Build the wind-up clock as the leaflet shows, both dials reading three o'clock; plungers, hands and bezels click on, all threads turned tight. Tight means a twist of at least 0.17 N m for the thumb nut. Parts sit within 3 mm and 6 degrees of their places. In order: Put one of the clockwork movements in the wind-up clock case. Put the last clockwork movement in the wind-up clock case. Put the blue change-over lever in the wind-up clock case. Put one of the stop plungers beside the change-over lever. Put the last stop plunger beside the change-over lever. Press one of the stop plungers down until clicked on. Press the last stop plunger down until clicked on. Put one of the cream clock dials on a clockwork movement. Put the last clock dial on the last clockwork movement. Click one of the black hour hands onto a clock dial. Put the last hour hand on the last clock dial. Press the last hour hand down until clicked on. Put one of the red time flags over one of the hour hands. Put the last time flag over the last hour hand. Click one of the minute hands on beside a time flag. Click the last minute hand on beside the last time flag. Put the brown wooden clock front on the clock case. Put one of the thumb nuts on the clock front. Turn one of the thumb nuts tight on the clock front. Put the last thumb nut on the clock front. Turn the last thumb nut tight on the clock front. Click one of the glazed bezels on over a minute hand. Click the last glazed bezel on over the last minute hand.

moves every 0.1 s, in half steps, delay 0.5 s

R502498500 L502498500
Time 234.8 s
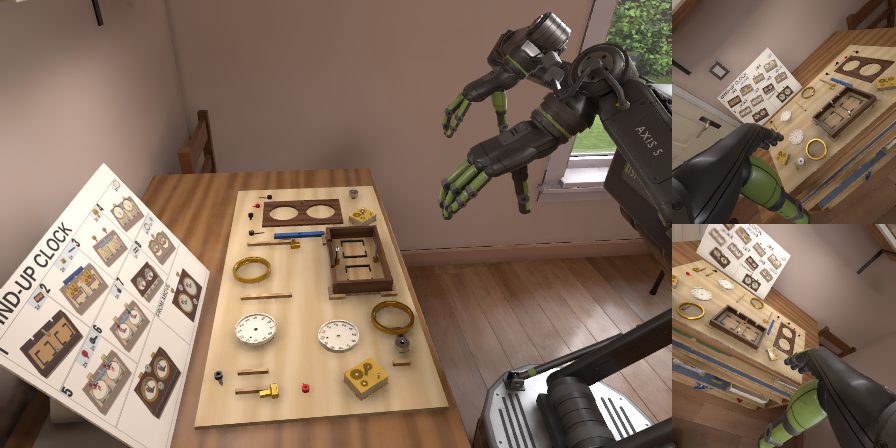C533 R574590483500600500400500504096t515488623i521606624m504606625r487607622l472604602e611566554 L555588398501600500600499496096t515512623i521394624m504394625r487393622l472396602e606576334

hold
R504500497496500499500
R507504493491502495500
R512508488486504490500e503504504
R515510481481504487500e503506506
R516510477475506482500e505508507
R521512470468510477500e505510507
R524510465463512474500e506514509
R528506461460516468500e508512513 L502498502
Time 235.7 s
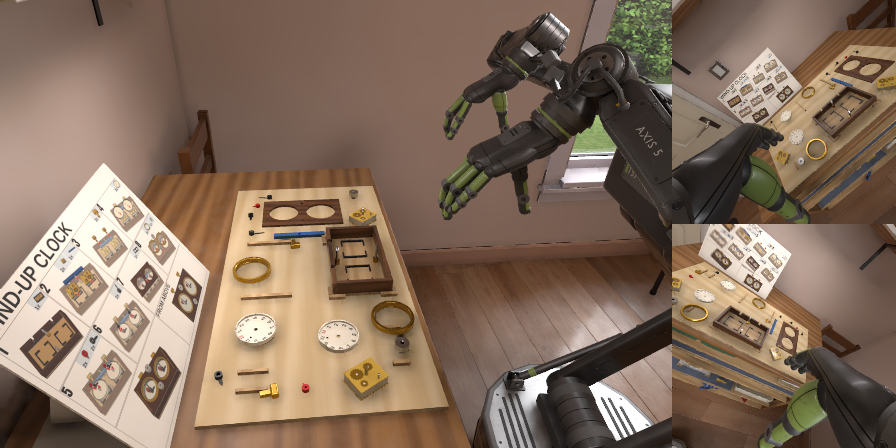C533 R575591481502600496400503505096t515488623i521606624m504606625r487607622l472604602e611567554 L555588398501600500600499496096t515512623i521394624m504394625r487393622l472396602e606576334

R531500458455520461500e508516511
R532492454450524456500e510516512
R530480452447528451500e511520514
R527470455444532445500e513522514
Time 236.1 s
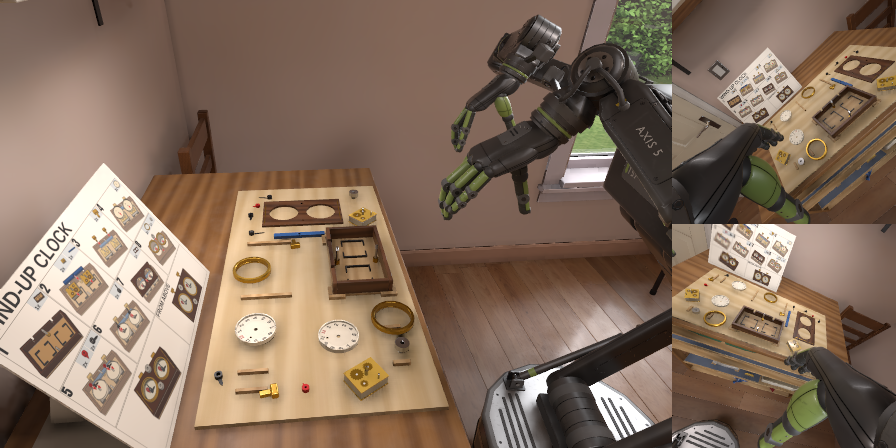C533 R579594474516595475402519509096t515488623i521606624m504606625r487607622l472604602e612568555 L555588398501600500600499495096t515512623i521394624m504394625r487393622l472396602e606576334

R521458456442536437500e515520518
R511444461441540429500e517516517
R499432470439544421500e517518515
R480424481438548413500e520526519
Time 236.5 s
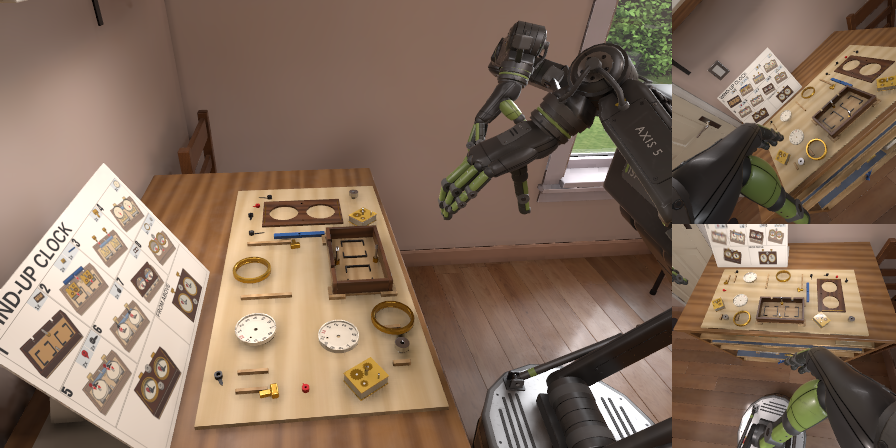C533 R586592463535572440415551511096t515488623i521606624m504606625r487607622l472604602e613571558 L555588398501600500600499496096t515512623i521394624m504394625r487393622l472396602e606576334

R462420494437548406500e519522515
R445420512436548400500e521524517
R426426531435548394500e523524516 Le500498500
R409438550434548388500e524522518
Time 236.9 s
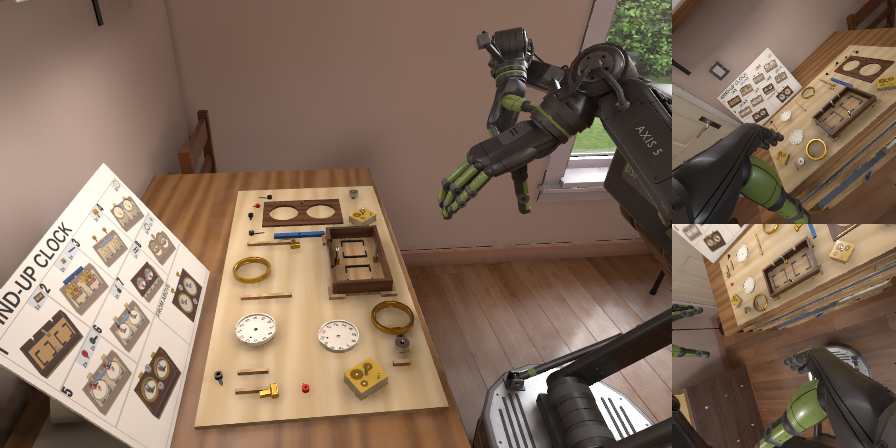C533 R590580453536518409453588499096t515488623i521606624m504606625r487607622l472604602e616575561 L555588398501600500600499495096t515512623i521394624m504394625r487393622l472396602e606576334

R396456567431544384500e523520516
R394472578429540385500
R399490583427536385500
R414500574426530391500
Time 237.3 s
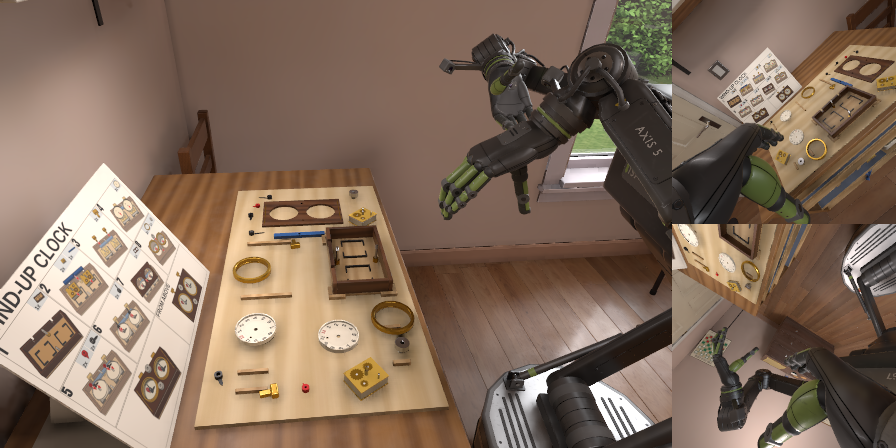C533 R578560453491460409516590459096t515488623i521606624m504606625r487607622l472604602e621580564 L555588398501600500600499495096t515512623i521394624m504394625r487393622l472396602e606576334

R431506557427524399500
R445506536433522408500
R458510517443522421500
R472516505458522432500e479504487
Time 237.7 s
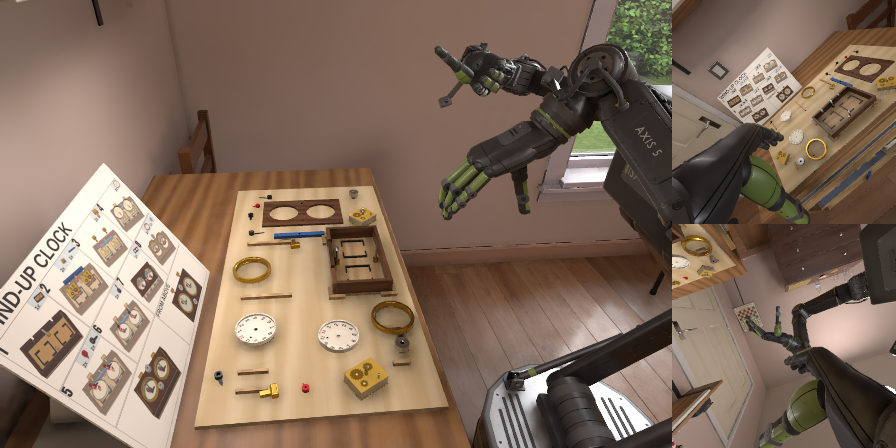C533 R552552470427459446550522416096t515488623i521606624m504606625r487607622l472604602e626584568 L555588398501600500600499496096t515512623i521394624m504394625r487393622l472396602e606576334

R484524501471522440500e477508486
R493534497482520444500e477506486
R502544498489520447500e479504487
R510546500491518449500e481498487
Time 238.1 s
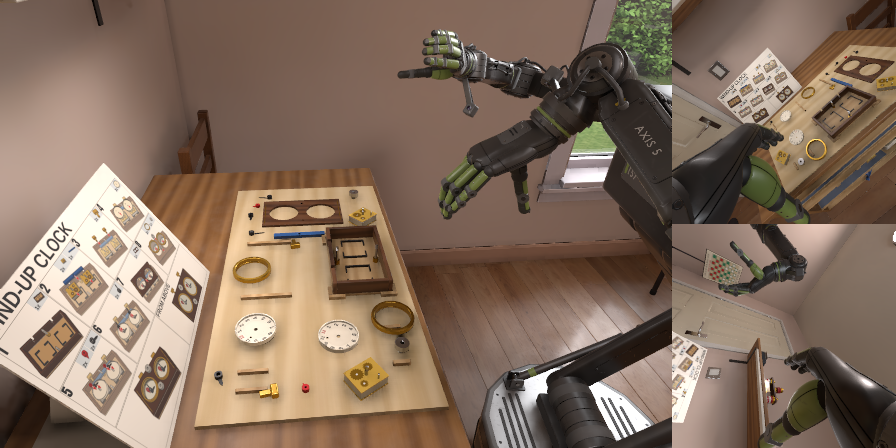C533 R536556482404505472521447418096t515488623i521606624m504606625r487607622l472604602e627586568 L555588398501600500600499496096t515512623i521394624m504394625r487393622l472396602e605576334

R519548503493516446500e484496489
R527548505495516446500e484500489
R532548511497516448500e486502490
R535548514497516450500e491498494
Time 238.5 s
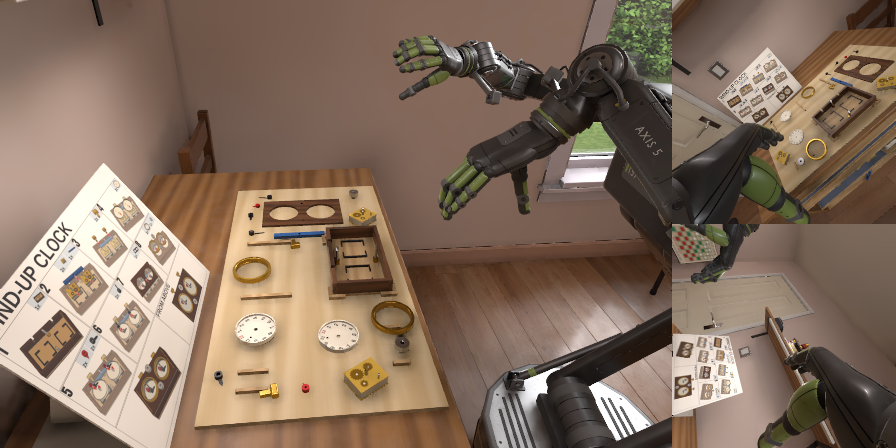C533 R532564483412543482480431431096t515488623i521606624m504606625r487607622l472604602e623586566 L555588398501600500600499496096t515512623i521394624m504394625r487393622l472396602e606576334

R540542517498516454500e495496497
R544536519500514455500e495496497
R544534519501512457500e495500497
R544528517501510461500e495500497
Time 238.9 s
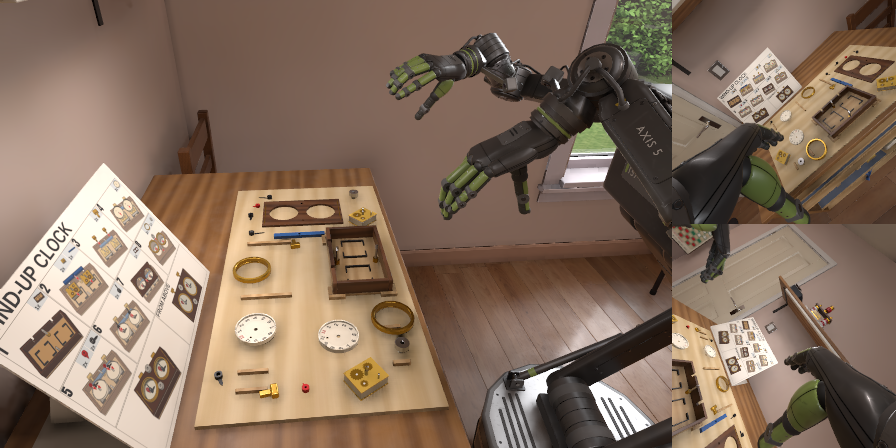C533 R539578484438578490442445439096t515488623i521606624m504606625r487607622l472604602e619586563 L555588398501600500600499496096t515512623i521394624m504394625r487393622l472396602e606576334

R541522515502510465500e493500495
R539518513505508471500e493500495
R537514512504506475500e498498498
R532508511502506479500e498498498
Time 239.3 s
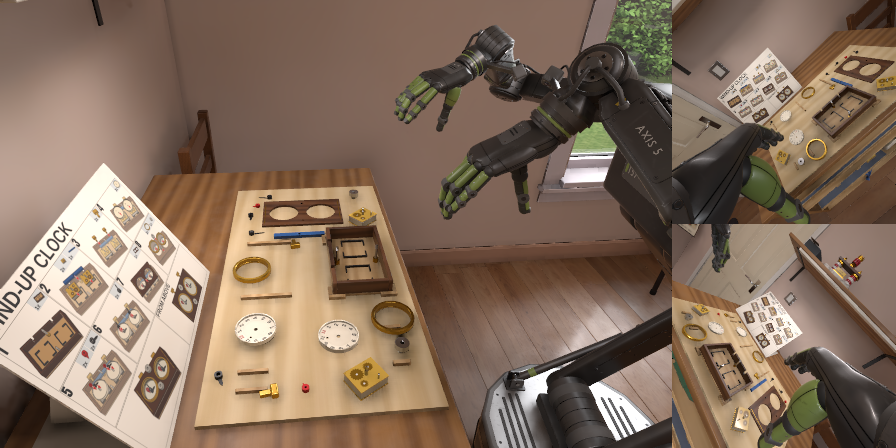C533 R547587488463593494423466446096t515488623i521606624m504606625r487607622l472604602e618586562 L555588398501600500600499495096t515512623i521394624m504394625r487393622l472396602e606575334

R526506510503506483500e498498498
R521506506504504487500e495500497
R515502503503502491500
R509500503501500494500
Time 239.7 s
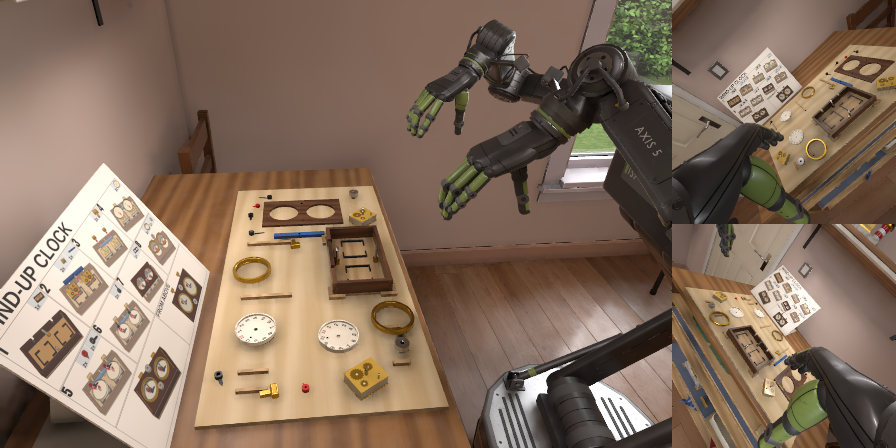C533 R557593491487599497414487451096t515488623i521606624m504606625r487607622l472604602e617586562 L555588398501600500600499496096t515512623i521394624m504394625r487393622l472396602e606576334

R504496501
hold
hold
hold
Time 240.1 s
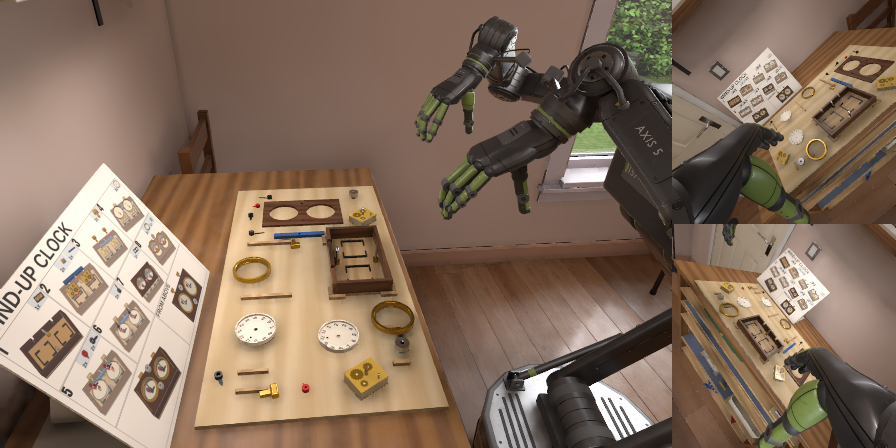C533 R562595493498600500411498454096t515488623i521606624m504606625r487607622l472604602e617585562 L555588398501600500600499496096t515512623i521394624m504394625r487393622l472396602e606576334

hold
R504498499
R504496499
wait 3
B503499501
B510498504
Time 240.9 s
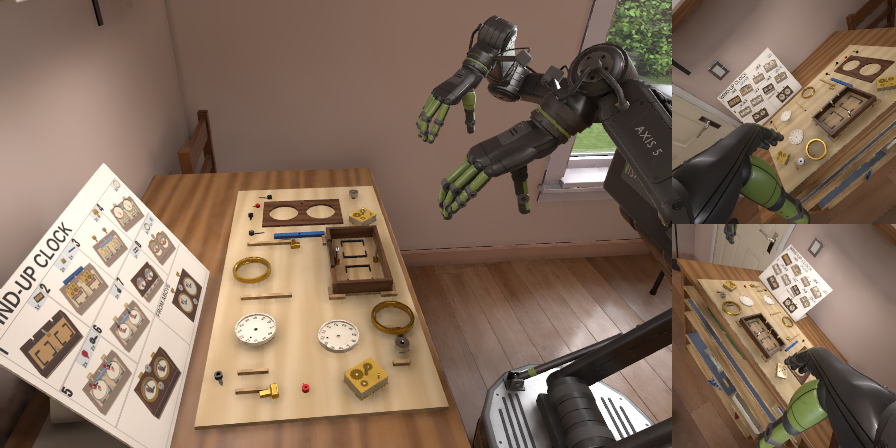C533 R563594493500600500411500454096t515488623i521606624m504606625r487607622l472604602e617585561 L555588398501600500600499496096t515512623i521394624m504394625r487393622l472396602e606576334

B521496507
B531494511
B539493514
B546492516
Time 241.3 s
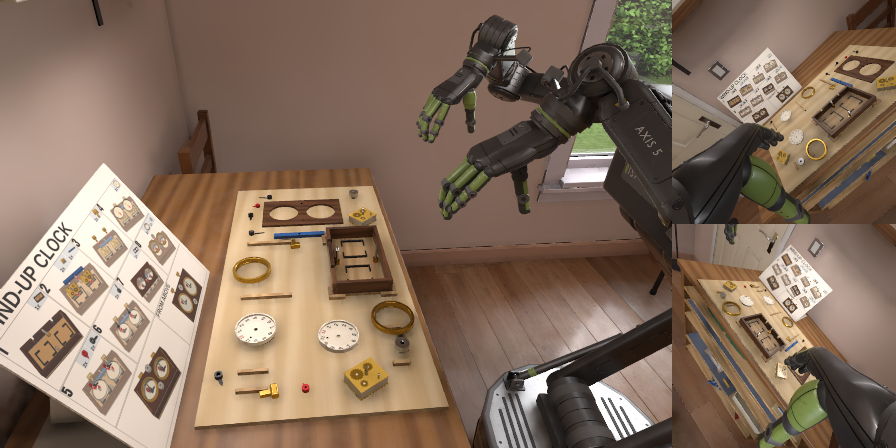C533 R563594493500600500411500454096t515488623i521606624m504606625r487607622l472604602e616585562 L555588398500600500600500496096t515512623i521394624m504394625r487393622l472396602e605576334

B551490517
B554490519
B555490520
B554490519
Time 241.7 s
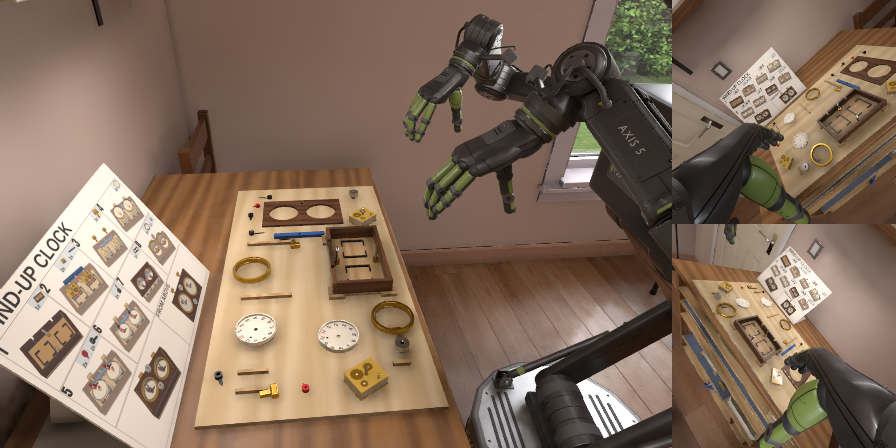C533 R550594492500600500413500451096t515488623i521606624m504606625r487607622l472604602e600585562 L544588397500600500600500499096t515512623i521394624m504394625r487393622l472396602e597576335

B551491518
B546492516
B539493514
L508496499 B531494511
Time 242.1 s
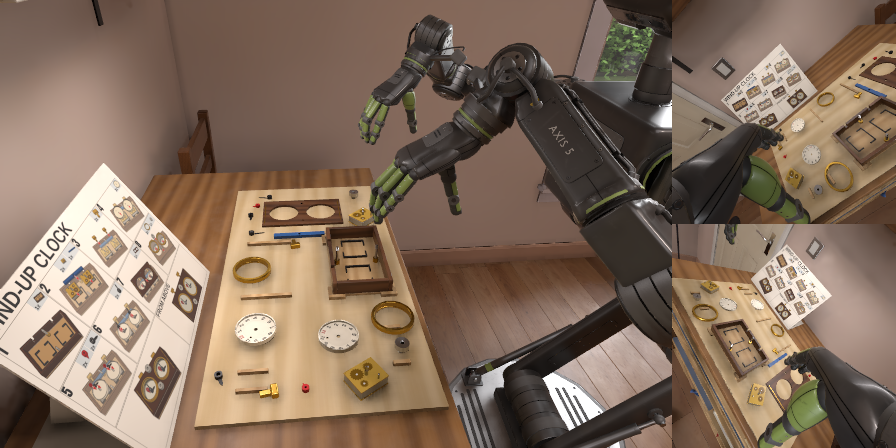C533 R527594491500600500415500447096t515488623i521606624m504606625r487607622l472604602e579585563 L526588395501600500600499504096t515512623i521394624m504394625r487393622l472396602e584576336

B522496508
B511497504
hold
hold
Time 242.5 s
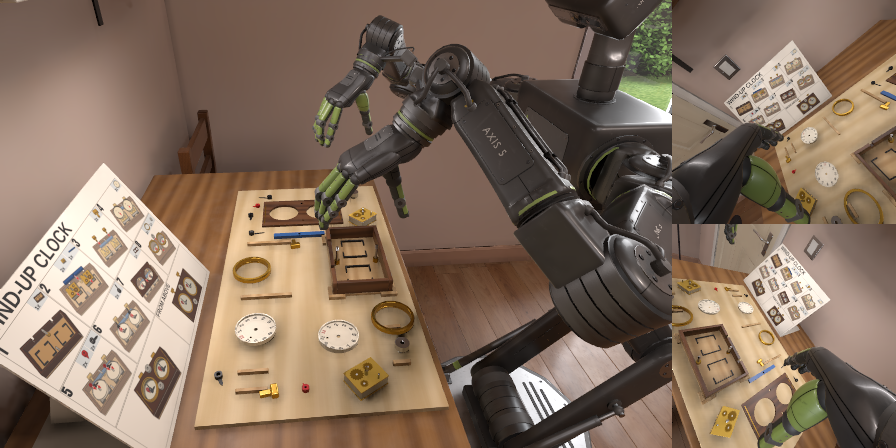C533 R503595488501600500418500443096t515488623i521606624m504606625r487607622l472604602e550585563 L507588392501600500600499509096t515512623i521394624m504394625r487393622l472396602e568576336

hold
hold
hold
hold
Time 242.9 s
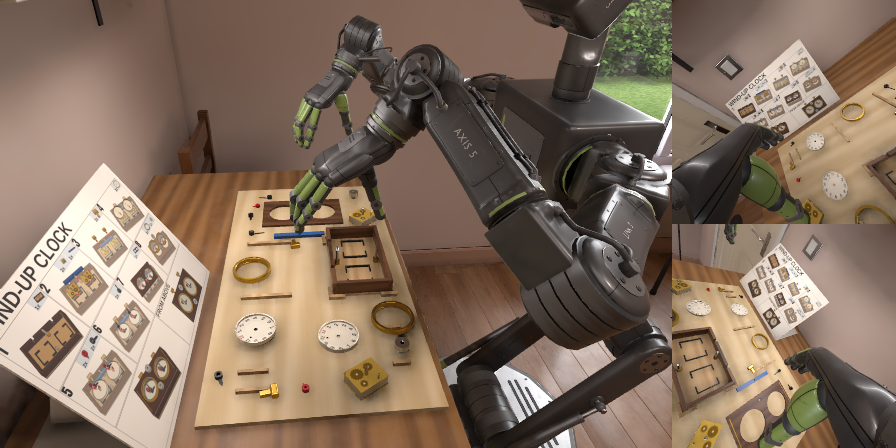C533 R494594486501600500419500441096t515488623i521606624m504606625r487607622l472604602e537585562 L500588391501600500599499511096t515512623i521394624m504394625r487393622l472396602e561576336

hold
hold
hold
hold
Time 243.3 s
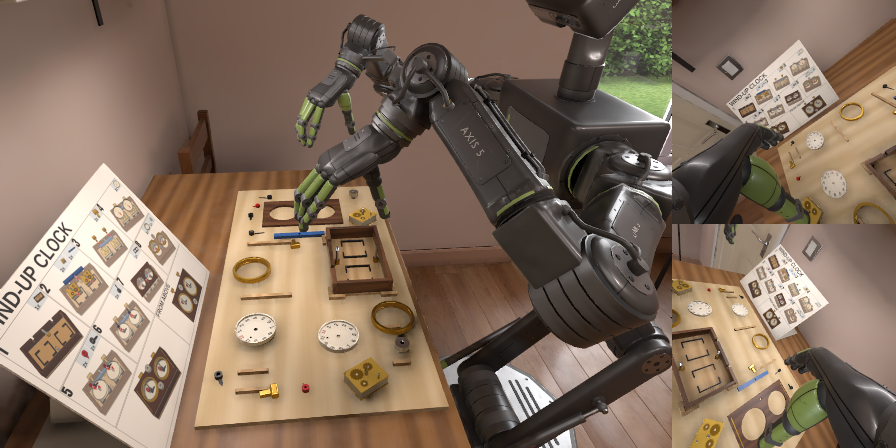C533 R495594486500600500419500441096t515488623i521606624m504606625r487607622l472604602e537585562 L501588391501600500599499511096t515512623i521394624m504394625r487393622l472396602e561576336

hold
Ri501500500r500492501l500499501
Ri502500500m501500500r500462496l502480507
Ri502500500m502500500r502438471l505448498
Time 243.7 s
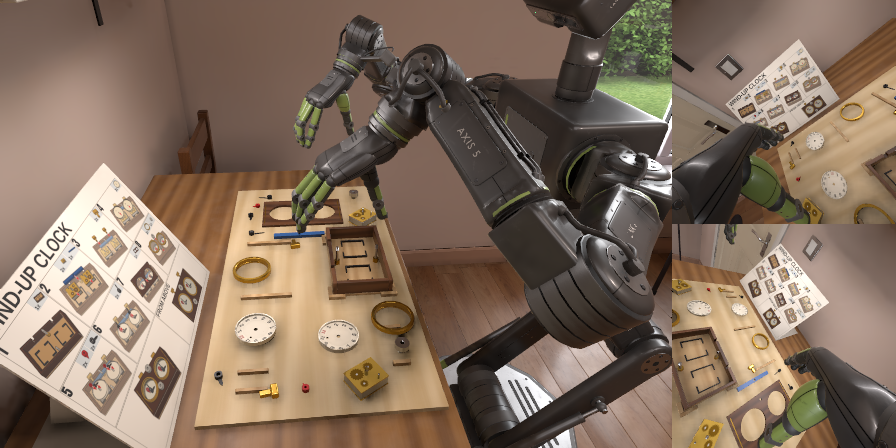C533 R495594486500600500419500441096t515488623i521606624m504606625r487607622l472604602e537585562 L501588391501600500599499511096t515512623i521394624m504394625r487393622l472396602e561576336

Rm502500500r502448450l507438471
Rr503476452l505461452
Rl502488465
Rl500501484
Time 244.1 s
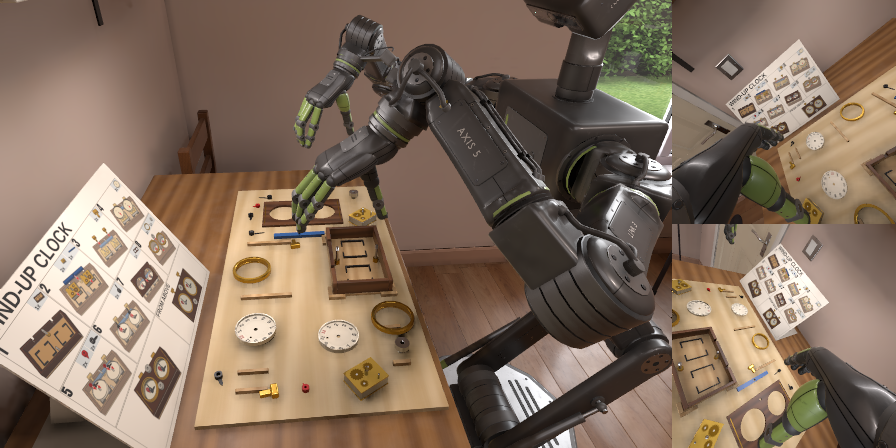C533 R494594486500600500419500441096t515488623i522605624m504606625r487600622l472603603e537585562 L501588391501600500599499511096t515512623i521394624m504394625r487393622l472396602e561576336

Rr500500498
R504498501500496500500t500511501i500485501m500488500l500501497 L504500497500502500500
R506498501500488500500t500512501 L505506495500508500500
R514508502500470500500t500513501i501488500m500488500 L509528484500522500500
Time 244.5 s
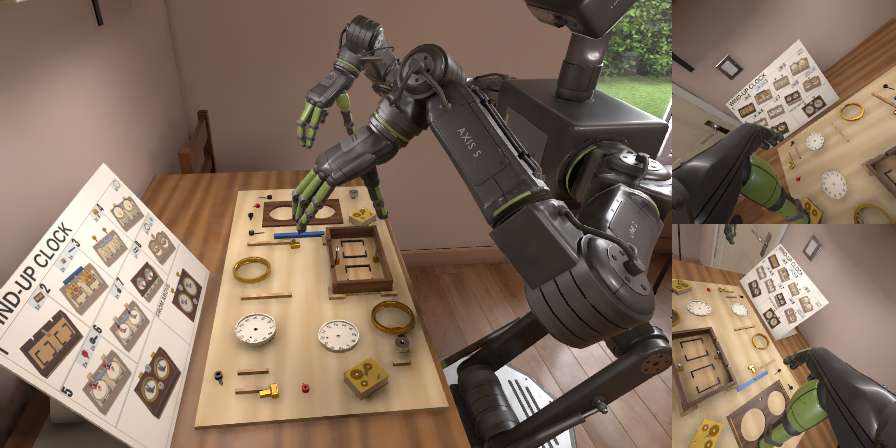C533 R495594486500600500419500441096t515488623i523606624m506606625r490540571l479538569e537585562 L501588391501600500599499511096t515512623i521394624m504394625r487393622l472396602e561576336

R527526503500446500500t500512500i501490500m500488500 L515560471500540500500
R536548506502426500500t500511500i500495500m500489500 L521590458500556500500
R540570507502416500500t500504500i500495500m500495500 L526608451502564500500
R540584505500412500500i500499500 L526618449502568500500
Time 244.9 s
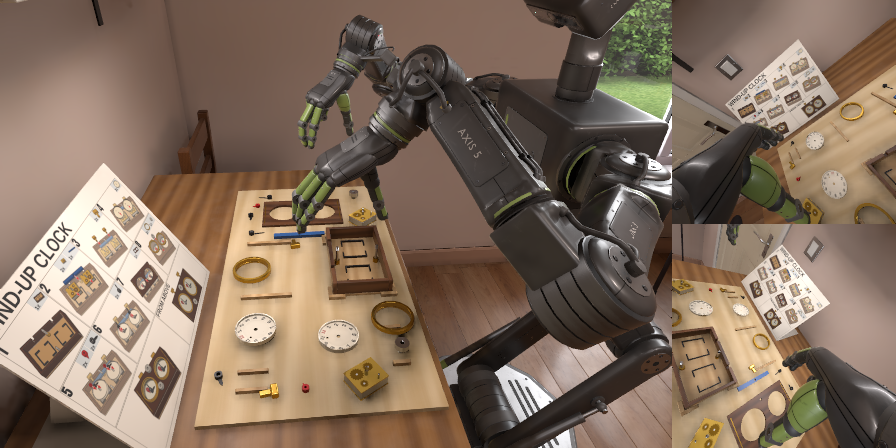C533 R495594486500600500421500439089t515494624i523596626m506599625r490540566l478539560e537585562 L501589390501600500600499509096t515512623i521394624m504394625r487393622l472396602e561576336

R540588507500410498500t500511499i500493499m500495499r500500498l501500498 L524618449500568500500
R540588509500408498500t500503500i500499500m500498500r500500499l501500500 L522616453500566502500
R540588509500408500500t501515499i499493500m500491499r500500499l500500499 L521612456500562502500
R538588508500412500500t500496500i500503500m500501500r500500501l500500501 L518590464500548502500
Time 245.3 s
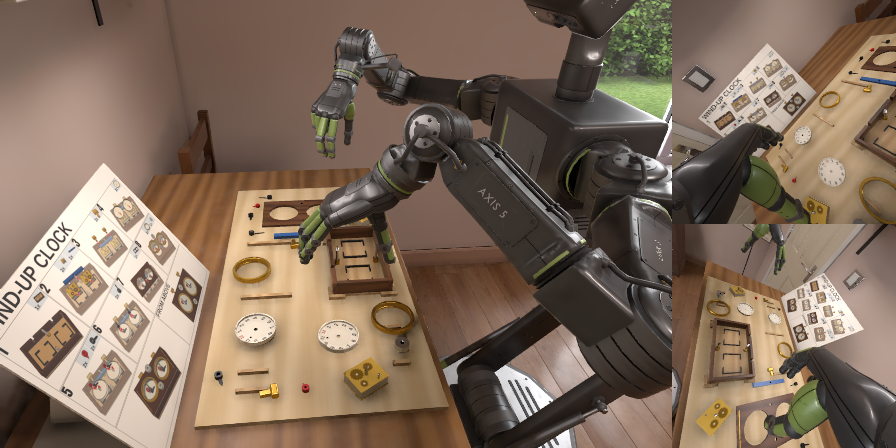C533 R500602487500600501455501411061t515509624i524585625m506585625r490540566l478539560e541590565 L504604384501600500597499476096t515512623i521394624m504394625r487393622l472396602e573584328

R536584506500418500500i500503500 L513554479500530500500
R530566507498434500500 L506524491498514500500
R519542505498460500500 L504508499
R509520505500482500500
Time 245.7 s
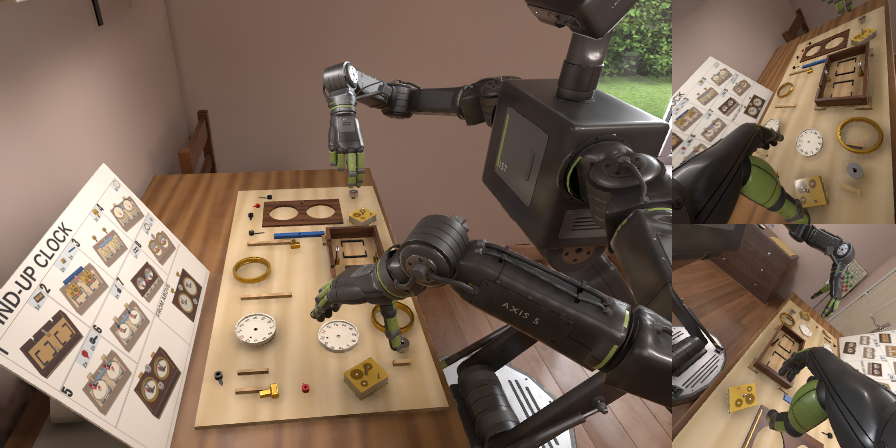C533 R509622489500600501521501402052t515514624i524581625m506582625r490540565l479539559e543601566 L510630373501600500574499432096t515512623i521394624m504394625r487393622l472396602e591591322

L502496502500500500500
hold
hold
L500498502
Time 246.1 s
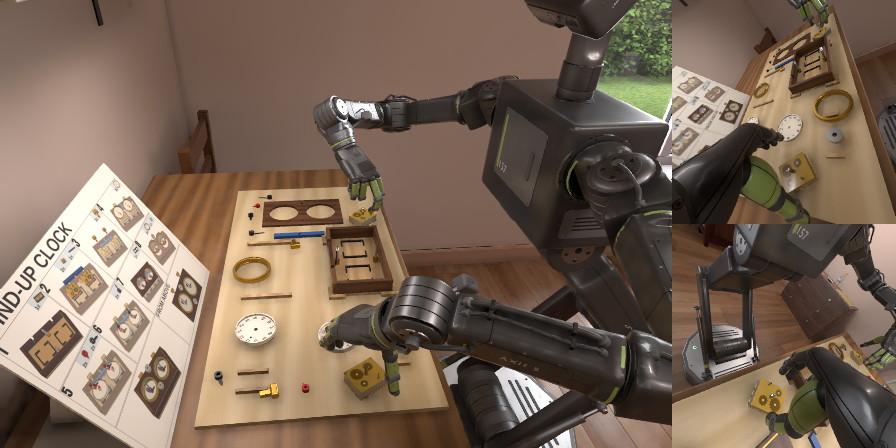C533 R515638490500600500569501427056t515511624i524583625m506583625r490540566l479539560e542609560 L512641368501600500559499419096t515512623i521394624m504394625r487393622l472396602e593594322

hold
hold
hold
hold
L502496502
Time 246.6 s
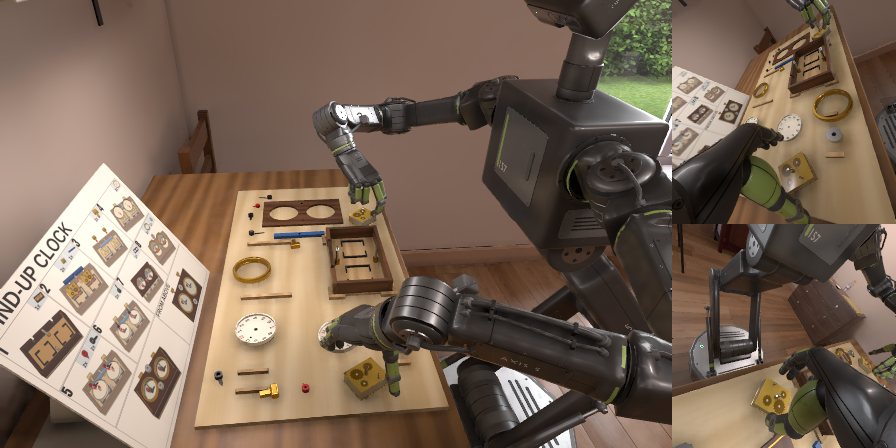C533 R516640490500600501572501430057t515511624i524583625m506583625r490540566l479539560e541610559 L512641369501600500559499419096t515512623i521394624m504394625r487393622l472396602e594594322

hold
L502496502
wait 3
Li501500500r500508501l500501501
R502500502500498500500 Li502500500m501500500r500538496l502520507
Lm502500500r502562471l505552498
Li502500500r502552451l507562471
R500498502 Lr503524452l505539452
Ll502512465
Ll500499484
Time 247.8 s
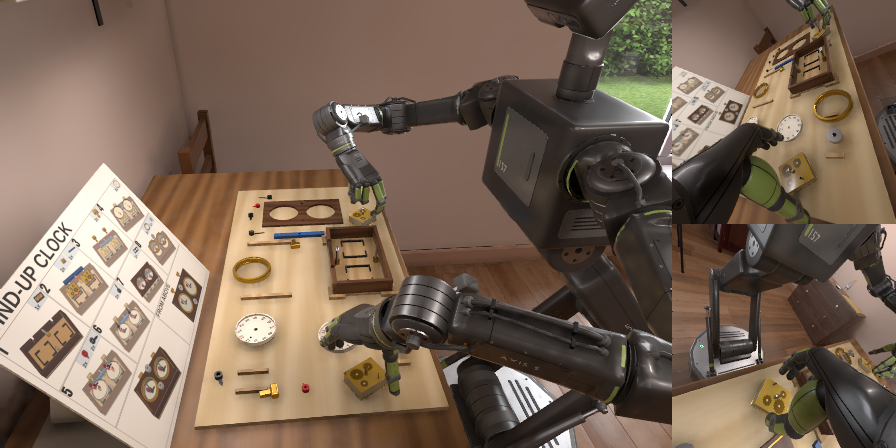C533 R516640490500600501572501430057t515511624i524583625m506583625r490540566l479539560e541610559 L512641369501600500559499419096t515512623i521394624m504394625r488395622l472396602e593594322

R502498502
R502500502 Lt500489501i500515501m500512500r500500499l500499497
R500506500498502502500 Lt500488501
R498512500 Lt500487501i500512500m500512500
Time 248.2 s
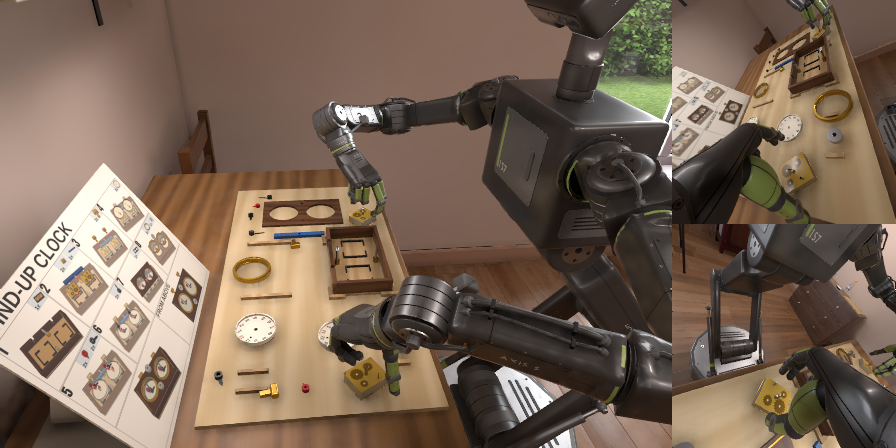C533 R516640490500600501572501431057t515511624i524583625m506583625r490540566l479539560e541610559 L512641369501600500559499419096t515512623i524395624m506394625r490460576l479462577e593594322

R498518500498500502500 Lt500488500i500510500m500512500
R498520498e502502502 Lt500489500i500505500m500511500
R498520500498500500500 Lt500496500i500505500m500505500
R500514502 Li499500500
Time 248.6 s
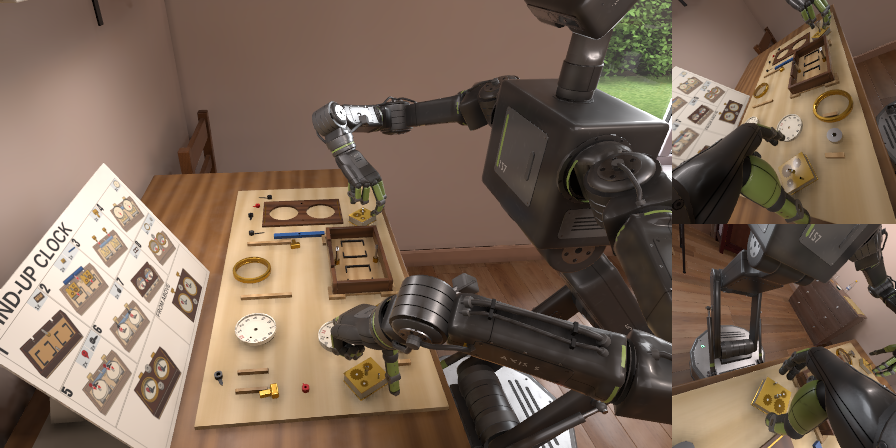C533 R516641490499600501572501431057t515511624i524583625m506583625r490540566l479539560e541611559 L512641369501600500559499419088t515506624i524404626m506401625r490460566l478461560e593594322

R502508502 Lt500489499i499506499m500505499r500500499l501500498
Lt500497500i500501500m500502500r499500500l501500500
R502500502 Lt501485499i500508500m500509499r500500499l500500499
Lt500504500i501498500m500499500r500500501l500500501
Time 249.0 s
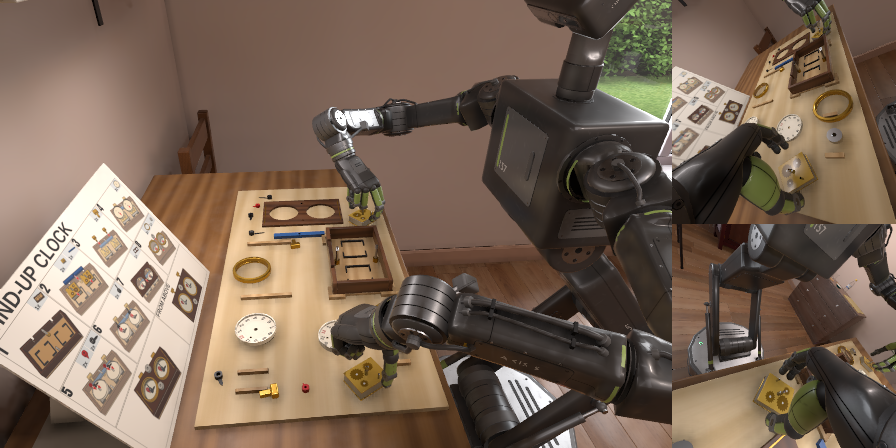C533 R515644490498600500572501431057t515511624i524583625m506583625r490540566l479539560e542611560 L512641369501600500559499419063t515493624i524415626m506414625r490460566l478461560e593594322

hold
Li500496500
hold
Rt500506500i500495500m500495500
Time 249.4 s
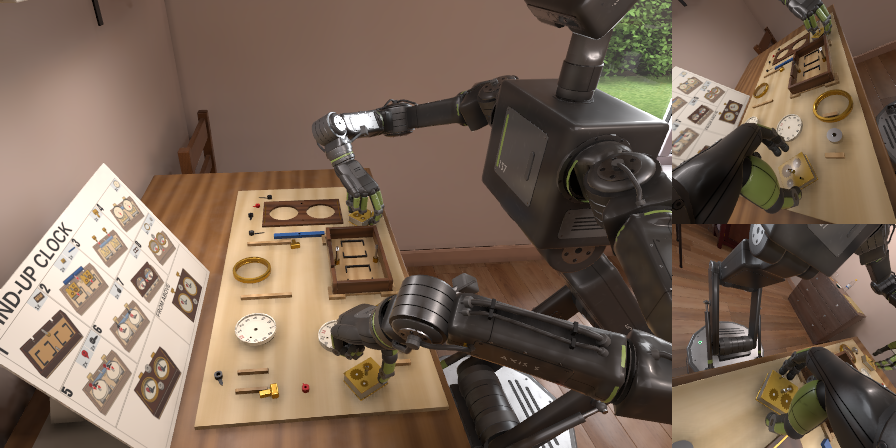C533 R515647490498600499572501430057t515511624i524583625m506583625r490540566l479539560e542612560 L512641369501600500559499419052t515485624i523419625m506418625r490460565l479461559e593594322

hold
Rt500506500i500495500
Rt500504500i500495500m500496500
Rt500504500i500495500m500496500
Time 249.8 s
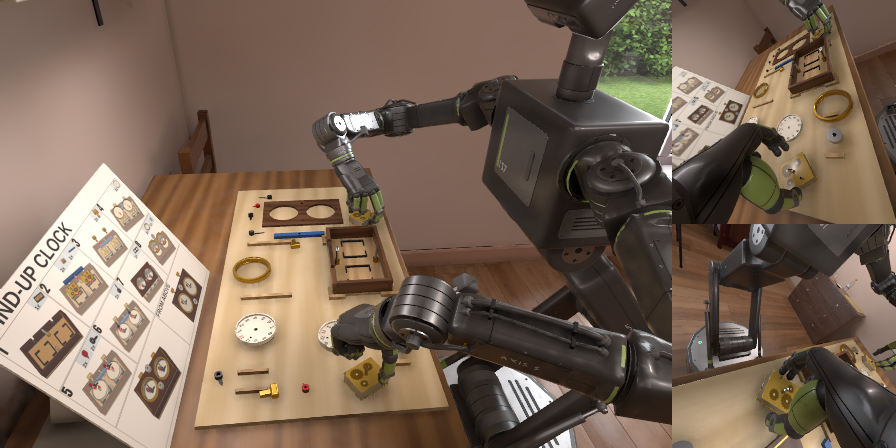C533 R515647490498600499572501430057t515511624i524583625m506583625r490540566l479539560e542612560 L512641369501600500559499419056t515488624i524418625m506418625r490460566l479461560e593594322

Rt500499500i500498500m500496500
Rt500505500i500498500m500499500l500500499
Rt501516498i499493499m500495499r500500497l500500498
Rt502526494i499489498m500490497l501500497
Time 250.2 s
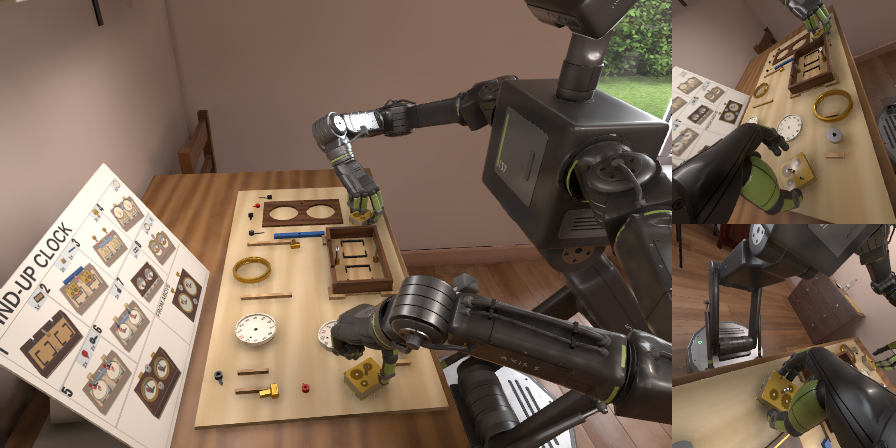C533 R515647490498600499572501430046t515517624i524578625m506578625r490540566l479539560e542612560 L512641369501600500559499419057t515489624i524417625m506418625r490460566l479461560e593594322

Rt502527493i499487497m500488496r500500497
Rt502528492i499484497m500486496r500500497l501500497
Rr500500497
Rr500500497l500500498
Rm499486496r500500497l500500498
hold
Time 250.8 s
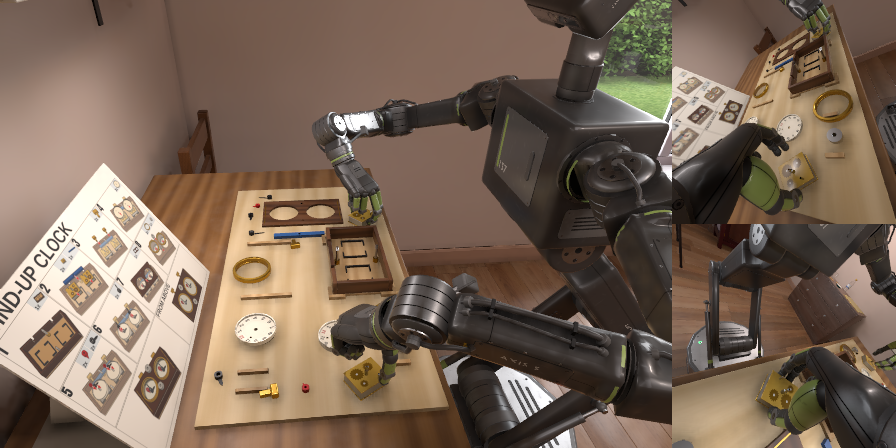C533 R515647490498600499572501430041t515519624i524575625m506576625r490540564l479539558e542612560 L512641369501600500559499419057t515489624i524417625m506418625r490460566l479461560e593594322

Rr500501498l500501498
R502492500
R502482500500502500500
R499462496500512500500t503527492r499501499l500501498
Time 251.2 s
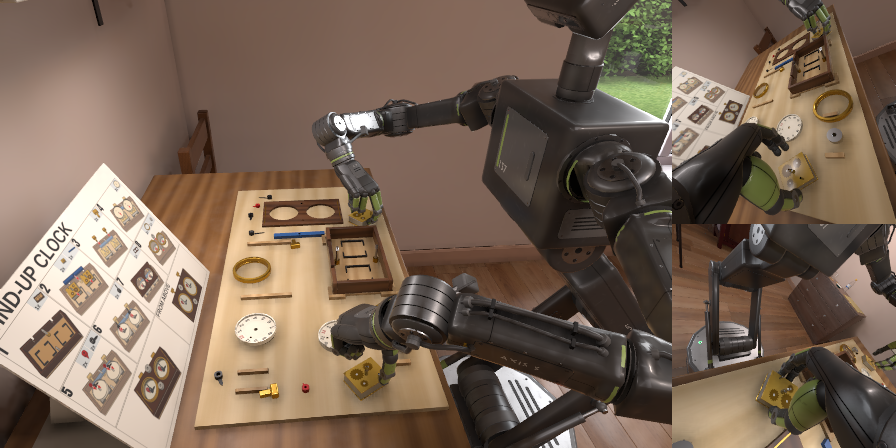C533 R515647490498600499572501430040t515520624i524575626m507575625r490540561l479540555e542612560 L512641369501600500559499419057t515489624i524417625m506418625r490460566l479461560e593594322

R498440488500528500500
R496438476498548500500
R494456467498568500500r500501499
R493478463500580500500
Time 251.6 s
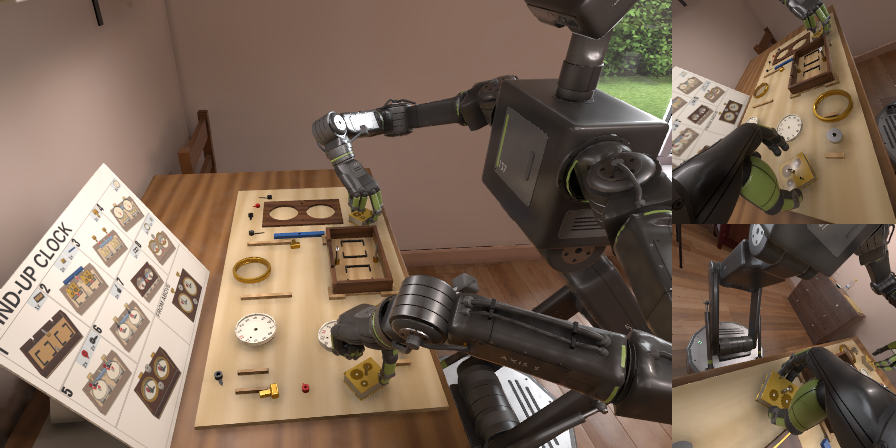C533 R515646490499600499572501430040t515520624i524575626m506575625r491541558l479541553e542612560 L512641369501600500559499419057t515489624i524417625m506418625r490460566l479461560e593594322

R493490459498584500500
R493496459498586500500 L502498502
R495498458498586498500
R494498456498586498500
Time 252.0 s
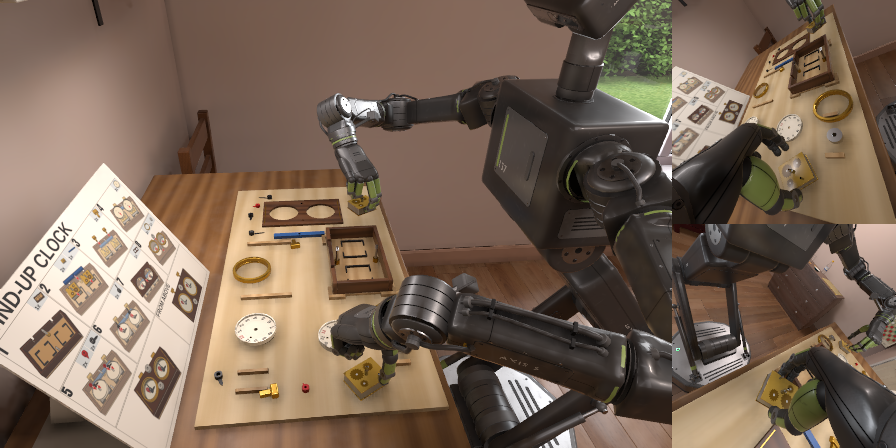C533 R514635486498600499550500413040t515520624i524575626m506575625r490541557l478541551e542609561 L512641369501600500559499419057t515489624i524417625m506418625r490460566l479461560e593594322

R494498456498586500500
R492498457498588500500
R492498457498588500500
R491496459498586500500
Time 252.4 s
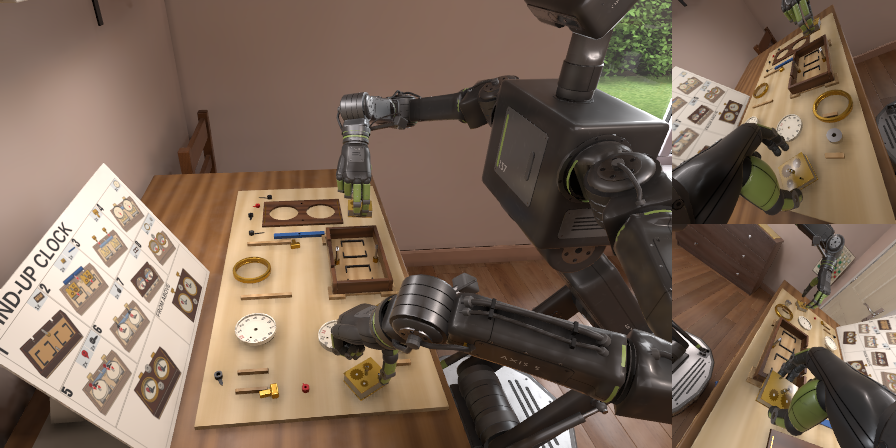C533 R512633477499600500489500401040t515520624i524575626m506575625r490542556l478541551e545608565 L512641369501600500559499419057t515489624i524417625m506418625r490460566l479461560e593594322

R491496459498586500500
R494506465498576500500e454518400
R497522472500558500500e467502429
R500532486500538500500e481494461
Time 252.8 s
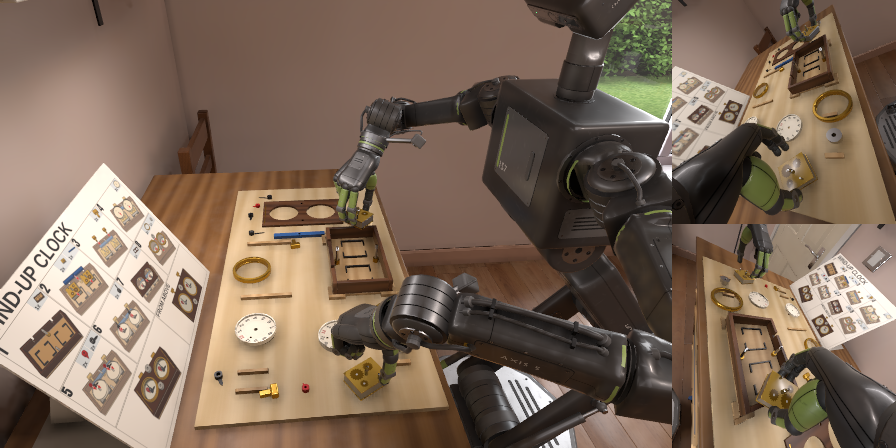C533 R510634467499600500431499428040t515520624i524575626m506575625r490542556l478541551e540610559 L512641369501600500559499419057t515489624i524417625m506418625r490460566l479461560e593594322

R499530496500518500500e496502487 L503496504e500494498
R500520502
hold
hold
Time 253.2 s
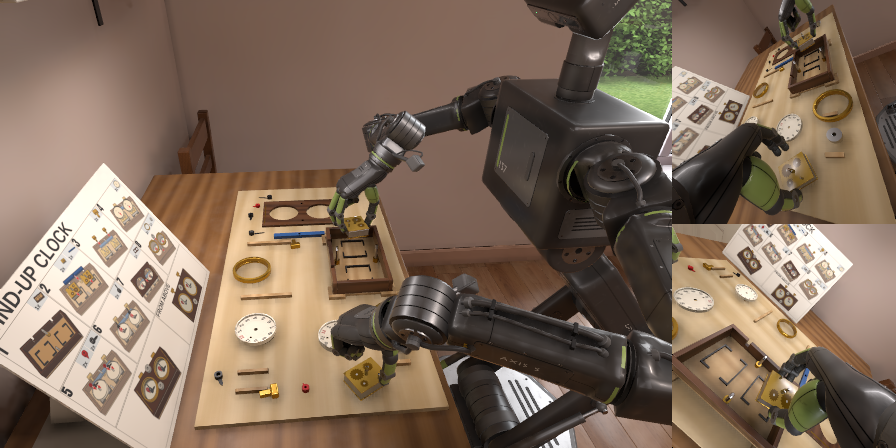C533 R508636458498600499402498482040t515520624i524575626m506575625r490542556l478541551e528615535 L512641368501600500559499419057t515489624i524417625m506418625r490460566l479461560e593593322

hold
hold
Rt504527492r500501499
hold
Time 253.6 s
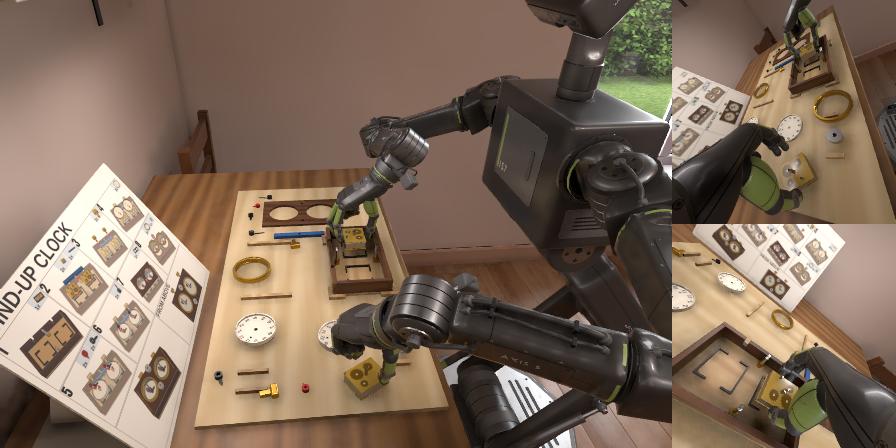C533 R508641457498600499400498490040t515520624i524575626m506575625r490542556l478541551e528615533 L512641369501600500559499419057t515489624i524417625m506418625r490460566l479461560e594593322

hold
R503504504500502500500
R503510504502502500500
R503512504502502500500
R503510504502502502500
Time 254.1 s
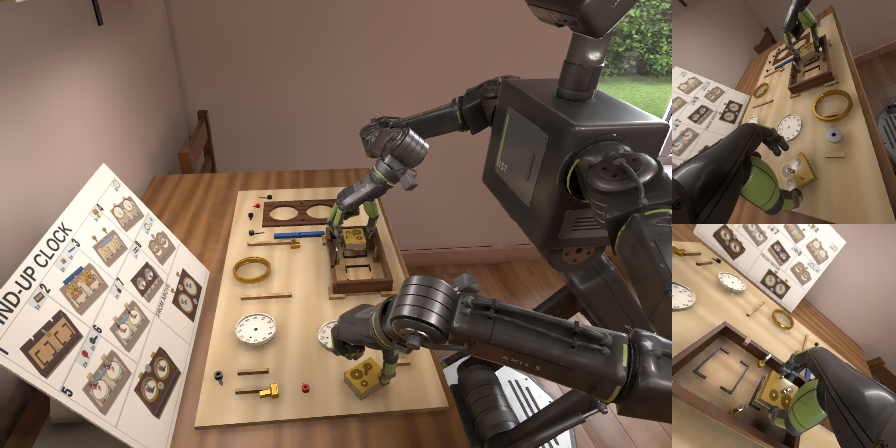C533 R508641457498600499401498490040t516520624i524575626m506575625r490542556l478541551e528616533 L512641369501600500559499419057t515489624i524417625m506418625r490460566l479461560e594593322

R501510504
R500508502500500500500t501527493
R504504501
hold
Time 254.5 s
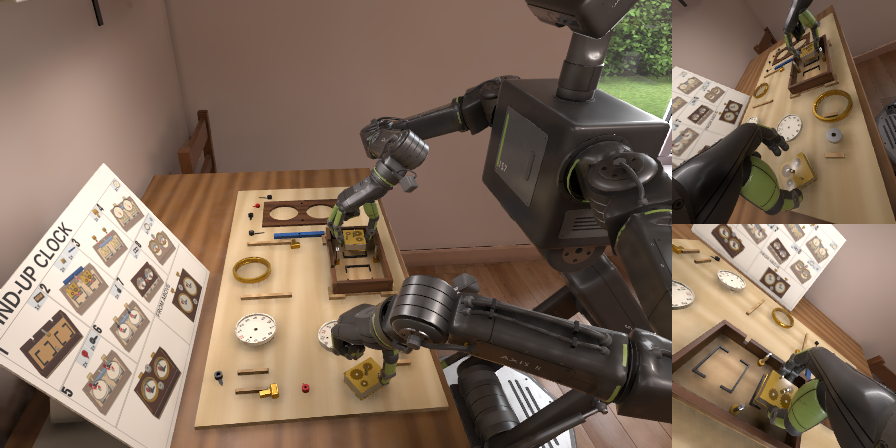C533 R508642457499600500400499491040t517519624i524575626m506575625r490543556l478541551e528616533 L512641369501600500559499419057t515489624i524417625m506418625r490460566l479461560e594593322

R506498499498500498500
R506498499
R502500502497500496500
R501502504497500496500
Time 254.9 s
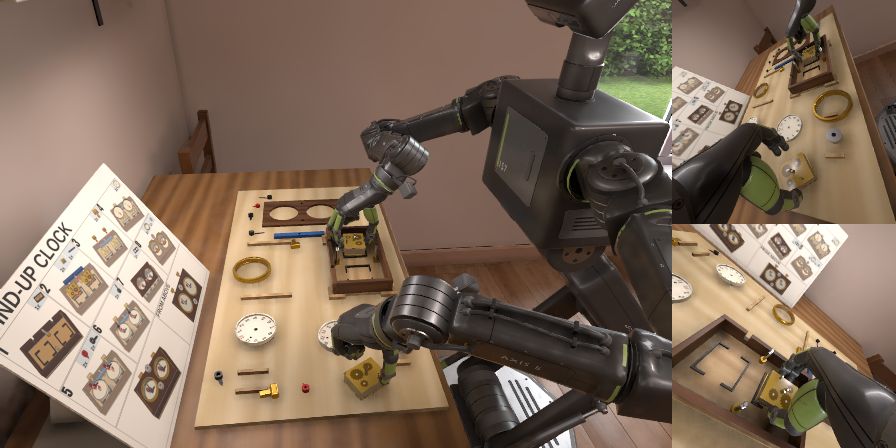C533 R508644458498600501400498492040t516519624i524575626m506575625r490543556l478541551e529617533 L512641369501600500559499419057t515489624i524417625m506418625r490460566l479461560e594593322

R501502504497500496500
R501502504
hold
hold
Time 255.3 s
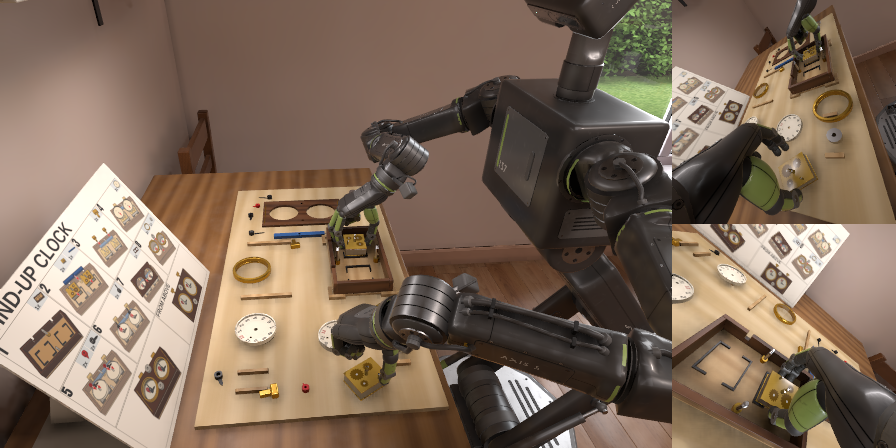C533 R508645457499600500400499492040t515519624i524574626m506575625r490543556l478541551e529618533 L512641369501600500559499419057t515489624i524417625m506418625r490460566l479461560e594593322

hold
hold
hold
Rt502514498i499492499m500493499 L500502502
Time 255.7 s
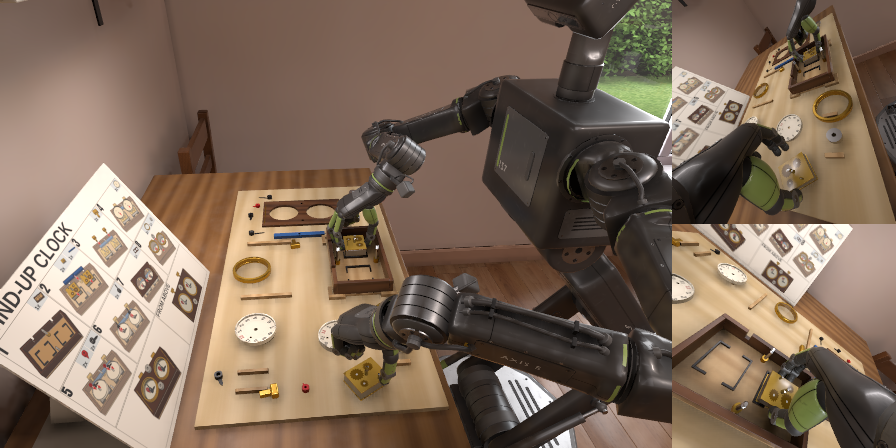C533 R508645457501600498400501492040t515519624i524574626m506575625r490543556l478541551e530618535 L512641369501600500559499419057t515489624i524417625m506418625r490460566l479461560e594593322

Rt499500500i500499500m500499500 L500508502
Rt500498500i500502500m500502500 L500516500498500500500
Rt500496500i500504500m500504500 L498522500
Rt500494500i500506500m500508500r500499502l500499501 L498522502
Rm500509500r500498506l500498505 L500518502
Rt500498500m499508500r500498506 L500512502
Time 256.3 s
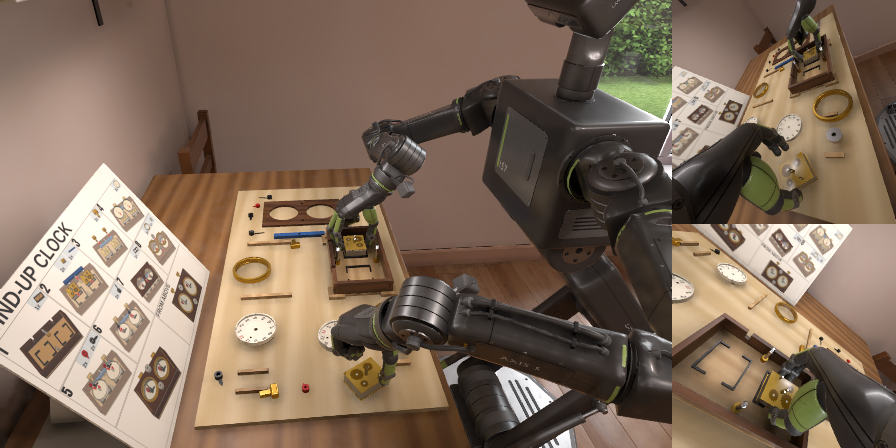C533 R508646457501600498400501492042t515518624i524575626m507575625r490543556l478541551e530618535 L512642369501600500559499419057t515489624i524417625m506418625r490460566l479461560e593593322

Ri499500500m499508500r500497504 L500506502
Rm499508500r500500504l501500502
hold
Rm500508500r500501503l500500502
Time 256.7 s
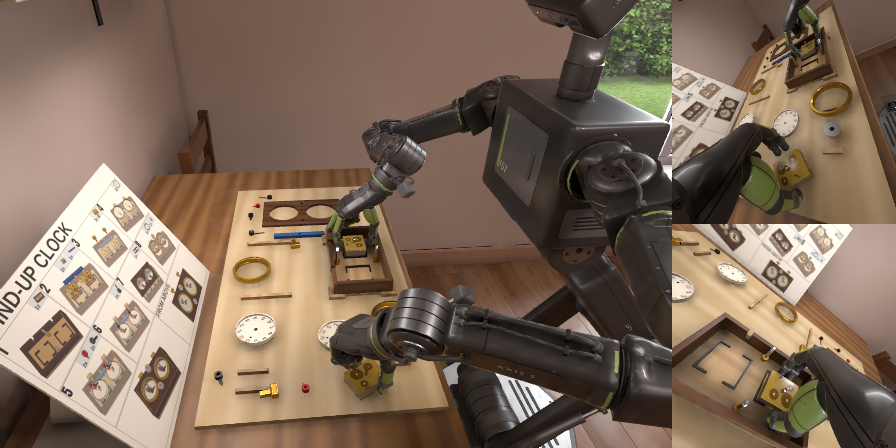C533 R509646458501600498400501492051t515513624i524580626m507579625r490542557l478541551e530618535 L511647368501600499559499419057t515489624i524417625m506418625r490460566l479461560e593594322

Rm500509500l500500502
hold
Rl500500502
R496492503m500510501 Lt500494500i500505500m500505500
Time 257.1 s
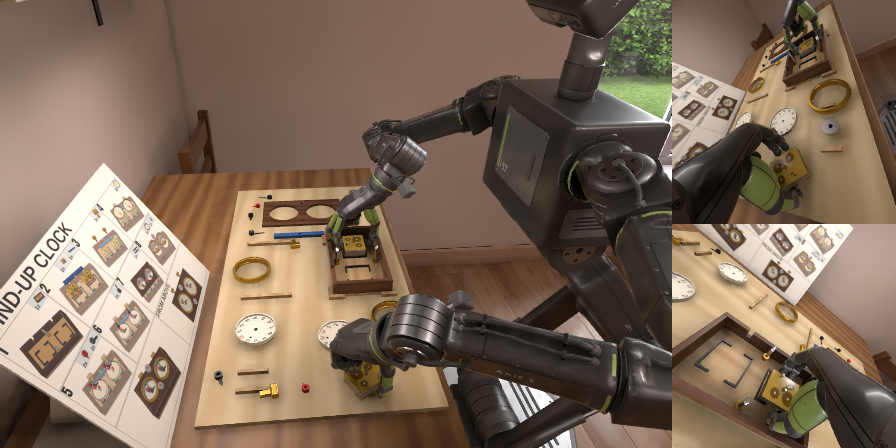C533 R509646457501600499400501492053t515513624i524581626m506580625r490540563l479539556e530618535 L511648368501600499559499419057t515489624i524417625m506418625r490460566l479461560e593595323

R496482503
R494464503500498502500l501500500 Li500505500
R490448504500492502500e482462501 Lt500496500i500505500m500504500
R483450507504474501500m500498500e486450523 Lt500496500i500505500m500504500
R468470516509452503500m500492500e502456548 Lt500501500i500502500m500504500
R455488522511434504500 Lt500496500i500502500m500501500l500500499
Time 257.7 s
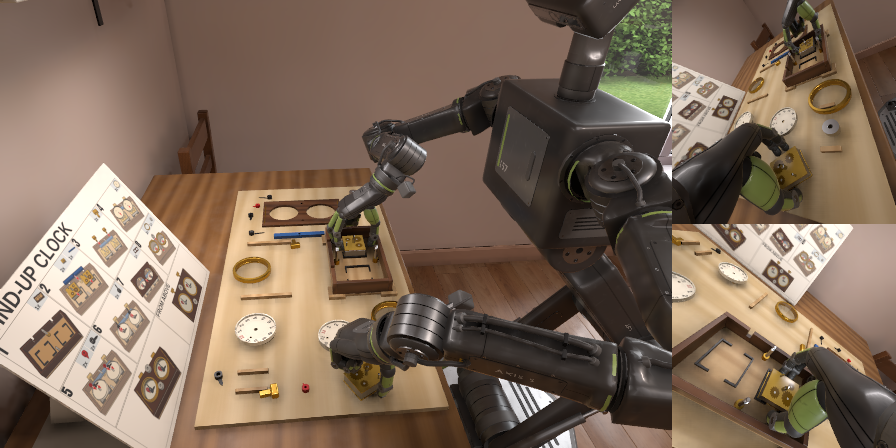C533 R509645458502600499400501492053t515513624i523581626m506581625r490540566l478539559e530618535 L511648368501600499559499419055t515488624i524419625m506419625r490460566l479461560e593595323

R448496527511422506500m500495500 Lt501485498i499507499m500505499r500500497l500500498
R444498528510416508500 L502492502t502474494i499511498m500509497l501500497
R444500528510414510500 L502484502t502473493i499513497m500512496r500500497
R446506528508416513500 L502466510500508502500t502473493i499516497m500514496r500500497l501499497
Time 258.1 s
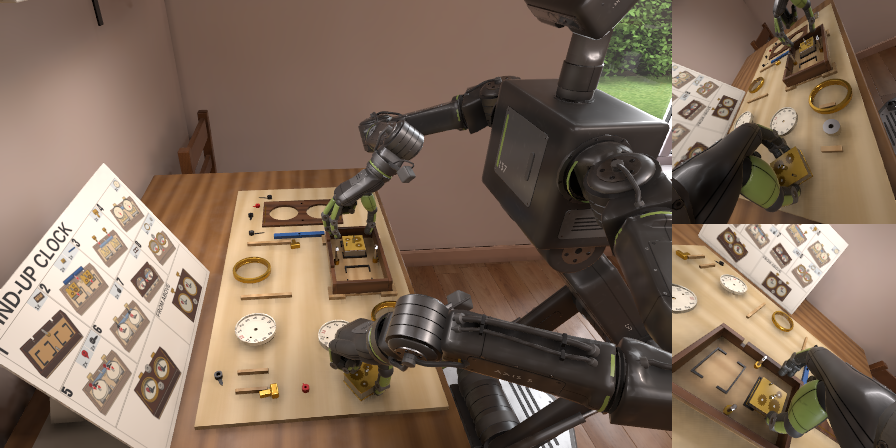C533 R506637458501600500401501483058t515513624i523581626m506589626r490540566l479539559e527611536 L511648368501600499559499419044t515483624i524425625m506424625r490460566l479461560e593595323

R448516529505420515500 L502444522500520500500r500500497
R450522529503424516500 L503436538500534500500t502473493r500500497l500500498
R452526529500428514500 L501444561500554500500r500500497l500500498
R458524526500436512500 L502460579500572498500
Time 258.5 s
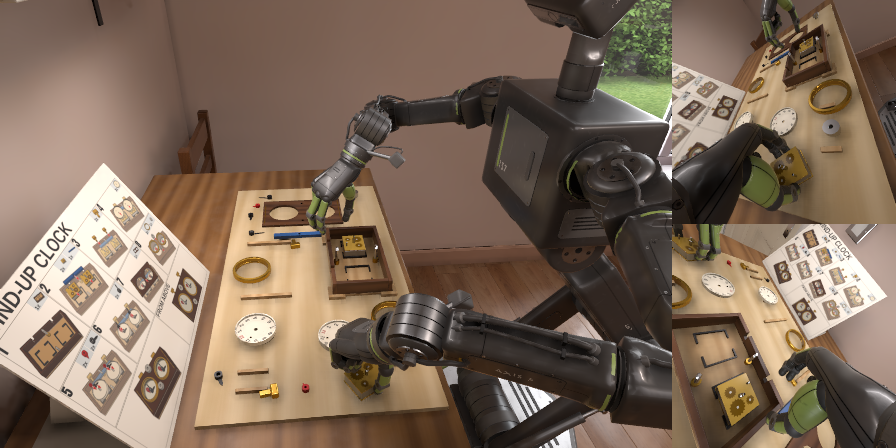C533 R495635463494600508425501434054t515512624i523581626m506581626r490540566l479539559e531605549 L511648368501600499559499419041t515481624i523425626m506425625r490460564l479461558e593595323

R473516517500458510500 L501480587500578498500r500499497l500499498e400516544
R487508508499478506500 L503492589500580500500e401512552
L505496588502582500500
L505498588502582500500t503472492r499499499l500499498
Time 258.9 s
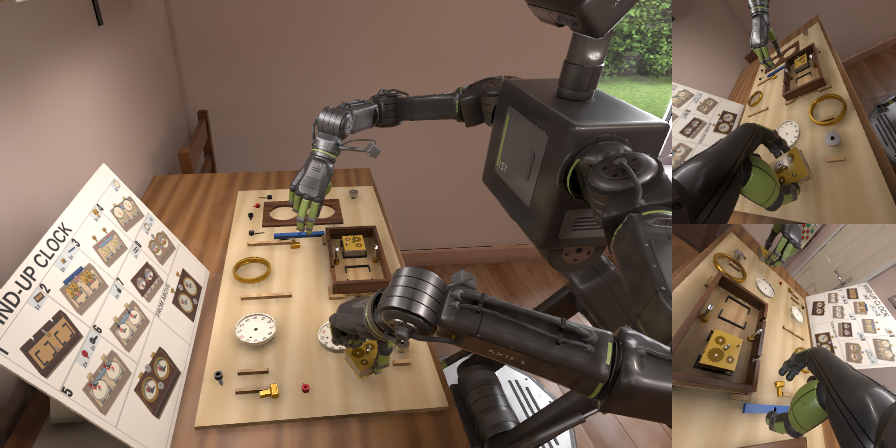C533 R482638469480598505476500403054t515512624i523581626m506581626r490540566l479539559e534603554 L511638373500600499547499412040t515481624i524426626m506426625r490460561l479460555e589594323

L503498589500580500500
L503498589500580500500
L503498589500580500500r500498499e416484598
L503504589500580498500e424458599
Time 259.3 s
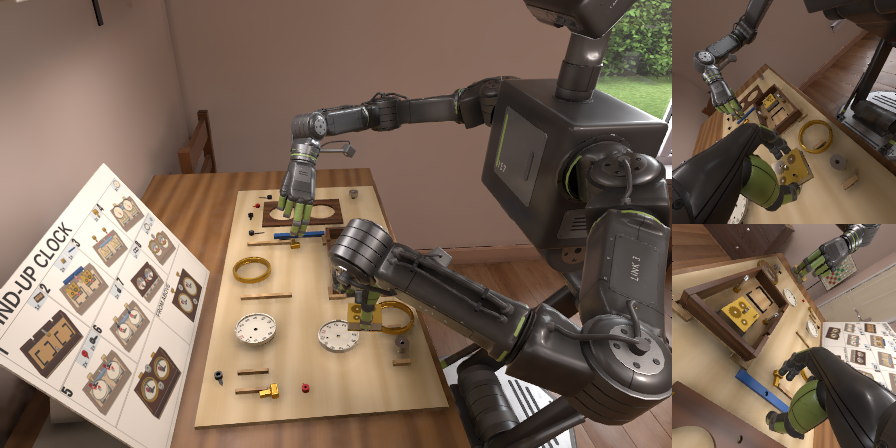C533 R475642472473596497509499400054t515512624i523581626m506581626r490540566l479539559e533605552 L511633391501600499491499400040t515481624i524426626m506426625r490459557l479459553e569598332

L503512585500578500500e434442599
L503522577502572500500t503473492i498514496m499516495e448444596
L504532558502556500500e466468581
L503532538502536500500e480486558
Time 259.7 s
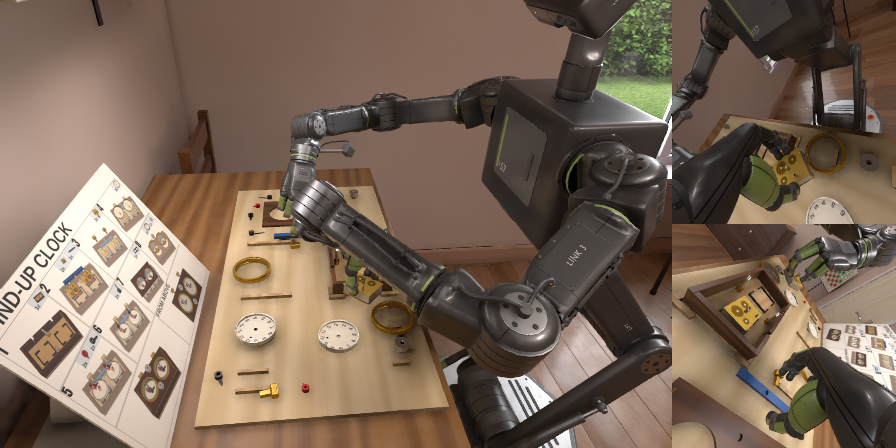C533 R475642472473596497510499400054t515512624i523581626m506581626r490540566l479539559e533605552 L511633410501600500435500424040t515481624i524426626m506426625r490458556l478458551e549600349

L503522516500518502500
L502512502
hold
L502498500502500500500
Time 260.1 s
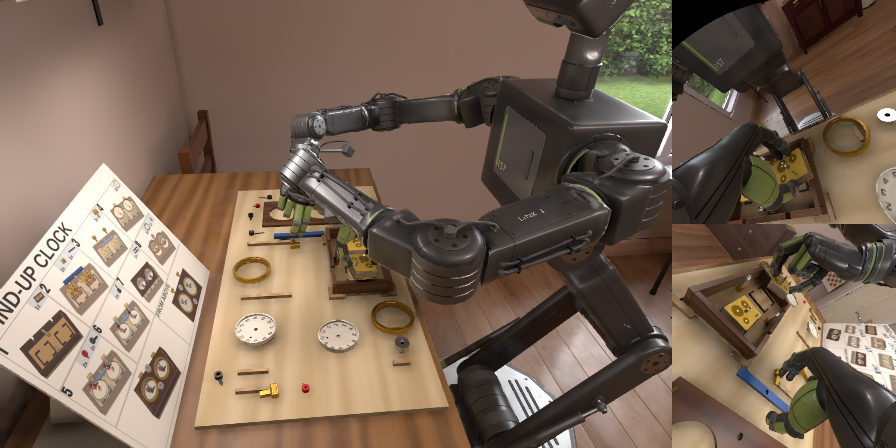C533 R475642472473596497510499400054t515512624i523581626m506581626r490540566l479539559e533605552 L511637430502600499402501478035t515477624i523428626m506426626r490457556l478458551e532589375

hold
hold
hold
hold
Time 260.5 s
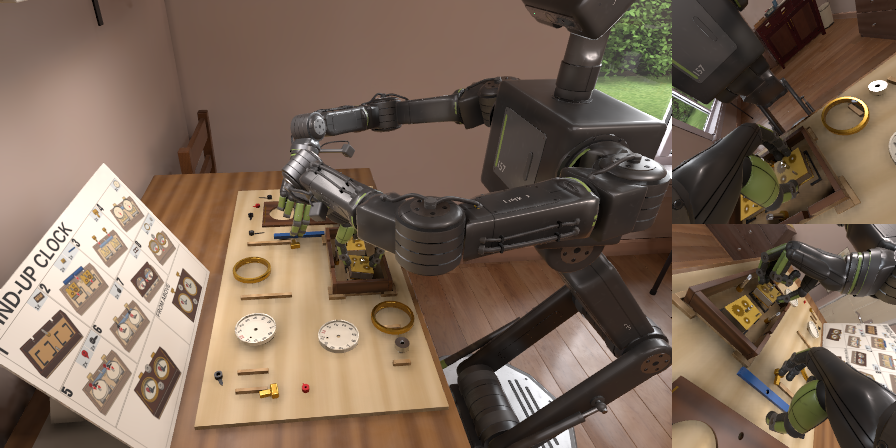C533 R475642472473596497510499400054t515512624i523581626m506581626r490540566l479539559e533605552 L511642434501600499401501490035t515478624i523428625m506426626r490457556l478458551e531588378

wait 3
R504498497 L503498495
R503496495
hold
R502498498 Lt503475493m500517494
hold
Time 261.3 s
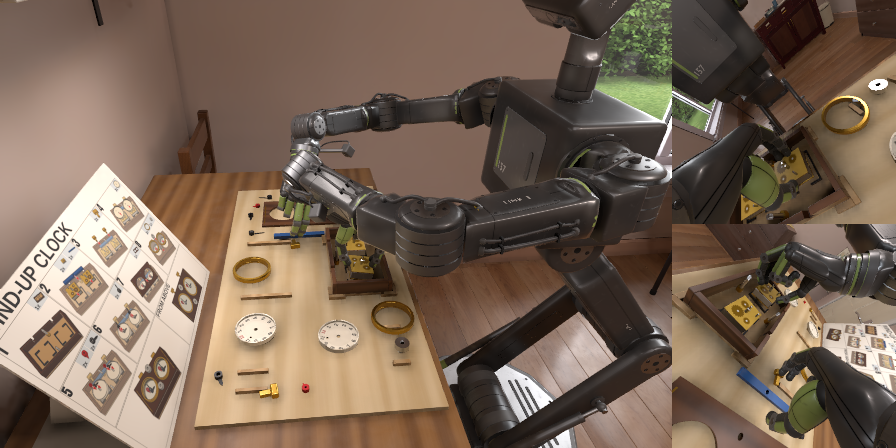C533 R475642472473596497510499400054t515512624i523581626m506581626r490540566l479539559e533605552 L511642434501600499401501490035t515478624i523428625m506426626r490457556l478458551e531588378

Rm500500499
Rt500499500i500502500m500498499
Rt500493501i498509501m499486494
Rt500484501i495518500m499471477
Rt500479499i494520498m500468459
Rt500483497i494514497m501480459
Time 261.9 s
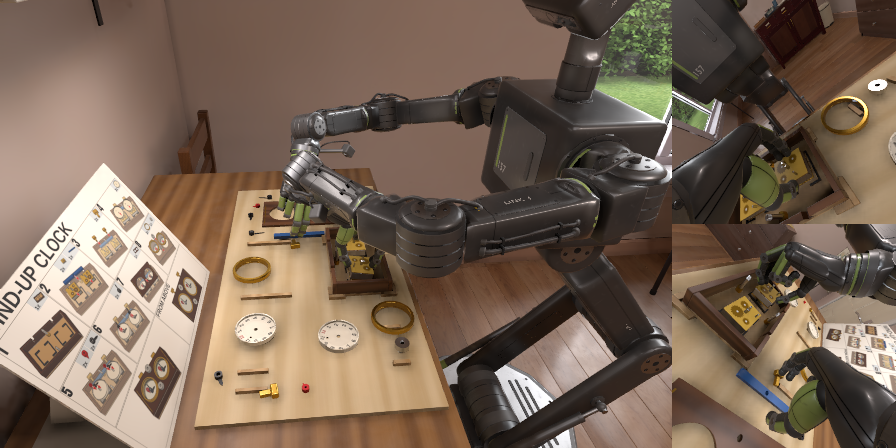C533 R475642472473596497510499400054t515512624i523581626m506581626r490540566l479539559e533605552 L511642433501600499401501490035t515478624i523429625m506426626r490457556l478458551e531589378

Rm501492478
Rm501498493
Rt500499500m500500496
Rt500504501i500498501
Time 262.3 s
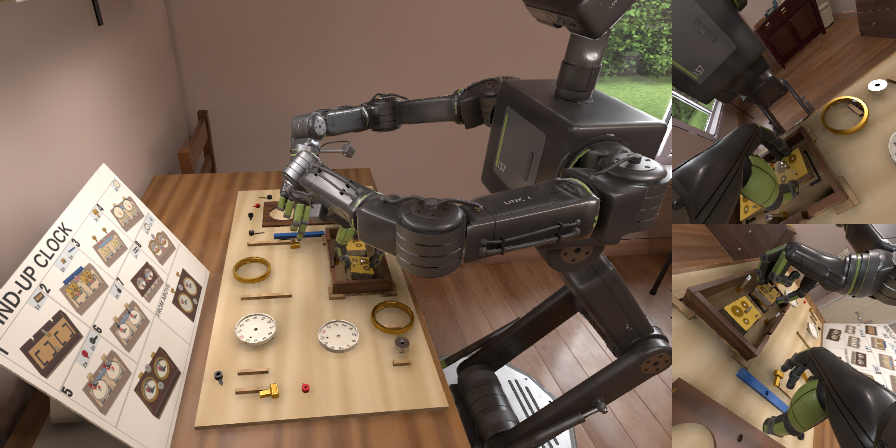C533 R475642472473596497510499400061t515500626i520596627m505557609r490540566l479539559e533605552 L511642433501600499401501490035t515478624i523429625m506426626r490457556l478458551e531589378

Rt500516501i500489502 L502500498500498500500
Rt500516500i499489502 L500504500500496500500
Rt500513496i500487498 L498506500502494502500
Rt500510490i500490493 L498506500502494502500
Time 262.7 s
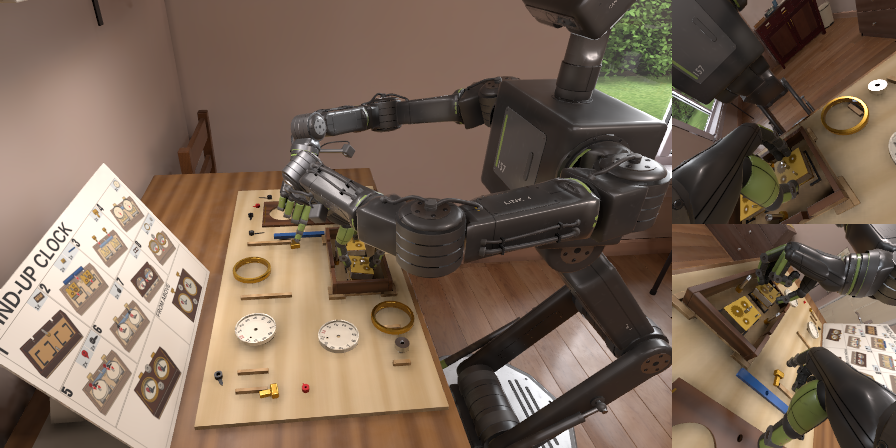C533 R475642472473596497510499400072t515488623i515605624m506543578r490540566l479539559e533605552 L511642433501600499401501490035t515478624i523429625m506426626r490457556l478458551e531589378

Rt501511484i500489486 L498508500502494502500
Rt501509487i501489485 L498510502502494502500
Rt501511492i501490490 L499512504i500499501m499518494
Rt501510497i502490495 L501516504
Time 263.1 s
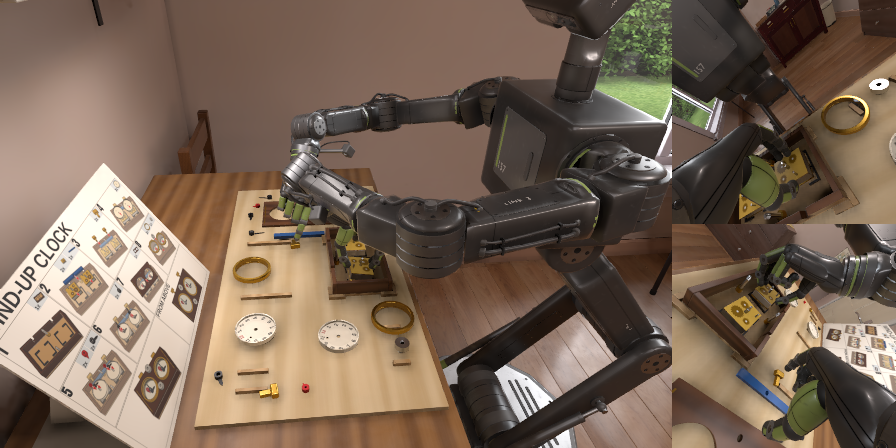C533 R475642472473596497510499400051t515503624i515594626m506544574r490540566l479539559e533605552 L511643433501600499401501488035t515478624i523429625m506426626r490457556l478458551e531589378

Rt501511499i501491499 L501518504500498500500
Ri501495500 L502518502t502476493i500502500m499517495
Ri500495500 L504518501
Rt499494500i500498499 L506518501498498502500
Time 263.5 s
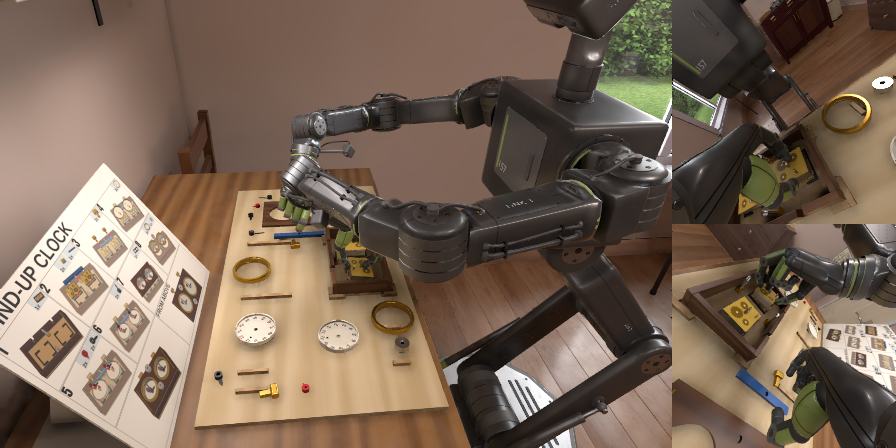C533 R475642472473596497510499400029t516516608i516577610m506544574r490540566l479539559e533605552 L510643433501600501401501485029t516476624i522440622m507424626r490457556l478458551e532590377

Rt499494500i500499500 L506516499496498501500
Rt500501500i500498500 L502518502496500499500
Rt501503500 L502520502498500498500
Rt501504500 L502520502
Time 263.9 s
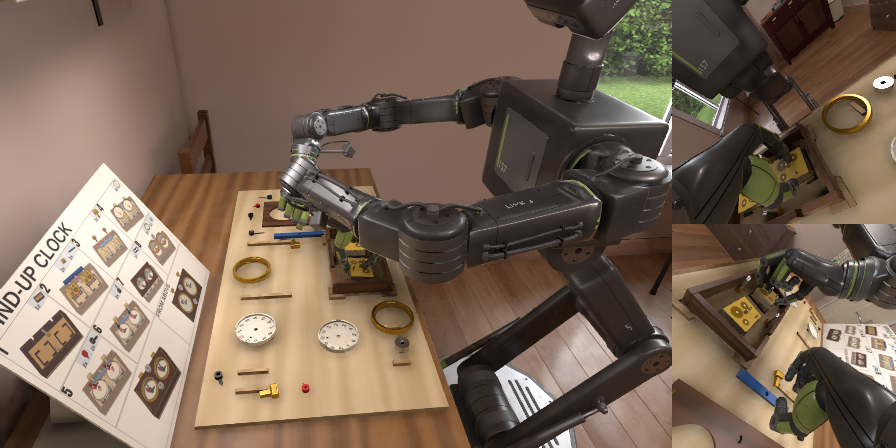C533 R475642472473596497510499400013t517528606i517568608m506544574r490540566l479539559e533605552 L510644433502600502401502484029t515476624i522440622m507424626r490457556l478458551e532590377

Rt501504498i501495498m500500499
Rt500500499i500499500m500500501
Rt500502499i500497499m500500499
Rt500500501i500502501m500500501
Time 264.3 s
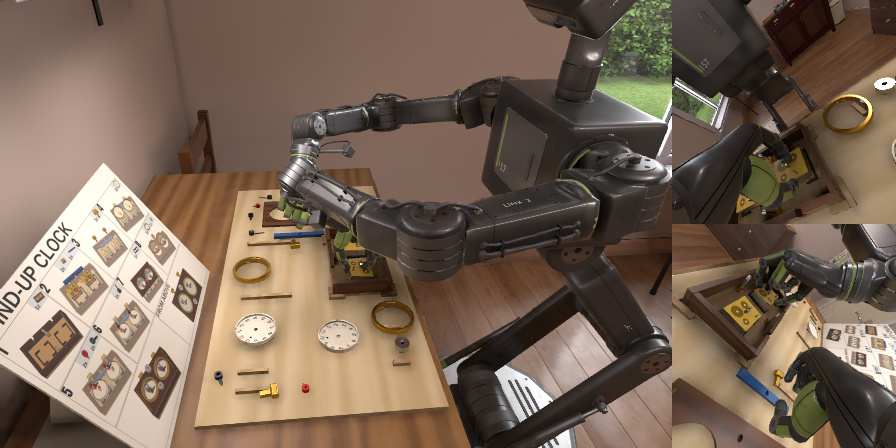C533 R475642472473596497510499400014t517526607i517566608m506544574r490540566l479539559e533605552 L510644433504600499401504484029t515476624i522441622m507425625r490457556l478458551e531590378

hold
hold
L504514501
L504510501
L504506499
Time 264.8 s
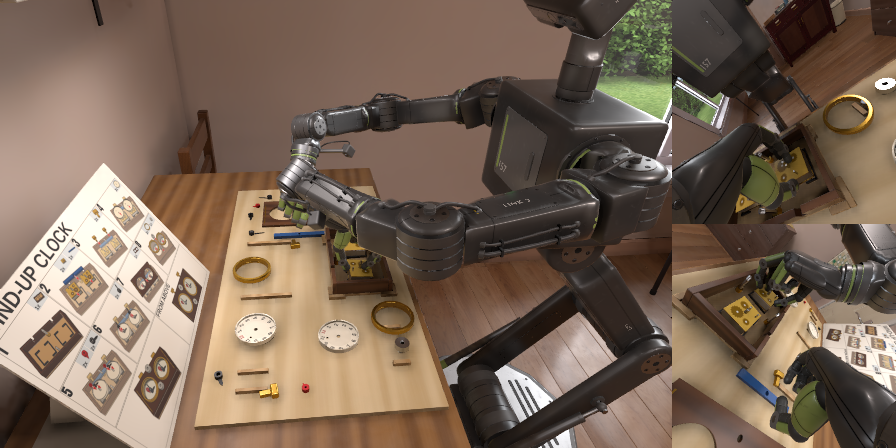C533 R475642472473596497510499400009t517529605i518563607m506543574r490540566l479539559e533605552 L510644433504600499401504483029t515476624i522441622m507425625r490457556l478458551e531591379

L504500499
L504496501
L504494501
L504494499t502477493i500504499m499519494
hold
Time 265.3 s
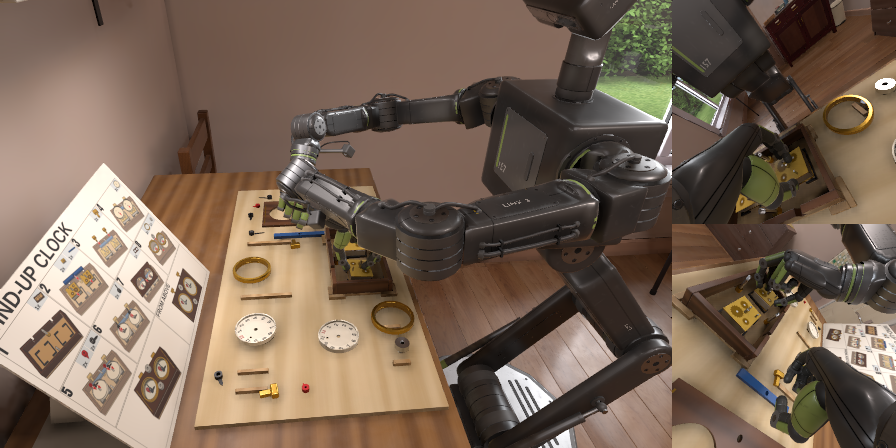C533 R475642472473596497510499400010t518529606i518564608m506543575r490540566l479539559e533605552 L510644433504600499401504483029t515476624i522440622m507424626r490457556l478458551e531591379

L502496500
hold
hold
L502498500500500498500
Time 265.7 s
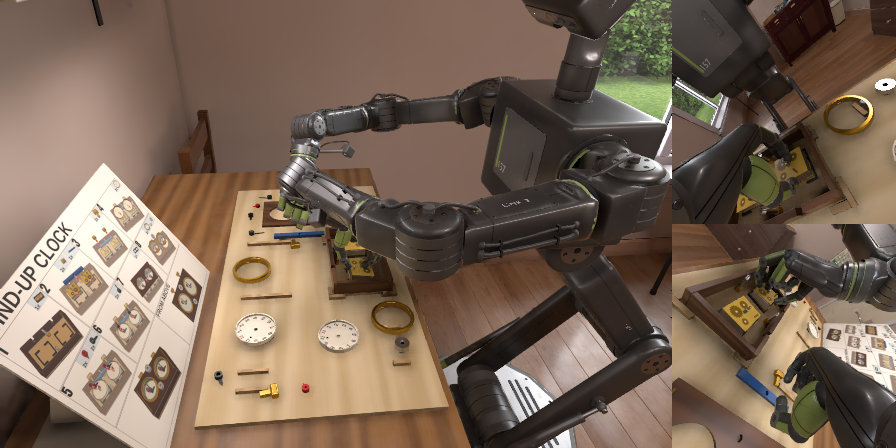C533 R475642472473596497510499400010t518529606i518564608m506543575r490540566l479539559e533605552 L510643434504600499401503484028t516474624i523439623m507423627r490457556l478458551e531590378

L500500502501500496500
L500502502
L501502504504500497500
L501504504504500497500
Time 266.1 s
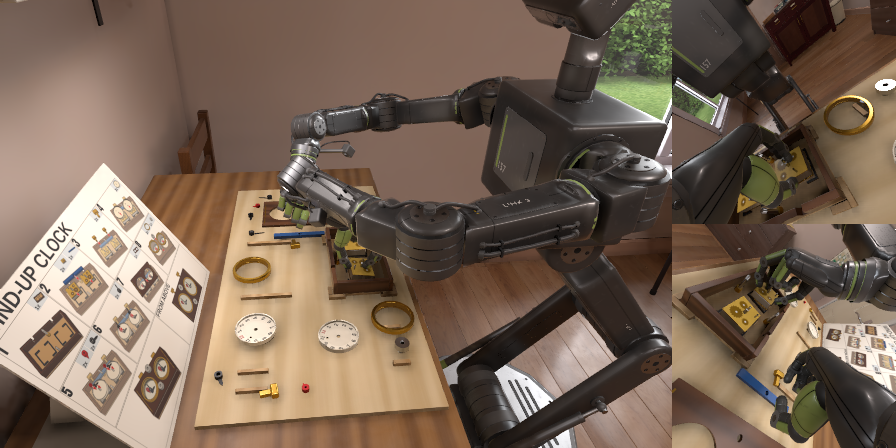C533 R475642472473596497510499400010t518529606i518564608m506543575r490540566l479539559e533605552 L510643434503600499401503483028t516474624i523440623m507423627r490457556l478458551e531590378

L501504504501500496500
L501506504502500498500
L501510504
L505510503
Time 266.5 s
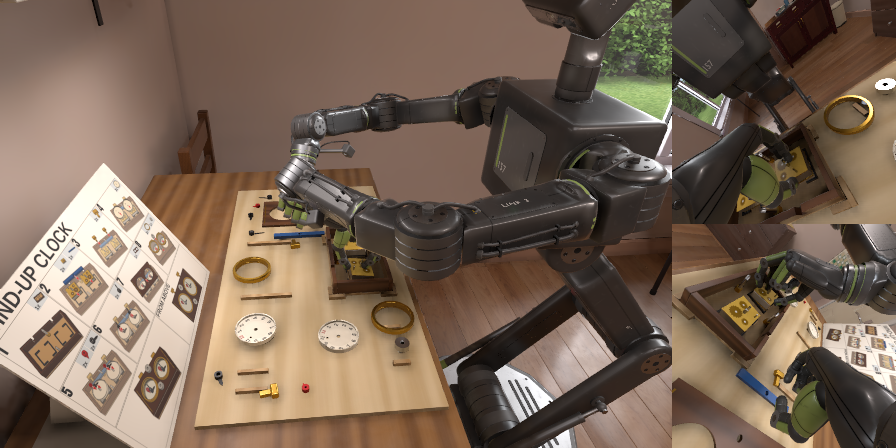C533 R475642472473596497510499400010t518529606i518564608m506543575r490540566l479539559e533605552 L510644434506600500402506484028t516474624i523440623m507423627r490457556l478458551e531591379

L506510501
L506510501500500500500
L506510501
L504512501498500498500
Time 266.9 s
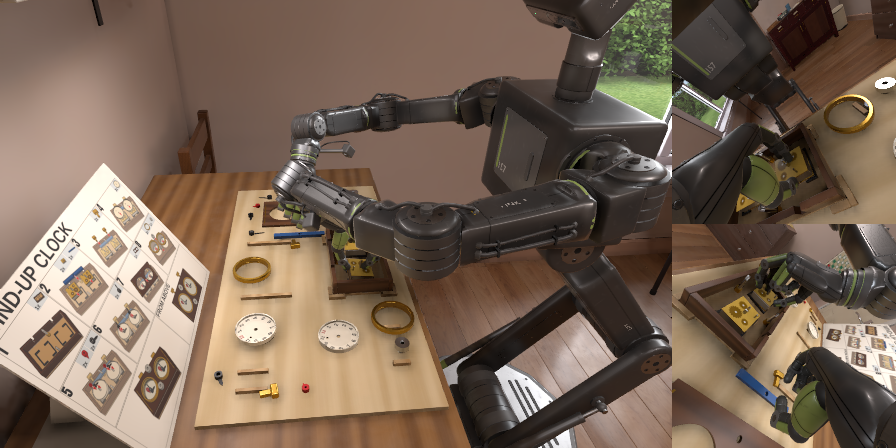C533 R475642472473596497510499400010t518529606i518564608m506543575r490540566l479539559e533605552 L510644434508600501402508484028t516474624i523440623m507423627r490457556l478458551e531592381

L503514504497498496500
L503516504498498498500e496500513
L503516504e497504509
Li499502500m499518494e499506504
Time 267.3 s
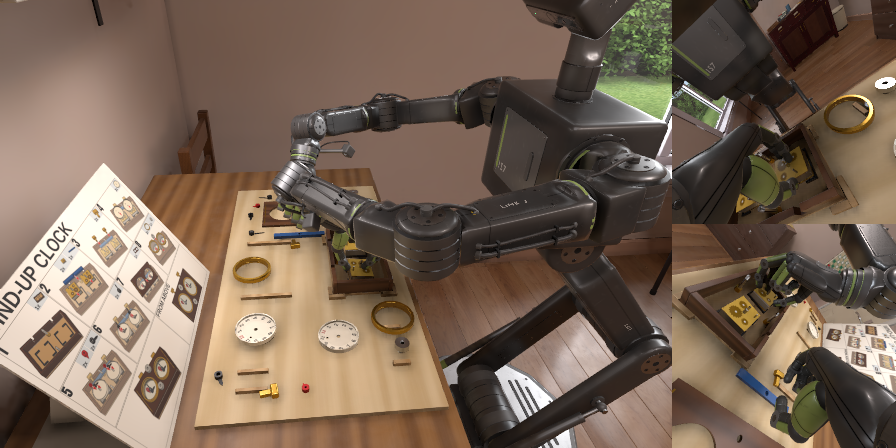C533 R475642472473596497510499400010t518529606i518564608m506543575r490540566l479539559e533605552 L510644434509600500402509484028t516475624i523440622m507424627r490457556l478458551e531592381

hold
hold
hold
hold
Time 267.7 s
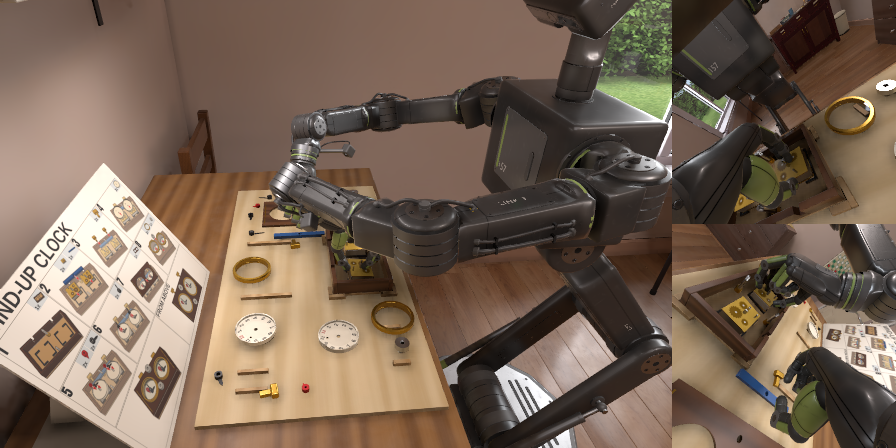C533 R475642472473596497510499400010t518529606i518564608m506543575r490540566l479539559e533605552 L510644434511599499402511484028t515475624i523440622m507424627r490457556l478458551e530591382

L502512502
L502508502500500502500
L502504502
L505498503
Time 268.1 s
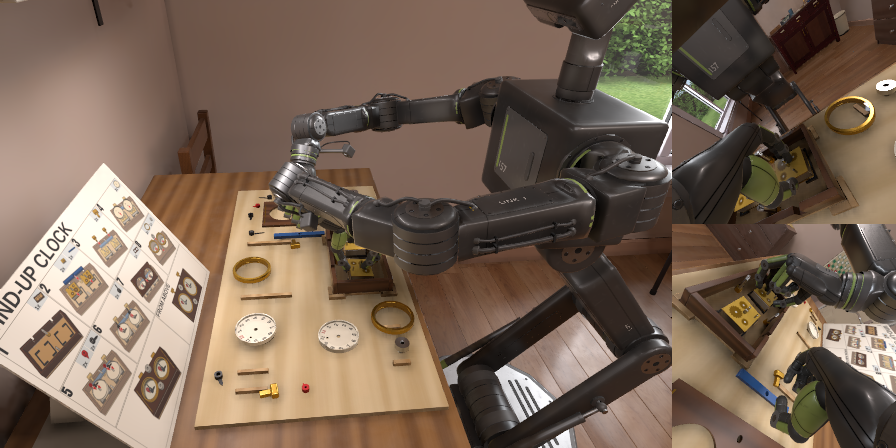C533 R475642472473596497510499400010t518529606i518564608m506543575r490540566l479539559e533605552 L510644434511599499402511484028t515475624i523440622m507423627r490457556l478458551e530591382

L504494501
L502492502
L502492502
hold
Lt502481494i498514496m499508498
Lt503479493i498512497
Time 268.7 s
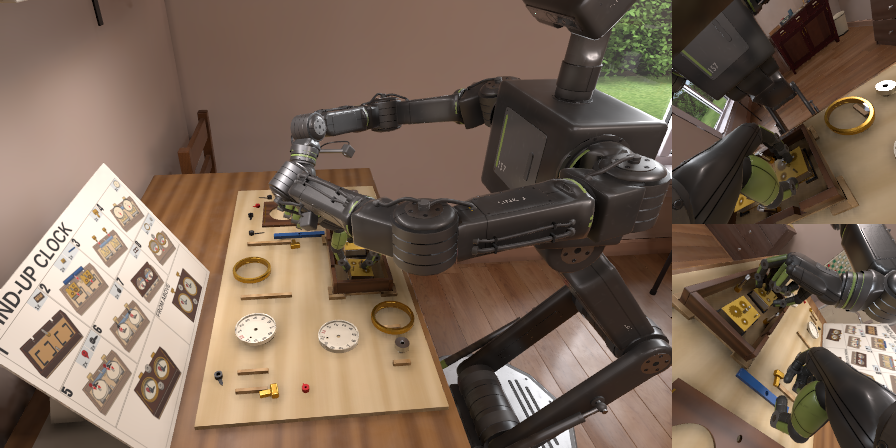C533 R475642472473596497510499400010t518529606i518564608m506543575r490540566l479539559e533605552 L510644434511599498402511484028t515475624i523440623m507423627r490457556l478458551e530591382

Li498512497m500503500
Lt503479493i498511497m500503500
Lt502485495i500505499m500502501
Lt502491498i500502500m500499502r500501501l500500501
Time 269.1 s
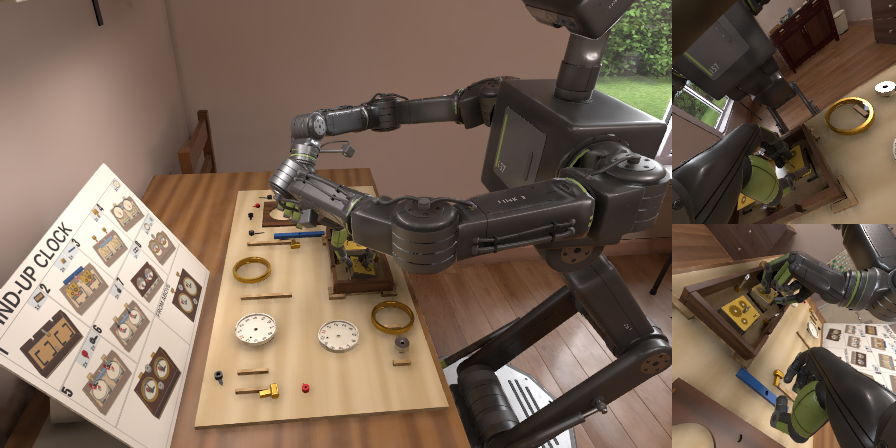C533 R475642472473596497510499400010t518529606i518564608m506543575r490540566l479539559e533605552 L509643434510599499402510484014t515468622i524435624m506441621r490457556l478458551e530590382

Lt501496499i500498501m500496502r500501502l501501502
L504504501500500498500t500499500i500496502m500494503r500501503l501501503
L502504500501500494500i500496501r500501503l501501503
L500506498501500492500t500496499i500498501m500500501
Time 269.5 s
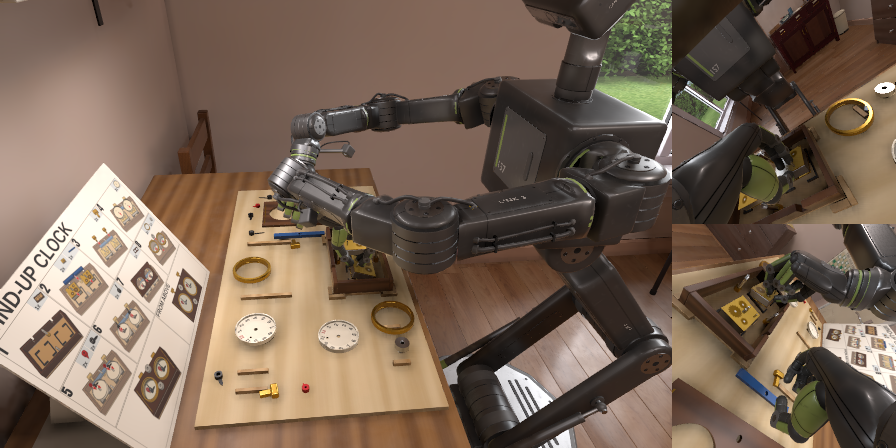C533 R475642472473596497510499400010t518529606i518564608m506543575r490540566l479539559e533605552 L509642434510599499402510484006t515465622i522444623m506444621r490457556l478458551e530590382

L496508499500500490500e498504523
L493508497500500488500e495502529
L493510497502500487500
L496508499500500490500r500500499l500500499
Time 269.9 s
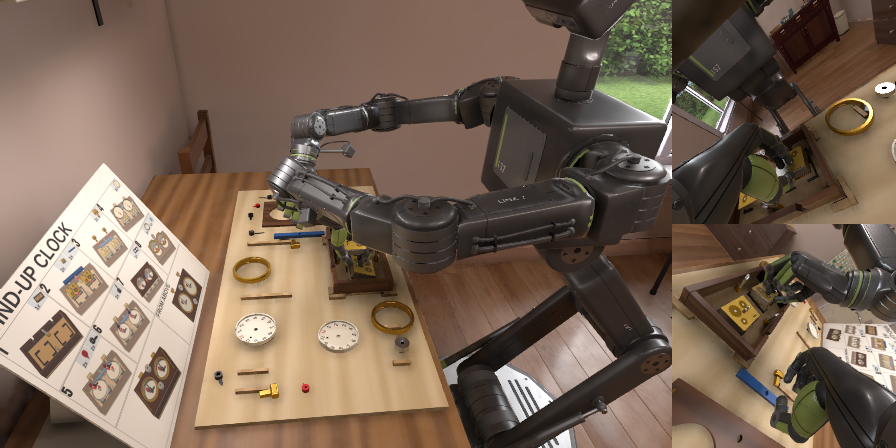C533 R475642472473596497510499400010t518529606i518564608m506543575r490540566l479539559e533605552 L509642434511599499402511484009t515466623i523444624m506441623r490458559l479459553e530590382

L500506500501500494500
L502504500t501497500e498498513
Li501499501r500499499
L504500499
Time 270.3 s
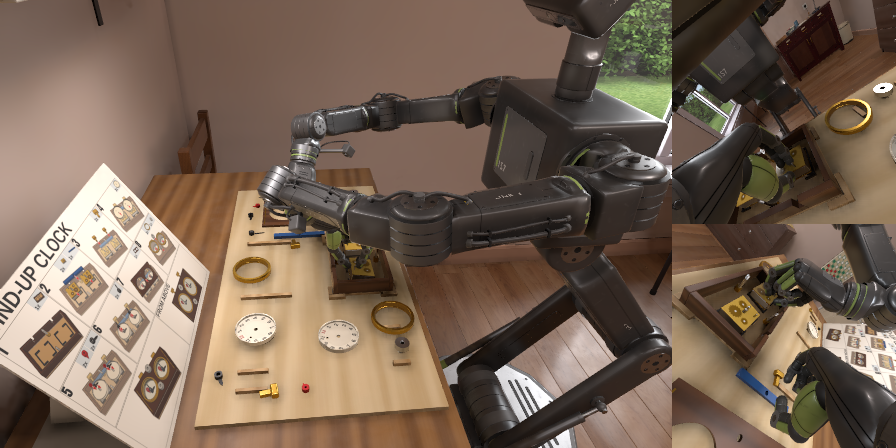C533 R475642472473596497510499400010t518529606i518564608m506543575r490540566l479539559e533605552 L508643434520598500403519484008t515465623i523444624m506440624r490459560l479459554e530591387

Lt500497499m500501500l500499499
Li500500501m500502500r500500499
hold
Lt500497499
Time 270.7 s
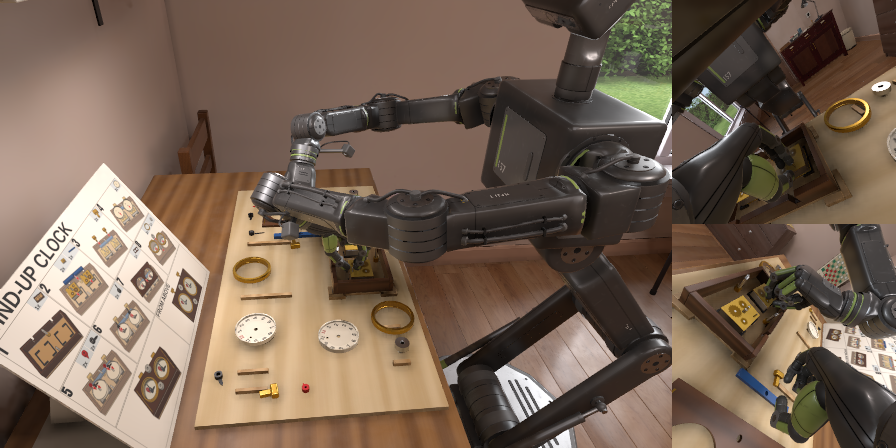C533 R475642472473596497510499400010t518529606i518564608m506543575r490540566l479539559e533605552 L507644434524597500404524484006t515464623i523444624m506441624r490459559l478460553e529592390

Li500500499
Lt500497500m500501500
R502502500 L504492497t500499500i500498500m500499500r500500501l501501501
R504508499 L504484497500500498500t500503501i500495501m501497501r500500502l500500503
R504518499502498500500 L504476497t500506501i501494501m501495501r500502506l500501504e500480502
R504524499502498502500 L504470499t500506501m500496501r500500504e500470500
R504528499 L504468499t500504501i501496501m500498501r499499504e496472503
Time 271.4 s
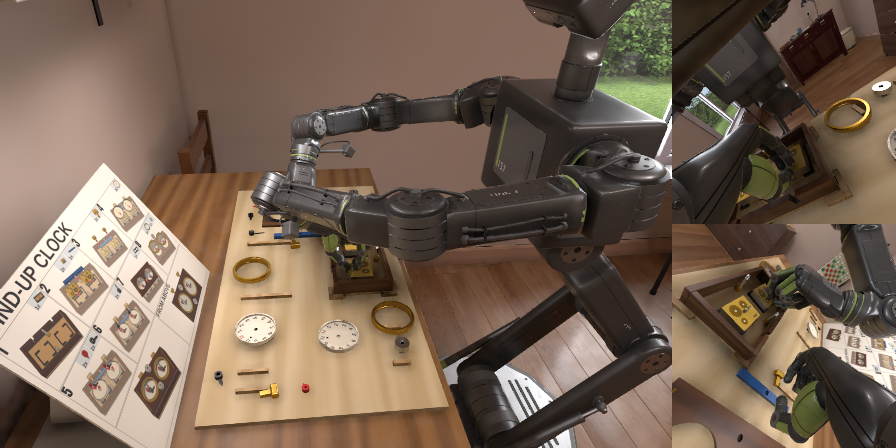C533 R475642472473596497510499400010t518529606i518564608m506543575r490540566l479539559e533605552 L507644434524597500404523484002t515462622i523446624m506443624r490458558l478459552e529591390

R504528499 L504472497i500499501r500500502l500500502e496482503
R502524500 L502482498e499488504
R502518500 Lr500501501
R502510498 Lr500501501
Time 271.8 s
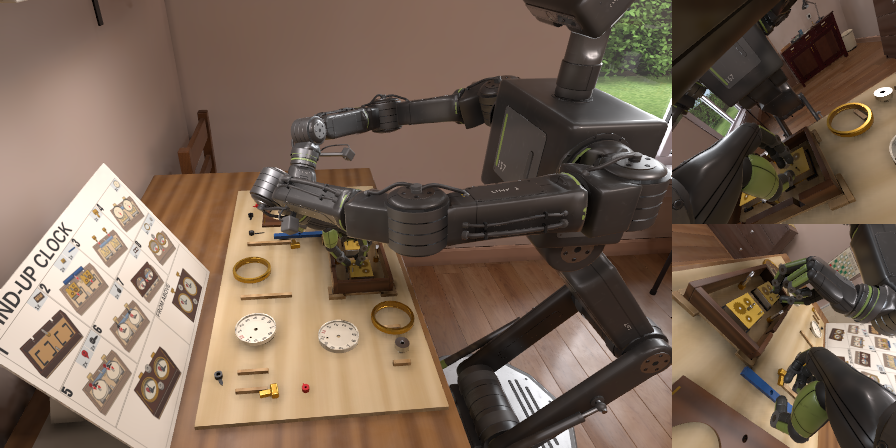C533 R475646472473596497511500401010t518529606i518564608m506543575r490540566l479539559e534606552 L507640434524597500404524484011t515466624i524440625m506439625r490459563l478460556e529587390

R504508497i499500500 Ll501501501
hold
hold
hold
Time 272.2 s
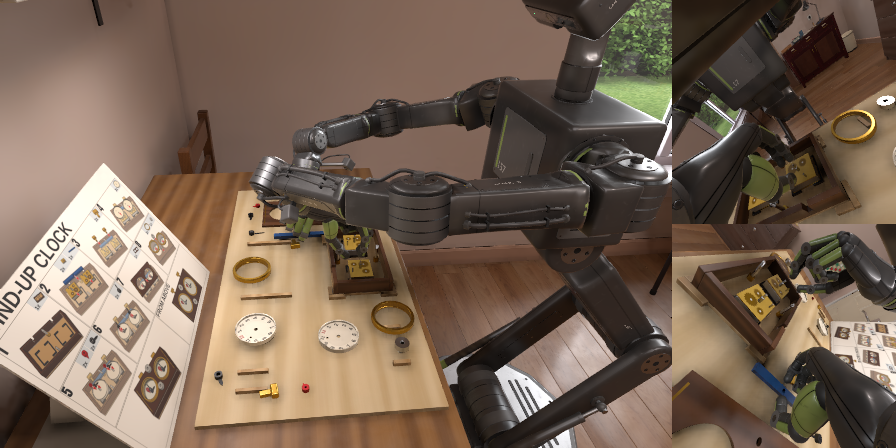C533 R476651473473596497511500401010t518529606i518564608m506543575r490540566l479539559e534609552 L507636434525597500404524484014t515468624i524439626m506438625r490459565l478460558e529584390

Rt500505500i500496501 L501498494500494502500
R502498500 L498496488500482502500
L494496475500460502500
Rt500502500i501495500 L490496465498438502500
Ri501495500 L486496456498424502500e530494395
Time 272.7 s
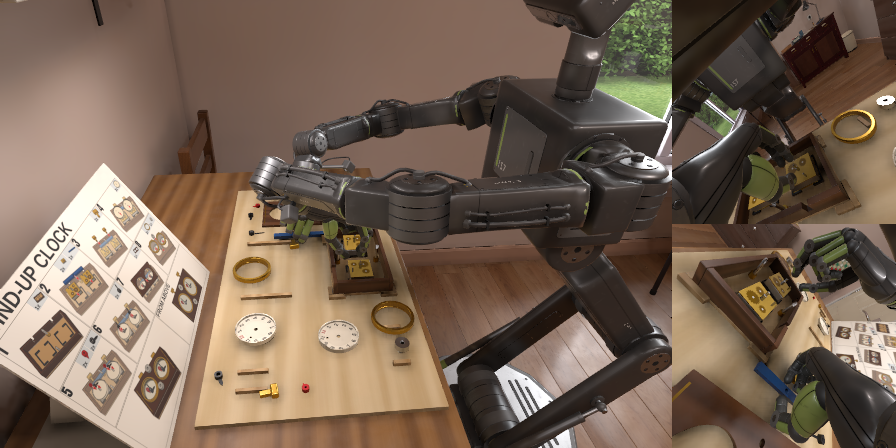C533 R476652472472596497511500401009t518529606i518564607m506543575r490540566l479539559e535609552 L507636434525597500404524484014t515468624i524439626m506438625r490460566l479461559e529584390

Rt500498500i500499500 L485496452499416504500e544488383
Rt500500498i500498498m500500499 L483494452499412504500e556492382
R502498502t501504497i501496497m500500497r500500497l500500498 L484494454498412502500e566496391
R502488502t501507497i501494497 L484494454496412503500e572488402
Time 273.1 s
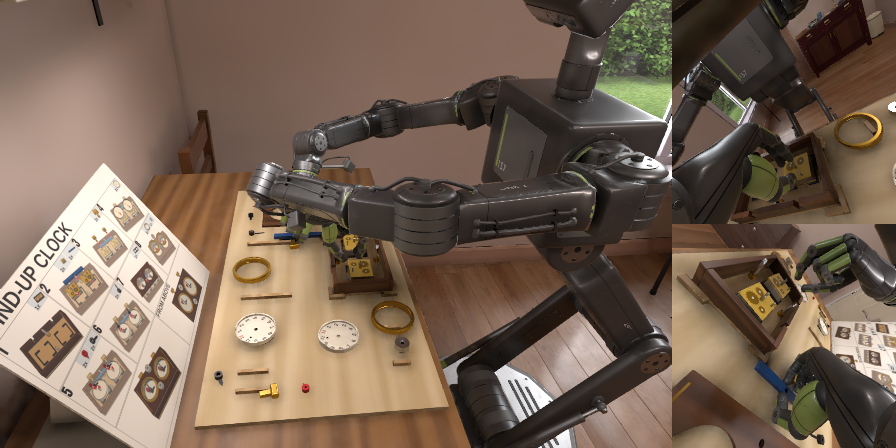C533 R476652472472596497511500401003t518534606i518561608m506543575r490540566l479539559e534609552 L506636430522597505410523464014t515468624i524439626m506438625r490460566l479461559e530584383

R502470500500502500500t501505498i501496498m500500497r500500497l501500497 L486496454496412503500e572484414
R505442495500508500500t500503499i500497499m500500497r500500497 L486496456496412503500e574478426
R510420488500518500500t500502499m500500497r500500497l500500498 L484494456496412501500e569472441
R522430474500540500500i500497499m500500497r500500497l500500498 L483494458496416501500e559464457
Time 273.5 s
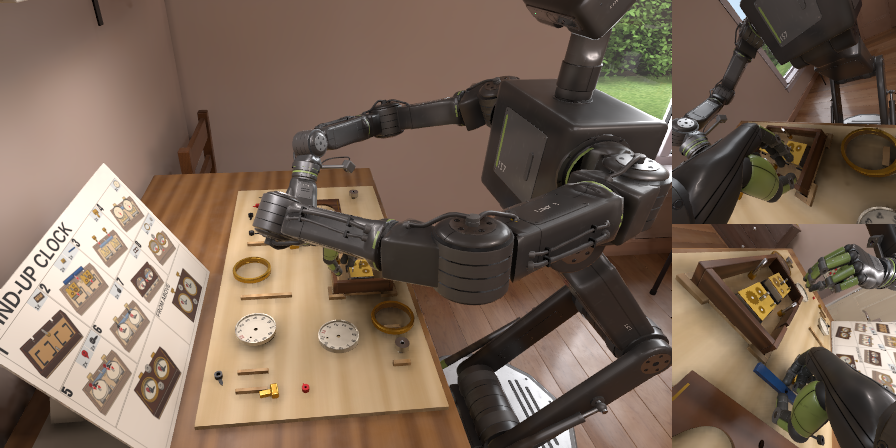C533 R476652472473596497511500401003t517533606i518559607m506543574r490540566l479539559e534609552 L501635421513598515449520416014t515468624i524439626m506438625r490460566l479461559e539583359

R530452462500558500500m500500497l500500498e490486492 L483496462496420501500
R532474460500560500500t500503499m500500497r500501498l500501498 L486496468496430499500
R530490464498556500500i501496498m500500497l500501498 L490496475498442498500
R527498469498552500500t500505498i501495498r499501498 L490496477498450498500
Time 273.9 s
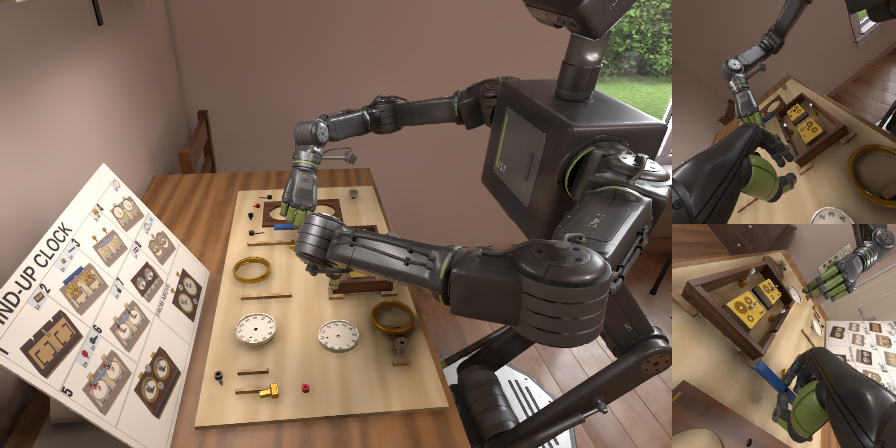C533 R476644472473596499506500400002t518534605i518559607m506544570r490540561l479539556e534607552 L498635411501599516511516402014t515468624i524439626m506439625r490460566l479461559e556579340

R525498469500552500500i501494497m500501498l500501498 L490496479498452498500e505462507
R527498469500552500500t500507497i501493497r500501498 L490496479498450498500e504488501
R527498467498552500500l500501499 L490498475498448498500e505514493
R527498467498554500500t501508497m500501499r500501499 L489496473498446498500e501530492
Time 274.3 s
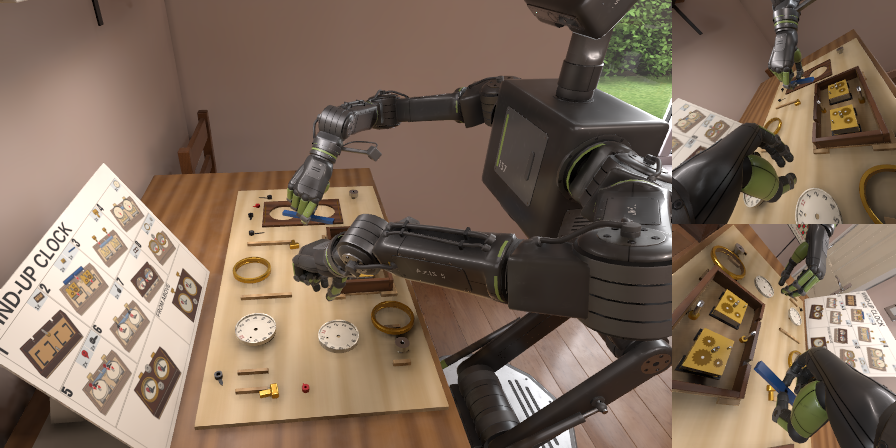C533 R482635464474596510467501406002t518534606i518559607m506544566r491541559l479540553e532603551 L494635402494599511562513423014t515468624i524439626m506439625r490460566l479461559e567569333

R534498460500566500500t501506498i501494497r499501499 L486496468498434498500e493524497
R538498453502578500500e466502378 L481496463497420496500e477510510
R537502455502574500500t501507497i502493496e472484387 L479496459499412496500e462498525
R529508467500558500500t501508496i502492496e481472414 L479498459499412496500e453492535
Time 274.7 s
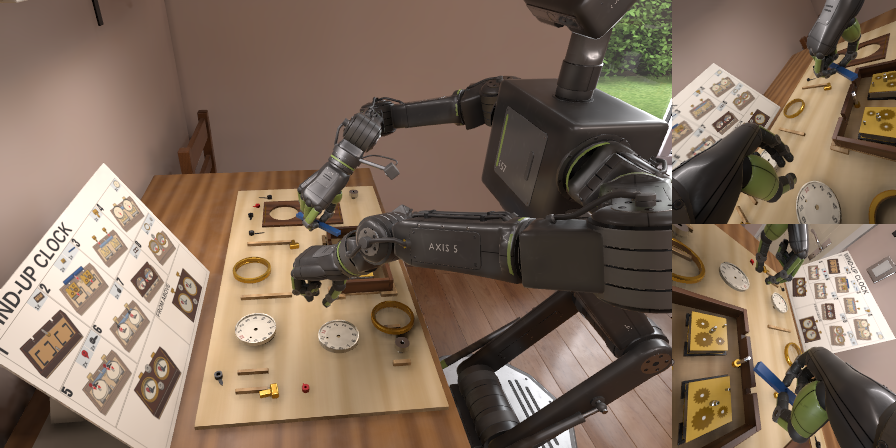C533 R488636458480596518434500425002t518534606i518558608m506545564r490542557l478541551e527605543 L492634397492599507586511450014t515468624i524439626m506439625r490460566l479461559e569562333

R517512483500534500500e489476451 L479502461499412496500e446492542
R508514497500514500500e495486483 L481508461499410496500e443498547
R503508504500504500500t500506497i500493496e497492496 L481514461499410496500e442504551
Rt500504498i500495497 L481518459501412496500e444510552
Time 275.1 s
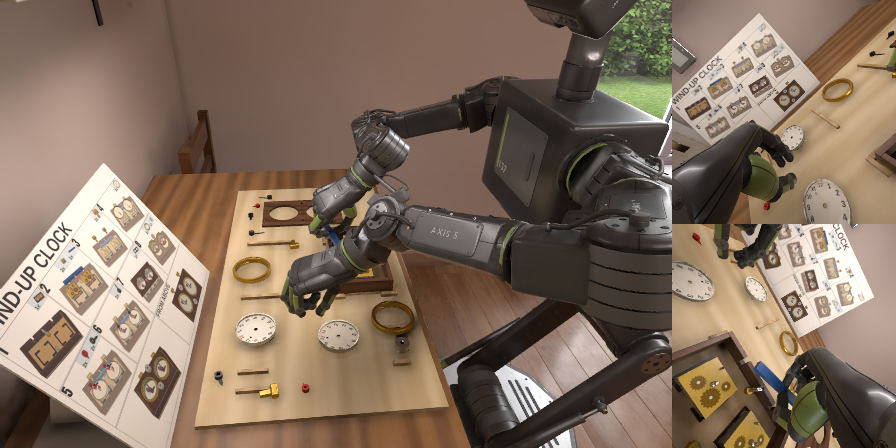C533 R496636449491596526405500467002t518534606i518558608m506545563r490543556l478542551e521607523 L488634389492600501600508500014t515468624i524439626m506439625r490460566l479461559e568567333

Rt500503499i500496498r500500501 L480520457501412496500e448516552
R502498500m500499501l501500501 L480518457501412496500e451522553
Rm500499502 L483520458504412497500e454526553
Rr500500501 L483518460504416499500e457526554
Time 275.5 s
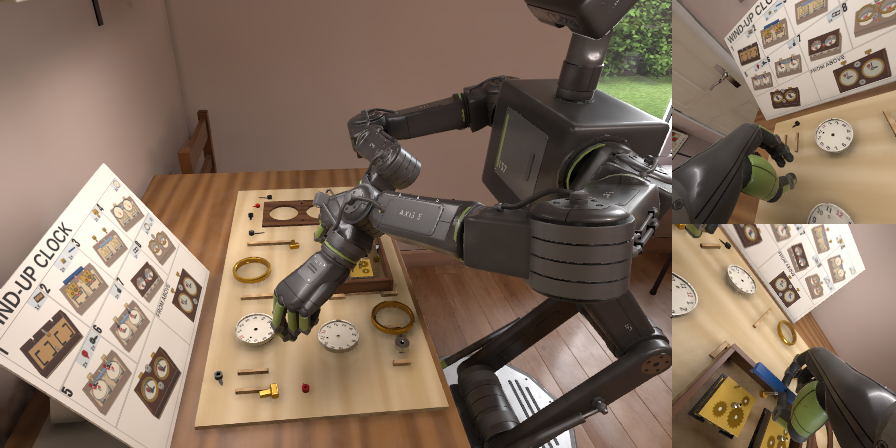C533 R499639445496596527401499489002t518535606i519558608m506545563r489543556l478542551e519602511 L484636379495600497578506562014t515468624i524439626m506439625r490460566l479461559e557566341

L486518468502430500500e466524549
L490516475502446500500
L495510485500468500500
L499504496500488500500
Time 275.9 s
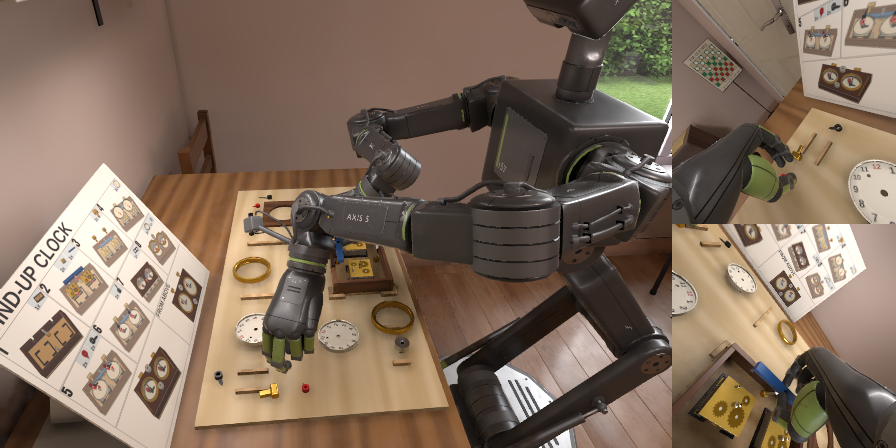C533 R499639445497596527401500489002t518534606i518558608m506545563r490542557l478542552e519602511 L479640369500600497523503597014t515468624i524439626m506439625r490460566l479461559e546569351

L500500500
L502498502
hold
hold
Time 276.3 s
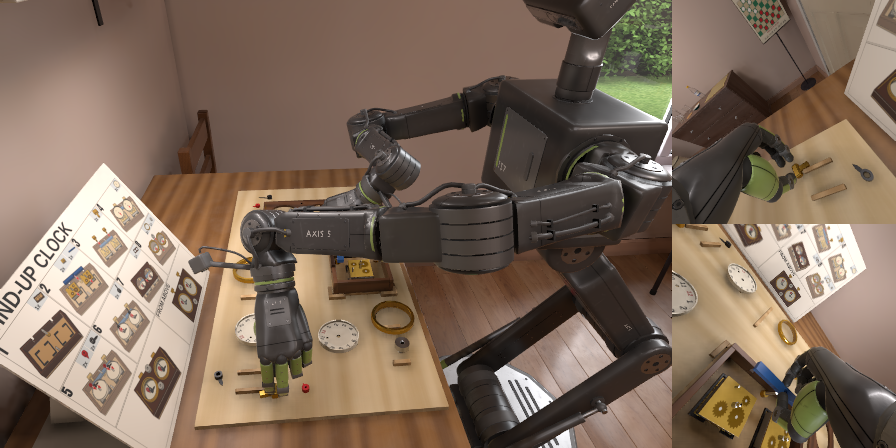C533 R499639445497596527401500489002t518534606i518558608m506544565r490542557l479542552e519602511 L476645362501600499473501596014t515468624i524439626m506439625r490460566l479461559e538575362

hold
hold
hold
R501498504 L501496504
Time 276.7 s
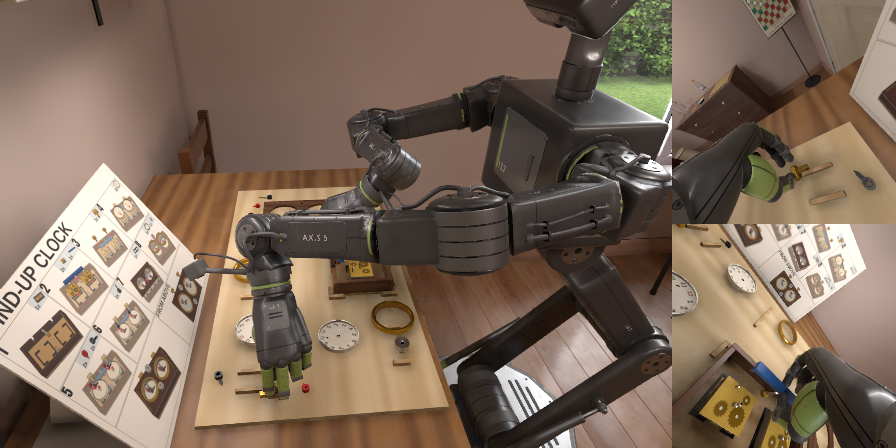C533 R499639445497596527401500489002t518534606i518558608m506544565r490542557l479542552e519602511 L476645362501600500473501596014t515468624i524439626m506439625r490460566l479461559e538576362

L501496506
R503498504
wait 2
Li500499500
Lt499508502i499490502m499506495
Lt499523503i498474503m499517480
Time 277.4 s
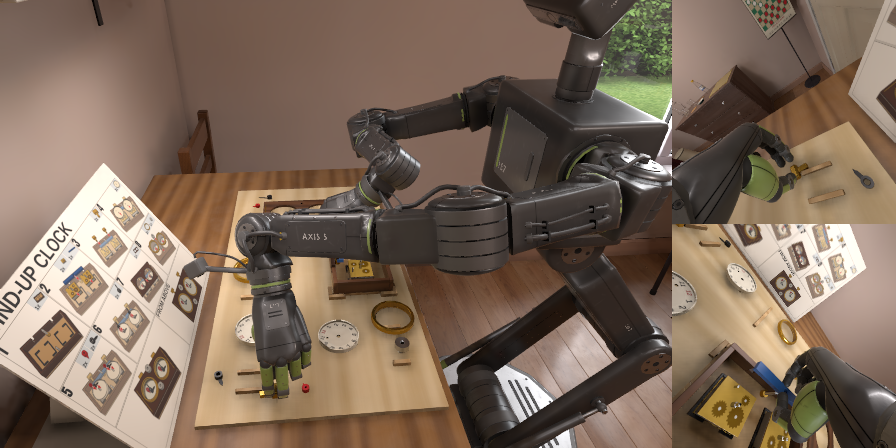C533 R499639446497596527401500489002t518534606i518558608m506544565r490542557l479542552e519602511 L476645363501600500473501596014t515468624i524439626m506439625r490460566l479461559e538576362

Lt500536500i494464499m499518463
Lt501535496i495468495m502507461
Li494482495m501502474
hold
Lm500500494
Lt500501500
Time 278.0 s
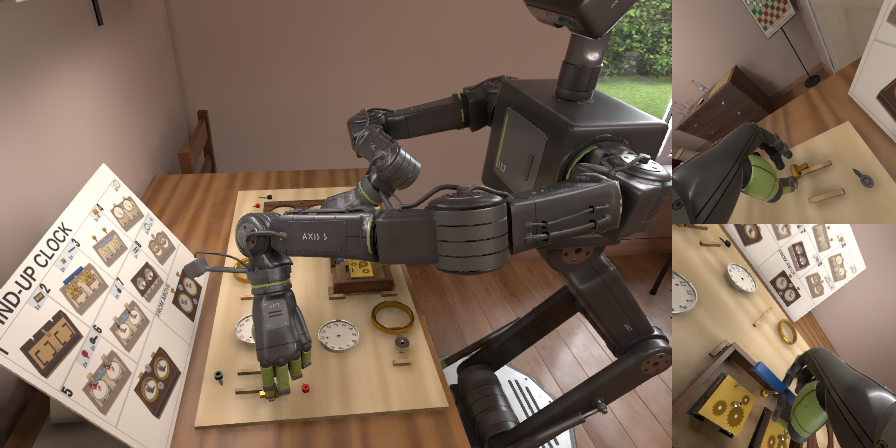C533 R499639446497596527401500489002t518534606i518558608m506544565r490542557l479542552e519602511 L476645363501600500473501596026t514477627i523426629m504447617r490460566l479461559e538576362

hold
hold
R500498502 Lt500492501i500504501
R500500502498498498500e497488509 Lt500484501i500511502
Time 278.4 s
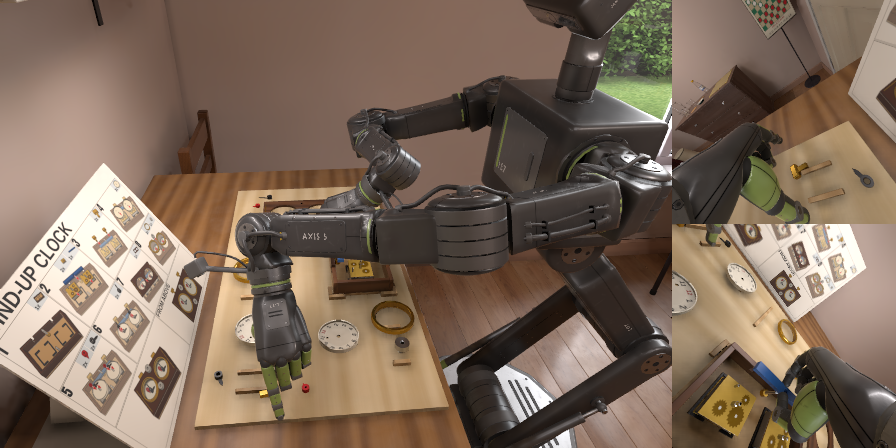C533 R499639446497596527401500489002t518534606i518558608m506544565r490542557l479542552e519602511 L476645363501600500473501596070t515511623i516396624m506457578r490460566l479461559e538576362

R500500502497496496500e496482513 Lt500484498i500512501
R501500504e497484507 Lt500487492i500513495
R501506504500498498500e497488509 Lt501487484i500511490
R502510502e498490502 Lt500491486i500513483
R502512502e498492502 Lt501489490i501511487
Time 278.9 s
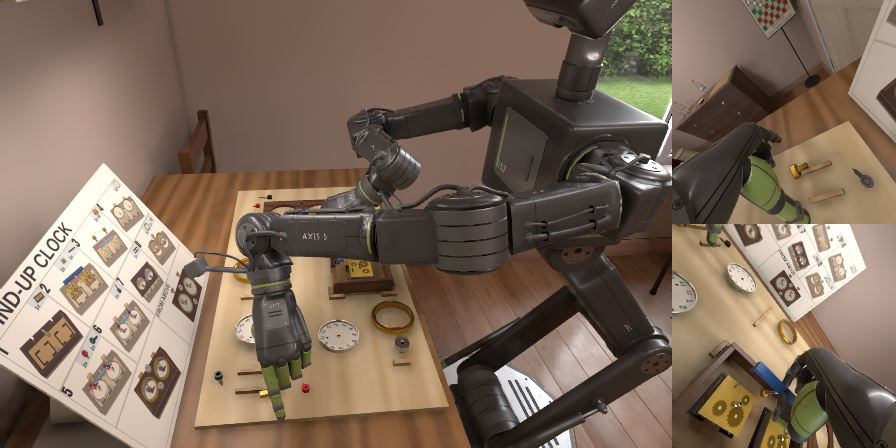C533 R499639446497596527401500489002t518534606i518558608m506544565r490542557l479542552e519602511 L476645363501600500473501596069t515510623i516396624m506456574r490460566l479461559e538576362

R502510502e498492502 Lt501490496i501510493
R502510502e500500500 Lt500497500i500500499
R502508502e500502502 Lt499498499i500503499m500500499r500500499
Lt500499500i501505500m500501500r500500501
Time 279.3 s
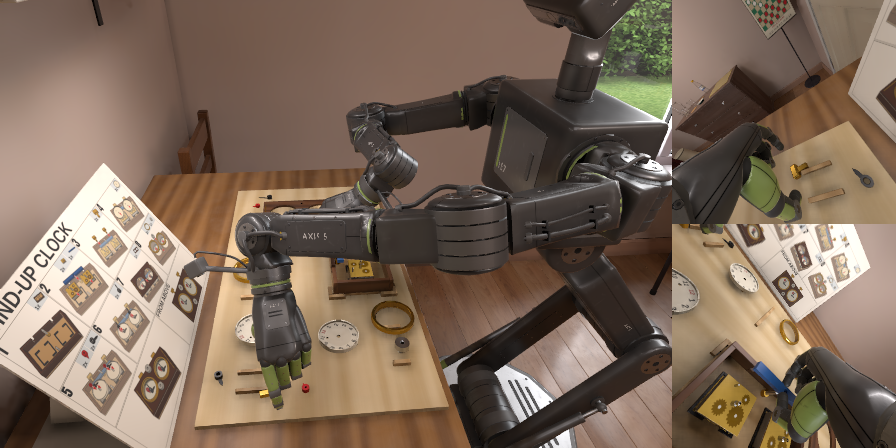C533 R499640446498596526401502487002t518534606i518558608m506544565r490542557l479542552e518598513 L476645363501600500473501596036t516487613i516416618m506456574r490460566l479461559e538576362

Li501505500
Lt501498500m500500501r500500501
Lt500498499i500502499m500500499r500500499
Lt500499500i500501500m500499500r500500499
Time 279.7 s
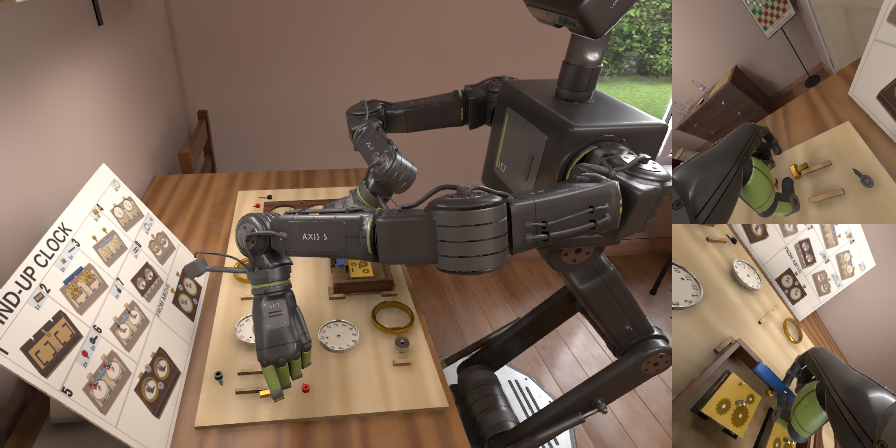C533 R499643446498596526401502487002t518534606i518558608m506544565r490542557l479542552e518597513 L476645363501600500473501596022t517478607i516426608m506456574r490460566l479461559e538576362

Li500503499
Li500500501m500500501
hold
Rt500503499i500497499 L502498502
Rt500501500i500499500 L502504502500504500500i500499500
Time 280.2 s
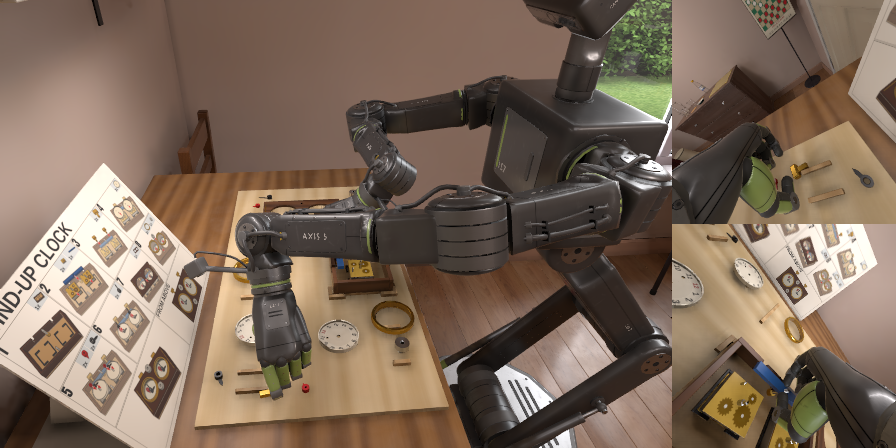C533 R499643446498597526401502487002t518534606i518558608m506544565r490542557l479542552e518597513 L476645363501600500473501596017t517475606i517432607m506456574r490460566l479461559e538576362

Rt500499500i500501500 L502510502500506502500r500500501
Rt500496501i500503500 L502518502500510502500
Rt500495500i499505499 L500524502500512502500
L500526502502510502500
Rt500499500m500499504r500500503l500498504 L502522502
Ri500501500m500500506r500500504l500499503 L502514502
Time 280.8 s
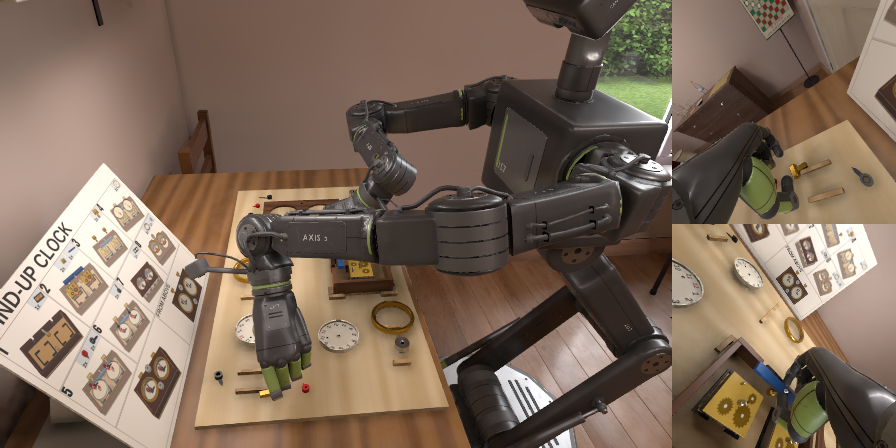C533 R499643446498596526401502487003t518534607i518558608m506544565r490542557l479542552e518597513 L476646363501600500475501597017t517476606i517431608m506456574r490460566l479461559e538576362

Rm500500506r500500504l500500503 L502504502
Rt500501499m500500505l500500503 L503500504
Rm500500502r500500502l500500502
Rm500500502r500500502l500500502
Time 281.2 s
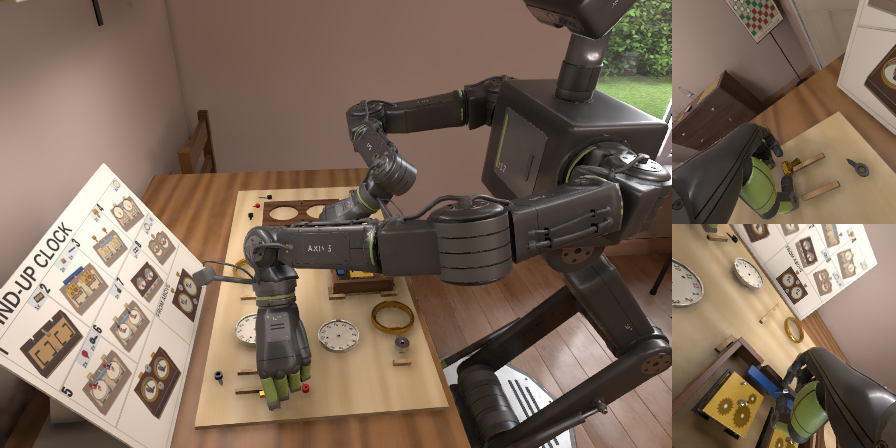C533 R499643446498596526401502487010t518529607i518563608m506544565r490542558l479542552e518597513 L476652363500600501482499598017t517476606i517431608m506456574r490460566l479461559e539578360

Rl500500501
Rr500499501
Rm500500501r500499501l501499501 Lt500496500i500504500
R500492502 Lt501495500i501505500
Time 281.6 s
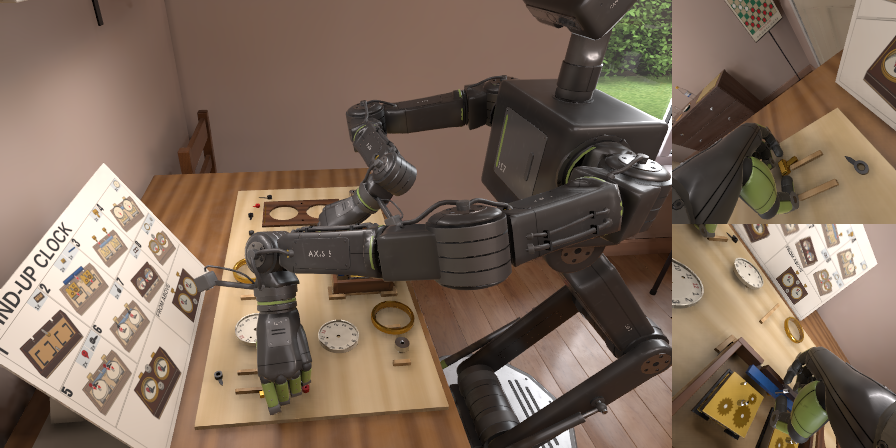C533 R499643446498596526401502487009t518530607i518564608m506544572r490542562l478540557e518597513 L476653363500600501482499598017t517476606i517431608m506456574r490460566l479461559e539579360

R500480502r500499501e496476501 Li501505500
R501454508498500500500l500499501e493440505 Li501505500
R501430518498498500500r500499501e494420523 Lt500498500i500505500
R502426546496494499500e502434559 L502496502t500500499i500503498m500500499r500500499
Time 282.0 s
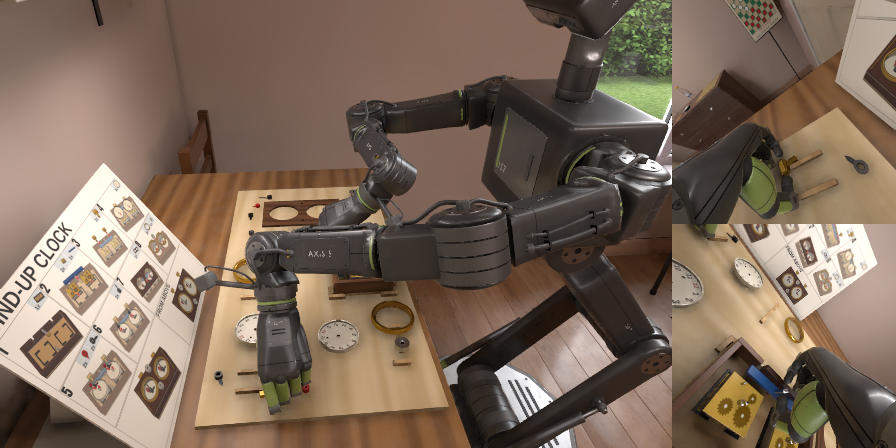C533 R499643446498596526401502487009t518530606i518564608m506544574r490541564l478540558e518597513 L476653363500600501482499598016t517475606i517432608m506456574r490460566l479461559e538579360

R502438579491492497500 Lt500495497i501507496m500500497r500500497l500500498
R500460606489488496500 L501488504t501489495i502510494
R499482620489486494500 L501474504m500500497r500500497l501500497
R502496626489486494500 L503450506498506500500t501488495i502513494m500500497r500500497
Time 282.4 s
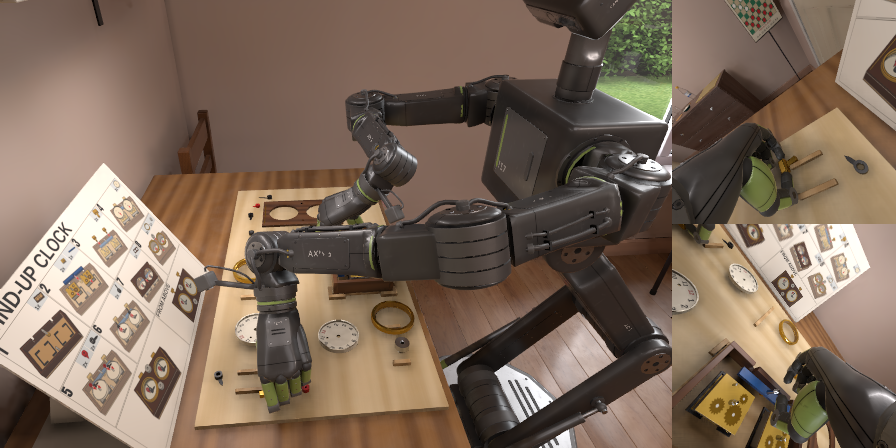C533 R499637447498597525401501487009t518530606i518564608m506544574r490541565l478539559e517591514 L476653363500600501482499598010t518471607i518437608m506456574r490460566l479461559e538579360

R502500626487486494500 L506426511498514500500m500500497r500500497l501499498e510456490
R501498624487486494500 L510432525500534500500m500500497r500500497l500499498e517450483
R501498624489486494500 L513454540500556500500
R500498616491488494500 L515478552500574500500m500500497r500500497l500500498
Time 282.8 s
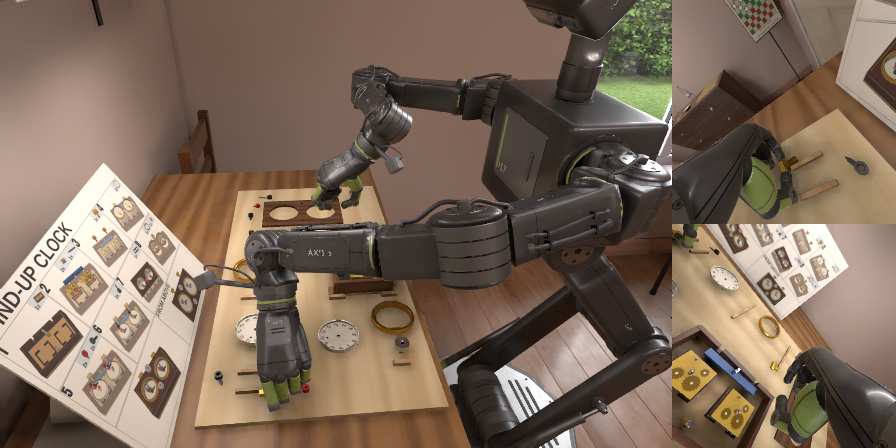C533 R498626464498598519402502479009t518530606i518564608m506544574r490540566l478539560e520582533 L476652363500600501481499598009t518470606i518438608m506456572r490460564l479461557e538579360

R498498604491490495500 L516494558500584500500
R498498571493492497500 L517500562500586502500m500500497r500499498l500499498e527486469
R501498538498494498500 L517502562500586502500e527486471
R500498514500498498500 L517502560500586500500
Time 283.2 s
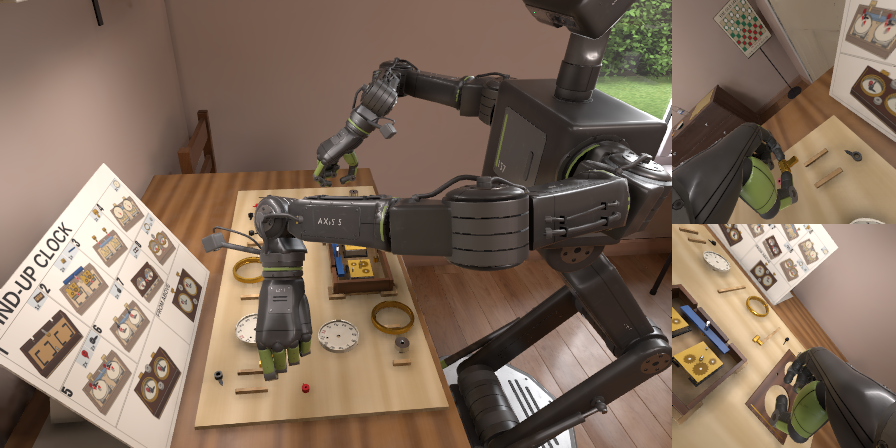C533 R498626491501600509405504468009t518530606i518564608m506544574r490540566l478539560e540585565 L477639367500600500500500600008t518470607i518438608m506456568r490460560l479460554e541571358

L519504560500586500500m500499498r499499499l500499499
L519502562500588500500e525502471
L519500562502588500500e522498478
L517500562502586500500t500488494r500498499
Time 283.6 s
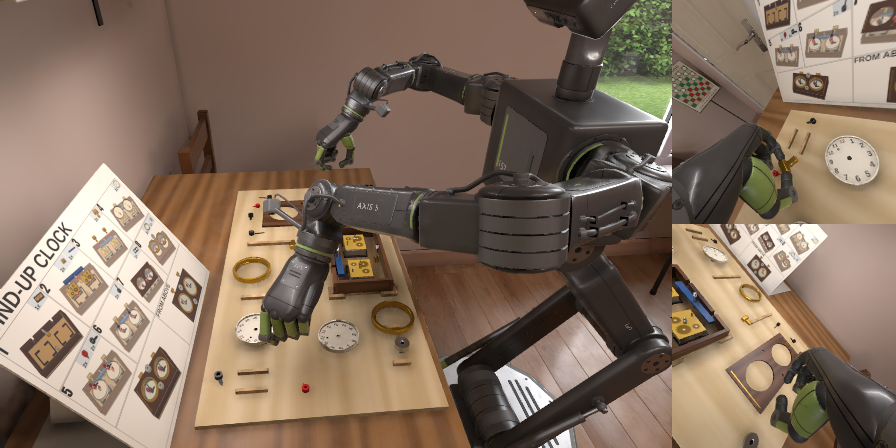C533 R498626510504600503408505461009t518530606i518564608m506544574r490540566l478539560e561585580 L480638381500600500559500581008t518470607i518438608m506456565r490460558l479459552e547566351

L517502562502586500500
L517502560502586500500e503504495
L516502558502584500500e493498507
L516502556500580502500e488498512
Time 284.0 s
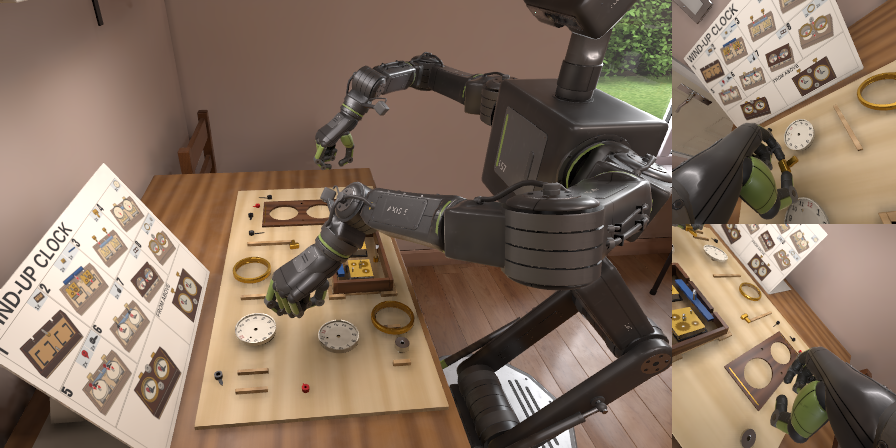C533 R497626511505600503408505460009t518530606i518564608m506544574r490540566l478539560e563584581 L483639394500600499596500527009t518470607i518438608m506455562r490459557l478458551e553566345

L513502552500574502500e482516513
L513500551505572503500e484554503
L517500552516576511500e494602489
L518502546527576518500e502634489
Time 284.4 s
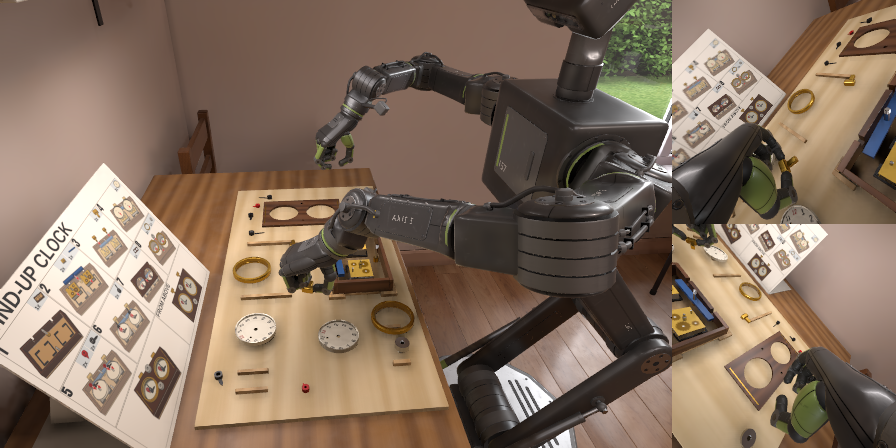C533 R498626511504600503408505460009t518530606i518564608m506544574r490540566l478539560e563584581 L487640408501600500593499463009t518470607i518438608m506455562r490457556l478458551e555566342

L515504540535574516500e501632506
L512504536537568514500
L509502529524548508500
L507498519509526505500
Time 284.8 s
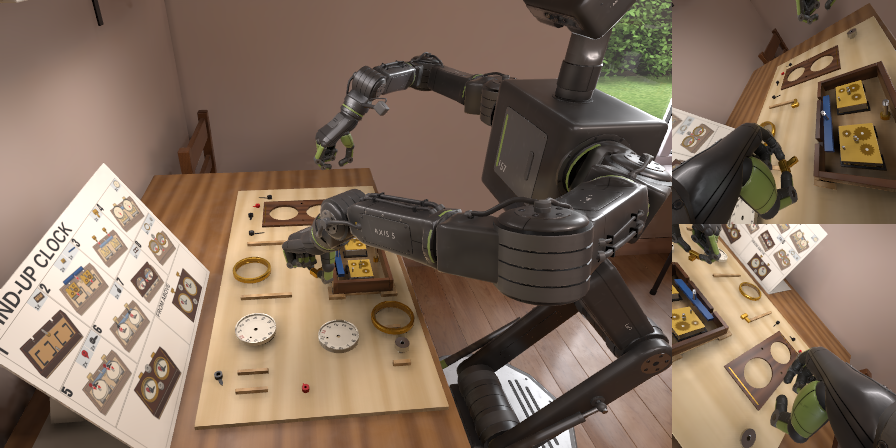C533 R497626511505600503408505460009t518530606i518564608m506544574r490540566l478539560e563585581 L489640421499600502558503419009t518470607i518438608m506455562r490457556l478458551e552571344

L504496510502512502500
hold
hold
hold
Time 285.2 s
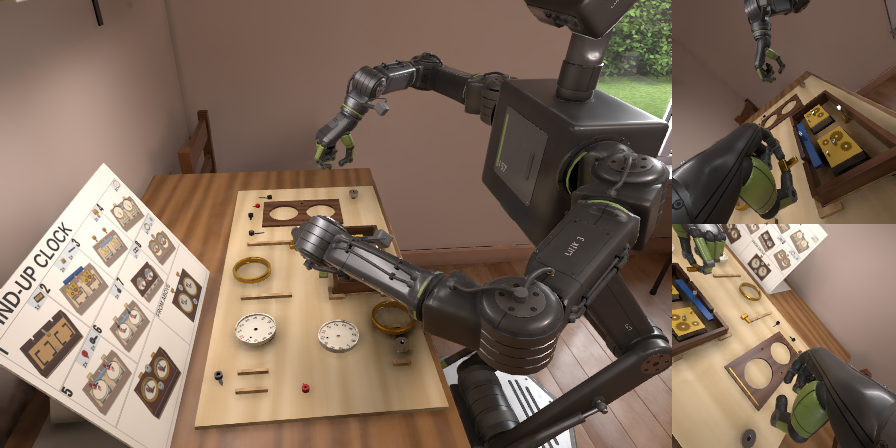C533 R497626511504600503408505460009t518530606i518564608m506544574r490540566l478539560e563584581 L492641431496596529509529405009t518470607i518438608m506455562r490457556l478458551e551597345

hold
hold
R502498500
hold
hold
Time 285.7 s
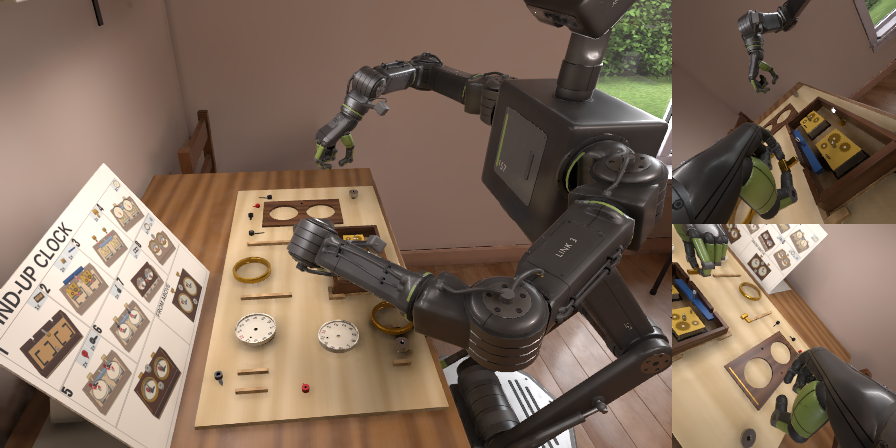C533 R498626511504600503408505460009t518530606i518564608m506544574r490540566l478539560e563584581 L492641433497595531501531405009t518470607i518438608m506455562r490457556l478458551e549600348

hold
L504498497
R503498495 L503500495
hold
L502500498
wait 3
Rt512506502i499506504m500499504r500500502
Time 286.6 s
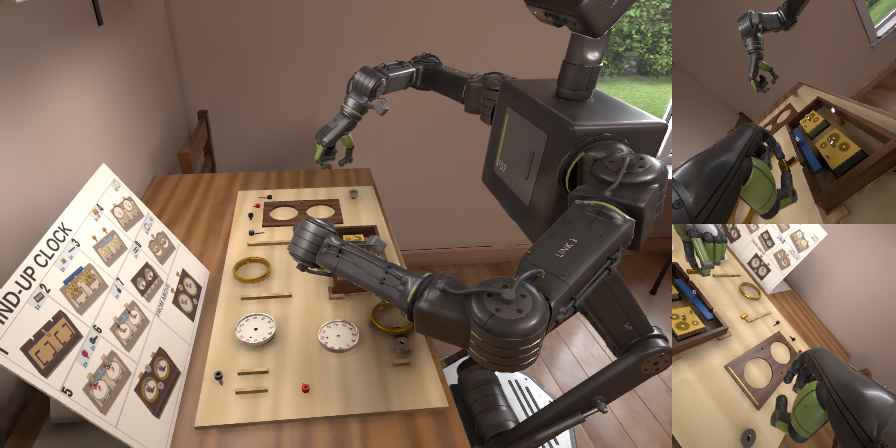C533 R498626511505600503408505460009t518530606i518564608m506544574r490540566l478539560e563584581 L492641432497595530501531405009t518470607i518438608m506455562r490457556l478458551e549600348

Rt535522500i497536510m498509530r500500517l501499504
Rt545540489i503561501m496551551r497527548l497508529
Rt534552475i508563486m498596530r493579545l487544544
Rt506552468i510541480m500593497r493597514l477576523
Rt489536476i507518487r496574483l485570497
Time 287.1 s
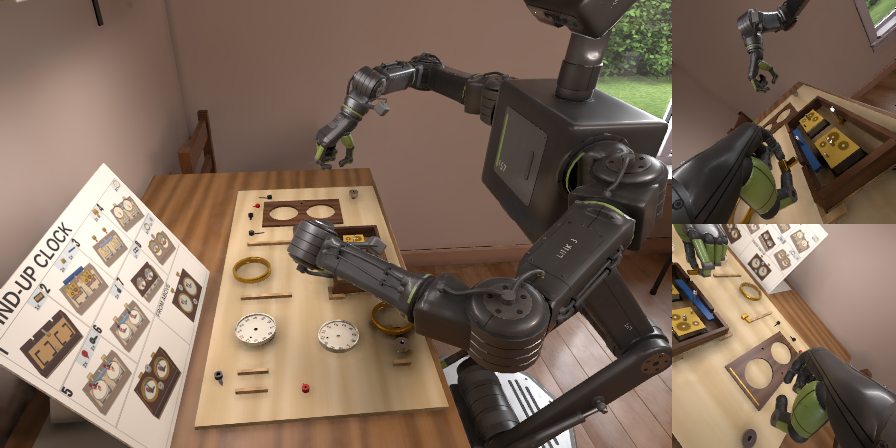C533 R498626511505600503408505460008t521531607i517566609m506543575r490540566l478539560e562584581 L492641432497595531501531405009t518470607i518438608m506455562r490457556l478458551e549600348

Rt489517489i503504496m501518487r500522488l495535487
Rt493503500i502496504m501499501r501502497l501512491
Rt495493510i502486513m500451520r502472515l501496502
Rt490485516i503481516m501403500r504423506l507458514
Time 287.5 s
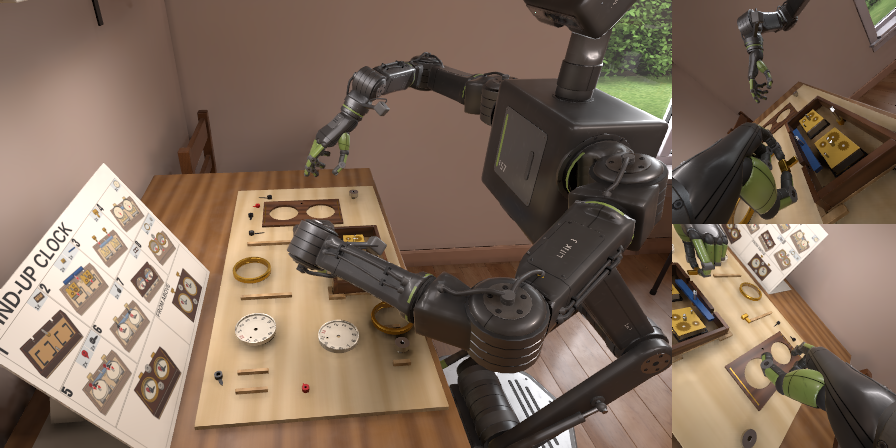C533 R498626511505600503408505460032t570577592i522632607m503617625r485592622l468563602e562584581 L492641432497595531501531405009t518470607i518438608m506455562r490457556l478458551e549600348

Rt482480516i502479515m501406457r506405466l516424492
Rt481484509i501486508m500447442r505436441l516432460
Rt486493502i500489505r502480453l517468454
Rt494497501i500493503l505495475
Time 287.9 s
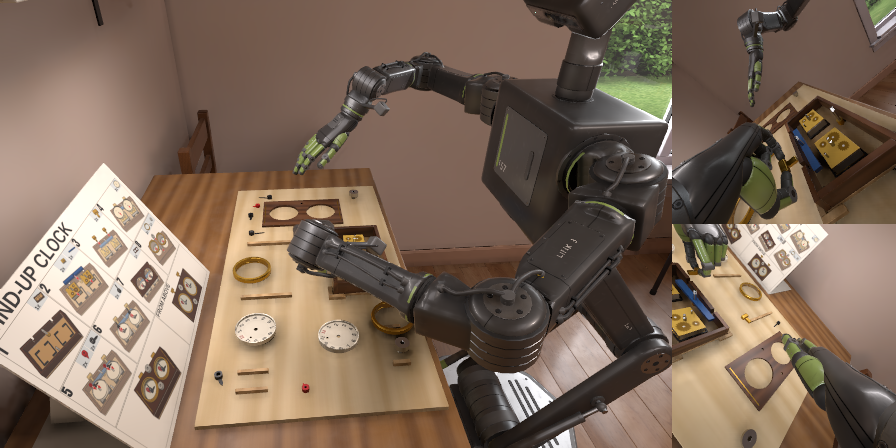C533 R498626511505600503408505460024t557602576i527638602m504644611r483635606l460618591e562584581 L492641432497595531501531405009t518470607i518438608m506455562r490457556l478458551e549600348

Rt499497501m500500493l500500493
Rm500501495r500500498l500500498
Rr500500498l500500498 L502504500502502500500
Rt500499500r500500498 L502508500504502497500
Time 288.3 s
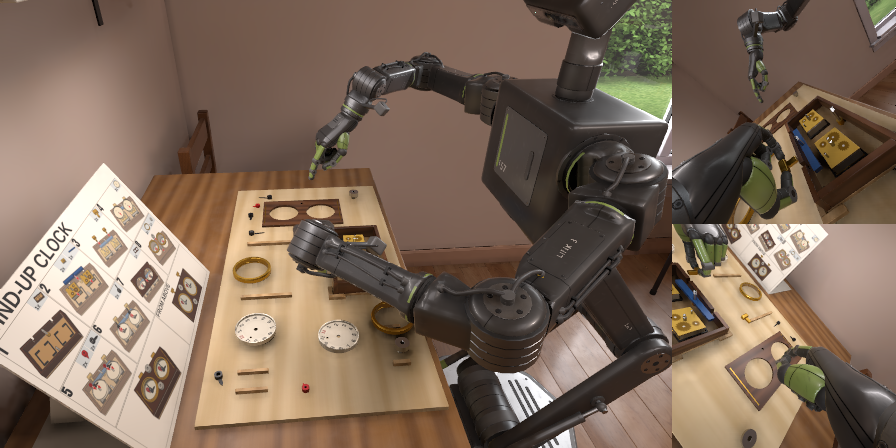C533 R498626511505600503408505460000t536582594i529615619m505540574r490537570l478538572e562584581 L492641432497595531501531405009t518470607i518438608m506455562r490457556l478458551e549600348

Rt499500500r500500498l500500498 L502512500506502497500
Rt499500500r500501499 L502510500506504497500
Rr500501499l500501499 L502510500
L502506498
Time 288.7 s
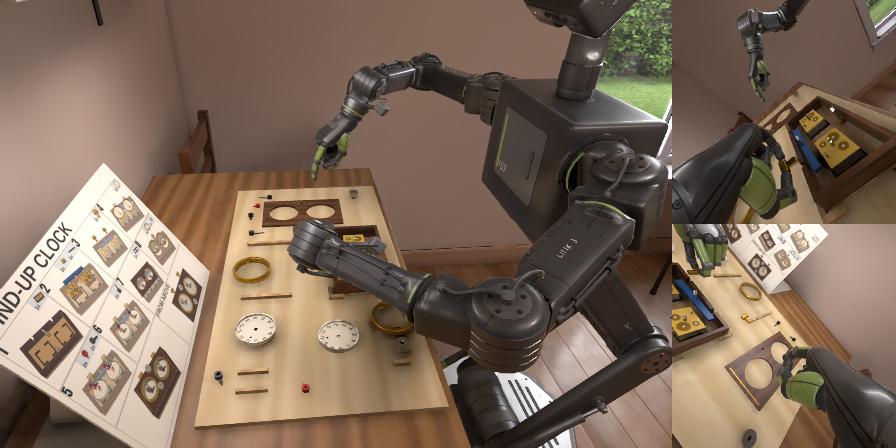C533 R498626511505600503408505460000t533579595i529610621m505540564r490537561l478536557e562584581 L492642432497595531501531405009t518470607i518438608m506455562r490457556l478458551e549600348

L503502495
L503498493498500500500
L501498496488500500500
L502500500478500500500
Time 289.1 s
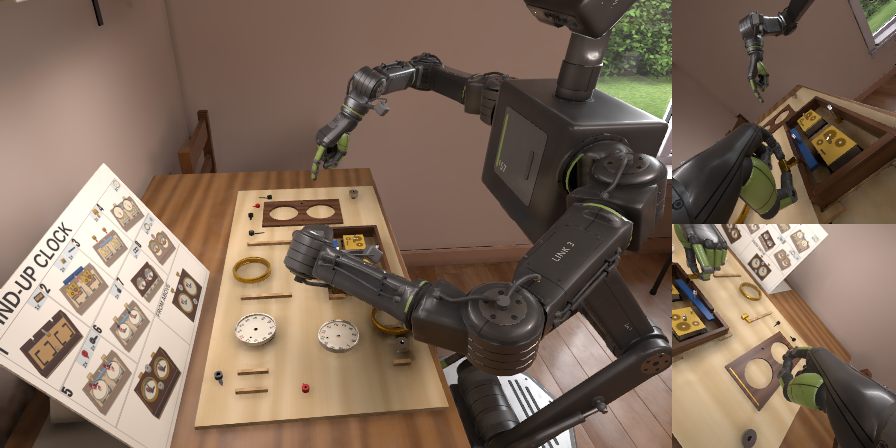C533 R498626511505600503408505460000t533578595i529610621m505541564r490537559l478536555e562584581 L492644433501594534500534406009t518470607i518438608m506455562r490457556l478458551e549603350

L502500502473500499500
L502500502473500497500
L502500502471500497500e477460520
L500500502473500499500
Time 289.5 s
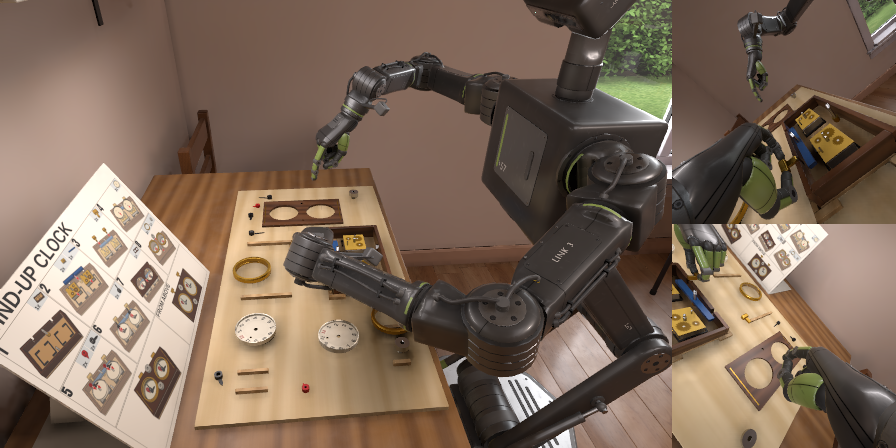C533 R498626511505600503408505460000t532578595i529610621m505541564r490538559l478537555e562584581 L492645432501595531500531405009t518470607i518437608m506455562r490457556l478458551e549602350

L502498500484500501500
hold
L502496498500500500500
hold
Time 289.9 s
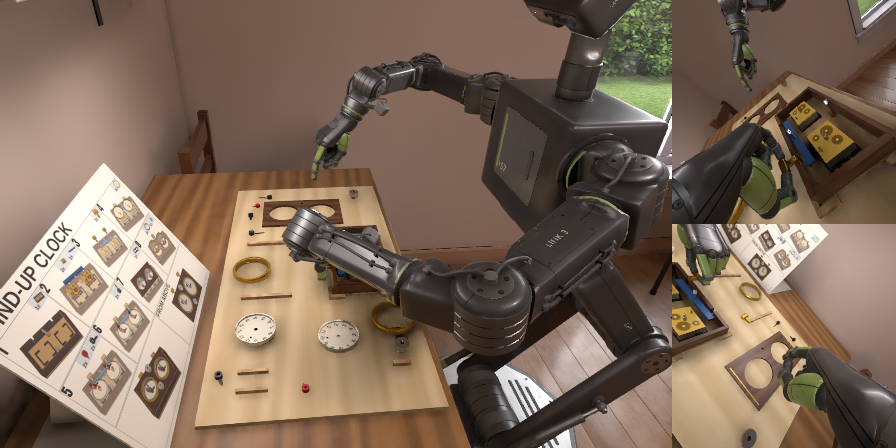C533 R498626511505600503408505460000t532578595i529610621m505541564r490538559l478537555e562584581 L492646432503599513500513401009t518470607i518437608m506455562r490457556l478458551e545597352

hold
L502500500502500498500
L502504500501502496500
L504506499501502496500
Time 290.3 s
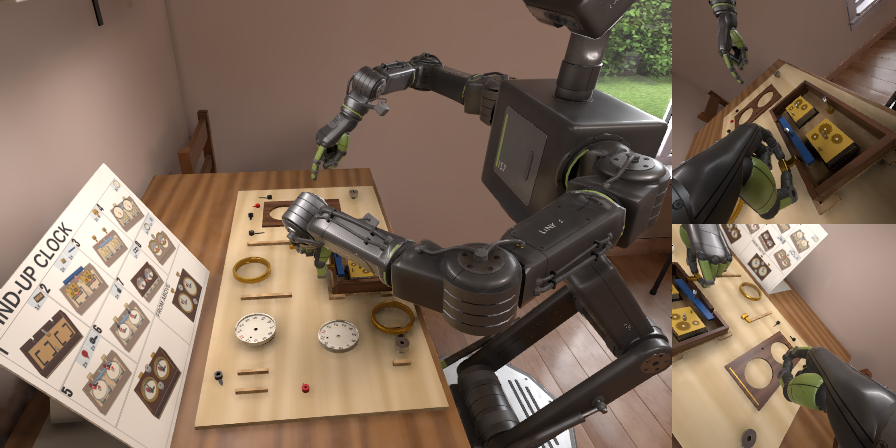C533 R498626511505600503408505460000t532578595i529610621m505541564r490538559l478537555e562585581 L492646432503600503500503400009t518470607i518437608m506455562r490457556l478458551e542592355

L504506497502502498500
L506504499
L508502499
L506502499
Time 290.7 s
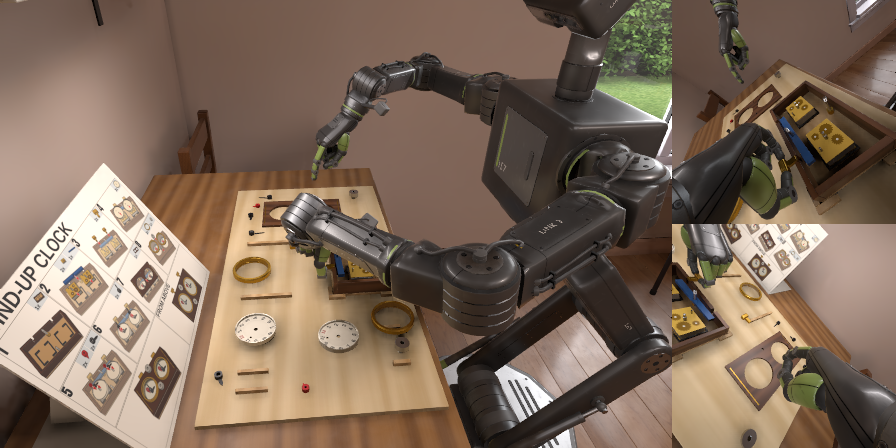C533 R498626511504600503408505460000t532578595i529610621m505541564r490538559l478537555e562584581 L492646432505600503500503400009t518470607i518438608m506455562r490457556l478458551e542592355

L504504497
hold
hold
hold
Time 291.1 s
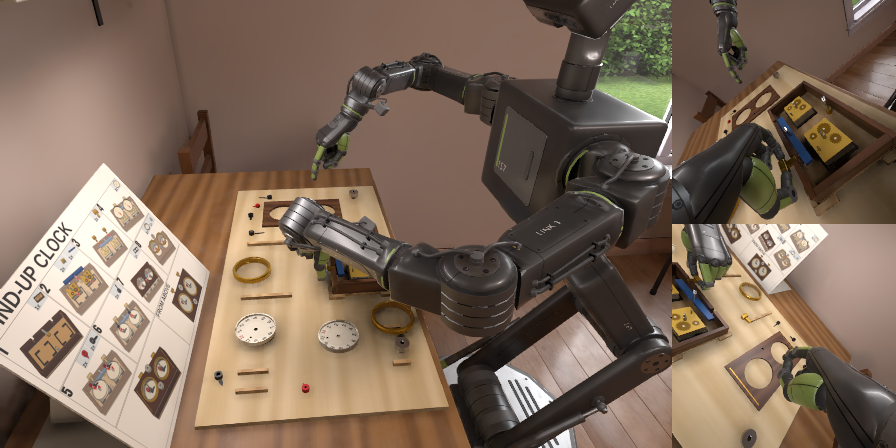C533 R498626511505600503408505460000t532578595i529610621m505541564r490538559l478537555e562584581 L493648432506600504499504400009t518470607i518437608m506455562r490457556l478458551e542593356

hold
hold
Lt499494497i501507496
Lt499500500i500501500
Lt500502500i500498500
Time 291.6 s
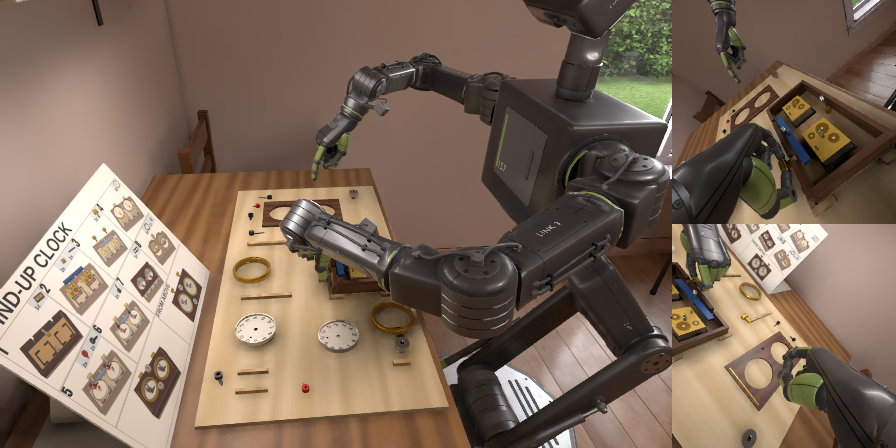C533 R498626511505600503408505460000t532578595i529610621m505541564r490538559l478537555e562584581 L493648432506600504499504400009t518470607i518437608m506455562r490457556l478458551e542594356

Lt500505502i499496500
Lt500508501i499493499m500501503r500501502l500501501
L502498500t500505499m500501507r500503503l501502505
Lt500501498m500502507r500502506l500501503
Lm500500506r500501504l501502503
Li500501500m500500505l501502503
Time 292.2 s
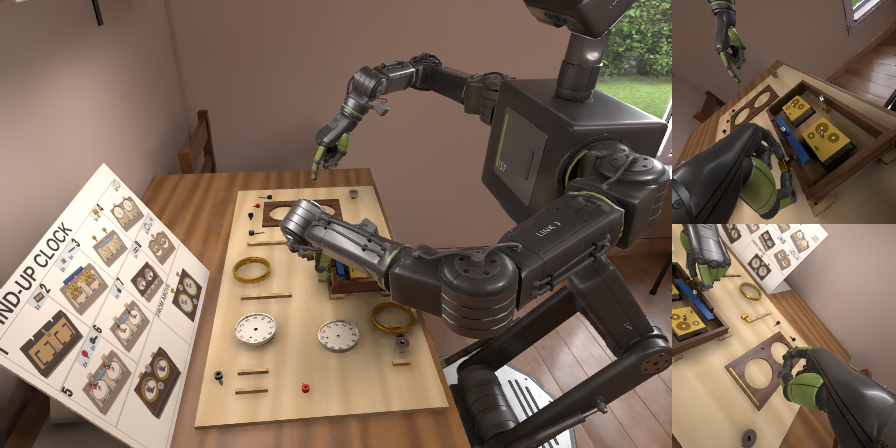C533 R498626511505600503408505460000t532578595i529610621m505541564r490538559l478537555e562584581 L493648432506600504499504400010t517471607i517436609m506455562r490457556l478458551e542594356

Li500501500r500500502
Lm500500502r500500502l500500502
Lr500500502l500500502
L502492500m500500501r500500502
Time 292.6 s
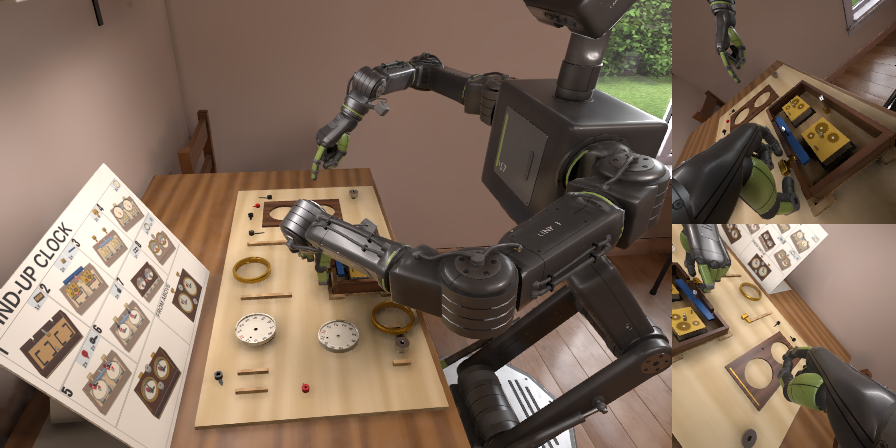C533 R498626511505600503408505460000t532578595i529610621m505541564r490538559l478537555e562584581 L493648432506600504499504400019t517477607i517429608m506457568r490460560l478460554e542594356

L502484500r500500502
L502474500500498500500l500499501
L500466502500492500500r500500501
L495470509500478500500
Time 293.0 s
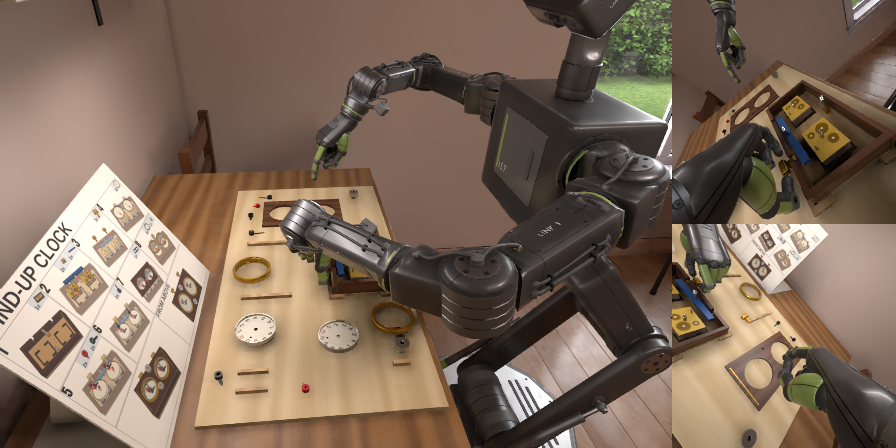C533 R498626511505600503408505460000t532578595i529610621m505541564r490538559l478537555e562584581 L493648432506600504499504400018t517476606i517430608m506457573r490460563l479461558e542594356

L487484521498456502500e501472494
L483500529498440502500e499462496
L481504532498436502500e491452508
L484506533498436500500e487450519
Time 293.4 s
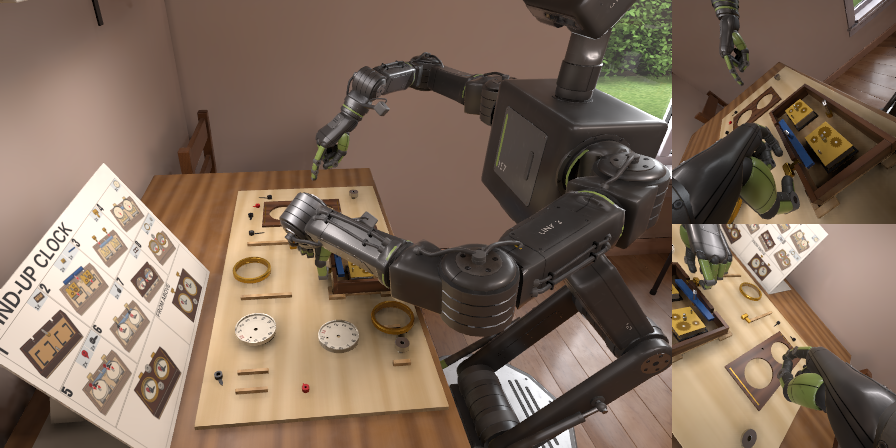C533 R498626511505600503408505460000t532578595i529610621m505541564r490538559l478537555e562584581 L493645432506600504501504400017t517476606i517430608m506457574r490460566l479461559e542593356

L484504533498436502500e483462529
L484504533498438502500e481496532
L483508531498436500500e478534534
Re500498500 L476502537498426500500e473536554
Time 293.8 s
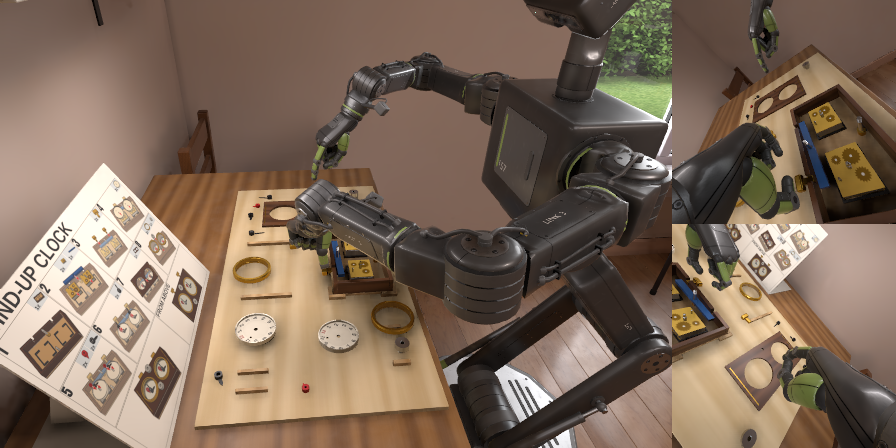C533 R498626511504600503408505460000t532578595i529610621m505541564r490538559l478537555e562584581 L490643437504600504535503406018t517476606i517430608m506457574r490460566l478461560e542586355

R502498498 L475508541498416500500
L473506543496414501500
L475508541496418501500
L476508539496424499500e477506610
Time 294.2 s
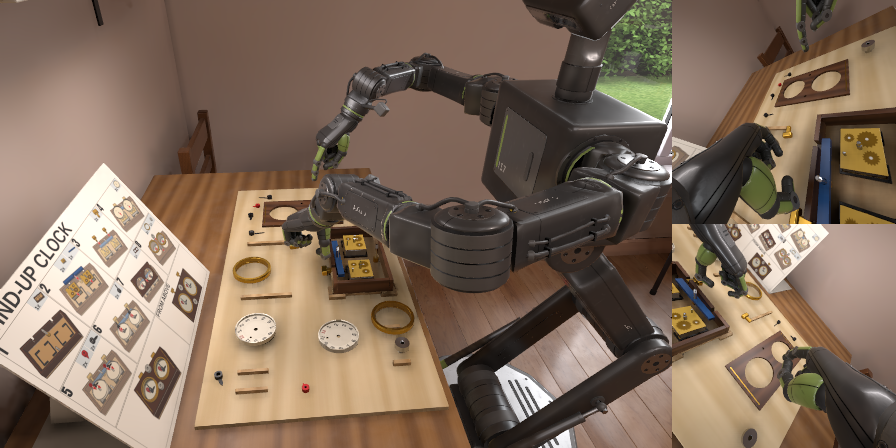C533 R498626511505600503408505460000t532578595i529610621m505541564r490538559l478537555e562585581 L485644445501600503573501432018t517476606i517430608m506457574r490460566l478461560e539580360

L481506530498436498500
L491502518498460500500
L497502507498480500500
L500500500500492500500
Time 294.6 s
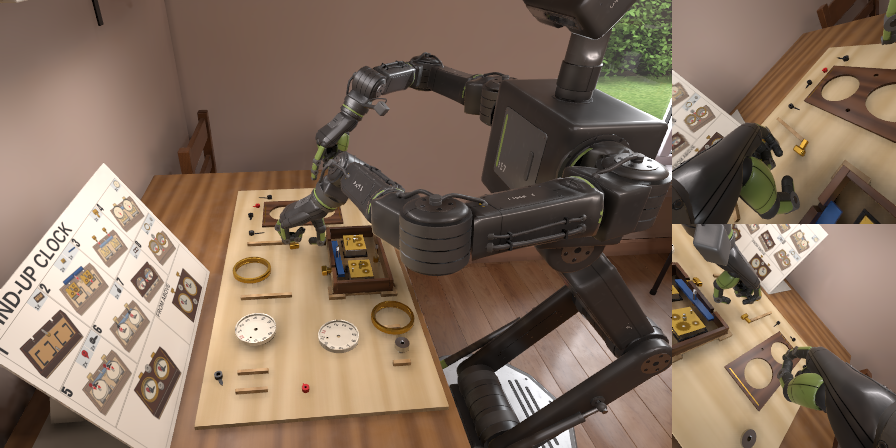C533 R498626511505600503408505460000t532578595i529610621m505541564r490538559l478537555e562585581 L479646455500600501600500493018t517476606i517430608m506457574r490460566l478461560e530587381

hold
hold
hold
hold
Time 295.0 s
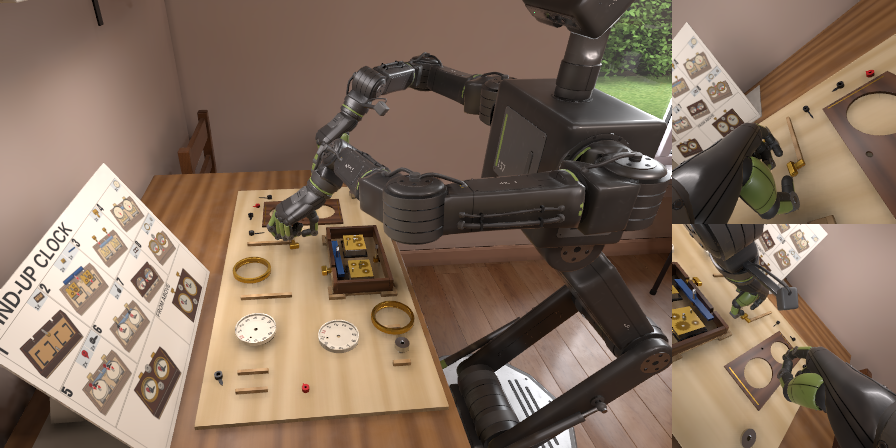C533 R498626511505600503408505460000t532578595i529610621m505541564r490538559l478537555e562585581 L475648460500600499597500526018t517476606i517430608m506457574r490460566l478461560e528587395

L502502500i500499500
L502506498500502500500
L502514498500504500500
L502518498
L502518498500502500500
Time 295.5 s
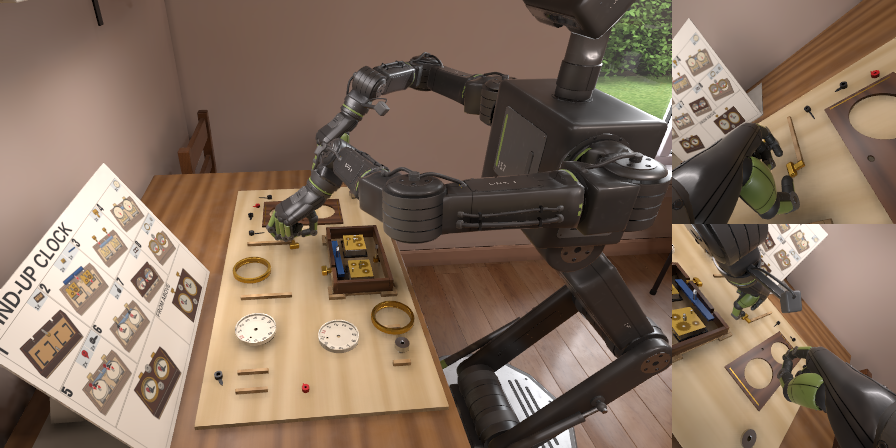C533 R498626511504600503408505460000t532578595i529610621m505541564r490538559l478537555e562584581 L475648460501600499596500527018t517476606i517430608m506457574r490460566l478461560e528588395

L502514500
L502510500
L502504500
L502500498
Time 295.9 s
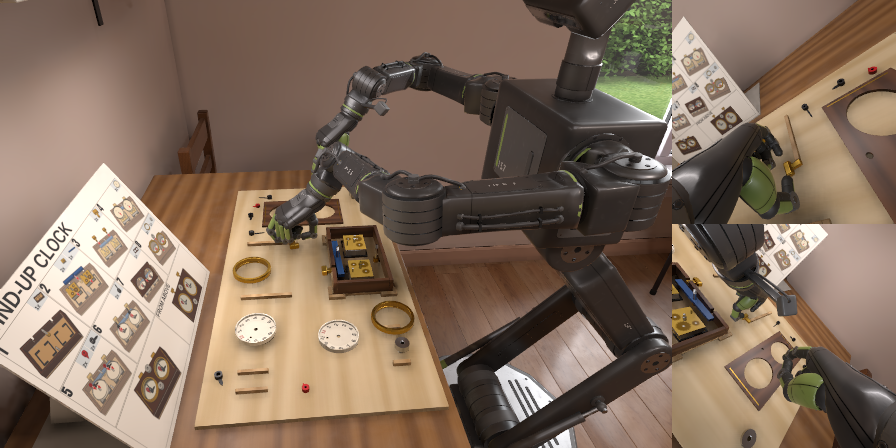C533 R498626511505600503408505460000t532578595i529610621m505541564r490538559l478537555e562585581 L475651460501600499597499525018t517476606i517429608m506457574r490460566l478461560e528590395

hold
hold
hold
Lt500495500i500505500
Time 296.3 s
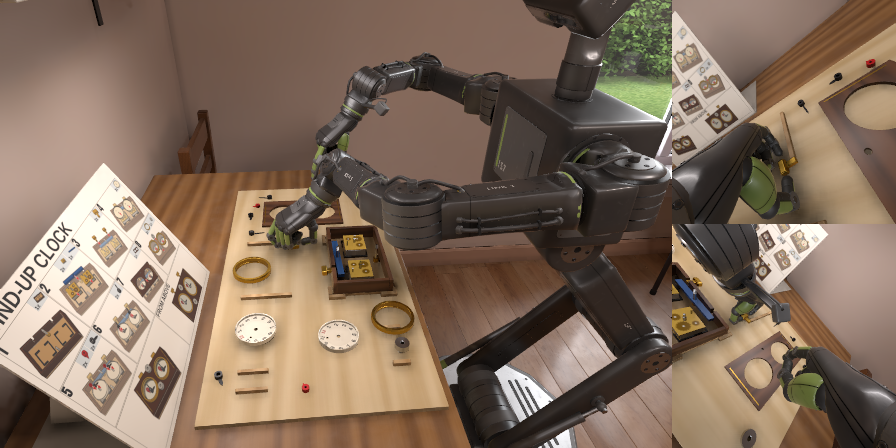C533 R498626511505600503408505460000t532578595i529610621m505541564r490538559l478537555e562585581 L475654460501600499597499524018t517476606i517429608m506457574r490460566l478461560e529591396

hold
Li501505500
Li501505500
Li500505500
Lt500499500i500503500
Lt500500499i500502498
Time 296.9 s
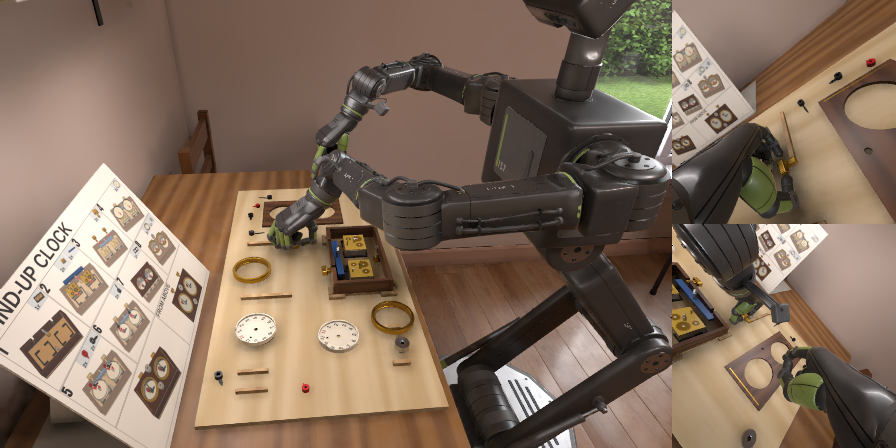C533 R498626511505600503408505460000t532578595i529610621m505541564r490538559l478537555e562584581 L475654460501600499597499524014t517474606i517432608m506457574r490460566l478461560e529591396

Lt500495497i501506496m500500497r500500498l501500498
Lt501490495i502510494r500500497
Lt501490496i502511495m500500497r500500497l501500497
Lt501489496i502513494m500500497r500500497
Lm500500497r500500497l500500498
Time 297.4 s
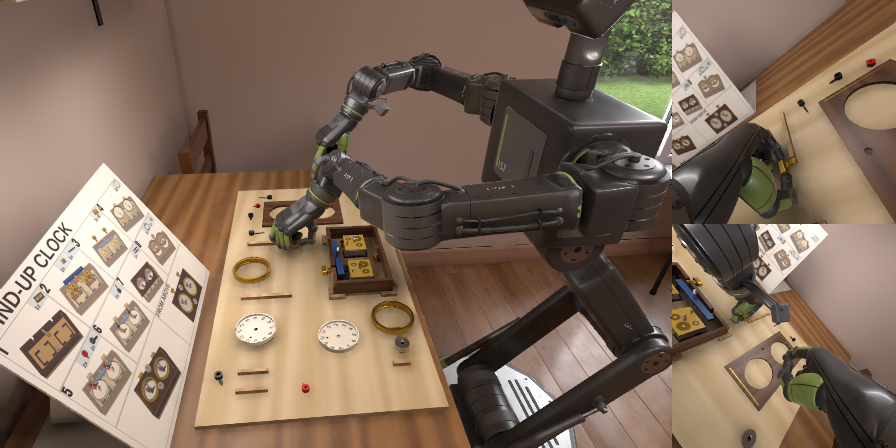C533 R498626511505600503408505460000t532578595i529610621m505541564r490538559l478537555e562584581 L475654460501600499597499524010t517471606i518437609m506457574r490460566l478461560e529591396

Lt501489495m500500497r500500497l500500498
Lm500500497r500500497l500500498
hold
Lm500500497r500499497l500499498
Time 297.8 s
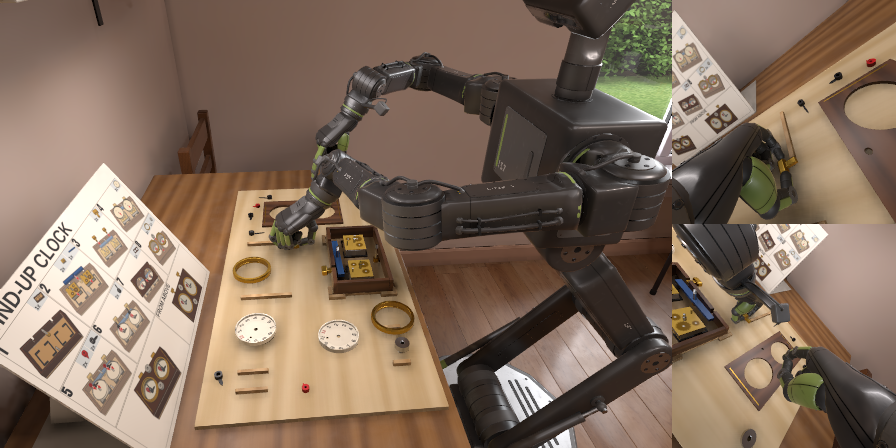C533 R498626511505600503408505460000t532578595i529610621m505541564r490538559l478537555e562584581 L475654460501600499597499524008t518470606i518437608m506457571r490460563l479461557e529591396

L502492498
L502482498
L504462497500504500500m500499498r499499499l500499498
L504440497500508500500
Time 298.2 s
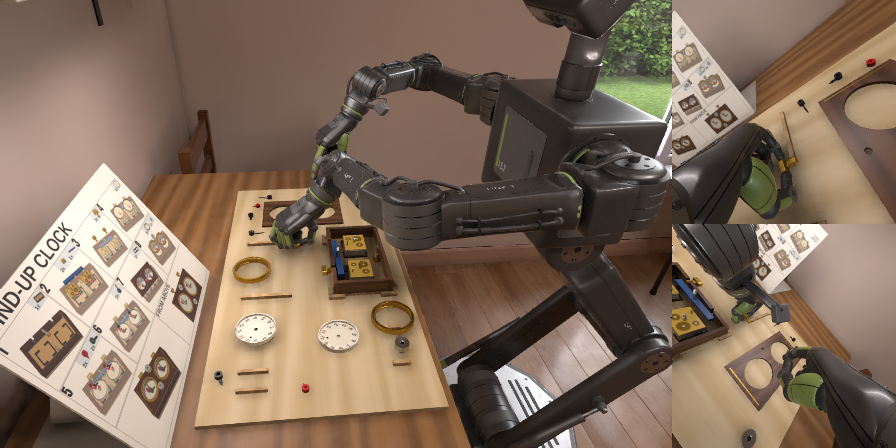C533 R498626511505600503408505460000t532578595i529610621m505541564r490538559l478537555e562584581 L475654460501600499597499524008t518470606i518437608m506457567r490460560l479460555e529591396

L508440497502522500500e499460474
L517458495502546500500t500489495m500499499r500498499
L523478492500566500500
L525490492500576500500
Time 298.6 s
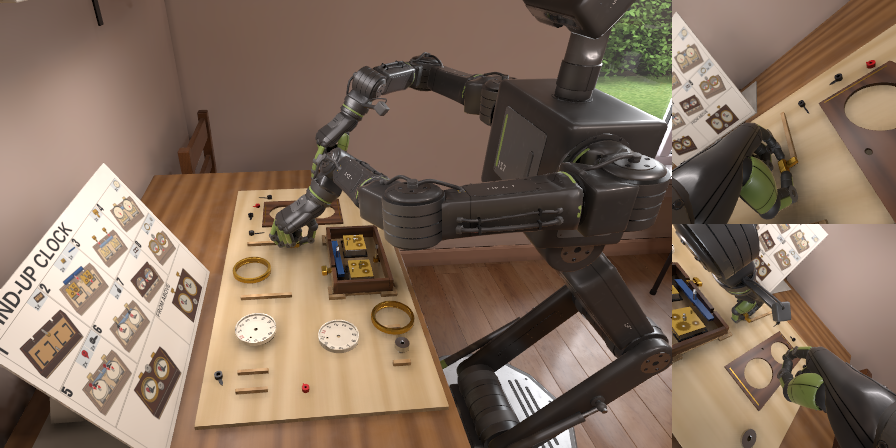C533 R498626511505600503408505460000t532578595i529610621m505541564r490538559l478537555e562585581 L475652460501600499597499524008t518470606i518437608m506457564r490459557l479460553e529590395

L527498491502582500500e515500434
L527500491502584500500
L525500492500584500500
L527500491500582500500
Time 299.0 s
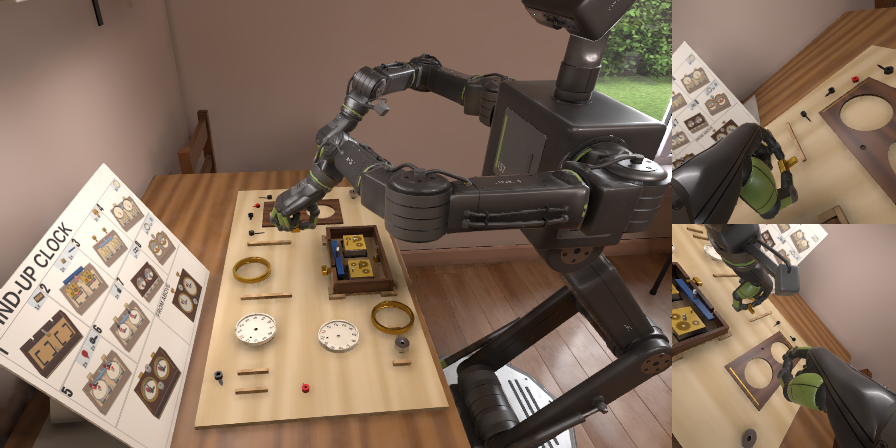C533 R498626511505600503408505460000t532578595i529610621m505541564r490538559l478537555e562585581 L477642460501600499600499505009t518470606i518437608m506456563r490458556l478459551e529584389

L525496490509578505500
L524498488522572510500
L522500484533566514500
L518504485535556512500e530596474
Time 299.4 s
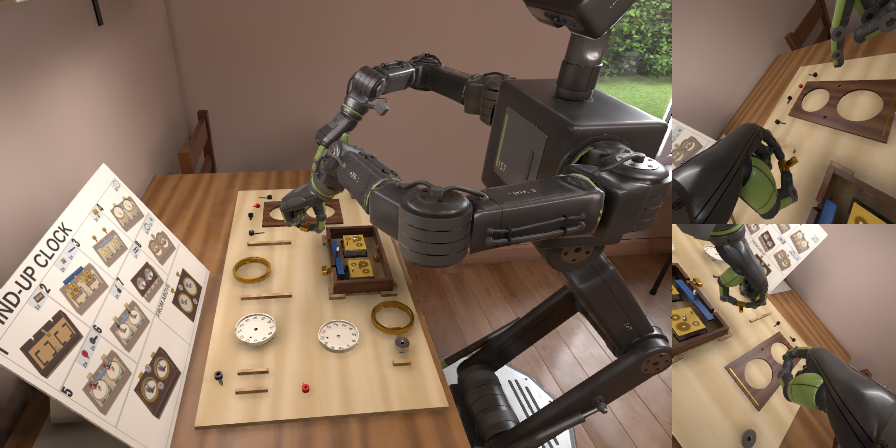C533 R497626511504600503408505460000t532578595i529610621m505541564r490538559l478537555e562584581 L482641458501600499585499448009t518470606i518437608m506455562r490457556l478459551e532583375

L512510488532544509500e527590491
L509512494521526504500e516552499
L504508497509510503500
L504504499
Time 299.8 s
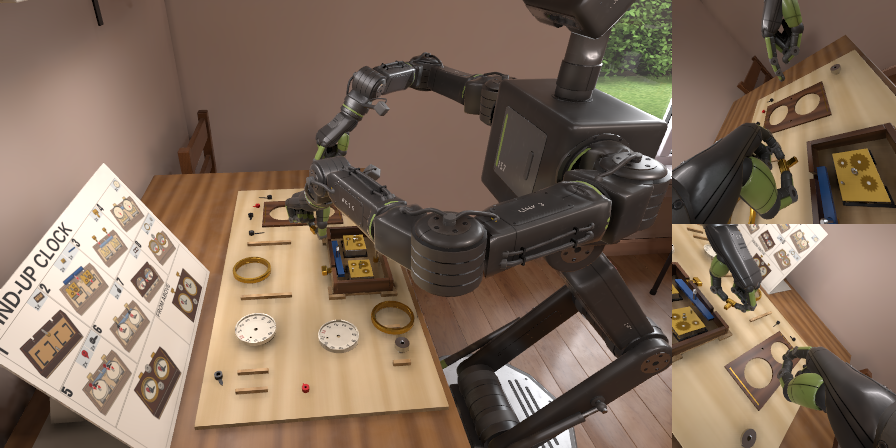C533 R498626511505600503408505460000t532578595i529610621m505541564r490538559l478537555e562585581 L487641457498600506542507410009t518470606i518437608m506455562r490457556l478459551e536590366

hold
hold
hold
hold
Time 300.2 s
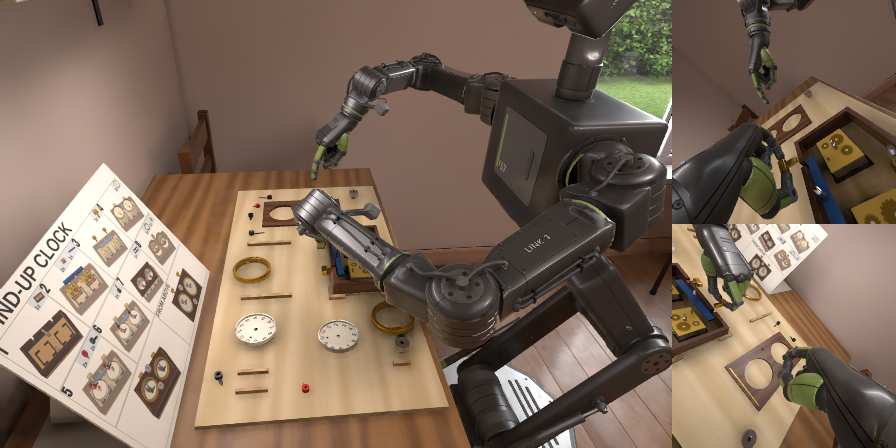C533 R498626511504600503408505460000t532578595i529610621m505541564r490538559l478537555e562584581 L490643455497596529511530405009t518470606i518437608m506455562r490457556l478459551e541606362

hold
hold
L502500498504504499500
L504502497506506499500
L504504497506506499500
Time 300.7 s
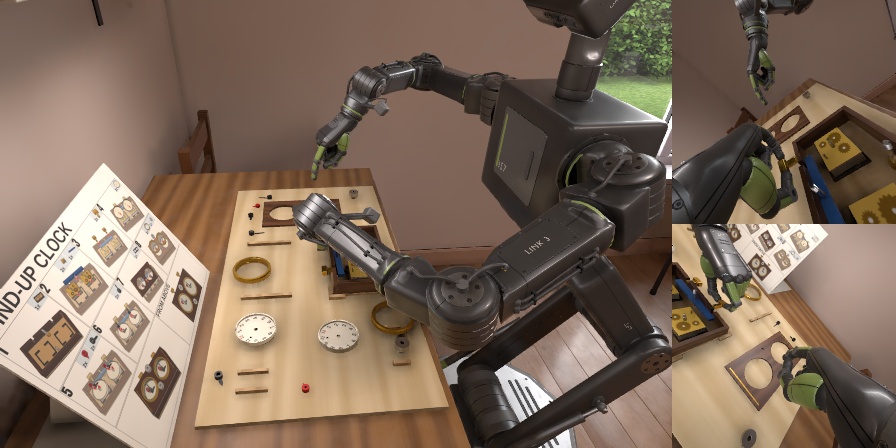C533 R498626511505600503408505460000t532578595i529610621m505541564r490538559l478537555e562584581 L490643456497595530510530405009t518470606i518437608m506455562r490457556l478459551e541607362

L502502500506508499500
L502504500t499489494i503513493
L502504498
L503502493
L503500491500500498500
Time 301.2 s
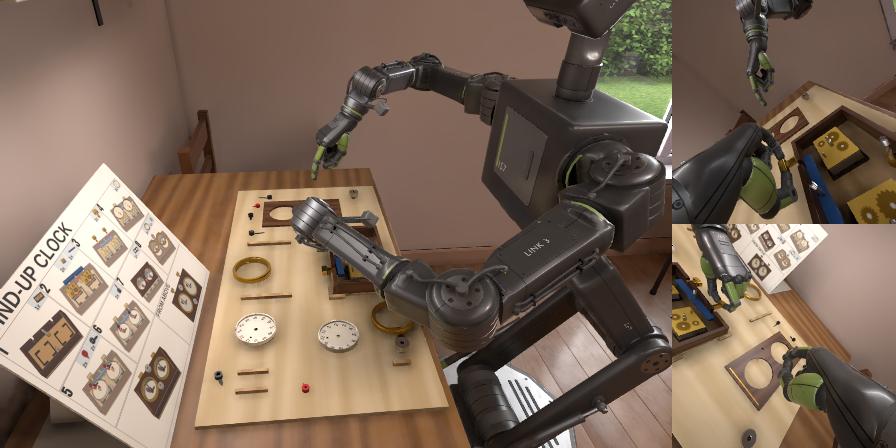C533 R498626511505600503408505460000t532578595i529610621m505541564r490538559l478537555e562584581 L490644455498595533507533406009t518470606i518437608m506455562r490457556l478459551e542608363

L503500493489500498500
L502500498477500498500
L502500500471500499500
L502500500471500499500
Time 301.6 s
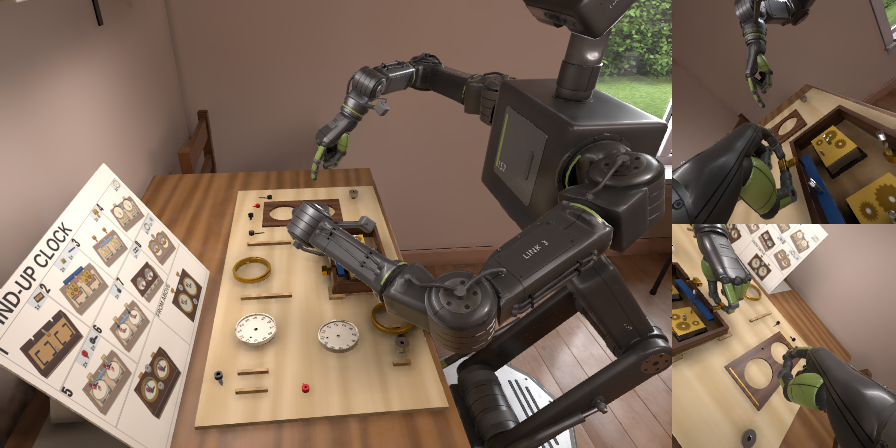C533 R498626511505600503408505460000t532578595i529610621m505541564r490538559l478537555e562584581 L490645456500594535505535406008t517469606i519437608m506455562r490457556l478459551e542610364

L502500500471500499500
L502500500473500499500
L502500498484500499500
hold
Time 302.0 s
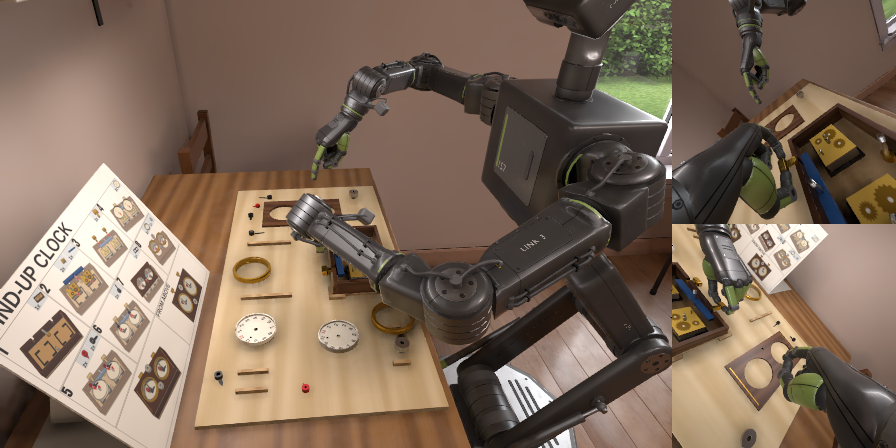C533 R498626511505600503408505460000t532578595i529610621m505541564r490538559l478537555e562584581 L490645455502597525505524403008t518469606i519437608m506455562r490457556l478459551e540607365

hold
L501502496498498500500
L501508496
L503510495498498500500
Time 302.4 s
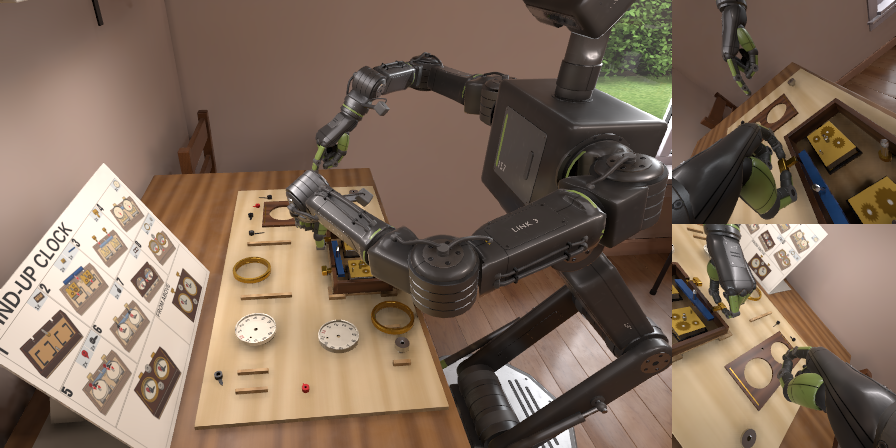C533 R498626511505600503408505460000t532578595i529610621m505541564r490538559l478537555e562584581 L490646455503600505506505400008t517469606i519437608m506455562r490457556l478459551e536599370

L503508495498498500500
L506504497498498502500e500494498
L508502499e500496498
L506502497e502502498
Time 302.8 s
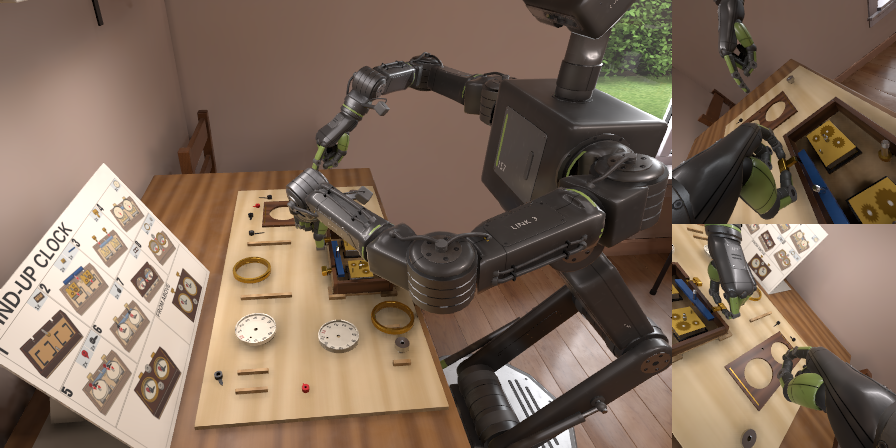C533 R498626511505600503408505460000t532578595i529610621m505541564r490538559l478537555e562584581 L490646455503600503507503400008t517469606i519437609m506455562r490457556l478459551e535599371

L504504497e500500500
Lt501490495e498498502
hold
hold
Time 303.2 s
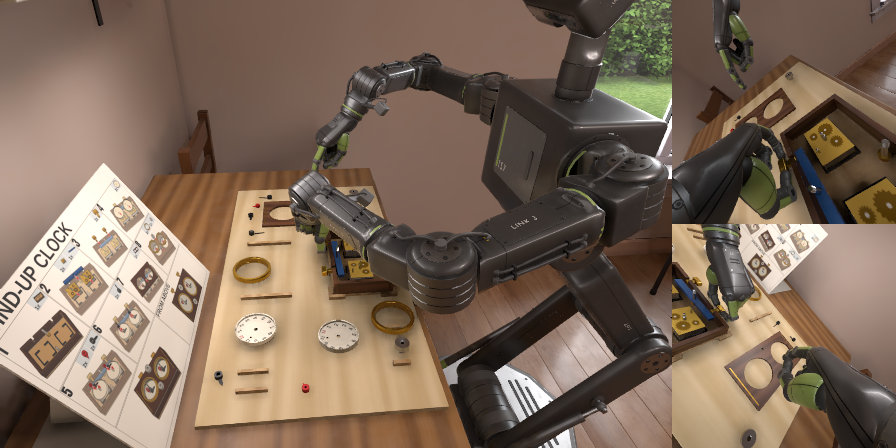C533 R497626511505600503408505460000t532578595i529610621m505541564r490538559l478537555e562584581 L491648455503600502508502400008t517469606i519437609m506455562r490457556l478459551e535598371

hold
hold
Lt500495498i500507497
Lt499500500i500501500
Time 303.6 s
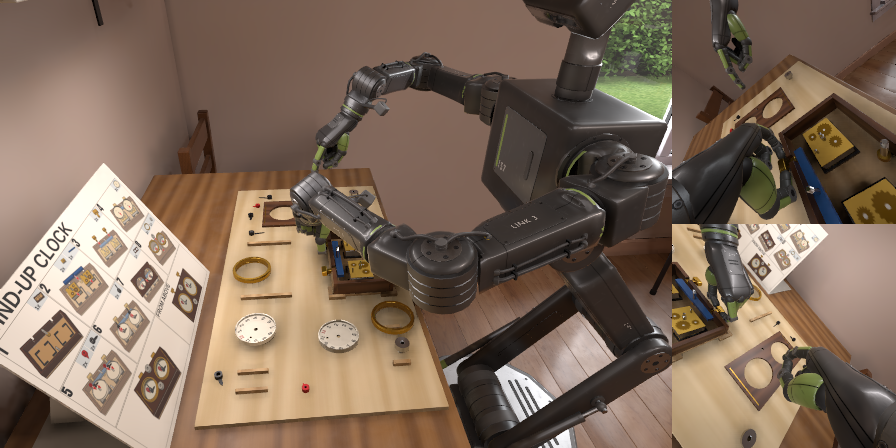C533 R498626511505600503408505460000t532578595i529610621m505541564r490538559l478537555e562584581 L491649455502600502508502400008t517469606i519437609m506455562r490457556l478459551e535598370

Lt500502500i500498500
Lt500505501i501496500
Lt500508501i500493499m500501503r500501502l500501501
Lt500505500i499494499m500501506r500503503l501502505
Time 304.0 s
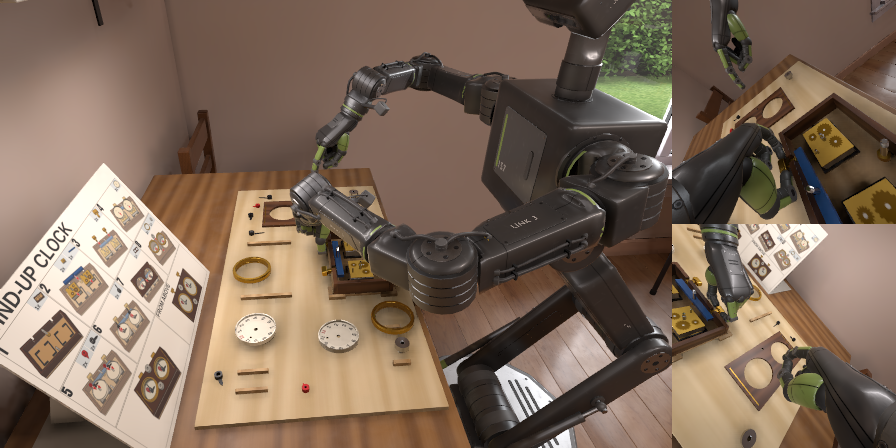C533 R498626511505600503408505460000t532578595i529610621m505541564r490538559l478537555e562584581 L491649455502600502508502400008t517469606i519437609m506455562r490457556l478459551e535598370

Li498497499m500500507r500501505l500501504
Li498500500m500500506r500501503l500501503
Li499501500m500500505r500500502l500500502
Lm500501504r500500502
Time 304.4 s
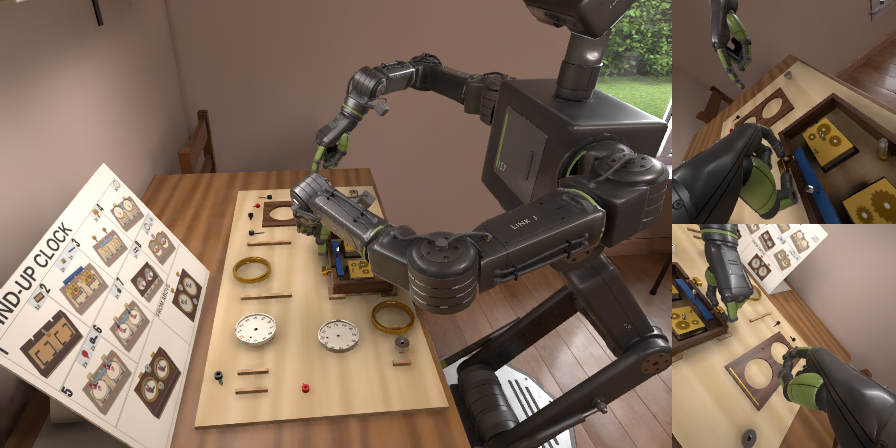C533 R498626511505600503408505460000t532578595i529610621m505541564r490538559l478537555e562584581 L491649455503600502508502400014t517473607i519433609m506455562r490457556l478459551e535598370

R503498493 Lr500500502l501500502
R505498483500498500500 Lr500500502
R513500457502494498500 L502492498m500500501r500500502l500500502
R521506421503488495500 L504482497r500500502l500500502
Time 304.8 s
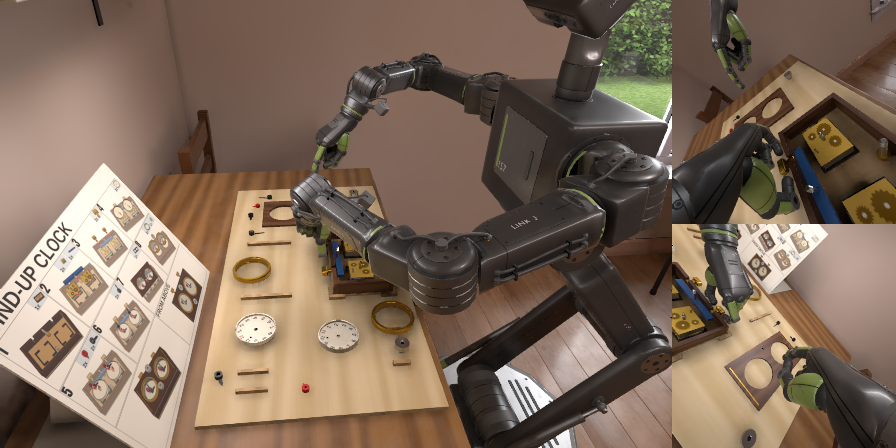C533 R498626511505600503408505460000t532578595i529610621m505541564r490538559l478537555e562584581 L491649455502600502508502400019t517477606i517429608m506456571r490459561l478461556e535598370

R526512392503484495500 L503468493r500500502
R529516377503484493500 L504452487500498500500
R531518377503484493500e407508423 L506454466500492500500r500501501
R529518385503484495500e416506415 L511474437500484500500
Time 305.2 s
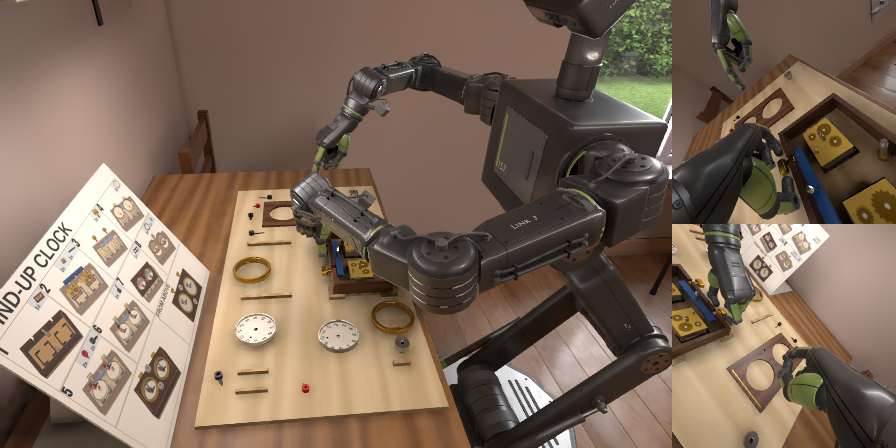C533 R498626509505600503409506459000t532578595i529610621m505541564r490538559l478537555e561585580 L491649455502600502508502400018t517477606i517430608m506457574r490459563l479461557e535598370

R523514411503488495500e437506430 L515492410500478500500
R517508444502492498500 L517502391498474500500
R508502474 L518506383498470500500e564492412
R503498493 L518506383498470500500e571486417
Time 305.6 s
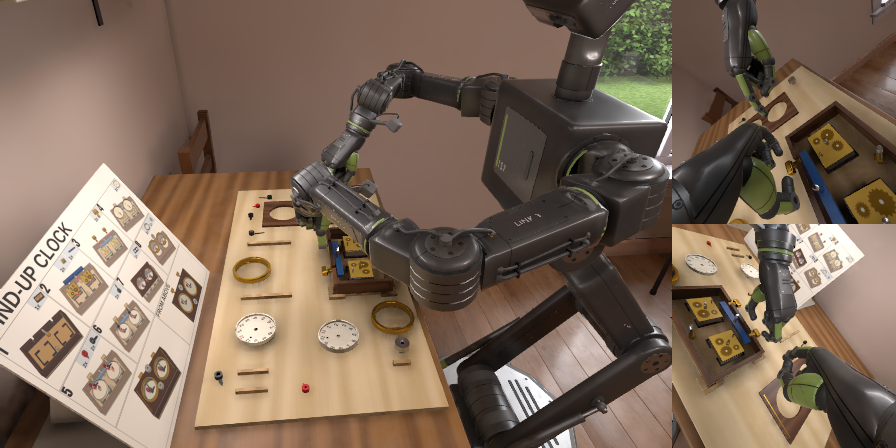C533 R504629485509599507414511449000t532578595i529610621m505541564r490538559l478537555e545587570 L491641453502600502510502400018t517477606i517430608m506457574r490459565l478461559e535595369

L518508383498470500500
R502500502 L518510383496470501500
L517508389496474501500
L515506400498476500500
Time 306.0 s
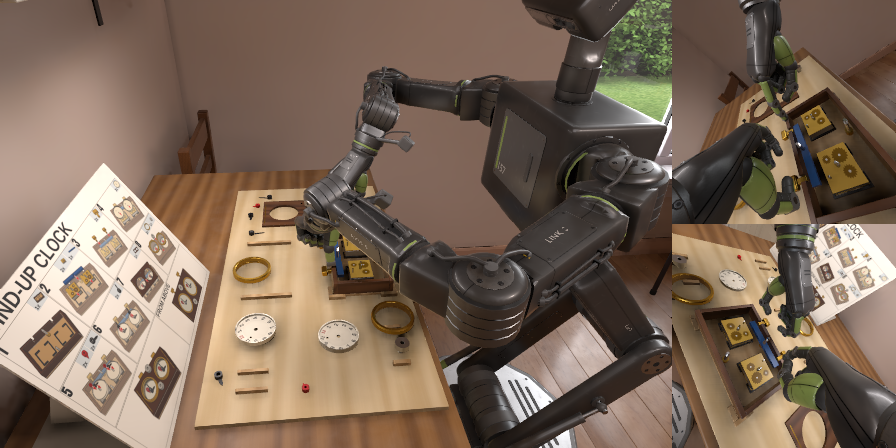C533 R508632469511599510419514443000t532578595i529610621m505541564r490538559l478537555e531588555 L494640432502600502527501404018t517477606i517430608m506457574r490460566l478461559e544593353

L511504425498480498500
L507500456498488498500
L503500481
hold
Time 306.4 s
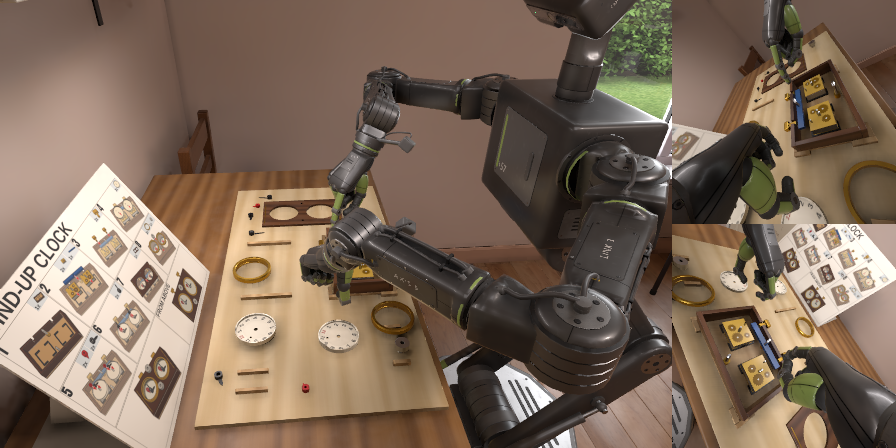C533 R508633468511599510419514443000t532578595i529610621m505541564r490538559l478537555e531588554 L498642406501600500548500412018t517477606i517430608m506457574r490460566l478461559e561592336

hold
hold
hold
hold
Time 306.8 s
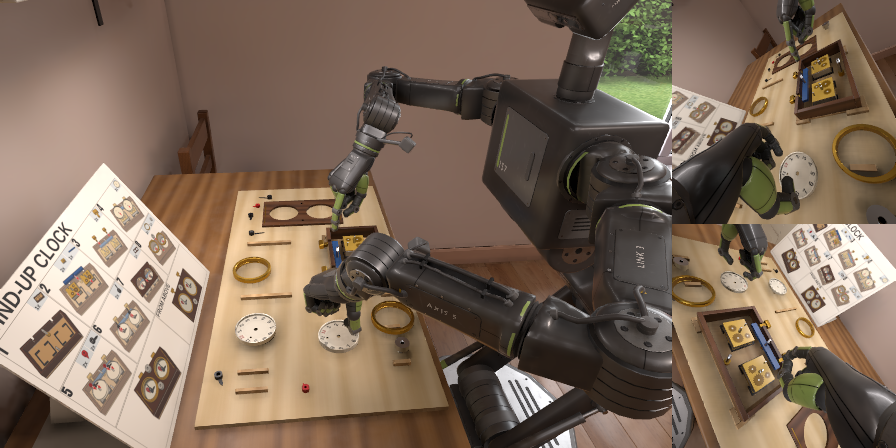C533 R508632468511599510419514443000t532578595i529610621m505541564r490538559l478537555e531588554 L500643392501600500559499419018t517477606i517430608m506457574r490460566l478461559e573591329

R501498504 L503496504
hold
L501496504
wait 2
R502504502 Lt499505500i499494500
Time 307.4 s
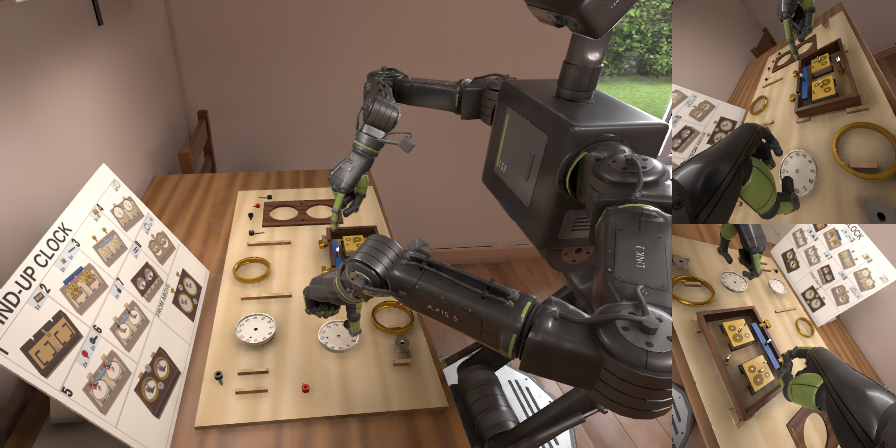C533 R508633468511599510419514443000t532578595i529610621m505541564r490538559l478537555e531588554 L500644392501600499558499419018t517477606i517430608m506457574r490460566l478461559e573591328

R502512500 Lt498513508i498484511
R502516500 Lt499518516i499479518
R502516500 Lt499519516i499485514
R502514502500498500500 Lt502512509i500492505
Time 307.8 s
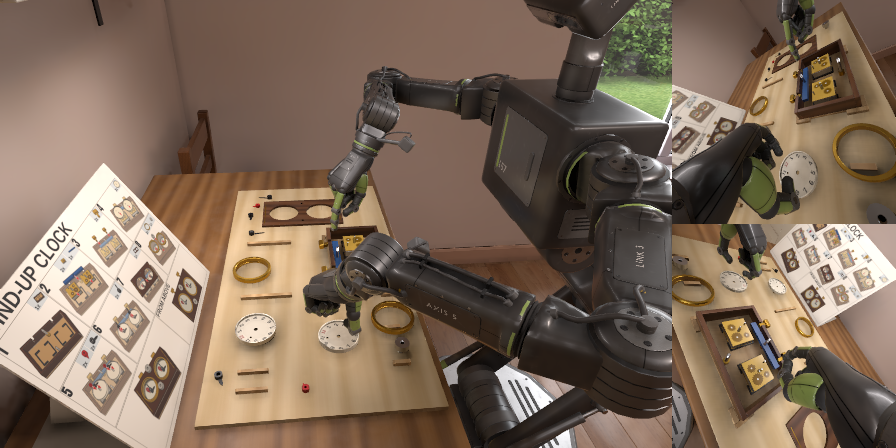C533 R508633469511599509419514443000t532578595i529610621m505541564r490538559l478537555e531588554 L500643392501600499558499419018t517477606i517430608m506457574r490460566l478461559e573591329

R502514502 Lt500505503
R502514502 Lt499502500
R500514500
R498508500
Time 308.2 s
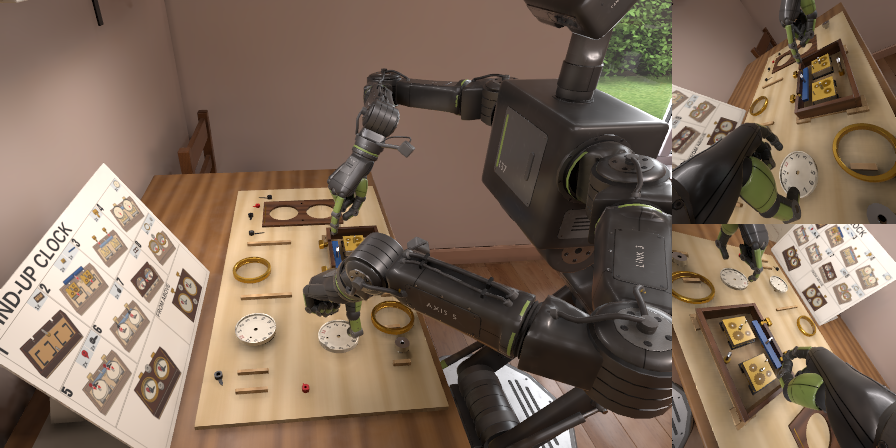C533 R508635468511599510419514443000t532578595i529610621m505541564r490538559l478537555e531589554 L500643392501600499558499419044t516492619i515409623m506457574r490460566l478461559e573591329

R496502501
R498502500
R500506500
R500512502
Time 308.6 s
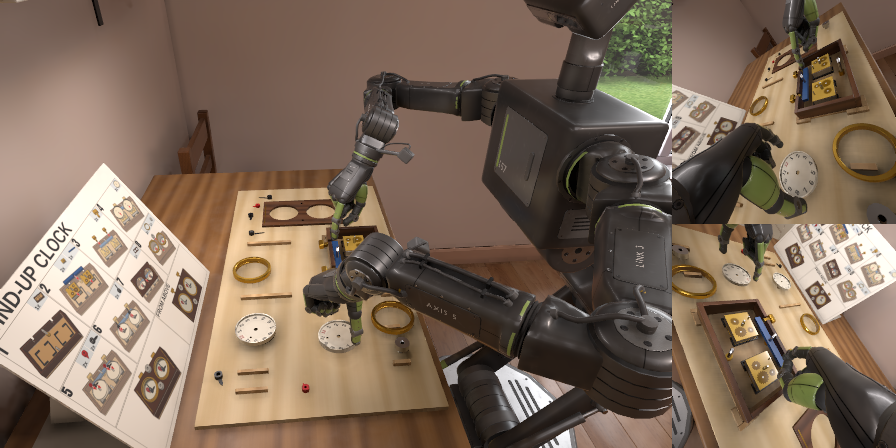C533 R508639468511599510420514442000t532578595i529610621m505541564r490538559l478537555e531591554 L500643392501600499558499419055t515501624i515405625m506457574r490460566l478461559e573591329

R500514502i499501500
R503518504
R503524504i499502499
R500528502
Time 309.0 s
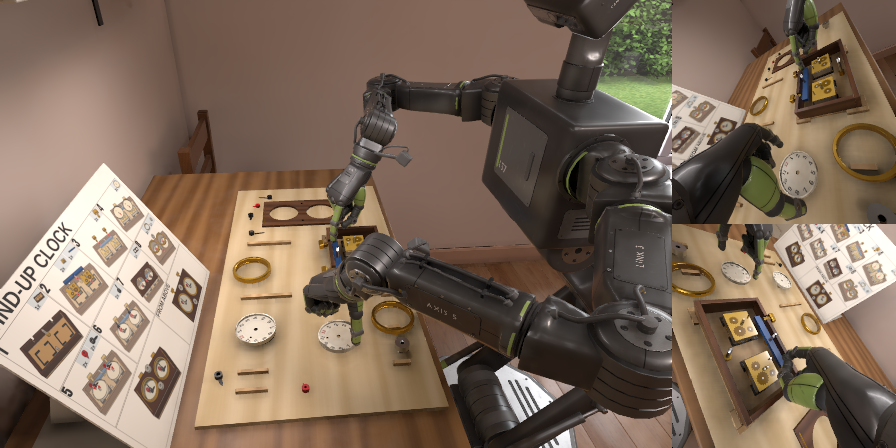C533 R507640468511599510420514442000t532578595i529609622m505541564r490538559l478537555e531592554 L500643392501600499558499419056t515502624i515405625m506457574r490460566l478461559e573591329

R501532504
hold
hold
R498528502i501501500 L496502499
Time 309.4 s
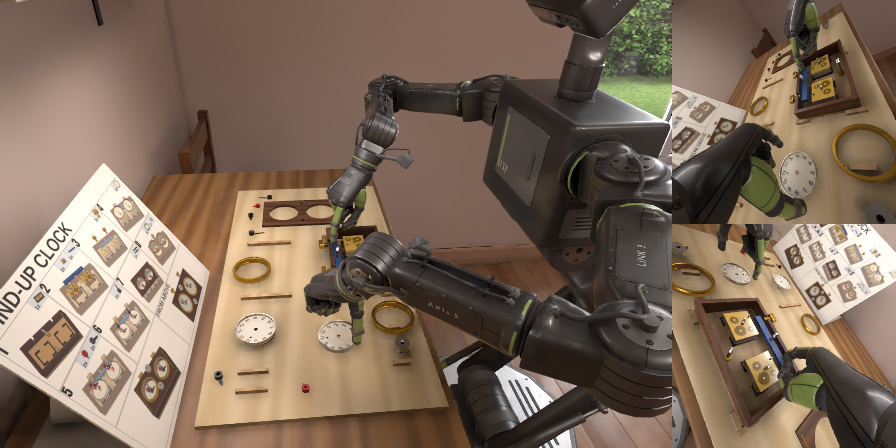C533 R507641468508599508419511442000t532578595i529609622m505541564r490538559l478537555e532593555 L501643392501600499558499419056t515502624i515405625m506457574r490460566l478461559e573591329

hold
hold
hold
Ri501503499 L496502499
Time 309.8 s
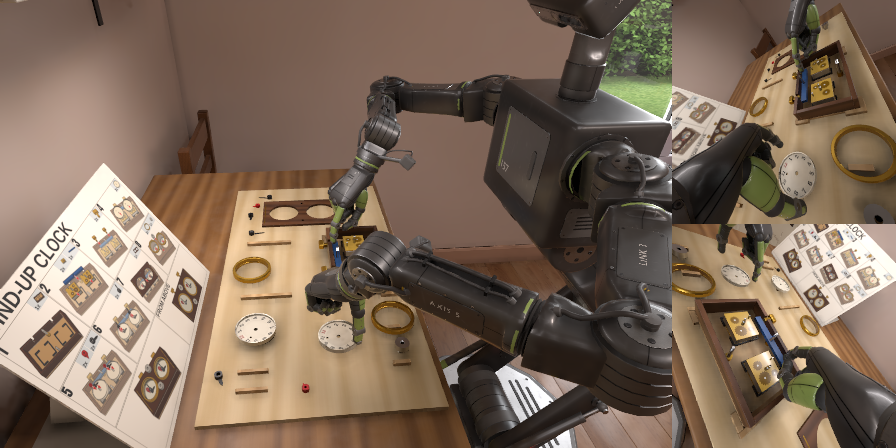C533 R507642468506600505419508441000t532578595i528609621m505541564r490538559l478537555e533594556 L501643393501600499558499419056t515502624i515405625m506457574r490460566l478461559e573591329

L493504497
L491504497
Ri502503499
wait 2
R500530502
R500532502
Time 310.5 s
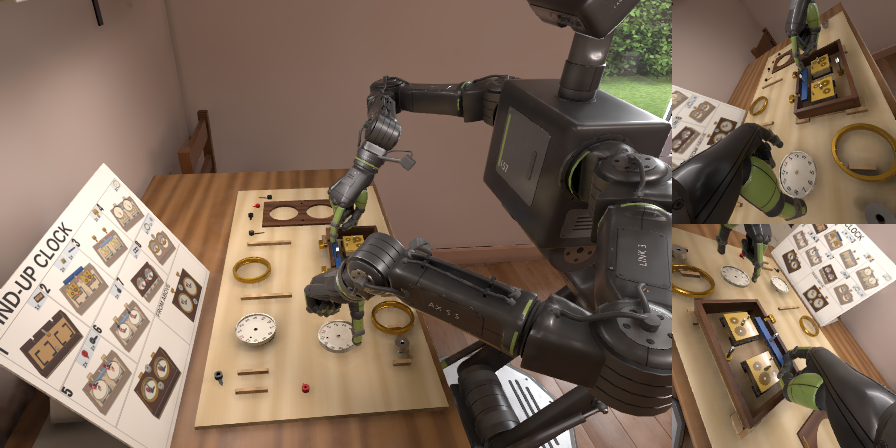C533 R507642468505600505419507441000t532578595i528609621m505541564r490538559l478537555e533595556 L501643392501600499559499419056t515502624i515405625m506457574r490460566l478461559e573591329

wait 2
R498518502i502503500
R498504502
R500492500i502503499
R502482500i501504498
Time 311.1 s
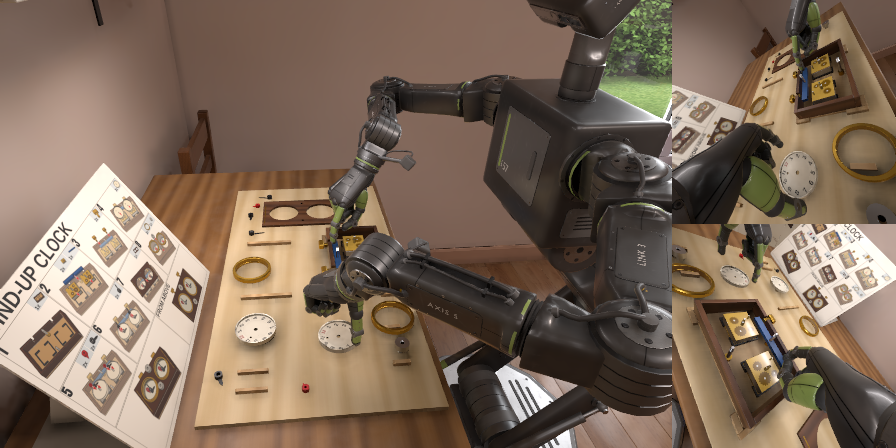C533 R507642468505600505419507442000t532578595i528609621m505541564r490538559l478537555e533595556 L500643392501600499558499419056t515502624i515405625m506457574r490460566l478461559e573591329

R506474499
R508470499
R507472493i499501500
R505476483i499497501
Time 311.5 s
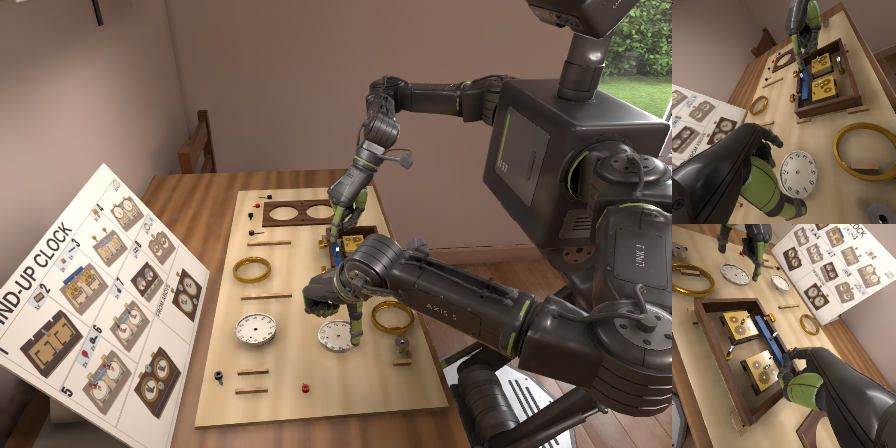C533 R507641468508599508419511442000t532578595i530610622m505541564r490538559l478537555e532594555 L500644392501600499558499419056t515502624i515405625m506457574r490460566l478461559e573591329

R506476454i499497501
R508476428e457486426
R509486415500502500500e455486419
R510496419 Le498494500
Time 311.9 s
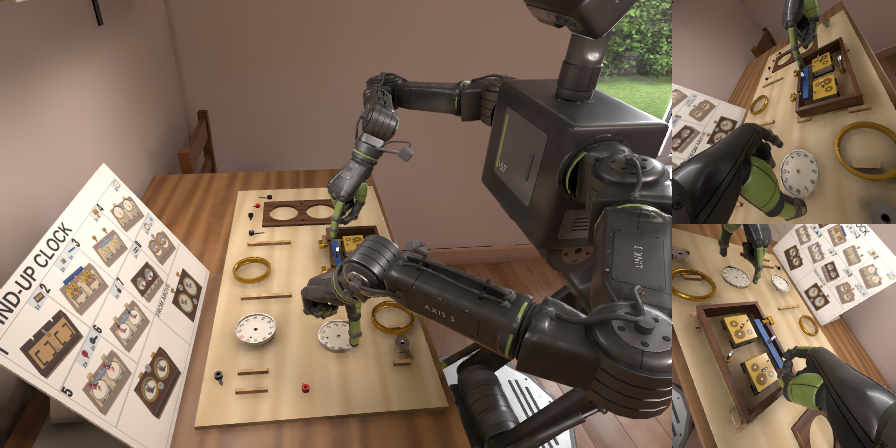C533 R508637468510599509420514442000t532578595i530613620m505541564r490538559l478537555e531591554 L500644392501600499559499419056t515502624i515405625m506457574r490460566l478461559e573591329

R510502443
R505500471
R503502491
hold
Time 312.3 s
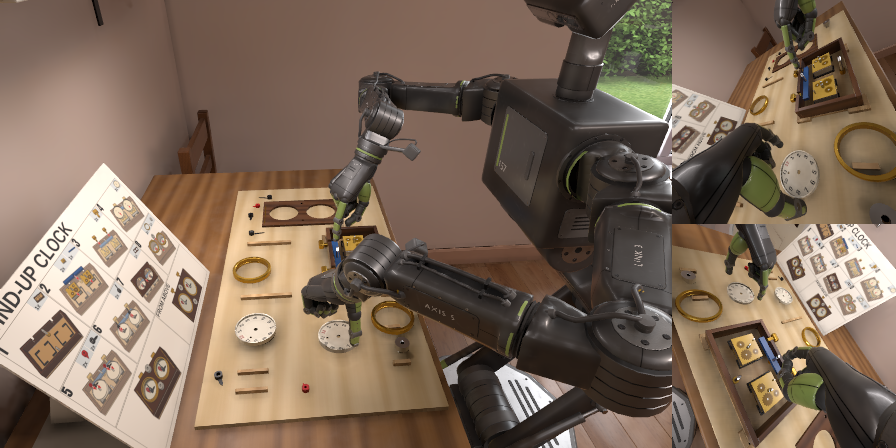C533 R509632456511599510419514442000t532578595i529610621m505541564r490538559l478537555e525589545 L499644392501600499558499419056t515502624i515405625m506457574r490460566l478461559e573591329

hold
hold
L502498500
hold
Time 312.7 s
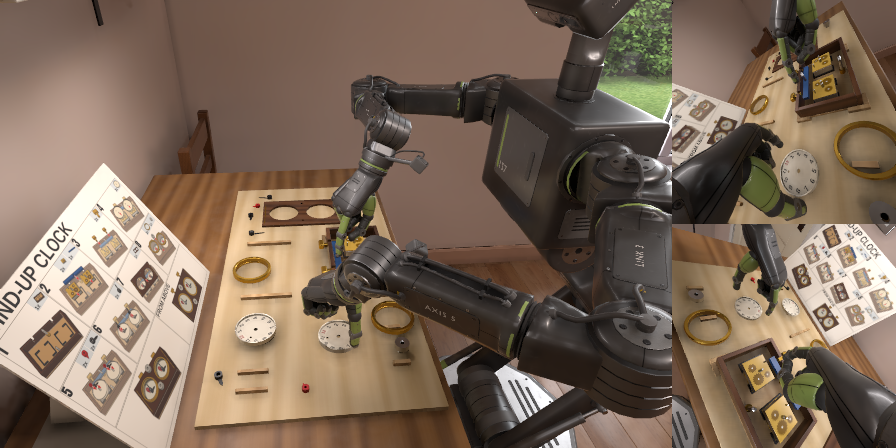C533 R510633445511599510419515443000t532578595i529610621m505541564r490538559l478537555e520588532 L500644392501600499558499419056t515502624i515405625m506457574r490460566l478461559e573590329

hold
hold
hold
R502506502
R502512502
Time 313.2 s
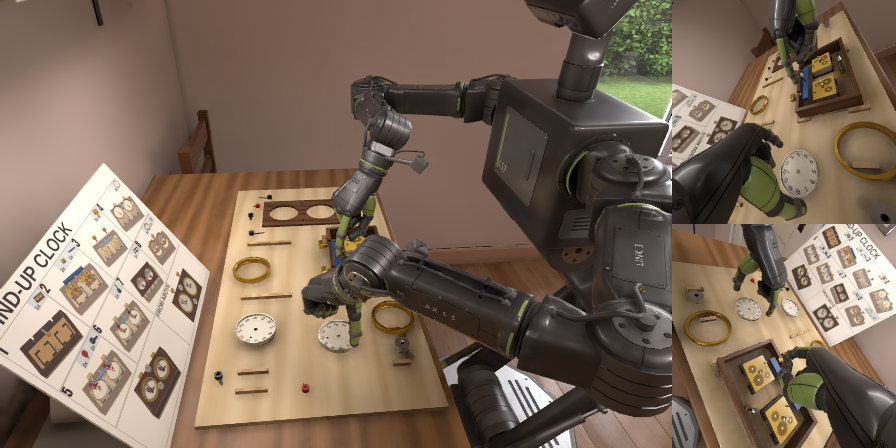C533 R510632445511599510419514443000t532578595i529610621m505541564r490538559l478537555e520588531 L500644392501600499558499419056t515502624i515405625m506457574r490460566l478461559e573590329

R502516502
R500516502498498500500
R501516504
R501516504
R500514502
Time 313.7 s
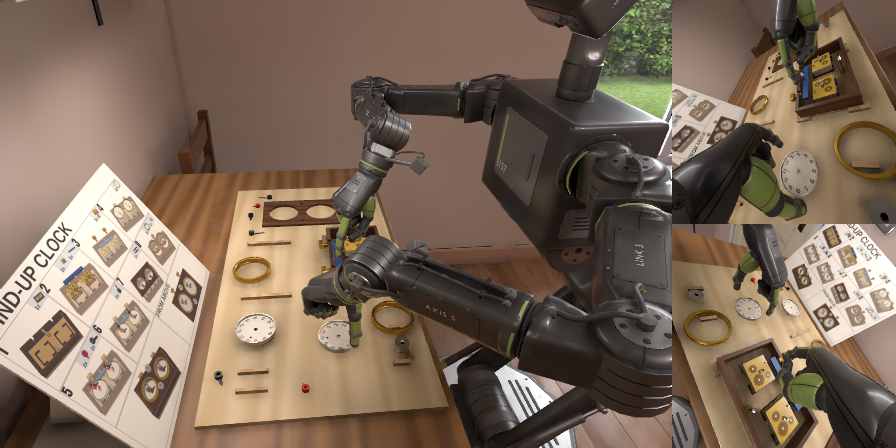C533 R510633445511599510419514443000t532578595i529610621m505541564r490538559l478537555e520588531 L500644392501600499558499419056t515502624i515405625m506457574r490460566l478461559e573590329

R500512500
R498508500
R496504501
R498504502
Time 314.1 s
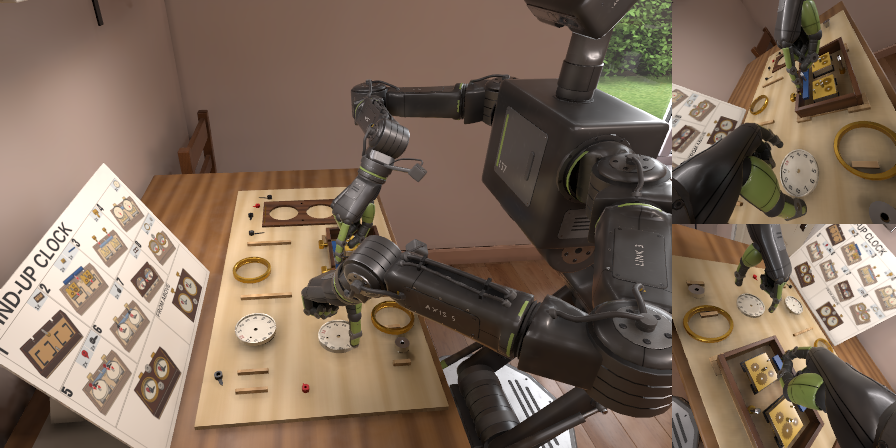C533 R510637445511599509420514442000t532578595i529610621m505541564r490538559l478537555e520591532 L500644392501600499558499419056t515502624i515405625m506457574r490460566l478461559e573590329

R500506502
R500510502i499500500
R502514502
R503518504 L500498502
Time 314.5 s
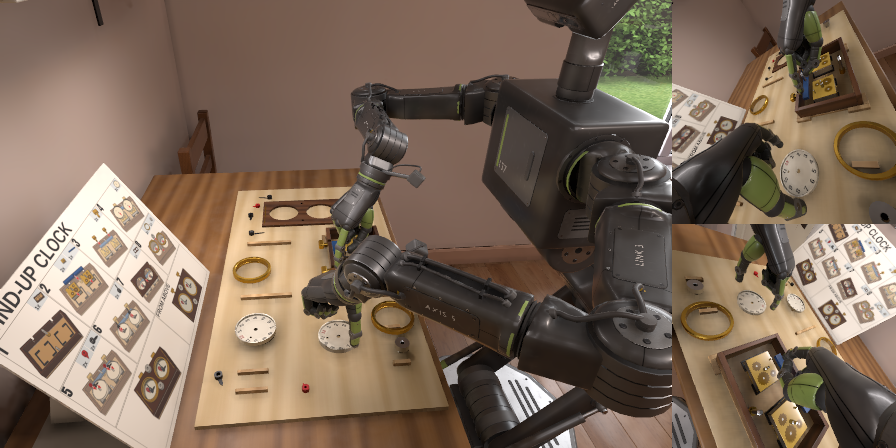C533 R509640445511599509420514442000t532578595i529610621m505541564r490538559l478537555e520593532 L500644392501600499558499419056t515502624i515405625m506457574r490460566l478461559e573590329

R501524504
R501528504
R501530504
R501530504i501502499
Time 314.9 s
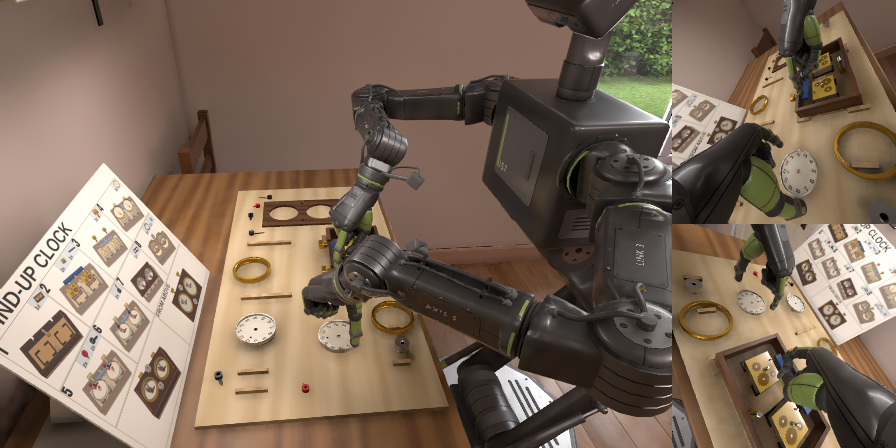C533 R509641445509599508420512442000t532578595i529609622m505541564r490538559l478537555e521594532 L500644392501600499558499419056t515502624i515405625m506457574r490460566l478461559e573590329

hold
hold
hold
R499530504
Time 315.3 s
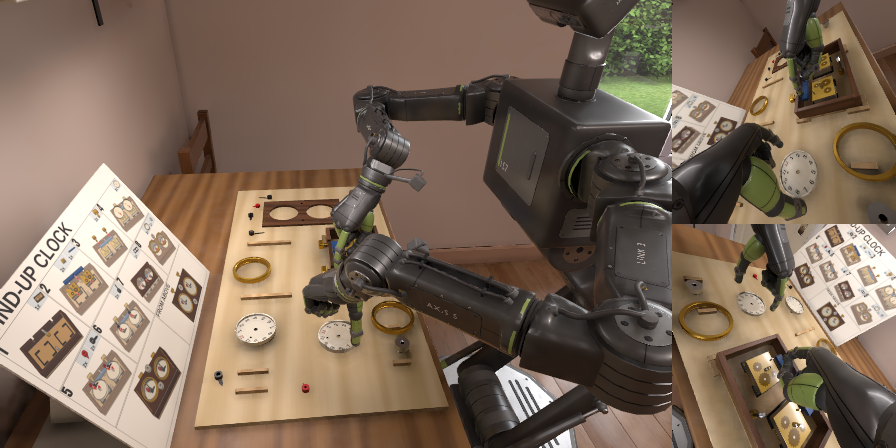C533 R509642444507600505419509441000t532578595i528609622m505541564r490538559l478537555e521595533 L500644392501600499558499419056t515502624i515405625m506457574r490460566l478461559e573590329

Ri502501500
hold
R498530502
Ri502502499
hold
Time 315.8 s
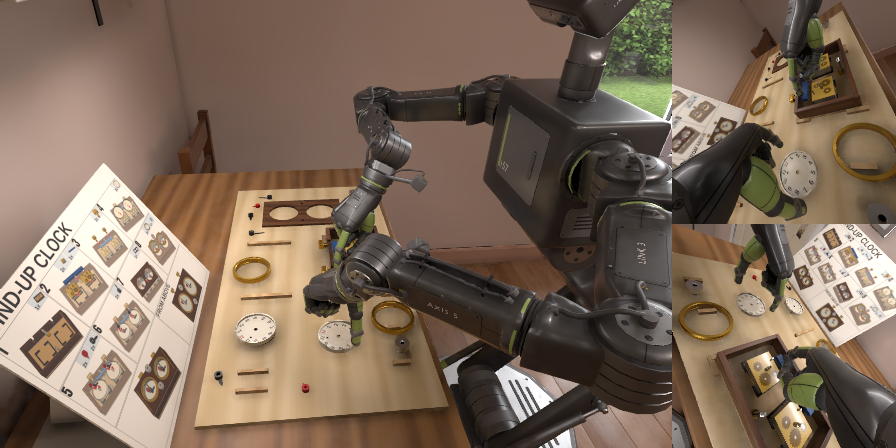C533 R509642445506600504419507441000t532578595i528609621m505541564r490538559l478537555e522595534 L500644392501600499558499419056t515502624i515405625m506457574r490460566l478461559e573590329

R501528504
R500518502i502502500 L496506499
R498504502 L498512498
R500492502i502501500 L500520498
R504482501 L500522500
R506472501 L502520502500498502500
R509470503 L505516503
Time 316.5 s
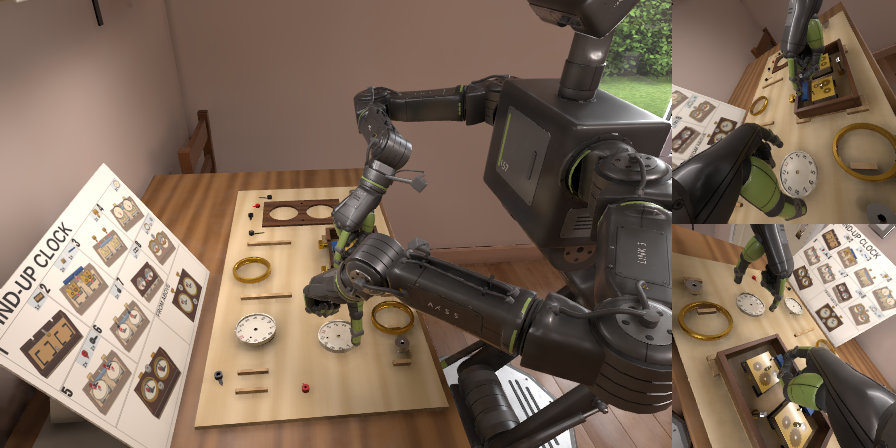C533 R509642445505600504419506441000t532578595i528610621m505541564r490538559l478537555e522596534 L500643392501600499558499419056t515502624i515405625m506457574r490460566l478461559e573590329

R509480503502500500500i499500500 L505510503
Ri498499500 L503506504
hold
hold
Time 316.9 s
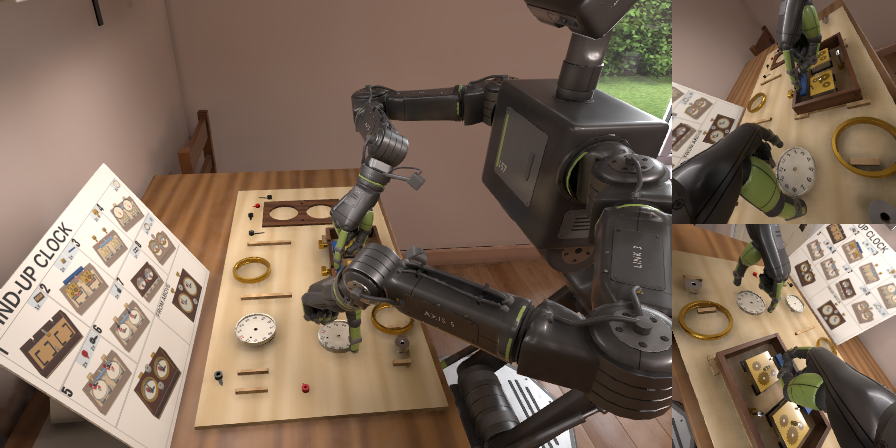C533 R509640445510599508419513442000t532578595i530610621m505541564r490538559l478537555e520593532 L499648392501600499559499419056t515502624i515405625m506457574r490460566l478461559e573592329

hold
R500500502 Li500499500
R499500504 L502502502
Li501498500
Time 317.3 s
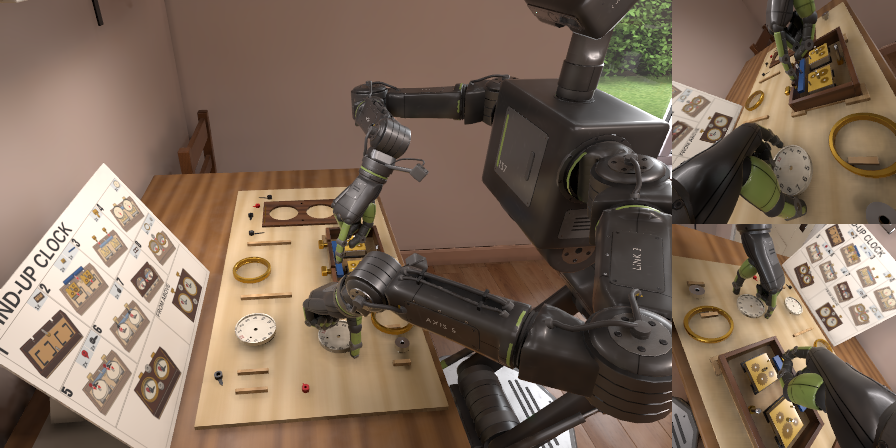C533 R510637445510599509419514442000t532578595i529610621m505541564r490538559l478537555e520591532 L500650392500600500559500419056t515502624i515406625m506457574r490460566l478461559e573593329

hold
hold
L503504504
L503506504i500498499
hold
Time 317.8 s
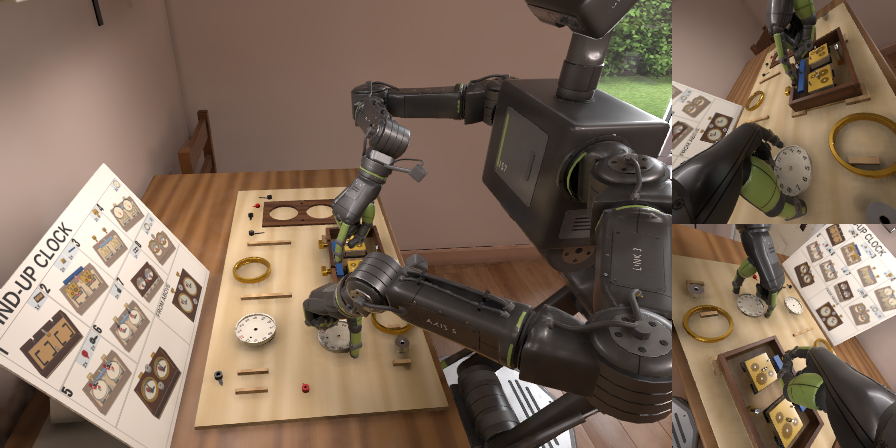C533 R510637445510599509419514442000t532578595i529610621m505541564r490538559l478537555e520591532 L500650392500600500559500419055t515502624i515406626m506457574r490460566l478461559e573593329

Li500497500
Lt500500501
hold
R500498502 Lt500495500i500502499
R493490507500504500500 L505506503t500496500i500504500
R482482515500510500500 L507506503i500505500
R456480536500520500500 Lt501494500i500507499
R431486557500530500500
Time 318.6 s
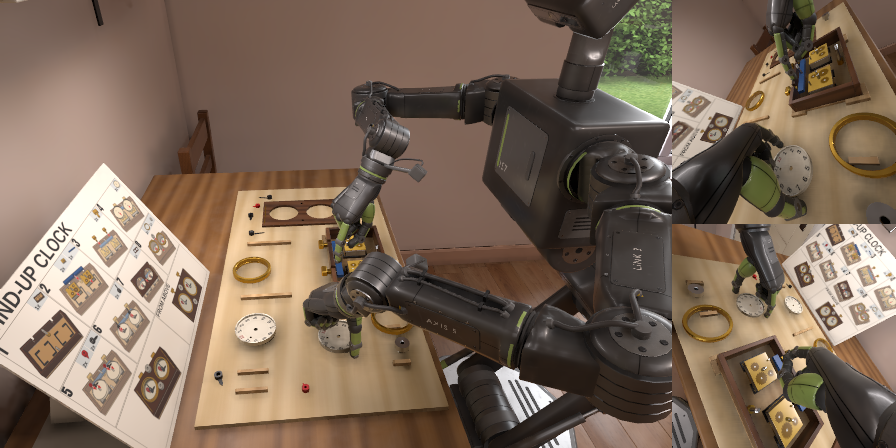C533 R510637445510599509419514442000t532578595i529610621m505541564r490538559l478537555e520591532 L500650392500600500559500419056t515502624i515406626m506457574r490460566l478461559e573593329

R413500572500540502500 Lt502493499i501509495
R404512578500544502500e514498534 Lt502492497i501509493
R400518580500544500500e513500530 Lt501492496i500506493
R400518580500544502500e509504519 Lt501492494i500504493
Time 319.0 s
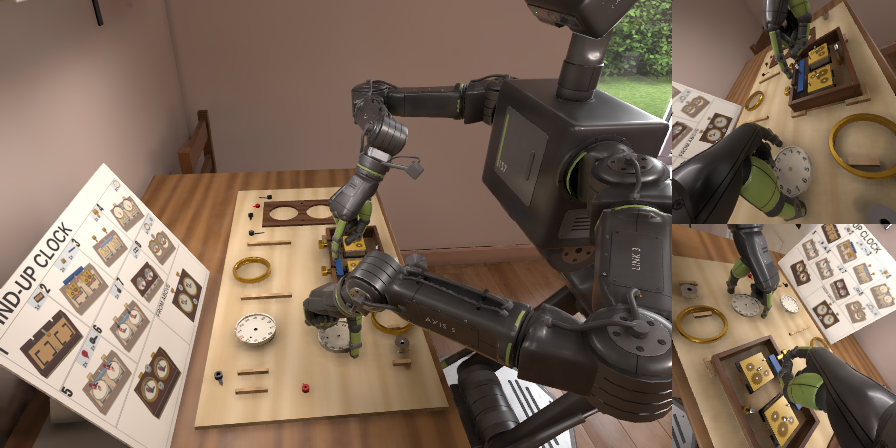C533 R507635447511599509417514447000t532578595i529610621m505541564r490538559l478537555e521590534 L500650392500600499559500419057t514502624i514404625m506457574r490460566l478461559e573593329

R400518580500546502500e506506511 Lt501495501i500503501
R402518578500546502500e500506498 Lt501494505i501506503m500500498r500500499l501500499
R404518578500544502500e496506490 Lt501493505m500500497r500500497l501500497
R404518576501544506500e493506483 L504502501t501489497i501509496m500500497
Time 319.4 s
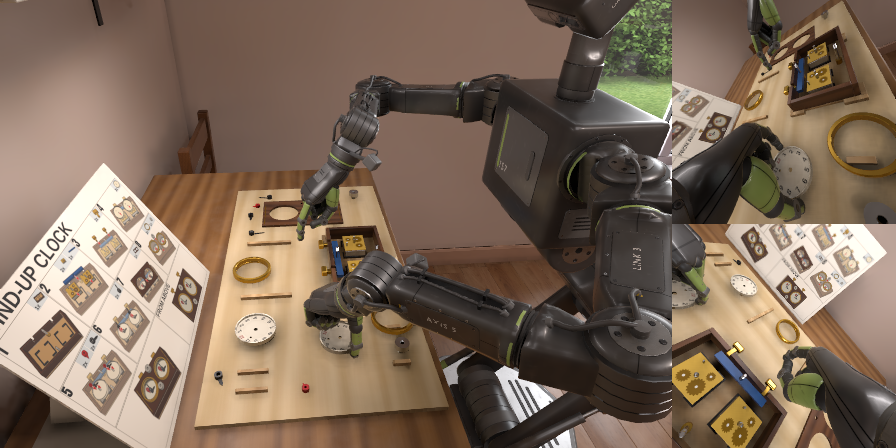C533 R487635462513599505404514474000t532578595i529610621m505541564r490538559l478537555e524590542 L500651392501600499559499419047t514498622i515415618m506457574r490460566l478461559e573593329

R411518571505542517500 L504496499t501489495i501510494m500500497r500500497l500500497
R425516560509536527500 L504482501t501488496i501511495m500500497r500500497
R452508539506524521500 L503450508500498500500t500487498i501512497m500500497l500499498
R477504520504512510500 L507428519500494500500i502515497m500500497r500499498l500499498
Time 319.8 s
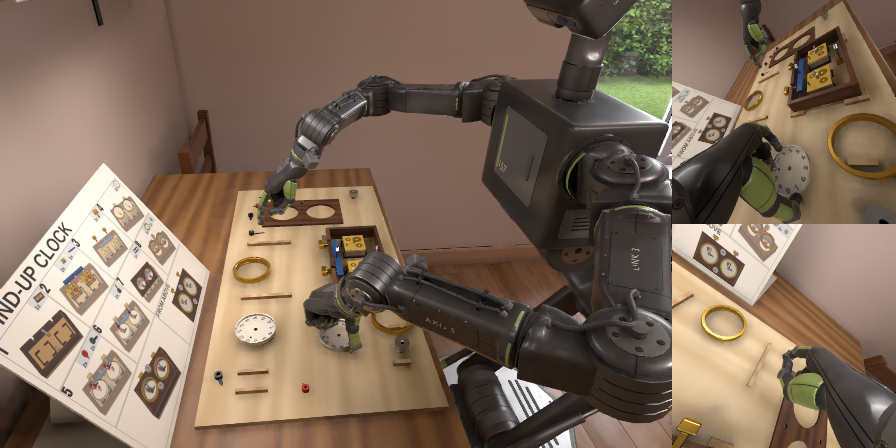C533 R467639477514599501401514504000t532578595i529610621m505541564r490538559l478537555e525591543 L500651392500600499559500419043t515494622i515417617m506457574r490460565l479461559e573593329

R491500508501504504500 L514428546500486500500t499487499i502516497m500500497r500499498l500499498
L521444573500476500500t500484499m500500497r500499498l500499498
L527468597500468500500
L531488608500464502500m500499498r500499498l500499498
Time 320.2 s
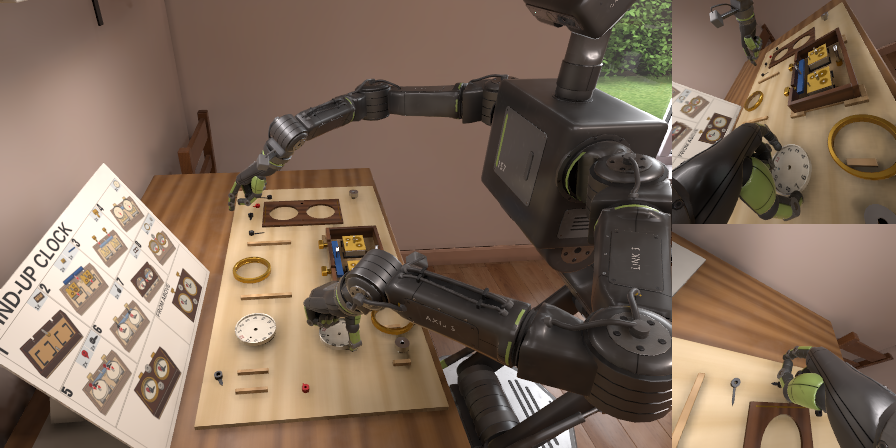C533 R447643493503600500406503534000t532578595i529610621m505541564r490538559l478537555e523592540 L500649392501600499559499419041t516492620i515415615m506457570r490460561l479461555e573592329

L532496612500462502500e424498554
L529498607500464502500e418500565
L523504585502470502500m500499499r499499499e431504561
L518510558502480500500e453512547
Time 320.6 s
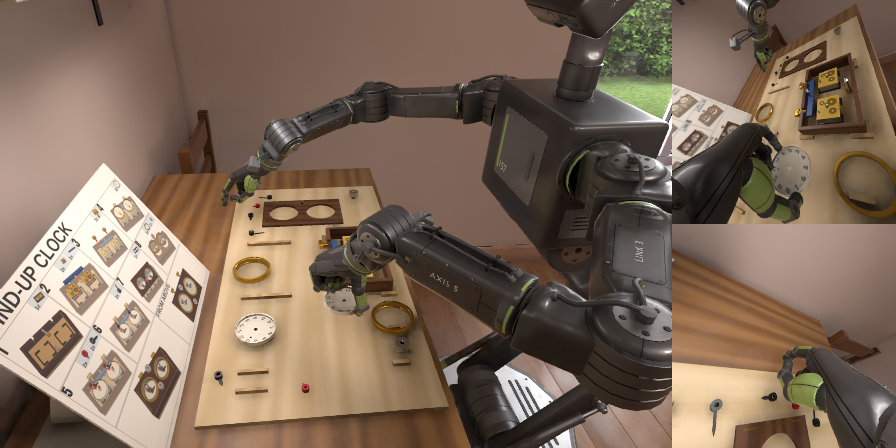C533 R444644495499600501408499540000t532578595i529610621m505541564r490538559l478537555e523593539 L503636402501600499567499426042t515494620i515417615m506456566r490459559l478459553e571588330

L511510529500490500500
L506508509500496500500
L504506499
hold
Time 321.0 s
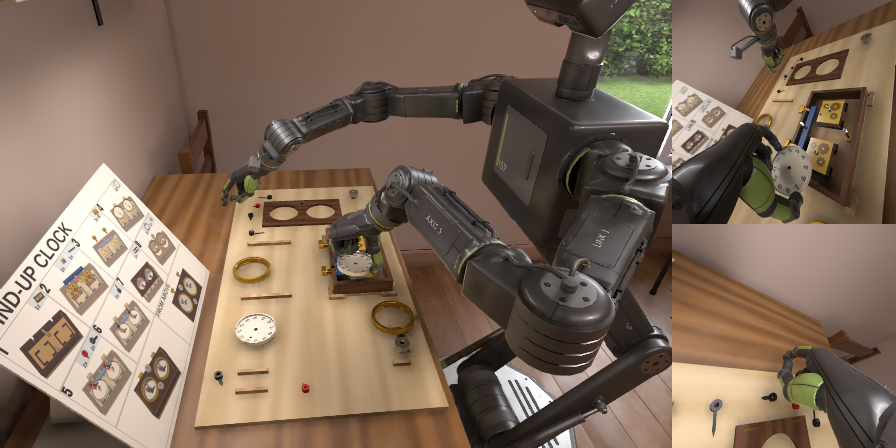C533 R444644495499600501408499539000t532578595i529610621m505541564r490538559l478537555e523593539 L509634425499600499584500446043t516494620i515416615m506456564r490458557l478458551e555587340

hold
hold
hold
hold
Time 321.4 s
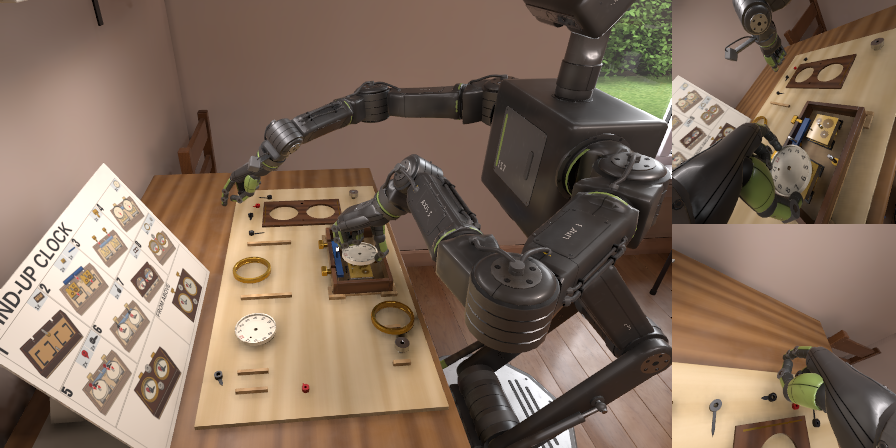C533 R444644495499600501408499539000t532578595i529610621m505541564r490538559l478537555e523593539 L511637433499600499589500455043t516494620i515416615m506455563r490458556l478458551e549589347

hold
hold
hold
R504496497 L504496501
L506496501
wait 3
Rt500499501
Rt499486514i496499501m500500502
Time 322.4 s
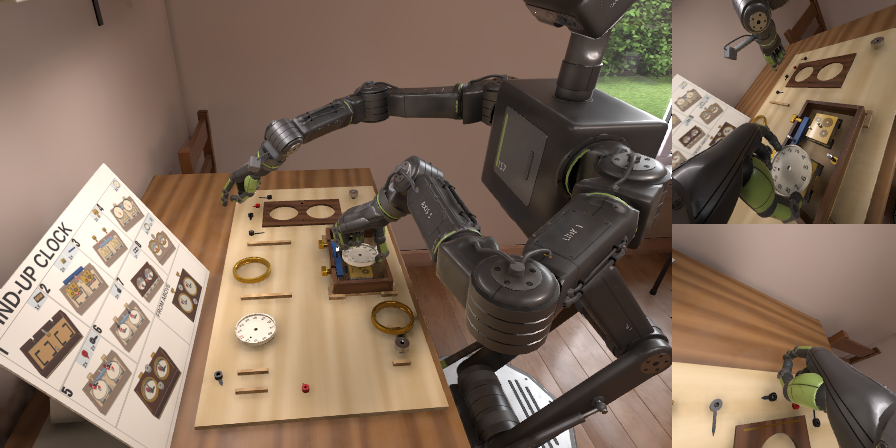C533 R444644495499600501408499539000t532578595i529610621m505541564r490538559l478537555e523593539 L511637433500600499589500455043t516494620i515416615m506455563r490458556l478458551e549590347

Rt495460528i492498502m501501505r500500502
Rt488427528i490497502m501500506r500502505l501500501
Rt486428515i492496502m501502507r500501504l501501503
Rt488450500i495497501 Lt499484499r500499499
Rt493476495m500502504r500500502
Rl501500501
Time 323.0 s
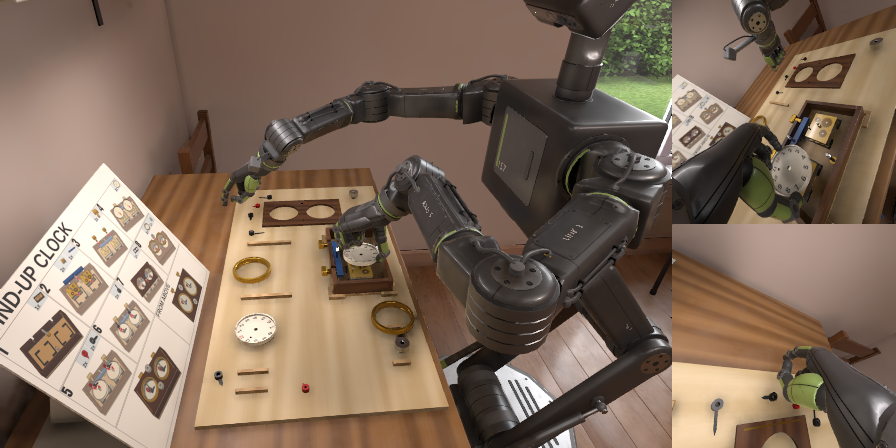C533 R444644495499600501408499539000t532575598i528610621m505541564r490538559l478537555e523593539 L511637433500600499589500455043t516494620i515416615m506455563r490458556l478458551e549590347

Ri499502499m500501501r500501501l501501501
Rr500501501
Rr500501501l500501501
Ri500503499r500501501
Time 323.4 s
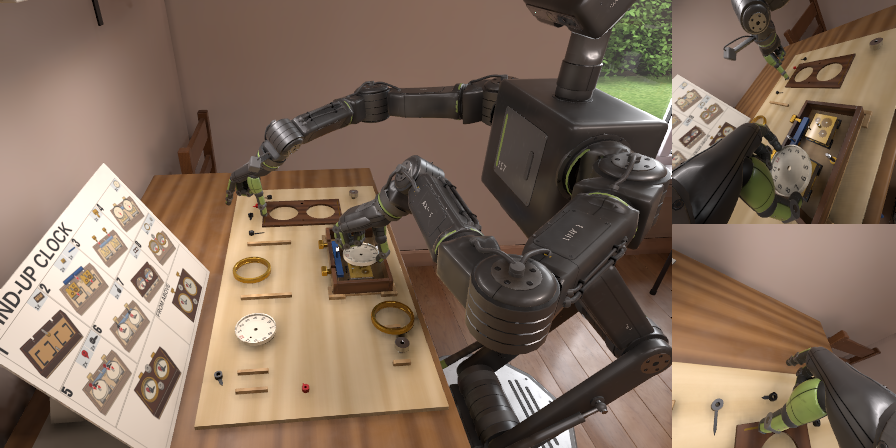C533 R444644495499600501408499539063t518497626i517607624m506542572r490539563l478538557e523593539 L511637433500600499589500455043t515494620i515416615m506455563r490457556l478458551e549590347

hold
hold
hold
hold
hold
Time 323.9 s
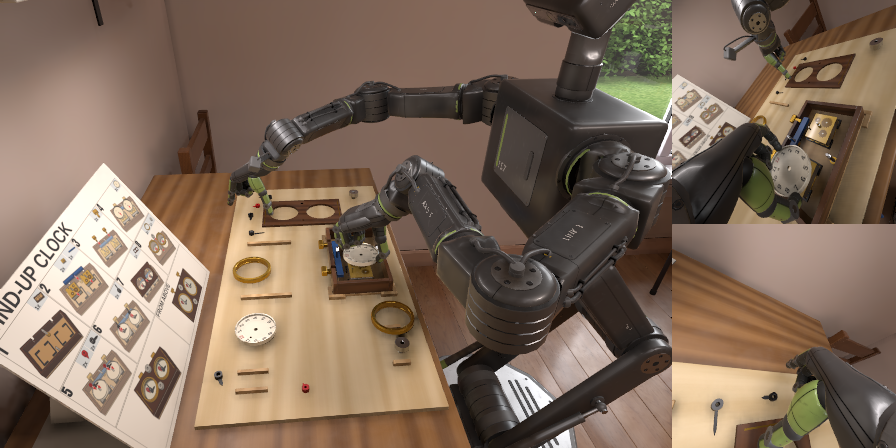C533 R444644495499600501408499539071t515488623i515603625m506544574r490540565l479539559e523593539 L511637433500600499589500455043t514494620i515416615m506455563r490457556l478458551e549590347

hold
hold
hold
Lt501483499
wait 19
Lt502484498
hold
hold
hold
hold
hold
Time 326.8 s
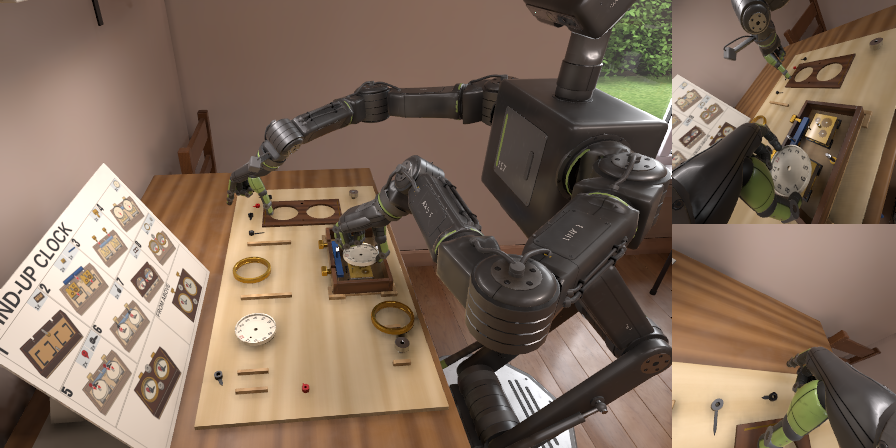C533 R444644495499600501408499539072t515488623i515605624m506544574r490540566l479539559e523593539 L511637433500600499589500455043t515493620i515416615m506455563r490457556l478458551e549590347

hold
hold
hold
Lt499484499
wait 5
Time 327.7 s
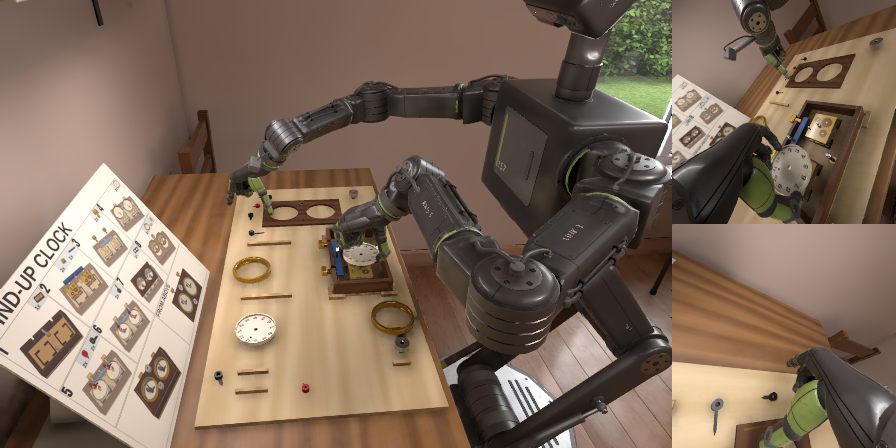C533 R444644495499600501408499539072t515488623i515605624m506544574r490540566l479539559e523593539 L511637433500600499589500455043t516493619i515416615m506455563r490457556l478458551e549590347

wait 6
Rt500514502i500492502 L502504500502502502500
Rt500517500i500488502 L502510498505504503500
Rt500516496i500488501 L501512496507504503500
Rt500512489 L501512496507504503500
Rt501511484i500498497 L502514498
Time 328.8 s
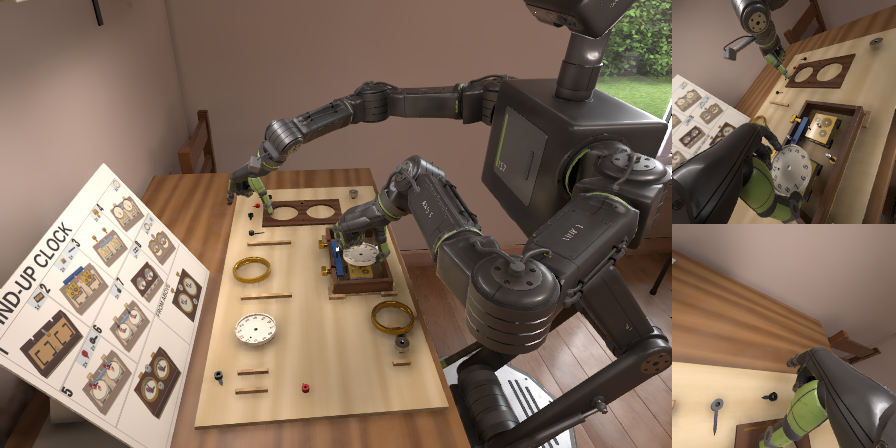C533 R444644495499600501408499539072t515488623i515605624m506544574r490540566l479539559e523593539 L511637433500600499589500455043t516493619i515416615m506455563r490457556l478458551e549590347

Rt501511487i500494489 L502516500
Rt501513493i500489483 L500514502
Rt501510498i501490485 L502512502
Ri501491492 L502510500
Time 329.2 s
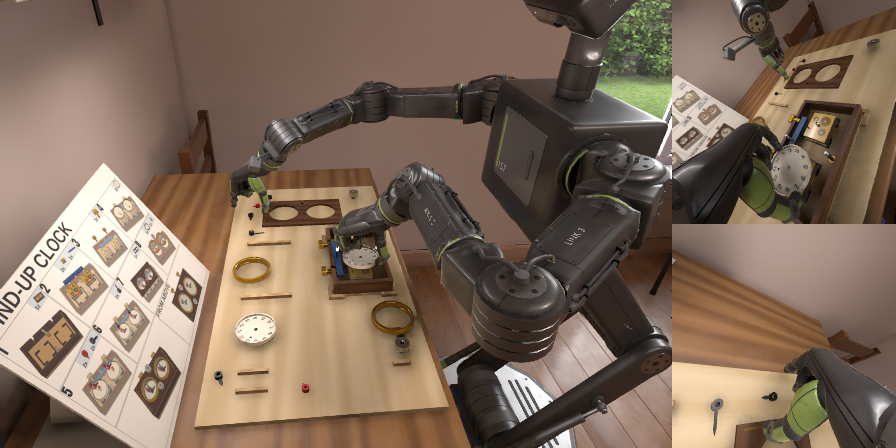C533 R444644495499600501408499539048t515504623i515592628m506544574r490540566l479539559e523593539 L511639433498600502588503453043t516493619i515416615m506455563r490457556l478458551e551592345

Rt500501500i501490498 L502508500
Rt500504500i501494499
Ri501494500 L502500500
Rt499496499i500497499
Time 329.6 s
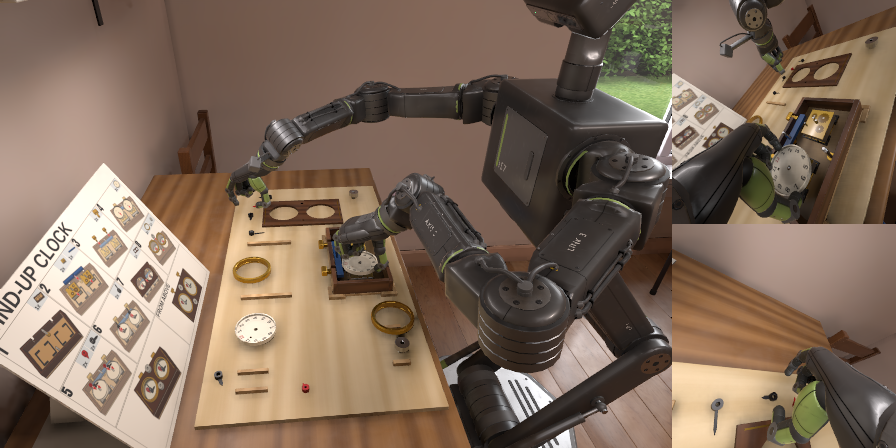C533 R444644495499600501408499539028t516519607i515581616m506544574r490540566l479539559e523593539 L511642433497600504588504452043t516493619i515416615m506455563r490457556l478458551e552594344

Rt500498499i501494499m500500498r500500499l500500499
Rt500501500i500498500m500500501r500500501l501500500
Rm500500501r500500501
Rt500501500i500499500m500500501l500500501
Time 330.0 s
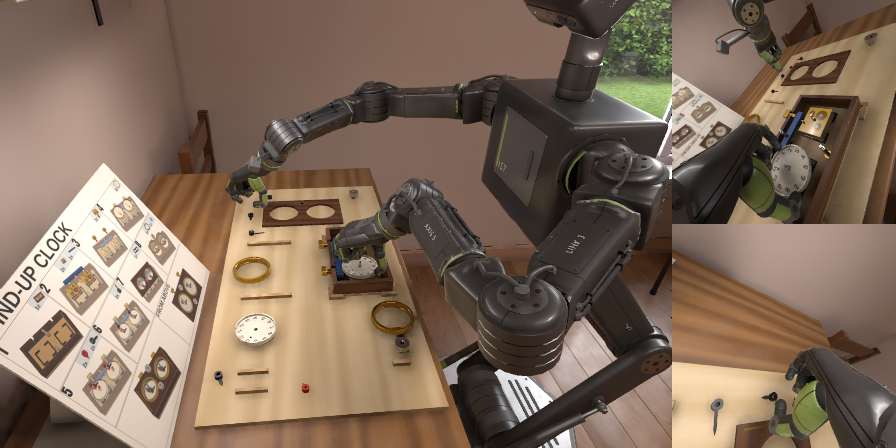C533 R444644495499600501408499539015t517526607i517570608m506544574r490540566l479539559e523593539 L511644433497600504588504452043t515493619i515416615m506455563r490457556l478458551e552595344

Rt501504498i501495498m500500498r500500498l500500499
Rt501501500i500501500m499500500r500500499l500499500 Lt499488500i501511498
Rm500500501r500500501l500500501 Lt500496500i501504499
Rt500499501i499503501r500500501l500500501 Lt500501502i500499502
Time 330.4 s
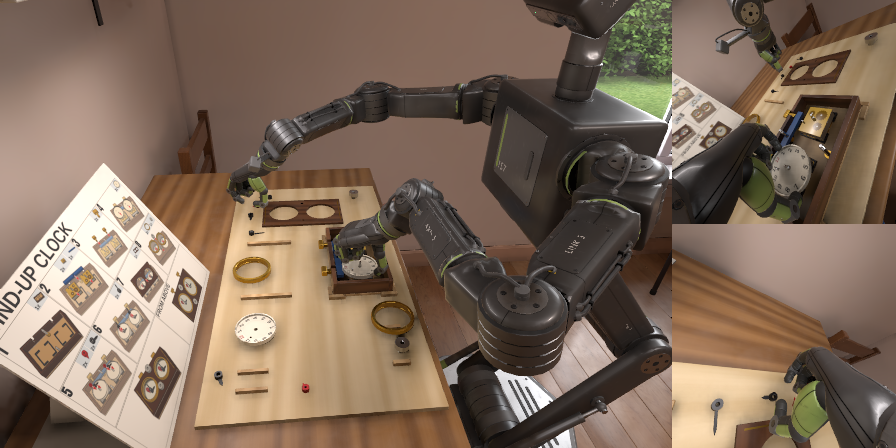C533 R444644495499600501408499539014t517526606i518565607m506543573r490540565l479539559e523593539 L511644433497600504588504452043t515493619i515416615m506455563r490457556l478458551e552595344

Lt500503504i500497505
Lt497502505i500495509
L502498500500502500500t499507503i500490508m500501505r500502504l500502504
Lt501505501i500492505m500500506r500501503l500501503
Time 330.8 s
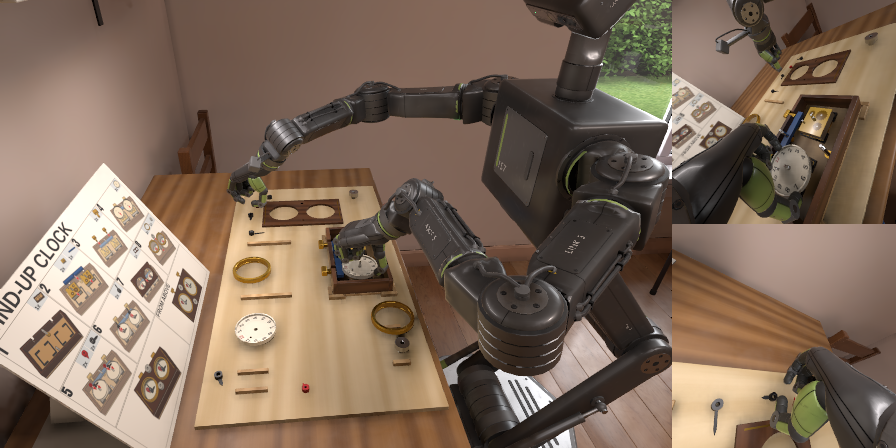C533 R444644495499600501408499539010t518529606i518565607m506543574r490540566l479539559e523593539 L511644433497600504588504452043t515493619i515416615m506455563r490457556l478458551e552595344

Lt502503500i500497502m500500506r500502506l501502505
Lm500500505r500500504l501500503
Li500502500m500501504r500500504l500500503
Lm500501504r500500502l500500502
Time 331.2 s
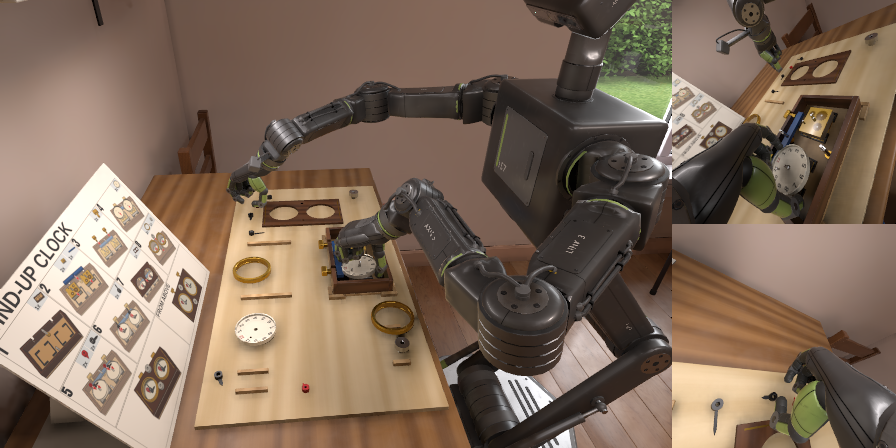C533 R444644495499600501408499539011t518528606i517566608m506543575r490540566l479539560e523593539 L511644433497600504588504452049t514497624i515410622m506455563r490457556l478458551e552595344

Lr500500502
Lr500500502l501500501
Ll501500501
Lr500501501
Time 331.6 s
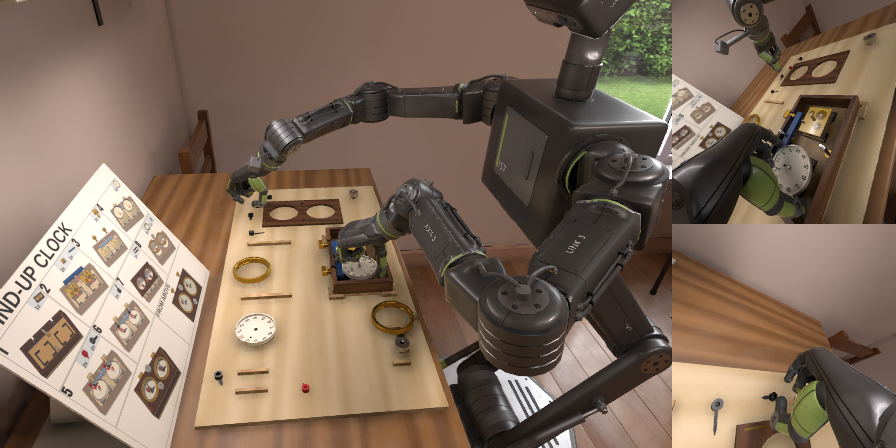C533 R444644495499600501408499539011t518528606i517566608m506543575r490540566l479539560e523593539 L511644433497600504587504451055t515501624i515405626m506456572r490459563l478460557e552595344

L502492500r500501501l500501501
L502482500
L502468502
L502458502500498500500
L504462501
L504476499
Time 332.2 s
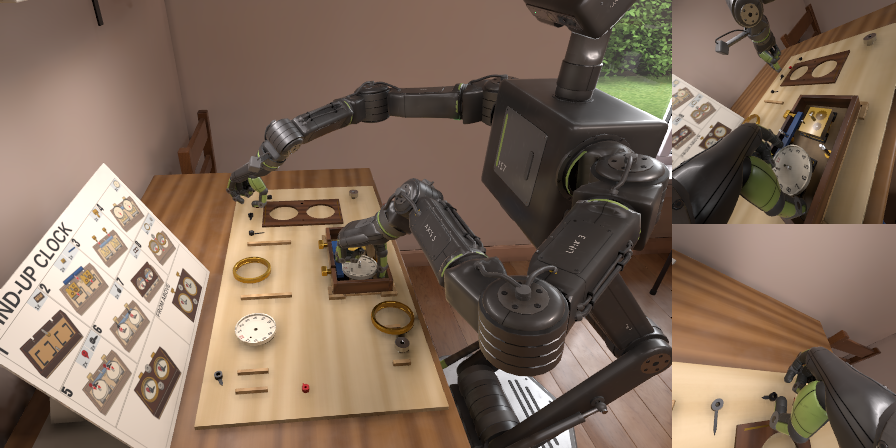C533 R444644495499600501408499539011t518528606i517566608m506543575r490540566l479539560e523593539 L511644433497600504587504451055t515501624i515406626m506456574r490459566l479461559e552595344

L502488500
hold
hold
hold
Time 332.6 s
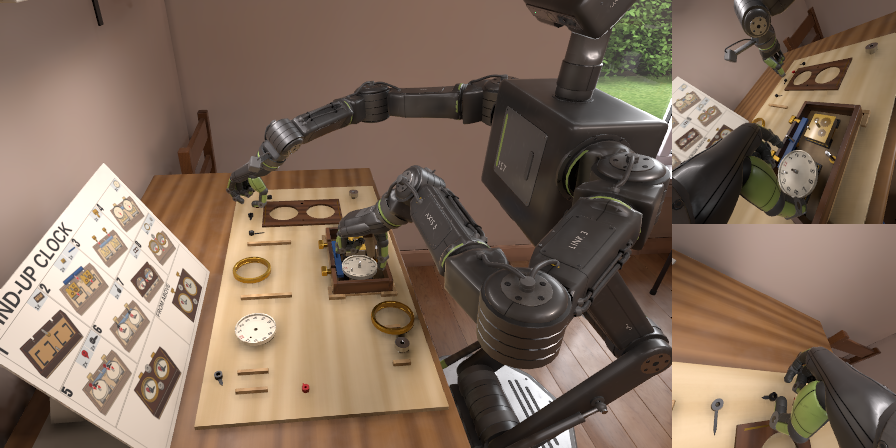C533 R444644495499600501408499539011t518528606i517566608m506543575r490540566l479539560e523593539 L511637433497600504588504452055t515501624i515406625m506456574r490460566l478461559e552592344

Li500499500m500500501
Lt500503500i502496500m499499511
Lt500507500i505492500m498487534
Lt500510499i507491499m499456546
Lt500508499i506493499m501443536
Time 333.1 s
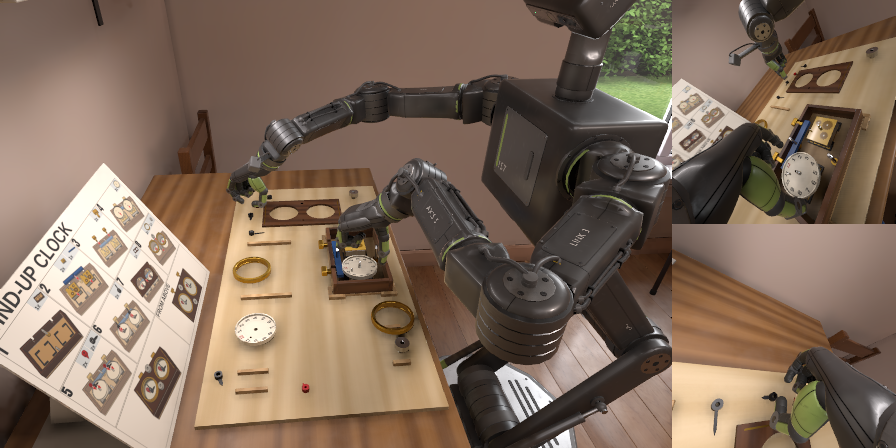C533 R444644495499600501408499539011t518528606i517566608m506543575r490540566l479539560e523593539 L511635433498600504588504452055t515501624i515406625m506456574r490460566l478461559e551591344

Li504497499m502460515
Lm501476501
hold
hold
Lt500498501i500502501m500501500
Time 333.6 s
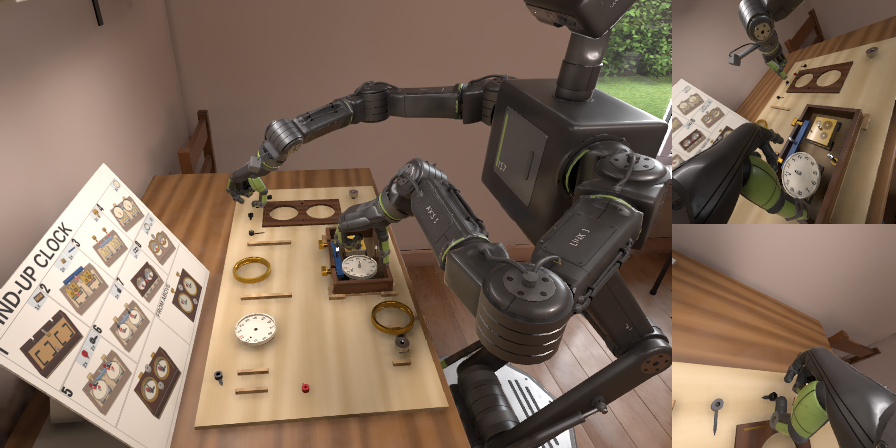C533 R444644495499600501408499539011t518528606i517566608m506543575r490540566l479539560e523593539 L511635433498600504588504452074t515508624i520397625m504442611r490460566l478461559e551591344

L495498495500498500500t500491501i500509501m500508500
L486496488500494500500i500508501m500506500e502492498
L465496472500488500500t500494501i500505500m500505500e505488495
L443498453498480498500i500502500m500505501
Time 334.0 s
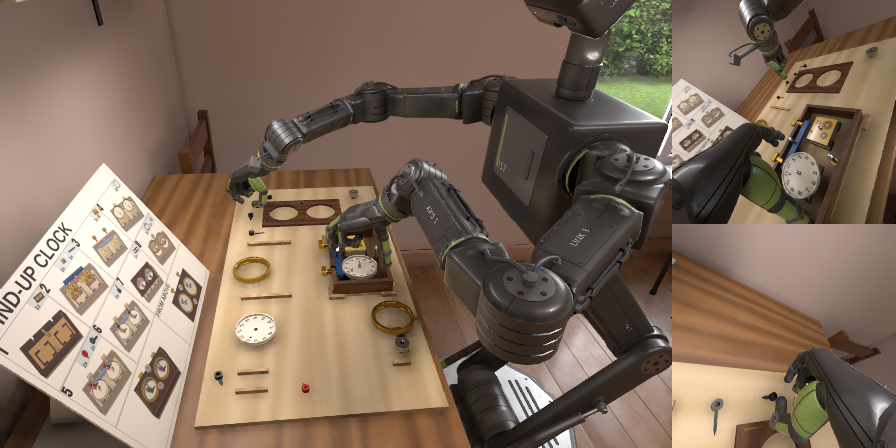C533 R444644495499600501408499539011t518528606i517566608m506543575r490540566l479539560e523593539 L511635433498600504588504452096t515512623i524394624m506395625r490460566l478461559e551591344

L426502438498474498500i500502500m500504500
L417504429498470498500
L412508426498470498500t500500499
R502498500 L412512428498470498500i500502500m500502500
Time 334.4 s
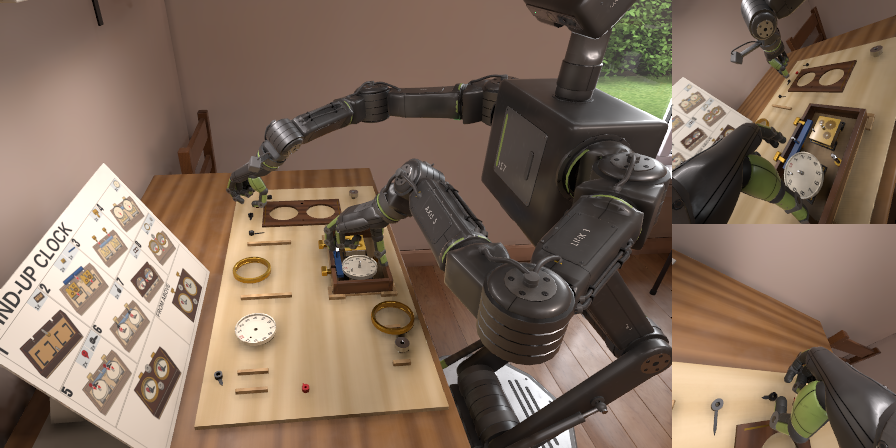C533 R444644495499600501408499539011t518528606i517566608m506543575r490540566l479539560e523593539 L509635432498600504589504454090t515506624i524402626m506400625r490460566l478461559e551590344

L413516430498468500500t500493501i500504500m500504500r500500498l501499499e488502512
L413516432498468500500t500499500i500499500m501500500r500500501l501500500e483500517
L420514437498472498500i500498500r500500501e479504522
L434514447498476498500r500500501l500500501e481506522
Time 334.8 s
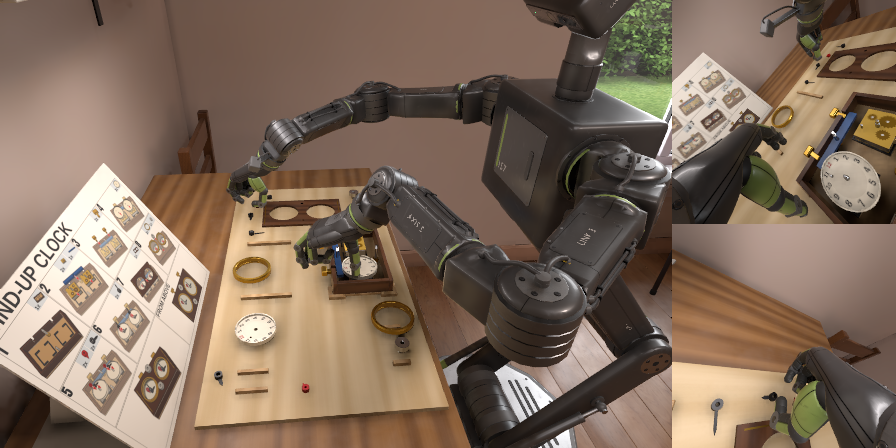C533 R444644495499600501408499539011t518528606i517566608m506543575r490540566l479539560e523593539 L494636419499600502596502471083t515503625i524405625m506405625r490460566l478461559e553589342

L457508465498484500500m500499500e487506517
L481504483e492502510
L495500495500498502500
hold
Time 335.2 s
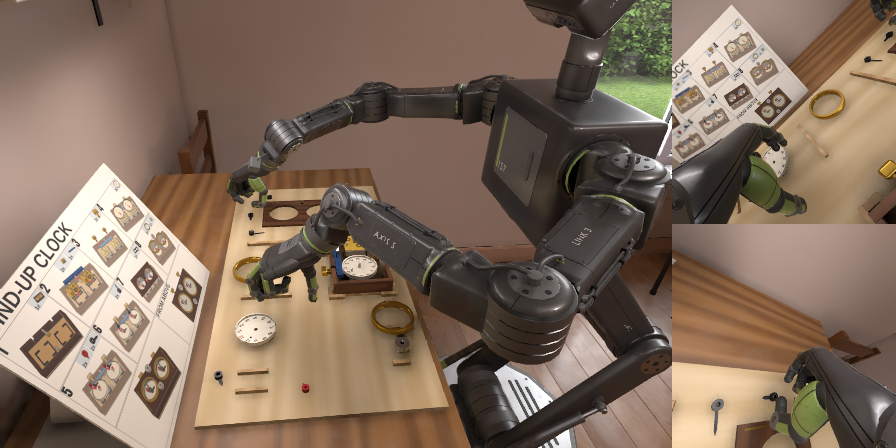C533 R444644495499600501408499539011t518528606i517566608m506543575r490540566l479539560e523593539 L472640401500600500600500496079t515500625i524406625m506406625r490460566l479461559e550590345

hold
hold
hold
L502502502
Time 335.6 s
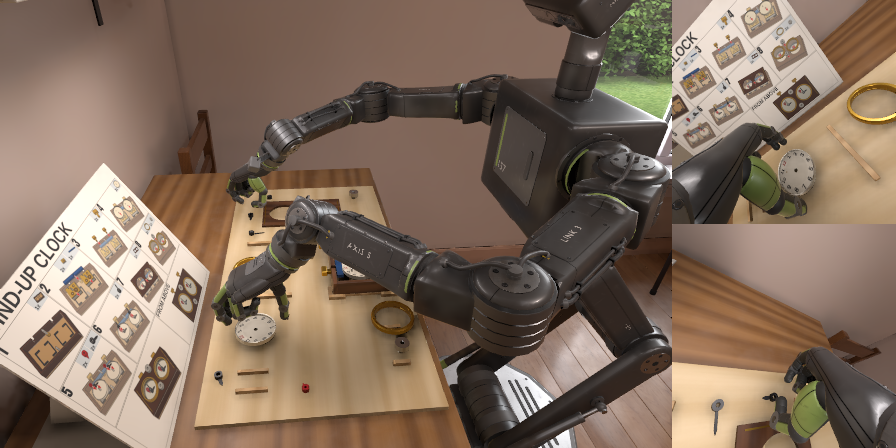C533 R444644495499600501408499539011t518528606i517566608m506543575r490540566l479539560e523593539 L464642394501600499600499506082t515501625i524405625m507405625r490460566l479461560e548590347

L502508502
L500516502
L500520502
L502520502
L502518500
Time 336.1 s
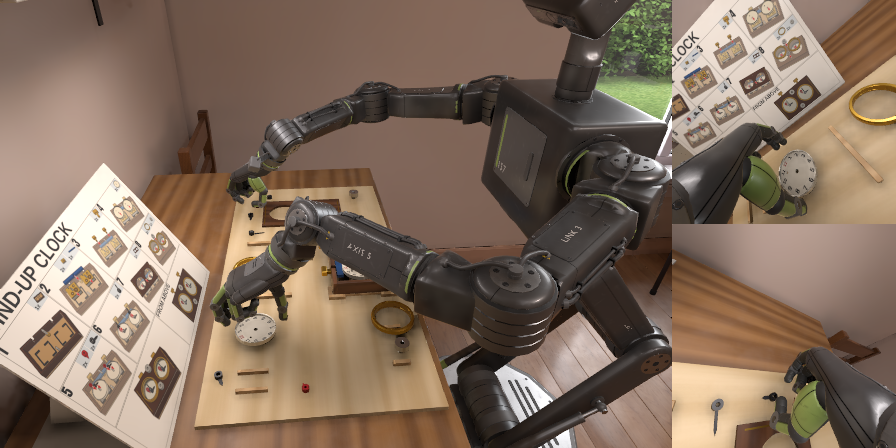C533 R444644495499600501408499539011t518528606i517566608m506543575r490540566l479539560e523593539 L464642394500600500600500506082t515502625i524405625m507405625r490460566l479461560e549590347

L502512500500498500500
hold
L502498502
hold
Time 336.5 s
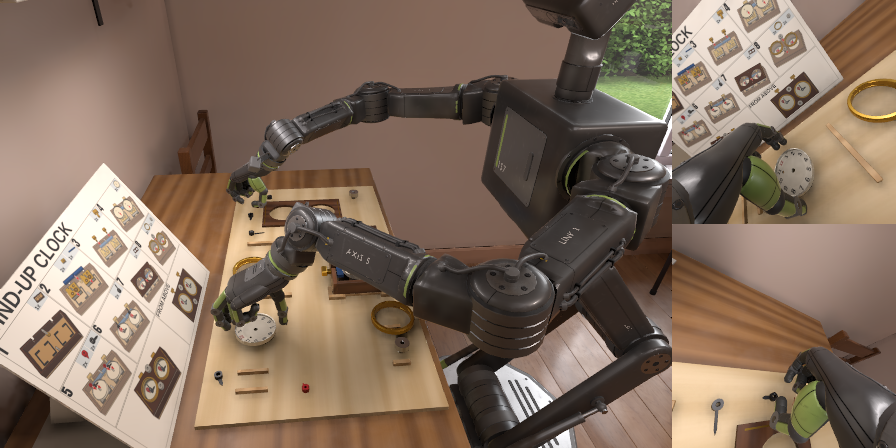C533 R444644495499600501408499539011t518528606i517566608m506543575r490540566l479539560e523593539 L464646394501600500600499506082t515502625i524405625m507405625r490460566l479461560e548593348

hold
L502498500
Lt500496500i500505500m500505500
hold
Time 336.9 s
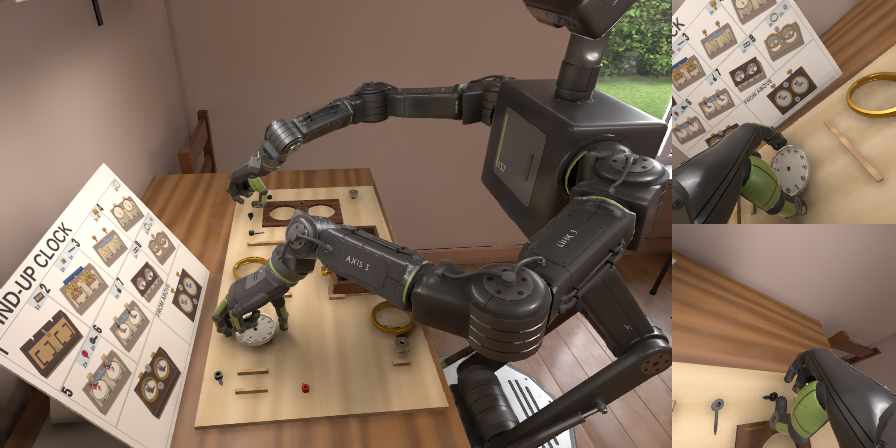C533 R444644495499600501408499539011t518528606i517566608m506543575r490540566l479539560e523593539 L464649394501600500600499507082t515502625i524405625m507405625r490460566l479461560e548593348

Li500505500m500505500
Lt500497500i500505500m500505500
Lt500497500i500505500m500505500
Lt500497500i500505500m500505500
Lt500501500i500501500m499500500
Lt500494500i500502500m500502500r500500499l500500499
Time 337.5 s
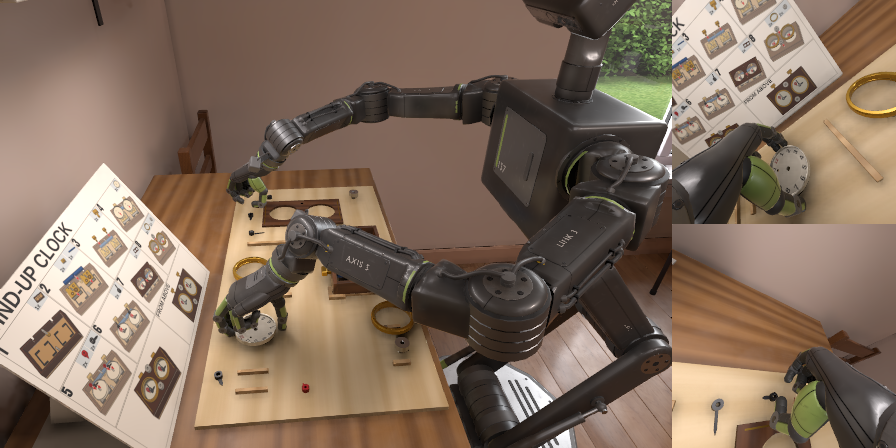C533 R444644495499600501408499539011t518528606i517566608m506543575r490540566l479539560e523593539 L464649394501600500600499507074t515498625i524409625m507409625r490460566l479461560e548594348

Lt500486500i500505500m500505499r500500497l500500497
Lt500481500i499508500m500508499l501500497
Lm500509499r500500497
Lt501483499i499510500m500510499r500500497l501499497
Lr500500497
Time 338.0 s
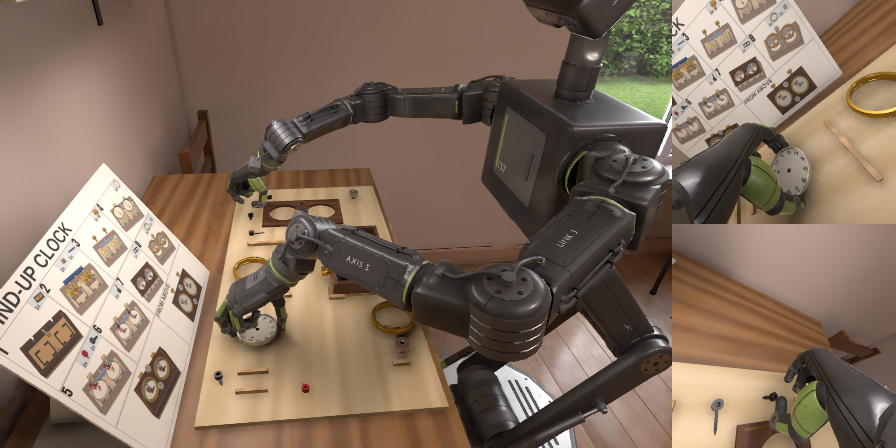C533 R444644495499600501408499539011t518528606i517566608m506543575r490540566l479539560e523593539 L464649394501600500600499507068t515497625i524414625m506413625r490460566l479461560e548594348

Lr500500497l500500498
Lt501482499r500500497l500500498
hold
L502496502r500499497l500499498
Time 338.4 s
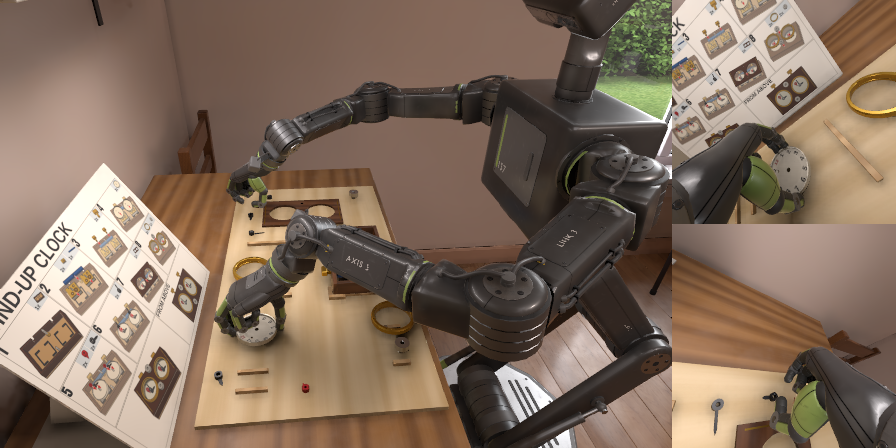C533 R444644495499600501408499539011t518528606i517566608m506543575r490540566l479539560e523593539 L464649394501600500600499507065t515494625i524415626m506414625r490460562l479461556e548594348

L502486502
L505472507500502500500
L520444523500508500500r500499499l500499499
L539424546500514500500
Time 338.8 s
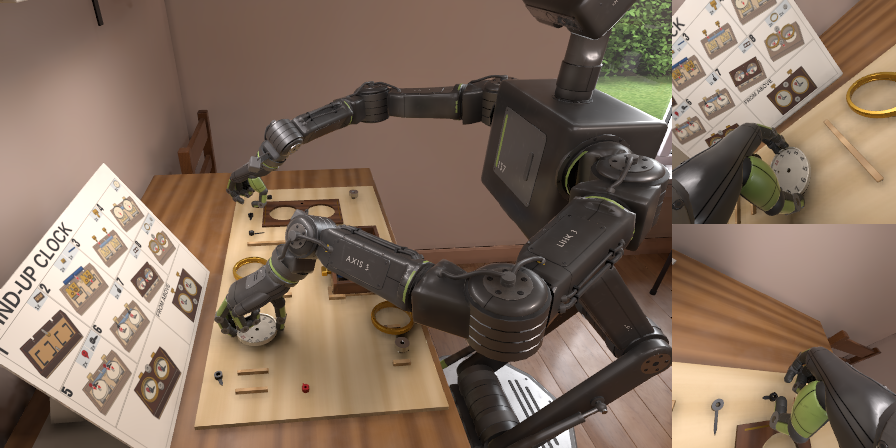C533 R444644495499600501408499539011t518528606i517566608m506543575r490540566l479539560e523593539 L464649394501600500600499507065t515495625i524415626m506415625r490460559l479460553e548594348

L555430572498520500500e496466501
L571452591500524500500r499498499e490474510
L577474602500528500500
L577490602500530498500
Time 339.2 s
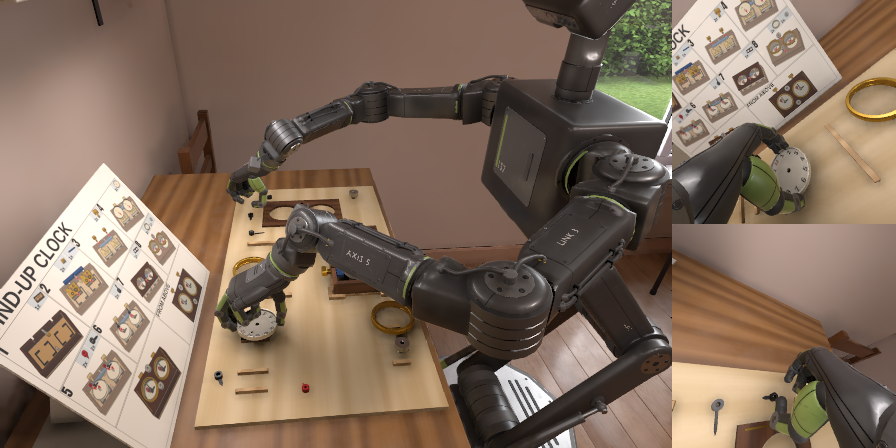C533 R444644495499600501408499539011t518528606i517566608m506543575r490540566l479539560e523593539 L464645395501600500600499506065t515495625i524415626m506415625r490459557l478459552e548592348

L579498602502530498500
L579500602502528498500
L579500602500528500500e471498542
L577500602500528500500e468494548
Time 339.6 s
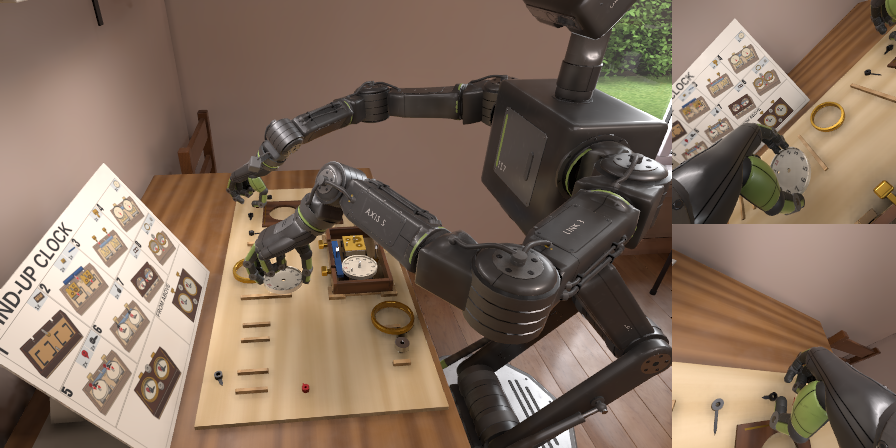C533 R444644495499600501408499539011t518528606i517566608m506543575r490540566l479539560e523593539 L479632415500600499599500487065t515495625i524415626m506415625r490457556l478458551e547586348

L572498595502526500500
L565502582502524498500
L544510555500516500500
L523524528500508500500
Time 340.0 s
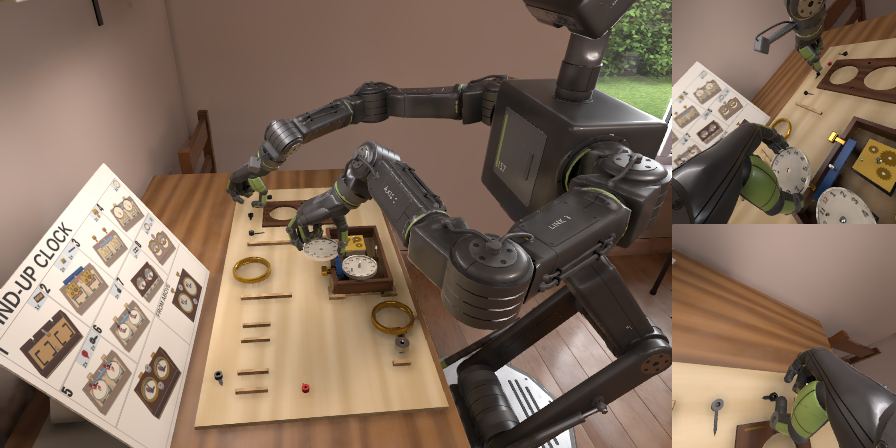C533 R444644495499600501408499539011t518528606i517566608m506543575r490540566l479539560e523593539 L493632435501600499595499468065t515495625i524415626m506415625r490457556l478458551e543587353

L510528508
L504524501
L502514498
hold
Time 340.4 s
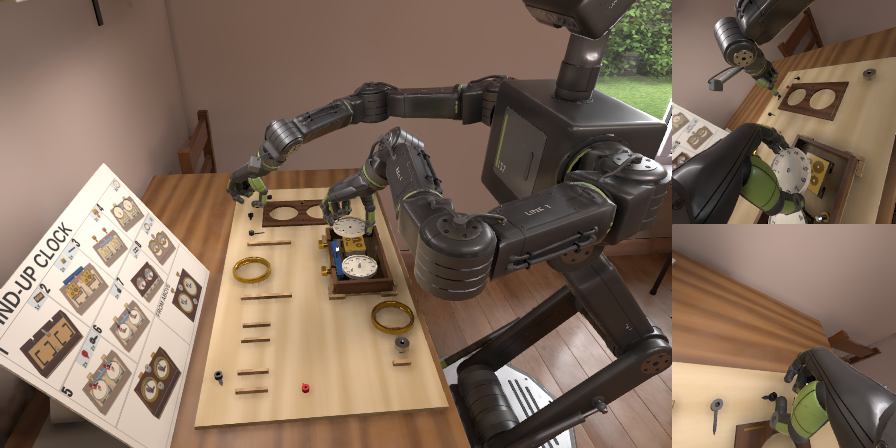C533 R444644495499600501408499539011t518528606i517566608m506543575r490540566l479539560e523593539 L507632455501600499587499451065t515495625i524415626m506415625r490457556l478458551e536586365

hold
hold
hold
hold
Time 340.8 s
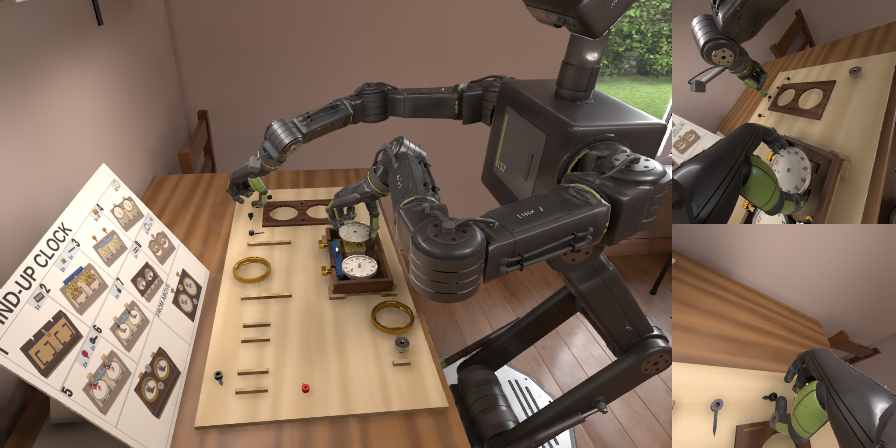C533 R444644495499600501408499539011t518528606i517566608m506543575r490540566l479539560e523593539 L509638457501600499586499449065t515495625i524415626m506415625r490457556l478458551e535590368

hold
L502498500502502500500
L502500500
L502502498502502502500
L500502498
L502508498
L502514500
L502516500
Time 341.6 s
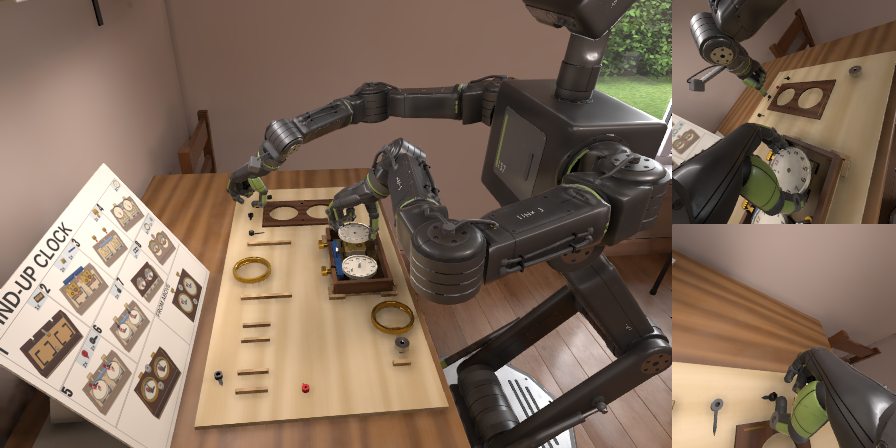C533 R444644495499600501408499539011t518528606i517566608m506543575r490540566l479539560e523593539 L509638457501600500586499449065t515495625i524415626m506415625r490457556l478458551e535591367

L502512500t502482499
L502508498
L502506498
L502506500
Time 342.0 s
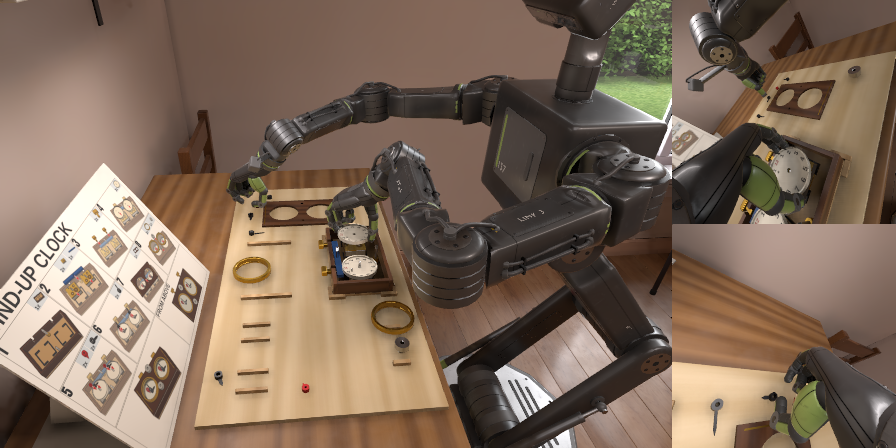C533 R444644495499600501408499539011t518528606i517566608m506543575r490540566l479539560e523593539 L509640457500600501586500448065t515495625i524415626m506415625r490457556l478458551e536592367

L502504500
hold
L502500498
hold
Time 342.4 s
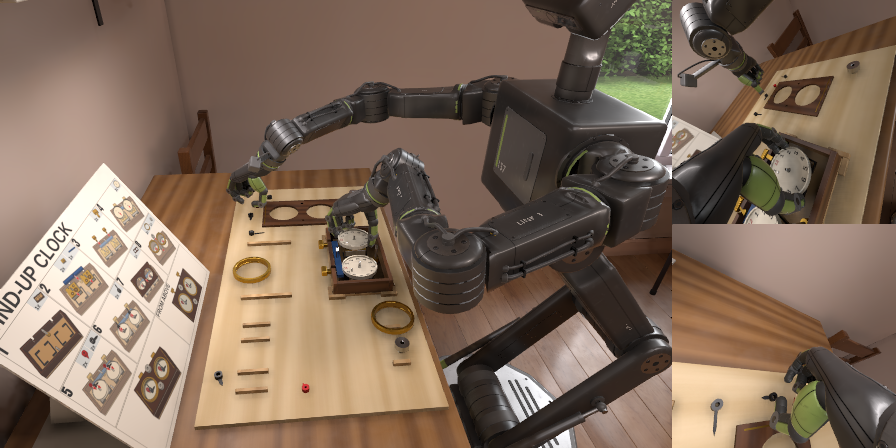C533 R444644495499600501408499539011t518528606i517566608m506543575r490540566l479539560e523593539 L509643457500600501586500448065t516495625i524415626m506415625r490457556l478458551e536594367

hold
hold
R502502500500504500500t500502499i500498499m500500499l500500499 Lt500491500i500504500m500505500
R504506499500508500500t500505498i501495498m500500497r500500498l500500498 Lt499500500i500501500m500501500
R504514499502514498500t500502499i500498499m500500499r500500499l501500500 Lt500502500i500498500m500498500
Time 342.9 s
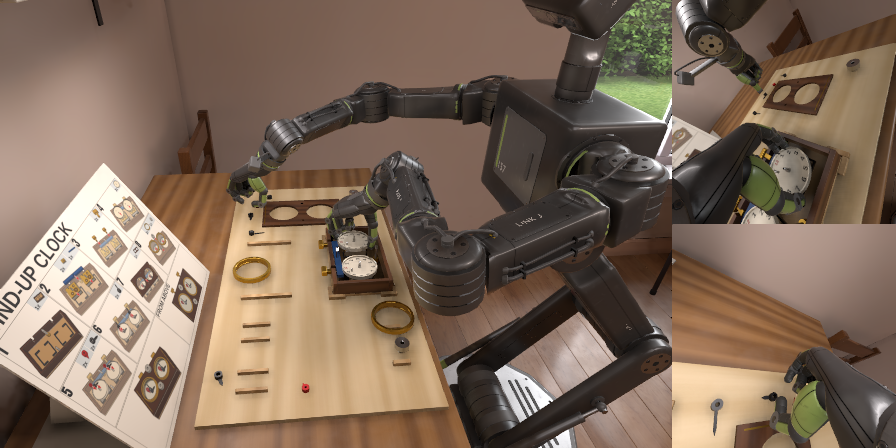C533 R444644495499600501408499539011t518528606i517566608m506543575r490540566l479539560e523593539 L509644457500600501586500448065t517495625i524415626m506415625r490457556l478458551e536595367

R504520501502518498500t500499501i500501501m500500501r500500501 Lt500504500i500496500m500496500
R506524501500516500500r500500501l500500501 Lt500505500i500492500m500492500r500501502l500501501
R506524501500510500500 Lt499504500r501503503l500501503
R504520499 Lt499501500r500501505
R502516500500502500500e499502494 L502498500t499499500m500496500r500501503l501501505
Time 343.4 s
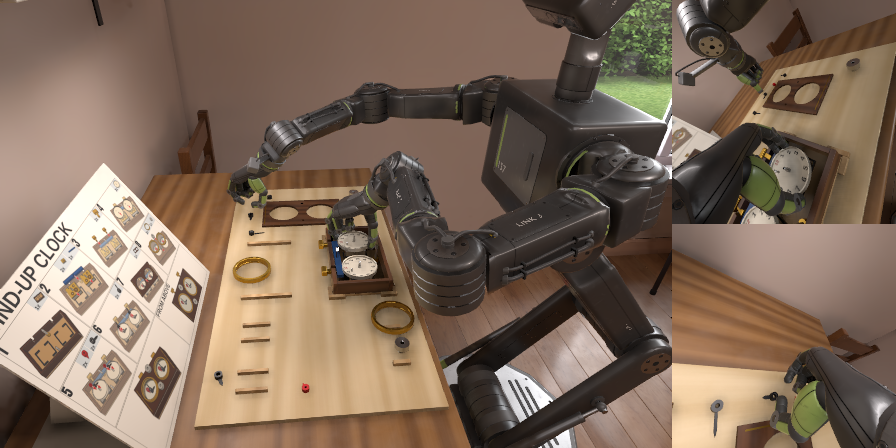C533 R444645495499600501409499542008t518530606i518564607m506543573r490540566l478539559e523594538 L509644457500600501586500448066t516496624i524415626m506414626r490457556l478458551e536595367

R500510500 Lm500496500r500499504
Lm500495500r500500504l500500503
Ll500500502
Lm500496499r500500502
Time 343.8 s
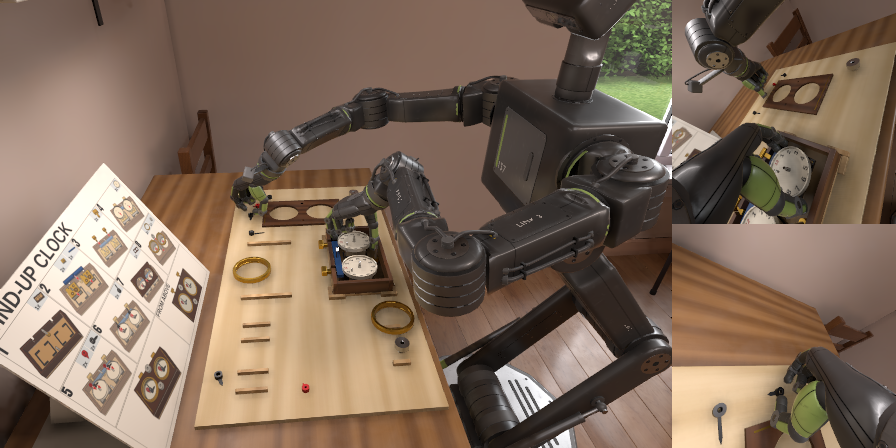C533 R445650496501600501414500552010t518529606i518565608m506543574r490540566l479539560e522597535 L509644457500600501585500448078t516501624i524407626m506409626r490458558l478459552e536595367

Lr500500502
Lm499496499r500501501l501500501
Rt500505500i500495500 L500496500r500501501
R504500497 L500488500l500501501
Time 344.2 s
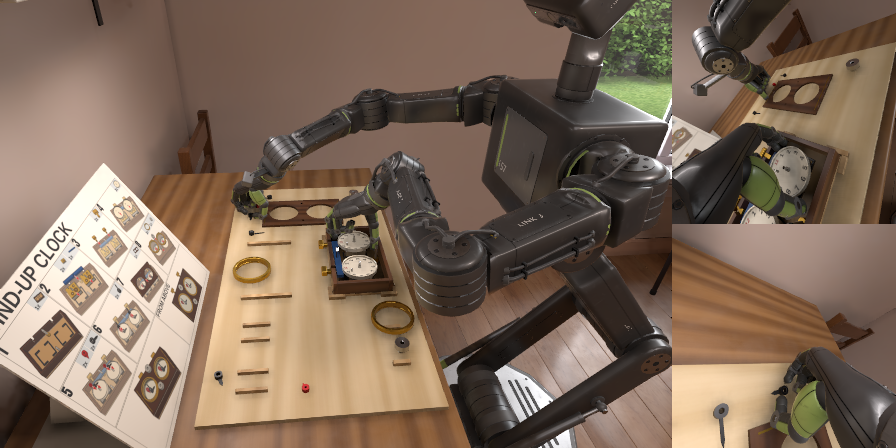C533 R444652496501600501415500553010t517529606i518565608m506543574r490540566l478539560e522597535 L509644457500600501586500448079t515501624i524406626m507407626r490459563l478460557e536595366

R504496497i500495500 L500476498m499497500
Ri501495500 L499456494500498500500
R502496500t500502500i501495500 L493444485500494500500m500500501e500462490
Rt500498499i500499499 L477456459500486500500m501502501
Rt500502498i500497498m500500499r500500499l501500499 L460476434500478500500
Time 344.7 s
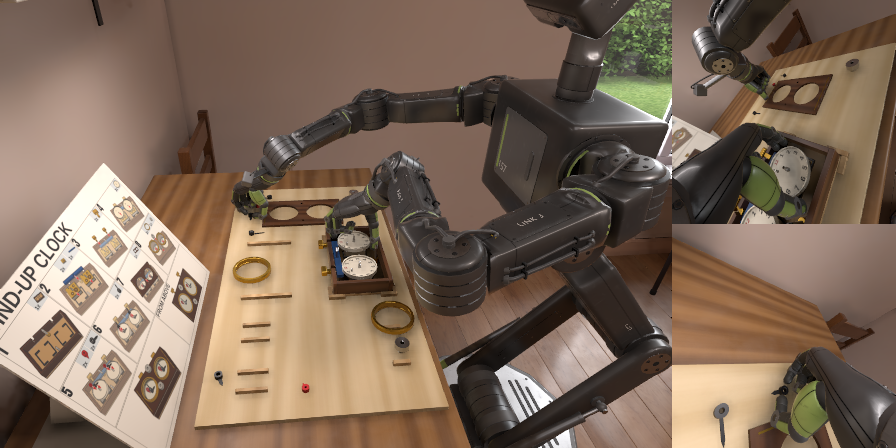C533 R444652496501600501415500553007t517531607i518562608m506543574r490540566l478539560e522597534 L509644457500600501585500448080t515501624i524406626m506406625r490460566l479460559e536595367

Rt501506496i501494496m500500497r500500497l501500497 L446494414500470500500m500502500
R502494498t501509496i501493496 L438504403500466500500
R502486498t501507497m500500497r500500497l501500497 L433508398500464500500
R506472497500496500500t500505498i501493497m500500497r500500497l501501497 L434508400500464500500e526498463
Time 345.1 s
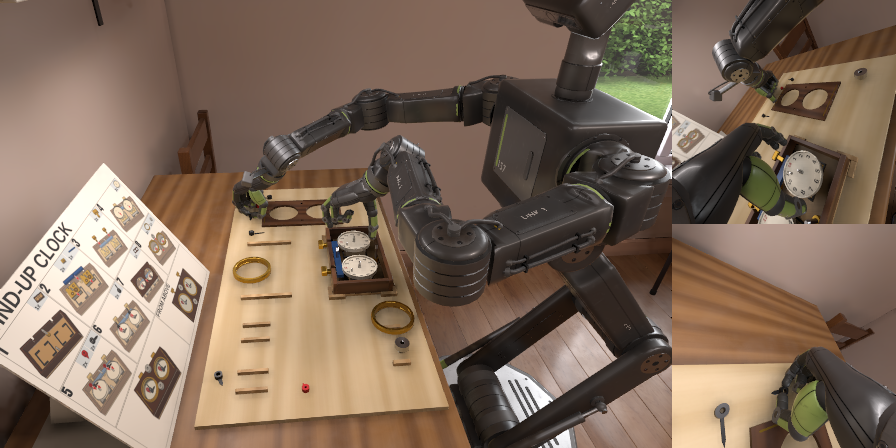C533 R444652496501600501415500552002t517533607i519558609m506543574r490540566l478539560e522596534 L507635454500600501587501451081t515501624i524406626m506404625r490460566l478461560e536590366

R516446487500480500500t500503499i501496498m500500497r500500497 L436508400498464500500e521496472
R530422474500462500500m500500497r500500497l500500498 L436508400498466500500e520498474
R544420460498442500500m500500497r500500497l500500498 L436510402498466500500
R560440447498424498500i501495498m500500497 L436510400498464500500
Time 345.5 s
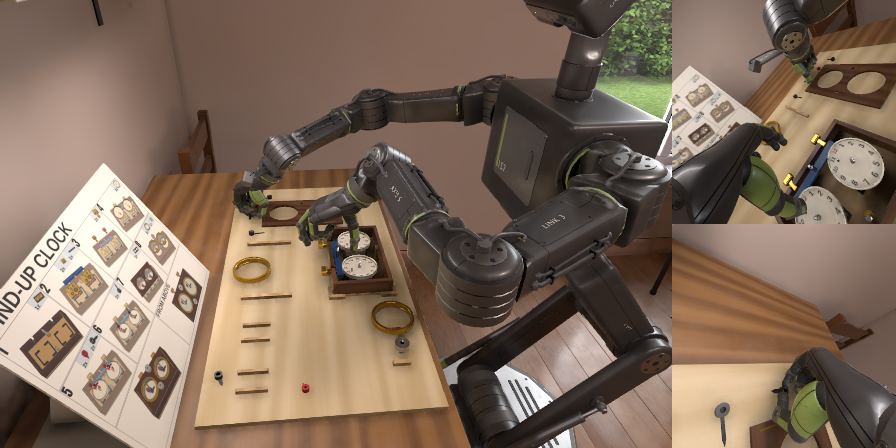C533 R444651495501600501415500552001t518534605i518557607m507543571r490540563l479539557e522596535 L493634432500600501597500476080t515501624i524406626m506406625r490460566l478461560e543589353

R563462442498416498500t500504498i501494497m500500497r500501498l500501498e522484543 L434506400500464502500
R565486440500414498500t500505498i501493496m500501498e520494535 L436510400500464500500
R565498440500412498500t500506498i501492496m500501498l500501499e517502527 L434510402498464500500
R567502440498412498500t500507497i501492495r499501499l500501499e511508516 L434510404498466500500
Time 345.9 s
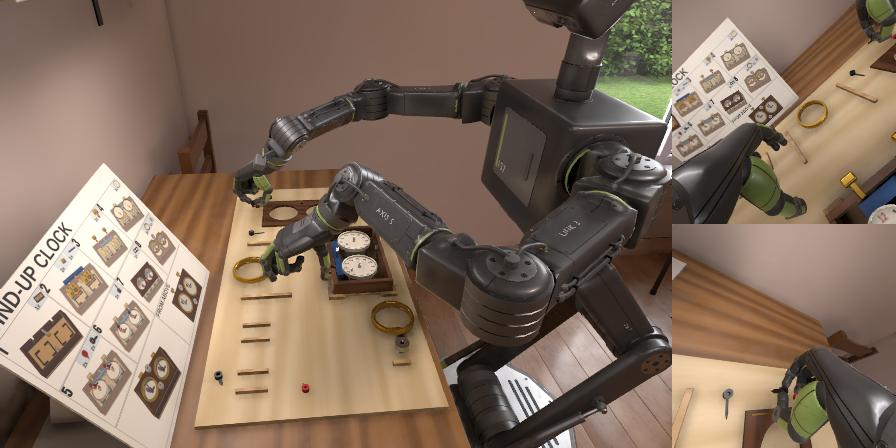C533 R449639491500600502406500534001t518534606i519557608m507543567r490540560l479540554e523592539 L480637413500600500600500499080t515501624i524406626m506406625r490460566l478461560e547588348

R567500440498412498500t501508496i502491494m500501499e505508507 L442508411498468502500
R565498440498412500500r499501499e497508494 L450504424498472502500
R565502440498412500500t501509496i502490494r500502499 L467504451498482500500
R565504440498414498500 L484500476498490500500
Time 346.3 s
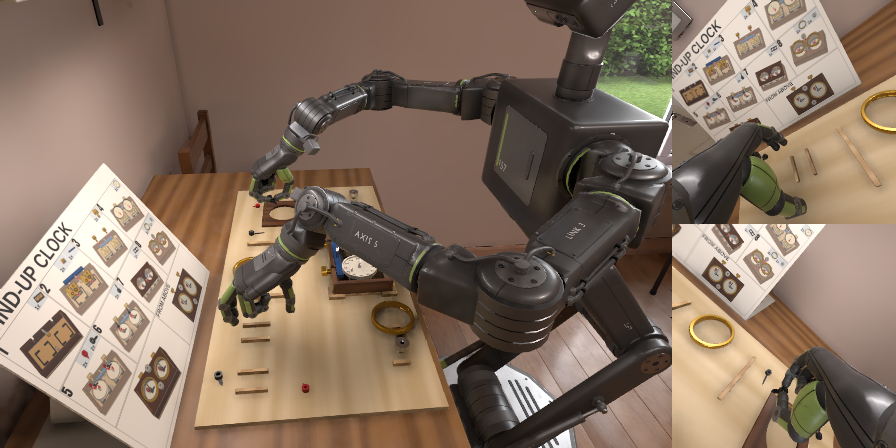C533 R464633477500600502407501464001t518534606i518557608m507544564r491541557l479541552e528589550 L464639388501600500596499529080t515501624i524406626m506406625r490460566l478461560e548589347

R567506440498414498500 L495498493
R565508440500412498500
R565510440500412500500 L502496502500500502500
R565508440500412500500
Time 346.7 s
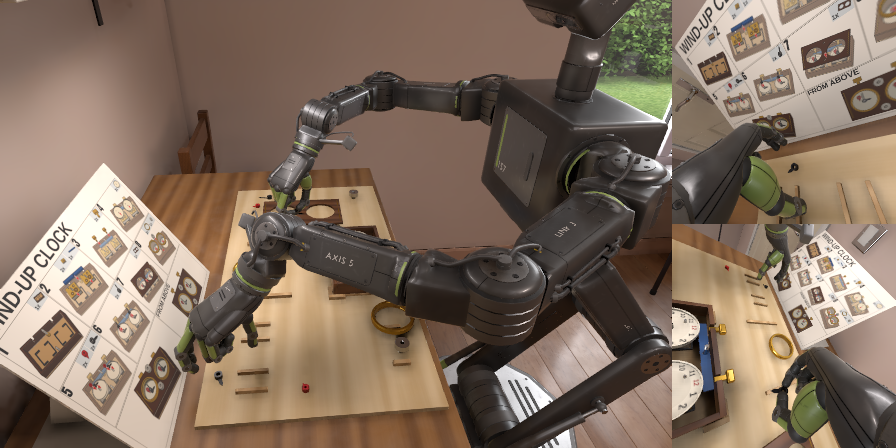C533 R476633466499600502442500419002t518534606i518557608m507545563r490542556l478541551e529590551 L454641371501600500588499547080t515501624i524406626m506406625r490460566l478461560e546589350

R565508440500414500500e473512415
R563508442500414500500t500508497i502491495e476506409
R560508447500420500500t500509496i502490494e482506408
R553506454500430500500e486502411
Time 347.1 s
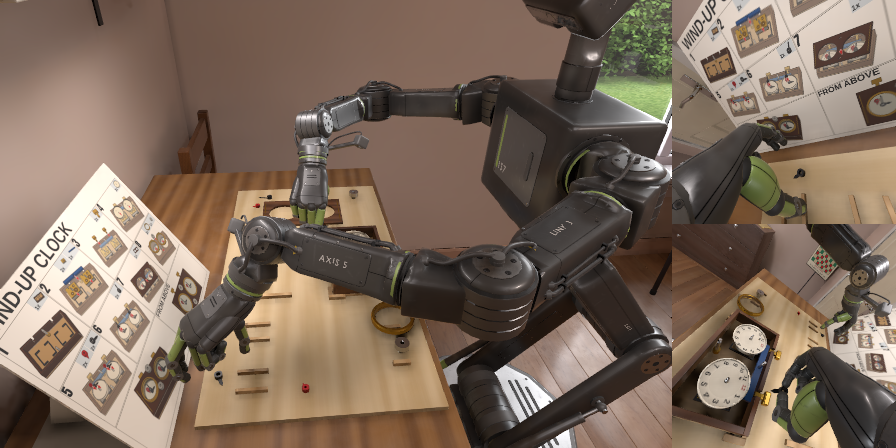C533 R492635451499600501512501401002t518534606i518557608m507545563r490543556l478541551e523595539 L452641370501600499587500549080t515501624i524406626m506406625r490460566l478461560e545589351

R535504469500452500500t500508497i502491495
R518502487500474500500t500505498i502493496
R508500497
Rt500503499i501494497
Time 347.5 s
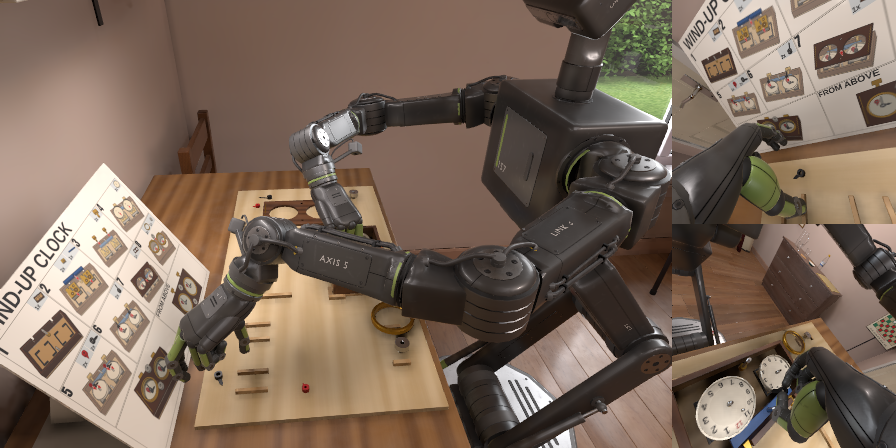C533 R504637439499600500564501423002t518534606i519557608m507545563r490543556l478541551e519597525 L452641370500600499587500550080t515501624i524406626m506406625r490460566l478461560e545589351

Ri500494497
hold
Rt500504499m500500501
hold
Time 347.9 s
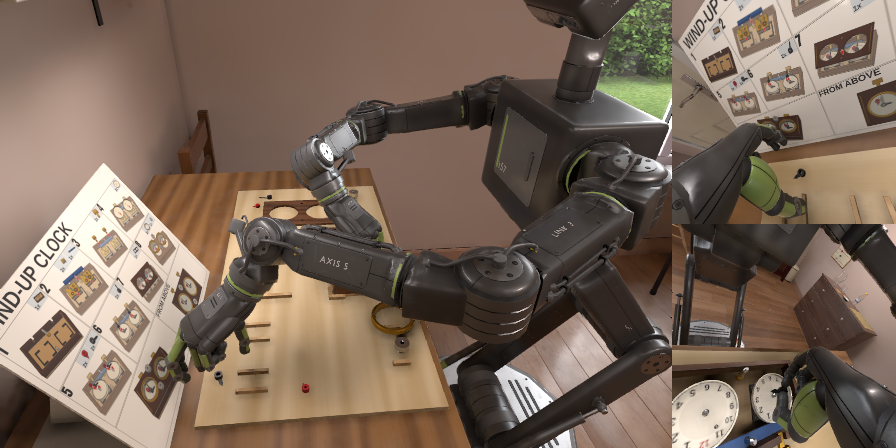C533 R510638433499600500584501446002t518534606i519557608m507545563r490543556l478541551e518597511 L452641369500600500587500550080t515501624i524406626m506406625r490460566l478461560e545589351

L502498502
hold
hold
hold
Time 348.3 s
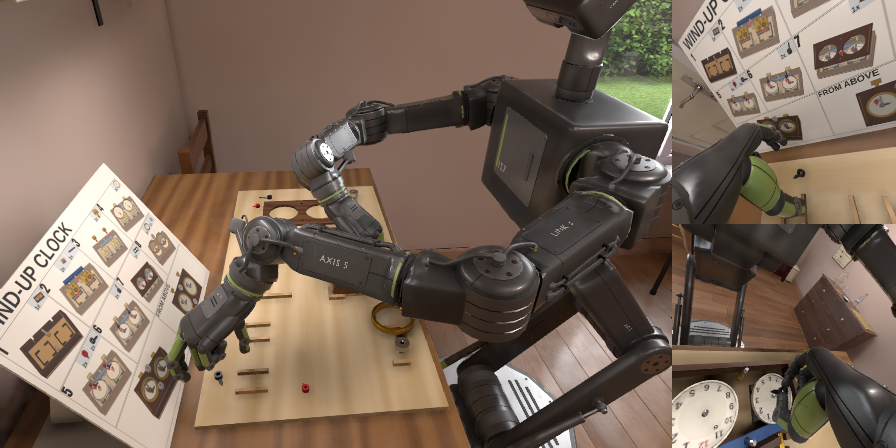C533 R510639433499600500584501446002t518534606i519557608m507545563r490543556l478541551e518597511 L452641370500600500587500549080t515501624i524406626m506406625r490460566l478461560e545589351

hold
hold
R501498506 L503496504
hold
R503498504
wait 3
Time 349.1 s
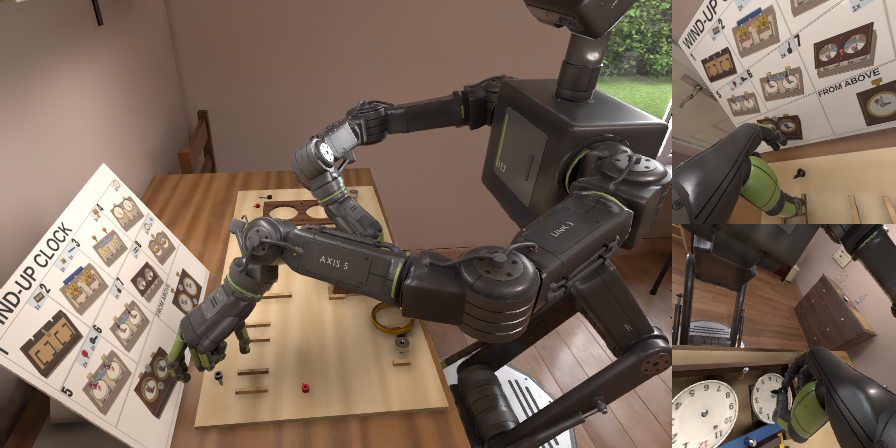C533 R510639433499600500584501446002t518534607i519557608m507545564r490543556l478541551e518597511 L452641370500600500587500549080t515501624i524406626m506406625r490460566l478461560e545589351

Lt500501500i499498500m500506499
Lt500505500i496494500m499527491
Lt500509500i493491499m499541474
Lt500509499i493491498m500539460
Lt500506498m501522461
Lt500503499
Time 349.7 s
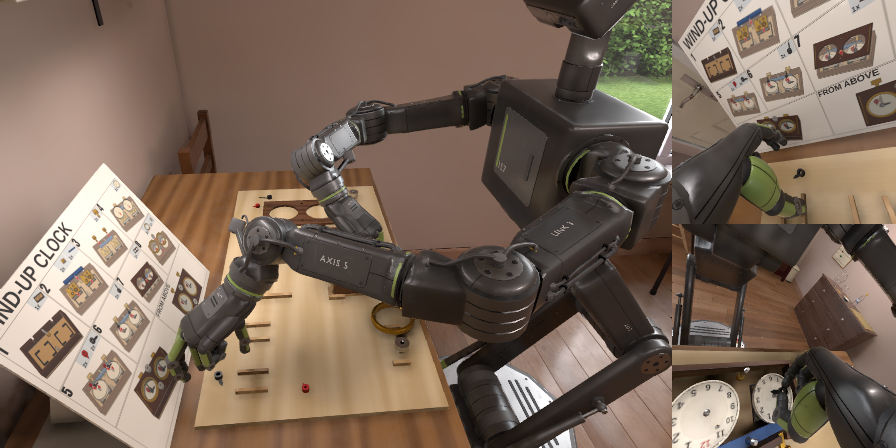C533 R510639433499600500584501446002t518534607i519557608m507545564r490543556l478541551e518597511 L452641370500600500587500549080t515501624i524406626m506406625r490460566l478461560e545589351

hold
Lm500500497
R502498502498498500500 Lt500490502i499505502m500500499
R502500502498490500500 Lt500484501i499511502
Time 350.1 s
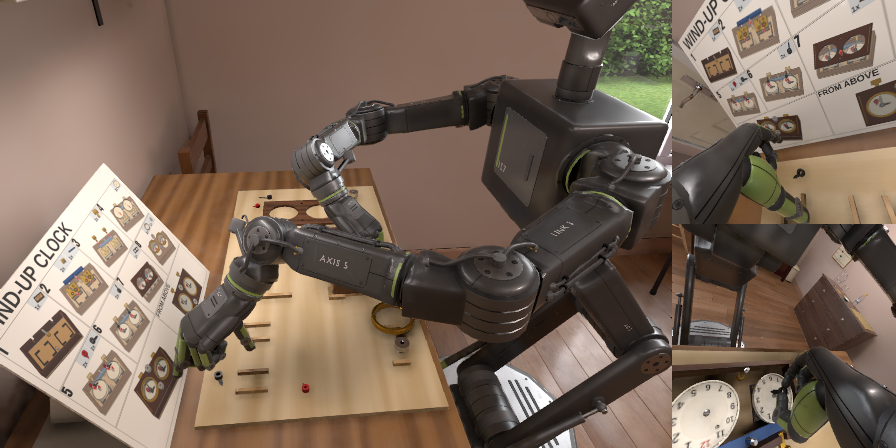C533 R510639433499600500584501446002t518534607i519557608m507545564r490543556l478541551e518597511 L452641370500600500587500549071t515511623i516395624m505455584r490460566l478461560e545589351

R500504502498480500500 Lt500486499i500511501
R500506502498476498500 Lt500490494i500512496
R502506502498478498500 Lt500490487i500510491
R502504502498488500500 Lt501489485i501513483
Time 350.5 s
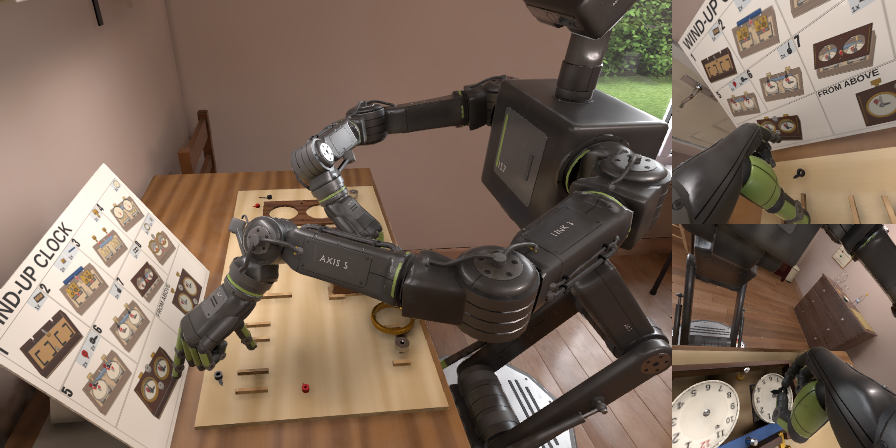C533 R510639433499600500584501446002t518534607i519557608m507545564r490543556l478541551e518598511 L452641370500600500587500549069t515510624i515396624m506456575r490460566l478461560e545589351

R502504502 Lt501489488i501511486
L503496504t501488494i501510492
R502504502 Lt501487498i501510498
R502506502 Lt501494500i501504500
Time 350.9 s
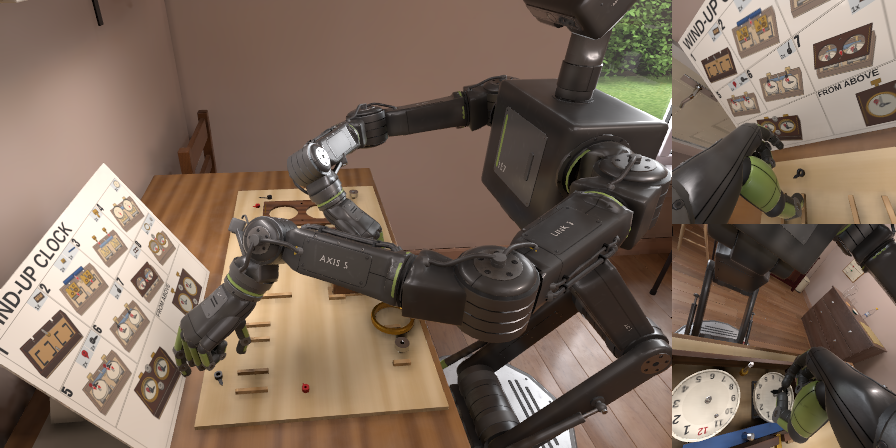C533 R510640433500600498591500458002t518534607i519557608m507545564r490543556l478541551e518598508 L452641370500600500587500549044t515493621i515411623m506456575r490460566l478461560e545589351

R502508502500498500500 Lt500500499i500501499m500500499r500500499l501500499
R500508502 Lt500504500i501505500r500500501l501500500
R502506502 Lt500500499i500505501r500500501
R502504502 Lt500497500i500504500
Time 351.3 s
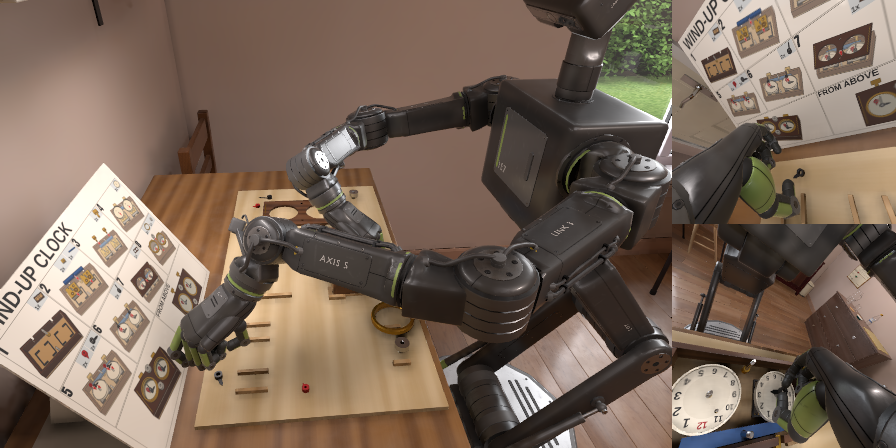C533 R510641433499600498592500461002t518534607i519557608m507545564r490543556l478541551e518599507 L452641370500600500587500550022t516478607i516426608m506456575r490460566l478461560e545589351

R503502504 Lt500496500i500502500m500500501
Lt500499500
Lt501498499i501505498m500500499r500500498l500500499
Lt500498500i500501500m500500501r500500499l500499500
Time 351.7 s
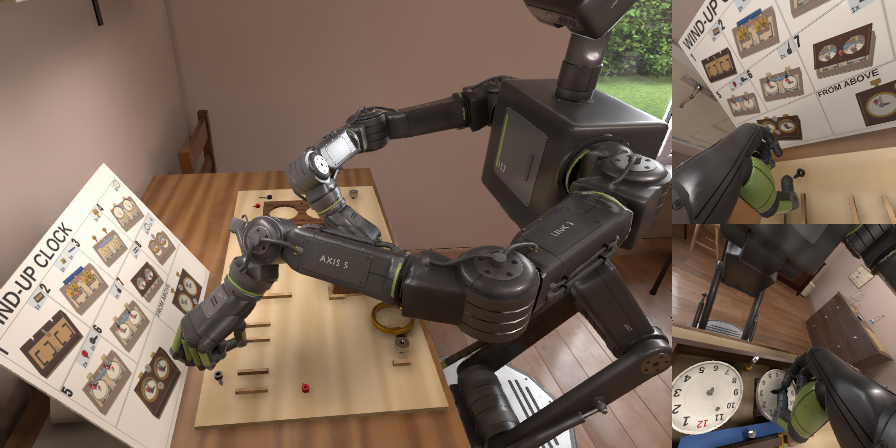C533 R510643433500600498593499462002t518534607i519557608m507545564r490543556l478541551e518600507 L452641370500600500587500549017t517476606i517432608m506456574r490460566l479461559e545589351

Lt500497499i500503499m500500499l500500499
Lt500499501i500499501m500500501r500500501l500500501
hold
hold
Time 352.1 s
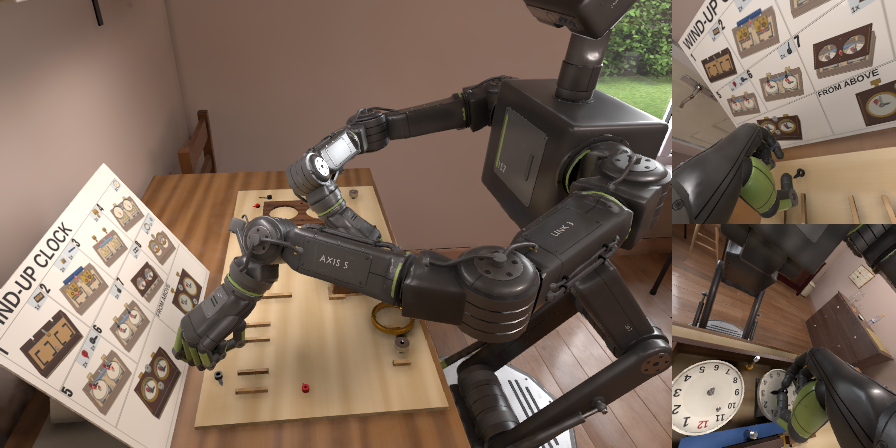C533 R510644433500600498593500462002t518534607i519556608m507545564r490543556l478541551e518600507 L452641370500600500587500549012t517473606i517435608m506456574r490460566l479461560e545589351

hold
Rt500502499i500497498
Rt500499500i500499500
Rt500498500i500502500
Rt500495501i500504500
Rt500493501i499509499m500499503r500499502l500499501
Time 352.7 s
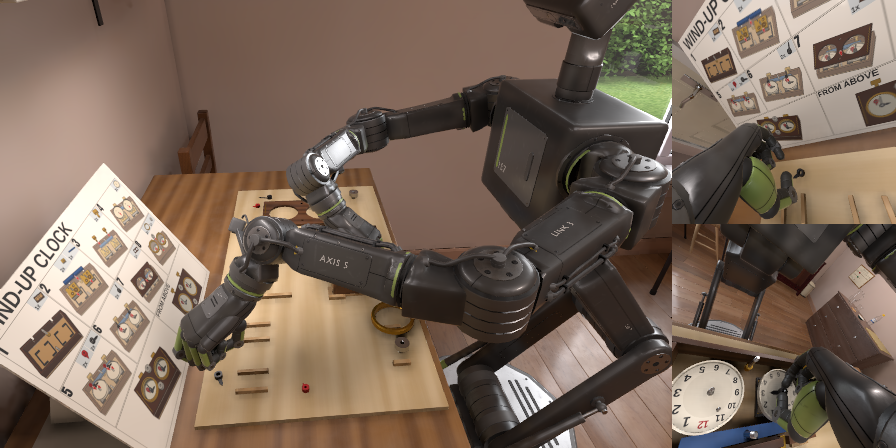C533 R510644433500600498593500462002t518534607i519556608m507545564r490543556l478541551e518600507 L452641370500600500587500549009t517470607i518436608m506457574r490460566l479461560e545589351

Rt500497499i499507499m500499505r500497503l501497503
Rt500501499i499504500m500500506r500499505l500498505
Rm500500506r500499503
Ri500499500m500499505r500500502l500500502
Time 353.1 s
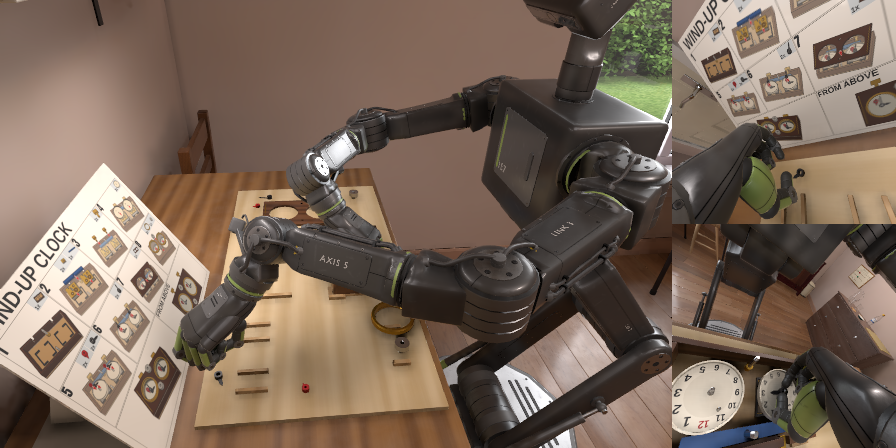C533 R510644433500600498593500462004t518532607i518557609m507545564r490543556l478541551e518600507 L452641370500600500587500549009t517470607i518436608m506457574r490460566l479461560e545589351

Rr500500502l501500502
Rm500500502r500500502
R502494502r500500502
R500490502r500500502l500500502
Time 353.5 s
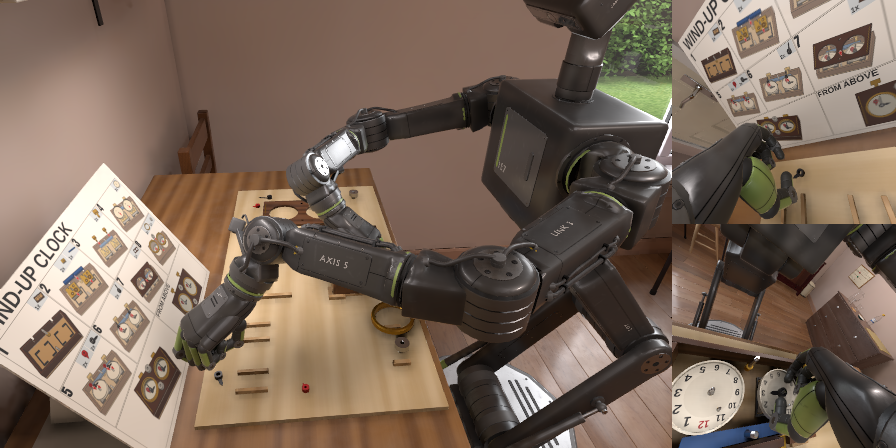C533 R510644433500600498593500462012t518528607i517565608m507544568r490541559l479539554e518600507 L452641370500600500587500549009t517470607i518436608m506457574r490460566l479461560e545589351

R498488502r500500502
R499492504r500500502
Rl500500501
Rr500499501
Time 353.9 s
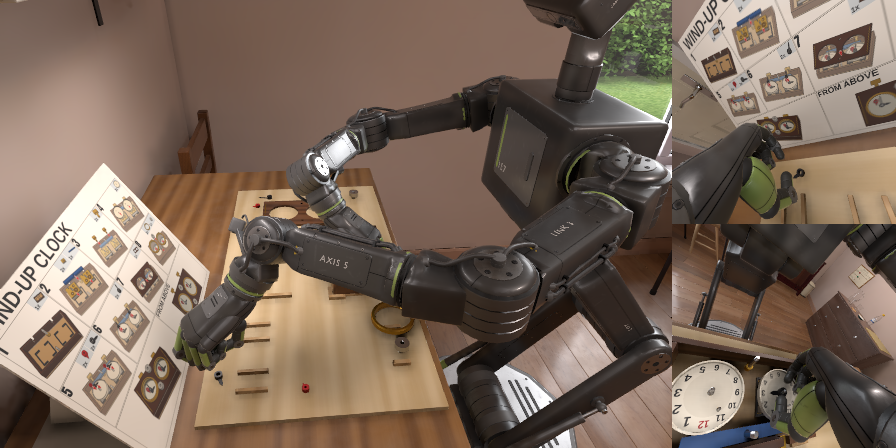C533 R510644433500600498593500462010t518529607i518564608m507544574r490541563l479539557e518600507 L452641370500600500587500549009t517470607i518436608m506457574r490460566l479461560e545589351

hold
hold
hold
Rt500505500i501495500
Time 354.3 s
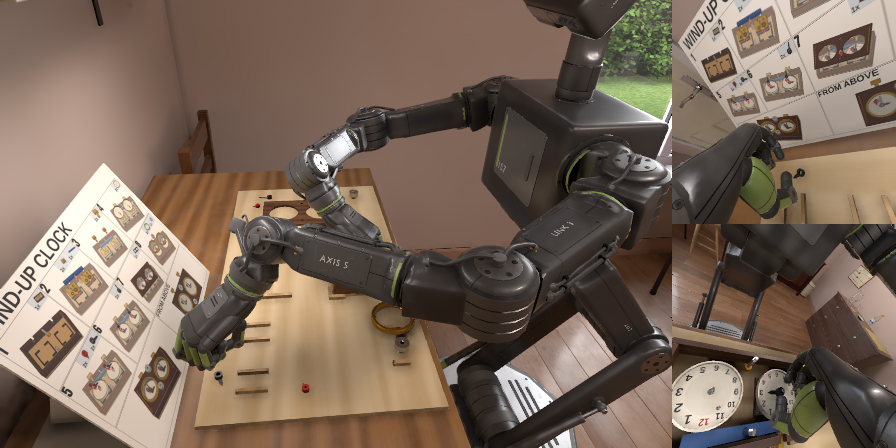C533 R510642433500600498593500462010t518529607i518564608m507544574r490541565l479539559e518599507 L452641370500600500587500549009t517470607i518436608m506457574r490460566l479461560e545589351

R502498502500500502500
hold
Rt500501499i500498499
Rt500501500i500499500
Rt500500499i500497499
Rt500501500i500500501
Ri500501500
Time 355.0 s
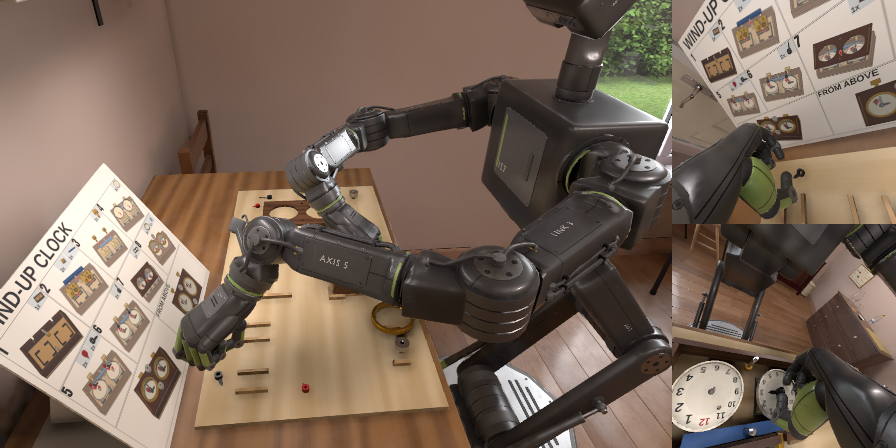C533 R510642433499600498593500462004t518534607i518560608m507544574r490540566l478539559e518599507 L452641370500600500587500549009t517470607i518436608m506457574r490460566l479461560e545589351

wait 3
R504498501
R506498501
R504500501
R503502504
R503504504
hold
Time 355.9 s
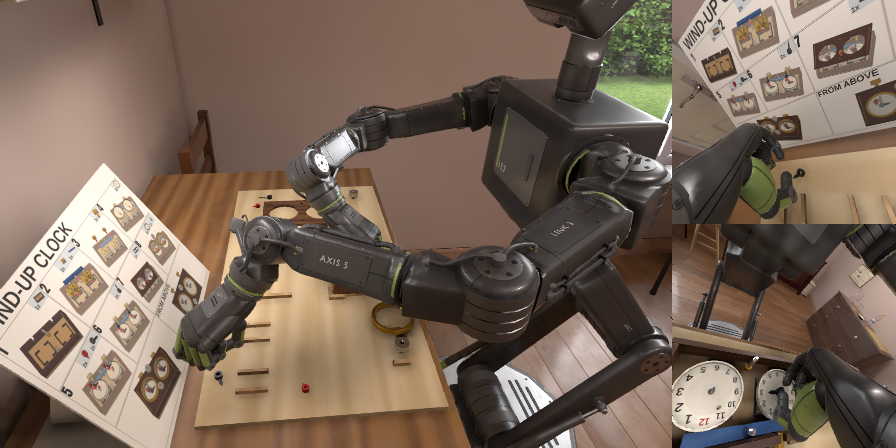C533 R510642433499600498593500462002t518535606i518559608m507544574r490540566l478539559e518599507 L452641370500600500587500549009t517470607i518436608m506457574r490460566l479461560e545589351

R502500502
hold
hold
hold
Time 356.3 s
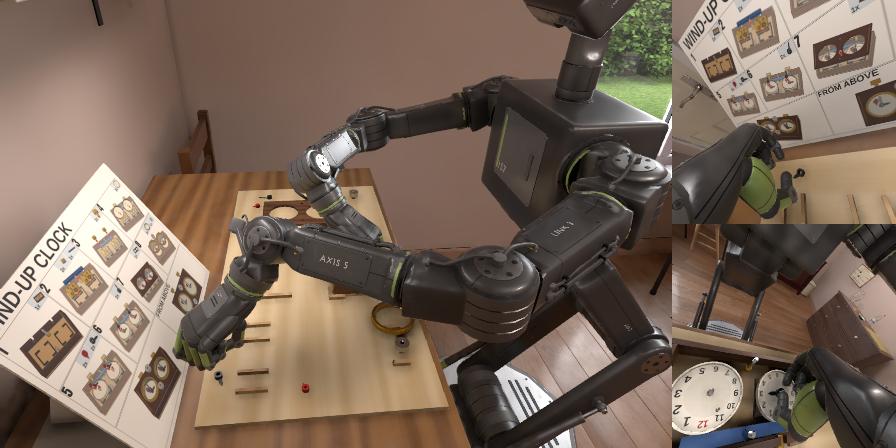C533 R510643433499600498593500462002t518535606i518559608m507544574r490540566l478539559e518600507 L452641370500600500587500549009t517470607i518436608m506457574r490460566l479461560e545589351

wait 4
R502500502
hold
Rt500499500
hold
hold
hold
R500500502
hold
Rt500499501
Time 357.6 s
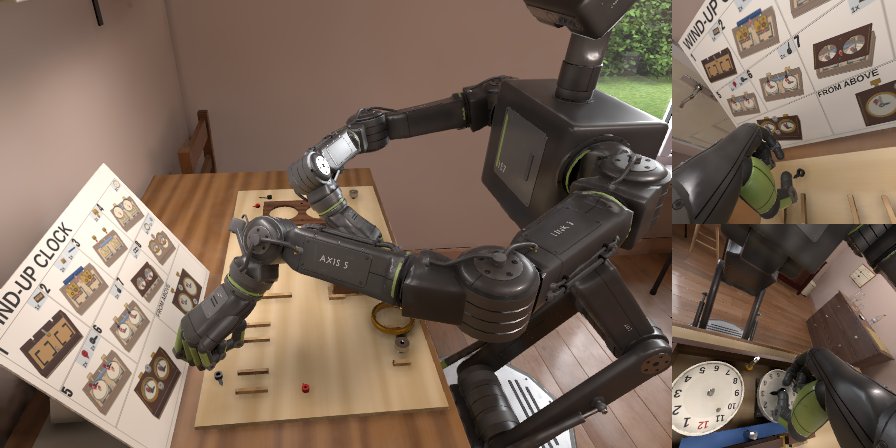C533 R510644433499600498593500462002t518535606i518559608m507544574r490540566l478539559e518600507 L452641370500600500587500549009t517470607i518436608m506457574r490460566l479461560e545589351

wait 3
Rt499499502
hold
Rt499498502
hold
R502502502
R502508502
R502514502
R502520502
R502526502500500498500t500497503
R504530501e502508498
R506532501t500496505e502508498
R506530501t500498505i500498499e504514497
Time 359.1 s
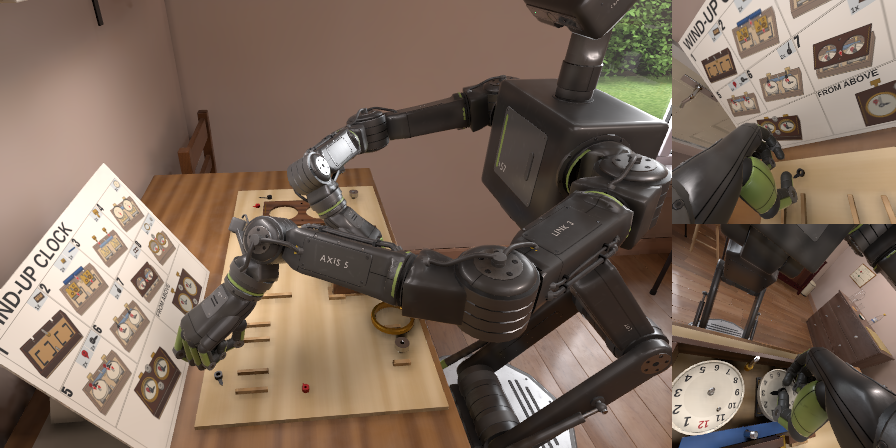C533 R510644433499600498593500462001t517536605i518559608m507544574r490540566l478539559e518600507 L452641370500600500587500549009t517470607i518436608m506457574r490460566l479461560e545589351

Rt501502504i501494498m500500497r500500498l501501498
Rt501505503i501491496r500500497
R506528501502500500500m500500497r500500497l501501497
Rm500500497r500500497
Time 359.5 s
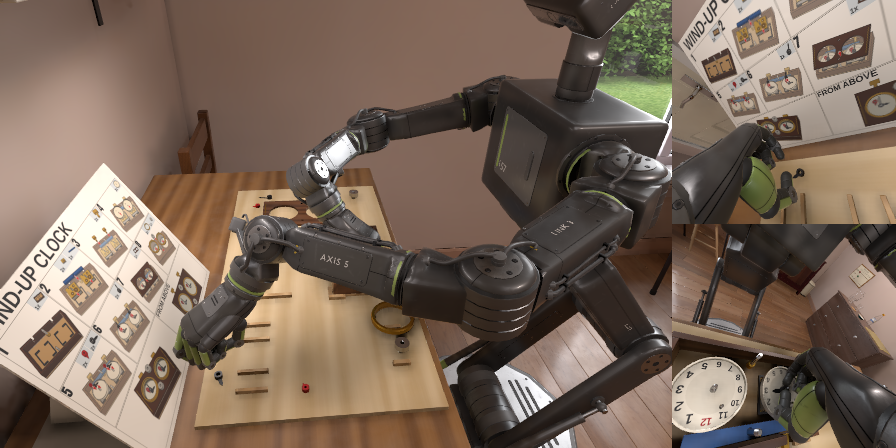C533 R510646433499600497592500462000t517537601i518560608m507544574r490540566l478539559e518601507 L452641370500600499587500549009t517470607i518436608m506457574r490460566l479461560e545589351

R506526501i502491496m500500497r500500497l500500498
Rm500500497r500500497l500500498
hold
Rm500500497r500501497l500501498
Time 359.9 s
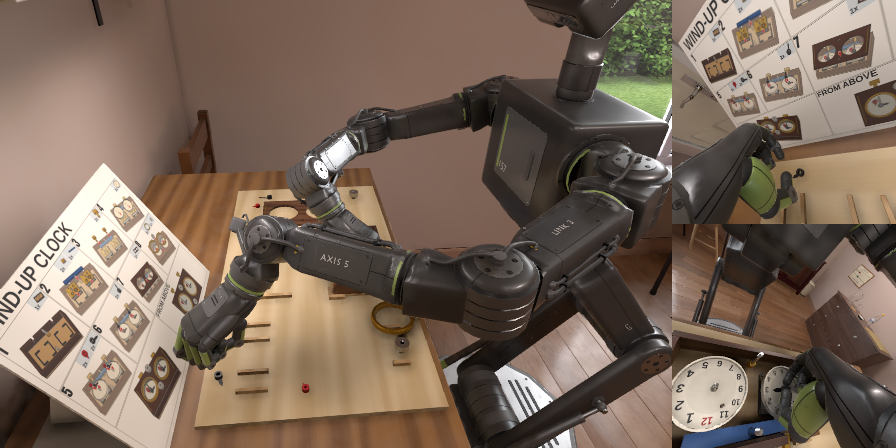C533 R510646434499600497592500462000t517538600i518560607m507544571r490540564l479540558e518601507 L452641370500600499587500549009t517470607i518436608m506457574r490460566l479461560e545589351

R507522503
R507508503m500500497r500501498l500501498
R505492503
R505488503t501504502i501491495m500501498r499501498l500501498
R504488501i501492496
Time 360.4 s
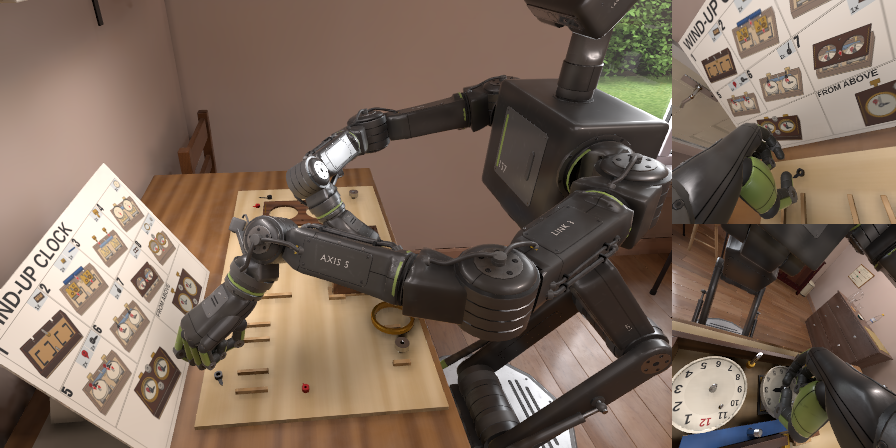C533 R510646433499600497592499462000t517539599i519560607m507544568r490540560l479540555e518601507 L452641370500600499587500549009t517470607i518436608m506457574r490460566l479461560e545589352

R502488502t501503499i501495497r499501499
R502490502t500502499i500497499r500502500
Rt500501499i500498499m500500501r500501501l500500501
Rt500500501i500499500m500499502r500500502l501499502
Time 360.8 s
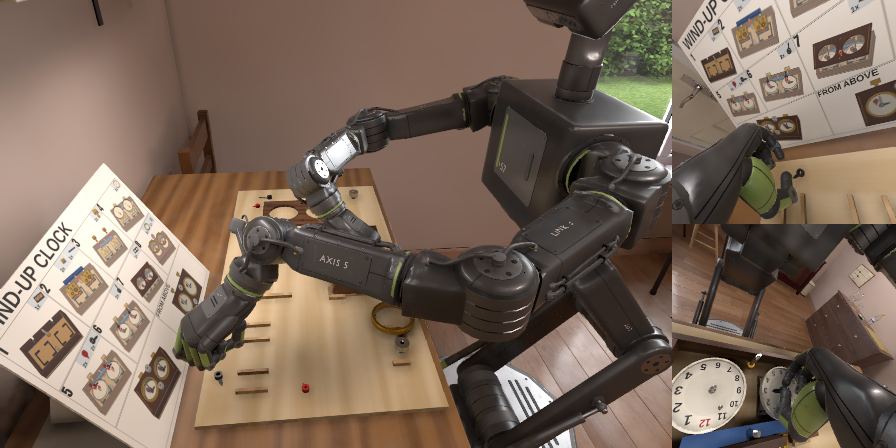C533 R510645433499600498592500462000t517539602i519558608m507544564r491541557l478541552e518600507 L452641370500600500587500549009t517470607i518436608m506457574r490460566l479461560e545589351

Rm500499503r500499503
Rt500497502i499502500m500500506r500498505l501498504
Ri499503500m500500506r500499504
hold
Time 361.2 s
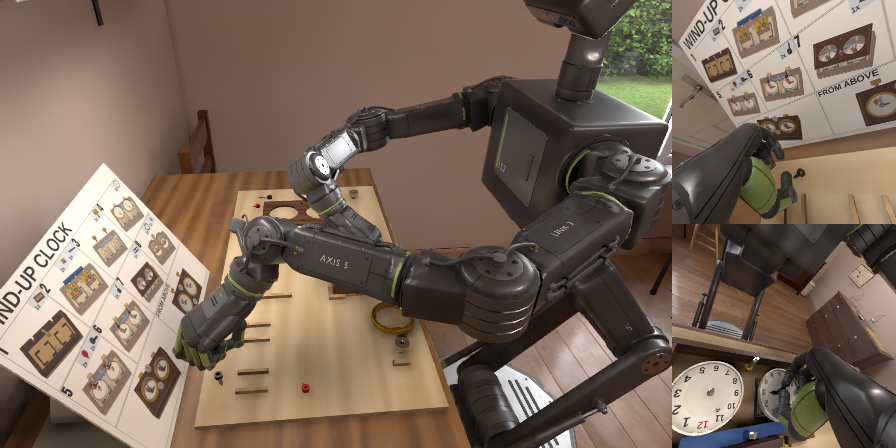C533 R510643433499600498592500462000t518538604i519557608m507545563r490542556l478542551e518600507 L452641370500600500587500550009t517470607i518436608m506457574r490460566l479461560e545589351

Rr500500502l500500502
Rm499500502r500500502
R503496504t500494501i499505500r500500502l500500502
R503494504m500500502r500500502l500500502 L502504502
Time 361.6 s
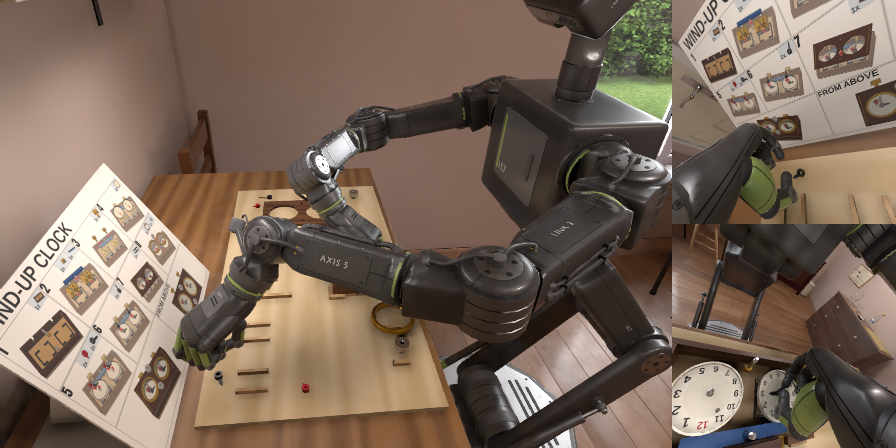C533 R510643433499600498592500462000t518537606i519557608m507544567r490541560l479541554e518599507 L452641370500600500587500549009t517470607i518436608m506457574r490460566l479461560e545589351

R500490502t500496500m500500502r500500502 L502512502500498500500
R500486502 L501524504500496498500
R502486502r500499501l501499501 L501534504500494498500
L501538504
L502536502500496500500
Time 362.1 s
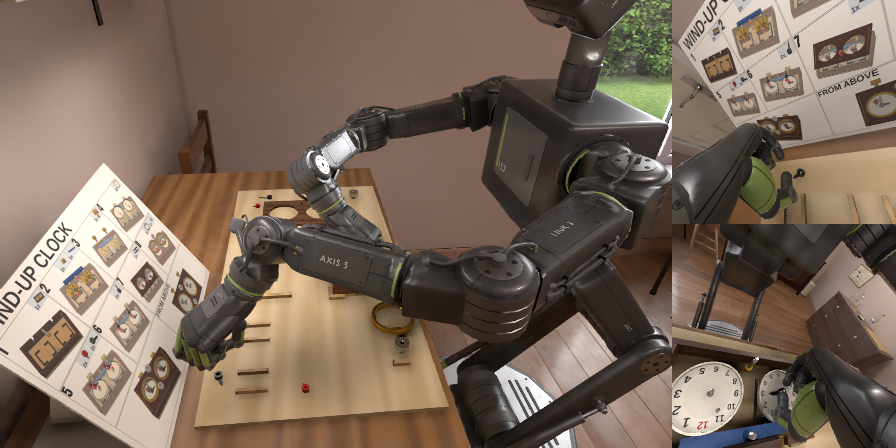C533 R510643433499600498592500462004t517534607i518561608m506544572r490541564l478540558e518599507 L452641370500600500587500549009t517470607i518436608m506457574r490460566l479461560e545589351

L502532502
L502524502
L503514504
hold
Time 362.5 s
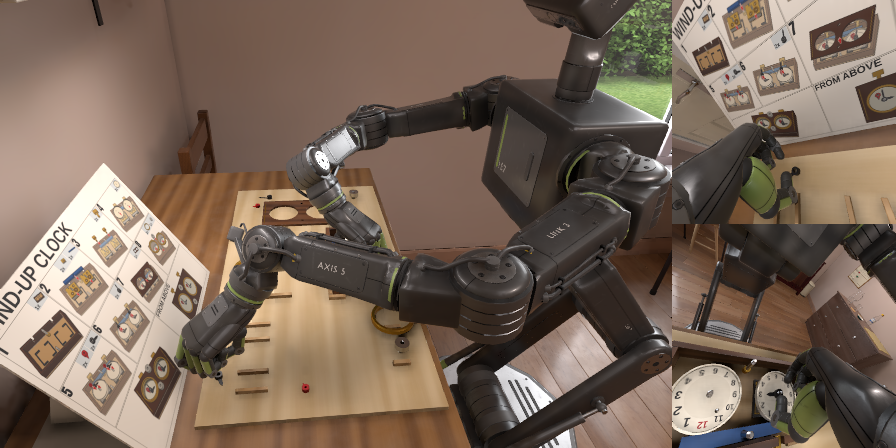C533 R510641433499600498592500462009t517530607i517564608m506544574r490540566l479539560e518598507 L452648370502600500585499552009t517470607i518436608m506457574r490460566l479461560e544593353

L503502504
Li499499500
hold
hold
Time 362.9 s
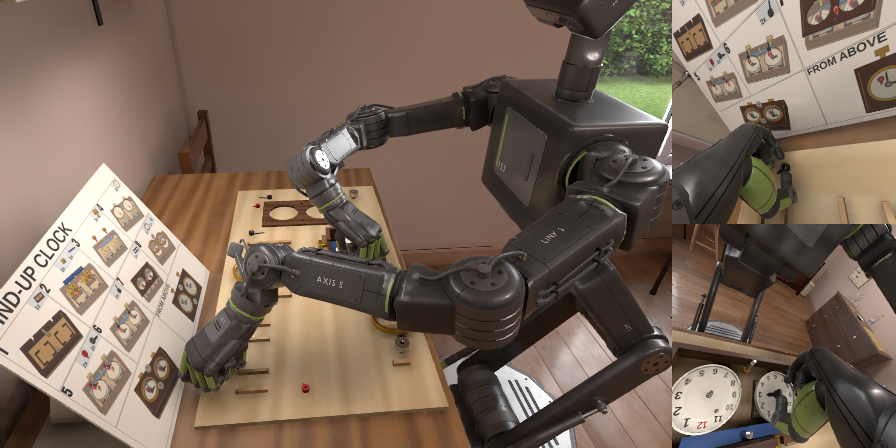C533 R510641433499600498592500462009t517530607i517564608m506544574r490540566l479539560e518598507 L452654370502600500585499553009t517470607i518436608m506457574r490460566l479461560e544595354

R499486506500506500500 L502498502t500495500i500504501
R494476511500516500500 L502496502
R482468525500538500500 Li500504501
R470466540500558498500e503486573 Li500505500
R462478549500572498500e509488588 Li501505500
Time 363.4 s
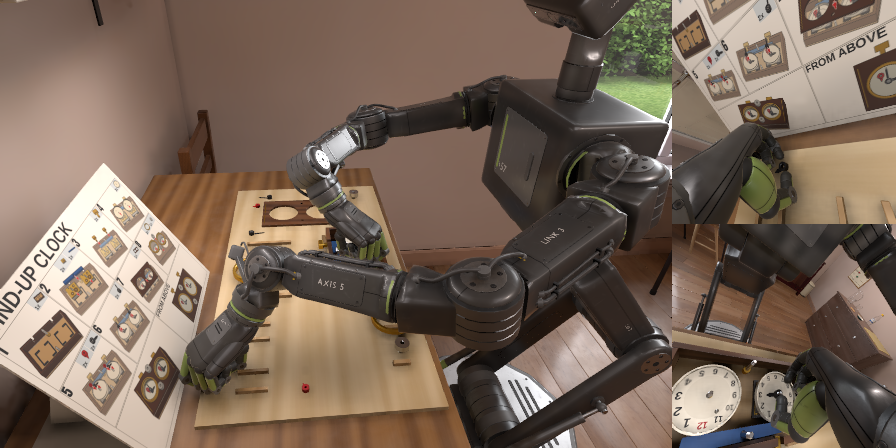C533 R510641433499600498592500462009t517530607i517564608m506544574r490540566l479539560e518598507 L452655370501600500585499553009t517470607i518436607m506457574r490460566l479461560e544596354

R460494552500580498500 Lt500498500i501506500
R461504554500584498500 Lt501499498i501503498m500500499r500500499l500500499
R459508554500584500500 L502496502t501495496i501505496m500500497r500500497l500500497
R459508554500584500500e533492582 L505488503500502500500t501492495i501507495l501500497
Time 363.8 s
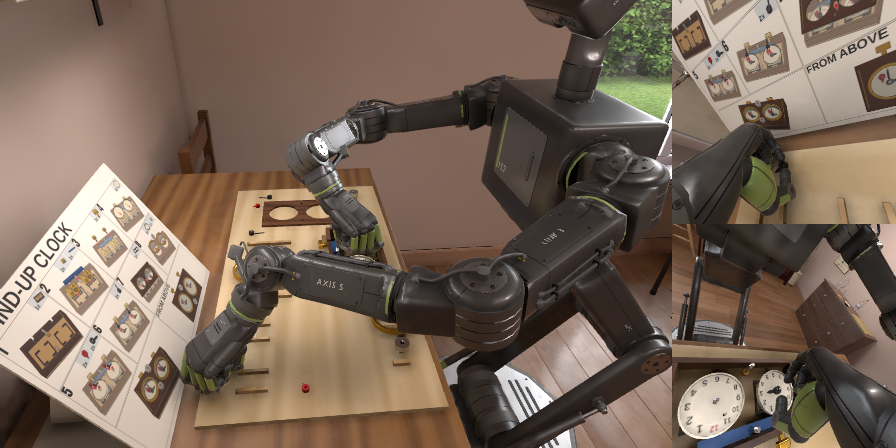C533 R507636437499600498583500444009t517530607i517565608m506544574r490540566l479539560e518597512 L452654370501600500585499553003t517466607i518438608m506457574r490460566l479461560e544596354

R460508552500584498500e530486568 L505472505498504502500t500496498i500504498m500500497r500500497
R458508552500584498500 L513444516498518502500t500497499i500503499m500500497r500500497l501499497
R458508552500584500500 L521422529500536500500i501503498m500500497r500500497e517462471
R460508552502584500500 L535422547502558500500t501495498i501505498m500500497r500500497l500500498
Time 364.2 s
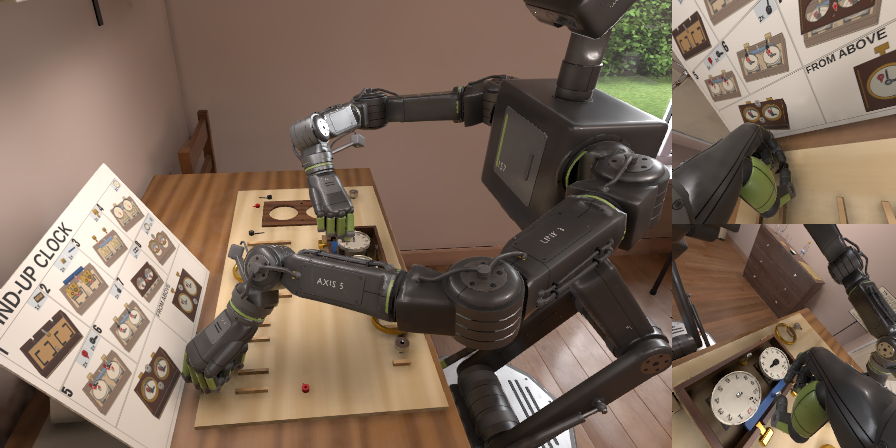C533 R498635448499600499536499407009t517530607i517565608m506544574r490540566l479539560e521596533 L452654370502600500585499553002t518466606i519442608m506457574r490460566l479461559e544596354

R460506552502586500500 L546436563502574500500t501494498i501506498m500500497r500500497l500500498
R458508552500586500500 L549462569500582500500t501495498i501505498m500500497l500500498
R456508552500584500500 L549484571500586500500t501494497i501506497m500500497r500499498l500499498
R456510552500584498500e494504491 L549496573502586498500t501493497i501507496m500500497l500499498
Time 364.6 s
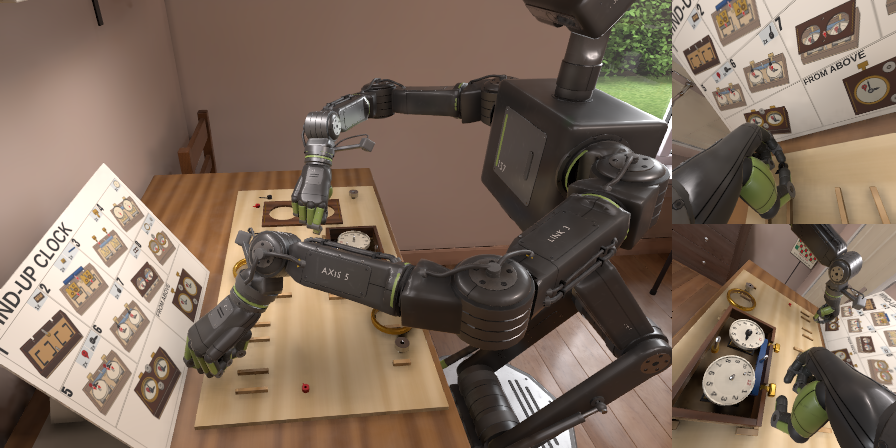C533 R488637460499600499473499404010t517530607i517565608m506544574r490540566l479539560e528594549 L454646373501600499590500545001t517465606i518442608m506457570r490460562l479460556e545593352

R456508550502586500500e486504480 L549498573502586500500t501492496i501508496m500499498r499499498
R456508550502586500500e481504471 L549498573502586500500t501491496i502508495r499499499l500499499
R456508552502586500500e478504465 L551500572502586500500i502509495m500499499
R457510554502586500500e477504463 L550498575502586500500r500498499
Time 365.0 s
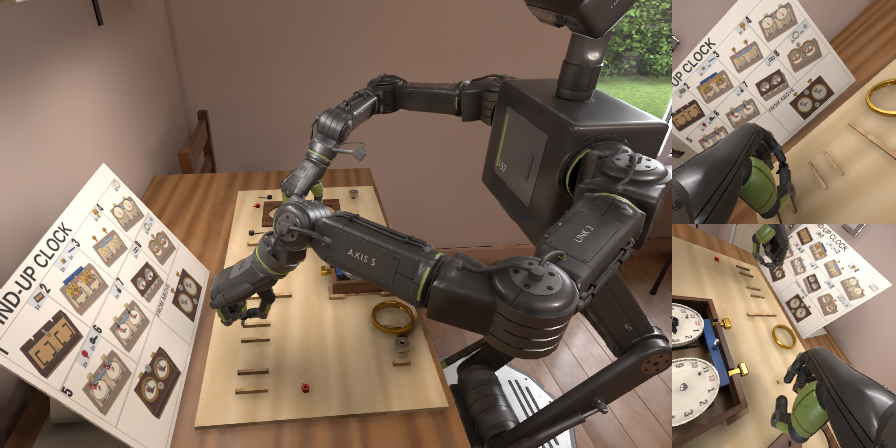C533 R477639473500600500416499445010t517530607i517565608m506544574r490540566l479539560e532593555 L464635388501600499598499482001t518465606i519442608m506456565r490460558l479460553e552589343

R456510552502584502500 L549500573502586500500
R456508552502584502500 L552498574500588500500
R458508552502586500500 L551498572500586500500
R458508552502586500500 L551500572500586498500e457506565
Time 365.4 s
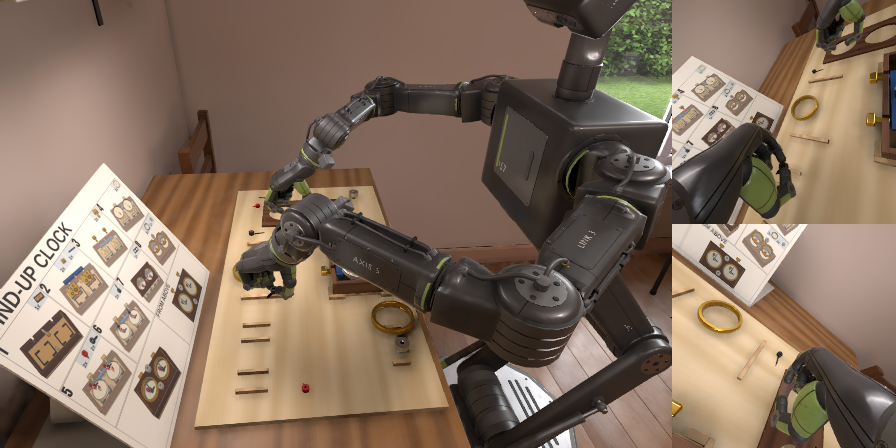C533 R469641483500600500400500498010t517530607i517565608m506544574r490540566l479539560e530594552 L473635402500600499574499432001t518465606i519442608m506456563r490459557l478459551e553590343

R458508552502584500500 L549500571500586500500e454500573
R462508547502576500500 L549498571500586500500e455498581
R468506540502566502500 L549498573500584500500e459498588
R481504528502546502500 L551498572500584500500e464498594
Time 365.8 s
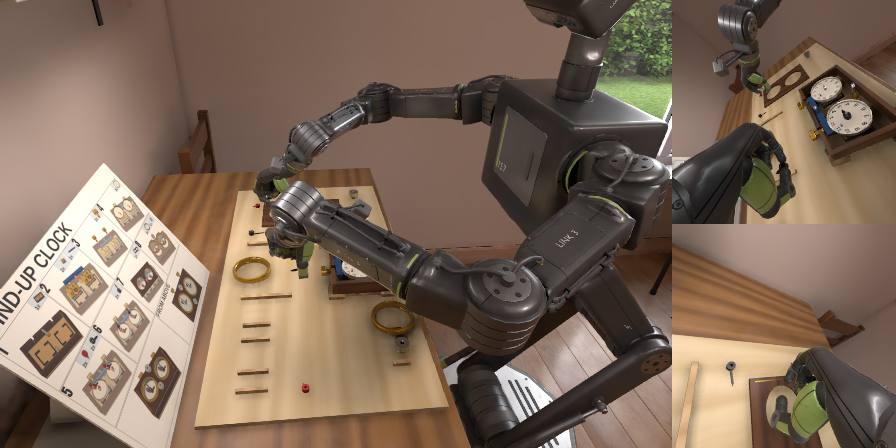C533 R459643494500600500419500559010t517530607i517565608m506544574r490540566l479539560e526595544 L483635418500600499517499402002t518465606i519442608m506455563r490457556l478458551e547593350

R491500516502524500500 L551496570500586500500e467492601
L551498570500584500500e474490604
L549500569500580500500e481476601
R504498499500500502500 L540512554500564500500e490480581
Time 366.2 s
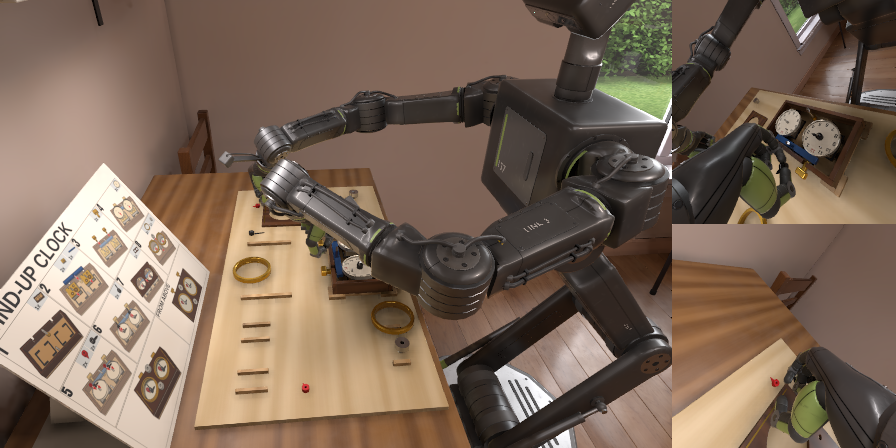C533 R449646505501600500466500594010t517530607i517565608m506544574r490540566l479539560e520596529 L494635434500600499454499411002t518465606i519442608m506455563r490457556l478458551e537594365

L527524536500546502500e495492562
L515528518500524500500e500498535
R501496496 L507524505500508500500e502500512
hold
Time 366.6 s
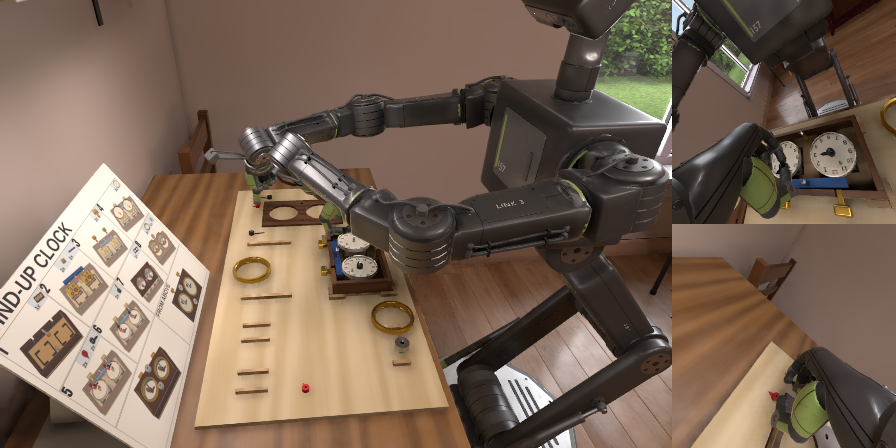C533 R447646508501600501483499598010t517530607i517565608m506544574r490540566l479539560e518596521 L505635452500600500407500463002t518465606i519442608m506455563r490457556l478458551e529591390

L502502498
hold
hold
hold
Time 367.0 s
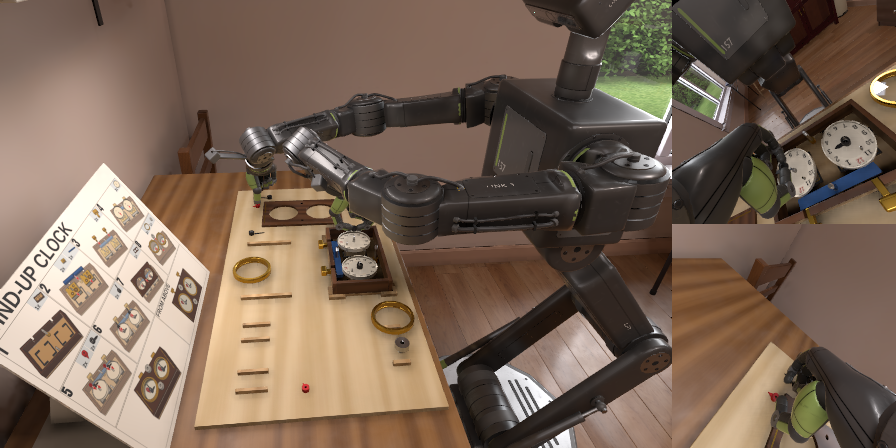C533 R447646508500600501483499599010t517530607i517565608m506544574r490540566l479539560e518596521 L509640457500600499401500484002t518465606i519442608m506455563r490457556l478458551e528590398

hold
hold
hold
L504498497
R503496495 L503498495
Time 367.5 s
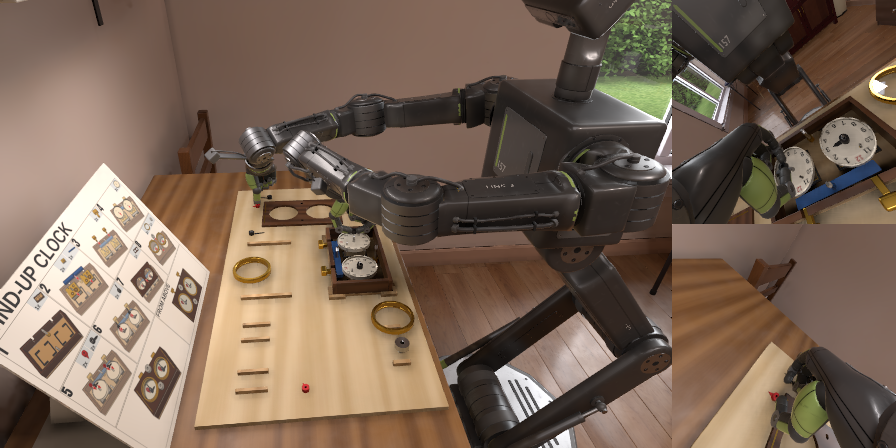C533 R447646508500600501483499599010t517530607i517565608m506544574r490540566l479539560e518596521 L509641457500600500401499484002t518465606i519442608m506455563r490457556l478458551e528590399

R505496495
L503498495
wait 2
L502500498500504500500
L502502498502508498500
L502502498501508496500
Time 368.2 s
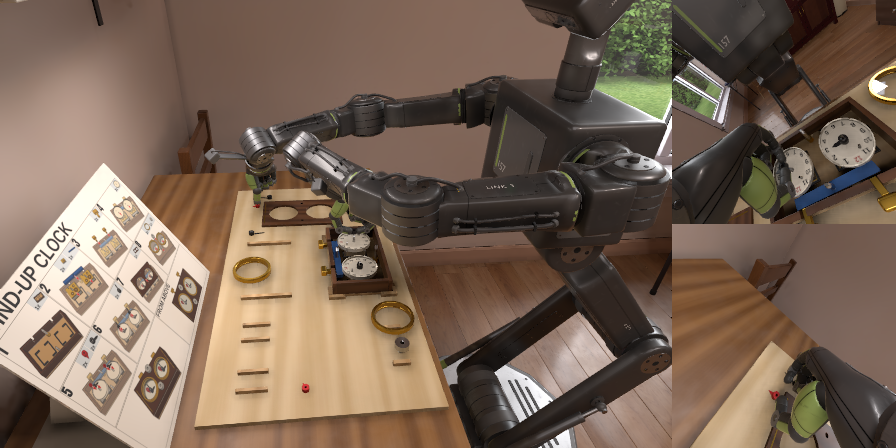C533 R447646507500600501483499598010t517530607i517565608m506544574r490540566l479539560e518596521 L509641457500600500401499484002t518465606i519442608m506455563r490457556l478458551e528590398

L502502498501508496500
L502502498
L502502498
L504502499
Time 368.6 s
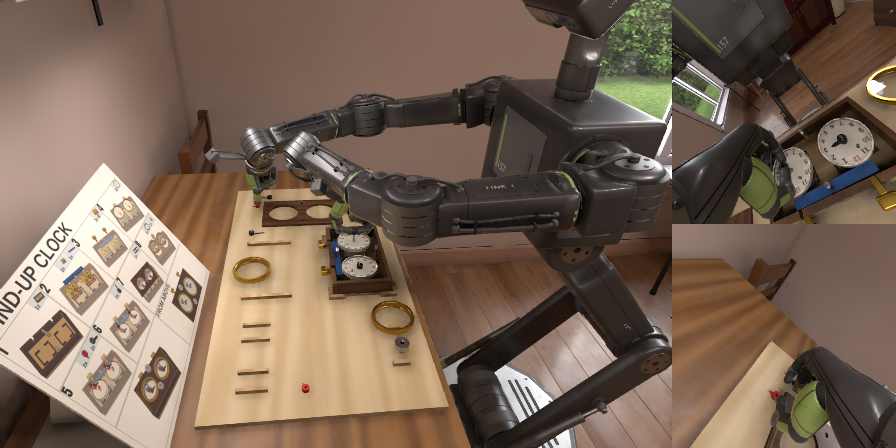C533 R447646508500600501483499599010t517530607i517565608m506544574r490540566l479539560e518596521 L509642456500600500401500486002t518465606i519442608m506455563r490457556l478458551e528590398

L504504501
L504506499
L502508498
R502498498 L502508498
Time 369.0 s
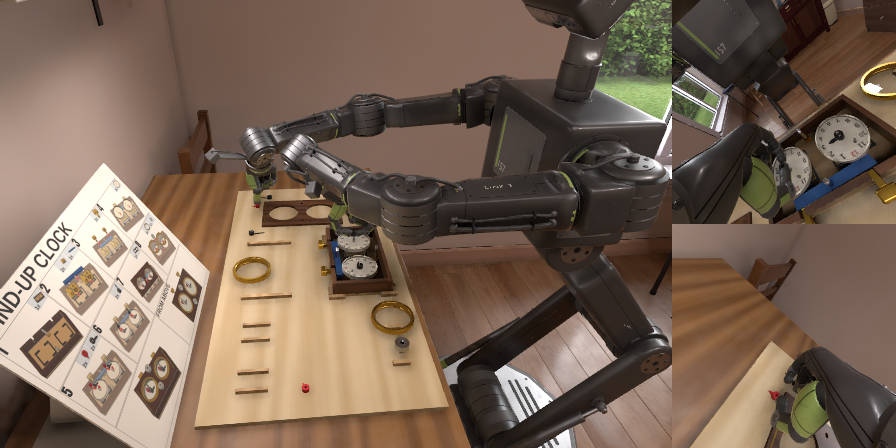C533 R447646508500600501483499599010t517530607i517565608m506544574r490540566l479539560e518596521 L509643456503600500400503491002t518465606i519442608m506455563r490457556l478458551e528591400

L504506497
L504504497
L502504498
hold
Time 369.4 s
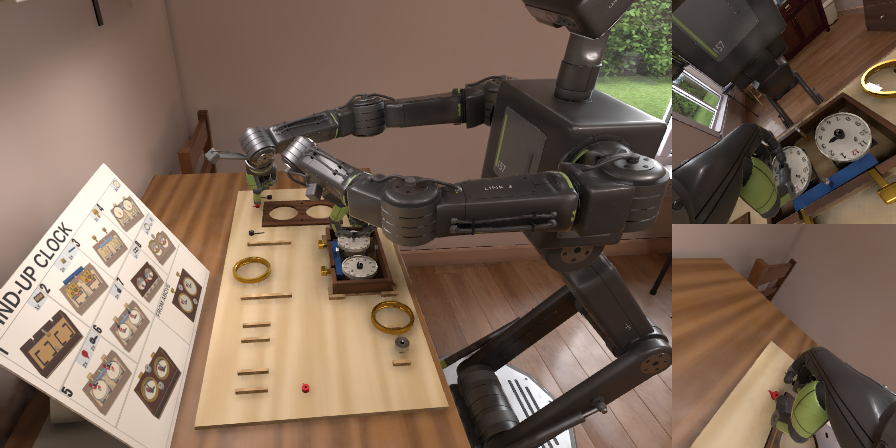C533 R447646508500600501483499599010t517530607i517565608m506544574r490540566l479539560e518596521 L509644457502600500400502491002t518465606i519442608m506455563r490457556l478458551e528592401

hold
hold
hold
hold
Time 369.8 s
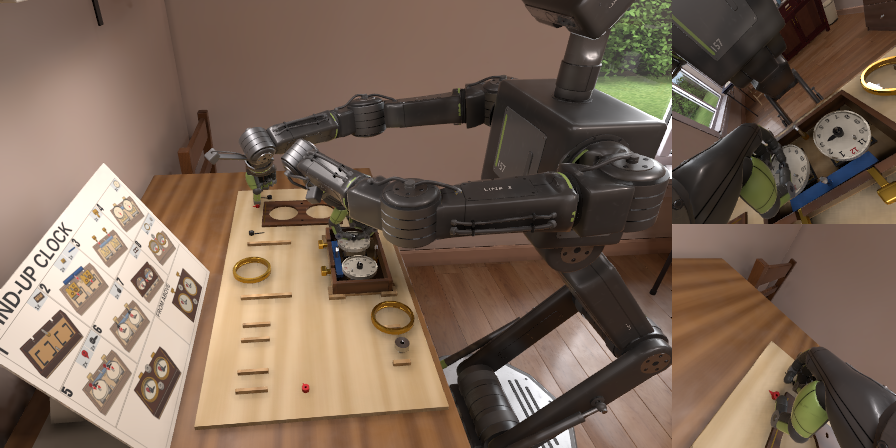C533 R447646508500600501483499599010t517530607i517565608m506544574r490540566l479539560e518596520 L509646457502600500400502490002t518465606i519442608m506455563r490457556l478458551e529593401

L502498498500496500500
L502498498500492500500
hold
hold
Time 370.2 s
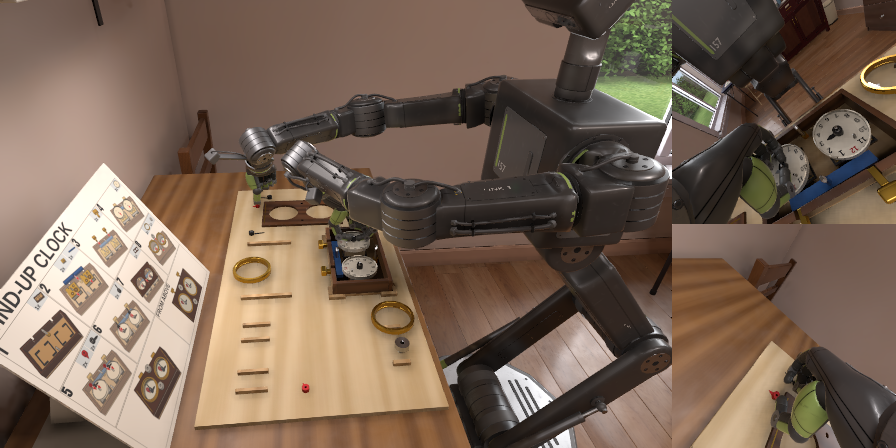C533 R447646508500600501483499599010t517530607i517565608m506544574r490540566l479539560e518596520 L509646457502600500400502490002t517465606i519442608m506455563r490457556l478458551e529593401

Lt502493497i501507496
Lt500498499i500503499
Lt500501500i500499500
Lt500504501i500497500
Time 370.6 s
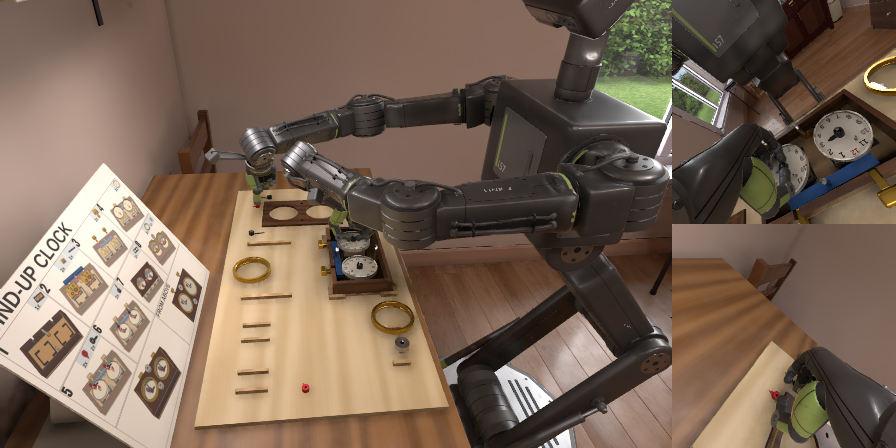C533 R447646507500600501483499599010t517530607i517565608m506544574r490540566l479539560e518596520 L509646457502600500401502487002t517465606i519442608m506455563r490457556l478458551e529593400

L504498497t500505501i500495500
Lt500505501i499494500m500501505r500502504l500500503
Lt500502500i499496500m500501506r500501503l500501503
Lt500501499m500500506r500502507l501502506
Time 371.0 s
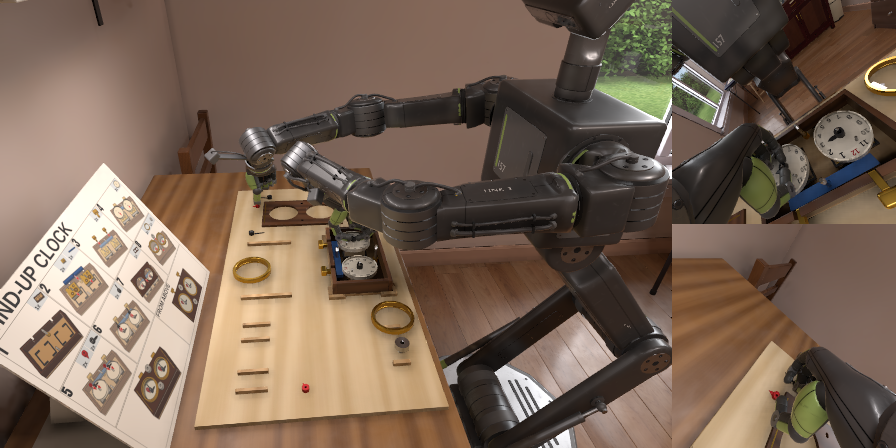C533 R447646507500600501483499599010t517530607i517565608m506544574r490540566l479539560e518596520 L509646457502600500401502487002t518465606i519442608m506455563r490457556l478458551e529593400

Lt500500499m500500506l500501503
Lm500500505r500500504l500500503
Lm500500504r500500502l500500502
L502492498500498502500m500500502r500500502
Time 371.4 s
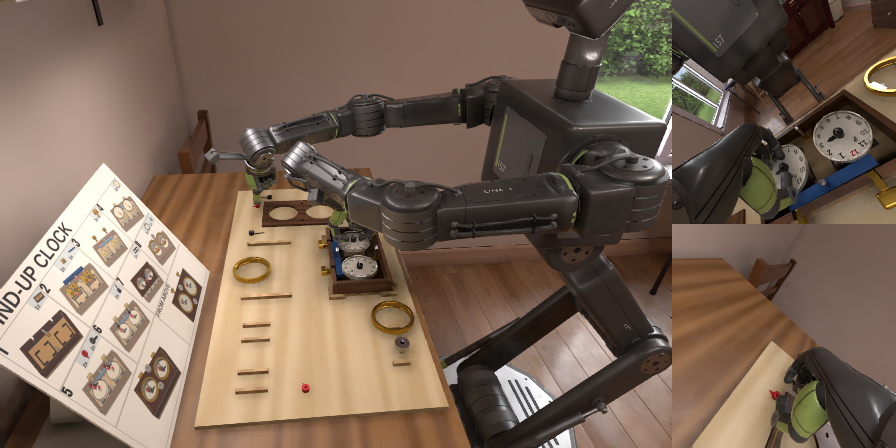C533 R447646507500600501483499599010t517530607i517565608m506544574r490540566l479539560e518596520 L509646457502600500401502487010t517471607i518435608m506456567r490459559l478459553e529593400

L502488498
L502488498500500500500r500500501l501500501
L504490499
L504494499500494500500l500501501
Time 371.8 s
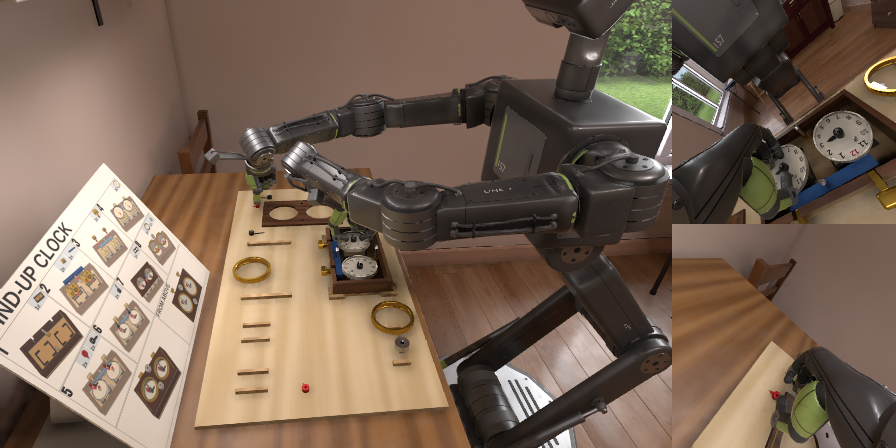C533 R447646507500600501483499599010t517530607i517565608m506544574r490540566l479539560e518596520 L509646457502600500401502487010t518471606i518435608m506456573r490459564l478460557e529593400

L504496497500484500500
L502498498500460500500e502500463
L502498498500438500500
L501498496500420502500
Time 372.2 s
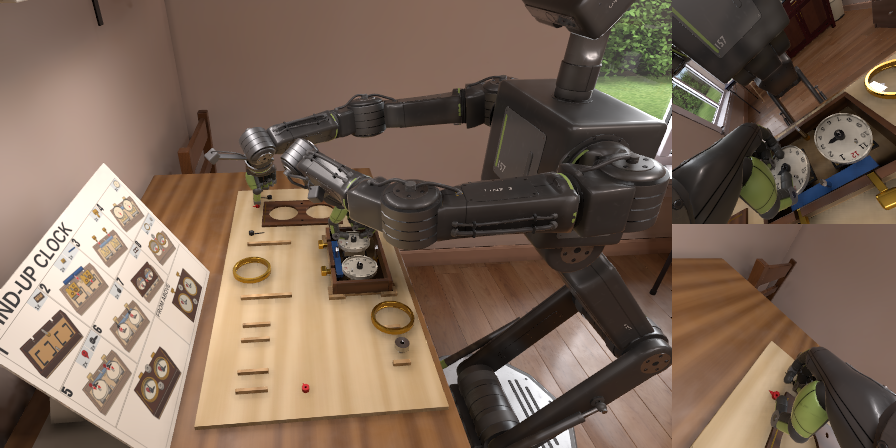C533 R447646507500600501483499599010t517530607i517565608m506544574r490540566l479539560e518596520 L509644456502600500401502486010t518471606i518435608m506456574r490460566l479460559e529592399

L502498498500410502500e516504408
L502496498500406500500
L504496497500406500500
L502498500500406500500
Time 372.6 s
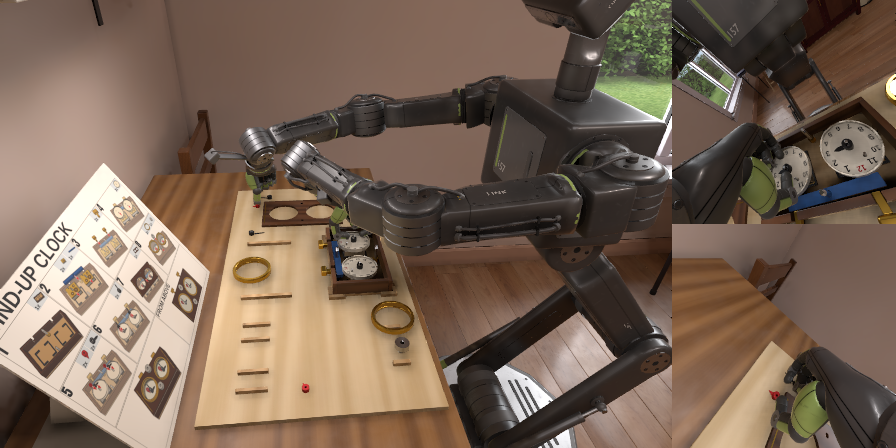C533 R447646508500600501483499599010t517530607i517565608m506544574r490540566l479539560e518596520 L509644457502600500409502459010t518471606i518435608m506456574r490460566l478461560e529593392

L502498500500406500500e522470439
L502498500500416500500
L502496502500426500500
Re499500494 L504498501500428500500e506474487
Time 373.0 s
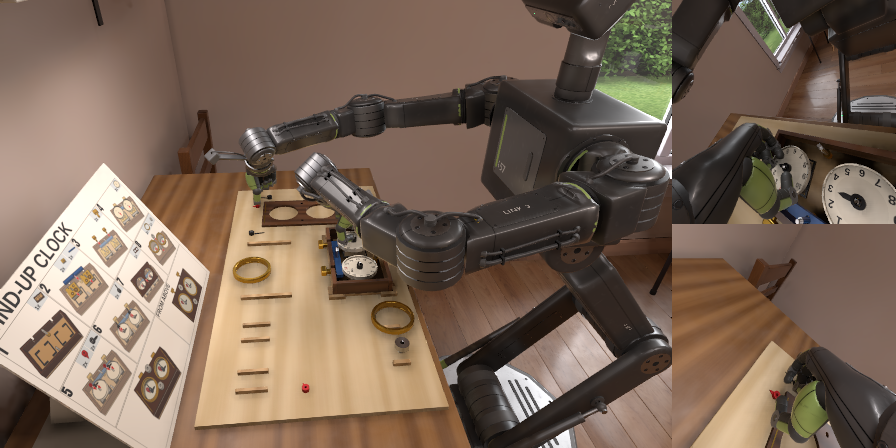C533 R447646507500600501483499599010t517530607i517565608m506544574r490540566l479539560e518596520 L509644456501600500448500415010t518471606i518435608m506456574r490460566l478461560e532593377

Re499500494 L502500500500428500500e503500493
L500498500500436500500
L500496500500458500500
L500498502500478500500
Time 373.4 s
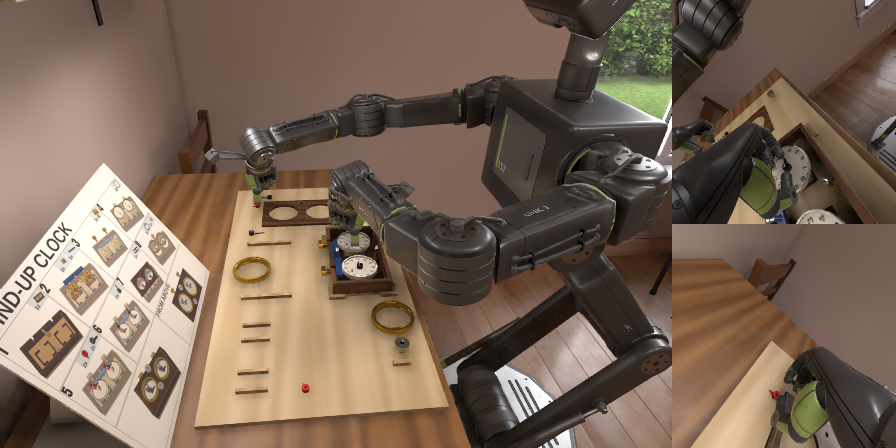C533 R447646507500600501483499599010t517530607i517565608m506544574r490540566l479539560e518596520 L509644456500600499517499402010t518471606i518435608m506456574r490460566l478461560e537585363

hold
L502498500
hold
hold
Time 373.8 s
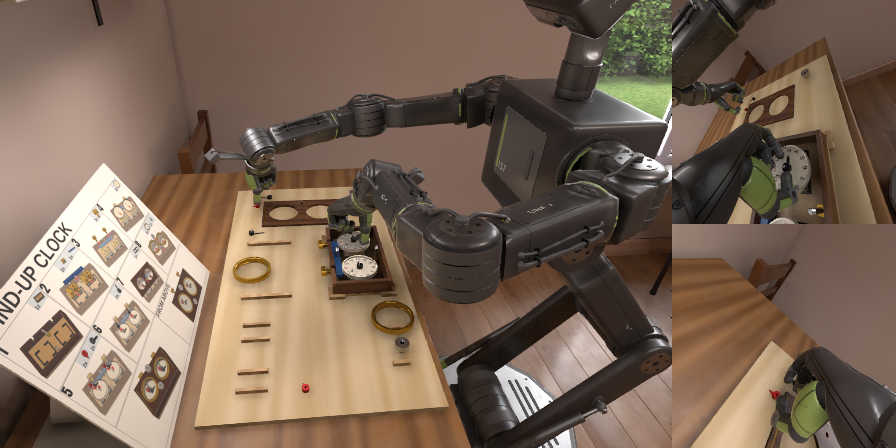C533 R447646507500600501483499599010t517530607i517565608m506544574r490540566l479539560e518596520 L509644456500600499556499417010t518471606i518435608m506456574r490460566l478461560e538585362

hold
Lt500495500i500506499
L502498498
Li501505500
L500498498i500502500
Lt500499500
Lt500501499i500502499
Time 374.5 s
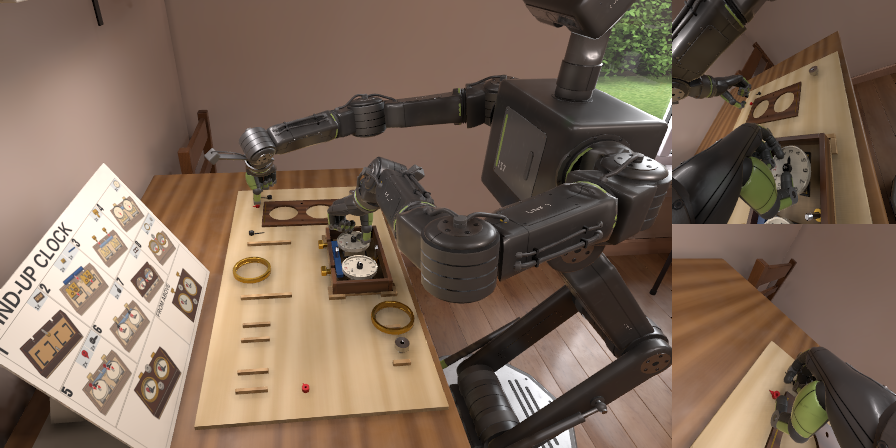C533 R447646507500600501483499599010t517530607i517565608m506544574r490540566l479539560e518596520 L509644456500600499561499420010t518471606i518435608m506456574r490460566l478461560e537586363

Lt500499500i500501500
Lt500498499i500503499m500500499r500500499l501500499
Lt500500501i500499500m500500501r500500501l501500500
Lt500500501m500500501r500500501
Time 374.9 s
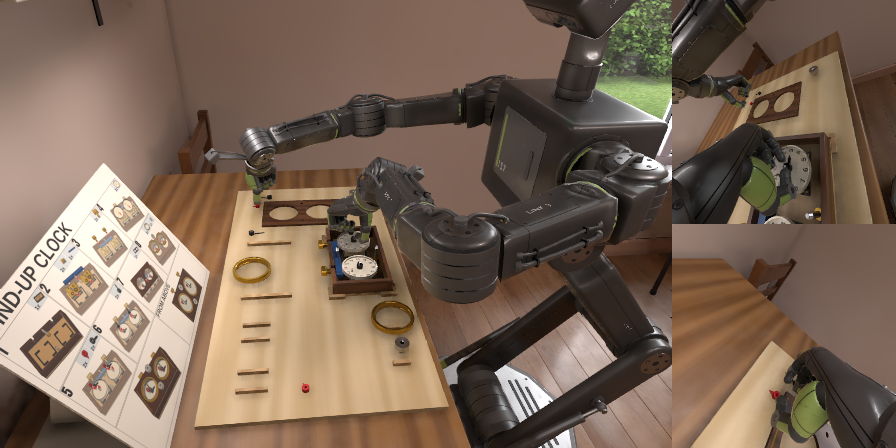C533 R447646507500600501483499599010t517530607i517565608m506544574r490540566l479539560e518596520 L508644456500600499560499420003t518466606i518441608m506456574r490460566l478461560e537586362

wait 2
L502498502
L501498504
L500500502
L502504500
L502504500
L502502500
hold
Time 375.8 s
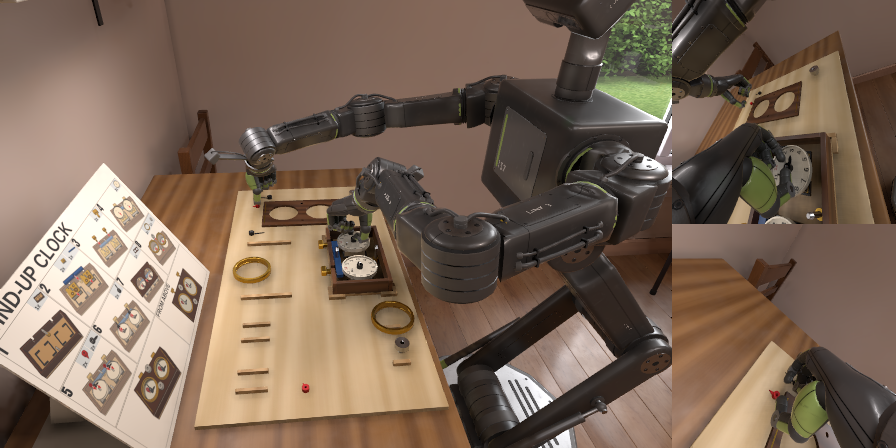C533 R447646507500600501483499599010t517530607i517565608m506544574r490540566l479539560e518596520 L508644456500600499561499420002t518465607i518441608m506456575r490460567l479461560e537586362

hold
hold
L502500500t500500499
hold
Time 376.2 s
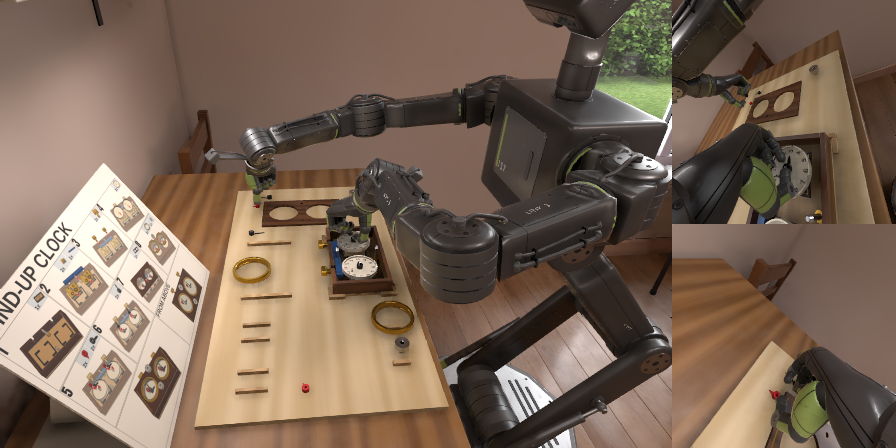C533 R447646507500600501483499599010t517530607i517565608m506544574r490540566l479539560e518596520 L508645457500600499561499420002t518465607i518441608m506456575r490460567l479461560e537586363

hold
hold
hold
Lt500500501
hold
L502498502
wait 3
L502500500
hold
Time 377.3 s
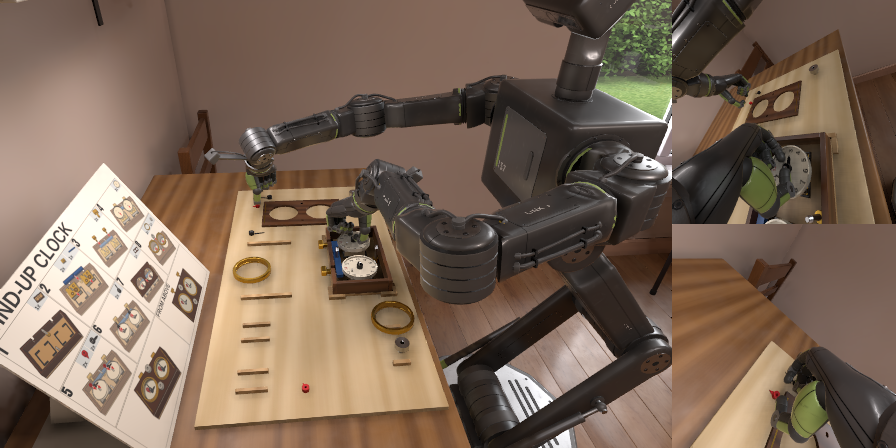C533 R447646507500600501483499599010t517530607i517565608m506544574r490540566l479539560e518596520 L508645457500600499561499420001t517465606i518441608m506456575r490460567l479461560e537586363

Lt501501500
hold
hold
L504500499t500501501
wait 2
L502500500
hold
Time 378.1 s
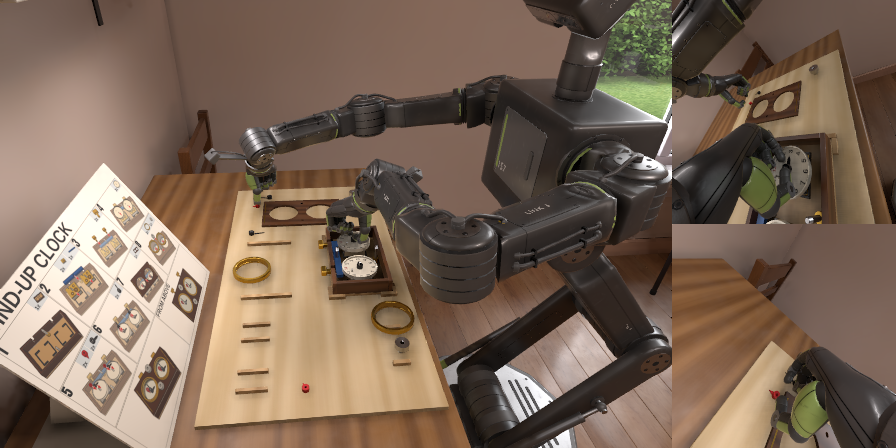C533 R447646507500600501483499599010t517530607i517565608m506544574r490540566l479539560e518596520 L508645457500600499561499420002t518465606i518441608m506456575r490460567l479461560e537586363

hold
hold
L502502500t501501502
hold
hold
Lt500502502
hold
hold
L502502500500504500500
L502502500500510500500
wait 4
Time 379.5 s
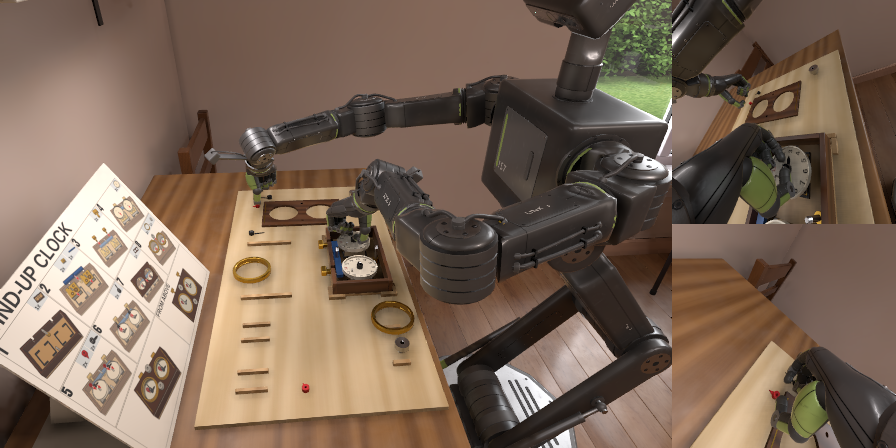C533 R447646507500600501483499599010t517530607i517565608m506544574r490540566l479539560e518596520 L508645457500600499561499420001t517465606i518441608m506456575r490460567l479461560e537587363

hold
Lt501502502
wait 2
L502502500500506500500
L502502500500510500500
L502502500500508500500
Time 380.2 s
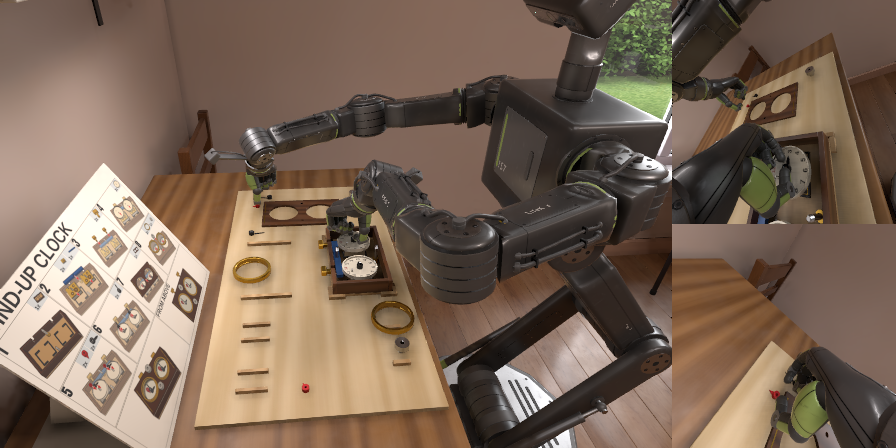C533 R447646507500600501483499599010t517530607i517565608m506544574r490540566l479539560e518596520 L508645457500600499557499418001t517465606i518441608m506456575r490460567l479461560e537586363

hold
hold
hold
hold
Lt500502501
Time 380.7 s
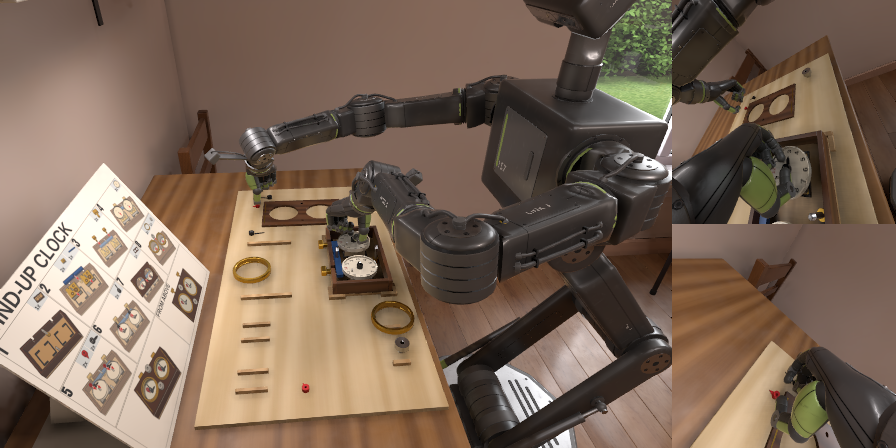C533 R447646507500600501483499599010t517530607i517565608m506544574r490540566l479539560e518596520 L508645457501600500553499415002t518465606i518441608m506456575r490460567l479461560e537586363

hold
hold
L502502500500508500500
L502502500500514500500
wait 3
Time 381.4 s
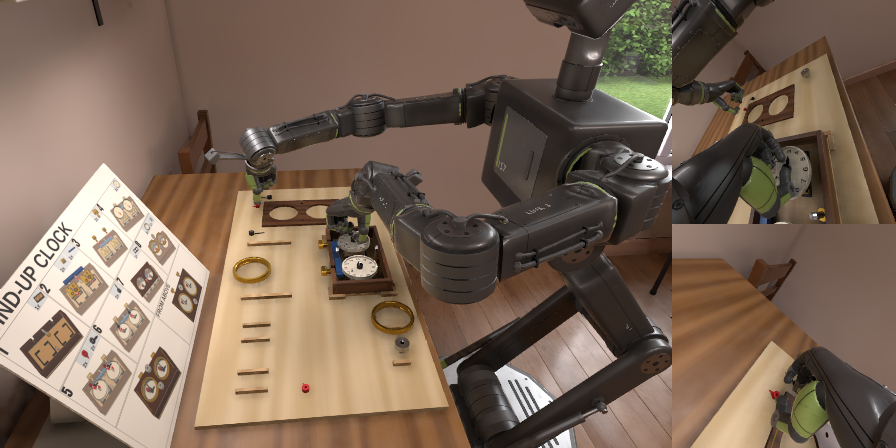C533 R447646507500600501483499599010t517530607i517565608m506544574r490540566l479539560e518596520 L508645457501600500553499415002t518465606i518441608m506456575r490460567l479461560e537586363

hold
Lt500501501
hold
hold
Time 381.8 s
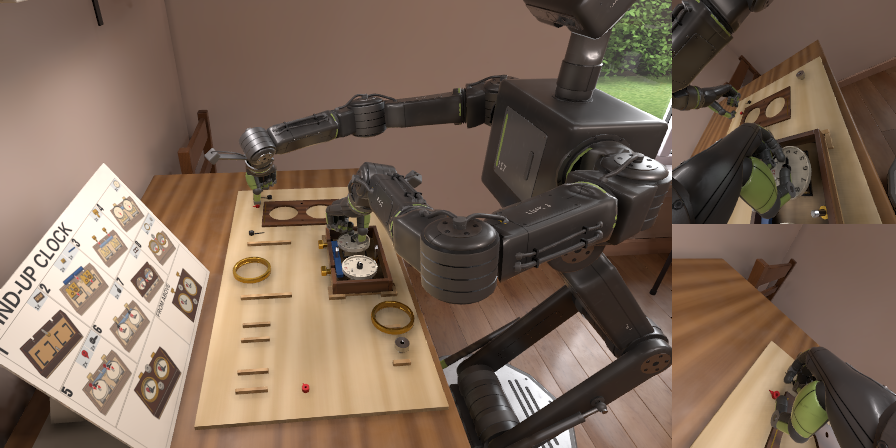C533 R447646507500600501483499599010t517530607i517565608m506544574r490540566l479539560e518596520 L508645457501600500547499412002t518465606i518441608m506456575r490460567l479461560e537586363

L502500498498506500500
L502500498500512500500
L500500500500510502500
hold
Lt499501501
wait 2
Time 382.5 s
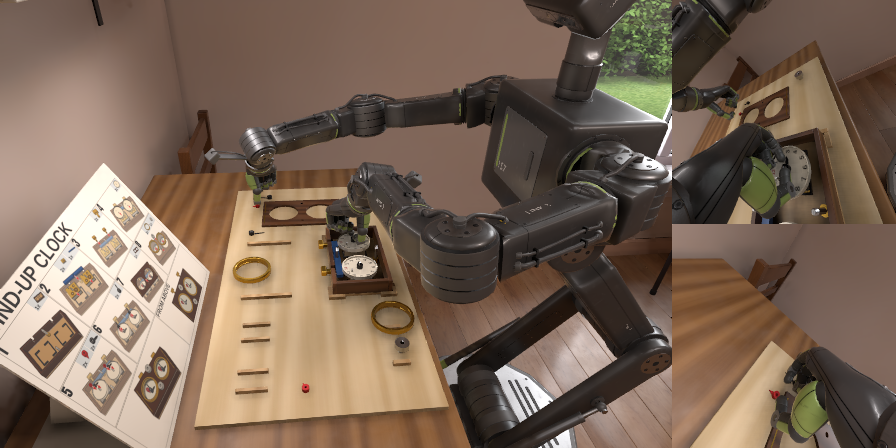C533 R447646507500600501483499599010t517530607i517565608m506544574r490540566l479539560e518596520 L508645457501600499543499410002t518465606i518441608m506456575r490460567l479461560e537586363

hold
hold
hold
L502502500
hold
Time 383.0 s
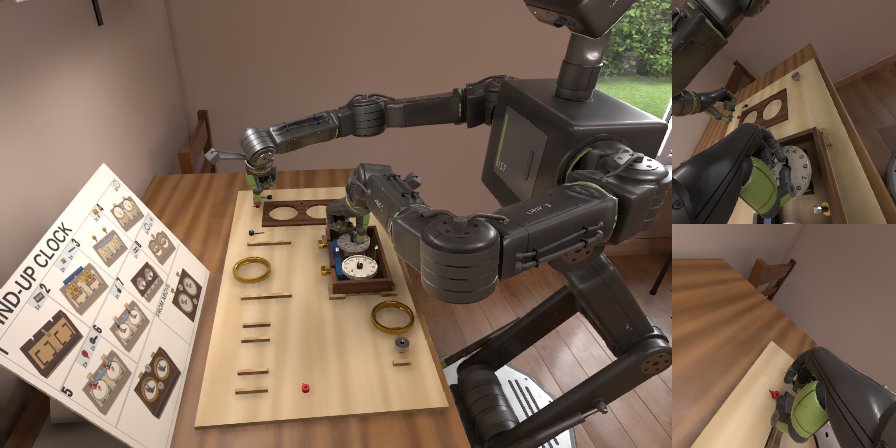C533 R447646507500600501483499599010t517530607i517565608m506544574r490540566l479539560e518596520 L508645457500600499542499409002t518465606i518441608m506456575r490460567l479461560e537586363

hold
L502502500t500501501
hold
hold
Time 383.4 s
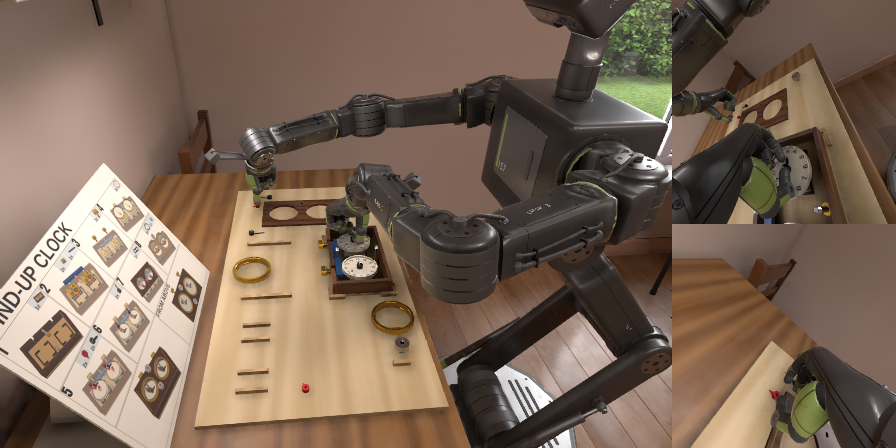C533 R447646507500600501483499599010t517530607i517565608m506544574r490540566l479539560e518596520 L508645457500600499542499409002t517465605i518441608m506456575r490460567l479461560e537586363

hold
L502508500
L502516500t501501501
L502522500
L502526500
L502528500
L500532502t501502504i500502500m500500499r500500499
L500534502t501498503i501505498m500500497r500500497l500499498
Lt501497503i501506498l500500497
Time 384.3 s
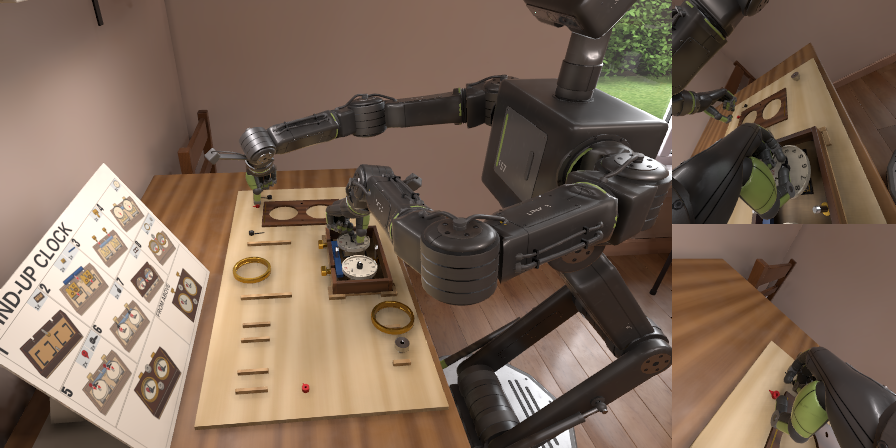C533 R447646507500600501483499599010t517530607i517565608m506544574r490540566l479539560e518596520 L508646457500600499542500409001t517464604i518441608m506456575r490460567l479461560e537587363

Li501506498m500500497r500500497
Li501507498m500500497r500500497l501500498
Lt501496503m500500497r500500497l501499498
hold
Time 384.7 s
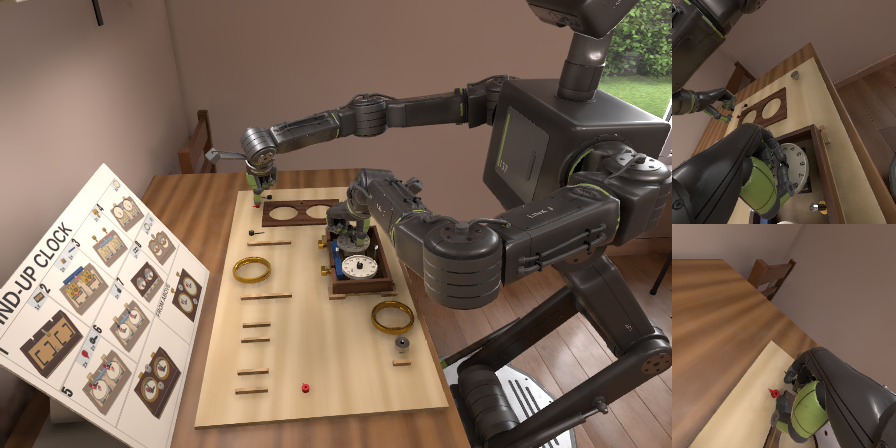C533 R448646507500600501483499598010t517530607i517565608m506544574r490540566l479539560e518596520 L508647457499600500542501409000t517463601i518440607m506456574r490460566l479461560e538588362

Li501508497m500500497r500500497l500500498
hold
Lm500500497r500499497l500500498
L502526500
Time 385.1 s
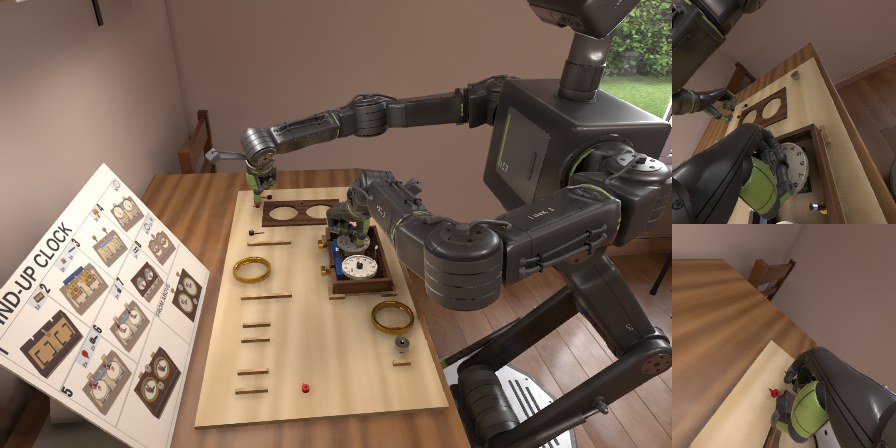C533 R448646507500600501483499598010t517530607i517565608m506544574r490540566l479539560e518596520 L508647457499600501542501409000t517462600i519441606m506456570r490460562l479461556e538588362

L502510500m500500497l500499498e497492505
L502498500t501496503m500499498r499499498e497486505
L502492502e498492502
L504490501i501507497m500499499r500499499l500499499
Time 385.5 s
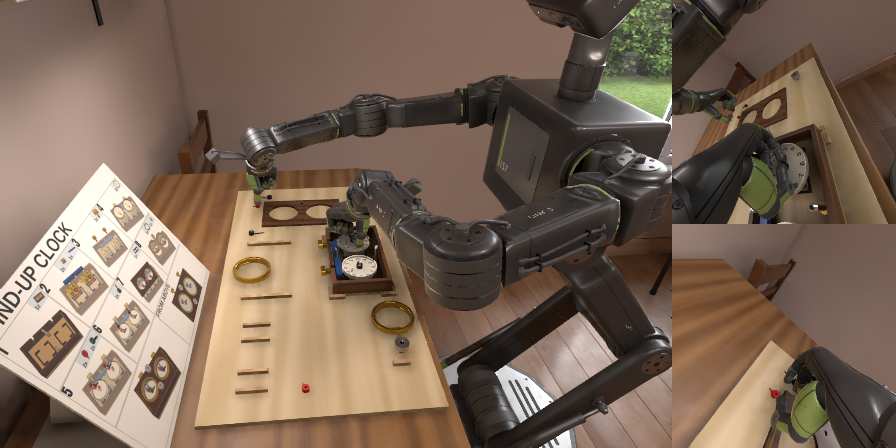C533 R448646507500600501483499599010t517530607i517565608m506544574r490540566l479539560e518596520 L508647457499600501542501409000t517462599i519442606m506456567r490460559l479460554e538588362

L504490499t500497500i501504498r500498499
L504492499500500500500t500498500i500502499
L502494500t500503502i500498500m500501503r500501503l501501502
Lt500504502i500497500m500501508r500502507l501502506
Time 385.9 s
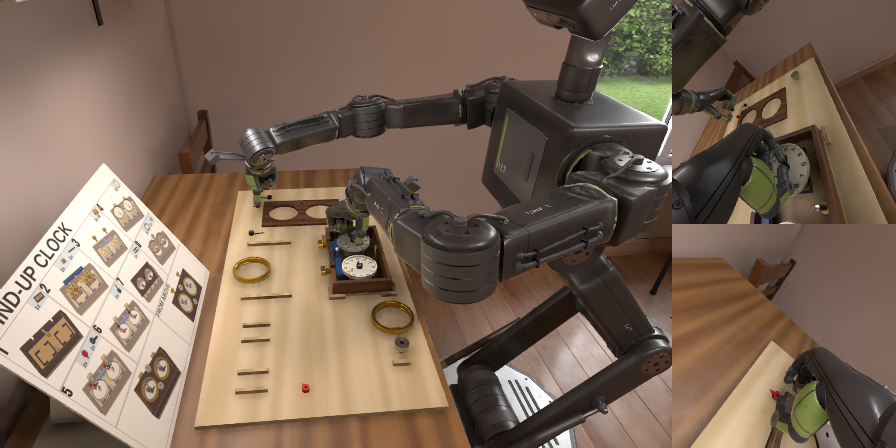C533 R447647507500600501483499599010t517530607i517565608m506544574r490540566l479539560e518597520 L508647457500600499542499409000t518462603i518443607m506456564r490458557l479459552e537586363

L502496500t500504502r500502506
Lt500501501m500500506
Lm500500505r500500502l500500502
Li500501500r500500502l500500502
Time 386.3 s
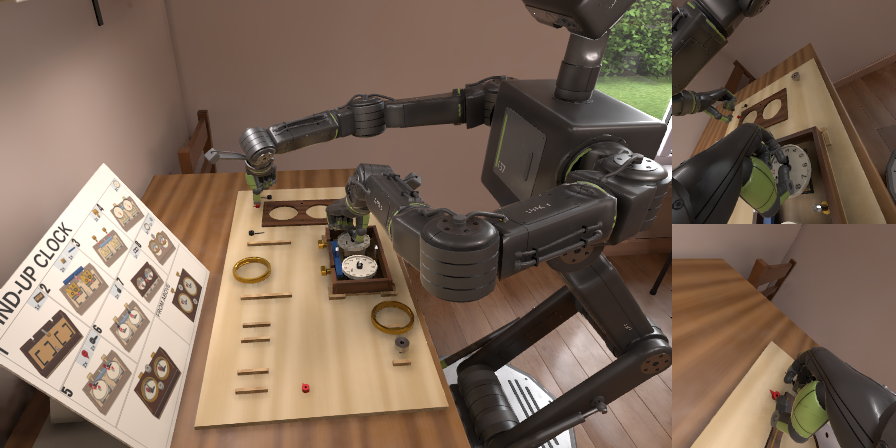C533 R447646507500600501483499599010t517530607i517565608m506544574r490540566l479539560e518596520 L508645457500600499542499409000t518462605i518443608m506455563r490457556l478458551e537585363

Lr500500502
Lr500500502l500500502
R504498499500502500500t500499500i500501500 L502498500t500505500i499495500
R504502499500506500500 L502494500r500501501
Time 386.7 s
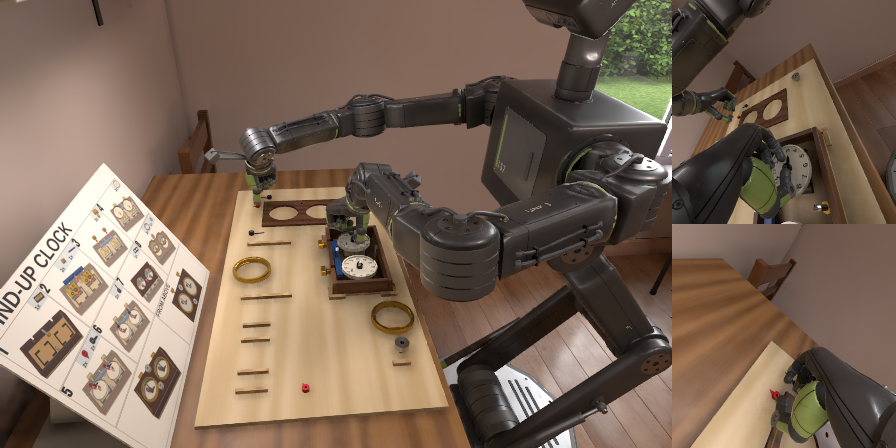C533 R447646507500600501483499599010t517530607i517565608m506544574r490540566l479539560e518596520 L508645457500600499542499409002t518466607i519440608m507456573r490459563l479461557e537585363

R504510499498510500500 L502490500
R506516499496518501500 L502486500
R506520499496520501500 L502486500
R506520499498512500500
R504516499500504500500
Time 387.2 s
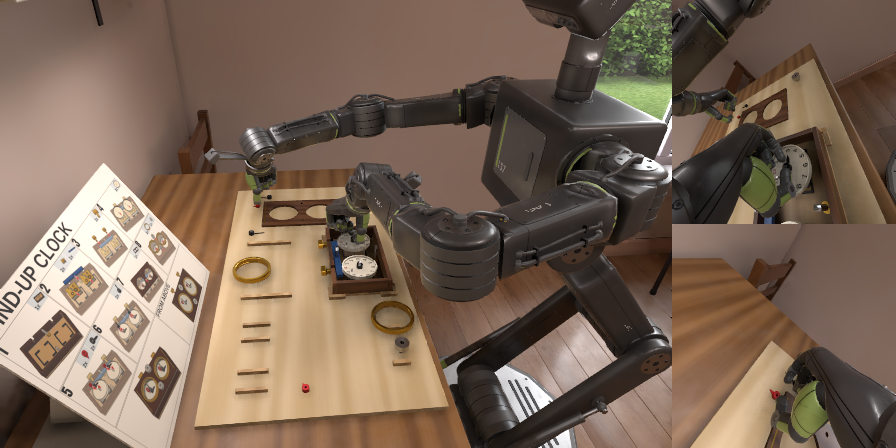C533 R447646507500600501483499599010t517530607i517565608m506544574r490540566l479539560e518596520 L508645457500600499542499409003t518466607i518440608m507456574r490459565l478461559e537585363

R502510500
hold
R504500499
hold
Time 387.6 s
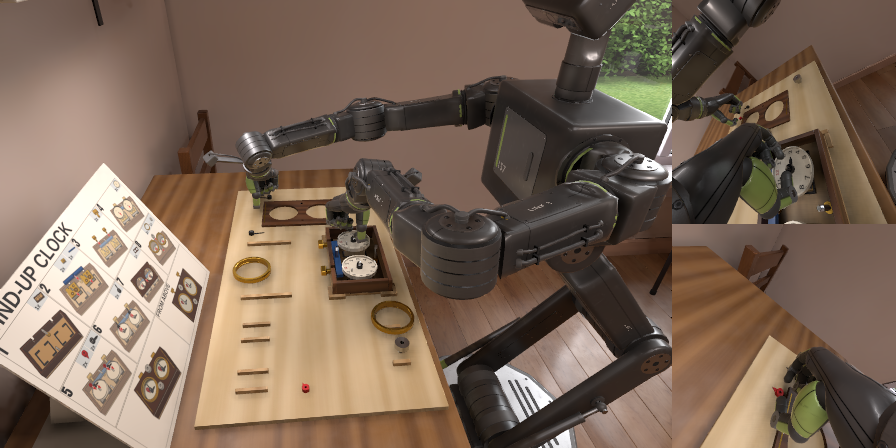C533 R448650507500600499495501600011t517529607i518565608m506544574r490540566l479539560e518598516 L508643457500600499542499409009t518470607i518436608m507456574r490460566l478461560e537584362

hold
Rt500505500i500495501 L501488492500496500500
L498476476500488500500
L490468445500470500500
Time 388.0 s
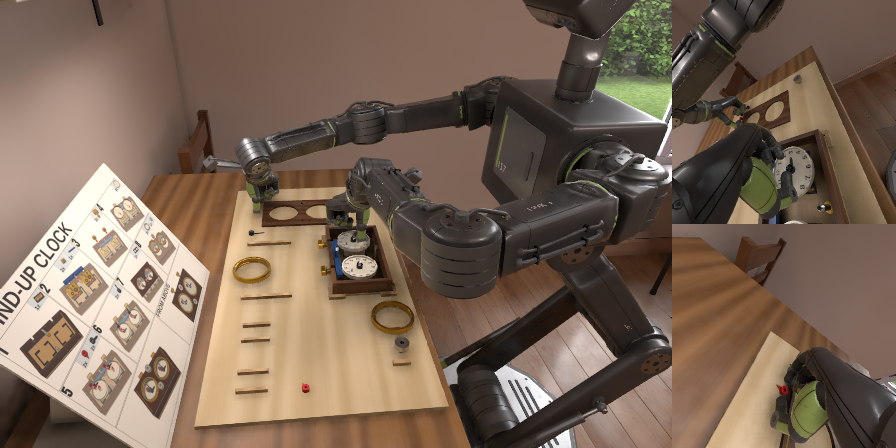C533 R448653507500600499497501600011t517529607i518565608m506544574r490540566l479539560e518599515 L508643457500600499542499409009t518470607i518436608m507456574r490460566l478461560e537584362

Ri501494500 L481470414500454500500
R503500495t500501500 L475486393500444500500
Rt500501500i501494500 L473506383500438500500
Rt500502500i500495500 L473516379500434500500e556506435
R502498498t500499499i500498499 L473516379500434500500e553504446
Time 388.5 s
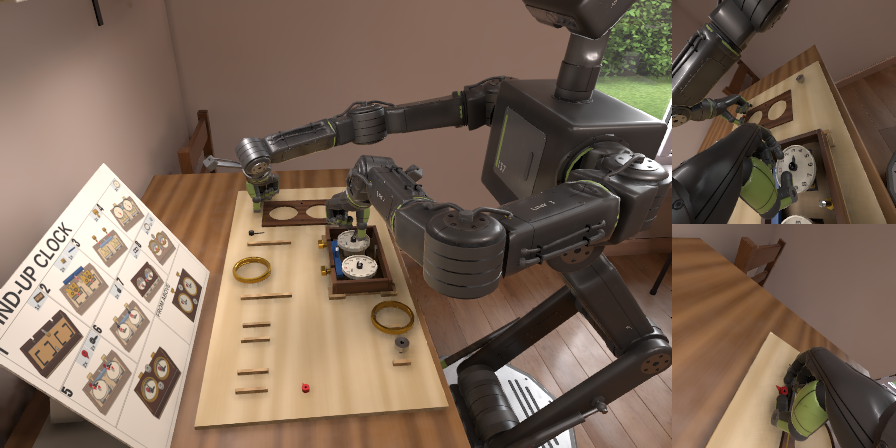C533 R448653507500600499497501600006t517532607i518563608m506544574r490540566l479539560e518599515 L508640455500600499545499411009t518470607i518436608m507456574r490460566l478461560e538583360

R504490497t501502498i501497498m500500499r500500498l500501498 L473514381498434500500e547508455
R506474497500496500500t501505496i501495496m500500497r500500497l501500497 L475518381498434500500e544512464
R514442485500480500500r500500497l501500497e503476538 L473514381498434500500e540508471
R525418471498460500500t501506498i501494498m500500497r500500497l501500497e504466560 L473516381498436500500e530508474
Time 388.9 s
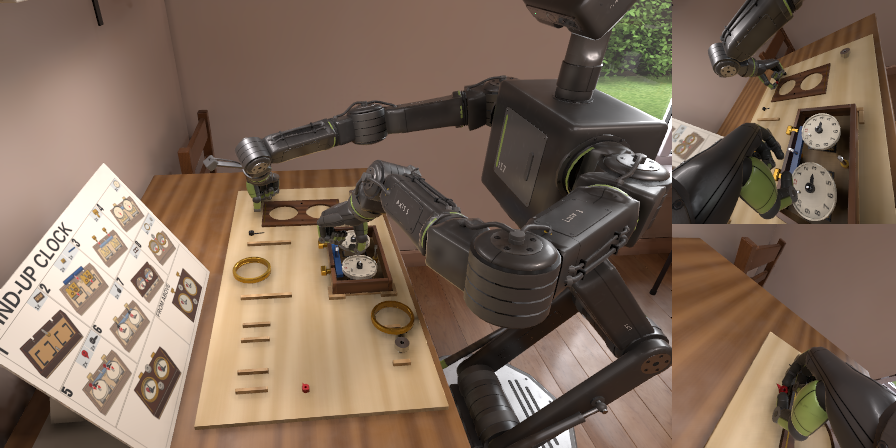C533 R448652507500600499497501600002t517534607i519558608m506544574r490540566l479539560e518599515 L503638433501600500577499436009t518470607i518436608m507456574r490460566l478461560e549582346

R539420455498440500500t500506498m500500497r500500497e510470569 L474514385498436500500e525508483
R548438441500424500500i501494497m500500497r500500497l500500498e513482565 L474514387498438500500e521506490
R554466436500416500500m500500497r500500497l500500498e516490558 L475514393498442500500e511508492
R553486432498412500500e518496554 L479514404498448500500e506506499
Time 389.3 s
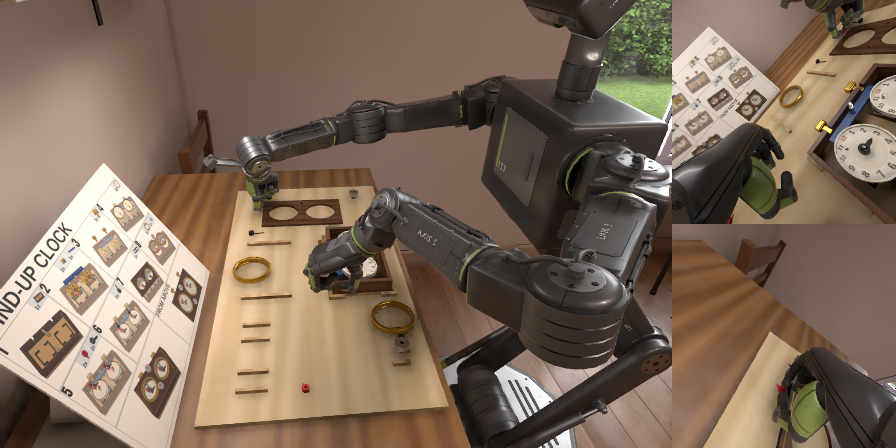C533 R448649506501600499493501600001t518535605i519557607m506544572r490540564l479539558e518596519 L496642403501600500599499487009t518470607i518436608m507456574r490460566l478461560e563584334

R553496430498410500500t501506498m500500497r500501498l500501498e518502546 L487510435500462500500
R555498429498412500500e517502540 L492504467498480500500
R555498431498412500500m500500497r500501498e516500536 L496498489498492500500
R555498431498412500500
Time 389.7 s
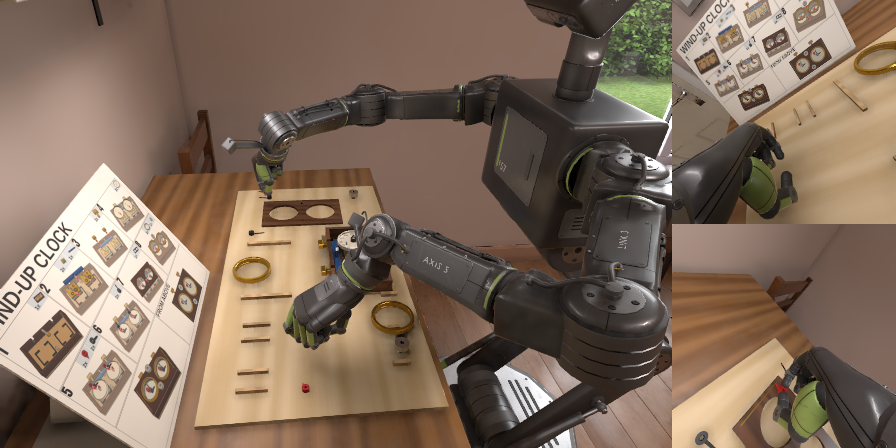C533 R456635497500600499454501589000t517535606i519556608m506544569r490540561l479539555e520592530 L491645380501600500596499529009t518470607i518436608m507456574r490460566l478461560e567585331

R555498431498410500500m500501498r499501499l500501499 L502496502
R555498431498410500500
R553498432498412500500e506500509
R553498430498412500500r500502499l500501499e500498500
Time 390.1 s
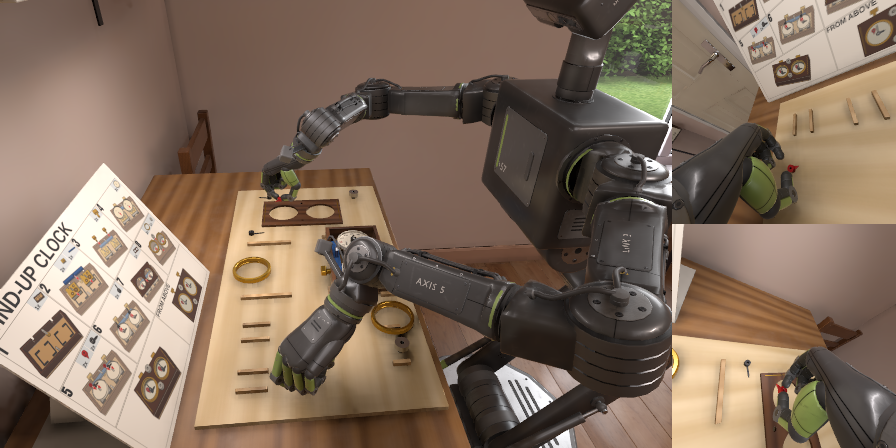C533 R467633481500600500409500542000t517535606i518556608m506544565r490540558l479540553e524592541 L488648364501600500583499555009t518470607i518436608m507456574r490460566l478461560e568586331

R553498430498412502500e494498489
R553502430498412500500e491508481
R553506430498410500500e484510464
R553510432498410500500
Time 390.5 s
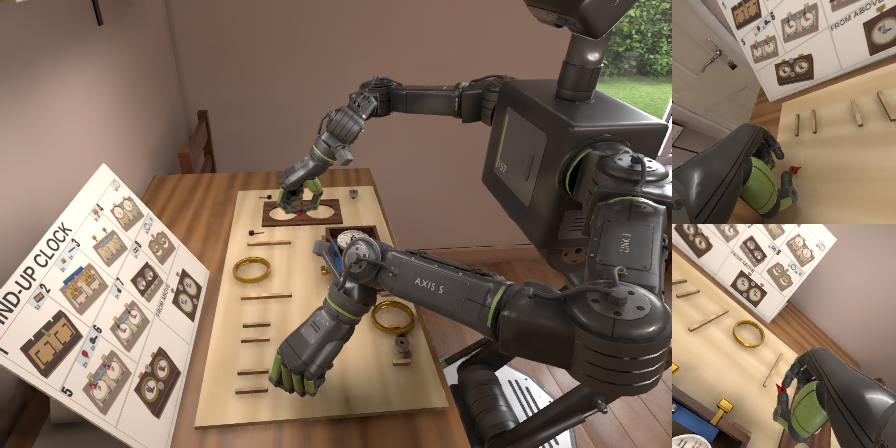C533 R479634467500600500403500476001t518535606i518556608m506545563r490541557l478541552e526592546 L488648364501600499583500556009t518470607i518436608m507456574r490460566l478461560e568586331

R553516432500412500500
R549516434500416500500
R541516446498428502500
R532516460498446502500
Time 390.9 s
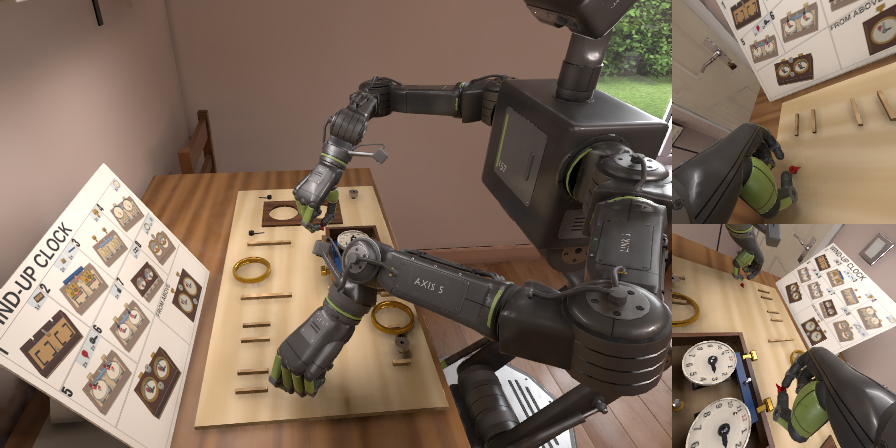C533 R492634449499600500446499416001t518535606i518556608m506545563r490543556l478542551e525593542 L488648364501600499583500556009t518470607i518436608m507456574r490460566l478461560e568586331

R521510478500470500500
R509506494500488500500
hold
hold
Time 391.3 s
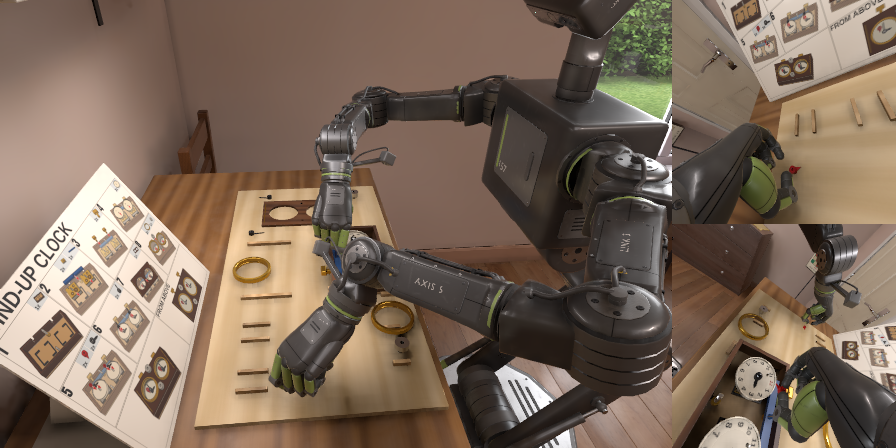C533 R502637436499600500501500400001t518535606i518556608m506545563r490543556l478542551e521596532 L488648364501600499583500556009t518470607i518436608m507456574r490460566l478461560e568586331

hold
hold
hold
hold
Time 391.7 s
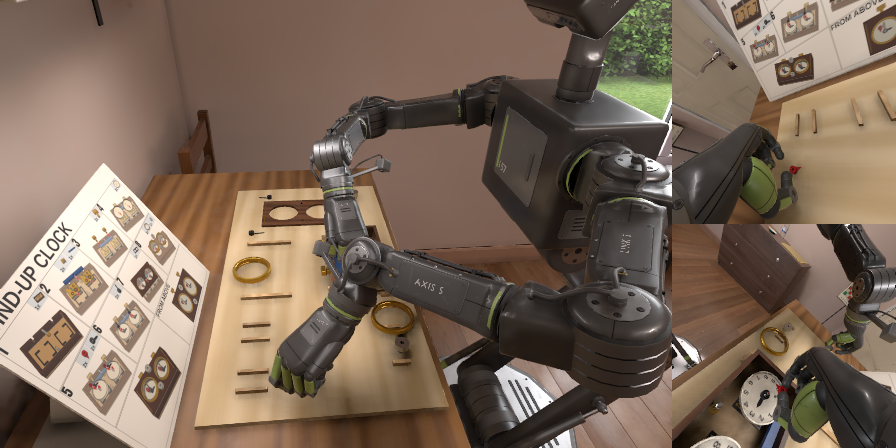C533 R506640430499600499527500404001t518535606i518556608m506545563r490543556l478542551e520599524 L488648364501600499583499556009t518470607i518436608m507456574r490460566l478461560e568586331

hold
hold
hold
R501498504 L501496504
R501498506
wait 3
R502502502500494500500
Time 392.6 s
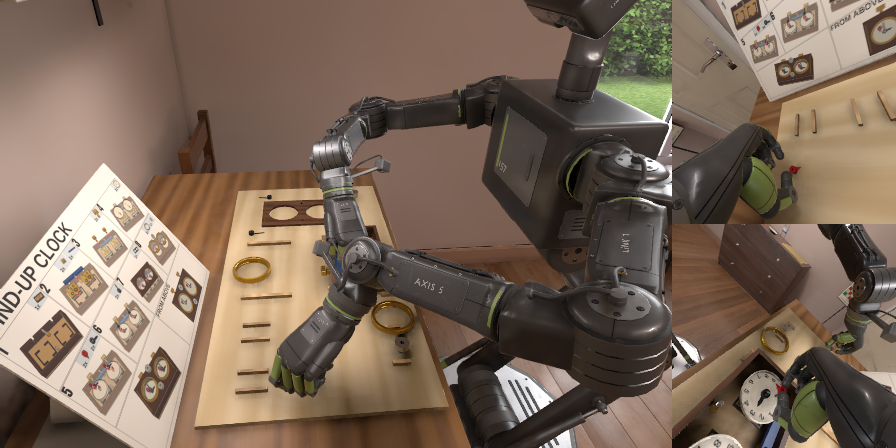C533 R506640430499600499527500404001t518535606i518556608m506545563r490543556l478542551e520599524 L488648364501600499583500556009t518470607i518436608m507456574r490460566l478461560e568586331

R500504502500488500500
R501506504500486500500
R501506504500486500500
R501506504500484502500
R500504502500486502500
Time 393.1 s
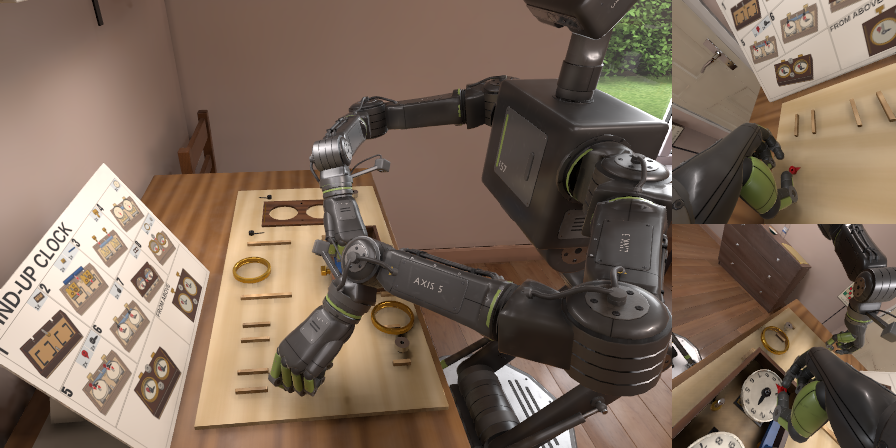C533 R506640431499600499527500404001t518535606i518556608m506545563r490543556l478542551e520599525 L488648364501600499583500556009t518470607i518436608m507456574r490460566l478461560e568586331

R500502502500492500500t500505498i501493496
hold
hold
hold
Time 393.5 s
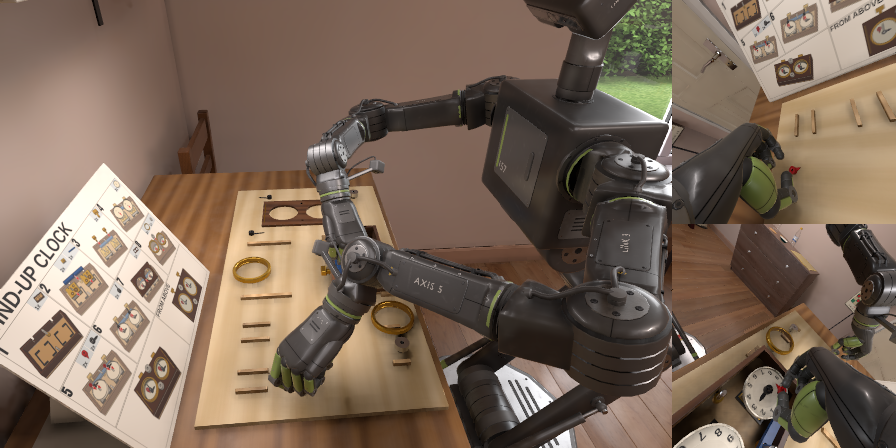C533 R506642431499600499536500407001t518535606i518556608m506545563r490543556l478542551e520600523 L487648364501600499583500556009t518470607i518436608m507456574r490460566l478461560e568586331

hold
R502498500498496500500
R502500498496492501500
R502502498
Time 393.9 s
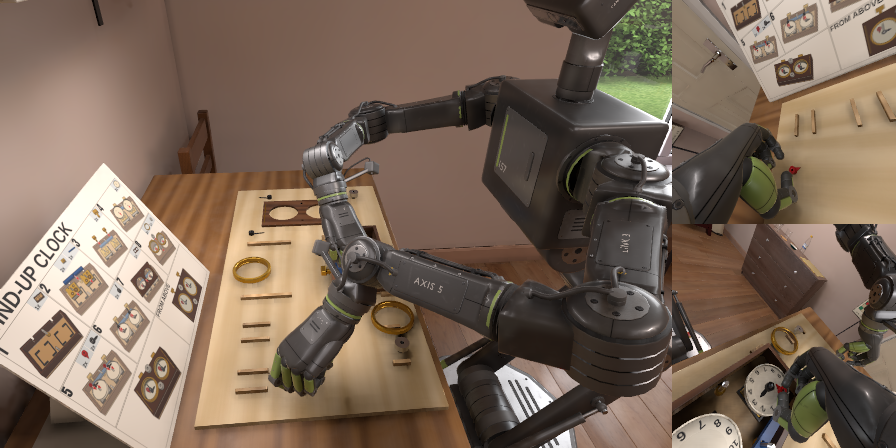C533 R505643431499600499543500410001t517535606i518556608m506545563r490543556l478542551e519601521 L488648364501600499583500556009t518470607i518436608m507456574r490460566l478461560e568586331

hold
R502500500
R500502500
hold
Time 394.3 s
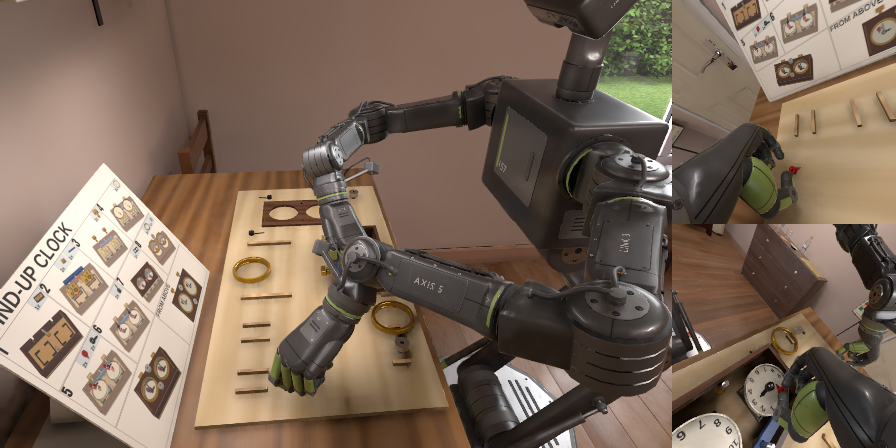C533 R505643431498600499544499410001t517535606i518556608m506545563r490543556l478542551e520601521 L488648364501600499583500556009t518470607i518436608m507456574r490460566l478461560e568586331

hold
hold
hold
hold
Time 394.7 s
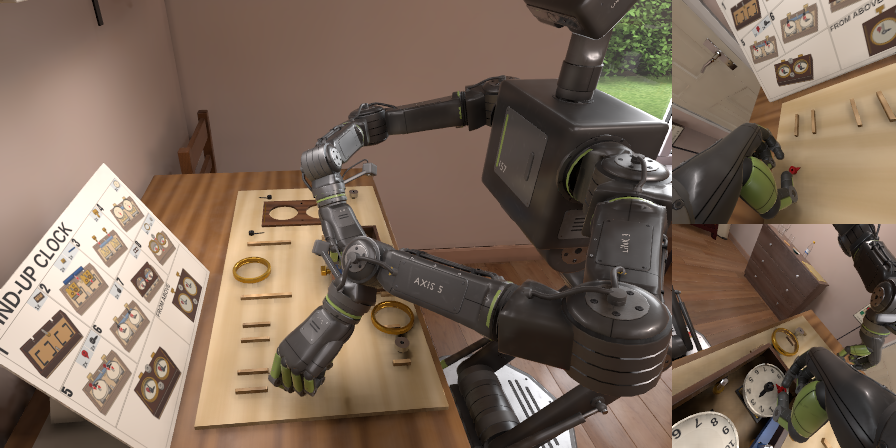C533 R505643430498600498546499411001t517535606i518556608m506545563r490543556l478542551e520602520 L488648364501600499583500556009t518470607i518436608m507456574r490460566l478461560e568586331

R504498499498498502500
R504498499496496503500
R502498500496496501500
hold
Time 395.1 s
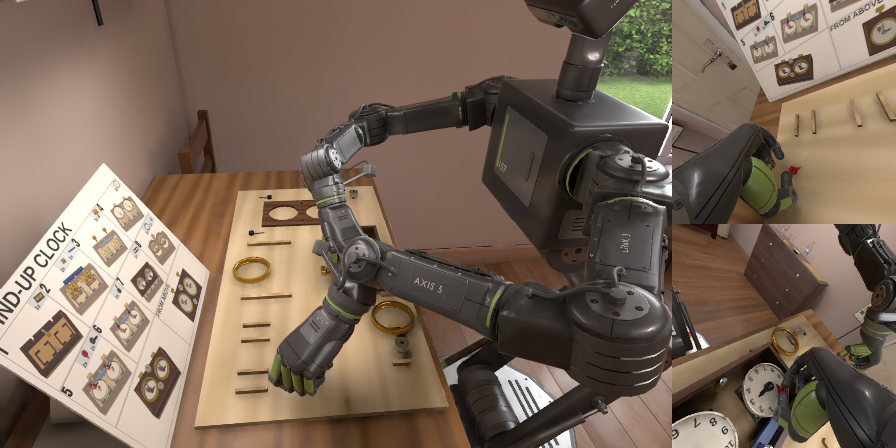C533 R505644430498600498546499411001t517535606i518556608m506545563r490543556l478542551e520602520 L488648364501600499583500556009t518470607i518436608m507456574r490460566l478461560e568586331

hold
hold
hold
R504498501502498502500
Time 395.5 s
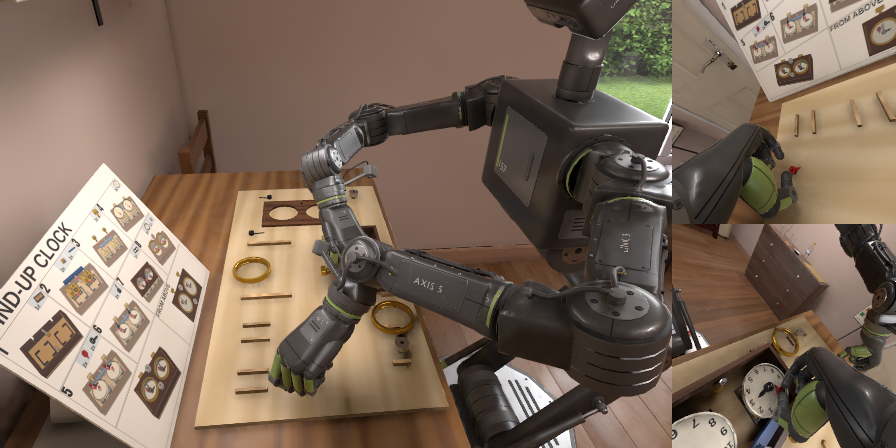C533 R505644430497600496547498412001t517534607i519555608m506545563r490543556l478542551e520602520 L487648364501600499583500556009t518470607i518436608m507456574r490460566l478461560e568586331

R505498503504498501500
hold
R503498504502500500500
hold
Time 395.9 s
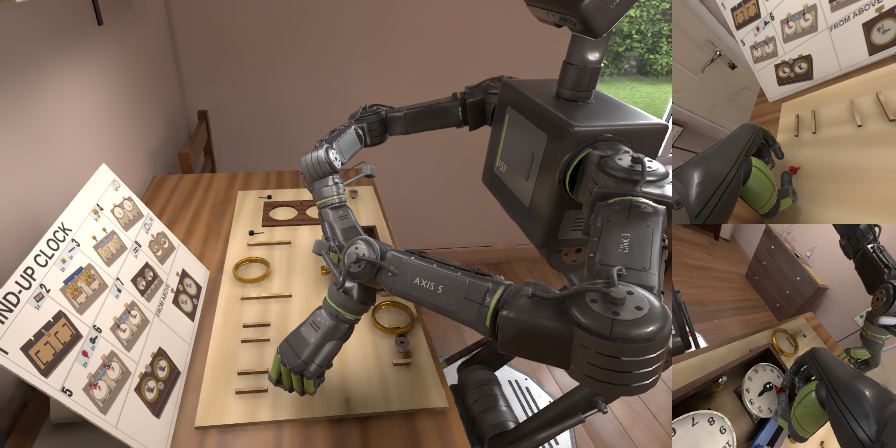C533 R505644429498600496548497412001t517534607i519555608m506545563r490543556l478542551e520603520 L488648364501600499583500556009t518470607i518436608m507456574r490460566l478461560e568586331

hold
hold
hold
hold
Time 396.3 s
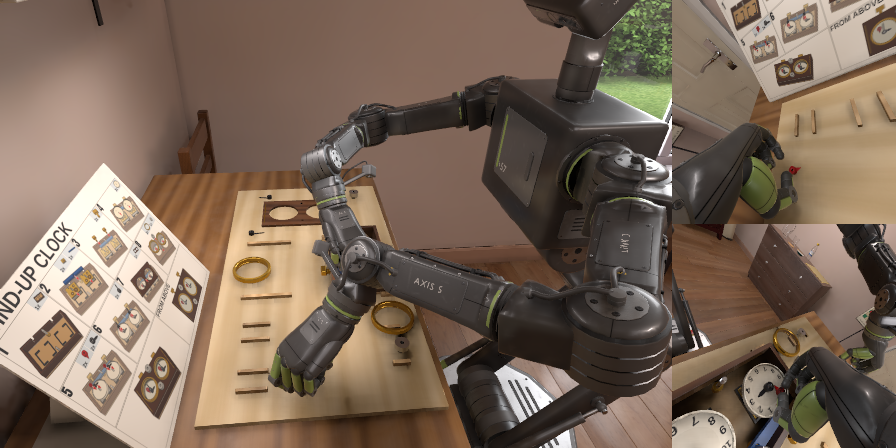C533 R505644430497600498548499413001t517534607i519555608m506545563r490543556l478542551e519602520 L487648364501600499583499556009t518470607i518436608m507456574r490460566l478461560e568586331

R502498502500504500500
R502498502500508500500
hold
Rt502507497i501495497
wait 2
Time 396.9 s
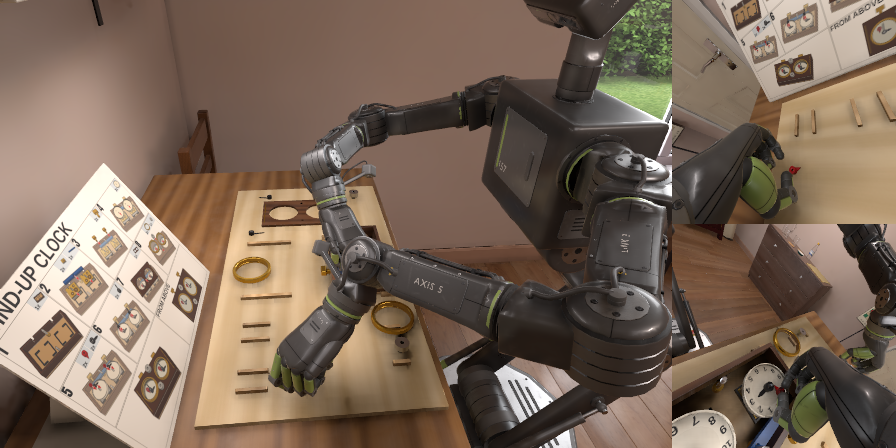C533 R505644430498600498547500412001t517534607i519555608m506545563r490543556l478542551e519602519 L488648364501600499583500556009t518470607i518436608m507456574r490460566l478461560e568586331

Rt501503498i501497498
Rt499500500i500499500
Rt500498500i500502500
Rt500495500i499505500
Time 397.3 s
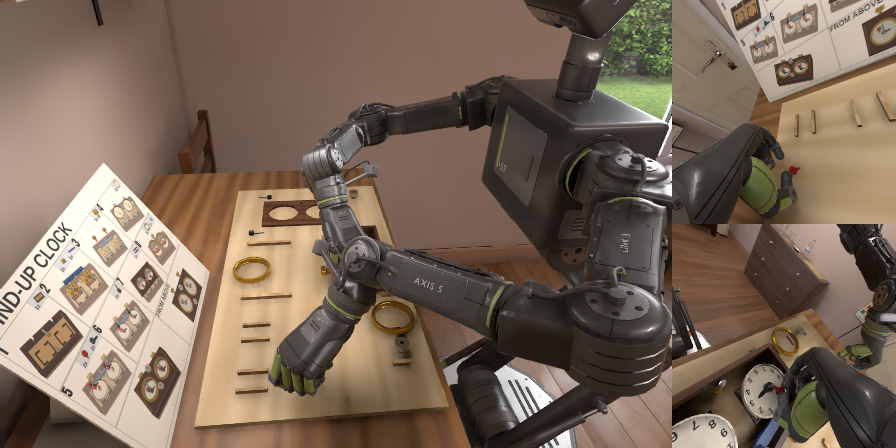C533 R505644430498600499545500411001t517534607i519555608m506545563r490543556l478542551e519602520 L487648364501600499583500556009t518470607i518436608m507456574r490460566l478461560e568586331

Rt500494501i499509500m500499503r500499502l500499501
Rt500497500m500499507r500497503l501497503
Rm500498507r500499505l500499504
Rt501501499m500500506r500499504l500499503
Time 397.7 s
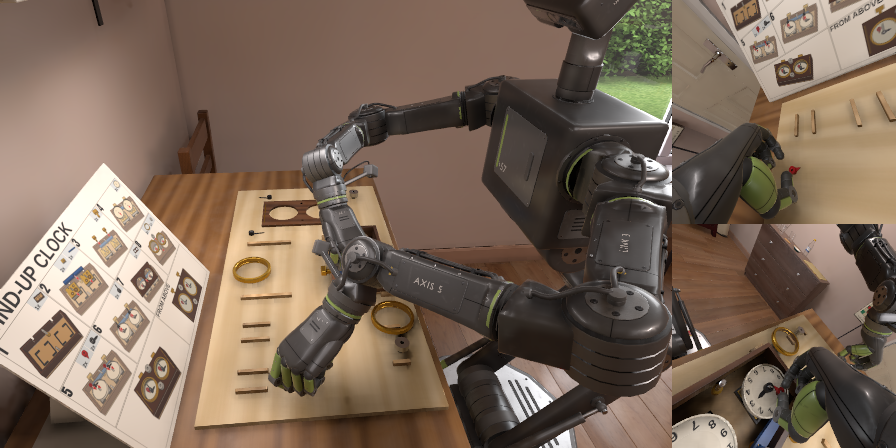C533 R505644430498600499545500411001t517534607i519555608m506545563r490543556l478542551e519602520 L488648364501600499583500556009t518470607i518436608m507456574r490460566l478461560e568586331

Rm500500505l501499505
Rr500500502
Rr500500502l501500504
R502494502m500500501r500500502l500500502
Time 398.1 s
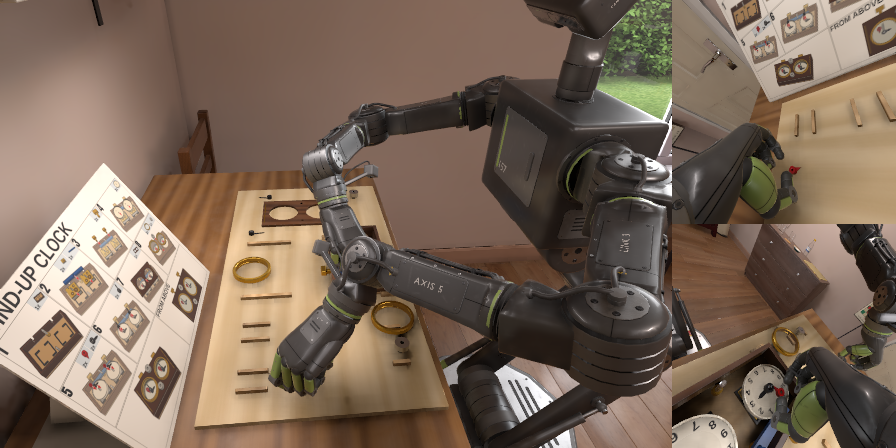C533 R505644430498600498545500411010t517529607i518564608m506543569r490541559l478540553e520602520 L488648364501600499583500556009t518470607i518436608m507456574r490460566l478461560e568586331

R503492504r500500502
R503492508498500502500r500500502
hold
hold
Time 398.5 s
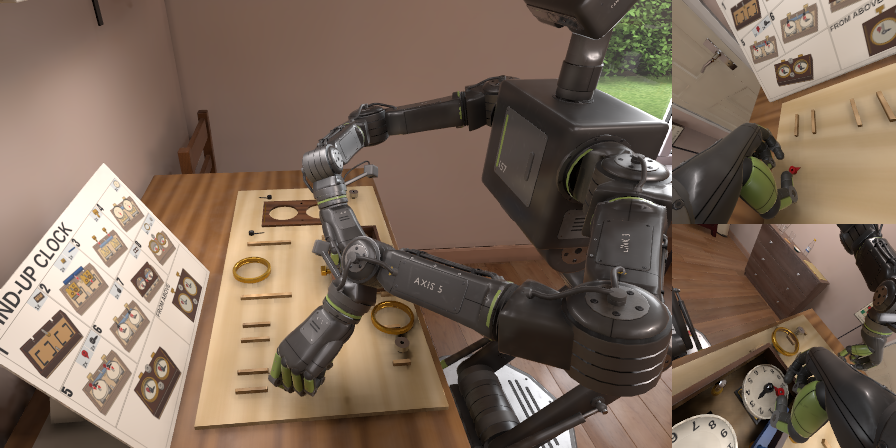C533 R505644430498600498545500411009t518530607i518564608m506543573r490541562l479539558e520602520 L488648364501600499583500556009t518470607i518436608m507456574r490460566l478461560e568586331

Rr500500501
hold
hold
hold
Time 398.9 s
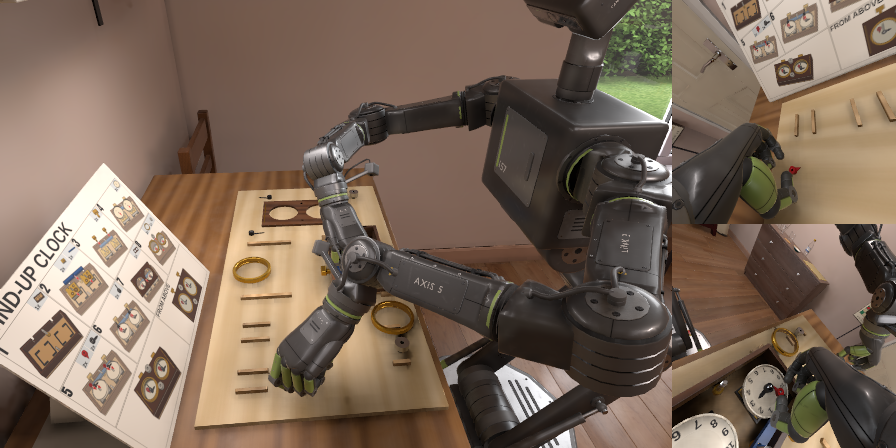C533 R506643430497600498545500411009t518530607i518564608m506543574r490541565l478539559e520601521 L488648364501600499583499556009t518470607i518436608m507456574r490460566l478461560e568586331

R501500504
hold
R501502504
R500502502502500500500
R500504502
R502506502
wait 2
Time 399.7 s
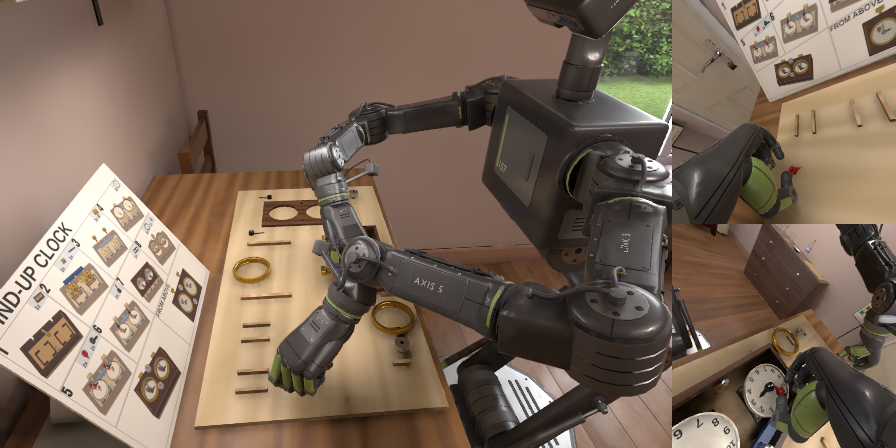C533 R505643430497600498545500411009t518530606i518564608m506543574r490541566l479539560e520602521 L488648364501600499583500556009t518470607i518436608m507456574r490460566l478461560e568586331

hold
Rt500501500i500499500
Rt500505500i500495500
hold
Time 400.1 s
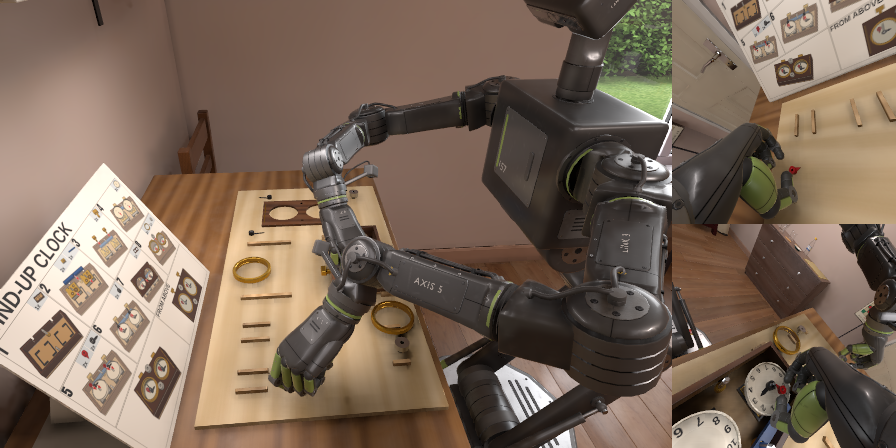C533 R505645431497600499545500411009t518530606i518564608m506543574r490541566l478539560e520602521 L488648364501600499583500556009t518470607i518436608m507456574r490460566l478461560e568586331

Ri501495500
Ri501495500
Rt500501500i501495500
Rt500497500i500497500
Rt500500499i500499499m500500499r500500499
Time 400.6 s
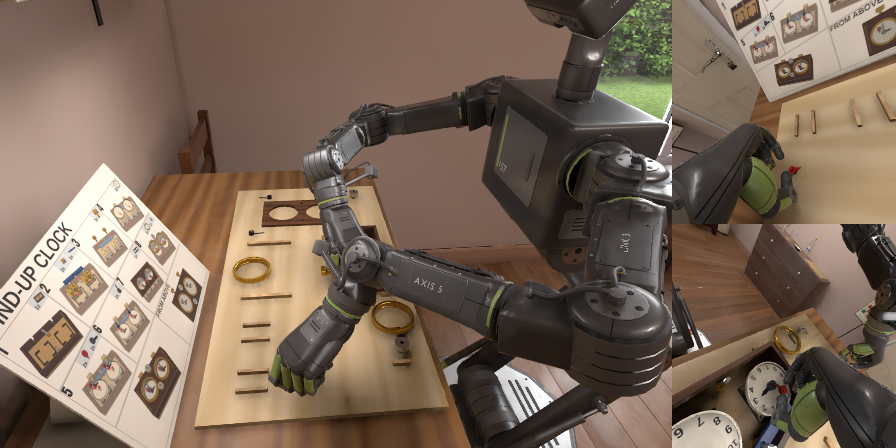C533 R505645431497600499545500411005t518532607i518562608m506543574r490541566l479539560e520602521 L488648364501600499583500556009t518470607i518436608m507456574r490460566l478461560e568586331

Rt500501498i500498498m500500497r500500497l501501498
Rt500503499i500497498l501500497
Rm500500497r500500497l501500497
Rm500500497r500500497l500500498
Rm500500497r500500497l500501498
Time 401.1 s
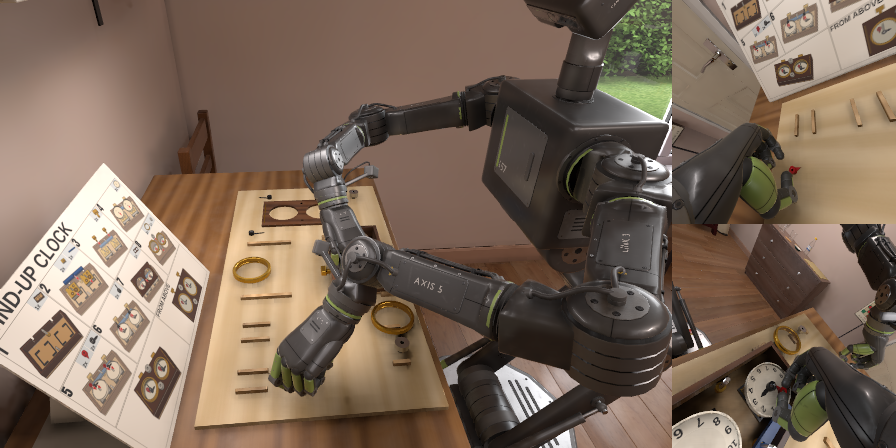C533 R505645430497600499545500411002t518533607i519557608m506543574r490541566l479539560e520602521 L488648364501600499583500556009t518470607i518436608m507456574r490460566l478461560e568586331

Rm500500497l500501498
R502498502500506500500m500501498r500501498e498492502
R502498502500516500500l500501499
R503498504498514500500t501503499i501496499
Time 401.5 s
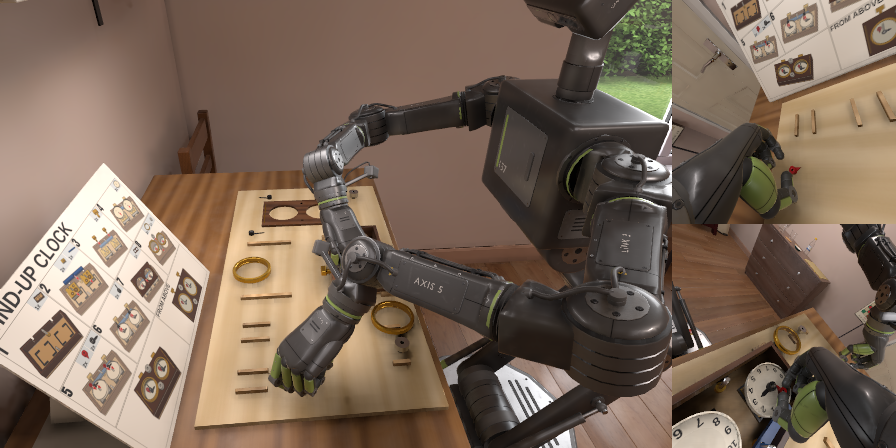C533 R505645430497600499545500411000t517535606i519557608m506543570r490541562l479539556e520602521 L488648364501600499583500556009t518470607i518436608m507456574r490460566l478461560e567586331

R503498504498506500500
R500498502500502500500
hold
Ri500497498
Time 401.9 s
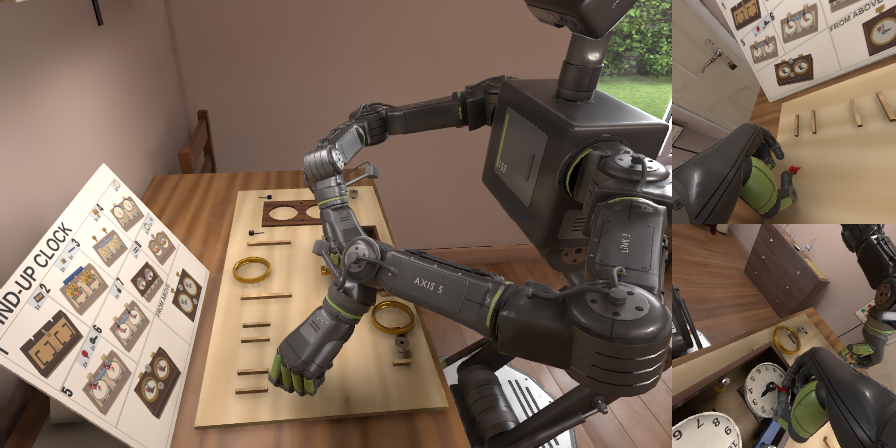C533 R505645430497600499544501410001t517534606i519556608m507544567r490541560l479540554e520601521 L488648364501600499583500556009t518470607i518436608m507456574r490460566l478461560e567586331

Rt500501499i500499499
Rt500499500i500501500
Rt500497500i500502500
Rt500495500i500504500
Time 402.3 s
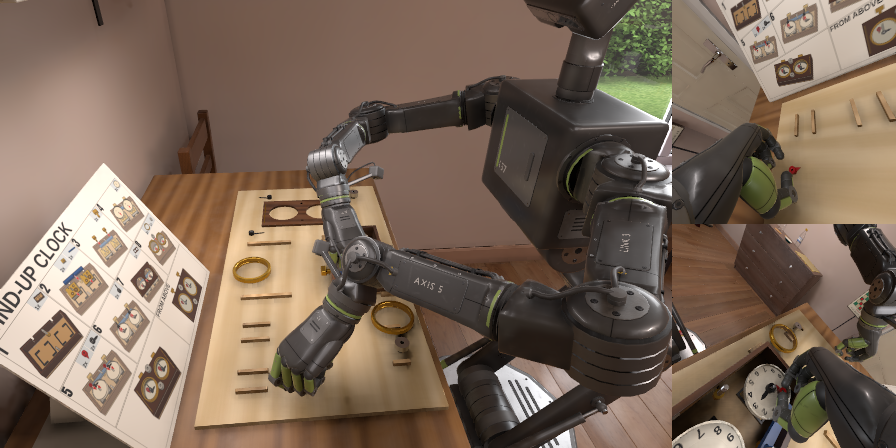C533 R505645430497600499538500407001t518534606i519556608m507544567r490541559l478541554e520601523 L488648364501600499583500556009t518470607i518436608m507456574r490460566l478461560e567586331

Ri499508500m500500502r500500502l500500502
Ri499506500m500499505r500498503l500498503
Rm500499505r500498503
R502498502m500500504r500499503l501499503
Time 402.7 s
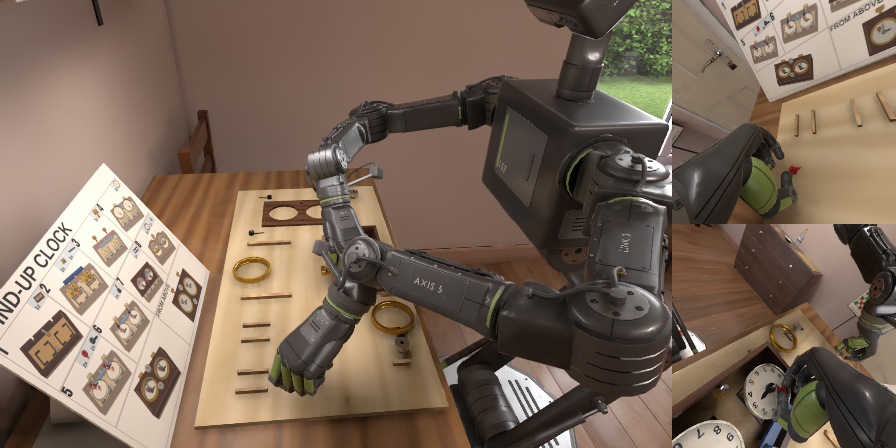C533 R505645430497600499538500407001t518534606i519556608m507544567r490541559l478541554e520601523 L488648364501600499583500556009t518470607i518436608m507456574r490460566l478461560e567586331

Rm500500503
Rr500500502
R502496502r500500502l500500502
R502492502l500500501
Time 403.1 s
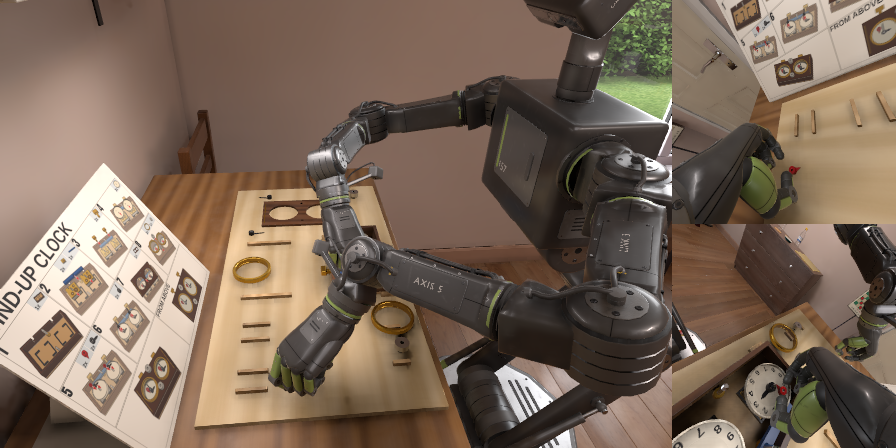C533 R505645431497600499538500407009t518530606i518563608m506544569r490541561l478540556e520601523 L487648364501600499583500556009t518470607i518436608m507456574r490460566l478461560e567586331

R502490502
R502490502
hold
hold
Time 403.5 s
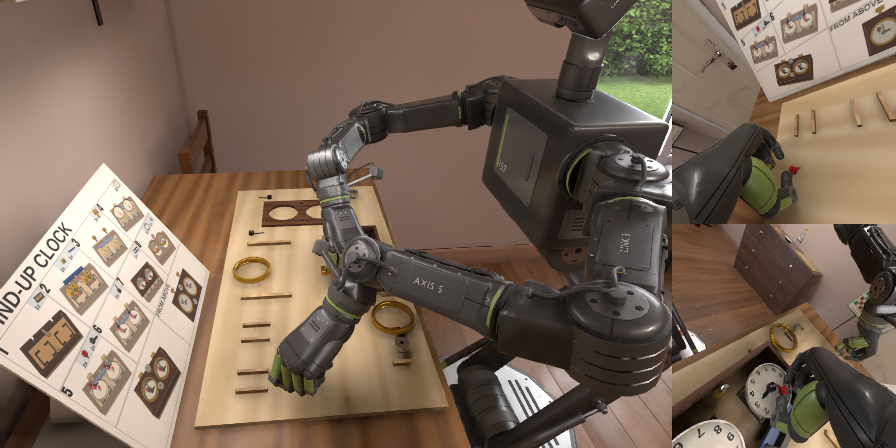C533 R505645430497600499538500407009t518530606i518564608m507543574r490540565l479539559e520601523 L488648364501600499583500556009t518470607i518436608m507456574r490460566l478461560e568586331

hold
hold
hold
L503502504500498500500t500501500i500499500
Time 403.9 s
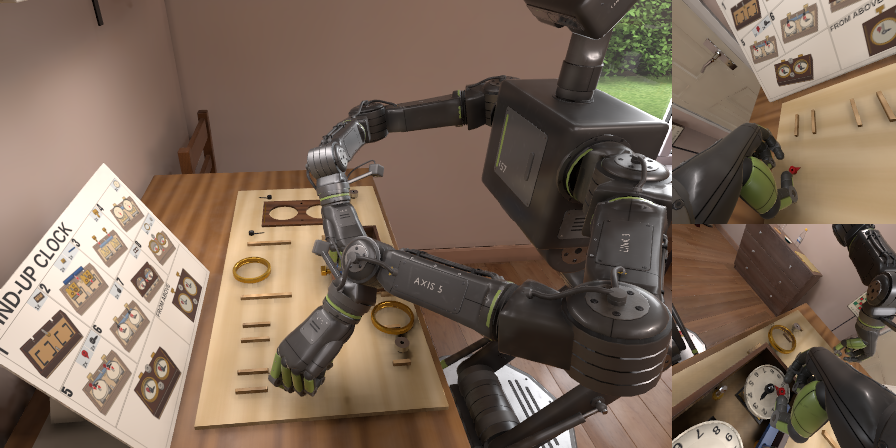C533 R505643430497600499538500407009t518530606i518564608m507543574r490540566l479539559e520601523 L488648364501600499583500556009t518470607i518436608m507456574r490460566l478461560e568586331

L503508504
L502516502500496500500
L502522502502494500500
L502522502
L500518502500498500500
L502512502
L503504504
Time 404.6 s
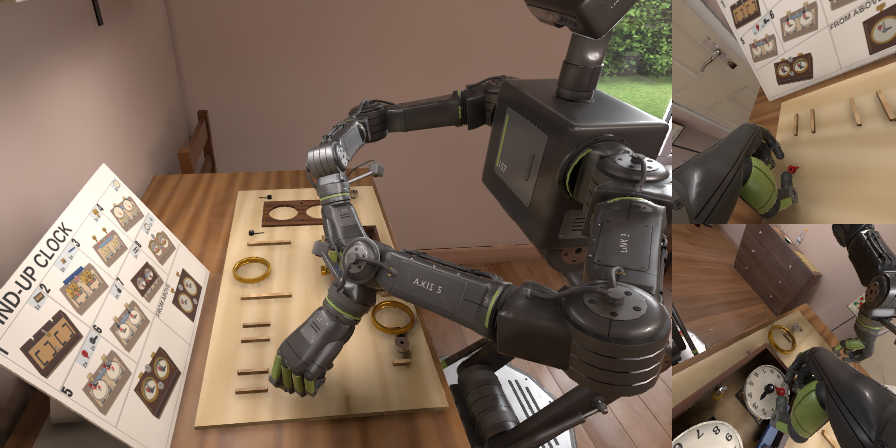C533 R505643430497600499538500407009t518530606i518564608m507543574r490540566l479539559e520601523 L488649365501600499582499557010t518471607i518435608m507456574r490460566l478461560e567586331

hold
hold
R501486504 Lt500495500i501505501
R497472509498506500500 L503500504
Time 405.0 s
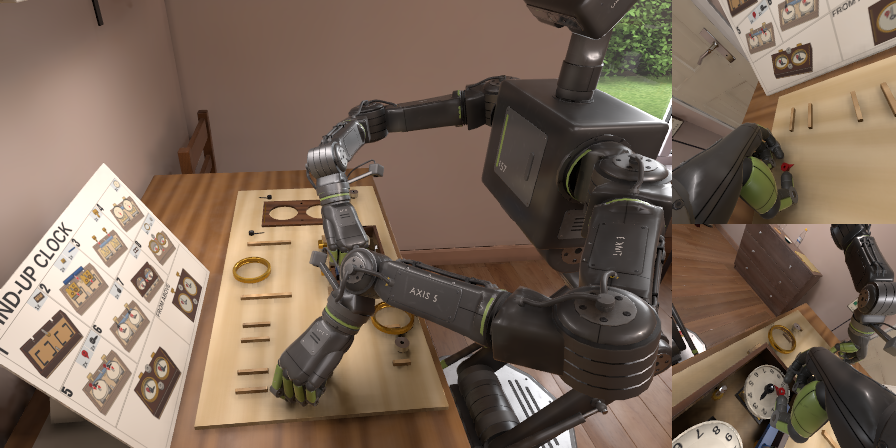C533 R505643430497600499538500407009t518530606i518564608m507543574r490540566l479539559e520601523 L488654364501600500581499559010t518471607i518435608m507456574r490460566l478461560e566588332

R488458524498522500500 Li500505500
R477454545500540500500 L503502506500500500500i500505500
R463470569500560500500 Li500505500
R452492586500578498500e530480590 L505500505t500499499i501505500
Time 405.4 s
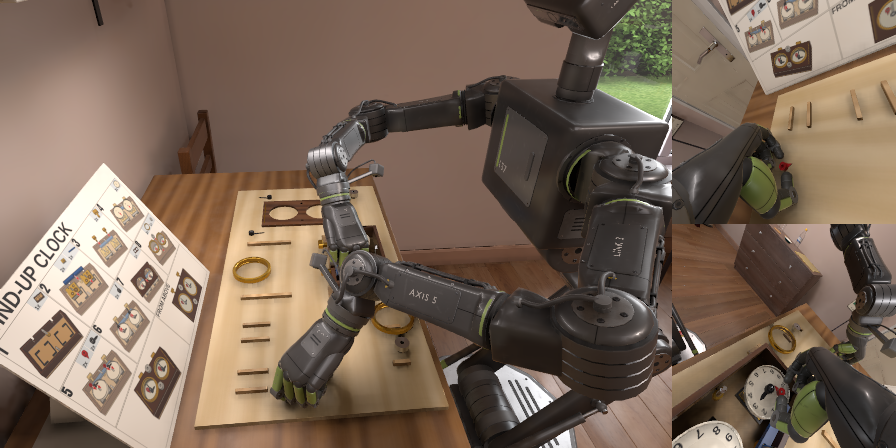C533 R505643430497600499538500407009t518530606i518564608m507543574r490540566l479539559e520601523 L488655364501600500580499559010t518471607i518435607m507456574r490460566l478461560e566589332

R448506595498586498500e536482587 Lt500498500i501505500
R448510595498588498500 Lt500501500i500501500
R450512594498588498500 L503492504t500499499i500502499m500500499l501500499
R448510595500588498500 L504476510500504500500t500496497i500504497m500500497r500500497l501500497
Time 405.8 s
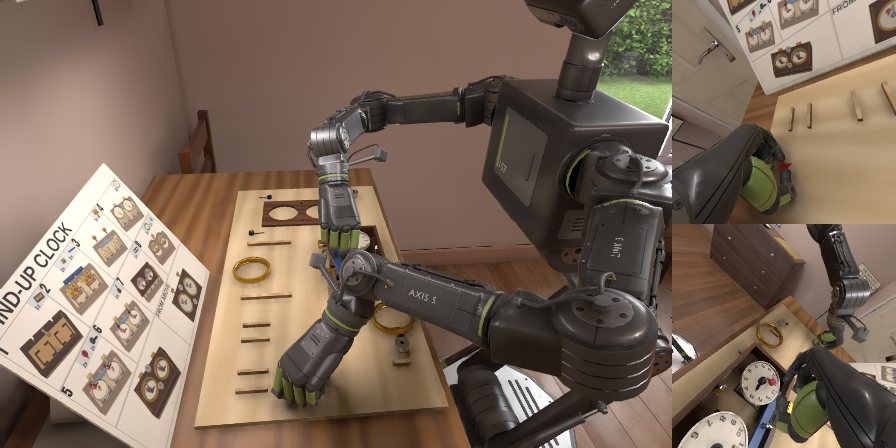C533 R500635439496600499510500400009t518530606i518564608m507543574r490540566l479539559e522596534 L487655364501600500580499560003t518466607i518440608m507456574r490460566l478461560e566589332

R448512595500590498500 L507444529500518500500i501504497
R447512593500590498500 L514420554500534500500t500498499i500502499m500500497r500500497l500500497e505468495
R448510595500588498500 L519420586500554500500m500500497r500500497l500500498e500466498
R446510595500588500500 L523434610500570500500m500500497r500500497l500500498e494472503
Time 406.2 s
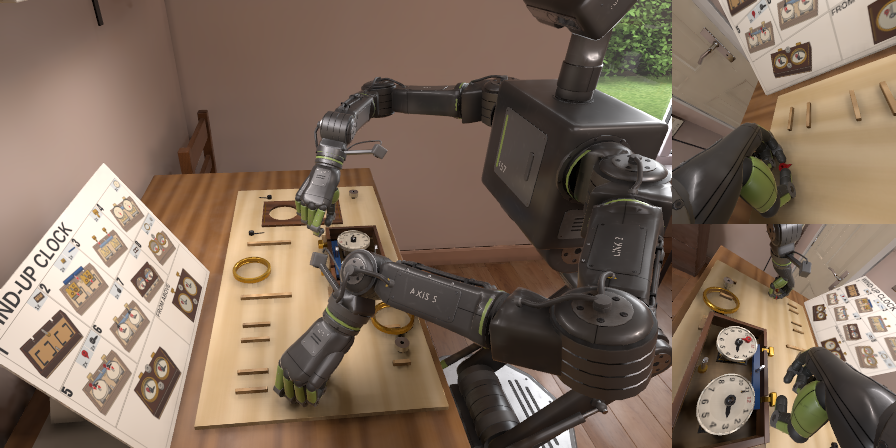C533 R489636457497600499454498411009t518530606i518564608m507543574r490540566l479539559e528593548 L488654365501600500580499559002t518466607i518442608m507456574r490460566l478461560e566589332

R444514597500590500500 L527462621500576500500t501496499i501504499m500500497l500499498e484482511
R446514595502590498500 L528486625500578500500t501496498i501505498m500500497r500499498l500499498
R445512593502590498500e481504475 L526496627500578500500t501495498m500500497r500499498l500499498
R445510593502588498500e479498471 L526498625502578500500t501494497i501505497m500500497r500499498l500499498
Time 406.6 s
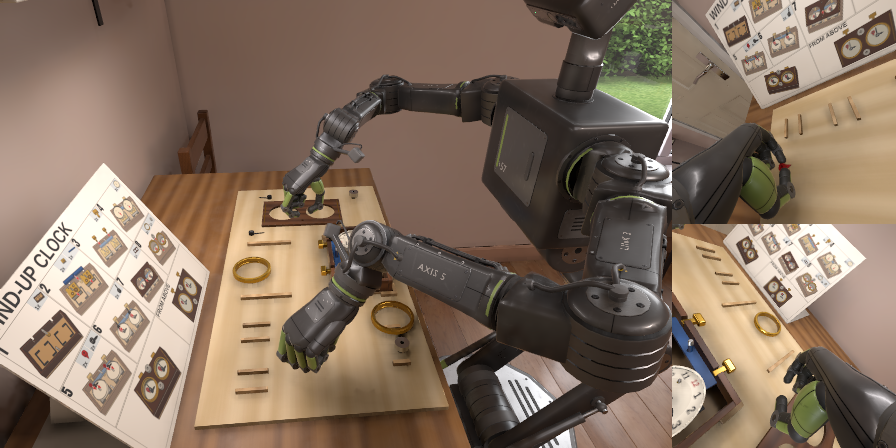C533 R476639480499600500406499467009t518530606i518564608m507543574r490540566l479539559e534594558 L490640377501600500593499538001t517465606i518443608m507456570r490460562l479460556e567583331

R450512588502582500500e476502466 L528500625502578500500i501506497m500500497r500499498l500499498
R459512576502572500500e478506465 L528500625502578500500t501493497m500499498
R473506552500550500500 L528498625502578500500m500499498r499499499
R486502527500528500500 L526498623500576500500
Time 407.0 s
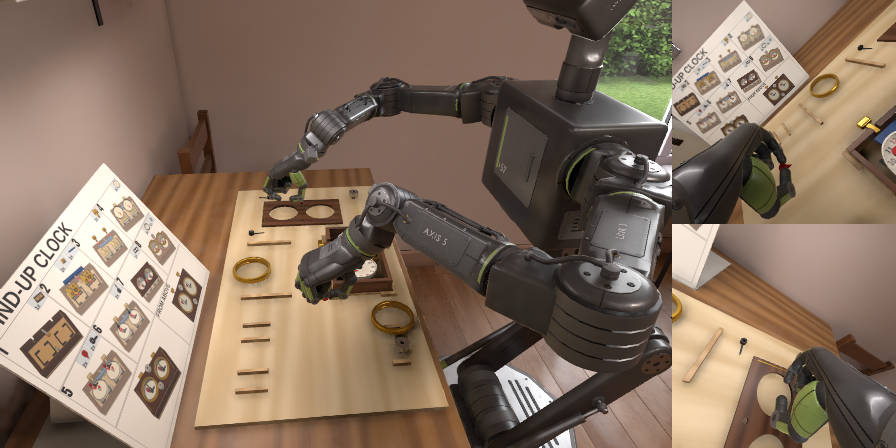C533 R464642501500600499406500533009t518530606i518564608m507543574r490540566l479539559e533595556 L495635404501600499598499480001t518465606i519443608m507456566r490460559l478459553e561580335

R497500509 L524498616500572500500
R502498502502502500500 L524502601502564500500r500499499
L518514568502544500500
R502496498500500500500 L510526533502522500500
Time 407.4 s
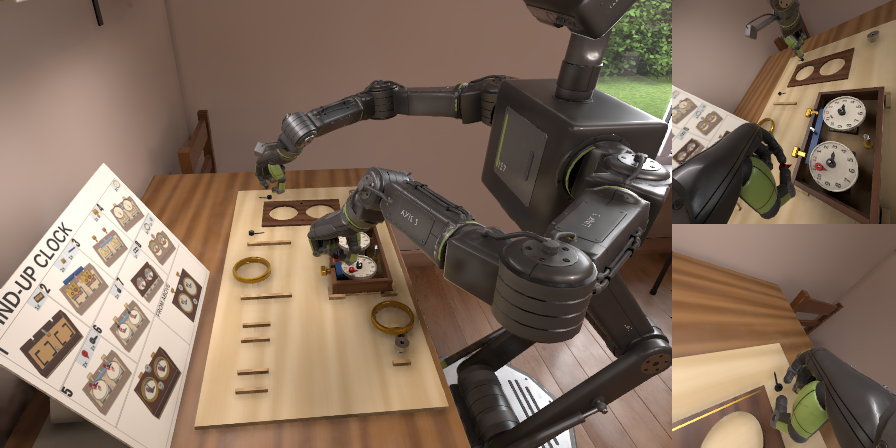C533 R455645517500600499432500574009t518530606i518564608m507543574r490540566l479539559e530596551 L500635427501600499575499434001t518465606i519443608m507455563r490459557l478458552e553580342

L504530510502508500500
L502524500
L502514498
hold
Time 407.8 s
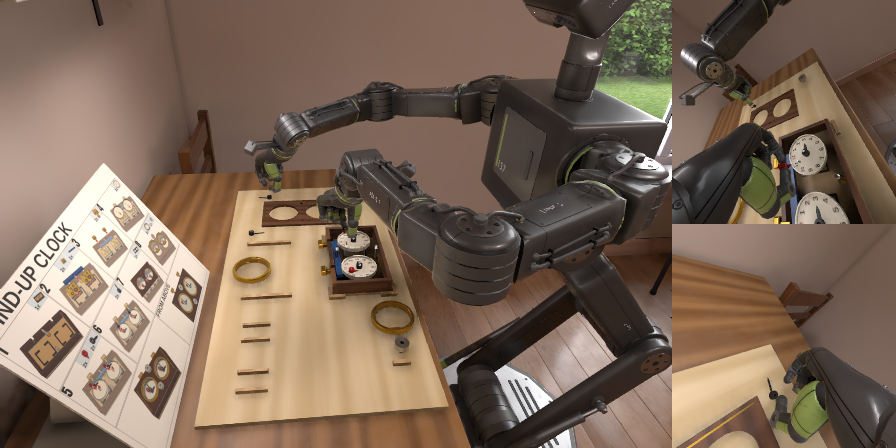C533 R454645519500600500438500579009t518530606i518564608m507543574r490540566l479539559e529596549 L504636451501600498534498406001t518465606i519443608m507455562r490458556l478458551e540582357

hold
hold
hold
hold
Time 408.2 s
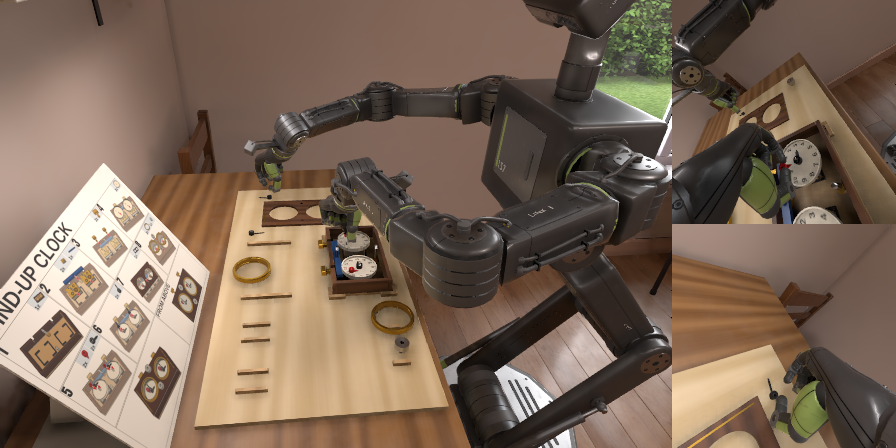C533 R453645519500600500438500579009t518530606i518564608m507543574r490540566l479539559e529596549 L505642454501600499528499404001t518465606i519443608m507455562r490458556l478458551e538587361

hold
hold
R502498498
R501498496 L503498495
hold
R503496495
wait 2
L504502497500502502500
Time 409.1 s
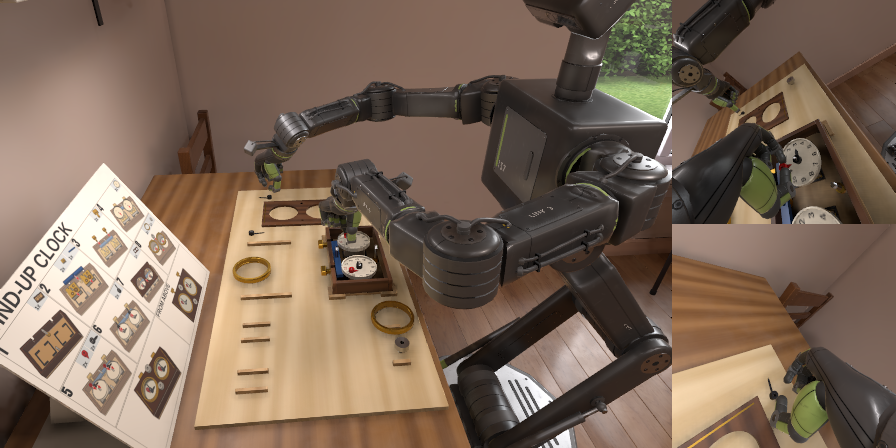C533 R453645519500600499438501579009t518530606i518564608m507543574r490540566l479539559e529596549 L505642454501600499528499404001t518465606i519443608m507455562r490458556l478458551e538587361

L504506497500504502500
L506508499502504502500
R502498500 L506508499502504502500
L502506500
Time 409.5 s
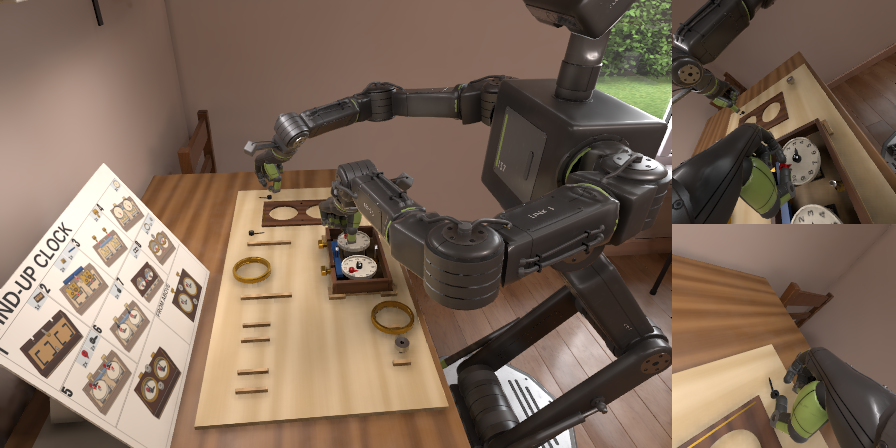C533 R453645518500600500438501579009t518530606i518564608m507543574r490540566l479539559e528596548 L505642454501600499528499404001t518465606i519443608m507455562r490458556l478458551e538587361

L500504500
L500502502
L500500500
L500500500
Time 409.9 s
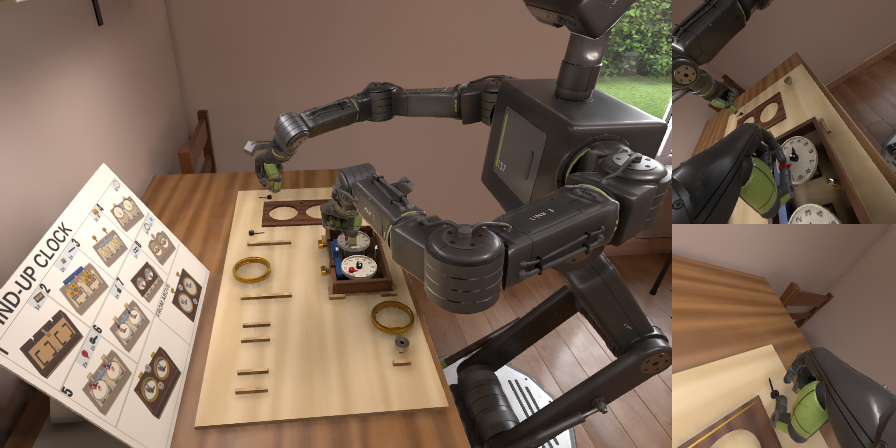C533 R453645518500600499438501579009t518530606i518564608m507543574r490540566l479539559e528596548 L505644454500600500526500403001t518465606i519443608m507455562r490458556l478458551e539588361

L500500500
hold
L502500498
hold
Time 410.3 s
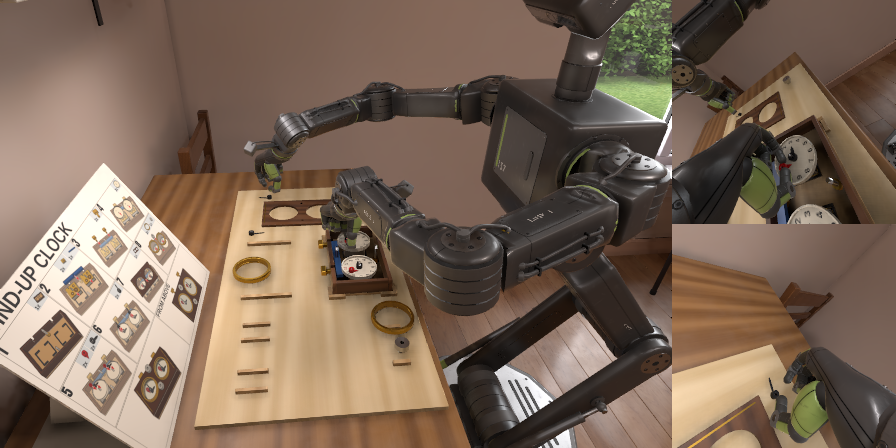C533 R453645519500600500438501579009t518530606i518564608m507543574r490540566l479539559e528596549 L505645454500600500525500403001t518465606i519443608m507455562r490458556l478458551e538589361

hold
hold
L500500500
L500500500502502502500
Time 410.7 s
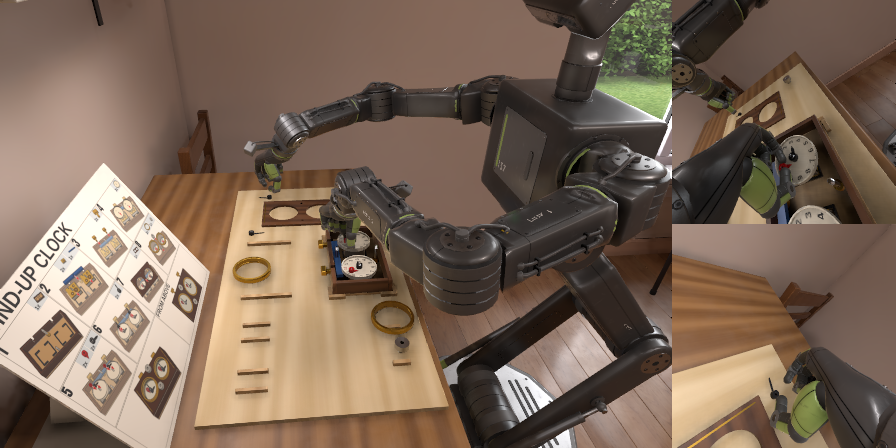C533 R453645519500600500438501579009t518530606i518564608m507543574r490540566l479539559e528596549 L504646454500600500525500403001t518465606i519443608m507455562r490458556l478458551e538589361

hold
hold
hold
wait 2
L500500500
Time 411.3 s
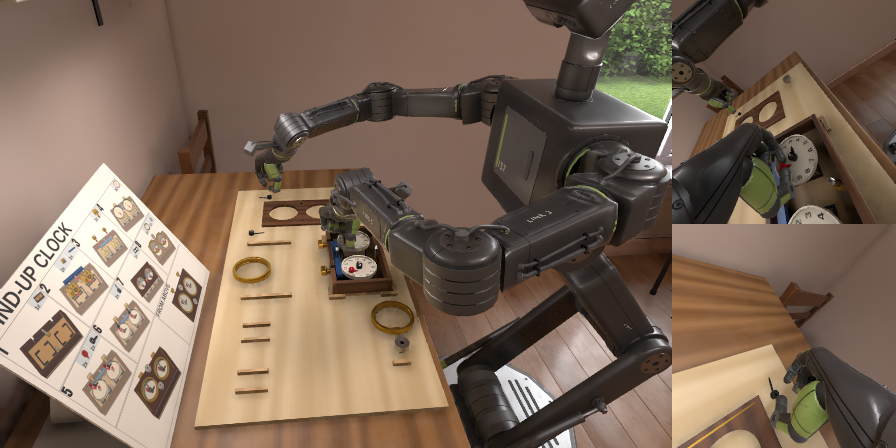C533 R453645519500600500438501579009t518530606i518564608m507543574r490540566l479539559e528596549 L504646454499600501524501403001t518465606i519443608m507455562r490458556l478458551e538590361

L498502500502502500500
L498500500
Lt501494498i501506496
hold
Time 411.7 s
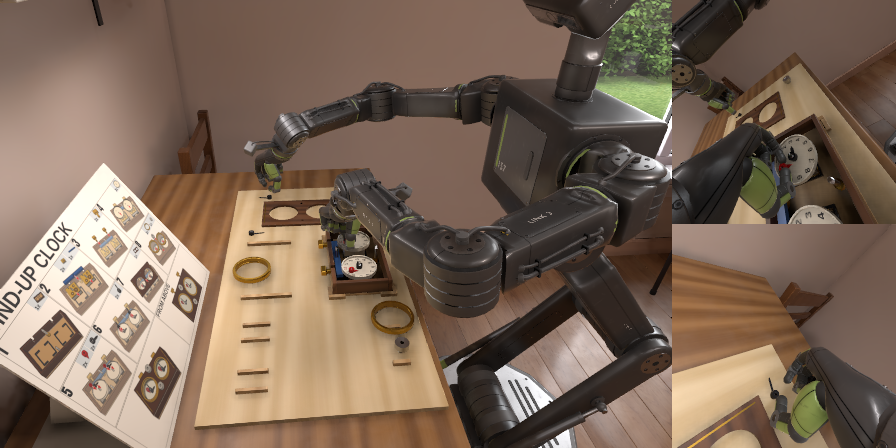C533 R453645519500600500438501579009t518530606i518564608m507543574r490540566l479539559e528596549 L504646454499600501524501403001t518465606i519443608m507455562r490458556l478458551e539590361

hold
hold
L502496502500490500500e500490498
L504496501500482498500e498482500
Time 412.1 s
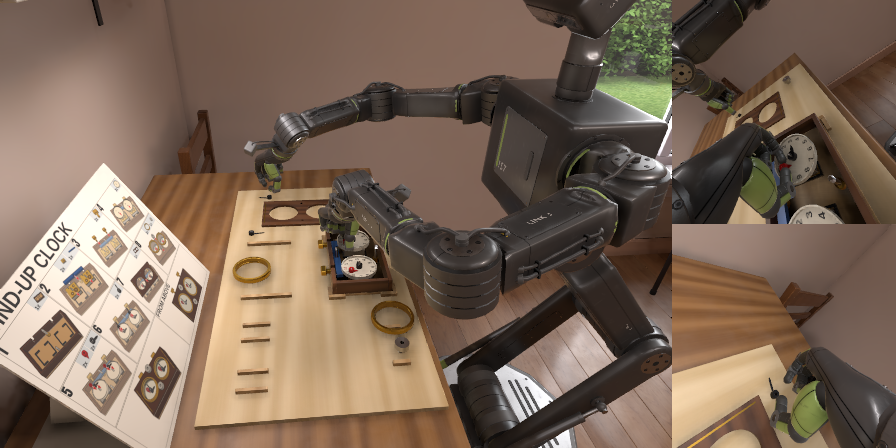C533 R453645518500600500438500579009t518530606i518564608m507543574r490540566l479539559e528596548 L504647454499600502523502403001t518465606i519443608m507455562r490458556l478458551e538591361

L504496499500486498500
L502498500
hold
hold
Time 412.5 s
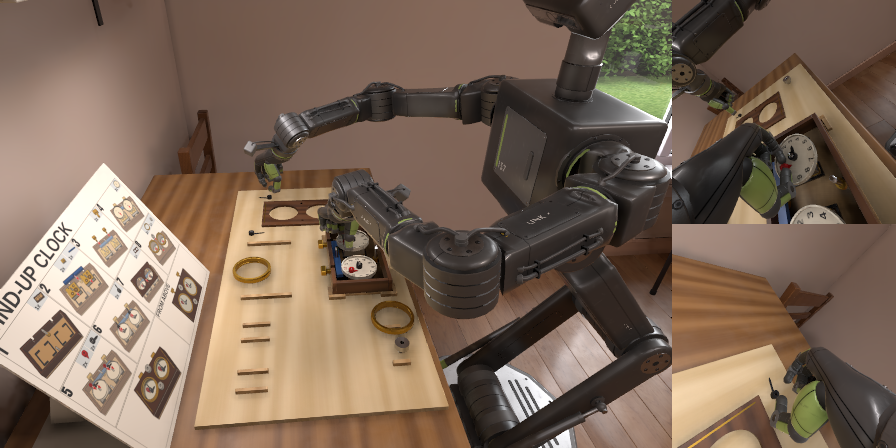C533 R453645518500600500438501579009t518530606i518564608m507543574r490540566l479539559e528596548 L504646454499600502524502403001t518466607i519444607m507455562r490458556l478458551e538590361

hold
hold
hold
Lt500496498i500503499
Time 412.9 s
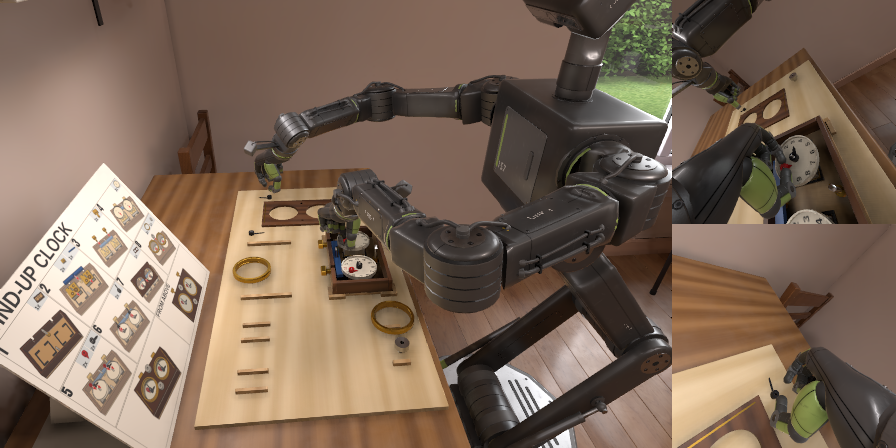C533 R453645518500600500438501579009t518530606i518564608m507543574r490540566l479539559e528596549 L504646454500600502532501405001t518466607i519444607m507455562r490458556l478458551e538588361

Lt500499500i500501500
Lt500502500i500498500
Lt500505500i499496499
Lt500506500i499492500m500501503r500501502l500501501
Lt499504499m500501507r500503503l500502504
Lt499500500m500502507r500501506l500501503
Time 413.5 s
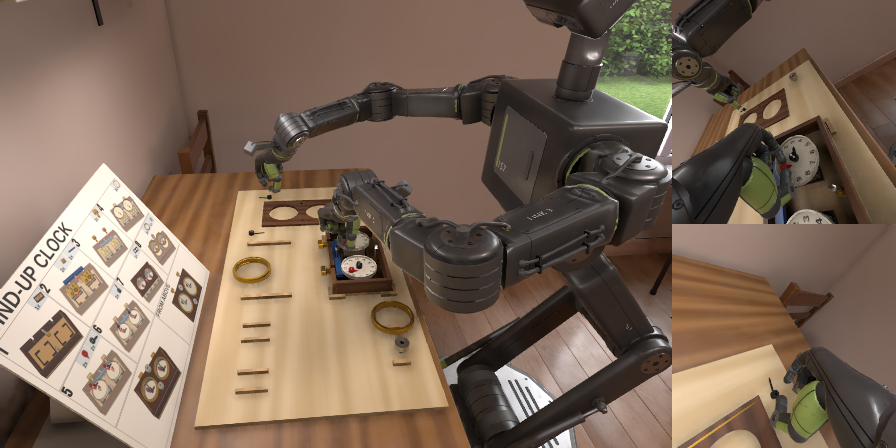C533 R453645518500600500438501579009t518530606i518564608m507543574r490540566l479539559e528596549 L504646454500600502532501405002t518466607i519444608m507455562r490458556l478458551e538588361

Li500499500m500500506r500501504l501501506
Lt500498500m500500505r500500503
Lr500500502l501501504
L502496498r500500502
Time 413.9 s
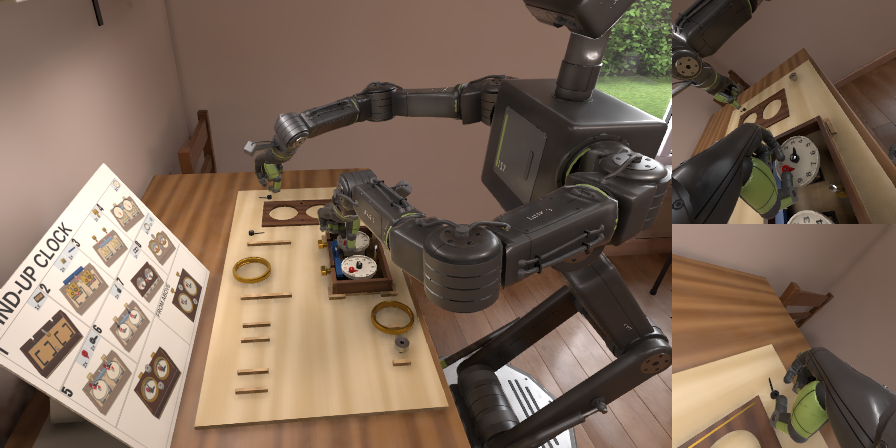C533 R453645519500600500438501579009t518530606i518564608m507543574r490540566l479539559e528596549 L504646455500600502532501405010t518472607i518438607m507456564r490458557l478459552e538588361

L502494498r500500502
L502492498498500500500r500500502
L504492497496500501500r500500502
L504492497496500501500m499500501
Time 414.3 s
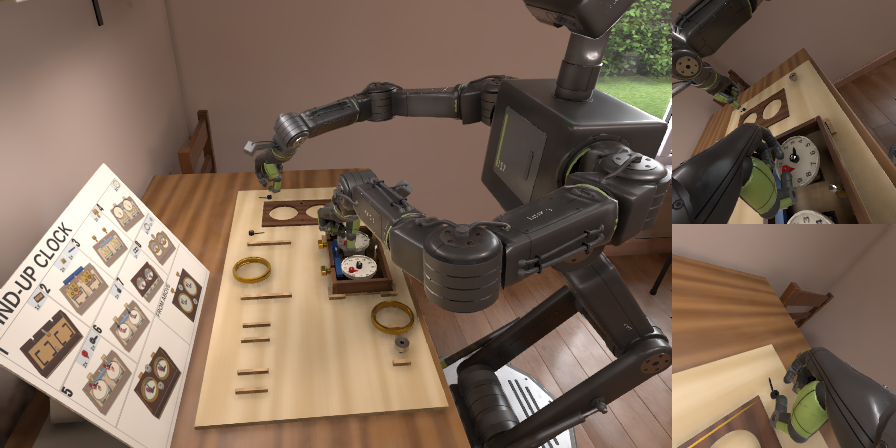C533 R453645518500600500438501579009t518530606i518564608m507543574r490540566l479539559e528596549 L504646455500600501532501405009t517470607i518436608m507457573r490460563l479461558e538588361

hold
hold
hold
hold
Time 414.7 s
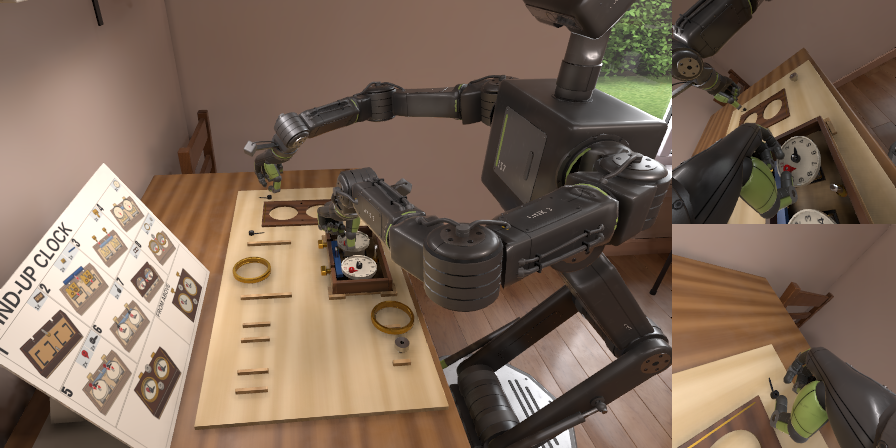C533 R453645518500600500438501579009t518530606i518564608m507543574r490540566l479539559e528596549 L504645454500600500532500405009t518470607i518436608m507457573r490460565l479461560e538587361

hold
L502500498
L504502497
L504502497
L504502497
L504504497
L502506498
L502504500
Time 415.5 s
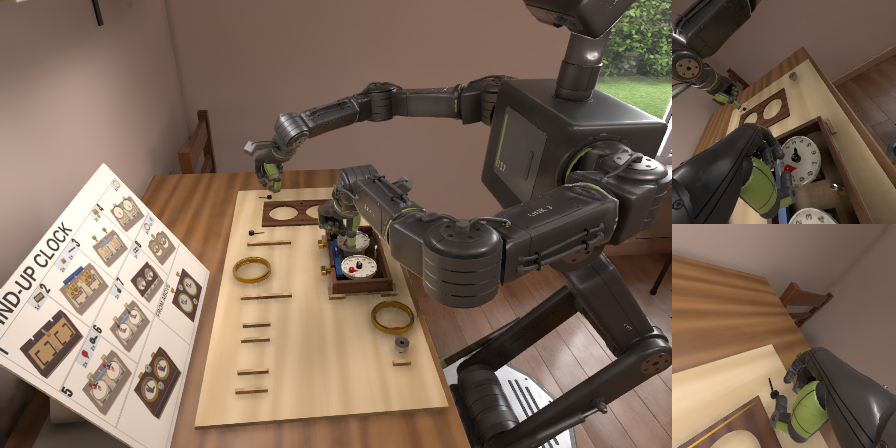C533 R453645519500600500438501579009t518530606i518564608m507543574r490540566l479539559e528596549 L504645454500600499532499405009t518470607i518436608m506457574r490460566l479461560e538587361

hold
Lt500501500
hold
Lt500496500i500505500
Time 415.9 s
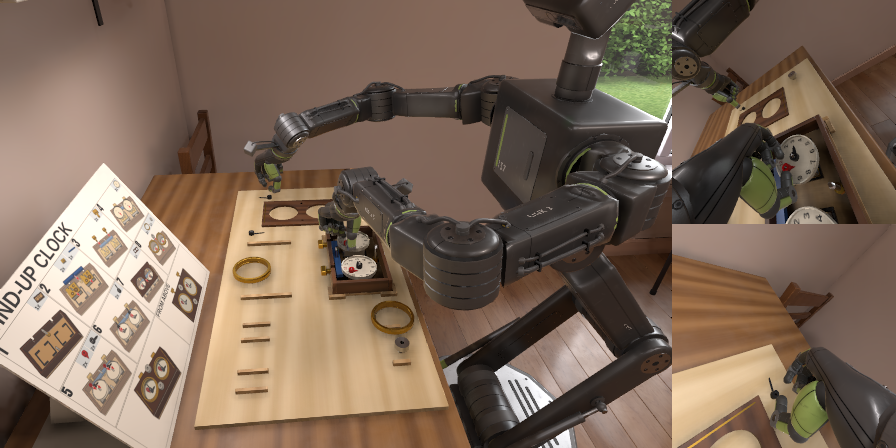C533 R453645518500600500438501579009t518530606i518564608m507543574r490540566l479539559e528596549 L504646454500600499532499405009t518470607i518436608m506457574r490460566l479461560e538587361

hold
Lt500496500i501505500
Li501505500
Li501505500
Lt500498500i500505500
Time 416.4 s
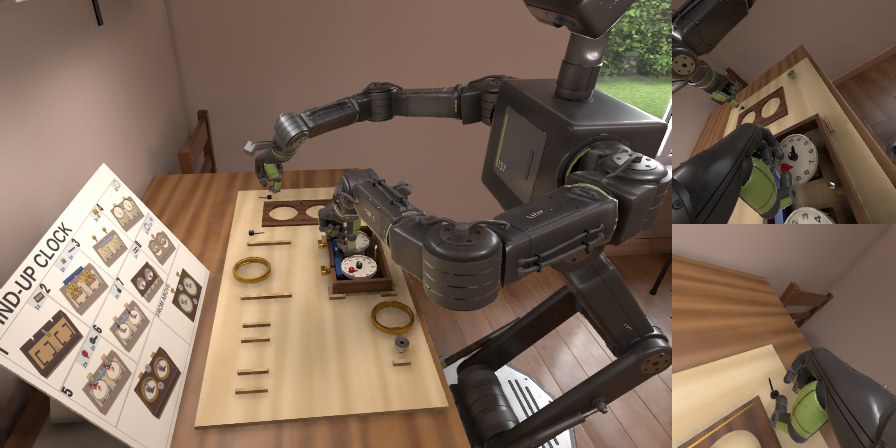C533 R453645519500600500438501579009t518530606i518564608m507543574r490540566l479539559e528596549 L504647454500600499532499405009t518470606i518436608m506457574r490460566l479461560e538588361

Lt500501499i500501499
Lt500499498i500502498m500500497r500500498l500499498
Lr500500497l501500497
Lt500497499i500503499m501500497r500500497
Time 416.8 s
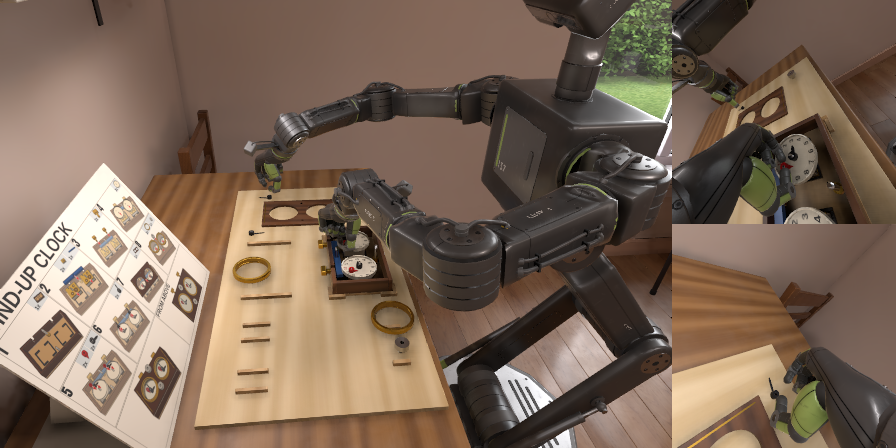C533 R453645518500600500438501579009t518530606i518564608m507543574r490540566l479539559e528596549 L504647454500600499532499405001t518465606i519442608m506457574r490460566l479461560e538588361

Lm501500497r500500497l500500498
Lm500500497r500500497l500500498
Lm500500497
Lm500500497r500499498l500499498
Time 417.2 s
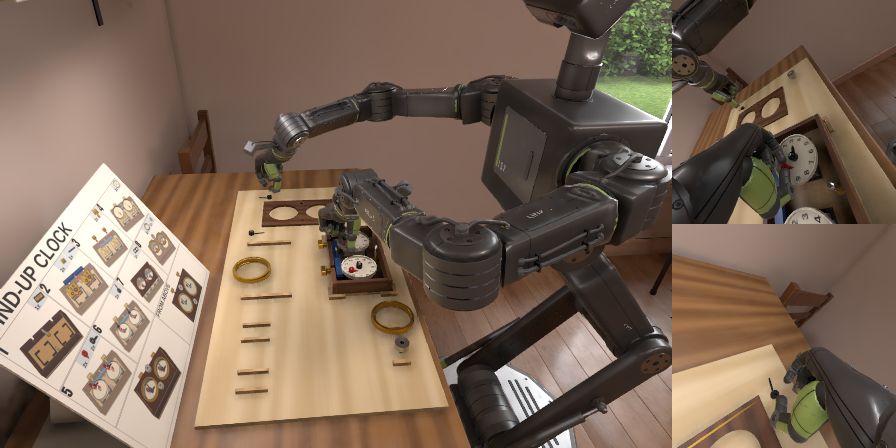C533 R453645519500600500438501579009t518530606i518564608m507543574r490540566l479539559e528596549 L504647454500600499532499405001t517466605i519444607m506457573r490460565l479461558e538588361

L502500498500494500500
L502500498500486500500
L502498498500482500500
L502498498500484500500m500499500r500499499
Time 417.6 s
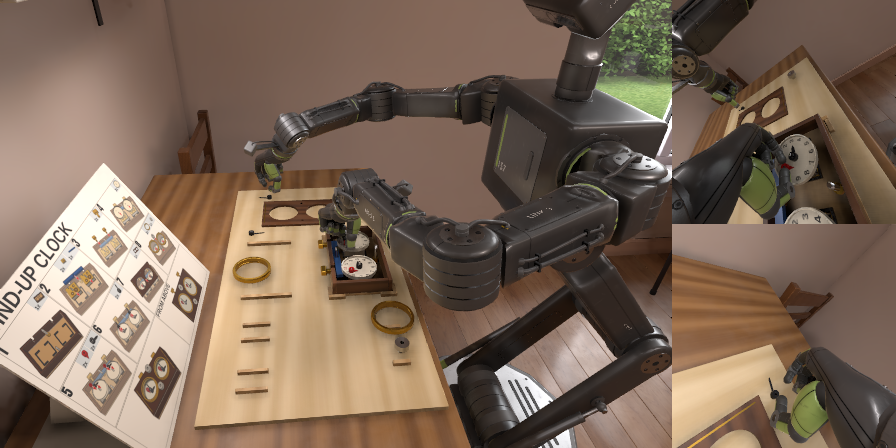C533 R453645518500600500438501579009t518530606i518564608m507543574r490540566l479539559e528596549 L504647454500600499532499405000t517465606i518443608m506457568r490460561l479461555e538588361

L502500500500490500500
hold
hold
hold
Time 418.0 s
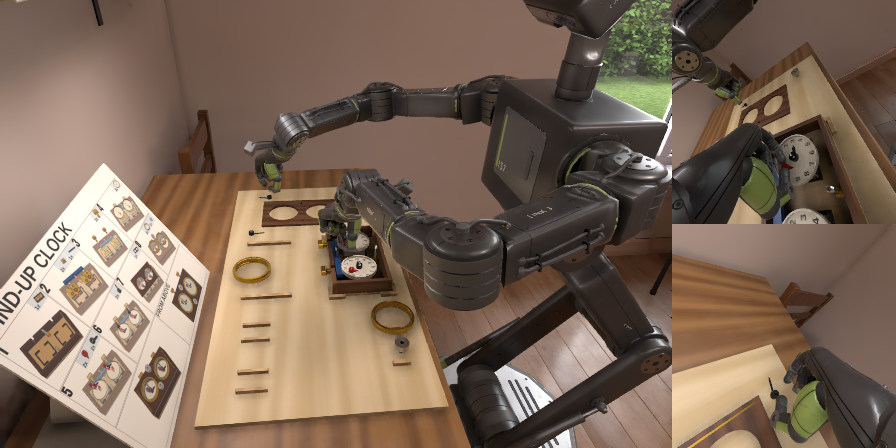C533 R453645519500600500438501579009t518530606i518564608m507543574r490540566l479539559e528596549 L504647454500600499538499408000t517465606i518443608m507457566r490459560l479460554e538587361

Lt500499500i500502499
Lt499500500i500501500
Lt500502500i500498500
Lt500505501i499495500
L502498498t500507501i499492500m500500502r500500502l500500501
Lt500503500m500501505r500502503l500500503
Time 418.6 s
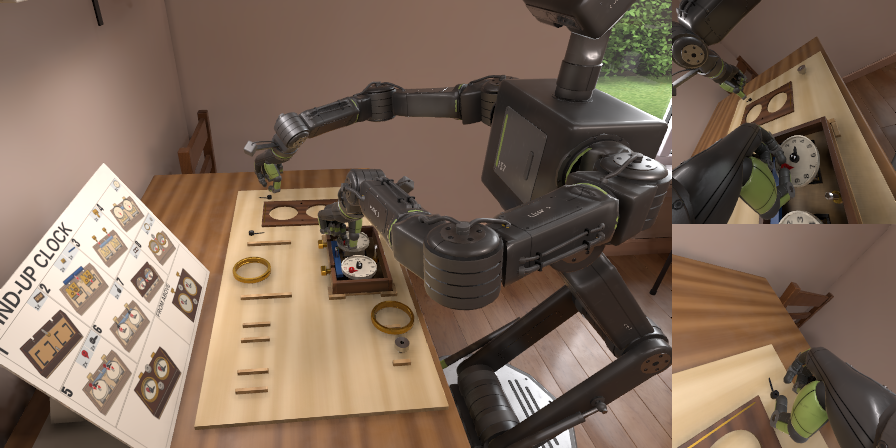C533 R453645518500600500438501579009t518530606i518564608m507543574r490540566l479539559e528596548 L504647454500600499544499410001t517465606i518443608m507456566r490458559l479460554e538587361

Lt501501500m500500505r500502503
Lm500500505r500501503l500500503
hold
Lr500500502
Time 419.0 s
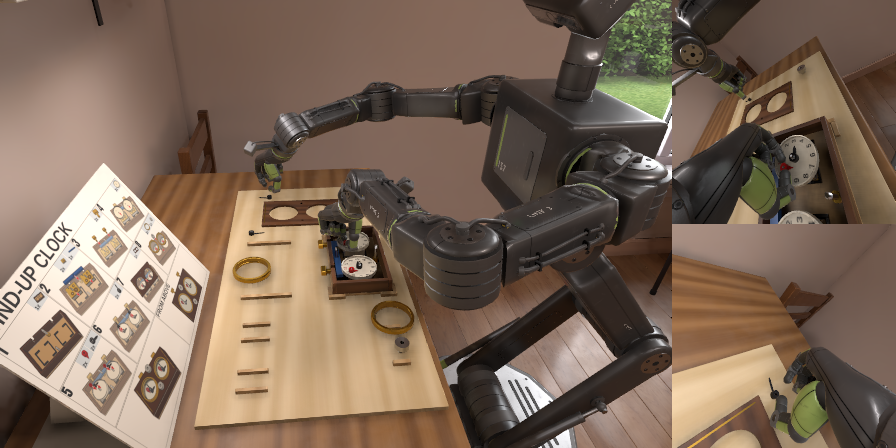C533 R453645518500600500438501579009t518530606i518564608m507543574r490540566l479539559e528596548 L504647454500600499544499410008t517470606i518439608m507456567r490459559l479460554e538587361

L502496500t500499500i500501499r500500502l500500501
L502492500
L504490497i500501500r500499502l501501501
L504490497500500502500
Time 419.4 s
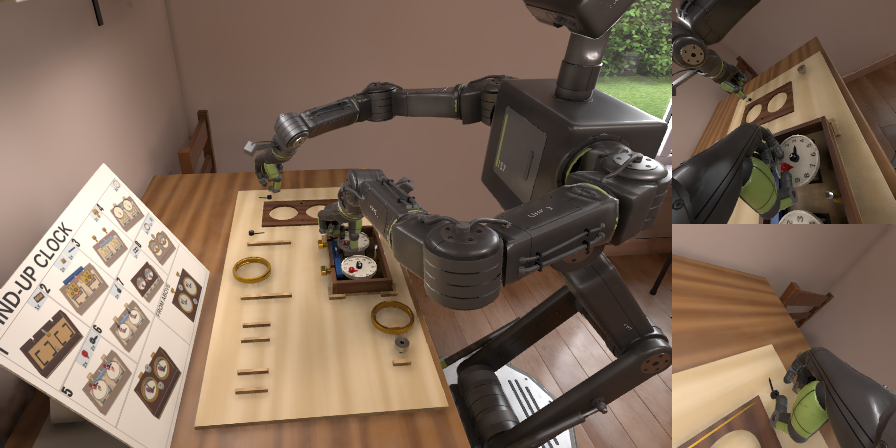C533 R453645518500600500438501579009t518530606i518564608m507543574r490540566l479539559e528596549 L504647454500600499544499410010t518471606i517435608m507456573r490460563l478460557e538587361

hold
Lm499500501
hold
hold
Lt500501500
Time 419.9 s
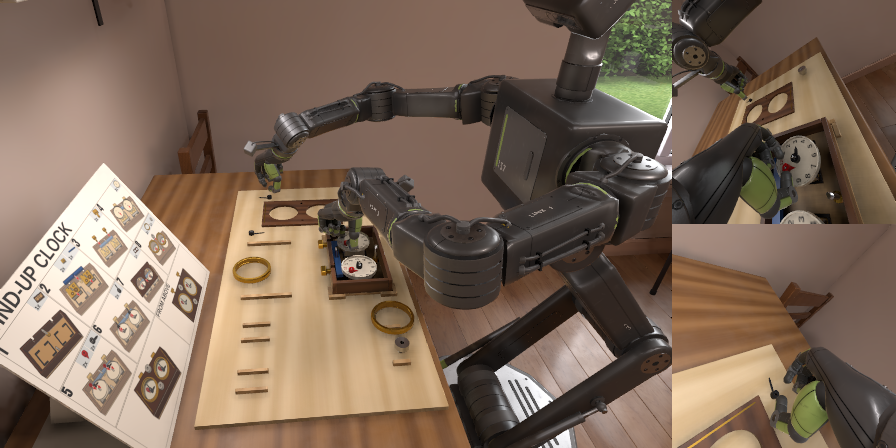C533 R453645519500600499438501579009t518530606i518564608m507543574r490540566l479539559e528596549 L504646454500600499544499410009t518470606i518436607m507456573r490460565l478460559e538587361

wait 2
R500496488t500499500i500501500 L504486497
R499496472500498500500 L505474493500498500500
R495494438500494500500 L510464474500494500500
R489496404502492500500 L518462450500486500500
R487498380502490500500e462500413 L526474418500478500500e545480433
R488502372502488502500e465498405 L534492394500470500500e565488418
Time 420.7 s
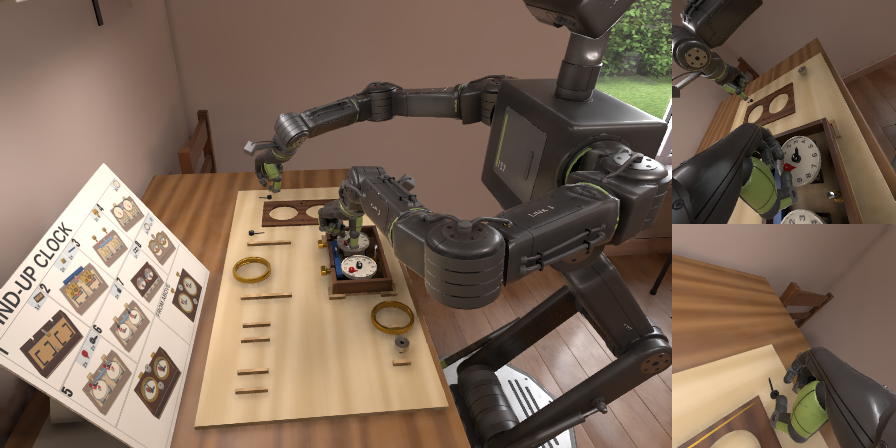C533 R453645519500600500438501579009t518530606i518564608m507543574r490540566l479539559e528596549 L504645454500600499544499410009t518470606i518436608m506456574r491459566l479461559e538586361

R486502376500490502500e472500401 L541504385500468500500
R489502392500490500500e479500404 L543508385500468498500
R493502428 L541510385500466498500
R498500464 L539510386498466500500
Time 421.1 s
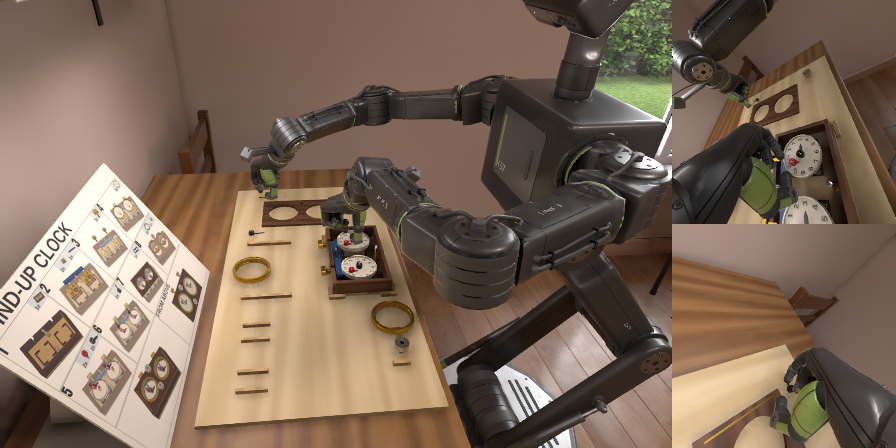C533 R452645506501600500435501576011t518529606i518565608m507543574r490540566l479539559e524597540 L506638449500600499549499413009t518470606i518436608m506456574r491459566l479461559e542583355

R500500488498498502500 L537508386498466500500
L535508388500466498500
R501498504500500500500 L535508398500470498500
R501498504 L533506411498474500500
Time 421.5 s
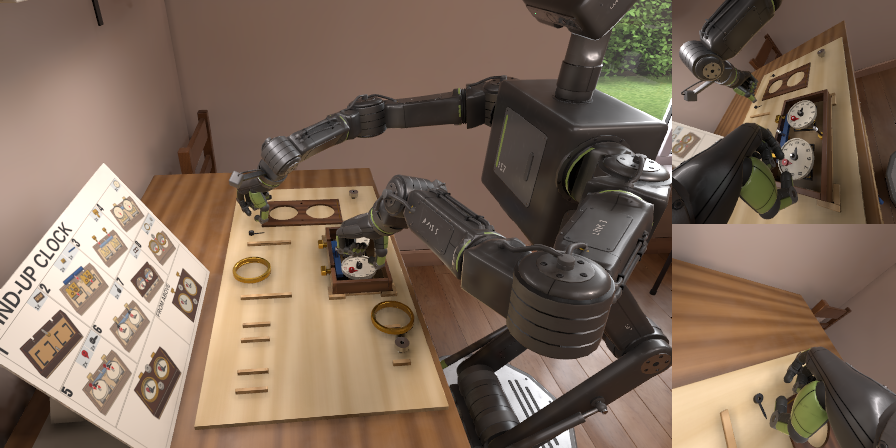C533 R449646480501600501430500571011t518529606i518565608m506543574r490540566l479539559e518596519 L514638424500600499568500426009t518470606i518436608m506456574r491459566l479461559e559582336

L524504441498482500500
L513502471500492498500
L505500491
hold
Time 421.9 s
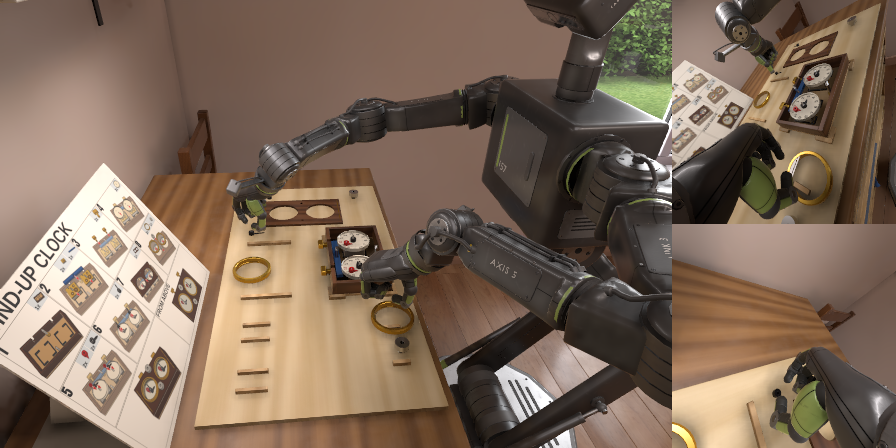C533 R448646474500600501428500570011t518529606i518565608m507543574r490540566l479539559e518597515 L522641399500600500585500447009t518470606i518436608m506456574r491459566l479461559e586584323

hold
hold
hold
hold
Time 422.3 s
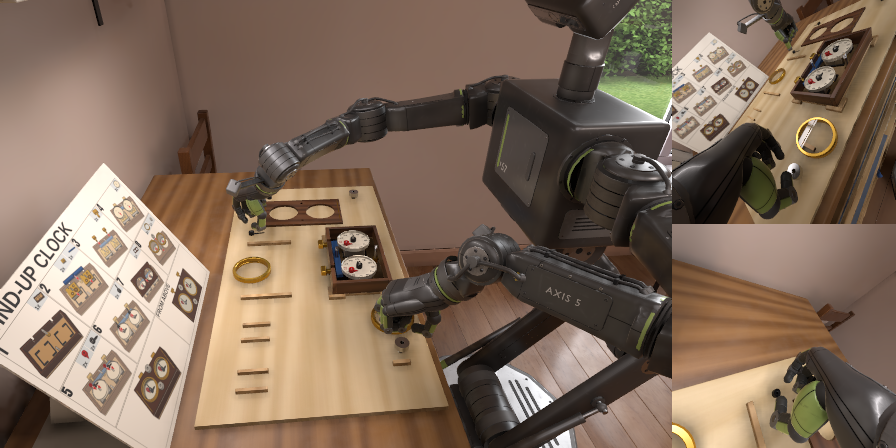C533 R448646474500600501428500570011t518529606i518565608m507543574r490540566l479539559e518597514 L528642385501600500591499459009t518470606i518436608m506456574r491459566l479461559e602584320

R503498504 L501496504
L501496506
R501500504
hold
R502498502
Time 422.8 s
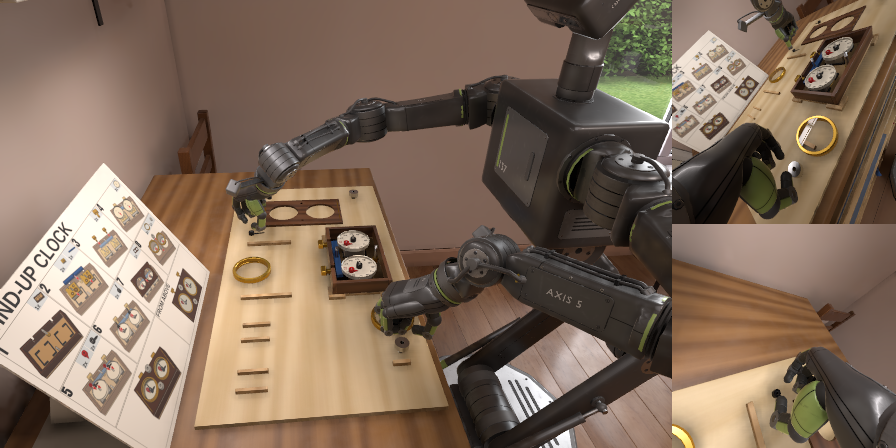C533 R448646475500600501429500570011t518529606i518565608m506543574r490540566l479539559e518597514 L528642385501600500591499459009t518470606i518436608m506456574r491459566l479461559e602584320

hold
Lt500501502i500499502m500500501
Lt500507509i499490510m500499511
Lt501521517i501476517m499489532
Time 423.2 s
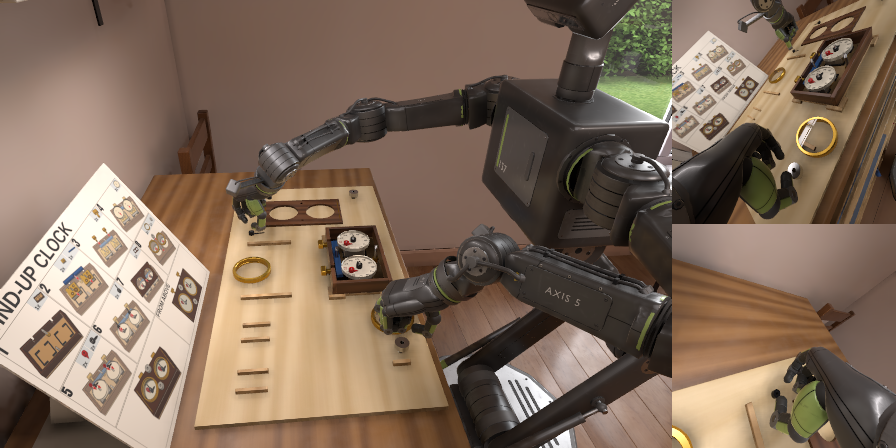C533 R448646475500600501429500570011t518529606i518565608m507543574r490540566l479539559e518597515 L528642385501600500591499459009t518470606i518436608m506456574r491459566l479461559e602584320

Lt500533515i504466513m498461546
Lt498532507i506472505m501440536
Li505485499m502452516
Lt498509498i503494499m502474502
hold
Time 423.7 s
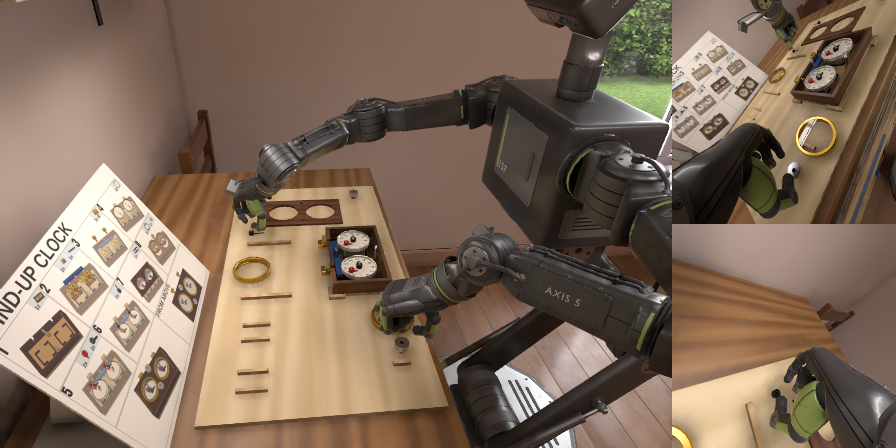C533 R448646475500600501429500570011t518529606i518565608m507543574r490540566l479539559e518597515 L528642385501600500591499459017t518475613i517429616m506457582r491459566l479461559e602584320

hold
R503502504 Lt499496501i500503501m500502500
R503508504 Lt499484502i500513501m500511500
R502514502 Lt500484501
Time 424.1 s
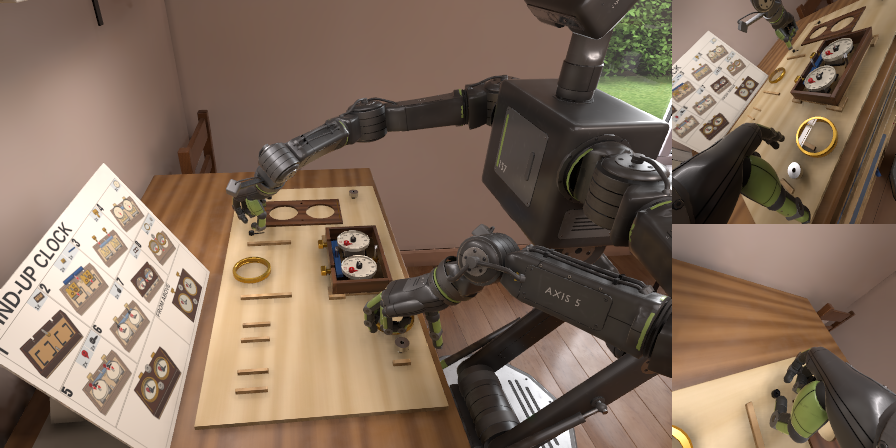C533 R448646475500600501429500570011t518529606i518565608m507543574r490540566l479539559e518597515 L528642385501600500591499459096t516510624i523396625m506399626r491459566l479461559e602584320

R502518502498500502500 Lt500488500i500509499m500511500
R502520502 Lt500491499i500508499m500511499
R503518504 Lt500487500i500511500m500512500
R502512502 Lt500486500i500512500m500512500
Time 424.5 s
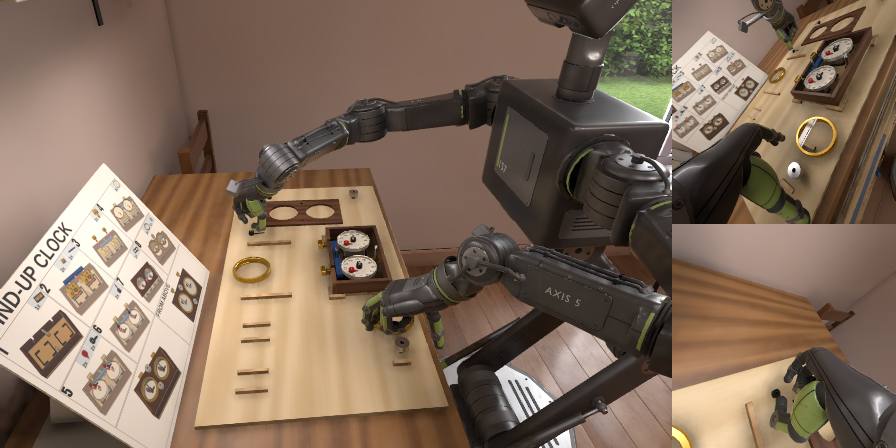C533 R448647475500600501429500570011t518529606i518565608m506543574r490540566l479539559e518597515 L528642385501600500591499459096t515510624i523397625m506396626r491459566l479461559e602584320

Lt500489500i500512500m500512500
R502500502 Lt500501500i500501500m500501500
R502498502 Lt500497499i500502499m500503499r499500498l500500499
Lt500501500i500501500m500501500r499500500l500500501
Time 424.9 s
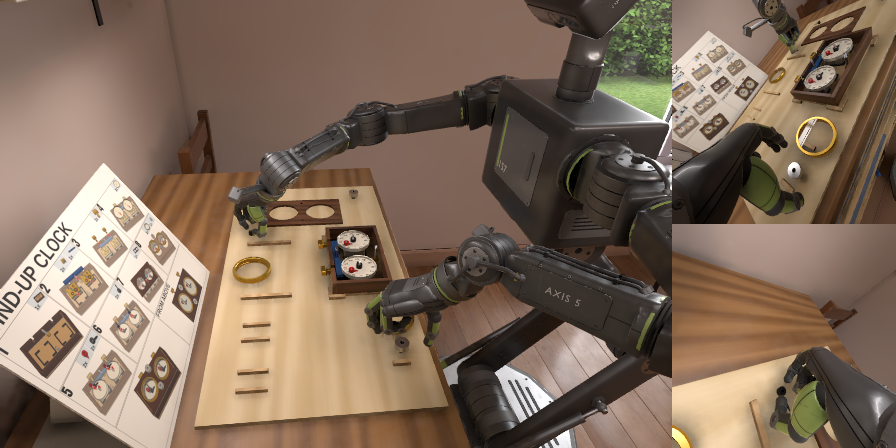C533 R448651475500600500429499570011t518529606i518565608m506543574r490540566l479539559e518599515 L528642385501600500591499459065t515492624i523413625m506412625r491459566l479461559e602584320

Lt500496500i500505500m500504500r500500499l500500499
Lt500496500m500503500r500500497l500500497
Lt500499500i501500500m500501500r500500501l500500501
R502500502 Lt500495499i500502499m500503499r500500499l501500500
R502502502 Lt500499500i500501500m500501500r500500502l500500502
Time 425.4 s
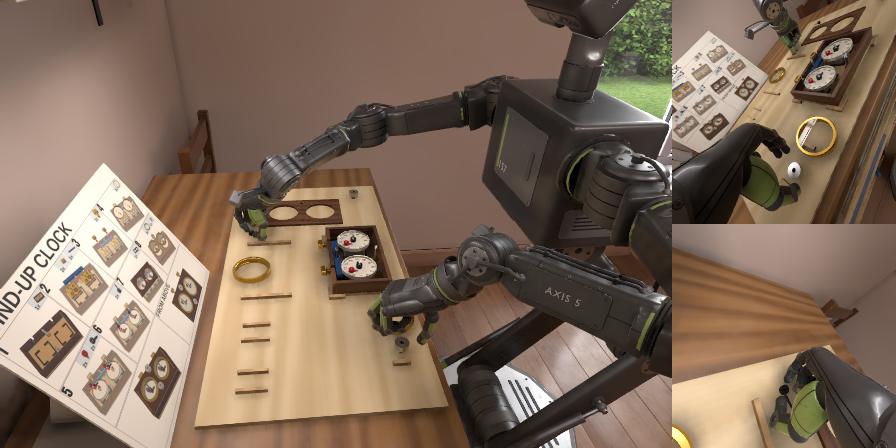C533 R448653475499600500429499570011t518529606i518565608m506543574r490540566l479539559e519600515 L528642385501600500591499459043t515481624i523424625m506422625r490460565l479461559e602584320

Lt500496500i500503500m500502500r500500499l500500499
Lt500503501i500500501r500500501l500500501
Ri499501500
Lt500503500i500499500
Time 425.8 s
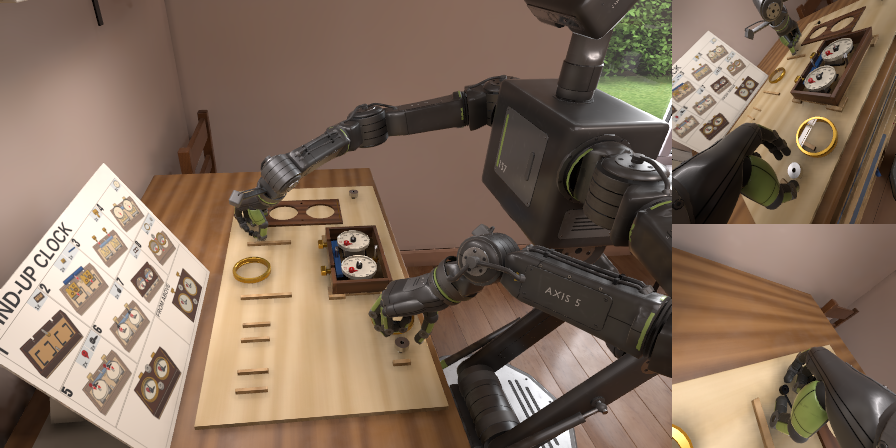C533 R448653475500600500429499570011t518529606i518565608m507543574r490540566l479539559e519600515 L528642385501600500591499459037t515478624i524427625m506425625r490460565l479461559e602584320

Rt500504500i500496500
R501500504
hold
R501500504t500503500i501496500
Ri501496500
Ri501496500
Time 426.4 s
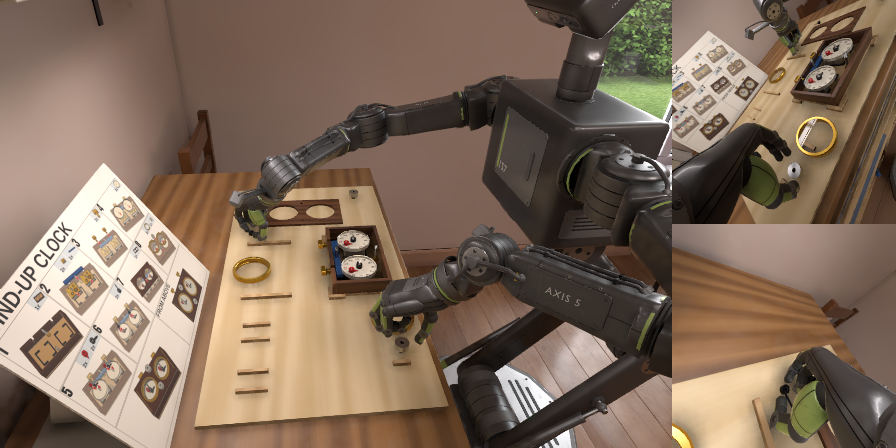C533 R448653475499600500429499570010t518529606i518565607m507543574r490540566l479539559e519600515 L528642385501600500591499459036t515479624i524428625m506428625r490460566l479461559e602584320

Rt500502500i500496500
Rt500503500i500496500
Rt500501499i500498499
R504492501t501504497i501495497m500500497r500501498l500500498
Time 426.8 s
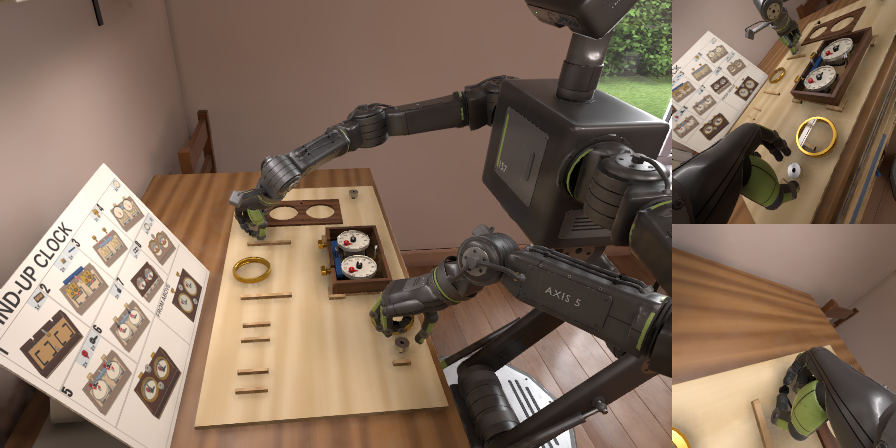C533 R448653475499600500429499570004t518533606i518561607m507543574r490540566l479539559e519600515 L528642385501600500591499459036t515479624i524428625m506428625r490460566l479461559e602584320

R506480499500496500500t501507495i502492495r500500497l501500497
R511450494500484500500i501493496m500500497
R524424488500468500500t500509497i501492497m500500497r500500497l501501497e499464541
R539420479500446500500m500500497r500500497e502460557
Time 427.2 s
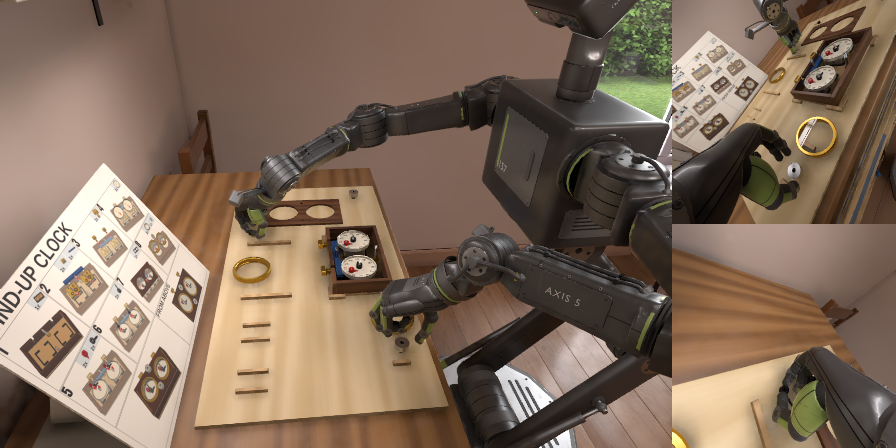C533 R448653475499600500429499570002t518535607i518559608m507543574r490540566l479539559e519600515 L528642385501600500591499459036t515479624i524428625m506428625r490460566l479461559e602584320

R553432468500428498500t501509496m500500497l500500498
R560456463500420498500i502491495m500500497r500500497l500500498
R560480461498416500500
R560494461498416500500m500500497r499501497l500501498
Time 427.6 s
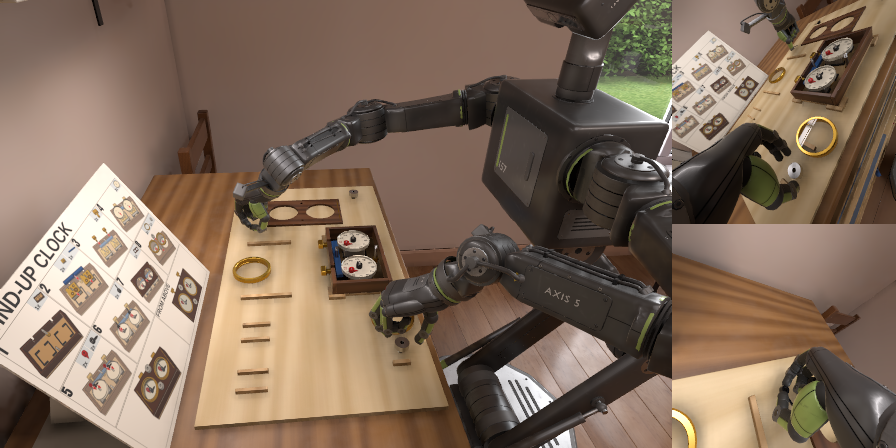C533 R450646474500600500423499564001t518535605i519558607m507543571r491540563l479539557e518598517 L528642385501600500591499459036t515479624i524428625m506428625r490460566l479461559e602584320

R560498461498416498500e518502546
R560500459500416498500e514498534
R562498461500416500500m500501498r500501499l500501499e513502528
R562500461498416498500e509504519
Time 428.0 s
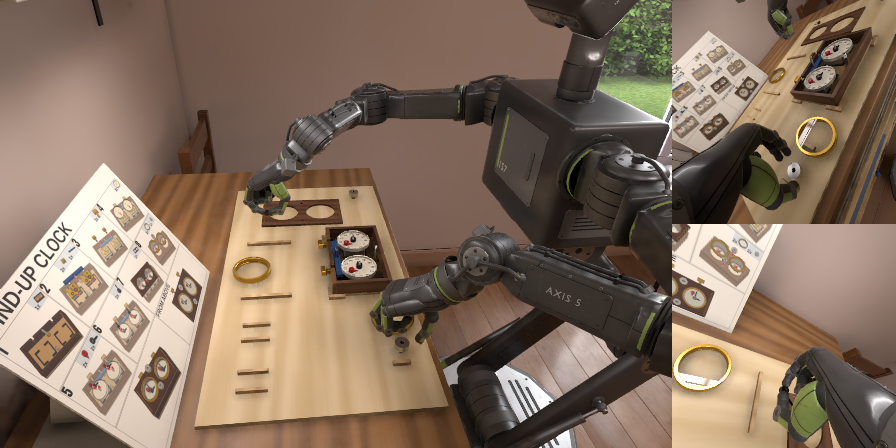C533 R461634467499600501401499515000t518535606i519558608m507544567r491540559l479540554e520592530 L528642385501600500591499459036t515479624i524428625m506428625r490460566l479461559e602584320

R560502461498416498500
R558506461498416500500m500501500r500502499
R558508461498416500500
R560510459500416498500
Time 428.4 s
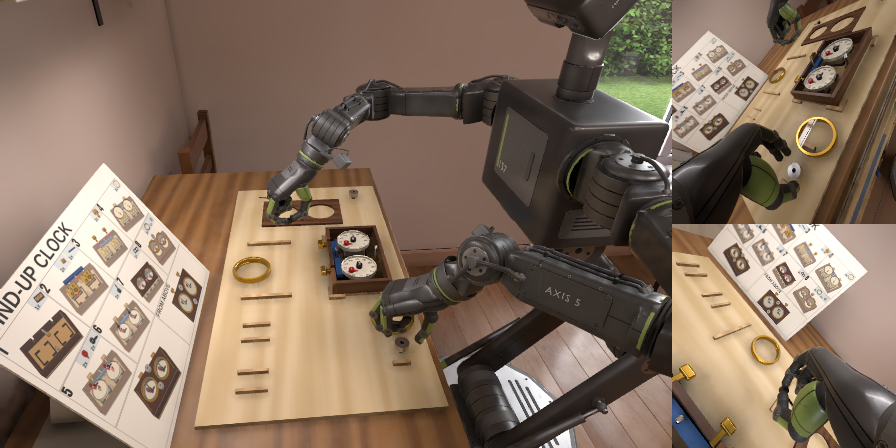C533 R474634458499600501412499453000t518535606i519558608m507544564r490541557l479541552e523593540 L528642385501600500591499459036t515479624i524428625m506428625r490460566l479461559e602584320

R560508461500416500500
R560508461500414500500
R560508461500416500500
R555508464500422500500
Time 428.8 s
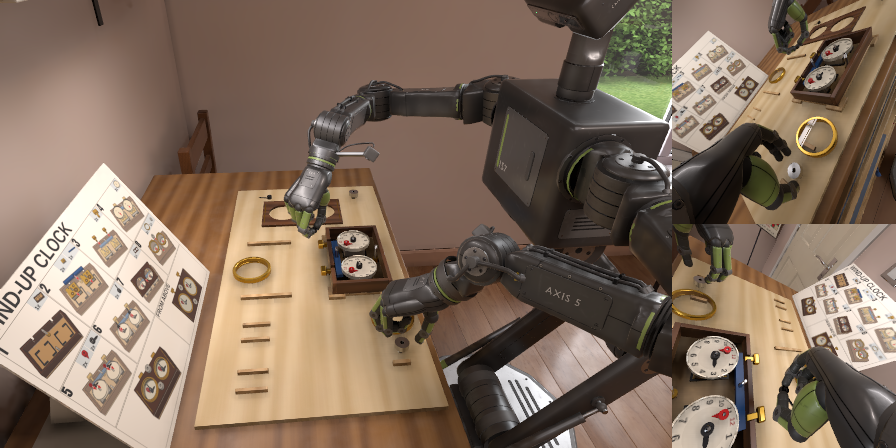C533 R487635449499600500457499410001t518535606i519558608m507545563r490542556l478542551e525594542 L528642385501600500591499459036t515479624i524428625m506428625r490460566l479461559e602584320

R547506469500432500500
R535504480500452500500
R519502491498474500500
R508500499498490500500
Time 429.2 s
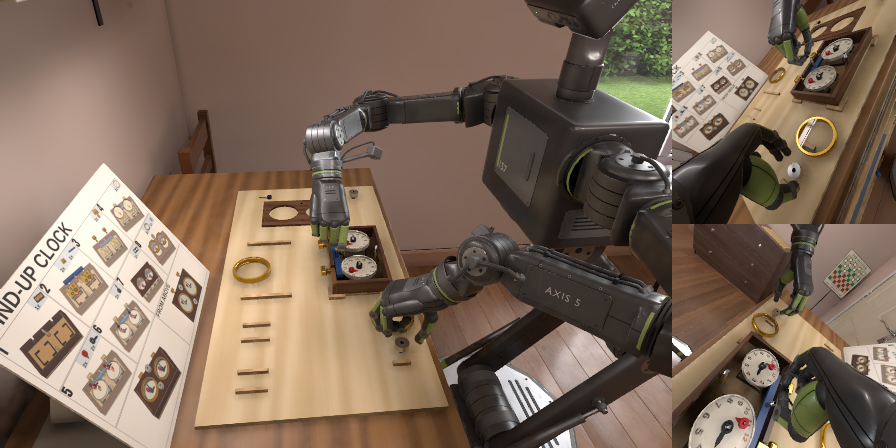C533 R500637440499600500520500402001t518535606i519558608m507545563r490543556l478542551e522598533 L528642385501600500591499459036t515479624i524428625m506428625r490460566l479461559e602584320

R505498503500498500500
hold
R500498502
hold
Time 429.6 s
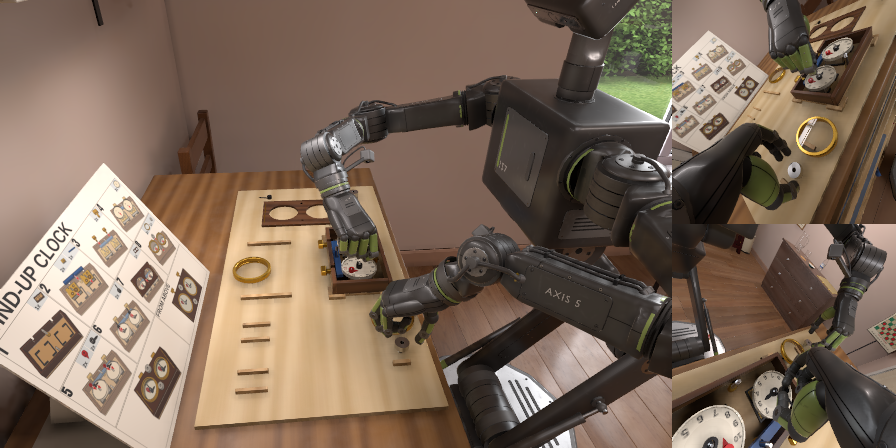C533 R509638434499600500560500420001t518535606i519558608m507545563r490543556l478542551e519600521 L528642385501600500591499459036t515479624i524428625m506428625r490460566l479461559e602584320

hold
hold
R501502504498506500500e499494508
R501504504498514500500e503498518
R503504506498516500500
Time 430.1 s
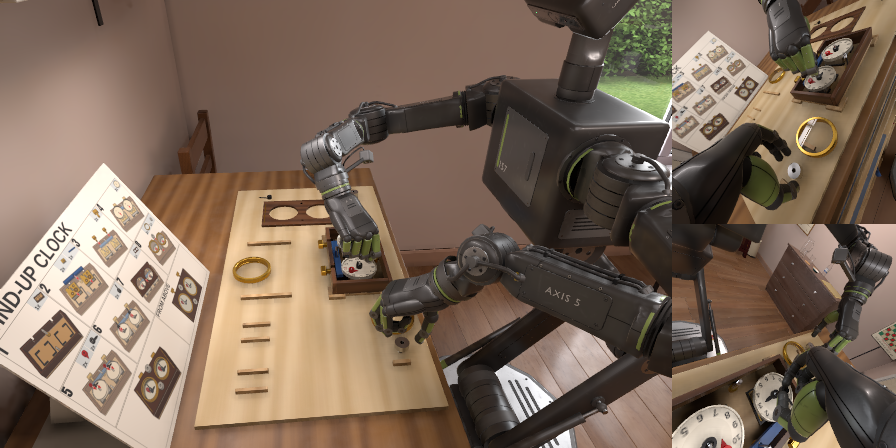C533 R510639433499600499562500421001t518535606i519558608m507545563r490543556l478542551e519601519 L528642385501600500591499459036t515479624i524428625m506428625r490460566l479461559e602584320

R503504504498516500500
R501504504500516502500
R503502504500516500500
R503500504498510500500
hold
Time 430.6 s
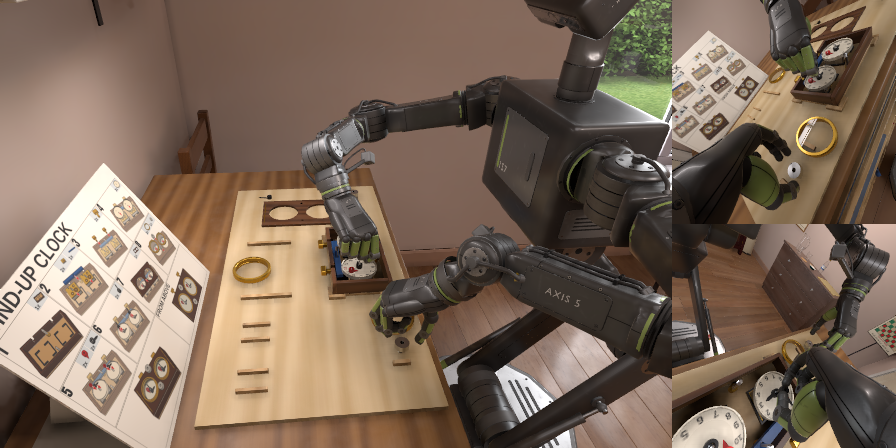C533 R509639434499600499557499418001t518535606i519558608m507545563r490543556l478542551e519600521 L528642385501600500591499459036t515479624i524428625m506428625r490460566l479461559e602584320

hold
hold
hold
R502502502
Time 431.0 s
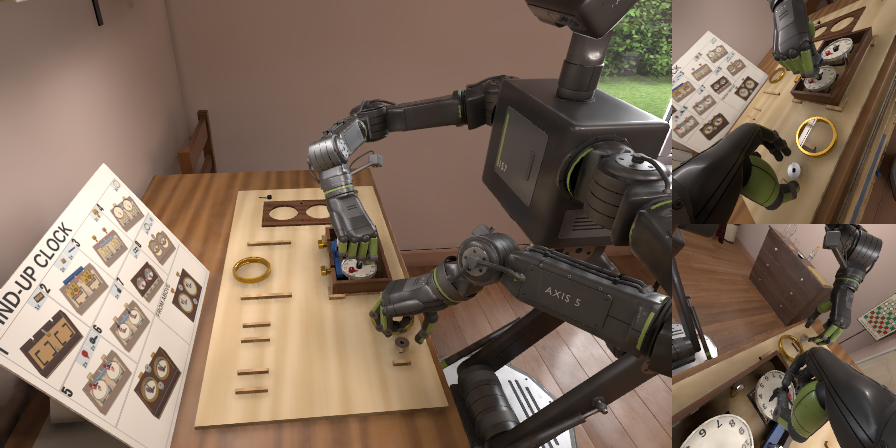C533 R509641434499600498546499411001t518535606i519558608m507545563r490543556l478542551e520601525 L528642385501600500591499459036t515479624i524428625m506428625r490460566l479461559e602584320

R500504500
R500502500498500500500
R502500500
R502502500
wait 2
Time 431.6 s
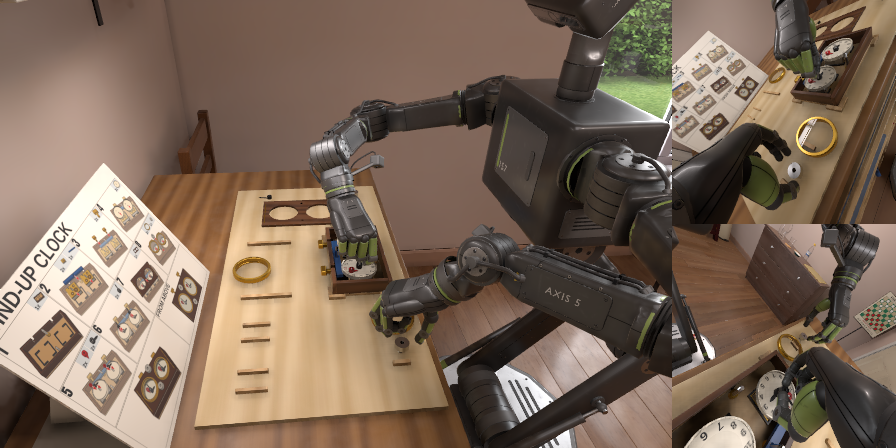C533 R509641434499600498546499411001t518535606i519558608m507545563r490543556l478542551e520602525 L528642385501600500591499459036t515479624i524428625m506428625r490460566l479461559e602584320

hold
hold
hold
hold
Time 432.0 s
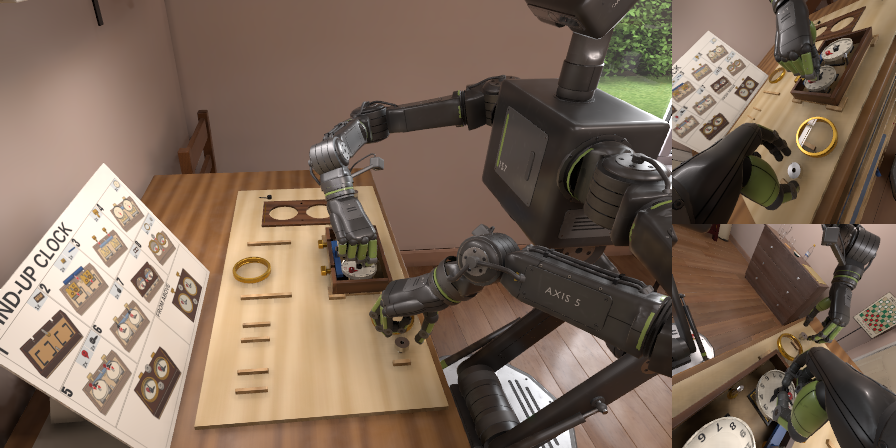C533 R509642434498600497546498411001t518535606i519558608m507545563r490543556l478542551e521602525 L528642385501600500591499459036t515479624i524428625m506428625r490460566l479461559e602584320

R500500502500500498500
R500500500499498496500
hold
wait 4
R502500502
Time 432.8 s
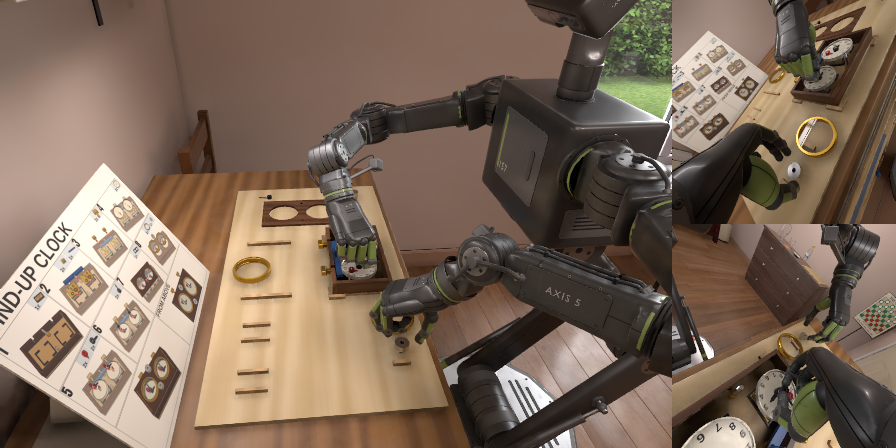C533 R509642433500600497546497411001t518535606i519558608m507545563r490543556l478542551e521603524 L528642385501600500591499459036t515479624i524428625m506428625r490460566l479461559e602584320

R502502500498500500500
hold
hold
hold
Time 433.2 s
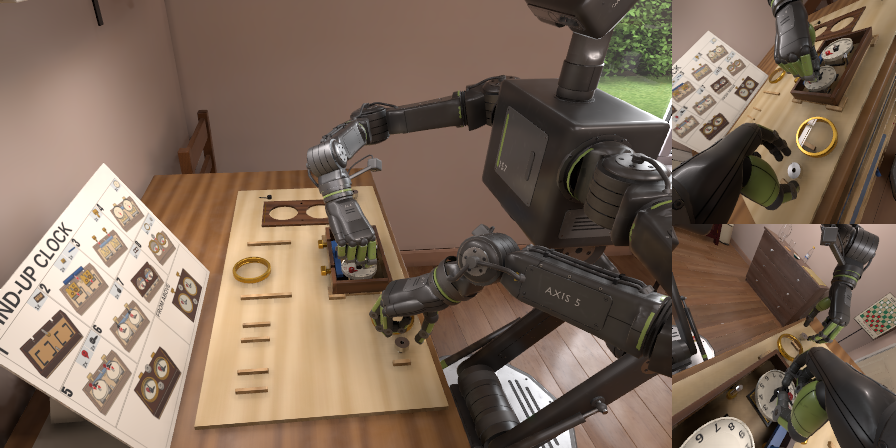C533 R509642433500600497547497412001t518535606i519558608m507545563r490543556l478542551e521603524 L528642385501600500591499459036t515479624i524428625m506428625r490460566l479461559e602584320

hold
hold
hold
hold
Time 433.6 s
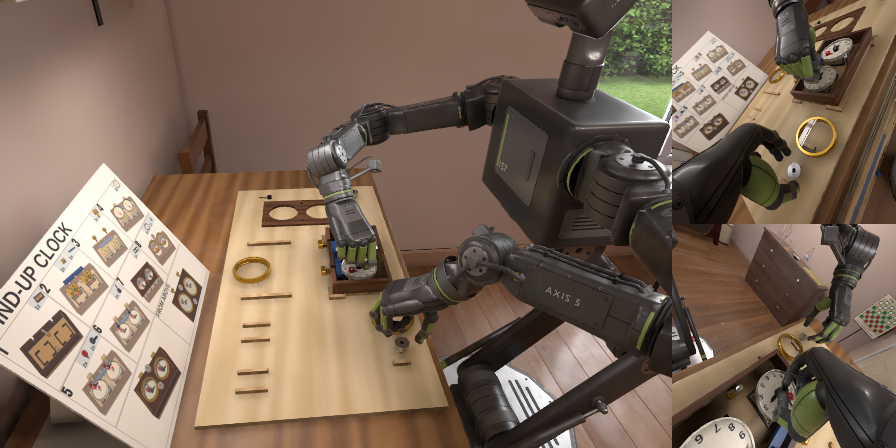C533 R509643433500600496547496412001t518535606i519558607m507545563r490543556l478542551e521603524 L528642385501600500591499459036t515479624i524428625m506428625r490460566l479461559e602584320

hold
hold
Rt502508497
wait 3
R503498504500500502500
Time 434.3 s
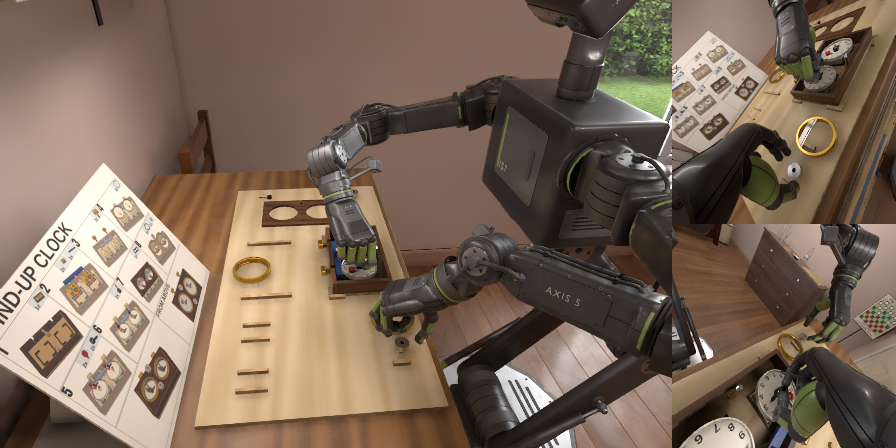C533 R509643433500600496547496412001t518535606i519558607m507545563r490543556l478542551e521603524 L528642385501600500591499459036t515479624i524428625m506428625r490460566l479461559e602584320

hold
hold
R501500504498500500500
hold
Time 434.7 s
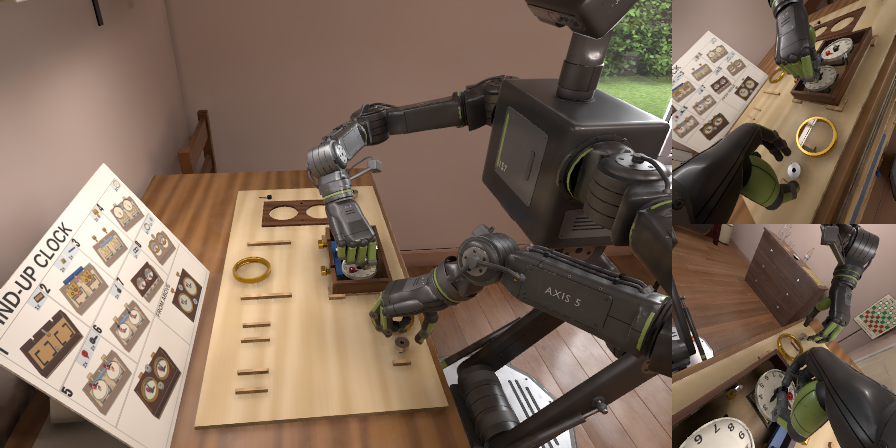C533 R509643433500600496547496412002t519535607i519557607m507545563r490543556l478542551e521603524 L528642385501600500591499459036t515479624i524428625m506428625r490460566l479461559e602584320

hold
hold
hold
hold
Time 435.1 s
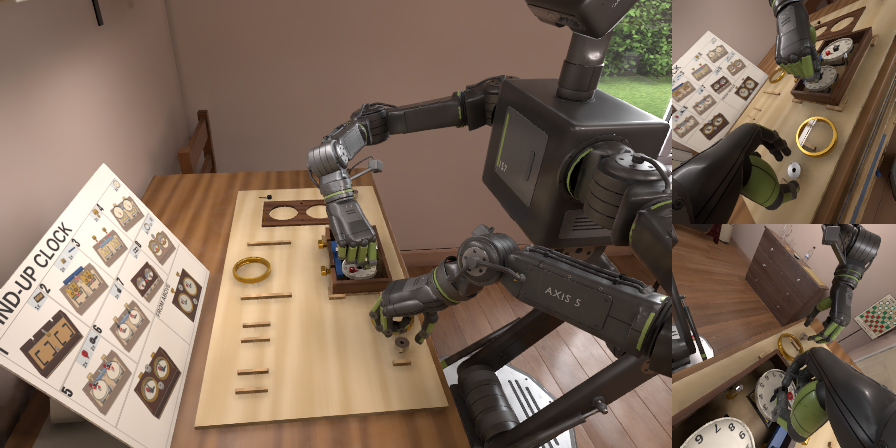C533 R509643433499600496547497412002t519535607i519557607m507545563r490543556l478542551e521603525 L528642385501600500591499459036t515479624i524428625m506428625r490460566l479461559e602584320

Rt500505498i500496498
Rt499500500i500499500
Rt500498500i500502500
Rt500496500i500504500
Rt500494501i499507499m500499503r500499502l500499501
Rt500496500i499506500m500498507r500497503l500499504
Rm500498507r500498506l500499503
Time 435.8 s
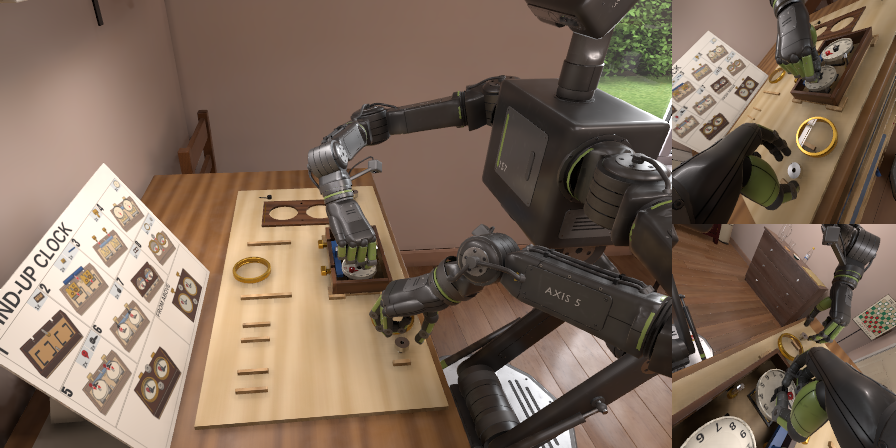C533 R509643433499600495547496412002t519535607i519557607m507545563r490543556l478542551e521604525 L528642385501600500591499459036t515479624i524428625m506428625r490460566l479461559e602584320

Rt499500499m500500506r500499504l501499505
Rm500500504l501499504
Rm500500503r500500502l501499504
R502494502r500500502l500500502
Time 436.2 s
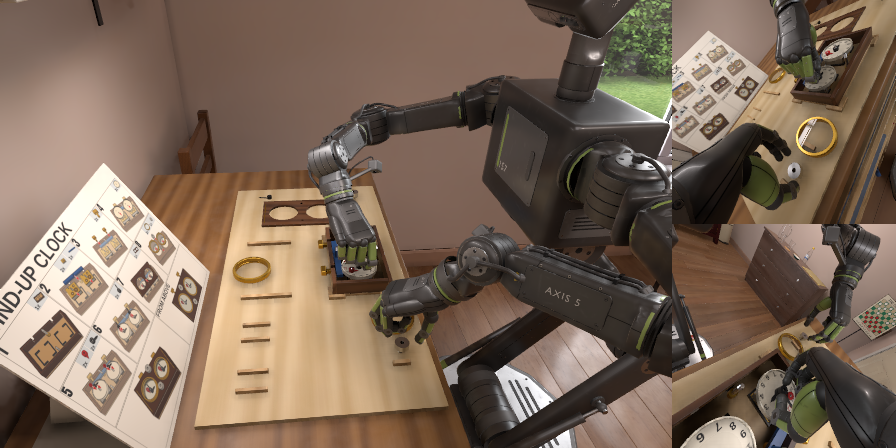C533 R509643433499600495547496412008t518530607i518562607m507545564r490543556l478541551e521604525 L528642385501600500591499459036t515479624i524428625m506428625r490460566l479461559e602584320

R502490502r500500502
R502486502r500500502l500500501
R502488502m500500501r500500502
R502490502500502500500
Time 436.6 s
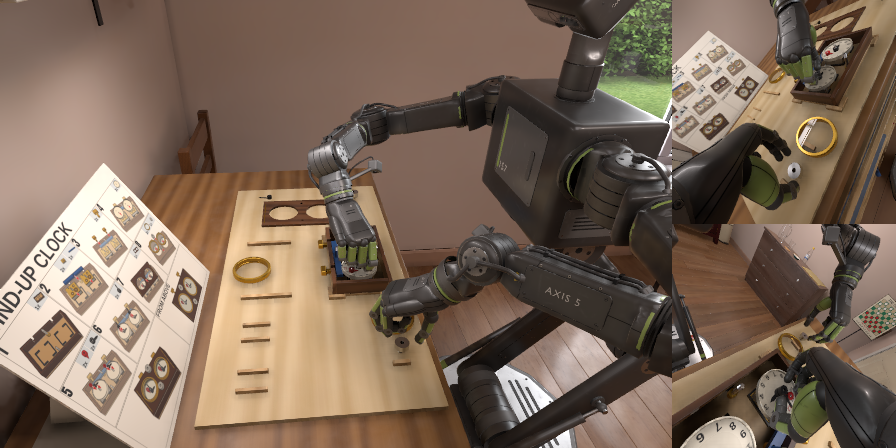C533 R509643433499600495547496412011t517529606i518565608m507543572r490540562l479540557e521604525 L528642385501600500591499459036t515479624i524428625m506428625r490460566l479461559e602584320

R502494502500508500500
R501498504500528500500
R503500504500552500500
R505498505500568500500e507482539
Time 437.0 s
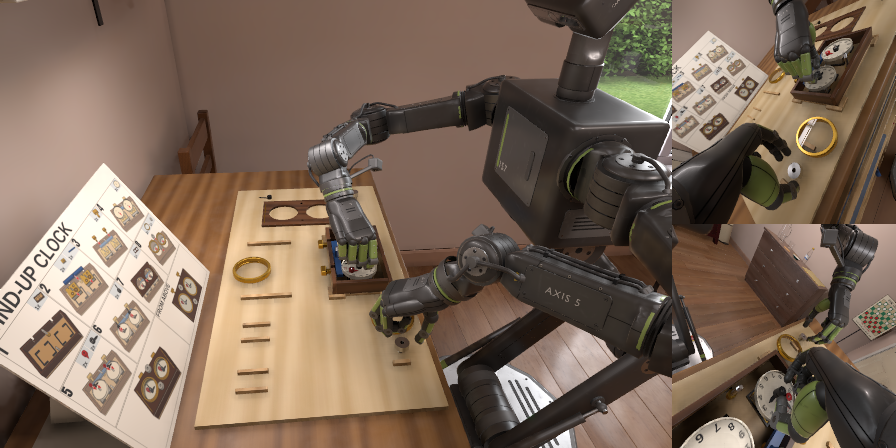C533 R509641433499600495547496412011t517529606i518565608m507543574r490540564l479539559e521603525 L528642385501600500591499459036t515479624i524428625m506428625r490460566l479461559e602584320

R505496503500576500500e508490531
R504496501500582498500 L502498502
R504498501500586498500
R502498502500586498500
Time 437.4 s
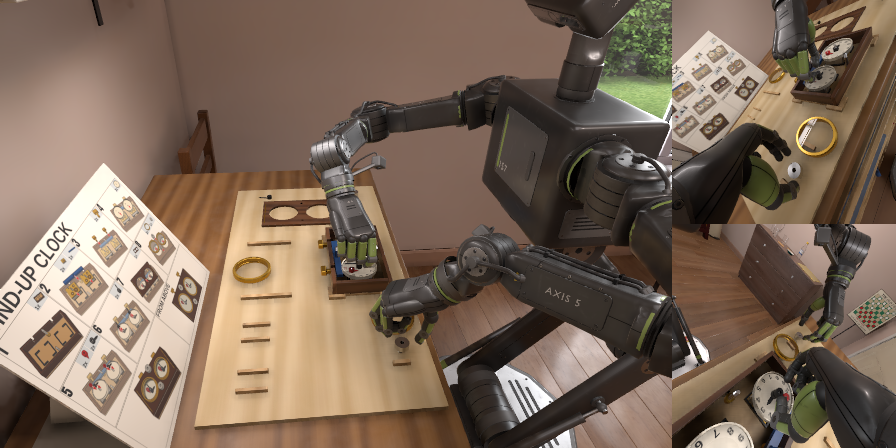C533 R509640433499600496538496408011t517529606i518565608m507543574r490540565l479539560e521602527 L528642385501600500591499459036t515479624i524428625m506428625r490460566l479461559e602584320

R502498502500590498500
R500498502502594500500
R500496502502596500500
R500498502500596498500
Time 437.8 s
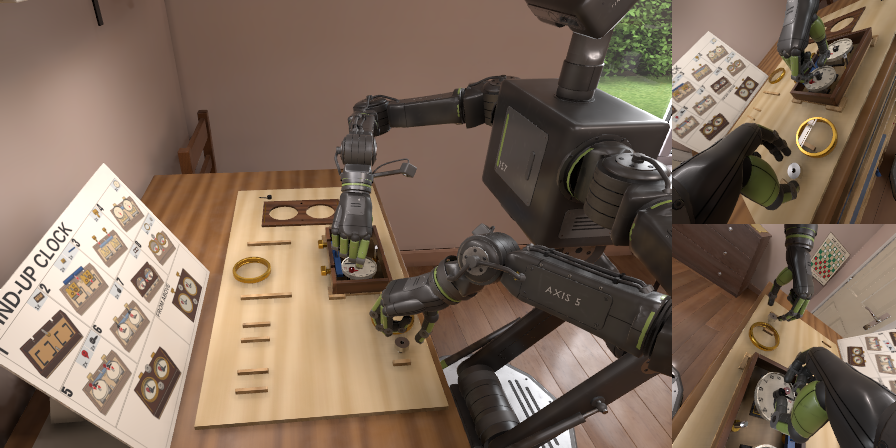C533 R510641434498600497483497401011t517529606i518565608m507543574r490540566l479539560e523601534 L528642385501600500591499458036t515479624i524428625m506428625r490460566l479461559e602584320

R503500504502596498500e484486411
R503500504502594498500e480444408
R501498504502586500500e483432418
R501498506504574499500e492444430
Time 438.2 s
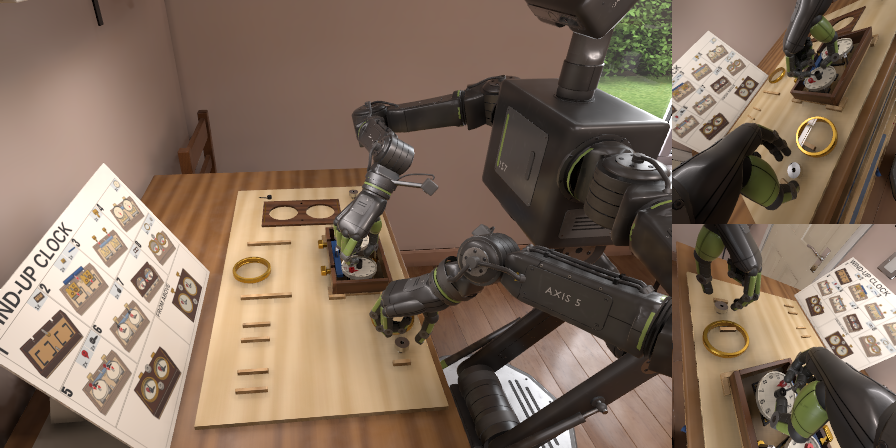C533 R510641434498600499426498433011t517529606i518565608m507543574r490540566l479539560e521604527 L528642385501600500591499459036t515479624i524428625m506428625r490460566l479461559e602584320

R503496506502550500500e498466454
R503496504500526500500e500482476
R500498502500510500500
hold
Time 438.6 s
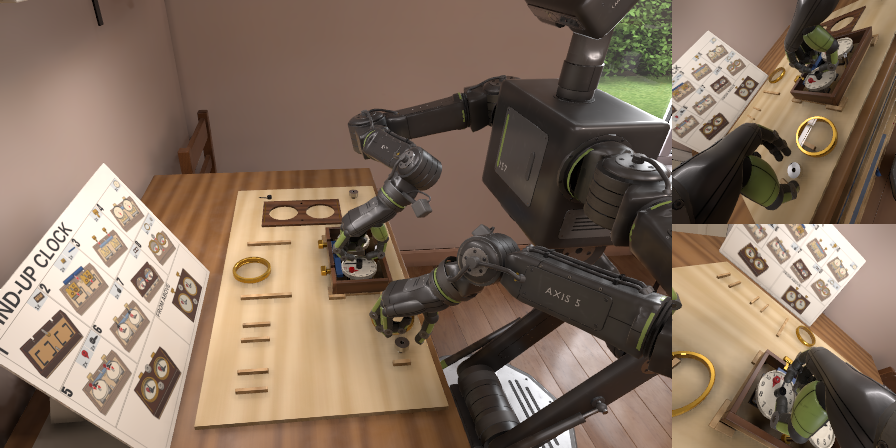C533 R510641434499600500400499506011t517529606i518565608m507543574r490540566l479539560e518597505 L528642385501600500591499459036t515479624i524428625m506428625r490460566l479461559e602584320

hold
hold
hold
R500500502500510498500t500505500i500495500e500488490
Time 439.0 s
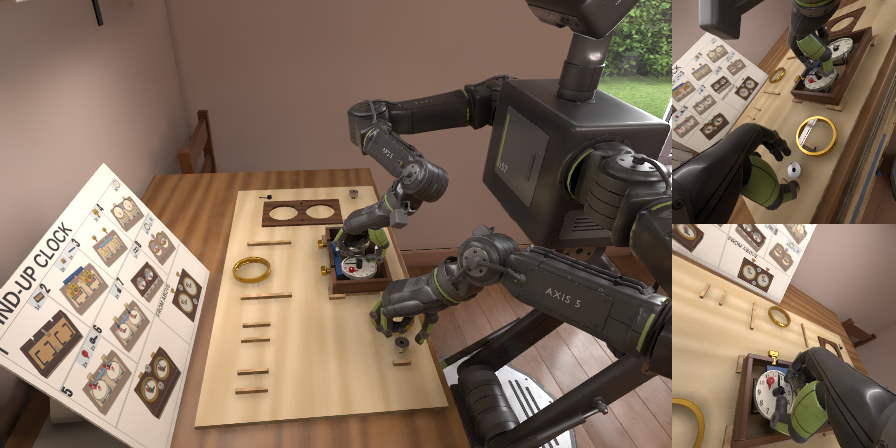C533 R510641435499600501407498537011t517529606i518565608m507543574r490540566l479539560e518593499 L528642385501600500591499459036t515479624i524428625m506428625r490460566l479461559e602584320

R500500502502522498500e500476480
R500498502502526498500i500495500e501472473
R500500502502524498500i500495500e502478477
R501498504502514498500t500501500i500495500e502482486
Rt500502500i500495500e501482492
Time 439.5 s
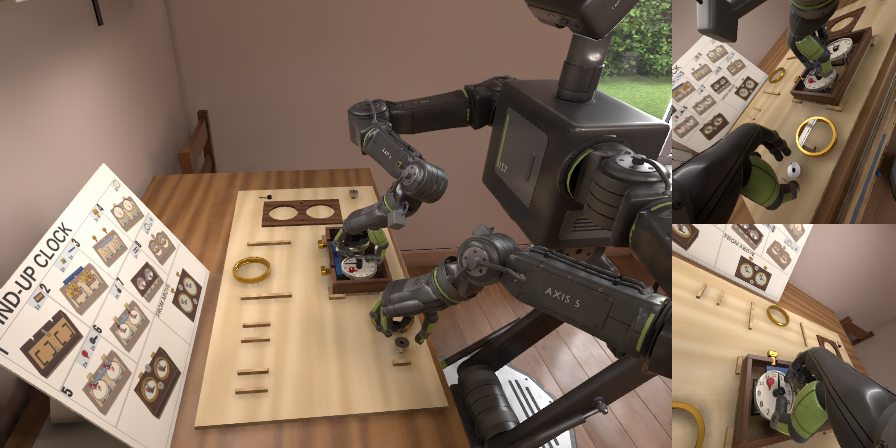C533 R510641435499600502408499539010t517529606i518565608m507543574r490540566l479539560e518592499 L528642385501600500591499459036t515479624i524428625m506428625r490460566l479461559e602584320

Rt500503500i500495500e500484498
R502498502t500503500i500495500e499480496
Rt500503500i500496500e501480494
R502500502t500503500
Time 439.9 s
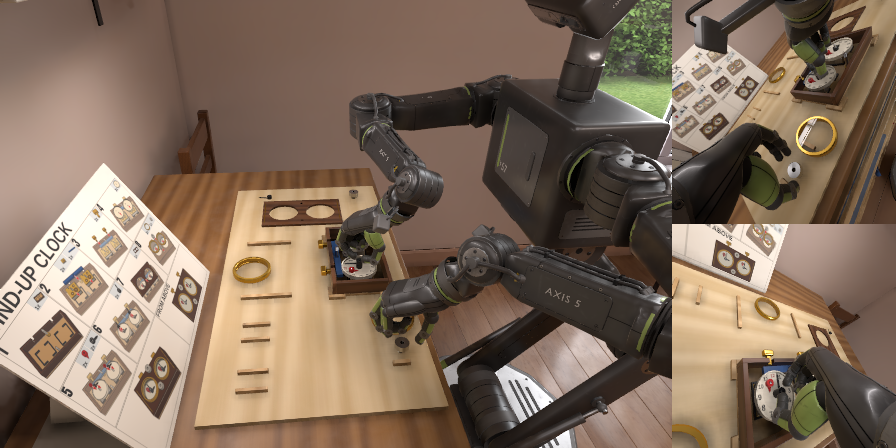C533 R510641435502600503416500555001t517534606i518558608m507543574r490540566l479539560e518586494 L528642385501600500591499459036t515479624i524428625m506428625r490460566l479461559e602584320

Rt500504500
R500502502t500504500i500499499
R500502502t500500499e501496496
R502502502t501502498i501497498m500500499r500500499l500500499
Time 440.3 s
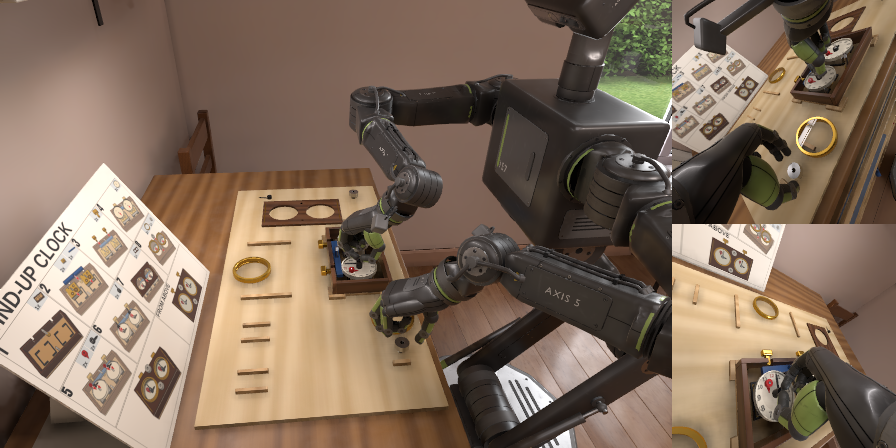C533 R510641435502600503416500555000t517537606i519552608m507543574r490540566l479539560e518582493 L528642385501600500591499459036t515479624i524428625m506428625r490460566l479461559e602584320

Rt501505497i501494497m500500497r500500498l500500497
Rt502509495i502491495r500500497l501500497
Rt501509495m500500497r500500497
R503500504m500500497r500500497l501501498
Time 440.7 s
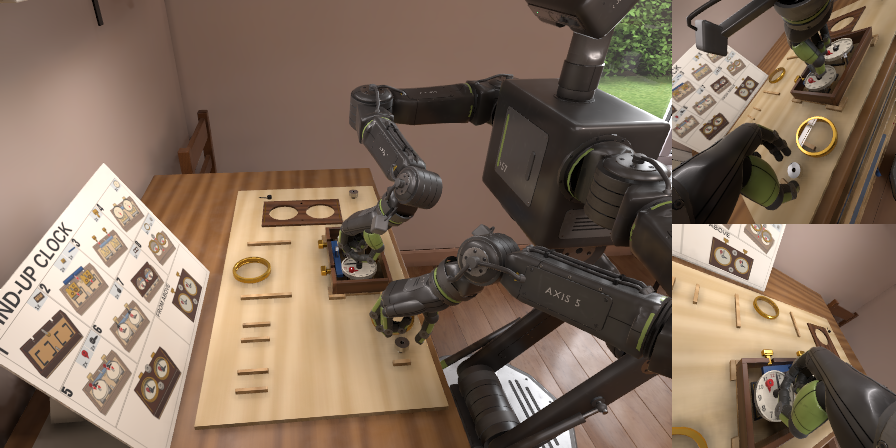C533 R510641435502600503416500555000t517540607i519552608m507543574r490540566l479539560e518582493 L528642385501600500591499459036t515479624i524428625m506428625r490460566l479461559e602584320

Rm500500497r500500497l500500498
Rm500500497r500500497l500500498
Rm500500497r500500497l500500498
Rm500500497l500501498
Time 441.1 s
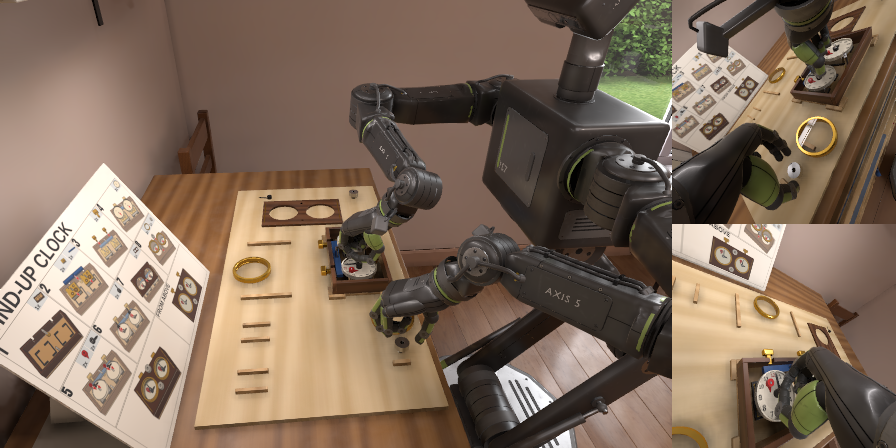C533 R510642435502600503416500555000t518540606i519550607m507543571r490540563l479539557e518582493 L528642385501600500591499459036t515479624i524428625m506428625r490460566l479461559e602584320

Rm500500497r499501498l500501498
Rm500500497l500501498
R502502502m500501498r500501499
R502506502r500501499l500501499
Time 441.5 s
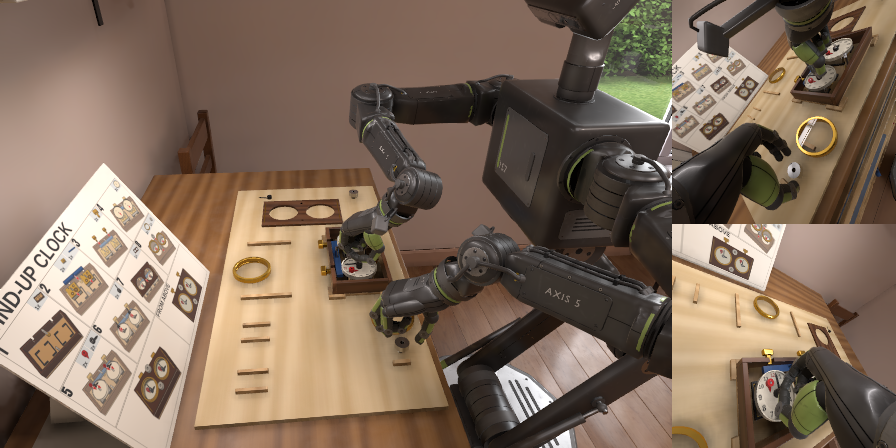C533 R510642435502600503416500555000t517540606i519550607m507543568r491540560l479539554e518582493 L528642385501600500591499459036t515479624i524428625m506428625r490460566l479461559e602584320

R502512502m499501499
R503516504r500501499
R503522504r500501499
R502526502r500501499
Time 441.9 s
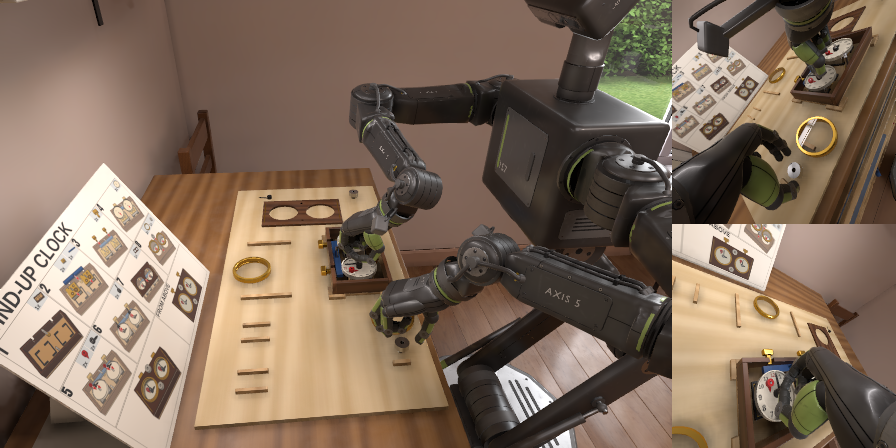C533 R510642435502600503416500555000t517540606i519550607m507543564r490541557l478541552e518582493 L528642385501600500591499459036t515479624i524428625m506428625r490460566l479461559e602584320

R502530502e501526496
R502532502e501528496
Re501520496
hold
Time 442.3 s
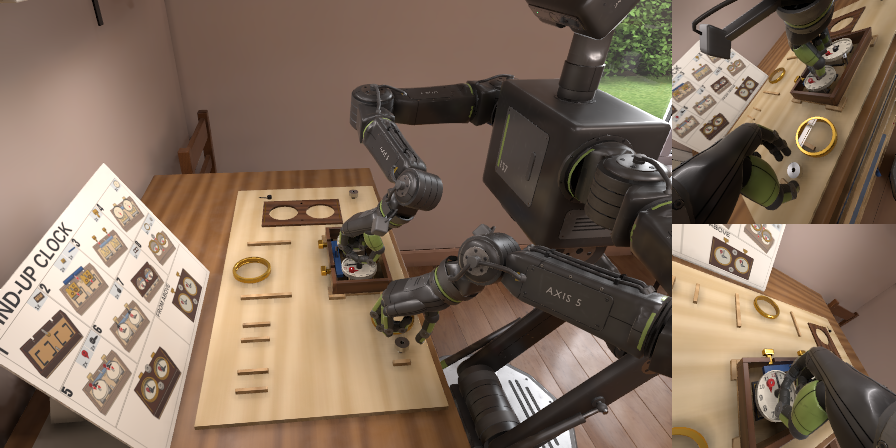C533 R510642435501600502416500555000t517540605i520550606m506545563r490542556l478542551e518582493 L528642385501600500591499459036t515479624i524428625m506428625r490460566l479461559e602584320

hold
Rt500501503i500500503m500499512r500498510l501497509
hold
Rm500500509
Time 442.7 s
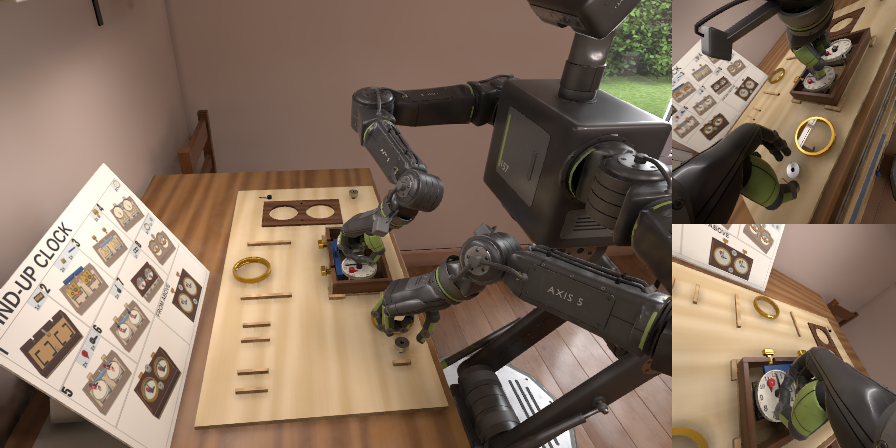C533 R510643435500600502416499555000t518540604i520550605m506545563r490543556l478542551e518584493 L528642385501600500591499459036t515479624i524428625m506428625r490460566l479461559e602584321

hold
R502528502
R502516502t500496503i499503503
R501502504t500500501i499500501m500500499r500500499l500501499e500492498
R501496504t500504499i500497499m500500497r500500497l500500497e501486496
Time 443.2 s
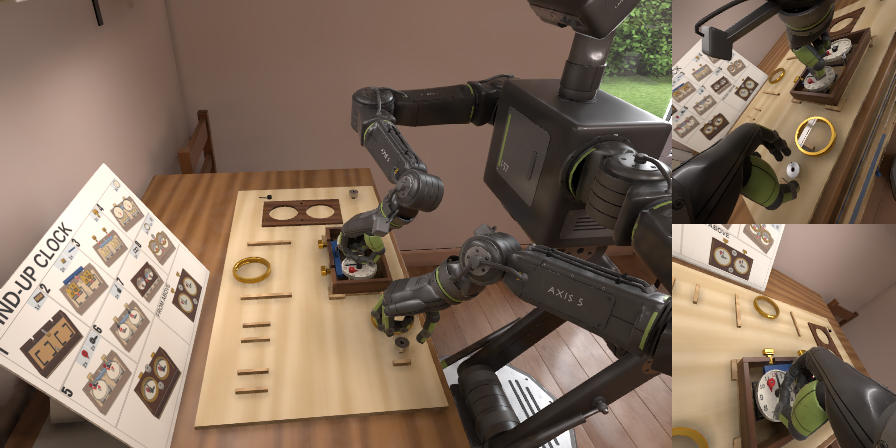C533 R510643435500600502416499555000t518540604i520551605m506543572r490540564l479539558e518584493 L529642385501600500591499459036t515479624i524428625m506428625r490460566l479461559e602584321

R501492504t501507497i501494498l501500497
R502490502m500500497r500500497l501500497
Rt501507497i501493497m500500497r500500497l501501497
R502494502t501508496m500500497r500500497
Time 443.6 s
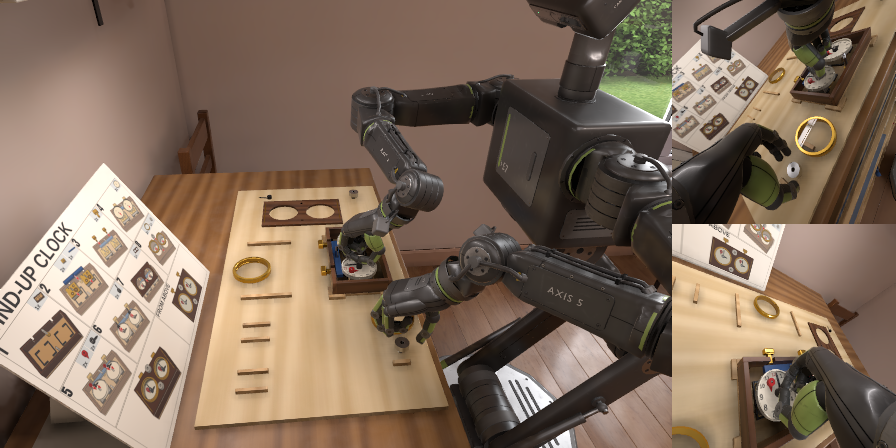C533 R510642434501600502416500555000t518540604i520551605m506544574r490541566l479539560e518584493 L528642385501600500591499459036t515479624i524428625m506428625r490460566l479461559e602584320

Ri501493496m500500497r500500497l500500498
Rt501508496m500500497r500501497l500500498
Ri500493496m500500497l500500498
Rt502507497i501494497m500500497r499501497l500501498
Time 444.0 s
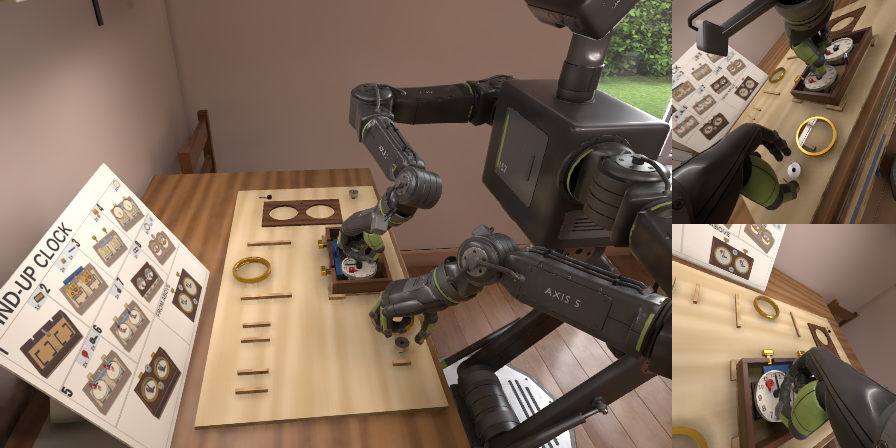C533 R510641435502600503416500555000t517540605i520551606m506544571r490541562l479539556e518582493 L528642385501600500591499459036t515479624i524428625m506428625r490460566l479461559e602584320

Rt501501500i500499500m500500497l500501498
Rm500501498r499501499l500501499
Rt501501499m500501501r500501502l500501501
Ri501499499m500500503r500500503l500500502
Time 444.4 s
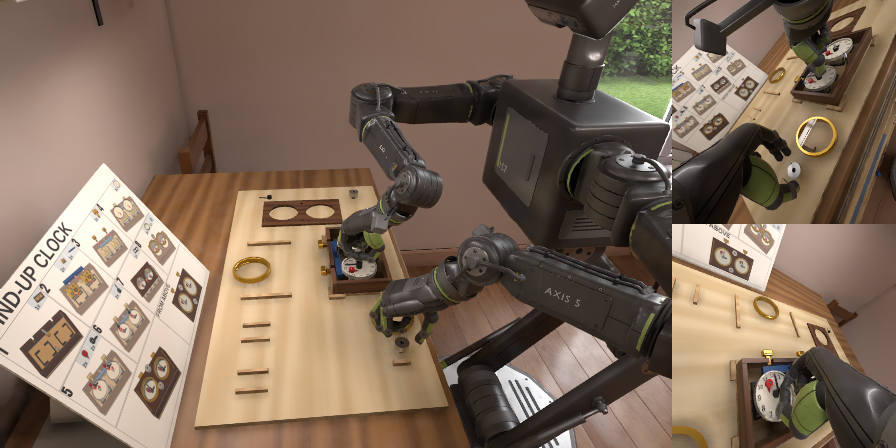C533 R510641435502600503416500555000t517540605i519550607m506544567r490541558l479540553e518581493 L528642385501600500591499459036t515479624i524428625m506428625r490460566l479461559e602584320

Rl501499502
Rm500500502r500499502l501499502
Ri500499499m500500502
hold
hold
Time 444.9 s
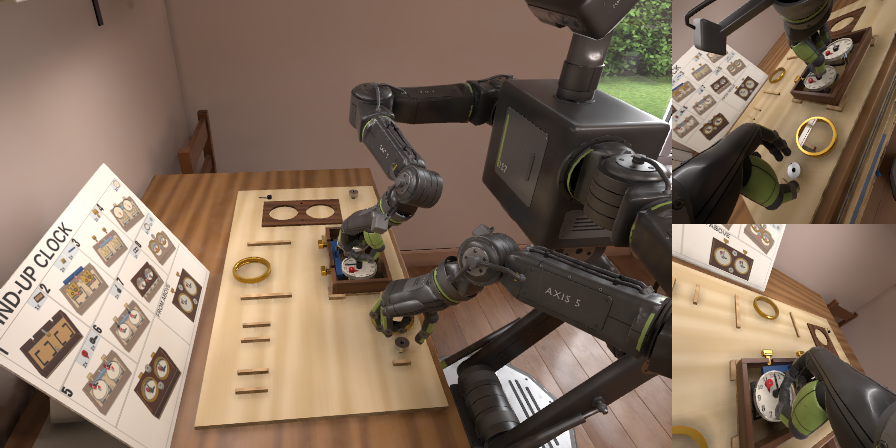C533 R510641435502600503416500555000t517539606i519551608m506545564r490542557l478541552e518581493 L528642385501600500591499459036t515479624i524428625m506428625r490460566l479461559e602584320

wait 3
R503502504
R503504504
R500504502
hold
R502498502
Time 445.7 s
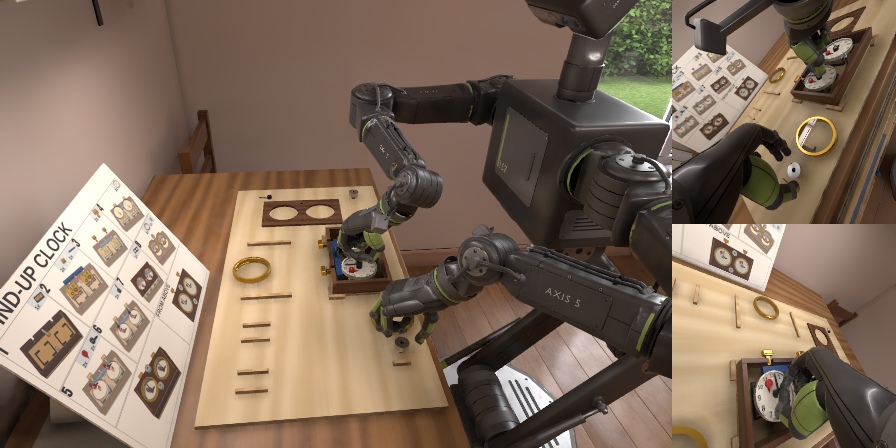C533 R510641435502600503416500555000t517539606i520551607m506544568r490541560l479540554e518581493 L528642385501600500591499459036t515479624i524428625m506428625r490460566l479461559e602584320

hold
hold
hold
R502506502
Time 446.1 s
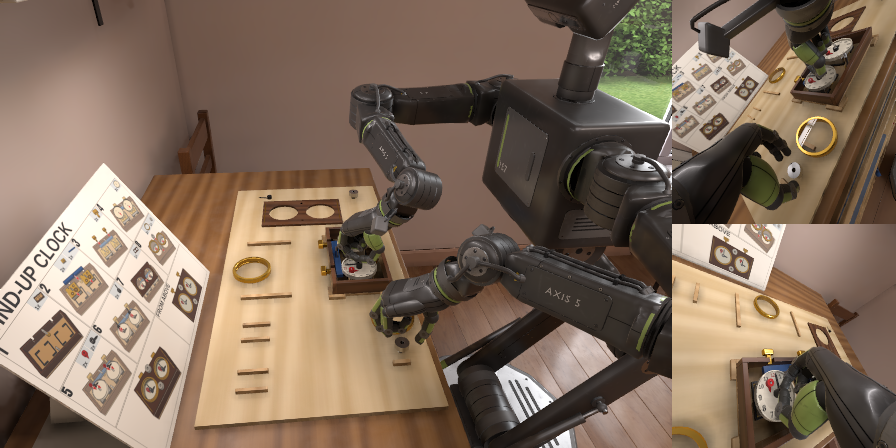C533 R510642435502600503416500555000t517539606i520551607m506544568r490541560l479540554e518582493 L528642385501600500591499459036t515479624i524428625m506428625r490460566l479461559e602584320

R502514502
R502518502t500503499i500497500r500500501l500500501
R502526502t501507497i501494498r500501500l500501500
R502532502t501509497i501492497m500500498r500501498l500501498
R502536502m500500497e501528496
R502536502i500492498r500501497l500501498e502532498
Rt502509498m500500497l500501498e502528498
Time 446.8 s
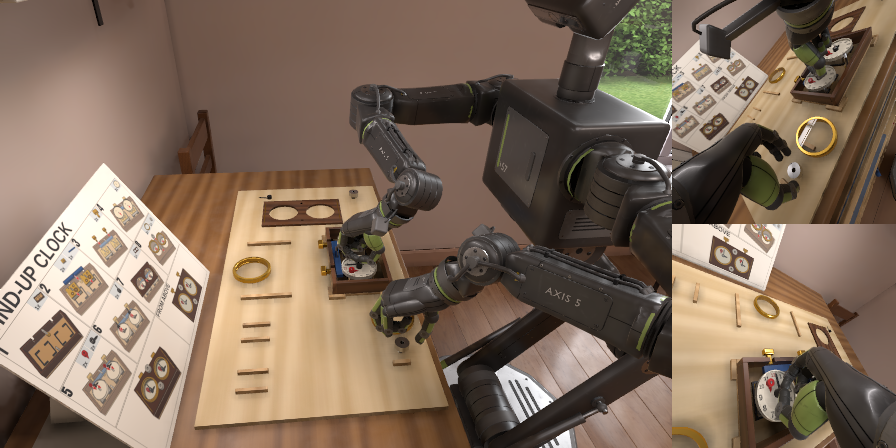C533 R510642435501600502416500555000t517540605i520551606m506544568r490541560l479540554e518582493 L528642385501600500591499459036t515479624i524428625m506428625r490460566l479461559e602584320

R503536504m500501498r500501498
Rm500501498
hold
hold
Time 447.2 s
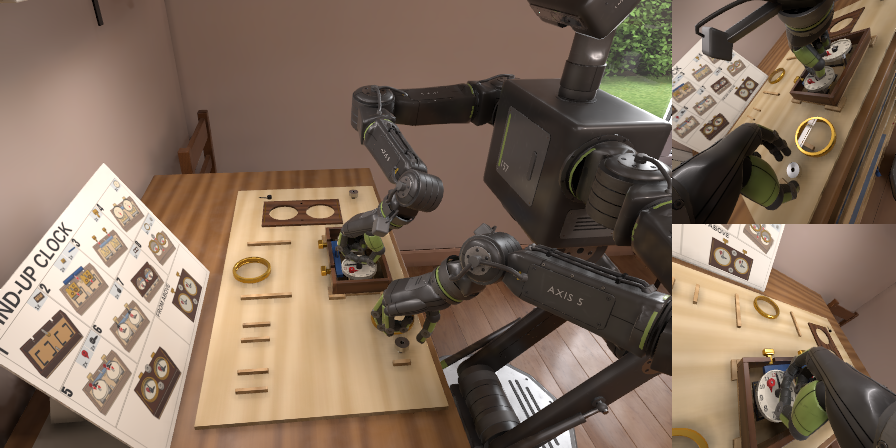C533 R510643434500600502416499555000t517540603i520551604m506544566r490542559l478541553e518584493 L529642385501600500591499459036t515479624i524428625m506428625r490460566l479461559e602584320

R503518504
R503502504e499484494
R503496504e501480494
R503494504e501488496
R503492504
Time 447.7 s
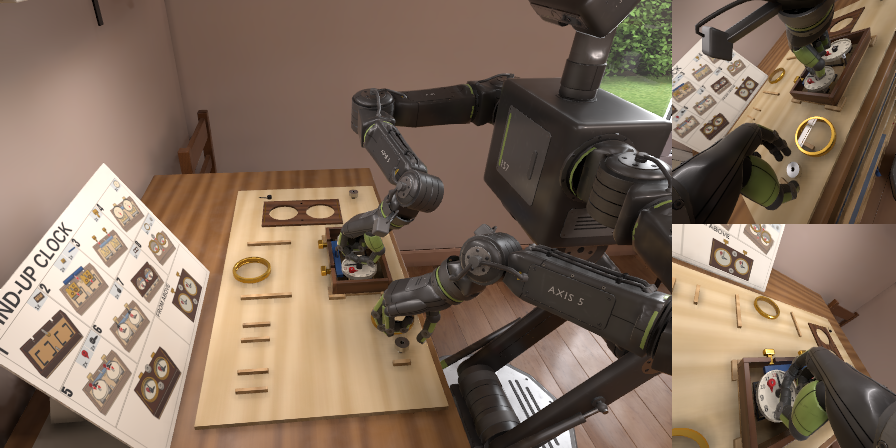C533 R510643434500600502416499555000t517540603i520551604m506545563r490543556l478542551e518585494 L529642385501600500591499459036t515479624i524428625m506428625r490460566l479461559e602584320

R503492504t502509495i501492495
hold
hold
hold
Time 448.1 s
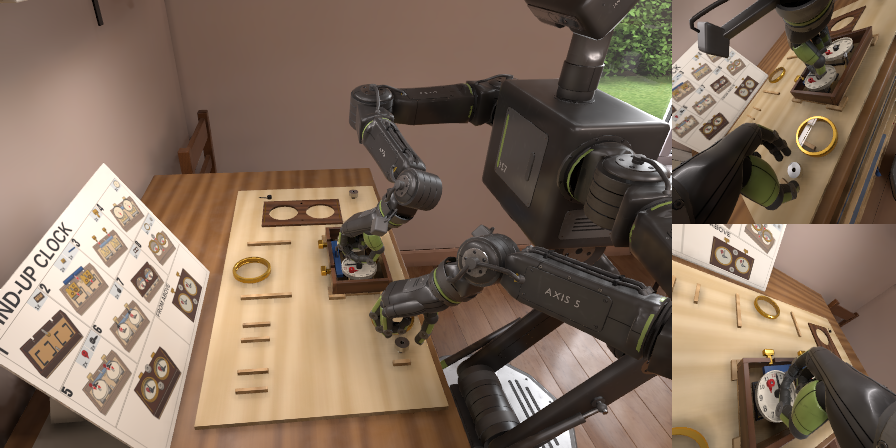C533 R510642434502600503416500555000t517540606i520550607m506545563r490543556l478542551e518582493 L528642385501600500591499459036t515479624i524428625m506428625r490460566l479461559e602584320

R502494502
R502490502t501506496i500495496m500499501r500499501l500499501
R502486502t501498499i499504499m500499505r500499502e501488496
R501486504t501489502i499514501m500497508r500497506l501497505e502478498
R496490511500496500500t500487501i498515501m500499509r500498505l501498506
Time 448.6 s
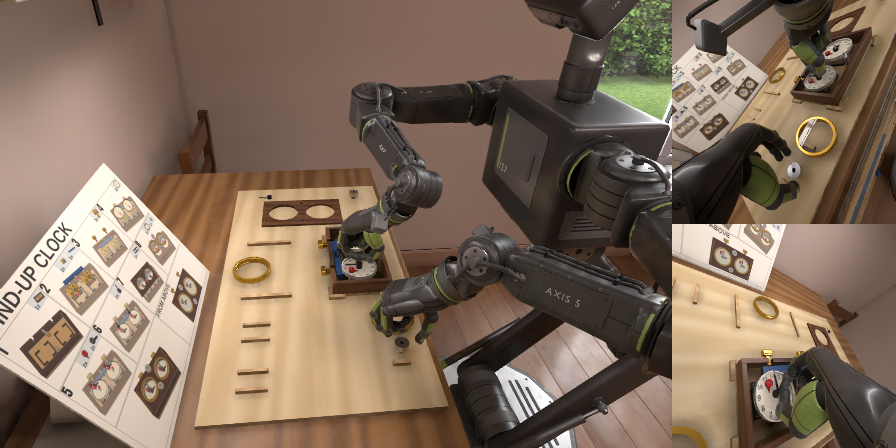C533 R510641435502600503416500555000t517541606i520550607m506545563r490543556l478542551e518581493 L528642385501600500591499459036t515479624i524428625m506428625r490460566l479461559e602584320

R486492525500490500500t500490501l501499505
R467492555498478500500m500501504r500500502l500500503
R447490582498468500500t500499500r500500502
R436488601498460500500r500500502l500500502
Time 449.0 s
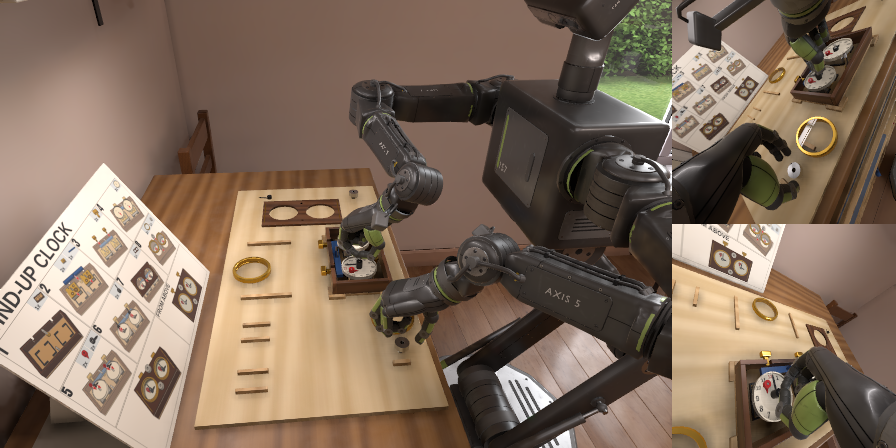C533 R510639435502600503416500555000t517539605i519553606m506544566r490542558l478541552e518580493 L528642385501600500591499459036t515479624i524428625m506428625r490460566l479461559e602584320

R432486607500454500500t500501500i500499500r500500502e521476644
R430486610500454500500r500500502e536484648
R430486610498454500500e552492643
R430494610498454500500
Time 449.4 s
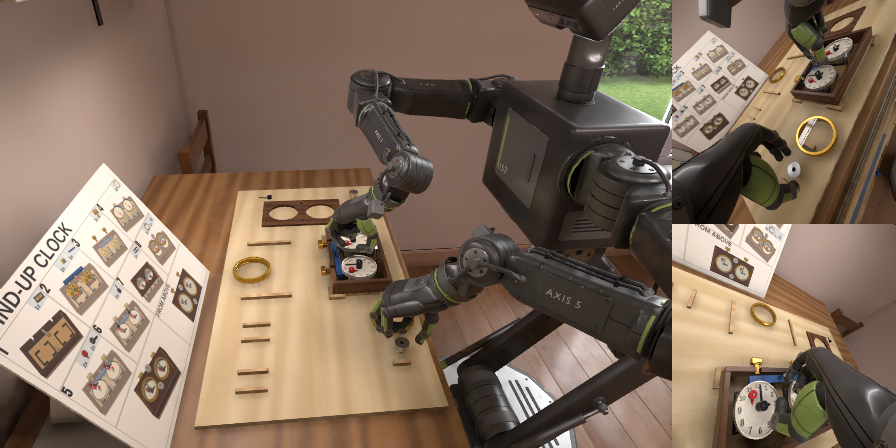C533 R504638443501600502410500544012t517528607i517566608m506543574r490540563l478539558e517576502 L528642385501600500591499459036t515479624i524428625m506428625r490460566l479461559e602584320

R430500610498454500500
R430512610498454500500
R430524610500454500500
R433530605500454500500e541518548
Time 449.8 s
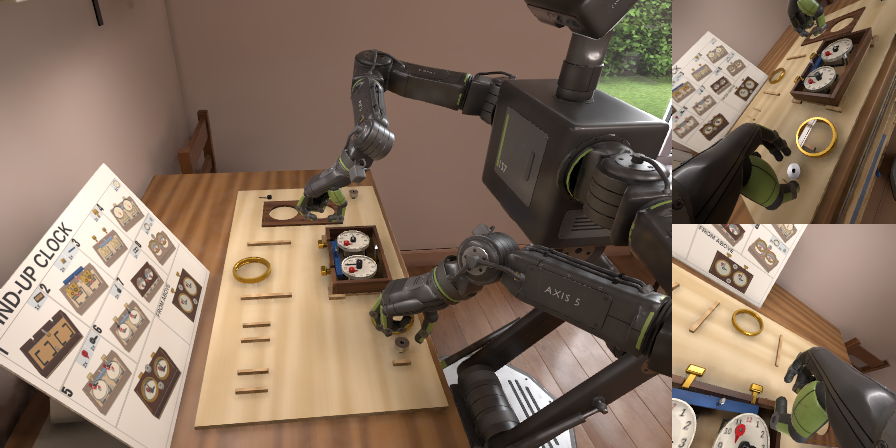C533 R489635466501600502401501512011t517528607i517566608m506543575r490540566l478539560e521572533 L528642385501600500591499459036t515479624i524428625m506428625r490460566l479461559e602584320

R436530599498458502500e525516528
R439528592498460502500
R444528585500462502500
R455522569500470502500
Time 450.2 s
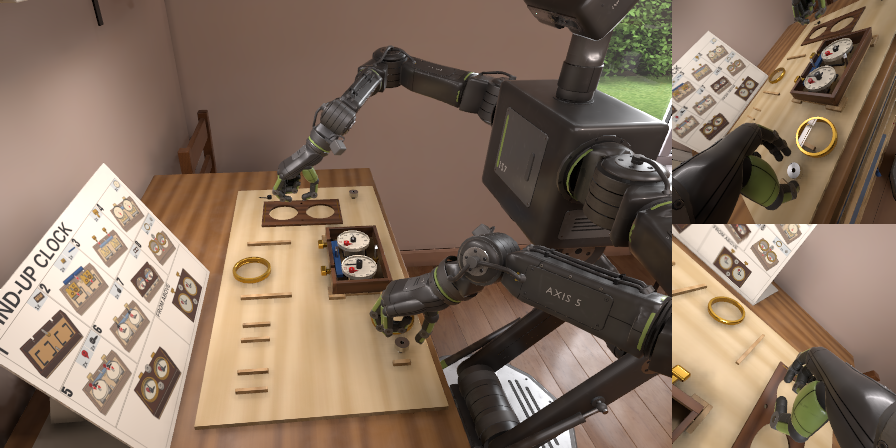C533 R473636489501600501403501478011t517529607i517565608m506543575r490540566l478539560e534575558 L528642385501600500591499459036t515479624i524428625m506428625r490460566l479461559e602584320

R473514543498480502500
R489506520
R499500504500496502500
hold
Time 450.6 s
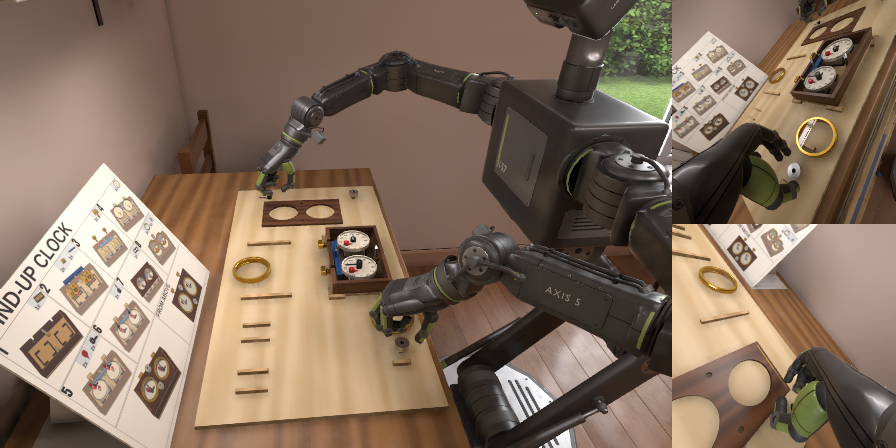C533 R458643510501600501414501449011t517529607i517565608m506543575r490540566l478539560e540580565 L528642385501600500591499459036t515479624i524428625m506428625r490460566l479461559e602584320

R502498500
hold
hold
hold
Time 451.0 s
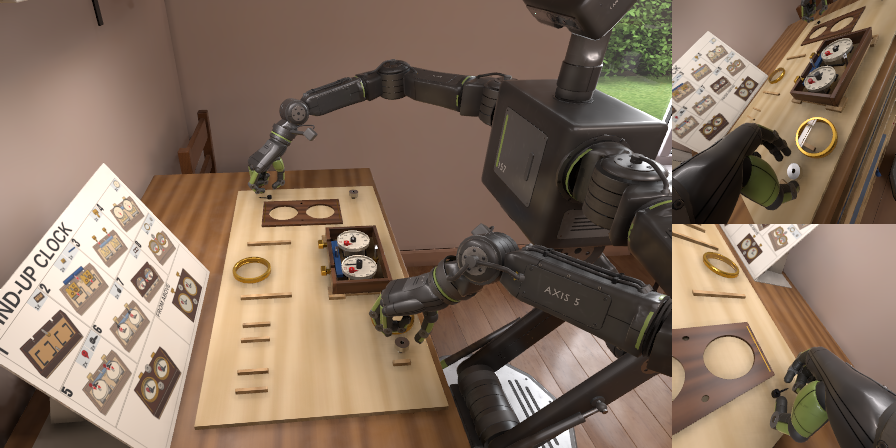C533 R452646519500600500421500439011t517529607i517565608m506543575r490540566l478539560e539585564 L528642386501600500591499459036t515479624i524428625m506428625r490460566l479461559e602584320

R502502500502500500500
R502508500
R502516500502500500500
R502520502
R502520502502500500500
R502516502
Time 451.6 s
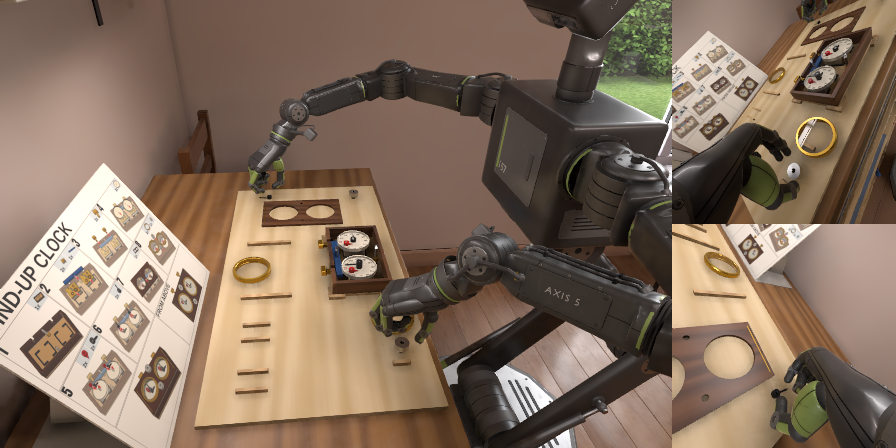C533 R452646519499600500421499439011t517529607i517565608m506543575r490540566l478539560e539585564 L528642385501600500591499459036t515479624i524428625m506428625r490460566l479461559e602584320

R502512500
R502506500
hold
Ri500501501
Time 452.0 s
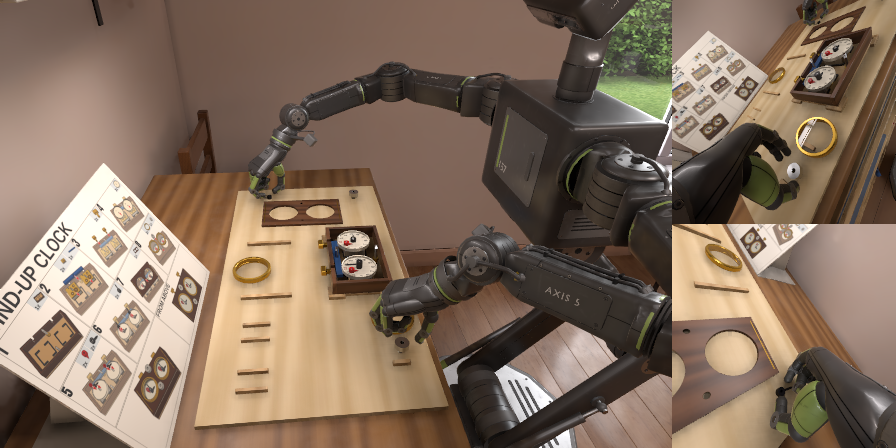C533 R452651519500600502421501439011t517529607i517565608m506543575r490540566l478539560e538587563 L528642385501600500591499459036t515479624i524428625m506428625r490460566l479461559e602584320

hold
hold
Rt500505500i500496501
R504500499
Ri500496501
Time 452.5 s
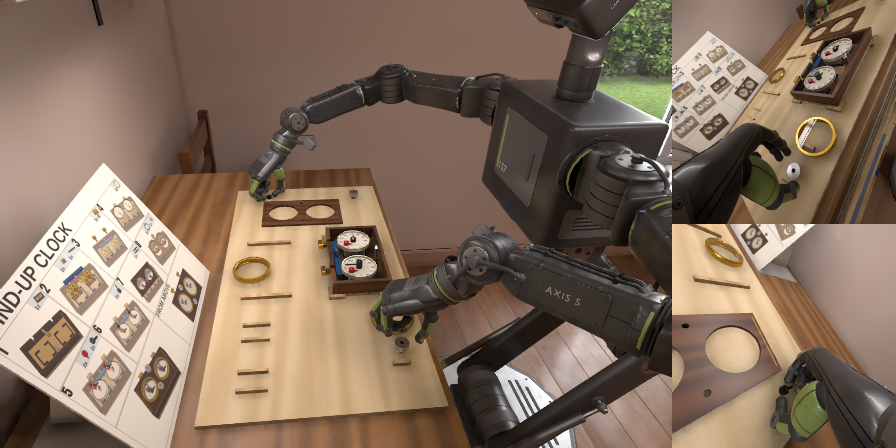C533 R452652519499600502421501439010t517529607i518565607m506543575r490540566l478539560e538588563 L528642385501600500591499459036t515479624i524428625m506428625r490460566l479461559e602584320

Rt500502500i500495500
Ri501495500
Rt500498500i501495500
Ri500499499
R505500503t500502498i500497498m500500499r500500499l501500499
R505492503t501507496i501494496m500500497r500500497l501500497
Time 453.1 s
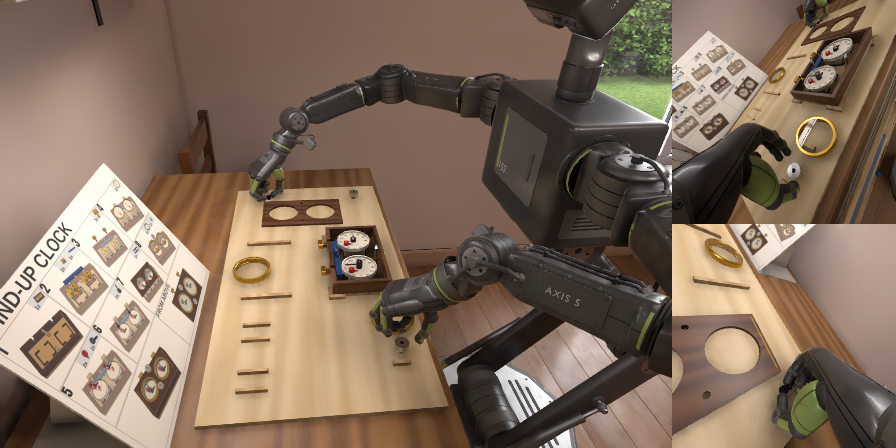C533 R452652519499600502421501439004t517533607i518562608m506543575r490540566l478539560e538587563 L528642385501600500591499459036t515479624i524428625m506428625r490460566l479461559e602584320

R504476499t501510496i501491496
R507446493500498502500t501508497m500500497r500500497l501500497
R515422483t501508497i502492496m500500497r500500497l501500497e510462510 Le500500498
R537424459500496500500i502491495m500500497r500500497e512460512
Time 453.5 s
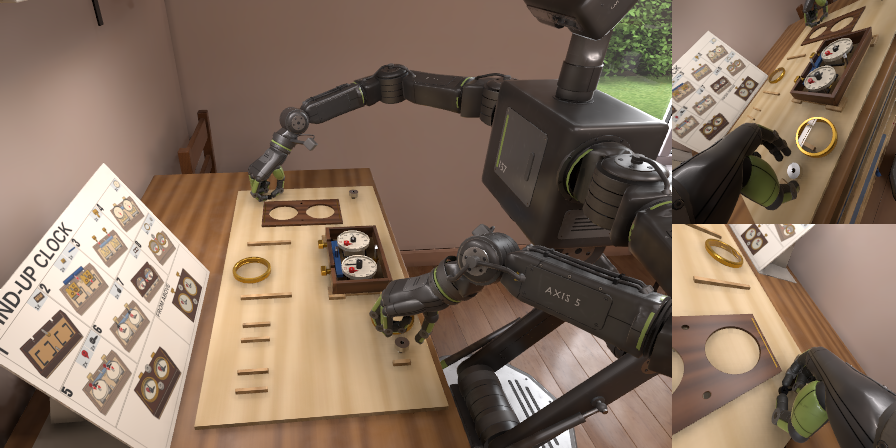C533 R452652519499600502421501439004t517532607i518559608m506543575r490540566l478539560e538587563 L528642385501600500591499459036t515479624i524428625m506428625r490460566l479461559e602584320

R560444435500492498500t501508496m500500497r500500497l500500498e514466512
R575472418500492498500m500500497r500500497l500500498
R581494409500490500500
R583504404498490500500m500500497r500501498l500501498
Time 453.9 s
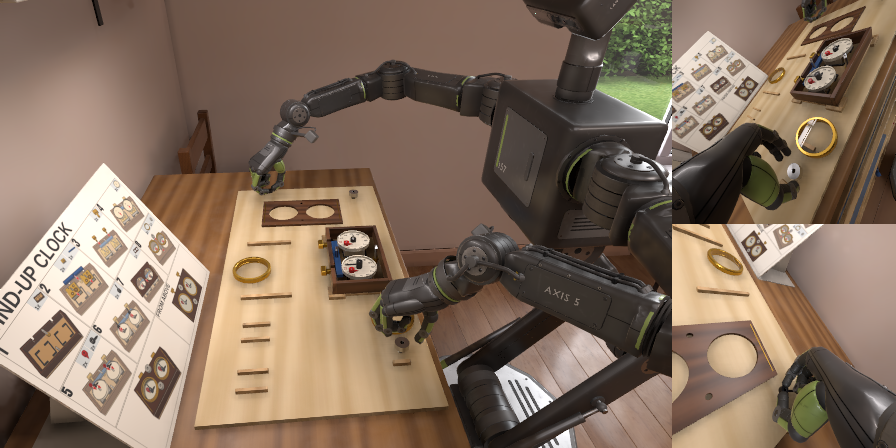C533 R453645518499600502422501438001t518535606i518557607m507543571r490540562l479539556e539585564 L528642386501600500591499459036t515479624i524428625m506428625r490460566l479461559e602584320

R585504404498490498500
R585504406500490498500e483488483
R585504406500490498500m500501498r499501499l500501499
R585504406498490498500
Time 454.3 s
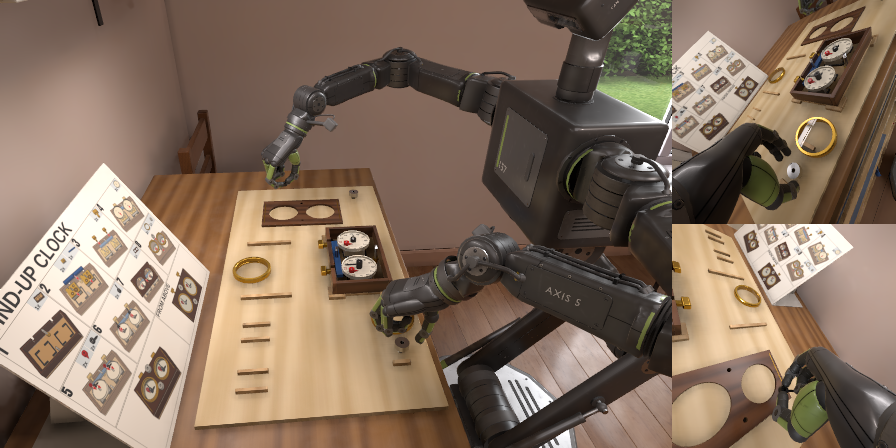C533 R469636500499600503426501433001t518535606i519557607m507543567r491540558l479539553e542578567 L528642385501600500591499459036t515479624i524428625m506428625r490460566l479461559e602584320

R585506408498490498500
R578506413498492500500m500501499r500502499l500501499
R568504425498492500500e463498450
R546502451
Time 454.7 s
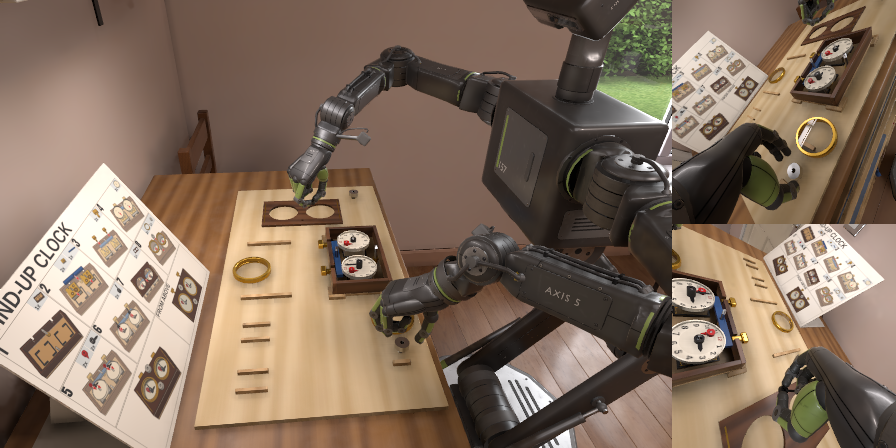C533 R487637480499600502431501428001t518535606i519557607m507544564r490541557l479540552e538576563 L528642385501600500591499459036t515479624i524428625m506428625r490460566l479461559e602584320

R526500475500498498500
R513500492
L503496504
hold
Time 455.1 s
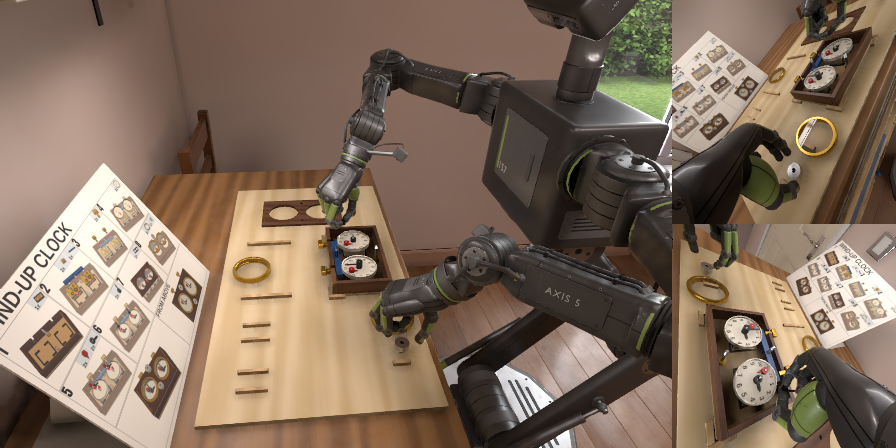C533 R502639463499600502435501424001t518535606i519557607m507545563r490543556l478542551e532577556 L528642385501600500591499459036t515479624i524428625m506428625r490460566l479461559e602584320

hold
hold
R500498502
hold
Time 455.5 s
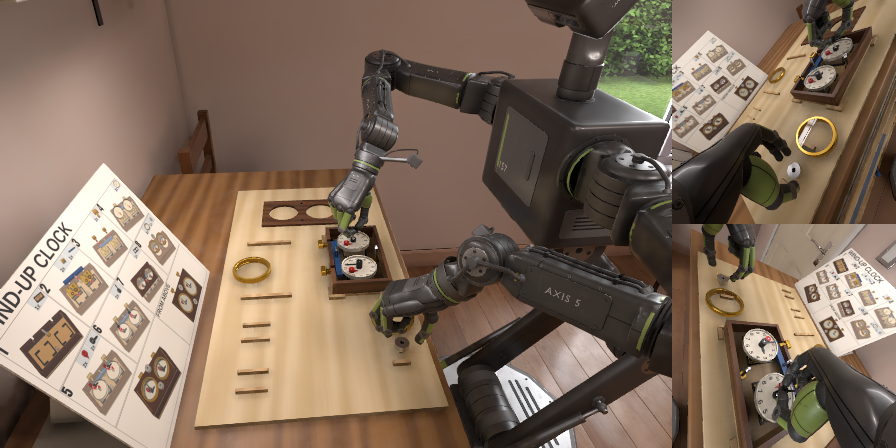C533 R507639457500600502437501423002t518535606i519557607m507545562r490543556l478542551e529576551 L528642385501600500591499459036t515479624i524428625m506428625r490460566l479461559e602584320

hold
R503500504498490502500
R501502504497480505500
R501502506497476505500
R501502506496476503500
R501502504496476503500
R501502504496478503500
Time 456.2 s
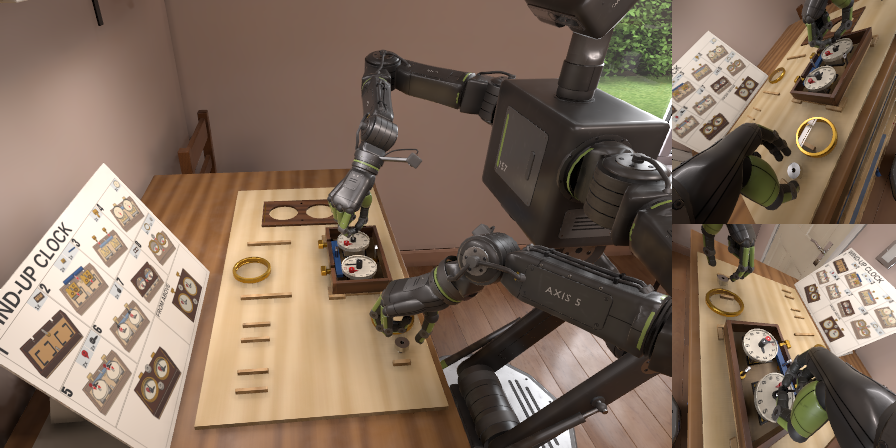C533 R507639457500600502437501423002t518535606i519557607m507545562r490543556l478542551e529576551 L528642385501600500591499459036t515479624i524428625m506428625r490460566l479461559e602584320

R503500504498488502500
hold
hold
Rt500508497i502490494
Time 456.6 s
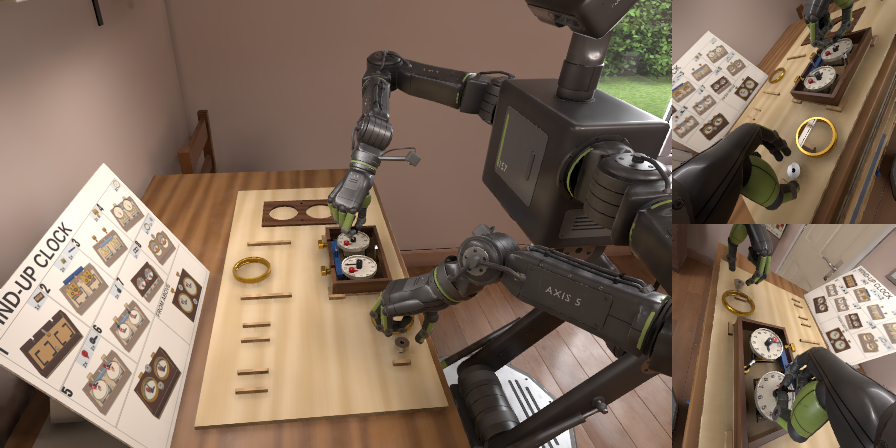C533 R507640458497600499452498412002t518535606i519557607m507545562r490543556l478542551e531577554 L528642385501600500591499459036t515479624i524428625m506428625r490460566l479461559e602584320

hold
hold
R502500502500498500500
R502502502502496500500
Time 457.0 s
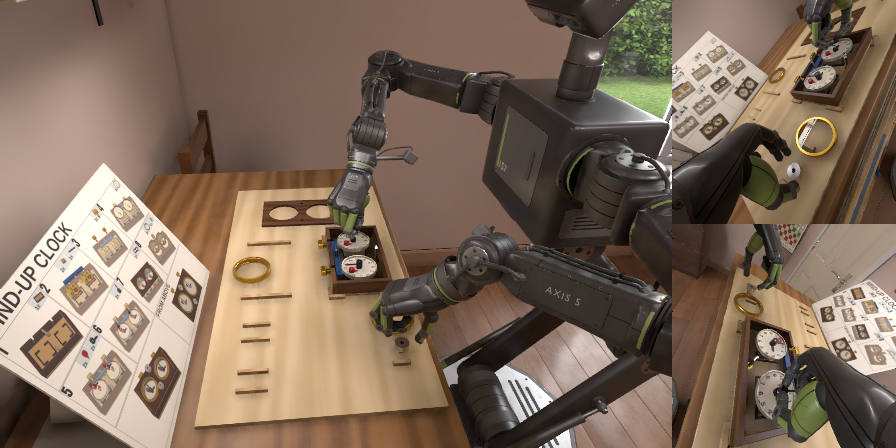C533 R507641458496600498459496409002t518535606i519557607m507545562r490543556l478542551e531577555 L528642385501600500591499459036t515479624i524428625m506428625r490460566l479461559e602584320

R500502500
hold
R500500500
hold
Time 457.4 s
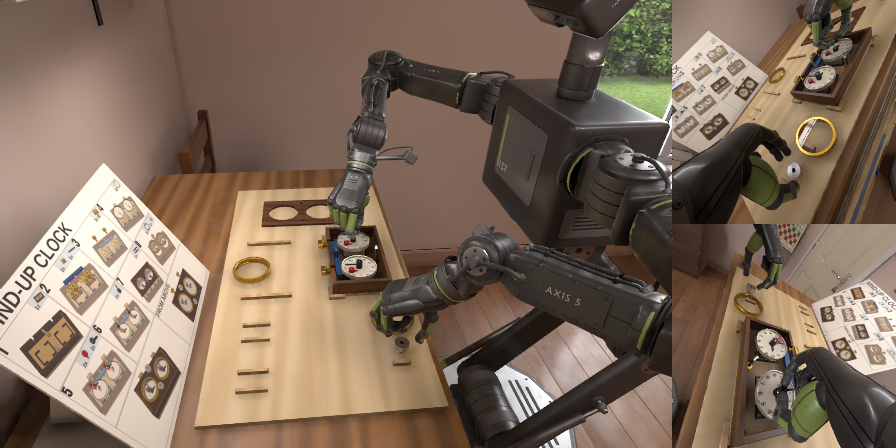C533 R507641458496600498459497409002t518535606i521557608m507545562r490543556l478542551e531577555 L528642385501600500591499459036t515479624i524428625m506428625r490460566l479461559e602584320

R500500502
hold
hold
R502498502
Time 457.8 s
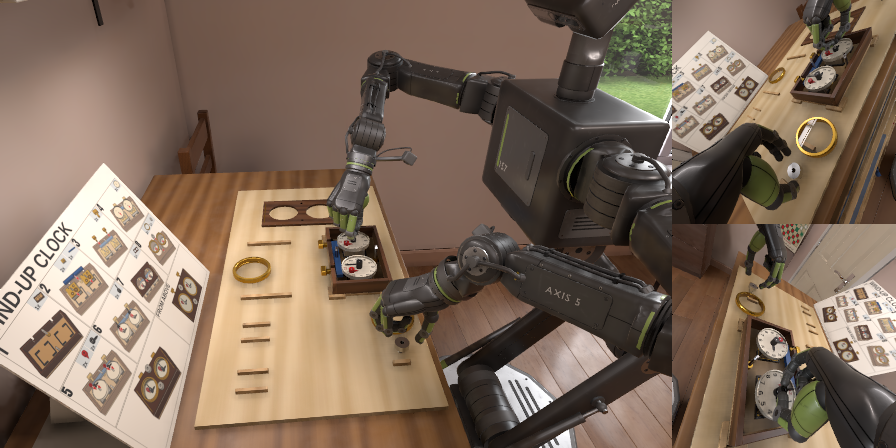C533 R507641458496600499461498408002t518535606i521557608m507545562r490543556l478542551e531577554 L528642385501600500591499459036t515479624i524428625m506428625r490460566l479461559e602584320

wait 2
R502498502498512502500
R503500504498522502500
R502500502500516502500
R502500502500506500500t502508497
hold
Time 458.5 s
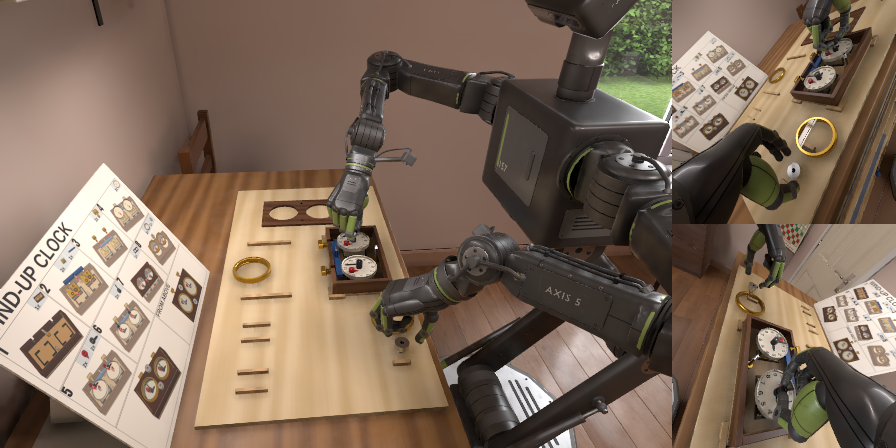C533 R507642458496600499461497408002t518535606i521557608m507545562r490543556l478542551e531577554 L528642385501600500591499459036t515479624i524428625m506428625r490460566l479461559e602584320

R502500502
hold
hold
hold
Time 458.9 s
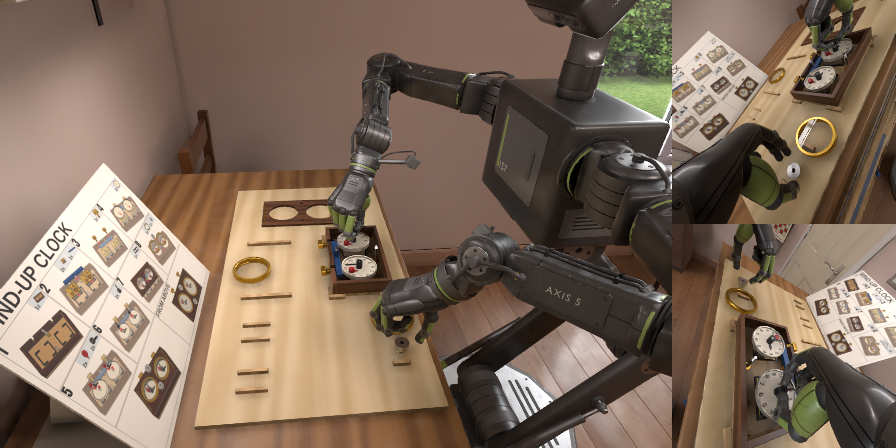C533 R507642458495600499451497413002t518535606i521557608m507545562r490543556l478542551e531579554 L528642385501600500591499459036t515479624i524428625m506428625r490460566l479461559e602584320

hold
R502498502500492500500
R502498502500486500500
hold
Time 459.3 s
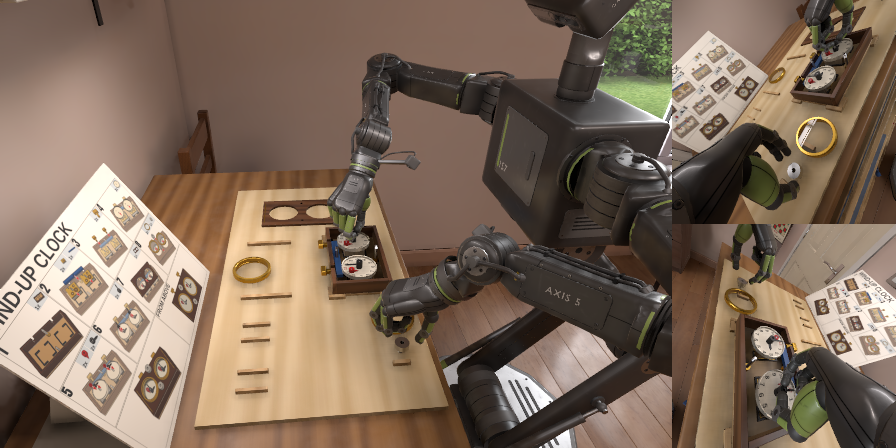C533 R507642458495600499451497413002t519535606i521557607m507545562r490543556l478542551e531579554 L528642385501600500591499459036t515479624i524428625m506428625r490460566l479461559e602584320

R500500502500496500500
hold
hold
Rt501506497i500492495
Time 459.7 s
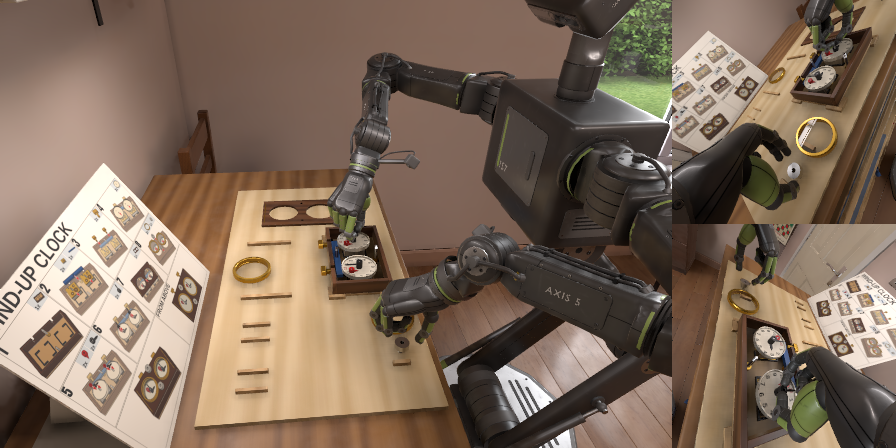C533 R507642458496600499454497411002t519535606i521557607m507545562r490543556l478542551e531578554 L528642385501600500591499459036t515479624i524428625m506428625r490460566l479461559e602584320

Rt500502499i499497499
Rt500499500i500501500
R502498502t500497501i500503500
R502498502t500495501i501505500
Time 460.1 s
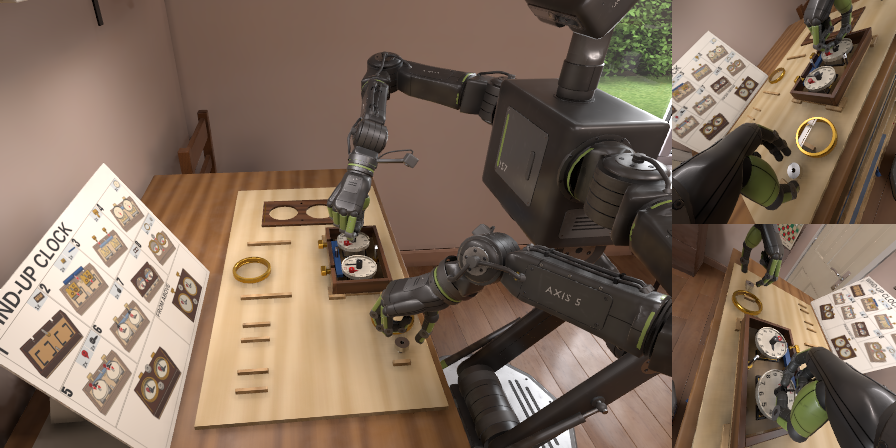C533 R507642458496600499457497410002t519535606i521557607m507545562r490543556l478542551e531578554 L528642385501600500591499459036t515479624i524428625m506428625r490460566l479461559e602584320

Rt499493501i499508500m500499505r500498504l500498504
Rt499497499i498505500m500498507r500499504l500499503
Rt499500499i497503500m500498507r500498507l501498505
Ri498500500m500500506r500499504l501499503
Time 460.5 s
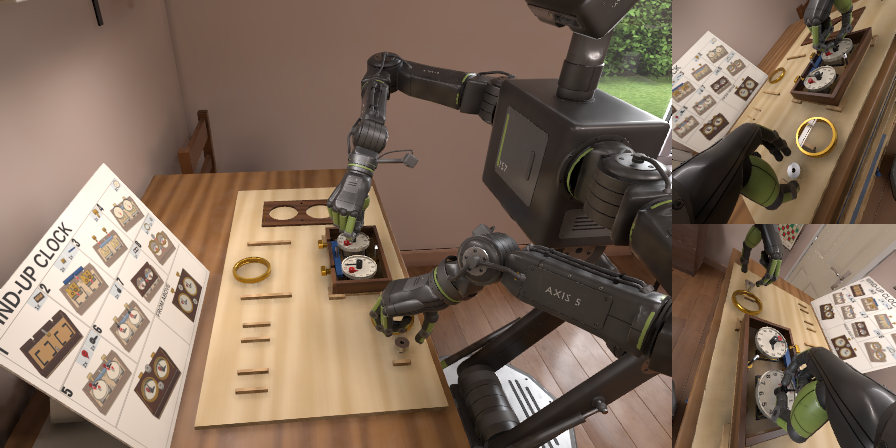C533 R507642458496600499457497410003t519533607i521558608m507545562r490543556l478542551e531578554 L528642385501600500591499459036t515479624i524428625m506428625r490460566l479461559e602584320

Rm500500505r500500503
Rr500500502l500500502
R502494502r500500502
R502492502r500500502l500500502
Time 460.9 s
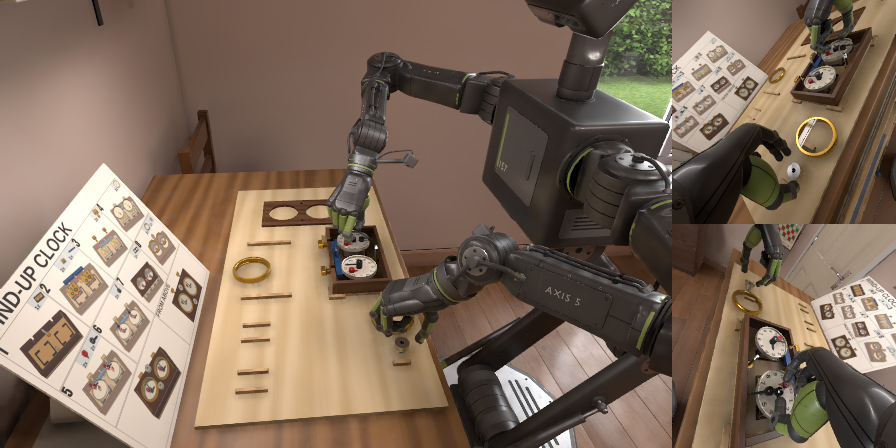C533 R507642458496600499457497410012t518527607i519565607m507544568r490542559l478540554e531578554 L528642385501600500591499459036t515479624i524428625m506428625r490460566l479461559e602584320

R502490502r500500502
R502492502500502500500l501500502
R500494502500508502500r500499501
R502498502500520500500
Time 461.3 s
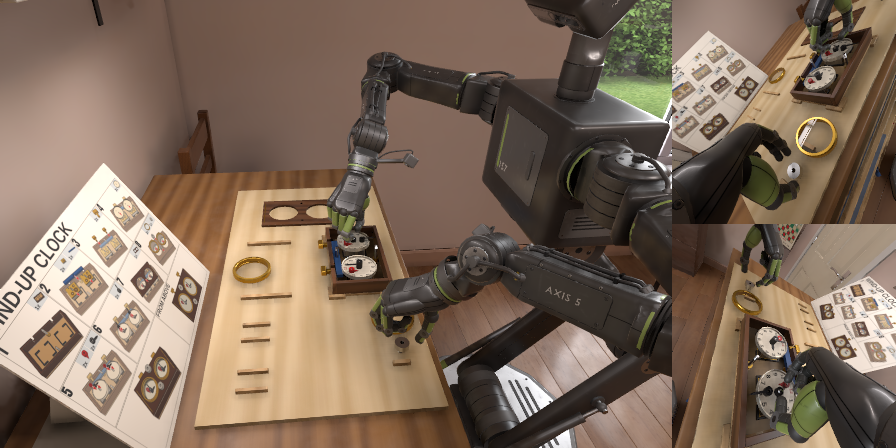C533 R507642458496600499457497410011t518529606i518565607m507543574r490541564l478539557e531578554 L528642385501600500591499459036t515479624i524428625m506428625r490460566l479461559e602584320

R504500501500546500500
R504498499500572500500
R502496500500590500500
R502496500500600498500e458518424
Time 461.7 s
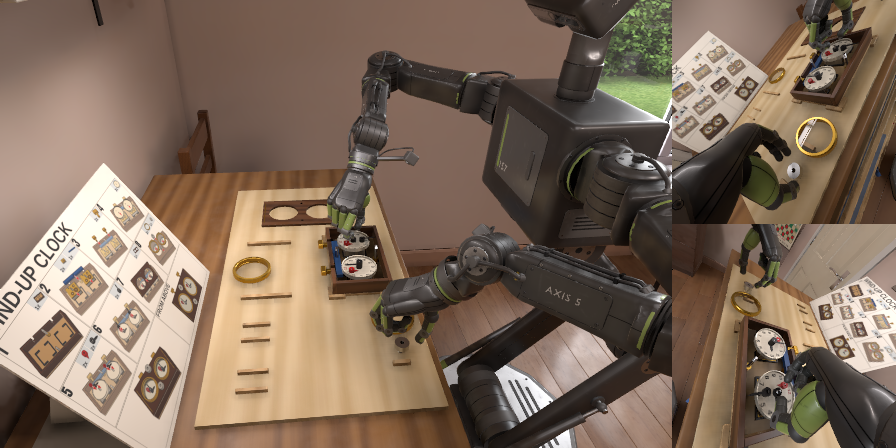C533 R507640458495600499455497411010t518529606i518565607m507543574r490541566l479539560e531578554 L528642385501600500591499459036t515479624i524428625m506428625r490460566l479461559e602584320

R502498500498604498500
R502498502500602498500e460514399
R502498502500596498500e467502404
R502500502502584498500e476474411 Le500500500
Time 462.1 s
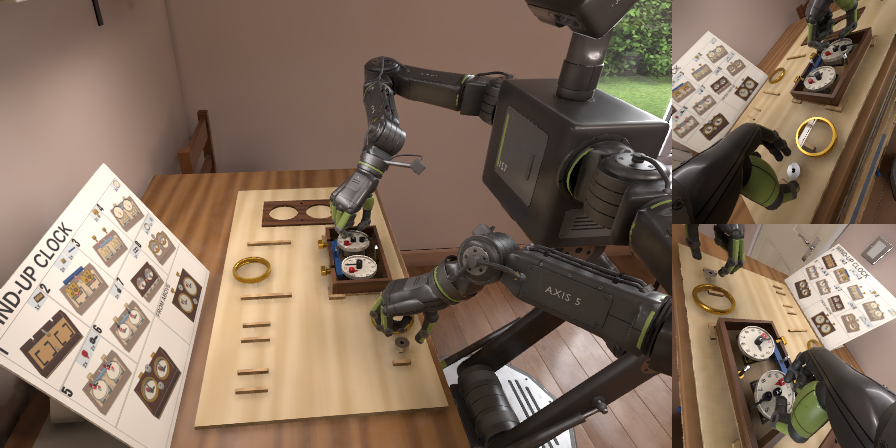C533 R507641458496600500424497435010t518529606i518565607m507543574r490540566l479539560e529580551 L528642385501600500591499459036t515479624i524428625m506428625r490460566l479461559e602584320

R503500504502558498500e487458435
R503498504502532500500e494464465
R503498504500514500500
R503500504
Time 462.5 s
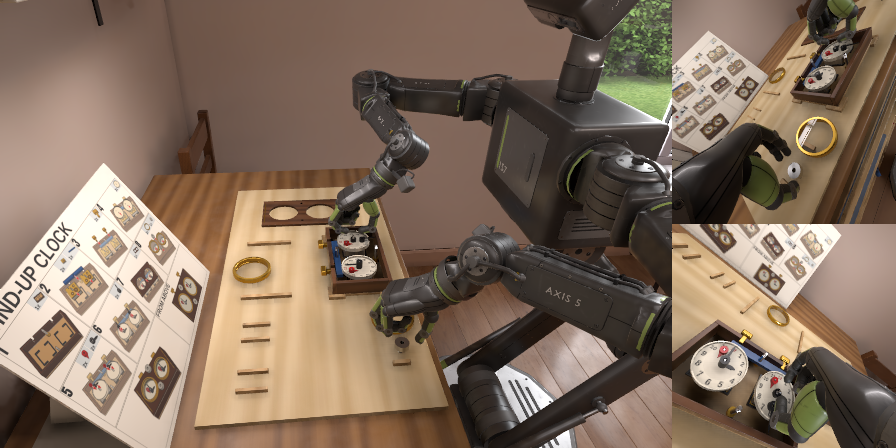C533 R507640458498600500401498514010t518529606i518565607m507543574r490540566l479539560e519584529 L528642385501600500591499459036t515479624i524428625m506428625r490460566l479461559e602584320

hold
hold
hold
R502492502e501484496
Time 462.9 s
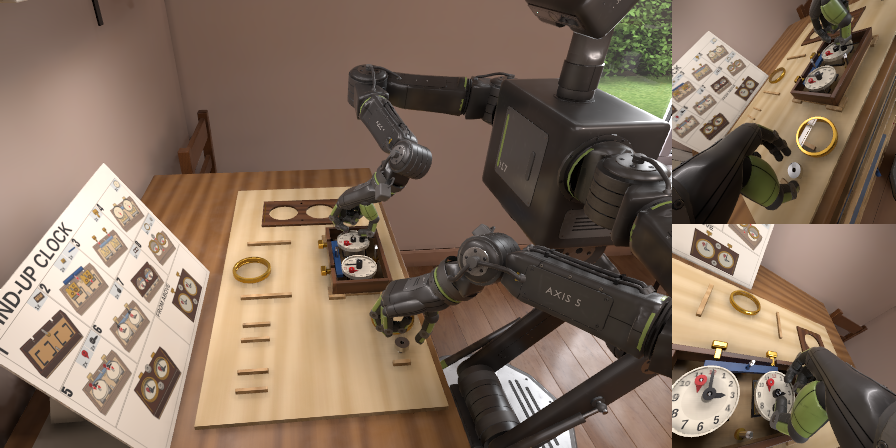C533 R508641458499600501409499542010t518529606i518565607m507543574r490540566l479539560e517578521 L528642385501600500591499459036t515479624i524428625m506428625r490460566l479461559e602584320

R502486502e502474498
R502484502e503474493
R500486502e503476493
R500490502
hold
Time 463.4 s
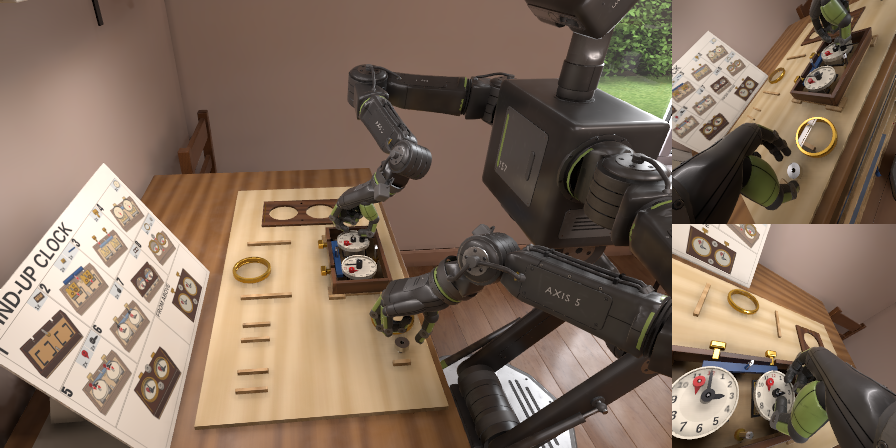C533 R508641458499600501409499542010t518529606i518565607m507543574r490540566l479539560e517578520 L528642385501600500591499459036t515479624i524428625m506428625r490460566l479461559e602584320

hold
hold
Rt500499501i499501502
Rt501493509i498509511
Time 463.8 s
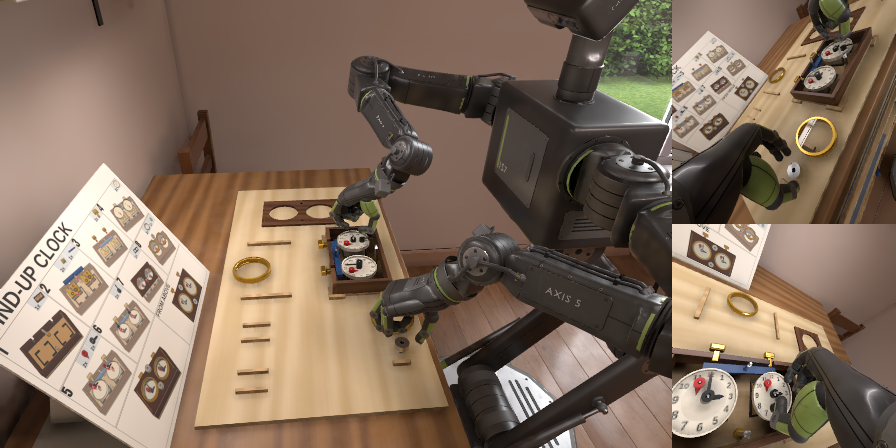C533 R508638458499600501409499542010t518529606i518565607m507543574r490540566l479539560e518573519 L528642385501600500591499459036t515479624i524428625m506428625r490460566l479461559e602584320

Rt501479517i497524517
Rt500469516i498532513
Rt498469507i500525505
Rt497481500i501515499
Rt498491498
Ri500503499
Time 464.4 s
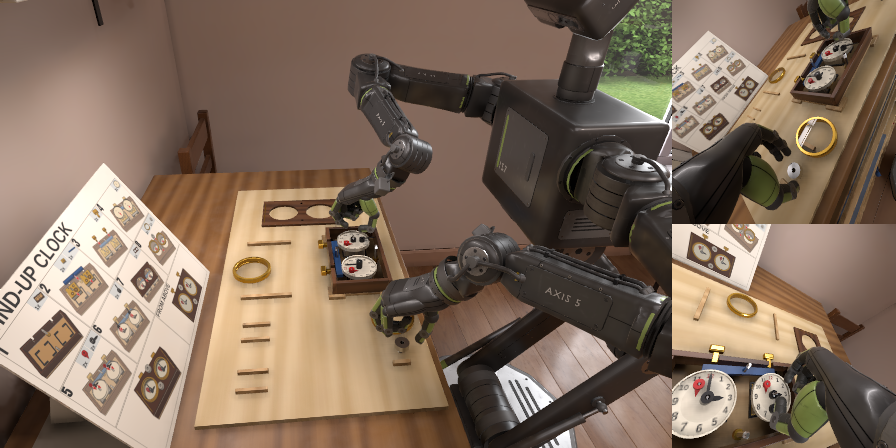C533 R508638458499600501409499542018t518524613i516572616m507543574r490540566l479539560e518572519 L528642385501600500591499459036t515479624i524428625m506428625r490460566l479461559e602584320

Rt499498499
R503494504500498500500t499512501i500488501
R503488504500494500500t500513501i500488501
R502482502498486502500t500515501i500486501
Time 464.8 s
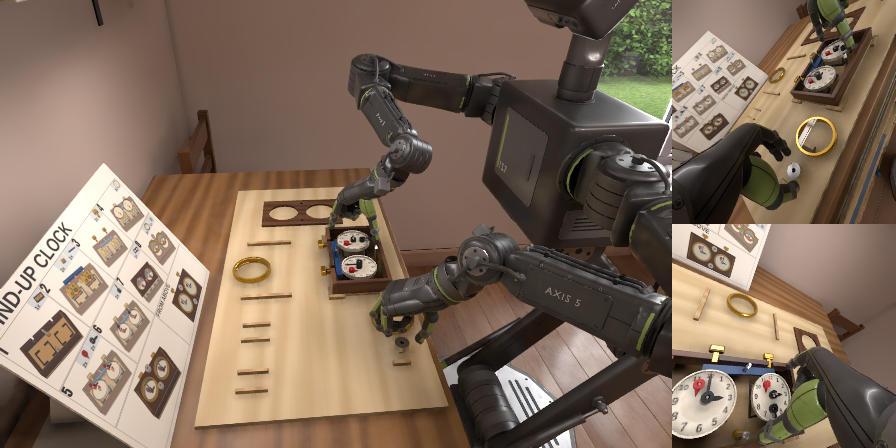C533 R508638458499600501409499542067t517491624i515603625m507543574r490540566l479539560e518572519 L528642385501600500591499459036t515479624i524428625m506428625r490460566l479461559e602584320

R504480501494474503500t500512500i500488500
R505482503492464501500t500513500i500488500
R505490505490458502500t500513500i500489500
R505496503490456502500t500511500i500488500
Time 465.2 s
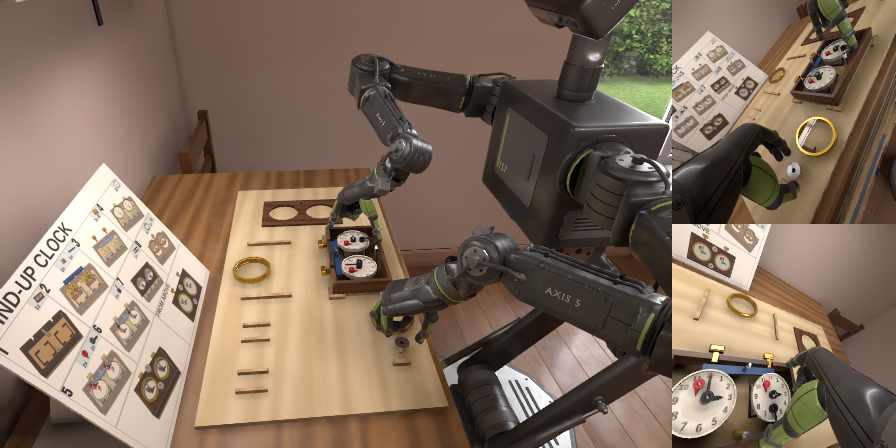C533 R508637458499600501409499542066t515491624i515601625m507543574r490540566l479539560e518572520 L528642385501600500591499459036t515479624i524428625m506428625r490460566l479461559e602584320

R505500503490456500500t500509500i500488500e521502561
R503500504490454500500t500509500i500489500
R503498504490454500500t500508500i500494500
R505498503489456498500t500501499i500496499
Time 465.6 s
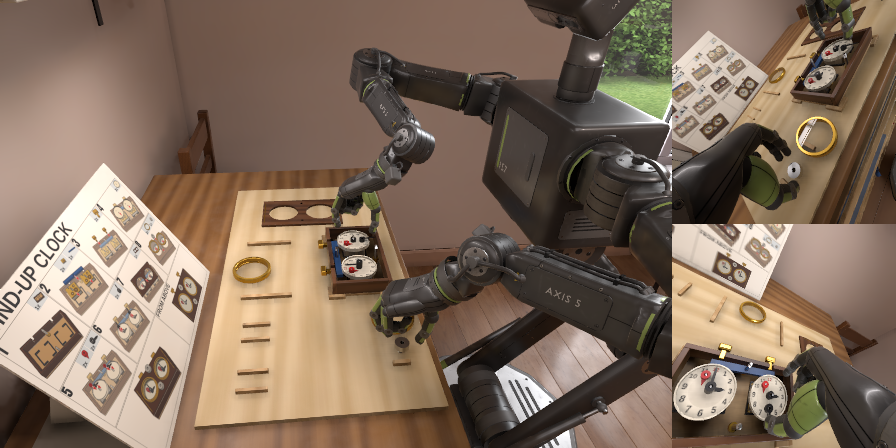C533 R508634458498600498403499525039t515510625i515583625m507543574r490540566l479539560e519570526 L528642385501600500591499459036t515479624i524428625m506428625r490460566l479461559e602584320

R505498503491456497500t500507498i501490498m500500498r500501498l500500498
R503498504491454497500t500503499i500497499m499500500r500500499l500500499
R503500504491454495500t501508498i501493498m500500499r500500498l500500499
R502500502491454494500t500499501i499505501m500500501r500500501l500500501e524498532
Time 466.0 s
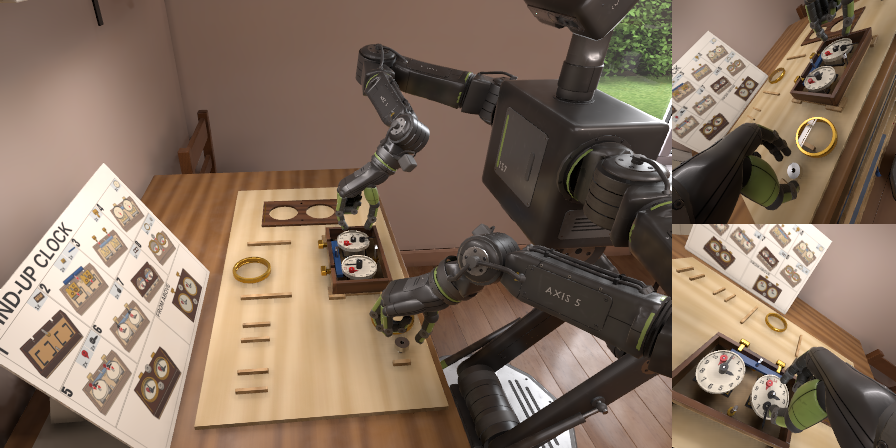C533 R509634458500599490401499486017t515524625i515567626m507543574r490540566l479539560e525571543 L528642385501600500591499459036t515479624i524428625m506428625r490460566l479461559e602584320

R502498502493454495500t500501500i500499500r499500500
R502498502493454495500t500507498i501493498m500500498r500501498l500500498
R502500502493456493500t499498501i499504501m500500501r500500501l500500501
R500500502493456493500l500500501
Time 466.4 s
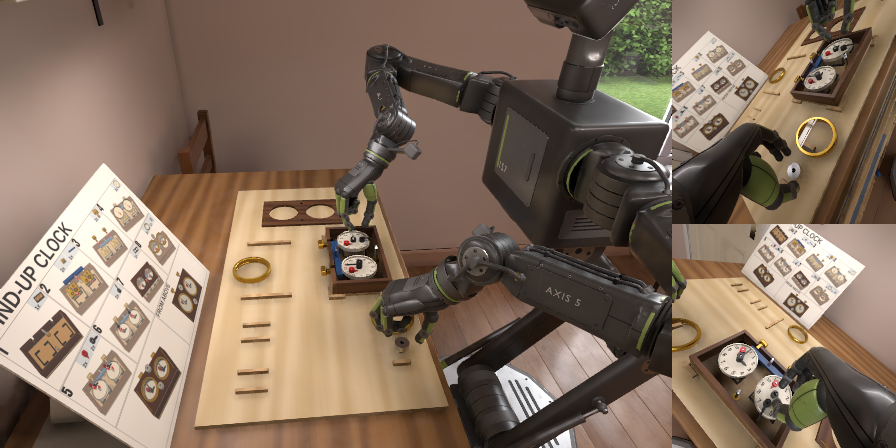C533 R509634458506599485409499458008t515529623i516560624m506543573r490540565l479539559e530573552 L528642385501600500591499459036t515479624i524428625m506428625r490460566l479461559e602584320

R500500502495454495500
R502502500495454495500
R504502499497454492500
R502502500496454490500
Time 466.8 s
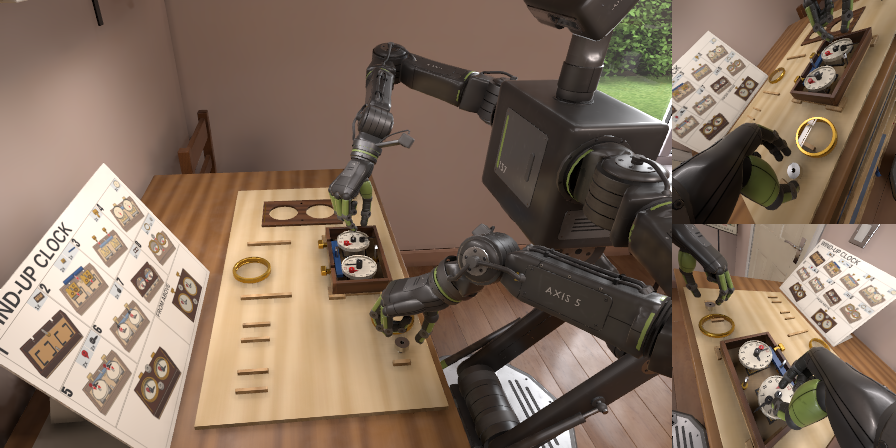C533 R510634458516597484429500429004t516532623i516558624m506543573r490540565l479539559e534573557 L528642385501600500591499459036t515479624i524428625m506428625r490460566l479461559e602584320

R502500500497452492500
R504500499499452492500
R504500499501454492500
R504502497501456492500e473514452
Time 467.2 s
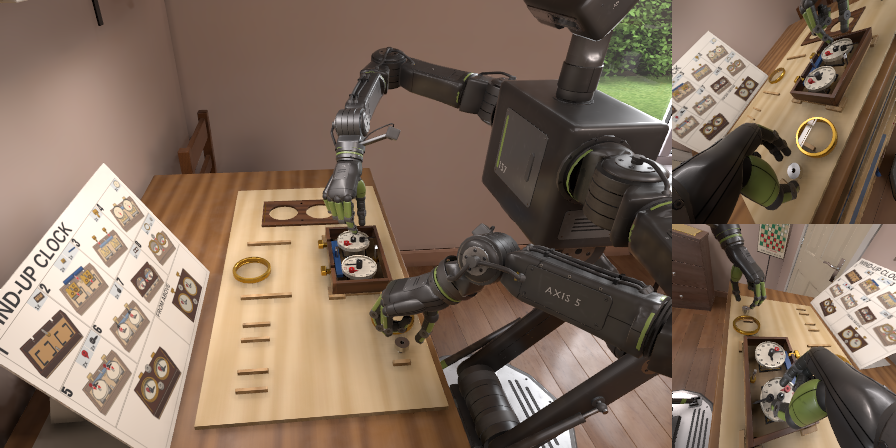C533 R510634458526596487456500410011t514528624i515565625m507543575r490540566l478539560e533577557 L528642385501600500591499459036t515479624i524428625m506428625r490460566l479461559e602584320

R504502497501460494500
R502500500501470496500
R502500502501482496500t501500500
R502498502500492498500
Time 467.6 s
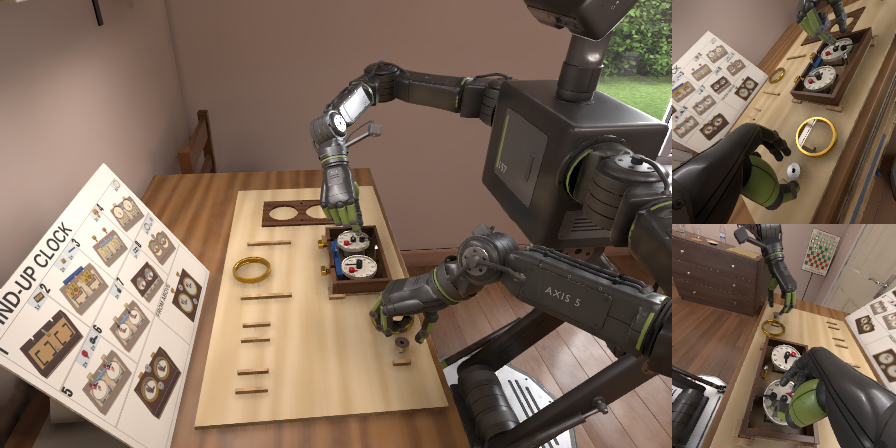C533 R510635458535594496490500400011t514528624i515565626m507543575r490540566l478539560e528584550 L528642385501600500591499459036t515479624i524428625m506428625r490460566l479461559e602584320

hold
hold
hold
hold
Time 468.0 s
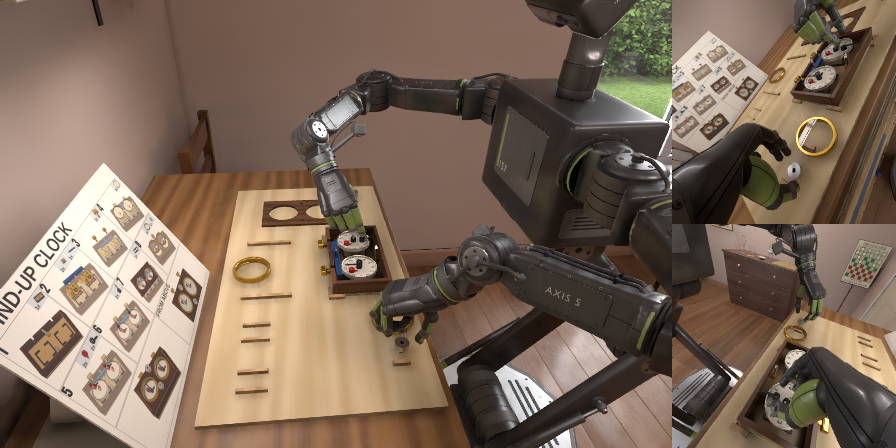C533 R511635458539592508519500402011t514528624i515565626m507543575r490540566l478539560e523587541 L528642385501600500591499459036t515479624i524428625m506428625r490460566l479461559e602584320

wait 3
R502502502
R502504502
R504508501500502500500
R506512499500504500500
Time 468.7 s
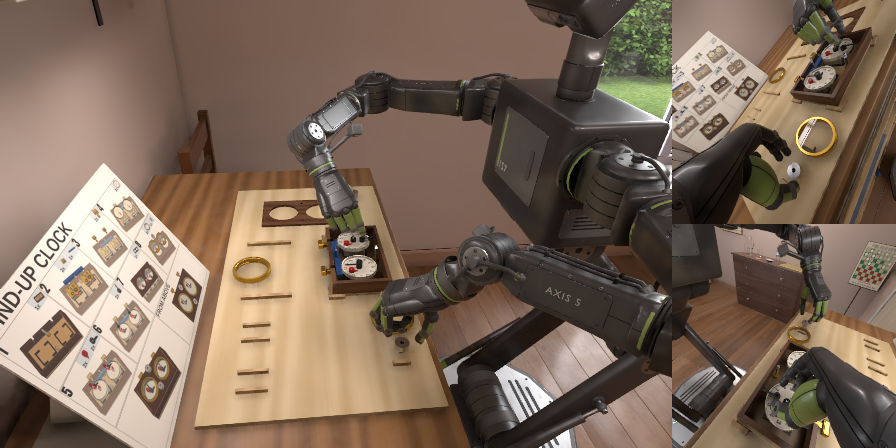C533 R511635458540591509523500403011t515528624i515565626m507543575r490540566l478539560e523587539 L528642385501600500591499459036t515479624i524428625m506428625r490460566l479461559e602584320

R506516499
R502516502498502502500
R502512502e500500502
R502510502
hold
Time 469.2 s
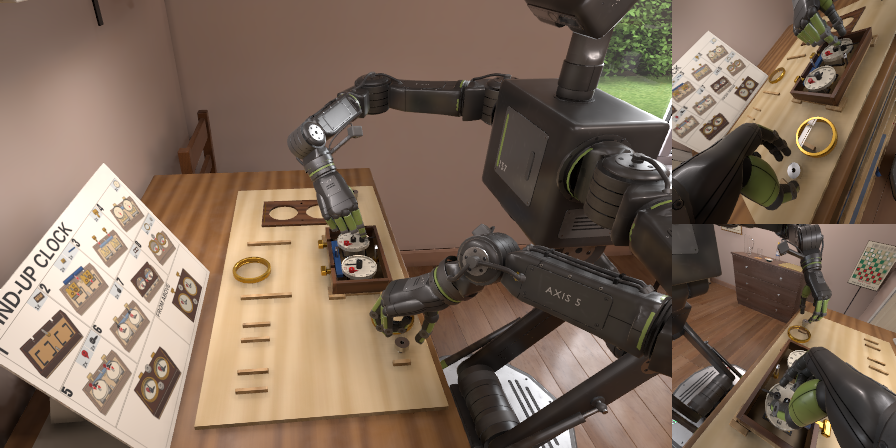C533 R511636458540591509522500402011t515528624i515565626m507543575r490540566l478539560e523588539 L528642385501600500591499459036t515479624i524428625m506428625r490460566l479461559e602584320

R502500502
hold
hold
R502502502t499500500
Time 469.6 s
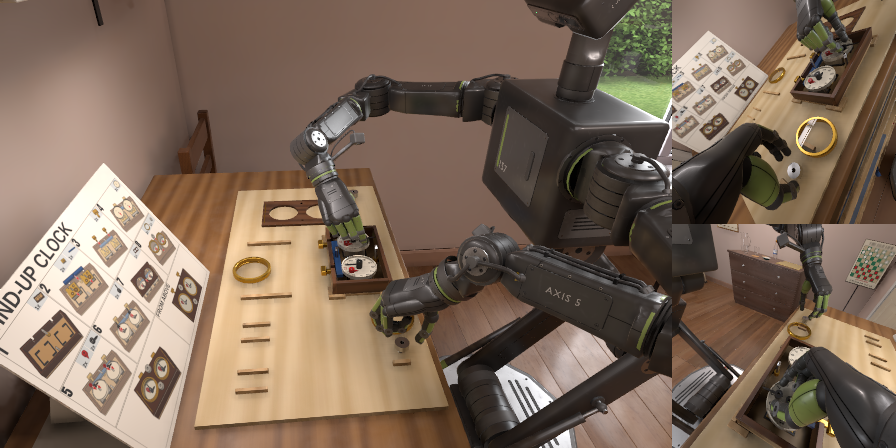C533 R511640457540591508520500402011t515528624i515565626m507543575r490540566l478539560e523589540 L528642385501600500591499459036t515479624i524428625m506428625r490460566l479461559e602584320

R502504502
hold
Ri500501500
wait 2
R503502504t499505500i500496500
hold
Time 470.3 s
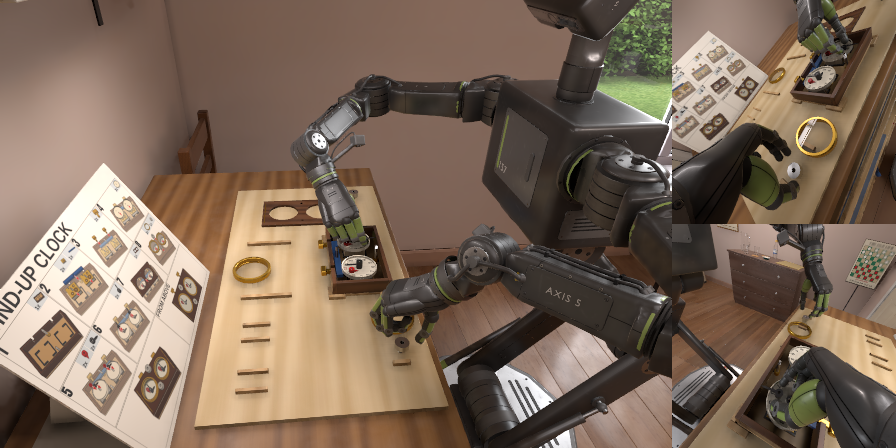C533 R511641457539592508520500402011t516528624i515565625m507543575r490540566l478539560e523589540 L528642385501600500591499459036t515479624i524428625m506428625r490460566l479461559e602584320

Rt499506500i500495500
R502502502t499506500i501495500
Rt499505500i501495500
Rt499506500i501495500
Rt499504498i500496498m500500499r500500499
Rt499510496i501491496m500500497r500500497l501500498
R502502502t500515494i502486494
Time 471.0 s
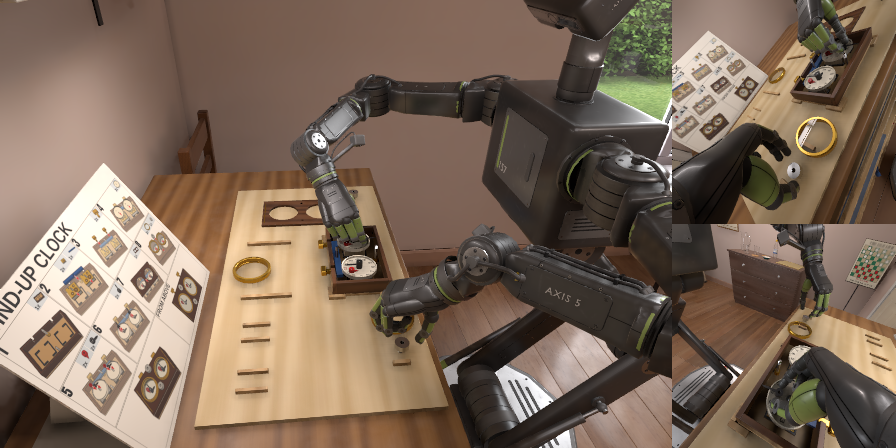C533 R511641457539592508520500402006t516532625i515561625m507543575r490540566l478539560e523589540 L528642385501600500591499459036t515479624i524428625m506428625r490460566l479461559e602584320

Rt500513496i502489497m500500497r500500497l501500497
Rt500506498i501495498m500500497r500500497
Rm500500497r500500497l500500498
Ri501494498m500500497r500501498l500501498
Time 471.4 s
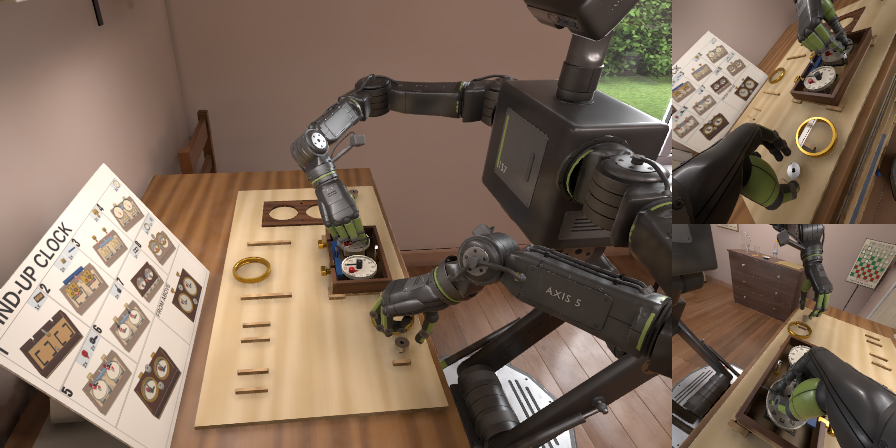C533 R511641457539592508520500402001t516534625i516558626m507543574r490540566l478539560e523589540 L528642385501600500591499459036t515479624i524428625m506428625r490460566l479461559e602584320

hold
hold
hold
hold
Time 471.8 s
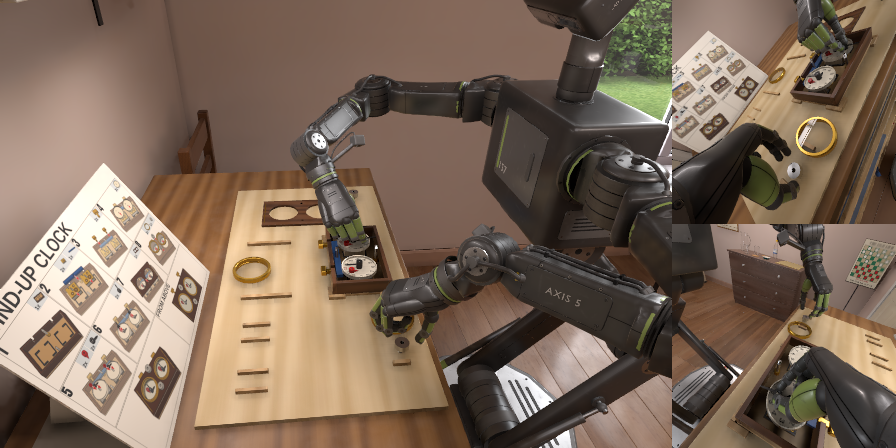C533 R511641457539592508520500402000t516536624i516557625m507544570r490540562l479539557e523589540 L528642385501600500591499459036t515479624i524428625m506428625r490460566l479461559e602584320

hold
hold
R502498502
R502494502
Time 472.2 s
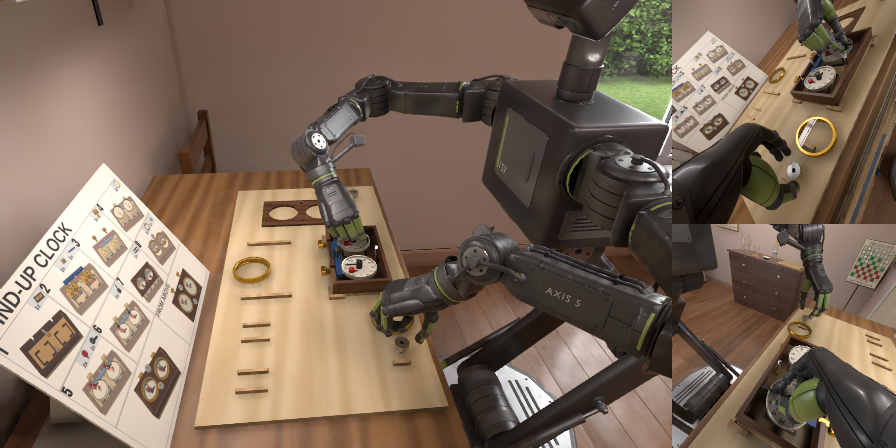C533 R511641457539592508520500402000t516536624i516558625m507544568r490541560l479540555e523589540 L528642385501600500591499459036t515479624i524428625m506428625r490460566l479461559e602584320

R502490502
R501490504
R501490504t499504499i500497499m500501499r500501499l500500499
R502490502
R502492502m500500498r499501498l500500499
Rm500500499
Rt500503499i500497499m500500499l500501499
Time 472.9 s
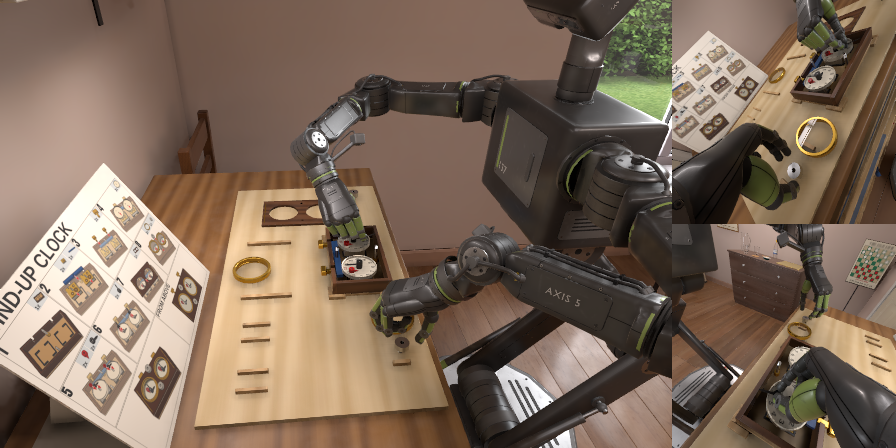C533 R511640457539592508520500402000t516539623i517554624m507544568r490541560l479540555e523589540 L528642385501600500591499459036t515479624i524428625m506428625r490460566l479461559e602584320

Rt500500502i500501502m499499508r500498507l500499506
Ri500500502
Rt500502501i500498501l501499505
Rt500503499i500497499
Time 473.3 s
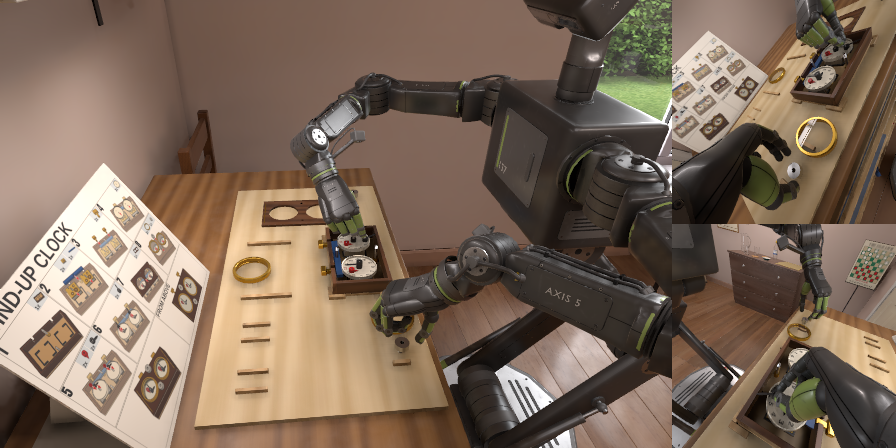C533 R512639457539592508520500402000t515540623i517553624m507544566r490542559l478540554e523588540 L528642385501600500591499459036t515479624i524428625m506428625r490460566l479461559e602584320

Rt501509497i502491497m500500499r500501499l501500499
Rt501510497i502490497m501500497r500500497l501500497
Rt500505499i500495499r500500497
Rm500500497r500500497l500500497
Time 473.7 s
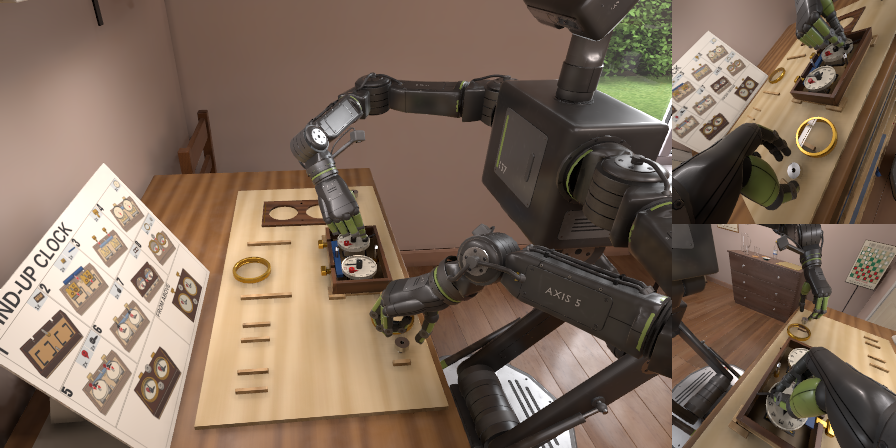C533 R511639457539592508520500402000t515540625i516554626m506543573r490540565l478539559e523588540 L528642385501600500591499459036t515479624i524428625m506428625r490460566l479461559e602584320

R505496503496498511500i501495498m500500497r500501498
R509496505490496522500m500501498l500501499
R511496504488494526500
R511496504488494526500t501505498
R511494504486494527500
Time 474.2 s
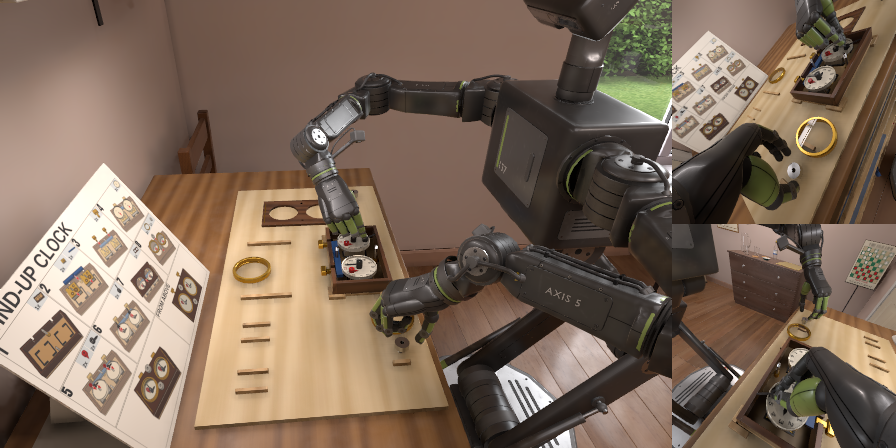C533 R511639457539592508520500402000t515542624i517552626m507543571r490540563l479539557e523588540 L528642385501600500591499459036t515479624i524428625m506428625r490460566l479461559e602584320

R511496504486494527500
R511498504488494526500
R509498505488494526500i500496499e517490527
R507496503493496517500e511492518
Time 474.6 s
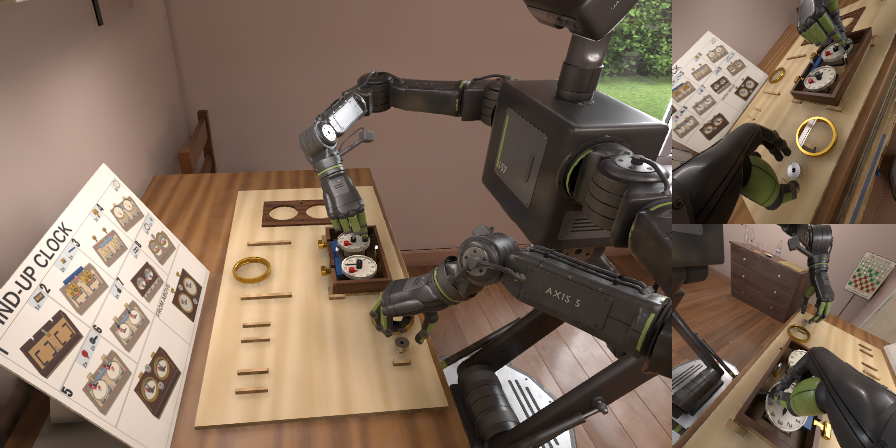C533 R512638457525597503524497403000t515541625i517552626m506544568r490541561l479540555e526587546 L528642385501600500591499459036t515479624i524428625m506428625r490460566l479461559e602584320

hold
Rt500504498
hold
hold
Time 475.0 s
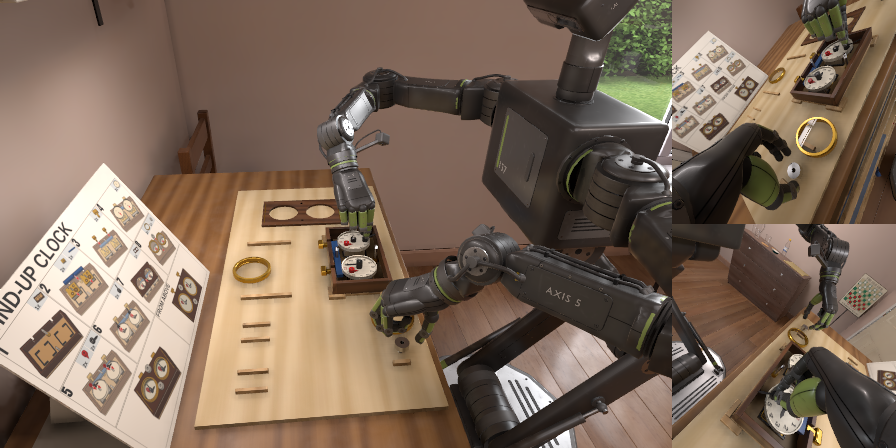C533 R513638458507600495529494404000t515541624i517552626m506544568r490541561l479540555e529587551 L528642385501600500591499459036t515479624i524428625m506428625r490460566l479461559e602584320

hold
hold
R501500504
R497502507
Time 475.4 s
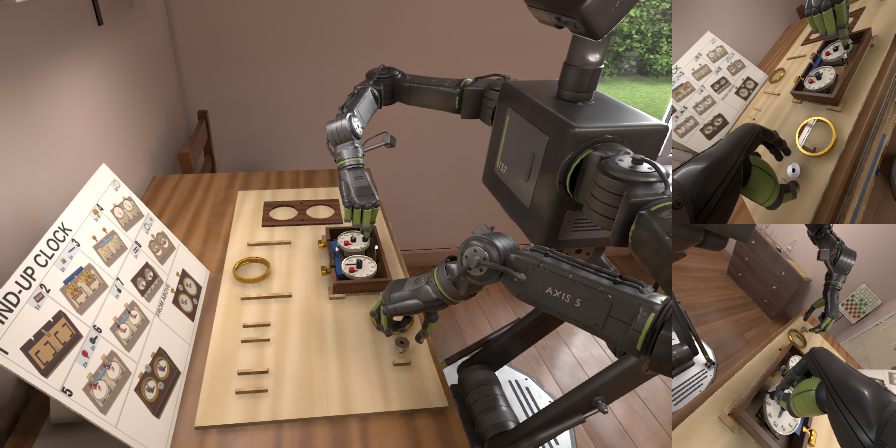C533 R514638458499600492531493405000t515541624i517553626m506544568r490541561l479540555e530586553 L528642385501600500591499459036t515479624i524428625m506428625r490460566l479461559e602584320

R497504509t501504499
R497502509
R499502504i501497499
R500502502
R502502502
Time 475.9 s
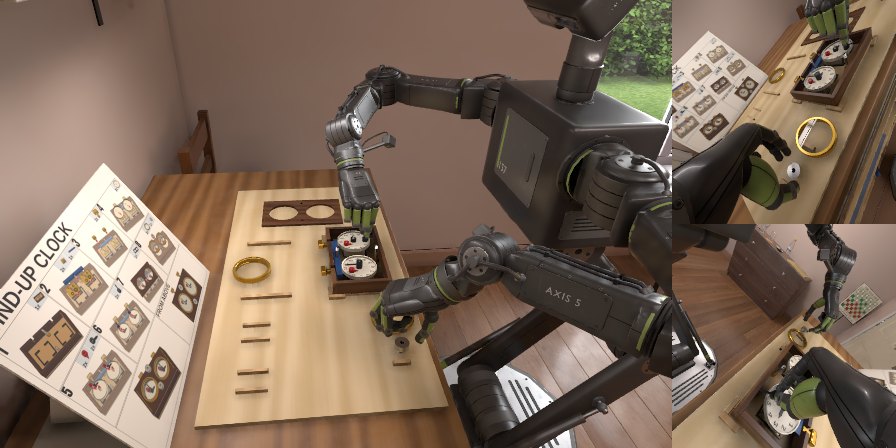C533 R514638458500600493531493405000t514541624i517552626m506544568r490541561l479540555e530587553 L528642385501600500591499459036t515479624i524428625m506428625r490460566l479461559e602584320

R502502502
hold
hold
hold
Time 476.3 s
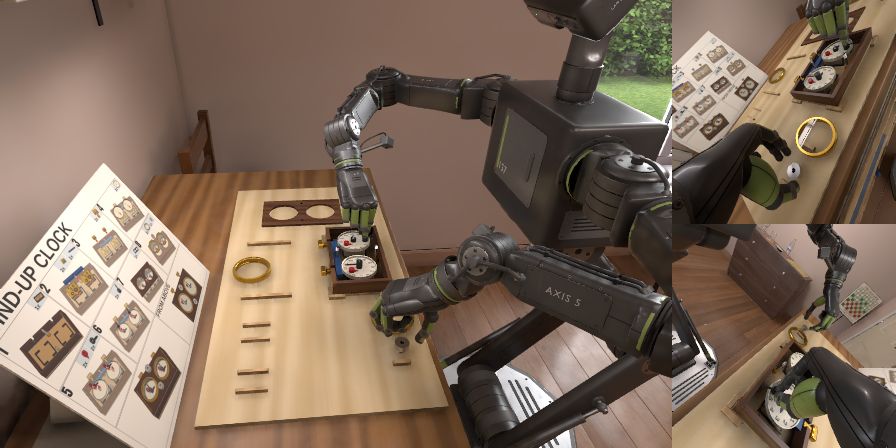C533 R513639459500600492531493405000t515541624i517552626m506544568r490541561l479540555e530587554 L528642385501600500591499459036t515479624i524428625m506428625r490460566l479461559e602584320

Rt500504498
hold
hold
Rt500503499
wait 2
R501502504
R499502504
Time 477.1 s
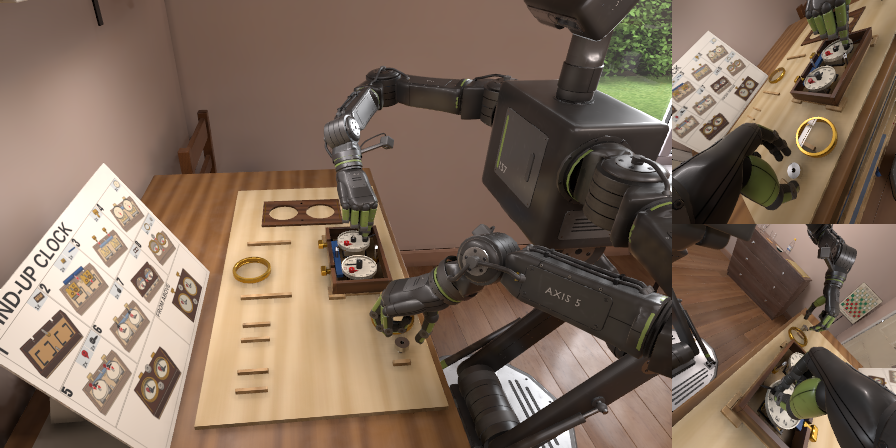C533 R513639459500600492531493405000t515540624i517552626m506544568r490541561l479540555e530587554 L528642385501600500591499459036t515479624i524428625m506428625r490460566l479461559e602584320

R497502505
R495502505
R495502505
R495502505
R495502505
R495502505
R496502503
R498502502
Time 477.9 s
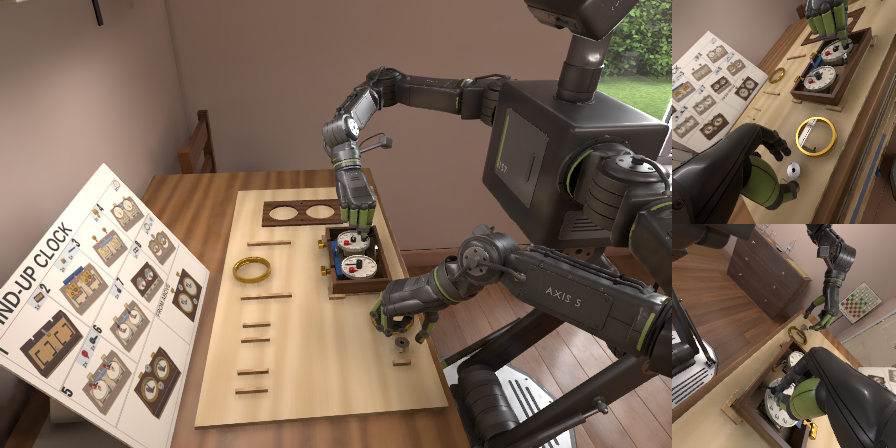C533 R512639459500600492531493405000t515540624i517552626m506544568r490541561l479540555e530588554 L528642385501600500591499459036t515479624i524428625m506428625r490460566l479461559e602584320

hold
hold
hold
hold
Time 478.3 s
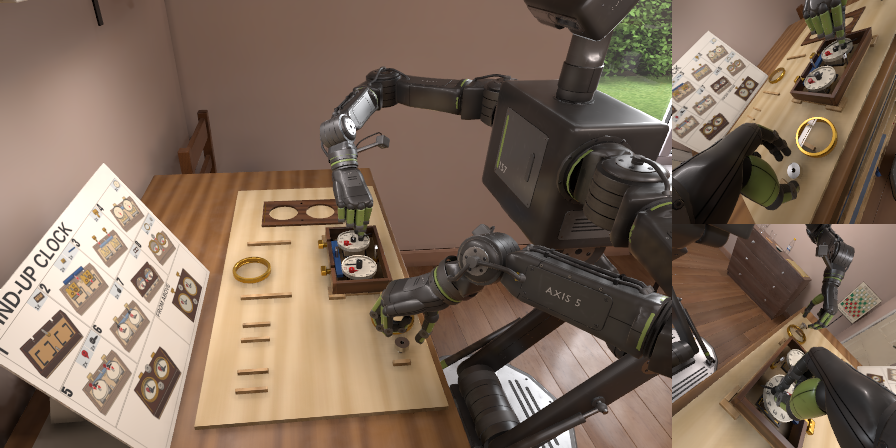C533 R510639460500600492531493405000t515540624i517552626m506544568r490541561l479540555e530588554 L528642385501600500591499459036t515479624i524428625m506428625r490460566l479461559e602584320

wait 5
R503502504
R501502506
hold
R501502506
hold
hold
R502498502
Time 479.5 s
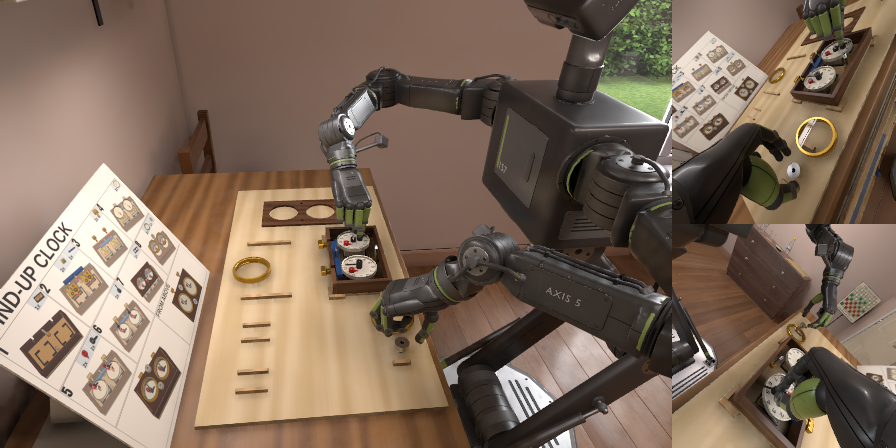C533 R510639460500600492531493405000t515540624i517552626m506544568r490541561l479540555e530588554 L528642385501600500591499459036t515479624i524428625m506428625r490460566l479461559e602584320

R502494502
R502486502
R502482502
R502488502
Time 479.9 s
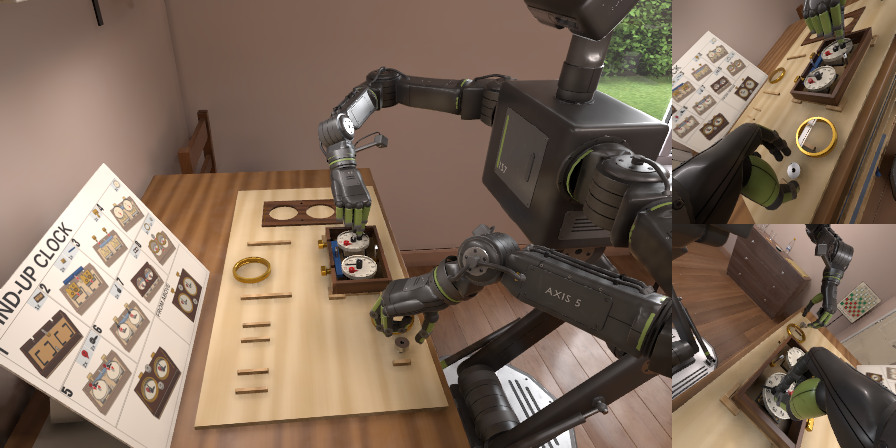C533 R510639461500600492531493405000t514540624i517552626m506544568r490541561l479540555e531588554 L528642385501600500591499459036t515479624i524428625m506428625r490460566l479461559e602584320

R502494502
hold
hold
hold
Rt500502499i500501500
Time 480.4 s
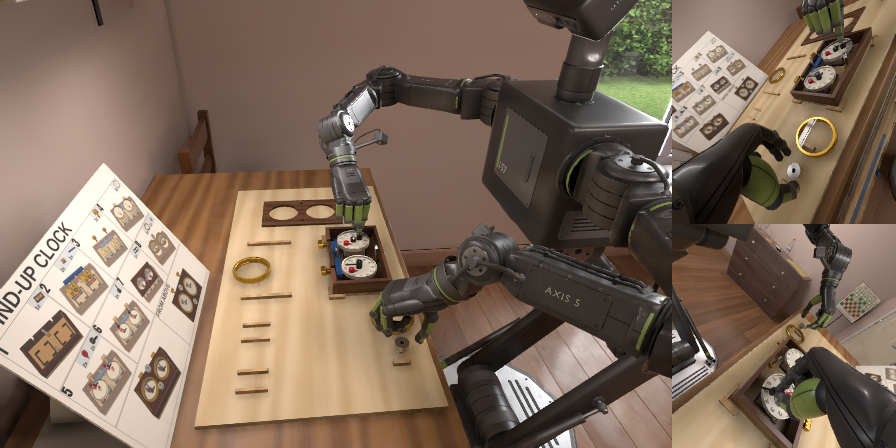C533 R510637461500600492531493405000t514540624i517552626m506544568r490541561l479540555e531587554 L528642385501600500591499459036t515479624i524428625m506428625r490460566l479461559e602584320

Rt500492502i498515503m500500501
Rt499469504i498531503m500499503r500500501
Rt501457502i499542499m500499505r500500502l500500502
Rt501459497i500536495r500501503
Rt501473495r500500502
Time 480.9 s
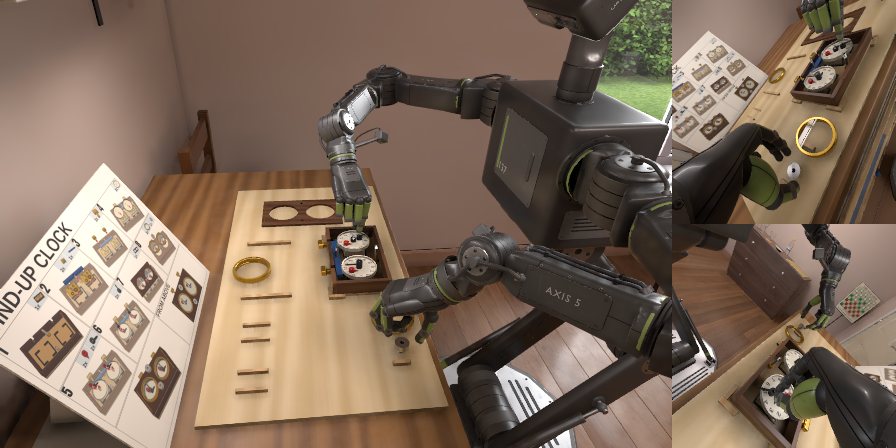C533 R510637461500600492531493405000t514540624i517552626m506544568r490541561l479540555e531587554 L528642385501600500591499459036t515479624i524428625m506428625r490460566l479461559e602584320

Ri500514496m500501501r500500502l500500502
Rt500495498
Rt500499500r500500502
Rt500512501i500489501r500499501l501499501
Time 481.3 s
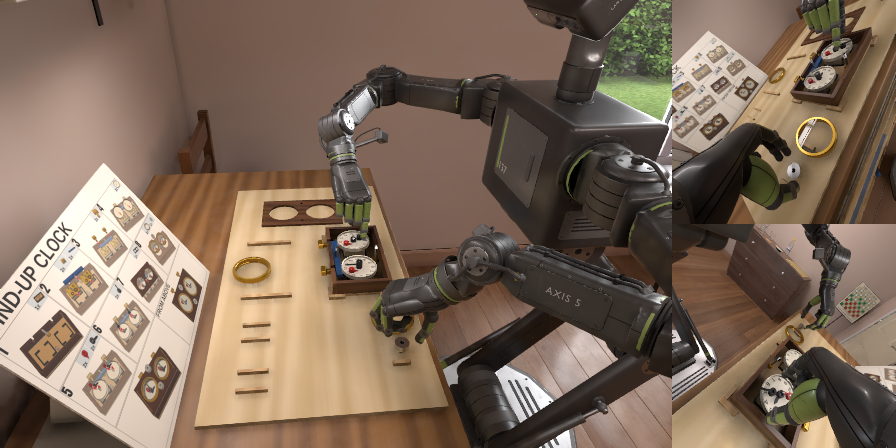C533 R510637461500600492531493405053t515500626i516593627m506543573r490541563l478540557e531587554 L528642385501600500591499459036t515479624i524428625m506428625r490460566l479461559e602584320

Rt500517501i500488502r500499501
Rt500516497i500488500
Rt500512491i500489490
Rt501512484i500489486
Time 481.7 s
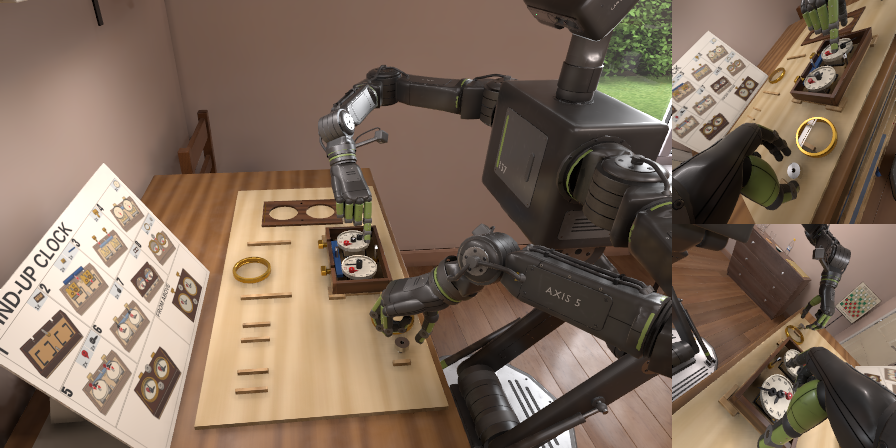C533 R510637461500600492531493405072t515487623i515605624m506544574r490541565l478540559e531587554 L528642385501600500591499459036t515479624i524428625m506428625r490460566l479461559e602584320

Rt501510486i501489484
Rt501511491i501490491
Rt501510497i501490496
Rt501511499i501489499
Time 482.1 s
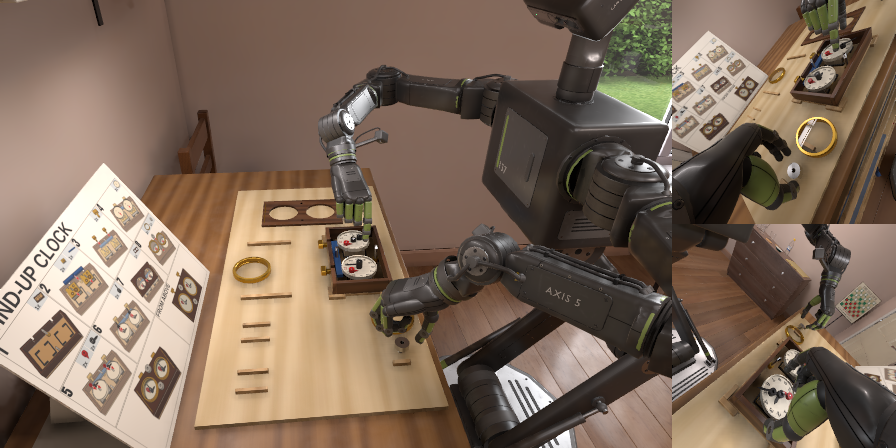C533 R510637461500600492531493405047t515505622i515591625m506544574r490540566l479539559e531587554 L528642385501600500591499459036t515479624i524428625m506428625r490460566l479461559e602584320

Rt499500499i500499499
Rt499498500i500496500
Rt500498501i500499500
Rt500499500i501494499m500500499r500500498l500500499
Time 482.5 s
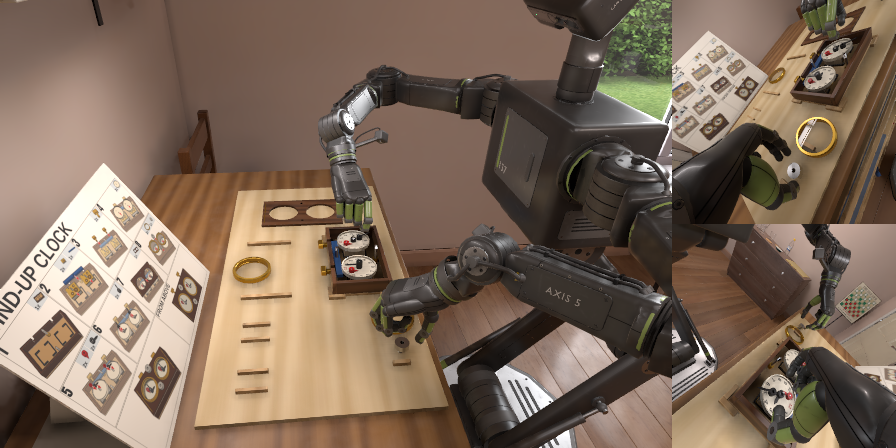C533 R510637461500600492531493405025t517519607i516575608m506544574r490540566l479539559e531587554 L528642385501600500591499459036t515479624i524428625m506428625r490460566l479461559e602584320

Rt501504500i500498500m500499500r499500500l500499500
Rt500502499i500500501r500500501l500500501
Rt500504499i500498499m500500499r500500499l500500499
Rt501503500i500501500m500501500r500501500l500501500
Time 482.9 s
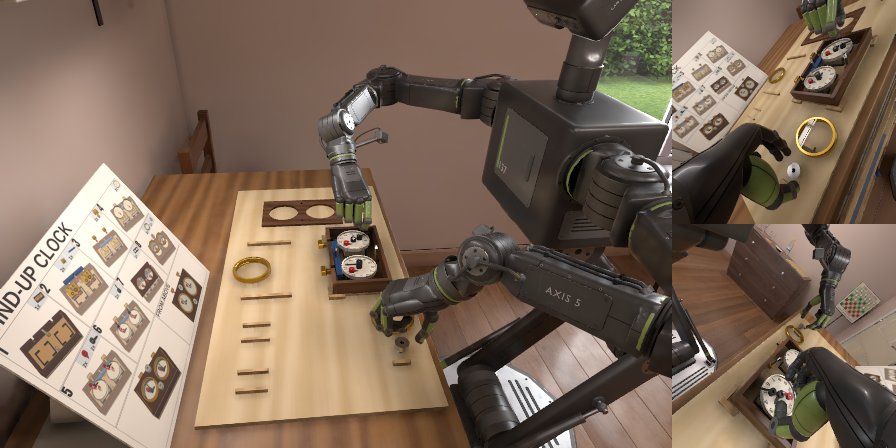C533 R510637461500600492531493405018t516523606i517568607m506544574r490540566l479539559e531587554 L528642385501600500591499459036t515479624i524428625m506428625r490460566l479461559e602584320

Rt500501500i500498499
Rt501501501i500501501m500500501r500500501l500500501
Rt500502500i500498500r500500499l501500500
Rt500501500i500501500r500499500
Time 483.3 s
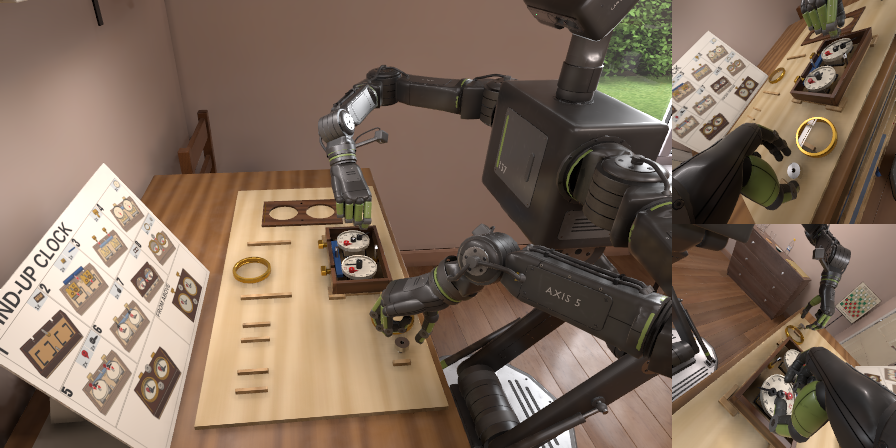C533 R510637461500600492531493405013t517526606i517565607m507543574r490540566l479539559e531587554 L528642385501600500591499459036t515479624i524428625m506428625r490460566l479461559e602584320

Ri500501500
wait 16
R502502500
R502506500502498502500
R504508497505498503500
R504508497505498503500
R504508497504498501500
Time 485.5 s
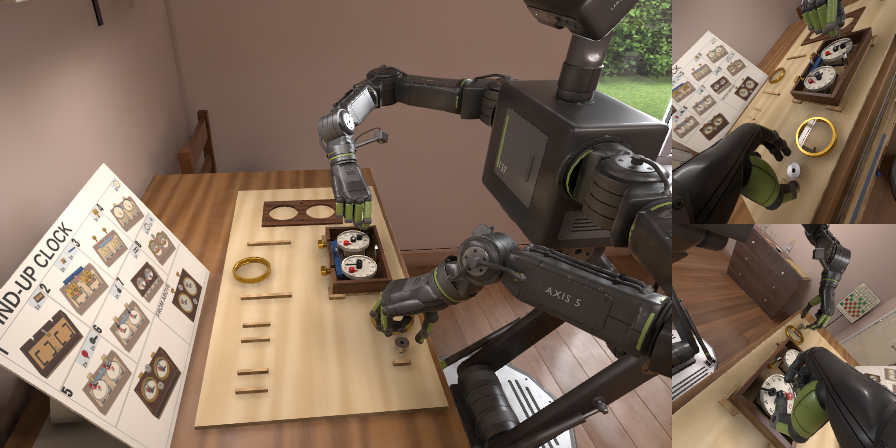C533 R510637461500600492531493405011t517529606i518566607m507544574r490540566l479539559e531587554 L528642385501600500591499459036t515479624i524428625m506428625r490460566l479461559e602584320

R504510497504498501500
R503510495505496503500
R503508495505496503500
R502506498
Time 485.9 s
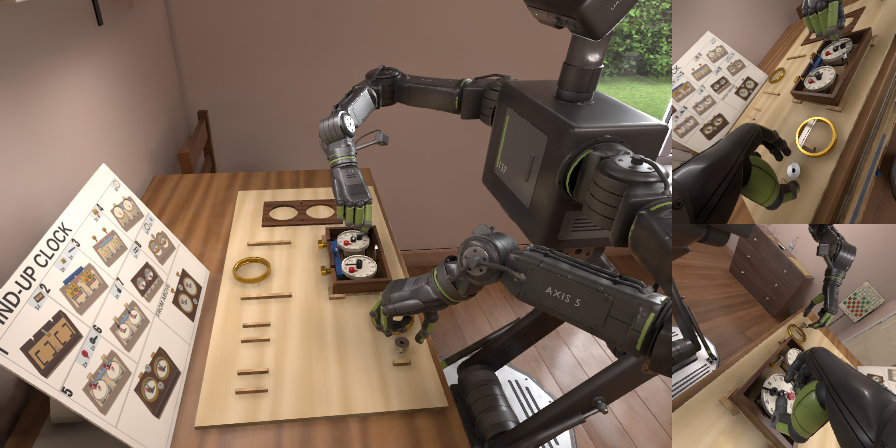C533 R510638460498600495532495405011t517529606i518566607m507544574r490540566l479539559e530587553 L528642385501600500591499459036t515479624i524428625m506428625r490460566l479461559e602584320

Re497492496
hold
hold
R502498502500500500500
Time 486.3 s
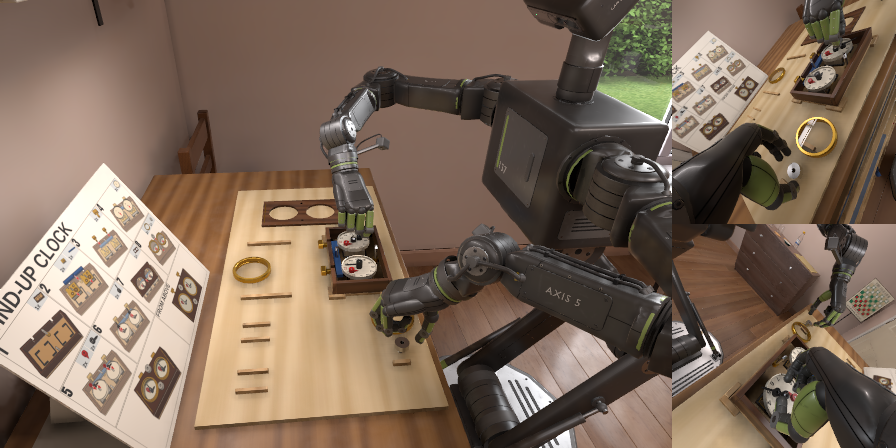C533 R510641459497600498534499406011t517529606i518566607m507544574r490540566l479539559e529587551 L528642385501600500591499459036t515479624i524428625m506428625r490460566l479461559e602584320

hold
hold
hold
R502500502502500498500
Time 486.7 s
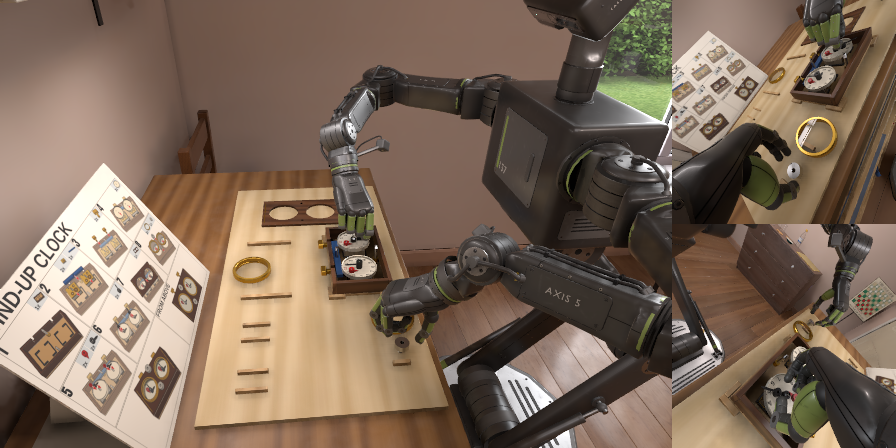C533 R510641459497600499534500406011t517529606i518566607m507544574r490540566l479539559e528586550 L528642385501600500591499459036t515479624i524428625m506428625r490460566l479461559e602585320

R502504502503500493500
R503508504504498489500
R501510504504498487500
R500510502503500491500
R502510502
hold
R502502502
hold
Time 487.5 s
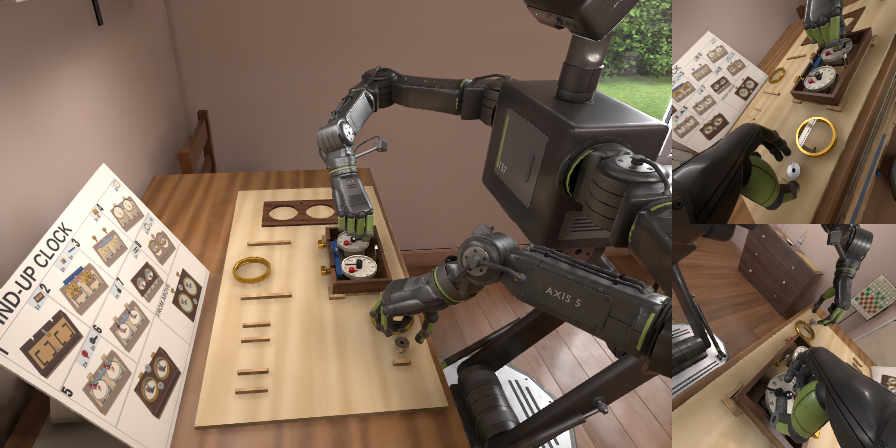C533 R510643459501600501535501406011t517529606i518566607m507544574r490540566l479539559e527587549 L528642385501600500591499459036t515479624i524428625m506428625r490460566l479461559e602585320

hold
hold
hold
hold
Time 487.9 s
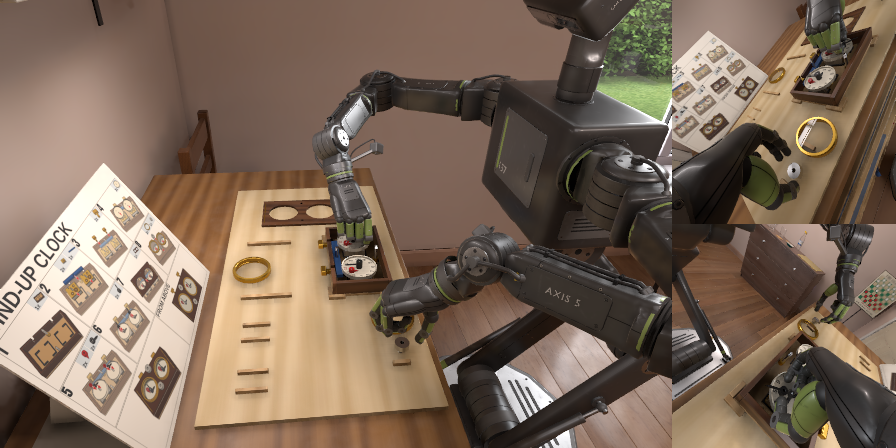C533 R511645459505600502535500406011t517529606i518566607m507544574r490540566l479539559e527588547 L528642385501600500591499459036t515479624i524428625m506428625r490460566l479461559e602585320

R502500502
hold
hold
Rt500499501
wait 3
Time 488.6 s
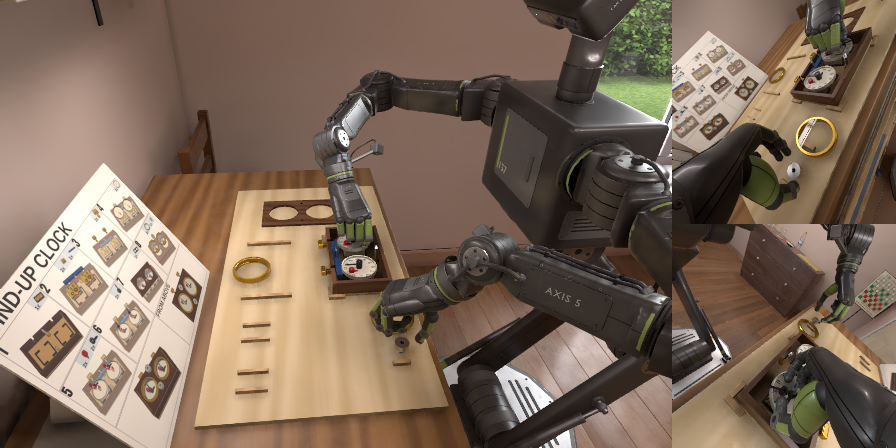C533 R511645459505600503535501406011t517528606i518566607m507544574r490540566l479539559e527588547 L528642385501600500591499459036t515479624i524428625m506428625r490460566l479461559e602585320

R501500504t500505500i500496500
hold
R500500502i500495500
Ri500495500
R500500502t500501500
Rt500502500i500495500
Rt501500500i500499500
Rt501501498i501497498m500500499r500501499
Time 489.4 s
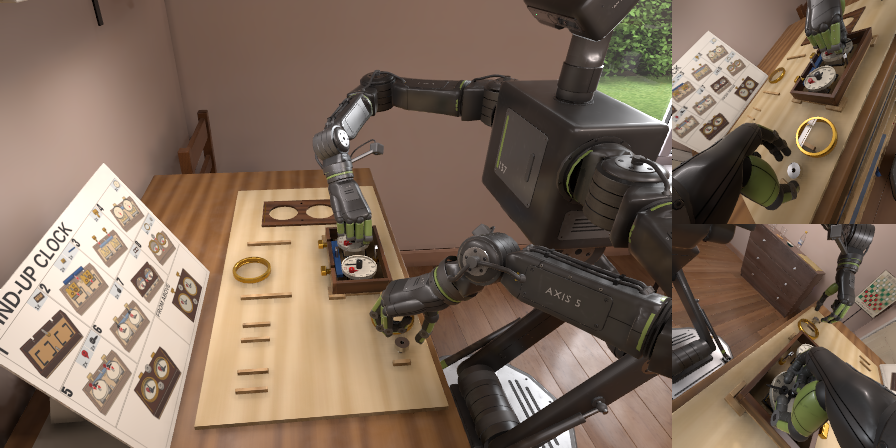C533 R510645459505600503535501406007t517532606i518563608m507544574r490540566l479539559e527588547 L528642385501600500591499459036t515479624i524428625m506428625r490460566l479461559e602585320

Rt501505496i501494496m500500497r500500497l500500497
Rt500508496i501492496
Rt500507497m500500497r500500497
Rt500509497i501491496m500500497r500500497l501500498
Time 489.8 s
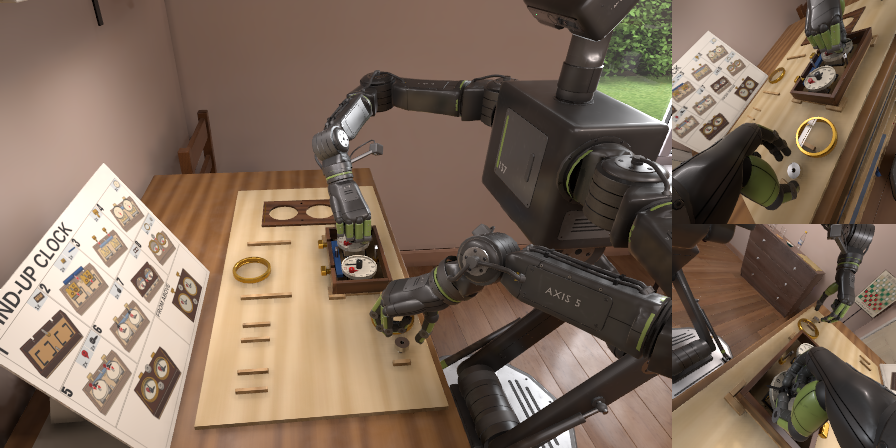C533 R510645459505600503535501406002t517534606i518558608m507544574r490540566l479539559e527588547 L528642385501600500591499459036t515479624i524428625m506428625r490460566l479461559e602585320

Rm500500497r500500497l501501498
Ri502491495m500500497r500500497l500501498
Rt501509496m500500497r500500497l500500498
Rm500500497l500500498
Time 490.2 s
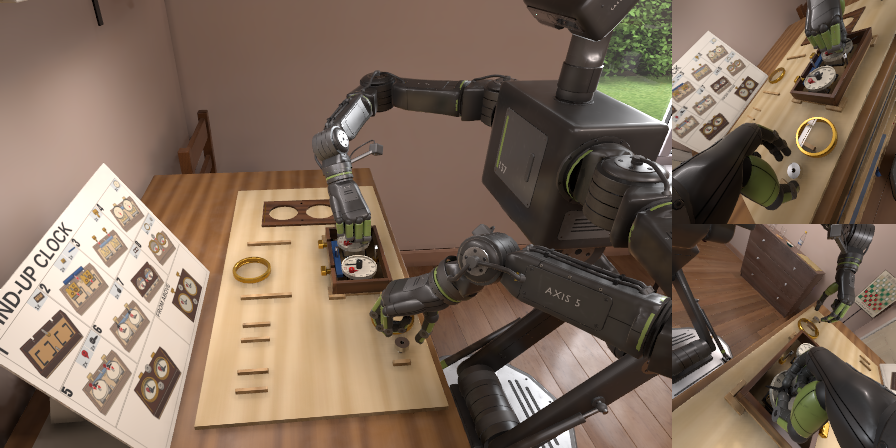C533 R510645459505600502535500406001t518534605i518557607m507544572r490540564l479540557e527589547 L528642385501600500591499459036t515479624i524428625m506428625r490460566l479461559e602585320

hold
Rm500500497r500501498l500501498
R502498502
R502496502
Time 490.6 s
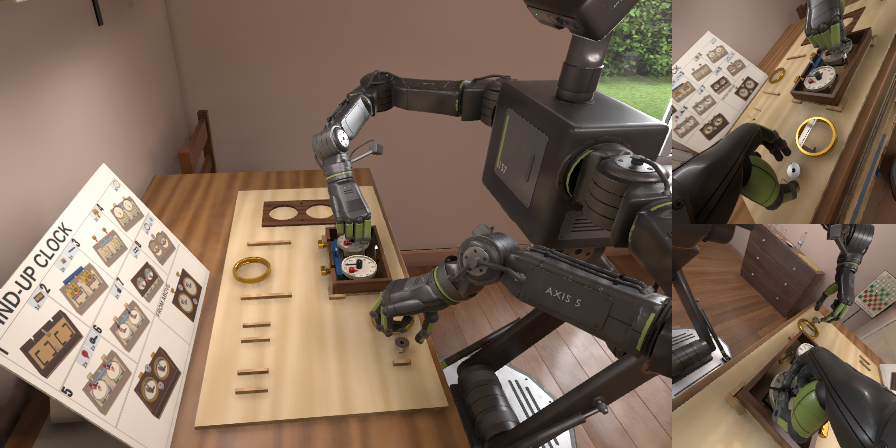C533 R510645459505600502535500406001t518534606i518557608m507544568r490540560l479540555e527588547 L528642385501600500591499459036t515479624i524428625m506428625r490460566l479461559e602585320

R502492502m500501499r499502499l500501499
R502488502
R500488502
R500490502
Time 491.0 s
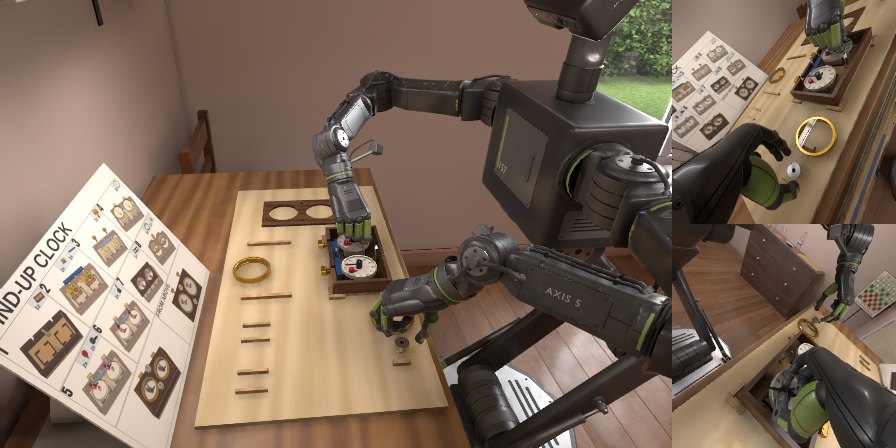C533 R510645459505600502535500406001t518535606i519557608m507544563r490540557l478541552e527588547 L528642385501600500591499459036t515479624i524428625m506428625r490460566l479461559e602585320

R502492502
R502494502
hold
hold
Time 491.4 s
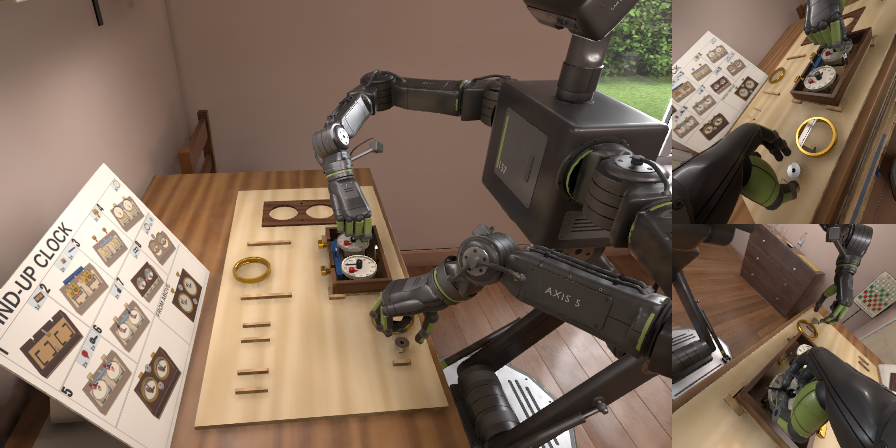C533 R510644459505600502535500406001t518535606i519557608m507545562r490542556l478542551e527588547 L528642385501600500591499459036t515479624i524428625m506428625r490460566l479461559e602585320

hold
hold
hold
hold
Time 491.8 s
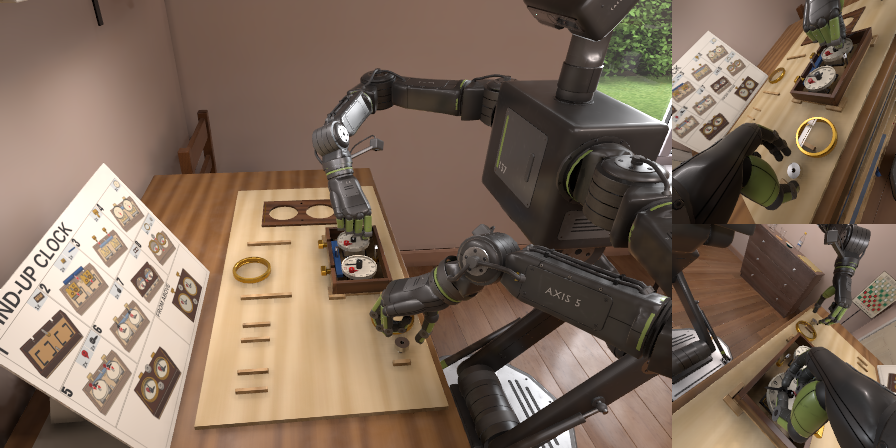C533 R510643459505600502535500406001t518535606i519557608m507545562r490542556l478542551e527587548 L528642385501600500591499459036t515479624i524428625m506428625r490460566l479461559e602585320

R502490502
R500482502
R501478508499500504500
R501478516496502511500
R501484526493504517500
R502494532492506522500
R502500536492506524500
R500502536492506524500e539494548
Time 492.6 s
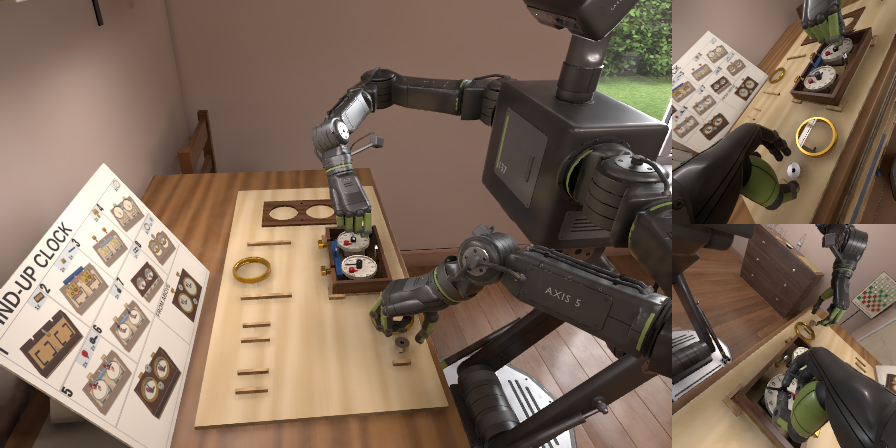C533 R510640460504600502535501406001t518535606i519557608m507545562r490542556l478542551e527586548 L528642385501600500591499459036t515479624i524428625m506428625r490460566l479461559e602585320

R500504535492508524500
R500502535492508526500
R502502534492506526500
R502502534494506525500
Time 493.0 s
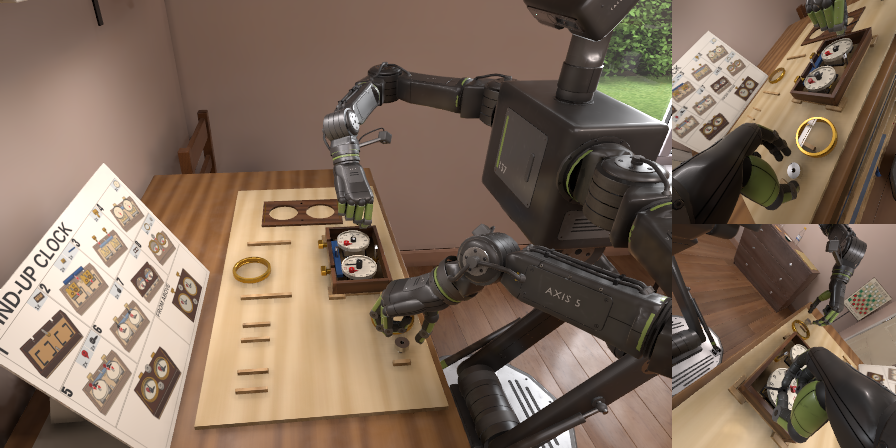C533 R510638465491600497532500405001t518535606i519557608m507545562r490542556l478542551e531585555 L528642385501600500591499459036t515479624i524428625m506428625r490460566l479461559e602585320

R502504534494506525500
R500504535494506525500
R500504535494506525500
R500502535494506525500
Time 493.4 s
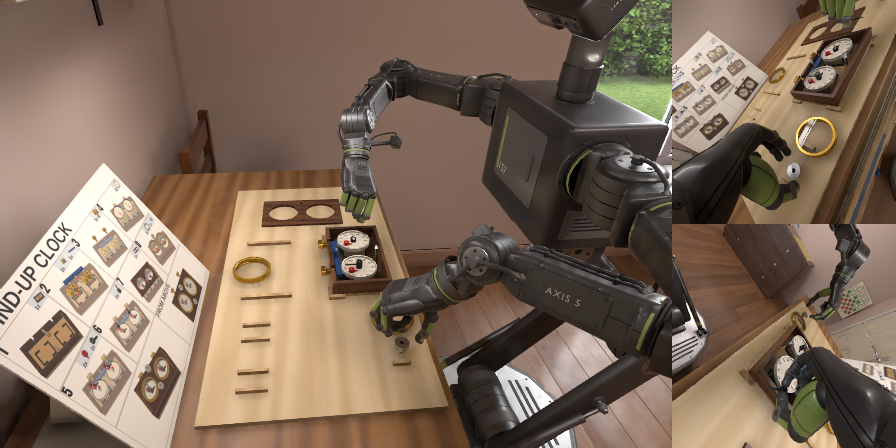C533 R508639472472596493526500404001t518535606i519557608m507545562r490542556l478542551e540585566 L528642385501600500591499459036t515479624i524428625m506428625r490460566l479461559e602585320

R500502533494506525500
R498504533494508525500
R496506533496508525500
R496504533496506525500
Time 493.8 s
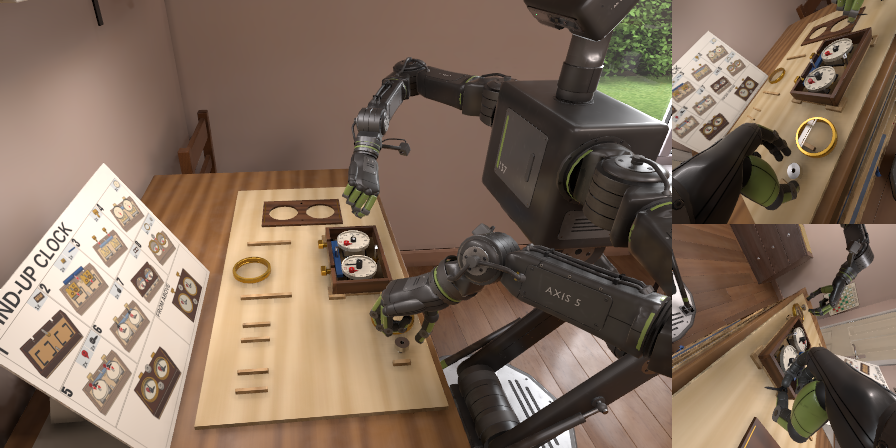C533 R507640480454588490522501402001t518535606i519557608m507545562r490542556l478542551e551586574 L528642385501600500591499459036t515479624i524428625m506428625r490460566l479461559e602585320

R496504533497506527500
R500504533497506527500
R501504530496506525500
R503502526498506521500
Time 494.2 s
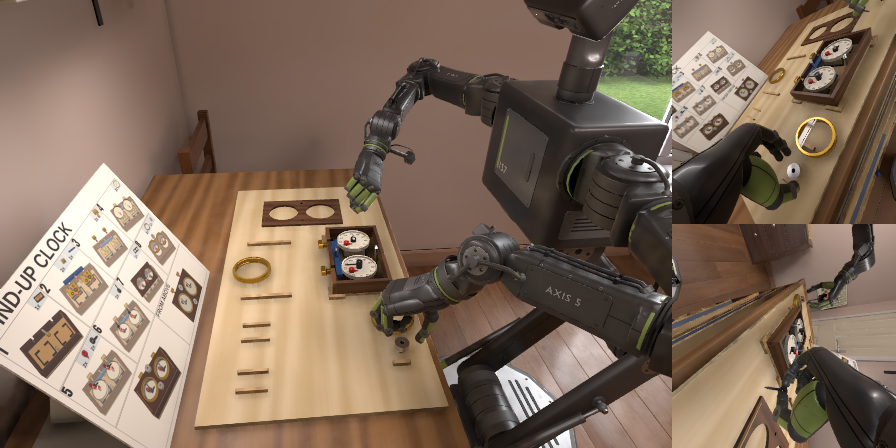C533 R506641488435576490516500401001t518535606i519557608m507545562r490542556l478542551e565588582 L528642386501600500591499459036t515479624i524428625m506428625r490460566l479461559e602585320

R503502516500502514500
R501500508501500508500
hold
hold
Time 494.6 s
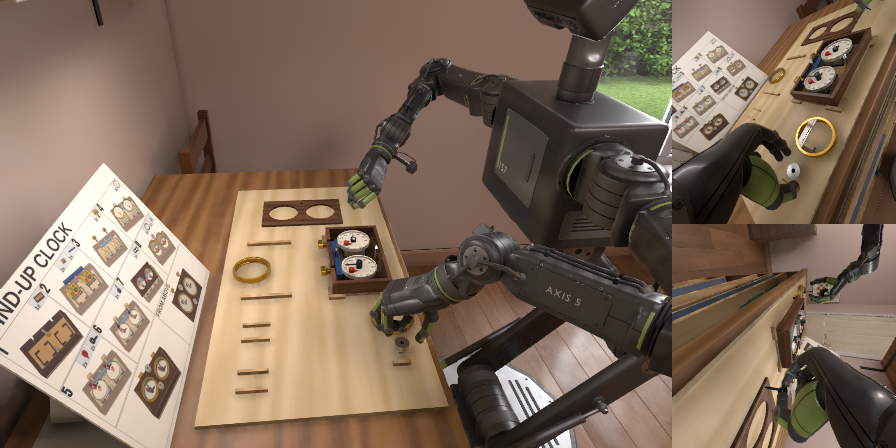C533 R505641495422562491511500401001t518535606i519557608m507545562r490542556l478542551e575588585 L528642386501600500591499459036t515479624i524428625m506428625r490460566l479461559e602585320

hold
hold
hold
hold
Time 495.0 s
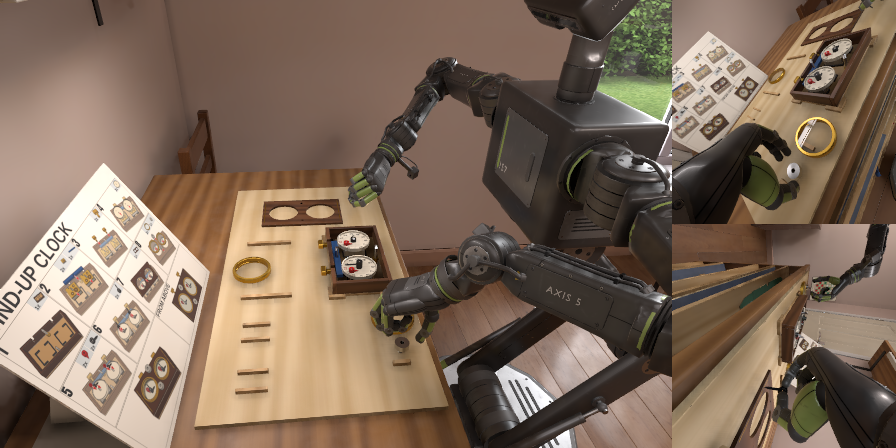C533 R505642498418556492510501401001t518535606i519557608m507545562r490542556l478542551e578588586 L528642386501600500591499459036t515479624i524428625m506428625r490460566l479461559e602585320

hold
hold
hold
R500500498
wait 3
R498502500498502511500t500507497r500501500
R496504501498504521500i501492495
R498504500498502523500t500506497
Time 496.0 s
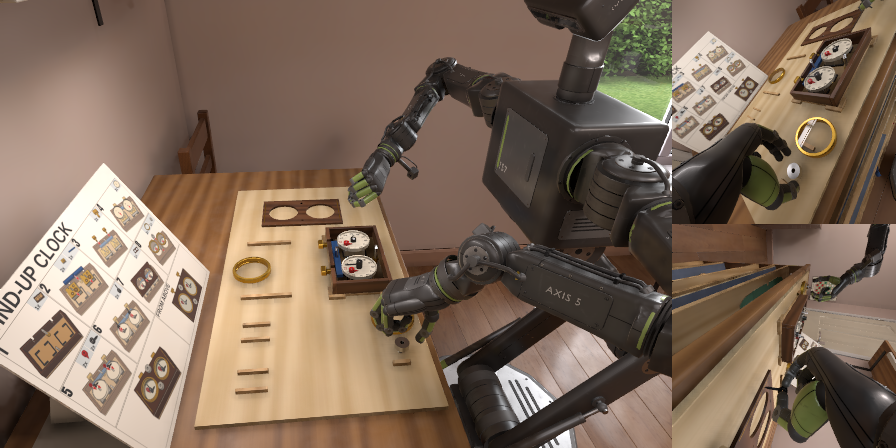C533 R505642497418556492510501401001t518535606i519557608m507545562r490542556l478542551e578588586 L528642386501600500591499459036t515479624i524428625m506428625r490460566l479461559e602585320

R500502500498500525500i501493496
R500502500497500527500
R500502500497500531500
R502504500496500533500t501506498
R502504498496500533500
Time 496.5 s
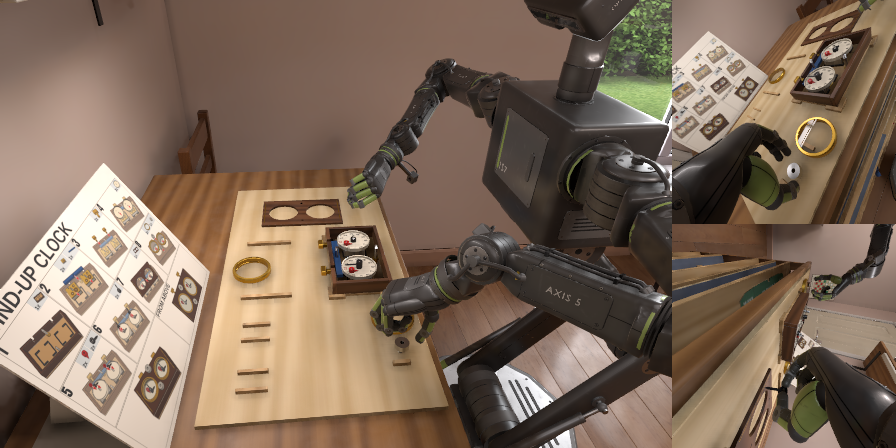C533 R504642498414550493508501400001t518534606i519557608m507545562r490543556l478542551e578590586 L528642386501600500591499459036t515479624i524428625m506428625r490460566l479461559e602585320

R502504500497500531500
R502504500497500529500e499530494
R500504500498500525500
R500506500500500520500
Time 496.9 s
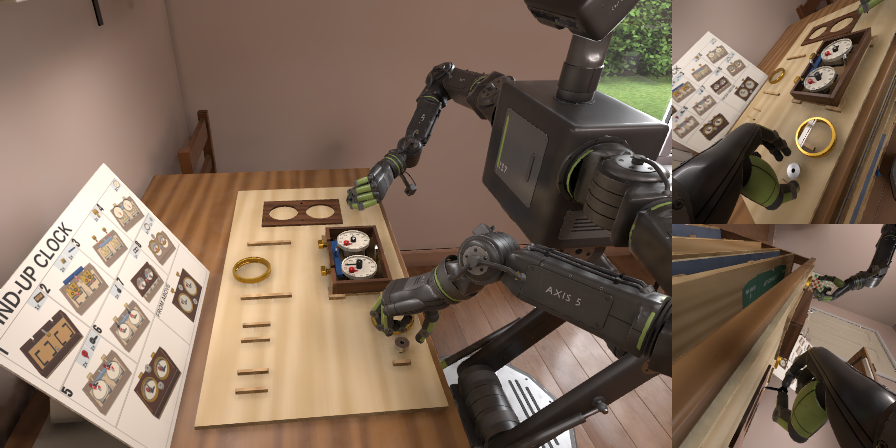C533 R504643498405532493508501400002t518534606i518557608m507545562r490543556l478542551e578593586 L528642386501600500591499459036t515479624i524428625m506428625r490460566l479461559e602585320

R500504500498500514500
R502502498499500508500
R500498500
hold
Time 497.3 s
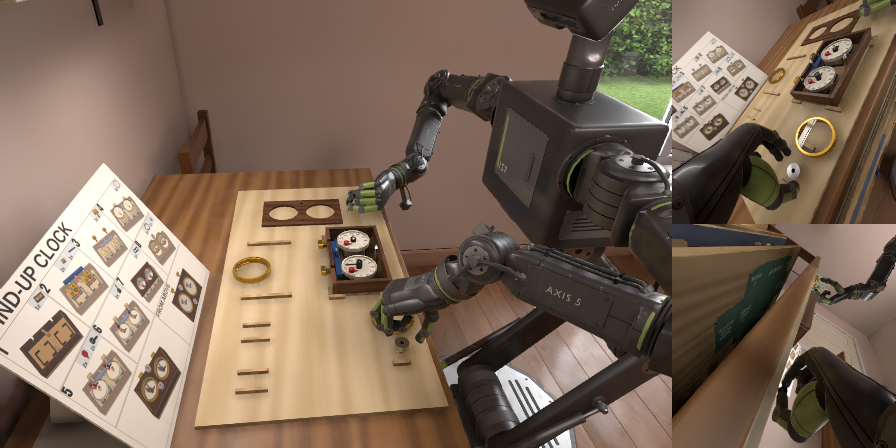C533 R504643498401509492508499400002t518534607i518557608m507545562r490543556l478542551e578598585 L528642386501600500591499459036t515479624i524428625m506428625r490460566l479461559e602585320

R500498500
hold
hold
hold
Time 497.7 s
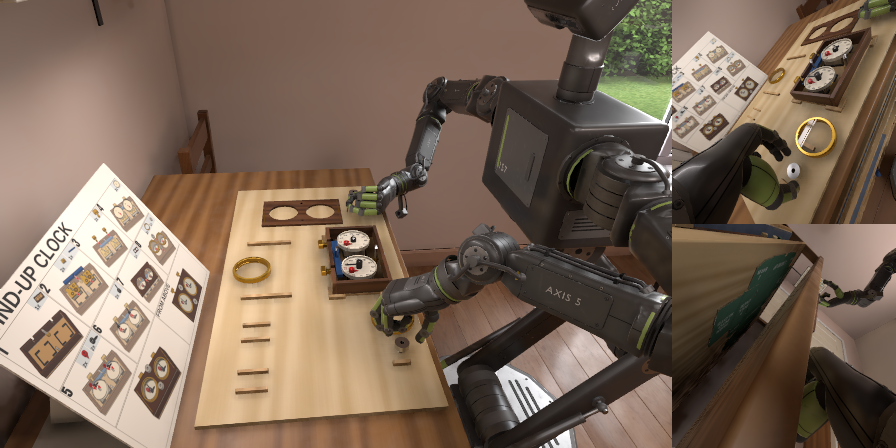C533 R504644497400498492508499400002t518534607i518557608m507545562r490543556l478542551e577602584 L528642386501600500591499459036t515479624i524428625m506428625r490460566l479461559e602585320

R504500501502498500500
R508502501
R513502502
R516502501
R519504503501500496500
R519504503503500491500
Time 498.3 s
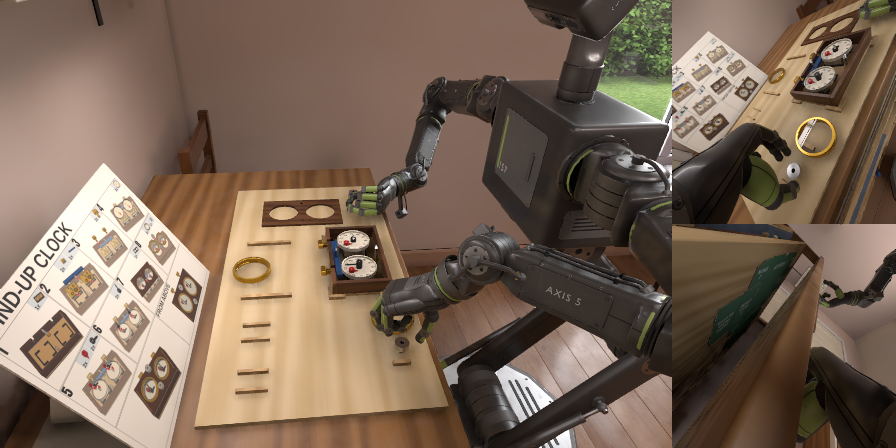C533 R504644497400497492508500400002t518534607i518557608m507545562r490543556l478542551e577602584 L528642386501600500591499459036t515479624i524428625m506428625r490460566l479461559e602585320

R519506503502500486500
R516508501501500482500
R514506502502500479500
R513506502504500475500
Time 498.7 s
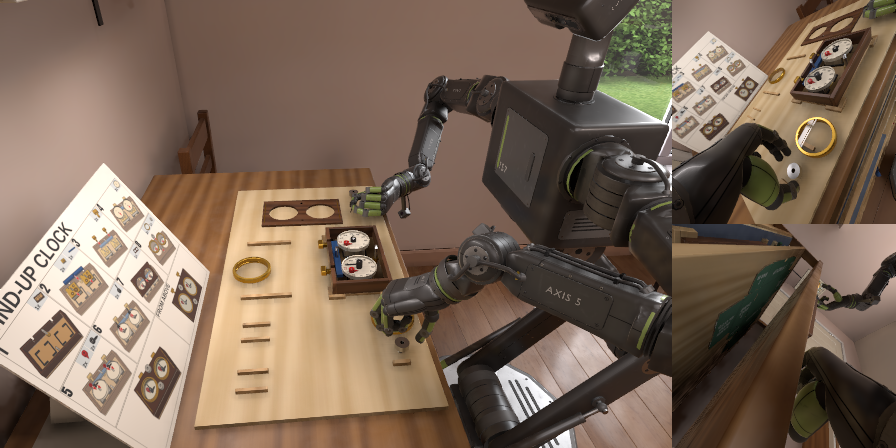C533 R507644498400499491509501400002t518534607i519557608m507545562r490543556l478542551e578601584 L528642386501600500591499459036t515479624i524428625m506428625r490460566l479461559e602585320

R513506502503500471500t500507496i501495498
R512506500503498469500
R508506501504500467500t500504498i500497500
R508504501502500467500
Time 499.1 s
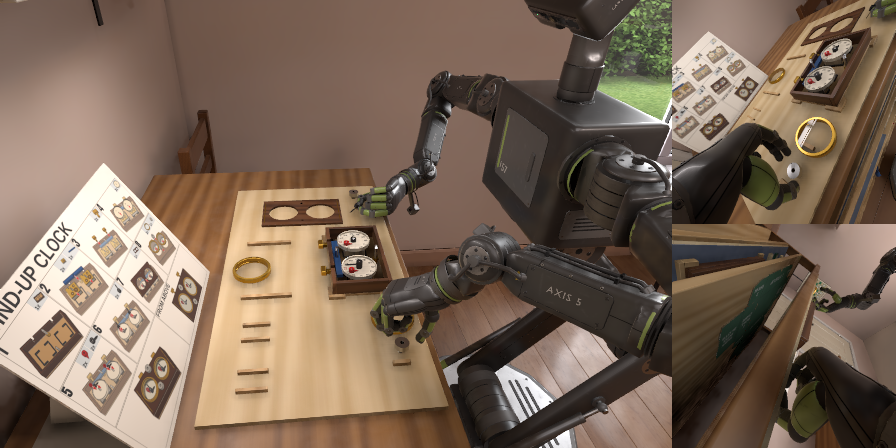C533 R511647498401512491509501400002t518533608i519556607m507545562r490543556l478542551e580597585 L528642386501600500591499459036t515479624i524428625m506428625r490460566l479461559e602585320

R506502499500500478500t500502502i500500503m499499512r500497510l501497509
R502500500501500492500t500503502i500500502
hold
Rt500502499i500498499
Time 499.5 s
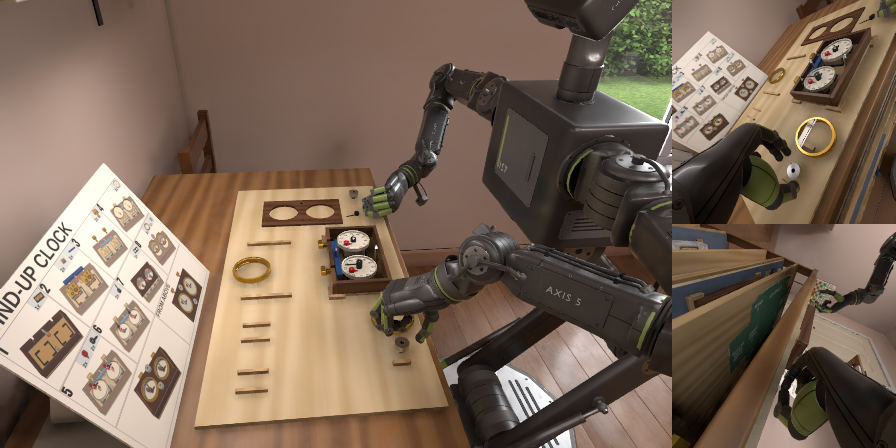C533 R513649499405531491510502400000t518539605i520551605m507545562r490543556l478542551e581593586 L528642386501600500591499459036t515479624i524428625m506428625r490460566l479461559e602585320

Rt500502498i500496498m500500498r500501498l500500499
Rr500500498
R496496501500500498500t500500499i500500499l500500498
R492490499499502496500t500495500i499508500m500500501r500500501l501500500
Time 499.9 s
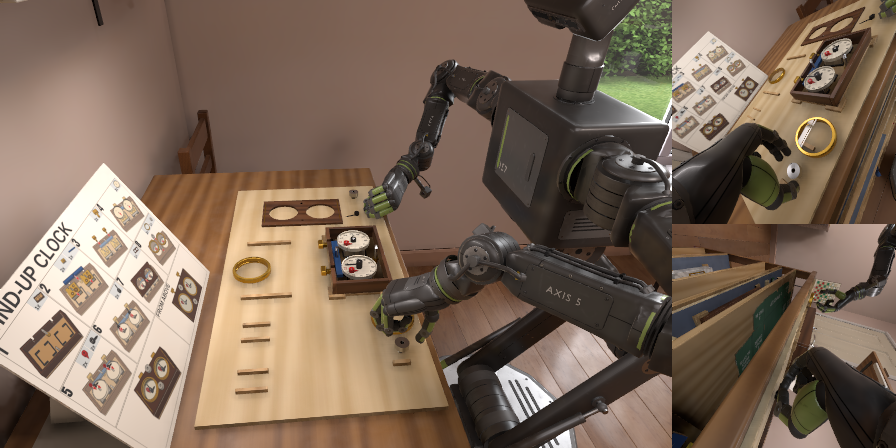C533 R515650498410544492510502400000t518540607i519552608m506543574r490540566l479539559e582591587 L528642386501600500591499459036t515479624i524428625m506428625r490460566l479461559e602585320

R488486500501502492500t500490501i498513500m500500502r500500502l500500501
R488482500502500486500t500490500i499512500m500500502l500500502
R487482498503500483500i499507500l500500501
R489484498503500481500
R492488499502500479500
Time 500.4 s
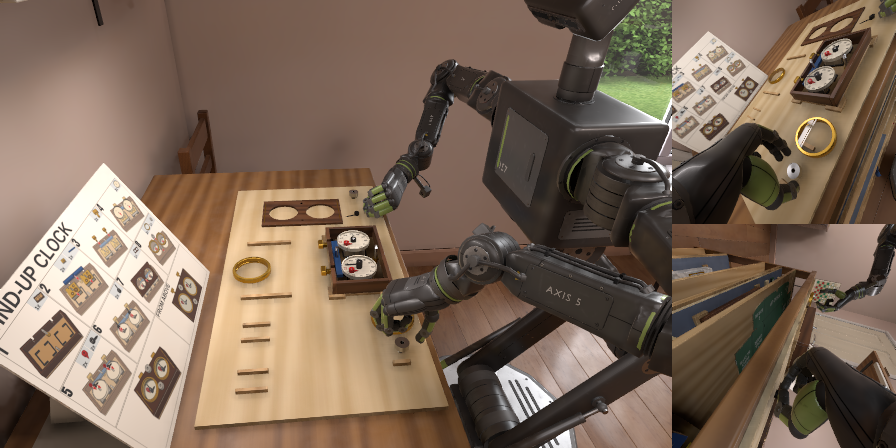C533 R514650499411544492509501400000t518539607i519552608m506543572r490540564l478539558e582590587 L528642386501600500591499459036t515479624i524428625m506428625r490460566l479461559e602585320

R490490500502500477500
R490492500502500477500
R494492499500502480500
R498494498500508486500
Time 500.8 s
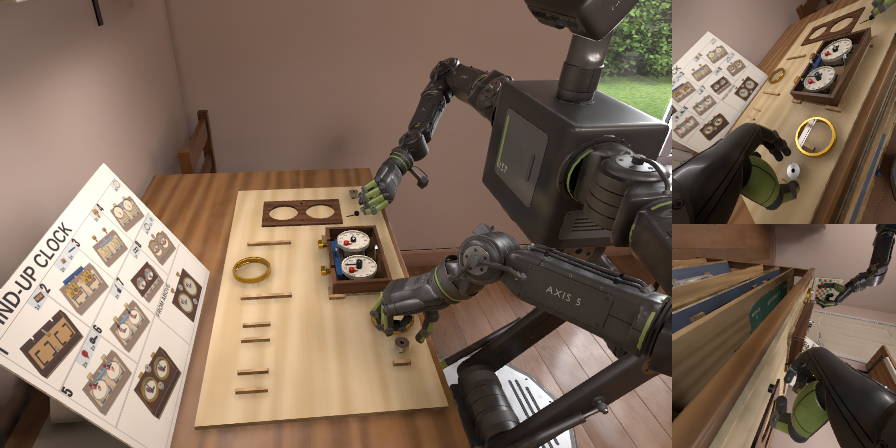C533 R511647498416554494509502400010t518529607i518565608m506543574r490540566l478539560e581589587 L528642386501600500591499459036t515479624i524428625m506428625r490460566l479461559e602585320

R493498497500520488500
R481500497500542486500
R469498497497564482500
R458496493492578479500
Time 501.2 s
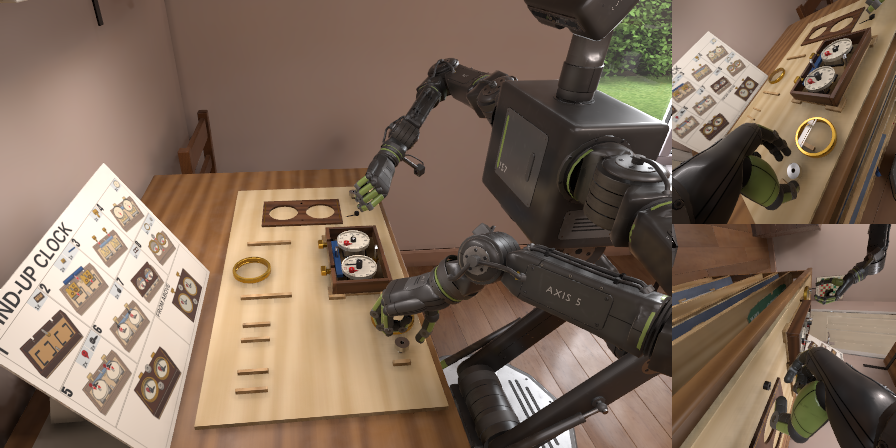C533 R510645498425566495509502400011t518529607i517565608m506543574r490540566l478539560e579589586 L528642386501600500591499459036t515479624i524428625m506428625r490460566l479461559e602585320

R461496489488584478500
R481496487484584478500
R502496489482584481500e422550437
R515498495479586483500
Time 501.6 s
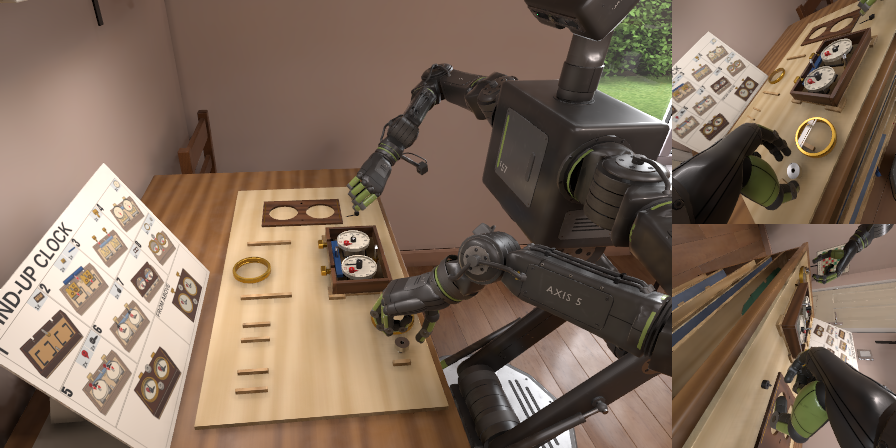C533 R507645498434574510486501401011t518529607i517565608m506543574r490540566l478539560e574592585 L528642386501600500591499459036t515479624i524428625m506428625r490460566l479461559e602585320

R521498502477586486500
R521500506476586490500
R518500509477582494500
R516500507477574498500e470504471
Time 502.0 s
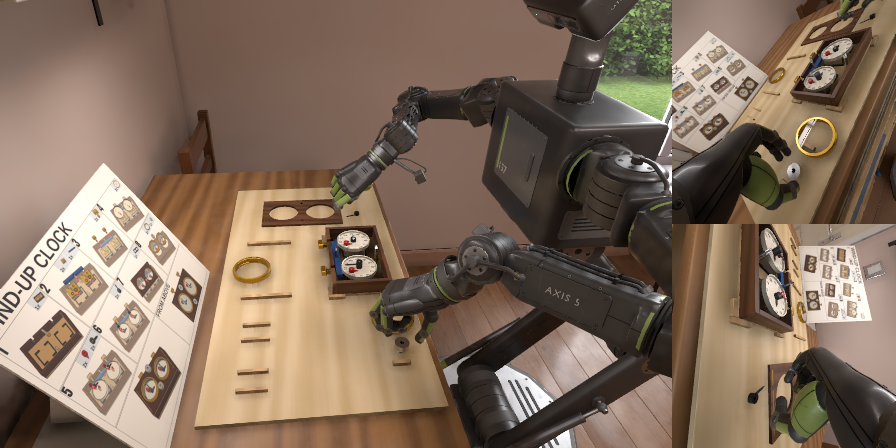C533 R502645497463586534431499427011t518529607i517565608m506543574r490540566l478539560e557606574 L528642385501600500591499459036t515479624i524428625m506428625r490460566l479461559e602585320

R513502506480566500500e458442491
R510500508478570502500e451402497
R510500510477578506500e454398492
R510500510479580510500e460416483
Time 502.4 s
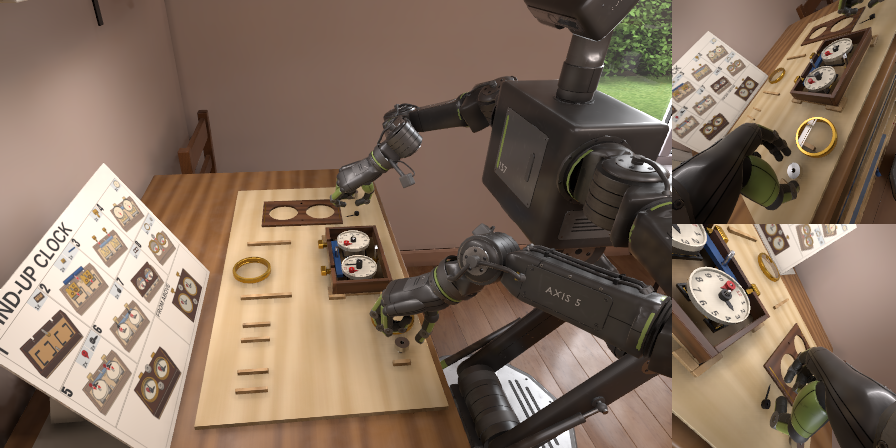C533 R508645497496595530400498490011t518529607i517565608m506543574r490540566l478539560e545617559 L528642385501600500591499459036t515479624i524428625m506428625r490460566l479461559e602585320

R507500507482574511500e468434477
R505500505488554510500e479458483
R505498503493530507500
R502498502496512503500e497496494
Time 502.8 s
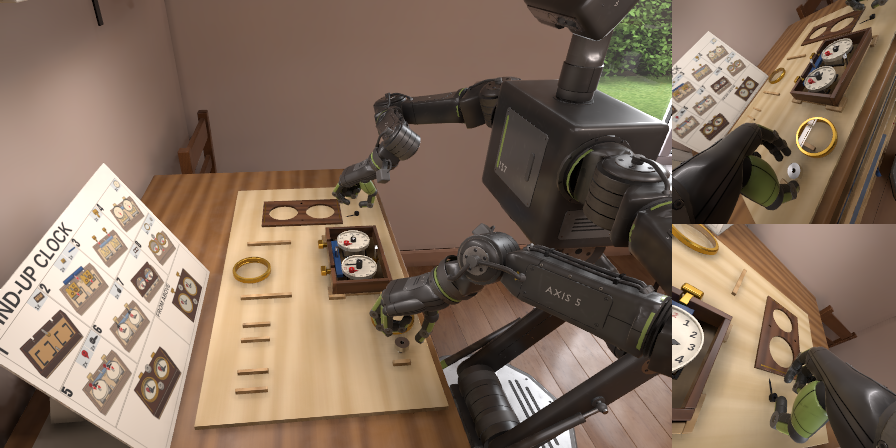C533 R510646498505599515407499536011t518529607i517565608m506543574r490540566l478539560e538606558 L528642385501600500591499459036t515479624i524428625m506428625r490460566l479461559e602584320

R502500502498504500500
hold
hold
hold
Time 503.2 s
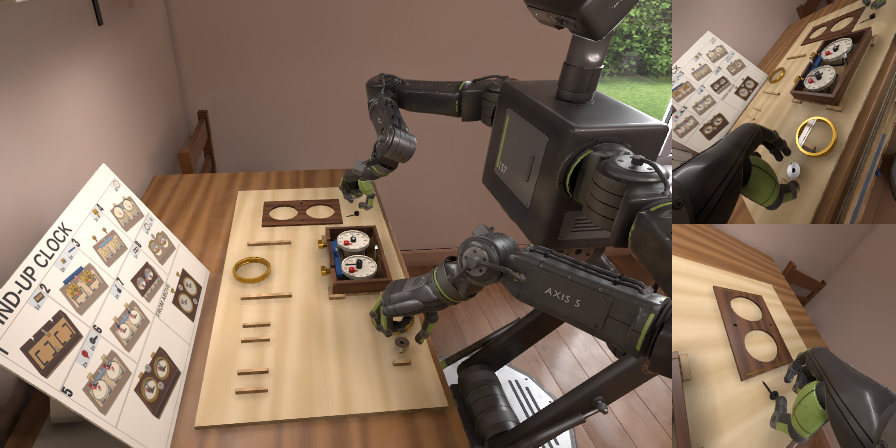C533 R511646499500600502433499574011t518529607i517565608m506543574r490540566l478539560e531592554 L528642385501600500591499459036t515479624i524428625m506428625r490460566l479461559e602585320

hold
hold
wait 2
R502498502
hold
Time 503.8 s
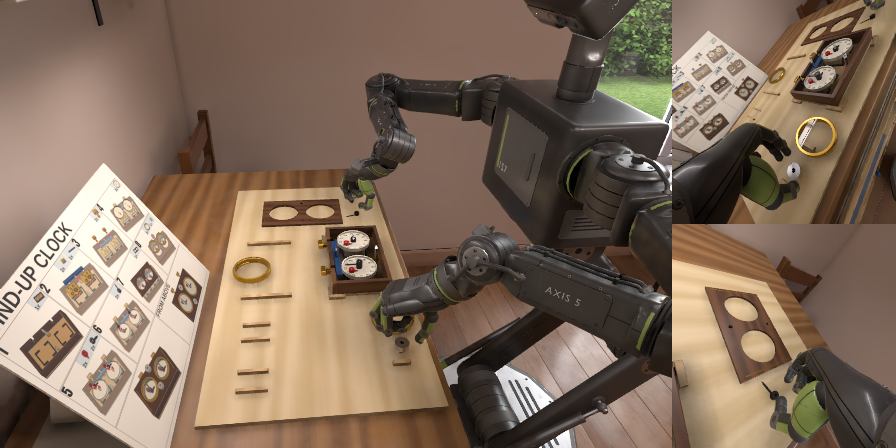C533 R512646499500600501436499577011t518529607i517565608m506543574r490540566l478539560e531591554 L528642385501600500591499459036t515479624i524428625m506428625r490460566l479461559e602584320

hold
R502504502e498492500
R504510499500500498500e496488499
R504516499e495492495
R502520500500500498500e497500494
R504522499e497502494
R504520499e495494495
R502514502e495490497
R500506502e497492496
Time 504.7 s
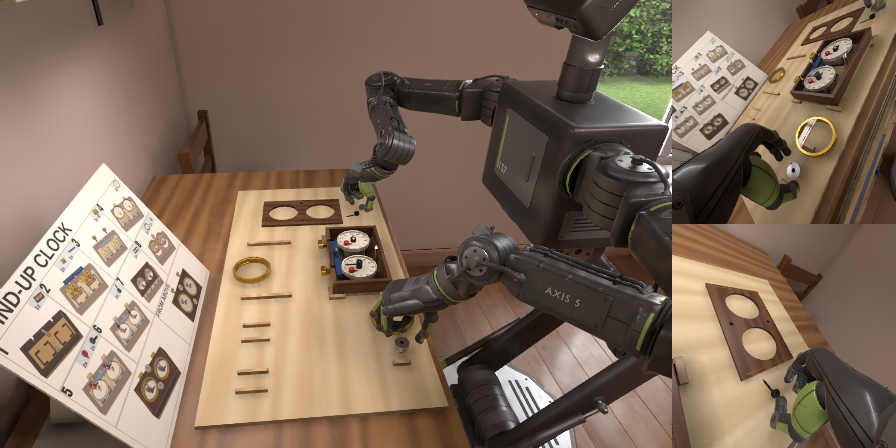C533 R512649498501600501436500577011t518529607i517565608m506543574r490540566l478539560e530590553 L528642385501600500591499459036t515479624i524428625m506428625r490460566l479461559e602585320

hold
hold
R502502502
hold
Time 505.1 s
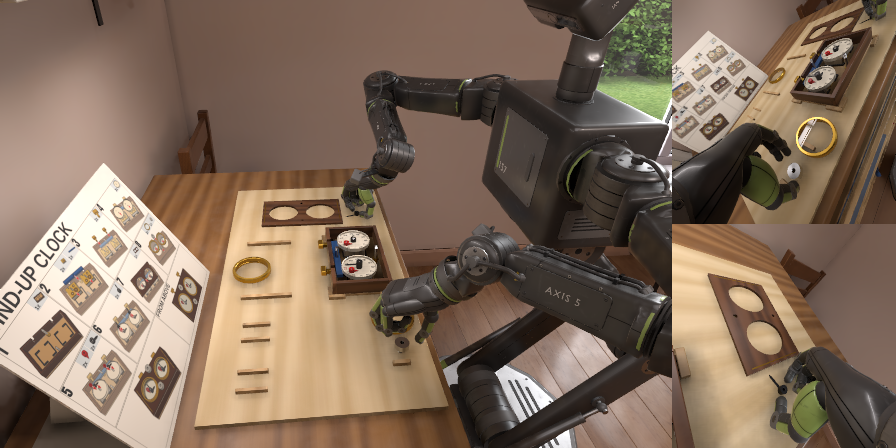C533 R512653498501600501436500577011t518529607i517565608m506543574r490540566l478539560e530590552 L528642385501600500591499459036t515479624i524428625m506428625r490460566l479461559e602584320

Rt500505500i500496501
Re498492498
R500500502i501495501
Rt500502500i501495500
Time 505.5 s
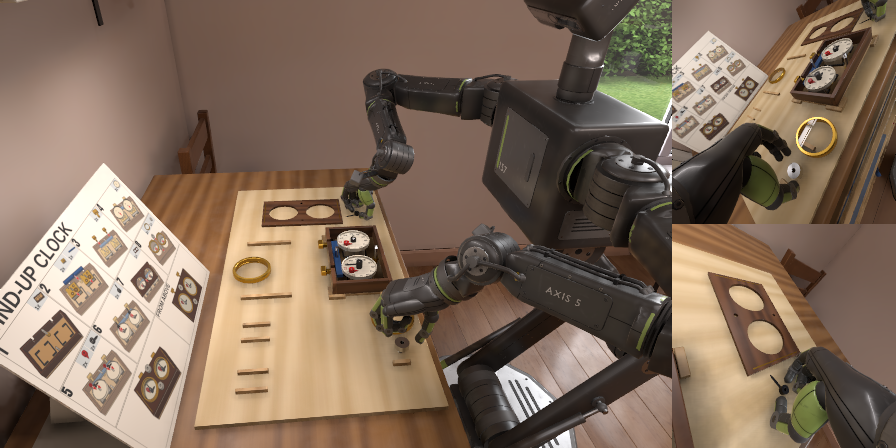C533 R512653498501600501436500577011t518529607i518565607m506543574r490540566l478539560e529588552 L528642385501600500591499459036t515479624i524428625m506428625r490460566l479461559e602585320

Ri501495500
Rt500501500i500495500
Rt500502500i500495500
Rt500500499i500499500
R504500499t501502498i501497498m500500499r500500499l500500499
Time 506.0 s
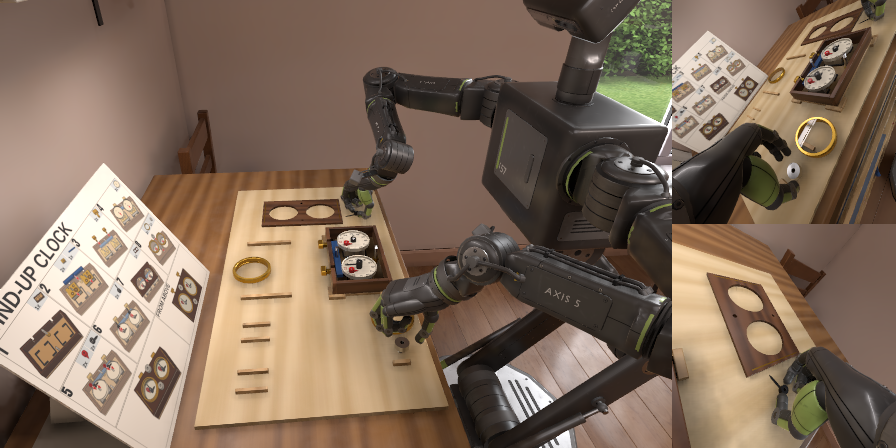C533 R512653498501600501436500577005t518533607i518562608m506543574r490540566l478539560e529587552 L528642385501600500591499459036t515479624i524428625m506428625r490460566l479461559e602585320

R504494497t501505496i502494496m500500497r500500497l501500497e497488492
R501480496t501508496i502491495e492472491 Le500496500
R497454482500504500500m500500497r500500497l501501497e485444472
R499436462500508500500t500508497m500500497r500500497e475418450
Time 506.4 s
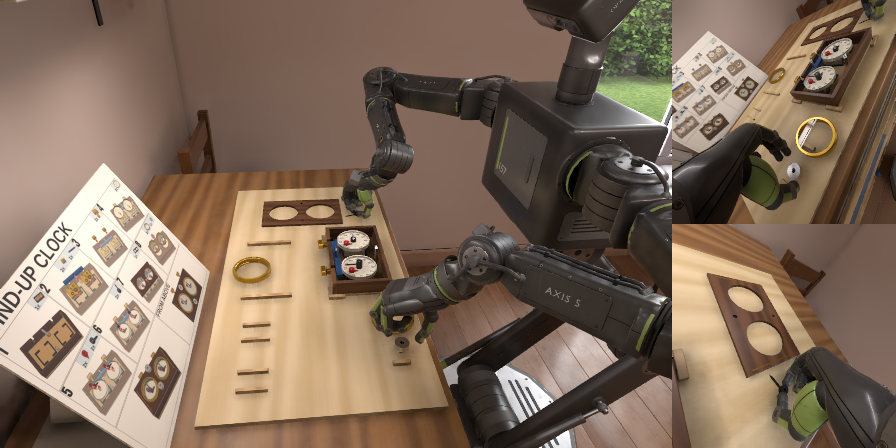C533 R511653498501600501436500577002t517534607i518559608m506543574r490540566l478539560e529587552 L528642385501600500591499459036t515479624i524428625m506428625r490460566l479461559e602585320

R496432430500514500500m500500497l500500498e466402411
R492448408502520500500i501491496m500500497r500500497l500500498e468400374
R492472396502522500500t501508496m500500497l500500498e475428358
R491490392500522502500m500500497r500501497l500501498e484456363
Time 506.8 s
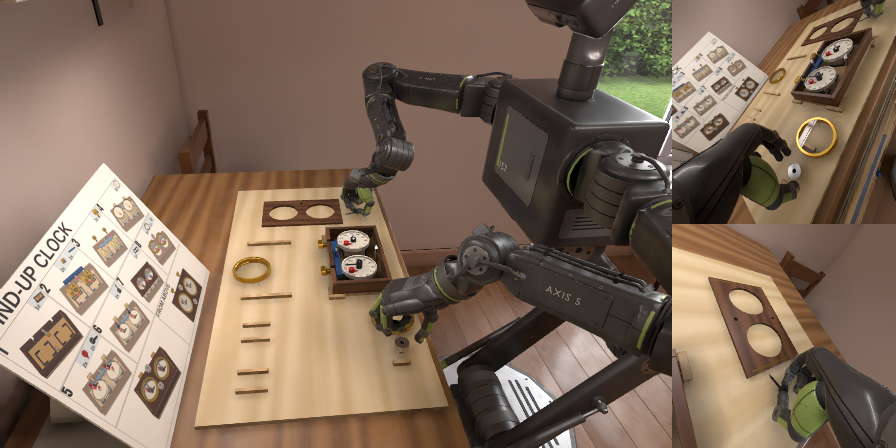C533 R512651497501600501436500577001t518535605i520558607m506543571r490540563l479539557e528584551 L528642385501600500591499459036t515479624i524428625m506428625r490460566l479461559e602584320

R493500404500520500500e490486384
R496502419500516500500m500501498r500501498l500501498e494506410
R499502447498510500500
R499500474498506500500
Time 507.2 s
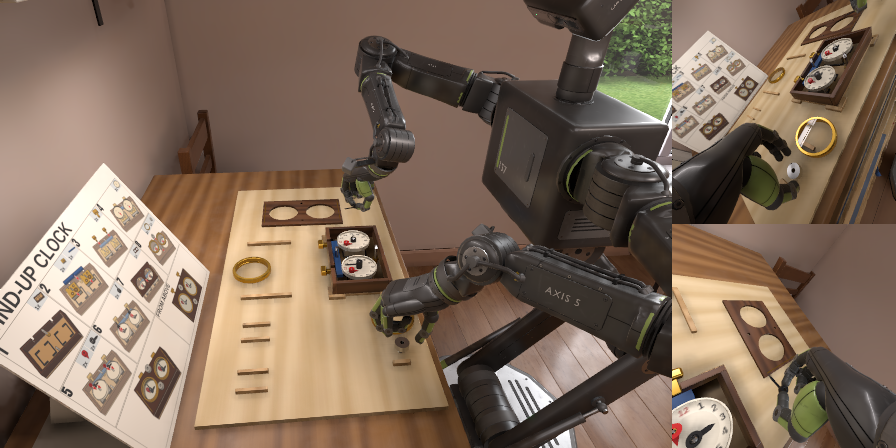C533 R510638481501600501446500584000t518535606i520558608m506543567r490540560l479540554e522565532 L528642385501600500591499459036t515479624i524428625m506428625r490460566l479461559e602585320

Rm500501499r500501499l500501499
hold
R500498502
Rr499502499
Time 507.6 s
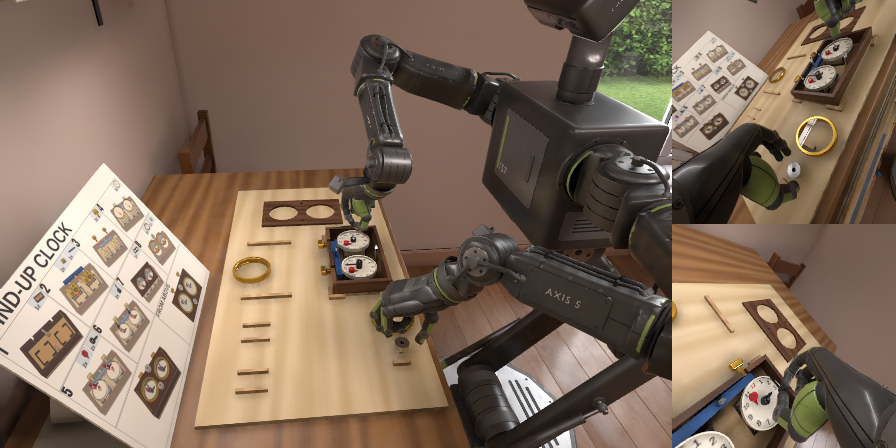C533 R509638459501600501459499591001t518535606i520557608m506544564r490541557l478541552e520561504 L528642385501600500591499459036t515479624i524428625m506428625r490460566l479461559e602585320

hold
hold
hold
hold
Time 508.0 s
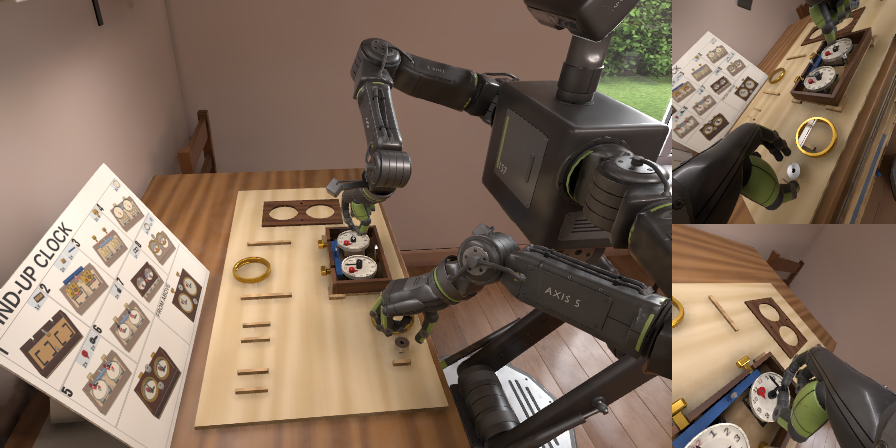C533 R509638458501600501460500592001t518535606i520557608m506545563r490542556l478542551e520561503 L528642385501600500591499458036t515479624i524428625m506428625r490460566l479461559e602585320

hold
hold
R501498504
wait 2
R502498502
hold
R502500500500500502500
R502504498502502502500
R502506498502504502500
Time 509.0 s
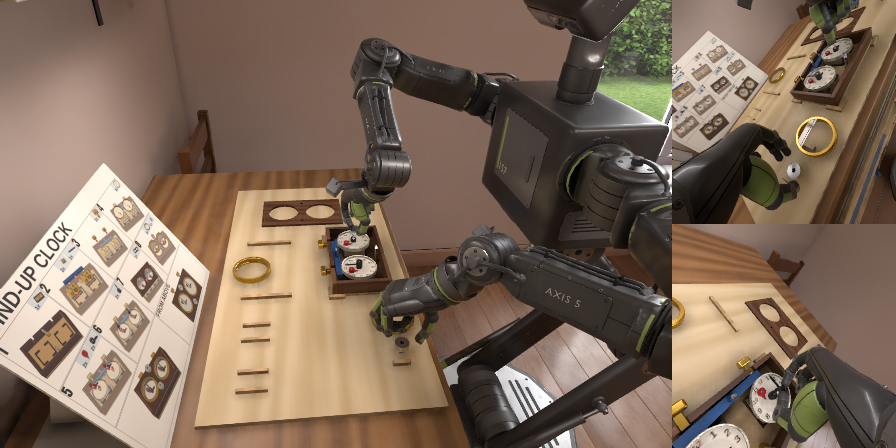C533 R508638458501600501460500592001t518535606i520557608m506545563r490543555l478542551e520561503 L528642385501600500591499459036t515479624i524428625m506428625r490460566l479461559e602585320

R502506498503504504500
R502504498503504504500
R502504498502502502500
hold
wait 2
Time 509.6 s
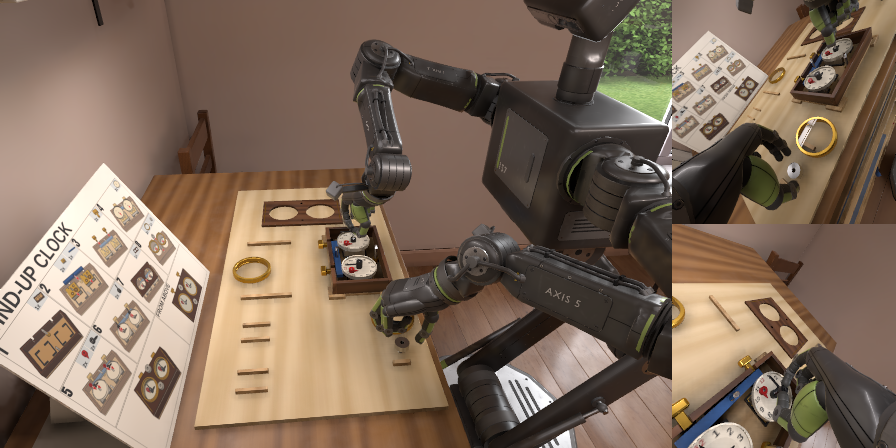C533 R508639458500600502461498592001t518535606i520557608m506545563r490543555l478542551e520562501 L528642385501600500591499459036t515479624i524428625m506428625r490460566l479461559e602585320

hold
hold
R500500502504498501500
R501502504506496501500t502508496i501491494
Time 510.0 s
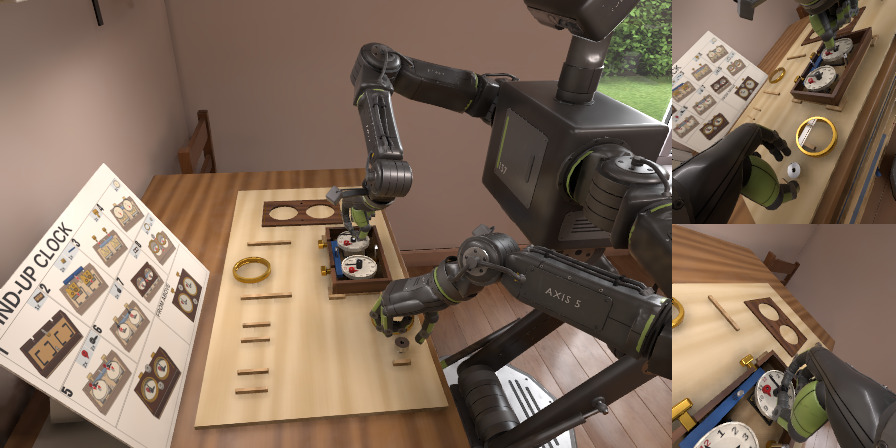C533 R508640457499600504463496593001t518535606i520557608m506545563r490543555l478542551e520563499 L528642385501600500591499459036t515479624i524428625m506428625r490460566l479461559e602585320

R503502504504496501500
R503502504
R503502506
hold
R503500504
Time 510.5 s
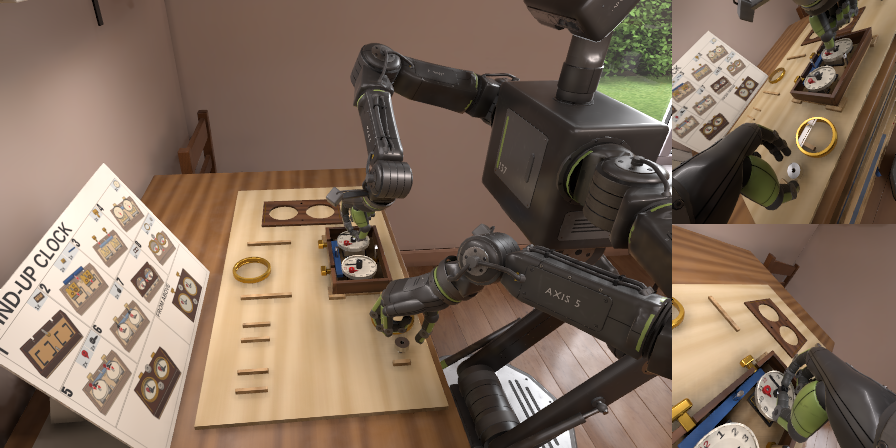C533 R508641457498600506462494592001t518535606i520557608m506545563r490543555l478542551e520563499 L528642385501600500591499459036t515479624i524428625m506428625r490460566l479461559e602585320

hold
hold
hold
hold
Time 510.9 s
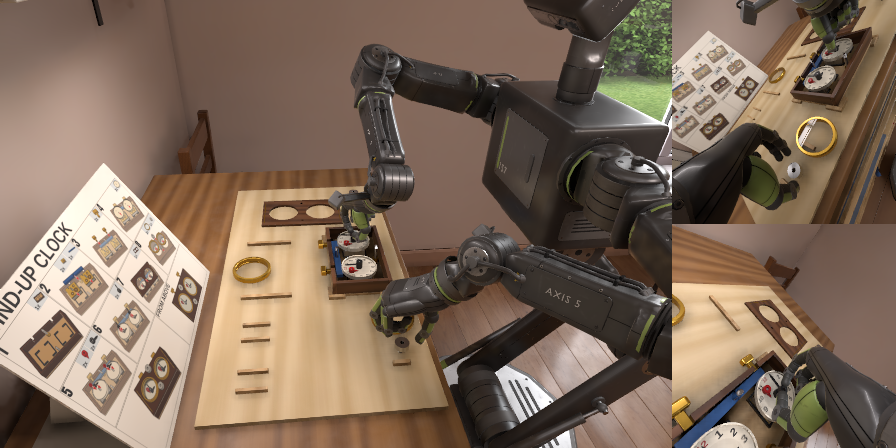C533 R508641458498600507460493592001t519535606i520557608m506545563r490543555l478542551e520563498 L528642385501600500591499459036t515479624i524428625m506428625r490460566l479461559e602585320

R502500502498496500500
R505502503498492498500
R505500503500492498500
hold
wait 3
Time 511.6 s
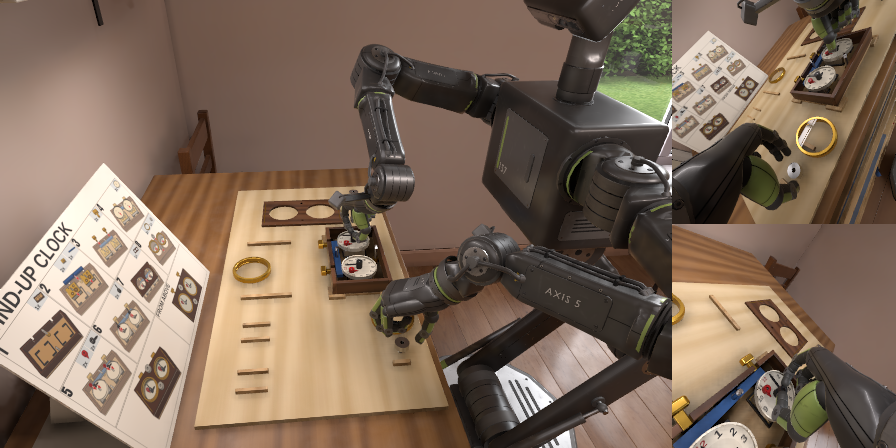C533 R509642458498600506459493591001t519535606i520557607m506545563r490543555l478542551e520563499 L528642385501600500591499459036t515479624i524428625m506428625r490460566l479461559e602585320

R501500504498498500500
R501500504498496502500
R501500504500496502500
hold
hold
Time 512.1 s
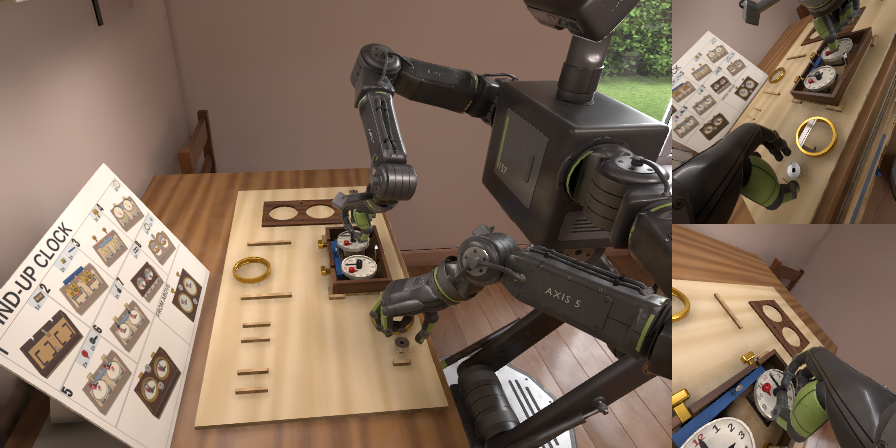C533 R509642458498600506456493590001t519535606i520557607m506545563r490543555l478542551e520563499 L528642385501600500591499459036t515479624i524428625m506428625r490460566l479461559e602585320

hold
hold
R503500504500500498500
hold
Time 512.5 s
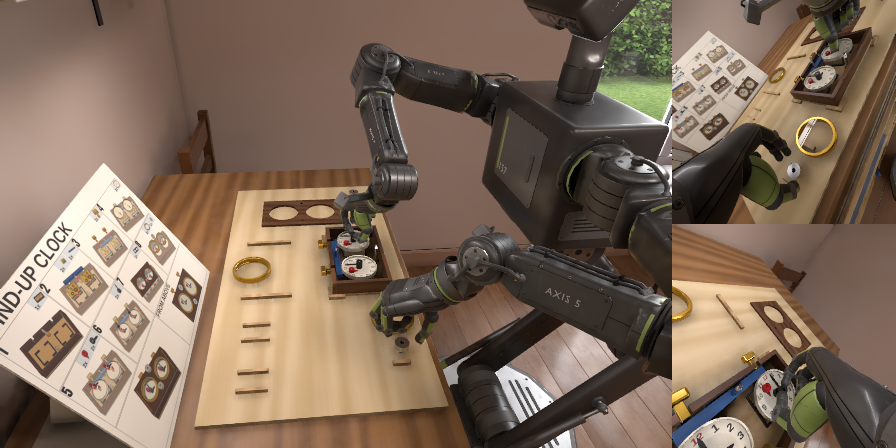C533 R509642458497600506454493589001t519535606i520557607m506545563r490543555l478542551e520563499 L528642385501600500591499459036t515479624i524428625m506428625r490460566l479461559e602585320

hold
hold
hold
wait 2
R503500506500502500500
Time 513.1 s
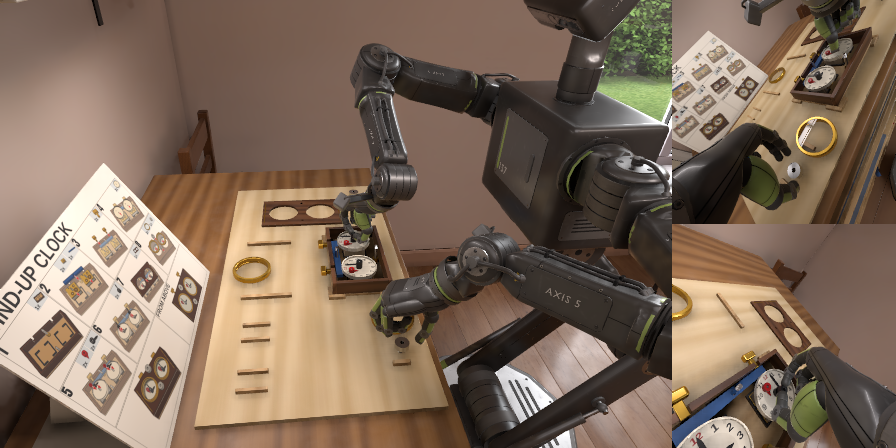C533 R509643458498600506454494589001t519535606i520557607m506545563r490543555l478542551e520563500 L528642385501600500591499459036t515479624i524428625m506428625r490460566l479461559e602585320

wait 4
R503498504500500502500
hold
hold
R502498502500498500500
R502498502498494500500
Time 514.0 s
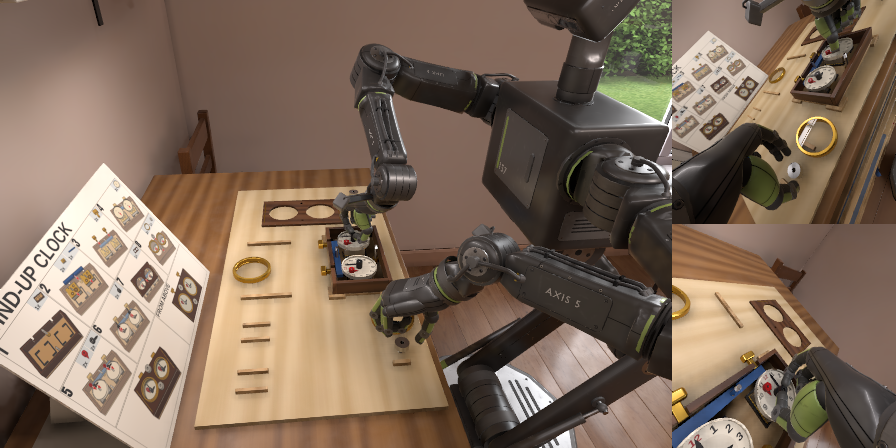C533 R509643459498600506455494589002t519535606i520557607m506545563r490543555l478542551e519563500 L528642385501600500591499459036t515479624i524428625m506428625r490460566l479461559e602585320

hold
R500500502
hold
hold
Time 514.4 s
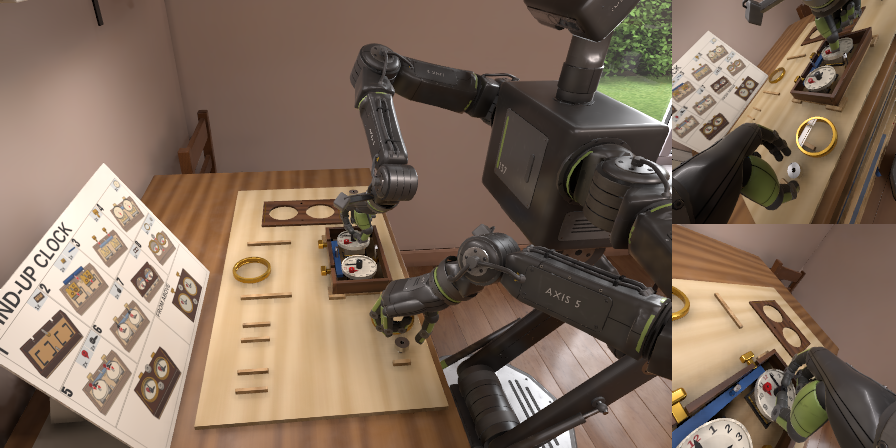C533 R509643459498600507455493589002t519535606i520557607m506545563r490543555l478542551e520563500 L528642385501600500591499459036t515479624i524428625m506428625r490460566l479461559e602585320

hold
hold
hold
hold
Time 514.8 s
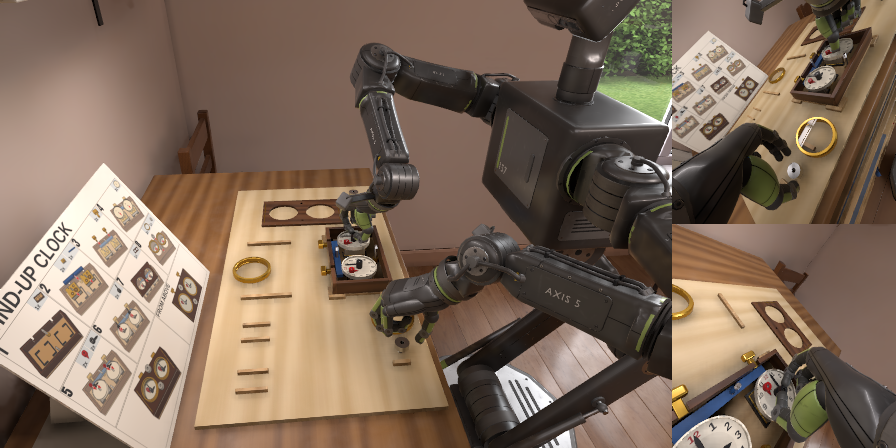C533 R509643459497600506453494588002t519535606i520557607m506545563r490543555l478542551e520563500 L528642385501600500591499459036t515479624i524428625m506428625r490460566l479461559e602585320

hold
R503500504
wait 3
Rt501504499i500495498
Rt499500500i500499500
Rt500498500i500502500
Rt500496501i500505500
Rt499494501i499507500m500499503r500499502l500499501
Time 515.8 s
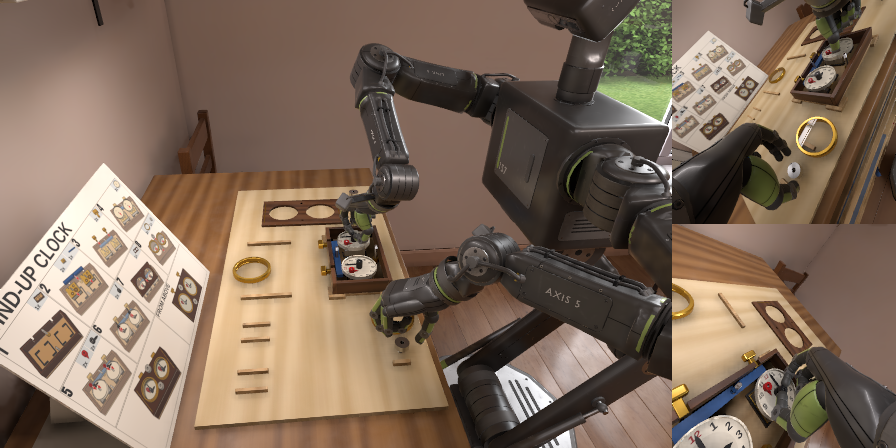C533 R509643459497600506453494588002t519535606i520557607m506545563r490543555l478542551e519563500 L528642385501600500591499459036t515479624i524428625m506428625r490460566l479461559e602585320

Rt498494500i498506500m500499506r501496503l501497503
Rt499498499m500498507r500499505l500499504
Rm500499507r500499504l501499503
Rt500502500i499500500m500500505r500500506l501499506
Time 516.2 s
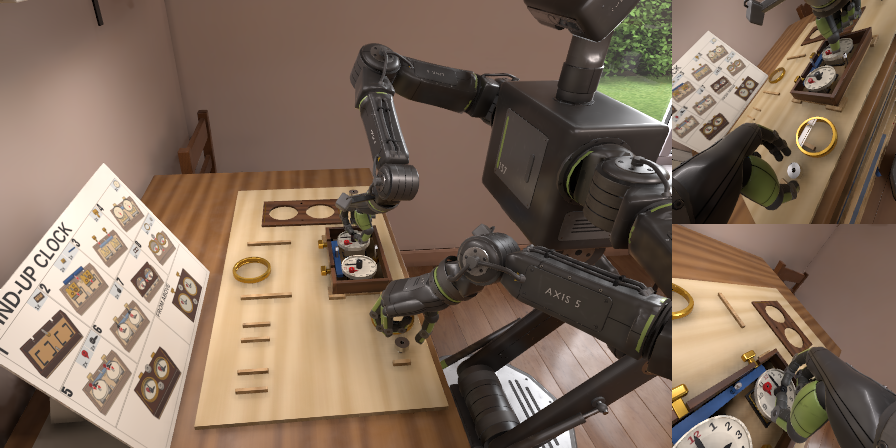C533 R509643459497600506453494588005t519532606i520559608m506545563r490543555l478542551e519563500 L528642385501600500591499459036t515479624i524428625m506428625r490460566l479461559e602585320

Rr500499505
R500494502r500500504
R500488502m500500501
R500486500498500498500
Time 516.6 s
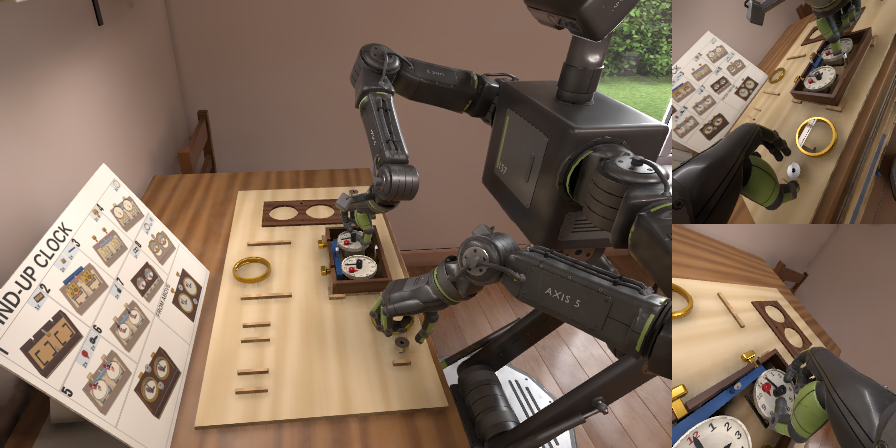C533 R509643459497600506453494588012t518527606i518565608m506543570r490541560l478540554e519563500 L528642385501600500591499459036t515479624i524428625m506428625r490460566l479461559e602585320

R498486498491500495500
R498490498491500495500
R500494500495500497500
hold
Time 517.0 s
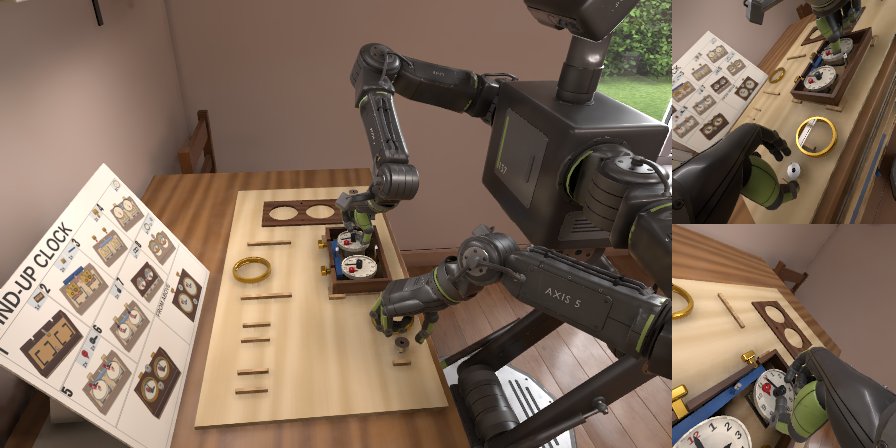C533 R509642459497600506453494588010t518529606i518565608m506543574r490540566l479539559e520563500 L528642385501600500591499459036t515479624i524428625m506428625r490460566l479461559e602585320

hold
hold
hold
R501500504498486500500t500505500i501495500
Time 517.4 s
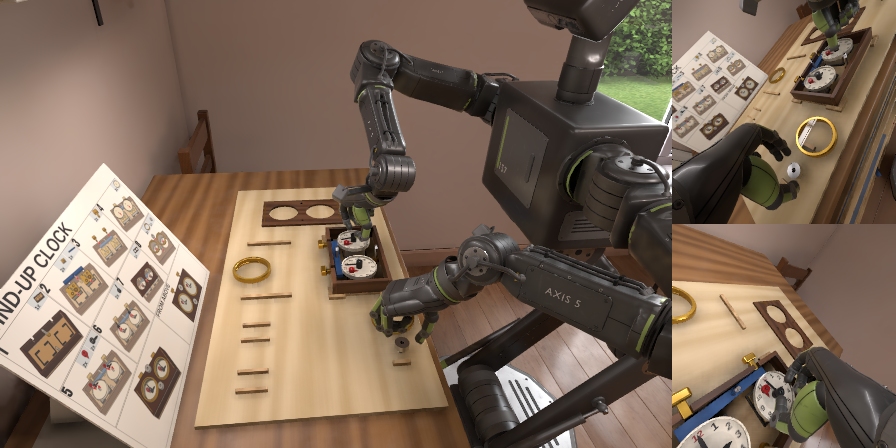C533 R508640458500600501452499588010t518529606i518565608m506543574r490540566l479539559e520562503 L528642385501600500591499459036t515479624i524428625m506428625r490460566l479461559e602585320

R500500502498474498500
R502498502500468498500i500495500
R502498502500470500500i500495500
R502498502498482500500i500495500
Rt500501500i501495500
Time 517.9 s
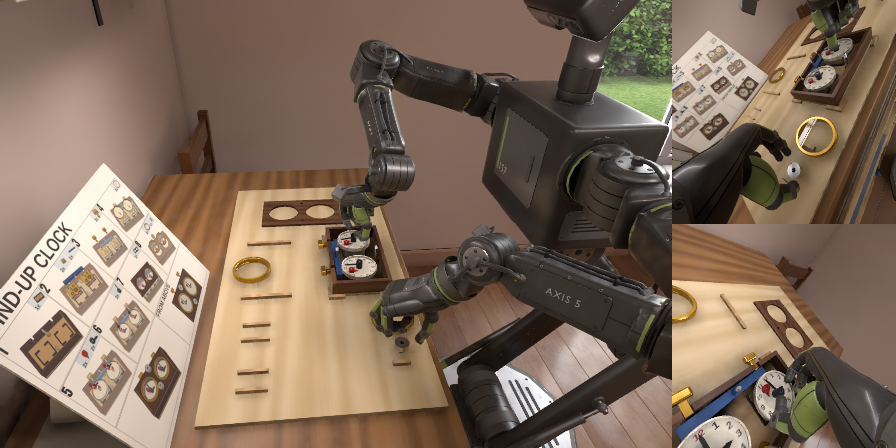C533 R508641458501600501449500586009t518530607i518564608m506543574r490540566l479539559e520562504 L528642385501600500591499459036t515479624i524428625m506428625r490460566l479461559e602585320

R500498502t500503500i501495500
R500500502500500500500i501495500
Rt499503500
Rt500503500
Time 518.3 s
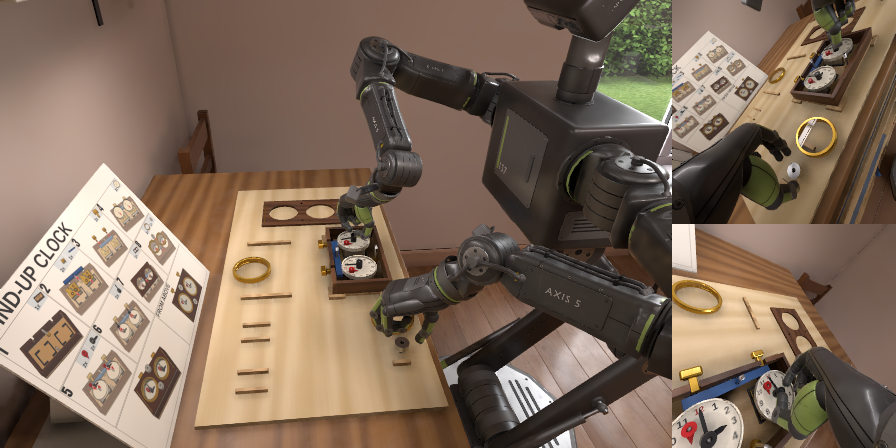C533 R508641458501600500433500574001t518534606i518558608m506543574r490540566l479539559e520561507 L528642385501600500591499459036t515479624i524428625m506428625r490460566l479461559e602585320

R502500502t500504500
R502502502t500505500
Rt500501499i500498499
R502502502t500502498i500497498m500500498r500500499l500501499e501496494
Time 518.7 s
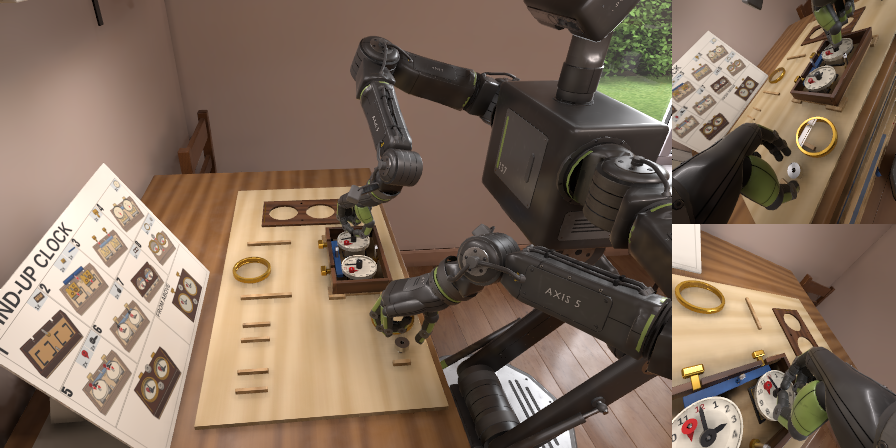C533 R508641458501600500433501574000t518537607i520552608m506543574r490540566l479539559e520561507 L528642385501600500591499459036t515479624i524428625m506428625r490460566l479461559e602585320

Rt501505496i501494496m500500497r500500497l500501498
Rt502509495i502491495m500500497l501500497
Ri502491495m500500497r500500497l501500497
Rm500500497r500500497
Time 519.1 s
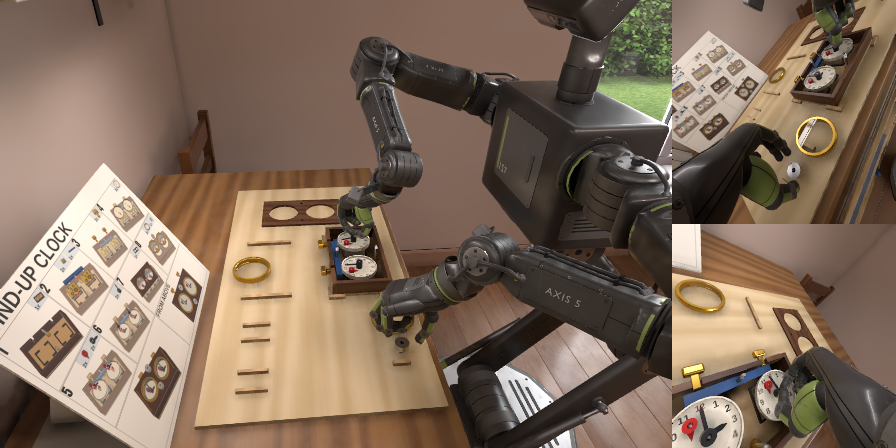C533 R508641458501600500433501574000t517540607i519552608m506543574r490540566l479539559e520561507 L528642385501600500591499459036t515479624i524428625m506428625r490460566l479461559e602585320

Rt501509495m500500497r500500497l500500498
Rm500500497r500500497l500500498
Rm500500497l500501498
Rm500500497r500501497l500501498
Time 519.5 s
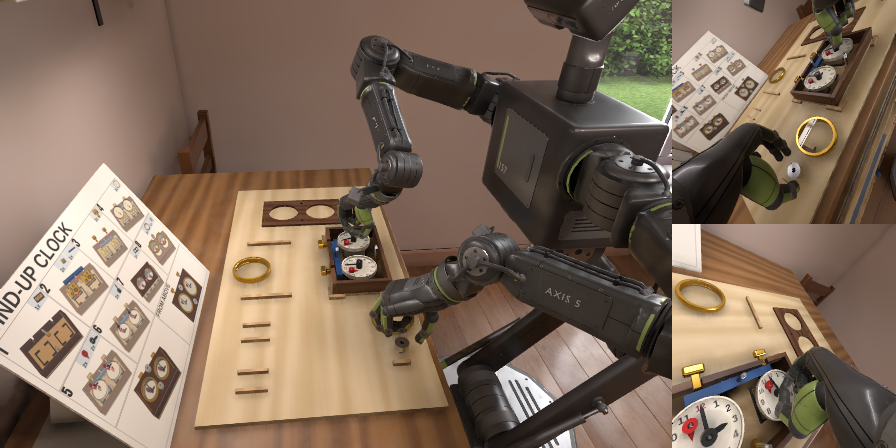C533 R508641458501600500433501574000t518540606i519550607m506543571r490540563l479539557e520561506 L528642385501600500591499459036t515479624i524428625m506428625r490460566l479461559e602585320

Rm500500497l500501498
hold
Rm500501498r500501499l500501499
Rl500501499
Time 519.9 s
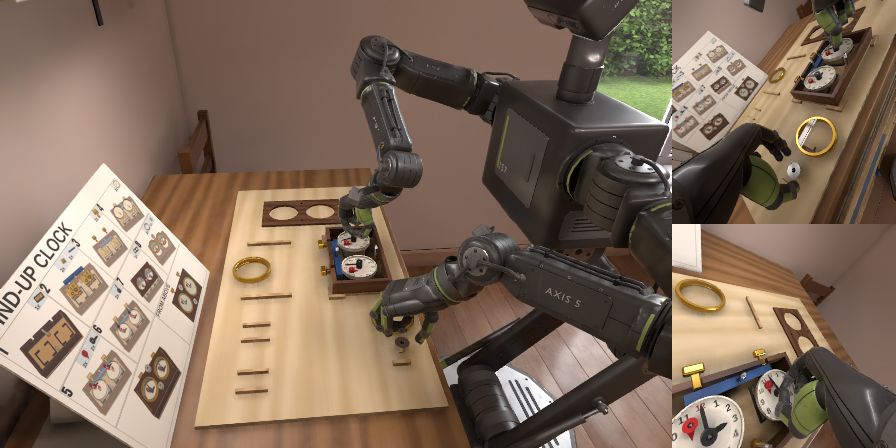C533 R508641458501600500433501574000t517540606i519550607m506544567r490540559l479540554e520561506 L528642385501600500591499459036t515479624i524428625m506428625r490460566l479461559e602585320

Rm500501499r499501499
R501502504r499501499
hold
hold
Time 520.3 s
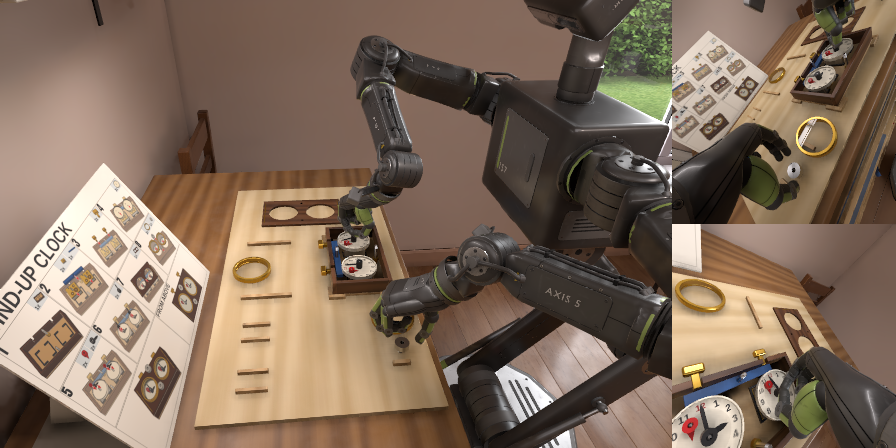C533 R508641458501600500433501574000t517540606i519550607m506544564r490541557l478541552e520561506 L528642385501600500591499459036t515479624i524428625m506428625r490460566l479461559e602585320

hold
hold
hold
hold
hold
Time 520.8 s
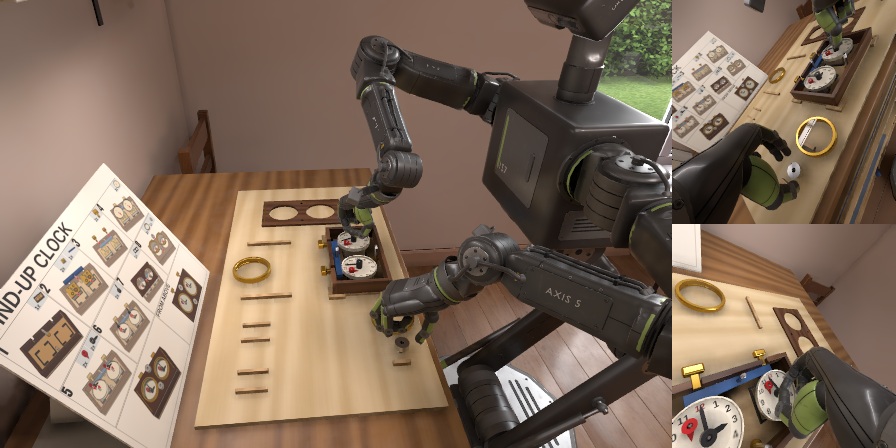C533 R508642458501600500433501574000t517540606i519550607m506545563r490543556l478542551e520561506 L528642385501600500591499459036t515479624i524428625m506428625r490460566l479461559e602585320

hold
hold
hold
hold
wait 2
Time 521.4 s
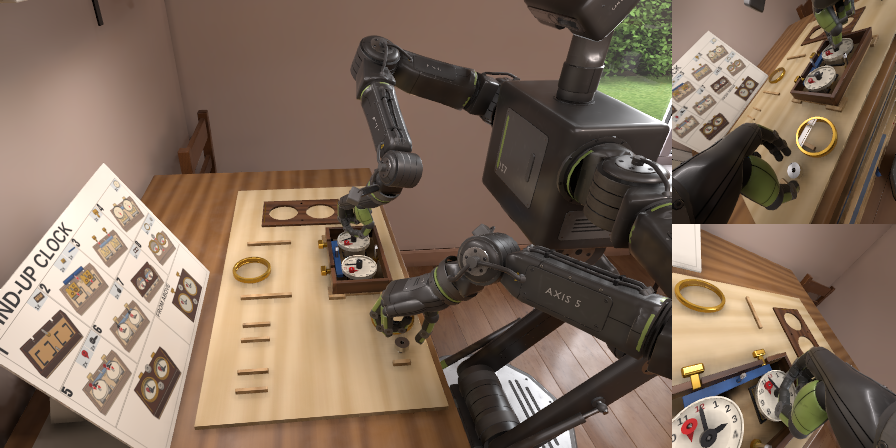C533 R508642458501600500433501574000t517540606i519550607m506545563r490543556l478542551e520561506 L528642385501600500591499459036t515479624i524428625m506428625r490460566l479461559e602585320

hold
hold
hold
hold
hold
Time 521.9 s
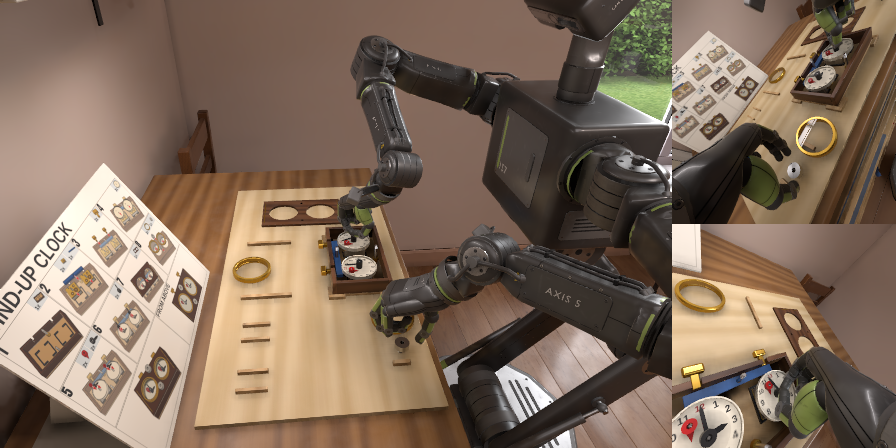C533 R508642458501600500433501574000t517540606i519550607m506545563r490543556l478542551e520561506 L528642385501600500591499459036t515479624i524428625m506428625r490460566l479461559e602585320

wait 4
R502500502500512500500
R502500502500526500500
R502502502500530500500
R502502502500530500500
R502500502500532500500
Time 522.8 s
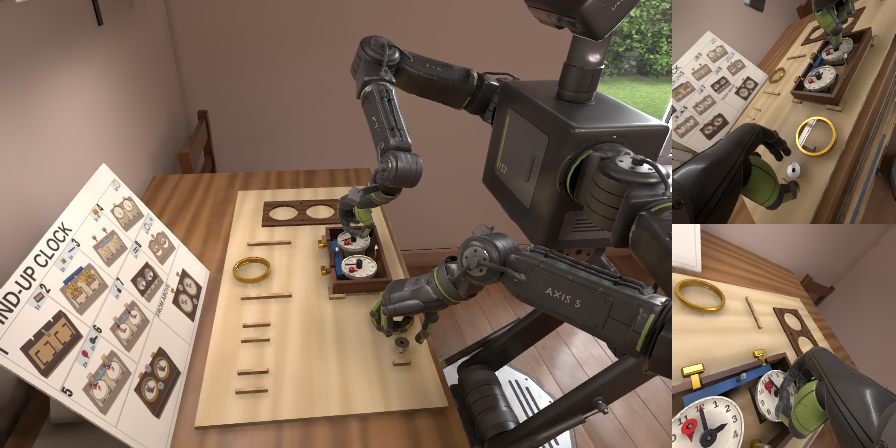C533 R508642458501600500433501574000t517540606i519550607m506545563r490543556l478542551e520561506 L528642385501600500591499459036t515479624i524428625m506428625r490460566l479461559e602585320

R502500502500530500500
R502502502500518500500
hold
R502500502500502500500
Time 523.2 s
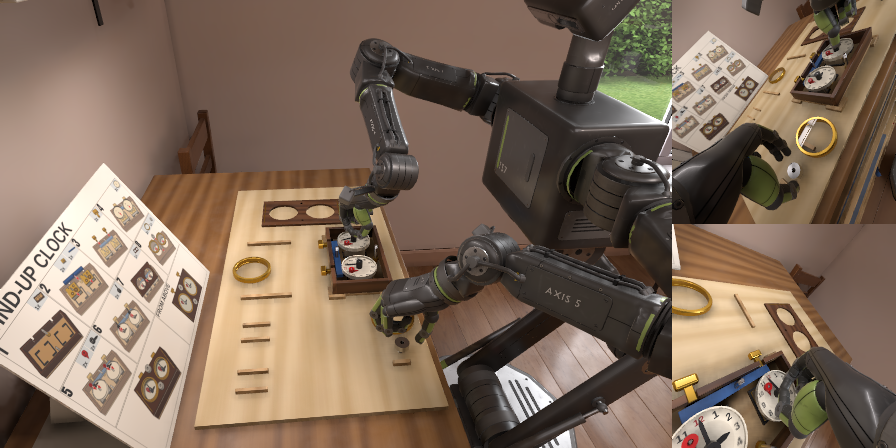C533 R508642458501600500444501583000t517540606i519550607m506545563r490543556l478542551e519562504 L528642385501600500591499459036t515479624i524428625m506428625r490460566l479461559e602585320

hold
hold
hold
hold
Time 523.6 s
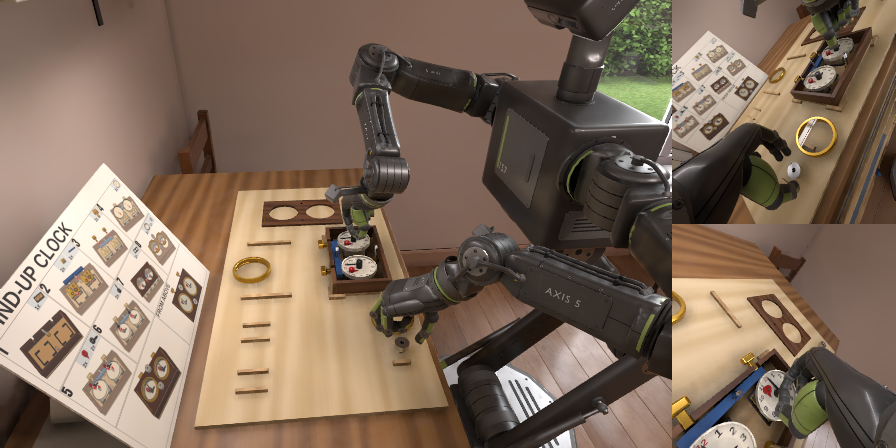C533 R508642458501600500461501592000t517540606i519550607m506545563r490543556l478542551e519564503 L528642385501600500591499459036t515479624i524428625m506428625r490460566l479461559e602585320

R500502502500506500500
R500502502500510500500
hold
hold
hold
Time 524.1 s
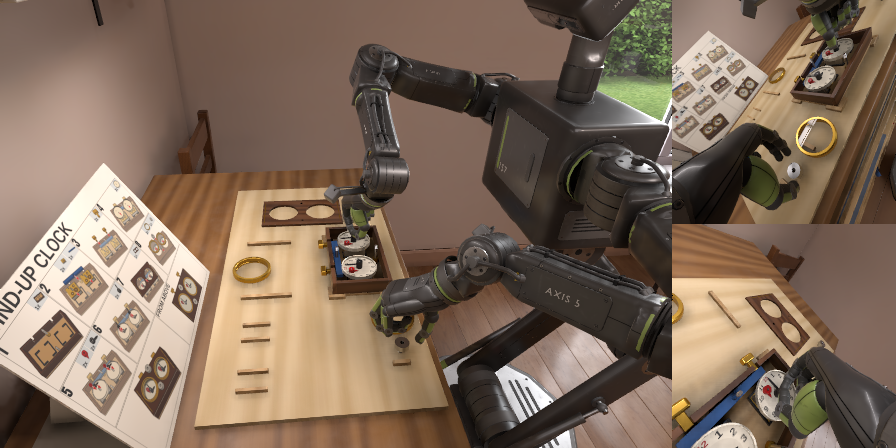C533 R508641458501600500462500592000t517540606i519550607m506545563r490543556l478542551e519564502 L528642385501600500591499459036t515479624i524428625m506428625r490460566l479461559e602585320

hold
hold
hold
hold
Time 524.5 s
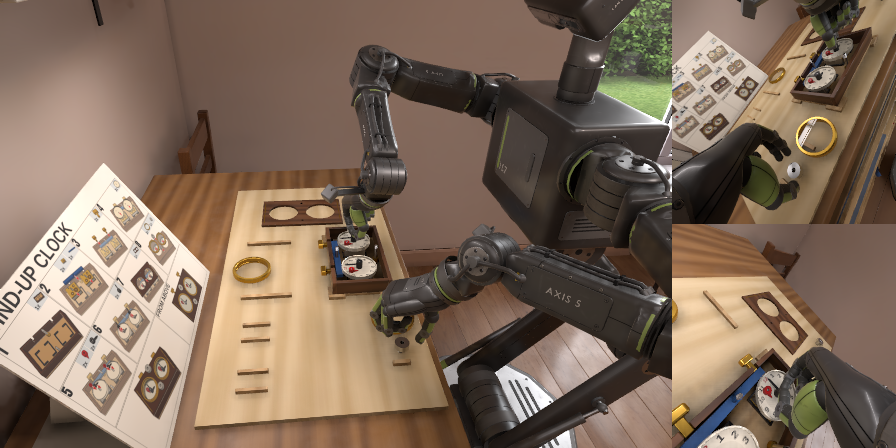C533 R508642458501600500466500594000t517540606i519550607m506545563r490543556l478542551e519564502 L528642385501600500591499459036t515479624i524428625m506428625r490460566l479461559e602585320

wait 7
R503508504
R503514504
R502518502
R502522502
R502528502
R502532502
R502532502
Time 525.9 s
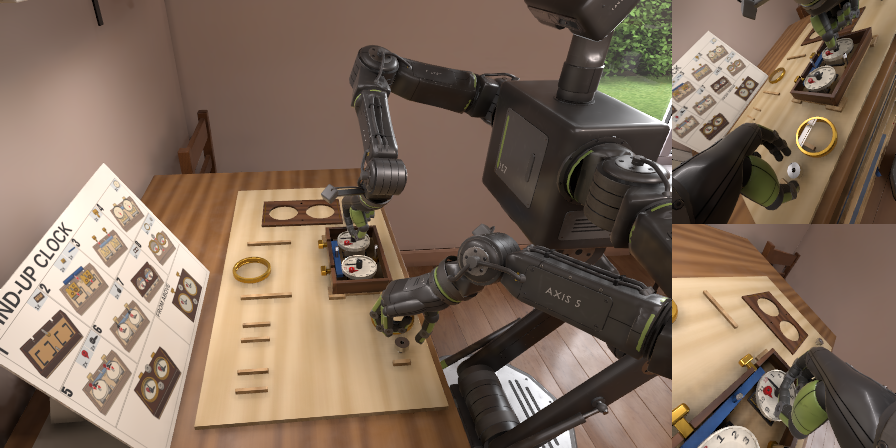C533 R508642458501600500466500594000t517540606i519550607m506545563r490543556l478542551e519565502 L528642385501600500591499459036t515479624i524428625m506428625r490460566l479461559e602585320

hold
R502532502499500496500
Ri501492498
hold
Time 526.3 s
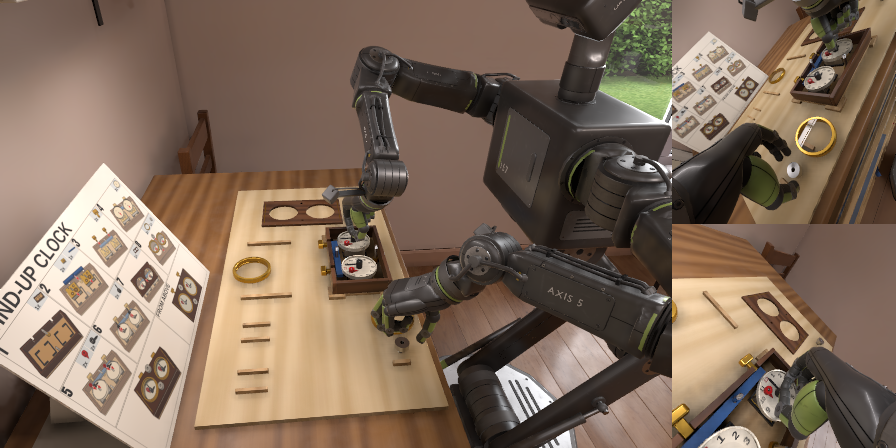C533 R508642458500600500466500594000t517540604i520550605m506545563r490543556l478542551e519565502 L528642385501600500591499459036t515479624i524428625m506428625r490460566l479461559e602585320

hold
R500530502
hold
R500528502
R500518502
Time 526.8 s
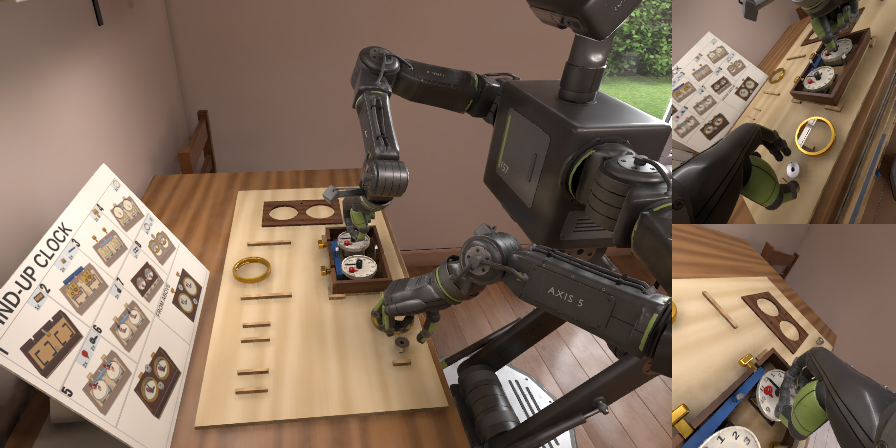C533 R508642458499600500466500594000t518540604i520550605m506545563r490543556l478542551e519565502 L529642385501600500591499459036t515479624i524428625m506428625r490460566l479461559e602585320

R500506502e501496496
R500500502
R500496502
R500494502
R500494502
Ri500492495
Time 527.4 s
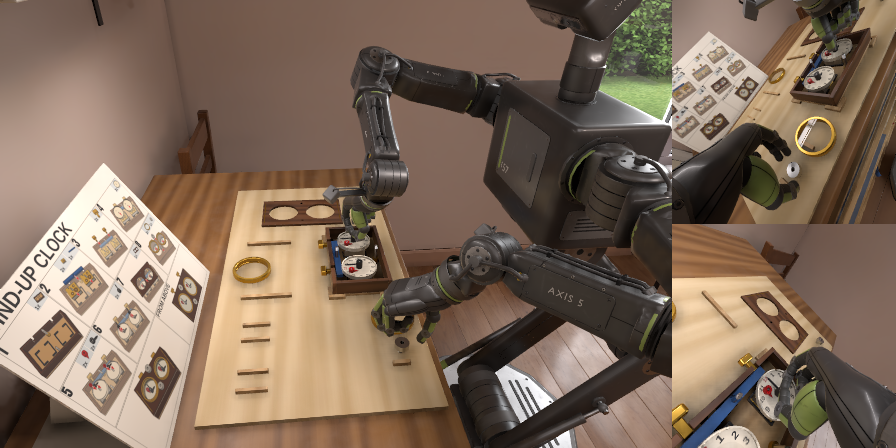C533 R509642458500600500466500594000t518540604i521550605m506545563r490543556l478542551e519565502 L528642385501600500591499459036t515479624i524428625m506428625r490460566l479461559e602585320

hold
hold
hold
R502494502
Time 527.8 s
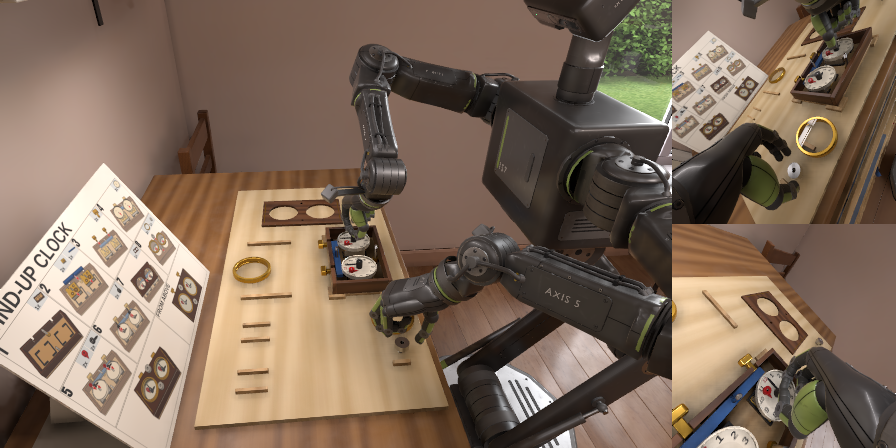C533 R508642458501600500466500594000t518540606i521550607m506545563r490543556l478542551e519564502 L528642385501600500591499459036t515479624i524428625m506428625r490460566l479461559e602585320

R502490502t501506496i500495496m500500501r500500501l500500501
R500488502t500497500i499504499m500499505r500499502
R501486504t500489501i499514501m500499509r500498505l501497505
R496490511500494500500t500487502i498516501m500499506r500498508l501498505
R489494520500482500500i498511501m500500506
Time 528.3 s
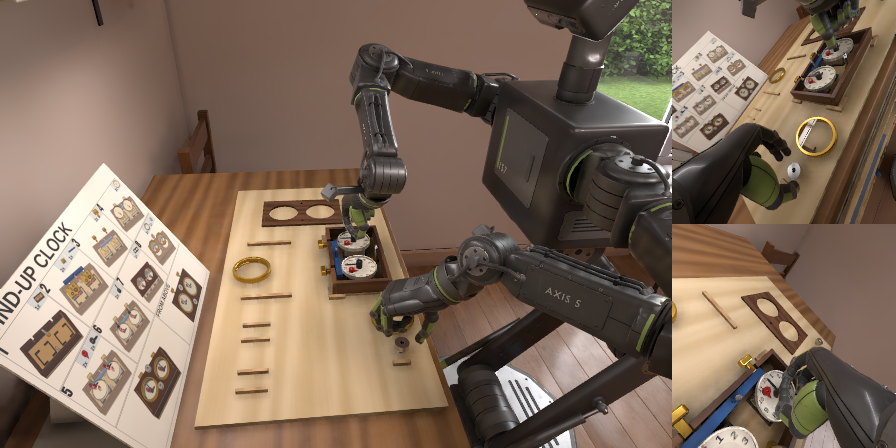C533 R508641458501600500466500594000t517540606i521550607m506545563r490543556l478542551e519563502 L528642385501600500591499459036t515479624i524428625m506428625r490460566l479461559e602585320

R470496546500460500500t500497499m500500504r500500504l500500502
R451500569500440500500t500500499r500500502l500500502
R438506588498424500500e519484619
R433512595498416502500t500501500i500499500l501500502e532490636
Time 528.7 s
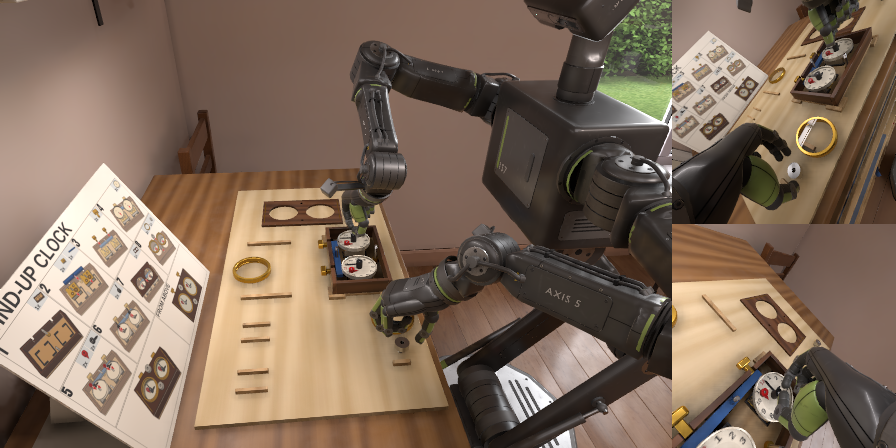C533 R508639458501600500465500593007t517531607i519562608m507544570r490540561l478539555e519562503 L528642385501600500591499459036t515479624i524428625m506428625r490460566l479461559e602585320

R432518597498414502500e546504644
R433522593500414500500e557536650
R436522588500418500500e565558641
R443522579498430502500e564556613
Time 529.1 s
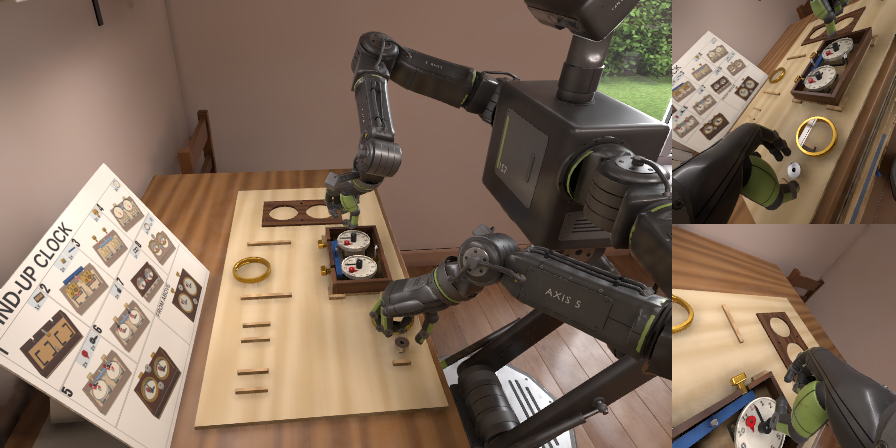C533 R500639469501600501435500576012t517528606i517566608m507544574r490540565l478539558e520560515 L528642385501600500591499459036t515479624i524428625m506428625r490460566l479461559e602585320

R461514556498452502500e544538565
R479508530500474502500e524524534
R492502512500490502500
hold
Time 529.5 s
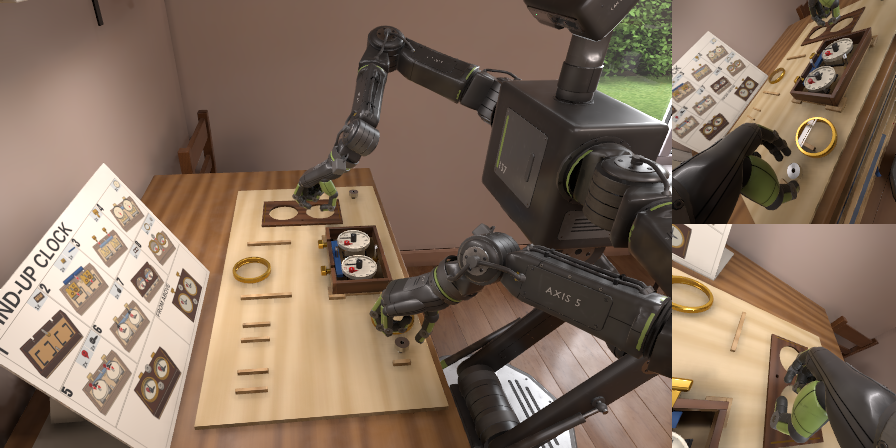C533 R484643489501600501403501522011t517529606i517565608m507544574r490540566l479539559e529562546 L528642385501600500591499459036t515479624i524428625m506428625r490460566l479461559e602585320

hold
hold
hold
hold
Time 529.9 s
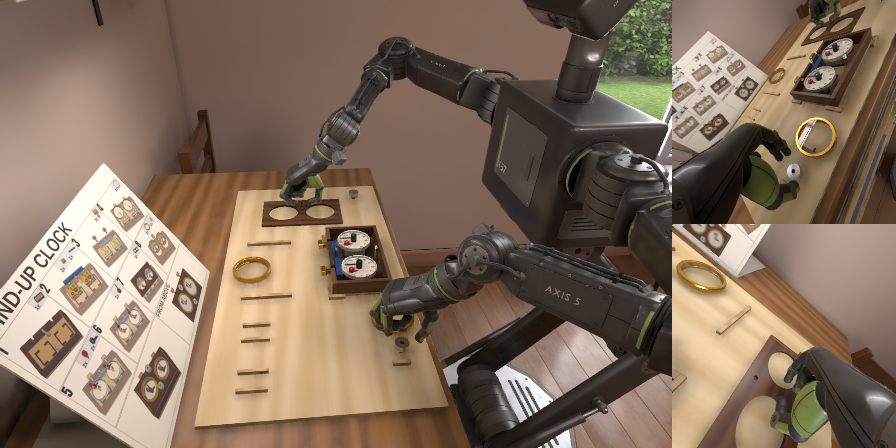C533 R476646500500600501400500491011t517529606i517565608m507544574r490540566l479539559e539571562 L528642386501600500591499459036t515479624i524428625m506428625r490460566l479461559e602585320

hold
R502500498
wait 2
R502498500
hold
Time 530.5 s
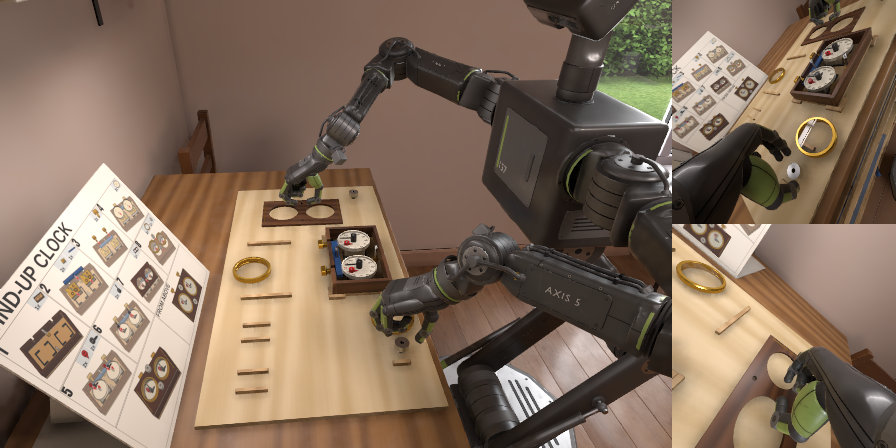C533 R476646500499600501400499491011t517529606i517565608m507544574r490540566l479539559e539571563 L528642385501600500591499459036t515479624i524428625m506428625r490460566l479461559e602585320

Rt500495500i500504500
R502502502
R500508502
R500516502t500499500
R500522500
R500522500
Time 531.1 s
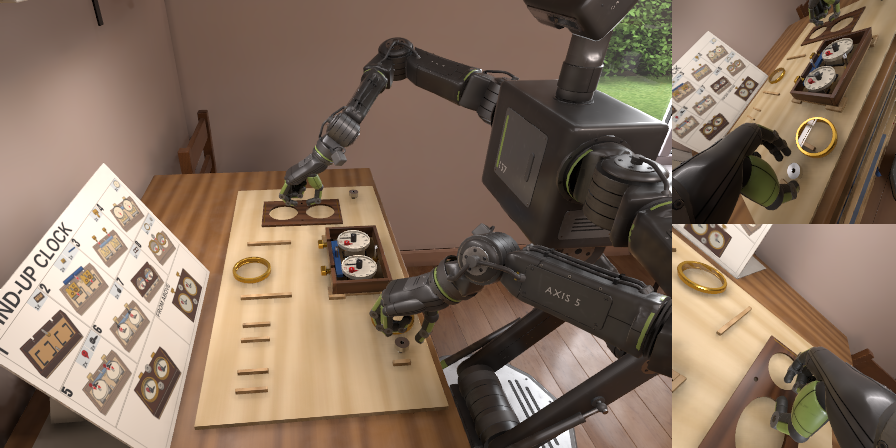C533 R476646499499600501400500491011t517529606i517565608m507544574r490540566l479539559e539571562 L528642385501600500591499459036t515479624i524428625m506428625r490460566l479461559e602585320

R500518500
R502510500
R502504502
R502502502
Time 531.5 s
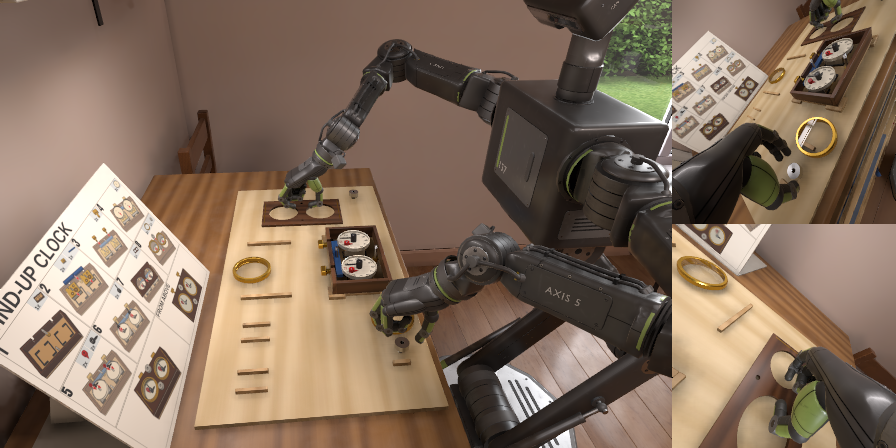C533 R476649499500600501400500491017t517524606i517569608m507544574r490540566l479539559e538572562 L528642385501600500591499459036t515479624i524428625m506428625r490460566l479461559e602585320

Ri499500500
hold
Ri499501501
Rt500505500i500496501
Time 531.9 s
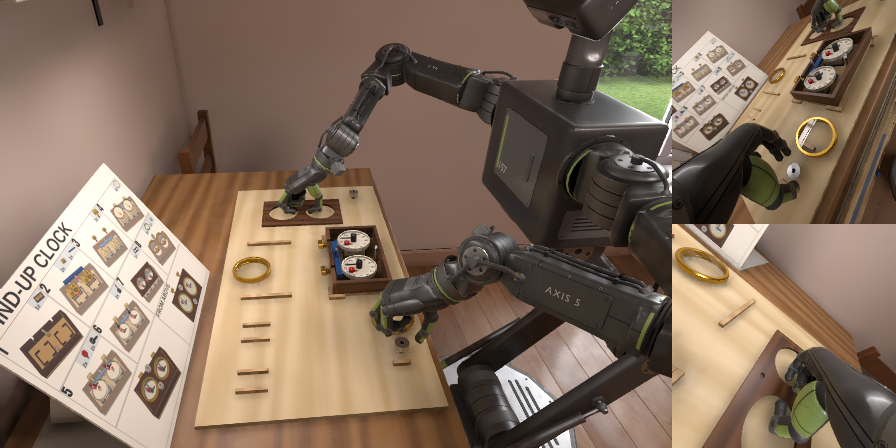C533 R476653499499600501400499491017t517524606i517569607m507544574r490540566l479539559e537574562 L528642385501600500591499459036t515479624i524428625m506428625r490460566l479461559e602585320

hold
R505500503
Ri500495500
Rt500497500i501495500
Rt500496500i501495500
R502500502i500498500
Rt500504499i500497499m500500499r500500499
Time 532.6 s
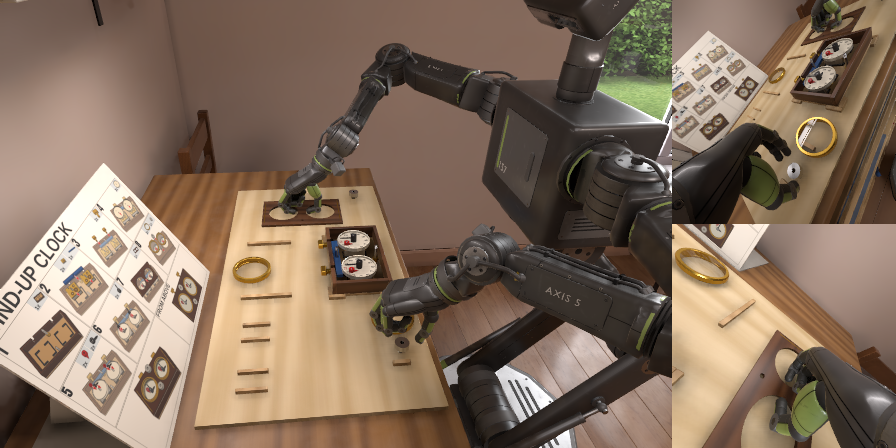C533 R475653499499600501400499491012t517528606i517567608m507544574r490540566l479539559e537575562 L528642385501600500591499459036t515479624i524428625m506428625r490460566l479461559e602585320

Rt501509497i501494497m500500497r500500497l500500497
R504490501t501512496i502491495
R506476497500496500500m500500497r500500497
R511446480500482500500t501511496i502490496m500500497r500500497l501501498e509468503
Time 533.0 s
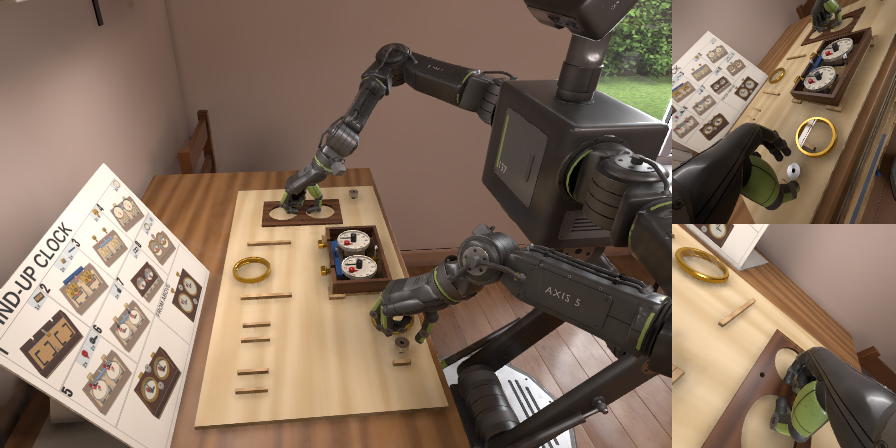C533 R476653500499600501400499491012t517527606i518563608m507544574r490540566l479539559e537575562 L528642385501600500591499459036t515479624i524428625m506428625r490460566l479461559e602585320

R523422459500466500500m500500497l501501498e513456504
R541420432500444500500m500500497r500500497l501501498e510456498
R553436411498426498500i501489494m500500497l500500498
R558464404498416498500m500500497r500501497l500500498
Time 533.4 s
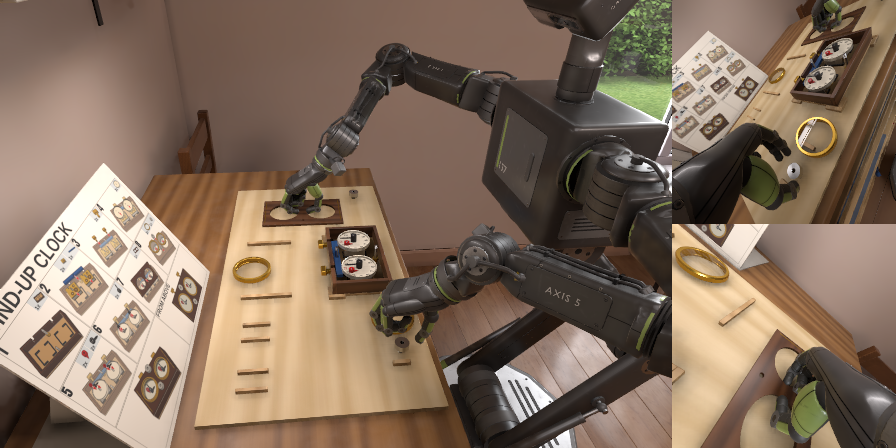C533 R476652500500600501400500491008t517529606i518561607m507544572r490540564l479540557e538574562 L528642385501600500591499459036t515479624i524428625m506428625r490460566l479461559e602585320

R558486402498414500500
R560496400498414500500m500500497r500501498l500501498
R560498400500416498500
R560500402500416498500
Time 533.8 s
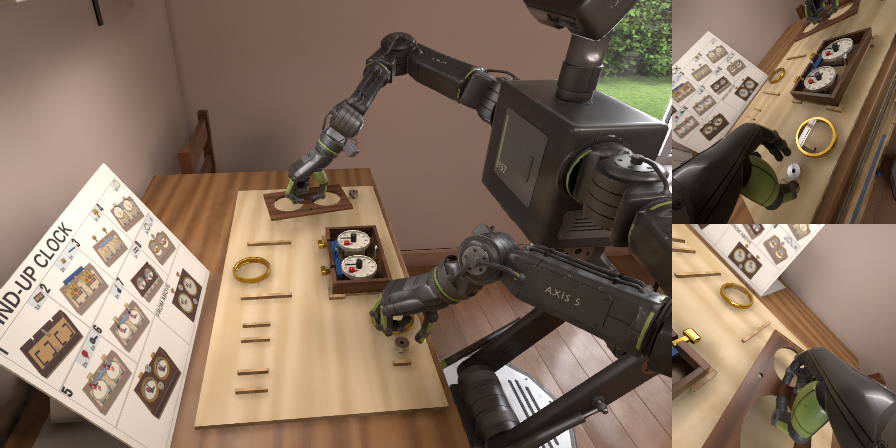C533 R483637488499600501409500459007t518531607i519561608m507544568r490540560l479541554e540565562 L528642386501600500591499459036t515479624i524428625m506428625r490460566l479461559e602585320

R557504407498420500500m500501499r500501499
R548512425498436500500e459536442
R533516447498454500500e469532451
R520514474498474500500r500502499e483522473
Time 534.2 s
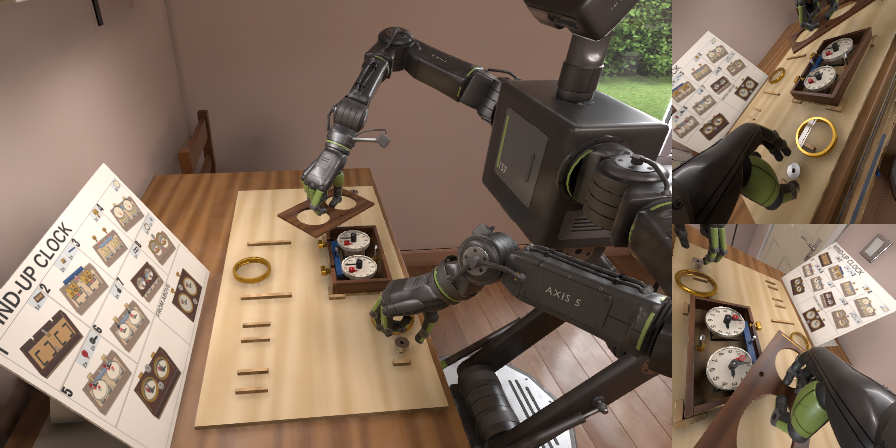C533 R494634469499600501445500417007t518531607i518561608m507544565r490541558l478541552e535564556 L528642385501600500591499459036t515479624i524428625m506428625r490460566l479461559e602585320

R509510492498490500500
R502504502
hold
hold
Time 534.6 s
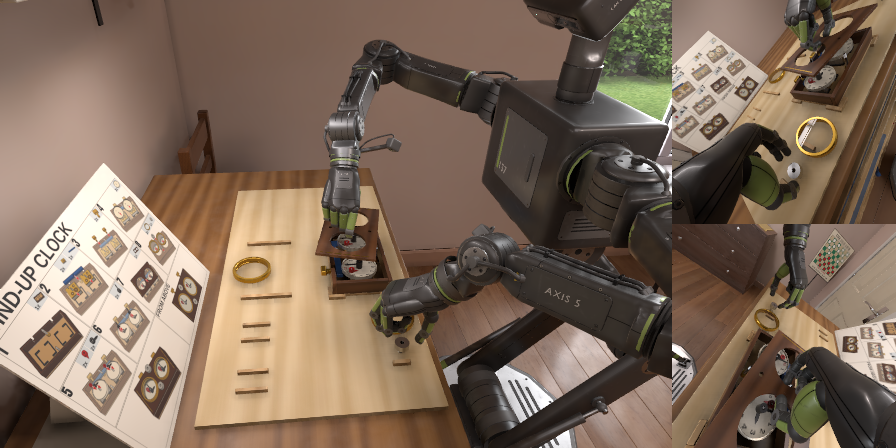C533 R506636450499600501498501400008t518531607i518561608m507545563r490542556l478541551e526570543 L528642385501600500591499459036t515479624i524428625m506428625r490460566l479461559e602585320

hold
hold
hold
hold
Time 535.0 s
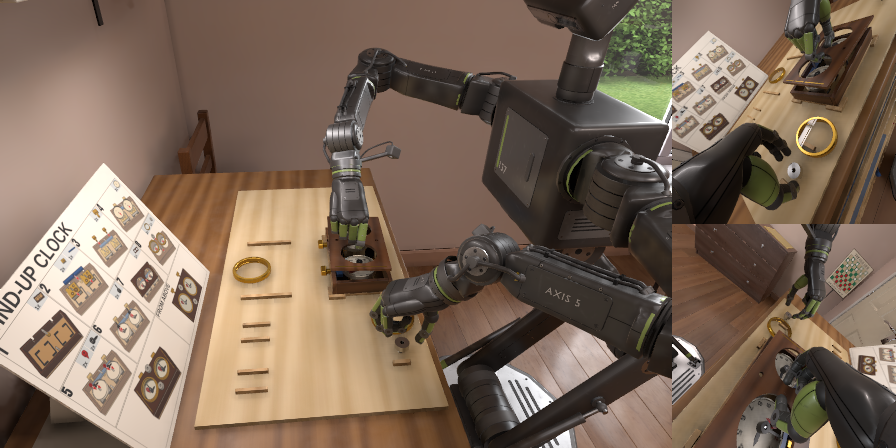C533 R508638446498600500510500401008t518531607i518561608m507545563r490543556l478541551e523573540 L528642385501600500591499459036t515479624i524428625m506428625r490460566l479461559e602584320

hold
hold
R503498504
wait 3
R502498502502496498500
R502502500503494495500
R502504498505494495500
R504504497506494497500
R502504500
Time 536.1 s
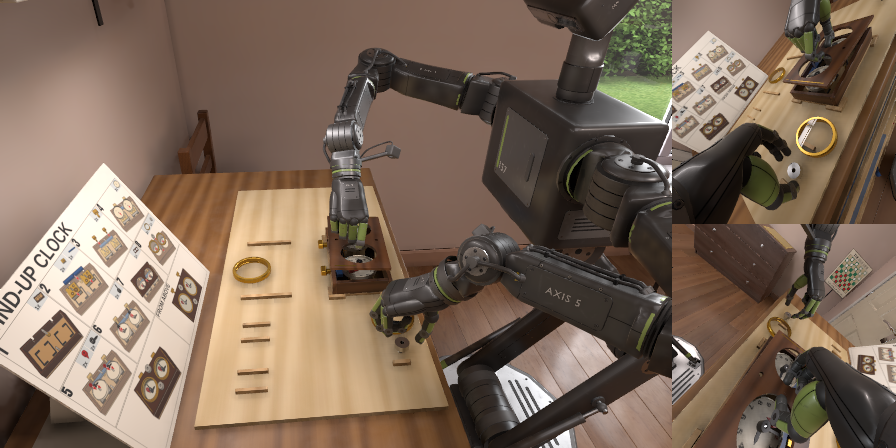C533 R508638446499600500510500401008t518531607i518561608m507545563r490543556l478541551e523573540 L528642385501600500591499459036t515479624i524428625m506428625r490460566l479461559e602584320

R502504502500498500500
R503506504t499510494
R501506504
R500506502
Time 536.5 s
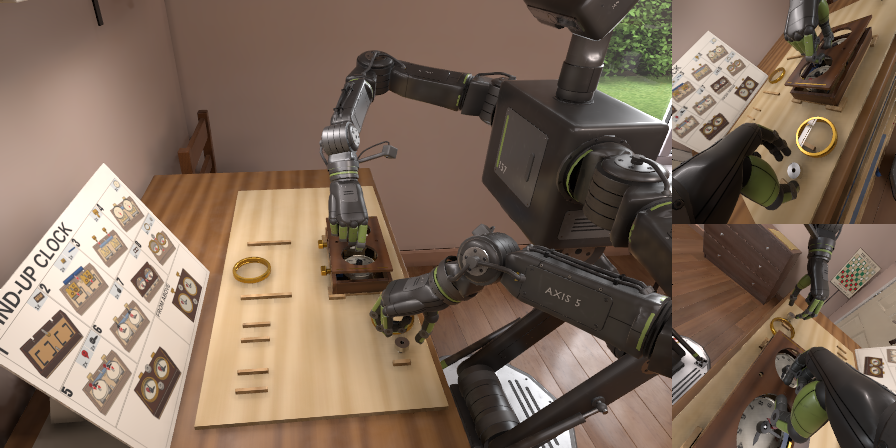C533 R508639446501600503514503401008t518531607i518561608m507545563r490543556l478541551e523574538 L528642385501600500591499459036t515479624i524428625m506428625r490460566l479461559e602584320

R502506502
hold
hold
hold
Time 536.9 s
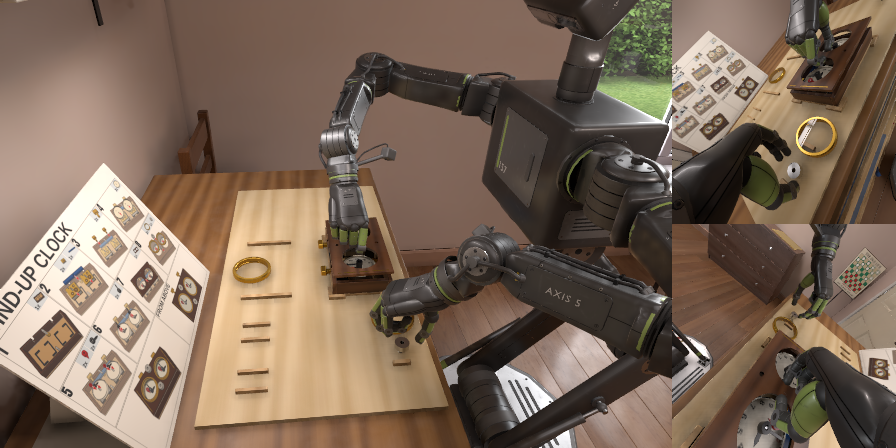C533 R508641446502600504516503401008t518531607i518562608m507545563r490543556l478541551e522575537 L528642385501600500591499459036t515479624i524428625m506428625r490460566l479461559e602584320

hold
hold
R502494502
R502490502
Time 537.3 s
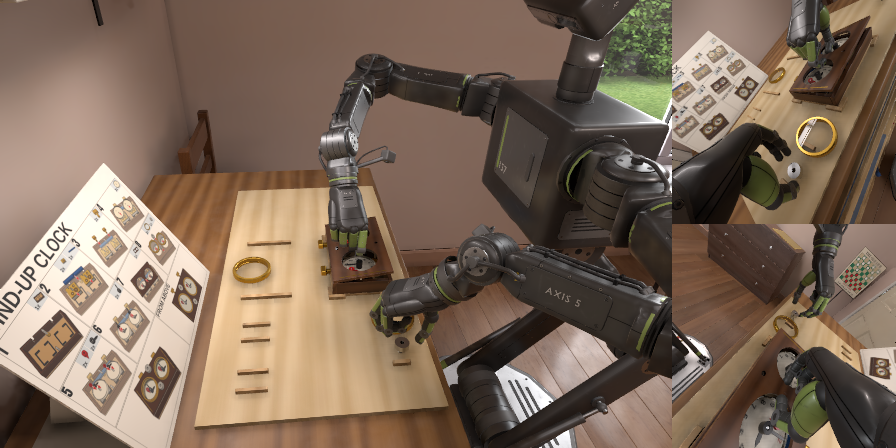C533 R508642445502600504515503401008t518531607i518562608m507545563r490543556l478541551e522576537 L528642385501600500591499459036t515479624i524428625m506428625r490460566l479461559e602584320

R502486502500500500500
R501486504
R500486502
R500488502
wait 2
R502496502
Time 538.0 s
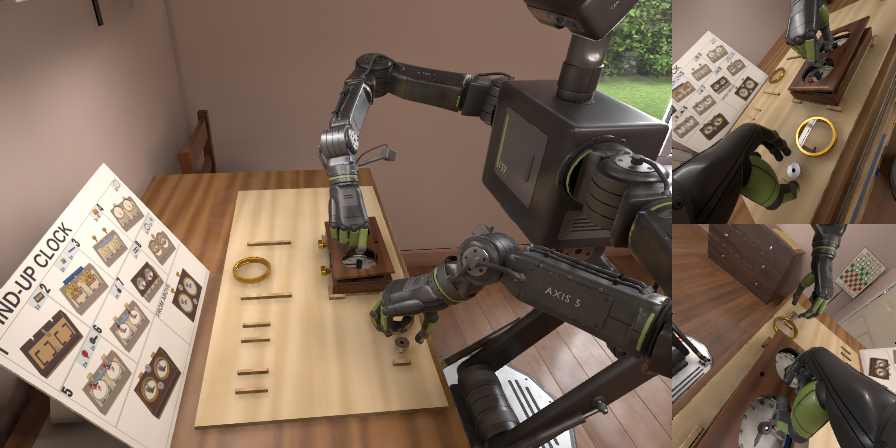C533 R508640445502600504516504401008t517531607i518562608m507545563r490543556l478541551e522575537 L528642385501600500591499459036t515479624i524428625m506428625r490460566l479461559e602584320

hold
hold
hold
R502500502498502502500
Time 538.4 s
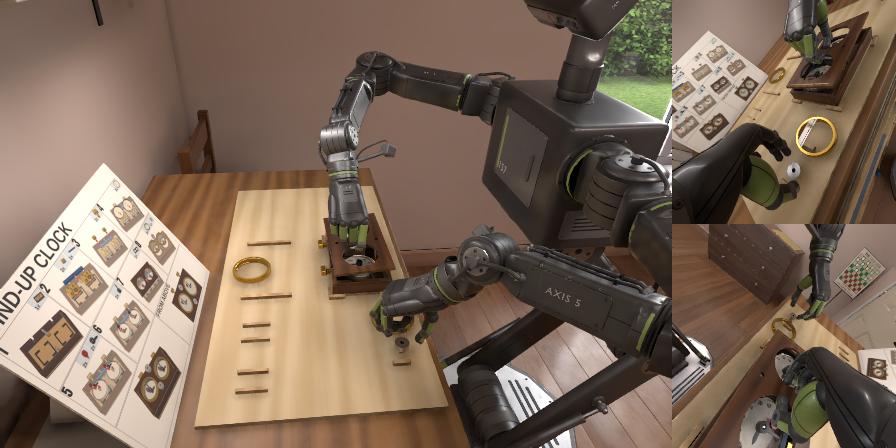C533 R508638446502600504515504401008t517531607i518562608m507545563r490543556l478541551e522574537 L528642385501600500591499459036t515479624i524428625m506428625r490460566l479461559e602584320

R502500502497504505500
R502500502497504505500
R502502502497504505500
R502504502
R502504502e499496496
R502506502
R502506502
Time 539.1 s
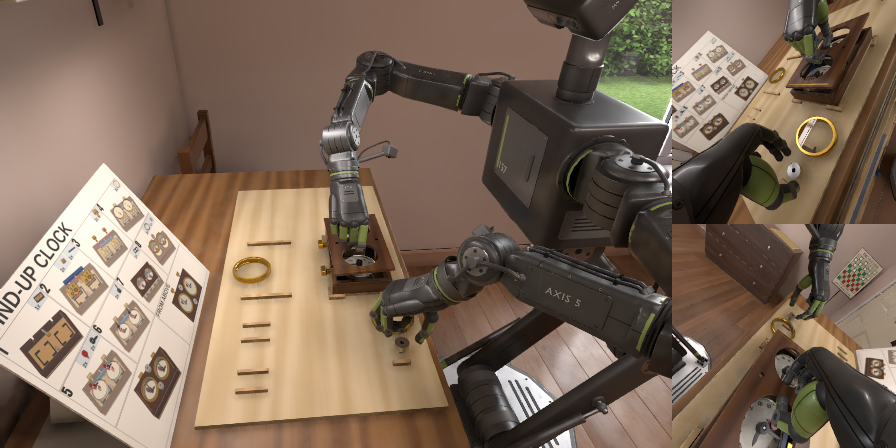C533 R508639445500600503514503401008t517531607i518562608m507545563r490543556l478541551e522574538 L528642385501600500591499459036t515479624i524428625m506428625r490460566l479461559e602584320

R502506502
R502506502
hold
hold
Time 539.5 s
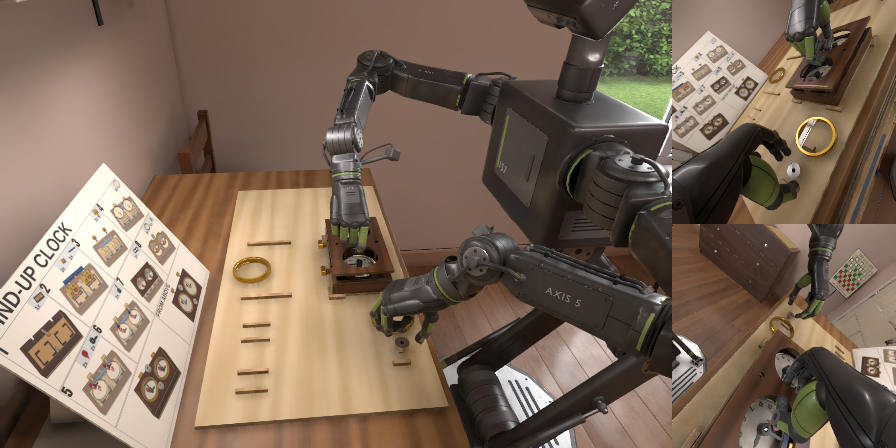C533 R508640445499600502512502401008t517531607i518562608m507545563r490543556l478541551e523573538 L528642385501600500591499459036t515479624i524428625m506428625r490460566l479461559e602585320

hold
hold
hold
R502500502
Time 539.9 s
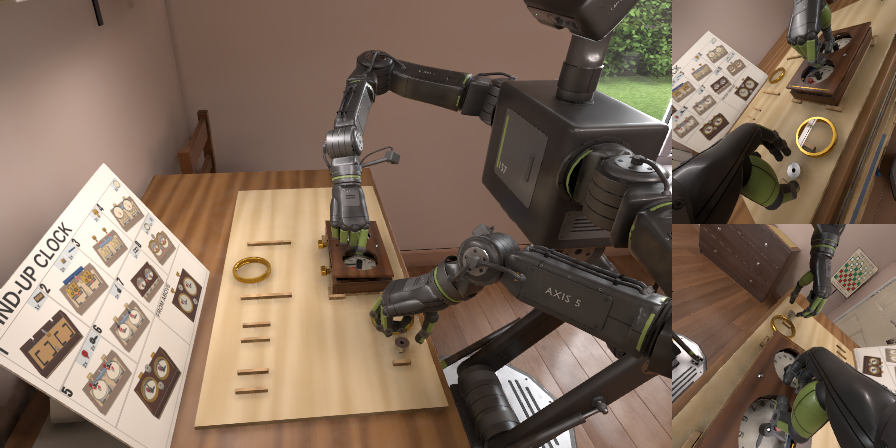C533 R508642445498600502512502401008t517531607i518562608m507545563r490543556l478541551e523574538 L528642385501600500591499459036t515479624i524428625m506428625r490460566l479461559e602585320

R502502502
hold
R502500502
hold
hold
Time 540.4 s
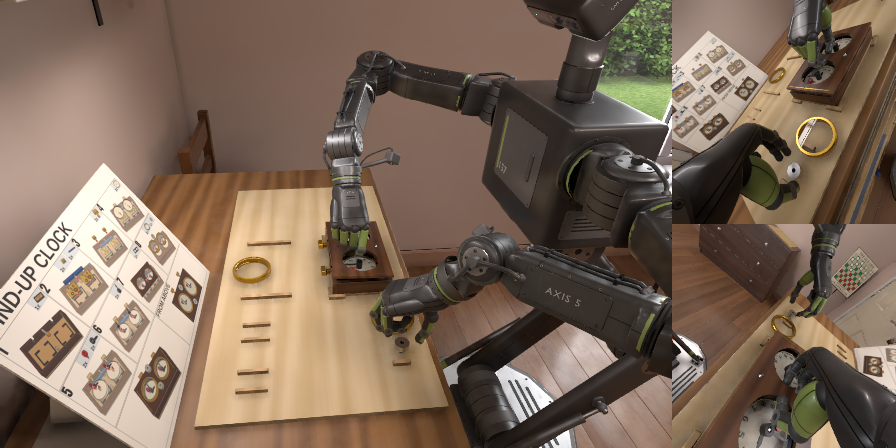C533 R508642445498600502512502401008t517531607i518562608m507545563r490543556l478541551e523574538 L528642385501600500591499459036t515479624i524428625m506428625r490460566l479461559e602585320

hold
Rt500505497i501494497 L502502502
Rt500500499i500499500 L502508502
Rt500498500i500502500 L500514502
Rt500495502i500504500 L500518502
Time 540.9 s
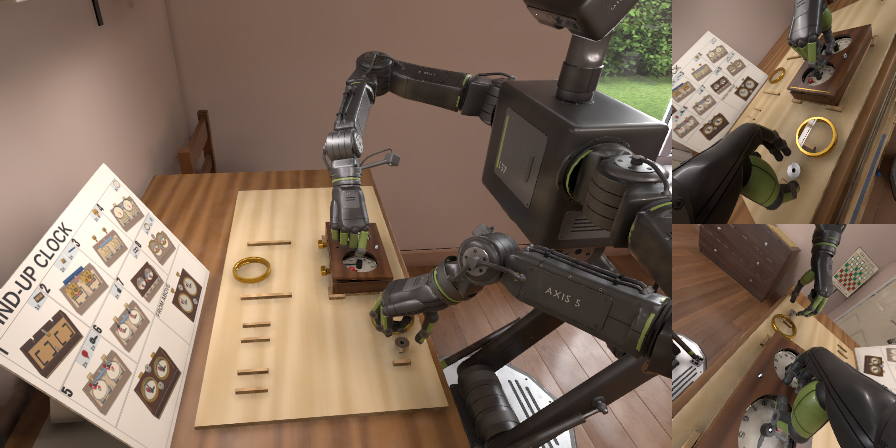C533 R508642445498600502512502401008t517531607i518562608m507545563r490543556l478541551e522575538 L528642385501600500591499459036t515479624i524428625m506428625r490460566l479461559e602585320

Rt499495500i499505500 L502518502
Rt500497500i499504500m500499504r500498504l500499501 L502518502
Rt500500499m500499506l501498505 L502512502
Rm500500506r500498507l500499504 L500504502
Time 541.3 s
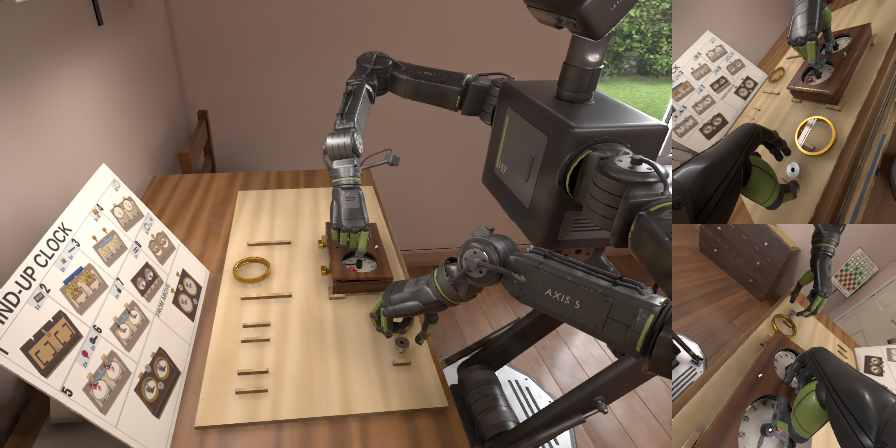C533 R508642445498600502512502401008t517531607i518562608m507545563r490543556l478541551e522575538 L528643385501600500591499459036t515479624i524428625m506428625r490460566l479461559e602585320

Rm500500506l500499502
Rr500499504l500500502
hold
hold
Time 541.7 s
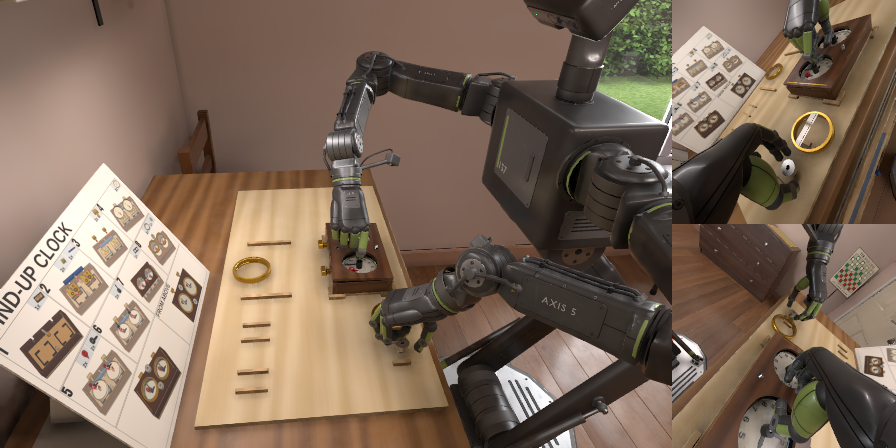C533 R508642445498600502512502401015t517526607i517567608m507544564r490543557l478541551e522575538 L528648385501600500591499459036t515479624i524428625m506428625r490460566l479461559e601586321

R501490504l500500501 Lt500495500i500505500m500504500
R501478504
R501466508500498502500m500500501l500500501 Lt500495500i500505500m500504500
R503462518500492502500m500500502r500500501l501500501 Lt500496500i500505500m500504500
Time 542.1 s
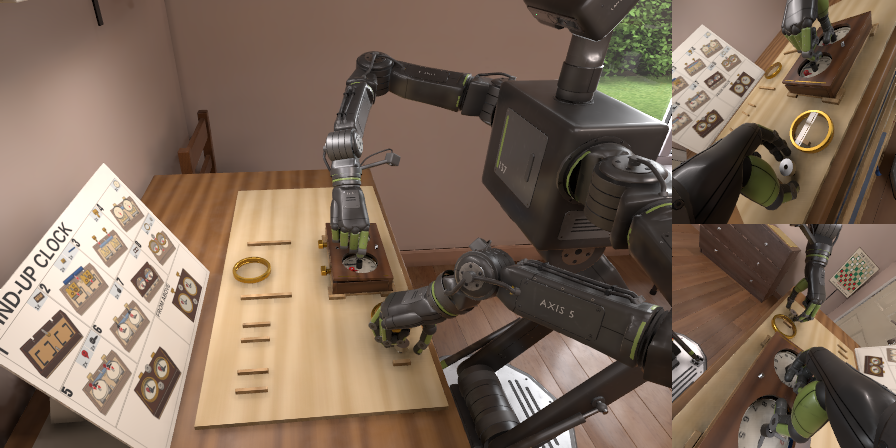C533 R508642445498600502512502401014t517526607i517567608m507544572r490540563l478539556e522575538 L528648385501600500591499459036t515479624i524428625m506428625r490460566l479461559e601586321

R502474546500480500500l501500501 Lt500496500i500505500m500504500
R503490577500468498500l500500501e523518551 Lt500496500i500505500m500504500
R504502601500460498500l500500501e531526562 Lt500496500i500501500m500504500
R504506615500454500500r500500501e535528561 Lt500501500m500504500
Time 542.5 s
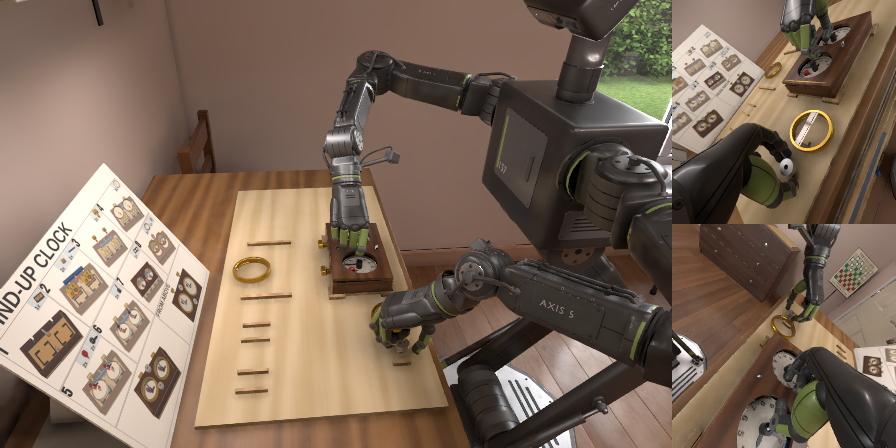C533 R508640445498600502512502401014t517526607i517567608m507544572r490540564l478540557e523574538 L528648385501600500591499459029t515475624i524432625m506431625r490460566l479461559e601586321

R503508619500450500500e536526557 Lt500497499i499503499m500501500
R505508619500448498500e532516543 Lt501490497i499507498m500503498r500500498l500500498
R505508621502448498500 L500490502t501488497r500500497
R503508621502448500500 L499476504500496500500t501488497m500504498r500500497l501500497
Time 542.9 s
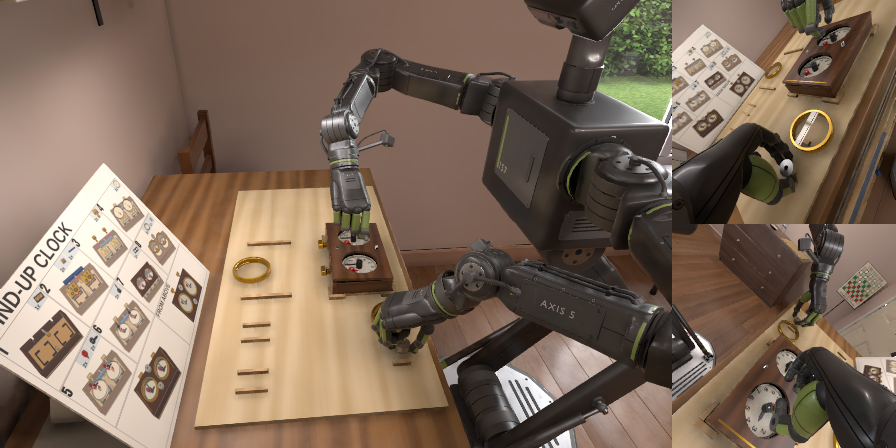C533 R508635455498600502526502404014t517526607i517568608m507544574r490540565l479540558e526575546 L528648385501600500591499459020t515471624i524437626m506435625r490460566l479461559e601586321

R503508621502450500500 L486446523500486500500t501488497r500500497
R503510619502450498500e522500522 L471426546500472500500t502488497i499507498m500505498r500500497l501499498
R503508607502454498500 L456424573498454500500r500500497l501499498
R502506591502462500500 L448438595498442500500t502486496i498508498m500506498r500500497l500500498
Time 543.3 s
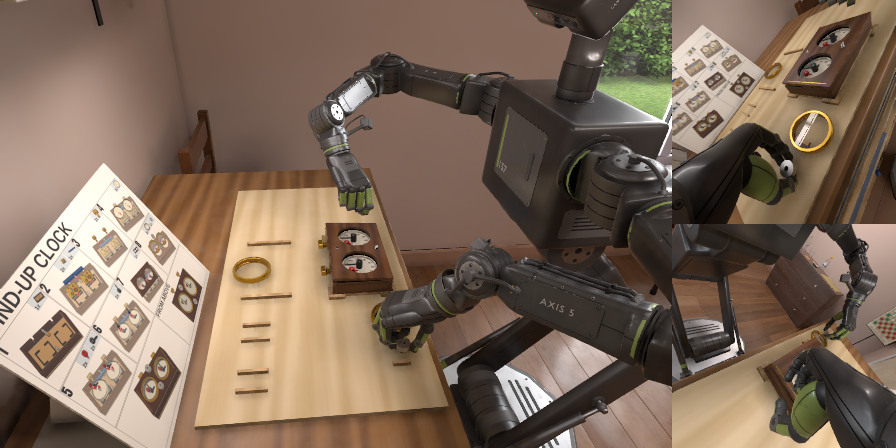C533 R509637480497600500559501419014t517526607i517568608m507544574r490540566l479540559e534579558 L528648385501600500591499459019t515471624i524438625m506437625r490460566l479461559e601586321

R501506563504474499500 L456462607500436500500t502484495l500500498e312474596
R502502534504486499500 L469482611500432500500t503483495i498509497m499507497r500499497l500500498
R502500514502494500500 L468494609500430502500l500499498
R503498506 L461498612500428502500e369476669
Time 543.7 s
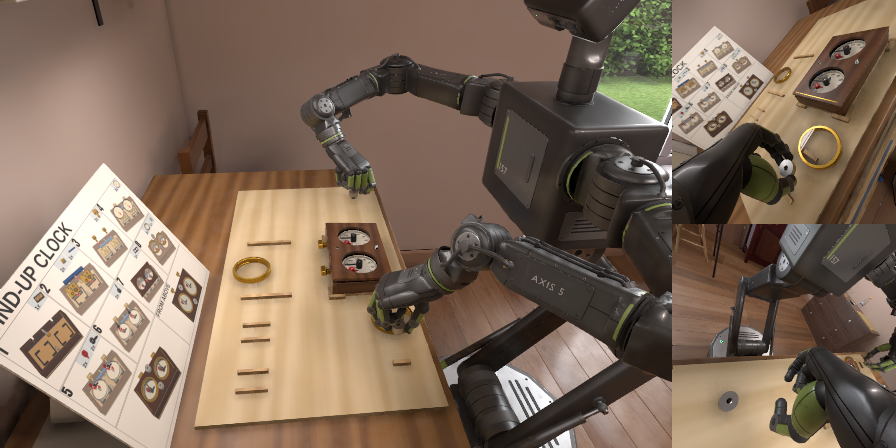C533 R509639506498600499585501447014t517526607i517568608m507544574r490540566l479540559e540582566 L524638390501600500595499469018t514470624i524438625m506437625r490460562l479460556e593585322

L457500611500430500500e403446675
L456502609498432500500t502484495r499499499l500499499e437428672
L465510589500444502500e465450646
L475518563500460502500e482480607
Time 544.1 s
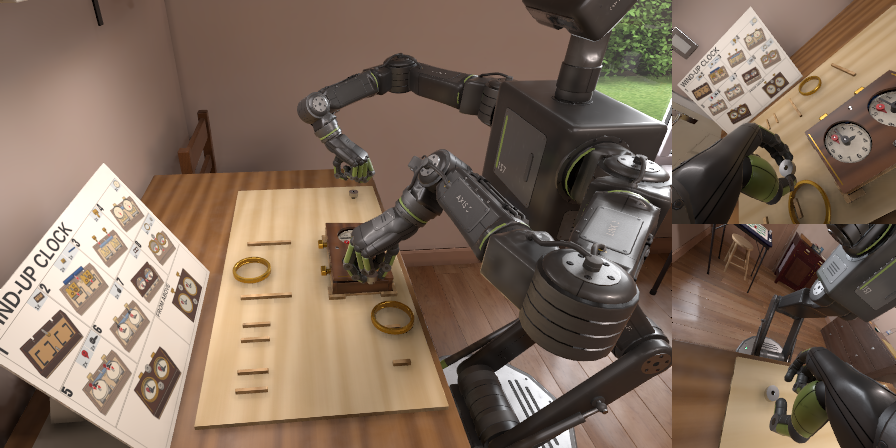C533 R509640520499600499594501465014t517526607i517568608m507544574r490540566l479540559e543582568 L514630412502600500599498515017t515469624i524438626m506437625r490460558l479460553e555580340

L486518533502478502500m500506498r500498499e493492562
L496512511502492502500e499492529
L500504500500498500500e500496512
L502500498500500500500e500498502
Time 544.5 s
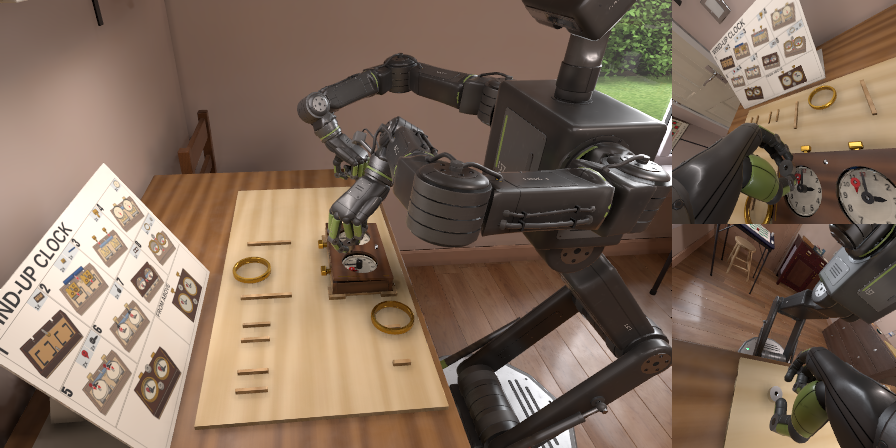C533 R509641521499600500594501466014t517526607i517568608m507544574r490540566l479540559e544582569 L504630436502600499578499563017t515469624i524438625m506437624r490459557l478459552e533570377

hold
hold
hold
hold
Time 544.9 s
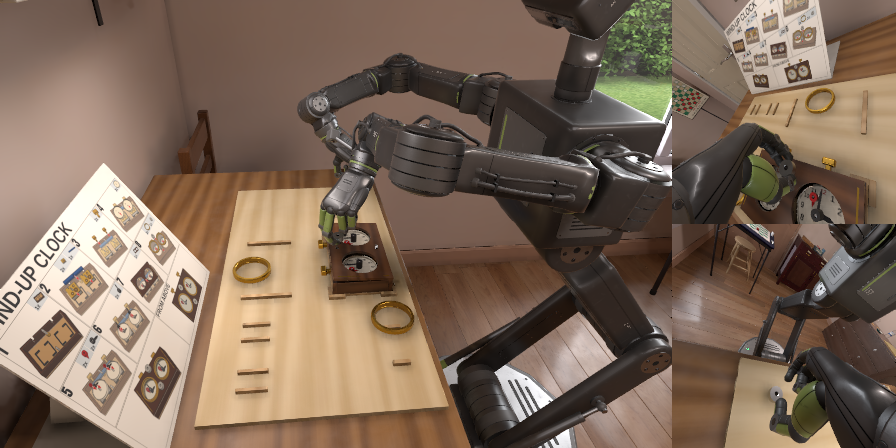C533 R509640521499600500594501466014t517526607i517568608m507544574r490540566l479540559e543582568 L500634445500600500563500577017t515469624i524438625m506437625r490457556l478458551e530567392

hold
hold
hold
R503498495 L504498497
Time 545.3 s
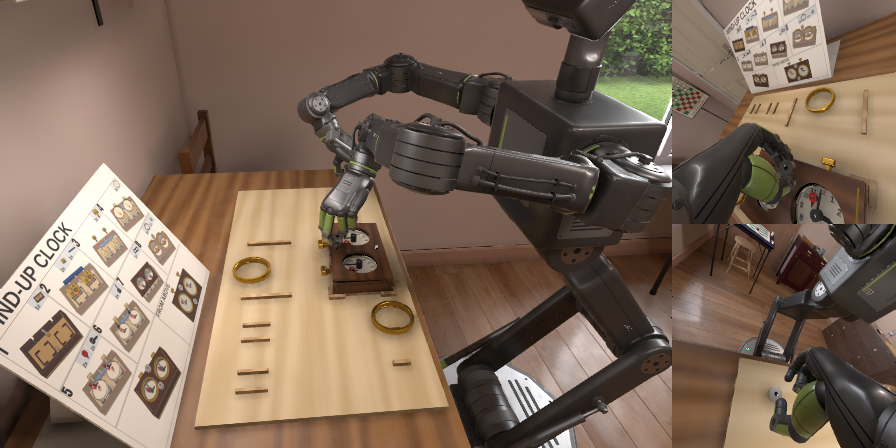C533 R509640521499600500594501466014t517526607i517568608m507544574r490540566l479540559e543582568 L500634445500600500563500577017t515469624i524438625m506437625r490457556l478458551e530566392

R503498493 L503498495
hold
R502496498
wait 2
Rt501499503i500503504m499500503
Rt501491511i500513513m499503518
Rt501476517i502526516m498517538
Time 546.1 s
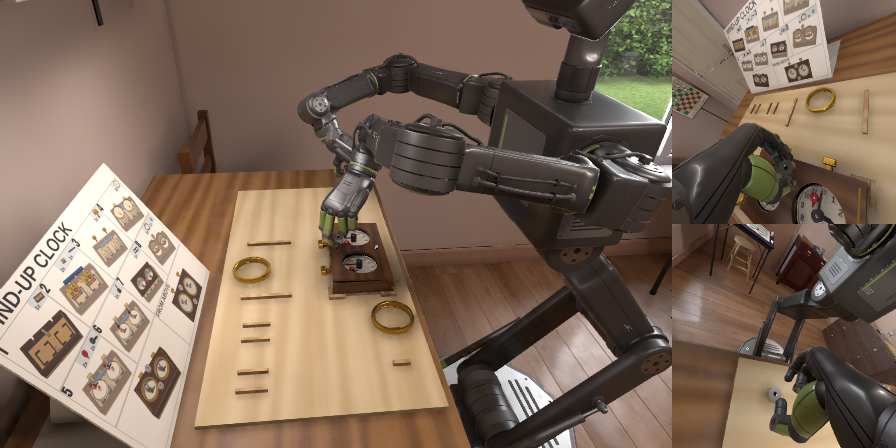C533 R509641520499600500594501466014t517526607i517568608m507544574r490540566l479540559e543582568 L500634444500600500563500577017t515469624i524438625m506437625r490457556l478458551e530566392

Rt499468513i505530511m500550545
Rt498473504i505522502m501553531
Rt497485499i505510499m502539510
Ri503504499m501520500
hold
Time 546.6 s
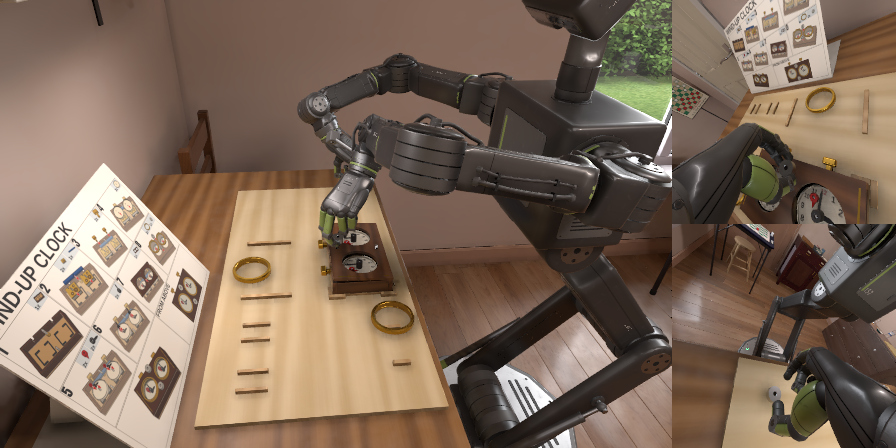C533 R509640520499600500594501466025t518521615i517577619m506544587r490540566l479540559e543582568 L500634444500600500563500577017t515469624i524438625m506437625r490457556l478458551e530566392

Rt500499500
hold
hold
Rt500503501i500497501m500498500 L502500498500500502500
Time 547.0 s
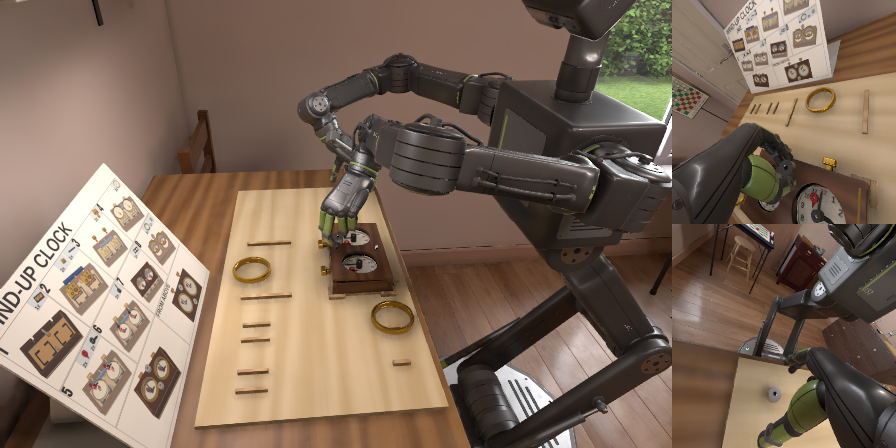C533 R509640520499600500594501466096t515489623i523605624m506600626r490540566l479540559e543582568 L500634444500600500563500577017t515469624i524438625m506437625r490457556l478458551e530566392

Rt500514501i500484501m500488500 L501502496501498504500
Rt500513501m500488500 L501502496501498504500
Rt500512500i500488500m500488500 L501502496501498504500
Rt500511500i500488500m500488500 L502504498
Rt500513500i500488500m500488500 L502506498
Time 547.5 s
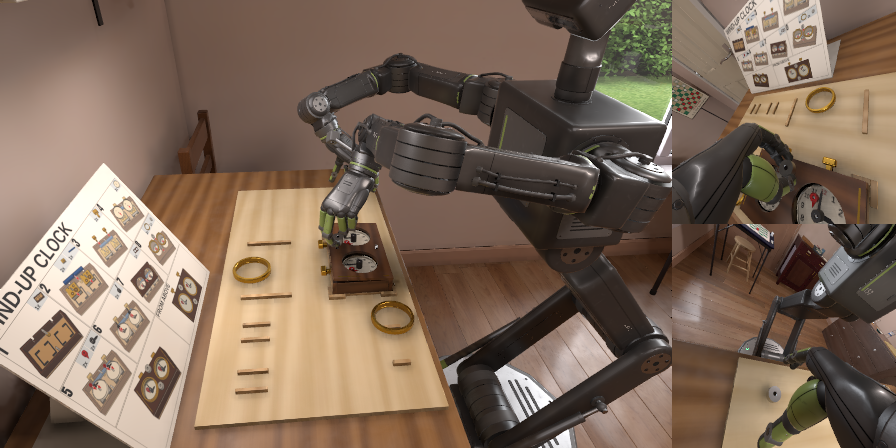C533 R509640520499600500594501466096t515488623i524606624m506606625r490540566l479540559e543582568 L500634444500600500563500577017t515469624i524438625m506437625r490457556l478458551e530566392

Rt500513500i500488500m500488500 L502506498
Rt500511500i500495500m500488500 L502506498
Rt500508500i500495500m500495500 L502504498
R502498498t500502500m500495500
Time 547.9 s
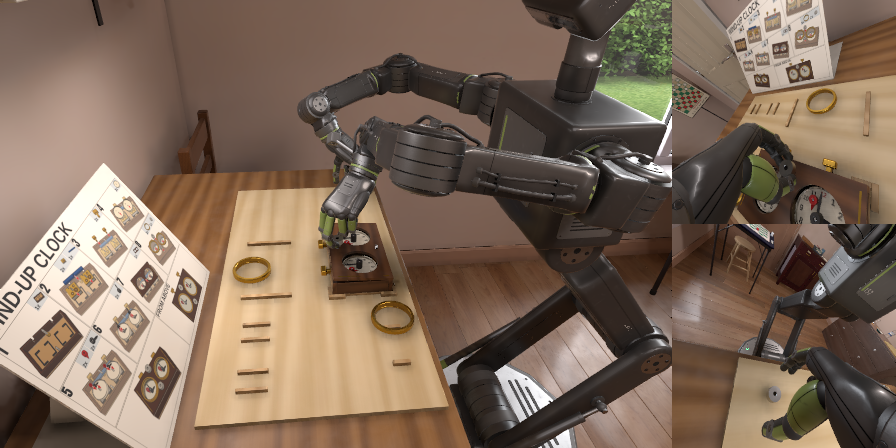C533 R509640520499600500594501466075t515502624i524590625m506594625r490540566l479540559e543582568 L499635444498600500562502578017t515469624i524438625m506437625r490457556l478458551e530567392

Rt500498500i500499500m500499500
Rt500504499i500497499m500496499r500500499
Rt500500499i500499500m500499500r499500500
Rt500507499i500497500m500497499r500500499
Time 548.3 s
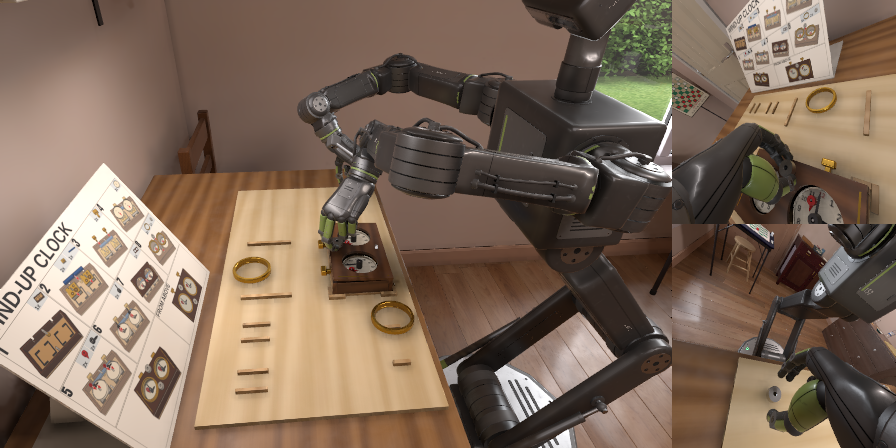C533 R509640520499600500594501466045t515517625i524576625m506578625r490540566l479540559e543582568 L499637444497600500562502578017t515469624i524438625m506437625r490457556l478458551e530568392

Rt500499500i500501500m500501500r500500501
Rt500505500i500498500m500497500r500500499
Rt500498501i500501500m500501501r500500501 Lt502482494i499511496m500507497
L504498497502500498500t502481494m500508497
Rm500501500 L504498497501508494500t502480493i498511496
L502500498501544494500
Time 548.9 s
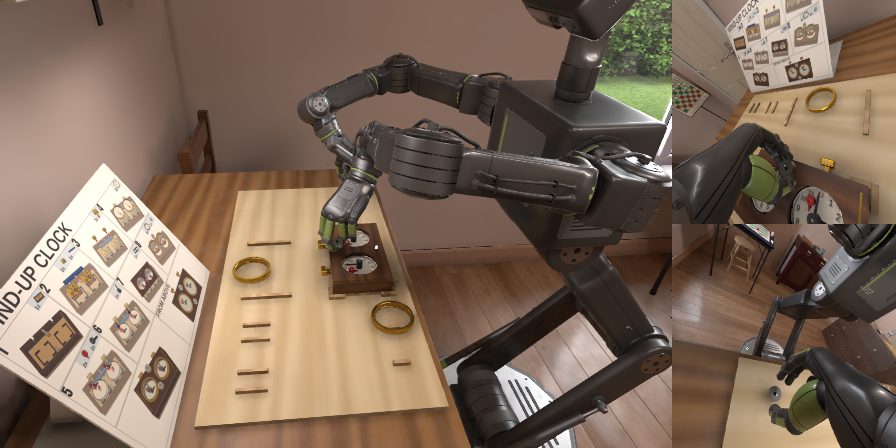C533 R509640520499600500594501466033t515523624i524571625m506572625r490540566l479540559e543582568 L499637444497600500562502578017t515469624i524438625m506437625r490457556l478458551e530568392

L504500499500582498500e512484441
Rr500500499 L506500499500600502500
L506500499500602502500e524490415
L504500499502604500500
L504502499502604500500e532504417
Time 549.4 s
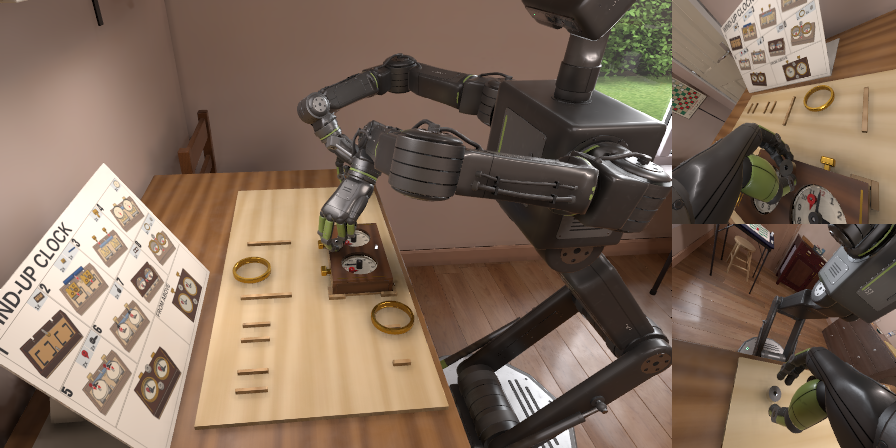C533 R509640520499600500594501466035t515522625i524572625m506572625r490540567l479540559e543582568 L499637444500600500567499574016t515469624i524438625m506438624r490457556l478458551e530568391

L504502499500600500500
L506502499500598500500e528494450
L504502499502584498500
L504500499502568498500
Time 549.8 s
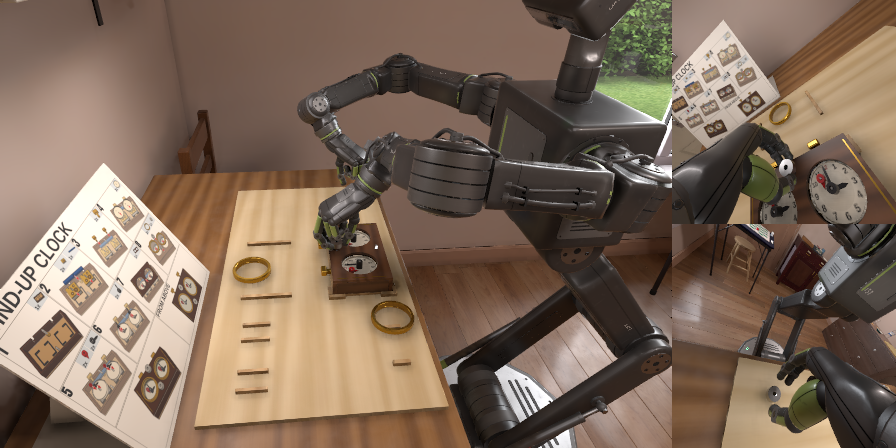C533 R509640520499600500594501466036t515521625i524572625m506572625r490540566l479540559e543582568 L500637444501600500600499510016t515469624i524438625m506437625r490457556l478458551e534565376

L502500498502562500500
L502500498502562500500
L502500500500562500500e492560491
L502500500500562500500e487584498
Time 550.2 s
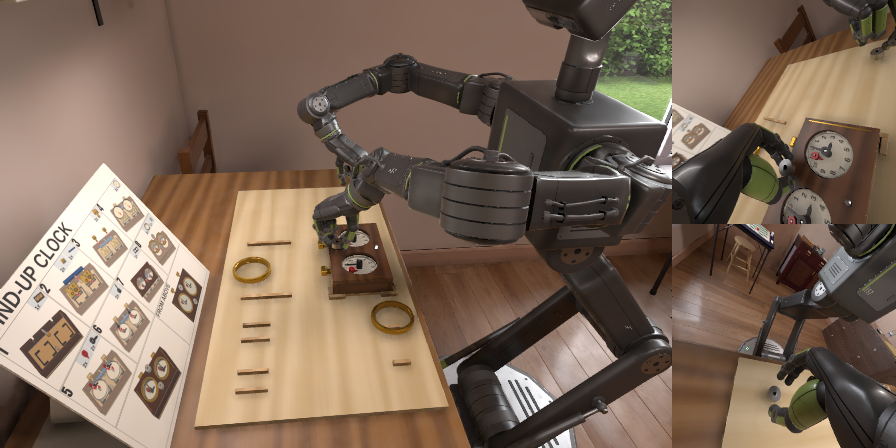C533 R509640520499600500594501466036t515521625i524572625m506572625r490540566l479540559e543582568 L500637444501600499580499440016t514468624i524438625m506437625r490457556l478458551e541564361

Re498496498 L502500498500568500500e485598509
L502500498500582498500e477588532
L502502498500596498500
L502502498500604500500
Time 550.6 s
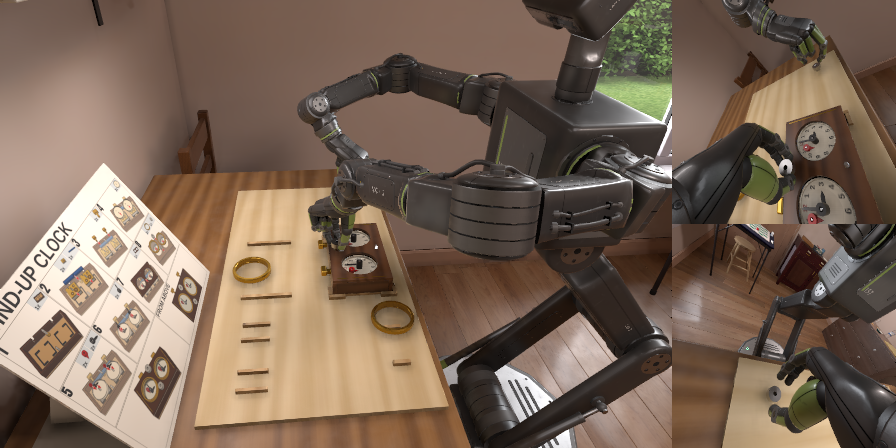C533 R509640520499600500594501466036t515521625i524572625m506572625r490540566l479540559e543582568 L500637444501600499544499410016t514469624i524438625m506437625r490457556l478458551e542567357

L502500498500604502500
L502500500500604502500e465494600
L502500500500604502500
L502500498498604502500e476482608
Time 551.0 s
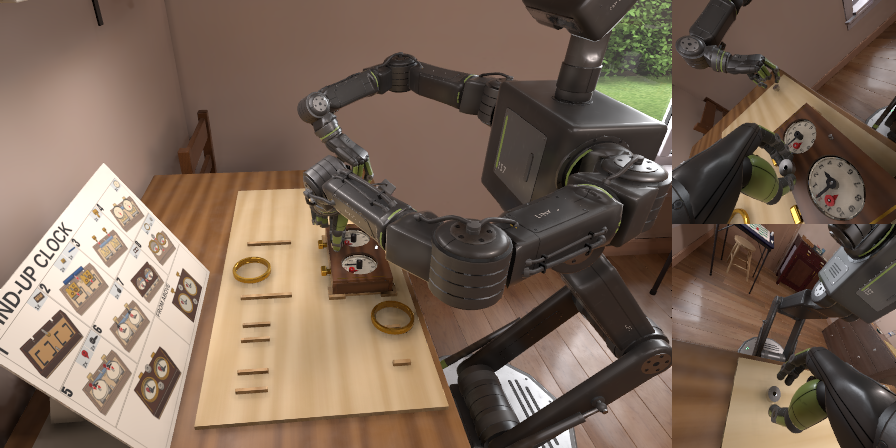C533 R509640520499600500594501466036t515521625i524572625m506572625r490540566l479540559e543581568 L499638444501600499489499401016t514469624i524438625m506437625r490457556l478458551e539585359

L502500500498602502500
L502500500498602502500e492476595
Re498496498 L504500499498604502500e498464584
L504500499496604503500e502454571
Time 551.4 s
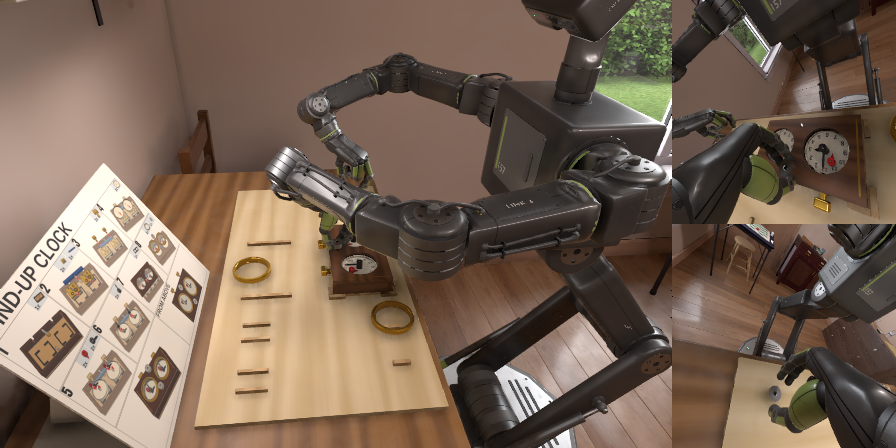C533 R509641520499600500594501466036t515521625i524572625m506572625r490540566l479540559e543582568 L499638444500600500423500437016t515469624i524438625m506438625r490457556l478458551e532589377

L504500499496592503500e505456552
L504500497498552502500
L502500498498518502500
L502500498
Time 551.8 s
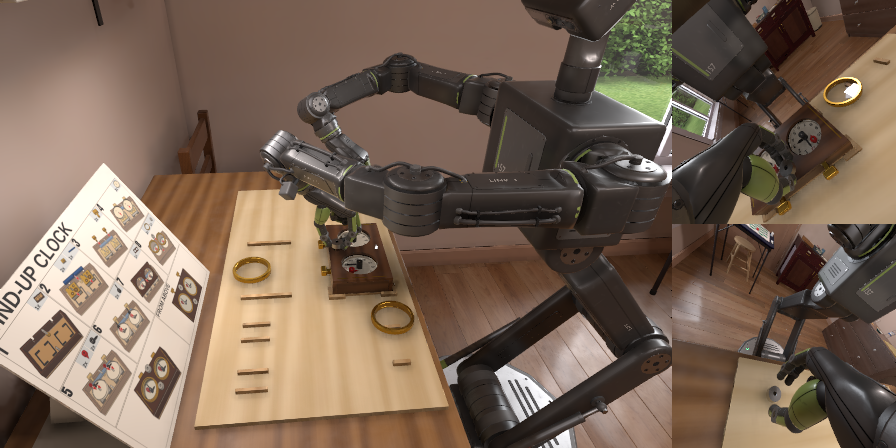C533 R509640520499600500594501466036t515521625i524572625m506572625r490540566l479540559e543581568 L499637444500600501402500518016t515469624i524438625m506438624r490457556l478458551e528583401

hold
Lt500487496i499508498m500504498
L502500500t500497500i500502500m500501500
Lt500501500i500498500m500499500
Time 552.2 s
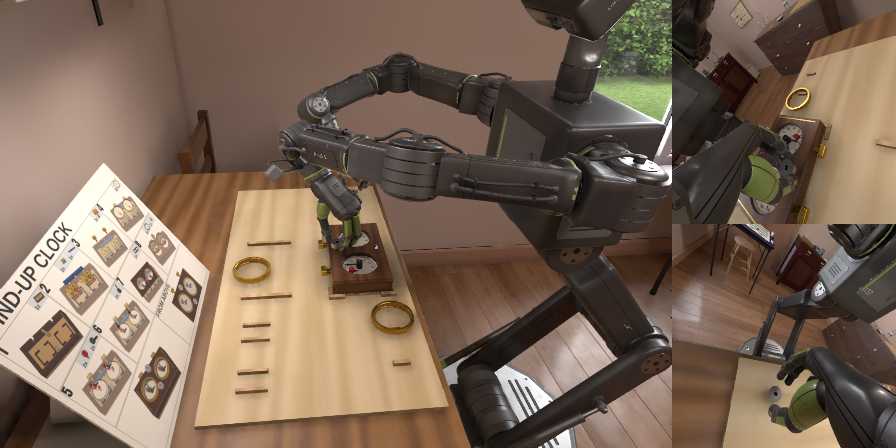C533 R509641520499600500594501466036t515521625i524572625m506572625r490540566l479540559e543581568 L499637444500600501418499557016t516470624i524438625m506439624r490457556l478458551e529577406

Lt500503500i500497500m500497500
L502502500498486502500t500505500i499494500m500494500r500501501l500500501
L502500498498446502500t499505500i499494500m500494501r500502504l500502504
L501496494500410502500t499503500i499496500r500501503l500501503
L501496492500396500500i500499500r500502506l501502505
L501496494500396500500r500500504l500500503
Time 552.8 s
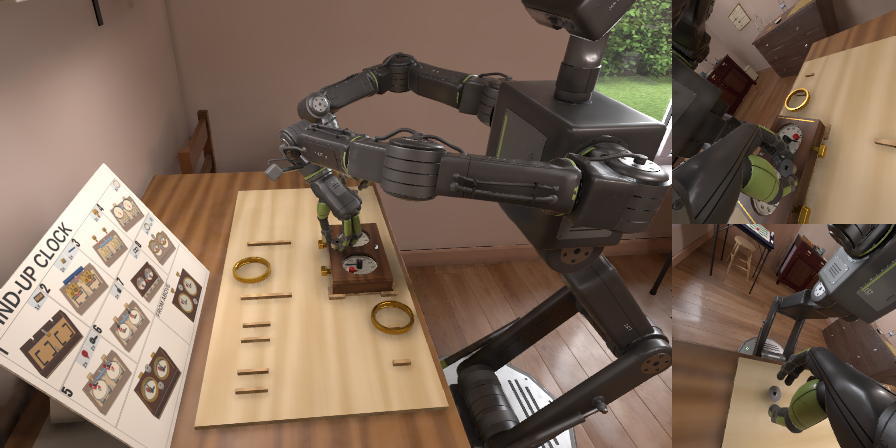C533 R509640520499600500594501466036t515521625i524572625m506572625r490540566l479540559e543581568 L499637444500600500418500558019t516471624i525437625m506438625r490457556l478458551e529577407

L501496496500396500500r500500504l500500503
Re500500500 L504498497500394500500r500500502e513498402
L504498499500394500500r500500502l501500502
L504496499500396500500e527486402
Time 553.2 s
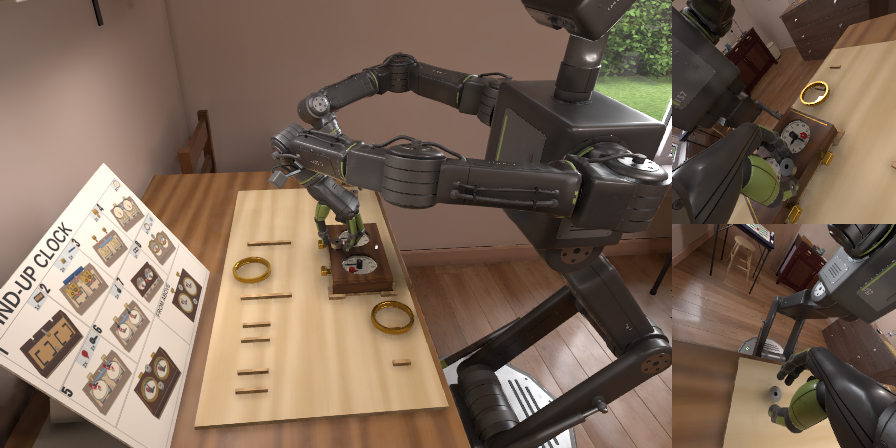C533 R509640520499600499594501466036t515521625i524572625m506572625r490540566l479540559e543581568 L499638444499600499403499524030t515476624i523430625m506431625r490458559l478460554e528580403

L504498497500396500500r500500502
L504498497500396502500r500501501l500501501e536466418
L504498499500402502500r500501501
L504498499500408502500
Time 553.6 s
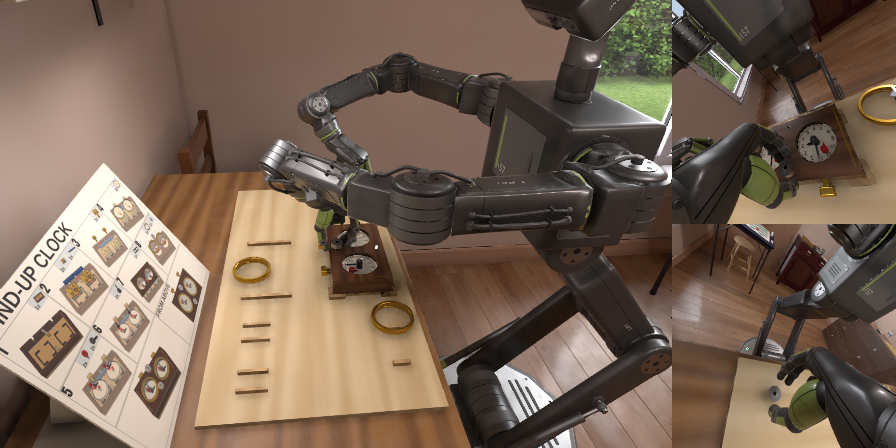C533 R509640520499600500594501466036t515521625i524572625m506572625r490540566l479540559e543581568 L499638444500600498415499448031t515476624i524431625m506431625r490459564l478460558e530582384

L504496499500424502500e522430484
L504498501500438502500
L502498502500446502500
L502500500502448500500
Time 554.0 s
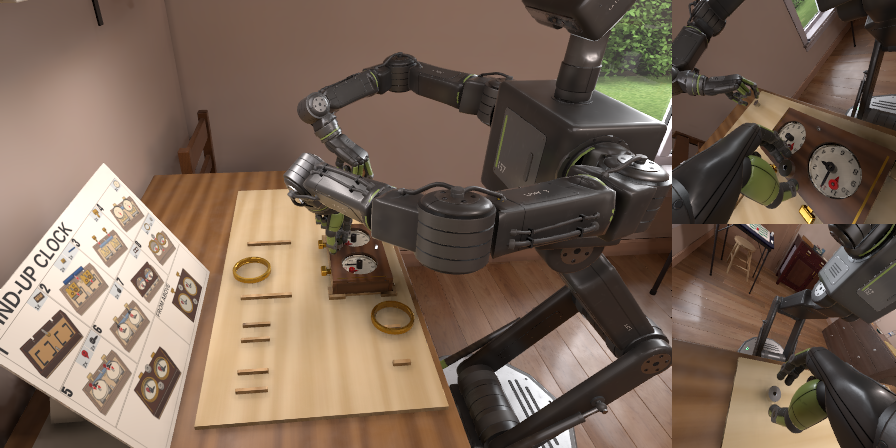C533 R509641520499600500594501466036t515521625i524572625m506572625r490540566l479540559e543582568 L499638444501600498486498401031t515476624i524431625m506431625r490459566l478461559e538574362

L504498499502450500500e510428545
L506498499500452500500e505460530
L504498499500452500500e497502505
L502498500500452500500e490530490
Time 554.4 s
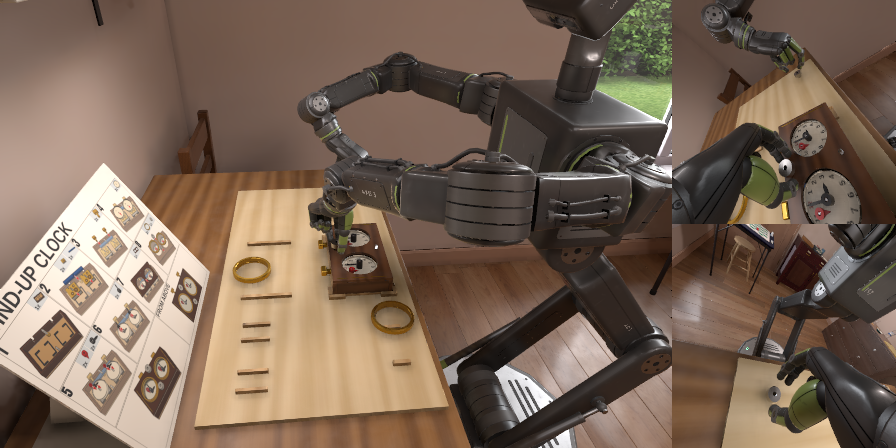C533 R509640520499600499594501466036t515521625i524572625m506572625r490540566l479540559e543581568 L500638444501600498535498406031t515476624i524431625m506431625r490460566l478461560e542562360

L500498498500446500500e483550487
L500498498500424500500e475546508
L500496500500406502500
L500496502500398502500
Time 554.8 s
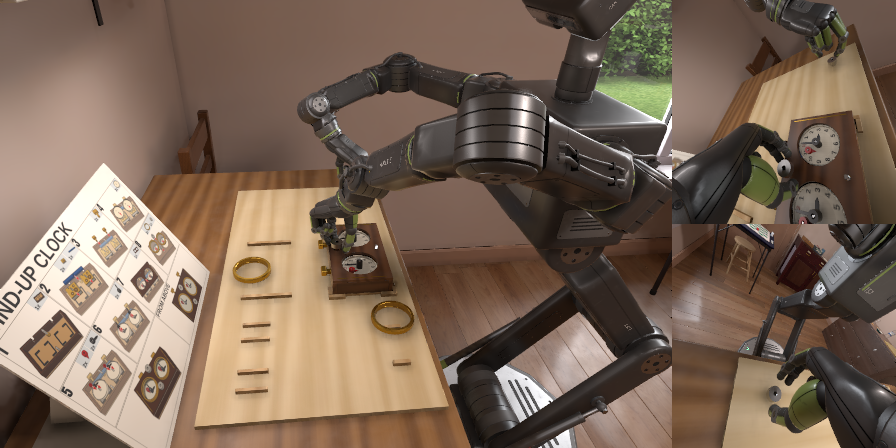C533 R509640520499600499594501466036t515521625i524572625m506572625r490540566l479540559e543581568 L500638444501600499569498428031t515476624i524431625m506431625r490460566l478461560e543550367

L502496500500394500500e473496588
L502498498500394500500
L502498498498394500500
L502498498500394498500e483516586
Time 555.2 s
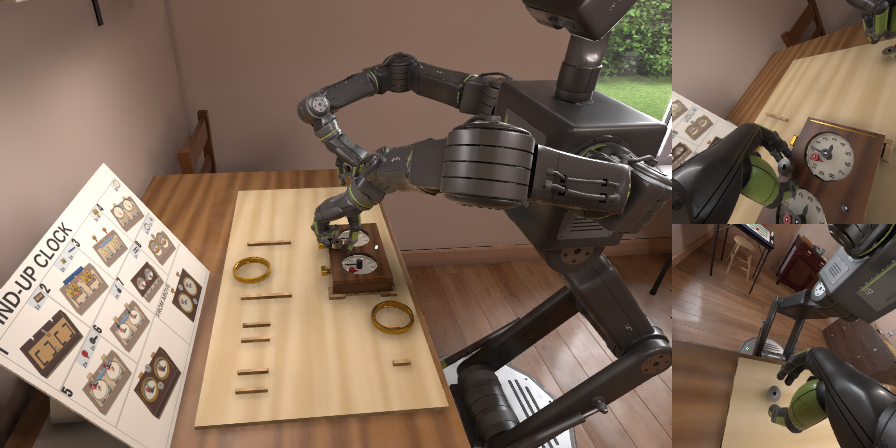C533 R509640520499600500594501466036t515521625i524572625m506572625r490540566l479540559e543581568 L500638444502600499592498461031t515476624i524431625m506431625r490460566l478461560e540557366

L504498499500408498500
L504498499498448500500
L504500499498484500500
L504498497500498500500
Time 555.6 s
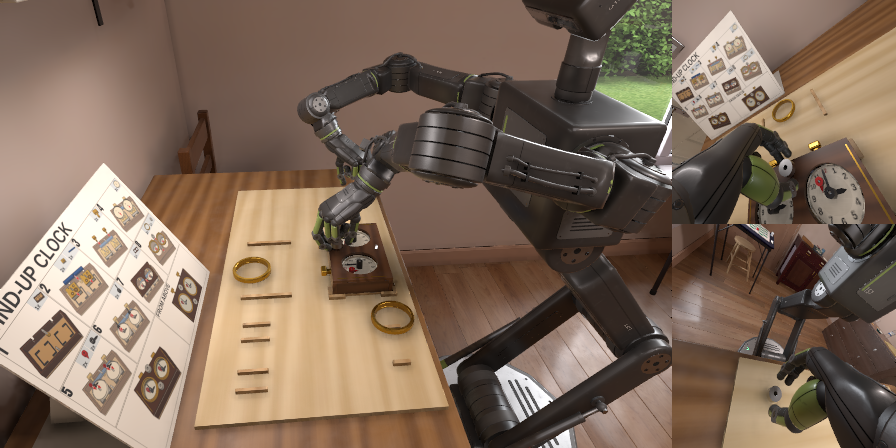C533 R509640520499600500594501466036t515521625i524572625m506572625r490540566l479540559e543581568 L499637444500600501589499546031t515476624i524431625m506431625r490460566l478461560e533559387

hold
Lt500495500i500505500m500505500
L500498498500500498500
Li500505500m500505500
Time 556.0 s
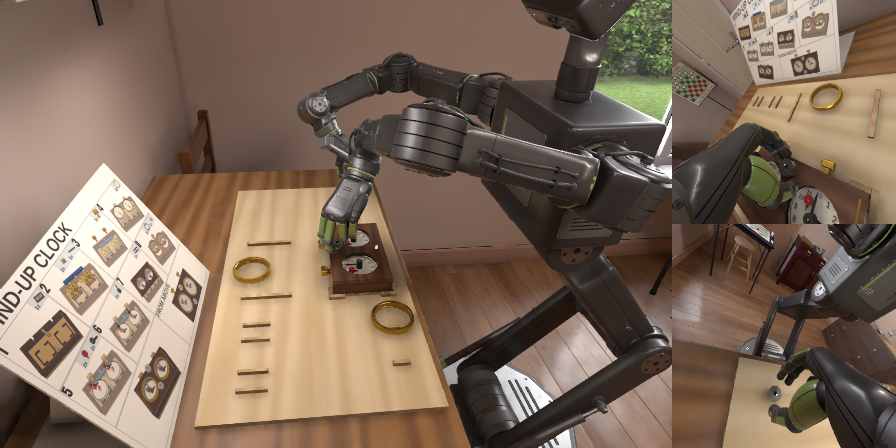C533 R509640520499600500594501466036t515521625i524572625m506572625r490540566l479540559e543581568 L499637444500600500554500584031t515476624i524431625m506431625r490460566l478461560e531561396

Lt500496500i500505500m500505500
L504496497t500496500i500505500m500505500
Lt499500500i500501500m500501500
Lt500492497i499504498m500504497r500500499l501500499
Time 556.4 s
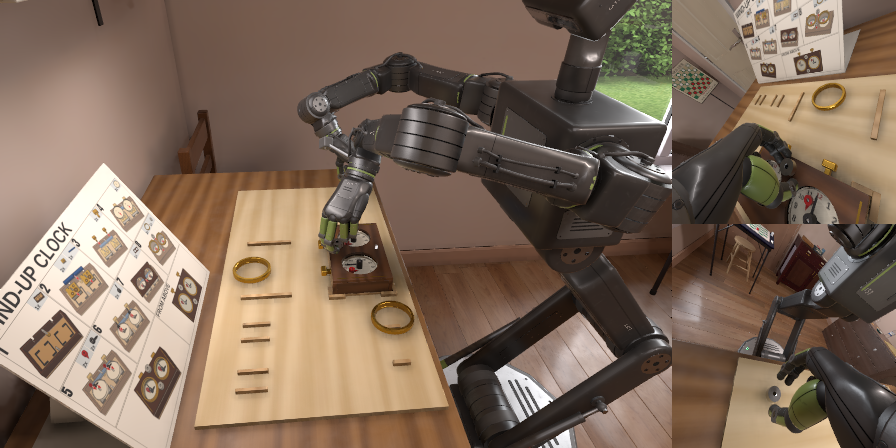C533 R509640520499600500594501466036t515521625i524572625m506572625r490540566l479540559e543581568 L500637444500600500553500585028t515475624i524432625m506432625r490460566l478461560e531562397

Lt501483495i498508497m500508496r500500497l501500497
L504498499500514500500t502479493i498511496m500510495
L502498498500552500500r500500497l501500497
L502498498502588500500i498512497m500511496r500500497l501499497e512480439
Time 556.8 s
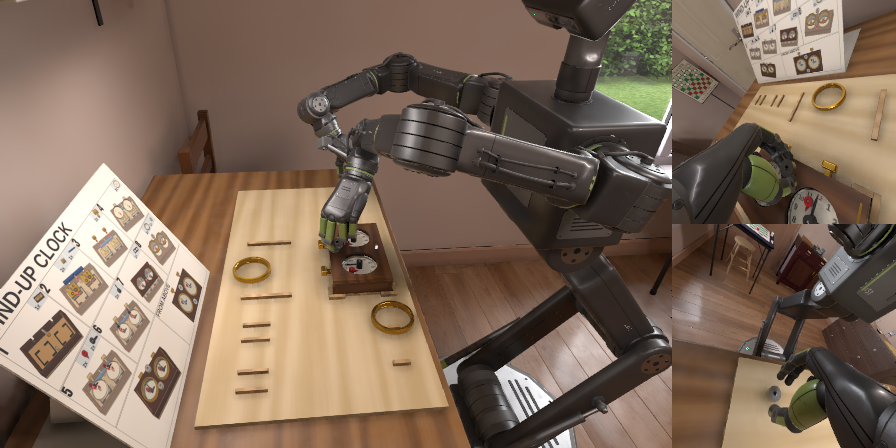C533 R509640520499600500594501466036t515521625i524572625m506572625r490540566l479540559e543581568 L499637444501600500553499585019t515471625i524437626m506437626r490460566l478461560e531562397

L502498500502604502500r500500497
L504498499500606502500r500500497l500500498e520488417
L504500501500604500500i498511496r500500497l500500498
L505500503500604500500e526504416
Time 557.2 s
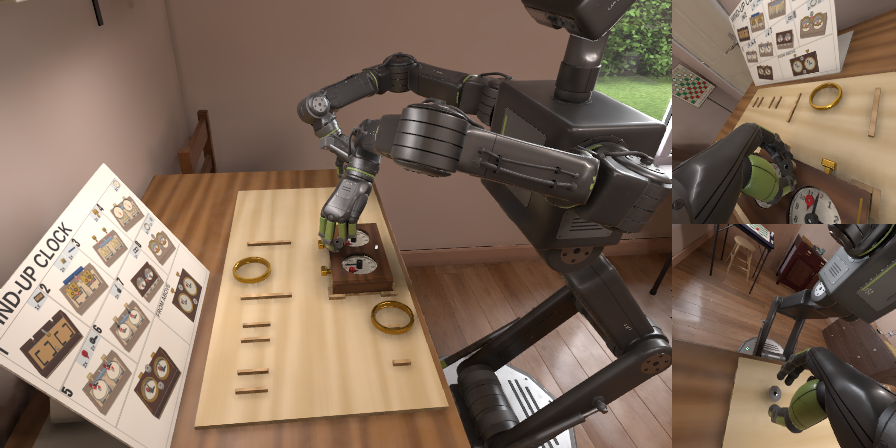C533 R509640520499600499594501466036t515521625i524572625m506572625r490540566l479540559e543581568 L499637444501600500560499580016t515469624i524437625m506438625r490460563l479461557e531561396

L504500501502602500500
L506500501502596498500r500499498l500499499e526500443
L504500501500580498500e519486472
L504500501500564500500
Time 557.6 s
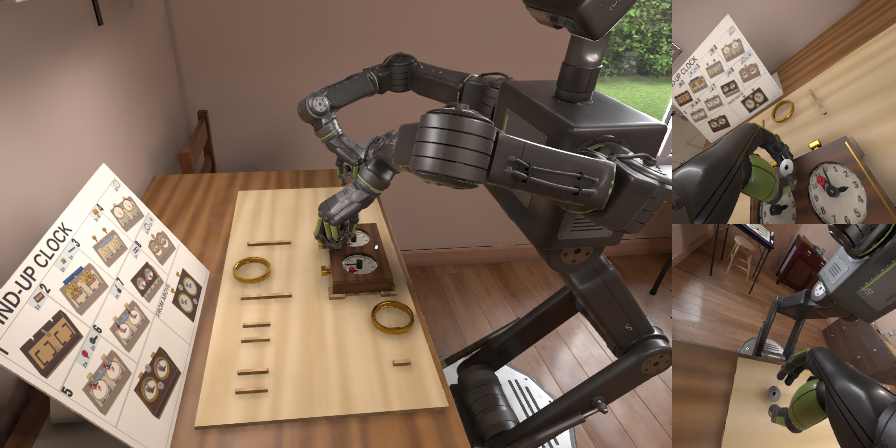C533 R509640520499600500594501466036t515521625i524572625m506572625r490540566l479540559e543581568 L499637444501600499599499515016t516469624i524437626m507438625r490460560l479460554e535558380

L504500499502556500500r499499499l500499499
L502500500502554500500
L502498500500554500500e494556477
L502498500500556500500i499510497m499510496r500498499e489588473
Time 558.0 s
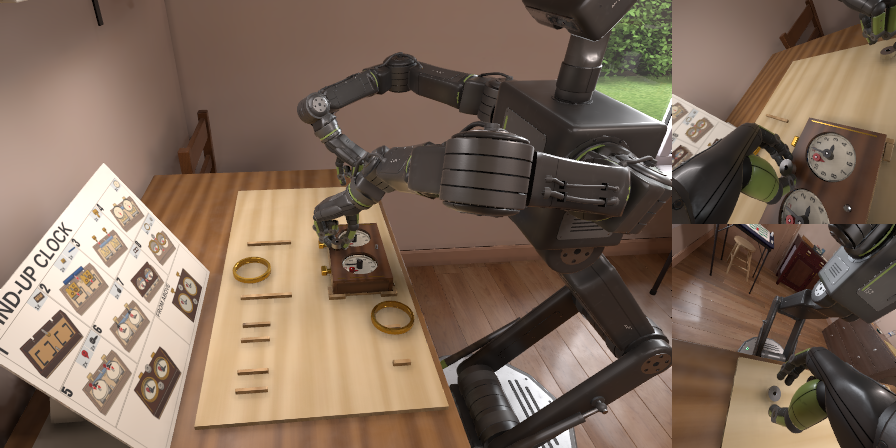C533 R509640520499600500594501466036t515521625i524572625m506572625r490540566l479540559e543581568 L500637444501600498580498440016t515469624i523438625m506438625r490459557l479459552e542557364

L502498498500558500500e489596482
L502498498500568500500e487602496
Re498498498 L504500497500582498500e478598524
L504500497500594498500
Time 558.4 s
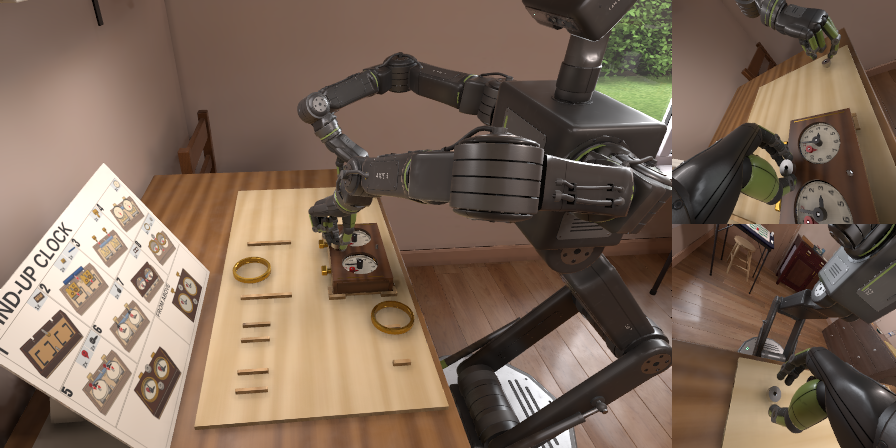C533 R509640520499600500594501466036t515521625i524572625m506572625r490540566l479540559e543581568 L500637444500600498549498413017t515470624i523438625m506439625r490459556l478459551e542562360

L504500497500602500500
L504498497500606502500
L503498495500606502500e464498598
L501498496500606502500e471486603
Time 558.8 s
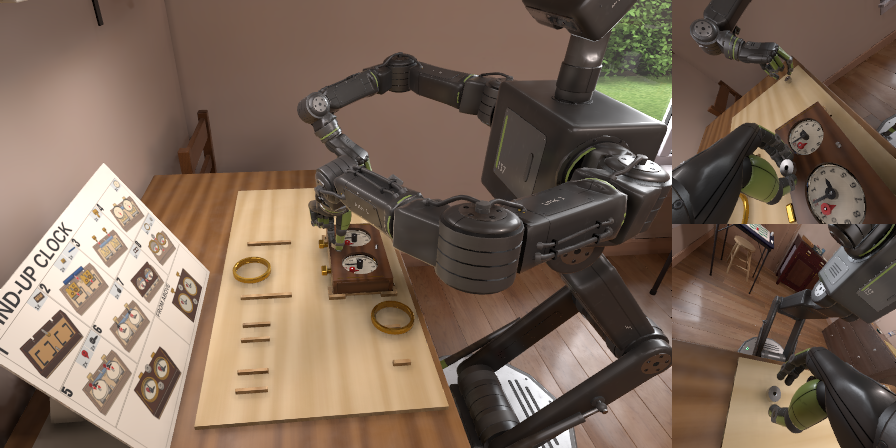C533 R509640520499600500594501466036t515521625i524572625m506572625r490540566l479540559e543581568 L500638444501600498509498400016t516469624i524438625m506439625r490457556l478458551e540578358

L501498496500606502500
L501498496500606502500e485486602
L503500495498606500500e492476595
L504500497498606500500e500470581
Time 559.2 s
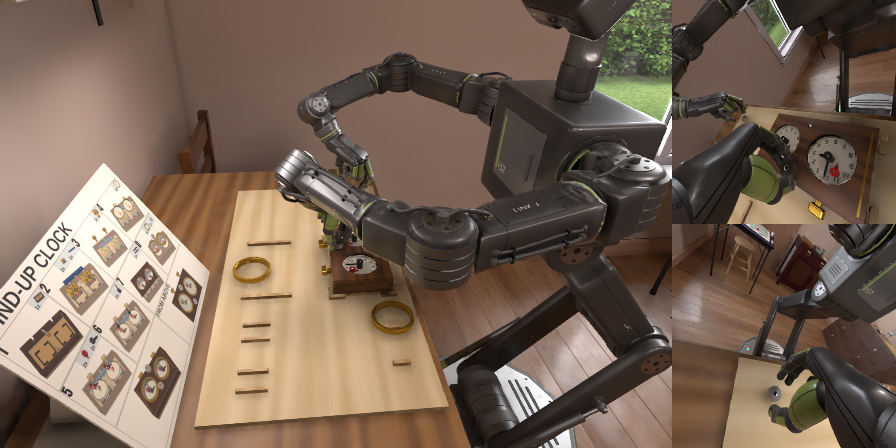C533 R509641520499600500594501466036t515521625i524572625m506572625r490540566l479540559e543581568 L500638444500600499430499428016t516469624i524438625m506439625r490457556l478458551e532588377

L504500497498606502500e503458564
L504500497500588502500e504458544
L502500498500548500500
hold
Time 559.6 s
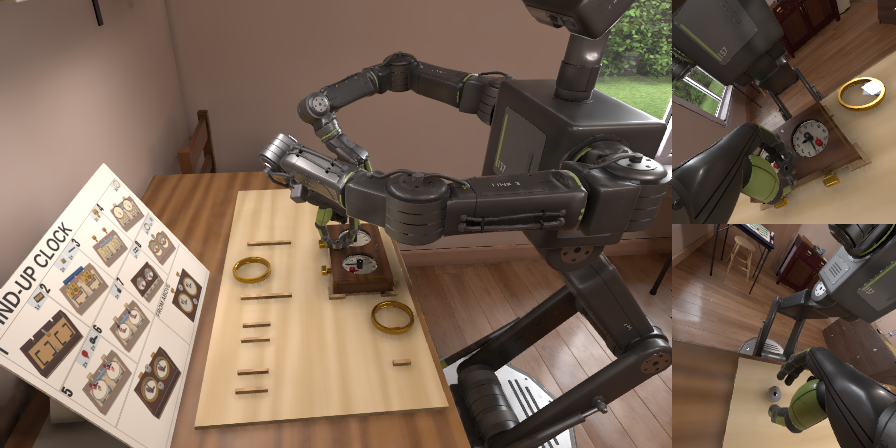C533 R509640520499600500594501466036t515521625i524572625m506572625r490540566l479540559e543581568 L499637444499600501400499490016t516469624i524438625m506439625r490457556l478458551e528586392

hold
hold
L502500498500500500500t500488497i499506498m500505498
Lt500498500i500501500m500501500
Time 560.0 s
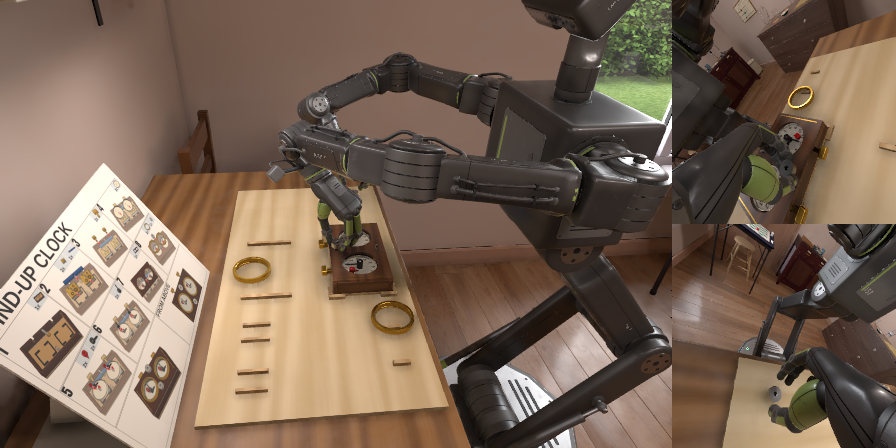C533 R509640520499600500594501466036t515521625i524572625m506572625r490540566l479540559e543581568 L500637444499600500418499557016t516470624i524438625m506439625r490457556l478458551e529577406

Lt500502500i500498500m500498500
L502500498500492500500t500503500i500496500m500496500
L502500498500456500500t500506500i500493500m500492500r500501501l500501501
L502500498500418500500m500492500r500501502l501502503
L501498496500398500500t500502500m501496500r500502506l501502505
L503496495502394500500r500501504
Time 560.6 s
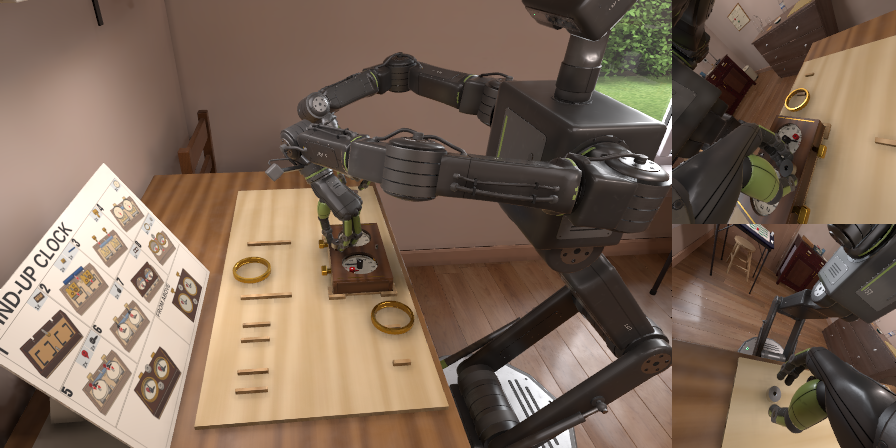C533 R509640520499600500594501466036t515521625i524572625m506572625r490540566l479540559e543581568 L500637444499600500418499558018t516471624i524437626m506438626r490457556l478458551e529577407

L503494495502396502500i499500500r500503504e504506410
L504496497500396500500m500501500r500502503l500500502
L504496499500396500500r500501503e518494403
L506498499500396500500l500500502
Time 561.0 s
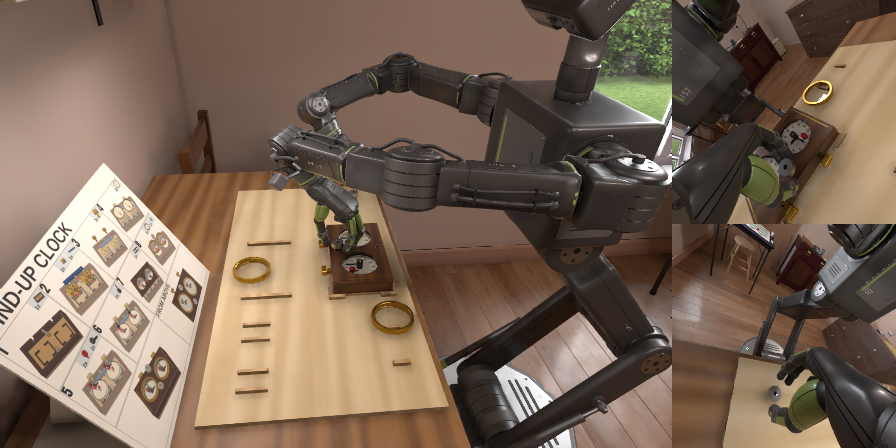C533 R509640520499600500594501466036t515521625i524572625m506572625r490540566l479540559e543581568 L499638444499600499402500520031t515476624i524430626m506430625r490458558l478460553e528580404

L504498499500396500500r500500502l500500502e534478405
L504500499502396500500r500499502
L504496499502402502500
L504494501500408502500e531438456
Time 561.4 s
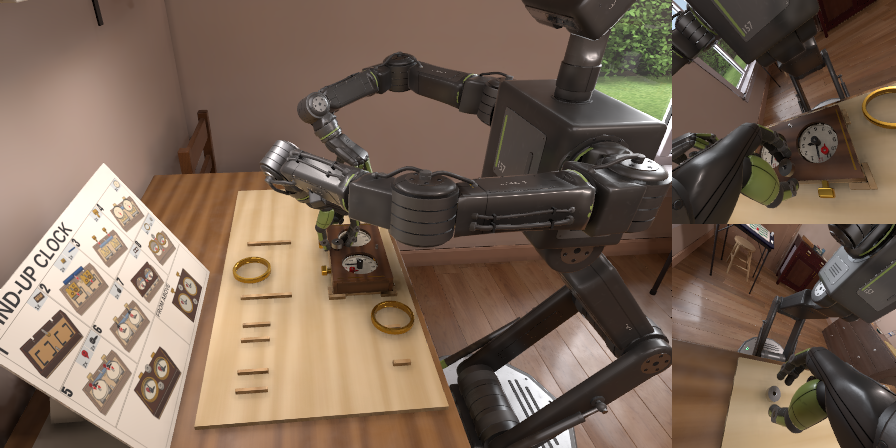C533 R509640520499600500594501466036t515521625i524572625m506572625r490540566l479540559e543581568 L499638444500600499417499444031t516476624i523430626m506430625r490461563l479461557e529582385

L504498501500420502500
L504496501500434502500
L504498501502444500500
L502498502502448500500e511414541
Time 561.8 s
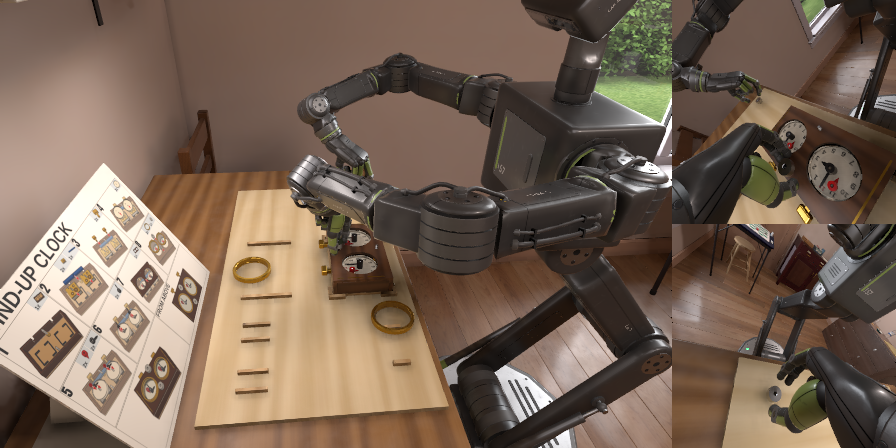C533 R509640520499600500594501466036t515521625i524572625m506572625r490540566l479540559e543582568 L499638444501600498481498402031t516476624i523430626m506431625r490460566l478461559e536578365

L504498499500450500500e512408557
L504498497500454500500e508436547
L504498499500456500500e501482516
L502498500500458500500e492520491
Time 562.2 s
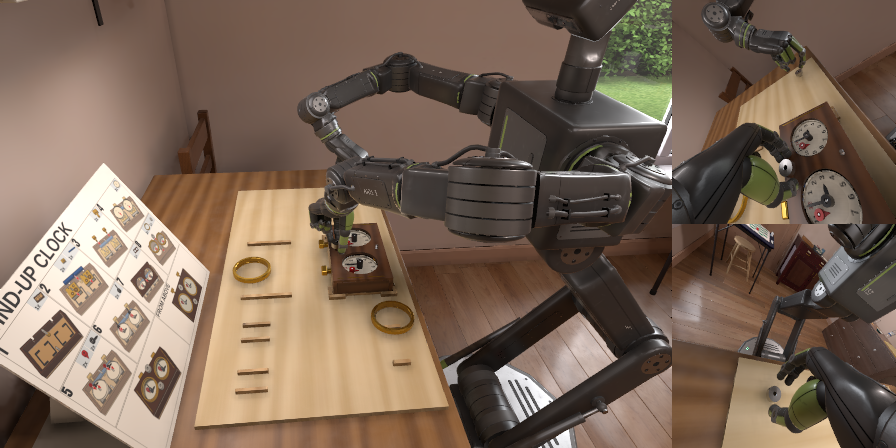C533 R509640520499600500594501466036t515521625i524572625m506572625r490540566l479540559e543581568 L500638444500600498536498407031t516476624i523430626m506431625r490460566l478461559e541564360

L502498498502456500500e487542484
L502498498500438502500e481542497
L500498500500414502500
L500496502500402502500e473506564
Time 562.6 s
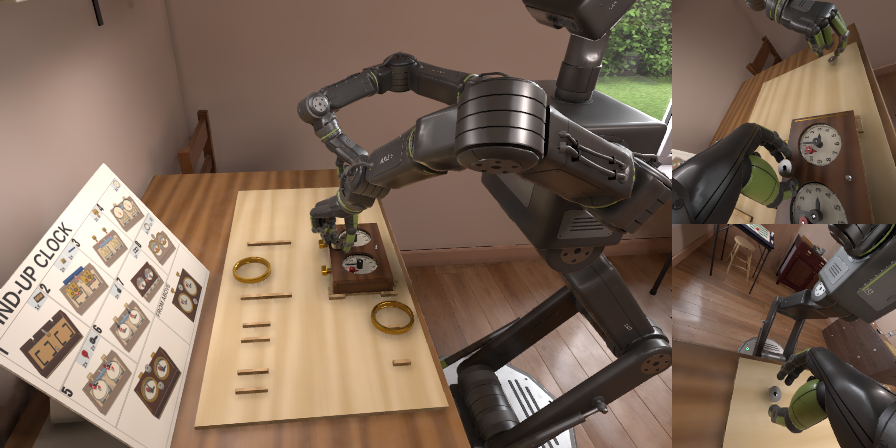C533 R509640520499600499594501466036t515521625i524572625m506572625r490540566l479540559e543581568 L500638444501600499566498425031t516476624i523430626m506431625r490460566l478461559e544547369

L500496502500396500500e468512575
L502496500500394500500
L501498496500394498500
L501498496500394498500
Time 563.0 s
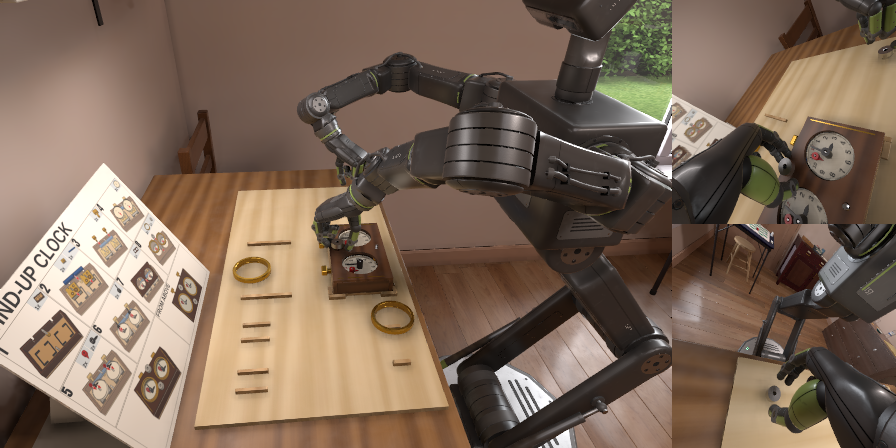C533 R509640520499600500594501466036t515521625i524572625m506572625r490540566l479540559e543581568 L500638444501600499594499467031t516476624i523430626m506431625r490460566l478461559e540554370

L504498497498396498500
L506500499498428498500
L504500501500470500500
L502498498
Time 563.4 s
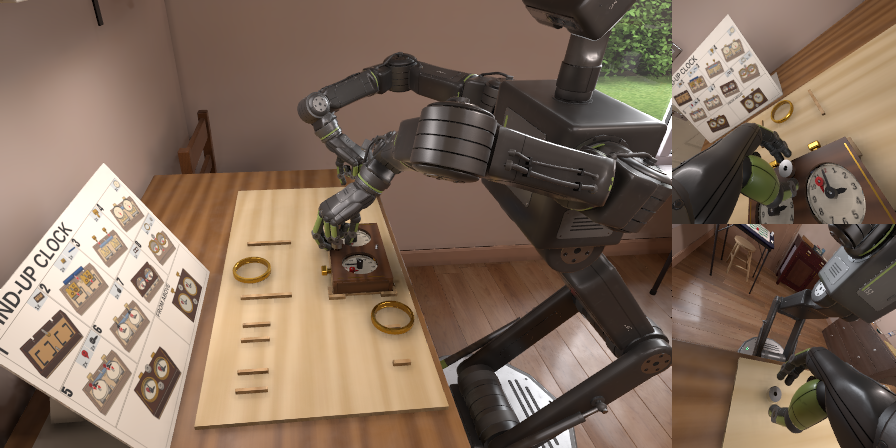C533 R509640520499600499594501466036t515521625i524572625m506572625r490540566l479540559e543581568 L500637444500600500594500534031t516476624i523430626m506431625r490460566l478461559e535556381

hold
hold
hold
L504498499498500500500t499495500i500506500m500505500
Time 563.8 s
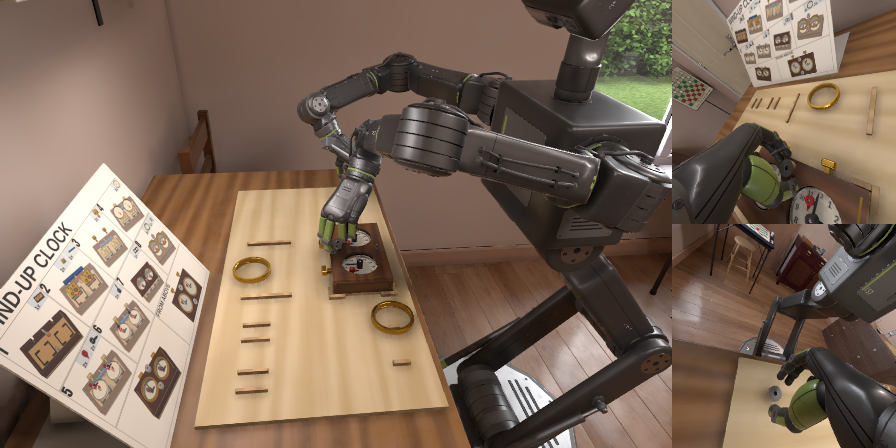C533 R509641520499600500594501466036t515521625i524572625m506572625r490540566l479540559e543581568 L500637444501600500556500583031t516476624i523430626m506431625r490460566l478461559e531561396

hold
Lt500495500i500506500m500505500
Lt500496500i500506500m500505500
Lt500499500i500501500m500505500
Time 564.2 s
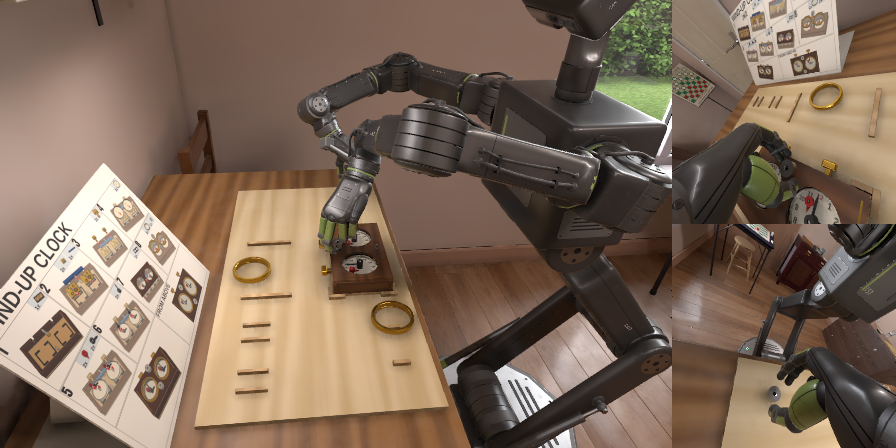C533 R509640520499600500594501466036t515521625i524572625m506572625r490540566l479540559e543581568 L500637444501600500556499583031t516476624i523430626m506431625r490460566l478461559e531561396

Li500503499m500501500
Lt501491498i499506498m500503498r500500499
L504498499500508500500t502484495i499510497m500506496r500500497l501500497
L502498498500544500500m500507497
L502498498502582500500t501485495i499510497r500500497e512476441
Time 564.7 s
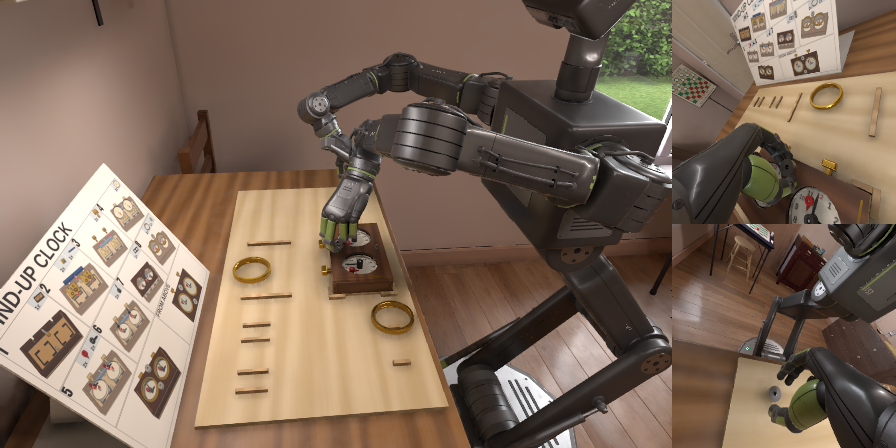C533 R509640520499600500594501466036t515521625i524572625m506572625r490540566l479540559e543581568 L500637444500600499556500583020t515471625i524436626m506437626r490460566l478461559e531561397

L504496497502600502500r500500497l501499498
L504498499500604502500r500500497l501499498
L504500499500604500500t501483495i498511497m499508497r500500497l500500498e523496413
L504498501500604500500t502481494i497512496m499509496r500500497l500500498
L506498499500602500500t502480494m499510496l500500498e529504422
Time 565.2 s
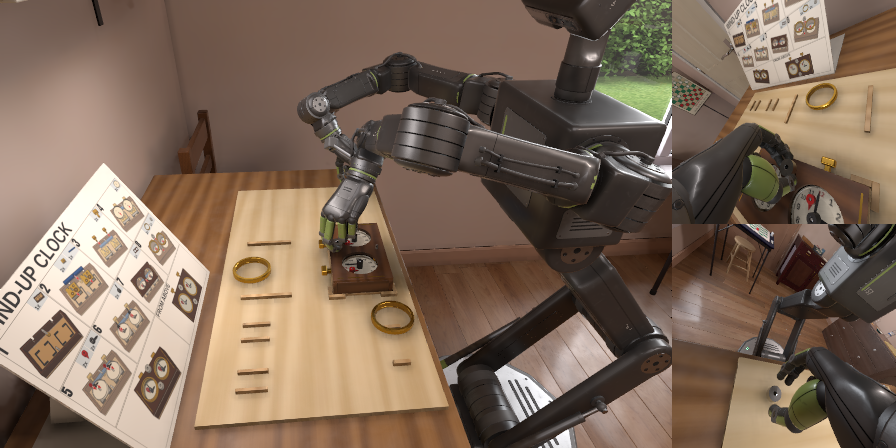C533 R509640520499600499594501466036t515521625i524572625m506572625r490540566l479540559e543581568 L500637444501600499567500575017t515470624i524437626m507438625r490460564l479461557e532561394

L506500499502596498500t503480493i497513496r500499498l500499498
L506500499502582498500e523486468
L504500499502564500500r499499499l500499499
L504500499500554500500
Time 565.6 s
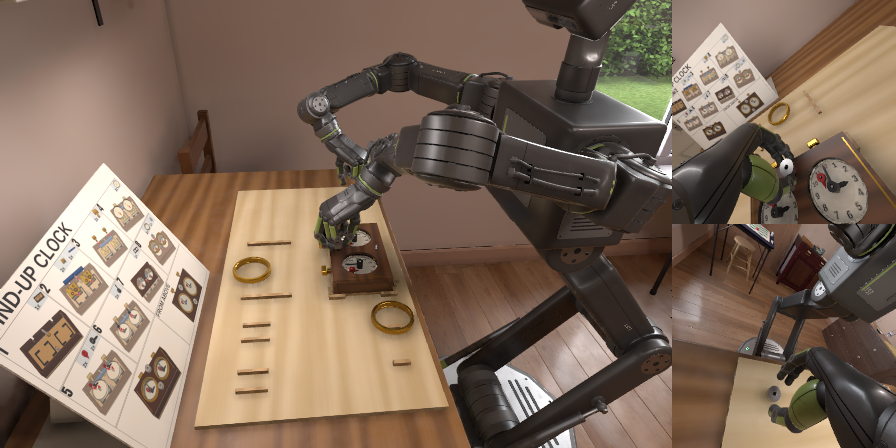C533 R509640520499600500594501466036t515521625i524572625m506572625r490540566l479540559e543581568 L500638444500600499600500507017t515469624i525438626m507438625r490460560l479460554e536557377

L504498497500552498500r500499499l500499499
L502498498500552498500e494554475
L502500500502554498500e489594463
L504498497502556498500r499499499e489602473
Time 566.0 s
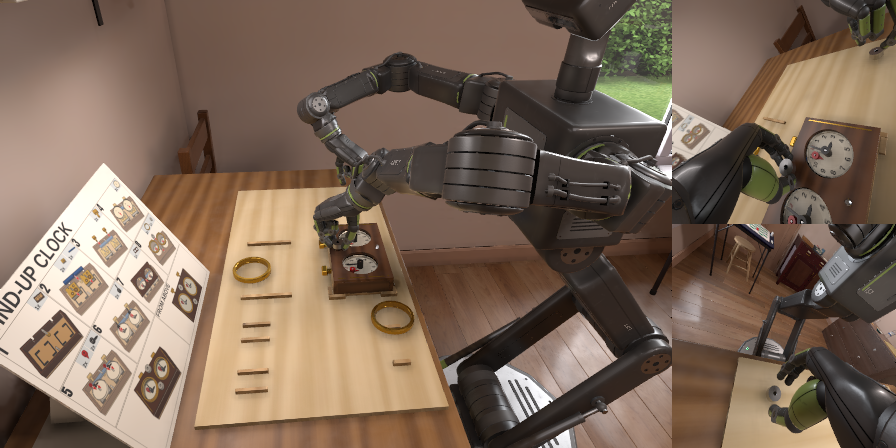C533 R509641520499600500594501466036t515521625i524572625m506572625r490540566l479540559e543581568 L500638444500600499580499441016t515469624i524437626m506438625r491459558l479459552e542556364

L504498497500560500500e487598494
L503500495500576500500e480598516
L503498495500594498500
L503500495500602498500
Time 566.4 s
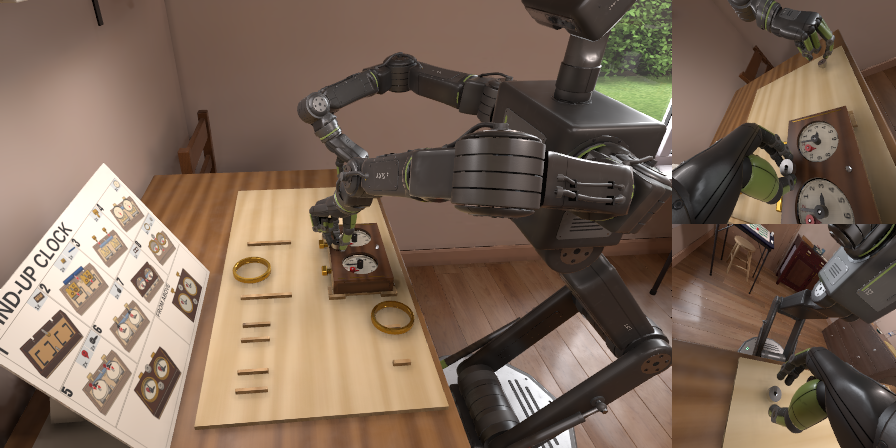C533 R509640520499600499594501466036t515521625i524572625m506572625r490540566l479540559e543581568 L500638444499600498550499414016t515469624i524438626m506438625r490458557l478458551e543560360

L502500498500604500500
L501498496500604502500e466504593
L501498496500606502500e469486603
L501498496500606502500
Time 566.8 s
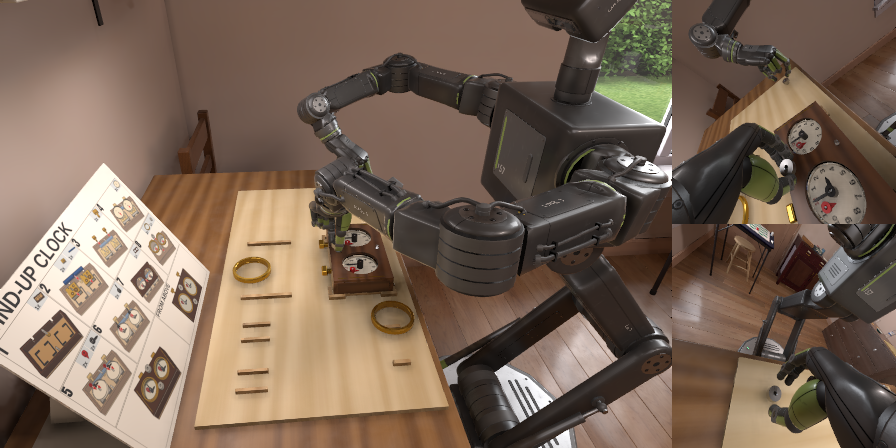C533 R509641520499600500594501466036t515521625i524572625m506572625r490540566l479540559e543582568 L500638444500600499505499400016t515469624i524437626m506438625r490458556l478458551e540581358

L501498496500604502500e482486605
L502498498498604502500t501480493r500499500
L502500498498606502500e497482588
L502500500498606500500e504460579
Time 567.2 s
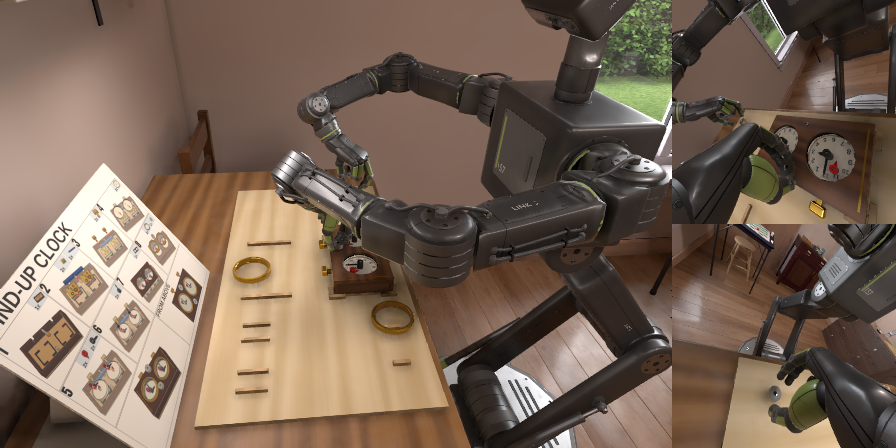C533 R509640520499600500594501466036t515521625i524572625m506572625r490540566l479540559e543581568 L500638444500600500434500425016t515469624i524438626m506438625r490458556l478458551e532588375

L502500500498598500500e508454555
L502498500500560500500
L502498500500522500500
L502500498
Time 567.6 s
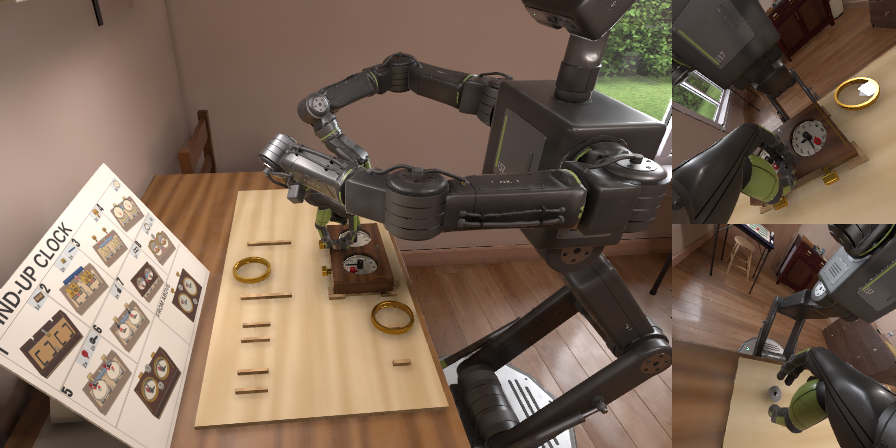C533 R509640520499600500594501466036t515521625i524572625m506572625r490540566l479540559e543581568 L500638444500600500400500494016t515469624i524437626m506438625r490458556l478458551e528585396

hold
Lt501485495i499510496m500507497
L502500500502500502500t500495499i500504499m500503499
Lt500501500i500499500m500499500
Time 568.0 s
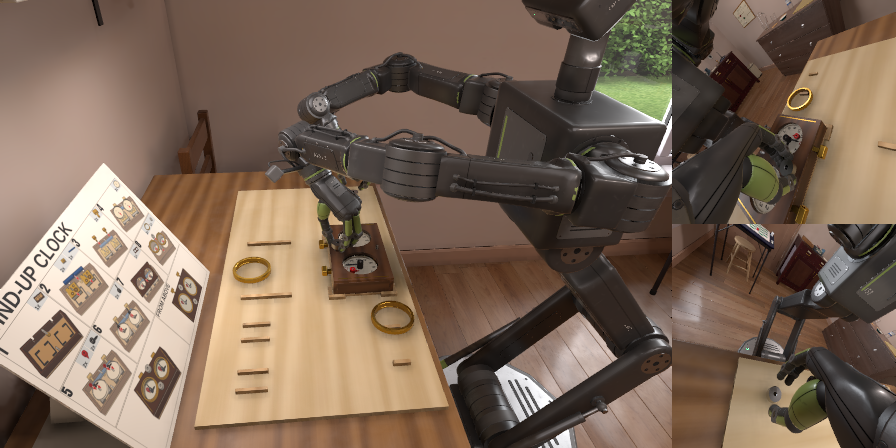C533 R509640520499600500594501466036t515521625i524572625m506572625r490540566l479540559e543581568 L500638444500600500418500557016t515469624i524437626m506438625r490457556l478458551e529577407

L502498498502500502500t500503500i499497500m500497500
L502500498502492502500t500505500i499495500m500495500
L502500498500456502500t500507500i499492499m500493500r500502503l500502504
L502498498500418500500t501504500i500495499r500503504l500501503
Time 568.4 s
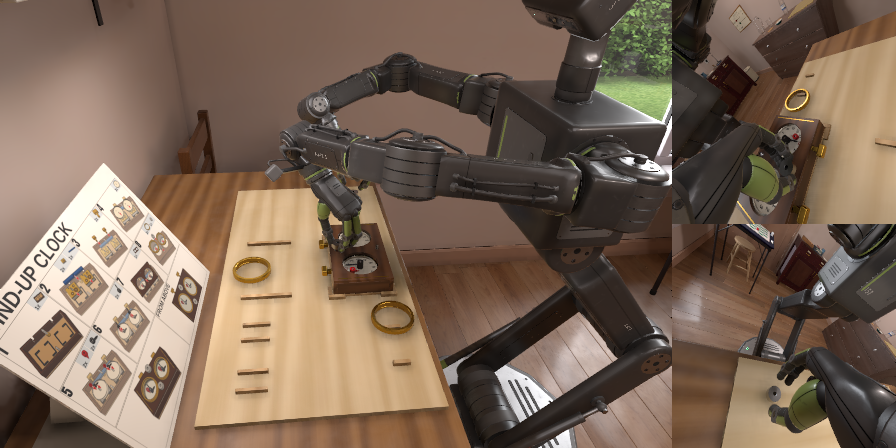C533 R509640520499600500594501466036t515521625i524572625m506572625r490540566l479540559e543581568 L500638444500600499418501558016t515469624i524438626m506438625r490457556l478458551e529577407

L501496496502400500500i500498500m501498500r500500505l501502505
L501496494502396500500i500501500r500500504l500500503
Re500500500 L503496495500396500500r500500502l500500503e504504418
L504498497500396500500r500500502l500500502
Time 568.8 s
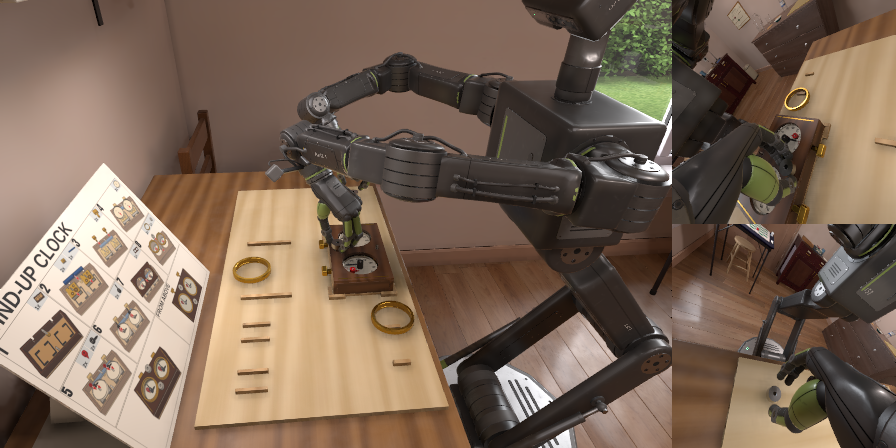C533 R509640520499600500594501466036t515521625i524572625m506572625r490540566l479540559e543581568 L499638444499600501415499552025t514474624i523433626m506434625r490457556l478458551e528578405

L504498497500396500500r500500502e516496406
L506500497500396498500r500500502l501500501
L506496497500398500500r500500502l501500501e532480407
L504496497500398502500
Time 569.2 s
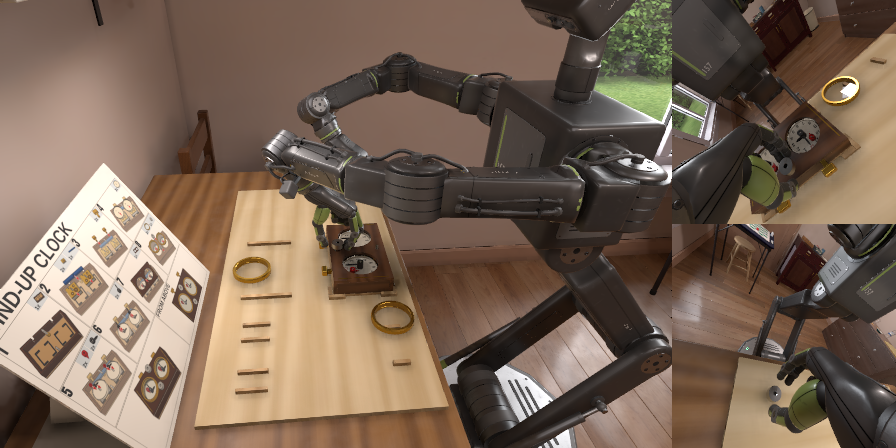C533 R509640520499600500594501466036t515521625i524572625m506572625r490540566l479540559e543581568 L499638444498600500401498490032t515476624i523429626m506430625r490459562l478460556e528582395

L504498497500400502500r500501501l500501501e535458433
L504498499502404502500r500501501
L504496501502420502500e524434477
L504498501502438502500
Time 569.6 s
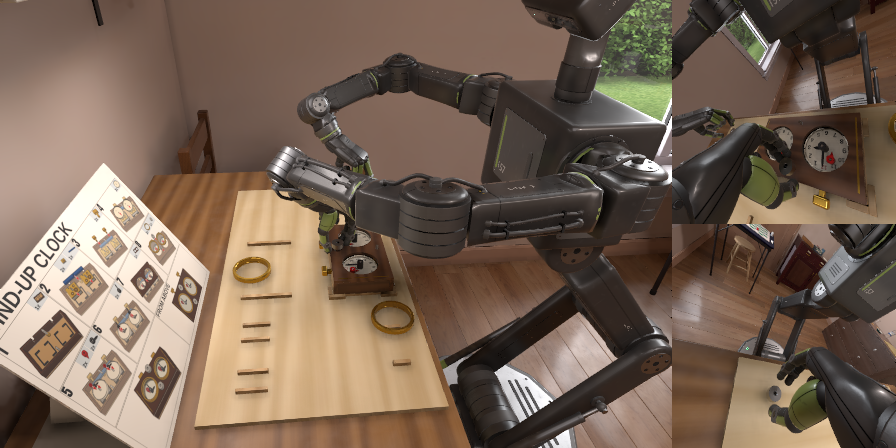C533 R509641520499600500594501466036t515521625i524572625m506572625r490540566l479540559e543582568 L499638443500600498437498423031t515476624i523430625m507430625r490459564l478460558e532581375

L504498499500446502500
L504500499500446500500e511414539
L504498501500450500500
L504498499500454500500e508438545
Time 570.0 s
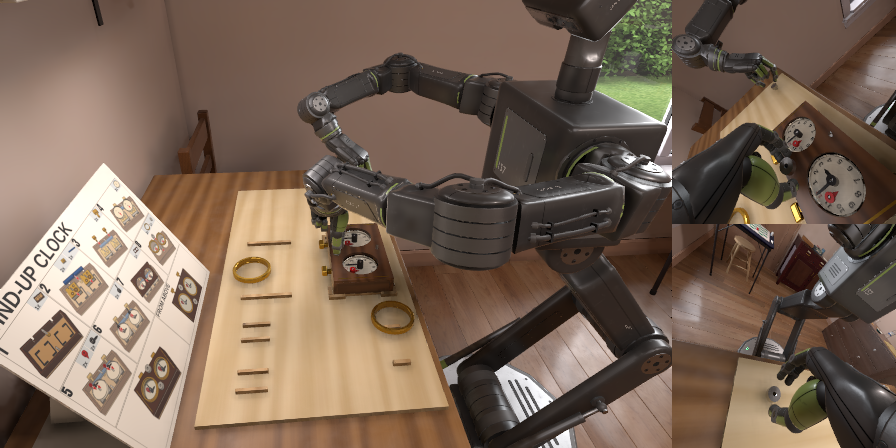C533 R509640520499600499594501466036t515521625i524572625m506572625r490540566l479540559e543582568 L499638443500600497506497400031t515476624i523430625m507430625r490460566l478461559e540571360

L504498499500456498500e501484516
L504498499502456500500e495518493
L504498497502450500500e489536484
L502498498500430500500e480538501
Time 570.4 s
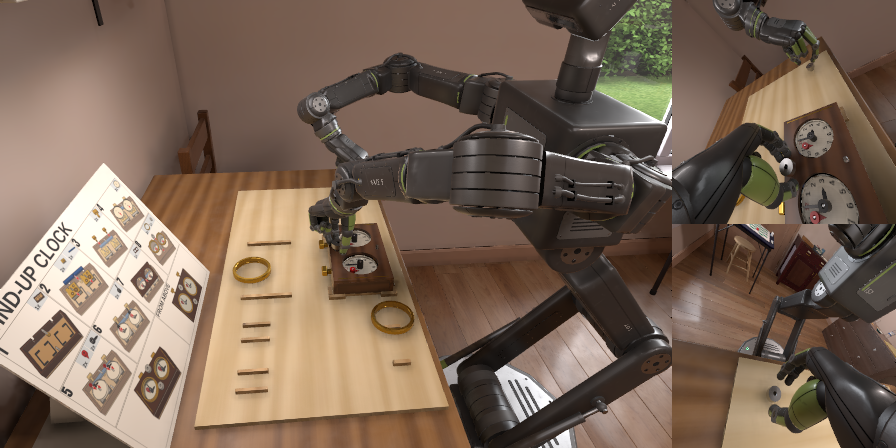C533 R509640520499600500594501466036t515521625i524572625m506572625r490540566l479540559e543582568 L500638443500600498548498413031t515476624i523430625m507430625r490460566l478461559e543555364

L500496500500410502500
L501496504500400502500e471502568
L502496502500396500500e469510579
L502496500500396500500e469526577
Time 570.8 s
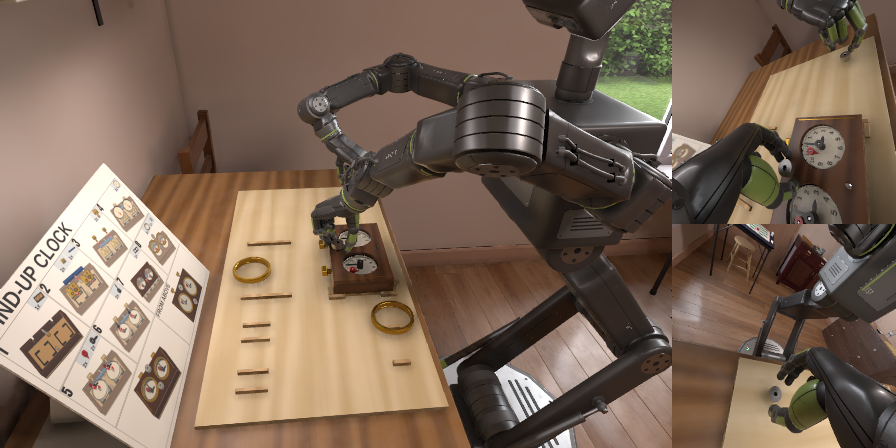C533 R509641520499600500594501466036t515521625i524572625m506572625r490540566l479540559e543582568 L500638444501600498577498437031t515476624i523430625m507430625r490460566l478461559e543551367

L502498498500396498500
L502498498498394498500
L504500499498402498500e485520578
L506500499498440500500
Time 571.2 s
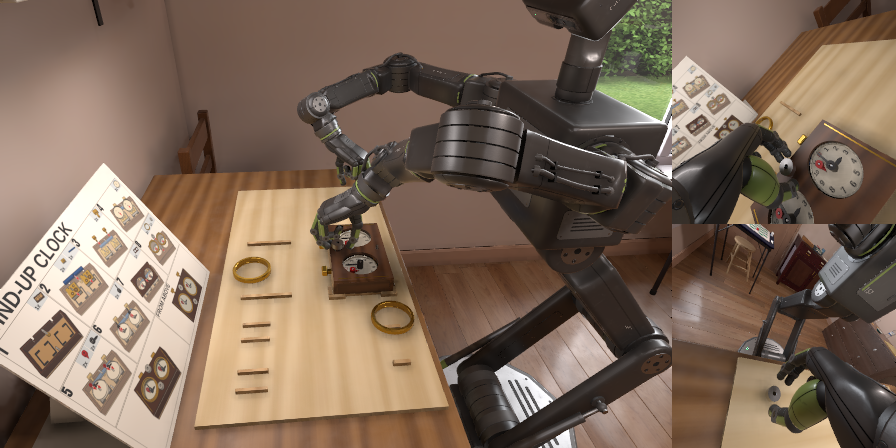C533 R509640520499600500594501466036t515521625i524572625m506572625r490540566l479540559e543582568 L500638444501600500599499489031t515476624i523430625m507430625r490460566l478461559e539553374

L504498499500478500500
hold
hold
Lt500496500i500505500m500505500
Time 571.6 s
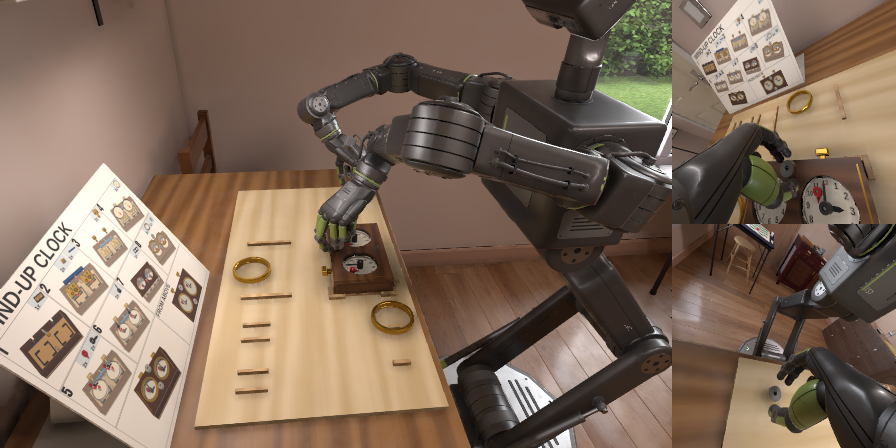C533 R509640520499600500594501466036t515521625i524572625m506572625r490540566l479540559e543582568 L500637444501600500572499569031t515476624i523430625m507430625r490460566l478461559e532560394

L502498500498502500500
Lt500496500i500505500m500505500
L504498499500500502500t500497500i500505500m500505500
Lt500497500i501500500m500505500
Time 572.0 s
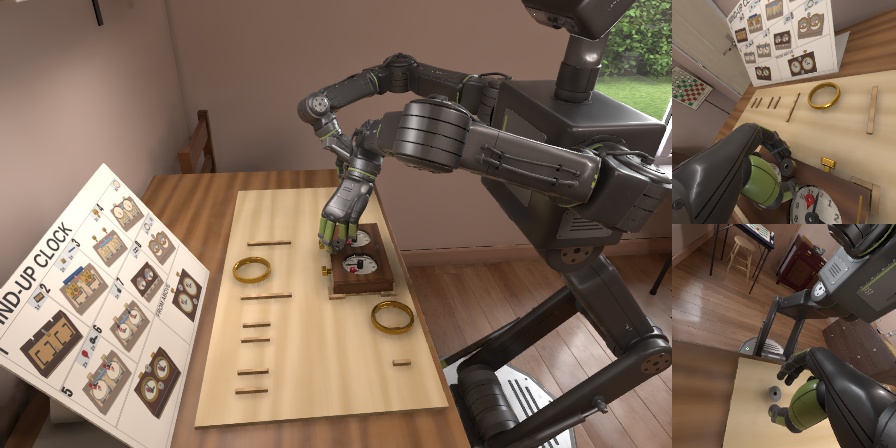C533 R509640520499600500594501466036t515521625i524572625m506572625r490540566l479540559e543582568 L500637444501600500558499581031t515476624i523430625m507430625r490460566l478461559e532560396

Lt500497501m500500499
Lt500499500
L502498500500508500500t500494498i499506499m499506498r500500499
L502498498500544500500t501486495i498510498m499510497r500500497l501500497
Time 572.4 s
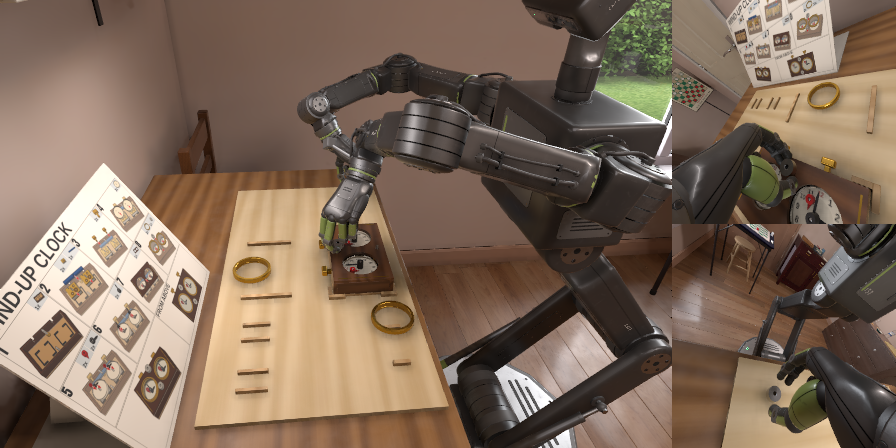C533 R509640520499600500594501466036t515521625i524572625m506572625r490540566l479540559e543582568 L500637444501600499559500581023t515473624i523434625m507435625r490460566l478461559e532560396

L502498498500582500500t502481493i498513496m499513495
L502498498502600500500t501483494i499510497m500510496r500500497e515482426
L502498500502604500500t500488497i499507498m500507498r500500497l501499497
L502498500500604500500t500486496i499507498m500507497e524496415
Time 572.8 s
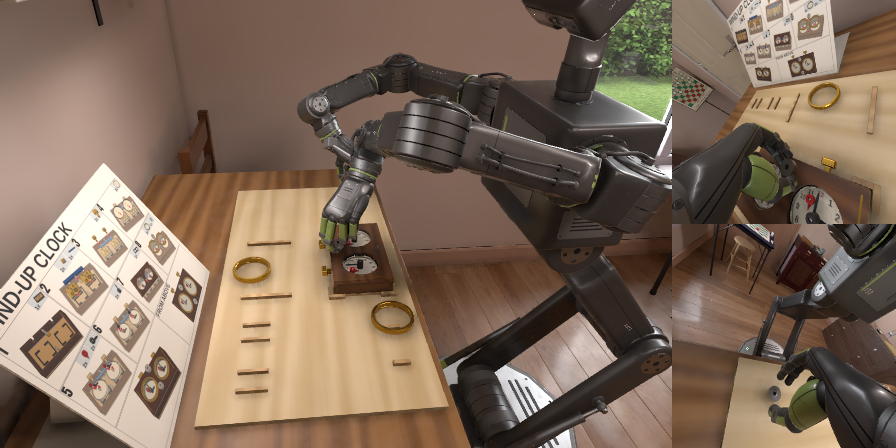C533 R509640520499600500594501466036t515521625i524572625m506572625r490540566l479540559e543582568 L500637444500600500559500581021t516470625i524434626m507435625r490460566l478461559e532560396

L504500501500604500500t500487496r500500497l501499498
L504500501500602500500t501486496m500508497r500499497l500500498e528506426
L504500499502598500500t501487496m500507497l500500498e527490448
L504498499502582500500t502485495m500509497r500499498l500500498
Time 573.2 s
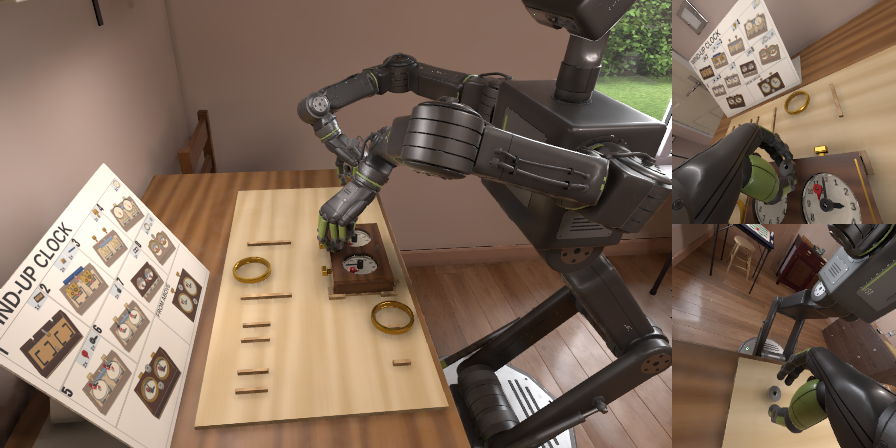C533 R509640520499600500594501466036t515521625i524572625m506572625r490540566l479540559e543582568 L500638444501600500591499542016t516469624i524437625m506438625r490460563l479461557e534557385

L504498499502562500500t502483494i498509497m500510496r500499498l500499498
L502500500502554500500t502481494i498510497m500511496
L502498500500552500500r499499499l500499499
L502498500500554500500r499499499e493562473
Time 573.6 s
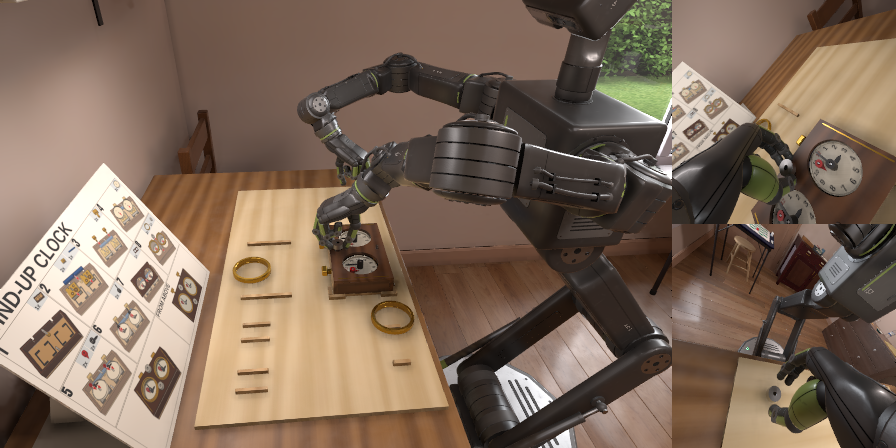C533 R509640520499600500594501466036t515521625i524572625m506572625r490540566l479540559e543582568 L500638444501600498590498457017t515469624i524437625m506438625r490460559l479460553e541556365

L502498500500556500500t502483494i499508497m500509496r500499499l500499500e490598465
L502498498502558500500t501485495i499505498m500507497r500499499e489610473
L502498498500566500500i499506498e485606497
L504498497500580500500t501486496i499505499m500506498e478588524
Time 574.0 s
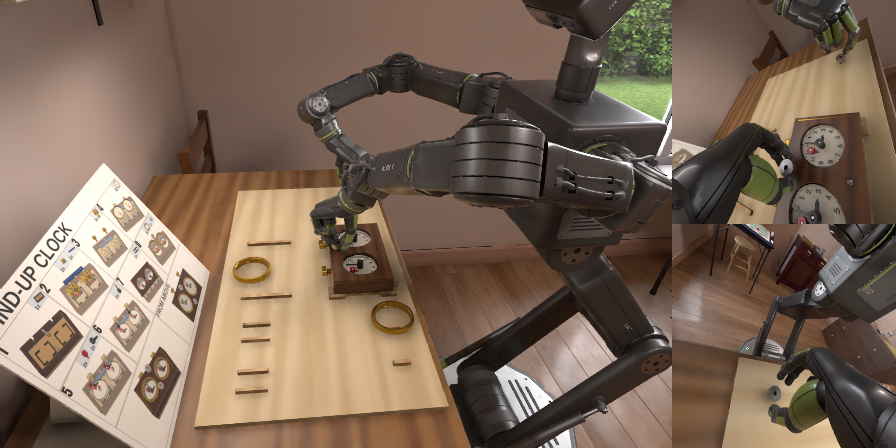C533 R509640520499600500594501466036t515521625i524572625m506572625r490540566l479540559e543582568 L500638444501600499561499420016t515469624i524438625m506438625r490459557l478459551e543556362

L504498497500594500500i499506498m500507497
L502498500500602500500i499507498
L502498500500604500500
L504498497500606502500t500486496e468504595
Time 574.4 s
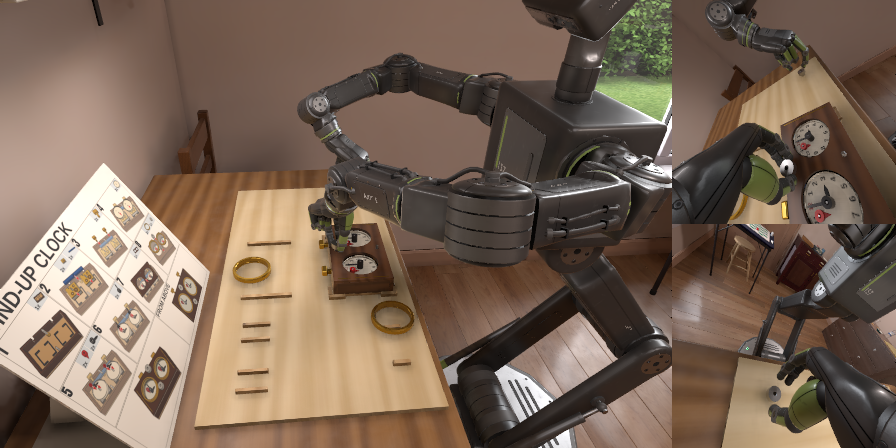C533 R509640520499600500594501466036t515521625i524572625m506572625r490540566l479540559e543582568 L500638444501600499528499404017t515470624i524438625m506439625r490458556l478458551e541572357

L504498497500606502500t500484495i498508498m499508497e471484603
L502498498500604502500t500482494i498509497m499509496
L502498498500604502500t500484495i499507498
L502498498498604502500t500482494i499509497e491484597
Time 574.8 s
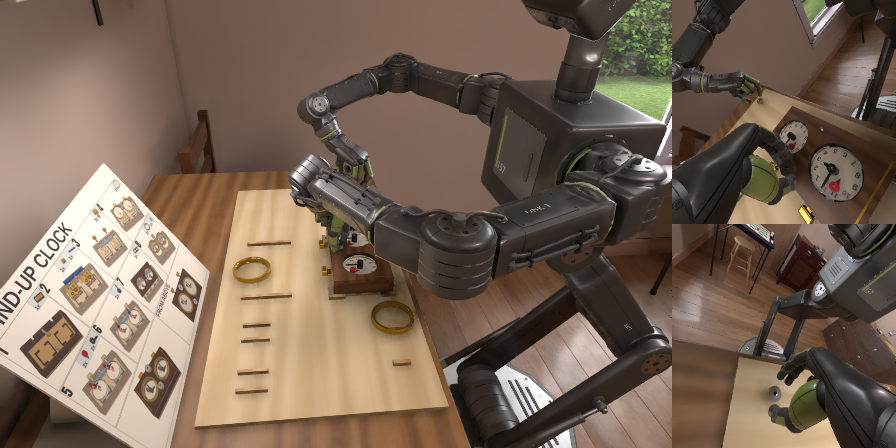C533 R509640520499600500594501466036t515521625i524572625m506572625r490540566l479540559e543582568 L499638444501600499463499407017t516470624i524437625m506438625r490457556l478458551e535587366

L502498500498604502500t501481494m500510496e497474586
L504498499498606502500e502460569
L504500499498592502500t500481494e505454550
L504498497498552502500m500509496
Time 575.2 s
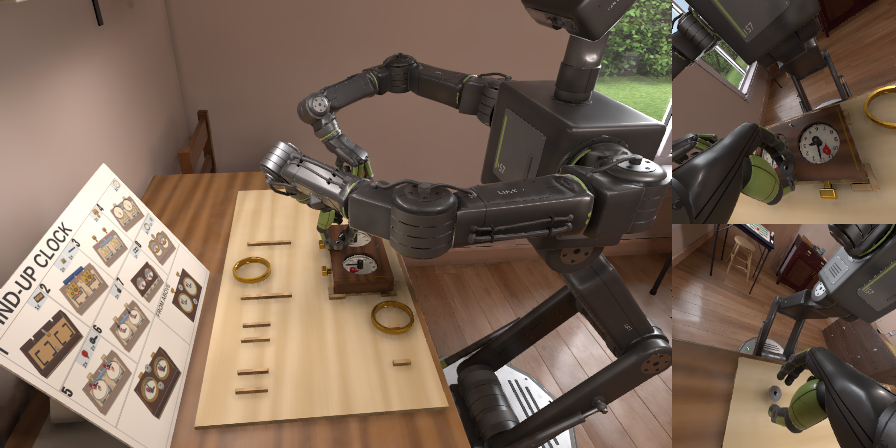C533 R509641520499600500594501466036t515521625i524572625m506572625r490540566l479540559e543582568 L500638444500600500408500461017t516470624i524437625m506439625r490457556l478458551e529586387

L502498498498518502500
hold
Lt499482494
Lt499489497i499505499m500505498
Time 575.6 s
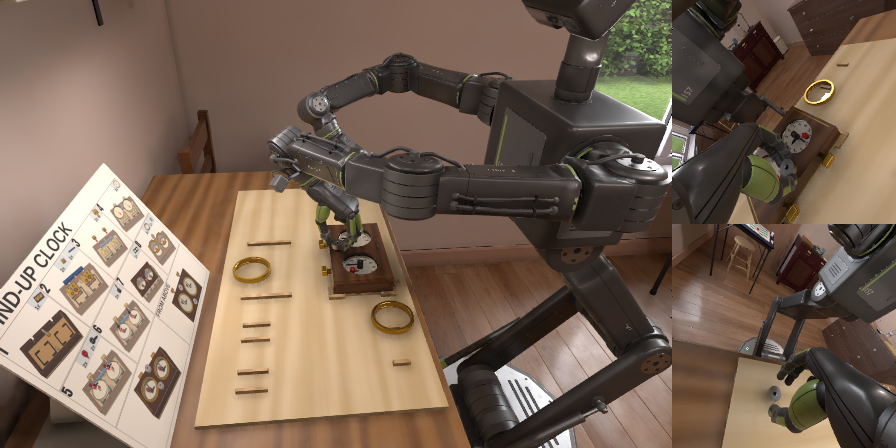C533 R509640520499600500594501466036t515521625i524572625m506572625r490540566l479540559e543581568 L500638444500600501407500537016t517470624i524437625m506439625r490457556l478458551e528581404

Lt500498500i500501500m500501500
L502500498t500502500i500499500m500499500
Lt500503500i500497500m500497500
L502500498500486502500t500505500i500495500m500493500r500500501l500500501
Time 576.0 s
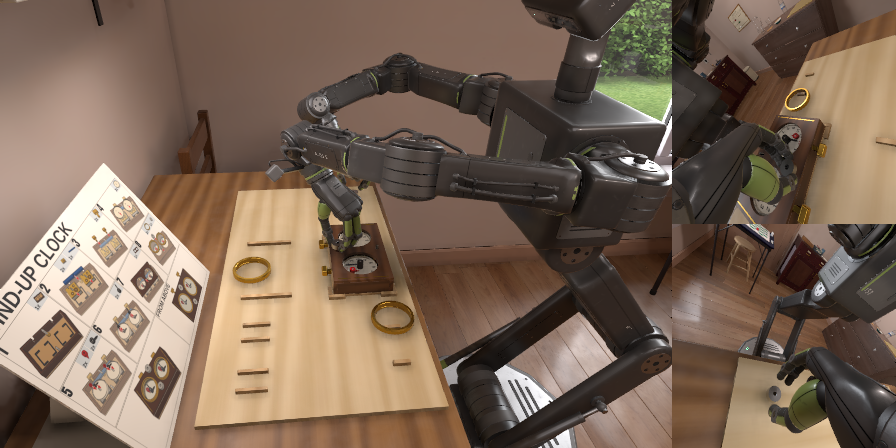C533 R509640520499600500594501466036t515521625i524572625m506572625r490540566l479540559e543582568 L500638444500600500418500558016t516469624i524437625m506439625r490457556l478458551e529577407

L499500496502448502500t499505500i499494500m500493500r500501504l501502503
L501498496502414500500t499503500i499497500l501503504
L501496494500400500500m500499500r500502506l500501503
L501496496500398500500r500500504l500500502
Re500500502 L503496495502398500500r500500504l500500502e505506416
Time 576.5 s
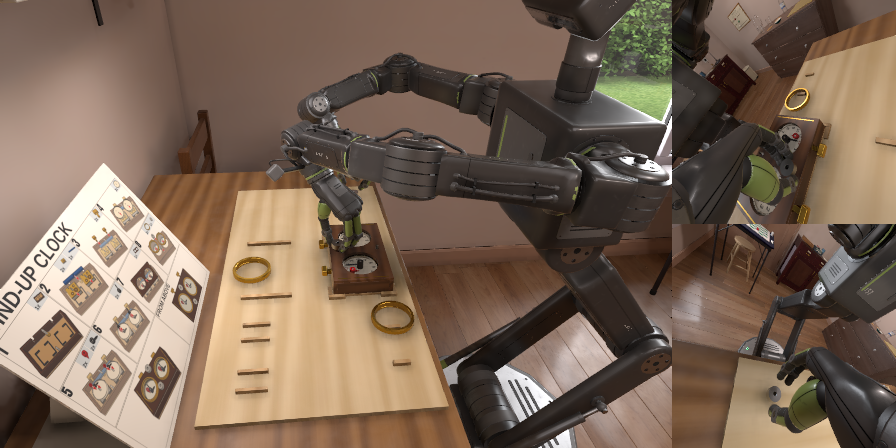C533 R509640520499600500594501466036t515521625i524572625m506572625r490540566l479540559e543582568 L500638444499600500418499557022t516472624i525434626m506436625r490457556l478458551e529577407

L504498497502398500500r500500502
L504498497500396500500r500500502l500500502e516496406
L506498499500398498500r500500502
L504498497500398500500l501500502e529482412
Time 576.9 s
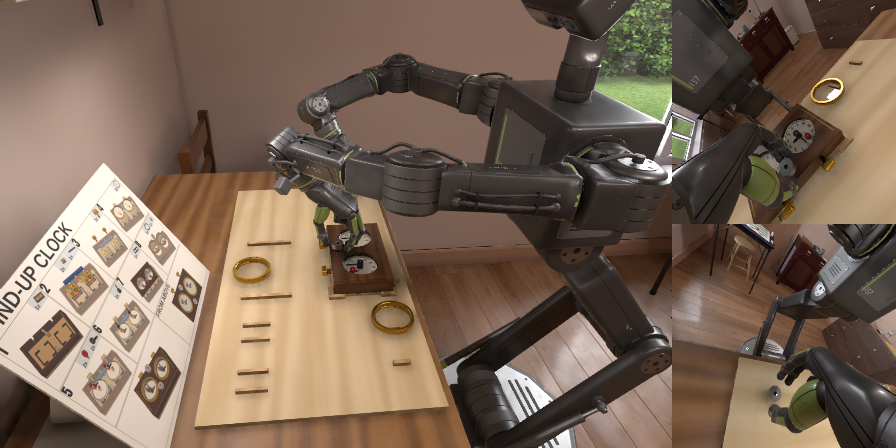C533 R509640520499600500594501466036t515521625i524572625m506572625r490540566l479540559e543582568 L499638444499600500400499507031t516476624i524430626m506430625r490459560l478460555e528581399

L504500497500398500500r500501501
L504498499500400502500e535454435
L504498499500406502500l500501501
L504496499502422502500
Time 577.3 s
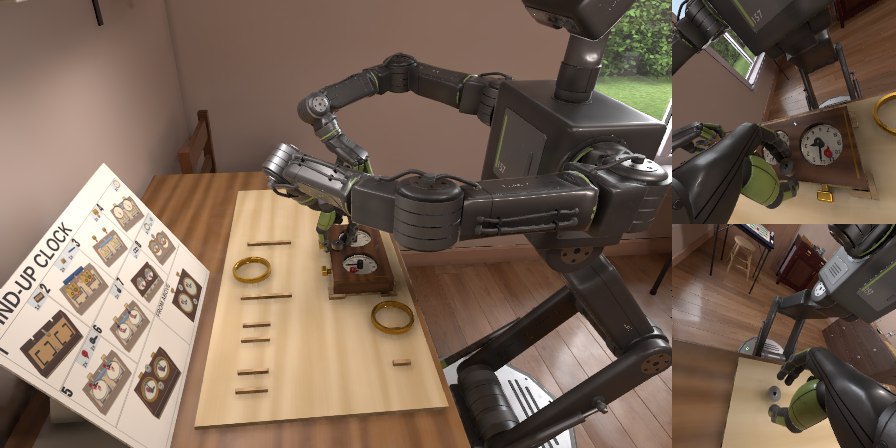C533 R509640520499600500594501466036t515521625i524572625m506572625r490540566l479540559e543581568 L499638444499600498424498435031t515476624i524430626m506430625r490459564l478460557e531581379

L504496501502434502500e517424503
L504498501500440500500
L502498502500446500500
L502500500500454500500
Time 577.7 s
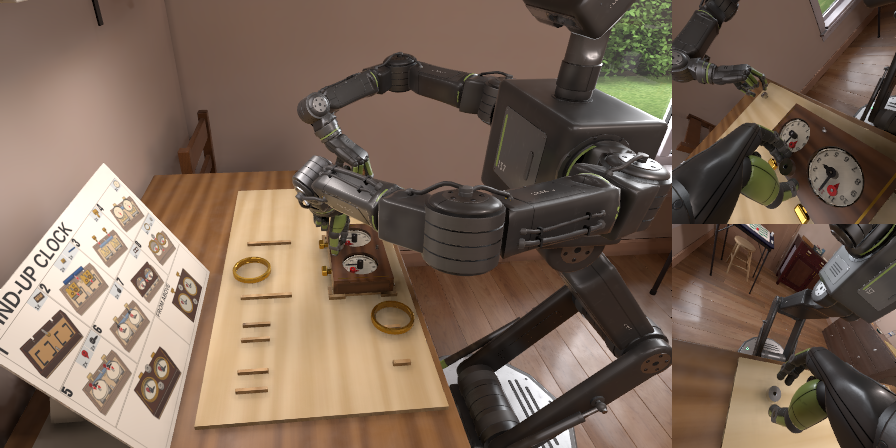C533 R509641520499600500594501466036t515521625i524572625m506572625r490540566l479540559e543582568 L499639443501600498491498400031t515476624i524430626m506430625r490460566l479460559e538575362

L504498499500458500500e509436551
L506498499500458500500e504474524
L504498499502458500500e495514495
L502498498502446500500e486546476
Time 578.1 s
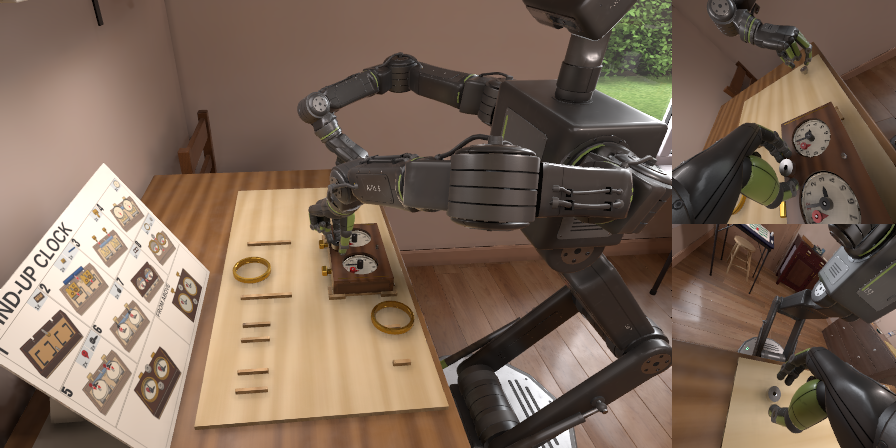C533 R509640520499600500594501466036t515521625i524572625m506572625r490540566l479540559e543582568 L500638444501600498547498412031t515476624i524430626m506430625r490460566l478461560e543553365

L500496498500426500500
L500496500500410502500
L502496502500402502500
L502496502500398500500e467524569
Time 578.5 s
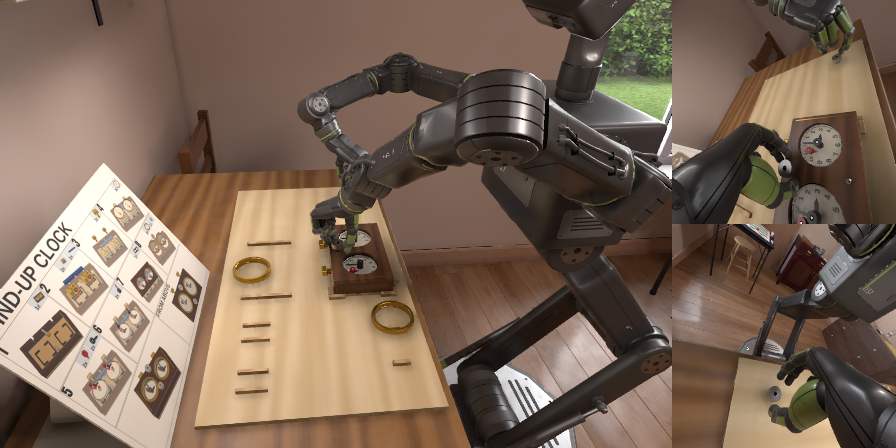C533 R509641520499600499594501466036t515521625i524572625m506572625r490540566l479540559e543582568 L500638444501600498572498431031t515476624i524430626m506430625r490460566l478461560e544547370

L502498500500396500500
L504500497500396498500
L504498497498396498500
L504498499498412498500
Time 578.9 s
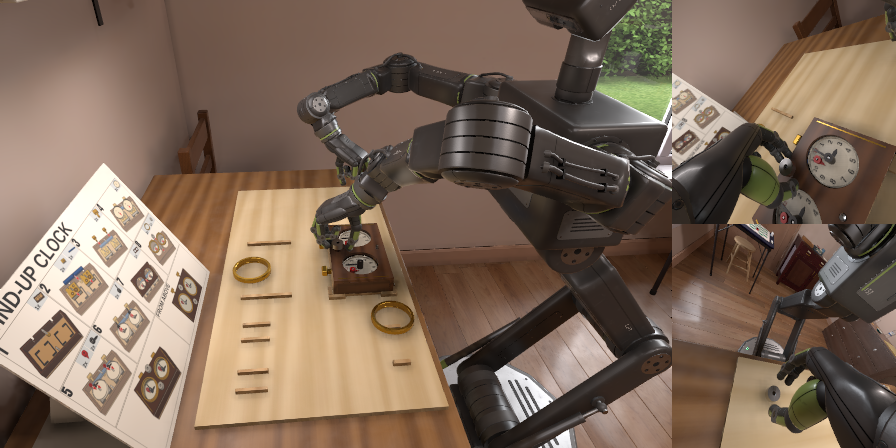C533 R509640520499600500594501466036t515521625i524572625m506572625r490540566l479540559e543582568 L500638444501600500598499481031t515476624i524430626m506430625r490460566l478461560e539553375

L504500499500454500500
L504498497500486500500
hold
hold
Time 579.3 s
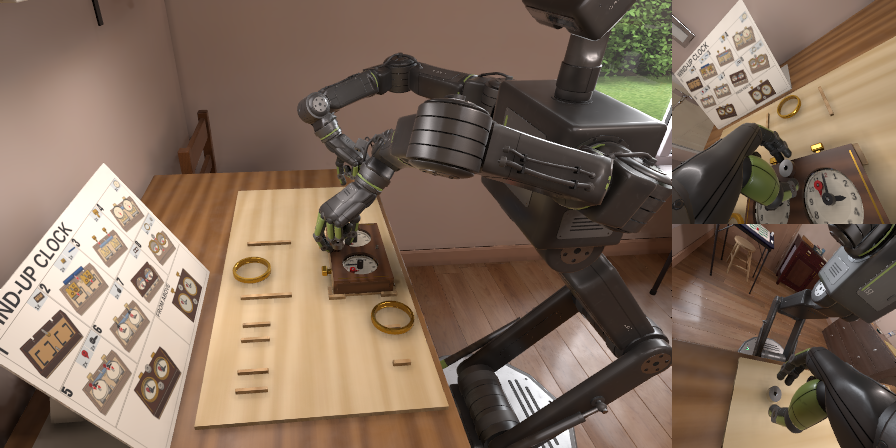C533 R509640520499600500594501466036t515521625i524572625m506572625r490540566l479540559e543582568 L500638444501600501588499547031t515476624i524430626m506430625r490460566l478461560e534557386

Lt500496500i500506500m500505500
hold
Lt500496500i500506500m500505500
L502498500t500496500i500501500m500505500
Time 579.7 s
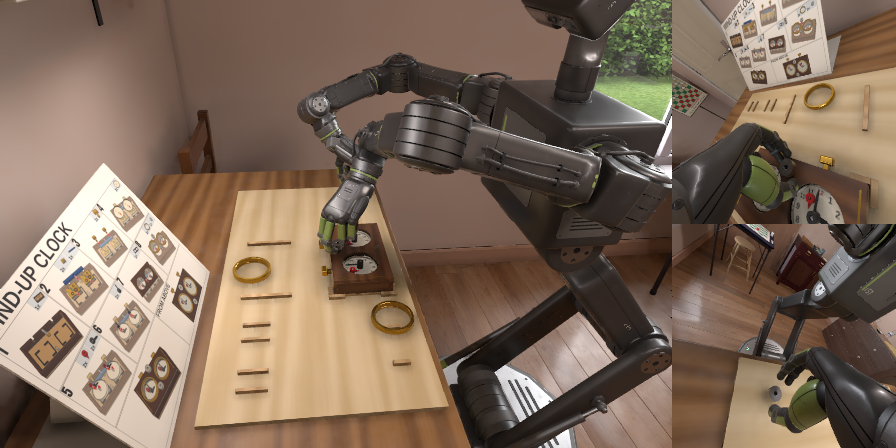C533 R509640520499600500594501466036t515521625i524572625m506572625r490540566l479540559e543582568 L500638444501600500562499578031t515476624i524430626m506430625r490460566l478461560e532560395

Lm500506499
Lt499496500m500500499
Lt500494498i499506498m500504498r500500499
L502498500500508500500t501487496i499511497m499508497r500500497l501499498e502494502
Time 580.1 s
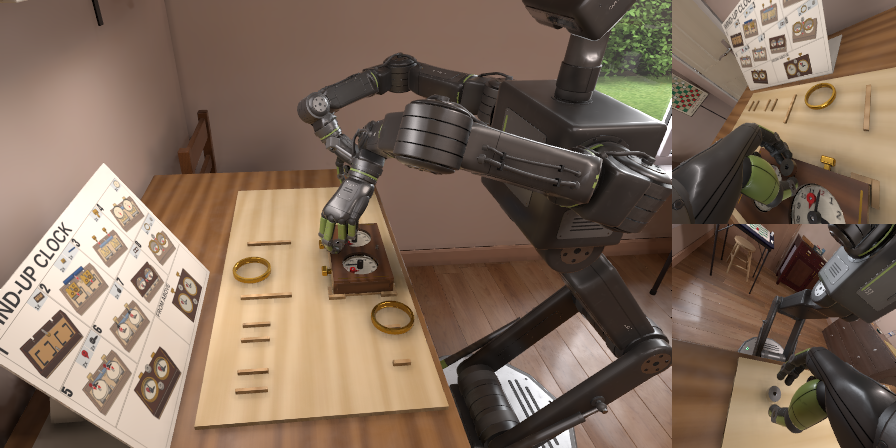C533 R509640520499600500594501466036t515521625i524572625m506572625r490540566l479540559e543582568 L500638444501600500562499578024t515473624i524434626m506434625r490460566l478461560e532560395

L502498498500544500500t502481493i498514496m499512495e506486479
L504498497500582500500i498512496r500500497l501499497
L504498499500600500500t502484495i498510497m500509496r500500497e515486424
L504498499502602500500t501488496i499509497m500508497r500500497l500500498
L504500499502602500500t501485495i499510497r500500497l500500498e524498415
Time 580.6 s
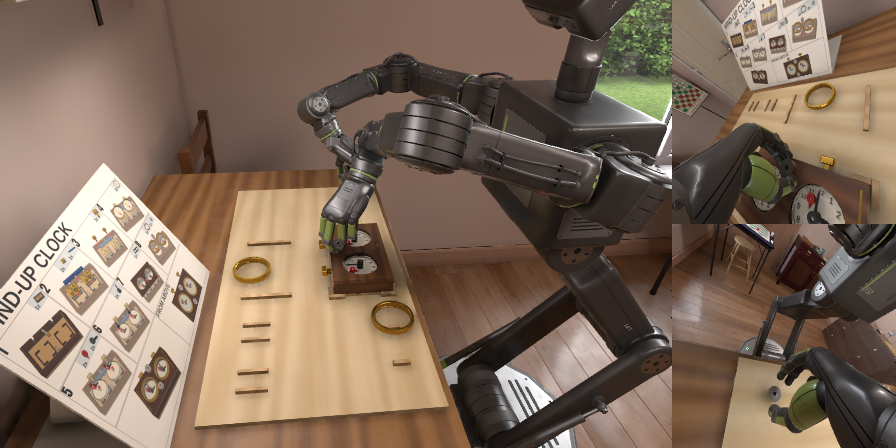C533 R509640520499600500594501466036t515521625i524572625m506572625r490540566l479540559e543582568 L500638444501600500562499578019t515470624i524435626m506436625r490460566l478461560e532560395

L504500501500602500500t501483495i499511497m500510497r500500497l500500498
L504500501500602500500t502481494i498511497m500510496l500499498e528504428
L506502499502598500500r500499498l500499498e527490448
L506500499502580500500r500499498l500499498
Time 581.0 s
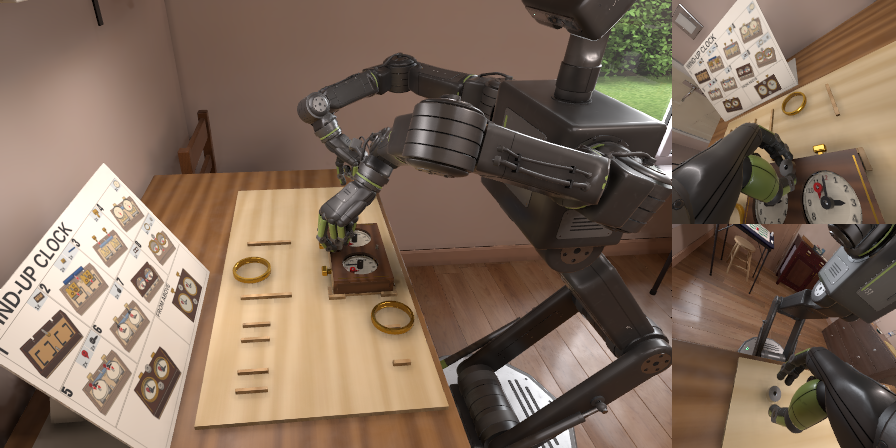C533 R509640520499600500594501466036t515521625i524572625m506572625r490540566l479540559e543582568 L500638444501600499593499537017t515469624i524437625m506438625r490460562l479460556e534556385

L504500499502562500500l500499498
L502500500500552498500
L502500500500550500500r499499499e496542476
L502500500500554500500t503483495i498509497m500509497e491586461
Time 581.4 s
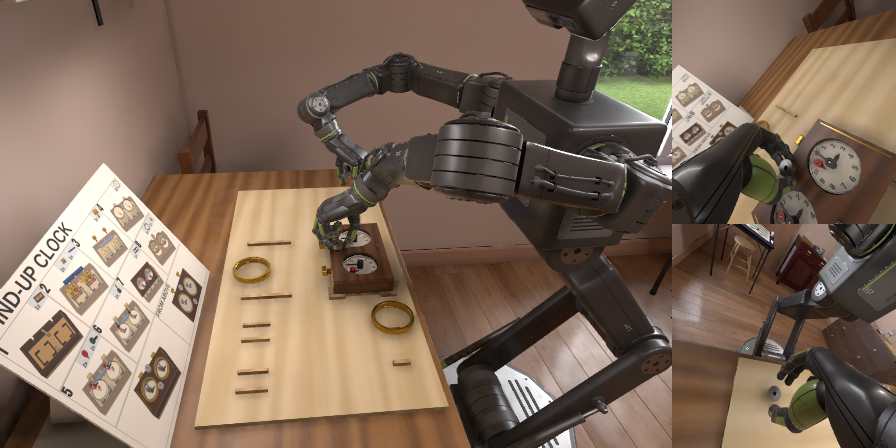C533 R509640520499600500594501466036t515521625i524572625m506572625r490540566l479540559e543582568 L500638444501600498593498462017t514469624i524438625m506438625r490460559l479460554e540556368

L502500498502560498500t504480494i498509497r500498499e490606465
L502500498502562498500t504479493i499510497m500509496e489608482
L504500497500570500500t503479493e483600507
L503500495498584500500
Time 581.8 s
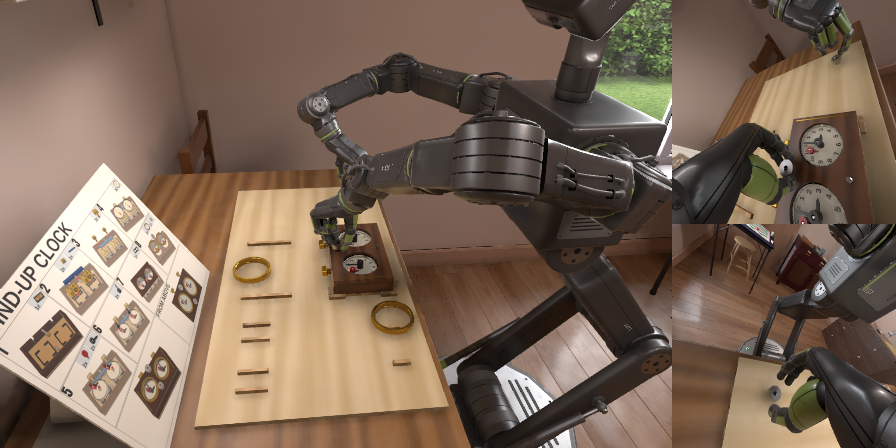C533 R509640520499600500594501466036t515521625i524572625m506572625r490540566l479540559e543582568 L500638444500600498562499422017t514469624i524438626m506438625r490459557l478458551e543554364

L503500495500596498500t501482494i498510497m500508497
L502500498500600498500t502480493i497511496m500510496
L502500498500602500500e465514589
L502500498502604502500
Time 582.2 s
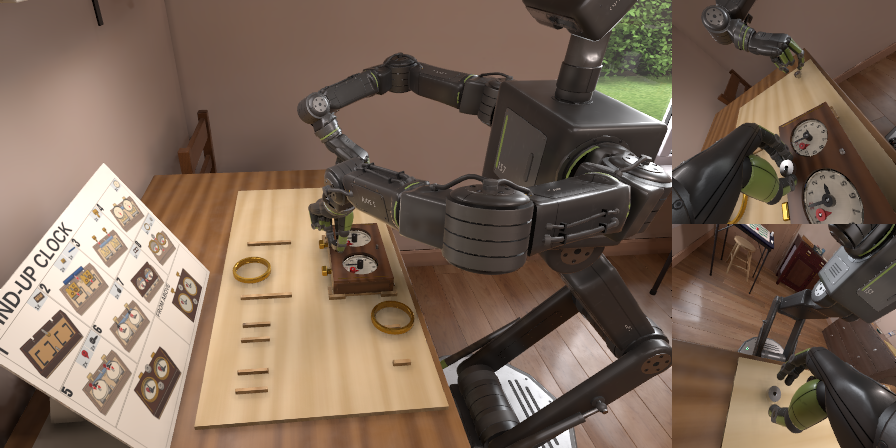C533 R509640520499600500594501466036t515521625i524572625m506572625r490540566l479540559e543582568 L500638444500600499524499403017t516470624i524438626m506439625r490457556l478458551e541574357

L501500496500604502500e472488604
L501498496500604502500t501483494i499511496m500509496
L502498498498604502500t501480493i499512496m500510496e487484602
L502500498498602502500t501486496i499509497m500507497
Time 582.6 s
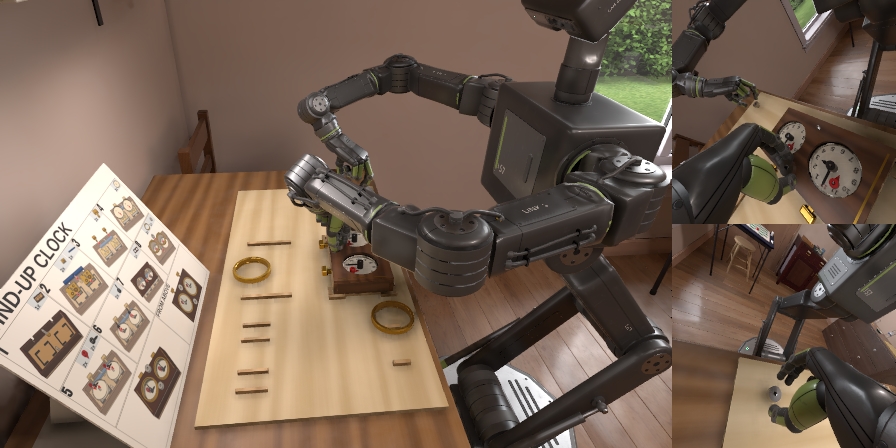C533 R509640520499600499594501466036t515521625i524572625m506572625r490540566l479540559e543582568 L500638444501600499457499410017t516469624i524438626m506438625r490457556l478458551e535587368

L502500498498602502500e500474579
L502500498500604500500t501483495i498510497m500508497e504458566
L502500498500584500500t502481494m500509497
L502500498500542500500t502480493i498511496m499510496
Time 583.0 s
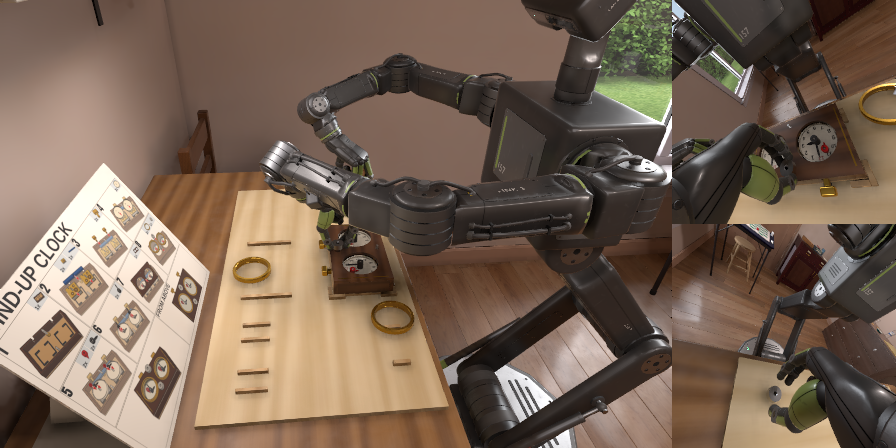C533 R509641520499600500594501466036t515521625i524572625m506572625r490540566l479540559e543582568 L500638444500600500406500466017t516469624i524437626m506438625r490457556l478458551e529586389

L502500498500512500500t501486496i498508498m499507497
Lt502484495i498509497m500508497
Lt502482494i498510497
L502500500500498502500t501490497i499506498m500505498
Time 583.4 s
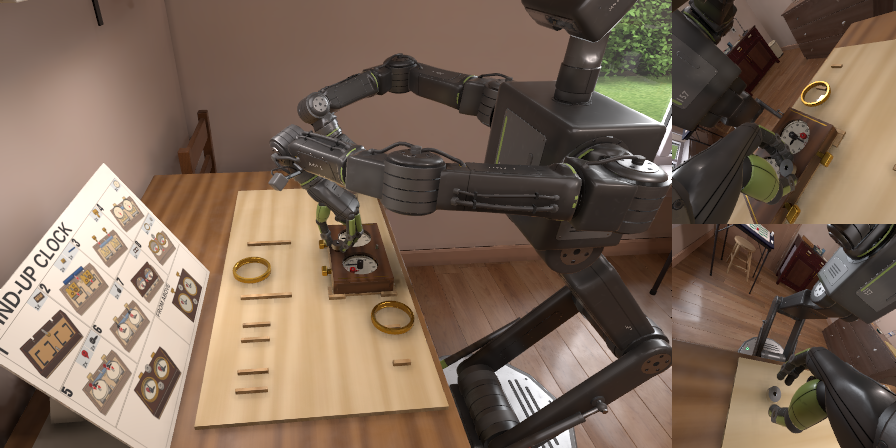C533 R509640520499600499594501466036t515521625i524572625m506572625r490540566l479540559e543582568 L500638444500600500413500548017t515470624i524438625m507438625r490457556l478458551e528578406

Lt500499500i500501500m499501500
L502500500500500502500t500502500i500498500m499498500
Lt500504500i500496500m500496500
L502500500500478502500t500506500i500493500m500493500r500501502l500501501
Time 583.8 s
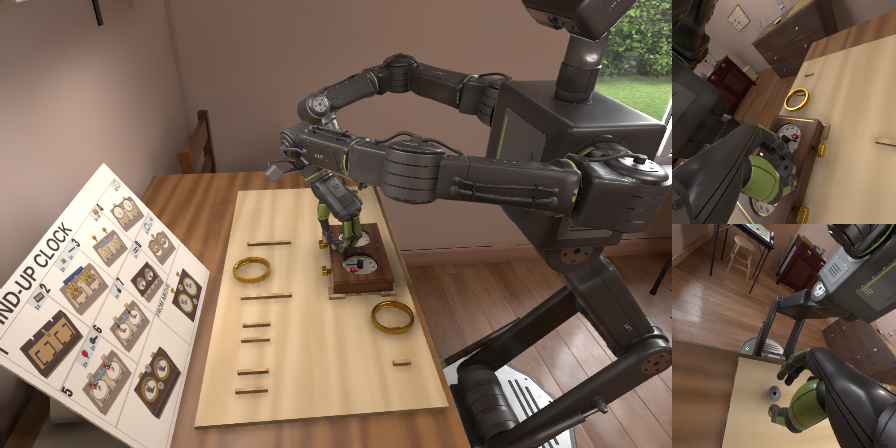C533 R509640520499600500594501466036t515521625i524572625m506572625r490540566l479540559e543582568 L500638444500600500419500558017t515470624i524438625m506438625r490457556l478458551e529578407

L502498498500434502500r500502504l501502503
L501498496502402500500t500502500i500497500m500497500r500501503l501502505
L501498494502392500500r500501506e497512440
L501496496500390500500
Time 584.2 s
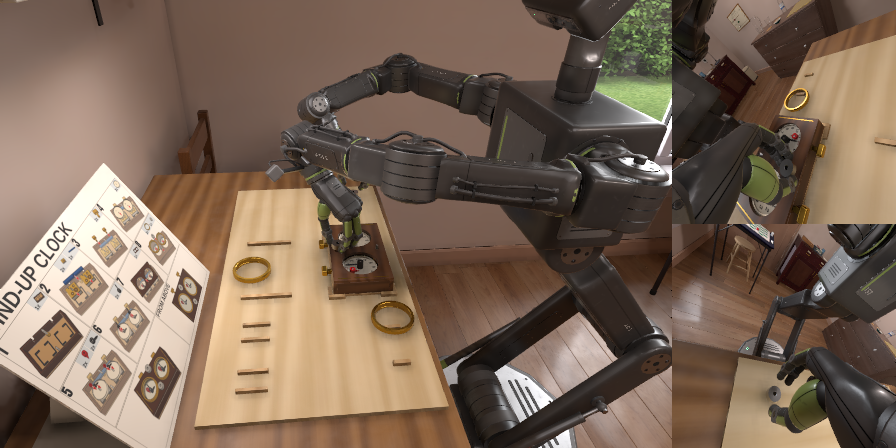C533 R509640520499600500594501466036t515521625i524572625m506572625r490540566l479540559e543582568 L500638444499600500419499558021t515471624i524436626m506436626r490457556l478458551e529578407

L502496498500390500500i499501500r500501505l500500502
L504498497502390500500r500500502e516498396
L504498497502390500500r500500502l500500502
L504496497500390500500m501500500l500500502e529486401
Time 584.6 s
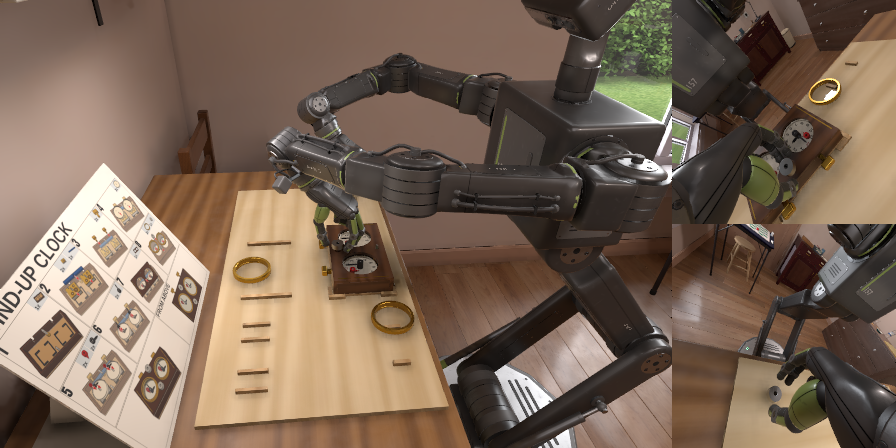C533 R509640520499600500594501466036t515521625i524572625m506572625r490540566l479540559e543582568 L499638444499600499400499509031t515476624i524430626m506430626r490459560l479461555e528581402

L504498499500392500500e537472410
L504496499502396502500
L506498499502408502500
L504496499500418502500e524432475
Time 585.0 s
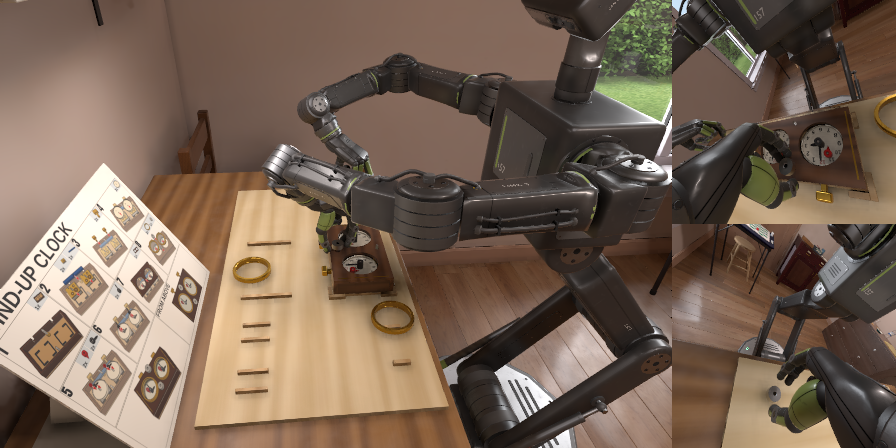C533 R509640520499600499594501466036t515521625i524572625m506572625r490540566l479540559e543582568 L499638444500600498426498433031t515476624i523431626m506430626r490460565l479461557e530582382

L502498500500430502500
L502496502502446502500
L506500501502454500500
L504498499500456500500e510422543
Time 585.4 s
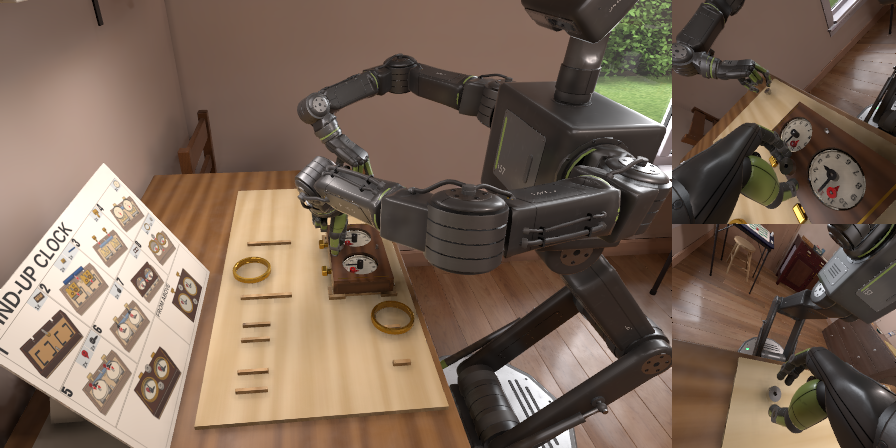C533 R509640520499600500594501466036t515521625i524572625m506572625r490540566l479540559e543582568 L499638443501600498504498400031t515476624i523431626m507430626r490460566l478461559e539573361

L504498499500456500500e509424551
L506498499500456500500e506456533
L504498499500454500500e497500507
L502498498500450500500e490530488
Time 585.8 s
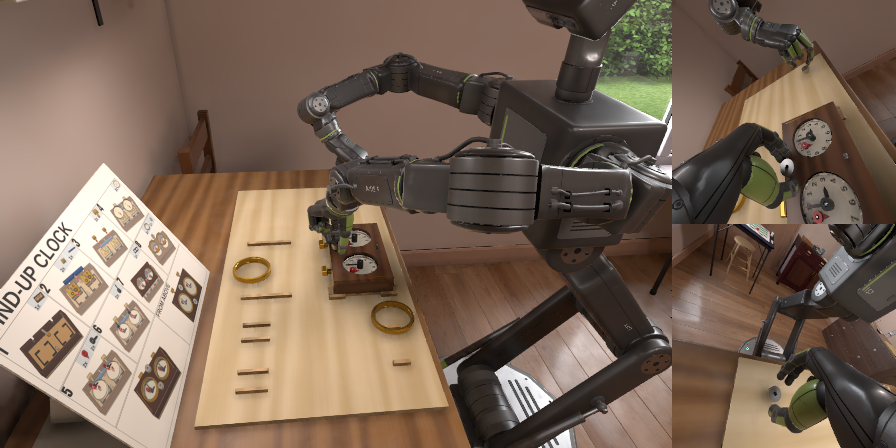C533 R509641520499600500594501466036t515521625i524572625m506572625r490540566l479540559e543582568 L499638444501600499542498409031t515476624i523431626m507430626r490460566l478461559e542561361

L500498498502450500500e485542486
L502498498502444500500
L502498500500422500500
L502496502500402500500
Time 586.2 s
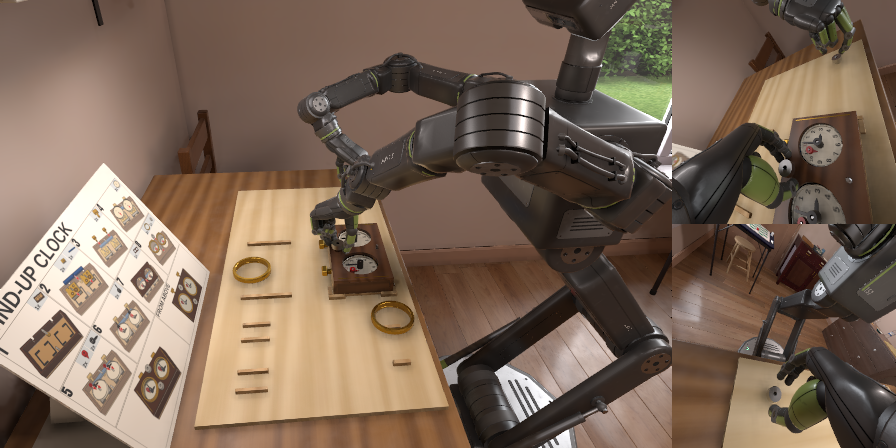C533 R509640520499600499594501466036t515521625i524572625m506572625r490540566l479540559e543582568 L500638444501600498569498428031t515476624i523431626m507430626r490460566l478461559e544547369

L502496502500392502500e467516579
L504496497498390500500
L504498497498390498500
L504498497500400500500
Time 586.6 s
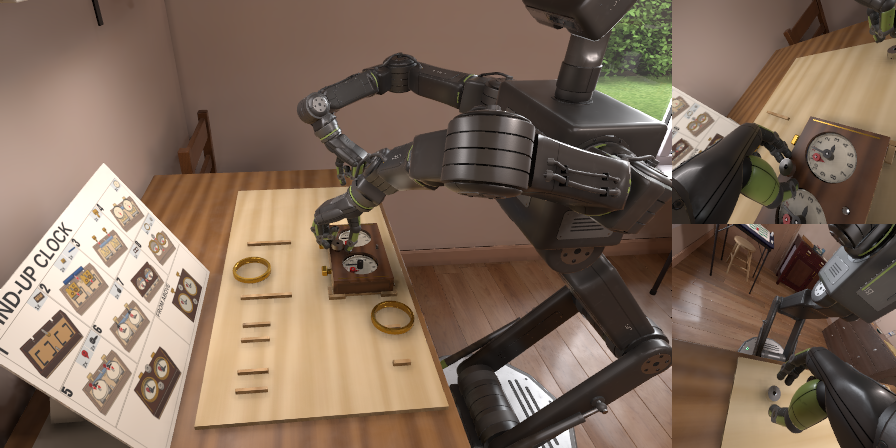C533 R509640520499600500594501466036t515521625i524572625m506572625r490540566l479540559e543582568 L500638443502600500593498462031t515476624i523431626m507430626r490460566l478461559e541554367

L504498499500440500500
hold
hold
L504498497500500500500
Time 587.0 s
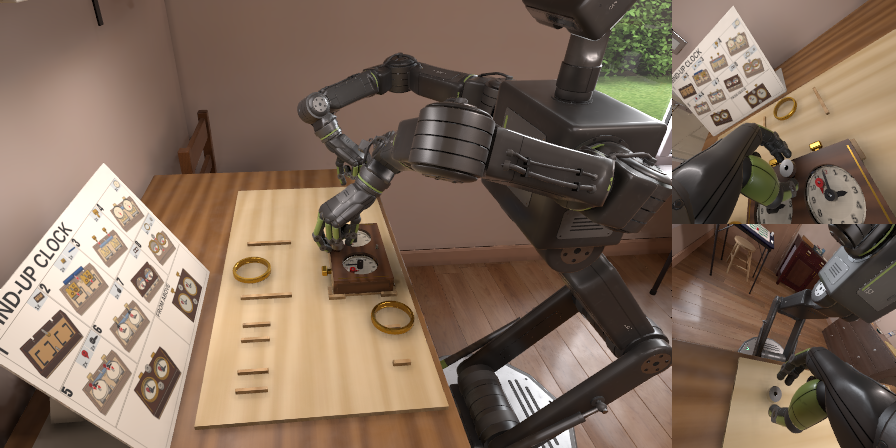C533 R509640520499600500594501466036t515521625i524572625m506572625r490540566l479540559e543582568 L500638444501600501591499540031t515476624i523431626m507430626r490460566l478461559e535557382

hold
hold
L502498500498500500500t500496501i500506500m500506500
hold
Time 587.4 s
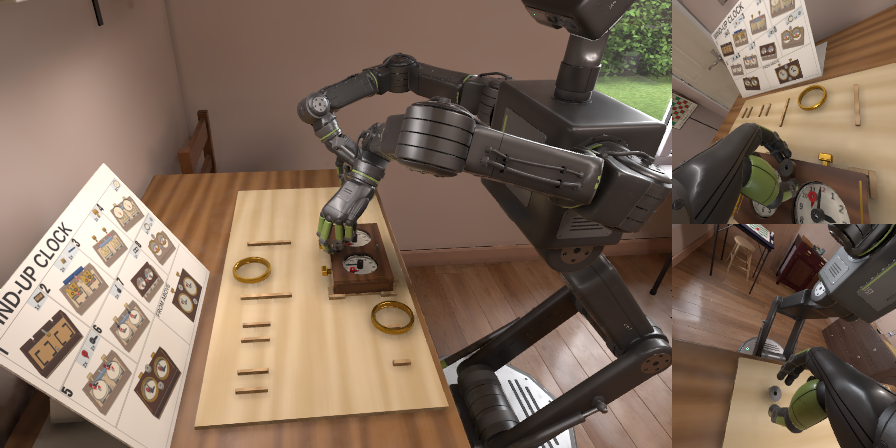C533 R509640520499600500594501466036t515521625i524572625m506572625r490540566l479540559e543582568 L500638444500600501571499571031t515476624i523431626m507430626r490460566l478461559e532560392

Lt500495500i500506500m500506500
Lt500494499i500501499m500506499
Lt500494499m500501499
Lt500495499i500505499m499503499
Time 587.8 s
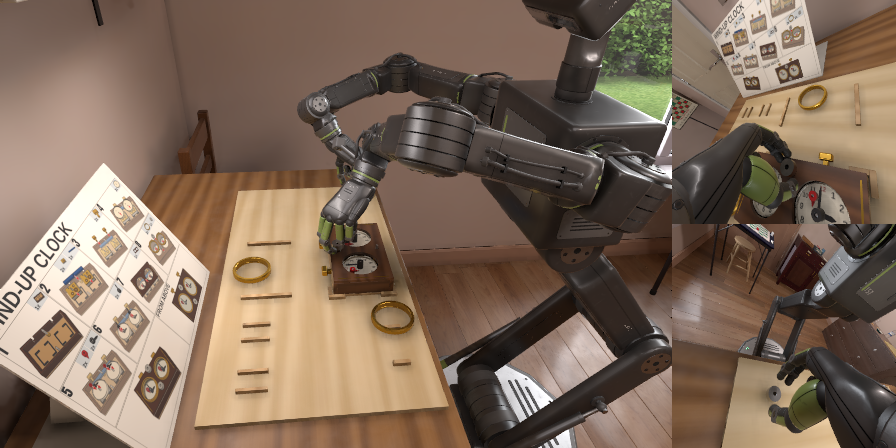C533 R509640520499600500594501466036t515521625i524572625m506572625r490540566l479540559e543582568 L500638444500600500570500571028t515475624i523432626m507432626r490460566l478461559e532560393

Lt501485496i499511498m499508497r500500498l501500498
L502498500500506500500t502481493i498514496m499512495r500500497
L502498500500540500500t502480493l501500497
L502498500500576500500t503478492i498514495m500511495r500500497
L504498499500594500500t503477491m500512495r500500497l500500498e517488426
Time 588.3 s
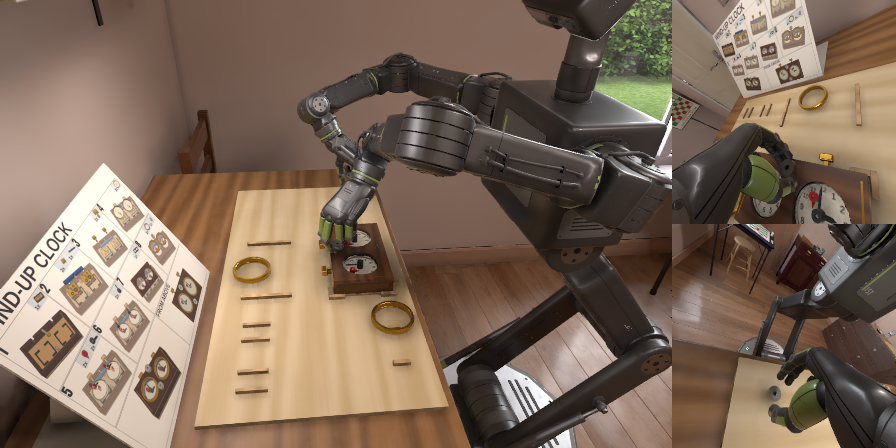C533 R509640520499600500594501466036t515521625i524572625m506572625r490540566l479540559e543582568 L500638444500600500570500571020t515471625i524435625m507436626r490460566l478461559e532560393

L504498499502598500500l500500498
L502500502502596500500t503476491i497514495r499500497l500499498e524500419
L502500502500596500500t503475490i496516495m500513494l500499498
L504500501500598500500t503474490i497515495r500499497l500499498e527502434
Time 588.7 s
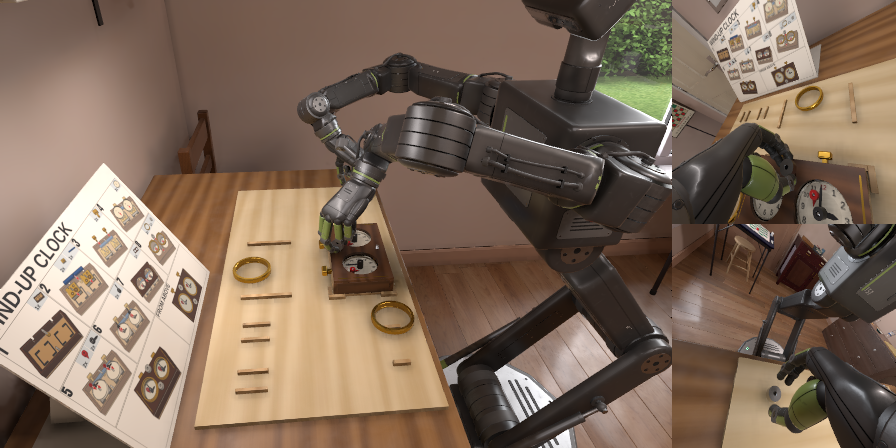C533 R509640520499600499594501466036t515521625i524572625m506572625r490540566l479540559e543582568 L500638444501600499579500562017t515469624i524437626m506438625r491460563l479461557e532559390

L506502501500594498500l500499498e525488455
L506500499502578500500m499513494r500499498e517480483
L504500499502560500500
L504500499500552500500
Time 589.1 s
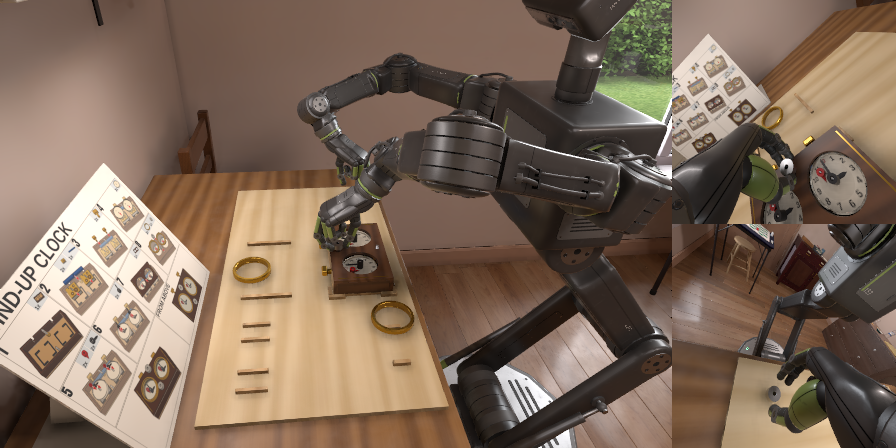C533 R509640520499600500594501466036t515521625i524572625m506572625r490540566l479540559e543582568 L500638444501600499600499495016t515469624i525438625m506438625r490460560l479460554e537558373

L504498499500552500500r500499499l500499499e495548474
L502498500502554498500e491592461
L502498498502558498500e489608470
L504498497500562500500e488604488
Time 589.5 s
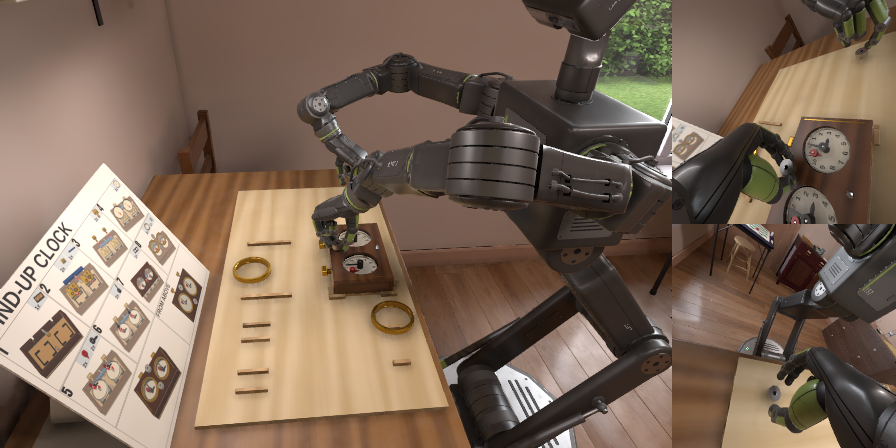C533 R509640520499600500594501466036t515521625i524572625m506572625r490540566l479540559e543582568 L500638444500600499575499434016t515469624i525438626m507438625r490459557l478459552e542555364

L504500497498574500500e483602509
L503500495500584500500
L504500497502560500500
hold
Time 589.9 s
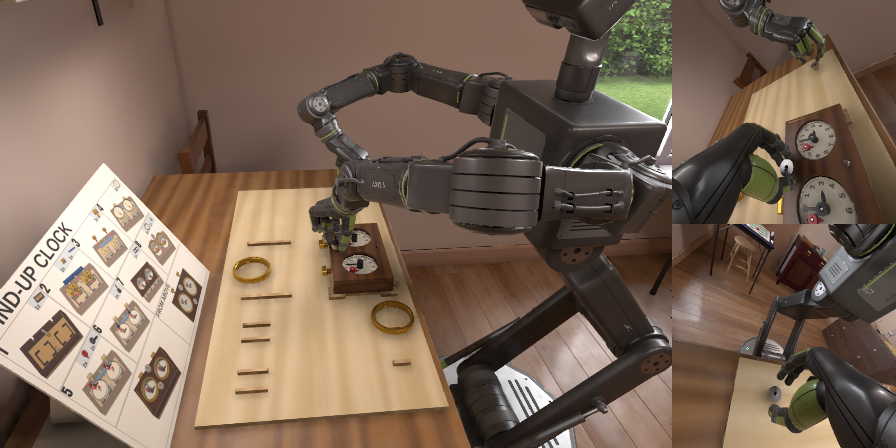C533 R509640520499600500594501466036t515521625i524572625m506572625r490540566l479540559e543582568 L500638444500600499544499410016t515469624i524438625m506438625r490458556l478458551e542564359

hold
hold
L503498495498524500500
L503498495498550500500
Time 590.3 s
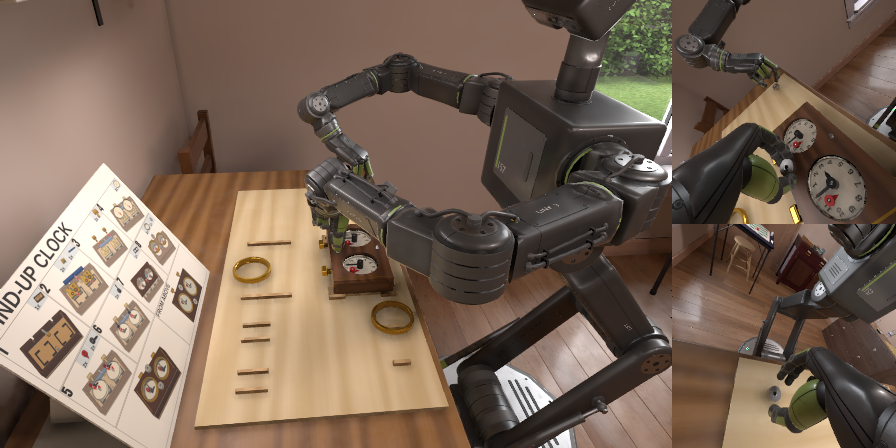C533 R509640520499600499594501466036t515521625i524572625m506572625r490540566l479540559e543581568 L500638444500600499491499400016t516469624i525438626m506438625r490458556l478458551e539584360

L504500497500558500500
L504498497500554500500t500474489i497515494m500511495r499499500
L503498495500534502500
hold
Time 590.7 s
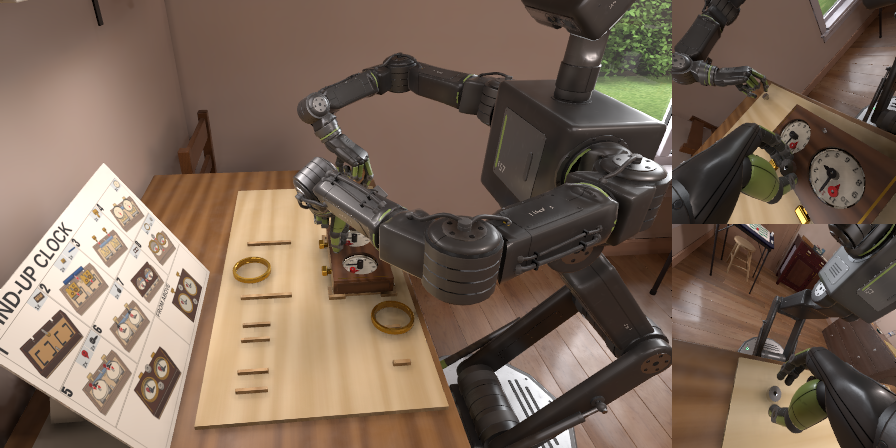C533 R509640520499600500594501466036t515521625i524572625m506572625r490540566l479540559e543582568 L500638444500600500481500402016t517469624i524438626m506439625r490458556l478458551e538586362

L505498495498504500500t497475490i497516494
Le497490507
hold
hold
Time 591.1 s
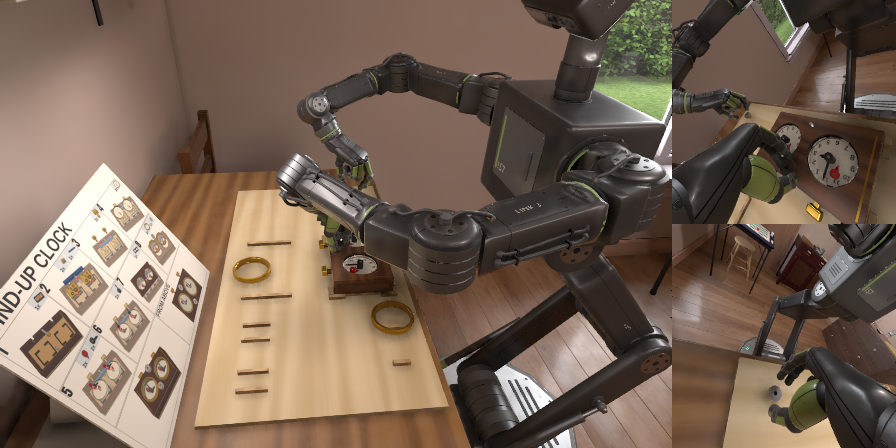C533 R509640520499600500594501466036t515521625i524572625m506572625r490540566l479540559e543582568 L499638444501600500446500416015t518469624i524438626m506439624r490458556l478458551e534589371

L503498495498538502500
L503498495499570504500
L501498496498554502500t496475490
hold
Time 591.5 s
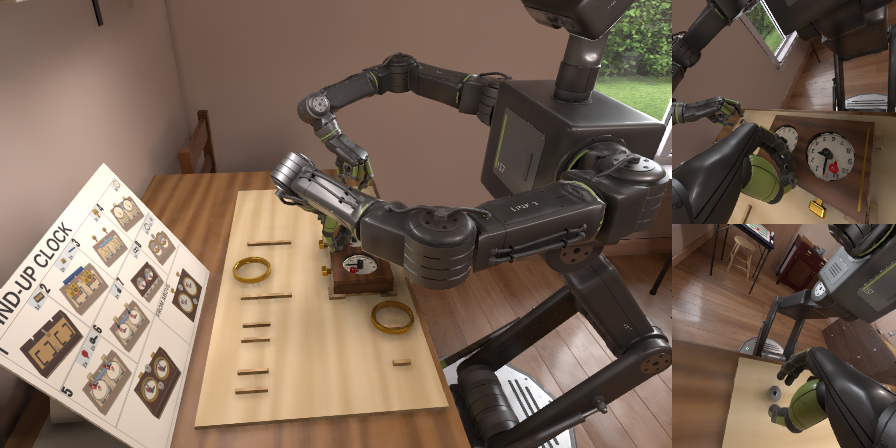C533 R509640520499600500594501466036t515521625i524572625m506572625r490540566l479540559e543582568 L499638444501600500441501419015t518468624i524437625m506439625r490457556l478458551e533588372

hold
hold
L501498496498530502500t493475490m500510496
L501498496498554502500e488488559
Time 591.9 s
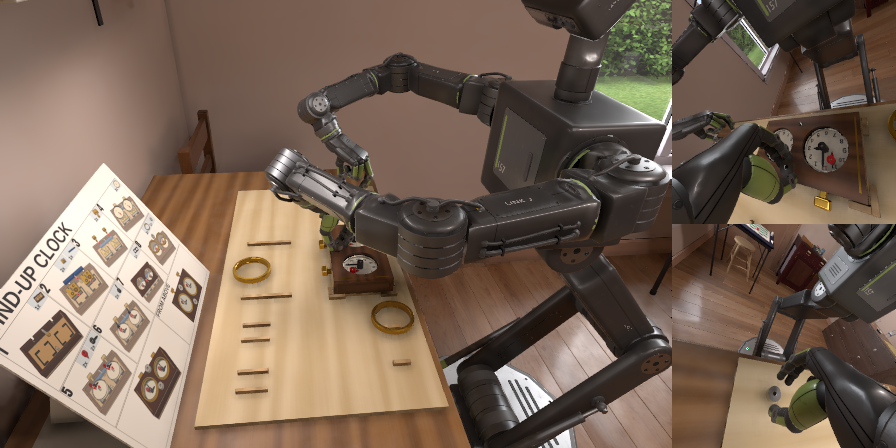C533 R509640520499600500594501466036t515521625i524572625m506572625r490540566l479540559e543582568 L499638444500600501423500437015t518468624i524437625m506439625r490457556l478458551e531588379

L501498496498540500500
L501498496498516500500
Lt492475490
hold
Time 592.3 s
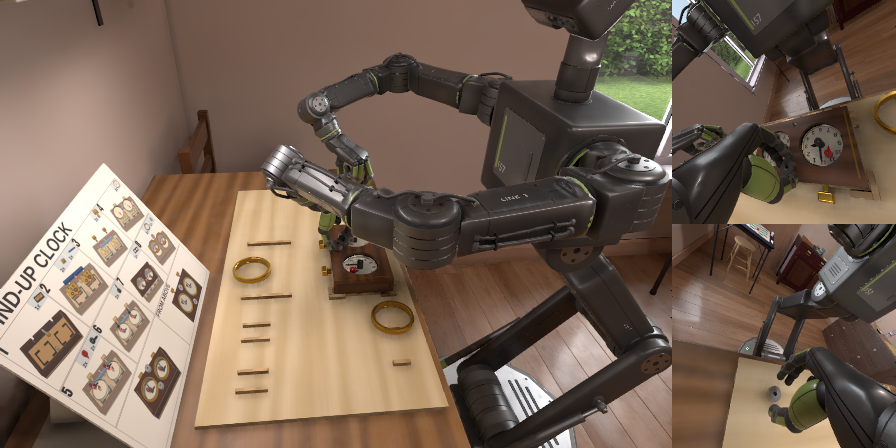C533 R509640520499600500594501466036t515521625i524572625m506572625r490540566l479540559e543582568 L499638444500600501417500444015t519468624i523437625m506439624r490457556l478458551e530588381

L501498496498506502500t491475490
L501498496498524502500
L501498496498540502500t490475489
L501498496498532502500
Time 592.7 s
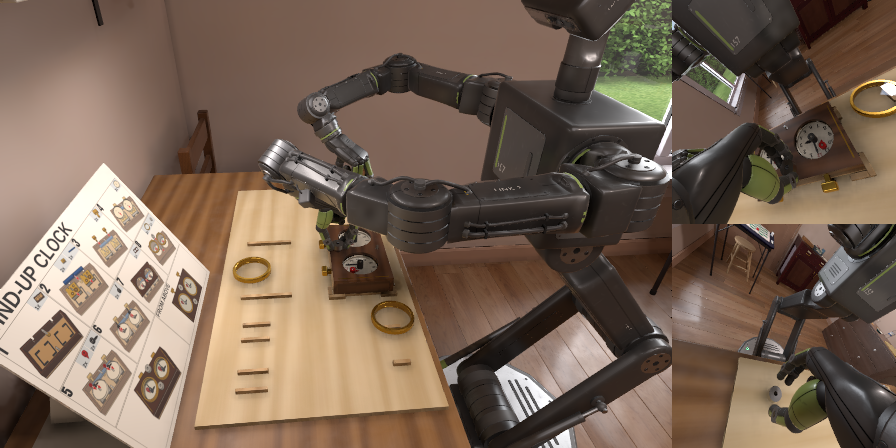C533 R509640520499600499594501466036t515521625i524572625m506572625r490540566l479540559e543582568 L499638444500600501406501467015t519468624i523437626m505440625r490457556l478458551e529587389

hold
Lt488475489
hold
Lt495482494i498513496m501508497
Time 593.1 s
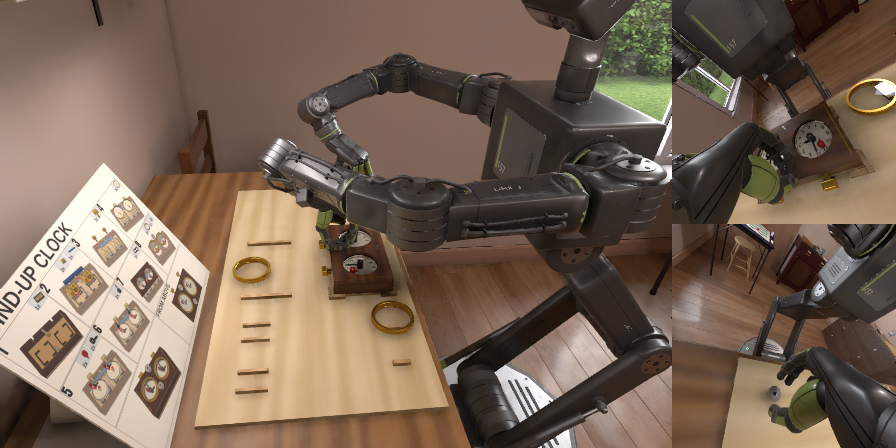C533 R509640520499600500594501466036t515521625i524572625m506572625r490540566l479540559e543582568 L499638444500600501404500474015t519468624i524437625m505439625r490457556l478458551e529587391

Lt503494499i499505499m501502499
Lt512504501i500499500m499497500
Lt511505501i499497500m499495501
Lt509505500i499495499m499494500
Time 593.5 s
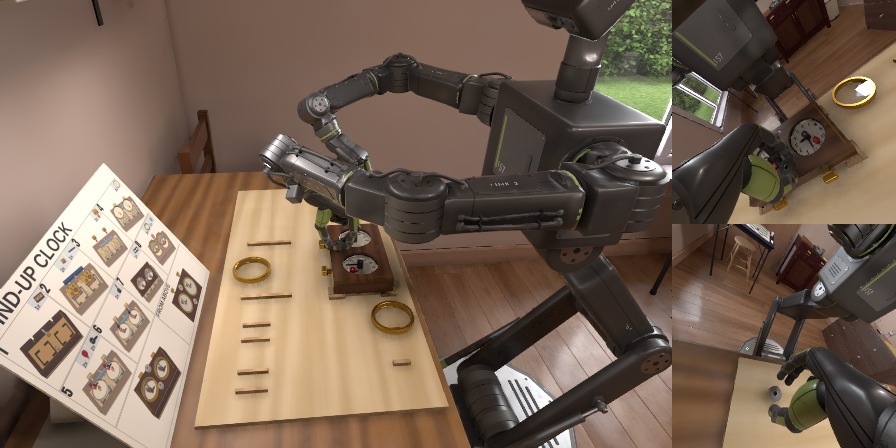C533 R509640520499600500594501466036t515521625i524572625m506572625r490540566l479540559e543582568 L499638444500600500401500487015t519468624i524437625m505439625r490457556l478458551e528587394

Lt503507500i499494499m501491500r500501502l500502503
L502498500500500500500t499505501i500496500m501492500r500502506l501503505
Lt497503501m502495501r500501504l501502506
Lm501500500
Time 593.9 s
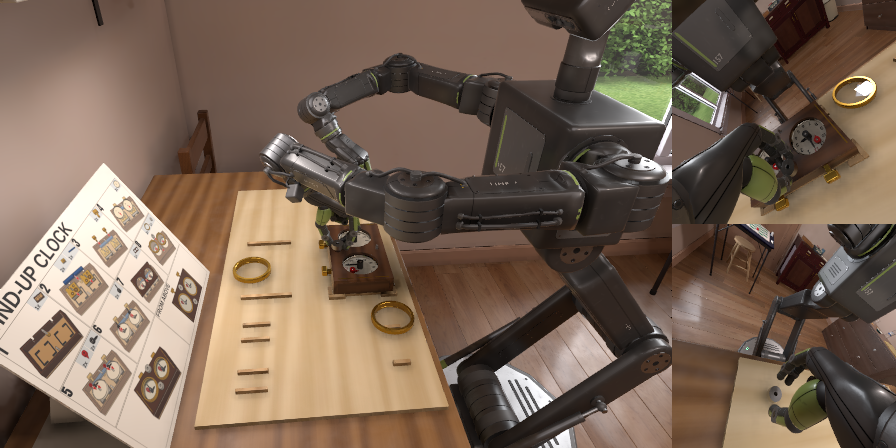C533 R509640520499600499594501466036t515521625i524572625m506572625r490540566l479540559e543582568 L499638444500600500401500488018t512470624i524435626m504439625r490457556l478458551e528586394

Lr500500502l500500504
Ll500500502
Lr500500502
Lr500500502l501500501
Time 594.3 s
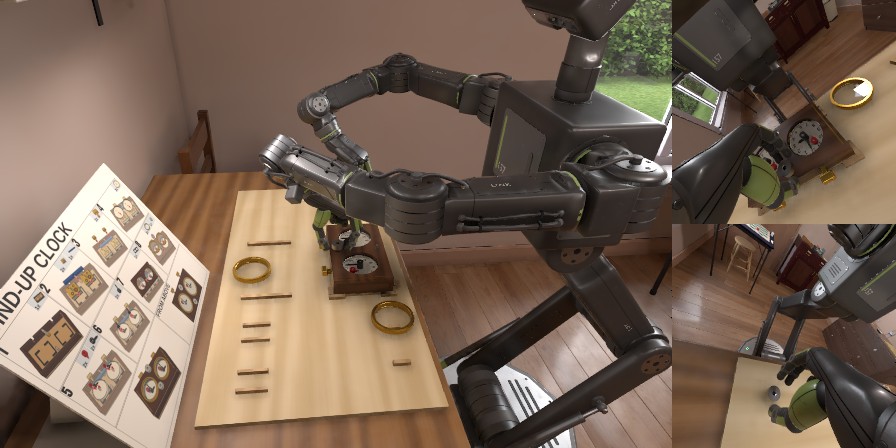C533 R509640520499600500594501466036t515521625i524572625m506572625r490540566l479540559e543582568 L499638443500600500401500488033t517477624i523430625m505429625r490459560l478460555e528586395

Lr500500502
hold
Lr500501501
Lr500501501
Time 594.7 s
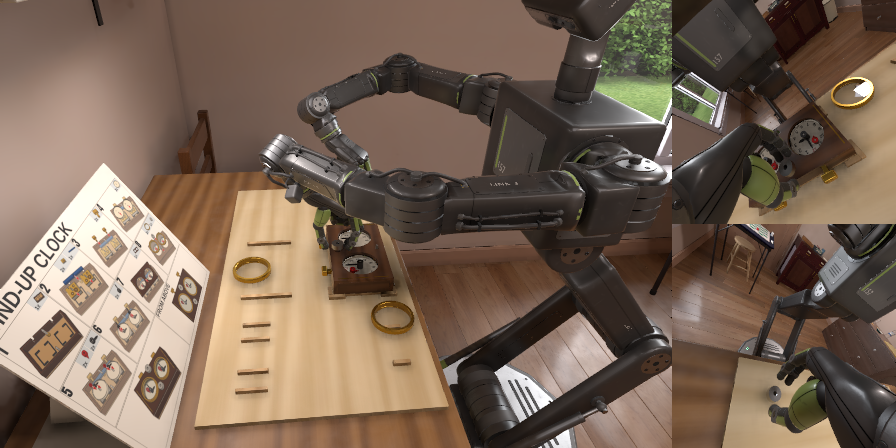C533 R509640520499600500594501466036t515521625i524572625m506572625r490540566l479540559e543582568 L499638444500600500401500488032t515477625i524430625m506429625r490459563l478461559e528586395

hold
R504502497 Lr500500501
R503508495
R503514495500498502500
R503518495
R505520495
R504518497
R502512498
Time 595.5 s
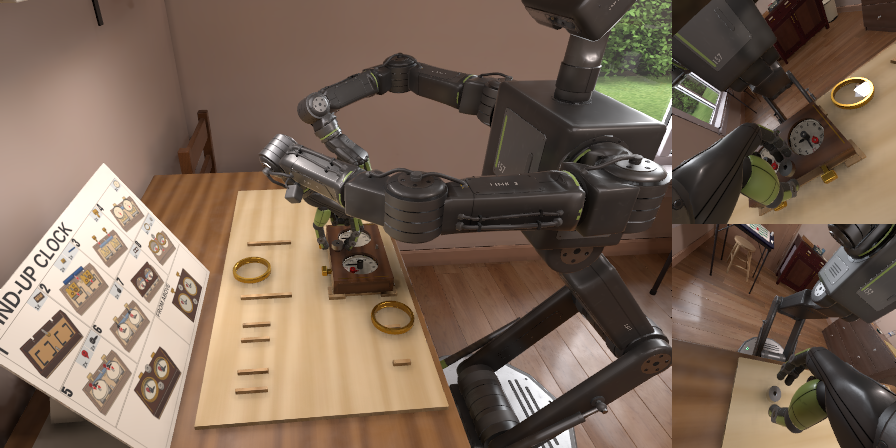C533 R509641520499600500594501466036t515521625i524572625m506572625r490540566l479540559e543582568 L499638444500600500401500488032t515477625i524430625m506429625r490460566l479461560e528586395

R502504498
hold
hold
Rt500506500i500496500m500495500 L504486497
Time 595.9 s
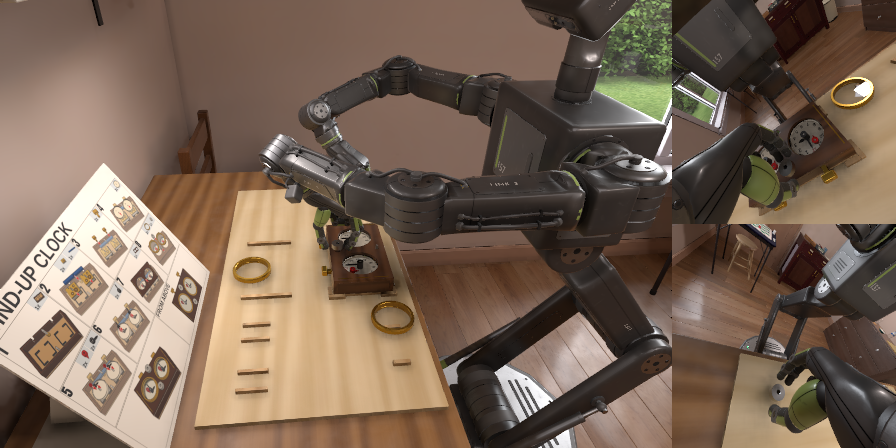C533 R510645519498600500594502467036t515521625i524572625m506572625r490540566l479540559e543583568 L499638444500600500401500488032t515477625i524430625m506429625r490460566l479461560e528586395

L504474497
Rt500506500i500496500m500495500 L503464493500494502500
Rt500505500i500496500m500495500 L505460485500484500500
Rt500505500i500496500m500495500e498502498 L509470468500464500500e506484442
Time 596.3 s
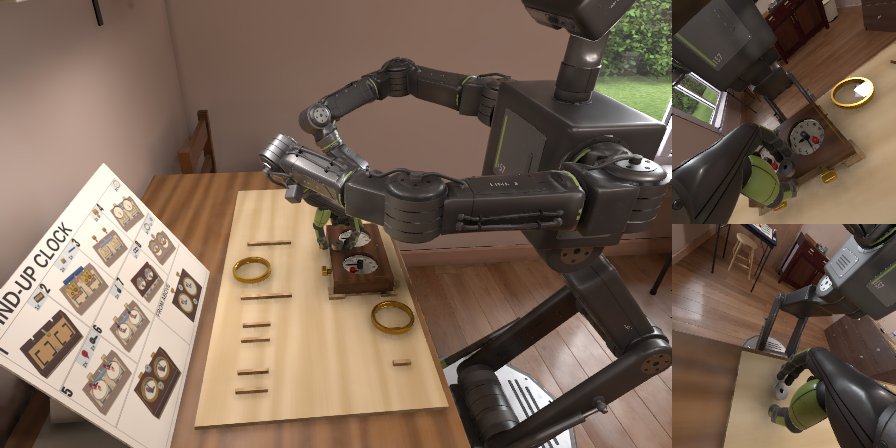C533 R510647519498600500594502467036t515521625i524572625m506572625r490540566l479540559e543584568 L499638444500600500401500488032t515477625i524430625m506429625r490460566l479461560e528586395

Rt500505500i500496500m500495500 L512486451500442500500e516494406
Rt500500499i500495500m500501500 L516496438500426500500e530502381
Rt500505499i500499500m500498499 L518500432502418498500e543508373
Rt501512497i499497499m500495498r500501498l500500499 L518498432502416498500e557506374
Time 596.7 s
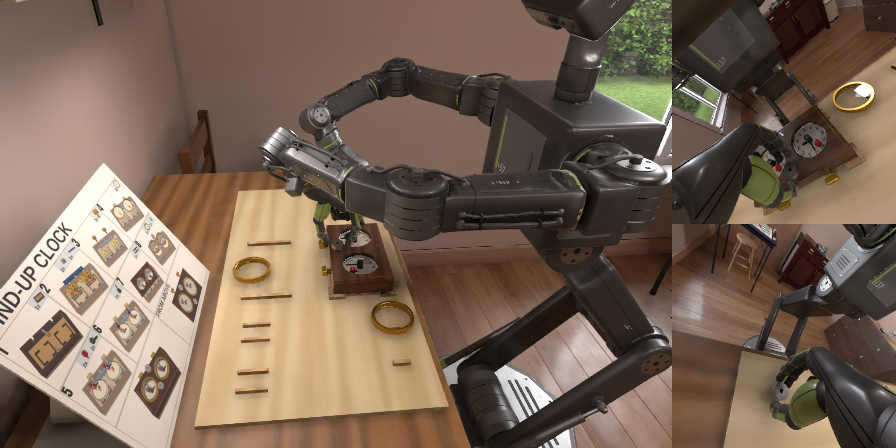C533 R510647519498600500594502467026t515527625i524568625m506567625r490540566l479540559e543584568 L499634443499600500401499486032t515477625i524430625m506429625r490460566l479461560e528584393

Rt501515496i499496498m500494498r500500497l500500497e495492497 L518498432502414500500e568504378
R502488498t501513496i499494498m500494498r500500497l501500497 L518498432500414500500e576500391
R503470491500498500500m500493497r500500497 L518498432500416498500e584496402
R507442468500490500500i499493498r500500497l501501498 L518498432500416498500e590490413
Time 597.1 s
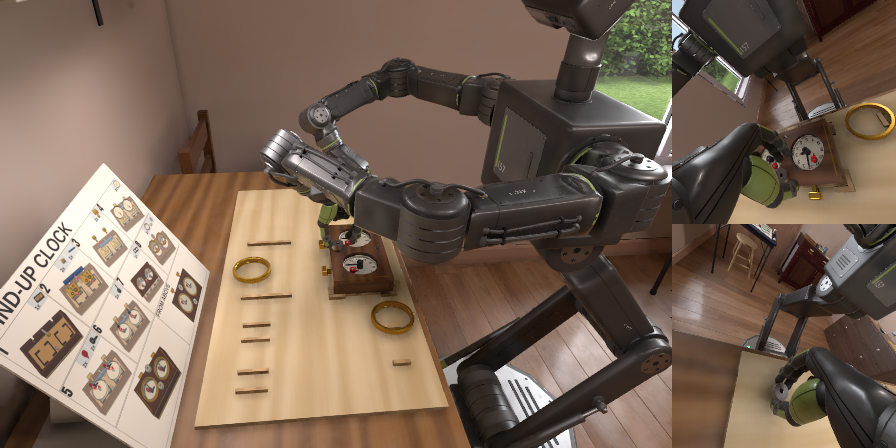C533 R510647519498600500594502467020t515529625i524564626m506564626r490540566l479540559e543585568 L502630432499600499418499442032t515477625i524430625m506429625r490460566l479461560e535583367

R507418438500480500500r500500497l500500498 L516498430500414500500e592488425
R512420405500470500500 L516500430500414500500e594490435
R516440381502464500500m500493498r500500497l500500498 L518500432502414500500e596490445
R516466371502460500500t502514496l500501498 L516498432500414500500
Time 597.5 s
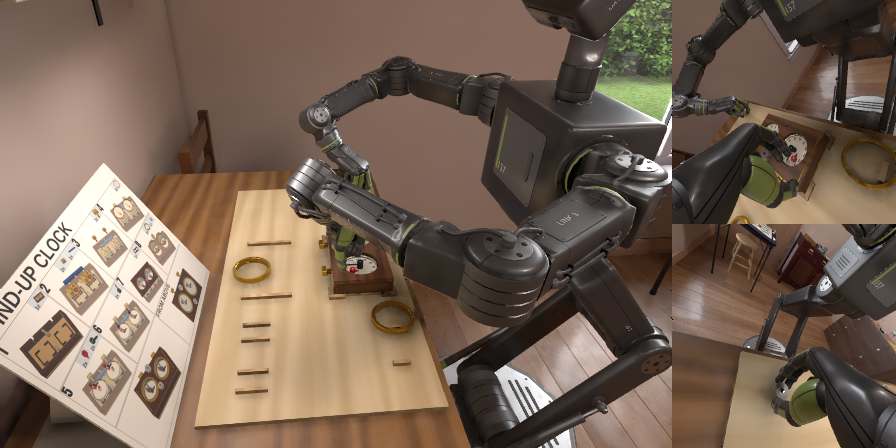C533 R510646519498600500594502467018t515532624i524565625m506564625r490540563l479540557e543583568 L505630419500600499463499407032t515477625i524430625m506429625r490460566l479461560e547583348

R516490369500460500500t502516495i498492498m499492497r500501498l500501498 L516498432500414498500
R516498371498460500500t502514496i499493498l500501498e440496381 L517498434500414500500
R516500373498460500500t502515496i499492498r499501499e451490373 L517498436500414500500
R516500373498460502500t502514496i499493498r499501499l500501499e462496365 L517498436500414500500
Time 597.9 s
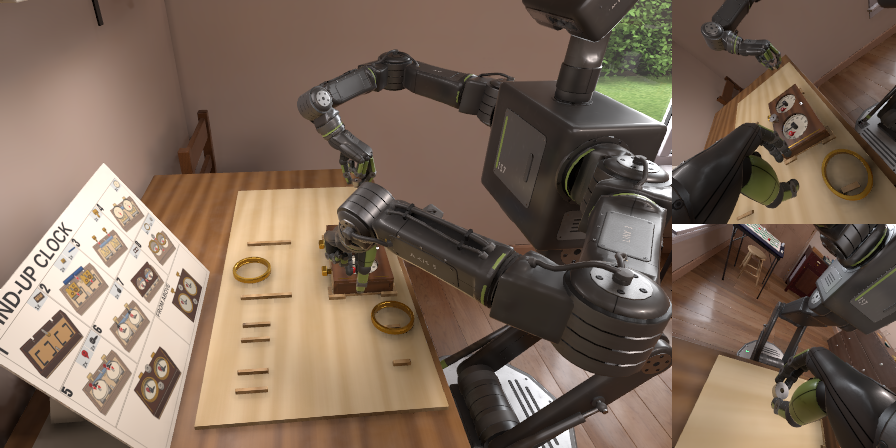C533 R511632507498600499598502480017t515531624i524564625m506563625r491540560l479540554e537578561 L509630404501600499526499403032t515477625i524430625m506429625r490460566l479461560e568581331

R517504377500462502500t502513496m500493497e474506362 L515498434498416500500
R515514400500468500500t502515495r500502499e488510384 L514498441498422500500
R512520427498476500500t501513496m500494498 L511498449500432500500
R506520462498486500500t501515496m500493498 L509498468500452498500
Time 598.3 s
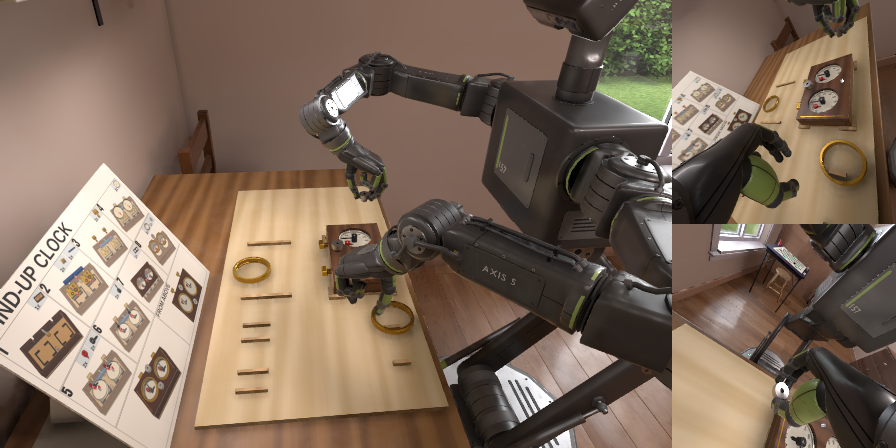C533 R515628478498600500599502511017t515532624i524564625m506563625r491541557l478541552e522575538 L512630389501600500579499439032t515477625i524430625m506430625r490460566l479461560e587580323

R502510489t501513496 L505496485498474498500
R500504502t501512497m500493498 L504496497498490500500
Ri499494498
hold
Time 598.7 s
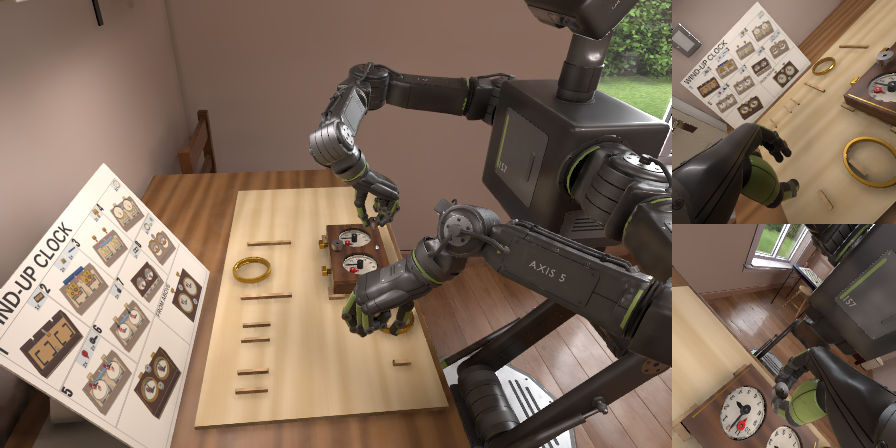C533 R518629451498600500593502538017t515532624i524564625m506563625r490542556l478542551e517576509 L516631375500600500600500496032t515477625i524430625m506430625r490460566l479461560e596581321

hold
hold
hold
hold
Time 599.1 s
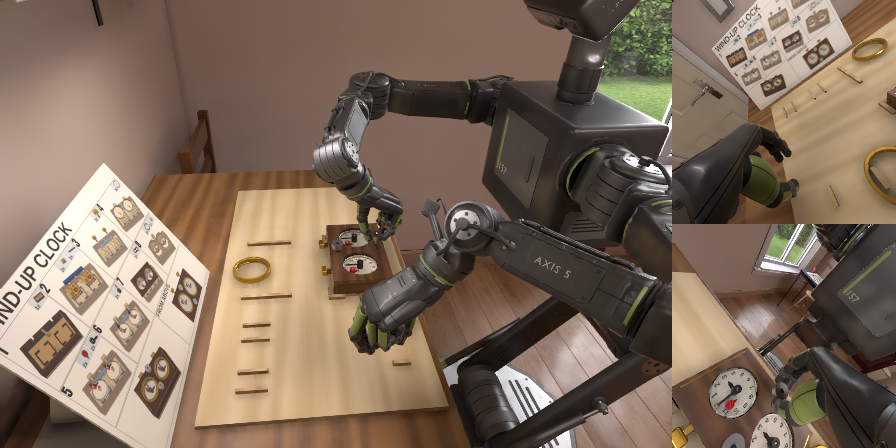C533 R519632446498600499590502544017t515531624i524564625m506563626r490543556l478542551e517578503 L517630370501600500598499520032t515477625i524430625m506430625r490460566l479461560e596581321

hold
hold
R503498506 L501498506
hold
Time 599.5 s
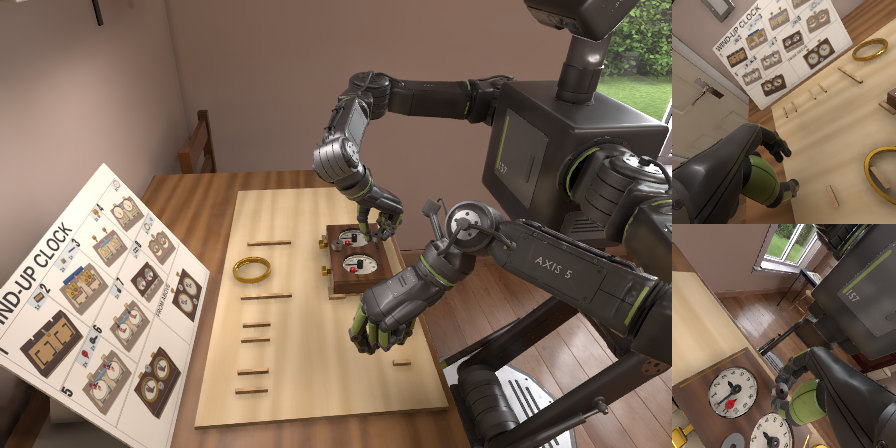C533 R519632446498600499590502543017t515531625i524564625m506563626r490543556l478542551e517578503 L517630370501600500598499520032t515477625i524430625m506430625r490460566l479461560e597581321

R501498504
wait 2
R502500502 Lt500505500i500495500m501495500
R502502502498500498500 Lt500516500i500484500m501484500
R504504501495500497500 Lt500527500i500473500m500473500
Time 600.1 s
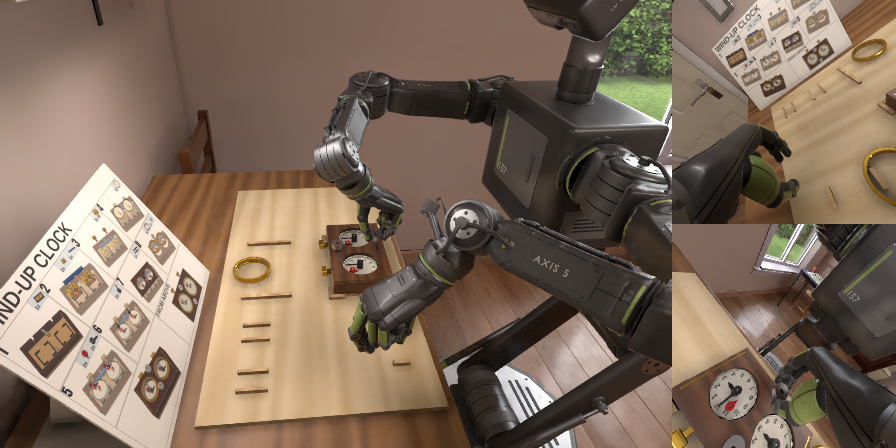C533 R519632447498600499590502543017t515531625i524564625m506563626r490543556l478542551e517578503 L517631370501600500598499520032t515477625i524430625m506430625r490460566l479461560e596581321

Lt500525500i500476500m500476500
R503502504498500498500
R502504502495500497500 Lt500505499
R504506501
R502506502
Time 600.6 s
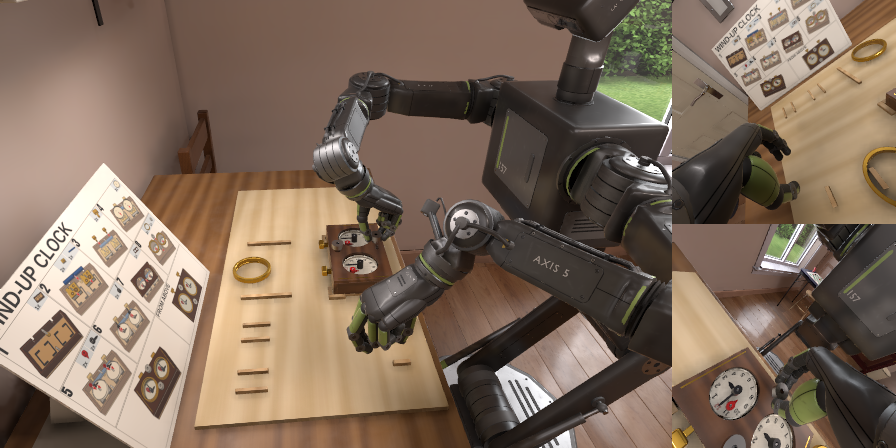C533 R519633446498600499590502544017t515531625i524564625m506563626r490543556l478542551e517578504 L517631370501600500598499520045t515483625i524423626m507423625r490460566l479461560e596581321

R502506502
R502506502
hold
R501500504t503514496m500493497
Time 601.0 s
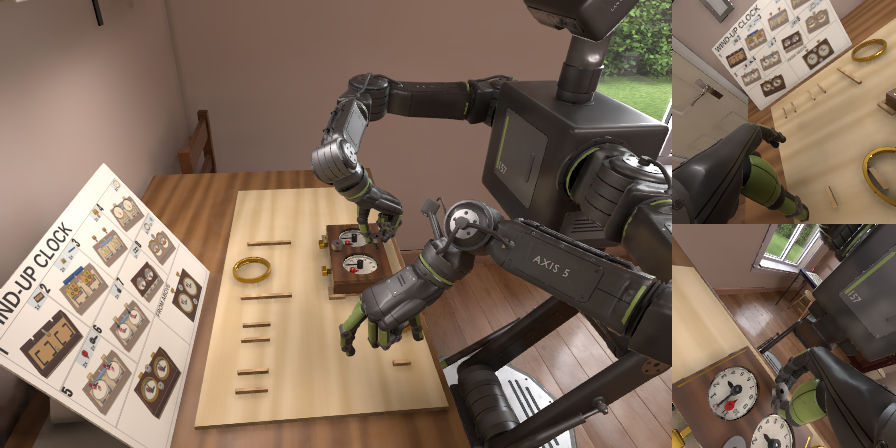C533 R519634446501600496590501543017t515531625i524564625m506563626r490543556l478542551e517580505 L517631370501600500598499520093t515507625i524399626m507399625r490460566l479461560e596581321

hold
hold
Rt503516495i499494498m500492496
Rt503517494i498493498
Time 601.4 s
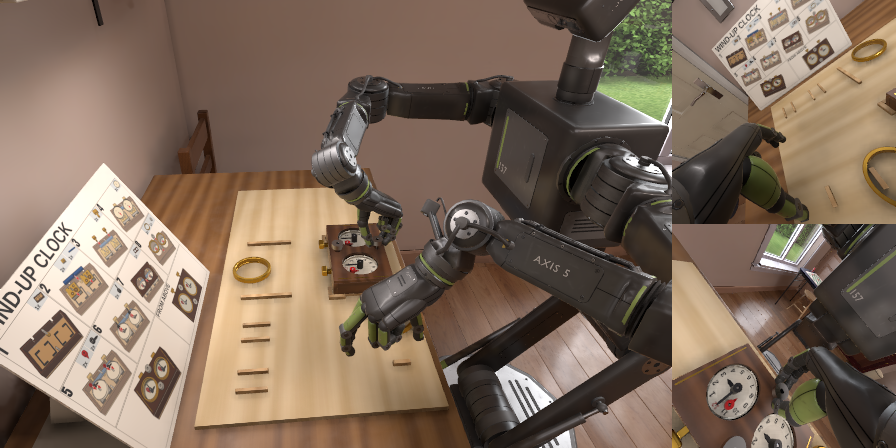C533 R520636446501600495590501543017t515531625i524563625m506563626r490543556l478542551e516581505 L517631370501600500598499520093t515507624i524399626m507399625r490460566l479461560e596581321

Rt503518494m500491496
hold
R501498504502500502500t503519494i499491498m500490496
R503498504505500503500t503521493m500489495
R503498504507506503500i499490497
R501498504504544501500e500494522
R501498506502584502500
R501498508500602500500e505498584
R499498508498606500500 Le502498500
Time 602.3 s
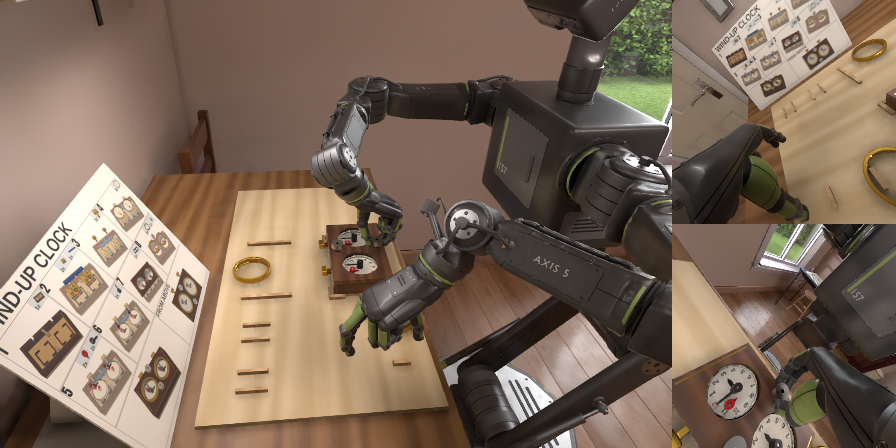C533 R519636446501600496590501543017t515531624i523564625m506563625r490543556l478542551e517581504 L517631370501600500598499520093t515507624i524399626m507399625r490460566l479461560e596581321

R499498508500608500500
R499498506500608500500t506521492
R501498506500608500500
R501498506498606500500e532460576
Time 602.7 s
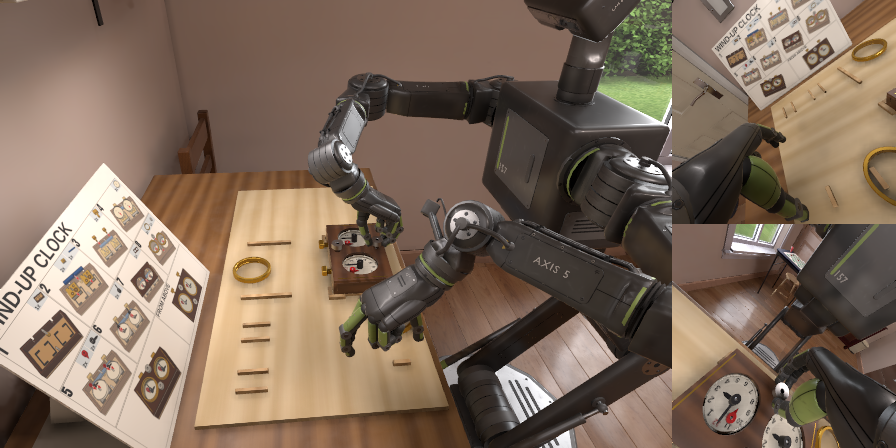C533 R519636446498600499599502513016t514532624i524563625m506563625r490543556l478542551e516580510 L517631370501600500598499520093t515507624i524399626m507399625r490460566l479461560e596581321

R503498504498594500500
R505498503500580502500e525428524
R504498501500572502500t504519493i498489496
R504498501500562500500e518416487
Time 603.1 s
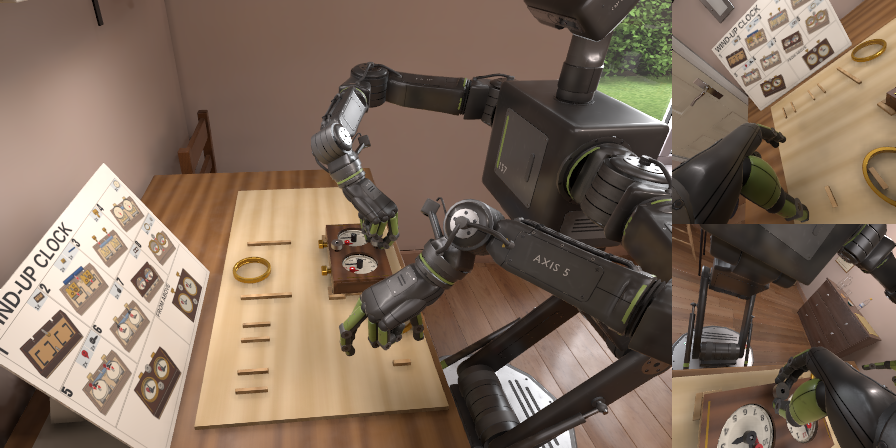C533 R519636447498600500579502439016t514532624i524563625m506563625r490543556l478542551e519578530 L517631370501600500598499520093t515507624i524399626m507399625r490460566l479461560e596581321

R505498503500554500500e513438483
R505498503500550500500e507474493
R505498503500550500500e497516507
R505498503500562500500e486552513
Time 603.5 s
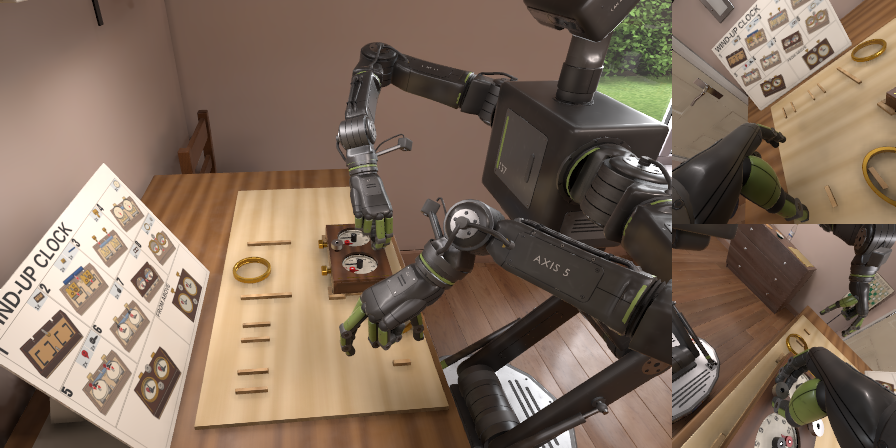C533 R519636447498600501521502402016t515533624i524564625m506564625r490543556l478542551e525567541 L517630370501600500598499520093t515507624i524399626m507399625r490460566l479461560e596581321

R504498501500576500500
R504498501500588502500
R504498499500598502500
R504498499500604502500t502520493i498489497e469506406
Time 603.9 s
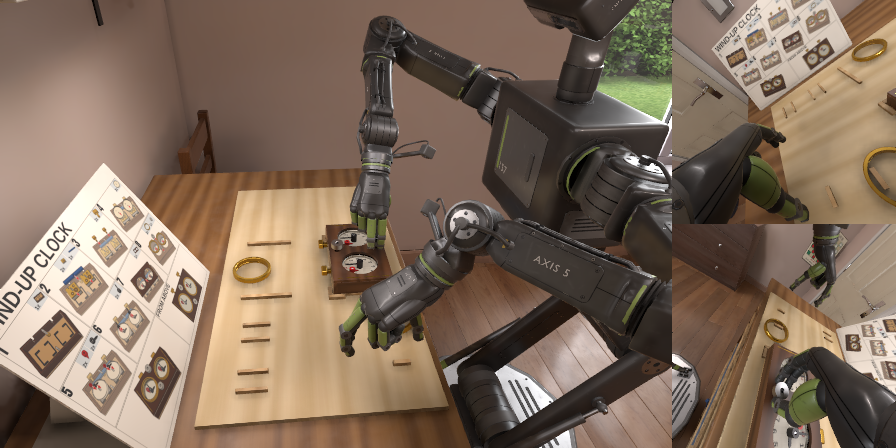C533 R519636447499600502478501403016t516532624i524564625m506563625r490543556l478542551e528555539 L517631370501600500598499520093t515507624i524399626m507399625r490460566l479461560e596581321

R502498500500606502500
R502498500500608502500e480504388
R500498500500608502500
R498498500502608500500e495512403
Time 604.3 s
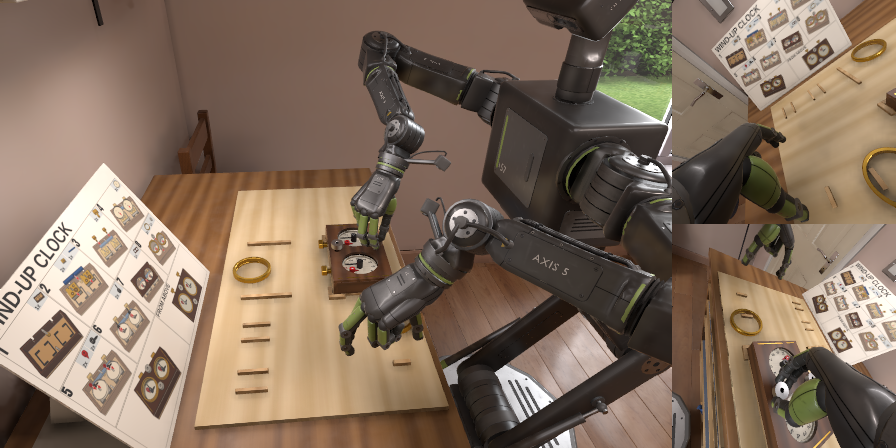C533 R519636447500600502431501428016t516532624i524564625m506563625r490543556l478542551e524563536 L517630371501600500598499520093t515507624i524399626m507399625r490460566l479461560e596581321

R498498500502608500500e506488410
R498496500502602500500e515470422
R498496500502582500500e513478445
R500496500502566500500e502512467
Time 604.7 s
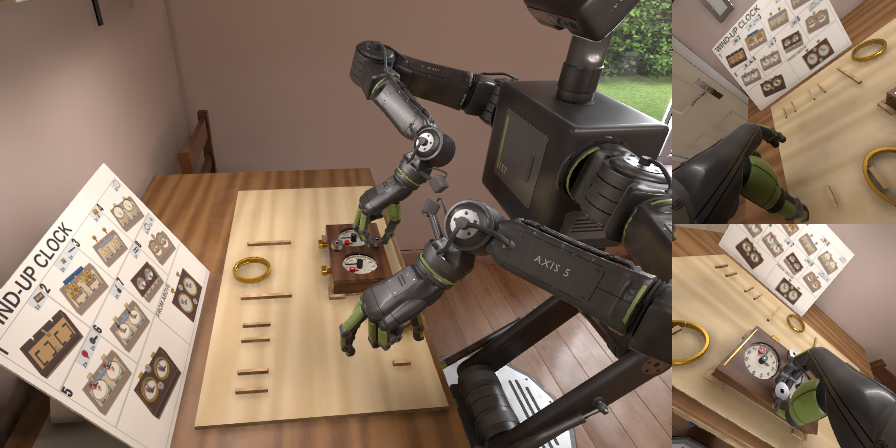C533 R520636447500600500400500498016t515532624i524563625m506563625r490543556l478542551e519565516 L517630370501600500598499520093t515507624i524399626m507399625r490460566l479461560e596581321

R500498502502558500500e509492468
R503500504502558498500t505522493e545414441
R501498506502560500500
R501496506502562500500
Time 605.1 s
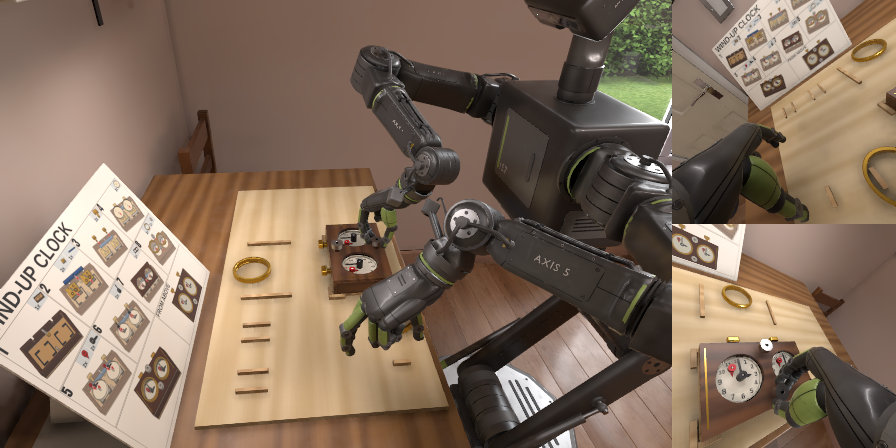C533 R520636446500600500434500575016t514531624i524562625m506562625r490543556l478542551e520562495 L517631370501600500598499520093t515507624i524399626m507399625r490460566l479461560e596581321

R499496504500556500500
R499498504500534500500
R499498504500512500500
hold
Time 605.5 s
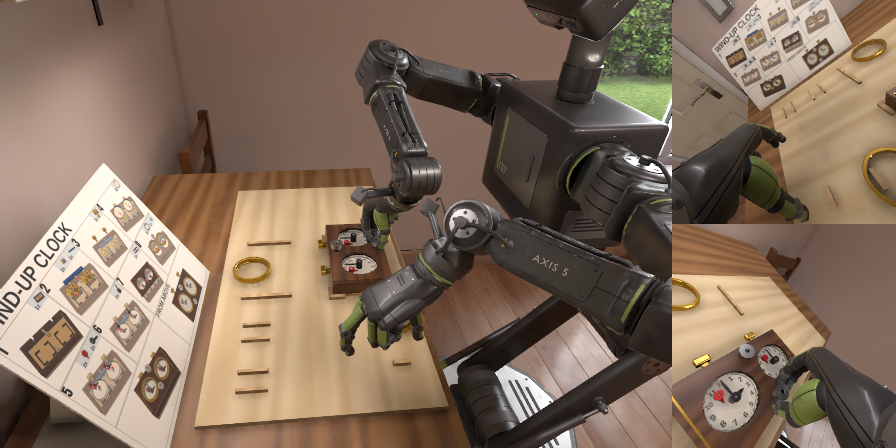C533 R520636446501600500467500594016t514531624i524562625m506562624r490543556l478542551e524555488 L517631371501600500598499520093t515507624i524399626m507399625r490460566l479461560e596581321

hold
R501496504502500498500t504516495i499495498m500493497
R503496504t501505499i500498499m500498499
Rt500499500i500501500m500501500
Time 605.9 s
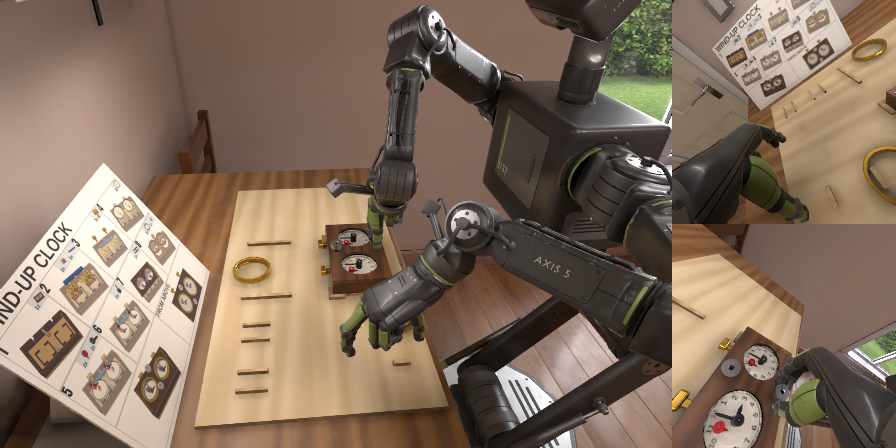C533 R519636446499600500504500600016t514531624i524562625m506562625r490543556l478542551e537542475 L517630370501600500598499520093t515507624i524399626m507399625r490460566l479461560e595581321

R503498504500492498500t500497500i500503500m500503500
R503498504499456496500t501495500i500506500m500505500e482508524
R503498504499418496500t501495499m500507500r500499502l500499501e460522552
R502498502498400498500t501496500i500504501m500504501r500498506l501498505e451536568
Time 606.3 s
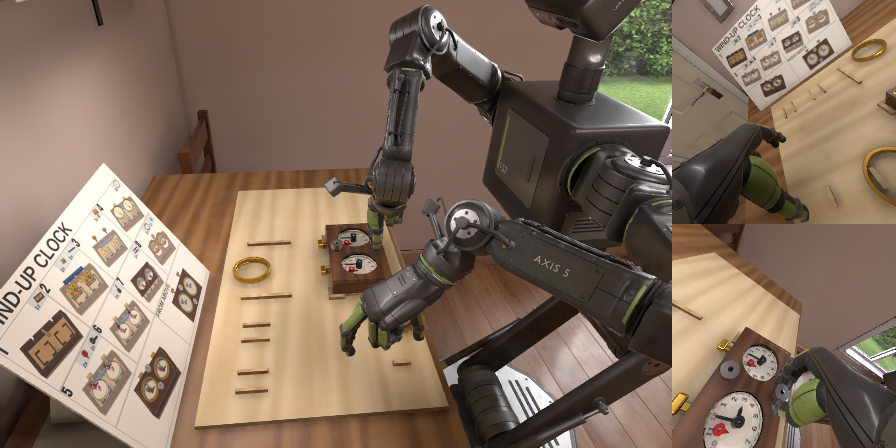C533 R519636446500600501505499600018t514530625i524562624m506562625r490543556l478542551e537542475 L517631370501600500598499520093t515507624i524399626m507399625r490460566l479461560e596581321

R502498500498398500500t501499500r500499504l500498504e448550574
R502498500498398500500t501501500r500497504l501499506e453556579
R502498502498398502500r500498504e472530574
R503498504498398502500l501499504
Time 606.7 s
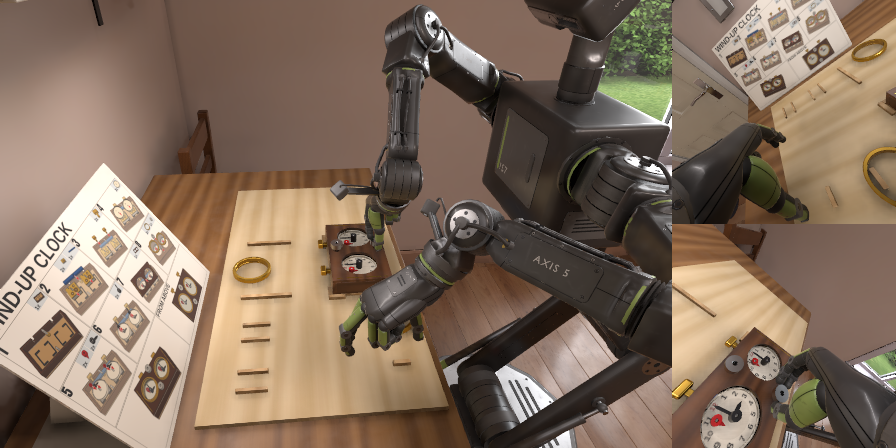C533 R519636446501600501482499598026t514525625i524566624m506566625r490543556l478542551e535542478 L517630370501600500598499520093t515507624i524399626m507399625r490460566l479461560e596581321

R504498501500396500500l500500502
R504498501500398500500r500501501l500500501e503488587
R502498502498398500500r500501501
R500498502498398498500r500501501e514498601
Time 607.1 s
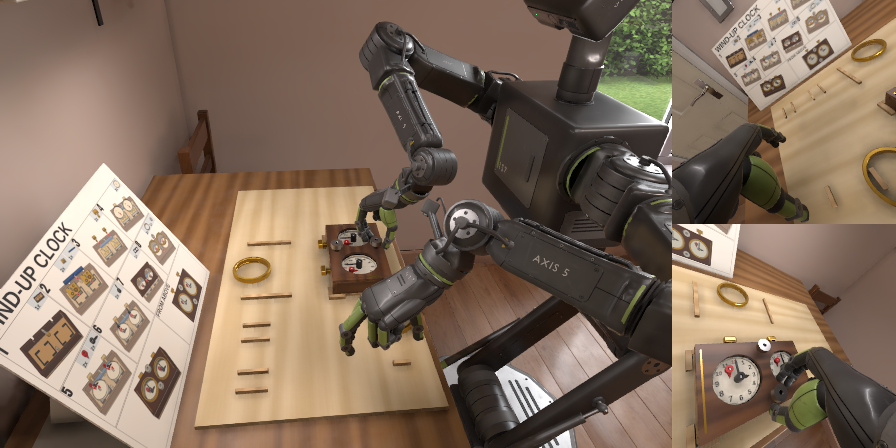C533 R519636447501600502419500558031t515523624i524569625m506569626r490540562l479539557e524552494 L517631370501600500598499520093t515507624i524399626m507399625r490460566l479461560e596581321

R501498504500398498500
R501496504500402500500r500500501
R501498504500408500500e526478546
R498498502498428500500
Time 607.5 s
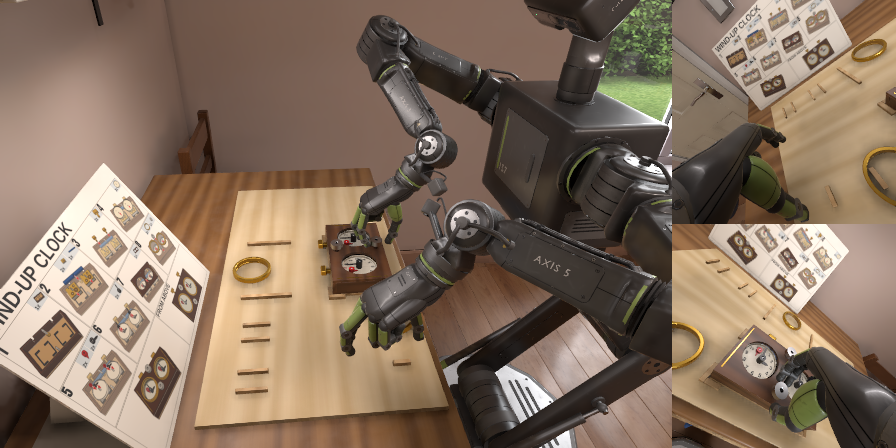C533 R520636447499600502401499484031t515524624i524569625m506569626r490540565l479539560e523551511 L517630370501600500598499520093t515507624i524399626m507399625r490460566l479461560e596581321

R498496500498454500500
R500498502500468498500
R500500502500470498500e514464473
R498498502498470500500e506482487
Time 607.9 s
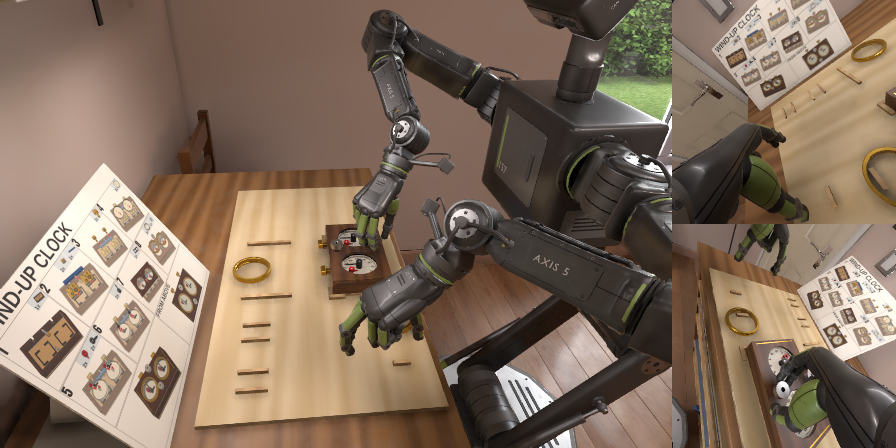C533 R520636447498600502439501421031t515524624i524569625m506569626r490540566l479539560e527551531 L517631371501600500598499520093t515507624i524399626m507399625r490460566l479461560e596581321

R498496502498470502500e494518511
R500498500498466502500
R502500502500454500500e468616562
R501498504500442500500e467638557
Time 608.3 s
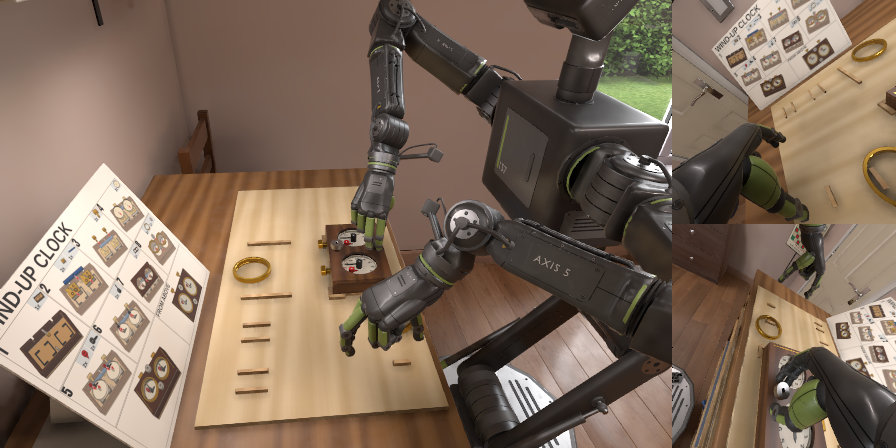C533 R519636447498600501473501404031t515524624i524569625m506570626r490540566l479539560e532542530 L517631370501600500598499520093t515507624i524399626m507399625r490460566l479461560e596581321

R499498506500438500500e475624529
R498498502500424500500e477600496
R500500502500408500500
R502498500500398500500
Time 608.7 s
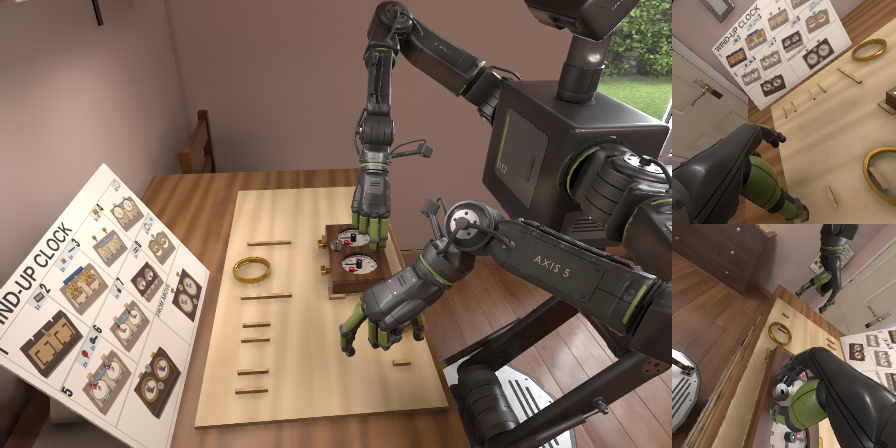C533 R519636447497600500495500400031t515524624i524569625m506570626r490540566l479539560e530547534 L517631370501600500598499520093t515507624i524399626m507399625r490460566l479461560e596581321

R502496500500396500500
R504498501500396500500e477512413
R504500501500400502500
R502498502500432502500
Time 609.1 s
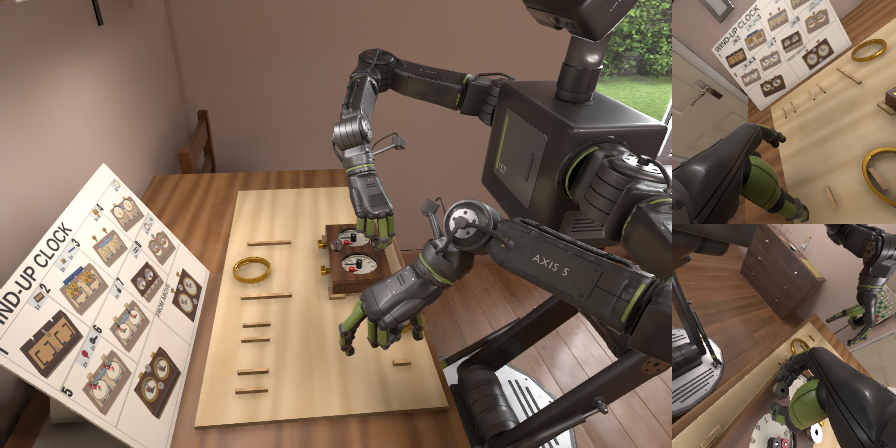C533 R519636447498600500546501411031t515524624i524569625m506569626r490540566l479539560e524573540 L517631371501600500598499520093t515507624i524399626m507399625r490460566l479461560e596581321

R502498502502472500500 L503496504
hold
R501500504500500502500
R501498504
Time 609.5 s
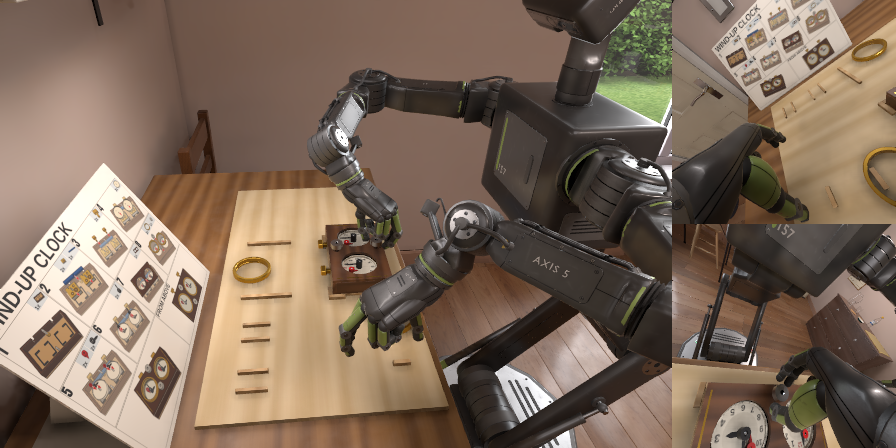C533 R519636447499600498595500469031t515524624i524569625m506569626r490540566l479539560e518581524 L517631370501600500598499520093t515507624i524399626m507399625r490460566l479461560e596582321

hold
Rt500503500i500496500m500496500
R498500502t500505500i500495500m500494500
R496500501i500495500m500494500
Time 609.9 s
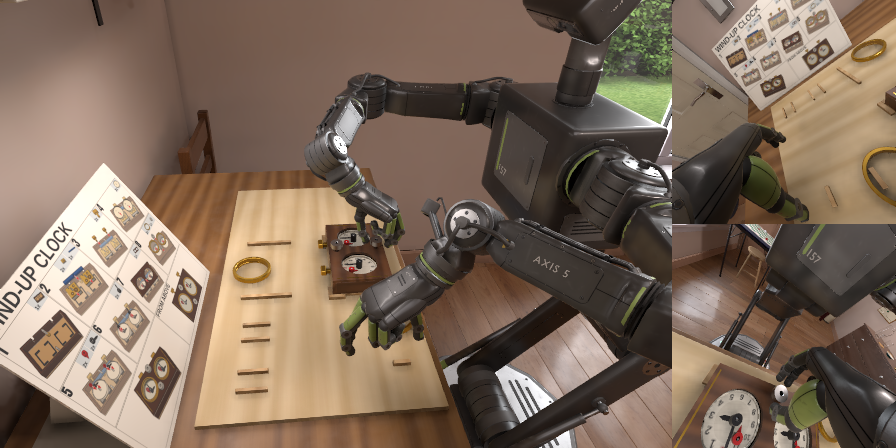C533 R520636447500600498599500490031t515524624i524569625m506569626r490540566l479539560e517582516 L517630371501600500598499520093t515507624i524399626m507399625r490460566l479461560e596582321

Rt500504500i500494500m500494500
R500498502502500502500t500504500i500494500m500499499
Rt500504500i499500500
Rt500503499i499497499m500495498
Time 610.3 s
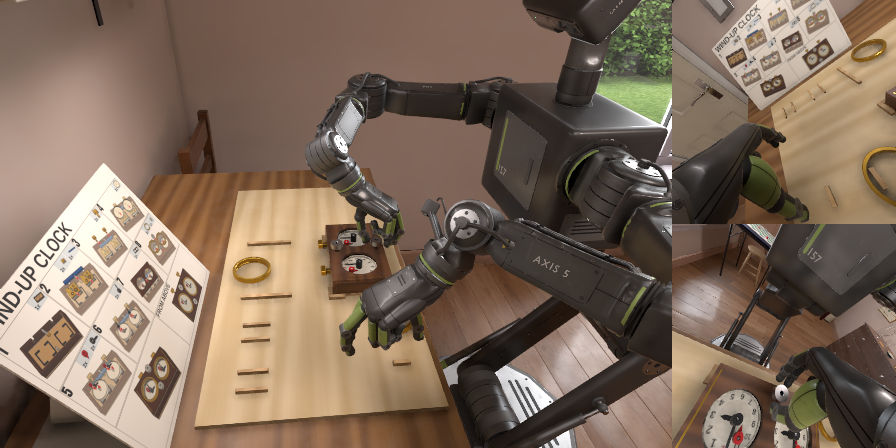C533 R519635447499600498599501490027t515525624i524567626m506567626r490540566l479539560e517582516 L517630370501600500598499520093t515507624i524399626m507399625r490460566l479461560e596582321

Rt501510497i499492497m500491497r500501498l500500498
R500500502498504500500t502517494i498487496m499487496r500500497
R501498504498536500500t502519493i498487496m499487495r500500497l501500497
R501498504498576500500r500500497e512494569
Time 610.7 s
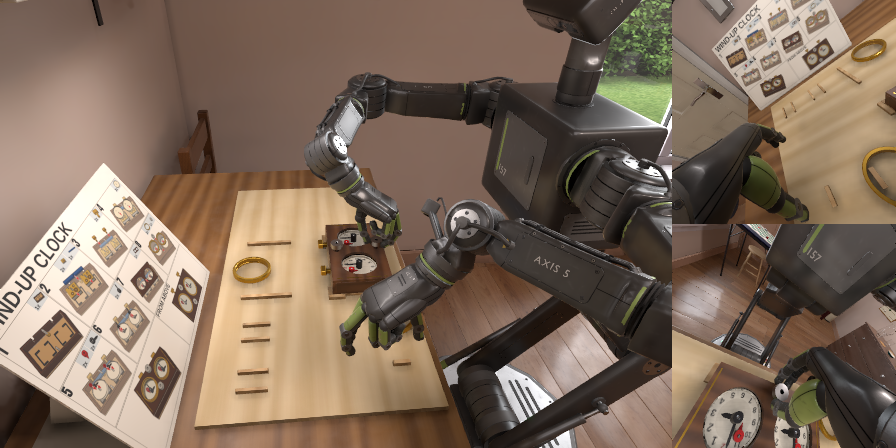C533 R519636447499600499599501490019t515529625i524563626m506565626r490540566l479539560e517582516 L517630370501600500598499520093t515507624i524399626m507399625r490460566l479461560e596582321

R499498504500598500500r500500497l501501498 Le500500500
R499498506500604500500r500500497l500500498
R499500506498604502500r500500497l500500498 L500496502500500500500
R499500506498602502500
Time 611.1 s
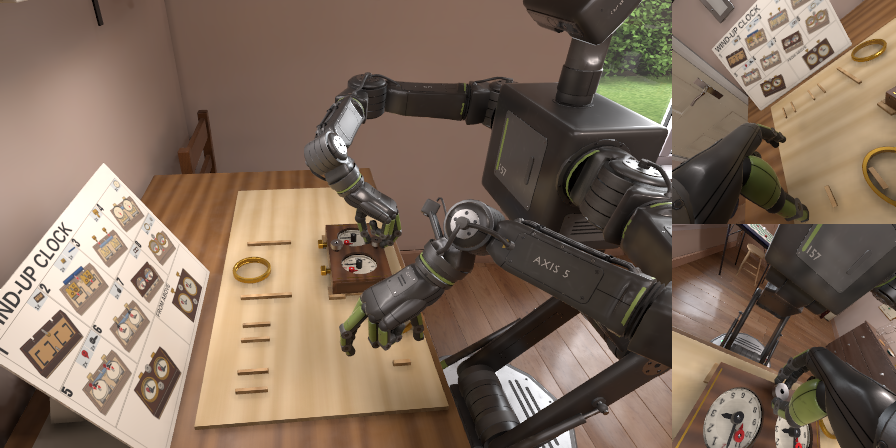C533 R519636447499600499599501485016t515531624i524562626m506563626r490540564l479539558e517582516 L517631370501600500598499520093t515507624i524399626m507399625r490460566l479461560e596582321

R501498504500590500500r500501497l500501498e528438544
R501498504500574500500
R501498504500564502500
R501498506498562502500r499501499l500501498e517430495
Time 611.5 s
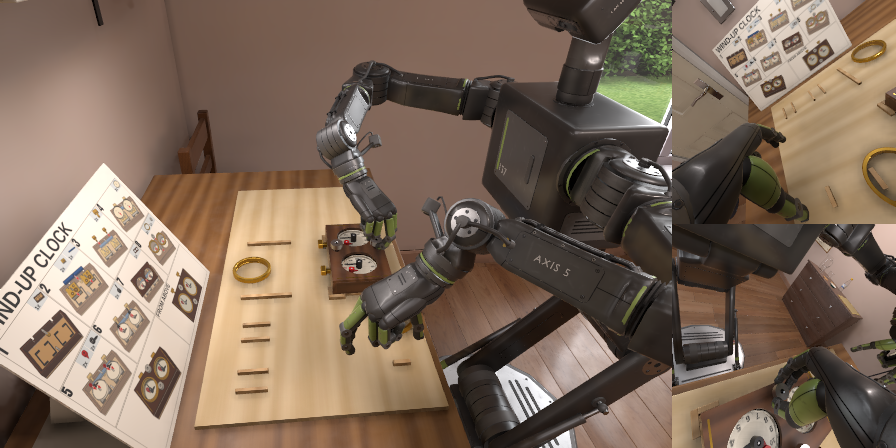C533 R519636447498600500565501424016t515532624i525562626m506563626r490540560l479540555e520579532 L517630370501600500598499520093t515507624i524399626m507399625r490460566l479461560e596582321

R501500506500558500500e511450492
R503500506500556498500e500498502
R503500506500558500500t501518494r500501499e491536508
R503500506500566500500e484552501
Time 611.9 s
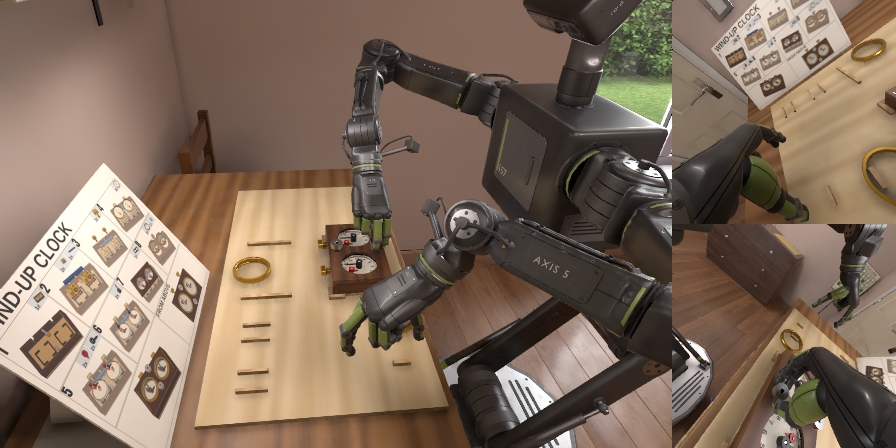C533 R519636447498600501509502400016t515532624i525562626m506563626r491541557l479541553e525568542 L517630370501600500598499520093t515507624i524399626m507399625r490460566l479461560e596582321

R503498506500580500500
R503498504500592502500
R503500504500598502500e469502418
R505500505500604500500
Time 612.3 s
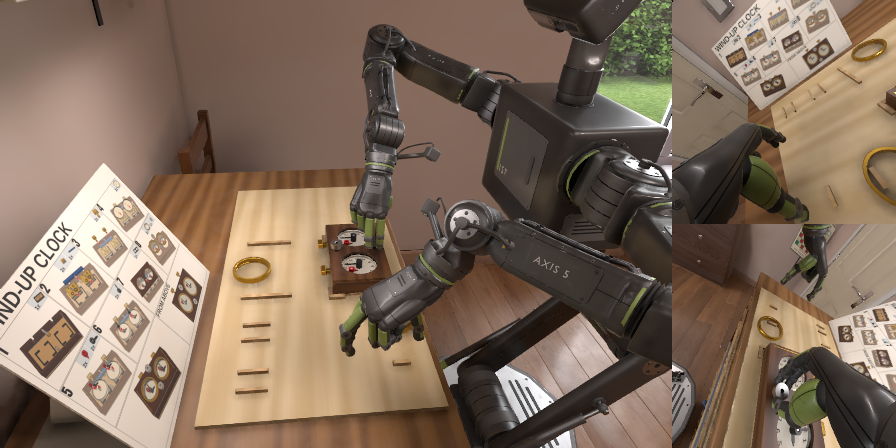C533 R519636447499600501462501408016t515532624i525562626m506563626r490542556l478541551e527563542 L517630370501600500598499520093t515507624i524399626m507399625r490460566l479461560e596582321

R503500506502604500500e477498390
R503500504502604500500i497487495r500501500
R503498504502604502500e490506398
R505498503502604500500e503484402
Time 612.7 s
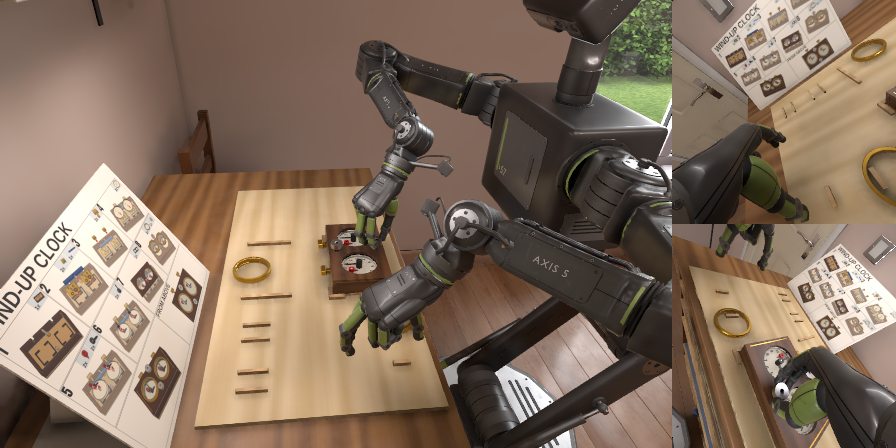C533 R519636447499600501418500442016t515532624i525562626m506563626r490542556l478541551e523568536 L517630370501600500598499520093t515507624i524399626m507399625r490460566l479461560e596582321

R504498501502604500500e516458406
R502498502502594500500e519458426
R502498502500568500500
R504498501500546500500
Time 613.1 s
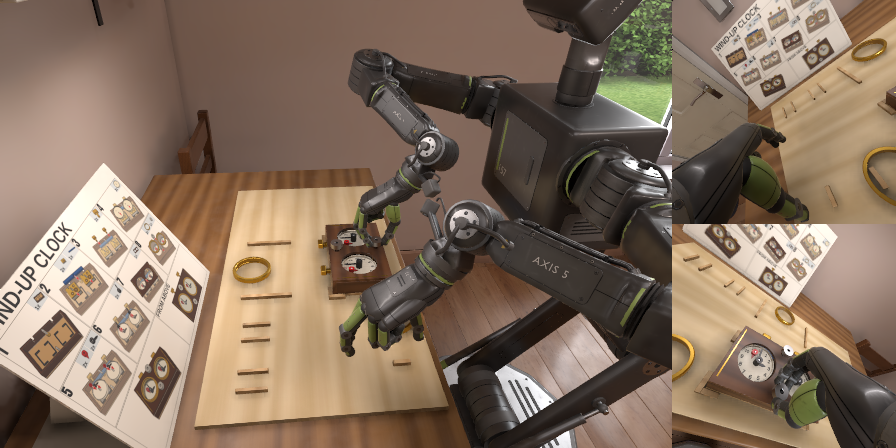C533 R519636447500600500401500516016t516531624i524562625m506562625r490543556l478541551e518568514 L517631370501600500598499520093t515507624i524399626m507399625r490460566l479461560e596582321

R504498501500536500500e494526489
R504498499500534500500
R504500499500534498500e521454468
R504500501502544498500
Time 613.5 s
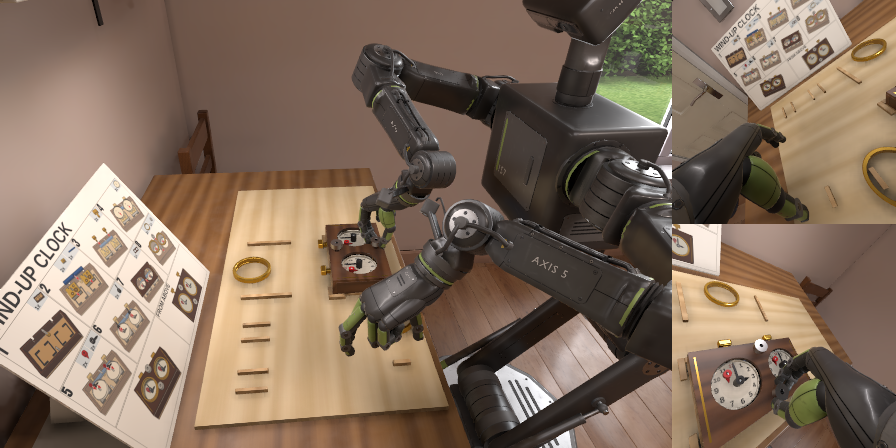C533 R520636447500600501437500577016t515531624i524562625m506562625r490543556l478541551e521562496 L517631370501600500598499520093t515507624i524399626m507399625r490460566l479461560e596582321

R505500503502564500500i498488496m500490496
R505498503500574502500
R502498502498550502500
hold
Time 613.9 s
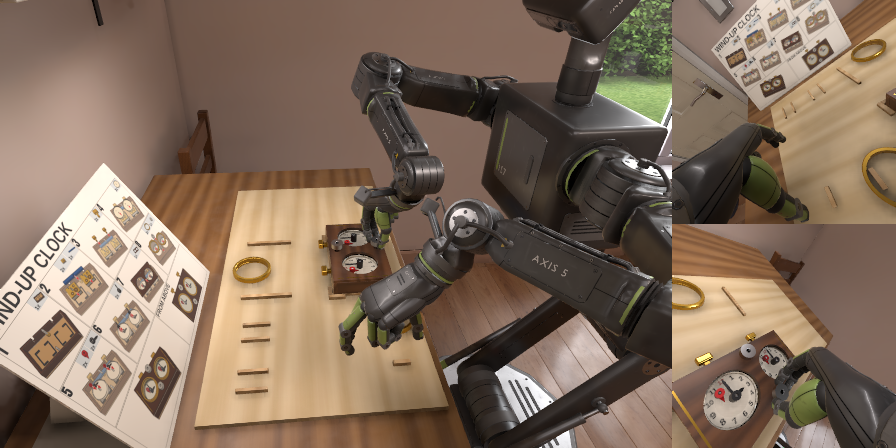C533 R520636446501600501461499592016t515531624i524562625m506562625r490543556l478541551e520566493 L517630371501600500598499520093t515507624i524399626m507399625r490460566l479461560e596582321

hold
hold
hold
hold
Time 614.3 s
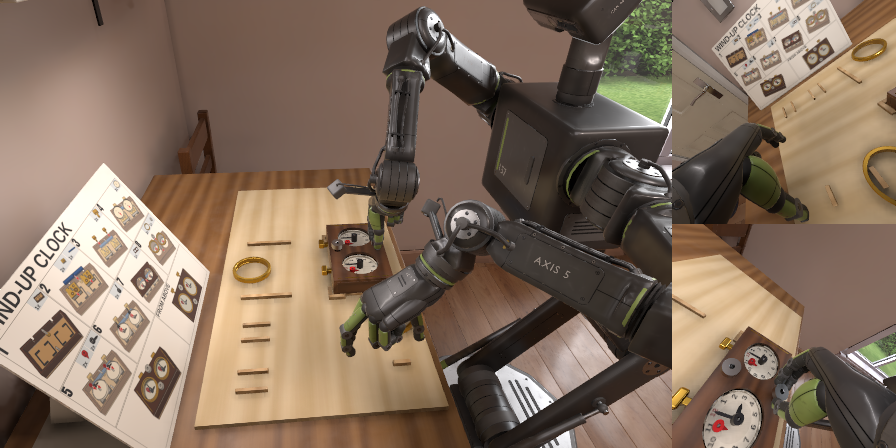C533 R520636446500600501505499600016t515531624i524562625m506562626r490543556l478541551e536543476 L517630370501600500598499520093t515507624i524399626m507399625r490460566l479461560e596582321

L502498502
R502500502
hold
hold
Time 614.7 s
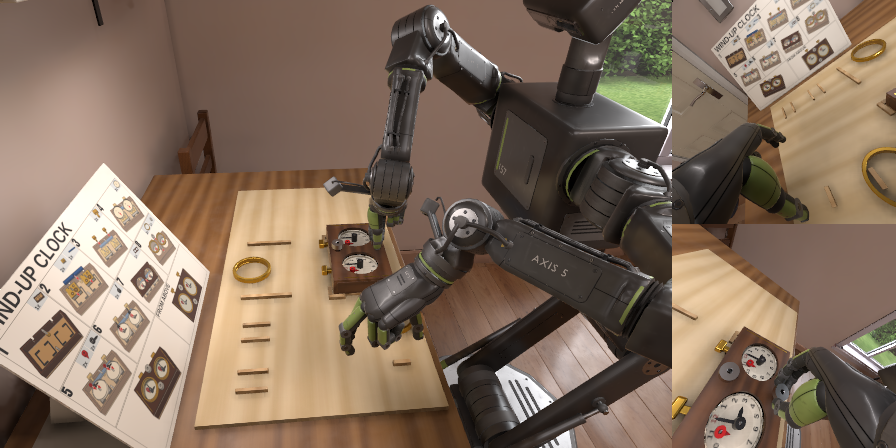C533 R520636446500600500508500600016t515531624i524561625m506562626r490543556l478541551e538542475 L517630371501600500598499520093t515507624i524399626m507399625r490460566l479461560e595582321

R504500501t501510497i499494498m500495498
R506500501t500499500i500499500m500499500
R506500501500500498500t500498500i500502500m500502500
R504500501500492498500t500496500i500504500m500504500
R504500501500454498500t500494500i499507499m500507499r500499502l500499501e485506521
R502498502498412500500t500496500i499507499r500500504l501497503e464516549
R501498504498392500500i499504500m500503500r500499504l501498505e450528572
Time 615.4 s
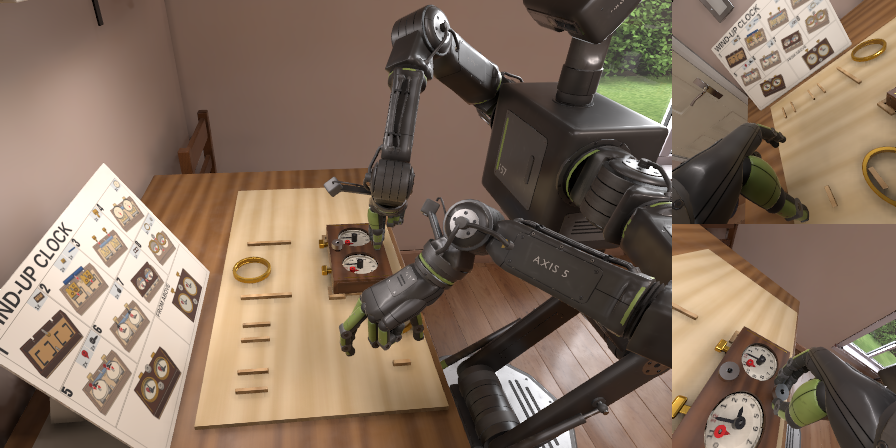C533 R520636446500600500508500600017t515530624i525562625m506563626r490543556l478541551e538542474 L517631370501600500598499520093t515507624i524399626m507399625r490460566l479461560e596582321

R501498504498390498500e445544581
R500498502498390500500i500499500r500497504l500500502e445560589
R500498502498390502500i500499500r500498505l500500502e462542586
R503498504498388502500
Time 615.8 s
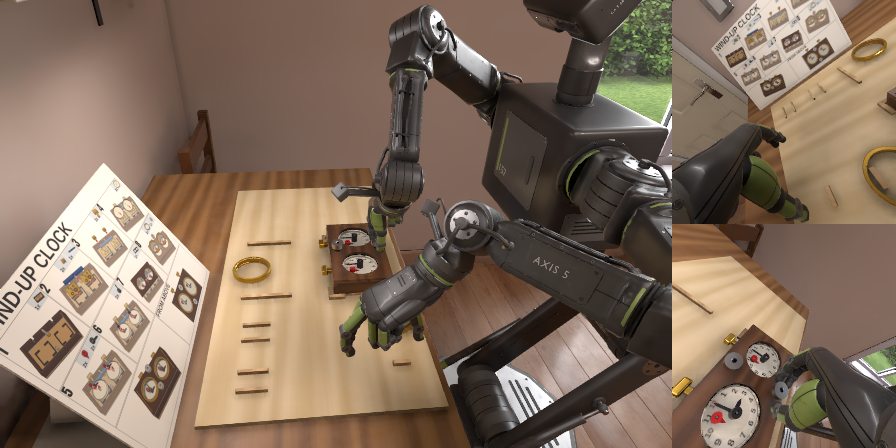C533 R521636446502600501484499599028t515525624i524568625m506568625r490543557l478541552e537542476 L517631370501600500598499520093t515507624i524399626m507399625r490460566l479461560e596582321

R505498503498388500500l500500502
R503498504498390500500r500500501e506492603
R501498504500390500500l500500502
R499496504500388500500e521498608
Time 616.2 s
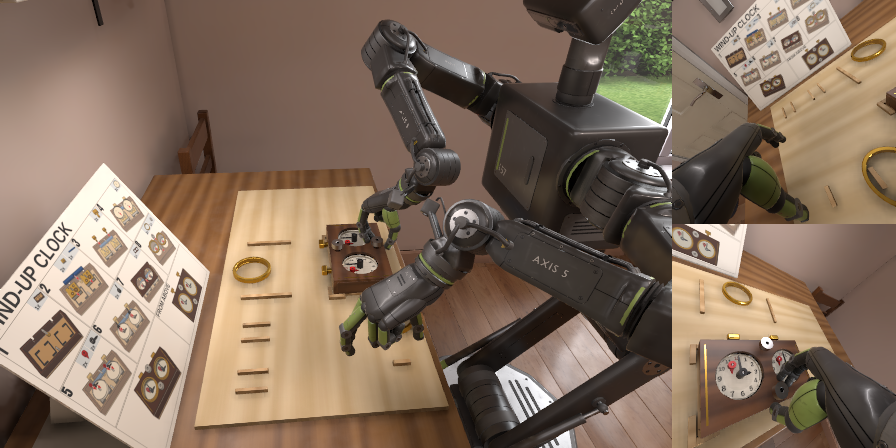C533 R521636447501600501416500554031t515524624i524570625m506570626r490540562l479539556e525551494 L517631371501600500598499520093t515507624i524399626m507399625r490460566l479461560e596582321

R499498504500392498500
R499498504500412500500
R499498504498432500500
R501498504500440498500e522460500
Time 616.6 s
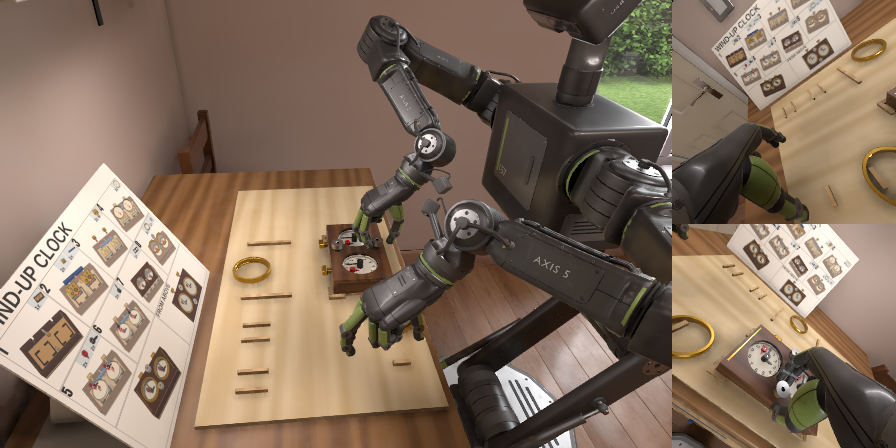C533 R521637447500600502404500473031t515524624i524570625m506570626r490540566l478539558e524552514 L517630370501600500598499520093t515507624i524399626m507399625r490460566l479461560e596582321

R498498502500444498500
R498496500498454500500m501499499e509474484
R496496501498462502500e491524518
R498498502498462500500
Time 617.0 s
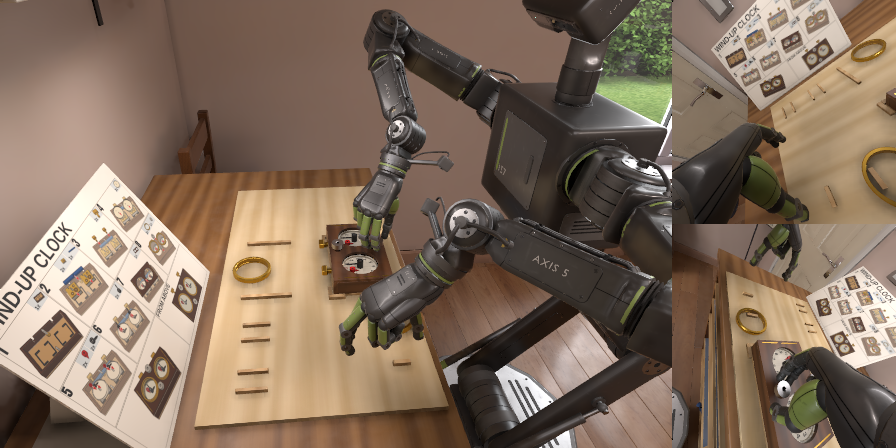C533 R520637448498600503446501416031t515524624i524570625m506570626r490540566l478539559e528551533 L517630371501600500598499520093t515507624i524399626m507399625r490460566l479461560e596582321

R501498504498462500500e477584545
R501498504500462500500e480584536
R500498502500456500500e480588524
R500498500500436500500e476610512
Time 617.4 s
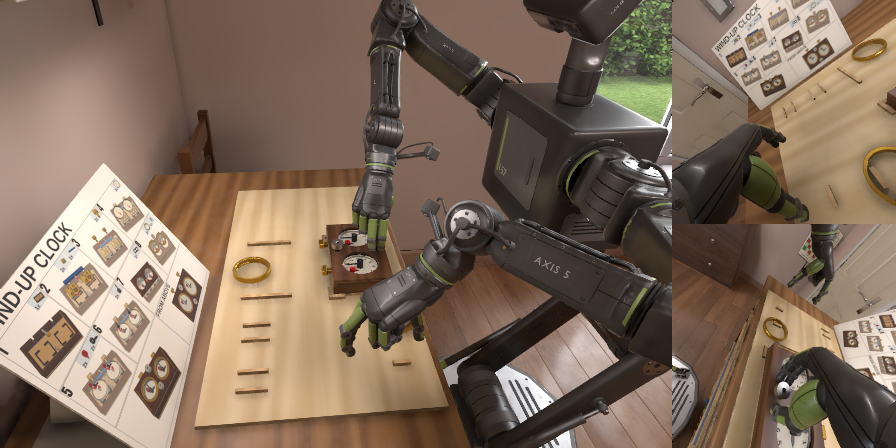C533 R520636447497600502484501401031t515524624i524570625m507570625r490540566l478539559e531546533 L517630370501600500598499520093t515507624i524399626m507399625r490460566l479461560e596582321

R498500500500416500500e471610483
R498500502500402500500
R500498500498392500500
R502498500500388500500e472522411
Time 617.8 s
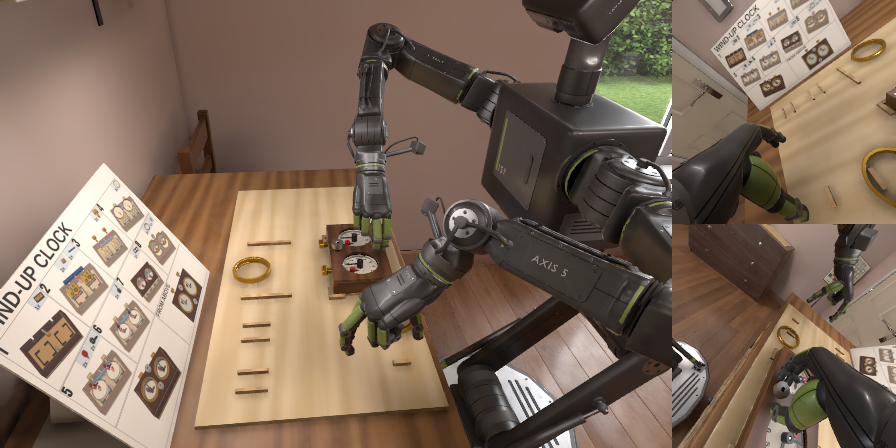C533 R519636448498600501510501400031t515524624i524570625m507570625r490540566l478539559e527559540 L517631371501600500598499520093t515507624i524399626m507399625r490460566l479461560e596582321

R502498500500392500500
R500498500500426502500
R500498502502470502500e494496467
R501498506502494502500
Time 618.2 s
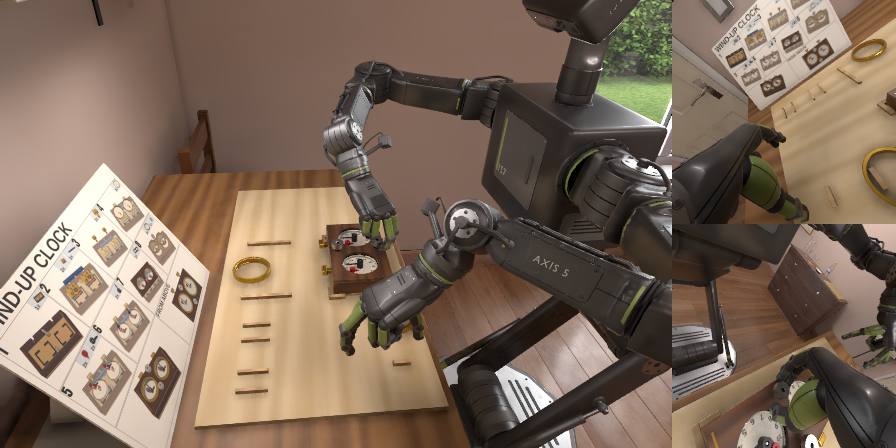C533 R519636448498600500568501427031t515524624i524570625m507570625r490540566l478539559e522580536 L517630371501600500598499520093t515507624i524399626m507399625r490460566l479461560e596582321

hold
hold
hold
R502498500
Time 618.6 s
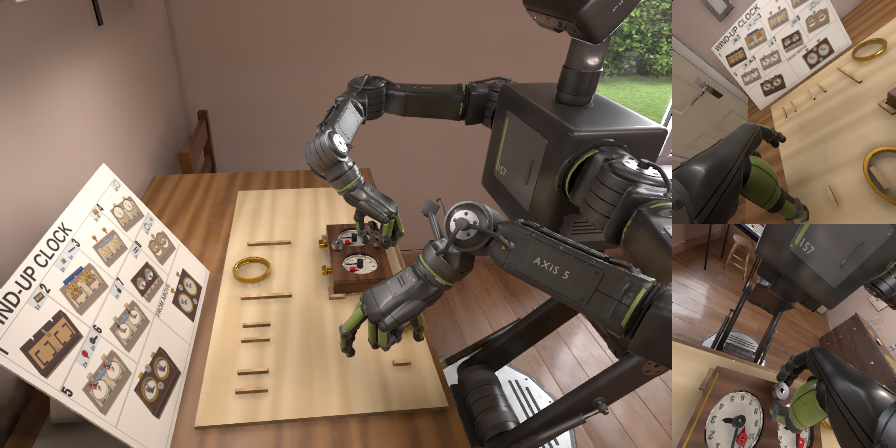C533 R519636447499600498598501482031t515524624i524570625m507570625r490540566l478539559e517584518 L517631370501600500598499520093t515507624i524399626m507399625r490460566l479461560e596581321

hold
R500498502
hold
hold
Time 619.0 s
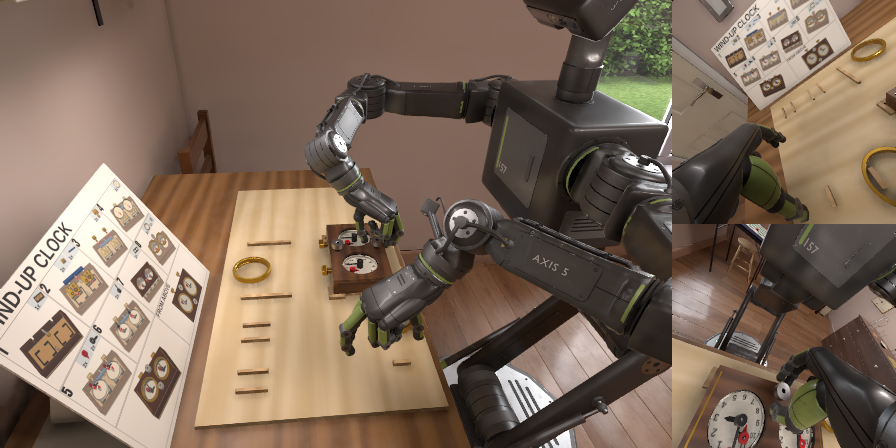C533 R519636447499600499598501482031t515524624i524570625m507570625r490540566l478539559e517583518 L517631371501600500598499520093t515507624i524399626m507399625r490460566l479461560e596581321

R502496500t500502500i500497500m500497500
R504494497t500504500i500496500m500496500
Ri500496500
Rt500503500i500496500m500496500
Rt500503500i500501500m500496500
Rt500503500i500501500m500496500
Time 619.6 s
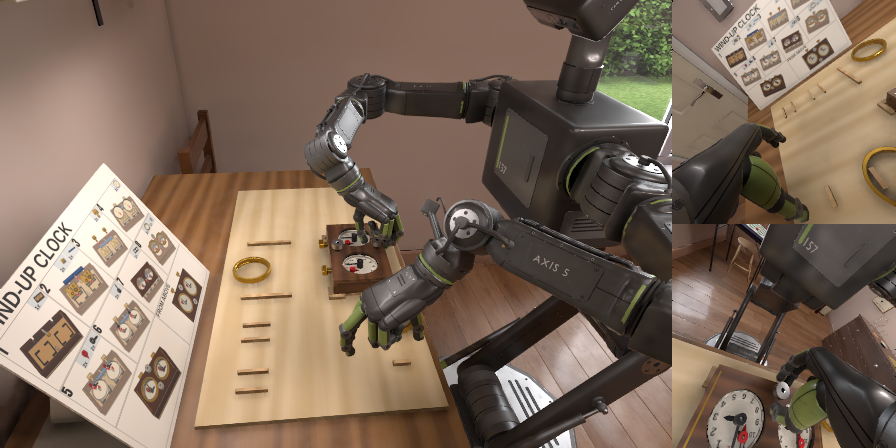C533 R519636447499600499598501482031t515524624i524570625m507570625r490540566l478539559e517583518 L517631370501600500598499520093t515507624i524399626m507399625r490460566l479461560e596581321

Rt500503500m500501500
R500500502500506500500t500499500m499499500
R501500504500544500500t501506498i499496499m499495498r500500499l501500499
R501498504498586500500t501514496i499492498m499491497r500500497l501500497e516496580
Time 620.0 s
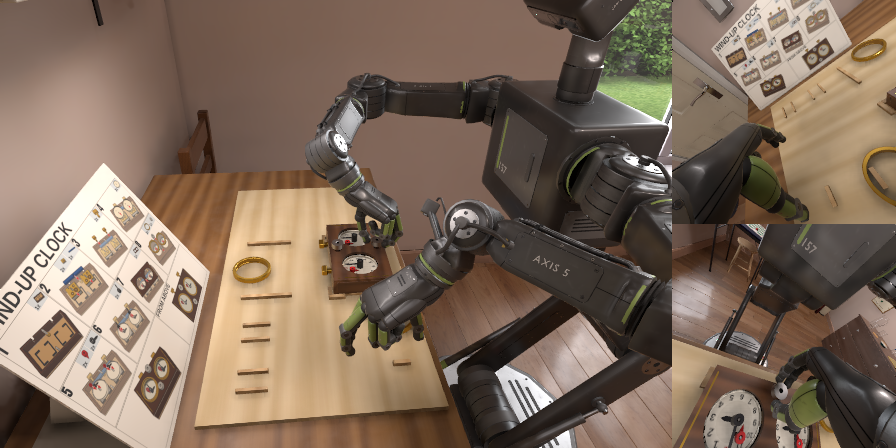C533 R519636446499600499598501482023t515528624i524566625m507565625r490540566l478539559e517583518 L517631370501600500598499520093t515507624i524399626m507399625r490460566l479461560e596581321

R501498508498606500500t501514496i499492498
R501498508500608500500t502515496i499492498r500500497l501500497e527476585
R503498506500598500500t504516495i498491498m500492497r500500497l501501497e529460570
R505498503498588502500t504516494i498490497m500491496r500500497e527440548
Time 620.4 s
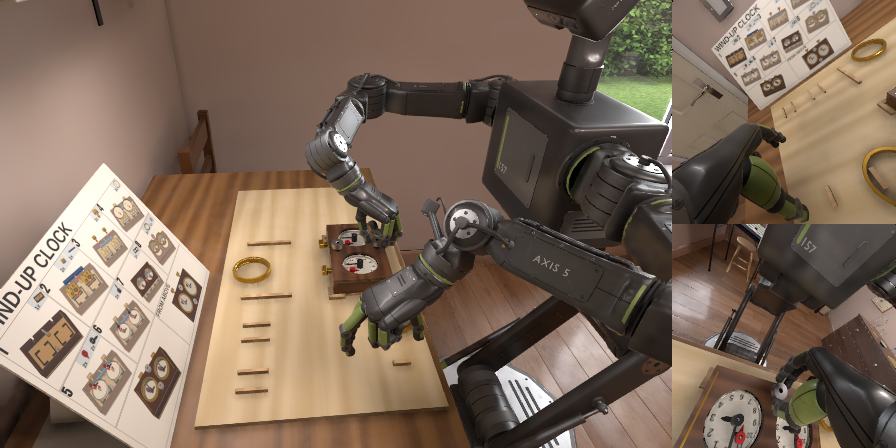C533 R519636446499600499598501481021t515530624i524567625m507565625r490540566l478539559e517583518 L517631370501600500598499520093t515507624i524399626m507399625r490460566l479461560e596581321

R505498503500580502500r500500497l500500498
R505496503500570500500r500500497l500500498
R505498503498564500500
R507498503498560500500e507472503
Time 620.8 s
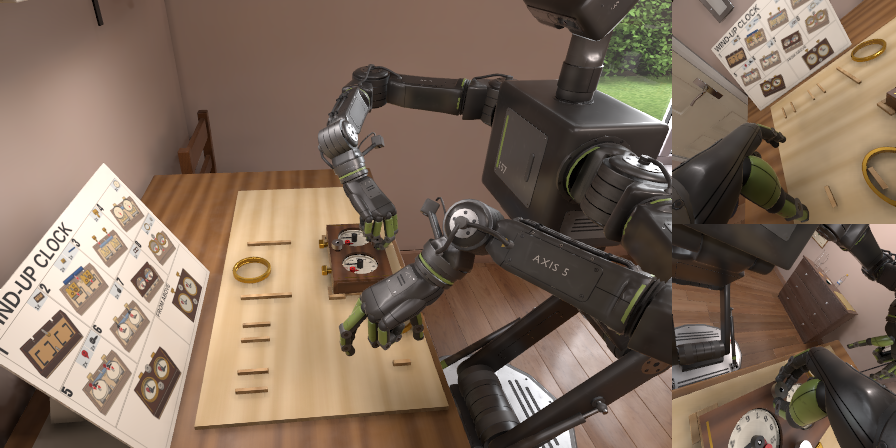C533 R519636447498600500562501421016t513533623i524566625m506563625r490540563l479539556e521580535 L517630371501600500598499520093t515507624i524399626m507399625r490460566l479461560e596580321

R507498503500562500500m500492497r499501499l500501499e497514507
R506498501500568500500e489552504
R506496501500574500500e484566489
R504496499500584500500t504517495r500501499l500501499e475564464
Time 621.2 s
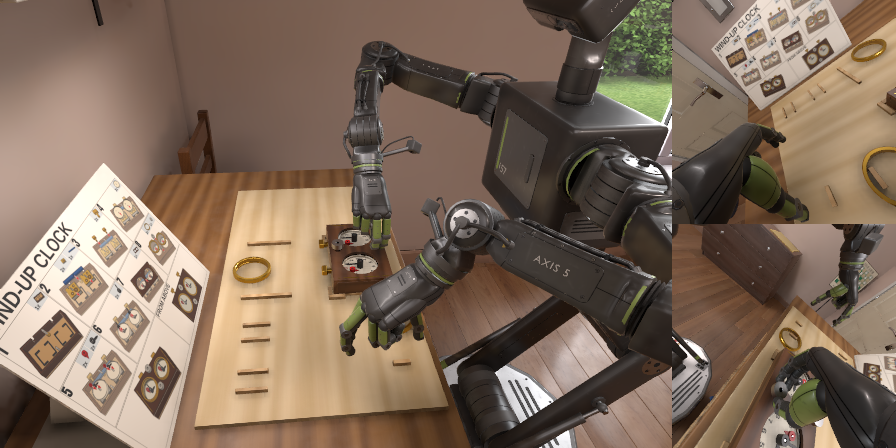C533 R519636447497600502506502400016t514533623i523565625m506562624r491540559l479540553e526568542 L517630370501600500598499520093t515507624i524399626m507399625r490460566l479461560e596581321

R506498497498598500500
R506498497498608502500
R506498497500610502500r500502499e467494382
R504498497502610500500e478474374
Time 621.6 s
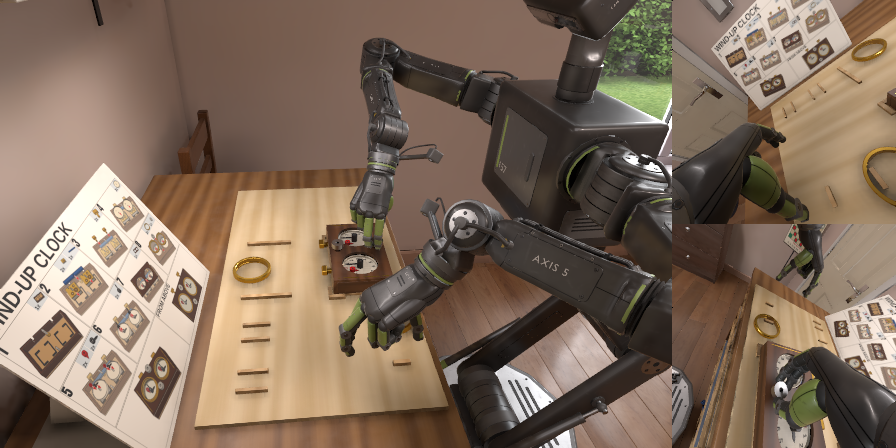C533 R519636448498600502460501408016t514532623i523565625m506562624r490540557l479541552e526570543 L517631370501600500598499520093t515507624i524399626m507399625r490460566l479461560e596581321

R504498497502610502500e492442373
R501498496502610502500e506430381
R499496496502610500500t505518494e517430398
R499496496500612500500e521448411
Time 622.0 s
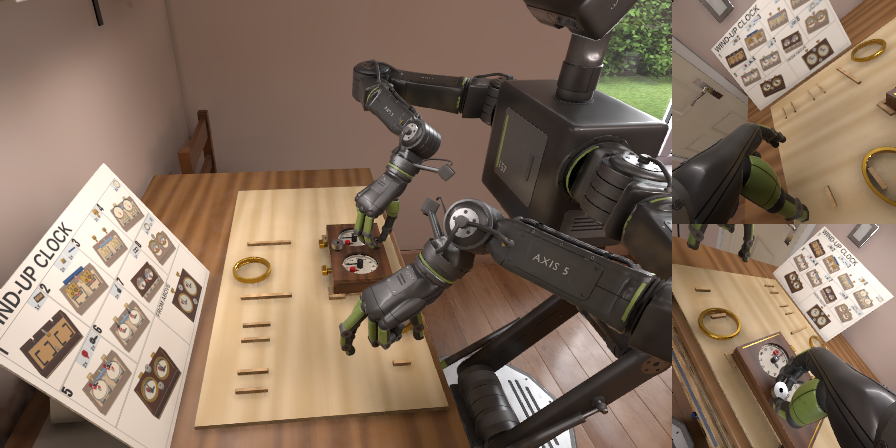C533 R520636448500600501406500466016t514532624i523565625m506562625r490541557l478542551e518578525 L517630371501600500598499520093t515507624i524399626m507399625r490460566l479461560e596581321

R500496498502610502500
R502498500502592500500e522466441
R502500502502568498500e553404430
R502498502502556500500e572390422
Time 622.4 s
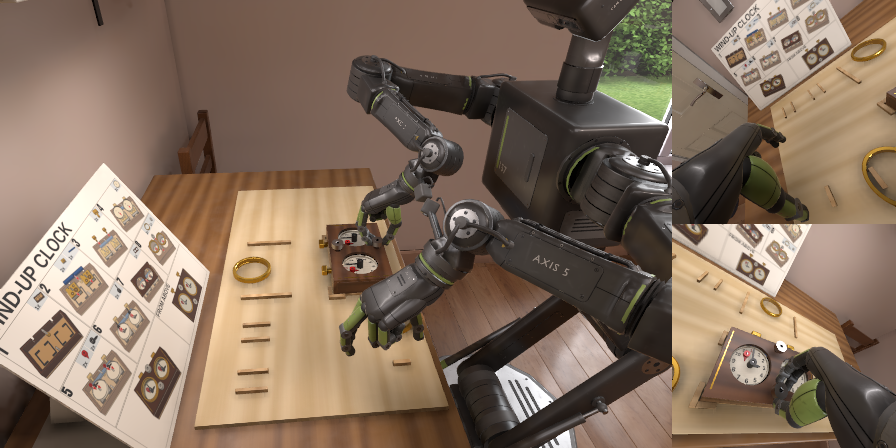C533 R520636447500600501407500536016t513532624i523565625m506562625r490543556l478542551e518569506 L517631370501600500598499520093t515507624i524399626m507399625r490460566l479461560e596581321

R500498502502552502500
R500498502500542500500
R500498502500522500500t503512496i499493498m500496499
R501498504t503511496
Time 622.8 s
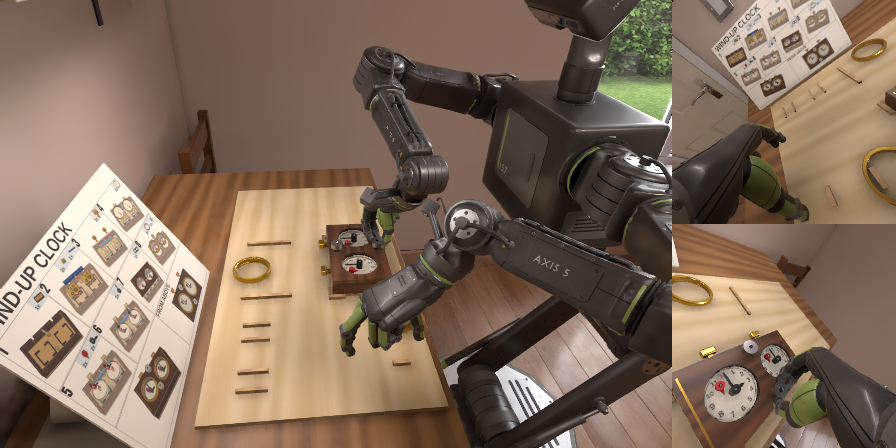C533 R521636446501600500458500591016t514532624i523565625m506562625r490543556l478542551e522560491 L517631370501600500598499520093t515507624i524399626m507399625r490460566l479461560e596581321

Rt503513496m500496498
Rt503515495i499492498m500495498
R501498504t502509498i499496499m500497499
R497498505t500501500i500499500m500499500
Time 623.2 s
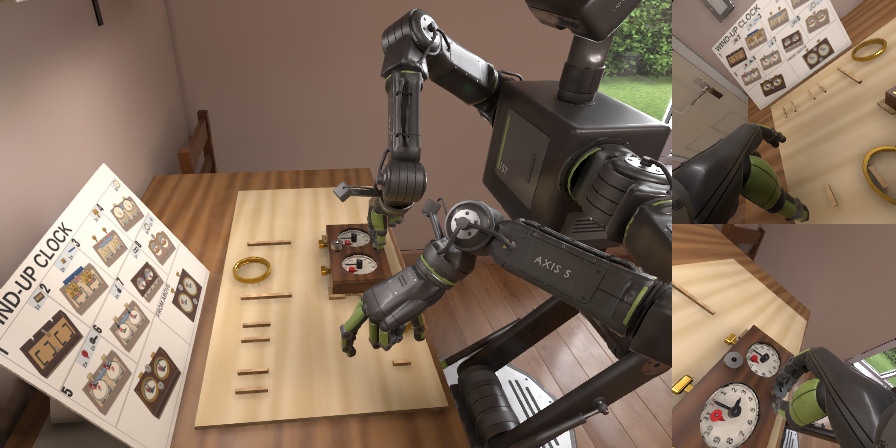C533 R521636445500600501495500600016t515532624i523565625m506561624r490543556l478542551e535544477 L517631370501600500598499520093t515507624i524399626m507399625r490460566l479461560e596581321

Rt500498500i500502500m500502500
R499498504498500500500t500497500i500504500m500504500
R499500504498478500500t501497500i500505500m500505500e492504512
R499498504500436498500i500501500m500503500e474514535
R500498502500402498500e454532563
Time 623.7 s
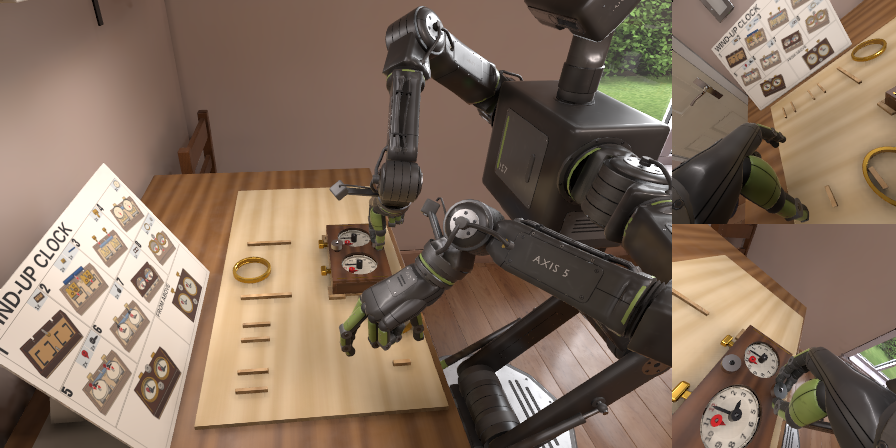C533 R520636445501600501497499600017t515531624i523565625m506561625r490543556l478542551e536543476 L517631370501600500598499520093t515507624i524399626m507399625r490460566l479461560e596581321

R502498500498390498500e443554581
R502498502496388501500e452554586
R501498504496390503500t500499500m500503500r500499502l500499501
R501500504498390502500i500501500r500497503l501497503
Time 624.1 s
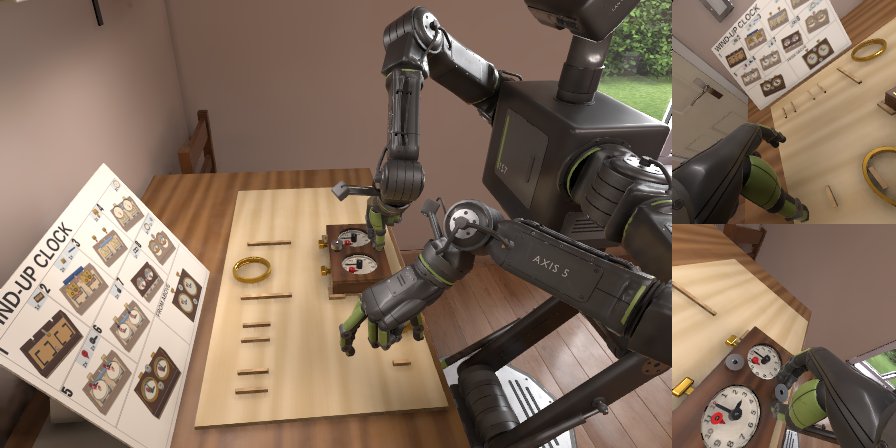C533 R520636446501600500484500599026t515527624i524569625m506566625r490543556l478542551e535543478 L517631370501600500598499520093t515507624i524399626m507399625r490460566l479461560e596581321

R502498502500388500500
R504498501500388500500t500499500r500498503l500499504e506490594
R502498502498390500500r500500505l500500503
R500498502500392500500t500499500e516500605
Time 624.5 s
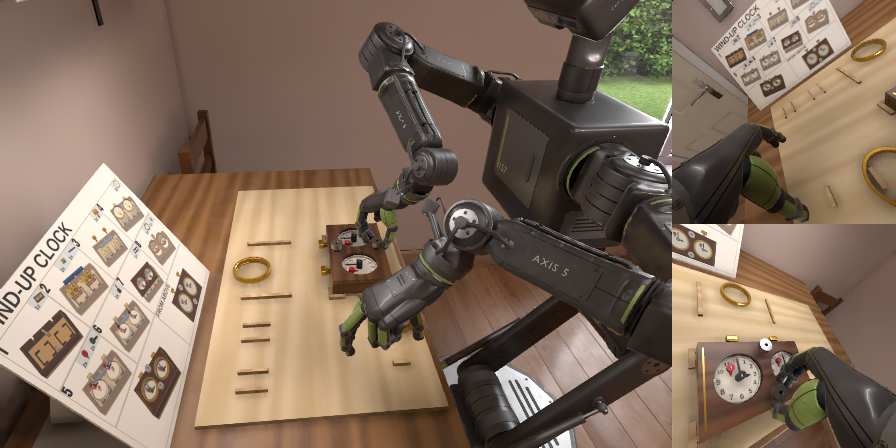C533 R520636447501600501417501556026t515526624i523568625m506566625r490543556l478541551e524552494 L517631371501600500598499520093t515507624i524399626m507399625r490460566l479461560e596581321

R498498502500396500500i500501500l501500502
R500496502500408498500r500500502e525484559
R498496502498436498500r500500502l500500502
R498496500498462500500r500500502
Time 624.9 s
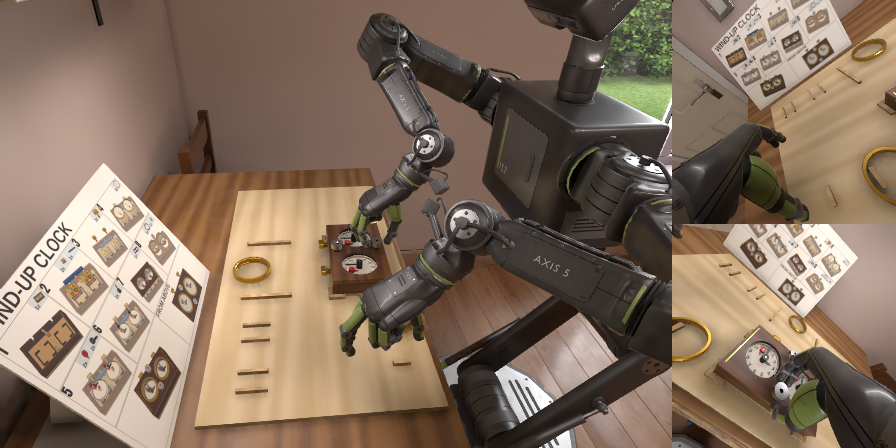C533 R520636447500600502403500475029t515525624i524569625m506569625r490539560l478539555e524550513 L517631370501600500598499520093t515507624i524399626m507399625r490460566l479461560e596581321

R500498502500474500500l500500502
R500498502500476500500
R501500504498474500500
R503500504500474498500e516456467
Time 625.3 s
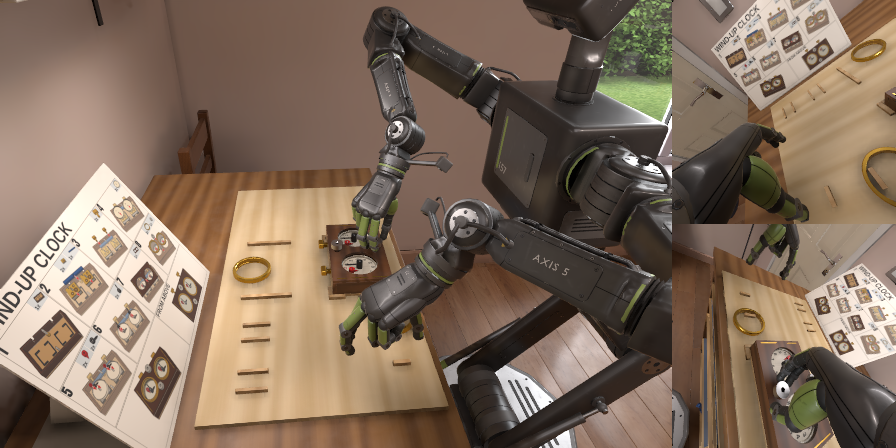C533 R519636447498600502444501417030t515525624i524570625m506569625r490540564l479539557e528549531 L517630371501600500598499520093t515507624i524399626m507399625r490460566l479461560e596581321

R500498502500476500500e515454461
R496496499498476502500e495510509
R500498502498470500500e478564549
R501500506500462500500e474588561
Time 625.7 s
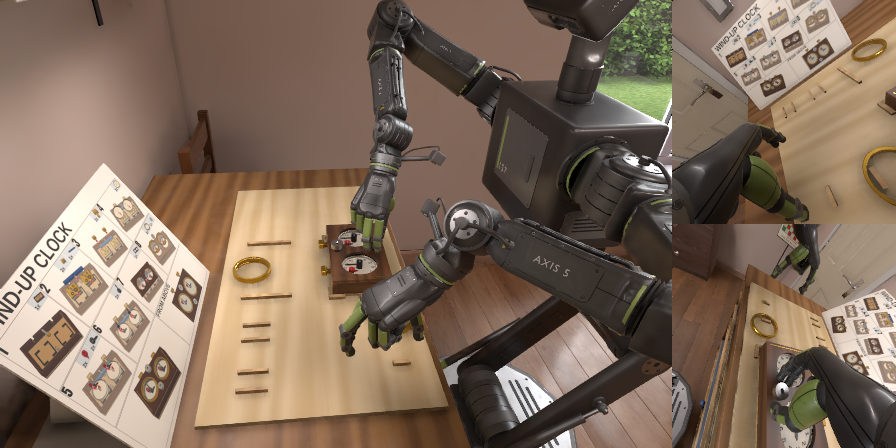C533 R519636447498600502463501407030t515525624i524570625m506569625r490540566l479539560e530546532 L517631370501600500598499520093t515507624i524399626m507399625r490460566l479461560e596581321

R501498504500458500500e474596551
R502498502500458500500e478594534
R502498502500458500500e483580521
R502498502500446502500e483588507
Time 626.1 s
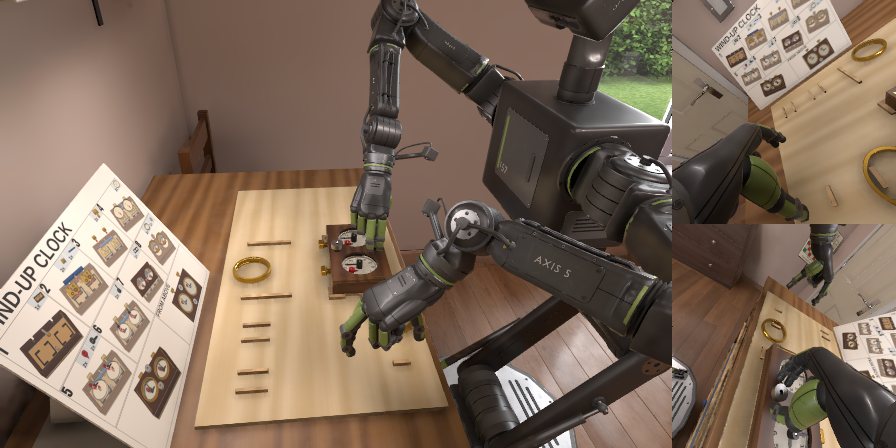C533 R519636446497600501482501402030t515525624i524570625m506569625r490540566l479539560e531541528 L517631370501600500598499520093t515507624i524399626m507399625r490460566l479461560e596581321

R502498502500420500500e475604482
R500498502500400500500
R500498502498392500500
R502500502500388500500e474522407
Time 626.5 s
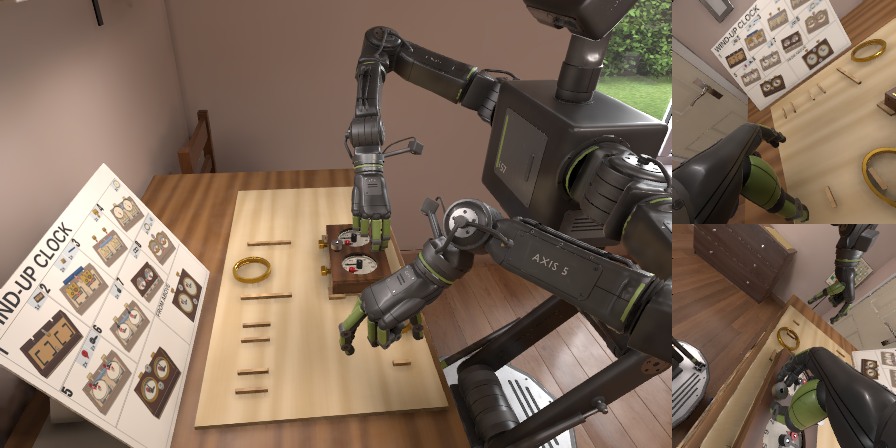C533 R519636447498600501512501401030t515525624i524570625m506569625r490540566l479539560e526561539 L517630371501600500598499520093t515507624i524399626m507399625r490460566l479461560e596581321

R504498501500388500500
R502496502500406502500
R500498502502448502500e495494450
hold
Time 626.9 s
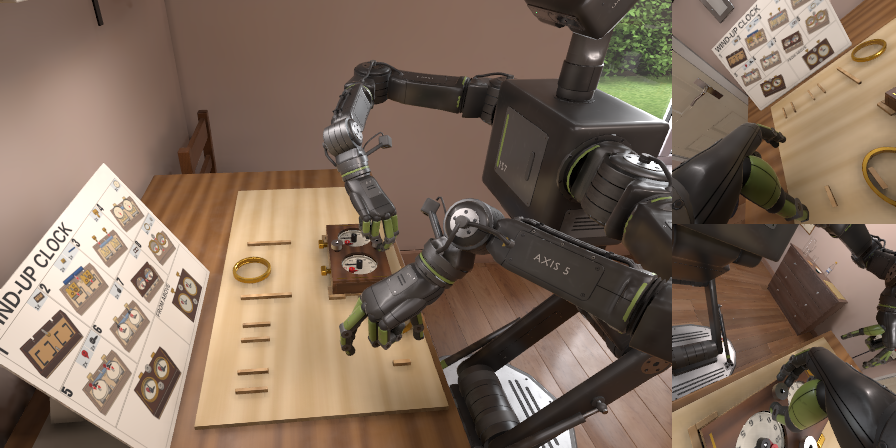C533 R519636447498600500568501426030t515525624i524570625m506569625r490540566l479539560e521580536 L517630371501600500598499520093t515507624i524399626m507399625r490460566l479461560e596580321

hold
hold
R502498502
Rt500502500i500498500m500497500
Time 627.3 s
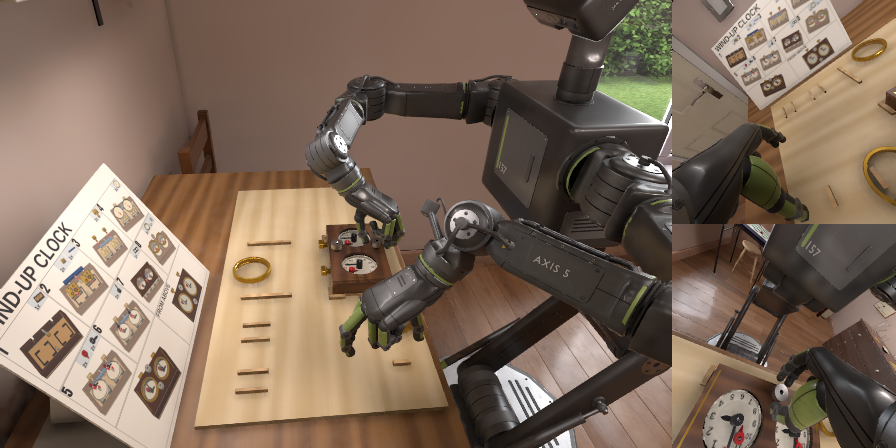C533 R519636446499600498600501492030t515525624i524570625m506569625r490540566l479539560e517583515 L517631370501600500598499520093t515507624i524399626m507399625r490460566l479461560e596581321

Rt500504500i500496500m500496500
R500498500m500496500
Rt500503500i500496500m501496500
R500498502t500503500i500496500m501496500
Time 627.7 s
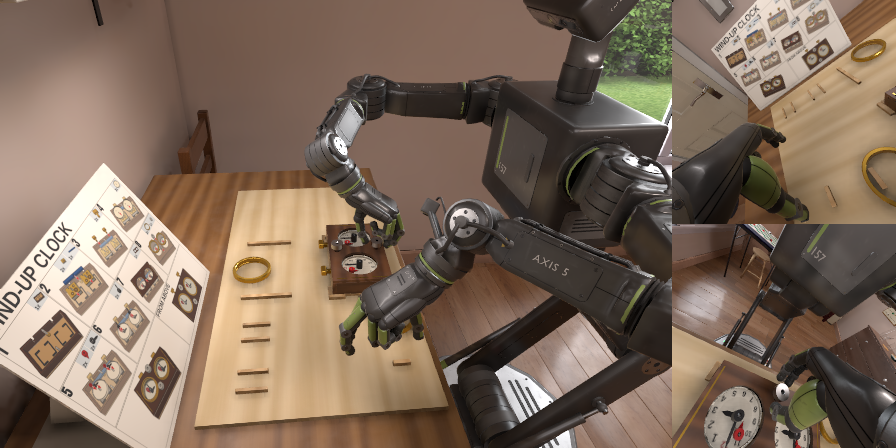C533 R519636447499600499600501493030t515525624i524570625m506569625r490540566l479539560e517583515 L517630371501600500598499520093t515507624i524399626m507399625r490460566l479461560e596581321

Ri500496500m500501500
Rt500499500i500501500m500499500
Rt500506498i499498499m500496498r500500499l500500499
R501498504500502500500t501513496i499494498m500492497r500500497l501500497
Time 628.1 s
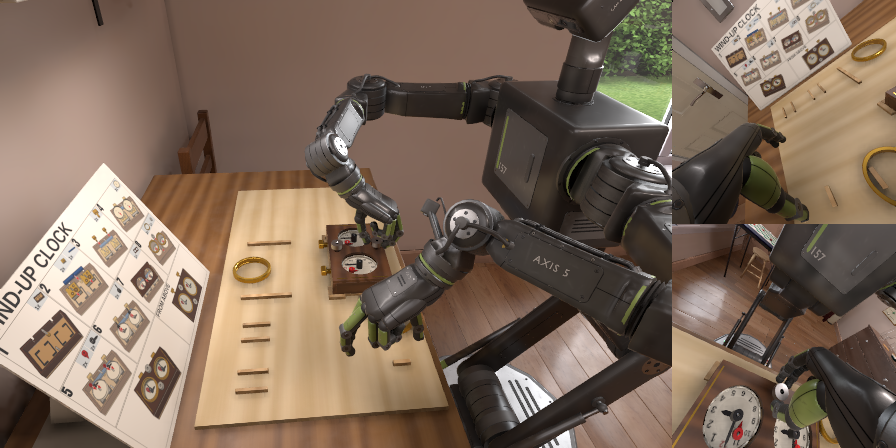C533 R519636446499600499600501493022t515529624i524566625m506565625r490540566l479539560e517583515 L517631370501600500598499520093t515507624i524399626m507399625r490460566l479461560e596581321

R501498504500534500500t501511497
R503498504498576500500t501512497i499493498m499492497r500500497l501501497e510498567
R501498506498598500500t501513496i499493498m499491497r500500497l501501497
R501498506498604500500t502516495i499492498r500500497e524488591
R501498504500604502500t503517494i499491497m500489496r500500497l500500498
R501498504500602502500r500500497l500500498e528458566
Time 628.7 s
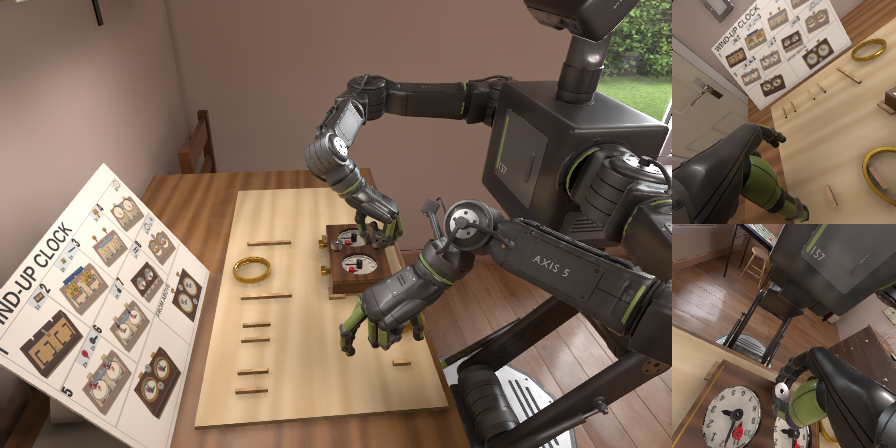C533 R519636446499600499600501492019t515531623i523564625m507565625r490540565l479539558e517583515 L517631370501600500598499520093t515507624i524399626m507399625r490460566l479461560e596581321

R501498504498590500500t503516495i498490497l500500498e526438546
R501498504498574500500r499501498l500501498
R501498504500566500500
R503498504500562502500
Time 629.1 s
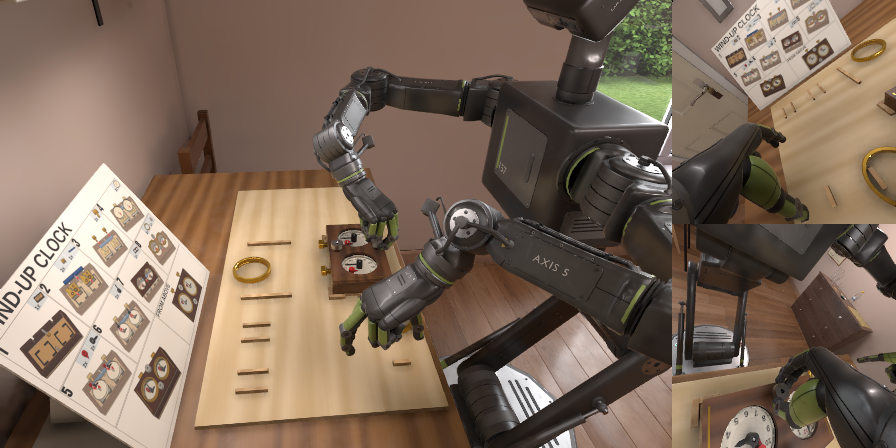C533 R519636447498600500574501433017t514532623i524564625m506564625r491540561l480540555e520581532 L517630371501600500598499520093t515507624i524399626m507399625r490460566l479461560e596581321

R503500506500560502500r500502499l500501499e507466495
R503500506500560500500e499512504
R503498506500562500500e492534501
R503500504500570500500
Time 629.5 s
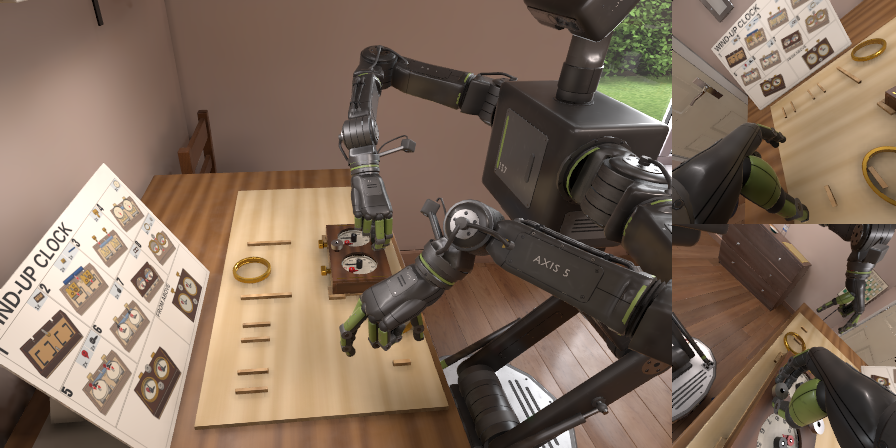C533 R519636447498600501510501401017t515532623i524564625m507564625r490540557l479540552e526567542 L517631370501600500598499520093t515507624i524399626m507399625r490460566l479461560e596581321

R502500502500580502500
R504498501500590502500e472508436
R504500501500598500500
R502500502500604500500e470500400
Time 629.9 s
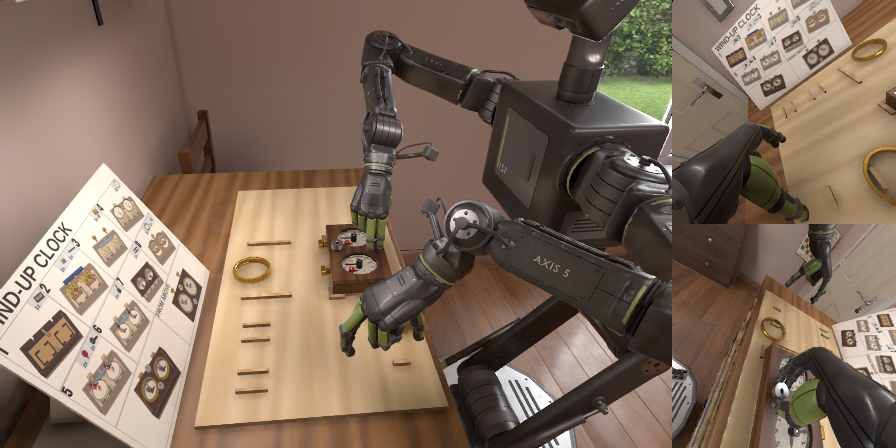C533 R519636447498600502471501404017t515532623i524564625m507564625r490542556l478541551e526565543 L517631370501600500598499520093t515507624i524399626m507399625r490460566l479461560e596581321

R502500502500606500500
R502500502502604500500e483512393
R502498500502604500500t502515495i499492498m499491497r500501499e495494393
R502498500502604500500t502517494i498491497m499490496e509460399
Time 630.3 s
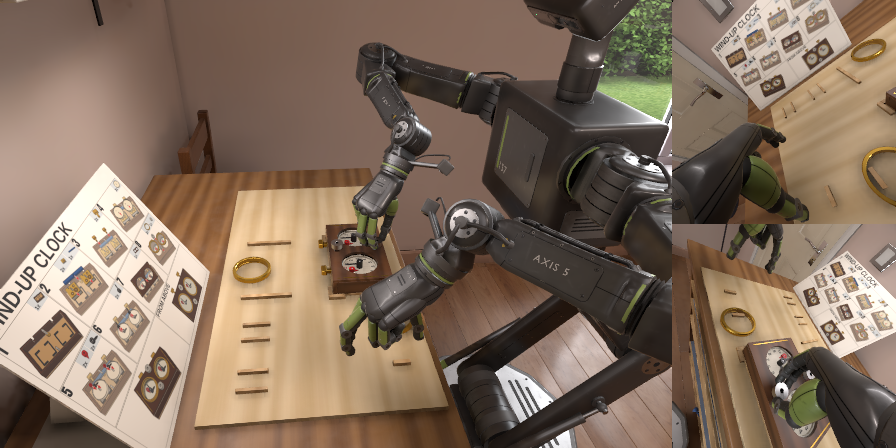C533 R520636447499600502417500444017t515532623i524564625m507564625r490542556l478541551e521570531 L517630370501600500598499520093t515507624i524399626m507399625r490460566l479461560e596581321

R502498498500604500500e517448412
R502498498500590502500e516466432
R502498498500568502500
R502498500500554500500
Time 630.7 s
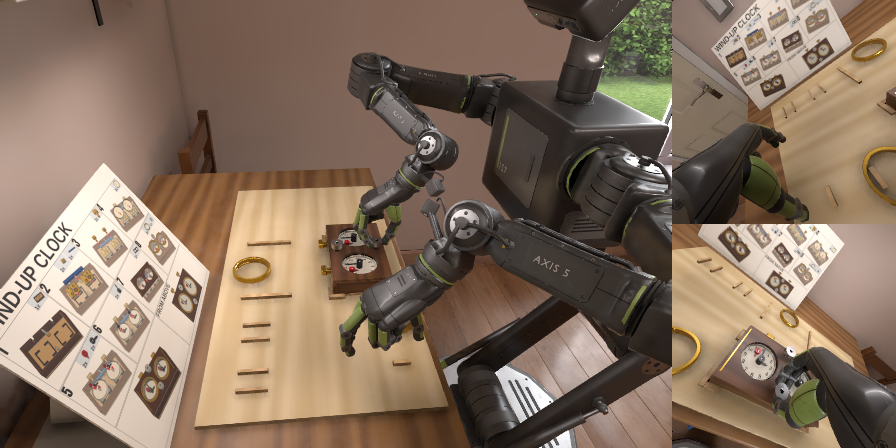C533 R520636447500600501400500509017t515532624i524563625m507563625r490542556l478541551e517571514 L517630370501600500598499520093t515507624i524399626m507399625r490460566l479461560e596581321

R504500499500550498500e508490474
R504500501500550498500e541416446
R505500503500554500500
R505498503500560500500t501514496i499491498m500492497
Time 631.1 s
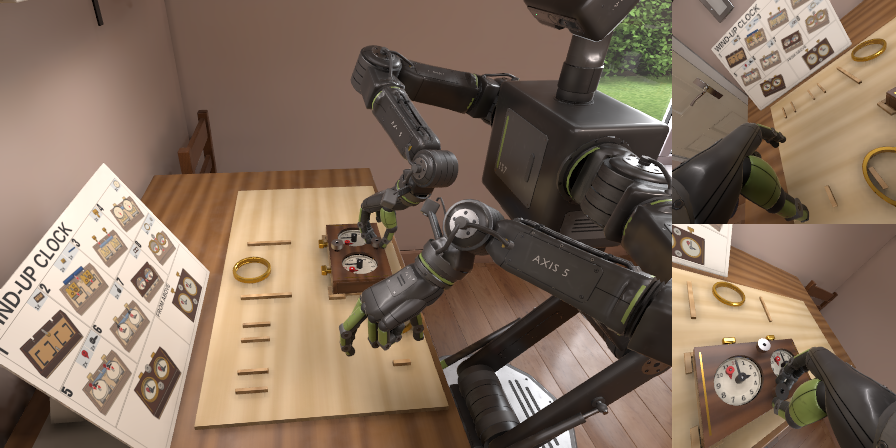C533 R520636446500600501437499578017t515532623i523564625m506564625r490543556l478541551e520563494 L517631370501600500598499520093t515507624i524399626m507399625r490460566l479461560e596581321

R502498502500558500500t500510497i499493498m500494497
R502500502500536500500t500511497m500493497
Rt500514496i499491498m500492497
Rt501516495i499490497m500490496
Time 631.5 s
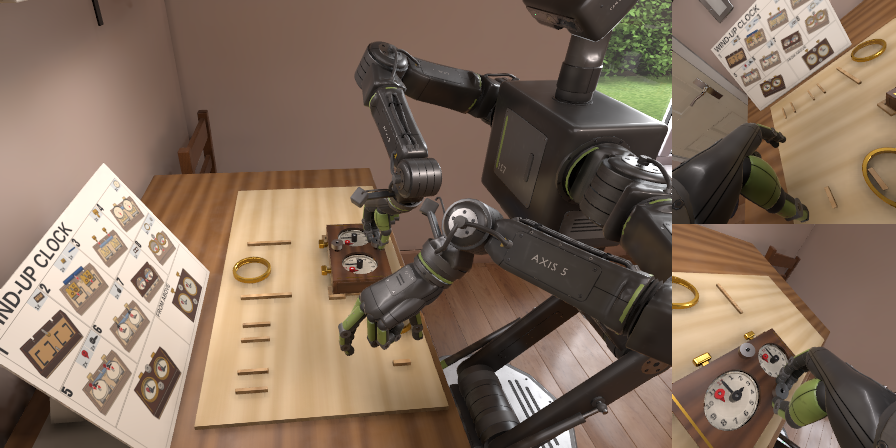C533 R520636446501600501467500594017t516532623i523564625m506563625r490543556l478541551e524556488 L517630371501600500598499520093t515507624i524399626m507399625r490460566l479461560e596581321

Rt502517494
Rt501513496i499493498m500493497
R505500503500500498500t500504499i499498499m500498499
Rt500499500i500501500m500501500
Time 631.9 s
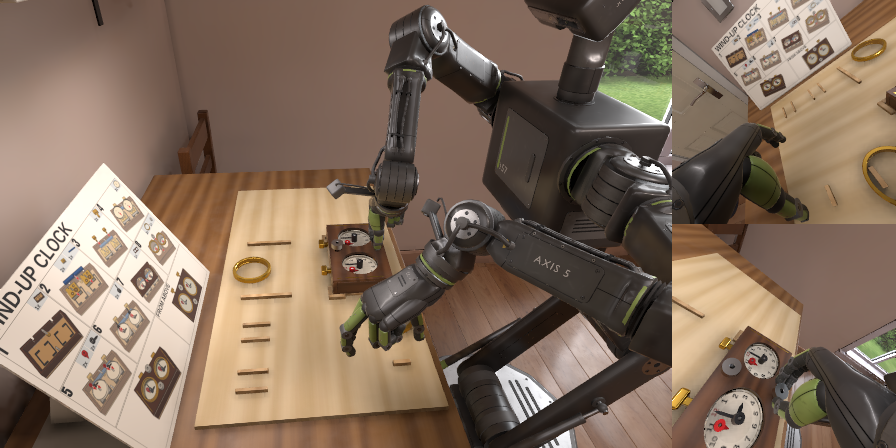C533 R520636445500600501504499600017t515532623i524564625m506564625r490543556l478541551e537542474 L517631370501600500598499520093t515507624i524399626m507399625r490460566l479461560e596581321

Rt500497500i500503500m500503500
R505500503500492498500t500496500i500505500m500505500
R503500506500454498500e484506523
R501498506498414498500t500498500r500499501l500499501e463518553
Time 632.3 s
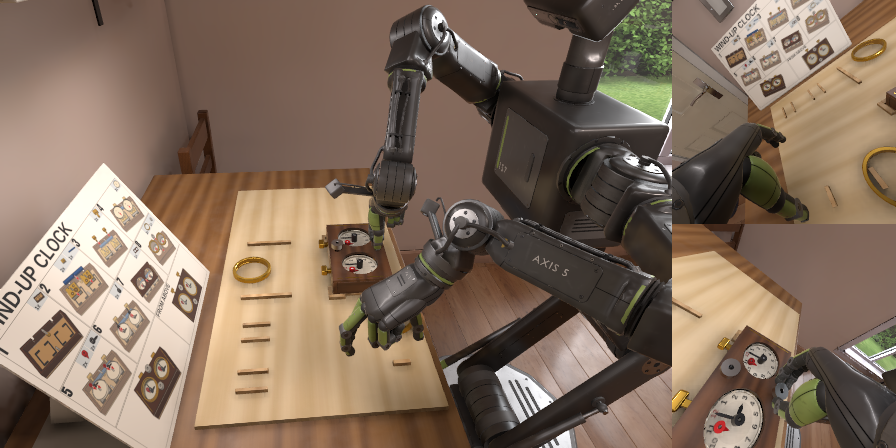C533 R520636445500600500505500600017t515532624i524564625m506564625r490543556l478541551e537542474 L517631370501600500598499520093t515507624i524399626m507399625r490460566l479461560e596581321

R501498504498394498500t500498500r500499502l501497503e450532572
R498496502498390500500t500498500r500498506l500498505e445548581
R498498502496390501500r500499504e450554588
R499498504496392503500t500498501l500500502e472528582
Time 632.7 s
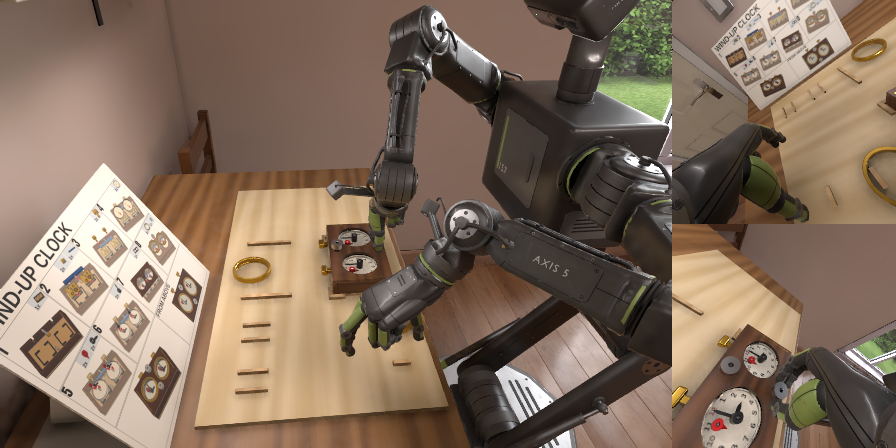C533 R521637446502600501498499600025t515528624i524568625m506568625r490543556l478541551e537542475 L517631370501600500598499520093t515507624i524399626m507399625r490460566l479461560e596581321

R501498504498392502500r500498503l500501503
R503498504500392502500r500498503
R503498504500392500500r500499503l500501503e507492596
R500498502500392498500
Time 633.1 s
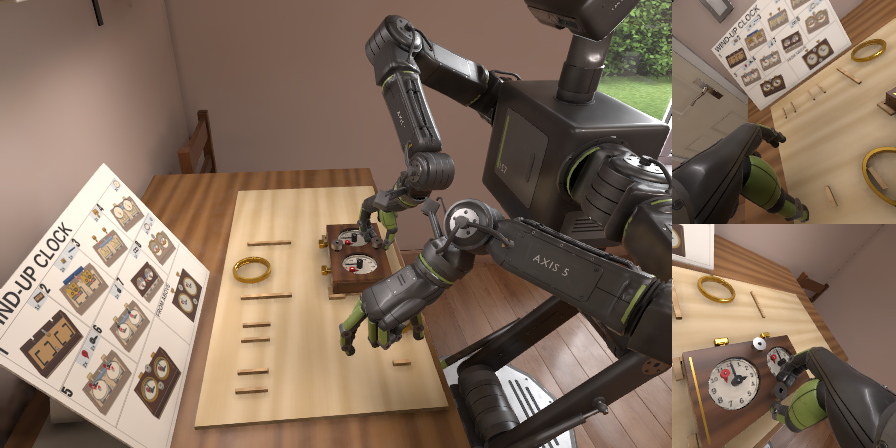C533 R520636447502600502427501569029t515526624i524569625m506569625r490541560l478539555e527548489 L517630371501600500598499520093t515507624i524399626m507399625r490460566l479461560e596581321

R498498502500392500500r500501502l501499501e516498605
R497498505498394500500l501499501
R499498504498406498500e527482558
R498498502500420498500
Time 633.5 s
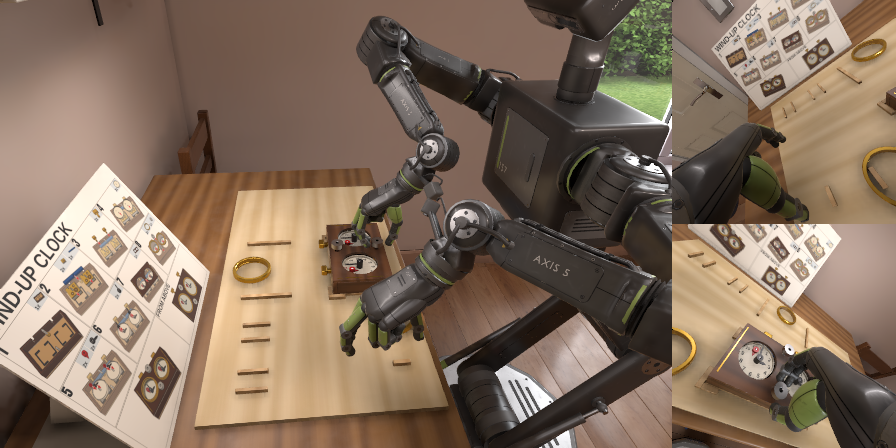C533 R520637447500600503400500494031t515524625i524569625m506569625r490539563l478540558e523551508 L517631370501600500598499520093t515507624i524399626m507399625r490460566l479461560e596581321

R500498500500430500500
R500496500498448500500
R497494494496464503500e499506506
R496496499498472502500e474582561
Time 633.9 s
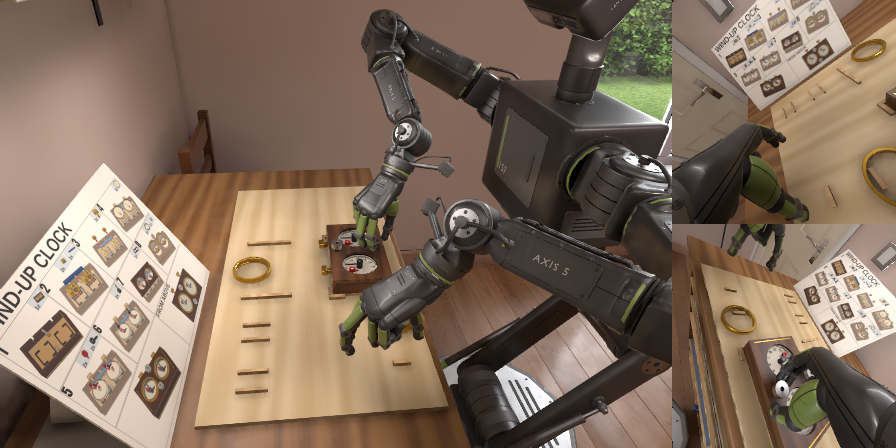C533 R520637448498600503441501419031t515524625i524570625m506569625r490540566l479539560e528549532 L517630371501600500598499520093t515507624i524399626m507399625r490460566l479461560e596581321

R497500509500472498500e476588561
R499498508500472500500e486562537
R502498500500472502500e488554522
R504498497500472500500
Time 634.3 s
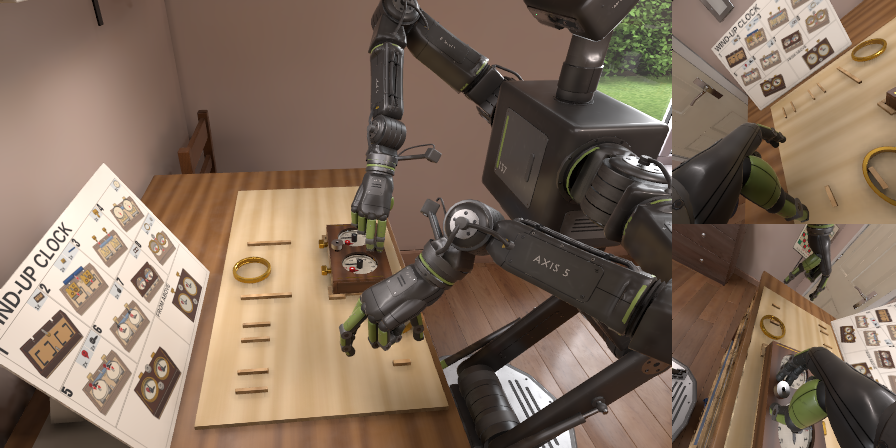C533 R519636446496600501478501402031t515524625i524570625m506569625r490540566l479539560e531542530 L517631370501600500598499520093t515507624i524399626m507399625r490460566l479461560e596581321

R502498500500464500500e489562516
R500498502500444500500e481598509
R499498504498424500500e479610496
R498498502498410500500
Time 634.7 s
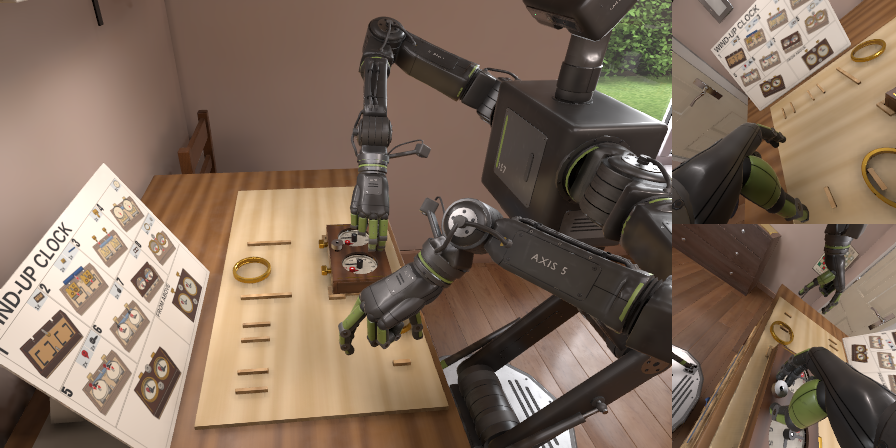C533 R519636448497600501496501400031t515524625i524570625m506569625r490540566l479539560e528556538 L517630371501600500598499520093t515507624i524399626m507399625r490460566l479461560e596581321

R502500500500398500500
R504498497500392500500
R504498497500390500500e475514405
R504498499500418500500
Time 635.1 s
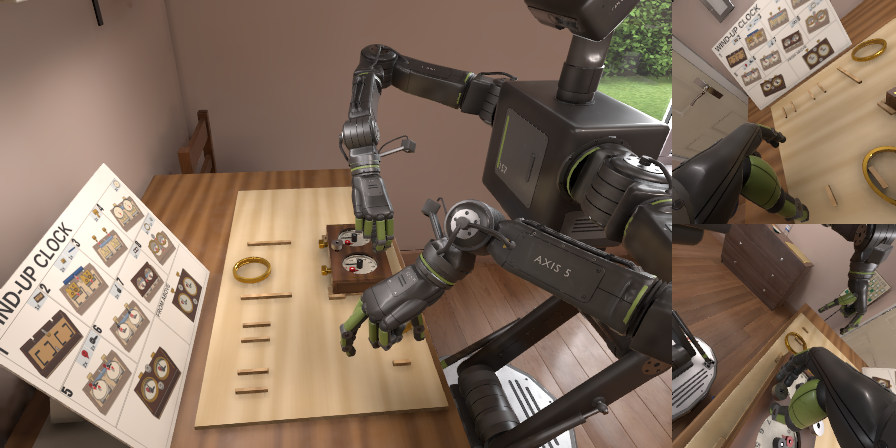C533 R519636447497600501531502405031t515524625i524570625m506569625r490540566l479539560e524571541 L517630370501600500598499520093t515507624i524399626m507399625r490460566l479461560e596581321

R502498502502462502500
hold
hold
hold
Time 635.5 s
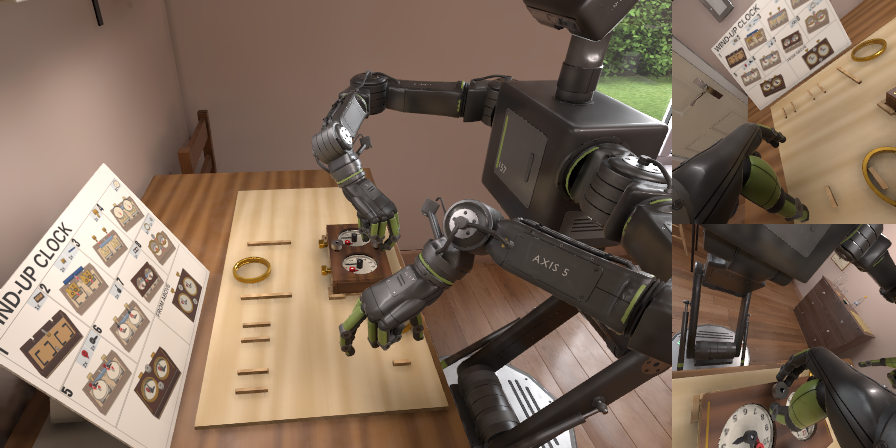C533 R519636446499600498592500462031t515524625i524570625m506569625r490540566l479539560e518585524 L517631370501600500598499520093t515507624i524399626m507399625r490460566l479461560e596581321

hold
R500498502t500506500i499496500m500495500
hold
R499498504t500506500i500496500m500495500
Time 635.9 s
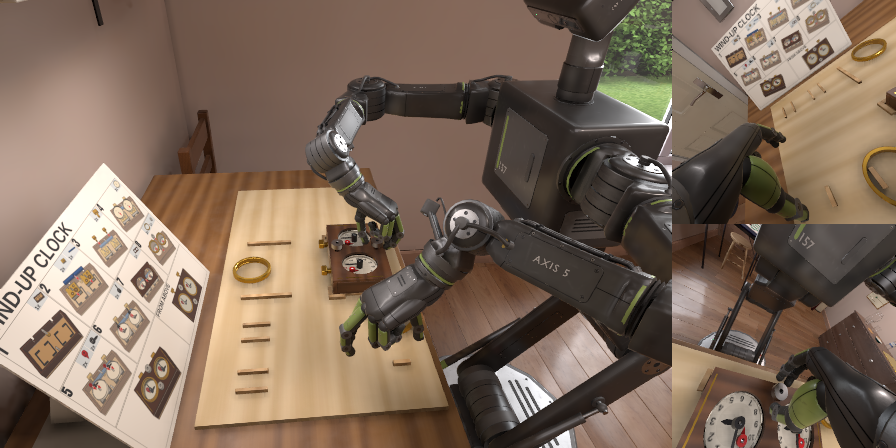C533 R519636446499600498598501478031t515524625i524570625m506569625r490540566l479539560e517585519 L517631370501600500598499520093t515507624i524399626m507399625r490460566l479461560e596581321

R501498504t500505500i500496500m500495500
Rt500505500i500501500m500499500
Rt500502499i500499500m500499499
Rt501509497i499496499m500495498r500500499l500500499
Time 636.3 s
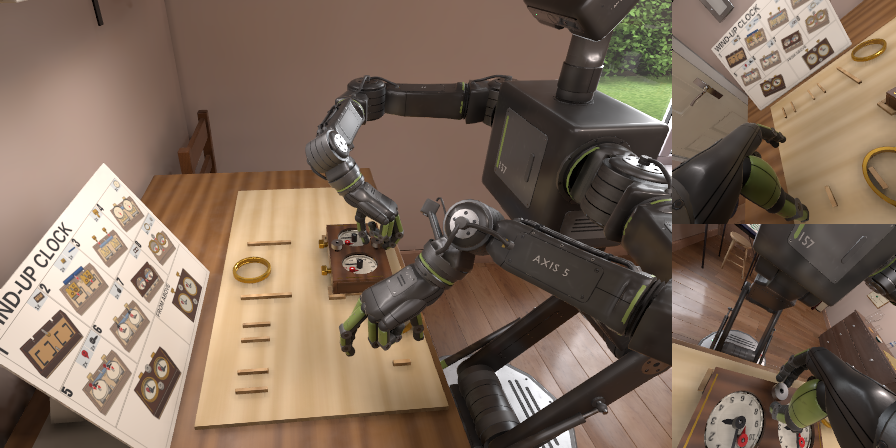C533 R519636446498600499597501478023t515528625i524567625m506566625r490540566l479539560e517585519 L517631370501600500598499520093t515507624i524399626m507399625r490460566l479461560e596581321

R500498502500508500500t502516494i499491497m499491496r500500497l500500497
R503498504500546500500t502521493i498489497m499488496l501500497
R501498506500586500500r500500497e515492576
R501498506500604500500t501513496i499493498m500493497r500500497l501501497
R501498506500606502500t501515495i499492497m500491496e529470584
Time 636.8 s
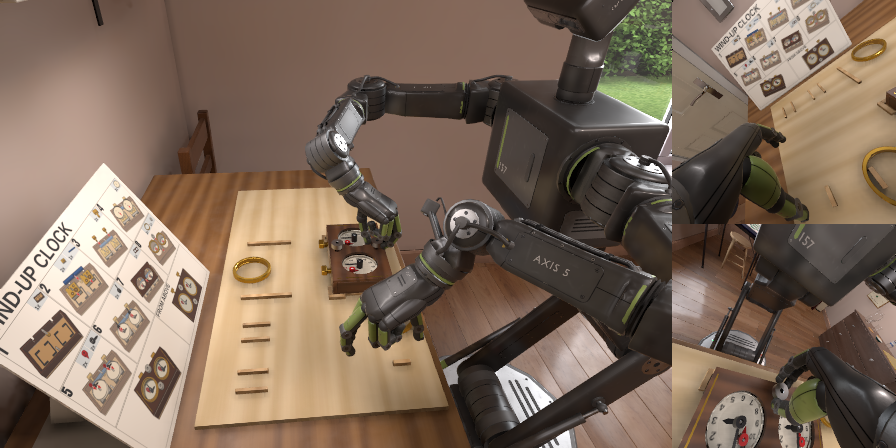C533 R519636447498600498597501478020t515531625i524566626m506566626r490540566l479539560e517585519 L517631370501600500598499520093t515507624i524399626m507399625r490460566l479461560e596581321

R501498504498598502500t501517494i499490497m500490496r500500497l500500498e528456566
R501498504498588502500t502518493i498489497m500488495r500500497l500500498e524444543
R501498504500580500500l500500498
R501498504500570500500r499501498l500501498e516438509
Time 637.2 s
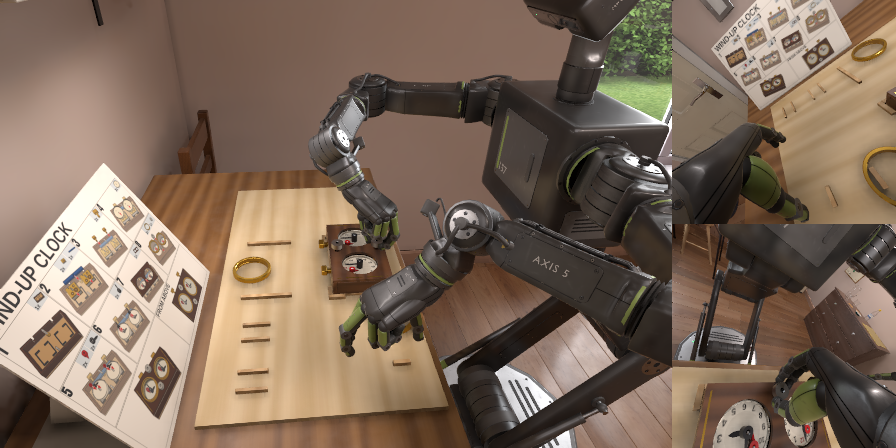C533 R519636447498600499585501447017t515533624i523565625m506564625r490540563l479539557e519584528 L517631370501600500598499520093t515507624i524399626m507399625r490460566l479461560e596581321

R503498504500564502500m500489496
R505498503500562502500e504484499
R503498504500566500500t500518494r500501499l500501499
R503498504500570500500
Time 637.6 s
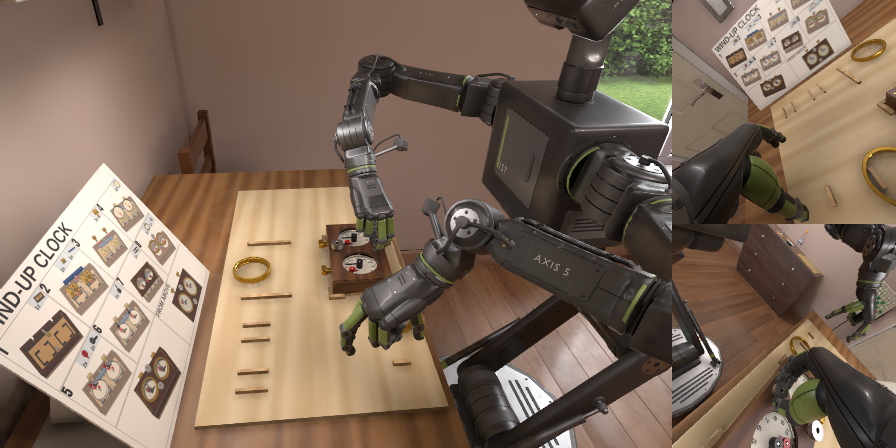C533 R519636447497600501527502404016t515533624i524565625m506565625r491540559l479540554e524575542 L517630370501600500598499520093t515507624i524399626m507399625r490460566l479461560e596581321

R503498504500572500500
R502498502500584500500r500502499
R502498502500596500500
R502500502500604502500t501517494i499490497m499490496
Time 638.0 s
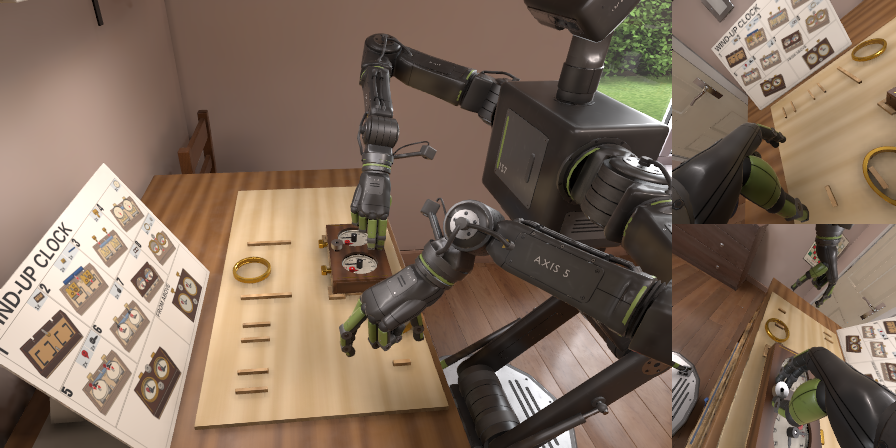C533 R519636448498600502478501403017t515533624i524565625m506564625r490541557l479541552e526566543 L517631370501600500598499520093t515507624i524399626m507399625r490460566l479461560e596581321

R502500502500608502500t501518494e472502385
R502498502500610500500t500513496i499492498m500492497
R502498502502610500500t501514496e490496388
R500498500502610500500t501513496i498493498e503470392
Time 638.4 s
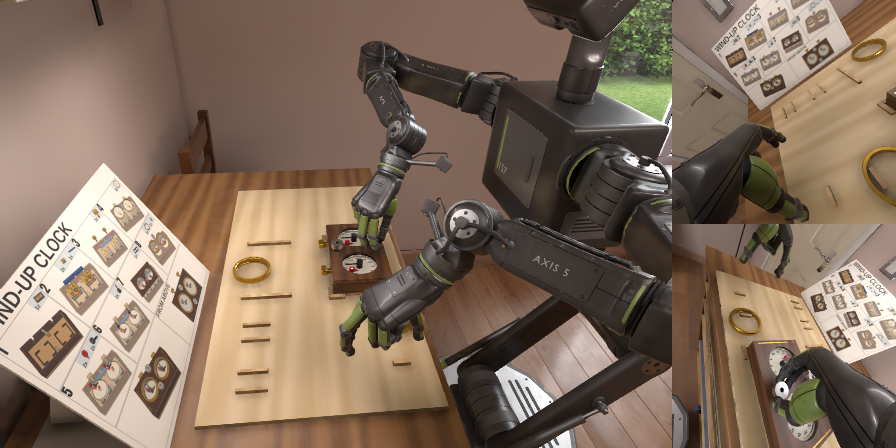C533 R520637448500600502423501436017t515533624i524565625m506564625r490542556l478542551e522570534 L517630370501600500598499520093t515507624i524399626m507399625r490460566l479461560e596581321

R502498498502610500500t501516495i498492498m500491497e517444400
R502498500500594502500t502519493i498491497m499490496e519452426
R502498500500570502500t502520493
R502498500500556500500t502518494e497526480
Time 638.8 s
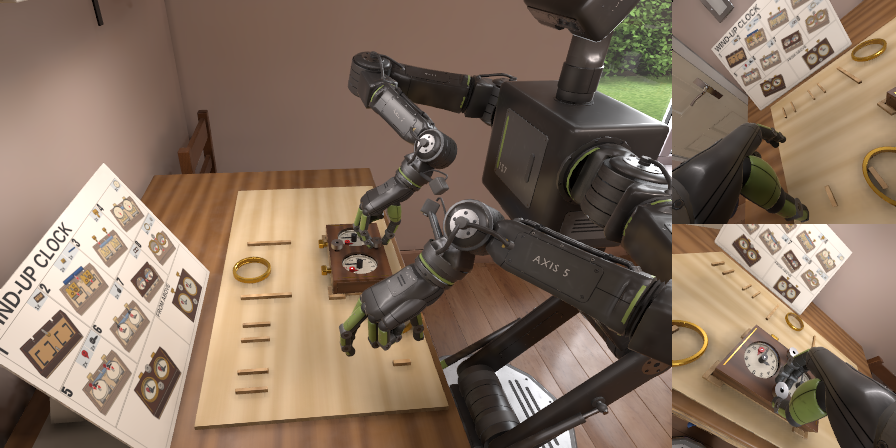C533 R520637447500600501400500501017t515533624i524564625m506564625r490543556l478542551e518571516 L517631370501600500598499520093t515507624i524399626m507399625r490460566l479461560e596581321

R502498500500552498500t501512496i499493498m500492497e500512480
R504500501502550498500t502513496i499492498e534426451
R505500503502548500500i499493498e563380430
R505498503500546502500t501513496
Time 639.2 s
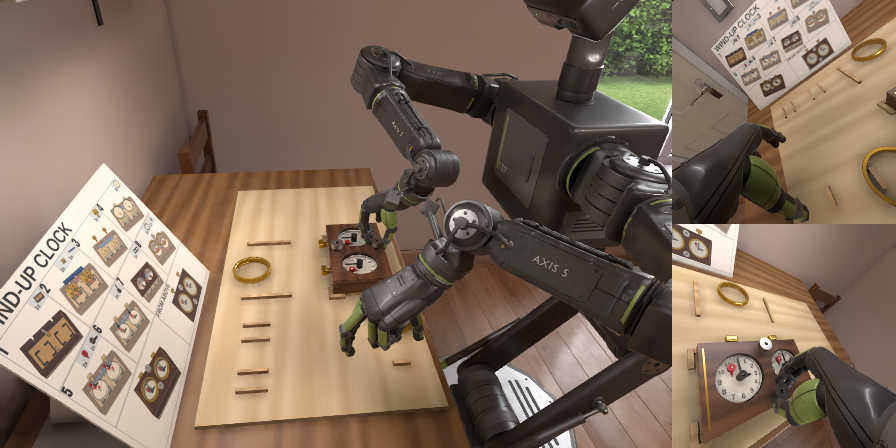C533 R520636446500600501435500576017t514533624i524564625m506564625r490543556l478542551e520563494 L517631370501600500598499520093t515507624i524399626m507399625r490460566l479461560e596581321

R503498504500546500500
R503498504500544498500t500515495i498491498m500492497
R503498504500528500500t500514496i498492498
R503498504500510500500t500513496m500493497
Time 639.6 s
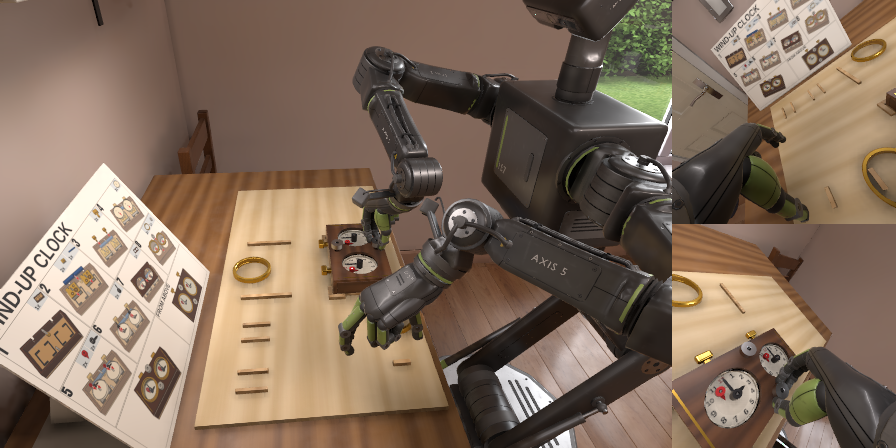C533 R520637446502600501464500593017t515533624i524565625m506564625r490543556l478542551e523558489 L517631371501600500598499520093t515507624i524399626m507399625r490460566l479461560e596581321

Rt501513496i499493498
Rt501515495m500492497
Rt501511497i499494498m500494498
Rt500504499i499498499m500498499
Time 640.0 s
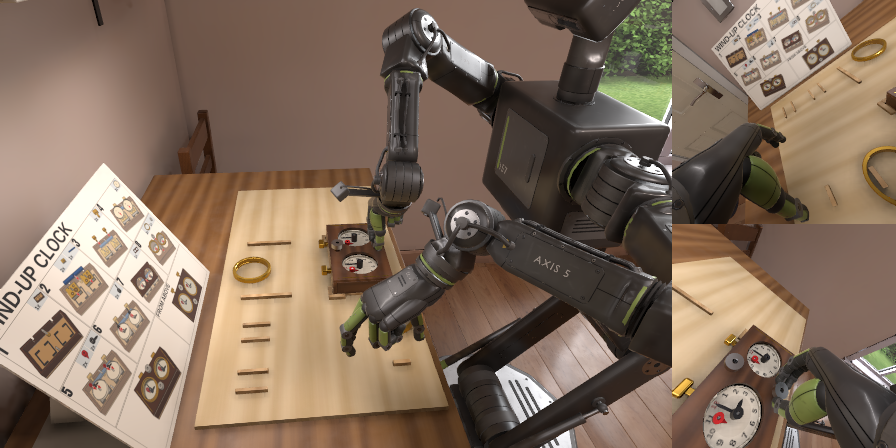C533 R520636445501600500501500600017t515532624i524564625m506564625r490543556l478542551e537542475 L517631370501600500598499520093t515507624i524399626m507399625r490460566l479461560e596581321

R505500505t500499500i500501500m500501500
Rt500497500i500503500m500503500
R503498504500496500500t500496500i500505500m500505500
R503498504500460498500t500494500i500506500r500499502l500499503e487506517
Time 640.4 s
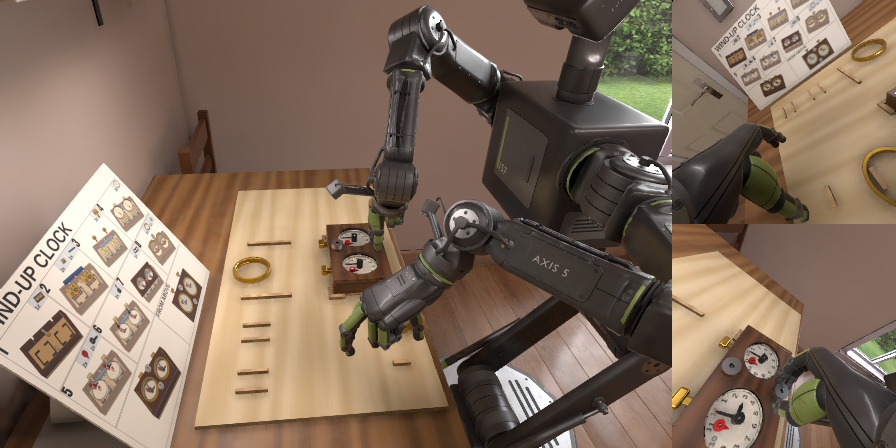C533 R520636446501600500502500600018t515532624i524565625m507564625r490543556l478542551e537542475 L517631370501600500598499520093t515507624i524399626m507399625r490460566l479461560e596581321

R501498504500418498500i500502500r500498506e466518547
R501498504498398498500t500497500r500499504l501498506e451532568
R500498502496394501500r500499503e447546578
R500498502496394501500r500498504l500500503e450556586
R499498504498394502500l500500502e469534581
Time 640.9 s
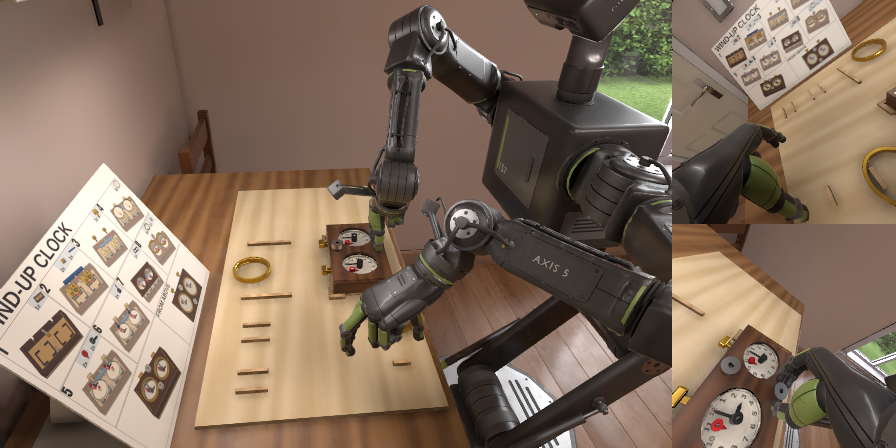C533 R520637446501600500497500600026t515528624i524569625m507568625r490543556l478542551e537542475 L517630370501600500598499520093t515507624i524399626m507399625r490460566l479461560e596581321

R499498504498392502500r500499503l500500502
R501498504500392500500
R503498504500394500500r500501501e506490592
R500498502498394500500r500501501
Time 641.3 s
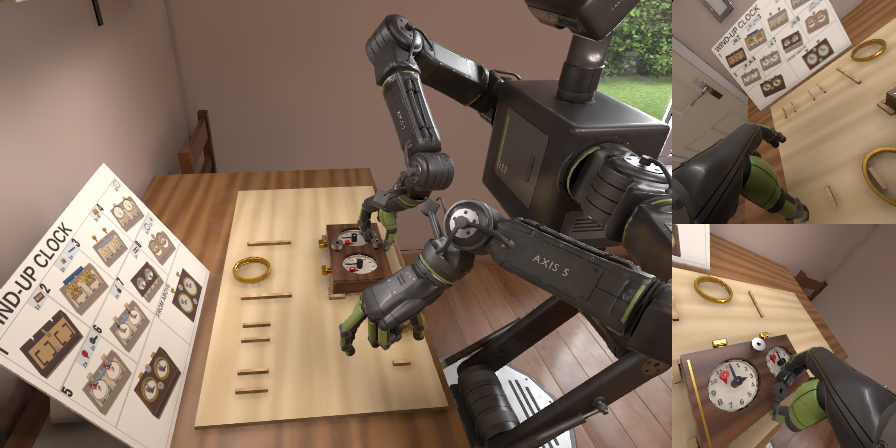C533 R520637447502600501429501570031t515524624i524570625m507569625r490541561l479539557e527548489 L517630371501600500598499520093t515507624i524399626m507399625r490460566l479461560e596581321

R498498502498394500500e518498602
R499498504500394500500
R498498502500404500500
R498498502500414498500e525468526
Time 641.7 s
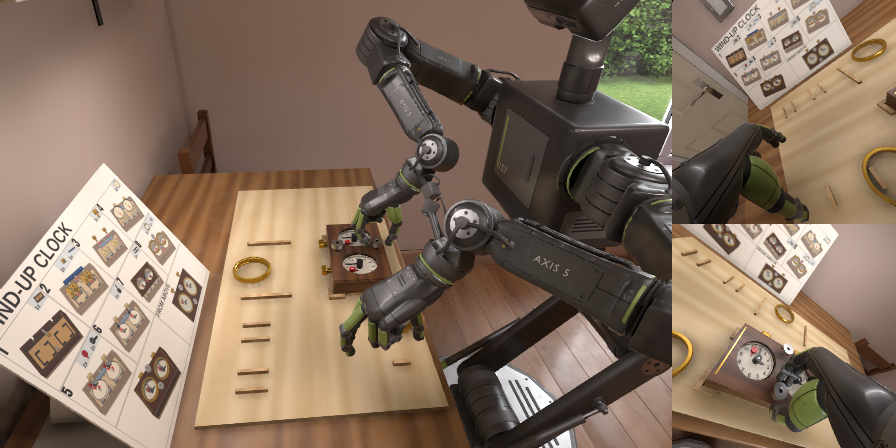C533 R520637447500600502400500497031t515524624i524570625m507569625r490539565l478539559e523552508 L517630370501600500598499520093t515507624i524399626m507399625r490460566l479461560e596581321

R500498502498428498500e528440487
R498496500498450500500e523442468
R500498502500468500500e518454462
R498498502498478500500e514466465
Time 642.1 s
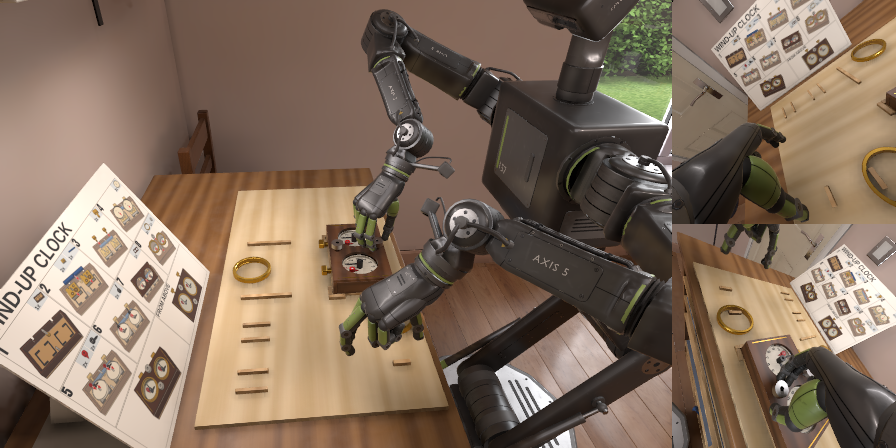C533 R519637448498600503432501427031t515524624i524570625m507569625r490540566l479540559e526551529 L517630371501600500598499520093t515507624i524399626m507399625r490460566l479461560e596581321

R496496501498480502500e503492491
R500496500500478502500e486530525
R502498502500476500500e476560551
R500500502498476498500
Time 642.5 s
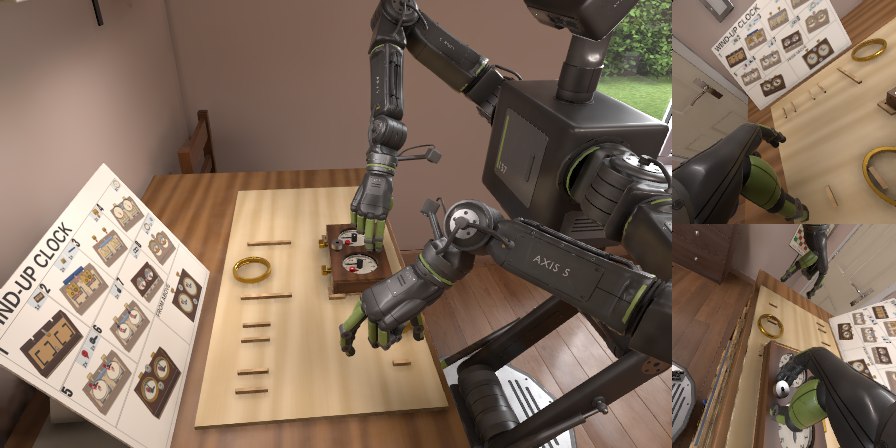C533 R519637448498600502473501404031t515524624i524570625m507569625r490540566l479540559e532541529 L517631370501600500598499520093t515507624i524399626m507399625r490460566l479461560e596581321

R500498502500476500500
R502498502500476502500
R504498499500458500500e478594534
R500498500500434500500e471636530
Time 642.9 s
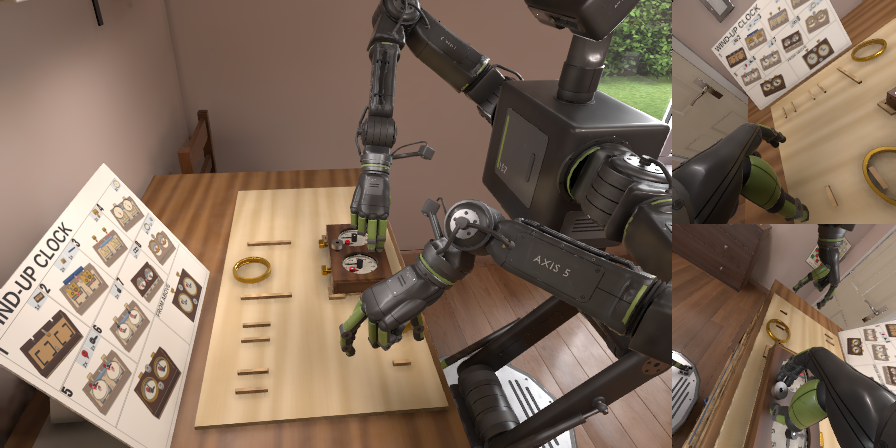C533 R519636447497600501489501401031t515524624i524570625m507569625r490540566l479540559e532540527 L517630370501600500598499520093t515507624i524399626m507399625r490460566l479461560e596581321

R497500505500418500500
R500498502498404498500
R504496497498396498500
R506498499500392500500e473526415
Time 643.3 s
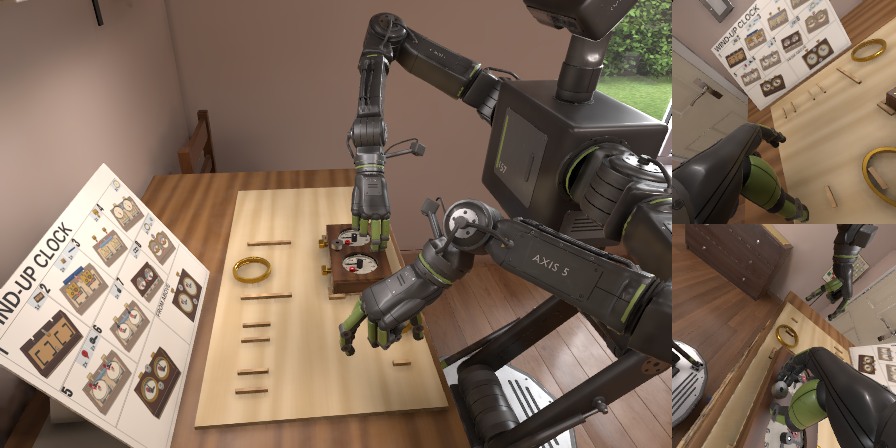C533 R519637447497600501508501400031t515524624i524570625m507569625r490540566l479540559e528553536 L517630370501600500598499520093t515507624i524399626m507399625r490460566l479461560e596581321

R504498499500406502500
R502498502500446502500
R503498504502482502500
hold
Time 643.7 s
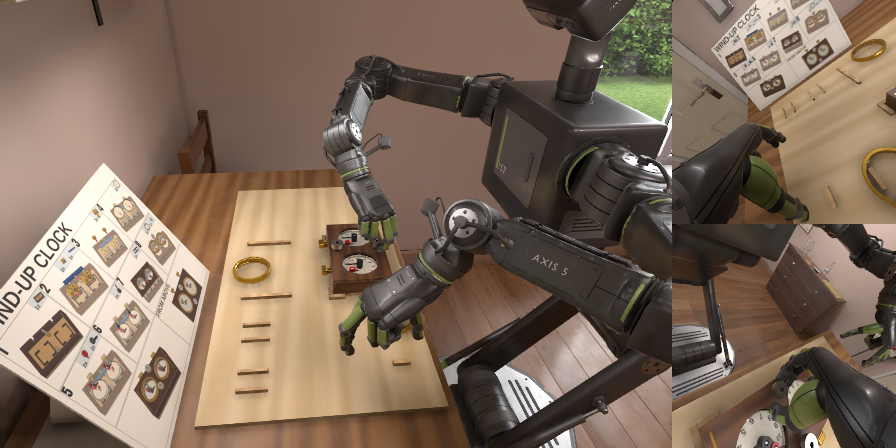C533 R519636447499600498574500432031t515524624i524570625m507569625r490540566l479540559e520579532 L517630371501600500598499520093t515507624i524399626m507399625r490460566l479461560e596581321

hold
R500500502
hold
R500500502
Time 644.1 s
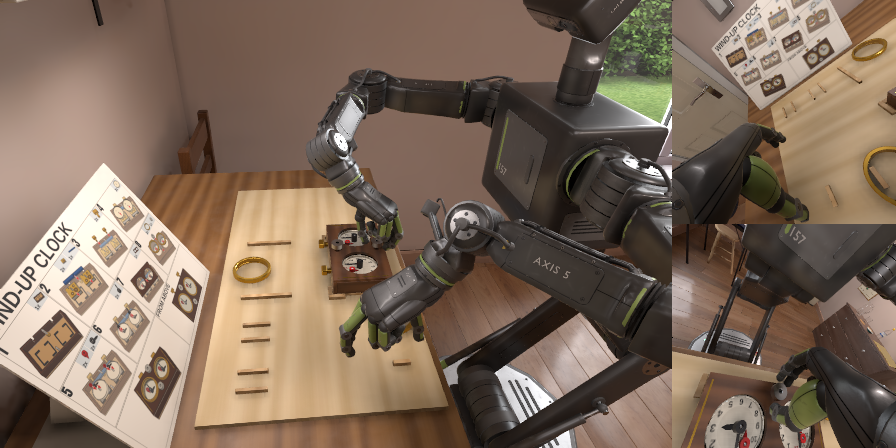C533 R519636446499600498596500471031t515524624i524570625m507569625r490540566l479540559e517581521 L517631370501600500598499520093t515507624i524399626m507399625r490460566l479461560e596582321

hold
hold
Rt500503500i500498500m500498500
R502498502500500498500t500505500i500496500m500495500
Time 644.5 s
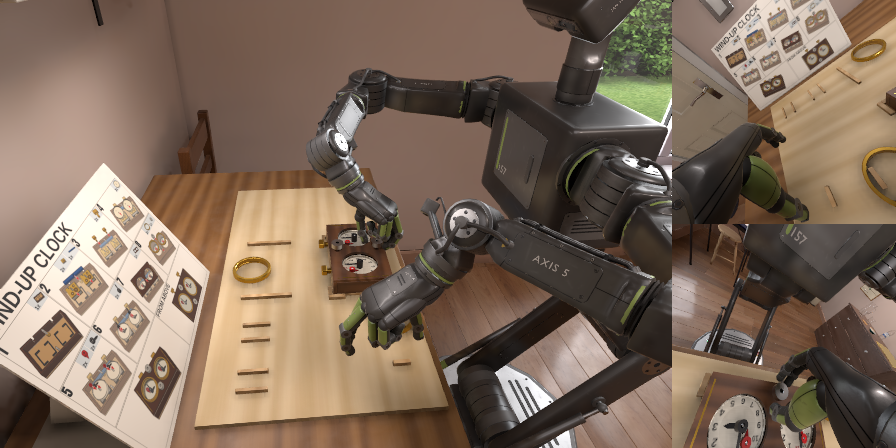C533 R519636447498600499596501471031t515524624i524570625m507569625r490540566l479540559e517581521 L517630371501600500598499520093t515507624i524399626m507399625r490460566l479461560e596581321

Rt500505500i500496500
Rt500505500i500496500m500495500
Rt500504500i500496500m500498500
Rt500504500i499500500m499500500
Rt500506498i499498499m500497498
R500498502500508500500t501516495i499492498m500491497r500500498l500500498
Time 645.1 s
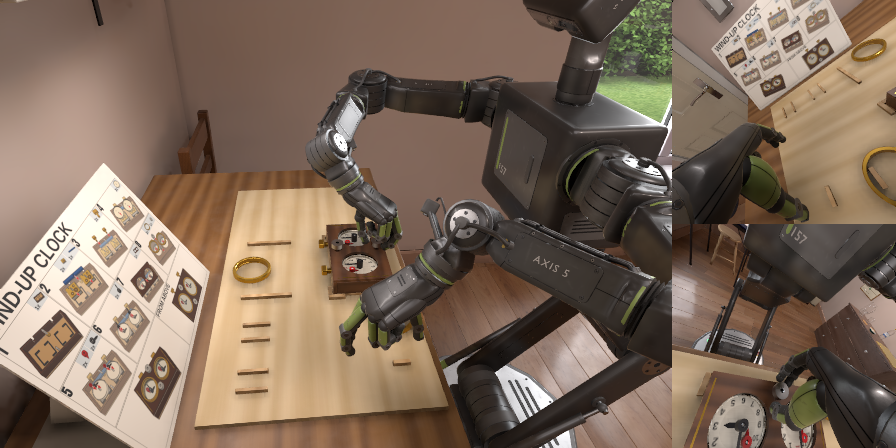C533 R519637447499600499596501471026t515526624i524568625m507567625r490540566l479540559e517581521 L517631370501600500598499520093t515507624i524399626m507399625r490460566l479461560e596581321

R502498502500546500500t502519493i499489497m500489496r500500497l501500497e510492543
R503498504498586502500 Le500496500
R501498506498604502500t502519494i498490497r500500497l501501498
R501498504500604500500t502520493i498489497m499490496r500500497l500500498
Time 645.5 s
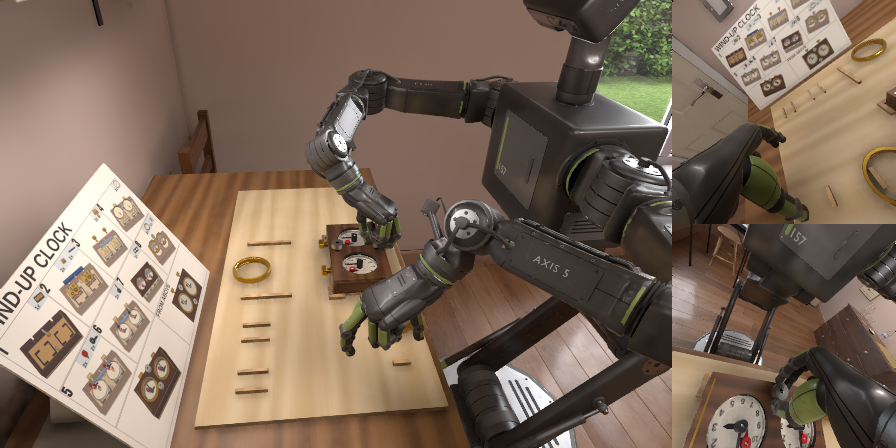C533 R519637446499600499596500471020t515530625i523565626m506565626r490540566l479540559e517581520 L517630370501600500598499520093t515507624i524399626m507399625r490460566l479461560e596581321

R502498502500592500500t503522492i498488496m499488495l500500498e525456550
R502498502498578502500t503525490i498486495m499487494r500500497l500500498e523432526
R500498502498570502500t503518494i498490497m500490496l500501498
R500498502500562500500m500491497r500501497l500501498e518418489
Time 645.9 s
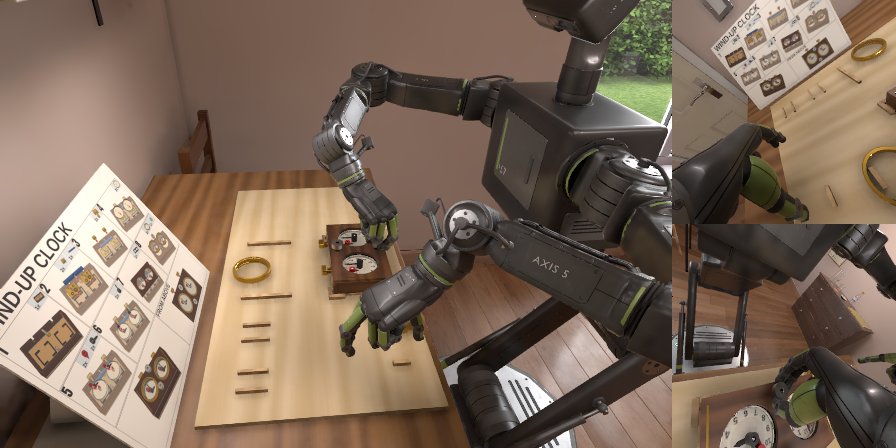C533 R519637447498600499574501433017t515532624i524564625m507563625r490540563l479540557e519579529 L517630370501600500598499520093t515507624i524399626m507399625r490460566l479461560e596581321

R502498502500554500500t503520493i498490497m500490496l500501498e515428479
R502498502500550498500t502519494m499491497l500501498e508464488
R502498502500550498500r499501499e499508504
R502498502500556500500e490548510
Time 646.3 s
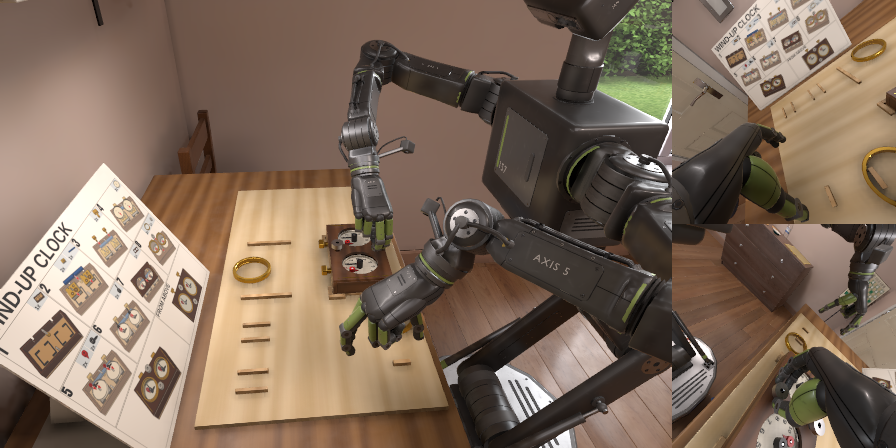C533 R519637447497600500518501402016t514532624i524563625m506563625r491540559l479540554e525569541 L517630370501600500598499520093t515507624i524399626m507399625r490460566l479461560e596581321

R502500500500570502500e478576504
R500498500500582502500t504523491i498489496m500489495r500502499e473576482
R500498500498594500500t504526490i498487496m500488495
R500498498498598500500t504527489m500487494
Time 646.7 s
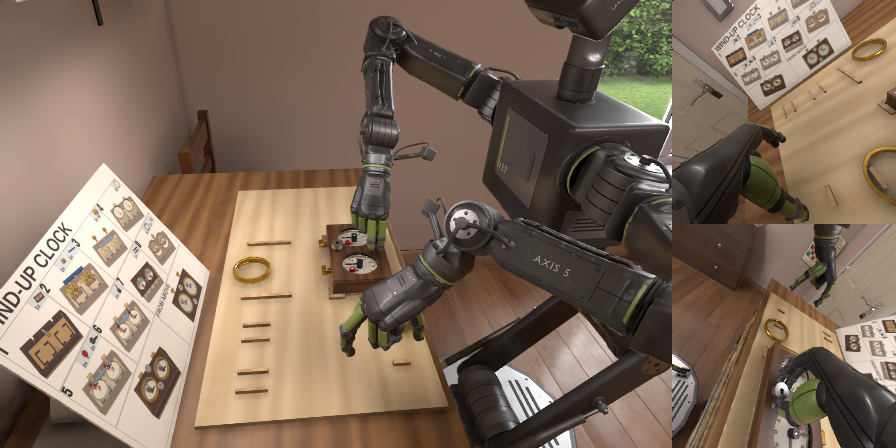C533 R519637447498600501478501402017t515532624i524564625m506563625r491541557l478542551e528555538 L517631370501600500598499520093t515507624i524399626m507399625r490460566l479461560e596581321

R502498498500568502500
R502498500
R500498502500504500500
hold
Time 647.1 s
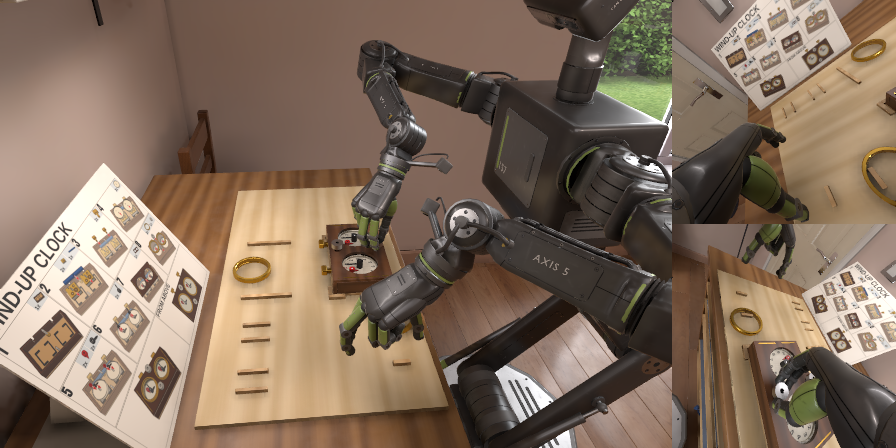C533 R519637447499600502430500428016t514532624i524563625m506562625r490543556l478542551e524568539 L517630371501600500598499520093t515507624i524399626m507399625r490460566l479461560e596581321

R500498502500502500500
R500498502500522500500
R500498502500546500500e489498451
R500498502500556500500t506527489i498487495
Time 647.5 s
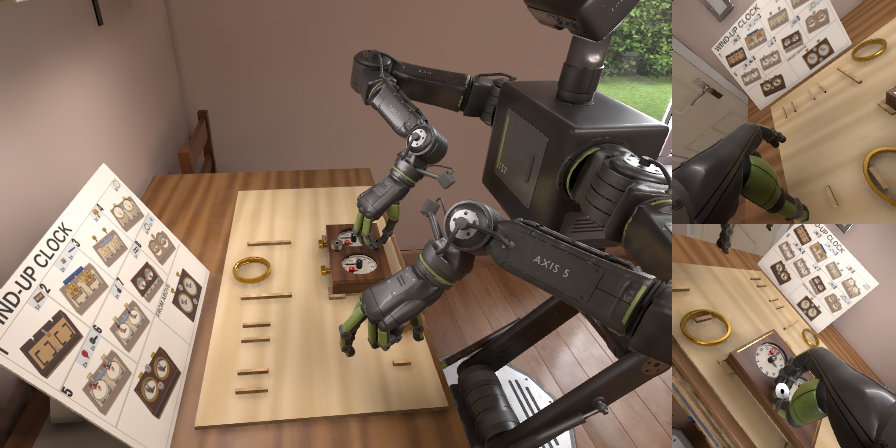C533 R519637447498600502408499461016t513532624i524562625m506563625r490543556l478542551e520572527 L517631370501600500598499520093t515507624i524399626m507399625r490460566l479461560e596581321

R500498502502556500500
R500498502500536500500
R502498502500514500500
hold
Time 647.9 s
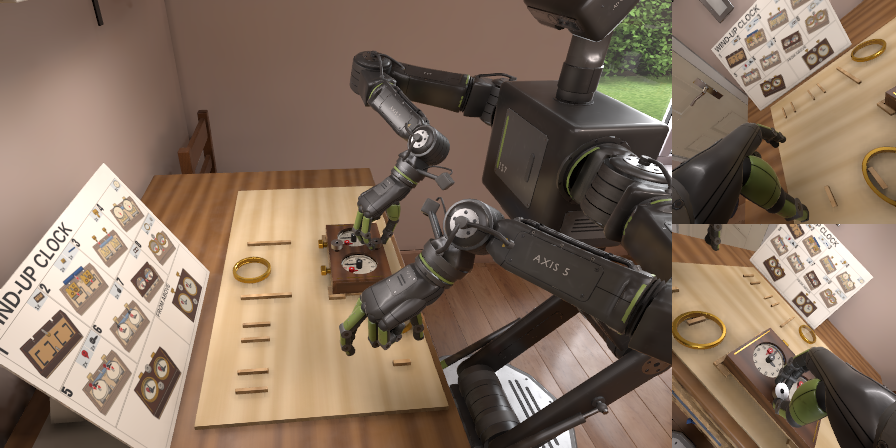C533 R519637447499600501404499471016t513532624i524563625m506562625r490543556l478542551e519572526 L517630370501600500598499520093t515507624i524399626m507399625r490460566l479461560e596581321

Rt508527489i497488496
hold
R500498502
R500498502500518500500
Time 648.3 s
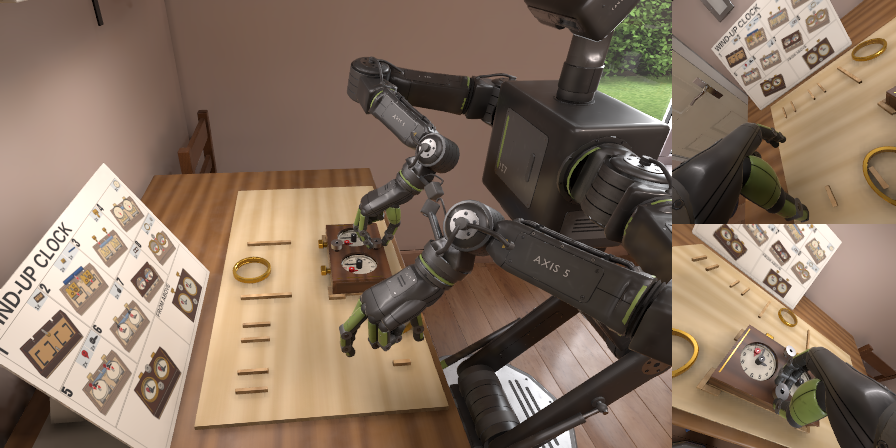C533 R520637447499600501400499503016t513532624i524562625m506563625r490543556l478542551e517573515 L517631370501600500598499520093t515507624i524399626m507399625r490460566l479461560e596581321

R500498500500556500500e500484443
R500498500500566500500e503478435
R500498500500538502500
hold
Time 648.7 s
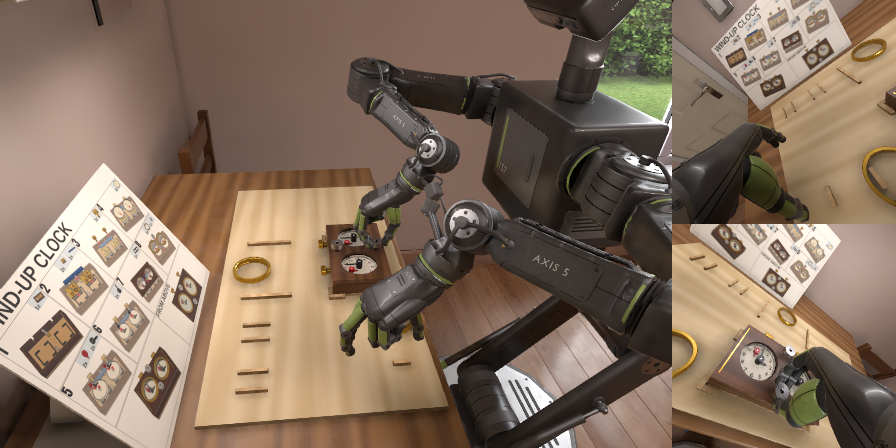C533 R520637447499600502400499503016t514532624i524562625m506563625r490543556l478542551e517573514 L517630370501600500598499520093t515507624i524399626m507399625r490460566l479461560e596581321

Rt511527489
hold
R500498502500514500500e502488487
R500498500500542500500e509466460
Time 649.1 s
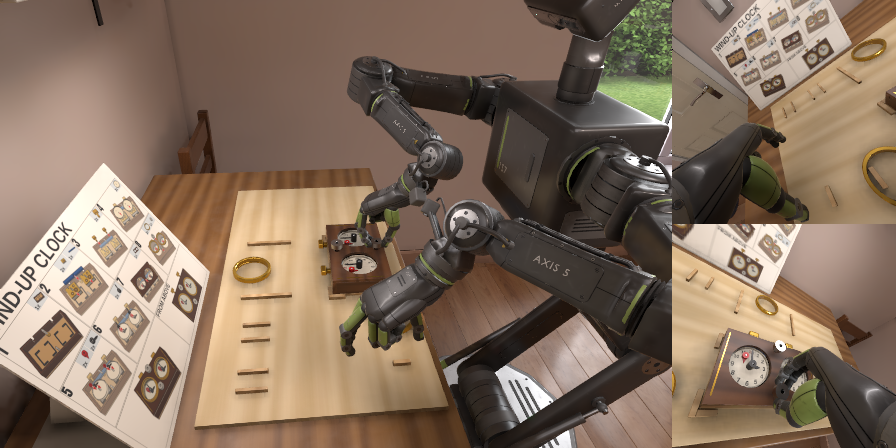C533 R520637446500600502407499537016t511532624i524562625m506563625r490543556l478542551e518571505 L517631370501600500598499520093t515507624i524399626m507399625r490460566l479461560e596581321

R500498498500550500500e511460457
R500496500500530500500
Rt513528489m499485494
hold
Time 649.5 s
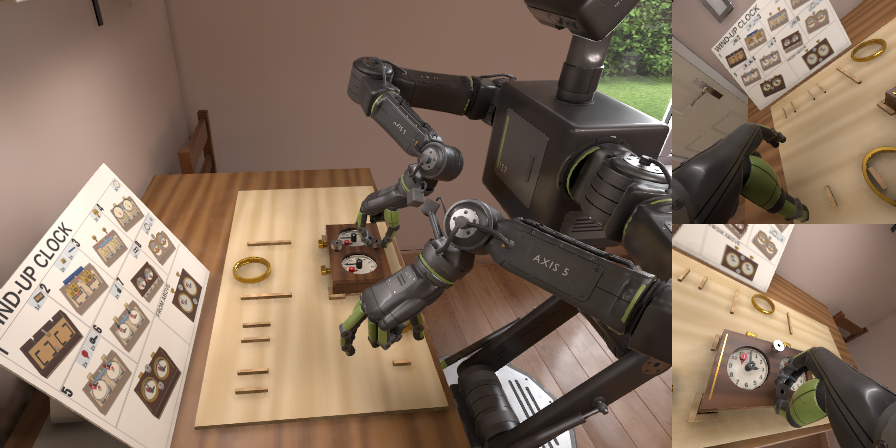C533 R520637447500600501408499539016t512532624i524562625m506563625r490543556l478542551e518571505 L517630371501600500598499520093t515507624i524399626m507399625r490460566l479461560e596581321

R502498502
R502498500500512500500e501498492
R500498500500534500500t514528488e508480476
R500498500500540500500
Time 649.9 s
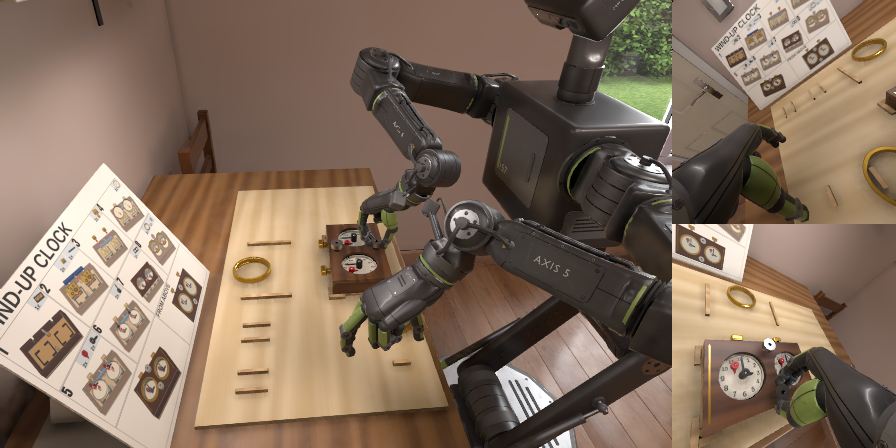C533 R520637446500600501420499560016t511532624i524561625m506564625r490543556l478542551e519565498 L517631370501600500598499520093t515507624i524399626m507399625r490460566l479461560e596581321

R500498500500524500500
R500498502
Rt515528488m499484492
Rt506526489m499483492
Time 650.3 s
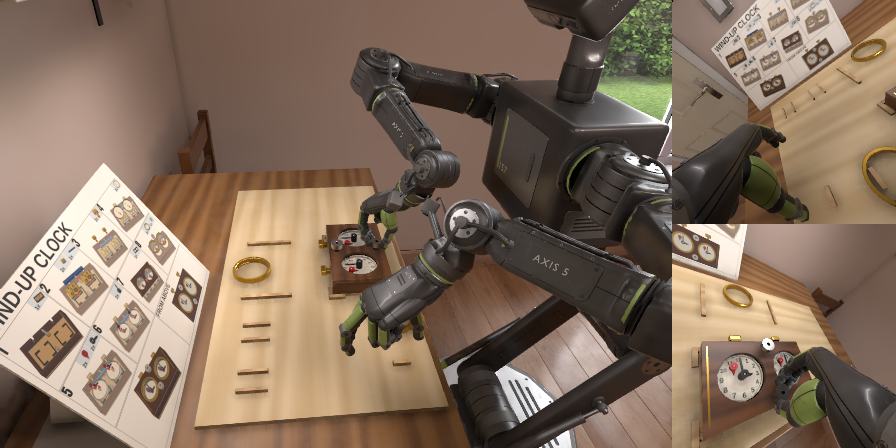C533 R520637446500600501424499565016t511532624i524561625m506564626r490543556l478542551e519565497 L517630371501600500598499520093t515507624i524399626m507399625r490460566l479461560e596581321

Rt495515494i499492497m500485494
Rt492504499i499495498m500491496r500500501l500500501
Rt492490504i500503501m500500499r500498504l500500503
Rt489476507i501511502m500508501r500497508l501498506
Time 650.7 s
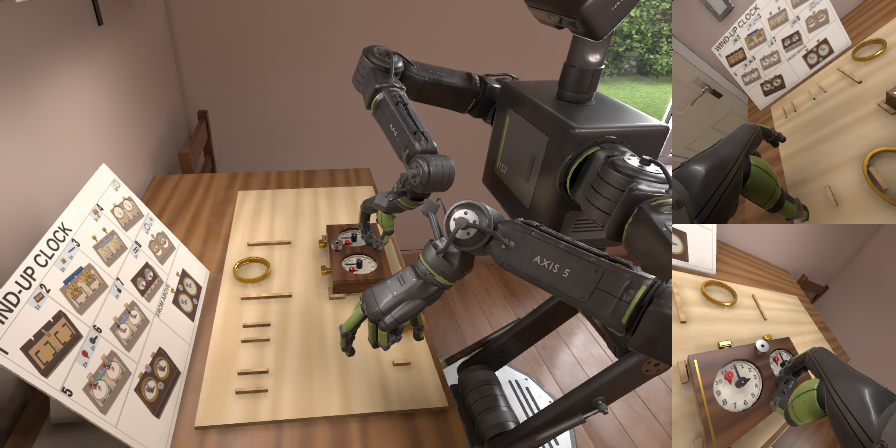C533 R519637446500600501435499576002t527543620i523557624m506562625r490543556l478542551e520563494 L517631370501600500598499520093t515507624i524399626m507399625r490460566l479461560e596581321

Rt489472508i501513502m500510501r500499505l501498506
Rt487469507m500510501r500500502
Rt485467505m500505500r500500502l500499503
Rt484464504m500501500
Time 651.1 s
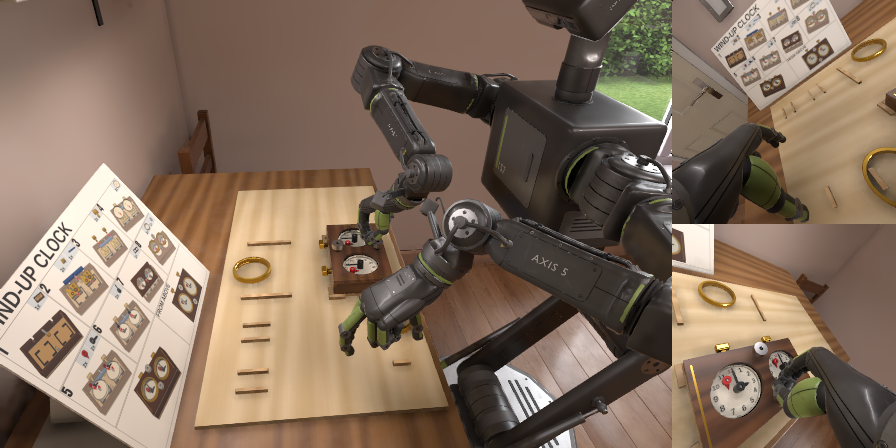C533 R518637446500600501435499576000t528551617i522557624m506560624r490543557l478542552e520563494 L517631371501600500598499520093t515507624i524399626m507399625r490460566l479461560e596581321

Rt483462504r500500502
Rt486471500r500500502
Rt501503501
Rt507515501
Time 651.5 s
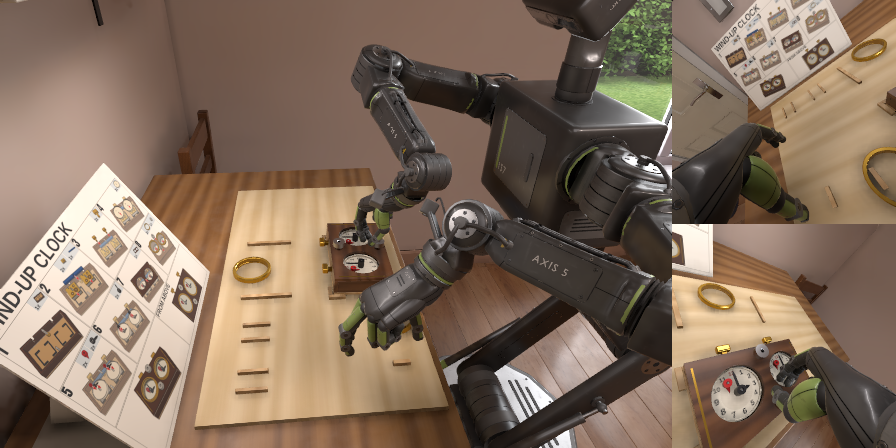C533 R518636446499600501436499577014t523542620i523570626m506571625r490541563l479539558e520562495 L517631371501600500598499520093t515507624i524399626m507399625r490460566l479461560e596581321

Rt508516501
Rt505509500
hold
hold
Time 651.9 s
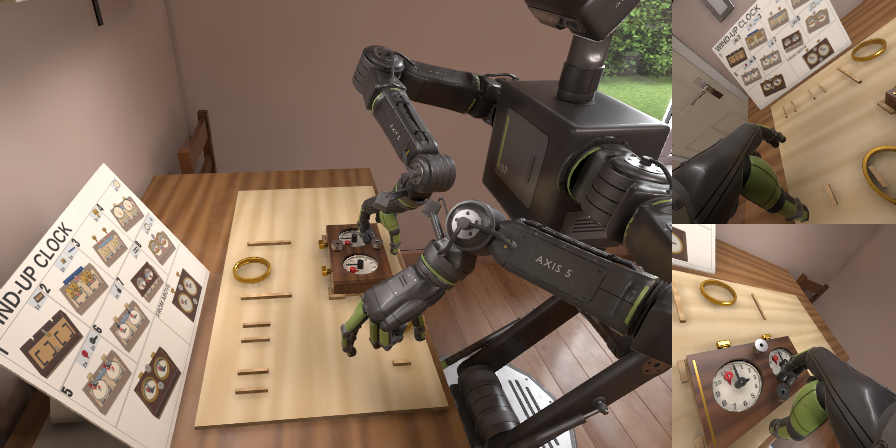C533 R520637445500600501435499576051t506505624i523570626m506571625r490541565l479539560e521563494 L518630370501600500598499520093t515507624i524399626m507399625r490460566l479461560e596581321

hold
hold
hold
hold
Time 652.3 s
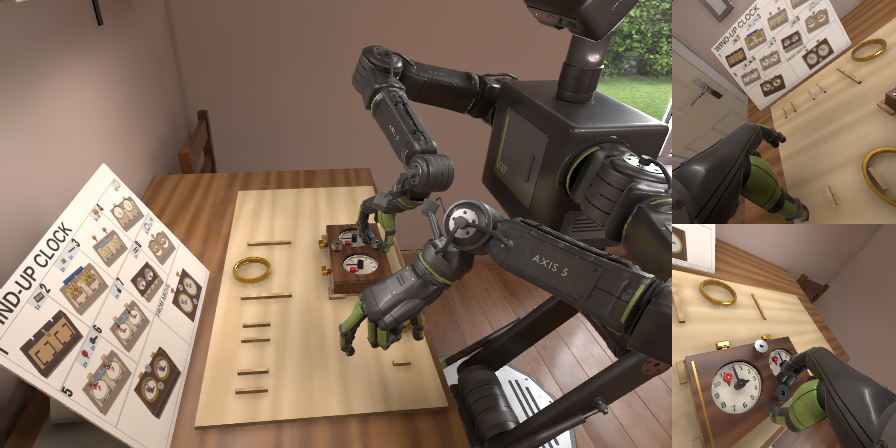C533 R519637446501600501435499576034t515522625i523570626m506571625r490541566l479539560e520563494 L517631370501600500598499520093t515507624i524399626m507399625r490460566l479461560e596581321

R503496504
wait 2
Rt500501500i500499500m500499500
R505498503498500500500
R507498505498494500500
R507498505498464500500e501484518
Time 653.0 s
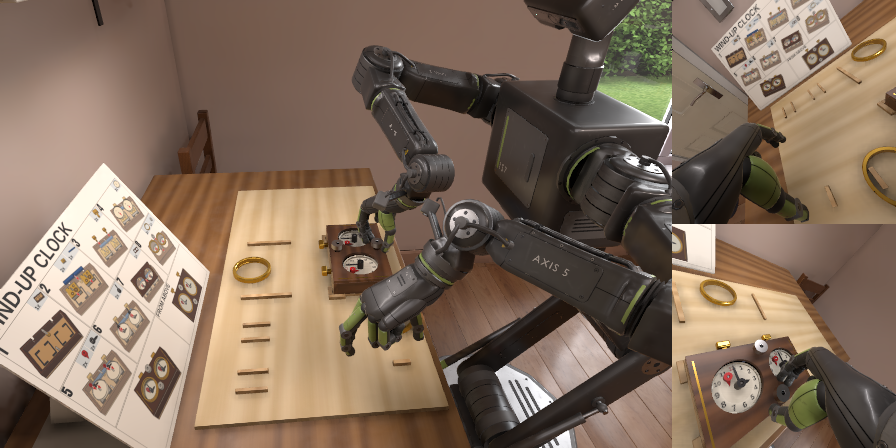C533 R520637446501600501435499576033t515522625i523570626m506571625r490541566l479539560e520563494 L517631370501600500598499520093t515507624i524399626m507399625r490460566l479461560e596581321

R503498506498432500500
R503498506500416500500
R501500506500412500500e502482559
R501500506500412500500
R501498506500412500500
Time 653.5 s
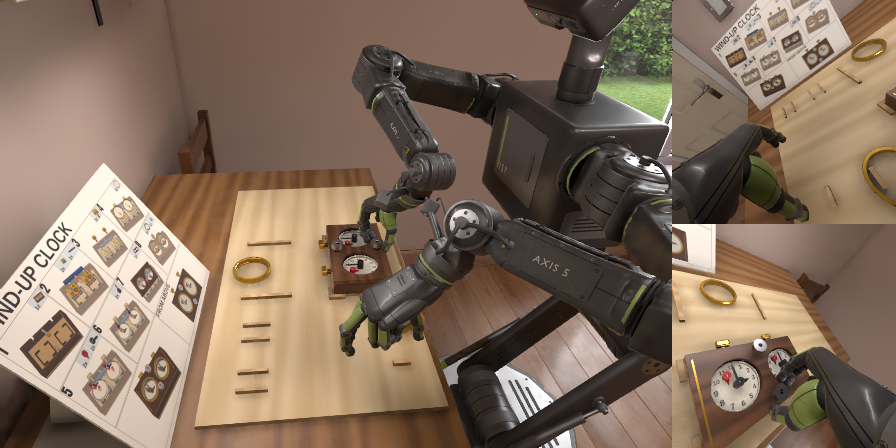C533 R520637446500600501434500575032t515523625i523570626m506570625r490541566l479539560e520563495 L517631370501600500598499520093t515507624i524399626m507399625r490460566l479461560e596581321

R501498504500414500500e511492583
R501498504500420500500
R502496502498450500500
R502496502498482500500
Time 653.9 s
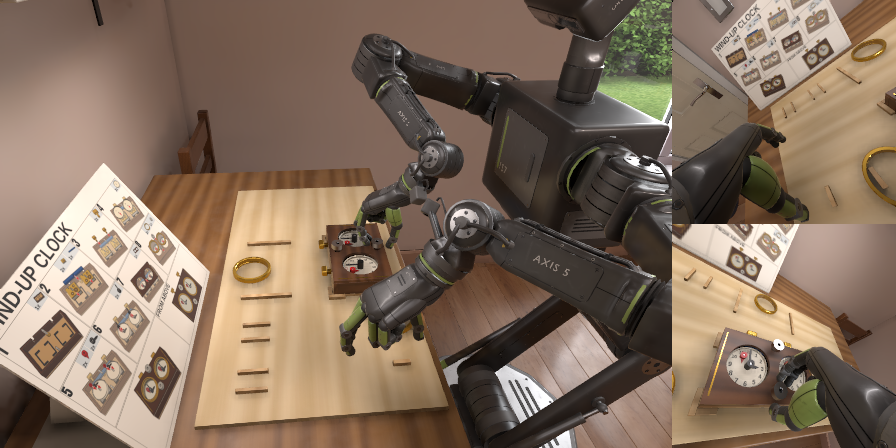C533 R520637447500600501403500526031t515523625i523569626m506570625r490541566l479539560e521558505 L517630370501600500598499520093t515507624i524399626m507399625r490460566l479461560e596581321

hold
hold
hold
hold
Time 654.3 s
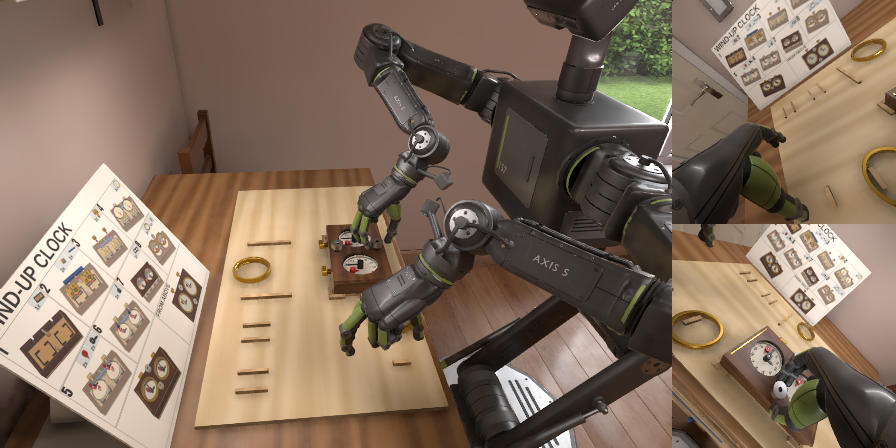C533 R520637448499600502407500463031t515523625i523569626m506570625r490541566l479539560e522557523 L517631370501600500598499520093t515507624i524399626m507399625r490460566l479461560e596581321

hold
R500500500t500507500i500494500m500495500
R501500496
R501498496502500500500t500507500i500494500m500495500
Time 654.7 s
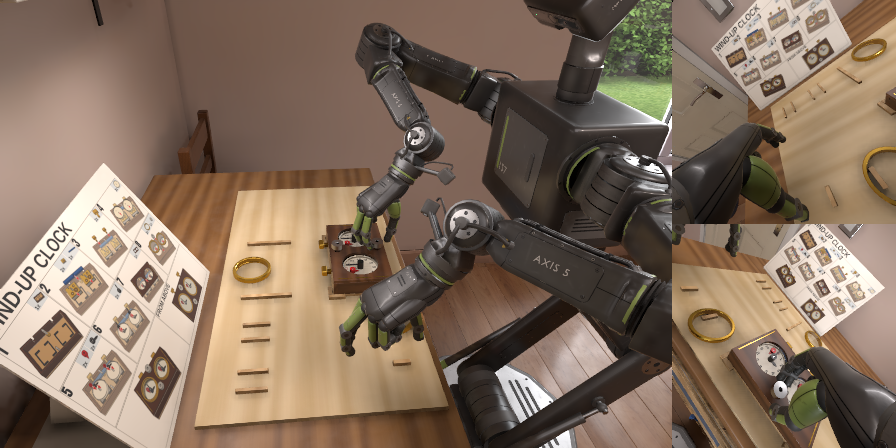C533 R520637447499600501410500456031t515523625i523569626m506570625r490541566l479539560e523557526 L517631370501600500598499520093t515507624i524399626m507399625r490460566l479461560e596581321

R502498500t500506499i500499499m500495500
Rt500501499m500495500
Rt500504499i500497499m500499499
Rt501514496i499491498m500495497r500500499l500500499
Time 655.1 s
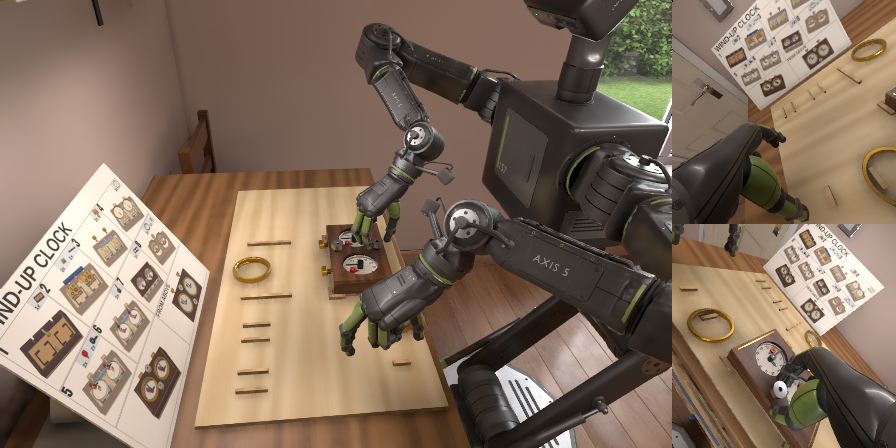C533 R520637447499600501410500456029t515525625i523568626m506569625r490541566l479539560e523557525 L517630370501600500598499520093t515507624i524399626m507399625r490460566l479461560e596581321

R503498504498504500500t503524492i498487497m499490495r500500497l501500497
R503498504498524502500t504530488i498485495m499487494
R500498502500540502500t503522492i498488496m500490496r500500497l501501497e492496457
R500498502500530500500t504523492i498487496m500489496r500500497l501500497
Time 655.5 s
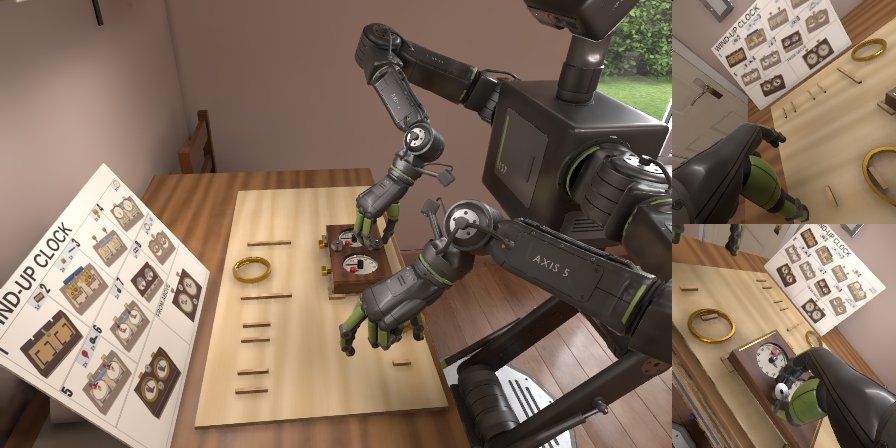C533 R519637447499600502410500456020t515529625i524565625m506563626r490541566l479539560e523557524 L517631370501600500598499520093t515507624i524399626m507399625r490460566l479461560e596581321

R500498502500512500500t506525491i497487496m500488495r500500497l500500498
R501498504t508528489i497486495m499486494r500500497l500500498
Rr500500497l500500498
R501498504500504500500l500501498
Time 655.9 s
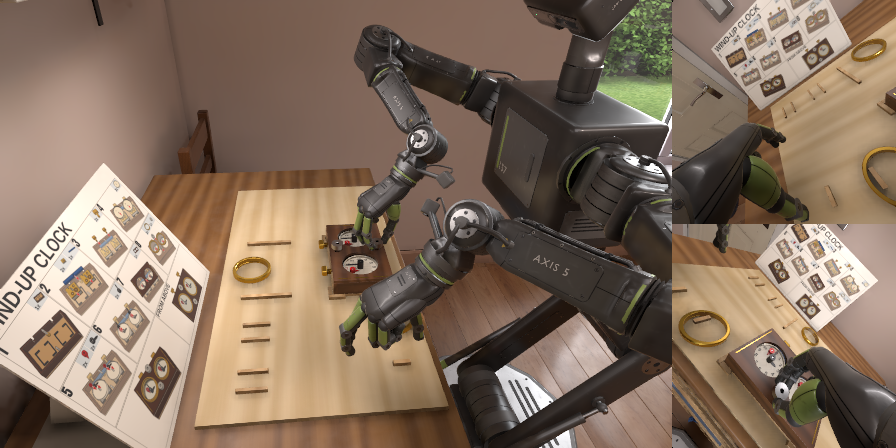C533 R520637447499600501406499467016t513532624i524563625m506563625r490540563l479539557e522558523 L517630370501600500598499520093t515507624i524399626m507399625r490460566l479461560e596581321

R501498504500520500500t509529489r500501498l500501498
R503498504500534500500
R502498502500526500500
Ri497484495m499489495r499501499l500501499
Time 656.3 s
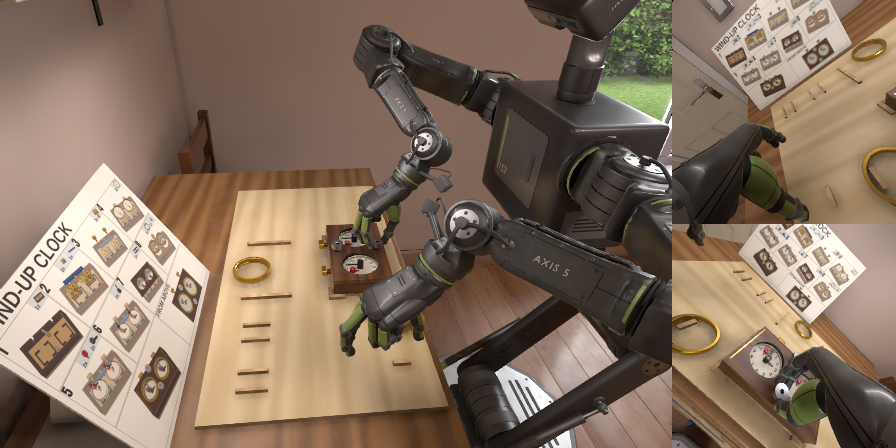C533 R520637447499600501403499475016t512532624i524562625m506563625r490540559l479539553e522557518 L517631370501600500598499520093t515507624i524399626m507399625r490460566l479461560e596581321

hold
Rt511528488r499501499
R501498504502504500500
R501498504502518500500
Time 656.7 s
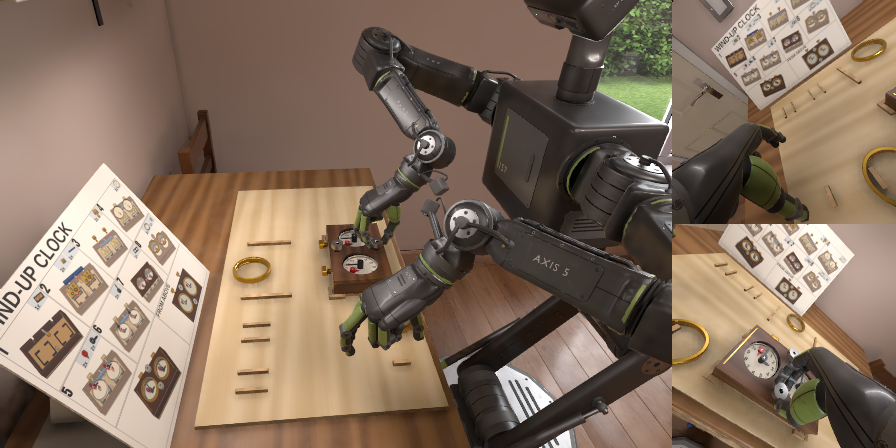C533 R520637447499600501400500492015t511532624i524563625m506561625r491541557l479540552e521558514 L517631370501600500598499520093t515507624i524399626m507399625r490460566l479461560e596581321

R500498502500532500500t512528489i497483494r500501499
R500498502500524500500
R500498502500510500500
Rt513528488i496482493m501492496
hold
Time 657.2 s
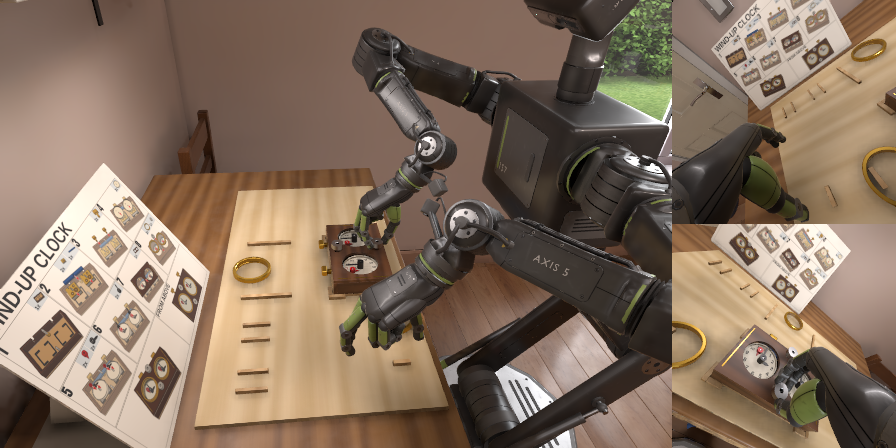C533 R520637447500600501400500493014t511533624i524563626m505561625r490542556l478541551e521558514 L517630370501600500598499520093t515507624i524399626m507399625r490460566l479461560e596581321

Rt511522492i496486495m500494497
Rt504507498i498496499m499498499
Rt500499500i500501500m499501500
Rt500497500i500503500m500503500
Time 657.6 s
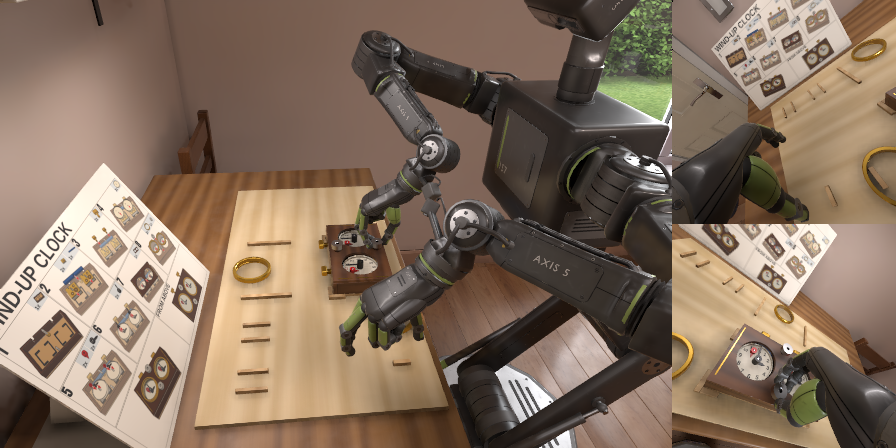C533 R520637447500600502400500508013t511533624i525563626m505559624r490543556l478541551e520558510 L517631370501600500598499520093t515507624i524399626m507399625r490460566l479461560e596581321

R502498502t501496500i500505500m500505500
Rt503492500i499508499m501510501r500498504l500500503
Rt504493500i499505499m501508501r500499503l500499503
Rt503497500i499502500m501504501r500498506l501498506
Rt502500500i499499500r500499504l500499504
Rl500500503
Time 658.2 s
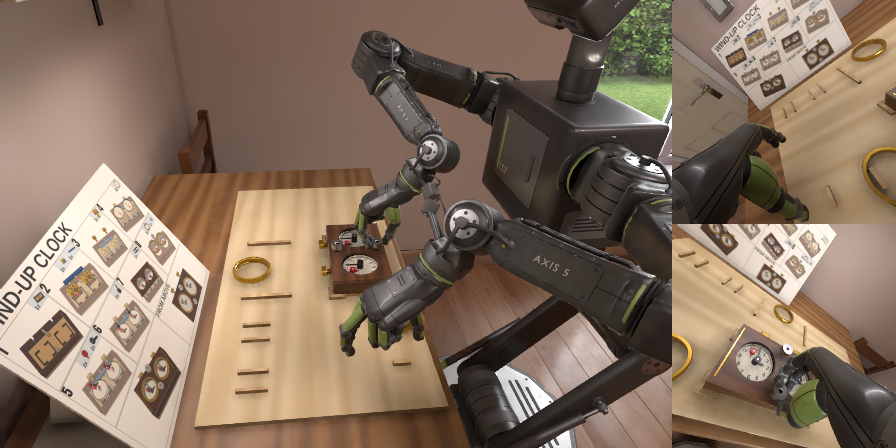C533 R520637447500600502400500509018t510530624i525565626m505561624r490543556l478541551e520559510 L517631370501600500598499520093t515507624i524399626m507399625r490460566l479461560e596581321

Rr500500502l500500502
Rr500500502
Rr500500502
Rr500500502l501500501
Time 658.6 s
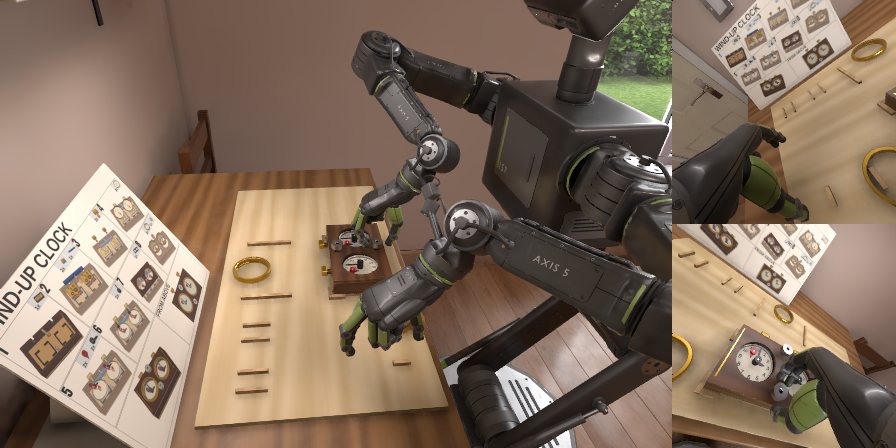C533 R520637447500600502400500509033t514523624i524571625m506570625r490541560l478540554e520558509 L517631370501600500598499520093t515507624i524399626m507399625r490460566l479461560e596581321

Rr500500502
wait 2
R502498500498500502500t501504500i500495500m500495500
R502498498
Rt500504500i500495500m500495500e503494491
Rt500503500i500495500m500495500
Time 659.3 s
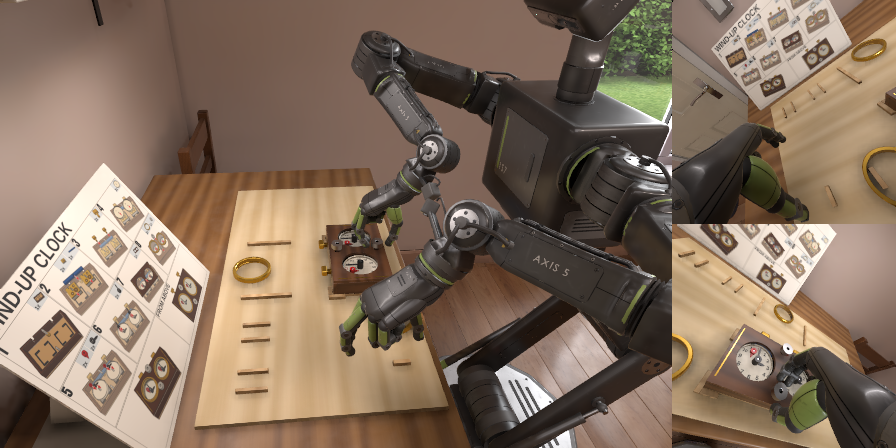C533 R520637447500600502400500509031t514524624i524570625m506570625r490540566l479540559e520558509 L517631370501600500598499520093t515507624i524399626m507399625r490460566l479461560e596581321

Rt500503500i500495500m500495500
Rt500503500i500499500m500499500
Rt501507498i499496498m500496498
Rt502524491i498488495m500488494r500500497l500500498
Rt505537482i497480492m499481490
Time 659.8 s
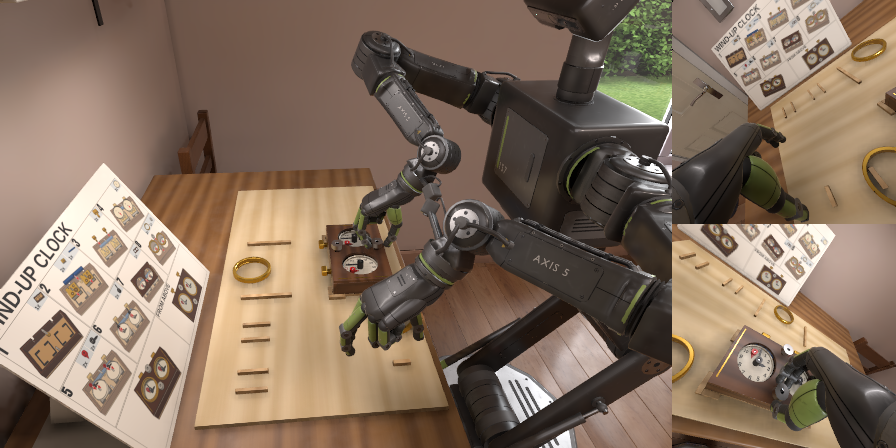C533 R520637446499600501400499509023t515527624i524565625m506565625r490540566l479540559e521558509 L517631370501600500598499520093t515507624i524399626m507399625r490460566l479461560e596581321

Rt505539480i497479491m499479489r500500497l501500497
Ri496479491r500500497
Rt505538480m497479489l501501498
Rt505539480i496479492r500500497l500500498
Rl500500498
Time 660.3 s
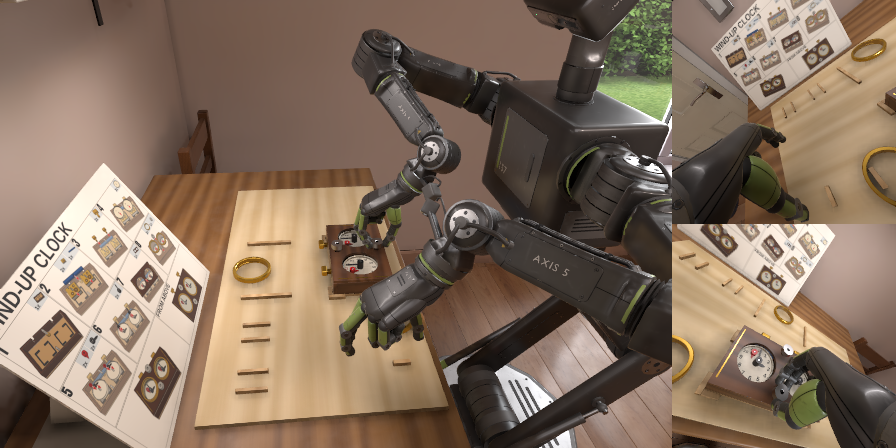C533 R520637446499600501400499509017t515530624i524562625m506562625r490540565l479540559e521558509 L517631370501600500598499520093t515507624i524399626m507399625r490460566l479461560e596581321

R502496502500502500500r500501497l500500498
R502496500500518500500
R502498500500534502500t506540479m495479489r500501498l500501498
R502498500498526502500
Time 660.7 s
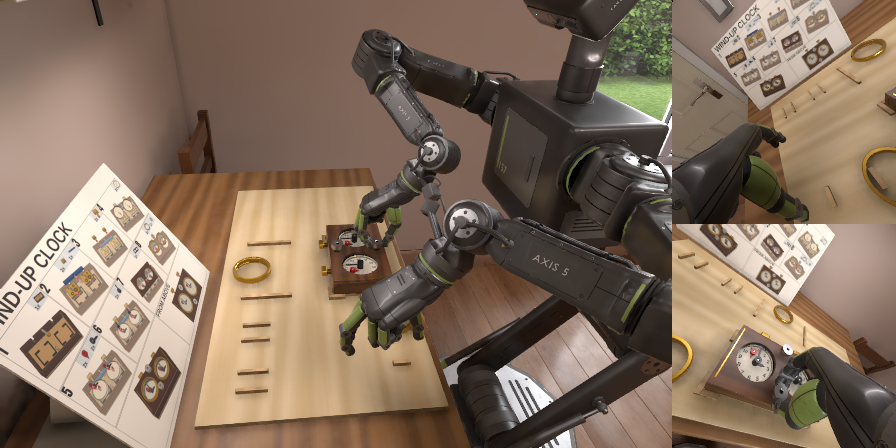C533 R520637447499600501400499509016t515531624i523562625m510562625r490540561l479540555e521558509 L517630371501600500598499520093t515507624i524399626m507399625r490460566l479461560e596581321

Ri495481492m496478489r500501498
hold
hold
R500496500500516500500t510538480i493480491m501482491r499502499l500501499
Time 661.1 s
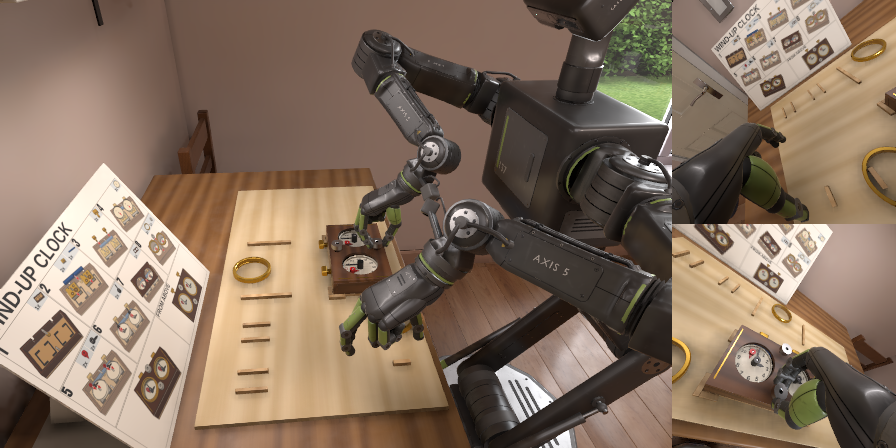C533 R520637447499600501401499515015t515531624i526561625m510562625r490541558l479540553e521558507 L517630371501600500598499520093t515507624i524399626m507399625r490460566l479461560e596581321

R500496500500530500500t510535483i493482492m502485493
R500498502500522500500t511539479i494479490m503484491
hold
Rm500482490
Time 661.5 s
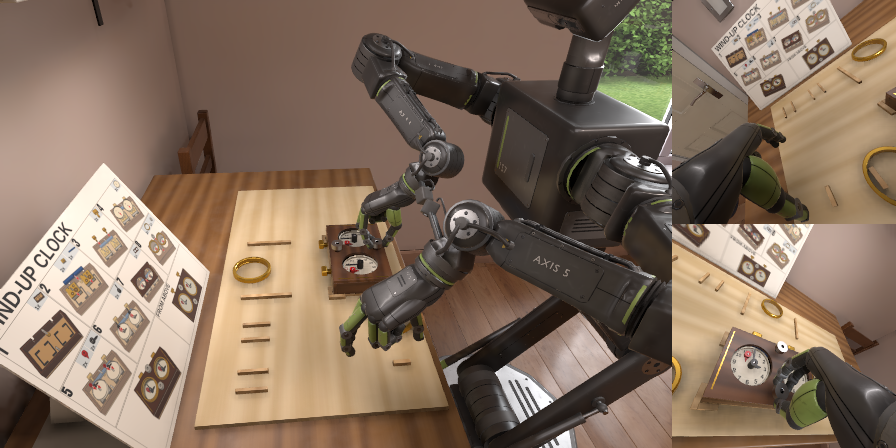C533 R520637446498600501403498526013t513532623i527560625m504560624r490542556l478541551e520559504 L517631370501600500598499520093t515507624i524399626m507399625r490460566l479461560e596581321

Rt513539479
R500496502500502500500
R498496502500514500500i493477489m505488494
R498496502500526498500
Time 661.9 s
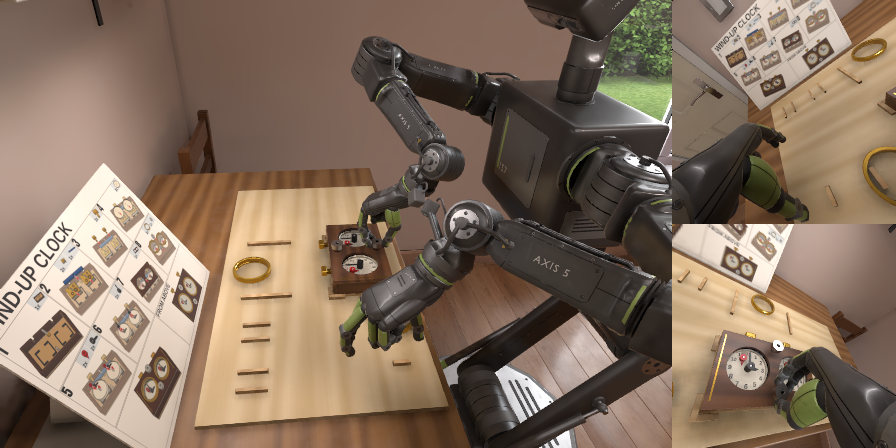C533 R520637446499600501408498539014t511532623i525561625m505560625r490543555l478542551e520560502 L517631370501600500598499520093t515507624i524399626m507399625r490460566l479461560e596581321

R500498502500520498500
hold
hold
R499498496498514500500e502496489
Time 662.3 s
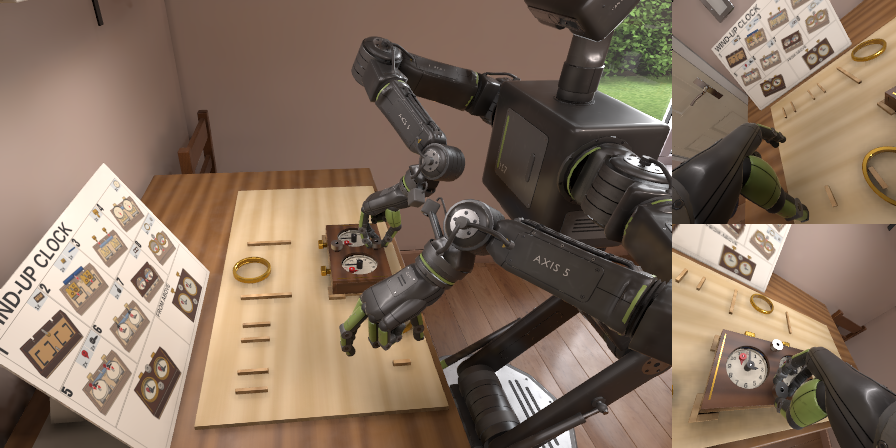C533 R520637446499600501408498539010t512534622i527561625m500556623r490543555l478542551e520560501 L517630370501600500598499520093t515507624i524399626m507399625r490460566l479461560e596581321

R499498496498526500500
R499496494498520500500
R497496492t510536481i503473489m500493497
Ri503472488m500498500
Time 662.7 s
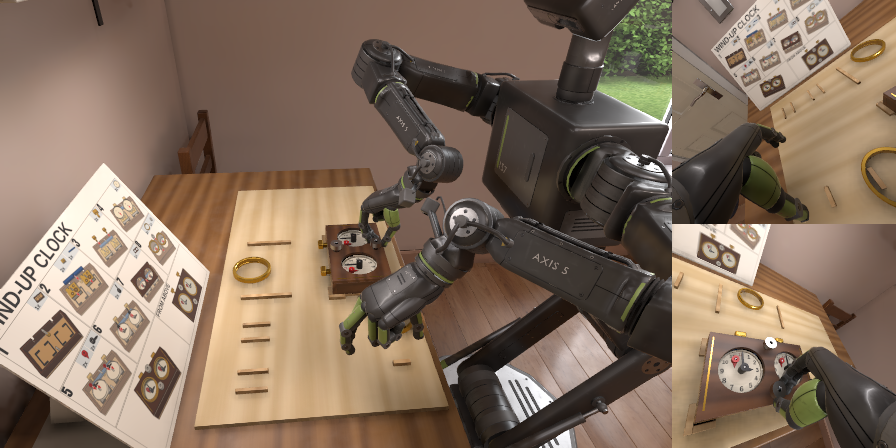C533 R520637447500600501413499550012t513533623i517564625m506556623r490543555l478542551e520561500 L517630371501600500598499520093t515507624i524399626m507399625r490460566l479461560e596581321

hold
Rt507525488i499477491m500501500
Rt499497501i499500500
Rt497477507i500514502m501511502r500498504l500498504
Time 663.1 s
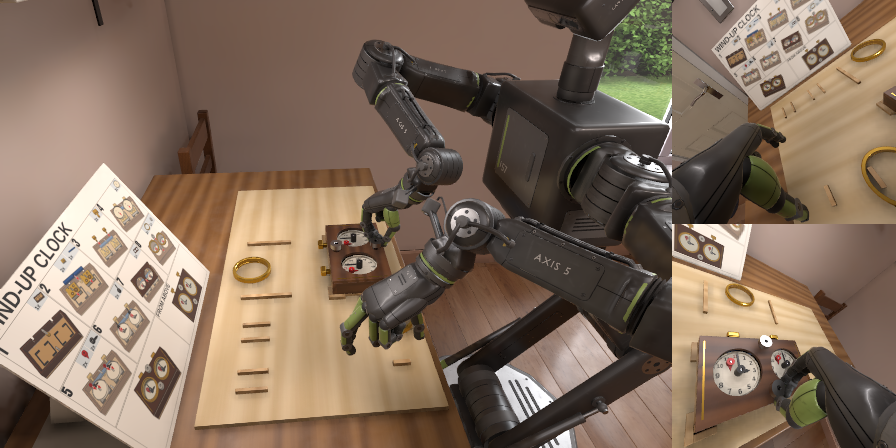C533 R521637447500600501420499561006t514536622i517564625m506550620r490543555l478542551e520561498 L518630371501600500598499520093t515507624i524399626m507399625r490460566l479461560e596581321

Rt497473507i502520502m501517503l500499503
Rt498469507i503519501m501517504r500498507l501498506
Rt500481503i502504500m500510502r500499504l501500503
Rt500495501i502496500l500500503
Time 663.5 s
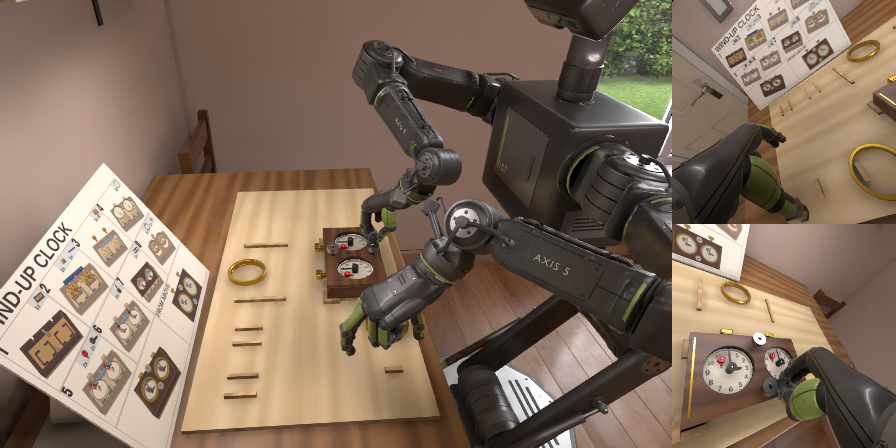C533 R520637447500600501421499561000t517552616i521556623m506550621r490543555l478542551e520561497 L517631370501600500598499520093t515507624i524399626m507399625r490460566l479461560e596581321

Rt500502500r500500502l500500502
Rm500501501
Rr500500502
Rr500500502l501500501
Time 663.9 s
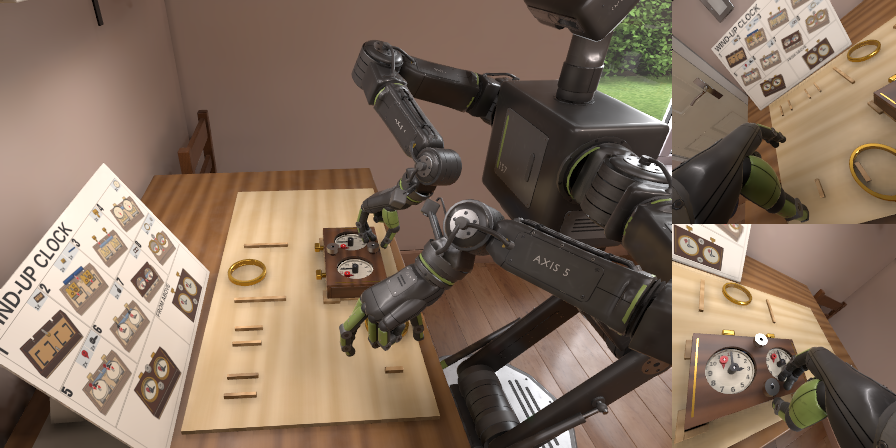C533 R520637446500600500421500561028t514527623i522574625m507566624r490541560l478540555e520561497 L517631370501600500598499520093t515507624i524399626m507399625r490460566l479461560e596581321

hold
hold
Rl500499501
hold
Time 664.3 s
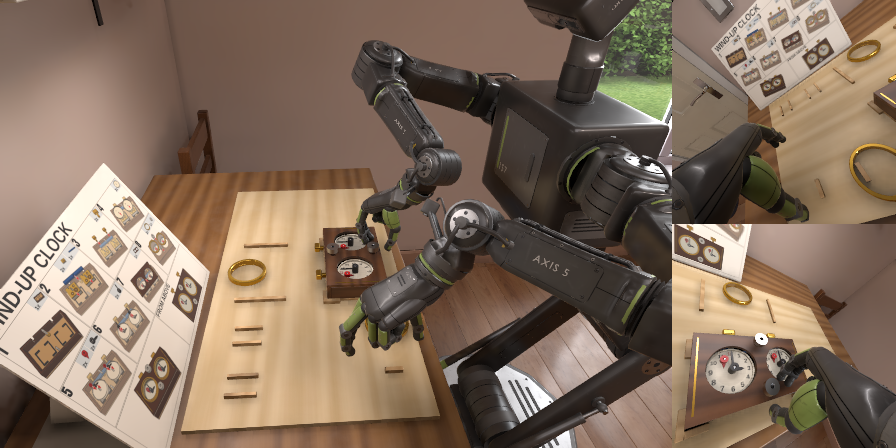C533 R520637446500600500420500561033t515523624i524570625m506570625r490541564l478540558e520561498 L517630370501600500598499520093t515507624i524399626m507399625r490460566l479461560e596581321

hold
R497498496t500499500i500501500m500501499
R492500491
R492500489m500501500
R492500489
R492498489500500502500
R494498489500492502500
R497498494500454500500
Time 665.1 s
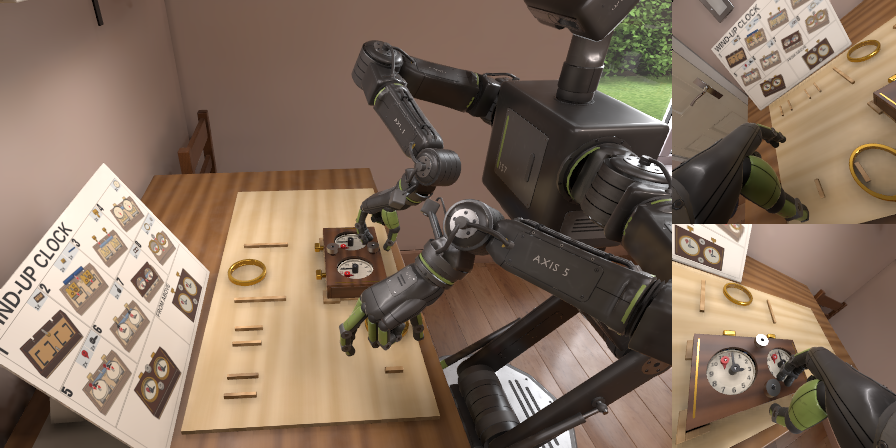C533 R519637445500600500421500561033t515523624i524571625m506571625r490541566l478539560e520561497 L517630370501600500598499520093t515507624i524399626m507399625r490460566l479461560e596581321

R502500500500412500500
R507498503500392500500e501476577
R509498505500396500500
R507496503500436500500
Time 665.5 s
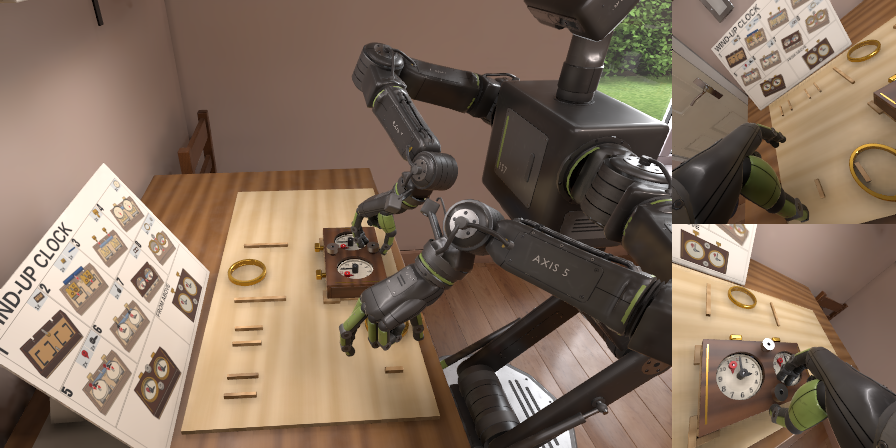C533 R517637443499600501420499560034t515522624i524571625m507571625r490541566l478539560e521562495 L517631370501600500598499520093t515507624i524399626m507399625r490460566l479461560e596581321

R504498501500476500500
R502498500
hold
hold
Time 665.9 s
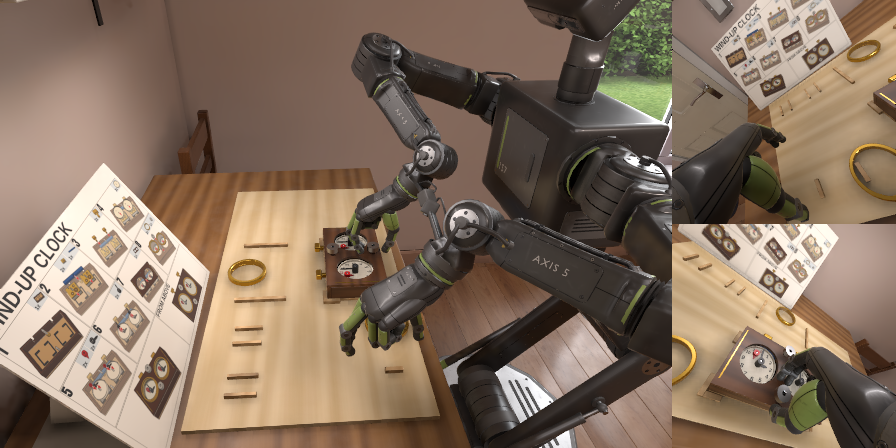C533 R517637442499600501400499500034t515522624i524571625m507571625r490541566l478539560e520559505 L517630371501600500598499520093t515507624i524399626m507399625r490460566l479461560e596581321

hold
hold
hold
Rt501513501m497494501
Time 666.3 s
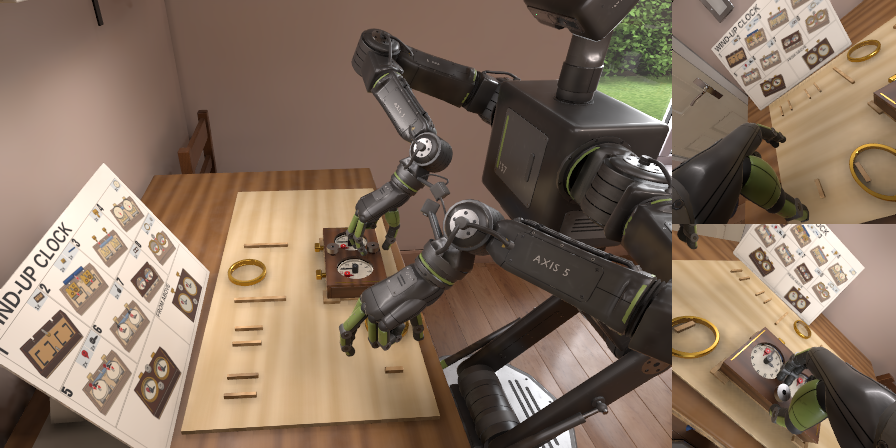C533 R518637442499600502402499480034t515522624i524571625m507571625r490541566l478539560e521558513 L517631370501600500598499520093t515507624i524399626m507399625r490460566l479461560e596581321

Rt502516499m497489496
Rt502517498m498488495
Rt503521495m500488495
Rt503523494m501488495
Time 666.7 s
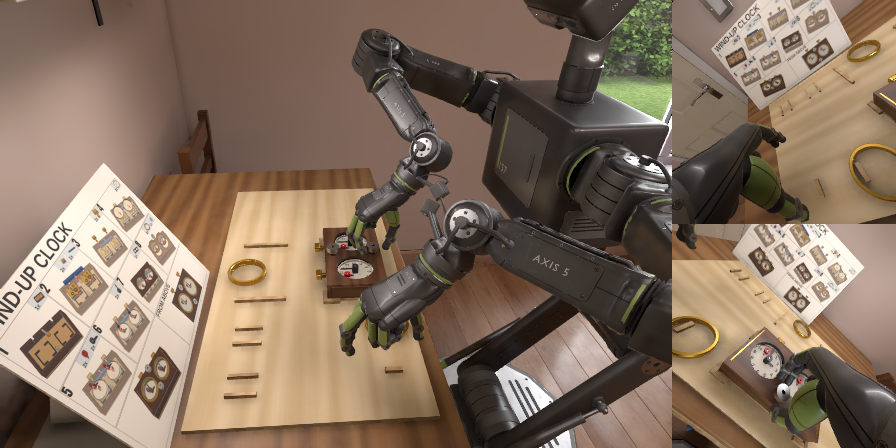C533 R518637442499600501402499481034t515522624i524571625m507571625r490541566l478539560e521558513 L517631371501600500598499520093t515507624i524399626m507399625r490460566l479461560e596581321

Rt502524492
Rt500524492
Rt499525491
Rm501488494
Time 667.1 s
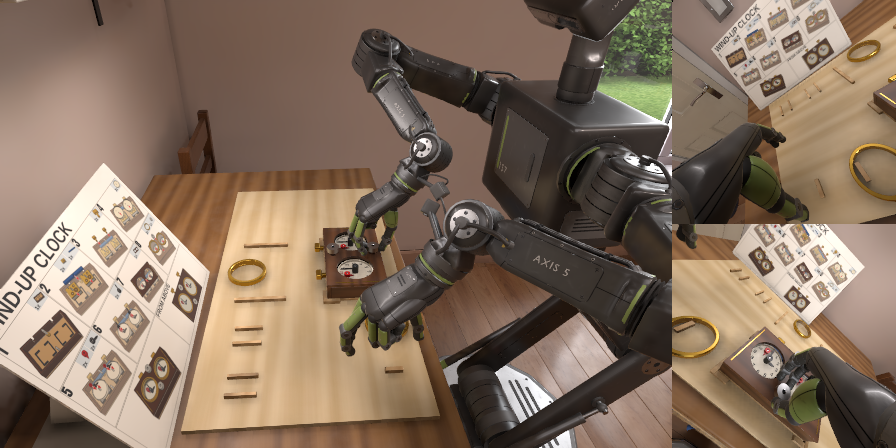C533 R518637442499600502402499481021t516532625i524571625m503565624r490541566l478539560e521558513 L517631370501600500598499520093t515507624i524399626m507399625r490460566l479461560e596581321

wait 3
R494498499500518500500
R494498499500534502500
R494498499498526502500
hold
hold
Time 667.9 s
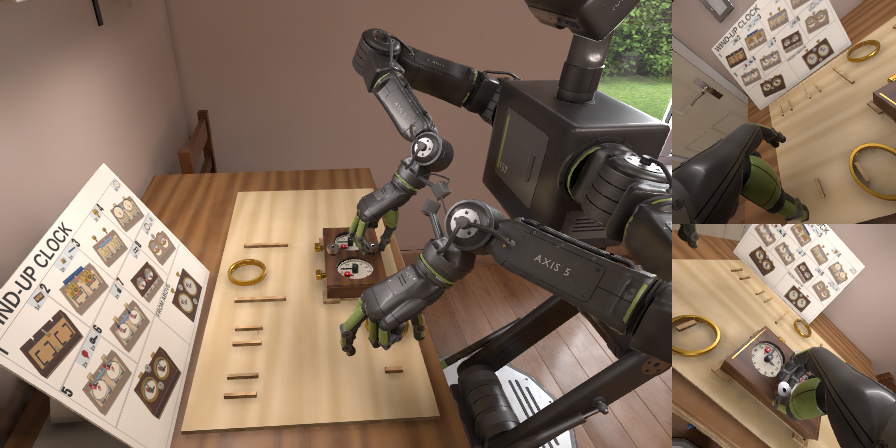C533 R518637442499600502402499481018t516536625i524571625m503566624r490541566l478539560e521558513 L517630370501600500598499520093t515507624i524399626m507399625r490460566l479461560e596581321

R494498501500516502500e501496482
R494498501500530502500
R494498501500524502500
R494498501
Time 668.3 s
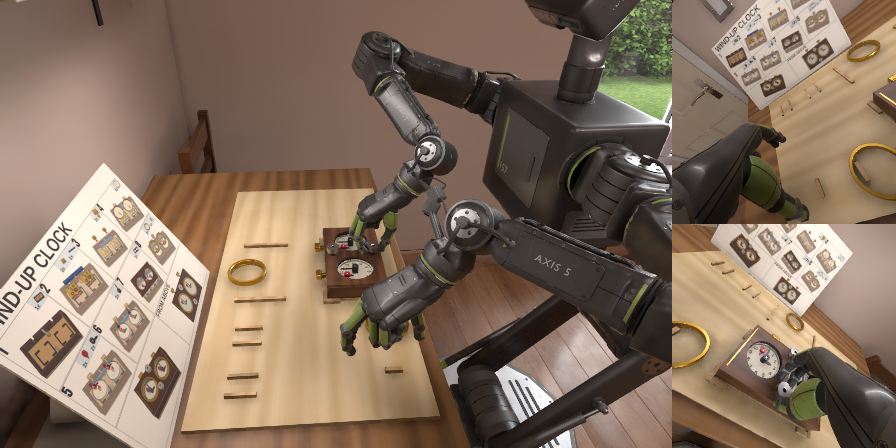C533 R518637442499600501400499496019t513535625i524571625m503566624r490541566l478539560e520559509 L518630370501600500598499520093t515507624i524399626m507399625r490460566l479461560e596581321

hold
hold
R492498501500516502500
R492498501500530502500
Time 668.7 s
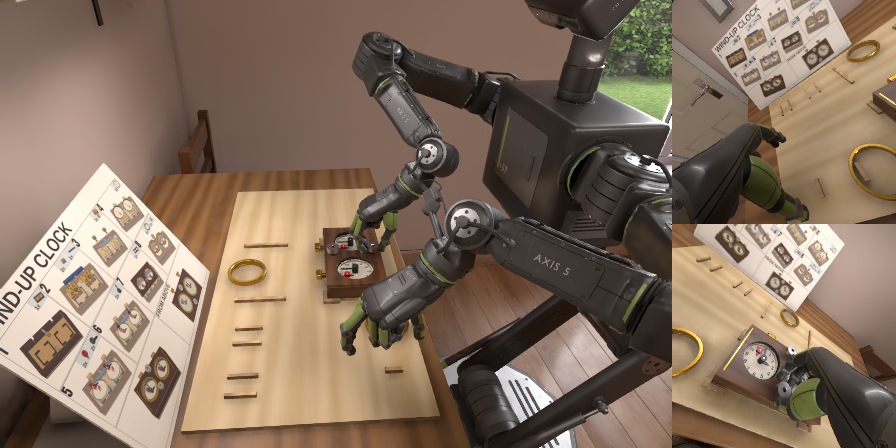C533 R518637442499600502400499509019t512535625i524571625m503566624r490541566l478539560e520559505 L517630370501600500598499520093t515507624i524399626m507399625r490460566l479461560e596581321

R494498501498524502500
hold
R494498503500502500500
hold
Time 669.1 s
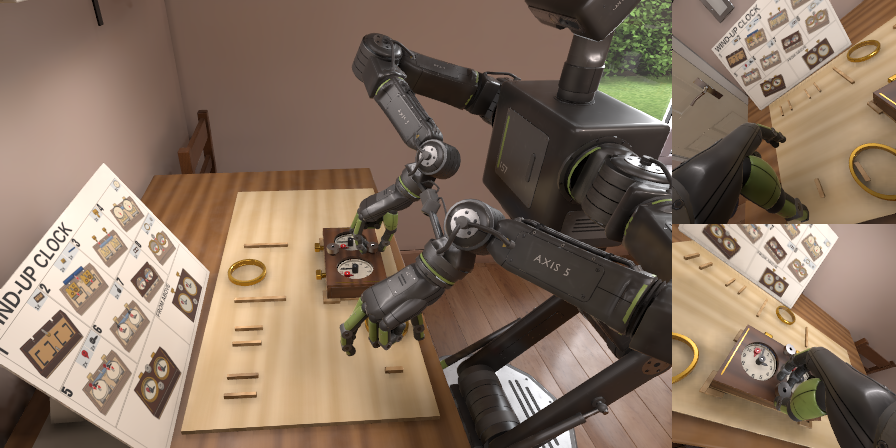C533 R518637442499600502401499512019t512535625i524571625m503566624r490541566l478539560e520559504 L517630371501600500598499520093t515507624i524399626m507399625r490460566l479461560e596581321

hold
Rt504519494m501490496
Rt501506499m500497499
Rt500499500i500501500m500501500
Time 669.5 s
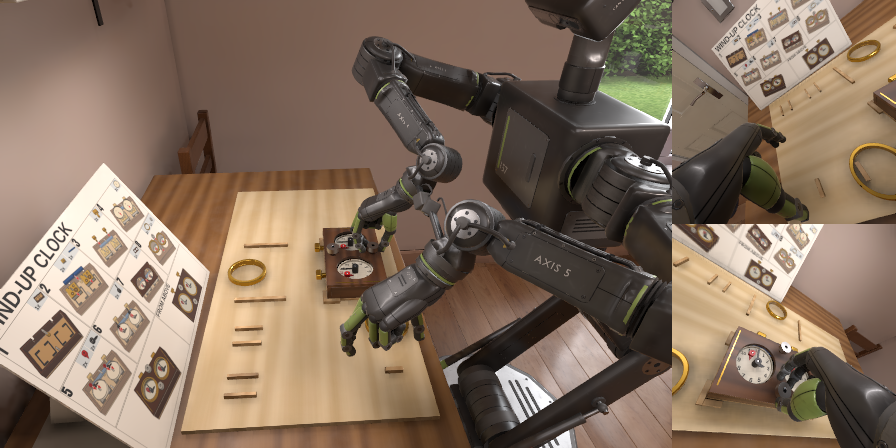C533 R518637442499600501403499524019t510535625i524571625m503567624r490541566l478539560e520560501 L517630370501600500598499520093t515507624i524399626m507399625r490460566l479461560e596581321

Rt500497500i500504500m500503500
Rt500497499i500506500m500505500
Rt503488498m501508501
Rt506488498i500499500m502504501
Rt505492499i500495500m502499501
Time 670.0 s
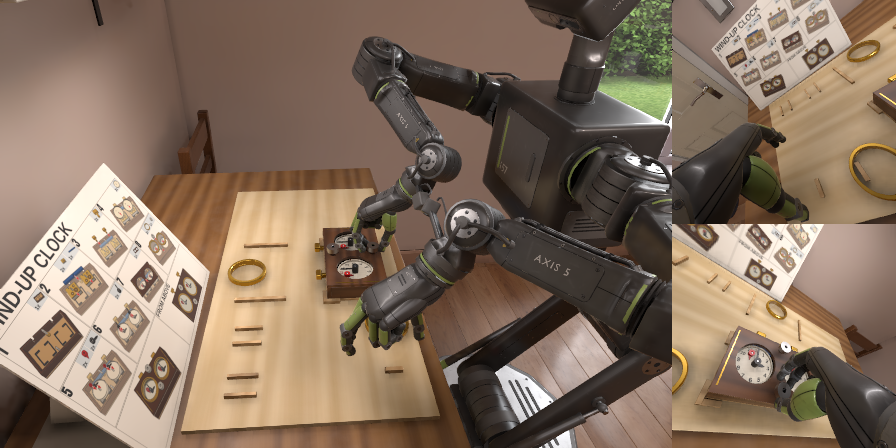C533 R518637442500600502403499524021t510533626i524571625m503567624r490541566l478539560e520560502 L517630370501600500598499520093t515507624i524399626m507399625r490460566l479461560e596581321

Rt502499500i500495500m502497501
Rt501502500
hold
Rt500502500
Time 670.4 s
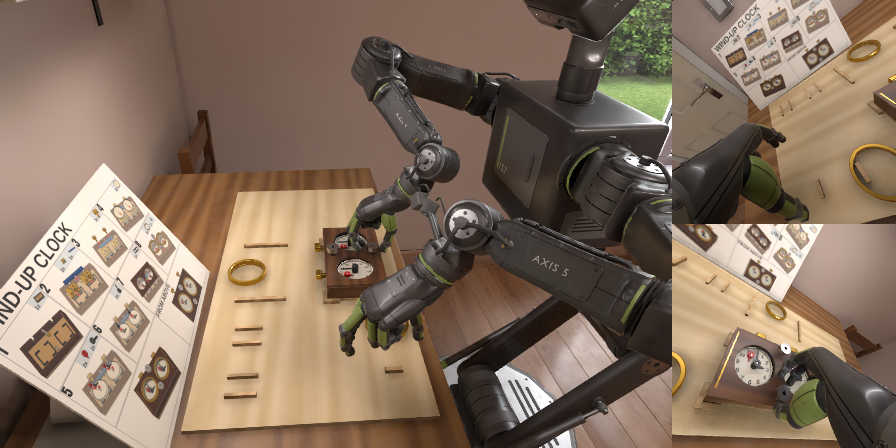C533 R517637442499600502403499525038t512522624i524576625m504574624r490541566l478539560e520560502 L517631370501600500598499520093t515507624i524399626m507399625r490460566l479461560e596581321

R500496502
R500488502
R500476502 L503498504
R494460503e510472508 L504498513500504500500
R480450501500498500500 L505502528500510500500
R451462498500492500500 L506516560500524500500
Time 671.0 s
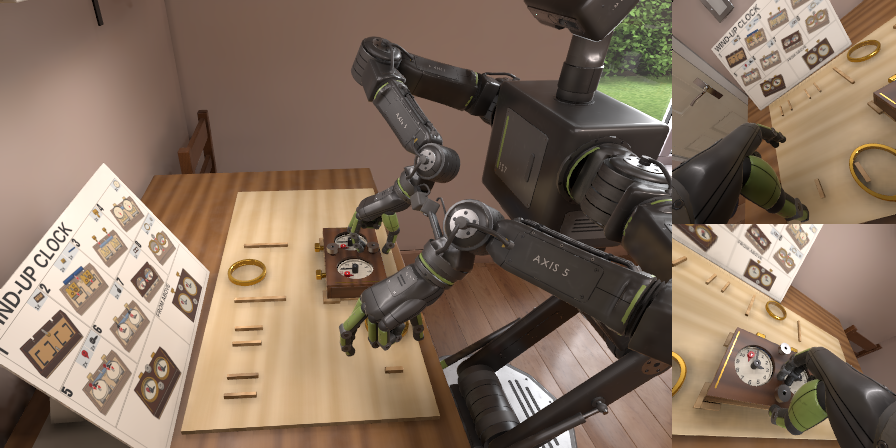C533 R517637442499600502403499524035t515521624i524572625m506571625r490541566l478539560e520560502 L517631370501600500598499520093t515507624i524399626m507399625r490460566l479461560e596581321

R420484496500488500500 L508532590500536500500
R395498494500486500500 L512544605500542500500
R383500494498484500500e493518517 L520546604500540500500
R381502493498484500500e494520509 L523534575500528500500
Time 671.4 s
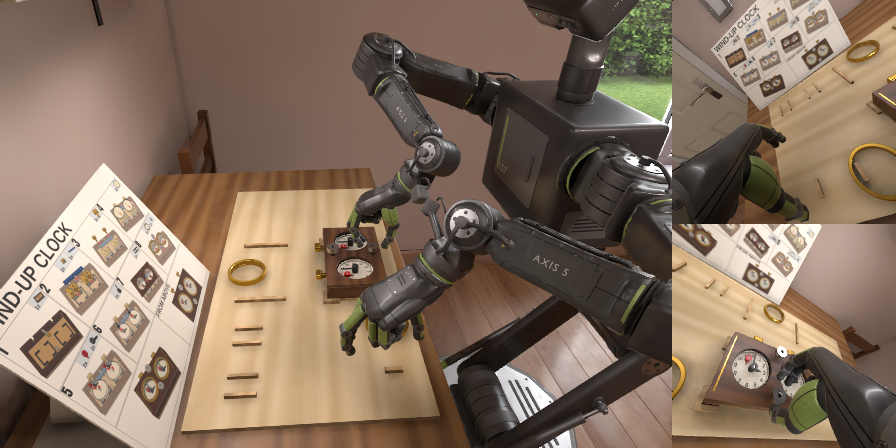C533 R517632442499600502403499524034t515522624i524572625m506571625r490541566l478539560e521557503 L517631371501600500598499519093t515507624i524399626m507399625r490460566l479461560e595581321

R381508493498484502500e490532500 L521518541500516500500
R383526490498482502500e488542488 L515506516
R383542490500482502500 L505498505
R389554493500484500500
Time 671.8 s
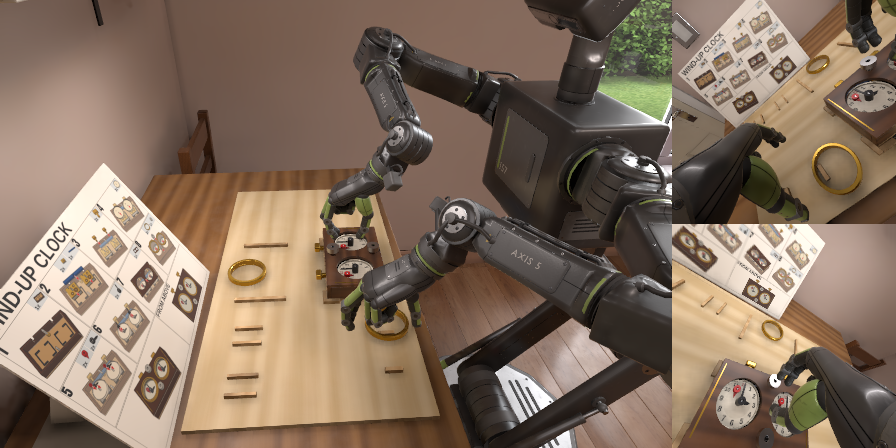C533 R500627440500600502401499517034t515522624i524572625m506571625r490541566l478539560e521557509 L519637388501600500600499495093t515507624i524399626m507399625r490460566l479461560e585582323

R406554494498486500500
R438538497
R469520499498496502500
R492506499
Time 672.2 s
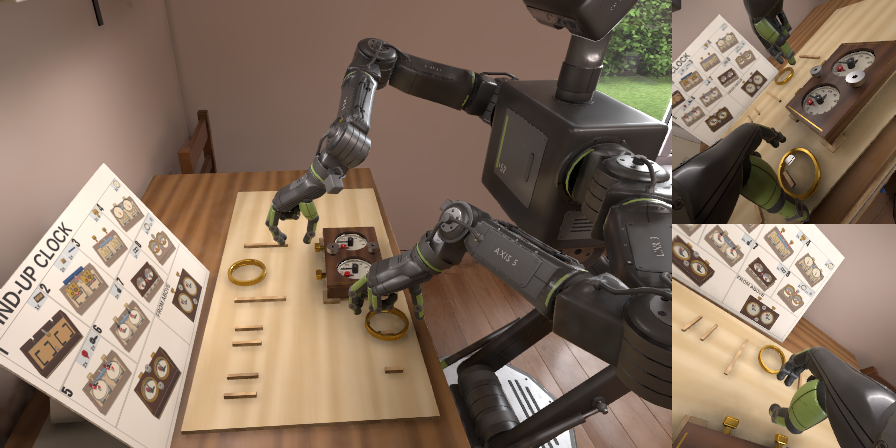C533 R474630438500600501400500504034t515522624i524572625m506571625r490541566l478539560e519563509 L523642399501600499598499480093t515507624i524399626m507399625r490460566l479461560e579584326

R500500500
hold
hold
hold
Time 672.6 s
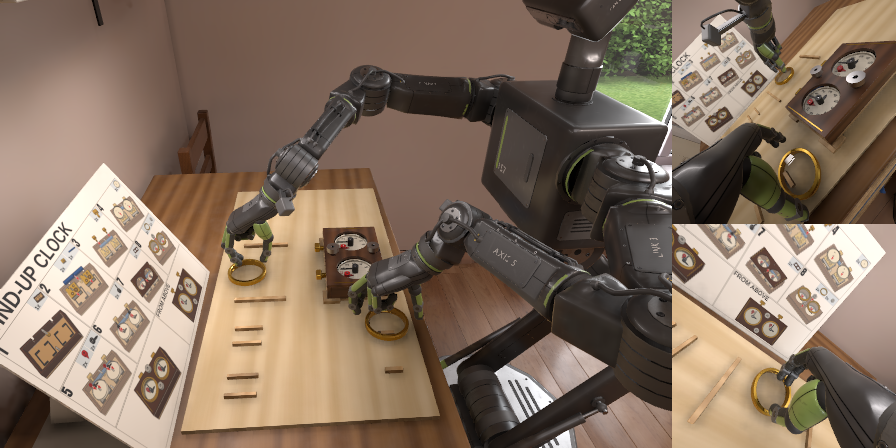C533 R453640437501600501400501495034t515522624i524572625m506571625r490541566l478539560e517575502 L522643399502600499598498481093t515507624i524399626m507399625r490460566l479461560e579584326

hold
Rt500487500i500512500m500513500 L503504504
Rt500475500i500524500m500525500 L503510504
Rt500473500i500525500m500527499 L500516502502500502500
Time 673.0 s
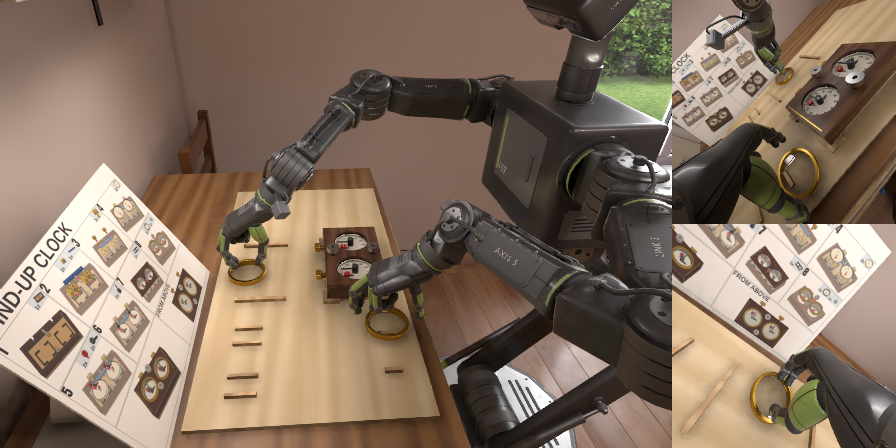C533 R452641436500600501400500494034t515522624i524572625m506571625r490541566l478539560e517577501 L523642399501600499598498481093t515507624i524399626m507399625r490460566l479461560e579584326

Ri500517500 L500520502
Rm500507500 L502520502
L503518504
L501512504
L500506502
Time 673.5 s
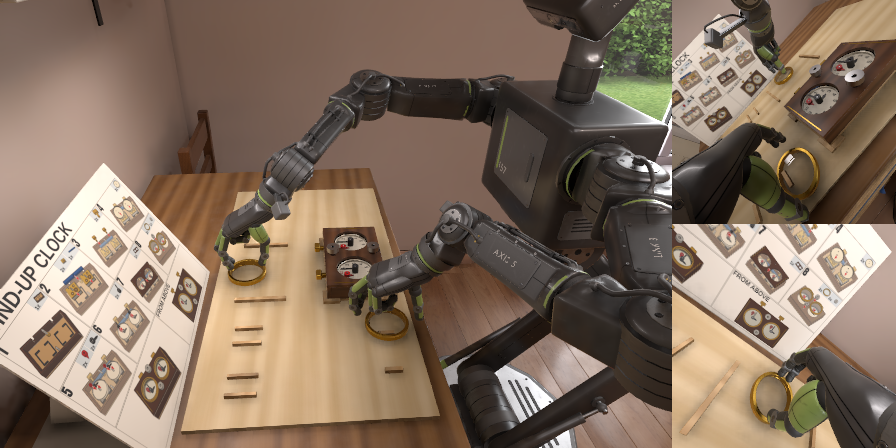C533 R452642436500600501400500494059t515510624i524584626m506584626r490541566l478539560e517577501 L523644399501600499598498481093t515507624i524399626m507399625r490460566l479461560e579584326

hold
L502498502
hold
hold
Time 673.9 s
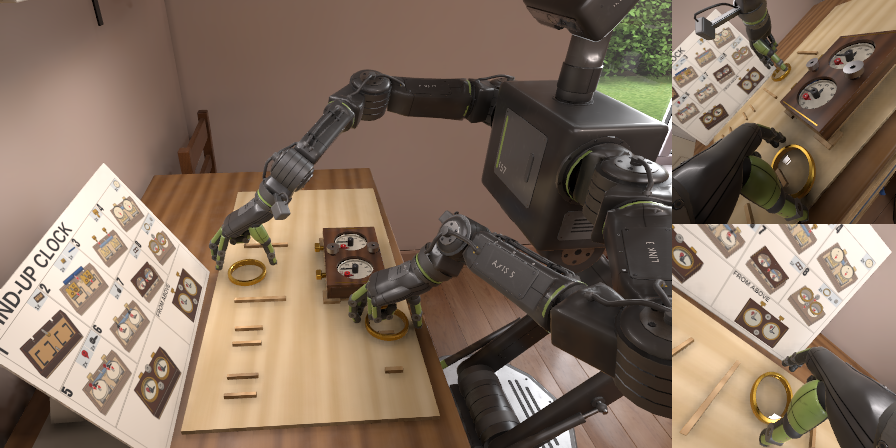C533 R452642436500600501400500494094t515493624i524601626m506601625r490541566l478539560e517577501 L522648399501600500598499481093t515507624i524399626m507399625r490460566l479461560e579587326

Lt500494500i500504500m500505500
hold
Lt500495500i500504500m500505500
Lt500495500i500503500m500505500
Lt500495500i500503500m500505500
Lt500495500i500503500m500505500
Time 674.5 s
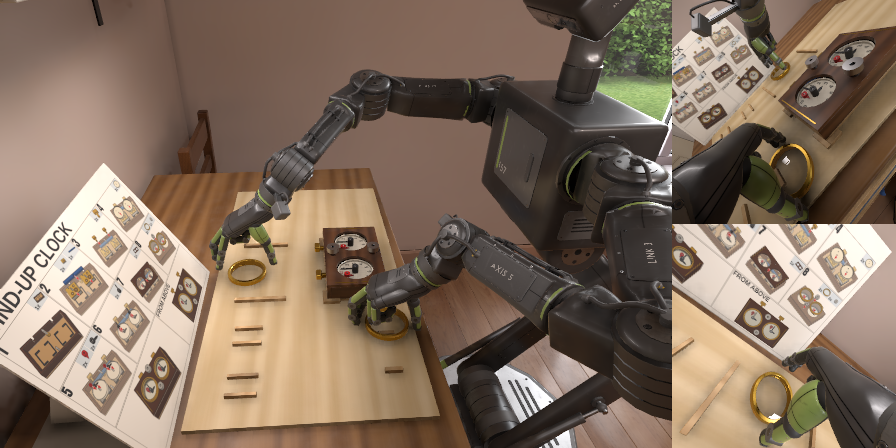C533 R452641436500600501400500494093t515493624i524601626m506601626r490541566l478539560e517577501 L522650399501600500598499481093t515507624i524399626m507399625r490460566l479461560e579587326

Lt499500500i500503500m500501500
Li500503500
Lt500494501i500499500m500502500
Lt501486501i500502501m500505500r500500498l500500498
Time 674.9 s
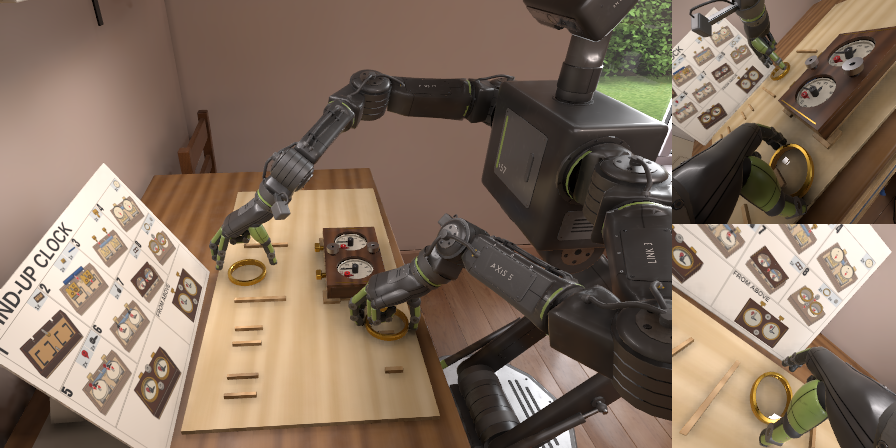C533 R452642436500600501400500494093t515493624i524601626m506601626r490541566l478539560e517577501 L522649399501600500598499481080t515500624i524405626m506406625r490460566l479461560e579587326

Lt501480500i500506501m500509500r500500497
Li499509500m500510499r500500497l501500497
Lr500500497
Lr500500497l501499498
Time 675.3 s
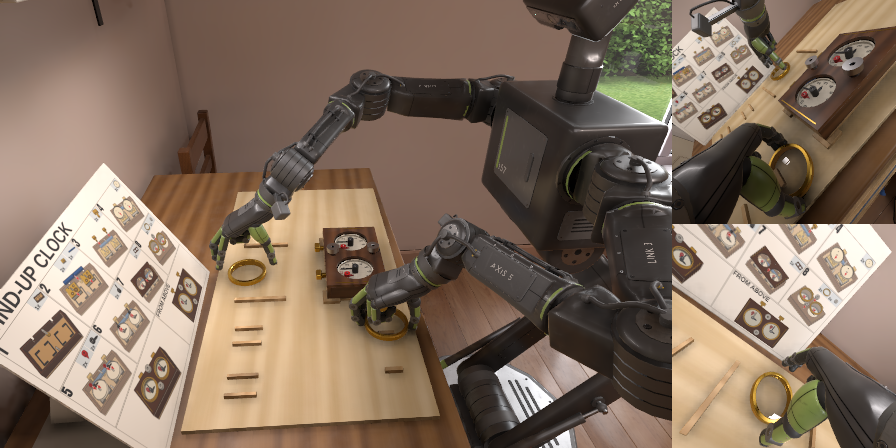C533 R452642436500600501400500494093t515493624i524601626m506601626r490541566l478539560e517577501 L522650399501600500598499481077t515500624i524408626m506408625r490460566l479461560e579587326

Li499507501r500500497l500500498
Lr500500497l500500498
hold
Lr500499497l500499498
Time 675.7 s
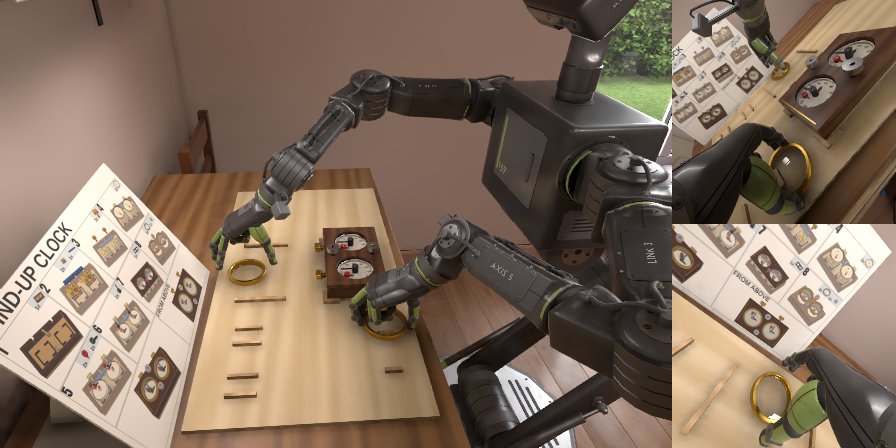C533 R452642436500600501400500494093t515493624i524601626m506601626r490541566l478539560e517577501 L522649399501600500598499481073t515496625i524408626m506408625r490460562l479461556e579587326

hold
hold
L502496502r500499499l500499498
L502488502
L501472504
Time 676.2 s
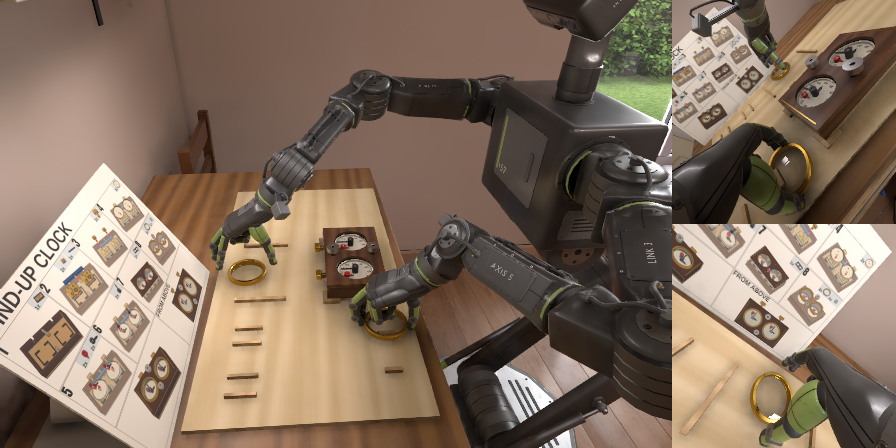C533 R452642436500600501400500494093t515493624i524601626m506601626r490541566l478539560e517577501 L522649399501600500598499481073t515496625i523407626m506408625r490460559l479460554e579587326

L494446511500496500500r500499499e485472505
Re502500498 L486426523500494500500e468462514
L473434554500488500500
L466456581498482500500
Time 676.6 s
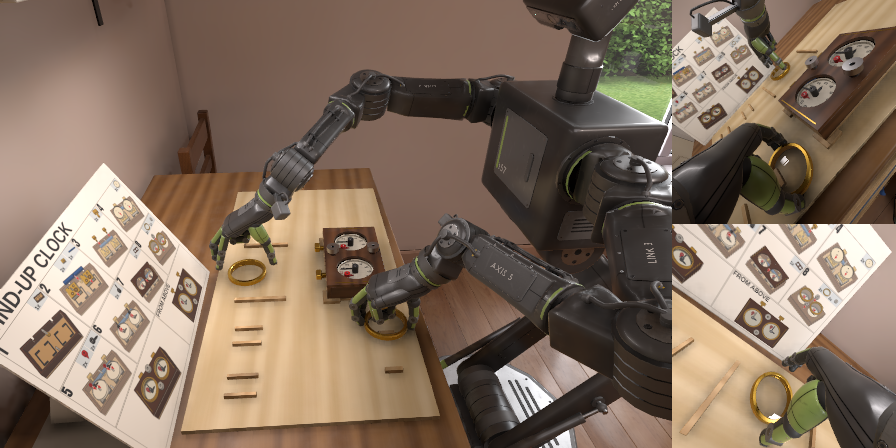C533 R452642436500600501400500494093t515493624i524601626m506601626r490541566l478539560e517577501 L522649399501600500598499481073t515496625i523407626m506408625r490459557l478459552e579587326

L463476602498476500500
L468492605500474500500
L475504590500480500500e411498595
L481512564500486502500e443500569
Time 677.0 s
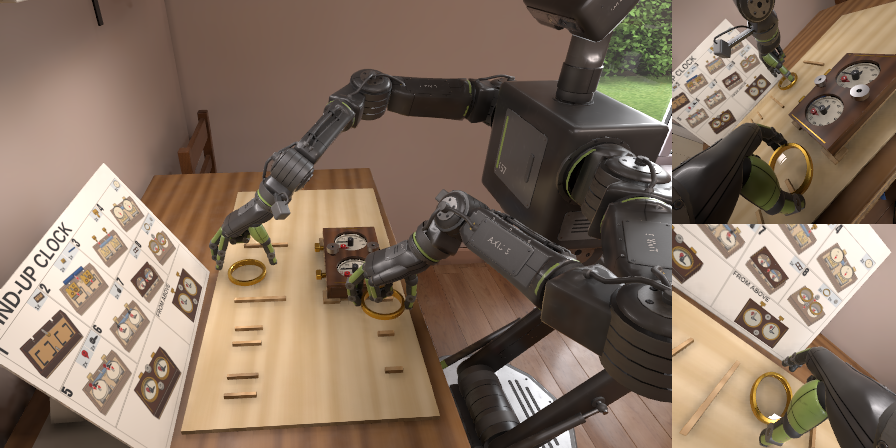C533 R452642436500600501400500494093t515493624i524601626m506601626r490541566l478539560e517577501 L520637403501600501599500484073t515496625i523407626m506408625r490458556l478458551e576582327

L490514534500492502500
L498514513
L500508502
hold
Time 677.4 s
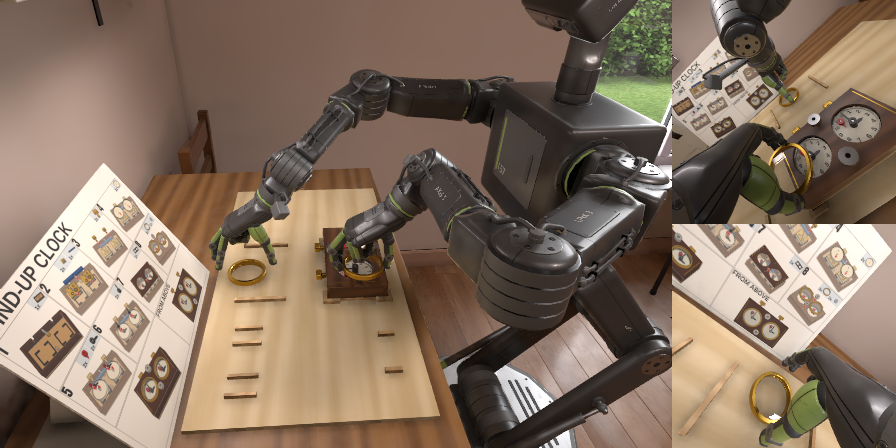C533 R452642436500600501400500494093t515493624i524601626m506601626r490541566l478539560e517577501 L511634424501600500600499502073t515496625i523407626m506408625r490458556l478458551e550578345

hold
hold
hold
hold
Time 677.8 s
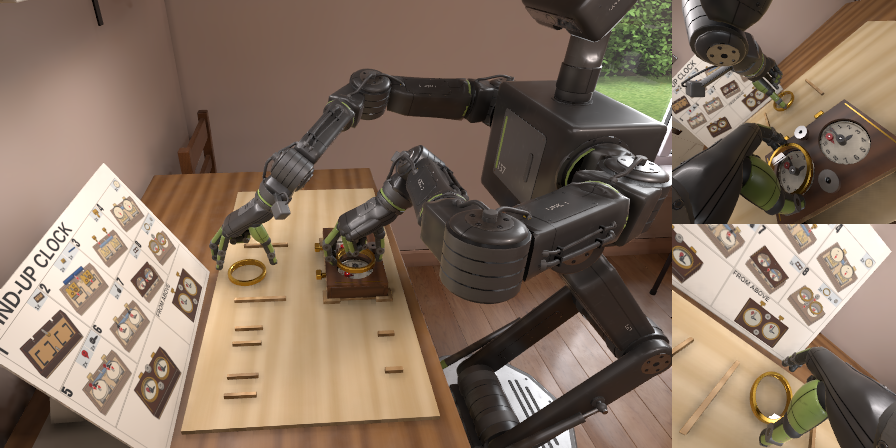C533 R452642436500600501400500494093t515493624i524601626m506601626r490541566l478539560e517576501 L509637430500600500600500507073t515496625i523407626m506408625r490458556l478458551e542579355

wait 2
L502500500502500500500
L502504500
L502506500504500501500
L502504500
L502504500502498500500
L502504502
L502504502500500500500
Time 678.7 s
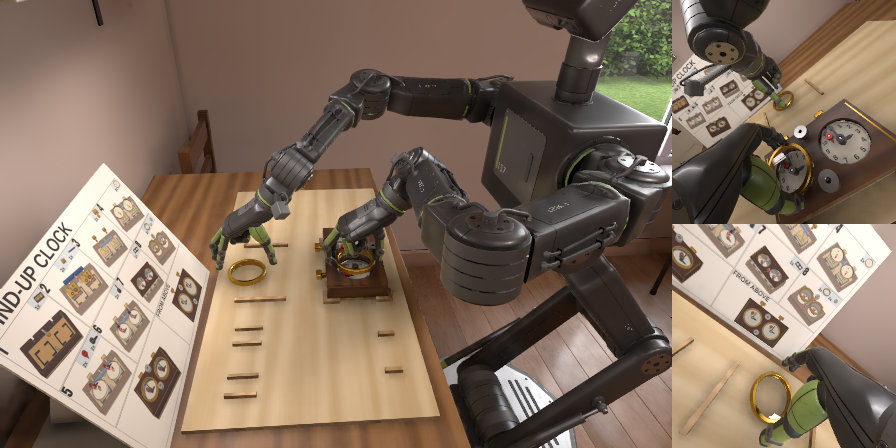C533 R452642436500600501400500494093t515493624i524601626m506601626r490541566l478539560e517576501 L509637430500600501600500506073t515496625i523407626m506408625r490458556l478458551e542580355

L502504502
hold
R502498502
hold
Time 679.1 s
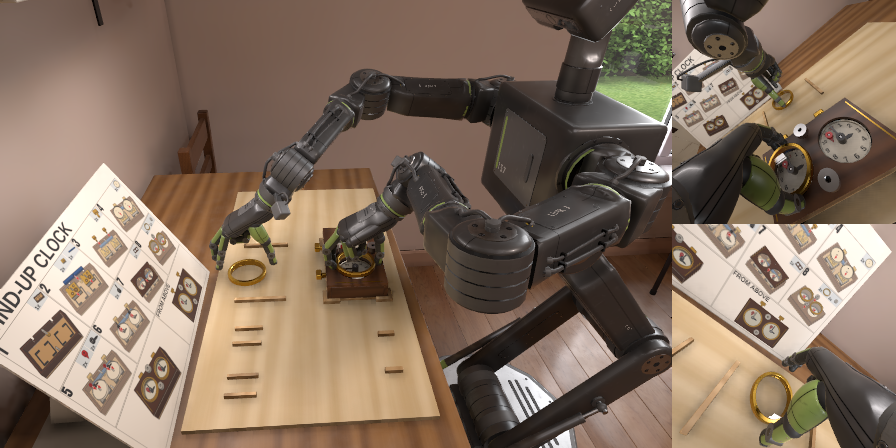C533 R452641436500600501400500494093t515493624i524601626m506601626r490541566l478539560e517576501 L509639429500600503600500507073t515496625i523407626m506408625r490458556l478458551e543581354

hold
L502500502
hold
hold
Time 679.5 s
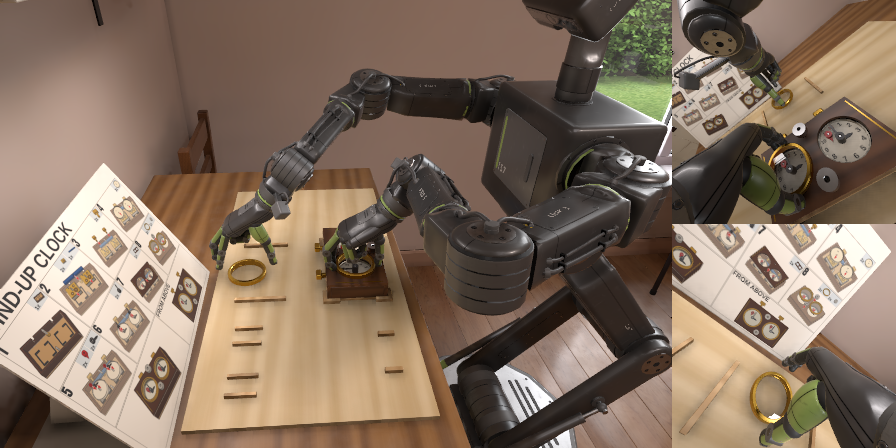C533 R452642436500600501400500494093t515493624i524601626m506601626r490541566l478539560e517576501 L509640430500600503600500507073t516496625i523407626m506408625r490458556l478458551e543582354

Lt500491500i500504500m500505500
Lt500499500i500500501m500501500
Lt500502500i500498500m500498500
Lt500504500i500496500m500496500
Lm500496500
Li500499500
Li500502500m500497500
Lm500497500
Lm500497501
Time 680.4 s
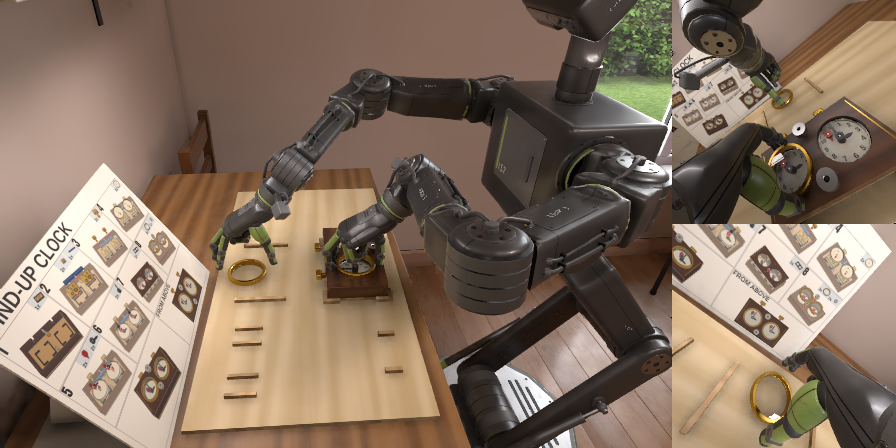C533 R452642436500600501400500494093t515493624i524601626m506601626r490541566l478539560e517576501 L509640430500600503600500507077t516498625i524406626m506407625r490458556l478458551e543582354

Lm500497501
L500496502
L500488502
L500482502498500498500m500498500
L500480502496500499500t500502500i500499500m500500499r500502503l500501501
L498486502496500499500i500498500m500501500r500502506l501502505
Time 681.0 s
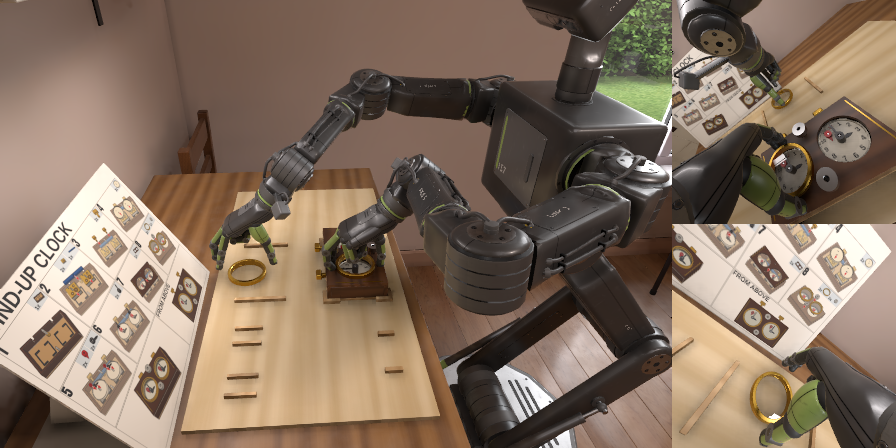C533 R452642436500600501400500494093t515493624i524601626m506601626r490541566l478539560e517576501 L509640430500600503600500507081t516501625i524405626m506404625r490458556l478458551e543582354

L500492502r500500505l500501504
Lr500500503l500501503
Li500499499r500500502l500500502
L502498502
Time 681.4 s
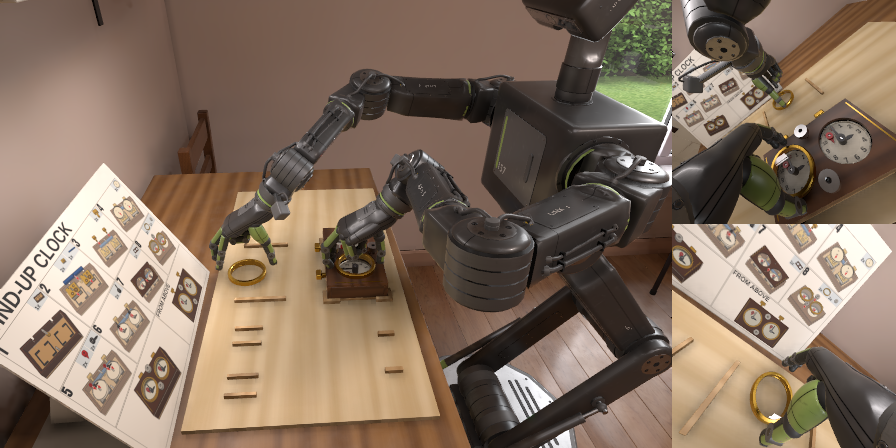C533 R452642436500600501400500494093t515493624i524601626m506601626r490541566l478539560e517576501 L509637430501600502600499507083t516501625i524405626m506401625r490458556l478459551e542581354

Lr500500502l501500502
Lr500500502
Lt499489500i500513500m500512500r500500503l501501503
hold
L502498502498500500500t500490500i500511500m500511500
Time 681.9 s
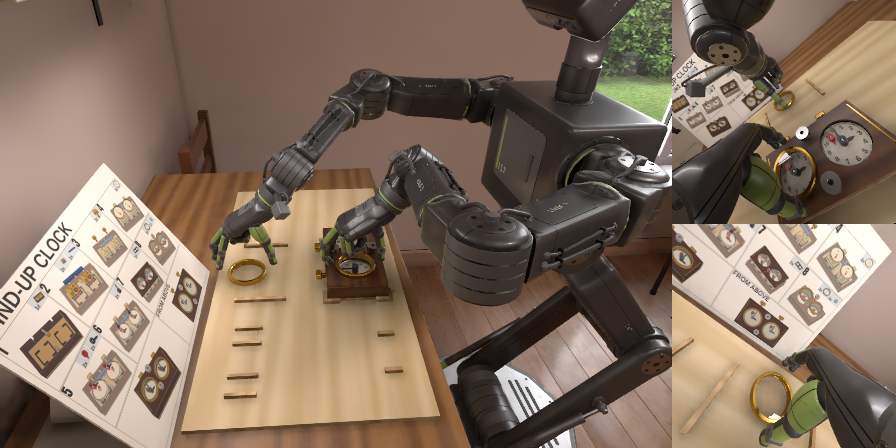C533 R452642436500600501400500494093t515493624i524601626m506601626r490541566l478539560e517576501 L509636430501600501600499507085t516503625i524403626m506402625r490459562l478461556e542579355

Lt500497500
Lt500497500
Li500502500m500502500
Li500500501m500501500
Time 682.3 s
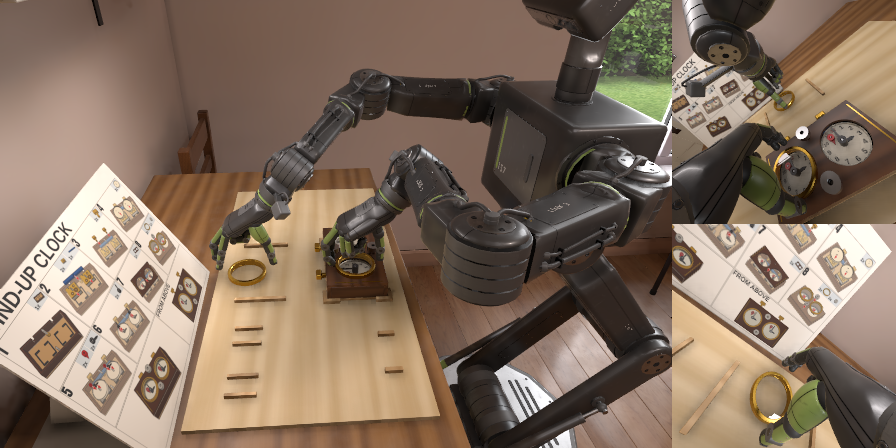C533 R452642436500600501400500494093t515493624i524601626m506601626r490541566l478539560e517576501 L509636430501600501600499507068t515495625i524413625m506412625r490460566l479461559e542579355

Lt500496500i500502500m500503500r500500499l500499499
L500500502t500499500i500499500m500499500r499500500l500499500
L500504502m500499500
L502508502t500502500
L502512502t500501500
L504516501500500500500
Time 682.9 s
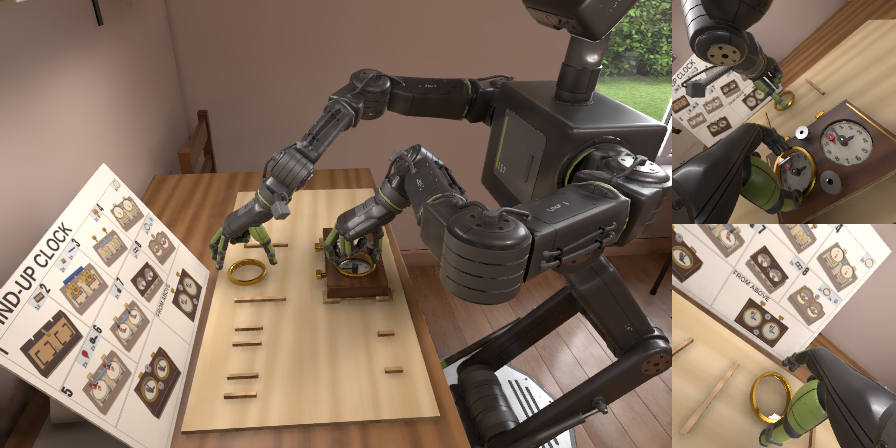C533 R452642436500600501400500494093t515493624i524601626m506601626r490541566l478539560e517576501 L509636430501600500600499507058t515490625i524417626m506417625r490459566l479461560e542579355

L504522501
L504526501
L504532499m501498502
L506536499t501498500m501497502
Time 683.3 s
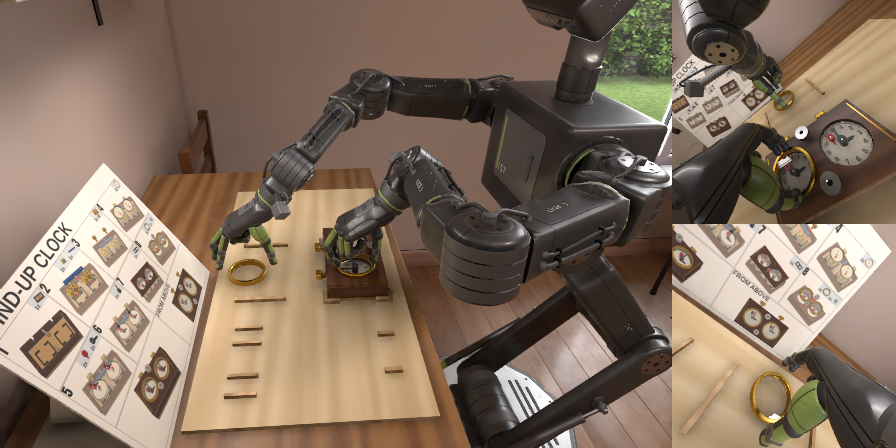C533 R452642436500600501400500494093t515493624i524601626m506601626r490541566l478539560e517576501 L508637430501600500600499507057t515489625i524417626m506417625r490459566l479460560e542580355

Lm501497503
Lt502497500m501496503
Lt502496501m501496504
Lm501495504
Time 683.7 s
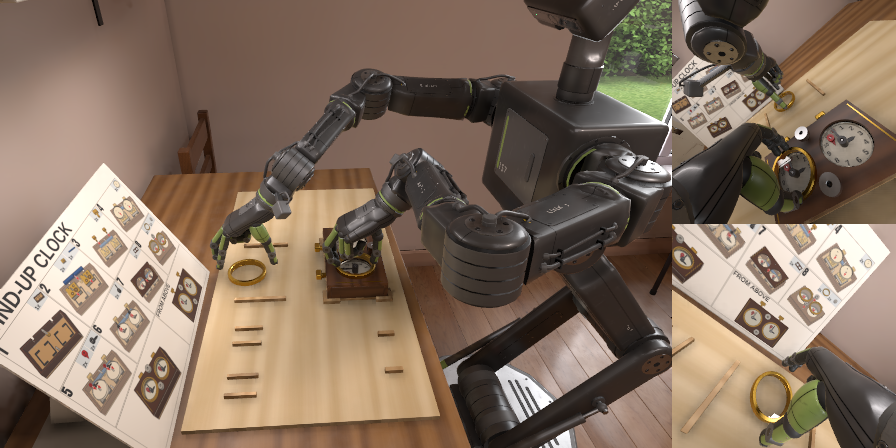C533 R452641436500600501400500494093t515493624i524601626m506601626r490541566l478539560e517576501 L508638430499600500600501507059t514491624i524417626m506418624r490459566l479460560e541581356

Lt502495500
Lm502494504
L506528501t503495500
L506518501t503494501m502493505
L506506501
L506496501t502494500m501493504e502488500
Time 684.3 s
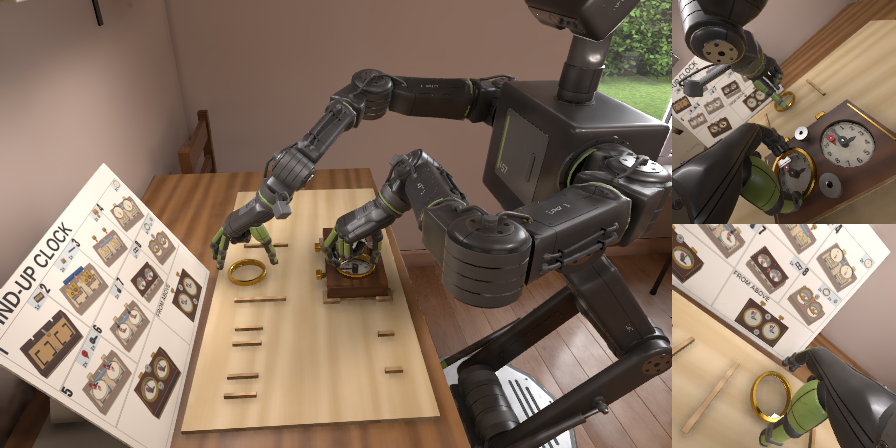C533 R452641436500600501400500494093t515493624i524601626m506601626r490541566l478539560e517577501 L508638430498600500600502507059t514492624i524417626m506419624r490459566l479460560e541581356

L504488501m501493502
L502482502t499502500
L502478502t498504500m499502498
L504484501m499505497
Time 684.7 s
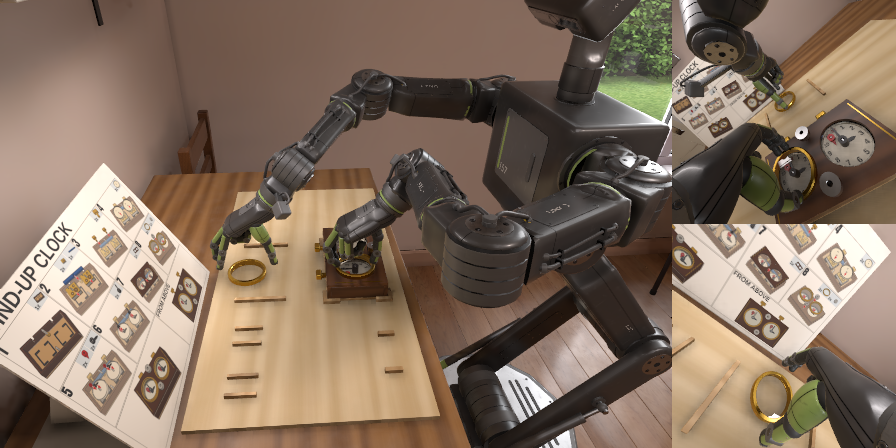C533 R452641436500600501400500494093t515493624i524601626m506601626r490541566l478539560e517577501 L508637430499600499600502507058t515490625i524417626m507418625r490459566l479460560e541581356

Lt499502500
L502496502
hold
hold
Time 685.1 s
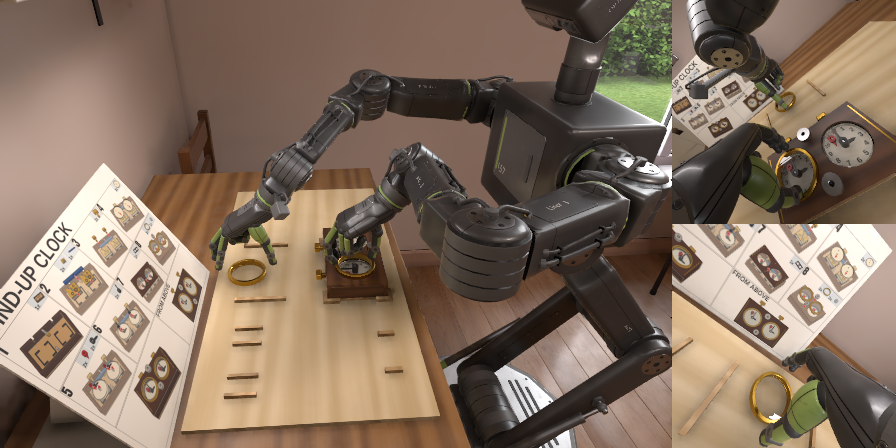C533 R452642436500600501400500494093t515493624i524601626m506601626r490541566l478539560e517577501 L508634430501600500600499507058t516488625i524417626m507412628r490459566l479460560e542578355

hold
hold
hold
hold
L502500500
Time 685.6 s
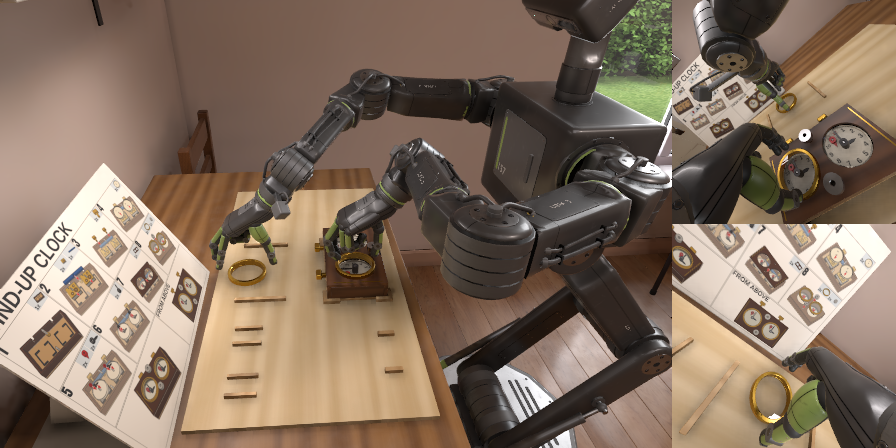C533 R452641436500600501400500494093t515493624i524601626m506601626r490541566l478539560e517576501 L509633430501600500600499507058t515490625i524417626m507416625r490459566l479460560e542577355

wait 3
L505496505500502500500t500489500i500512500m500512500
L508496511500508500500t500496500i500502500m500502500
L518496523500520500500t500498500i500503500m500503500
L529496536500530500500t500497500i500505500m500505500
L536496544500536502500i500506500m500505500
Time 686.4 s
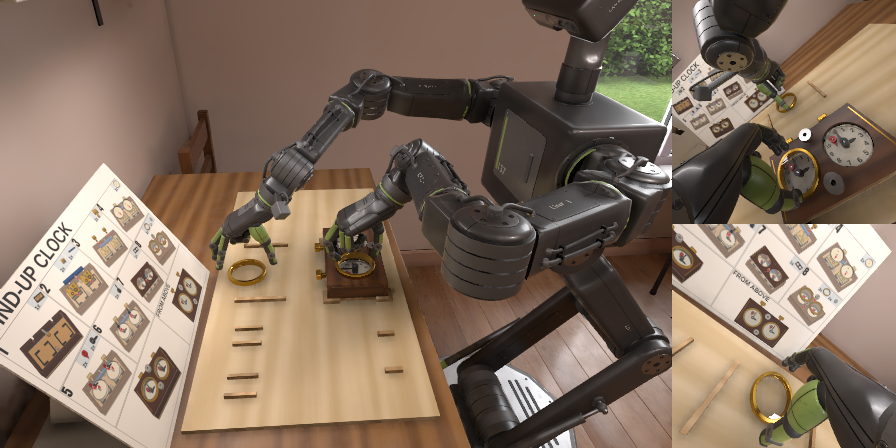C533 R452642436500600501400500494093t515493624i524601626m506601626r490541566l478539560e517577501 L509634429501600500600499507058t515490625i524417626m507416625r490459566l479460560e542577355

L539498546500538502500t500495500i500505500m500505500
L531504537500532500500t500497499i500503499
L521508527500522500500t500491498i499506499m499505499r500500498l500500498
L513508514500512500500t500499500i499500500m500501500r501500500l500501500
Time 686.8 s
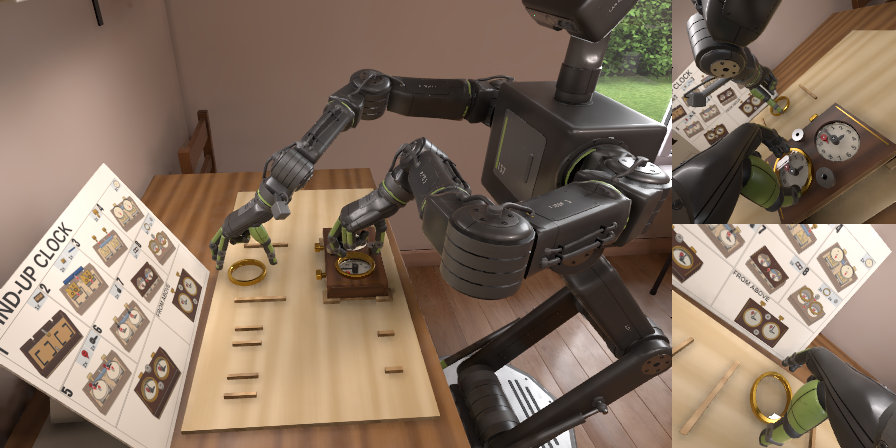C533 R452642436500600501400500494093t515493624i524601626m506601626r490541566l478539560e517577501 L512633434501600500600499493046t515484625i524423626m507423625r490459566l479460560e542577356

L505508505i500498500m500499500
L502504502r500500501
hold
hold
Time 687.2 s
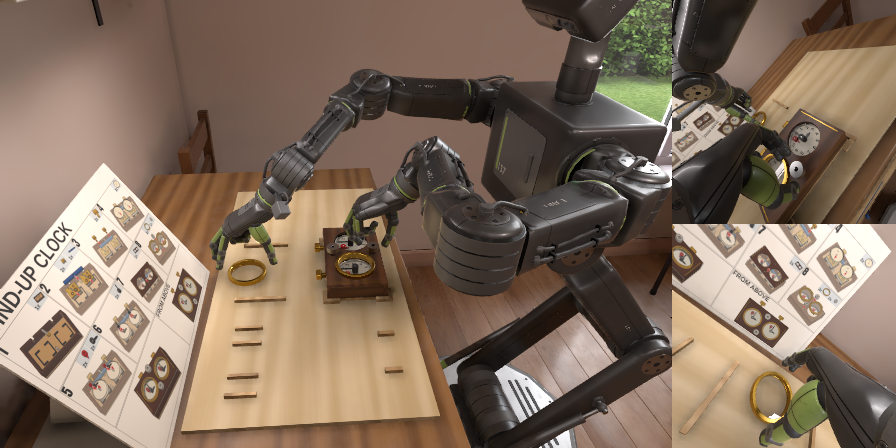C533 R452641436500600501400500494093t515493624i524601626m506601626r490541566l478539560e517577501 L518634441501600500596499472035t515479624i524429625m507428625r490459566l479460560e540578358

hold
hold
L502504500
L502510500e500500500
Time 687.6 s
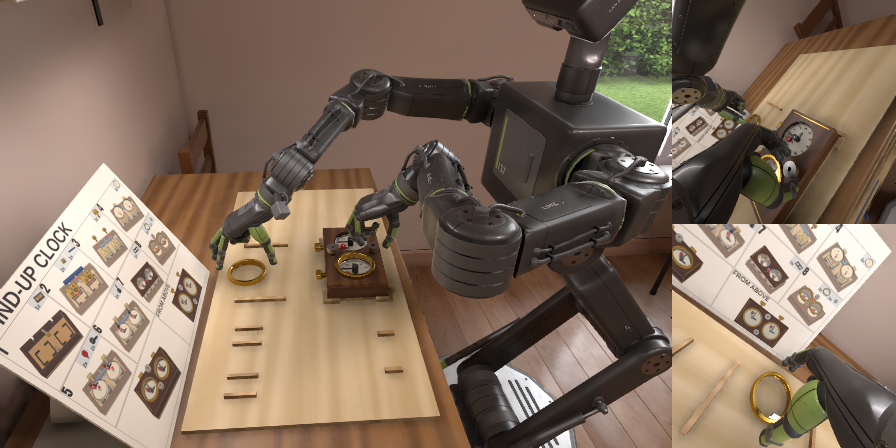C533 R452642436500600501400500494093t515493624i524601626m506601626r490541566l478539560e517577501 L519635443501600500595499469035t515478624i524428625m506428625r490460566l479461560e540579358

L502512500
L500510500
hold
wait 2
Lt500494500i500504500m500505500
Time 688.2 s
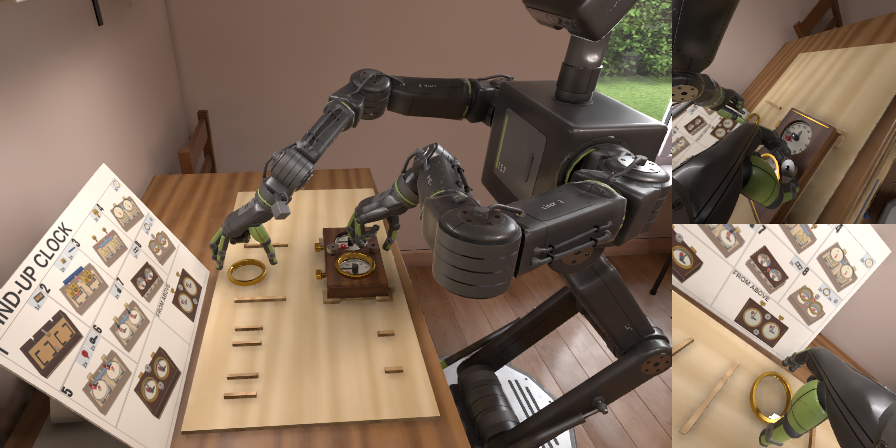C533 R452641436500600501400500494093t515493624i524601626m506601626r490541566l478539560e517576501 L519637442501600500595499469035t515478624i524428625m506428625r490460566l479461560e540580358

hold
Lt500494500i500504500m500505500
Lt500495500i500504500m500505500
Lt500496500i500504500m500505500
Lt500496500i500504500m500505500
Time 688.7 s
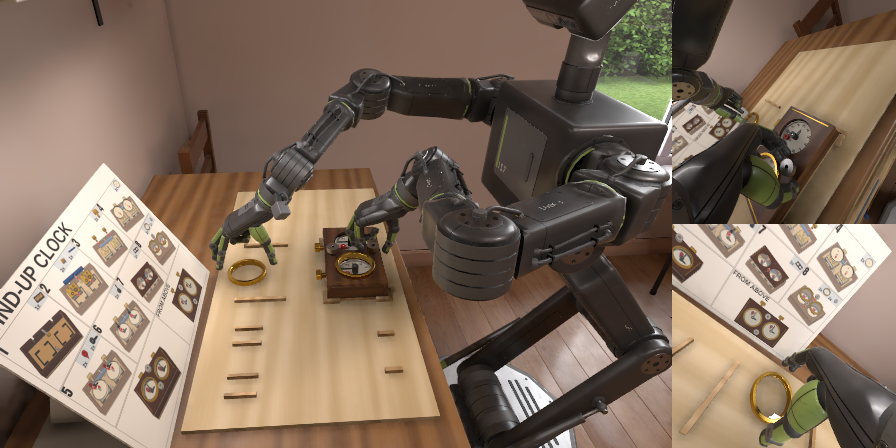C533 R452642436500600501400500494093t515493624i524601626m506601626r490541566l478539560e517576501 L519638442501600500595499469035t515478624i524428625m506428625r490460566l479461560e540580358

Lt500499499i500499500m500501499
Lt501489497i499504499m500505498r500500499l500499499
Lt502478492i499509497m499510495r500500497l501500497
Lt503472489i498513496m499514494l501500497
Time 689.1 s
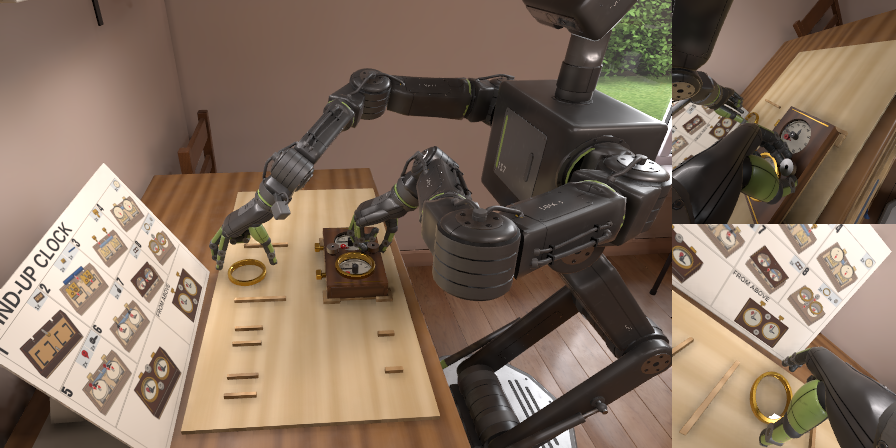C533 R452642436500600501400500494093t515493624i524601626m506601626r490541566l478539560e517576501 L519638442501600500595499469022t515471625i524434625m506435625r490460566l479461560e540580358

Lr500500497l501499497
Lr500500497l501499497
Li498513496r500500497
Lr500500497l500500498
hold
Lr500499497l500500498
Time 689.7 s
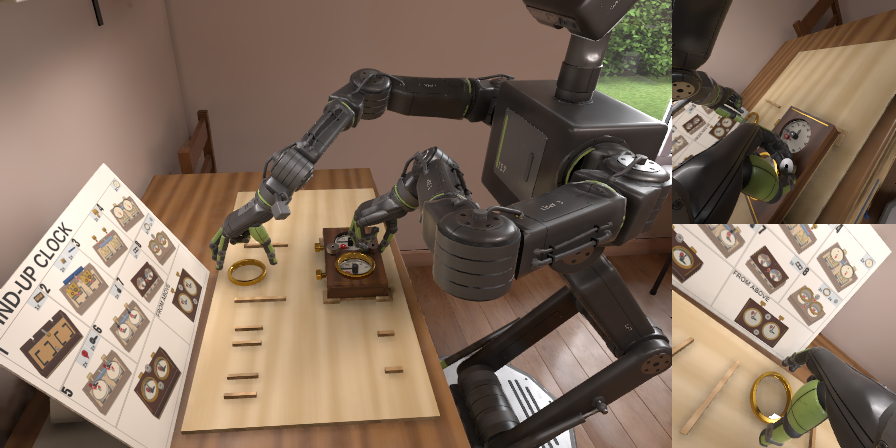C533 R452642436500600501400500494093t515493624i524601626m506601626r490541566l478539560e517576501 L519638442501600500595499469017t515468624i524436625m506437625r490460563l479461557e540580358

L502496502500512500500
L502496502500536500500
L502496502500538500500r500499498l500499499
L502496502500520502500
L503498504t500478492i499511497m500510496r499499499l500499499
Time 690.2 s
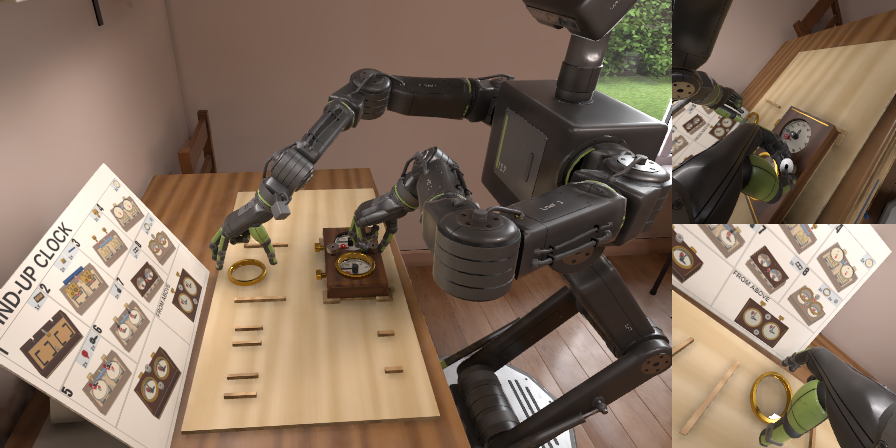C533 R452642436500600501400500494093t515493624i524601626m506601626r490541566l478539560e517576501 L519638442501600500595499469016t515468624i523436625m506438625r490460559l479460553e540580358

Lt498483494i499509497m500508497r499499499l500499499
Lt498480493i499510497m500509497
L503498504500512498500t499476491i499512496m500511495
L503498504500534498500t499474490i499513496m500512495r500499500
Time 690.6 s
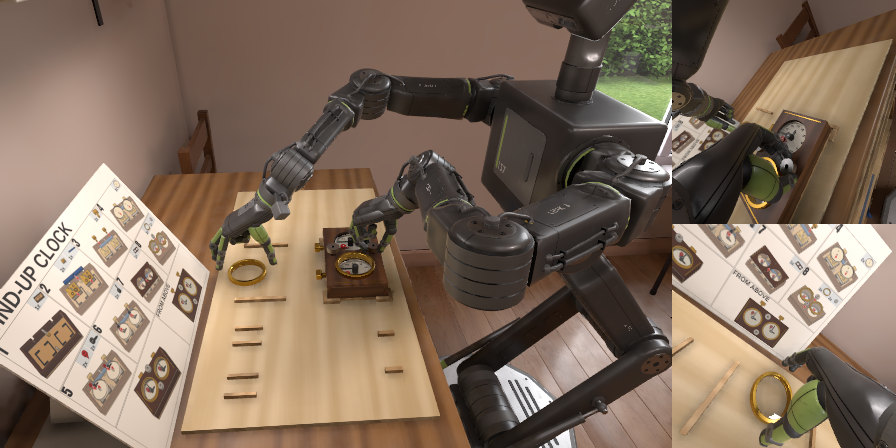C533 R452642436500600501400500494093t515493624i524601626m506601626r490541566l478539560e517576501 L519638442501600500587499450016t517468624i523435625m506438625r490458557l479460552e543580353

L503498504500538500500
L503498504500522500500t497475490m500511495
hold
hold
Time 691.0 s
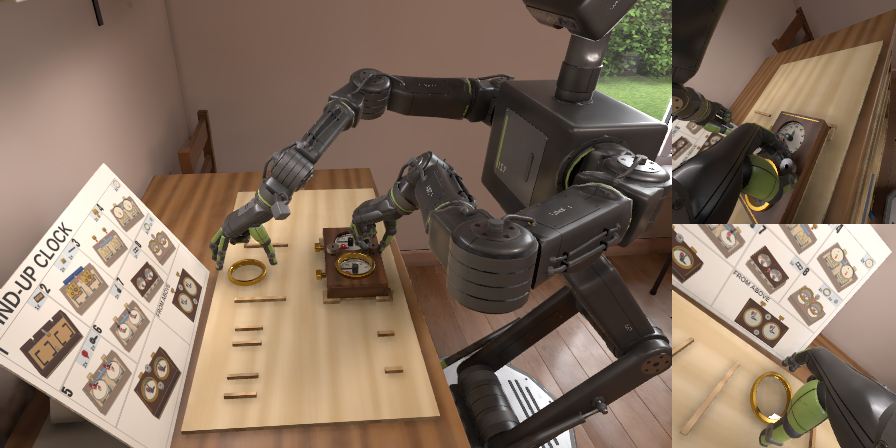C533 R452642436500600501400500494093t515493624i524601626m506601626r490541566l478539560e517576501 L519638442500600500586500449016t517468624i523436625m506438625r490457556l478458551e543580353

Lt495481493i498510497m500508497
Lt498493498i499503499m500503499
Lt500501500i500499500m500499500
Lt500503500i501497500m500497500
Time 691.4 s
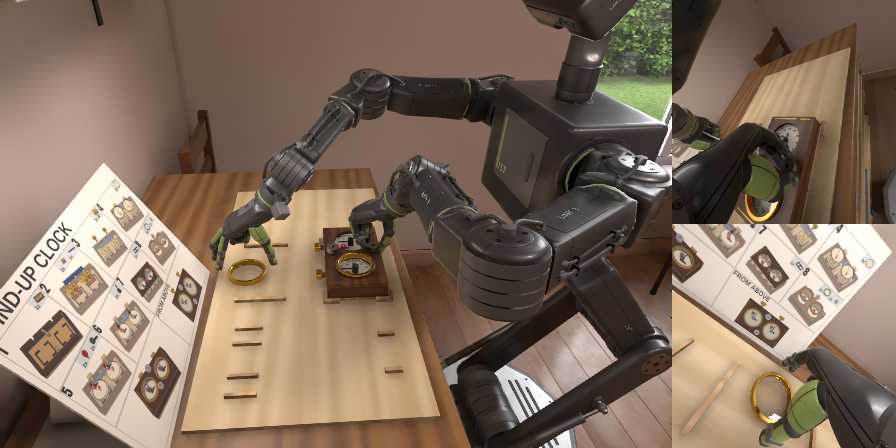C533 R452642436500600501400500494093t515493624i524601626m506601626r490541566l478539560e517576501 L518638442501600500574499433015t520467624i524436625m506439625r490457556l478458550e546580350

L505498503t499504500i501495500m500495500
Lt497507500i500494500m501492500r500502504l500501504
Lt496506500i499498500m501492500r500501503l500501503
Li499500500m501496500r500502506l501502505
Lt498501500r500501504l501501502
Lm500501500r500500504l500500502
Lt499500500r500500502l500500502
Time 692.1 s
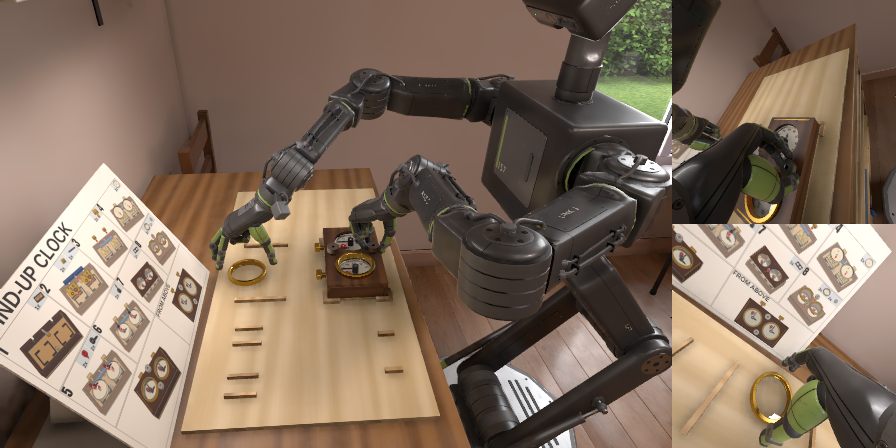C533 R452642436500600501400500494093t515493624i524601626m506601626r490541566l478539560e517576501 L519638442501600500574499432024t520472624i525431625m505434625r490457556l478458551e545580350

Lr500500502
Lr500500502
Lr500500502l501500502
hold
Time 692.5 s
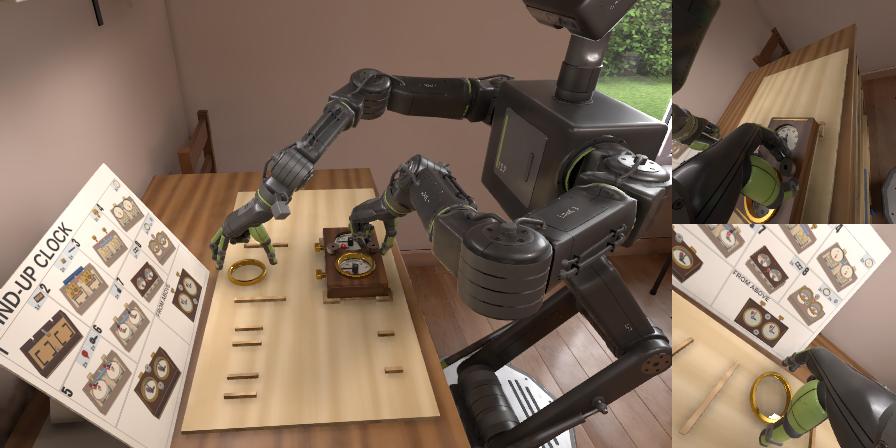C533 R452642436500600501400500494093t515493624i524601626m506601626r490541566l478539560e517576501 L519638442501600500574499433032t516477624i524430625m506429625r490459562l478460556e546580350

Lr500501501
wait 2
L498498500
L493498497
hold
L500498500
hold
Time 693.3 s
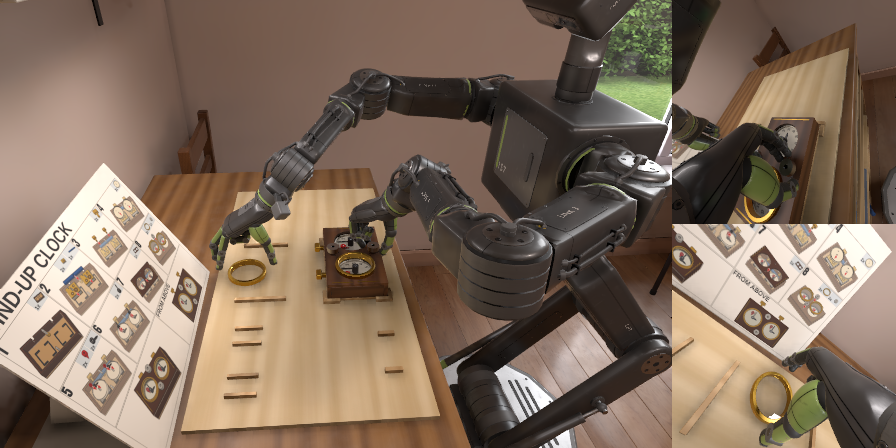C533 R452642436500600501400500494093t515493624i524601626m506601626r490541566l478539560e517576501 L519638442501600499574499433032t515476624i524430625m506429625r490460566l479460559e546580350

hold
Lt500489501i498505501m498497501
Lt502479496i498511497m498497500
Lt504474492i499511497
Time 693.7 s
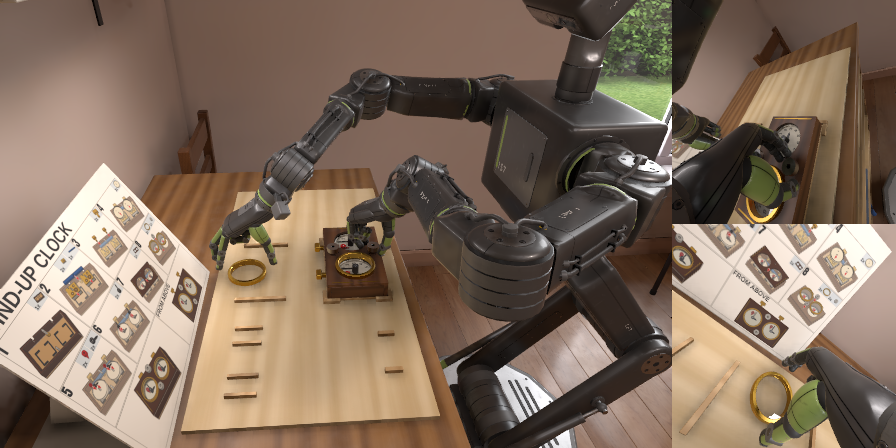C533 R452642436500600501400500494093t515493624i524601626m506601626r490541566l478539560e517576501 L518638441501600499574499433032t515476624i524430625m506429625r490460566l479460559e546580350

Lt505473489i500511496
Lt504473488
Lt504474488
Lt503474487
Lt503474487
hold
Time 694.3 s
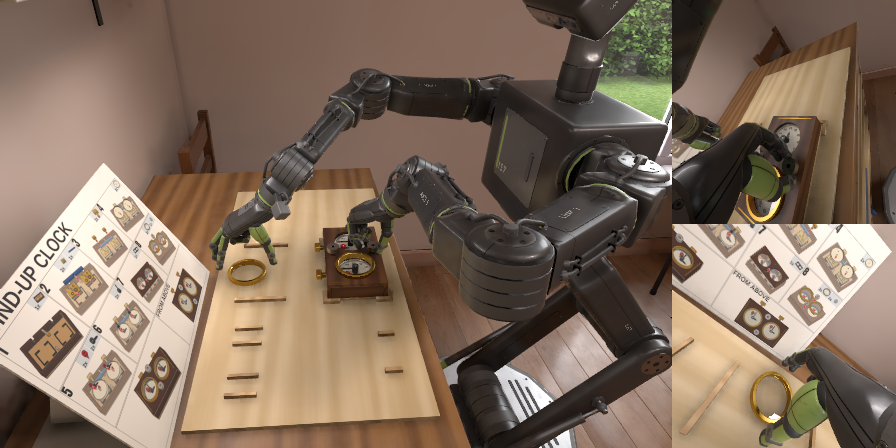C533 R452641436500600501400500494093t515493624i524601626m506601626r490541566l478539560e517576501 L518638441501600499574499433022t516467624i523433625m504427625r490460566l479460559e546580350

hold
L499496504500516500500e505490493
L499496504500528500500
L499494504500522502500
L499494506
hold
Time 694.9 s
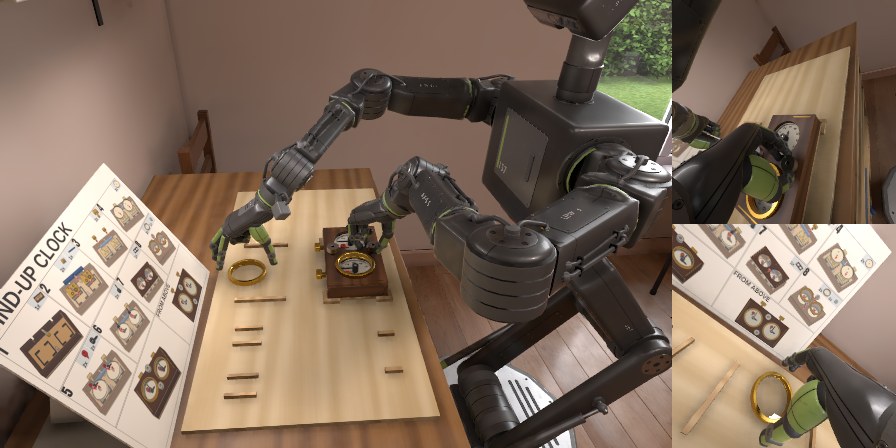C533 R452641436500600501400500494093t515493624i524601626m506601626r490541566l478539560e517576501 L518638441501600499574499433020t515464622i524432625m504426625r490460566l479460559e546580349

hold
L499496506500514500500
L499496508500526500500
L499496506500520500500
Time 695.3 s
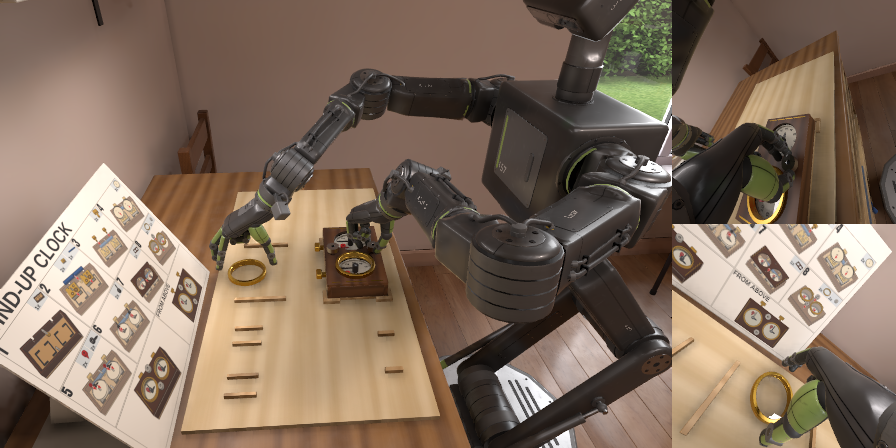C533 R452642436500600501400500494093t515493624i524601626m506601626r490541566l478539560e517576501 L518638441501600499564499423020t516463622i524431625m504426625r490460566l479460559e547579348

hold
hold
Lt501481491i499511497
Lt500493498i500504499
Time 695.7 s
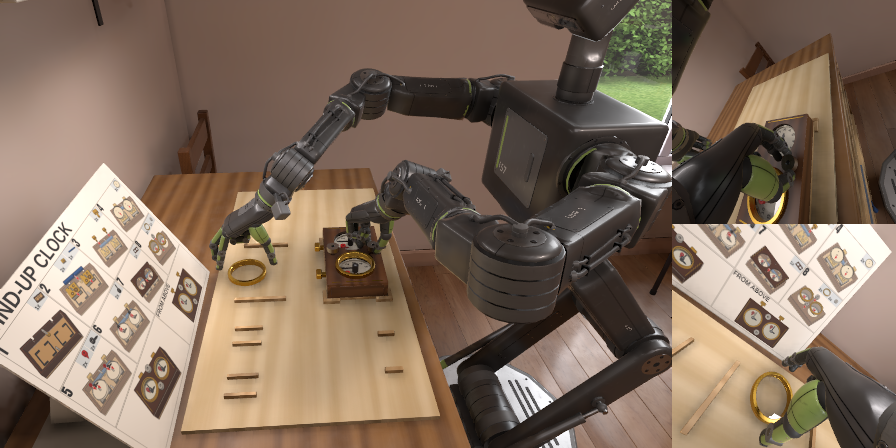C533 R452642436500600501400500494093t515493624i524601626m506601626r490541566l478539560e517576501 L518639441501600499559499419020t516463622i524431625m504426625r490460566l479460559e547579348

Lt500501500i500499500m500499500
Lt500503500i500497500m500496500
L501496506i500497500m500499500
Li500499500m500504500
Li500501500
Lt500498499m500504500
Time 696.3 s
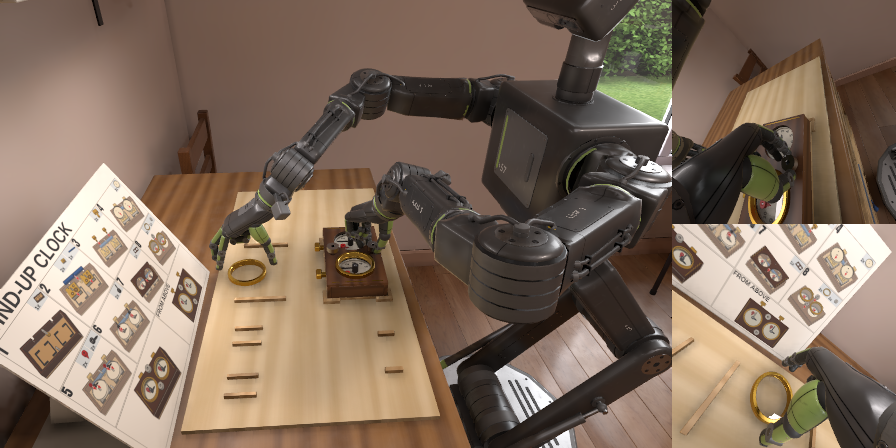C533 R452642436500600501400500494093t515493624i524601626m506601626r490541566l478539560e517576501 L518639441501600499554499416021t517464622i524430625m504426625r490460566l479460559e548578348

hold
hold
Lt500497499
hold
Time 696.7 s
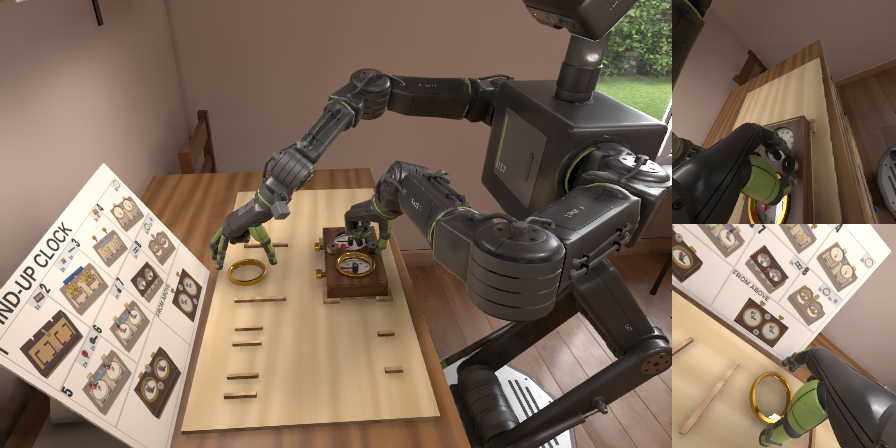C533 R452642436500600501400500494093t515493624i524601626m506601626r490541566l478539560e517576501 L518638441501600499554499416027t517469623i524428625m504426625r490460566l479460559e547578348

hold
R502502502 Lt499511501i500494500m501494500
R503506504 Lt498516502m501493500
R501512504 Lt498516502m501495500
R501516504498500502500 L502498502t499507501m501498500
R503518504
R503514504
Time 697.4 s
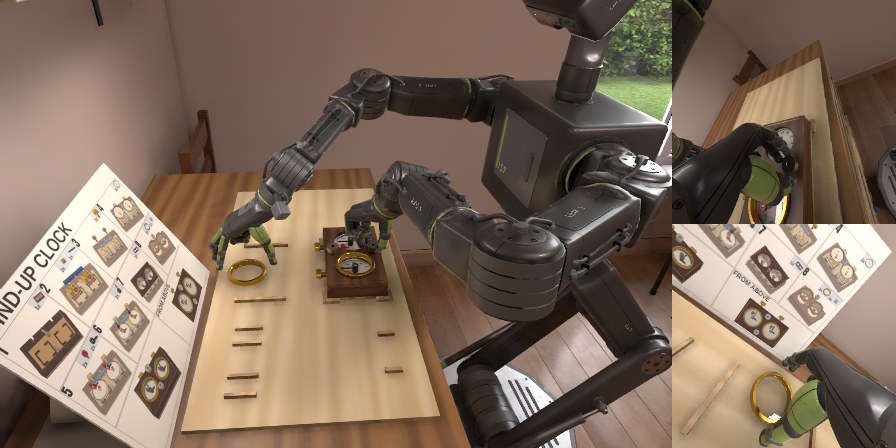C533 R452642436500600501400500494093t515493624i524601626m506601626r490541566l478539560e517576501 L518638441501600499554499416024t517468622i524429625m504429625r490460566l479460559e547578348

R502508502
R502504502
hold
hold
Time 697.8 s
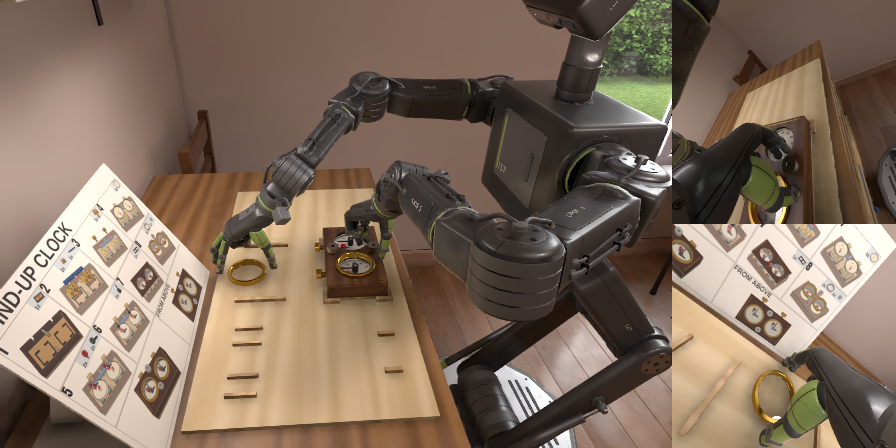C533 R452645436499600500400499494093t515493624i524601626m506601626r490541566l478539560e517578501 L517638441501600499554499416046t515484624i524423625m506423625r490460566l479460559e547578348

hold
Rt500506501i500497500m500496500 L502488500
L501476496
Rt500505500i500497499m500496499 L500454480500494500500
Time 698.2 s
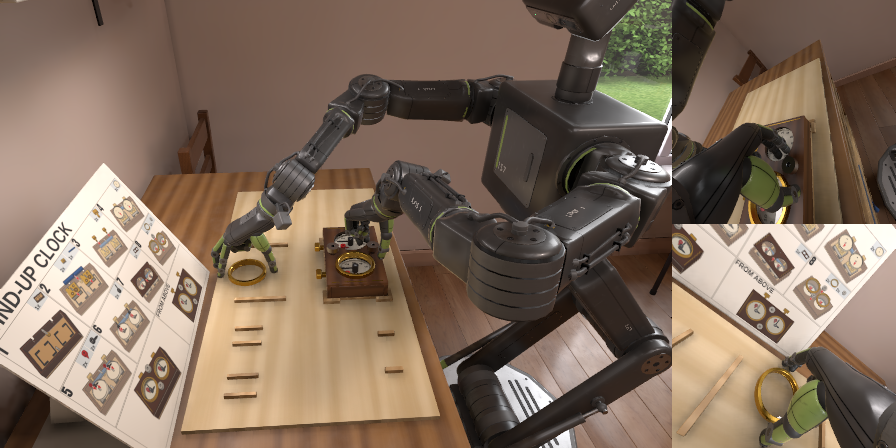C533 R452647437499600500400499494093t515493624i524601626m506601626r490541566l478539560e517579501 L518638441501600499554499416046t515484624i524423625m506423625r490460566l479460559e547578348

Rt500503500i500497500m500496500 L499438458500486500500e537464465
Rt500503500i500496500m500495500 L497446425500478500500e558472449
Rt500504500i500496500m500495500 L495464401500472500500e576490436
Ri500497500m500495500 L494482387500468500500e586504436
Rt500498500i500497500m500499500 L492494384500466500500
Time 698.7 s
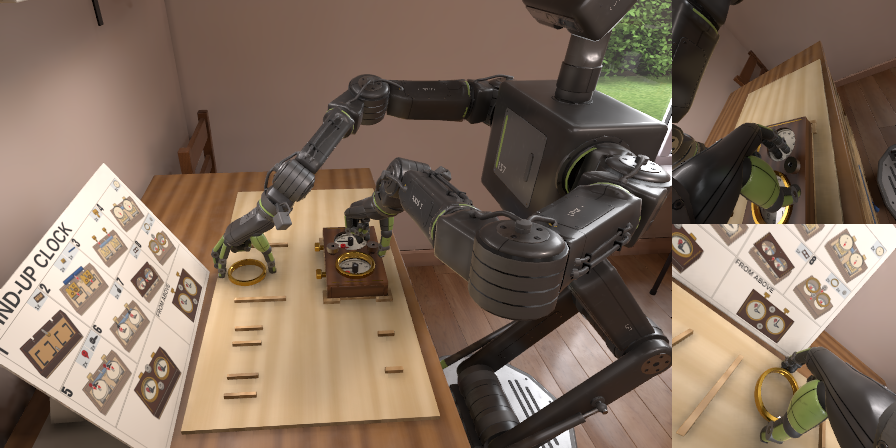C533 R452647437499600500400499494086t515497625i524598626m506598626r490541566l478539560e517579501 L517636441501600499554499416046t515484624i524423625m506423625r490460566l479460559e548577347

Ri500496500 L492500384498466498500
R502494502m500501500 L490498388498468498500
R503486504t500502500i499500500m500499500 L492498398498470498500
R509472505t501510501i499498500m500495500r500500498l501500498 L495498414498474500500
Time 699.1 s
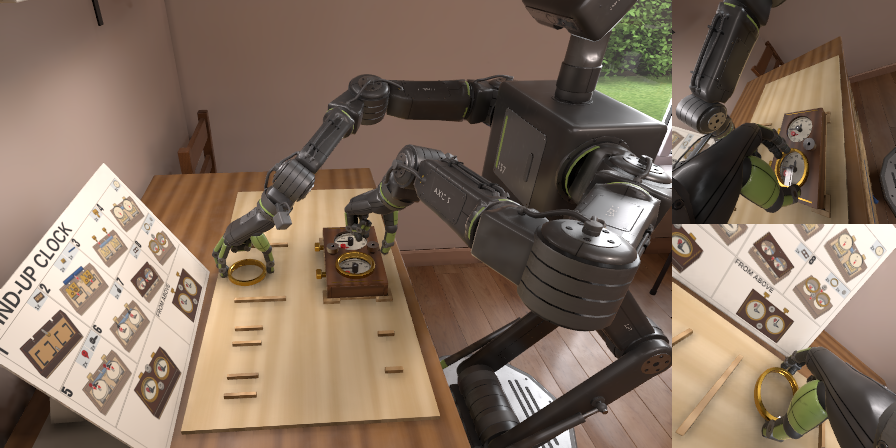C533 R452647437499600500400499494077t515501625i524593626m506593625r490541566l478539560e517579502 L517625426501600500566500425046t515484624i524423625m506423625r490460566l479460559e561572337

R528444511t501517501i499494501m500492500r500500497e502458522 L498498443498484500500
R556418521t501518500i500492500m500492499l501501497e508430545 L499496472500492500500
R589416531t500517500i500491500m500491499r500500497 L501496492500496500500
R612430539t500516500r500500497l501500497
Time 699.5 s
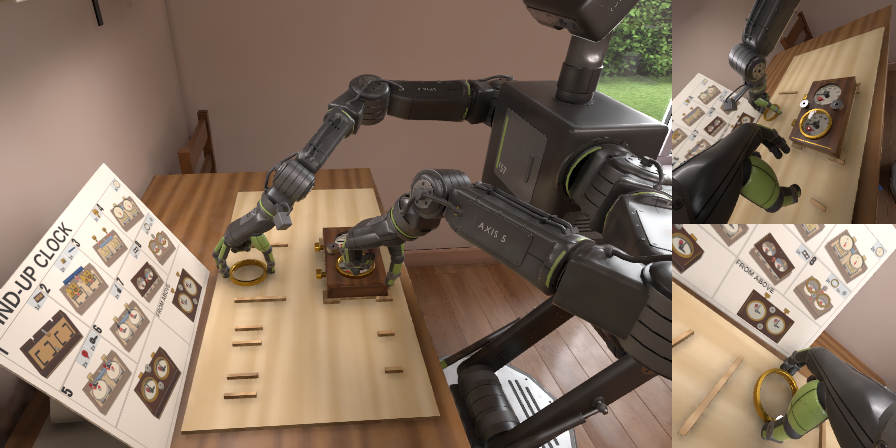C533 R452647436499600500400499494078t515498625i524590626m506592625r490541566l478539560e517580501 L515625400501600500583499444046t515484624i524423625m506423625r490460566l479460559e580576325

R623458541l500500498e519450564
R625482541r500500497l500500498e520462553 L500498502
R625498541502500498500l500500498e518472544
R621504540
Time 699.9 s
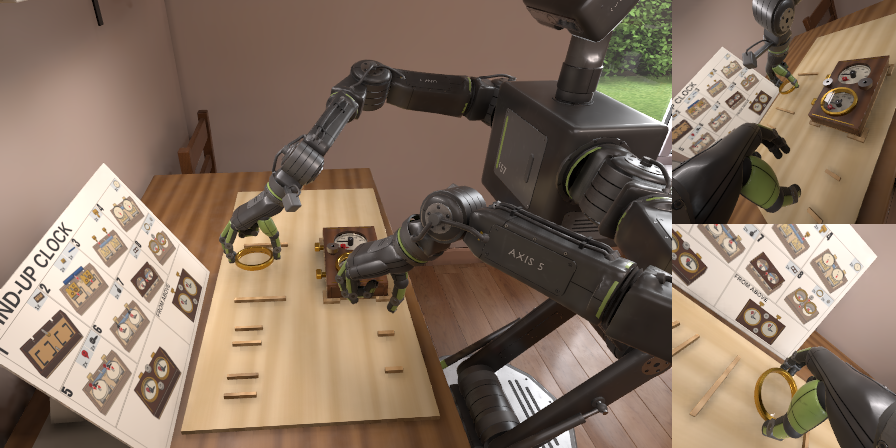C533 R458636438499600500400499494074t515502625i523591626m506590625r490541563l479539558e517570507 L514625386501600500590499456046t515484624i524423625m506423625r490460566l479460559e590578322

R599522533r500501498l500501498
R575540523
R543540515
R517528505r500501498l500501499
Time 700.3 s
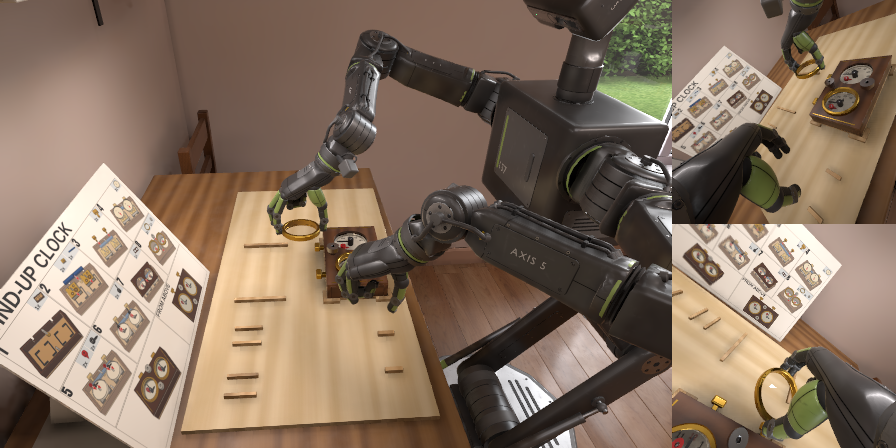C533 R486627448498600500400498494073t515502625i524590625m506590625r490540560l479540554e522558524 L514625386501600500590499457046t515484624i524423625m506423625r490460566l479460559e590578322

R505514503
R502504502
hold
hold
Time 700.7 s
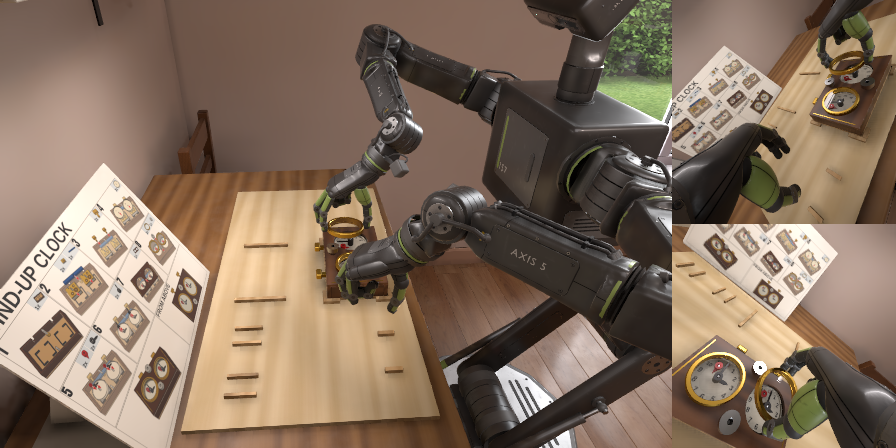C533 R504632454498600501400498494073t515502625i524590625m506590625r490541558l478540552e523559527 L514625386501600500590499457046t515484624i524423625m506423625r490460566l479460559e590578322

hold
hold
hold
R500500502504500501500
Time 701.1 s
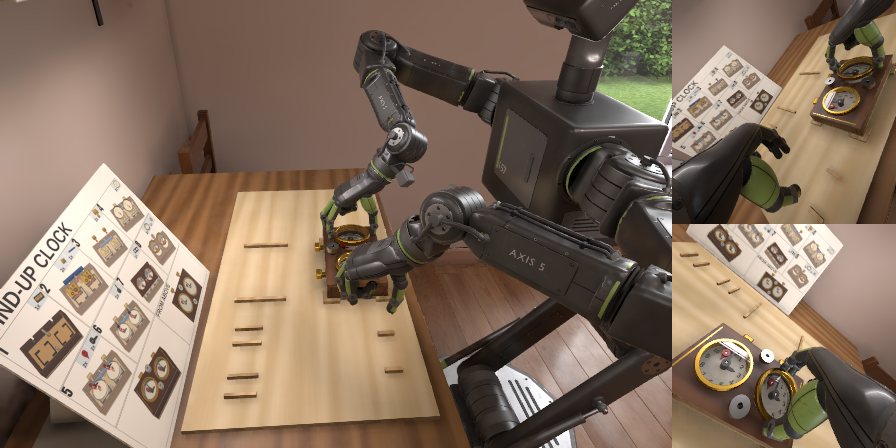C533 R506636454499600501400499494073t515502625i524590625m506590625r490542556l478541551e522561527 L514625386501600500590499457046t515484624i524423625m506423625r490460566l479460559e590578322

R500502502508500501500
R500502502511498502500e498490478
R500502502509498503500
R500502502504500501500
R500504502
R501506504
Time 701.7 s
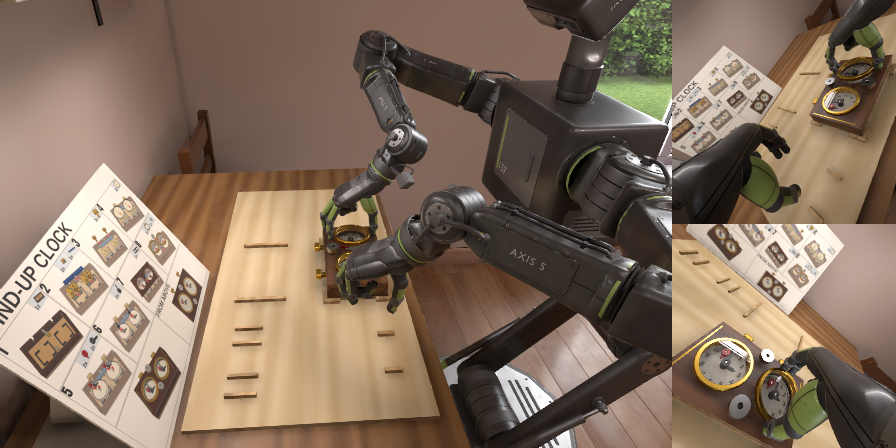C533 R506636454499600503400499494073t515502625i524590625m506590625r490542556l478541551e522561526 L514625386501600500590499457046t515484624i524423625m506423625r490460566l479460559e590578322

R503504504
R502500502
hold
hold
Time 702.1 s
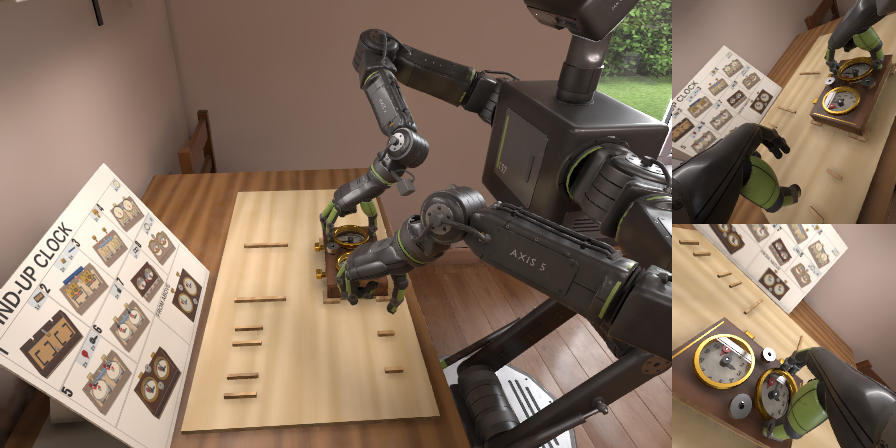C533 R506637454498600508400498493073t515502625i524590625m506590625r490542556l478541551e521560522 L514625385501600500590499457046t515484624i524423625m506423625r490460566l479460559e590578322

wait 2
Rt500508501i500496501m500496500r500501500
Rt500499500i500499500m500499500r500500499
Rt500498500i500502500m500502500r500499500
Rt500497500i500505500m500504500r500499500
Rt500497500m500505500
Rt500498500i500503500
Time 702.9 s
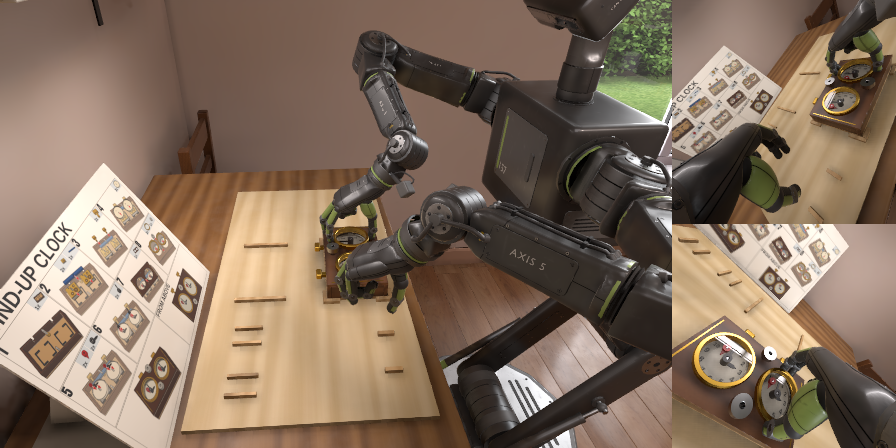C533 R506638454498600508400498493073t515501625i524590625m506590625r490542556l478541551e521560522 L514625386501600500590499457046t515484624i524423625m506423625r490460566l479460559e590578322

Rt501500500i500503500m500504500r500499502l500499501
Rr500499506l501498505
Rr500500504
Rr500499503
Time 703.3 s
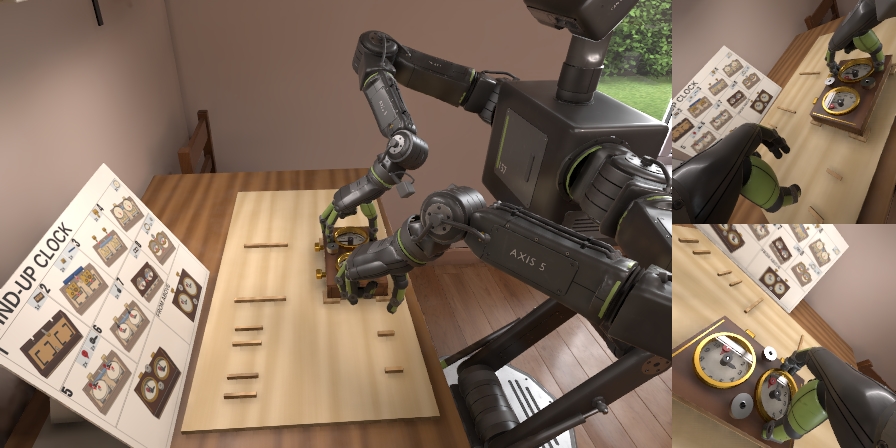C533 R506638454498600508400498493081t515498625i524594626m506593625r490541556l478541551e521560522 L514625386501600500590499457046t515484624i524423625m506423625r490460566l479460559e590578322

R500494502r500500502l500500502
R500486502
R503480504496500501500t500499500r500500502l500500502
R503482504489500498500r500500502
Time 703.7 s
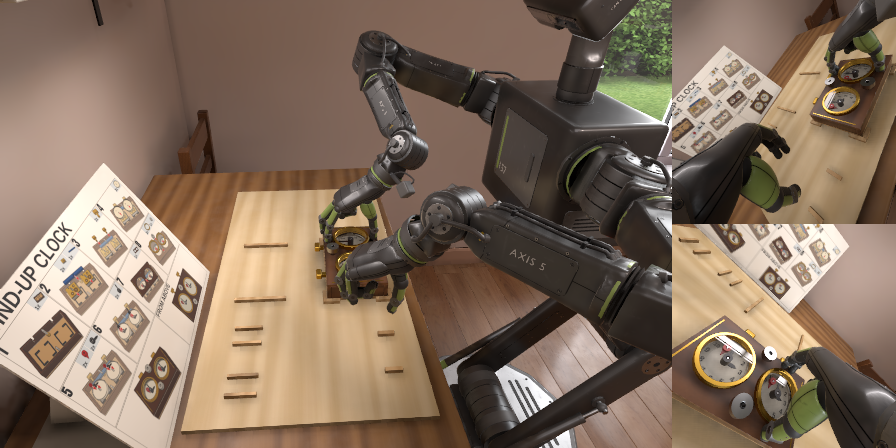C533 R506638454498600508400498493085t515497625i524598626m506597625r490540560l478540554e521560522 L514625386501600500590499457046t515484624i524423625m506423625r490460566l479460559e590578322

R503488504487500496500r500500502l500500502
Rr500500502
hold
hold
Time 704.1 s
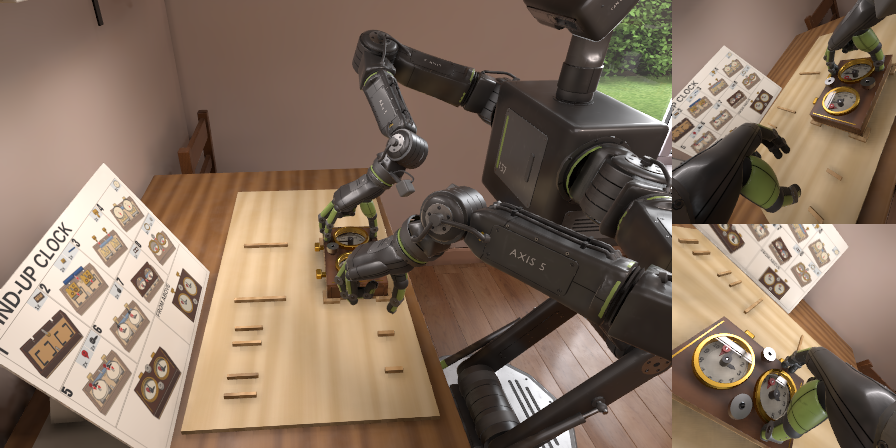C533 R506637454498600508400498493085t515497625i524598626m506598625r490540562l478539557e521560522 L514625386501600500590499457046t515484624i524423625m506423625r490460566l479460559e590578322

hold
hold
Rt500511500i500489500m500488500
hold
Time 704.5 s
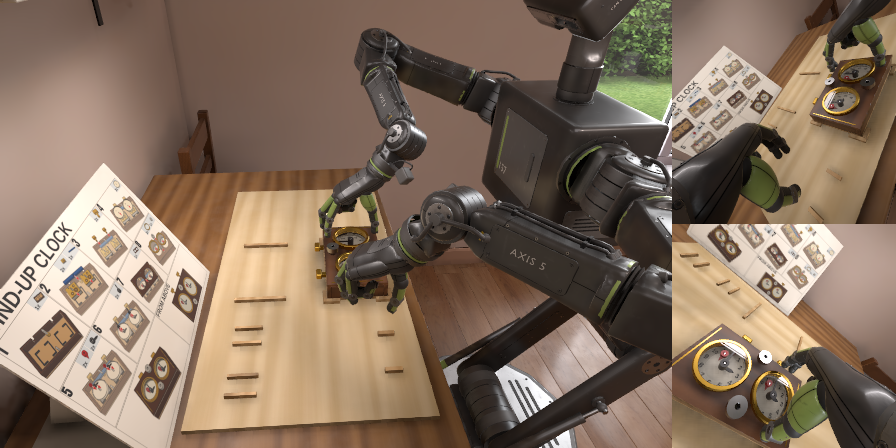C533 R506634454499600501400500493086t515496625i524598626m506598625r490540565l478539559e522560527 L514625386501600500590499457046t515484624i524423625m506423625r490460566l479460559e590578322

Rt500510500i500490500m500489500
Rt500502500i500497500
Rt500503500i500497500
hold
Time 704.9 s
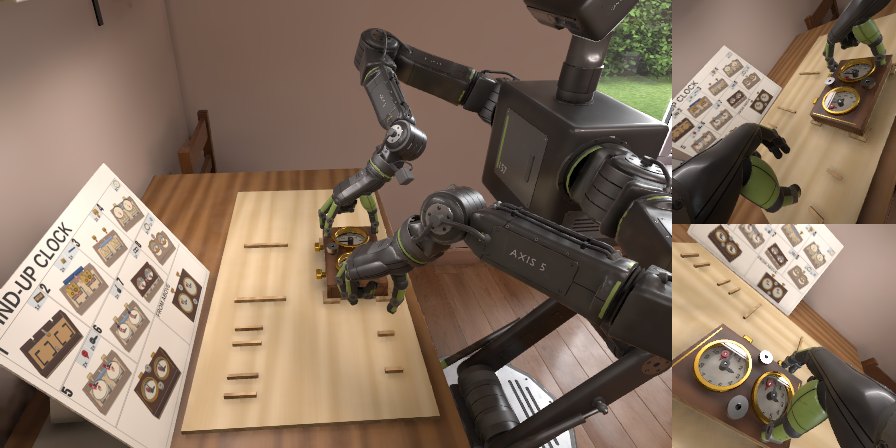C533 R506635454499600502400500493086t515496625i524598626m506598625r490540565l478539559e522560527 L514625385501600500590499457046t515484624i524423625m506423625r490460566l479460559e590578322

hold
Rt500502500m500497500l501500500
Rt500501500m500499500
Rt500505499i500497499m500497499
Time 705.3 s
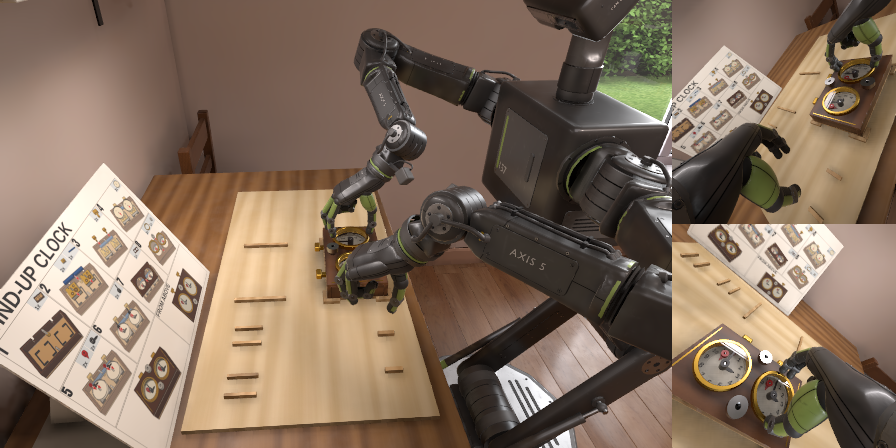C533 R506635454499600502400500493061t515508625i524585626m506584625r490540565l478539559e522560527 L514625386501600500590499457046t515484624i524423625m506423625r490460566l479460559e590578322

Rt499500500i500499500m500501500
hold
hold
Rt500499500
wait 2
R502500502
R502504502
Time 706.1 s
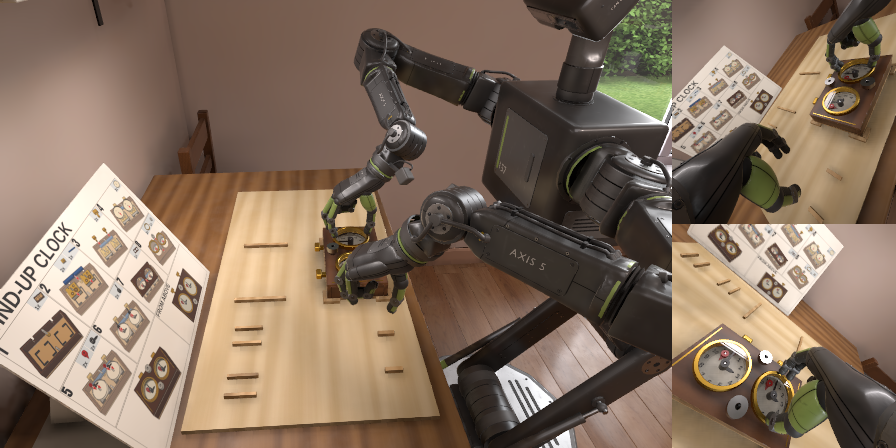C533 R506635454499600502400500493058t515510625i524583626m506583625r491540565l479539559e522560527 L514625386501600500590499457046t515484624i524423625m506423625r490460566l479460559e590578322

R503508504
R501512504
R503516504m500501500
R503520504500500500500
R503526504
R505532503t501502500i500501500e494512491
R505534503m501503502
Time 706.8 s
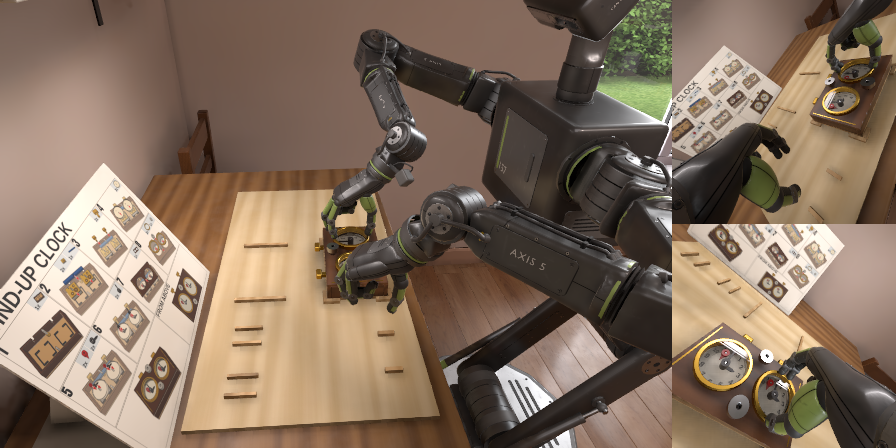C533 R506635454499600502400499493058t515510625i524583626m506583625r491540565l479539559e522561527 L514625386501600500590499457046t515484624i524423625m506423625r490460566l479460559e590578322

hold
Rt502503500i500502499m501503503
hold
Rm501504504
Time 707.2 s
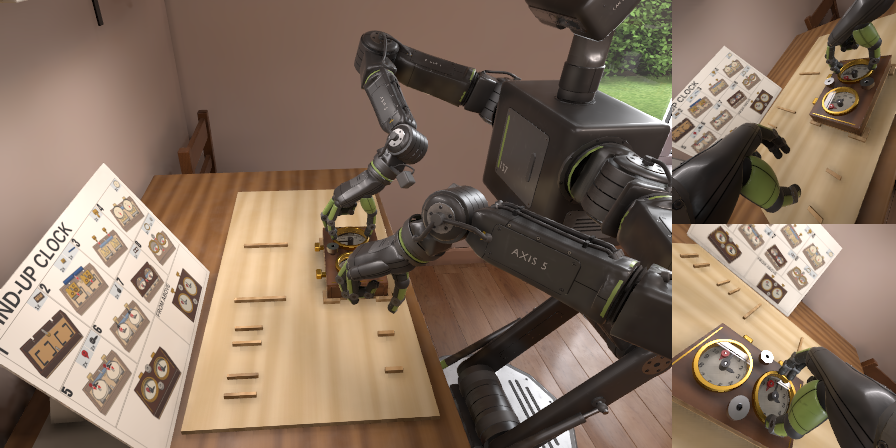C533 R506636454497600501400497493058t514509624i524582626m506582624r491540565l479539559e522562527 L514625386501600500590499457046t515484624i524423625m506423625r490460566l479460559e590578322

Rt503504501
Ri500499501
R503528506m502505504
R503516506
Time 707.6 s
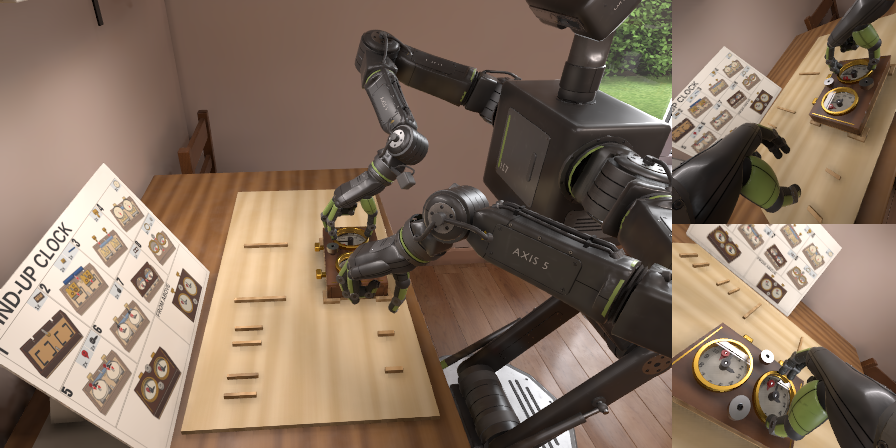C533 R506636454497600501400497493059t514509624i524583625m506582624r491540565l479539559e522561526 L514625386501600500590499457046t515484624i524423625m506423625r490460566l479460559e590578322

R503506504t503504501m502506504
R502496502
R502488502m501506502
R500480502t499499500
R500478502t498498499m499499498
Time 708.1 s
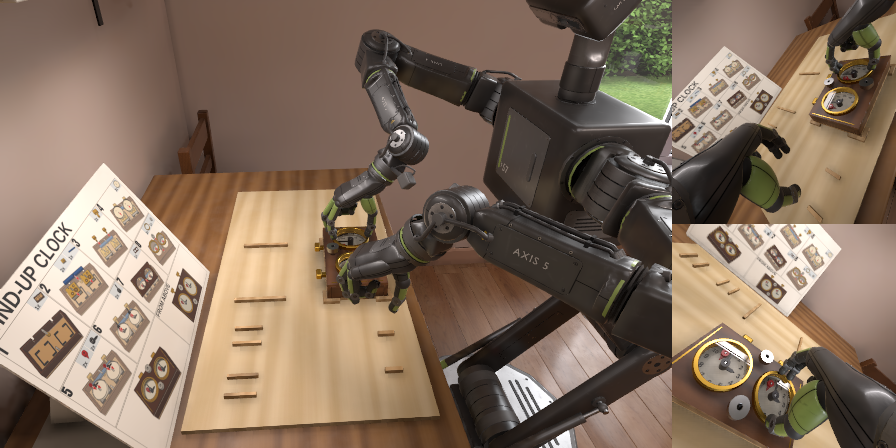C533 R506636454496600501400496493058t515509624i524584626m506582625r491540565l479539559e522561526 L514625386501600500590499457046t515484624i524423625m506423625r490460566l479460559e590578322

R503484504m499496498
R503492504t499498500m499496498
hold
hold
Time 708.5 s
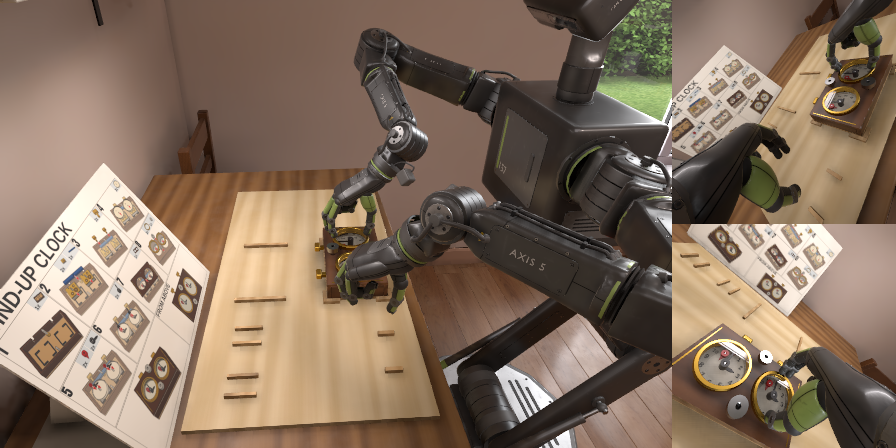C533 R506634454498600502400498493057t517513625i524583626m508587628r491540565l479539559e522560526 L514625385502600500590499457046t515484624i524423625m506423625r490460566l479460559e590578322

hold
hold
hold
R502494512
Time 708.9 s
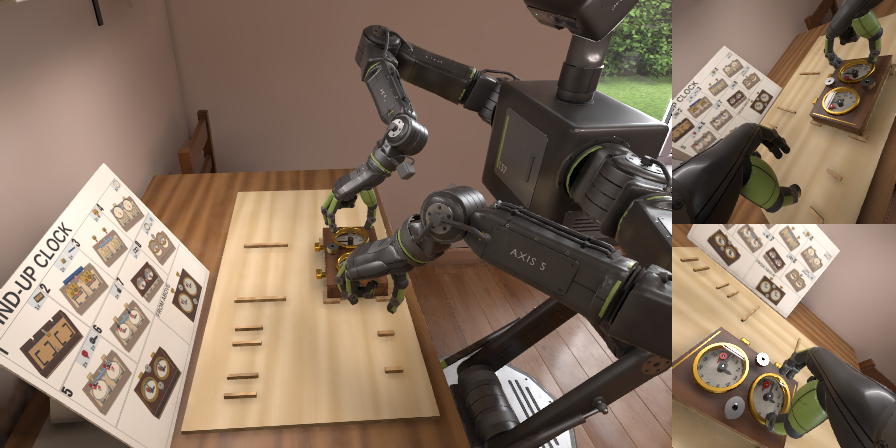C533 R506632454499600502400499493058t515510625i524583626m507584626r491540565l479539559e523558528 L514625386501600500590499457046t515484624i524423625m506423625r490460566l479460559e590578322

R501490526
R498482557500496500500e525488563
R498474590500494500500e546488600
R495468612500494500500e567498626
R493466623500492498500e586510633
R492466625500492498500e602520628
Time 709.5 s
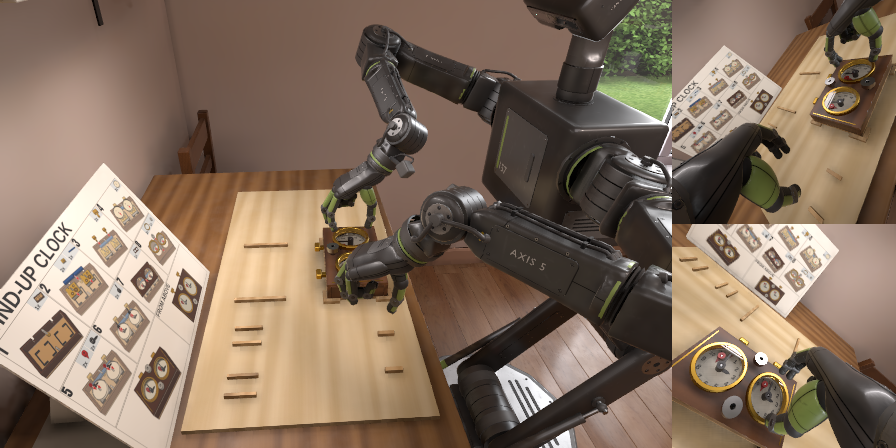C533 R506631456499600502400499493059t515510625i524583626m507583626r491540565l479539559e523558528 L514625385501600500590499457046t515484624i524423625m506423625r490460566l479460559e590578322

R492466625500492500500e612534616
R494472625500492500500
R496480627500494500500
R496488627502494500500
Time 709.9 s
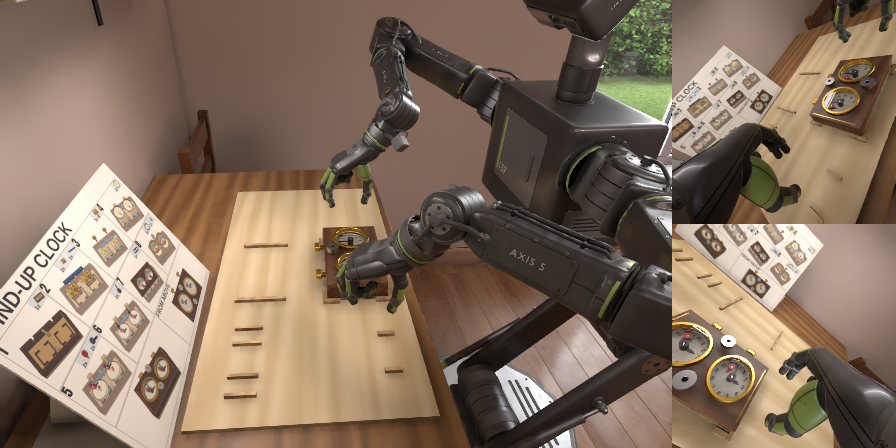C533 R504626476499600501401499489059t515510625i524583626m507583626r491540565l479539559e533557549 L514625386501600500590499457046t515484624i524423625m506423625r490460566l479460559e590578322

R496494627502492500500
R496498625502492500500
R495498623502492500500
R493498613502492500500
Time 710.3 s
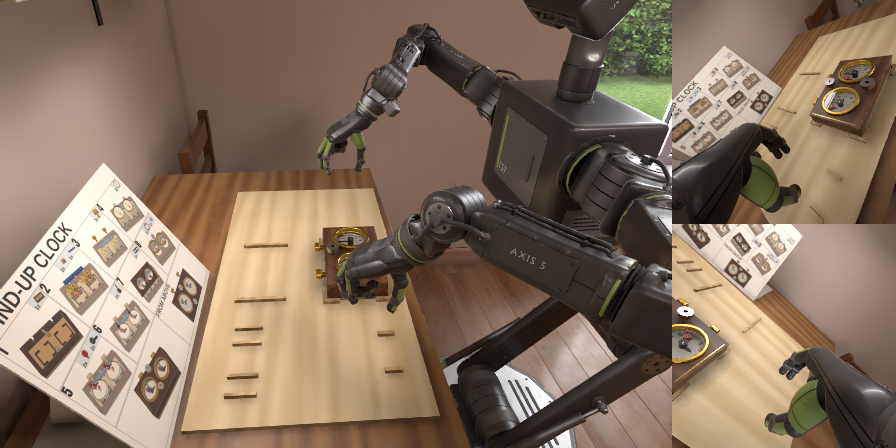C533 R502619507499600500402499482059t515510625i524583626m507583626r491540565l479539559e563568579 L514625386501600500590499457046t515484624i524423625m506423625r490460566l479460559e590578322

R495500600502494500500
R498498567502496500500
R498498535e510516498
R498498513
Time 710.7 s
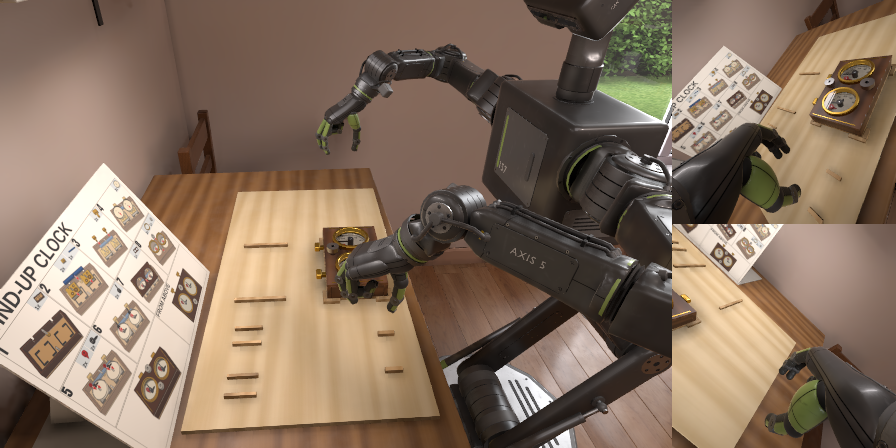C533 R501618531500600500403500478059t515510625i524583626m507583626r491540565l479539559e579580586 L514625386501600500590499457046t515484624i524423625m506423625r490460566l479460559e590578322

hold
R502498498
hold
hold
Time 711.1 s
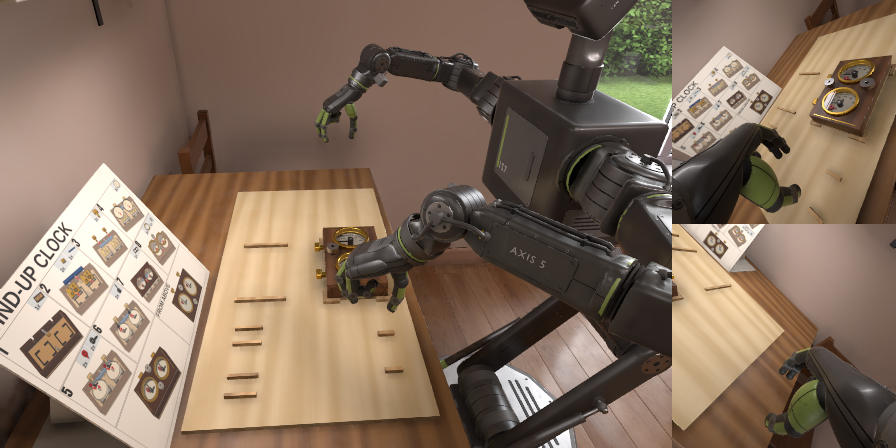C533 R500618549500600500404500474059t515510625i524583626m507583626r491540565l479539559e589587588 L514625386501600500590499457046t515484624i524423625m506423625r490460566l479460559e590578322

hold
R502498498
R501498496
hold
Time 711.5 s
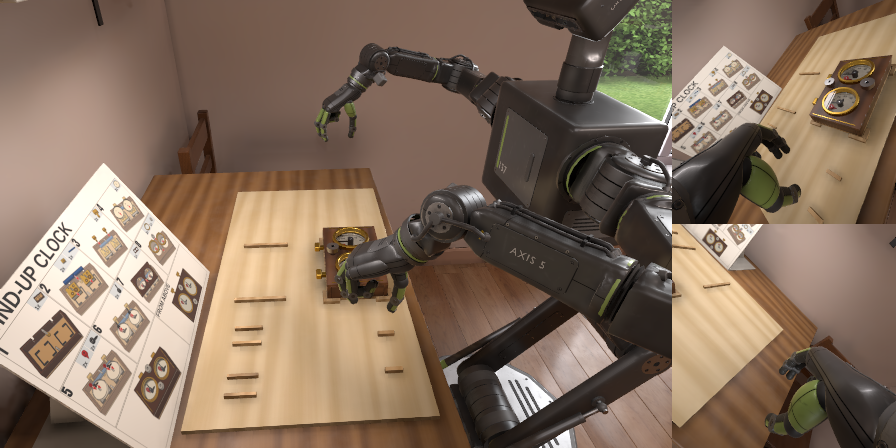C533 R500618550500600501404500474059t515510625i524583626m507583626r491540565l479539559e589588588 L514625386501600500590499457046t515484624i524423625m506423625r490460566l479460559e590578322

R500498498
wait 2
L503496491500498500500
L505494481500496500500
L510488456500490500500
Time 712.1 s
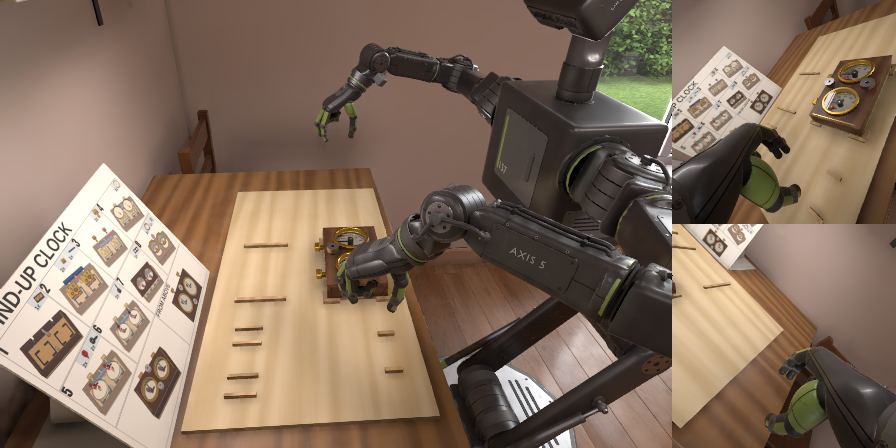C533 R500618550500600501404500474059t515510625i524583626m507583626r491540565l479539559e589588588 L514625386501600500590499457046t515484624i524423625m506423625r490460566l479460559e590578322

L514482429500484500500
L518482403500478500500
L519484391500474500500
L521490389500474500500
L521494389498474500500
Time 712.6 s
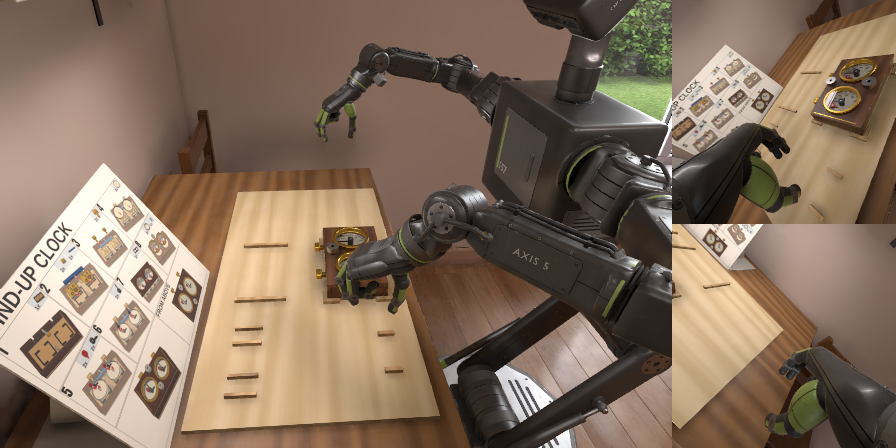C533 R499619550500600501404500474059t515510625i524583626m507583626r491540565l479539559e589588588 L514624383501600500591499459046t515484624i524423625m506423625r490460566l479460559e594579322

L519498401498478500500
L516498418498482500500
L509498446500488500500
L503500473500492500500
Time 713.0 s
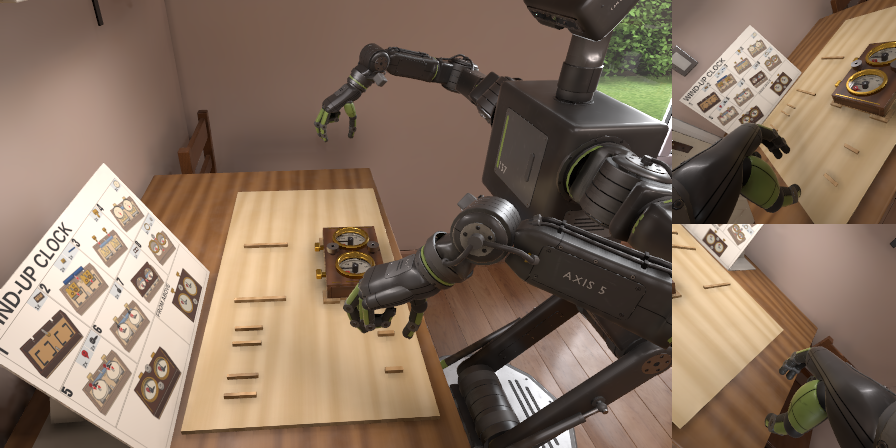C533 R500618550500600501404500474059t515510625i524583626m507583626r491540565l479539559e589588588 L518621365501600500596499473046t515484624i524423625m506423625r490460566l479460559e606581320

L500500490
hold
hold
hold
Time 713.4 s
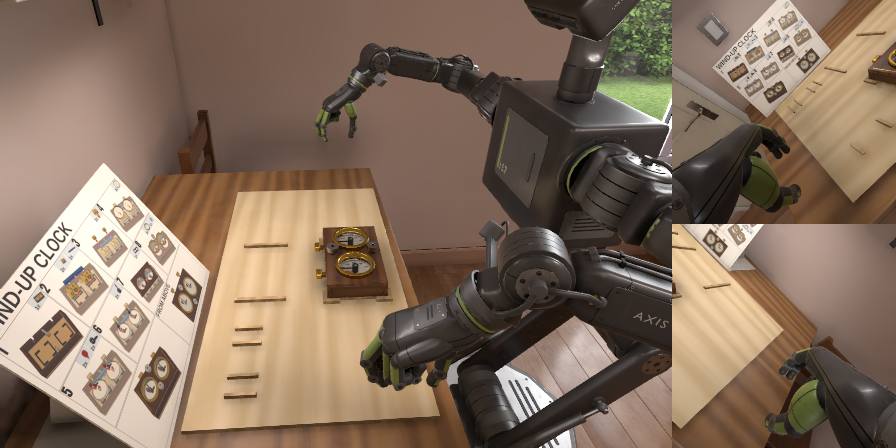C533 R500618550500600501404500474059t515510625i524583626m507583626r491540565l479539559e589588588 L523620342501600500600499491046t515484624i524423625m506423625r490460566l479460559e619584321

hold
hold
L498498500
hold
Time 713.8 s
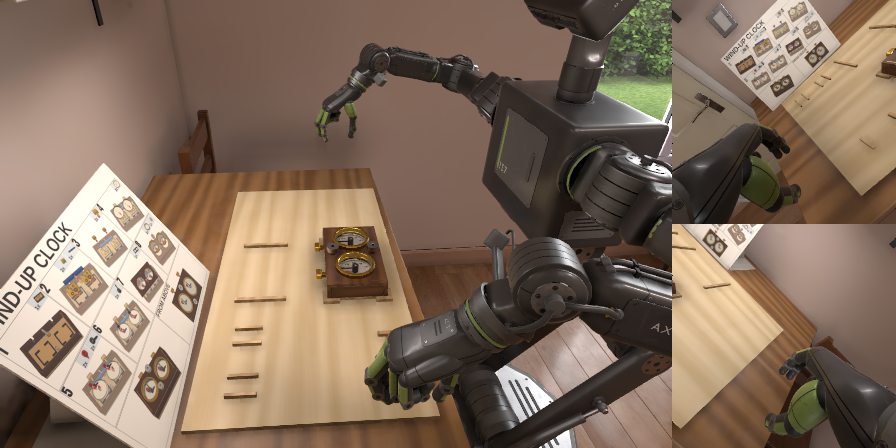C533 R500618550500600501404500474059t515510625i524583626m507583626r491540565l479539559e589588588 L523620340501600500600499493046t515484624i524423625m506423625r490460566l479460559e619584321

hold
hold
hold
hold
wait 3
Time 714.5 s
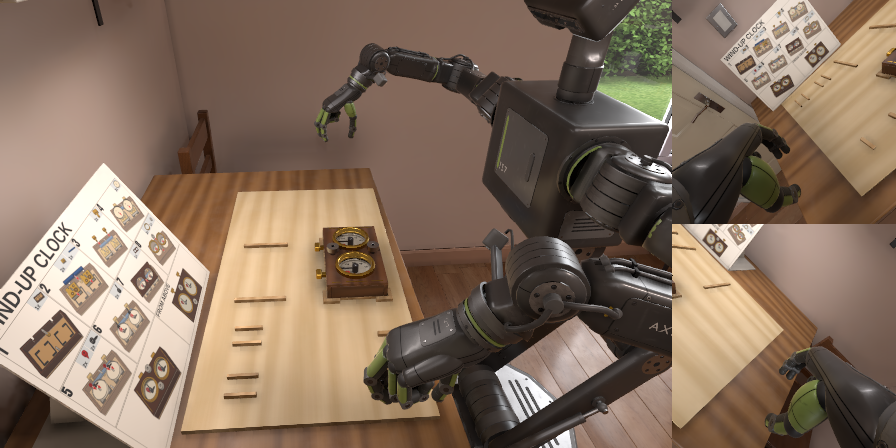C533 R500618550500600501404500474059t515510625i524583626m507583626r491540565l479539559e589588588 L523620340501600500600499493046t515484624i524423625m506423625r490460566l479460559e619584321

hold
hold
hold
hold
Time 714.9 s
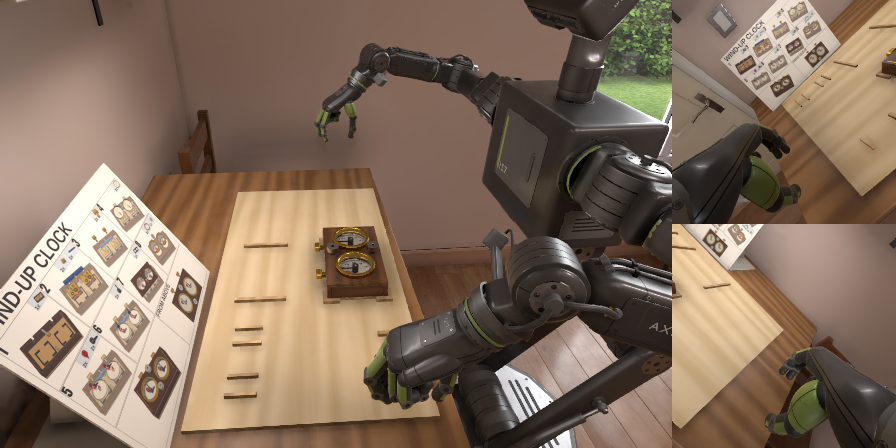C533 R500618550500600501404500474059t515510625i524583626m507583626r491540565l479539559e589588588 L523620340501600500600499493046t515484624i524423625m506423625r490460566l479460559e619584321

hold
hold
hold
hold
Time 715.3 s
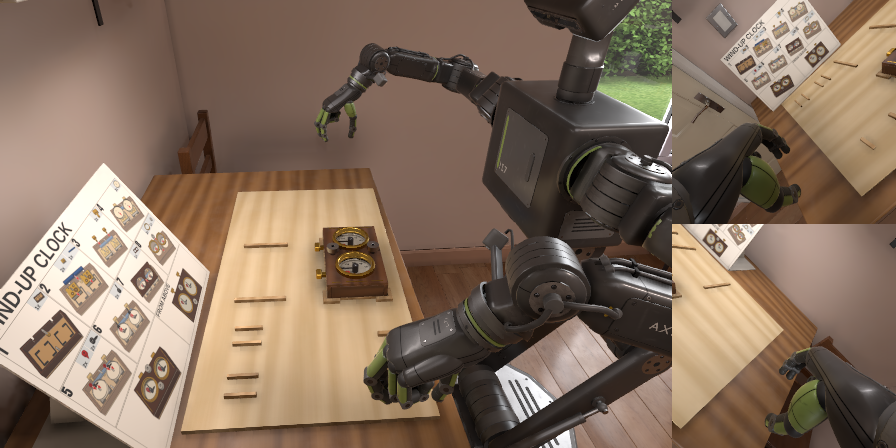C533 R500618550500600501404500474059t515510625i524583626m507583626r491540565l479539559e589588588 L523620340501600500600499493046t515484624i524423625m506423625r490460566l479460559e619584321

done
